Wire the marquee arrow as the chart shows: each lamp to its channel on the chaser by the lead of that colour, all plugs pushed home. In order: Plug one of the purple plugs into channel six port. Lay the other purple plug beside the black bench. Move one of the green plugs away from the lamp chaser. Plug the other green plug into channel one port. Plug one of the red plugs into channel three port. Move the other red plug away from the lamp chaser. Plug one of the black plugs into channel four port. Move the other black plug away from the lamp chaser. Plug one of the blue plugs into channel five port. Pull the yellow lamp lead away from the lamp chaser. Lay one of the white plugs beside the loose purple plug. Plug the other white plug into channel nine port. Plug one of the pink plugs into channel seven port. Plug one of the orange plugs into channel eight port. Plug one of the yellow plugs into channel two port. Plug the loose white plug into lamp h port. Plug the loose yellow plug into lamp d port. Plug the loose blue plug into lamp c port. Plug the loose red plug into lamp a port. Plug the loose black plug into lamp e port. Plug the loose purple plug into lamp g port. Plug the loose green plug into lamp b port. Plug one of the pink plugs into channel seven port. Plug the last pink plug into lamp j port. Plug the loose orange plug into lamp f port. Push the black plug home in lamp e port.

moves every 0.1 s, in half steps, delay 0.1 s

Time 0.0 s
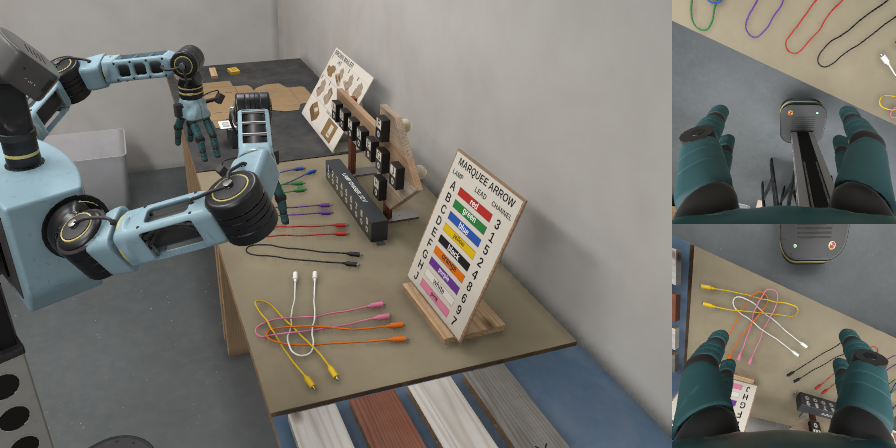C531 R461665545500600500435500576112t519434631i519566631m481566631r481434631e463622469 L413665629500600500565500424112t519566631i519434631m481434631r481566631e337623631

R499498498 L499498498
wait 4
R497500500 L497500500
hold
hold
hold
R499500496 Lt500499500i500501500m500501500r500499500
R505502481500504500500 Lt500488500i500512500m500512500r500488500
R513504459500508500500 L497498497
R526508422500516500500 Lt500489500i500511500m500511500r500489500
R540512387500522500500 Lt500489500i500511500m500511500r500489500
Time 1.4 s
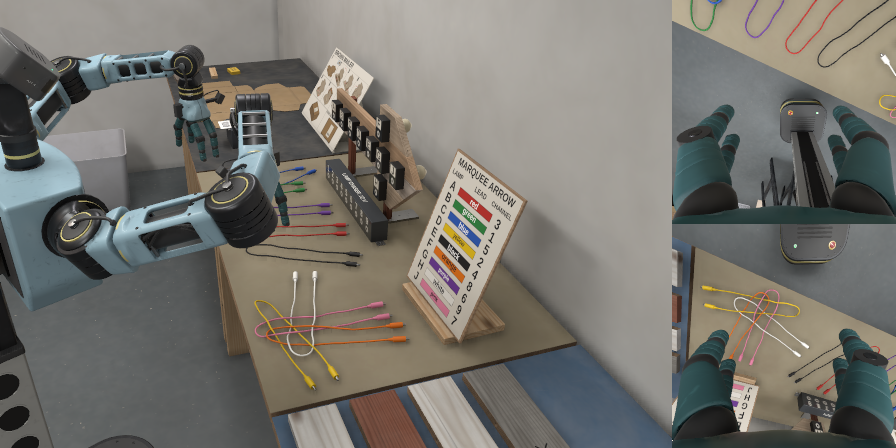C531 R462665542500600500436500577112t519434631i519566631m481566631r481434631e463624465 L413665630500600500565500424095t519555631i519444631m481444631r481556631e337623631

R553518356500530500500 Lt500489497i500511499m500511499r500489499
R559520335500534500500 Lt500489493i500511495m500511495r500489495
R563522324499536498500 Lt500486485i500511488m500511488r500489488
R563522322497538500500 Lt500485483i500517482m500517482r500483482
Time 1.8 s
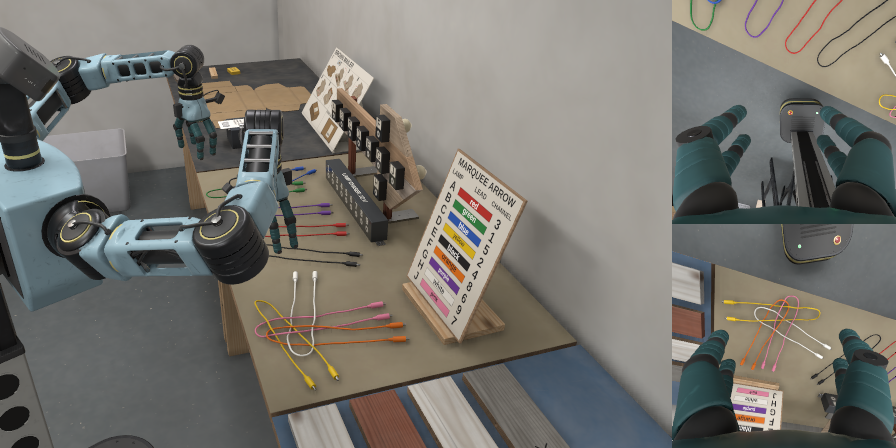C531 R470668521500600501449499586112t519434631i519566631m481566631r481434631e457633445 L413665629500600500565500424069t519541627i519457629m481457629r481544629e337623631

R562522323497538500500 L497500500t500488487i500514485m500514485r500486485
R561522328497536500500 Lt500491491i500511488m500511488r500489488
R554520345497532500500 Lt500491496i500509493m500509493r500491493
R546518364497528500500 Lt500494498i500508496m500508496r500492496
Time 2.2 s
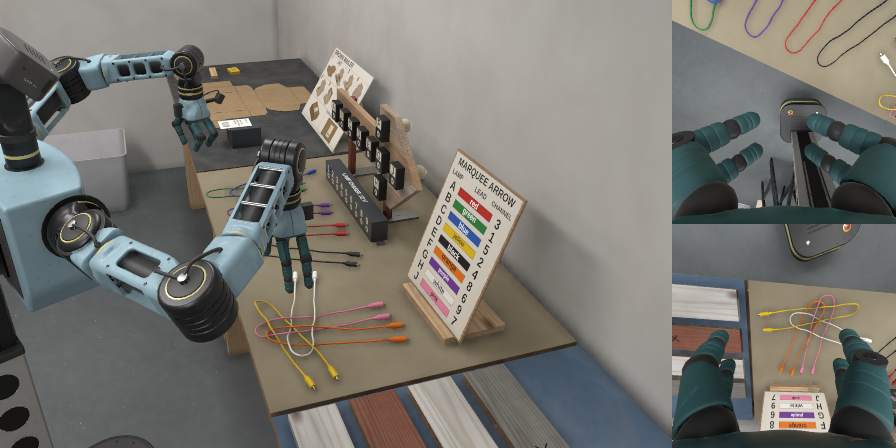C531 R480671495500600502466498594112t519434631i519566631m481566631r481434631e447644429 L413665629500600500565500424037t519526610i519473612m481473612r481527612e337623631

R535514394497522500500e458536467 Lt500496499i500502498m500502498r500498498
R525510423497518500500 Lt500498500i500504499m500504499r500496499
R513504453 Lt500498499i500503498m500503498r500497498
R507502476 Lt500495497i500508496m500508496r500492496
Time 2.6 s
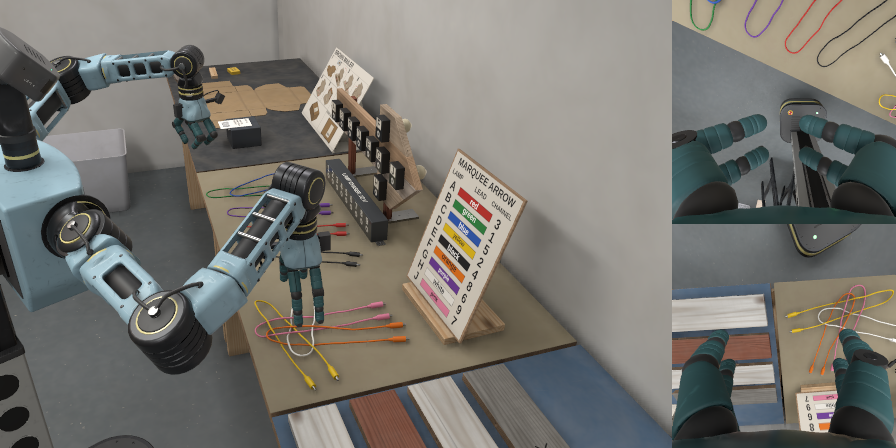C531 R486673479500600501477499597112t519434631i519566631m481566631r481434631e441648424 L413665629500600500565500424026t519520609i519478609m481478609r481522609e338623631

Lt500498499i500503499m500503499r500497499
Lt500501501i500500501m500500501r500500501
R497498500499500498500
R497498500
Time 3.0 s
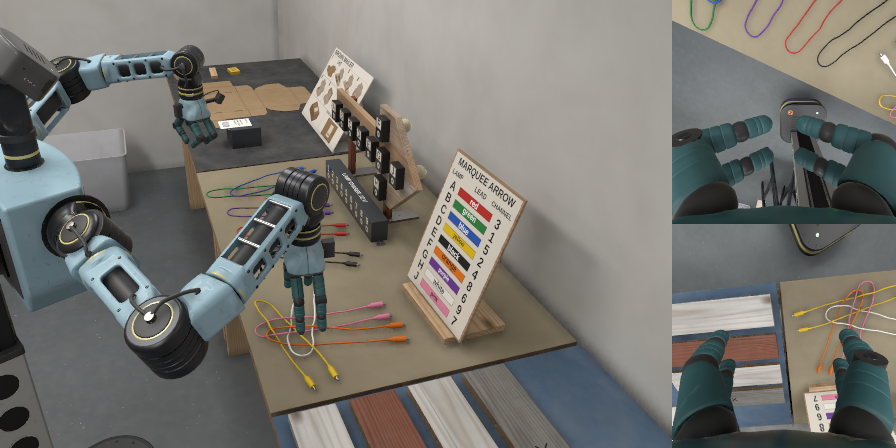C531 R487674477500600500479500598112t519434631i519566631m481566631r481434631e441649424 L413665629500600500565500424022t519519609i519481609m481481609r481519609e338623631

hold
hold
R496498501
R494496499 L494498499
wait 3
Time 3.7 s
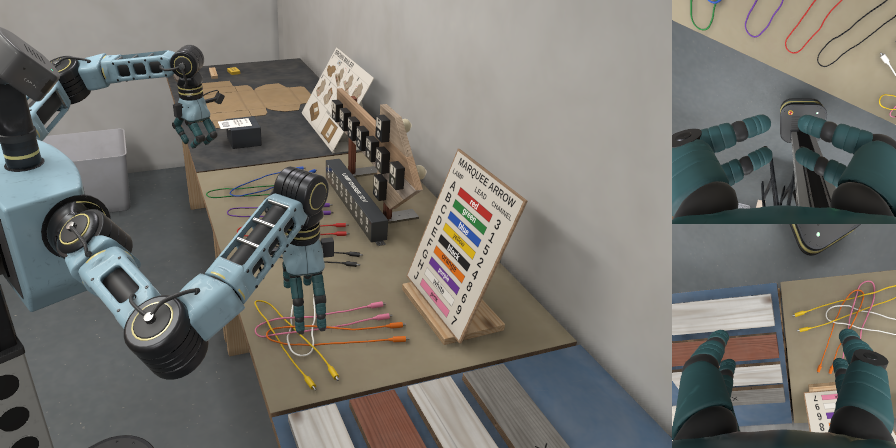C531 R487673477500600500478500598112t519434631i519566631m481566631r481434631e440649424 L413665629500600500565500424023t519520609i519481609m481481609r481519609e337623631

hold
hold
B503500494
B508499483
L498500501 B513498470
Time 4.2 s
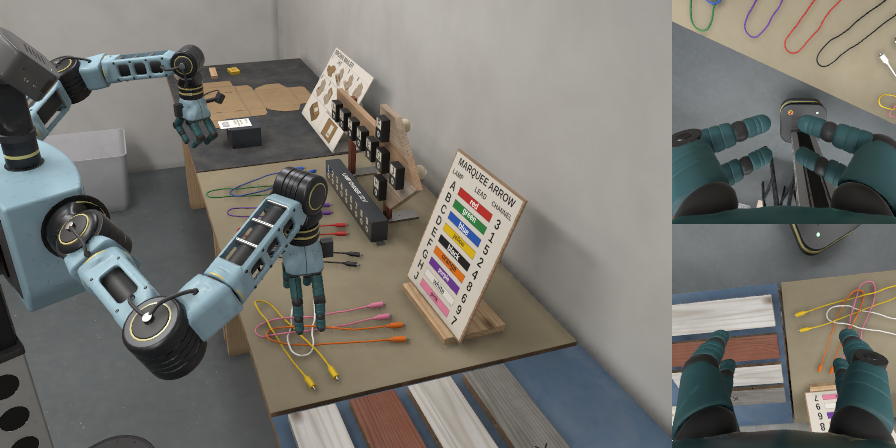C531 R486673475500600500480500598112t519434631i519566631m481566631r481434631e440649423 L416665628500600500564500423023t519520609i519481609m481481609r481519609e341623632

B518497459
B523496448
B528495438
B531494430
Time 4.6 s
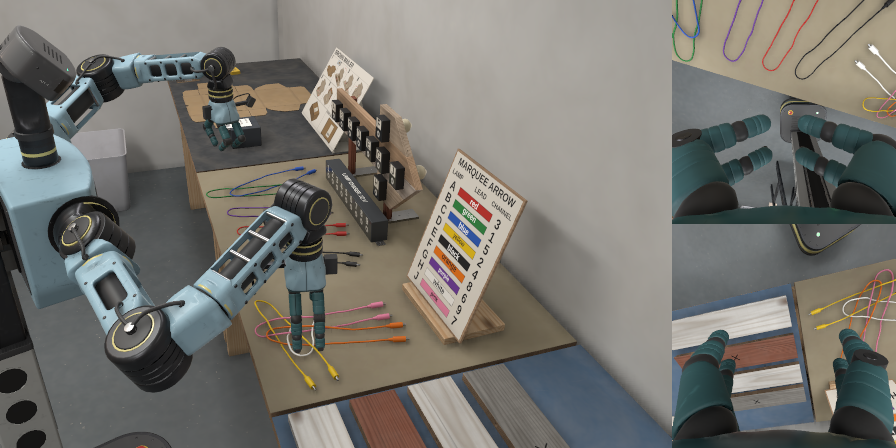C531 R488673460500600500494500600112t519434631i519566631m481566631r481434631e434649415 L440665622500600500552500415023t519520609i519481609m481481609r481519609e366623636

B534493424
B535492421
B536492419
B536492418
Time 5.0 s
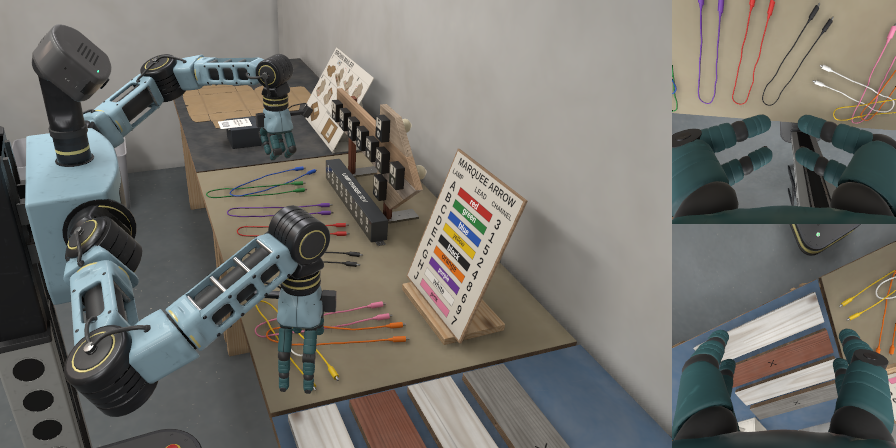C531 R486673437500600500517500599112t519434631i519566631m481566631r481434631e424649405 L475665605500600500532500405023t519520609i519481609m481481609r481519609e406623635

B535493420
B533494425
B531494431
R497498503 B528495439
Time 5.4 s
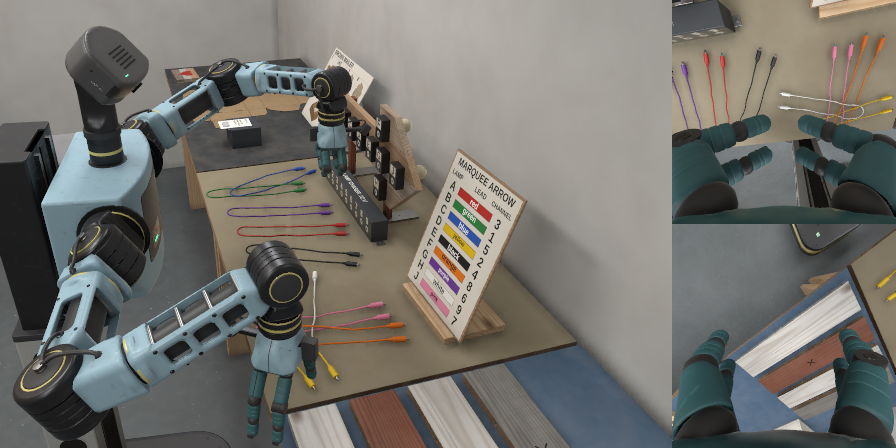C531 R479673414500600500538500593112t519434631i519566631m481566631r481434631e411649397 L505665581500600500511500401023t519520609i519481609m481481609r481519609e444622626

B523496448
B518497459
B513497471
B508499483
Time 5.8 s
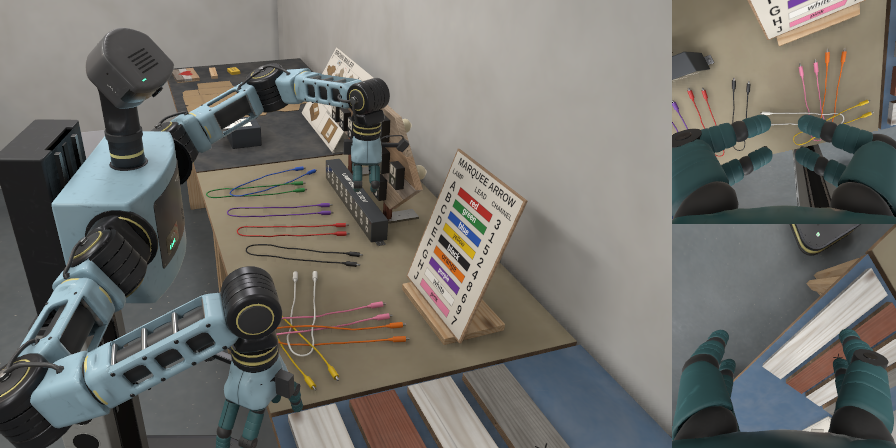C531 R473674402500600500549500587112t519434631i519566631m481566631r481434631e403649394 L520665565500600500498500400023t519520609i519481609m481481609r481519609e464622617

hold
hold
hold
L498500501
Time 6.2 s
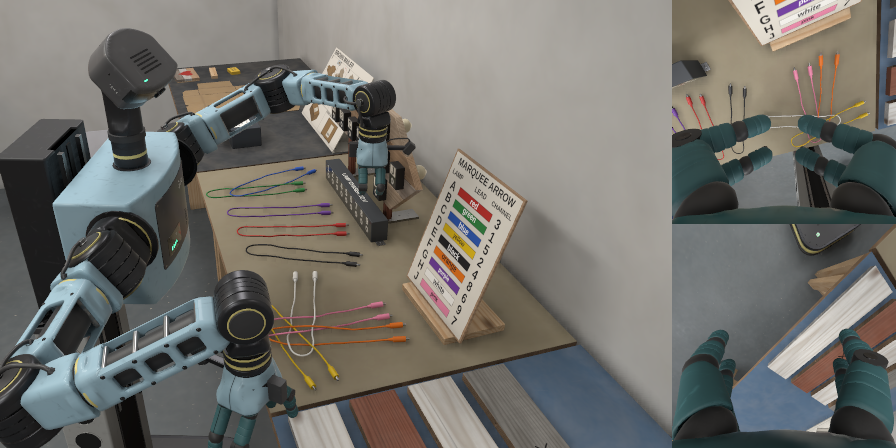C531 R472673402500600500550500587112t519434631i519566631m481566631r481434631e403649394 L521665564500600500497500400023t519520609i519481609m481481609r481519609e466623616

hold
hold
hold
hold
L493508516500488500500
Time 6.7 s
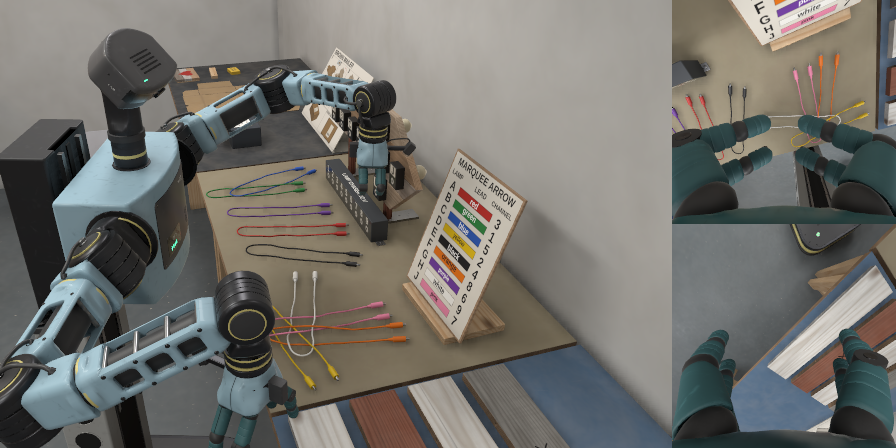C531 R473673402500600500550500587112t519434631i519566631m481566631r481434631e403649394 L521665564500600500497500400023t519520609i519481609m481481609r481519609e466623616

L488518533500472500500
L483532561500448500500
L476546584500426500500
L469558608500406500500
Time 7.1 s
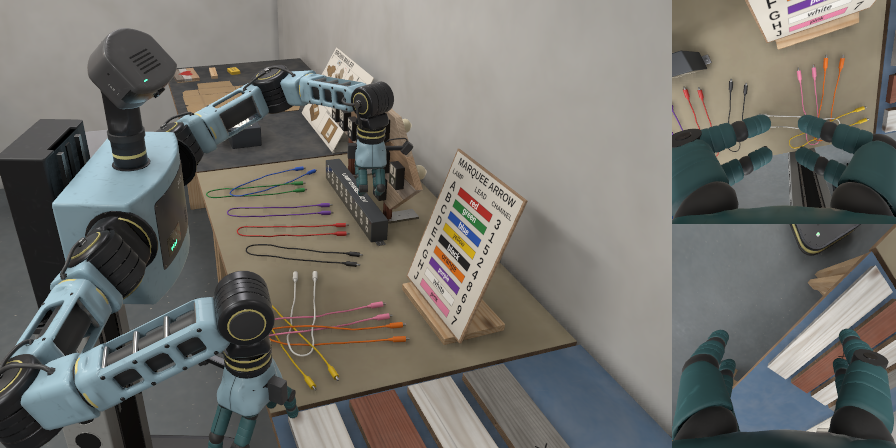C531 R473673402500600500550500587112t519434631i519566631m481566631r481434631e403649394 L519668569500600500513500401023t519520609i519481609m481481609r481519609e463625622

L464568623500392500500
L460574631500384500500
L457576636500380500500
L458578638500378500500e412542569
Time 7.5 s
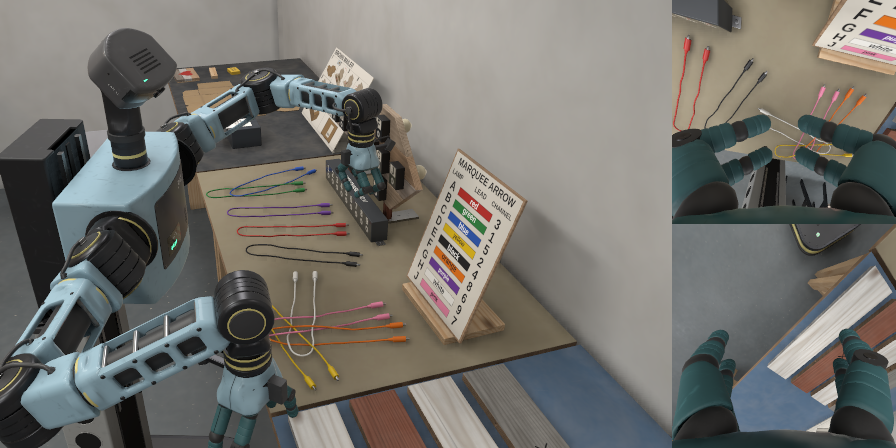C531 R473673402500600500550500587112t519434631i519566631m481566631r481434631e403649394 L515678587500600500563500422023t519520609i519481609m481481609r481519609e452631635

L458578638501376502500e410538561
L458578638501376502500
L458576638501376502500
L458578638500376500500
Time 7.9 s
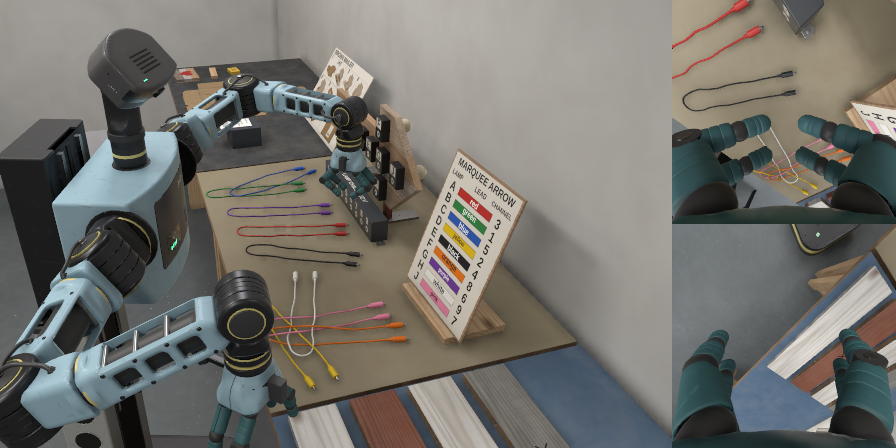C531 R473673402500600500550500587112t519434631i519566631m481566631r481434631e403649394 L508690607500600500597500477023t519520609i519481609m481481609r481519609e438637643

L458578638501376502500
L458578638501376502500
L458578638501376502500
L458578638503376500500
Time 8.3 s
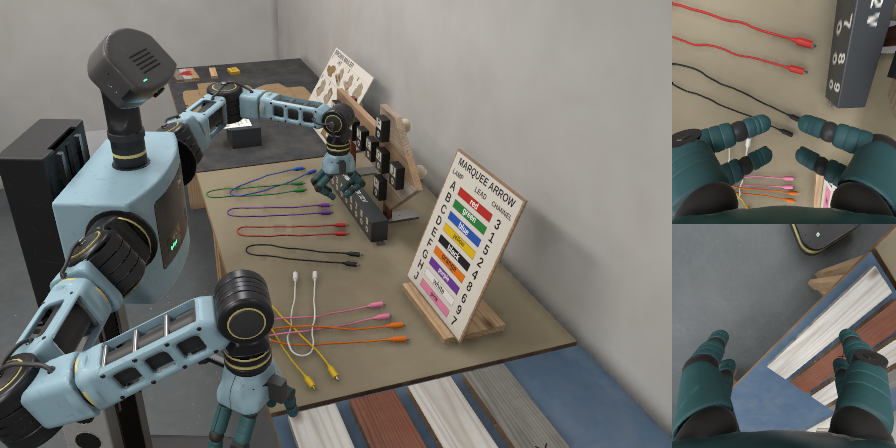C531 R473673402500600500550500587112t519434631i519566631m481566631r481434631e403649394 L502702628500600499591501541023t519520609i519481609m481481609r481519609e427644647

L458576638503378500500
L460574634503380500500
L462572627503386500500
L466562613502398499500
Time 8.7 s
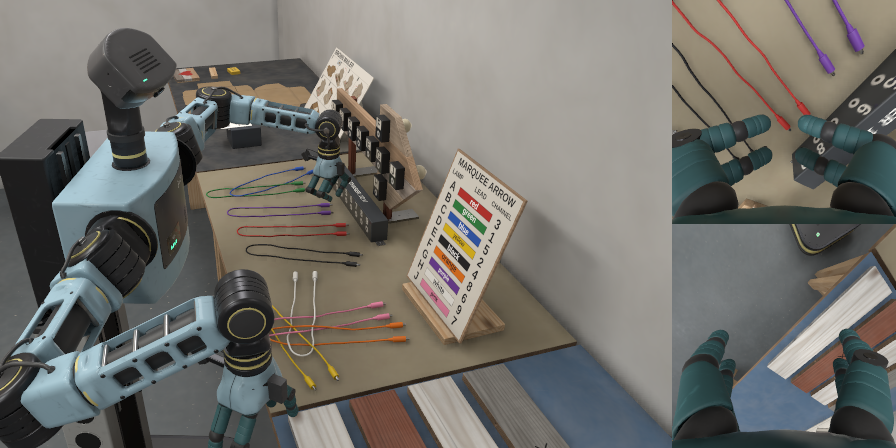C531 R473673402500600500550500587112t519434631i519566631m481566631r481434631e403649394 L496714649500600499549501587023t519520609i519481609m481481609r481519609e421646648

L471552594502414499500
L476540574502434499500
L482530556502450499500
L488518536503468500500
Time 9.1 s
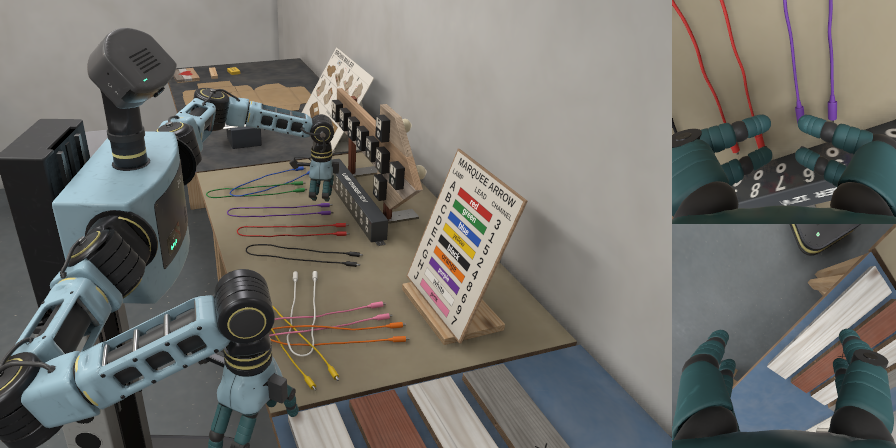C531 R473673402500600500550500587112t519434631i519566631m481566631r481434631e403649394 L492722663500600499506501600023t519520609i519481609m481481609r481519609e420647648

hold
hold
L498500501500498500500
hold
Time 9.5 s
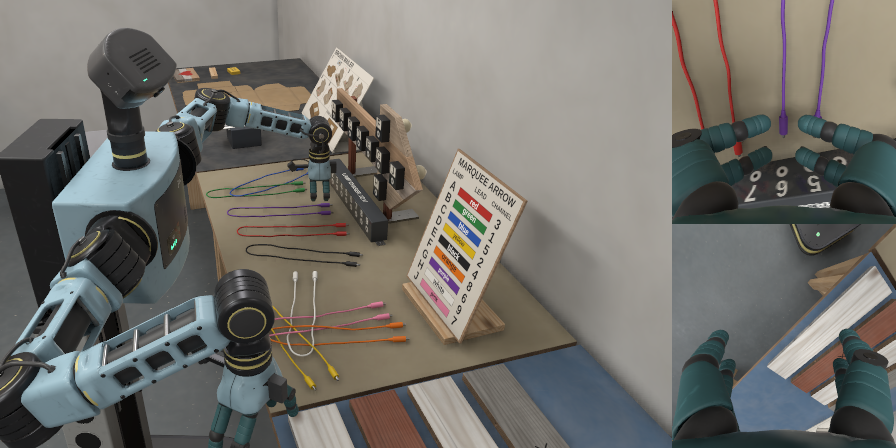C531 R473673402500600500550500587112t519434631i519566631m481566631r481434631e403649394 L491724667500600500495500600023t519520609i519481609m481481609r481519609e420647648

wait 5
L499498498
hold
hold
L499510498
L497522497502498499500
L497538497502496499500
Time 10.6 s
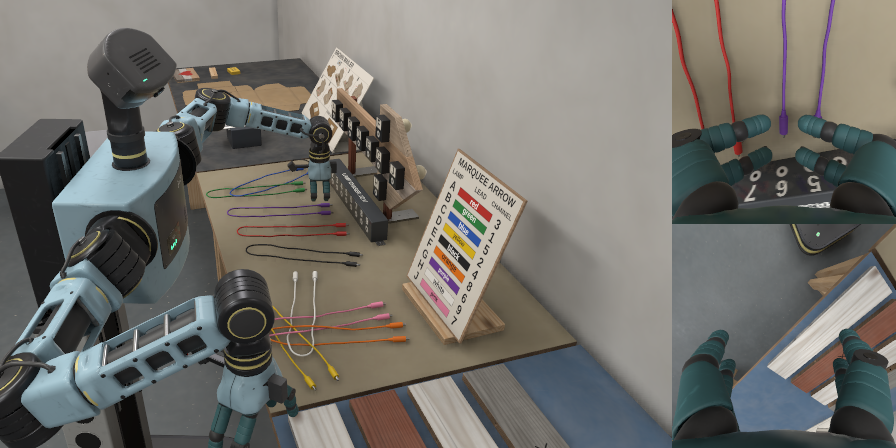C531 R473673402500600500550500587112t519434631i519566631m481566631r481434631e403649394 L491725666500600500495500600023t519520609i519481609m481481609r481519609e420647648

L497546497
L496544498500496500500
L496536498
L496522498
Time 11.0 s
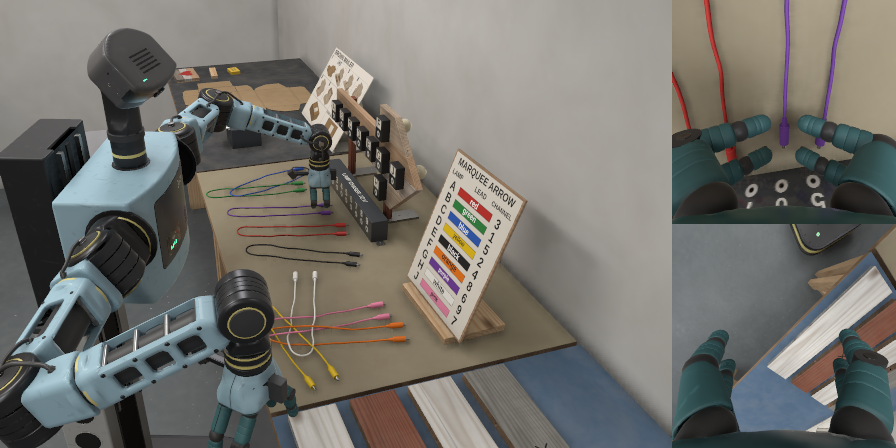C531 R473673402500600500550500587112t519434631i519566631m481566631r481434631e403649394 L491731666500600500493500600023t519520609i519481609m481481609r481519609e422648648

hold
hold
hold
hold
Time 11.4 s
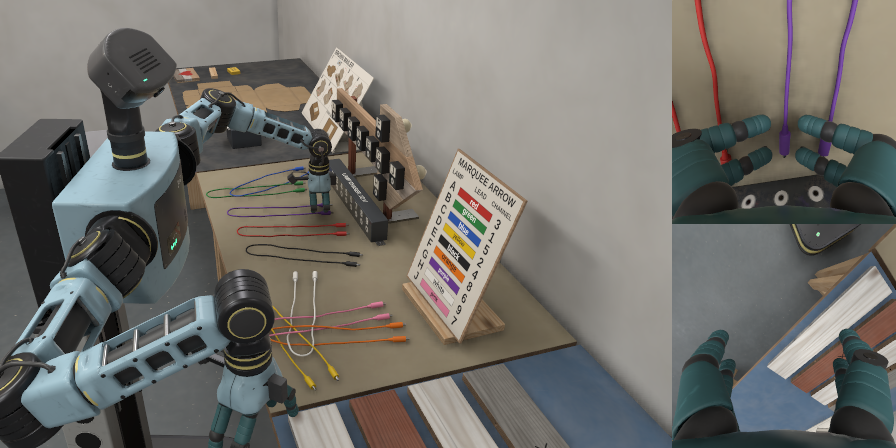C531 R473673402500600500550500587112t519434631i519566631m481566631r481434631e403649394 L491733666500600500493500600023t519520609i519481609m481481609r481519609e423648648

L500502500
L500506500
L500510500
L500514500
L500514500502498499500
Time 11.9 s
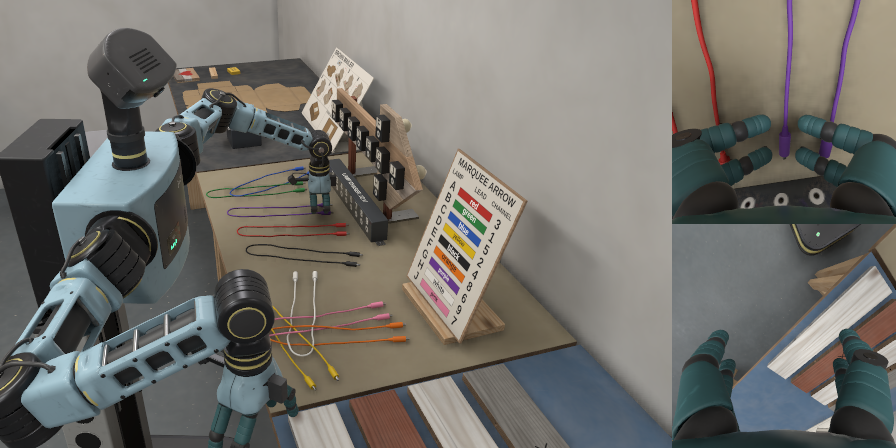C531 R473673402500600500550500587112t519434631i519566631m481566631r481434631e403649394 L491735666500600500493500600023t519520609i519481609m481481609r481519609e424648648

L500516500
L503514500
L503514500
L503514500
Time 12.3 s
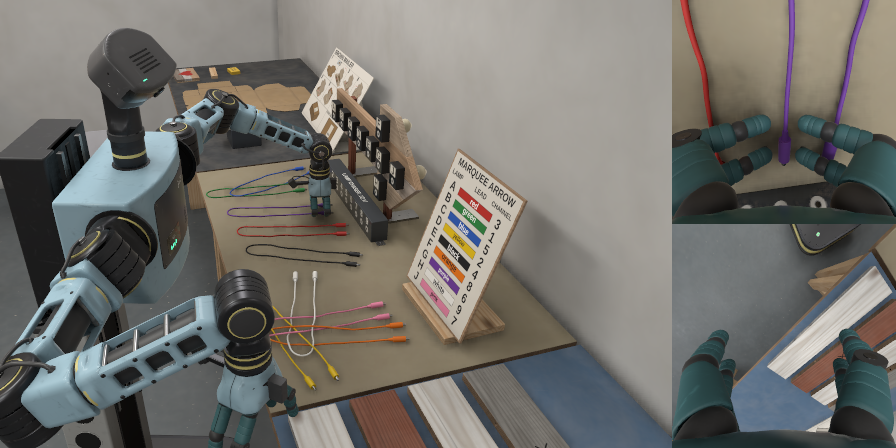C531 R473673402500600500550500587112t519434631i519566631m481566631r481434631e403649394 L491737666500600501492499600023t519520609i519481609m481481609r481519609e425648648

L500514500
L497514500
L497498500
hold
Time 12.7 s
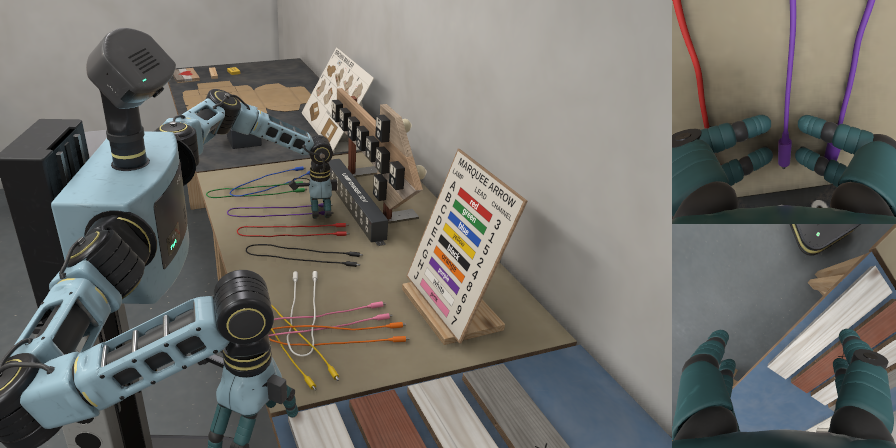C531 R473673402500600500550500587112t519434631i519566631m481566631r481434631e403649394 L492738666500600501492499600022t519520609i519481608m481481608r481519609e426648647

hold
Li500499501
Lm500499501
hold
L500500500
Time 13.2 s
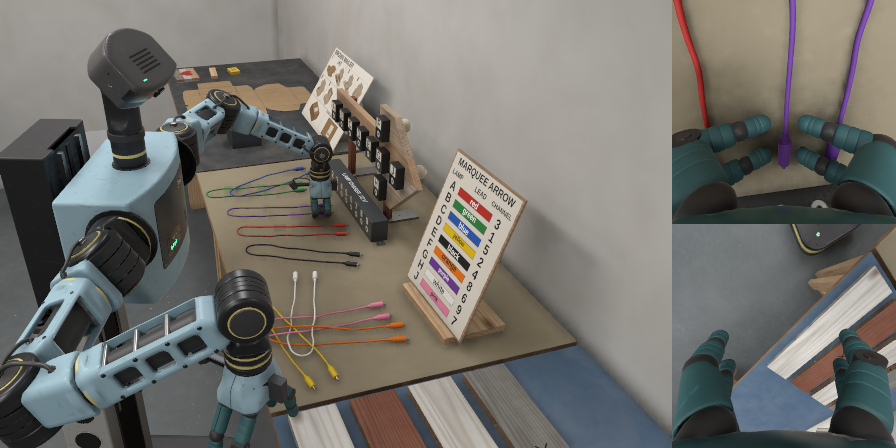C531 R473673402500600500550500587112t519434631i519566631m481566631r481434631e403649394 L492738666500600501492499600023t519520609i519481609m481480609r481519609e426648647

L500504500
L500508500t500495500i500505500m500505500r500495500
hold
Lt500495500i500505500m500505500r500495500
Lt500495500i500504500m500505500r500495500
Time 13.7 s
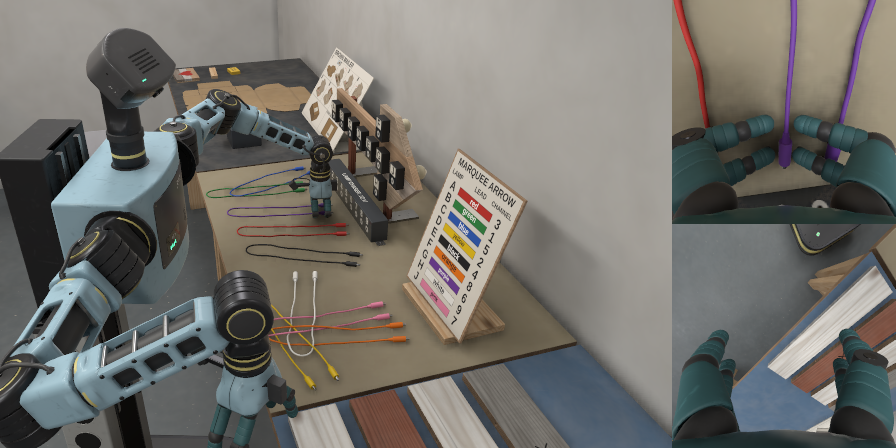C531 R473673402500600500550500587112t519434631i519566631m481566631r481434631e403649394 L492738666500600501492499600014t519515609i519485608m481485608r481515609e426648647

Lt500496501i500504501m500504501r500495501
L497506500t500496501i500504501m500504501
Lt500496501i500504501m500499501r500501501
Lt500495500i500505500
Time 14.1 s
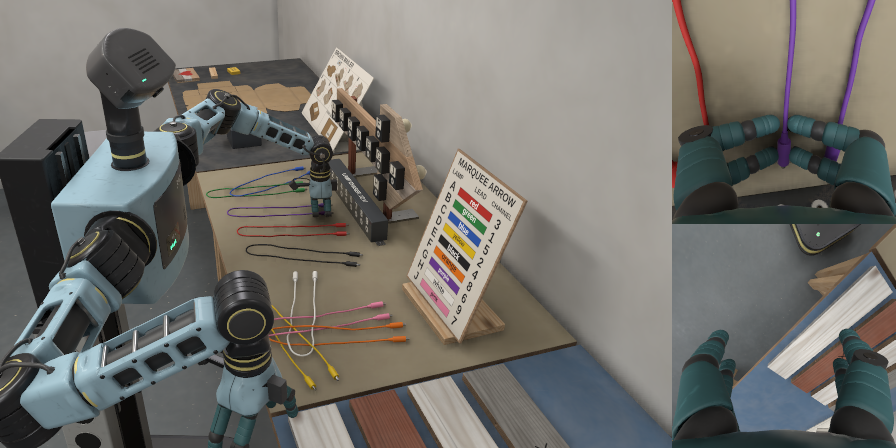C531 R473673402500600500550500587112t519434631i519566631m481566631r481434631e403649394 L492738666501600501492499600004t519510609i519490609m481487609r481513609e426648647

L497508500498500501500t500495500i500505500
Lt500495500i500505500r500501500
Lt500500501i500501500
Lt500496497i500506496m500507496r500493496
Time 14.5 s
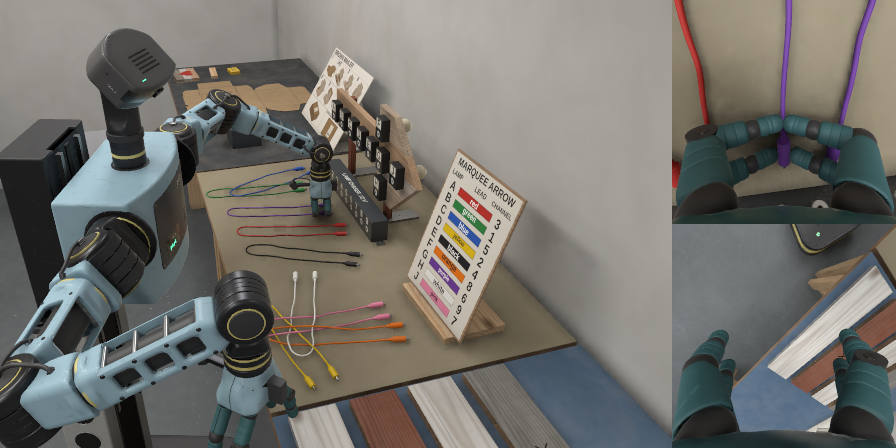C531 R473673402500600500550500587112t519434631i519566631m481566631r481434631e403649394 L492738666500600500492500600000t519507609i519492609m481486609r481514609e426648647

Lt500493493i500512490m500513491r500487491
Lt500490492i500515487m500516488r500484488
hold
hold
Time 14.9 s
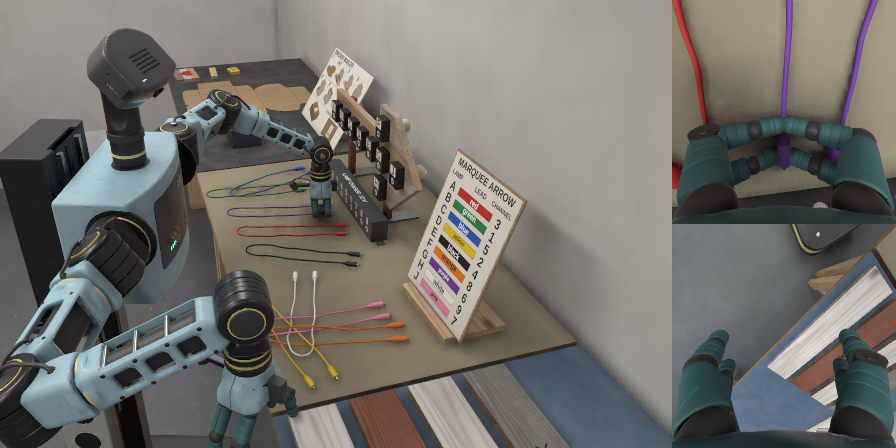C531 R473673402500600500550500587112t519434631i519566631m481566631r481434631e403649394 L492739666500600500492500600000t519505607i519494607m481489607r481511607e426648647

L497484503m500514490
L497464503
L498436501
L496412498499498498500i500513489
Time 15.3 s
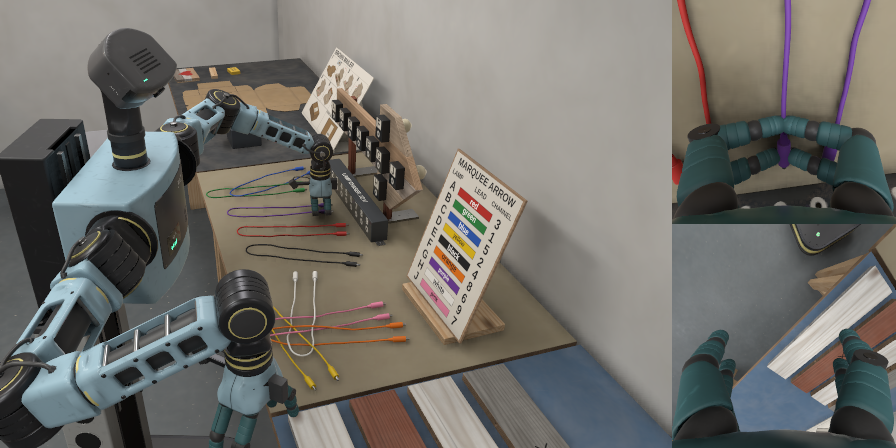C531 R473673402500600500550500587112t519434631i519566631m481566631r481434631e403649394 L492735666500600500492500600000t519505607i519494607m481489607r481511607e424648648

L494392492500494497500
L490390485501486494500
L490448472502476490500
L491518464501468486500
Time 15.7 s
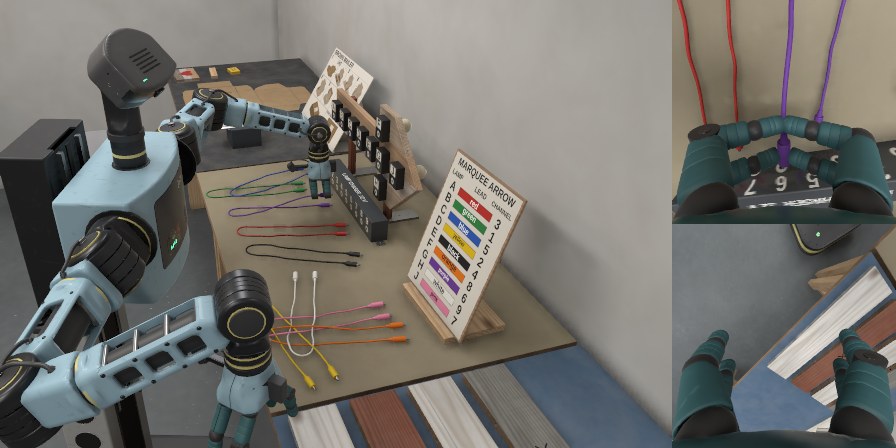C531 R473673402500600500550500587112t519434631i519566631m481566631r481434631e403649394 L491720664503600501486499599000t519505607i519494607m481489607r481511607e416647649

L509568470501470486500
L527582483501478489500
L540568495499486493500
L539550504
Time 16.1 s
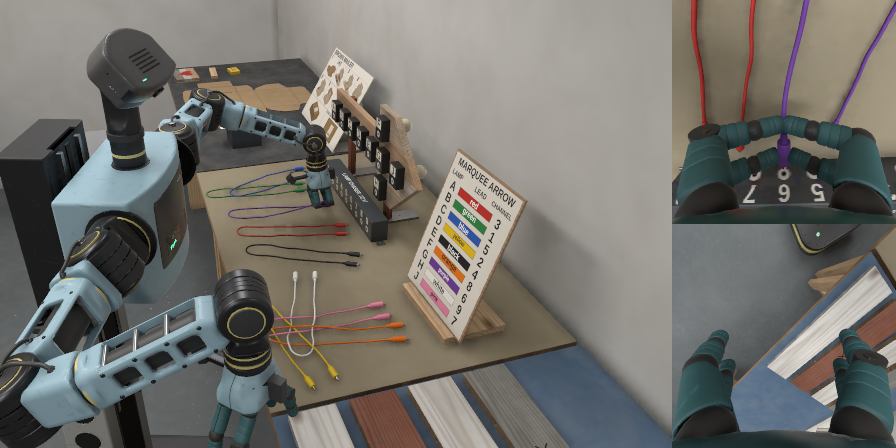C531 R473673402500600500550500587112t519434631i519566631m481566631r481434631e403649394 L494730661509600502473500596000t519505607i519494607m481489608r481511607e419648649

L529528504
hold
hold
hold
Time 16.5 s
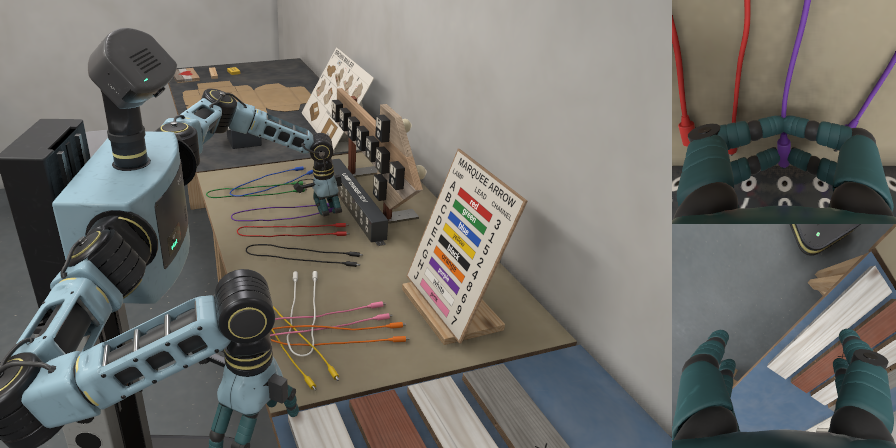C531 R473673402500600500550500587112t519434631i519566631m481566631r481434631e403649394 L498734661509600502472501596000t519505607i519494607m481489608r481511607e424648648

hold
hold
L515498509499500508500
L529494513499502514500
L537494514499502514500
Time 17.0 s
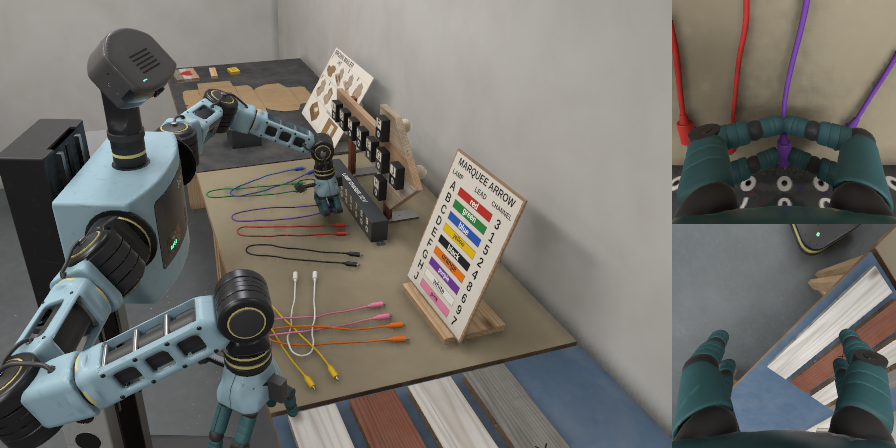C531 R473673402500600500550500587112t519434631i519566631m481566631r481434631e403649394 L499734662507600502472500596000t519505607i519494607m481489608r481511607e427648647

L533496509
L525496505
L519496505
L518496506500500500500e529496492
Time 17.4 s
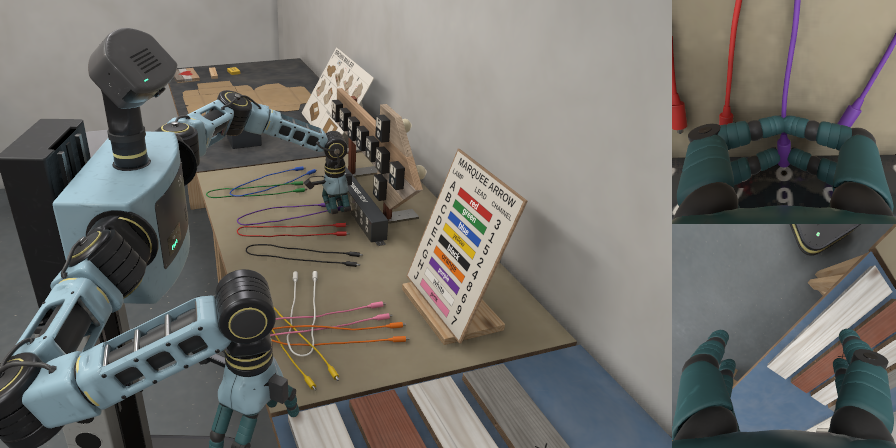C531 R473673402500600500550500587112t519434631i519566631m481566631r481434631e403649394 L504733664503600501473500596000t519505607i519494607m481489608r481511607e434648645

L518498506
L519498505
L519498505
L519498505
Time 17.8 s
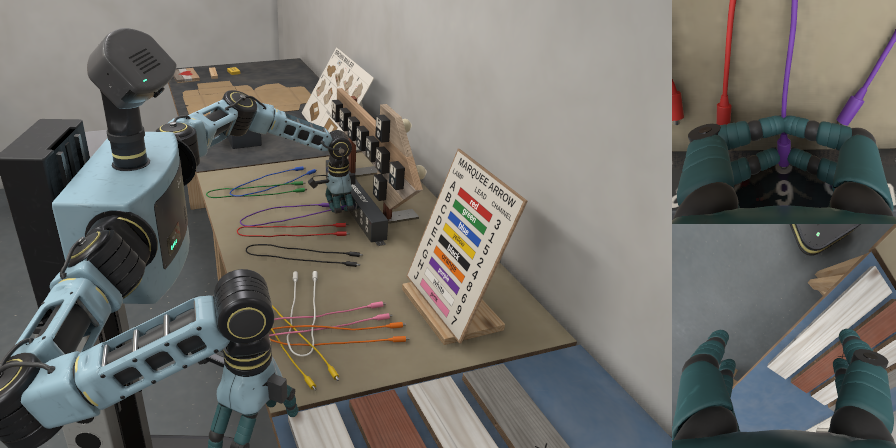C531 R473673402500600500550500587112t519434631i519566631m481566631r481434631e403649394 L506733665502600501472500596000t519505607i519494607m481489608r481511607e438648644

L521498506
hold
hold
Lr500486489
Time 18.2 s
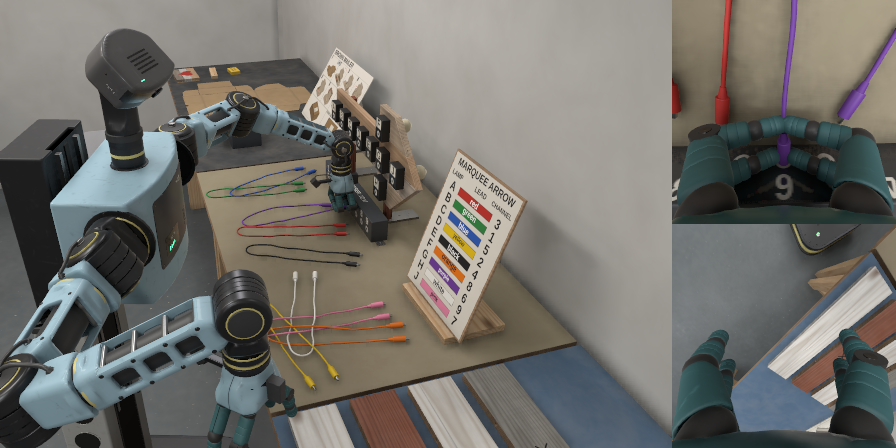C531 R472673402500600500550500587112t519434631i519566631m481566631r481434631e403649394 L508733665502600501472499596000t519505607i519494607m481489608r481511607e440648643

hold
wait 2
L503500500
L499500498i500513490
L496500498t500497496i500507493m500510492r500491493
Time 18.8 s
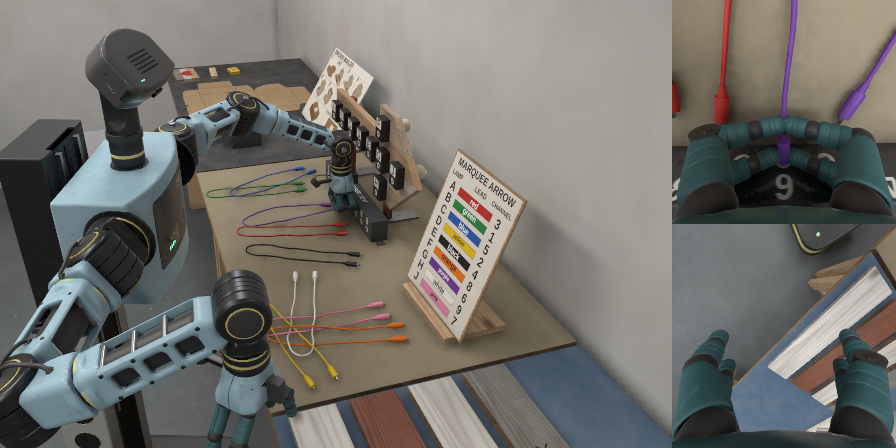C531 R472673402500600500550500587112t519434631i519566631m481566631r481434631e403649394 L508733665503600502472499596000t519505607i519494607m481489608r481511607e439648643

Lt500507500i500496499m500500498r500501499
L499498498t500513502i500487502m500493501r500508502
Lt500513502i500486502m500491501r500508501
Lt500510502i500488503m500491502r500508502
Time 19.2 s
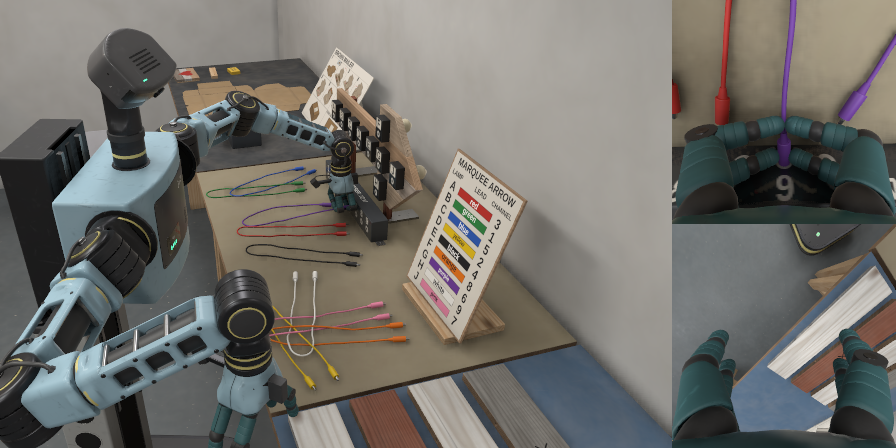C531 R473673402500600500550500587112t519434631i519566631m481566631r481434631e403649394 L508733665503600501472500596010t519514608i519488608m481486608r481515608e439648644

Lt500504500i500495501m500496501r500506501
Lt500501500r500505501
L497496500r500502500
L492484499r500499500
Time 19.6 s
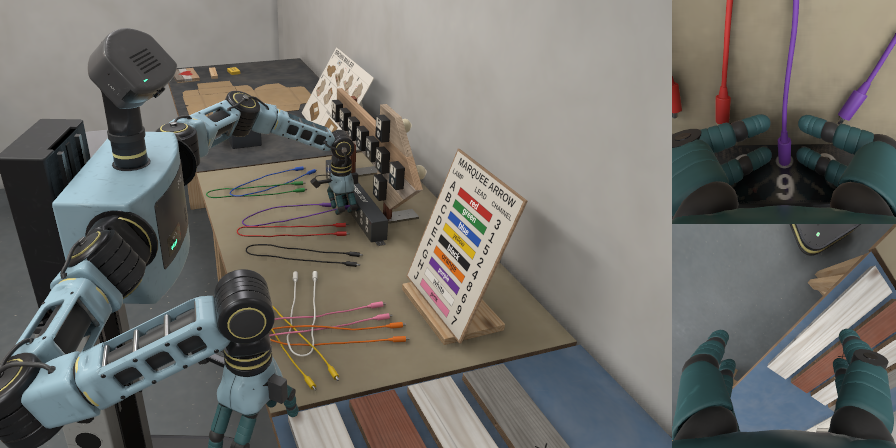C531 R473673402500600500550500587112t519434631i519566631m481566631r481434631e403649394 L508733665503600501472500596023t519520609i519480609m481480609r481522609e439648644

L485468497r500498500
L478442495497500500500r500498500
L473420489
L470396476498502501500r500499500
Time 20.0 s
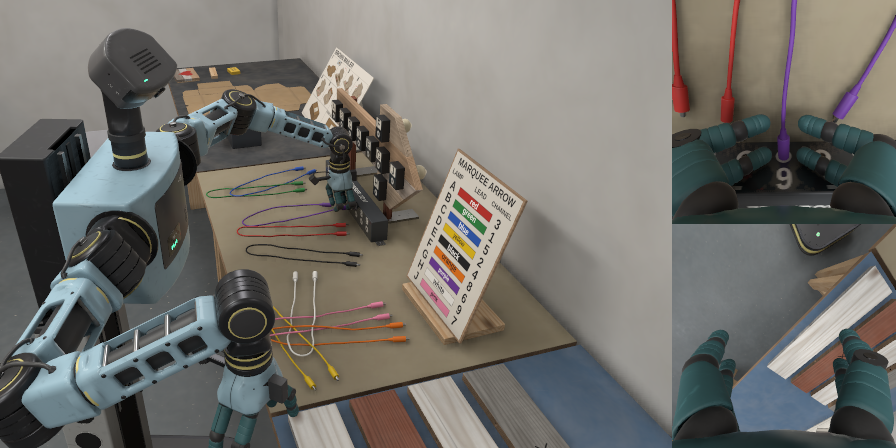C531 R473673402500600500550500587112t519434631i519566631m481566631r481434631e403649394 L506728664503600501472500596023t519520609i519480609m481480609r481520609e433647646

L473382455498508504500
L486396416498516504500
L502424379498526504500
L515458351500532503500
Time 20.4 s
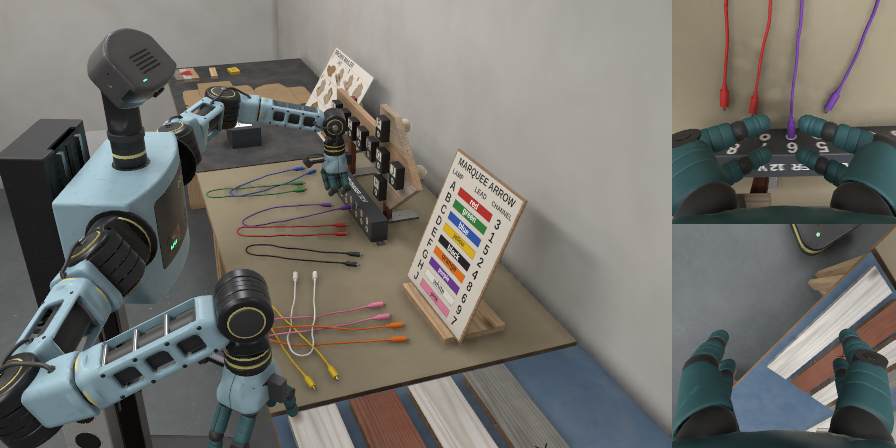C531 R473673402500600500550500587112t519434631i519566631m481566631r481434631e403649394 L503712657502600500477501597023t519520609i519480609m481480609r481520609e426645647

L524480333500536503500
L527492328500538503500e553486483
L527498325498538501500e568480478
L527500328498536501500
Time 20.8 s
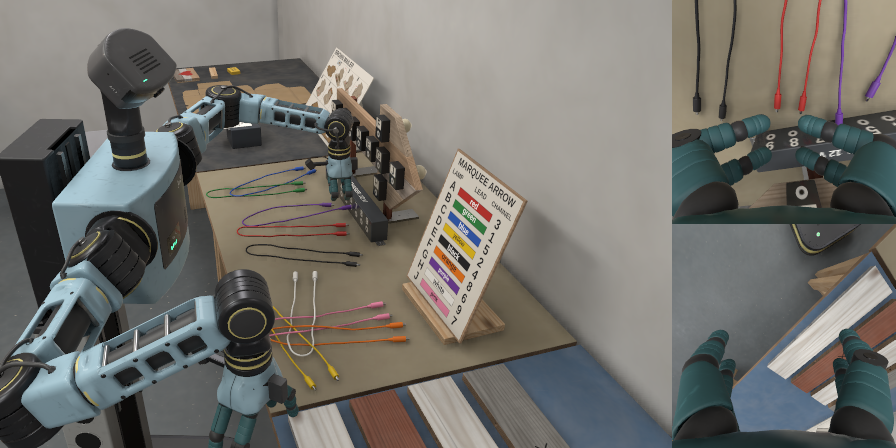C531 R473673402500600500550500587112t519434631i519566631m481566631r481434631e403649394 L506709633501600501495499600023t519520609i519480609m481480609r481520609e432643646

L526500336498534501500
L521502356497532503500
L518502377497528503500
L512502405498522501500
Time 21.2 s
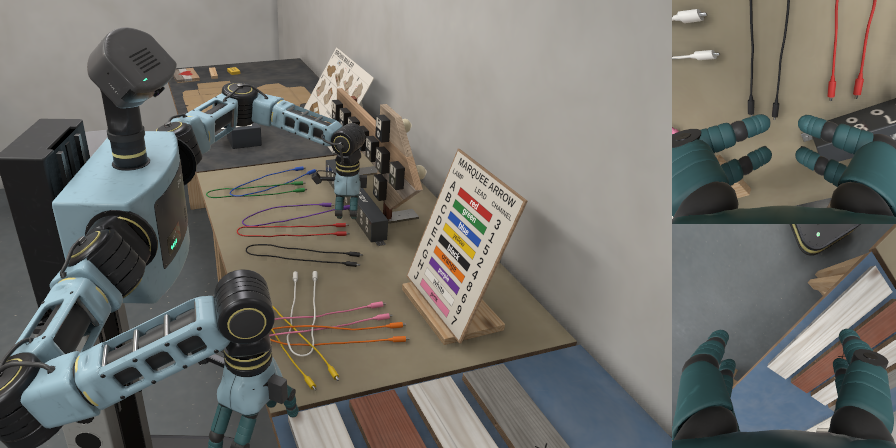C531 R473673402500600500550500587112t519434631i519566631m481566631r481434631e403649394 L511709609500600501512499599023t519520609i519480609m481480609r481520609e444641641

L510500430497514500500
L504500458
L501500479497504500500
hold
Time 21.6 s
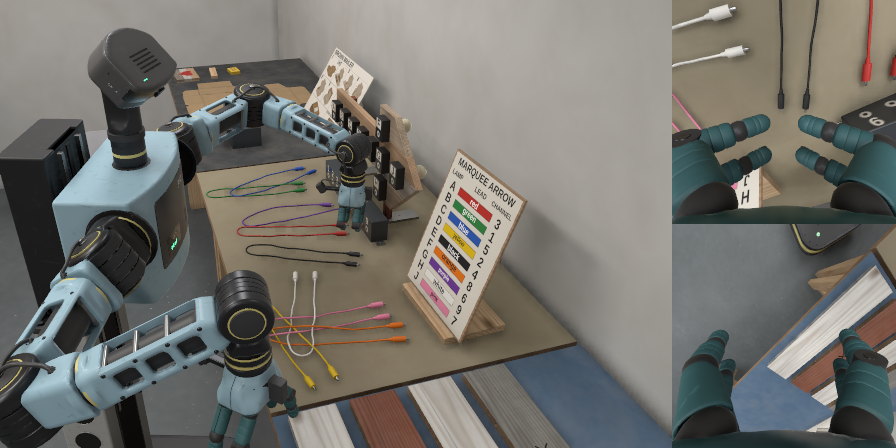C531 R473673402500600500550500587112t519434631i519566631m481566631r481434631e403649394 L513709598500600500520500598023t519520609i519480609m481480609r481520609e449640638

L499500498500502500500
hold
hold
B500501501
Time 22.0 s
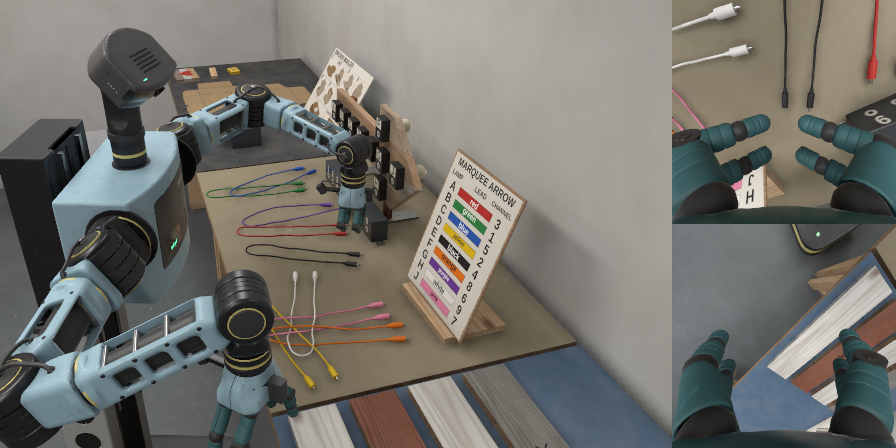C531 R473673402500600500550500587112t519434631i519566631m481566631r481434631e403649394 L513709598500600500521500598023t519520609i519480609m481480609r481520609e449640638

B499505510
L498498501 B497513526
B495523543
B493531557
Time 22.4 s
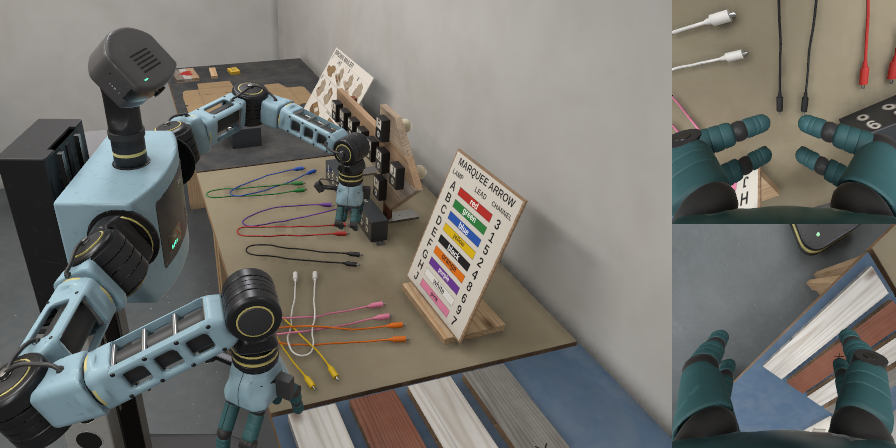C531 R478674408500600501546499589112t519434631i519566631m481566631r481434631e410649400 L508709605500600500516500599023t519520609i519480609m481480609r481520609e440640646

B492535565
B491535567
B492533562
B494527551
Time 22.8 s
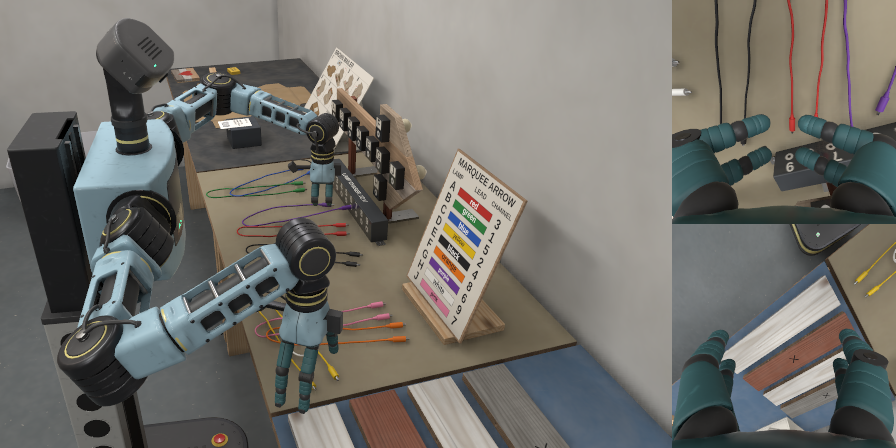C531 R493673441500600500529500596112t519434631i519566631m481566631r481434631e429649419 L488709641500600499498501600023t519520609i519480609m481480609r481520609e413640667

B496519535
B498509518
B504506513
B513511523
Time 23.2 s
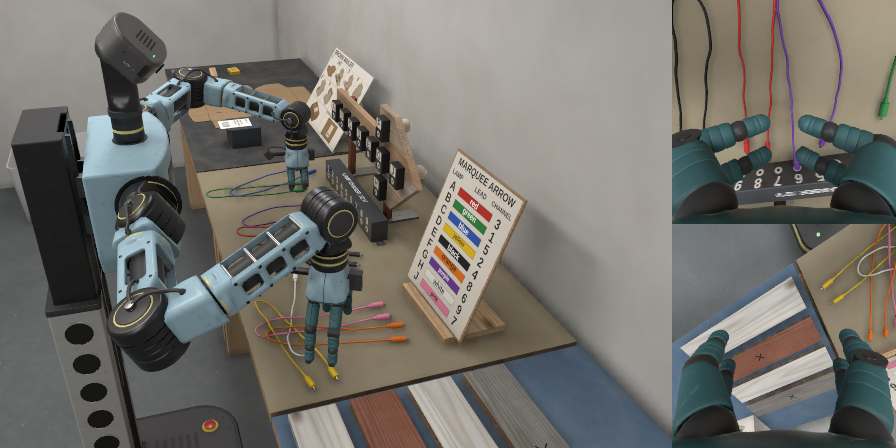C531 R498673457500600500520500598112t519434631i519566631m481566631r481434631e436649428 L475709655500600499489501599023t519520609i519480609m481480609r481520609e402640674

B523520541
B530528556
B534533565
B535535567
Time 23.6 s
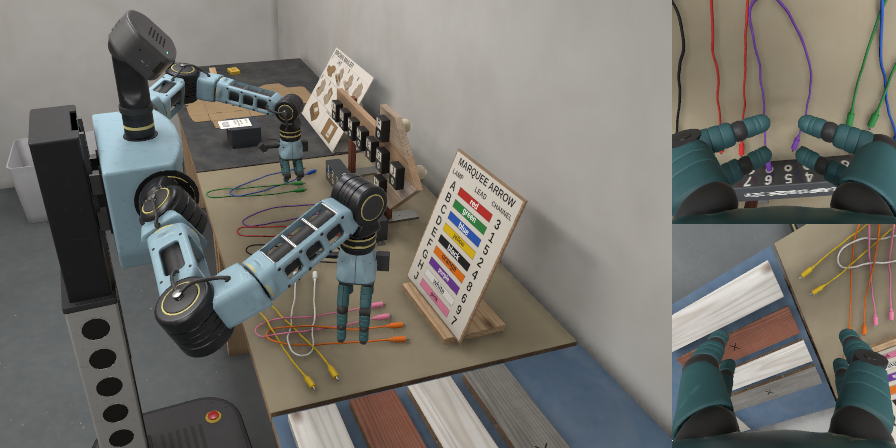C531 R516673482500600500508500600112t519434631i519566631m481566631r481434631e460648449 L468709676500600500477500597023t519520609i519480609m481480609r481520609e391640688

B532531562
B526525550
B517517534
B508508516
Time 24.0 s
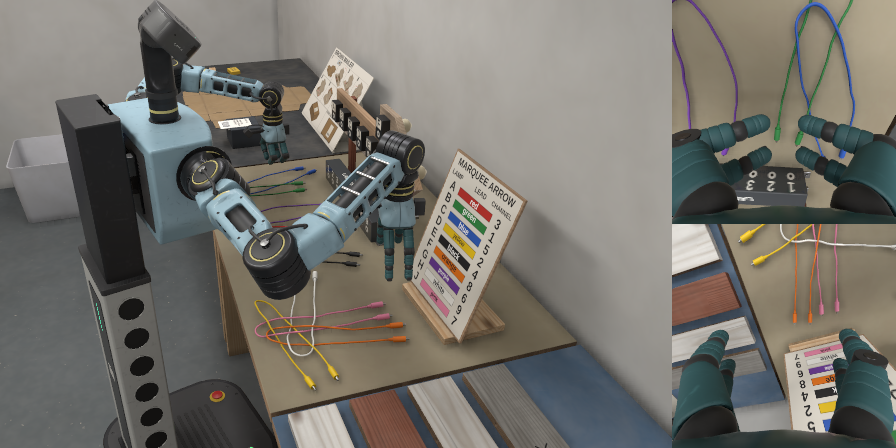C531 R532673521500600500492500600112t519434631i519566631m481566631r481434631e480649475 L453709704500600499461501592023t519520609i519480609m481480609r481520609e376640701

hold
hold
hold
hold
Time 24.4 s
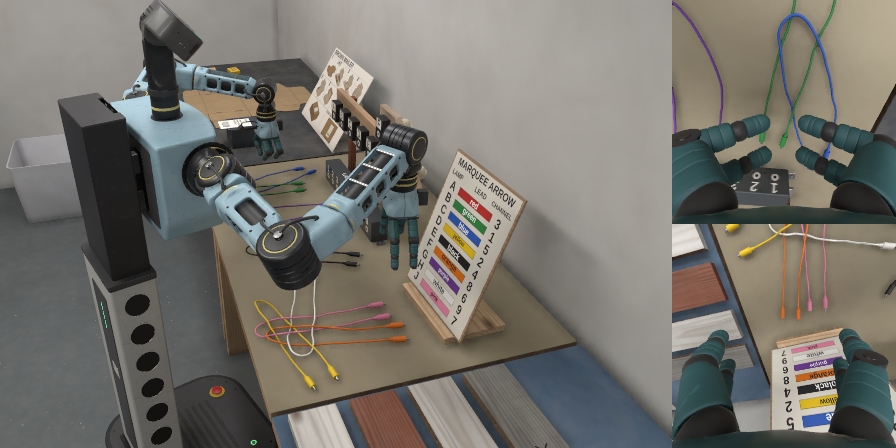C531 R533673523500600500490500600112t519434631i519566631m481566631r481434631e481649476 L451708705500600500460500592023t519520609i519480609m481480609r481520609e376640701

hold
hold
hold
hold
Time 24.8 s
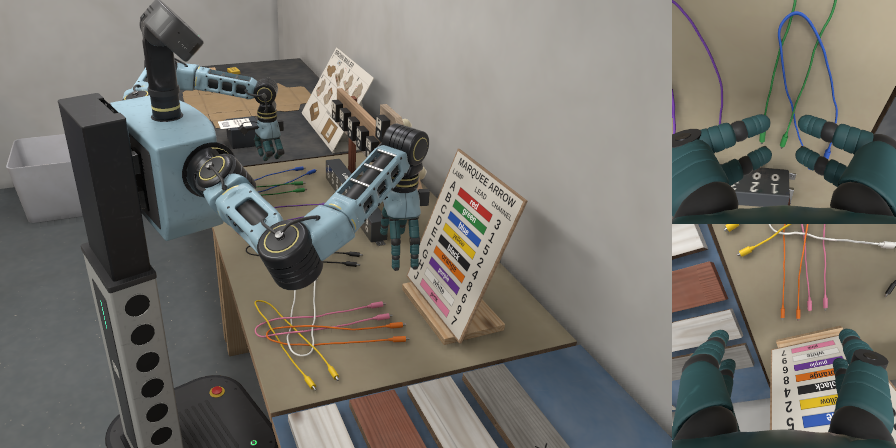C531 R533673524500600500490500600112t519434631i519566631m481566631r481434631e481649476 L451709706500600500460500592023t519520609i519480609m481480609r481520609e376640701

hold
hold
hold
hold
hold
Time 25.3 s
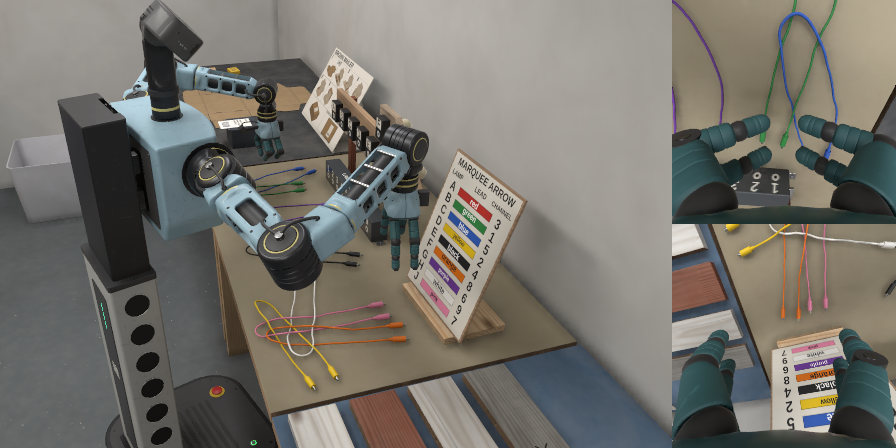C531 R533673523500600500490500600112t519434631i519566631m481566631r481434631e481649476 L451709706500600500460500592023t519520609i519480609m481480609r481520609e376640701

L511498491500504500500
L526500481500510500500
L553500464500520500500
L578500447502528499500
L605498429502536499500
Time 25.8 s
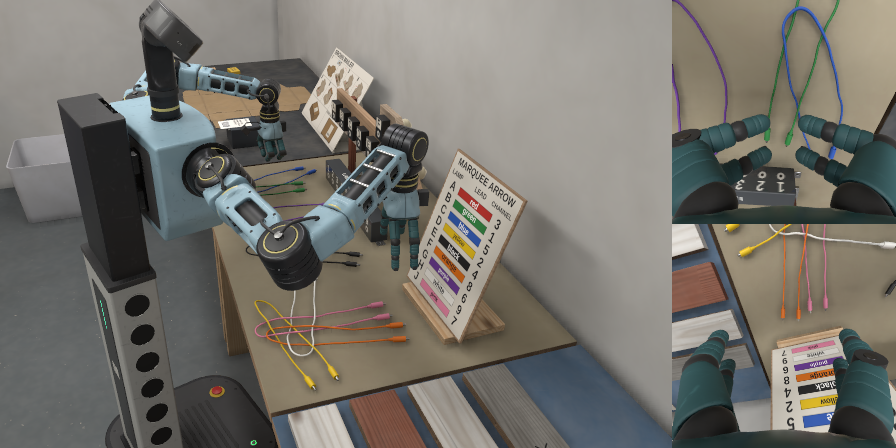C531 R533673523500600500490500600112t519434631i519566631m481566631r481434631e481649476 L456709703500600500465500594023t519520609i519480609m481480609r481520609e383640701

L621500417502542499500
L628504410500546500500
L628508410499546498500
L615520419499542498500e621508452
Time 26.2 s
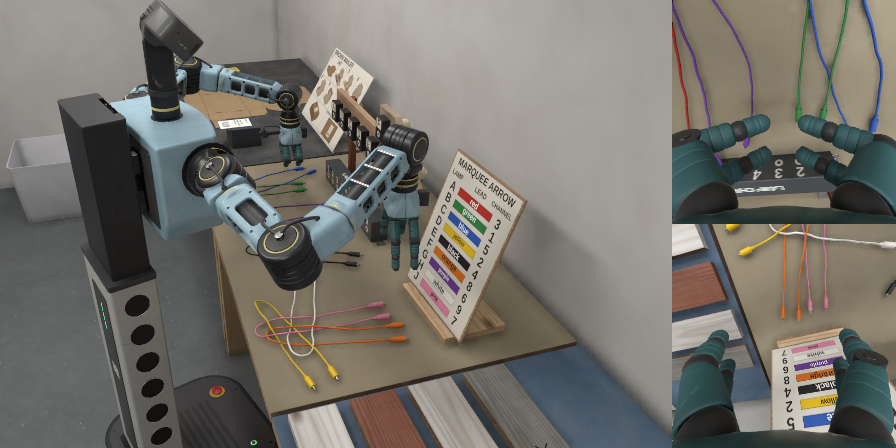C531 R533673523500600500490500600112t519434631i519566631m481566631r481434631e481649476 L474709691499600500486500599023t519520609i519480609m481480609r481520609e402640698

L596532431500534497500
L569550451500526497500
L546562468500518497500
L524562483
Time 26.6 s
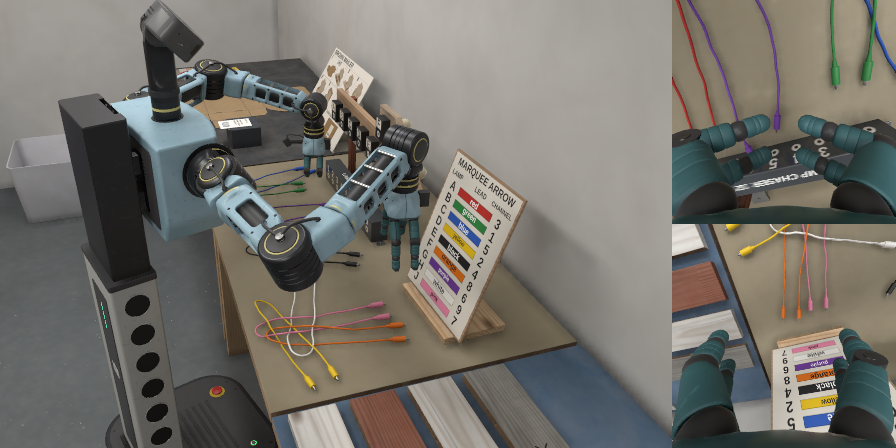C531 R533673523500600500490500600112t519434631i519566631m481566631r481434631e481649476 L489714681499600500504500600023t519520609i519480609m481480609r481520609e416643691

L509554492
L502536499
hold
hold
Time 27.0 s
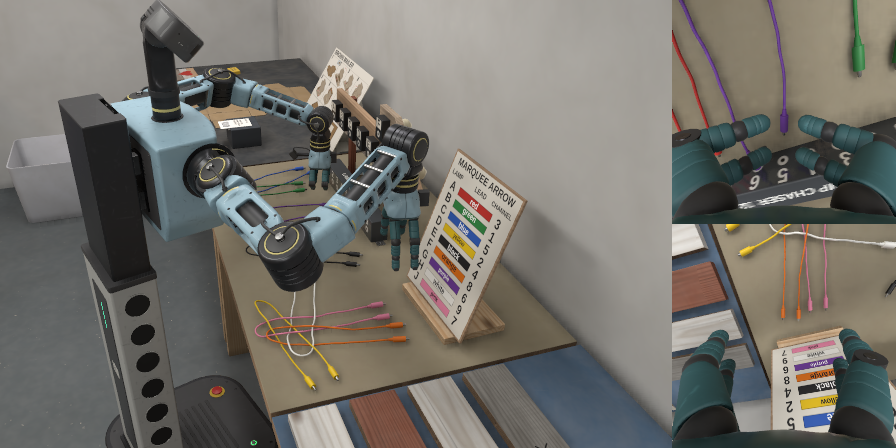C531 R533673523500600500490500600112t519434631i519566631m481566631r481434631e481649476 L491722679499600500507500600023t519520609i519480609m481480609r481520609e418646690

L497502500
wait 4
L497498503
hold
hold
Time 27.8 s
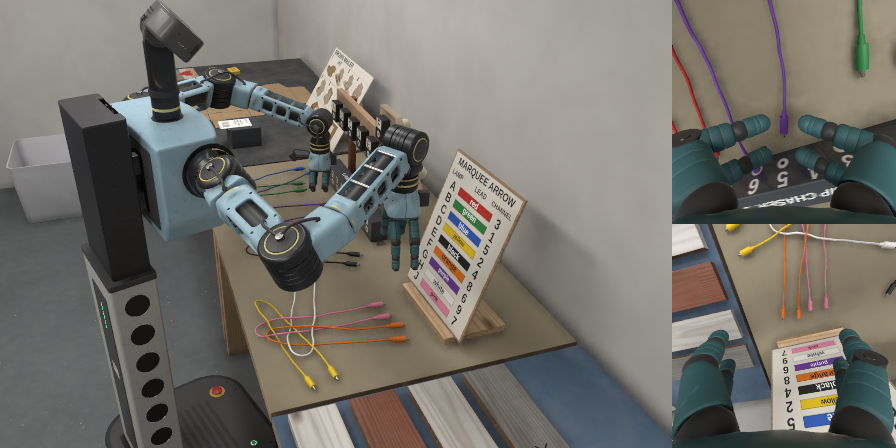C531 R533673523500600500490500600112t519434631i519566631m481566631r481434631e481649476 L491723680500600500507500600023t519520609i519480609m481480609r481520609e418647690

L496500501
hold
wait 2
L497512500
L497526500500498500500
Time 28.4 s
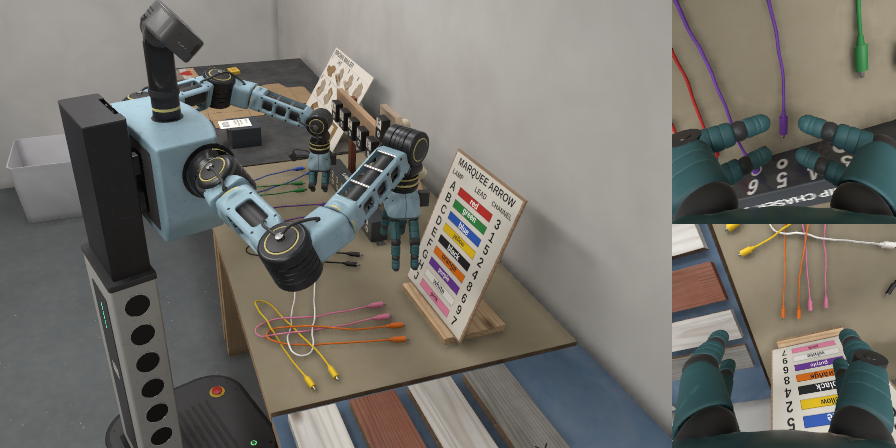C531 R533673523500600500490500600112t519434631i519566631m481566631r481434631e481649476 L491723680500600500507500600023t519520609i519480609m481480609r481520609e418647690

L496548498500496500500
L496562498
L496564498500496497500
L494560499
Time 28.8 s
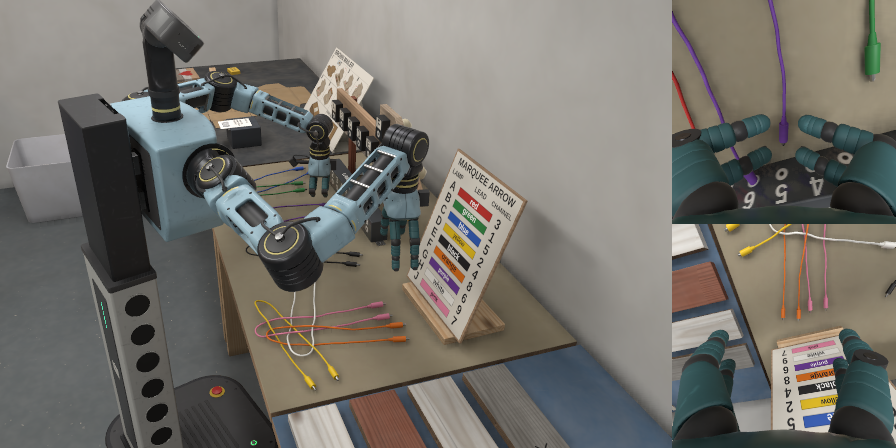C531 R533673523500600500490500600112t519434631i519566631m481566631r481434631e481649476 L491730679499600500506500600023t519520609i519480609m481480609r481520609e419651689

L496550501
L496540501
L497528500500498500500
hold
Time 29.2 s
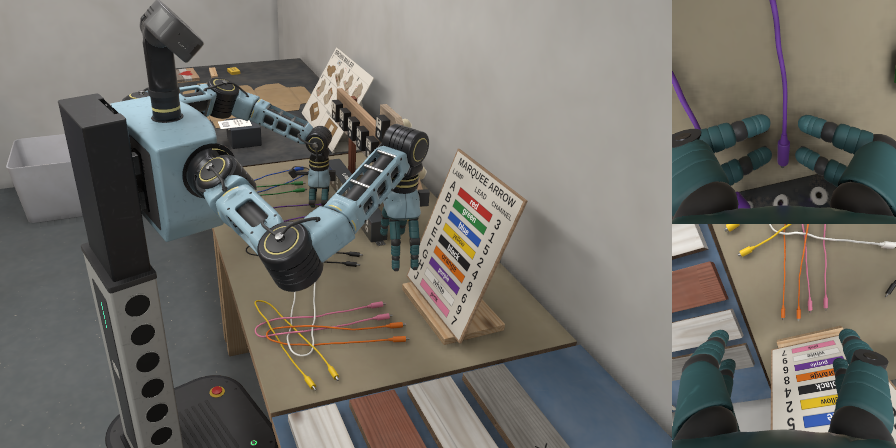C531 R533673523500600500490500600112t519434631i519566631m481566631r481434631e481649476 L491738679500600500505500600023t519520609i519480609m481480609r481519609e420654688

Lt500495500i500505500m500505500r500495500
hold
hold
Lt500496501i500504501m500504501r500496501
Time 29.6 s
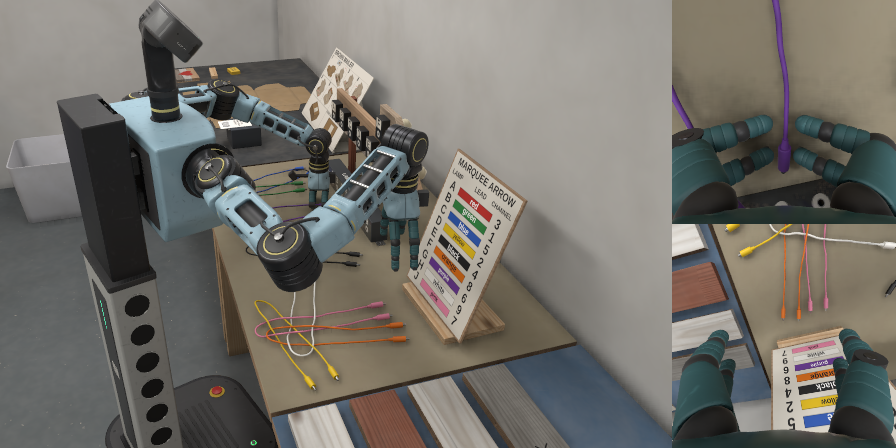C531 R533673523500600500490500600112t519434631i519566631m481566631r481434631e481649476 L491738679500600500504500600015t519515608i519484608m481484608r481515608e420654688

Lt500496501i500504501m500504501r500496501
Lt500496501i500504501m500504501r500496501
Lt500496501i500504501m500499501r500501501
Lt500496501i500504501
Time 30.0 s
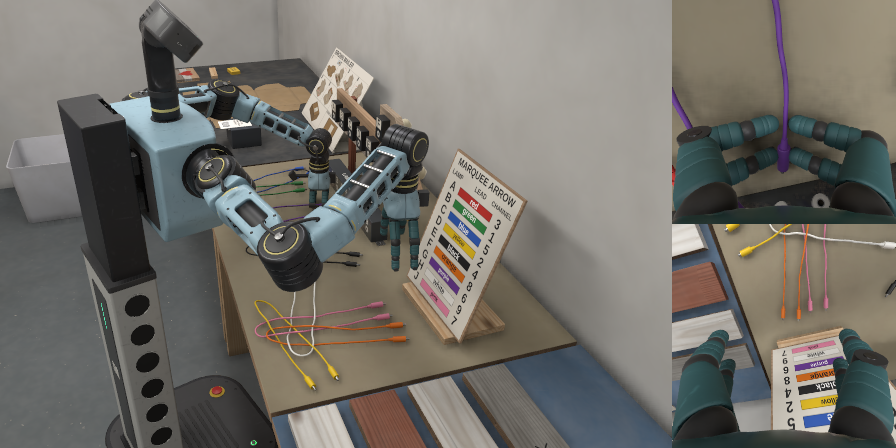C531 R533673523500600500490500600112t519434631i519566631m481566631r481434631e481649476 L491738679500600500504500600006t519511608i519489608m481487609r481512609e420654688

Lt500496501i500504501
Lt500496501i500504501
Lt500495501i500504501
Lt500499500i500501500
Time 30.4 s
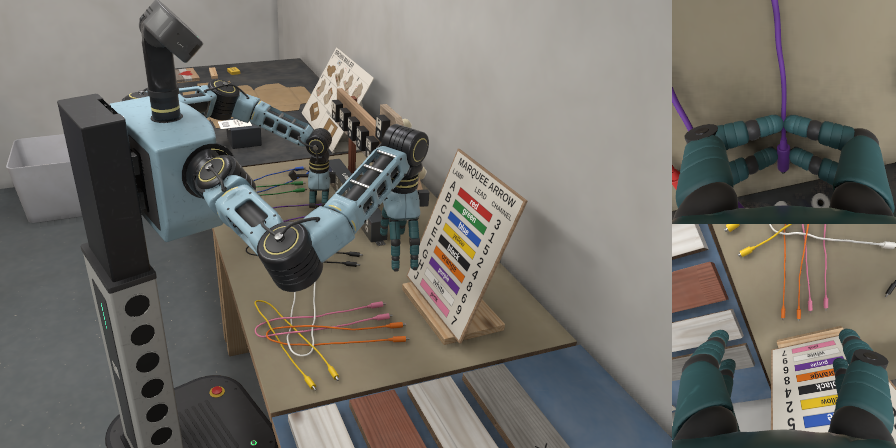C531 R533673523500600500490500600112t519434631i519566631m481566631r481434631e481649476 L491738679500600500504500600000t519507609i519492609m481486609r481513609e420654688

Lt500496497i500506496m500507496r500493496
Lt500493493i500512490m500513491r500487491
Lt500490492i500516487m500516488r500484488
hold
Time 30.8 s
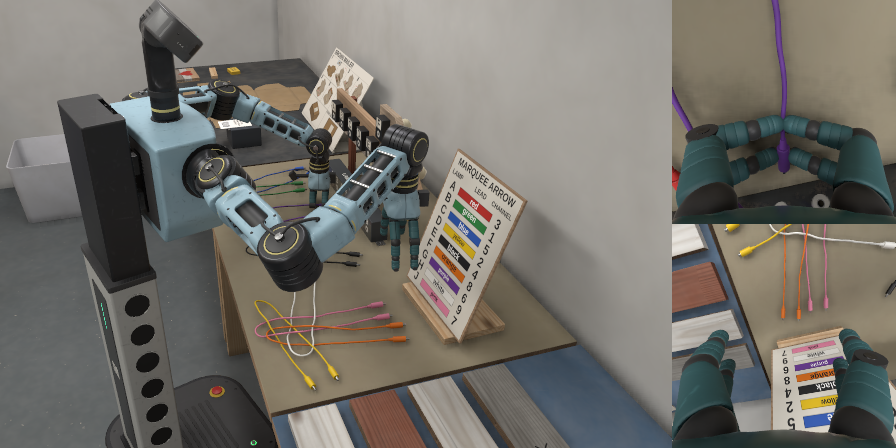C531 R533673523500600500490500600112t519434631i519566631m481566631r481434631e481649476 L491739679500600500504500600000t519505608i519493608m481488607r481511607e420654688

Li500514489m500514490r500486490
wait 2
L496488501
L494470502500498500500
L480450511500490500500
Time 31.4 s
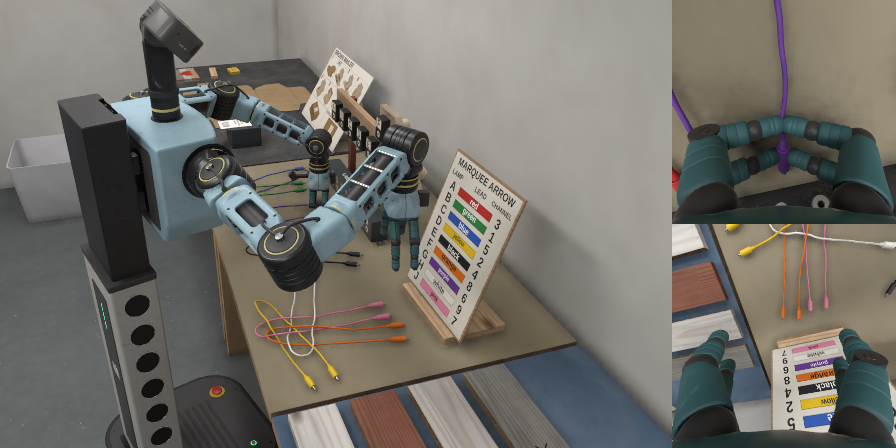C531 R533673523500600500490500600112t519434631i519566631m481566631r481434631e481649476 L491738679500600500504500600000t519505608i519494608m481489607r481511607e420654688

L464438519500480500500
L440450531500468500500r500486489
L426466540500458500500
L416484546500452500500
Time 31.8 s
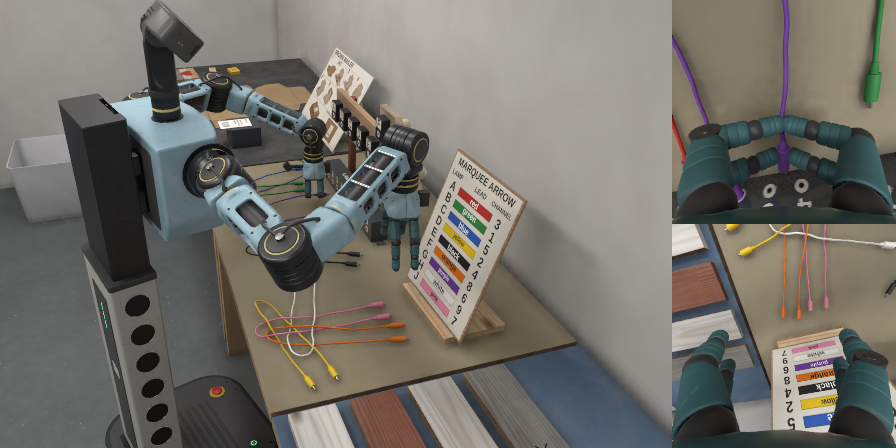C531 R533673523500600500490500600112t519434631i519566631m481566631r481434631e481649476 L484730683501600500490500600000t519505608i519494608m481489608r481511608e412649693

L411494549498450501500
L410498551498448501500
L410498551498448501500
L408498549500448500500e415490523
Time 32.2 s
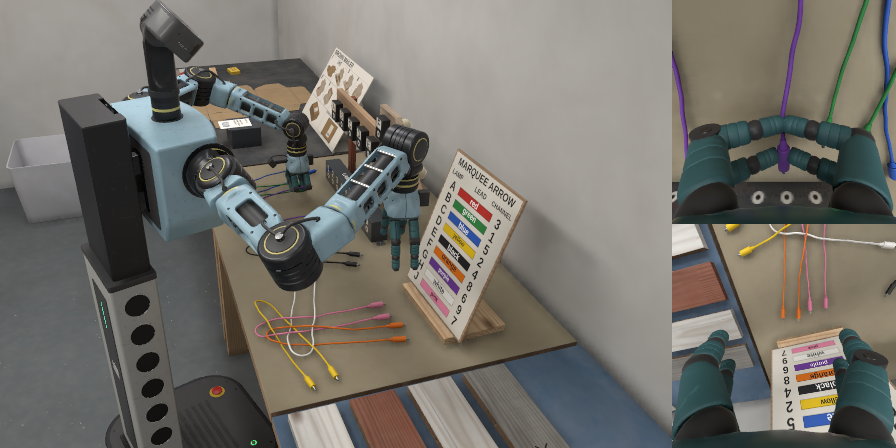C531 R533673523500600500490500600112t519434631i519566631m481566631r481434631e481649476 L471729691501600500464500593000t519505608i519494608m481489608r481511608e399647699

L410498548500448500500e414488519
L410500548500448500500e421490513
L410500548498448501500
L411500549498448501500
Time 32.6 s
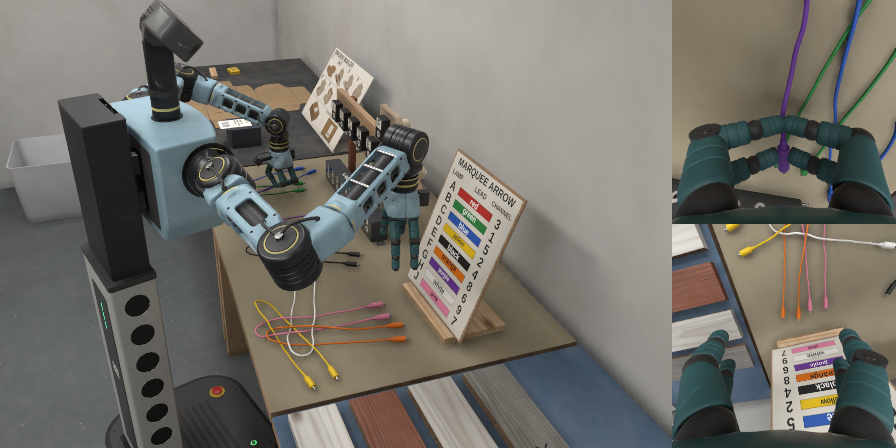C531 R533673523500600500490500600112t519434631i519566631m481566631r481434631e481649476 L458729698501600501440500580000t519505608i519494608m481489608r481511608e386646701

L410500548498448501500
L411500549498448501500
L410498548500448500500
L411498549501448502500
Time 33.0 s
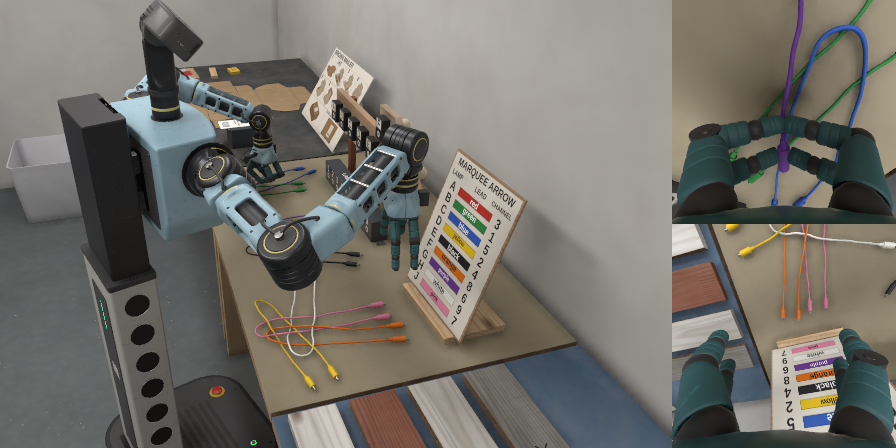C531 R533673523500600500490500600112t519434631i519566631m481566631r481434631e481649476 L444729705501600500421501561000t519505608i519494608m481489608r481511608e372646701

L410498548501448502500
L410498548500448503500
L410500548498448501500
L411500549500448500500
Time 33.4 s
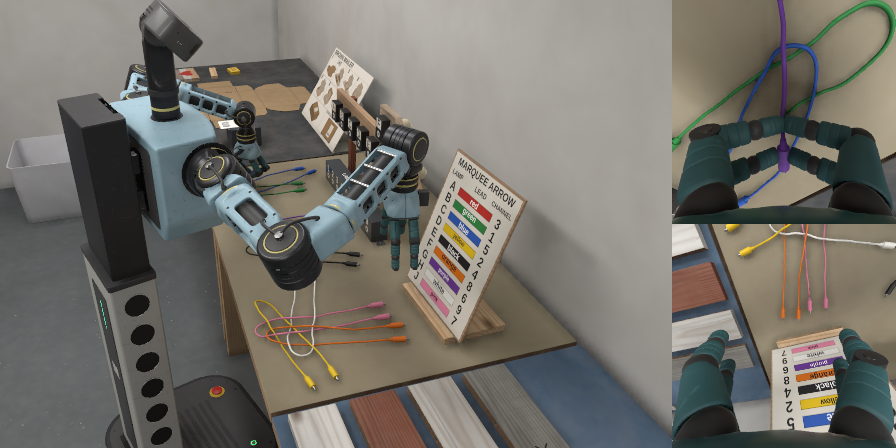C531 R533673523500600500490500600112t519434631i519566631m481566631r481434631e481649476 L431729713500600500407500537000t519505608i519494608m481489608r481511608e360647699

L411500549500448500500
L411502549500450500500
L414508547501450502500
L425526541501458502500
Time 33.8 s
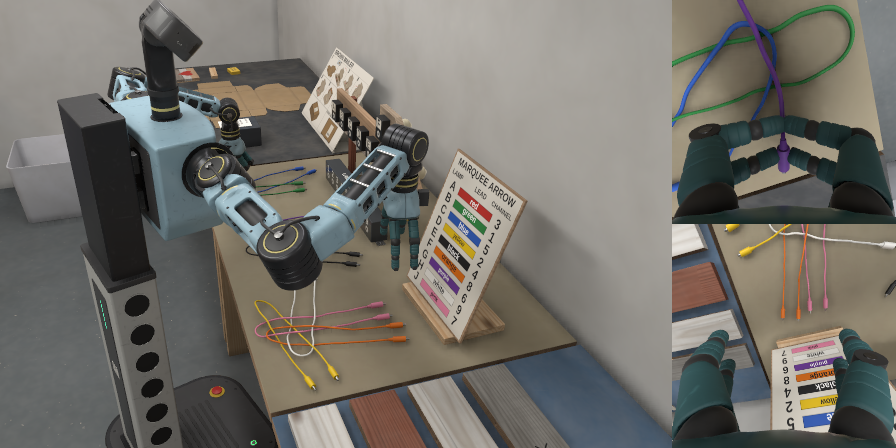C531 R533673523500600500490500600112t519434631i519566631m481566631r481434631e481649476 L418729720501600500401501511000t519505608i519494608m481489608r481511608e350647695

L440546531501466502500
L461554519500478500500
L478552511
L490534503
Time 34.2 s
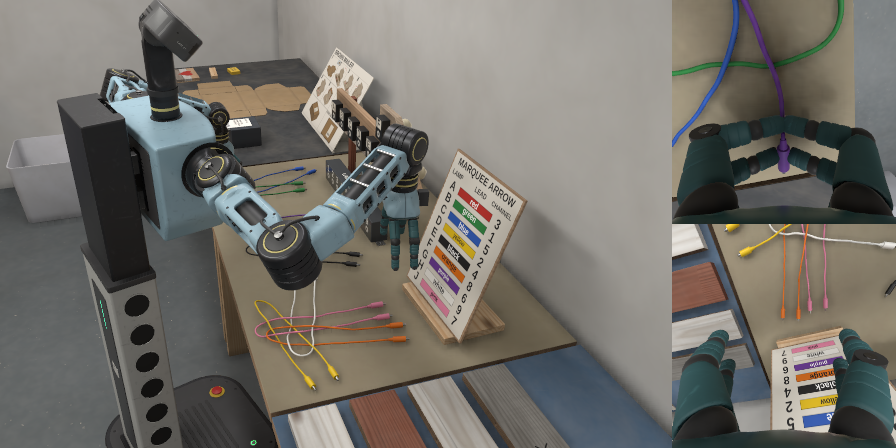C531 R533673524500600500490500600112t519434631i519566631m481566631r481434631e481649476 L410736724500600500400500496000t519505608i519494608m481489608r481511608e348648694

hold
hold
hold
hold
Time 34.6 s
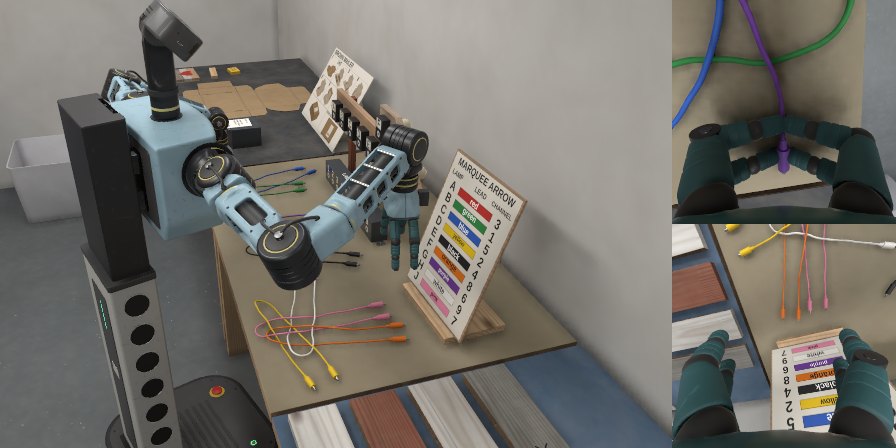C531 R533673523500600500490500600112t519434631i519566631m481566631r481434631e481649476 L410738724500600500400500496000t519505608i519494608m481489608r481511608e349648694

hold
hold
Lt500494494i500511491m500512491r500488491
Lt500505501i500498499m500501499r500499499
Lt500517505i500482505m500487505r500513505
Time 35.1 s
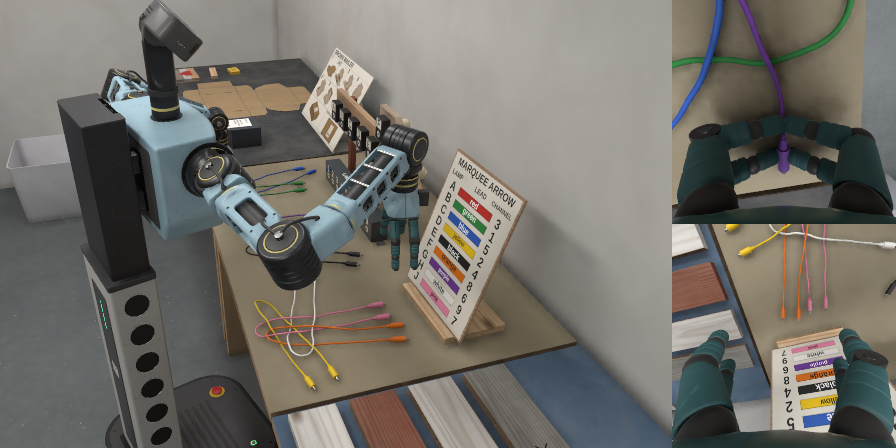C531 R533673523500600500490500600112t519434631i519566631m481566631r481434631e481649476 L410738724500600500400500496000t519506608i519494607m481488608r481511608e349648694

Lt500521506i500477506m500482506r500519506
Lt500521506i500475506m500481506r500520506
Lt500520504i500481504m500483504r500518504
Lt500517503i500485503m500486503r500514503
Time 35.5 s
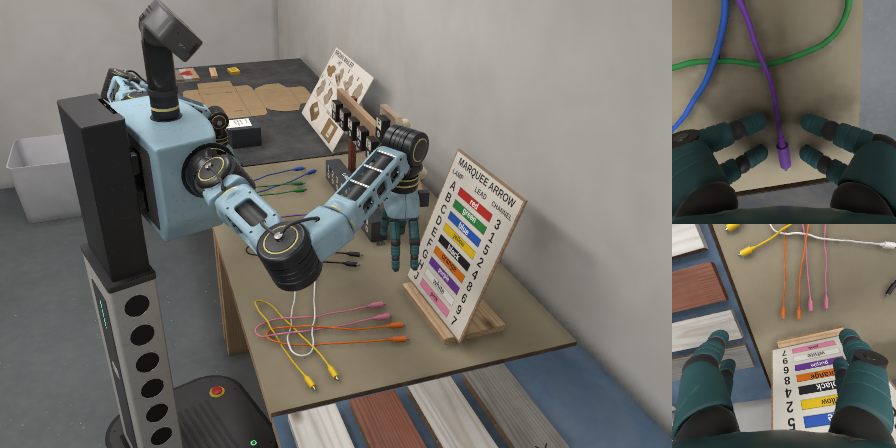C531 R533673523500600500490500600112t519434631i519566631m481566631r481434631e481648476 L410737724500600500400500496038t519526612i519472613m481472613r481528612e349648694

Lt500514502i500489502r500511503
L496504501m500490502
L496488501r500510502
L497464500500500500500
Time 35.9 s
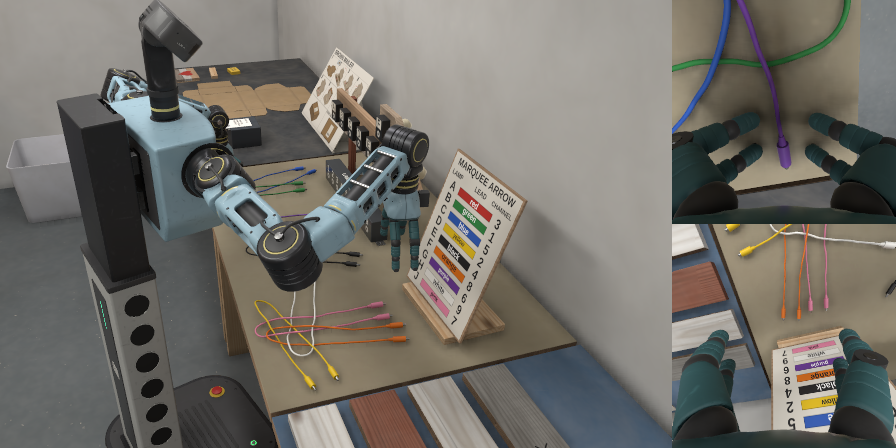C531 R533674523500600500490500600112t519434631i519566631m481566631r481434631e481649476 L410737724500600500400500496045t519531615i519469614m481469615r481531615e348648694

L500438500i500493500
L499424498t500493495i500508495m500508495r500492495
L499428496t500491494i500509494m500510494r500490493
L497446497t500491495i500509495r500490494
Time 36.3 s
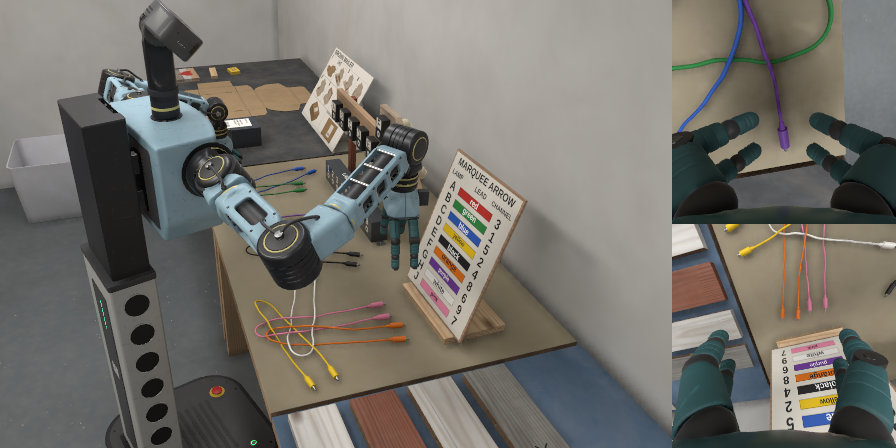C531 R533673523500600500490500600112t519434631i519566631m481566631r481434631e481649476 L410727724500600501400500495037t519527612i519473612m481473612r481527612e345647692

L499468498t500493498i500507498m500508497r500492497
Lt500496497i500506496m500506496r500494496
Lt500497499i500503499m500503499r500497499
Lt500495497i500507496m500507496r500493496
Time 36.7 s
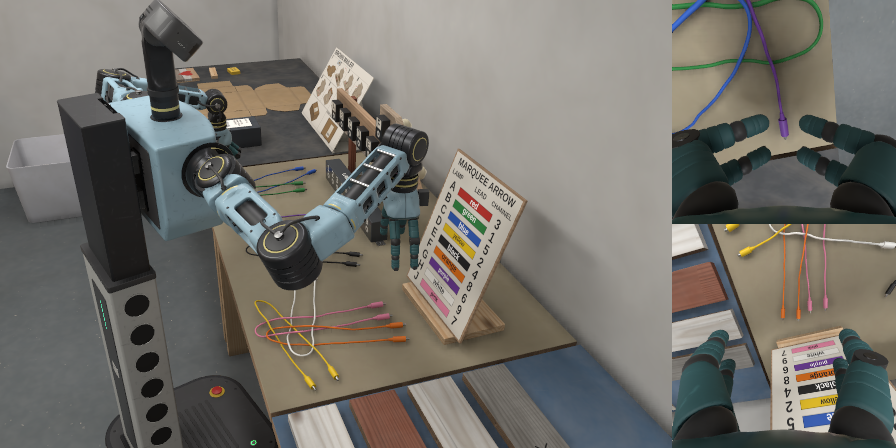C531 R533673524500600500490500600112t519434631i519566631m481566631r481434631e481649476 L410723724500600500400500496023t519520608i519481608m481480608r481520608e344647691

Lt500501501i500500501m500500501r500500501
Lt500501501
hold
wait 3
L500500497
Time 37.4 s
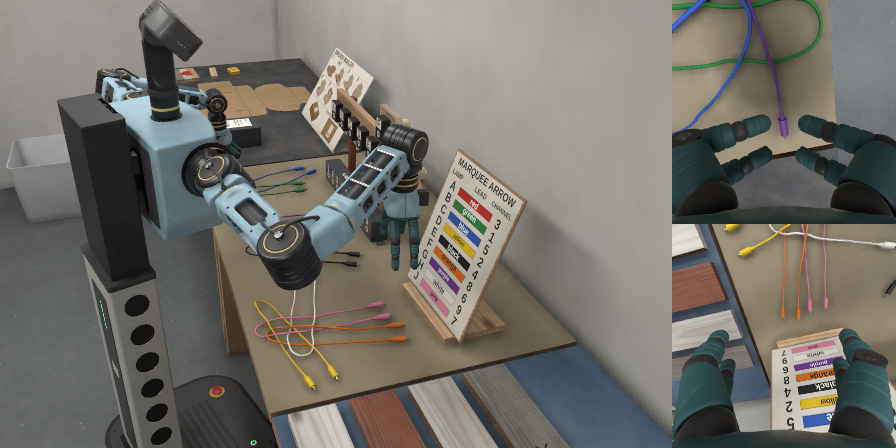C531 R533673524500600500490500600112t519434631i519566631m481566631r481434631e481649476 L410723724500600500400500496023t519520609i519481609m481481609r481519609e344647691

hold
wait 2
L513496497500510500500
L531492493500522500500
L561484489500544500500
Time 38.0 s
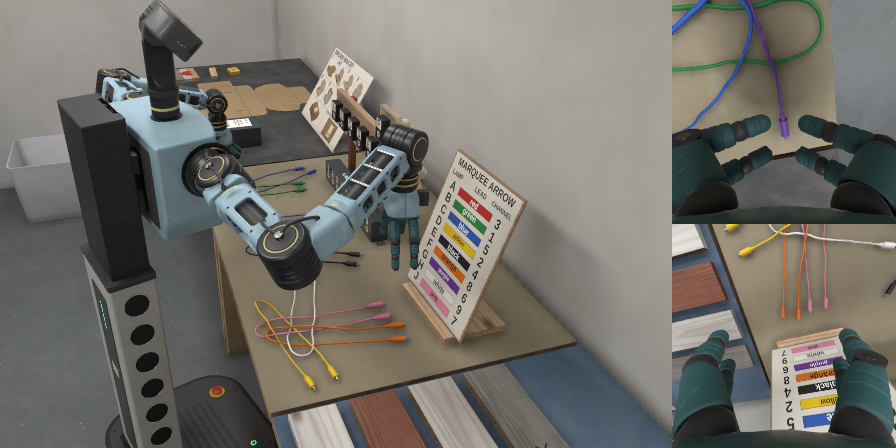C531 R533673524500600500490500600112t519434631i519566631m481566631r481434631e481649476 L411723724500600500400500498023t519520609i519481609m481481609r481519609e345647692

L588478485500566500500
Re502500499 L614470479500586500500e590486540
L632466475500598500500
L643462473500606500500
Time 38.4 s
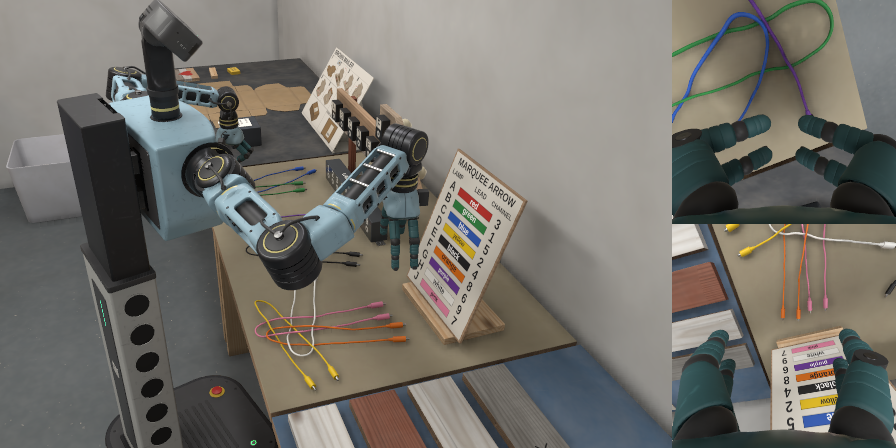C531 R533673524500600500490500600112t519434631i519566631m481566631r481434631e481649476 L424720722500600500405500531023t519520609i519481609m481481609r481519609e357645698

L648462472500610500500
L649464471499610498500
L648468472499608498500
L633482473500598497500e629490500
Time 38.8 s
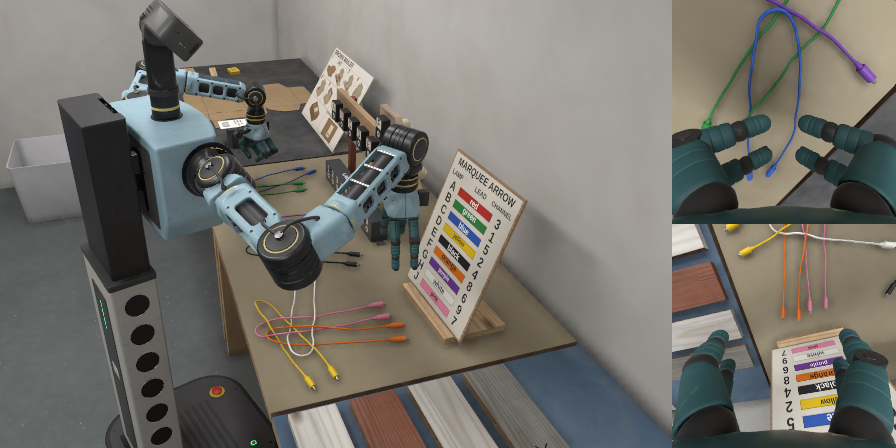C531 R533673524500600500490500600112t519434631i519566631m481566631r481434631e481649476 L447715718499600499437500577023t519520609i519481609m481481609r481519609e377643701

L617502476500586497500e617494492
L588528482500566497500e592506489
L562548488502548499500
L533556493502528499500
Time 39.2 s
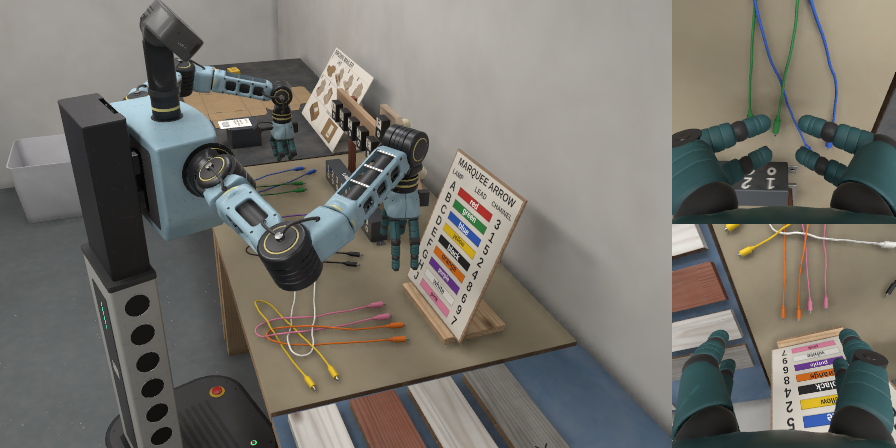C531 R533673523500600500490500600112t519434631i519566631m481566631r481434631e481649476 L464715715499600499476501597023t519520609i519481609m481481609r481519609e393643700

L514552499
L503536500
hold
hold
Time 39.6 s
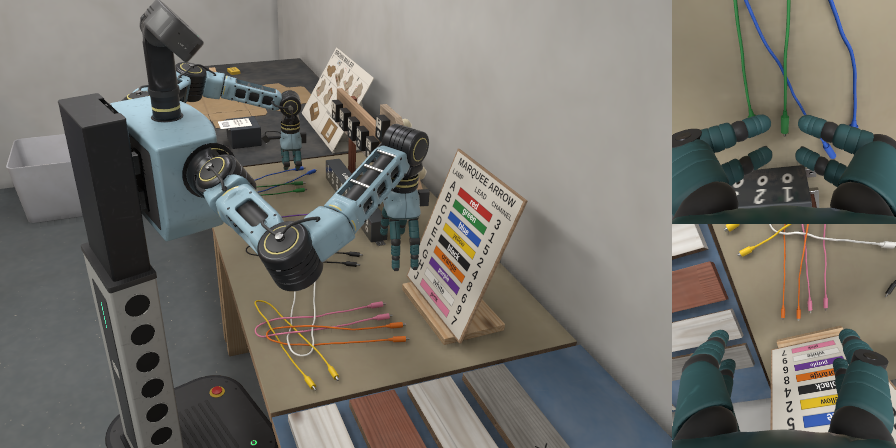C531 R533673523500600500490500600112t519434631i519566631m481566631r481434631e481649476 L468723714499600500485500599023t519520609i519481609m481481609r481519609e396646700

hold
hold
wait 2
L497510500498500507500
L497524500497500515500
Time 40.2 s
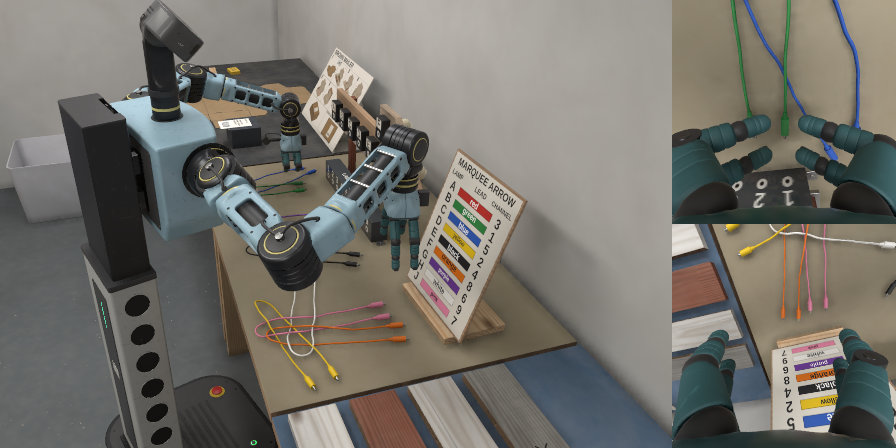C531 R533673523500600500490500600112t519434631i519566631m481566631r481434631e481649476 L468723714499600500485500599023t519520609i519481609m481481609r481519609e396646700

L497544503497500528500
L498556501495500535500
L498560501497500534500
L497556500496498527500
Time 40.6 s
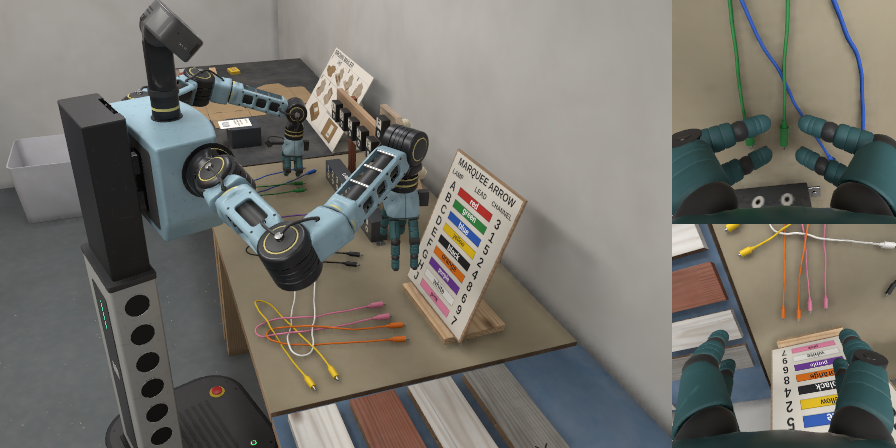C531 R533673523500600500490500600112t519434631i519566631m481566631r481434631e481649476 L467730715486599497485500599023t519520609i519481609m481481609r481519609e407650696

L496548498
L496538498
L497526500
L497514500
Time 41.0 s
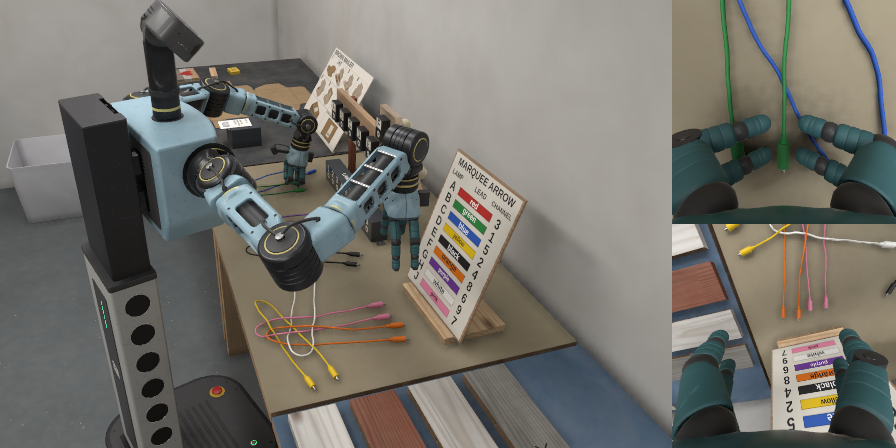C531 R533673523500600500490500600112t519434631i519566631m481566631r481434631e481649476 L467737715477597496484501599023t519520609i519481609m481481609r481519609e413655692

hold
Lt500495500i500505500m500504501r500496501
hold
Lt500495500i500505500
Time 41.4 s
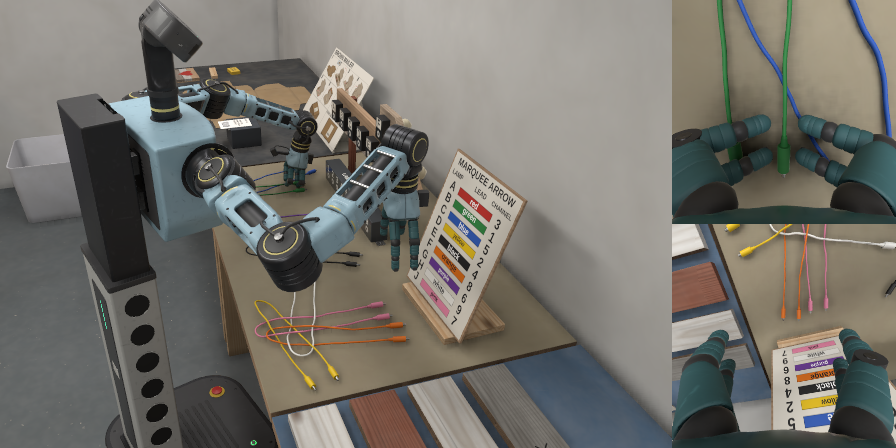C531 R533673523500600500490500600112t519434631i519566631m481566631r481434631e481649476 L467737714477597496484500599019t519517609i519483609m481483608r481518608e413655692

Lt500495500i500505500m500503502r500497502
Lt500495500i500505500m500503502r500497502
Lt500495500i500505500m500503502r500497502
Lt500495500i500505500m500503502r500497502
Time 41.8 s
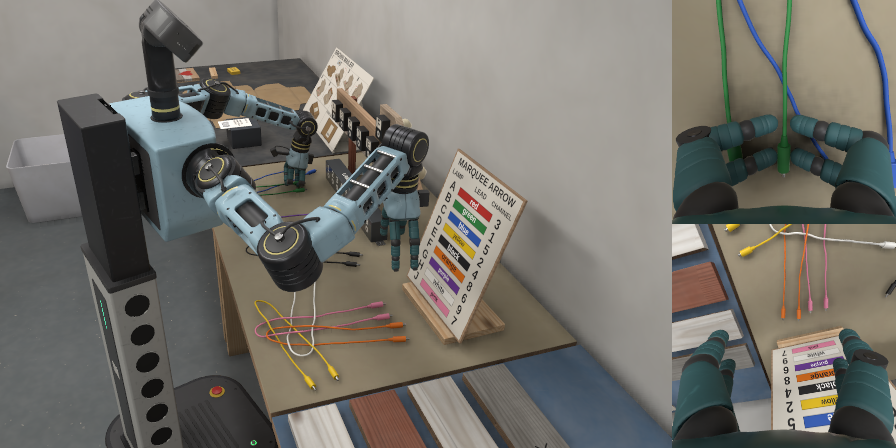C531 R533673523500600500490500600112t519434631i519566631m481566631r481434631e481649476 L467737715477597496484500599007t519511609i519489609m481487607r481513607e413655692

Lt500495500i500505500m500498501r500502501
Lt500495500i500505500m500498501r500502501
Lt500500499i500501499m500501500r500499500
Lt500500499i500501498m500502501r500498501
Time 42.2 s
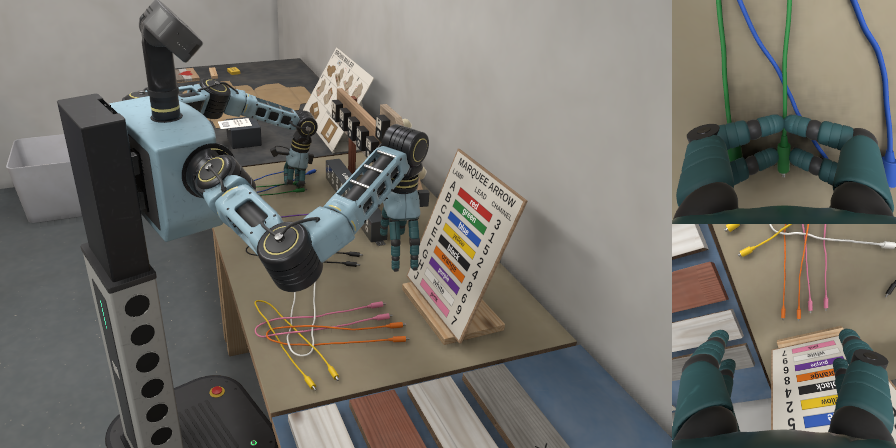C531 R533673523500600500490500600112t519434631i519566631m481566631r481434631e481649476 L467737715477597496484500599000t519507609i519493609m481487607r481513607e413655692

Lm500502501
Lt500498498i500503497m500504499r500496499
Lt500495495i500509493m500510495r500490495
Lt500494495i500510492m500511494r500489494
Lt500497499i500505497m500506498r500494498
Lt500501501i500498501m500501501r500500501
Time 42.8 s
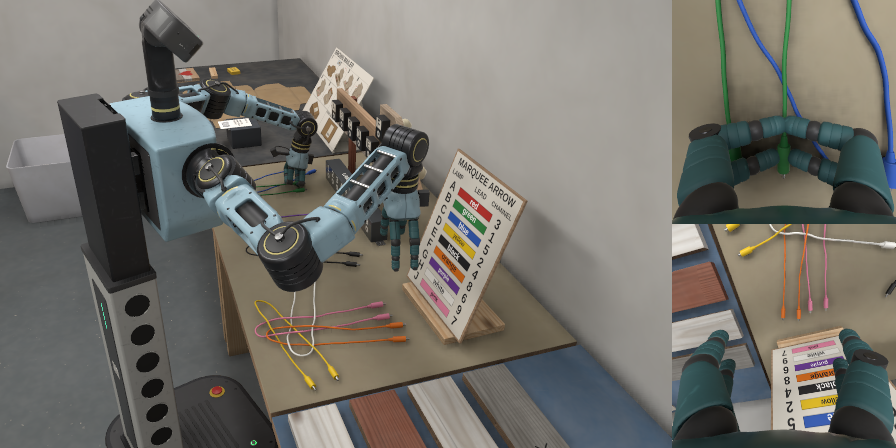C531 R533673523500600500490500600112t519434631i519566631m481566631r481434631e481649476 L467737715477597496484500599000t519506607i519495607m481489607r481511607e413655692

Lt500502501m500500501
Li500498500
hold
Lt500497497i500505495m500506497r500494497
Lt500493494i500511491m500512493r500489493
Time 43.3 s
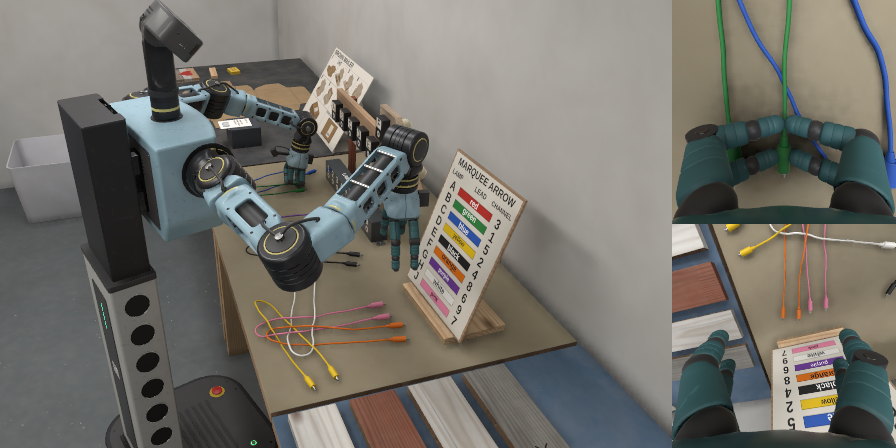C531 R533673523500600500490500600112t519434631i519566631m481566631r481434631e481649476 L467737715477597496484500599000t519507608i519493607m481488607r481512607e413655692

Lt500491493i500513489m500514490r500486490
Lt500496497i500507495m500510494r500490494
Lt500499500i500502499m500505498r500495498
Lt500503502i500497502m500500501r500500501
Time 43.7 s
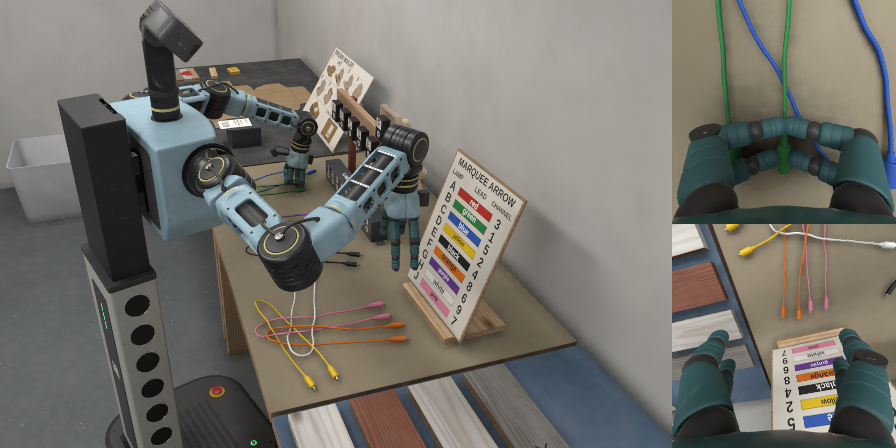C531 R533673523500600500490500600112t519434631i519566631m481566631r481434631e481649476 L467737715477597496484500599000t519506607i519495606m481489606r481511606e413655692

Li500496502
Lt500502501m500500501r500500501
L496496501t500499499i500501499m500503500r500497500
L496478501t500495496i500508494m500509495r500491495
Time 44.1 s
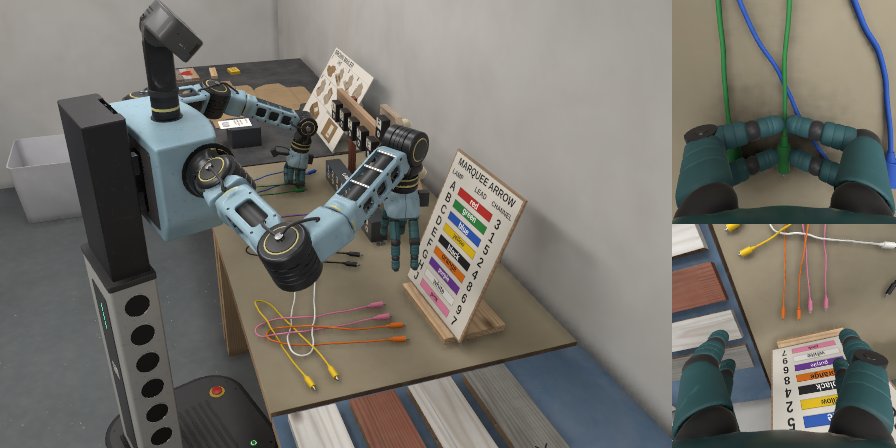C531 R533673523500600500490500600112t519434631i519566631m481566631r481434631e481649476 L467737715477597496484500599000t519508608i519492607m481488607r481512607e413655692

L485458507501496502500t500491492i500513489m500514490r500486490
L469440515501486502500t500492494i500511491
L448442527500474500500t500496498i500506496m500509494r500490494
L428460538500464500500t500500501i500501499m500505497r500495497
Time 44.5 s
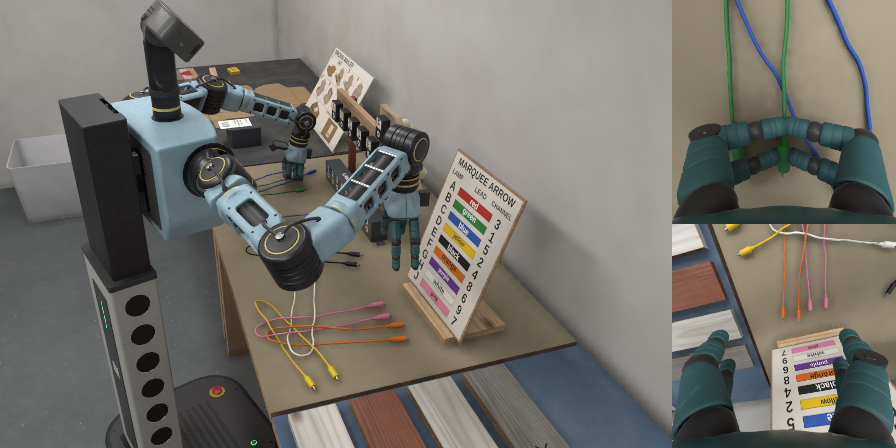C531 R533673523500600500490500600112t519434631i519566631m481566631r481434631e481649476 L464730716477597496479499598000t519506606i519495605m481489607r481511607e408651695

L422492543498460501500t500503502i500496502m500500501r500499500
L426528540498464501500t500504501i500495502r500499500
L444548530498472501500t500503501r500499500
L464554516t500499500i500501500m500504498r500497498
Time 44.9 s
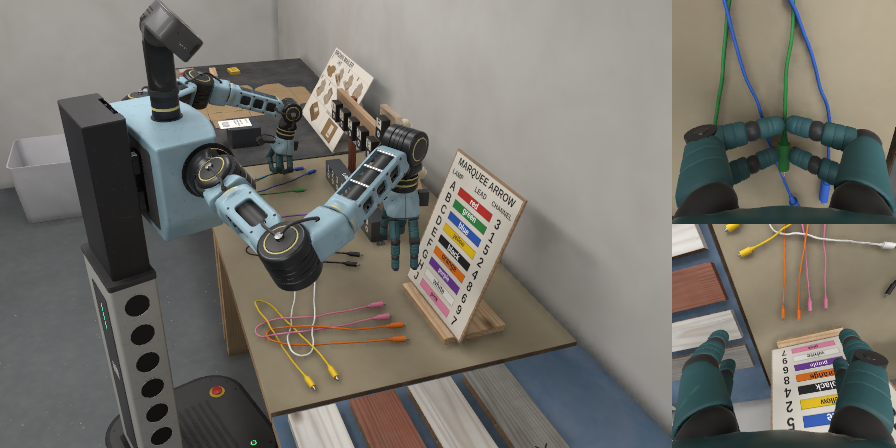C531 R533673523500600500490500600112t519434631i519566631m481566631r481434631e481649476 L453732722478597491460500592002t519510608i519491607m481488609r481512609e400651698

L481544508t500494496i500508495m500510493r500490493
L491528502t500490493i500514490m500515488r500485488
hold
Lt500497498i500505496m500509493r500490493
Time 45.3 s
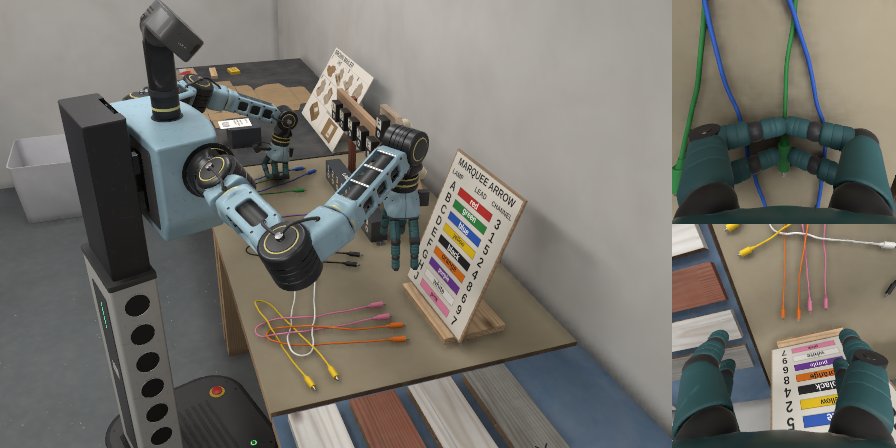C531 R533673523500600500490500600112t519434631i519566631m481566631r481434631e481649476 L451737723478597490457500590000t519506606i519496605m481490607r481511607e400653698

Lt500501500i500500499m500504497r500495497
Lt500504502i500495502m500499500r500500501
L497504500500500500500i500495502
Li500497502
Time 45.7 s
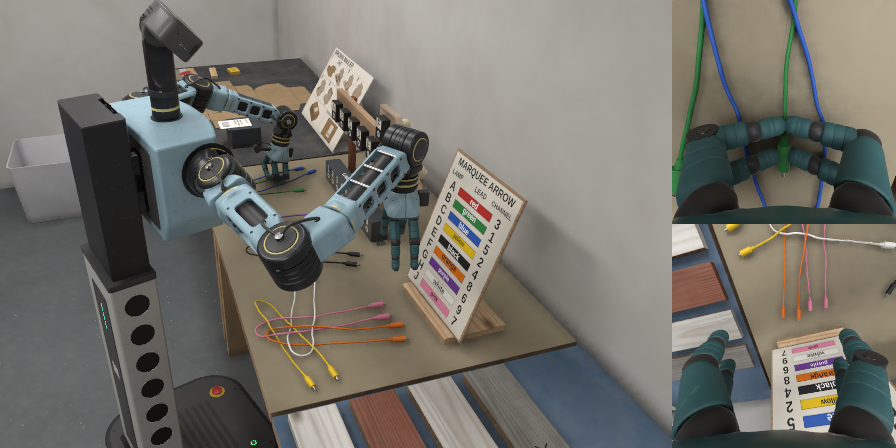C531 R533673523500600500490500600112t519434631i519566631m481566631r481434631e481649476 L451737723479597490457500590001t519509607i519492606m481488607r481512608e399654698

Lt500497498i500504498m500506497r500494496
L497500500t500492494i500511492m500512492r500489491
Lt500491493i500513490m500514490r500486489
Lt500494496i500510493r500487491
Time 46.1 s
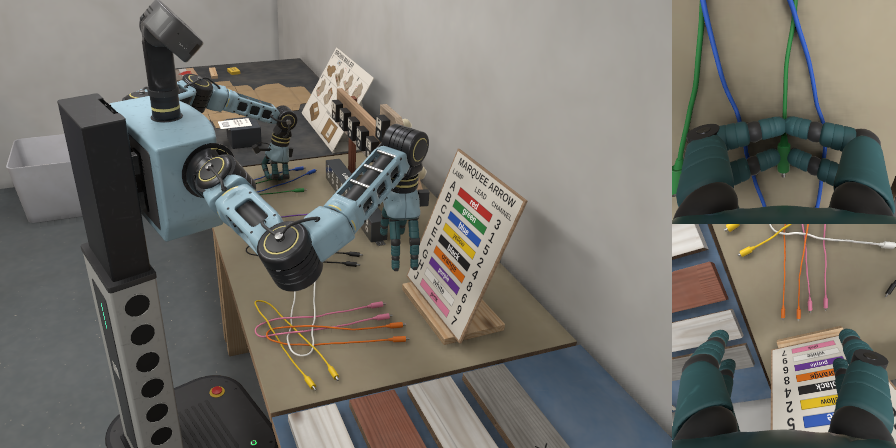C531 R533673523500600500490500600112t519434631i519566631m481566631r481434631e481649476 L451737723479597490457500590000t519506605i519495604m481490606r481511607e399653698

Li500508494
Lt500495497i500507494
Lt500496496
Li500506493
Lt500497496
Lt500498497i500504494m500512491r500488491
Lt500506502i500496501m500505497r500495497
Lt500519507i500480508m500491504r500509504
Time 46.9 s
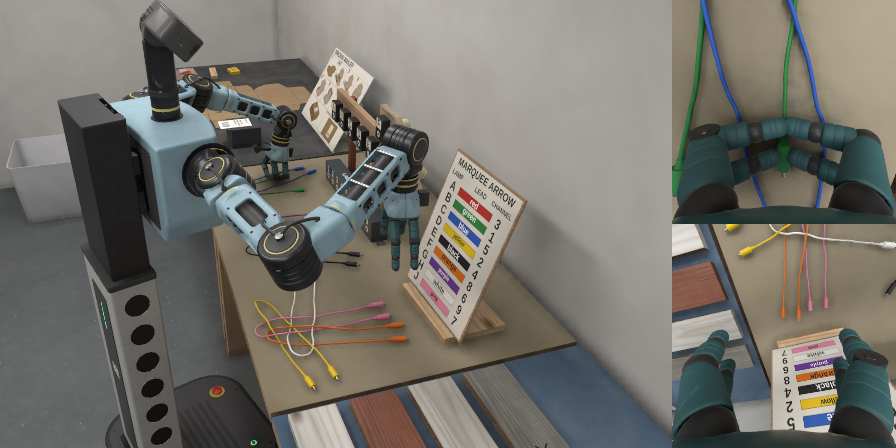C531 R533673523500600500490500600112t519434631i519566631m481566631r481434631e481649476 L451737723478597490457500590000t519507604i519495603m481490606r481511607e399653698

Lt500522508i500471510m500482507r500518507
Lt500521507m500480507r500520507
Li500485504m500481506r500520506
Lt500505502i500495502m500484505r500517505
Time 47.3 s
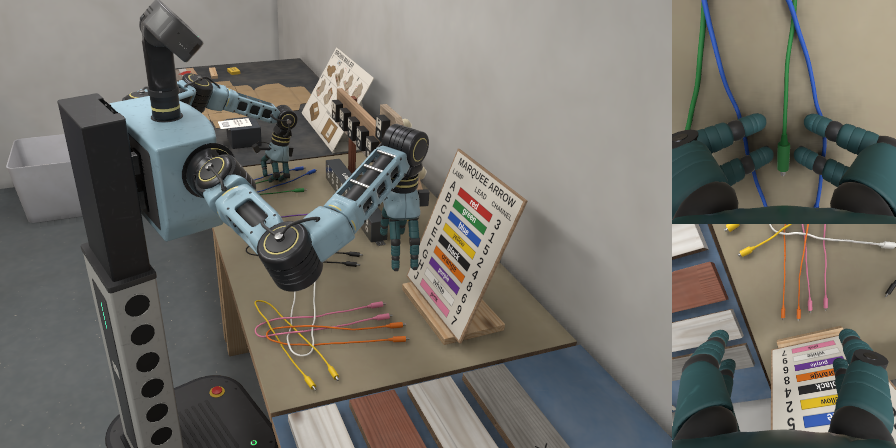C531 R533673523500600500490500600112t519434631i519566631m481566631r481434631e481649476 L451736723479597490457500590042t519529613i519471613m481477611r481523611e399653698

Lt500502500m500486504r500515504
L496504501500500500500i500498500m500488504
L497494500502500493500r500512504
L497478500506500485500t500501500i500499500m500488504r500512503
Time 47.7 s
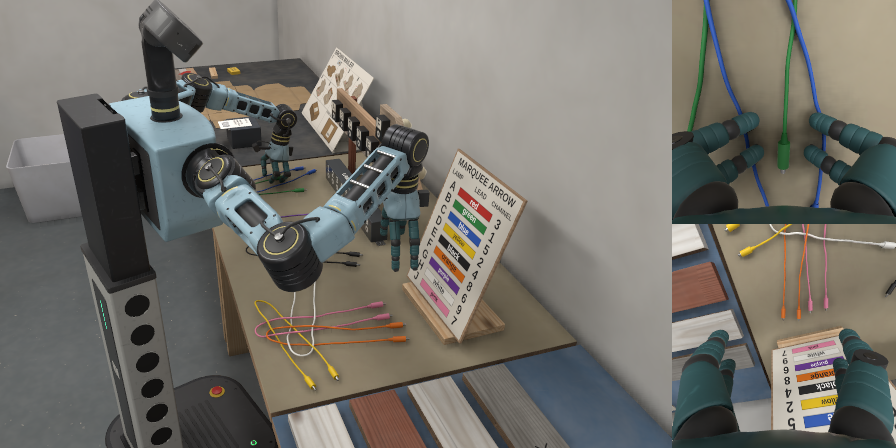C531 R533673523500600500490500600112t519434631i519566631m481566631r481434631e481649476 L451736723479597491457500590044t519530614i519470614m481471613r481529613e398653699

L497454500509500477500i500499500
L499434498514500470500t500496496i500504496m500502496r500498496
L497430497513500471500t500491495i500509495m500509493r500491493
L497442497511500476500t500491496i500509496m500510493r500490494
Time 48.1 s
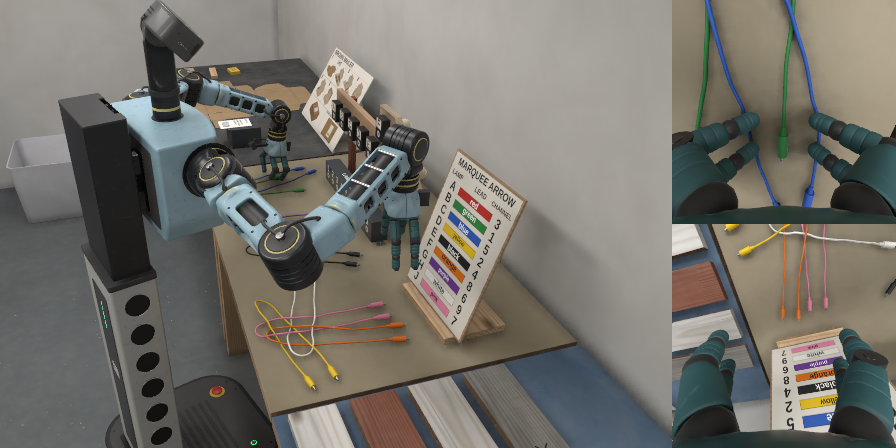C531 R533673524500600500490500600112t519434631i519566631m481566631r481434631e481649476 L452730724491600496457499590040t519528612i519472612m481469615r481531615e387648701

L499464498t500497498i500505498m500509496r500491496
L499480498502500490500t500497499i500504499m500503498r500497498
Lm500503499r500496499
Lt500498499i500503498m500503498r500497498
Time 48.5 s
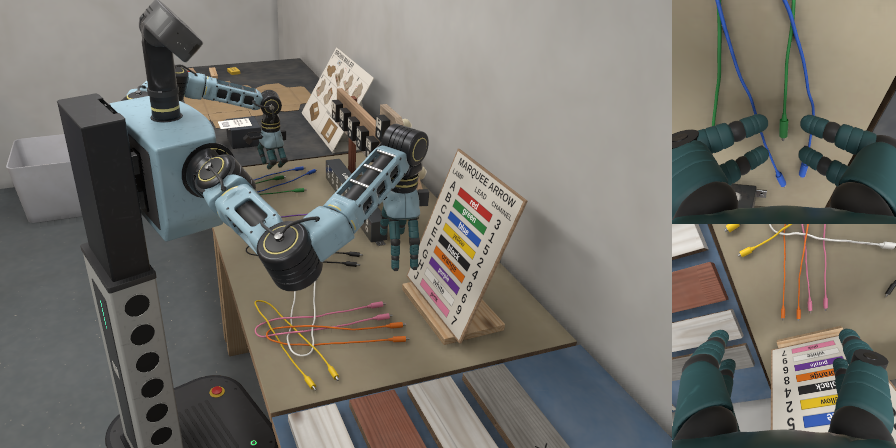C531 R533673523500600500490500600112t519434631i519566631m481566631r481434631e481649476 L452724723500600500457500590026t519521609i519479609m481478609r481522609e382646701

L497498500t500495497i500508495m500509495r500491495
Lt500498500i500503499m500503499r500497499
Lt500496498i500506497m500506497r500494497
Lt500502502i500496503m500498503r500503503
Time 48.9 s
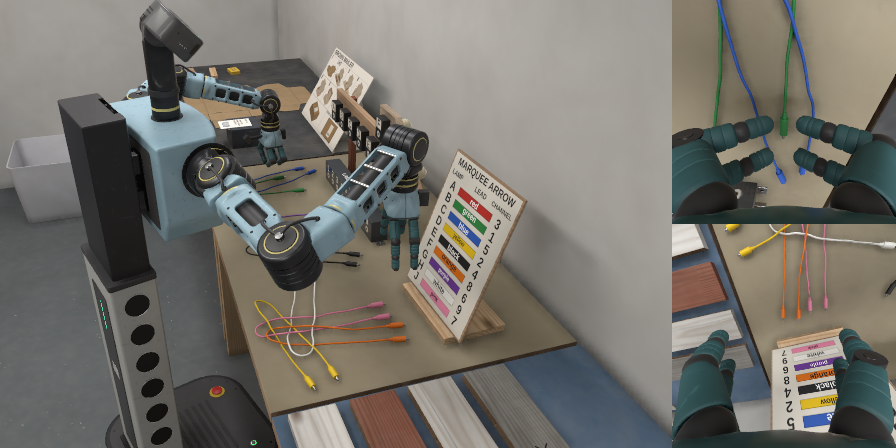C531 R533673523500600500490500600112t519434631i519566631m481566631r481434631e481649476 L452723723500600500457500590017t519517608i519484607m481483607r481517607e381646702

L500498497
L510492487500504500500
L523480471500508500500i500498501m500498501r500502501
L542464445500514500500
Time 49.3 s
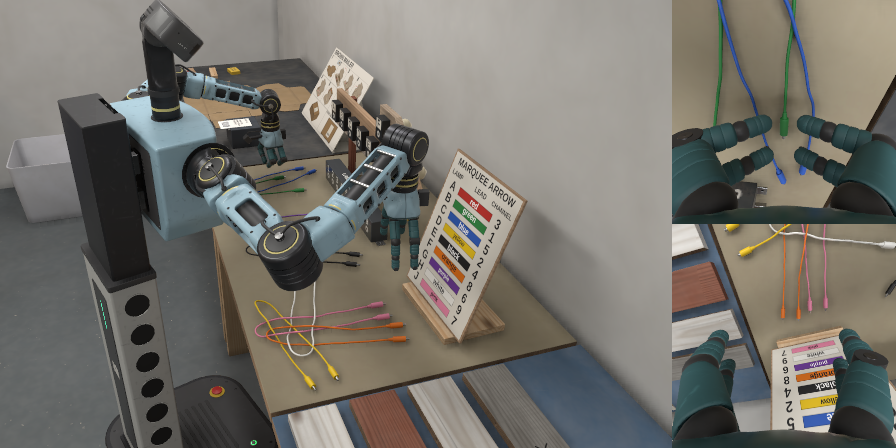C531 R533673524500600500490500600112t519434631i519566631m481566631r481434631e481649476 L452723723500600500458500591022t519519609i519481609m481482609r481519609e382646702

L560452422500518500500
L573452406498522501500
L576464404500522500500
L564496417498520501500
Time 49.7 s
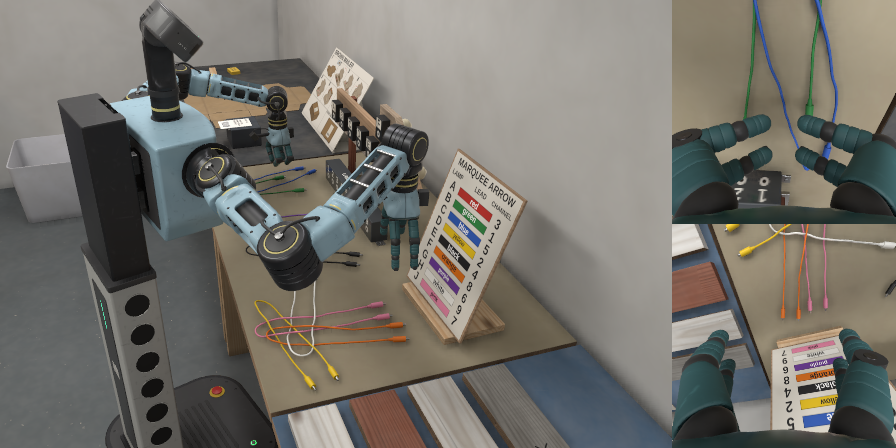C531 R533673523500600500490500600112t519434631i519566631m481566631r481434631e481649476 L462717712500600500466500594022t519519609i519481609m481481609r481519609e389644701

L547528438500514500500e552506491
L526546463e541510493
L513546481
L502534493
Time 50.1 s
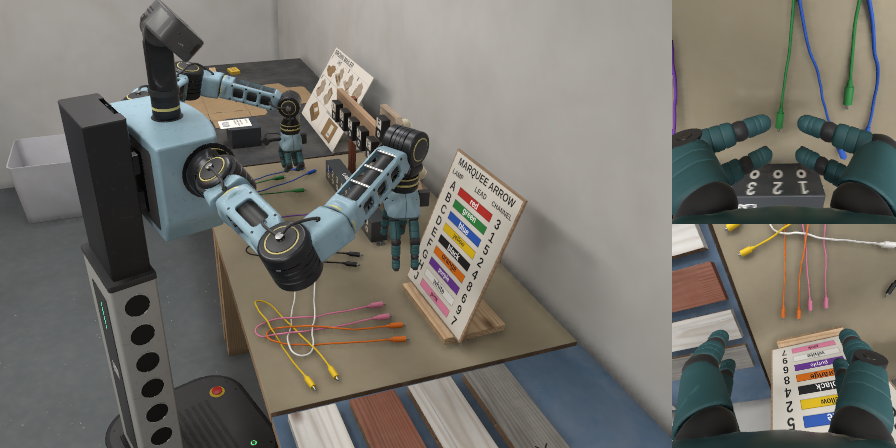C531 R533673523500600500490500600112t519434631i519566631m481566631r481434631e481649476 L469720702499600500473500596022t519519609i519481609m481481609r481519609e396645700

hold
hold
hold
hold
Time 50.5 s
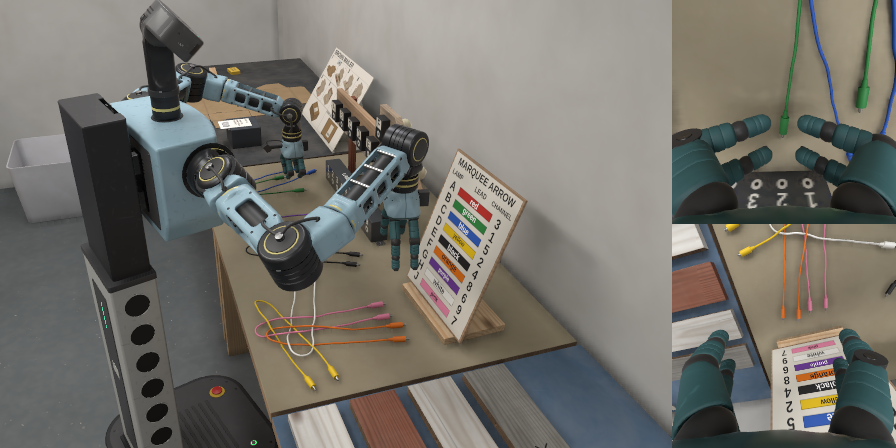C531 R533673523500600500490500600112t519434631i519566631m481566631r481434631e481649476 L470723702500600500474500596022t519519609i519481609m481481609r481519609e396646700

L497500500500502500500
L497512500500504500500
L496526501500510500500
L497546503500514500500
L495560504500518500500
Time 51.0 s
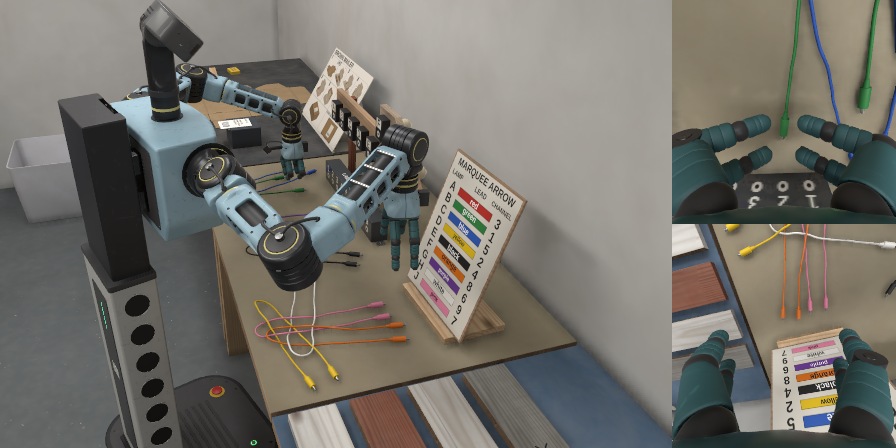C531 R533673523500600500490500600112t519434631i519566631m481566631r481434631e481649476 L469725702500600500476500597022t519519609i519481609m481481609r481519609e397647699

L494564502499516498500
L496560501500514497500
L496550501
L496540501
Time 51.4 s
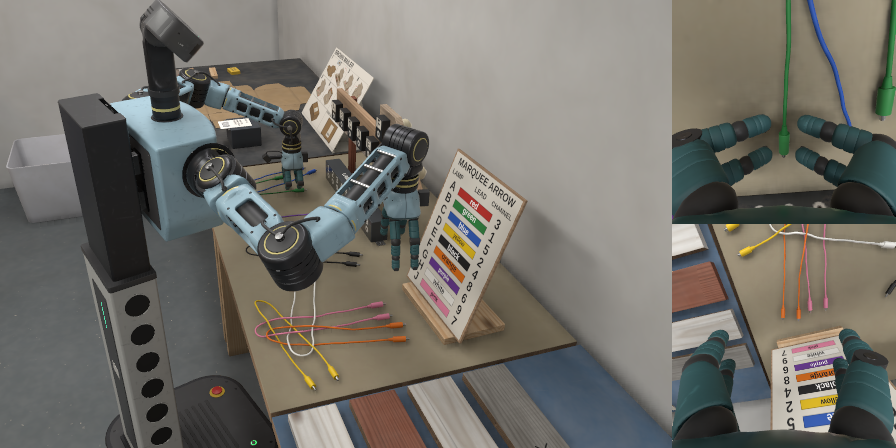C531 R533673523500600500490500600112t519434631i519566631m481566631r481434631e481649476 L469735702500600500484500599022t519519609i519481609m481481609r481519609e398651699

L498526501
L497516500500500500500
hold
Lt500495500i500505500m500505500r500495500
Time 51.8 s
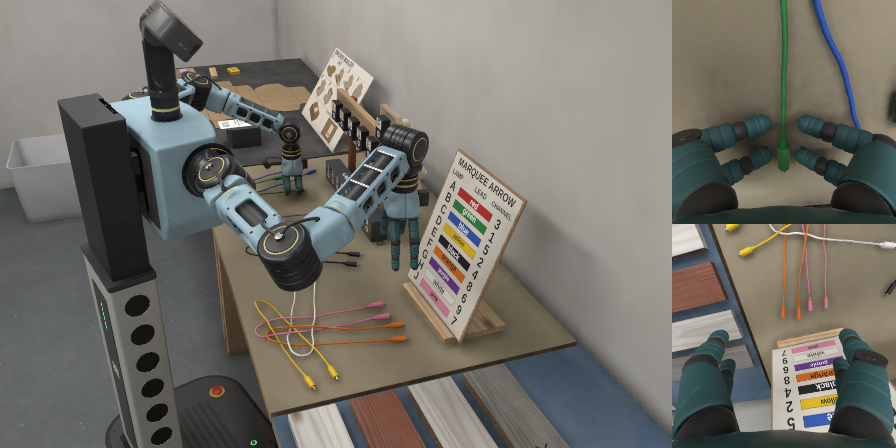C531 R533673523500600500490500600112t519434631i519566631m481566631r481434631e481649476 L469738703500600500486500599022t519519609i519481609m481481609r481519609e399652698

L497508500
hold
Lt500496501i500504501m500504501r500496501
Lt500496501i500504501m500504501r500496501
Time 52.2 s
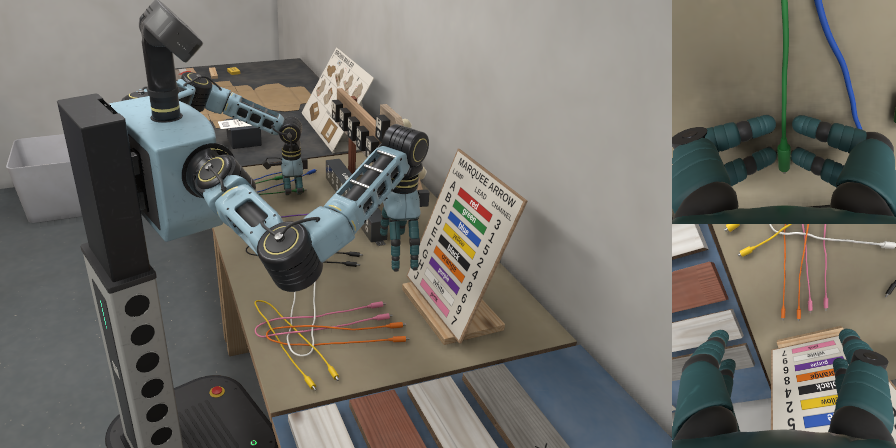C531 R533673523500600500490500600112t519434631i519566631m481566631r481434631e481649476 L469738702500600500485500599012t519514608i519486608m481486608r481514608e399652698

Lt500496501i500504501m500504501r500496501
Lt500496501i500504501m500499501r500501501
Lt500496501i500504501
Lt500496501i500504501
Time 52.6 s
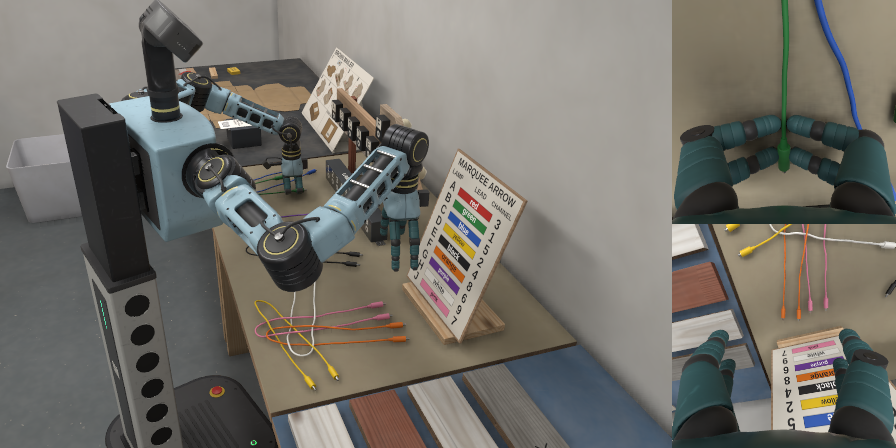C531 R533673523500600500490500600112t519434631i519566631m481566631r481434631e481649476 L469738702500600500485500599002t519509609i519491609m481487609r481513608e399652698

Lt500496501i500504501
Lt500495500i500505500
Lt500498499i500503498m500503499r500497499
Lt500494495i500510493m500510494r500490494
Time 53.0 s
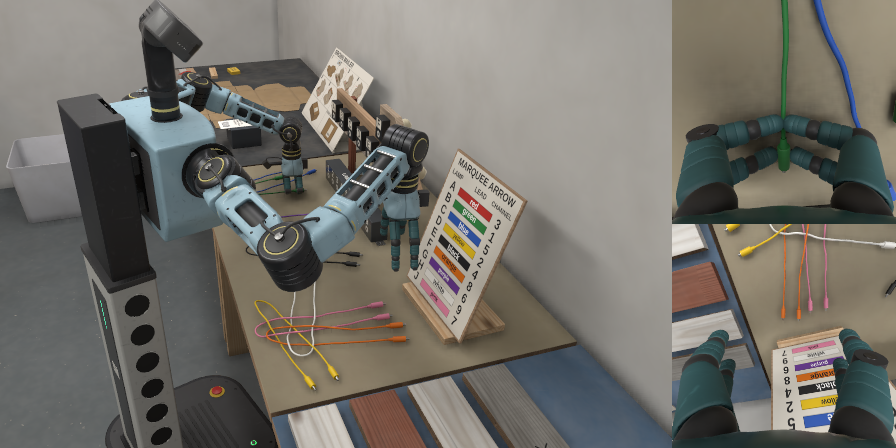C531 R533673523500600500490500600112t519434631i519566631m481566631r481434631e481649476 L469738702500600500486500599000t519506610i519492609m481486609r481514609e399652698

Lt500491492i500515488m500516489r500484489
Lt500490492i500515487m500515488r500485488
Li500514488
Lm500514489r500486489
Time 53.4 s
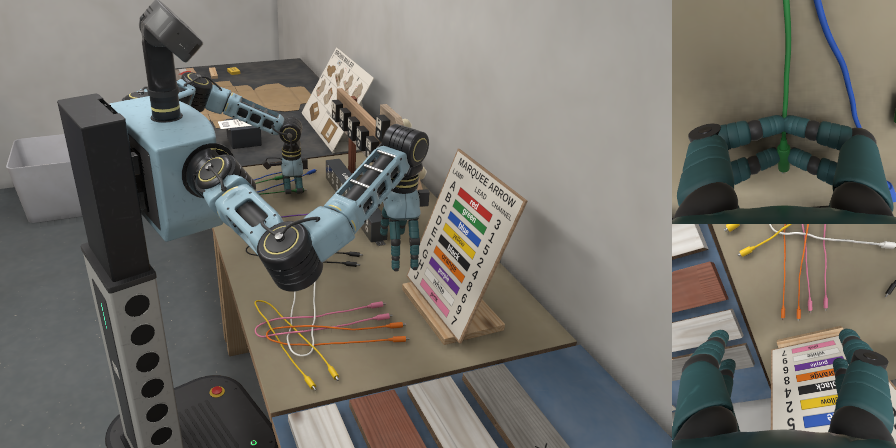C531 R533673523500600500490500600112t519434631i519566631m481566631r481434631e481649476 L469738703500600500486500599000t519505608i519494608m481489607r481511607e399652698

hold
hold
L497488500
L497468500
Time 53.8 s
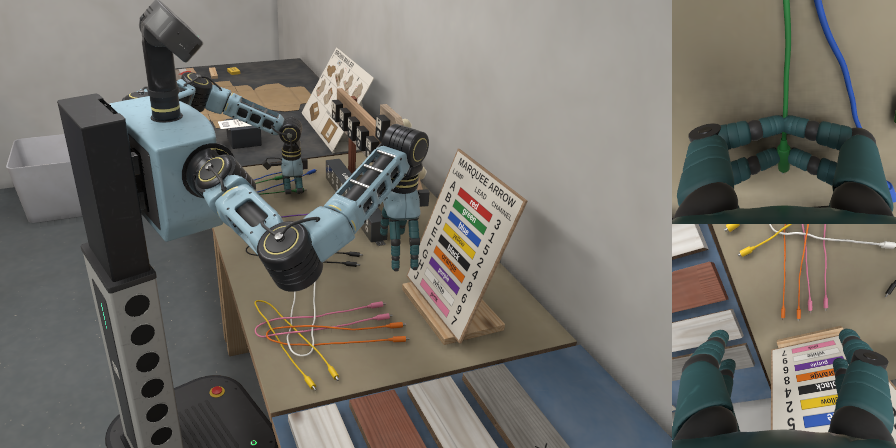C531 R533673523500600500490500600112t519434631i519566631m481566631r481434631e481649476 L469738703500600500486500599000t519505608i519494608m481489607r481511607e399652698

L497440500
L497414500
L498388501500498500500
L502380509500494500500
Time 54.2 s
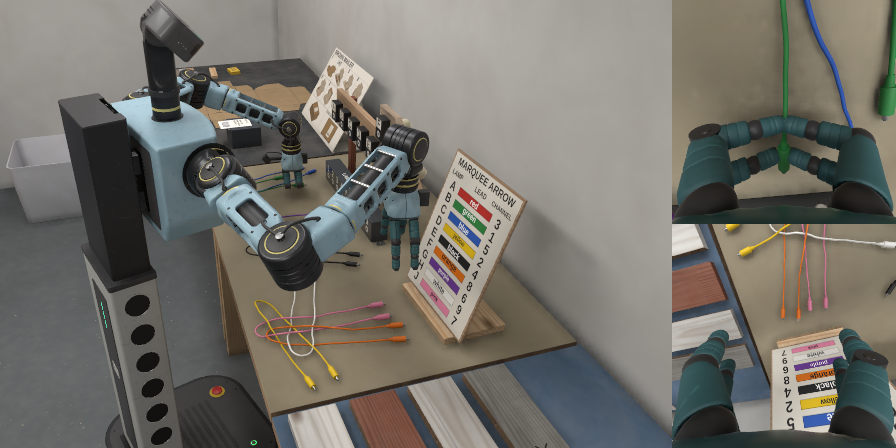C531 R533673523500600500490500600112t519434631i519566631m481566631r481434631e481649476 L469730703500600500485500599000t519505608i519494608m481489607r481511607e396648700

L515412534500484497500
L529462561502476493500
L540516568502476493500
L544554557502480493500
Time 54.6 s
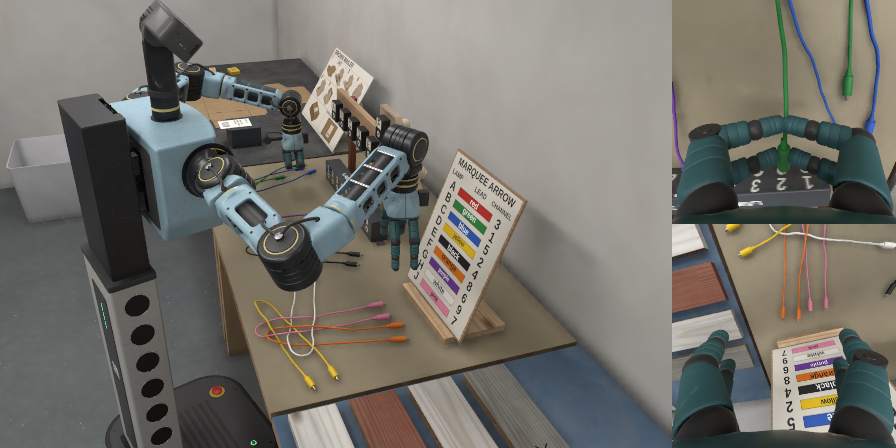C531 R533673523500600500490500600112t519434631i519566631m481566631r481434631e481649476 L472718708502600500478500597000t519505608i519494608m481489607r481511607e397646699

L544574541
L540580527
L534572516
L526558510
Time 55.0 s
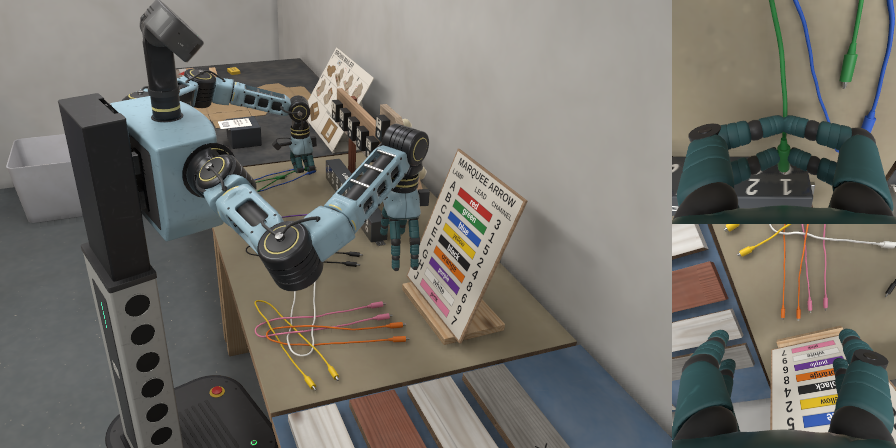C531 R533673523500600500490500600112t519434631i519566631m481566631r481434631e481649476 L479728714504600501471501596000t519505608i519494608m481489607r481511607e406652696

L515538506
hold
hold
hold
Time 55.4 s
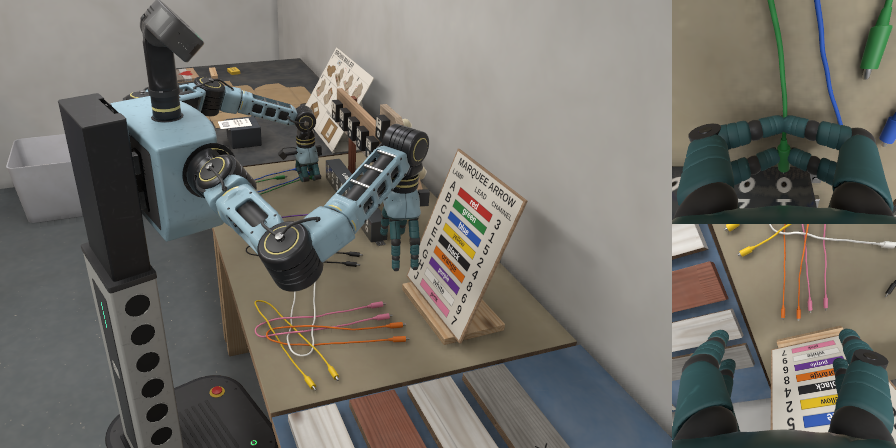C531 R533673523500600500490500600112t519434631i519566631m481566631r481434631e481649476 L481734716504600501471500596000t519505608i519494608m481489607r481511607e409654694

hold
L514498504
L528498508498498501500
L532496510
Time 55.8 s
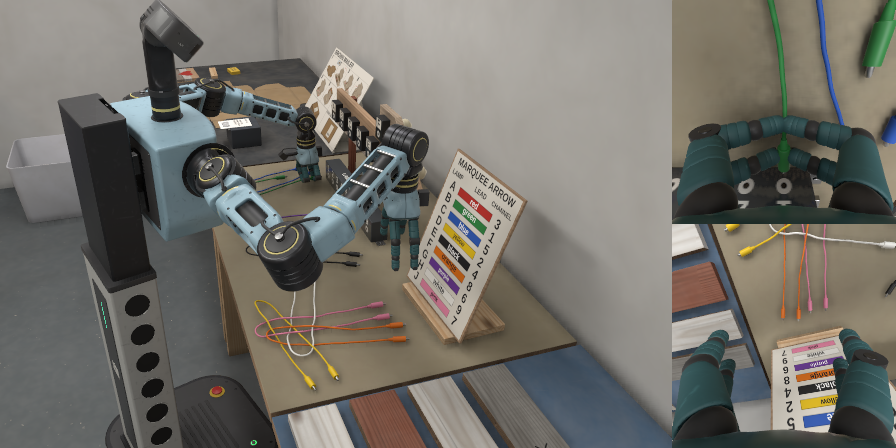C531 R533673523500600500490500600112t519434631i519566631m481566631r481434631e481649476 L483734716504600501471500596000t519505608i519494608m481489607r481511607e411655693

L528498508
L522498505
L517498504
L515498506
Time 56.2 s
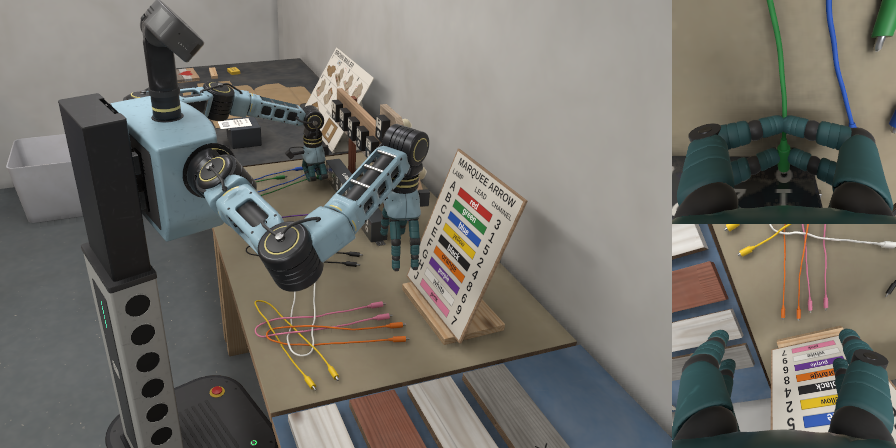C531 R533673523500600500490500600112t519434631i519566631m481566631r481434631e481649476 L487734717504600500470501595000t519505608i519494608m481489607r481511607e417656690

L518498506
L518500506
L519500505
hold
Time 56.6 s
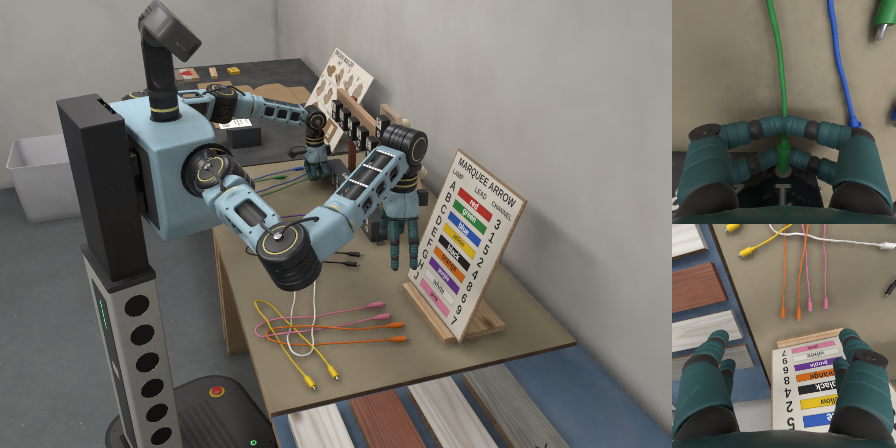C531 R533673523500600500490500599112t519434631i519566631m481566631r481434631e481649476 L489734718504600501470500595000t519505608i519494608m481489607r481511607e420657687

L513500503501500502500
hold
L507500502
hold
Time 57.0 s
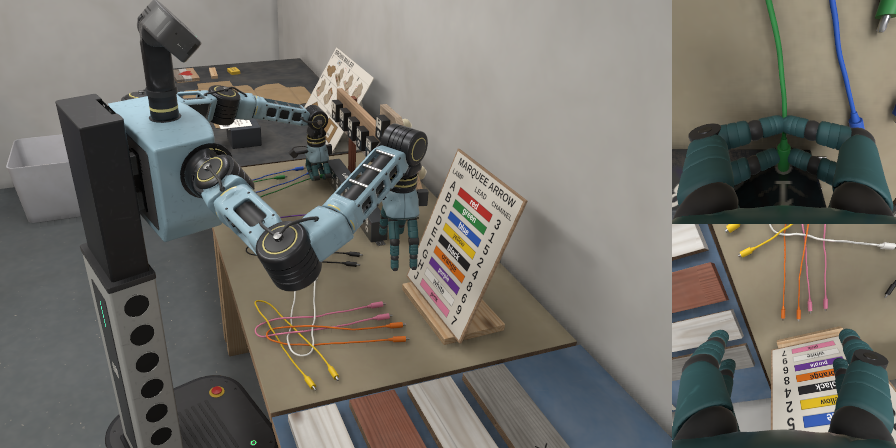C531 R533673523500600500490500599112t519434631i519566631m481566631r481434631e481649476 L489734718504600501470500595000t519505607i519494608m481489607r481511607e422658686

hold
L503500500
L497500500i500513489r500486490
L496500498t500497496i500508493m500509493r500491493
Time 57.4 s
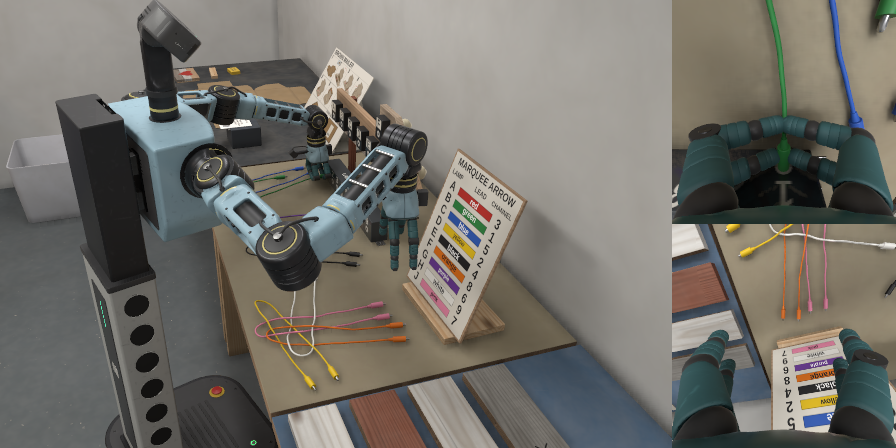C531 R533673523500600500490500600112t519434631i519566631m481566631r481434631e481649476 L489734718504600502470500596000t519505607i519494608m481489607r481511607e421657686

Lt500507500i500496499m500500499r500500499
Lt500511501i500488501m500493501r500507501
Lt500513502i500486502m500492502r500508502
Lt500511502i500488502m500491502r500508502
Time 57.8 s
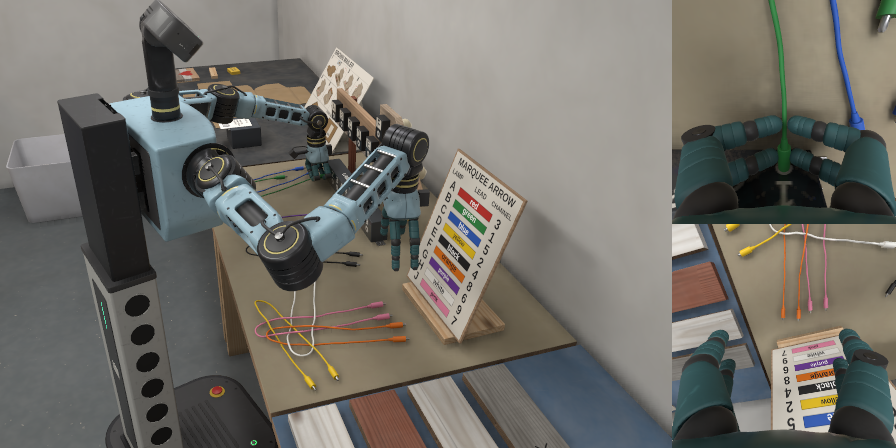C531 R533673523500600500490500600112t519434631i519566631m481566631r481434631e481649476 L490734718504600501470500596013t519515608i519486608m481484608r481516608e420657687

Lt500505501i500495501m500496501r500504501
Lt500501500
L494496499
L490484498
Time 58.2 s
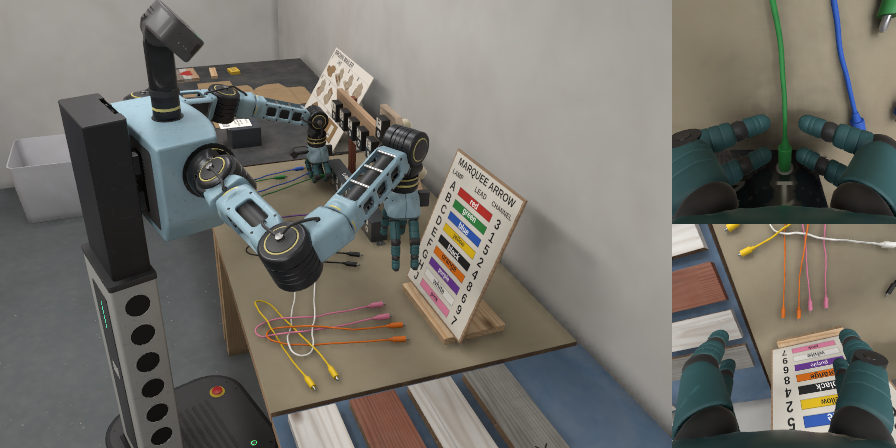C531 R533673523500600500490500600112t519434631i519566631m481566631r481434631e481649476 L489734718503600501470500595023t519520609i519480609m481480609r481520609e420657687

L485466497
L476440493
L470416488498500501500e454446535
L470392473497502503500e453436534
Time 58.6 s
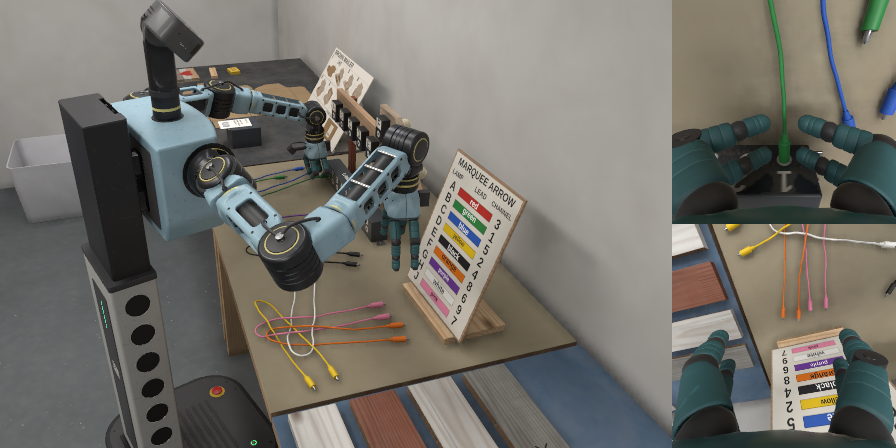C531 R533673523500600500490500600112t519434631i519566631m481566631r481434631e481649476 L487727717503600502470499595023t519520609i519480609m481480609r481520609e415652692

L477380449497506503500e462430526
L493398410498510504500e477442513
L511426372498516504500
L530460344498518504500
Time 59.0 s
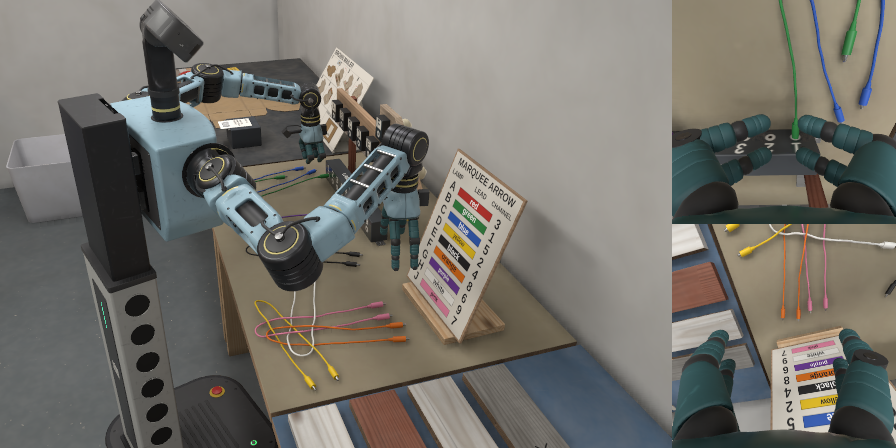C531 R533673523500600500490500600112t519434631i519566631m481566631r481434631e481649476 L485711707502600501474499597023t519520609i519480609m481480609r481520609e409643695

L538480329498520504500
L543492325497522503500
L543498322497522503500
L543502325497522503500
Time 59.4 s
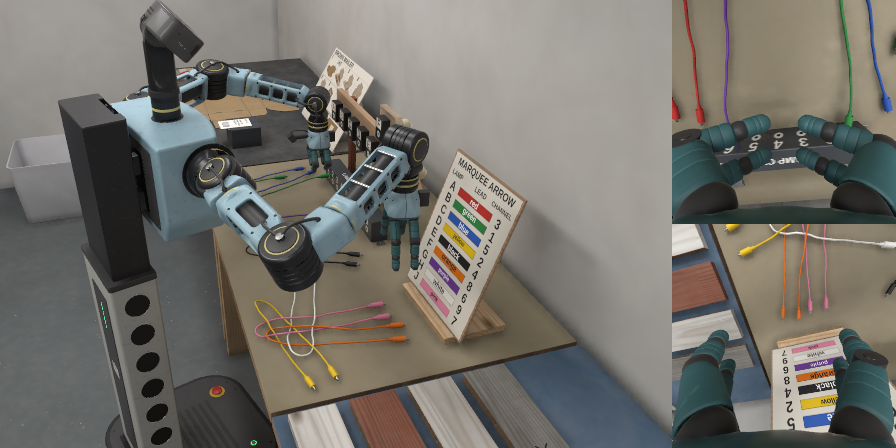C531 R533673523500600500490500600112t519434631i519566631m481566631r481434631e481649476 L492709681501600501485499599023t519520609i519480609m481480609r481520609e417641691

L541506329498520501500
L538516347498518501500
L530530369497516500500
L521550403497512500500
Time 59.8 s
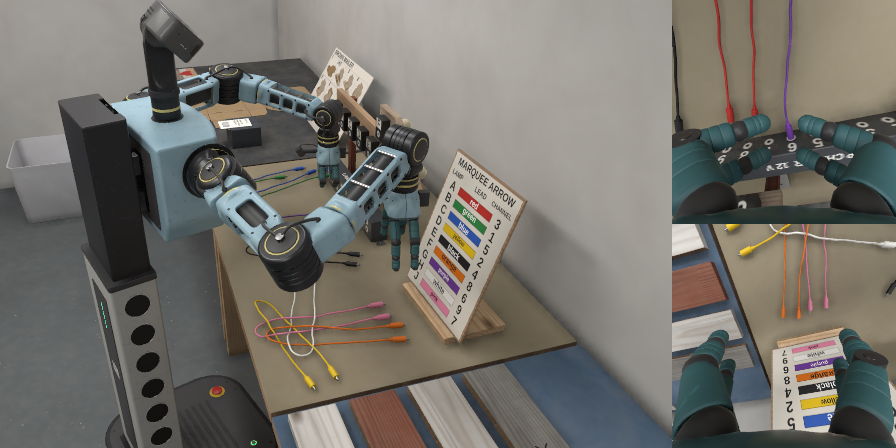C531 R533673523500600500490500600112t519434631i519566631m481566631r481434631e481649476 L499711657499600501495499600023t519520609i519480609m481480609r481520609e428642682

L514564432499508498500
L507564461499506498500
L502554480
L499536493
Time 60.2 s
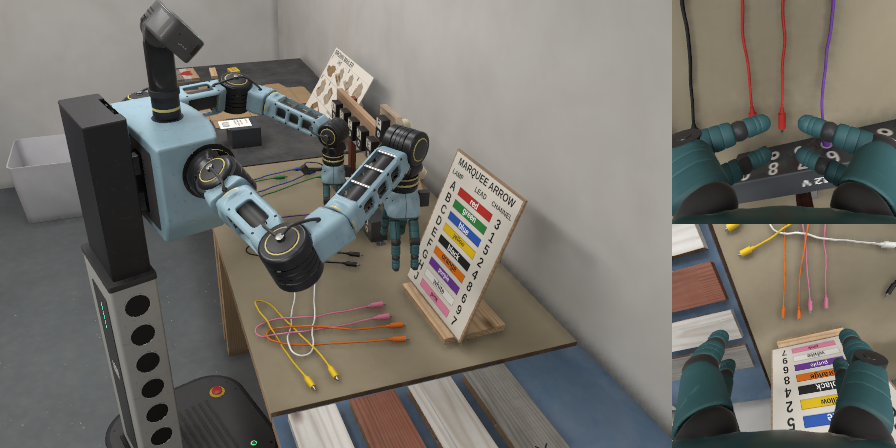C531 R533673523500600500490500600112t519434631i519566631m481566631r481434631e481649476 L501720648499600500499500600023t519520609i519480609m481480609r481520609e432647677

hold
hold
hold
hold
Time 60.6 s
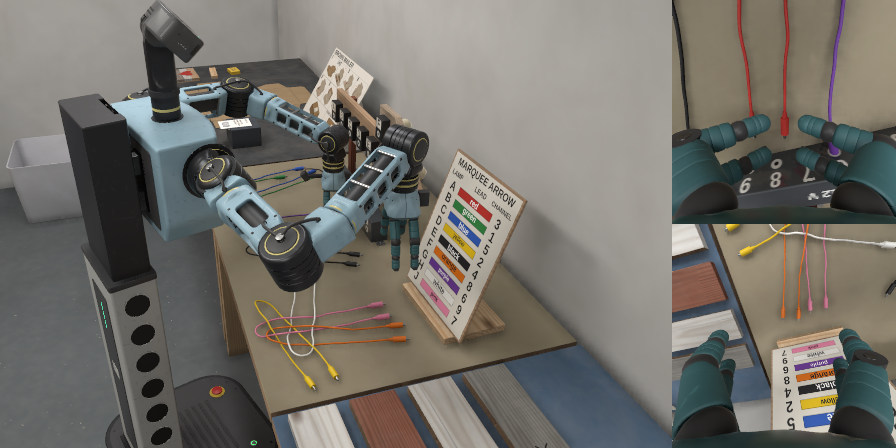C531 R533673523500600500490500600112t519434631i519566631m481566631r481434631e481649476 L501723648500600500499500600023t519520609i519480609m481480609r481520609e432648677

hold
hold
hold
L496498501
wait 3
L498512501
L498528501
L497548500
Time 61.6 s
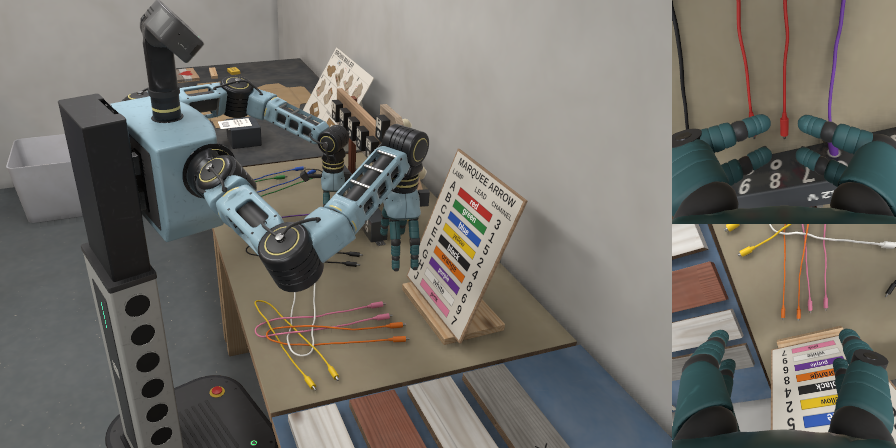C531 R533673523500600500490500600112t519434631i519566631m481566631r481434631e481649476 L501724648500600500499500600023t519520609i519480609m481480609r481520609e432649677

L499562498500502500500
L499564498
L497562497
L497552500
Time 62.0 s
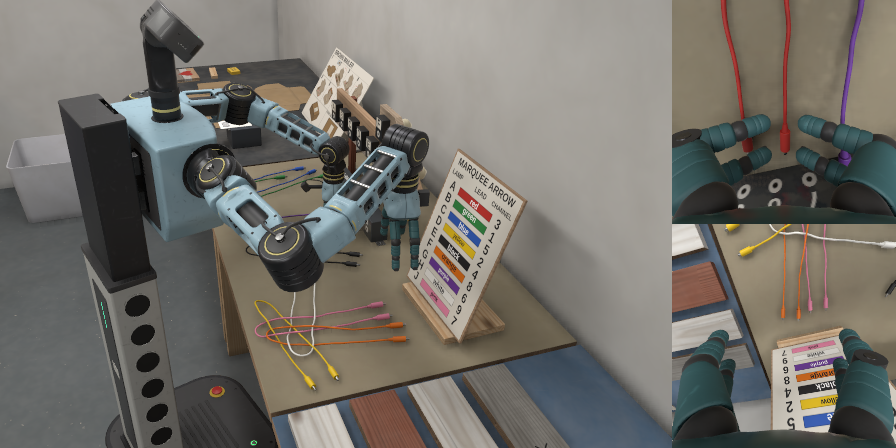C531 R533673523500600500490500600112t519434631i519566631m481566631r481434631e481649476 L501734648499600500500500600023t519520609i519480609m481480609r481520609e434654675

L497542500
L497526500
L497514500502500499500
hold
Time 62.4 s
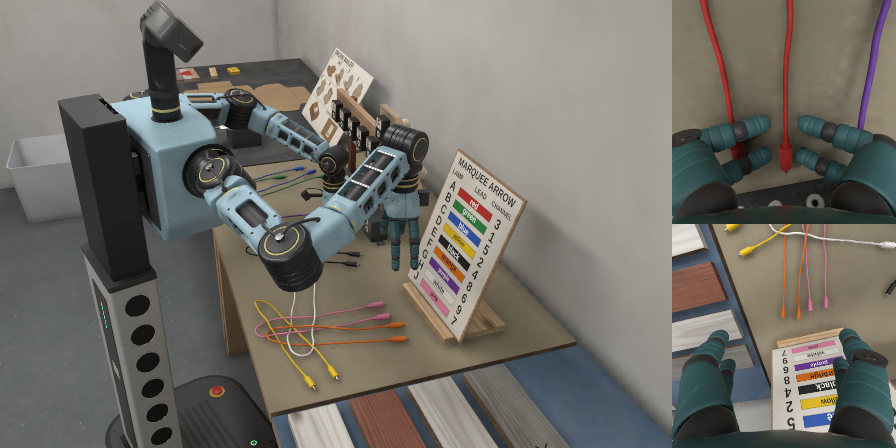C531 R533673523500600500490500600112t519434631i519566631m481566631r481434631e481649476 L501738648500600500500500600022t519519609i519481609m481481609r481520609e434656674

Lt500495501i500505501m500504501r500496501
Li500504501
Li500504501m500504501r500496501
Lt500495501i500504501m500504501r500496501
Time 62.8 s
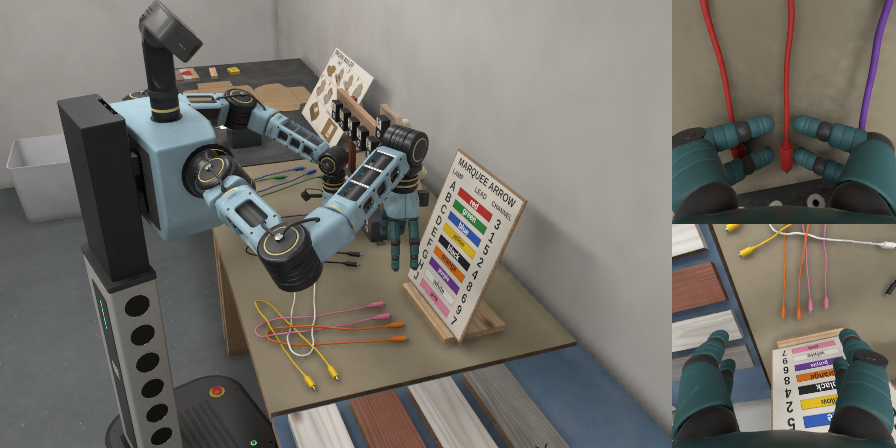C531 R533673523500600500490500600112t519434631i519566631m481566631r481434631e481649476 L501738648500600500500500600013t519514609i519485608m481484608r481516608e434656674

Li500504501m500504501r500496501
Lt500496501i500504501m500504501r500496501
Lt500496501i500504501m500504501r500498501
Lt500496501i500504501m500499501r500501501
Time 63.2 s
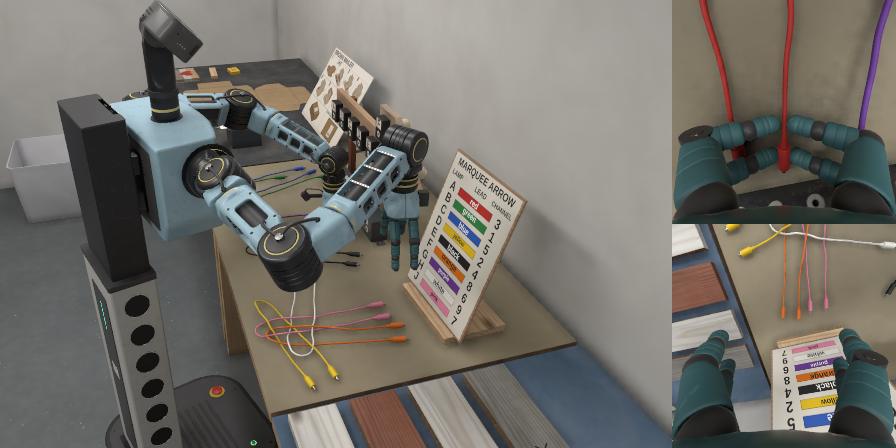C531 R533673523500600500490500600112t519434631i519566631m481566631r481434631e481649476 L501738648500600500500500600003t519509609i519490609m481488609r481513609e434656674

Lt500495500i500504500
Lt500495500i500505500
Lt500495500
Lt500498498i500503498m500504498r500496498
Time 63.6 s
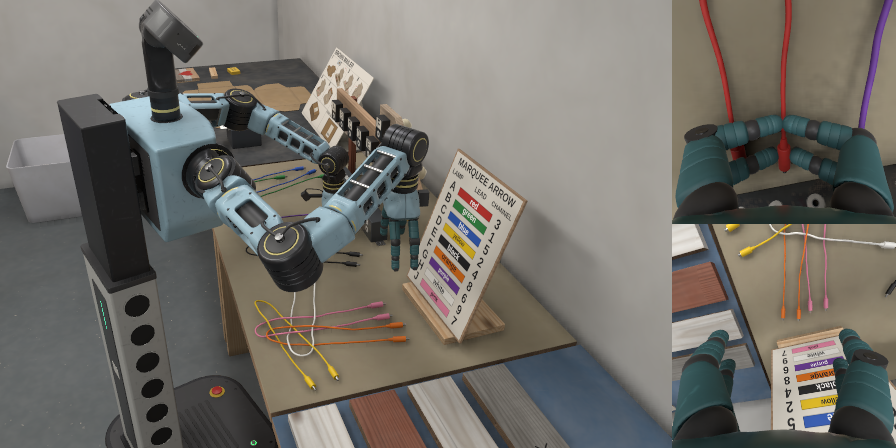C531 R533673523500600500490500600112t519434631i519566631m481566631r481434631e481649476 L501738648500600500500500600000t519505609i519492609m481487609r481514609e434656674

Lt500495495i500510493m500510494r500490494
Lt500491492i500515488m500516489r500484489
Li500515488m500515489r500485489
Lt500491493
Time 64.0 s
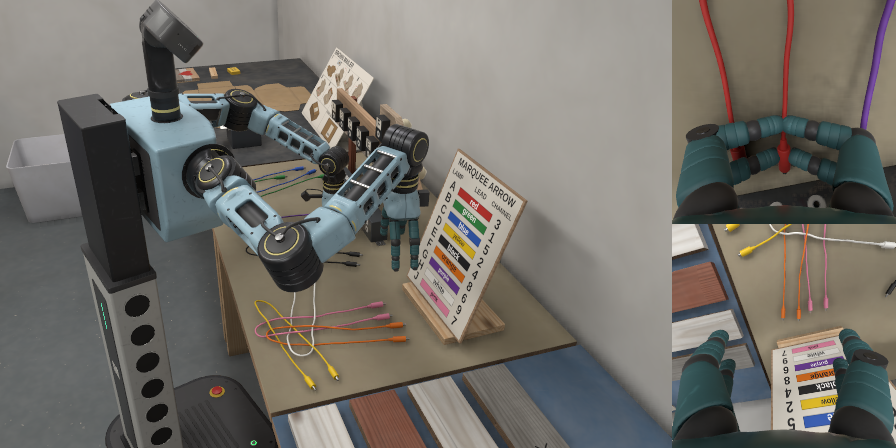C531 R533673523500600500490500600112t519434631i519566631m481566631r481434631e481649476 L501739648500600500500500600000t519505608i519493607m481489607r481511607e434657674

hold
hold
L496488501
L496468501
L497440503
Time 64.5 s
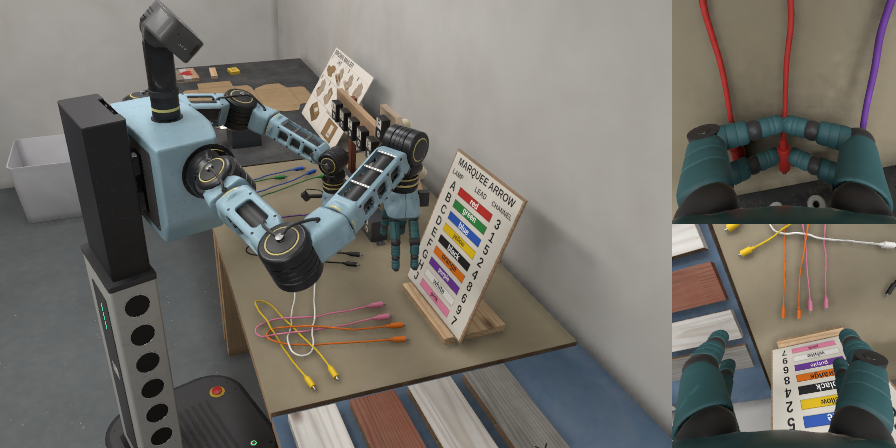C531 R533673523500600500490500600112t519434631i519566631m481566631r481434631e481649476 L501738648500600500500500600000t519505608i519493607m481489607r481511607e434656674

L497414500
L497394500498498501500e496442514
L497380500498496501500
L497358503498494501500
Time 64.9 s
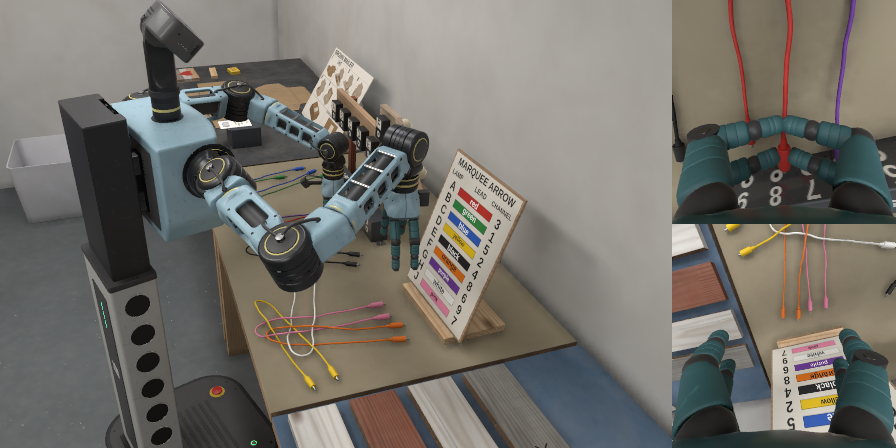C531 R533673523500600500490500600112t519434631i519566631m481566631r481434631e481649476 L501724648500600500499500600000t519505608i519494607m481489607r481511608e433648677

L493344511500492500500
L479354541500486500500
L461386576500482497500
L444450611499480498500
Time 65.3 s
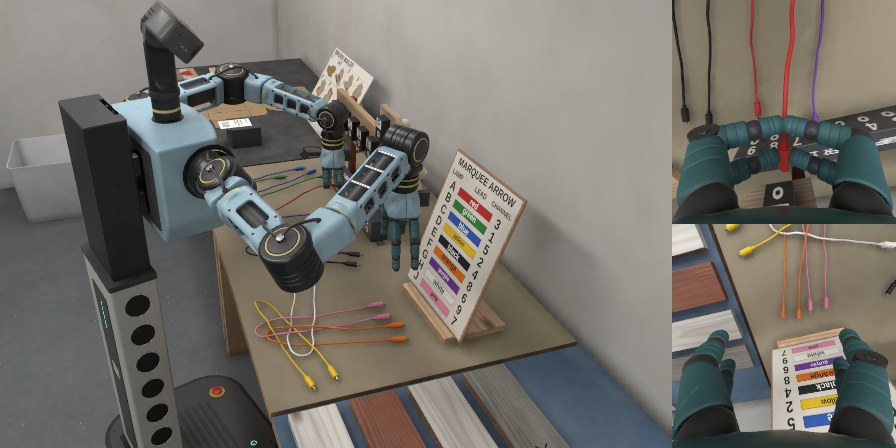C531 R533673523500600500490500600112t519434631i519566631m481566631r481434631e481649476 L499702652501600500493500600000t519505608i519494607m481489607r481511608e428638681

L434508634500480497500
L429554646500480497500
L429576646500480497500
L437588637500482497500
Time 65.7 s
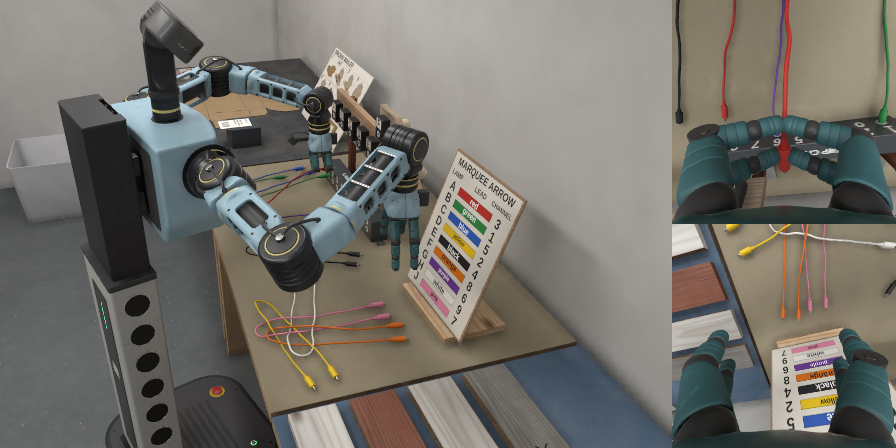C531 R533673523500600500490500600112t519434631i519566631m481566631r481434631e481649476 L490706673503600500483500598000t519505608i519494607m481489607r481511608e414639692

L450594621500484497500
L469596598503488497500
L488594574503490497500
L508592553
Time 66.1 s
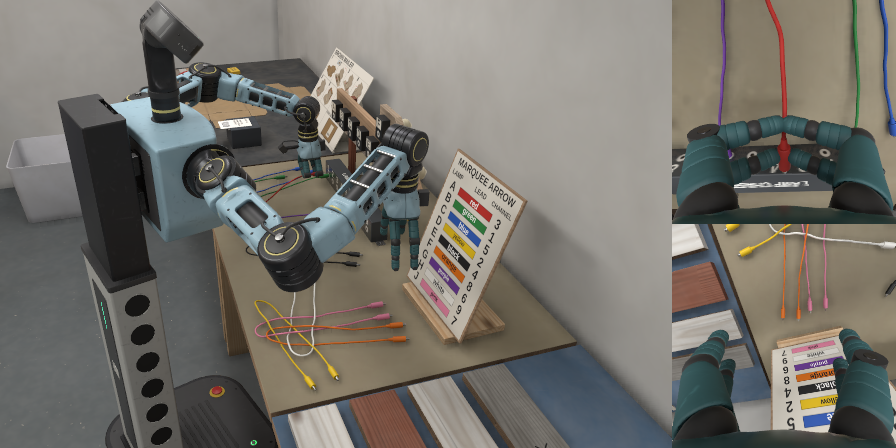C531 R533673523500600500490500600112t519434631i519566631m481566631r481434631e481649476 L484720689504600500475501597000t519505608i519494607m481489607r481511608e408646696

L519588536502496499500
L523574522
L523558512e533526478
L515536506
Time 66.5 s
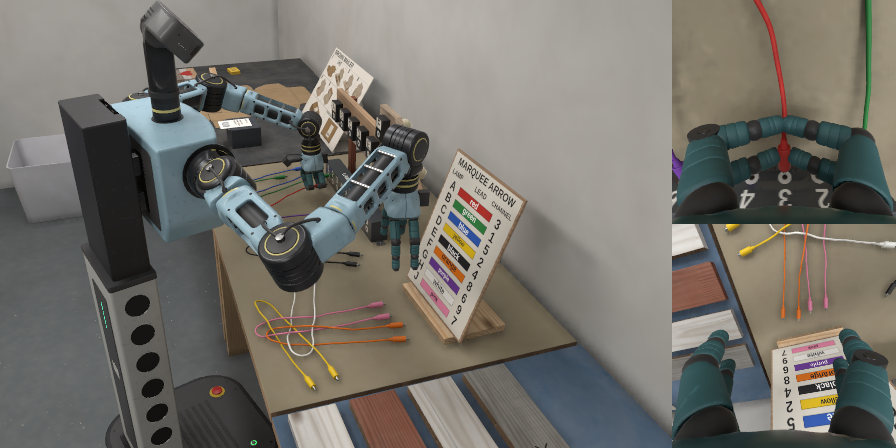C531 R533673523500600500490500600112t519434631i519566631m481566631r481434631e481649476 L487732694504600501474500596000t519505608i519494607m481489607r481511608e412652693

hold
hold
hold
hold
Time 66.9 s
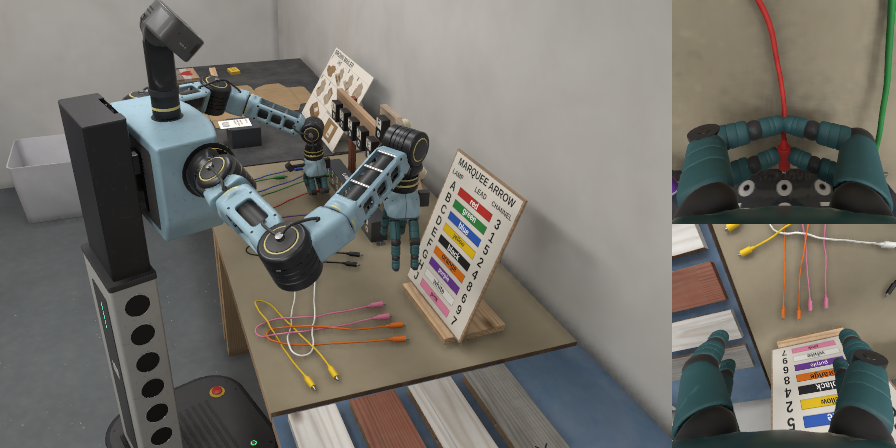C531 R533673523500600500490500600112t519434631i519566631m481566631r481434631e481649476 L488735694504600501474500596000t519505608i519494607m481489607r481511608e414653692

L508496501
L517494502500498500500
L523494502
L523496502
L521498506
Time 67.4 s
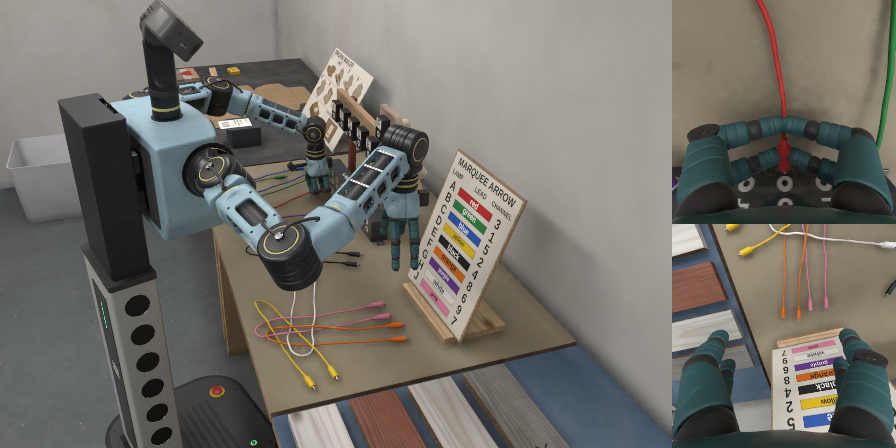C531 R533673523500600500490500600112t519434631i519566631m481566631r481434631e481649476 L491734695504600501473500596000t519505608i519494607m481489607r481511608e417653690

L518498506
L516498507
L515498506
L517498504
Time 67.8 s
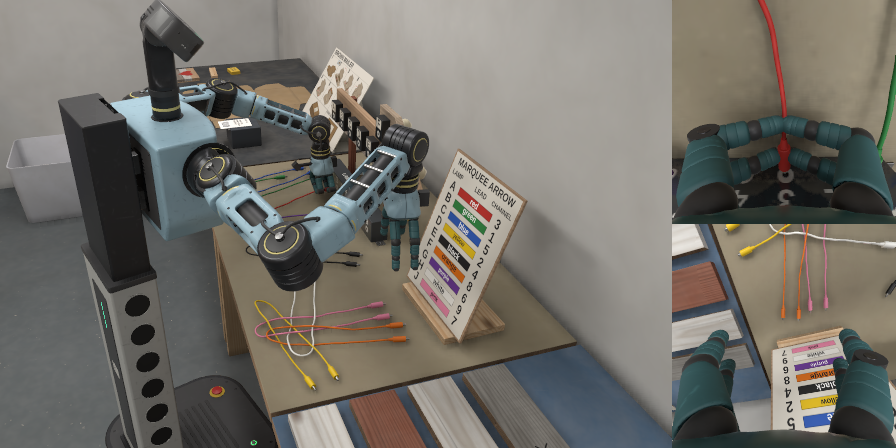C531 R533673523500600500490500600112t519434631i519566631m481566631r481434631e481649476 L494734696504600501473500596000t519505608i519494607m481491607r481510607e419654688

L516498507i500514489m500509494r500491494
L518498506t500491493
L515500506
L512502505
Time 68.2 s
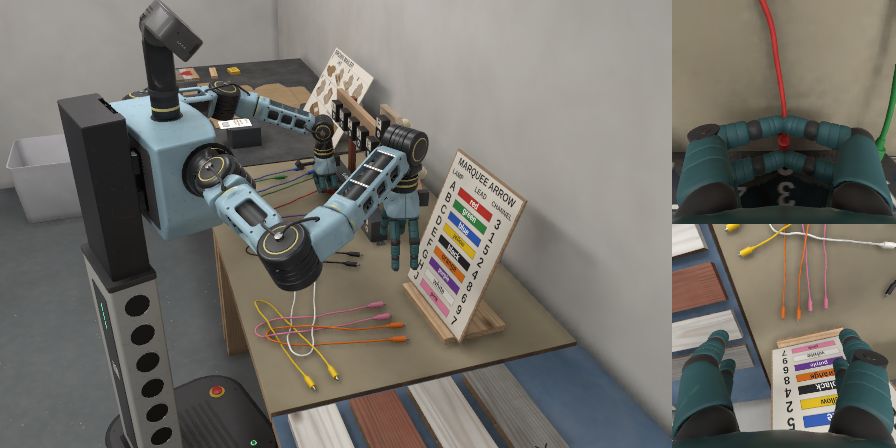C531 R533673523500600500490500599112t519434631i519566631m481566631r481434631e481649476 L496733696504600501473500596000t519505607i519494607m481495605r481505604e422655686

hold
hold
hold
L501502502
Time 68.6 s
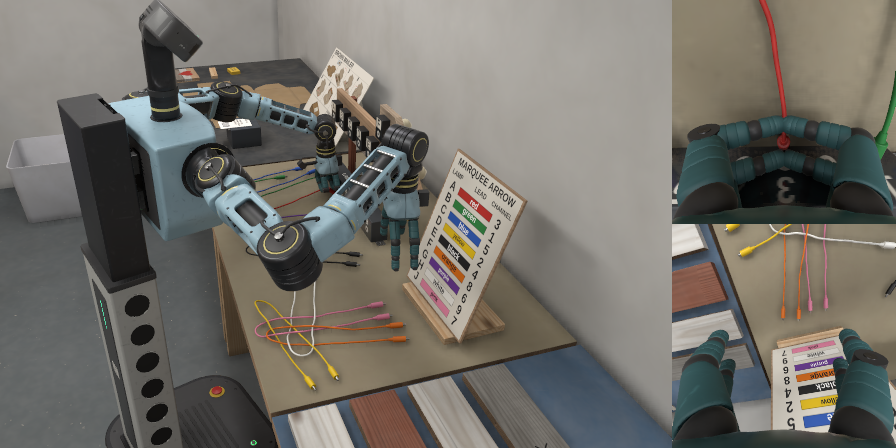C531 R533673523500600500490500600112t519434631i519566631m481566631r481434631e481649476 L497734697504600501473500596000t519505607i519494607m481495605r481505605e423655685

hold
L500502500
L489502496
L476502493
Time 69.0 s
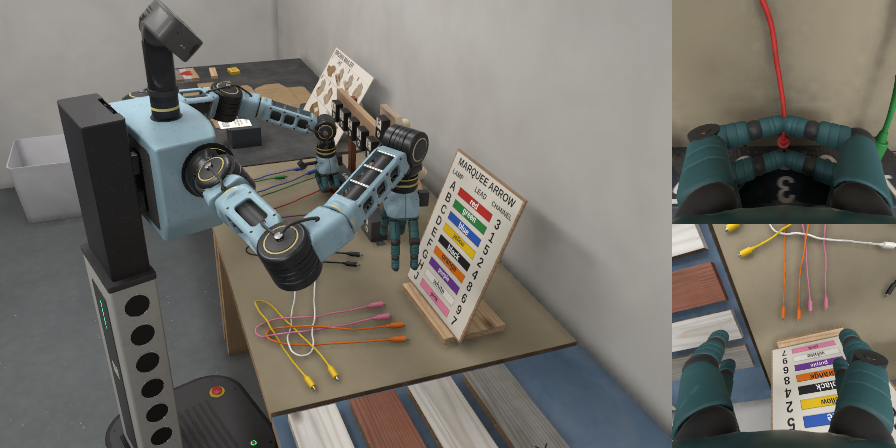C531 R533673523500600500490500600112t519434631i519566631m481566631r481434631e481649476 L497734697504600501473500596000t519505607i519494607m481495605r481506605e423655686

L465502492
L458502490
L454500488t500491494i500513490m500507495r500493495
L456498487500500500500t500492494i500512491m500506496r500494496
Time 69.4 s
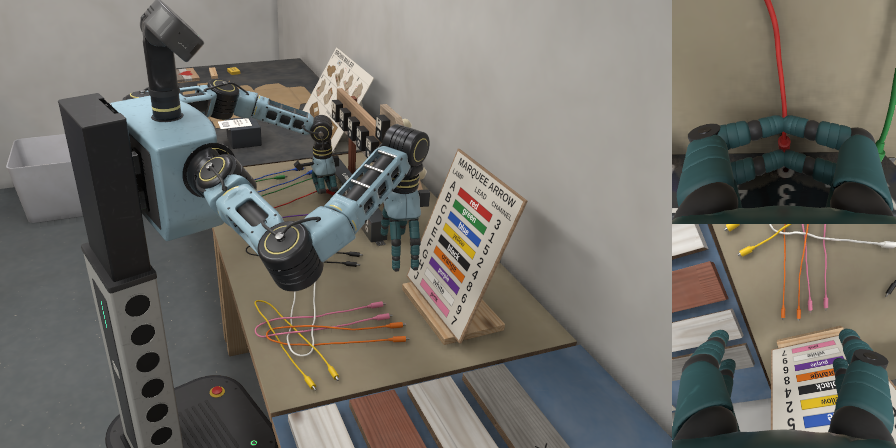C531 R533673523500600500490500600112t519434631i519566631m481566631r481434631e481649476 L493734695505600501473500596000t519505608i519494608m481495605r481505605e417653690

L467498491m500507496r500493496
Lt500490492i500514488m500509493r500492494
L490500498t500491493i500513489m500508494r500492494
Lt500494496i500510494m500504498r500496498
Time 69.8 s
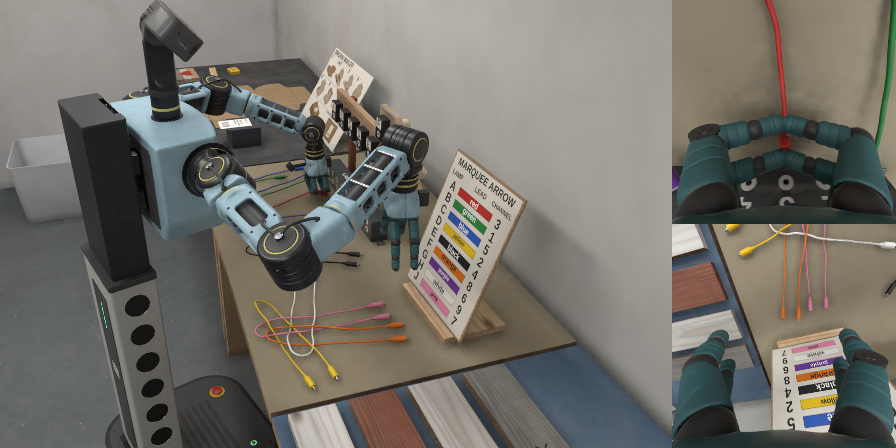C531 R533673523500600500490500600112t519434631i519566631m481566631r481434631e481649476 L489734694505600502473500596000t519504608i519494608m481495605r481506605e414652692

Lt500495497i500507495m500502499r500498499
hold
Li500507495m500502499r500498500
Li500508494m500503498r500498499
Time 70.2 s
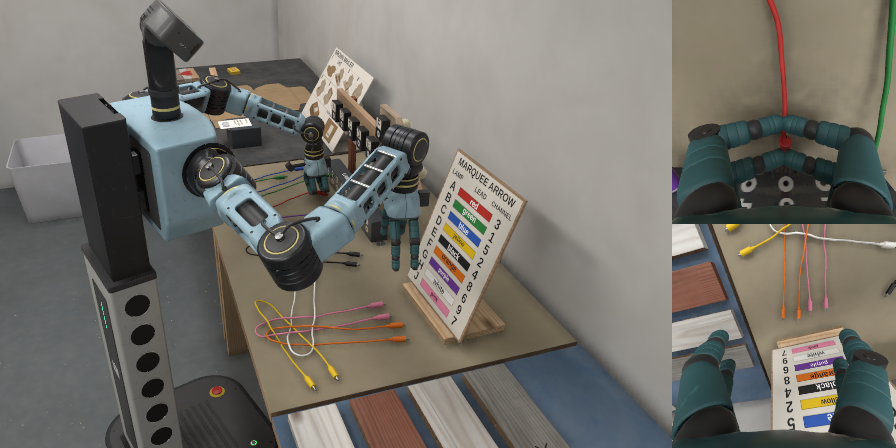C531 R533673523500600500490500600112t519434631i519566631m481566631r481434631e481649476 L488734694505600502473500596000t519505609i519493609m481494606r481506605e414652692

hold
hold
hold
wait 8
Li500508494
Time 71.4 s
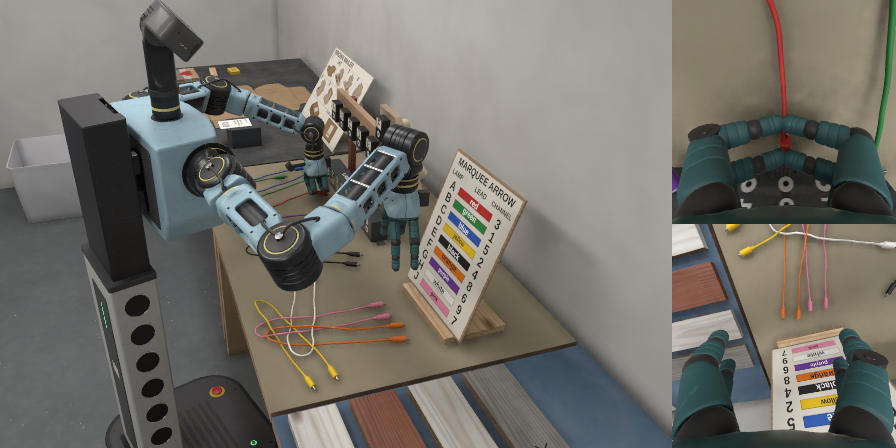C531 R533673523500600500490500600112t519434631i519566631m481566631r481434631e481649476 L488734694505600502473500596000t519505609i519493609m481494606r481506605e414652692

hold
hold
hold
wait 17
Lr500497499
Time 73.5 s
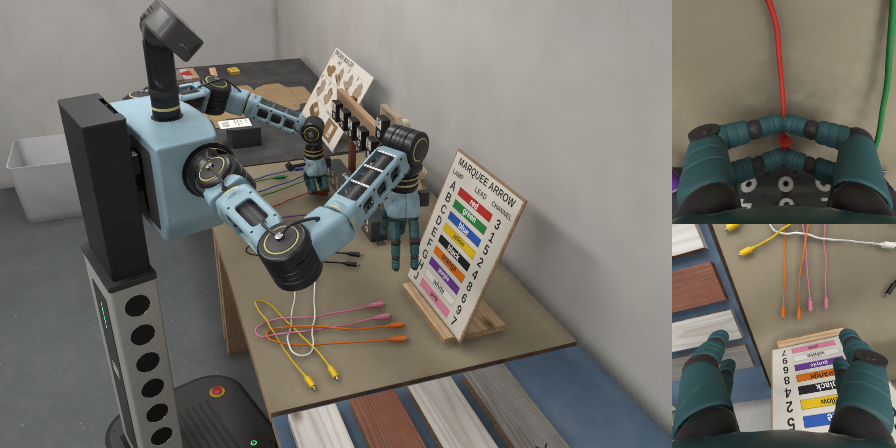C531 R533673523500600500490500600112t519434631i519566631m481566631r481434631e481649476 L488734694505600502473500596000t519505609i519493609m481494606r481506606e414652692

hold
L492502499501500494500
L482504497503500487500
L471506493505500481500
L466508489505500475500
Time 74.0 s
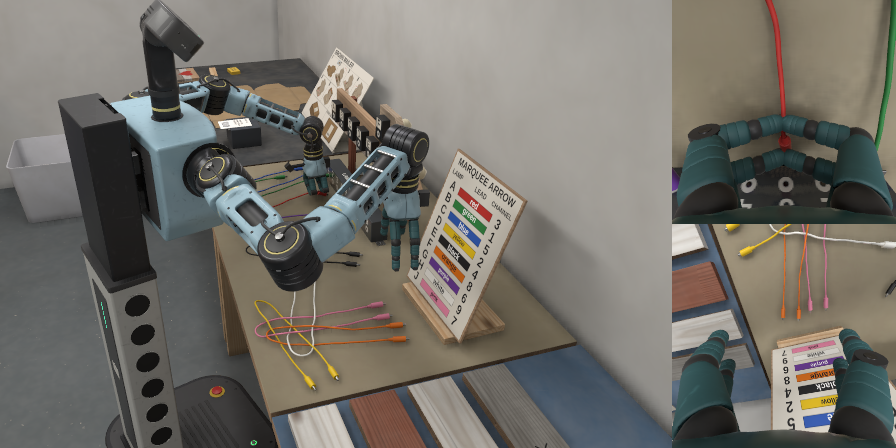C531 R533673523500600500490500600112t519434631i519566631m481566631r481434631e481649476 L488734694508600502473500596000t519505609i519493609m481494606r481506606e410652694

L463508489507500474500
L464508488505500475500
L473504489505500481500t500494496i500510493m500504498r500496498
Lt500495496i500509494m500503498r500497498
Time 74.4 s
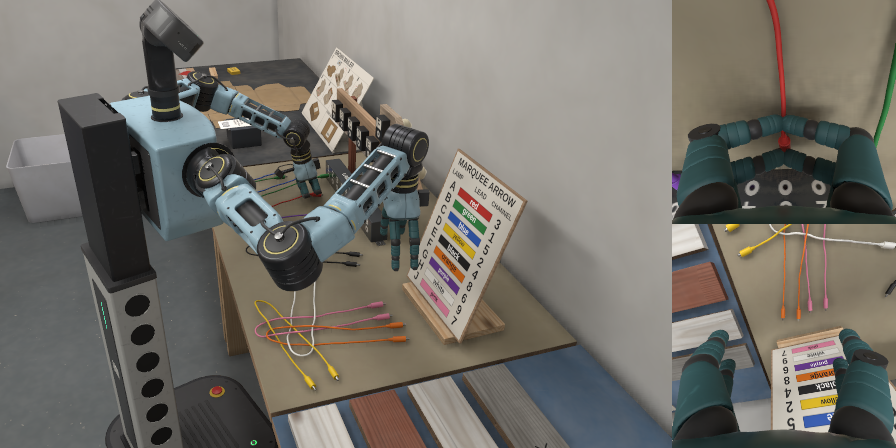C531 R533673523500600500490500600112t519434631i519566631m481566631r481434631e481649476 L483735692521598506473500596000t519505609i519493609m481494606r481506606e400651698

Lr500497499
L496500498
L497500500499500498500
hold
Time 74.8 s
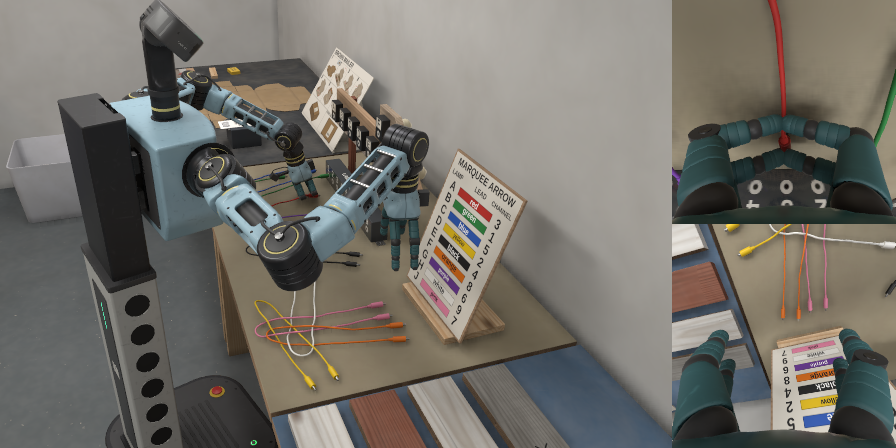C531 R533673523500600500490500600112t519434631i519566631m481566631r481434631e481649476 L482736691525597507473500596000t519505609i519493610m481494606r481506606e399651699

hold
hold
Lt500498497i500505495m500500499r500500499
Lt500508500i500495498m500491502r500509502
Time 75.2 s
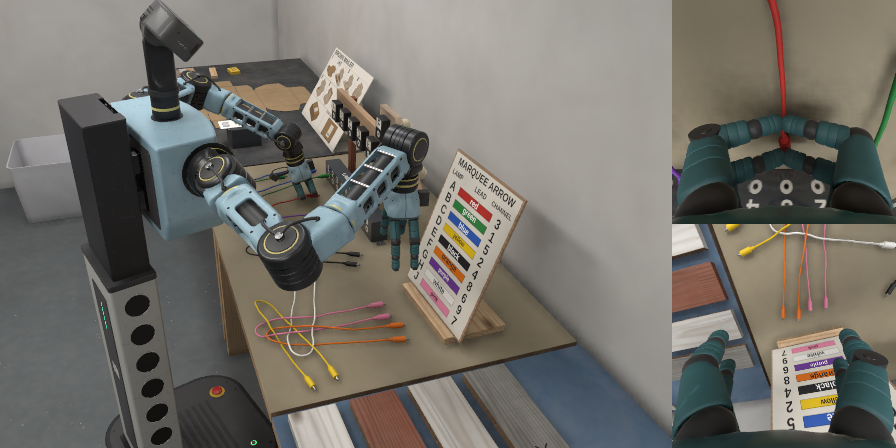C531 R533673523500600500490500600112t519434631i519566631m481566631r481434631e481649476 L481736691525597507473500596000t519505609i519493610m481494606r481506606e398651699

Lt500515500i500485499m500483503r500517503
Lt500518501i500482501m500483503r500518504
Lt500515500i500486501r500514503
Lt500508500r500507501
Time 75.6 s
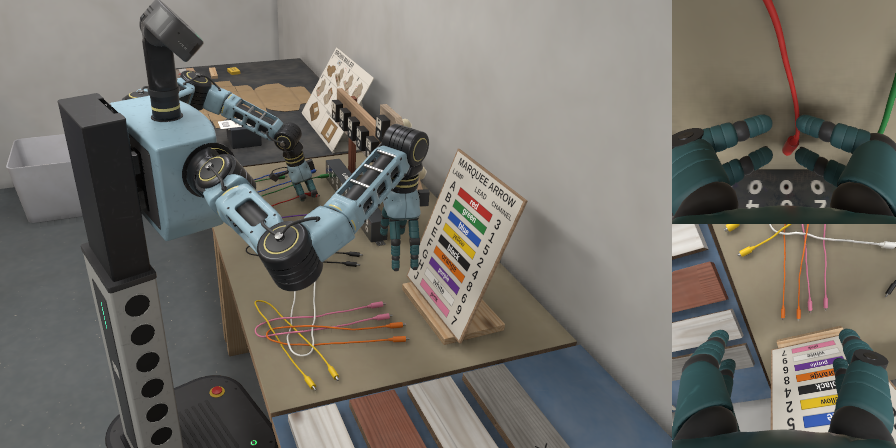C531 R533673523500600500490500600112t519434631i519566631m481566631r481434631e481649476 L481736692525597507473500596029t519523609i519478610m481478609r481523609e398651699

Lt500502500r500502500
hold
L497490500498500507500
L496476501496500514500
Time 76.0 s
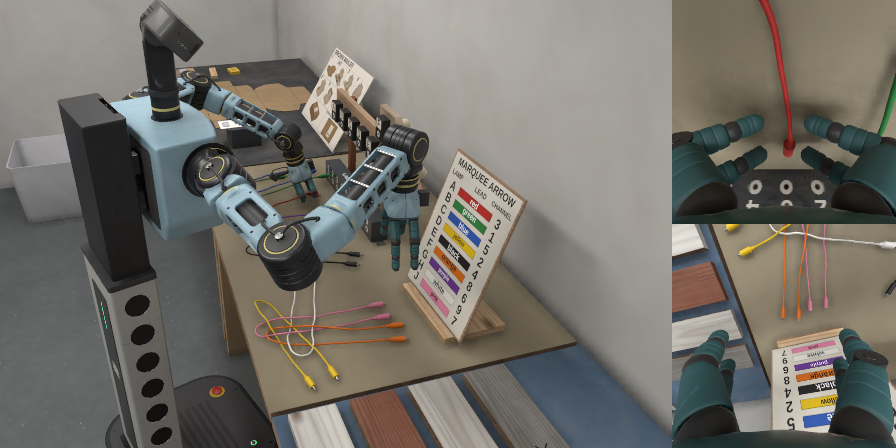C531 R533673523500600500490500600112t519434631i519566631m481566631r481434631e481649476 L481735691524597507473500596034t519525609i519475609m481476609r481525609e399651699

L493456501493500526500
L492440499491500533500t500498500i500502500m500502500r500498500
L492436499491500536500t500495500i500505500m500505500r500495500
L492442499490500532500
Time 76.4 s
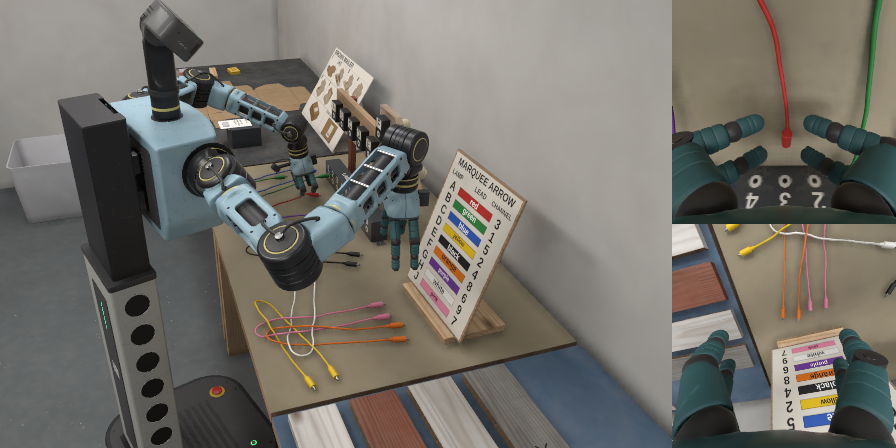C531 R533673523500600500490500600112t519434631i519566631m481566631r481434631e481649476 L480728692510599503472500596030t519523609i519476609m481477609r481523609e402648698

L493460498493500524500t500498500i500502500m500502500r500498500
Lt500496498i500506497m500506497r500494497
L496488498t500499499i500502499m500502499r500498499
Lt500499500i500501500m500501500r500499500e510494497
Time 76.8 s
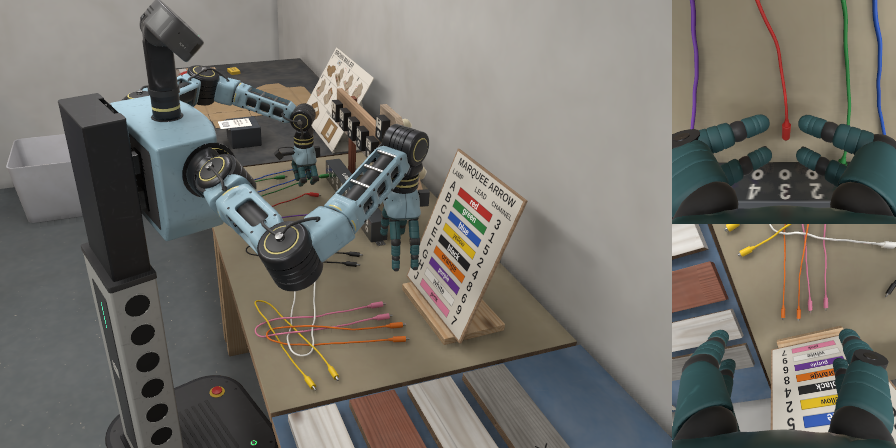C531 R533673523500600500490500600112t519434631i519566631m481566631r481434631e481649476 L479723691500600500472500596021t519519608i519481608m481482608r481518608e406647697

Lm500498501
Lr500501501
hold
hold
L500512503500502500500
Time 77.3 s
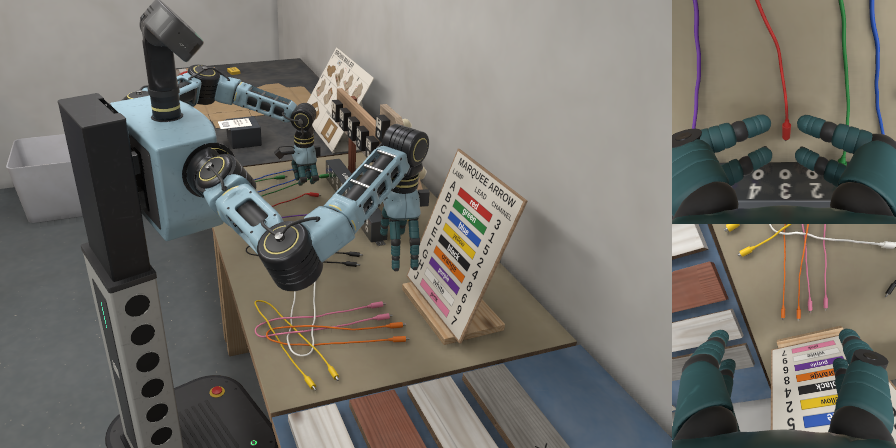C531 R533673523500600500490500600112t519434631i519566631m481566631r481434631e481649476 L479723691500600500472500596022t519519609i519481609m481481609r481519609e406646696

L502528506
L506548508
L509562508
L508564506
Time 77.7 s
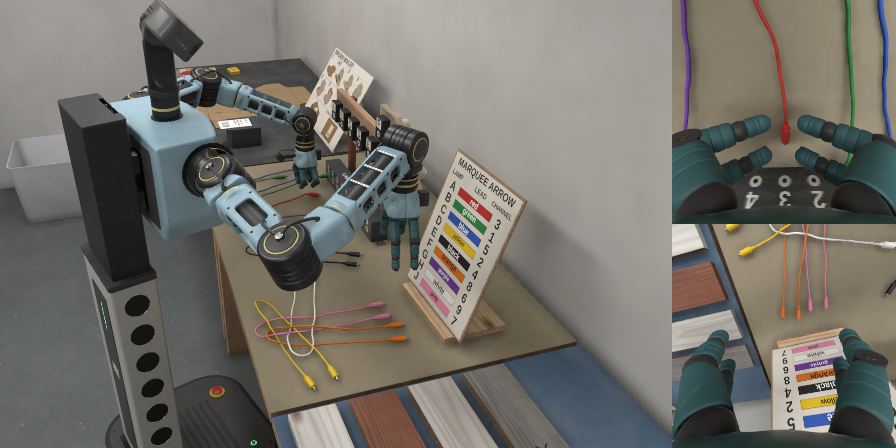C531 R533673523500600500490500600112t519434631i519566631m481566631r481434631e481649476 L480729692500600500473500596022t519519609i519481609m481480609r481519609e408649695

L504560505
L500550503
L500540503
L498528501
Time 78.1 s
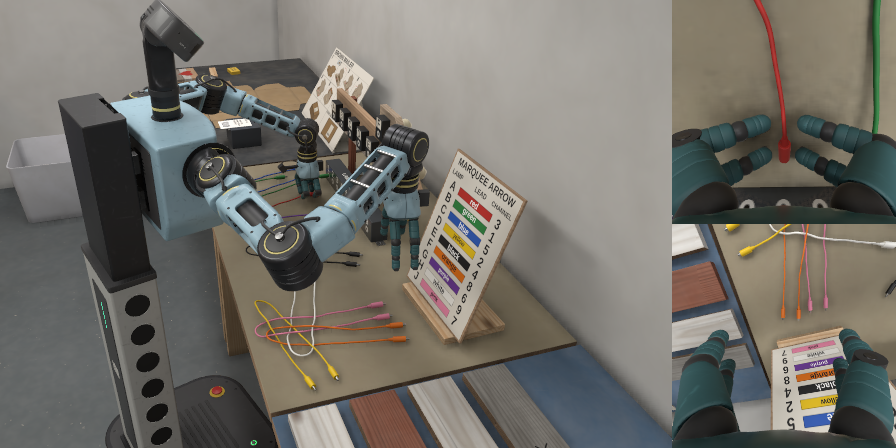C531 R533673523500600500490500600112t519434631i519566631m481566631r481434631e481649476 L481737693499600500473500596022t519519609i519481609m481480609r481519609e410653694

hold
Lt500495500i500505500m500504500r500496500
Li500504501m500504501r500496501
Li500504501m500504501r500496501
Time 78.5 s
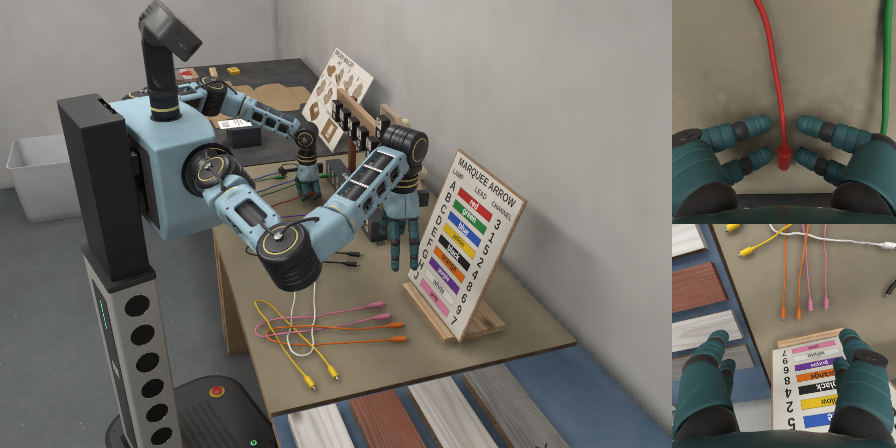C531 R533673523500600500490500600112t519434631i519566631m481566631r481434631e481649476 L481738693500600500473500596015t519515608i519484608m481483608r481517608e411654693

Lt500496501i500504501m500504501r500496501
Lt500496501i500504501m500504501r500496501
Lt500496501i500504501m500504501r500496501
Lt500496501i500504501m500499501r500501501
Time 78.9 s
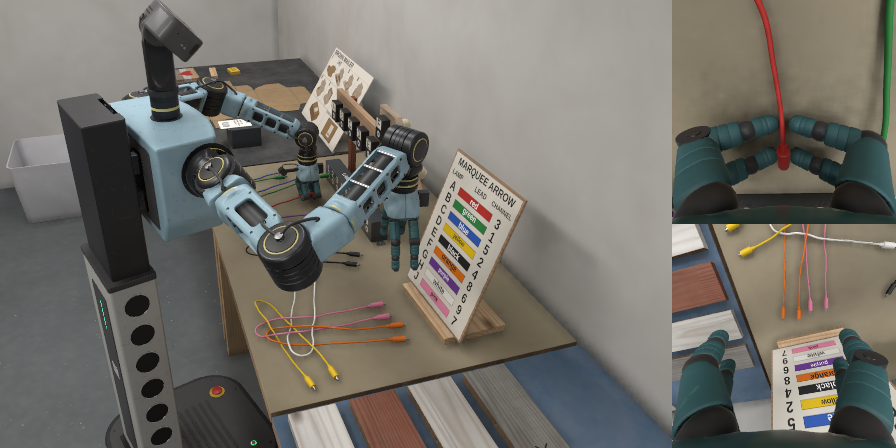C531 R533673523500600500490500600112t519434631i519566631m481566631r481434631e481649476 L482738693500600500473500596006t519510608i519488608m481487608r481513608e411654694

Lt500496501i500504501
Lt500496501i500504501
Lt500496501i500504501
Lt500499499i500502499m500502499r500498499
Lt500495496i500509494m500509495r500491495
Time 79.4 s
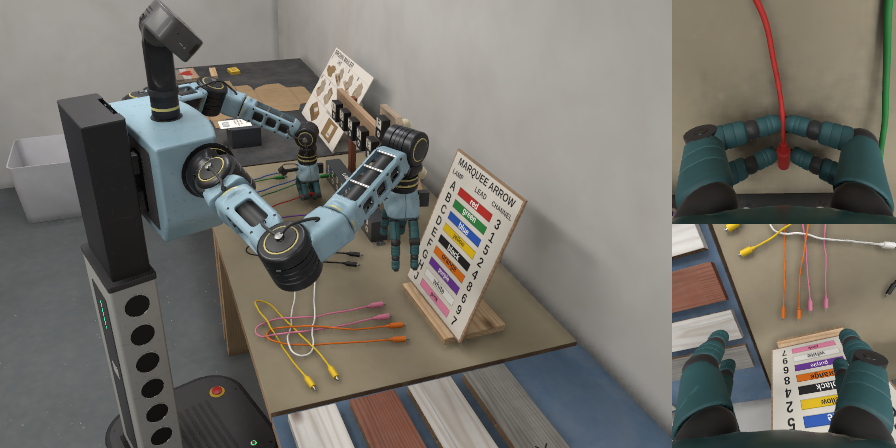C531 R533673523500600500490500600112t519434631i519566631m481566631r481434631e481649476 L482738693500600500473500596000t519507609i519491609m481486609r481514609e411654693

Lt500491492i500514488m500515489r500485489
Lt500490492i500515488m500515489r500485489
hold
hold
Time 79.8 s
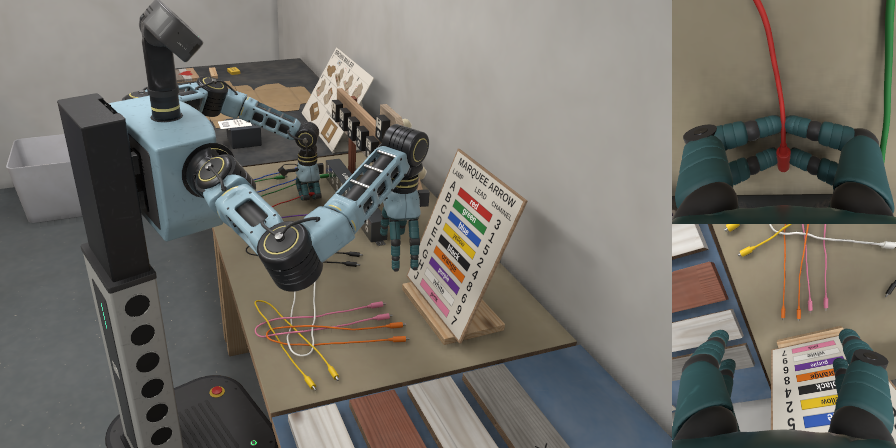C531 R533673523500600500490500600112t519434631i519566631m481566631r481434631e481649476 L482739693500600500473500596000t519507608i519492607m481489607r481511607e411654693

L498500501
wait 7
Lt500491493i500514489m500513490r500487490
Lt500499498i500506496m500506496r500494496
Lt500513505i500490504m500492504r500508504
Lt500518506i500480506m500483506r500518506
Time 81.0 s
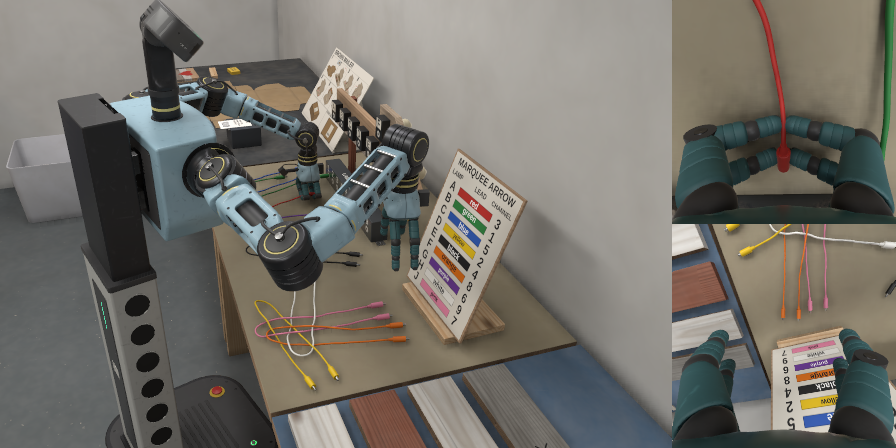C531 R533673523500600500490500600112t519434631i519566631m481566631r481434631e481649476 L482738693500600500473500596001t519509608i519491608m481487608r481512608e411654693

L497500500t500519506i500477506m500481506r500520506
Lt500521505i500480505m500482505r500519505
Lt500518503i500484503m500485504r500515504
Lt500515502i500488502m500488503r500511503
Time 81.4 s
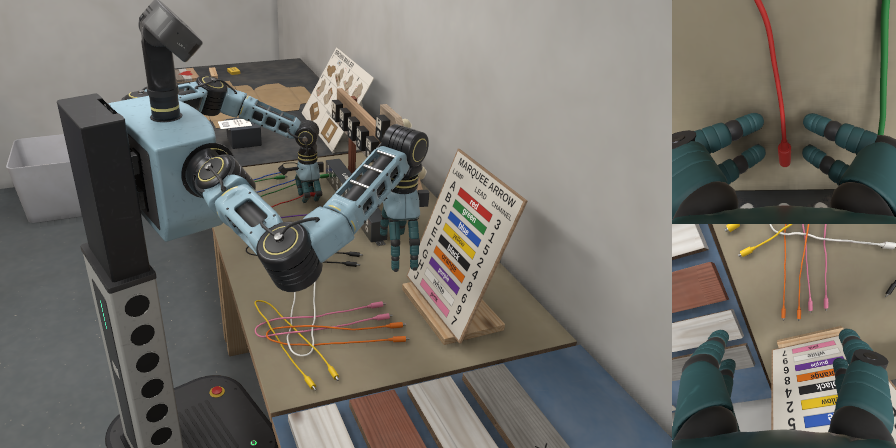C531 R533673523500600500490500600112t519434631i519566631m481566631r481434631e481649476 L482737693500600500473500596042t519529613i519471613m481471613r481529613e411653694

L497510503i500490502r500510502
L496502501
L494490502
L494472499t500510501
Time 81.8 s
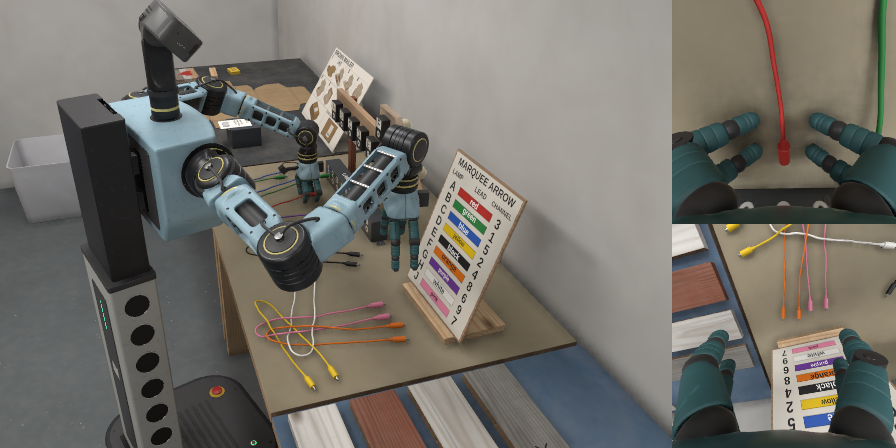C531 R533673523500600500490500600112t519434631i519566631m481566631r481434631e481649476 L482737693500600500473500596045t519531615i519469614m481469614r481531615e411653694

L496454501t500499496i500502496m500502496r500498496
L497446500t500491494i500509494m500509494r500491494
L496454498t500491494i500509494m500509494r500491494
L497470500t500492497i500508497m500509497r500491497
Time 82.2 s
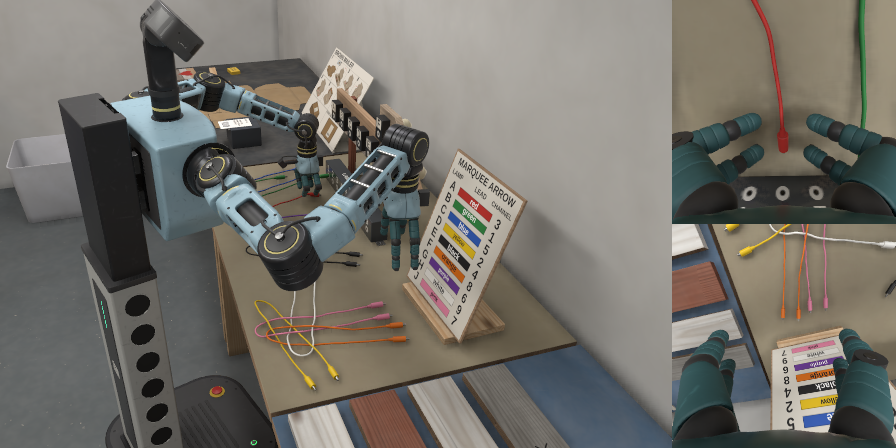C531 R533673523500600500490500600112t519434631i519566631m481566631r481434631e481649476 L481730693500600500473500596033t519524610i519475610m481475610r481525610e409650695

Lt500496497i500507496m500507496r500493496
Lt500499500i500502499m500502499r500498499
Lt500495498i500507496m500507496r500493496
L497498500t500500501i500500501m500500501r500500501
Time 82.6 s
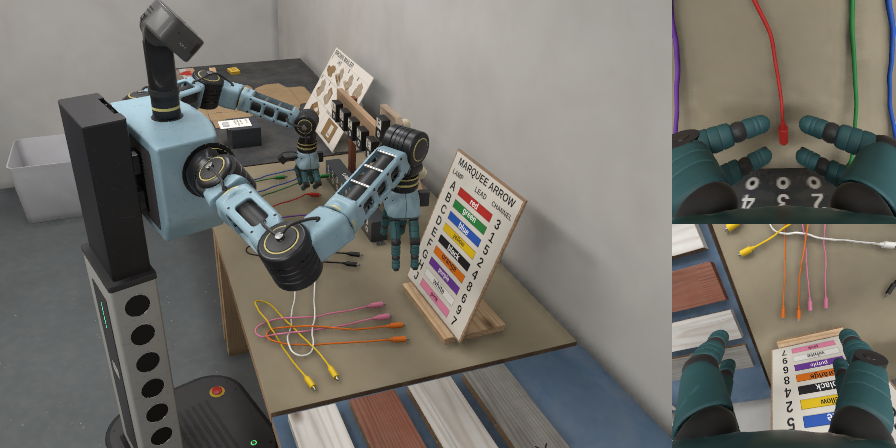C531 R533673523500600500490500600112t519434631i519566631m481566631r481434631e481649476 L481728693500600500473500596023t519520608i519481608m481481608r481519608e409649695

Lt500496499i500506498m500506498r500494498
Lt500501501i500498502m500498502r500502502
Lt500501501
Lt500496501i500503502m500503502r500497502
Lt500496501i500504501m500504501r500496501
Lt500495500
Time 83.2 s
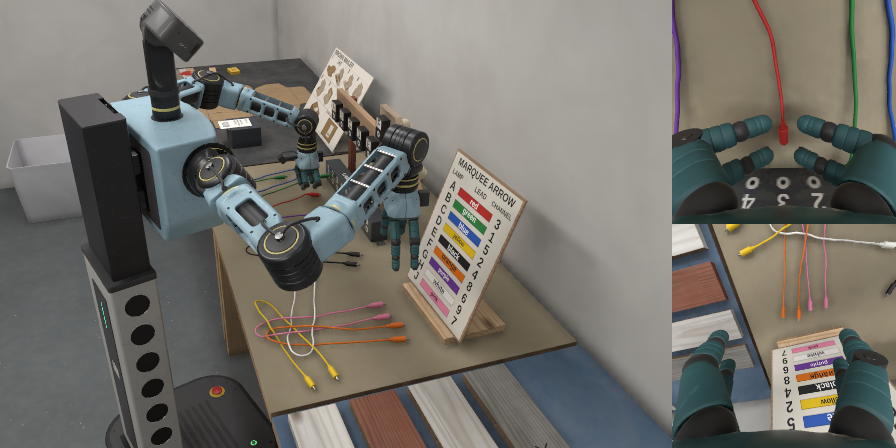C531 R533673523500600500490500600112t519434631i519566631m481566631r481434631e481649476 L481728693500600500473500596017t519517609i519483609m481484609r481516609e409649695

Lt500495500i500505500m500505500r500495500
Lt500495500i500505500m500505500r500495500
Lt500495500i500505500m500505500r500495500
Lt500495500i500505500m500505500r500495500
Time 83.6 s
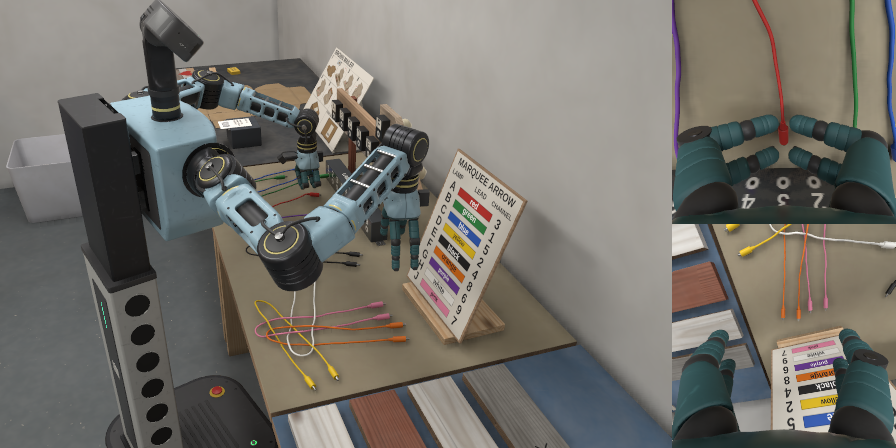C531 R533673523500600500490500600112t519434631i519566631m481566631r481434631e481649476 L481728693500600500473500596005t519511609i519489609m481489609r481511609e409649695

Lt500495500i500505500m500505500r500495500
L497500500t500496500i500505500m500505500r500495500
L496508498t500498499i500503498m500503498r500497498
L493518498500498500500t500498499i500503498m500503498r500497498
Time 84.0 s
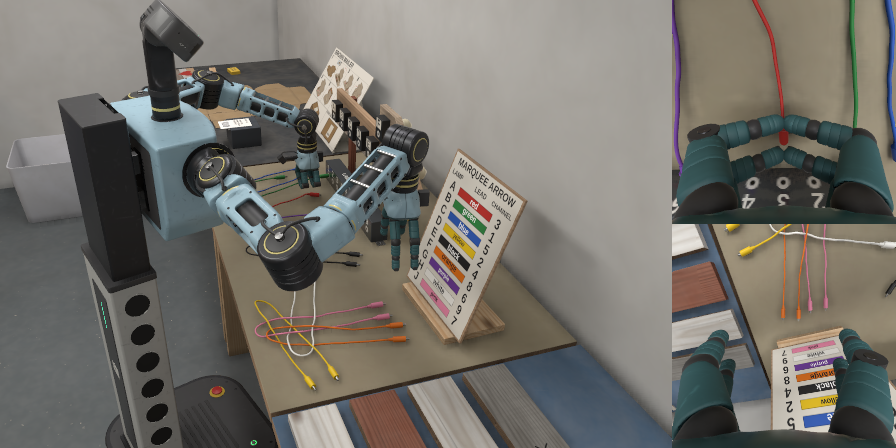C531 R533673523500600500490500600112t519434631i519566631m481566631r481434631e481649476 L481728693500600500473500596000t519506610i519493610m481493610r481506610e409649695

L492528496
L489532496500496500500i500503498m500503498r500497498
L489534496499496498500
L489530496499496498500
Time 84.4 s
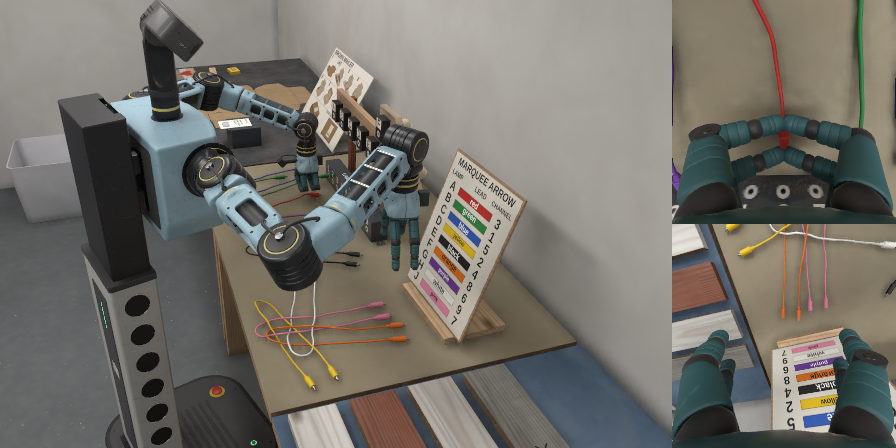C531 R533673523500600500490500600112t519434631i519566631m481566631r481434631e481649476 L481732692500600500472500596000t519506609i519493609m481494609r481506609e409651695

L493520498
L496512498500498500500m500502498r500498498
Li500502498
hold
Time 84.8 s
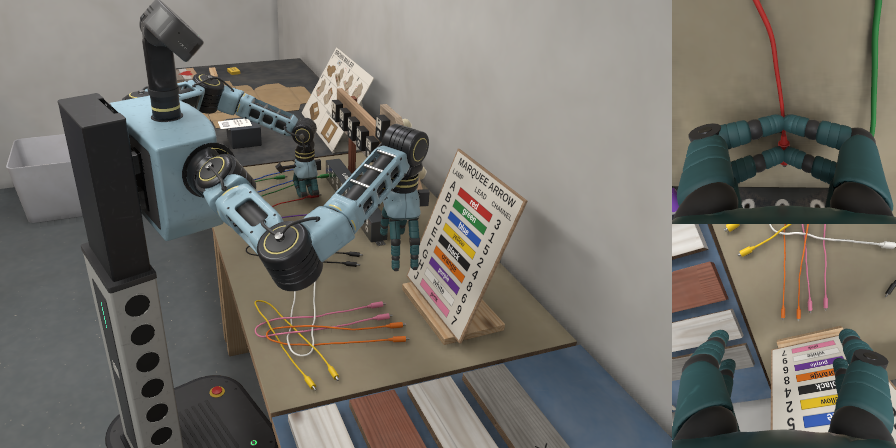C531 R533673523500600500490500600112t519434631i519566631m481566631r481434631e481649476 L480735692500600500470500595000t519506609i519493609m481494609r481506609e408652695

hold
L501488502
L504474502t500499498
L507462502
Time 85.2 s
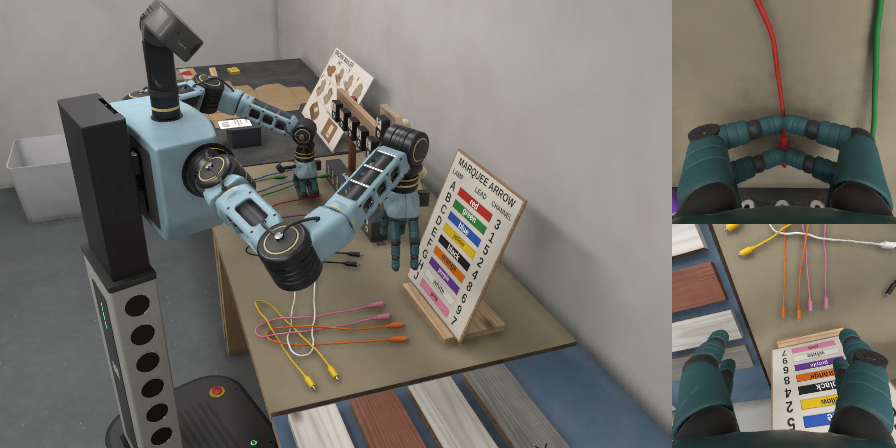C531 R533673523500600500490500600112t519434631i519566631m481566631r481434631e481649476 L480735692500600500470500595000t519506609i519493609m481494608r481506608e409652695

L507460502m500501499r500499499
L505470503t500503500i500498500m500498500r500502500
L503482503t500510501i500491501m500491501r500509501
Lt500513501i500487501m500487501r500513501
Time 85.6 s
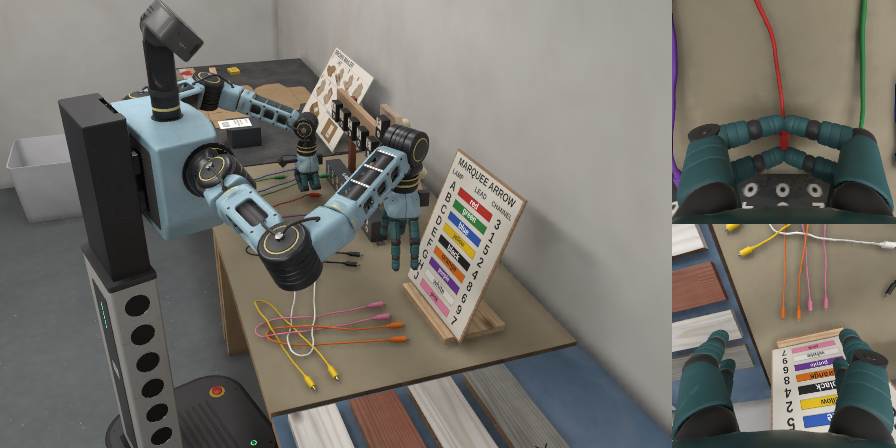C531 R533673523500600500490500600112t519434631i519566631m481566631r481434631e481649476 L481730692500600500470500595000t519508609i519492609m481492609r481508609e409650695

Lt500511500
Li500493500m500493500r500507500
hold
hold
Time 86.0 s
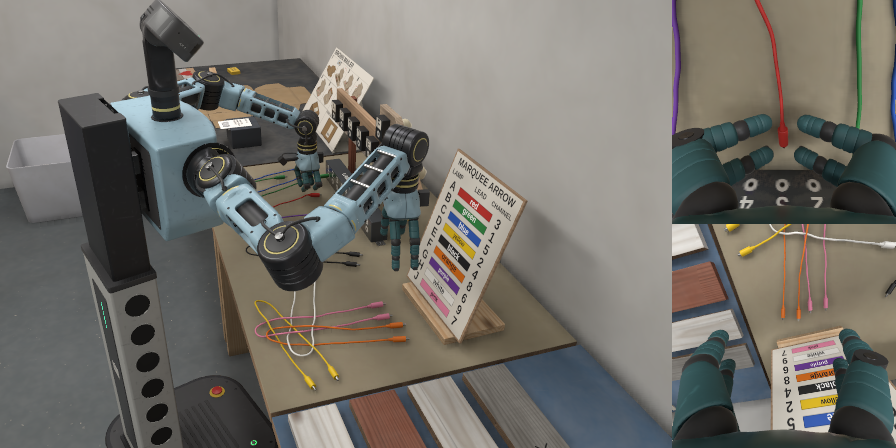C531 R533673523500600500490500600112t519434631i519566631m481566631r481434631e481649476 L482729692500600500470500595024t519520609i519480610m481480609r481520609e409650695

Lt500499500i500500499m500500499r500500499
Lr500499500
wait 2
L499508498498496510500
L497520497495492519500
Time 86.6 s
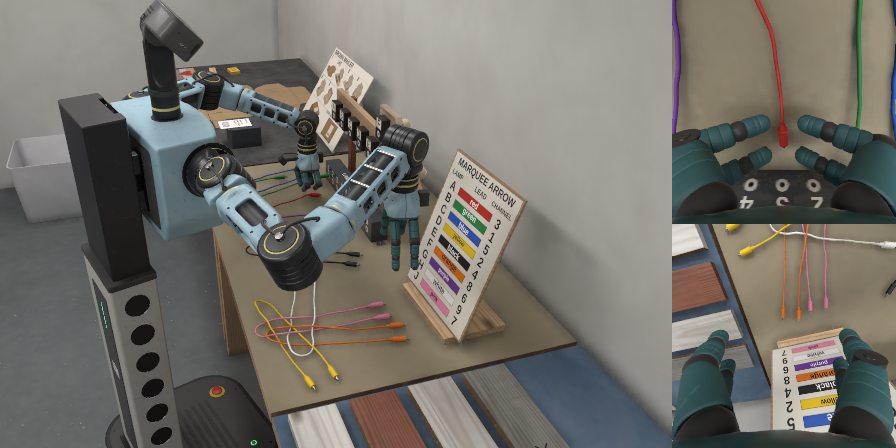C531 R533673523500600500490500600112t519434631i519566631m481566631r481434631e481649476 L482729693499600499470500595023t519519609i519480609m481481609r481519609e409650695

L499532496493492526500
L499542496493492526500
L499542496494494518500
L497540497496496511500
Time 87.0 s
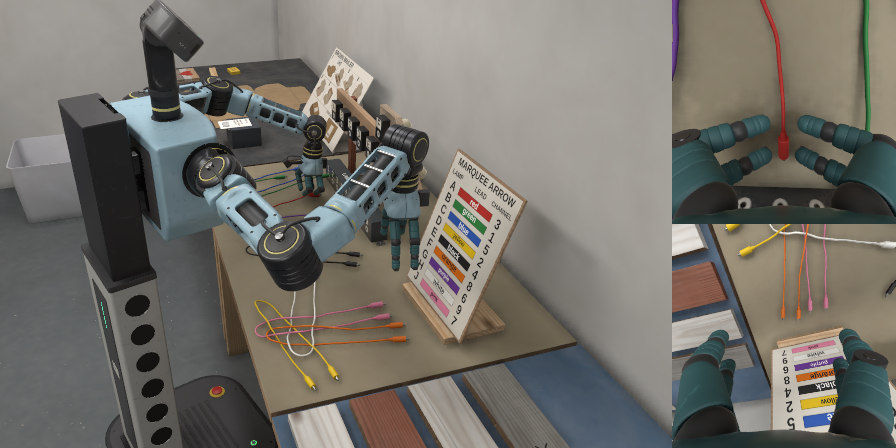C531 R533673523500600500490500600112t519434631i519566631m481566631r481434631e481649476 L482735692486599495466500594023t519519609i519480609m481481609r481519609e417654690

L497528500
hold
Lm500500501r500501501
L497508500t500495500i500505500m500504501r500496501
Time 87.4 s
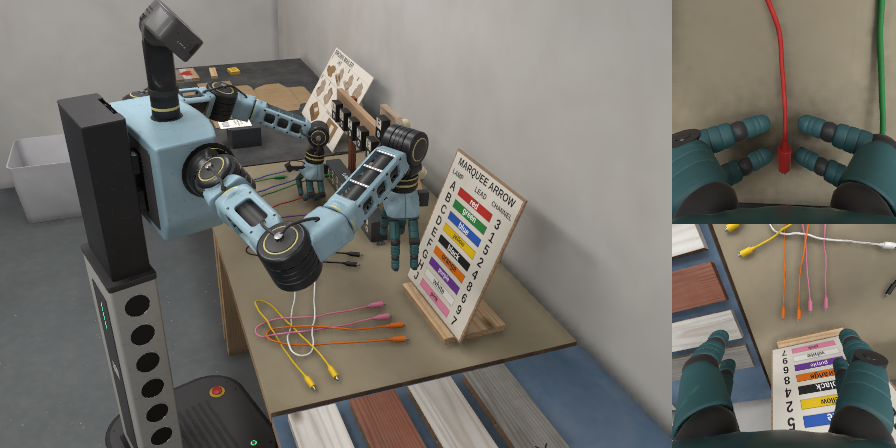C531 R533673523500600500490500600112t519434631i519566631m481566631r481434631e481649476 L481737692484599495465500594023t519519609i519480609m481481608r481519608e419656688

hold
Lt500495500
Lt500495500i500505500m500503501r500497501
Lt500495500i500505500m500503502r500497502
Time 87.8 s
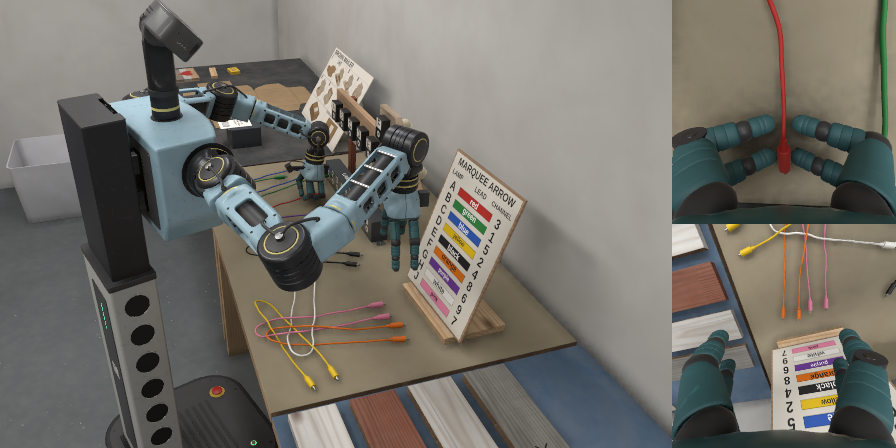C531 R533673523500600500490500600112t519434631i519566631m481566631r481434631e481649476 L482738692485599495465500594012t519513609i519485609m481485607r481514607e419656688

Lt500495500m500503502r500497502
Lt500495500i500505500m500498502r500502502
Lt500495500i500505500
Lt500496500i500505500
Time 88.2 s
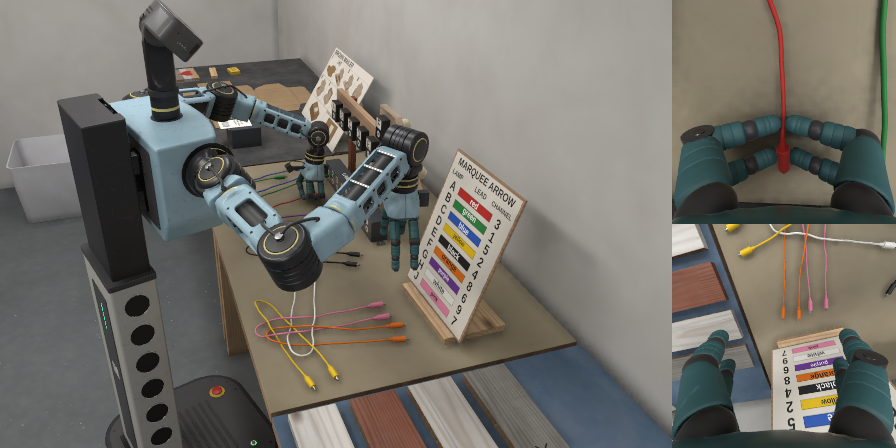C531 R533673523500600500490500600112t519434631i519566631m481566631r481434631e481649476 L482738692485599495465500594000t519507609i519491609m481486607r481513607e419656688

Lt500495500i500505500
Lt500494499i500505499
Lt500497497i500504496m500502500r500498500
Lt500493493i500511491m500509496r500491496
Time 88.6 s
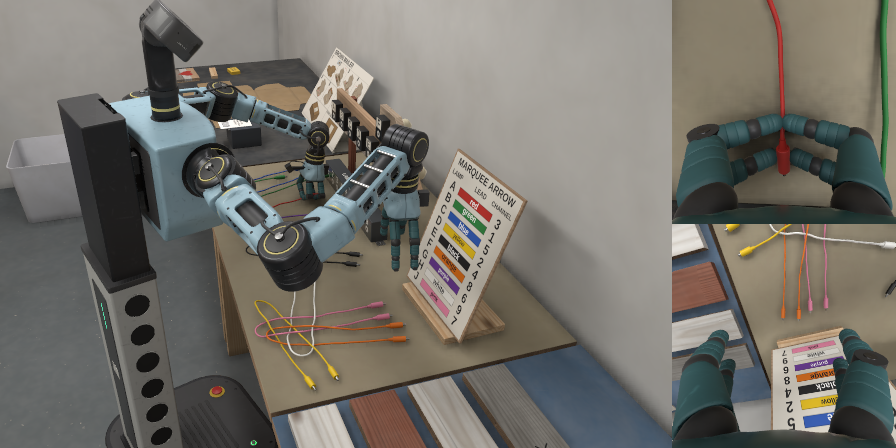C531 R533673523500600500490500600112t519434631i519566631m481566631r481434631e481649476 L482738692485599495465500594000t519505611i519491611m481486607r481513607e419656688

Lt500489489i500517485m500514491r500486491
Lm500514490r500486490
Lm500514491
Lr500487491
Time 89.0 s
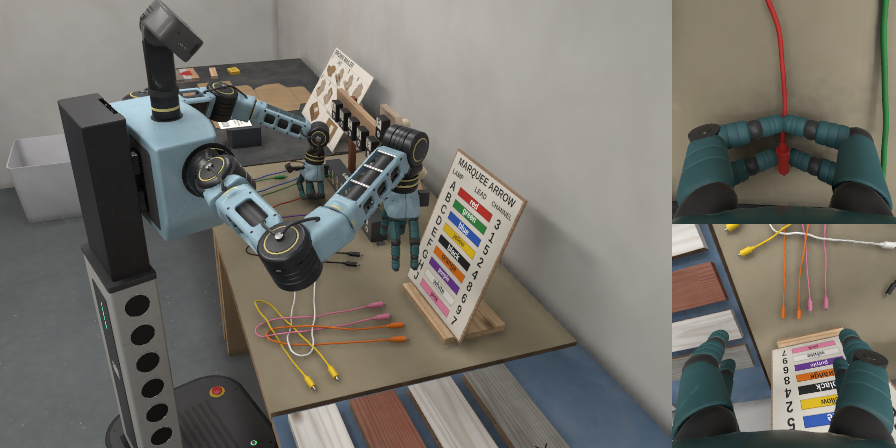C531 R533673523500600500490500600112t519434631i519566631m481566631r481434631e481649476 L482738692485599495465500594000t519504609i519493609m481488606r481511606e419656688

hold
hold
L498500501500500500500m500513491
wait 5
L497500500
hold
Lm500513491
Lt500496494i500509491m500509494r500491494
Lt500506499i500497498m500500499r500501500
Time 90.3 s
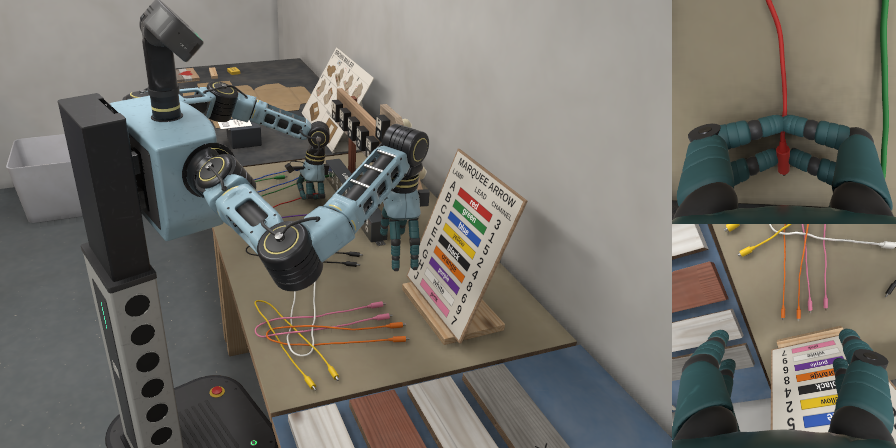C531 R533673523500600500490500600112t519434631i519566631m481566631r481434631e481649476 L482738692485599495465500594000t519504609i519493609m481488606r481511607e419656688

Lt500513500i500488500m500493502r500508502
Lt500514501i500486501m500492502r500509502
Lt500511501i500488502m500492503r500509503
Lt500504501i500495501m500493503r500507503
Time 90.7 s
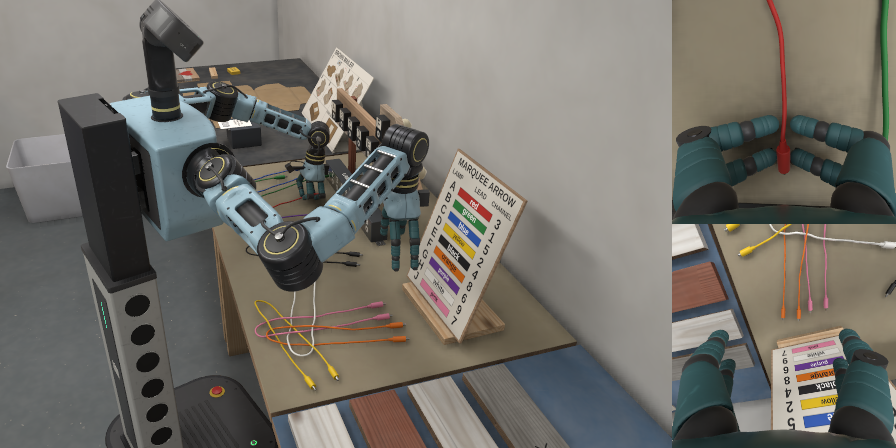C531 R533673523500600500490500600112t519434631i519566631m481566631r481434631e481649476 L482738691485599495465500594018t519517609i519483608m481484607r481516607e419656688

Lr500506503
Lm500495503
L496498501r500505503
L496496501t500495500i500505500m500502502r500498502
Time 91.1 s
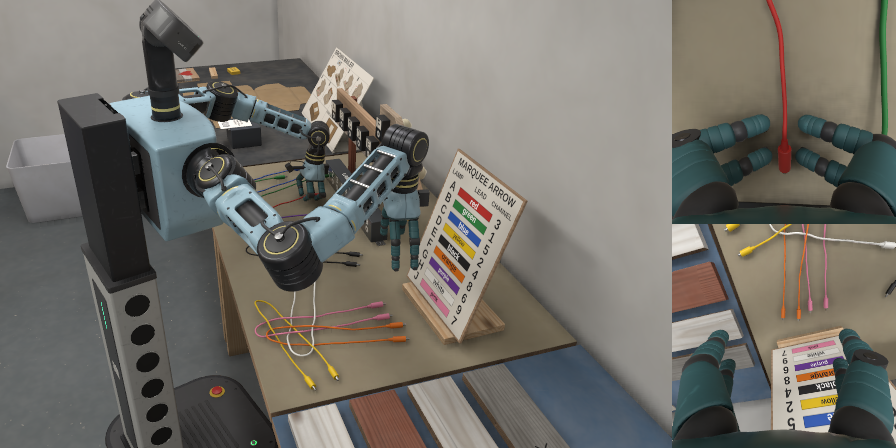C531 R533673523500600500490500600112t519434631i519566631m481566631r481434631e481649476 L482737691485599495465500594023t519520609i519480609m481480608r481520608e419656689

L496496501m500503501r500496501
Lt500495500i500505500m500505500
Lt500495500i500505500m500505500r500495500
Lt500495500i500505500m500505500r500495500
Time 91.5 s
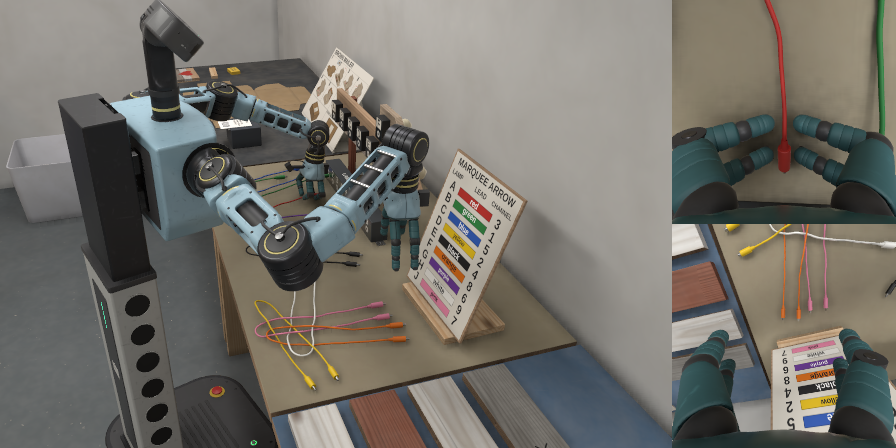C531 R533673523500600500490500600112t519434631i519566631m481566631r481434631e481649476 L482737692484599495465500594013t519514609i519485609m481483609r481517609e418655689

Lt500495500i500505500m500505500r500495500
Lt500495500i500505500m500505500r500495500
Lt500495500i500505500m500500499r500500499
Lt500495499i500505500m500499499r500500499
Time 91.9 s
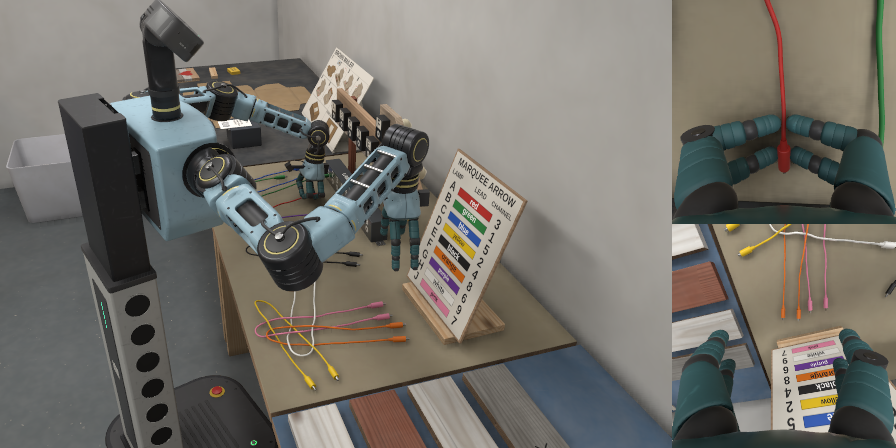C531 R533673523500600500490500600112t519434631i519566631m481566631r481434631e481649476 L482737692484599495465500594001t519508609i519491609m481487610r481513610e418655689

Lt500500499i500500499m500502499r500498499
Lt500497497i500505496m500508496r500492496
Lt500493494i500510491m500514491r500486491
Lt500490491i500515487m500517486r500483486
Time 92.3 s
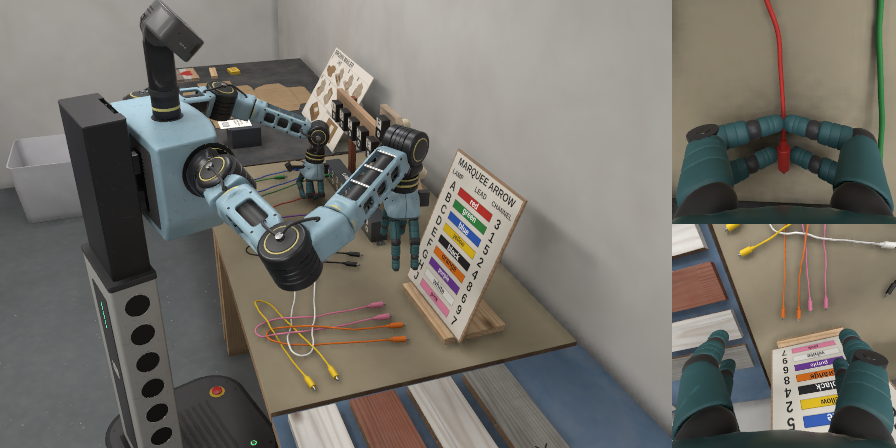C531 R533673523500600500490500600112t519434631i519566631m481566631r481434631e481649476 L482737692484599495465500594000t519506608i519493608m481488609r481512609e418655689

Lt500491492i500514488m500517487
Lm500516487r500484487
hold
hold
L497480500
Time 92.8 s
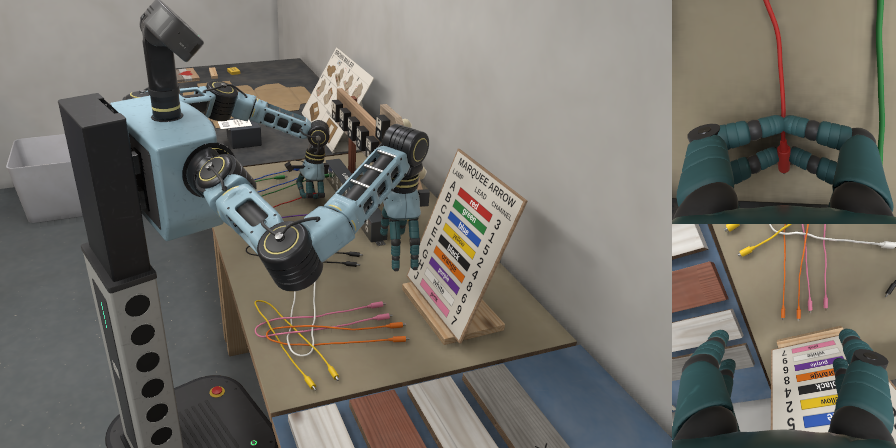C531 R533673523500600500490500600112t519434631i519566631m481566631r481434631e481649476 L482737692484599495465500594000t519505608i519494608m481489609r481511609e418655689

L496460501
L496430501502504490500
L493416501506506479500
L499432506511510466500
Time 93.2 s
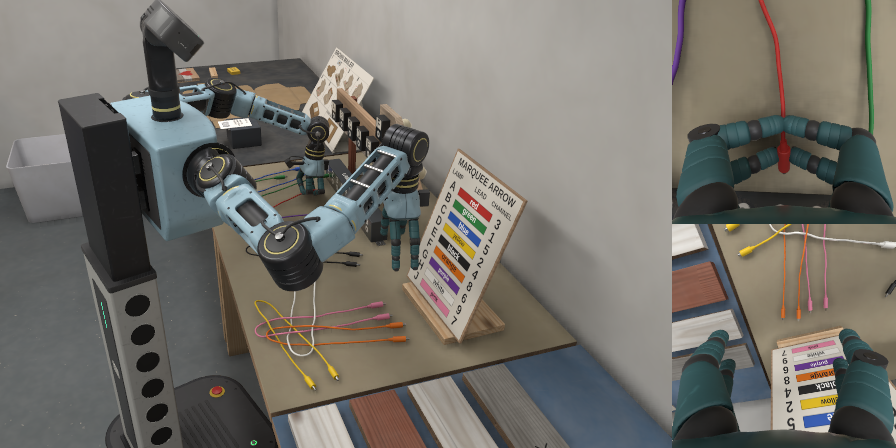C531 R533673523500600500490500600112t519434631i519566631m481566631r481434631e481649476 L482731692486599495466500594000t519505608i519494608m481489609r481511609e415651692

L508464506513512459500
L522510511511510466500
L532544510507508476500
L533558509503504487500
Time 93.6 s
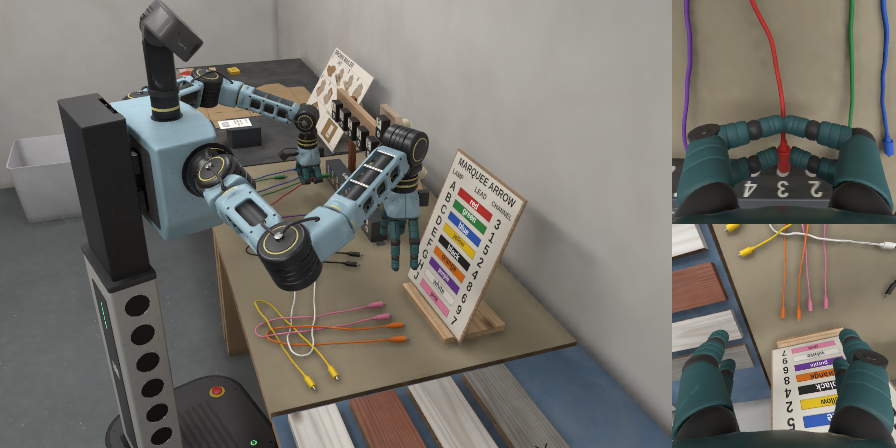C531 R533673523500600500490500600112t519434631i519566631m481566631r481434631e481649476 L484726693505600502471500596000t519505608i519494608m481489609r481511609e408649695

L528554508
L517538504
hold
hold
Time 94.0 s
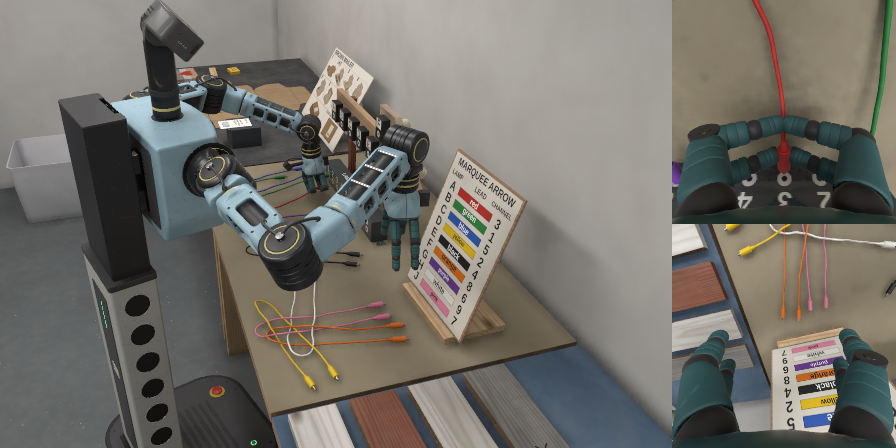C531 R533673523500600500490500600112t519434631i519566631m481566631r481434631e481649476 L488734694508600502472500596000t519505608i519494608m481489609r481511609e411653693

hold
hold
hold
L512500505498500501500
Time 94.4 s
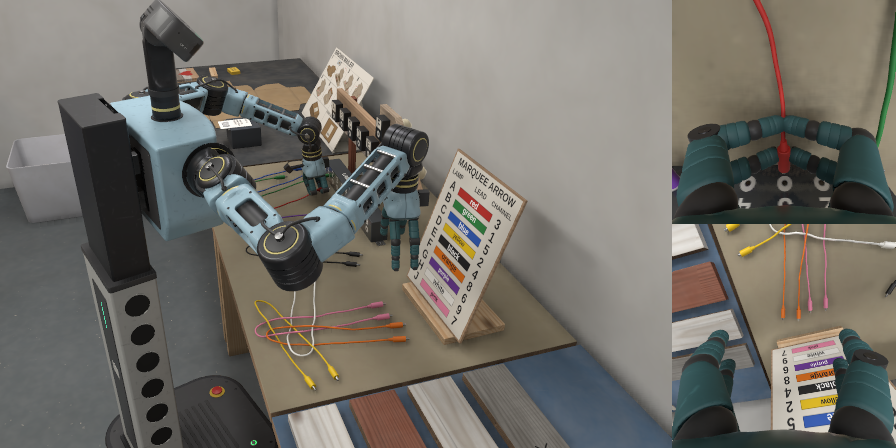C531 R533673523500600500490500600112t519434631i519566631m481566631r481434631e481649476 L488734694509600503472500596000t519505608i519494608m481489609r481511609e411653693

L526500510498500504500
L532500510
L528500508
L521498506
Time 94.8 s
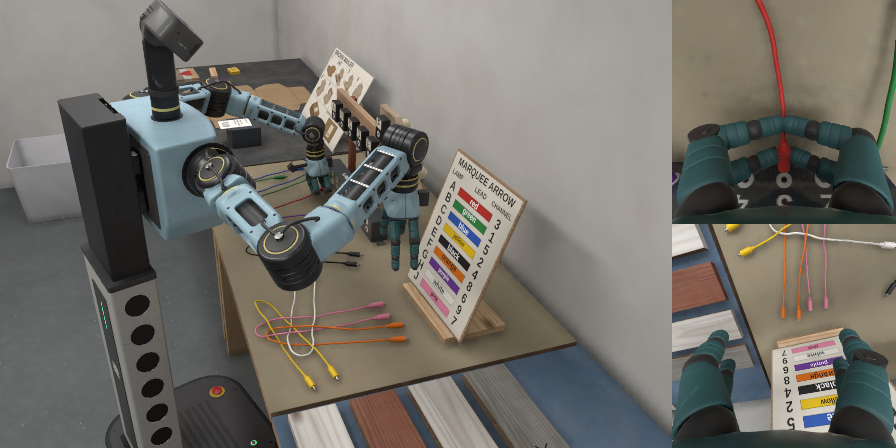C531 R533673523500600500490500600112t519434631i519566631m481566631r481434631e481649476 L492734695507600502472500596000t519505608i519494608m481489609r481511609e416655690

L518498506
L516496507
L518498506
L518498506
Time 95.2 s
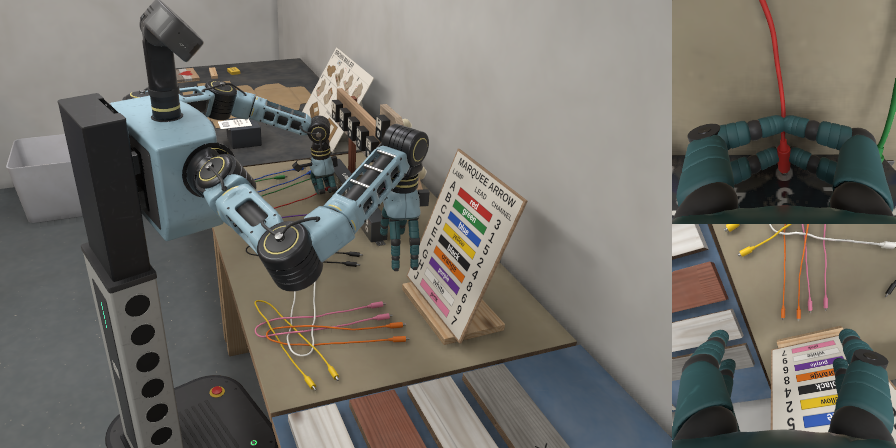C531 R533673523500600500490500600112t519434631i519566631m481566631r481434631e481649476 L494734696506600502472500596000t519505608i519494608m481489608r481511609e419655688

L519498508
L518498506
hold
hold
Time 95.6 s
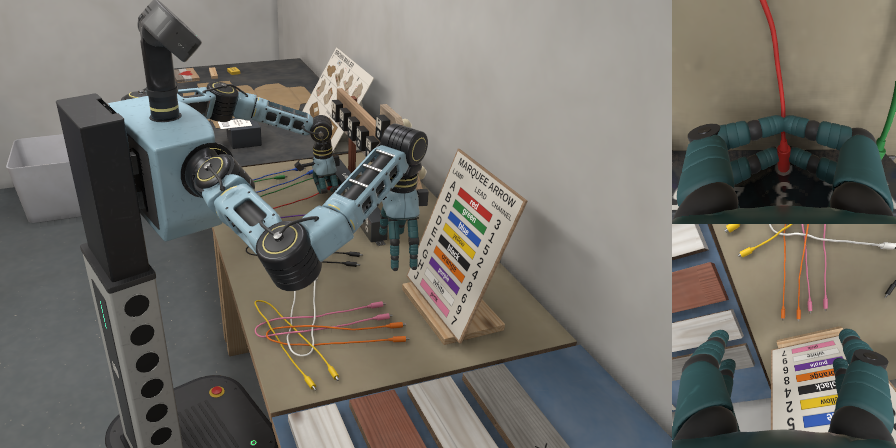C531 R533673523500600500490500599112t519434631i519566631m481566631r481434631e481649476 L496734697507600502472500596000t519505608i519494608m481489608r481511609e421656687

hold
hold
hold
L501498502
L497498500i500513489
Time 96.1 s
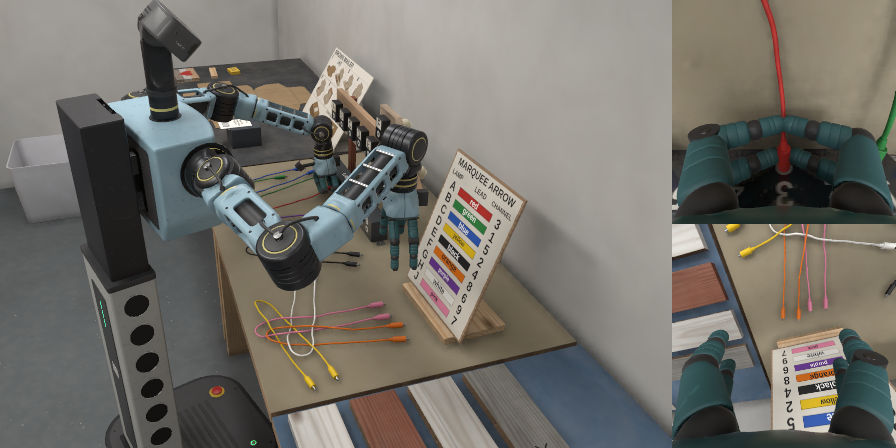C531 R533673523500600500490500599112t519434631i519566631m481566631r481434631e481649476 L496734697507600502472500596000t519505608i519494608m481489608r481511609e420656687

L496498498t500497496i500508493m500511492r500489491
Lt500506499i500496498m500500497r500499497
Lt500511501i500488501m500493500r500507500
Lt500513502i500486502m500491501r500508500
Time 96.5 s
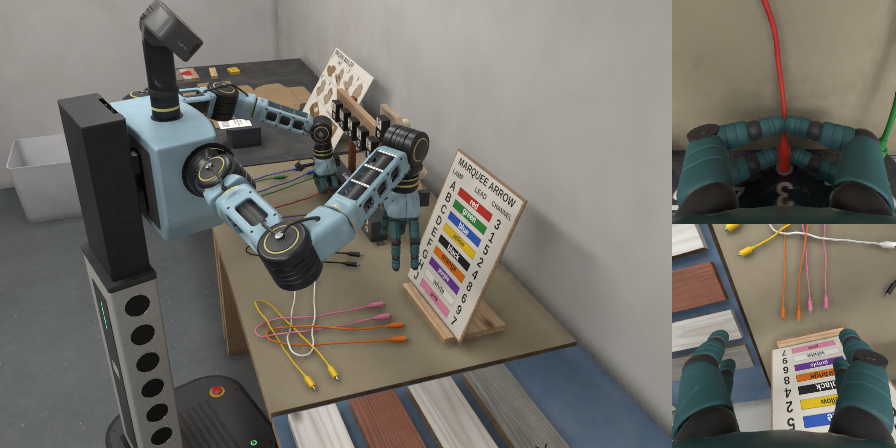C531 R533673523500600500490500600112t519434631i519566631m481566631r481434631e481649476 L496734697507600502472500596004t519510607i519491607m481487608r481514608e420655688

L497498500m500492502r500508501
Li500495501m500496501r500504500
Lt500501500r500501500
L496496501
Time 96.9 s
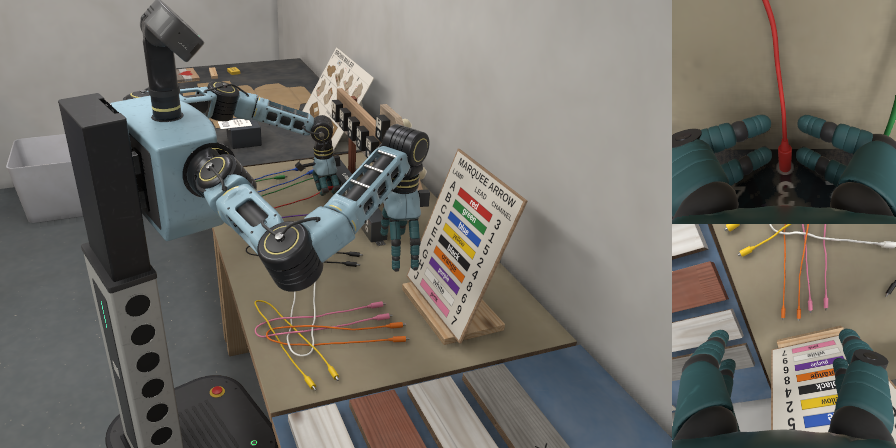C531 R533673523500600500490500600112t519434631i519566631m481566631r481434631e481649476 L496734696507600502472500596023t519520609i519481609m481480609r481520609e420655688

L492484499r500499500
L485468497
L478444495
L472420492500500503500
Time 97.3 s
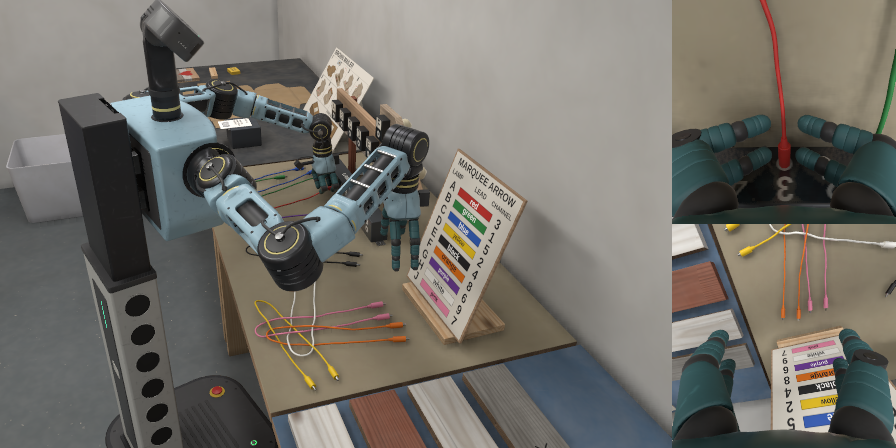C531 R533673523500600500490500600112t519434631i519566631m481566631r481434631e481649476 L495731696507600502472500596022t519519609i519481609m481480609r481519609e417653690

L471396477498502504500
L474382459498506507500
L488396425498514510500
L502422395498522510500e524460485
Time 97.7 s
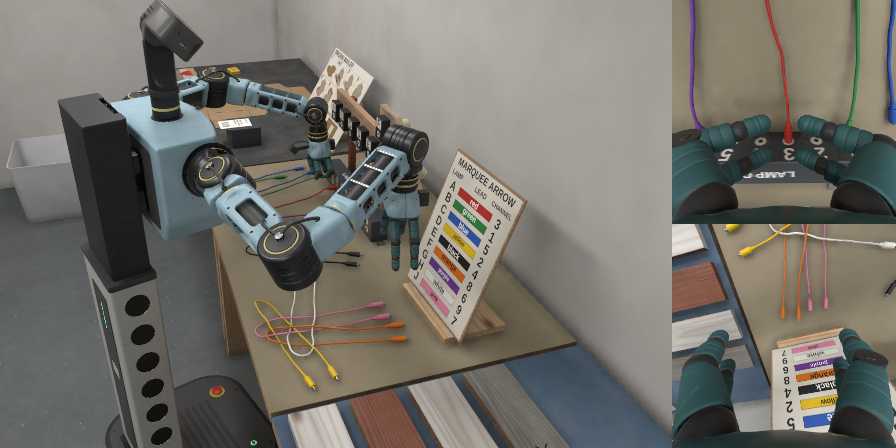C531 R533673523500600500490500600112t519434631i519566631m481566631r481434631e481649476 L491715691505600502474500597022t519519609i519481609m481480609r481519609e413645693

L513454383498524510500e542470473
L518476390498524507500e546486470
L515490410498520507500e541494471
L511496434498514504500m500501500
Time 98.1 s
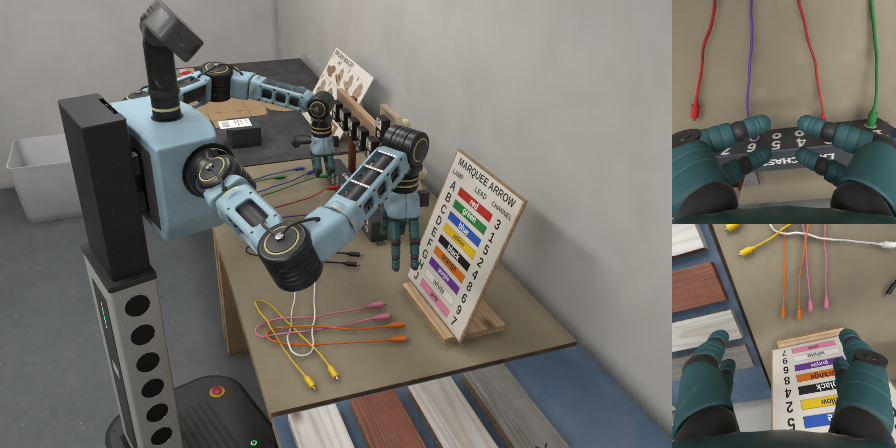C531 R533673523500600500490500600112t519434631i519566631m481566631r481434631e481649476 L494709675501600501486499599022t519519609i519481609m481480609r481519609e419642689

L504498461
hold
L498500491
hold
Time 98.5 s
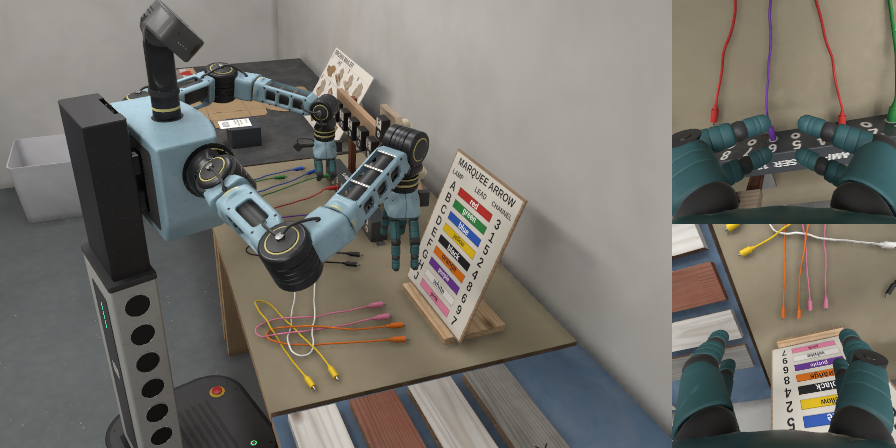C531 R533673523500600500490500600112t519434631i519566631m481566631r481434631e481649476 L495709670500600500490500599022t519519609i519481609m481481609r481519609e421642688

hold
hold
B500500499
B497503491
B491507475
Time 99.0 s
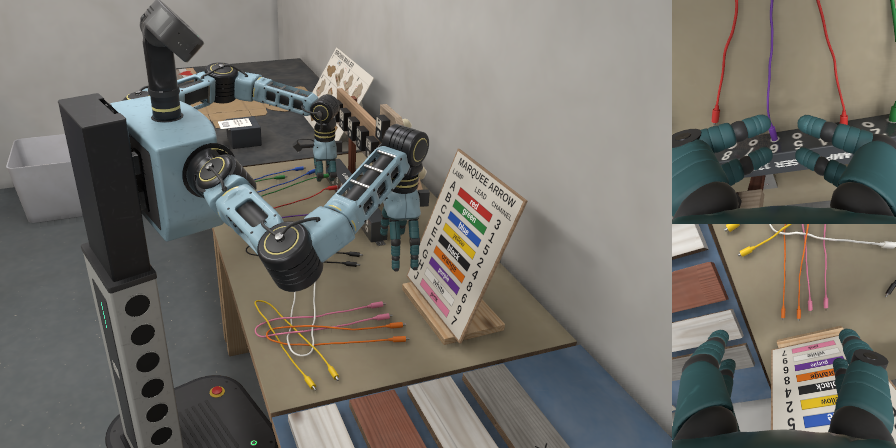C531 R533674522500600500491500600112t519434631i519566631m481566631r481434631e480649475 L495709669500600500490500600022t519519609i519481609m481481609r481519609e422642688

B485513457
B481517442
B478520434
B477520431
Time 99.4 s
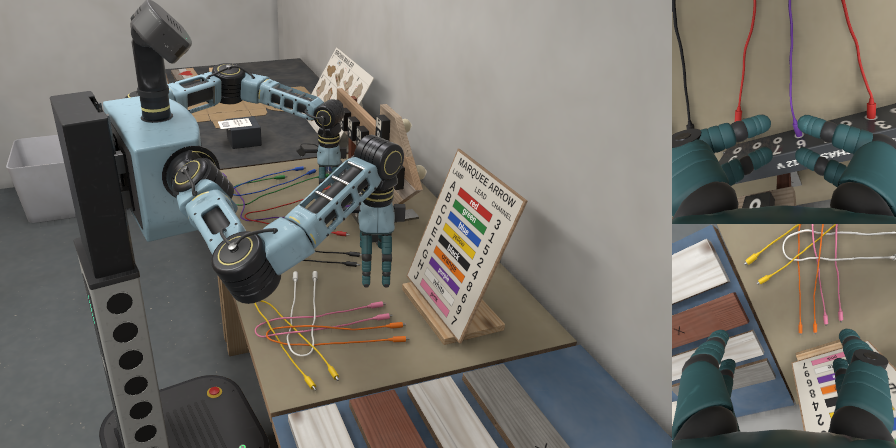C531 R513673504500600500506500600112t519434631i519566631m481566631r481434631e454649466 L499709655500600500505500600022t519519609i519481609m481481609r481519609e429642685

B478520434
B481517443
B485513457
B491507474
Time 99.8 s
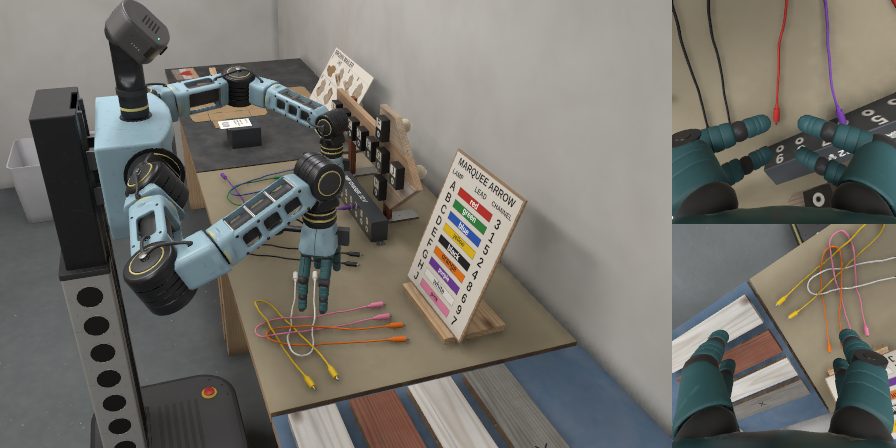C531 R490673488500600500522500598112t519434631i519566631m481566631r481434631e426649460 L500709639500600500522500598022t519519609i519481609m481481609r481519609e436642679

L501500502
hold
hold
hold
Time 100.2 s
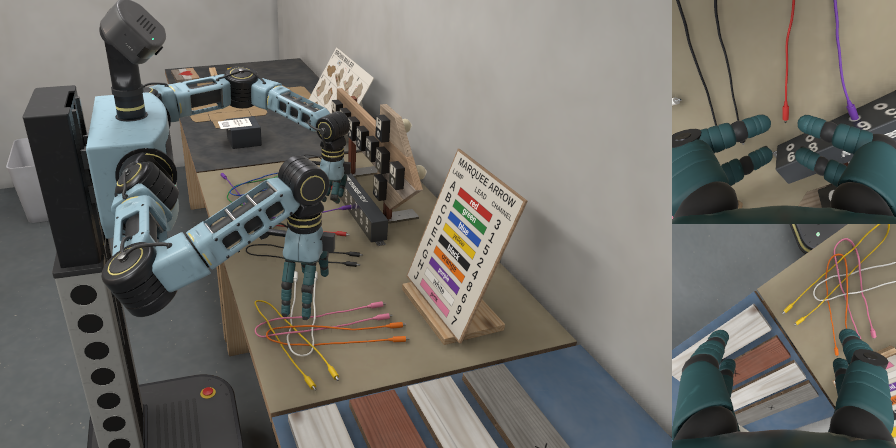C531 R488674486500600500524500597112t519434631i519566631m481566631r481434631e423649459 L501710637500600500524500597022t519519609i519481609m481481609r481519609e437642679

hold
hold
hold
hold
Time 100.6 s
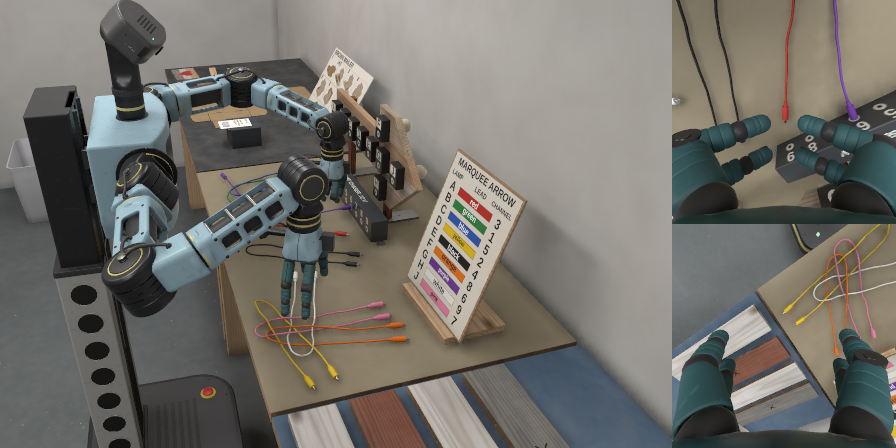C531 R487673486500600500524500597112t519434631i519566631m481566631r481434631e422649459 L500709637500600500523500597022t519519609i519481609m481481609r481519609e437642679

L503514503
L505530503
L507552505
L505568503
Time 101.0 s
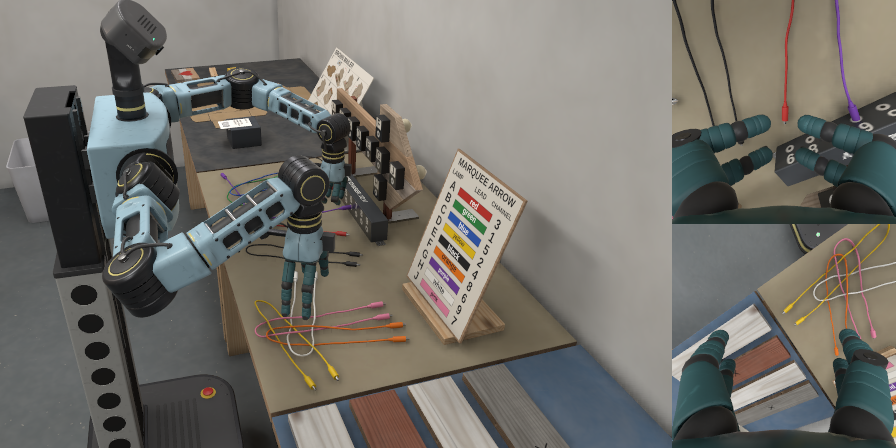C531 R487673486500600500524500597112t519434631i519566631m481566631r481434631e422649459 L501713637500600500523500597022t519519609i519481609m481481609r481519609e437644678

L501568504
L498558501
L497538503
hold
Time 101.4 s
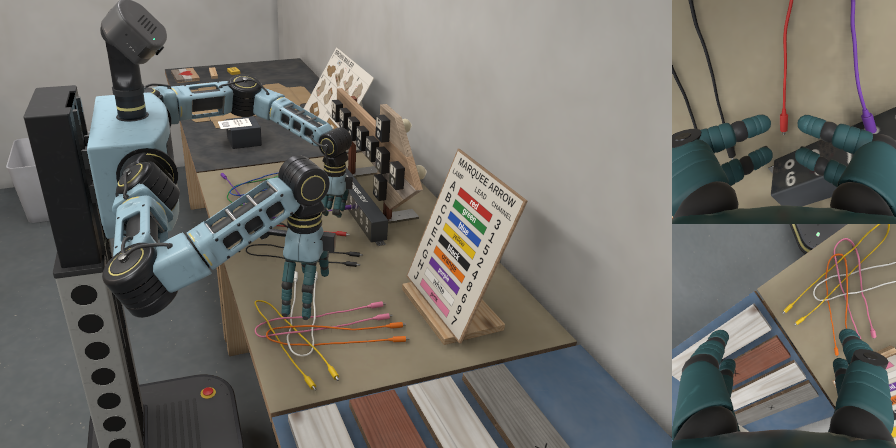C531 R488673486500600500524500597112t519434631i519566631m481566631r481434631e422649459 L502722638499600500523500597022t519519609i519481609m481481609r481519609e438648677

hold
hold
hold
hold
L497512500500502500500
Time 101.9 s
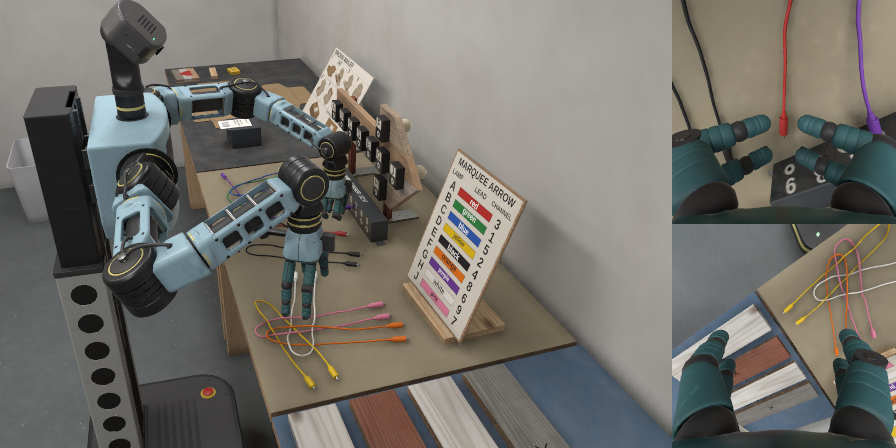C531 R487673486500600500524500597112t519434631i519566631m481566631r481434631e422649459 L502723638500600500523500597022t519519609i519481609m481481609r481519609e438649677

L497526500
L496546501500504500500
L497560503
L497564503
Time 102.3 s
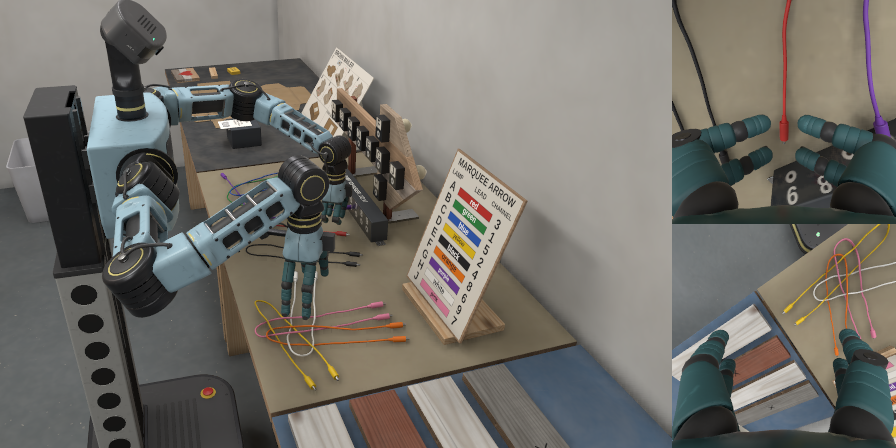C531 R487673486500600500524500597112t519434631i519566631m481566631r481434631e422649459 L501729638499600500525500597022t519519609i519481609m481481609r481519609e439651675

L498560501499502498500
L498550501
L497540500
L496528501
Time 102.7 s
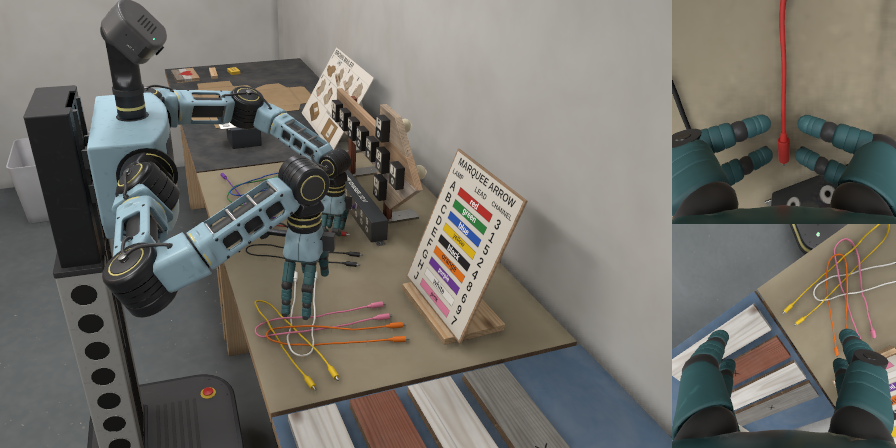C531 R487673486500600500524500597112t519434631i519566631m481566631r481434631e422649459 L502737638500600500526500597022t519519609i519481609m481481609r481519609e439656674

hold
Lt500495500i500505500m500505500r500496500
hold
Lr500496501
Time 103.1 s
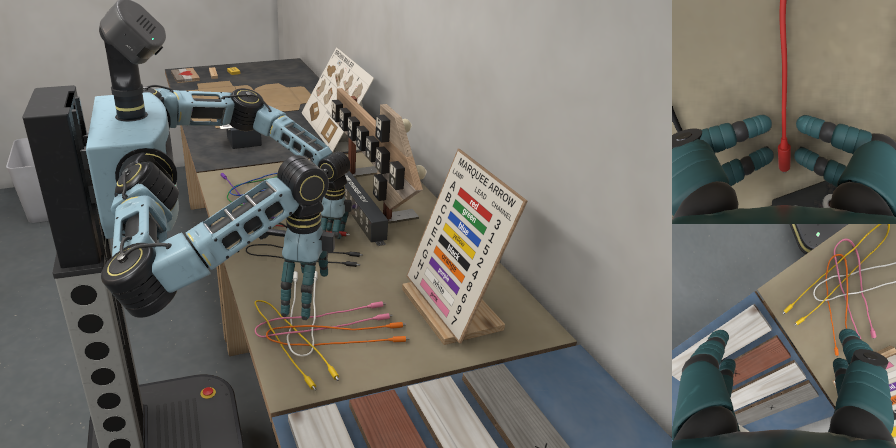C531 R487673486500600500524500597112t519434631i519566631m481566631r481434631e423649459 L501738638500600500526500597015t519516608i519484608m481484608r481517608e439656673

Lt500496501i500504501m500504501r500496501
Lt500496501i500504501m500504501r500496501
Lt500496501i500504501m500504501r500496501
Lt500496501i500504501m500499501r500501501
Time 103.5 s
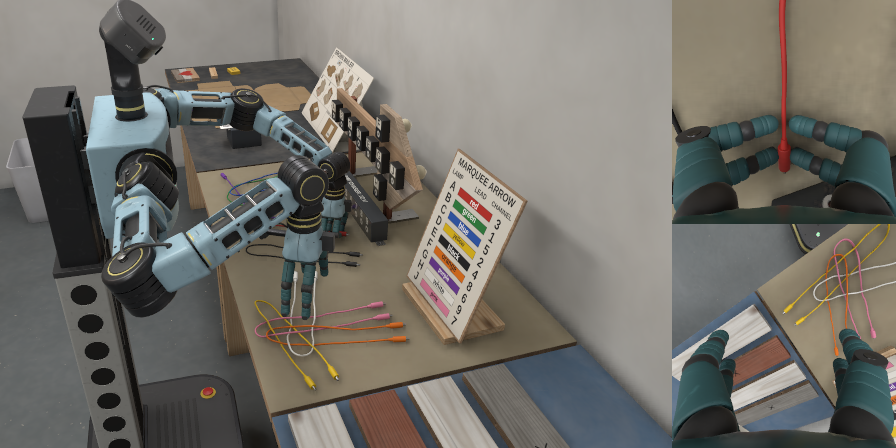C531 R487673486500600500524500597112t519434631i519566631m481566631r481434631e423649459 L501738638500600500526500597006t519511608i519489608m481488608r481513608e439656674

Lt500496501i500504501
Lt500496501i500504501
Lt500496501i500504501
Lt500496501i500504501
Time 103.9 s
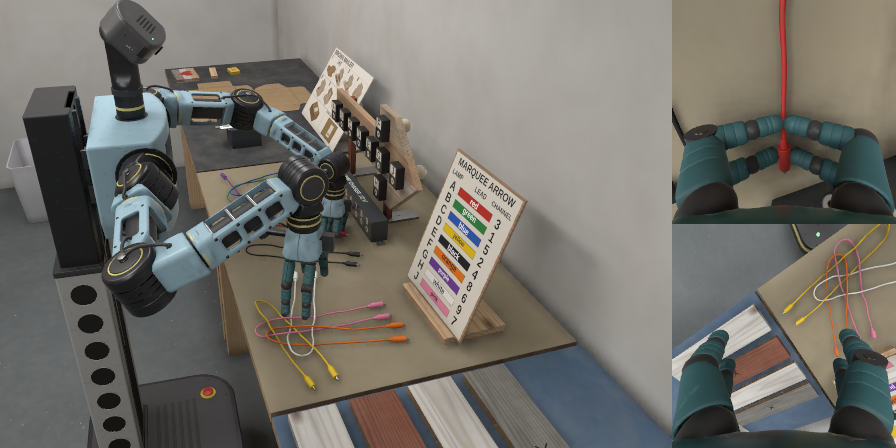C531 R487673486500600500524500597112t519434631i519566631m481566631r481434631e423649459 L501738638500600500526500597000t519507609i519492609m481487609r481514608e439656673

Lt500499499i500503499m500503499r500497499
Lt500495495i500509493m500510494r500490494
Lt500491492i500514488m500515489r500485489
Lt500490492i500515487m500515488r500485488
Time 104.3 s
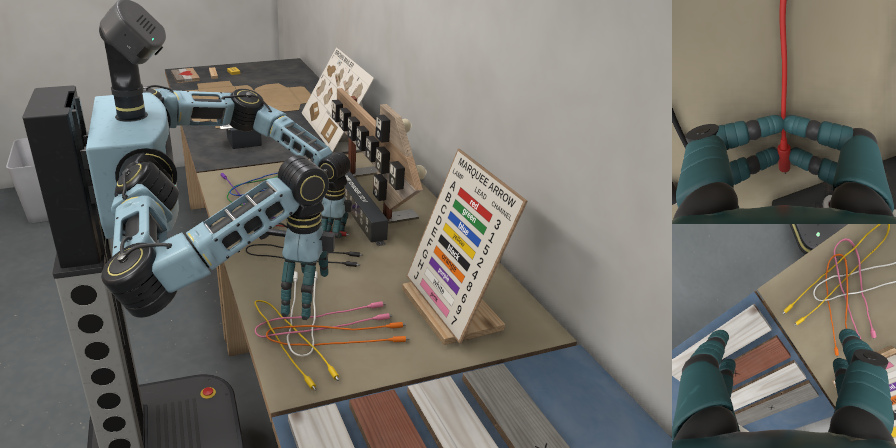C531 R487673486500600500524500597112t519434631i519566631m481566631r481434631e423649459 L501739638500600500526500597000t519506608i519494607m481489607r481512607e439657673

Li500514489r500486490
Lm500514490
hold
hold
L498488501
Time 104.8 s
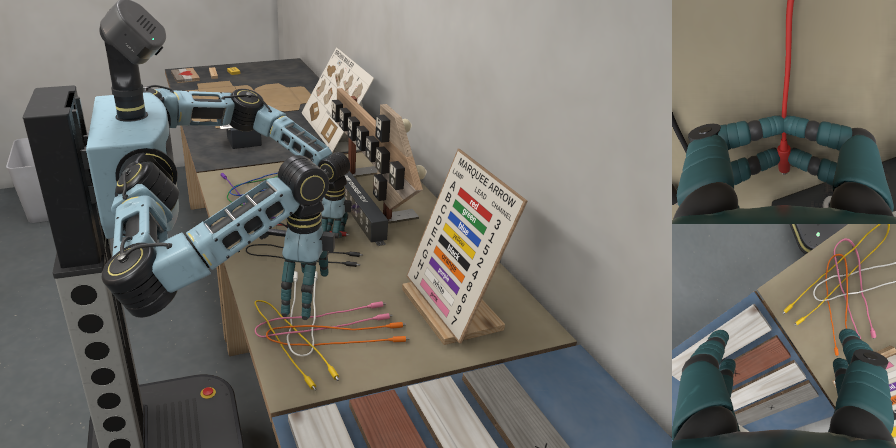C531 R487673486500600500524500597112t519434631i519566631m481566631r481434631e423649459 L501739638500600500526500597000t519505607i519494607m481489607r481511607e439657674

L493470501503504500500
L480450501502512499500
L459438500502524499500
L436448501500538500500
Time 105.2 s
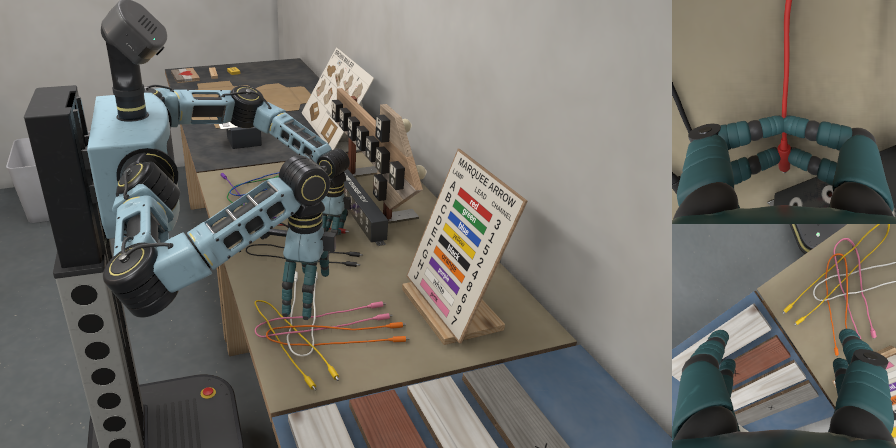C531 R488673486500600500524500597112t519434631i519566631m481566631r481434631e422649459 L499733638501600500530499595000t519505607i519494607m481489608r481512607e438653677

L418466500498548501500
L408484501500556503500
L402494500500558503500
L401498499500560503500
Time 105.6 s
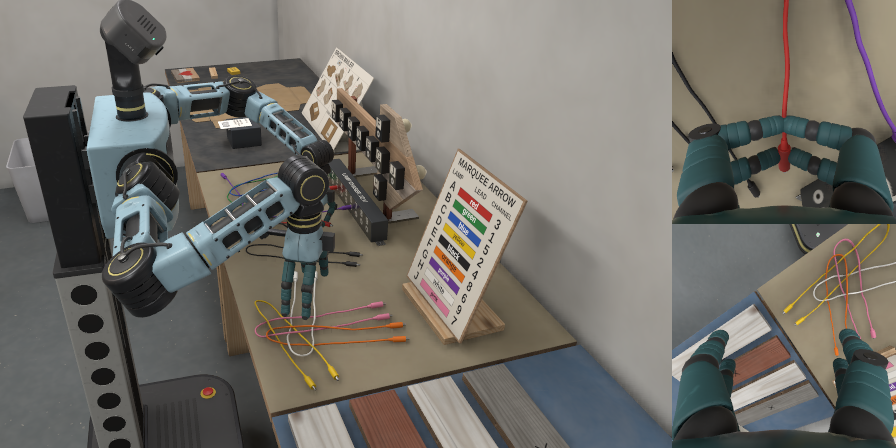C531 R487673487500600500524500597112t519434631i519566631m481566631r481434631e422649459 L487729637501600501554499584000t519505607i519494607m481490608r481512607e432650685

L399498500500560503500e462486542
L399498500498560501500e462484539
L399498500498560501500
L399498500498562501500
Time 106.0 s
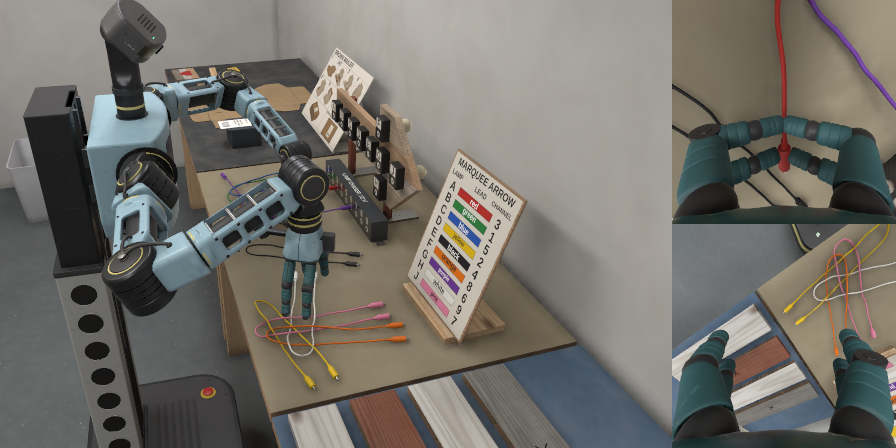C531 R487673486500600500524500597112t519434631i519566631m481566631r481434631e422649459 L472729637501600500577499563000t519505607i519494607m481490608r481512607e426647692

L399498500500562503500
L399500500500562503500
L399498500501560502500
L399498500501560502500
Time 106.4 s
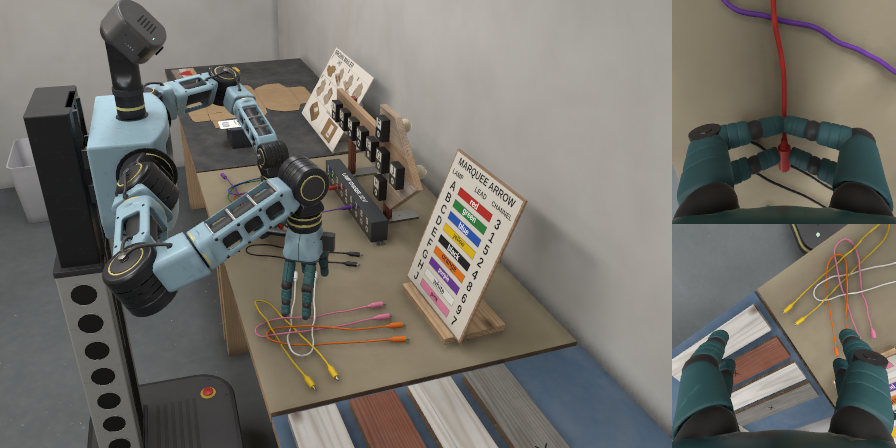C531 R487673486500600500524500597112t519434631i519566631m481566631r481434631e423649459 L458729637501600500593499535000t519505607i519494607m481490608r481512607e419646697

L401498499501560502500
L401502499500560503500
L403508499500558503500e465500521
L418528500498550501500e473508514
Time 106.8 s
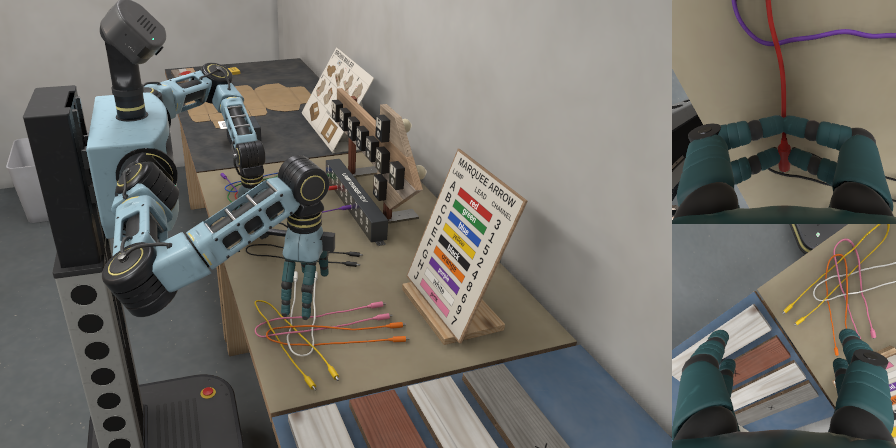C531 R487673486500600500524500597112t519434631i519566631m481566631r481434631e423649459 L443729637500600500600500505000t519505607i519494607m481490608r481512607e413646701

L433546500498540501500e487516506
L457556501
L476550499
L490534500500506500500
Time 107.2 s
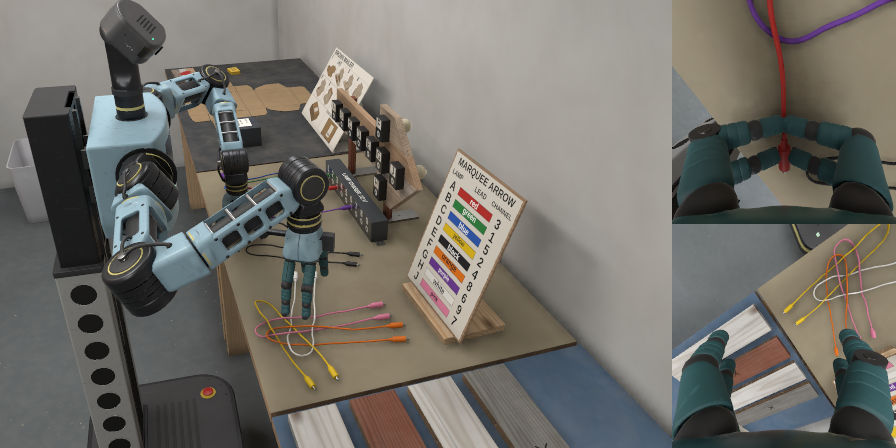C531 R487673487500600500524500597112t519434631i519566631m481566631r481434631e423649459 L435736636500600500599500488000t519505607i519494607m481490608r481512608e411649702

hold
hold
hold
hold
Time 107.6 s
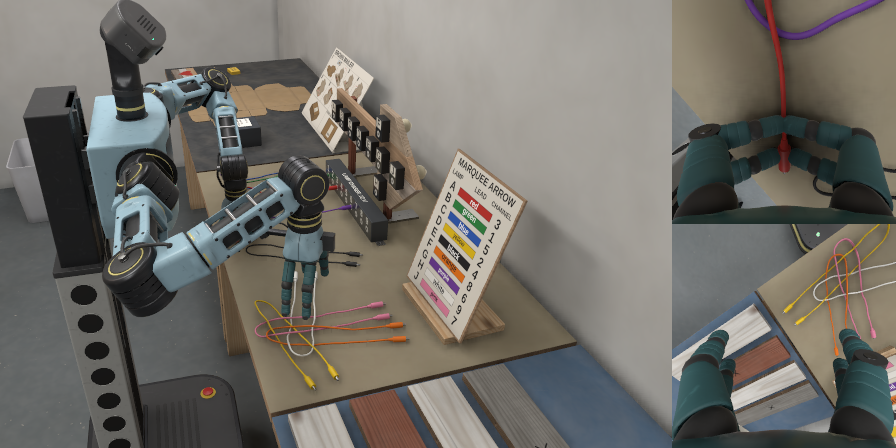C531 R487673487500600500524500597112t519434631i519566631m481566631r481434631e423649459 L434738636500600500599500486000t519505607i519494607m481490608r481512608e412650701

Lt500492494
Lt500499498i500505495m500507495r500492495
Lt500513505i500490504m500493503r500506503
Lt500519506i500478506m500482506r500517506
Lt500523506i500475506m500480506r500519506
Lt500522505i500476505m500480505r500519505
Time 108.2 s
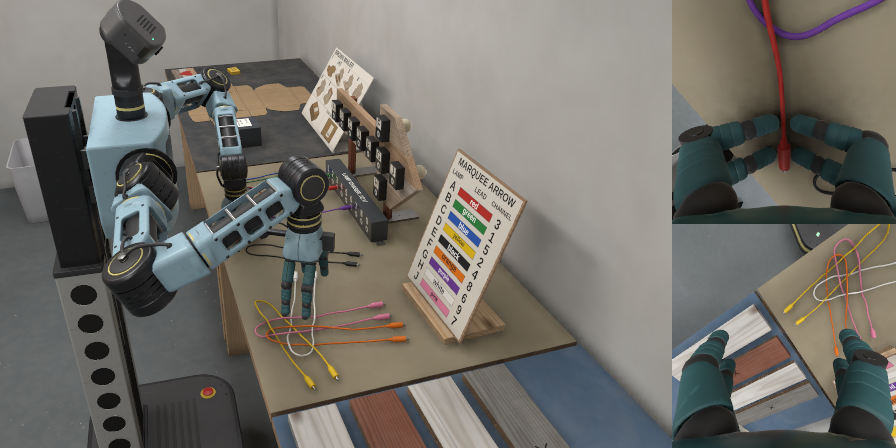C531 R487673486500600500524500597112t519434631i519566631m481566631r481434631e423649459 L434738636500600500599500486023t519519611i519481611m481479611r481521611e412650702

Lt500519503i500480503m500484504r500516504
Lt500514502i500485502m500487503r500513503
L498510504t500512502i500487502m500489503
L497496503
L497476503r500510503
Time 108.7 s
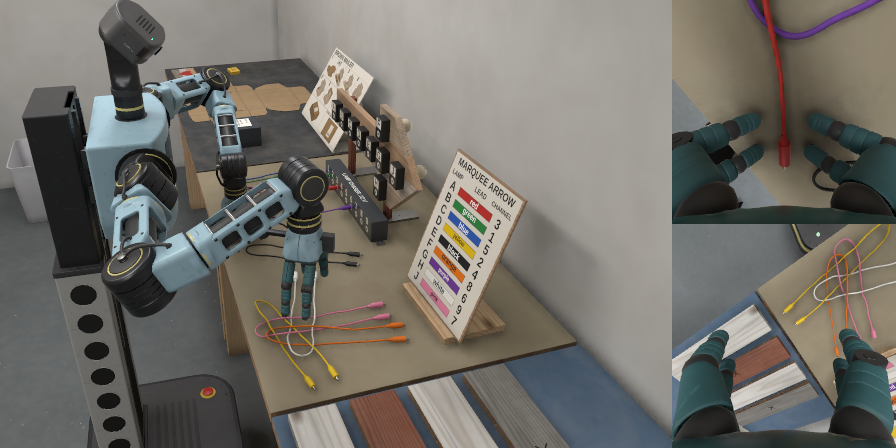C531 R487673486500600500524500597112t519434631i519566631m481566631r481434631e423649459 L434737636500600500599500486042t519529613i519471613m481471613r481529613e411650702

L498452501500498500500i500488501m500490502r500510502
L500428500t500500497i500499497m500501497r500499497
L497426500t500491494i500508494m500509494r500491494
L497436500t500491494i500509494m500510493r500490493
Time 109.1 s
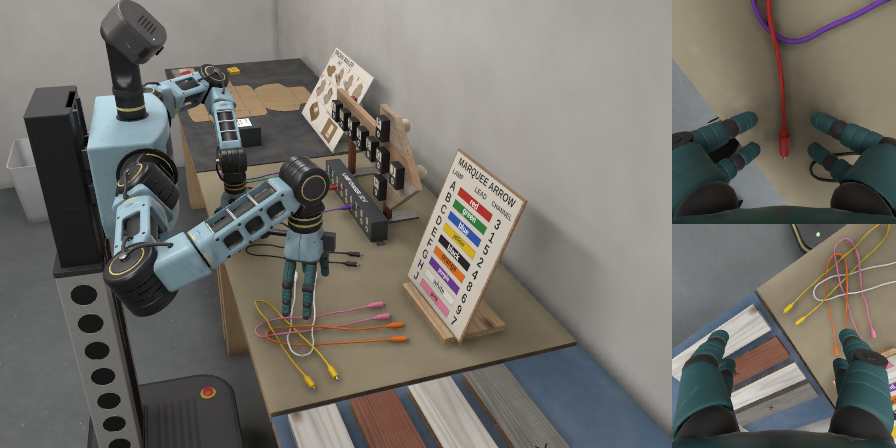C531 R488673487500600500524500597112t519434631i519566631m481566631r481434631e423649459 L434730636500600500599500487044t519530614i519470614m481469615r481531615e409646703

L497460500t500491497i500509496m500509496r500491496
L498478501t500499499i500503499m500503499r500497499
Lt500492496i500511494m500510494r500490494
Lt500497499i500504498m500504498r500496498
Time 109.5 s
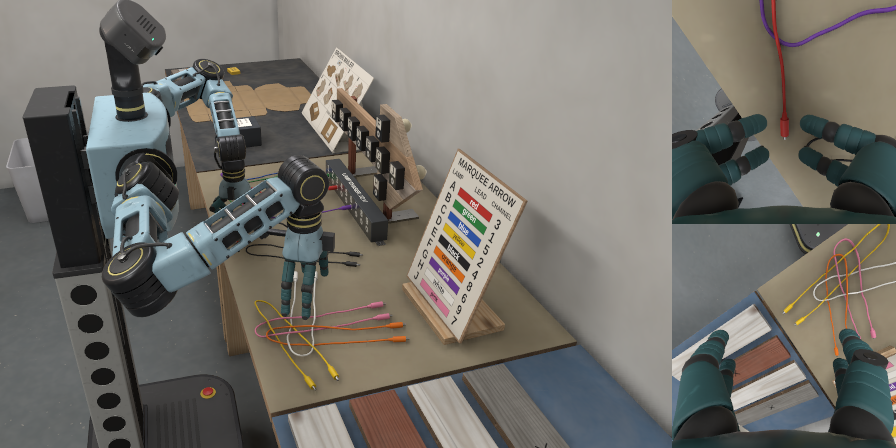C531 R487673487500600500524500597112t519434631i519566631m481566631r481434631e423649459 L434724636500600500599500487028t519522609i519478610m481478610r481522610e408644704

Lt500493497i500509495m500509495r500491495
Lt500502502i500498502m500498502r500502502
hold
Lt500503502
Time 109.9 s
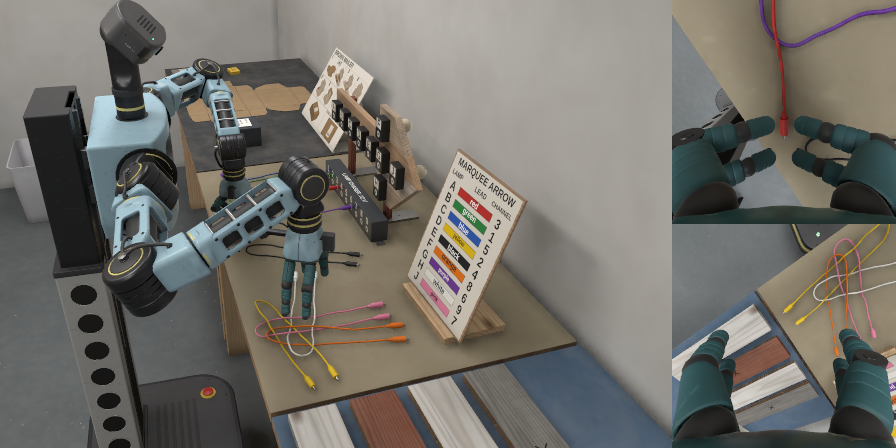C531 R487673487500600500524500597112t519434631i519566631m481566631r481434631e423649459 L434723636500600500599500487017t519517608i519484607m481484607r481516607e408644704

L500500500500498500500
L513498494500490500500
L532494489500480500500e533490481
L565488478500462500500
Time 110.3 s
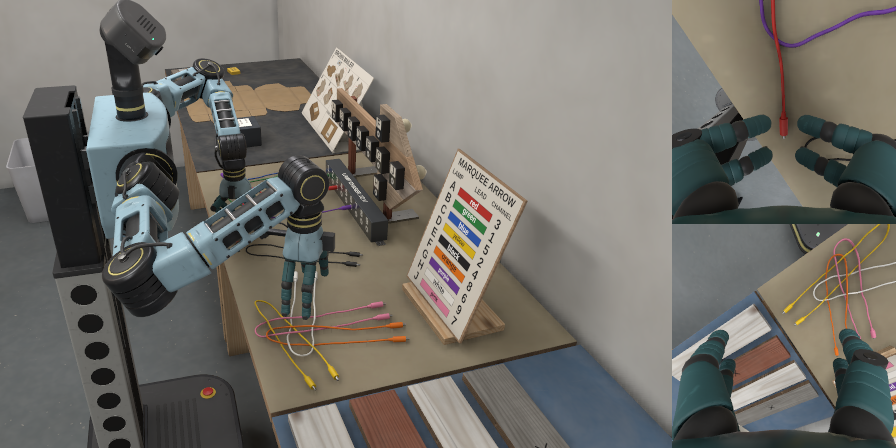C531 R487673487500600500524500597112t519434631i519566631m481566631r481434631e423649459 L435723636500600500599500490022t519519609i519481609m481481609r481519609e409644703

L597480467500444500500
L625474457500428500500
L644472449499418498500
L655470446500410497500
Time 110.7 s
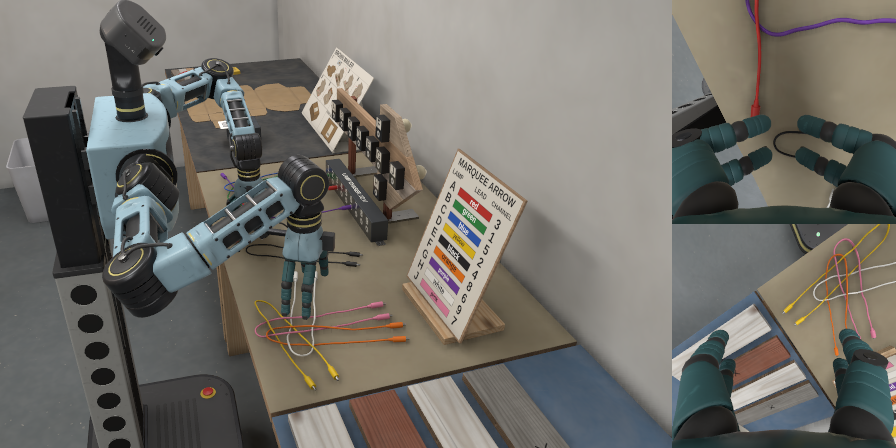C531 R487673487500600500524500597112t519434631i519566631m481566631r481434631e423649459 L450721631499600501598501518022t519519609i519481609m481481609r481519609e421642696

L659468445500408497500
L661468443500406497500
L661468443500406497500e578500400
L659470445499406496500e572500392
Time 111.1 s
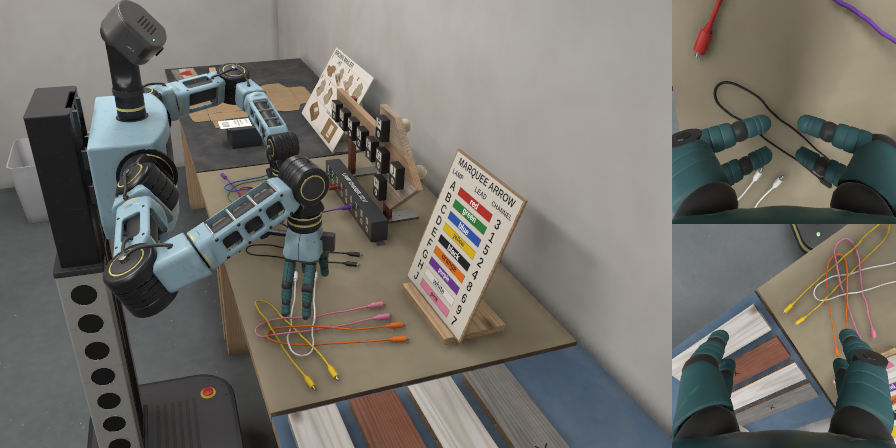C531 R487673486500600500524500597112t519434631i519566631m481566631r481434631e423649459 L474716623499600501579500561022t519519609i519481609m481481609r481519609e435643682

L657472446499408496500e567504380
L646486450499416496500e556514379
L629502456499426496500e546520377
L597530467499442496500e533532395
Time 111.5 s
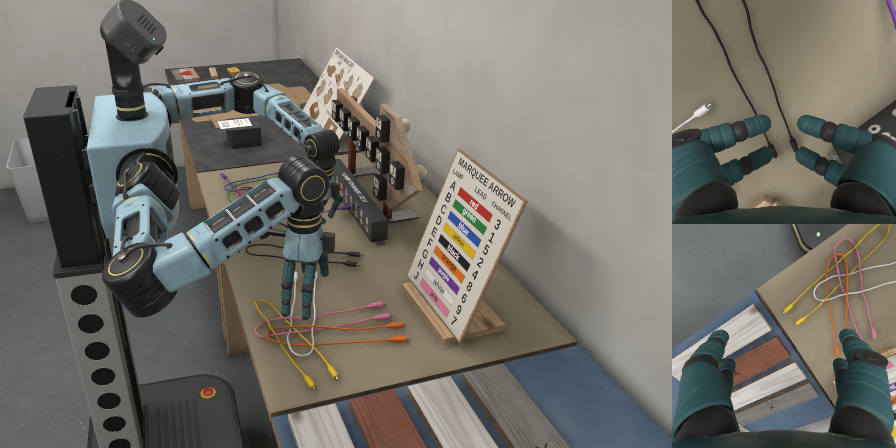C531 R487673486500600500524500597112t519434631i519566631m481566631r481434631e422649459 L498713615498600500543500590022t519519609i519481609m481481609r481519609e444644664

L569552477499458496500
L540558488501474494500
L519554498
L506536501
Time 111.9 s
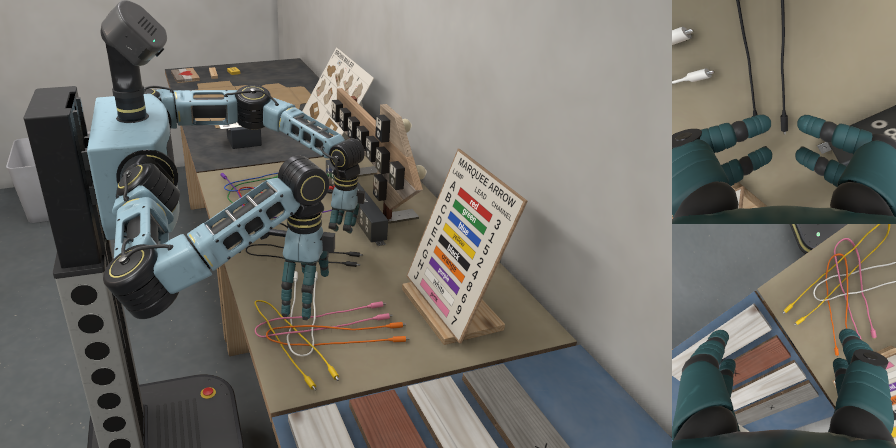C531 R487673486500600500524500597112t519434631i519566631m481566631r481434631e423650459 L509720611499600500521500598022t519519609i519481609m481481609r481519609e447649653

L500522503
hold
L498502501500500500500
L498500501
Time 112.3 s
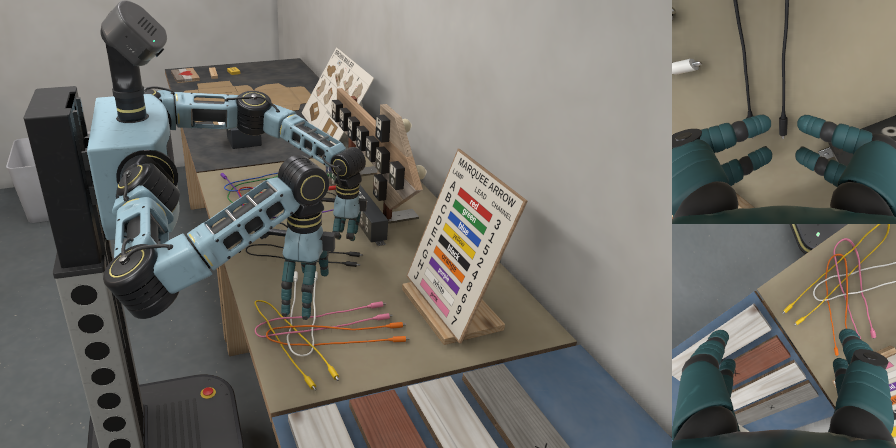C531 R487673487500600500524500597112t519434631i519566631m481566631r481434631e423650459 L510723611500600500520500598022t519519609i519481609m481481609r481519609e447651652

hold
hold
hold
L497512503
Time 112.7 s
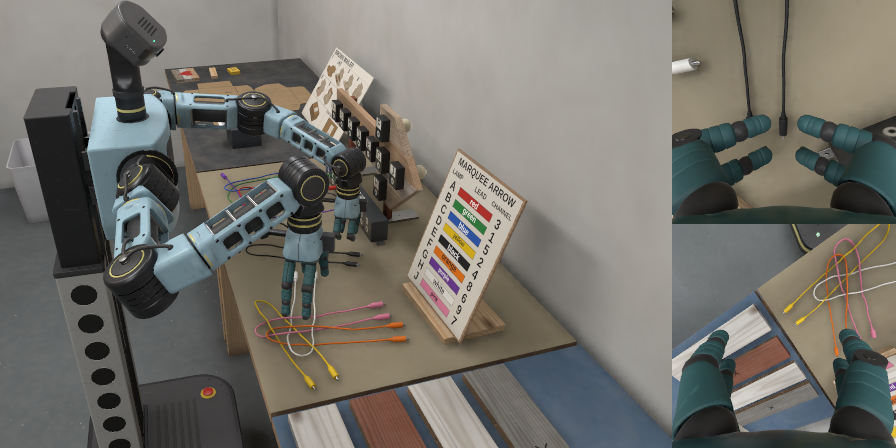C531 R487673486500600500524500597112t519434631i519566631m481566631r481434631e423650459 L510723611500600500520500598022t519519609i519481609m481481609r481519609e447651652

L498526504
L499546506500502497500
L499560506500504497500
L499562506
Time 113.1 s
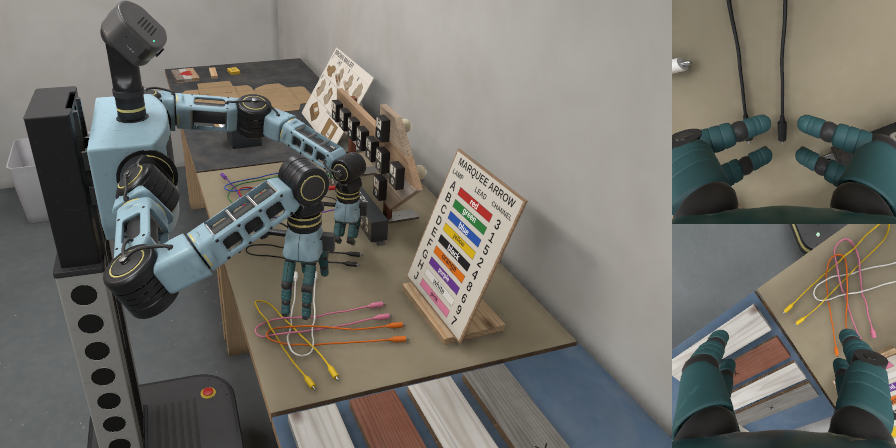C531 R487673486500600500524500597112t519434631i519566631m481566631r481434631e423650459 L510729611500600500520500598022t519519609i519481609m481481609r481519609e447654651

L498560504
L498550504
L497540503
L497526503
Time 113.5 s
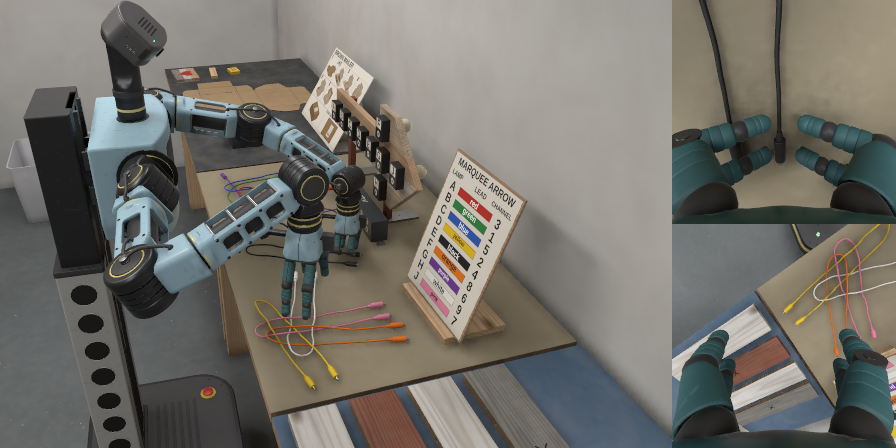C531 R487673486500600500524500597112t519434631i519566631m481566631r481434631e423650459 L510738612500600500521500598022t519519609i519481609m481481609r481519609e447659648

hold
hold
Lt500496501i500504501m500504501r500496501
hold
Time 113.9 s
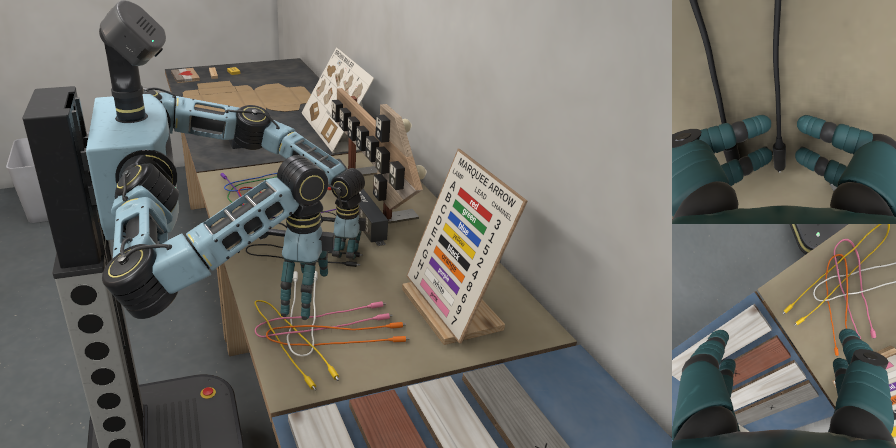C531 R487673486500600500524500597112t519434631i519566631m481566631r481434631e423649459 L510738612501600501522499598020t519518608i519482608m481481608r481519608e447659648

Lt500496501i500504501m500504501r500496501
Lt500496501i500504501m500504501r500496501
Lt500496501i500504501m500504501r500496501
Lt500496501i500504501m500504501r500496501
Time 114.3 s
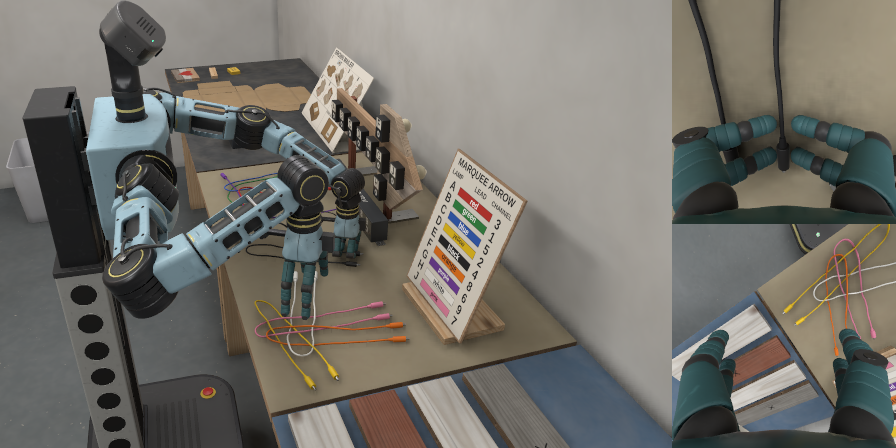C531 R487673486500600500524500597112t519434631i519566631m481566631r481434631e423649459 L510738612501600501522499598009t519512608i519487608m481487608r481514608e447659648

Lt500496501i500504501m500499501r500501501
Lt500496501i500504501
Lt500496501i500504501
Lt500496501i500504501
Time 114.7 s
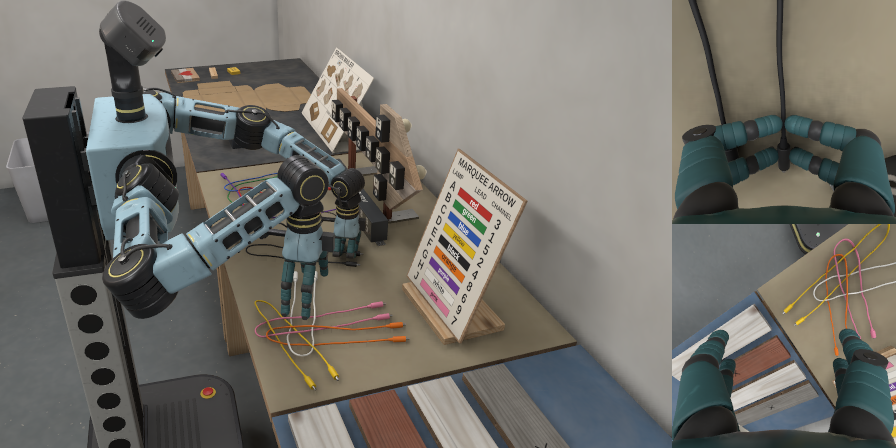C531 R487673486500600500524500597112t519434631i519566631m481566631r481434631e423649459 L510738612501600500522499598000t519507609i519491608m481487608r481514608e447659648

Lt500496501i500504501
Lt500499499i500502499m500502499r500498499
Lt500495496i500508494m500509495r500491495
Lt500492493i500514489m500515490r500485490
Lt500490493i500515488m500515489r500485489
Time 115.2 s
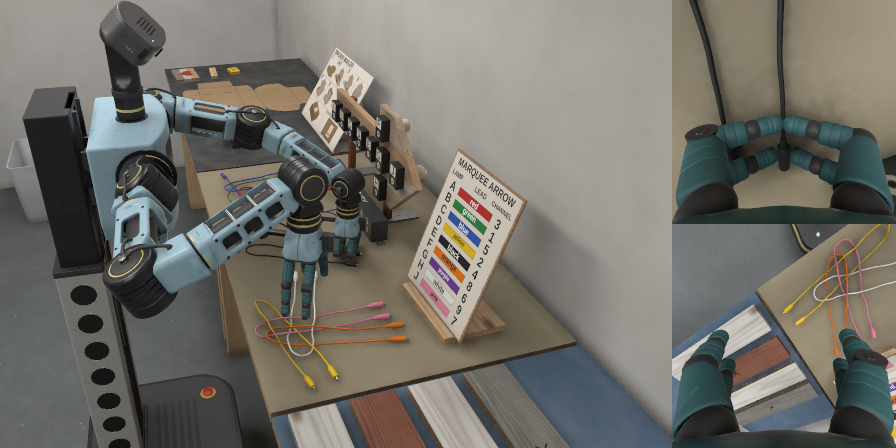C531 R487673486500600500524500597112t519434631i519566631m481566631r481434631e423649459 L510738612500600500522499598000t519506608i519493608m481488608r481512608e447659648

Lt500491493
hold
hold
L497488500498500501500
L497468500i500513490
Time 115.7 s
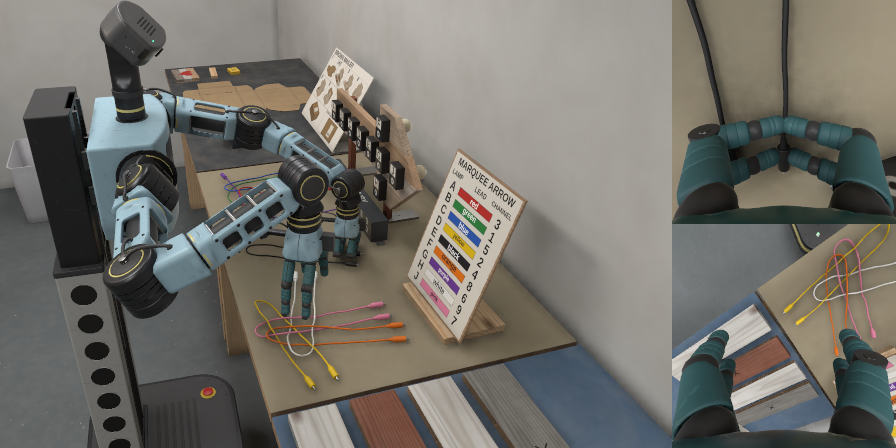C531 R487673486500600500524500597112t519434631i519566631m481566631r481434631e423650459 L510739612501600500522500598000t519505607i519494607m481489607r481511607e447659648

L497440500
L497414503500498500500
L497394503500496500500
L497378503500492500500
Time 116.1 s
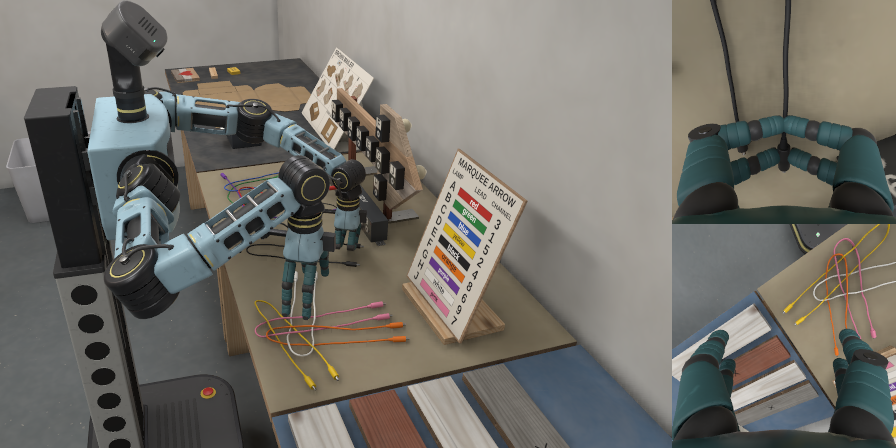C531 R487673486500600500524500597112t519434631i519566631m481566631r481434631e423650459 L510728612501600500521500598000t519505607i519494607m481489607r481511607e447653652

L498356501498490501500
L495340507500486503500
L488334526500480503500
L475348554500474503500
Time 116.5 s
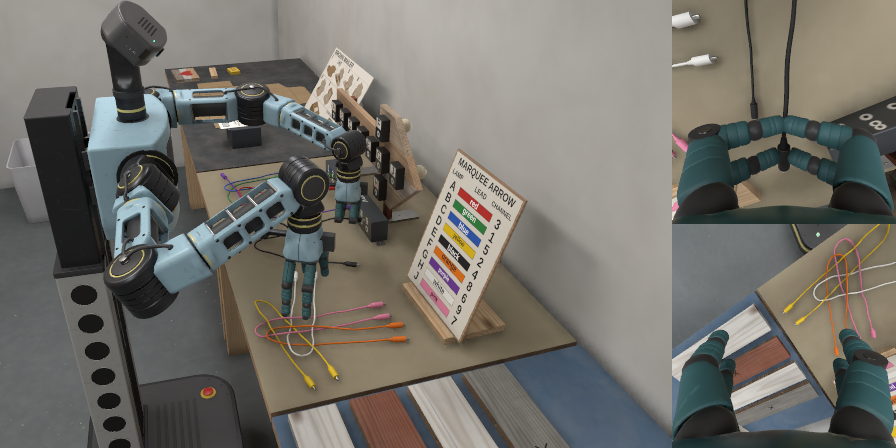C531 R488673486500600500524500597112t519434631i519566631m481566631r481434631e423650459 L510706613500600500514500599000t519505607i519494607m481489607r481511607e447642656

L461400594500472500500
L447460628500472500500
L439516653500472500500
L434546663500472500500
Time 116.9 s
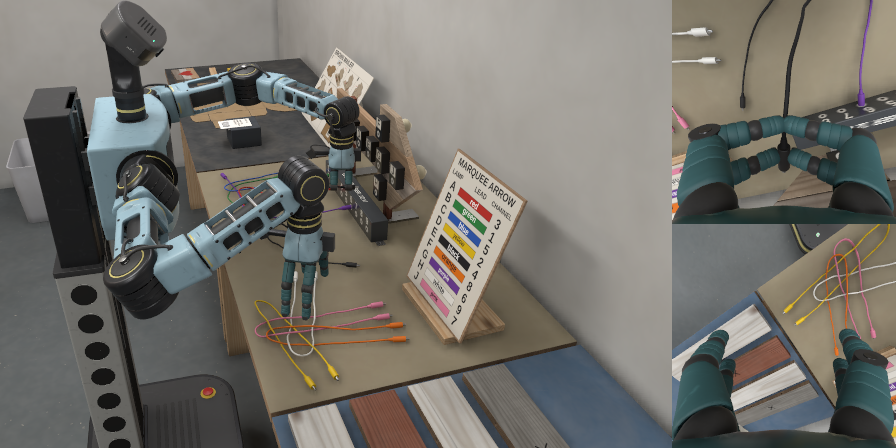C531 R487673486500600500524500597112t519434631i519566631m481566631r481434631e423650459 L504695628501600500500500600000t519505607i519494607m481489607r481511607e440636672

L433562664500472500500
L431568662500474500500i500513489
L431572662500474500500
L434572660500474500500e409526585
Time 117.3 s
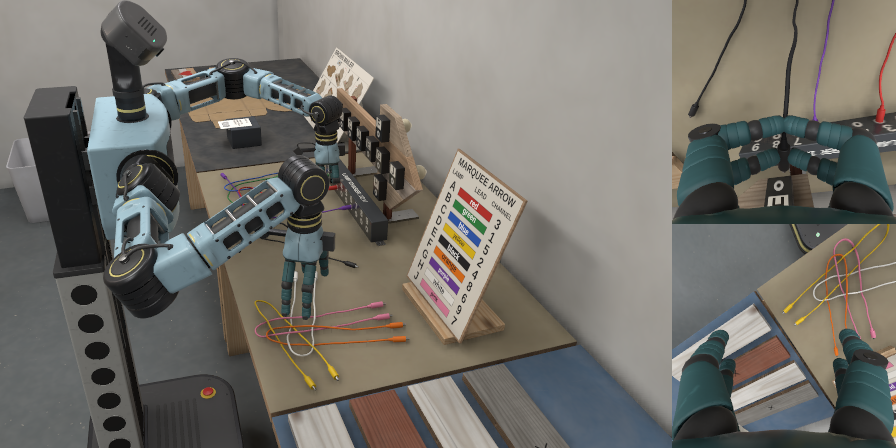C531 R487673486500600500524500597112t519434631i519566631m481566631r481434631e423650459 L495705653503600500486501599000t519505607i519494607m481489607r481511607e427640691

L442578651500476500500e418524567
L457582636502480499500
L474586610503484500500
L492586584503488500500
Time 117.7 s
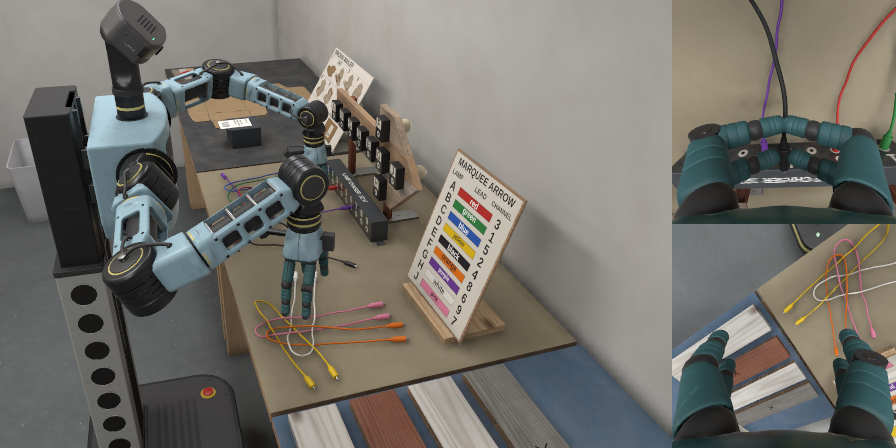C531 R487673487500600500524500597112t519434631i519566631m481566631r481434631e422649459 L487717674503600500475501597000t519505607i519494607m481489607r481511607e416644699

L508586558
L520584540502494499500
L524574527
L523558515
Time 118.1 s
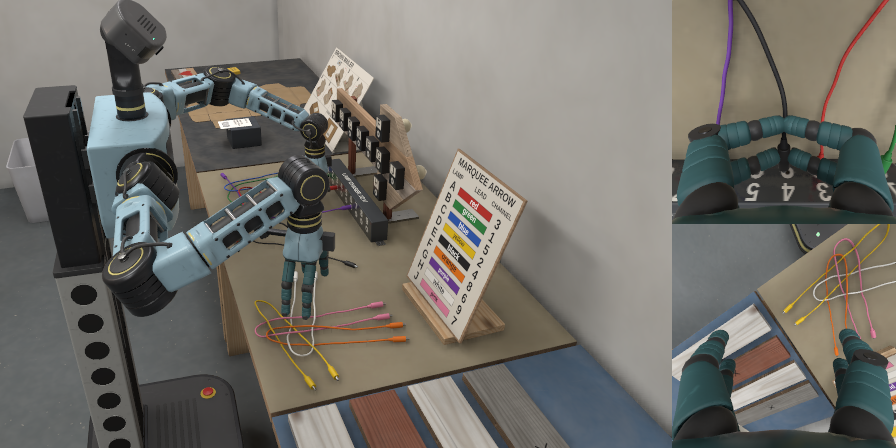C531 R487673487500600500524500597112t519434631i519566631m481566631r481434631e422649459 L489730682502600501471500596000t519505607i519494607m481489607r481511607e418649698

L515536509
L507518502
hold
hold
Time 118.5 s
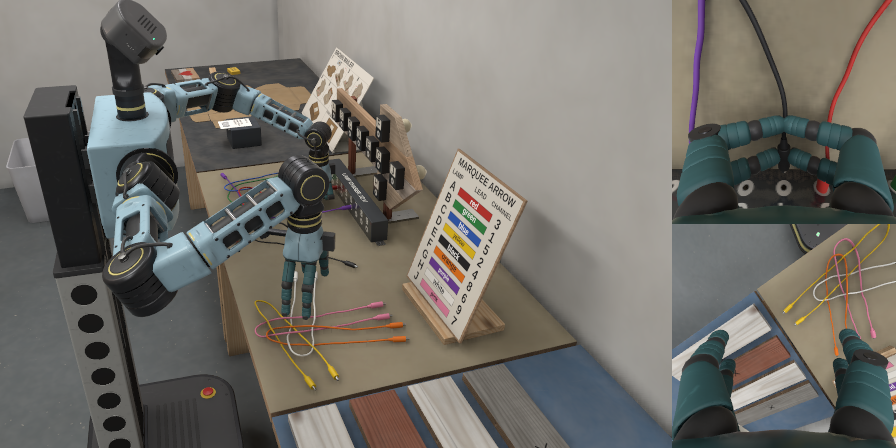C531 R487673487500600500524500597112t519434631i519566631m481566631r481434631e422649459 L491735683503600501471500596000t519505607i519494607m481489607r481511607e420651696

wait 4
L499500498
hold
hold
hold
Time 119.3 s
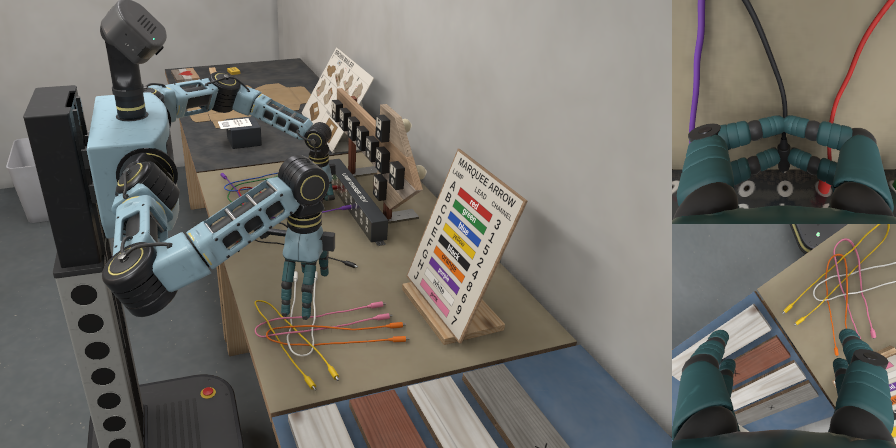C531 R487673487500600500524500597112t519434631i519566631m481566631r481434631e422649459 L492735683503600501471500596000t519505607i519494607m481489607r481511607e420652696

L505494503
L514490507500502497500
L520490509
L522494511
L520498509
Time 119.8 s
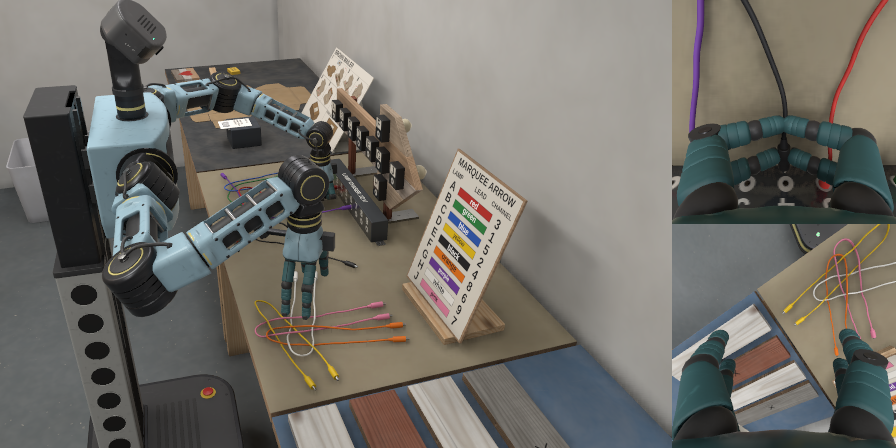C531 R487673487500600500524500597112t519434631i519566631m481566631r481434631e422649459 L494734684504600501471500596000t519505607i519494607m481489607r481511607e421652695

L519498508
L518498506
L517498504
L517498504
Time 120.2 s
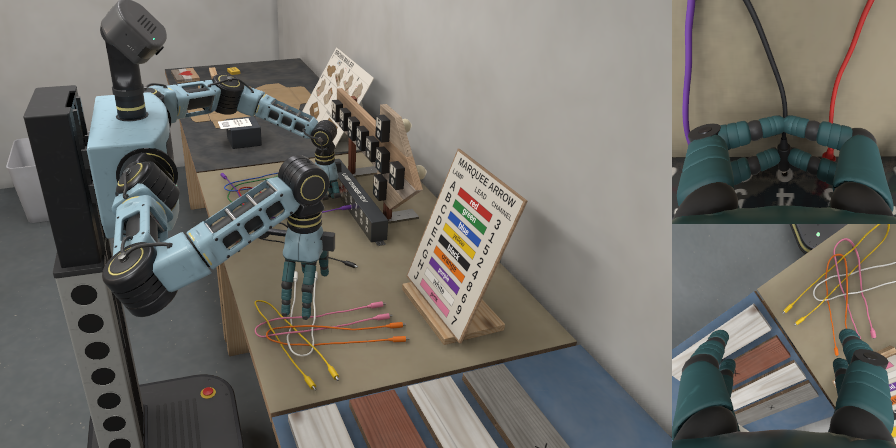C531 R487673487500600500524500597112t519434631i519566631m481566631r481434631e422649459 L497734685504600501472500596000t519505607i519494607m481489607r481511607e424652693

L518498506
L519498508
L519500508
hold
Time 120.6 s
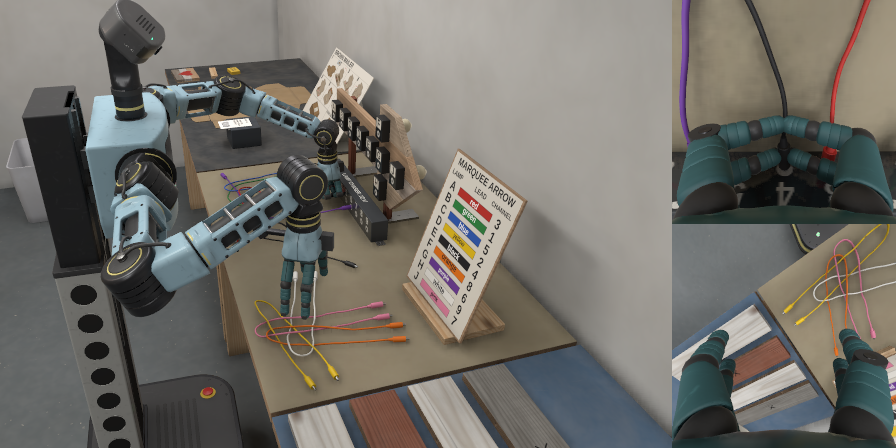C531 R487673486500600500524500597112t519434631i519566631m481566631r481434631e423649459 L499733685504600501471500596000t519505607i519494607m481490607r481511607e425653692

hold
hold
hold
L507500502
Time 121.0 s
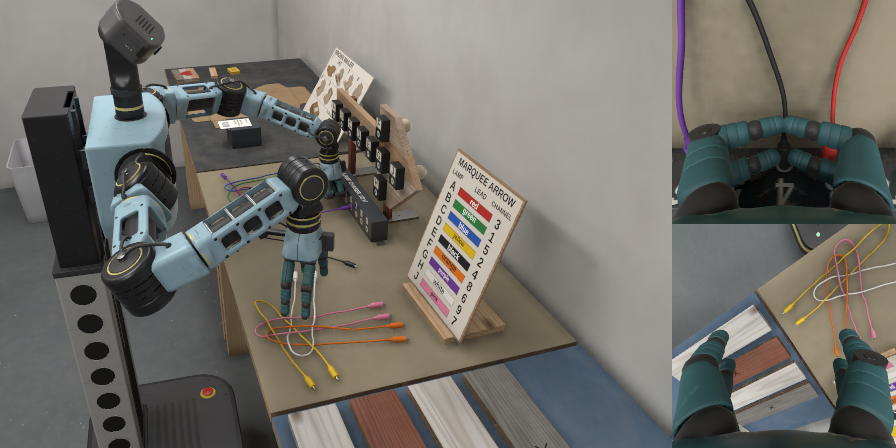C531 R487673486500600500524500597112t519434631i519566631m481566631r481434631e423649459 L500733686504600501471500596000t519505607i519494607m481490607r481511607e426653691

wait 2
L501500502
L497500500
L496500498t500496496i500507494m500508494r500491494
Lt500506500i500496499m500499499r500501499
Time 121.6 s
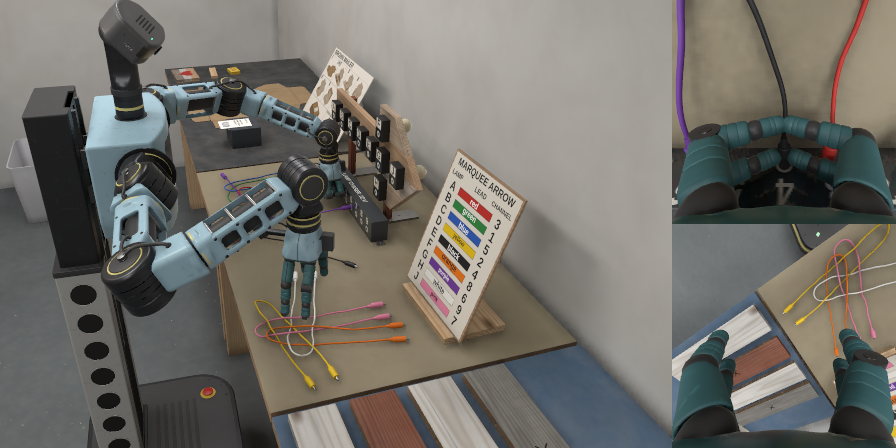C531 R487673487500600500524500597112t519434631i519566631m481566631r481434631e423649459 L500733686505600501471500596000t519505607i519494607m481490607r481511607e425653692

Lt500511501i500487502m500492502r500507502
Lt500513502i500486502m500491502r500508502
Lt500511502i500488502m500491503r500508502
Lt500505501i500495501m500496501r500505501
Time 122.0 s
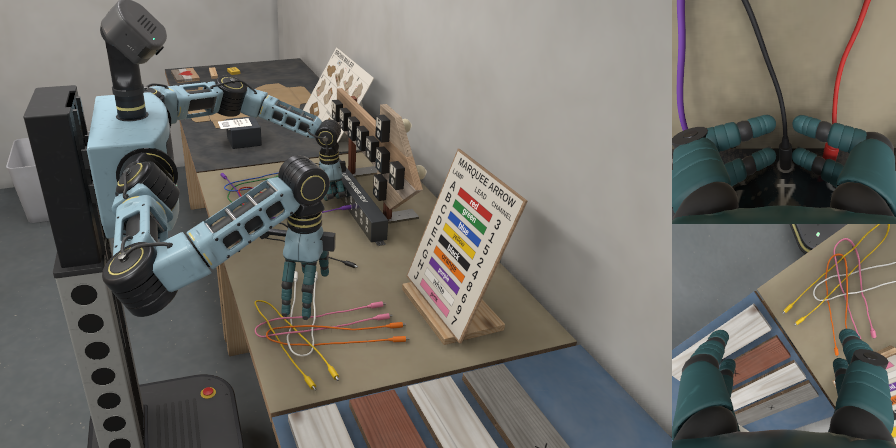C531 R488673486500600500524500597112t519434631i519566631m481566631r481434631e422649459 L500734685504600501472500596021t519518609i519482609m481482609r481518609e425653692

Lt500501500i500499500r500501500
L496496501
L492484499
L485466497
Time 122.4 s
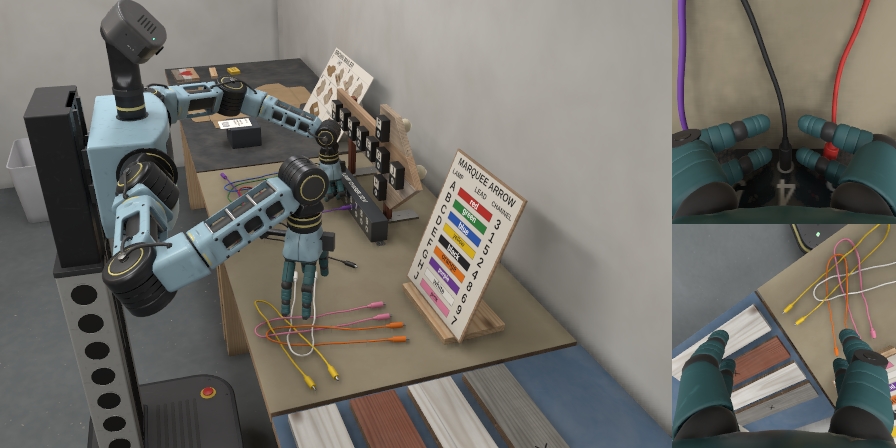C531 R487673487500600500524500597112t519434631i519566631m481566631r481434631e422649459 L499733685504600501472500596023t519520609i519480609m481480609r481520609e425653692

L476438496
L471414490498500501500
L470390473498504504500
L474380446498512504500e486444511
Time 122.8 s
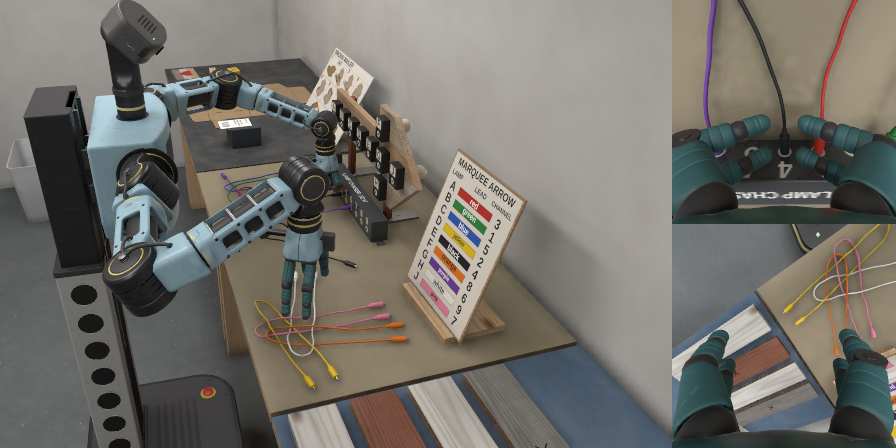C531 R487673487500600500524500597112t519434631i519566631m481566631r481434631e422649459 L496722684504600501472500596023t519519609i519480609m481480609r481520609e420647696

L488400406498526504500
L503430368498538504500
L516462342498546504500
L523482329498550504500
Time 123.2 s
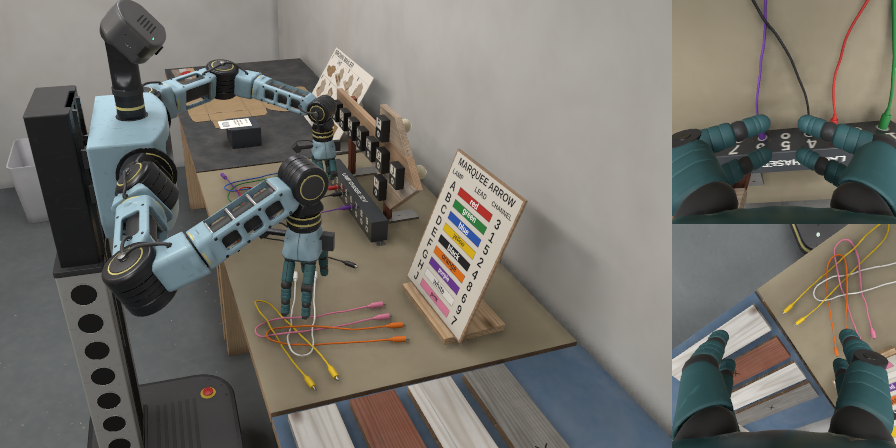C531 R487673487500600500524500597112t519434631i519566631m481566631r481434631e422649459 L496710667502600500487500599023t519519609i519480609m481480609r481520609e423641694

L526494324500552503500
L526498321500554503500
L528498322498554501500
L528500322498554501500
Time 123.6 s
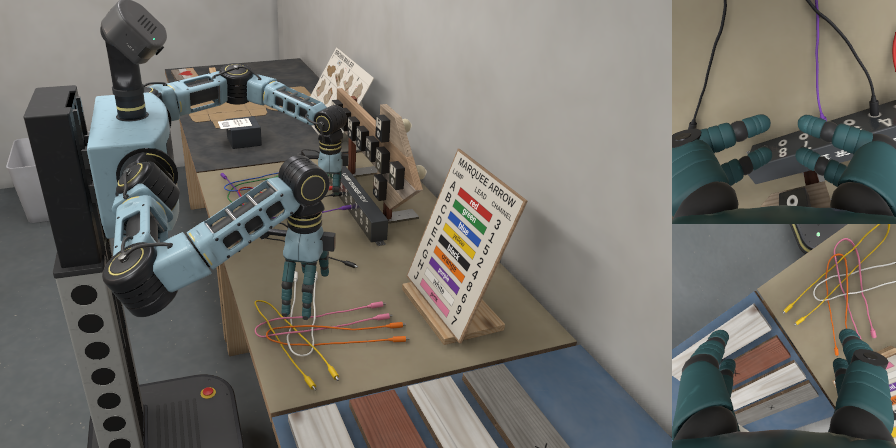C531 R487673487500600500524500597112t519434631i519566631m481566631r481434631e422649459 L500709641500600500515500599023t519519609i519480609m481480609r481520609e436642681

L526502324498552501500
L524506328499550498500
L523516344499546498500
L519530368499540498500
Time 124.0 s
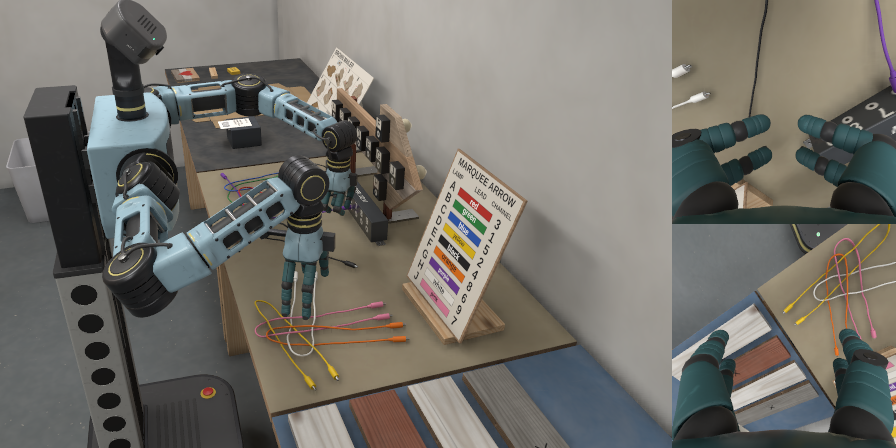C531 R488673486500600500524500597112t519434631i519566631m481566631r481434631e422649459 L505710615499600500541500591023t519519609i519480609m481480609r481520609e445644662

L514550400499530498500
L508564431499520498500
L504566461499512498500
L502558483
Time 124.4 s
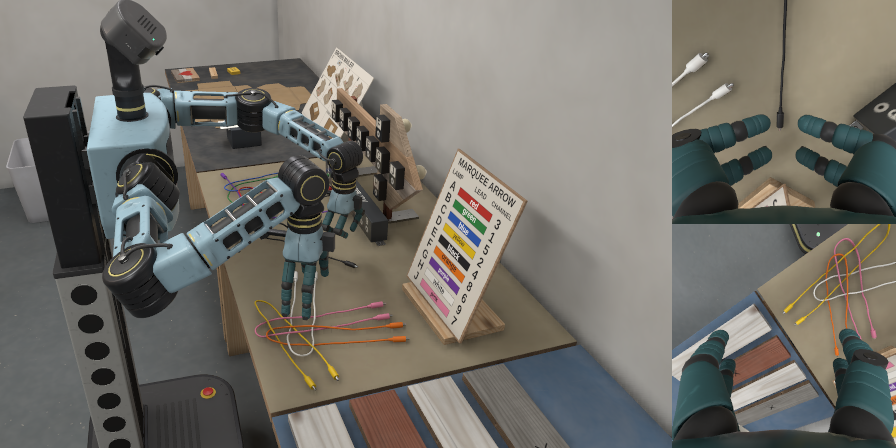C531 R487673486500600500524500597112t519434631i519566631m481566631r481434631e423649459 L507718601499600500553501585023t519519609i519480609m481480609r481520609e448649648

L501538494
hold
hold
L497502503
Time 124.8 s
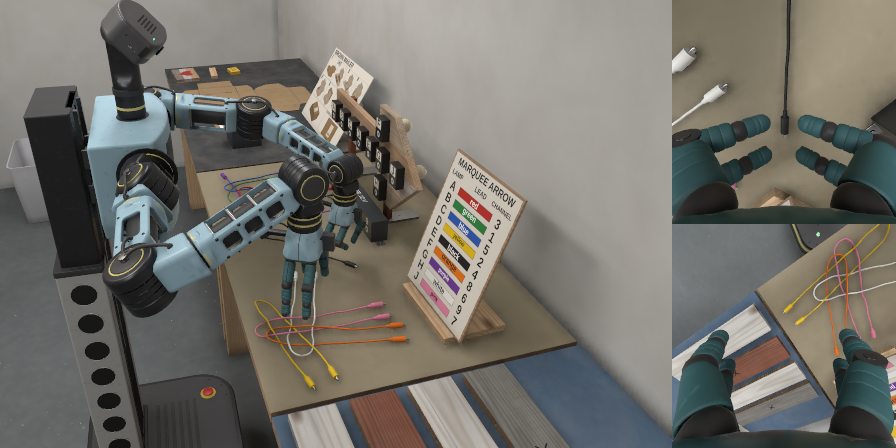C531 R487673487500600500524500597112t519434631i519566631m481566631r481434631e422649459 L507723600499600500554501584023t519519609i519480609m481480609r481520609e448652646

hold
hold
hold
hold
L497498503
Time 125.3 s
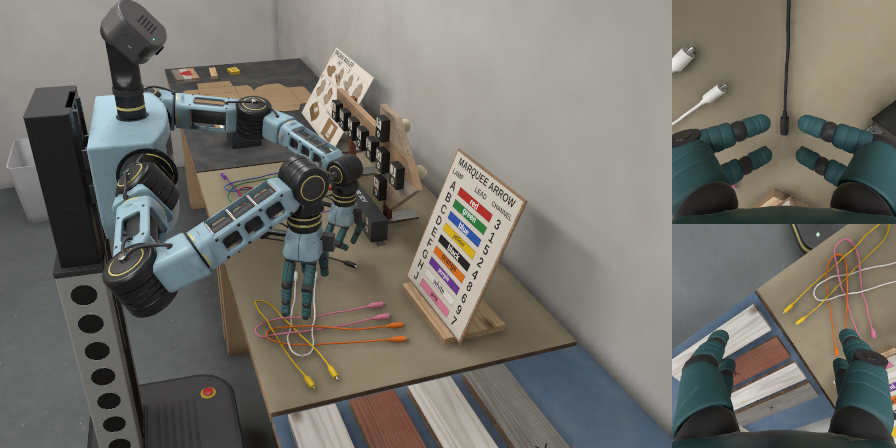C531 R487673486500600500524500597112t519434631i519566631m481566631r481434631e422649459 L507723600499600500554501584023t519519609i519480609m481480609r481520609e448652646

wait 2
L495512504
L494526505502502499500
L494546508502504499500
L494560508500506497500
L494564508
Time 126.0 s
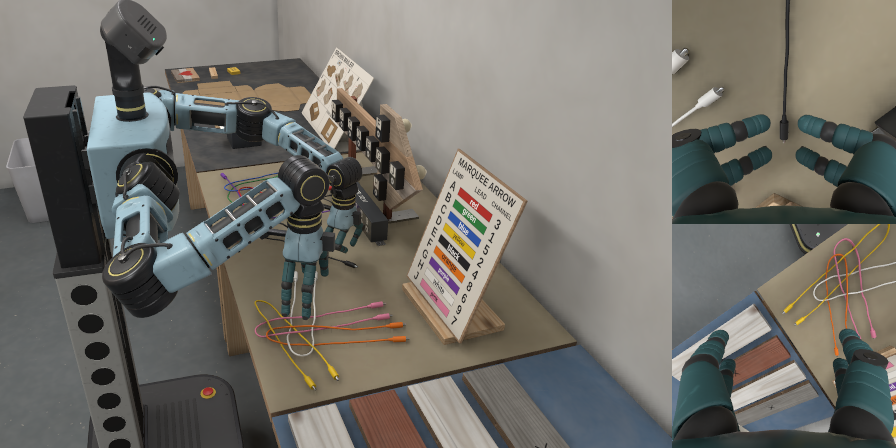C531 R487673486500600500524500597112t519434631i519566631m481566631r481434631e422649459 L507727601500600500555500584023t519519609i519480609m481480609r481520609e447655646

L494560505499504498500
L495550504
L495542504
hold
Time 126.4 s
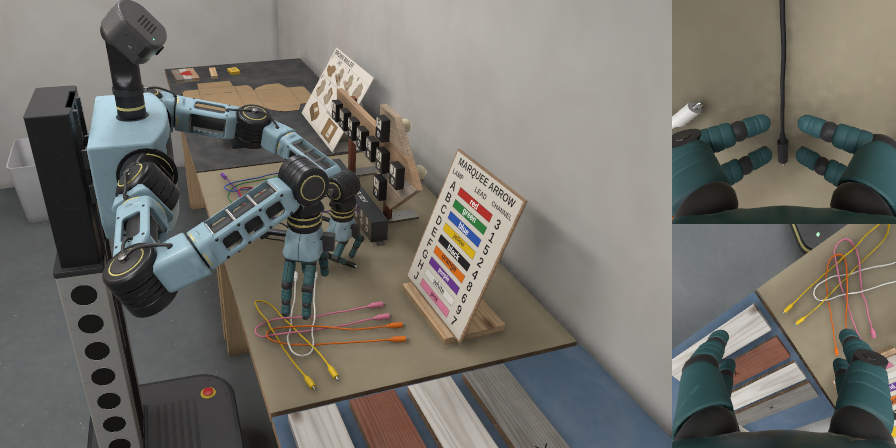C531 R487673486500600500524500597112t519434631i519566631m481566631r481434631e422649459 L506736602500600500556500583023t519519609i519480609m481480609r481520609e447659645

L496514501
Lt500495500i500505500m500505500r500495500
hold
hold
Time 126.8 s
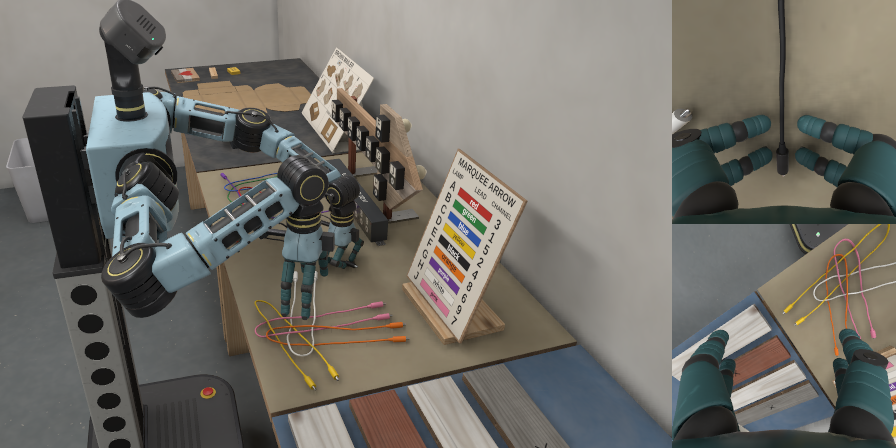C531 R487673486500600500524500597112t519434631i519566631m481566631r481434631e423649459 L506738602500600500556500583018t519517608i519483608m481483608r481517608e447660644

L498506501t500496501i500504501m500504501r500496501
Lt500496501i500504501m500504501r500496501
Lt500496501i500504501m500504501r500496501
Lt500496501i500504501m500499501r500501501
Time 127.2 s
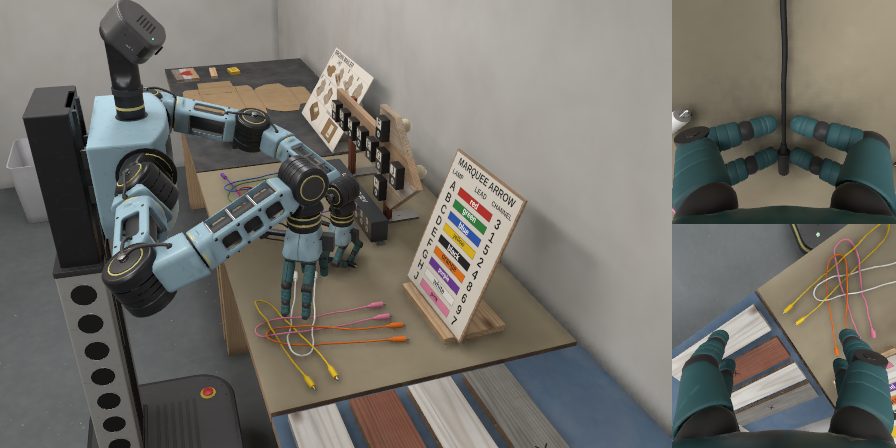C531 R487673486500600500524500597112t519434631i519566631m481566631r481434631e423649459 L506738602501600500556500583007t519511608i519488608m481487608r481513608e447660644

Lt500496501i500504501
Lt500496501i500504501
Lt500496501i500504501
Lt500496501i500504501
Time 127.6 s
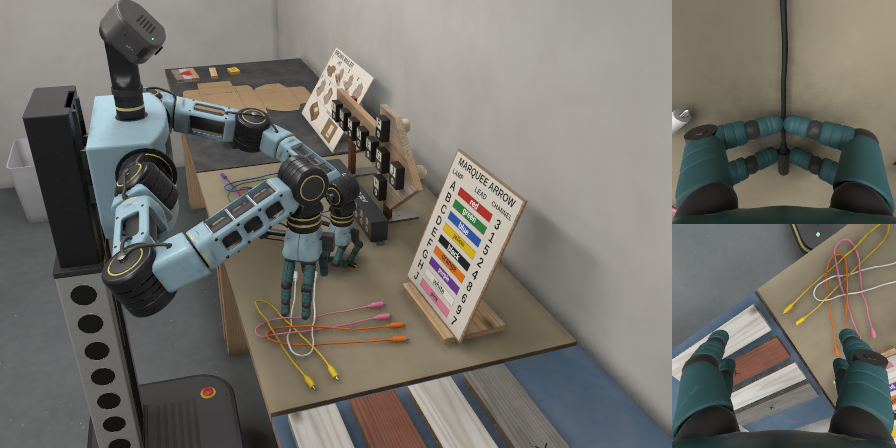C531 R487673486500600500524500597112t519434631i519566631m481566631r481434631e423649459 L506738602500600500556500583000t519507609i519492609m481486609r481513609e447660644

Lt500499499i500502499m500502499r500498499
Lt500495496i500508494m500509495r500491495
Lt500491492i500514488m500515489r500485489
Lt500490492i500515487m500515488r500485488
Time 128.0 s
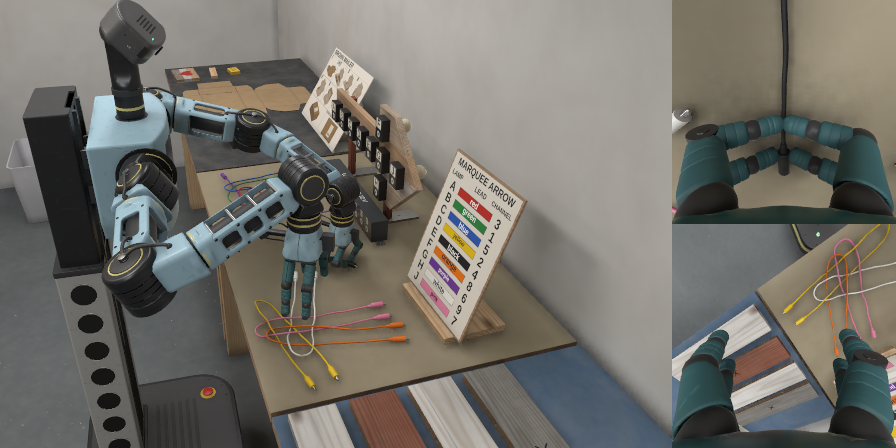C531 R487673486500600500524500597112t519434631i519566631m481566631r481434631e423649459 L506738602500600500556500583000t519506608i519493608m481488608r481511607e447660644

Li500514489m500514489r500486489
Lm500514490
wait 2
L496484501
L491466502500502500500
L474446503500512500500
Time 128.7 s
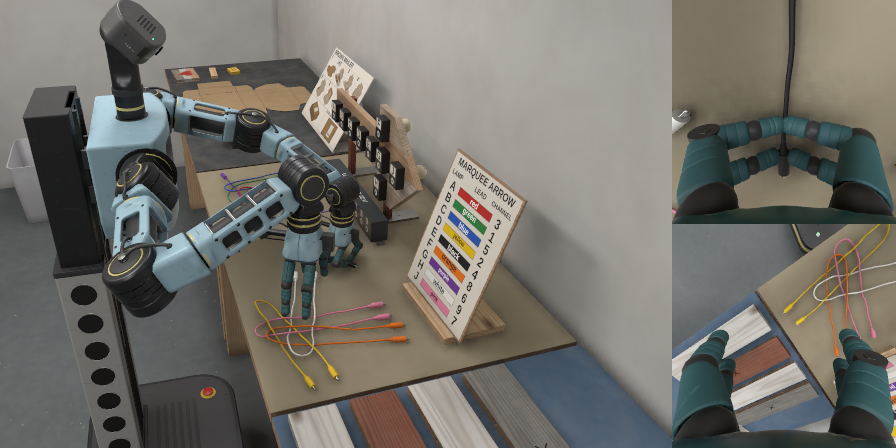C531 R487673486500600500524500597112t519434631i519566631m481566631r481434631e423649459 L506738602500600500556500583000t519505607i519494607m481489607r481511607e447659645

L451438504500524500500
L424450505500536500500e496454573
L406468505498544501500
L394486504500550503500
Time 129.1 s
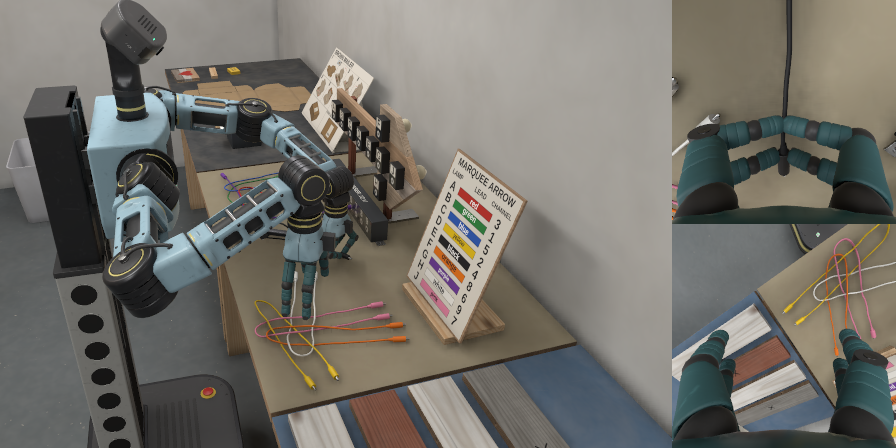C531 R487673486500600500524500597112t519434631i519566631m481566631r481434631e422649459 L500730602501600500566499575000t519505607i519494607m481489607r481511607e446652656

L390494505500552503500
L389496506500552503500
L389498506500552503500
L387498504500554503500
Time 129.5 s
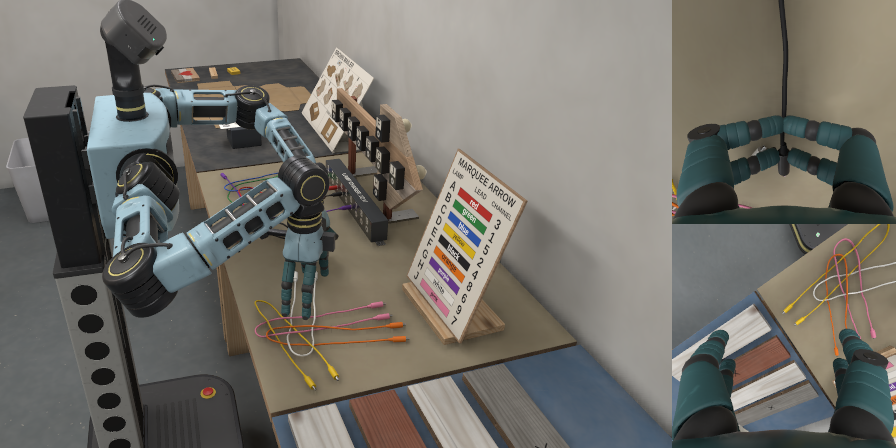C531 R487673486500600500524500597112t519434631i519566631m481566631r481434631e423649459 L484729602501600500583499555000t519505607i519494607m481489607r481511607e444649665

L387498504501554502500
L387498504500554503500
L389498506500554503500
L389500506500554503500
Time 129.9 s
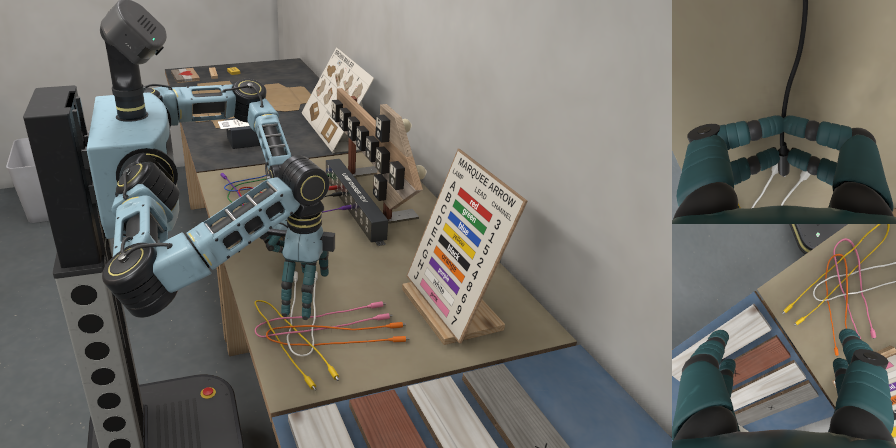C531 R487673486500600500524500597112t519434631i519566631m481566631r481434631e423649459 L467729603501600499595499530000t519505607i519494607m481489607r481511607e441648671

L391504506501552502500e491488520
L403524505501546502500e497500505
L420544503501538502500
L446554503
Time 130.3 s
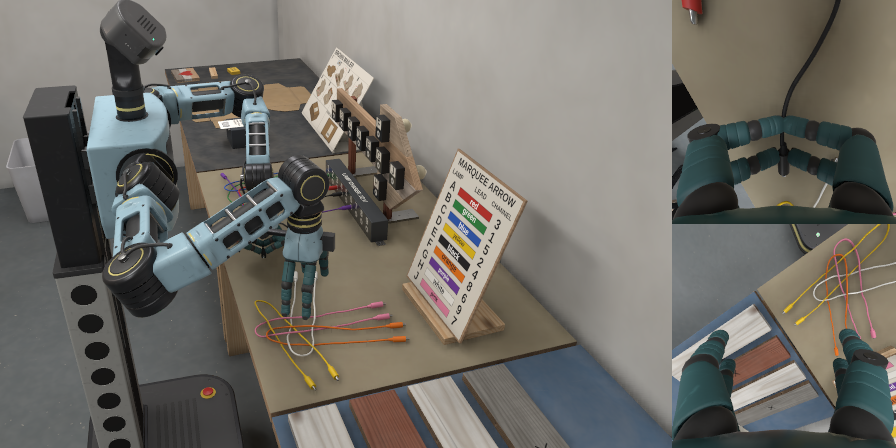C531 R487673487500600500524500597112t519434631i519566631m481566631r481434631e423649459 L452730603501600500600499504000t519505607i519494607m481489607r481511607e440647673

L468554503498514501500
L486538501
hold
hold
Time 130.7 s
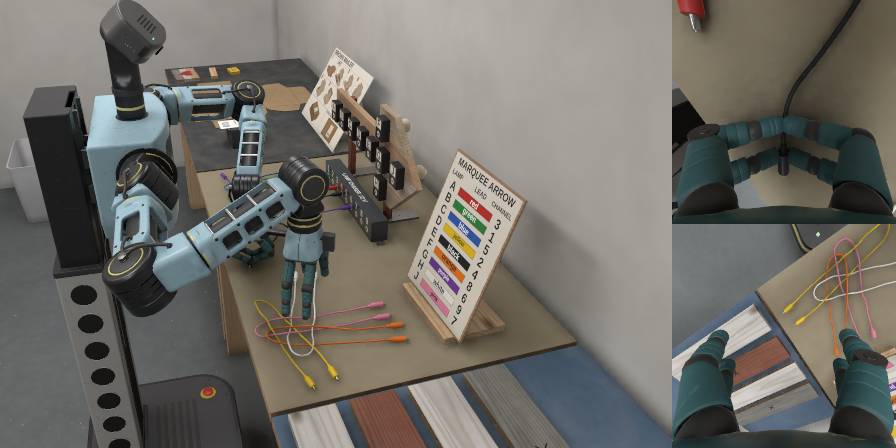C531 R487673486500600500524500597112t519434631i519566631m481566631r481434631e423649459 L447738603500600499600500496000t519505607i519494607m481489607r481511607e440651673

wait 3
Lt500492494r500487491
Lt500499498i500506495m500507495r500493495
Lt500513504i500490503m500493503r500507503
Lt500519506i500478506m500483506r500517506
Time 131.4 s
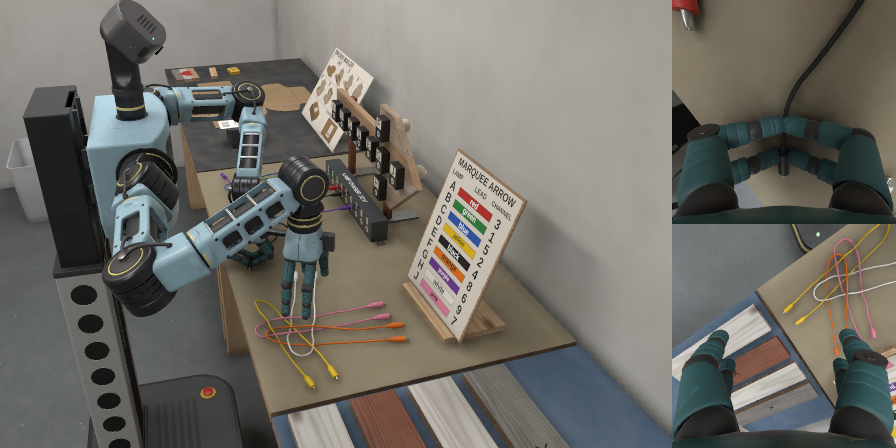C531 R487673486500600500524500597112t519434631i519566631m481566631r481434631e423649459 L447738603500600499600500496000t519506607i519494607m481489608r481511607e440651673

Lt500524506i500475506m500481506r500519506
Lt500522505i500479505m500481505r500519505
Lt500518504i500483504m500484504r500516504
Lt500514503i500487503m500487503r500512503
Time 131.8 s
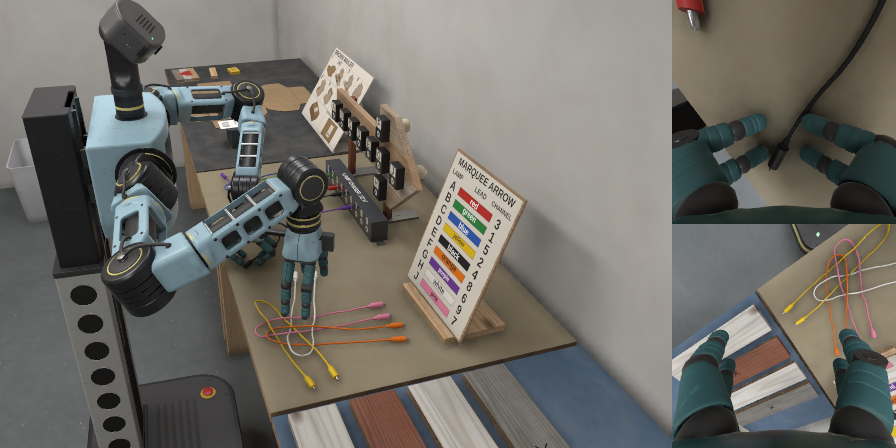C531 R487673486500600500524500597112t519434631i519566631m481566631r481434631e423649459 L447737603500600499600500496038t519528612i519473612m481473612r481528612e440650673

Li500489503m500489503r500510503
Lr500510502
L498510504t500511502r500510502
L497496503i500490502m500490502
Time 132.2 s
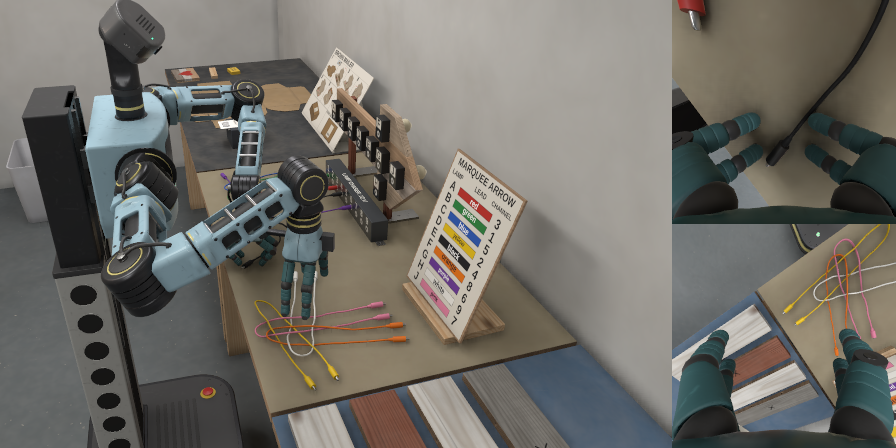C531 R487673486500600500524500597112t519434631i519566631m481566631r481434631e423649459 L447737603500600499600500496043t519530613i519471613m481470614r481530614e440650673

L498476501i500490502
L499450498
L497428497503500500500t500499496i500501496m500501496r500499496
L496426495t500491494i500509494m500509494r500491494
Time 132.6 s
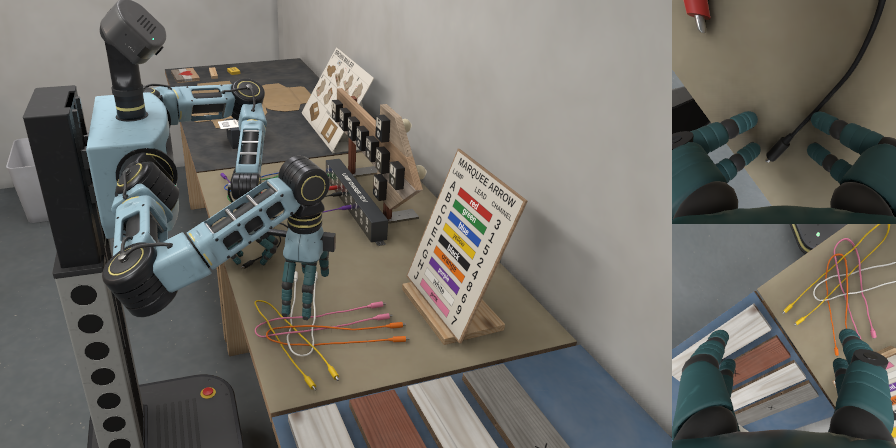C531 R488673487500600500524500597112t519434631i519566631m481566631r481434631e423649459 L447733603500600499600500496049t519533616i519467616m481467616r481533616e440647674

L495438497t500490494i500510494m500510494r500490494
L496458498t500491496i500509496m500509496r500491496
Lt500499499i500503499m500503499r500497499
Lt500492495i500511493m500511493r500489493
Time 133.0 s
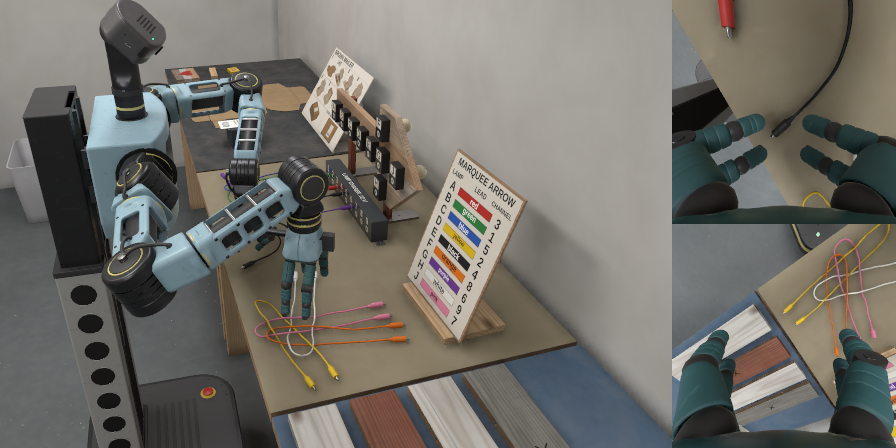C531 R487673486500600500524500597112t519434631i519566631m481566631r481434631e423649459 L447724602500600500600500496027t519521609i519478610m481478610r481522610e440643674

Lt500497498i500505497m500505497r500495497
Lt500493496i500510494m500510494r500490494
Lt500502502i500497503m500497503r500503503
Lt500502502
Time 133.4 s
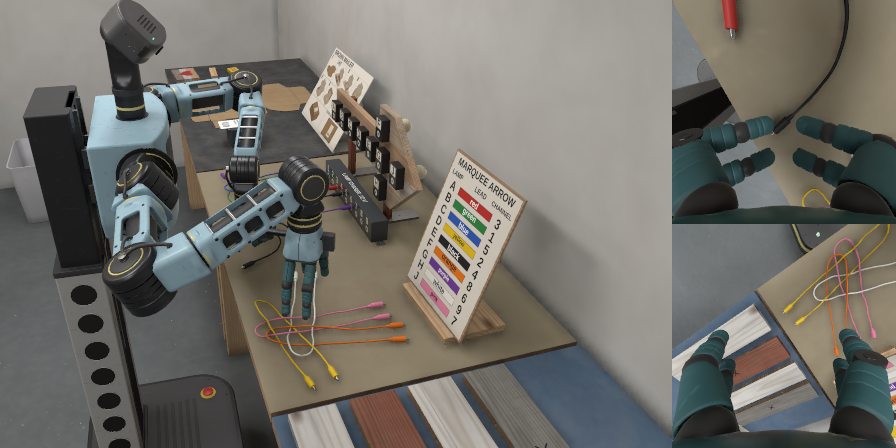C531 R487673486500600500524500597112t519434631i519566631m481566631r481434631e423649459 L447723602500600501600500496015t519517607i519486605m481486605r481514605e440643674

hold
L498500504499498498500
L502498519499492498500
L508496538499482498500
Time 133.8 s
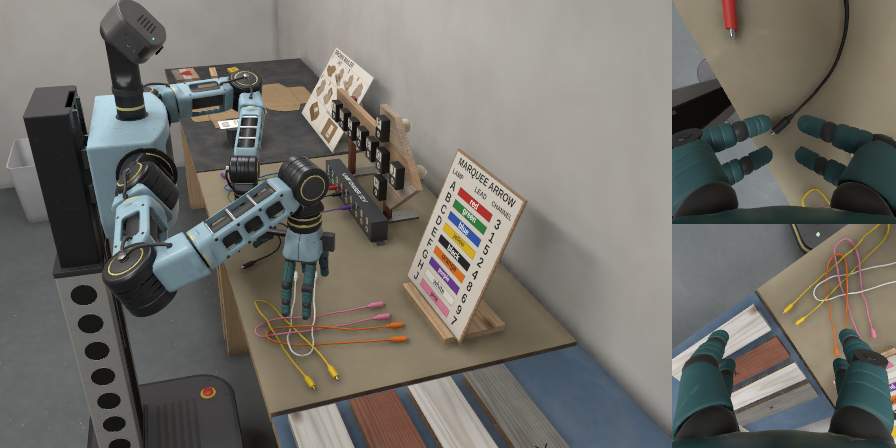C531 R487673486500600500524500597112t519434631i519566631m481566631r481434631e423649459 L447723602500600500600500496022t519519609i519481609m481481609r481519609e440643675

L516492573500468500500
L524490605500452500500e439484584
L531486635500438500500e416482600
L534484655500430500500e399480604
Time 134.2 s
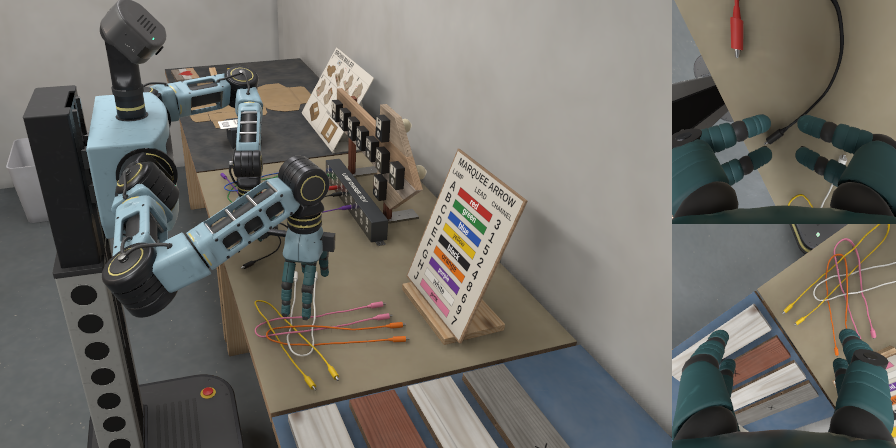C531 R487673486500600500524500597112t519434631i519566631m481566631r481434631e423649459 L449722613500600500599500513022t519519609i519481609m481480609r481519609e432641686

L538482666500424500500
L537482671500422500500
L538482673501420502500
L540482674501420502500
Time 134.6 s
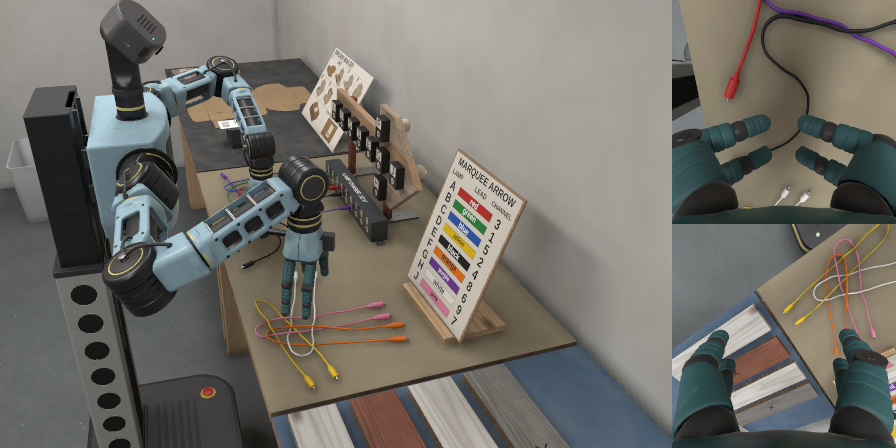C531 R487673487500600500524500597112t519434631i519566631m481566631r481434631e422649459 L455720637500600499587500550022t519519609i519481609m481480609r481519609e414640700

L539484677501420502500
L539484677501420502500
L539482677502420499500
L539482677503420500500e450498515
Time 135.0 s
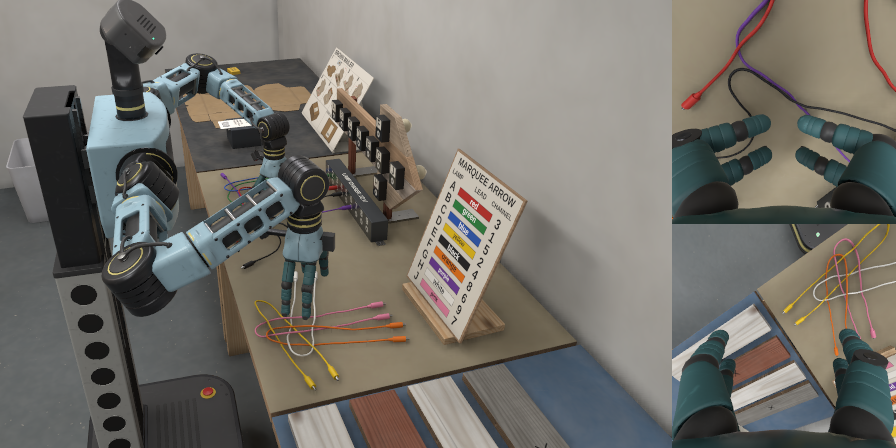C531 R487673487500600500524500597112t519434631i519566631m481566631r481434631e422649459 L461717664500600499559501581022t519519609i519481609m481480609r481519609e400641707

L539482677503420500500
L541482676503418500500
L540482674502418499500
L540480674502420499500
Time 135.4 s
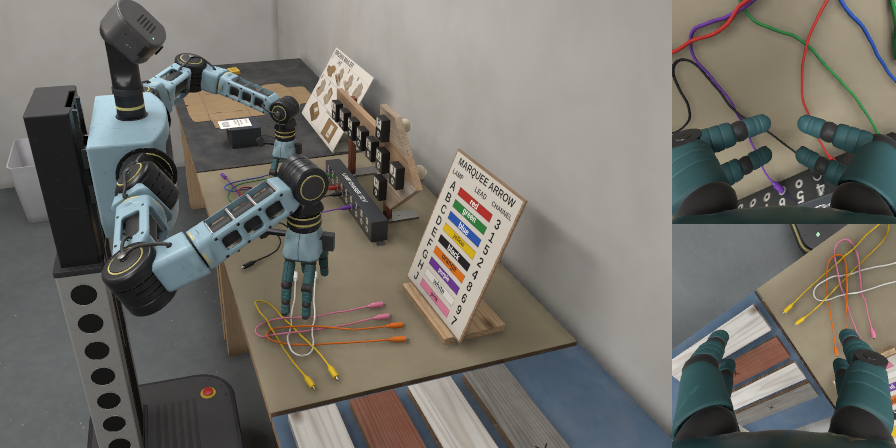C531 R487673487500600500524500597112t519434631i519566631m481566631r481434631e422649459 L468715690499600499521501598022t519519609i519481609m481480609r481519609e395641708

L540482674502420499500
L540484672503422500500
L536498657503428500500
L532512637503436500500
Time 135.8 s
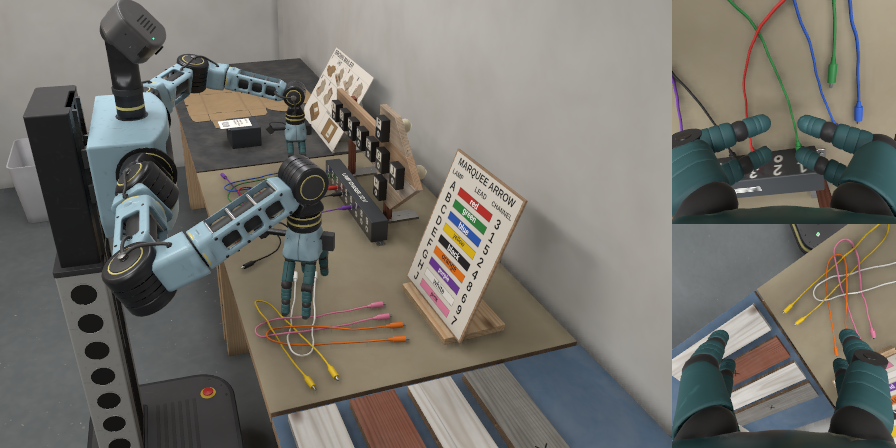C531 R487673487500600500524500597112t519434631i519566631m481566631r481434631e422649459 L474712716499600498480502598022t519519609i519481609m481480609r481520609e401642706

L524538605503450497500
L517556574503464497500
L510562544
L505556522
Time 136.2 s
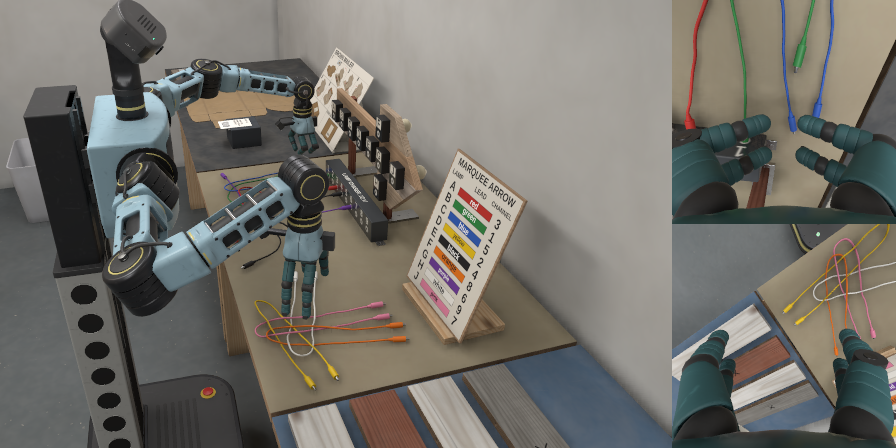C531 R487673487500600500524500597112t519434631i519566631m481566631r481434631e422649459 L477718732500600498455502589022t519519609i519481609m481480609r481520609e410646703

L502538509504496499500
hold
hold
hold
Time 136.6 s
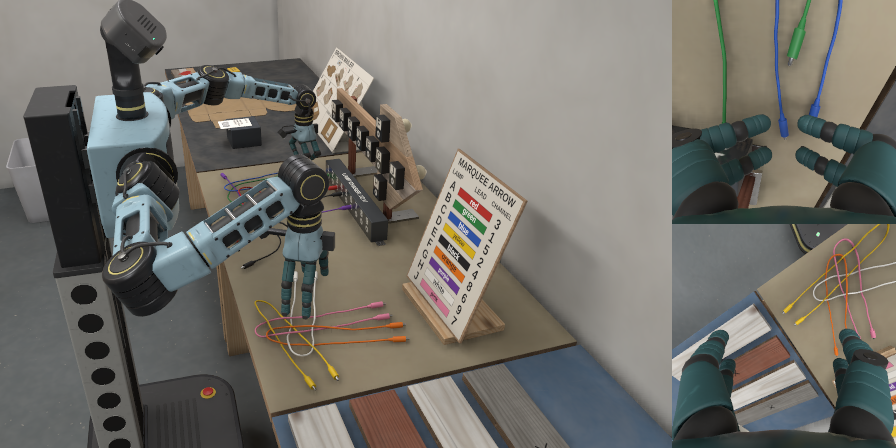C531 R487673487500600500524500597112t519434631i519566631m481566631r481434631e422649459 L478724734500600499452501588022t519519609i519481609m481480609r481520609e411648702

hold
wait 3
L500500497
hold
hold
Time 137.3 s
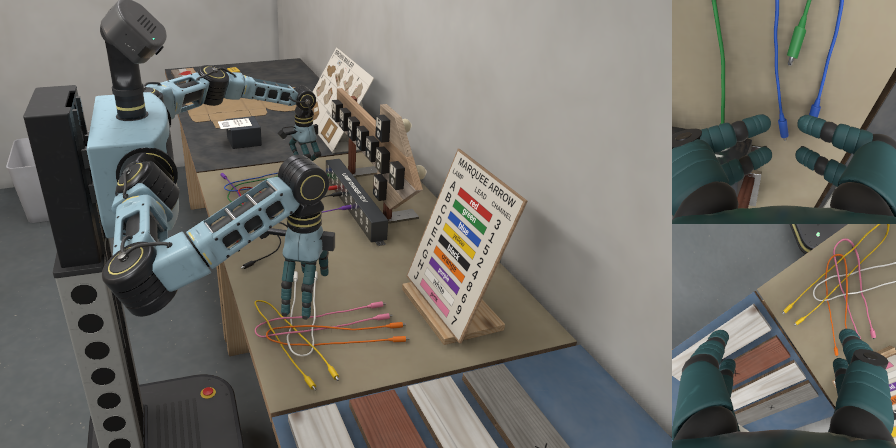C531 R487673487500600500524500597112t519434631i519566631m481566631r481434631e422649459 L478724734500600500452500588022t519519609i519481609m481480609r481520609e411648702

hold
hold
L499510498
L500524500500498500500
L503544500500496500500
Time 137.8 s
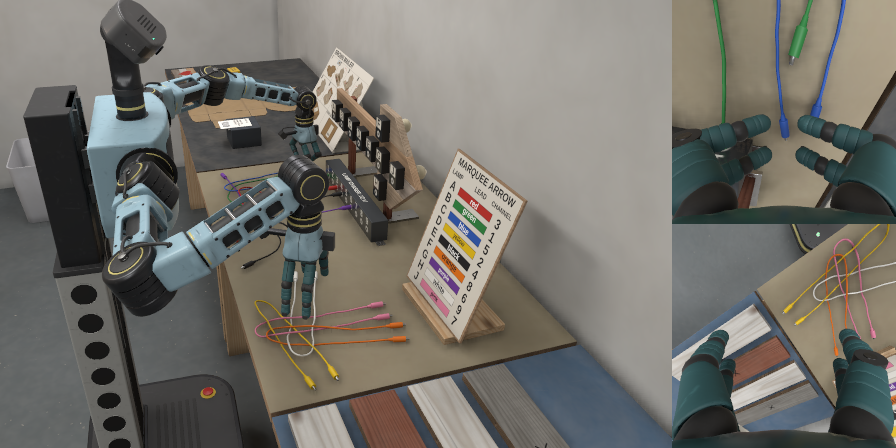C531 R487673487500600500524500597112t519434631i519566631m481566631r481434631e422649459 L478725734500600500452500588022t519519609i519481609m481480609r481520609e412649701

L506558501500494500500
L506562501500494500500
L503558500
L500548500
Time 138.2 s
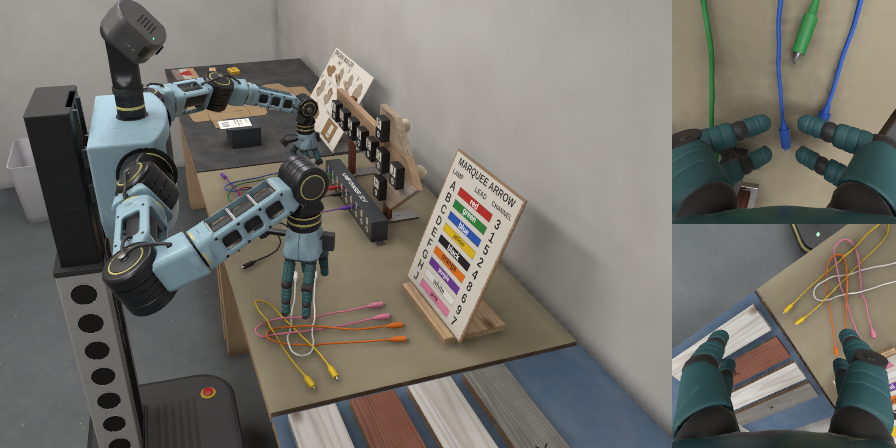C531 R487673487500600500524500597112t519434631i519566631m481566631r481434631e422649459 L479733734500600499450500586022t519519609i519481609m481480609r481520609e416654698

L499538498
L497524500
L497514500
hold
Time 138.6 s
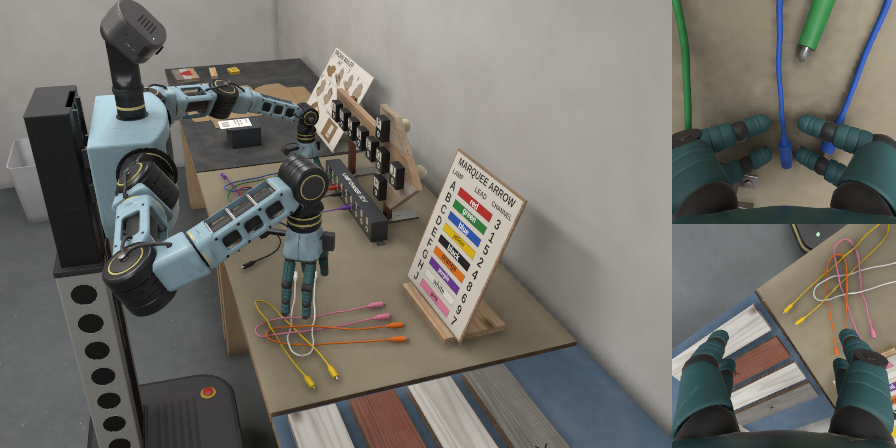C531 R487673486500600500524500597112t519434631i519566631m481566631r481434631e422649459 L479738734500600500449500586022t519519609i519481609m481481609r481519609e418657697

Lt500495500i500505500m500505500r500495500
hold
hold
Lt500496501i500504501m500504501r500496501
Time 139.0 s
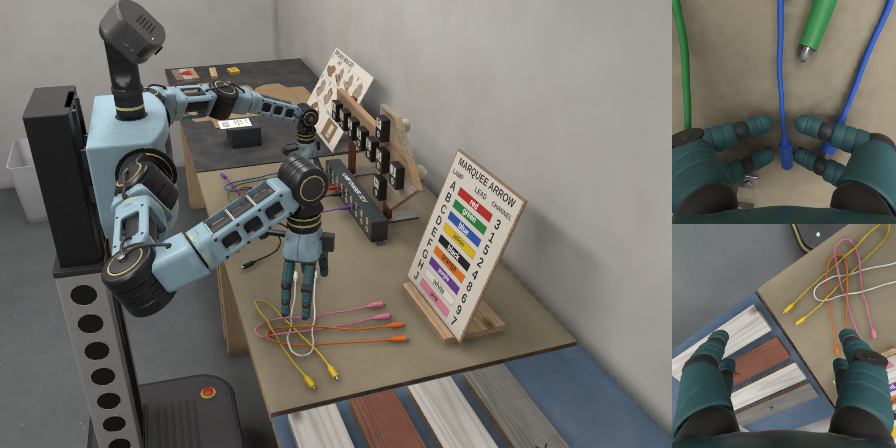C531 R487673486500600500524500597112t519434631i519566631m481566631r481434631e423649459 L479738734500600500449500586014t519515608i519485608m481485608r481515608e418657696

Lt500496501i500504501m500504501r500496501
Lt500496501i500504501m500504501r500496501
Lt500496501i500504501m500499501r500501501
Lt500496501i500504501
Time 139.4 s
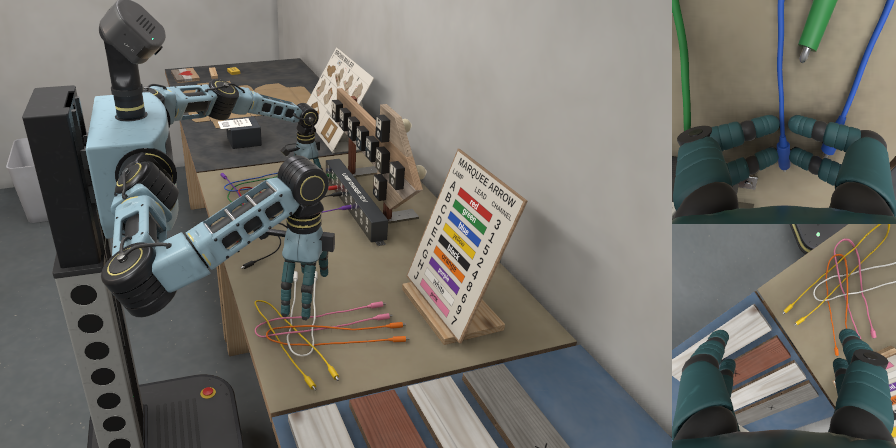C531 R487673486500600500524500597112t519434631i519566631m481566631r481434631e423649459 L479738734500600500449500586005t519510608i519489608m481487608r481513608e418657696

Lt500496501i500504501
Lt500496501i500504501
Lt500495501i500504501
Lt500498499i500503498m500503499r500497499
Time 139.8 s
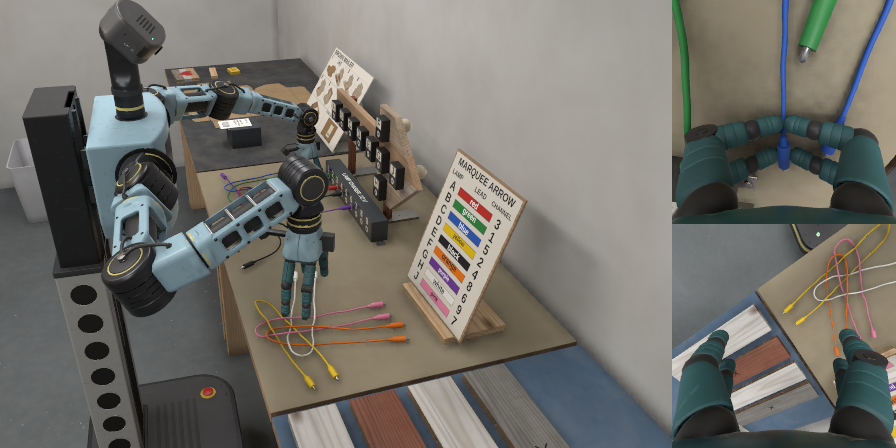C531 R487673486500600500524500597112t519434631i519566631m481566631r481434631e423649459 L479738734500600500449500586000t519507609i519492609m481486609r481514609e418657696

Lt500495495i500509493m500510494r500490494
Lt500491492i500515488m500515489r500485489
Lt500490492i500516487m500515488r500485488
Lt500491493i500514489m500514490r500486490
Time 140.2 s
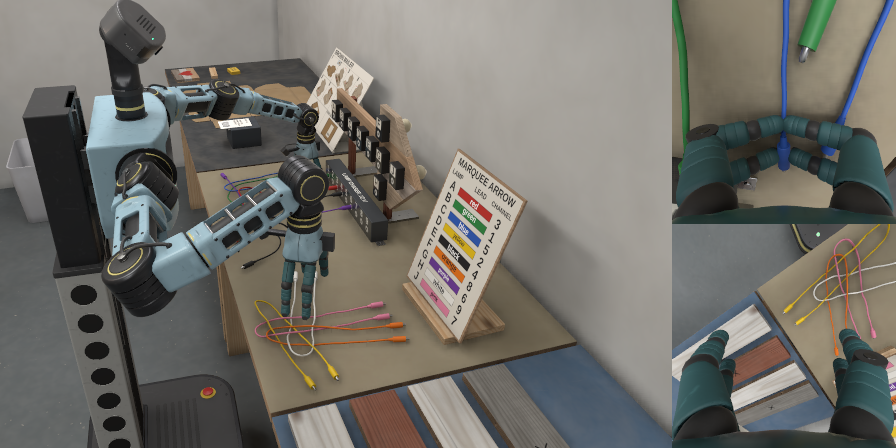C531 R487673486500600500524500597112t519434631i519566631m481566631r481434631e423649459 L479739734500600500449500586000t519505607i519494607m481489607r481511607e418657696

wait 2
L497488500
L498468501
L498440501
L497414500e479446522
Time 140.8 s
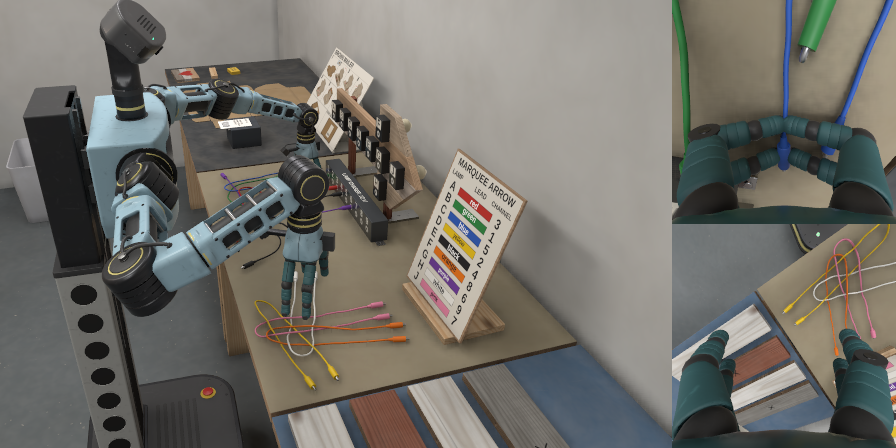C531 R488673487500600500524500597112t519434631i519566631m481566631r481434631e423649459 L479737734500600500449500586000t519505608i519494607m481489607r481511607e417655698

L497394497500502500500m500514489
L496380498
L497360500500504500500
L497342500498506501500r500486489
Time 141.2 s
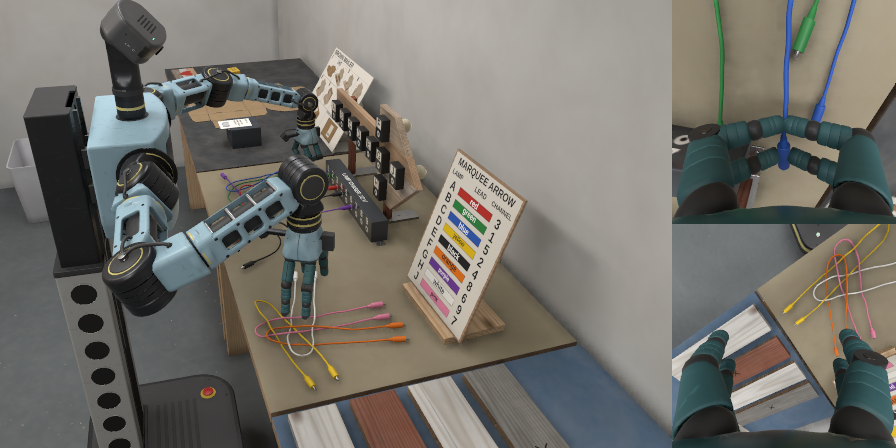C531 R487673487500600500524500597112t519434631i519566631m481566631r481434631e422649459 L479721734500600500450500587000t519505608i519494607m481489608r481511608e412645701

L498328491498508501500
L498328476498510501500
L505370434500512500500
L509428391502516499500
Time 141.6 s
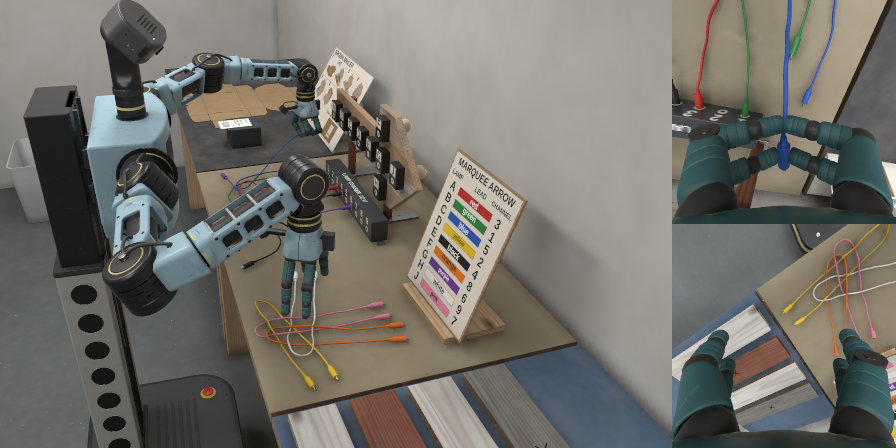C531 R487673487500600500524500597112t519434631i519566631m481566631r481434631e423649459 L480696733501600500454500589000t519505608i519494607m481489608r481511607e408636703

L514492359502516499500
L516540342500516497500e491500505
L516568337499514498500e506504498
L515582335499514498500
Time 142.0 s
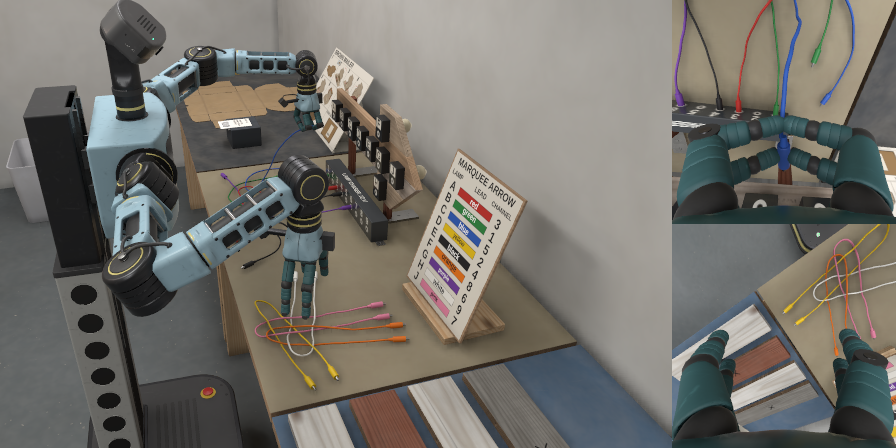C531 R487673487500600500524500597112t519434631i519566631m481566631r481434631e423649459 L482694713502600502461499592000t519505608i519494607m481489608r481511607e405635704

L515586335499512498500
L516590337497512497500
L520594351497512497500
L524596372497510497500
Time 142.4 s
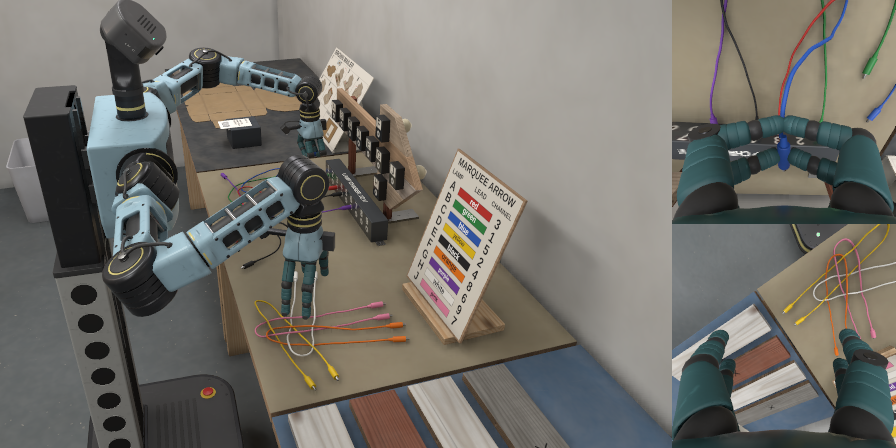C531 R487673487500600500524500597112t519434631i519566631m481566631r481434631e423649459 L486707689502600502467499594000t519505608i519494607m481489608r481511607e411637701

L527596403497508497500
L531594431497506497500
L534592459
L535588479
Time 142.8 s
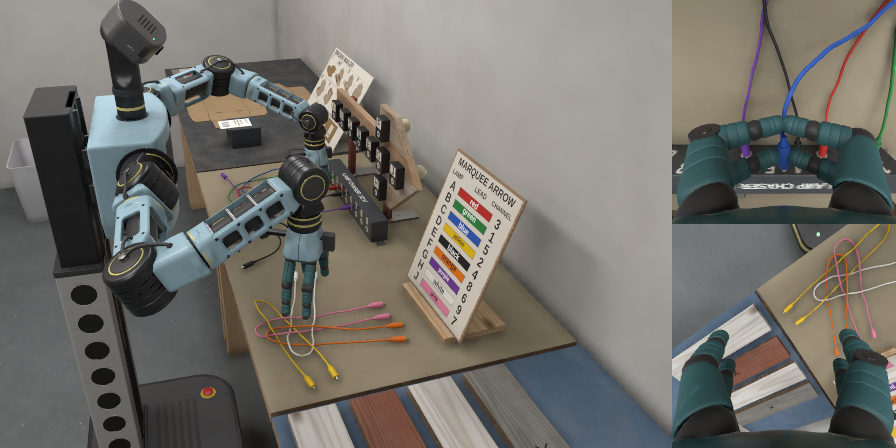C531 R487673487500600500524500597112t519434631i519566631m481566631r481434631e422649459 L490721674503600502470499596000t519505608i519494607m481489608r481511607e421642696

L531576493499502498500
L526560500
L517538502
hold
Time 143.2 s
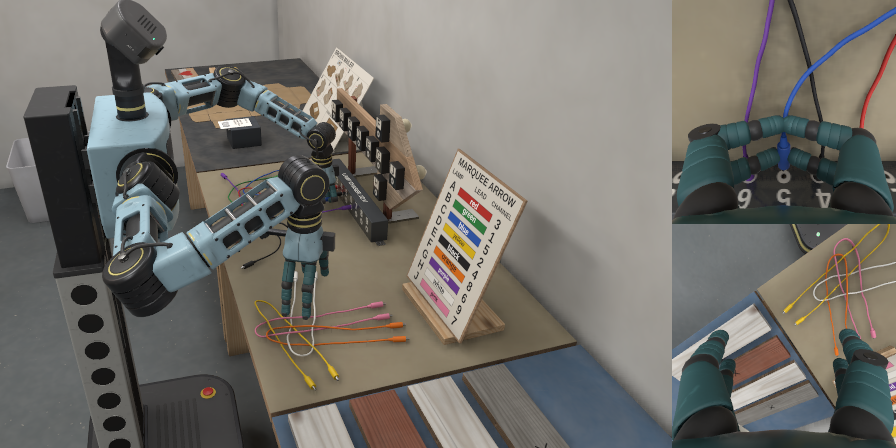C531 R487673487500600500524500597112t519434631i519566631m481566631r481434631e422649459 L495733673503600501471500596000t519505608i519494607m481489608r481511607e426648692

L501508502
hold
hold
hold
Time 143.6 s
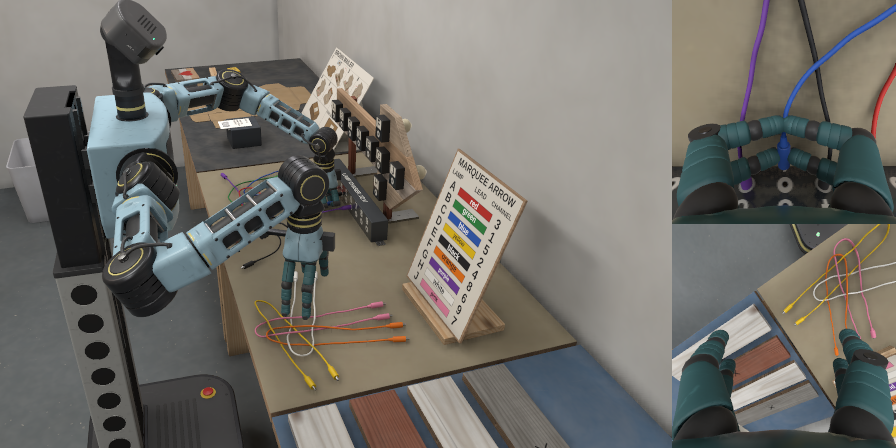C531 R487673487500600500524500597112t519434631i519566631m481566631r481434631e422649459 L496734673504600501472500596000t519505608i519494607m481489608r481511607e426648691

hold
L512496505
L524494511502500499500
L530494512
L526496510
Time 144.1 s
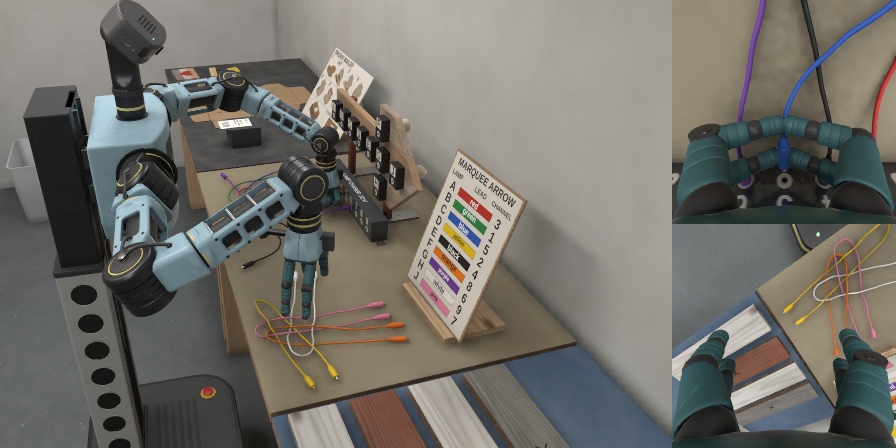C531 R487673487500600500524500597112t519434631i519566631m481566631r481434631e422649459 L499734674504600501472500596000t519505608i519494607m481489608r481511607e428649690

L522498508
L518498506
L516498507
L518498506
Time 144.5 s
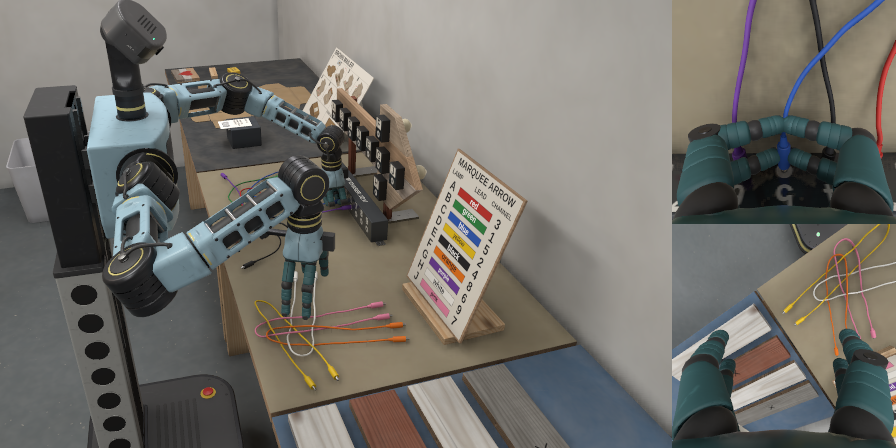C531 R487673487500600500524500597112t519434631i519566631m481566631r481434631e422649459 L502734675504600501472500596000t519505608i519494607m481489608r481511607e430650688

L519498508
L519498508
L518498506
hold
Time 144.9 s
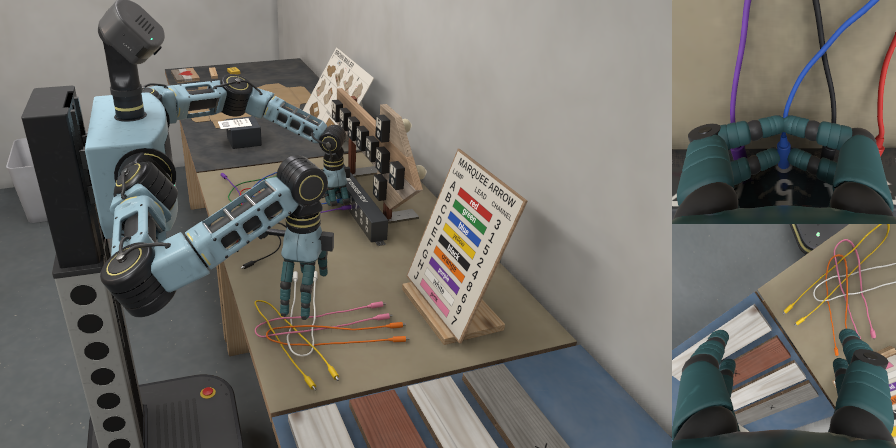C531 R487673486500600500524500597112t519434631i519566631m481566631r481434631e423649459 L503734675504600502472500596000t519505608i519494607m481489608r481511607e431651686

hold
hold
hold
hold
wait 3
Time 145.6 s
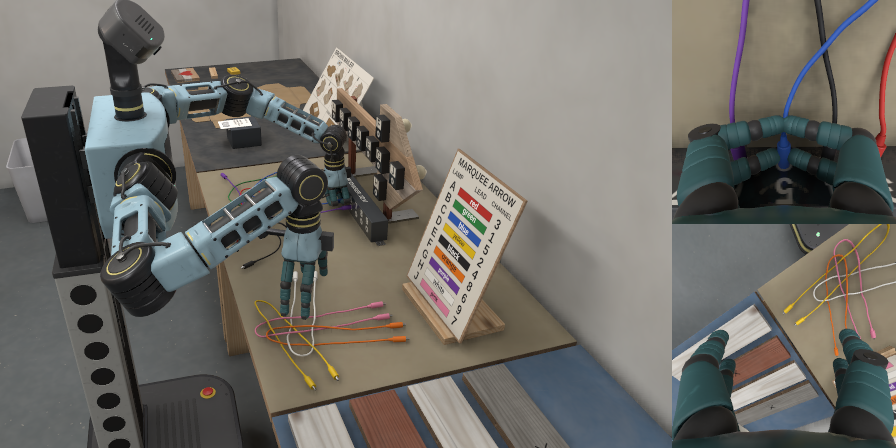C531 R487673486500600500524500597112t519434631i519566631m481566631r481434631e423649459 L504734675504600502472500596000t519505608i519494607m481489608r481511608e431651686

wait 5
Rt500506500i500494500m500494500r500506500 L501498502
Rt500512500i500488500m500488500r500512500 L497498500
Rt500512500 Lt500496496i500507493m500509493r500491493
Rt500511500i500489500m500489500r500511500 L497498500t500506500i500496499m500500499r500500499
Rt500511500i500489500m500489500r500511500 Lt500511501i500488501m500492501r500507501
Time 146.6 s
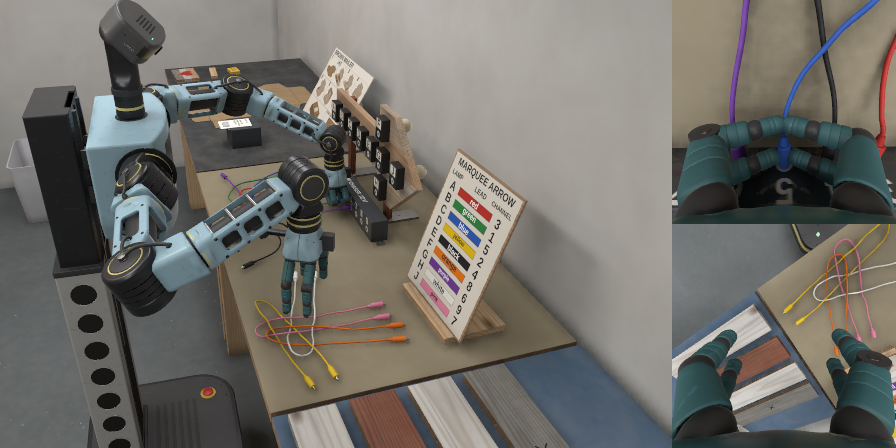C531 R488673487500600500524500597093t519446631i519555631m481555631r481445631e423649459 L503734675504600502472500596000t519506607i519494607m481489608r481511608e431650687

Rt500511495i500489498m500489498r500511498 Lt500513502i500486502m500491502r500508502
Rt500511489i500489492m500489492r500511492 Lt500511501i500488502m500491501r500508501
Rt500516482i500487486m500487486r500513486 Lt500505501i500495501m500496501r500504501
Rt500514485i500485483m500485483r500515483 Lm500499500r500501500
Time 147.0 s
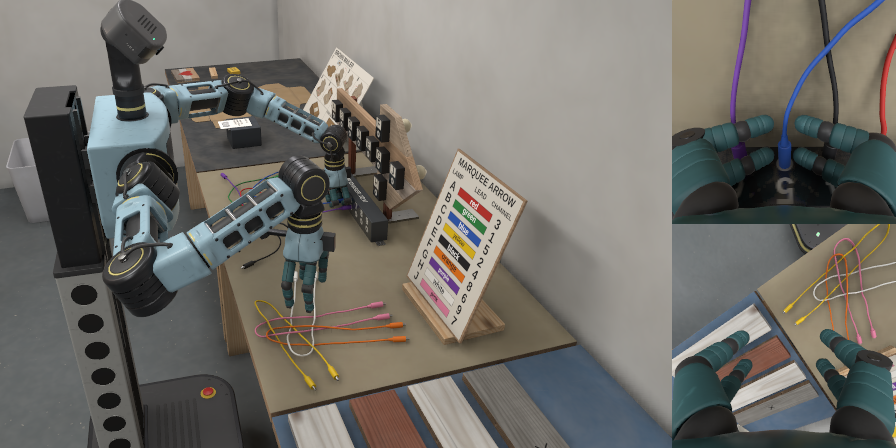C531 R488673486500600500524500597065t519461624i519542628m481542628r481458628e422649459 L504734675504600502472500596023t519519609i519481609m481480609r481519609e431650687

Rt500511489i500487486m500487486r500513486 L496496501m500501500
Rt500509494i500490490m500490490r500510490 L492484499t500499500
Rt500508497i500491494m500491494r500509494 L485468497e492474512
Rt500502498i500492496m500492496r500508496 L478442495497500500500
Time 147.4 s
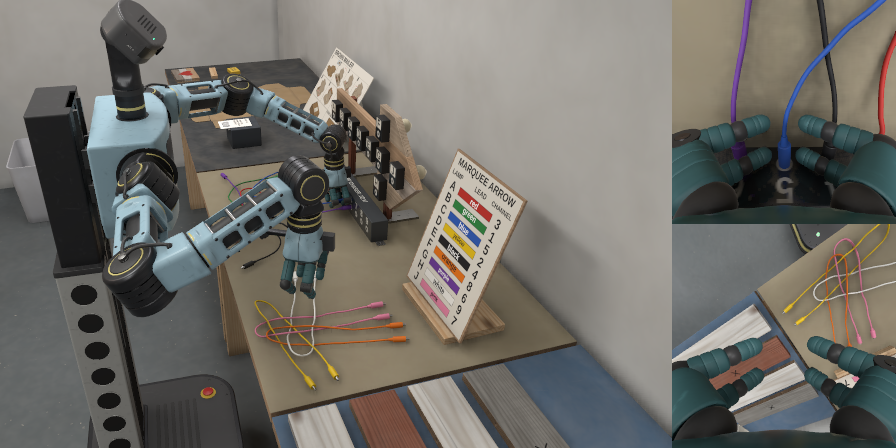C531 R487673487500600500524500597034t519476610i519527612m481527612r481473612e422649459 L503733675504600502472500596023t519520609i519480609m481480609r481520609e430649688

Rt500503499i500498498m500498498r500502498 L468420495498498501500
Rt500501500i500499499m500499499r500501499 L452394498497498503500
Rt500504499i500496498m500496498r500504498 L433382503498496504500
Rt500501500i500497500m500497500r500503500 L400396520498494504500
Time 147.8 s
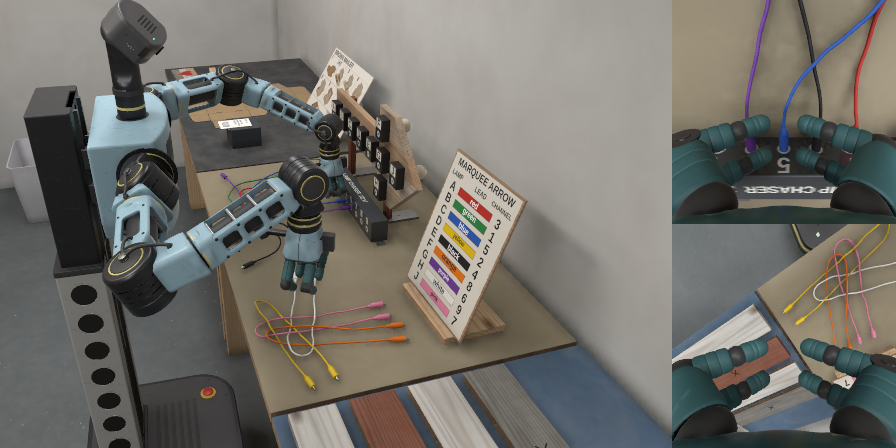C531 R487673486500600500524500597026t519480609i519522609m481522609r481478609e422649459 L498721674504600501471500596023t519519609i519480609m481481609r481520609e424641694

Rt500504498i500494497m500494497r500506497 L370424537499490506500
Rt500500501i500500501m500500501r500500501 L347458550499488506500
Rt500499501 L335478558498486504500
L333484562498484504500
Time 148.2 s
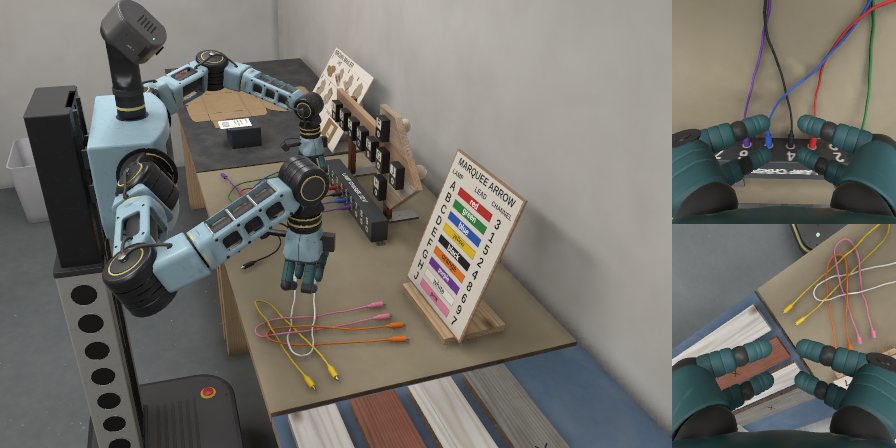C531 R487673486500600500524500597020t519482608i519518608m481518608r481482608e422649459 L480709679503600501466500594023t519519609i519480609m481481609r481520609e404637705

L334478566498484504500
L345458573498484504500
L357436578498484504500
L374412583499484506500
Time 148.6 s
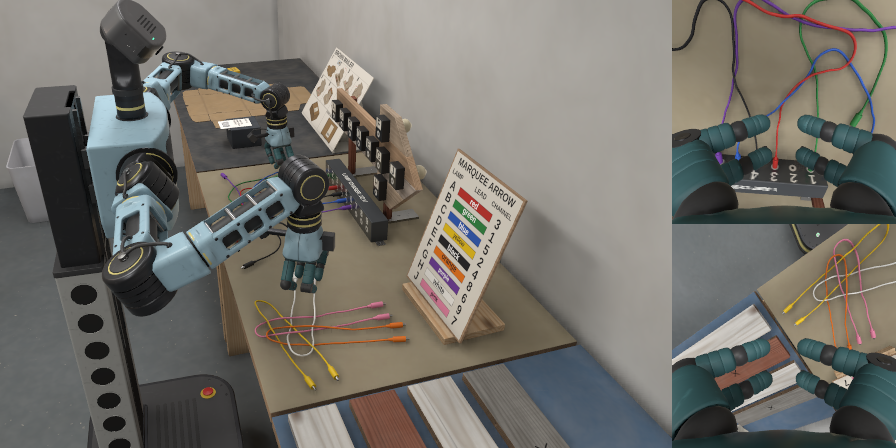C531 R487673487500600500524500597023t519481609i519519609m481519609r481481609e423649459 L456705690503600500459501591023t519519609i519480609m481481609r481520609e378642710

L386396585499484506500
L399388585499484506500
L408388583499484506500
L420398573499486506500e459522487
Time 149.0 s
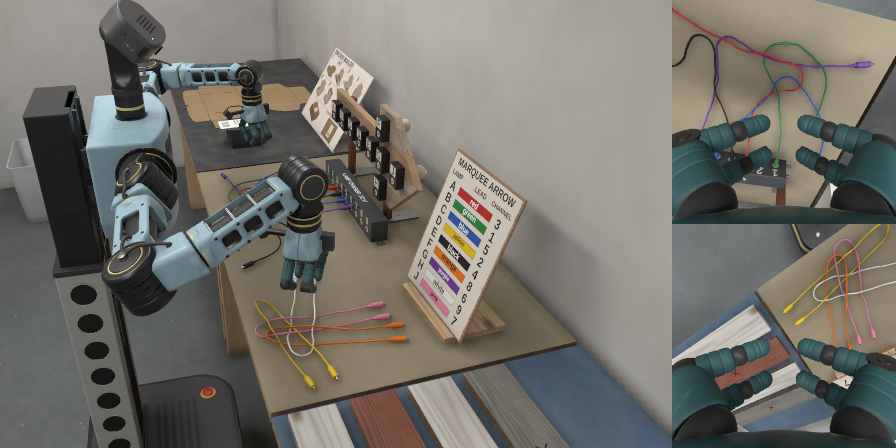C531 R487673487500600500524500597023t519481609i519520609m481519609r481481609e423649459 L439689702502600500451501587023t519519609i519480609m481481609r481520609e361647707

L433412563e475518492
L447430549500492503500
L461450535500494503500
L475468520
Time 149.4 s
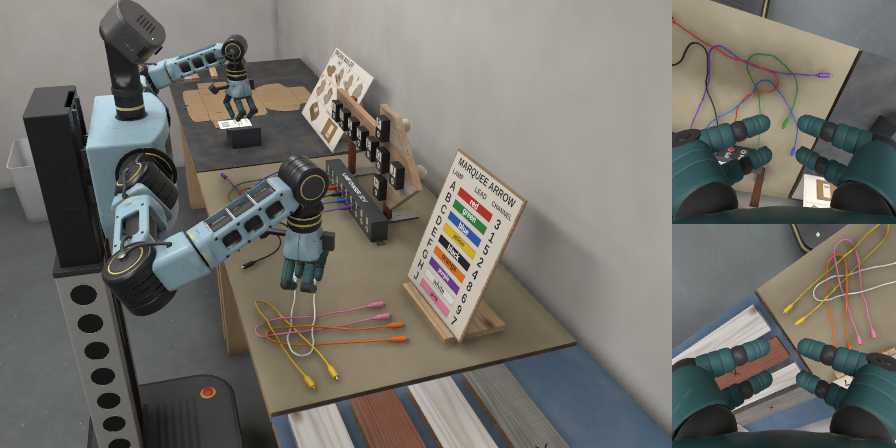C531 R487673487500600500524500597023t519481609i519520609m481519609r481481609e423649459 L429676711501600499447501585023t519519609i519480609m481481609r481520609e358650706

hold
hold
hold
hold
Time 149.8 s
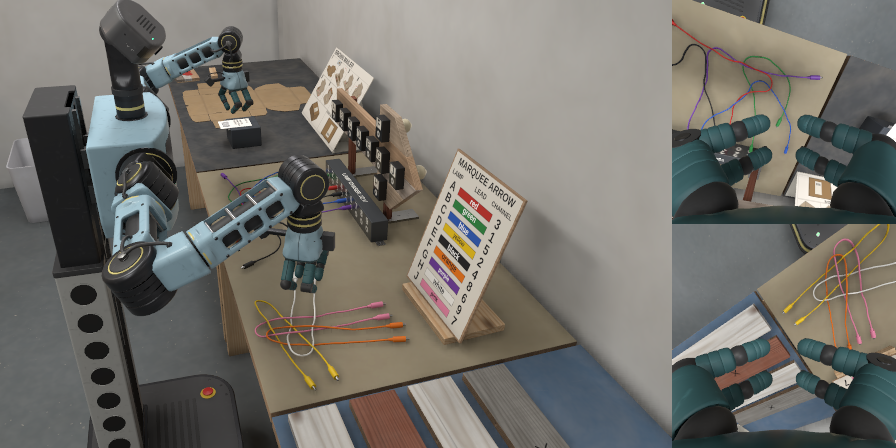C531 R487673487500600500524500597023t519481609i519520609m481519609r481481609e423649459 L427673713500600499446501584023t519519609i519480609m481481609r481520609e358650706

hold
hold
hold
R497500497 L497500500
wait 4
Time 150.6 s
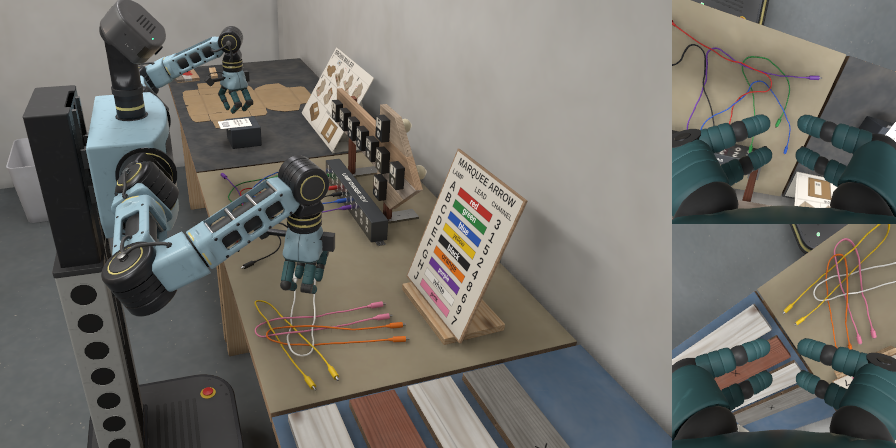C531 R487673486500600500524500597023t519481609i519520609m481519609r481481609e423649459 L427674713500600499446501584023t519519609i519480609m481481609r481520609e358650706

R488506507
R479516515
R464532529
R453546541
R449554545
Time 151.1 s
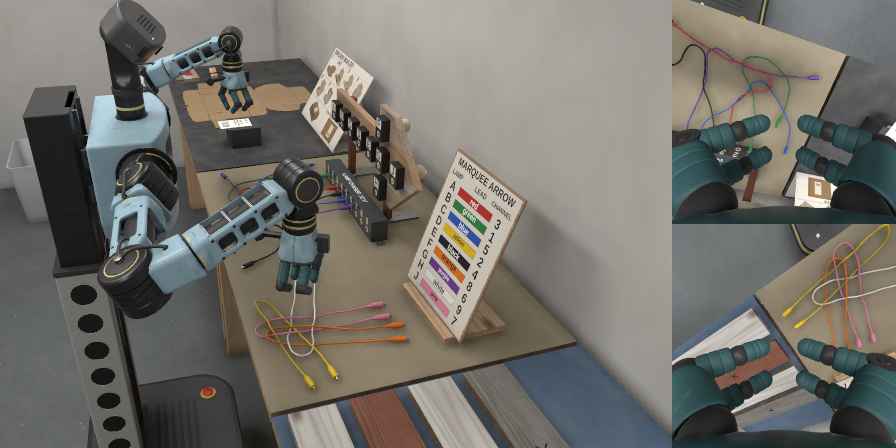C531 R483677490501600500524500597023t519480609i519520609m481520609r481480609e419651459 L427674713500600499446501584023t519519609i519480609m481481609r481520609e358650706

R450554543
R458544537
R469534528
R480520516
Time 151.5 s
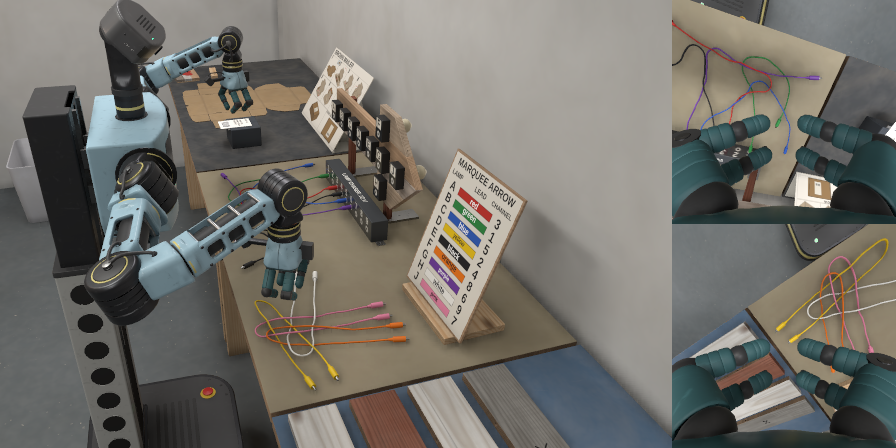C531 R477685496501600500524500597023t519480609i519520609m481520609r481480609e414653459 L427674713500600499446501584023t519519609i519480609m481481609r481520609e358650706

hold
hold
hold
hold
B500501501
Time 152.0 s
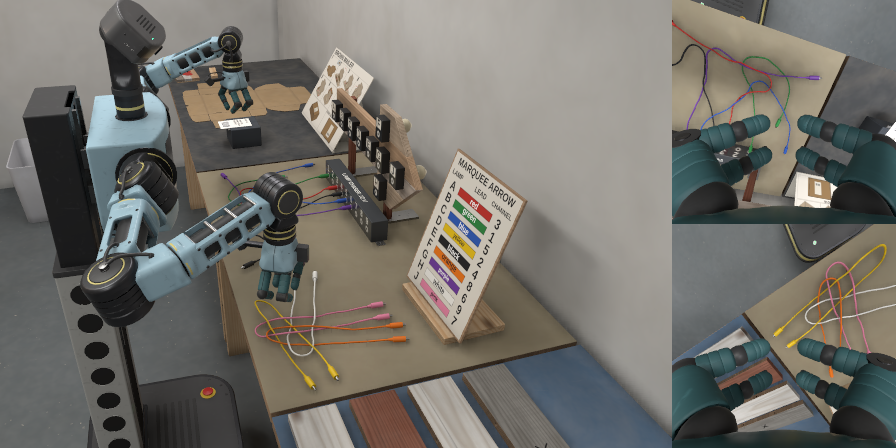C531 R476686497500600500524500597023t519480609i519520609m481520609r481480609e413654459 L427674713500600499446501584023t519519609i519480609m481481609r481520609e358650706

B501509507
B503524519
B504539531
B504548538
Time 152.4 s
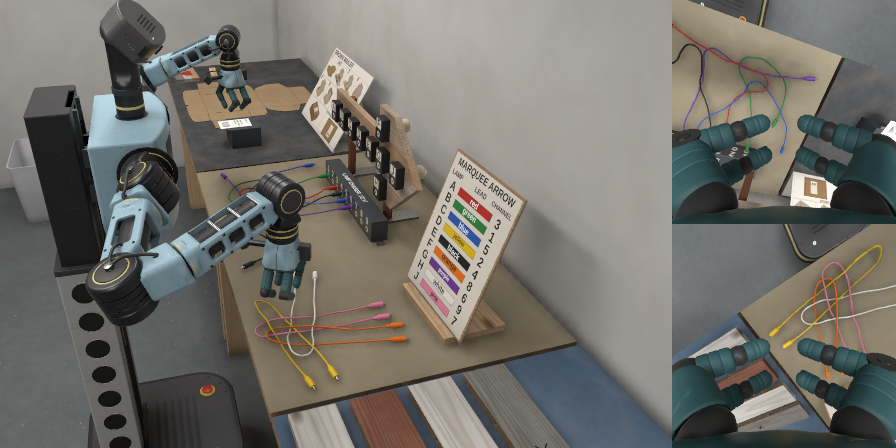C531 R478687505500600501521499598023t519480609i519520609m481520609r481480609e418654469 L422672719500600500443500582023t519519609i519480609m481481609r481520609e350650713

B504548538
B504541533
B503528522
hold
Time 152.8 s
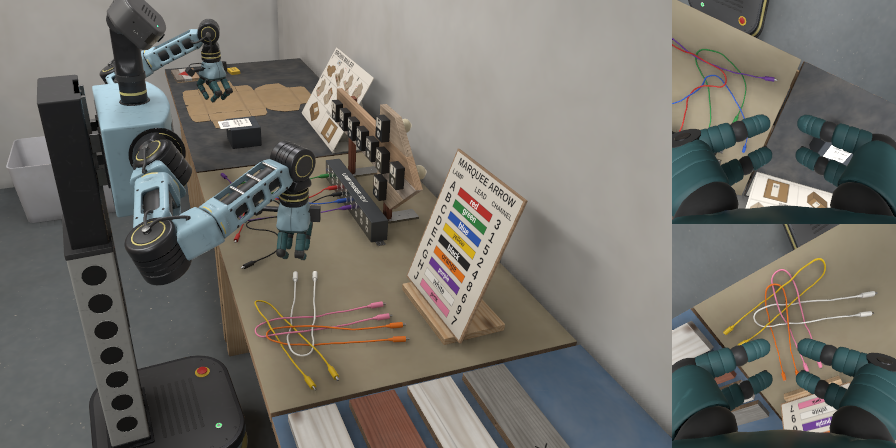C531 R481685537500600499511501599023t519480609i519520609m481520609r481480609e425654490 L403674745500600499435501576023t519519609i519480609m481481609r481520609e335650727

L503492487
hold
hold
R496496508
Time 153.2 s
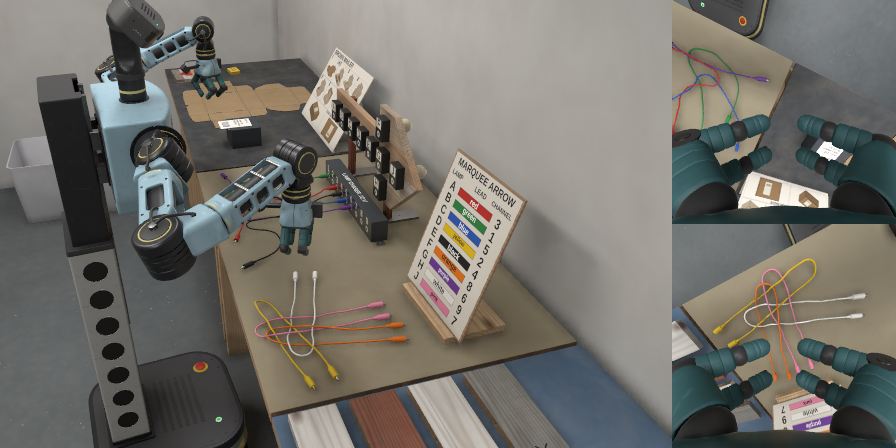C531 R482686536500600501510499599023t519480609i519520609m481520609r481480609e425654490 L403673743500600500434500575023t519519609i519480609m481481609r481520609e335650727

hold
hold
hold
R488512505501494504500
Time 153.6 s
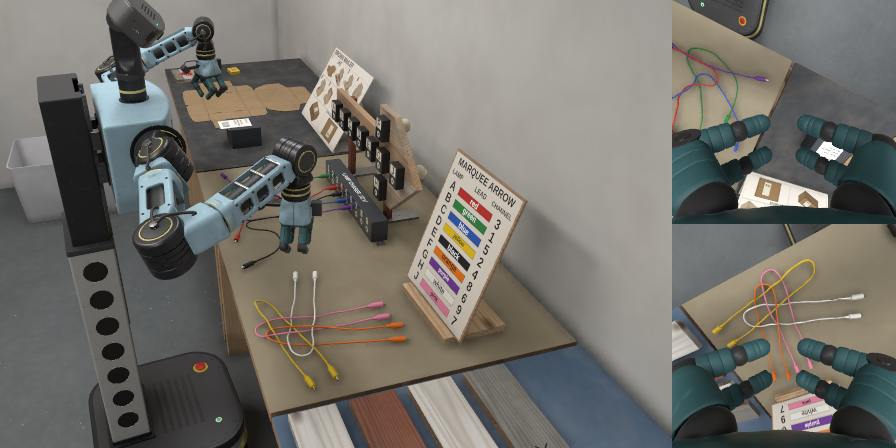C531 R481686537500600500510500600023t519480609i519520609m481520609r481480609e425654490 L402674745500600499434501575023t519519609i519480609m481481609r481520609e335650727

R473526517501486507500
R450550536500472516500
R428572554499458524500
R411592565498448530500
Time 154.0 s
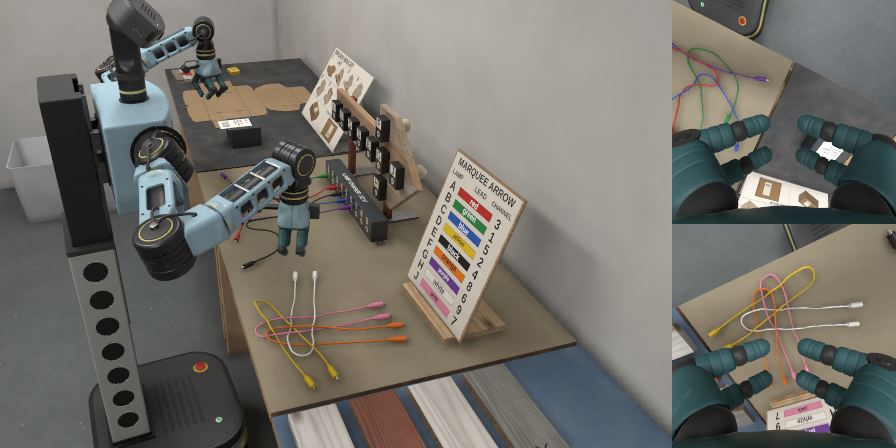C531 R477690540496600500502500600023t519480609i519520609m481520609r481480609e425653490 L402673744500600499434501575023t519519609i519480609m481481609r481520609e335650727

R403606571497442534500
R410610566497448531500
R422608556497456525500
R441602541497468518500
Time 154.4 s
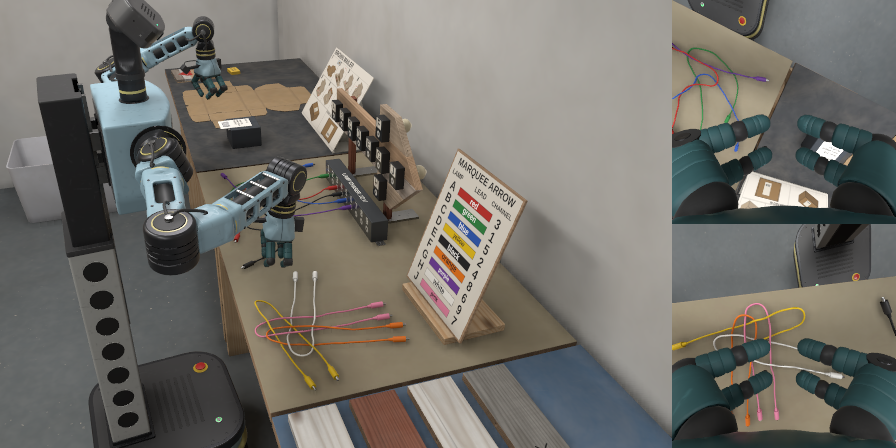C531 R463706551480598494474501596023t519480609i519520609m481520609r481480609e432650492 L402673744500600499434501575023t519519609i519480609m481481609r481520609e335650727

R458598527497478513500
R474584516
R485566507
R494542502503496500500
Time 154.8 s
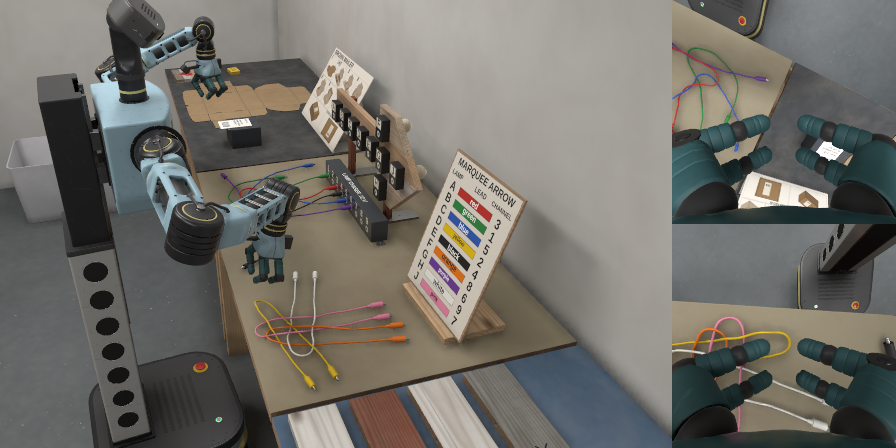C531 R457721555474596489462501593023t519480609i519520609m481520609r481480609e440648495 L402674745500600499434501575023t519519609i519480609m481481609r481520609e335650727

hold
hold
hold
hold
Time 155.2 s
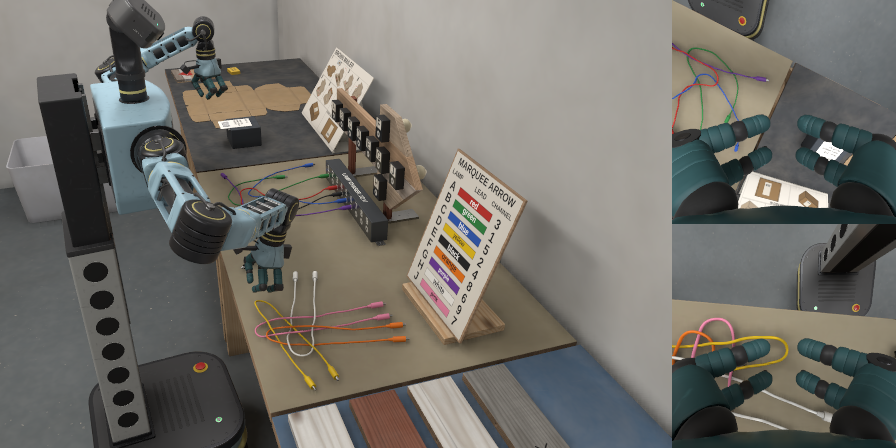C531 R457725555474596490461500592023t519480609i519520609m481520609r481480609e440648495 L402673744500600499434501575023t519519609i519480609m481481609r481520609e335650727

R499500498
R496502498
R490516498
R483532496
R478550495
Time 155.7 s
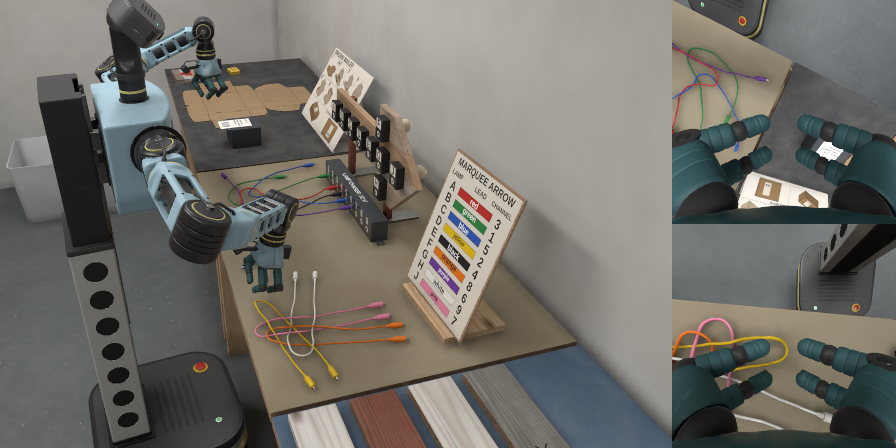C531 R456726555475596490461500592023t519480609i519520609m481520609r481480609e440648495 L402674745500600499434501575023t519519609i519480609m481481609r481520609e335650727

R475558495
R481558495499500498500
R487550497
R493534498
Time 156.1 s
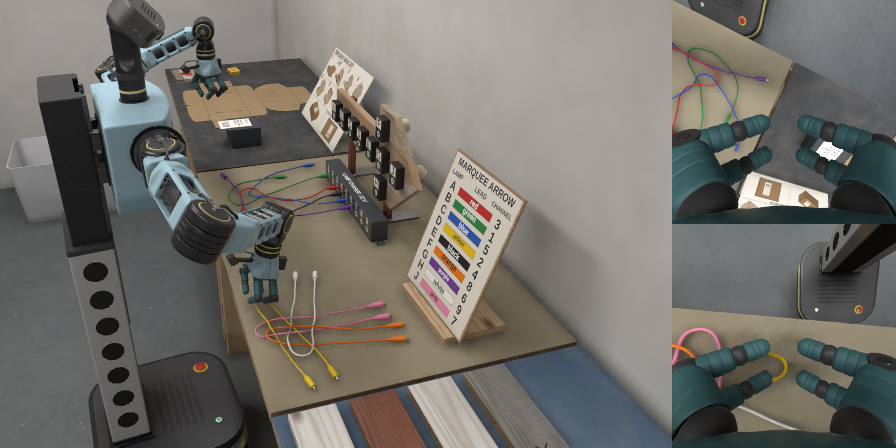C531 R453734555474596489461500592023t519480609i519520609m481520609r481480609e443649496 L402673745500600499434501575023t519519609i519480609m481481609r481520609e335650727

hold
hold
Rt500505500i500495500m500496501r500504501
hold
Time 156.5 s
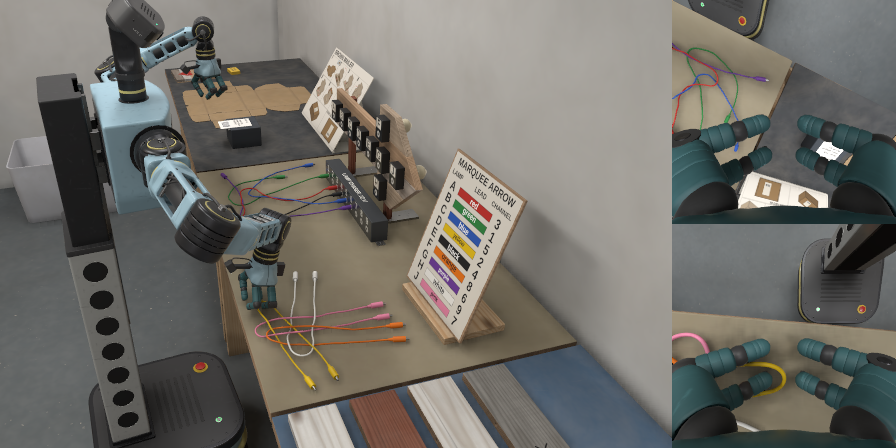C531 R453737555476596489461501592023t519481609i519519609m481519608r481481608e443649496 L402674745500600499434501575023t519519609i519480609m481481609r481520609e335650727

Rt500505500i500495500
Rt500505500i500495500m500497502r500504502
Rt500505500i500495500m500497502r500503502
Rt500505500i500495500m500497502r500503502
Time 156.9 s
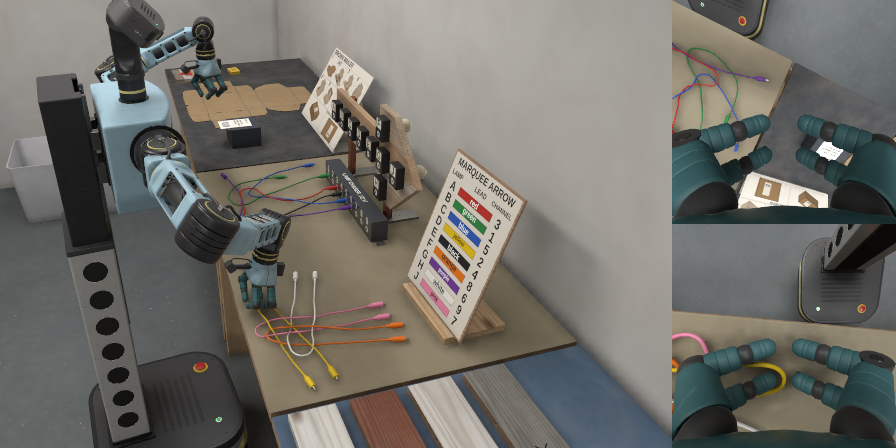C531 R453737555476596489461500592010t519487609i519513609m481514607r481486607e443649496 L402674745500600499434501575023t519519609i519480609m481481609r481520609e335650727

Rt500505500i500495500m500497502r500503502
Rt500505500i500495500m500497502r500503502
Rt500505500i500495500m500497502r500503502
Ri500496500m500497502r500503502
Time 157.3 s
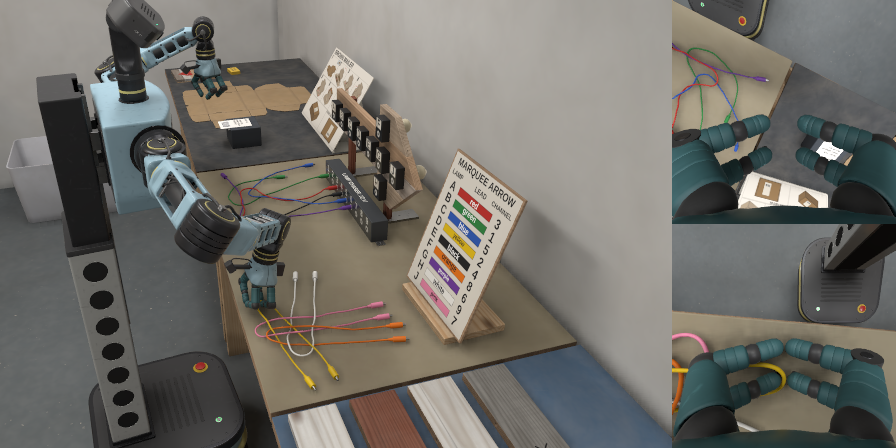C531 R453737555476596489461500592000t519493609i519508609m481510607r481490607e443649496 L402674745500600499434501575023t519519609i519480609m481481609r481520609e335650727

Rt500506500i500495500m500497502r500503502
Ri500494499m500496501r500504501
Ri500493498m500501501r500499501
Rt500503497i500495496m500499500r500502500
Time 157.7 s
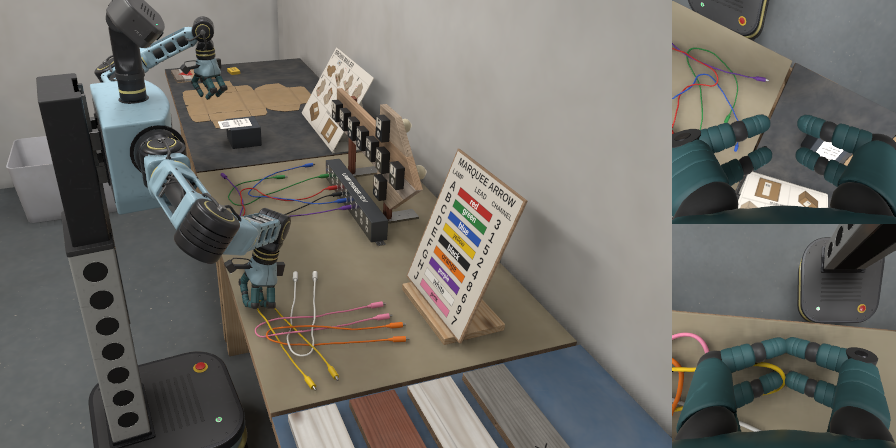C531 R453737555476596489461500592000t519496612i519507612m481508608r481491608e443649496 L402674745500600499434501575023t519519609i519480609m481481609r481520609e335650727

Rt500506495i500492493m500495498r500505498
Rt500508493i500489490m500492496r500508496
Rt500509492i500487489m500490494r500509494
R498500501500500503500m500491495
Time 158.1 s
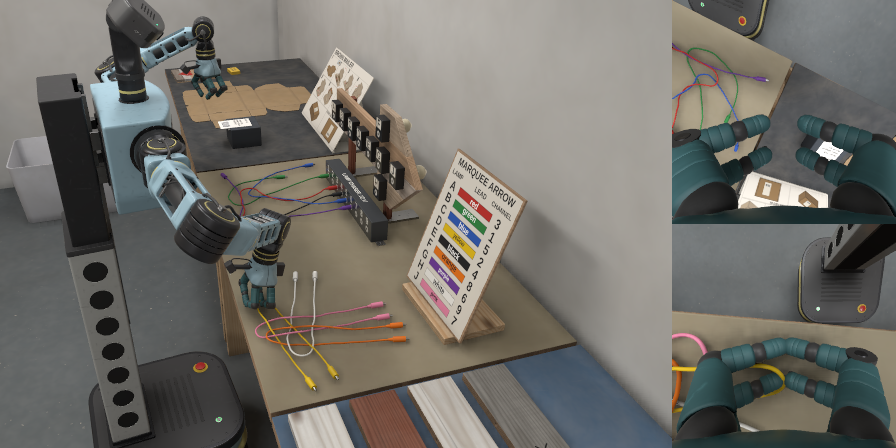C531 R453737555476596489461500592000t519496611i519507611m481507607r481492607e443649496 L402674745500600499434501575023t519519609i519480609m481481609r481520609e335650727

R496484511t500508493r500509495
R493470526501496504500
R488458549500490503500
R484456565500482503500
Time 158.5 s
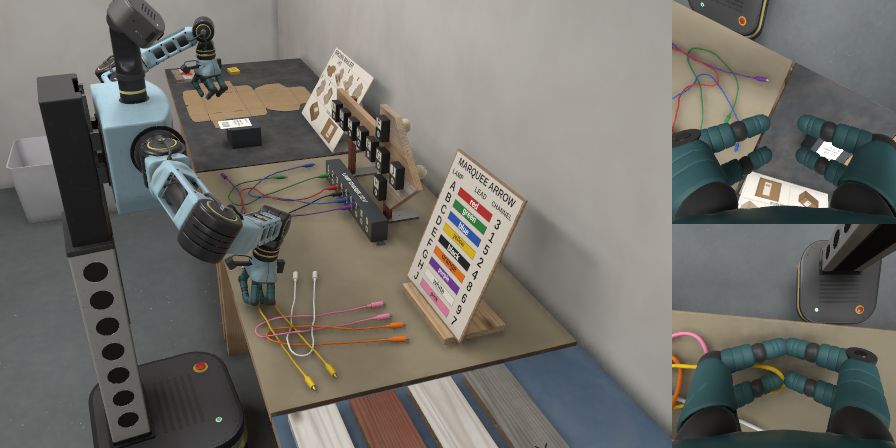C531 R452734558474596489460500592000t519497610i519507611m481507608r481492608e445649498 L402673744500600499434501575023t519519609i519480609m481481609r481520609e335650727

R481462578500478500500
R482468585500476500500
R481472588502474499500
R480474589503474500500
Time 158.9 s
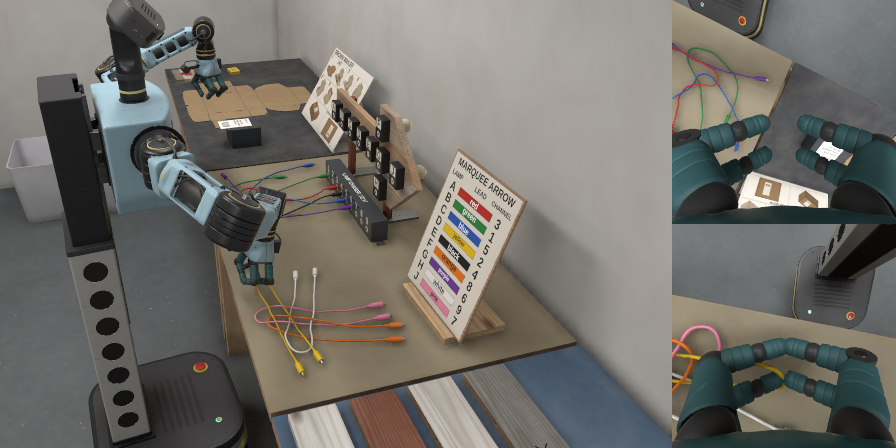C531 R450728570476596485449501586000t519497610i519507611m481507608r481492608e458648507 L402673745500600499434500575023t519519609i519480609m481481609r481520609e335650727

R478476590503474500500
R480478592503474500500
R481482593503474500500
R482488592503474500500
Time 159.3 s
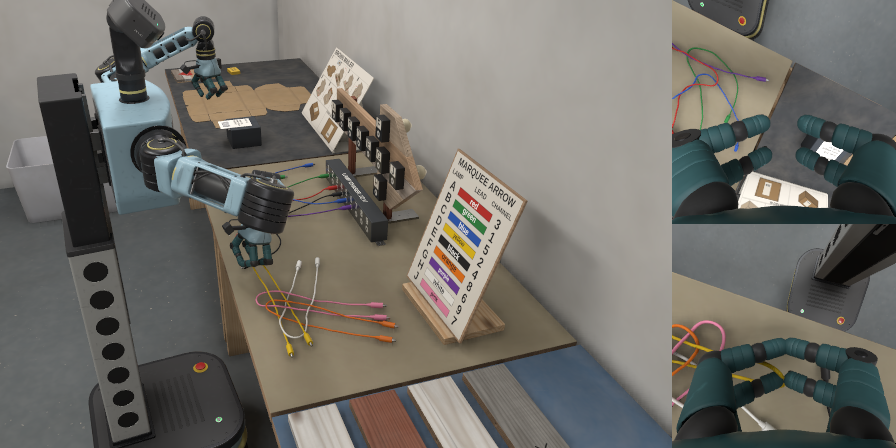C531 R447725584479596483437500578000t519497610i519507611m481507608r481492609e470648522 L402673745500600499434500575023t519519609i519480609m481481609r481520609e335650727

R484492594504476499500
R485494592504476499500
R486496594504478499500
R486498594503478500500
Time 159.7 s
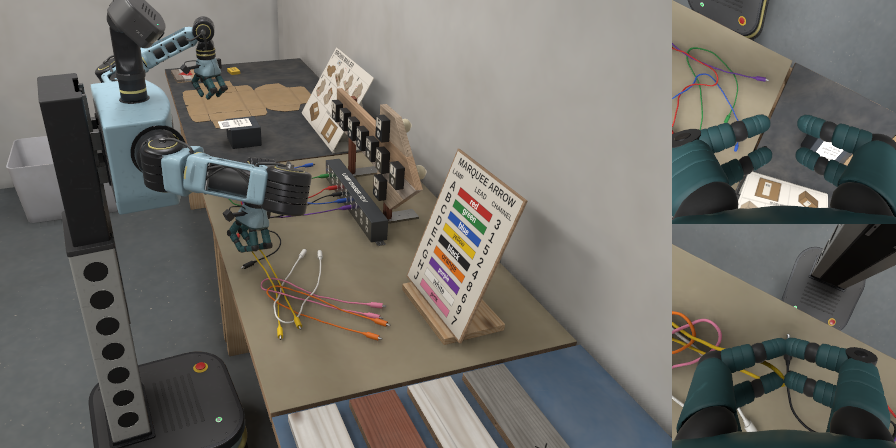C531 R445724598481596481428500569000t519497610i519507611m481507608r481492609e477649539 L402674745500600499434500575023t519519609i519480609m481481609r481520609e335650727

R486500594503478500500
R486500594503478497500
R488500593504478499500
R487500585504480499500
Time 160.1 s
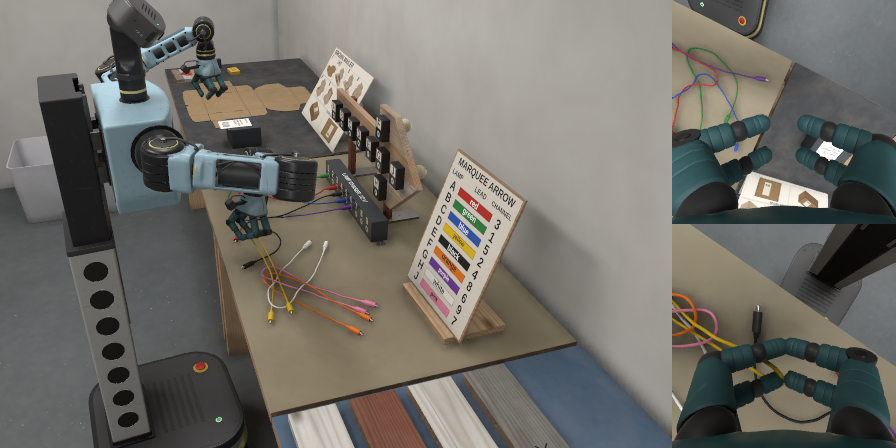C531 R443724613484596479420500560000t519497610i519507611m481507608r481492608e480650556 L402674745500600499434501575023t519519609i519480609m481481609r481520609e335650727

R490500573504482499500
R491498552502486499500
R496498529502492499500
hold
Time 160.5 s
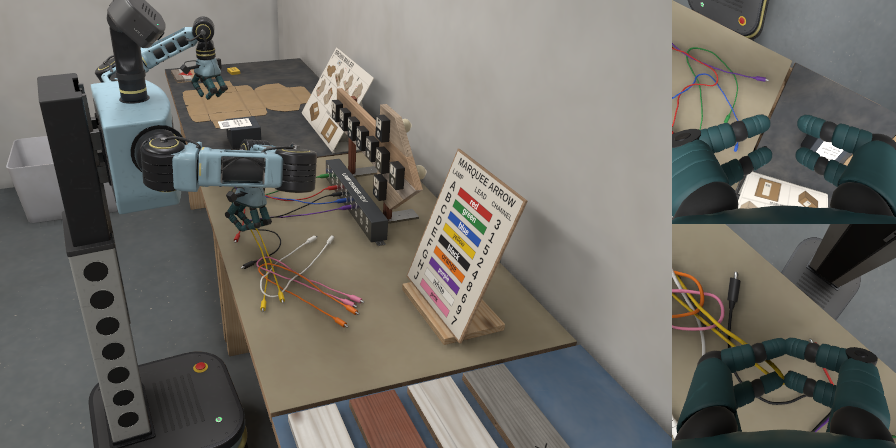C531 R442724622486597479416499554000t519497610i519507611m481507608r481492608e479651566 L402674745500600499434501575023t519519609i519480609m481481609r481520609e335650727

hold
hold
R499500498
hold
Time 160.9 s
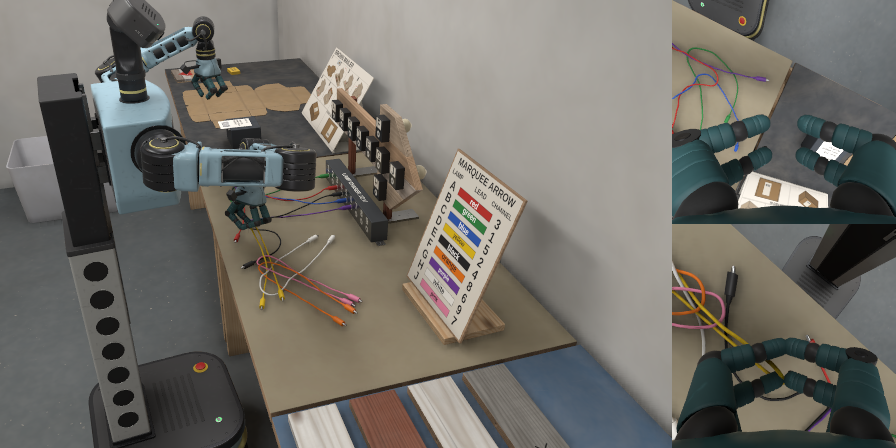C531 R442724623486597479415499553000t519497610i519507611m481507608r481492608e479651567 L402674745500600499434501575023t519519609i519480609m481481609r481520609e335650727

hold
hold
R500500497
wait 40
R502484490502502499500
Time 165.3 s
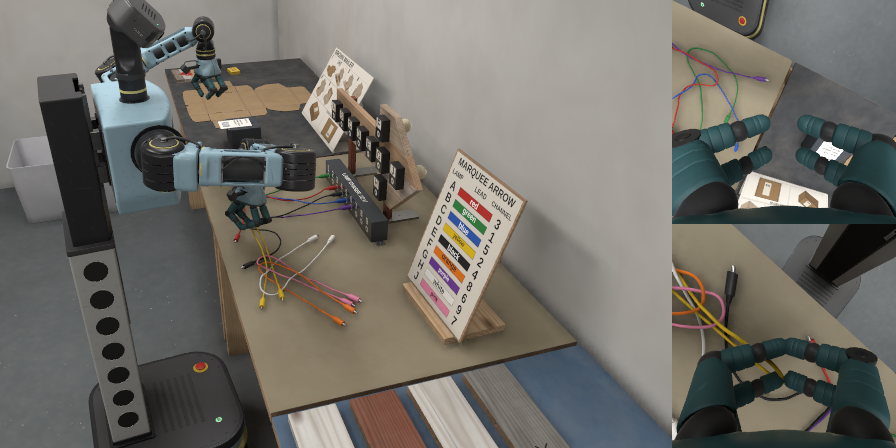C531 R442724623486597479415499553000t519497610i519507611m481507608r481492608e479651566 L402674745500600499434501575023t519519609i519480609m481481609r481520609e335650727

R505466481503506497500
R509440467506510495500
R513420456508514494500
R517404448508516494500
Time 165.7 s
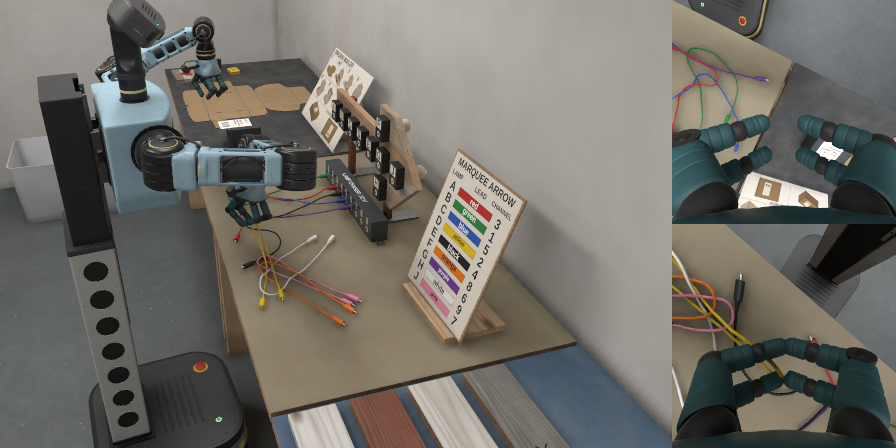C531 R443717620487598482418499557000t519497610i519507611m481507608r481492608e480647560 L402674745500600499434501575023t519519609i519480609m481481609r481520609e335650727

R519396441508518494500
R520396437508518494500
R522396433506518492500
R524400426505518493500
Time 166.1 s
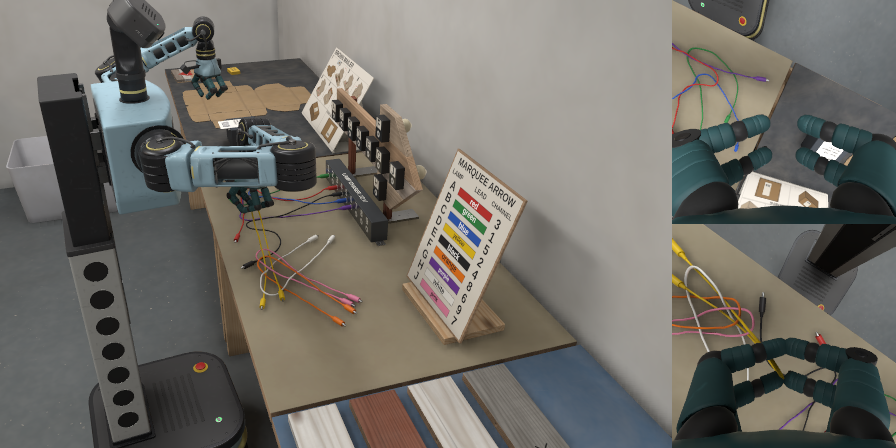C531 R446702611489599489423499564000t519497610i519507611m481507608r481492609e479640546 L402674745500600499434501575023t519519609i519480609m481481609r481520609e335650727

R526402422505518493500
R528408418503516495500
R530412416503516495500e450468391
R531414412502516496500e443478396
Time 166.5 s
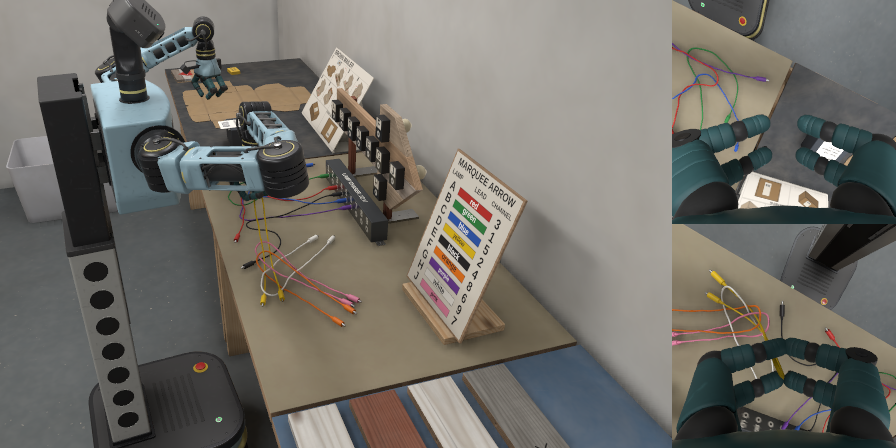C531 R451687600492599493429500571000t519497610i519507611m481507608r481492609e473635529 L402674745500600499434501575023t519519609i519480609m481481609r481520609e335650727

R533416411502516496500e438486399
R530422413503514497500
R528428418502514496500
R522442433500512497500
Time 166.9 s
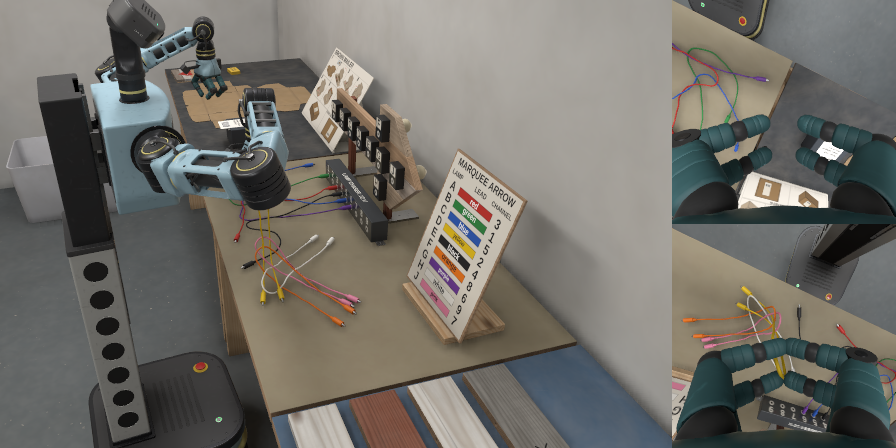C531 R456675587494600496435499576000t519497610i519507611m481507608r481492609e463633514 L402674745500600499434501575023t519519609i519480609m481481609r481520609e335650727

R518454449
R510472468499506498500
R506484482
hold
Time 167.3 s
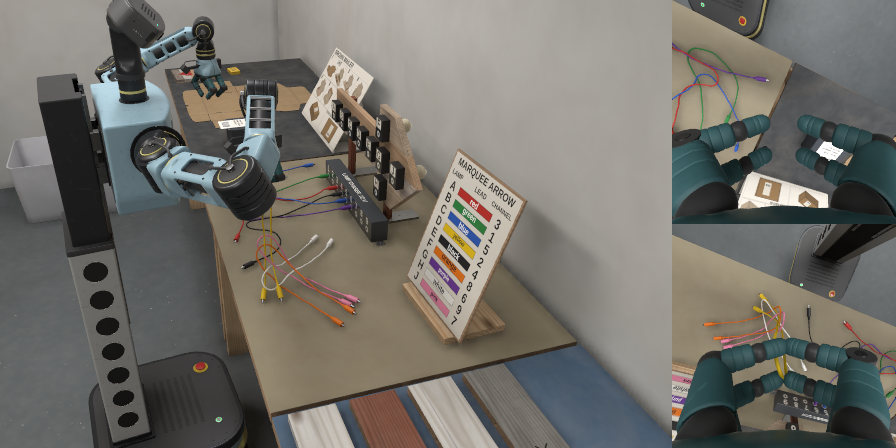C531 R458669581495600496439500579000t519497610i519507611m481507608r481492609e459634509 L402674745500600499434501575023t519519609i519480609m481481609r481520609e335650727

hold
hold
hold
R499500498
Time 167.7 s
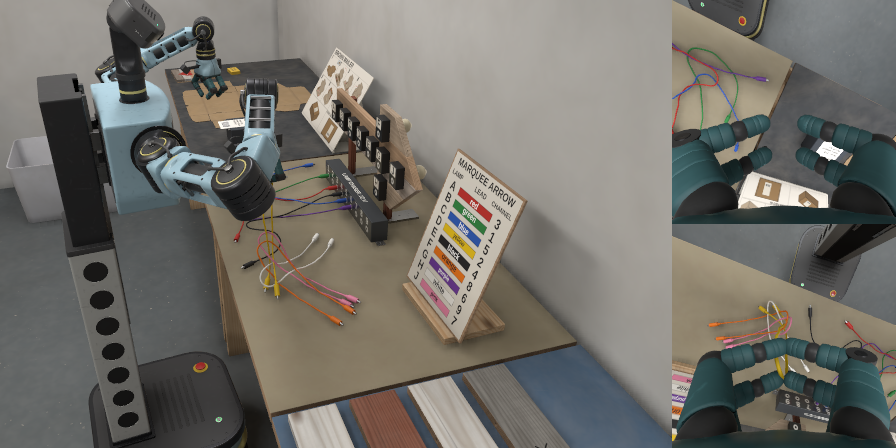C531 R459669580495600496439500579000t519497610i519507611m481507608r481492609e459634509 L402674745500600499434501575023t519519609i519480609m481481609r481520609e335650727

hold
Rr500509493
hold
hold
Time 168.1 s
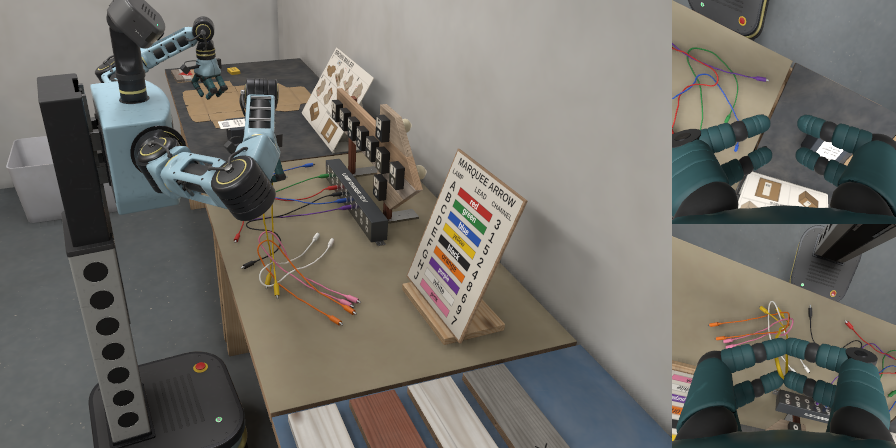C531 R459669580495600496439500579000t519497610i519507611m481507608r481492609e459634509 L402674745500600499434501575023t519519609i519480609m481481609r481520609e335650727

hold
hold
hold
hold
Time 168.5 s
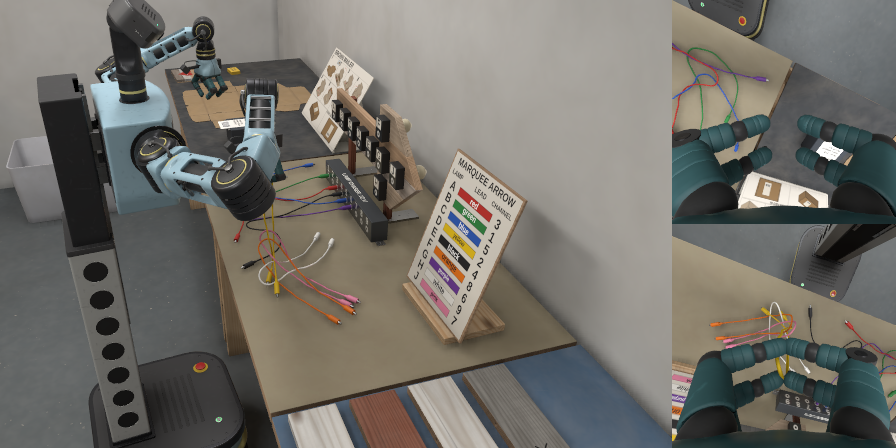C531 R459669580495600496439500579000t519497610i519507611m481507608r481492609e459634509 L402674745500600499434501575023t519519609i519480609m481481609r481520609e335650727

hold
hold
hold
hold
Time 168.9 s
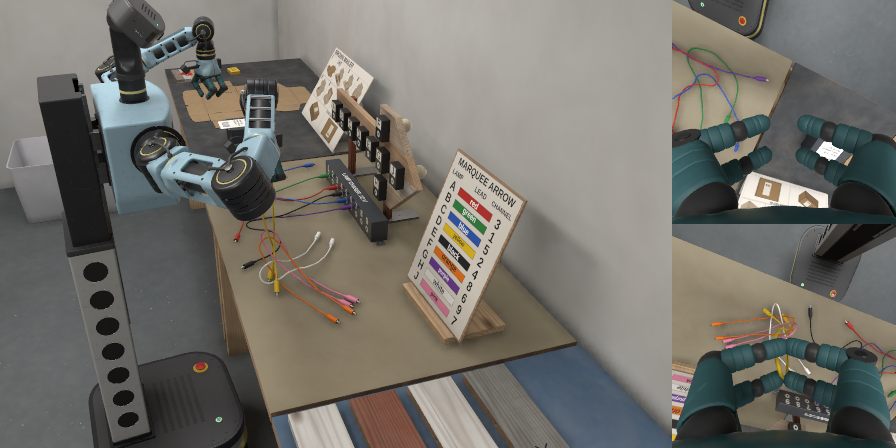C531 R459669580495600496439500579000t519497610i519507611m481507608r481492609e459634509 L402674745500600499434501575023t519519609i519480609m481481609r481520609e335650727

hold
hold
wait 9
R500486500503500497500
R501470504505500493500
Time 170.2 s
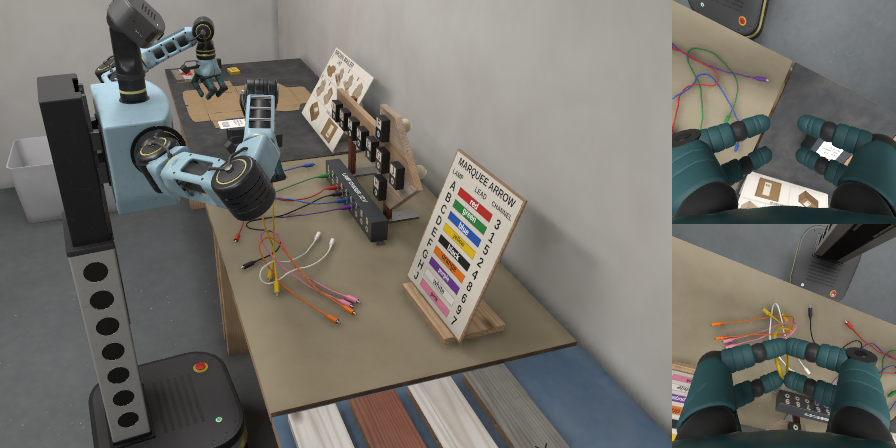C531 R459669580495600496439500579000t519497610i519507611m481507608r481492609e459634509 L402674745500600499434501575023t519519609i519480609m481481609r481520609e335650727

R502446509510500490500
R505430512511498485500
R504420515514498483500
R506414516515500480500
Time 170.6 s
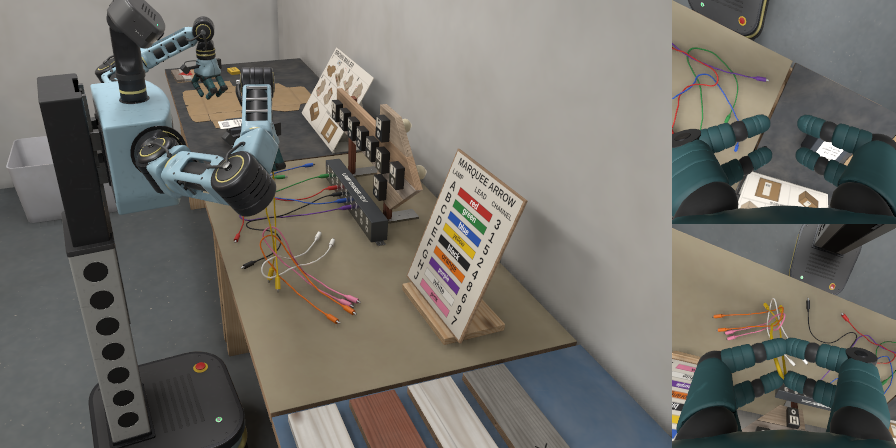C531 R460660582501600501438500579000t519497610i519507611m481507608r481492609e459631510 L402674745500600499434501575023t519519609i519480609m481481609r481520609e335650727

R506412516515500480500
R506412516515500480500
R504414515514500483500
R504420515514500483500e497466513
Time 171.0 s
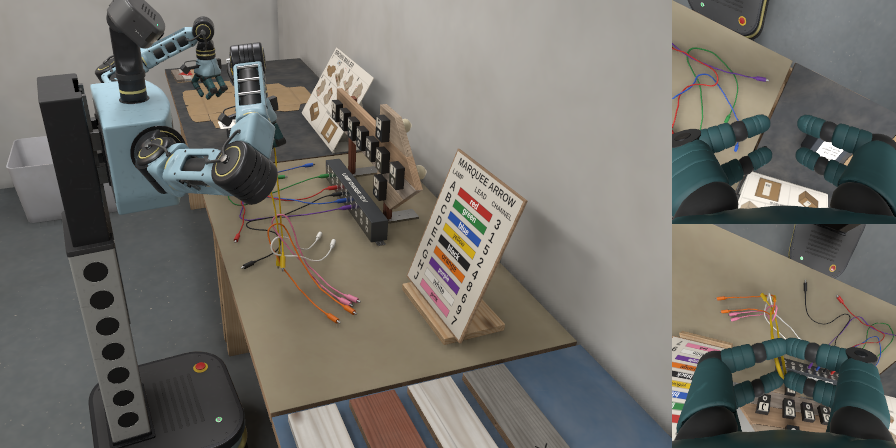C531 R461647585511599509438500579000t519497610i519507611m481507608r481492609e460626512 L402674745500600499434501575023t519519609i519480609m481481609r481520609e335650727

R505432512511500485500
R502446509510500487500
R501466504
hold
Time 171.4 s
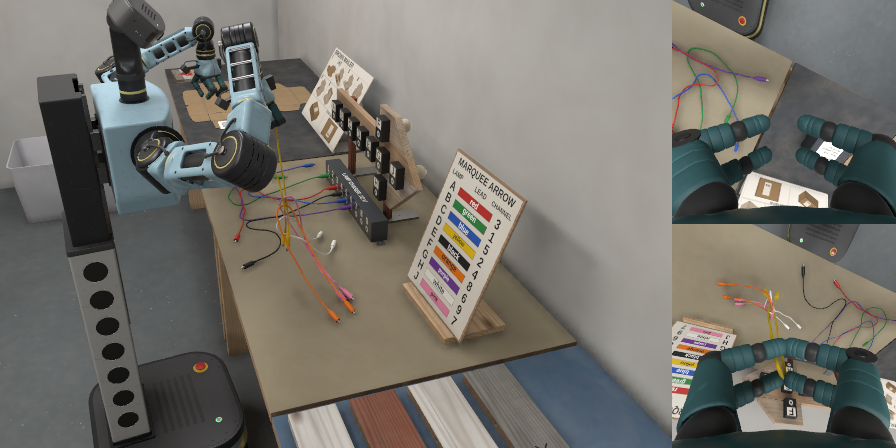C531 R462638587518597514438500579000t519497610i519507611m481507608r481492609e459622513 L402674745500600499434501575023t519519609i519480609m481481609r481520609e335650727

R499492498
hold
hold
hold
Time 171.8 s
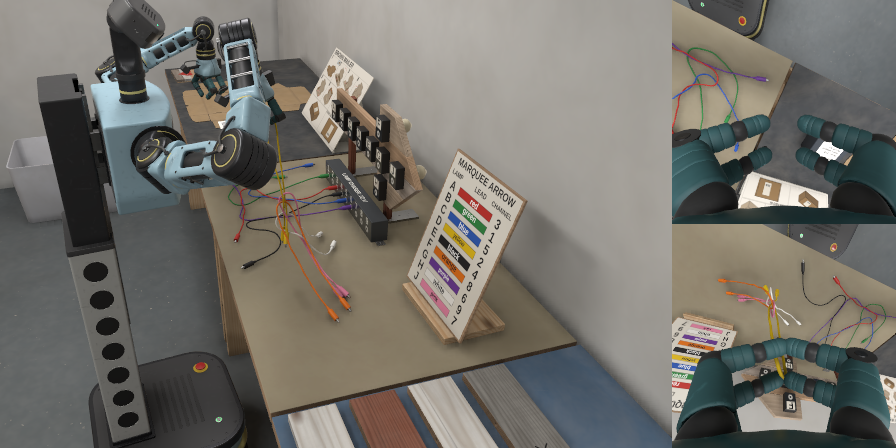C531 R462637587519597515438500579000t519497610i519507611m481507608r481492609e459622514 L402674745500600499434501575023t519519609i519480609m481481609r481520609e335650727

hold
hold
hold
hold
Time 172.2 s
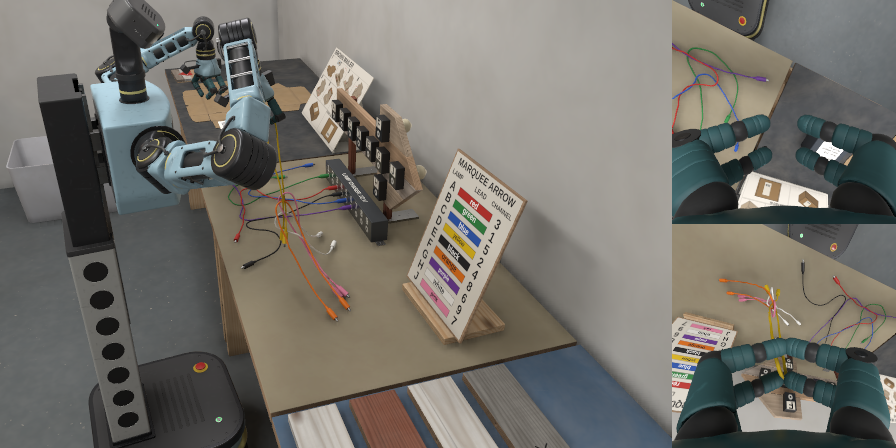C531 R462637587519597515438500579000t519497610i519507611m481507608r481492609e459622514 L402674745500600499434501575023t519519609i519480609m481481609r481520609e335650727

hold
hold
hold
hold
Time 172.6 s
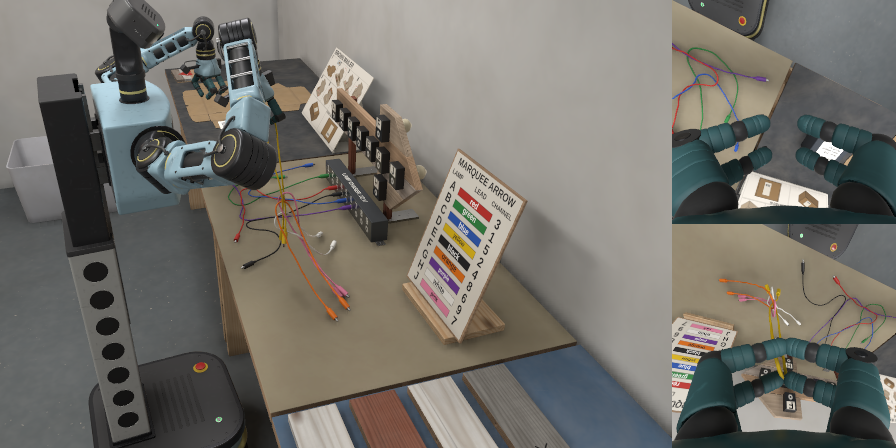C531 R462637587519597515438500579000t519497610i519507611m481507608r481492609e459622514 L402674745500600499434501575023t519519609i519480609m481481609r481520609e335650727

hold
hold
hold
hold
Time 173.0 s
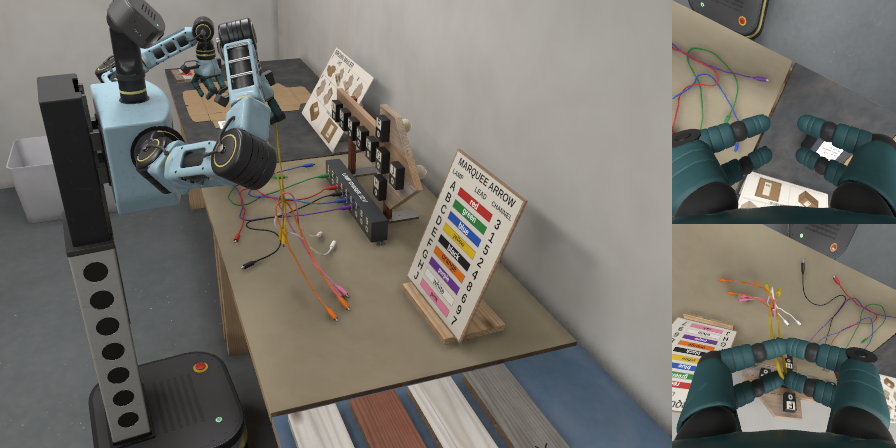C531 R462637587519597515438500579000t519497610i519507611m481507608r481492609e459622514 L402674745500600499434501575023t519519609i519480609m481481609r481520609e335650727

hold
hold
hold
hold
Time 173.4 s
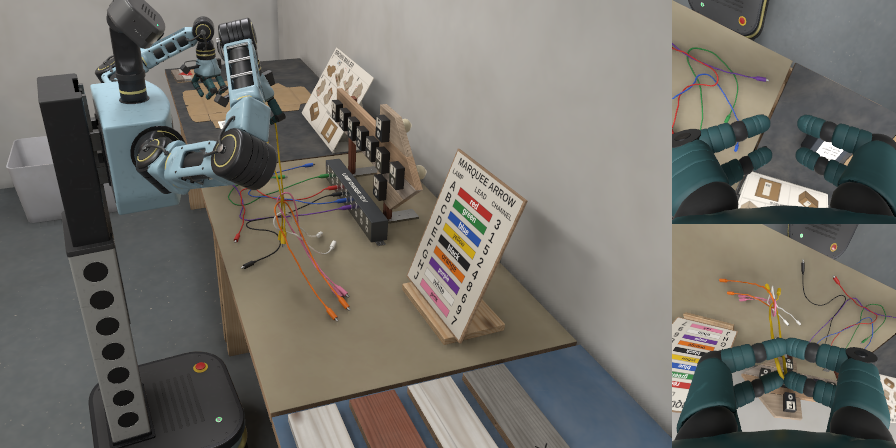C531 R462637587519597515438500579000t519497610i519507611m481507608r481492609e459622514 L402674745500600499434501575023t519519609i519480609m481481609r481520609e335650727

hold
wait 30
R501502486502506499500
R506504472502514496500
R512506454505524493500
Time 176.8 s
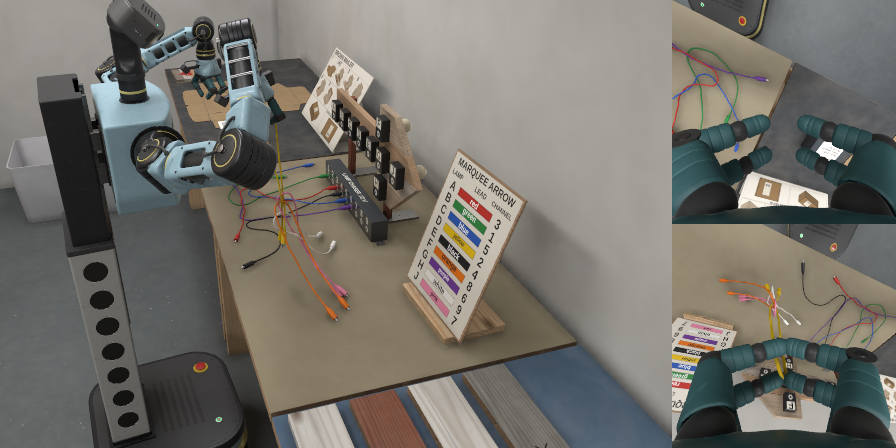C531 R462637587519597515439500580000t519497610i519507611m481507608r481492609e458622512 L402674745500600499434501575023t519519609i519480609m481481609r481520609e335650727

R514506442505532491500
R514506442505530491500
R513516456504526492500
R519570485
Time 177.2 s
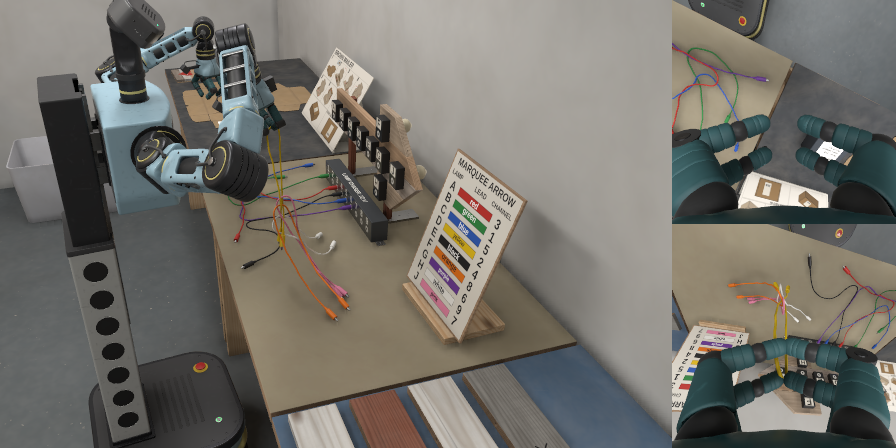C531 R464638579526596514452500588000t519497610i519507611m481507608r481492609e454627506 L402673744500600499434501575023t519519609i519480609m481481609r481520609e335650727

R522612511
R509554505
R493470488
R494482492
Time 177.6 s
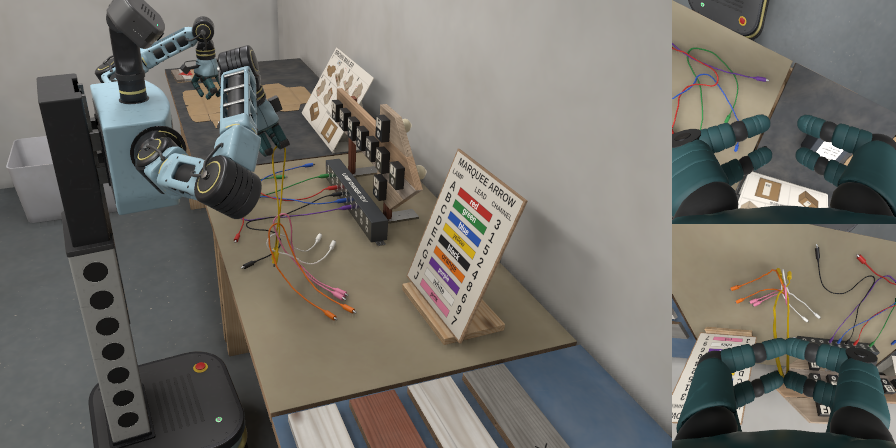C531 R467649579528595513456500590000t519497610i519507611m481507608r481492609e453631504 L403674745500600499434501575023t519519609i519480609m481481609r481520609e335650727

R502542509
R500520503e497504497
R493458488e497480503
R495478494e497490500
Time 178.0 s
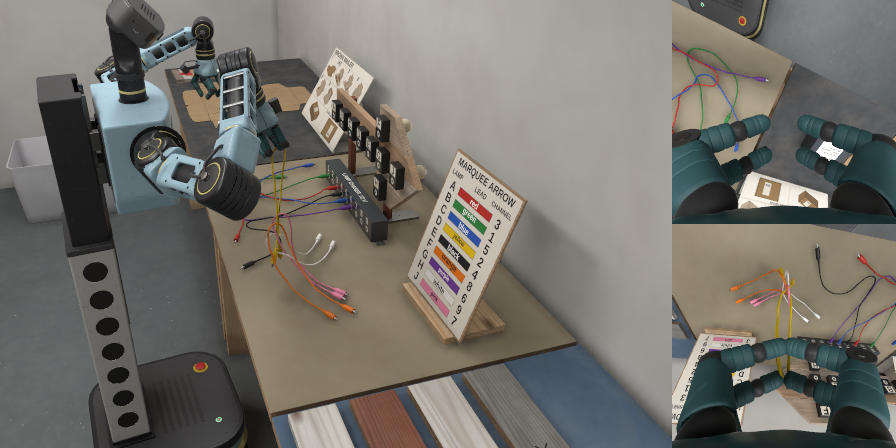C531 R467649579528595513456500590000t519497610i519507611m481507608r481492609e452631504 L402674745500600499434501575023t519519609i519480609m481481609r481520609e335650727

R504540507e495510494
R500520503
R490448485
R484412477
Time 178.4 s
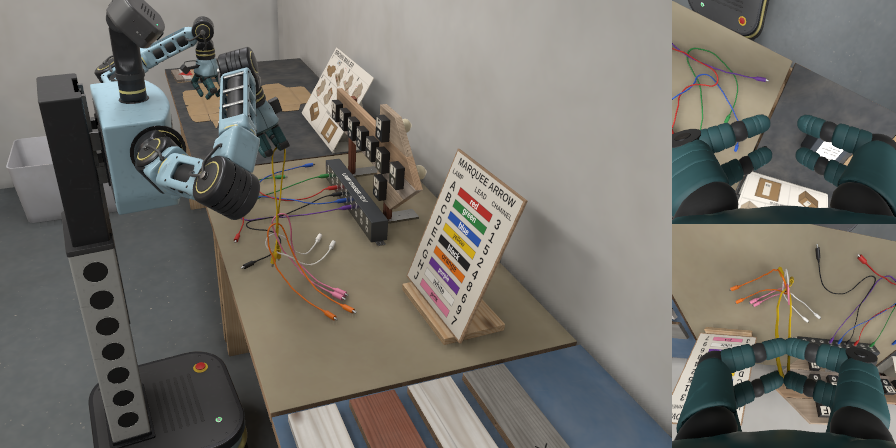C531 R467649579528595513456500590000t519497610i519507611m481507608r481492609e452631504 L402673745500600499434501575023t519519609i519480609m481481609r481520609e335650727

R483428483
hold
hold
hold
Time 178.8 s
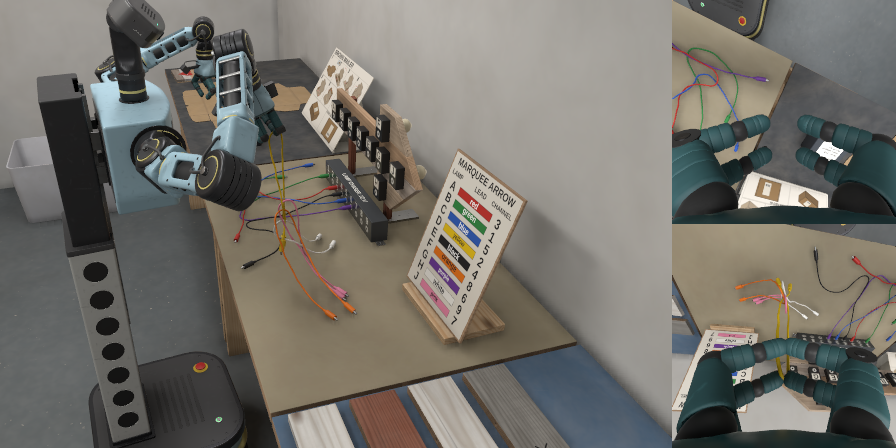C531 R465638577528595513456500590000t519497610i519507611m481507608r481492609e453628505 L402674745500600499434501575023t519519609i519480609m481481609r481520609e335650727

hold
hold
hold
hold
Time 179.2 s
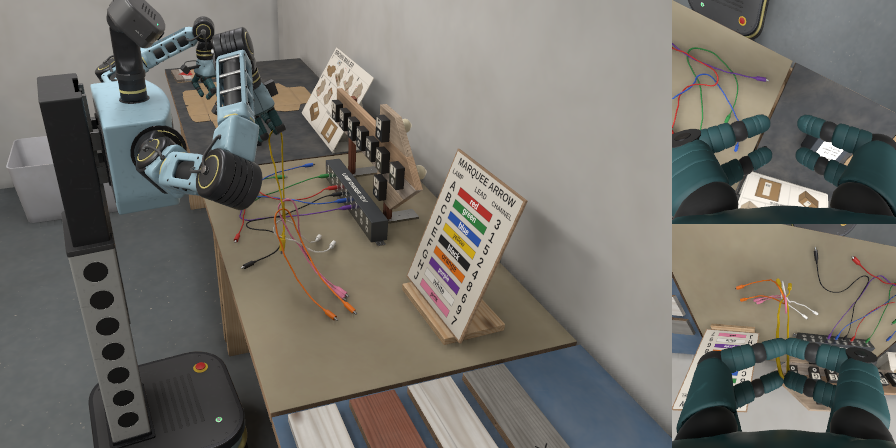C531 R465638576528595513456500590000t519497610i519507611m481507608r481492609e453628505 L402674745500600499434501575023t519519609i519480609m481481609r481520609e335650727

hold
hold
hold
hold
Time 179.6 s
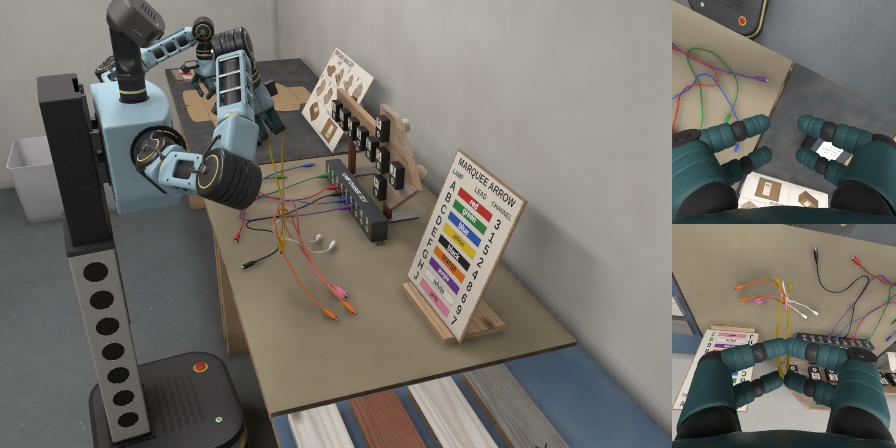C531 R465638576528595513456500590000t519497610i519507611m481507608r481492609e453628505 L402674745500600499434501575023t519519609i519480609m481481609r481520609e335650727

R497500497
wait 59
L500500497500502500500
L509504485500508500500
L523510468501520502500
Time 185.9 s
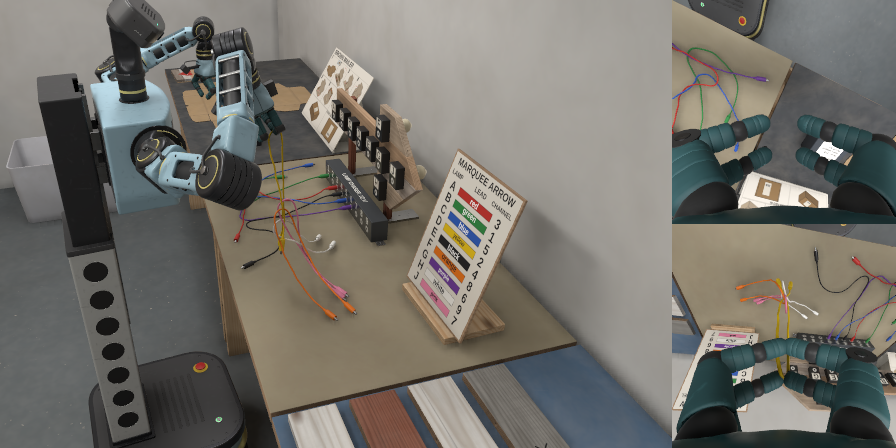C531 R465638576528595513456500590000t519497610i519507611m481507608r481492609e453628505 L402674744500600499434501576023t519519609i519480609m481481609r481520609e335650727

L541520443501536502500
L559528421501550502500
L577536398500564500500
L590542382499576498500
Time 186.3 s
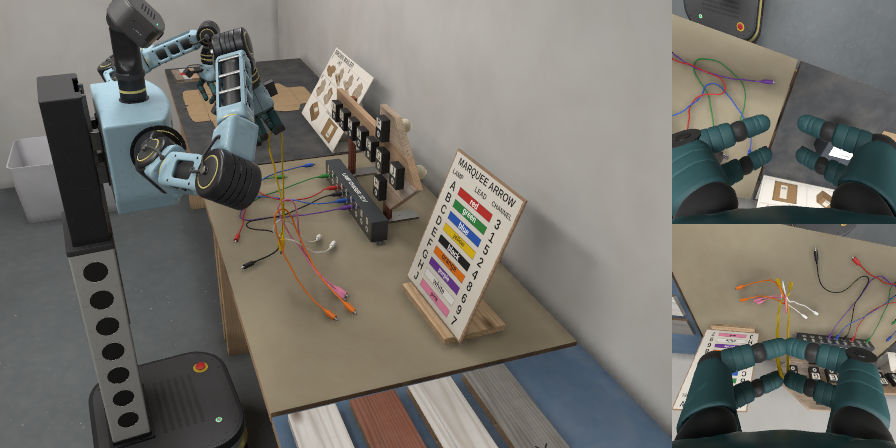C531 R465638576528595513456500590000t519497610i519507611m481507608r481492609e453628505 L409677737499600500449499586023t519519609i519480609m481481609r481520609e339647729

L597546372499582498500
L600548366499586498500
L600548364499586498500e615446520
L600550364497588497500
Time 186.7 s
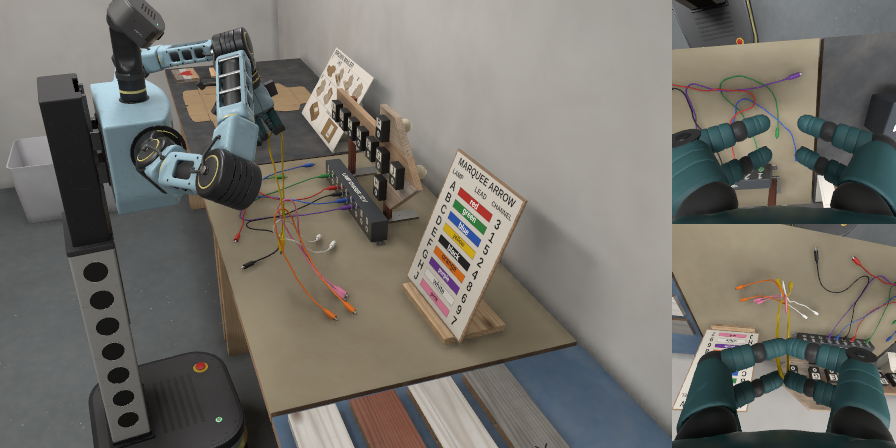C531 R465638576528595513456500590000t519497610i519507611m481507608r481492609e453628505 L424684718499600501489499599023t519519609i519480609m481481609r481520609e353640733

L601548365497588497500
L601550365496588498500
L603550364496588498500
L603550364496586498500e660474459
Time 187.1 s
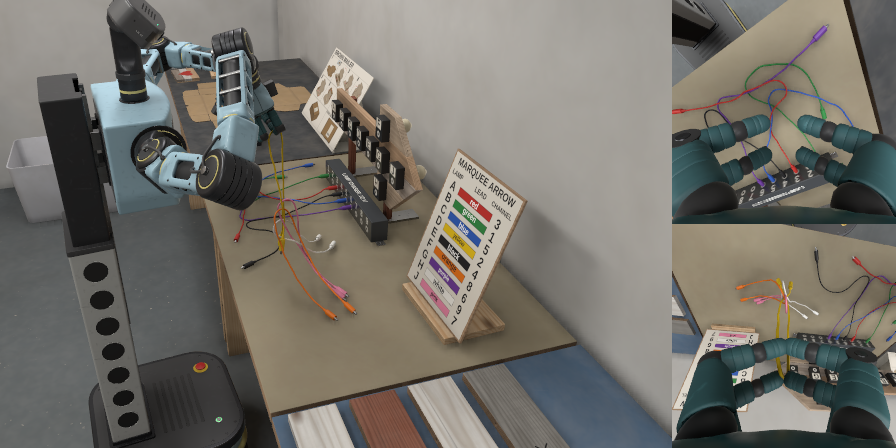C531 R465638576528595513456500590000t519497610i519507611m481507608r481492609e453628505 L440691698499600501534499594023t519519609i519480609m481481609r481520609e376633733

L602548362497586497500
L602548362497586497500
L600548364497588497500
L603548364497588497500
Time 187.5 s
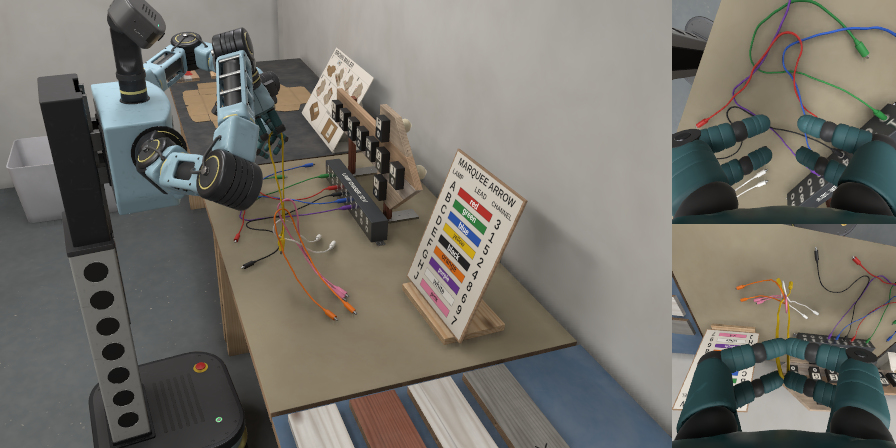C531 R465638576528595513456500590000t519497610i519507611m481507608r481492609e453628505 L456699678498600501571501570023t519519609i519480609m481481609r481520609e401631723

L603550364497588497500
L603550364497588497500
L601550365497588497500
L600550366496586495500
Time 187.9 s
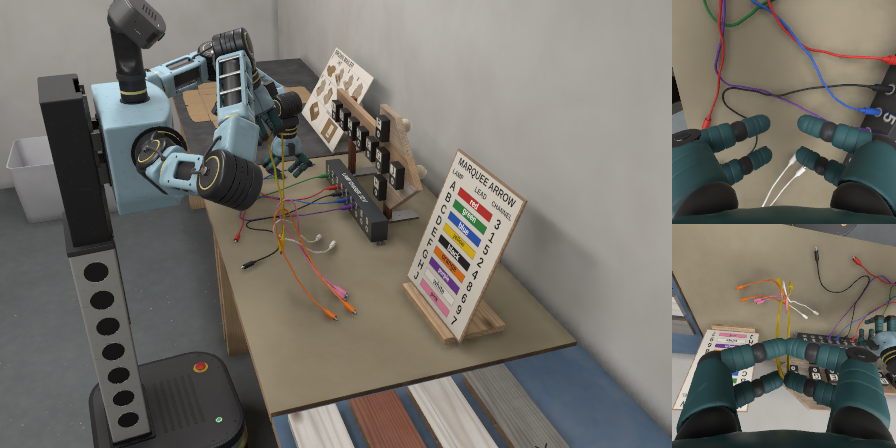C531 R465638576528595513456500590000t519497610i519507611m481507608r481492609e453628505 L472706658498600501595502531023t519519609i519480609m481481609r481520609e420636707

L593552377496580495500
L582556389498570494500
L565562413499556496500
L548566435499542496500
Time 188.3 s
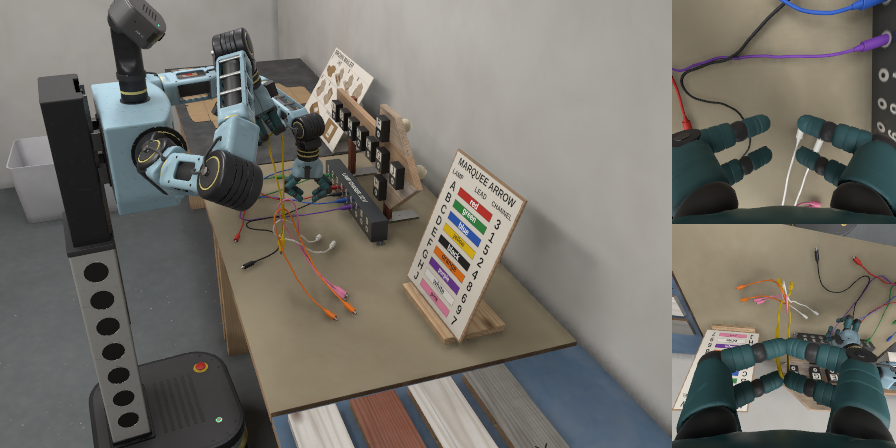C531 R466638576528595513456500590000t519497610i519507611m481507608r481492609e453628505 L486715640498600500600502491023t519519609i519480609m481481609r481520609e431644687

L530562460499528496500
L515554480
L506536492
hold
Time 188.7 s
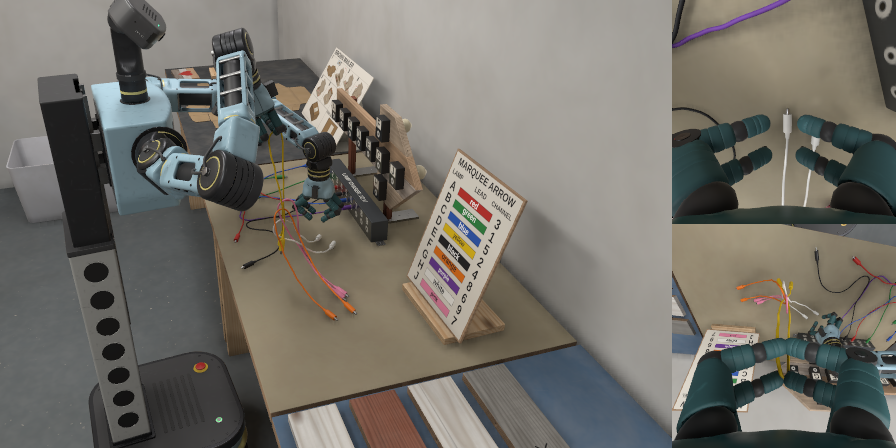C531 R465638576528595513456500590000t519497610i519507611m481507608r481492609e453628505 L491724634499600500597501476023t519519609i519480609m481481609r481520609e433650679

hold
hold
hold
hold
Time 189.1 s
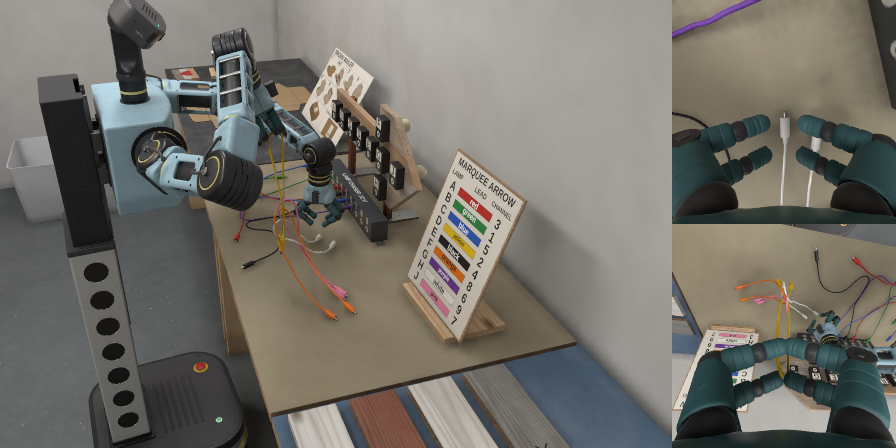C531 R465638576528595513456500590000t519497610i519507611m481507608r481492609e453628505 L491726633500600500597500475023t519519609i519480609m481481609r481520609e433651679

hold
hold
L497498503
hold
hold
L497498503
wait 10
L498516501500498500500
L498532501
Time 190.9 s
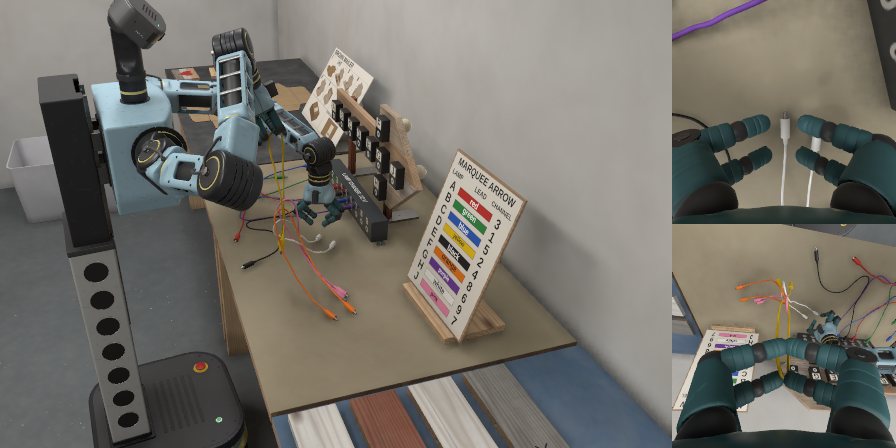C531 R465638576528595513456500590000t519497610i519507611m481507608r481492609e453628505 L491726634500600500597500475023t519519609i519480609m481481609r481520609e433651679

L500548500
L500556500499498498500
L498554501
L497546500499498498500
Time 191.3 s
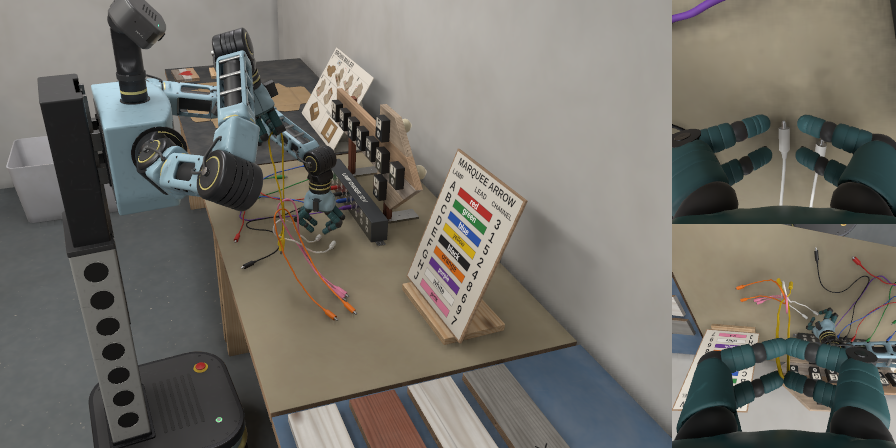C531 R466638576528595513456500590000t519497610i519507611m481507608r481492609e453628505 L492734633500600500597500476023t519519609i519480609m481481609r481520609e433655677

L497530503
L498516501
hold
Lt500495500i500505500m500505500r500495500
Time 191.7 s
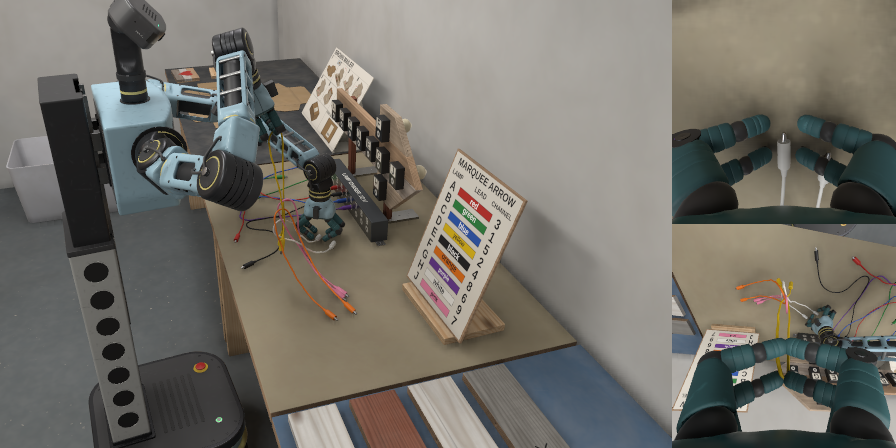C531 R465638576528595513456500590000t519497610i519507611m481507608r481492609e453628505 L492738634500600500597500477023t519519609i519480609m481481609r481520609e432658676

hold
Lt500495500i500505500m500505500r500495500
Lt500495500i500505500m500505500r500495500
Lt500495500i500505500m500505500r500495500
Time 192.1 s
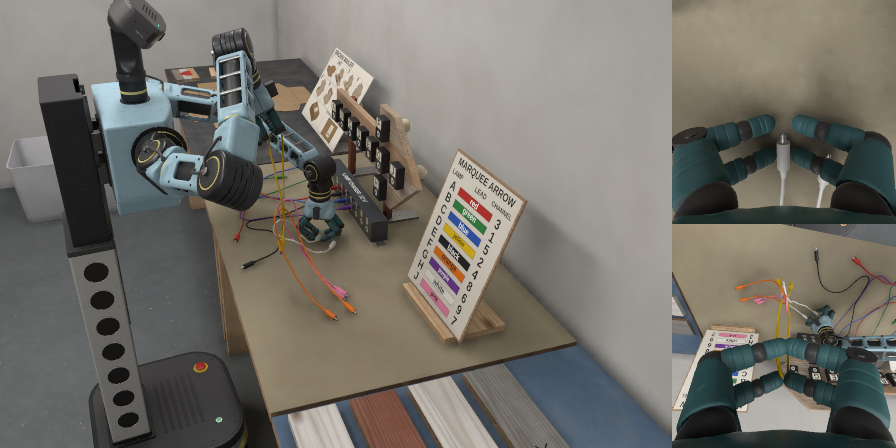C531 R465638576528595513456500590000t519497610i519507611m481507608r481492609e453628505 L492738634500600500597500477011t519513609i519486609m481486609r481514609e433658676

Lt500495500i500505500m500505500r500495500
Lt500495500i500505500m500499500r500501500
Lt500495500i500505500m500499499r500501499
Lt500496500i500505500
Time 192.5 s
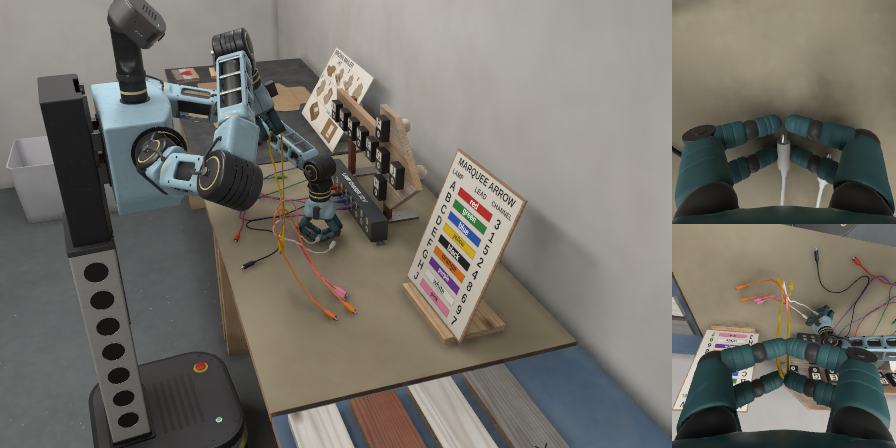C531 R465638576528595513456500590000t519497610i519507611m481507608r481492609e453628505 L492738634500600500597500477000t519507609i519492609m481486610r481514610e433658676

Lt500500499i500500499m500502499r500498499
Lt500499498i500501498m500504498r500496498
hold
Lt500498498i500504497m500505497r500495497
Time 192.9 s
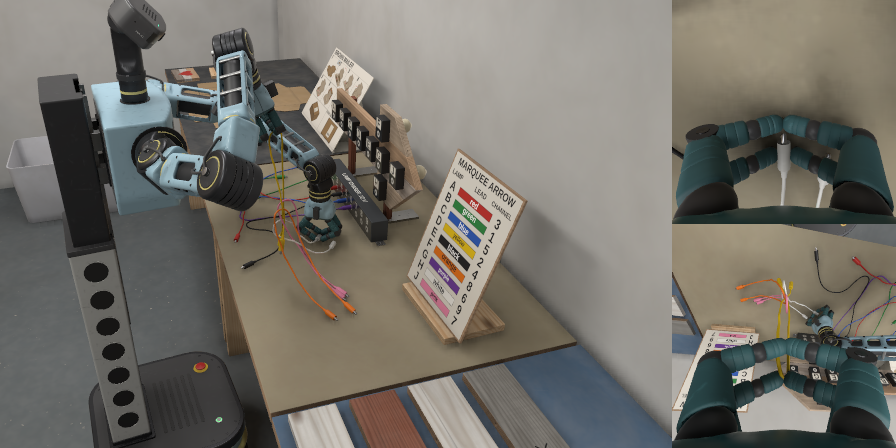C531 R465638576528595513456500590000t519497610i519507611m481507608r481492609e453628505 L492738634500600500597500477000t519506608i519492608m481487609r481513609e433658676

Lt500498499i500504498m500506497r500494497
Lt500499500i500502500m500503499r500497499
R497498500 L497496503i500501500
R501500492 L498486510
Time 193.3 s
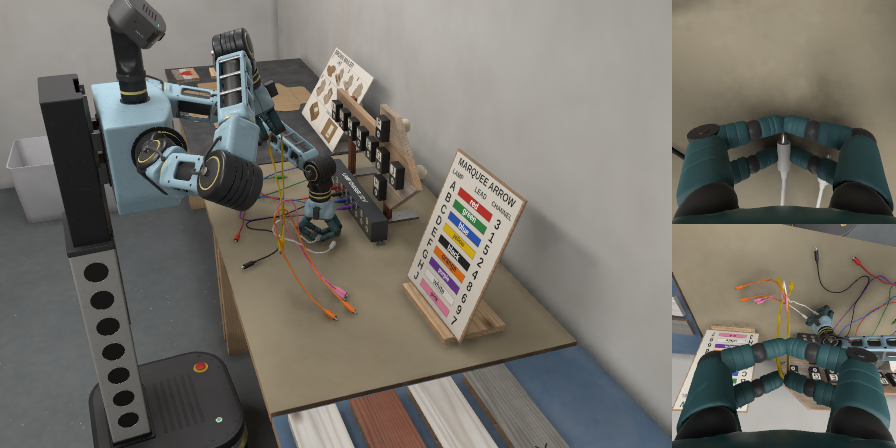C531 R465638576528595513456500590000t519497610i519507611m481507608r481492609e453628505 L492738634500600500597500477000t519506609i519493609m481488609r481513609e432658676

R503504479502498499500 L500474518m500503498r500497498
R507508468 L498464535
R507510461502496496500 L497460549
R508510460 L491466564
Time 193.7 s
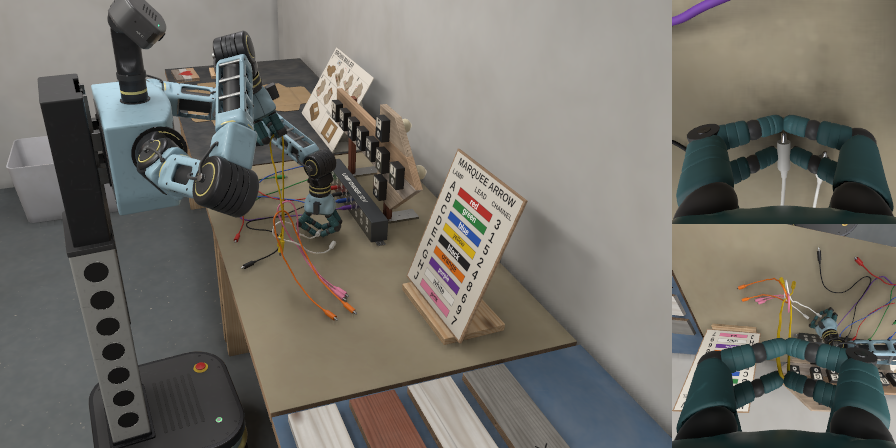C531 R467639572528595515455499589000t519497610i519507611m481507608r481492609e450631502 L492734638500600500597500477000t519506609i519493609m481488609r481513609e432655680

R508508460501496494500 L487474573
R508508460 L484482578
R510508458500496497500 L482486579
R509510457500496497500 L481488581e479480559
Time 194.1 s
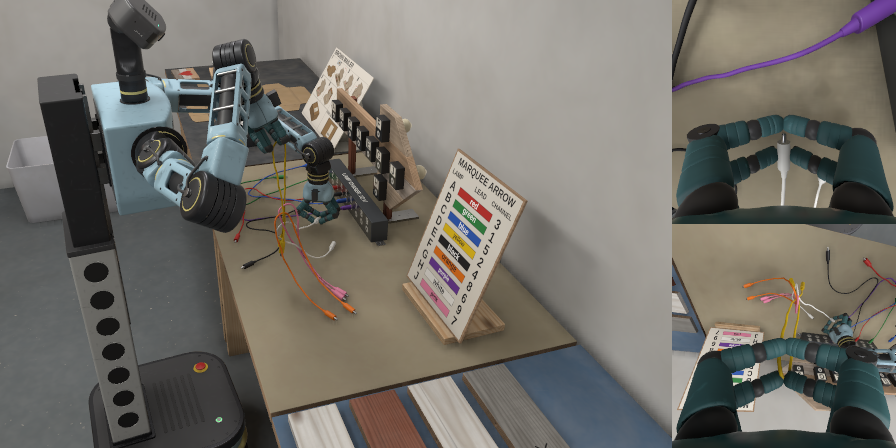C531 R469641566530594516453500588000t519497610i519507611m481507608r481492609e445636498 L490730649501600500597499477000t519506609i519493609m481488609r481513609e430652690

R509510457502496496500 L482488579
R507510458502496496500 L483490571
R507510461 L486490558
R506506472500498497500 L489492540
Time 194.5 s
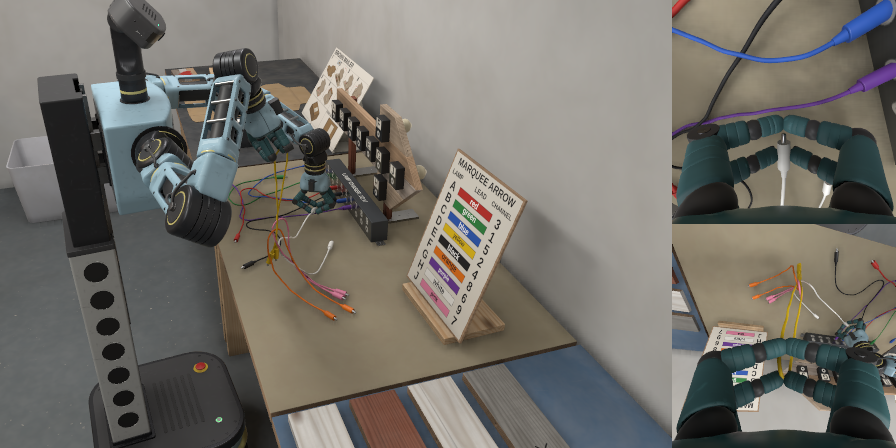C531 R470643559531593518451499587000t519497610i519507611m481507608r481492609e438641494 L488729660501600500597499477000t519506609i519493609m481488609r481513609e426649699

R503504482
hold
hold
hold
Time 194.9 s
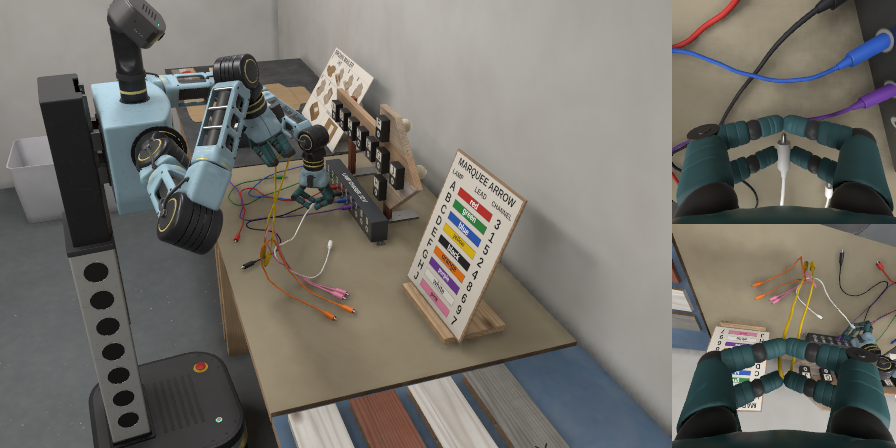C531 R471643557531593518451500587000t519497610i519507611m481507608r481492609e436643493 L487728662500600500597500477000t519506609i519493609m481488609r481513609e425649700

hold
hold
R497498503
hold
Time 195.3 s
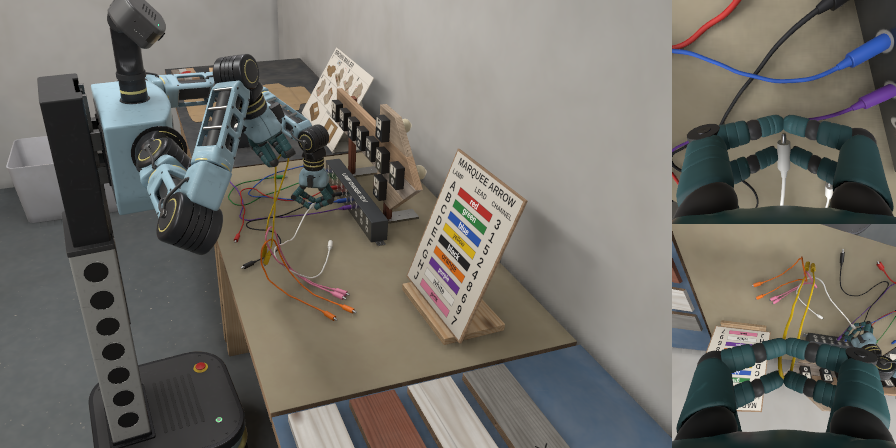C531 R471643557531593518451500587000t519497610i519507611m481507608r481492609e436643493 L487728662500600500597500477000t519506609i519493609m481488609r481513609e425649700

hold
hold
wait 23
R491496515498498501500
R485494533497494503500
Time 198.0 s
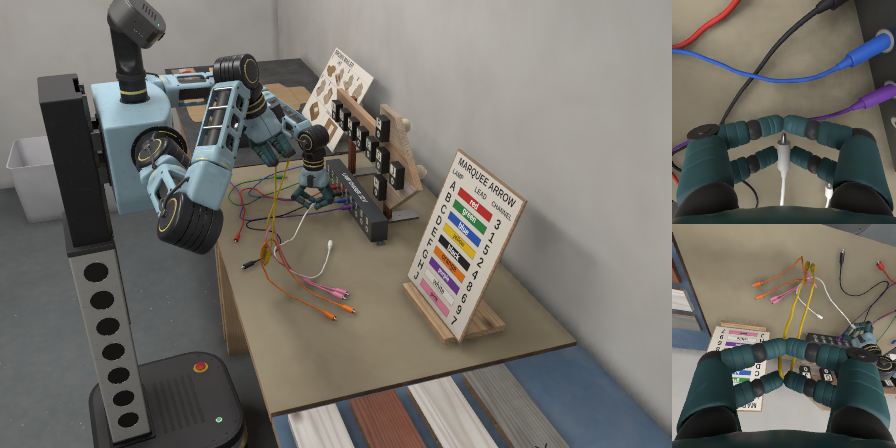C531 R471643557531593518451500587000t519497610i519507611m481507608r481492609e436642493 L487728662500600500597500477000t519506609i519493609m481488609r481513609e425649700

R477492560497490505500
R472492580495486507500
R465490593495484509500
R463488600495484509500e574436556
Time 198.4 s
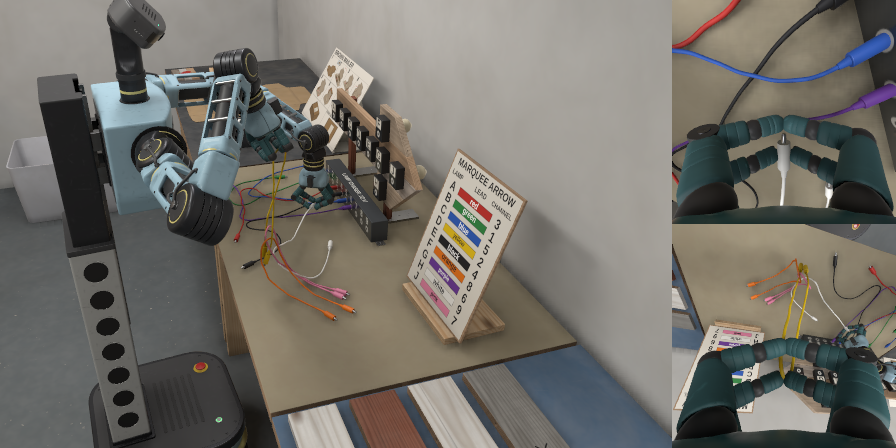C531 R468642565528594517447500585000t519497610i519507611m481507608r481492609e445636498 L487728662500600500597500477000t519506609i519493609m481488609r481513609e425649700

R462486601495482509500e570432564
R463484603495482507500
R463482603495480507500
R463482603497480505500 L498500501502500499500
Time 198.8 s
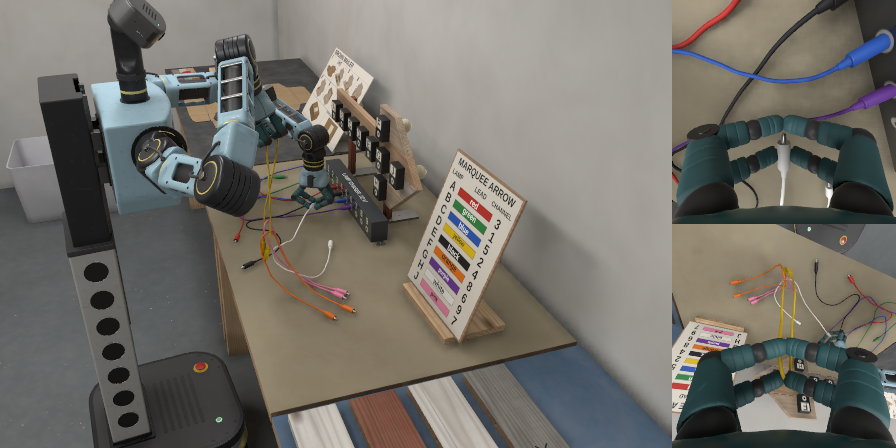C531 R463641580523596516439501579000t519497610i519507611m481507608r481492609e455626508 L487728662500600500597500477000t519506609i519493609m481488609r481513609e425649700

R463480603498480504500
R466478603498478504500
R466474603500478503500 L497498500500500500500
R464472602500478503500e523440588
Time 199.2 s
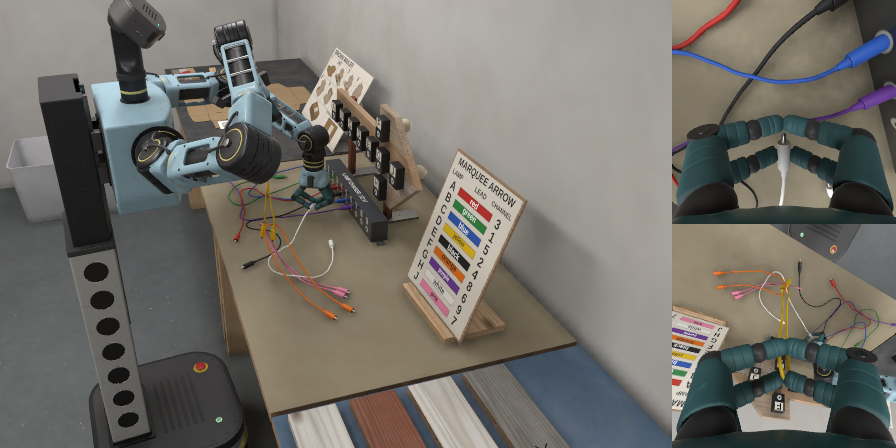C531 R458638596518597516431501572000t519497610i519507611m481507608r481492609e463617522 L487729662500600500597500477000t519506609i519493609m481488609r481513609e425649700

R466472598501478502500e508438579
R470472592503478500500
R474476576503482500500
R480480558503486500500
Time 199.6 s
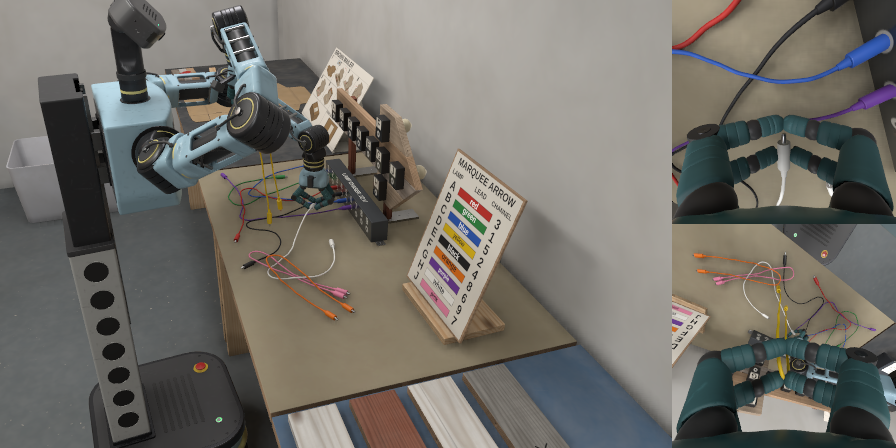C531 R453634610515597517423501564000t519497610i519507611m481507608r481492609e464608534 L487728662500600500597500477000t519506609i519493609m481488609r481513609e425649700

R486488537
hold
hold
R497498503
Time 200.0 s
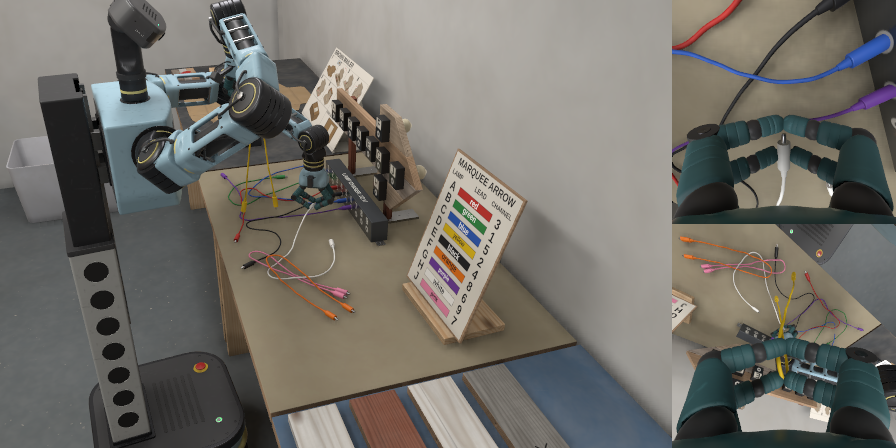C531 R451632616514597519421500561000t519497610i519507611m481507608r481492609e465606538 L487728662500600500597500477000t519506609i519493609m481488609r481513609e425649700

hold
hold
hold
hold
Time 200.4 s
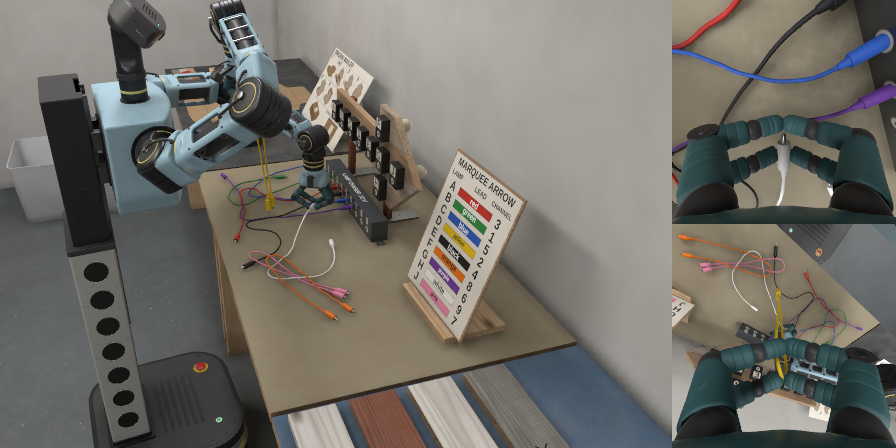C531 R451632616514597519420500561000t519497610i519507611m481507608r481492609e465606538 L487728662500600500597500477000t519506609i519493609m481488609r481513609e425649700

R497498503
hold
hold
hold
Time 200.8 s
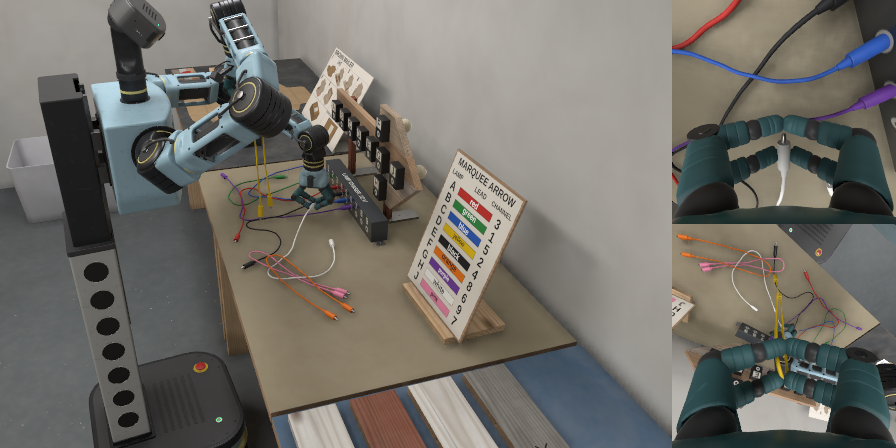C531 R451632617514597519420500561000t519497610i519507611m481507608r481492609e465606538 L487728662500600500597500477000t519506609i519493609m481488609r481513609e425649700

R497498500
hold
hold
hold
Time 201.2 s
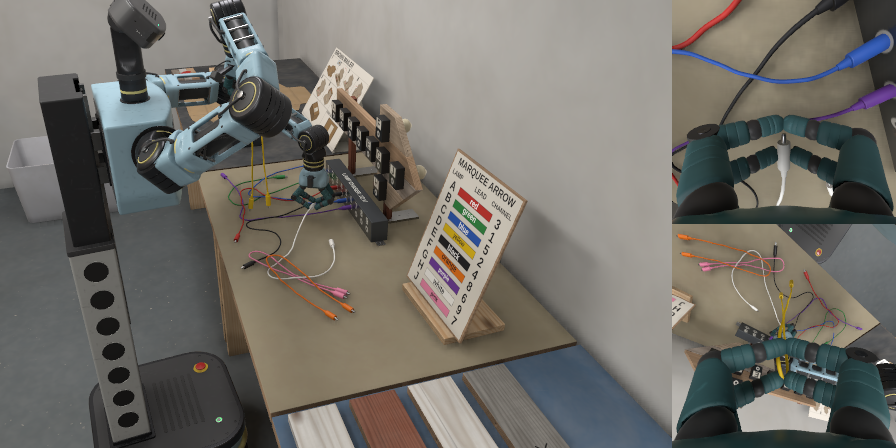C531 R451632617514597519420500561000t519497610i519507611m481507608r481492609e465606538 L487728662500600500597500477000t519506609i519493609m481488609r481513609e425649700

hold
hold
hold
hold
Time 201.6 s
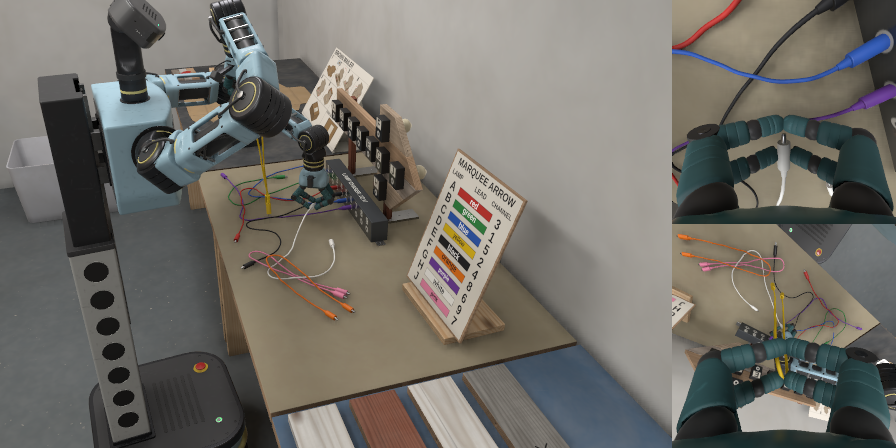C531 R451632617514597519420500561000t519497610i519507611m481507608r481492609e465606538 L487728662500600500597500477000t519506609i519493609m481488609r481513609e425649700

hold
hold
hold
hold
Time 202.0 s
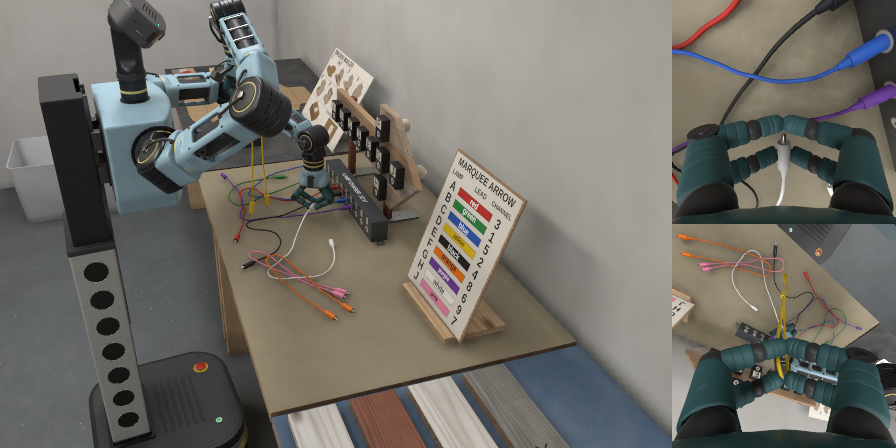C531 R451632617514597519420500561000t519497610i519507611m481507608r481492609e465606538 L487728662500600500597500477000t519506609i519493609m481488609r481513609e425649700

hold
hold
hold
hold
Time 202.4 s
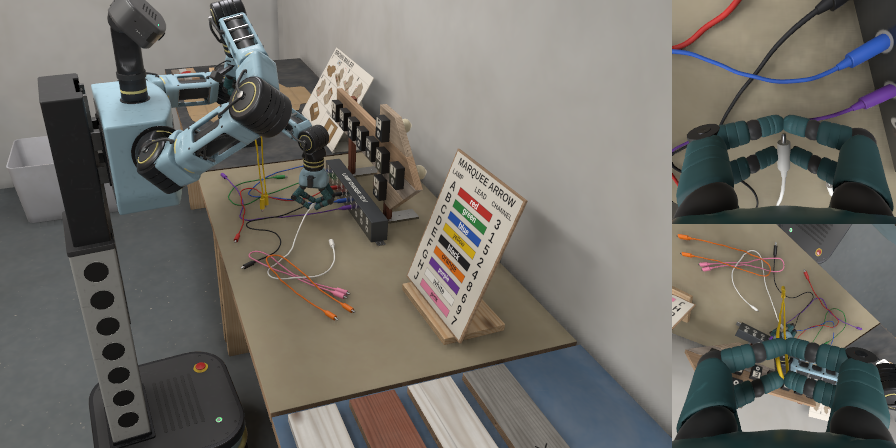C531 R451632617514597519420500561000t519497610i519507611m481507608r481492609e465606538 L487728662500600500597500477000t519506609i519493609m481488609r481513609e425649700

hold
hold
hold
hold
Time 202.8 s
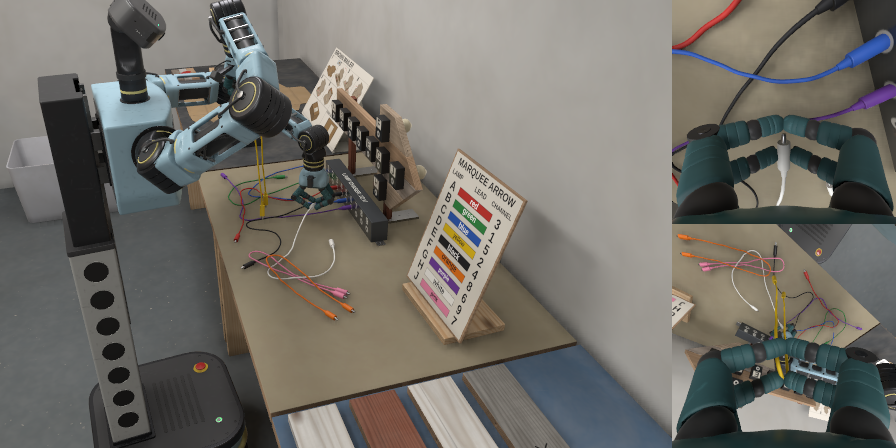C531 R451632617514597519420500561000t519497610i519507611m481507608r481492609e465606538 L487728662500600500597500477000t519506609i519493609m481488609r481513609e425649700

hold
hold
hold
hold
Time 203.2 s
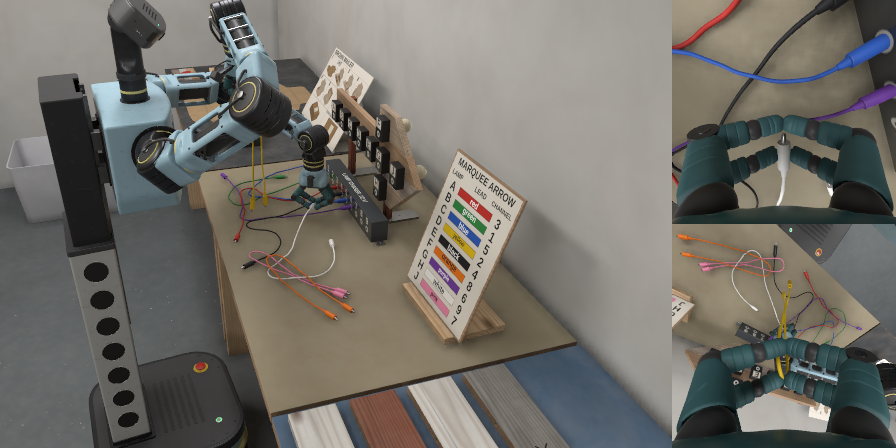C531 R451632617514597519420500561000t519497610i519507611m481507608r481492609e465606538 L487728662500600500597500477000t519506609i519493609m481488609r481513609e425649700

hold
hold
hold
hold
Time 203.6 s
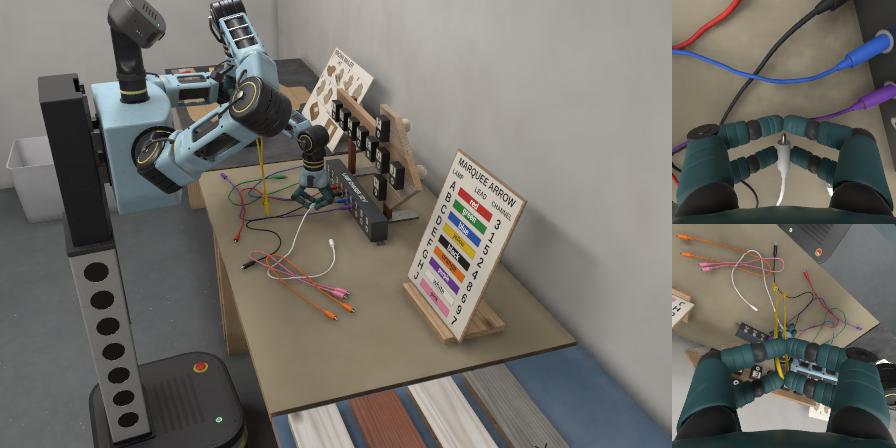C531 R451632617514597519420500561000t519497610i519507611m481507608r481492609e465606538 L487728662500600500597500477000t519506609i519493609m481488609r481513609e425649700

hold
hold
hold
hold
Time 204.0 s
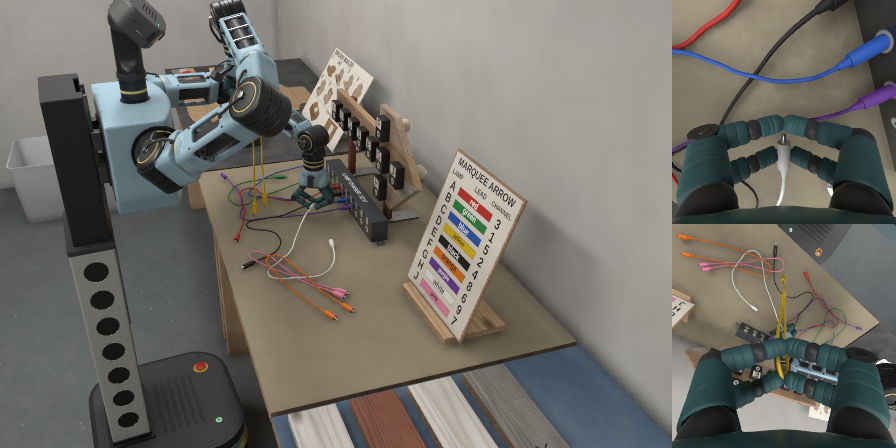C531 R451632617514597519420500561000t519497610i519507611m481507608r481492609e465606538 L487728662500600500597500477000t519506609i519493609m481488609r481513609e425649700

hold
hold
hold
hold
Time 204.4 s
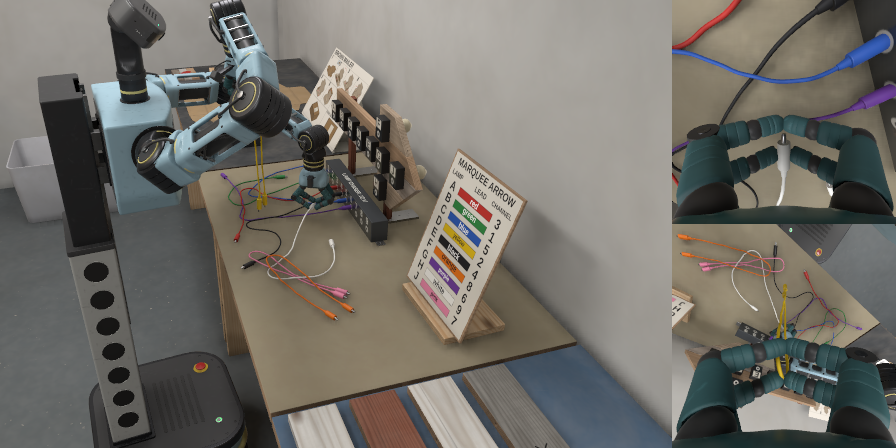C531 R451632617514597519420500561000t519497610i519507611m481507608r481492609e465606538 L487728662500600500597500477000t519506609i519493609m481488609r481513609e425649700

hold
hold
hold
hold
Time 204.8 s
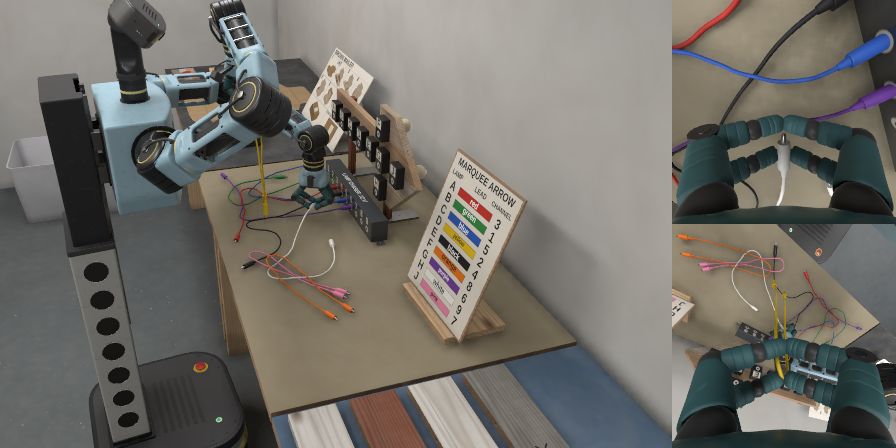C531 R451632617514597519420500561000t519497610i519507611m481507608r481492609e465606538 L487728662500600500597500477000t519506609i519493609m481488609r481513609e425649700

hold
hold
hold
hold
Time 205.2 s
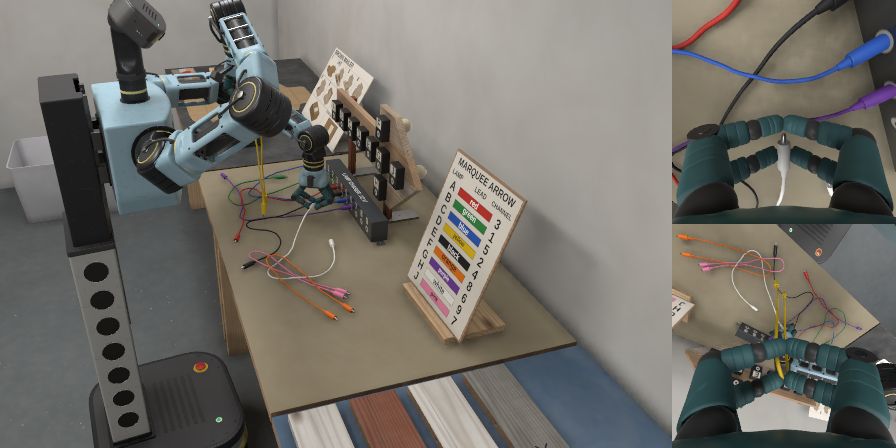C531 R451632617514597519420500561000t519497610i519507611m481507608r481492609e465606538 L487728662500600500597500477000t519506609i519493609m481488609r481513609e425649700

hold
hold
hold
hold
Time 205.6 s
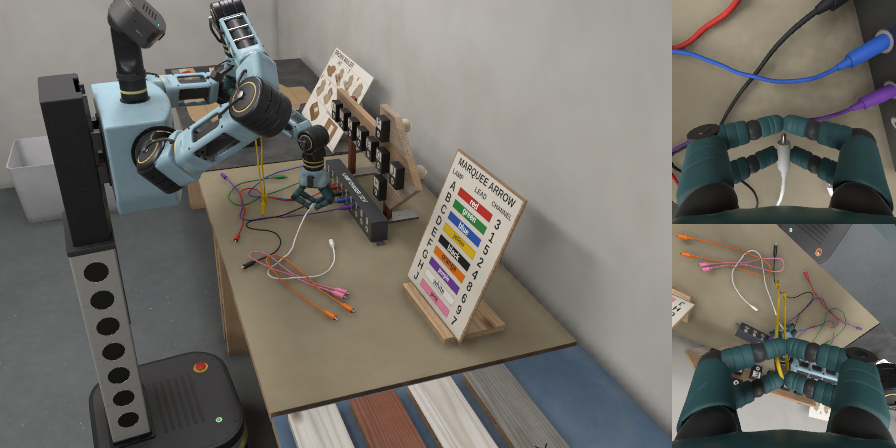C531 R451632617514597519420500561000t519497610i519507611m481507608r481492609e465606538 L487728662500600500597500477000t519506609i519493609m481488609r481513609e425649700

hold
hold
hold
hold
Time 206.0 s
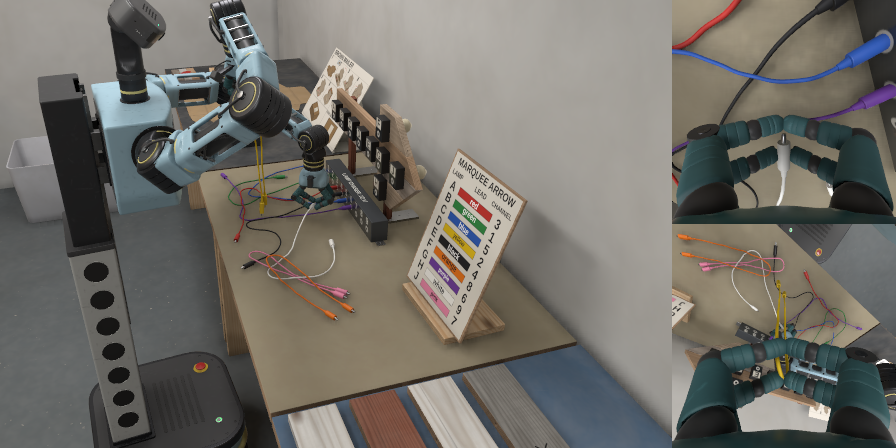C531 R451632617514597519420500561000t519497610i519507611m481507608r481492609e465606538 L487728662500600500597500477000t519506609i519493609m481488609r481513609e425649700

hold
hold
hold
hold
hold
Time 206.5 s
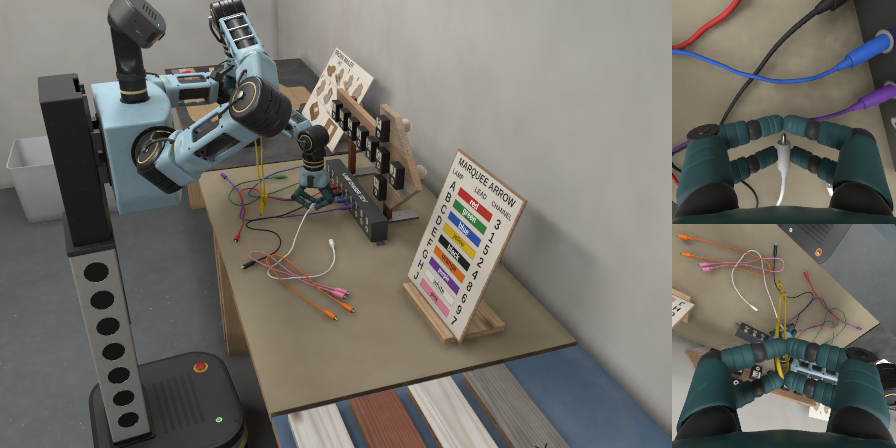C531 R451632617514597519420500561000t519497610i519507611m481507608r481492609e465606538 L487728662500600500597500477000t519506609i519493609m481488609r481513609e425649700

hold
hold
hold
hold
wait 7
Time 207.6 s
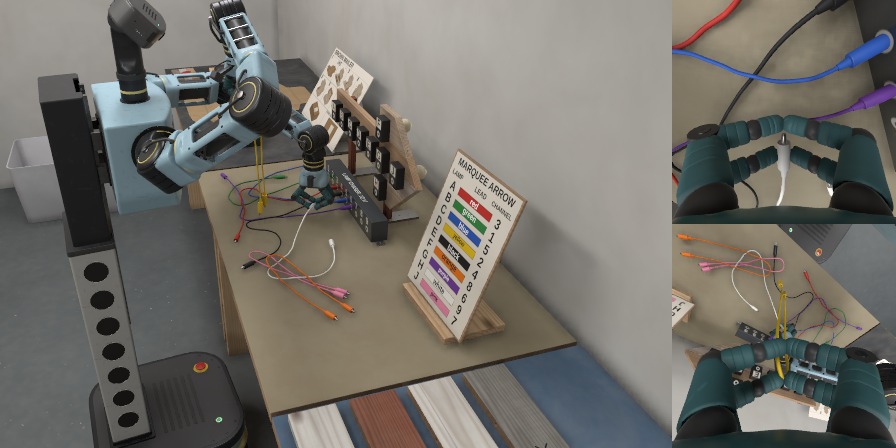C531 R451632617514597519420500561000t519497610i519507611m481507608r481492609e465606538 L487728662500600500597500477000t519506609i519493609m481488609r481513609e425649700

hold
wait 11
R500504484
R502510465
R510520433499502498500
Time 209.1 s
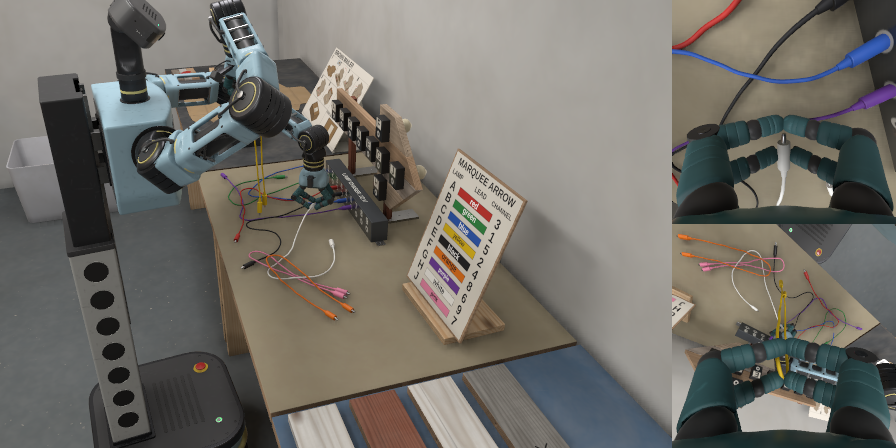C531 R452632616514597519420500561000t519497610i519507611m481507608r481492609e465607537 L487728662500600500597500477000t519506609i519493609m481488609r481513609e425649700

R512528405499504498500
R517534385499506498500
R518538374500506500500
R518540371
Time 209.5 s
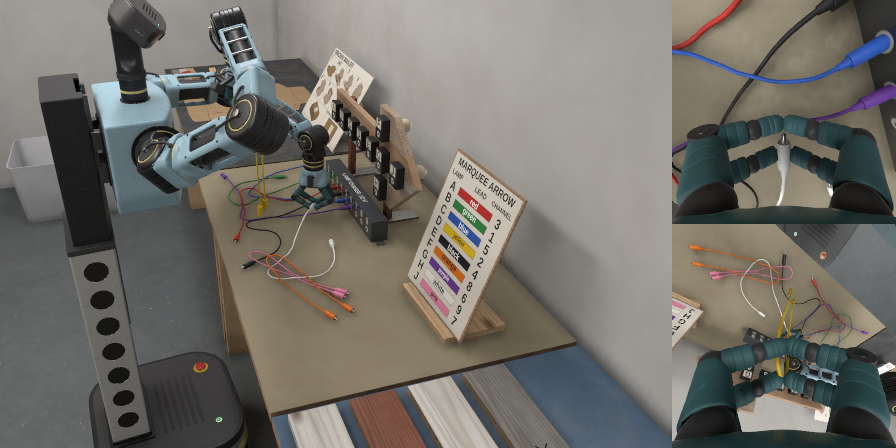C531 R454636602516597519421500562000t519497610i519507611m481507608r481492609e462615522 L487728662500600500597500477000t519506609i519493609m481488609r481513609e425649700

R517542370498506501500
R517542370
R519542368497506500500
R519542368497506500500
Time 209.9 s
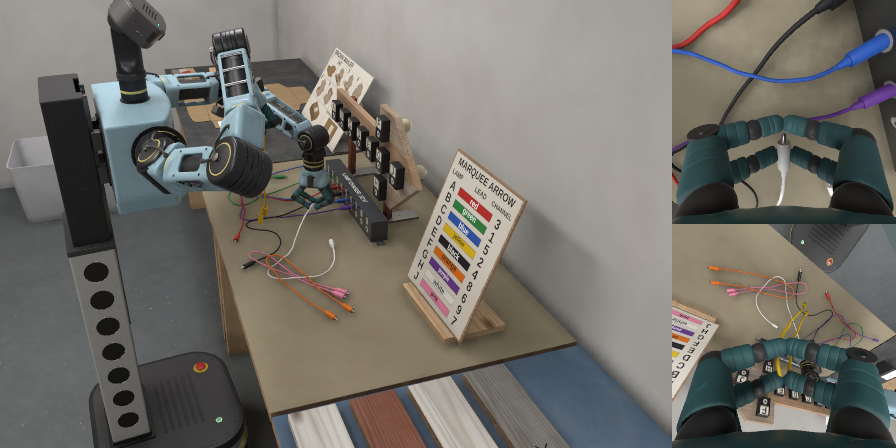C531 R458642582516597520423499564000t519497610i519507611m481507608r481492609e452629504 L487728662500600500597500477000t519506609i519493609m481488609r481513609e425649700

R517542370497506500500
R517546375497508500500
R516552384497508500500e391588452 Le500502497
R516558399497508500500e398582467
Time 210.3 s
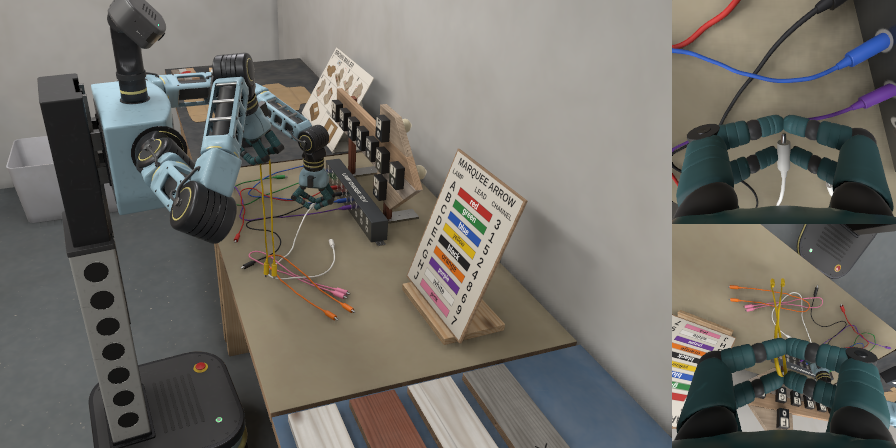C531 R461649563516597520425499566000t519497610i519507611m481507608r481492609e435644493 L487728662500600500597500477000t519506609i519493609m481488609r481513609e425649700

R514560413497508500500e399564477
R514564429497508500500e395544483
R512568436497510500500e389526488
R513572440497510500500e390508495
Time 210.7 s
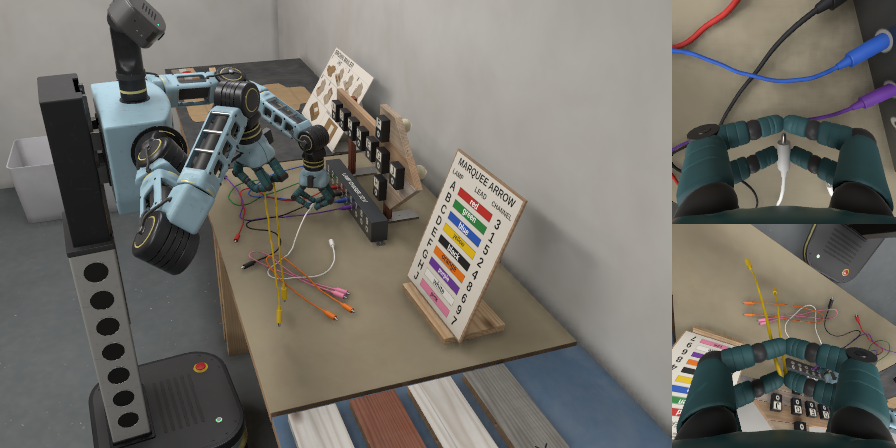C531 R464659550517597519428499569000t519497610i519507611m481507608r481492609e419653489 L487728662500600500597500477000t519506609i519493609m481488609r481513609e425648700

R511572441497512500500e388496499
R513572443496512501500e396478502
R511572441494514502500e413474507
R511570441494514502500
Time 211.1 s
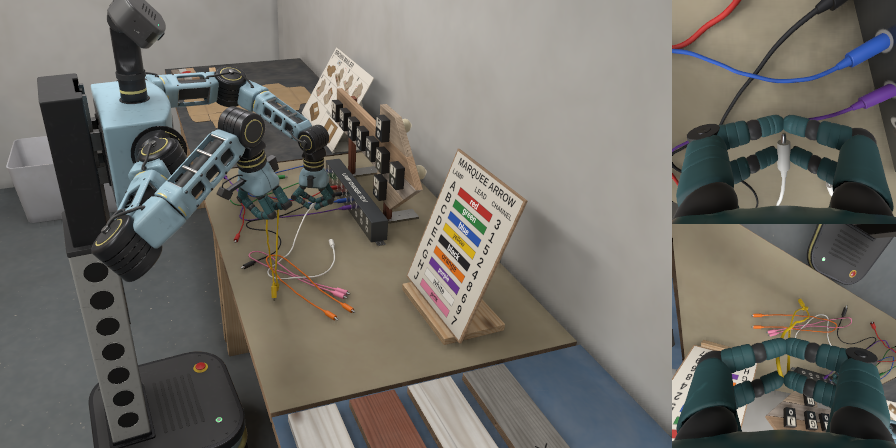C531 R466670541517597517432499573000t519497610i519507611m481507608r481492609e403651489 L487728662500600500597500477000t519506609i519493609m481488609r481513609e425649700

R513570440493516504500
R513570440493516504500
R512570439492518506500
R510570440492518506500
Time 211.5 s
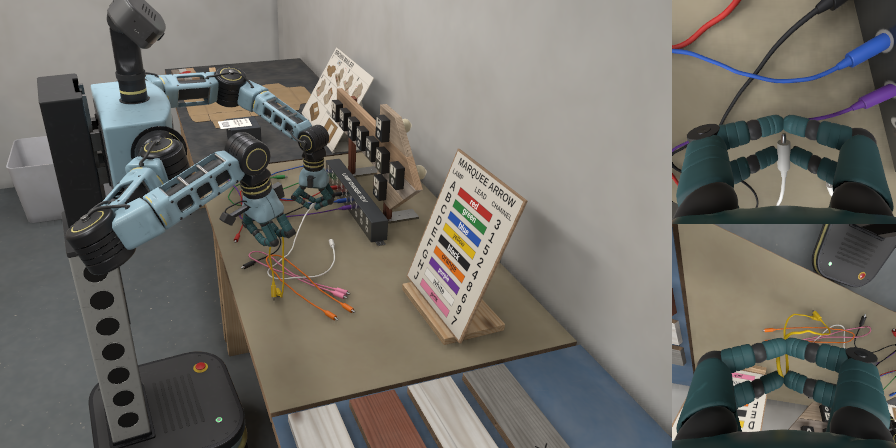C531 R469681532515598513438499578000t519497610i519507611m481507608r481492609e395649490 L487728662500600500597500477000t519506609i519493609m481488609r481513609e425649700

R510570440492518506500
R510570440492518506500e493494504
R512570439492518506500e498498501
R512570439494518508500
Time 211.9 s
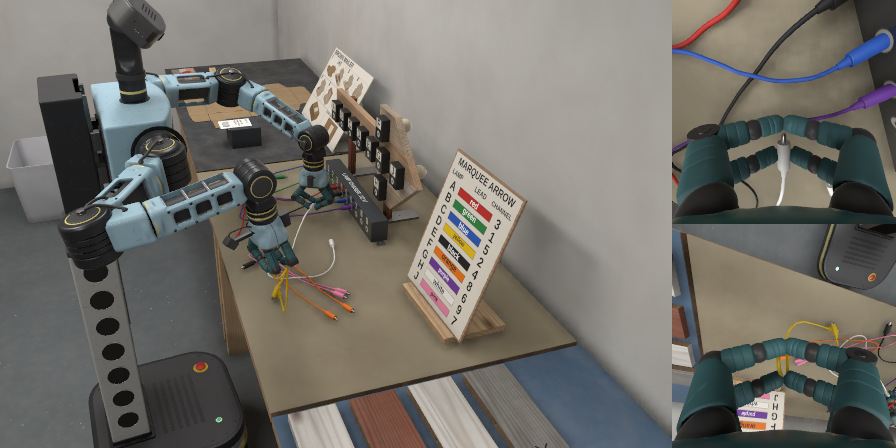C531 R471692523512599509445499584000t519497610i519507611m481507609r481492608e393648491 L487728662500600500597500477000t519506609i519493609m481488609r481513609e425648700

R512570439494518508500
R511570441494518508500
R511570441494518508500
R513570440494518508500
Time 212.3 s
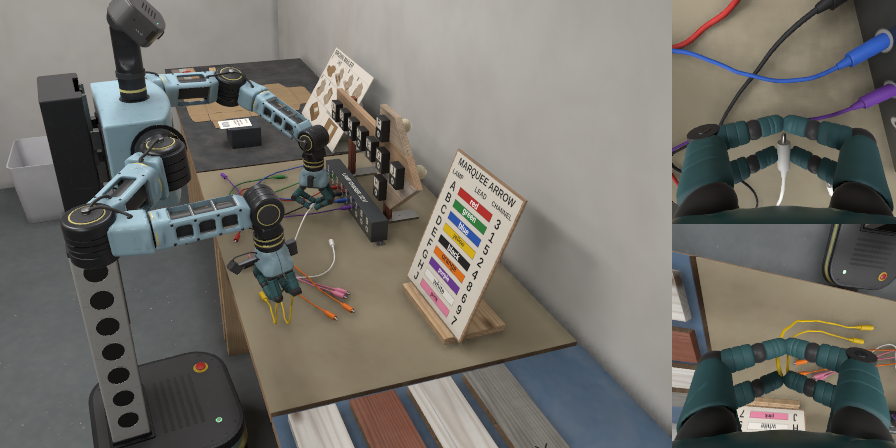C531 R473702513508600505453499588000t519497610i519507611m481507609r481492608e394647490 L487728662500600500597500477000t519506609i519493609m481488609r481513609e425648700

R512570439494518508500e526502494
R512570439495518507500
R511570441495516507500
R511568441495514507500
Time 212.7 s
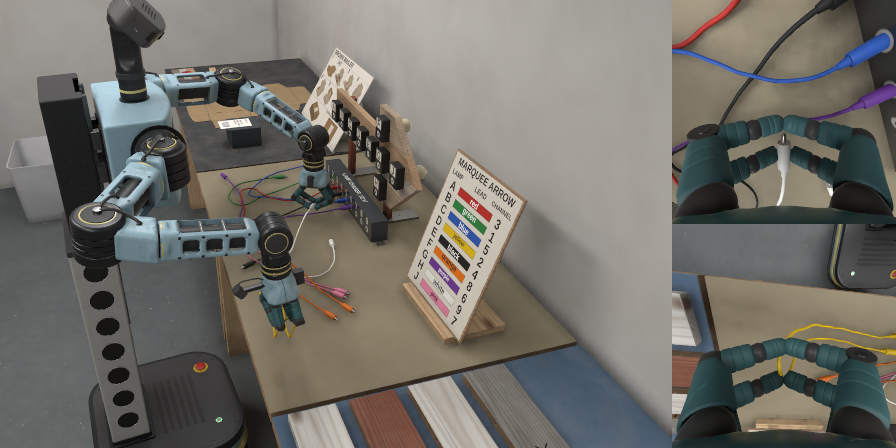C531 R475713504504600502462499592000t519497610i519507611m481507609r481492608e398647489 L487728662500600500597500477000t519506609i519493609m481488609r481513609e425649700

R511566444497512505500
R511562450495510504500
R510556456497508503500
R510552461e529508497
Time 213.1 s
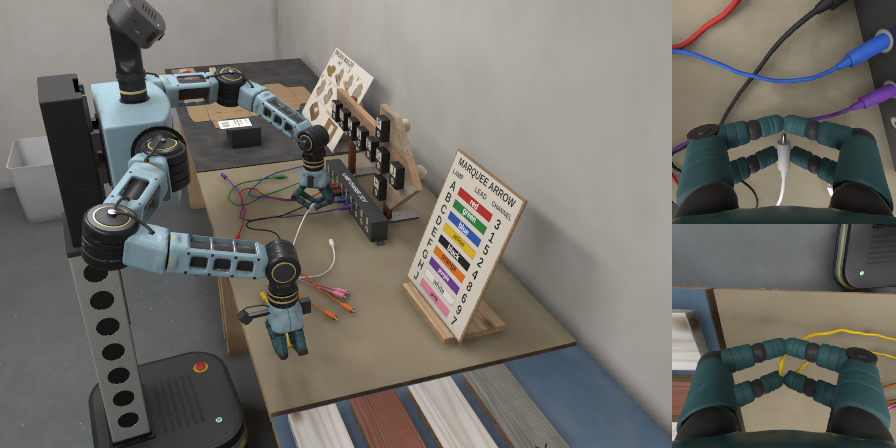C531 R477723496501600501468499595000t519497610i519507611m481507609r481492608e404647489 L487728662500600500597500477000t519506609i519493609m481488609r481513609e425649700

R508548465e524510498
R506544469e520512499
R504538473
R503526482
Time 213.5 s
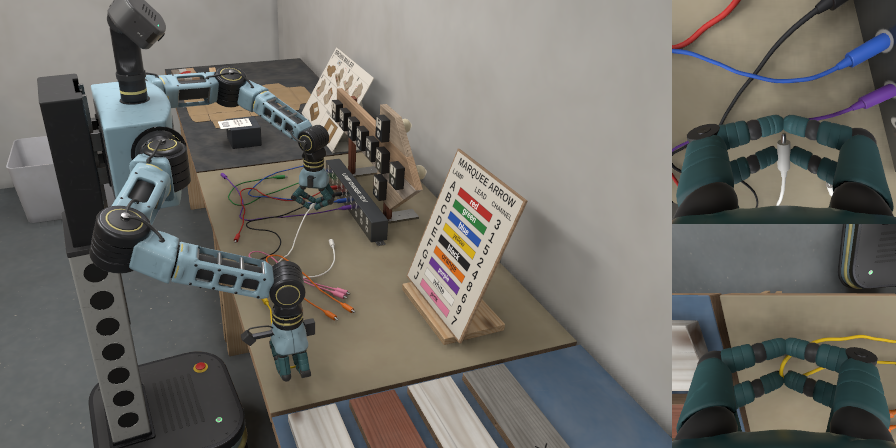C531 R478731491500600501469499595000t519497610i519507611m481507609r481492608e407649488 L487728662500600500597500477000t519506609i519493609m481488609r481513609e425648700

hold
hold
hold
hold
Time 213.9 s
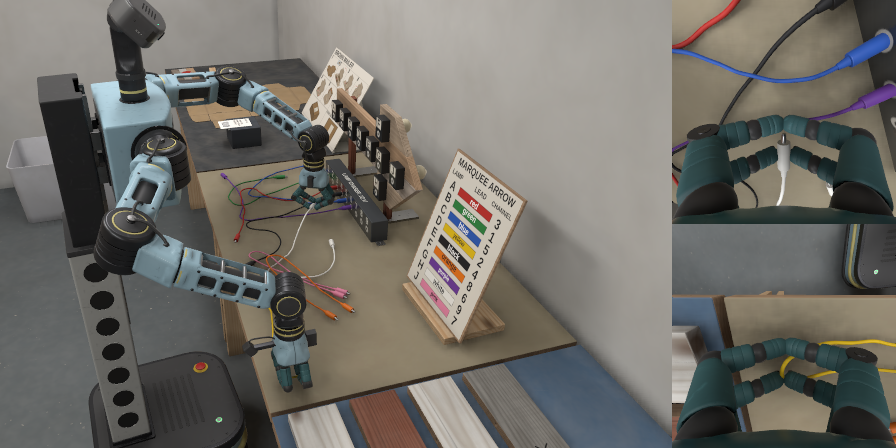C531 R479734489500600500469500595000t519497610i519507611m481507609r481492608e408649488 L487728662500600500597500477000t519506609i519493609m481488609r481513609e425648700

hold
hold
hold
hold
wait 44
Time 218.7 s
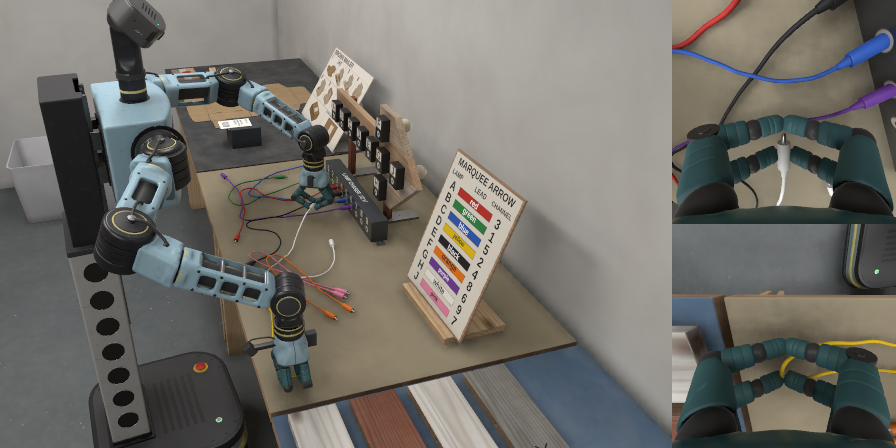C531 R479734489500600500469500595000t519497610i519507611m481507609r481492608e408649488 L487728662500600500597500477000t519506609i519493609m481488609r481513609e425648700

hold
hold
hold
hold
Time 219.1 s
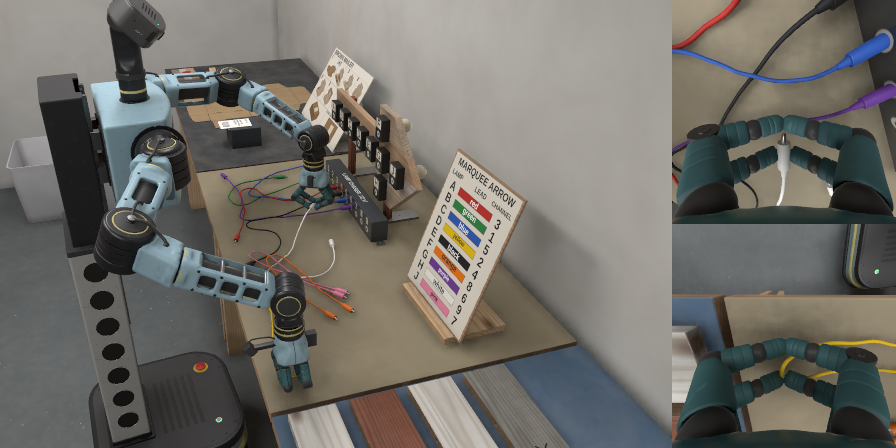C531 R479734489500600500469500595000t519497610i519507611m481507609r481492608e408649488 L487728662500600500597500477000t519506609i519493609m481488609r481513609e425648700

hold
Rt500507494i500489491m500492494r500508494
Rt500498499i500498497m500501499r500500499
Rt500483503i500514502m500514504r500486504
Rt500479503i500522503m500522505r500479505
Rt500481503i500521503m500521504r500479505
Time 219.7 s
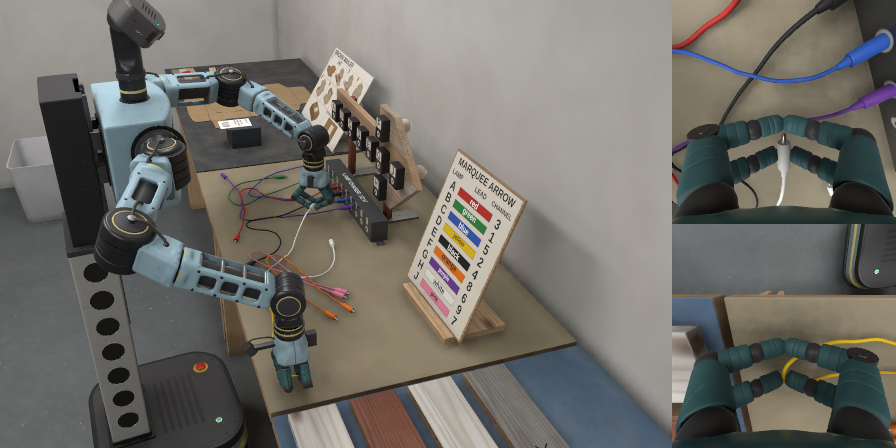C531 R479734489500600500469500595008t519488612i519512611m481513610r481486610e408649488 L487728662500600500597500477000t519506609i519493609m481488609r481513609e425648700

Rt500487501m500513502r500487502
Rr500495501
hold
R498494501 L494496499
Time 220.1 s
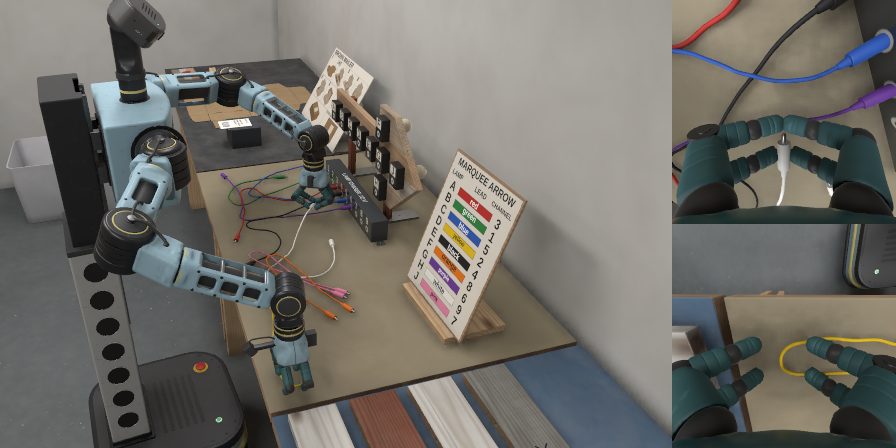C531 R479734489500600500469500595041t519471614i519529613m481530614r481470614e408649488 L487728662500600500597500477000t519506609i519493609m481488609r481513609e425648700

R497478505 L488484492497498500500
R496458508 L479468481496494501500
R496436514 L471450467493492501500
R497422518e480492501 L463434458493488501500
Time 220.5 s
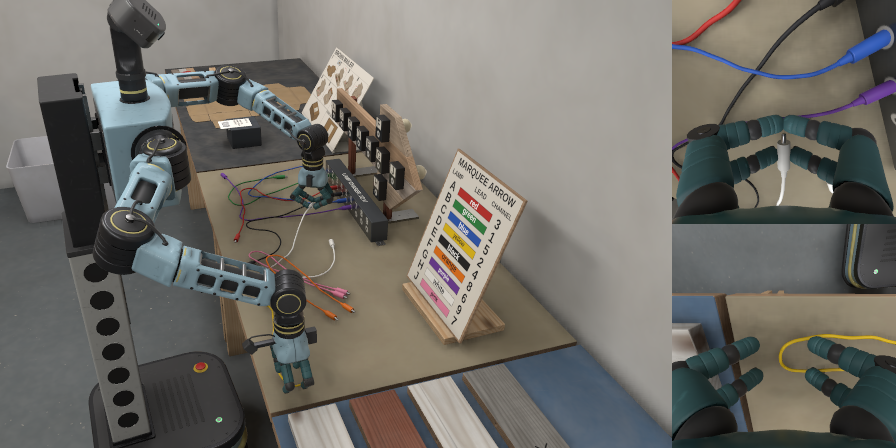C531 R479731489501600500469500595043t519470614i519529613m481530614r481470614e406648489 L486726661500600499598500478000t519506609i519493609m481488609r481513609e424646702

R499414521e483496501 L457426450491488502500
R503410523e493498501 L453424448490486503500
R507408525e500496500 L451422447490486503500
R509408526t500505496i500495496m500495496r500505496e504494499 L451420447490488503500
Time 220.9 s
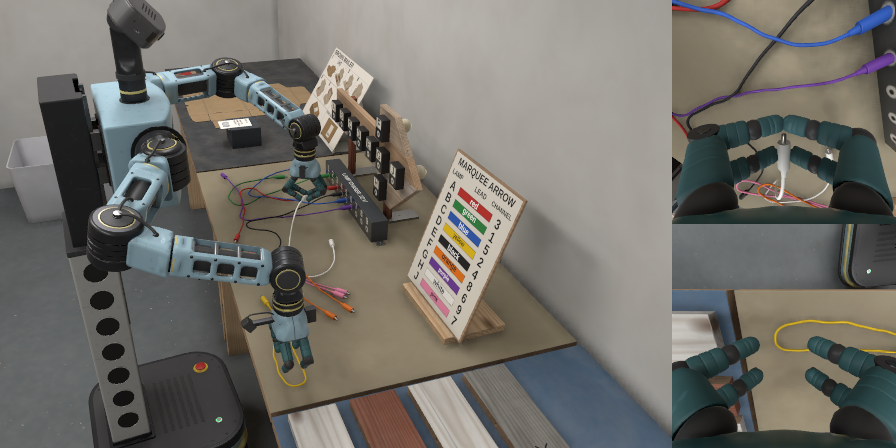C531 R479718492501600500469500595043t519470614i519529613m481530614r481470614e404647489 L480715653500600495599499485000t519506609i519493609m481488609r481513609e423641704

R509408526t500509495i500491495m500491495r500509495e507498499 L451420447490488503500
R509414524i500491496m500491496 L453418448490488503500
R506426521t500500499i500499499m500499499r500500499 L457416447488486502500
R504444515t500504498i500495497m500495497r500505497 L459414451488486502500
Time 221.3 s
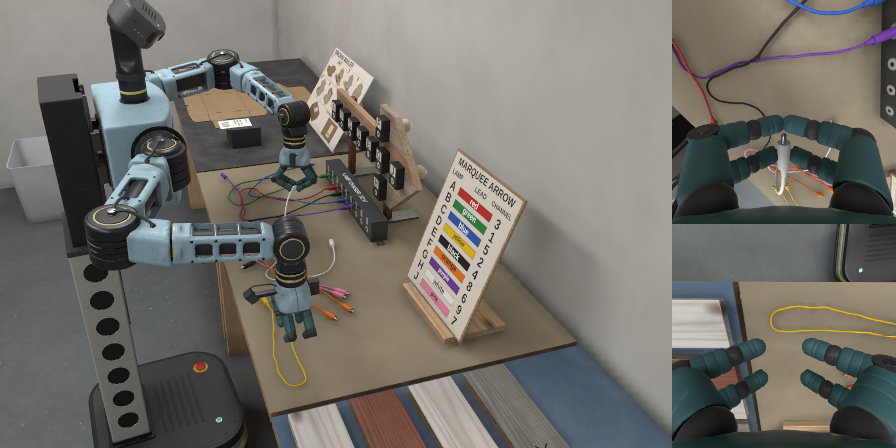C531 R481705496501600500469500595027t519478609i519521609m481522610r481478610e404647489 L473703645500599490600499491000t519506609i519493609m481488609r481513609e421635706

R502464512t500501499i500499499m500498499r500502499 L464412452488486502500
Rt500504498i500494497m500494497r500506497 L466410453491488502500
Rt500505498i500492496m500492496r500508496 L470408454491488502500
Rt500500501i500500501m500500501r500500501 L473406455491488502500
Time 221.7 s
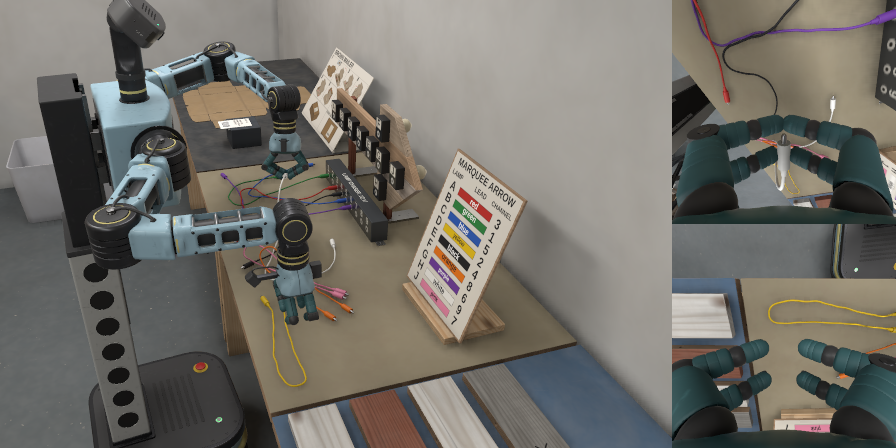C531 R482699497501600500469500595022t519480608i519518607m481518608r481481608e405646489 L468690637501599485600499499000t519506609i519493609m481488609r481513609e420630705

Rt500499502r500498502 L477406457490488500500
Ri500504503 L479406458490488500500
L480404460490490500500
L480404460490490500500
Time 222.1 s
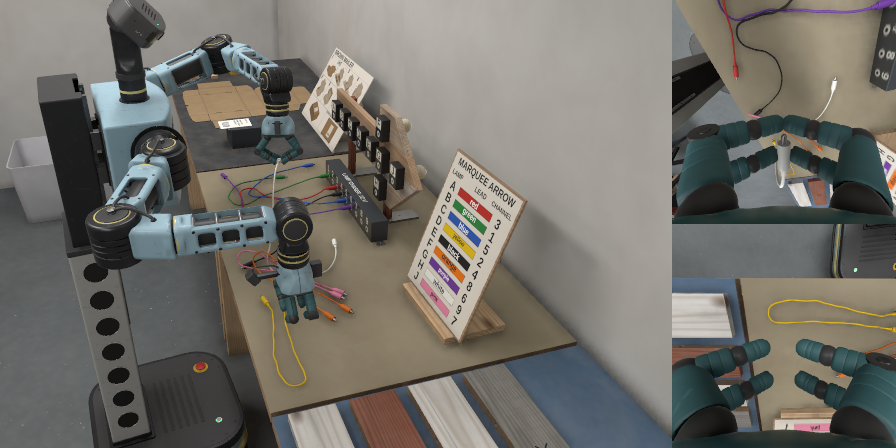C531 R482699498500600500469500595022t519480609i519519608m481519609r481481609e405646489 L465676630502598480600499505000t519506609i519493609m481488609r481513609e420624703

L480402462490488500500
L482402466492488499500
L483400470492488499500
L487398475492488499500
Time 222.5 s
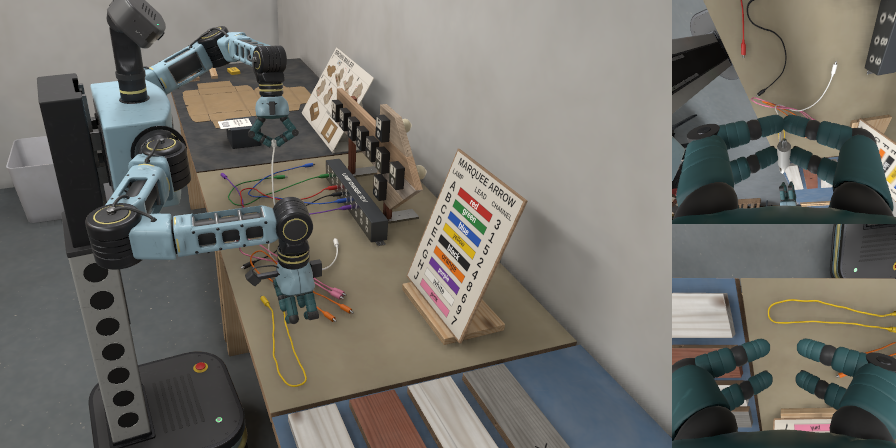C531 R482699498500600500469500595022t519480609i519519609m481519609r481481609e405646489 L462661624503597476599499511000t519506609i519493609m481488609r481513609e419618701

L489396480492488499500
L493394485492486499500
L494394489492486499500
L496394493493486498500
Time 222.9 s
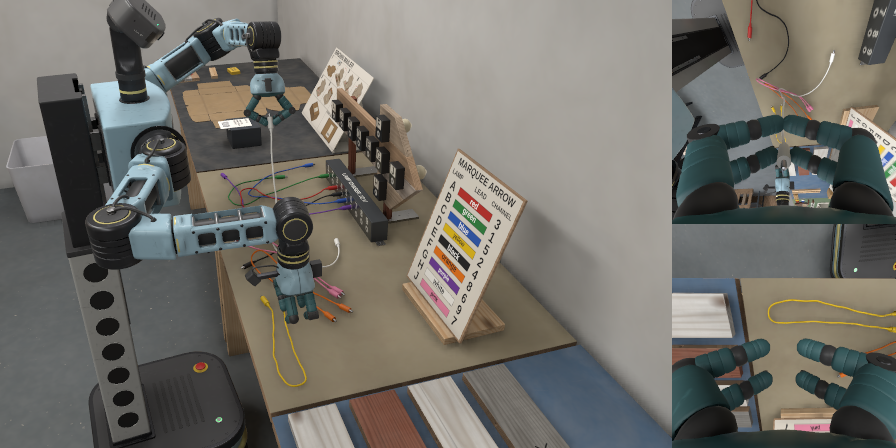C531 R482699498500600500469500595022t519480609i519519609m481519609r481481609e405646489 L461645621505596472598500518000t519506609i519493609m481488609r481513609e417612698

L496394493493488498500
L498394494493488498500
L498396494494488499500
L497404497494488499500
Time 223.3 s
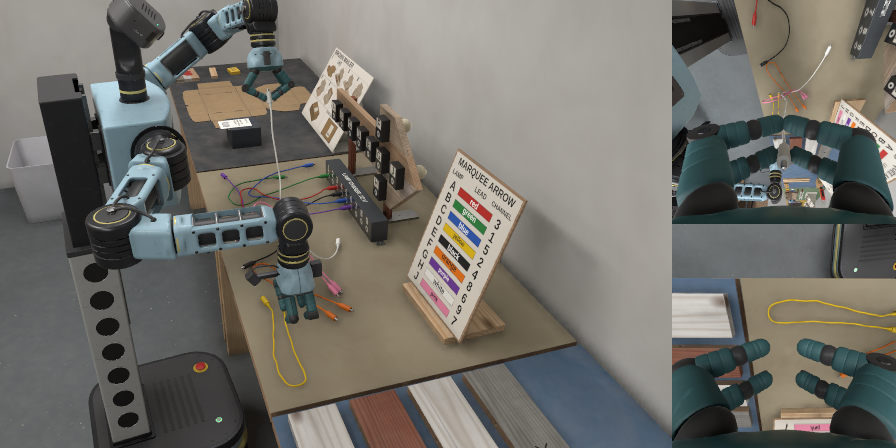C531 R482699498500600500469500595022t519480609i519519609m481519609r481481609e405646489 L462629620508595470597500525000t519506609i519493609m481488609r481513609e416606693

L497420497494490499500
L496440498496492498500
L496464498
hold
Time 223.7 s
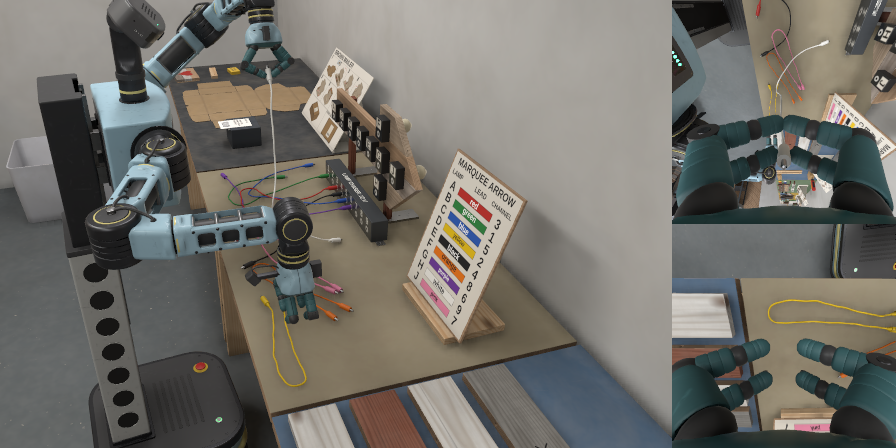C531 R482699497500600500469500595022t519480609i519519609m481519609r481481609e405646489 L462617619510594468595500530000t519506609i519493609m481488609r481513609e414602689

hold
hold
hold
hold
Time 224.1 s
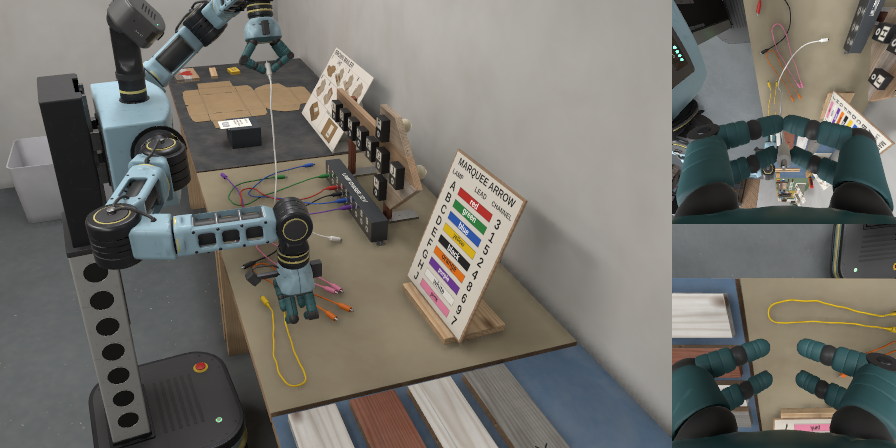C531 R482699498500600500469500595022t519480609i519519609m481519609r481481609e405646489 L462616619510594468595500530000t519506609i519493609m481488609r481513609e414602689

hold
hold
hold
hold
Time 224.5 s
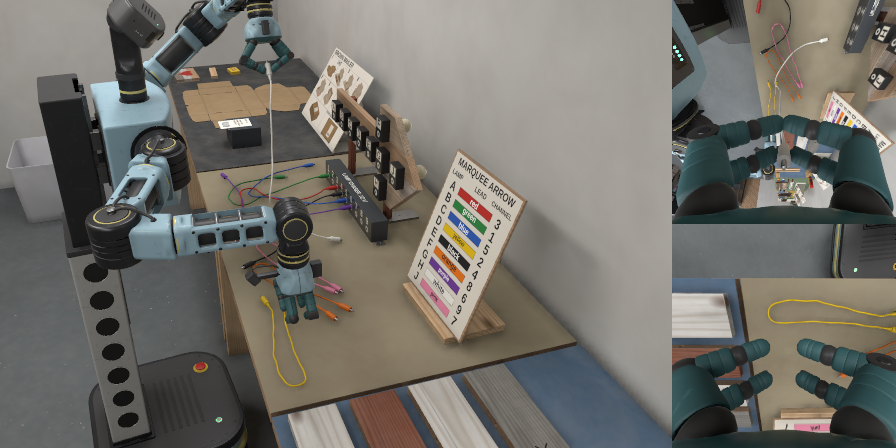C531 R482699498500600500469500595022t519480609i519519609m481519609r481481609e405646489 L462616619510594468595500530000t519506609i519493609m481488609r481513609e414602689

hold
hold
hold
hold
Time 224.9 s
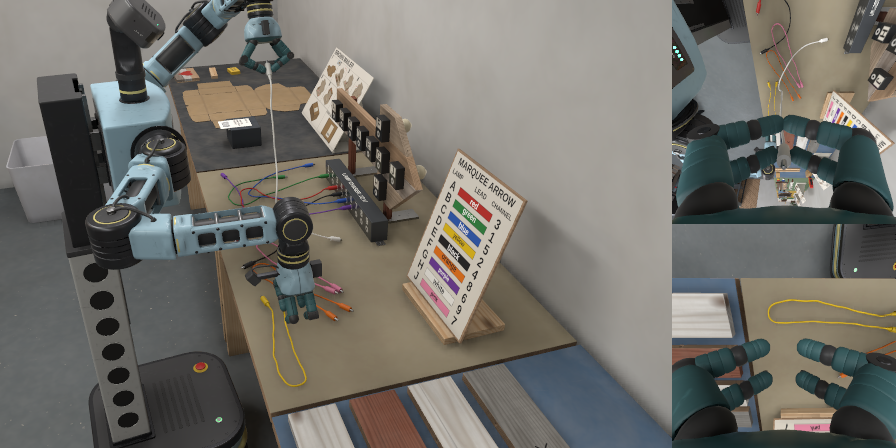C531 R482699498500600500469500595022t519480609i519519609m481519609r481481609e405646489 L462616619510594468595500530000t519506609i519493609m481488609r481513609e414602689

hold
hold
hold
hold
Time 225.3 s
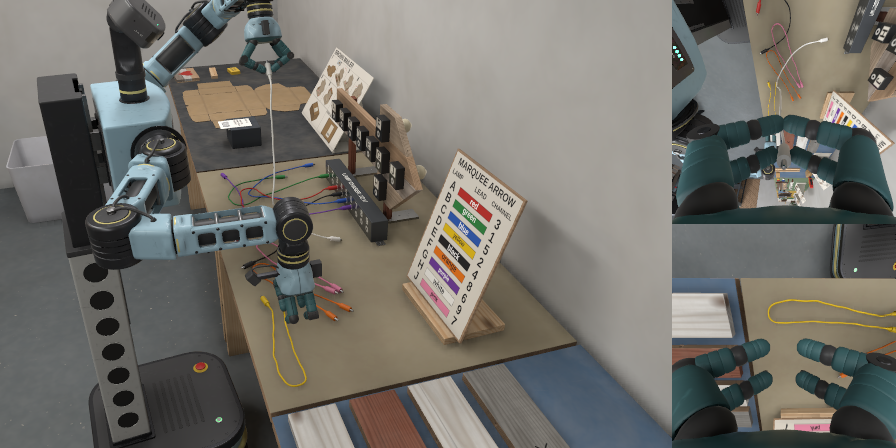C531 R482699498500600500469500595022t519480609i519519609m481519609r481481609e405646489 L462616619510594468595500530000t519506609i519493609m481488609r481513609e414602689

hold
hold
hold
hold
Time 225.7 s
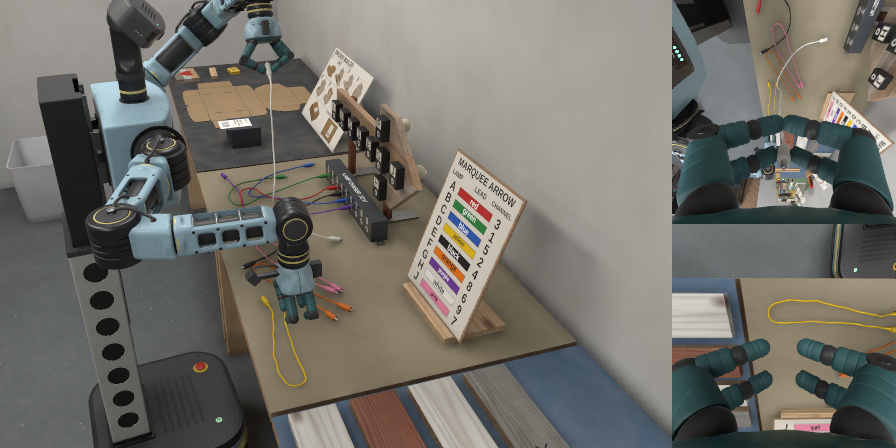C531 R482699498500600500469500595022t519480609i519519609m481519609r481481609e405646489 L462616619510594468595500530000t519506609i519493609m481488609r481513609e414602689

hold
hold
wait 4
L492502519500502500500
L488508539503504500500
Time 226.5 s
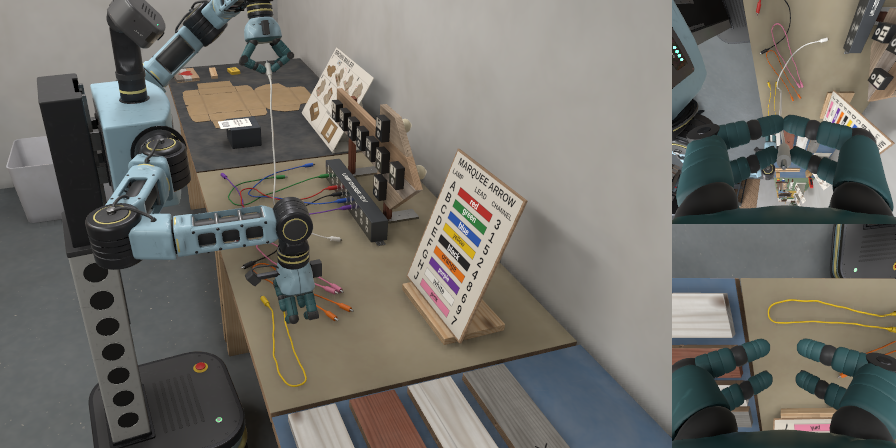C531 R482699497500600500469500595022t519480609i519519609m481519609r481481609e405646489 L462616619510594468595500530000t519506609i519493609m481488609r481513609e414602689

L480516571507508502500
L475522596510510502500e474514560
L470526612513514503500
L468528619515514503500
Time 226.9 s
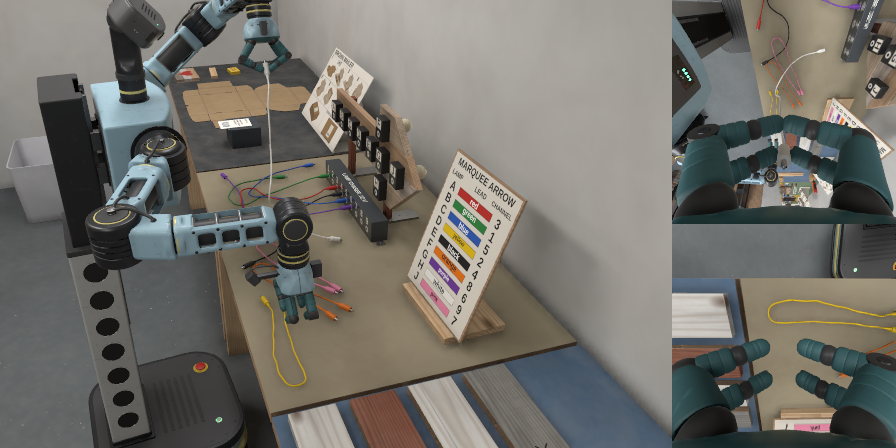C531 R482699498500600500469500595022t519480609i519519609m481519609r481481609e405646489 L459619631508595471597499526000t519506609i519493609m481488609r481513609e411604698

L465528622517514504500
L465532622517514504500
L464538620517516504500e452522568
L461544617515516503500e442520565
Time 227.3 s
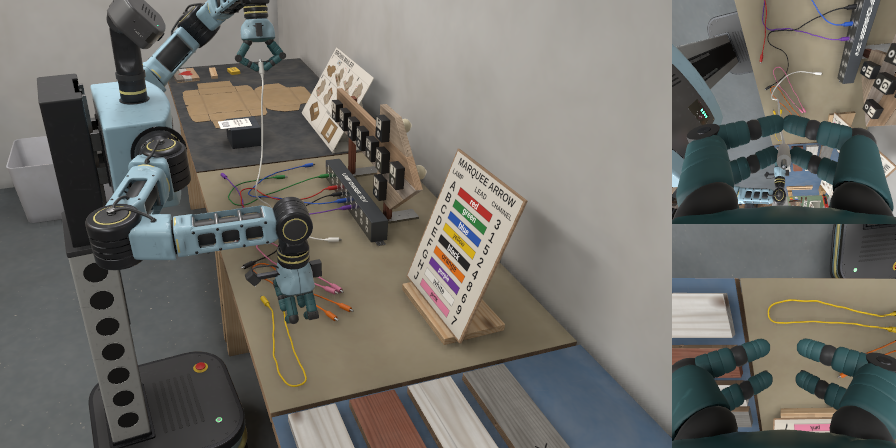C531 R482699498500600500469500595022t519480609i519519609m481519609r481481609e405647489 L454624649505597478598499518000t519506609i519493609m481488609r481513609e404608709

L459554611515516503500e440524565
L457564605515514503500e440534562
L455574596513514503500
L453584591513514503500
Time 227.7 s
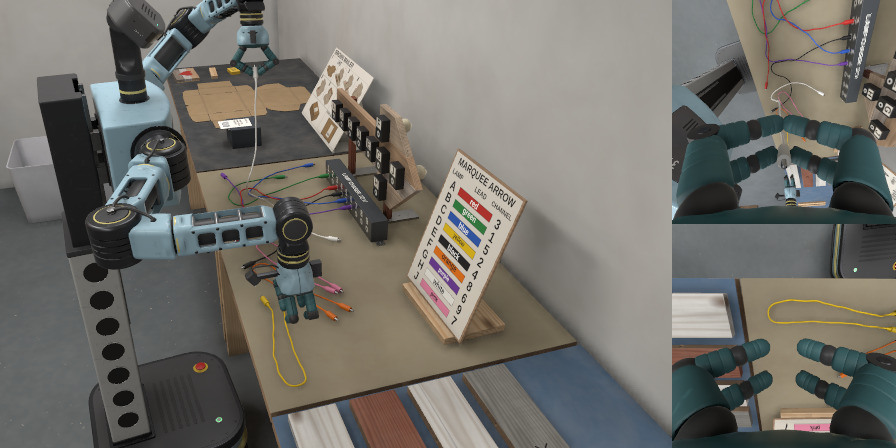C531 R482699498500600500469500595022t519480609i519519609m481519609r481481609e405646489 L448633666503599485599499511000t519506609i519493609m481488609r481513609e395613719

L452588583513514503500
L451590582514514501500
L451592579514514501500
L451592579511514501500
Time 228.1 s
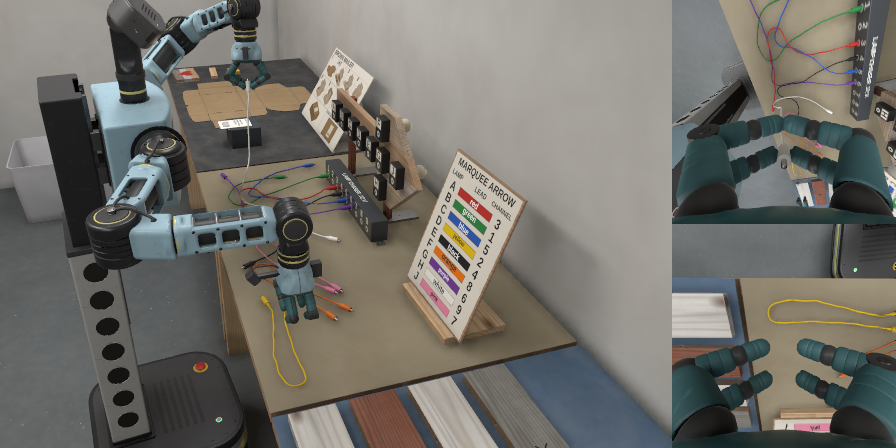C531 R482699498500600500469500595022t519480609i519519609m481519609r481481609e405647489 L441647678501600491600499503000t519506609i519493609m481488609r481513609e385622728

L451592579511514501500
L453592578511514501500
L455594578511514501500
L457598574508514501500
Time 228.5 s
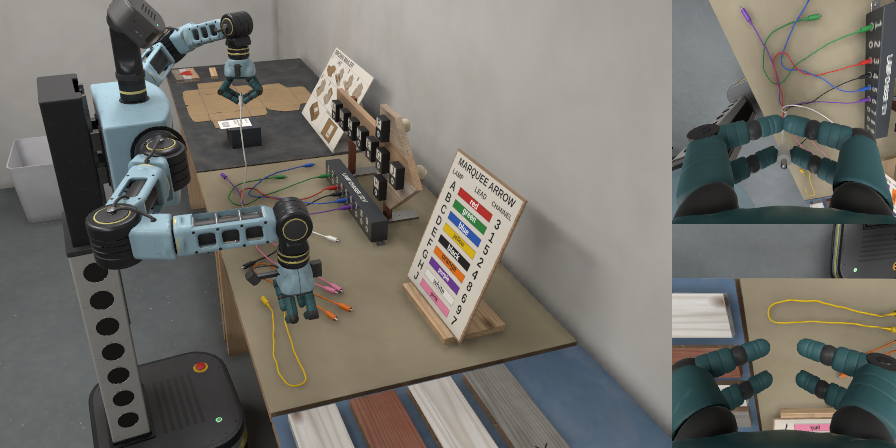C531 R482699498500600500469500595022t519480609i519519609m481519609r481481609e405647488 L434661690500600496600499496000t519506609i519493609m481488609r481513609e374630733

L463598569507514499500
L468598565506514501500
L471598560504516499500
L474600557503516500500
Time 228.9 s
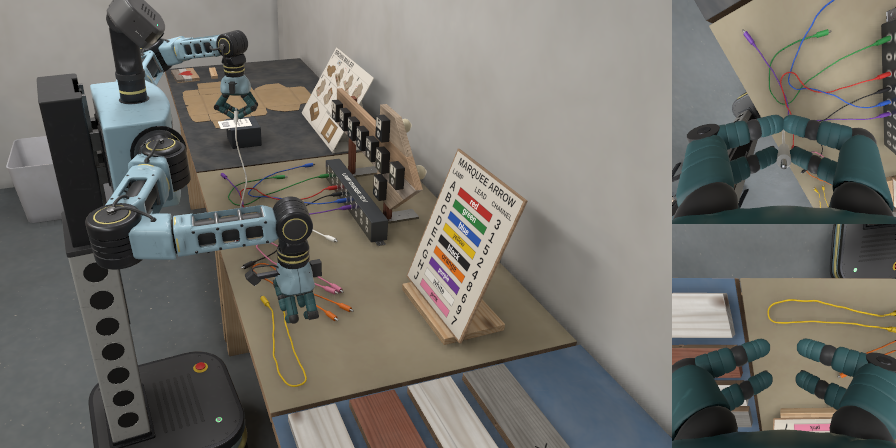C531 R482699498500600500469500595022t519480609i519519609m481519609r481481609e405647488 L429676701500600499599500488000t519506609i519493609m481488609r481513609e362638734

L478600555502516499500
L479602553502516499500
L480602555502516499500
L482602554502516499500
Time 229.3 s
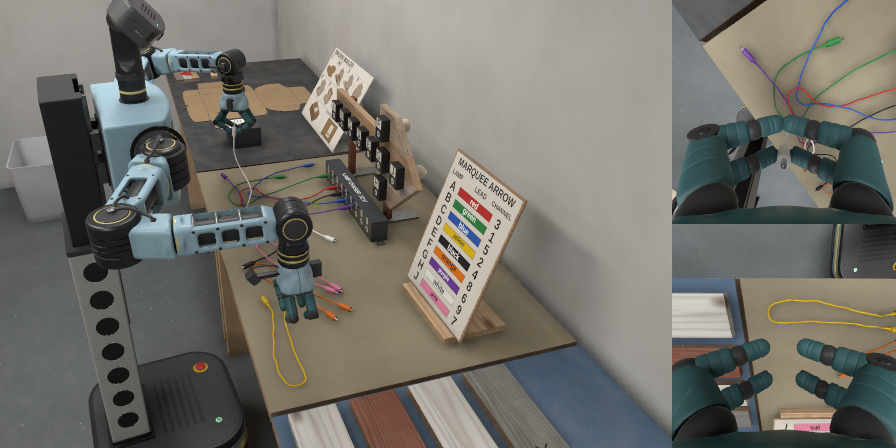C531 R482699498500600500469500595022t519480609i519519609m481519609r481481609e405647488 L426692709500600499598500480000t519506609i519493609m481488609r481513609e354643734

L487600557502516499500
L491598559502518499500
L500592560502518499500
L505584560502518499500
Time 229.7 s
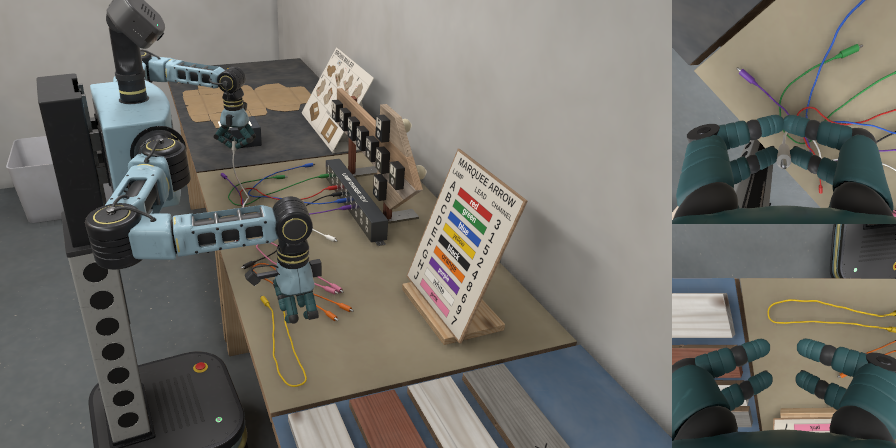C531 R482699498500600500469500595022t519480609i519519609m481519609r481481609e405647489 L425707718500600499596500471000t519506609i519493609m481488609r481513609e350646733

L514576558502518499500
L521568558502520499500
L526564557502520499500
L530562556502520499500
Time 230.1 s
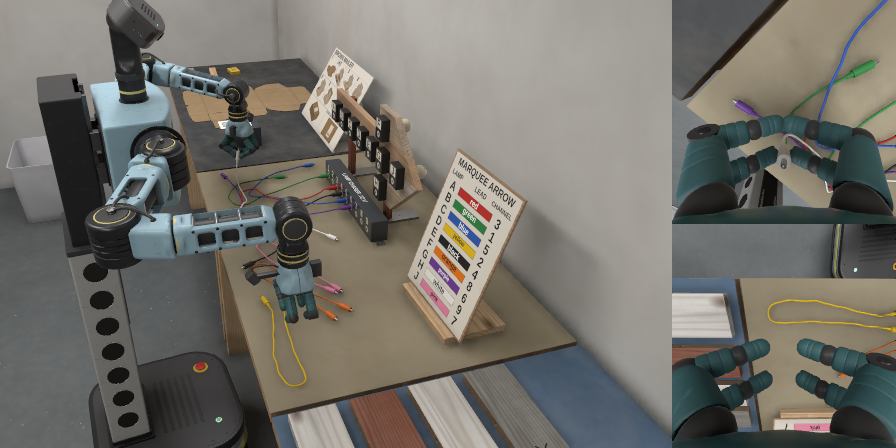C531 R482699498500600500469500595022t519480609i519519609m481519609r481481609e405647489 L428718726499600499592500461000t519506609i519493609m481488609r481513609e353647734

L530560556502520499500e542504507
L529558551502518499500
L524548542502516496500
L519542533502512496500
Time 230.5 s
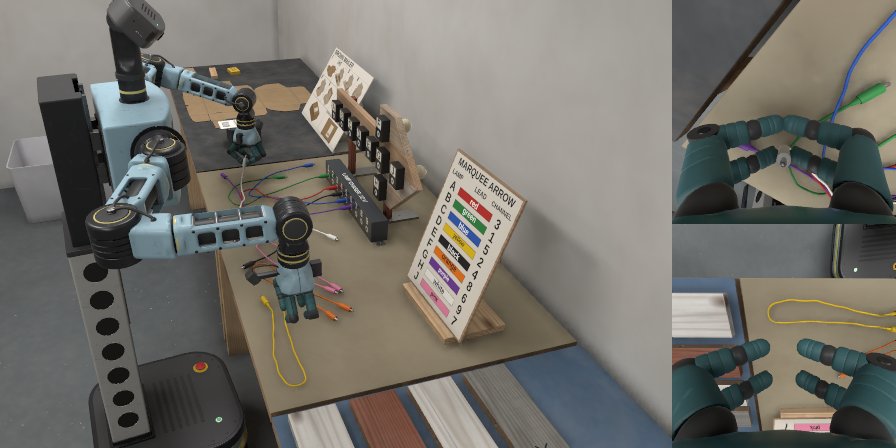C531 R482699498500600500469500595022t519480609i519519609m481519609r481481609e405646489 L432728734499600499588500452000t519506609i519493609m481488609r481513609e360648734

L515534524500510497500
L512532518502508499500
L510532515502506499500
L509530511502506499500
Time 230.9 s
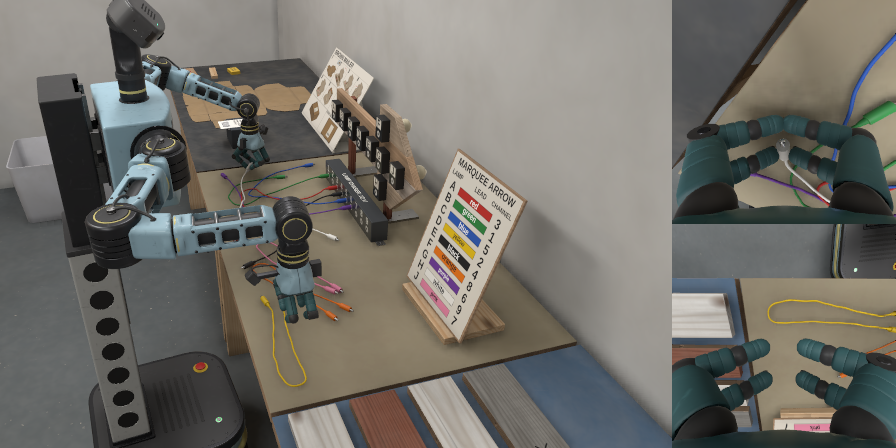C531 R482699498500600500469500595022t519480609i519519609m481519609r481481609e405646489 L434733738500600499585500448000t519506609i519493609m481489608r481511608e363649734

L504522507
Li500502499m500501500r500499500
hold
hold
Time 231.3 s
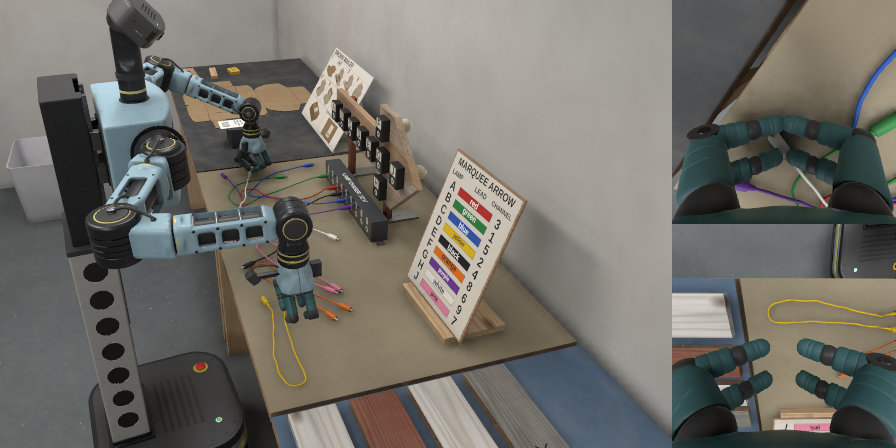C531 R482699498500600500469500595022t519480609i519519609m481519609r481481609e405646489 L435736739500600500584500446000t519506609i519493609m481492606r481510608e365650734

hold
L500488500t500498499
L497472500
L496452501t500502500i500498500m500497502r500502501
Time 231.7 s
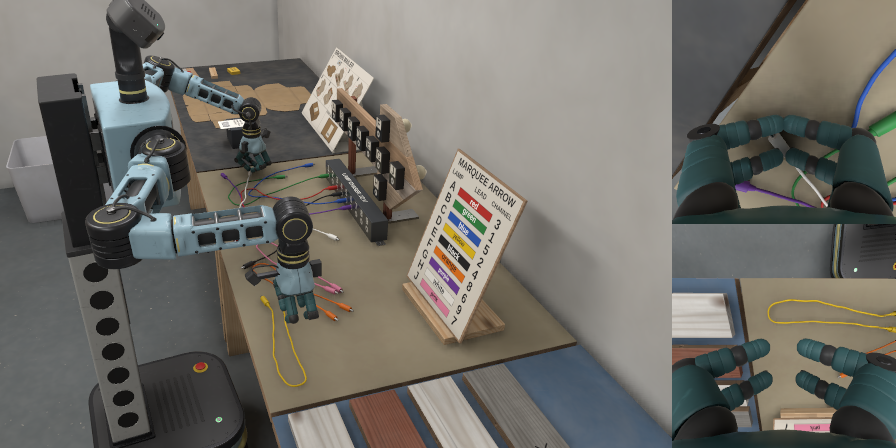C531 R482699498500600500469500595022t519480609i519519609m481519609r481481609e405646489 L435735739500600500584500446000t519506609i519493609m481491607r481509608e364650734

L493438501t500509500i500492500m500493501r500507501
L487428503500498500500t500513500i500489500m500490501r500509501
L480422504500496500500i500490500r500508501
L464408506500492500500
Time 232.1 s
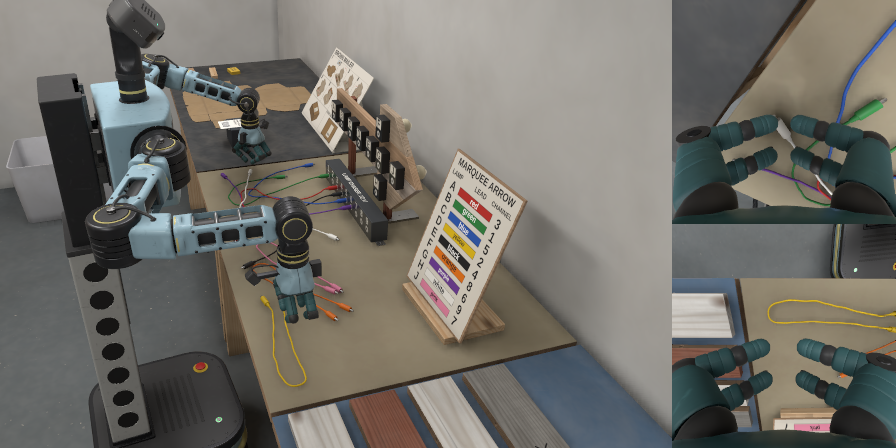C531 R482699498500600500469500595022t519480609i519519609m481519609r481481609e405646489 L433725739501600500585499447017t519517609i519484609m481483608r481517609e360648734

L449396511498490501500
L435384512500488503500
L425378515500488503500
L420374516500486503500
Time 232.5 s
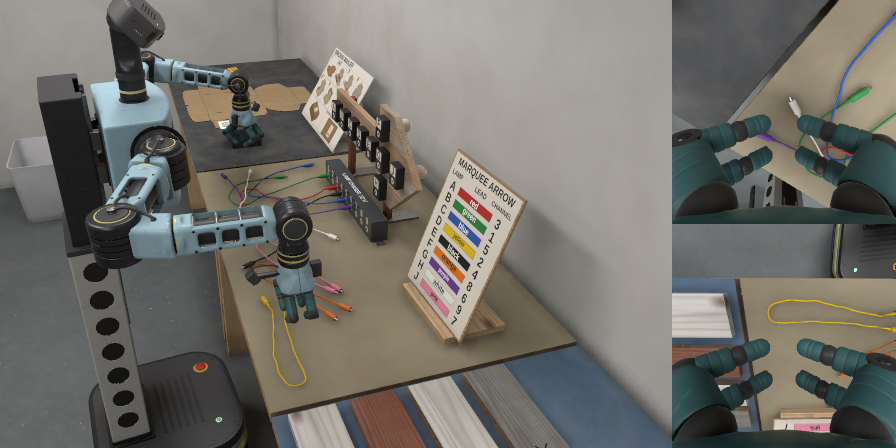C531 R482699498500600500469500595022t519480609i519519609m481519609r481481609e405646489 L425708741501600500588499452022t519519609i519481609m481481609r481519609e349645733

L417374516498486501500
L417374516498486501500
L419376515498486501500
L426386514500486503500
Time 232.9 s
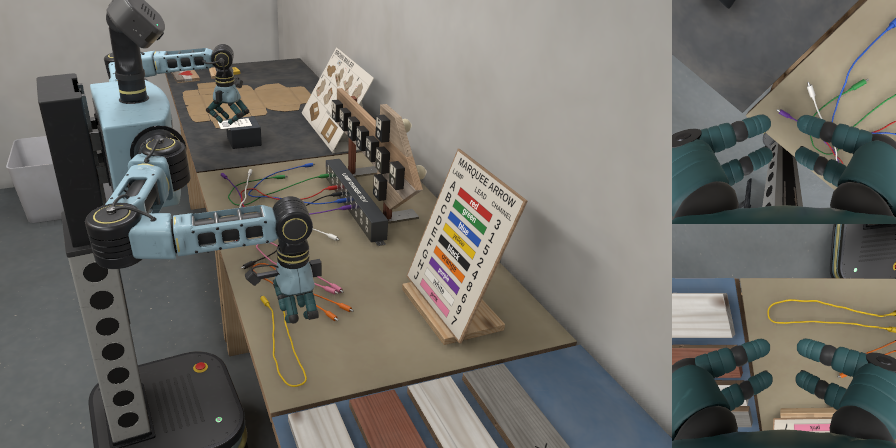C531 R482699498500600500469500595022t519480609i519519609m481519609r481481609e405646488 L413689743501600500591499458022t519519609i519481609m481481609r481519609e338645729

L435402512500488503500e473506489
L448424509500490503500e482506491
L462444508e491506495
L475466505e497502497
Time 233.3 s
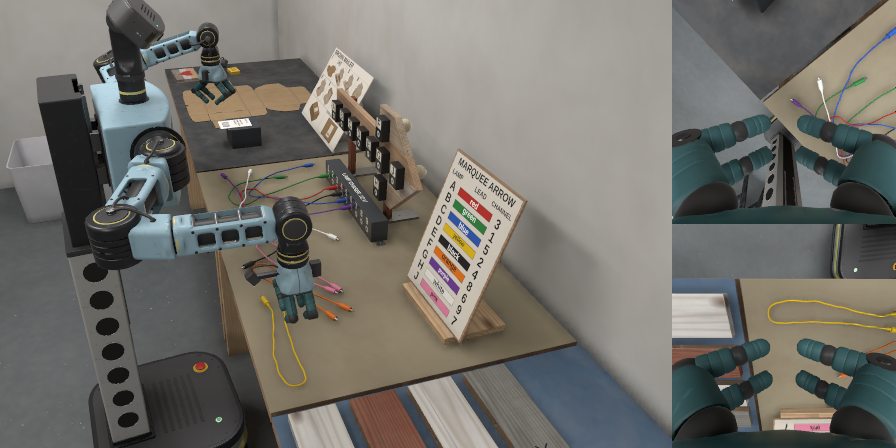C531 R481699498500600500469500595022t519480609i519519609m481519609r481481609e405647488 L405676745501600501593499463022t519519609i519481609m481481609r481519609e334645727

L487482503e500500500
Le503500500
hold
hold
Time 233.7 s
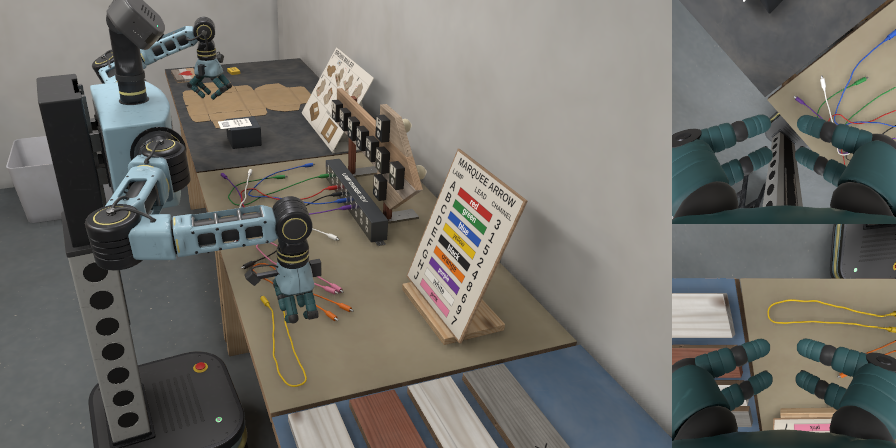C531 R481699498500600500469500595022t519480609i519519609m481519609r481481609e405647488 L403674745500600500593500464022t519519609i519481609m481481609r481519609e334646727

hold
hold
L499500498
L500500497
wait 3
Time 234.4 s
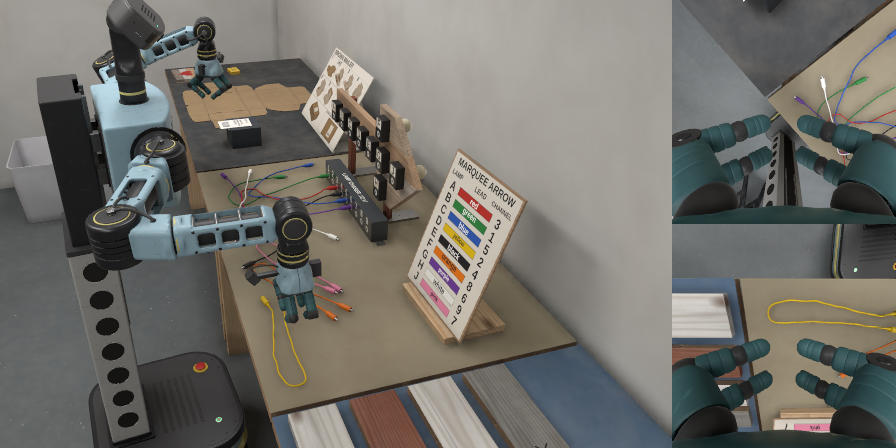C531 R481699498500600500469500595022t519480609i519519609m481519609r481481609e405647488 L403674745500600500593500464022t519519609i519481609m481481609r481519609e334646727

hold
R505488512500496500500
R511476530500490500500
R523452556500478500500
R534432583500468500500
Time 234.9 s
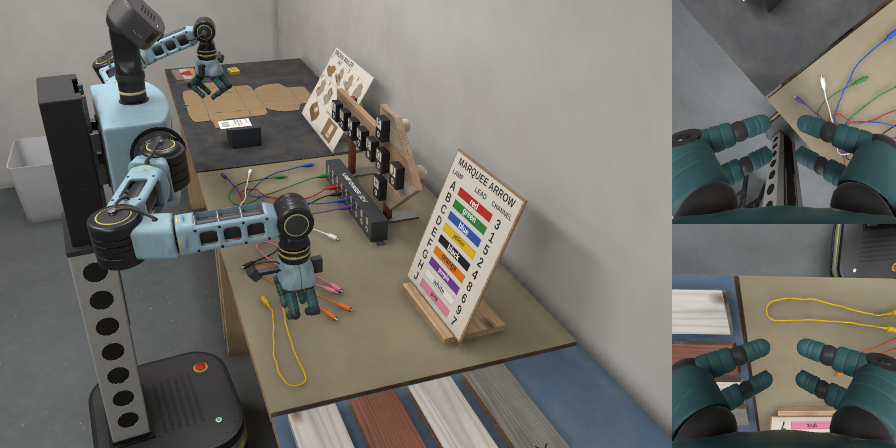C531 R483696501501600500465500594022t519480609i519519609m481519609r481481609e408647488 L403674745500600500593500464022t519519609i519481609m481481609r481519609e334646727

R542416605500458500500
R548408616498454501500
R544412611501456502500
R540420599501460502500
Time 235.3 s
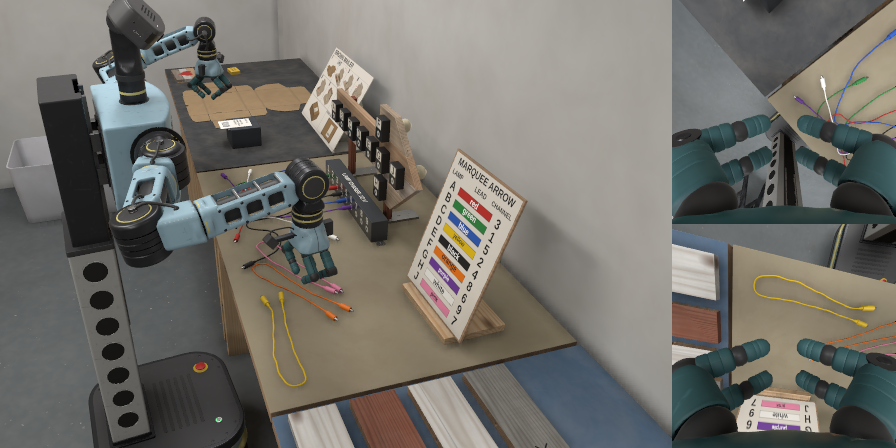C531 R490683517500600499446501584022t519480609i519519609m481519609r481481609e421645489 L403674745500600500593500464022t519519609i519481609m481481609r481519609e334646727

R529438577501470502500
R520454556500478500500
R511472532500486500500
hold
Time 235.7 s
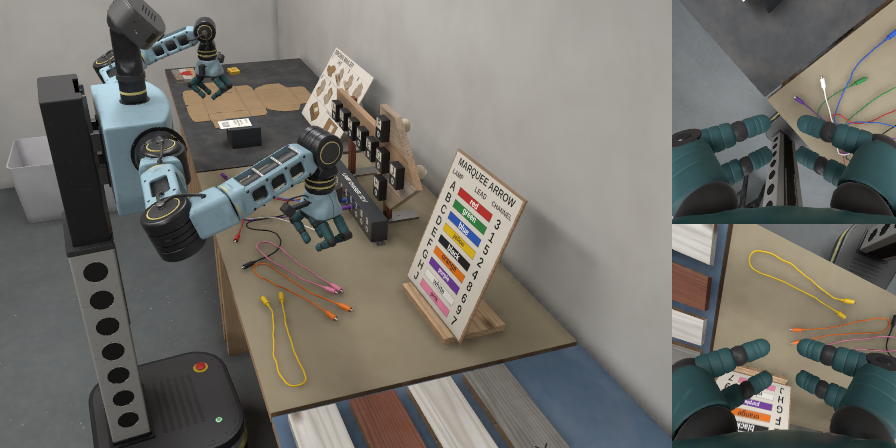C531 R494675527500600499434501576022t519480609i519519609m481519609r481481609e431644491 L404674745500600500593500464022t519519609i519481609m481481609r481519609e334646727

hold
hold
hold
hold
B500494497
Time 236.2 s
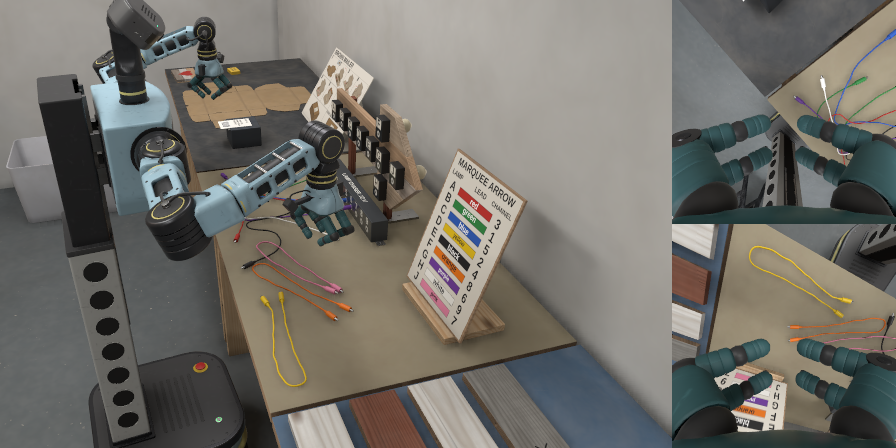C531 R494674528500600499433500574022t519480609i519519609m481519609r481481609e432644492 L404674745500600500593500464022t519519609i519481609m481481609r481519609e334646727

R497500500 B499483491
B498470483
B497459477
B496449472
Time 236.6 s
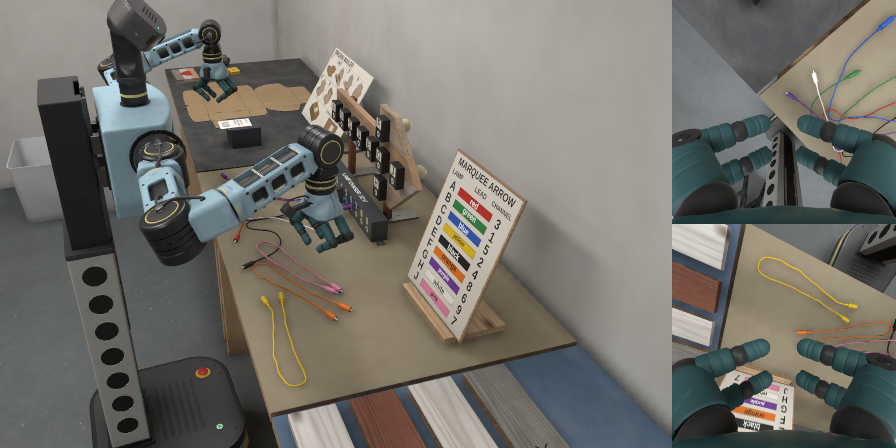C531 R494674514500600499436501577022t519480609i519519609m481519609r481481609e430644479 L413674734500600500592500460022t519519609i519481609m481481609r481519609e343646718

B495442468
B494437464
B494435463
B495435464
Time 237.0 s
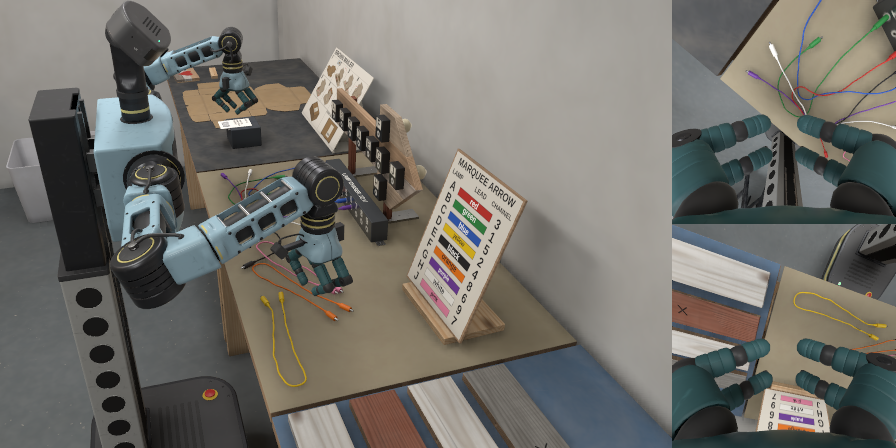C531 R492674477500600499444500583022t519480609i519519609m481519609r481481609e425644450 L432674704500600500587500451022t519519609i519481609m481481609r481519609e361646696

B495438466
B495444468
B496452473
B497462479
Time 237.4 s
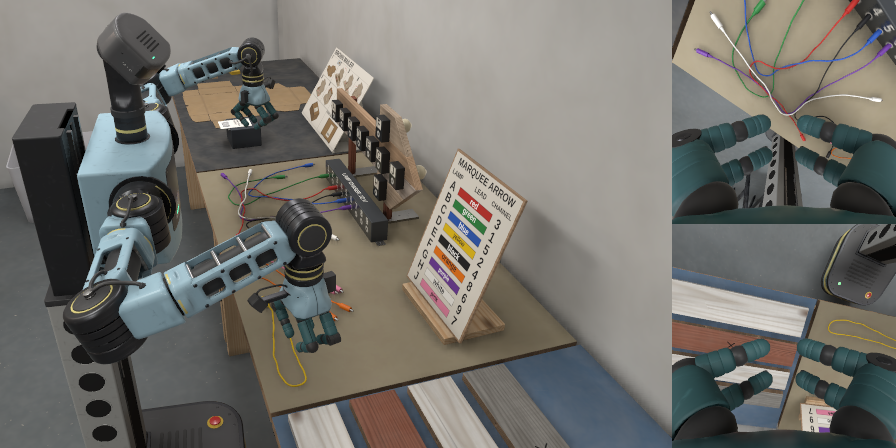C531 R487675443500600500452500588022t519480609i519519609m481519609r481481609e418644423 L448673675500600501582500443022t519519609i519481609m481481609r481519609e376646675

B498473485
B499486492
hold
hold
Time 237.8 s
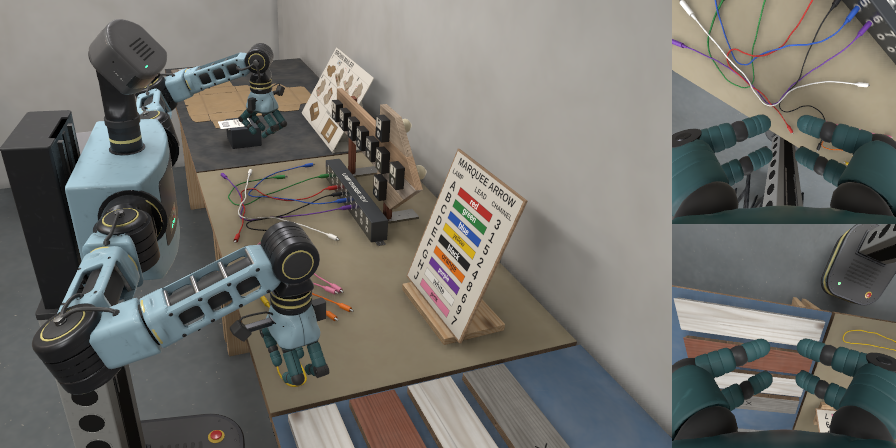C531 R484674434500600500455500589022t519480609i519519609m481519609r481481609e415644415 L452673666500600501581500441022t519519609i519481609m481481609r481519609e381646667

hold
hold
L499496496500500500500
L497498497
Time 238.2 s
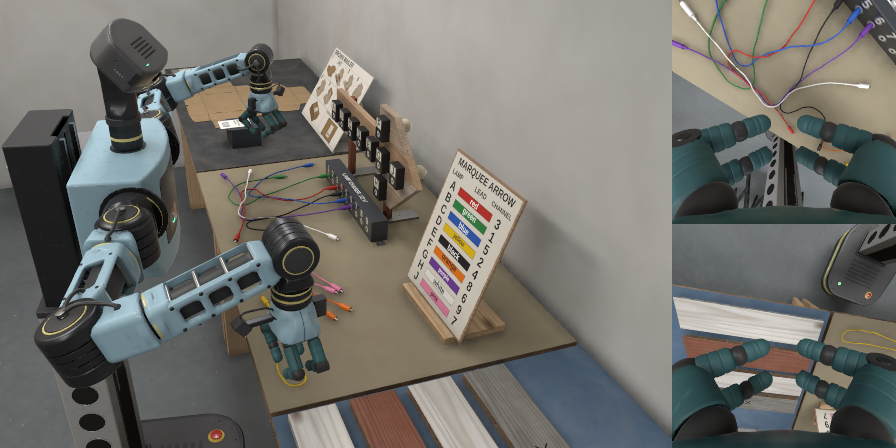C531 R484674434500600500455500589022t519480609i519519609m481519609r481481609e415644415 L452674667500600500581500441022t519519609i519481609m481481609r481519609e381646668

hold
hold
hold
hold
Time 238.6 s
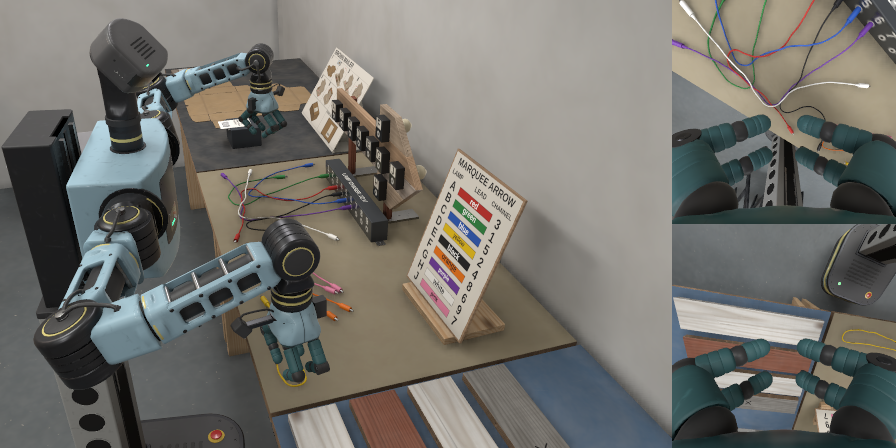C531 R484674434500600500455500589022t519480609i519519609m481519609r481481609e415644415 L452674667500600500581500441022t519519609i519481609m481481609r481519609e381646668

L500500497500498500500
L510508490500488500500
L523520481500474500500
L548540464500452500500
L571560447500430500500
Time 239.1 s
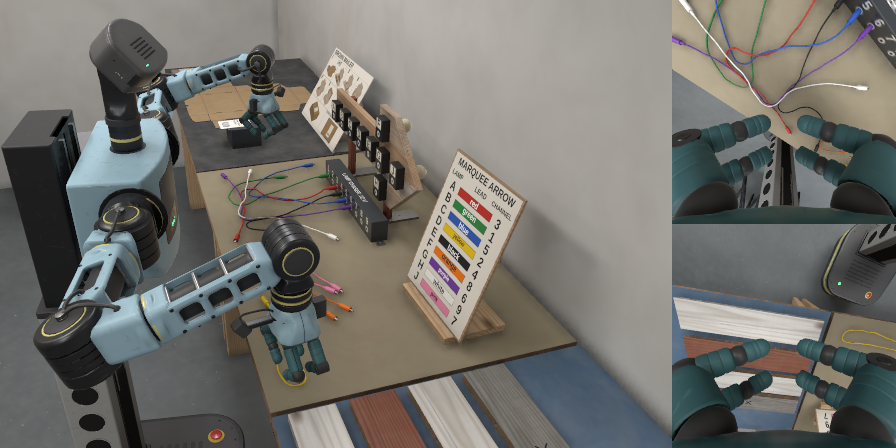C531 R484674434500600500455500589022t519480609i519519609m481519609r481481609e415644415 L454675665500600500585500447022t519519609i519481609m481481609r481519609e383645668

L591576431500410500500
L605586419500396500500
L611592414500388497500
L614596412500384497500
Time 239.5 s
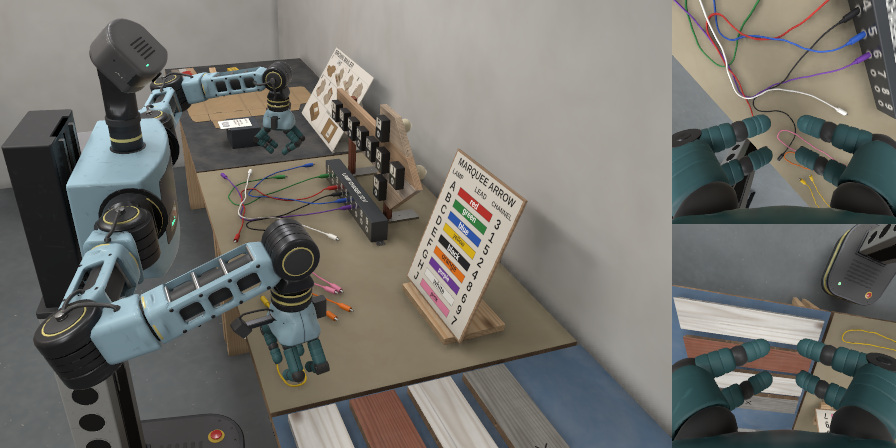C531 R484674434500600499455500589022t519480609i519519609m481519609r481481609e415644415 L468687656499600500600501490022t519519609i519481609m481481609r481519609e397644669

L613598410500384497500
L608598414500388497500e622514475
L596598424500402497500e608516471
L579596438500420497500e591518469
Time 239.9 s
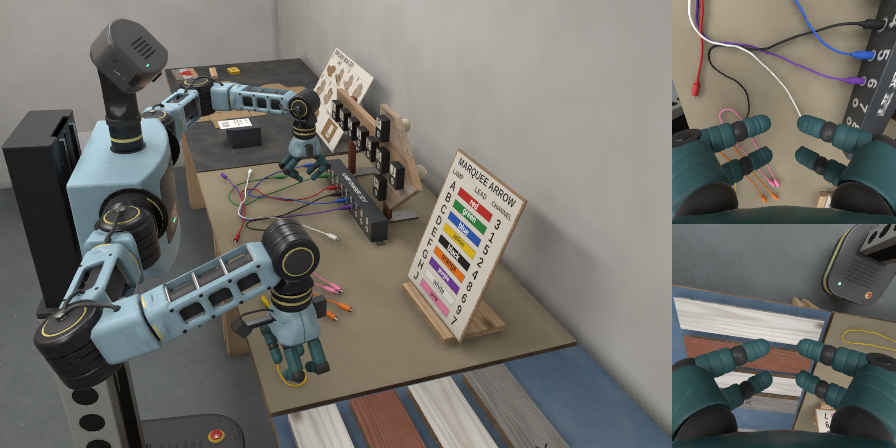C531 R484674434500600499455500589022t519480609i519519609m481519609r481481609e415644415 L485701643498600500588501548022t519519609i519481609m481481609r481519609e416646666

L557596456502442496500
L540592470501460494500
L522582482499476496500
L509566492
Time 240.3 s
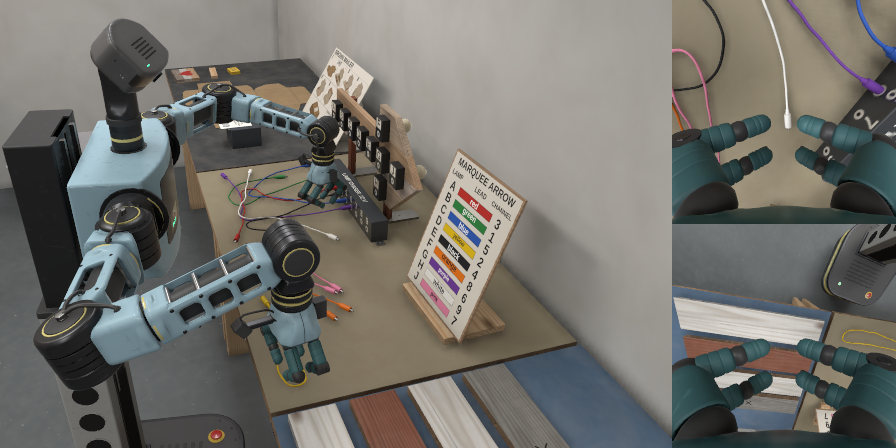C531 R484674434500600500455500589022t519480609i519519609m481519609r481481609e415644415 L495716636499600500569500573022t519519609i519481609m481481609r481519609e425650663

L503544497
hold
hold
hold
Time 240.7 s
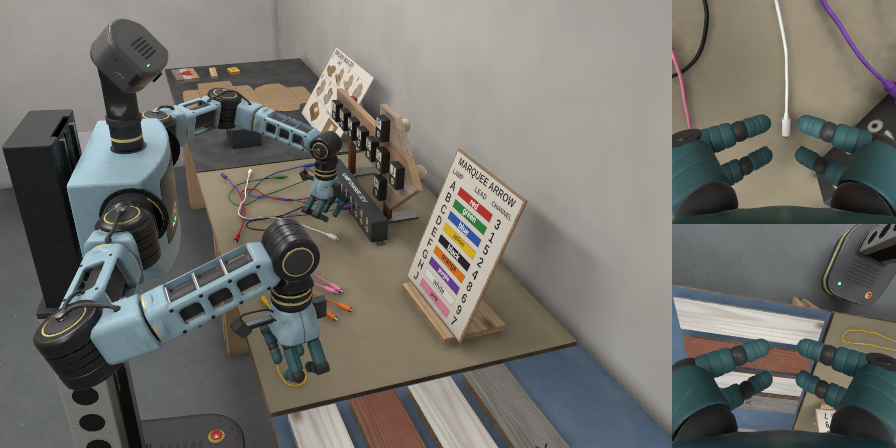C531 R484674434500600500455500589022t519480609i519519609m481519609r481481609e415644415 L496723635500600500566500575022t519519609i519481609m481481609r481519609e426652662

hold
hold
L498512501
L500528500
L503548500502498499500
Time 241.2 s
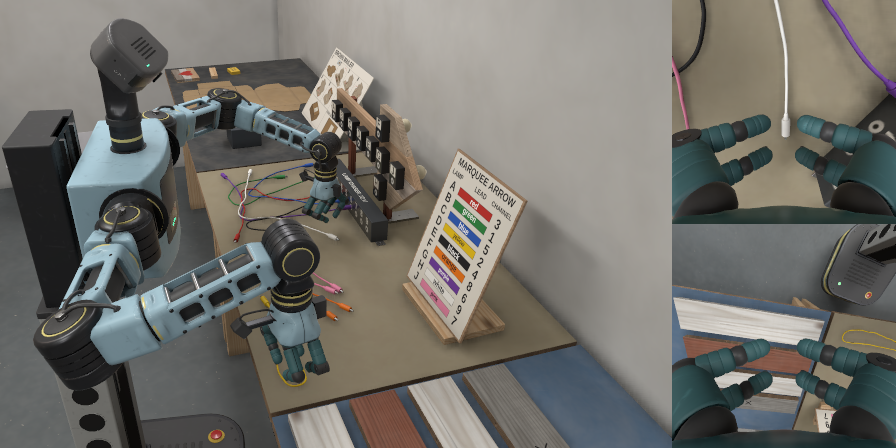C531 R484674434500600500455500589022t519480609i519519609m481519609r481481609e415644415 L496724635500600500566500575022t519519609i519481609m481481609r481519609e426652662

L503562500
L503564500
L501562502
L500550500500500500500
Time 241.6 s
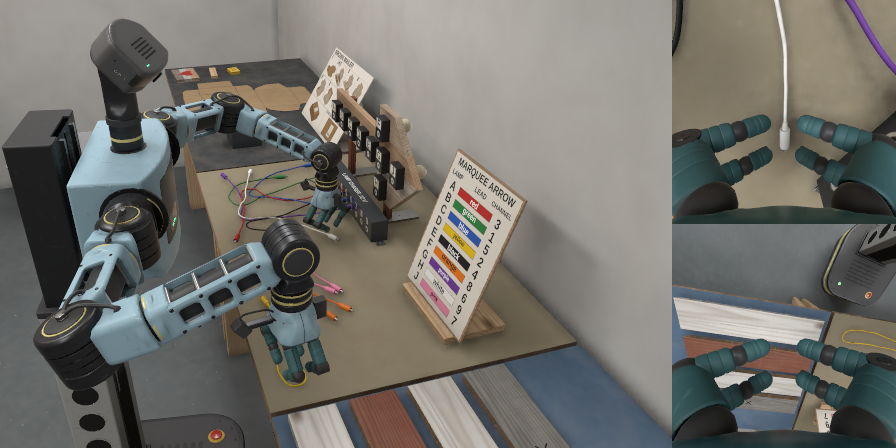C531 R484674434500600500455500589022t519480609i519519609m481519609r481481609e415644415 L497733635500600500565500576022t519519609i519481609m481481609r481519609e428655660

L498542501
L498526501
hold
Lt500495501i500504501m500504501r500496501
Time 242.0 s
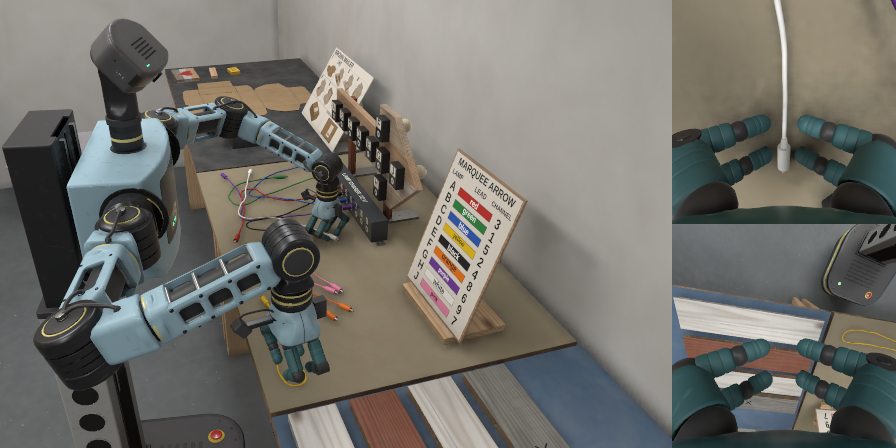C531 R484674434500600500455500589022t519480609i519519609m481519609r481481609e415644415 L497738635500600500565500576022t519519609i519481608m481481608r481519608e429657659

Lt500496501i500504501
Lt500496501i500504501m500504501r500496501
Lt500495501i500504501m500504501r500496501
Li500504501m500504501r500496501
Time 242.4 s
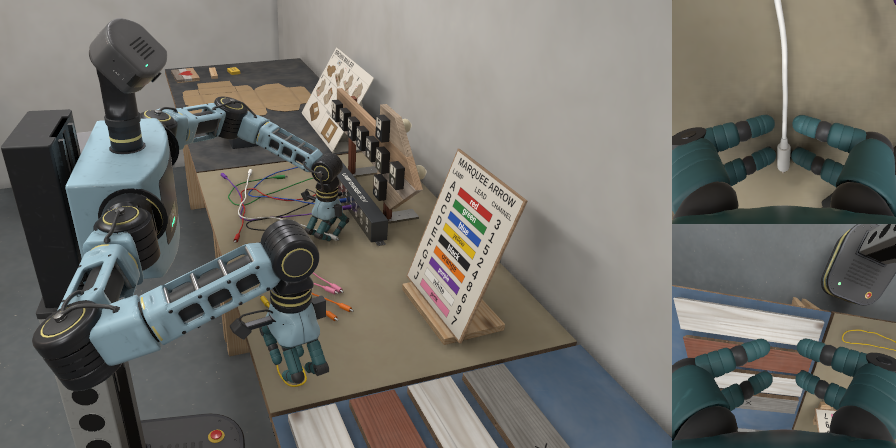C531 R484674434500600500455500589022t519480609i519519609m481519609r481481609e415644415 L497738635500600501565499576013t519514609i519485608m481485608r481515608e429657659

Lt500495501i500504501m500504501r500496501
Lt500495501i500504501m500499501r500501501
Lt500495500i500505500r500501500
Lt500495500i500505500
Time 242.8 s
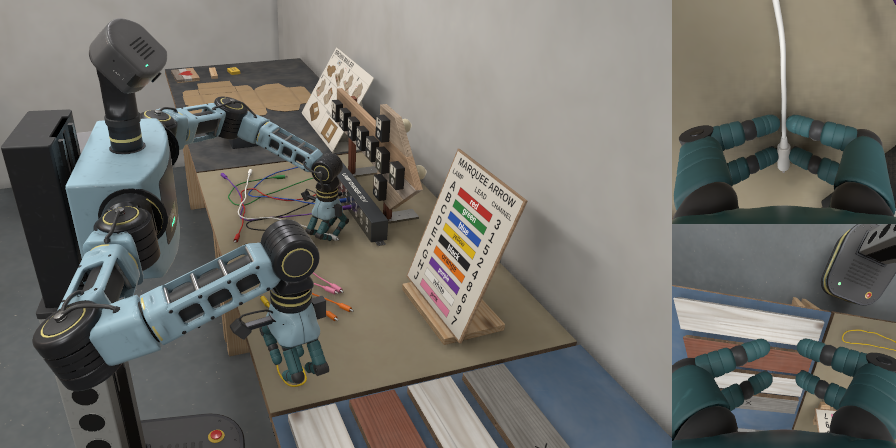C531 R484674434500600500455500589022t519480609i519519609m481519609r481481609e415644415 L497738635500600500565499576002t519508609i519490609m481487609r481513609e429657659

Lt500495500i500505500
Lt500500501i500500501m500500501
Lt500496497i500506496m500507496r500493496
Lt500493494i500512491m500513492r500487492
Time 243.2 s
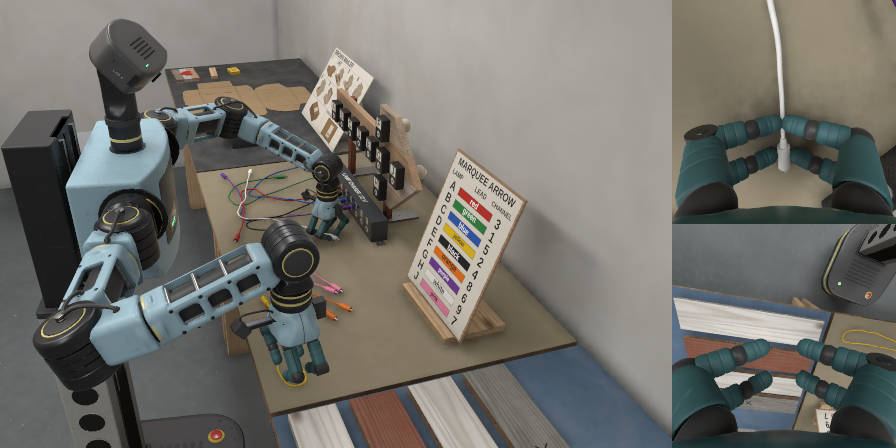C531 R484674434500600500455500589022t519480609i519519609m481519609r481481609e415644415 L497738635500600501565500576000t519506609i519491609m481487609r481514609e429657659

Lt500490491i500516487m500516488r500484488
Lt500491492i500515488
hold
Li500513489m500514490
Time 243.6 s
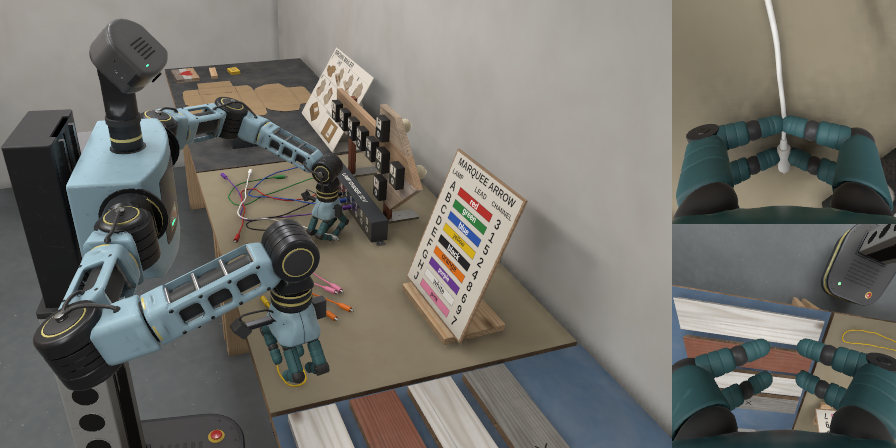C531 R484674434500600500455500589022t519480609i519519609m481519609r481481609e415644415 L497739635500600500565500576000t519505608i519493607m481489607r481511607e429657659

hold
hold
L496488501
L497468500
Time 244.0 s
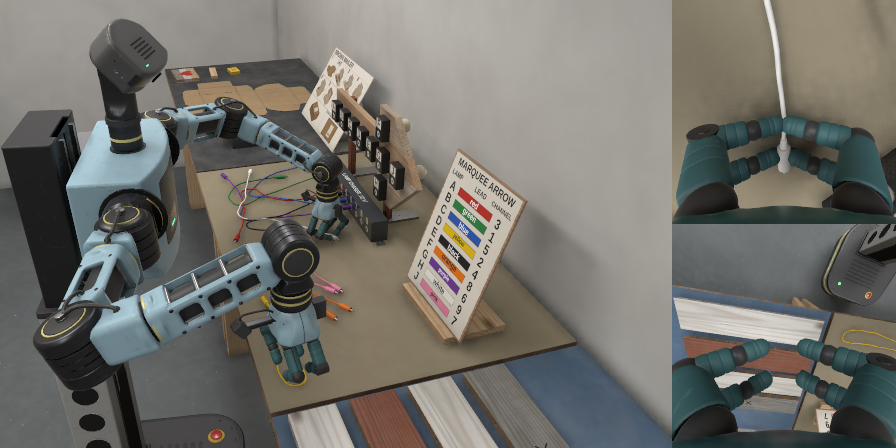C531 R484674434500600500455500589022t519480609i519519609m481519609r481481609e415644415 L497738635500600500565500576000t519505608i519493607m481489607r481511607e429657659

L498438501
L498412501500496500500
L499388498498484501500m500514489e485460513
L499376496497468500500e490454510
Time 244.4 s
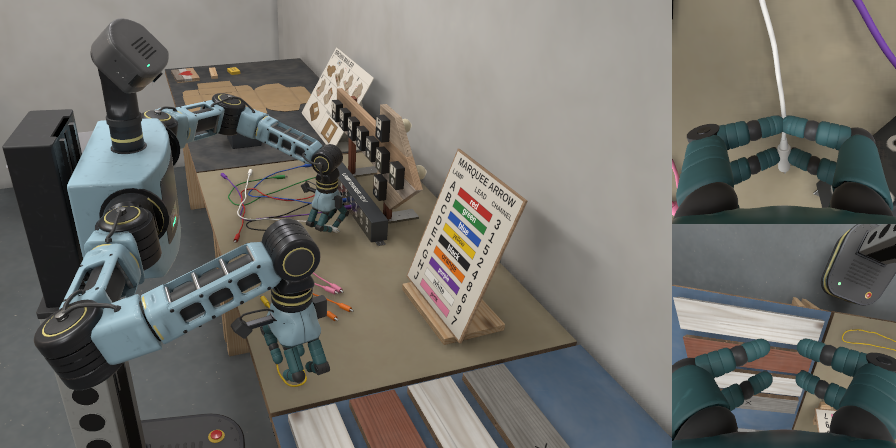C531 R484674434500600500455500589022t519480609i519519609m481519609r481481609e415644415 L497728635500600500564500577000t519504607i519493607m481489608r481511607e427654661

L503398485497436497500e497464505
L505434475497406497500
L510480468499386496500
L515514467498380494500
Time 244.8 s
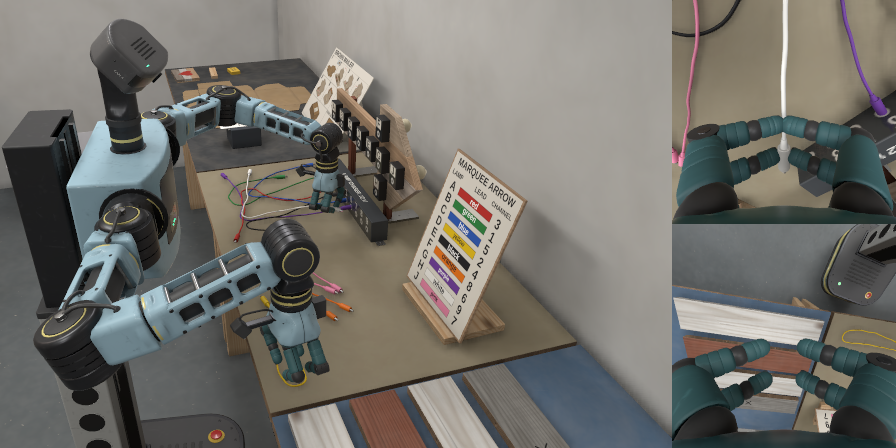C531 R484674434500600500455500589022t519480609i519519609m481519609r481481609e415644415 L498715632502600500529500596000t519504607i519493607m481489608r481511607e427649662

L524546473498394494500
L530568483499414496500
L536580494499442496500
L537584501500464497500
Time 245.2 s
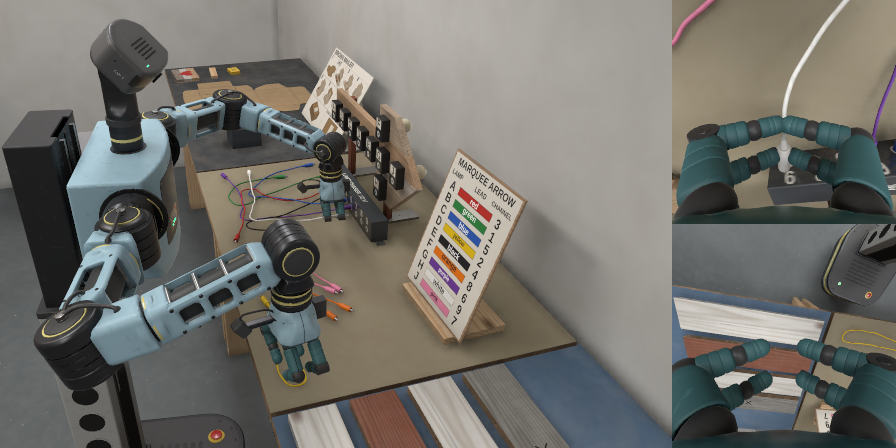C531 R484674434500600500455500589022t519480609i519519609m481519609r481481609e415644415 L502724629504600501480500598000t519504607i519494607m481489608r481511607e431653659

L532574505
L526560507
L517538504
L508520504
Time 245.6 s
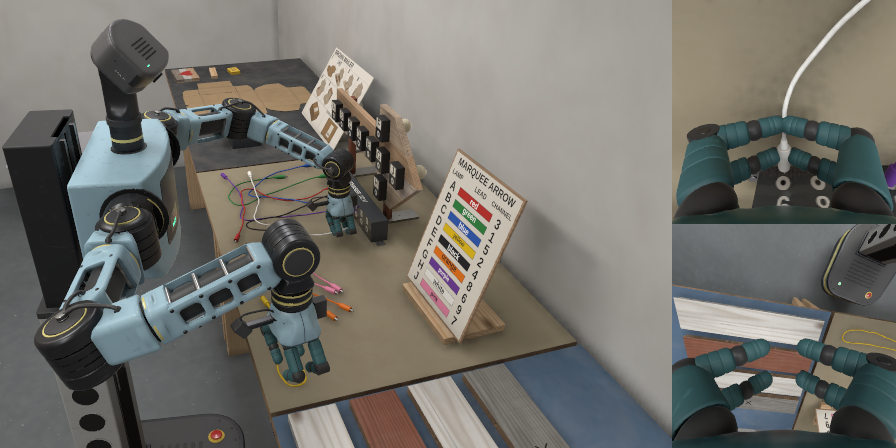C531 R484674434500600500455500589022t519480609i519519609m481519609r481481609e415644415 L507734630504600501472500596000t519504607i519494607m481489608r481511607e436657655

hold
hold
hold
hold
L510496502500498500500
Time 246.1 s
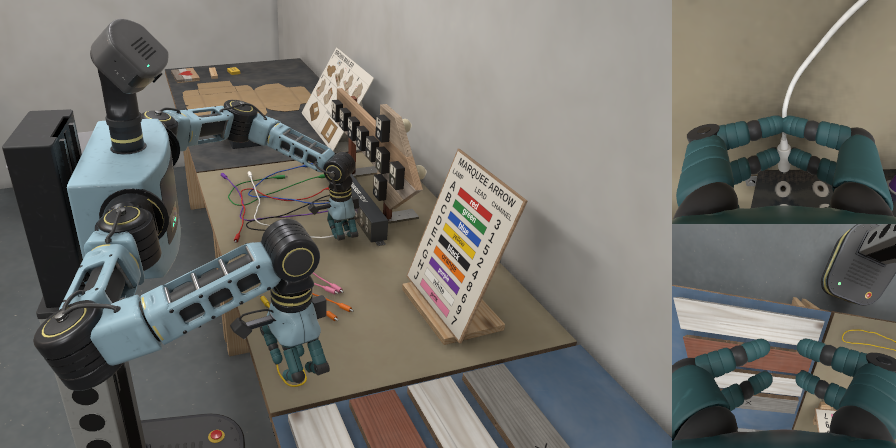C531 R484674434500600500455500589022t519480609i519519609m481519609r481481609e415644415 L507735630505600502472500596000t519504607i519494607m481489608r481511607e436657655

L521492503
L527492504
L526494507499498498500
L522496508
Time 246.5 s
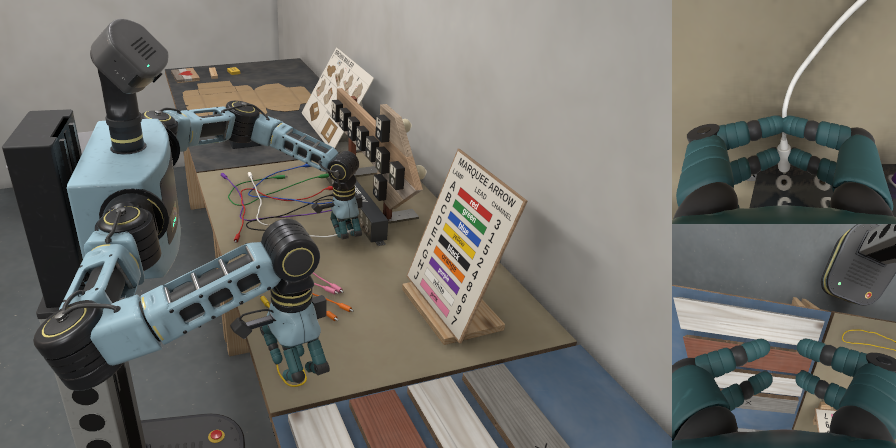C531 R484674434500600500455500589022t519480609i519519609m481519609r481481609e415644415 L511734630504600501471500596000t519504607i519494607m481489608r481511607e438658653

L519498508
L516498507
L518498506
L518498506
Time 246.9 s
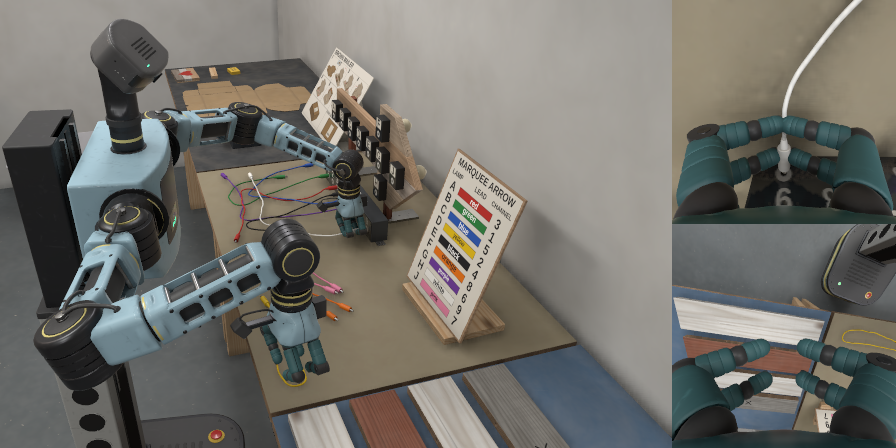C531 R484674434500600500455500589022t519480609i519519609m481519609r481481609e415644415 L514734631505600501471501596000t519504607i519494607m481489608r481511607e440658651

L518498506
L519498508
L519500508
L516500507
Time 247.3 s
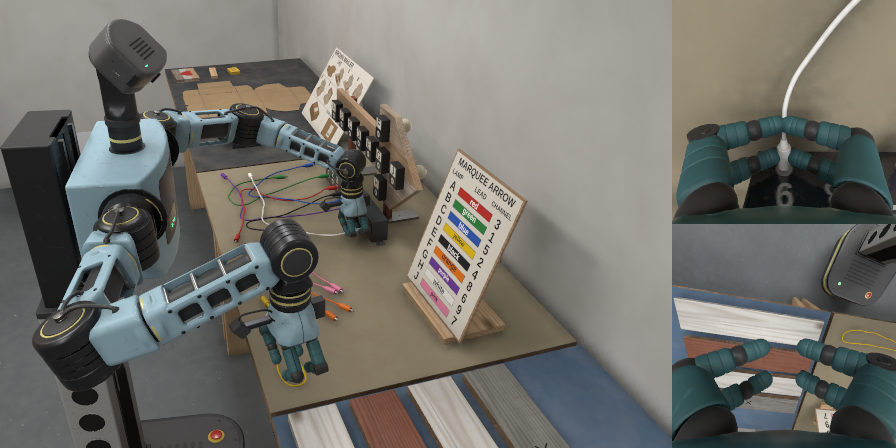C531 R484674434500600500455500589022t519480609i519519609m481519609r481481609e415644415 L516734632505600501471501596000t519504607i519494607m481489608r481511607e442658650

hold
hold
hold
hold
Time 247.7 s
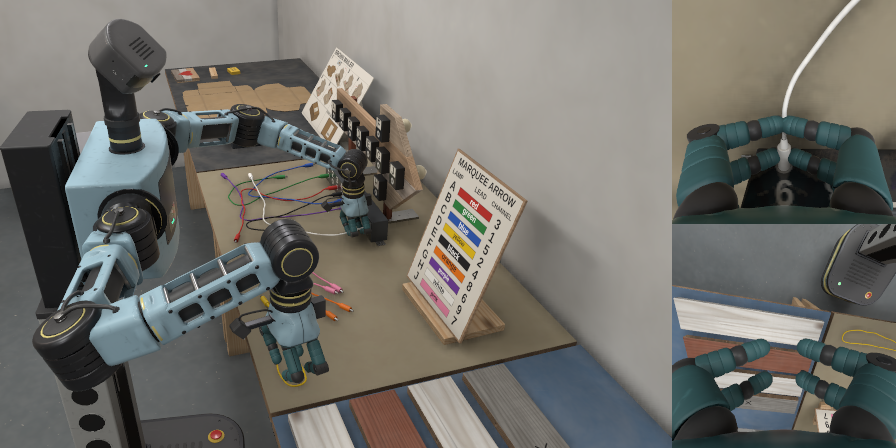C531 R484674434500600500455500589022t519480609i519519609m481519609r481481609e415644415 L516734632505600501471501596000t519504607i519494607m481489608r481511607e442658649

hold
L501498502
L497498500t500492494r500486490
L496500501t500497496i500507493m500509493r500491493
Lt500507500i500496499m500499498r500500498
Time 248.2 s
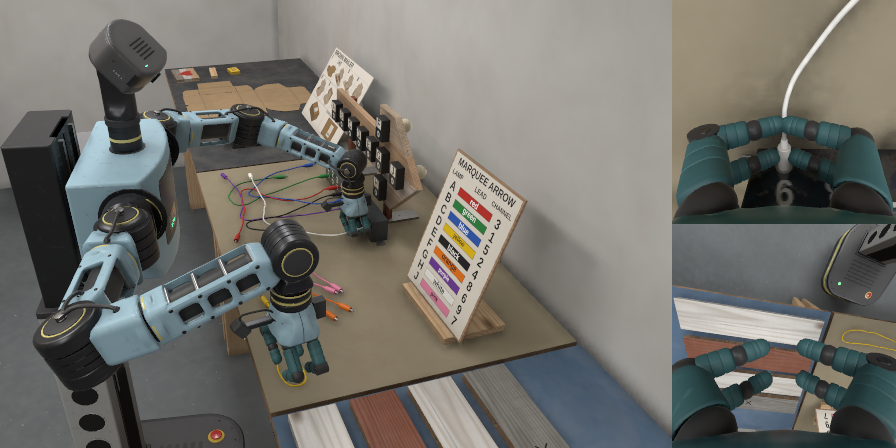C531 R484674434500600500455500589022t519480609i519519609m481519609r481481609e415644415 L516734632506600501471501596000t519504607i519493607m481489608r481511608e442658650

Lt500513502i500488502m500492501r500507501
Lt500513503i500487503m500491502r500508502
Lt500512502i500489502m500492502r500508502
L497498500t500505501i500495501m500496501r500504501
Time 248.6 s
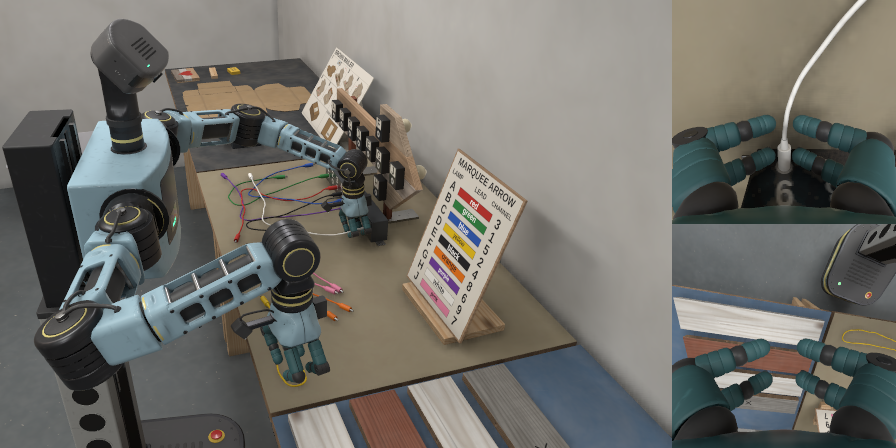C531 R485674434500600500455500589022t519480609i519519609m481519609r481481609e415644415 L516734632505600501471501596020t519518609i519482609m481481609r481519609e442658650

Lt500501500m500499500r500501500
L497496500
L492482499501500502500
L485464497
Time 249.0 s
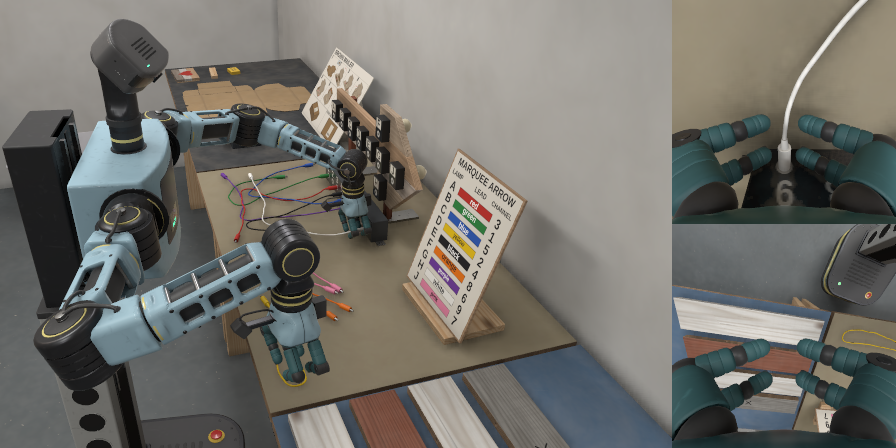C531 R484674434500600500455500589022t519480609i519519609m481519609r481481609e415644415 L516733632505600501471500596023t519520609i519480609m481480609r481520609e442658650

L476436493
L470412488500502503500e481462524
L463390471498512504500e482454522
L458382446498526507500e487452516
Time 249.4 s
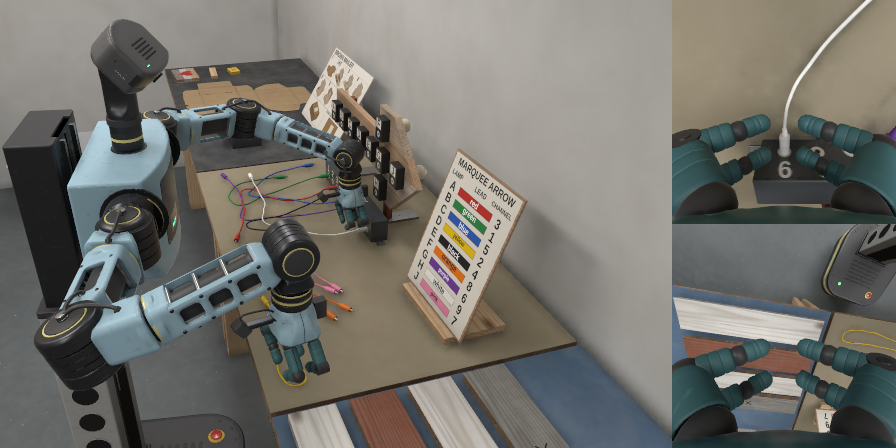C531 R484674434500600500455500589022t519480609i519519609m481519609r481481609e415644415 L512722630504600501472500596023t519520609i519480609m481480609r481520609e438653654

L457402406498550507500e501464502
L459432374499572506500e523472484
L461464348499590506500e542484466
L462484337499598506500e552496453
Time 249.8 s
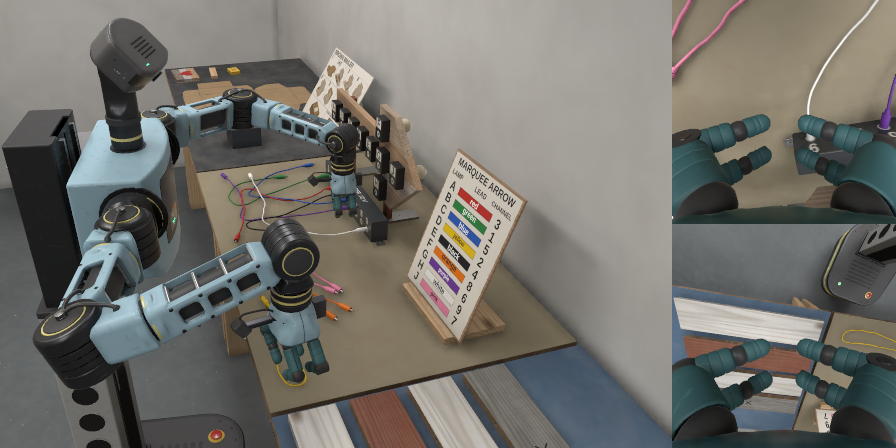C531 R484674434500600500455500589022t519480609i519519609m481519609r481481609e415644415 L507710614502600500502500600023t519520609i519480609m481480609r481520609e440648653

L463496331499602506500e560504441
L462504334500600503500e560504435
L467516349500590503500
L469528370498578501500
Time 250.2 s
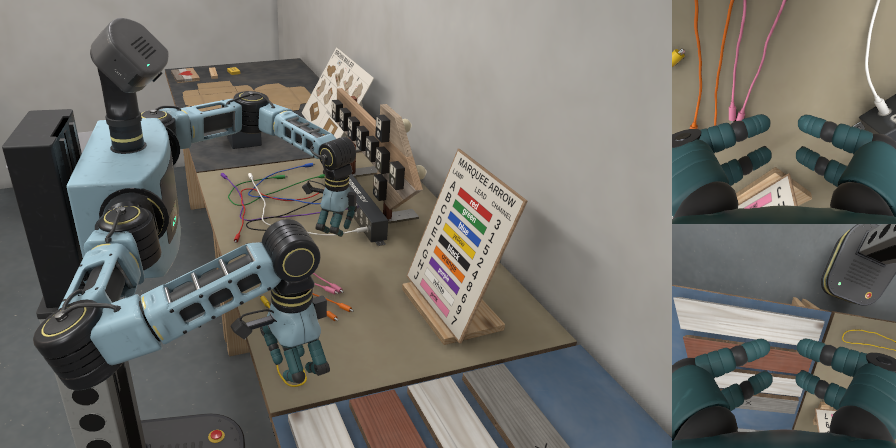C531 R484674434500600500455500589022t519480609i519519609m481519609r481481609e415644415 L502710589500600501552500586023t519520609i519480609m481480609r481520609e449648644

L477548403498558501500
L483564431498542501500
L488566460
L492556481
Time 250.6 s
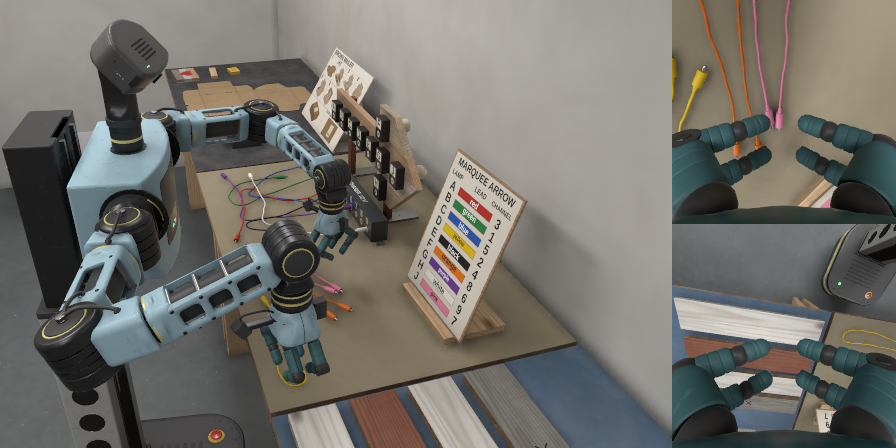C531 R484674434500600500455500589022t519480609i519519609m481519609r481481609e415644415 L499718576499600501573500569023t519520609i519480609m481480609r481520609e454652636

L495538494
L497520500499502498500
hold
hold
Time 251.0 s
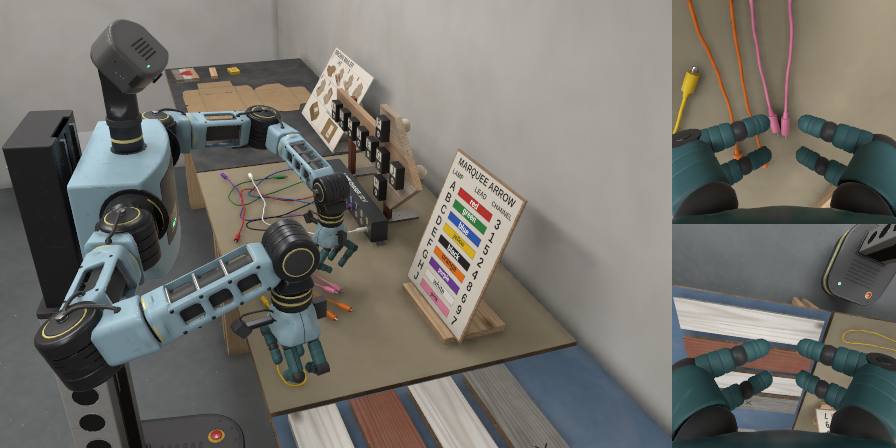C531 R484674434500600500455500589022t519480609i519519609m481519609r481481609e415644415 L499723575499600500574500567023t519520609i519480609m481480609r481520609e454654635

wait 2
L492508509505500503500
L487518519509498508500
L478532531516498513500
L473542540518498516500
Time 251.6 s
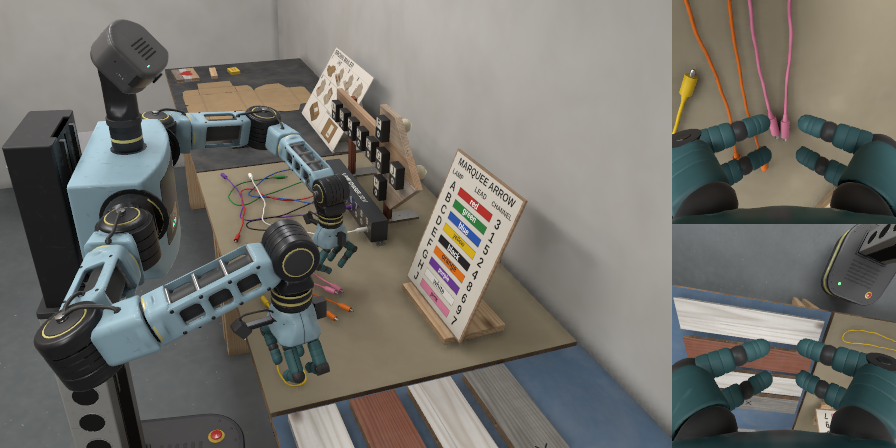C531 R484674434500600500455500589022t519480609i519519609m481519609r481481609e415644415 L498725576497600503574500568023t519520609i519480609m481480609r481520609e454655635

L471550544520498518500
L475554542518496516500
L480554529513498513500
L487546519509498508500
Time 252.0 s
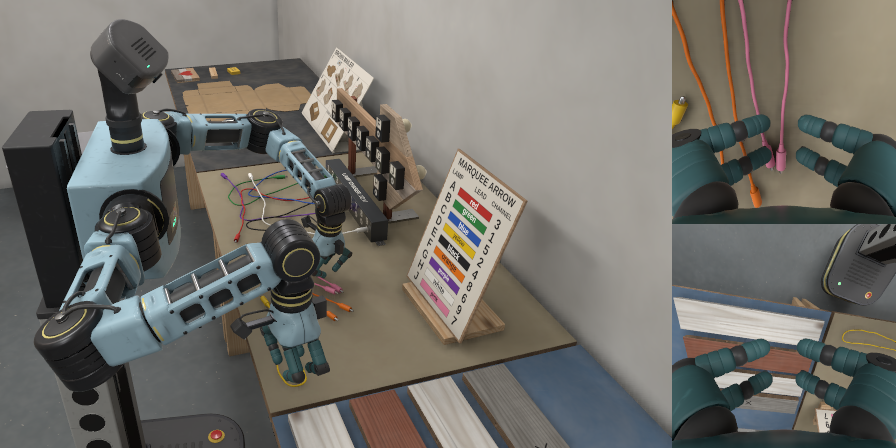C531 R484674434500600500455500589022t519480609i519519609m481519609r481481609e415644415 L494732583488599512573500569023t519520609i519480609m481480609r481520609e454658634

L492532509
L497516503
L505506491
L512502480
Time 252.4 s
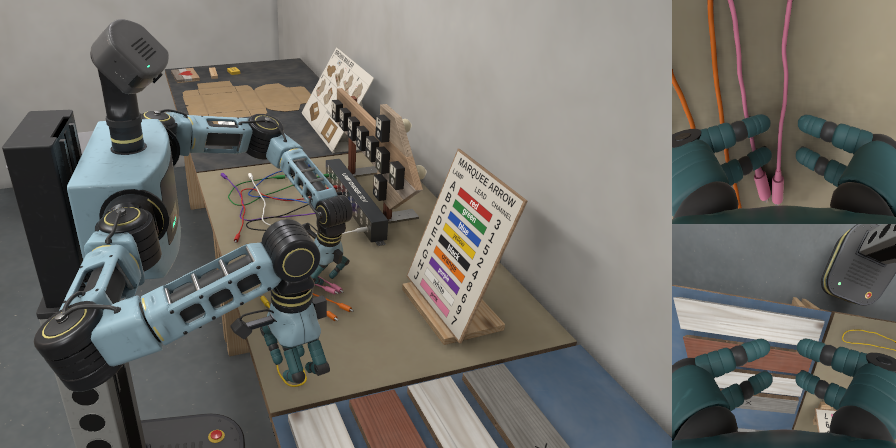C531 R484674434500600500455500589022t519480609i519519609m481519609r481481609e415644415 L493737584485598515572500569023t519520609i519480609m481480609r481519609e455660632

L519502469
L524500463m500500501r500500501
L524502463497500497500
L523502465494500492500
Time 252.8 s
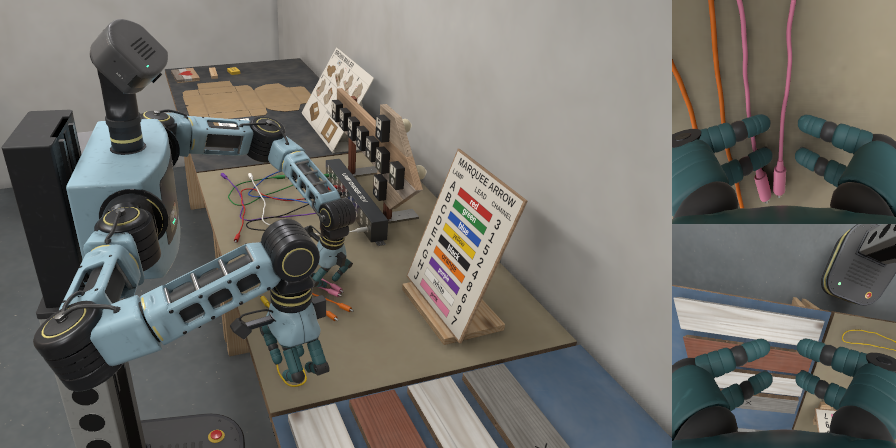C531 R484674434500600500455500589022t519480609i519519609m481519609r481481609e415644415 L496737580485598515572500569023t519520609i519480609m481481608r481519608e457660627

L515504475487500487500r500501502
L509506485480500482500m500499502
L502506493478500479500
L502506499478500479500
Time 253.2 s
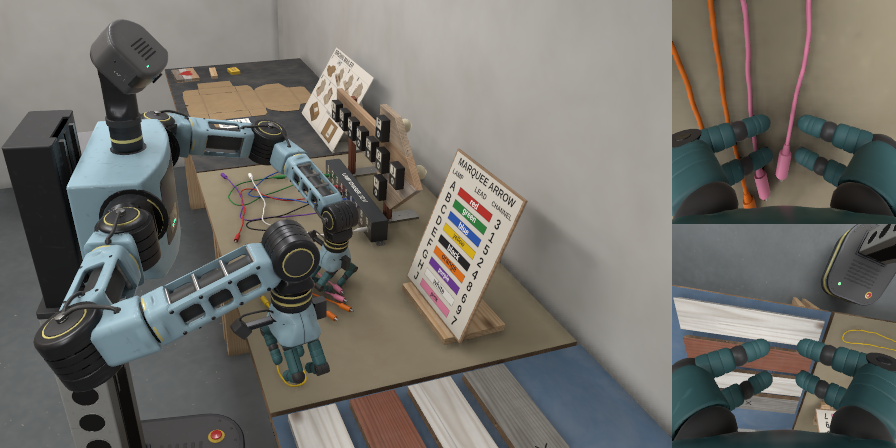C531 R484674434500600500455500589022t519480609i519519609m481519609r481481609e415644415 L498737576492599509572500569023t519520609i519480609m481481609r481518609e456661629

L500504500482500484500r500502502
Lm500498502
hold
Lm500498501
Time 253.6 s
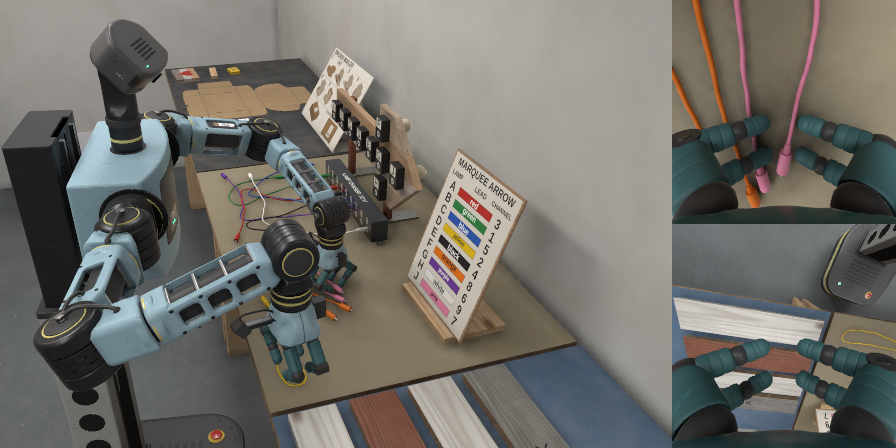C531 R484674434500600500455500589022t519480609i519519609m481519609r481481609e415644415 L499738575500600500572500569023t519520609i519480609m481481609r481519609e454661633

Lr500502501
hold
hold
L504502499500512500500
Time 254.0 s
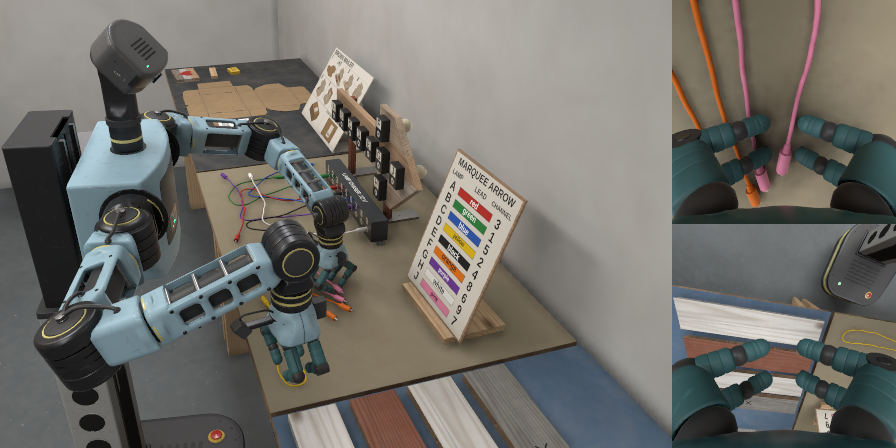C531 R484674434500600500455500589022t519480609i519519609m481519609r481481609e415644415 L499738575500600500572500569023t519519609i519480609m481481609r481519609e454661634

L507504496502524499500r500502501
L512508495502532499500
L512512495500532500500
L509514498500524500500
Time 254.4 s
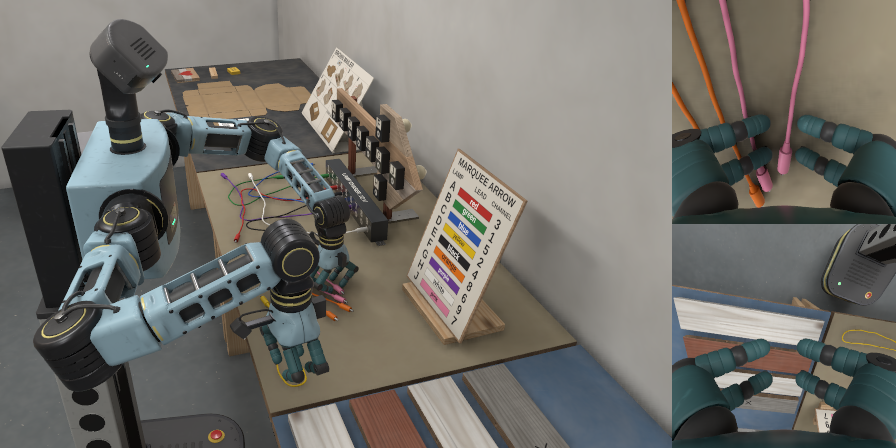C531 R484674434500600500455500589022t519480609i519519609m481519609r481481609e415644415 L500738575500600500579500561023t519519609i519480609m481481609r481520609e454661632

Lt500495500i500505500m500504500r500496500
hold
Lt500496501m500504501r500496501
Lt500496501i500504501m500504501r500496501
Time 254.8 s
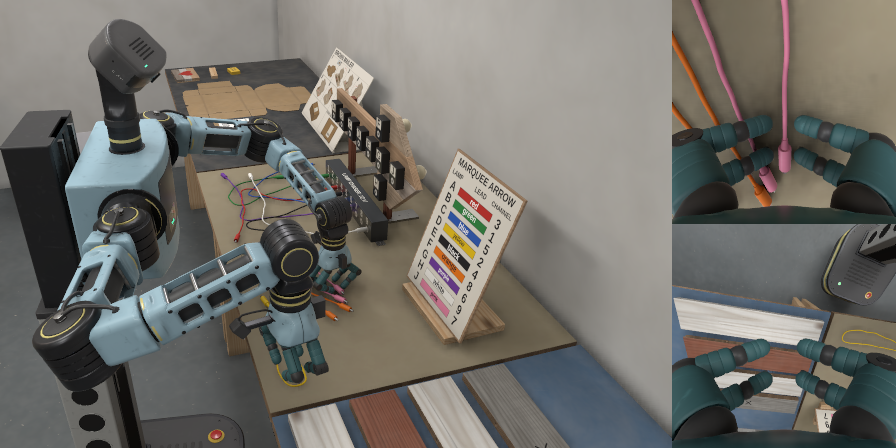C531 R484674434500600500455500589022t519480609i519519609m481519609r481481609e415644415 L501738574500600500584500554014t519515608i519484608m481484608r481516608e455661632

Lt500496501i500504501m500504501r500496501
Lt500496501m500504501r500496501
Lt500496501i500504501m500499501r500501501
Lt500496501i500504501
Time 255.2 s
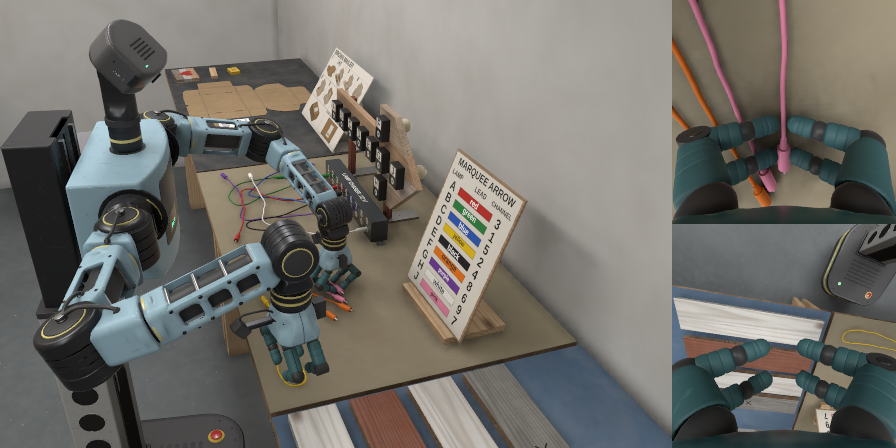C531 R484674434500600500455500589022t519480609i519519609m481519609r481481609e415644415 L501738574500600500584500554005t519509608i519489608m481487608r481513608e455661632

Lt500496501
Lt500496502i500503502
Li500504502
Lt500499500i500502500m500502500r500498500
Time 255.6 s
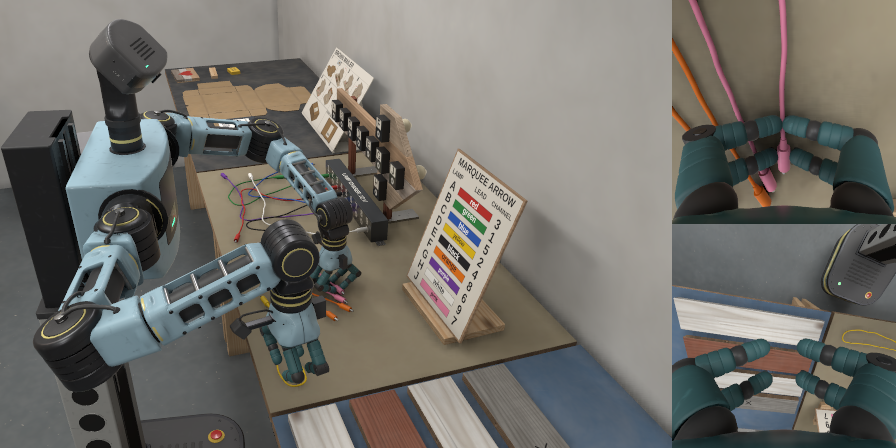C531 R484674434500600500455500589022t519480609i519519609m481519609r481481609e415644415 L501738574500600500584500554000t519506608i519491608m481486608r481514608e455661631

Lt500496496i500508494m500509495r500491495
Lt500492493i500513489m500514490r500486490
Lt500491493i500514489m500515490r500486490
Lm500514491
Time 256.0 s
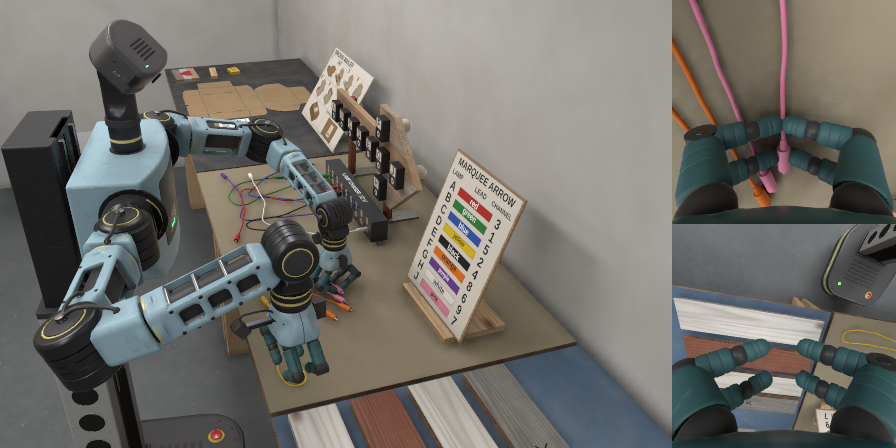C531 R484674434500600500455500589022t519480609i519519609m481519609r481481609e415644415 L501739574500600500584500554000t519505607i519493606m481489606r481511606e455662631

Lm500513491
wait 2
L497488503
L497468503501498502500
L498438501500496500500
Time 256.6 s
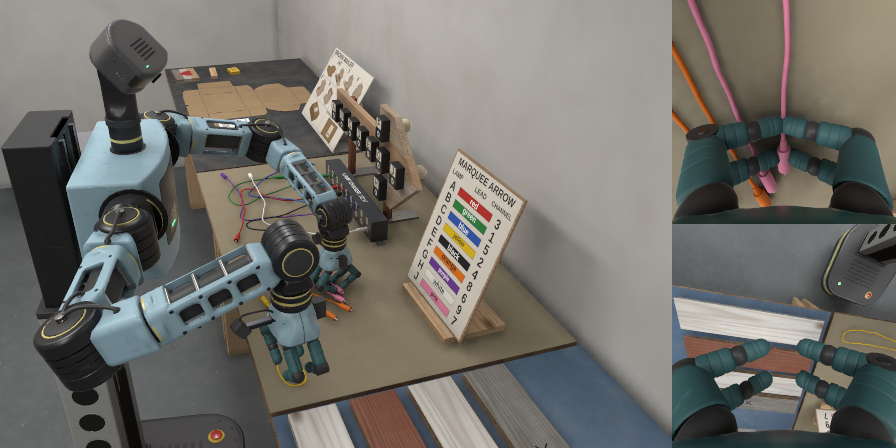C531 R484674434500600500455500589022t519480609i519519609m481519609r481481609e415644415 L501739574500600500584500554000t519504607i519493606m481489607r481511607e455661632

L498412501500492500500
L497392500500488500500
L498374501500482500500
L500352500501474502500e504432507
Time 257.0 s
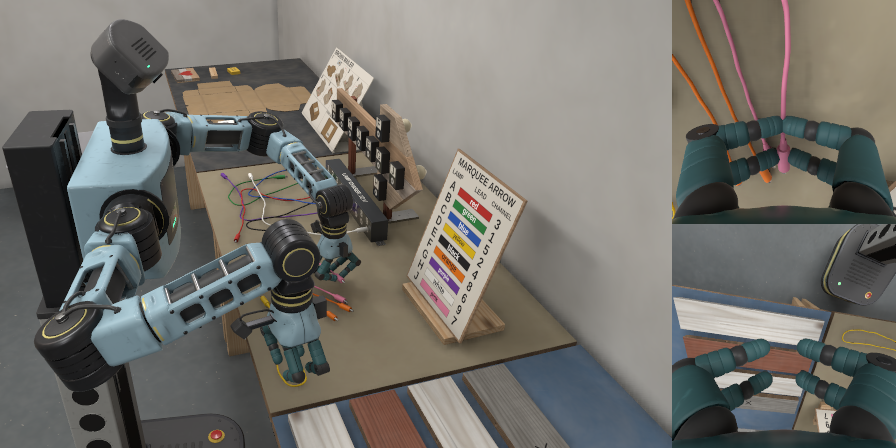C531 R484674434500600500455500589022t519480609i519519609m481519609r481481609e415644415 L501726574500600500582500558000t519504607i519493607m481489607r481511607e455655634

L499336506501464502500e500426510
L496334529501450502500e489424522
L491352562500438500500r500487490
L484406604500430500500
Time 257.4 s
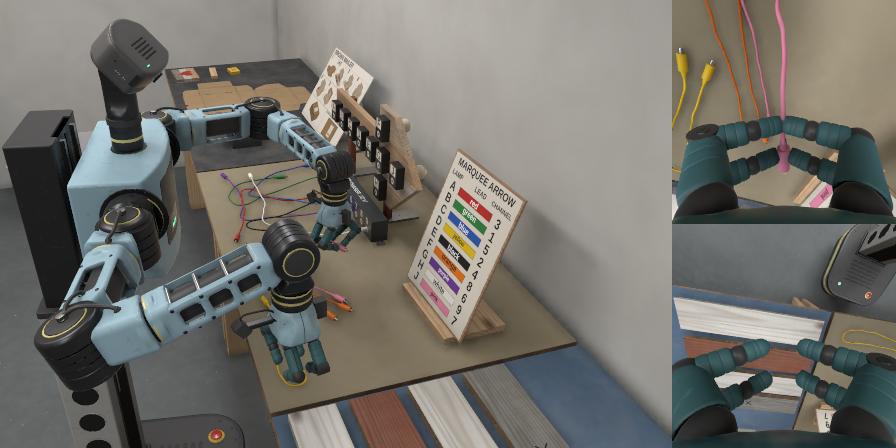C531 R485674434500600500455500589022t519480609i519519609m481519609r481481609e415644415 L501702576500600500569499572000t519504607i519493607m481489607r481511607e453644638

L482466639499428498500
L478518663497430500500
L479548673499432498500
L477562674499434498500
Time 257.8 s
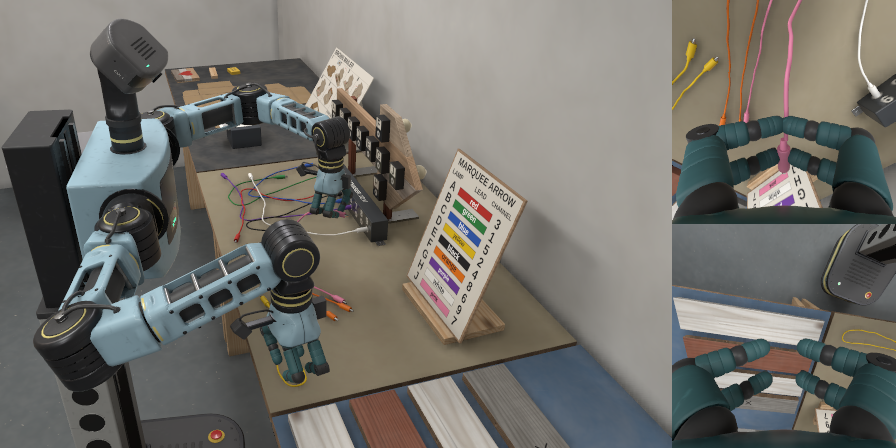C531 R484674434500600500455500589022t519480609i519519609m481519609r481481609e415644415 L499696596501600499538500592000t519504607i519493607m481489607r481511607e441644652

L477568674502436499500
L477570674502436499500
L479570673502438499500
L483576662503442497500
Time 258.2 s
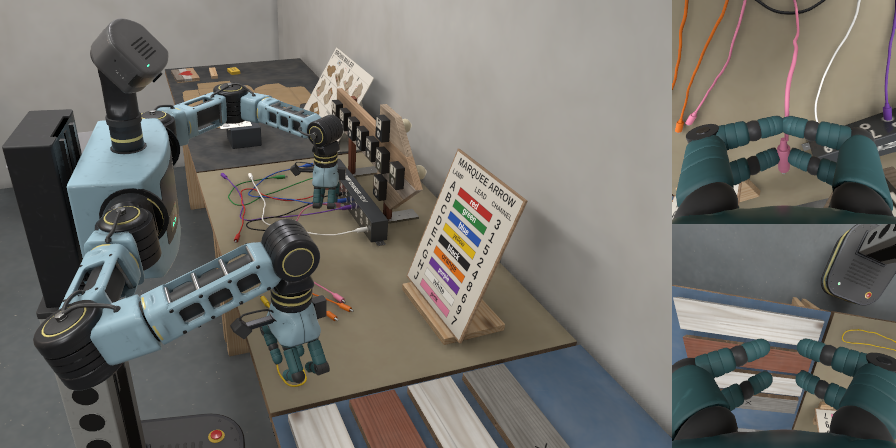C531 R484674434500600500455500589022t519480609i519519609m481519609r481481609e415644415 L496706622502600500505500600000t519504607i519493607m481489607r481511607e427648662

L491580647502448496500
L501584618503458497500e475512510
L512584591503468497500
L524586563502480499500
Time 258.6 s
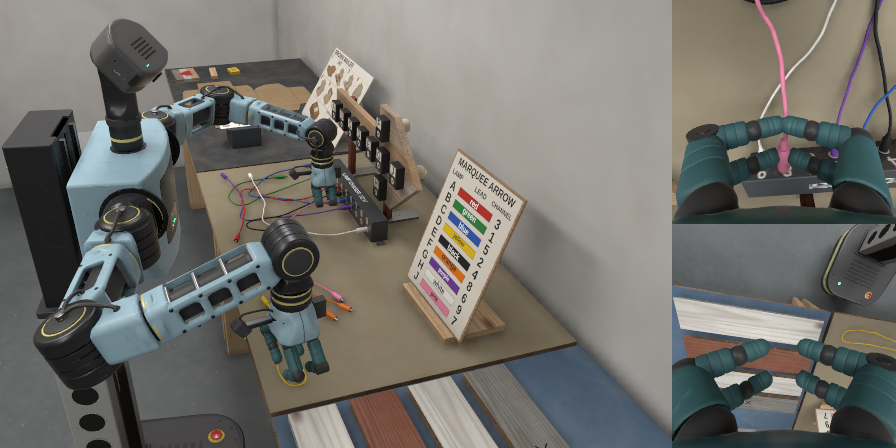C531 R484674434500600500455500589022t519480609i519519609m481519609r481481609e415644415 L495719644503600501479500598000t519504607i519493607m481489607r481511607e421650664

L530584543502488499500
L530574527
L525560515
L516538507
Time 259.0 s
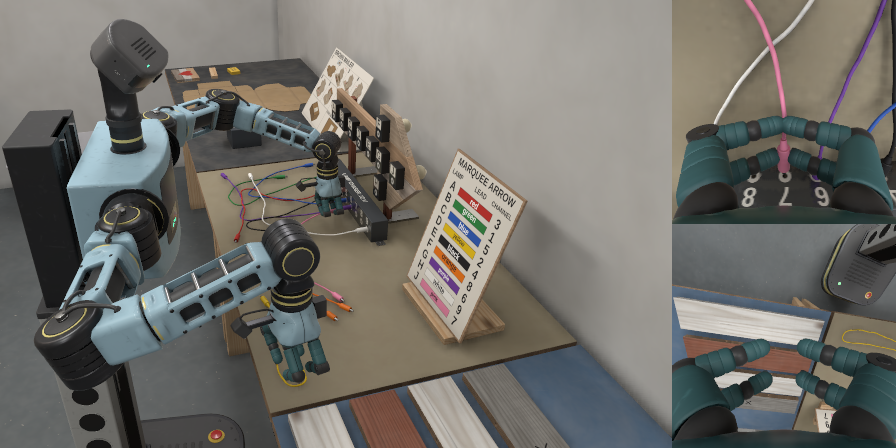C531 R485674434500600500455500589022t519480609i519519609m481519609r481481609e415644415 L499731651503600501472500596000t519504607i519493607m481489607r481511607e426654662

hold
hold
hold
hold
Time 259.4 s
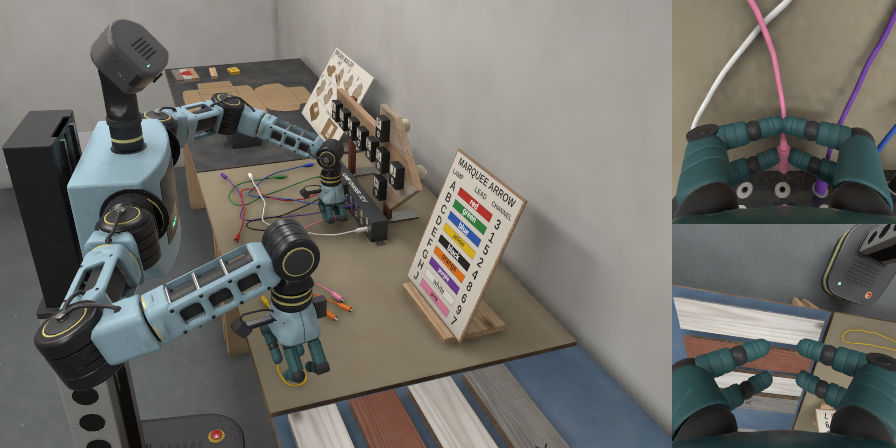C531 R484674434500600500455500589022t519480609i519519609m481519609r481481609e415644415 L501735651503600502472499596000t519504607i519493607m481489607r481511607e427655661

L511496501500500497500
L523494502
L529494504
L527496504
L524498507
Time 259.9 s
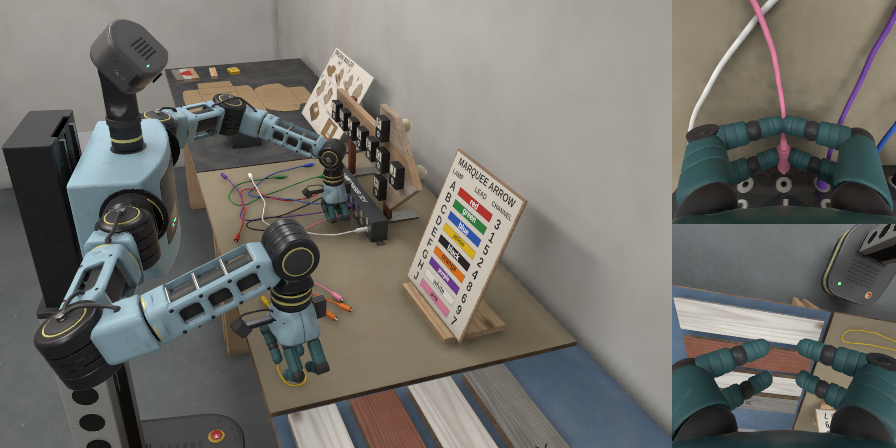C531 R484674434500600500455500589022t519480609i519519609m481519609r481481609e415644415 L504734652504600502471500596000t519504607i519493607m481489607r481511607e430655659

L519498505
L518498506
L517498504
L516498507
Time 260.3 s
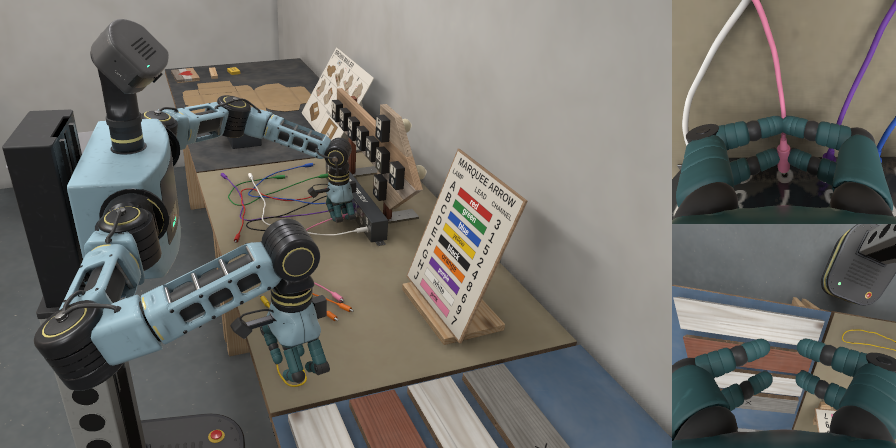C531 R484674434500600500455500589022t519480609i519519609m481519609r481481609e415644415 L507734653504600502472500596000t519504607i519493607m481489607r481511607e432656658

L518498506i500513490m500513490
L521498506
L521498506
hold
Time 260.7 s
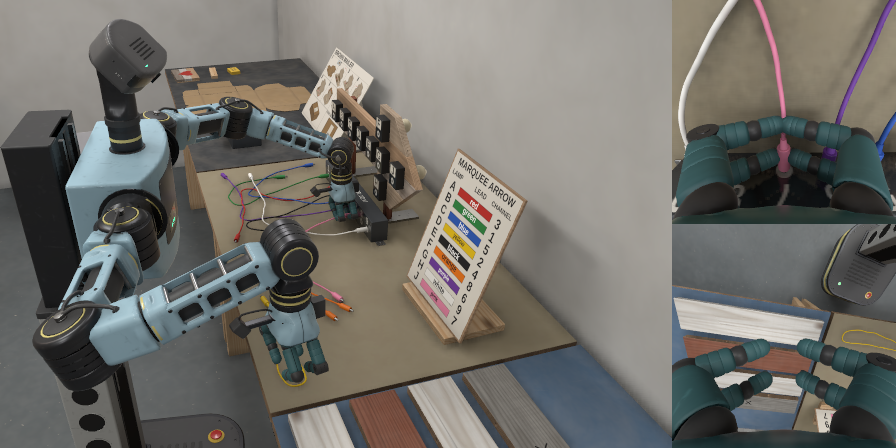C531 R484674434500600500454500589022t519480609i519519609m481519609r481481609e415644415 L509734653504600502471500596000t519504607i519493607m481489607r481511607e434656656

L514500504
hold
hold
hold
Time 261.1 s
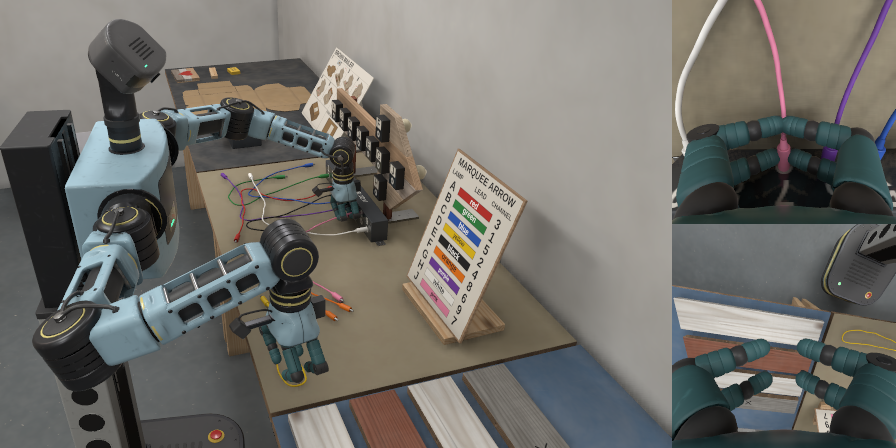C531 R484674434500600500454500589022t519480609i519519609m481519609r481481609e415644415 L510734654505600502471500596000t519504607i519493607m481489607r481511607e435656656

hold
L503500500
L499500498
L499500498t500497497i500507494m500509494r500491494
L499500498498500501500t500507500i500496499m500499499r500500499
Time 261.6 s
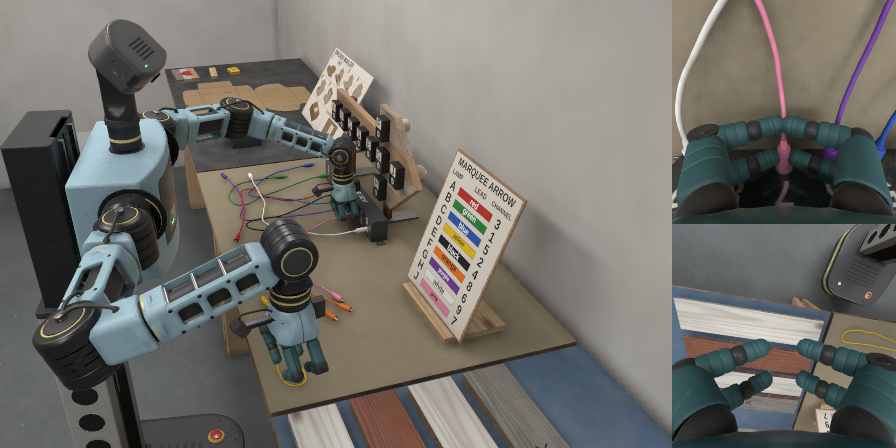C531 R484674434500600500455500589022t519480609i519519609m481519609r481481609e415644415 L509734654505600502471500596000t519504607i519493607m481489607r481511607e434656656

Lt500514502i500488502m500493502r500507502
Lt500515502i500487502m500491502r500508502
Lt500510502i500489502m500491502r500508502
Lt500504501i500495501m500496501r500505501
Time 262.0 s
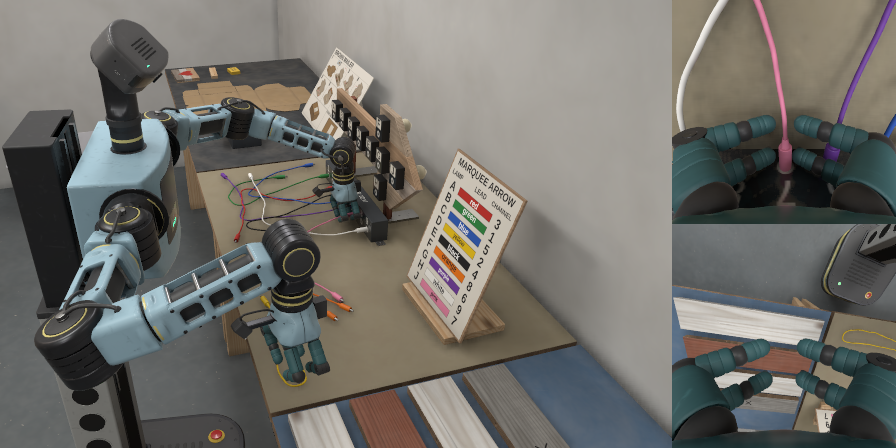C531 R485674434500600500455500589022t519480609i519519609m481519609r481481609e415644415 L510734653504600501471500596021t519519609i519482609m481481609r481518609e434656656

Lr500501500
L496494501t500499500m500501500
L492482499
L485462497
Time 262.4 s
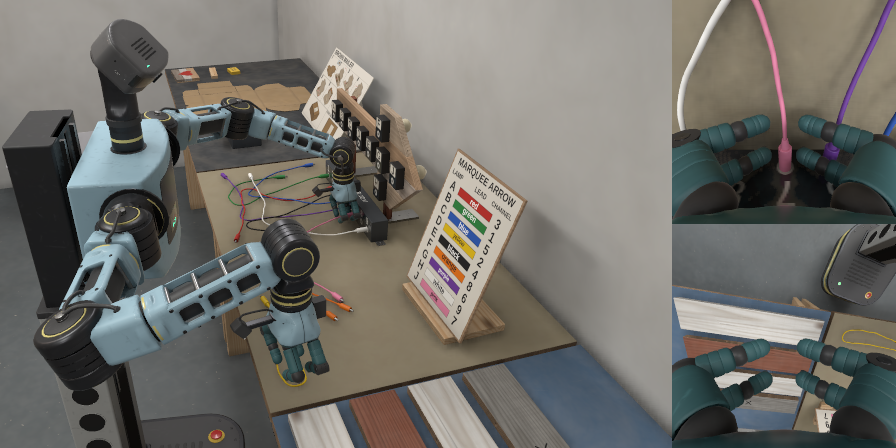C531 R484674434500600500455500589022t519480609i519519609m481519609r481481609e415644415 L509733653504600501471500596023t519520609i519480609m481480609r481520609e434656657

L475434495
L470410488498502501500
L465388467498508504500
L462380438497518505500
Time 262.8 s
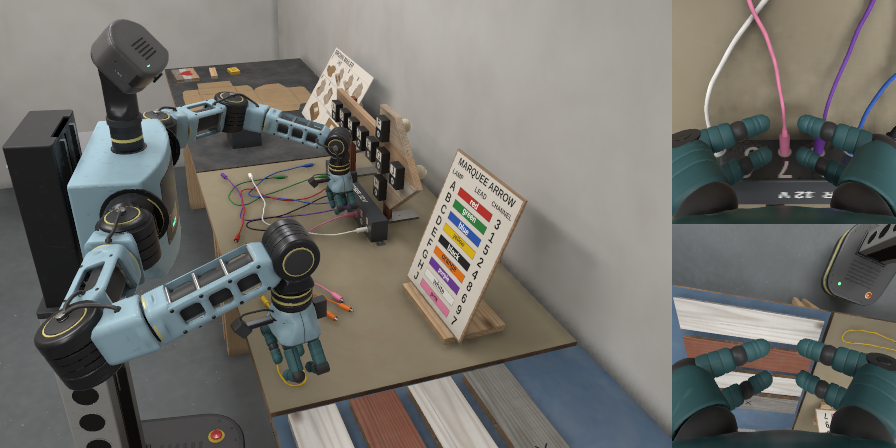C531 R484674434500600500455500589022t519480609i519519609m481519609r481481609e415644415 L506722652504600501472500596023t519519609i519480609m481481609r481520609e429652660

L466400396499532506500
L473432359499544506500
L477464333500552503500e538486480
L481484319498558504500e557488466
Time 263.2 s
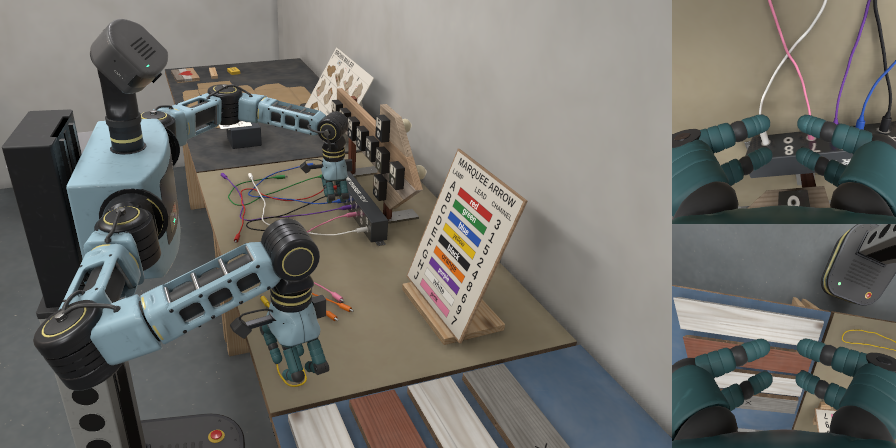C531 R484674434500600500455500589022t519480609i519519609m481519609r481481609e415644415 L502710634503600500491500600023t519519609i519480609m481481609r481520609e429648661

L482494313498560504500e565494457
L483498312500560503500
L482500313498560501500
L482500313498560501500
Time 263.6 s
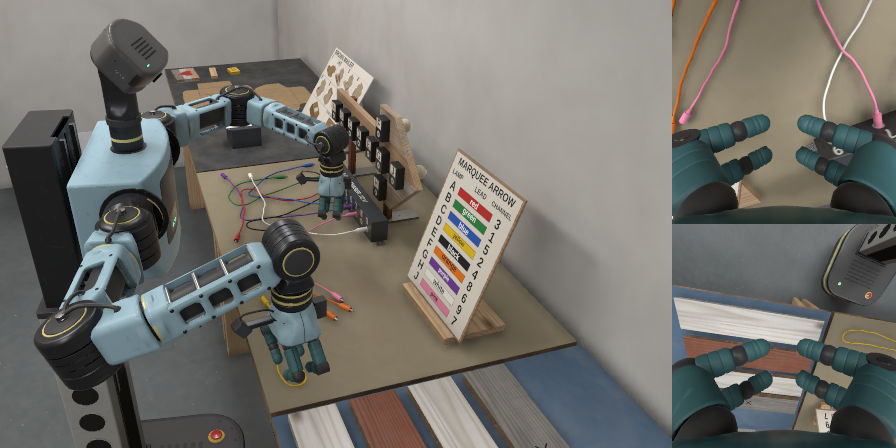C531 R484674434500600500455500589022t519480609i519519609m481519609r481481609e415644415 L500709606501600500522499598023t519519609i519480609m481481609r481520609e439647653

L482500313498562501500
L482498313498562501500
L482500313498562501500
L483502318498558501500
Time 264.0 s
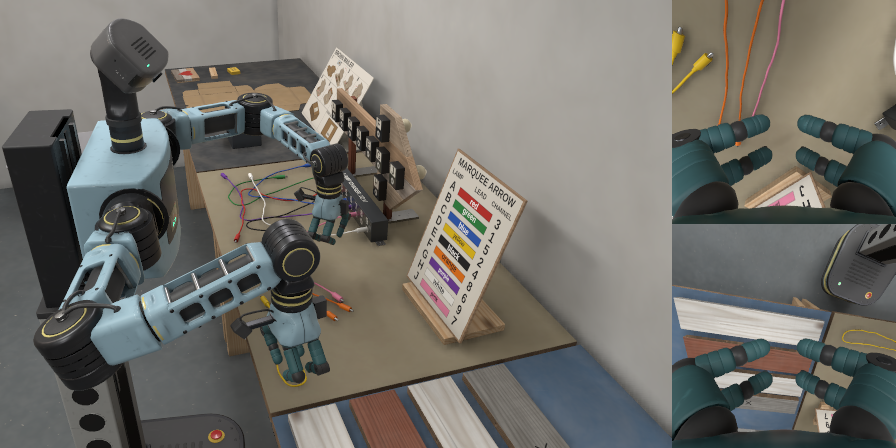C531 R484674434500600499455500589022t519480609i519519609m481519609r481481609e415644415 L498709577500600500551500586023t519519609i519480609m481481609r481520609e452648639

L484512332498554501500e562504377
L486526354497546500500
L490548390499536498500
L491564422499526498500
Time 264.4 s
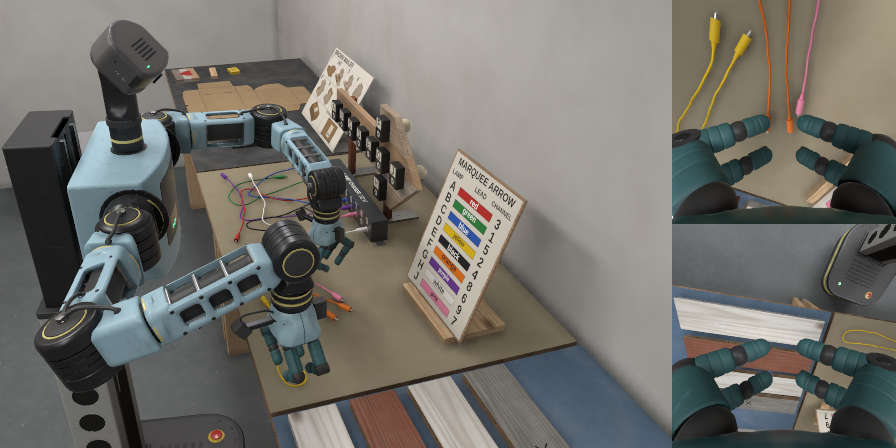C531 R484674434500600500455500589022t519480609i519519609m481519609r481481609e415645415 L496712554499600500572500570023t519519609i519480609m481481609r481520609e461650621

L494566455
L495558478
L496540493
hold
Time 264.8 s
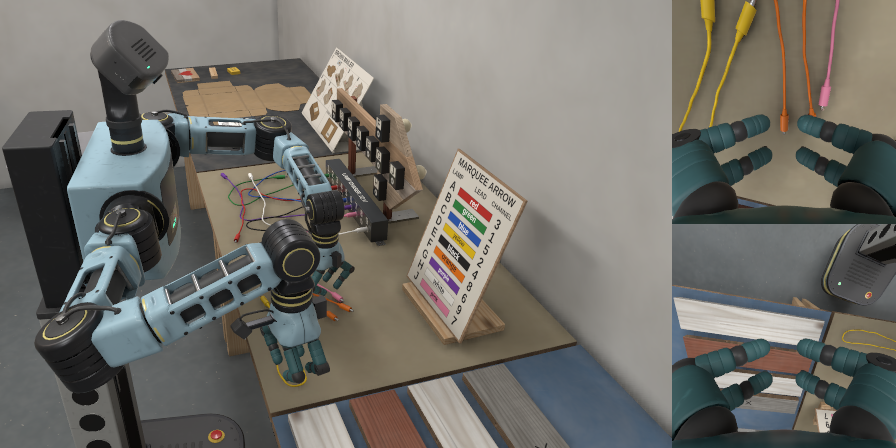C531 R484674434500600500455500589022t519480609i519519609m481519609r481481609e415645415 L495721548499600500576500565023t519519609i519480609m481481609r481520609e462654616

hold
hold
hold
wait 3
L500498503
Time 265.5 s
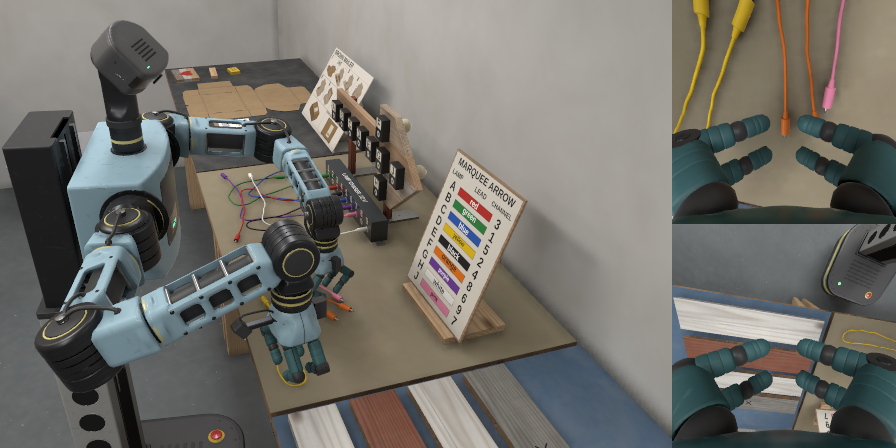C531 R484674434500600500455500589022t519480609i519519609m481519609r481481609e415645415 L495723548500600500576500565023t519519609i519480609m481481609r481520609e462655616

hold
hold
L497498503
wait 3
L498512501
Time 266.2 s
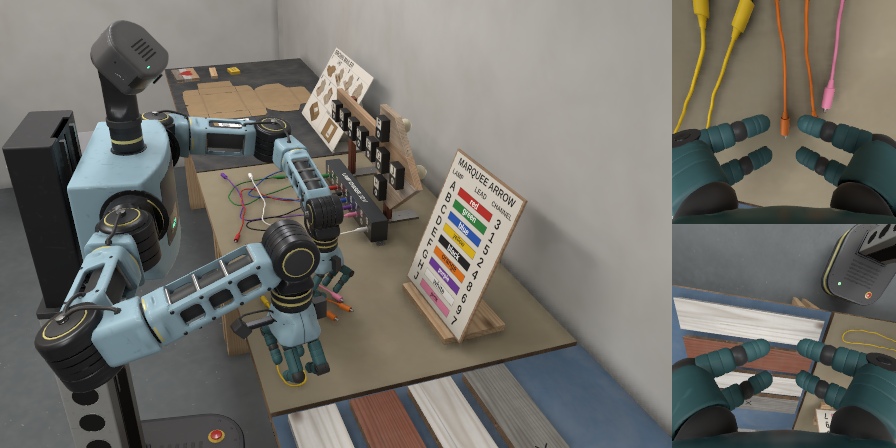C531 R484674434500600500455500589022t519480609i519519609m481519609r481481609e415645415 L495723548500600500576500565023t519519609i519480609m481481609r481520609e462655616

L498528501
L498550501
L500564500
L500568500499500498500
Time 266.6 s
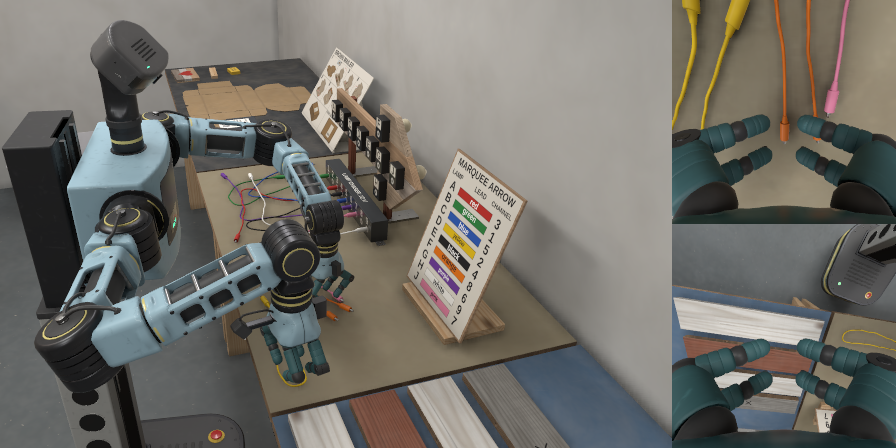C531 R484674434500600500455500589022t519480609i519519609m481519609r481481609e415645415 L496728548500600500576500565023t519519609i519480609m481481609r481520609e462657615

L498564501
L498552501
L497542503
L498526501
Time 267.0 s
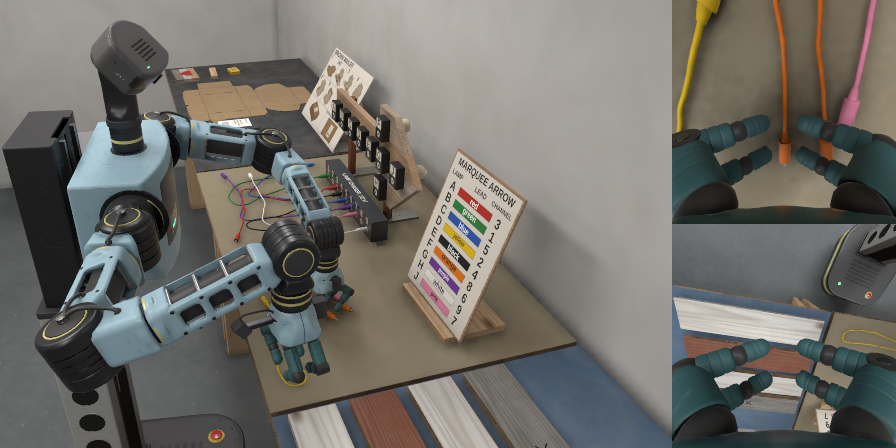C531 R484674434500600500455500589022t519480609i519519609m481519609r481481609e415645415 L496737548500600500576500565023t519519609i519480609m481481609r481520609e461662613

L498514501
hold
Lt500496501i500504501m500504501r500496501
hold
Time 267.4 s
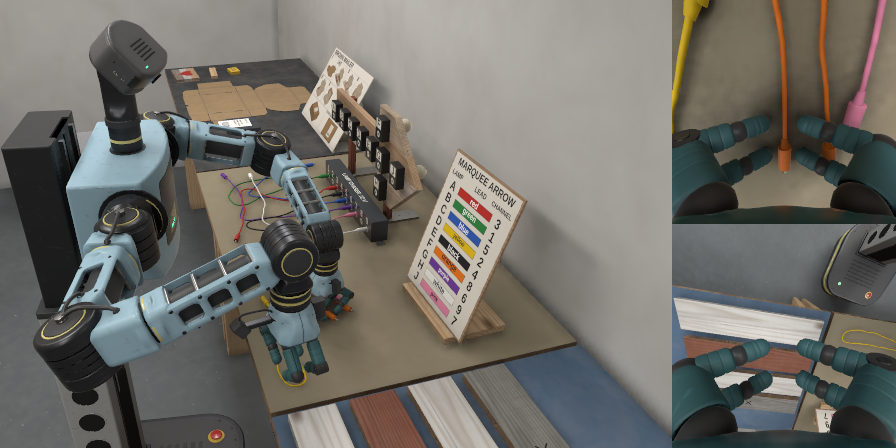C531 R484674434500600500455500589022t519480609i519519609m481519609r481481609e415644415 L496738548500600500576500565021t519518608i519481608m481482608r481519608e461662613

Lt500496501i500504501m500504501r500496501
Lt500496501i500504501m500504501r500496501
Lt500496501i500504501m500504501r500496501
Lt500496501i500504501m500504501r500496501
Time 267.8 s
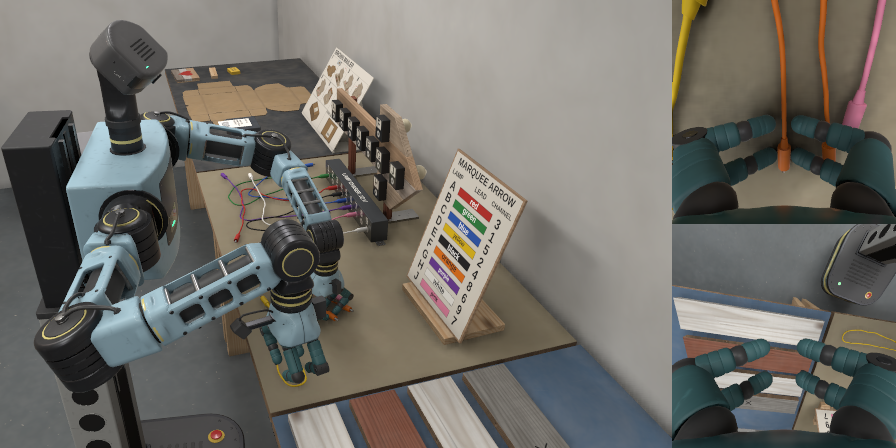C531 R484674434500600500455500589022t519480609i519519609m481519609r481481609e415645415 L496738548500600500576500565010t519512608i519486608m481487608r481514608e461662613

Lt500496501i500504501m500499501r500501501
Lt500496501i500504501
Lt500496501i500504501
Lt500496501i500504501
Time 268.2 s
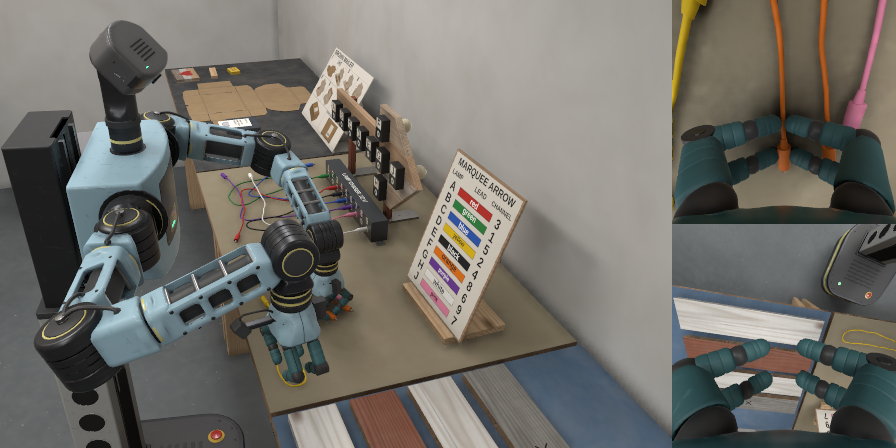C531 R484674434500600500455500589022t519480609i519519609m481519609r481481609e415645415 L496738548500600500576500565000t519507608i519491608m481487608r481513608e461662613

Lt500496501i500504501
Lt500500501i500500501
Lt500497497i500506496m500506496r500494496
Lt500493494i500512491m500512492r500487492
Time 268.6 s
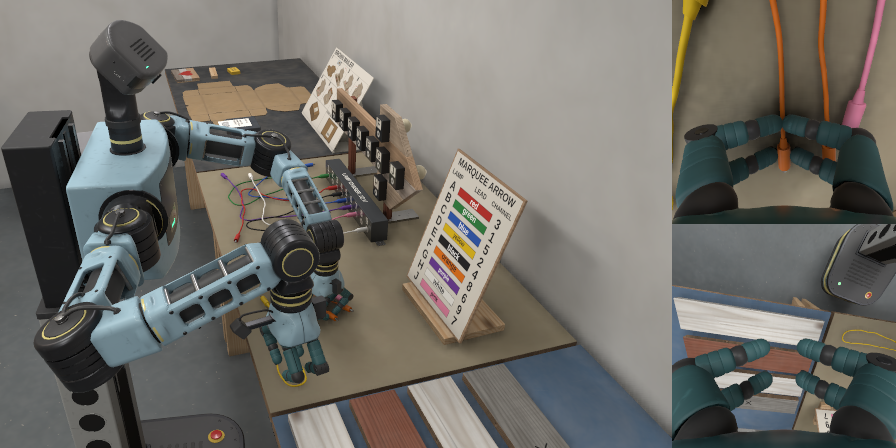C531 R484674434500600500455500589022t519480609i519519609m481519609r481481609e415645415 L496738548500600500576500565000t519506609i519491608m481487608r481513608e461662613

Lt500490492i500515487m500516488r500484488
Li500514489r500486490
L496506501m500514490
Lt500492494
hold
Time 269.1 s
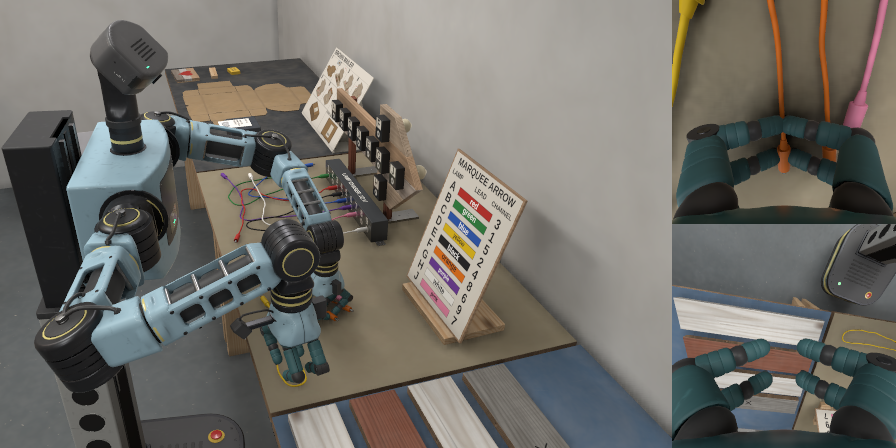C531 R484674434500600500455500589022t519480609i519519609m481519609r481481609e415645415 L496739548500600500576500565000t519504607i519494607m481489607r481511607e461662613

hold
L496488501
L496466501
L498438501498498501500
L498410504500494500500
L499386511500486500500
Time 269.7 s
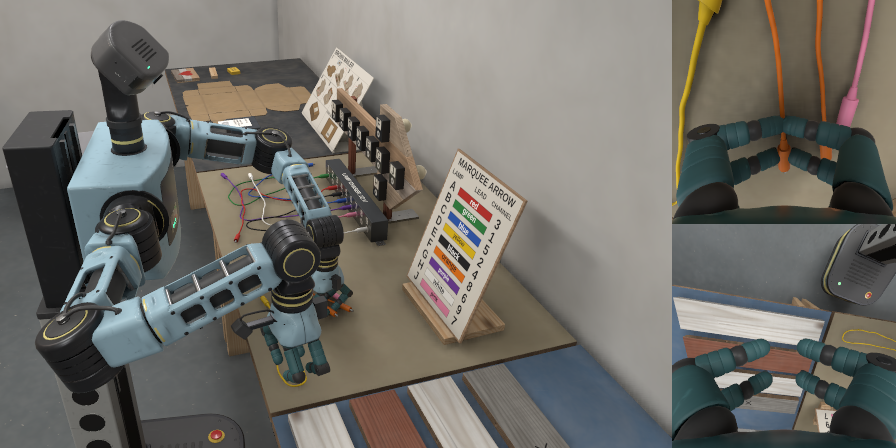C531 R485674434500600500455500589022t519480609i519519609m481519609r481481609e415645415 L496732548500600499576500566000t519505607i519494607m481489607r481511607e461659615

L499374527501476502500
L500392570501460502500
L498424618500448500500
L500460658500440500500
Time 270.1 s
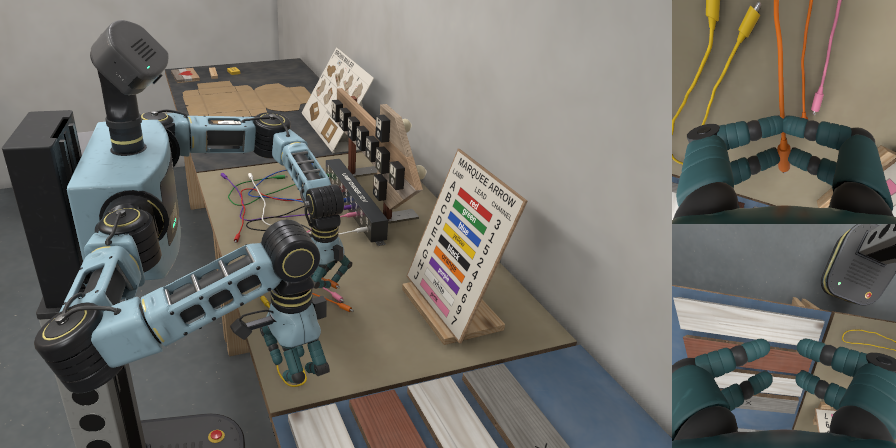C531 R484674434500600500455500589022t519480609i519519609m481519609r481481609e415645415 L496715555501600500564500577000t519505607i519494607m481489607r481511607e460652623

L499486679499436498500
L498500687500436500500
L497508689500436500500e411494619
L497510689500436500500e407490607
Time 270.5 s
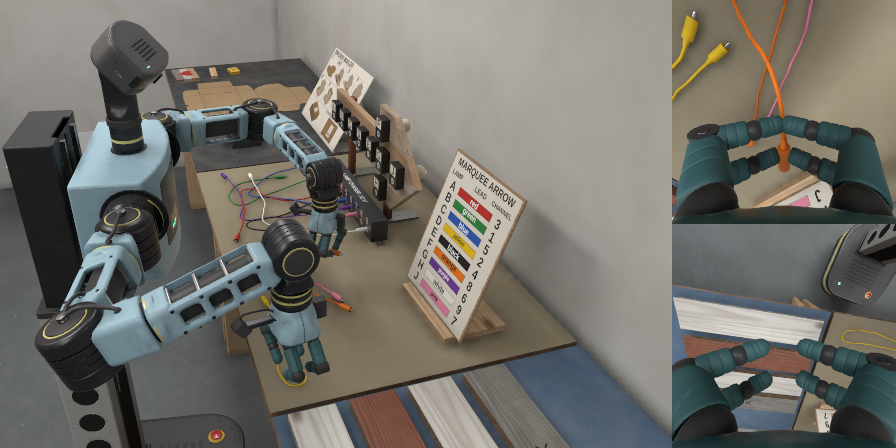C531 R484674434500600500455500589022t519480609i519519609m481519609r481481609e415644415 L496714582502600499535500594000t519505607i519494607m481489607r481511607e449650644

Re500496500 L498512690500436500500
L498512690502436499500
L500512689502438499500
L502520679503442497500
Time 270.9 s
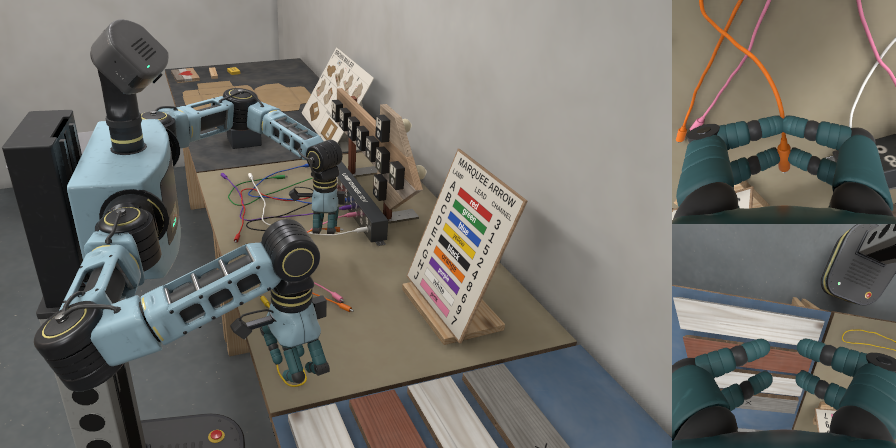C531 R484674434500600500455500589022t519480609i519519609m481519609r481481609e415644415 L496716611503600499503501600000t519505607i519494607m481489607r481511607e434649657

L508530667502446499500
L515544638502456499500
L522558609502466499500
L529570577503478497500
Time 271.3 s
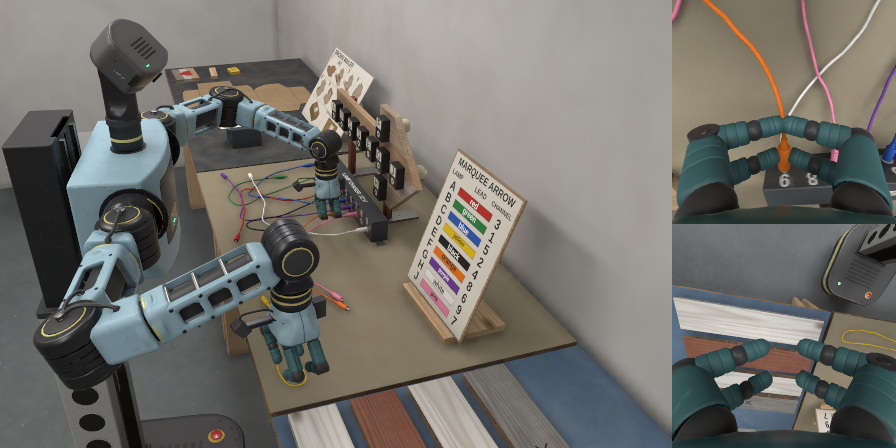C531 R484674434500600500455500589022t519480609i519519609m481519609r481481609e415644415 L498721633503600500477501597000t519505607i519494607m481489607r481511607e427651661

L533576550503486497500
L531572531
L527558517
L516538507
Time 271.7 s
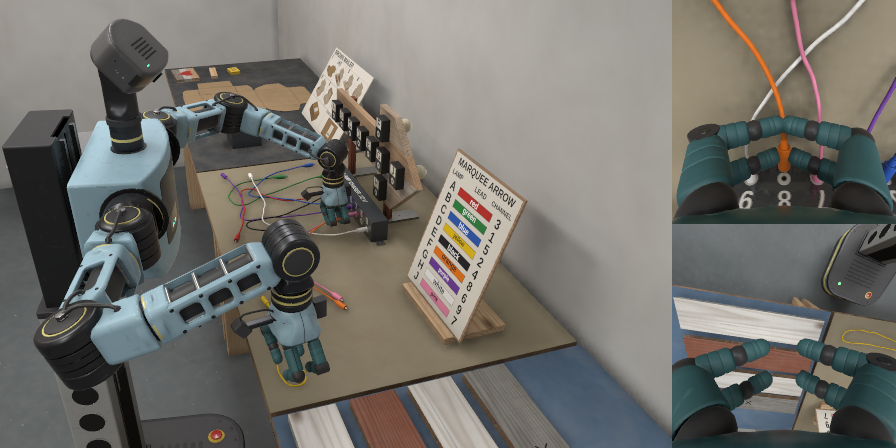C531 R484674434500600500455500589022t519480609i519519609m481519609r481481609e415644415 L503732640503600501471500596000t519505607i519494607m481489607r481511607e430655659

hold
hold
L500502500
hold
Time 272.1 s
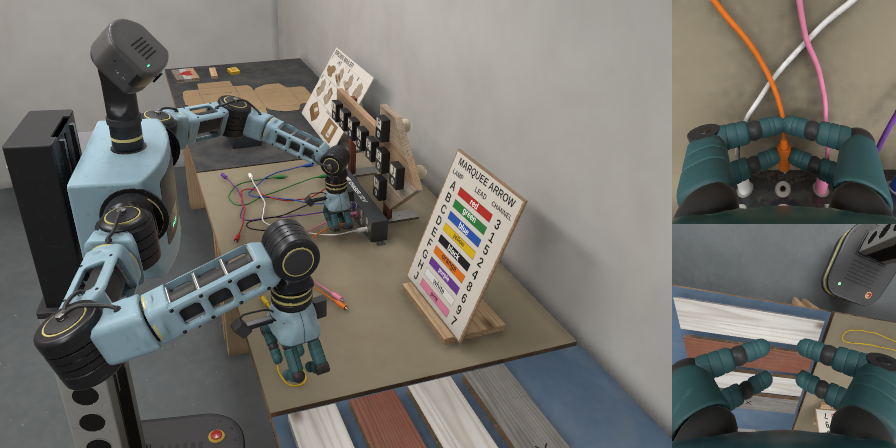C531 R484674434500600500455500589022t519480609i519519609m481519609r481481609e415644415 L504735641504600501471500596000t519505607i519494607m481489607r481511607e432656658

hold
hold
hold
L499500498
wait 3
L508494501
L518490503498500501500
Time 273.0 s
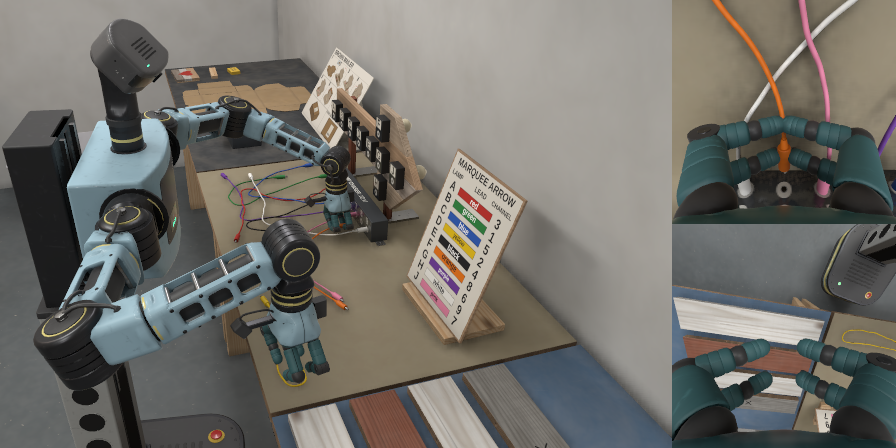C531 R484674434500600500455500589022t519480609i519519609m481519609r481481609e415644415 L505735640504600501472500596000t519505607i519494607m481489607r481511607e432656658

L525490505
L525494505
L522496505
L519498508
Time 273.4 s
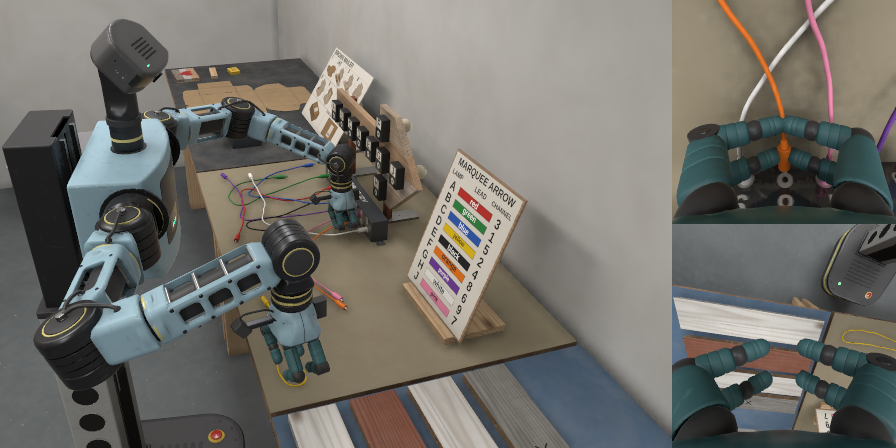C531 R484674434500600500455500589022t519480609i519519609m481519609r481481609e415644415 L509734641503600501471500596000t519505607i519494607m481489607r481511607e435656656

L518498506
L516498507
L518498506
L518498506
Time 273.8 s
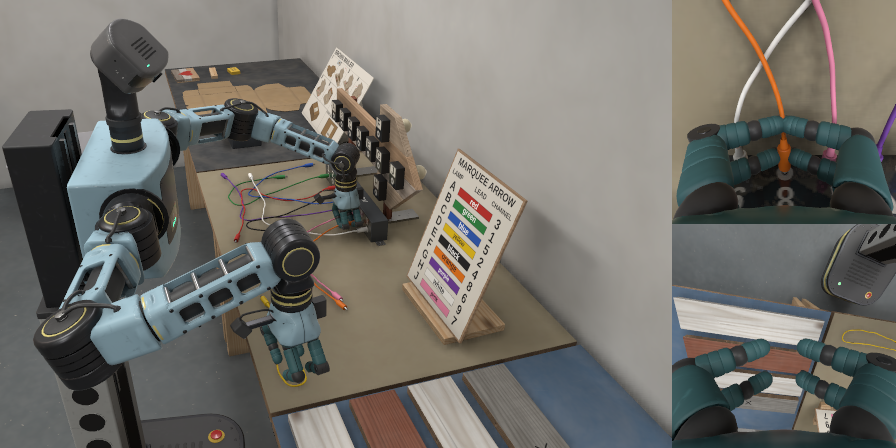C531 R484674434500600500455500589022t519480609i519519609m481519609r481481609e415644415 L511734642503600501472500596000t519505607i519494607m481489607r481511607e437656654

L518498506
L521500506
hold
hold
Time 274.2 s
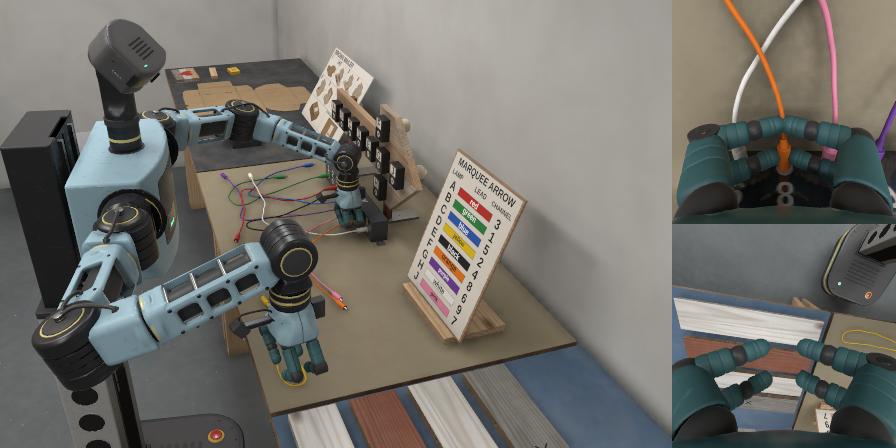C531 R484674434500600500455500589022t519480609i519519609m481519609r481481609e415644415 L513734643503600501471500596000t519505607i519494607m481489607r481512608e439657652

hold
hold
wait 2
L501498502
L496498498
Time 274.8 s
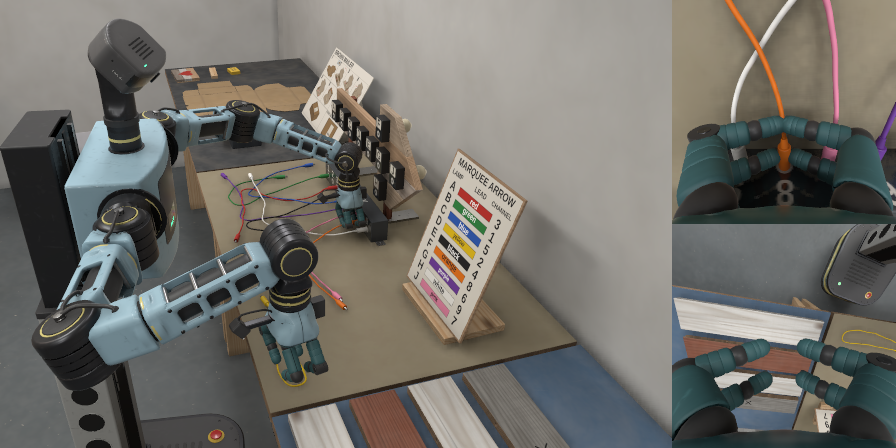C531 R484674434500600500455500589022t519480609i519519609m481519609r481481609e415644415 L513734643504600501471500596000t519505607i519494607m481489607r481512608e439657653

Lt500497496i500507494m500509493r500491493
L496500498t500507500i500496499m500499499r500500498
Lt500511501i500488502m500492501r500507501
L497498500500500500500t500513502i500486503m500491502r500508502
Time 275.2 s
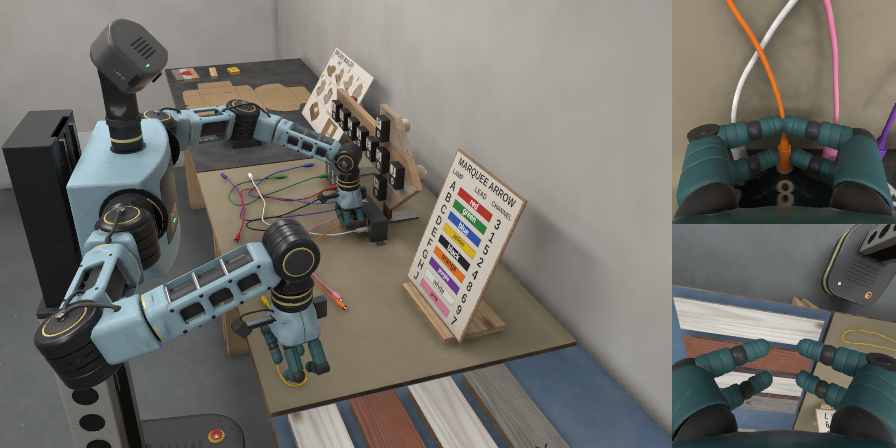C531 R485674434500600500455500589022t519480609i519519609m481519609r481481609e415644415 L513734643504600501471500596000t519508607i519492607m481488607r481513608e438657653

Lt500510502i500487503m500491502r500507502
L497498500t500505501i500494501m500496501r500504501
Li500499500r500501500
L497496500
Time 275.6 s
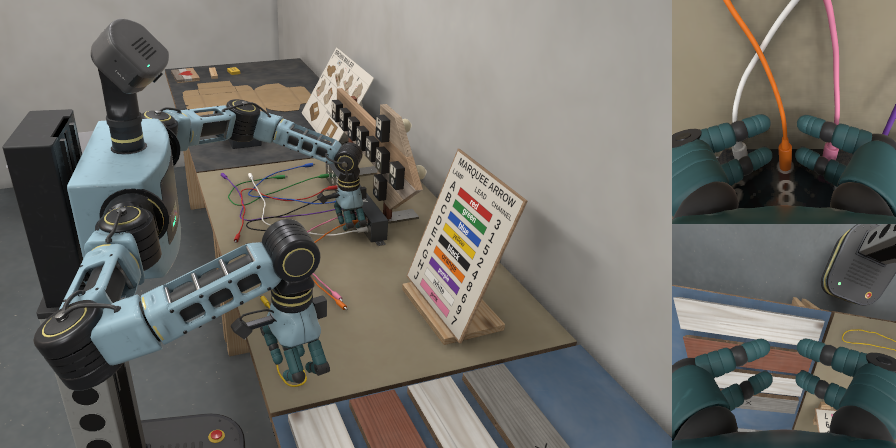C531 R484674434500600500455500589022t519480609i519519609m481519609r481481609e415644415 L513734643504600501471500596024t519519609i519479609m481480609r481520609e438657653

L490484498m500501500
L485466497
L476438493
L469412494
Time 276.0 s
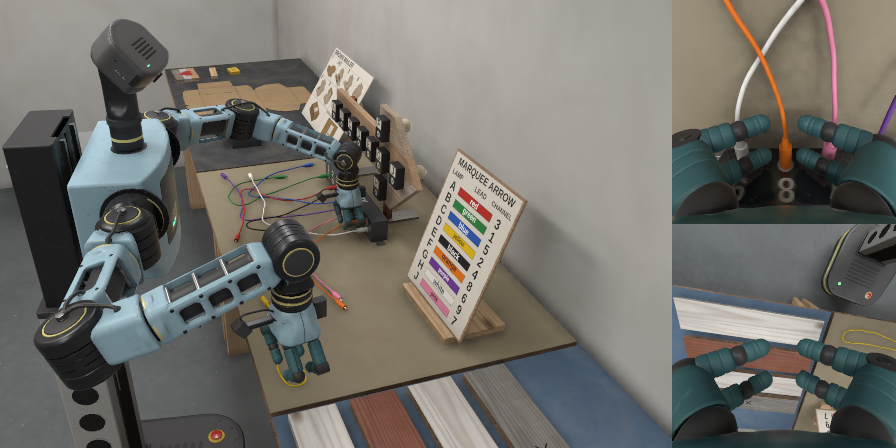C531 R485674434500600500455500589022t519480609i519519609m481519609r481481609e415644415 L512731642504600501471500596023t519519609i519480609m481481609r481520609e436655655

L455386498500498503500
L440366505498498504500
L415364523498496504500
L391370540498494504500
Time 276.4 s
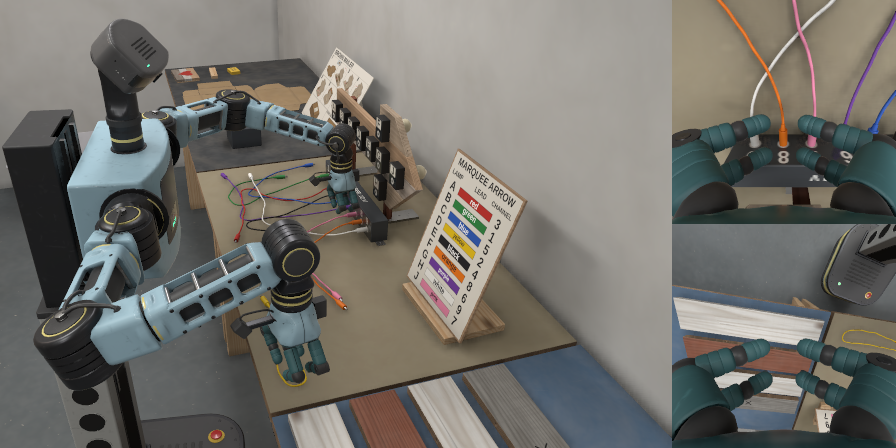C531 R484674434500600500455500589022t519480609i519519609m481519609r481481609e415644415 L505714642504600501471500596023t519519609i519480609m481481609r481520609e428648661

L372384556498492504500
L360396566499490506500
L354402568499490506500
L354406571499490506500
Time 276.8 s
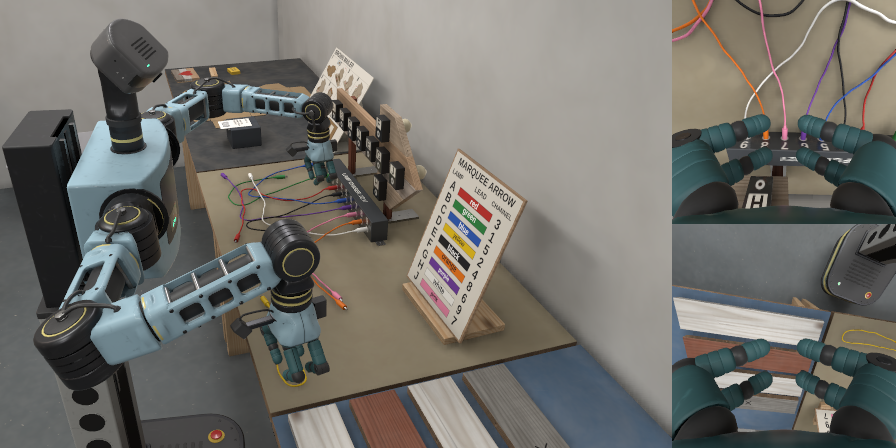C531 R484674434500600500455500589022t519480609i519519609m481519609r481481609e415644415 L487697650503600501467500594023t519519609i519480609m481481609r481520609e408645668

L355408570499490506500
L361412567498490504500
L375422559498490504500
L391434550498492504500
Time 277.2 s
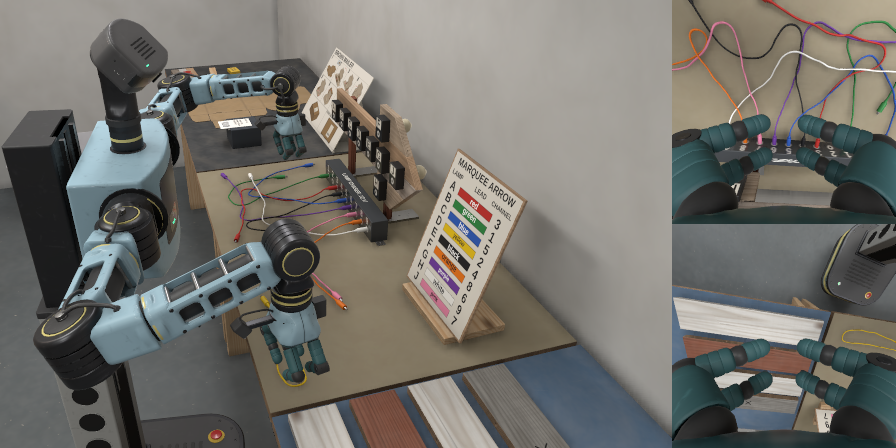C531 R484674434500600500455500589022t519480609i519519609m481519609r481481609e415644415 L466683660502600500462500592023t519519609i519480609m481481609r481520609e388644669

L415450538
Re499500498 L438464528498496504500e462512492
L463478518
L479488509500498503500
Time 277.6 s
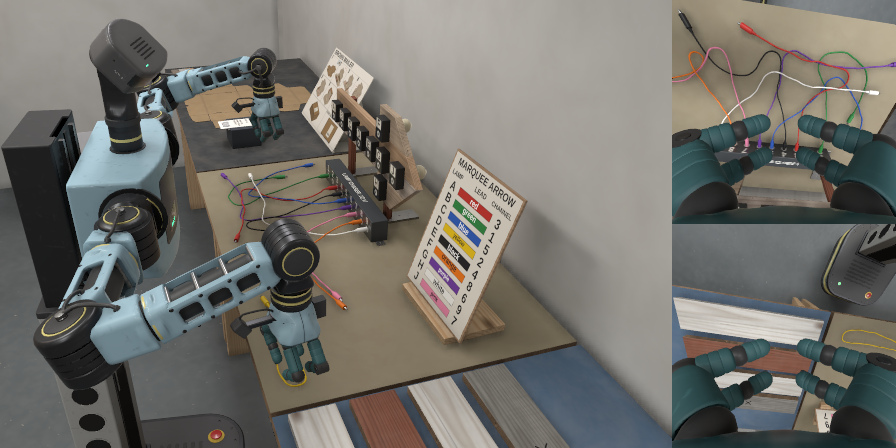C531 R484674434500600500455500589022t519480609i519519609m481519609r481481609e415644415 L453675666501600500459501591023t519519609i519480609m481481609r481520609e380646667

hold
L496498501
hold
hold
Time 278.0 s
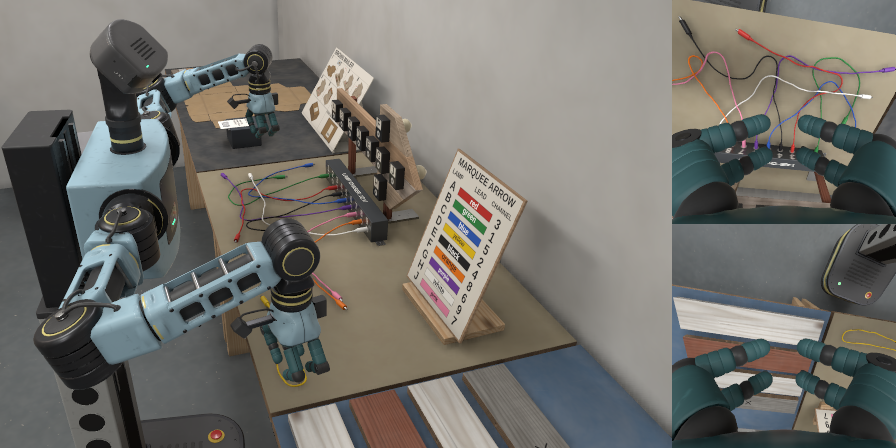C531 R484674434500600500455500589022t519480609i519519609m481519609r481481609e415644415 L451674666500600500459500591023t519519609i519480609m481481609r481520609e380646667

R493504516500494500500
R489510537500488500500
R487522575500478500500
R483530609500468500500
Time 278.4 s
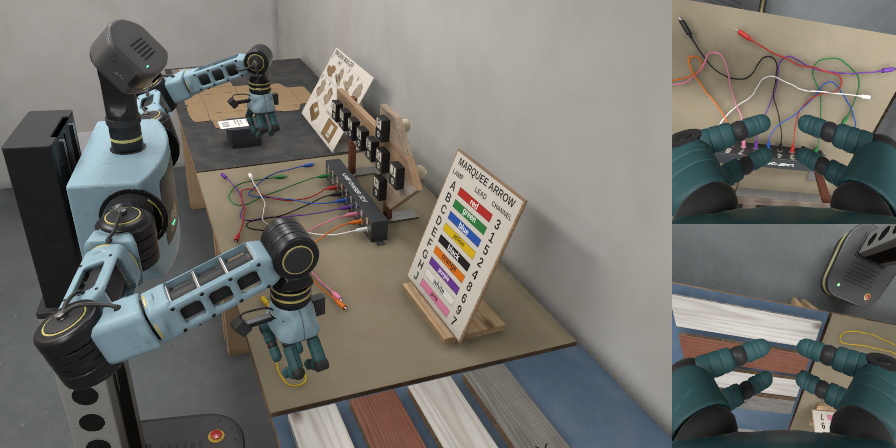C531 R484676439500600499450500587022t519480609i519519609m481519609r481481609e415644415 L452674666500600500459500591023t519519609i519480609m481481609r481520609e380646667

R482540642502458499500
R480546661503452500500
R477550674503448500500
R477550680503448500500
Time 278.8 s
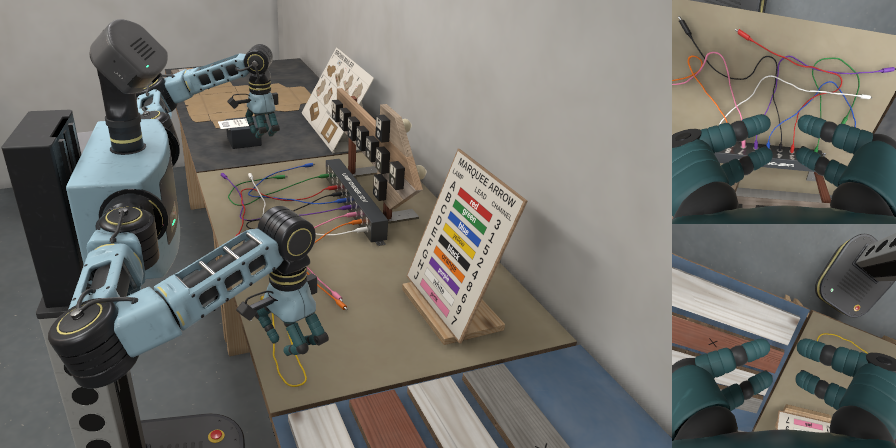C531 R481682461500600499432501573022t519480609i519519609m481519609r481481609e423644416 L451674666500600500459500591023t519519609i519480609m481481609r481520609e380646667

R475552681503446500500e622502535 Le501500502
R475550681503446500500e636504552
R475550681503446500500e649504572
R475550681503446500500
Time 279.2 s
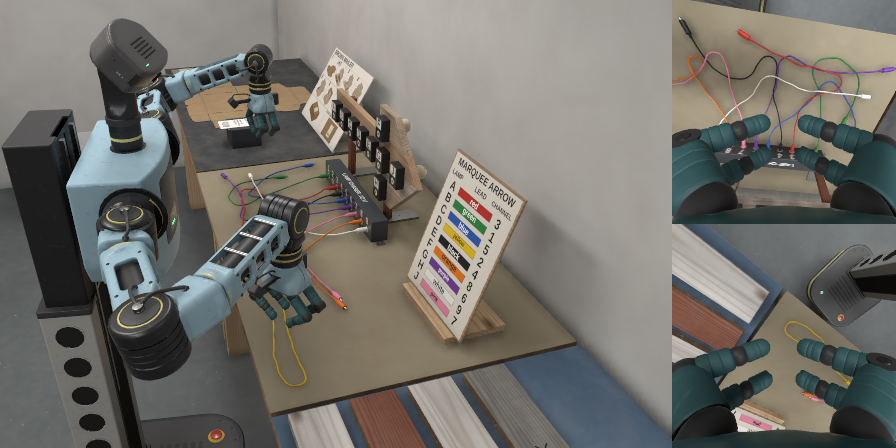C531 R478690488500600498414501552022t519480609i519519609m481519609r481481609e443645422 L452674666500600500459500591023t519519609i519480609m481481609r481520609e380646667

R476552682503446500500
R475552681503446500500
R476552682504448499500
R475552681504448499500
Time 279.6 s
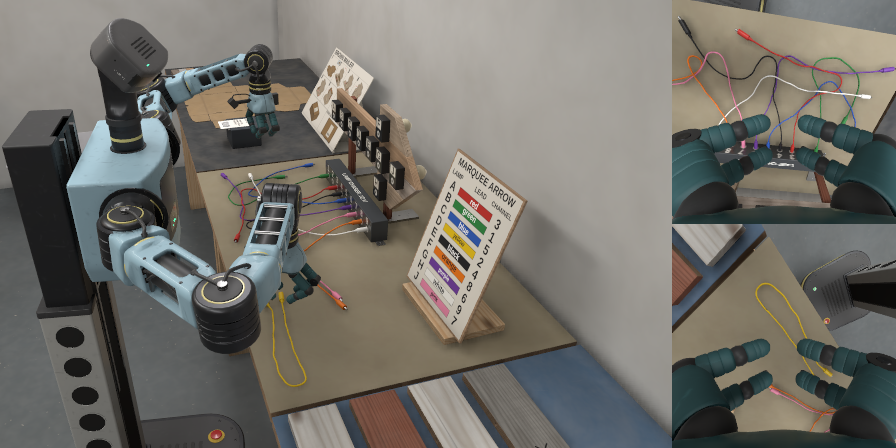C531 R475698516499600498403500526022t519480609i519519609m481519609r481481609e465648441 L452674667500600500459500591023t519519609i519480609m481481609r481520609e380647667

R477552680504448499500
R477554674504448499500e570526673
R479560657504454499500
R481568632503460497500
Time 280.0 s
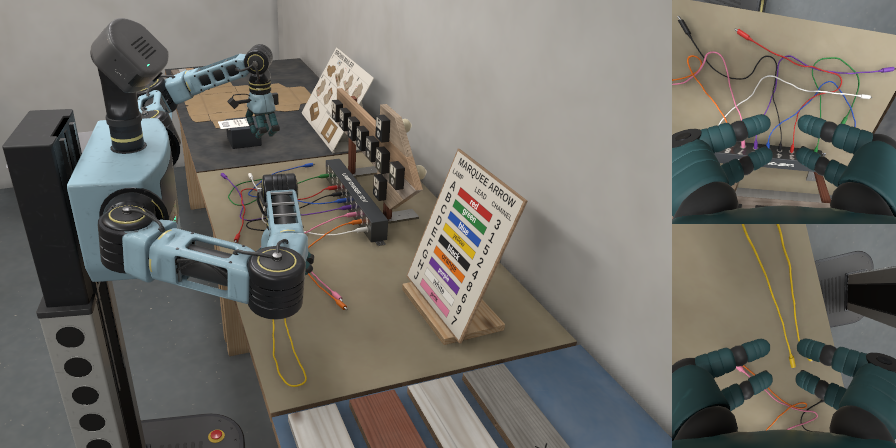C531 R472706542499600499400499500022t519480609i519519609m481519609r481481609e478652466 L452674667500600500459500591023t519519609i519480609m481481609r481520609e380647667

R486576597503470497500
R489580566503480497500
R494576536
R497562518503494497500
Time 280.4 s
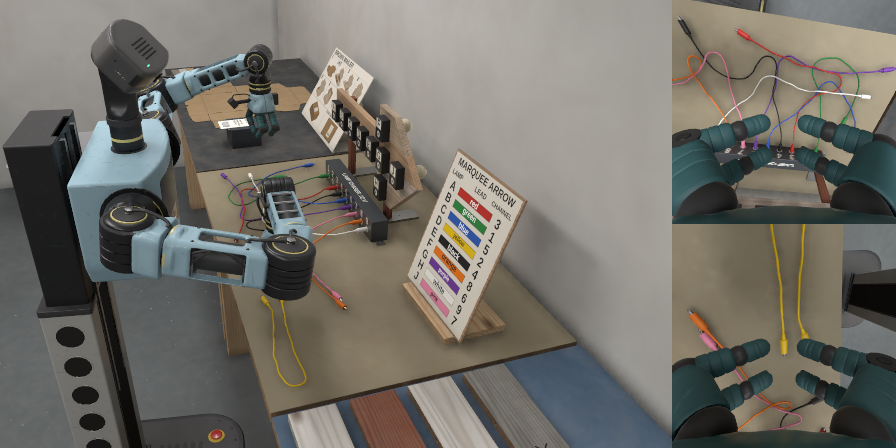C531 R470718555499600499401499487022t519480609i519519609m481519609r481481609e479657480 L451674667500600500459500591023t519519609i519480609m481481609r481520609e380647667

R499542506
hold
hold
hold
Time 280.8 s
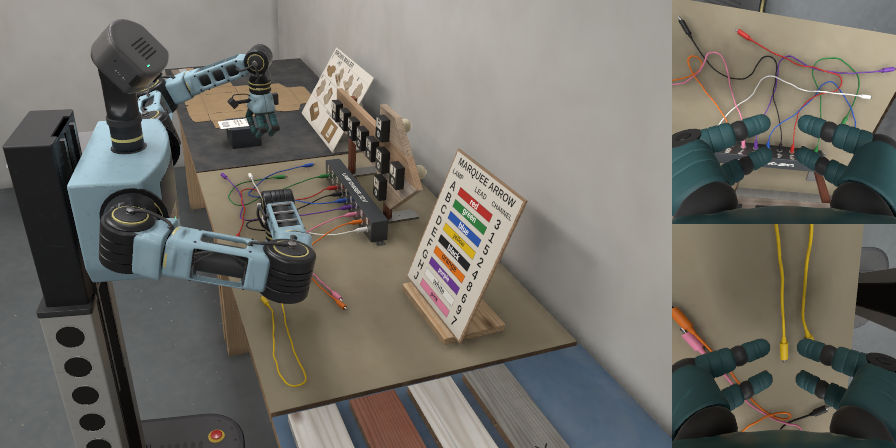C531 R470723556500600500401500485022t519480609i519519609m481519609r481481609e479660480 L451674667500600500459500591023t519519609i519480609m481481609r481520609e380647667

R499500498
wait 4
R499500496
hold
hold
hold
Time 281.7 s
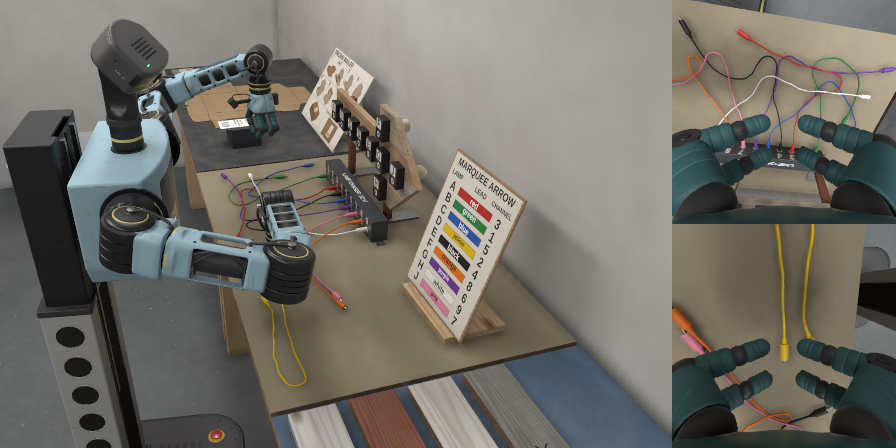C531 R470723556500600500401500485022t519480609i519519609m481519609r481481609e479660480 L451674667500600500459500591023t519519609i519480609m481481609r481520609e380647667

hold
R499512498
R499526498500500503500
R497548500500498503500
R497560500
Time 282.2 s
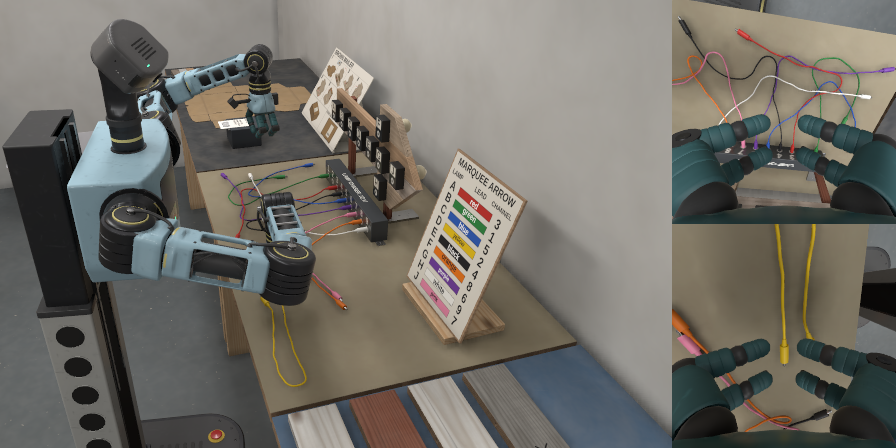C531 R470726556500600500401500485022t519480609i519519609m481519609r481481609e479661480 L451674667500600500459500591023t519519609i519480609m481481609r481520609e380647667

R497564500
R497560500502498499500
R497550500
R499542498
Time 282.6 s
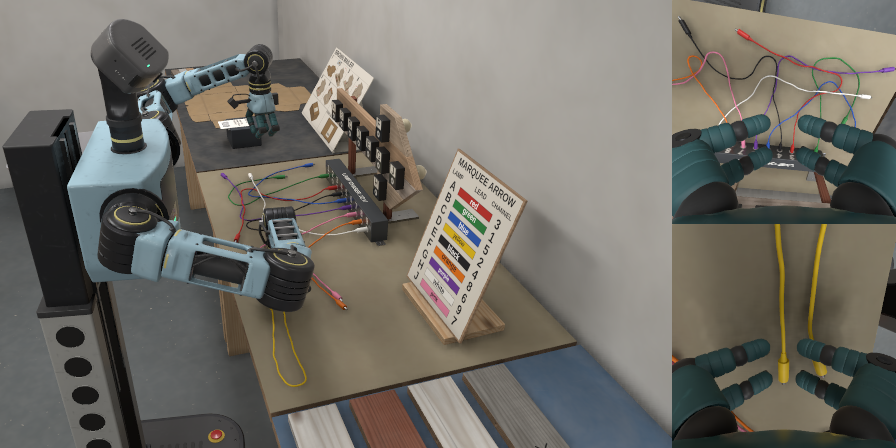C531 R470736556499600500401499484022t519480609i519519609m481519609r481481609e477666481 L451674667500600500459500591023t519519609i519480609m481481609r481520609e380647667

hold
R499514498
Rt500504500i500495500m500495500r500504500
Rr500504501
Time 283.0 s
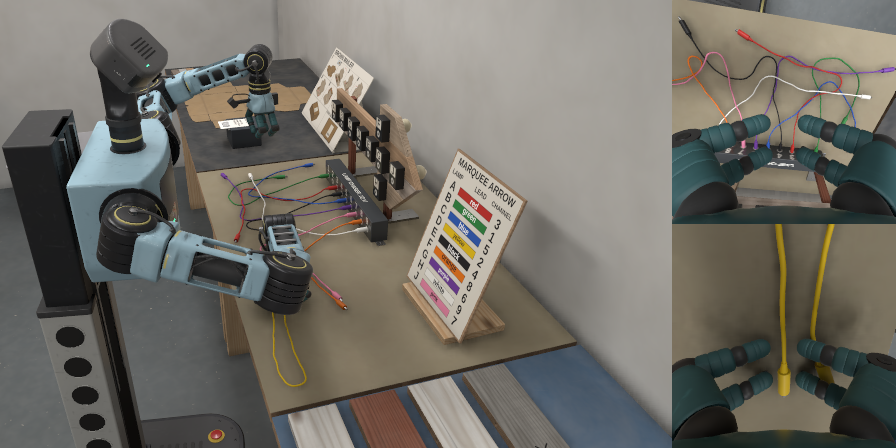C531 R470738556500600500401500484021t519481608i519518608m481518608r481481608e477667482 L451674667500600500459500591023t519519609i519480609m481481609r481520609e380647667

R497508497t500504501r500504501
Rt500504501i500496501m500496501r500504501
Rt500504501i500496501m500496501r500504501
Rt500504501i500496501m500496501r500504501
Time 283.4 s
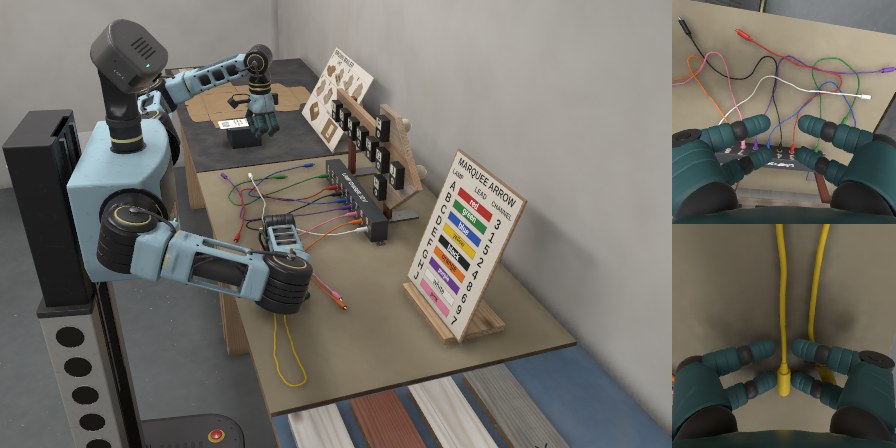C531 R470738556500600500401500484009t519487608i519512608m481513608r481487608e477667482 L451674667500600500459500591023t519519609i519480609m481481609r481520609e380647667

Rt500504501i500496501m500501501r500499501
Rt500504501i500496501
Rt500504501i500496501
Rt500504501i500496501
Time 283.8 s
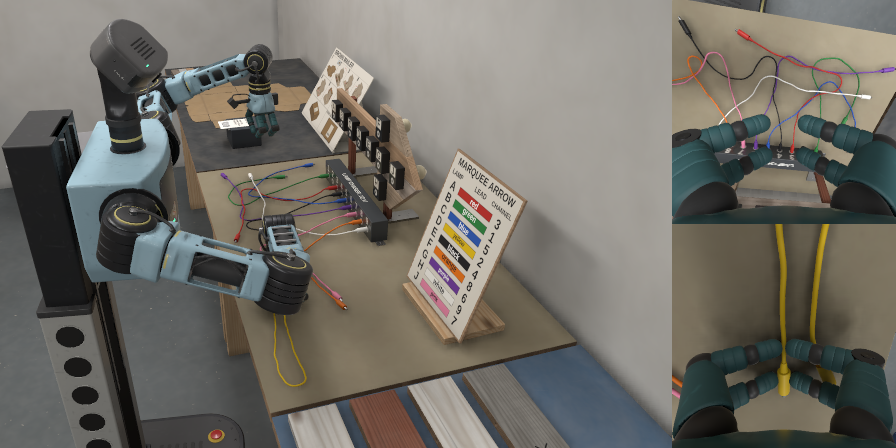C531 R470738556500600500401500484001t519492608i519509608m481513608r481486608e477667482 L451674667500600500459500591023t519519609i519480609m481481609r481520609e380647667

Rt500500501i500500501m500500501r500500501
Rt500504497i500494496m500493496r500507496
Rt500507494i500488491m500487492r500513492
Rt500510492i500485487m500484488r500516488
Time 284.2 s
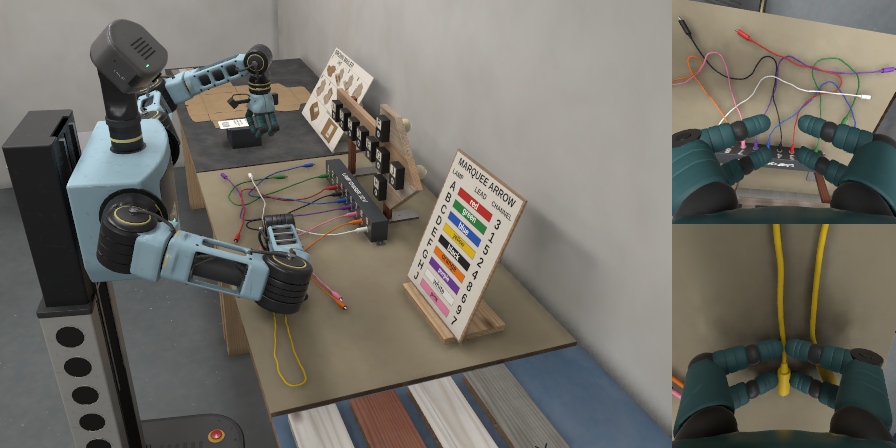C531 R470738556500600500401500484000t519492608i519508608m481511608r481488608e477667482 L451674667500600500459500591023t519519609i519480609m481481609r481520609e380647667

Rm500486489r500514489
Ri500486489
hold
hold
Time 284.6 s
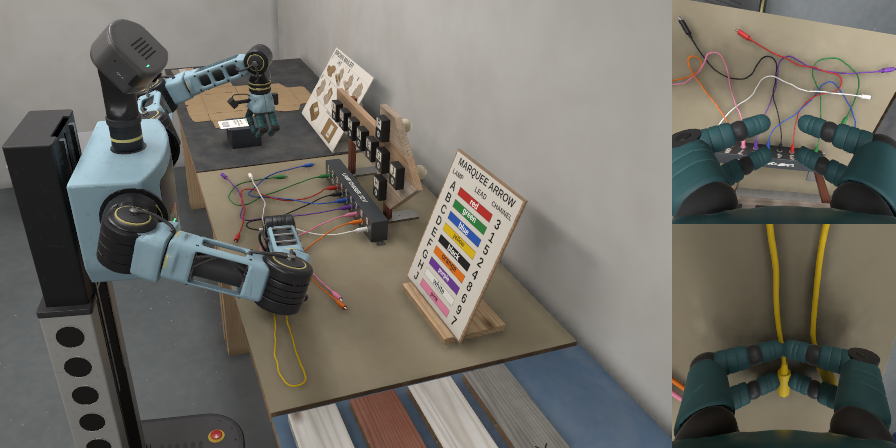C531 R470739556500600501401500484000t519494607i519506607m481511607r481489607e477667481 L451674667500600500459500591023t519519609i519480609m481481609r481520609e380647667

hold
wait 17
R497488497
R499468496
R502434490499504498500
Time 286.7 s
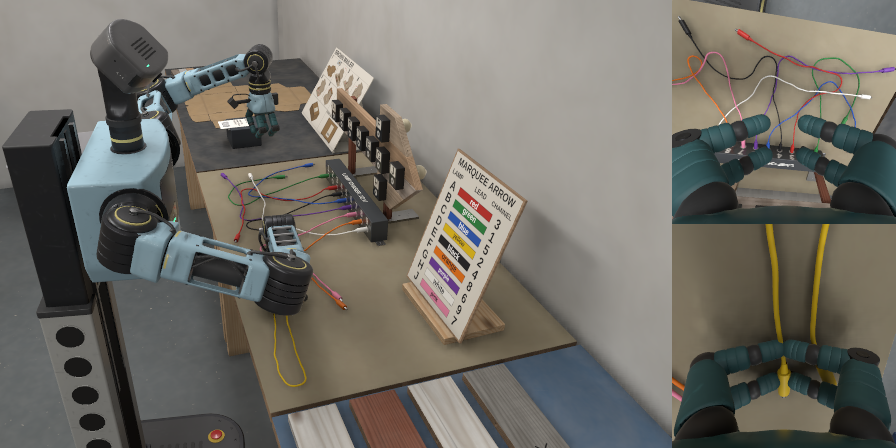C531 R470738556499600500401500484000t519494607i519506607m481511607r481489607e477667481 L452674667500600500459500591023t519519609i519480609m481481609r481520609e380647667

R510400481500510500500m500486490
R524376463500522500500
R537364441500534500500
R550364423500546500500r500514490
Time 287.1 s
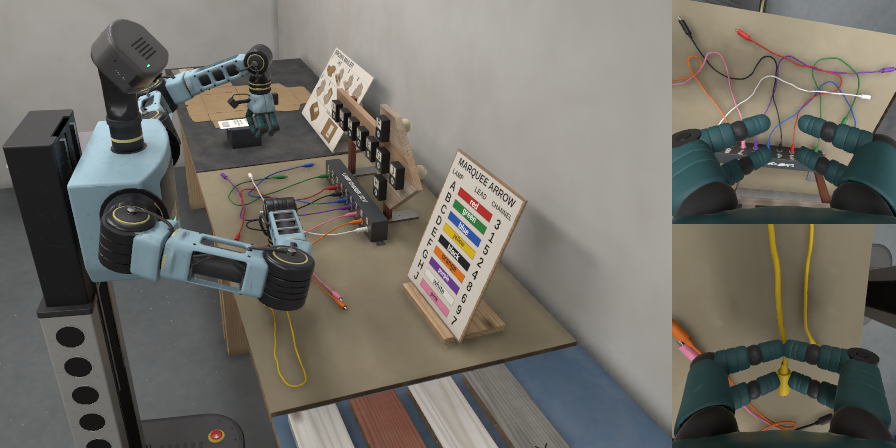C531 R473721552500600501400500493000t519494607i519506607m481511607r481489607e479659475 L451674667500600500459500591023t519519609i519480609m481481609r481520609e380647667

R557366409497552500500e491432414
R562370402498558501500e484432415
R563372400498558501500
R563372400498560501500
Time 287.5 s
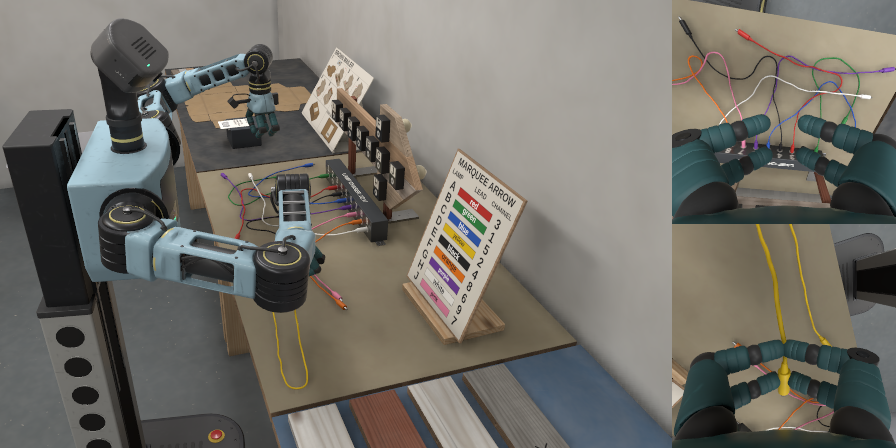C531 R482702538500600501402500521000t519494607i519506607m481511608r481489607e477649462 L451674667500600500459500591023t519519609i519480609m481481609r481520609e380647667

R563372400498560501500
R562374402497558500500
R559380405497556500500
R552394416497548500500
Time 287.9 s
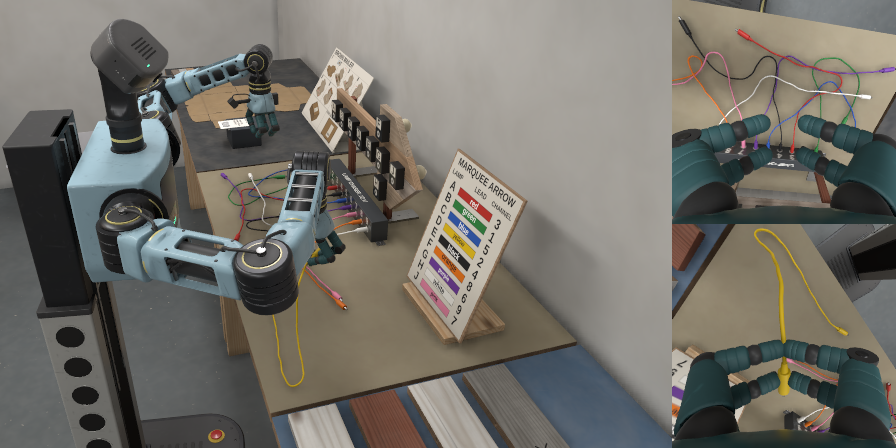C531 R492683524500600500413500549000t519494607i519505607m481511608r481489607e472642451 L451674667500600500459500591023t519519609i519480609m481481609r481520609e380647667

R544410428498542501500e477456469
R532430445498532501500e480458475
R524448460500524500500e485464484
R512468474
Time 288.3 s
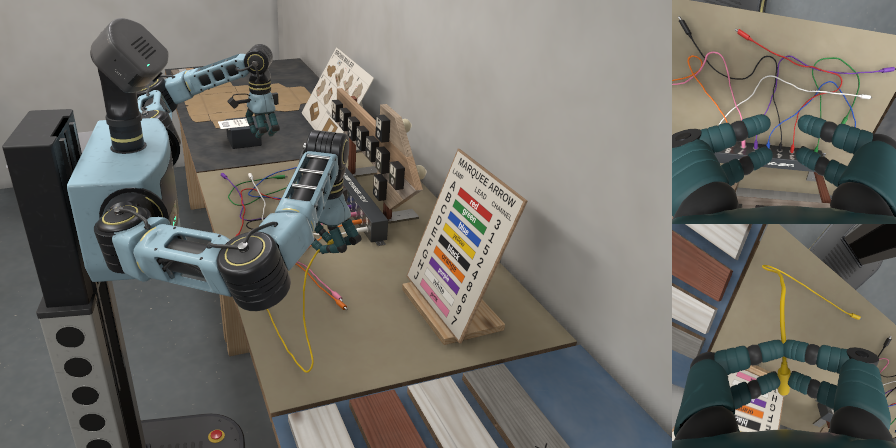C531 R498671515500600500424500565000t519494607i519505607m481511608r481489607e469636447 L451674667500600500459500591023t519519609i519480609m481481609r481520609e380647667

hold
hold
hold
hold
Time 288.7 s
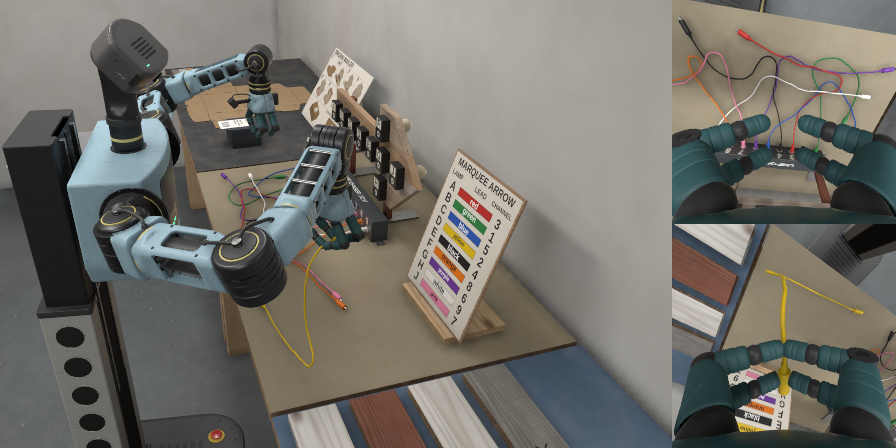C531 R499669513500600500426500567000t519494607i519505607m481511608r481489607e468634446 L451674667500600500459500591023t519519609i519480609m481481609r481520609e380647667

hold
B500503501
B500509504
B500517507
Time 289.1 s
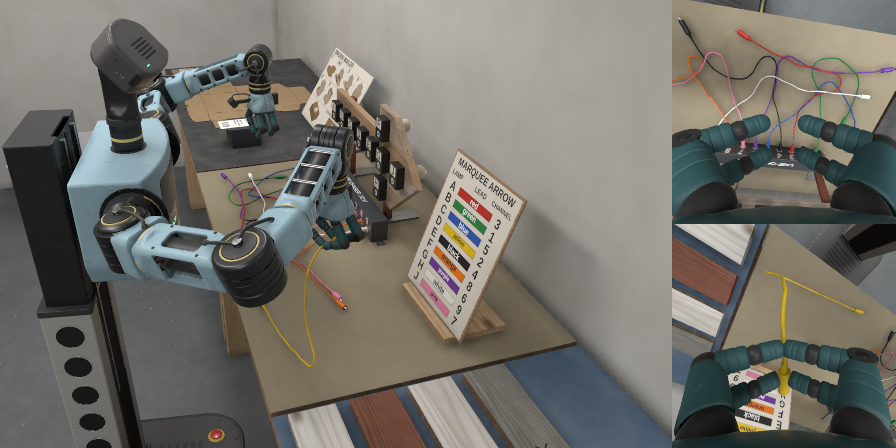C531 R499669514500600500426500567000t519494607i519505607m481511608r481489607e468634448 L451674668500600500458500591023t519519609i519480609m481481609r481520609e379647669

B500524510
B500530512
B500536515
B500542518
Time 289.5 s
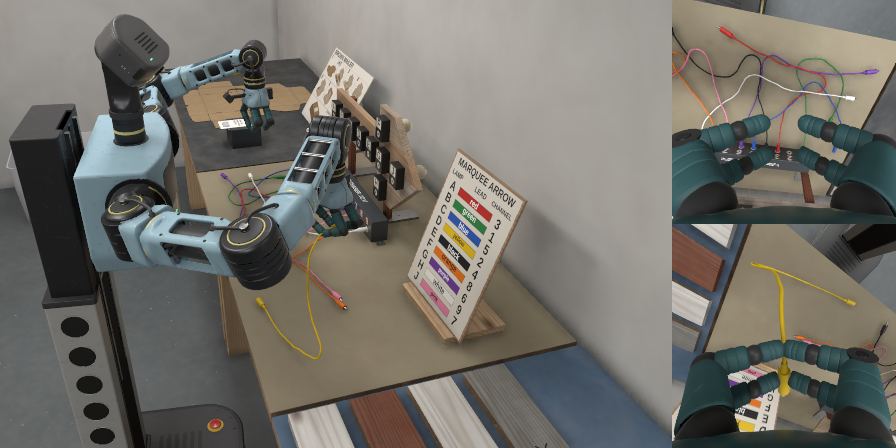C531 R498669530500600500423500564000t519494607i519505607m481511608r481489607e470634462 L445674682500600500455500589023t519519609i519480609m481481609r481520609e373647680

B500548520
B499553522
B499557524
B499560526
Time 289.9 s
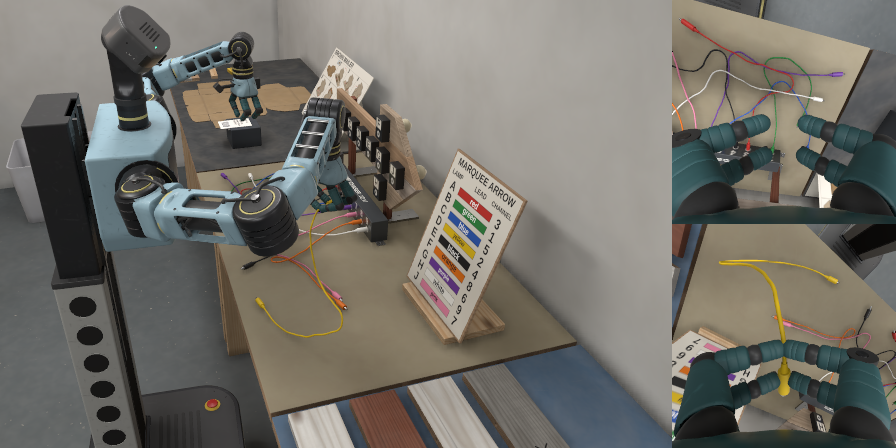C531 R495669558500600500420500559000t519494607i519505607m481511608r481489607e471634489 L433674706500600500450500586023t519519609i519480609m481481609r481520609e361647700

B499564527
B499567527
B499568528
B499569529
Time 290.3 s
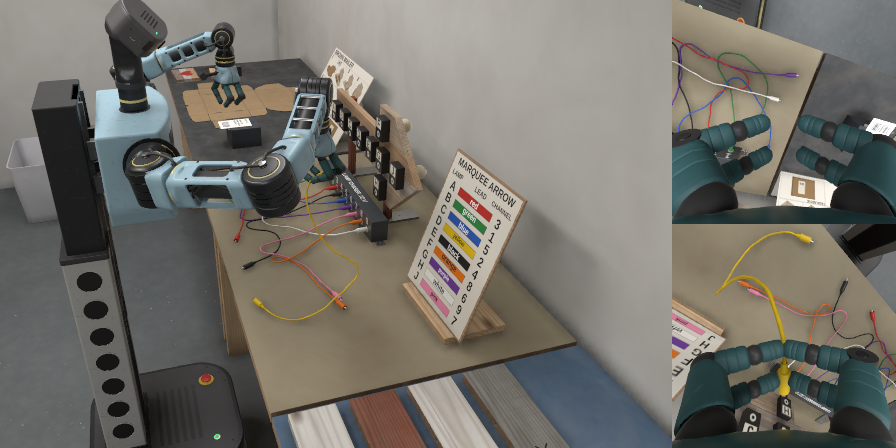C531 R489669594500600500415500553000t519494607i519505607m481511608r481489607e470634522 L415674736500600500443500582023t519519609i519480609m481481609r481520609e344647724

B499570530
B499570529
B499569529
B499567528
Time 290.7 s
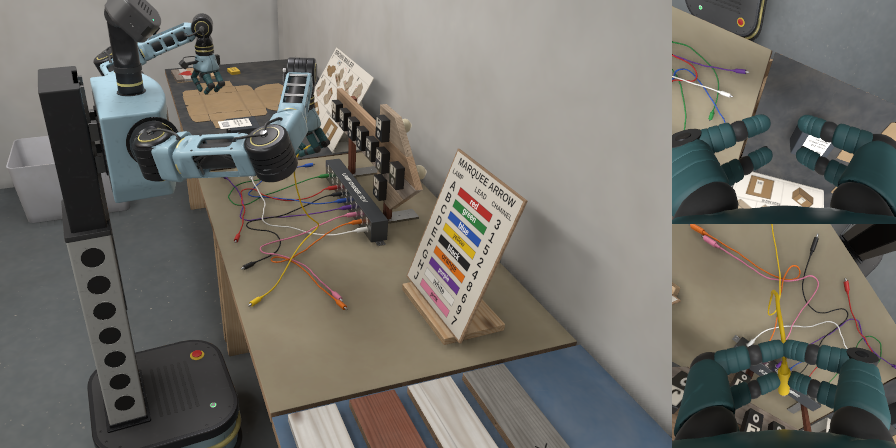C531 R479669631500600500411500546000t519494607i519505607m481511608r481489607e467634558 L393674767500600500436500577023t519519609i519480609m481481609r481520609e324647748

B499564527
B499561525
B499558524
B499553522
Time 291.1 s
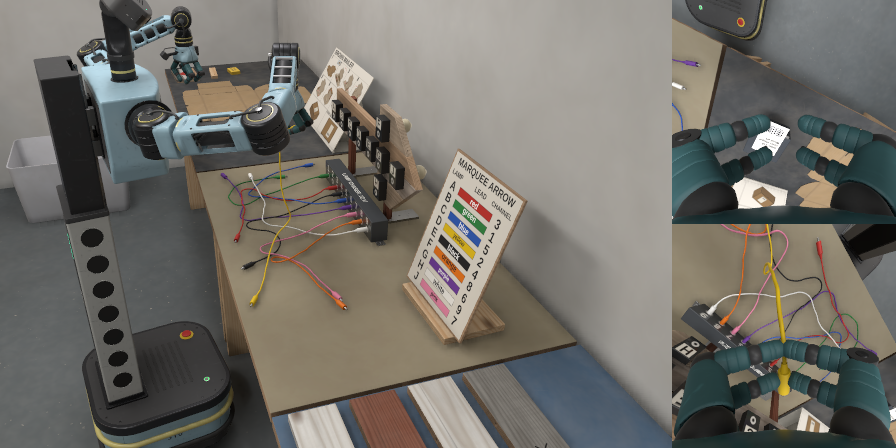C531 R468669663500600500408500539000t519494607i519505607m481511608r481489607e461634589 L372674792500600500431500572023t519519609i519480609m481481609r481520609e304647768

B499548520
B500543518
B500537516
B500531513
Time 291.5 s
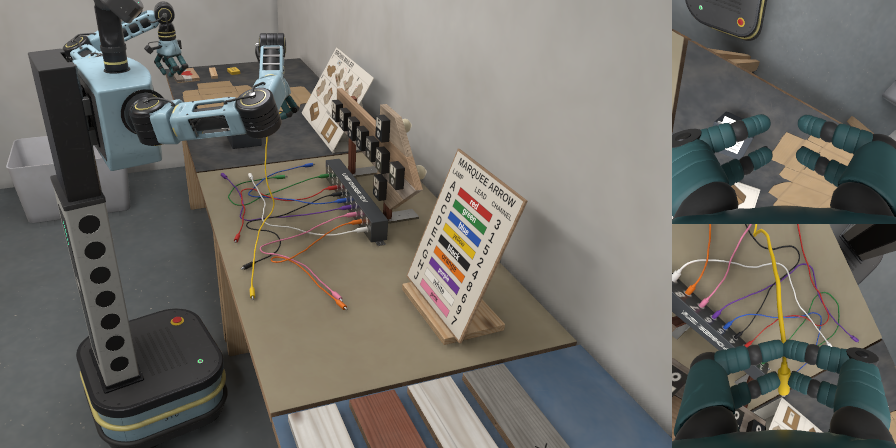C531 R458669685500600500406500534000t519494607i519505607m481511608r481489607e455634611 L356674809500600500427500568023t519519609i519480609m481481609r481520609e290647782

B500524510
B500517507
B500510504
hold
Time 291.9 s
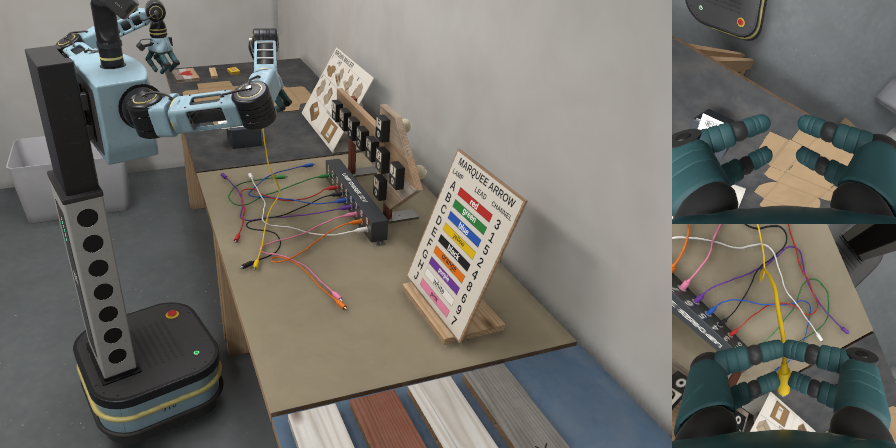C531 R454669694500600500405500532000t519494607i519505607m481511608r481489607e453634620 L348674816500600499425500567023t519519609i519480609m481481609r481520609e283647787

hold
hold
hold
hold
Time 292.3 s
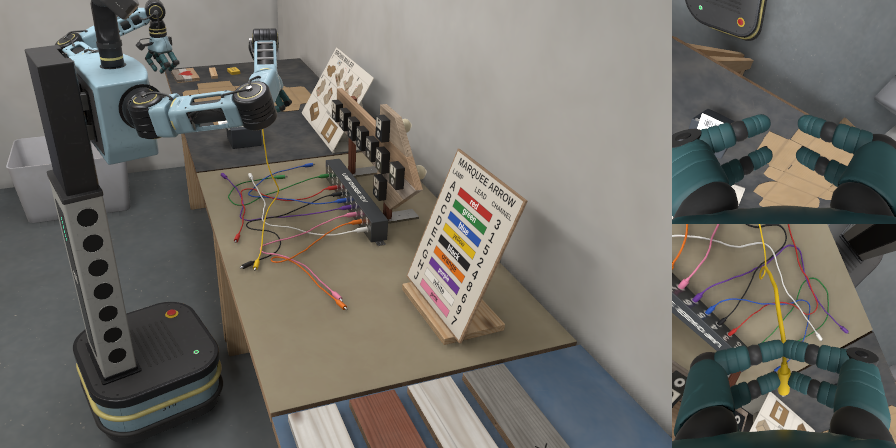C531 R454669694500600500405500532000t519494607i519505607m481511608r481489607e453634620 L349674815500600500425500567023t519519609i519480609m481481609r481520609e283647787

hold
hold
hold
hold
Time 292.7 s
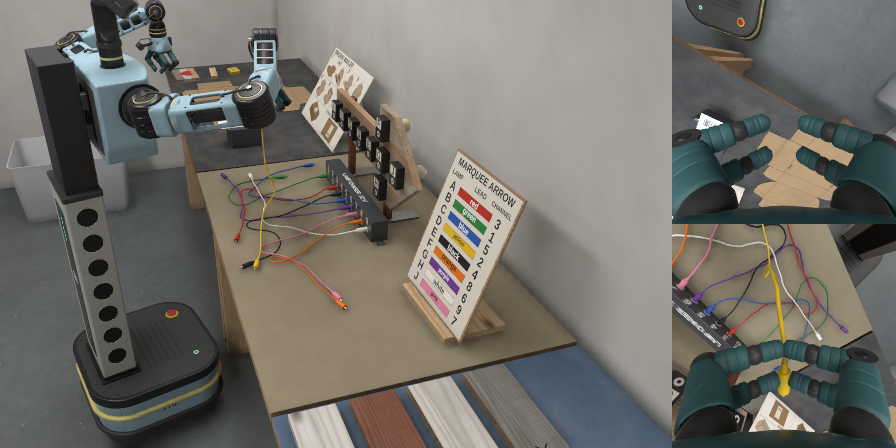C531 R454669694500600500405500532000t519494607i519505607m481511608r481489607e453634620 L349674815500600500425500567023t519519609i519480609m481481609r481520609e283647787

hold
hold
hold
hold
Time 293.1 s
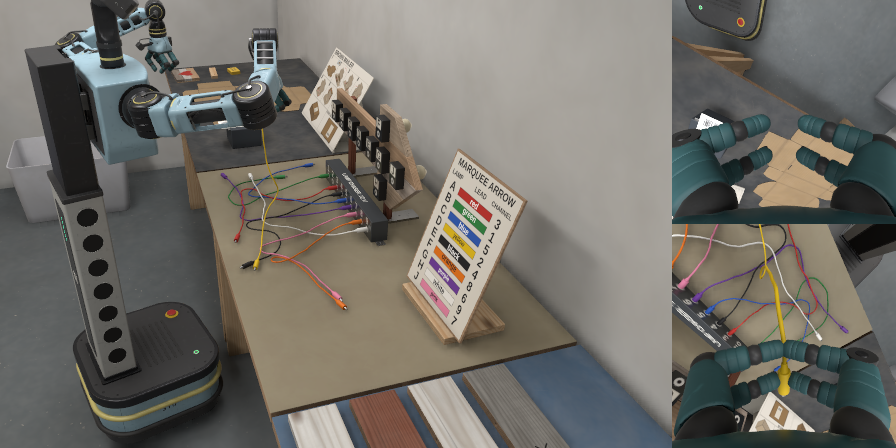C531 R454669694500600500405500532000t519494607i519505607m481511608r481489607e453634620 L349674815500600500425500567023t519519609i519480609m481481609r481520609e283647787

hold
hold
hold
hold
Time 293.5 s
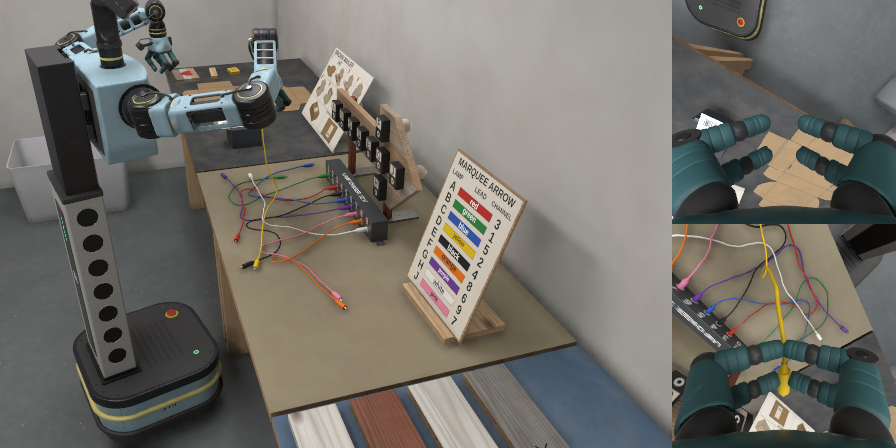C531 R454669694500600500405500532000t519494607i519505607m481511608r481489607e453634620 L349674815500600500425500567023t519519609i519480609m481481609r481520609e283647787

hold
hold
hold
hold
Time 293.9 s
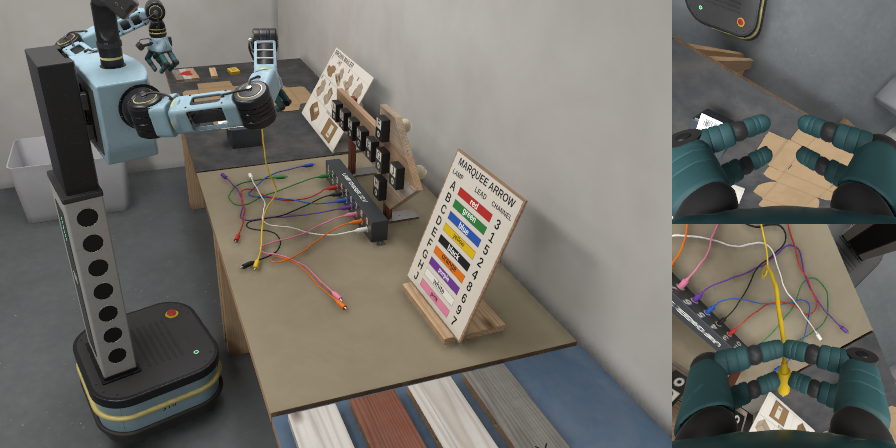C531 R454669694500600500405500532000t519494607i519505607m481511608r481489607e453634620 L349674815500600500425500567023t519519609i519480609m481481609r481520609e283647787

hold
hold
R506514501500508500500
R513534503502518499500
R528568508503536500500
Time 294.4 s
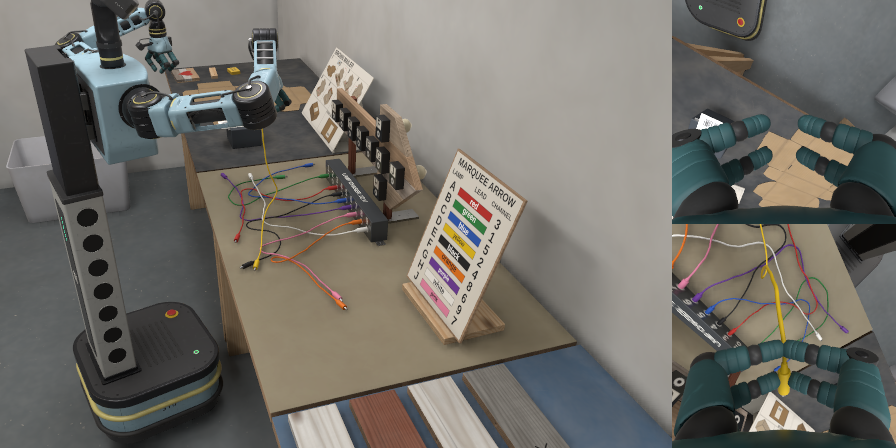C531 R454670694500600500406500533000t519494607i519505607m481511608r481489607e453635620 L349674815500600500425500567023t519519609i519480609m481481609r481520609e283647787

R540598514504554499500
R552626519504570499500
R559644521505580496500
R563656523503584495500
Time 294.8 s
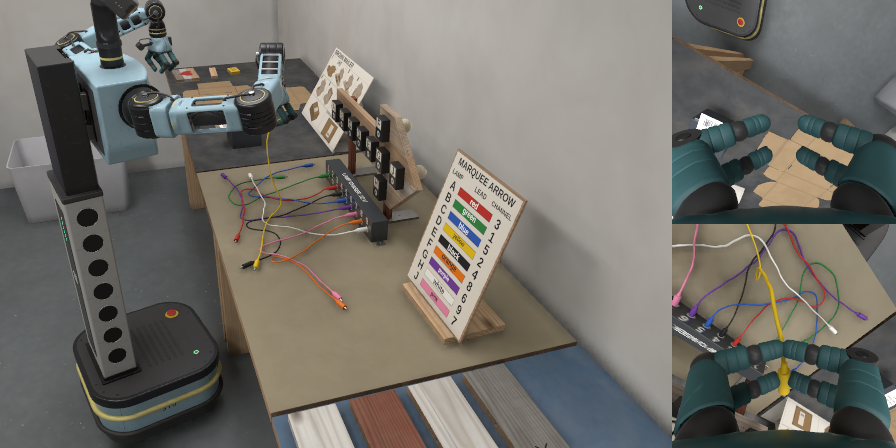C531 R460684697500600501418499558000t519494607i519505607m481511608r481489607e454641621 L349674815500600500425500567023t519519609i519480609m481481609r481520609e283647787

R565658522505582493500
R561650520503572495500
R556638518503560495500
R551622515503544495500
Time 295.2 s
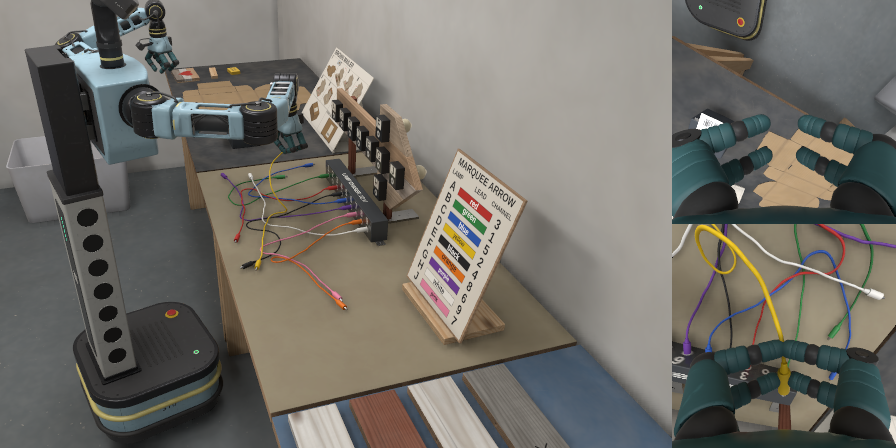C531 R470708701502600501448500586000t519494607i519505607m481511608r481489607e454650625 L349674815500600500425500567023t519519609i519480609m481481609r481520609e283647787

R545608514503532495500
R544598513502520496500e497532534
R541590513502514496500e495532535
R534576511
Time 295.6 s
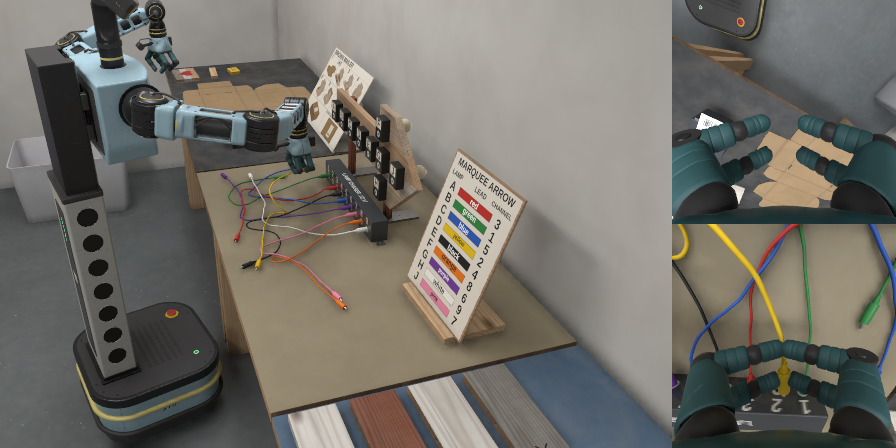C531 R477724703504600501464500593000t519494607i519505607m481511608r481489607e454656631 L349674815500600500425500567023t519519609i519480609m481481609r481520609e283647787

R528558508
R517538504
R508518501
hold
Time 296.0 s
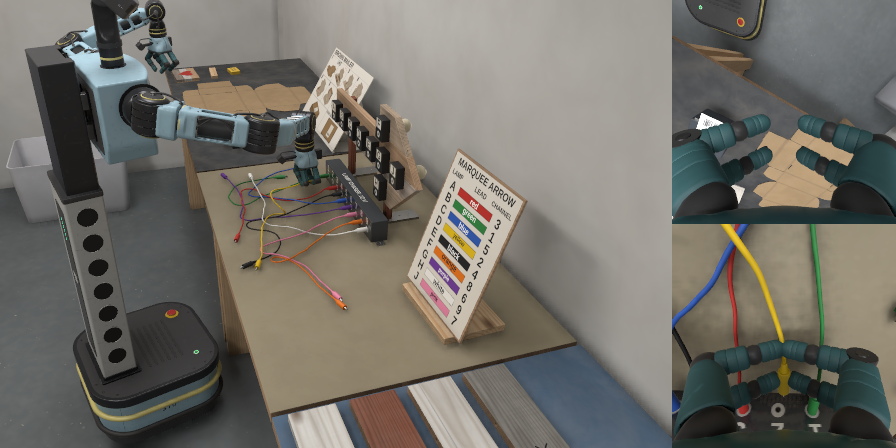C531 R481733705505600501466500594000t519494607i519505607m481511608r481489607e453659634 L349674815500600500425500567023t519519609i519480609m481481609r481520609e283647787

hold
hold
R520500499502502499500
R538500500
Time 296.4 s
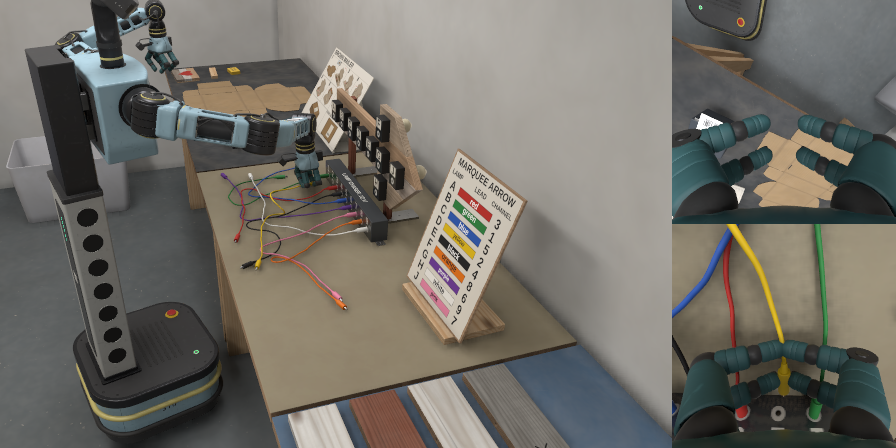C531 R482734705505600502466500594000t519494607i519505607m481511608r481489607e453659634 L349674815500600500425500567023t519519609i519480609m481481609r481520609e283647787

R545500502503502497500
R539500504
R528500503
R521500503
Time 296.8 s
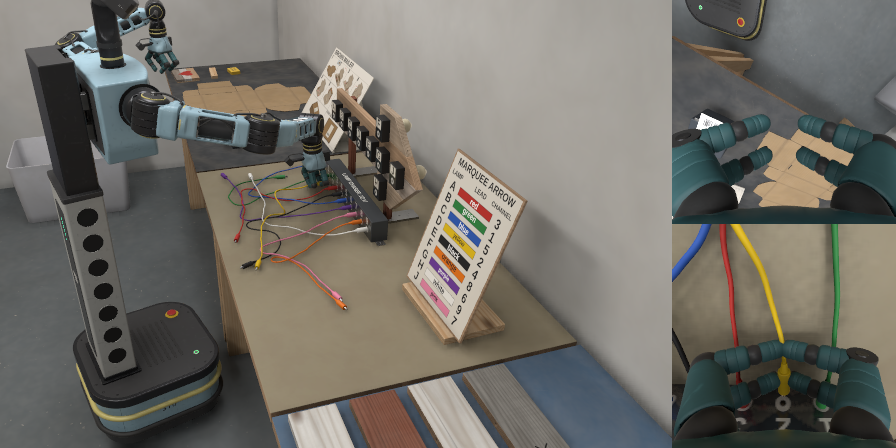C531 R488734706506600503467499594000t519494607i519505607m481511608r481489607e453660637 L349674815500600500425500567023t519519609i519480609m481481609r481520609e283647787

R518498503
R518498503
R519498505
R519498505
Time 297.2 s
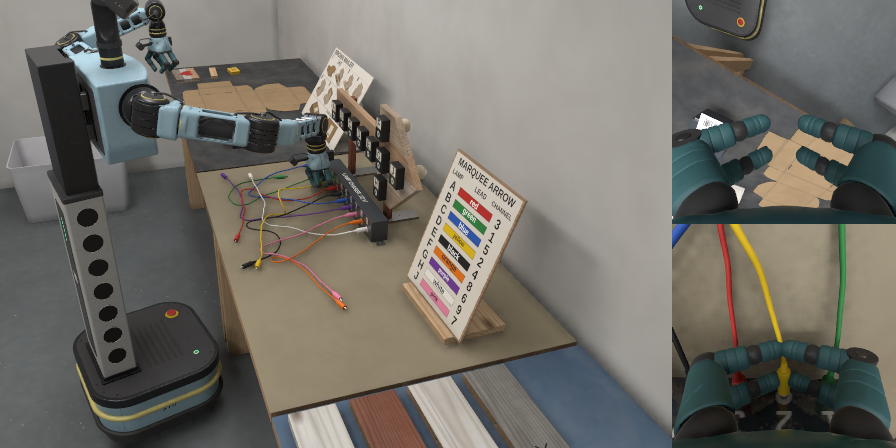C531 R491734707506600503467499594000t519494607i519505607m481511608r481489607e453660639 L348674815500600500425500567023t519519609i519480609m481481609r481520609e283647787

R519498505
R521500503
R518500503
R515500503
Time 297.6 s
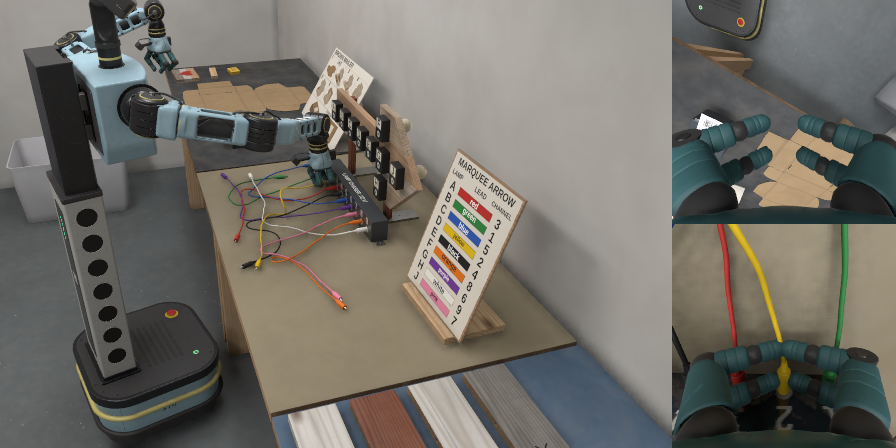C531 R493734707506600503467499594000t519494607i519505607m481511608r481489607e452660642 L348674815500600500425500567023t519519609i519480609m481481609r481520609e283647787

hold
hold
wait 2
R504500499
R497500497
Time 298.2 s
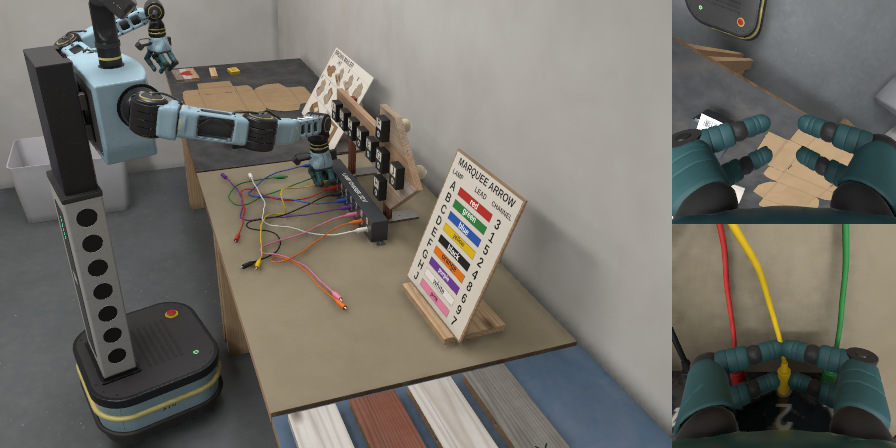C531 R493734707507600503467499594000t519494607i519505607m481511608r481489607e452660642 L348674815500600500425500567023t519519609i519480609m481481609r481520609e283647787

Rt500503496i500494494m500491493r500509493
Rt500494500i500505500m500500499r500500499
Rt500488501i500513502m500508501r500493501
Rt500487503i500515503m500509502r500492502
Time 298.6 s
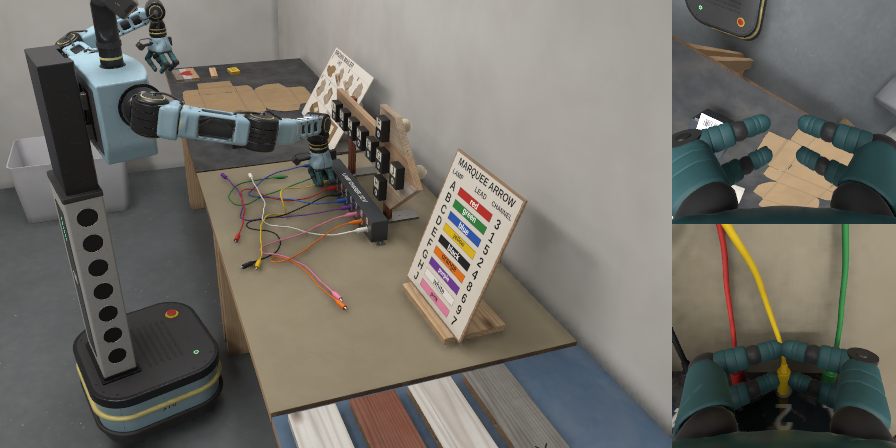C531 R493734707507600503467499594000t519491607i519507607m481512608r481487608e452660641 L349674816500600500425500567023t519519609i519480609m481481609r481520609e283647787

Rt500490502i500513502m500509501r500492501
Rt500497501i500506501m500504501r500496501
R497498497i500501500m500501500
R496496495
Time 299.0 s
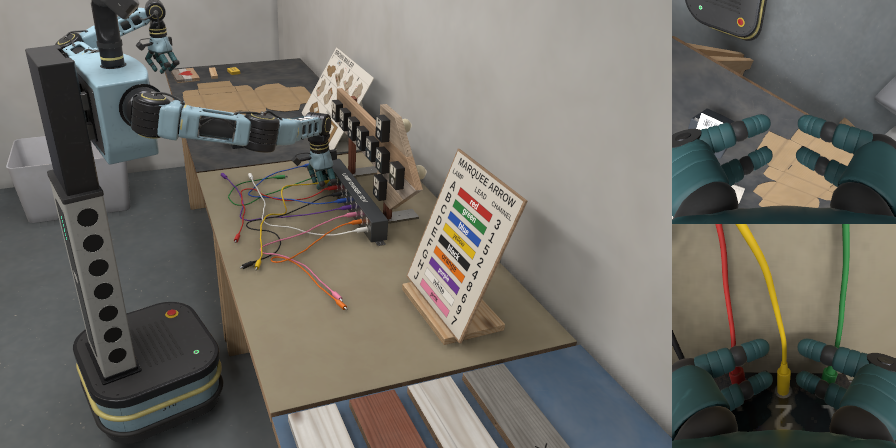C531 R493734707506600503467499594024t519480609i519520609m481520609r481480609e452660641 L349674816500600500425500567023t519519609i519480609m481481609r481520609e283647787

R492482494498500501500r500501500
R486464493
R477434491
R468410490500498503500
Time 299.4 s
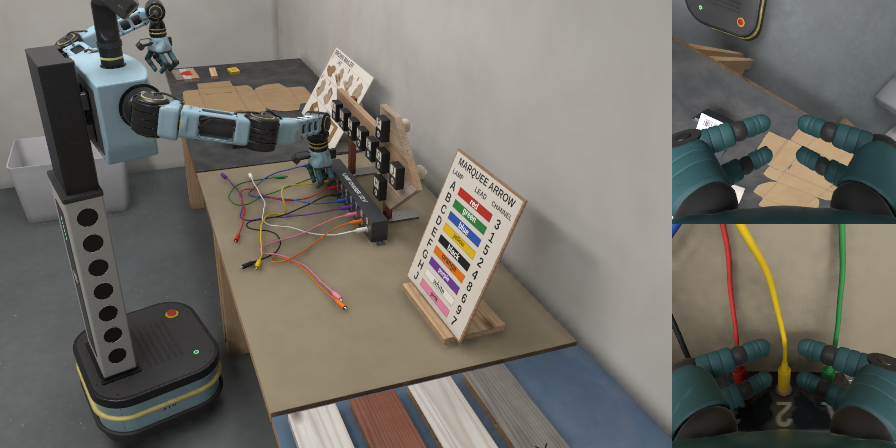C531 R492731707506600502467500594023t519481609i519520609m481520609r481481609e453658639 L349674815500600500425500567023t519519609i519480609m481481609r481520609e283647787

R449388495498482504500
R424382502496460508500
R396402518495428507500
R370432531495400507500
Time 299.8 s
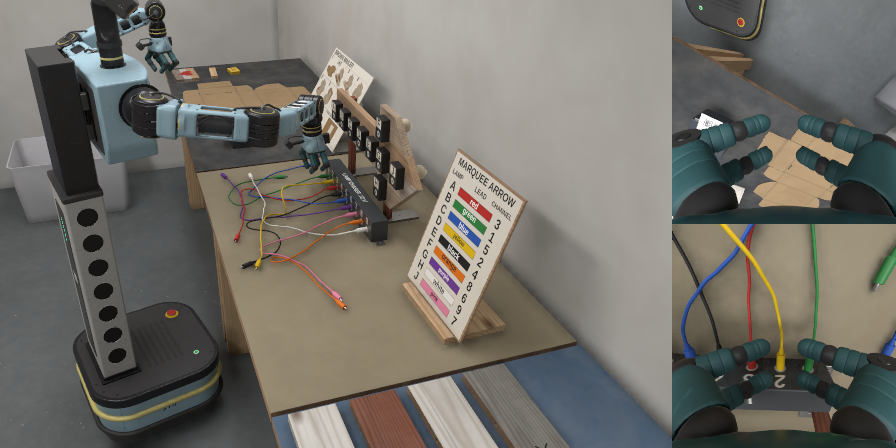C531 R484715707504600502457500590023t519481609i519520609m481520609r481481609e454651634 L349674815500600500425500567023t519519609i519480609m481481609r481520609e283647787

R354464542497378505500
R345484547497368505500e499488534
R342496550495362504500
R346504549497364503500
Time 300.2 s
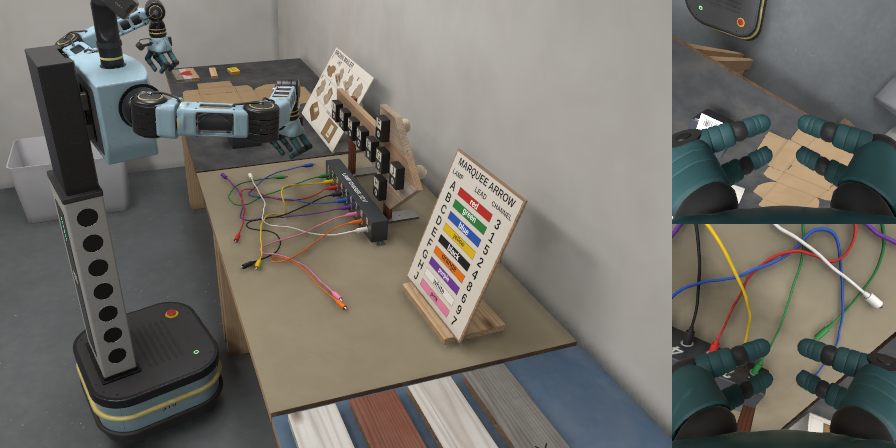C531 R462709713501600502413500550023t519481609i519520609m481520609r481481609e454649637 L349674815500600500425500567023t519519609i519480609m481481609r481520609e283647787

R358516544497374503500
R375530537497392503500
R403548527497416503500
R430562519500440503500
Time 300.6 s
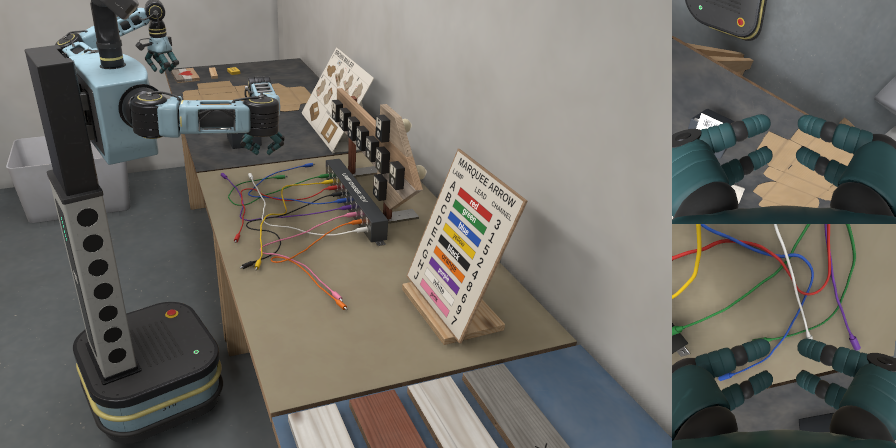C531 R441712720500600500401500488023t519481609i519520609m481520609r481481609e453651645 L349674816500600500425500567023t519519609i519480609m481481609r481520609e283647787

R458564511501464502500
R477558503
R490538500
R496522498
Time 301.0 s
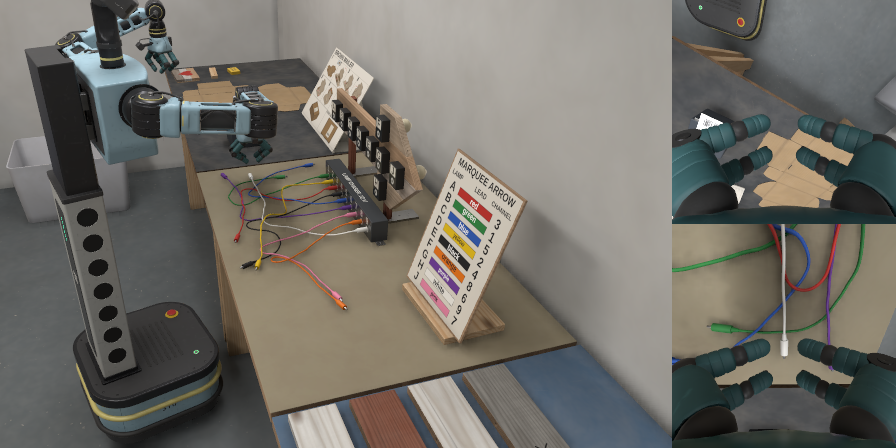C531 R435721722499600499405499468023t519481609i519520609m481520609r481481609e452655648 L349674815500600500425500567023t519519609i519480609m481481609r481520609e283647787

hold
hold
hold
R500498497500500500500
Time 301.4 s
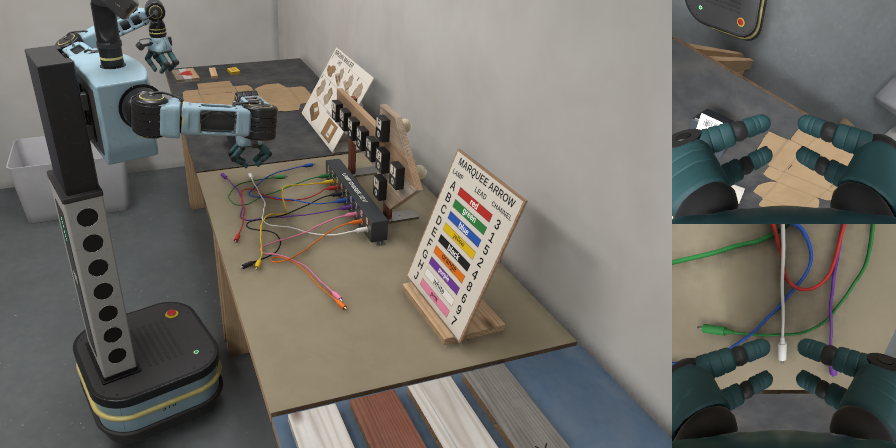C531 R434723722499600500406499467023t519481609i519520609m481520609r481481609e452656648 L349674815500600500425500567023t519519609i519480609m481481609r481520609e283647787

R499500498
R499512498
R496528498502502499500
R496548498502504499500
R495562497
R497566497500504500500
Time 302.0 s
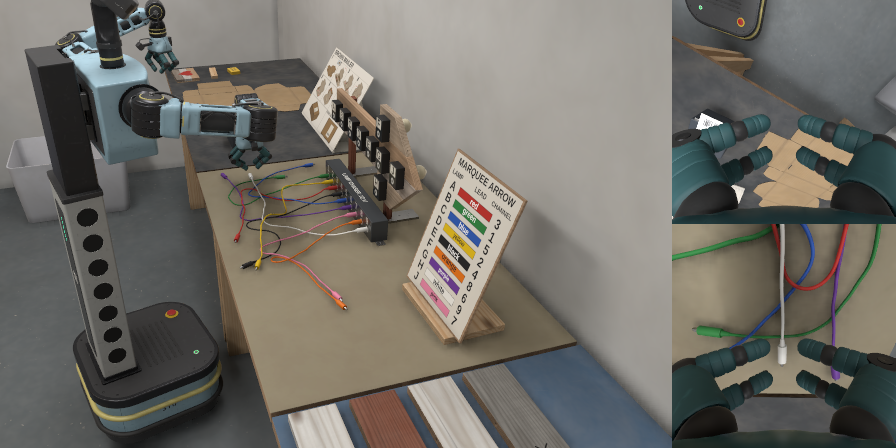C531 R434727722500600500405500468023t519481609i519520609m481520609r481481609e451658649 L349674815500600500425500567023t519519609i519480609m481481609r481520609e283647787

R496562498
R497552497
R497542497502502499500
hold
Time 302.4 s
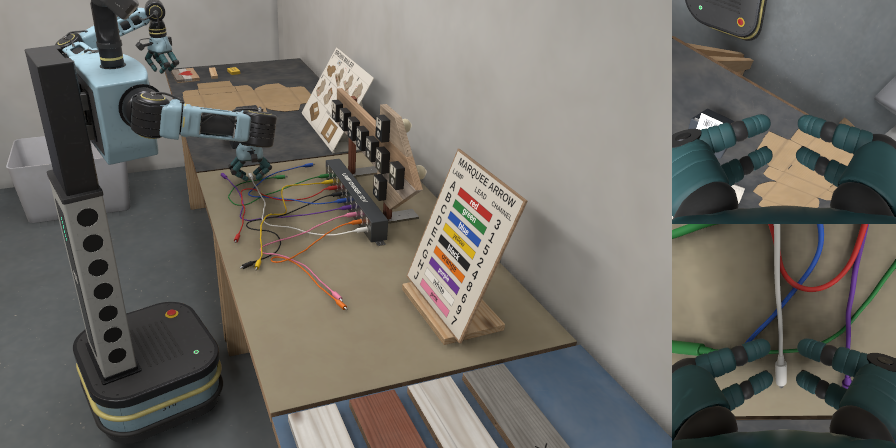C531 R434737722499600499405499470023t519481609i519520609m481520609r481481609e450662650 L349674815500600500425500567023t519519609i519480609m481481609r481520609e283647787

R500514497
R500510497500500500500t500505500i500495500m500495500r500505500
hold
hold
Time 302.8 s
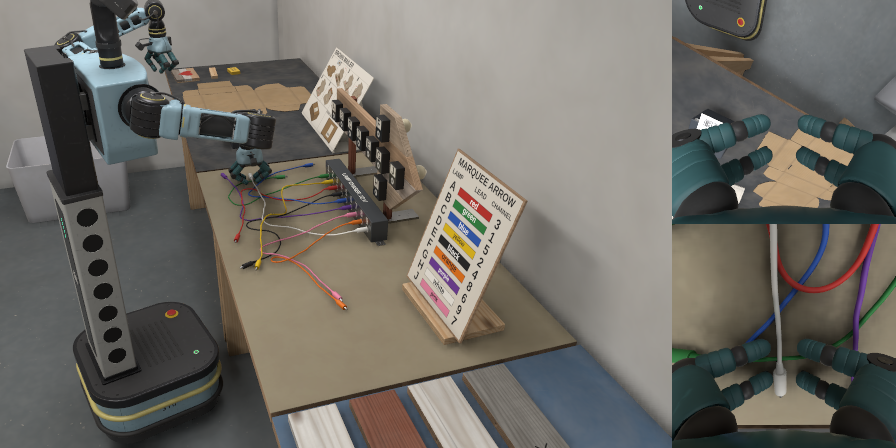C531 R434738722500600500405500470018t519483608i519517608m481518608r481483608e450663650 L348674815500600500425500567023t519519609i519480609m481481609r481520609e283647787

Rt500504501i500496501m500496501r500504501
Rt500504501i500496501m500496501r500504501
Rt500504501r500504501
Rt500504501i500496501m500502501r500498501
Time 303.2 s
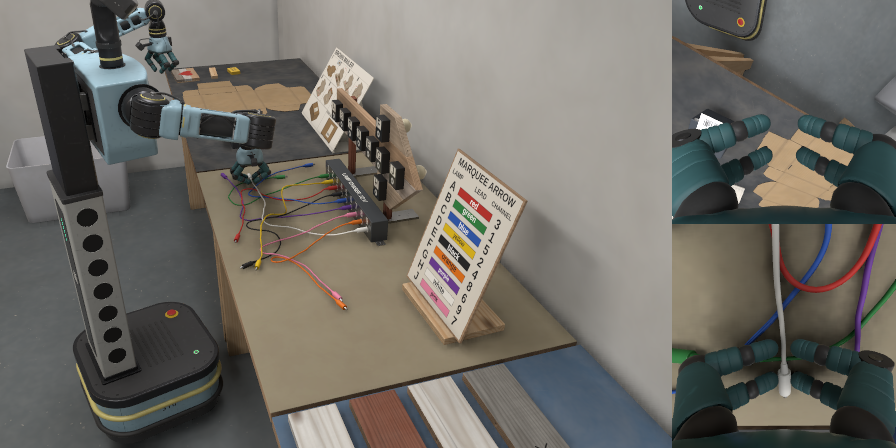C531 R434738722500600500405500470007t519489608i519512608m481513608r481488608e450663650 L349674815500600500425500567023t519519609i519480609m481481609r481520609e283647787

Rt500504501i500496501m500502501r500498501
Rt500504501i500496501
Rt500504501i500496501
Rt500504501i500496501
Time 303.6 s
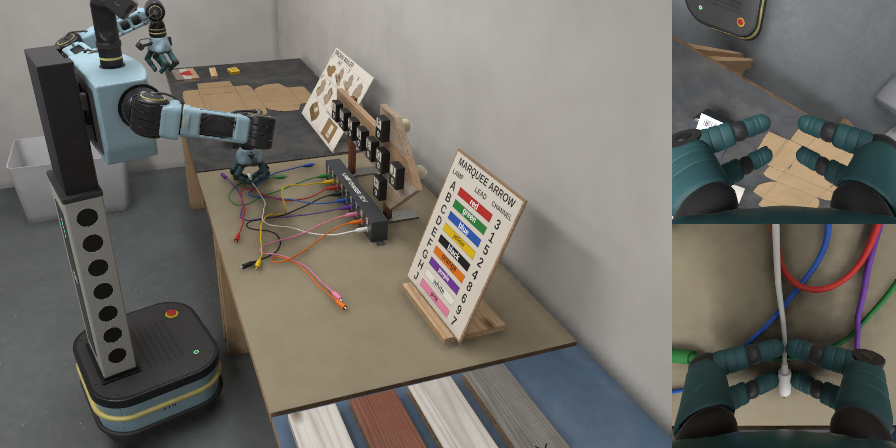C531 R434738722500600500405500470000t519493608i519509608m481514608r481487608e450663650 L348674815500600500425500567023t519519609i519480609m481481609r481520609e283647787

Rt500501499i500498499m500498499r500502499
Rt500505496i500491494m500491495r500509495
Rt500508493i500486489m500485490r500515490
Rt500509492i500485488m500485489r500515489
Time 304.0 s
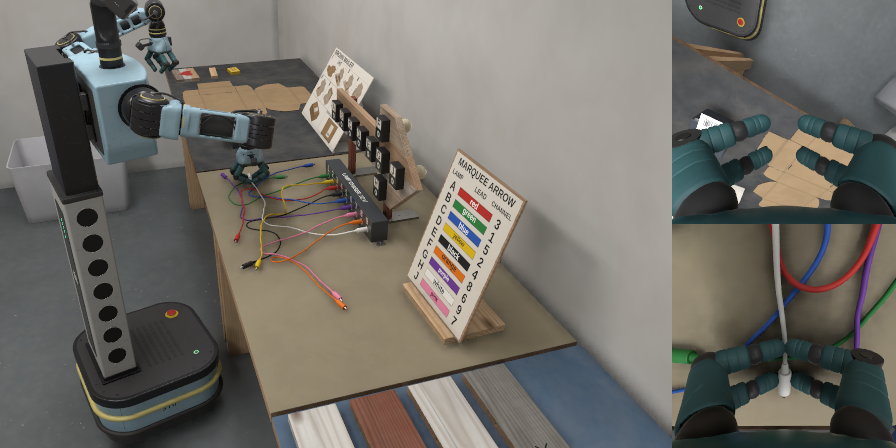C531 R434739722500600500405500470000t519494608i519508607m481512607r481489607e450663650 L349674815500600500425500567023t519519609i519480609m481481609r481520609e283647787

Rt500509493i500486489m500486490
Rr500513490
hold
hold
R497488497
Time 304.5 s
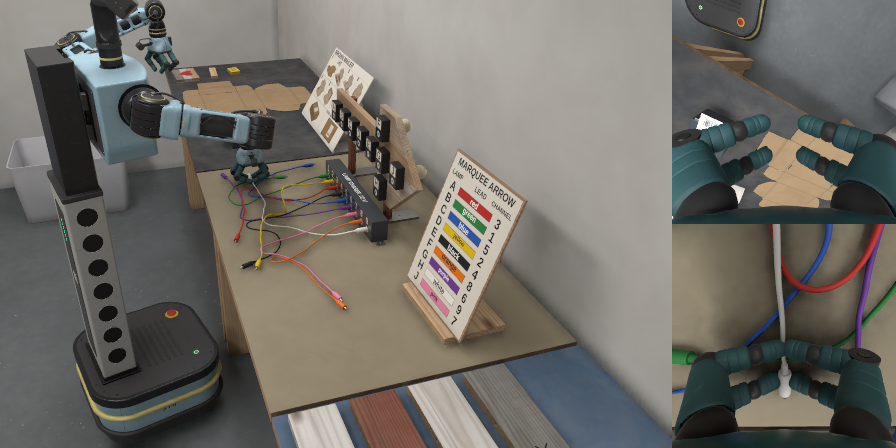C531 R434739722500600500405500470000t519495607i519506607m481511607r481489607e450663650 L349674815500600500425500567023t519519609i519480609m481481609r481520609e283647787

R497466497
R497438497500504500500
R499412498500508500500
R500392497500516500500
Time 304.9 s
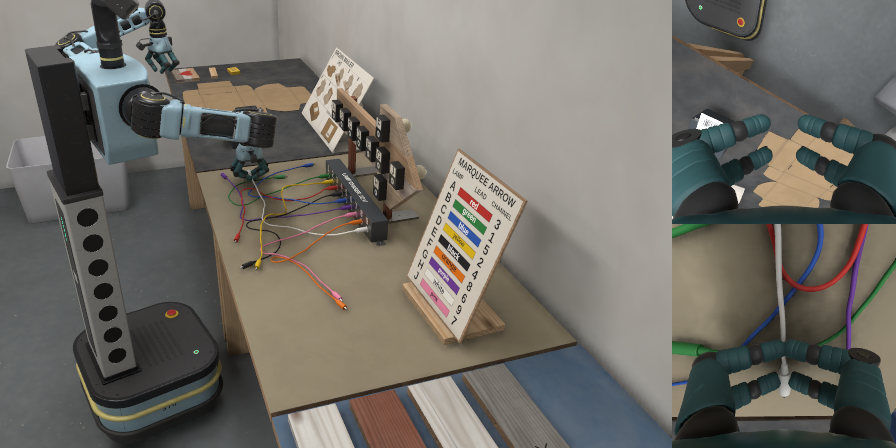C531 R434732722500600500404500471000t519495607i519506607m481511607r481489607e451660649 L349674816500600500425500567023t519519609i519480609m481481609r481520609e283647787

R500376497500524500500
R504356492500536500500
R510342484500548500500e510428484
R536352455500560500500e515432452
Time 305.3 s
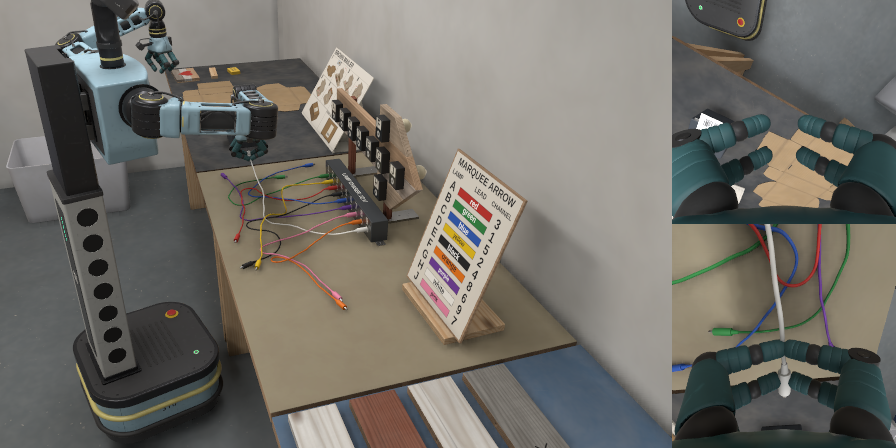C531 R434712722500600501401500487000t519495607i519506607m481511607r481489607e453652647 L349674816500600500425500567023t519519609i519480609m481481609r481520609e283647787

R563380422500570500500e514446419
R589426391501570502500e511470385
R607466371501568502500e502486367
R616496361501564502500
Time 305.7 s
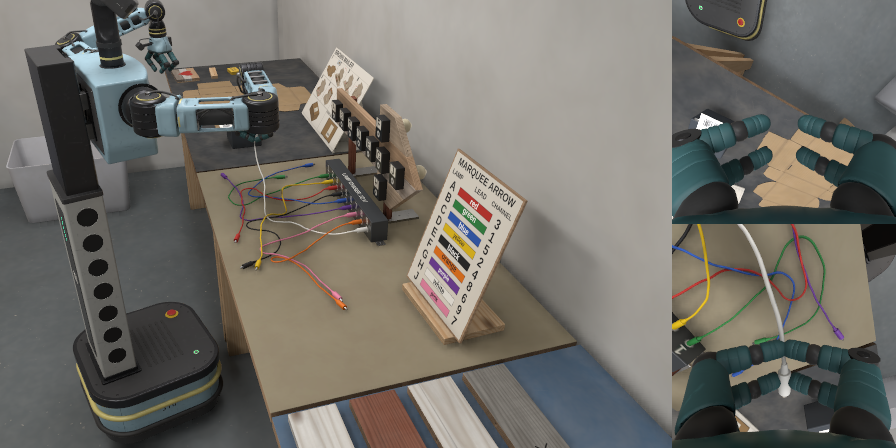C531 R445697709501600502402500522000t519495607i519506607m481511607r481489607e455645632 L349674815500600500425500567023t519519609i519480609m481481609r481520609e283646787

R618512357500562500500t500508494
R619516356500560500500
R619518356500560497500
R621520354500560497500
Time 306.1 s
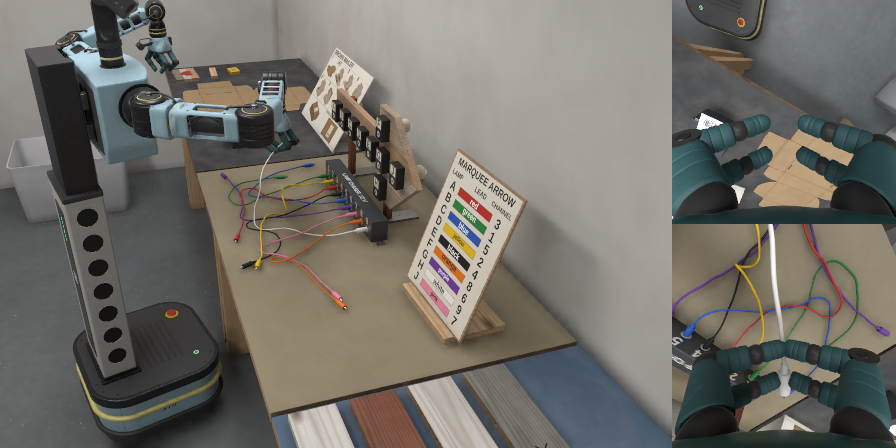C531 R464699688501600503414499551000t519495607i519506607m481511607r481489607e451646611 L349674815500600500425500567023t519519609i519480609m481481609r481520609e283647787

R620520353500560497500
R620520353500560497500
R620520353500560497500r500514490
R621520354500560497500
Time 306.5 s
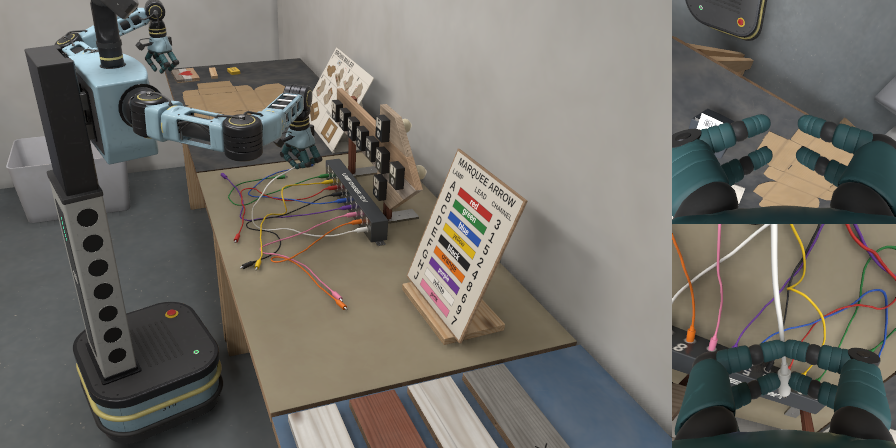C531 R482702667502600503434499575000t519495607i519506607m481511607r481489607e445647597 L349674815500600500425500567023t519519609i519480609m481481609r481520609e283647787

R619522358500558497500
R616524374499554496500
R610528394499546496500e500502500
R601534425499536496500e512504521
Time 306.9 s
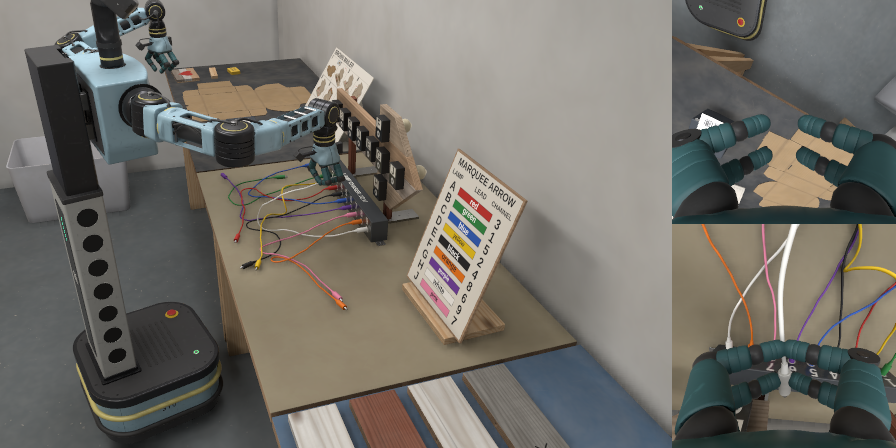C531 R500706648504600503458499591000t519495607i519506607m481511607r481489607e443648594 L349674815500600500425500567023t519519609i519480609m481481609r481520609e283647787

R593538452499526496500e525504539
R575538478e528508547
R556534493
R534522501
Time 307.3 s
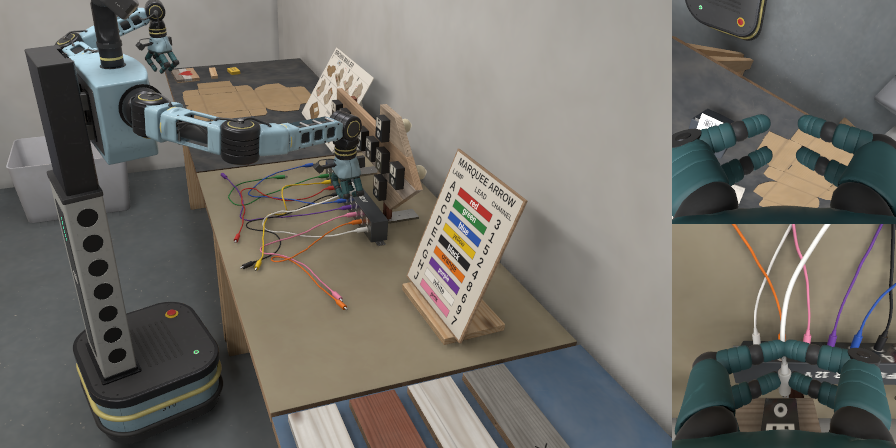C531 R513712643504600502468499595000t519495607i519506607m481511607r481489607e446649600 L349674815500600500425500567023t519519609i519480609m481481609r481520609e283647787

R518510500
hold
hold
hold
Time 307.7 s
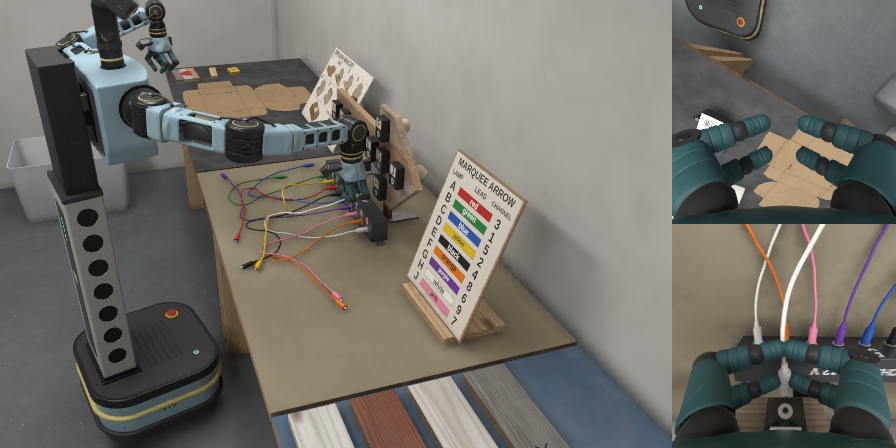C531 R515713643505600502468500595000t519495607i519506607m481511607r481489608e447649601 L349674815500600500425500567023t519519609i519480609m481481609r481520609e283647787

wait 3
R505496503502502499500
R514494507
R519494510
R520496509500502500500
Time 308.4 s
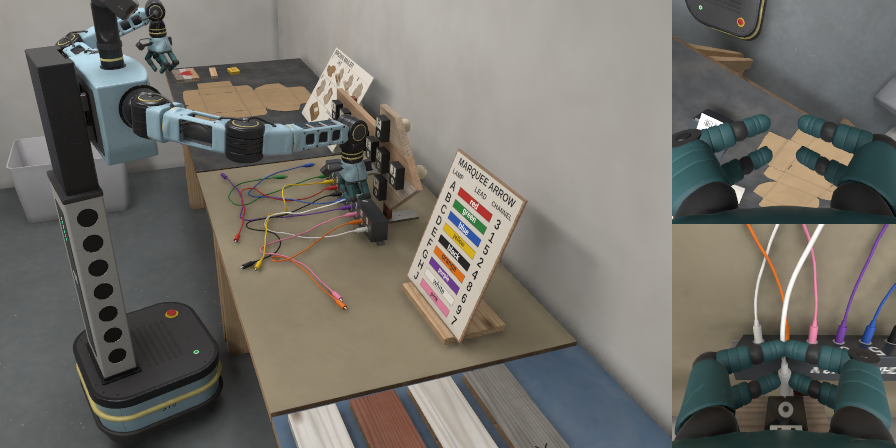C531 R516713644506600502469500595000t519495607i519506607m481511607r481489608e448649603 L349674815500600500425500567023t519519609i519480609m481481609r481520609e283647787

R519496508
R518498506
R518498503
R517498504
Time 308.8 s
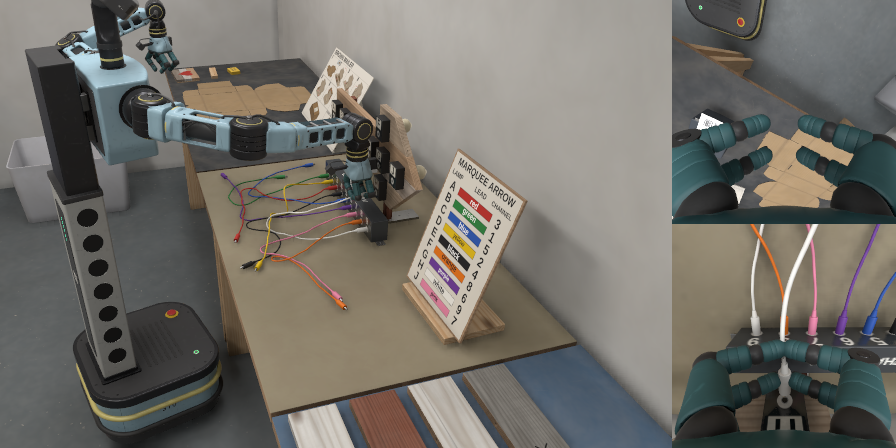C531 R520712645505600502470500595000t519495607i519506607m481511607r481489608e450650607 L349674815500600500425500567023t519519609i519480609m481481609r481520609e283647787

R517498504
R518498506
R521500506
R521500506
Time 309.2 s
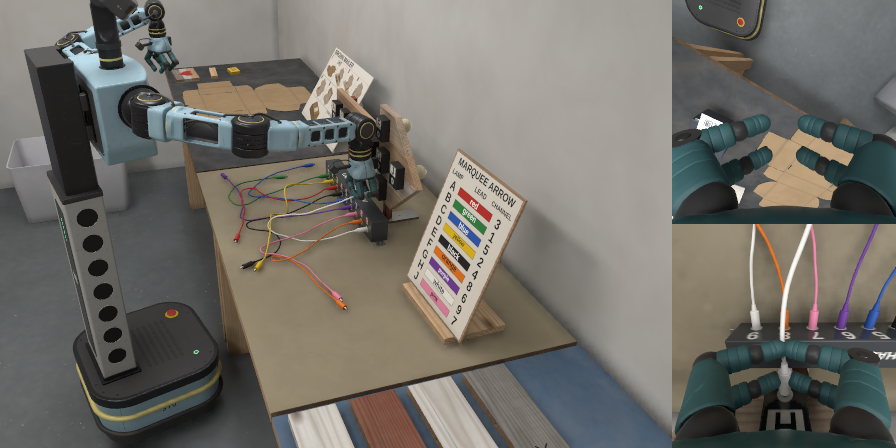C531 R521712645506600502470500595000t519495607i519506607m481511607r481489607e451650610 L348674815500600500425500567023t519519609i519480609m481481609r481520609e283647788

R518500506
hold
hold
R511502501500500500500
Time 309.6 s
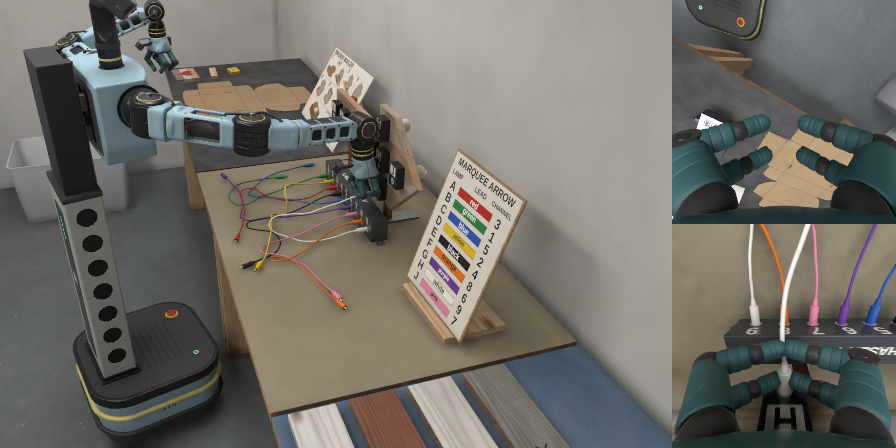C531 R523712646506600502470500595000t519495607i519506607m481511607r481490608e451650612 L348674815500600500425500567023t519519609i519480609m481481609r481520609e283647788

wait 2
R503502500
R496502498
R496502498t500503496i500493494m500491493r500509493
Rt500493501i500504500m500500499r500499499
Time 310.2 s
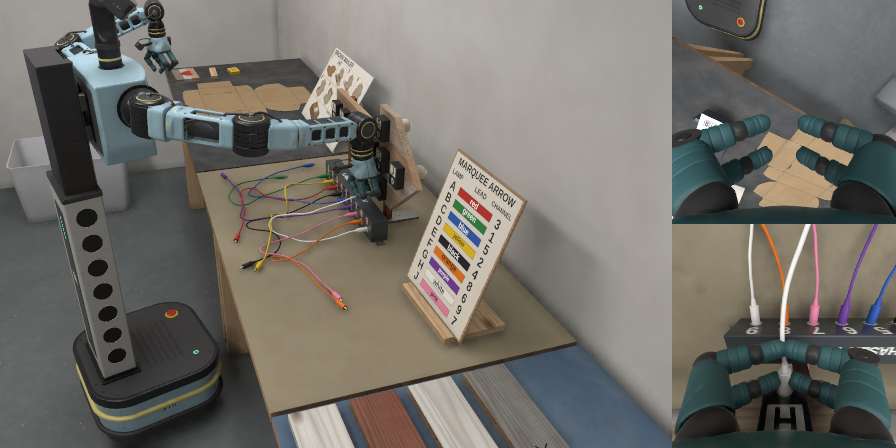C531 R523712646507600502470500595000t519495607i519506607m481511607r481490607e451650610 L348674815500600500425500567023t519519609i519480609m481481609r481520609e283647788

Rt500489501i500512502m500507501r500492501
Rt500487502i500514502m500508502r500491502
Rt500489502i500513502m500508502r500491502
Rt500495501i500506501m500504501r500496501
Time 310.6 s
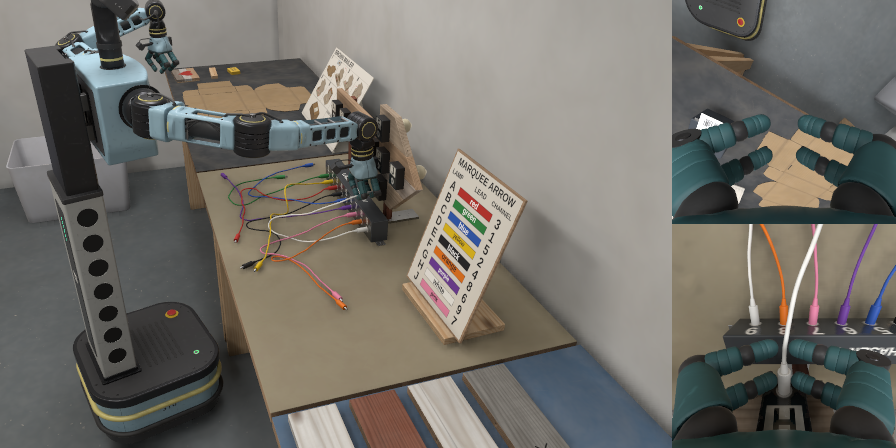C531 R523712646506600502470500595017t519483608i519517609m481517608r481483609e451650610 L349674815500600500425500567023t519519609i519480609m481481609r481520609e283647787

Ri500501500r500499500
R496494498
R489482496m500499500
R478464492
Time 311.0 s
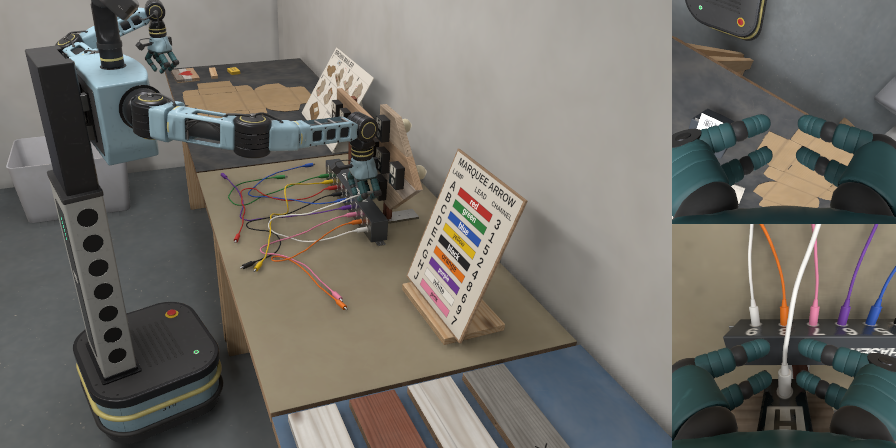C531 R522712646506600502470500595023t519480609i519520609m481520609r481480609e451650610 L349674815500600500425500567023t519519609i519480609m481481609r481520609e283647787

R456444484500500503500
R430428475499498506500
R399416456498494507500
R377410438498488507500
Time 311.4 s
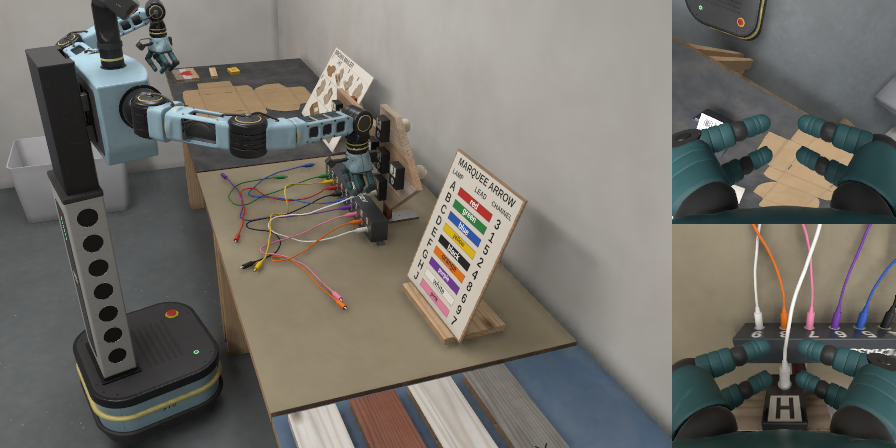C531 R516704644505600502469500595023t519480609i519520609m481519609r481480609e447646600 L349674815500600500425500567023t519519609i519480609m481481609r481520609e283647787

R363408421498482507500
R355408412498478507500
R356410409498476507500
R360412411498476507500
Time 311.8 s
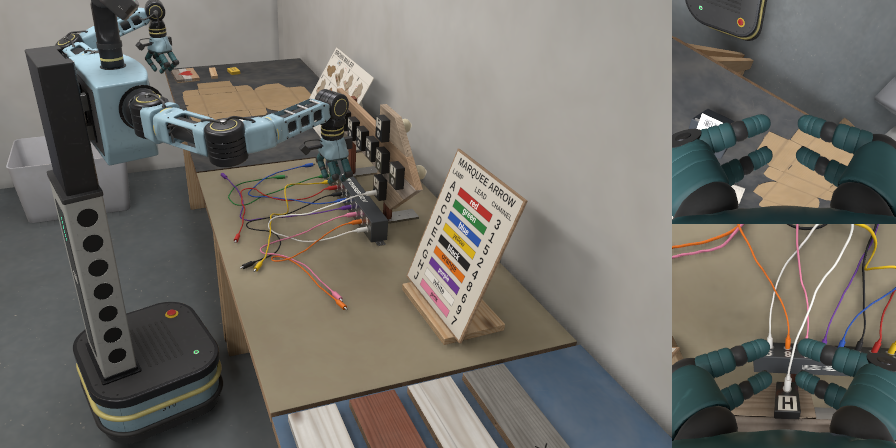C531 R496690632504600501461500592023t519480609i519520609m481519609r481480609e433644582 L349674815500600500425500567023t519519609i519480609m481481609r481520609e283647787

R372422419498478507500
R389432431498480507500
R414448446498484507500
R437462461498488507500
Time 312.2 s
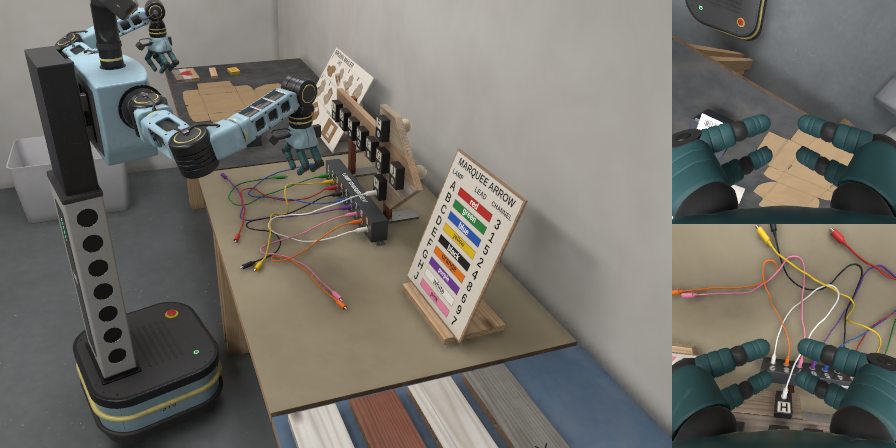C531 R477678620502600501451500587023t519480609i519520609m481519609r481480609e419645572 L349674815500600500425500567023t519519609i519480609m481481609r481520609e283647788

R461478475
hold
R491496492500498503500
hold
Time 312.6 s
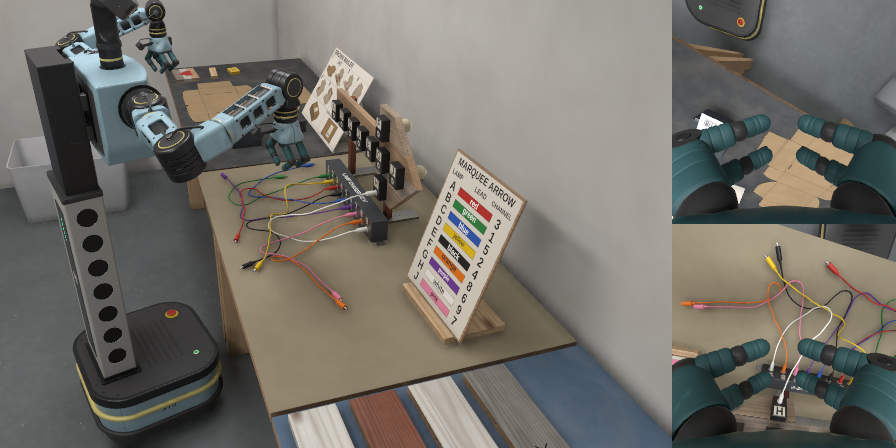C531 R472675617500600500447500585023t519480609i519520609m481519609r481480609e416645570 L349674815500600500425500567023t519519609i519480609m481481609r481520609e283647788

hold
R497498500
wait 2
L504504483500508500500
L514510463500516500500
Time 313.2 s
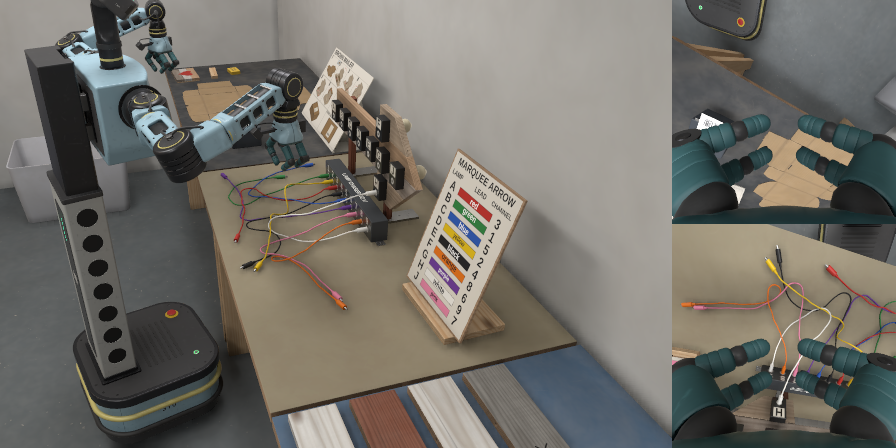C531 R471675616500600500447500585023t519480609i519520609m481519609r481480609e416645570 L349674815500600500425500567023t519519609i519480609m481481609r481520609e283647788

L534518434500530500500
L552526408500542500500
L568534385500554500500
L581540369499560498500
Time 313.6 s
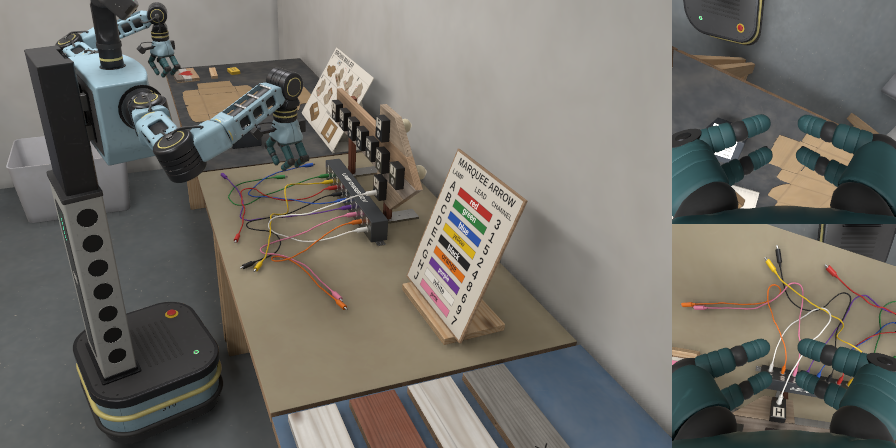C531 R471675616500600500447500585023t519480609i519520609m481519609r481480609e416645570 L354677806500600500437499577023t519519609i519480609m481481609r481520609e285646789

L587544357499566498500
L590546351499568498500
L590546348497570500500e608478546
L592546347497570500500e629474547
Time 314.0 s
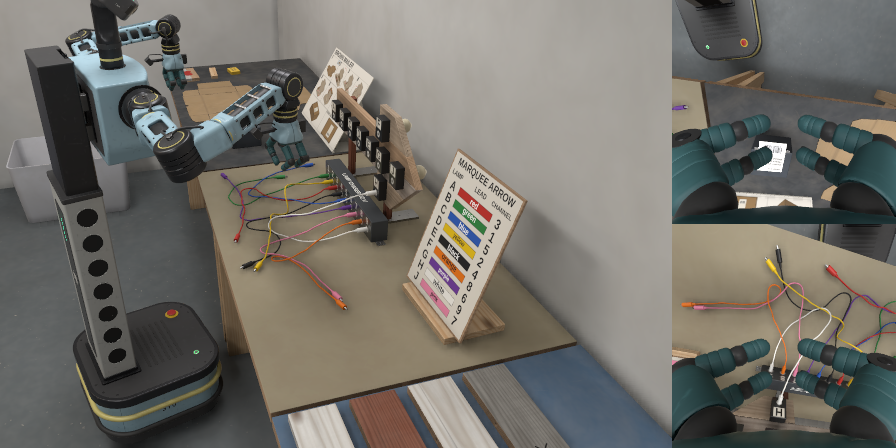C531 R471675616500600500447500585023t519480609i519520609m481519609r481480609e416645570 L368684785499600501466498594023t519519609i519480609m481481609r481520609e296644795

L592546347496570498500
L590546348496570498500
L590546348496572498500
L590546348497572497500
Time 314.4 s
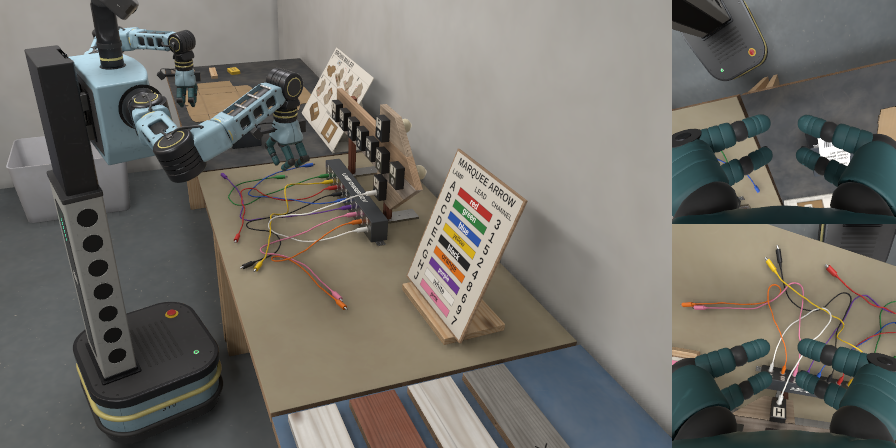C531 R471675616500600500447500585023t519480609i519520609m481519609r481480609e416645570 L382691763499600501501499600023t519519609i519480609m481481609r481520609e320640801

L592546347497572497500
L592546347497570497500e692504454
Re501504502 L592546347497570497500e686508433
L592546347497570497500e673510415
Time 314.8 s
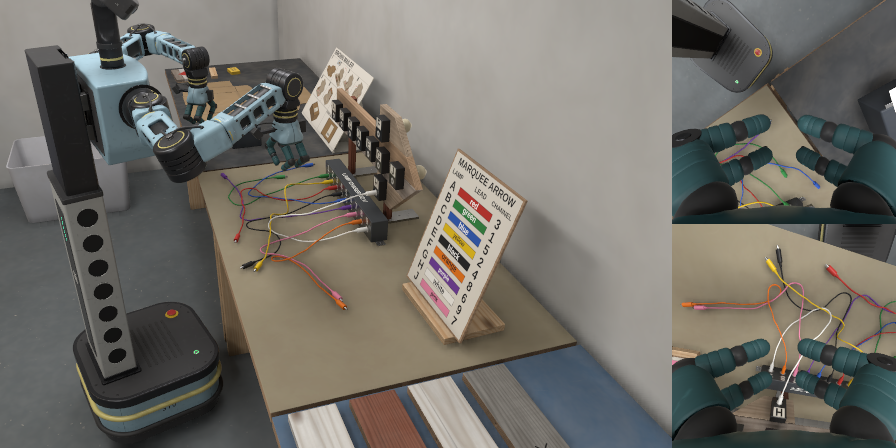C531 R471675616500600500447500585023t519480609i519520609m481519609r481480609e416645570 L397698741499600501538500593023t519519609i519480609m481481609r481520609e350640796

L589546350497568497500
L587544357497566497500
L575538374497558497500
L563532394497550497500
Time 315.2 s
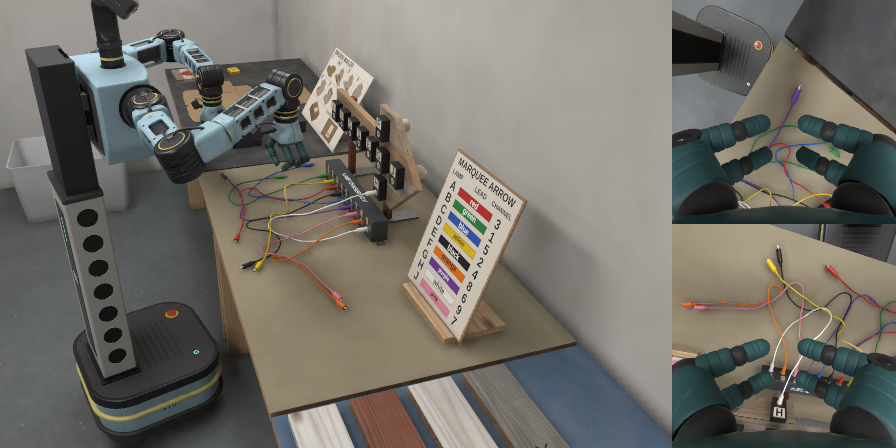C531 R472675616500600500447500585023t519480609i519520609m481519609r481480609e416646570 L411705718499600501568500574023t519519609i519480609m481481609r481520609e373643781

L548524417497538497500
L536518437497530497500
L524510460
L513506479
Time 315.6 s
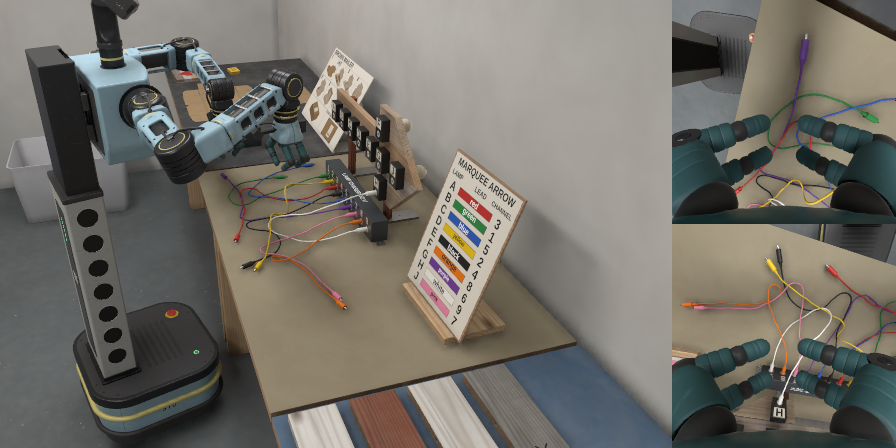C531 R471675616500600500447500585023t519480609i519520609m481519609r481480609e416646570 L419709706499600500581501558023t519519609i519480609m481481609r481520609e381646771

L505502491500504497500
hold
hold
hold
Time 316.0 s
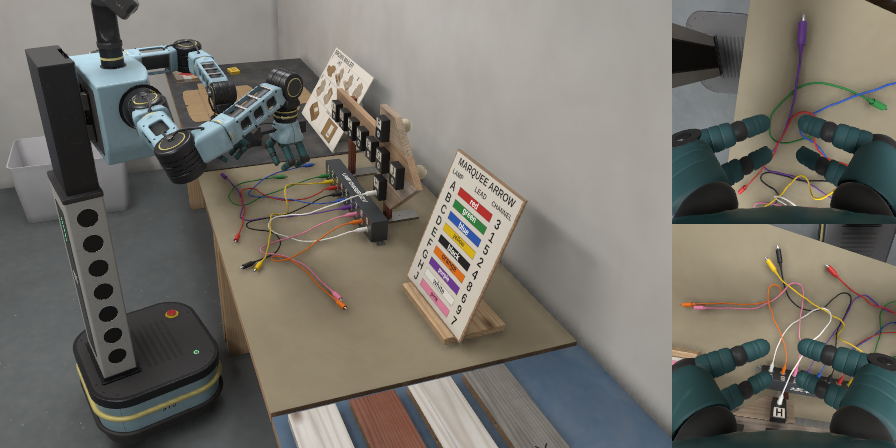C531 R471675616500600500447500585023t519480609i519520609m481519609r481480609e416646570 L420709704500600500583500556023t519519609i519480609m481481609r481520609e382646769

B500499499
B498493494
B494482485
B489468474
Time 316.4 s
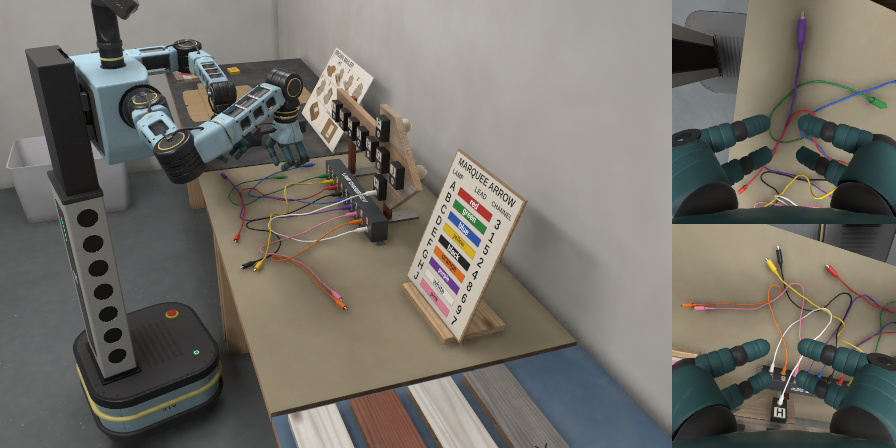C531 R471674614500600500448500585023t519480609i519520609m481519609r481480609e415646565 L421709702500600500584500555023t519519609i519480609m481481609r481520609e385646765

B485457464
B482450458
B481448456
B481449457
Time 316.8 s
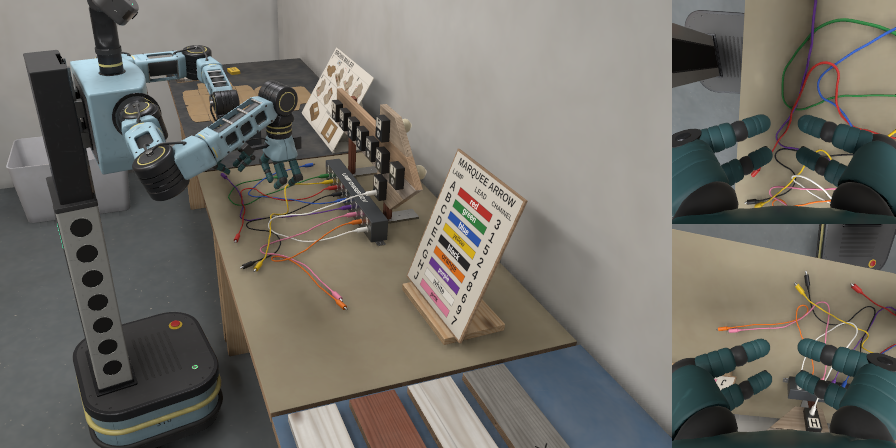C531 R468675581499600500457500590023t519480609i519520609m481519609r481480609e406646538 L427709673500600500589500546023t519519609i519480609m481481609r481520609e399646740

B484455462
B487464470
B492476480
B497488490
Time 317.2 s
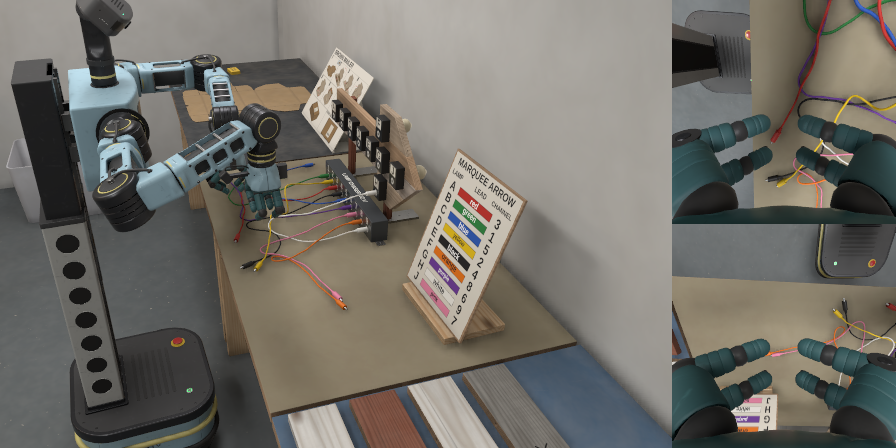C531 R461675550500600501467499594023t519480609i519520609m481519609r481480609e397646516 L430709646500600501593500537023t519519609i519480609m481481609r481520609e407646719

B502491492
B508483485
B513470475
L503500487 B517458465
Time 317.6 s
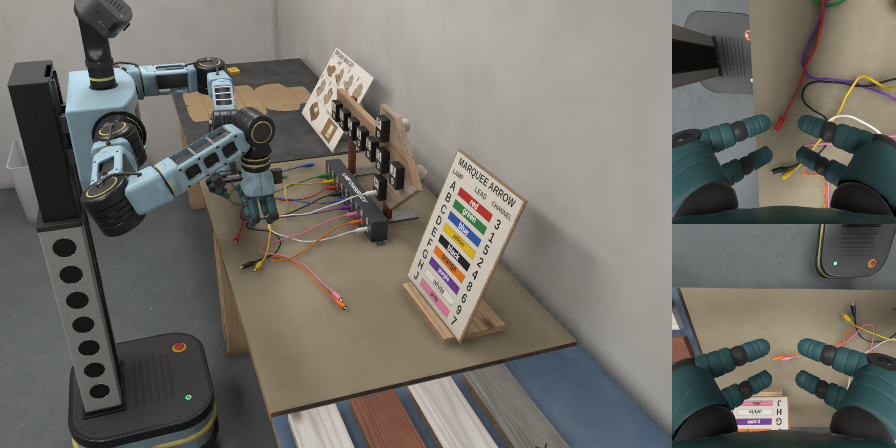C531 R461674543500600499470501595023t519480609i519520609m481519609r481480609e397645508 L433709641500600499594500533023t519519609i519480609m481481609r481520609e416646709

B519450459
B520447456
B520448458
B518453462
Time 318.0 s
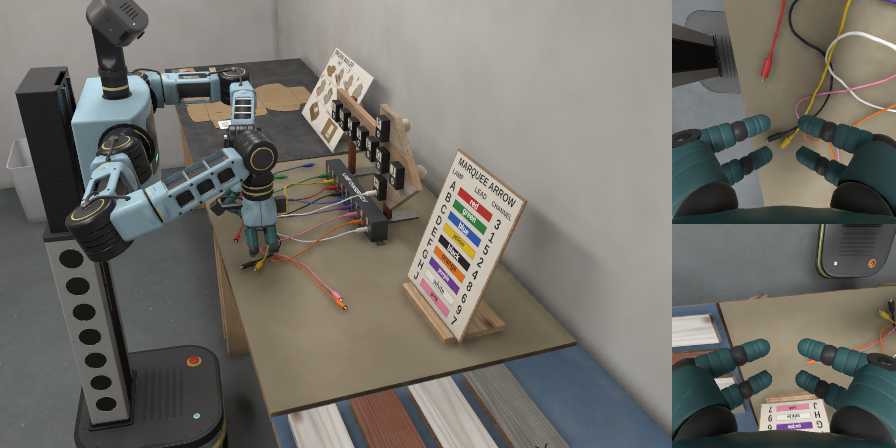C531 R464675510499600501481499598023t519480609i519520609m481519609r481480609e395646485 L448709611500600501598500522023t519519609i519480609m481481609r481520609e438646683

B515462469
B511474478
B506487489
hold
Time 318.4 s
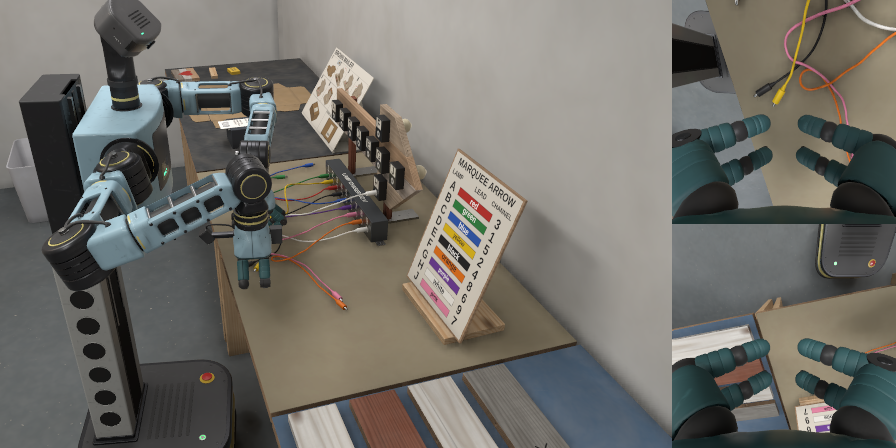C531 R464675489499600501489499599023t519480609i519520609m481519609r481480609e394646472 L455709591500600501599500514023t519519609i519480609m481481609r481520609e450646667

hold
hold
hold
hold
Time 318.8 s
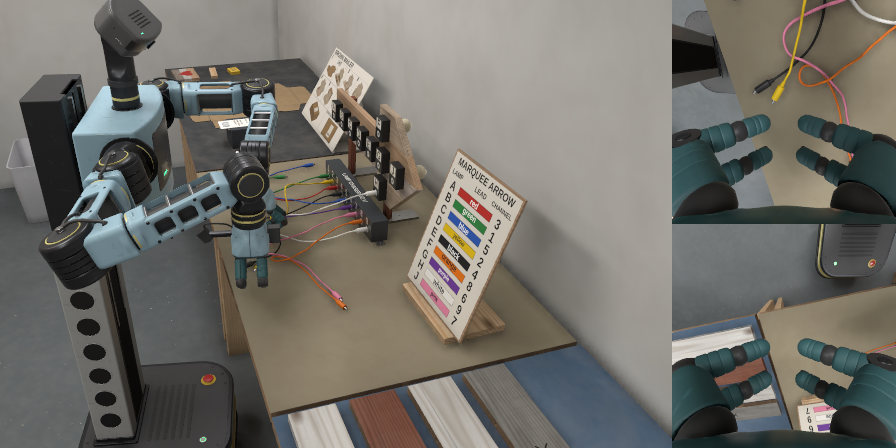C531 R463674491500600500489500599023t519480609i519520609m481519609r481480609e394646473 L455709592500600500599500514023t519519609i519480609m481481609r481520609e450646667

hold
hold
hold
hold
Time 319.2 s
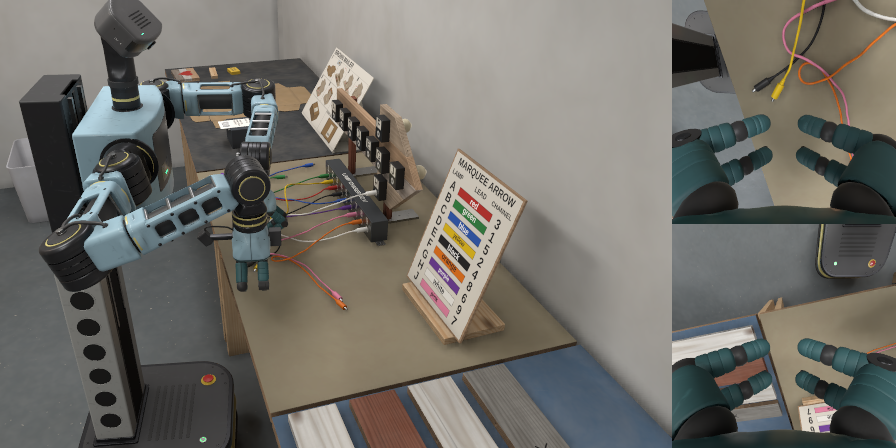C531 R463675490500600500489500599023t519480609i519520609m481519609r481480609e394646472 L455709591500600500599500514023t519519609i519480609m481481609r481520609e450646667

hold
L496500508500514500500
L495502519500530500500
L491510536500554500500
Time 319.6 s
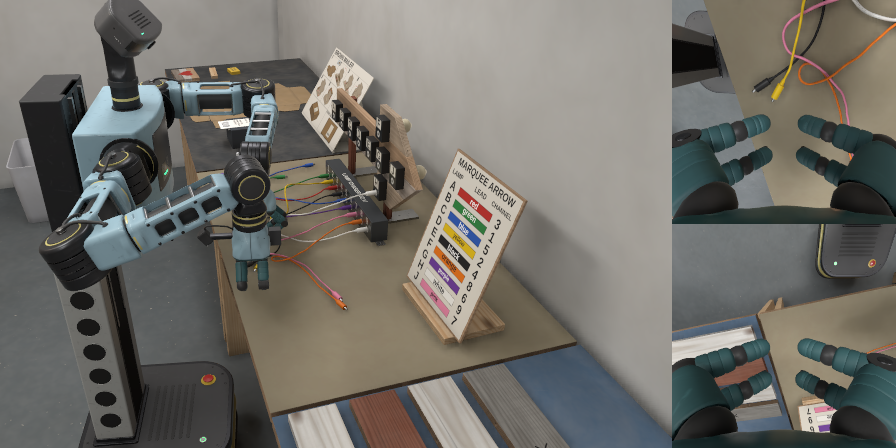C531 R463675490500600500489500599023t519480609i519520609m481519609r481480609e394646472 L455709591500600500599500511023t519519609i519480609m481481609r481520609e450646668

L488524546500570500500
L490546544500570500500
L491566536500558500500
L493570524500536500500
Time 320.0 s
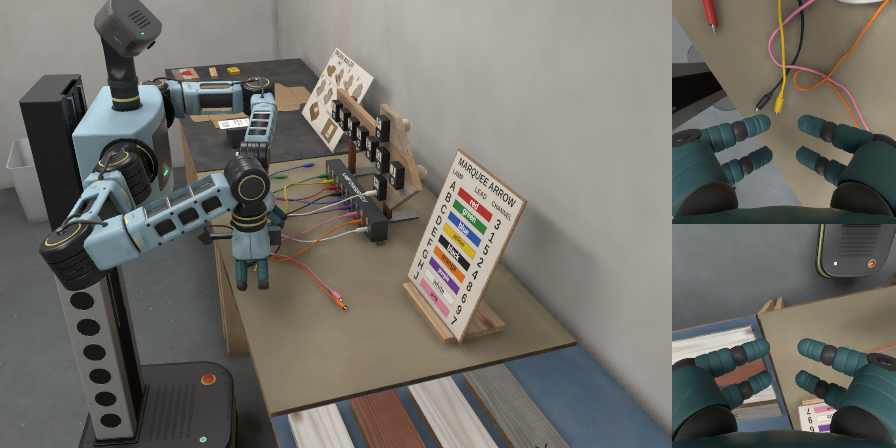C531 R463675490500600500489500599023t519480609i519520609m481519609r481480609e394646472 L454714597500600500598500478023t519519609i519480609m481481609r481520609e448648673

L496562514
L498542507500508500500
L498522504
hold
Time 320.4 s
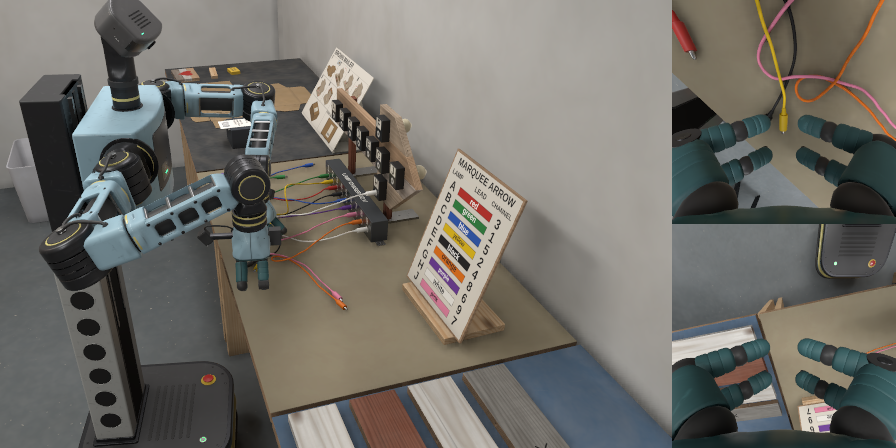C531 R463675490500600500489500599023t519480609i519520609m481519609r481480609e394646472 L454723599500600500594500467023t519519609i519480609m481481609r481520609e448651674

hold
hold
hold
L496514495507500496500
L495532488518500493500
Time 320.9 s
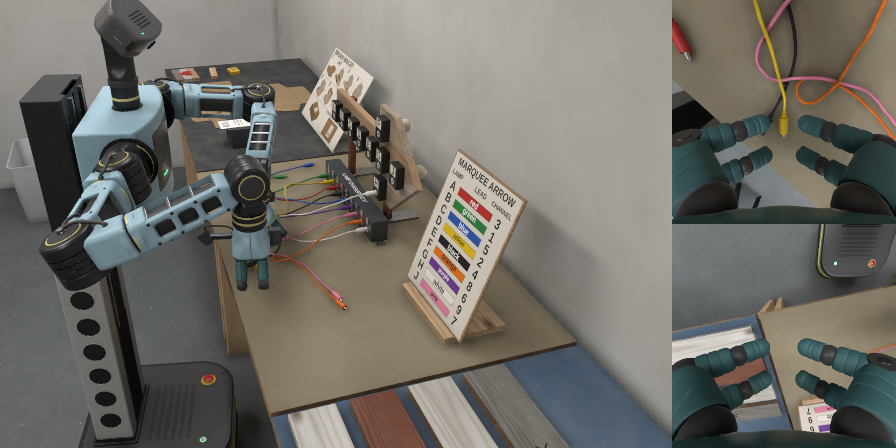C531 R463675490500600500489500599023t519480609i519520609m481519609r481480609e394646472 L454723600500600500594500467023t519519609i519480609m481481609r481520609e448652674

L495552481525500490500
L495564478530502489500
L496564483524502491500
L495556491515502493500
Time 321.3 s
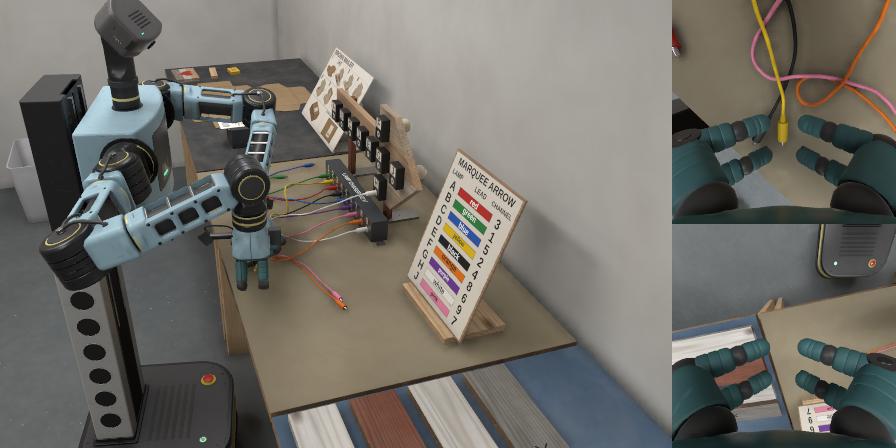C531 R463675490500600500489500599023t519480609i519520609m481519609r481480609e394646472 L453731597504599513594501466023t519520609i519480609m481481609r481520609e449655662

L497538497
L497520503503500497500
L502508512
L504502520
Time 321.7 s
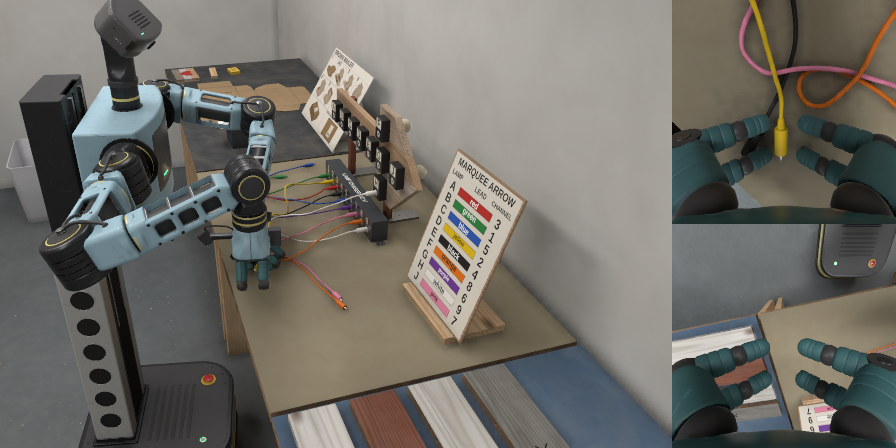C531 R463675490500600500489500599023t519480609i519520609m481519609r481480609e394646472 L453737596506598518594500466023t519520609i519480609m481481609r481520609e449657659

L504502527
L501502530
Lm500499501r500500501
hold
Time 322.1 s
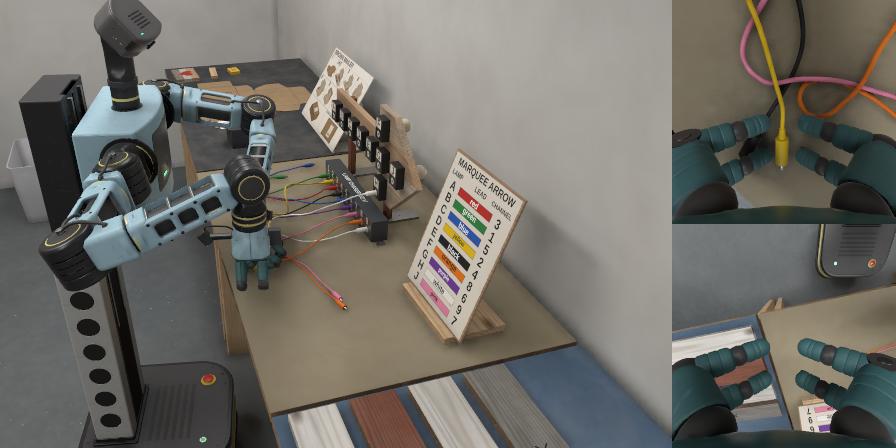C531 R463675490500600500489500599023t519480609i519520609m481519609r481480609e394646472 L454737600506598518594500466023t519519609i519481609m481481608r481519608e449656662

L498500507
hold
hold
Lm500498501
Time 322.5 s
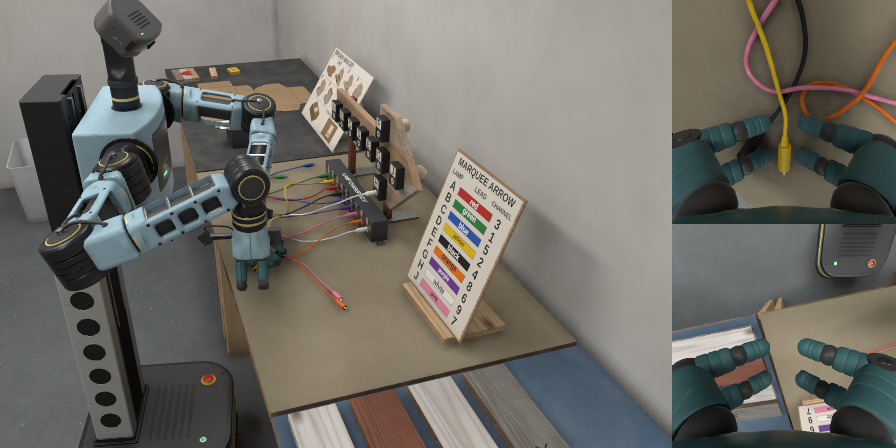C531 R463675490500600500489500599023t519480609i519520609m481519609r481480609e394646472 L454737601506598518594500466023t519519609i519481609m481481609r481519609e449656663

hold
L497502503
L498506504500502500500
L498512504t500495500i500505500m500504501r500495501
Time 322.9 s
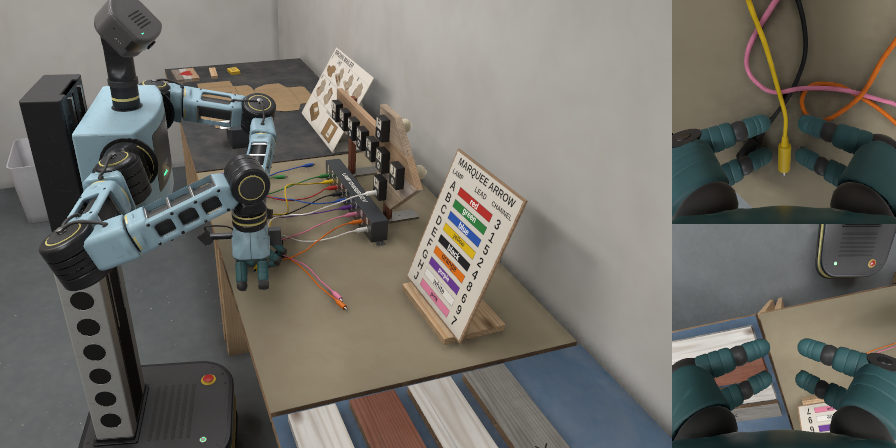C531 R463675490500600500489500599023t519480609i519520609m481519609r481480609e394646473 L454737601506598518594500466023t519519609i519481609m481481609r481519609e449656663

hold
L498512504t500495500i500505500m500504501r500496501
Lt500495500i500505500m500504501r500496501
Lt500495500i500505500m500504501r500496501
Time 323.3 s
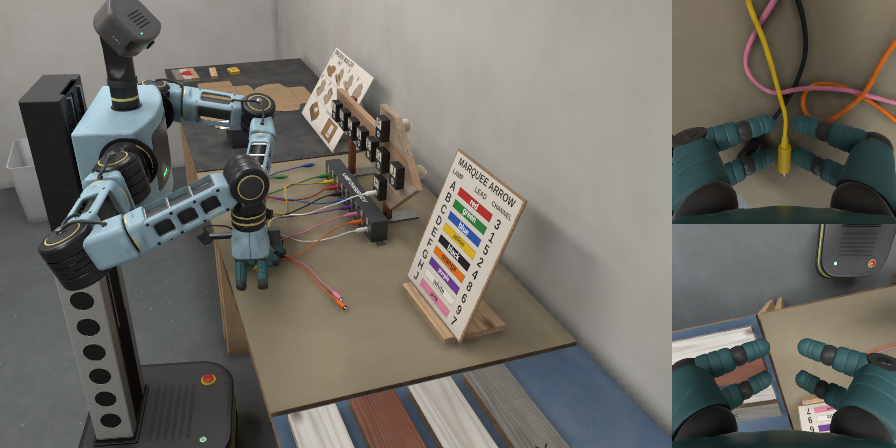C531 R463675490500600500489500599023t519480609i519520609m481519609r481480609e394645472 L454737601506598517594500465013t519514609i519485609m481485608r481514608e449656663

Lt500495500i500505500
Lt500495500i500505500m500498502r500502502
Lt500495500i500505500
Lt500495500i500505500
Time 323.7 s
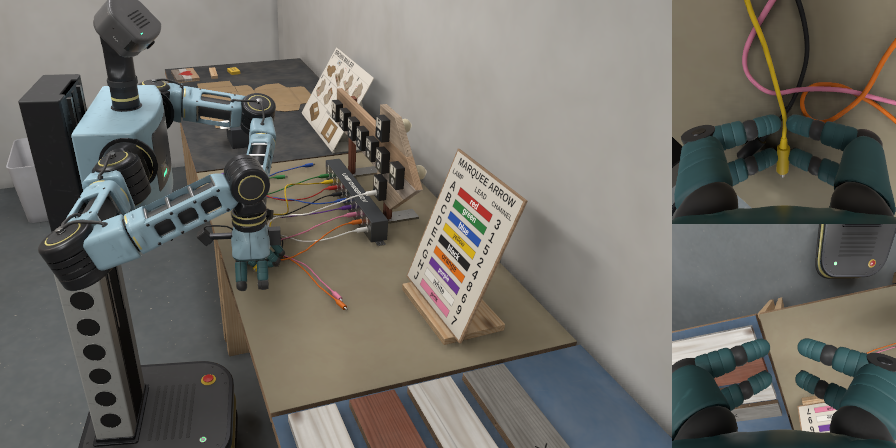C531 R463675490500600500489500599023t519480609i519520609m481519609r481480609e394646473 L454738601506598517594500465001t519508609i519491609m481487607r481512607e449656663

Lt500495500i500505500
Lt500494499i500506499
Lt500498498i500502498r500501502
Lt500494495i500509493m500505499r500495499
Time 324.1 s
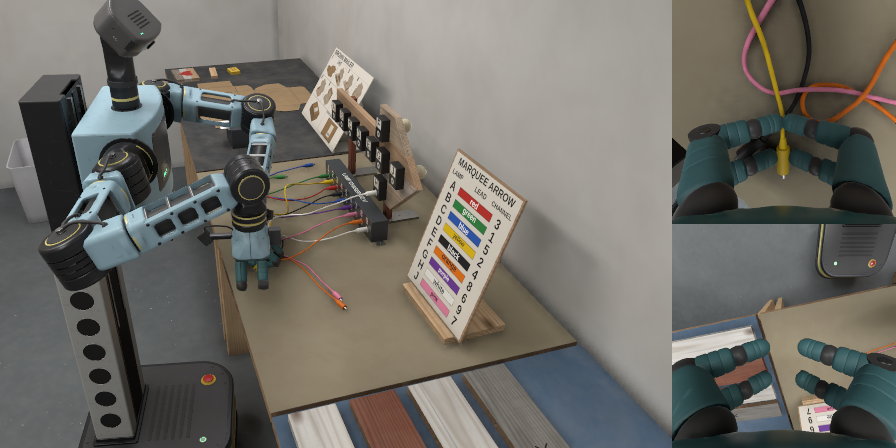C531 R463675490500600500489500599023t519480609i519520609m481519609r481480609e394646473 L454738601506598517594500465000t519505611i519492611m481486607r481512607e449656663

Lt500491491i500515487m500511494r500489494
Lt500488489i500518484m500515491r500486491
Lt500489490
hold
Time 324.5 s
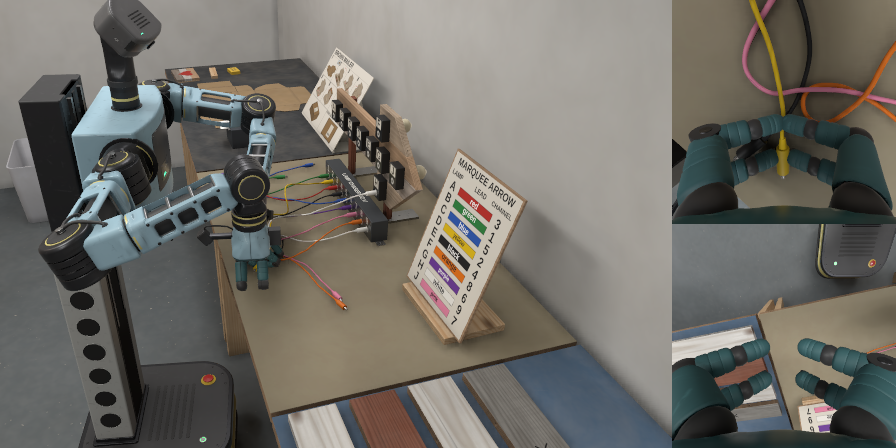C531 R463675490500600500489500599023t519480609i519520609m481519609r481480609e394646473 L454738601506598517594500465000t519505609i519493610m481488606r481510606e449657663

Lm500513492
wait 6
L498490504
L500470503
L500444503500496500500
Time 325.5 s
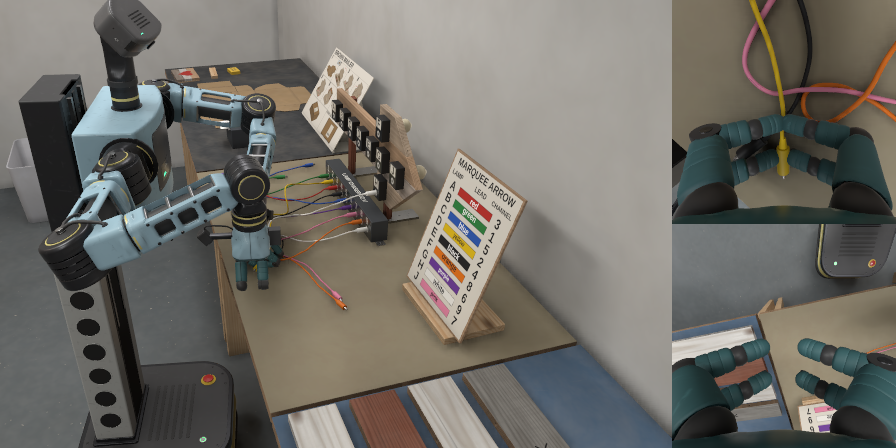C531 R463675490500600500489500599023t519480609i519520609m481519609r481480609e394646472 L454737601506598517594500465000t519505609i519493610m481488607r481510606e449656663

L498420501497490500500i500516485
L498400501493480501500m500513490
L497386503487470503500
L502368509480450504500
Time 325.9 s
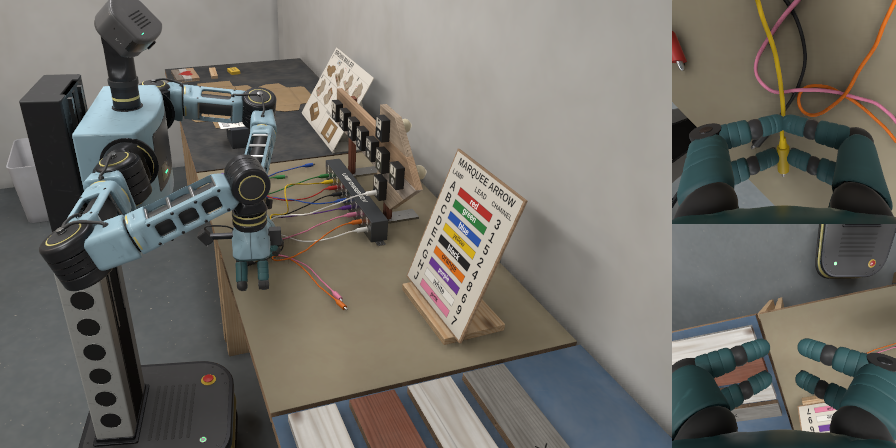C531 R463675490500600500489500599023t519480609i519520609m481519609r481480609e394646472 L454726601506599516596499471000t519505609i519493610m481488607r481510607e449650667

L506356521477432503500
L522362549478414502500
L538378578484402500500
L553408609490394500500e460462605
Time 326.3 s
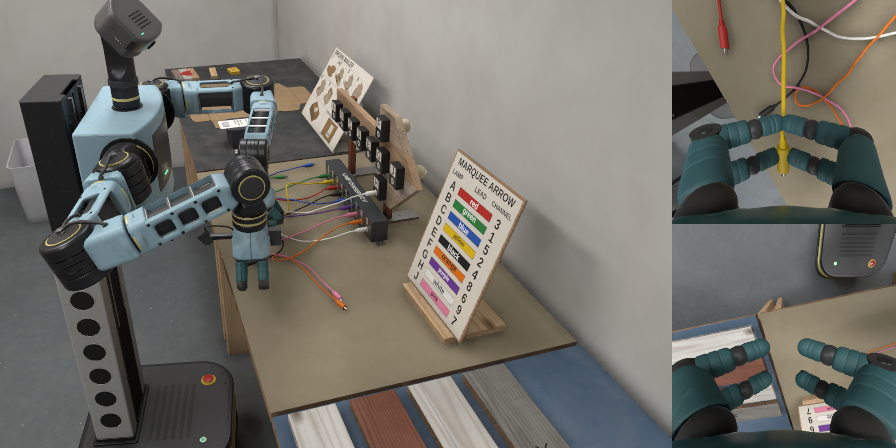C531 R463675490500600500489500599023t519480609i519520609m481519609r481480609e394646472 L456705604501600505600499505000t519505609i519493610m481488607r481510607e447643680

L564432629497394500500e453466603
L570450639501394502500
L572460645503396503500
L572466648504396505500
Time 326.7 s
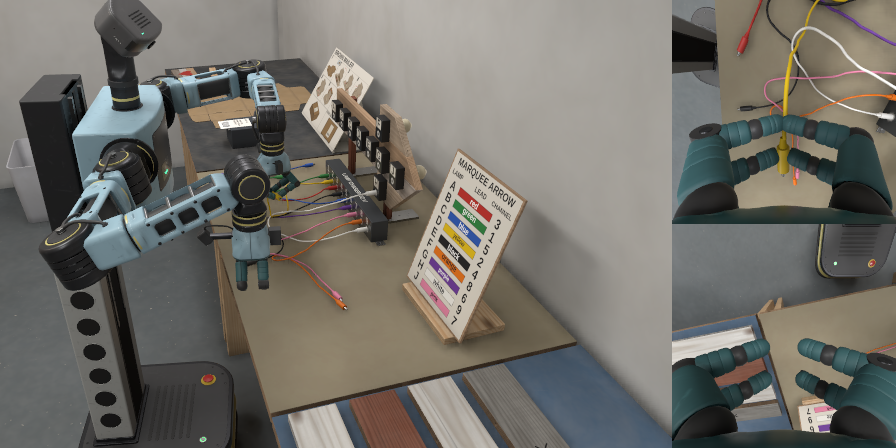C531 R463675490500600500489500599023t519480609i519520609m481519609r481480609e394646472 L465695623499600503583499556000t519505609i519494610m481488607r481510607e439639695

L573466649504396505500
L573468649504396505500
L573468649504396505500
L573470649504398505500
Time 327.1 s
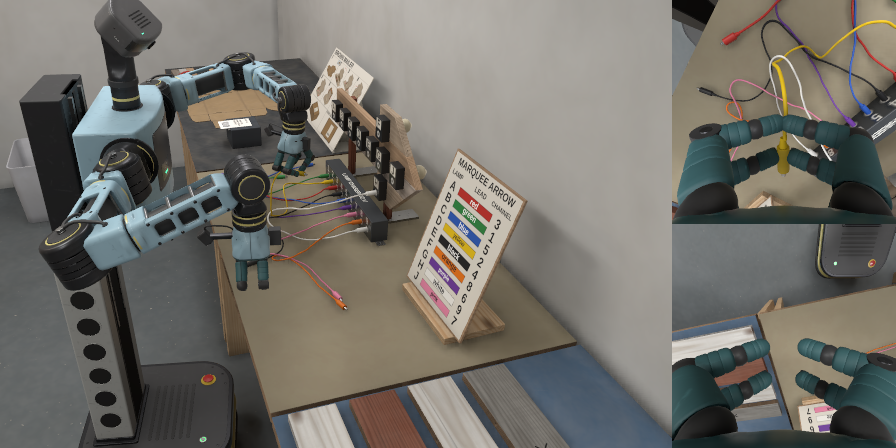C531 R463675490500600500489500599023t519480609i519520609m481519609r481480609e394646472 L477690644495600502542500591000t519505609i519494609m481488607r481510607e432638705

L575472645503402503500
L574482631503412503500
L571492612503426503500
L569508591501444502500
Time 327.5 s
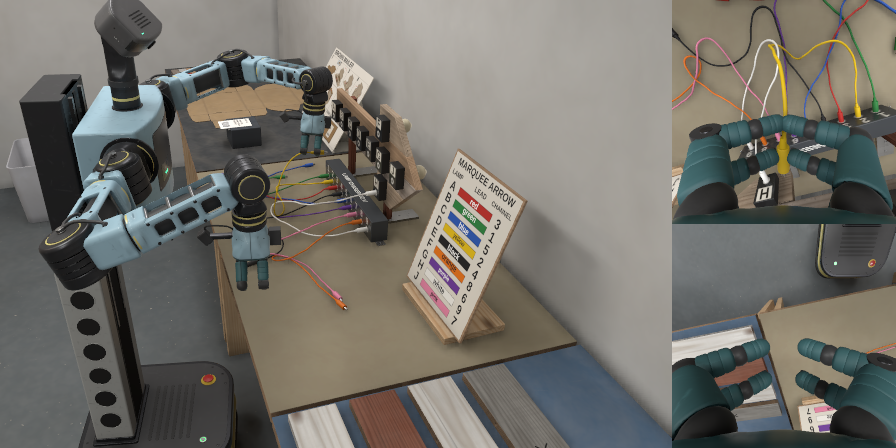C531 R463675490500600500489500599023t519480609i519520609m481519609r481480609e394646472 L488686665492600499494500600000t519505609i519494609m481488607r481510607e429637708

L567520569501462502500i500516486
L559526547502476499500
L548526530502488499500
L530520517
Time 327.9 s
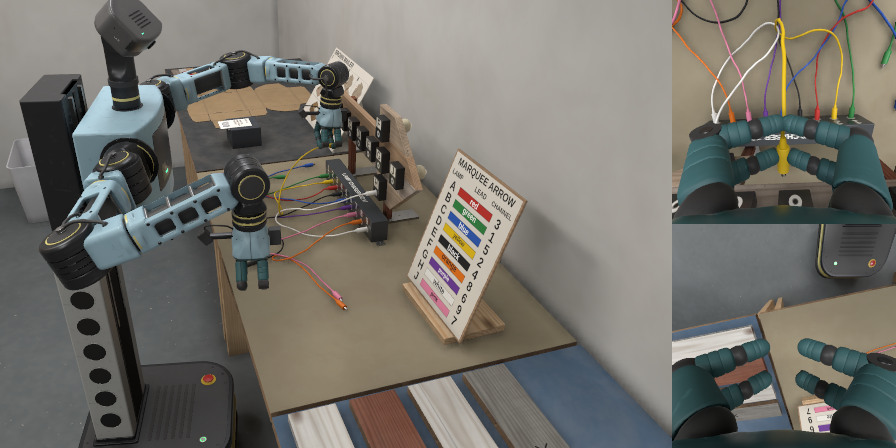C531 R463675490500600500489500599023t519480609i519520609m481519609r481480609e394646473 L498688675490600498473500596000t519505609i519494609m481488607r481510607e432639704

hold
hold
hold
hold
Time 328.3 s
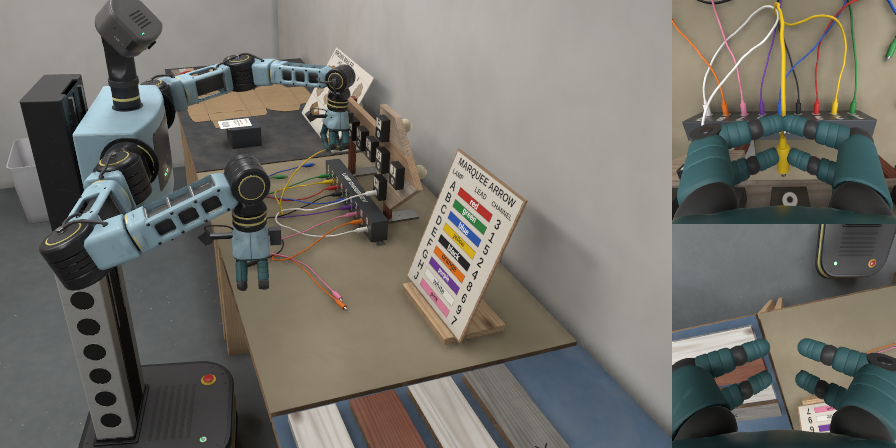C531 R463675490500600500489500599023t519480609i519520609m481519609r481480609e393646472 L501690677491600498472499596000t519505609i519494609m481488607r481510607e433639703

L517498514500500497500
L533498525501500494500
L540498527
L534498519501500494500
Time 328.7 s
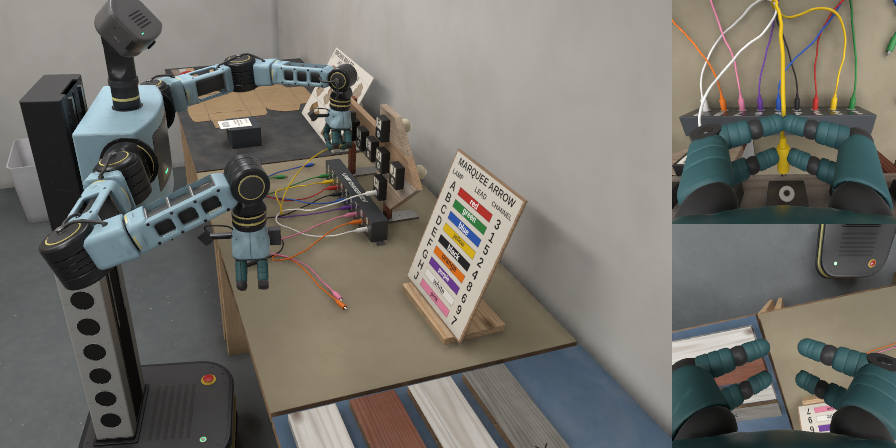C531 R463675490500600500489500599023t519480609i519520609m481519609r481480609e393646472 L505690679492600498472500596000t519505610i519494609m481488607r481510607e435639701

L526498512
L520498509
L518498509
L516498507
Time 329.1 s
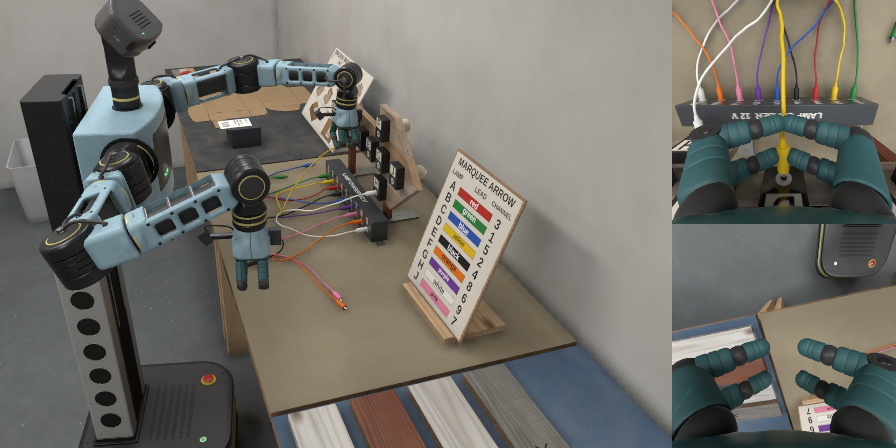C531 R463675490500600500489500599023t519480609i519520609m481519609r481480609e393646472 L509690681494600498472500596000t519505610i519494609m481488607r481510607e437639699

L516498507
L518498509
L520498509
L520500509
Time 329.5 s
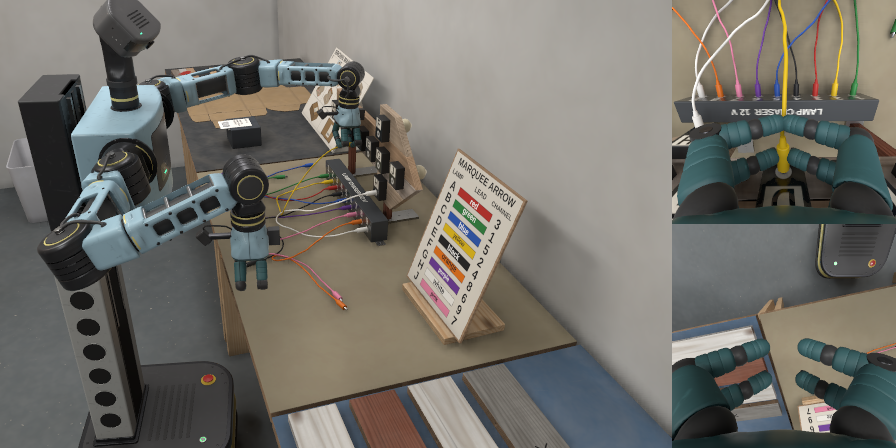C531 R463675490500600500489500599023t519480609i519520609m481519609r481480609e394646472 L510689682494600498472500596000t519505609i519494609m481488607r481510607e439639696

L518500509
hold
L511502507
hold
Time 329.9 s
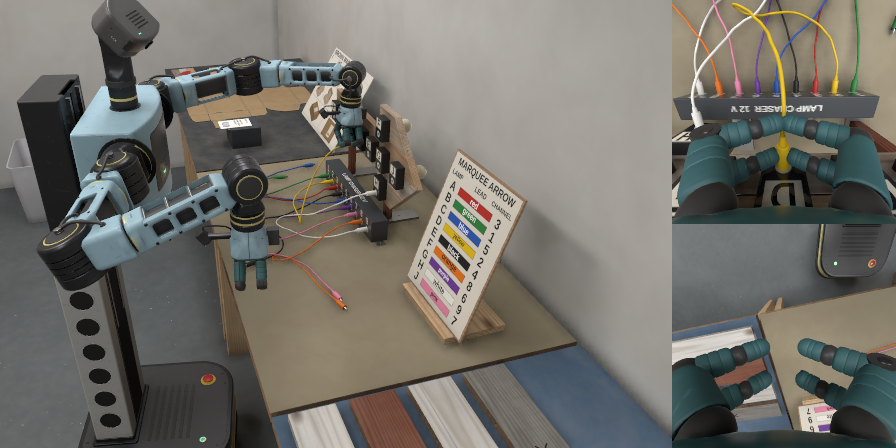C531 R463675490500600500489500599023t519480609i519520609m481519609r481480609e394646472 L511689682494600499472500596000t519505609i519494609m481488607r481510607e440639695

hold
hold
L503502503
L497502503
L496502501t500495494i500510491m500508494r500492494
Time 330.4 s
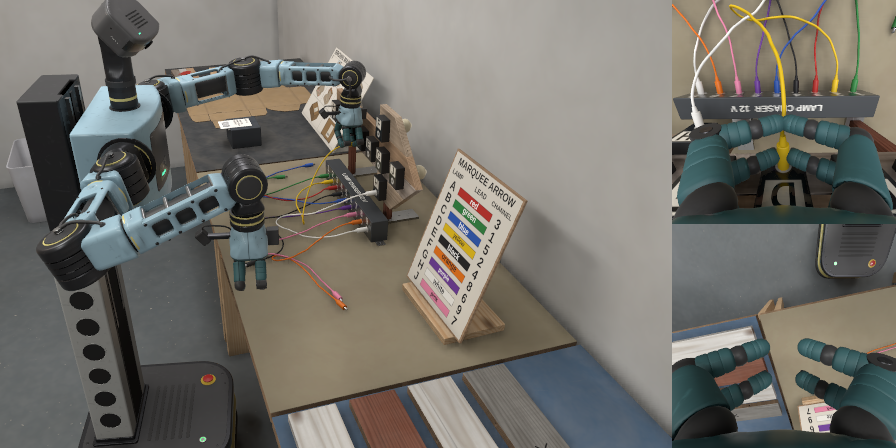C531 R463675490500600500489500599023t519480609i519520609m481519609r481480609e394646472 L511689682495600499472500596000t519505609i519494609m481488607r481510607e439639695

Lt500506498i500497497m500500499r500501499
Lt500513500i500488500m500493502r500508502
Lt500514501i500486501m500492502r500509502
Lt500509501m500492502r500509502
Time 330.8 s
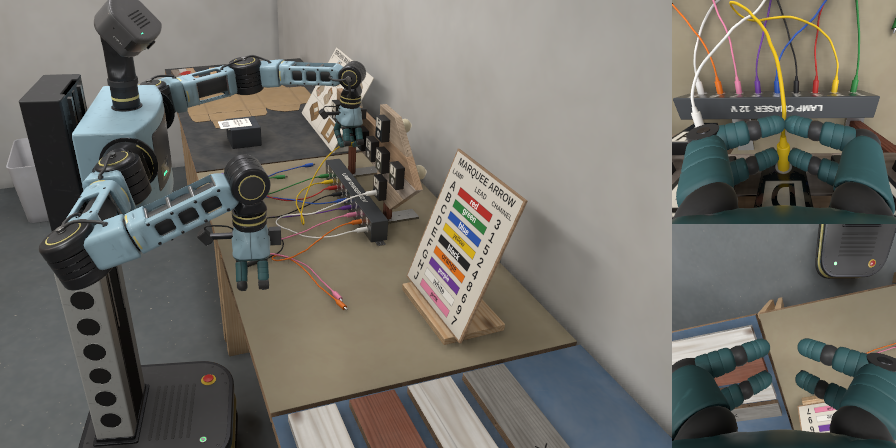C531 R464675490499600500489500599023t519480609i519520609m481519609r481480609e394646473 L511690682495600499472500596009t519513609i519488608m481485608r481514608e439639696

Lm500496501r500505501
Li500498500r500501501
L496496501m500501500
L490484500r500499500
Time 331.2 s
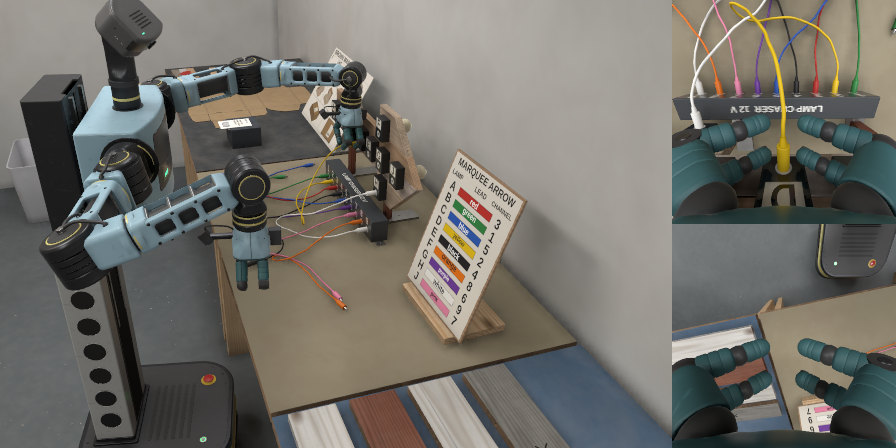C531 R463675490500600500489500599023t519480609i519520609m481519609r481480609e393646472 L511690682494600498472500596023t519519609i519480609m481480609r481520609e439639696

L479466497
L457446491500500497500
L434438495
L416462533502498496500e431484577
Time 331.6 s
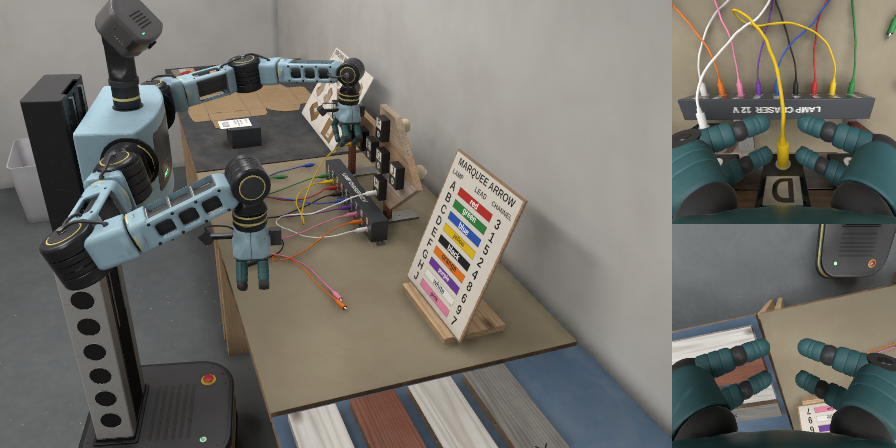C531 R463675490499600500489500599023t519480609i519520609m481519609r481480609e393646472 L508685681495600499472500596023t519519609i519480609m481481609r481519609e435637701

L409496582500496497500e410496589
L414534625500496497500e403514590
L424556650499494498500
L432570660
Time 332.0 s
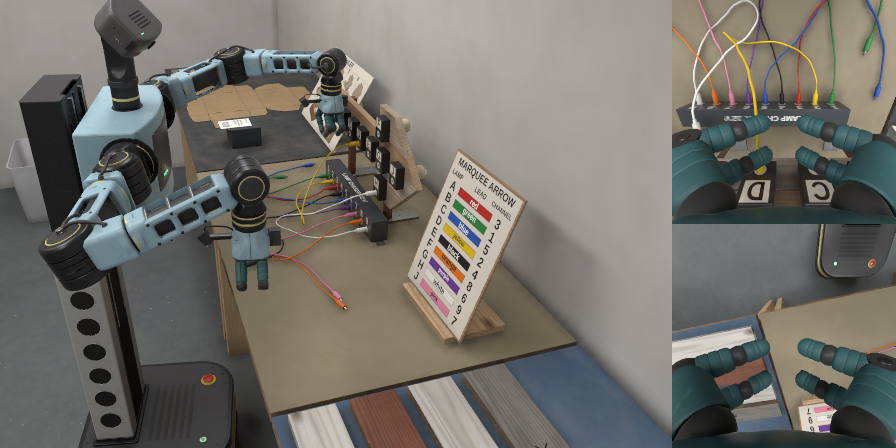C531 R463675490500600500489500599023t519480609i519520609m481519609r481480609e393645472 L495684692498600499470500595023t519519609i519480609m481481609r481519609e421637714

L437574663500494500500
L440576663
L440576663502494499500
L440576660
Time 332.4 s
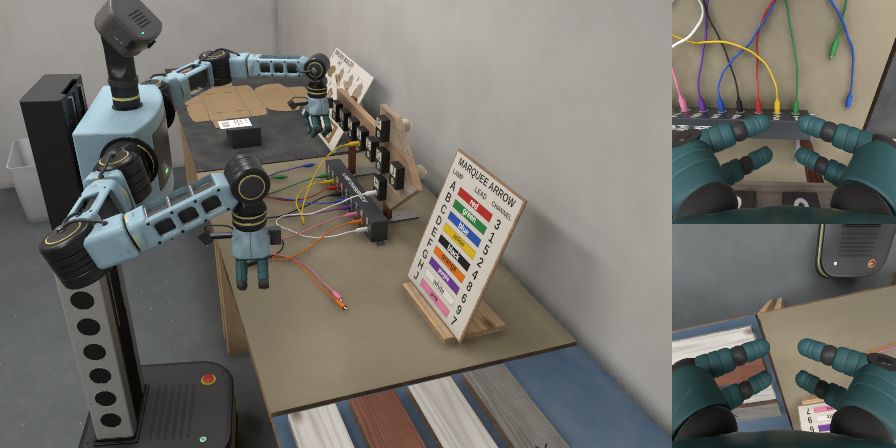C531 R463675490500600500489500599023t519480609i519520609m481519609r481480609e393645472 L486695717498600498468501595023t519519609i519480609m481481609r481519609e410642721

L442578656503496497500
L449580637503496497500
L458582612
L469586582
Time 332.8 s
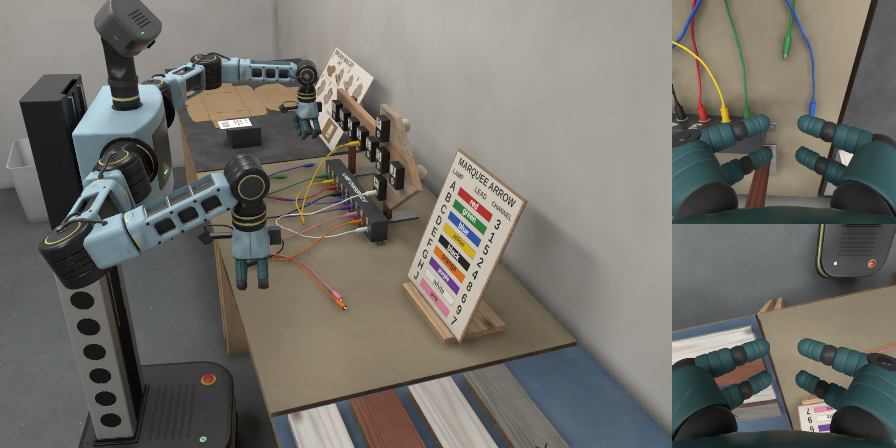C531 R463675490500600500489500599023t519480609i519520609m481519609r481480609e394645472 L478707739499600498466501594023t519519609i519480609m481481609r481519609e404646724

L478586555
L487576531502498499500
L491562515
L497540505
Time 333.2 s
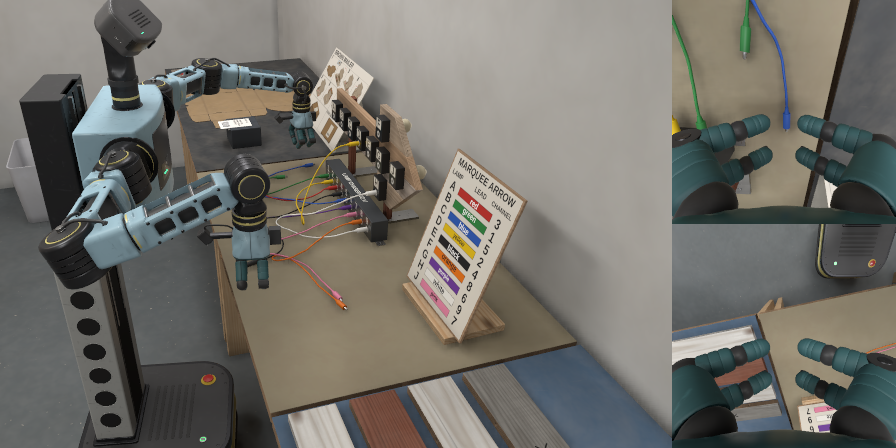C531 R463675490500600500489500599023t519480609i519520609m481519609r481480609e394645472 L475720748499600499465501594023t519519609i519480609m481481609r481519609e405650723

hold
hold
hold
hold
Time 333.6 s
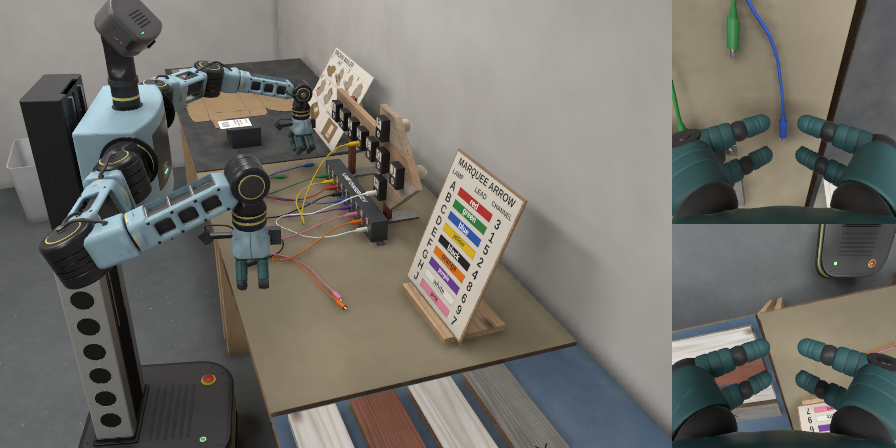C531 R463675490500600500489500599023t519480609i519520609m481519609r481480609e394645472 L475724749499600499465501594023t519519609i519480609m481481609r481519609e405650723

L498512501
L500526503503502500500
L501546504503504500500
L501560504502506499500
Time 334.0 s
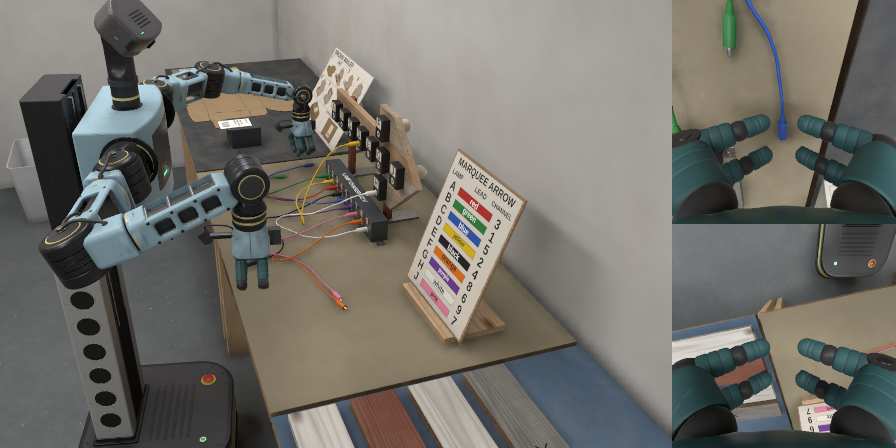C531 R463675490500600500489500599023t519480609i519520609m481519609r481480609e394645472 L475727749499600500465500594023t519519609i519480609m481481609r481519609e406651723

L501562504
L500560503
L500550503
L498540501
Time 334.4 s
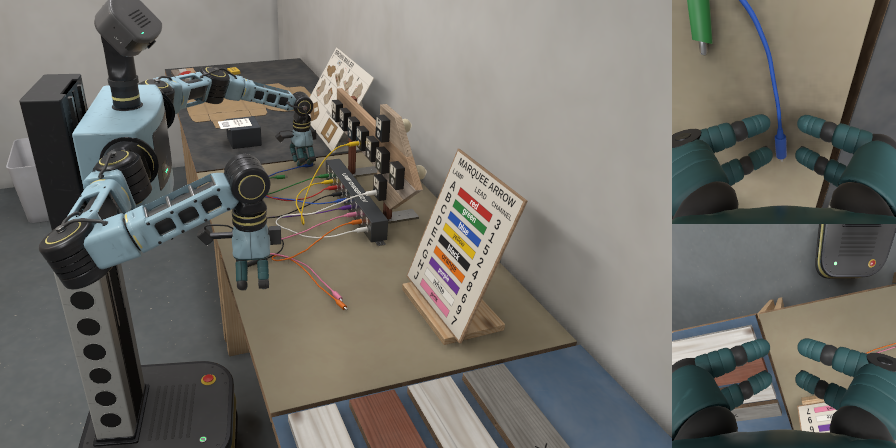C531 R463675490500600500489500599023t519480609i519520609m481519609r481480609e394645472 L475736750500600500467500594023t519519609i519480609m481481609r481519609e409655721

hold
L497512500
L497510500m500499500
Lt500496501i500504501m500504501r500496501
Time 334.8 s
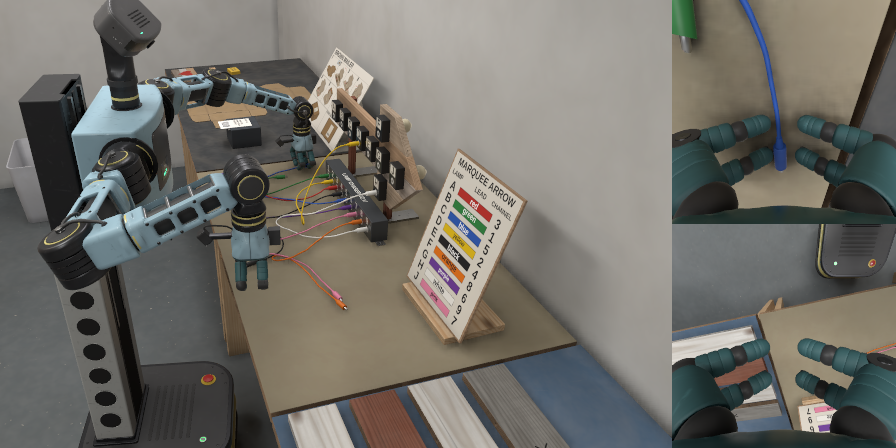C531 R463675490500600500489500599023t519480609i519520609m481519609r481480609e394645472 L475738750500600500467500594022t519519608i519481608m481481608r481519609e410656720

hold
Lt500496501i500504501m500504501r500496501
Lt500496501i500504501m500504501r500495501
Lt500496501i500504501m500504501
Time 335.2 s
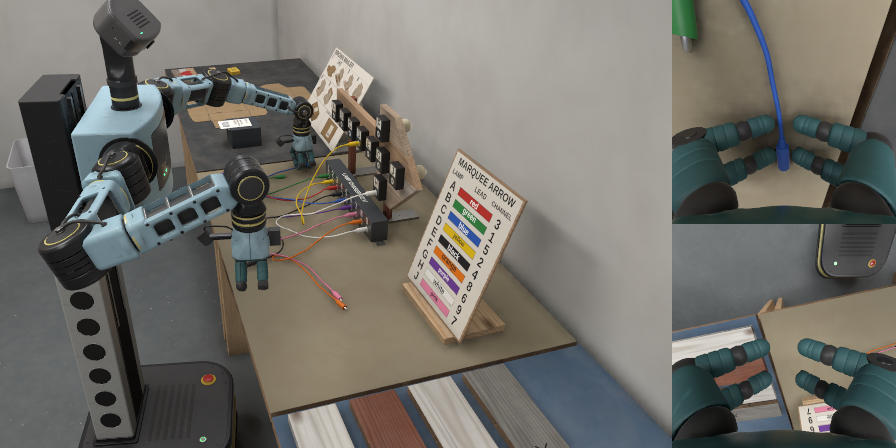C531 R463675490500600500489500599023t519480609i519520609m481519609r481480609e394645473 L475738749500600500467500594013t519514609i519485608m481486609r481514609e410656720

Lt500496501i500504501m500504501r500496501
Lt500495500i500504500m500499500r500501500
Lt500495500i500505500r500501500
Lt500495500
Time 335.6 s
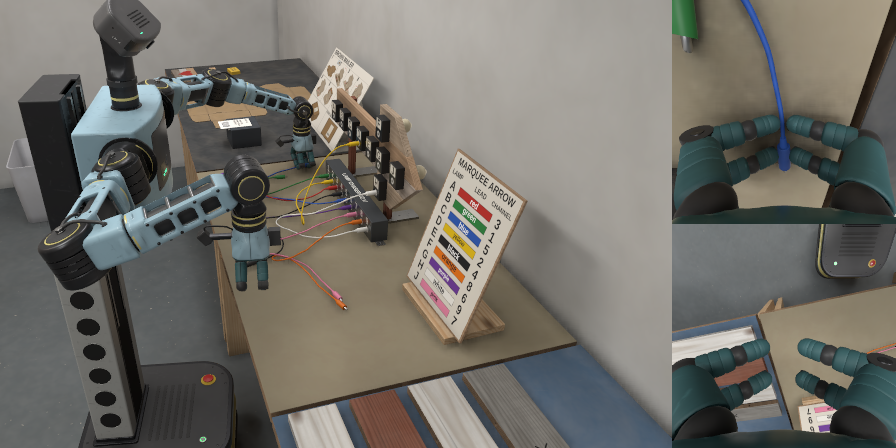C531 R463675490500600500489500599023t519480609i519520609m481519609r481480609e394645472 L475738749500600500467500594002t519508608i519490608m481487608r481513608e410656720

Lt500496501i500504501m500499501
Lt500496501i500504501
Lt500499499i500502499m500503499r500497499
Lt500495496i500509494m500509495r500490495
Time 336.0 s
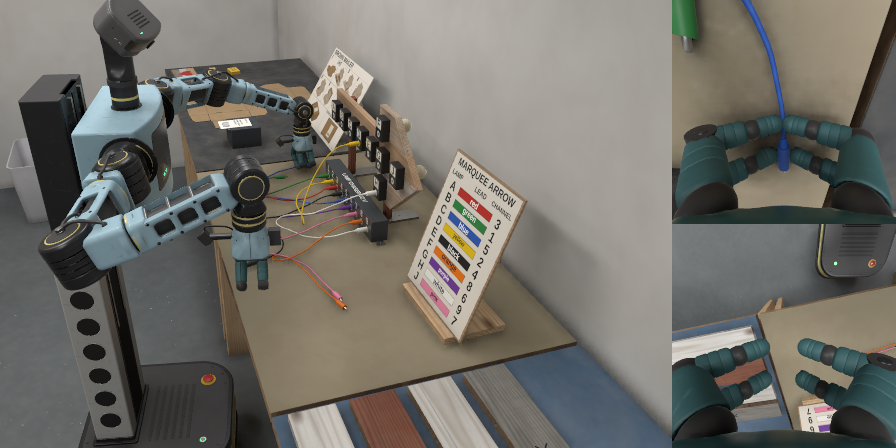C531 R463675490500600500489500599023t519480609i519520609m481519609r481480609e394645472 L475738749500600500467500594000t519506609i519491609m481486609r481513609e410656720

Lt500491492i500514488m500515489r500485489
Lt500490492i500515488m500515489r500485489
Lt500491493
hold
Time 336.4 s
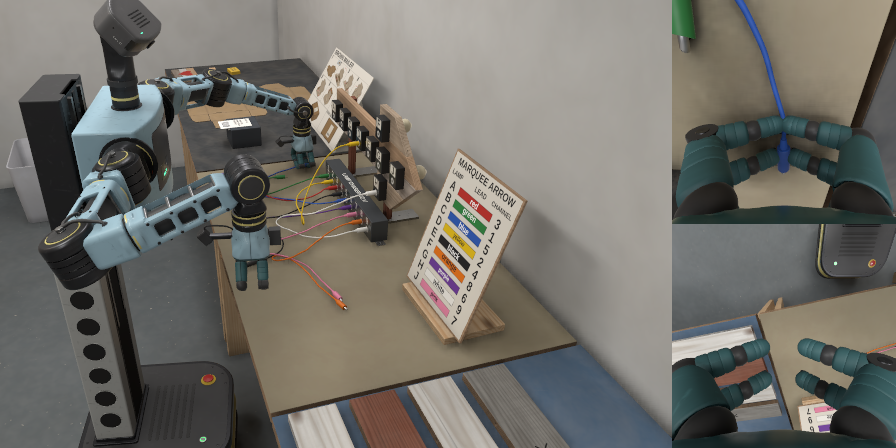C531 R463675490500600500489500599023t519480609i519520609m481519609r481480609e394645472 L475739750500600500467500594000t519505607i519493607m481489607r481511607e410656720

hold
L497490500
L497472497
L501446486e483468511
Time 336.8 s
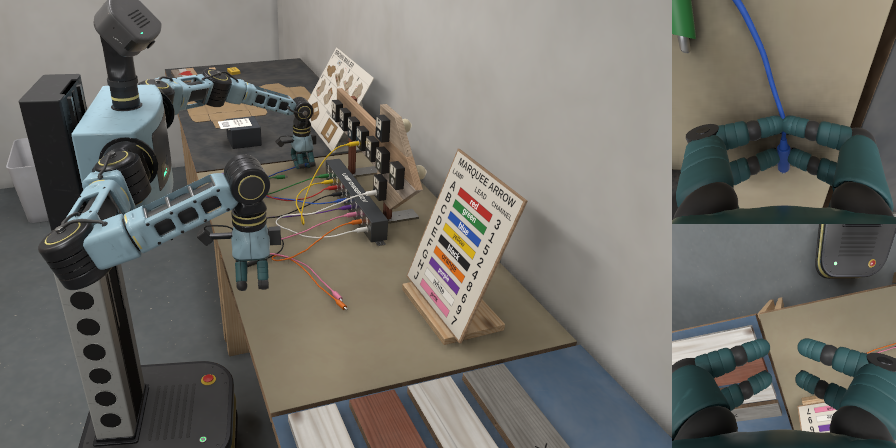C531 R463675490499600500489500599023t519480609i519520609m481519609r481480609e394645472 L475738750500600500467500594000t519504607i519493607m481489607r481511607e410656720

L504424471
L510408446502502499500
L515400423
L520394401
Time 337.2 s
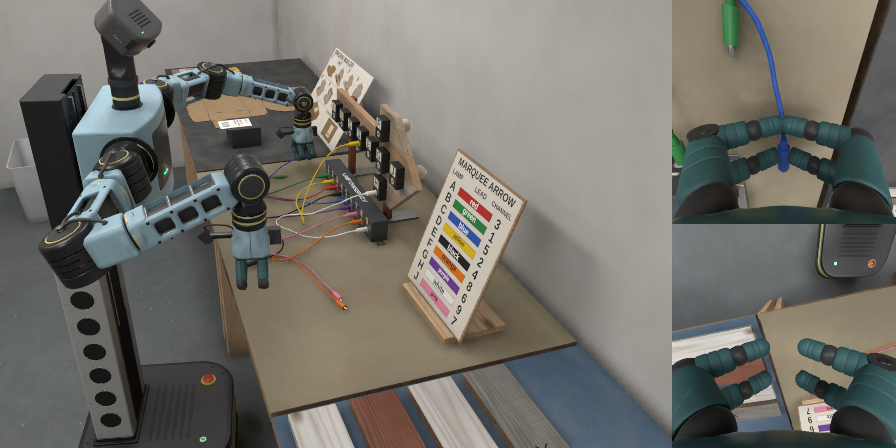C531 R463675490500600500489500599023t519480609i519520609m481519609r481480609e393645472 L477726743501600501468499595000t519504607i519493607m481489607r481511607e405650723

L526390383499502498500
L528386371499502498500
L529384365500502497500i500513490
L528384363500502497500
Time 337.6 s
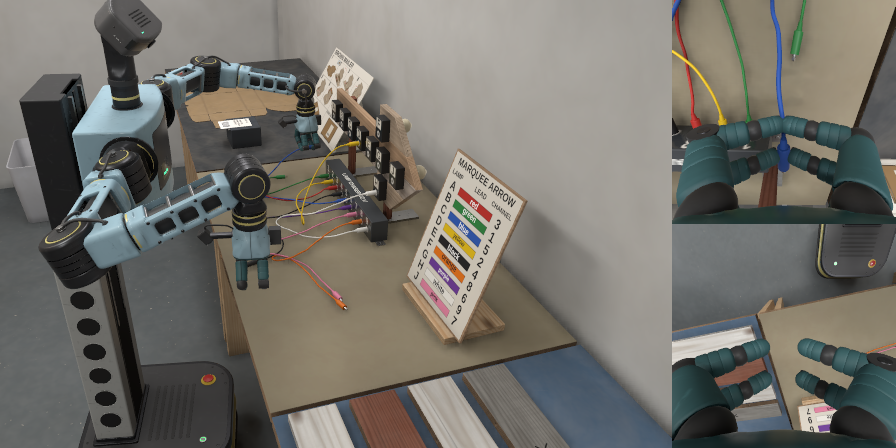C531 R463675490500600500489500599023t519480609i519520609m481519609r481480609e394645472 L481709725502600501469499595000t519504607i519494607m481489607r481511607e404646724

L529386365
L534394371499502498500
L541410383e558466470
L553440410499502498500
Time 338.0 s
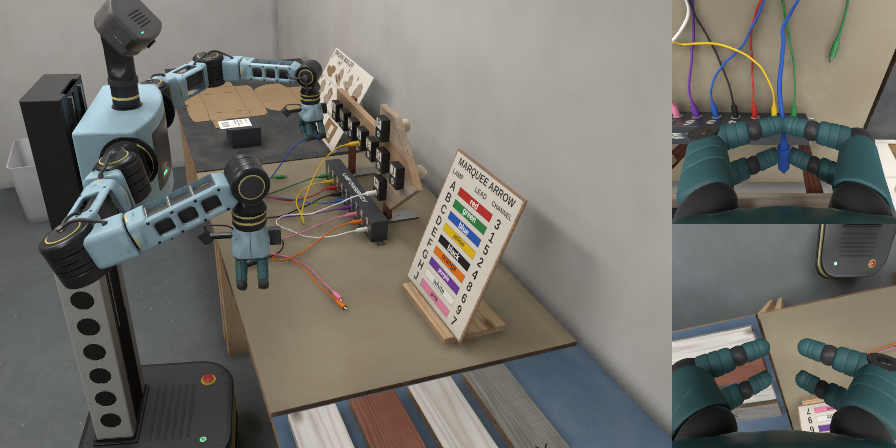C531 R463675490500600500489500599023t519480609i519520609m481519609r481480609e394645472 L487693706503600502469499595000t519504607i519494607m481489607r481511607e410641721

L561470439
L559496467500502500500
L548510489
L530514499
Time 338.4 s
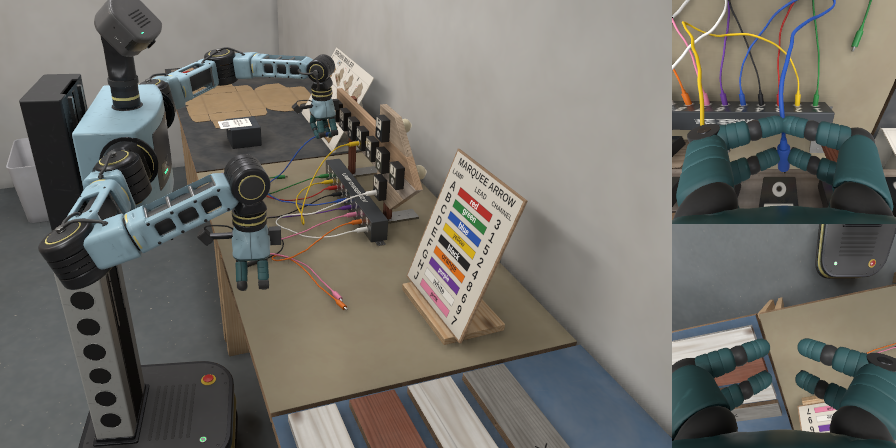C531 R463675490500600500489500599023t519480609i519520609m481519609r481480609e393645472 L496690698503600502470499595000t519504607i519494607m481489607r481511607e420639715

hold
hold
hold
hold
hold
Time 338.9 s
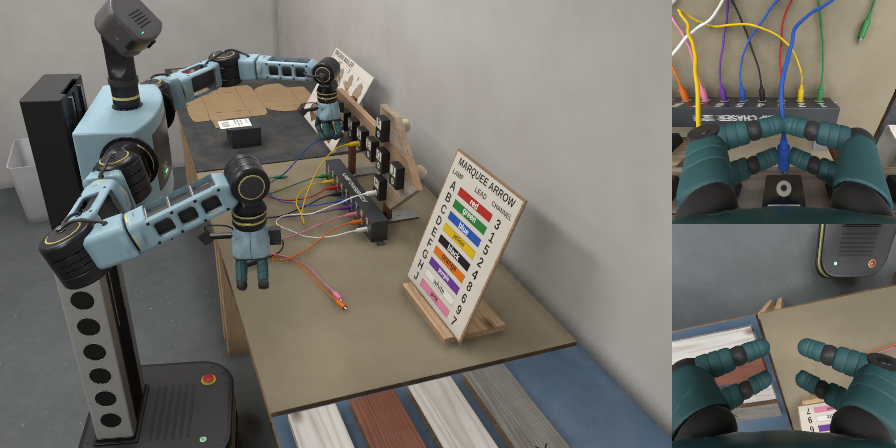C531 R463675490500600500489500599023t519480609i519520609m481519609r481480609e393645472 L498691698503600502470499596000t519504607i519494607m481489607r481511607e421639714

L507494505499500498500
L514490507497500500500
L519490508
L522494508
L519496508
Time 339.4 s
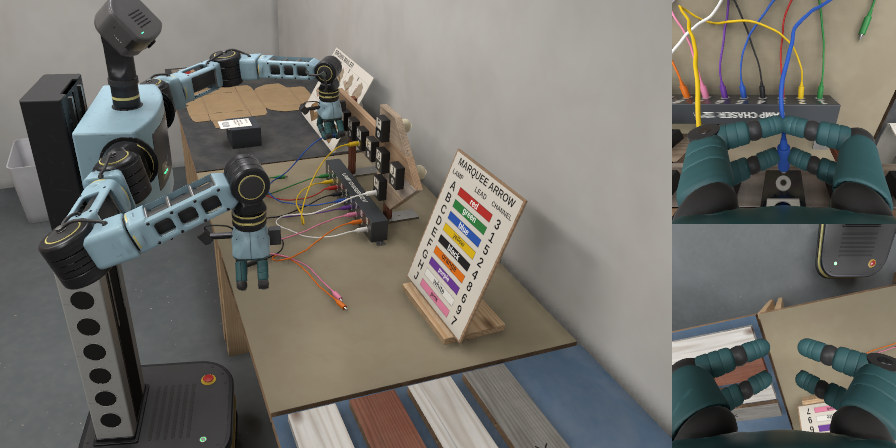C531 R463675490500600500489500599023t519480609i519520609m481519609r481480609e393645472 L500690699503600501470500596000t519504607i519494607m481489607r481511607e423639713

L518498506
L516498507
L516498507
L518498506
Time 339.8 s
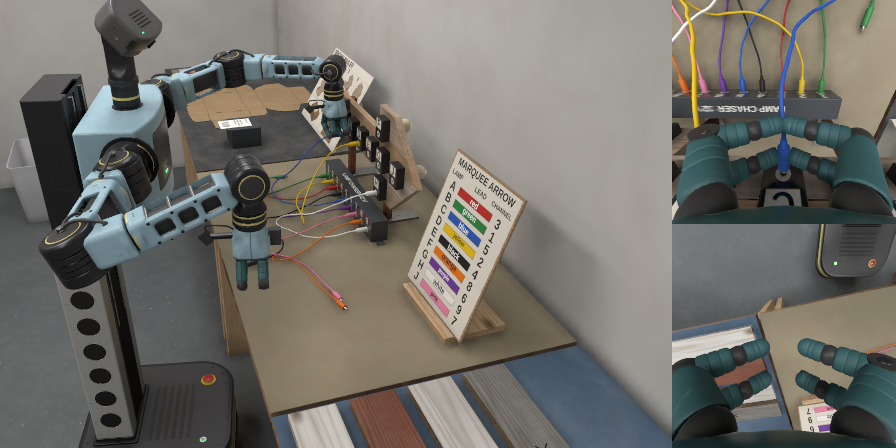C531 R463675490500600500489500599023t519480609i519520609m481519609r481480609e393645472 L503690700503600500470501596000t519504607i519494607m481489607r481511607e426639711

L519498508
L519500508
L520500509
hold
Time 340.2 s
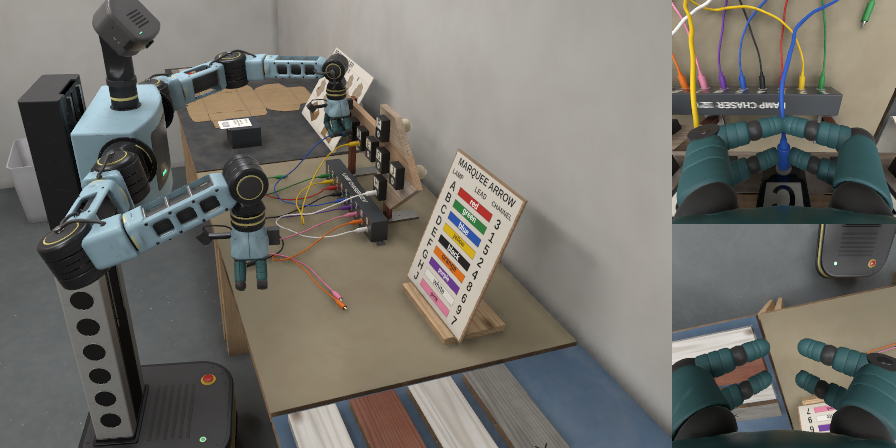C531 R463675490500600500489500599023t519480609i519520609m481519609r481480609e394645472 L505690701503600501471500596000t519504607i519494607m481489607r481511608e428639709

hold
L509500505
hold
hold
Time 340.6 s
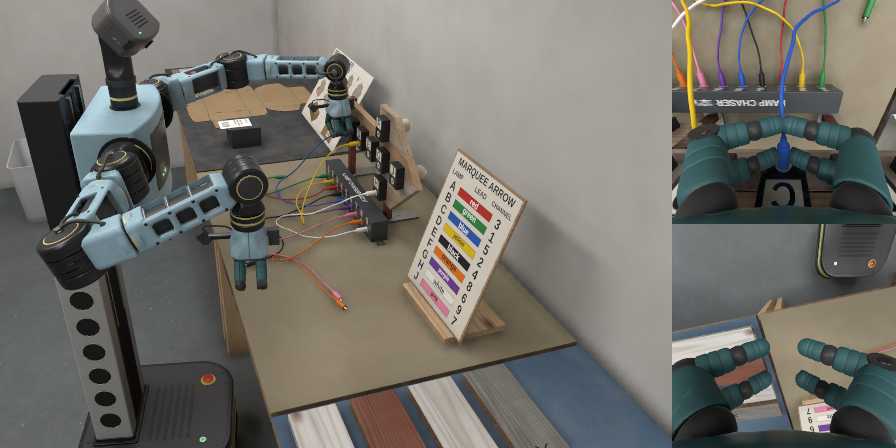C531 R463675490500600500489500599023t519480609i519520609m481519609r481480609e394645472 L506690701504600501471500596000t519504607i519494607m481489607r481511608e428639708

L503500503
L496500501
Lt500497497i500507494m500509494r500491493
Lt500507500i500496499m500500499r500500498
Lt500511501i500488502m500493501r500508501
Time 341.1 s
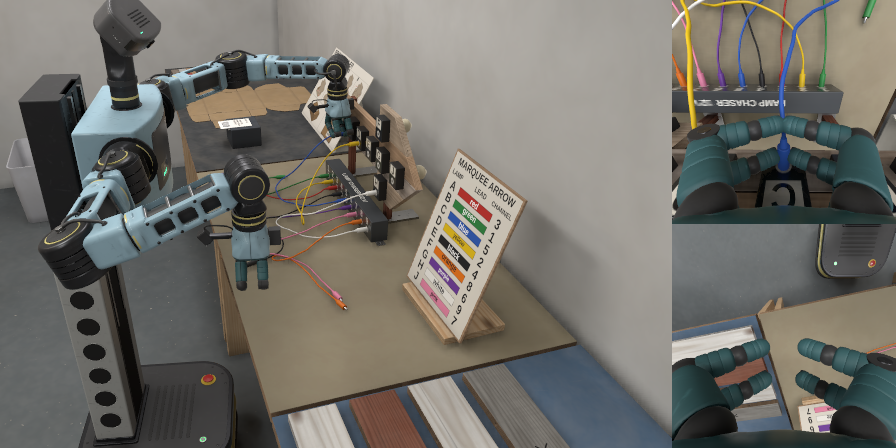C531 R463675490500600500489500599023t519480609i519520609m481519609r481480609e394645473 L505690701504600501471500596000t519506607i519493607m481488608r481512608e427639709

Lt500513502i500487502m500492502r500508501
Lt500511502i500489502m500492502r500508502
Lt500505501i500495501m500496501r500504501
Lr500501500
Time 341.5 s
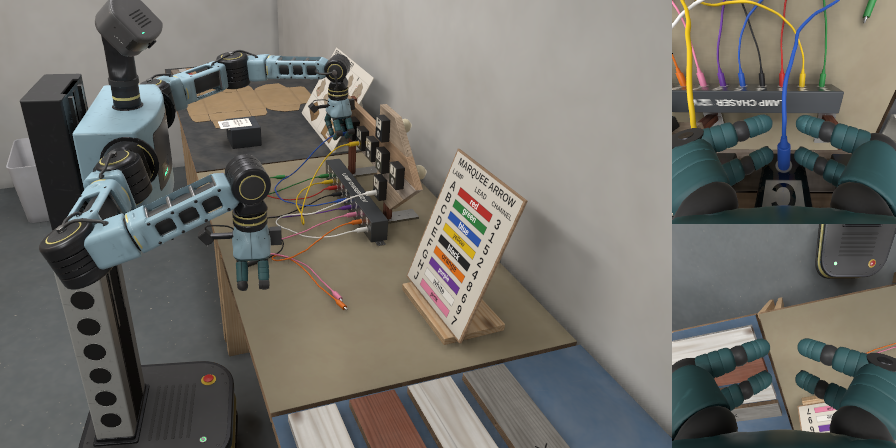C531 R463675490500600500489500599023t519480609i519520609m481519609r481480609e393645473 L506690701503600501470500596023t519520609i519481609m481480609r481520609e428639709

L494496499
L490484498
L481470495
L461450490501500502500
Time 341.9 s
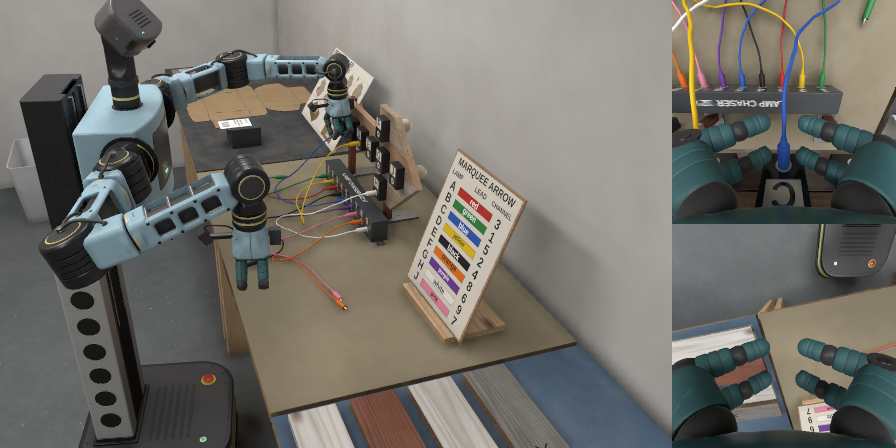C531 R463675490500600500489500599023t519480609i519520609m481519609r481480609e393645472 L505688701503600501470500596023t519520609i519480609m481480609r481520609e427639710

L439440480500504503500
L415452459500524503500
L394476434498546504500
L382506413498570504500
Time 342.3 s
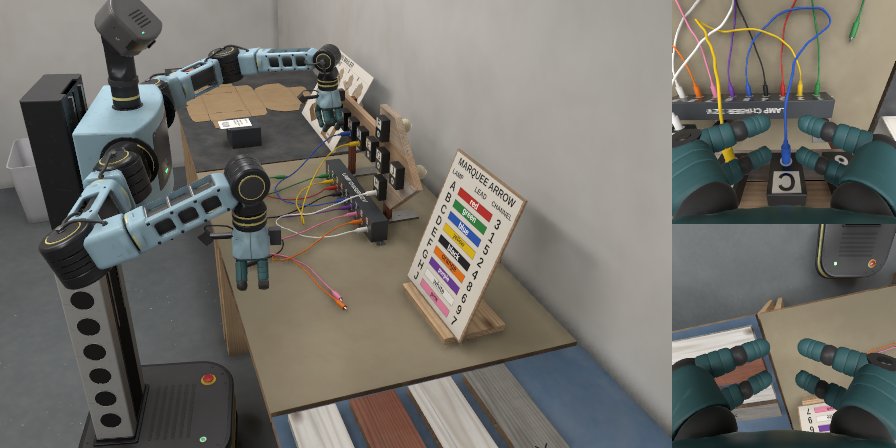C531 R463675490500600500489500599023t519480609i519520609m481519609r481480609e393645472 L494681695503600501479500598023t519520609i519480609m481480609r481520609e419637715

L382530400499586506500
L384546393499596506500
L387554391498602504500
L387556388498604504500e477514513
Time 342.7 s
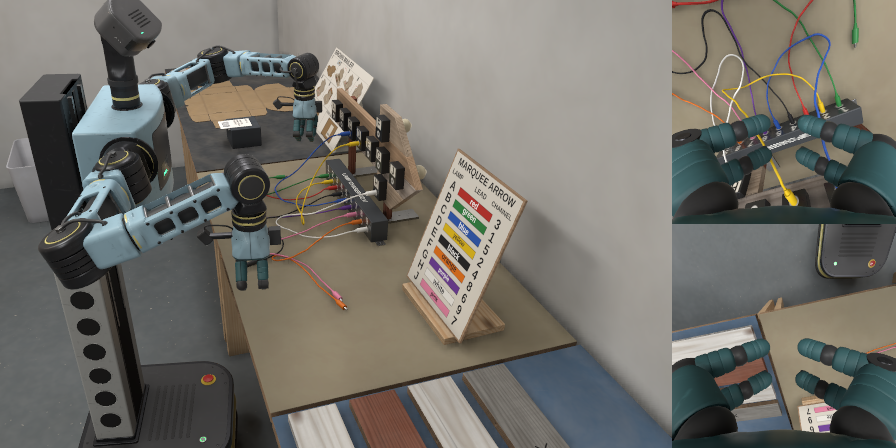C531 R463675490499600500489500599023t519480609i519520609m481519609r481480609e393645472 L477686680502600501525499597023t519520609i519480609m481480609r481520609e412639720

Re504504499 L387558388498604504500e488512507
L387556388500604503500e500506500
L387558388500604503500
L387558388498604504500
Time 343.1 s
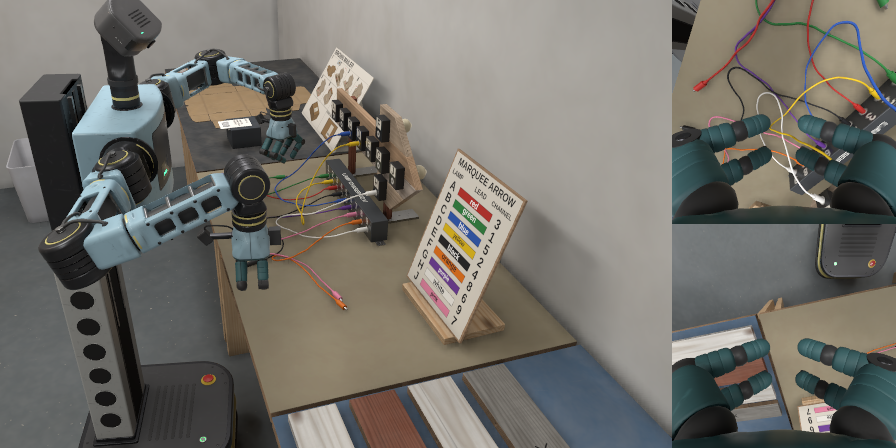C531 R463675490500600500489500599023t519480609i519520609m481519609r481480609e394646472 L461695663501600501571498570023t519520609i519480609m481480609r481520609e411641721

L389558390498604504500
L391562393497602503500
L396564399498598501500
L409568411498584501500
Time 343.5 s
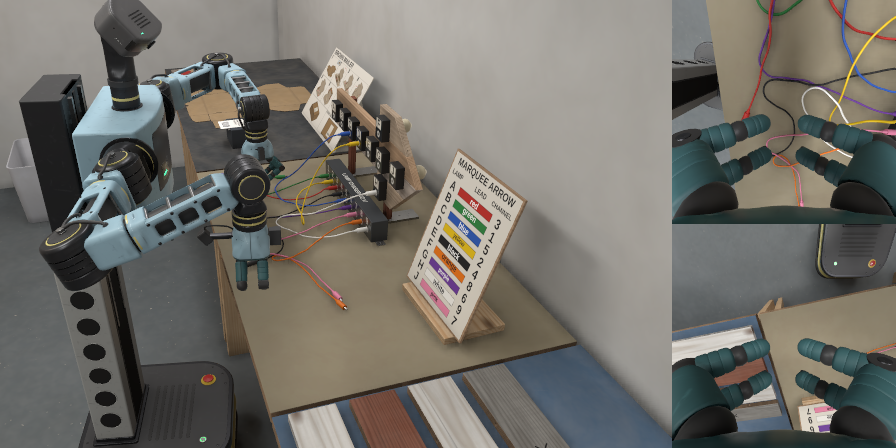C531 R463675490500600500489500599023t519480609i519520609m481519609r481480609e394646472 L446704647501600501597499525023t519520609i519480609m481480609r481520609e417644717

L425570427498568501500
L444576448497550503500e545534463
L461578465497534503500e533534471
L475570479498520501500e522530482
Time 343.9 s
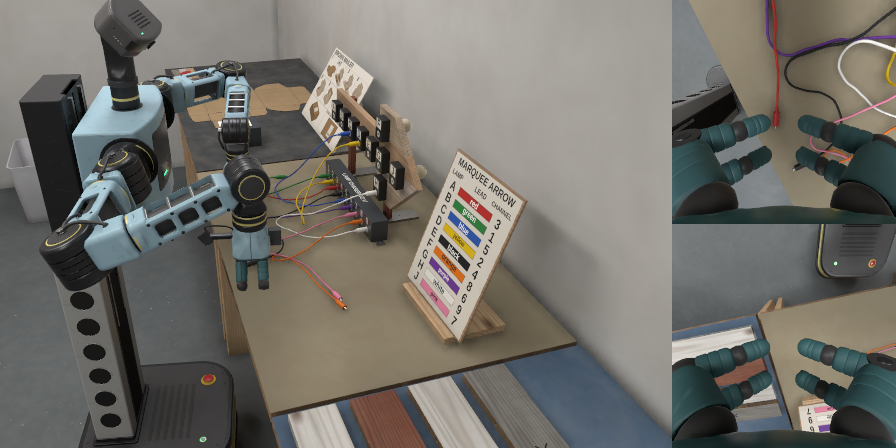C531 R463675490500600500489500599023t519480609i519520609m481519609r481480609e394646472 L436716637500600501600500494023t519520609i519480609m481480609r481520609e426649711

L485558491e511528488
L492536496e506514495
L496520501e502506499
Le500502500
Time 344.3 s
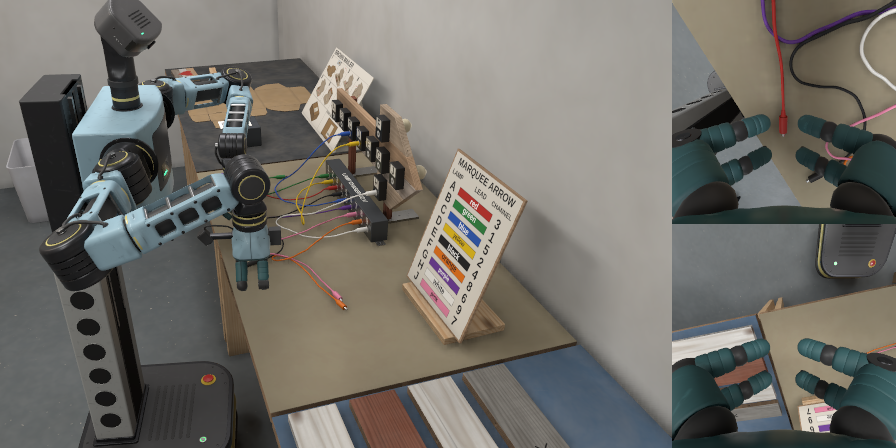C531 R463675490500600500489500599023t519480609i519520609m481519609r481480609e394646473 L435723635499600501599501490023t519520609i519480609m481480609r481520609e427652710

L498502501
hold
hold
L498512501499500498500
L497528503
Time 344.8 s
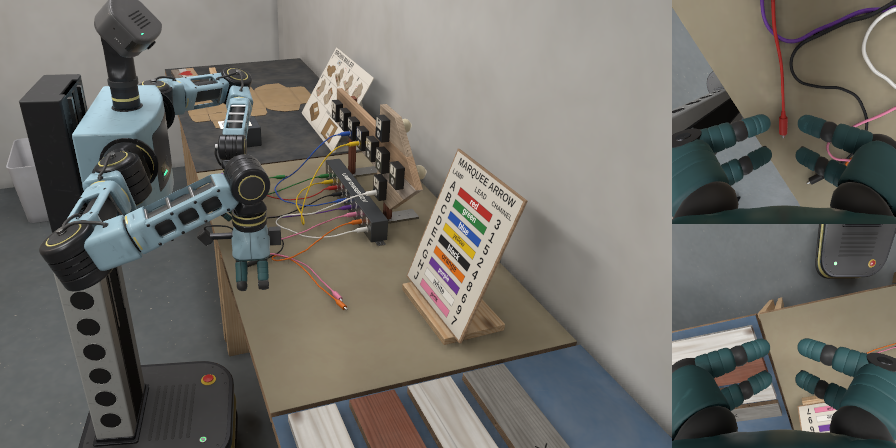C531 R463675490500600500489500599023t519480609i519520609m481519609r481480609e394646472 L435723635500600500599500490023t519520609i519480609m481480609r481520609e427652710

L497548503499498498500
L494562502
L497566503
L496562501499498498500
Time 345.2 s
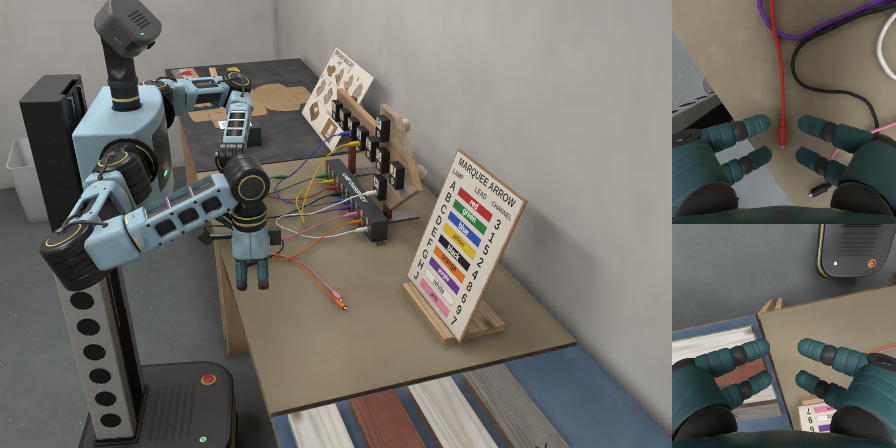C531 R463675490500600500489500599023t519480609i519520609m481519609r481480609e394646472 L434732636500600500600500490023t519520609i519480609m481480609r481520609e427656709

L498552501
L496540501
L498526501
hold
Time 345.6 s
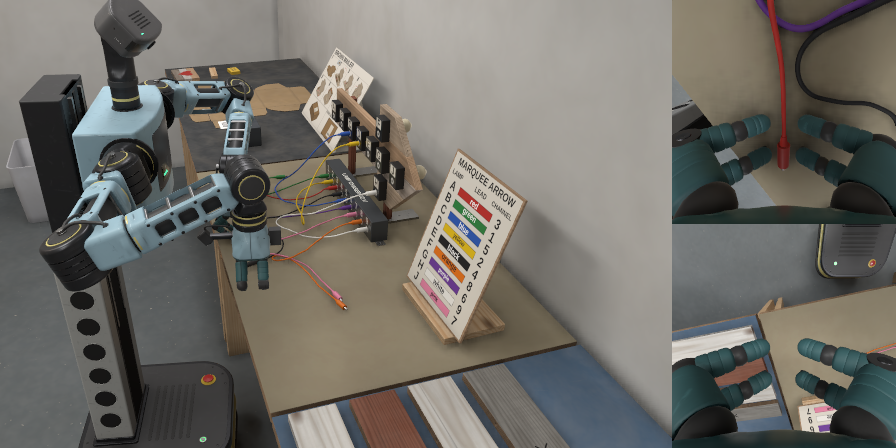C531 R463675490500600500489500599023t519480609i519520609m481519609r481480609e394646472 L434738635500600500600499491022t519519609i519481609m481481609r481520609e427659708

hold
Lt500496501i500504501m500504501r500496501
hold
Lt500496501i500504501m500504501r500496501
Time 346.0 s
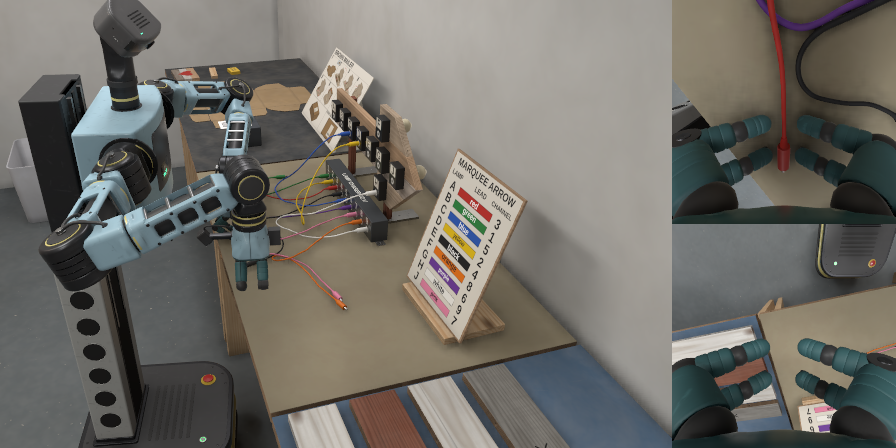C531 R463675490500600500489500599023t519480609i519520609m481519609r481480609e394646473 L435738635501600500600499491017t519516608i519483608m481483608r481517608e427660708

Lt500496501i500504501m500504501r500496501
Lt500496501i500504501m500504501r500496501
Lt500496501i500504501m500504501r500496501
Lt500496501i500504501m500499501r500501501
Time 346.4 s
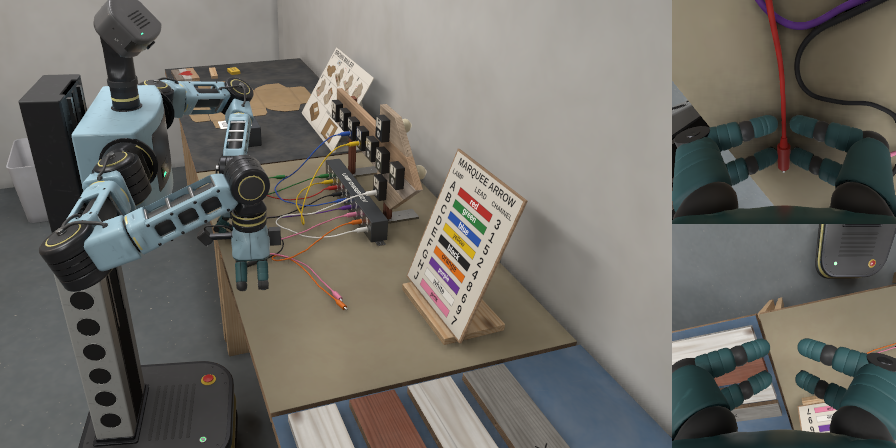C531 R463675490500600500489500599023t519480609i519520609m481519609r481480609e394646472 L435738635501600499600499491007t519511608i519488608m481487608r481513608e427660708

Lt500496501i500504501
Lt500496501i500504501
Lt500496501i500504501
Lt500496501i500504501
Lt500500501i500500501m500500501r500500501
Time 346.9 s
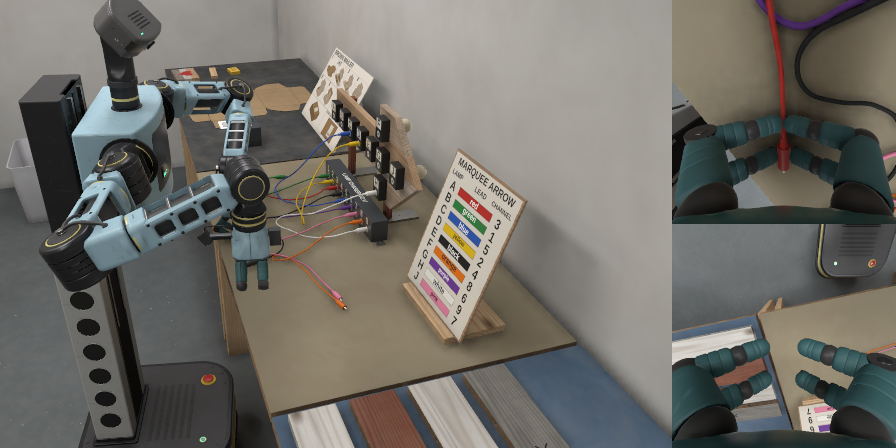C531 R463675490500600500489500599023t519480609i519520609m481519609r481480609e394646472 L435738635501600500600499491000t519506609i519492609m481486608r481514608e427660708

Lt500497497i500506496m500507496r500493496
Lt500493494i500512491m500513492r500487492
Lt500490492i500515487m500515488r500484488
Lt500491493i500514489m500514490r500486489
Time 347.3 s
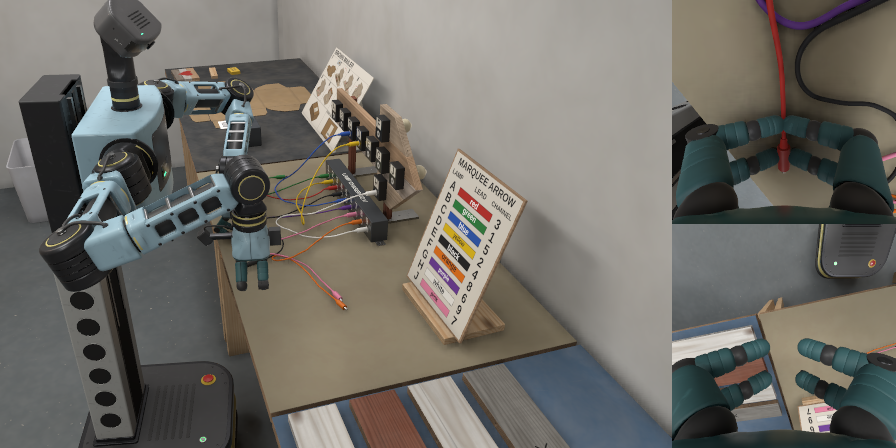C531 R463675490500600500489500599023t519480609i519520609m481519609r481480609e394646472 L435739635501600499600499491000t519505607i519494607m481489607r481511607e427660708

Lt500492494r500486490
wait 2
L497488503500498503500
L498466504
L505438506500494503500e498464510
L513414510501488502500
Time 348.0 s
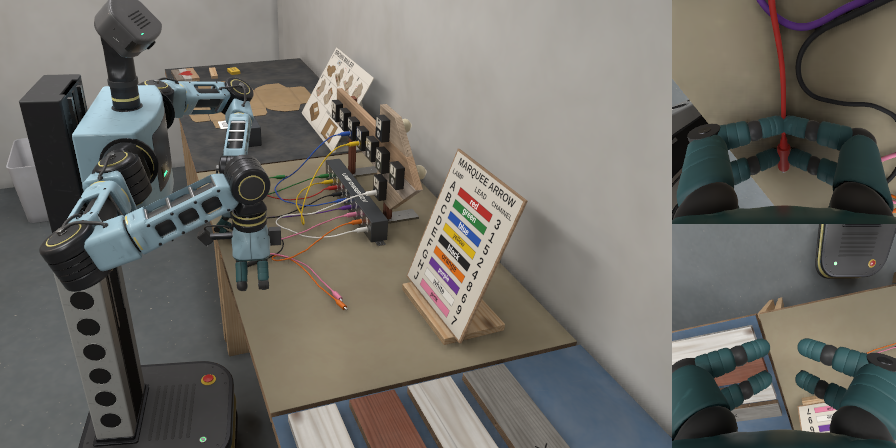C531 R463675490500600500489500599023t519480609i519520609m481519609r481480609e394646473 L435736636500600499600500492000t519505607i519494607m481489607r481511607e427658709

L527394517501478502500
L537376524501468502500
L549358532502456499500
L557346544502446499500
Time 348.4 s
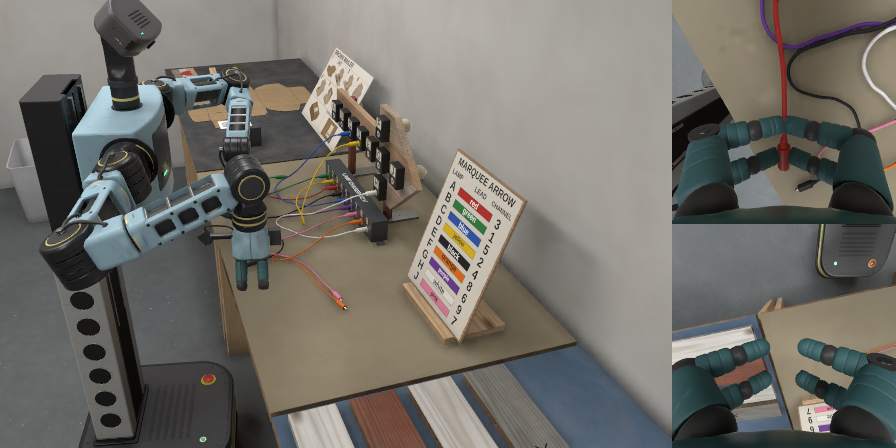C531 R463675490500600500489500599023t519480609i519520609m481519609r481480609e394646472 L439721638499600500600501504000t519505607i519494607m481489607r481511608e424649712

L559348566503438500500t500492494
L555358589501430502500
L545378618501426502500
L536398641500424500500
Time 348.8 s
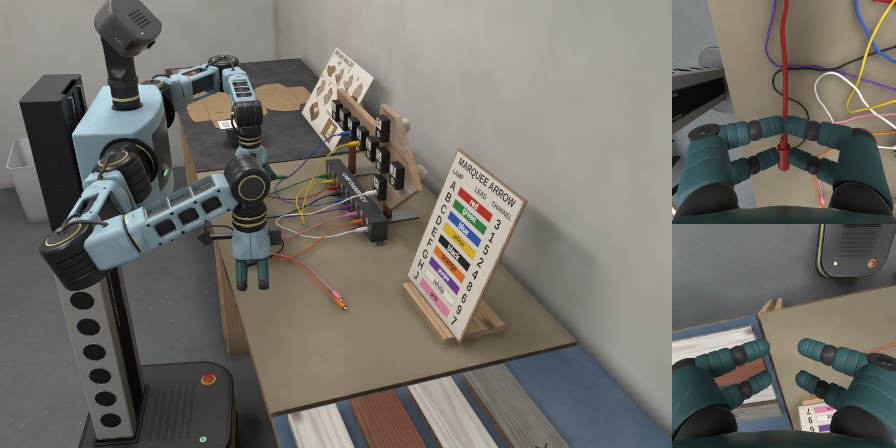C531 R463675490500600500489500599023t519480609i519520609m481519609r481480609e394646472 L448698648500600500594500535000t519505607i519494607m481489607r481511608e415641719

L528418661500422500500
L523430670501422502500
L521436674501422502500
L520442675501422502500
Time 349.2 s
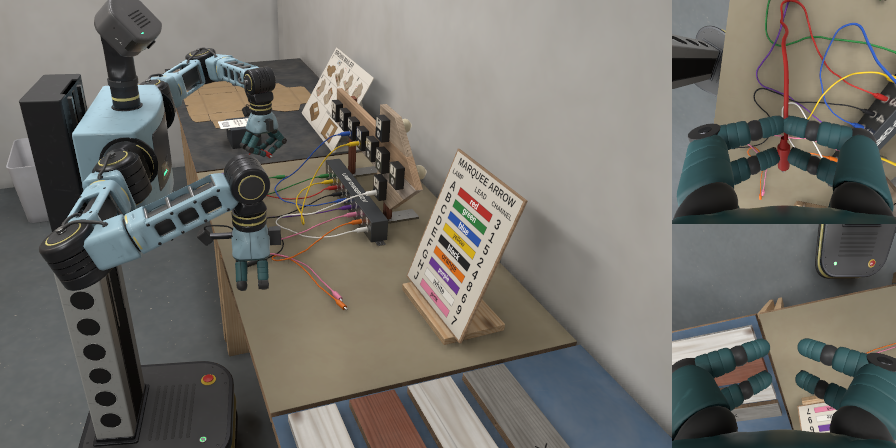C531 R463675490500600500489500599023t519480609i519520609m481519609r481480609e394646472 L453685671500600499572501569000t519505607i519494607m481489607r481511608e397641725

L525450676503420500500
L534460677503418500500
L547478674503416497500
L561498670503414497500
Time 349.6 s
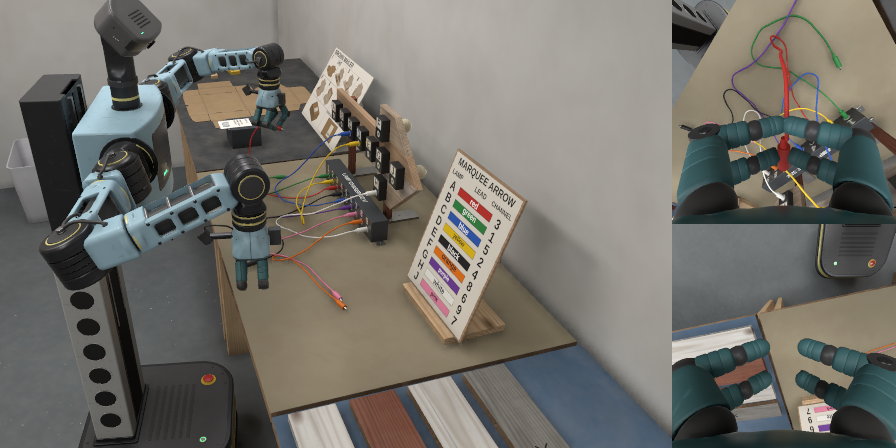C531 R463675490500600500489500599023t519480609i519520609m481519609r481480609e394646472 L457678697500600499539501592000t519505607i519494607m481489607r481511608e389642727

L575518661502416496500
L585532650503418495500e545494492
L587542631503428495500e557490487
L584546612506440495500
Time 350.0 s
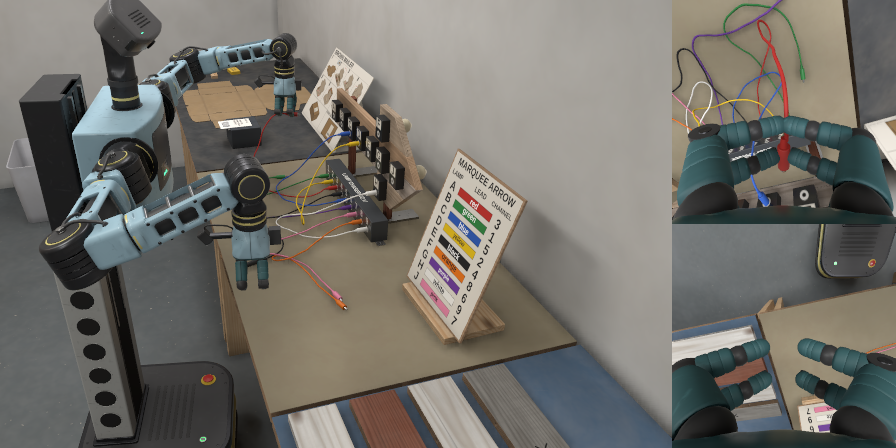C531 R463675490500600500489500599023t519480609i519520609m481519609r481480609e394645472 L469680721501600498496502600000t519505607i519494607m481489607r481511608e395642726

L578546589506456495500
L571546568506470495500
L562542547505482496500
L550534529
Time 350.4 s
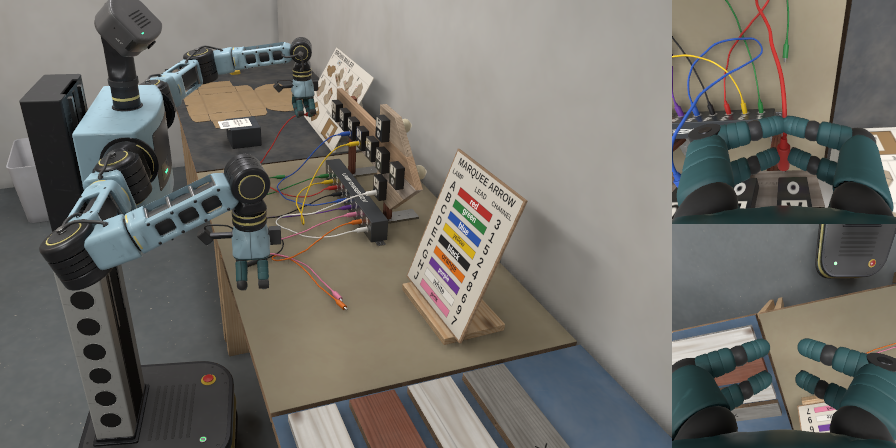C531 R463675490500600500489500599023t519480609i519520609m481519609r481480609e394646472 L481687734502600500473501596000t519505607i519494607m481489607r481511608e405641723

L532524517
L516512507503498497500
hold
hold
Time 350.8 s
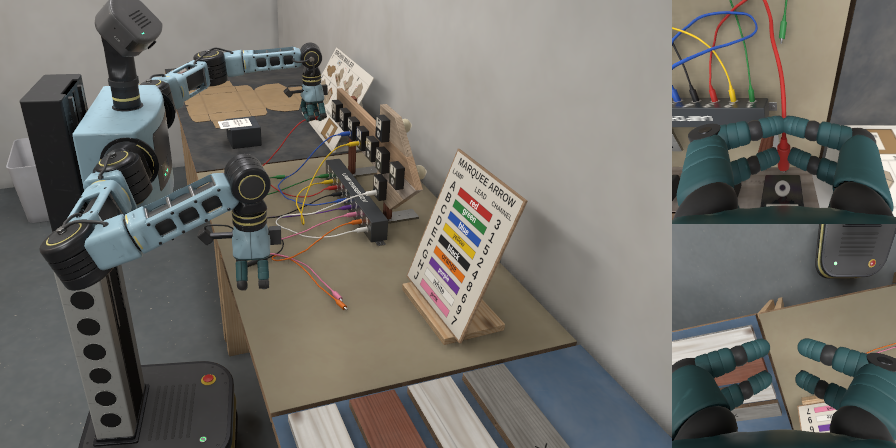C531 R463675490500600500489500599023t519480609i519520609m481519609r481480609e394646472 L486691737503600501471500596000t519505607i519494607m481489607r481511608e409641722

hold
hold
L507496502500498497500
L517492504
L522492505
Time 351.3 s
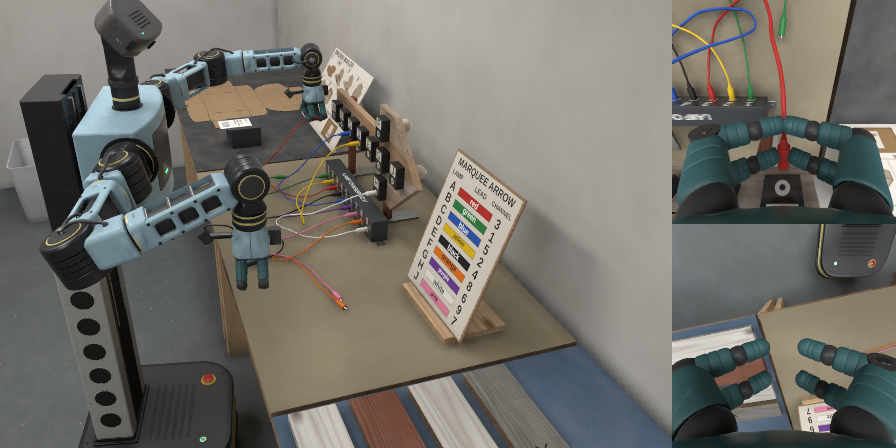C531 R463675490500600500489500599023t519480609i519520609m481519609r481480609e394646472 L487691737504600502470500595000t519505607i519494607m481489607r481511608e410641721

L522494505
L522496505
L519498505502500499500
L518498506
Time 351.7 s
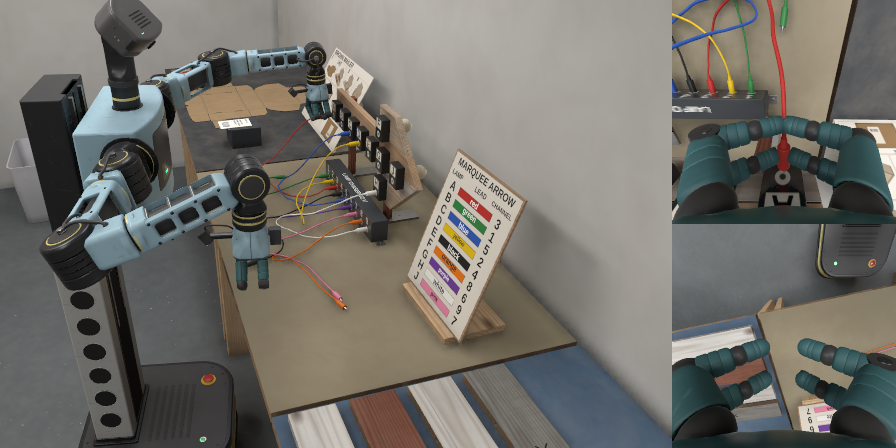C531 R463675490500600500489500599023t519480609i519520609m481519609r481480609e394646472 L490690738505600501470500595000t519505607i519494607m481489607r481511608e414641719

L517498504
L518498506
L519500508
L522500508
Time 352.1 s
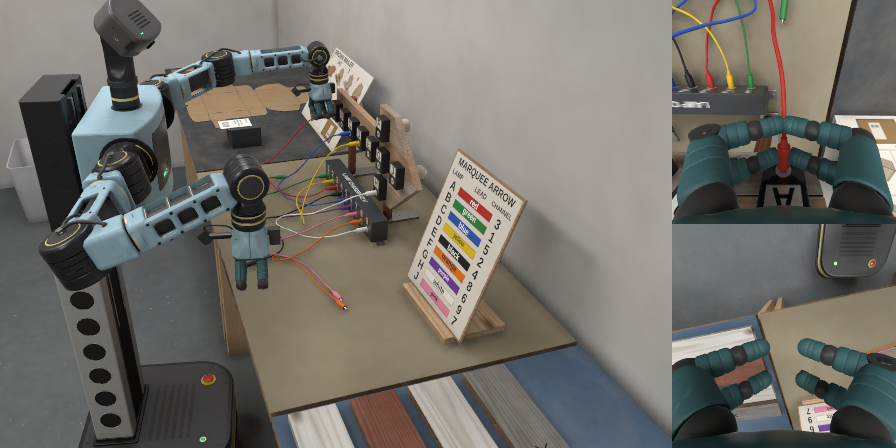C531 R463675490500600500489500599023t519480609i519520609m481519609r481480609e394646472 L492690739505600502470500595000t519505607i519494607m481489607r481511608e417641717

L522500508
hold
hold
hold
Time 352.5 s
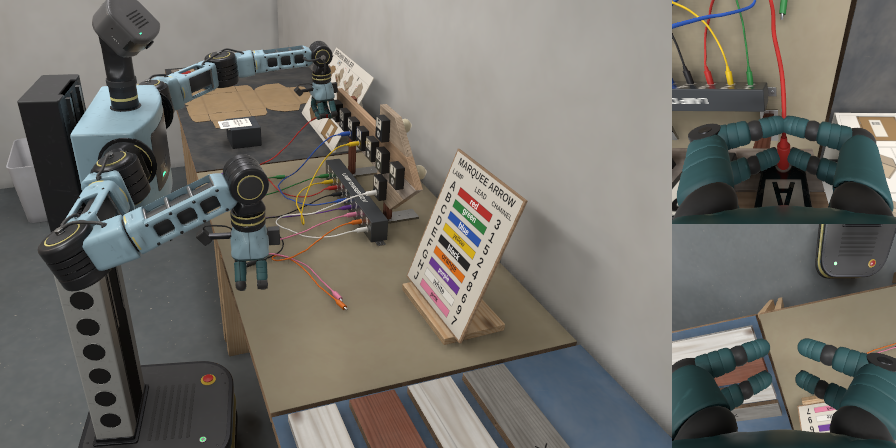C531 R463675490500600500489500599023t519480609i519520609m481519609r481480609e394646472 L494690739505600502470500595000t519505607i519494607m481489607r481511608e419641716

hold
hold
L504502502
L497502500i500512490
L497502500t500497497i500507494m500509493r500491493
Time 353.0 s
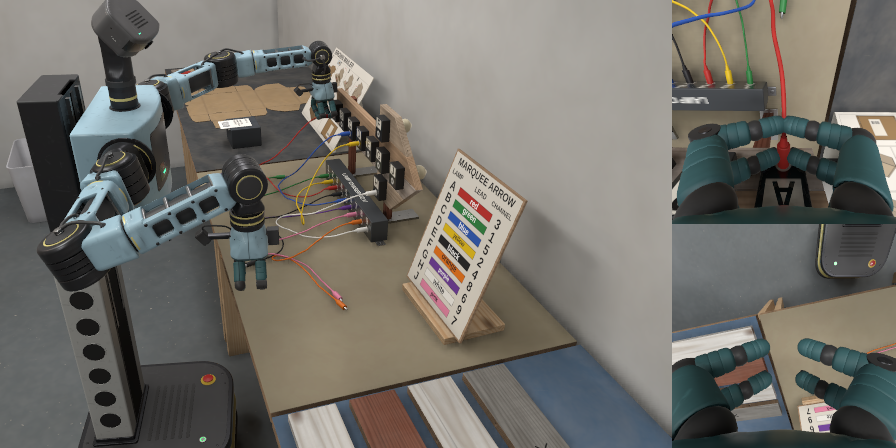C531 R463675490500600500489500599023t519480609i519520609m481519609r481480609e394646473 L494690739506600502470499595000t519505607i519494607m481489607r481511608e418641716

L497502500t500507501i500496500m500500499r500501499
Lt500512502i500487502m500493501r500508501
Lt500513502i500486502m500492501r500508501
Lt500510501i500488502m500491502r500508502
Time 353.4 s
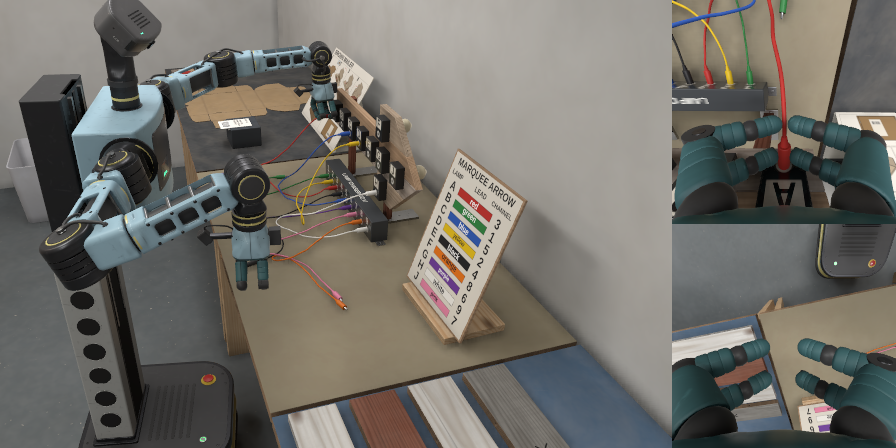C531 R463675490499600500489500599023t519480609i519520609m481519609r481480609e394646473 L494690739505600502470500595014t519515609i519485608m481484608r481516608e418641717

Lt500504500i500495501m500496501r500504501
Lt500501500
L494494499r500499500
L490482498r500499500
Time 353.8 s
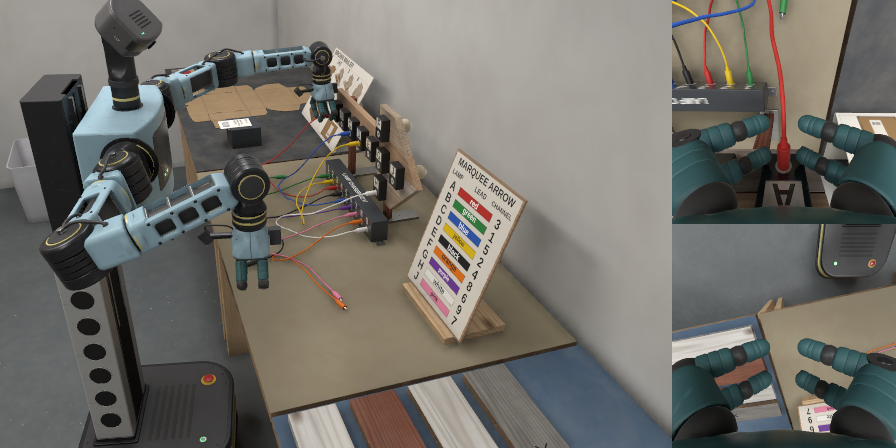C531 R463675490500600500489500599023t519480609i519520609m481519609r481480609e394646472 L494690739505600502470500595023t519520609i519480609m481480609r481520609e417641717

L479466494497500500500
L457446486498500501500
L436436472497506503500
L425448437498528504500
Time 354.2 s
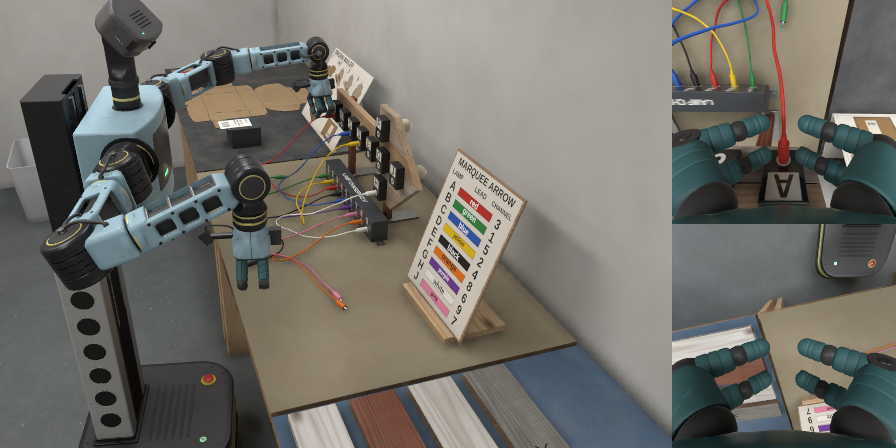C531 R463675490499600500489500599023t519480609i519520609m481519609r481480609e394646472 L489684737505600502470500595023t519519609i519480609m481480609r481519609e412639720

L422472398497552505500
L432500364499576506500
L443518345499590506500
L451530336498598504500
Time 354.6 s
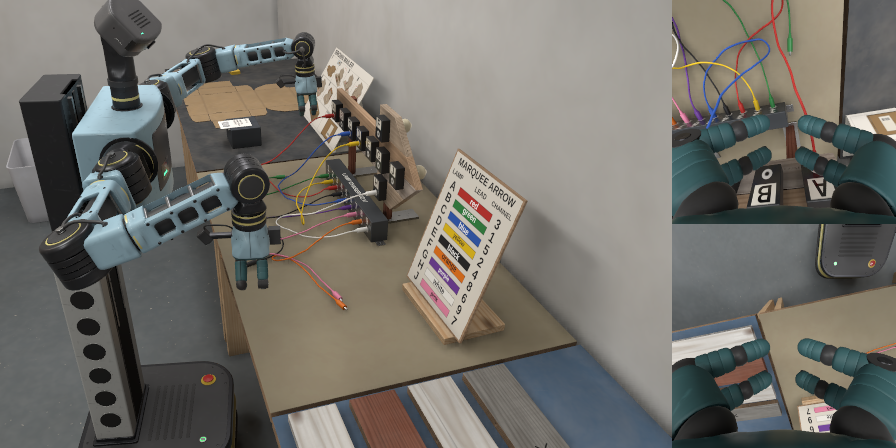C531 R463675490500600500489500599023t519480609i519520609m481519609r481480609e394646472 L479681721504600501501499600023t519519609i519480609m481480609r481519609e402640724

L454536333498600504500e490504503
L456538332497602503500
L456538332497602503500
L457540331497602503500
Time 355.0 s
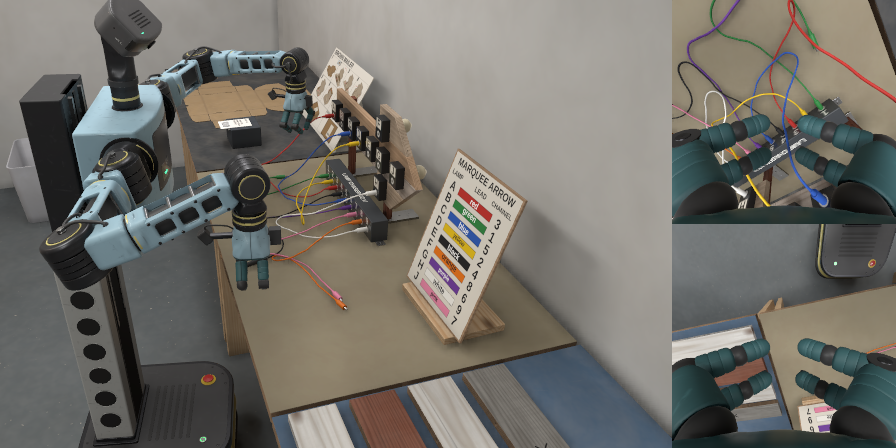C531 R463675490500600500489500599023t519480609i519520609m481519609r481480609e394646472 L473687696502600500551499586023t519519609i519480609m481480609r481519609e402641724

L456540332497602503500
L458540332497602503500
L458540332498604501500e575496465
L458540332498604501500
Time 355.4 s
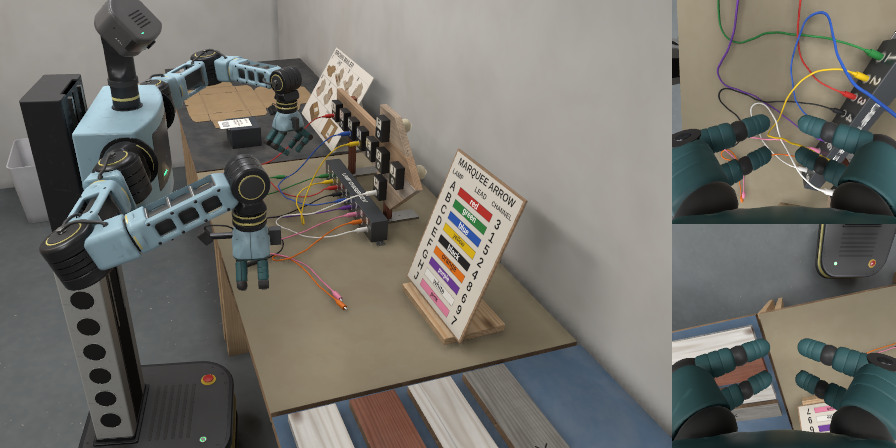C531 R463675490500600500489500599023t519480609i519520609m481519609r481480609e394646472 L468693670501600499587500549023t519519609i519480609m481480609r481519609e410641721

L456540332498604501500
L456538332498602501500
L456538332498602501500
L456538332497602500500
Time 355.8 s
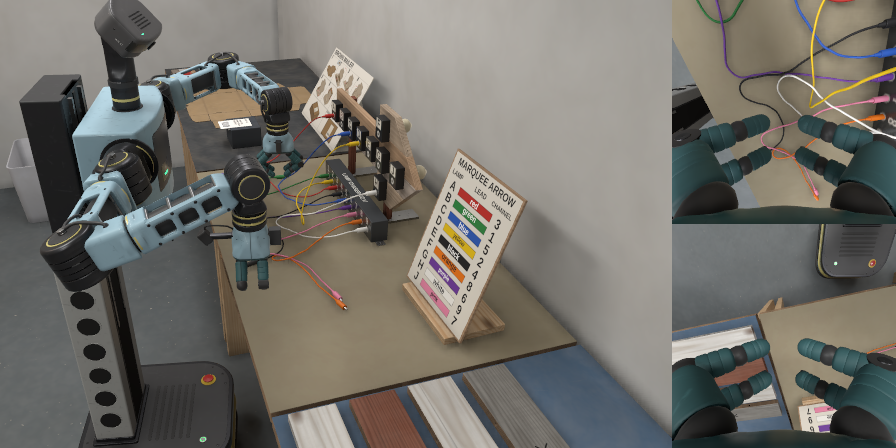C531 R463675490500600500489500599023t519480609i519520609m481519609r481480609e394646472 L462699645500600500600500498023t519519609i519480609m481480609r481519609e425641712

L456540332497602500500
L457542334497602500500
L459544340497598500500
L463550357499588498500e570518378
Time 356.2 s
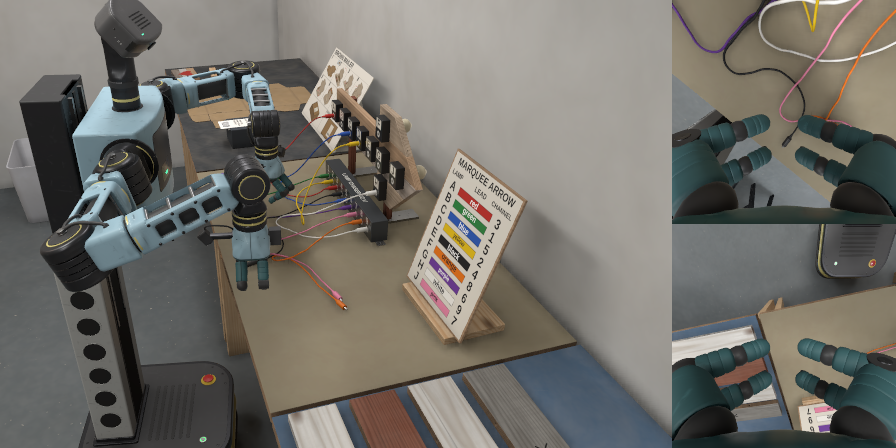C531 R463675490500600500489500599023t519480609i519520609m481519609r481480609e394646472 L456705620499600500585501448023t519519609i519480609m481480609r481519609e440644695

L466558380499574498500
L473570411497556497500
L479576437496538498500
L488574463496522498500
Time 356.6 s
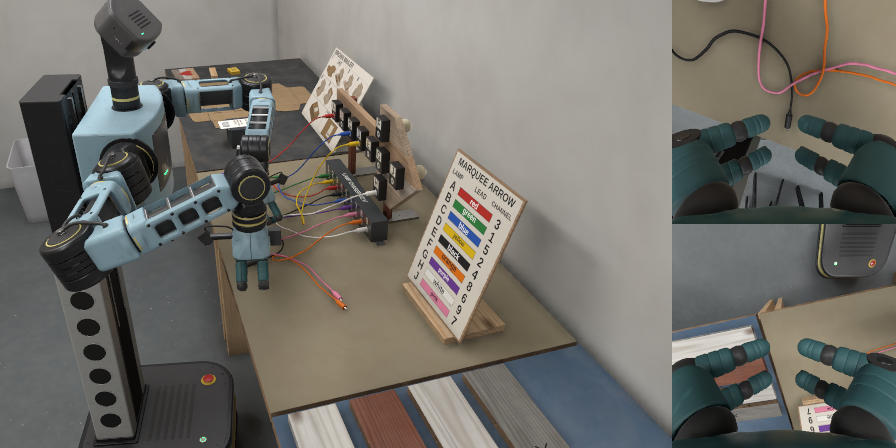C531 R463675490500600500489500599023t519480609i519520609m481519609r481480609e394646472 L453715604500600501563501422023t519519609i519480609m481480609r481519609e447648680

L492562481497512500500
L495540494
L496522498
hold
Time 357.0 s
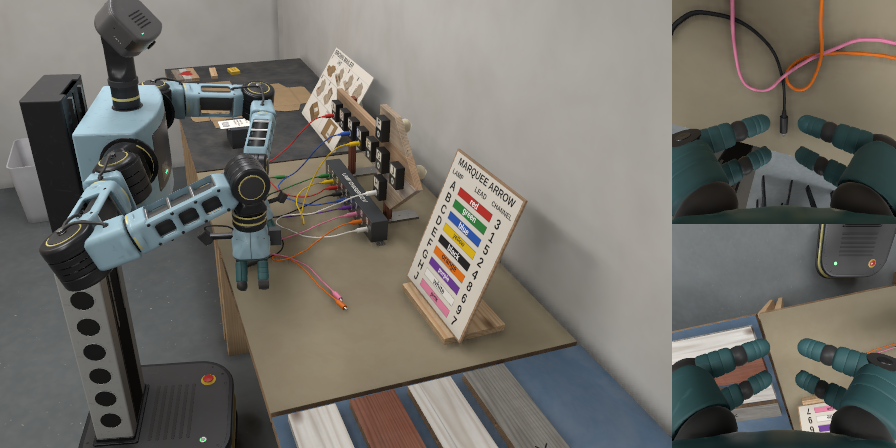C531 R463675490500600500489500599023t519480609i519520609m481519609r481480609e394646472 L452722602499600500559500419023t519519609i519480609m481480609r481519609e447652677

hold
hold
hold
L498514501
L497528500500502500500
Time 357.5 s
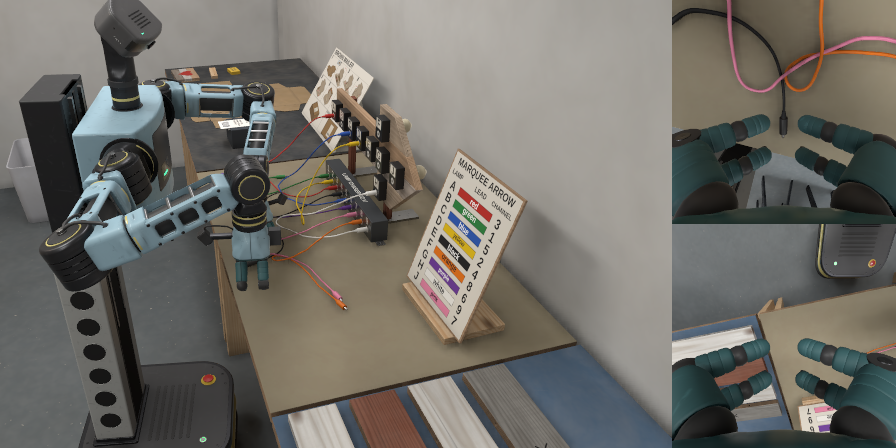C531 R463675490500600500489500599023t519480609i519520609m481519609r481480609e394646472 L452723602500600500559500419023t519519609i519480609m481480609r481519609e447652677

L497550500500504500500
L497564500500506497500
L498566501
L498562501500504497500
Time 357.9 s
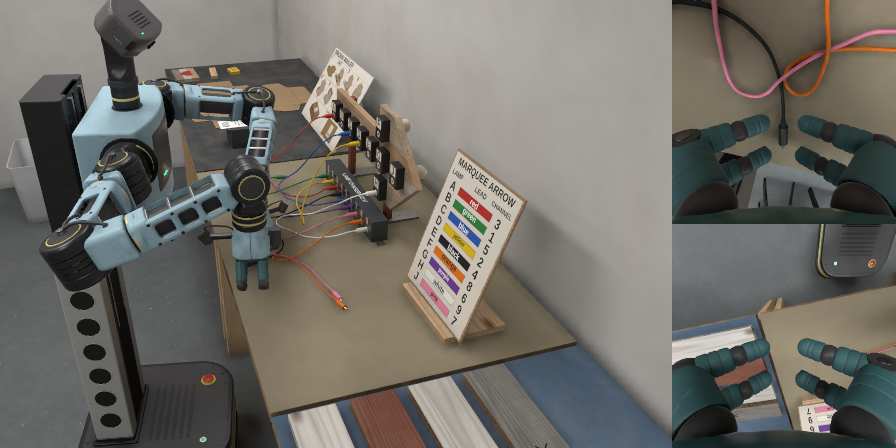C531 R463675490500600500489500599023t519480609i519520609m481519609r481480609e394646472 L452731602500600500557500418023t519519609i519480609m481480609r481519609e447656675

L498552501
L497542503
L498528501
hold
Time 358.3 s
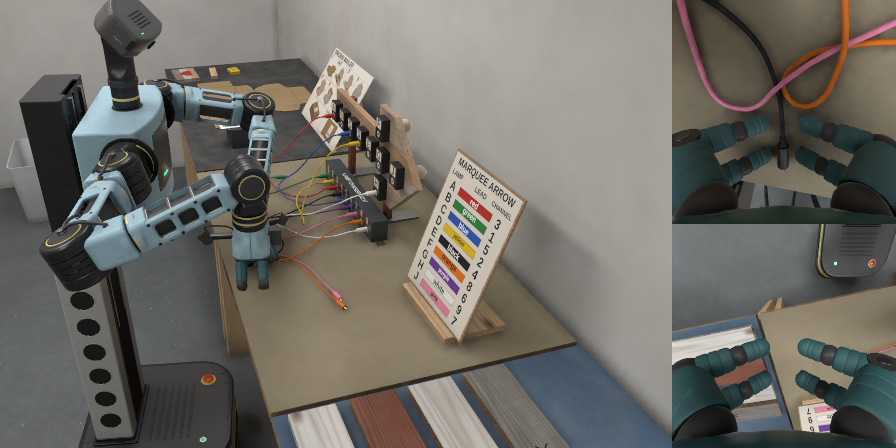C531 R463675490500600500489500599023t519480609i519520609m481519609r481480609e394646472 L452738602500600500556500417023t519519609i519480609m481480609r481519609e447659674

L497510503
Lt500496501i500504501m500504501r500496501
hold
Lt500496501i500504501m500504501r500496501
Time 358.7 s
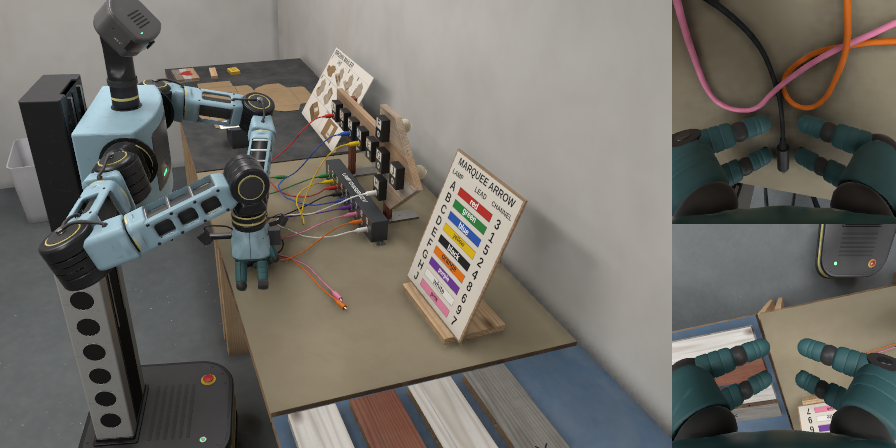C531 R463675490500600500489500599023t519480609i519520609m481519609r481480609e394646472 L452738601501600500556499417017t519516608i519483608m481483608r481516608e447660674

Lt500496501i500504501m500504501r500496501
Lt500496501i500504501m500504501r500496501
Lt500496501i500504501m500504501r500496501
Lt500496501i500504501m500499501r500501501
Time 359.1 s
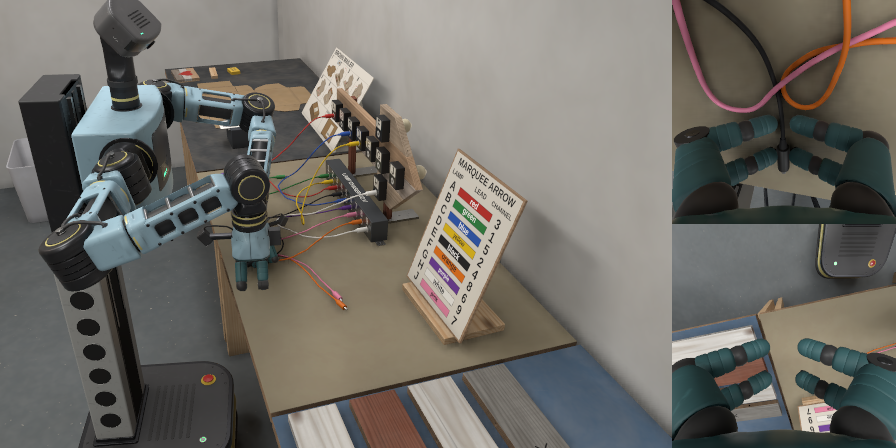C531 R463675490500600500489500599023t519480609i519520609m481519609r481480609e394646473 L452738601501600500556499417007t519511608i519488608m481487608r481512608e447660674

Lt500496501i500504501
Lt500496501i500504501
Lt500496501i500504501
Lt500496501i500504501
Lt500499501i500500501
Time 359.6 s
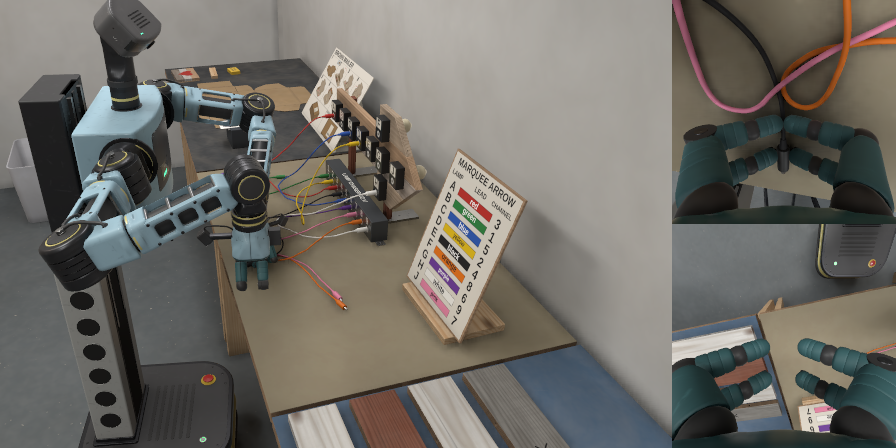C531 R463675490500600500489500599023t519480609i519520609m481519609r481480609e394646472 L452738601501600500556499417000t519506609i519492609m481486608r481513608e447660674

Lt500497497i500506496m500506497r500494497
Lt500493494i500511491m500512492r500488492
Lt500490492i500515488m500515489r500485489
Lt500491493
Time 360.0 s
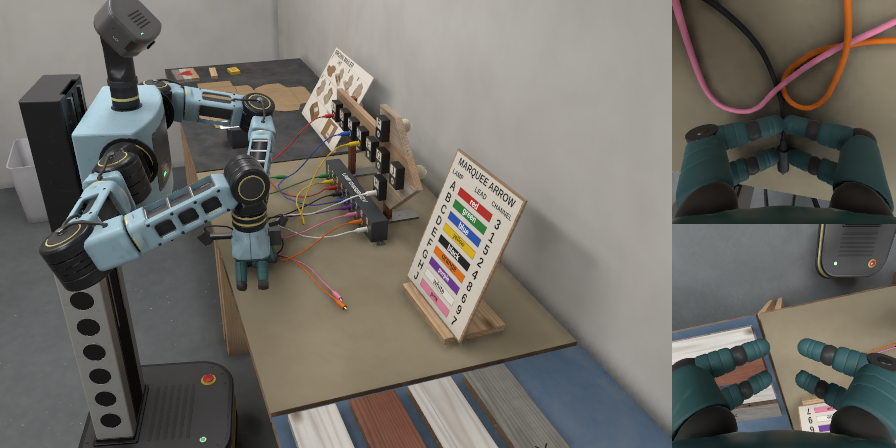C531 R463675490500600500489500599023t519480609i519520609m481519609r481480609e394646472 L452739601501600500556500417000t519505607i519493607m481488606r481511607e447660674

L497506503m500513491
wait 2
L497488503
L494470499501496502500
L488446492501486502500
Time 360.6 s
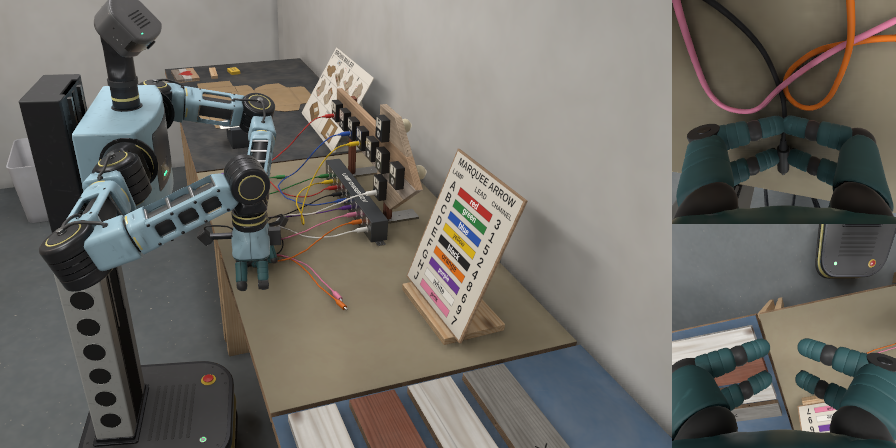C531 R463675490500600500489500599023t519480609i519520609m481519609r481480609e394646472 L452738601500600500557500418000t519505607i519494607m481488607r481511607e447659674

L475428479500472500500
L457418460500446500500
L440410446498422501500
L438394453498400501500
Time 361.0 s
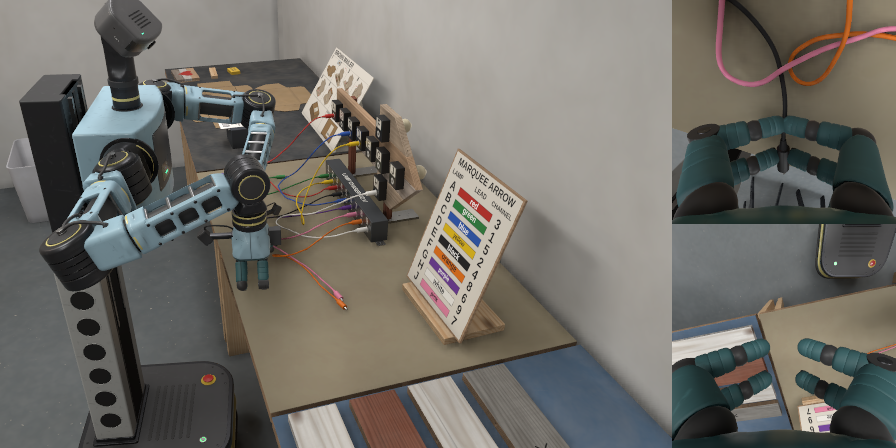C531 R463675490500600500489500599023t519480609i519520609m481519609r481480609e394646472 L447726597500600500573500432000t519505607i519494607m481488607r481511607e448656672

L446374469500388503500
L464358501501390502500
L482348528501396502500e501436523
L502348553501400502500e492428548
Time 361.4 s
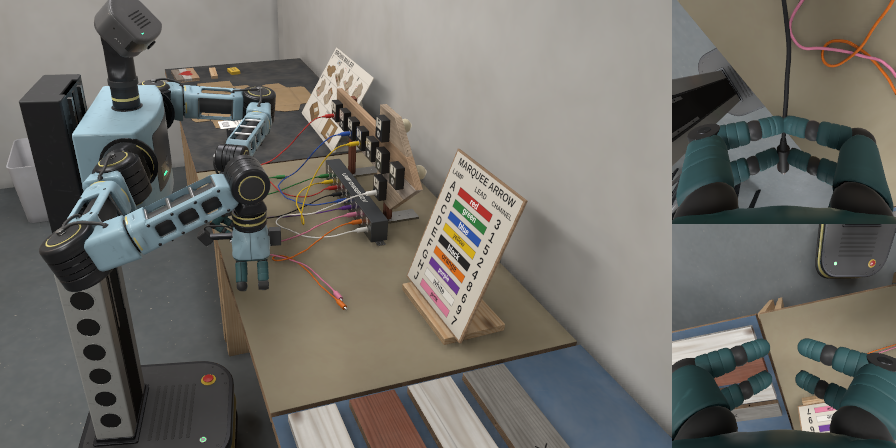C531 R463675490500600500489500599023t519480609i519520609m481519609r481480609e394646472 L441706594500600500598500482000t519505607i519494607m481488607r481511607e449650670

L519352570501402502500
L540370586501400502500
L561392600501396502500
L580420613501394502500
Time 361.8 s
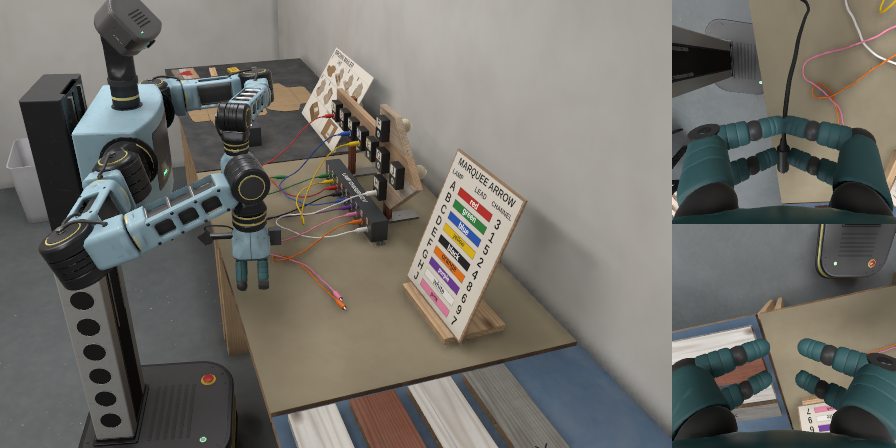C531 R463675490500600500489500599023t519480609i519520609m481519609r481480609e394645472 L445686605500600499594500534000t519505607i519494607m481488607r481511607e446640682

L595444622501394502500
L603462625501396502500
L610472627503398500500
L611478629503398500500
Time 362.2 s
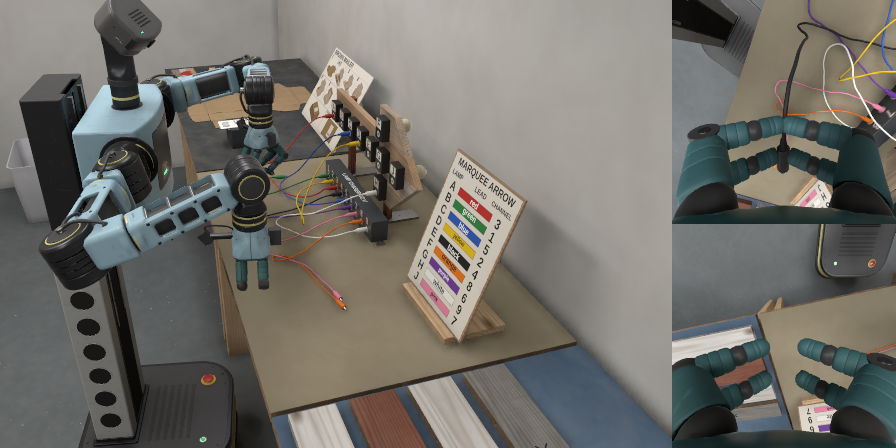C531 R463675490500600500489500599023t519480609i519520609m481519609r481480609e394645472 L460678623499600499563501578000t519505607i519494607m481488607r481511607e439637696

L614482629502400499500
L618492625502402499500
L622502620502406496500
L627522611502412496500
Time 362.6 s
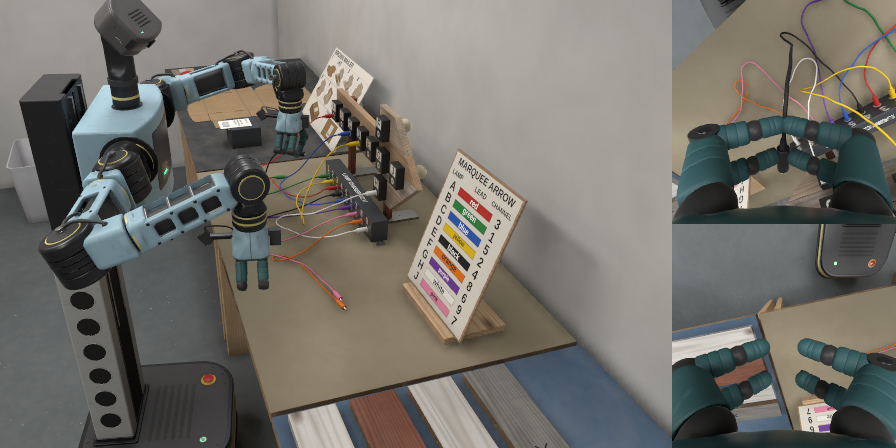C531 R463675490500600500489500599023t519480609i519520609m481519609r481480609e393645472 L478676641499600499516501599000t519505607i519494607m481488607r481511607e434637702

L628538599502422493500
L621548584502438493500
L611554569504452492500
L597554555502468493500m500514490
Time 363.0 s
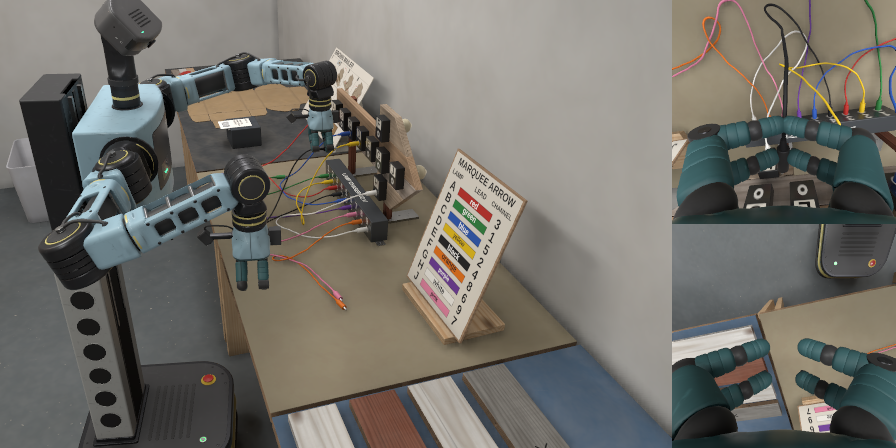C531 R463675490500600500489500599023t519480609i519520609m481519609r481480609e393645472 L496682654501600500480500598000t519505607i519494607m481488607r481511607e436639701

L584552542502478493500
L566546534
L550536523502494496500
L531522516
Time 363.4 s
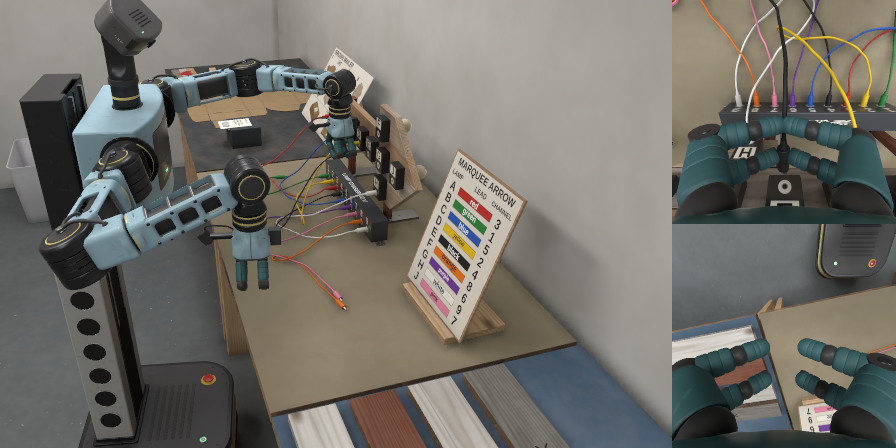C531 R463675490500600500489500599023t519480609i519520609m481519609r481480609e393645472 L508690660502600500470500596000t519505607i519494607m481489607r481511607e439642696

L516512510
hold
hold
hold
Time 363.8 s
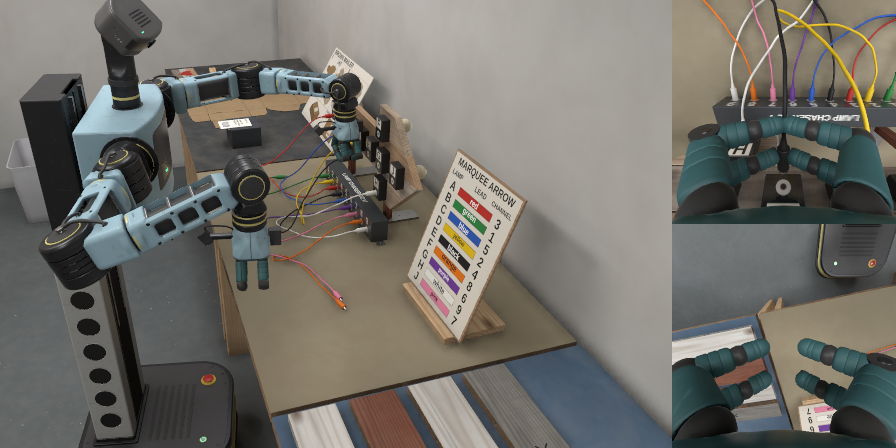C531 R463675490500600500489500599023t519480609i519520609m481519609r481480609e393645472 L510691661503600501470500596000t519505607i519494607m481489607r481511607e440642694

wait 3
L497500503
hold
hold
L504496505
L509492505500498500500
L515492506
L518494506
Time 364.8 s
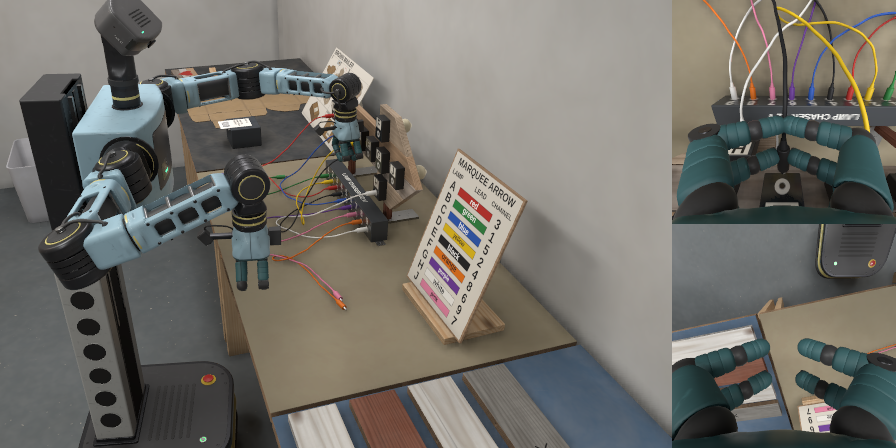C531 R463675490500600500489500599023t519480609i519520609m481519609r481480609e393645472 L511691661503600501470500595000t519505607i519494607m481489607r481511607e441642694

L519498508
L518498509
L516498507
L516498507
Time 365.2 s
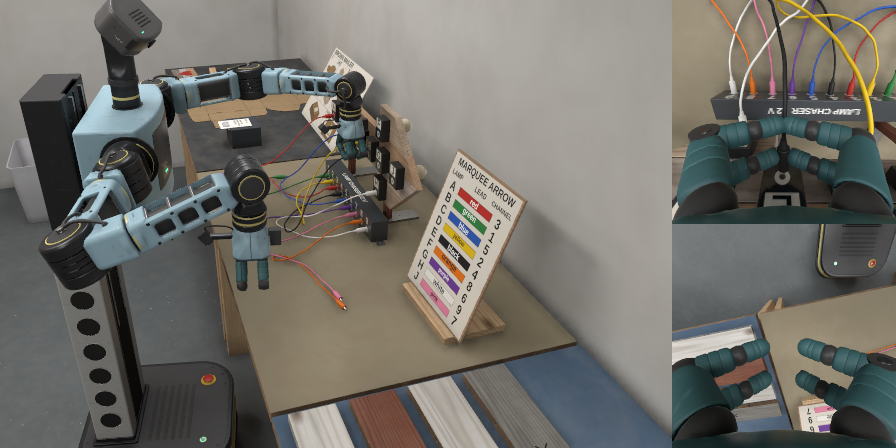C531 R463675490500600500489500599023t519480609i519520609m481519609r481480609e393645472 L514690662503600501470500595000t519505607i519494607m481489607r481511607e442642691

L516498507
L518500509
L519500510
L519502510
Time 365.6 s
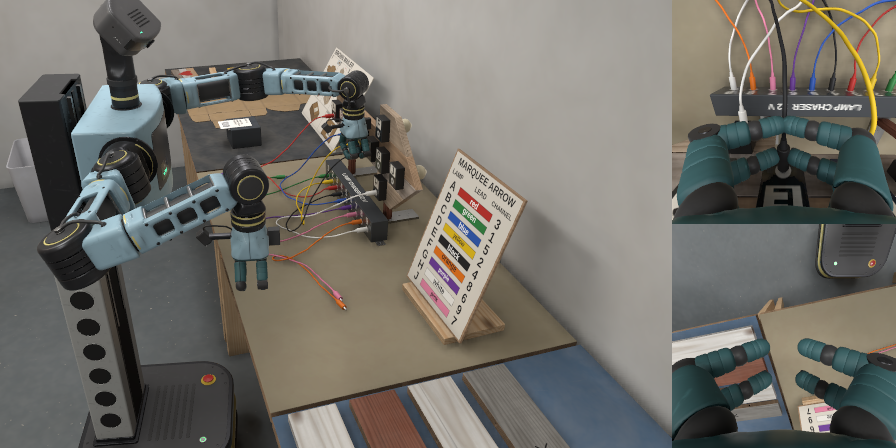C531 R463675490500600500489500599023t519480609i519520609m481519609r481480609e394645472 L516690662503600501470500595000t519505607i519494607m481489607r481511607e443642688

L518502509
L512502508
hold
hold
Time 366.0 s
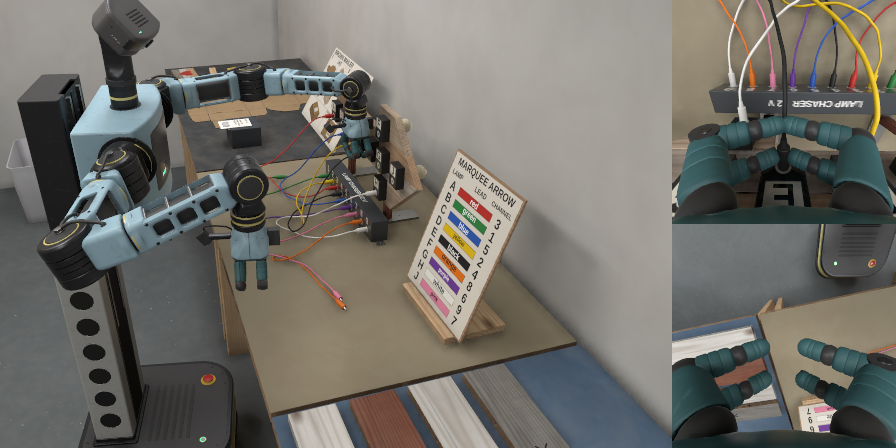C531 R463675490500600500489500599023t519480609i519520609m481519609r481480609e394645472 L517690663504600501470500595000t519505607i519494607m481489607r481511607e444642687

hold
hold
L501502504
L495502504t500492494i500512490
L494502502t500497496i500507494m500509493r500491493
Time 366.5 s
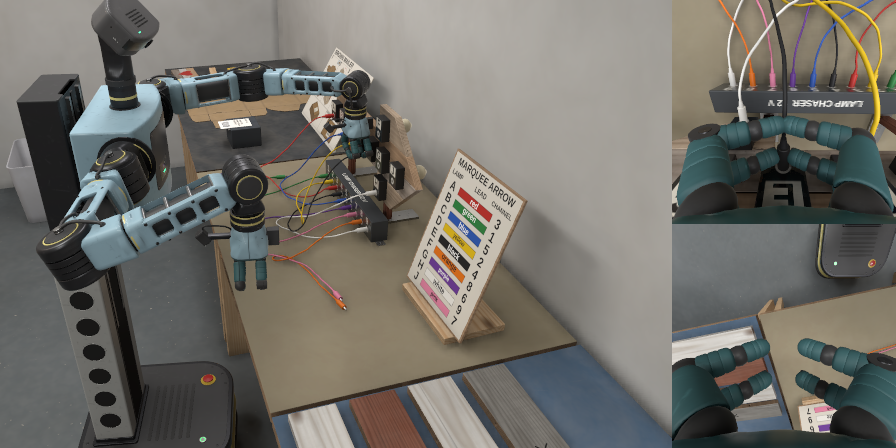C531 R463675490500600500489500599023t519480609i519520609m481519609r481480609e394645472 L517690663504600501470500595000t519505607i519494607m481489607r481511607e444642688

Lt500507500i500495500m500500499r500501499
Lt500513502i500487502m500493501r500508502
Lt500513503i500486503m500492502r500509503
Lt500510502i500488502m500492502r500509502
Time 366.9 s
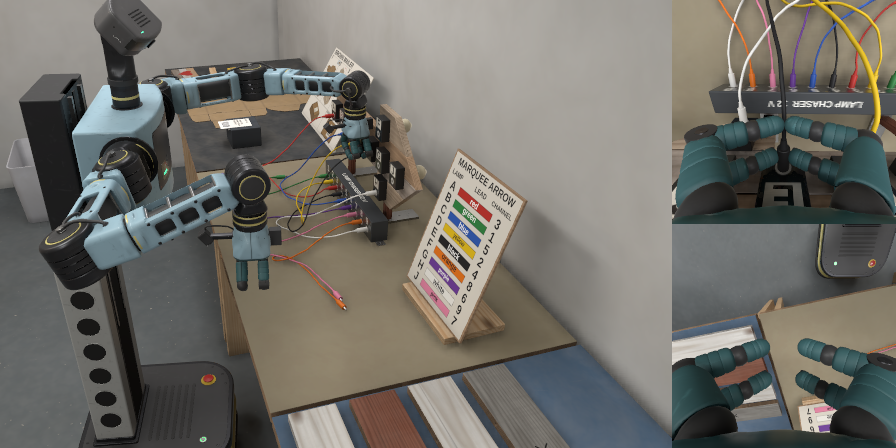C531 R464675490499600500489500599023t519480609i519520609m481519609r481480609e394645473 L517690663504600501470500595010t519514608i519488608m481485608r481514608e443642689

Lt500504501i500495501m500496501r500504501
Lt500501500m500499500r500501500
L496494501
L490482500r500499500
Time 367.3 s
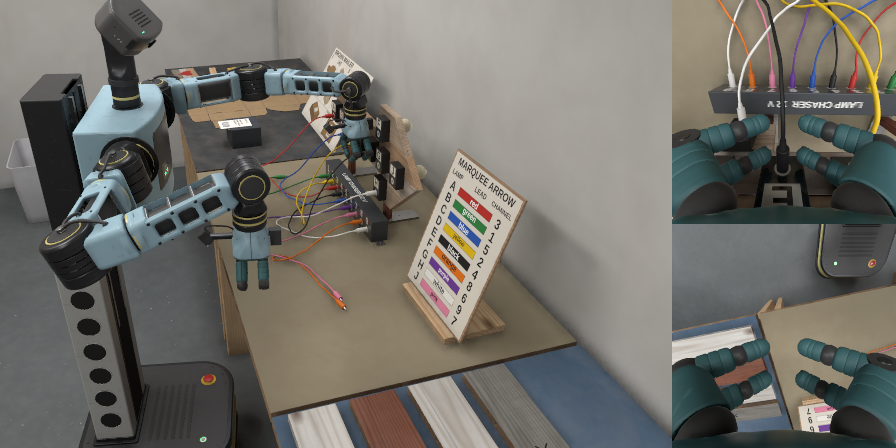C531 R463675490500600500489500599023t519480609i519520609m481519609r481480609e393645473 L517690663503600501470500595024t519520609i519480609m481480609r481520609e443642689

L479468497
L460448492
L436434491498500501500
L405436513498496504500
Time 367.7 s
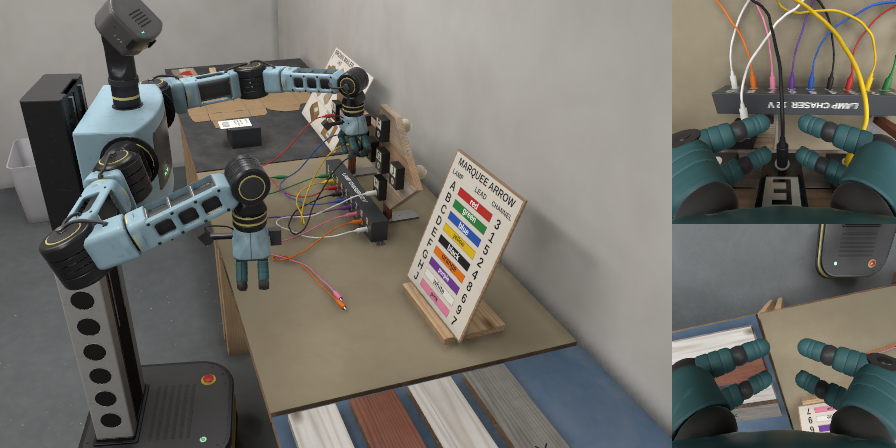C531 R463675490499600500489500599023t519480609i519520609m481519609r481480609e393645472 L514686662504600501470500595024t519520609i519480609m481480609r481519609e441639692

L379446545498492504500
L365462582498488504500
L360476607498486504500
L360486623498486504500
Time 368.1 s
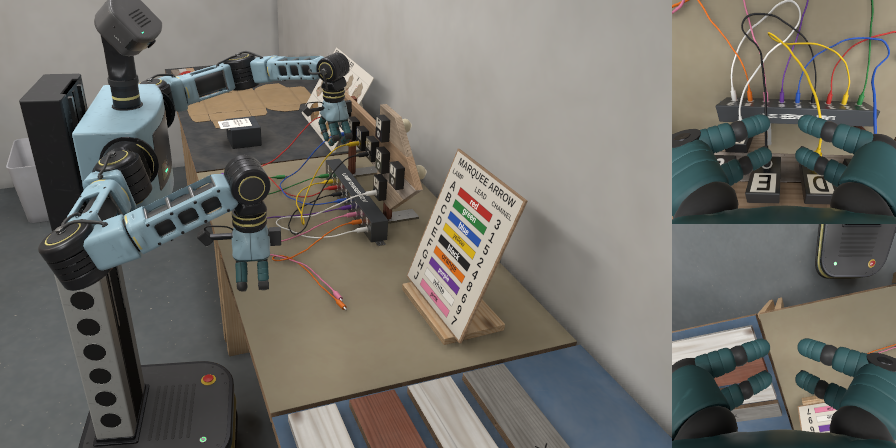C531 R463675490499600500489499599023t519480609i519520609m481519609r481480609e393645472 L497677668503600501466500594023t519520609i519480609m481480609r481519609e428638709

L362490628499484506500
L363492630499484506500
L363492630499484506500
L363492630499484506500
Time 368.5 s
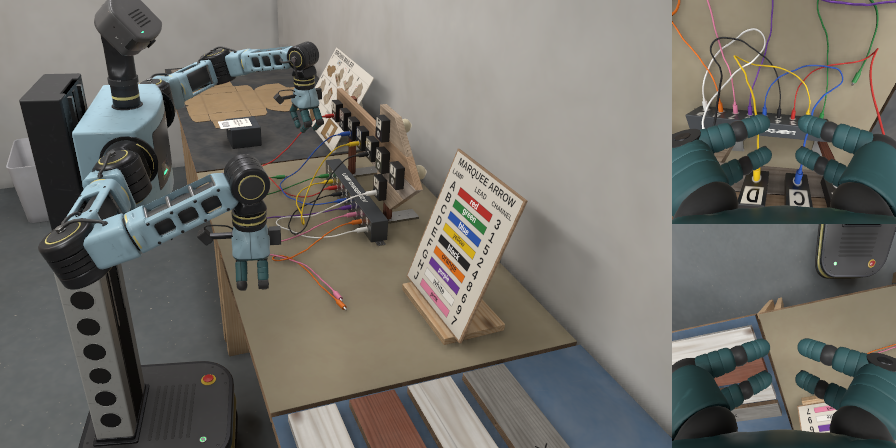C531 R463675490500600500489500599023t519480609i519520609m481519609r481480609e393645472 L477676687503600500458501591023t519520609i519480609m481480609r481519609e407640722

L365492629499484506500
L368492626499484506500
L374492621498484504500
L387494608500486503500e378518502
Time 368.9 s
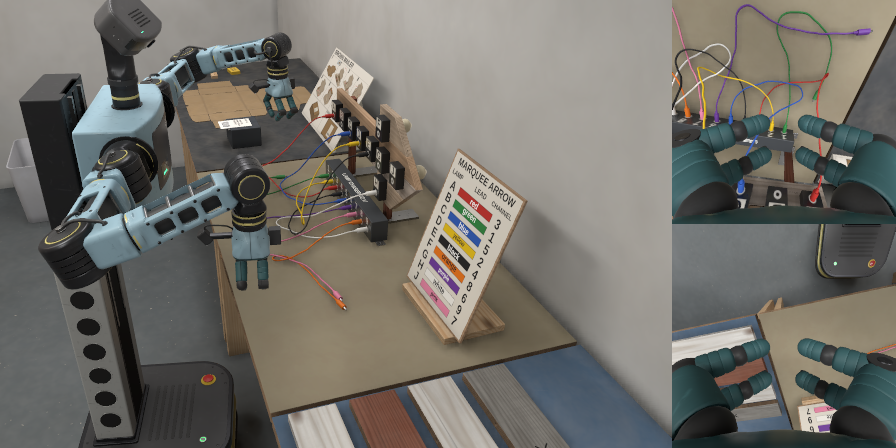C531 R463675490500600500489500599023t519480609i519520609m481519609r481480609e394645472 L457675706501600500451501587023t519520609i519480609m481480609r481519609e384642727

L403494593500488503500e399518497
L423494571e428516494
L444496551500494503500e451510494
L464498532e471506496
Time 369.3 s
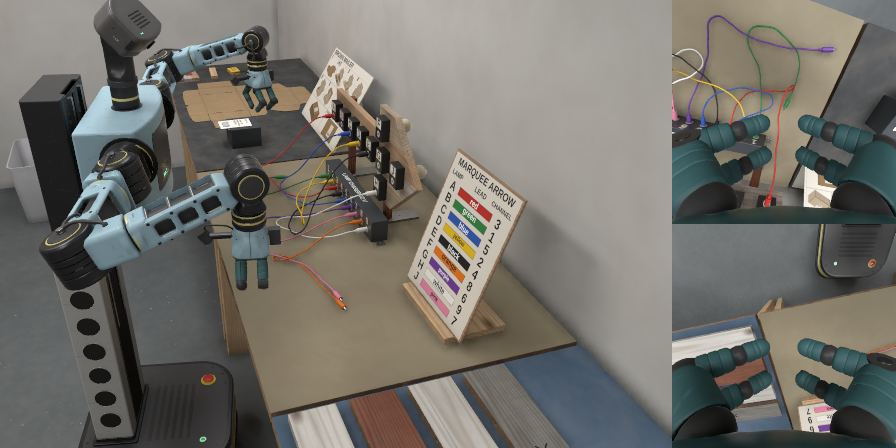C531 R463675490500600500489500599023t519480609i519520609m481519609r481480609e394646472 L443674720501600499446501584023t519520609i519480609m481480609r481519609e370645726

Le486504499
L491500508501498502500
hold
hold
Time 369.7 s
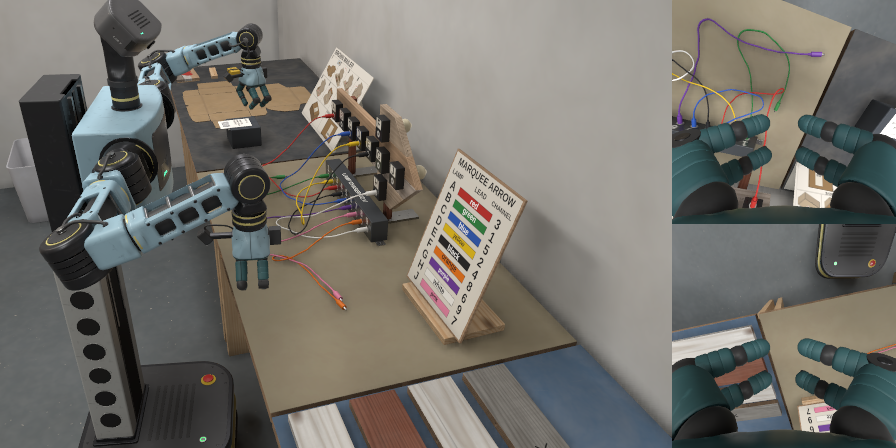C531 R463675490500600500489500599023t519480609i519520609m481519609r481480609e394646472 L440674723500600499445501583023t519520609i519480609m481480609r481519609e368645726

hold
hold
hold
L497498497
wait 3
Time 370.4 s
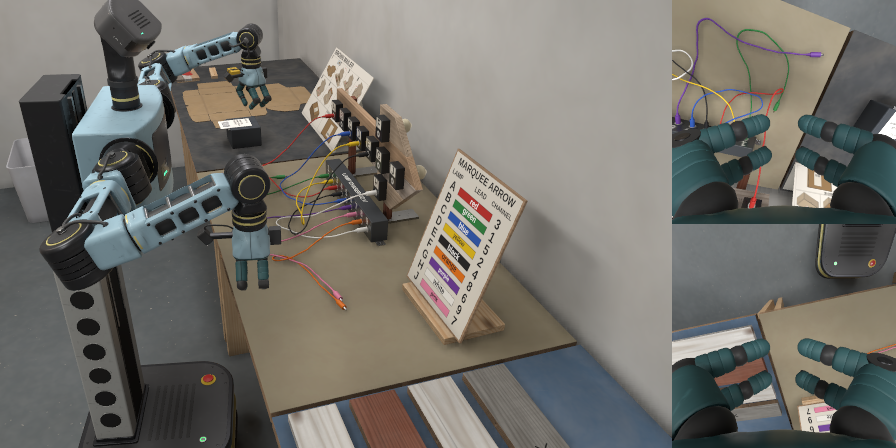C531 R463675490500600500489500599023t519480609i519520609m481519609r481480609e394646472 L440674723500600500445500583023t519520609i519480609m481480609r481519609e368645726

hold
R494504515500494500500
R491508536500486500500
R489518569500474500500
R489526597500464500500
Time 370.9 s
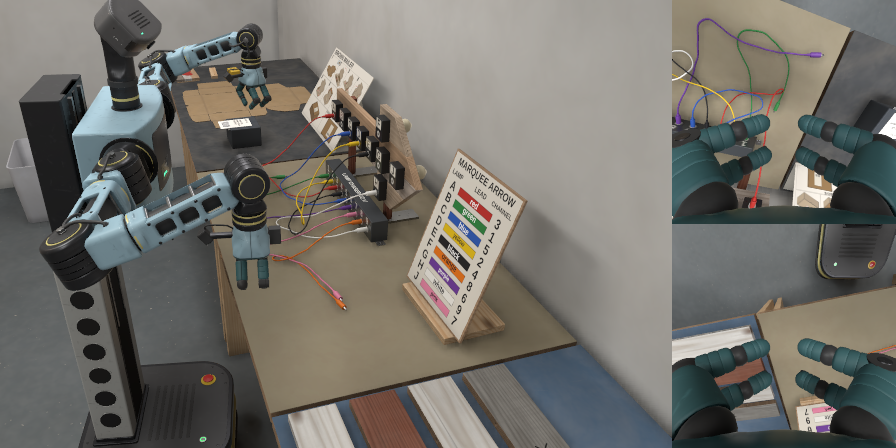C531 R463676493500600500486500599023t519480609i519520609m481519609r481480609e394646472 L440674722500600500445500583023t519520609i519480609m481480609r481519609e368645726

R490534627500454500500
R490538648502446499500
R488542662502442499500
R488544668503440500500
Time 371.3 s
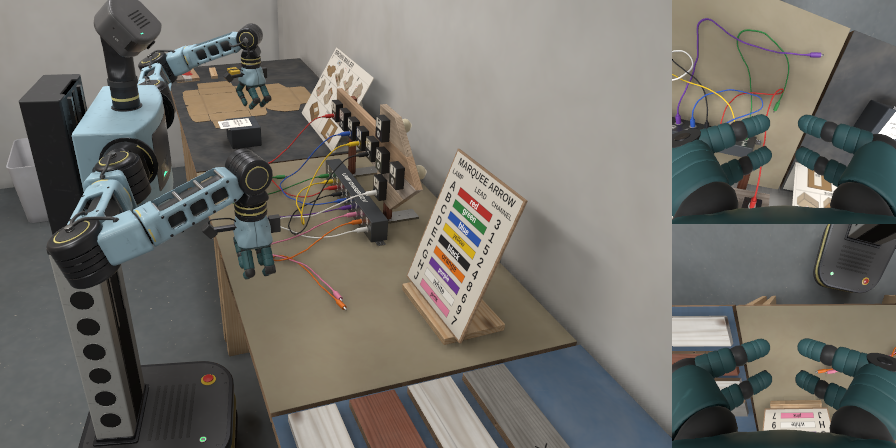C531 R462681512500600499463501593023t519480609i519520609m481519609r481480609e401645473 L440674723500600500445500583023t519520609i519480609m481480609r481519609e368645726

R486546669503438500500
R487546671503438500500
R486546672503438500500e636492549
R486546672503438500500e645488570
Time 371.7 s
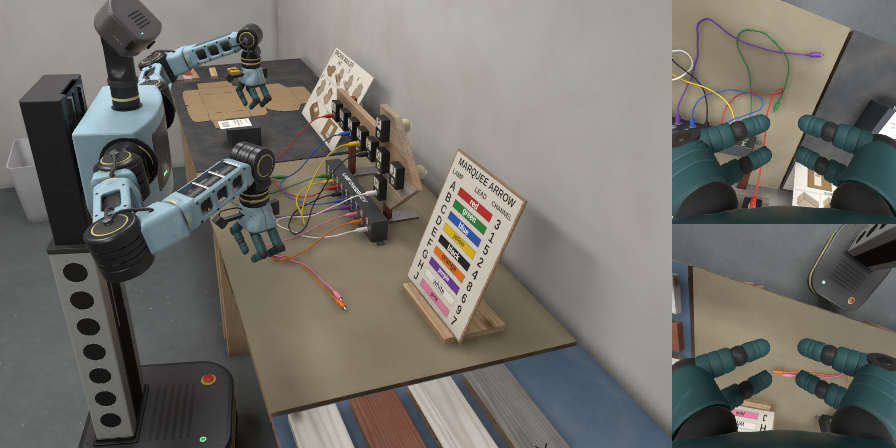C531 R460687537500600498436501577023t519480609i519520609m481519609r481480609e419643478 L440674723500600500445500583023t519520609i519480609m481480609r481519609e368645726

R486546672503438500500e647494584
R487546671503438500500e646500608
R487546671503438500500e637504623
R486546672504436499500
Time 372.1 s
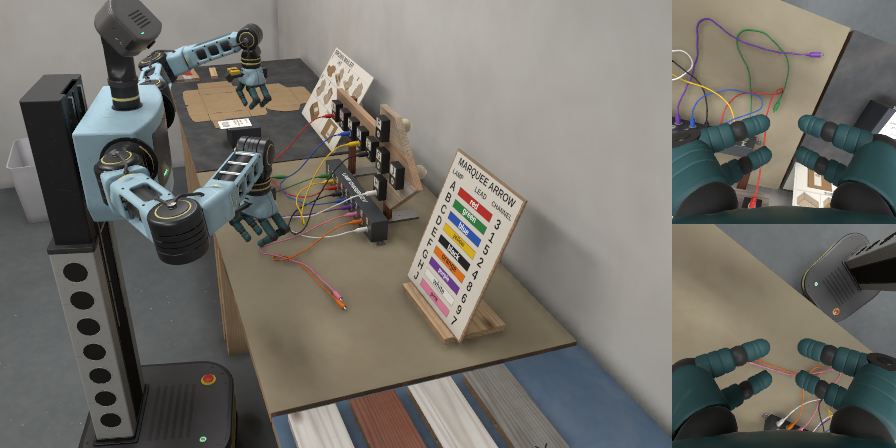C531 R459694563500600498415501552023t519480609i519520609m481519609r481480609e441642492 L440674723500600500445500583023t519520609i519480609m481480609r481519609e368645726

R486546672504436499500
R487546671504438499500
R488544668504440499500
R488544659504442499500
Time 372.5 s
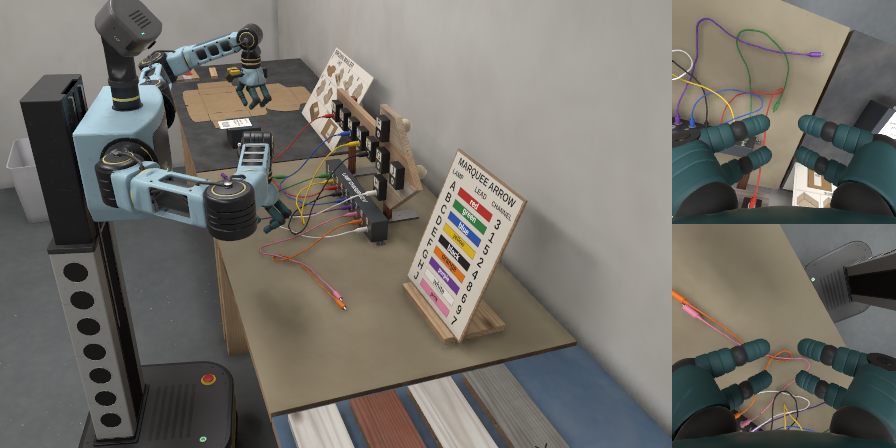C531 R457702589499600499402500522023t519480609i519520609m481519609r481480609e457645516 L440674723500600500445500583023t519520609i519480609m481480609r481519609e368645726

R489538638504450499500
R491532616503458497500
R493524589503466497500
R493518568503474497500
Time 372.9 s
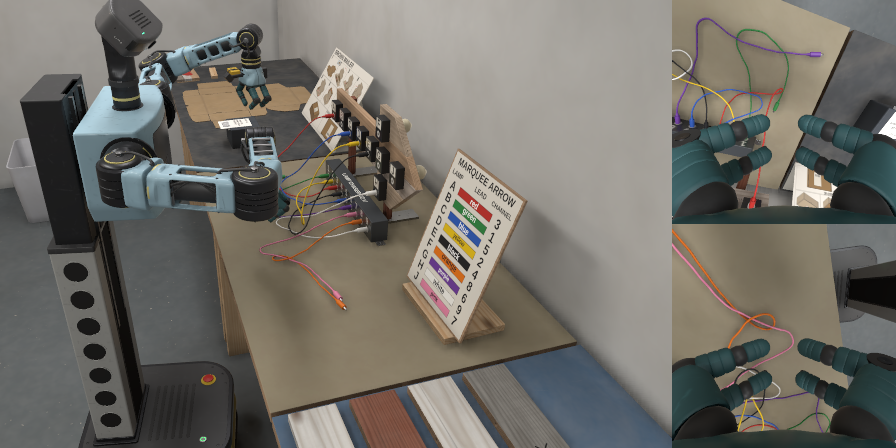C531 R456707610499600499400499496023t519480609i519520609m481519609r481480609e461648535 L440674723500600500445500583023t519520609i519480609m481480609r481519609e368645726

R497512544
hold
R499502508502496499500
hold
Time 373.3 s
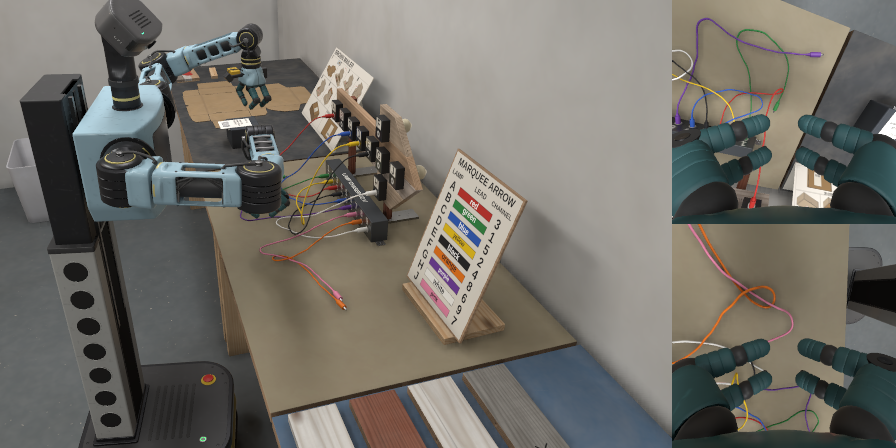C531 R455709617500600500401500488023t519480609i519520609m481519609r481480609e462649541 L440674723500600500445500583023t519520609i519480609m481480609r481519609e368645726

hold
hold
B500501501
R499498498 B497507507
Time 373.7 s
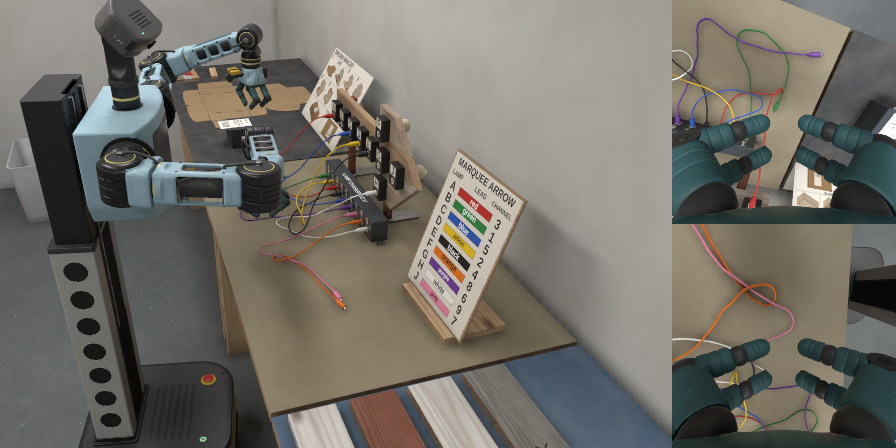C531 R455709617500600500401500487023t519480609i519520609m481519609r481480609e462649541 L440674723500600500445500583023t519520609i519480609m481480609r481519609e368645726

B492519519
B485533533
B480543544
R492498509 B477549550
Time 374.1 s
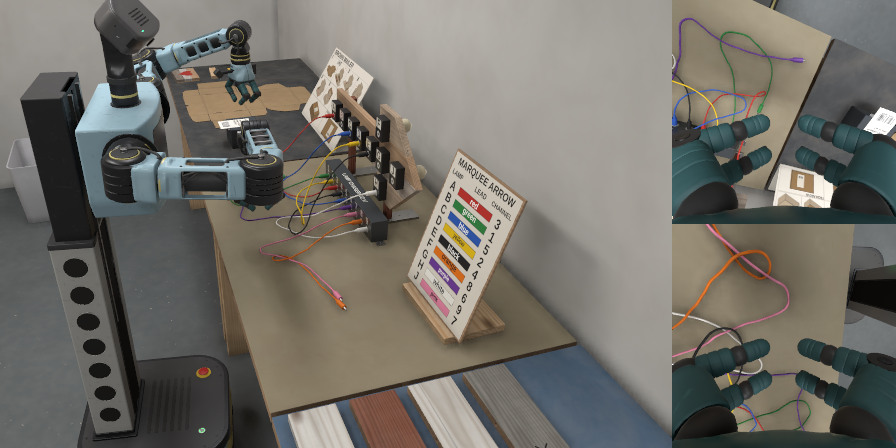C531 R447709635500600500402500479023t519480609i519520609m481519609r481480609e460649560 L423673739499600500438500578023t519520609i519480609m481480609r481519609e350645737

B476551551
B478547547
B482539539
B488527528
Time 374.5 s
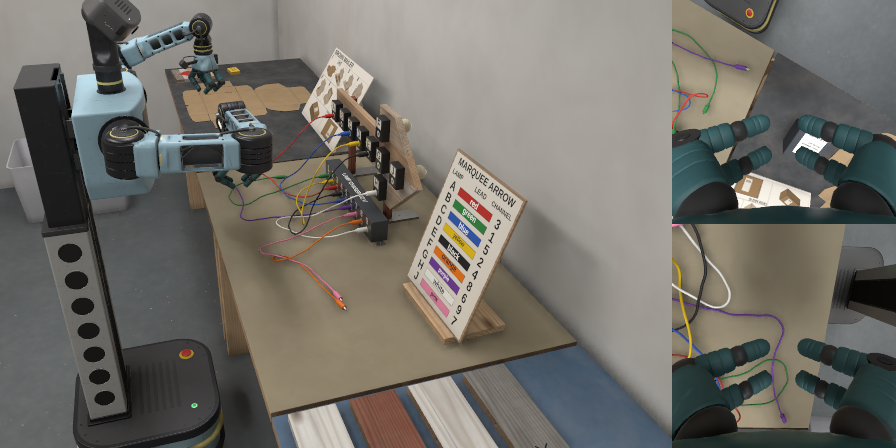C531 R429709664501600500406500466023t519480609i519520609m481519609r481480609e453649590 L391674764500600499428501569023t519520609i519480609m481480609r481519609e321645751

B494514515
B501509510
B507516516
B512529529
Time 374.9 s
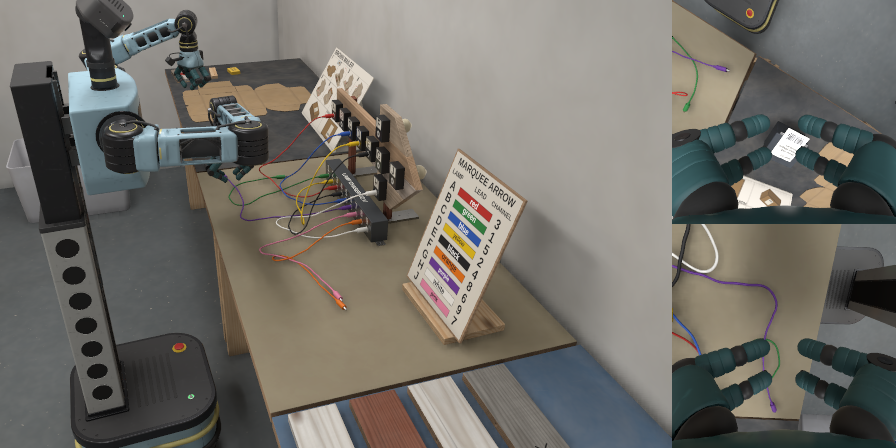C531 R427709671500600501408500462023t519480609i519520609m481519609r481480609e452649600 L384673768500600500425500566023t519520609i519480609m481480609r481519609e314645755

B516541541
B518549549
B519552551
B518549549
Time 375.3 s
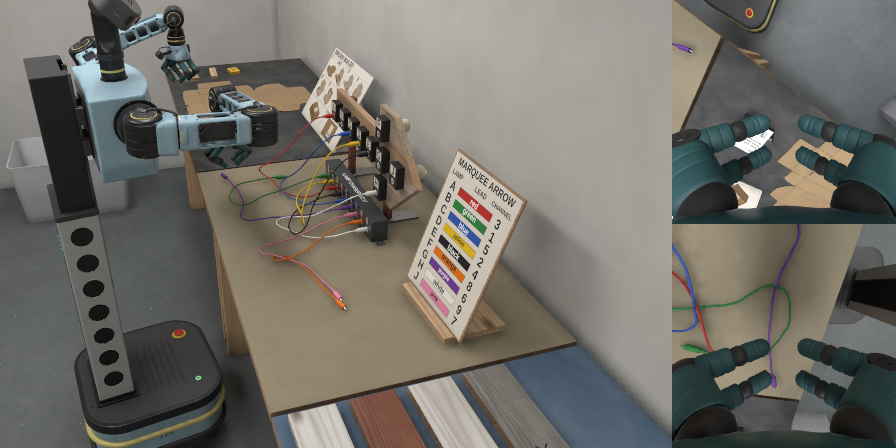C531 R419709703500600500413500450023t519480609i519520609m481519609r481480609e454649634 L365674795500600499417500556023t519520609i519480609m481480609r481519609e297645769

B516542542
B512531531
B507518518
hold
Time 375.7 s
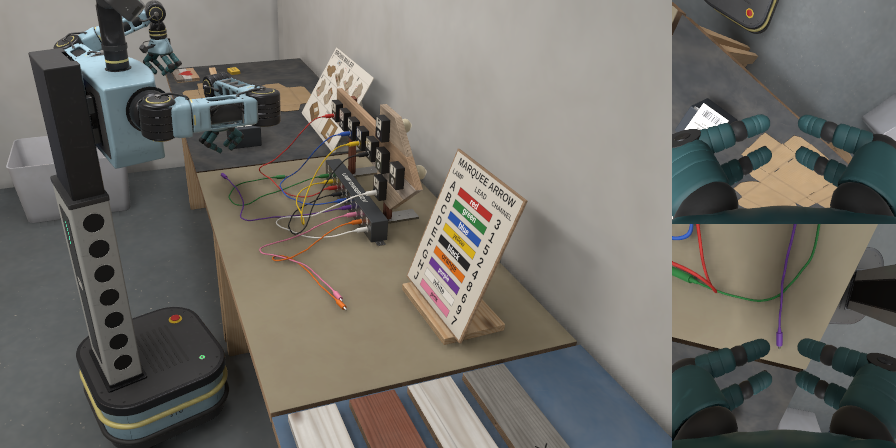C531 R412709724500600500419500442023t519480609i519520609m481519609r481480609e454649658 L349674810500600499412501548023t519520609i519480609m481480609r481519609e284645779

hold
hold
hold
hold
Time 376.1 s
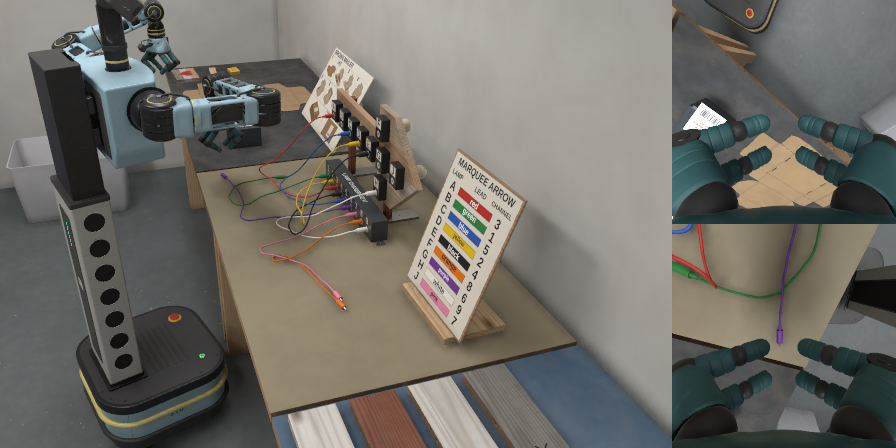C531 R413709722500600500419500442023t519480609i519520609m481519609r481480609e454649659 L349673808500600500412500548023t519520609i519480609m481480609r481519609e284645779

hold
hold
hold
hold
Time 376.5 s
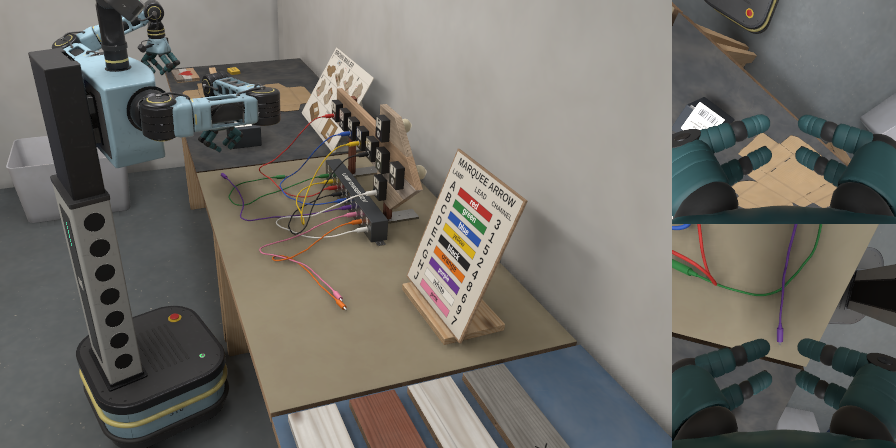C531 R412709723500600500419500442023t519480609i519520609m481519609r481480609e454649659 L349674809500600499412500548023t519520609i519480609m481480609r481519609e284645779

hold
hold
R502512506500504500500
R506528511500506500500
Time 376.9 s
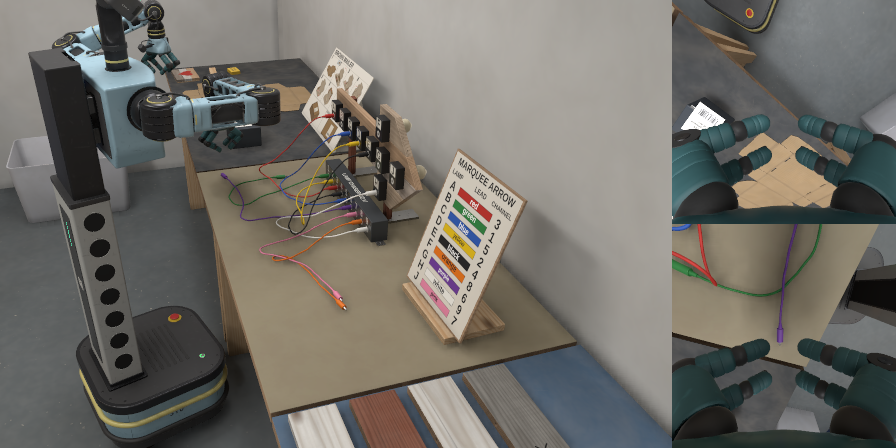C531 R412710723500600500418500442023t519480609i519520609m481519609r481480609e454649659 L349674809500600499412500548023t519520609i519480609m481480609r481519609e284645779

R506552511
R505568509500504500500
R501568504
R500558500
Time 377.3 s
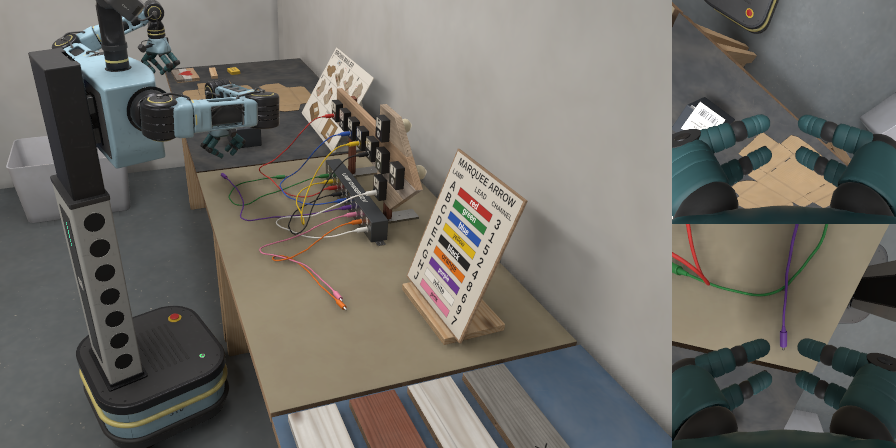C531 R413718725500600499417500444023t519480609i519520609m481519609r481480609e452653660 L349674809500600499412500548023t519520609i519480609m481480609r481519609e284645779

R500538497
hold
R500508497
hold
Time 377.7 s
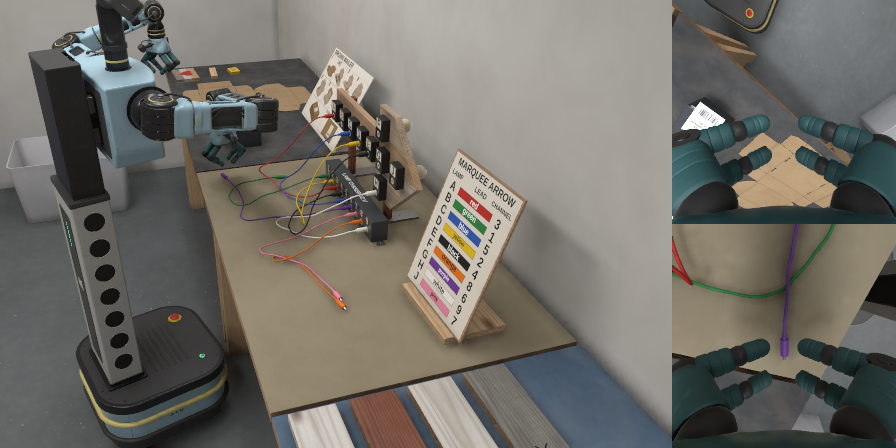C531 R413723725500600499417500444023t519480609i519520609m481519609r481480609e452655661 L349674809500600499412500548023t519520609i519480609m481480609r481519609e284645779

hold
hold
R499512496
R501526494
R504548492503498500500
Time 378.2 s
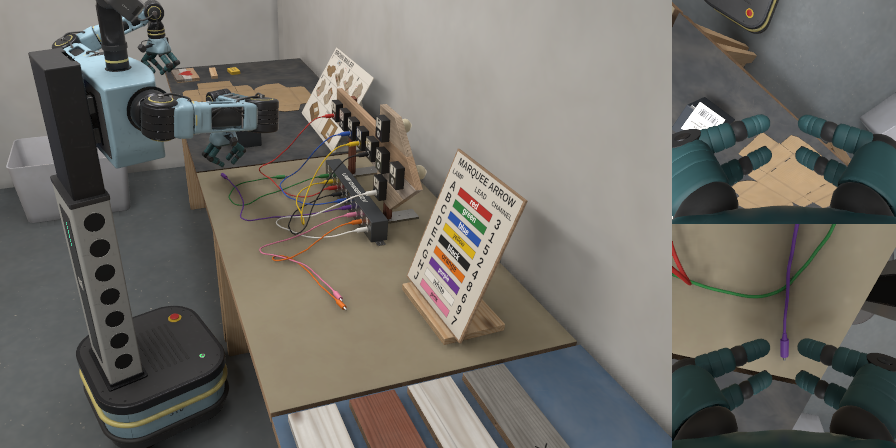C531 R413724725500600500417500444023t519480609i519520609m481519609r481480609e452656660 L349674809500600499412500548023t519520609i519480609m481480609r481519609e284645779

R505560491503496500500
R505564491
R504560492
R501550494
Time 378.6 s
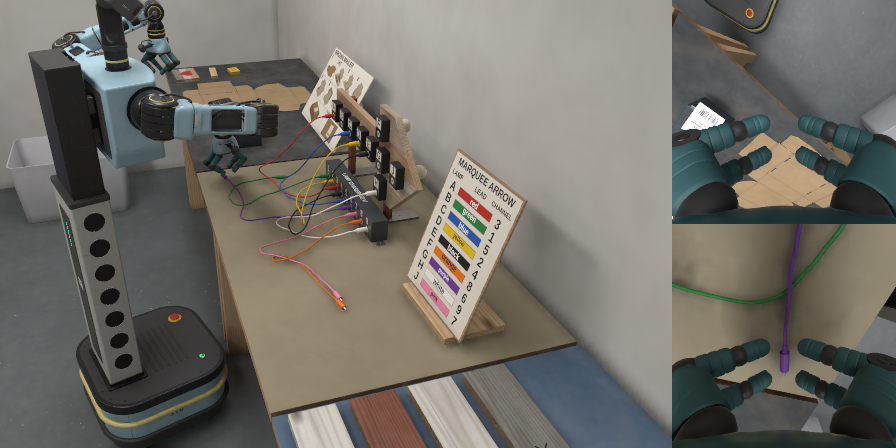C531 R414733724500600500418500443023t519480609i519520609m481519609r481480609e452660660 L349674809500600499412500548023t519520609i519480609m481480609r481519609e284645779

R499542496
hold
R500514497
R500510497t500505500i500496500m500495500r500505500
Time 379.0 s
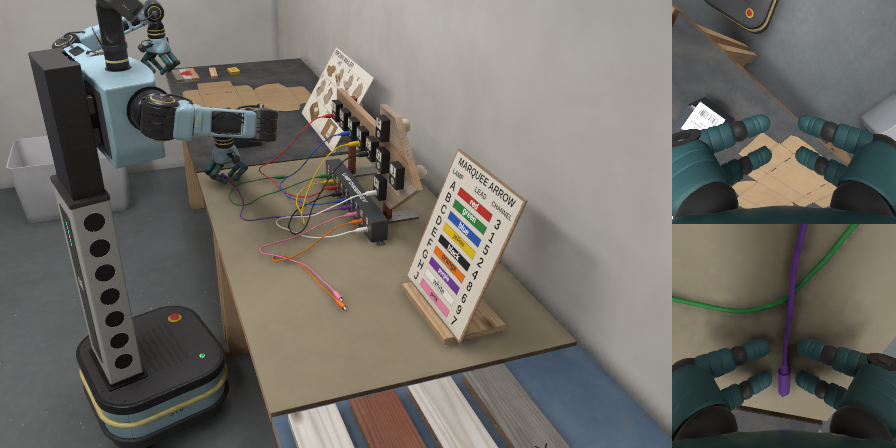C531 R414738724500600501418500443022t519481609i519519608m481519609r481480609e451662660 L349674809500600499412500548023t519520609i519480609m481480609r481519609e284645779

Rt500504501i500496501
Rt500504501i500496501
Rt500504501i500496501m500496501r500504501
Rt500504501i500496501m500496501r500504501
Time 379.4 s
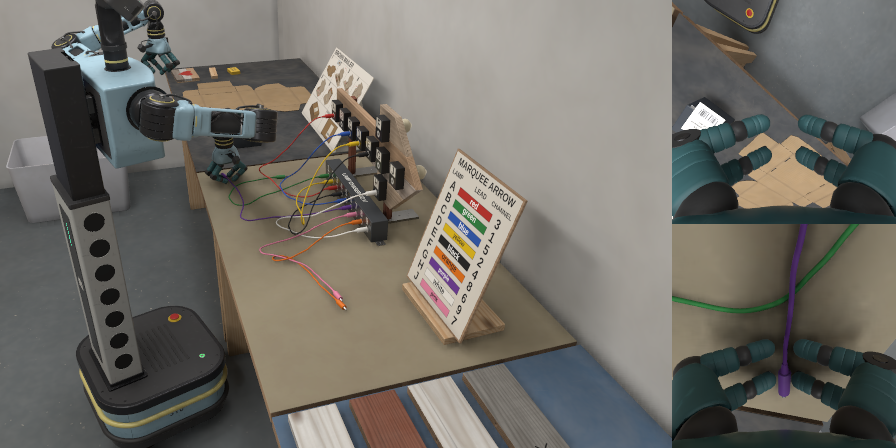C531 R414738724500600501418500443014t519485608i519515608m481514608r481485608e451663660 L349674809500600499412500547023t519520609i519480609m481480609r481519609e284645779

Rt500504501i500496501m500496501r500504501
Rt500504501i500496501m500501501r500499501
Rt500504501i500496501
Rt500504501i500496501
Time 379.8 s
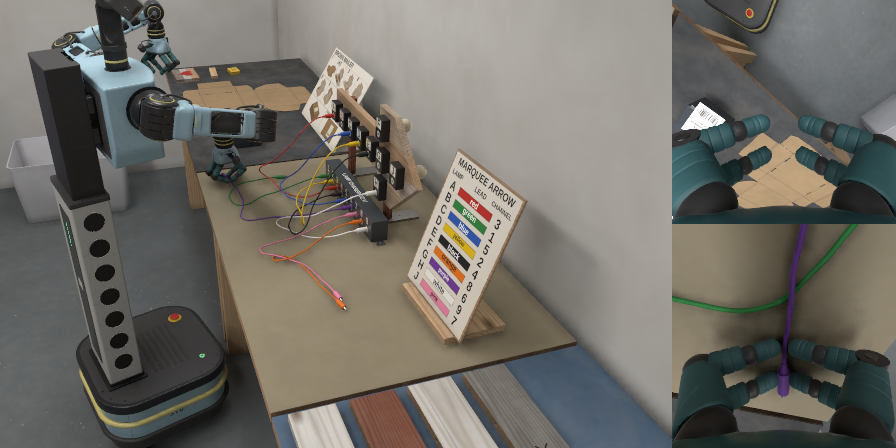C531 R414738724500600501418501443003t519491608i519510608m481512608r481487608e451663660 L349674809500600499412500548023t519520609i519480609m481480609r481519609e284645779

Rt500504501i500496501
Rt500504501i500496501
Rt500501499i500498499m500497499r500503499
Rt500505496i500491494m500490494r500510494
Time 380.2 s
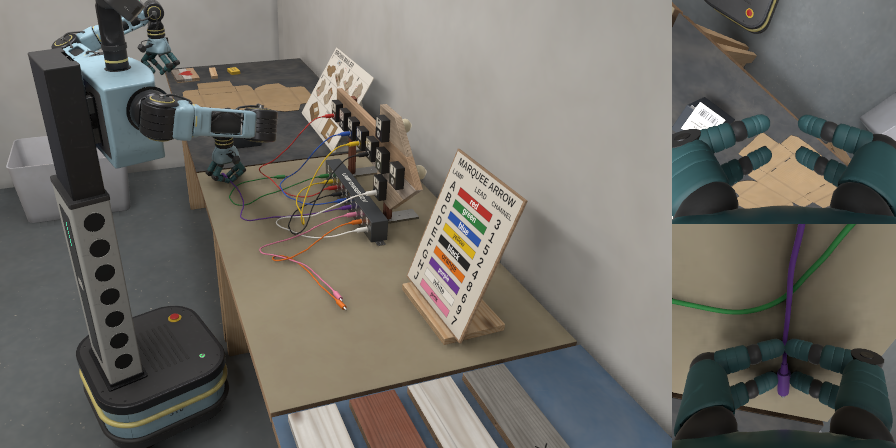C531 R414738724500600501418501443000t519493609i519509609m481513609r481486609e451663660 L349674809500600499412500548023t519520609i519480609m481480609r481519609e284645779

Rt500509492i500486488m500485489r500515489
Ri500485489m500485489r500515489
hold
hold
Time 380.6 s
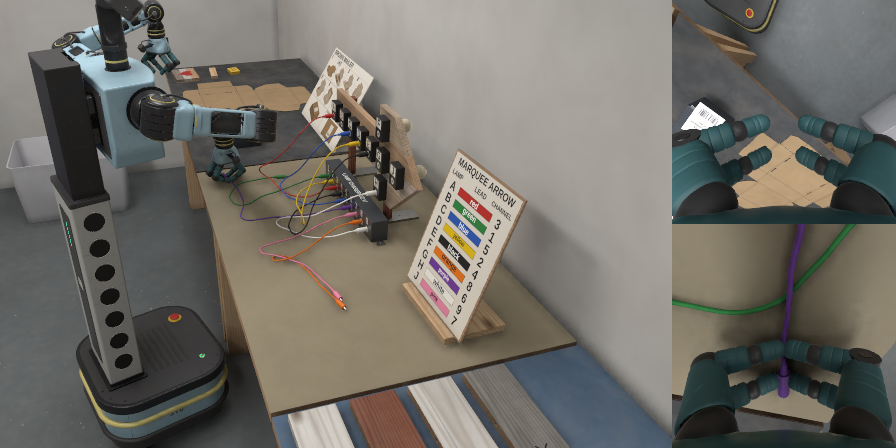C531 R414739724500600501418500443000t519494607i519506606m481511607r481489607e451663660 L349674809500600499412500548023t519520609i519480609m481480609r481519609e284645779

R499488496
R501468494
R502440490500504500500i500488490
R504416486500508500500
R507392476498516501500
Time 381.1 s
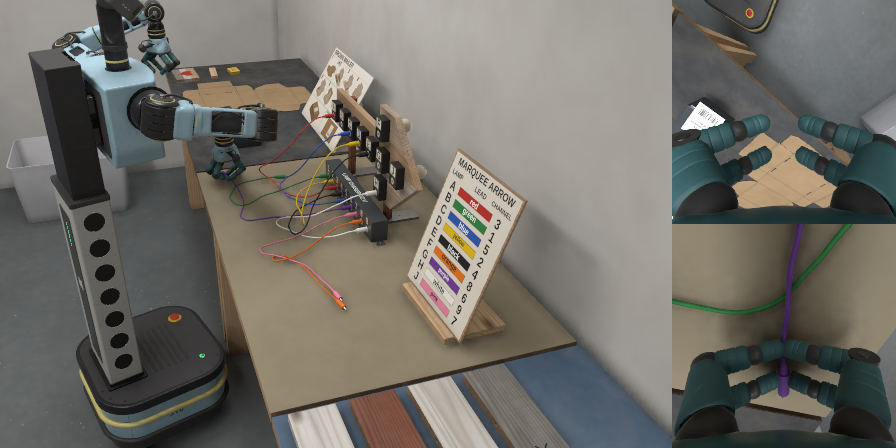C531 R414734724500600501417500444000t519494607i519506607m481511607r481488607e452660658 L349674809500600499412500548023t519520609i519480609m481480609r481519609e284645779

R512374467498524501500
R516356456497532500500
R521342444497538500500
R528338433497544500500
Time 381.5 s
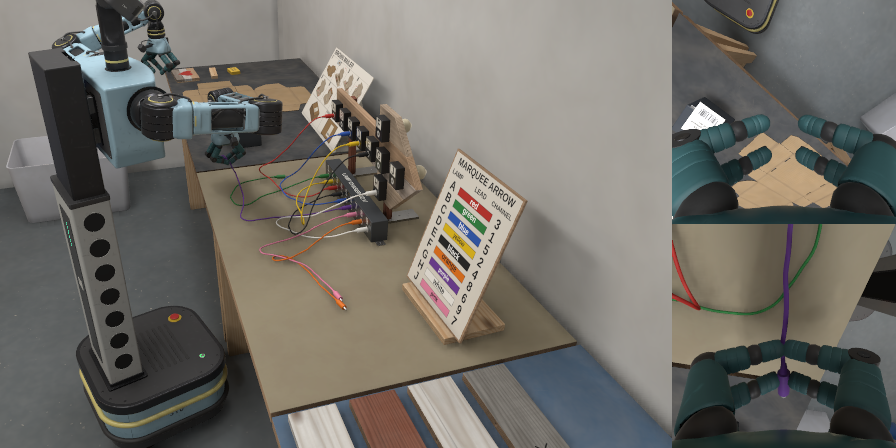C531 R416715719500600501411500454000t519494607i519506607m481511607r481488607e457651652 L349674809500600499412500548023t519520609i519480609m481480609r481519609e284645779

R536340421497550500500e523420424
R549356405497556500500
R565376390497562500500
R579400376497566500500
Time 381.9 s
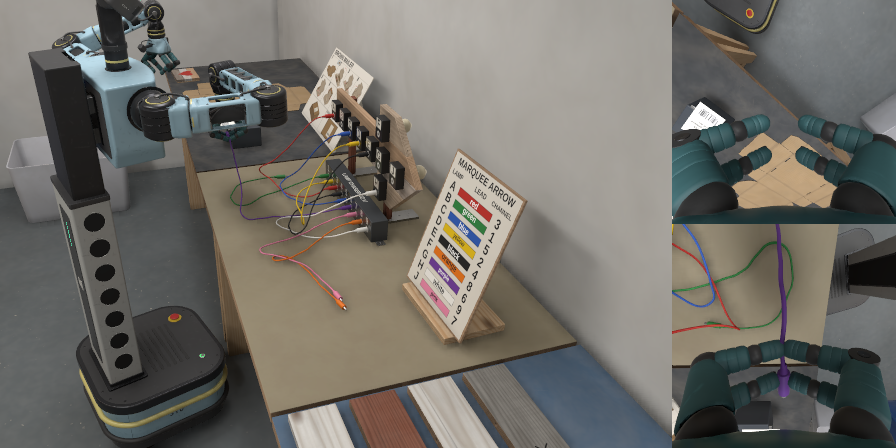C531 R422692708500600501402500479000t519494607i519506607m481511607r481488607e460640638 L349674809500600499412500548023t519520609i519480609m481480609r481519609e284645779

R590422364497568500500
R596438359498568501500
R600446354497570503500t500508494
R603450354496570501500
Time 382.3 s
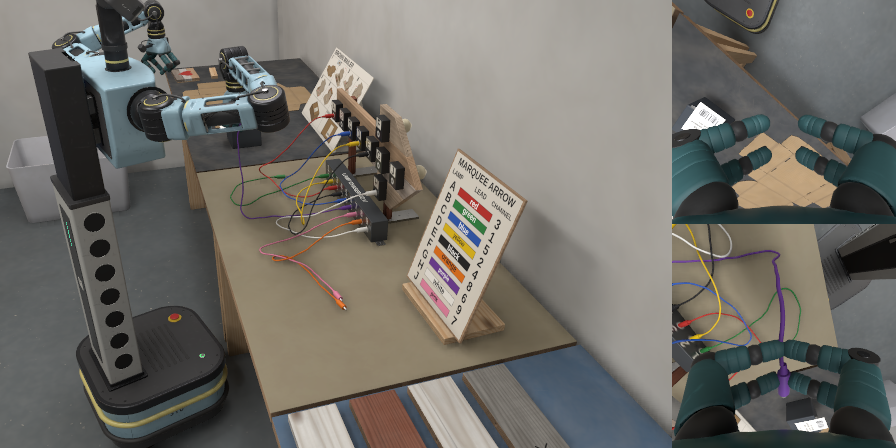C531 R436680688500600501401500514000t519495607i519506607m481511607r481489607e460637613 L349674809500600499412500548023t519520609i519480609m481480609r481519609e284645779

R604452355497570500500
R612464362497570500500
R620476368499570498500
R635494381500568497500
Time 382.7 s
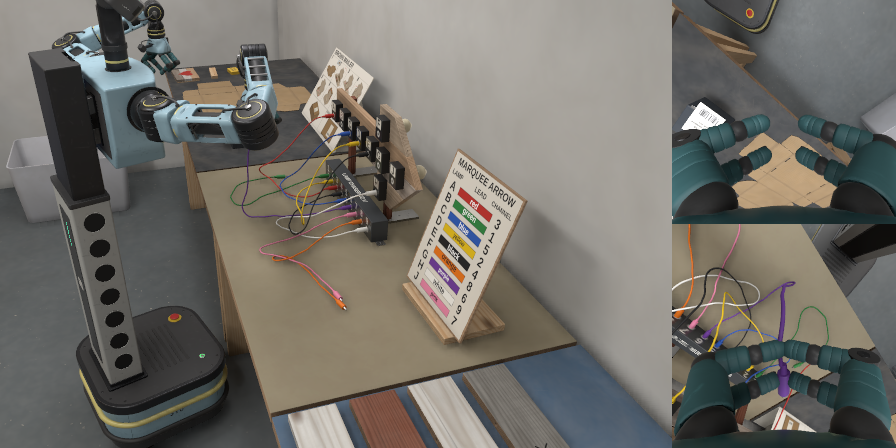C531 R452673668500600501412499548000t519495607i519506607m481511607r481489607e451639591 L349674809500600499412500548023t519520609i519480609m481480609r481519609e284645779

R646512394500566497500
R654528407502562496500
R659538419501560494500
R659546426501556492500
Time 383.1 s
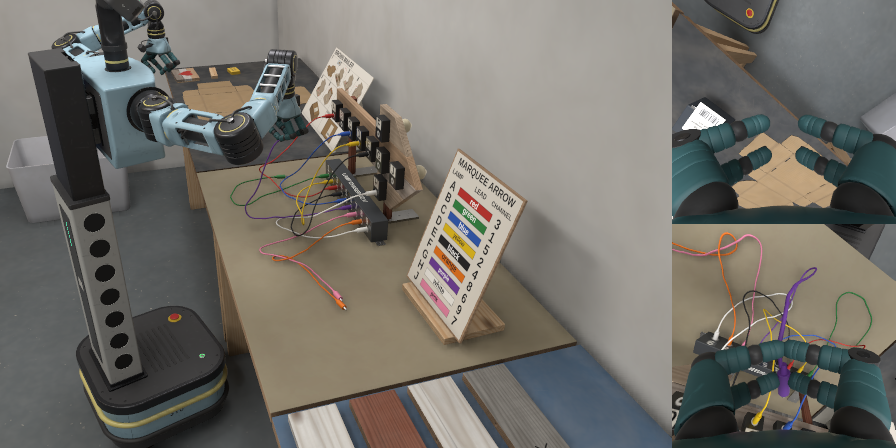C531 R474674653500600502433498574000t519495607i519506607m481511607r481489607e446642583 L349674809500600499412500548023t519520609i519480609m481480609r481519609e284645779

R659548432501554492500
R646550445501546492500e514502520
R631550458501538492500
R613550474499528493500
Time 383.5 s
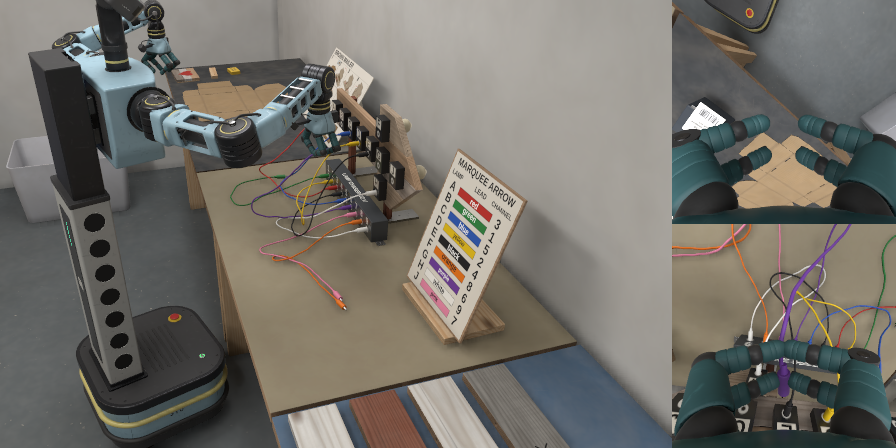C531 R498682644503600503455499589000t519495607i519506607m481511607r481489607e448643586 L349674809500600500412500548023t519520609i519480609m481480609r481519609e284645779

R596548488499520493500
R577542499i500488490
R555534504
R534522503
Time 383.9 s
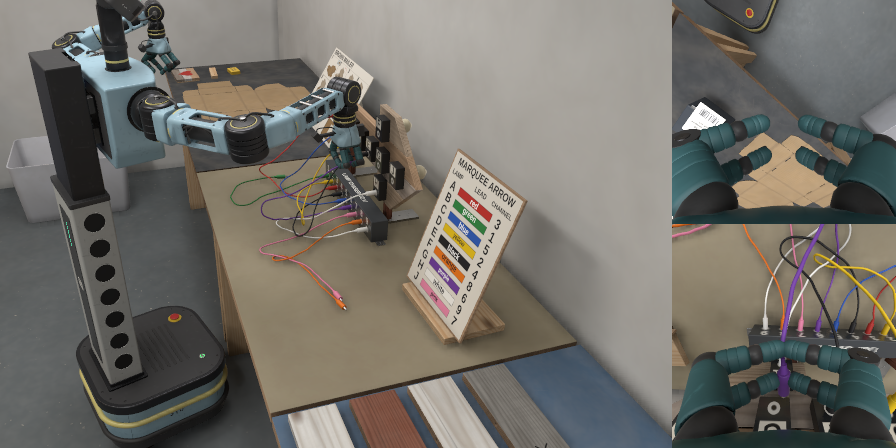C531 R512689642505600502465500594000t519495607i519506607m481511607r481489607e452644592 L349674809500600500412500548023t519520609i519480609m481480609r481519609e284645779

R518512503500502497500t500508494
R506504501
hold
hold
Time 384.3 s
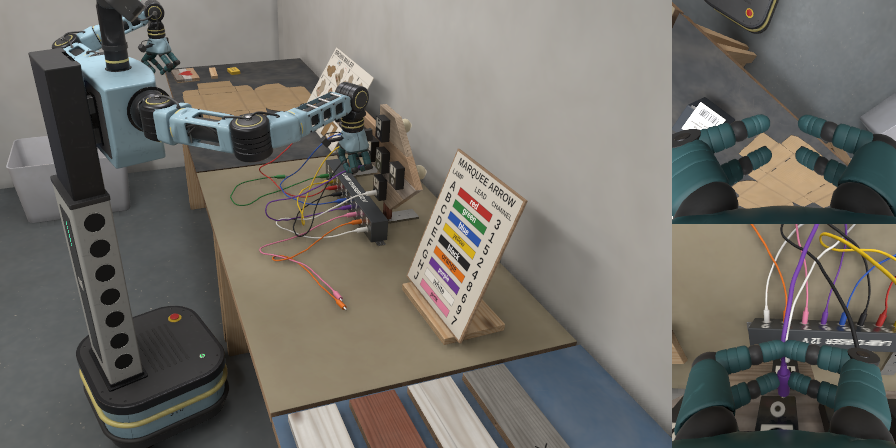C531 R516691642506600502466500594000t519495607i519506607m481511607r481489607e453644593 L349674809500600500412500548023t519520609i519480609m481480609r481519609e284645779

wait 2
R507498496500504500500
R513496494500506500500
R520496496
R521496501500504500500
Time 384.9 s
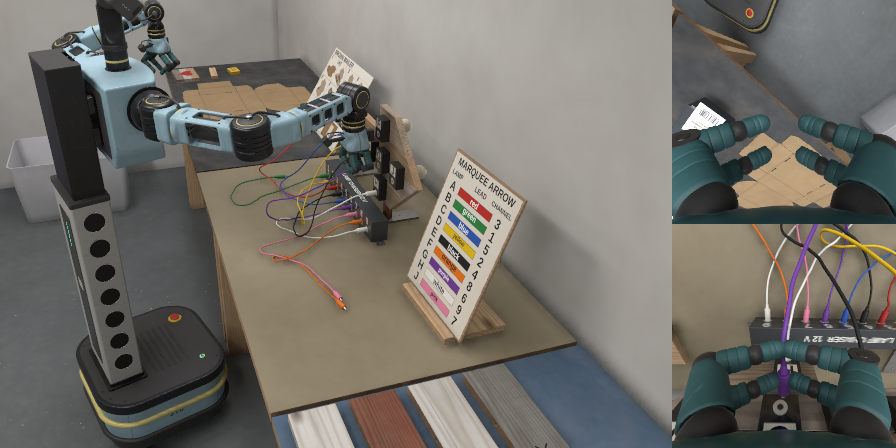C531 R517691642506600502468500595000t519495607i519506607m481511607r481489607e453644594 L349674809500600500412500548023t519520609i519480609m481480609r481519609e284645779

R521498503
R518498503
R517498504
R517498504
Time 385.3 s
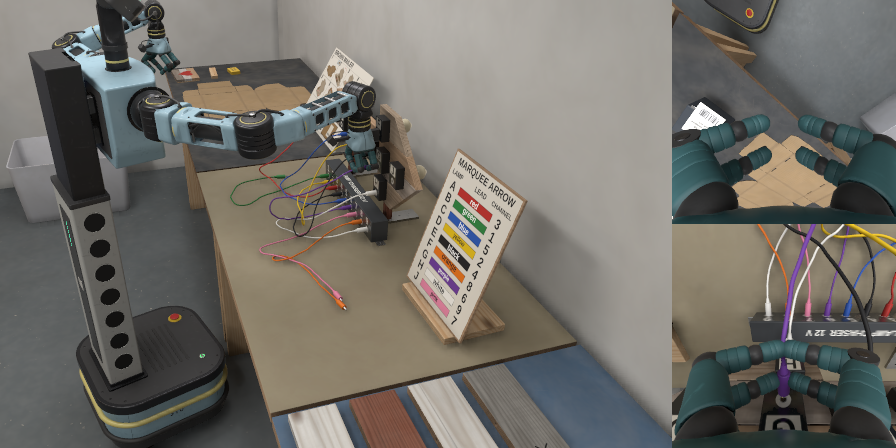C531 R521690643506600502469500595000t519495607i519506607m481511607r481489607e455644598 L349674809500600500412500548023t519520609i519480609m481480609r481519609e284645779

R517498504
R519498505
R521498506
R521500506
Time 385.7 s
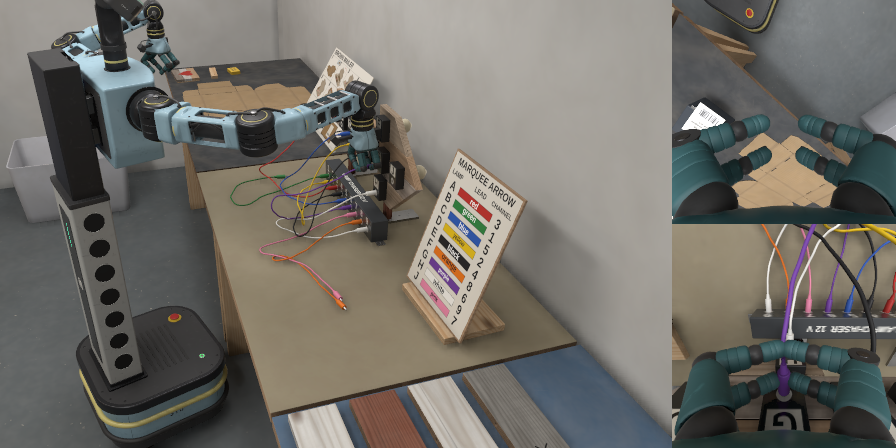C531 R522690643506600502469500595000t519495607i519506607m481511607r481489607e456644600 L348674809500600500412500548023t519520609i519480609m481480609r481519609e284645779

hold
hold
R510500502
hold
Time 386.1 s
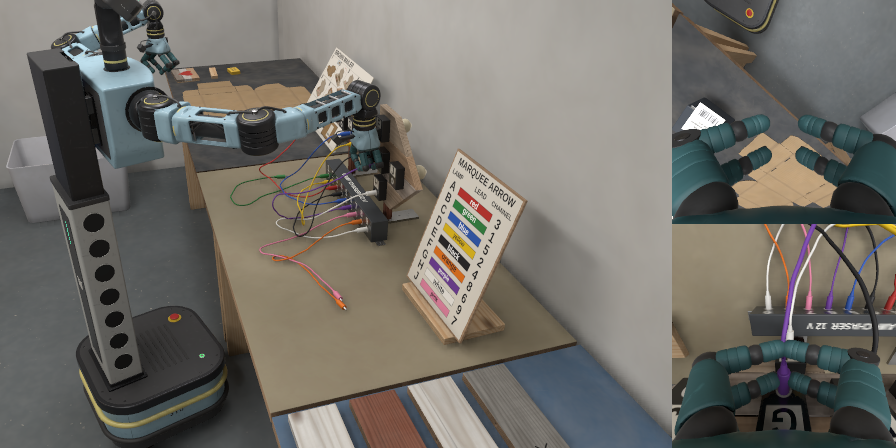C531 R523690644507600502469500595000t519495607i519506607m481511608r481489607e457644601 L348674809500600500412500548023t519520609i519480609m481480609r481519609e284645779

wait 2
R503500500
R499500498
R496500498t500503497i500493494m500491493r500509493
Rt500493501i500505500m500501499r500500499
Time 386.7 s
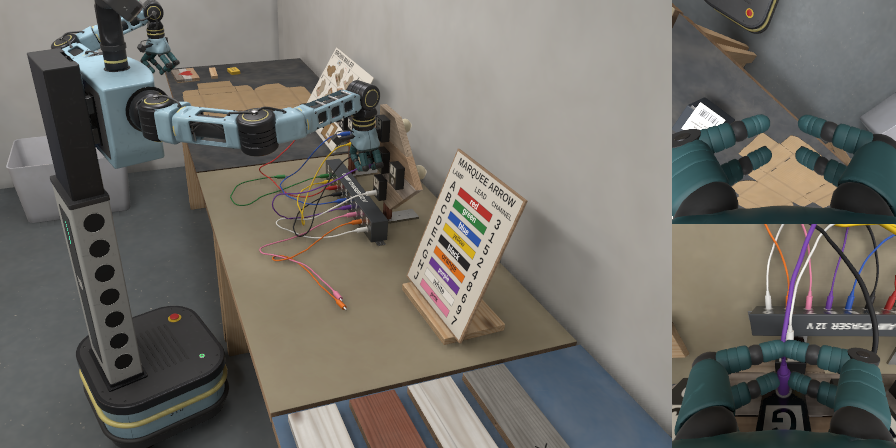C531 R523690644507600502469500595000t519495607i519506607m481511608r481488608e456644600 L349674809500600500412500547023t519520609i519480609m481480609r481519609e284645779

Rt500487502i500513502m500508501r500493501
Rt500487502i500514502m500509501r500492501
Rt500488502m500508502r500492502
Rt500492501i500505501m500504501r500496501
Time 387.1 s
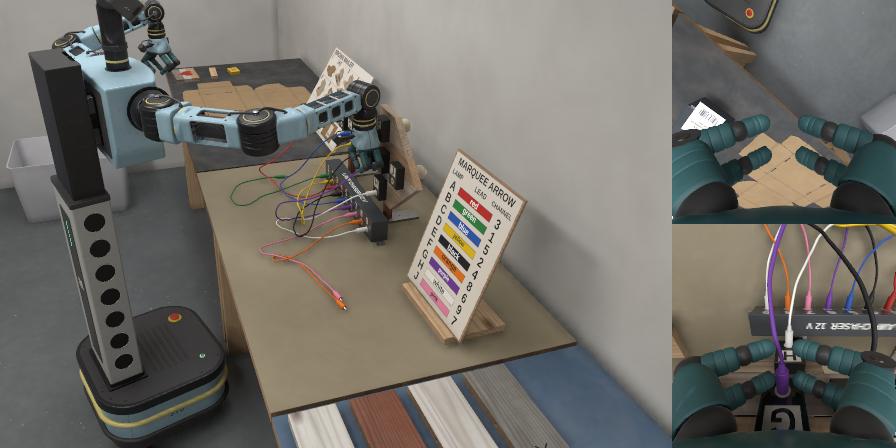C531 R523690644506600502469500595021t519481609i519518609m481519609r481481609e456644600 L349674809500600499412500547023t519520609i519480609m481480609r481519609e284645779

R497500497t500498500m500501500r500499500
R497496497t500502500
R492486496r500501500
R485470494
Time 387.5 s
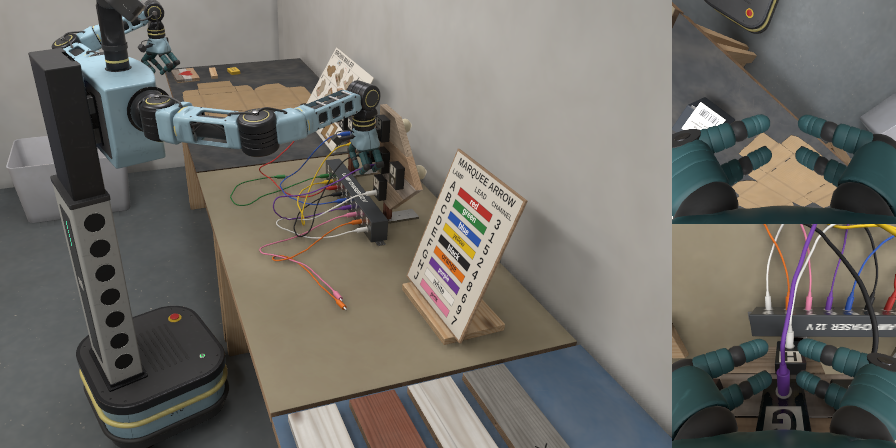C531 R523690643506600502469500595024t519480609i519520609m481520609r481480609e456644600 L349674809500600500412500548023t519520609i519480609m481480609r481519609e284645779

R467452488500500503500
R446438482498500504500
R418436463498496507500
R393444443498494507500
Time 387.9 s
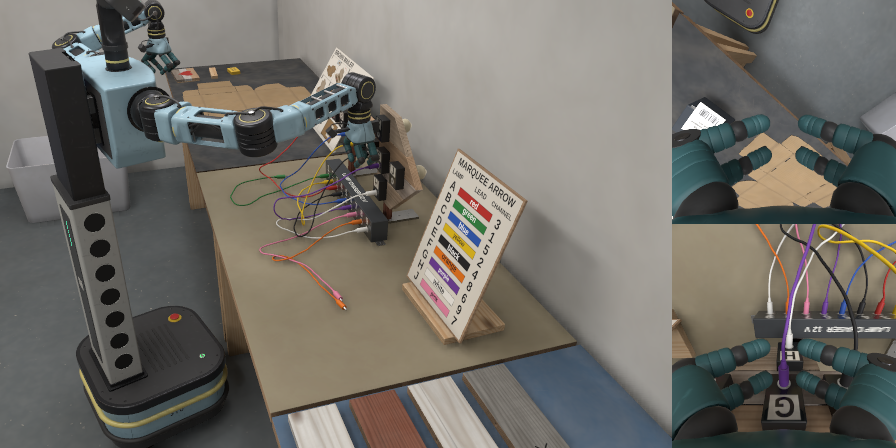C531 R517682641505600501469500595023t519481609i519520609m481520609r481481609e454642595 L349674809500600499412500548023t519520609i519480609m481480609r481519609e284645779

R377456422498488507500
R367468407498486507500
R367476404498484507500
R373482405498484507500
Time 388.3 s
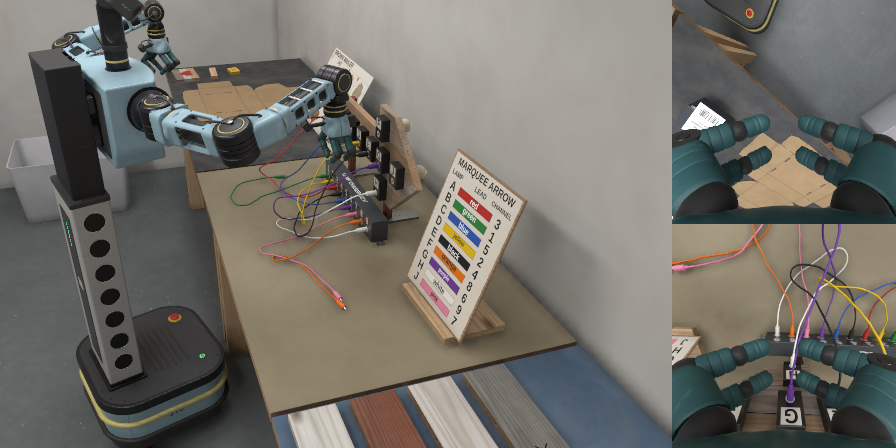C531 R498676629503600501463501593023t519481609i519520609m481520609r481481609e442643579 L349674809500600499412500548023t519520609i519480609m481480609r481519609e284645779

R387486416498484507500
R405488428498486507500
R427492446498490507500e441512460
R447494461499492506500e460512473
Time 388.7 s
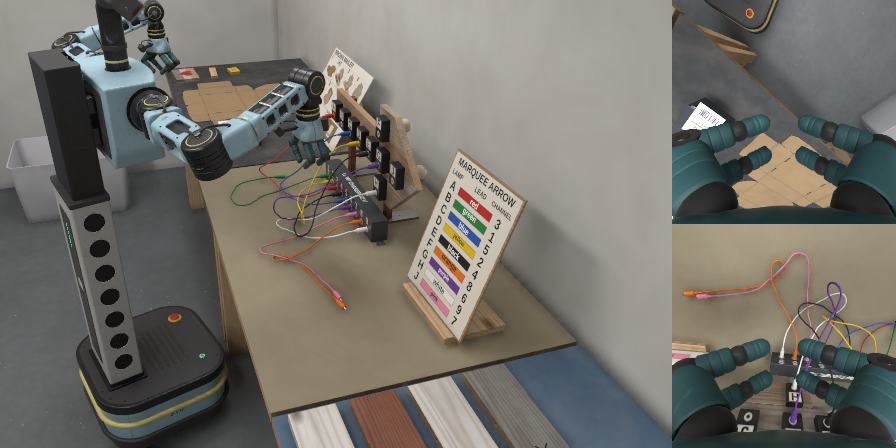C531 R483674617501600500456501590023t519481609i519520609m481520609r481481609e429644568 L349674809500600499412500547023t519520609i519480609m481480609r481519609e284645779

R467496475
hold
hold
hold
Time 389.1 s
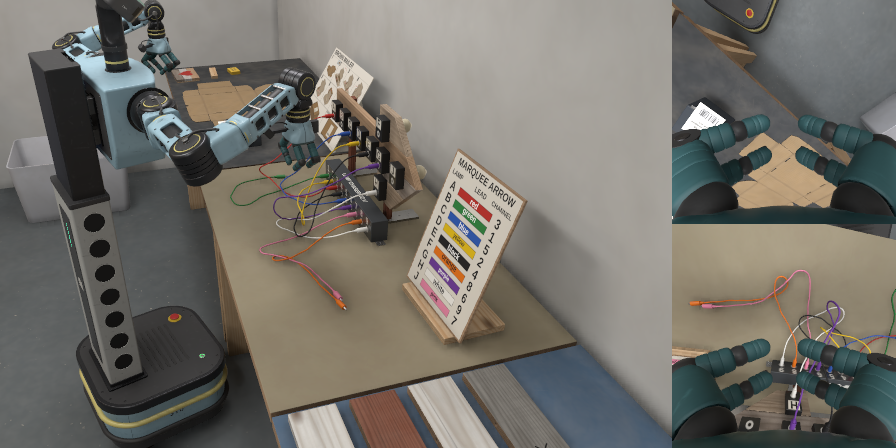C531 R479674614500600500454500589023t519481609i519520609m481520609r481481609e426646567 L349674809500600499412500547023t519520609i519480609m481480609r481519609e284646779

hold
hold
B499496497
B495484487
B490469475
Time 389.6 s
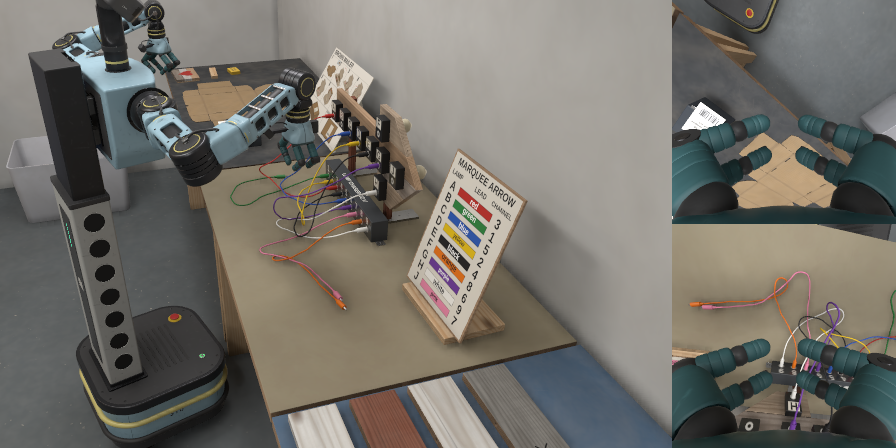C531 R479674613500600500454500589023t519481609i519520609m481520609r481481609e425646563 L350674809500600499412500548023t519520609i519480609m481480609r481519609e287646777

B486457465
B484452462
B485456465
B489468474
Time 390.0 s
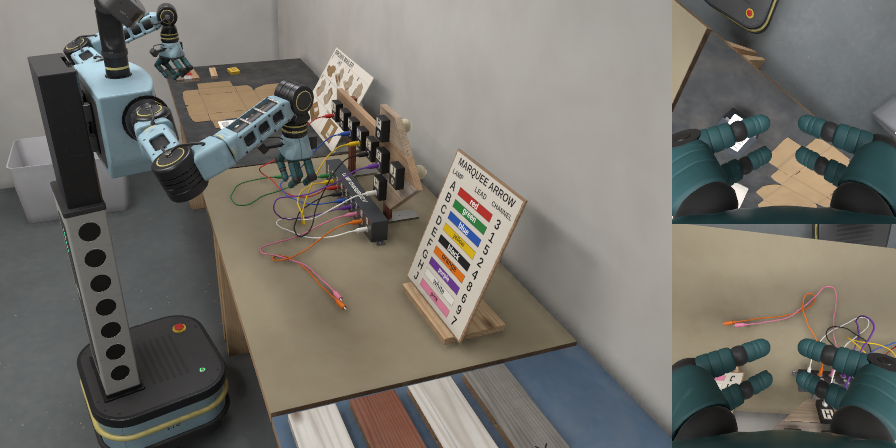C531 R478674581499600500463499593023t519481609i519520609m481520609r481481609e419646537 L369673788500600500417500556023t519520609i519480609m481480609r481519609e303646764

B495484486
B503489492
B512482487
B520468477
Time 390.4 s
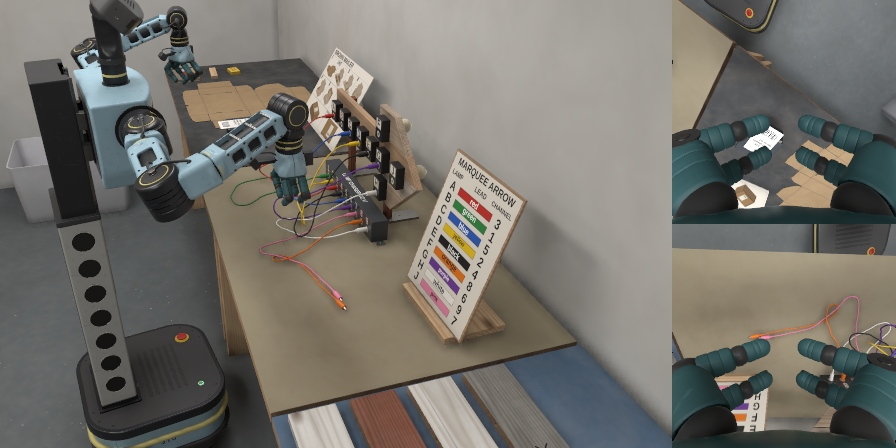C531 R476673570500600500467500594023t519481609i519520609m481520609r481481609e418646528 L376674782500600499420501560023t519520609i519480609m481480609r481519609e311646760

B525457470
B527452467
B526455468
B521464474
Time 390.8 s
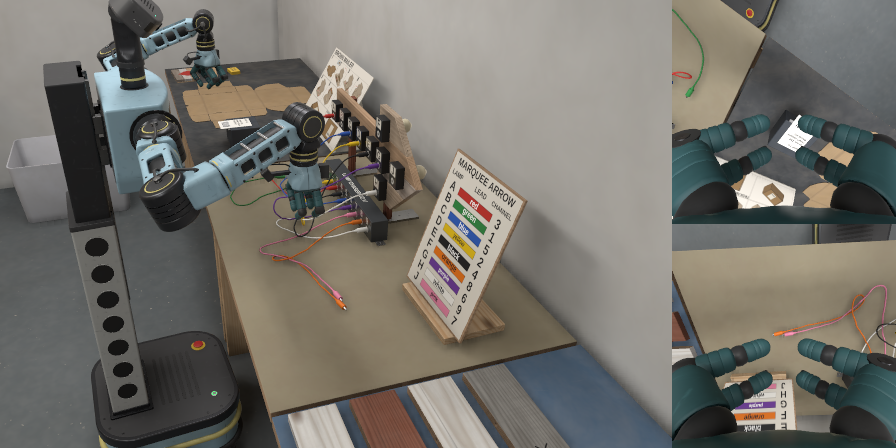C531 R488675546499600500476499597023t519481609i519520609m481520609r481481609e425646511 L407673765499600500425500567023t519520609i519480609m481480609r481519609e339646751

B513478484
hold
hold
hold
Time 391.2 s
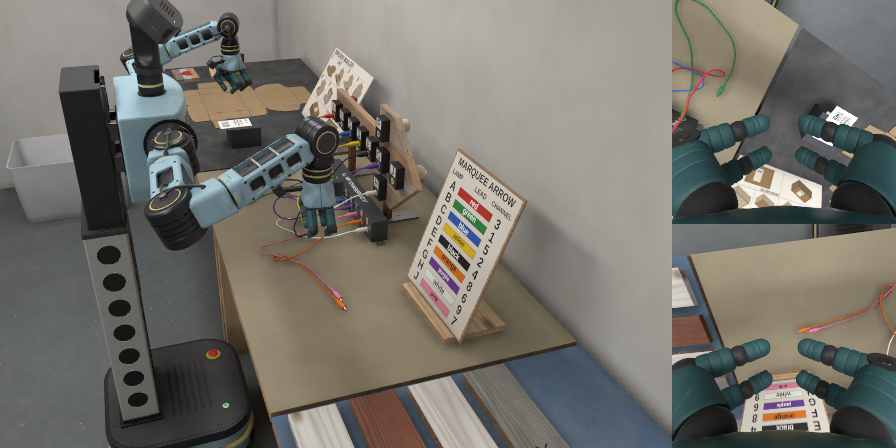C531 R491674536499600500479500598023t519481609i519520609m481520609r481481609e426646505 L418673759500600500428500569023t519520609i519480609m481480609r481519609e347646747

hold
hold
hold
hold
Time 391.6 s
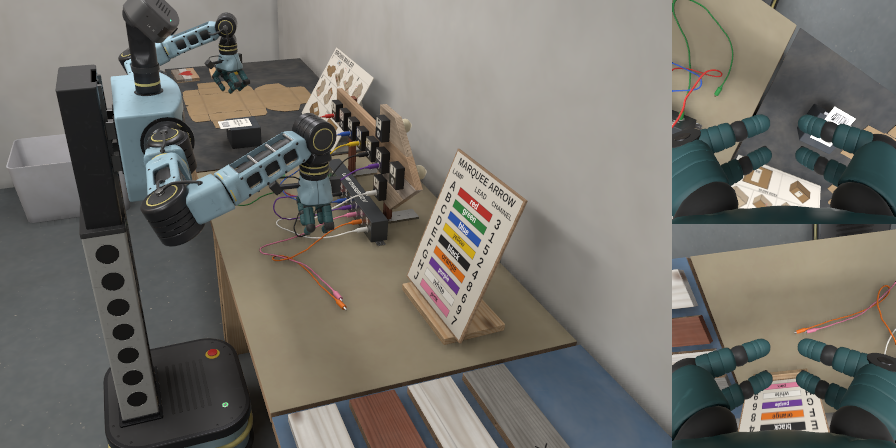C531 R491674537499600500479500598023t519481609i519520609m481520609r481481609e427646505 L418674759500600500428500569023t519520609i519480609m481480609r481519609e348646748

hold
R496498501
hold
hold
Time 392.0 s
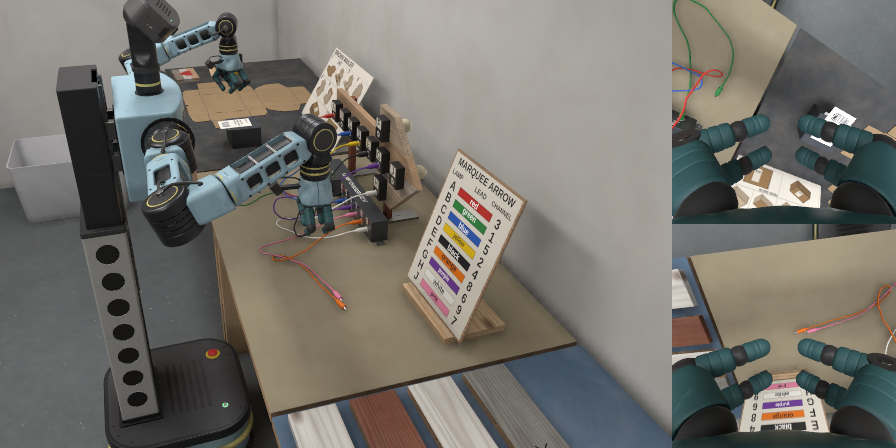C531 R491674537500600500479500598023t519481609i519520609m481520609r481481609e427646505 L418674759500600500428500569023t519520609i519480609m481480609r481519609e348646748

hold
hold
L507512496500506500500
L519528492500514500500
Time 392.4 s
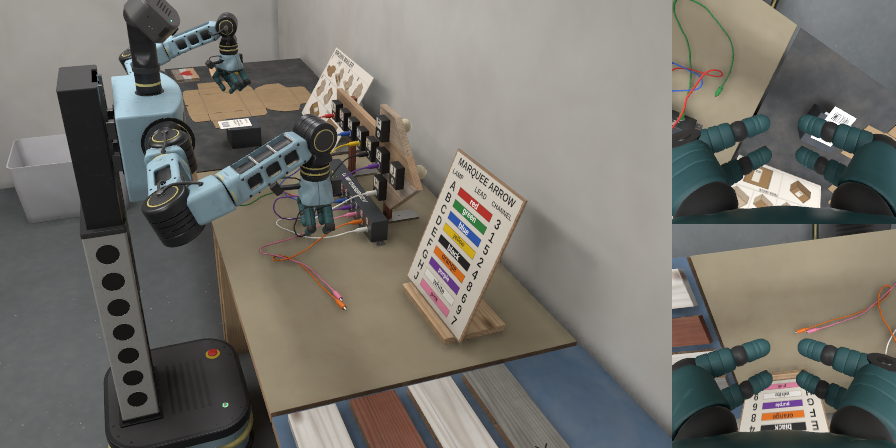C531 R491674537499600500479500598023t519481609i519520609m481520609r481481609e427646505 L418674759500600500428500570023t519520609i519480609m481480609r481519609e348646748

L540554485500526500500
L558576479500536500500
L574594473502546499500
L581606470502550499500
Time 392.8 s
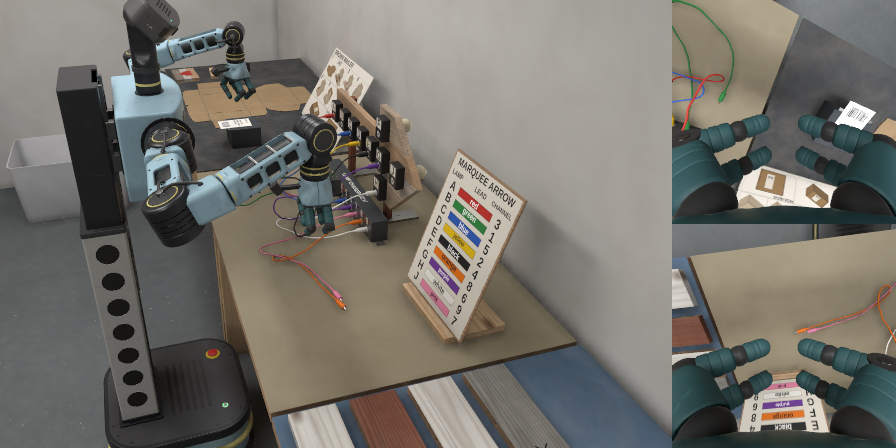C531 R491674537499600500479500598023t519481609i519520609m481520609r481481609e427646505 L426684757499600500440500580023t519520609i519480609m481480609r481519609e352645749

L587612467500554497500
L586616466500556497500
L587616467500556497500
L584616467500554497500
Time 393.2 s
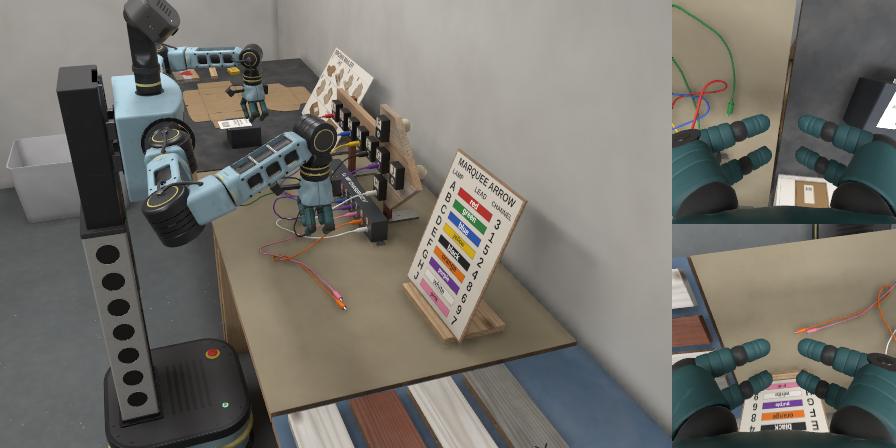C531 R491674537500600500479500598023t519481609i519520609m481520609r481481609e427646505 L439701752499600500465500594023t519520609i519480609m481480609r481519609e363646752

L574612470500548497500
L559608477500538497500
L539604484500526497500
L521600491e538514500
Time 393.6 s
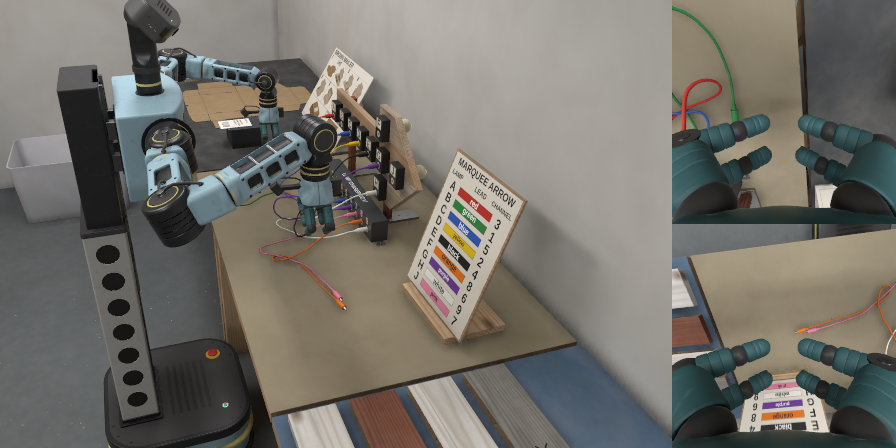C531 R491674537499600500479500598023t519481609i519520609m481520609r481481609e427646505 L450717749499600500486500599023t519520609i519480609m481480609r481519609e375650753

L510594487e524516498
L503582479e522514498
L501560463
L502538449
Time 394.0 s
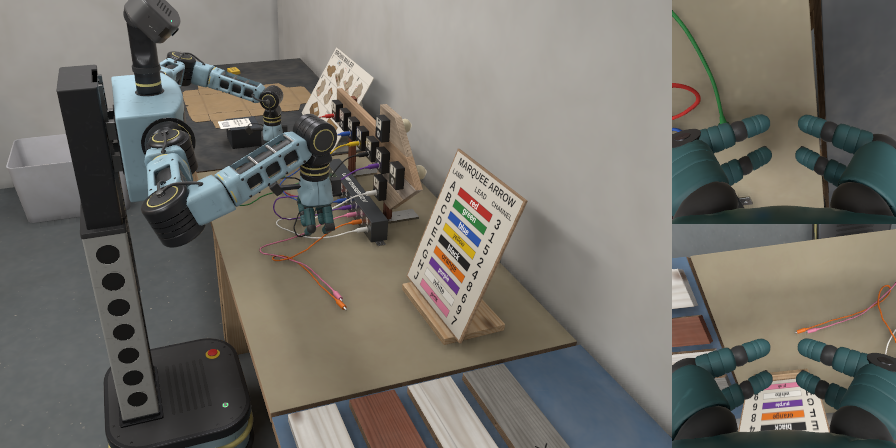C531 R491674537500600500479500598023t519481609i519520609m481520609r481481609e426646505 L451731746499600500489500599023t519520609i519480609m481480609r481519609e379652753

L505520439
L505508434
L504502432
L504500432
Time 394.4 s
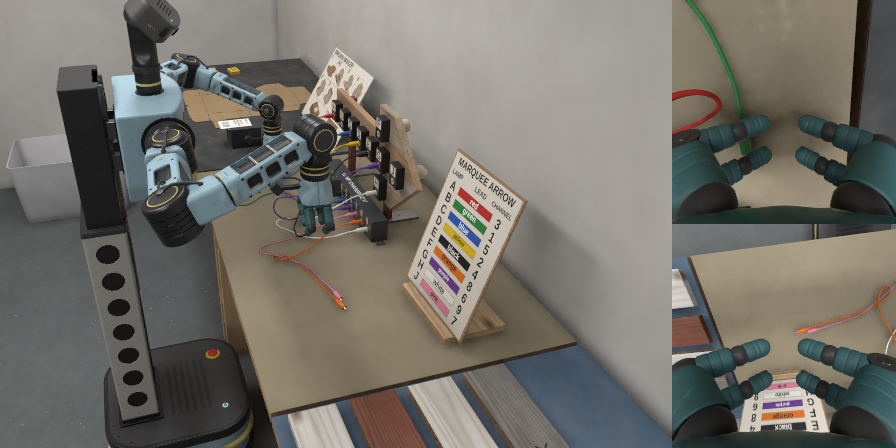C531 R491674537499600500479500598023t519481609i519520609m481520609r481481609e426646505 L452733736500600500489500599023t519520609i519480609m481480609r481519609e382653752

L505500439
L505500449
L502498465
L500498482
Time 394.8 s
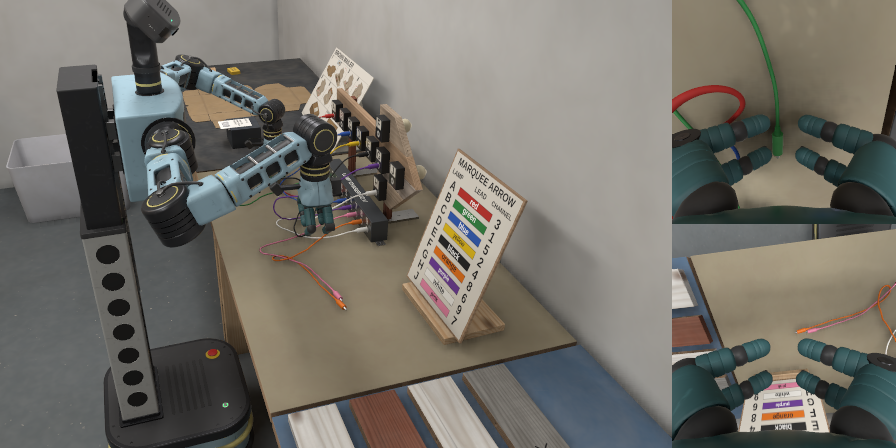C531 R491674537499600500479500598023t519481609i519520609m481520609r481481609e426646505 L453733728500600500489500599023t519520609i519480609m481480609r481519609e384654752

hold
hold
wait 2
L497512500
L497524500
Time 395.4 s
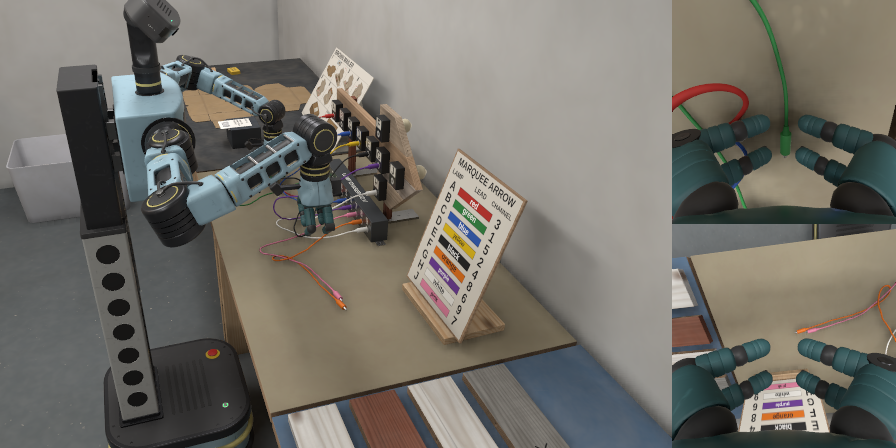C531 R491674537499600500479500598023t519481609i519520609m481520609r481481609e426646505 L453733727500600500489500599023t519520609i519480609m481480609r481519609e385654752

L496536501
L497536503
L497528503
hold
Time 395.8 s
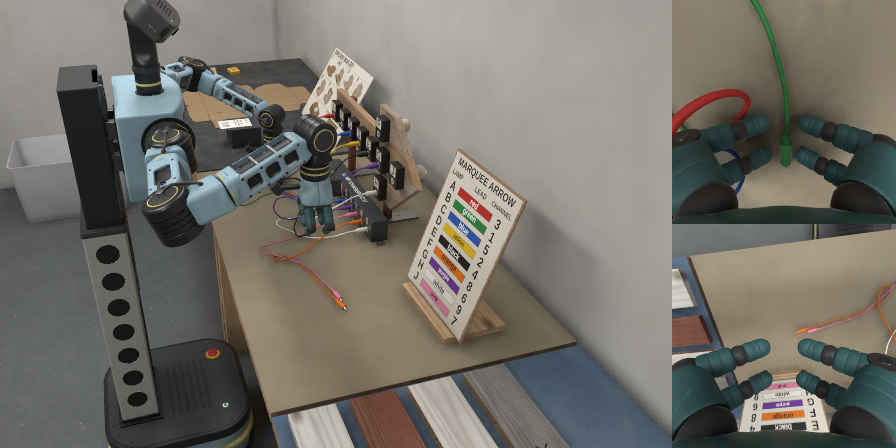C531 R491674537499600500479500598023t519481609i519520609m481520609r481481609e426645505 L453738727500600500489500599023t519520609i519480609m481480609r481519609e386656752

hold
Lt500496501i500505501m500504501r500495501
hold
Lt500496501m500504501
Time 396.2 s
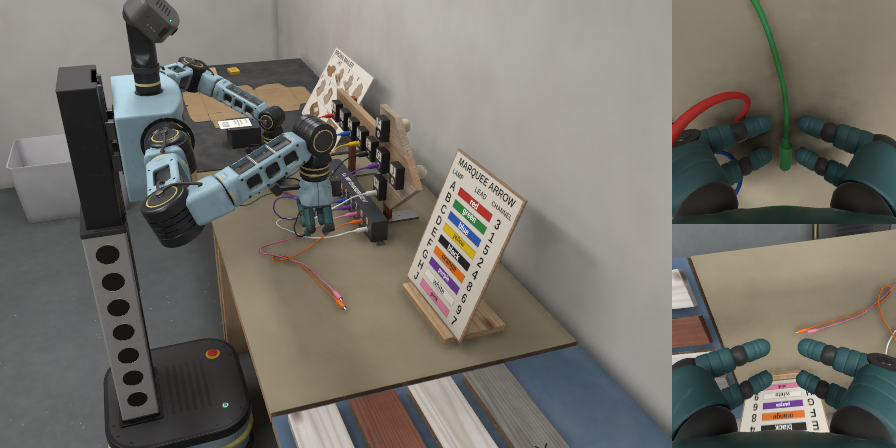C531 R491674537499600500479500598023t519481609i519520609m481520609r481481609e427645505 L453738727500600500489500599019t519518608i519482608m481482608r481517608e386656752

Lt500496501i500504501m500504501r500496501
Lt500496501i500504501m500504501r500496501
Lt500496501i500504501m500504501r500496501
Lt500496501i500504501m500499501r500501501
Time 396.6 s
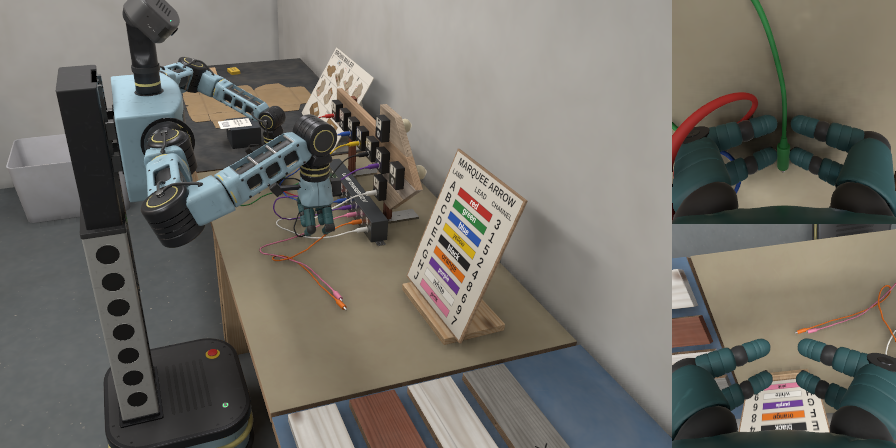C531 R491674537499600500479500598023t519481609i519520609m481520609r481481609e427645505 L453738727500600500489500599008t519512608i519488608m481487608r481512609e386656752

Lt500496501i500504501
Lt500495500i500504500
Lt500496501i500504501
Lt500496501i500504501
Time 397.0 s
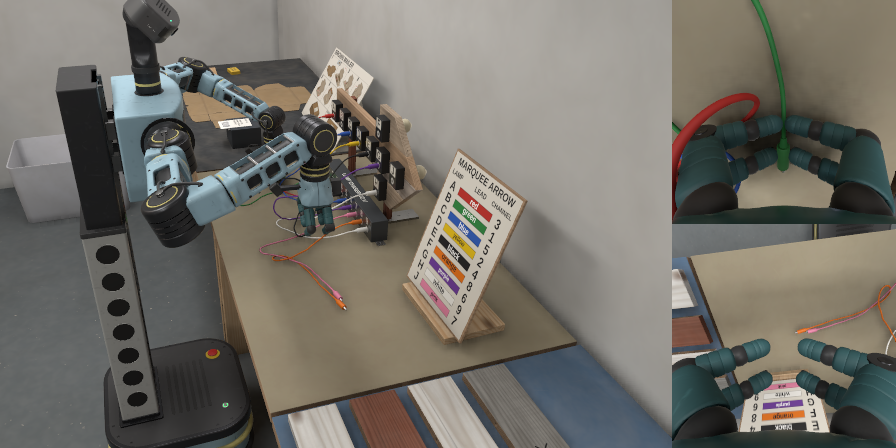C531 R491674537499600500479500598023t519481609i519520609m481520609r481481609e427645505 L453738727500600500489500599000t519507608i519491608m481486608r481512608e386656752

Lt500500501i500500501m500500501r500500501
Lt500496497i500506496m500507496r500493496
Lt500493493i500512490m500513491r500487491
Lt500490492i500515487m500516488r500484488
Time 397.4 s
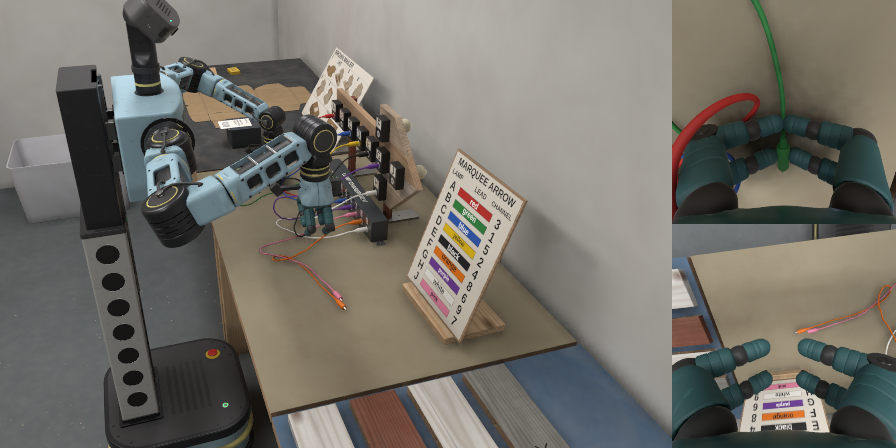C531 R491674537499600500479500598023t519481609i519520609m481520609r481481609e427646505 L453738727500600500489500599000t519506608i519493608m481488607r481511607e386656752

Lt500491493i500514489
Lm500514490r500486490
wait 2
L493494511
L491482523
L486470545
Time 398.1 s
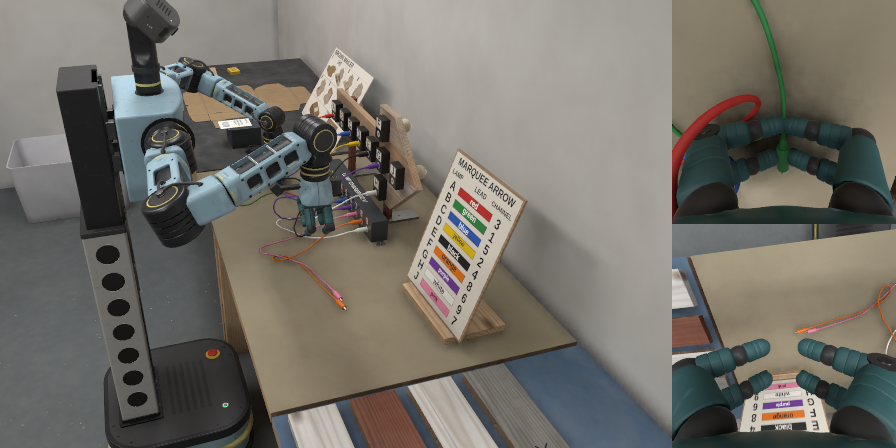C531 R491674537499600500479500598023t519481609i519520609m481520609r481481609e427646505 L453738727500600500489500599000t519505607i519494607m481488607r481510607e385656752

L481464562
L475464577500502500500
L472466585
L465456583
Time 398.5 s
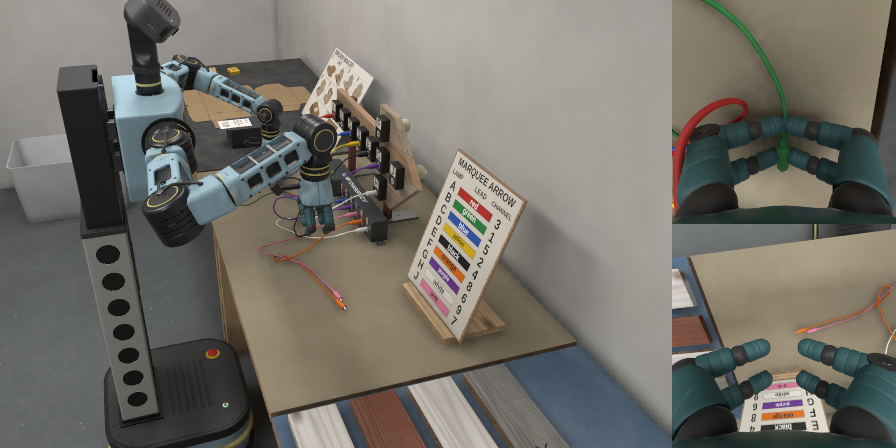C531 R491674537499600500479500598023t519481609i519520609m481520609r481481609e426646505 L450734737500600500490500599000t519505607i519494607m481488607r481510607e378653753

L456440572
L444412546501498502500
L437386521
L435366496501496502500
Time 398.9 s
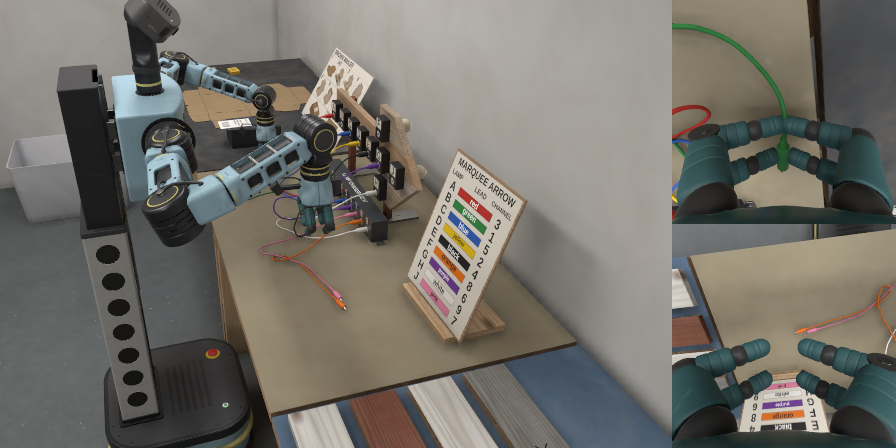C531 R491674537499600500479500598023t519481609i519520609m481520609r481481609e426646505 L444724747500600500490500599000t519505607i519494607m481488607r481510607e368649753

L438356478500494500500
L457354450500492500500
L480356426498490501500
L504360401500490503500
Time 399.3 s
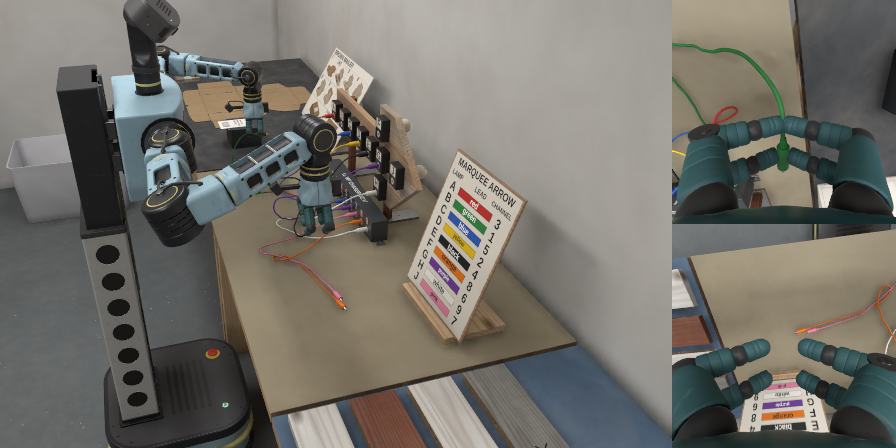C531 R491674537499600500479500598023t519481609i519520609m481520609r481481609e427645505 L435703743501600500487500599000t519505607i519494607m481488607r481510607e359646751

L522368389500490503500
L547380384500488503500e609476509
L572400389500488500500e635468503
L608438411499488498500e648468495
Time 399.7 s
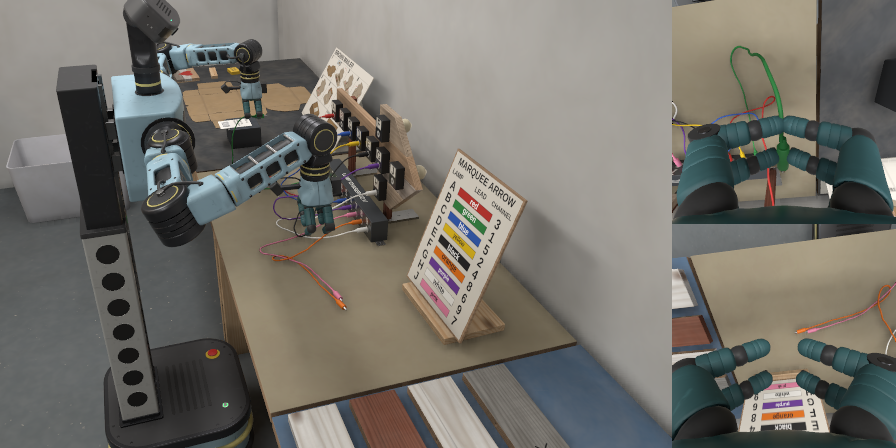C531 R491674537499600500479500598023t519481609i519520609m481520609r481481609e427645505 L440683727501600501481500598000t519505607i519494607m481488607r481510607e372643753

L639478433500488497500
L661512453499488496500
L670532467501488494500
L662540476502490493500
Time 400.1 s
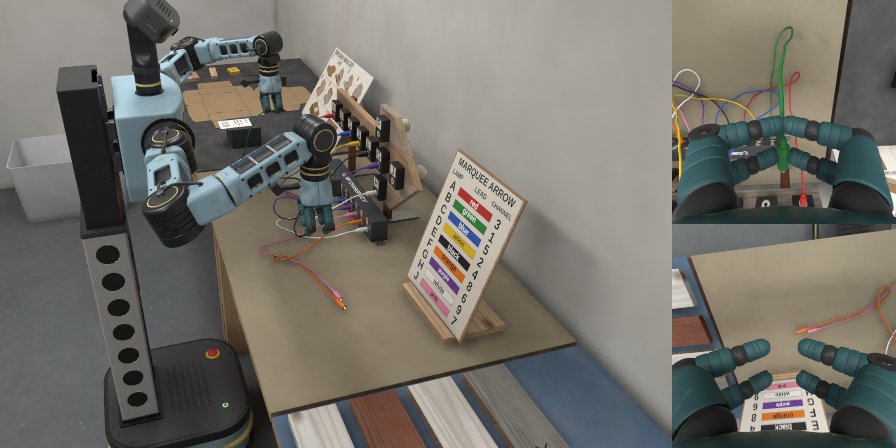C531 R491674537500600500479500598023t519481609i519520609m481520609r481481609e427646505 L460679717501600500475500597000t519505607i519494607m481488607r481510607e396640750

L646544486502492493500
L624546494502494493500
L603548503
L580544509
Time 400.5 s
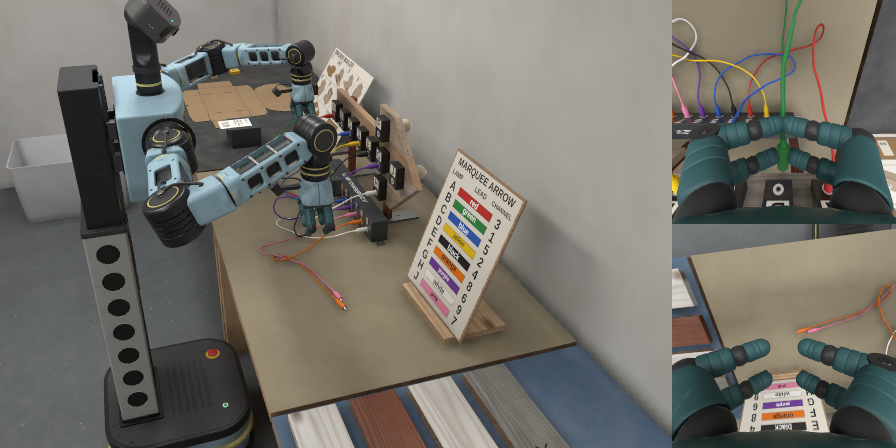C531 R491674537500600500479500598023t519481609i519520609m481520609r481481609e426646505 L482685716502600501471500596000t519505607i519494607m481488607r481510607e412642742

L557538510
L535524508
hold
L507506502
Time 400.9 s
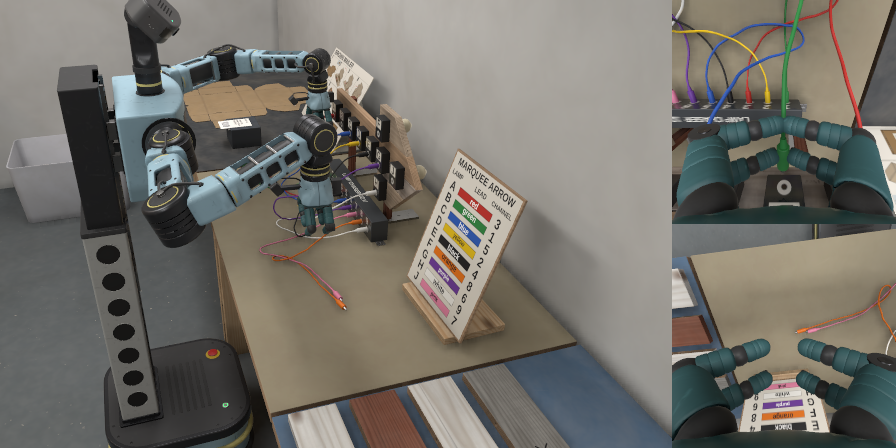C531 R491674537499600500479500598023t519481609i519520609m481520609r481481609e426646505 L491691717503600501470500595000t519505607i519494607m481488607r481510607e417643739

hold
hold
hold
hold
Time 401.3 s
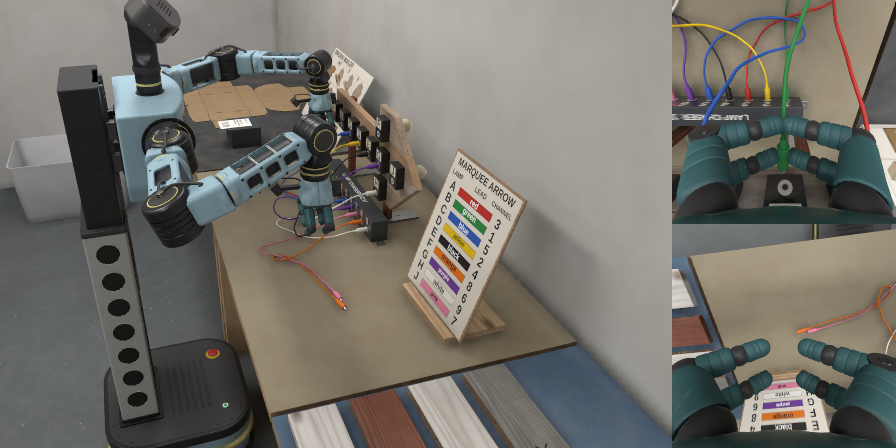C531 R491674537499600500479500598023t519481609i519520609m481520609r481481609e426646505 L492691717504600501470500595000t519505607i519494607m481488607r481510607e417643739

hold
hold
hold
hold
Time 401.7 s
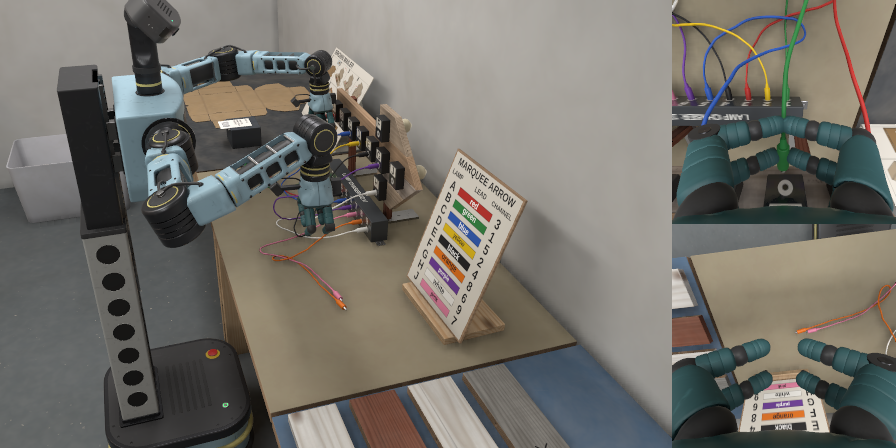C531 R491674537499600500479500598023t519481609i519520609m481520609r481481609e426646505 L492691717504600502470500595000t519505607i519494607m481488607r481510607e417643739

hold
L505494506500498500500
L512490511
L517490512
L519492510
L519496508
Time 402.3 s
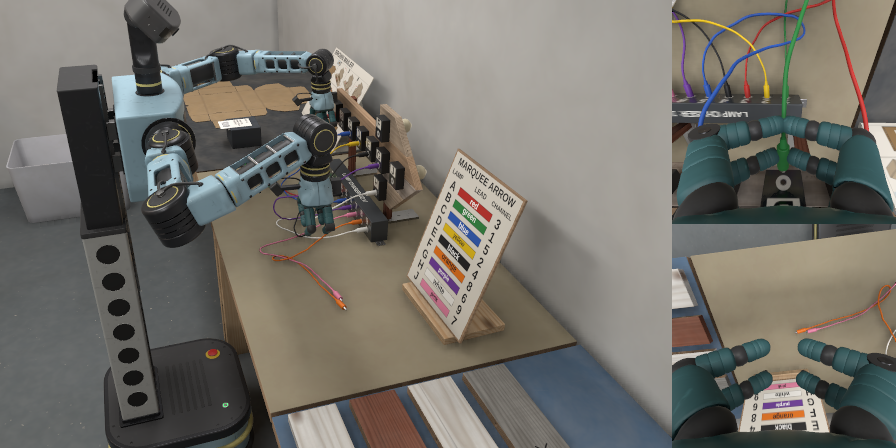C531 R491674537499600500479500598023t519481609i519520609m481520609r481481609e426646505 L494690718504600501469500595000t519505607i519494607m481488607r481510607e419643737

L518498506
L518498506
L516498507
L516498507500500497500
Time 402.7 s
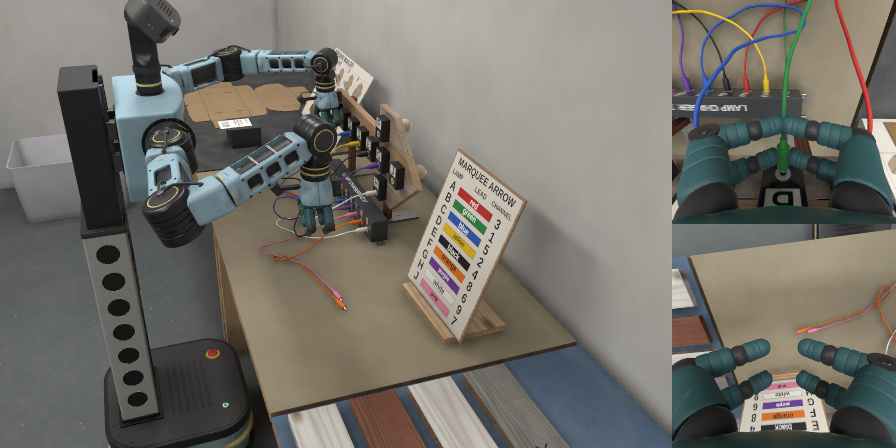C531 R491674537499600500479500598023t519481609i519520609m481520609r481481609e426646505 L497690719504600501469500595000t519505607i519494607m481488607r481510607e421643735

L518498509
L519500508
L519500508
L516500507
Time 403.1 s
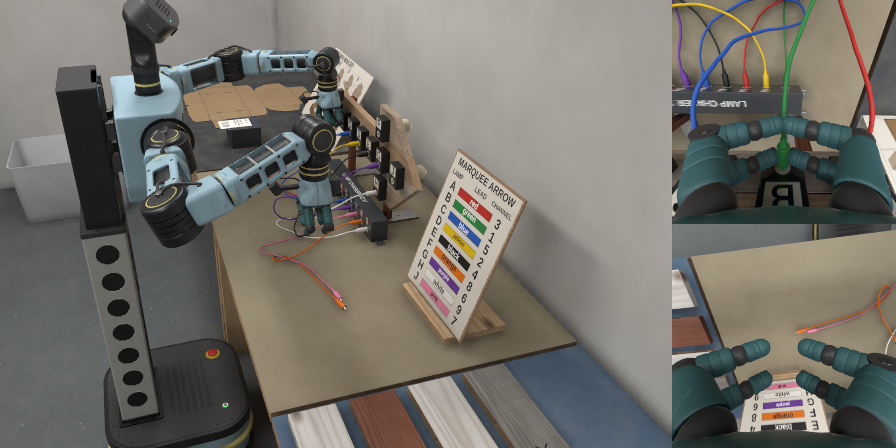C531 R490674537500600500479500598023t519481609i519520609m481520609r481481609e427646505 L499690720505600502470500595000t519505607i519494607m481488607r481510608e422643734

hold
hold
hold
hold
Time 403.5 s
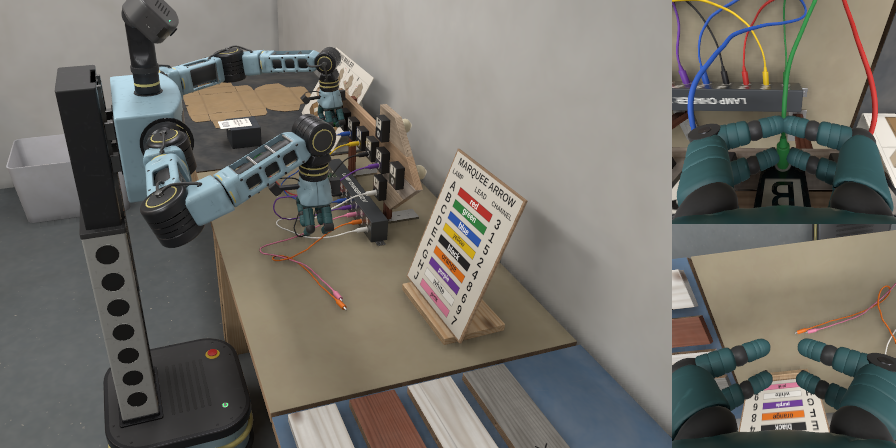C531 R490674537500600500479500598023t519481609i519520609m481520609r481481609e427646505 L500690720505600502470500595000t519505607i519494607m481488607r481510608e423643733

hold
hold
L501500502
L496500501t500492494
L494500499t500497497i500507494m500509493r500491493
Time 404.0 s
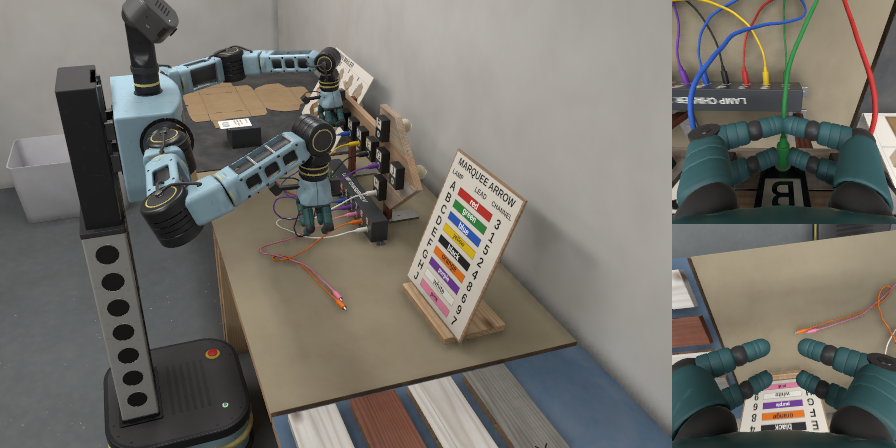C531 R490674537500600500479500598023t519481609i519520609m481520609r481481609e427646505 L500690720505600502470500595000t519505607i519494607m481489607r481510608e422643734

Lt500507500i500496499m500500498r500501498
Lt500513502i500488502m500493501r500508501
Lt500513502i500486502m500492502r500509502
Lt500510502i500488502m500492502r500509502
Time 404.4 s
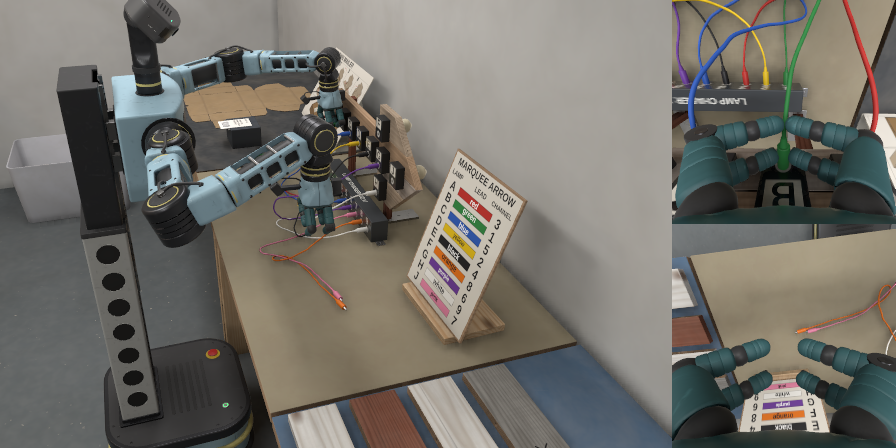C531 R491674537499600500479500598023t519481609i519520609m481520609r481481609e426646505 L500690720505600502469500595010t519514608i519488608m481485607r481514608e422643734

Lt500504501i500495501m500496501r500504501
Lt500501500m500499500
L496496501
L492486499t500499500
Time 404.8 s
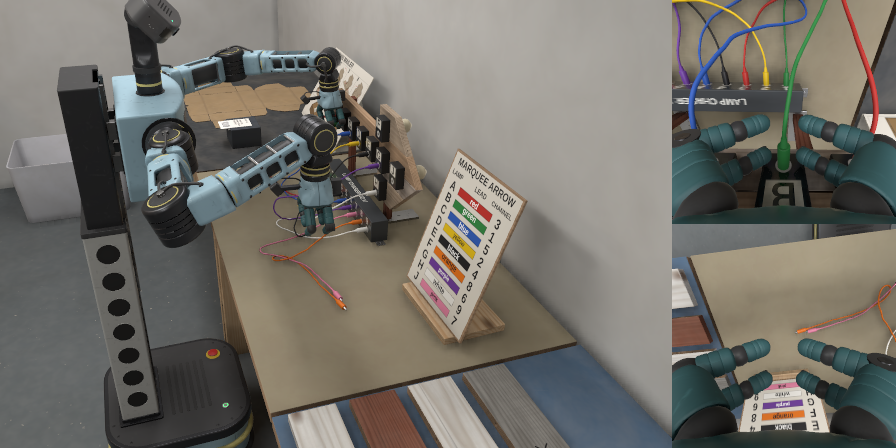C531 R491674537499600500479500598023t519481609i519520609m481520609r481481609e426646505 L500690720505600502469500595024t519520609i519480609m481480609r481520609e422643734

L483472498
L467454491498500501500
L449442482500502503500
L435446455498514504500e475476520
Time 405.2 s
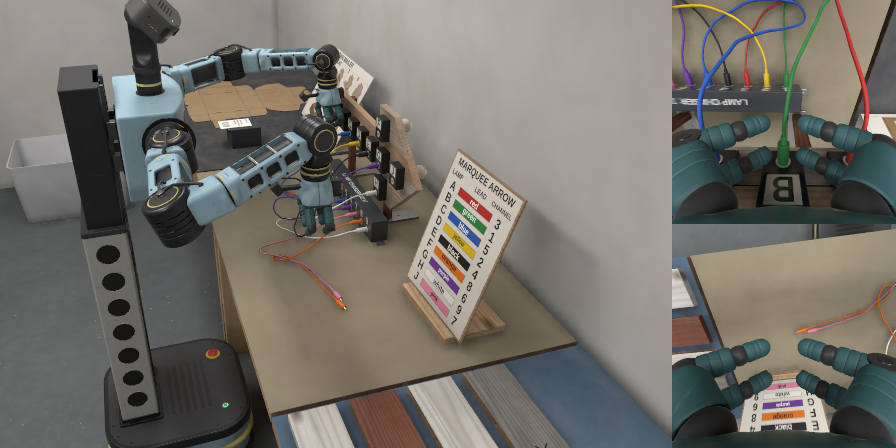C531 R491674537499600500479500598023t519481609i519520609m481520609r481481609e426646505 L497686719505600501469500595023t519519609i519480609m481480609r481520609e420641736

L428462422498532507500e479482515
L434486388498550507500
L446508368498564507500
L458520361499570506500
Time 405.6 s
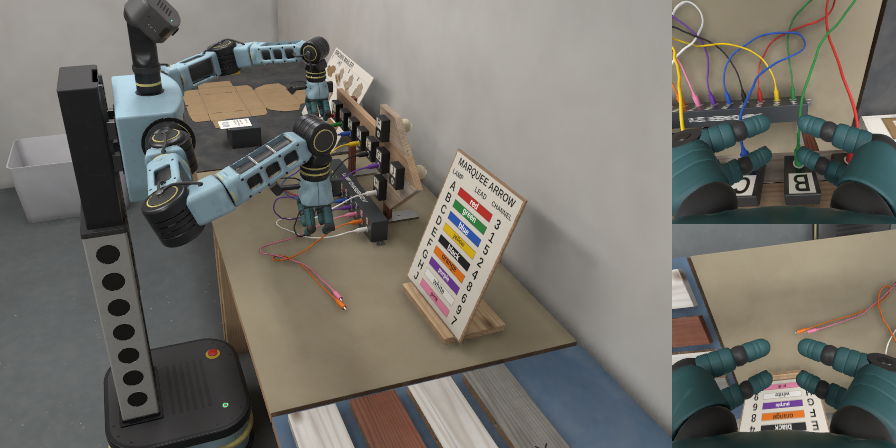C531 R491674537499600500479500598023t519481609i519520609m481520609r481481609e426646505 L487680707503600501485500599023t519519609i519480609m481480609r481520609e417639738

L467526365499570506500
L472526378498564504500
L478522397498554504500
L482518421497542503500
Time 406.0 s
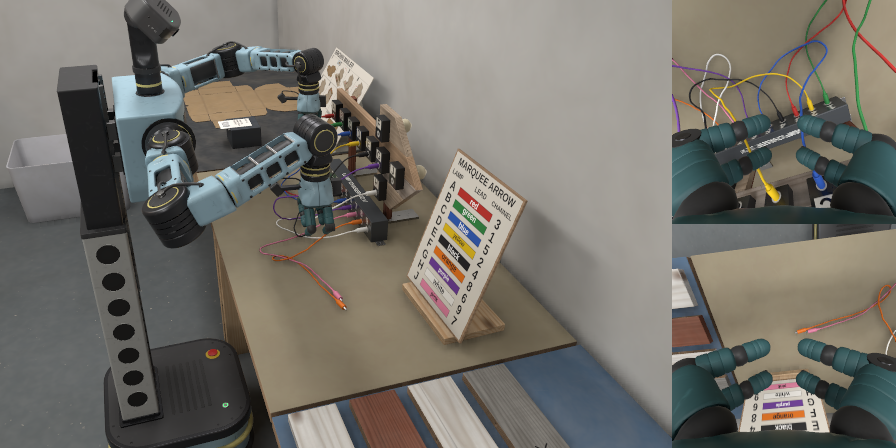C531 R491674537499600500479500598023t519481609i519520609m481520609r481481609e427646505 L483684687500600500520499598023t519519609i519480609m481480609r481520609e423640733

L487512443498530501500
L491508466
L494504484500510500500
hold
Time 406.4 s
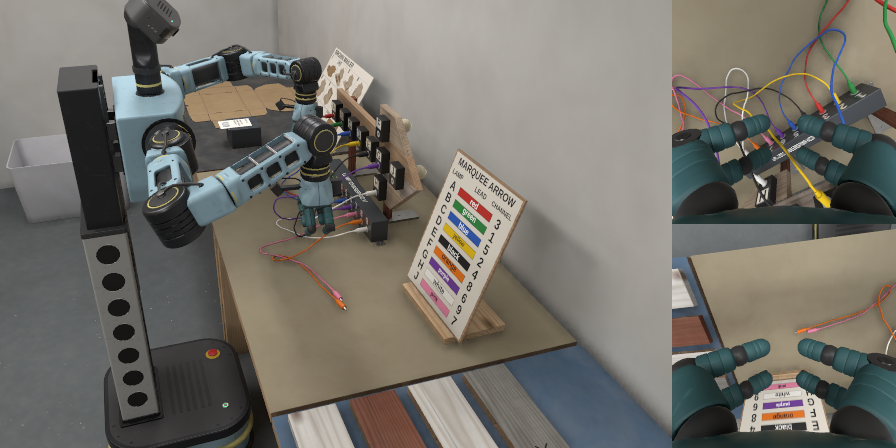C531 R491674537499600500479500598023t519481609i519520609m481520609r481481609e427646505 L481686678499600500535500594023t519519609i519480609m481480609r481520609e426641730

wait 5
L497498503
hold
hold
B500498500
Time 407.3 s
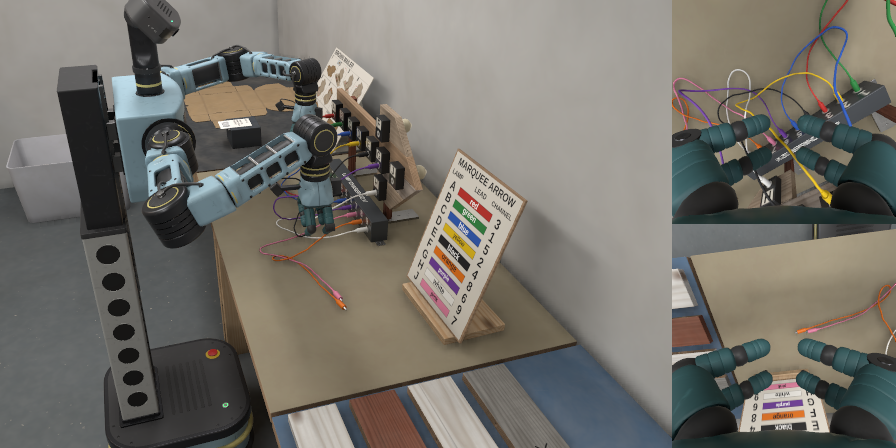C531 R491674537499600500479500598023t519481609i519520609m481520609r481481609e426646505 L481686678499600500537500593023t519519609i519480609m481480609r481520609e426641730

B500492499
B500482499
B499472498
B499463498
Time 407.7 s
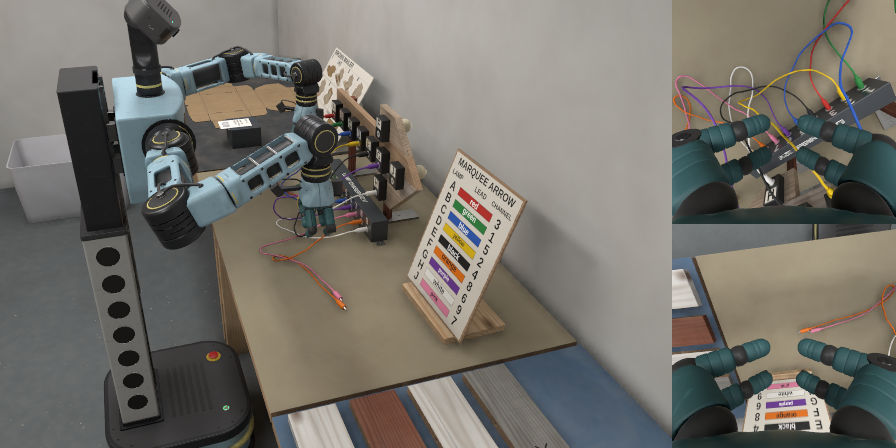C531 R492674531500600500480500598023t519481609i519520609m481520609r481481609e428646499 L483686673500600500537501593023t519519609i519480609m481480609r481520609e428641724

B499455497
B499448497
B498443496
B498439496
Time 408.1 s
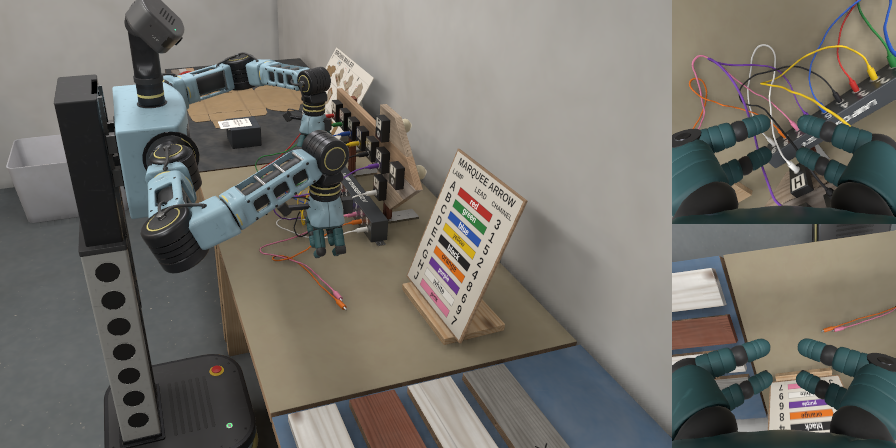C531 R497674510499600500481500598023t519481609i519520609m481520609r481481609e433646479 L490686651499600500538500593023t519519609i519480609m481480609r481520609e435641704

B498437496
B499436496
B499437495
B499439496
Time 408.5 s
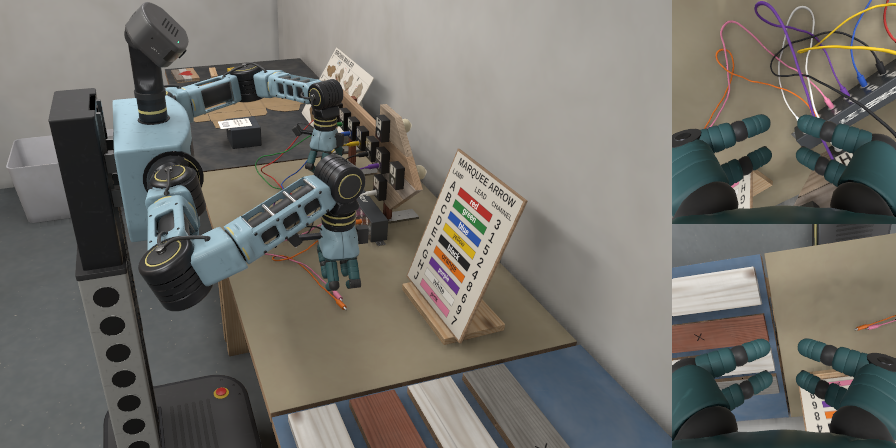C531 R503674483499600500482500598023t519481609i519520609m481520609r481481609e438646453 L498686624499600500539500592023t519519609i519480609m481480609r481520609e443641678

B498444496
B498450497
B499457497
B499464498
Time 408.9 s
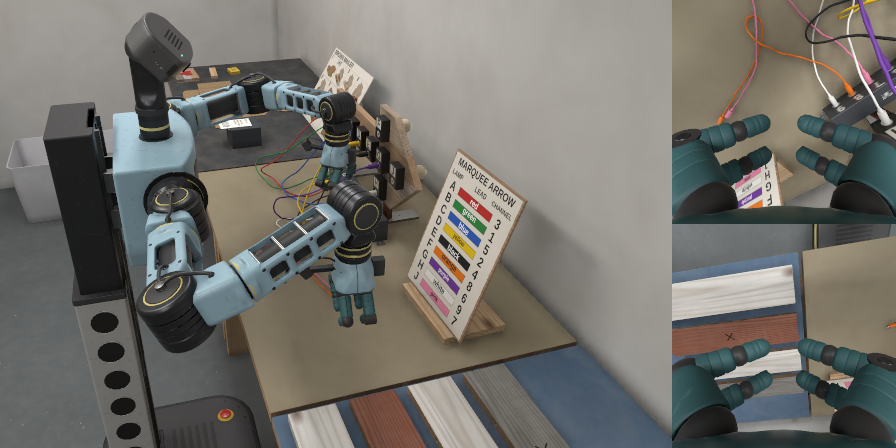C531 R508674461499600500483500598023t519481609i519520609m481520609r481481609e443646432 L503686603499600500540500592023t519519609i519480609m481480609r481520609e450641657

B499473498
B500483499
hold
hold
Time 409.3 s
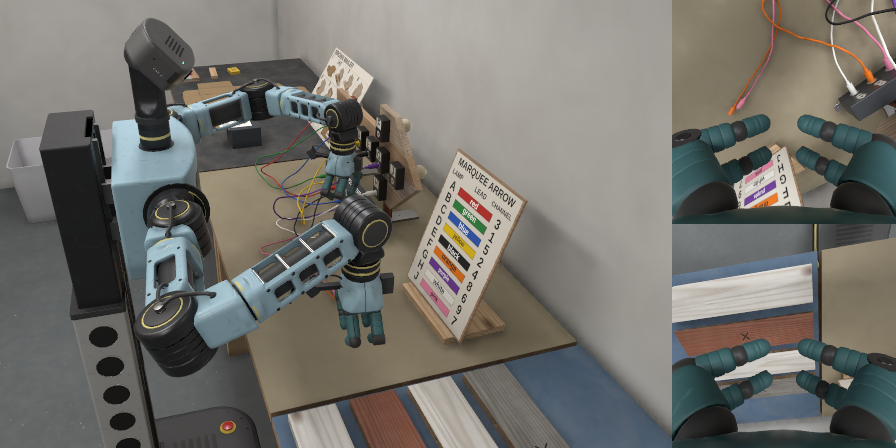C531 R510674453499600500483499599023t519481609i519520609m481520609r481481609e445646424 L506686594499600500540500592023t519519609i519480609m481480609r481520609e452641649

hold
hold
hold
hold
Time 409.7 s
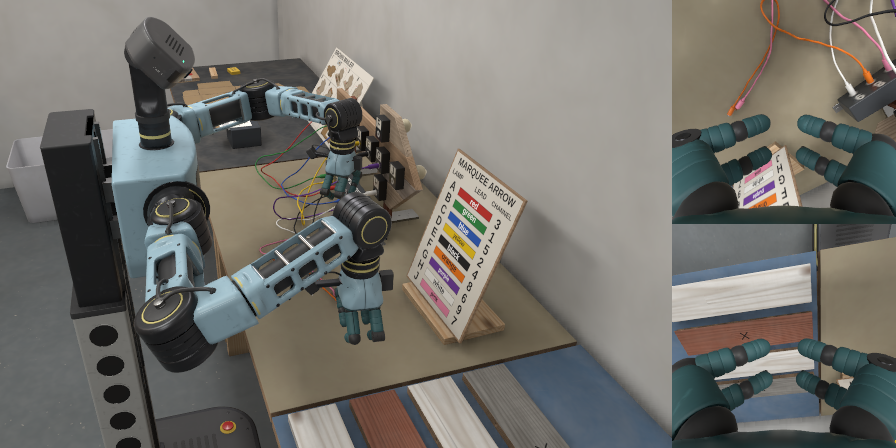C531 R510674454499600500483500599023t519481609i519520609m481520609r481481609e444646424 L506686595499600500540500592023t519519609i519480609m481480609r481520609e452641649

hold
hold
hold
hold
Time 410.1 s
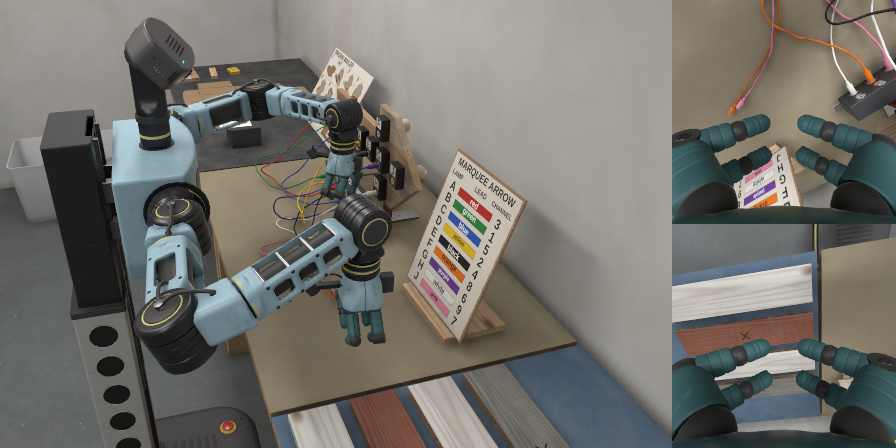C531 R510674454499600500483500599023t519481609i519520609m481520609r481481609e444646424 L506686595499600500540500592023t519519609i519480609m481480609r481520609e452641649

hold
L495510488500510500500
L493524472500522500500
L487548446500542500500
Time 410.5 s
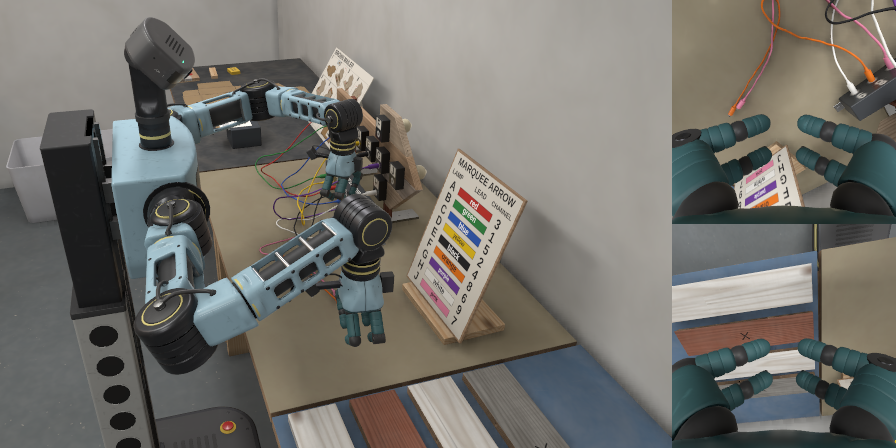C531 R510674453499600500483500599023t519481609i519520609m481520609r481481609e444646424 L506687594499600500544500590023t519519609i519480609m481480609r481520609e453641648

L484570420500558500500
L481590402499574498500
L479602393499580498500
L480604403499574498500
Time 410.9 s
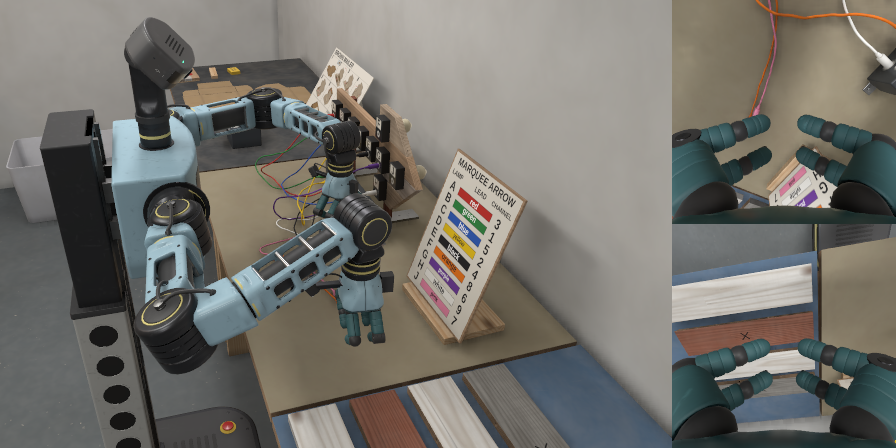C531 R510674453499600500483500599023t519481609i519520609m481520609r481481609e444646424 L504699581499600501571500571023t519519609i519480609m481480609r481520609e458646642

L481602420499562498500
L485600440499546498500
L488596460499532498500
L494582477
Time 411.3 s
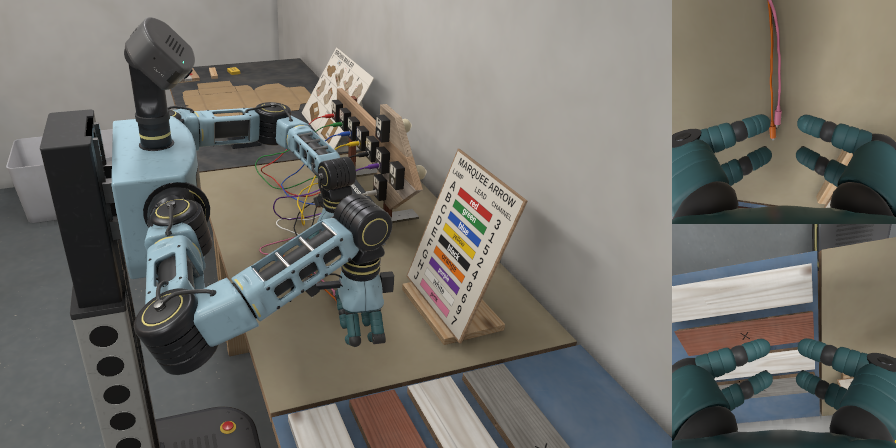C531 R510674453499600500483500599023t519481609i519520609m481520609r481481609e444646424 L502715570499600501588500548023t519519609i519480609m481480609r481520609e461653634

L495564488
L496540495
hold
L497508503
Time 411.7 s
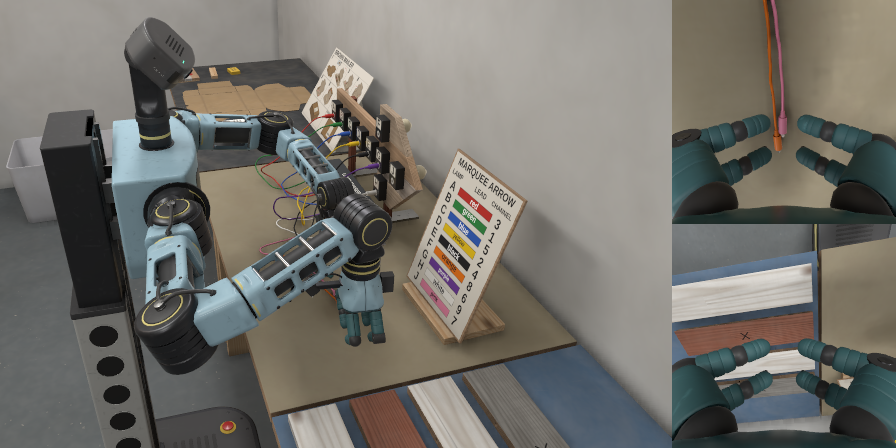C531 R510674453499600500483500599023t519481609i519520609m481520609r481481609e444646424 L501723568500600501590500544023t519519609i519480609m481480609r481520609e462657633

hold
hold
L498500501
L499500498
L503504487
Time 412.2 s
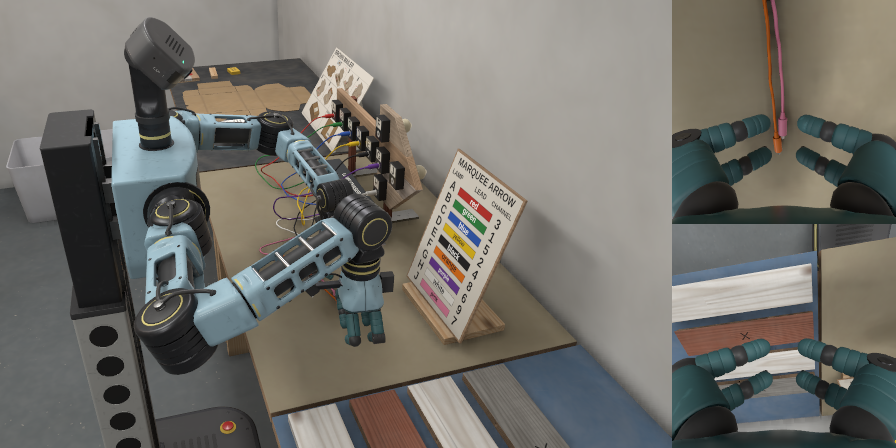C531 R510674453499600500483500599023t519481609i519520609m481520609r481481609e444646424 L501723568500600501590500544023t519519609i519480609m481480609r481520609e462657633

L507512471
L515522446497500500500
L523530424
L529534412499502498500
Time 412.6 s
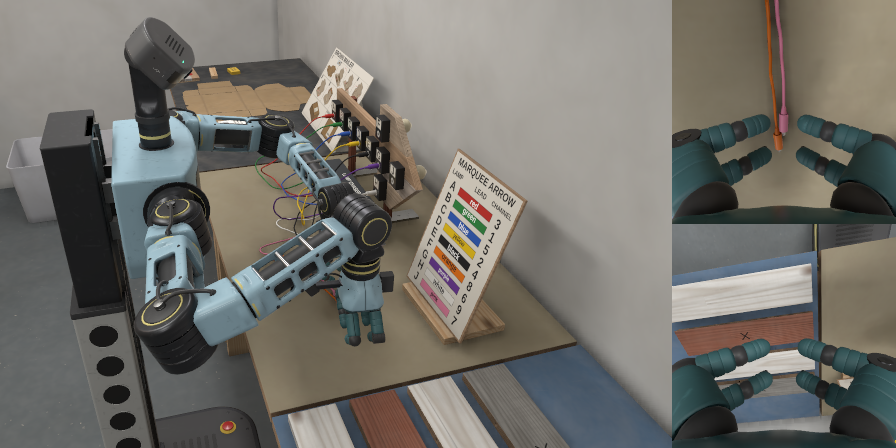C531 R510674453499600500483500599023t519481609i519520609m481520609r481481609e444646424 L503725563499600500590500544023t519519609i519480609m481480609r481520609e464659626

L527536410499502498500
L523540427
L515544449
L507546471
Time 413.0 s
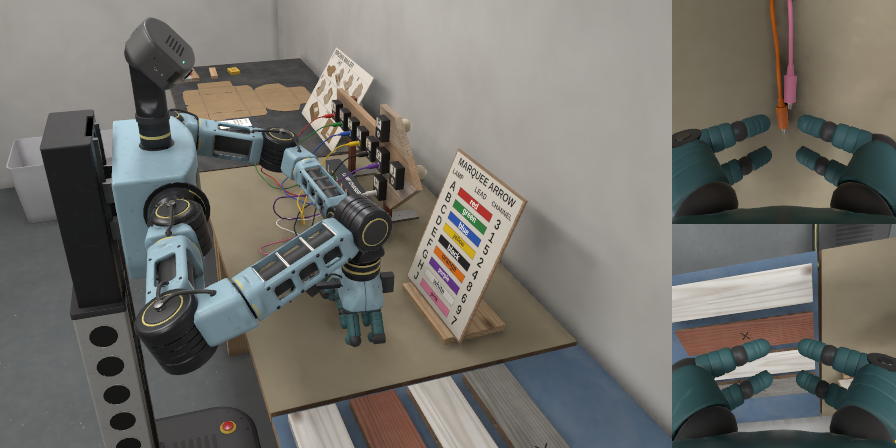C531 R510674453499600500483500599023t519481609i519520609m481520609r481481609e444646424 L507731551499600500590501544023t519519609i519480609m481480609r481520609e466663613

L501542486
L490530490
L476516489
L465504485
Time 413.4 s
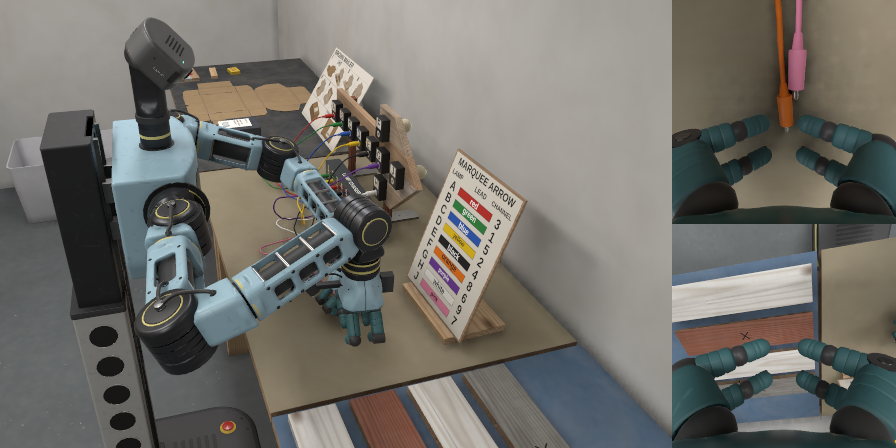C531 R510674453499600500483500599023t519481609i519520609m481520609r481481609e445646424 L508737548499600500590501544023t519519609i519480609m481480609r481520609e465665610

L459500482
L459498482
L462496485
L475486492
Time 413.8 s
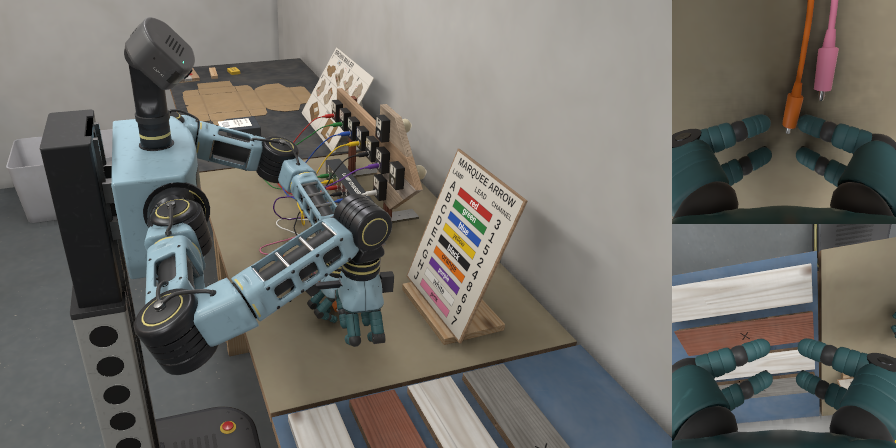C531 R510674453499600500483500599023t519481609i519520609m481520609r481481609e444646424 L502738545500600500590500544023t519519609i519480609m481480609r481520609e465666611

L487472500
L498462520
L503462542
L504472571
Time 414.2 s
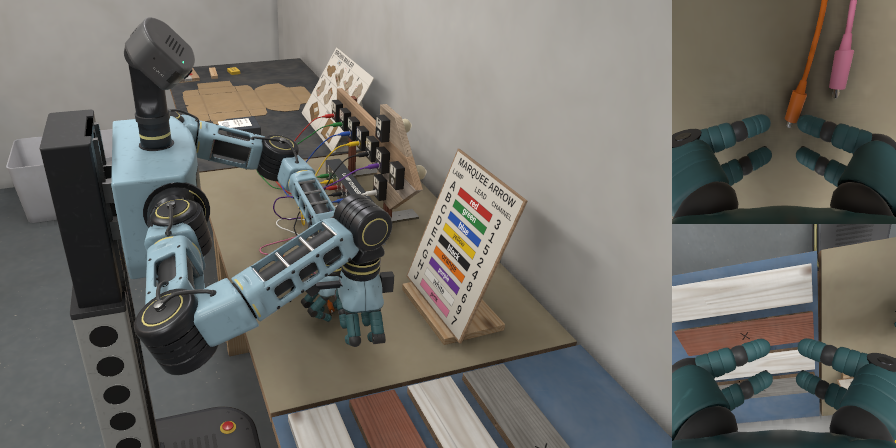C531 R510674453499600500483500599023t519481609i519520609m481520609r481481609e445646424 L500734545500600500590500544023t519519609i519480609m481480609r481520609e465663614

L504484593
L504492603
L502496600
L500498582
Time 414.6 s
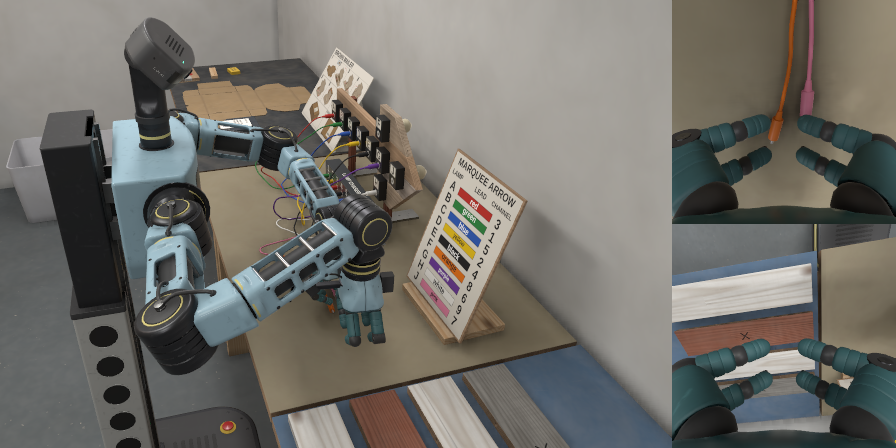C531 R510674453499600500483500599023t519481609i519520609m481520609r481481609e444646424 L501731558500600499590500544023t519519609i519480609m481480609r481520609e463662626

L498500564
L499500540
hold
hold
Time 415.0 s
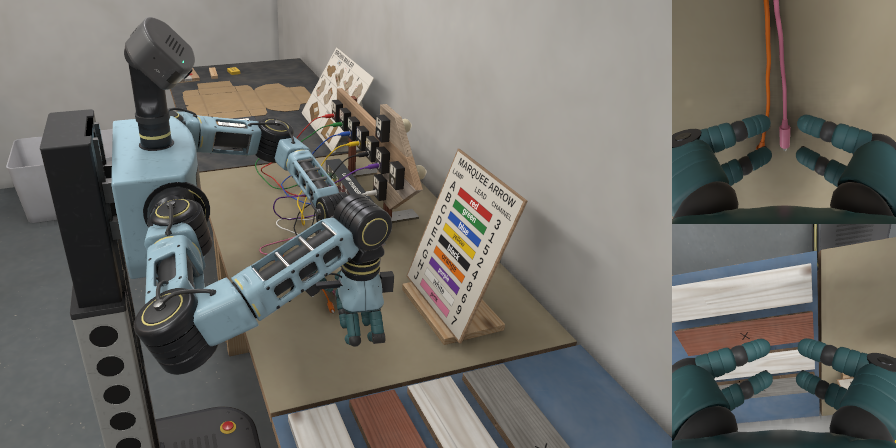C531 R510674453499600500483500599023t519481609i519520609m481520609r481481609e444646424 L501731568500600499590500544023t519519609i519480609m481480609r481520609e461661632

hold
hold
L498506504507500502500
L500514503515500506500
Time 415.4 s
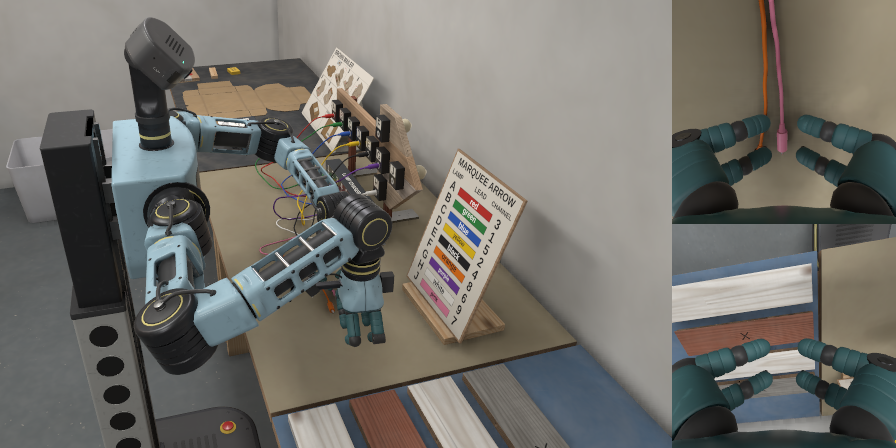C531 R510674453499600500483500599023t519481609i519520609m481520609r481481609e444646424 L501732568500600500590500544023t519519609i519480609m481480609r481520609e461661632

L501524504520500509500
L503532503524500511500
L501534504520500509500
L500530503
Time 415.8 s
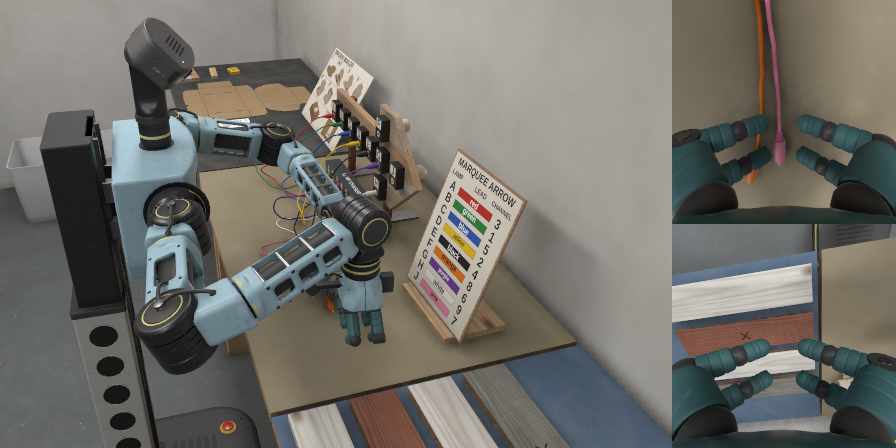C531 R510674453499600500483500599023t519481609i519520609m481520609r481481609e444646424 L502736569494599511590500544023t519519609i519480609m481480609r481520609e463662625

L497520503
hold
Lm500500501r500500501
L497508503t500495500i500505500m500504501r500496501
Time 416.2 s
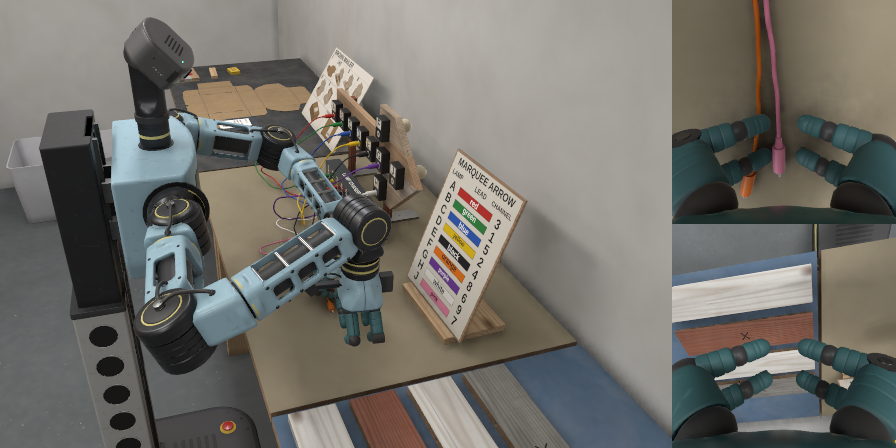C531 R510674453500600500483500599023t519481609i519520609m481520609r481481609e445646424 L502738569494599513590500544023t519519609i519480609m481481608r481519608e464663623

hold
Lt500495500i500505500
Lt500495500i500505500m500503502r500497502
Lt500495500i500505500m500503502r500497502
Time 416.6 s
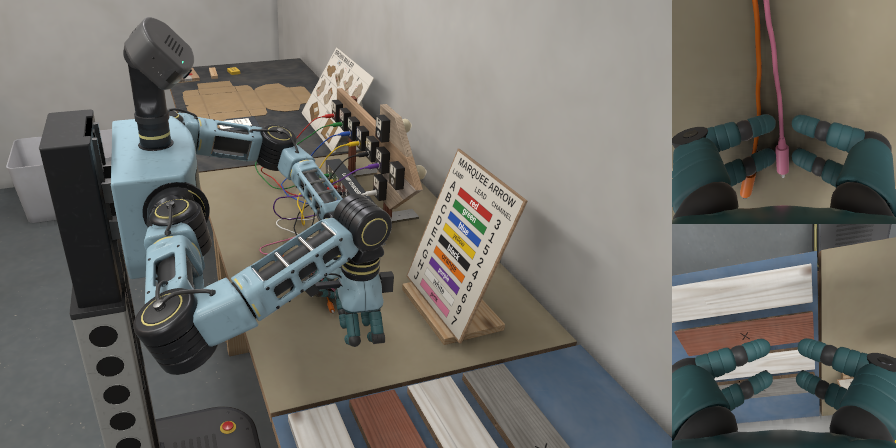C531 R510674453499600500483500599023t519481609i519520609m481520609r481481609e445646424 L502738569494599513590500544011t519513609i519486609m481485607r481515607e464663623

Lt500495500i500505500m500503502r500497502
Lt500495500i500505500m500503502r500497502
Lt500495500i500505500m500498502r500502502
Lt500496500i500505500
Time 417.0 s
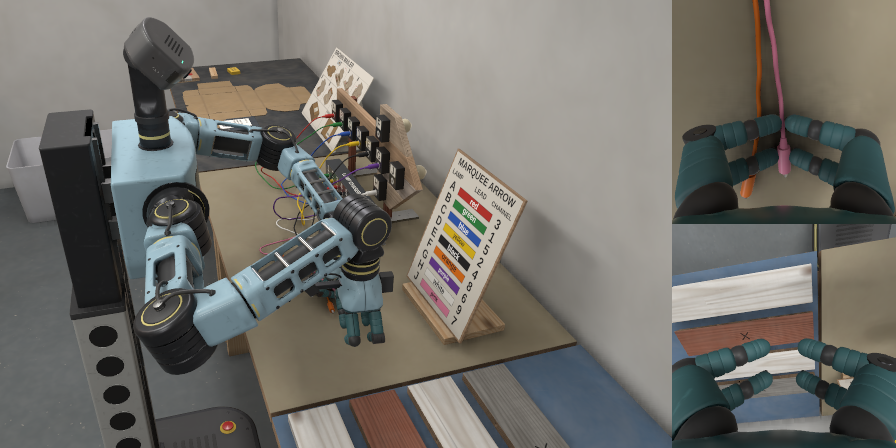C531 R510674453500600500483500599023t519481609i519520609m481520609r481481609e445646424 L502738569494599513590500544000t519507609i519492609m481487608r481513608e464663623

Lt500499499i500501499m500500501r500500501
Lt500496496i500506495m500507498r500493498
Lt500492493i500512490m500512494r500488494
Lt500490492i500515487m500515490r500485490
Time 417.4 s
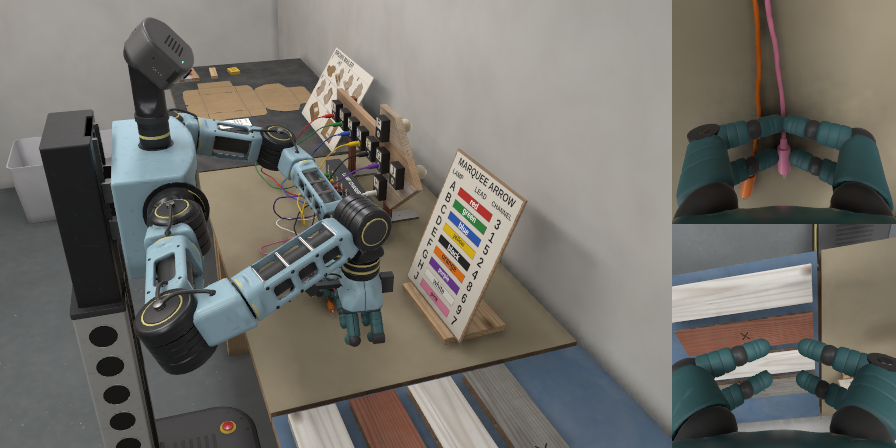C531 R510674453499600500483500599023t519481609i519520609m481520609r481481609e445646424 L502738569494599513590500544000t519505608i519494608m481489607r481512607e464663623

hold
hold
L498488501
L499470506503498500500
L501444514500490500500
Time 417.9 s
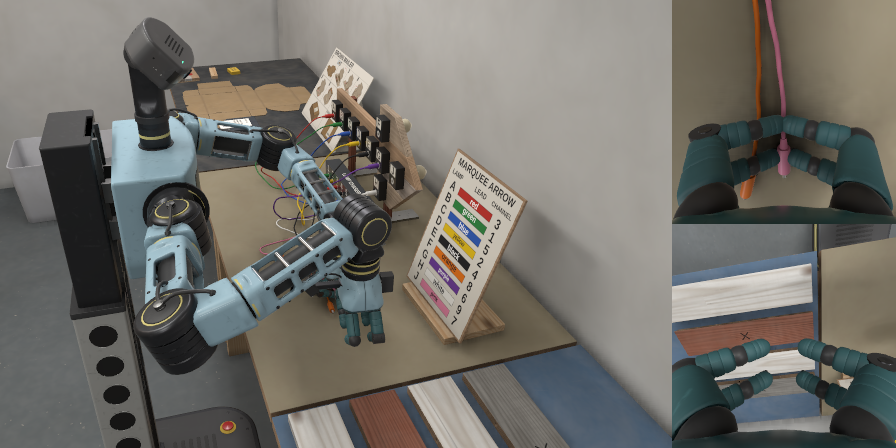C531 R510674453499600500483500599023t519481609i519520609m481520609r481481609e445646424 L502737569493599513590500544000t519505608i519494608m481489607r481511607e464663623

L504424527500478500500m500514490r500486490
L510410546499460498500
L516400567497442497500
L521392586497424497500
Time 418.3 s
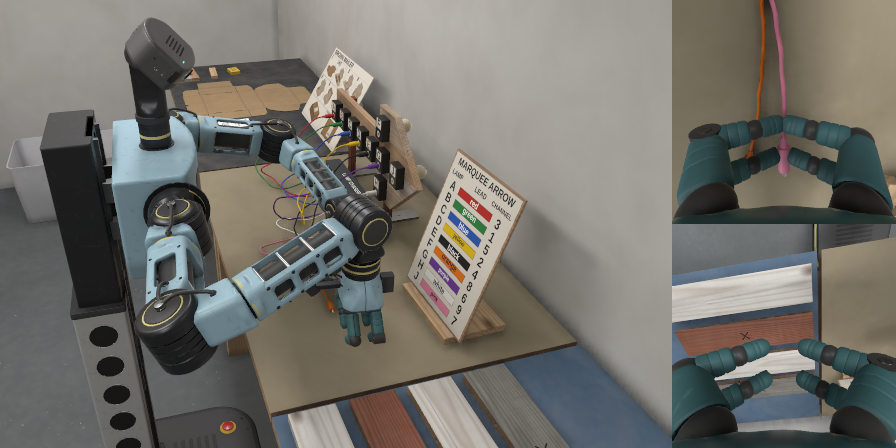C531 R510674453499600500483500599023t519481609i519520609m481520609r481481609e444646424 L503727573492599512584499555000t519505608i519494608m481489608r481511607e463657630

L524386602496410495500
L527382612496402495500
L530380618498398494500
L531382620498396494500
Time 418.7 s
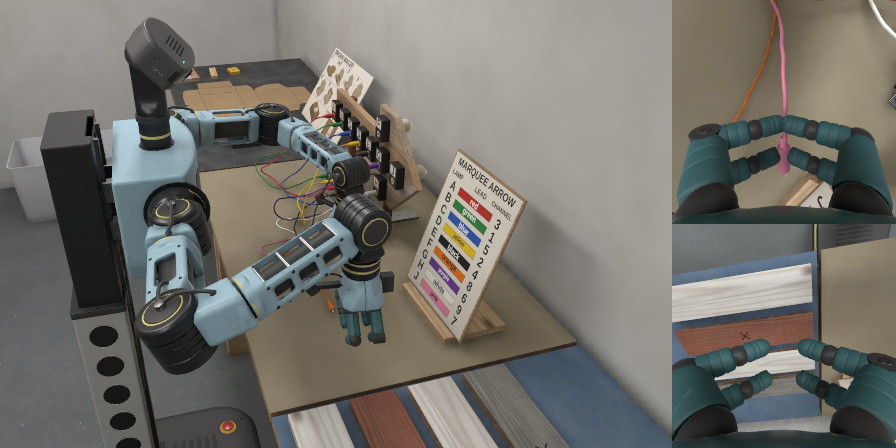C531 R510674453499600500483500599023t519481609i519520609m481520609r481481609e444646424 L507710588491599506551499586000t519505608i519494608m481489608r481511607e458650641

L530384618498396494500
L534398611501404494500
L540416602501414494500
L550448586502432496500
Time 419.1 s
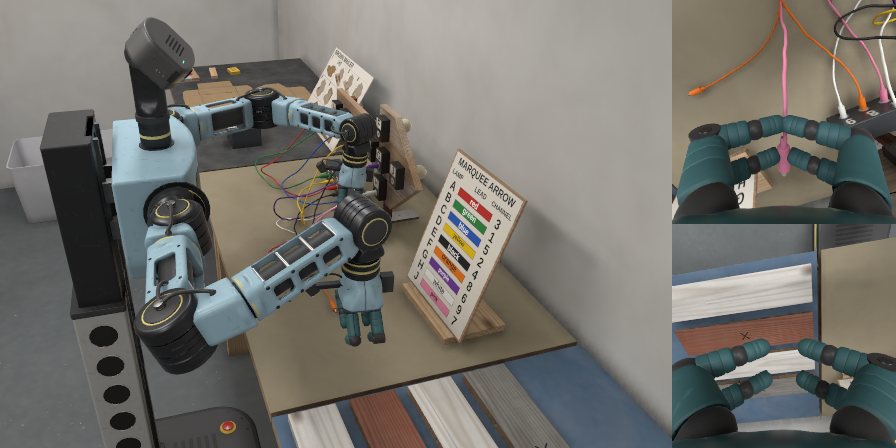C531 R510674453499600500483500599023t519481609i519520609m481520609r481481609e444646424 L512693605492600501501499600000t519505608i519494608m481489608r481511607e453644649

L557476570500450497500
L553500549500470497500
L544512531
L527514517
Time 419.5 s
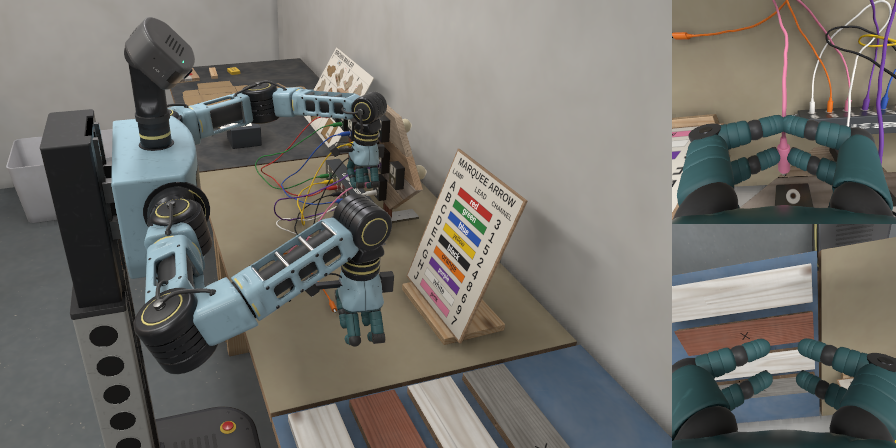C531 R510674453499600500483500599023t519481609i519520609m481520609r481481609e444646424 L520689616493600499474499597000t519505608i519494608m481489608r481511607e454642647

L514510507
L504504505502500499500
hold
L498500501
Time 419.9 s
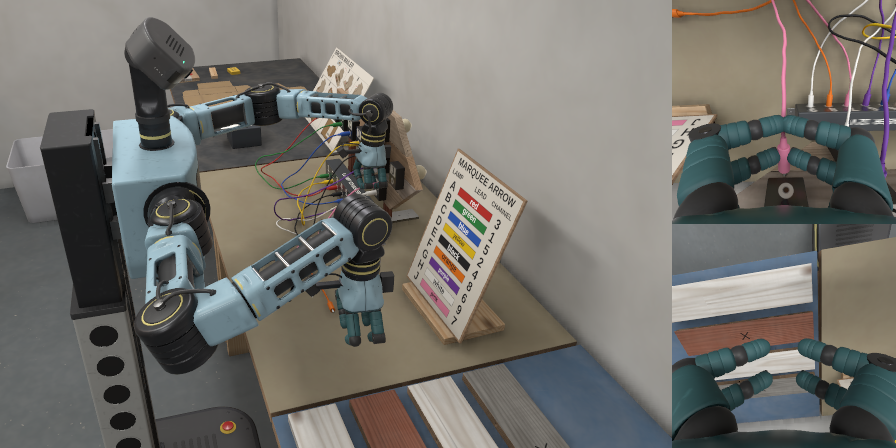C531 R510674453499600500483500599023t519481609i519520609m481520609r481481609e444646424 L523690617494600499473499596000t519505608i519494608m481489608r481511607e455643645

hold
L501500502
L511498507500500497500
L522496511499500496500
L527496511
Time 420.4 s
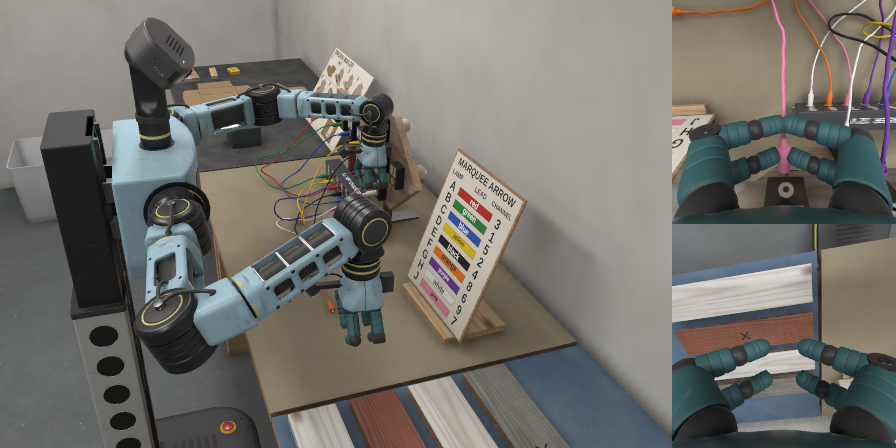C531 R510674453499600500483500599023t519481609i519520609m481520609r481481609e444646424 L524690617494600499473499596000t519505608i519494608m481489608r481511607e456643645

L524498511
L520498509
L518496509
L516496507
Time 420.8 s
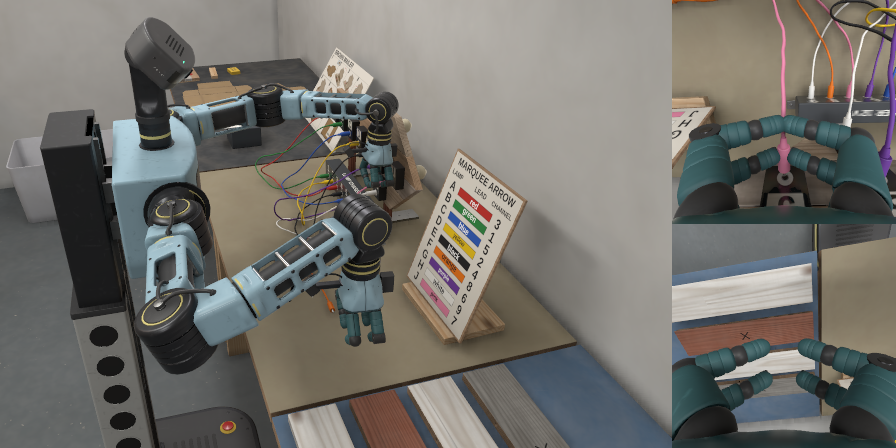C531 R510674453499600500483500599023t519481609i519520609m481520609r481481609e444646424 L528690619495600499473500596000t519505608i519494608m481492606r481508606e458642642

L516498507t500491493i500513489m500507495r500493496
L516498507t500494496i500509494m500503499r500497499
L514498507t500495498i500507496m500501501r500499501
Lt500495497i500508495m500502500r500498500
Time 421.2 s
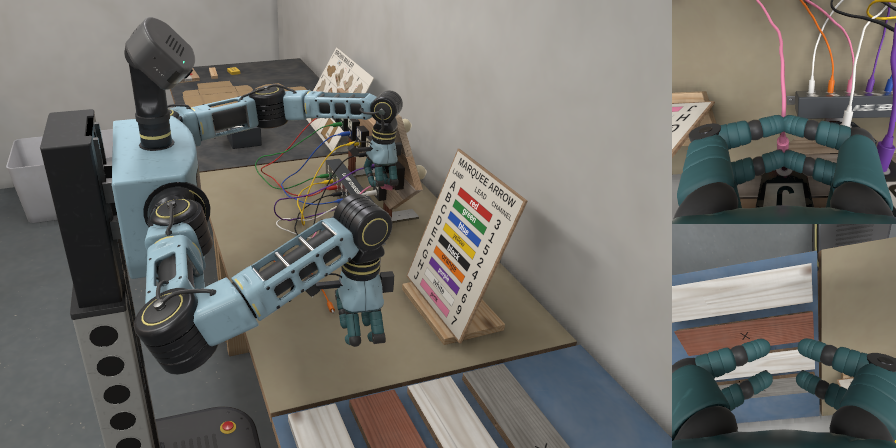C531 R510674453499600500483500599023t519481609i519520609m481520609r481481609e444646424 L531690620495600499473500596000t519505608i519494608m481494605r481506605e459642639

Lt500493495i500510493m500505497r500496497
L501500502t500492494i500512491m500507495r500494495
Lt500491493i500513489m500508493r500492494
Li500515488m500509493r500491493
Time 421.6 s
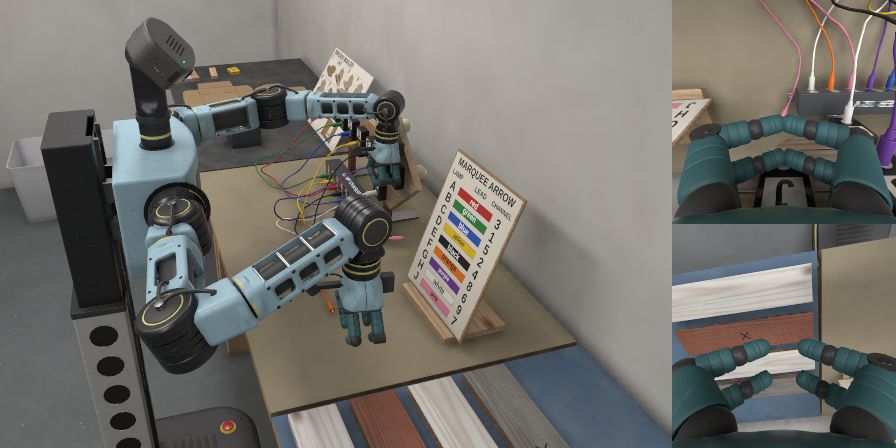C531 R510674453499600500483500599023t519481609i519520609m481520609r481481609e444646424 L532690620496600499473500596000t519504609i519494609m481495606r481506606e460642638

Lt500490492i500516487m500510492r500490492
L496500501
L486500499t500492493i500514489m500508494r500492494
L472500494t500495495i500509492m500503497r500497497
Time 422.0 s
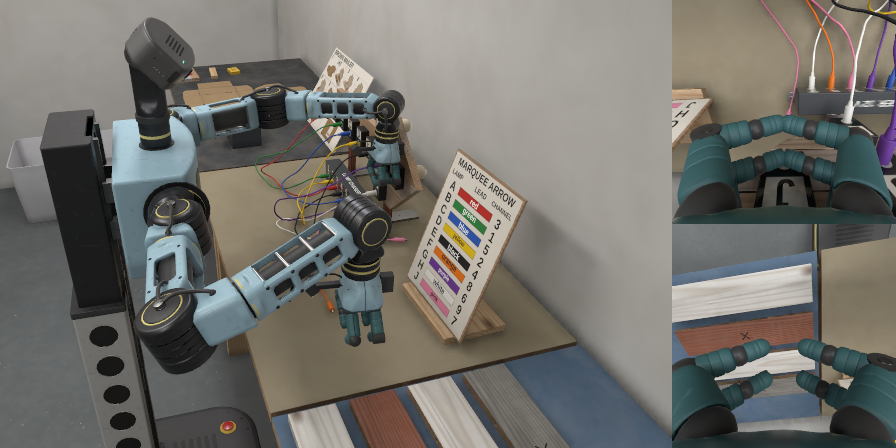C531 R510674453499600500483500599023t519481609i519520609m481520609r481481609e444646424 L532690620496600499473500596000t519504609i519494609m481495606r481505605e460642638

L464498491t500499498i500504496m500498500r500501500
L458498490t500501499i500500498m500495501r500505502
L457498489i500500499m500496502
L457500489t500500499m500498501
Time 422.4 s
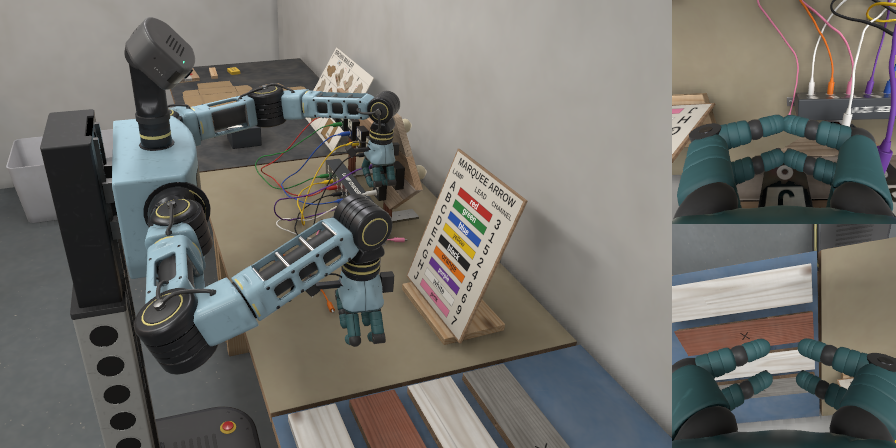C531 R510674453499600500483500599023t519481609i519520609m481520609r481481609e444646424 L527690619496600499473500596000t519506608i519493609m481492607r481508607e456642644

L468500493i500501499r500501501
L479500497r500499500
Lm500501500r500499500
Lr500499500
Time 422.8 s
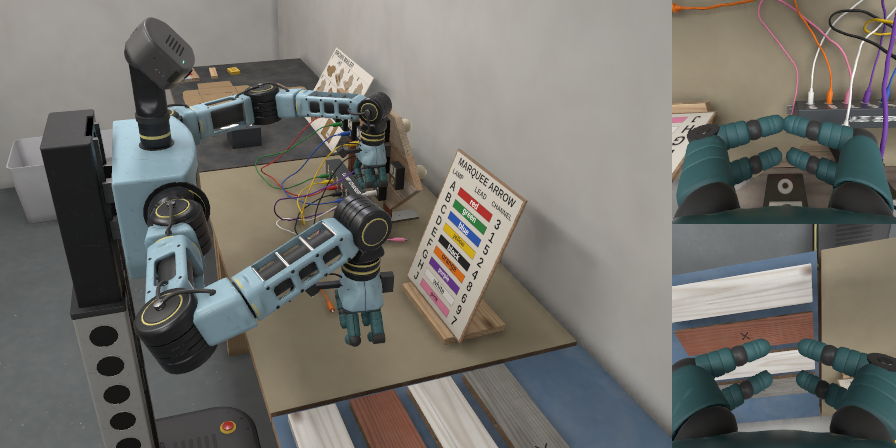C531 R510674453499600500483500599023t519481609i519520609m481520609r481481609e444646424 L523690617496600499473500596000t519506608i519493608m481491607r481510607e454643647

hold
Lr500499500
L494500499498498501500
L483502496498496501500t500503501i500497500m500498501r500502501
L469506487498490501500t500511501i500490500m500493501r500507501e484500518
L444514476498484501500t500514501i500486501m500489502r500510502e474500532
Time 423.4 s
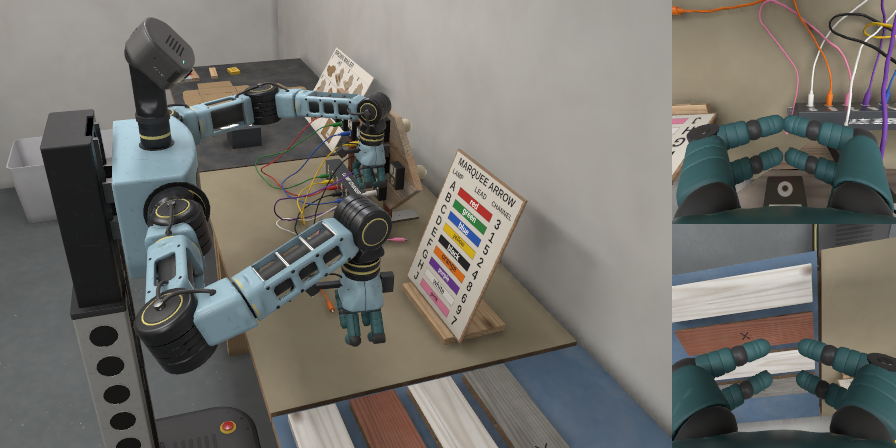C531 R510674453499600500483500599023t519481609i519520609m481520609r481481609e444646424 L522690617495600499472500596000t519508609i519492608m481491608r481509608e454643648

L425526468498478504500t500512500m500491501r500509501e469510538
Re503500500 L414542467497474505500t500506500e465520539
L416560470496474508500i500498500
L427576480496476508500t500499500
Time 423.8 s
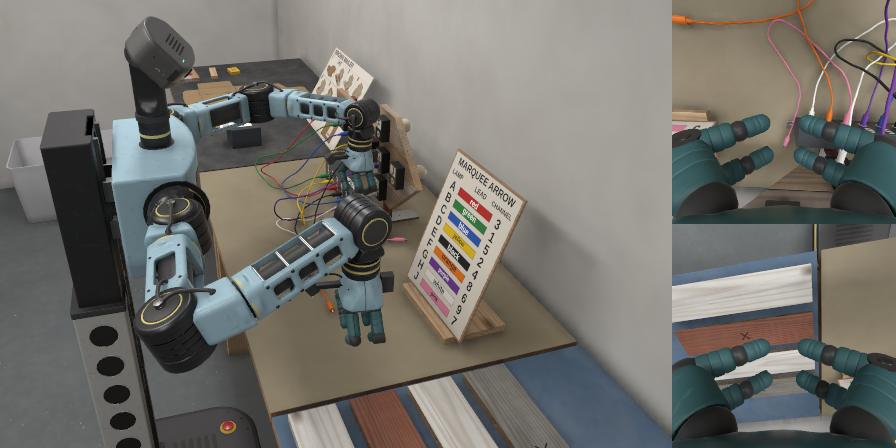C531 R510674453499600500483500599023t519481609i519520609m481520609r481481609e444646424 L512694612495600497461500592026t519521609i519479609m481481609r481519609e448645654

L440588487495478509500t500499500
L454596494495482509500i500501500
L460600499495484509500
L467600501496486508500t500499500i500501500
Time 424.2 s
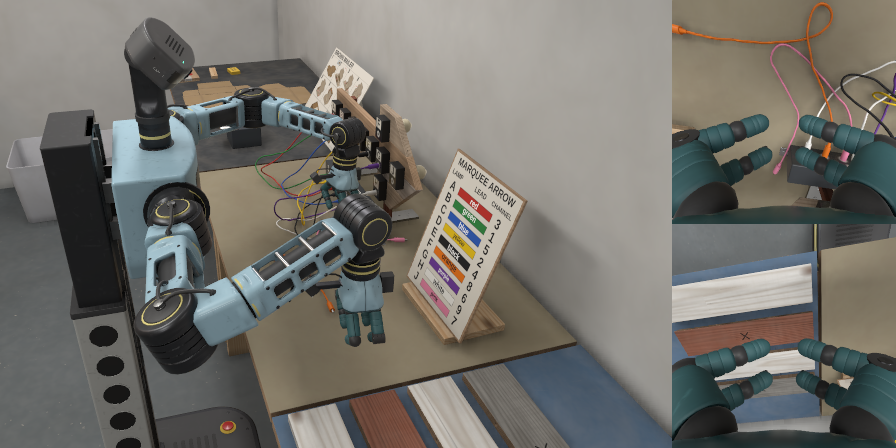C531 R510674453499600500483500599023t519481609i519520609m481520609r481481609e444646424 L503707610491599495451500587025t519520609i519479609m481481609r481519609e445651657

L470594501495488507500i500501500
L476578502497490505500
L480560504497492503500
L487536503
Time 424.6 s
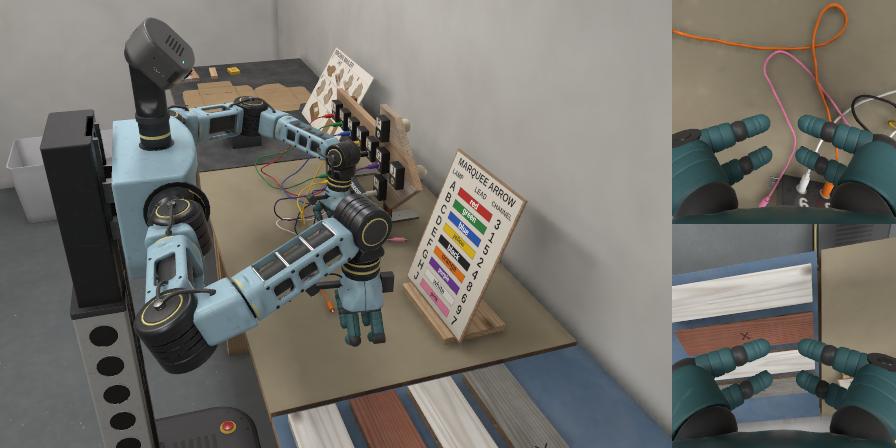C531 R510674453499600500483500599023t519481609i519520609m481520609r481481609e444646424 L499721610487599492446500584023t519519609i519480609m481481609r481519609e443657657

L491520502
hold
hold
hold
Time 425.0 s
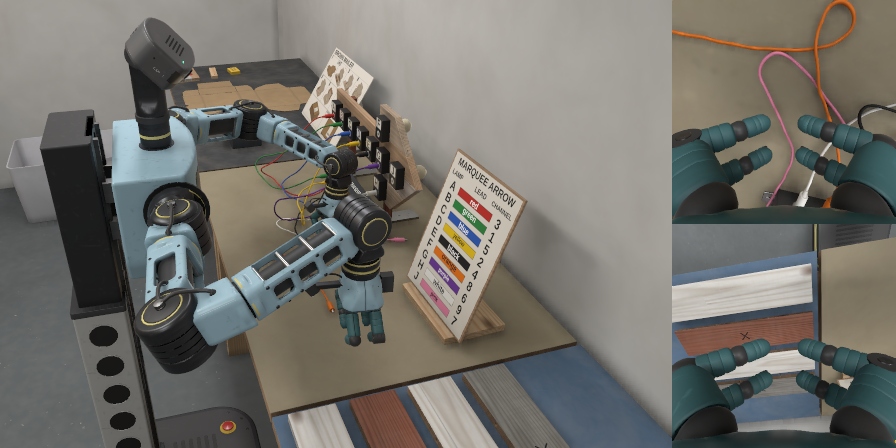C531 R510674453499600500483500599023t519481609i519520609m481520609r481481609e444646424 L498725610487599491444500583023t519519609i519481609m481481609r481519609e443658658

hold
Re497488500 L498516501
L497534503500498500500
L497552503
L494562502
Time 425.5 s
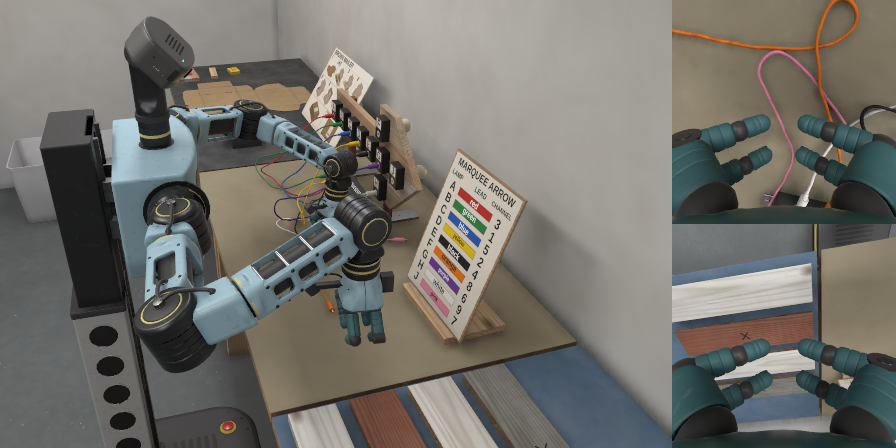C531 R510674453499600500483500599023t519481609i519520609m481520609r481481609e444644424 L498728610487599491444500583023t519519609i519481609m481481609r481519609e443659657

L497560503500498500500
L497552503
L498534501
hold
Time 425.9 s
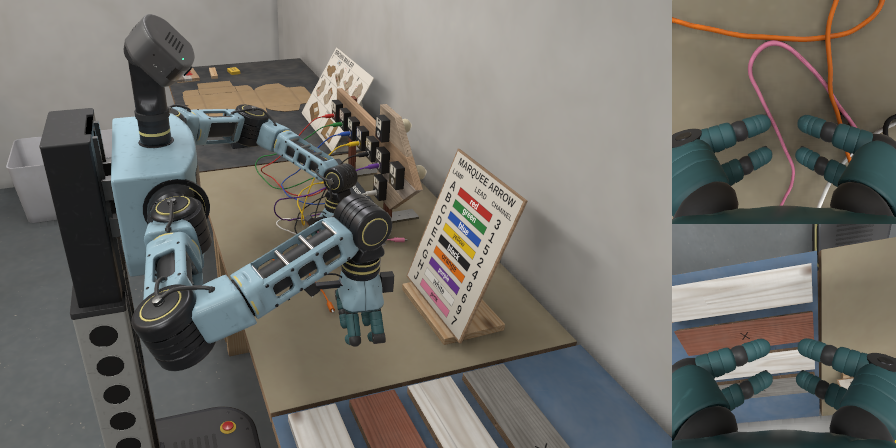C531 R510674453499600500483500599023t519481609i519520609m481520609r481481609e444644424 L498736610486599491443500582023t519519609i519481609m481481609r481519609e443662655

L496508501499500498500
L497506503t500495500i500505500m500504501r500496501
hold
Lt500495500i500505500r500496501
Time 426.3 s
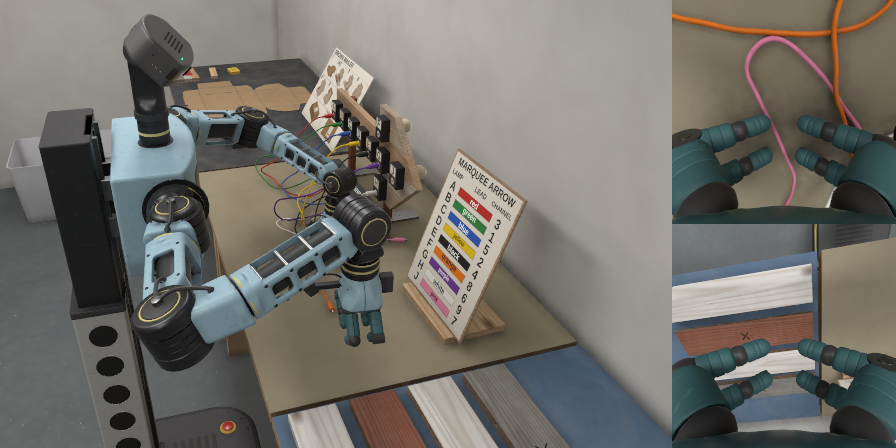C531 R510674453500600500483500599023t519481609i519520609m481520609r481481609e444644424 L498737610487599491443500582018t519517609i519483609m481483608r481518608e443662656

Lt500495500i500505500m500504501r500496501
Lt500495500i500505500m500504501r500496501
Lt500495500i500505500
Lt500495500i500505500m500503502r500497502
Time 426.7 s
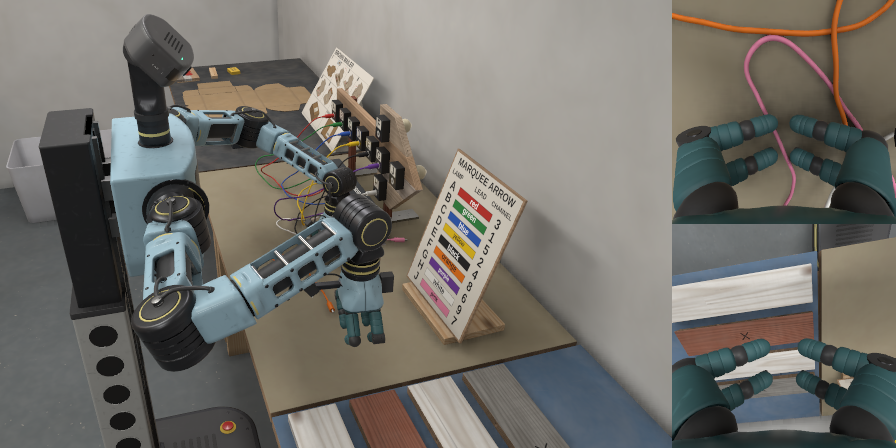C531 R510674453499600500483500599023t519481609i519520609m481520609r481481609e444644424 L498738610487599491443500582006t519511609i519488609m481488607r481512607e443662656

Lt500495500i500505500m500503502r500497502
Lt500495500i500505500m500503502r500497502
Lt500497500i500504500m500504502r500497502
Lm500504502r500496502
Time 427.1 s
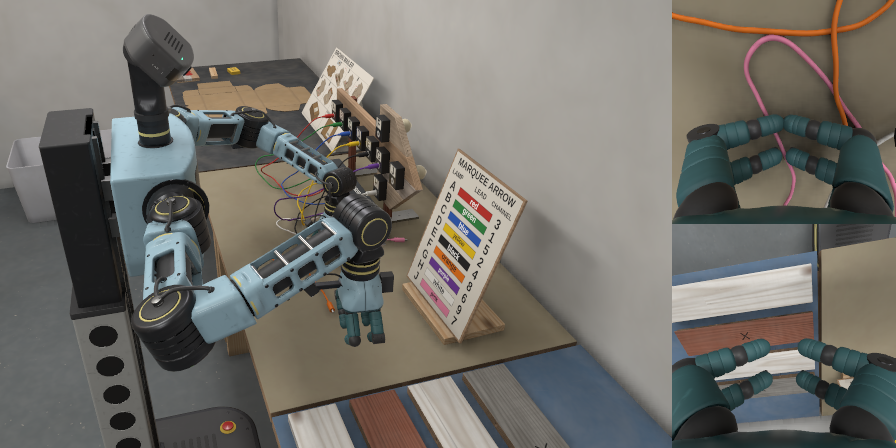C531 R510674453499600500483500599023t519481609i519520609m481520609r481481609e444644424 L498738610487599491443500582000t519506610i519493610m481492608r481508608e443662656

Lm500504501r500496501
Lt500494499i500506499m500504501r500496501
Lm500504501r500496501
Li500507498m500505500r500495500
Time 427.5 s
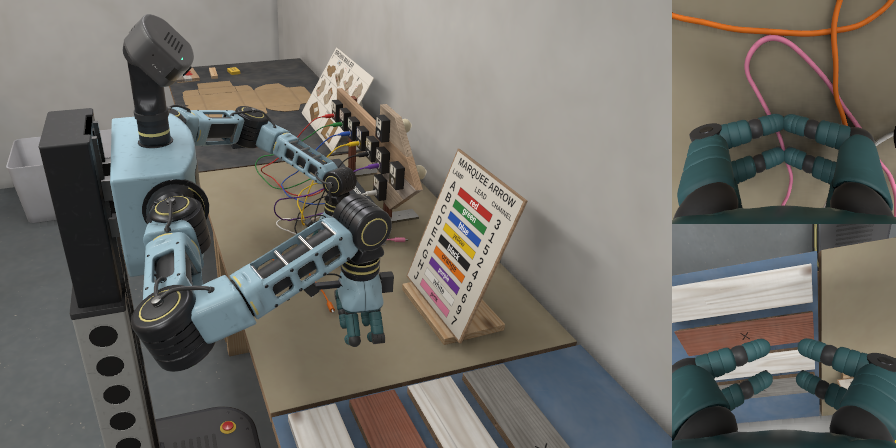C531 R510674453499600500483500599023t519481609i519520609m481520609r481481609e444644424 L498737610488599491443500582000t519505611i519493612m481494609r481506609e443662656

Lm500505500r500495500
Lt500496497
L496506501m500506499r500494499
L496496501t500497497i500505496m500501499r500499499
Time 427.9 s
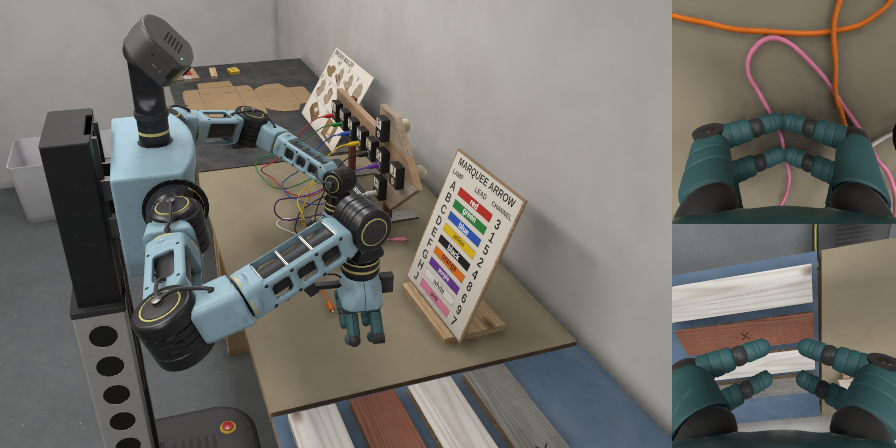C531 R510674453500600500483500599023t519481609i519520609m481520609r481481609e444644424 L498737610488599491443500582000t519504612i519493613m481494610r481506610e443662656

L496480498500500503500t500495496i500507494m500504497r500496497
L496460493500502503500t500493494i500511491m500507494r500493494
L499438483500504503500t500491492i500514488m500511491r500490491
L497432468500510503500t500491492r500490492
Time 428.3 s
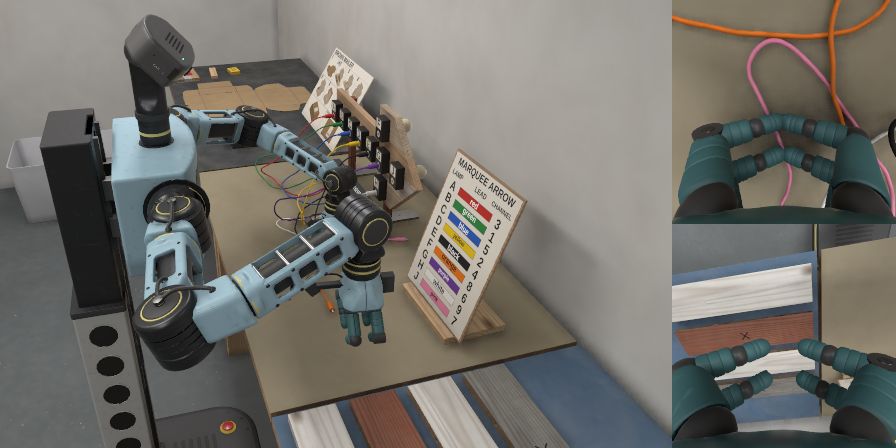C531 R510674454499600500483500599023t519481609i519520609m481520609r481481609e444644424 L498734610487599491444500583000t519504611i519494612m481495609r481506609e443660656

L500436453498514501500
L500446440500518500500
L502452433500520500500t500500498i500504496m500502499r500498499
L501456429500520500500t500501498i500502497m500500499r500500499
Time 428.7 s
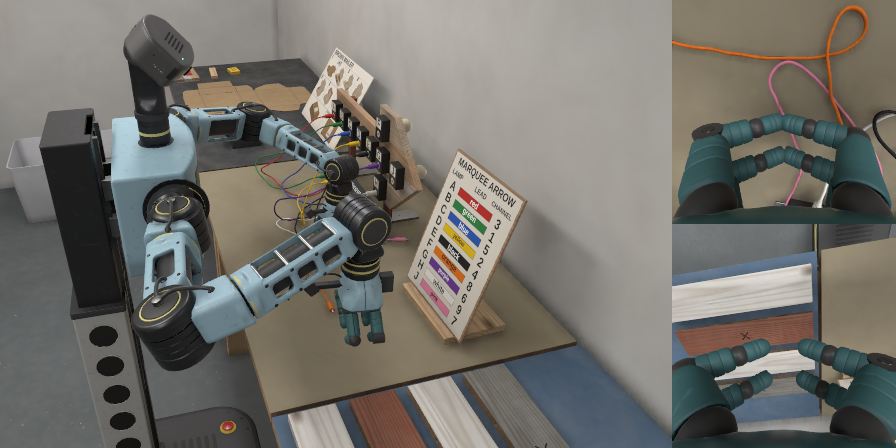C531 R510674453499600500483500599023t519481609i519520609m481520609r481481609e444644424 L498725603486599492450500586000t519504610i519494612m481495609r481506609e447657653

L501460432500520500500t500501498m500500499r500500499
L501466442500518500500t500499498i500503497m500502498r500498498
L500474453500514500500i500503497
L499482470
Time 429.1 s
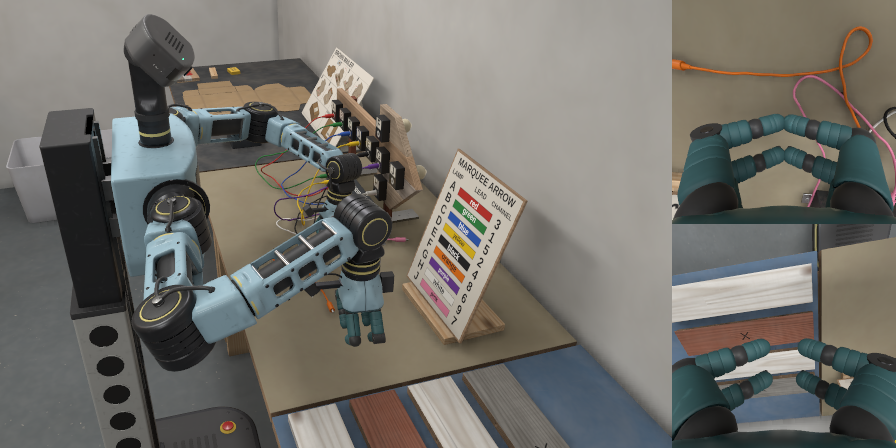C531 R510674453499600500483500599023t519481609i519520609m481520609r481481609e444644424 L499719593485599494459499591000t519506609i519494610m481494609r481507609e452656648

hold
hold
hold
hold
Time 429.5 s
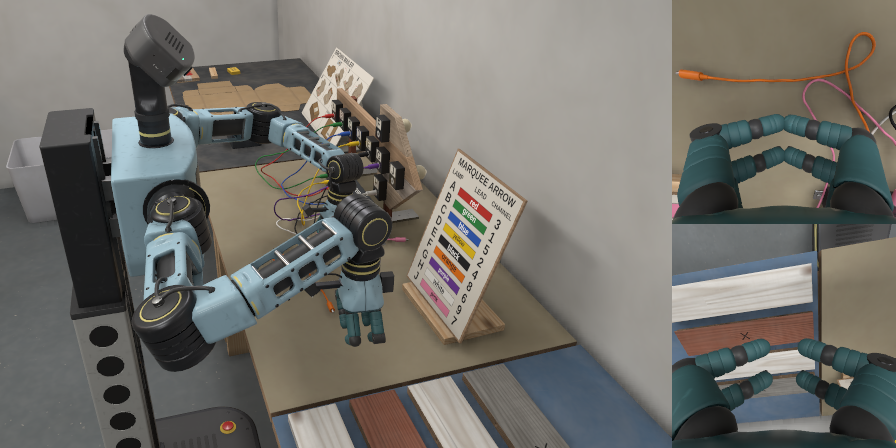C531 R510674453499600500483500599023t519481609i519520609m481520609r481481609e444644424 L499717590485599494461499592000t519506609i519494610m481494609r481507609e453656647

L495502504497512500500t500499498i500502497m500502498
L488504507496526501500t500503499i500498498m500498499r500501499
L477508513497546503500t500510500i500490499m500491500r500508500
L468512518498562504500t500515501i500485500m500486500r500513500
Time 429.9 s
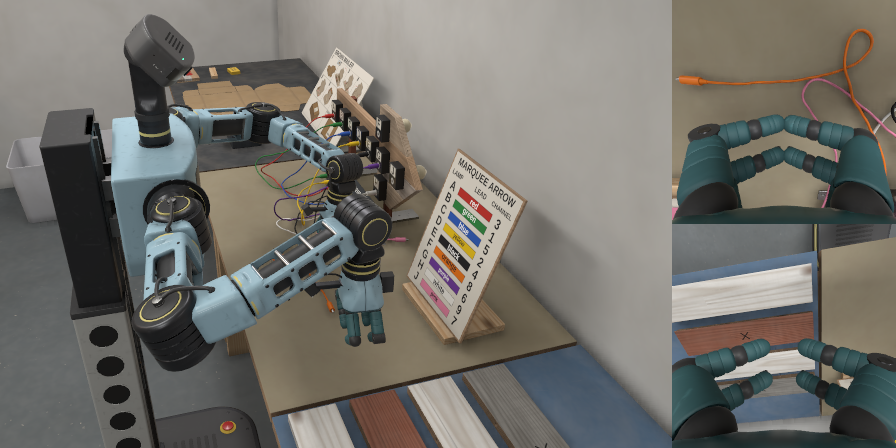C531 R510674453499600500483500599023t519481609i519520609m481520609r481481609e444644424 L498718590484599494471501596002t519509608i519491609m481491609r481508609e453656648

L464514522499574506500r500512501
L462516523499580506500r500508500
L461516525501584507500t500502500i500498500
L459516523501584507500m500499500r500501500
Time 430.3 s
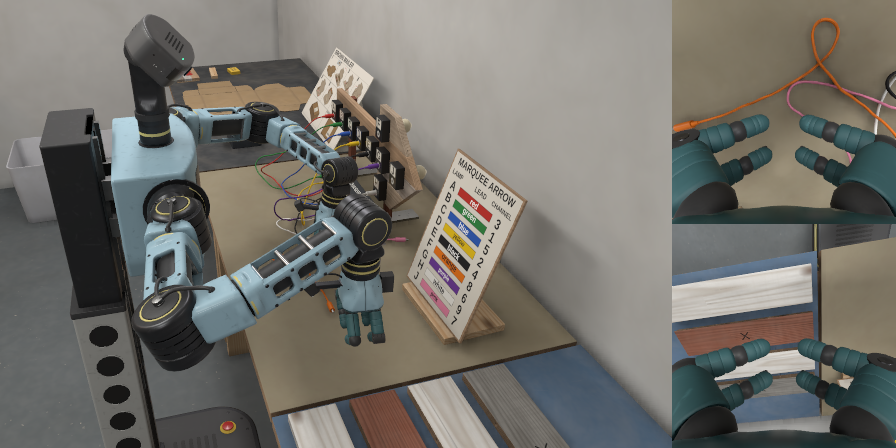C531 R510674453499600500483500599023t519481609i519520609m481520609r481481609e444644424 L492720594480598501510501599026t519521609i519479609m481480609r481520609e452656649

L459516523502584506500t500499500
L458516524502584506500e497492505
L458516524504586505500t500499500i500501500
L458516524505586506500t500499500m500501500
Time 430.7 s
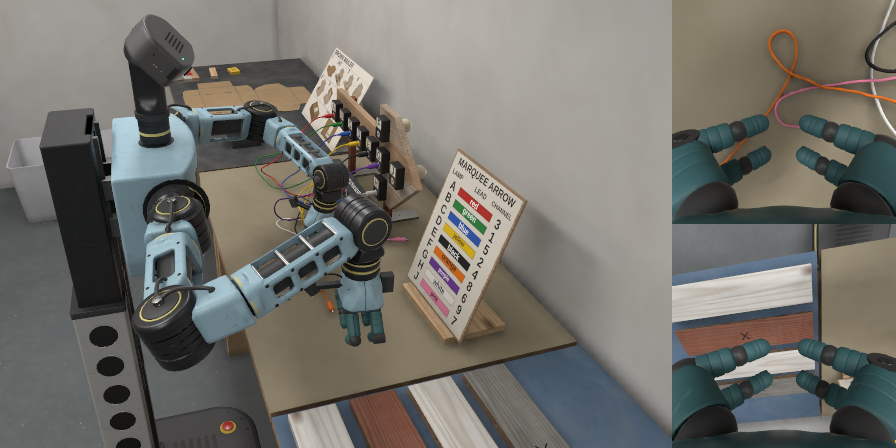C531 R510674453499600500483500599023t519481609i519520609m481520609r481481609e444644424 L486723597480597511552501585025t519521609i519479609m481480609r481520609e450655650

L459514523504580505500t500499500i500501500r500499500
L462514520504572505500
L470510517505560503500
L477508513504546502500
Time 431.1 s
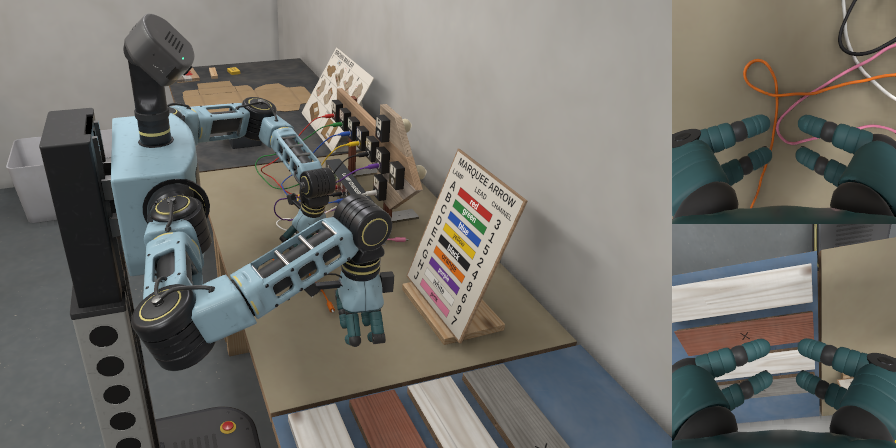C531 R510674453499600500483500599023t519481609i519520609m481520609r481481609e444644424 L481725601485597521581500558023t519520609i519480609m481481609r481519609e449654652

hold
L491502505
L494500502500506500500
hold
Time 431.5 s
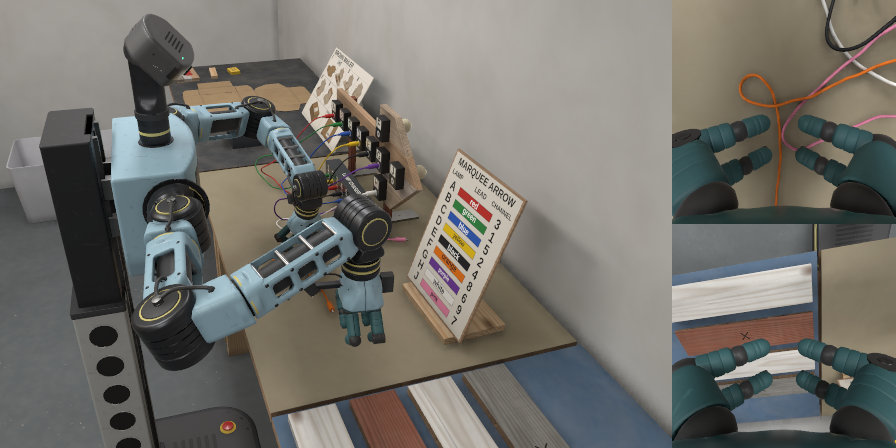C531 R510674453499600500483500599023t519481609i519520609m481520609r481481609e444644424 L479725601487596524588500548023t519520609i519480609m481481609r481519609e449654653

hold
hold
L497512500503498500500
L497528500505498503500
L497544497508498504500
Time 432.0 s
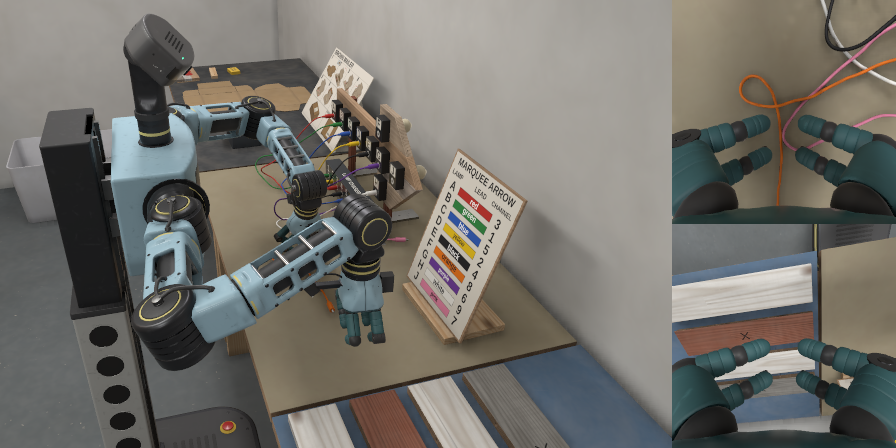C531 R510674453499600500483500599023t519481609i519520609m481520609r481481609e444644424 L479726601487596524588500548023t519520609i519480609m481481609r481519609e449655652

L497552497509500505500
L497552497
L495544497
L485530494
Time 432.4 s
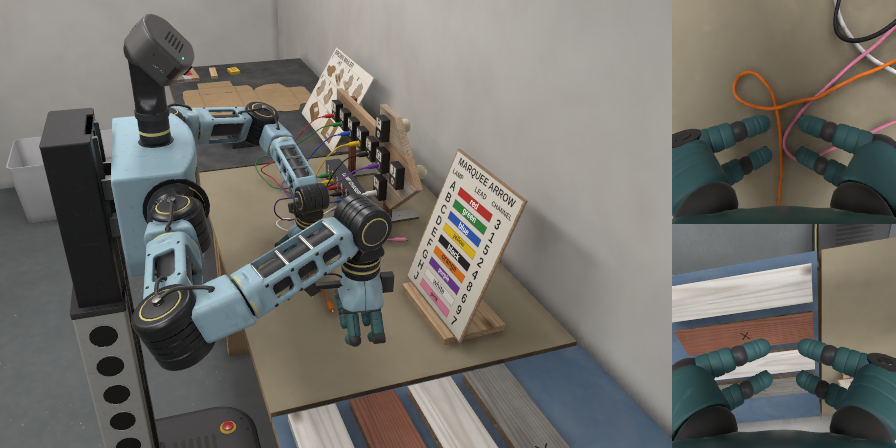C531 R510674453499600500483500599023t519481609i519520609m481520609r481481609e444644424 L479734601484595528588500548023t519520609i519480609m481481609r481519609e451659648

L471516487
L461506480
L451504478
L446502475
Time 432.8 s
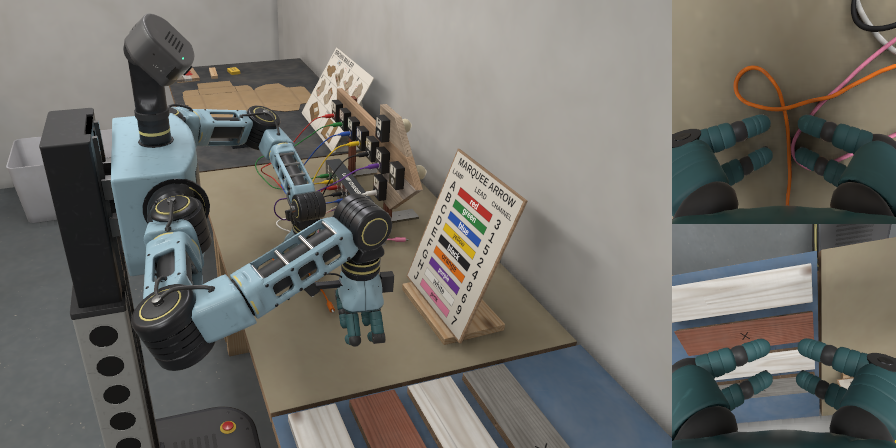C531 R510674453499600500483500599023t519481609i519520609m481520609r481481609e444644424 L476736599485595529588500548023t519520609i519480609m481481608r481519609e451660648

L444502473m500499501
L443502472
L443502472r500500501e507506489
L440504471m500499501
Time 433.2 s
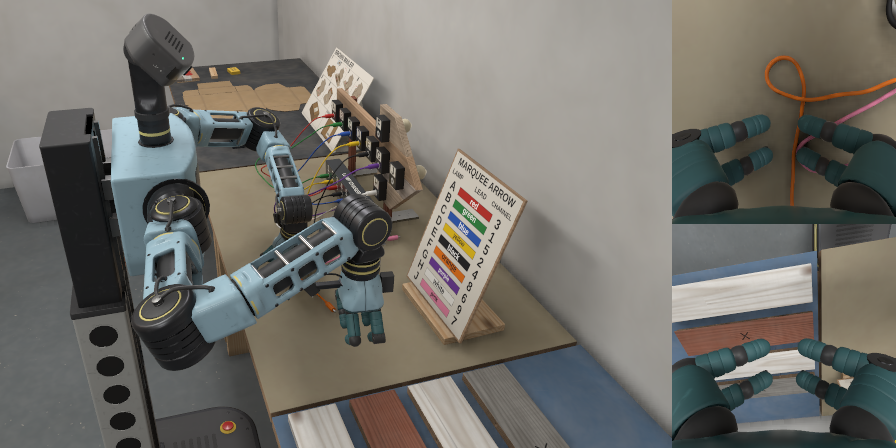C531 R510674454499600500483500599023t519481609i519520609m481520609r481481609e444644424 L468736595485595529588499548023t519520609i519480609m481481609r481523610e451661648

L438504468r500494499
L435506468r500490498
L431510466499502506500r500487496
L427512464r500483493
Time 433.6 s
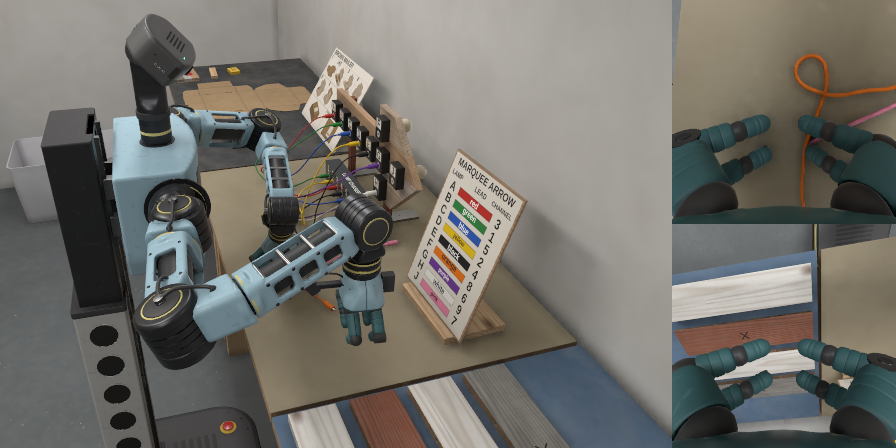C531 R510674454499600500483500599023t519481609i519520609m481520609r481481609e444644424 L462735592487595529587497549023t519520609i519480609m481480610r481532615e452661647

L424514461m500500499r500478489
L440508471r500485492
L455504480
L470502488m500499501r500497498
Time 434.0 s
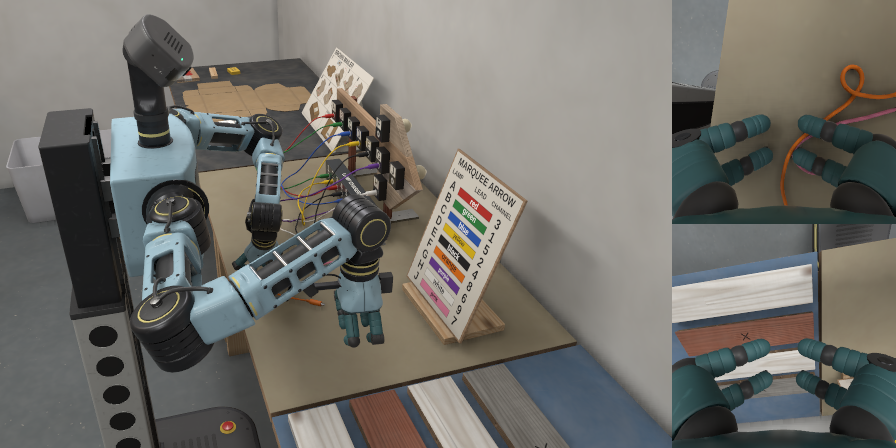C531 R509674453500600500483500599023t519481609i519520609m481520609r481481609e444644424 L452736586485595529588499548023t519520609i519480609m481482608r481513606e453665644

Lm500498502r500501500
L490500498r500505503
Lm500497503r500507504
hold
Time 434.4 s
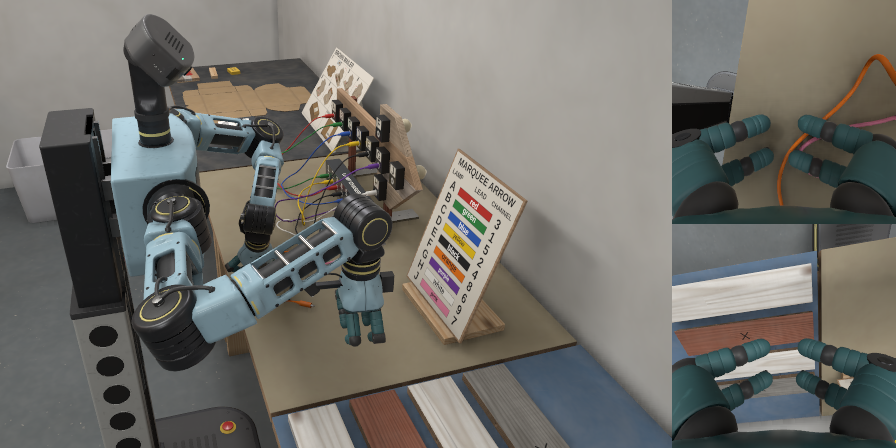C531 R510674453499600500483500599023t519481609i519520609m481520609r481481609e444644424 L449736585484595528588500548023t519520609i519480609m481482608r481514606e453666643

Lm500497503r500505502
Lr500504502
Lm500497503r500504503
hold
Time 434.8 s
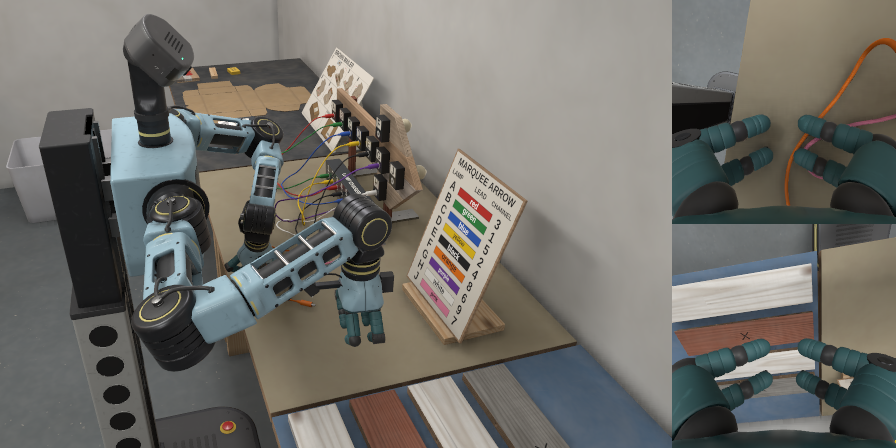C531 R510674453499600500483500599023t519481609i519520609m481520609r481481609e444644424 L449736585484595528588500548023t519520609i519480609m481482609r481518608e453666643

Lm500496503r500504503
hold
hold
hold
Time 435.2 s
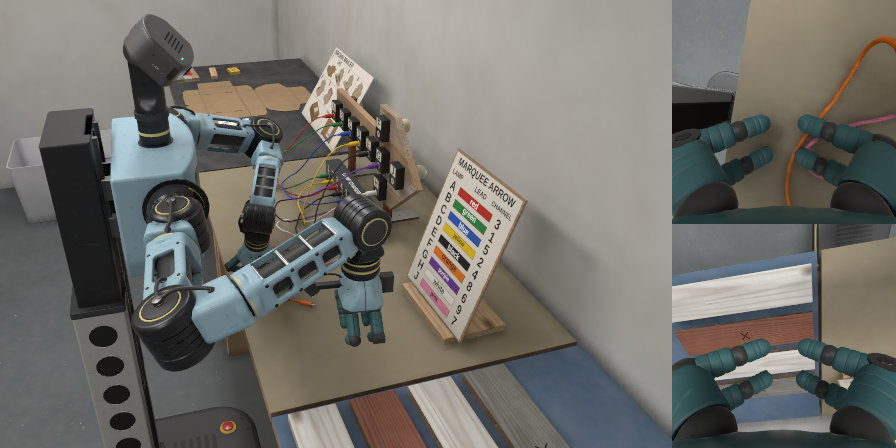C531 R510674453499600500483500599023t519481609i519520609m481520609r481481609e444644424 L449736585484595528588500548023t519520609i519480609m481481609r481519609e453666643

hold
Lm500496502
Lr500504503
hold
Lm500496502
Lr500505503
hold
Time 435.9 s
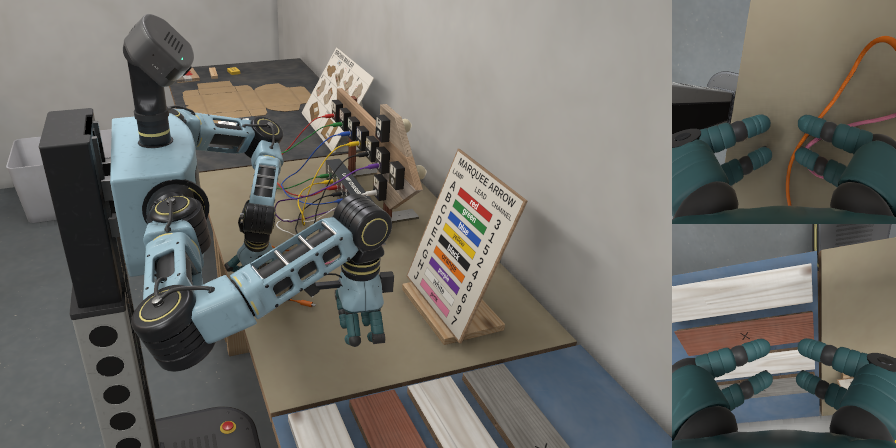C531 R510674453499600500483500599023t519481609i519520609m481520609r481481609e444644424 L449736585484595528588500548023t519520609i519480609m481480609r481519609e453666643

hold
hold
hold
Lm500498502
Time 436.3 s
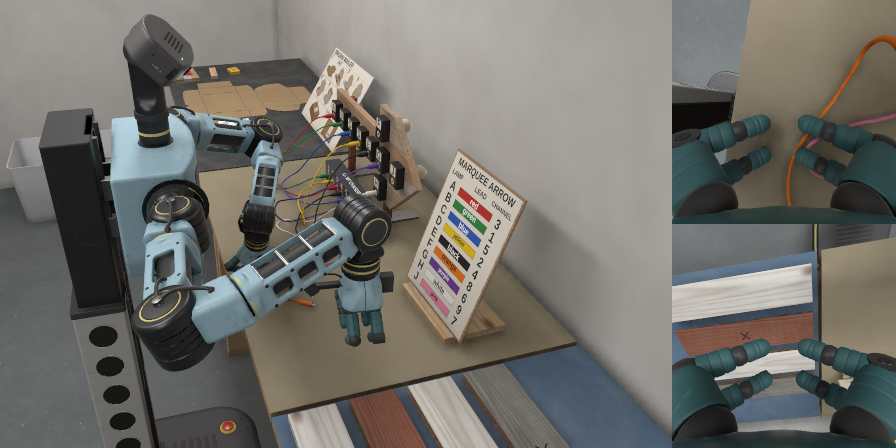C531 R510674453499600500483500599023t519481609i519520609m481520609r481481609e444644424 L449736584484595528588500548023t519520609i519480609m481480609r481519609e453666643

L501498504
L505486506
L509470508499500498500
L512454508497500497500m500501500r500502501
L511436507492500494500m500502499r500498499
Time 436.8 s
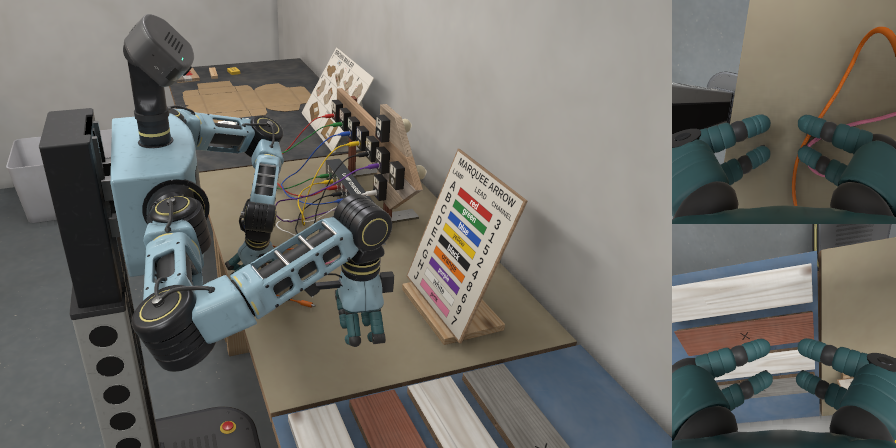C531 R510674453499600500483500599023t519481609i519520609m481520609r481481609e444644424 L450734585485595528588500548023t519520609i519480609m481478611r481523611e453664644

L512416508485500491500m500502498r500497498
L515400511481500490500r500497498
L516390520478498489500
L516384536480496488500
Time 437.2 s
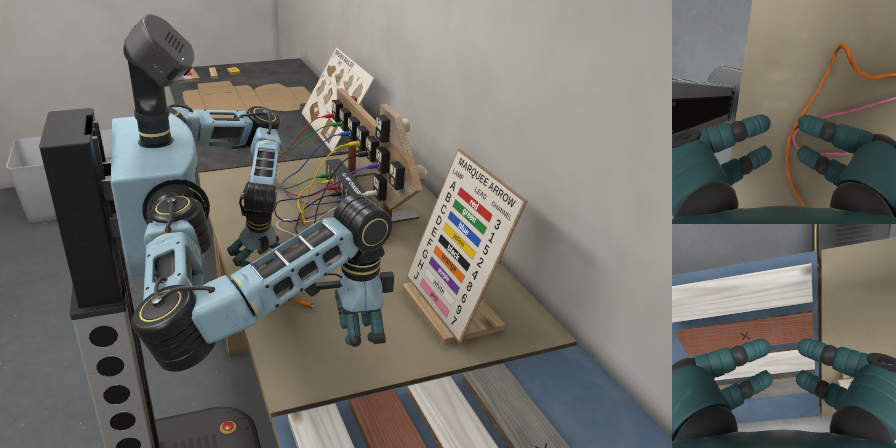C531 R510674453499600500483500599023t519481609i519520609m481520609r481481609e444644424 L453721586489597521588500548023t519520609i519480609m481480609r481520610e449657651

L518378557481492490500
L521372579484490490500
L523370597485488491500
L523370607486486493500
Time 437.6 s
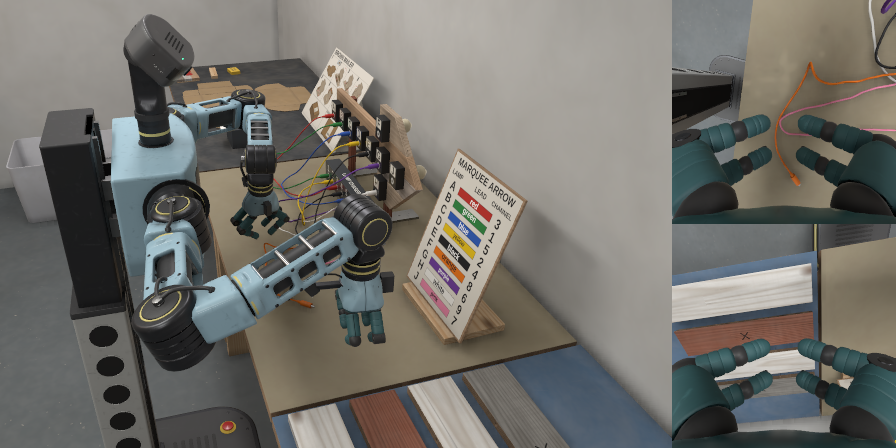C531 R510674453499600500483500599023t519481609i519520609m481520609r481481609e444644424 L456703594494599511586500551023t519520609i519480609m481480609r481520609e436647664

L523370613488484492500
L520376618488478492500
L513388629491464492500
L500410639492448494500
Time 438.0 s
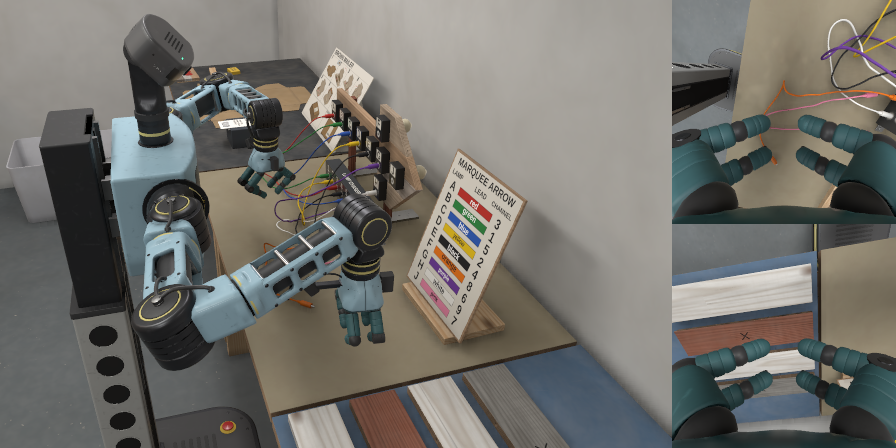C531 R510674453499600500483500599023t519481609i519520609m481520609r481481609e444644424 L460684611498600503581500559023t519520609i519480609m481480609r481520609e416641672

L484438648496428495500
L471464653499412498500
L465482656500400500500
L460492657501394502500
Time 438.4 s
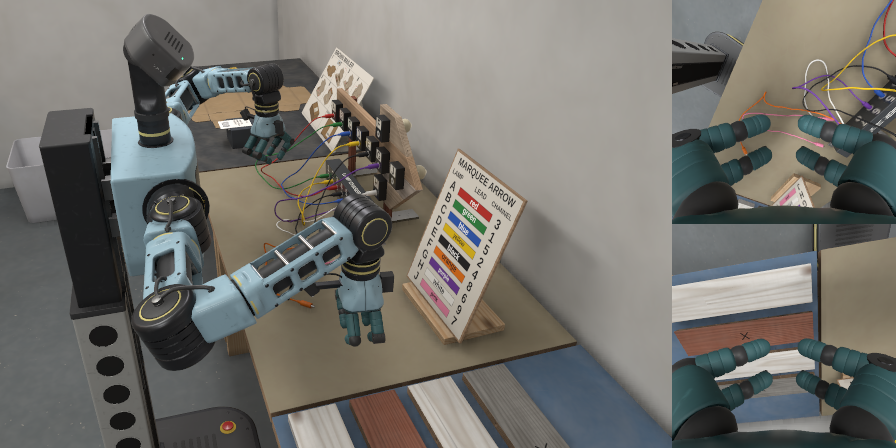C531 R510674454499600500483500599023t519481609i519520609m481520609r481481609e444644424 L458674632500600499555500584023t519520609i519480609m481480609r481520609e395641674

L458498656503392500500
L456500655503392500500
L457500652503394500500e426508483
L460500641503400500500e446510488
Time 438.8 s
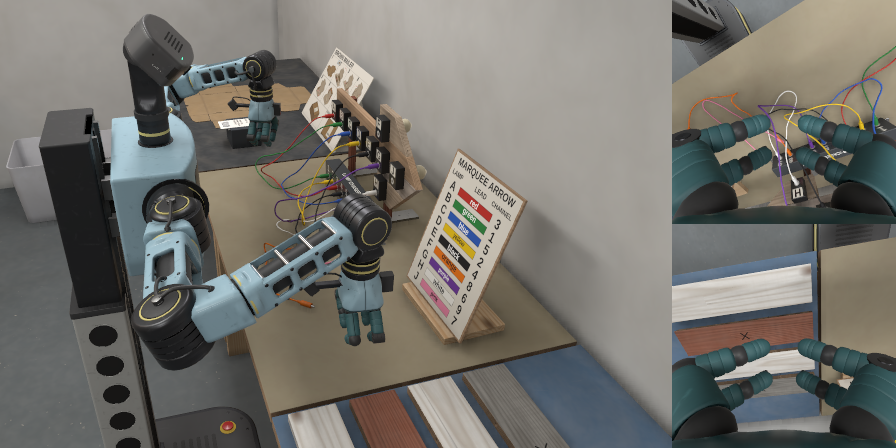C531 R510674454499600500483500599023t519481609i519520609m481520609r481481609e444644424 L453674656500600499502501600023t519520609i519480609m481480609r481520609e380643671

L465500624503412500500
L470500602501428502500
L475500577501444502500
L482500554501462502500
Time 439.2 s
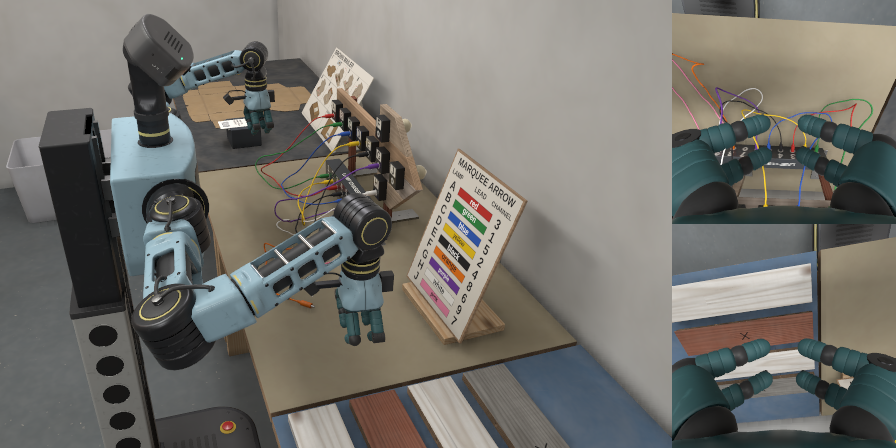C531 R510674454499600500483500599023t519481609i519520609m481520609r481481609e444644424 L448674674500600499459501591023t519520609i519480609m481480609r481520609e375644670

L488500533503476500500
hold
hold
hold
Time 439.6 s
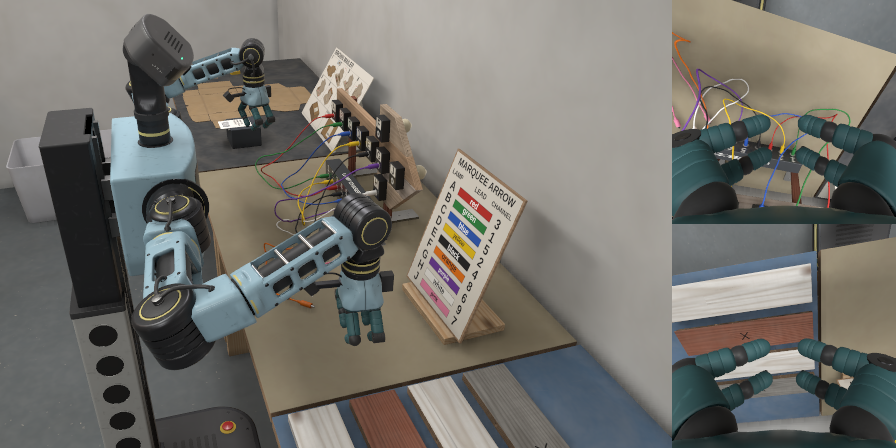C531 R510674454499600500483500599023t519481609i519520609m481520609r481481609e444644424 L446674679500600500447500585023t519520609i519480609m481480609r481520609e374644669

hold
hold
hold
L497500497
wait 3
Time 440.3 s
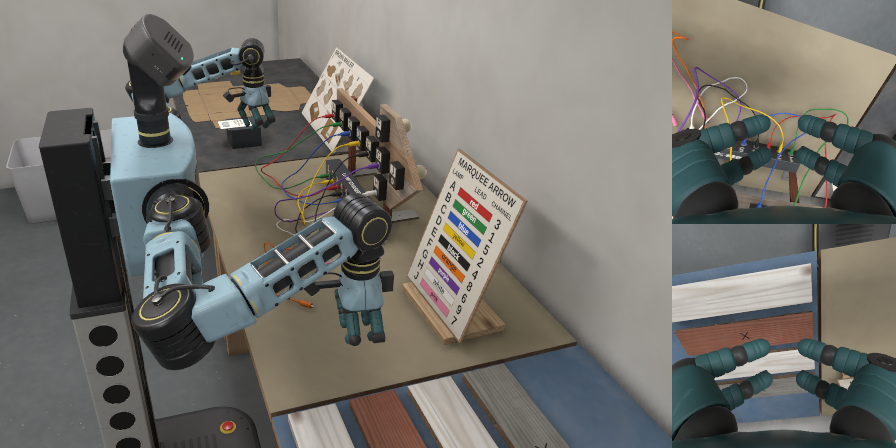C531 R510674454499600500483500599023t519481609i519520609m481520609r481481609e444644424 L446674679500600500447500585023t519520609i519480609m481480609r481520609e374644669

L499498498
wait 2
B500502500
B500508498
B500517495
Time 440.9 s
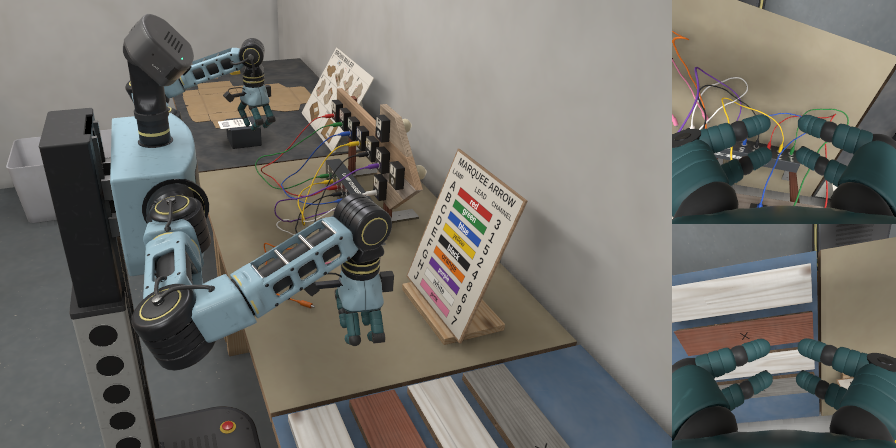C531 R510674454499600500483500599023t519481609i519520609m481520609r481481609e444644425 L446673680500600500447500585023t519520609i519480609m481480609r481520609e374644671

B500527492
B500537490
B500546488
B500553486
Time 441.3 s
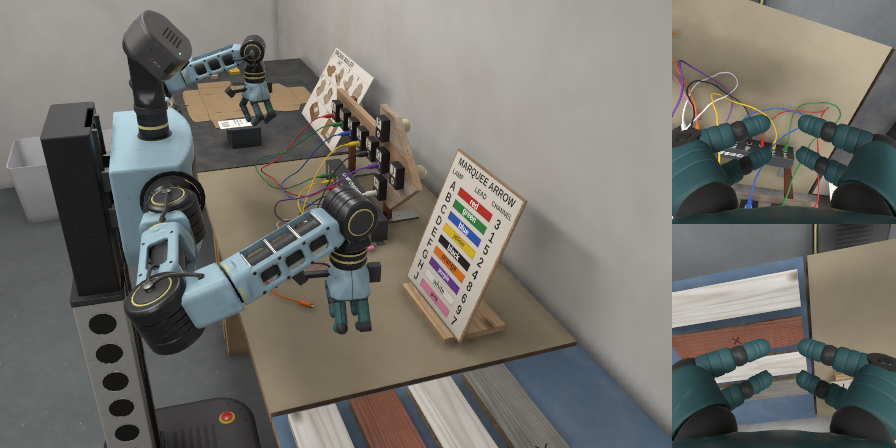C531 R503674465499600500486500599023t519481609i519520609m481520609r481481609e437644438 L446673692500600500449500586023t519520609i519480609m481480609r481520609e374644685

B500559485
B500564483
B500568482
B501570482
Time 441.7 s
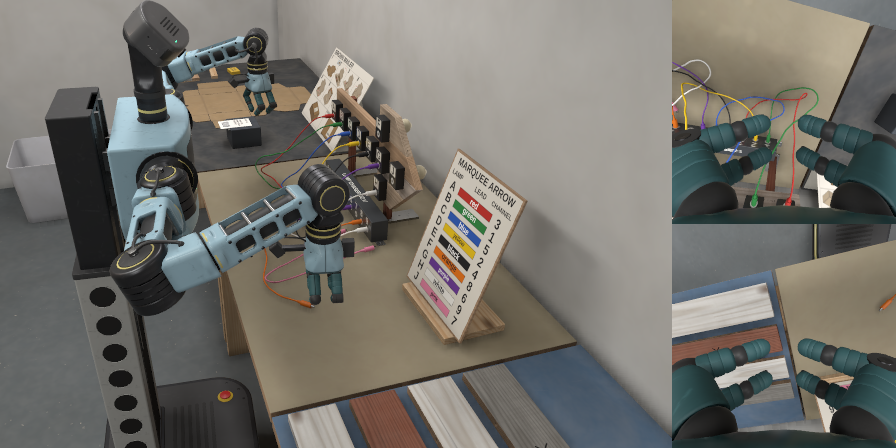C531 R492674485499600500491500600023t519481609i519520609m481520609r481481609e425644461 L446673715500600500453500588023t519520609i519480609m481480609r481520609e374644711

B501570482
B501568482
B500566482
B500562483
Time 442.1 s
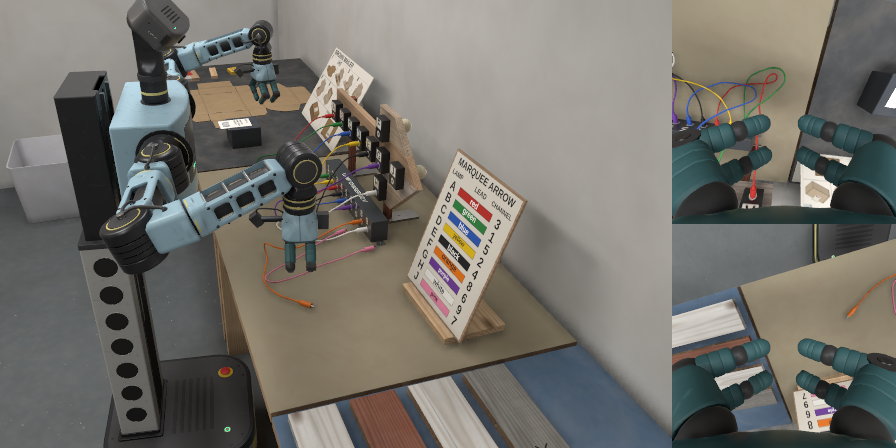C531 R482674508500600500496500600023t519481609i519520609m481520609r481481609e413644487 L448674740500600500458500591023t519520609i519480609m481480609r481520609e375644739

B500556485
B500549487
B500542489
B500533491
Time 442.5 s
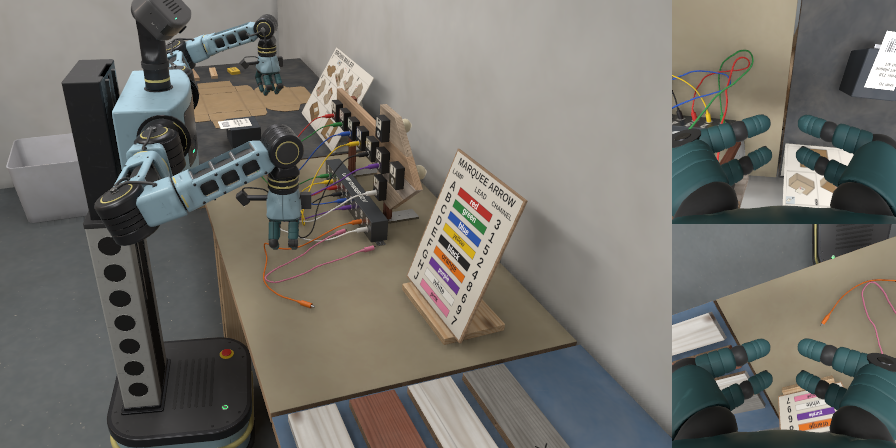C531 R475674526500600500500500600023t519481609i519520609m481520609r481481609e405644507 L450674759500600500461500592023t519520609i519480609m481480609r481520609e377644760

B500523494
B500513497
hold
hold
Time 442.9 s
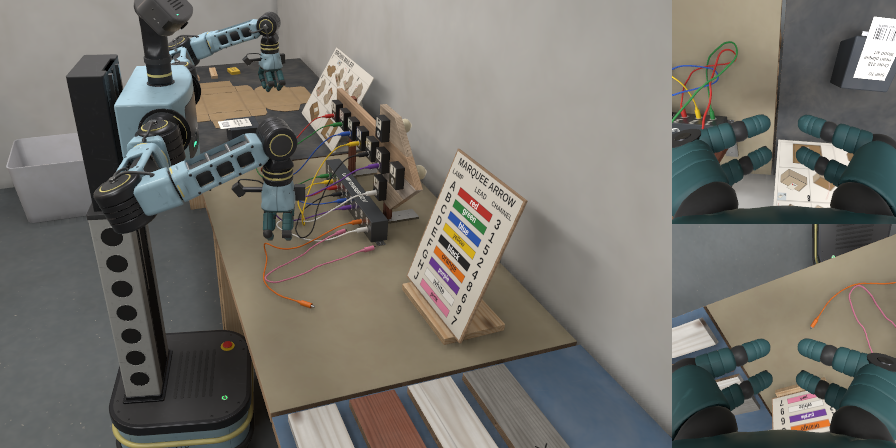C531 R473674531500600500501500600023t519481609i519520609m481520609r481481609e403644513 L450674764500600500463500593023t519520609i519480609m481480609r481520609e378644767

hold
hold
hold
R506504516500498500500
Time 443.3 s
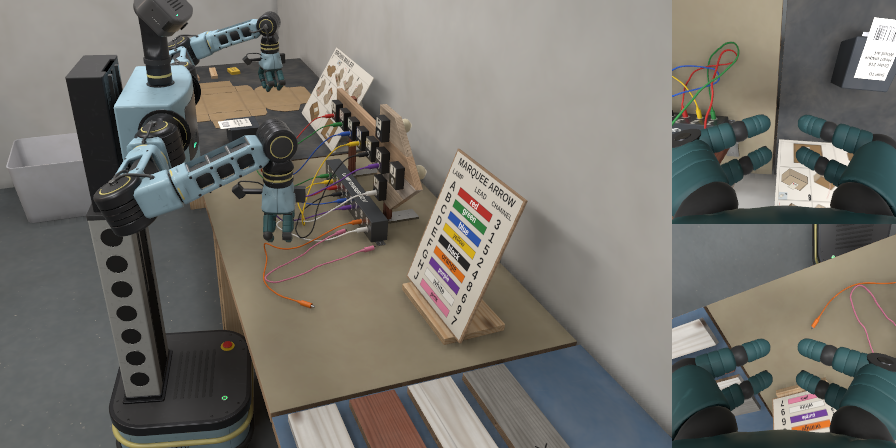C531 R473674530499600500501500600023t519481609i519520609m481520609r481481609e403644513 L450674764500600500463500593023t519520609i519480609m481480609r481520609e378644767

R514512530500494500500
R531524557500488500500
R547536583500482500500
R562546607499476498500
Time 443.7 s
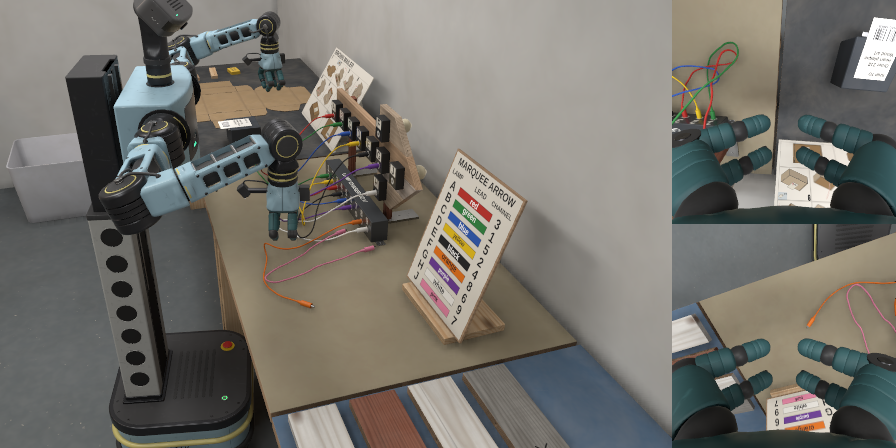C531 R477677537499600500496500600023t519481609i519520609m481520609r481481609e408644513 L450673763500600500462500593023t519520609i519480609m481480609r481520609e378644767

R571552625499472498500
R578556636500470497500
R580560641502468499500
R581560643502468499500
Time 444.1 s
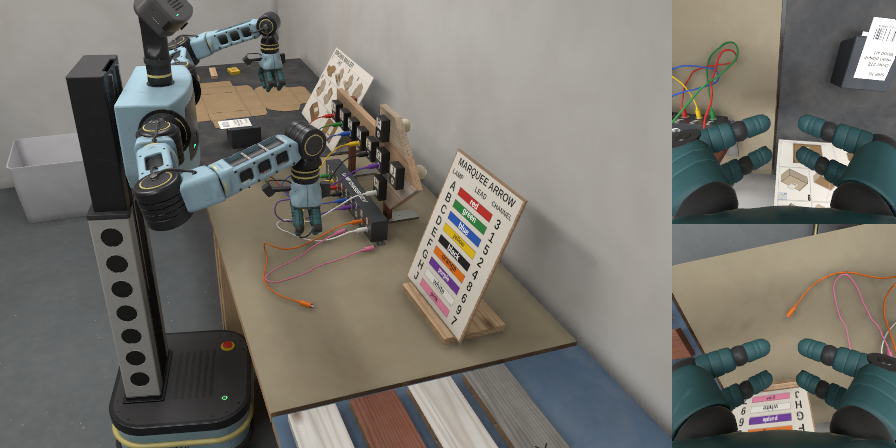C531 R488685556499600499481501598023t519481609i519520609m481520609r481481609e425643517 L450674764500600500462500593023t519520609i519480609m481480609r481520609e378644767

R582560645502468499500e630508561
R582560645503468497500e628510574
R582560645503468497500e622510586
R581562643502468496500
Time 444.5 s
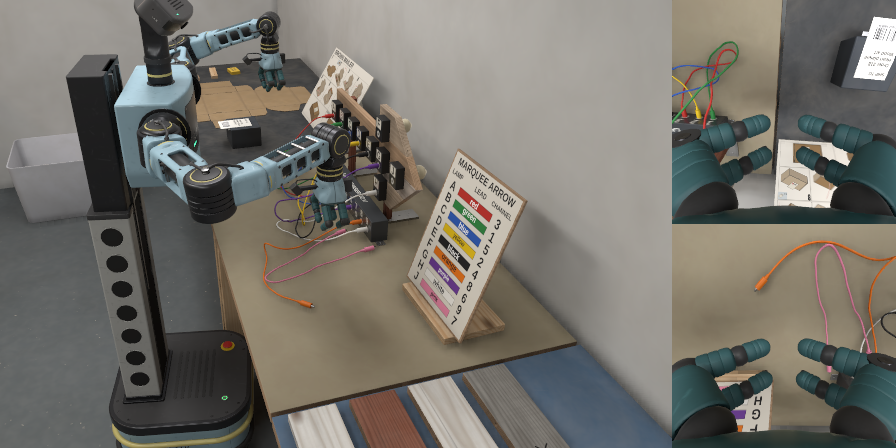C531 R501694578498600499465500594023t519481609i519520609m481520609r481481609e445645527 L450674764500600500463500593023t519520609i519480609m481480609r481520609e378643767

R581560643502468496500
R579562640502470496500
R575564632502470496500
R564568613502474496500
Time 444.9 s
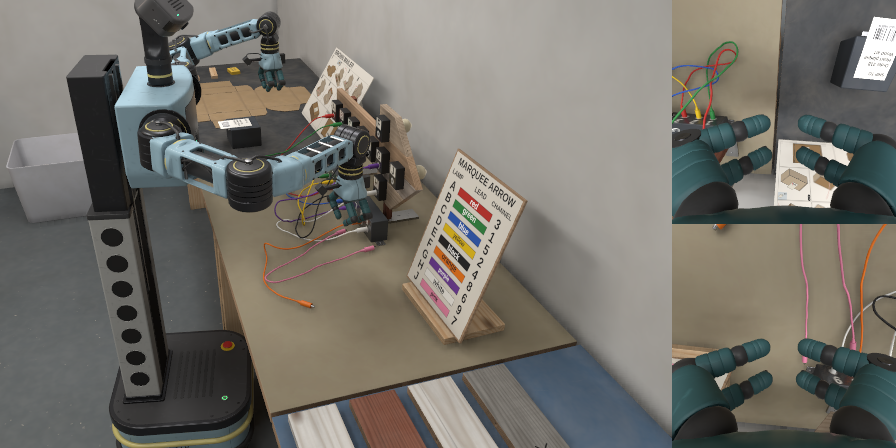C531 R513704599498600499451500587023t519481609i519520609m481520609r481481609e460648544 L450674764500600500463500593023t519520609i519480609m481480609r481520609e378644767

R552574592502480496500
R536578563500486497500
R524580542500490497500
R513570523
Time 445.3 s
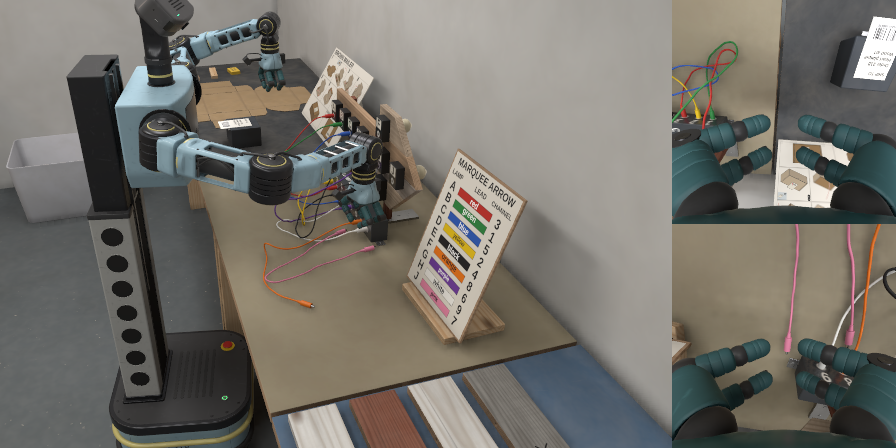C531 R520715611498600499443500582023t519481609i519520609m481520609r481481609e467653557 L450674764500600500463500593023t519520609i519480609m481480609r481520609e378644767

R506558511
R501536502
hold
hold
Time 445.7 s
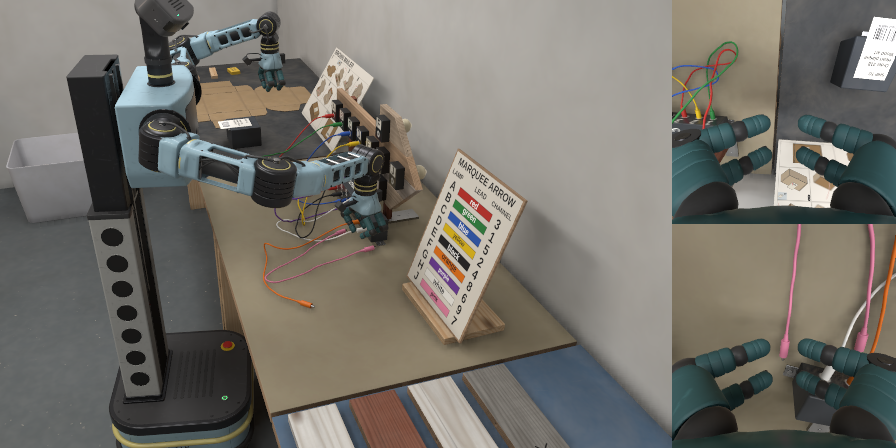C531 R521723613499600499442500581023t519481609i519520609m481520609r481481609e467656560 L450674764500600500462500593023t519520609i519480609m481480609r481520609e378644767

R499502498
hold
hold
R497514497502502499500
R496528498502506499500
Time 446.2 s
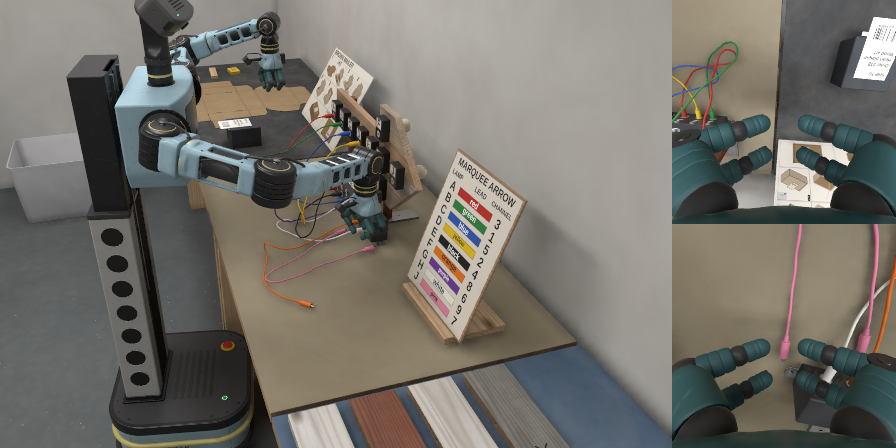C531 R521723613500600500442500581023t519481609i519520609m481520609r481481609e467656560 L450674764500600500462500593023t519520609i519480609m481480609r481520609e378644767

R493548498502510499500
R494562499502514499500
R494564499
R496562498500510500500
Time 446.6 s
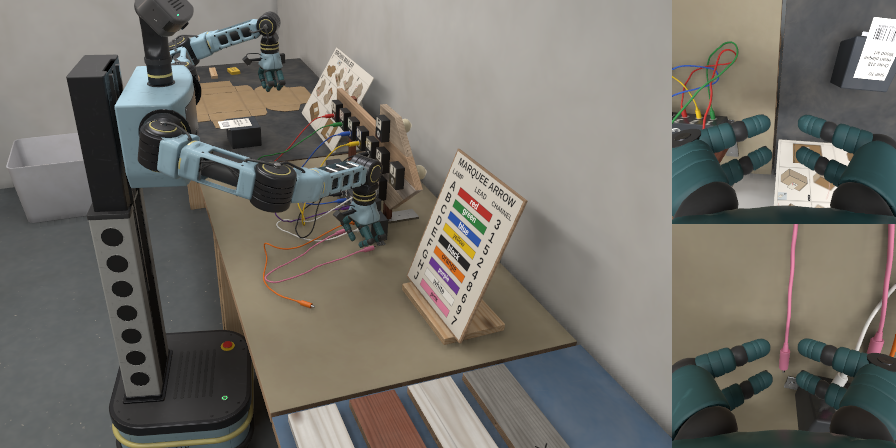C531 R520732613500600500447500584023t519481609i519520609m481520609r481481609e467660561 L450674764500600500462500593023t519520609i519480609m481480609r481520609e378644767

R496552498
R496542498
R497526497
R497514497
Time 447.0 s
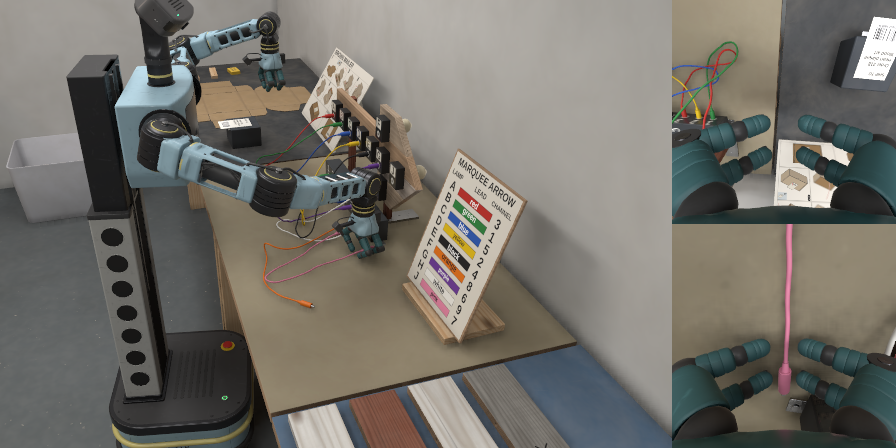C531 R520738613500600500449500586023t519481609i519520609m481520609r481481609e466663562 L450674764500600500463500593023t519520609i519480609m481480609r481520609e378644767

hold
Rt500504501i500496501m500496501r500504501
hold
Rt500504501i500496501m500496501r500504501
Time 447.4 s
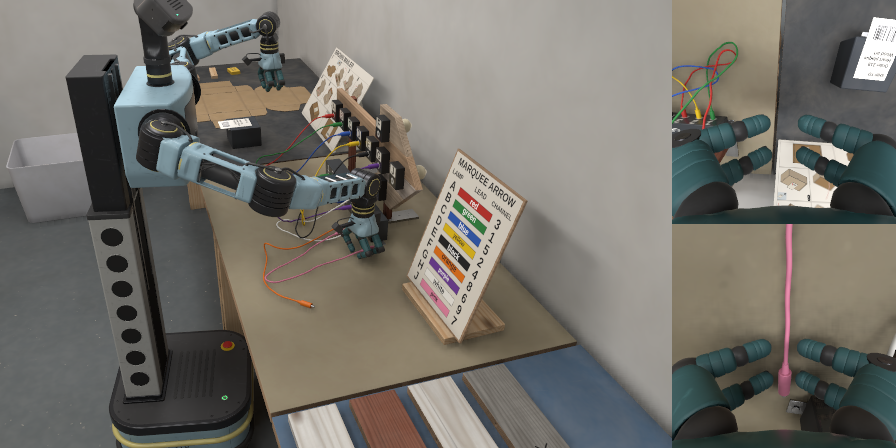C531 R520738613500600500449500586017t519484609i519517608m481517608r481483609e466663562 L450674764500600500462500593023t519520609i519480609m481480609r481520609e378644767

Rt500504501i500496501m500496501r500504501
Rt500504501i500496501m500496501r500504501
Rt500504501i500496501m500496501r500504501
Rt500504501i500496501m500501501r500499501
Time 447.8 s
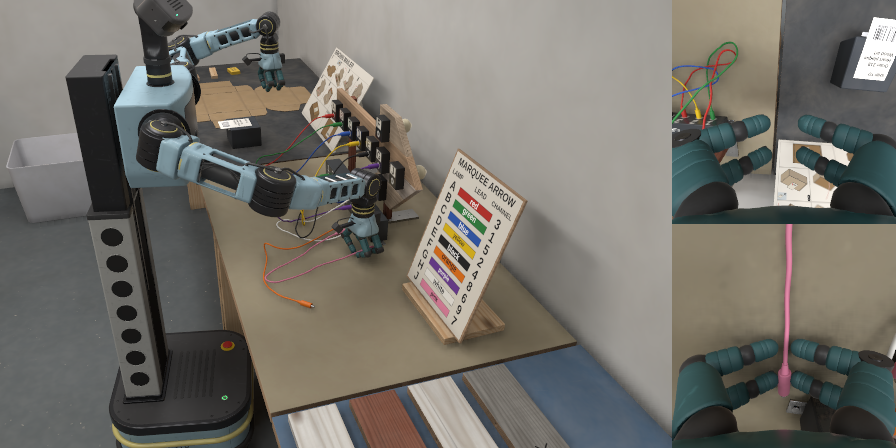C531 R520738613500600500449500586007t519489609i519513608m481513609r481487609e466663562 L450674764500600500462500593023t519520609i519480609m481480609r481520609e378644767

R497510497500500500500t500504501i500496501
Rt500505500i500496500
Rt500504501i500496501
Rt500504501i500496501
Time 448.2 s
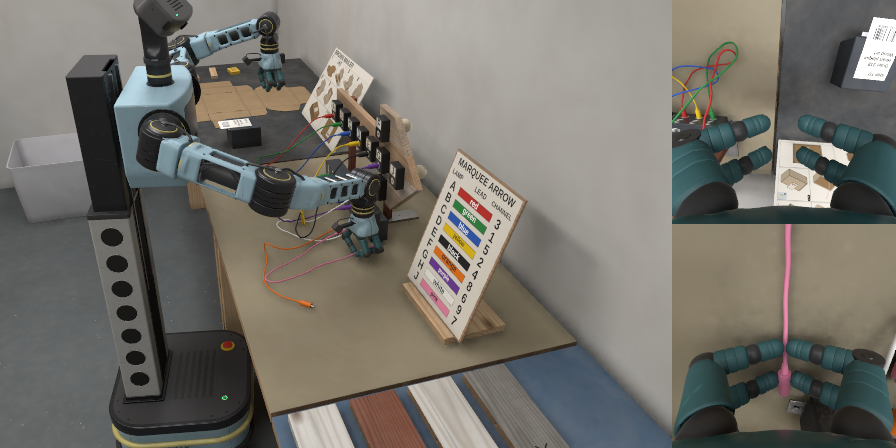C531 R520738613500600500449500586000t519493609i519509609m481514608r481487608e466663562 L450674764500600500463500593023t519520609i519480609m481480609r481520609e378644767

Rt500501499i500497499m500497499r500503499
Rt500505495i500491493m500490493r500510493
Rt500509492i500485488m500484489r500516489
Rt500510492i500485488m500485489r500515489
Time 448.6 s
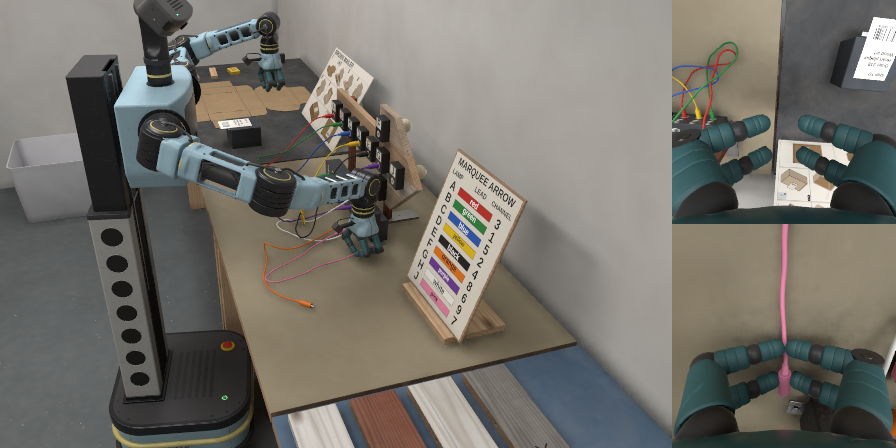C531 R520739613500600500449500586000t519494607i519508607m481512607r481489607e466663562 L450674764500600500462500593023t519520609i519480609m481480609r481520609e378644767

hold
Rt500508494i500487490
hold
hold
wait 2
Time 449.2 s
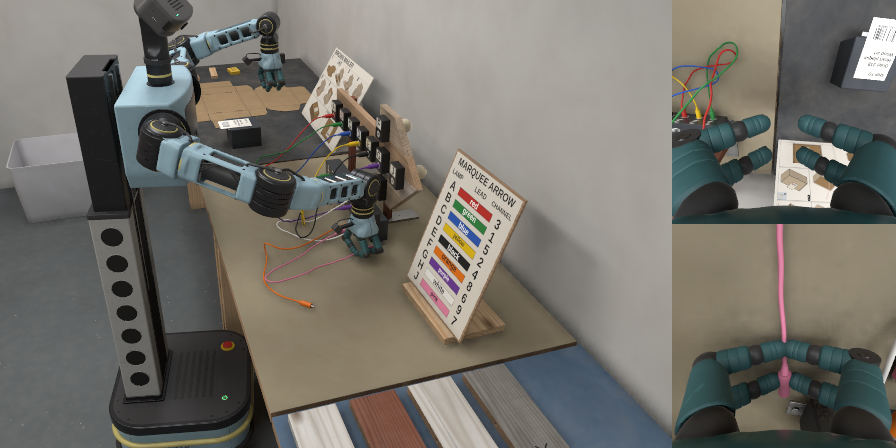C531 R520739613501600500449500586000t519495607i519506607m481511607r481489607e466663562 L450674764500600500462500593023t519520609i519480609m481480609r481520609e378644767

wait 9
R499488496
R498470494
R494444487500504500500
R488422479500508500500
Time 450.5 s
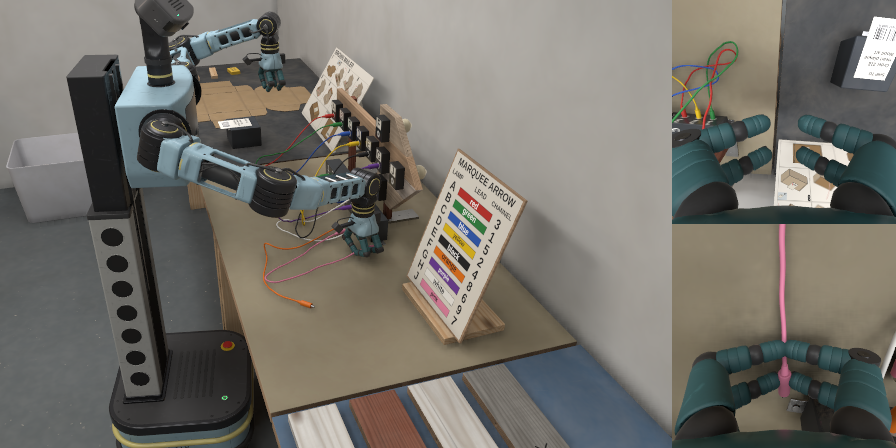C531 R520736613500600500449500586000t519495607i519506607m481511607r481489607e466662561 L451674764500600500463500593023t519520609i519480609m481480609r481520609e378644767

R479408465500514500500
R472402450500518500500
R463392430501526502500e468450420
R455382410500532503500e456444409
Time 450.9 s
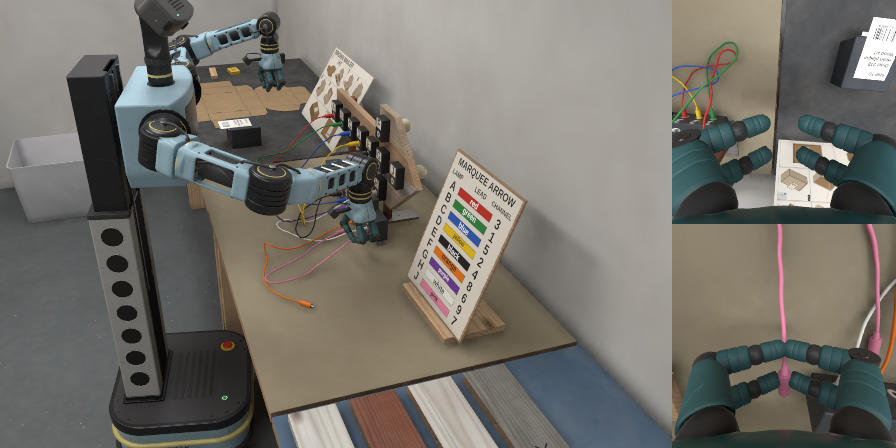C531 R517722607501600500457500590000t519495607i519506607m481511607r481489607e464656551 L450674764500600500463500593023t519520609i519480609m481480609r481520609e378644767

R447376394500538503500
R442374385500542503500
R438378377500544503500
R439384372500546503500
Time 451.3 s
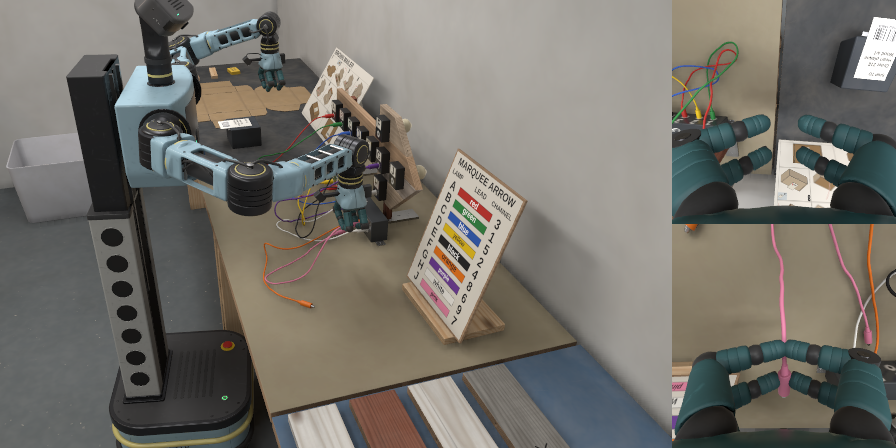C531 R509703590501600500476500597000t519495607i519506607m481511607r481489607e454648536 L450674764500600500462500593023t519520609i519480609m481480609r481520609e378644767

R438394362500546503500
R438408355500546503500
R437424345498544504500
R439438338498544504500
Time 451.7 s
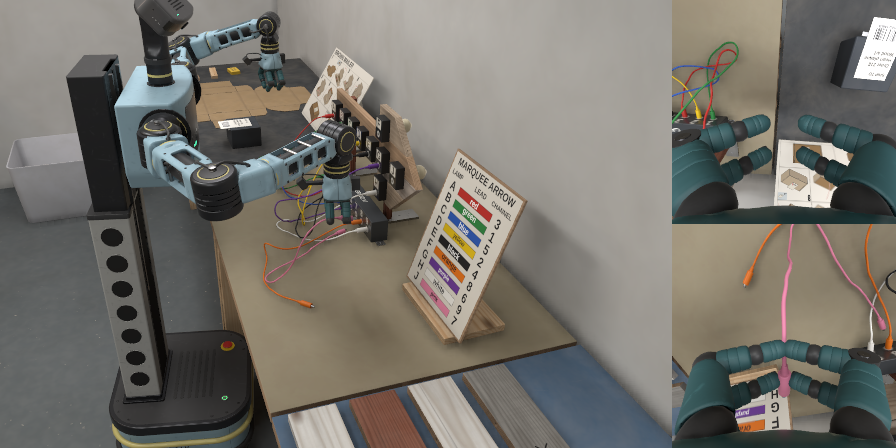C531 R500688569501600501499499600000t519495607i519506607m481511607r481489608e439644523 L450674764500600500462500593023t519520609i519480609m481480609r481520609e378644767

R440452332500544503500
R440460329500544503500
R442466328498544501500
R442468328498544501500
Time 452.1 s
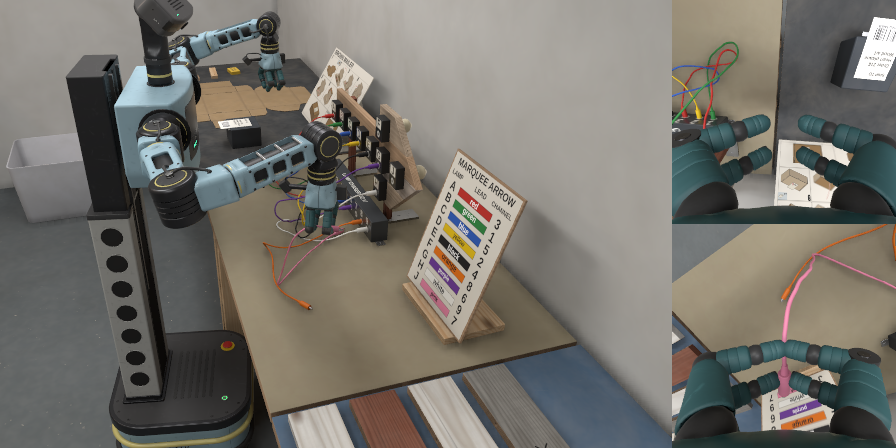C531 R492682544500600501522499598000t519495607i519506607m481511607r481489608e422643516 L450674764500600500462500593023t519520609i519480609m481480609r481520609e378644767

R443470330498542501500
R443474332498540501500
R447478347498534501500
R452484363498530501500e459504495
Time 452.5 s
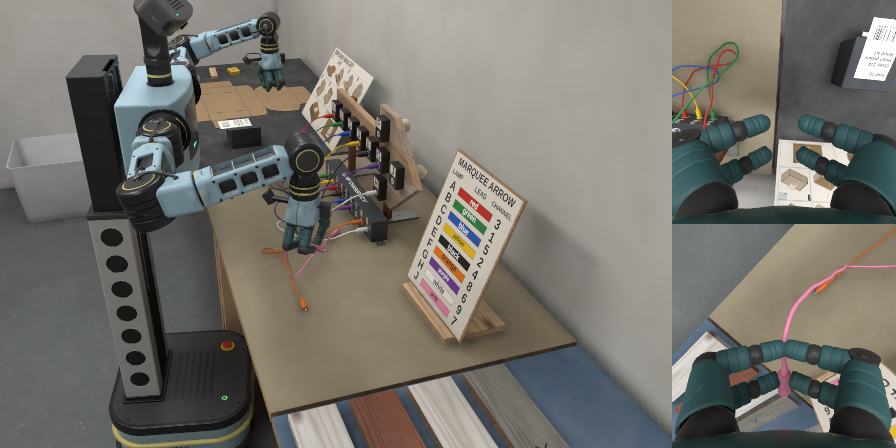C531 R484678519500600501542499591000t519495607i519506607m481511607r481489608e411643513 L450674764500600500462500593023t519520609i519480609m481480609r481520609e378644767

R460488385498524501500e471506496
R464490403498520501500e480506498
R467494413498516501500e486504499
R470494419497516500500
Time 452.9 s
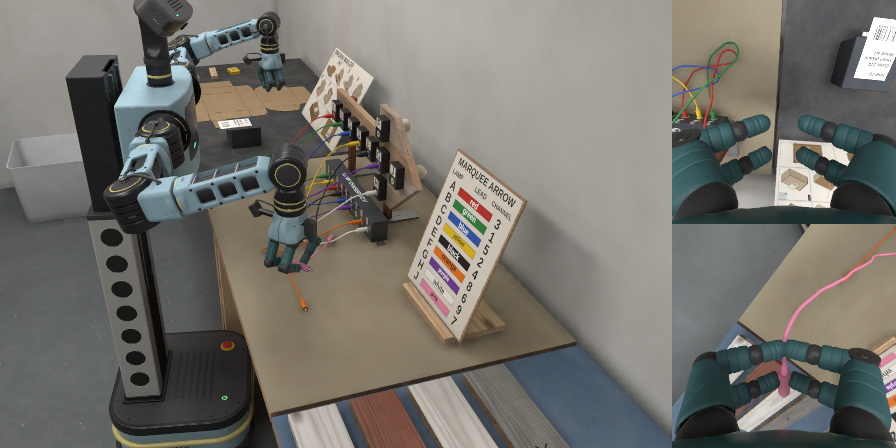C531 R479676503500600501552499585000t519495607i519506607m481511607r481489608e407644513 L450673764500600500463500593023t519520609i519480609m481480609r481520609e378644767

R468496420497514500500
R469496422497514500500
R471498423498512501500
R471498423498512501500
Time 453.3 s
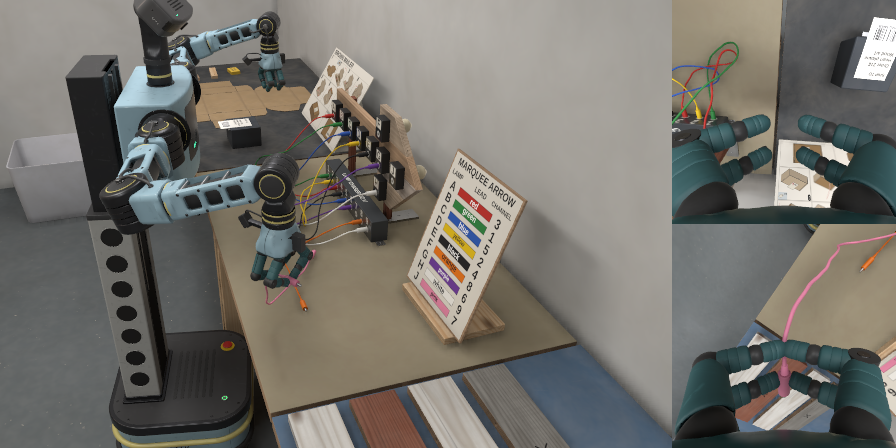C531 R475676491500600501558500581000t519495607i519506607m481511607r481489608e406644513 L450673763500600500462500593023t519520609i519480609m481480609r481520609e378644767

R471498423498512501500
R471498423497512500500
R471498423499512498500
R472498425499512498500
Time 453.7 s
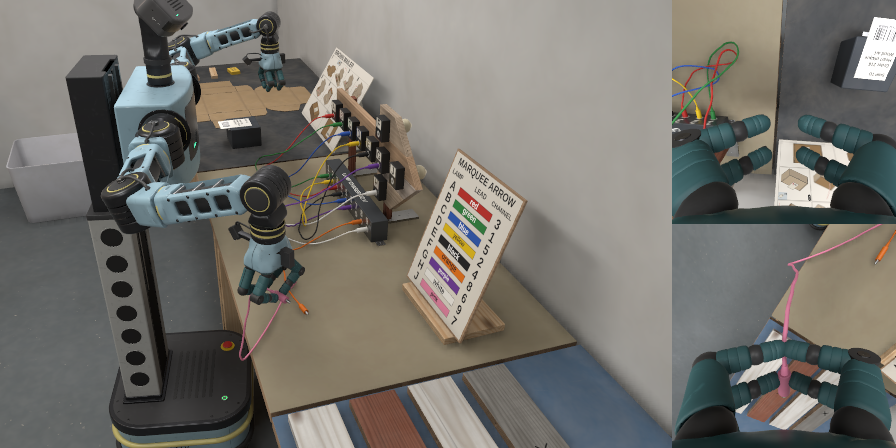C531 R471676479500600501563500578000t519495607i519506607m481511607r481489608e407643513 L450674763500600500463500593023t519520609i519480609m481480609r481520609e378644767

R474498433499510498500
R478500445497508500500
R486498465
hold
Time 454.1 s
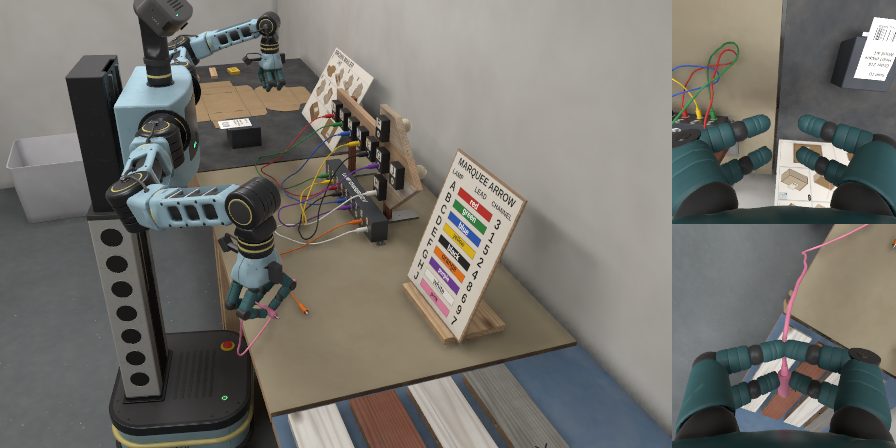C531 R468676470500600501567499575000t519495607i519506607m481511607r481489608e409643513 L450673763500600500462500593023t519520609i519480609m481480609r481520609e378644767

R495498494498502501500
hold
hold
hold
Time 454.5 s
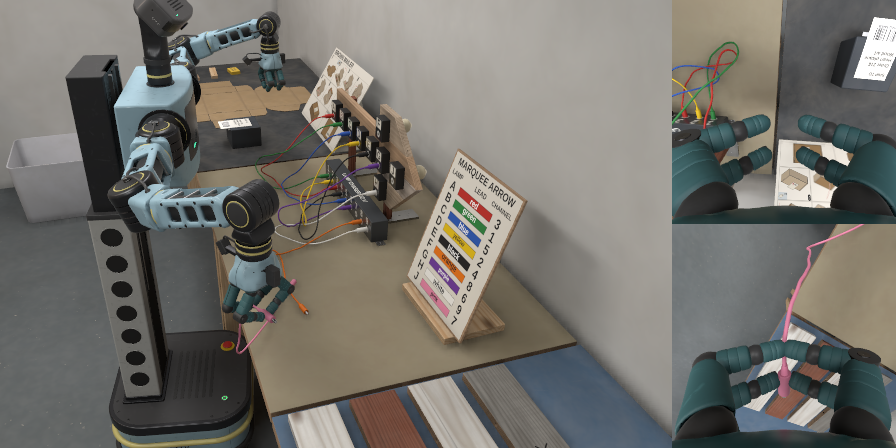C531 R467676469500600500567500574000t519495607i519506607m481511607r481489608e410643513 L450673763500600500462500593023t519520609i519480609m481480609r481520609e378644767

hold
hold
R498498501
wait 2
R504498517500496500500
R512498537502492499500
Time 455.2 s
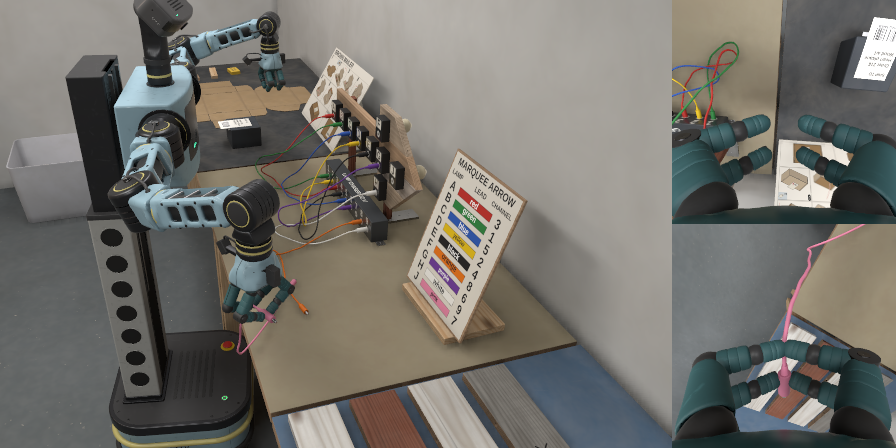C531 R467676469499600500567500574000t519495607i519506607m481511607r481489608e410643513 L450673763500600500463500593023t519520609i519480609m481480609r481520609e378644767

R526500572502486499500
R537500602502480499500
R548502631500474500500
R556504651500468500500
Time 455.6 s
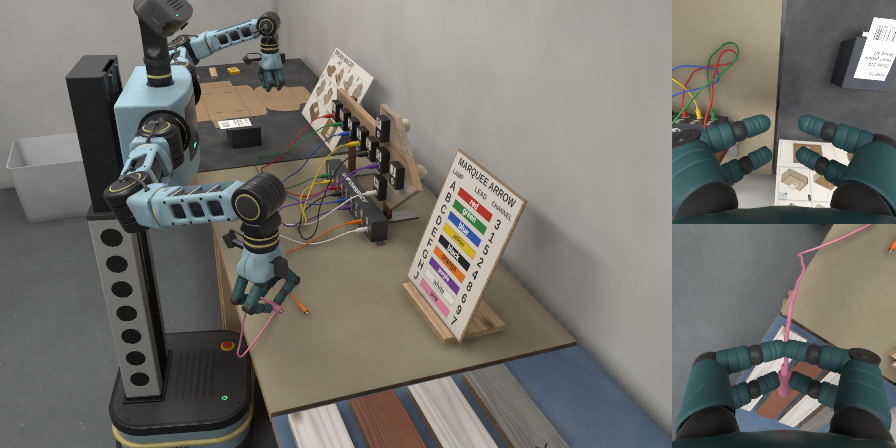C531 R472676479500600500562500579000t519495607i519506607m481511607r481489608e407643513 L450673763500600500462500593023t519520609i519480609m481480609r481520609e378644767

R559504664502466499500
R561504670503464500500
R561504672504464499500
R558502675503464500500
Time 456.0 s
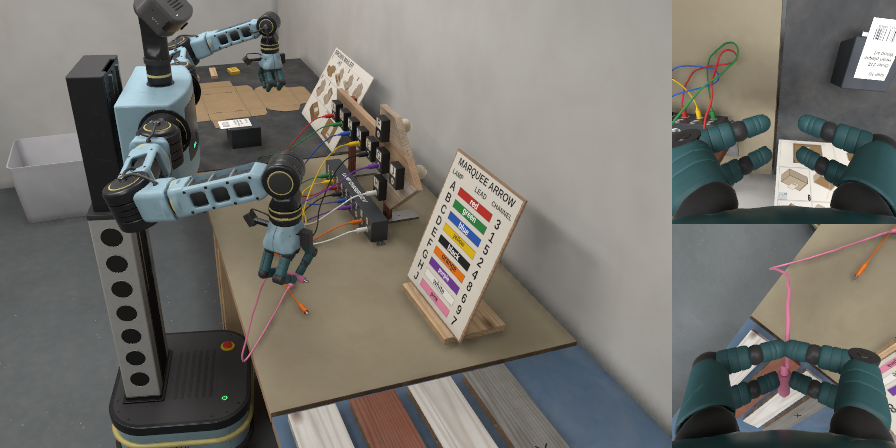C531 R481676503500600499547501588000t519495607i519506607m481511607r481489608e409643513 L450674763500600500462500593023t519520609i519480609m481480609r481520609e378644767

R551502676503464500500
R543500679503464500500
R533500680503464500500
R527498682503466500500
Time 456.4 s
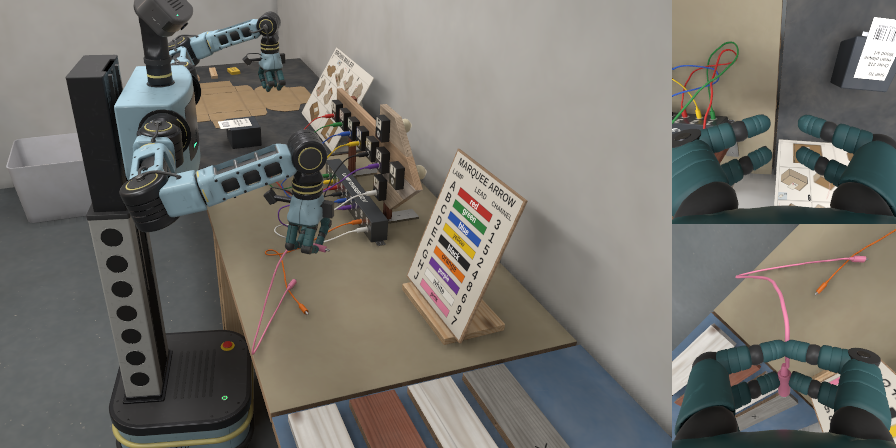C531 R489677529500600499530501595000t519495607i519506607m481511607r481489608e419643515 L450674764500600500462500593023t519520609i519480609m481480609r481520609e378644767

R522498681503466500500
R516496683503468500500e586484533 Le500502500
R512496682503468500500
R510496683502468499500
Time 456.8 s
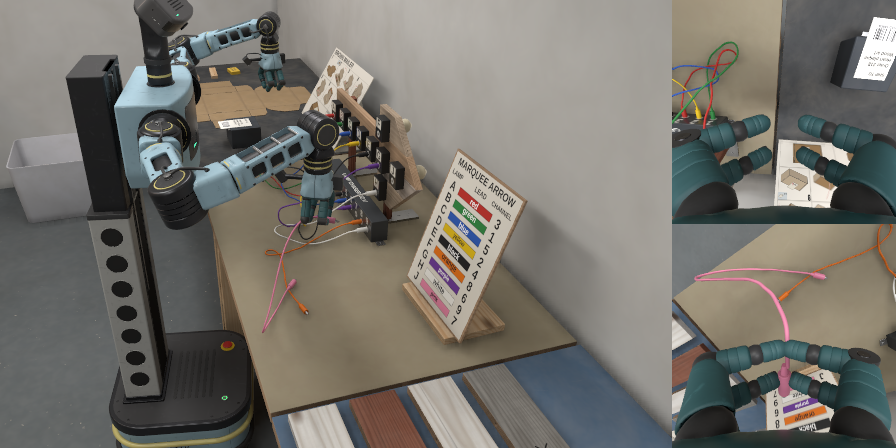C531 R493677556500600499513501599000t519495607i519506607m481511607r481489608e432642519 L450674764500600500463500593023t519520609i519480609m481480609r481520609e378644767

R509496681502468499500
R510496683502468499500e606482576
R510498683504468499500e608484590 Le502500499
R509498681503470500500e604484601
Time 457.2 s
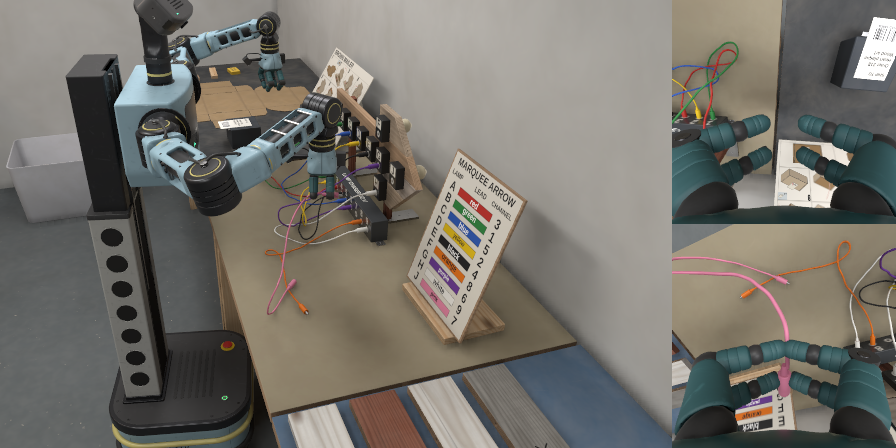C531 R495677584500600499497501600000t519495607i519506607m481511607r481489608e448640530 L450674764500600500462500593023t519520609i519480609m481480609r481520609e378645767

R511500674502472499500e596488608
R512504666503474497500e585490614
R513508652502478496500
R514512641502482496500
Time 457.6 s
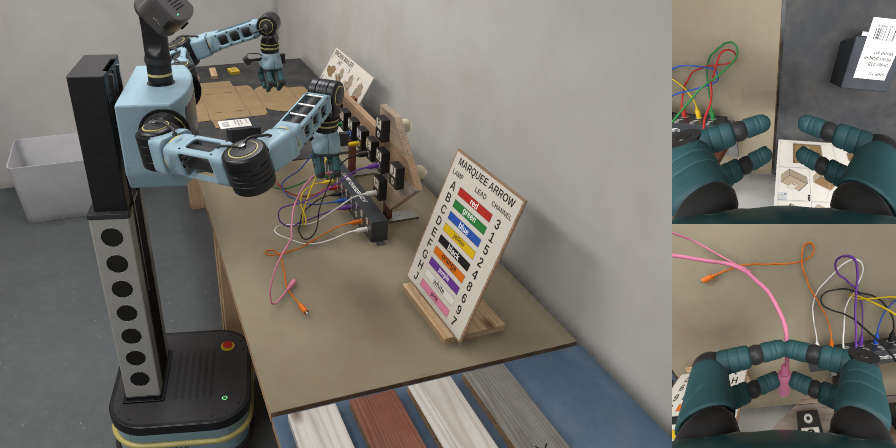C531 R497677610500600499482501598000t519495607i519506607m481511607r481489608e462638547 L450674764500600500462500593023t519520609i519480609m481480609r481520609e378644767

R514512631502484496500
R516514624503486495500
R517516618503488495500
R516516608503490495500
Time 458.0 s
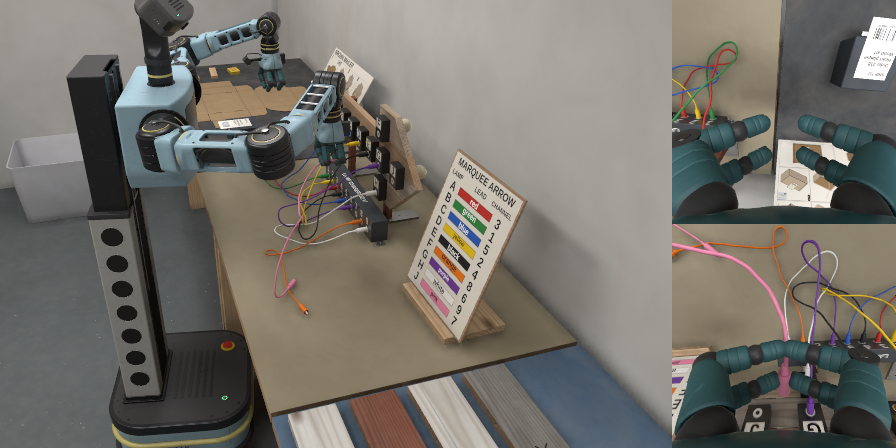C531 R499679630501600499474501596000t519495607i519506607m481511607r481489608e469637563 L450674764500600500462500593023t519520609i519480609m481480609r481520609e378644767

R514514589
R510510566
R505506540503496497500
R501504520503498497500
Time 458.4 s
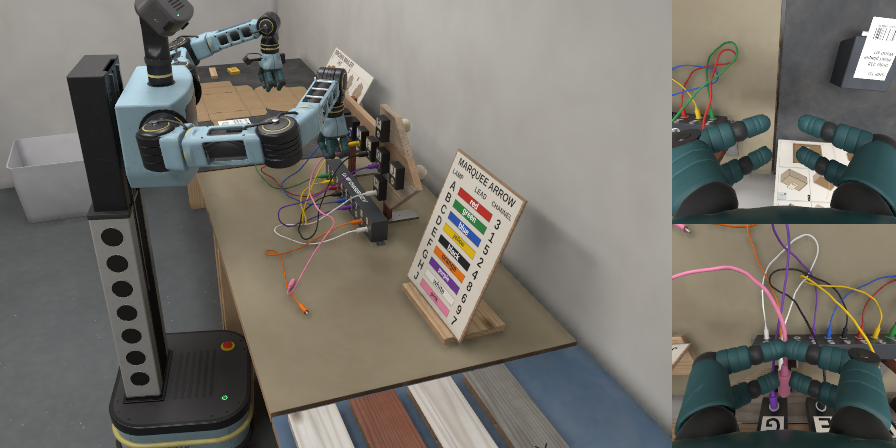C531 R501681644503600500470501596000t519495607i519506607m481511607r481489608e471638574 L450674764500600500462500593023t519520609i519480609m481480609r481520609e378644767

hold
hold
hold
R499498498
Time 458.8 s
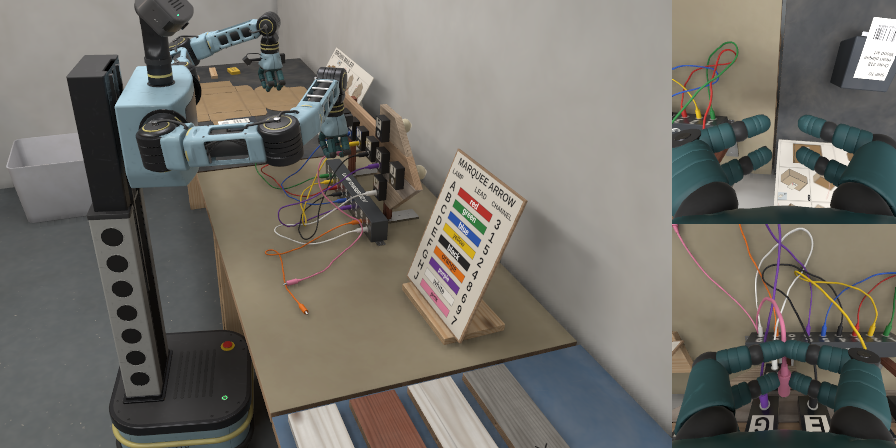C531 R502682645503600501470500595000t519495607i519506607m481511607r481489608e471638574 L450674764500600500463500593023t519520609i519480609m481480609r481520609e378644767

hold
R499498496
hold
hold
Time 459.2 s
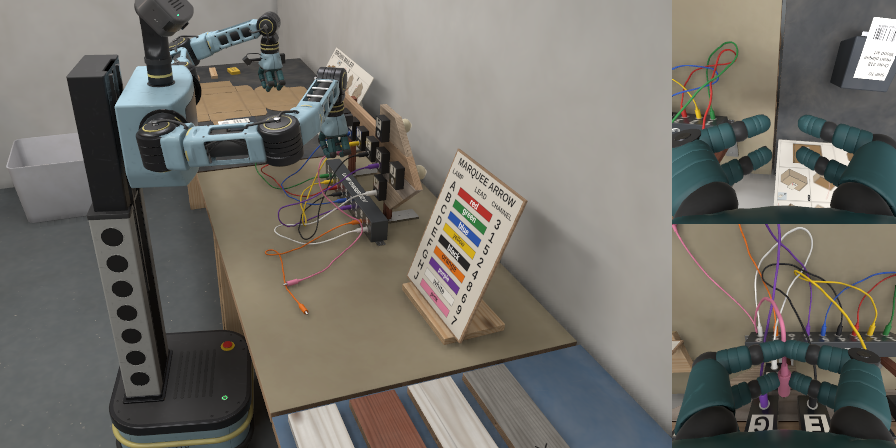C531 R502681645504600501470500595000t519495607i519506607m481511607r481489608e471638574 L450674764500600500462500593023t519520609i519480609m481480609r481520609e378644767

hold
hold
hold
hold
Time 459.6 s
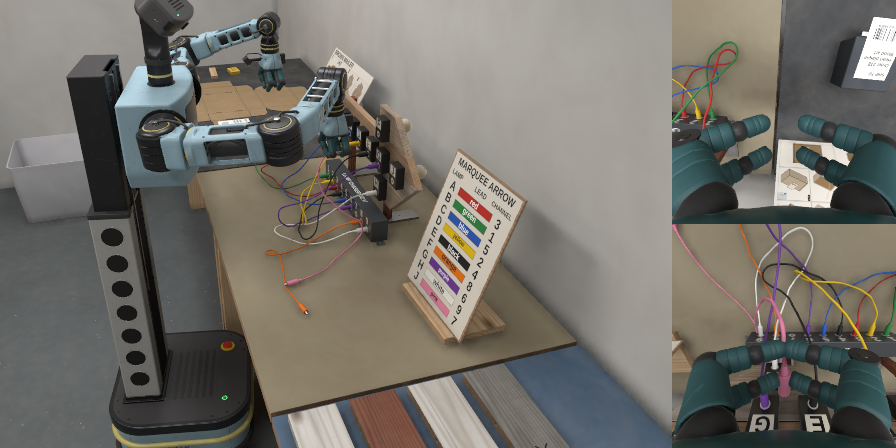C531 R502681645504600501470500595000t519495607i519506607m481511607r481489608e471638574 L450674764500600500462500593023t519520609i519480609m481480609r481520609e378644767

R502514499500500497500
R504532502
R507552505502500496500
R508564506502500496500
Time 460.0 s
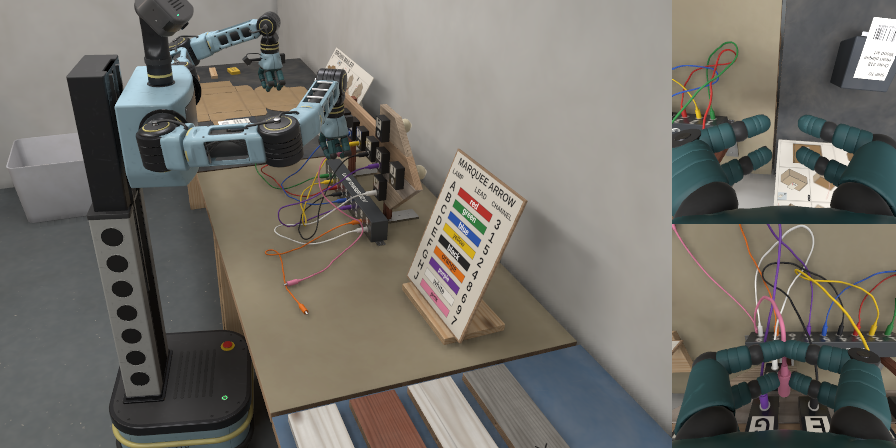C531 R502684645504600501470500595000t519495607i519506607m481511607r481489608e471639574 L450674764500600500462500593023t519520609i519480609m481480609r481520609e378644767

R507570505502500496500
R503572503502500496500
R501570502
R500570500
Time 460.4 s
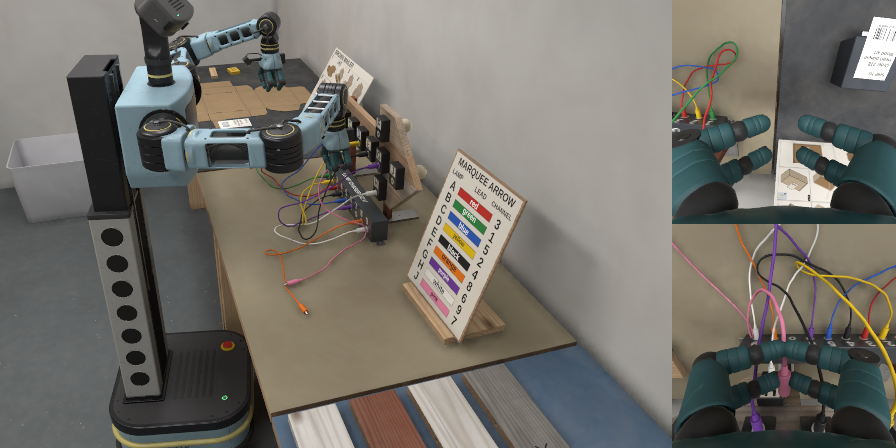C531 R503695647506600502470500595000t519495607i519506607m481511607r481489608e471644574 L450674764500600500463500593023t519520609i519480609m481480609r481520609e378644767

R500570500
R497570500
R496570501
R495568504
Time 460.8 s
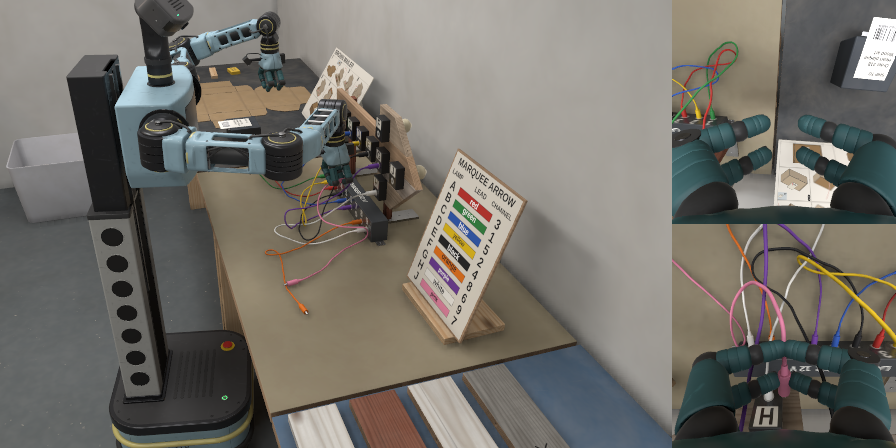C531 R504705647507600502470500595000t519495607i519506607m481511607r481489608e471649575 L450674764500600500462500593023t519520609i519480609m481480609r481520609e378644767

R493562511
R492552519
R489544527
R487536531
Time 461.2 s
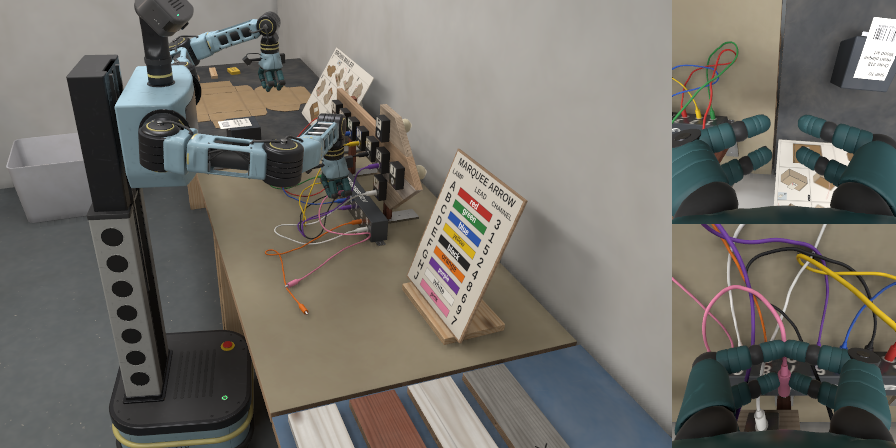C531 R503715649507600502470500595000t519495607i519506607m481511607r481489608e471653577 L450674764500600500462500593023t519520609i519480609m481480609r481520609e378644767

R485532533
R486526530
R491518520
hold
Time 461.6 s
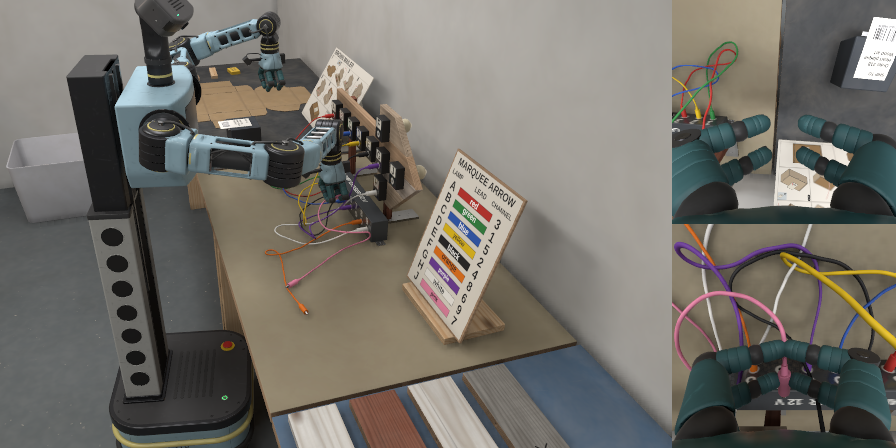C531 R501720654507600502470500595000t519495607i519506607m481511607r481489608e471655582 L450674764500600500462500593023t519520609i519480609m481480609r481520609e378644767

R497504503502500499500
hold
hold
hold
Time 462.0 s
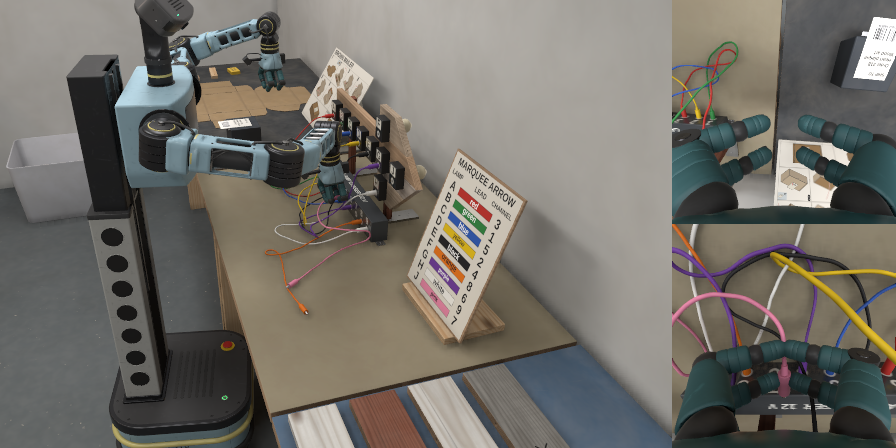C531 R501721655507600502470500595000t519495607i519506607m481511607r481489608e471656582 L450674764500600500463500593023t519520609i519480609m481480609r481520609e378644767

hold
R497510500500498500500
R497522500
R496534498500496500500
R498540494
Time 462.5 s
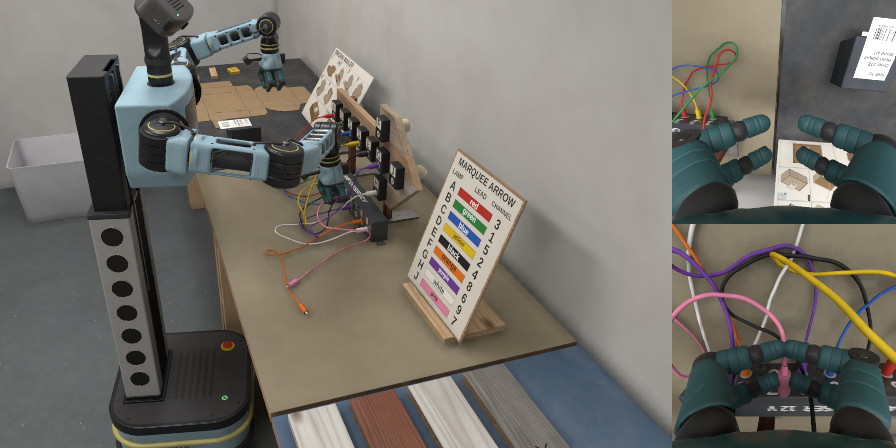C531 R501722655507600502469500595000t519495607i519506607m481511607r481489608e471657583 L450674764500600500462500593023t519520609i519480609m481480609r481520609e378644767

R498540491500496500500
R499538486500496500500
R500536482
R502534477500496500500
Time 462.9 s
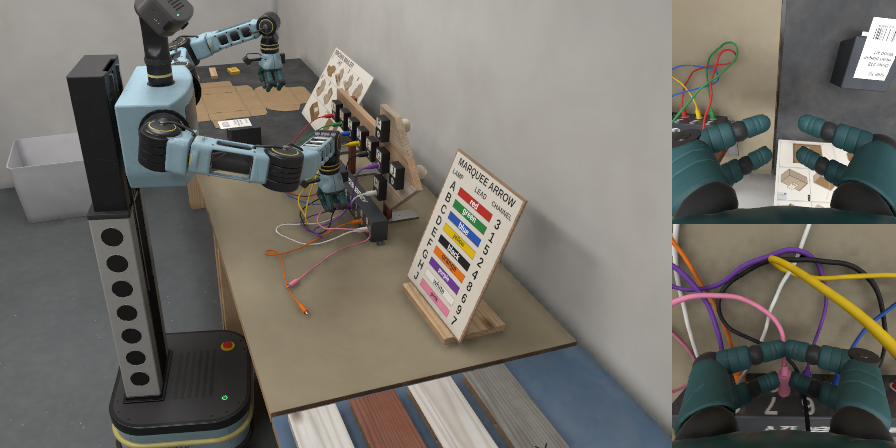C531 R501728654507600502467500594000t519495607i519506607m481511607r481489608e470659582 L450674764500600500462500593023t519520609i519480609m481480609r481520609e378644767

R504530476
R504528476
R502520483501498502500
hold
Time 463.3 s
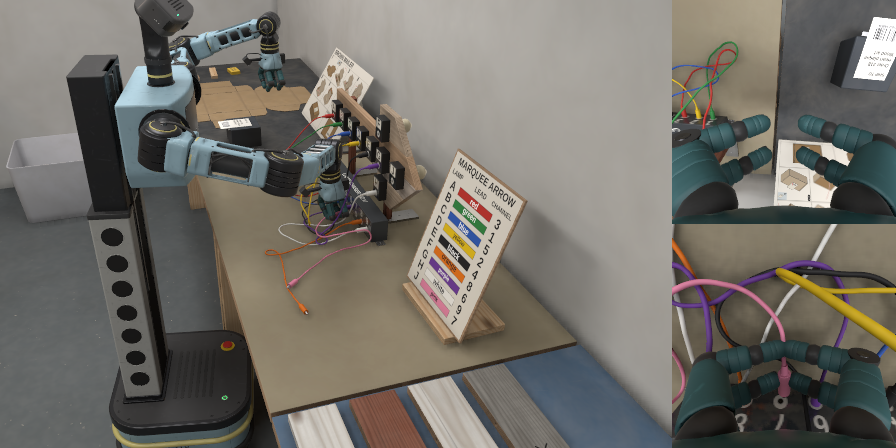C531 R501733651507600502466500594000t519495607i519506607m481511607r481489608e470661580 L450674764500600500463500593023t519520609i519480609m481480609r481520609e378644767

hold
hold
hold
hold
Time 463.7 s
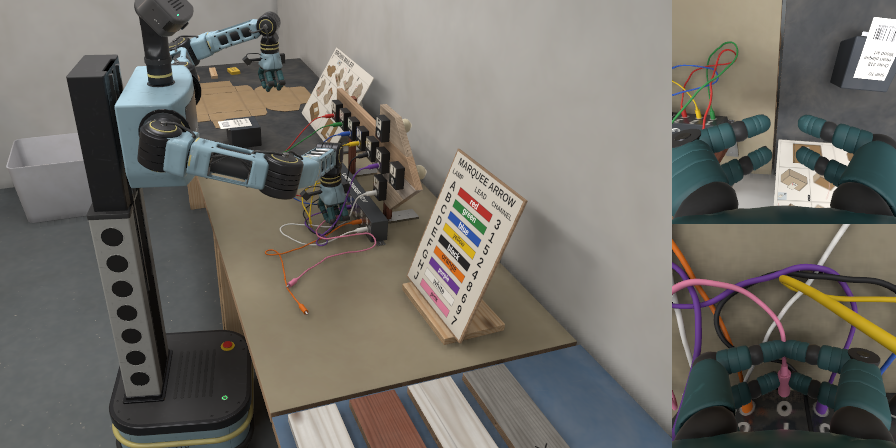C531 R502734650506600503465500594000t519495607i519506607m481511607r481489608e470662579 L450674764500600500462500593023t519520609i519480609m481480609r481520609e378644767

hold
hold
hold
hold
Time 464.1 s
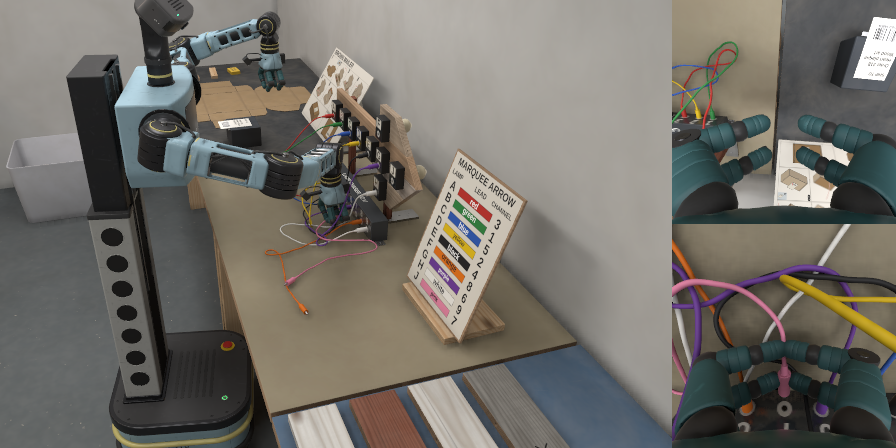C531 R502734650506600503465500594000t519495607i519506607m481511607r481489608e470662579 L450674764500600500462500593023t519520609i519480609m481480609r481520609e378644767

hold
R512500505499504498500
R524500511499506498500
R531500513
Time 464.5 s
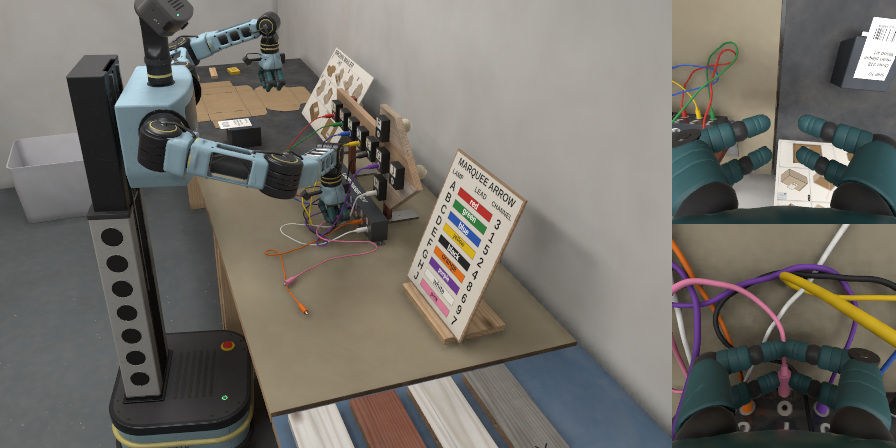C531 R503734651507600502467500594000t519495607i519506607m481511607r481489608e470662581 L450674764500600500462500593023t519520609i519480609m481480609r481520609e378644767

R527500511
R522498508
R519498505
R518498503
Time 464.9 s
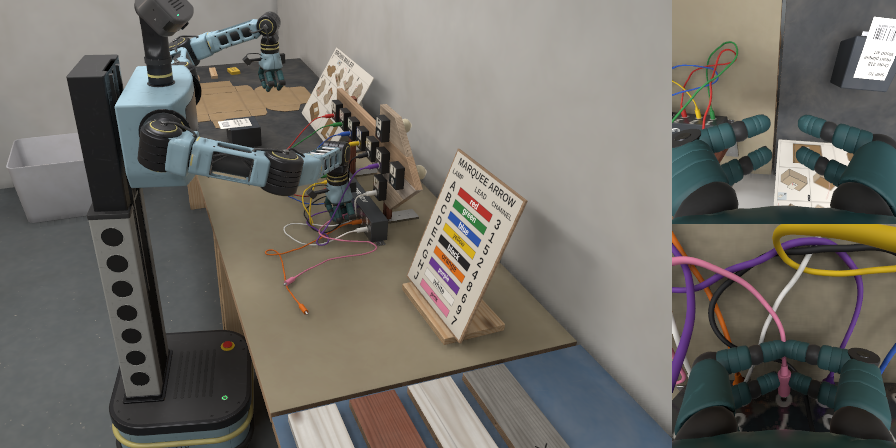C531 R507734653507600502468500595000t519495607i519506607m481511607r481489608e470662585 L450674764500600500463500593023t519520609i519480609m481480609r481520609e378644767

R518498503
R519498505
R519500505
R518500503
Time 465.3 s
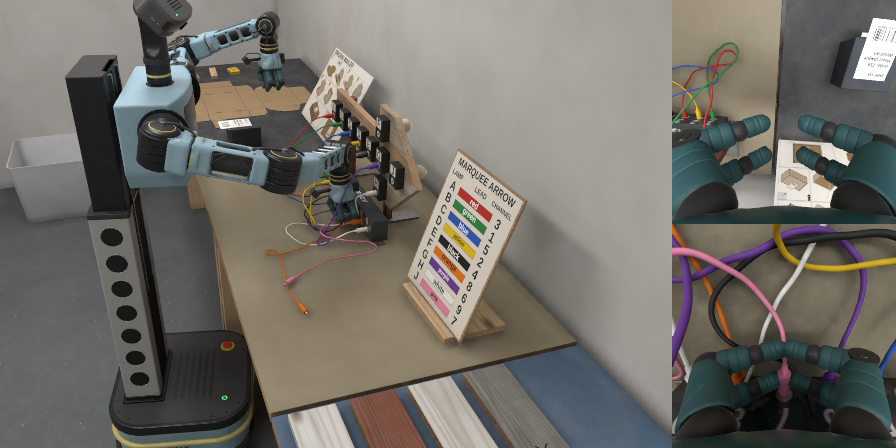C531 R509734653507600502468500595000t519495607i519506607m481511607r481489608e469662587 L450673764500600500463500593023t519520609i519480609m481480609r481520609e378644767

hold
hold
hold
hold
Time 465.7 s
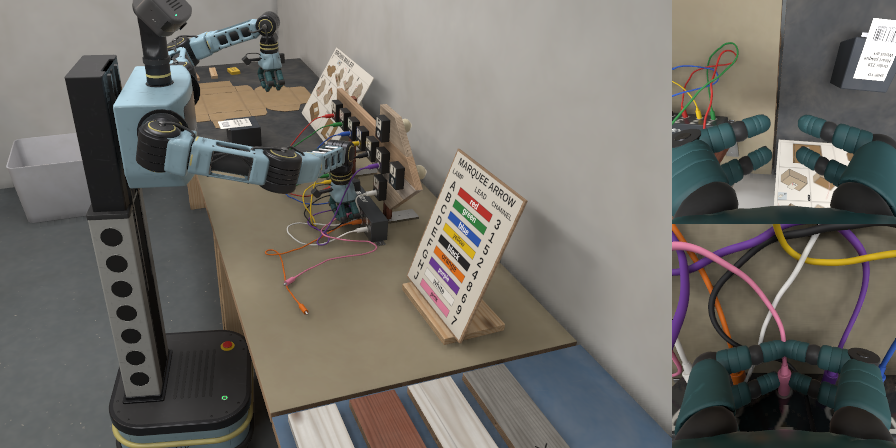C531 R509734653508600502468500595000t519495607i519506607m481511607r481489608e469662587 L450673764500600500463500593023t519520609i519480609m481480609r481520609e378644767

hold
R502500499
R497500497
Rt500503497i500493494m500491493r500509493
Rt500493501i500504500m500500499r500500499
Rt500488502i500512502m500507502r500493501
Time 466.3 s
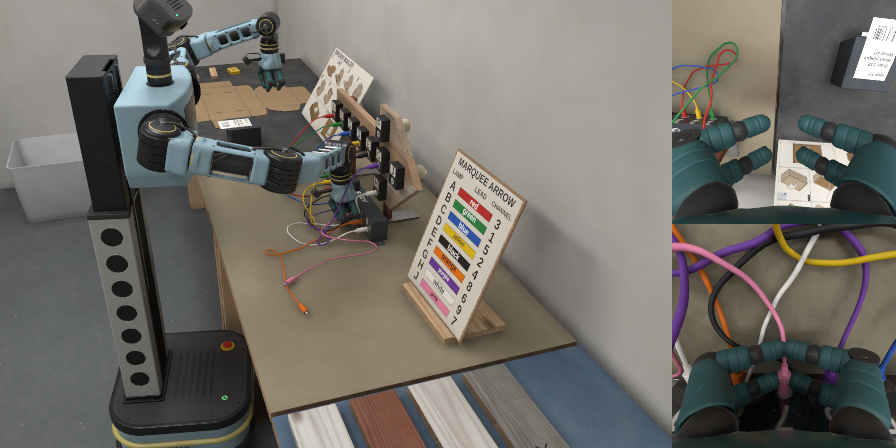C531 R509734653508600502468500595000t519495607i519506607m481511607r481489608e470662586 L450674764500600500462500593023t519520609i519480609m481480609r481520609e378644767

Rt500487502i500514502m500508502r500492501
Rt500489502i500513502m500508502r500492502
Rt500495501i500506501m500507502r500493502
Rt500499500i500501500m500505501r500494501
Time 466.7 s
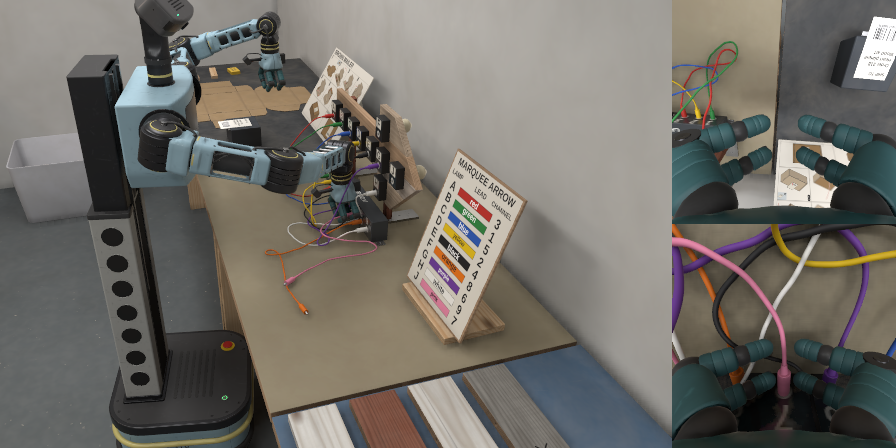C531 R509734654507600502468501595023t519481609i519520609m481519609r481482608e470662587 L450674764500600500462500593023t519520609i519480609m481480609r481520609e378644767

R496498495r500495501
R493488495r500496501
R488474495
R485462494
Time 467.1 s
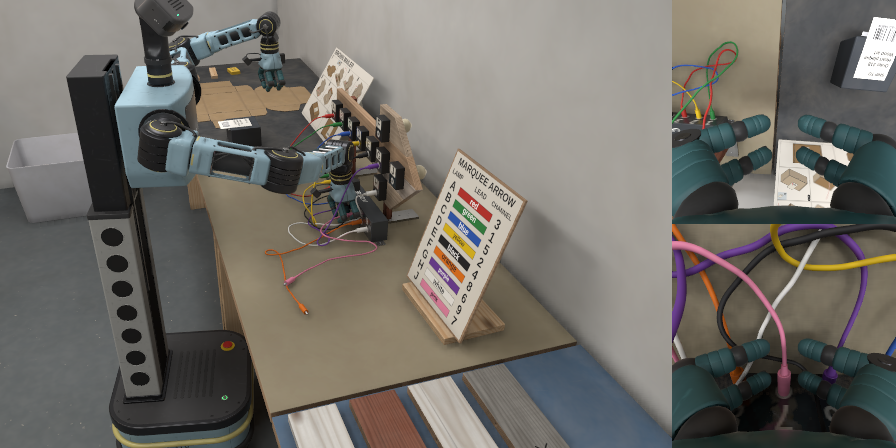C531 R509733653507600502468501595023t519481609i519520609m481522609r481478609e470661586 L450674764500600500462500593023t519520609i519480609m481480609r481520609e378644767

R481452495m500498500r500499501
R477444498r500500501
R476436499501502502500m500497500r500501501
R476432502r500502500
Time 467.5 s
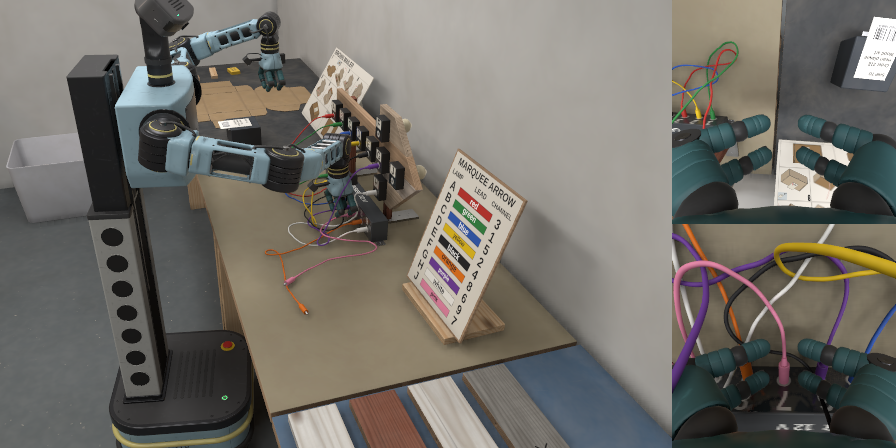C531 R506727653507600502468500595023t519481609i519520609m481521609r481477610e471658582 L450674764500600500463500593023t519520609i519480609m481480609r481520609e378644767

R476428502r500502500
R478426502498502501500r500502499
R480422504r500502499e504460499
R484418503498502501500e504458502
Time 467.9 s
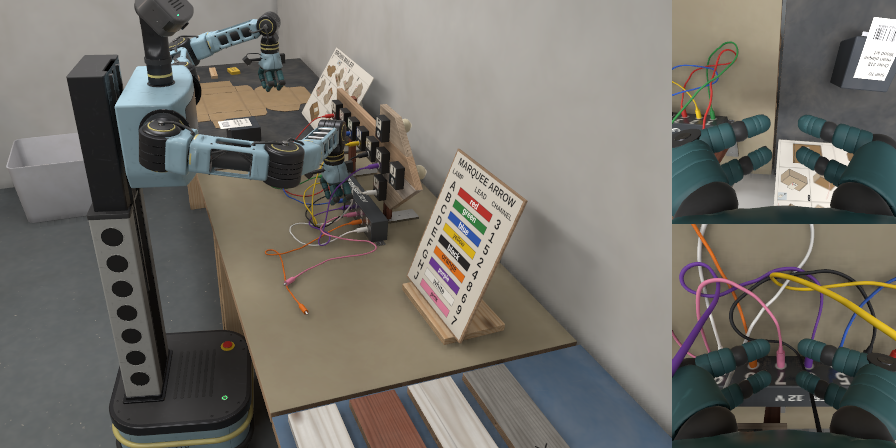C531 R503716653507600503469500595023t519481609i519520609m481519609r481480610e471653580 L450674764500600500462500593023t519520609i519480609m481480609r481520609e378644767

R486412501e504454502
R489408499498500504500
R490406498
R492406496498500504500
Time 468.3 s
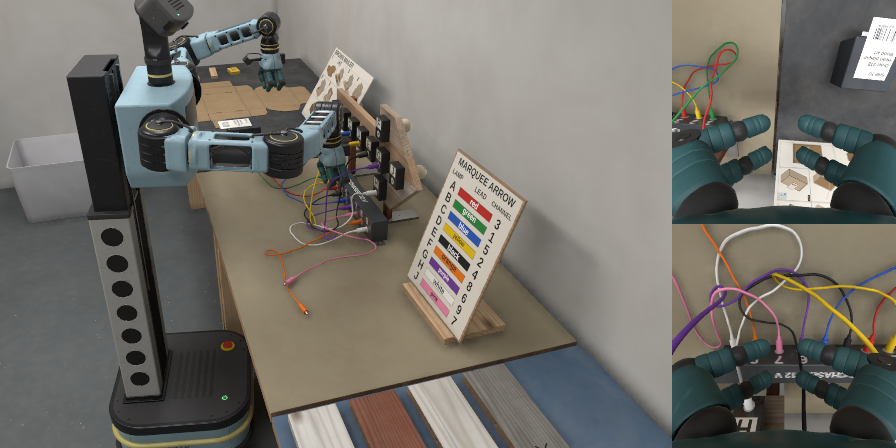C531 R501703654506600502470500595023t519481609i519520609m481519609r481481609e472646580 L450674764500600500462500593023t519520609i519480609m481480609r481520609e378644767

R492406496
R492406496498500504500
R492408496
R495422497
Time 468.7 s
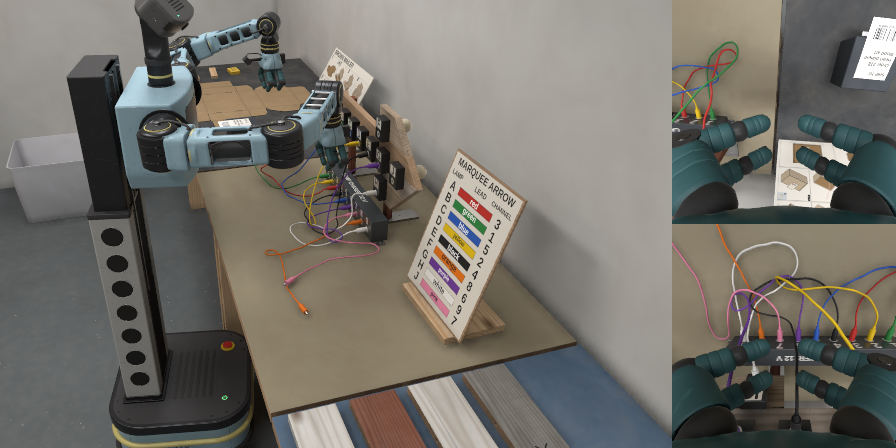C531 R500689653505600501470500595023t519481609i519520609m481519609r481481609e471640581 L450674764500600500462500593023t519520609i519480609m481480609r481520609e378644767

R495438497
R496460498
R497478497
hold
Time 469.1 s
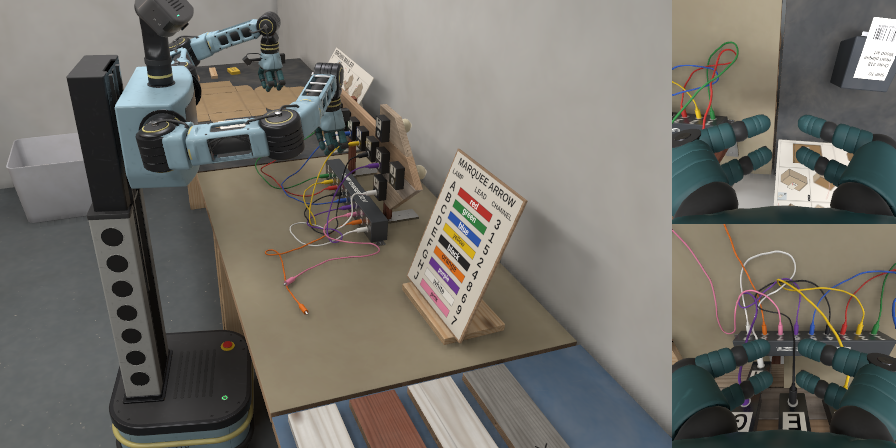C531 R500680653504600501470500595023t519481609i519520609m481519609r481481609e471636582 L450674764500600500462500593023t519520609i519480609m481480609r481520609e378644767

hold
hold
hold
R492498484501492502500
R486498465501482502500
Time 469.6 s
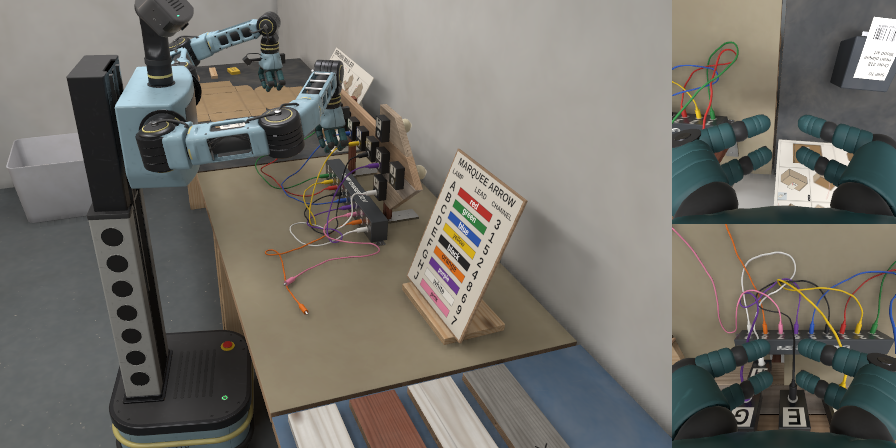C531 R500679653504600501469500595023t519481609i519520609m481519609r481481609e471636581 L450674764500600500463500593023t519520609i519480609m481480609r481520609e378644767

R475496432500464503500
R466494401498446504500
R457496372498426504500
R452500356498410504500
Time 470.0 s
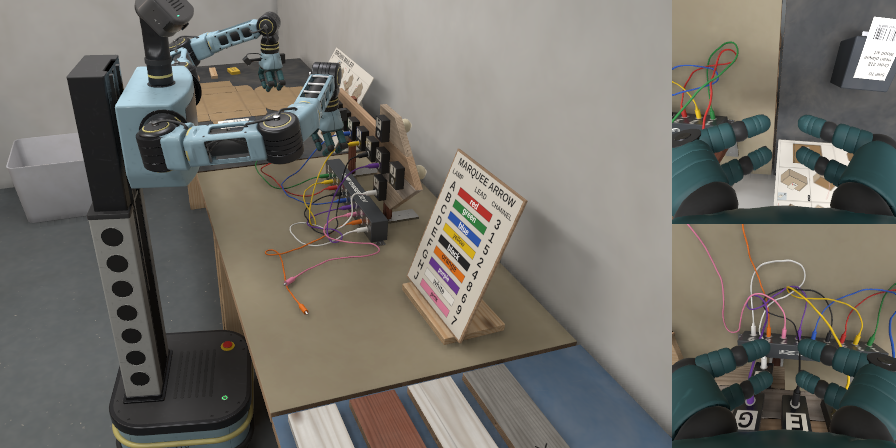C531 R496679644502600502452500588023t519481609i519520609m481519609r481481609e470637568 L450674764500600500463500593023t519520609i519480609m481480609r481520609e378644767

R451508346495394504500
R451516346495384504500
R457524349494376502500
R459532355497372503500
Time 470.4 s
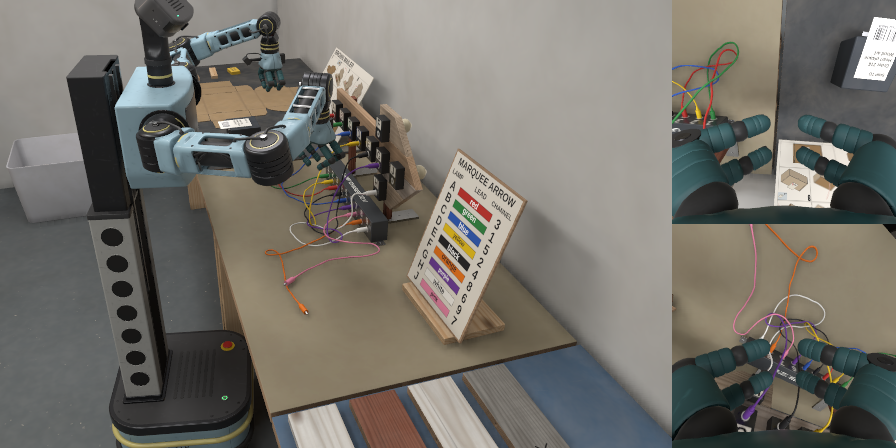C531 R490680621501600502414500551023t519481609i519520609m481519609r481481609e462641547 L450674764500600500463500593023t519520609i519480609m481480609r481520609e378644767

R464540361497368503500
R466544367498368501500
R468546373497370500500
R469544380497374500500
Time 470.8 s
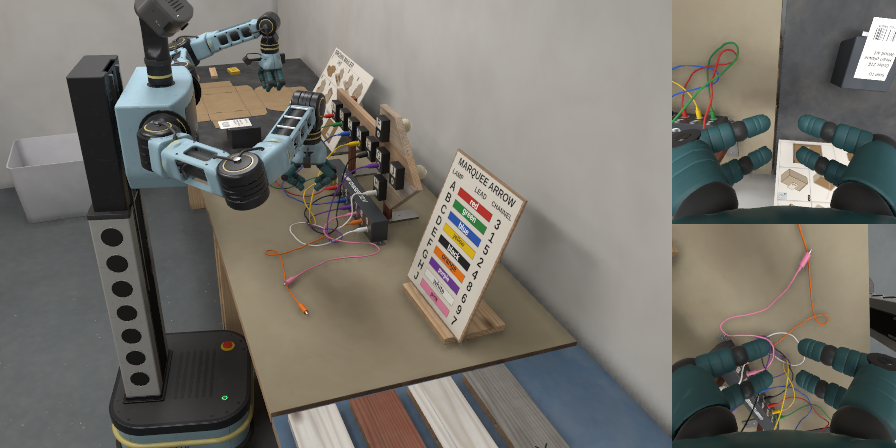C531 R485686601500600501401500485023t519481609i519520609m481519609r481481609e449645531 L450674764500600500463500593023t519520609i519480609m481480609r481520609e378644767

R473538395497388500500
R478532410498404501500
R483524431498428501500
R488518450500448500500
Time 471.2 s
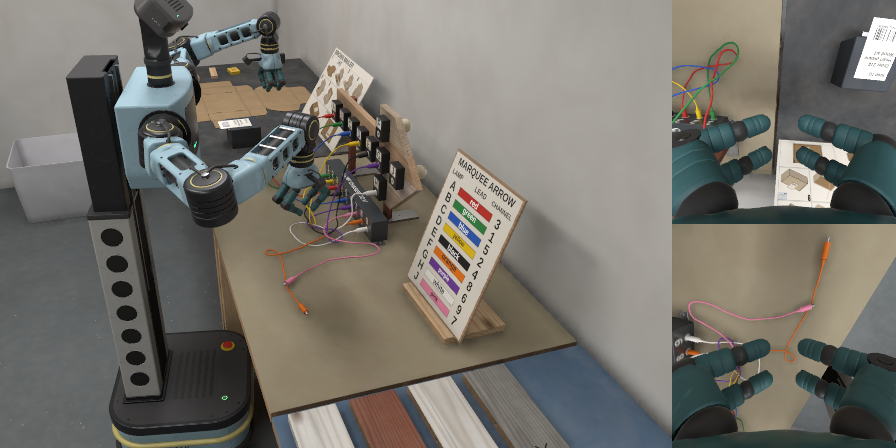C531 R481692585500600501426500433023t519481609i519520609m481519609r481481609e437647522 L450674764500600500462500593023t519520609i519480609m481480609r481520609e378644767

R492510471500468500500
R494506484
hold
hold
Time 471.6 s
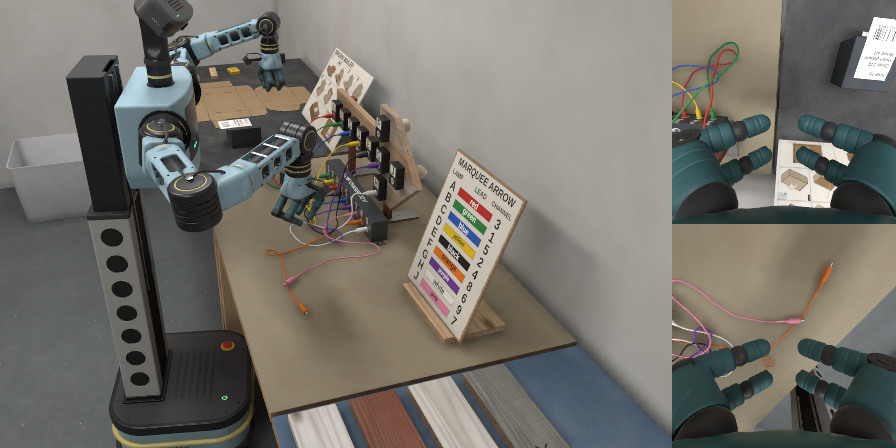C531 R480693580499600501439500421023t519481609i519520609m481519609r481481609e433647520 L450674764500600500462500593023t519520609i519480609m481480609r481520609e378644767

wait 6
R497500500
hold
hold
R497508500500488500500
R496516501500474500500e499498498
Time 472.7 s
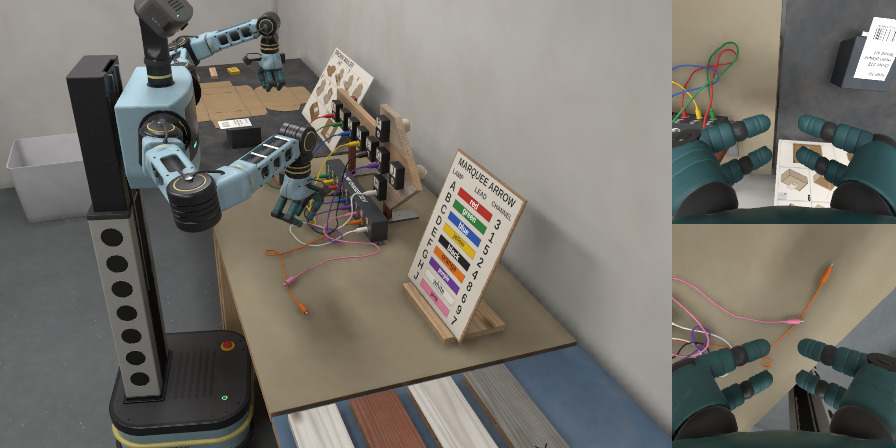C531 R480694580499600500440500420023t519481609i519520609m481519609r481481609e433647520 L450674764500600500462500593023t519520609i519480609m481480609r481520609e378644767

R494532502500450500500
R493546504499428498500
R491560505499404498500
R489570506500388500500
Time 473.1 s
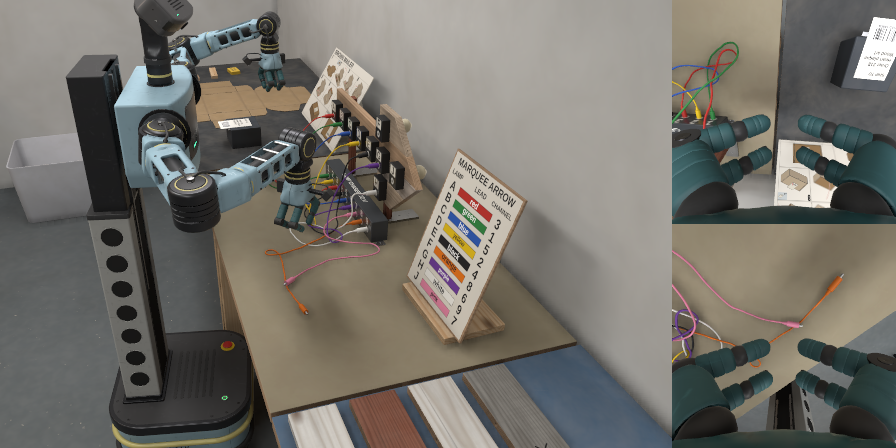C531 R479700581499600500468499405023t519481609i519520609m481519609r481481609e433648520 L450674764500600500463500593023t519520609i519480609m481480609r481520609e378644767

R489576506500378500500
R488578505500376500500
R488578505502378499500
R488574505502384499500
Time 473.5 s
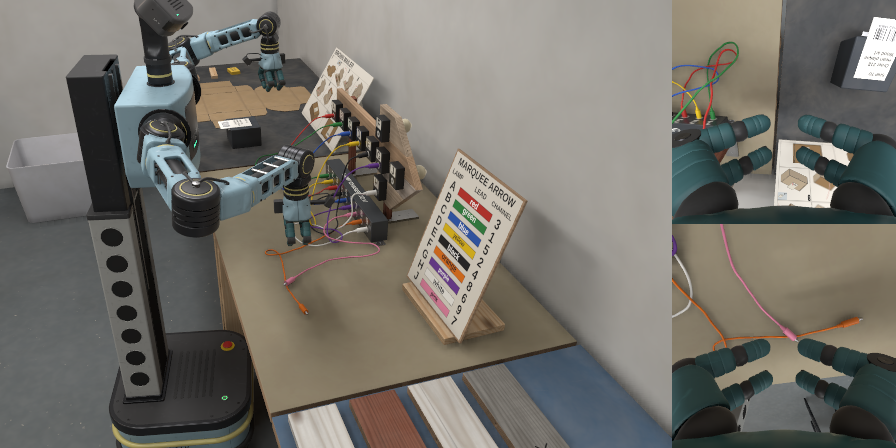C531 R478712582499600499531499405023t519481609i519520609m481519609r481481609e433651520 L450674764500600500462500593023t519520609i519480609m481480609r481520609e378644767

R488564505502396499500e501512502
R490554503502412499500e505504503
R493542504502432499500e505502503
R494530502500452500500e504504502
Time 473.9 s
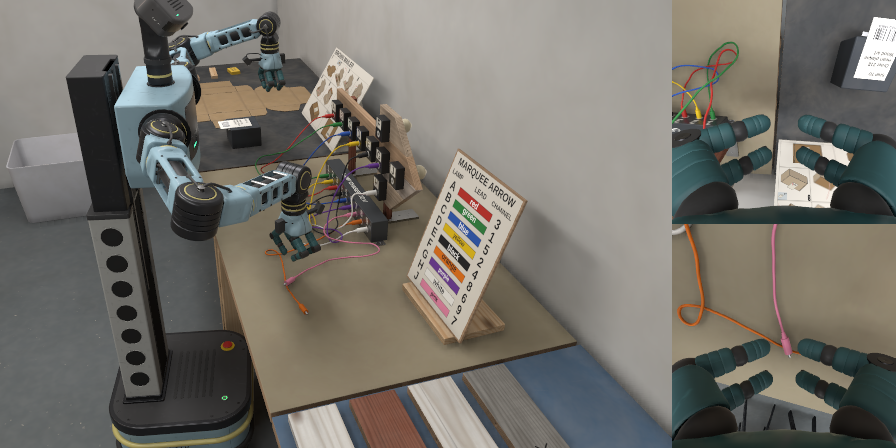C531 R477721582500600500573500431023t519481609i519520609m481519609r481481609e434652521 L450674764500600500462500593023t519520609i519480609m481480609r481520609e378644767

R496518501500470500500
hold
hold
hold
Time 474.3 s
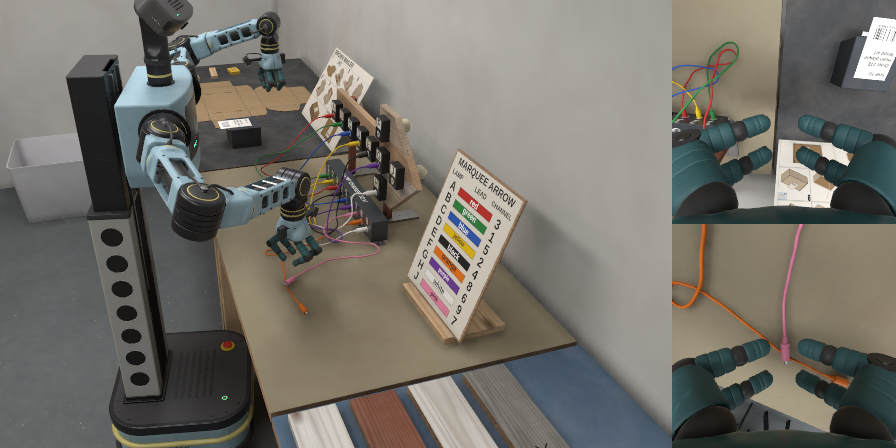C531 R476723582500600499581500441023t519481609i519520609m481519609r481481609e434653521 L450674764500600500463500593023t519520609i519480609m481480609r481520609e378644767

hold
hold
R499514498506498495500
R499530498514498491500
R497550497521496485500
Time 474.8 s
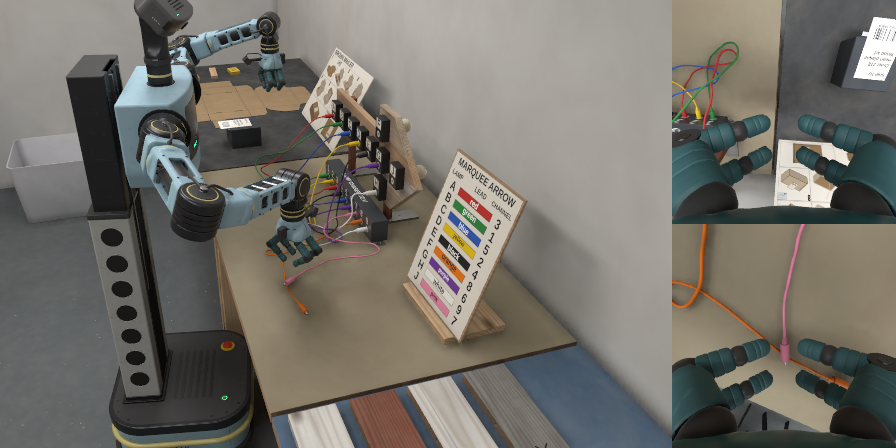C531 R476725583501600502581500442023t519481609i519520609m481519609r481481609e433653520 L450674764500600500462500593023t519520609i519480609m481480609r481520609e378644767

R497560497524494483500
R497558497524494483500
R497548497521494485500
R497532497
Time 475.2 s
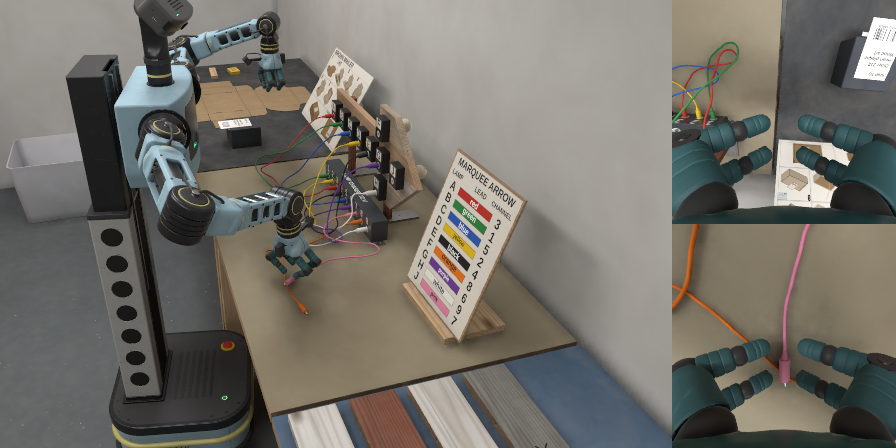C531 R477734583509599514583500444023t519481609i519520609m481519609r481481609e428653518 L450674764500600500462500593023t519520609i519480609m481480609r481520609e378644767

R499516496509496492500
R503506495505490496500
R509502492502482499500
R515500490500474500500
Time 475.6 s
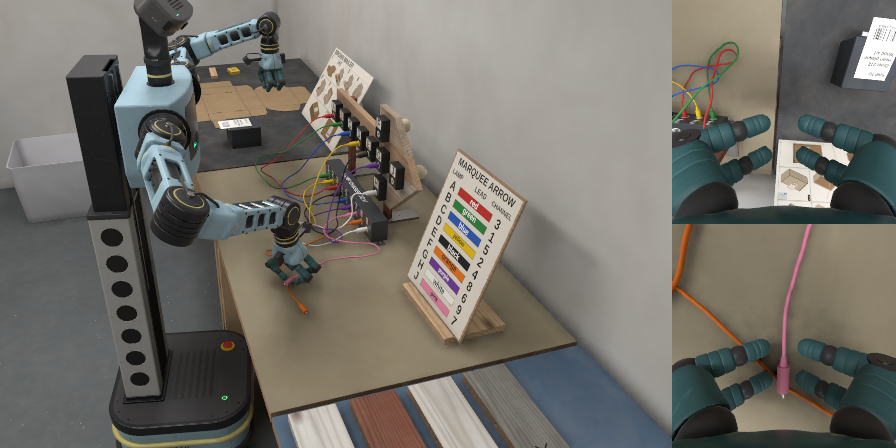C531 R477736582511598518585500448023t519481609i519520609m481519609r481481609e426653517 L450674764500600500462500593023t519520609i519480609m481480609r481520609e378644767

R518500490500468500500
R520500489500466500500
R518500490502466499500
R511498494502480499500
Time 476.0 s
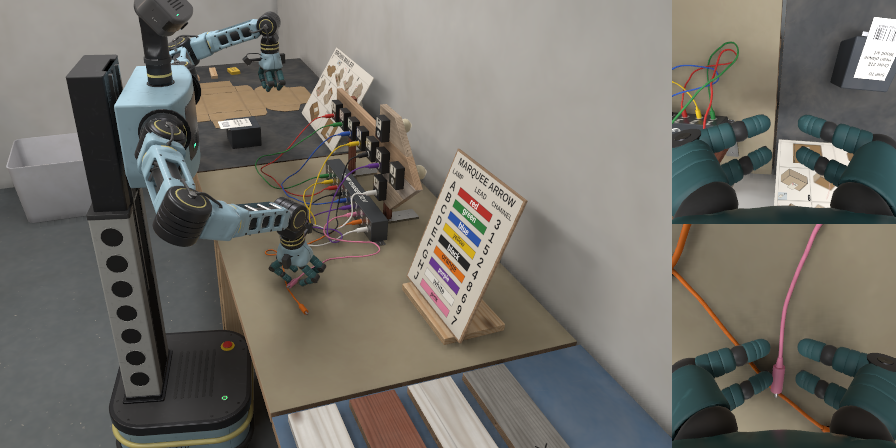C531 R480736581507598520593500463023t519481609i519520609m481519609r481481609e427654518 L450674764500600500463500593023t519520609i519480609m481480609r481520609e378644767

R502498499500496500500
hold
R496500501499506498500
hold
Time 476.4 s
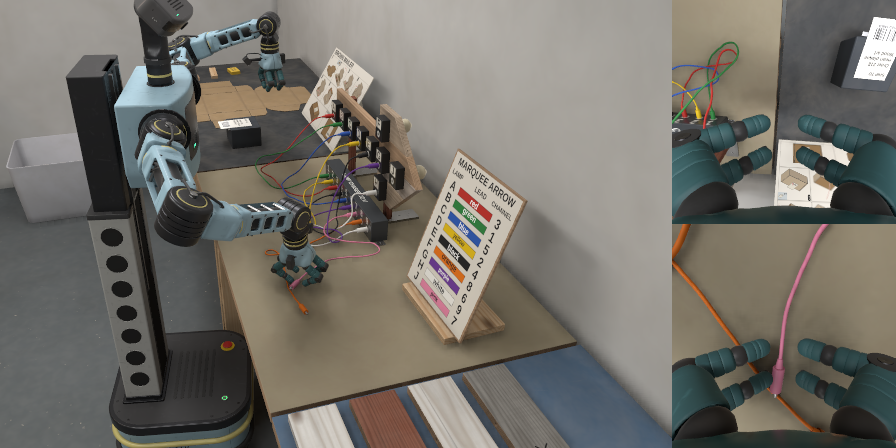C531 R480736581507598520594500465023t519481609i519520609m481519609r481481609e427654518 L450674764500600500462500593023t519520609i519480609m481480609r481520609e378644767

hold
hold
hold
hold
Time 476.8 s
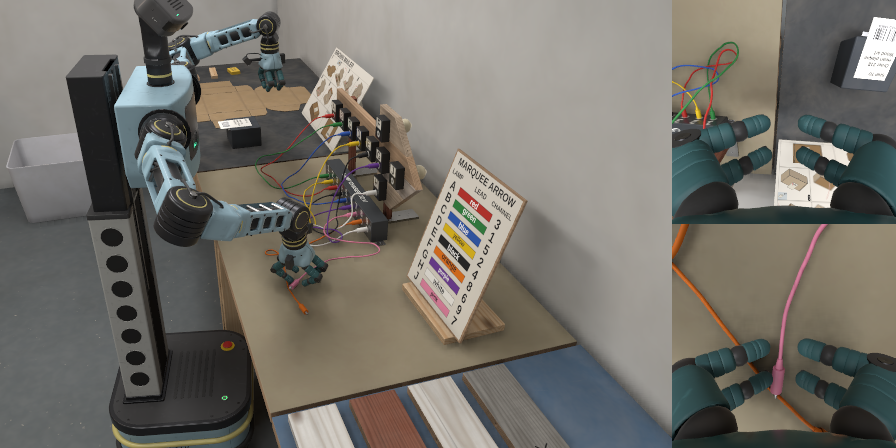C531 R480736581508598519593499464023t519481609i519520609m481519609r481481609e427654518 L450674764500600500462500593023t519520609i519480609m481480609r481520609e378644767

R497500497493506504500
R497500497485510507500
R496504495476518512500
R496508495471522516500
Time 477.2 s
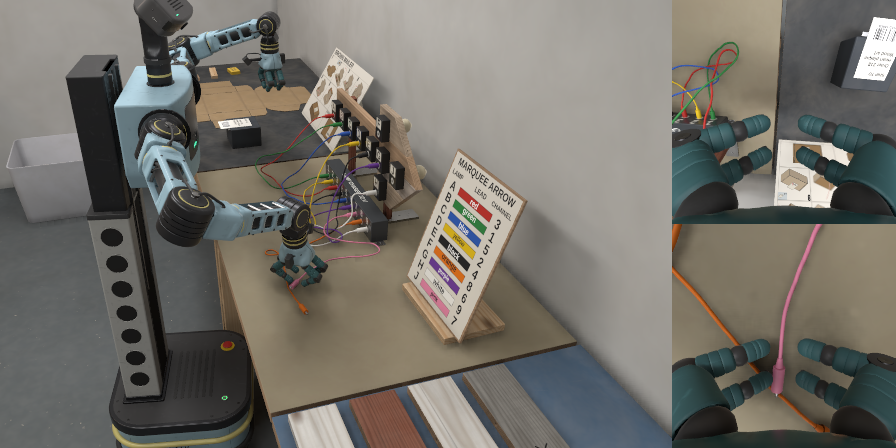C531 R480736580506599514592500460023t519481609i519520609m481519609r481481609e429654519 L450674764500600500462500593023t519520609i519480609m481480609r481520609e378644767

R496516495473520514500
R497520497479514509500
R499518498487508506500
hold
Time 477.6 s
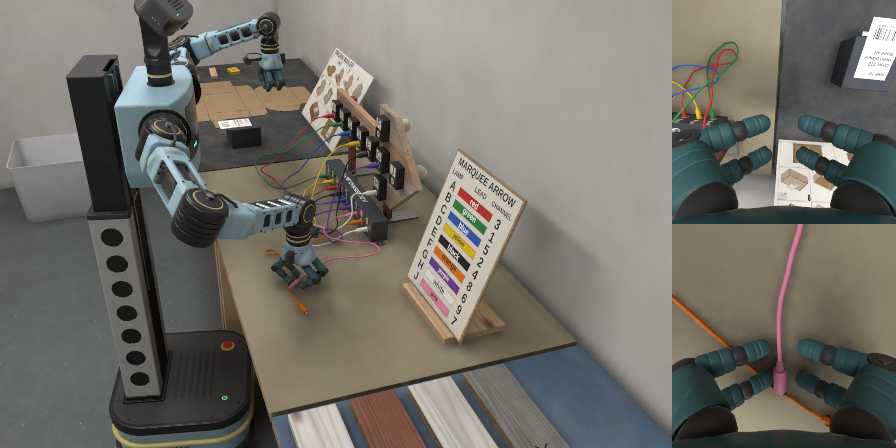C531 R480738580500600501588500452023t519481609i519520609m481519609r481481608e435657522 L450674764500600500463500593023t519520609i519480609m481480609r481520609e378644767

R499510498
Rt500505501i500496501m500496501r500504501
Rt500504501
Rt500504501i500496501m500496501r500504501
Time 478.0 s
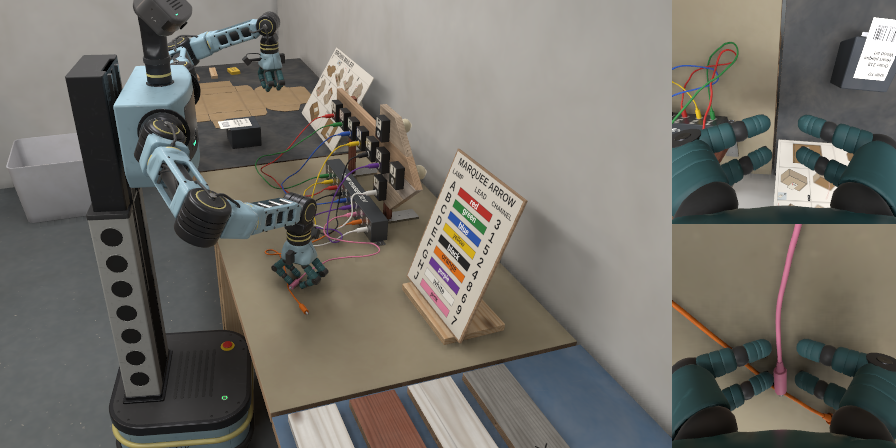C531 R480738580500600500588500452016t519484609i519517608m481516609r481483608e436657523 L450674764500600500462500593023t519520609i519480609m481480609r481520609e378644767

Rt500504501i500496501m500496501r500499501
Rt500505501i500496501m500495501
Ri500496501
Rt500505501i500496501m500495501
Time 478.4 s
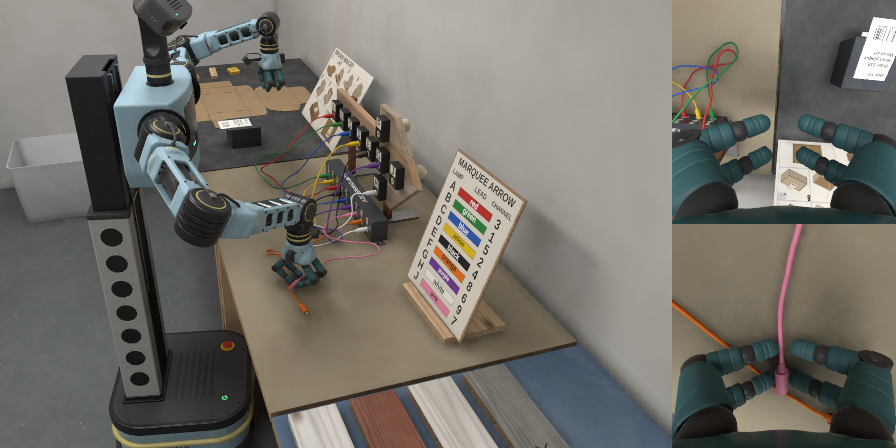C531 R480738580500600500588500452006t519490609i519512608m481511609r481483608e436657523 L450674764500600500462500593023t519520609i519480609m481480609r481520609e378644767

Rt500504500i500496500m500495500
Rt500505500i500496500m500501500
Rt500505500i500496500
Ri500496501
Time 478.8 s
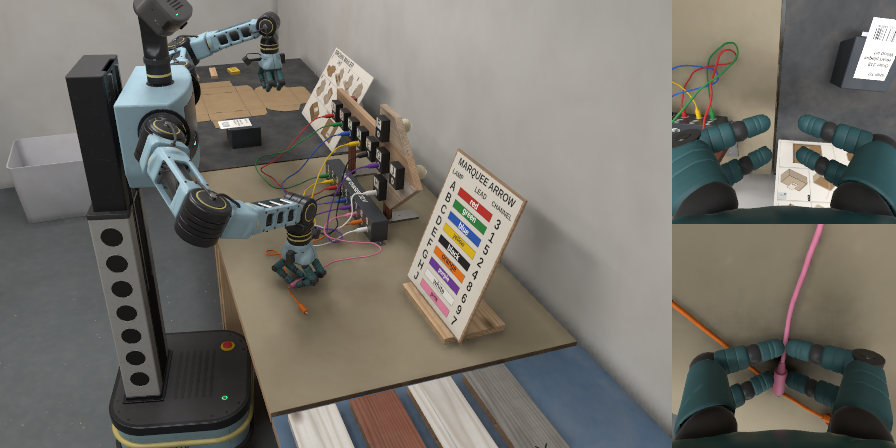C531 R480738580500600500588500452000t519494609i519509608m481510608r481483608e436657523 L450674764500600500462500593023t519520609i519480609m481480609r481520609e378644767

Rt500501499i500498499m500497499r500502500
Rt500505496i500492494m500490494r500508496
Rt500508493i500486489m500485489r500514491
Rt500509492i500485488m500485488r500515490
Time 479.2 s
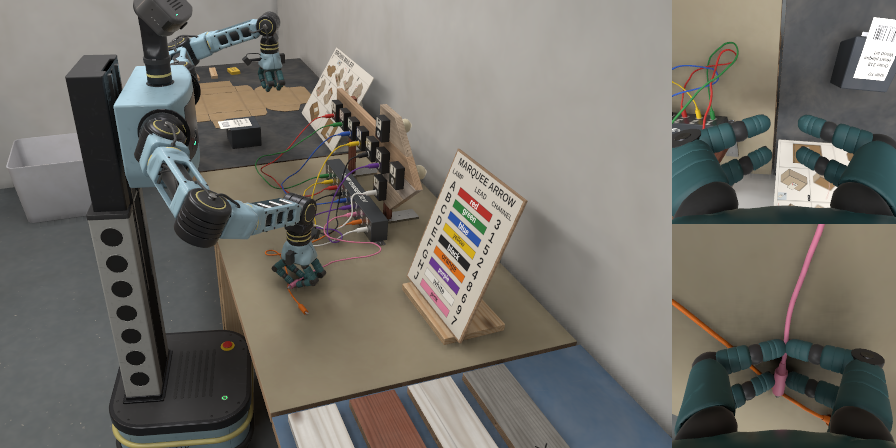C531 R480739580500600500587500452000t519495607i519508607m481507607r481484607e436657523 L450674764500600500462500593023t519520609i519480609m481480609r481520609e378644767

Rm500487489
Rt500508494i500487490
hold
hold
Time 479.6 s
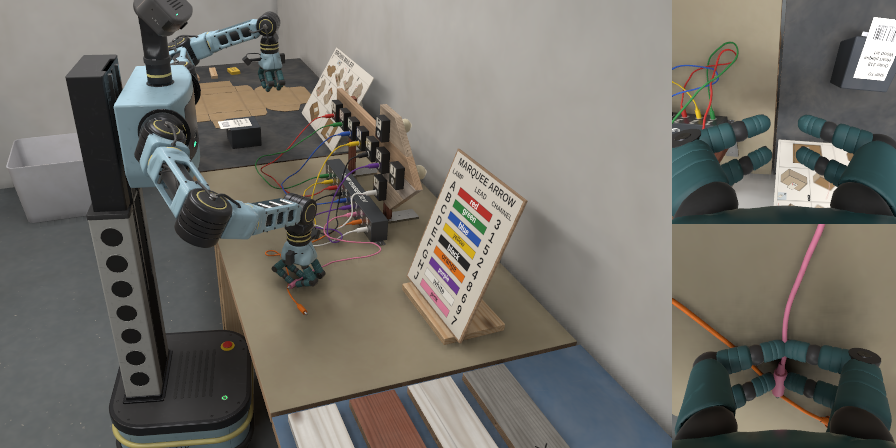C531 R480739580499600500587500451000t519496607i519506607m481507607r481484606e436657523 L450674764500600500462500593023t519520609i519480609m481480609r481520609e378644767

hold
R500488497502502499500
R500468497502508499500
R503444500502526499500
R503426503502546499500
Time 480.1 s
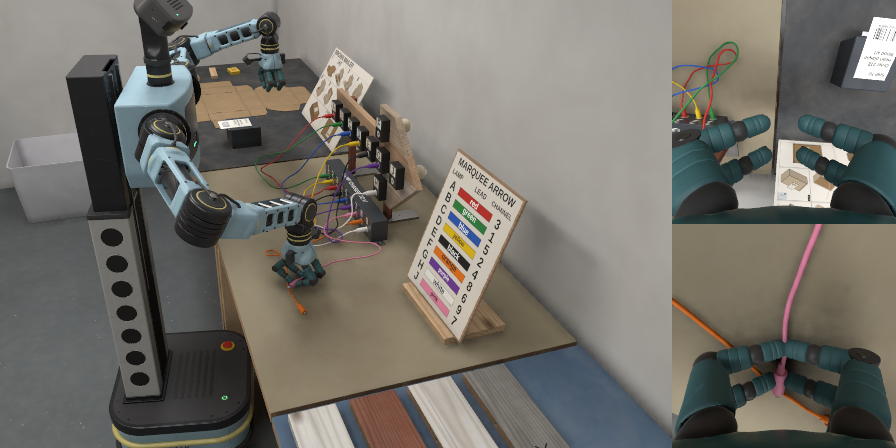C531 R480737579500600500586500450000t519495607i519506607m481507607r481485607e435656522 L451674764500600500463500593023t519520609i519480609m481480609r481520609e378644767

R504420507500568500500
R506418511500586500500
R507418512500606500500e510476502
R510416512500620500500e508478501
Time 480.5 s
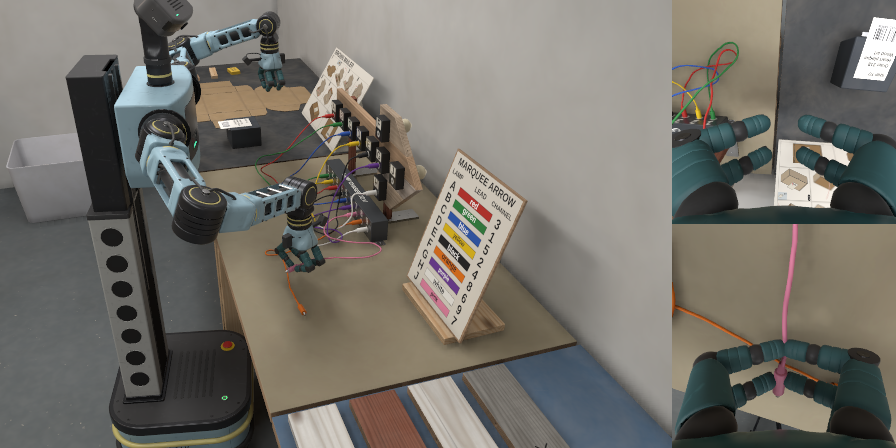C531 R481725581500600500564500423000t519495607i519506607m481507607r481485607e435653521 L450674764500600500462500593023t519520609i519480609m481480609r481520609e378644767

R511416514501632502500e515478506
R511418517501636502500
R515422519501638502500t500509493
R518424522501640502500
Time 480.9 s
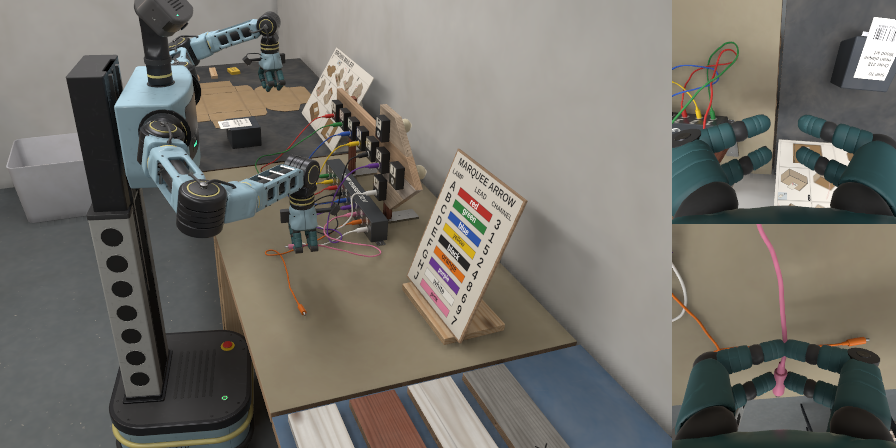C531 R483712583500600501502501400000t519495607i519506607m481507607r481485607e437650522 L450674764500600500462500593023t519520609i519480609m481480609r481520609e378644767

R524428527501640502500
R528432531501640502500
R536438538501640502500
R541442541501640502500
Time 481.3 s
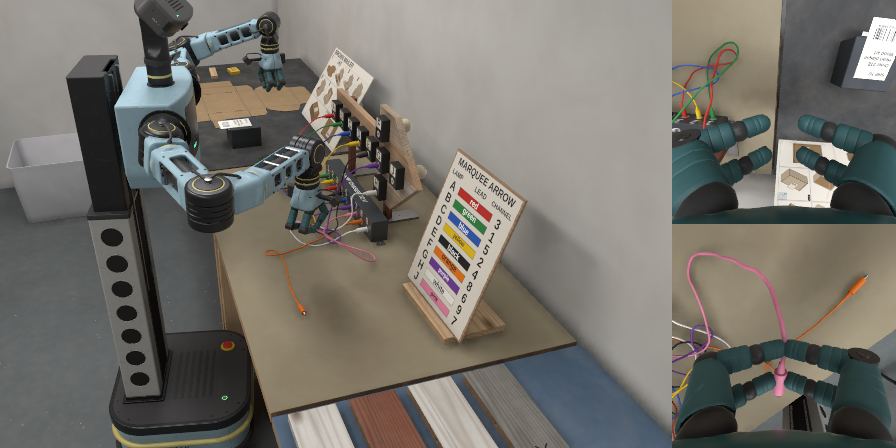C531 R487701587500600501434501425000t519495607i519506607m481507607r481485607e442649525 L450674764500600500463500593023t519520609i519480609m481480609r481520609e378644767

R549446548503640503500
R557450554504640502500e563488555
R564456562504640502500r500514491e565484560
R569460565503640500500
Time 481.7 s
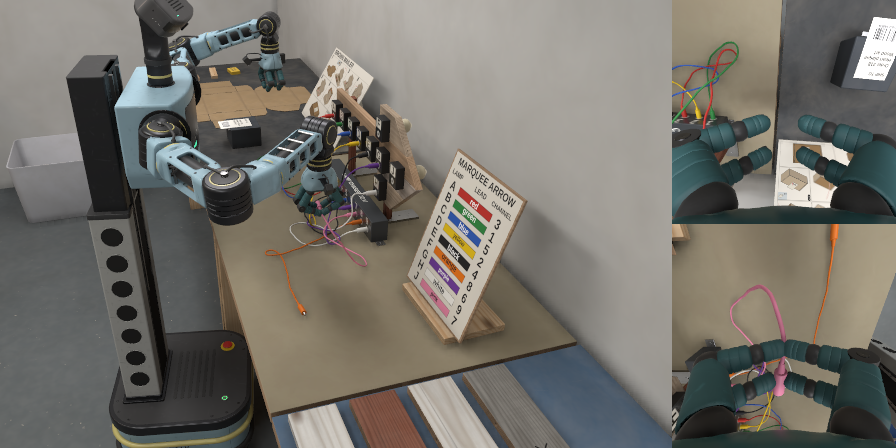C531 R494693595500600502401500488000t519495608i519506607m481507607r481485607e451648533 L450674764500600500462500593023t519520609i519480609m481480609r481520609e378644767

R573466570502638499500
R577468572503636497500m500487489
R577476569503626497500
R576486564503610495500r500514490
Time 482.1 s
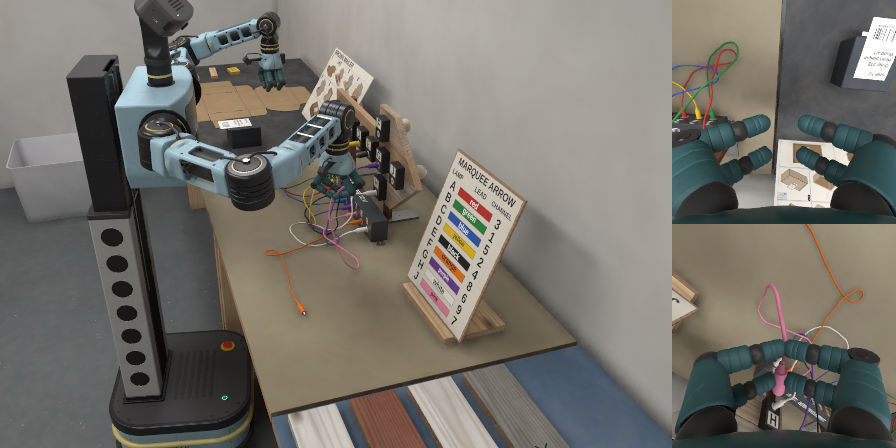C531 R506688605501600503418499557000t519495608i519506607m481507607r481485607e461645545 L450674764500600500462500593023t519520609i519480609m481480609r481520609e378644767

R575500557502588496500
R575512550502568496500
R563520539502544496500
R551524528
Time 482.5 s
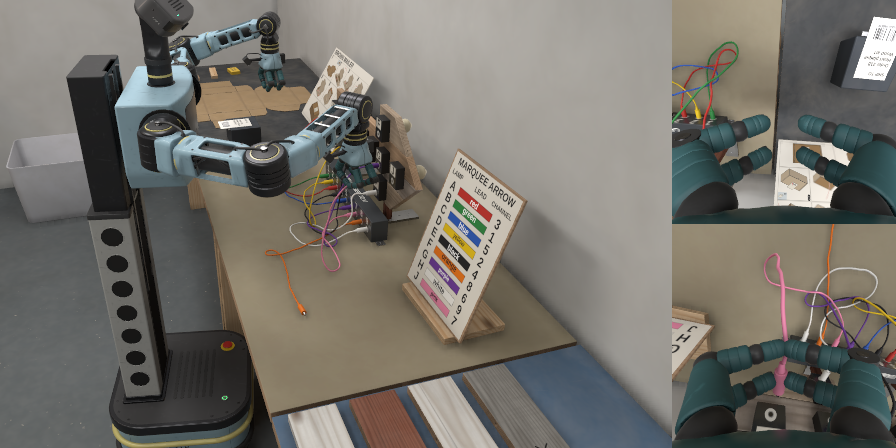C531 R517687614503600502452499588000t519495608i519506607m481507607r481485607e467645557 L450674764500600500463500593023t519520609i519480609m481480609r481520609e378644767

R530520514500510497500
R515512506
hold
hold
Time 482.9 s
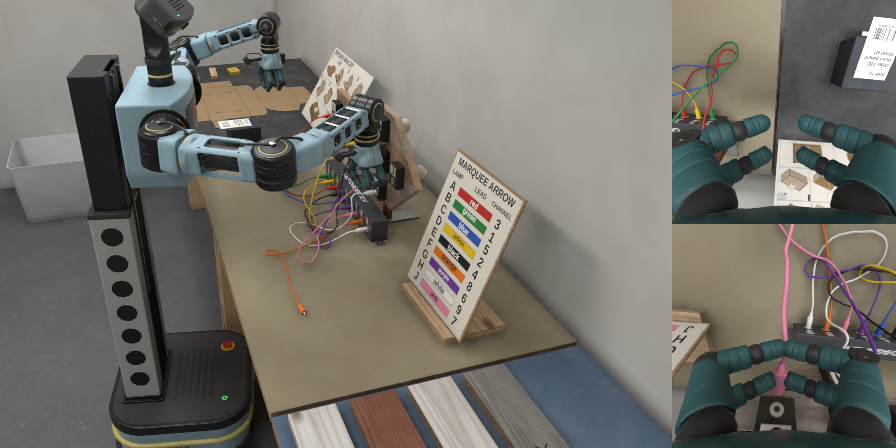C531 R523690617504600502459500591000t519495608i519506607m481507607r481485607e468646561 L450674764500600500463500593023t519520609i519480609m481480609r481520609e378644767

hold
hold
hold
hold
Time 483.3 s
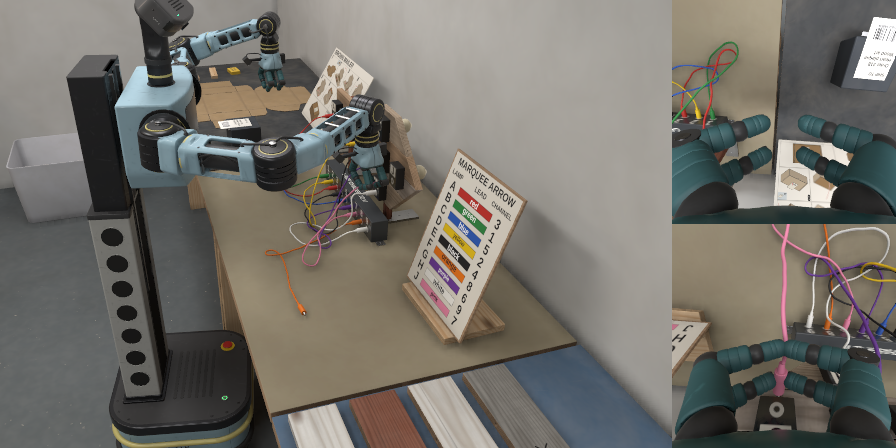C531 R523690617504600502459500591000t519495608i519506607m481507607r481485607e468646561 L450674764500600500462500593023t519520609i519480609m481480609r481520609e378644767

hold
hold
hold
R514498504500502497500
R528498508
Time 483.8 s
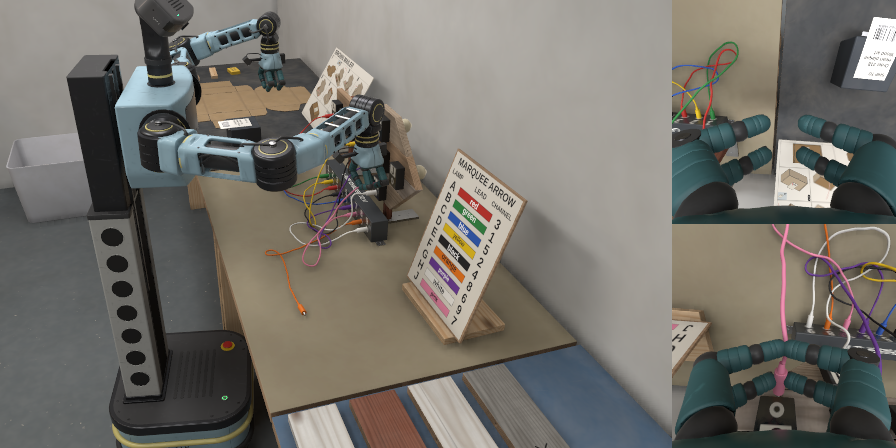C531 R523690617504600502459500591000t519495608i519506607m481507607r481485607e468646561 L450674764500600500463500593023t519520609i519480609m481480609r481520609e378644767

R532498510
R529498510
R521498506
R518498503
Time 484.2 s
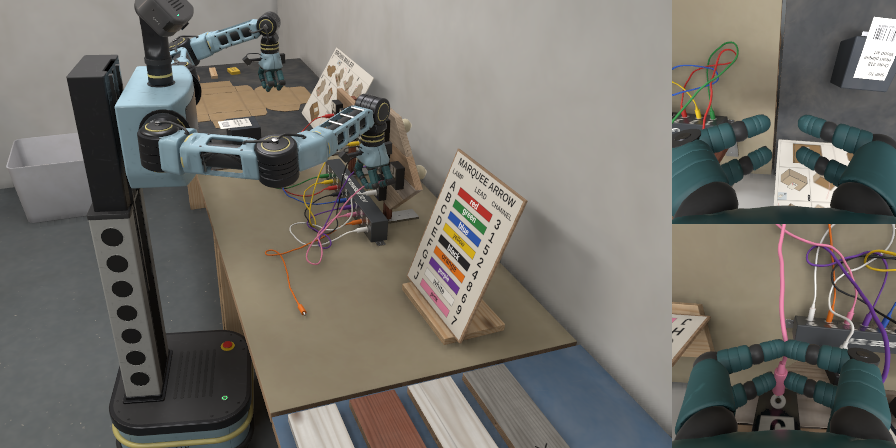C531 R528690619505600502459500591000t519495608i519506607m481507607r481485607e470645566 L450674764500600500462500593023t519520609i519480609m481480609r481520609e378644767

R518498503
R518498503
R521500503
R521500503
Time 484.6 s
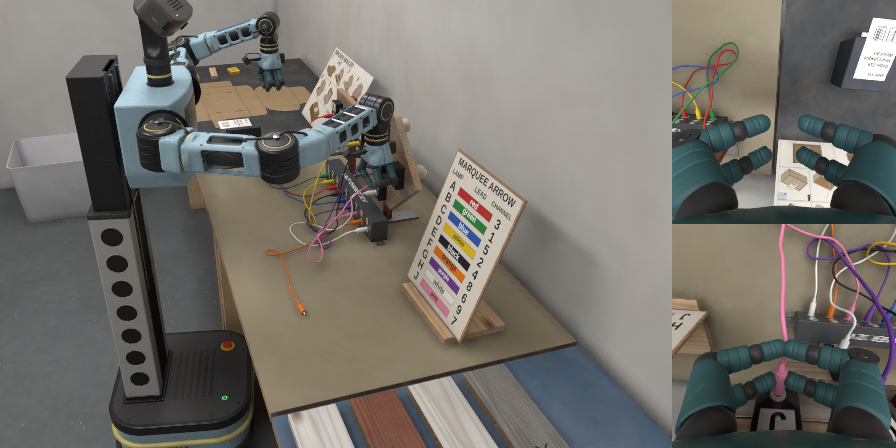C531 R530690620505600502459500591000t519495608i519506607m481507607r481485607e470645568 L450673764500600500463500593023t519520609i519480609m481480609r481520609e378644767

Rm500486489
hold
hold
hold
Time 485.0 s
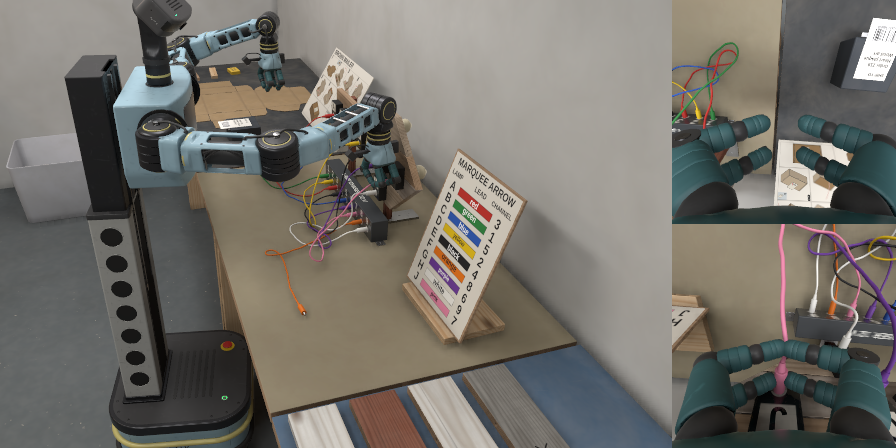C531 R531690620506600502459500591000t519495608i519506607m481507608r481485607e471645570 L450673764500600500463500593023t519520609i519480609m481480609r481520609e378644767

hold
R503502497
R497502497
R496502495t500504496i500493494m500492493r500510494
Rt500493500i500504500m500503499r500502499
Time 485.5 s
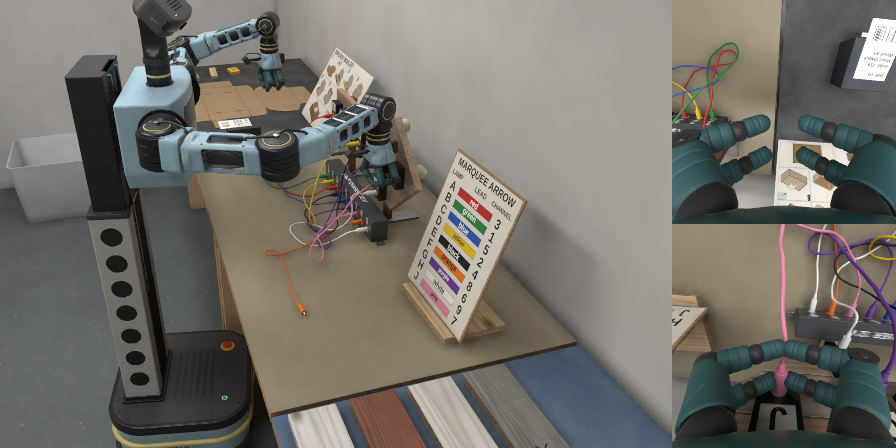C531 R531690620506600502459500591000t519495608i519506607m481507608r481485607e470645569 L450674764500600500462500593023t519520609i519480609m481480609r481520609e378644767

R497500497t500489501i500512502m500511501r500496502
Rt500487501i500514502m500512501r500495502
Rt500490501i500514502m500511501r500495502
Rt500495501i500506501m500505501
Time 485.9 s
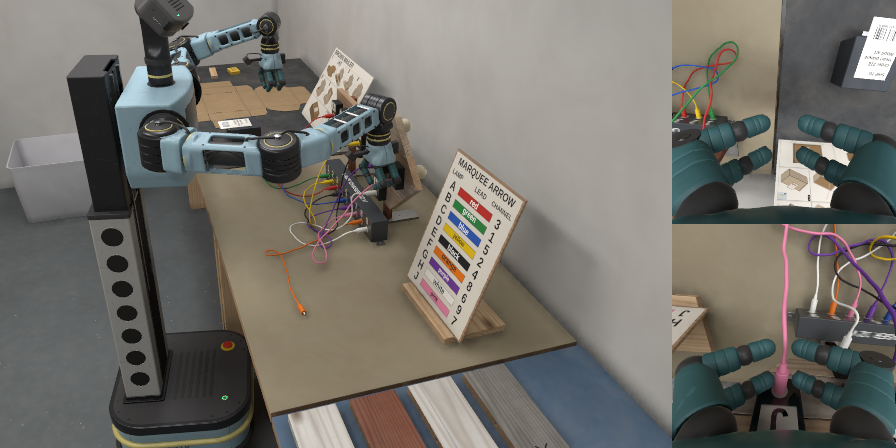C531 R531690620505600502459500591020t519482609i519518609m481519609r481481609e470645568 L451674764500600500462500593023t519520609i519480609m481480609r481520609e378644767

Rt500499500i500501500m500501500r500499500
R496496495
R491484495
R481468490
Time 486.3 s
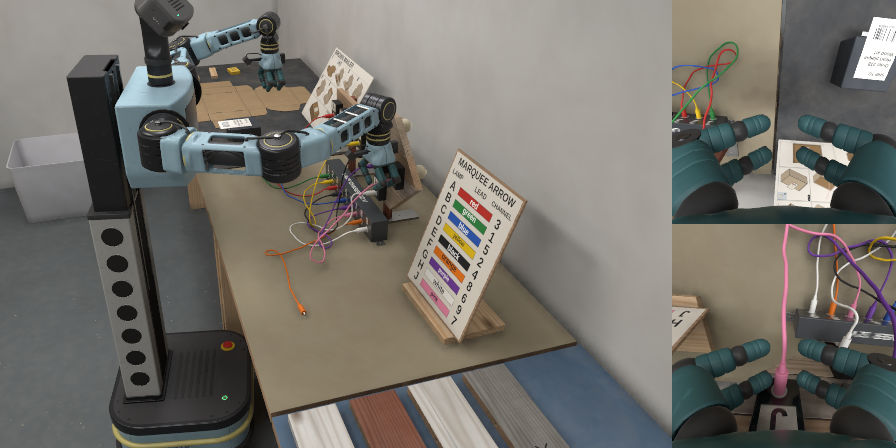C531 R530690620505600502459500591023t519481609i519520609m481520609r481480609e470645568 L450674764500600500462500593023t519520609i519480609m481480609r481520609e378644767

R462448482501500502500
R441436469500492503500
R426440447498460504500
R421452425497424505500
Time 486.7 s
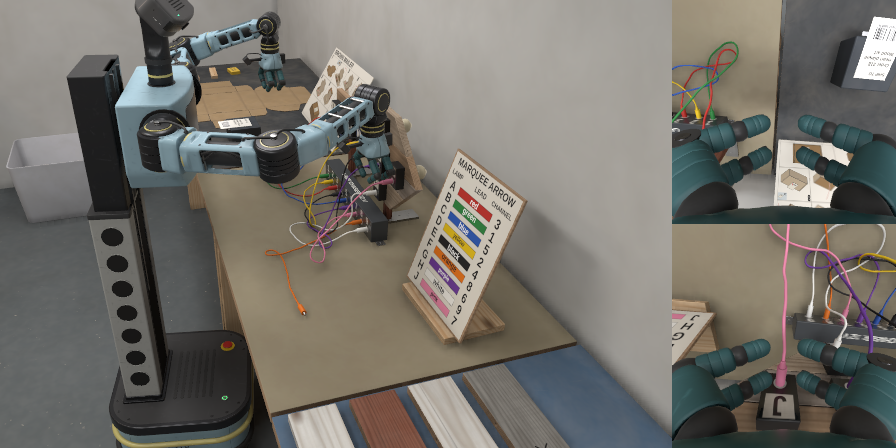C531 R524682616505600502455500589023t519481609i519520609m481520609r481480609e468642561 L450674764500600500463500593023t519520609i519480609m481480609r481520609e378644767

R426470413495392507500
R434482407497376505500
R442492408495368504500
R446496409495364504500
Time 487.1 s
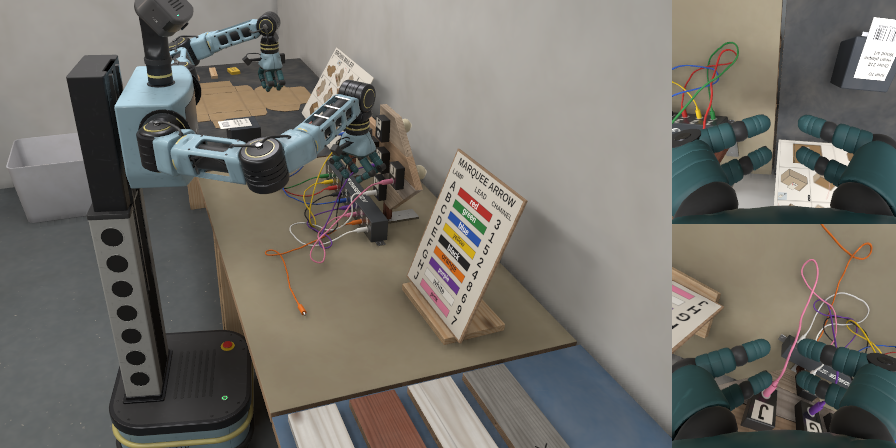C531 R514678603502600502413501550023t519481609i519520609m481520609r481480609e462642547 L450674764500600500463500593023t519520609i519480609m481480609r481520609e378644767

R448500411497364503500
R452502413497364503500
R452508416497364503500
R451512418497364500500e443504440
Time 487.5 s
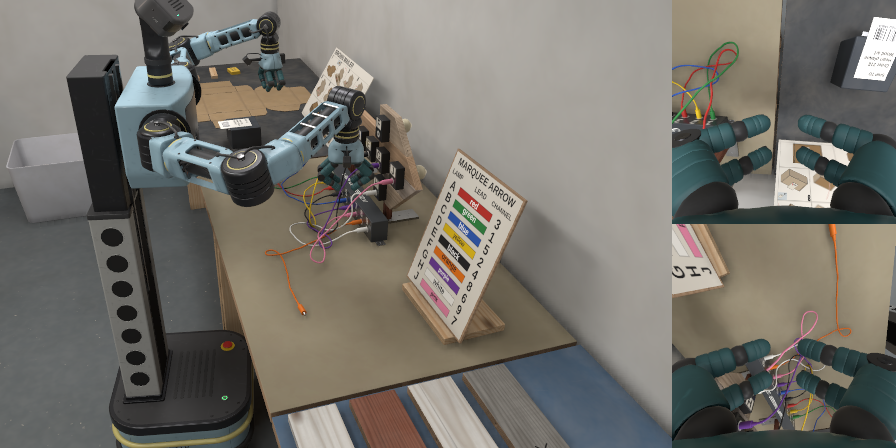C531 R506678590500600502402501481023t519481609i519520609m481520609r481480609e455643536 L450674764500600500462500593023t519520609i519480609m481480609r481520609e378644767

R452520423497364500500e439502441
R453524427497364500500
R454532432498364501500
R455538436498364501500
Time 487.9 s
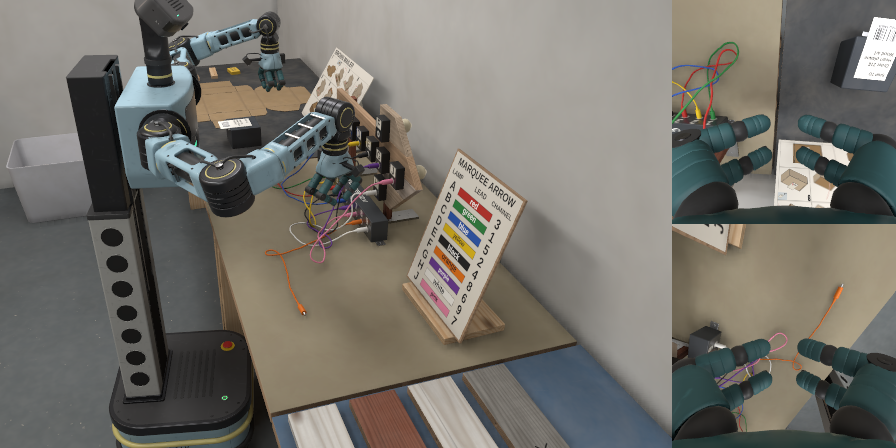C531 R500681579500600500438500422023t519481609i519520609m481520609r481480609e445644528 L450674764500600500462500593023t519520609i519480609m481480609r481520609e378644767

R456544437500364500500
R456550440500364500500
R457554445500364500500
R457558447500364500500
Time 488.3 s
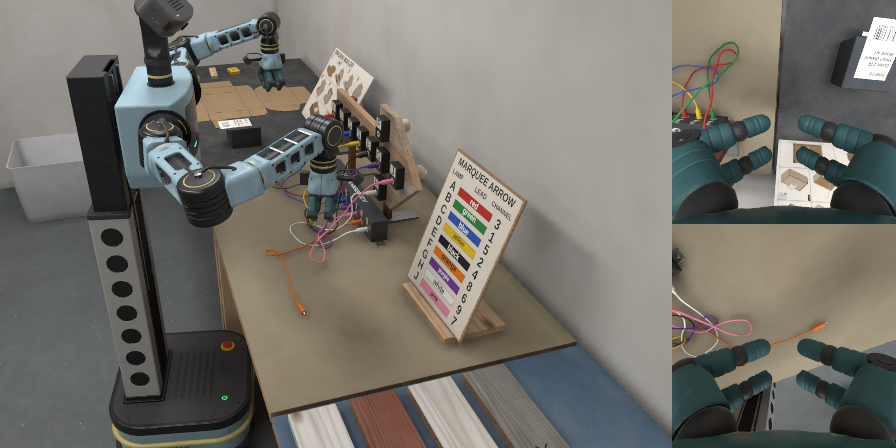C531 R493689570500600500504500400023t519481609i519519609m481520609r481480609e435646521 L450674764500600500463500593023t519520609i519480609m481480609r481520609e378644767

R458560449500366500500
R457564450500366500500
R458566452500366500500
R459568453500368500500
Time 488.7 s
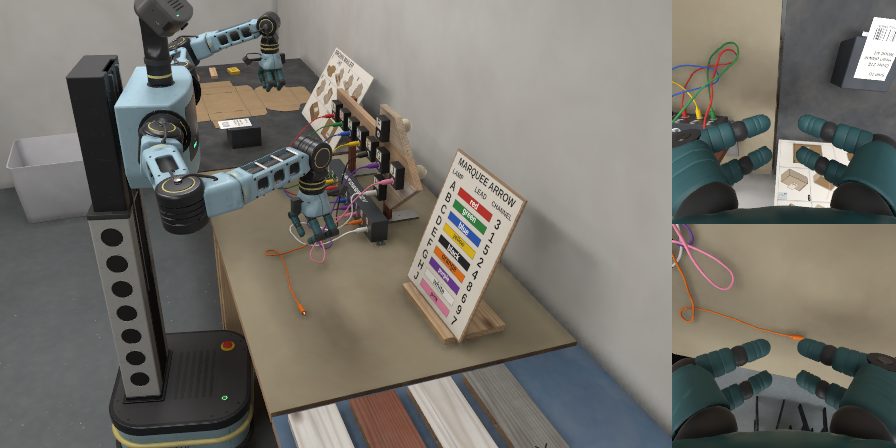C531 R487698562500600500568500427023t519481609i519519609m481520609r481480609e425647517 L450674764500600500462500593023t519520609i519480609m481480609r481520609e378644767

R464568460500376500500
R471566464500388500500
R476564471500402500500
R480564475500414500500
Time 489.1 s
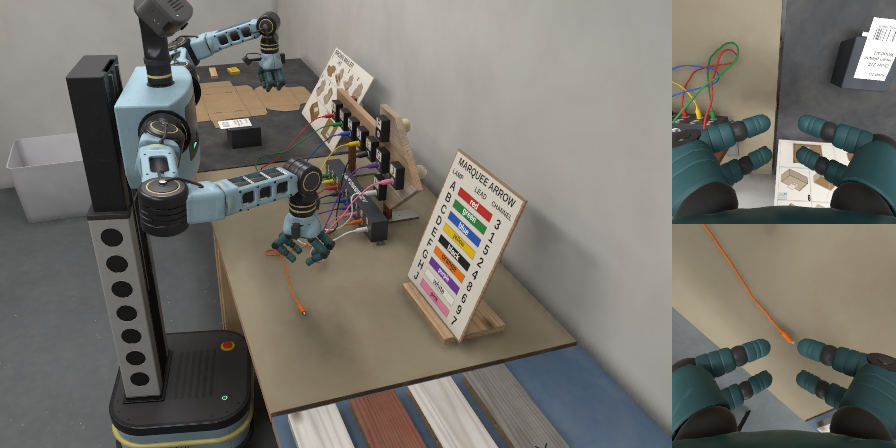C531 R483709557500600500598500480023t519481609i519519609m481520609r481480609e419647515 L450674764500600500462500593023t519520609i519480609m481480609r481520609e378644767

R483568483500422500500
R487570487500430500500
R491564492500442500500
R495552497499456498500
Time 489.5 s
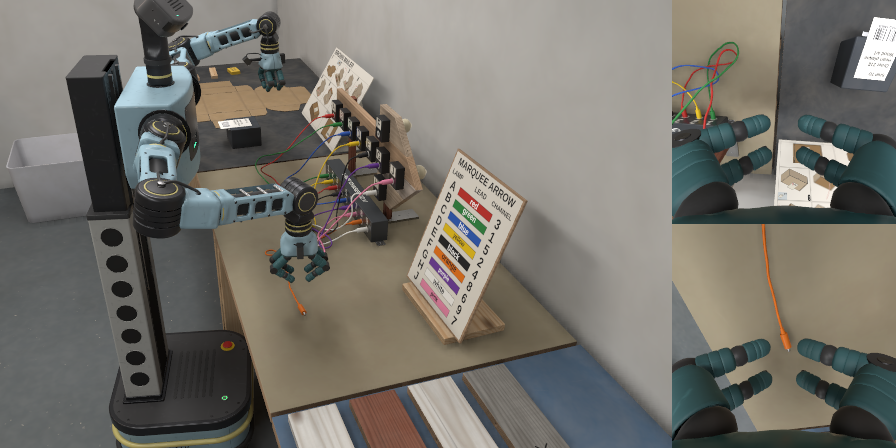C531 R481719554499600500598501518023t519481609i519519609m481520609r481480609e418647515 L450674764500600500463500593023t519520609i519480609m481480609r481520609e378644767

R496534498499472498500
hold
hold
hold
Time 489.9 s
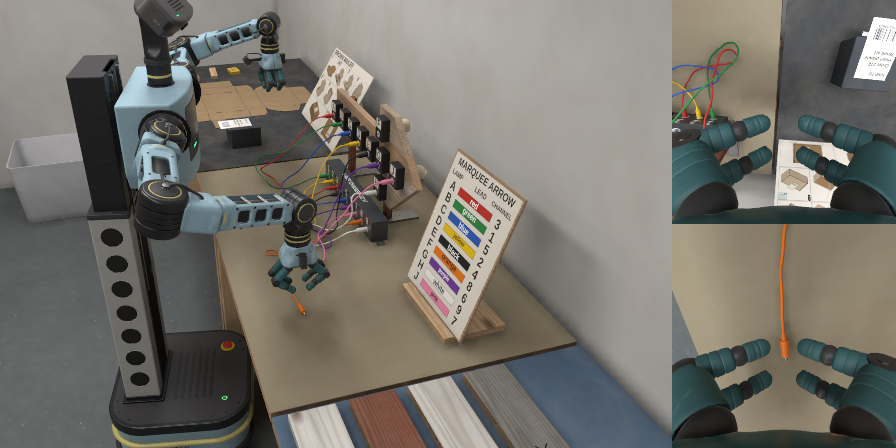C531 R480723554500600500595500530023t519481609i519519609m481520609r481480609e418648515 L450674764500600500463500593023t519520609i519480609m481480609r481520609e378644767

hold
hold
R498512501500496500500
R497526503502492499500
R495546504502486499500
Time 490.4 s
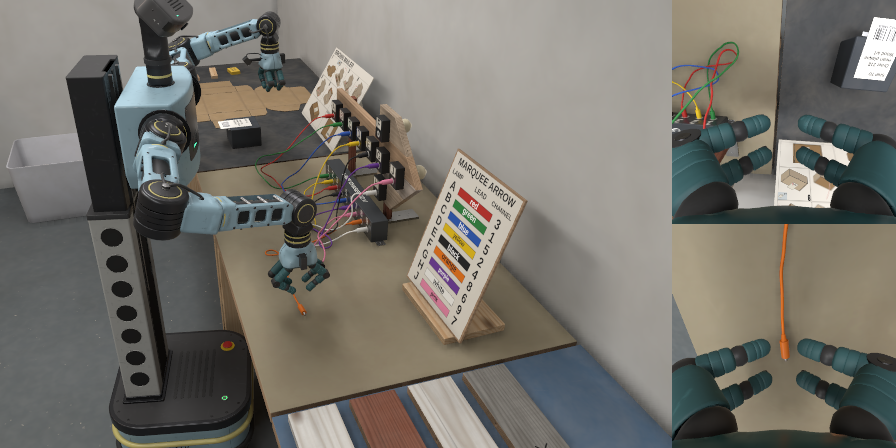C531 R480725554500600500595500531023t519481609i519519609m481520609r481480609e418648515 L450674764500600500462500593023t519520609i519480609m481480609r481520609e378644767

R495560504502482499500
R495564504500482500500
R497560503500486500500
R497550503
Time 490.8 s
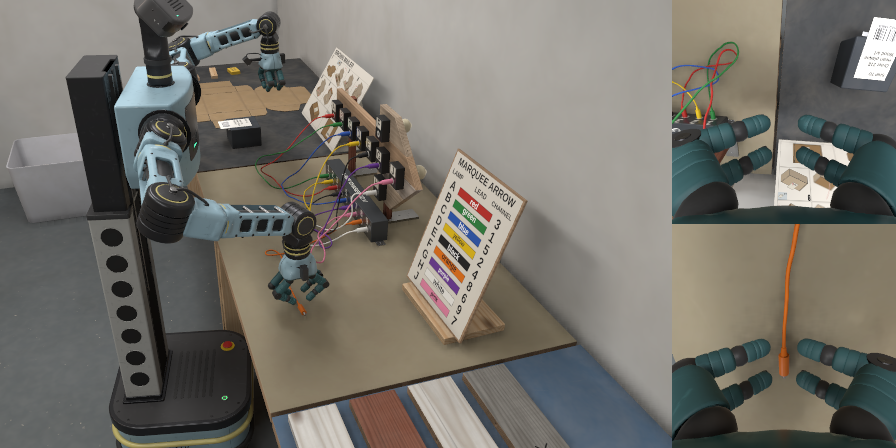C531 R480734555500600500592500540023t519481609i519519609m481520609r481480609e421651516 L450674764500600500463500593023t519520609i519480609m481480609r481520609e378644767

R496540501
R497526500
hold
Rt500505501i500496501m500496501r500504501
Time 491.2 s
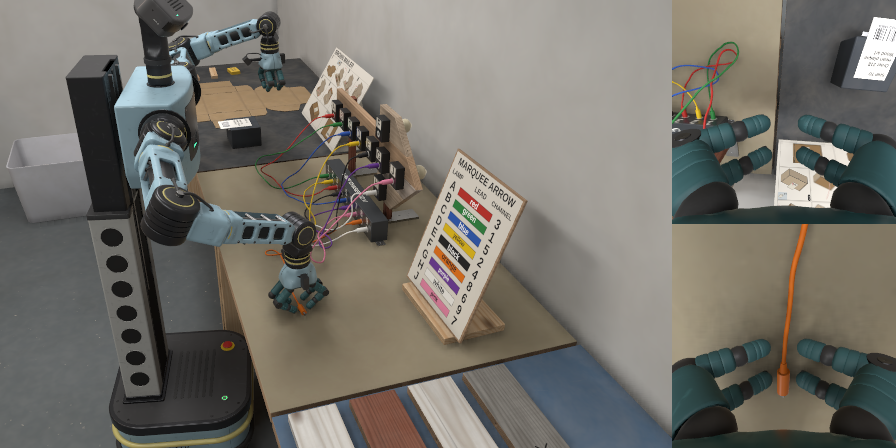C531 R480738555500600500591500541022t519481608i519519608m481520608r481481608e422652516 L450674764500600500463500593023t519520609i519480609m481480609r481520609e378644767

Rt500504501i500496501r500504501
Rt500504501i500496501m500496501r500504501
Rt500504501i500496501m500496501r500504501
Rt500504501i500496501m500496501r500504501
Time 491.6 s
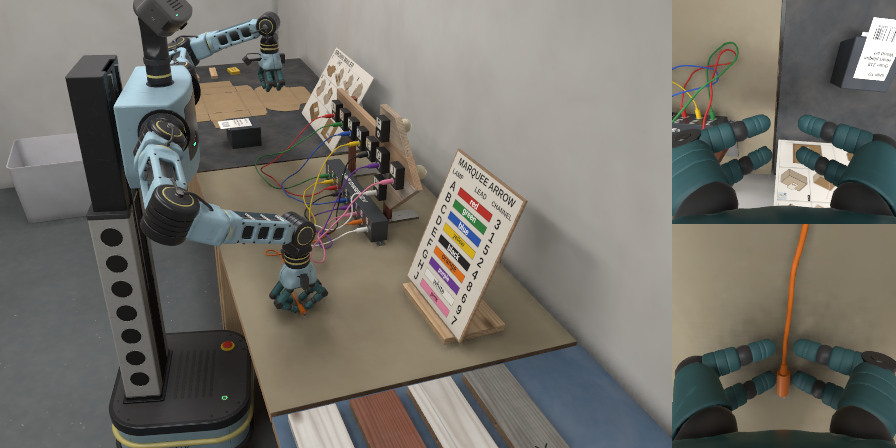C531 R480738555500600500591500541012t519487608i519515608m481515608r481485608e422652516 L450674764500600500462500593023t519520609i519480609m481480609r481520609e378644767

Rt500504501i500496501m500496501r500504501
Rt500504501i500496501m500500501r500499501
Rt500504501i500496501m500501501
Rt500504501i500496501
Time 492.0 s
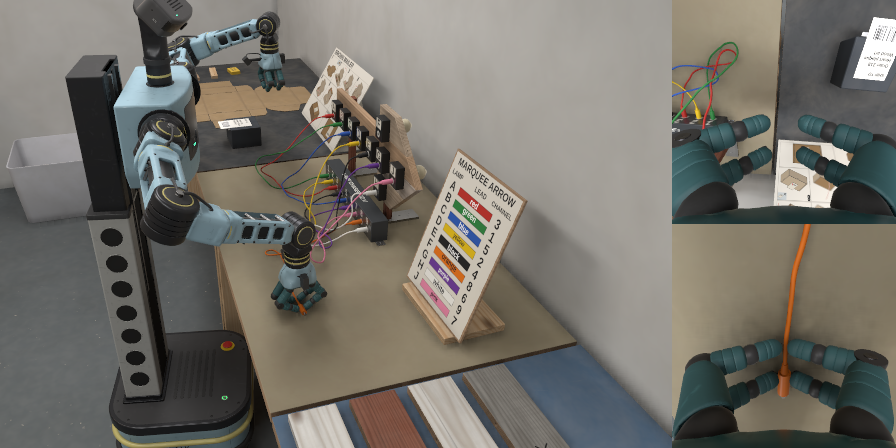C531 R480738555500600500591500541001t519492608i519510608m481513608r481487608e422652516 L450674764500600500462500593023t519520609i519480609m481480609r481520609e378644767

Rt500504501i500496501
Rt500505501i500496501
Rt500501499i500498499m500498499r500502499
Rt500505496i500491494m500491495r500509495
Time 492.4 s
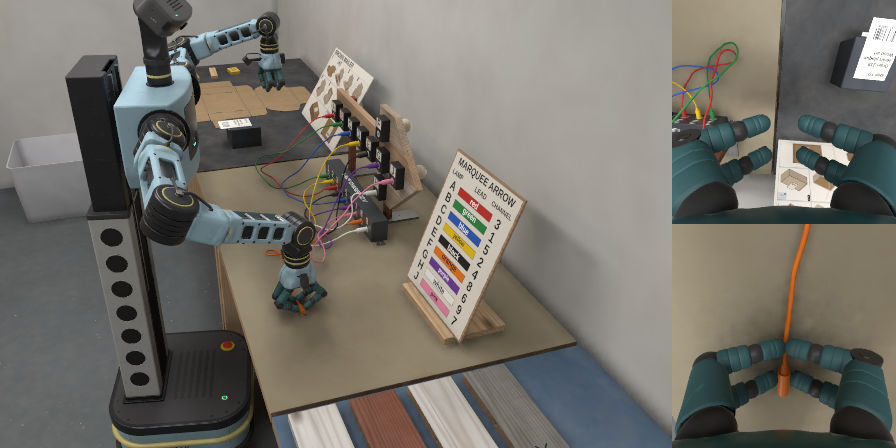C531 R480738555500600501591499541000t519495609i519509609m481513609r481486609e422652516 L450674764500600500463500593023t519520609i519480609m481480609r481520609e378644767

Rt500508492i500486488m500485489r500515489
Rt500510492i500485488m500485489r500515489
Rt500509493
hold
hold
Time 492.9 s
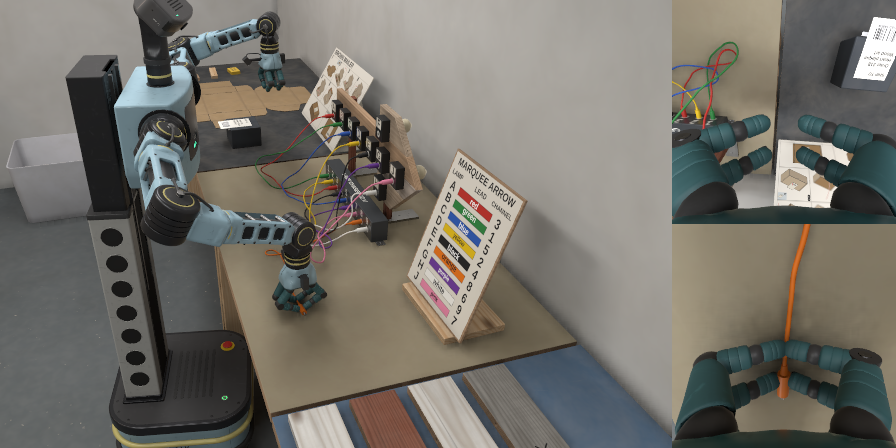C531 R480739555500600500591500541000t519496607i519507607m481511607r481489607e422652516 L450674764500600500462500593023t519520609i519480609m481480609r481520609e378644767

R499488498
R497468500500506500500
R499444506500522500500
R499424514500542500500
R499414521500566500500
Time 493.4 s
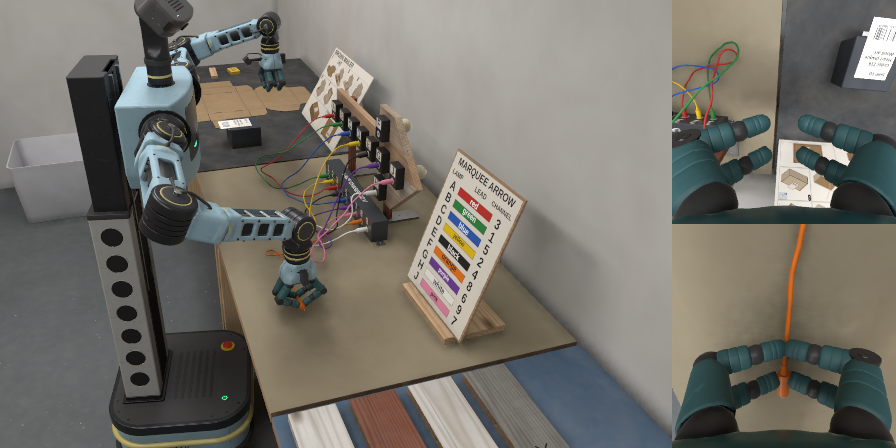C531 R480732556500600500594500533000t519495607i519507607m481511607r481489607e420650515 L450674764500600500462500593023t519520609i519480609m481480609r481520609e378644767

R500408528500586500500
R501406536501606502500
R503404542501620502500
R503404544501630502500e521490503
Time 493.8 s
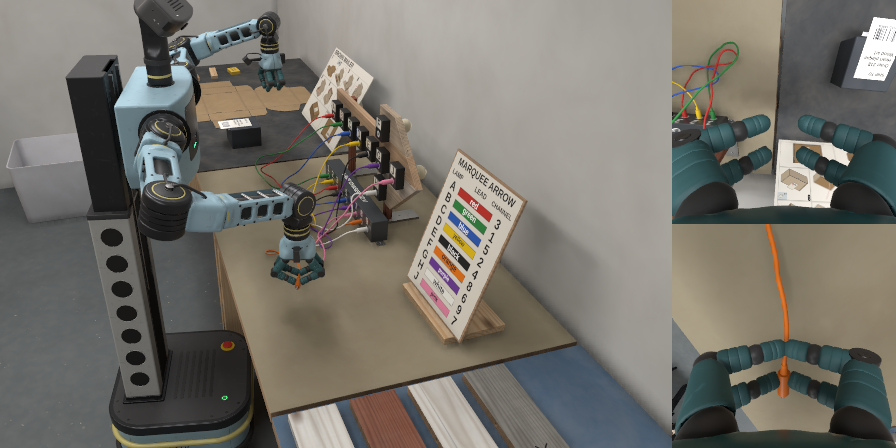C531 R480718561500600500599500484000t519495607i519507607m481511607r481489607e420648515 L450674764500600500462500593023t519520609i519480609m481480609r481520609e378644767

R501404546501636502500e528490506
R501404546500638500500e530488509
R501406546498638501500
R501406546498638501500
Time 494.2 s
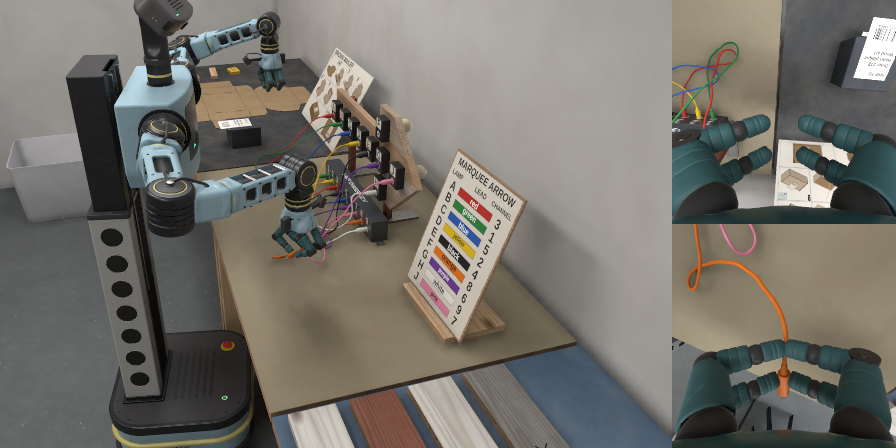C531 R481704568500600500564500423000t519495607i519506607m481511607r481489607e424647516 L450674764500600500463500593023t519520609i519480609m481480609r481520609e378644767

R502408547501638502500
R503410552500638500500
R506414555501638502500
R509418562501638502500e571486533
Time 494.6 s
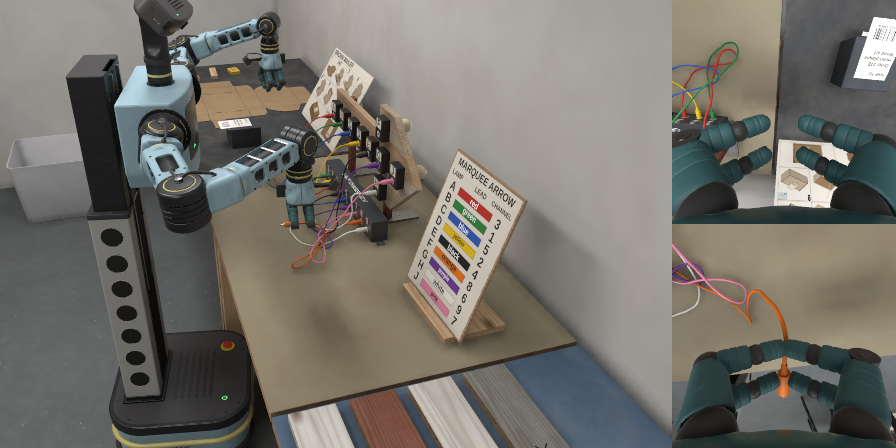C531 R481690575500600500498500400000t519495607i519506607m481511607r481489607e431646519 L450674764500600500463500593023t519520609i519480609m481480609r481520609e378644767

R516424570501638502500e575482542 Le500498500
R522430580501638502500e584480552
R528438591501638502500e588480560
R535446603501638502500e592478572
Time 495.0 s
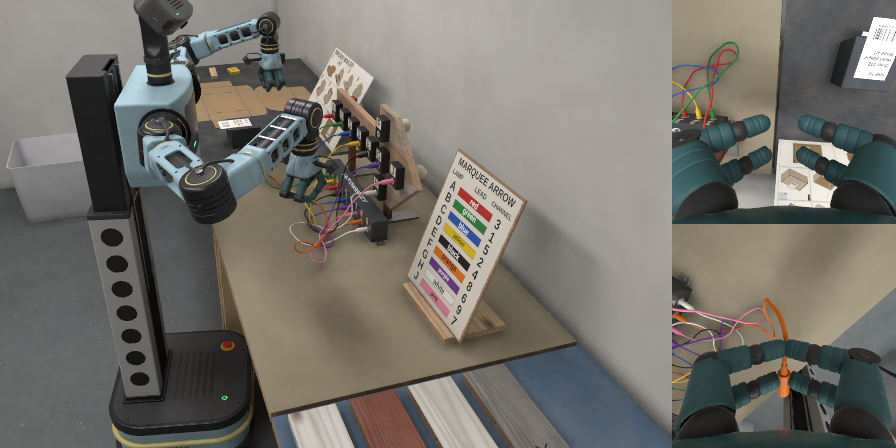C531 R485679587499600501432500427000t519495607i519506607m481511607r481489607e443643526 L450674764500600500462500593023t519520609i519480609m481480609r481520609e378644767

R540452612501638502500e595472588
R544456619501638502500
R546460623503638500500e580454600
R547462624502638499500e568448602
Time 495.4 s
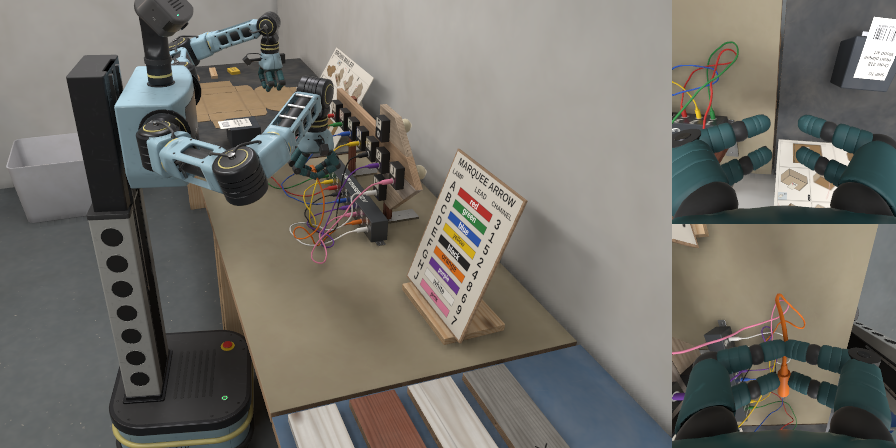C531 R491672605499600501401499490000t519495607i519506607m481511607r481489607e457639539 L450674764500600500462500593023t519520609i519480609m481480609r481520609e378644767

R549462626503638497500e559448607
R549464626502638496500e553452615
R550466624503634495500
R554474616503624495500
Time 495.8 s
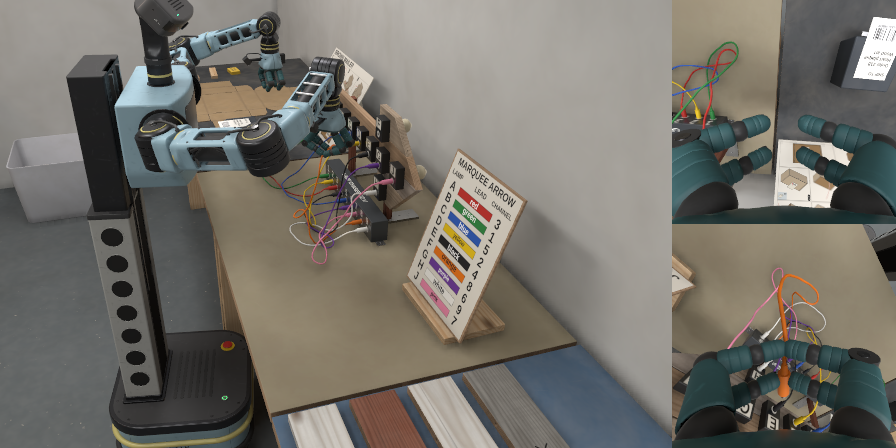C531 R499667624501600501418500558000t519495607i519506607m481511607r481489607e465631557 L450674764500600500462500593023t519520609i519480609m481480609r481520609e378644767

R557486604503608495500
R560500586503584497500
R561514569503562497500
R556522547502540496500
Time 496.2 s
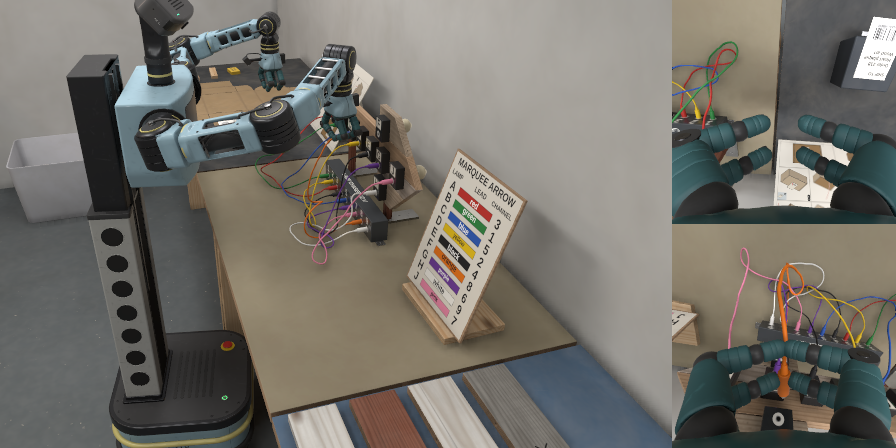C531 R508665639502600501456500590000t519495607i519506607m481511607r481489607e469628573 L450674764500600500462500593023t519520609i519480609m481480609r481520609e378644767

R545526530
R530520514
hold
hold
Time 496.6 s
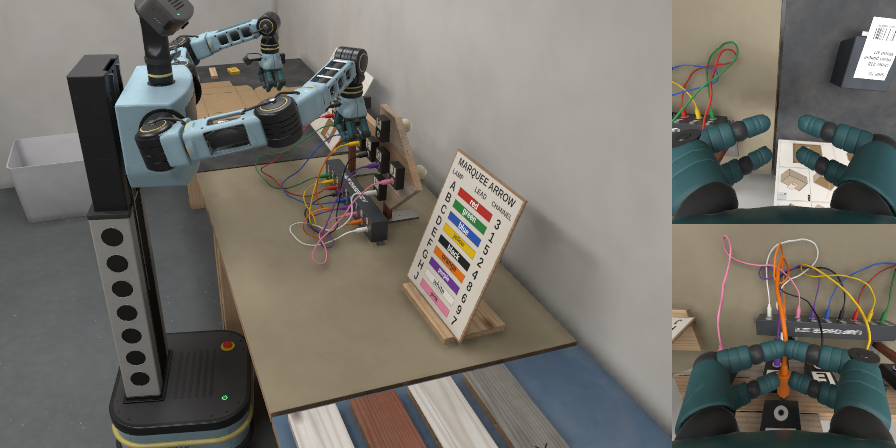C531 R514669643503600501465500594000t519496607i519506607m481511607r481489607e470629580 L450674764500600500463500593023t519520609i519480609m481480609r481520609e378644767

hold
hold
hold
hold
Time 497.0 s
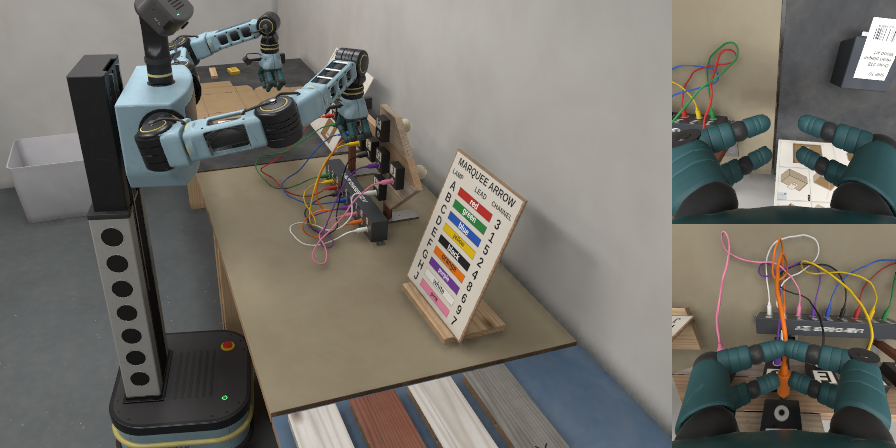C531 R514669643504600501465500594000t519496607i519506607m481511607r481489607e470629580 L450674764500600500462500593023t519520609i519480609m481480609r481520609e378644767

hold
hold
R499498496
hold
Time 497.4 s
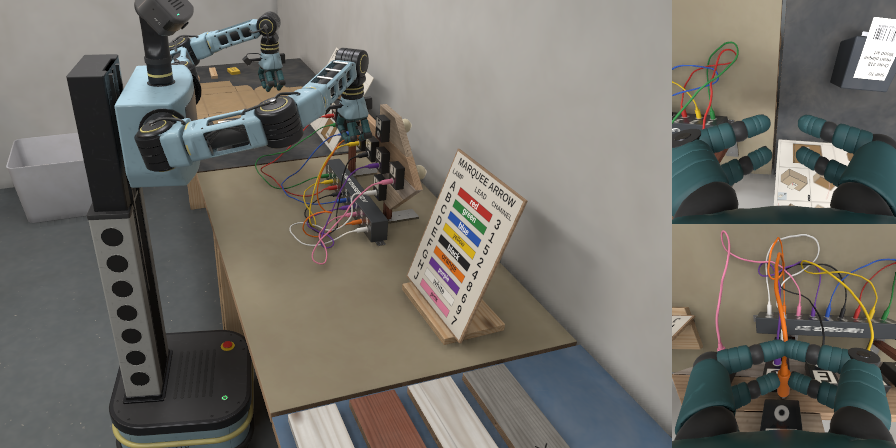C531 R514669643504600501465500594000t519496607i519506607m481511607r481489607e470629580 L450674764500600500462500593023t519520609i519480609m481480609r481520609e378644767

hold
hold
hold
hold
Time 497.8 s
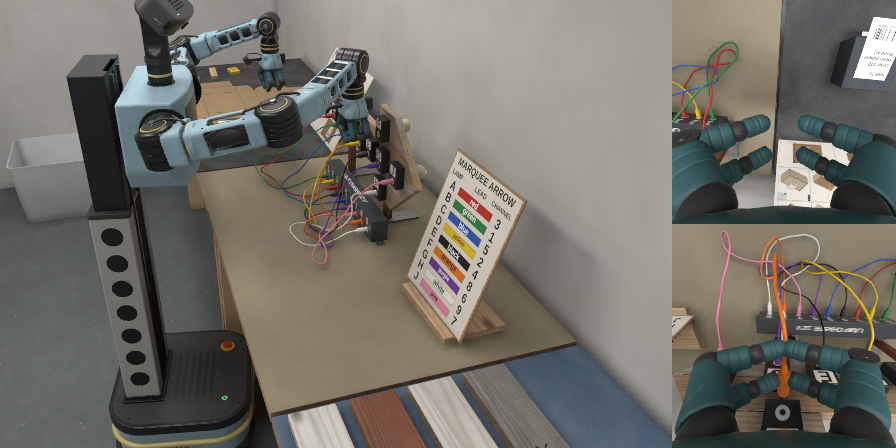C531 R514669643504600501465500594000t519496607i519506607m481511607r481489607e470629580 L450674764500600500463500593023t519520609i519480609m481480609r481520609e378644767

hold
hold
hold
hold
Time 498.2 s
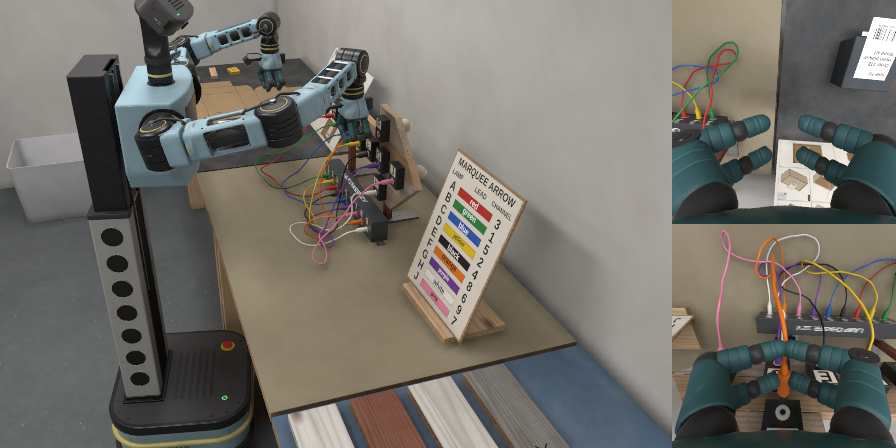C531 R514669643504600501465500594000t519496607i519506607m481511607r481489607e470629580 L450674764500600500462500593023t519520609i519480609m481480609r481520609e378644767

hold
R506496501501502502500
R514494504501504502500
R519494508
R520496509
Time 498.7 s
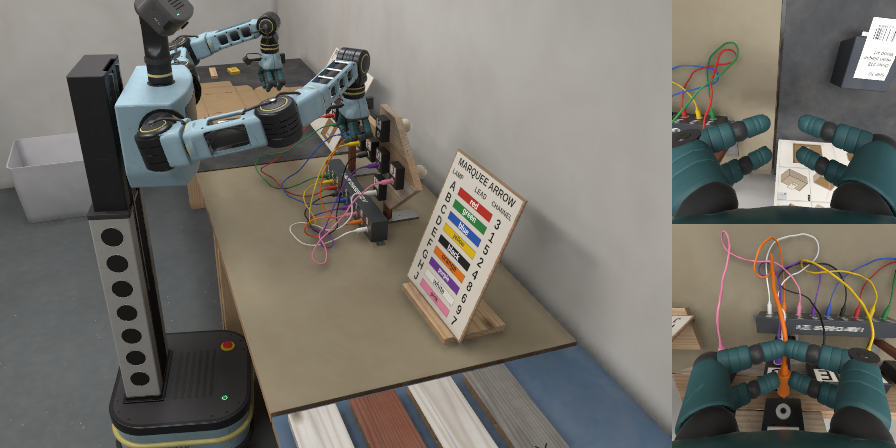C531 R516668643503600502466500594000t519496607i519506607m481511607r481489607e470629582 L450674764500600500462500593023t519520609i519480609m481480609r481520609e378644767

R521498506
R518498503
R517498502
R515498503
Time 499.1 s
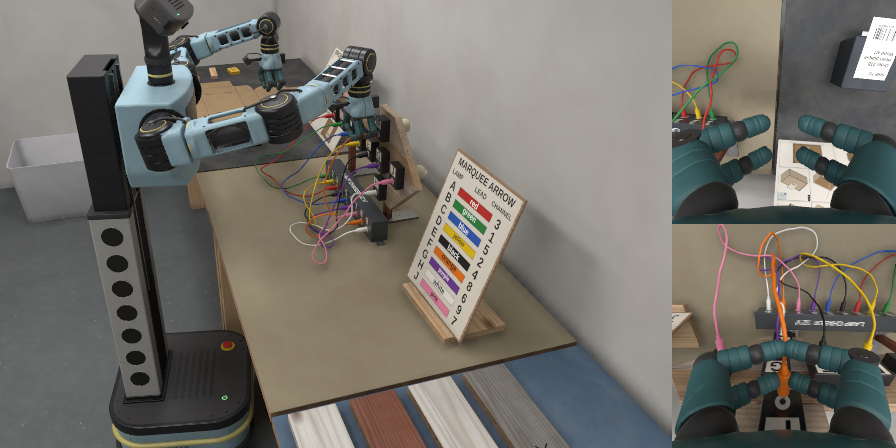C531 R519668645503600502466499594000t519496607i519506607m481511607r481489607e470629586 L450674764500600500463500593023t519520609i519480609m481480609r481520609e378644767

R517498504
R517498504
R519500505
R521502503
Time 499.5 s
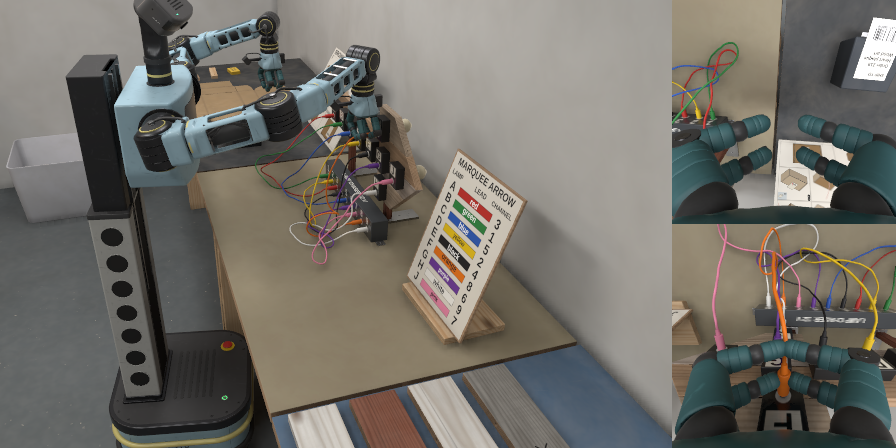C531 R521668645503600502466499594000t519496607i519506607m481511607r481489607e469629589 L450673764500600500463500593023t519520609i519480609m481480609r481520609e378644767

hold
hold
hold
hold
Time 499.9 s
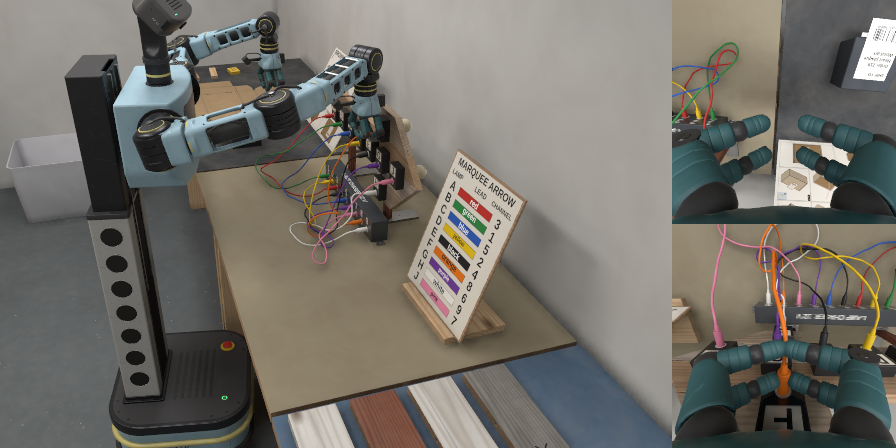C531 R522668646504600502466499594000t519496607i519506607m481511607r481489607e469629591 L450673764500600500463500593023t519520609i519480609m481480609r481520609e378644767

hold
R502500499
R495500497i500487490
Rt500503496i500493493m500491493r500509493
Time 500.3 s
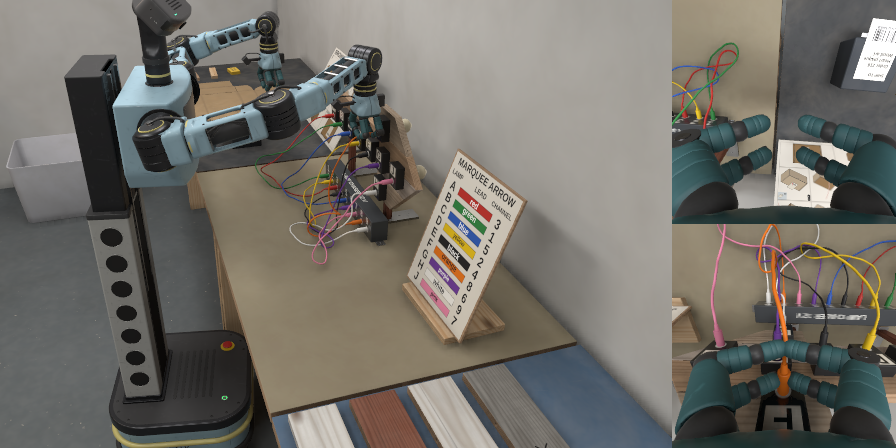C531 R522668646504600502466499594000t519496607i519506607m481511607r481489607e469629590 L450673764500600500463500593023t519520609i519480609m481480609r481520609e378644767

R495500497t500493500i500504499m500501499r500500499
Rt500489501i500512502m500508502r500493502
Rt500487502i500514503m500509502r500492502
Rt500489502i500512502m500509502r500492502
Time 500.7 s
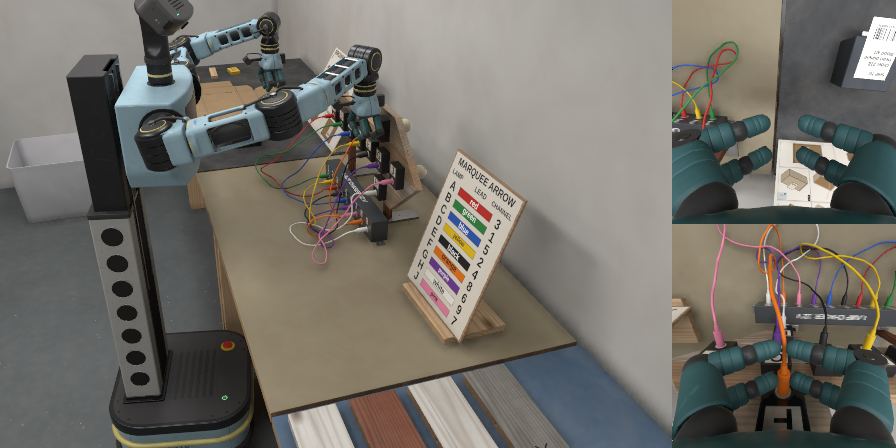C531 R522668646503600502466499594013t519485608i519515608m481516609r481484608e470629589 L450674764500600500462500593023t519520609i519480609m481480609r481520609e378644767

Rt500495501i500505501m500504501r500496501
Rm500501500r500499500
R496496495
R491484495499500498500
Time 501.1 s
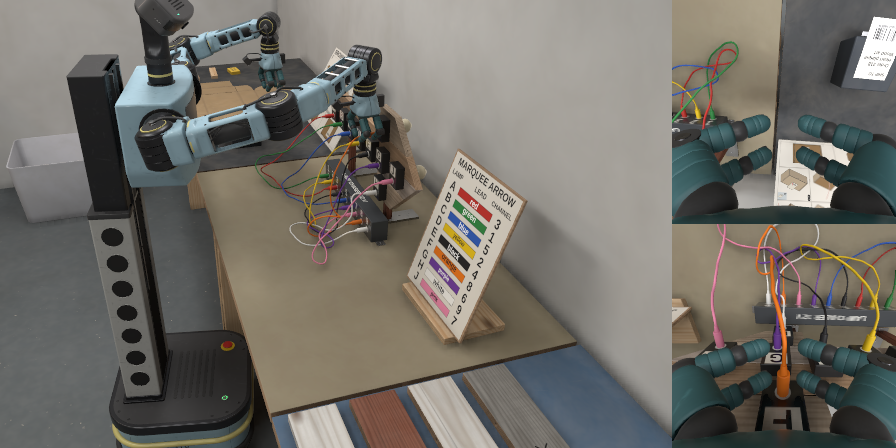C531 R522668646503600502466499594023t519480609i519520609m481520609r481480609e470629589 L450674764500600500462500593023t519520609i519480609m481480609r481520609e378644767

R481468492
R459448485498500501500
R439436470
R424440433498504504500
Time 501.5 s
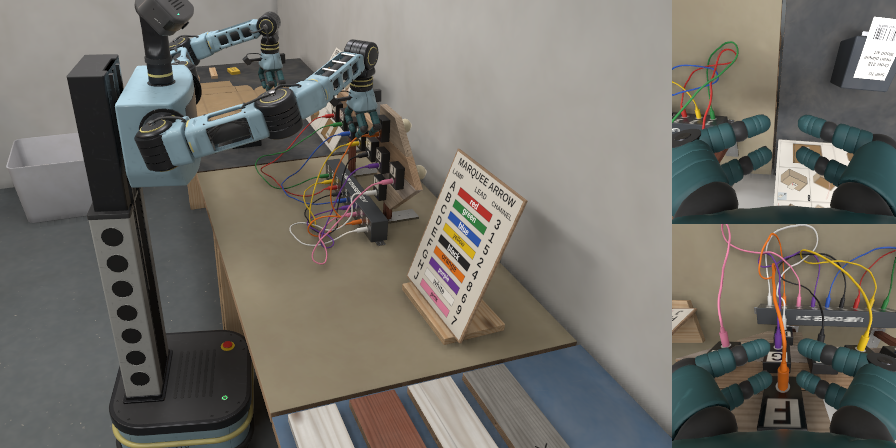C531 R517662644504600501466500594023t519480609i519520609m481520609r481480609e469626585 L450674764500600500463500593023t519520609i519480609m481480609r481520609e378644767

R417456392498508504500e480470372
R422476357498510504500e466474345
R428492334499512506500e450480334
R434504324498514507500e438494339
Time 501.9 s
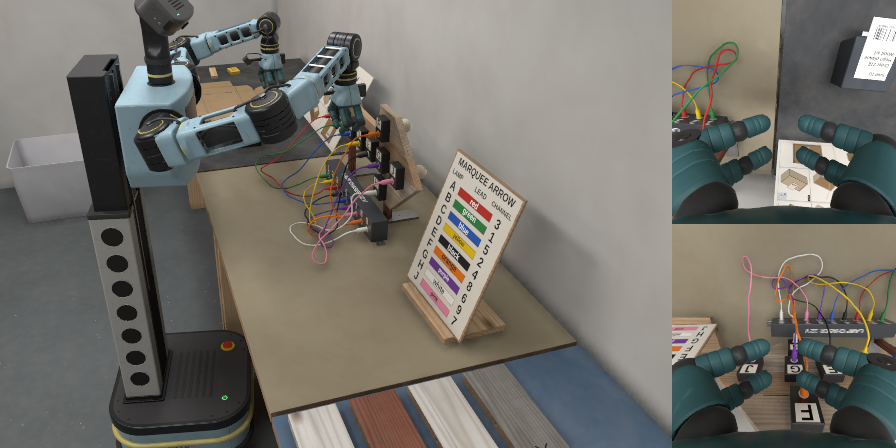C531 R506657626504600500470501595023t519480609i519520609m481520609r481480609e465622563 L450674764500600500462500593023t519520609i519480609m481480609r481520609e378644767

R438510321498516507500
R439514322498518507500
R439518322499520506500
R438522323499522506500
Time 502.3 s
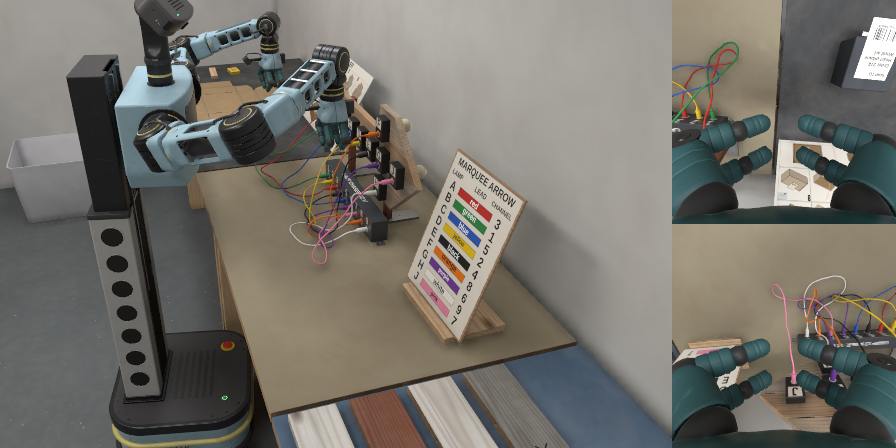C531 R498658600502600500479500598023t519480609i519520609m481520609r481480609e454624540 L450674764500600500462500593023t519520609i519480609m481480609r481520609e378644767

R436528325498526504500
R433532327498528504500
R433536327498530504500
R433538330500532503500
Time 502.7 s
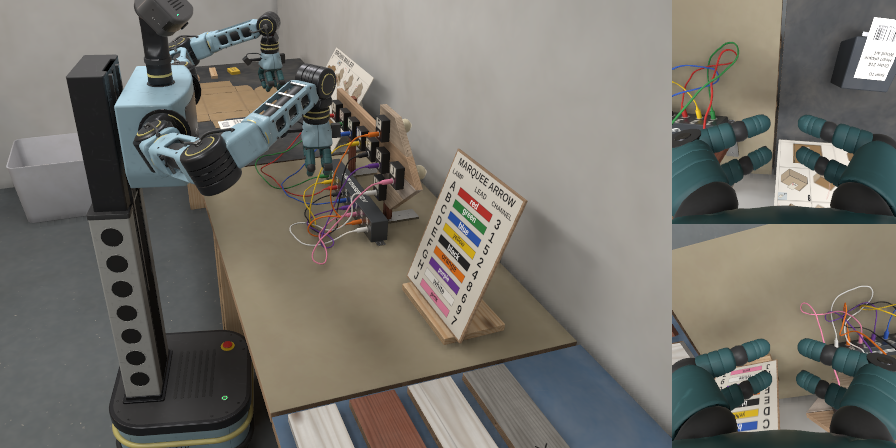C531 R489663574501600500492500600023t519480609i519520609m481520609r481480609e437633523 L450674764500600500462500593023t519520609i519480609m481480609r481520609e378644767

R433538330498532501500
R434538334498534501500
R436536340497532503500
R442532356497528503500
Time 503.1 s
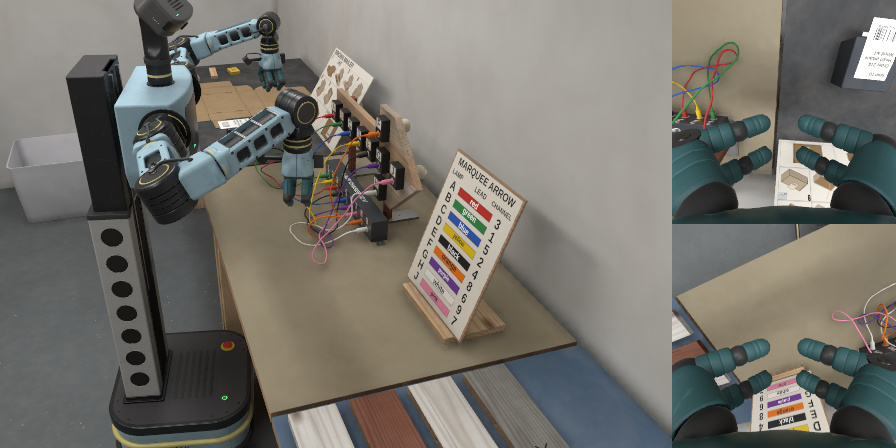C531 R480668549501600501509499600023t519480609i519520609m481520609r481480609e417642515 L450674764500600500462500593023t519520609i519480609m481480609r481520609e378644767

R451528377497524503500
R461522405498518501500
R471516430498514501500
R480510457
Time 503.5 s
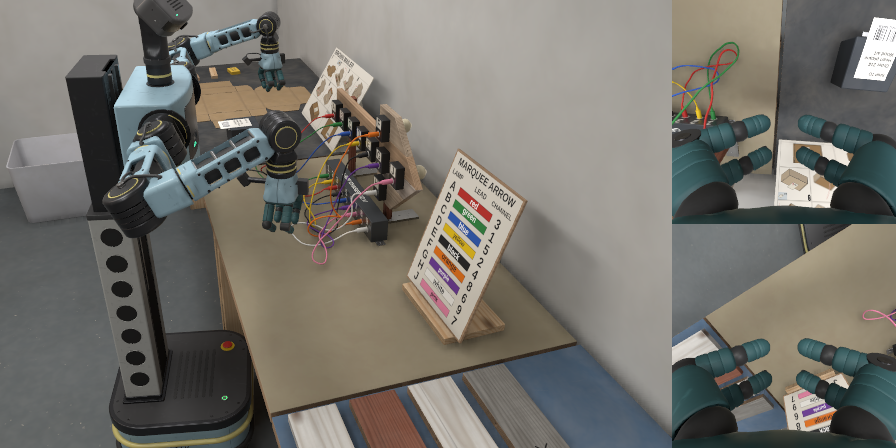C531 R474672532500600501520499598023t519480609i519520609m481520609r481480609e405646513 L450674764500600500462500593023t519520609i519480609m481480609r481520609e378644767

hold
hold
hold
hold
hold
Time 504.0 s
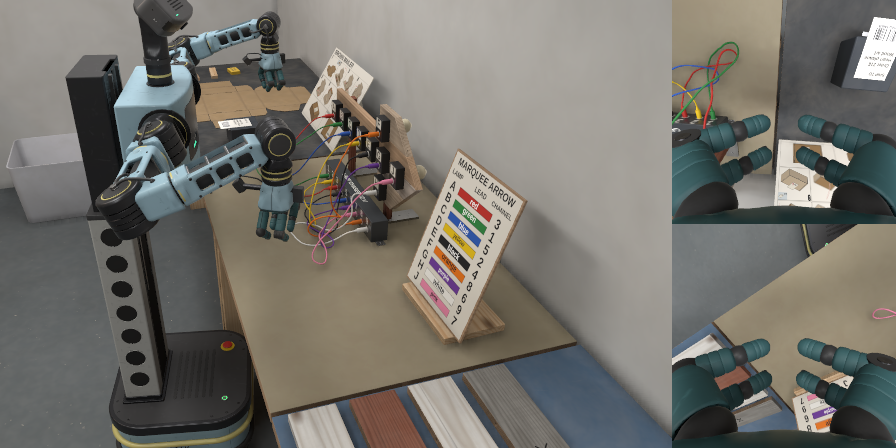C531 R472673530500600500522500598023t519480609i519520609m481520609r481480609e404647513 L450674764500600500463500593023t519520609i519480609m481480609r481520609e378644767

hold
hold
R498498501
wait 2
L506500485
L513500466
L531500433500502500500
L545502406
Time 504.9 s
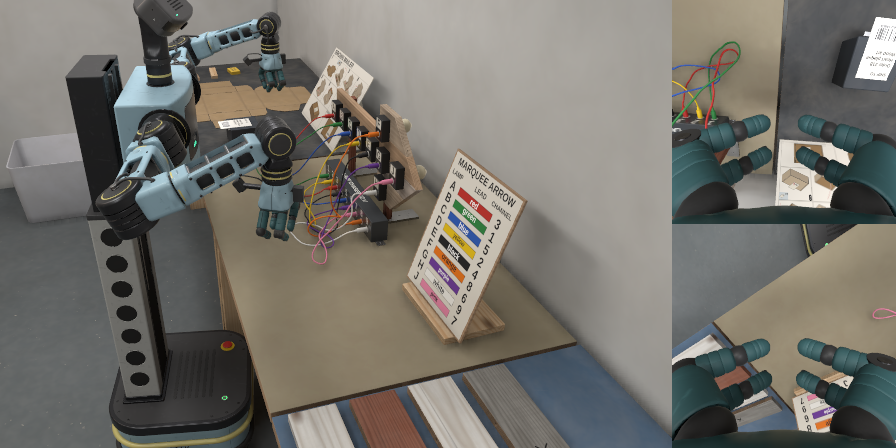C531 R472673530500600500522500598023t519480609i519520609m481520609r481480609e404647513 L452674761500600500463500593023t519520609i519480609m481480609r481520609e381644767

L559502377500504500500
L570502358499504498500
L574502344499504498500
L576504340497504500500
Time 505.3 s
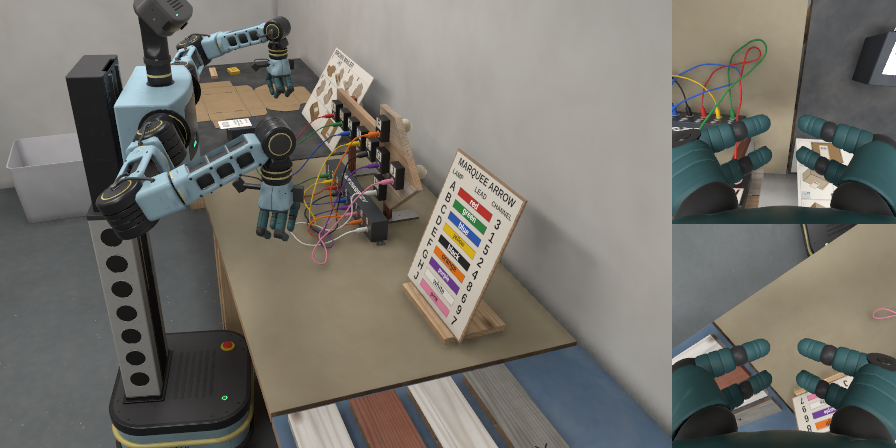C531 R473673530500600500522500598023t519480609i519520609m481520609r481480609e404647513 L461674743500600501464499593023t519520609i519480609m481480609r481520609e395642768

L576504337497504500500
L576504337497504500500
L576504337499504498500
L576504337499504498500e645484425
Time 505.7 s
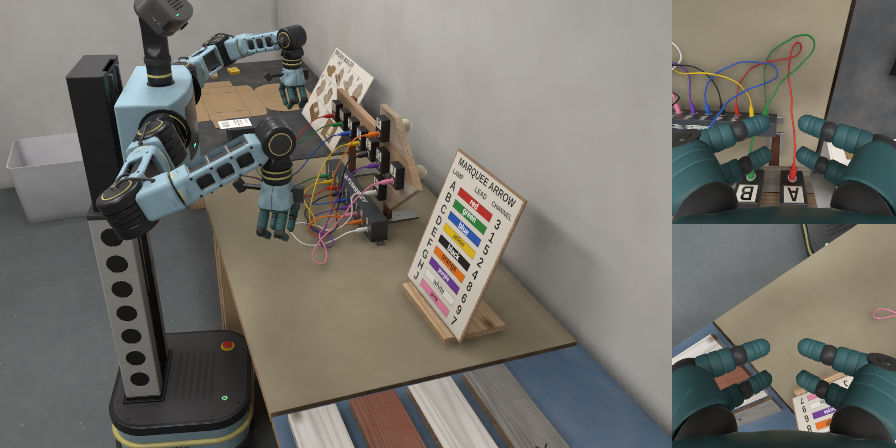C531 R473673530500600500522500598023t519480609i519520609m481520609r481480609e404647513 L473675719499600501466499594023t519520609i519480609m481480609r481520609e418641762

L576504337499504498500
L577504339497504497500
L577504341497504497500
L578506349497504497500
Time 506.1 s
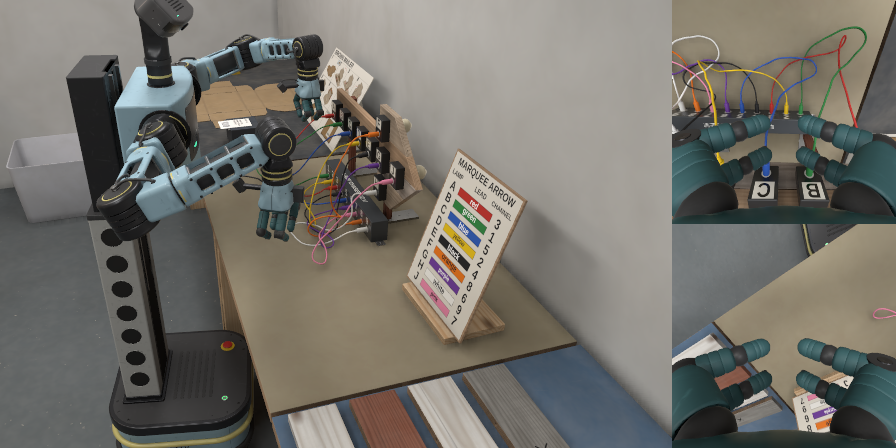C531 R473673530500600500522500598023t519480609i519520609m481520609r481480609e404647513 L485675695499600501468499595023t519520609i519480609m481480609r481520609e439638748

L575508364
L574510379
L573512396
L573516409
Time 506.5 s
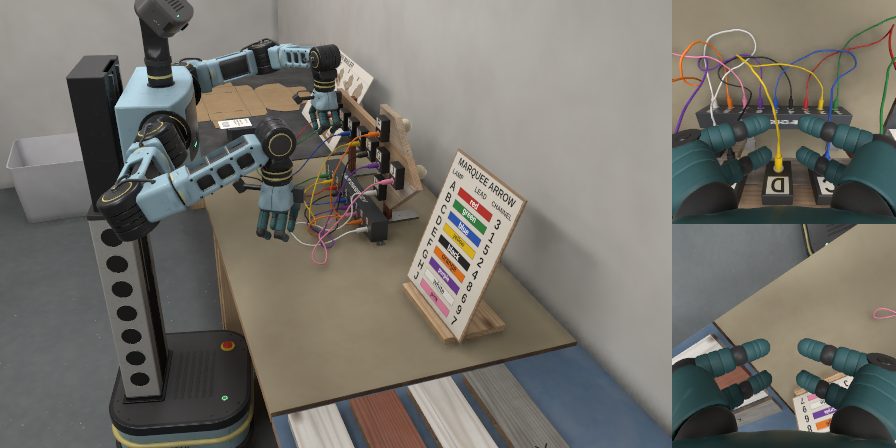C531 R473673529500600500522500598023t519480609i519520609m481520609r481480609e404647513 L497677674499600500469499595023t519520609i519480609m481480609r481520609e452637731

L566520425
L556524442
L544528462
L531530477
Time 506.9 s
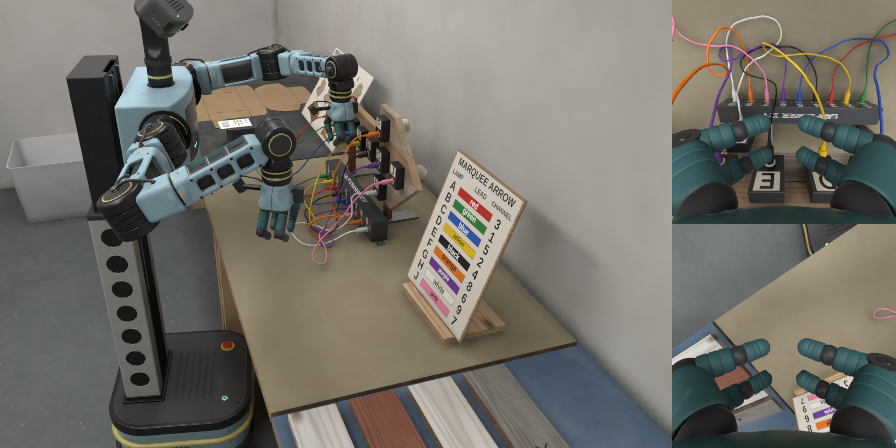C531 R473673529500600500522500598023t519480609i519520609m481520609r481480609e404647513 L507680662499600500469500595023t519520609i519480609m481480609r481520609e457638718

L519522492
hold
L504504502
hold
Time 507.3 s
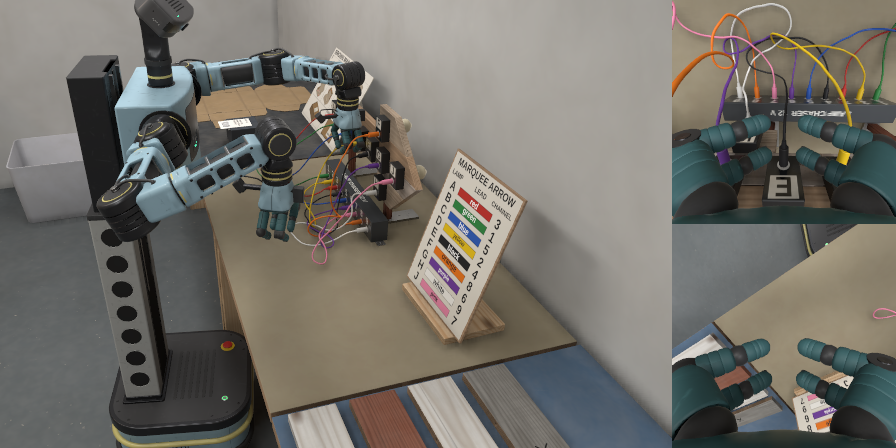C531 R473673530500600500522500598023t519480609i519520609m481520609r481480609e404647513 L511683660500600500469500595023t519520609i519480609m481480609r481520609e458639715

L498500501
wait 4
L497498505
hold
hold
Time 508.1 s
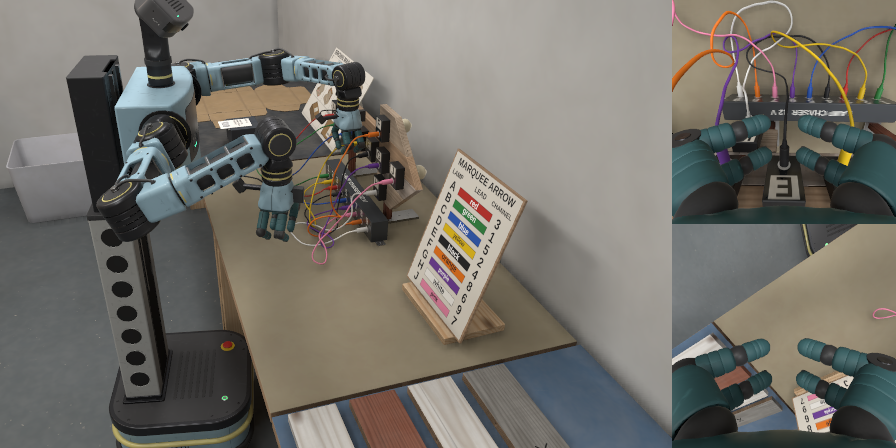C531 R473673530500600500522500598023t519480609i519520609m481520609r481480609e404647513 L511683660500600500469500595023t519520609i519480609m481480609r481520609e458639716

hold
hold
L501512502500502500500
L505526503
L505538503
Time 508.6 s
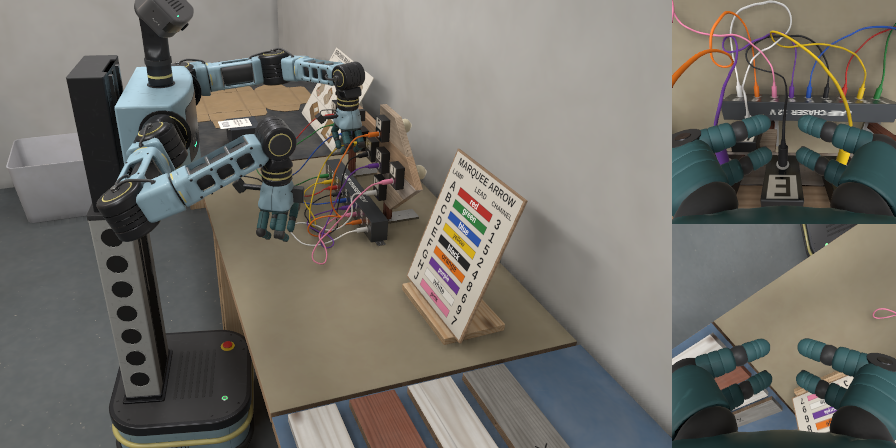C531 R472673530500600500522500598023t519480609i519520609m481520609r481480609e404647513 L511684661500600500470500595023t519520609i519480609m481480609r481520609e458640715

L504540505
L501530504
hold
L497506503500500500500
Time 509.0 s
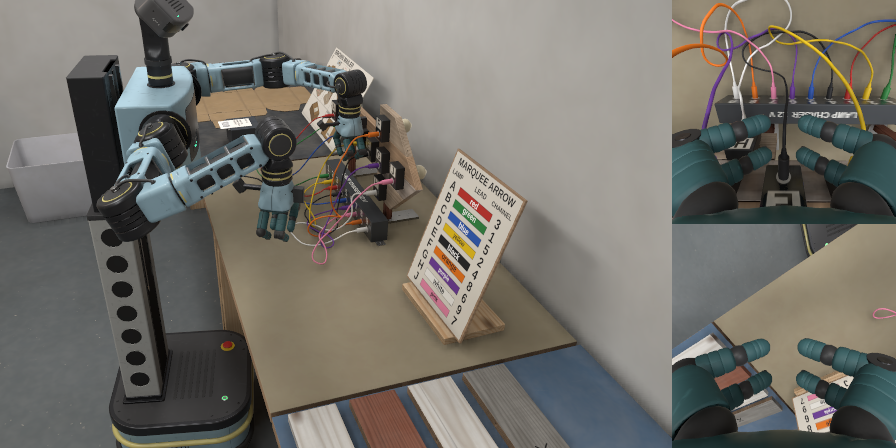C531 R473673530500600500522500598023t519480609i519520609m481520609r481480609e404647513 L512690661500600500470500595023t519520609i519480609m481480609r481520609e458642715

Lt500495500i500505500m500505500r500495500
hold
Lt500495500i500505500m500505500r500495500
Lt500495500i500505500m500505500r500495500
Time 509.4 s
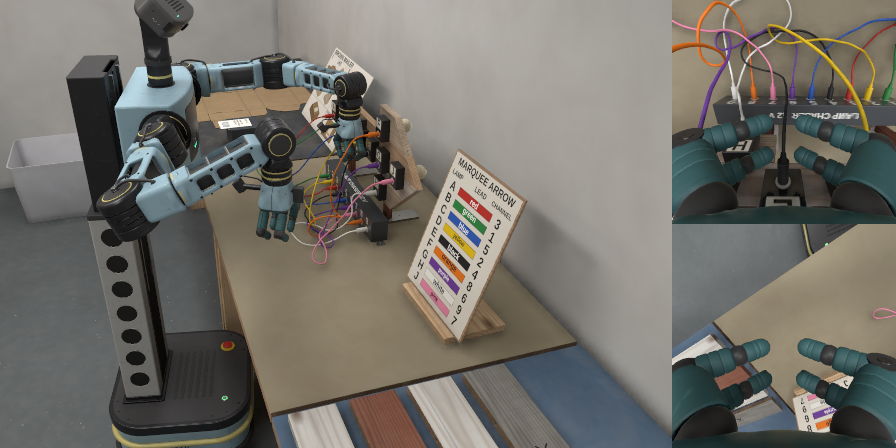C531 R472673530500600500522500598023t519480609i519520609m481520609r481480609e404647513 L512690661500600500470500595015t519515609i519484609m481484609r481516609e458642716

Lt500495500i500505500m500505500r500495500
Lt500495500i500505500m500505500r500495500
Lt500495500i500505500m500505500r500495500
Lt500495500i500505500m500505500r500495500
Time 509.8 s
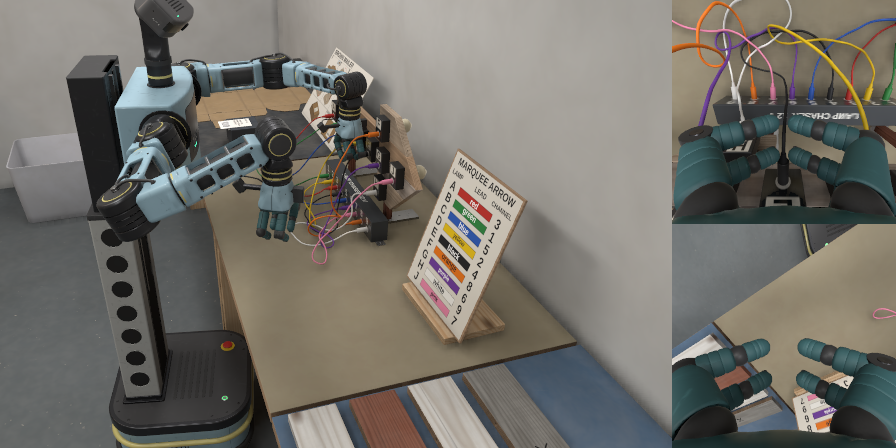C531 R473673530500600500522500598023t519480609i519520609m481520609r481480609e404647513 L512690661500600500470500595004t519510609i519490609m481489609r481511609e458642716

Lt500495500i500505500m500505500r500495500
Lt500495500i500505500m500499500r500500499
L498500501t500495500i500505500r500500499
Lt500495499i500506499m500499499
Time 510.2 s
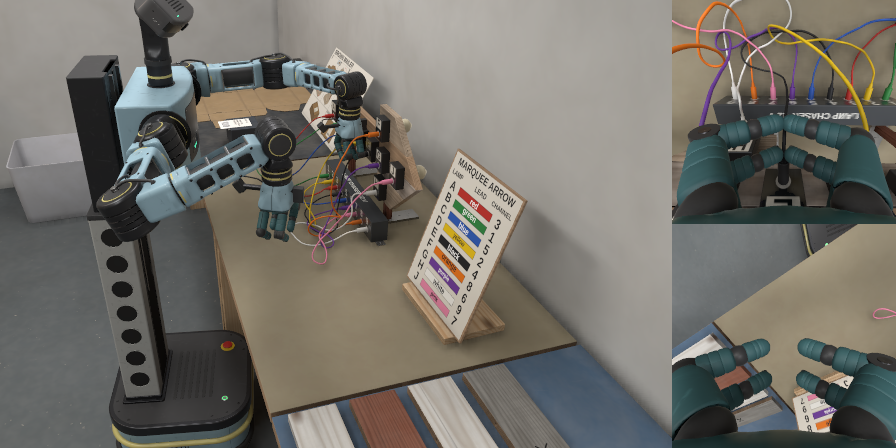C531 R472673530500600500522500598023t519480609i519520609m481520609r481480609e404647513 L512690661500600500470500595000t519505610i519493610m481491610r481509610e458642715

Li500507498
Lt500497496i500504496m500503498r500497498
Lt500495495i500507494m500506497r500495497
Lm500505497r500495497
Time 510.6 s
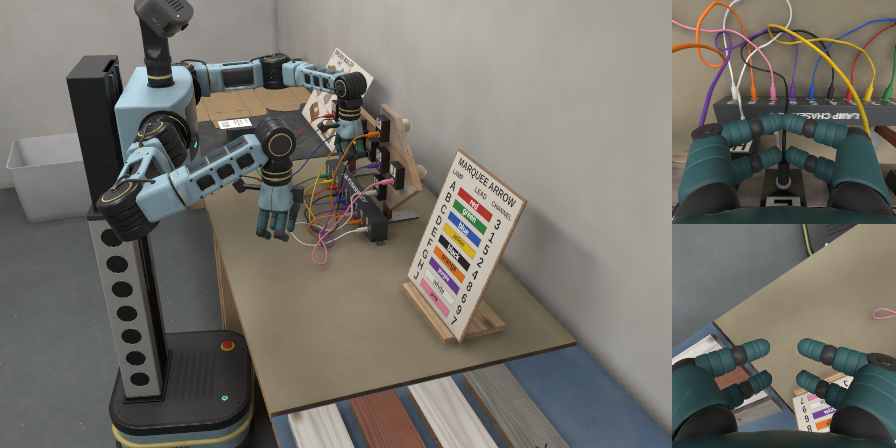C531 R472673530500600500522500598023t519480609i519520609m481520609r481480609e404647513 L512690661500600500470500595000t519504610i519493611m481492609r481508609e458642715

hold
L501498504
L504498505
L508498506
L511500507
L514500507
L514502507
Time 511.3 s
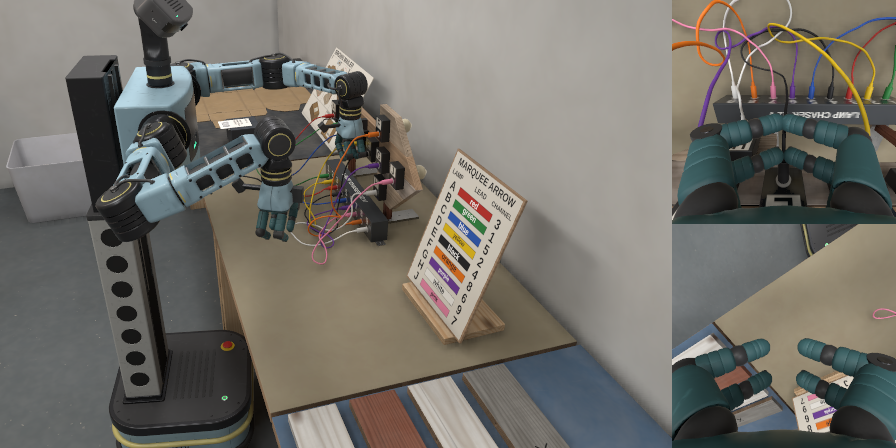C531 R472673529500600500522500598023t519480609i519520609m481520609r481480609e404647513 L513690661500600500470500595000t519504610i519493611m481492608r481507608e458642715

L514502507
L516502507i500507495
L516502507t500494496m500504498r500496498
L503502503i500508494
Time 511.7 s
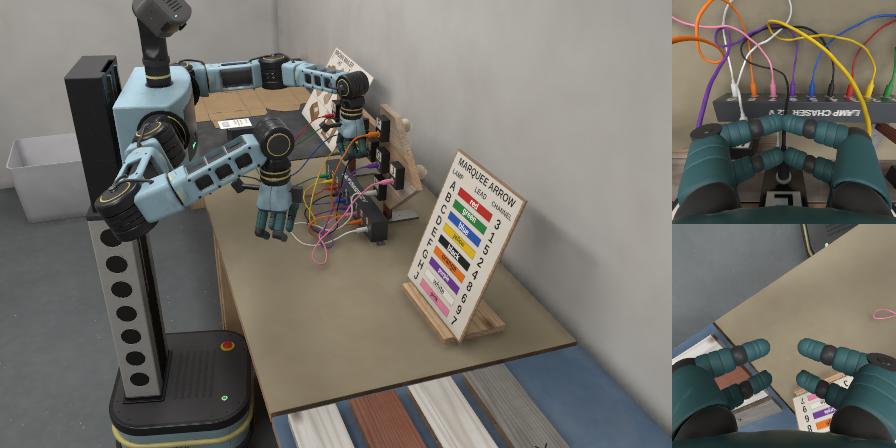C531 R472673529500600500522500598023t519480609i519520609m481520609r481480609e404647513 L513690661500600500470500596000t519504610i519493611m481493608r481507608e458642714

Lt500497497i500504496m500502499r500498499
Lm500502499
L501502504t500498497i500503496
Lt500498498i500503497
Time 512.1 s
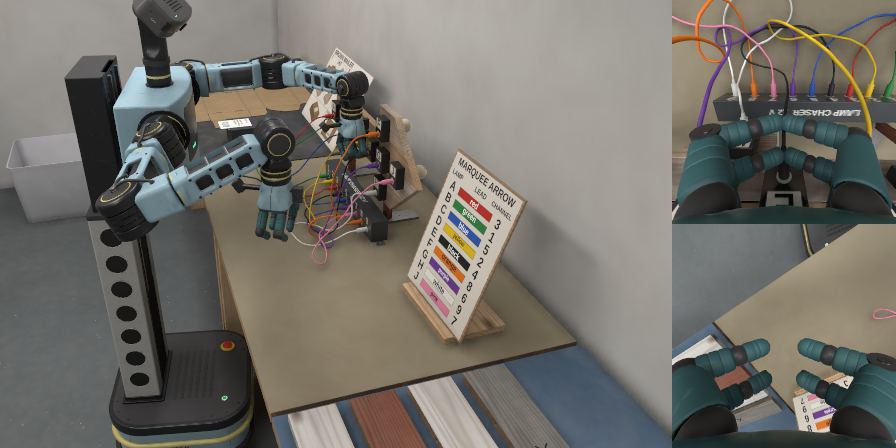C531 R472673530500600500522500598023t519480609i519520609m481520609r481480609e404647513 L513690661500600500470500595000t519504610i519493610m481493608r481507608e458642714

Lt500499498
L501502504
L497502503
L494502502t500499499i500502498m500501500
Lt500505500i500497499m500497500r500502500
Lt500513500i500489500m500492501r500508501
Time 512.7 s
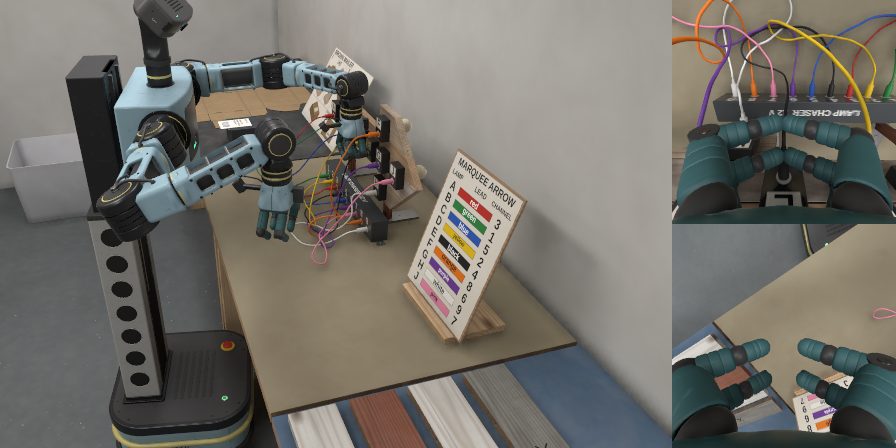C531 R473673530500600500522500598023t519480609i519520609m481520609r481480609e404647513 L513690661500600500470500595000t519506609i519492609m481492608r481507608e458642715

Lt500516500i500486500m500489501r500512501
Lm500489501r500512501
Lt500505500i500494500m500494500r500506500
Li500498500
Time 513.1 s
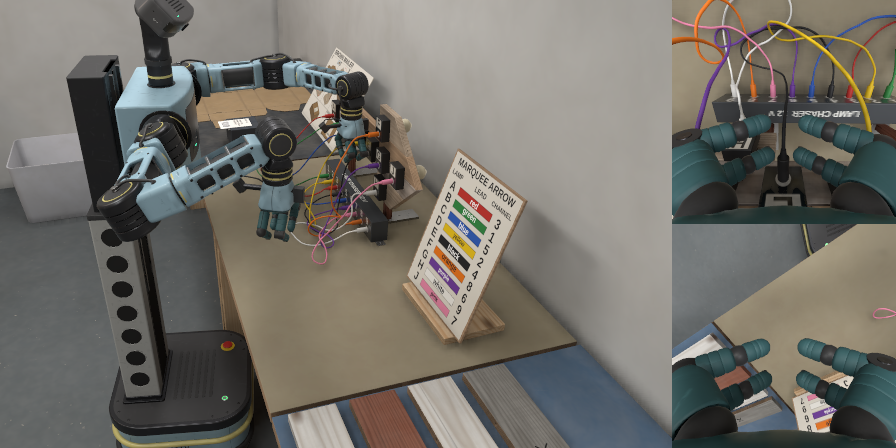C531 R473673530500600500522500598023t519480609i519520609m481520609r481480609e404647513 L513690661500600500470500595026t519521609i519479609m481481609r481519609e458642715

hold
L500500503t500499500i500501500
L507502505502500499500
L512506505502500496500
L516508507
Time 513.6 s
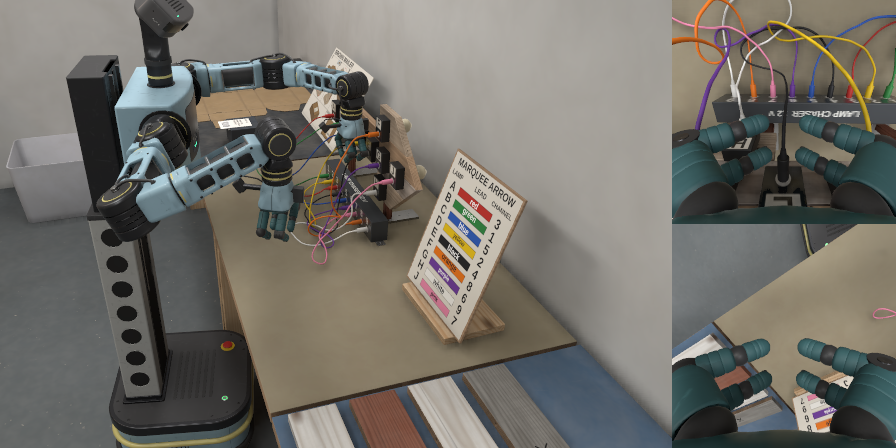C531 R472673530500600500522500598023t519480609i519520609m481520609r481480609e404647513 L514690662500600500470500595025t519520609i519480609m481481609r481519609e458642714

L515508509501498494500t500499500i500501500
L511504507
hold
hold
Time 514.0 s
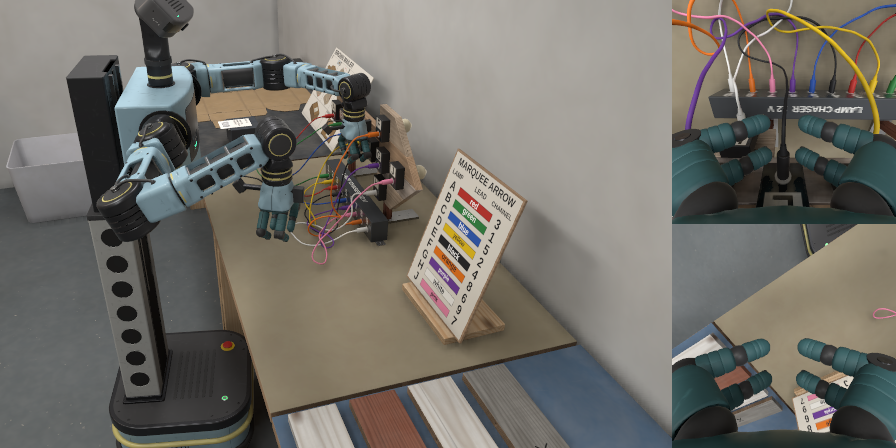C531 R473673530500600500522500598023t519480609i519520609m481520609r481480609e404647513 L516691662502600501469500595023t519520609i519480609m481481609r481519609e458642714

Lt500495500i500505500m500505500r500495500
hold
Lt500495500i500505500m500505500r500495500
Lt500495500i500505500m500505500r500495500
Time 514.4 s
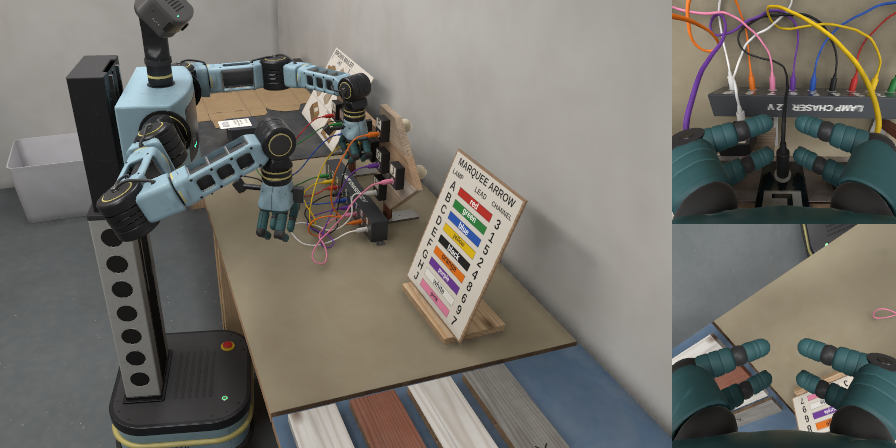C531 R472673530500600500522500598023t519480609i519520609m481520609r481480609e404647513 L516691662503600501469500595015t519515609i519484609m481484609r481515609e458642714

Lt500495500i500505500m500505500r500495500
Lt500495500i500505500m500499500r500495500
Lt500495500i500505500m500499500r500501500
L497500503t500495500i500505500r500501500
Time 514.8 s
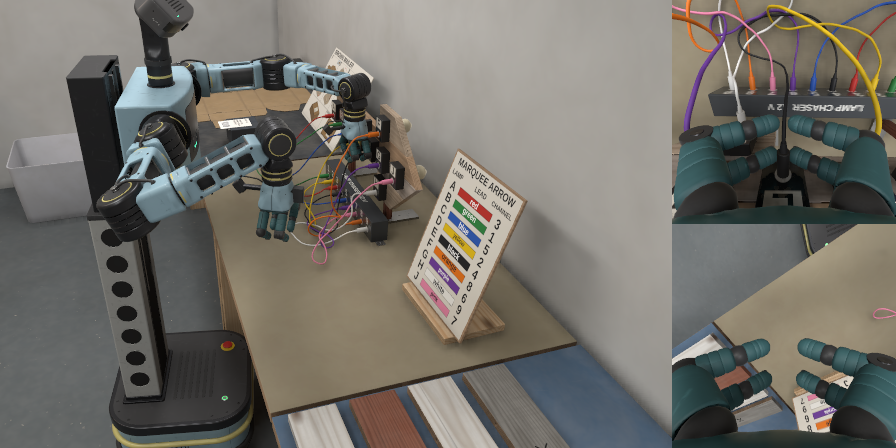C531 R472673530500600500522500598023t519480609i519520609m481520609r481480609e404647513 L516691662503600501469500595004t519509609i519490609m481486610r481512610e458642714

Lt500495500i500505500
Lt500499499i500502499m500503498r500497498
Lt500495496i500508494m500510494r500489494
Lt500492492i500513488m500516489r500484489
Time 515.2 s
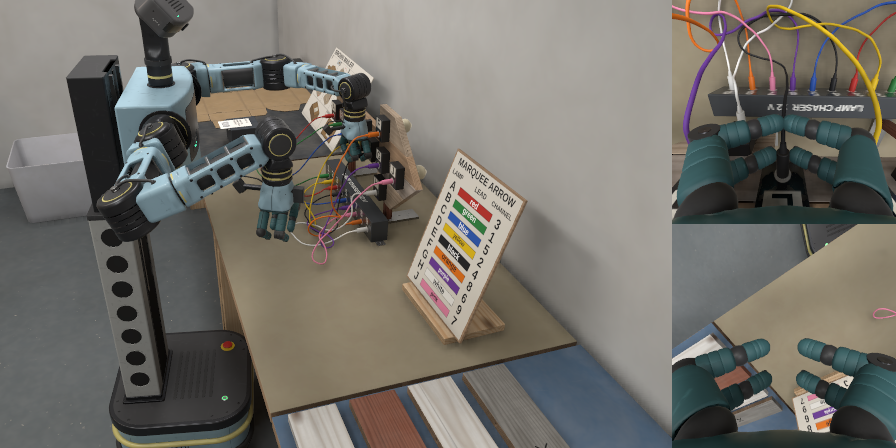C531 R473673530500600500522500598023t519480609i519520609m481520609r481480609e404647513 L516692662503600501469500595000t519506609i519493609m481487609r481511609e458642714

Lt500490491i500515486m500517487r500483487
Lt500491492i500514487
Li500514488
Lm500515488
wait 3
L498496501
L498494501
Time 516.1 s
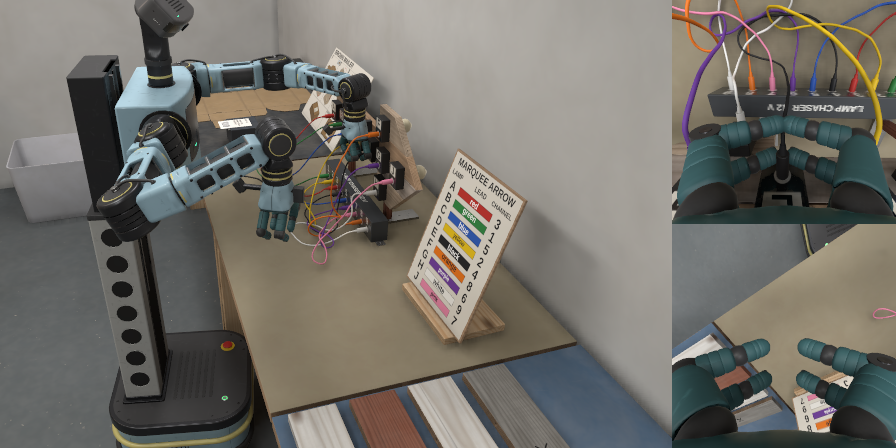C531 R473673530500600500522500598023t519480609i519520609m481520609r481480609e404647513 L516692663502600501469500595000t519505608i519494608m481488608r481510608e458642714

L500492503
L503492503
L507494505
L509494505
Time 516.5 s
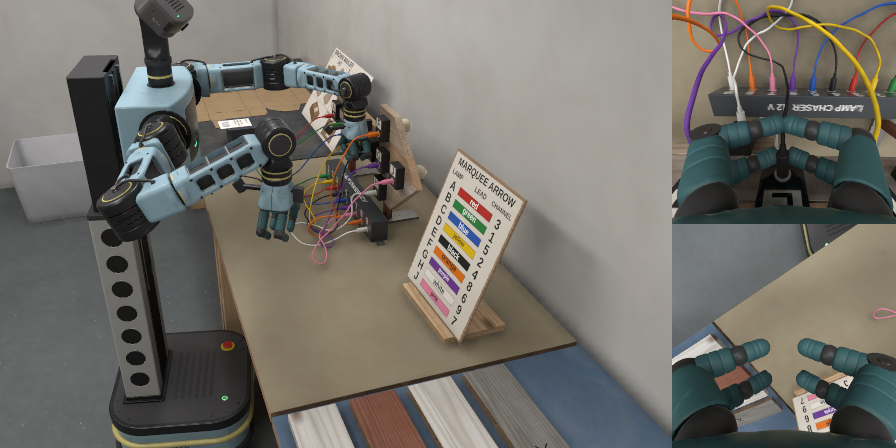C531 R472673530500600500522500598023t519480609i519520609m481520609r481480609e404647513 L516691662502600501469500595000t519505608i519494608m481488609r481510609e458642714

hold
hold
hold
hold
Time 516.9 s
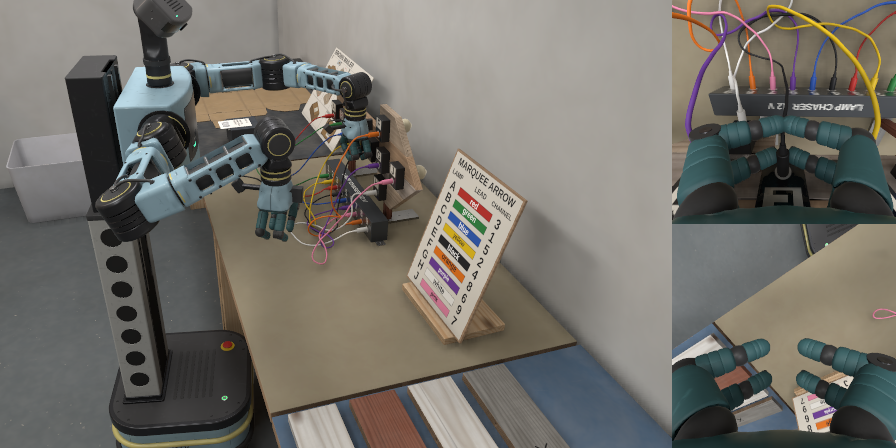C531 R472673529500600500522500598023t519480609i519520609m481520609r481480609e404647513 L517691662502600501469500595000t519505608i519494608m481488609r481510609e459642713

L501498504
L494498502i500513489
Lt500497496i500508493m500511492r500490491
Lt500506500i500496499m500501497r500500497
Lt500513501i500488501m500493500r500508500
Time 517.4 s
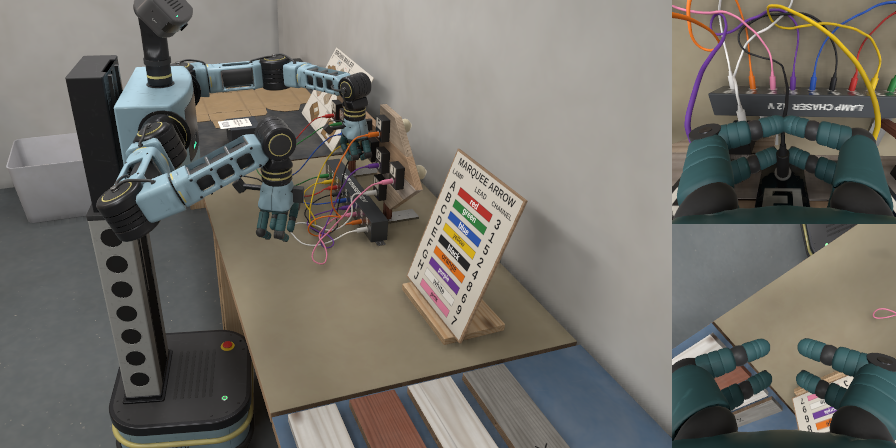C531 R473673530500600500522500598023t519480609i519520609m481520609r481480609e404647513 L517691662503600501469500595000t519506607i519494608m481488609r481510609e458642714

Lt500513502i500485502m500492500r500509500
Li500487502m500493500r500509500
Li500494501m500496501r500505501
Li500499500m500499500r500501500
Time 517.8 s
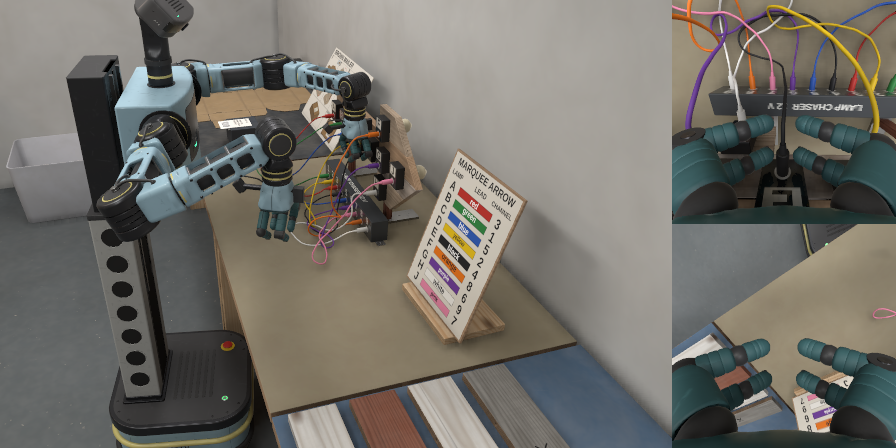C531 R473673530500600500522500598023t519480609i519520609m481520609r481480609e404647513 L516691663503600501469500595022t519519609i519481609m481481609r481519609e458642714

L496496501
L492484499
L483470498
L472454497
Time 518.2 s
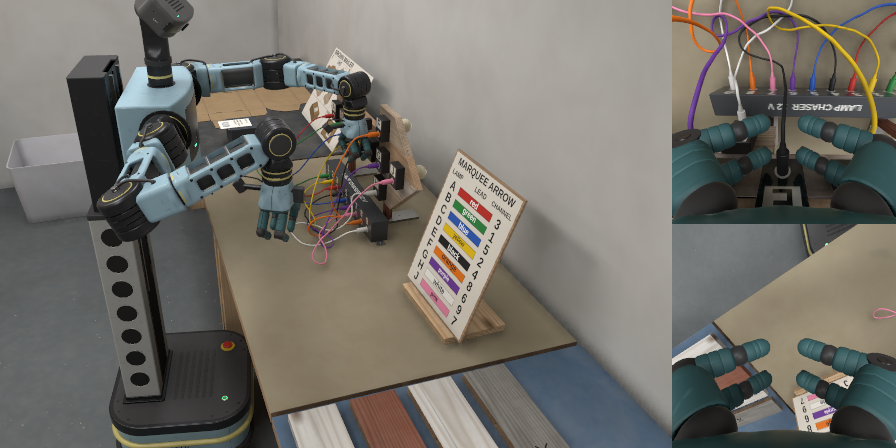C531 R473673530500600500522500598023t519480609i519520609m481520609r481480609e404647513 L516689662503600501469500595023t519520609i519480609m481480609r481520609e458641714

L459444497501502502500
L444442504500502503500
L430446516
L417454537498500504500
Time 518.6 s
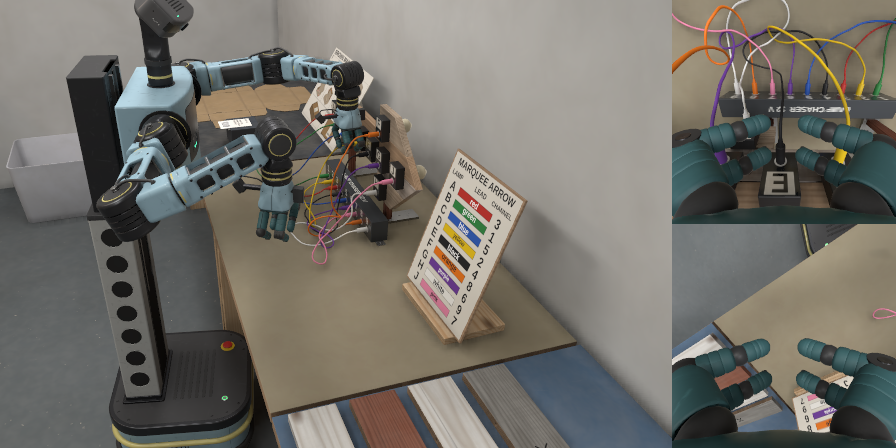C531 R472673529500600500522500598023t519480609i519520609m481520609r481480609e404647513 L509681662502600501470500595023t519520609i519480609m481480609r481519609e457638719

L406462562e463480590
L392470589e443478614
L383476609e427482625
L377480624
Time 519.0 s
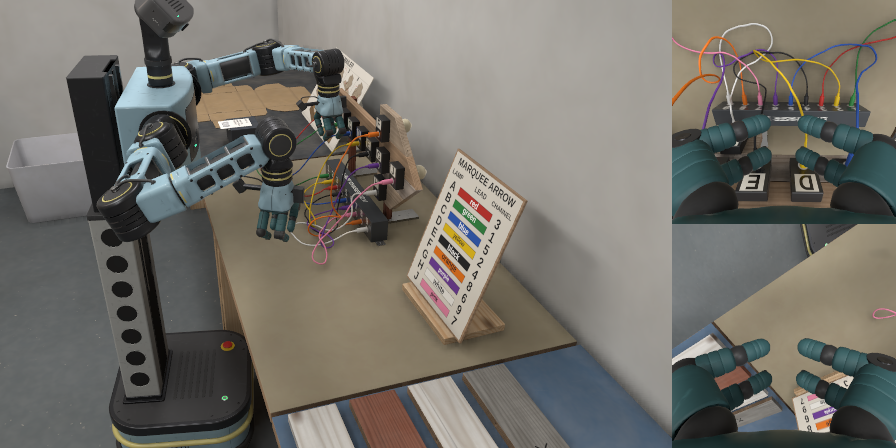C531 R473673530500600500522500598023t519480609i519520609m481520609r481480609e404647513 L494676673502600500470501595023t519520609i519480609m481480609r481519609e449635735

L376482633
L384488642501498504500
L393492650
L401496656501496504500
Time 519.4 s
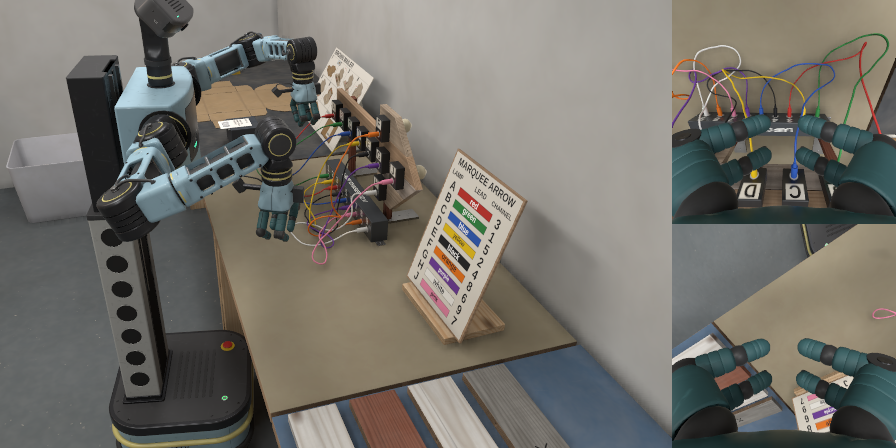C531 R472673530500600500522500598023t519480609i519520609m481520609r481480609e404647513 L477674693502600500469501595023t519520609i519481609m481480609r481519609e432636754

L406498660501496504500
L409500660501494504500
L410500662
L410500662503494503500
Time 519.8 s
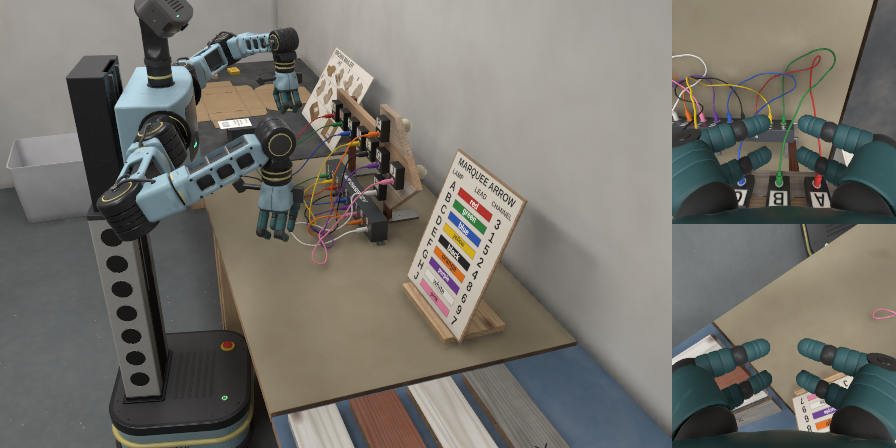C531 R472673530500600500522500598023t519480609i519520609m481520609r481480609e404647513 L463673717502600499467501594023t519520609i519481609m481480609r481519609e407640766

L410500662
L410500662503494503500
L412500660
L413500656503494503500
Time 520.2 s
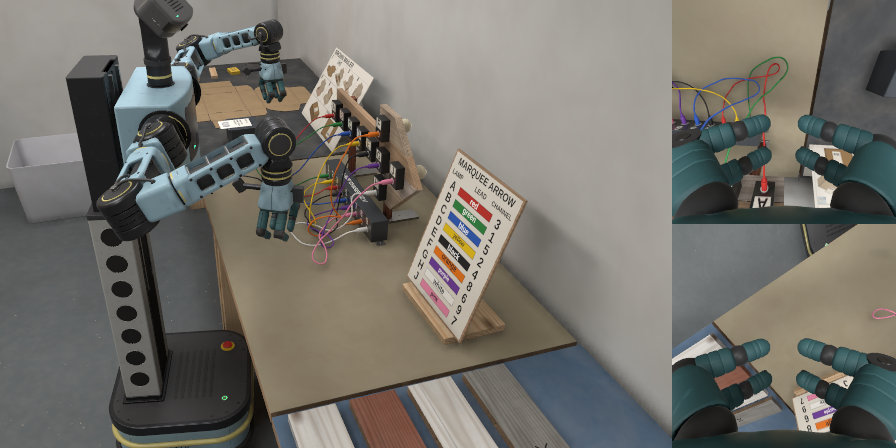C531 R472673530500600500522500598023t519480609i519520609m481520609r481480609e404647513 L450673741501600499465501594023t519520609i519481609m481480609r481519609e382644767

L417500651
L424500635501496502500e405496469
L435500616503496500500e425478471
L449498589e441470476
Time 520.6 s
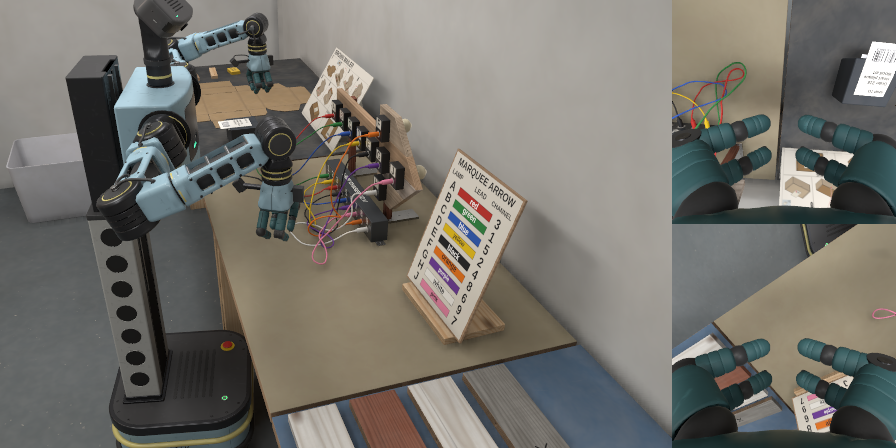C531 R472673530500600500522500598023t519480609i519520609m481520609r481480609e404647513 L439673762501600499463501593023t519520609i519481609m481480609r481519609e367644763

L461498566e458468480
L476498540
hold
hold
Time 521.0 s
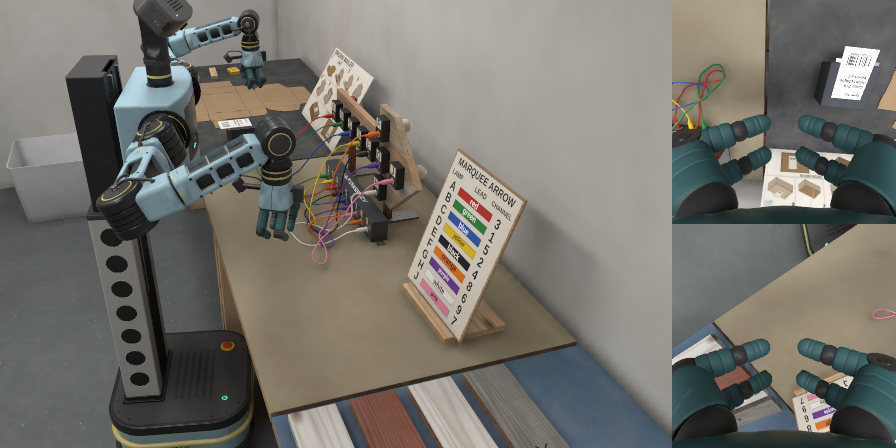C531 R472673530500600500522500598023t519480609i519520609m481520609r481480609e404647513 L434673770501600500462500593023t519520609i519481609m481480609r481519609e361640761

hold
hold
hold
hold
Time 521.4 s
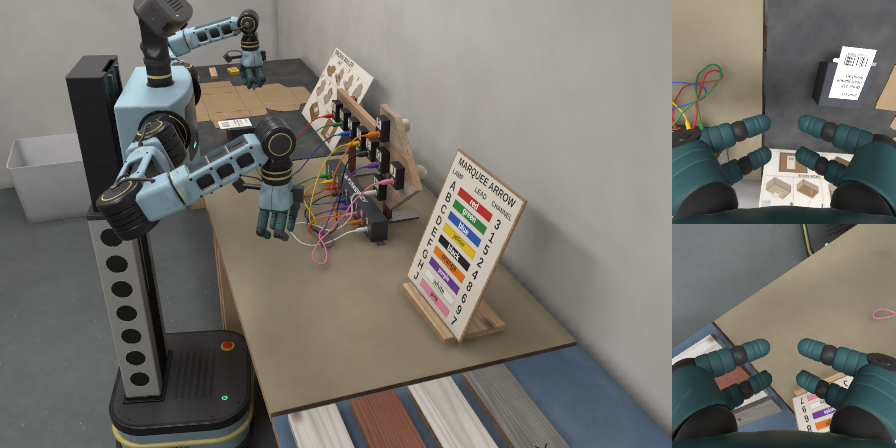C531 R472673530500600500522500598023t519480609i519520609m481520609r481480609e404647513 L434673770501600501462500593023t519520609i519481609m481480609r481519609e361640761

hold
hold
L499500498
hold
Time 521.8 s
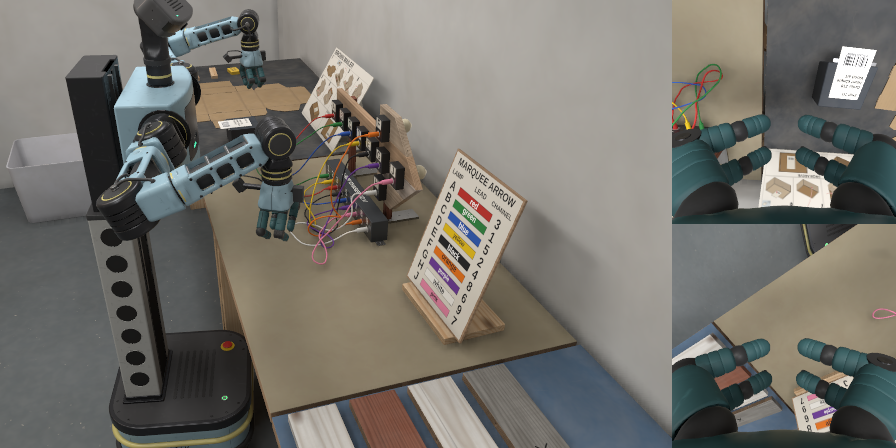C531 R472673530500600500522500598023t519480609i519520609m481520609r481480609e404647513 L434673770501600501462500593023t519520609i519481609m481480609r481519609e361640761

hold
hold
hold
hold
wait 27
done
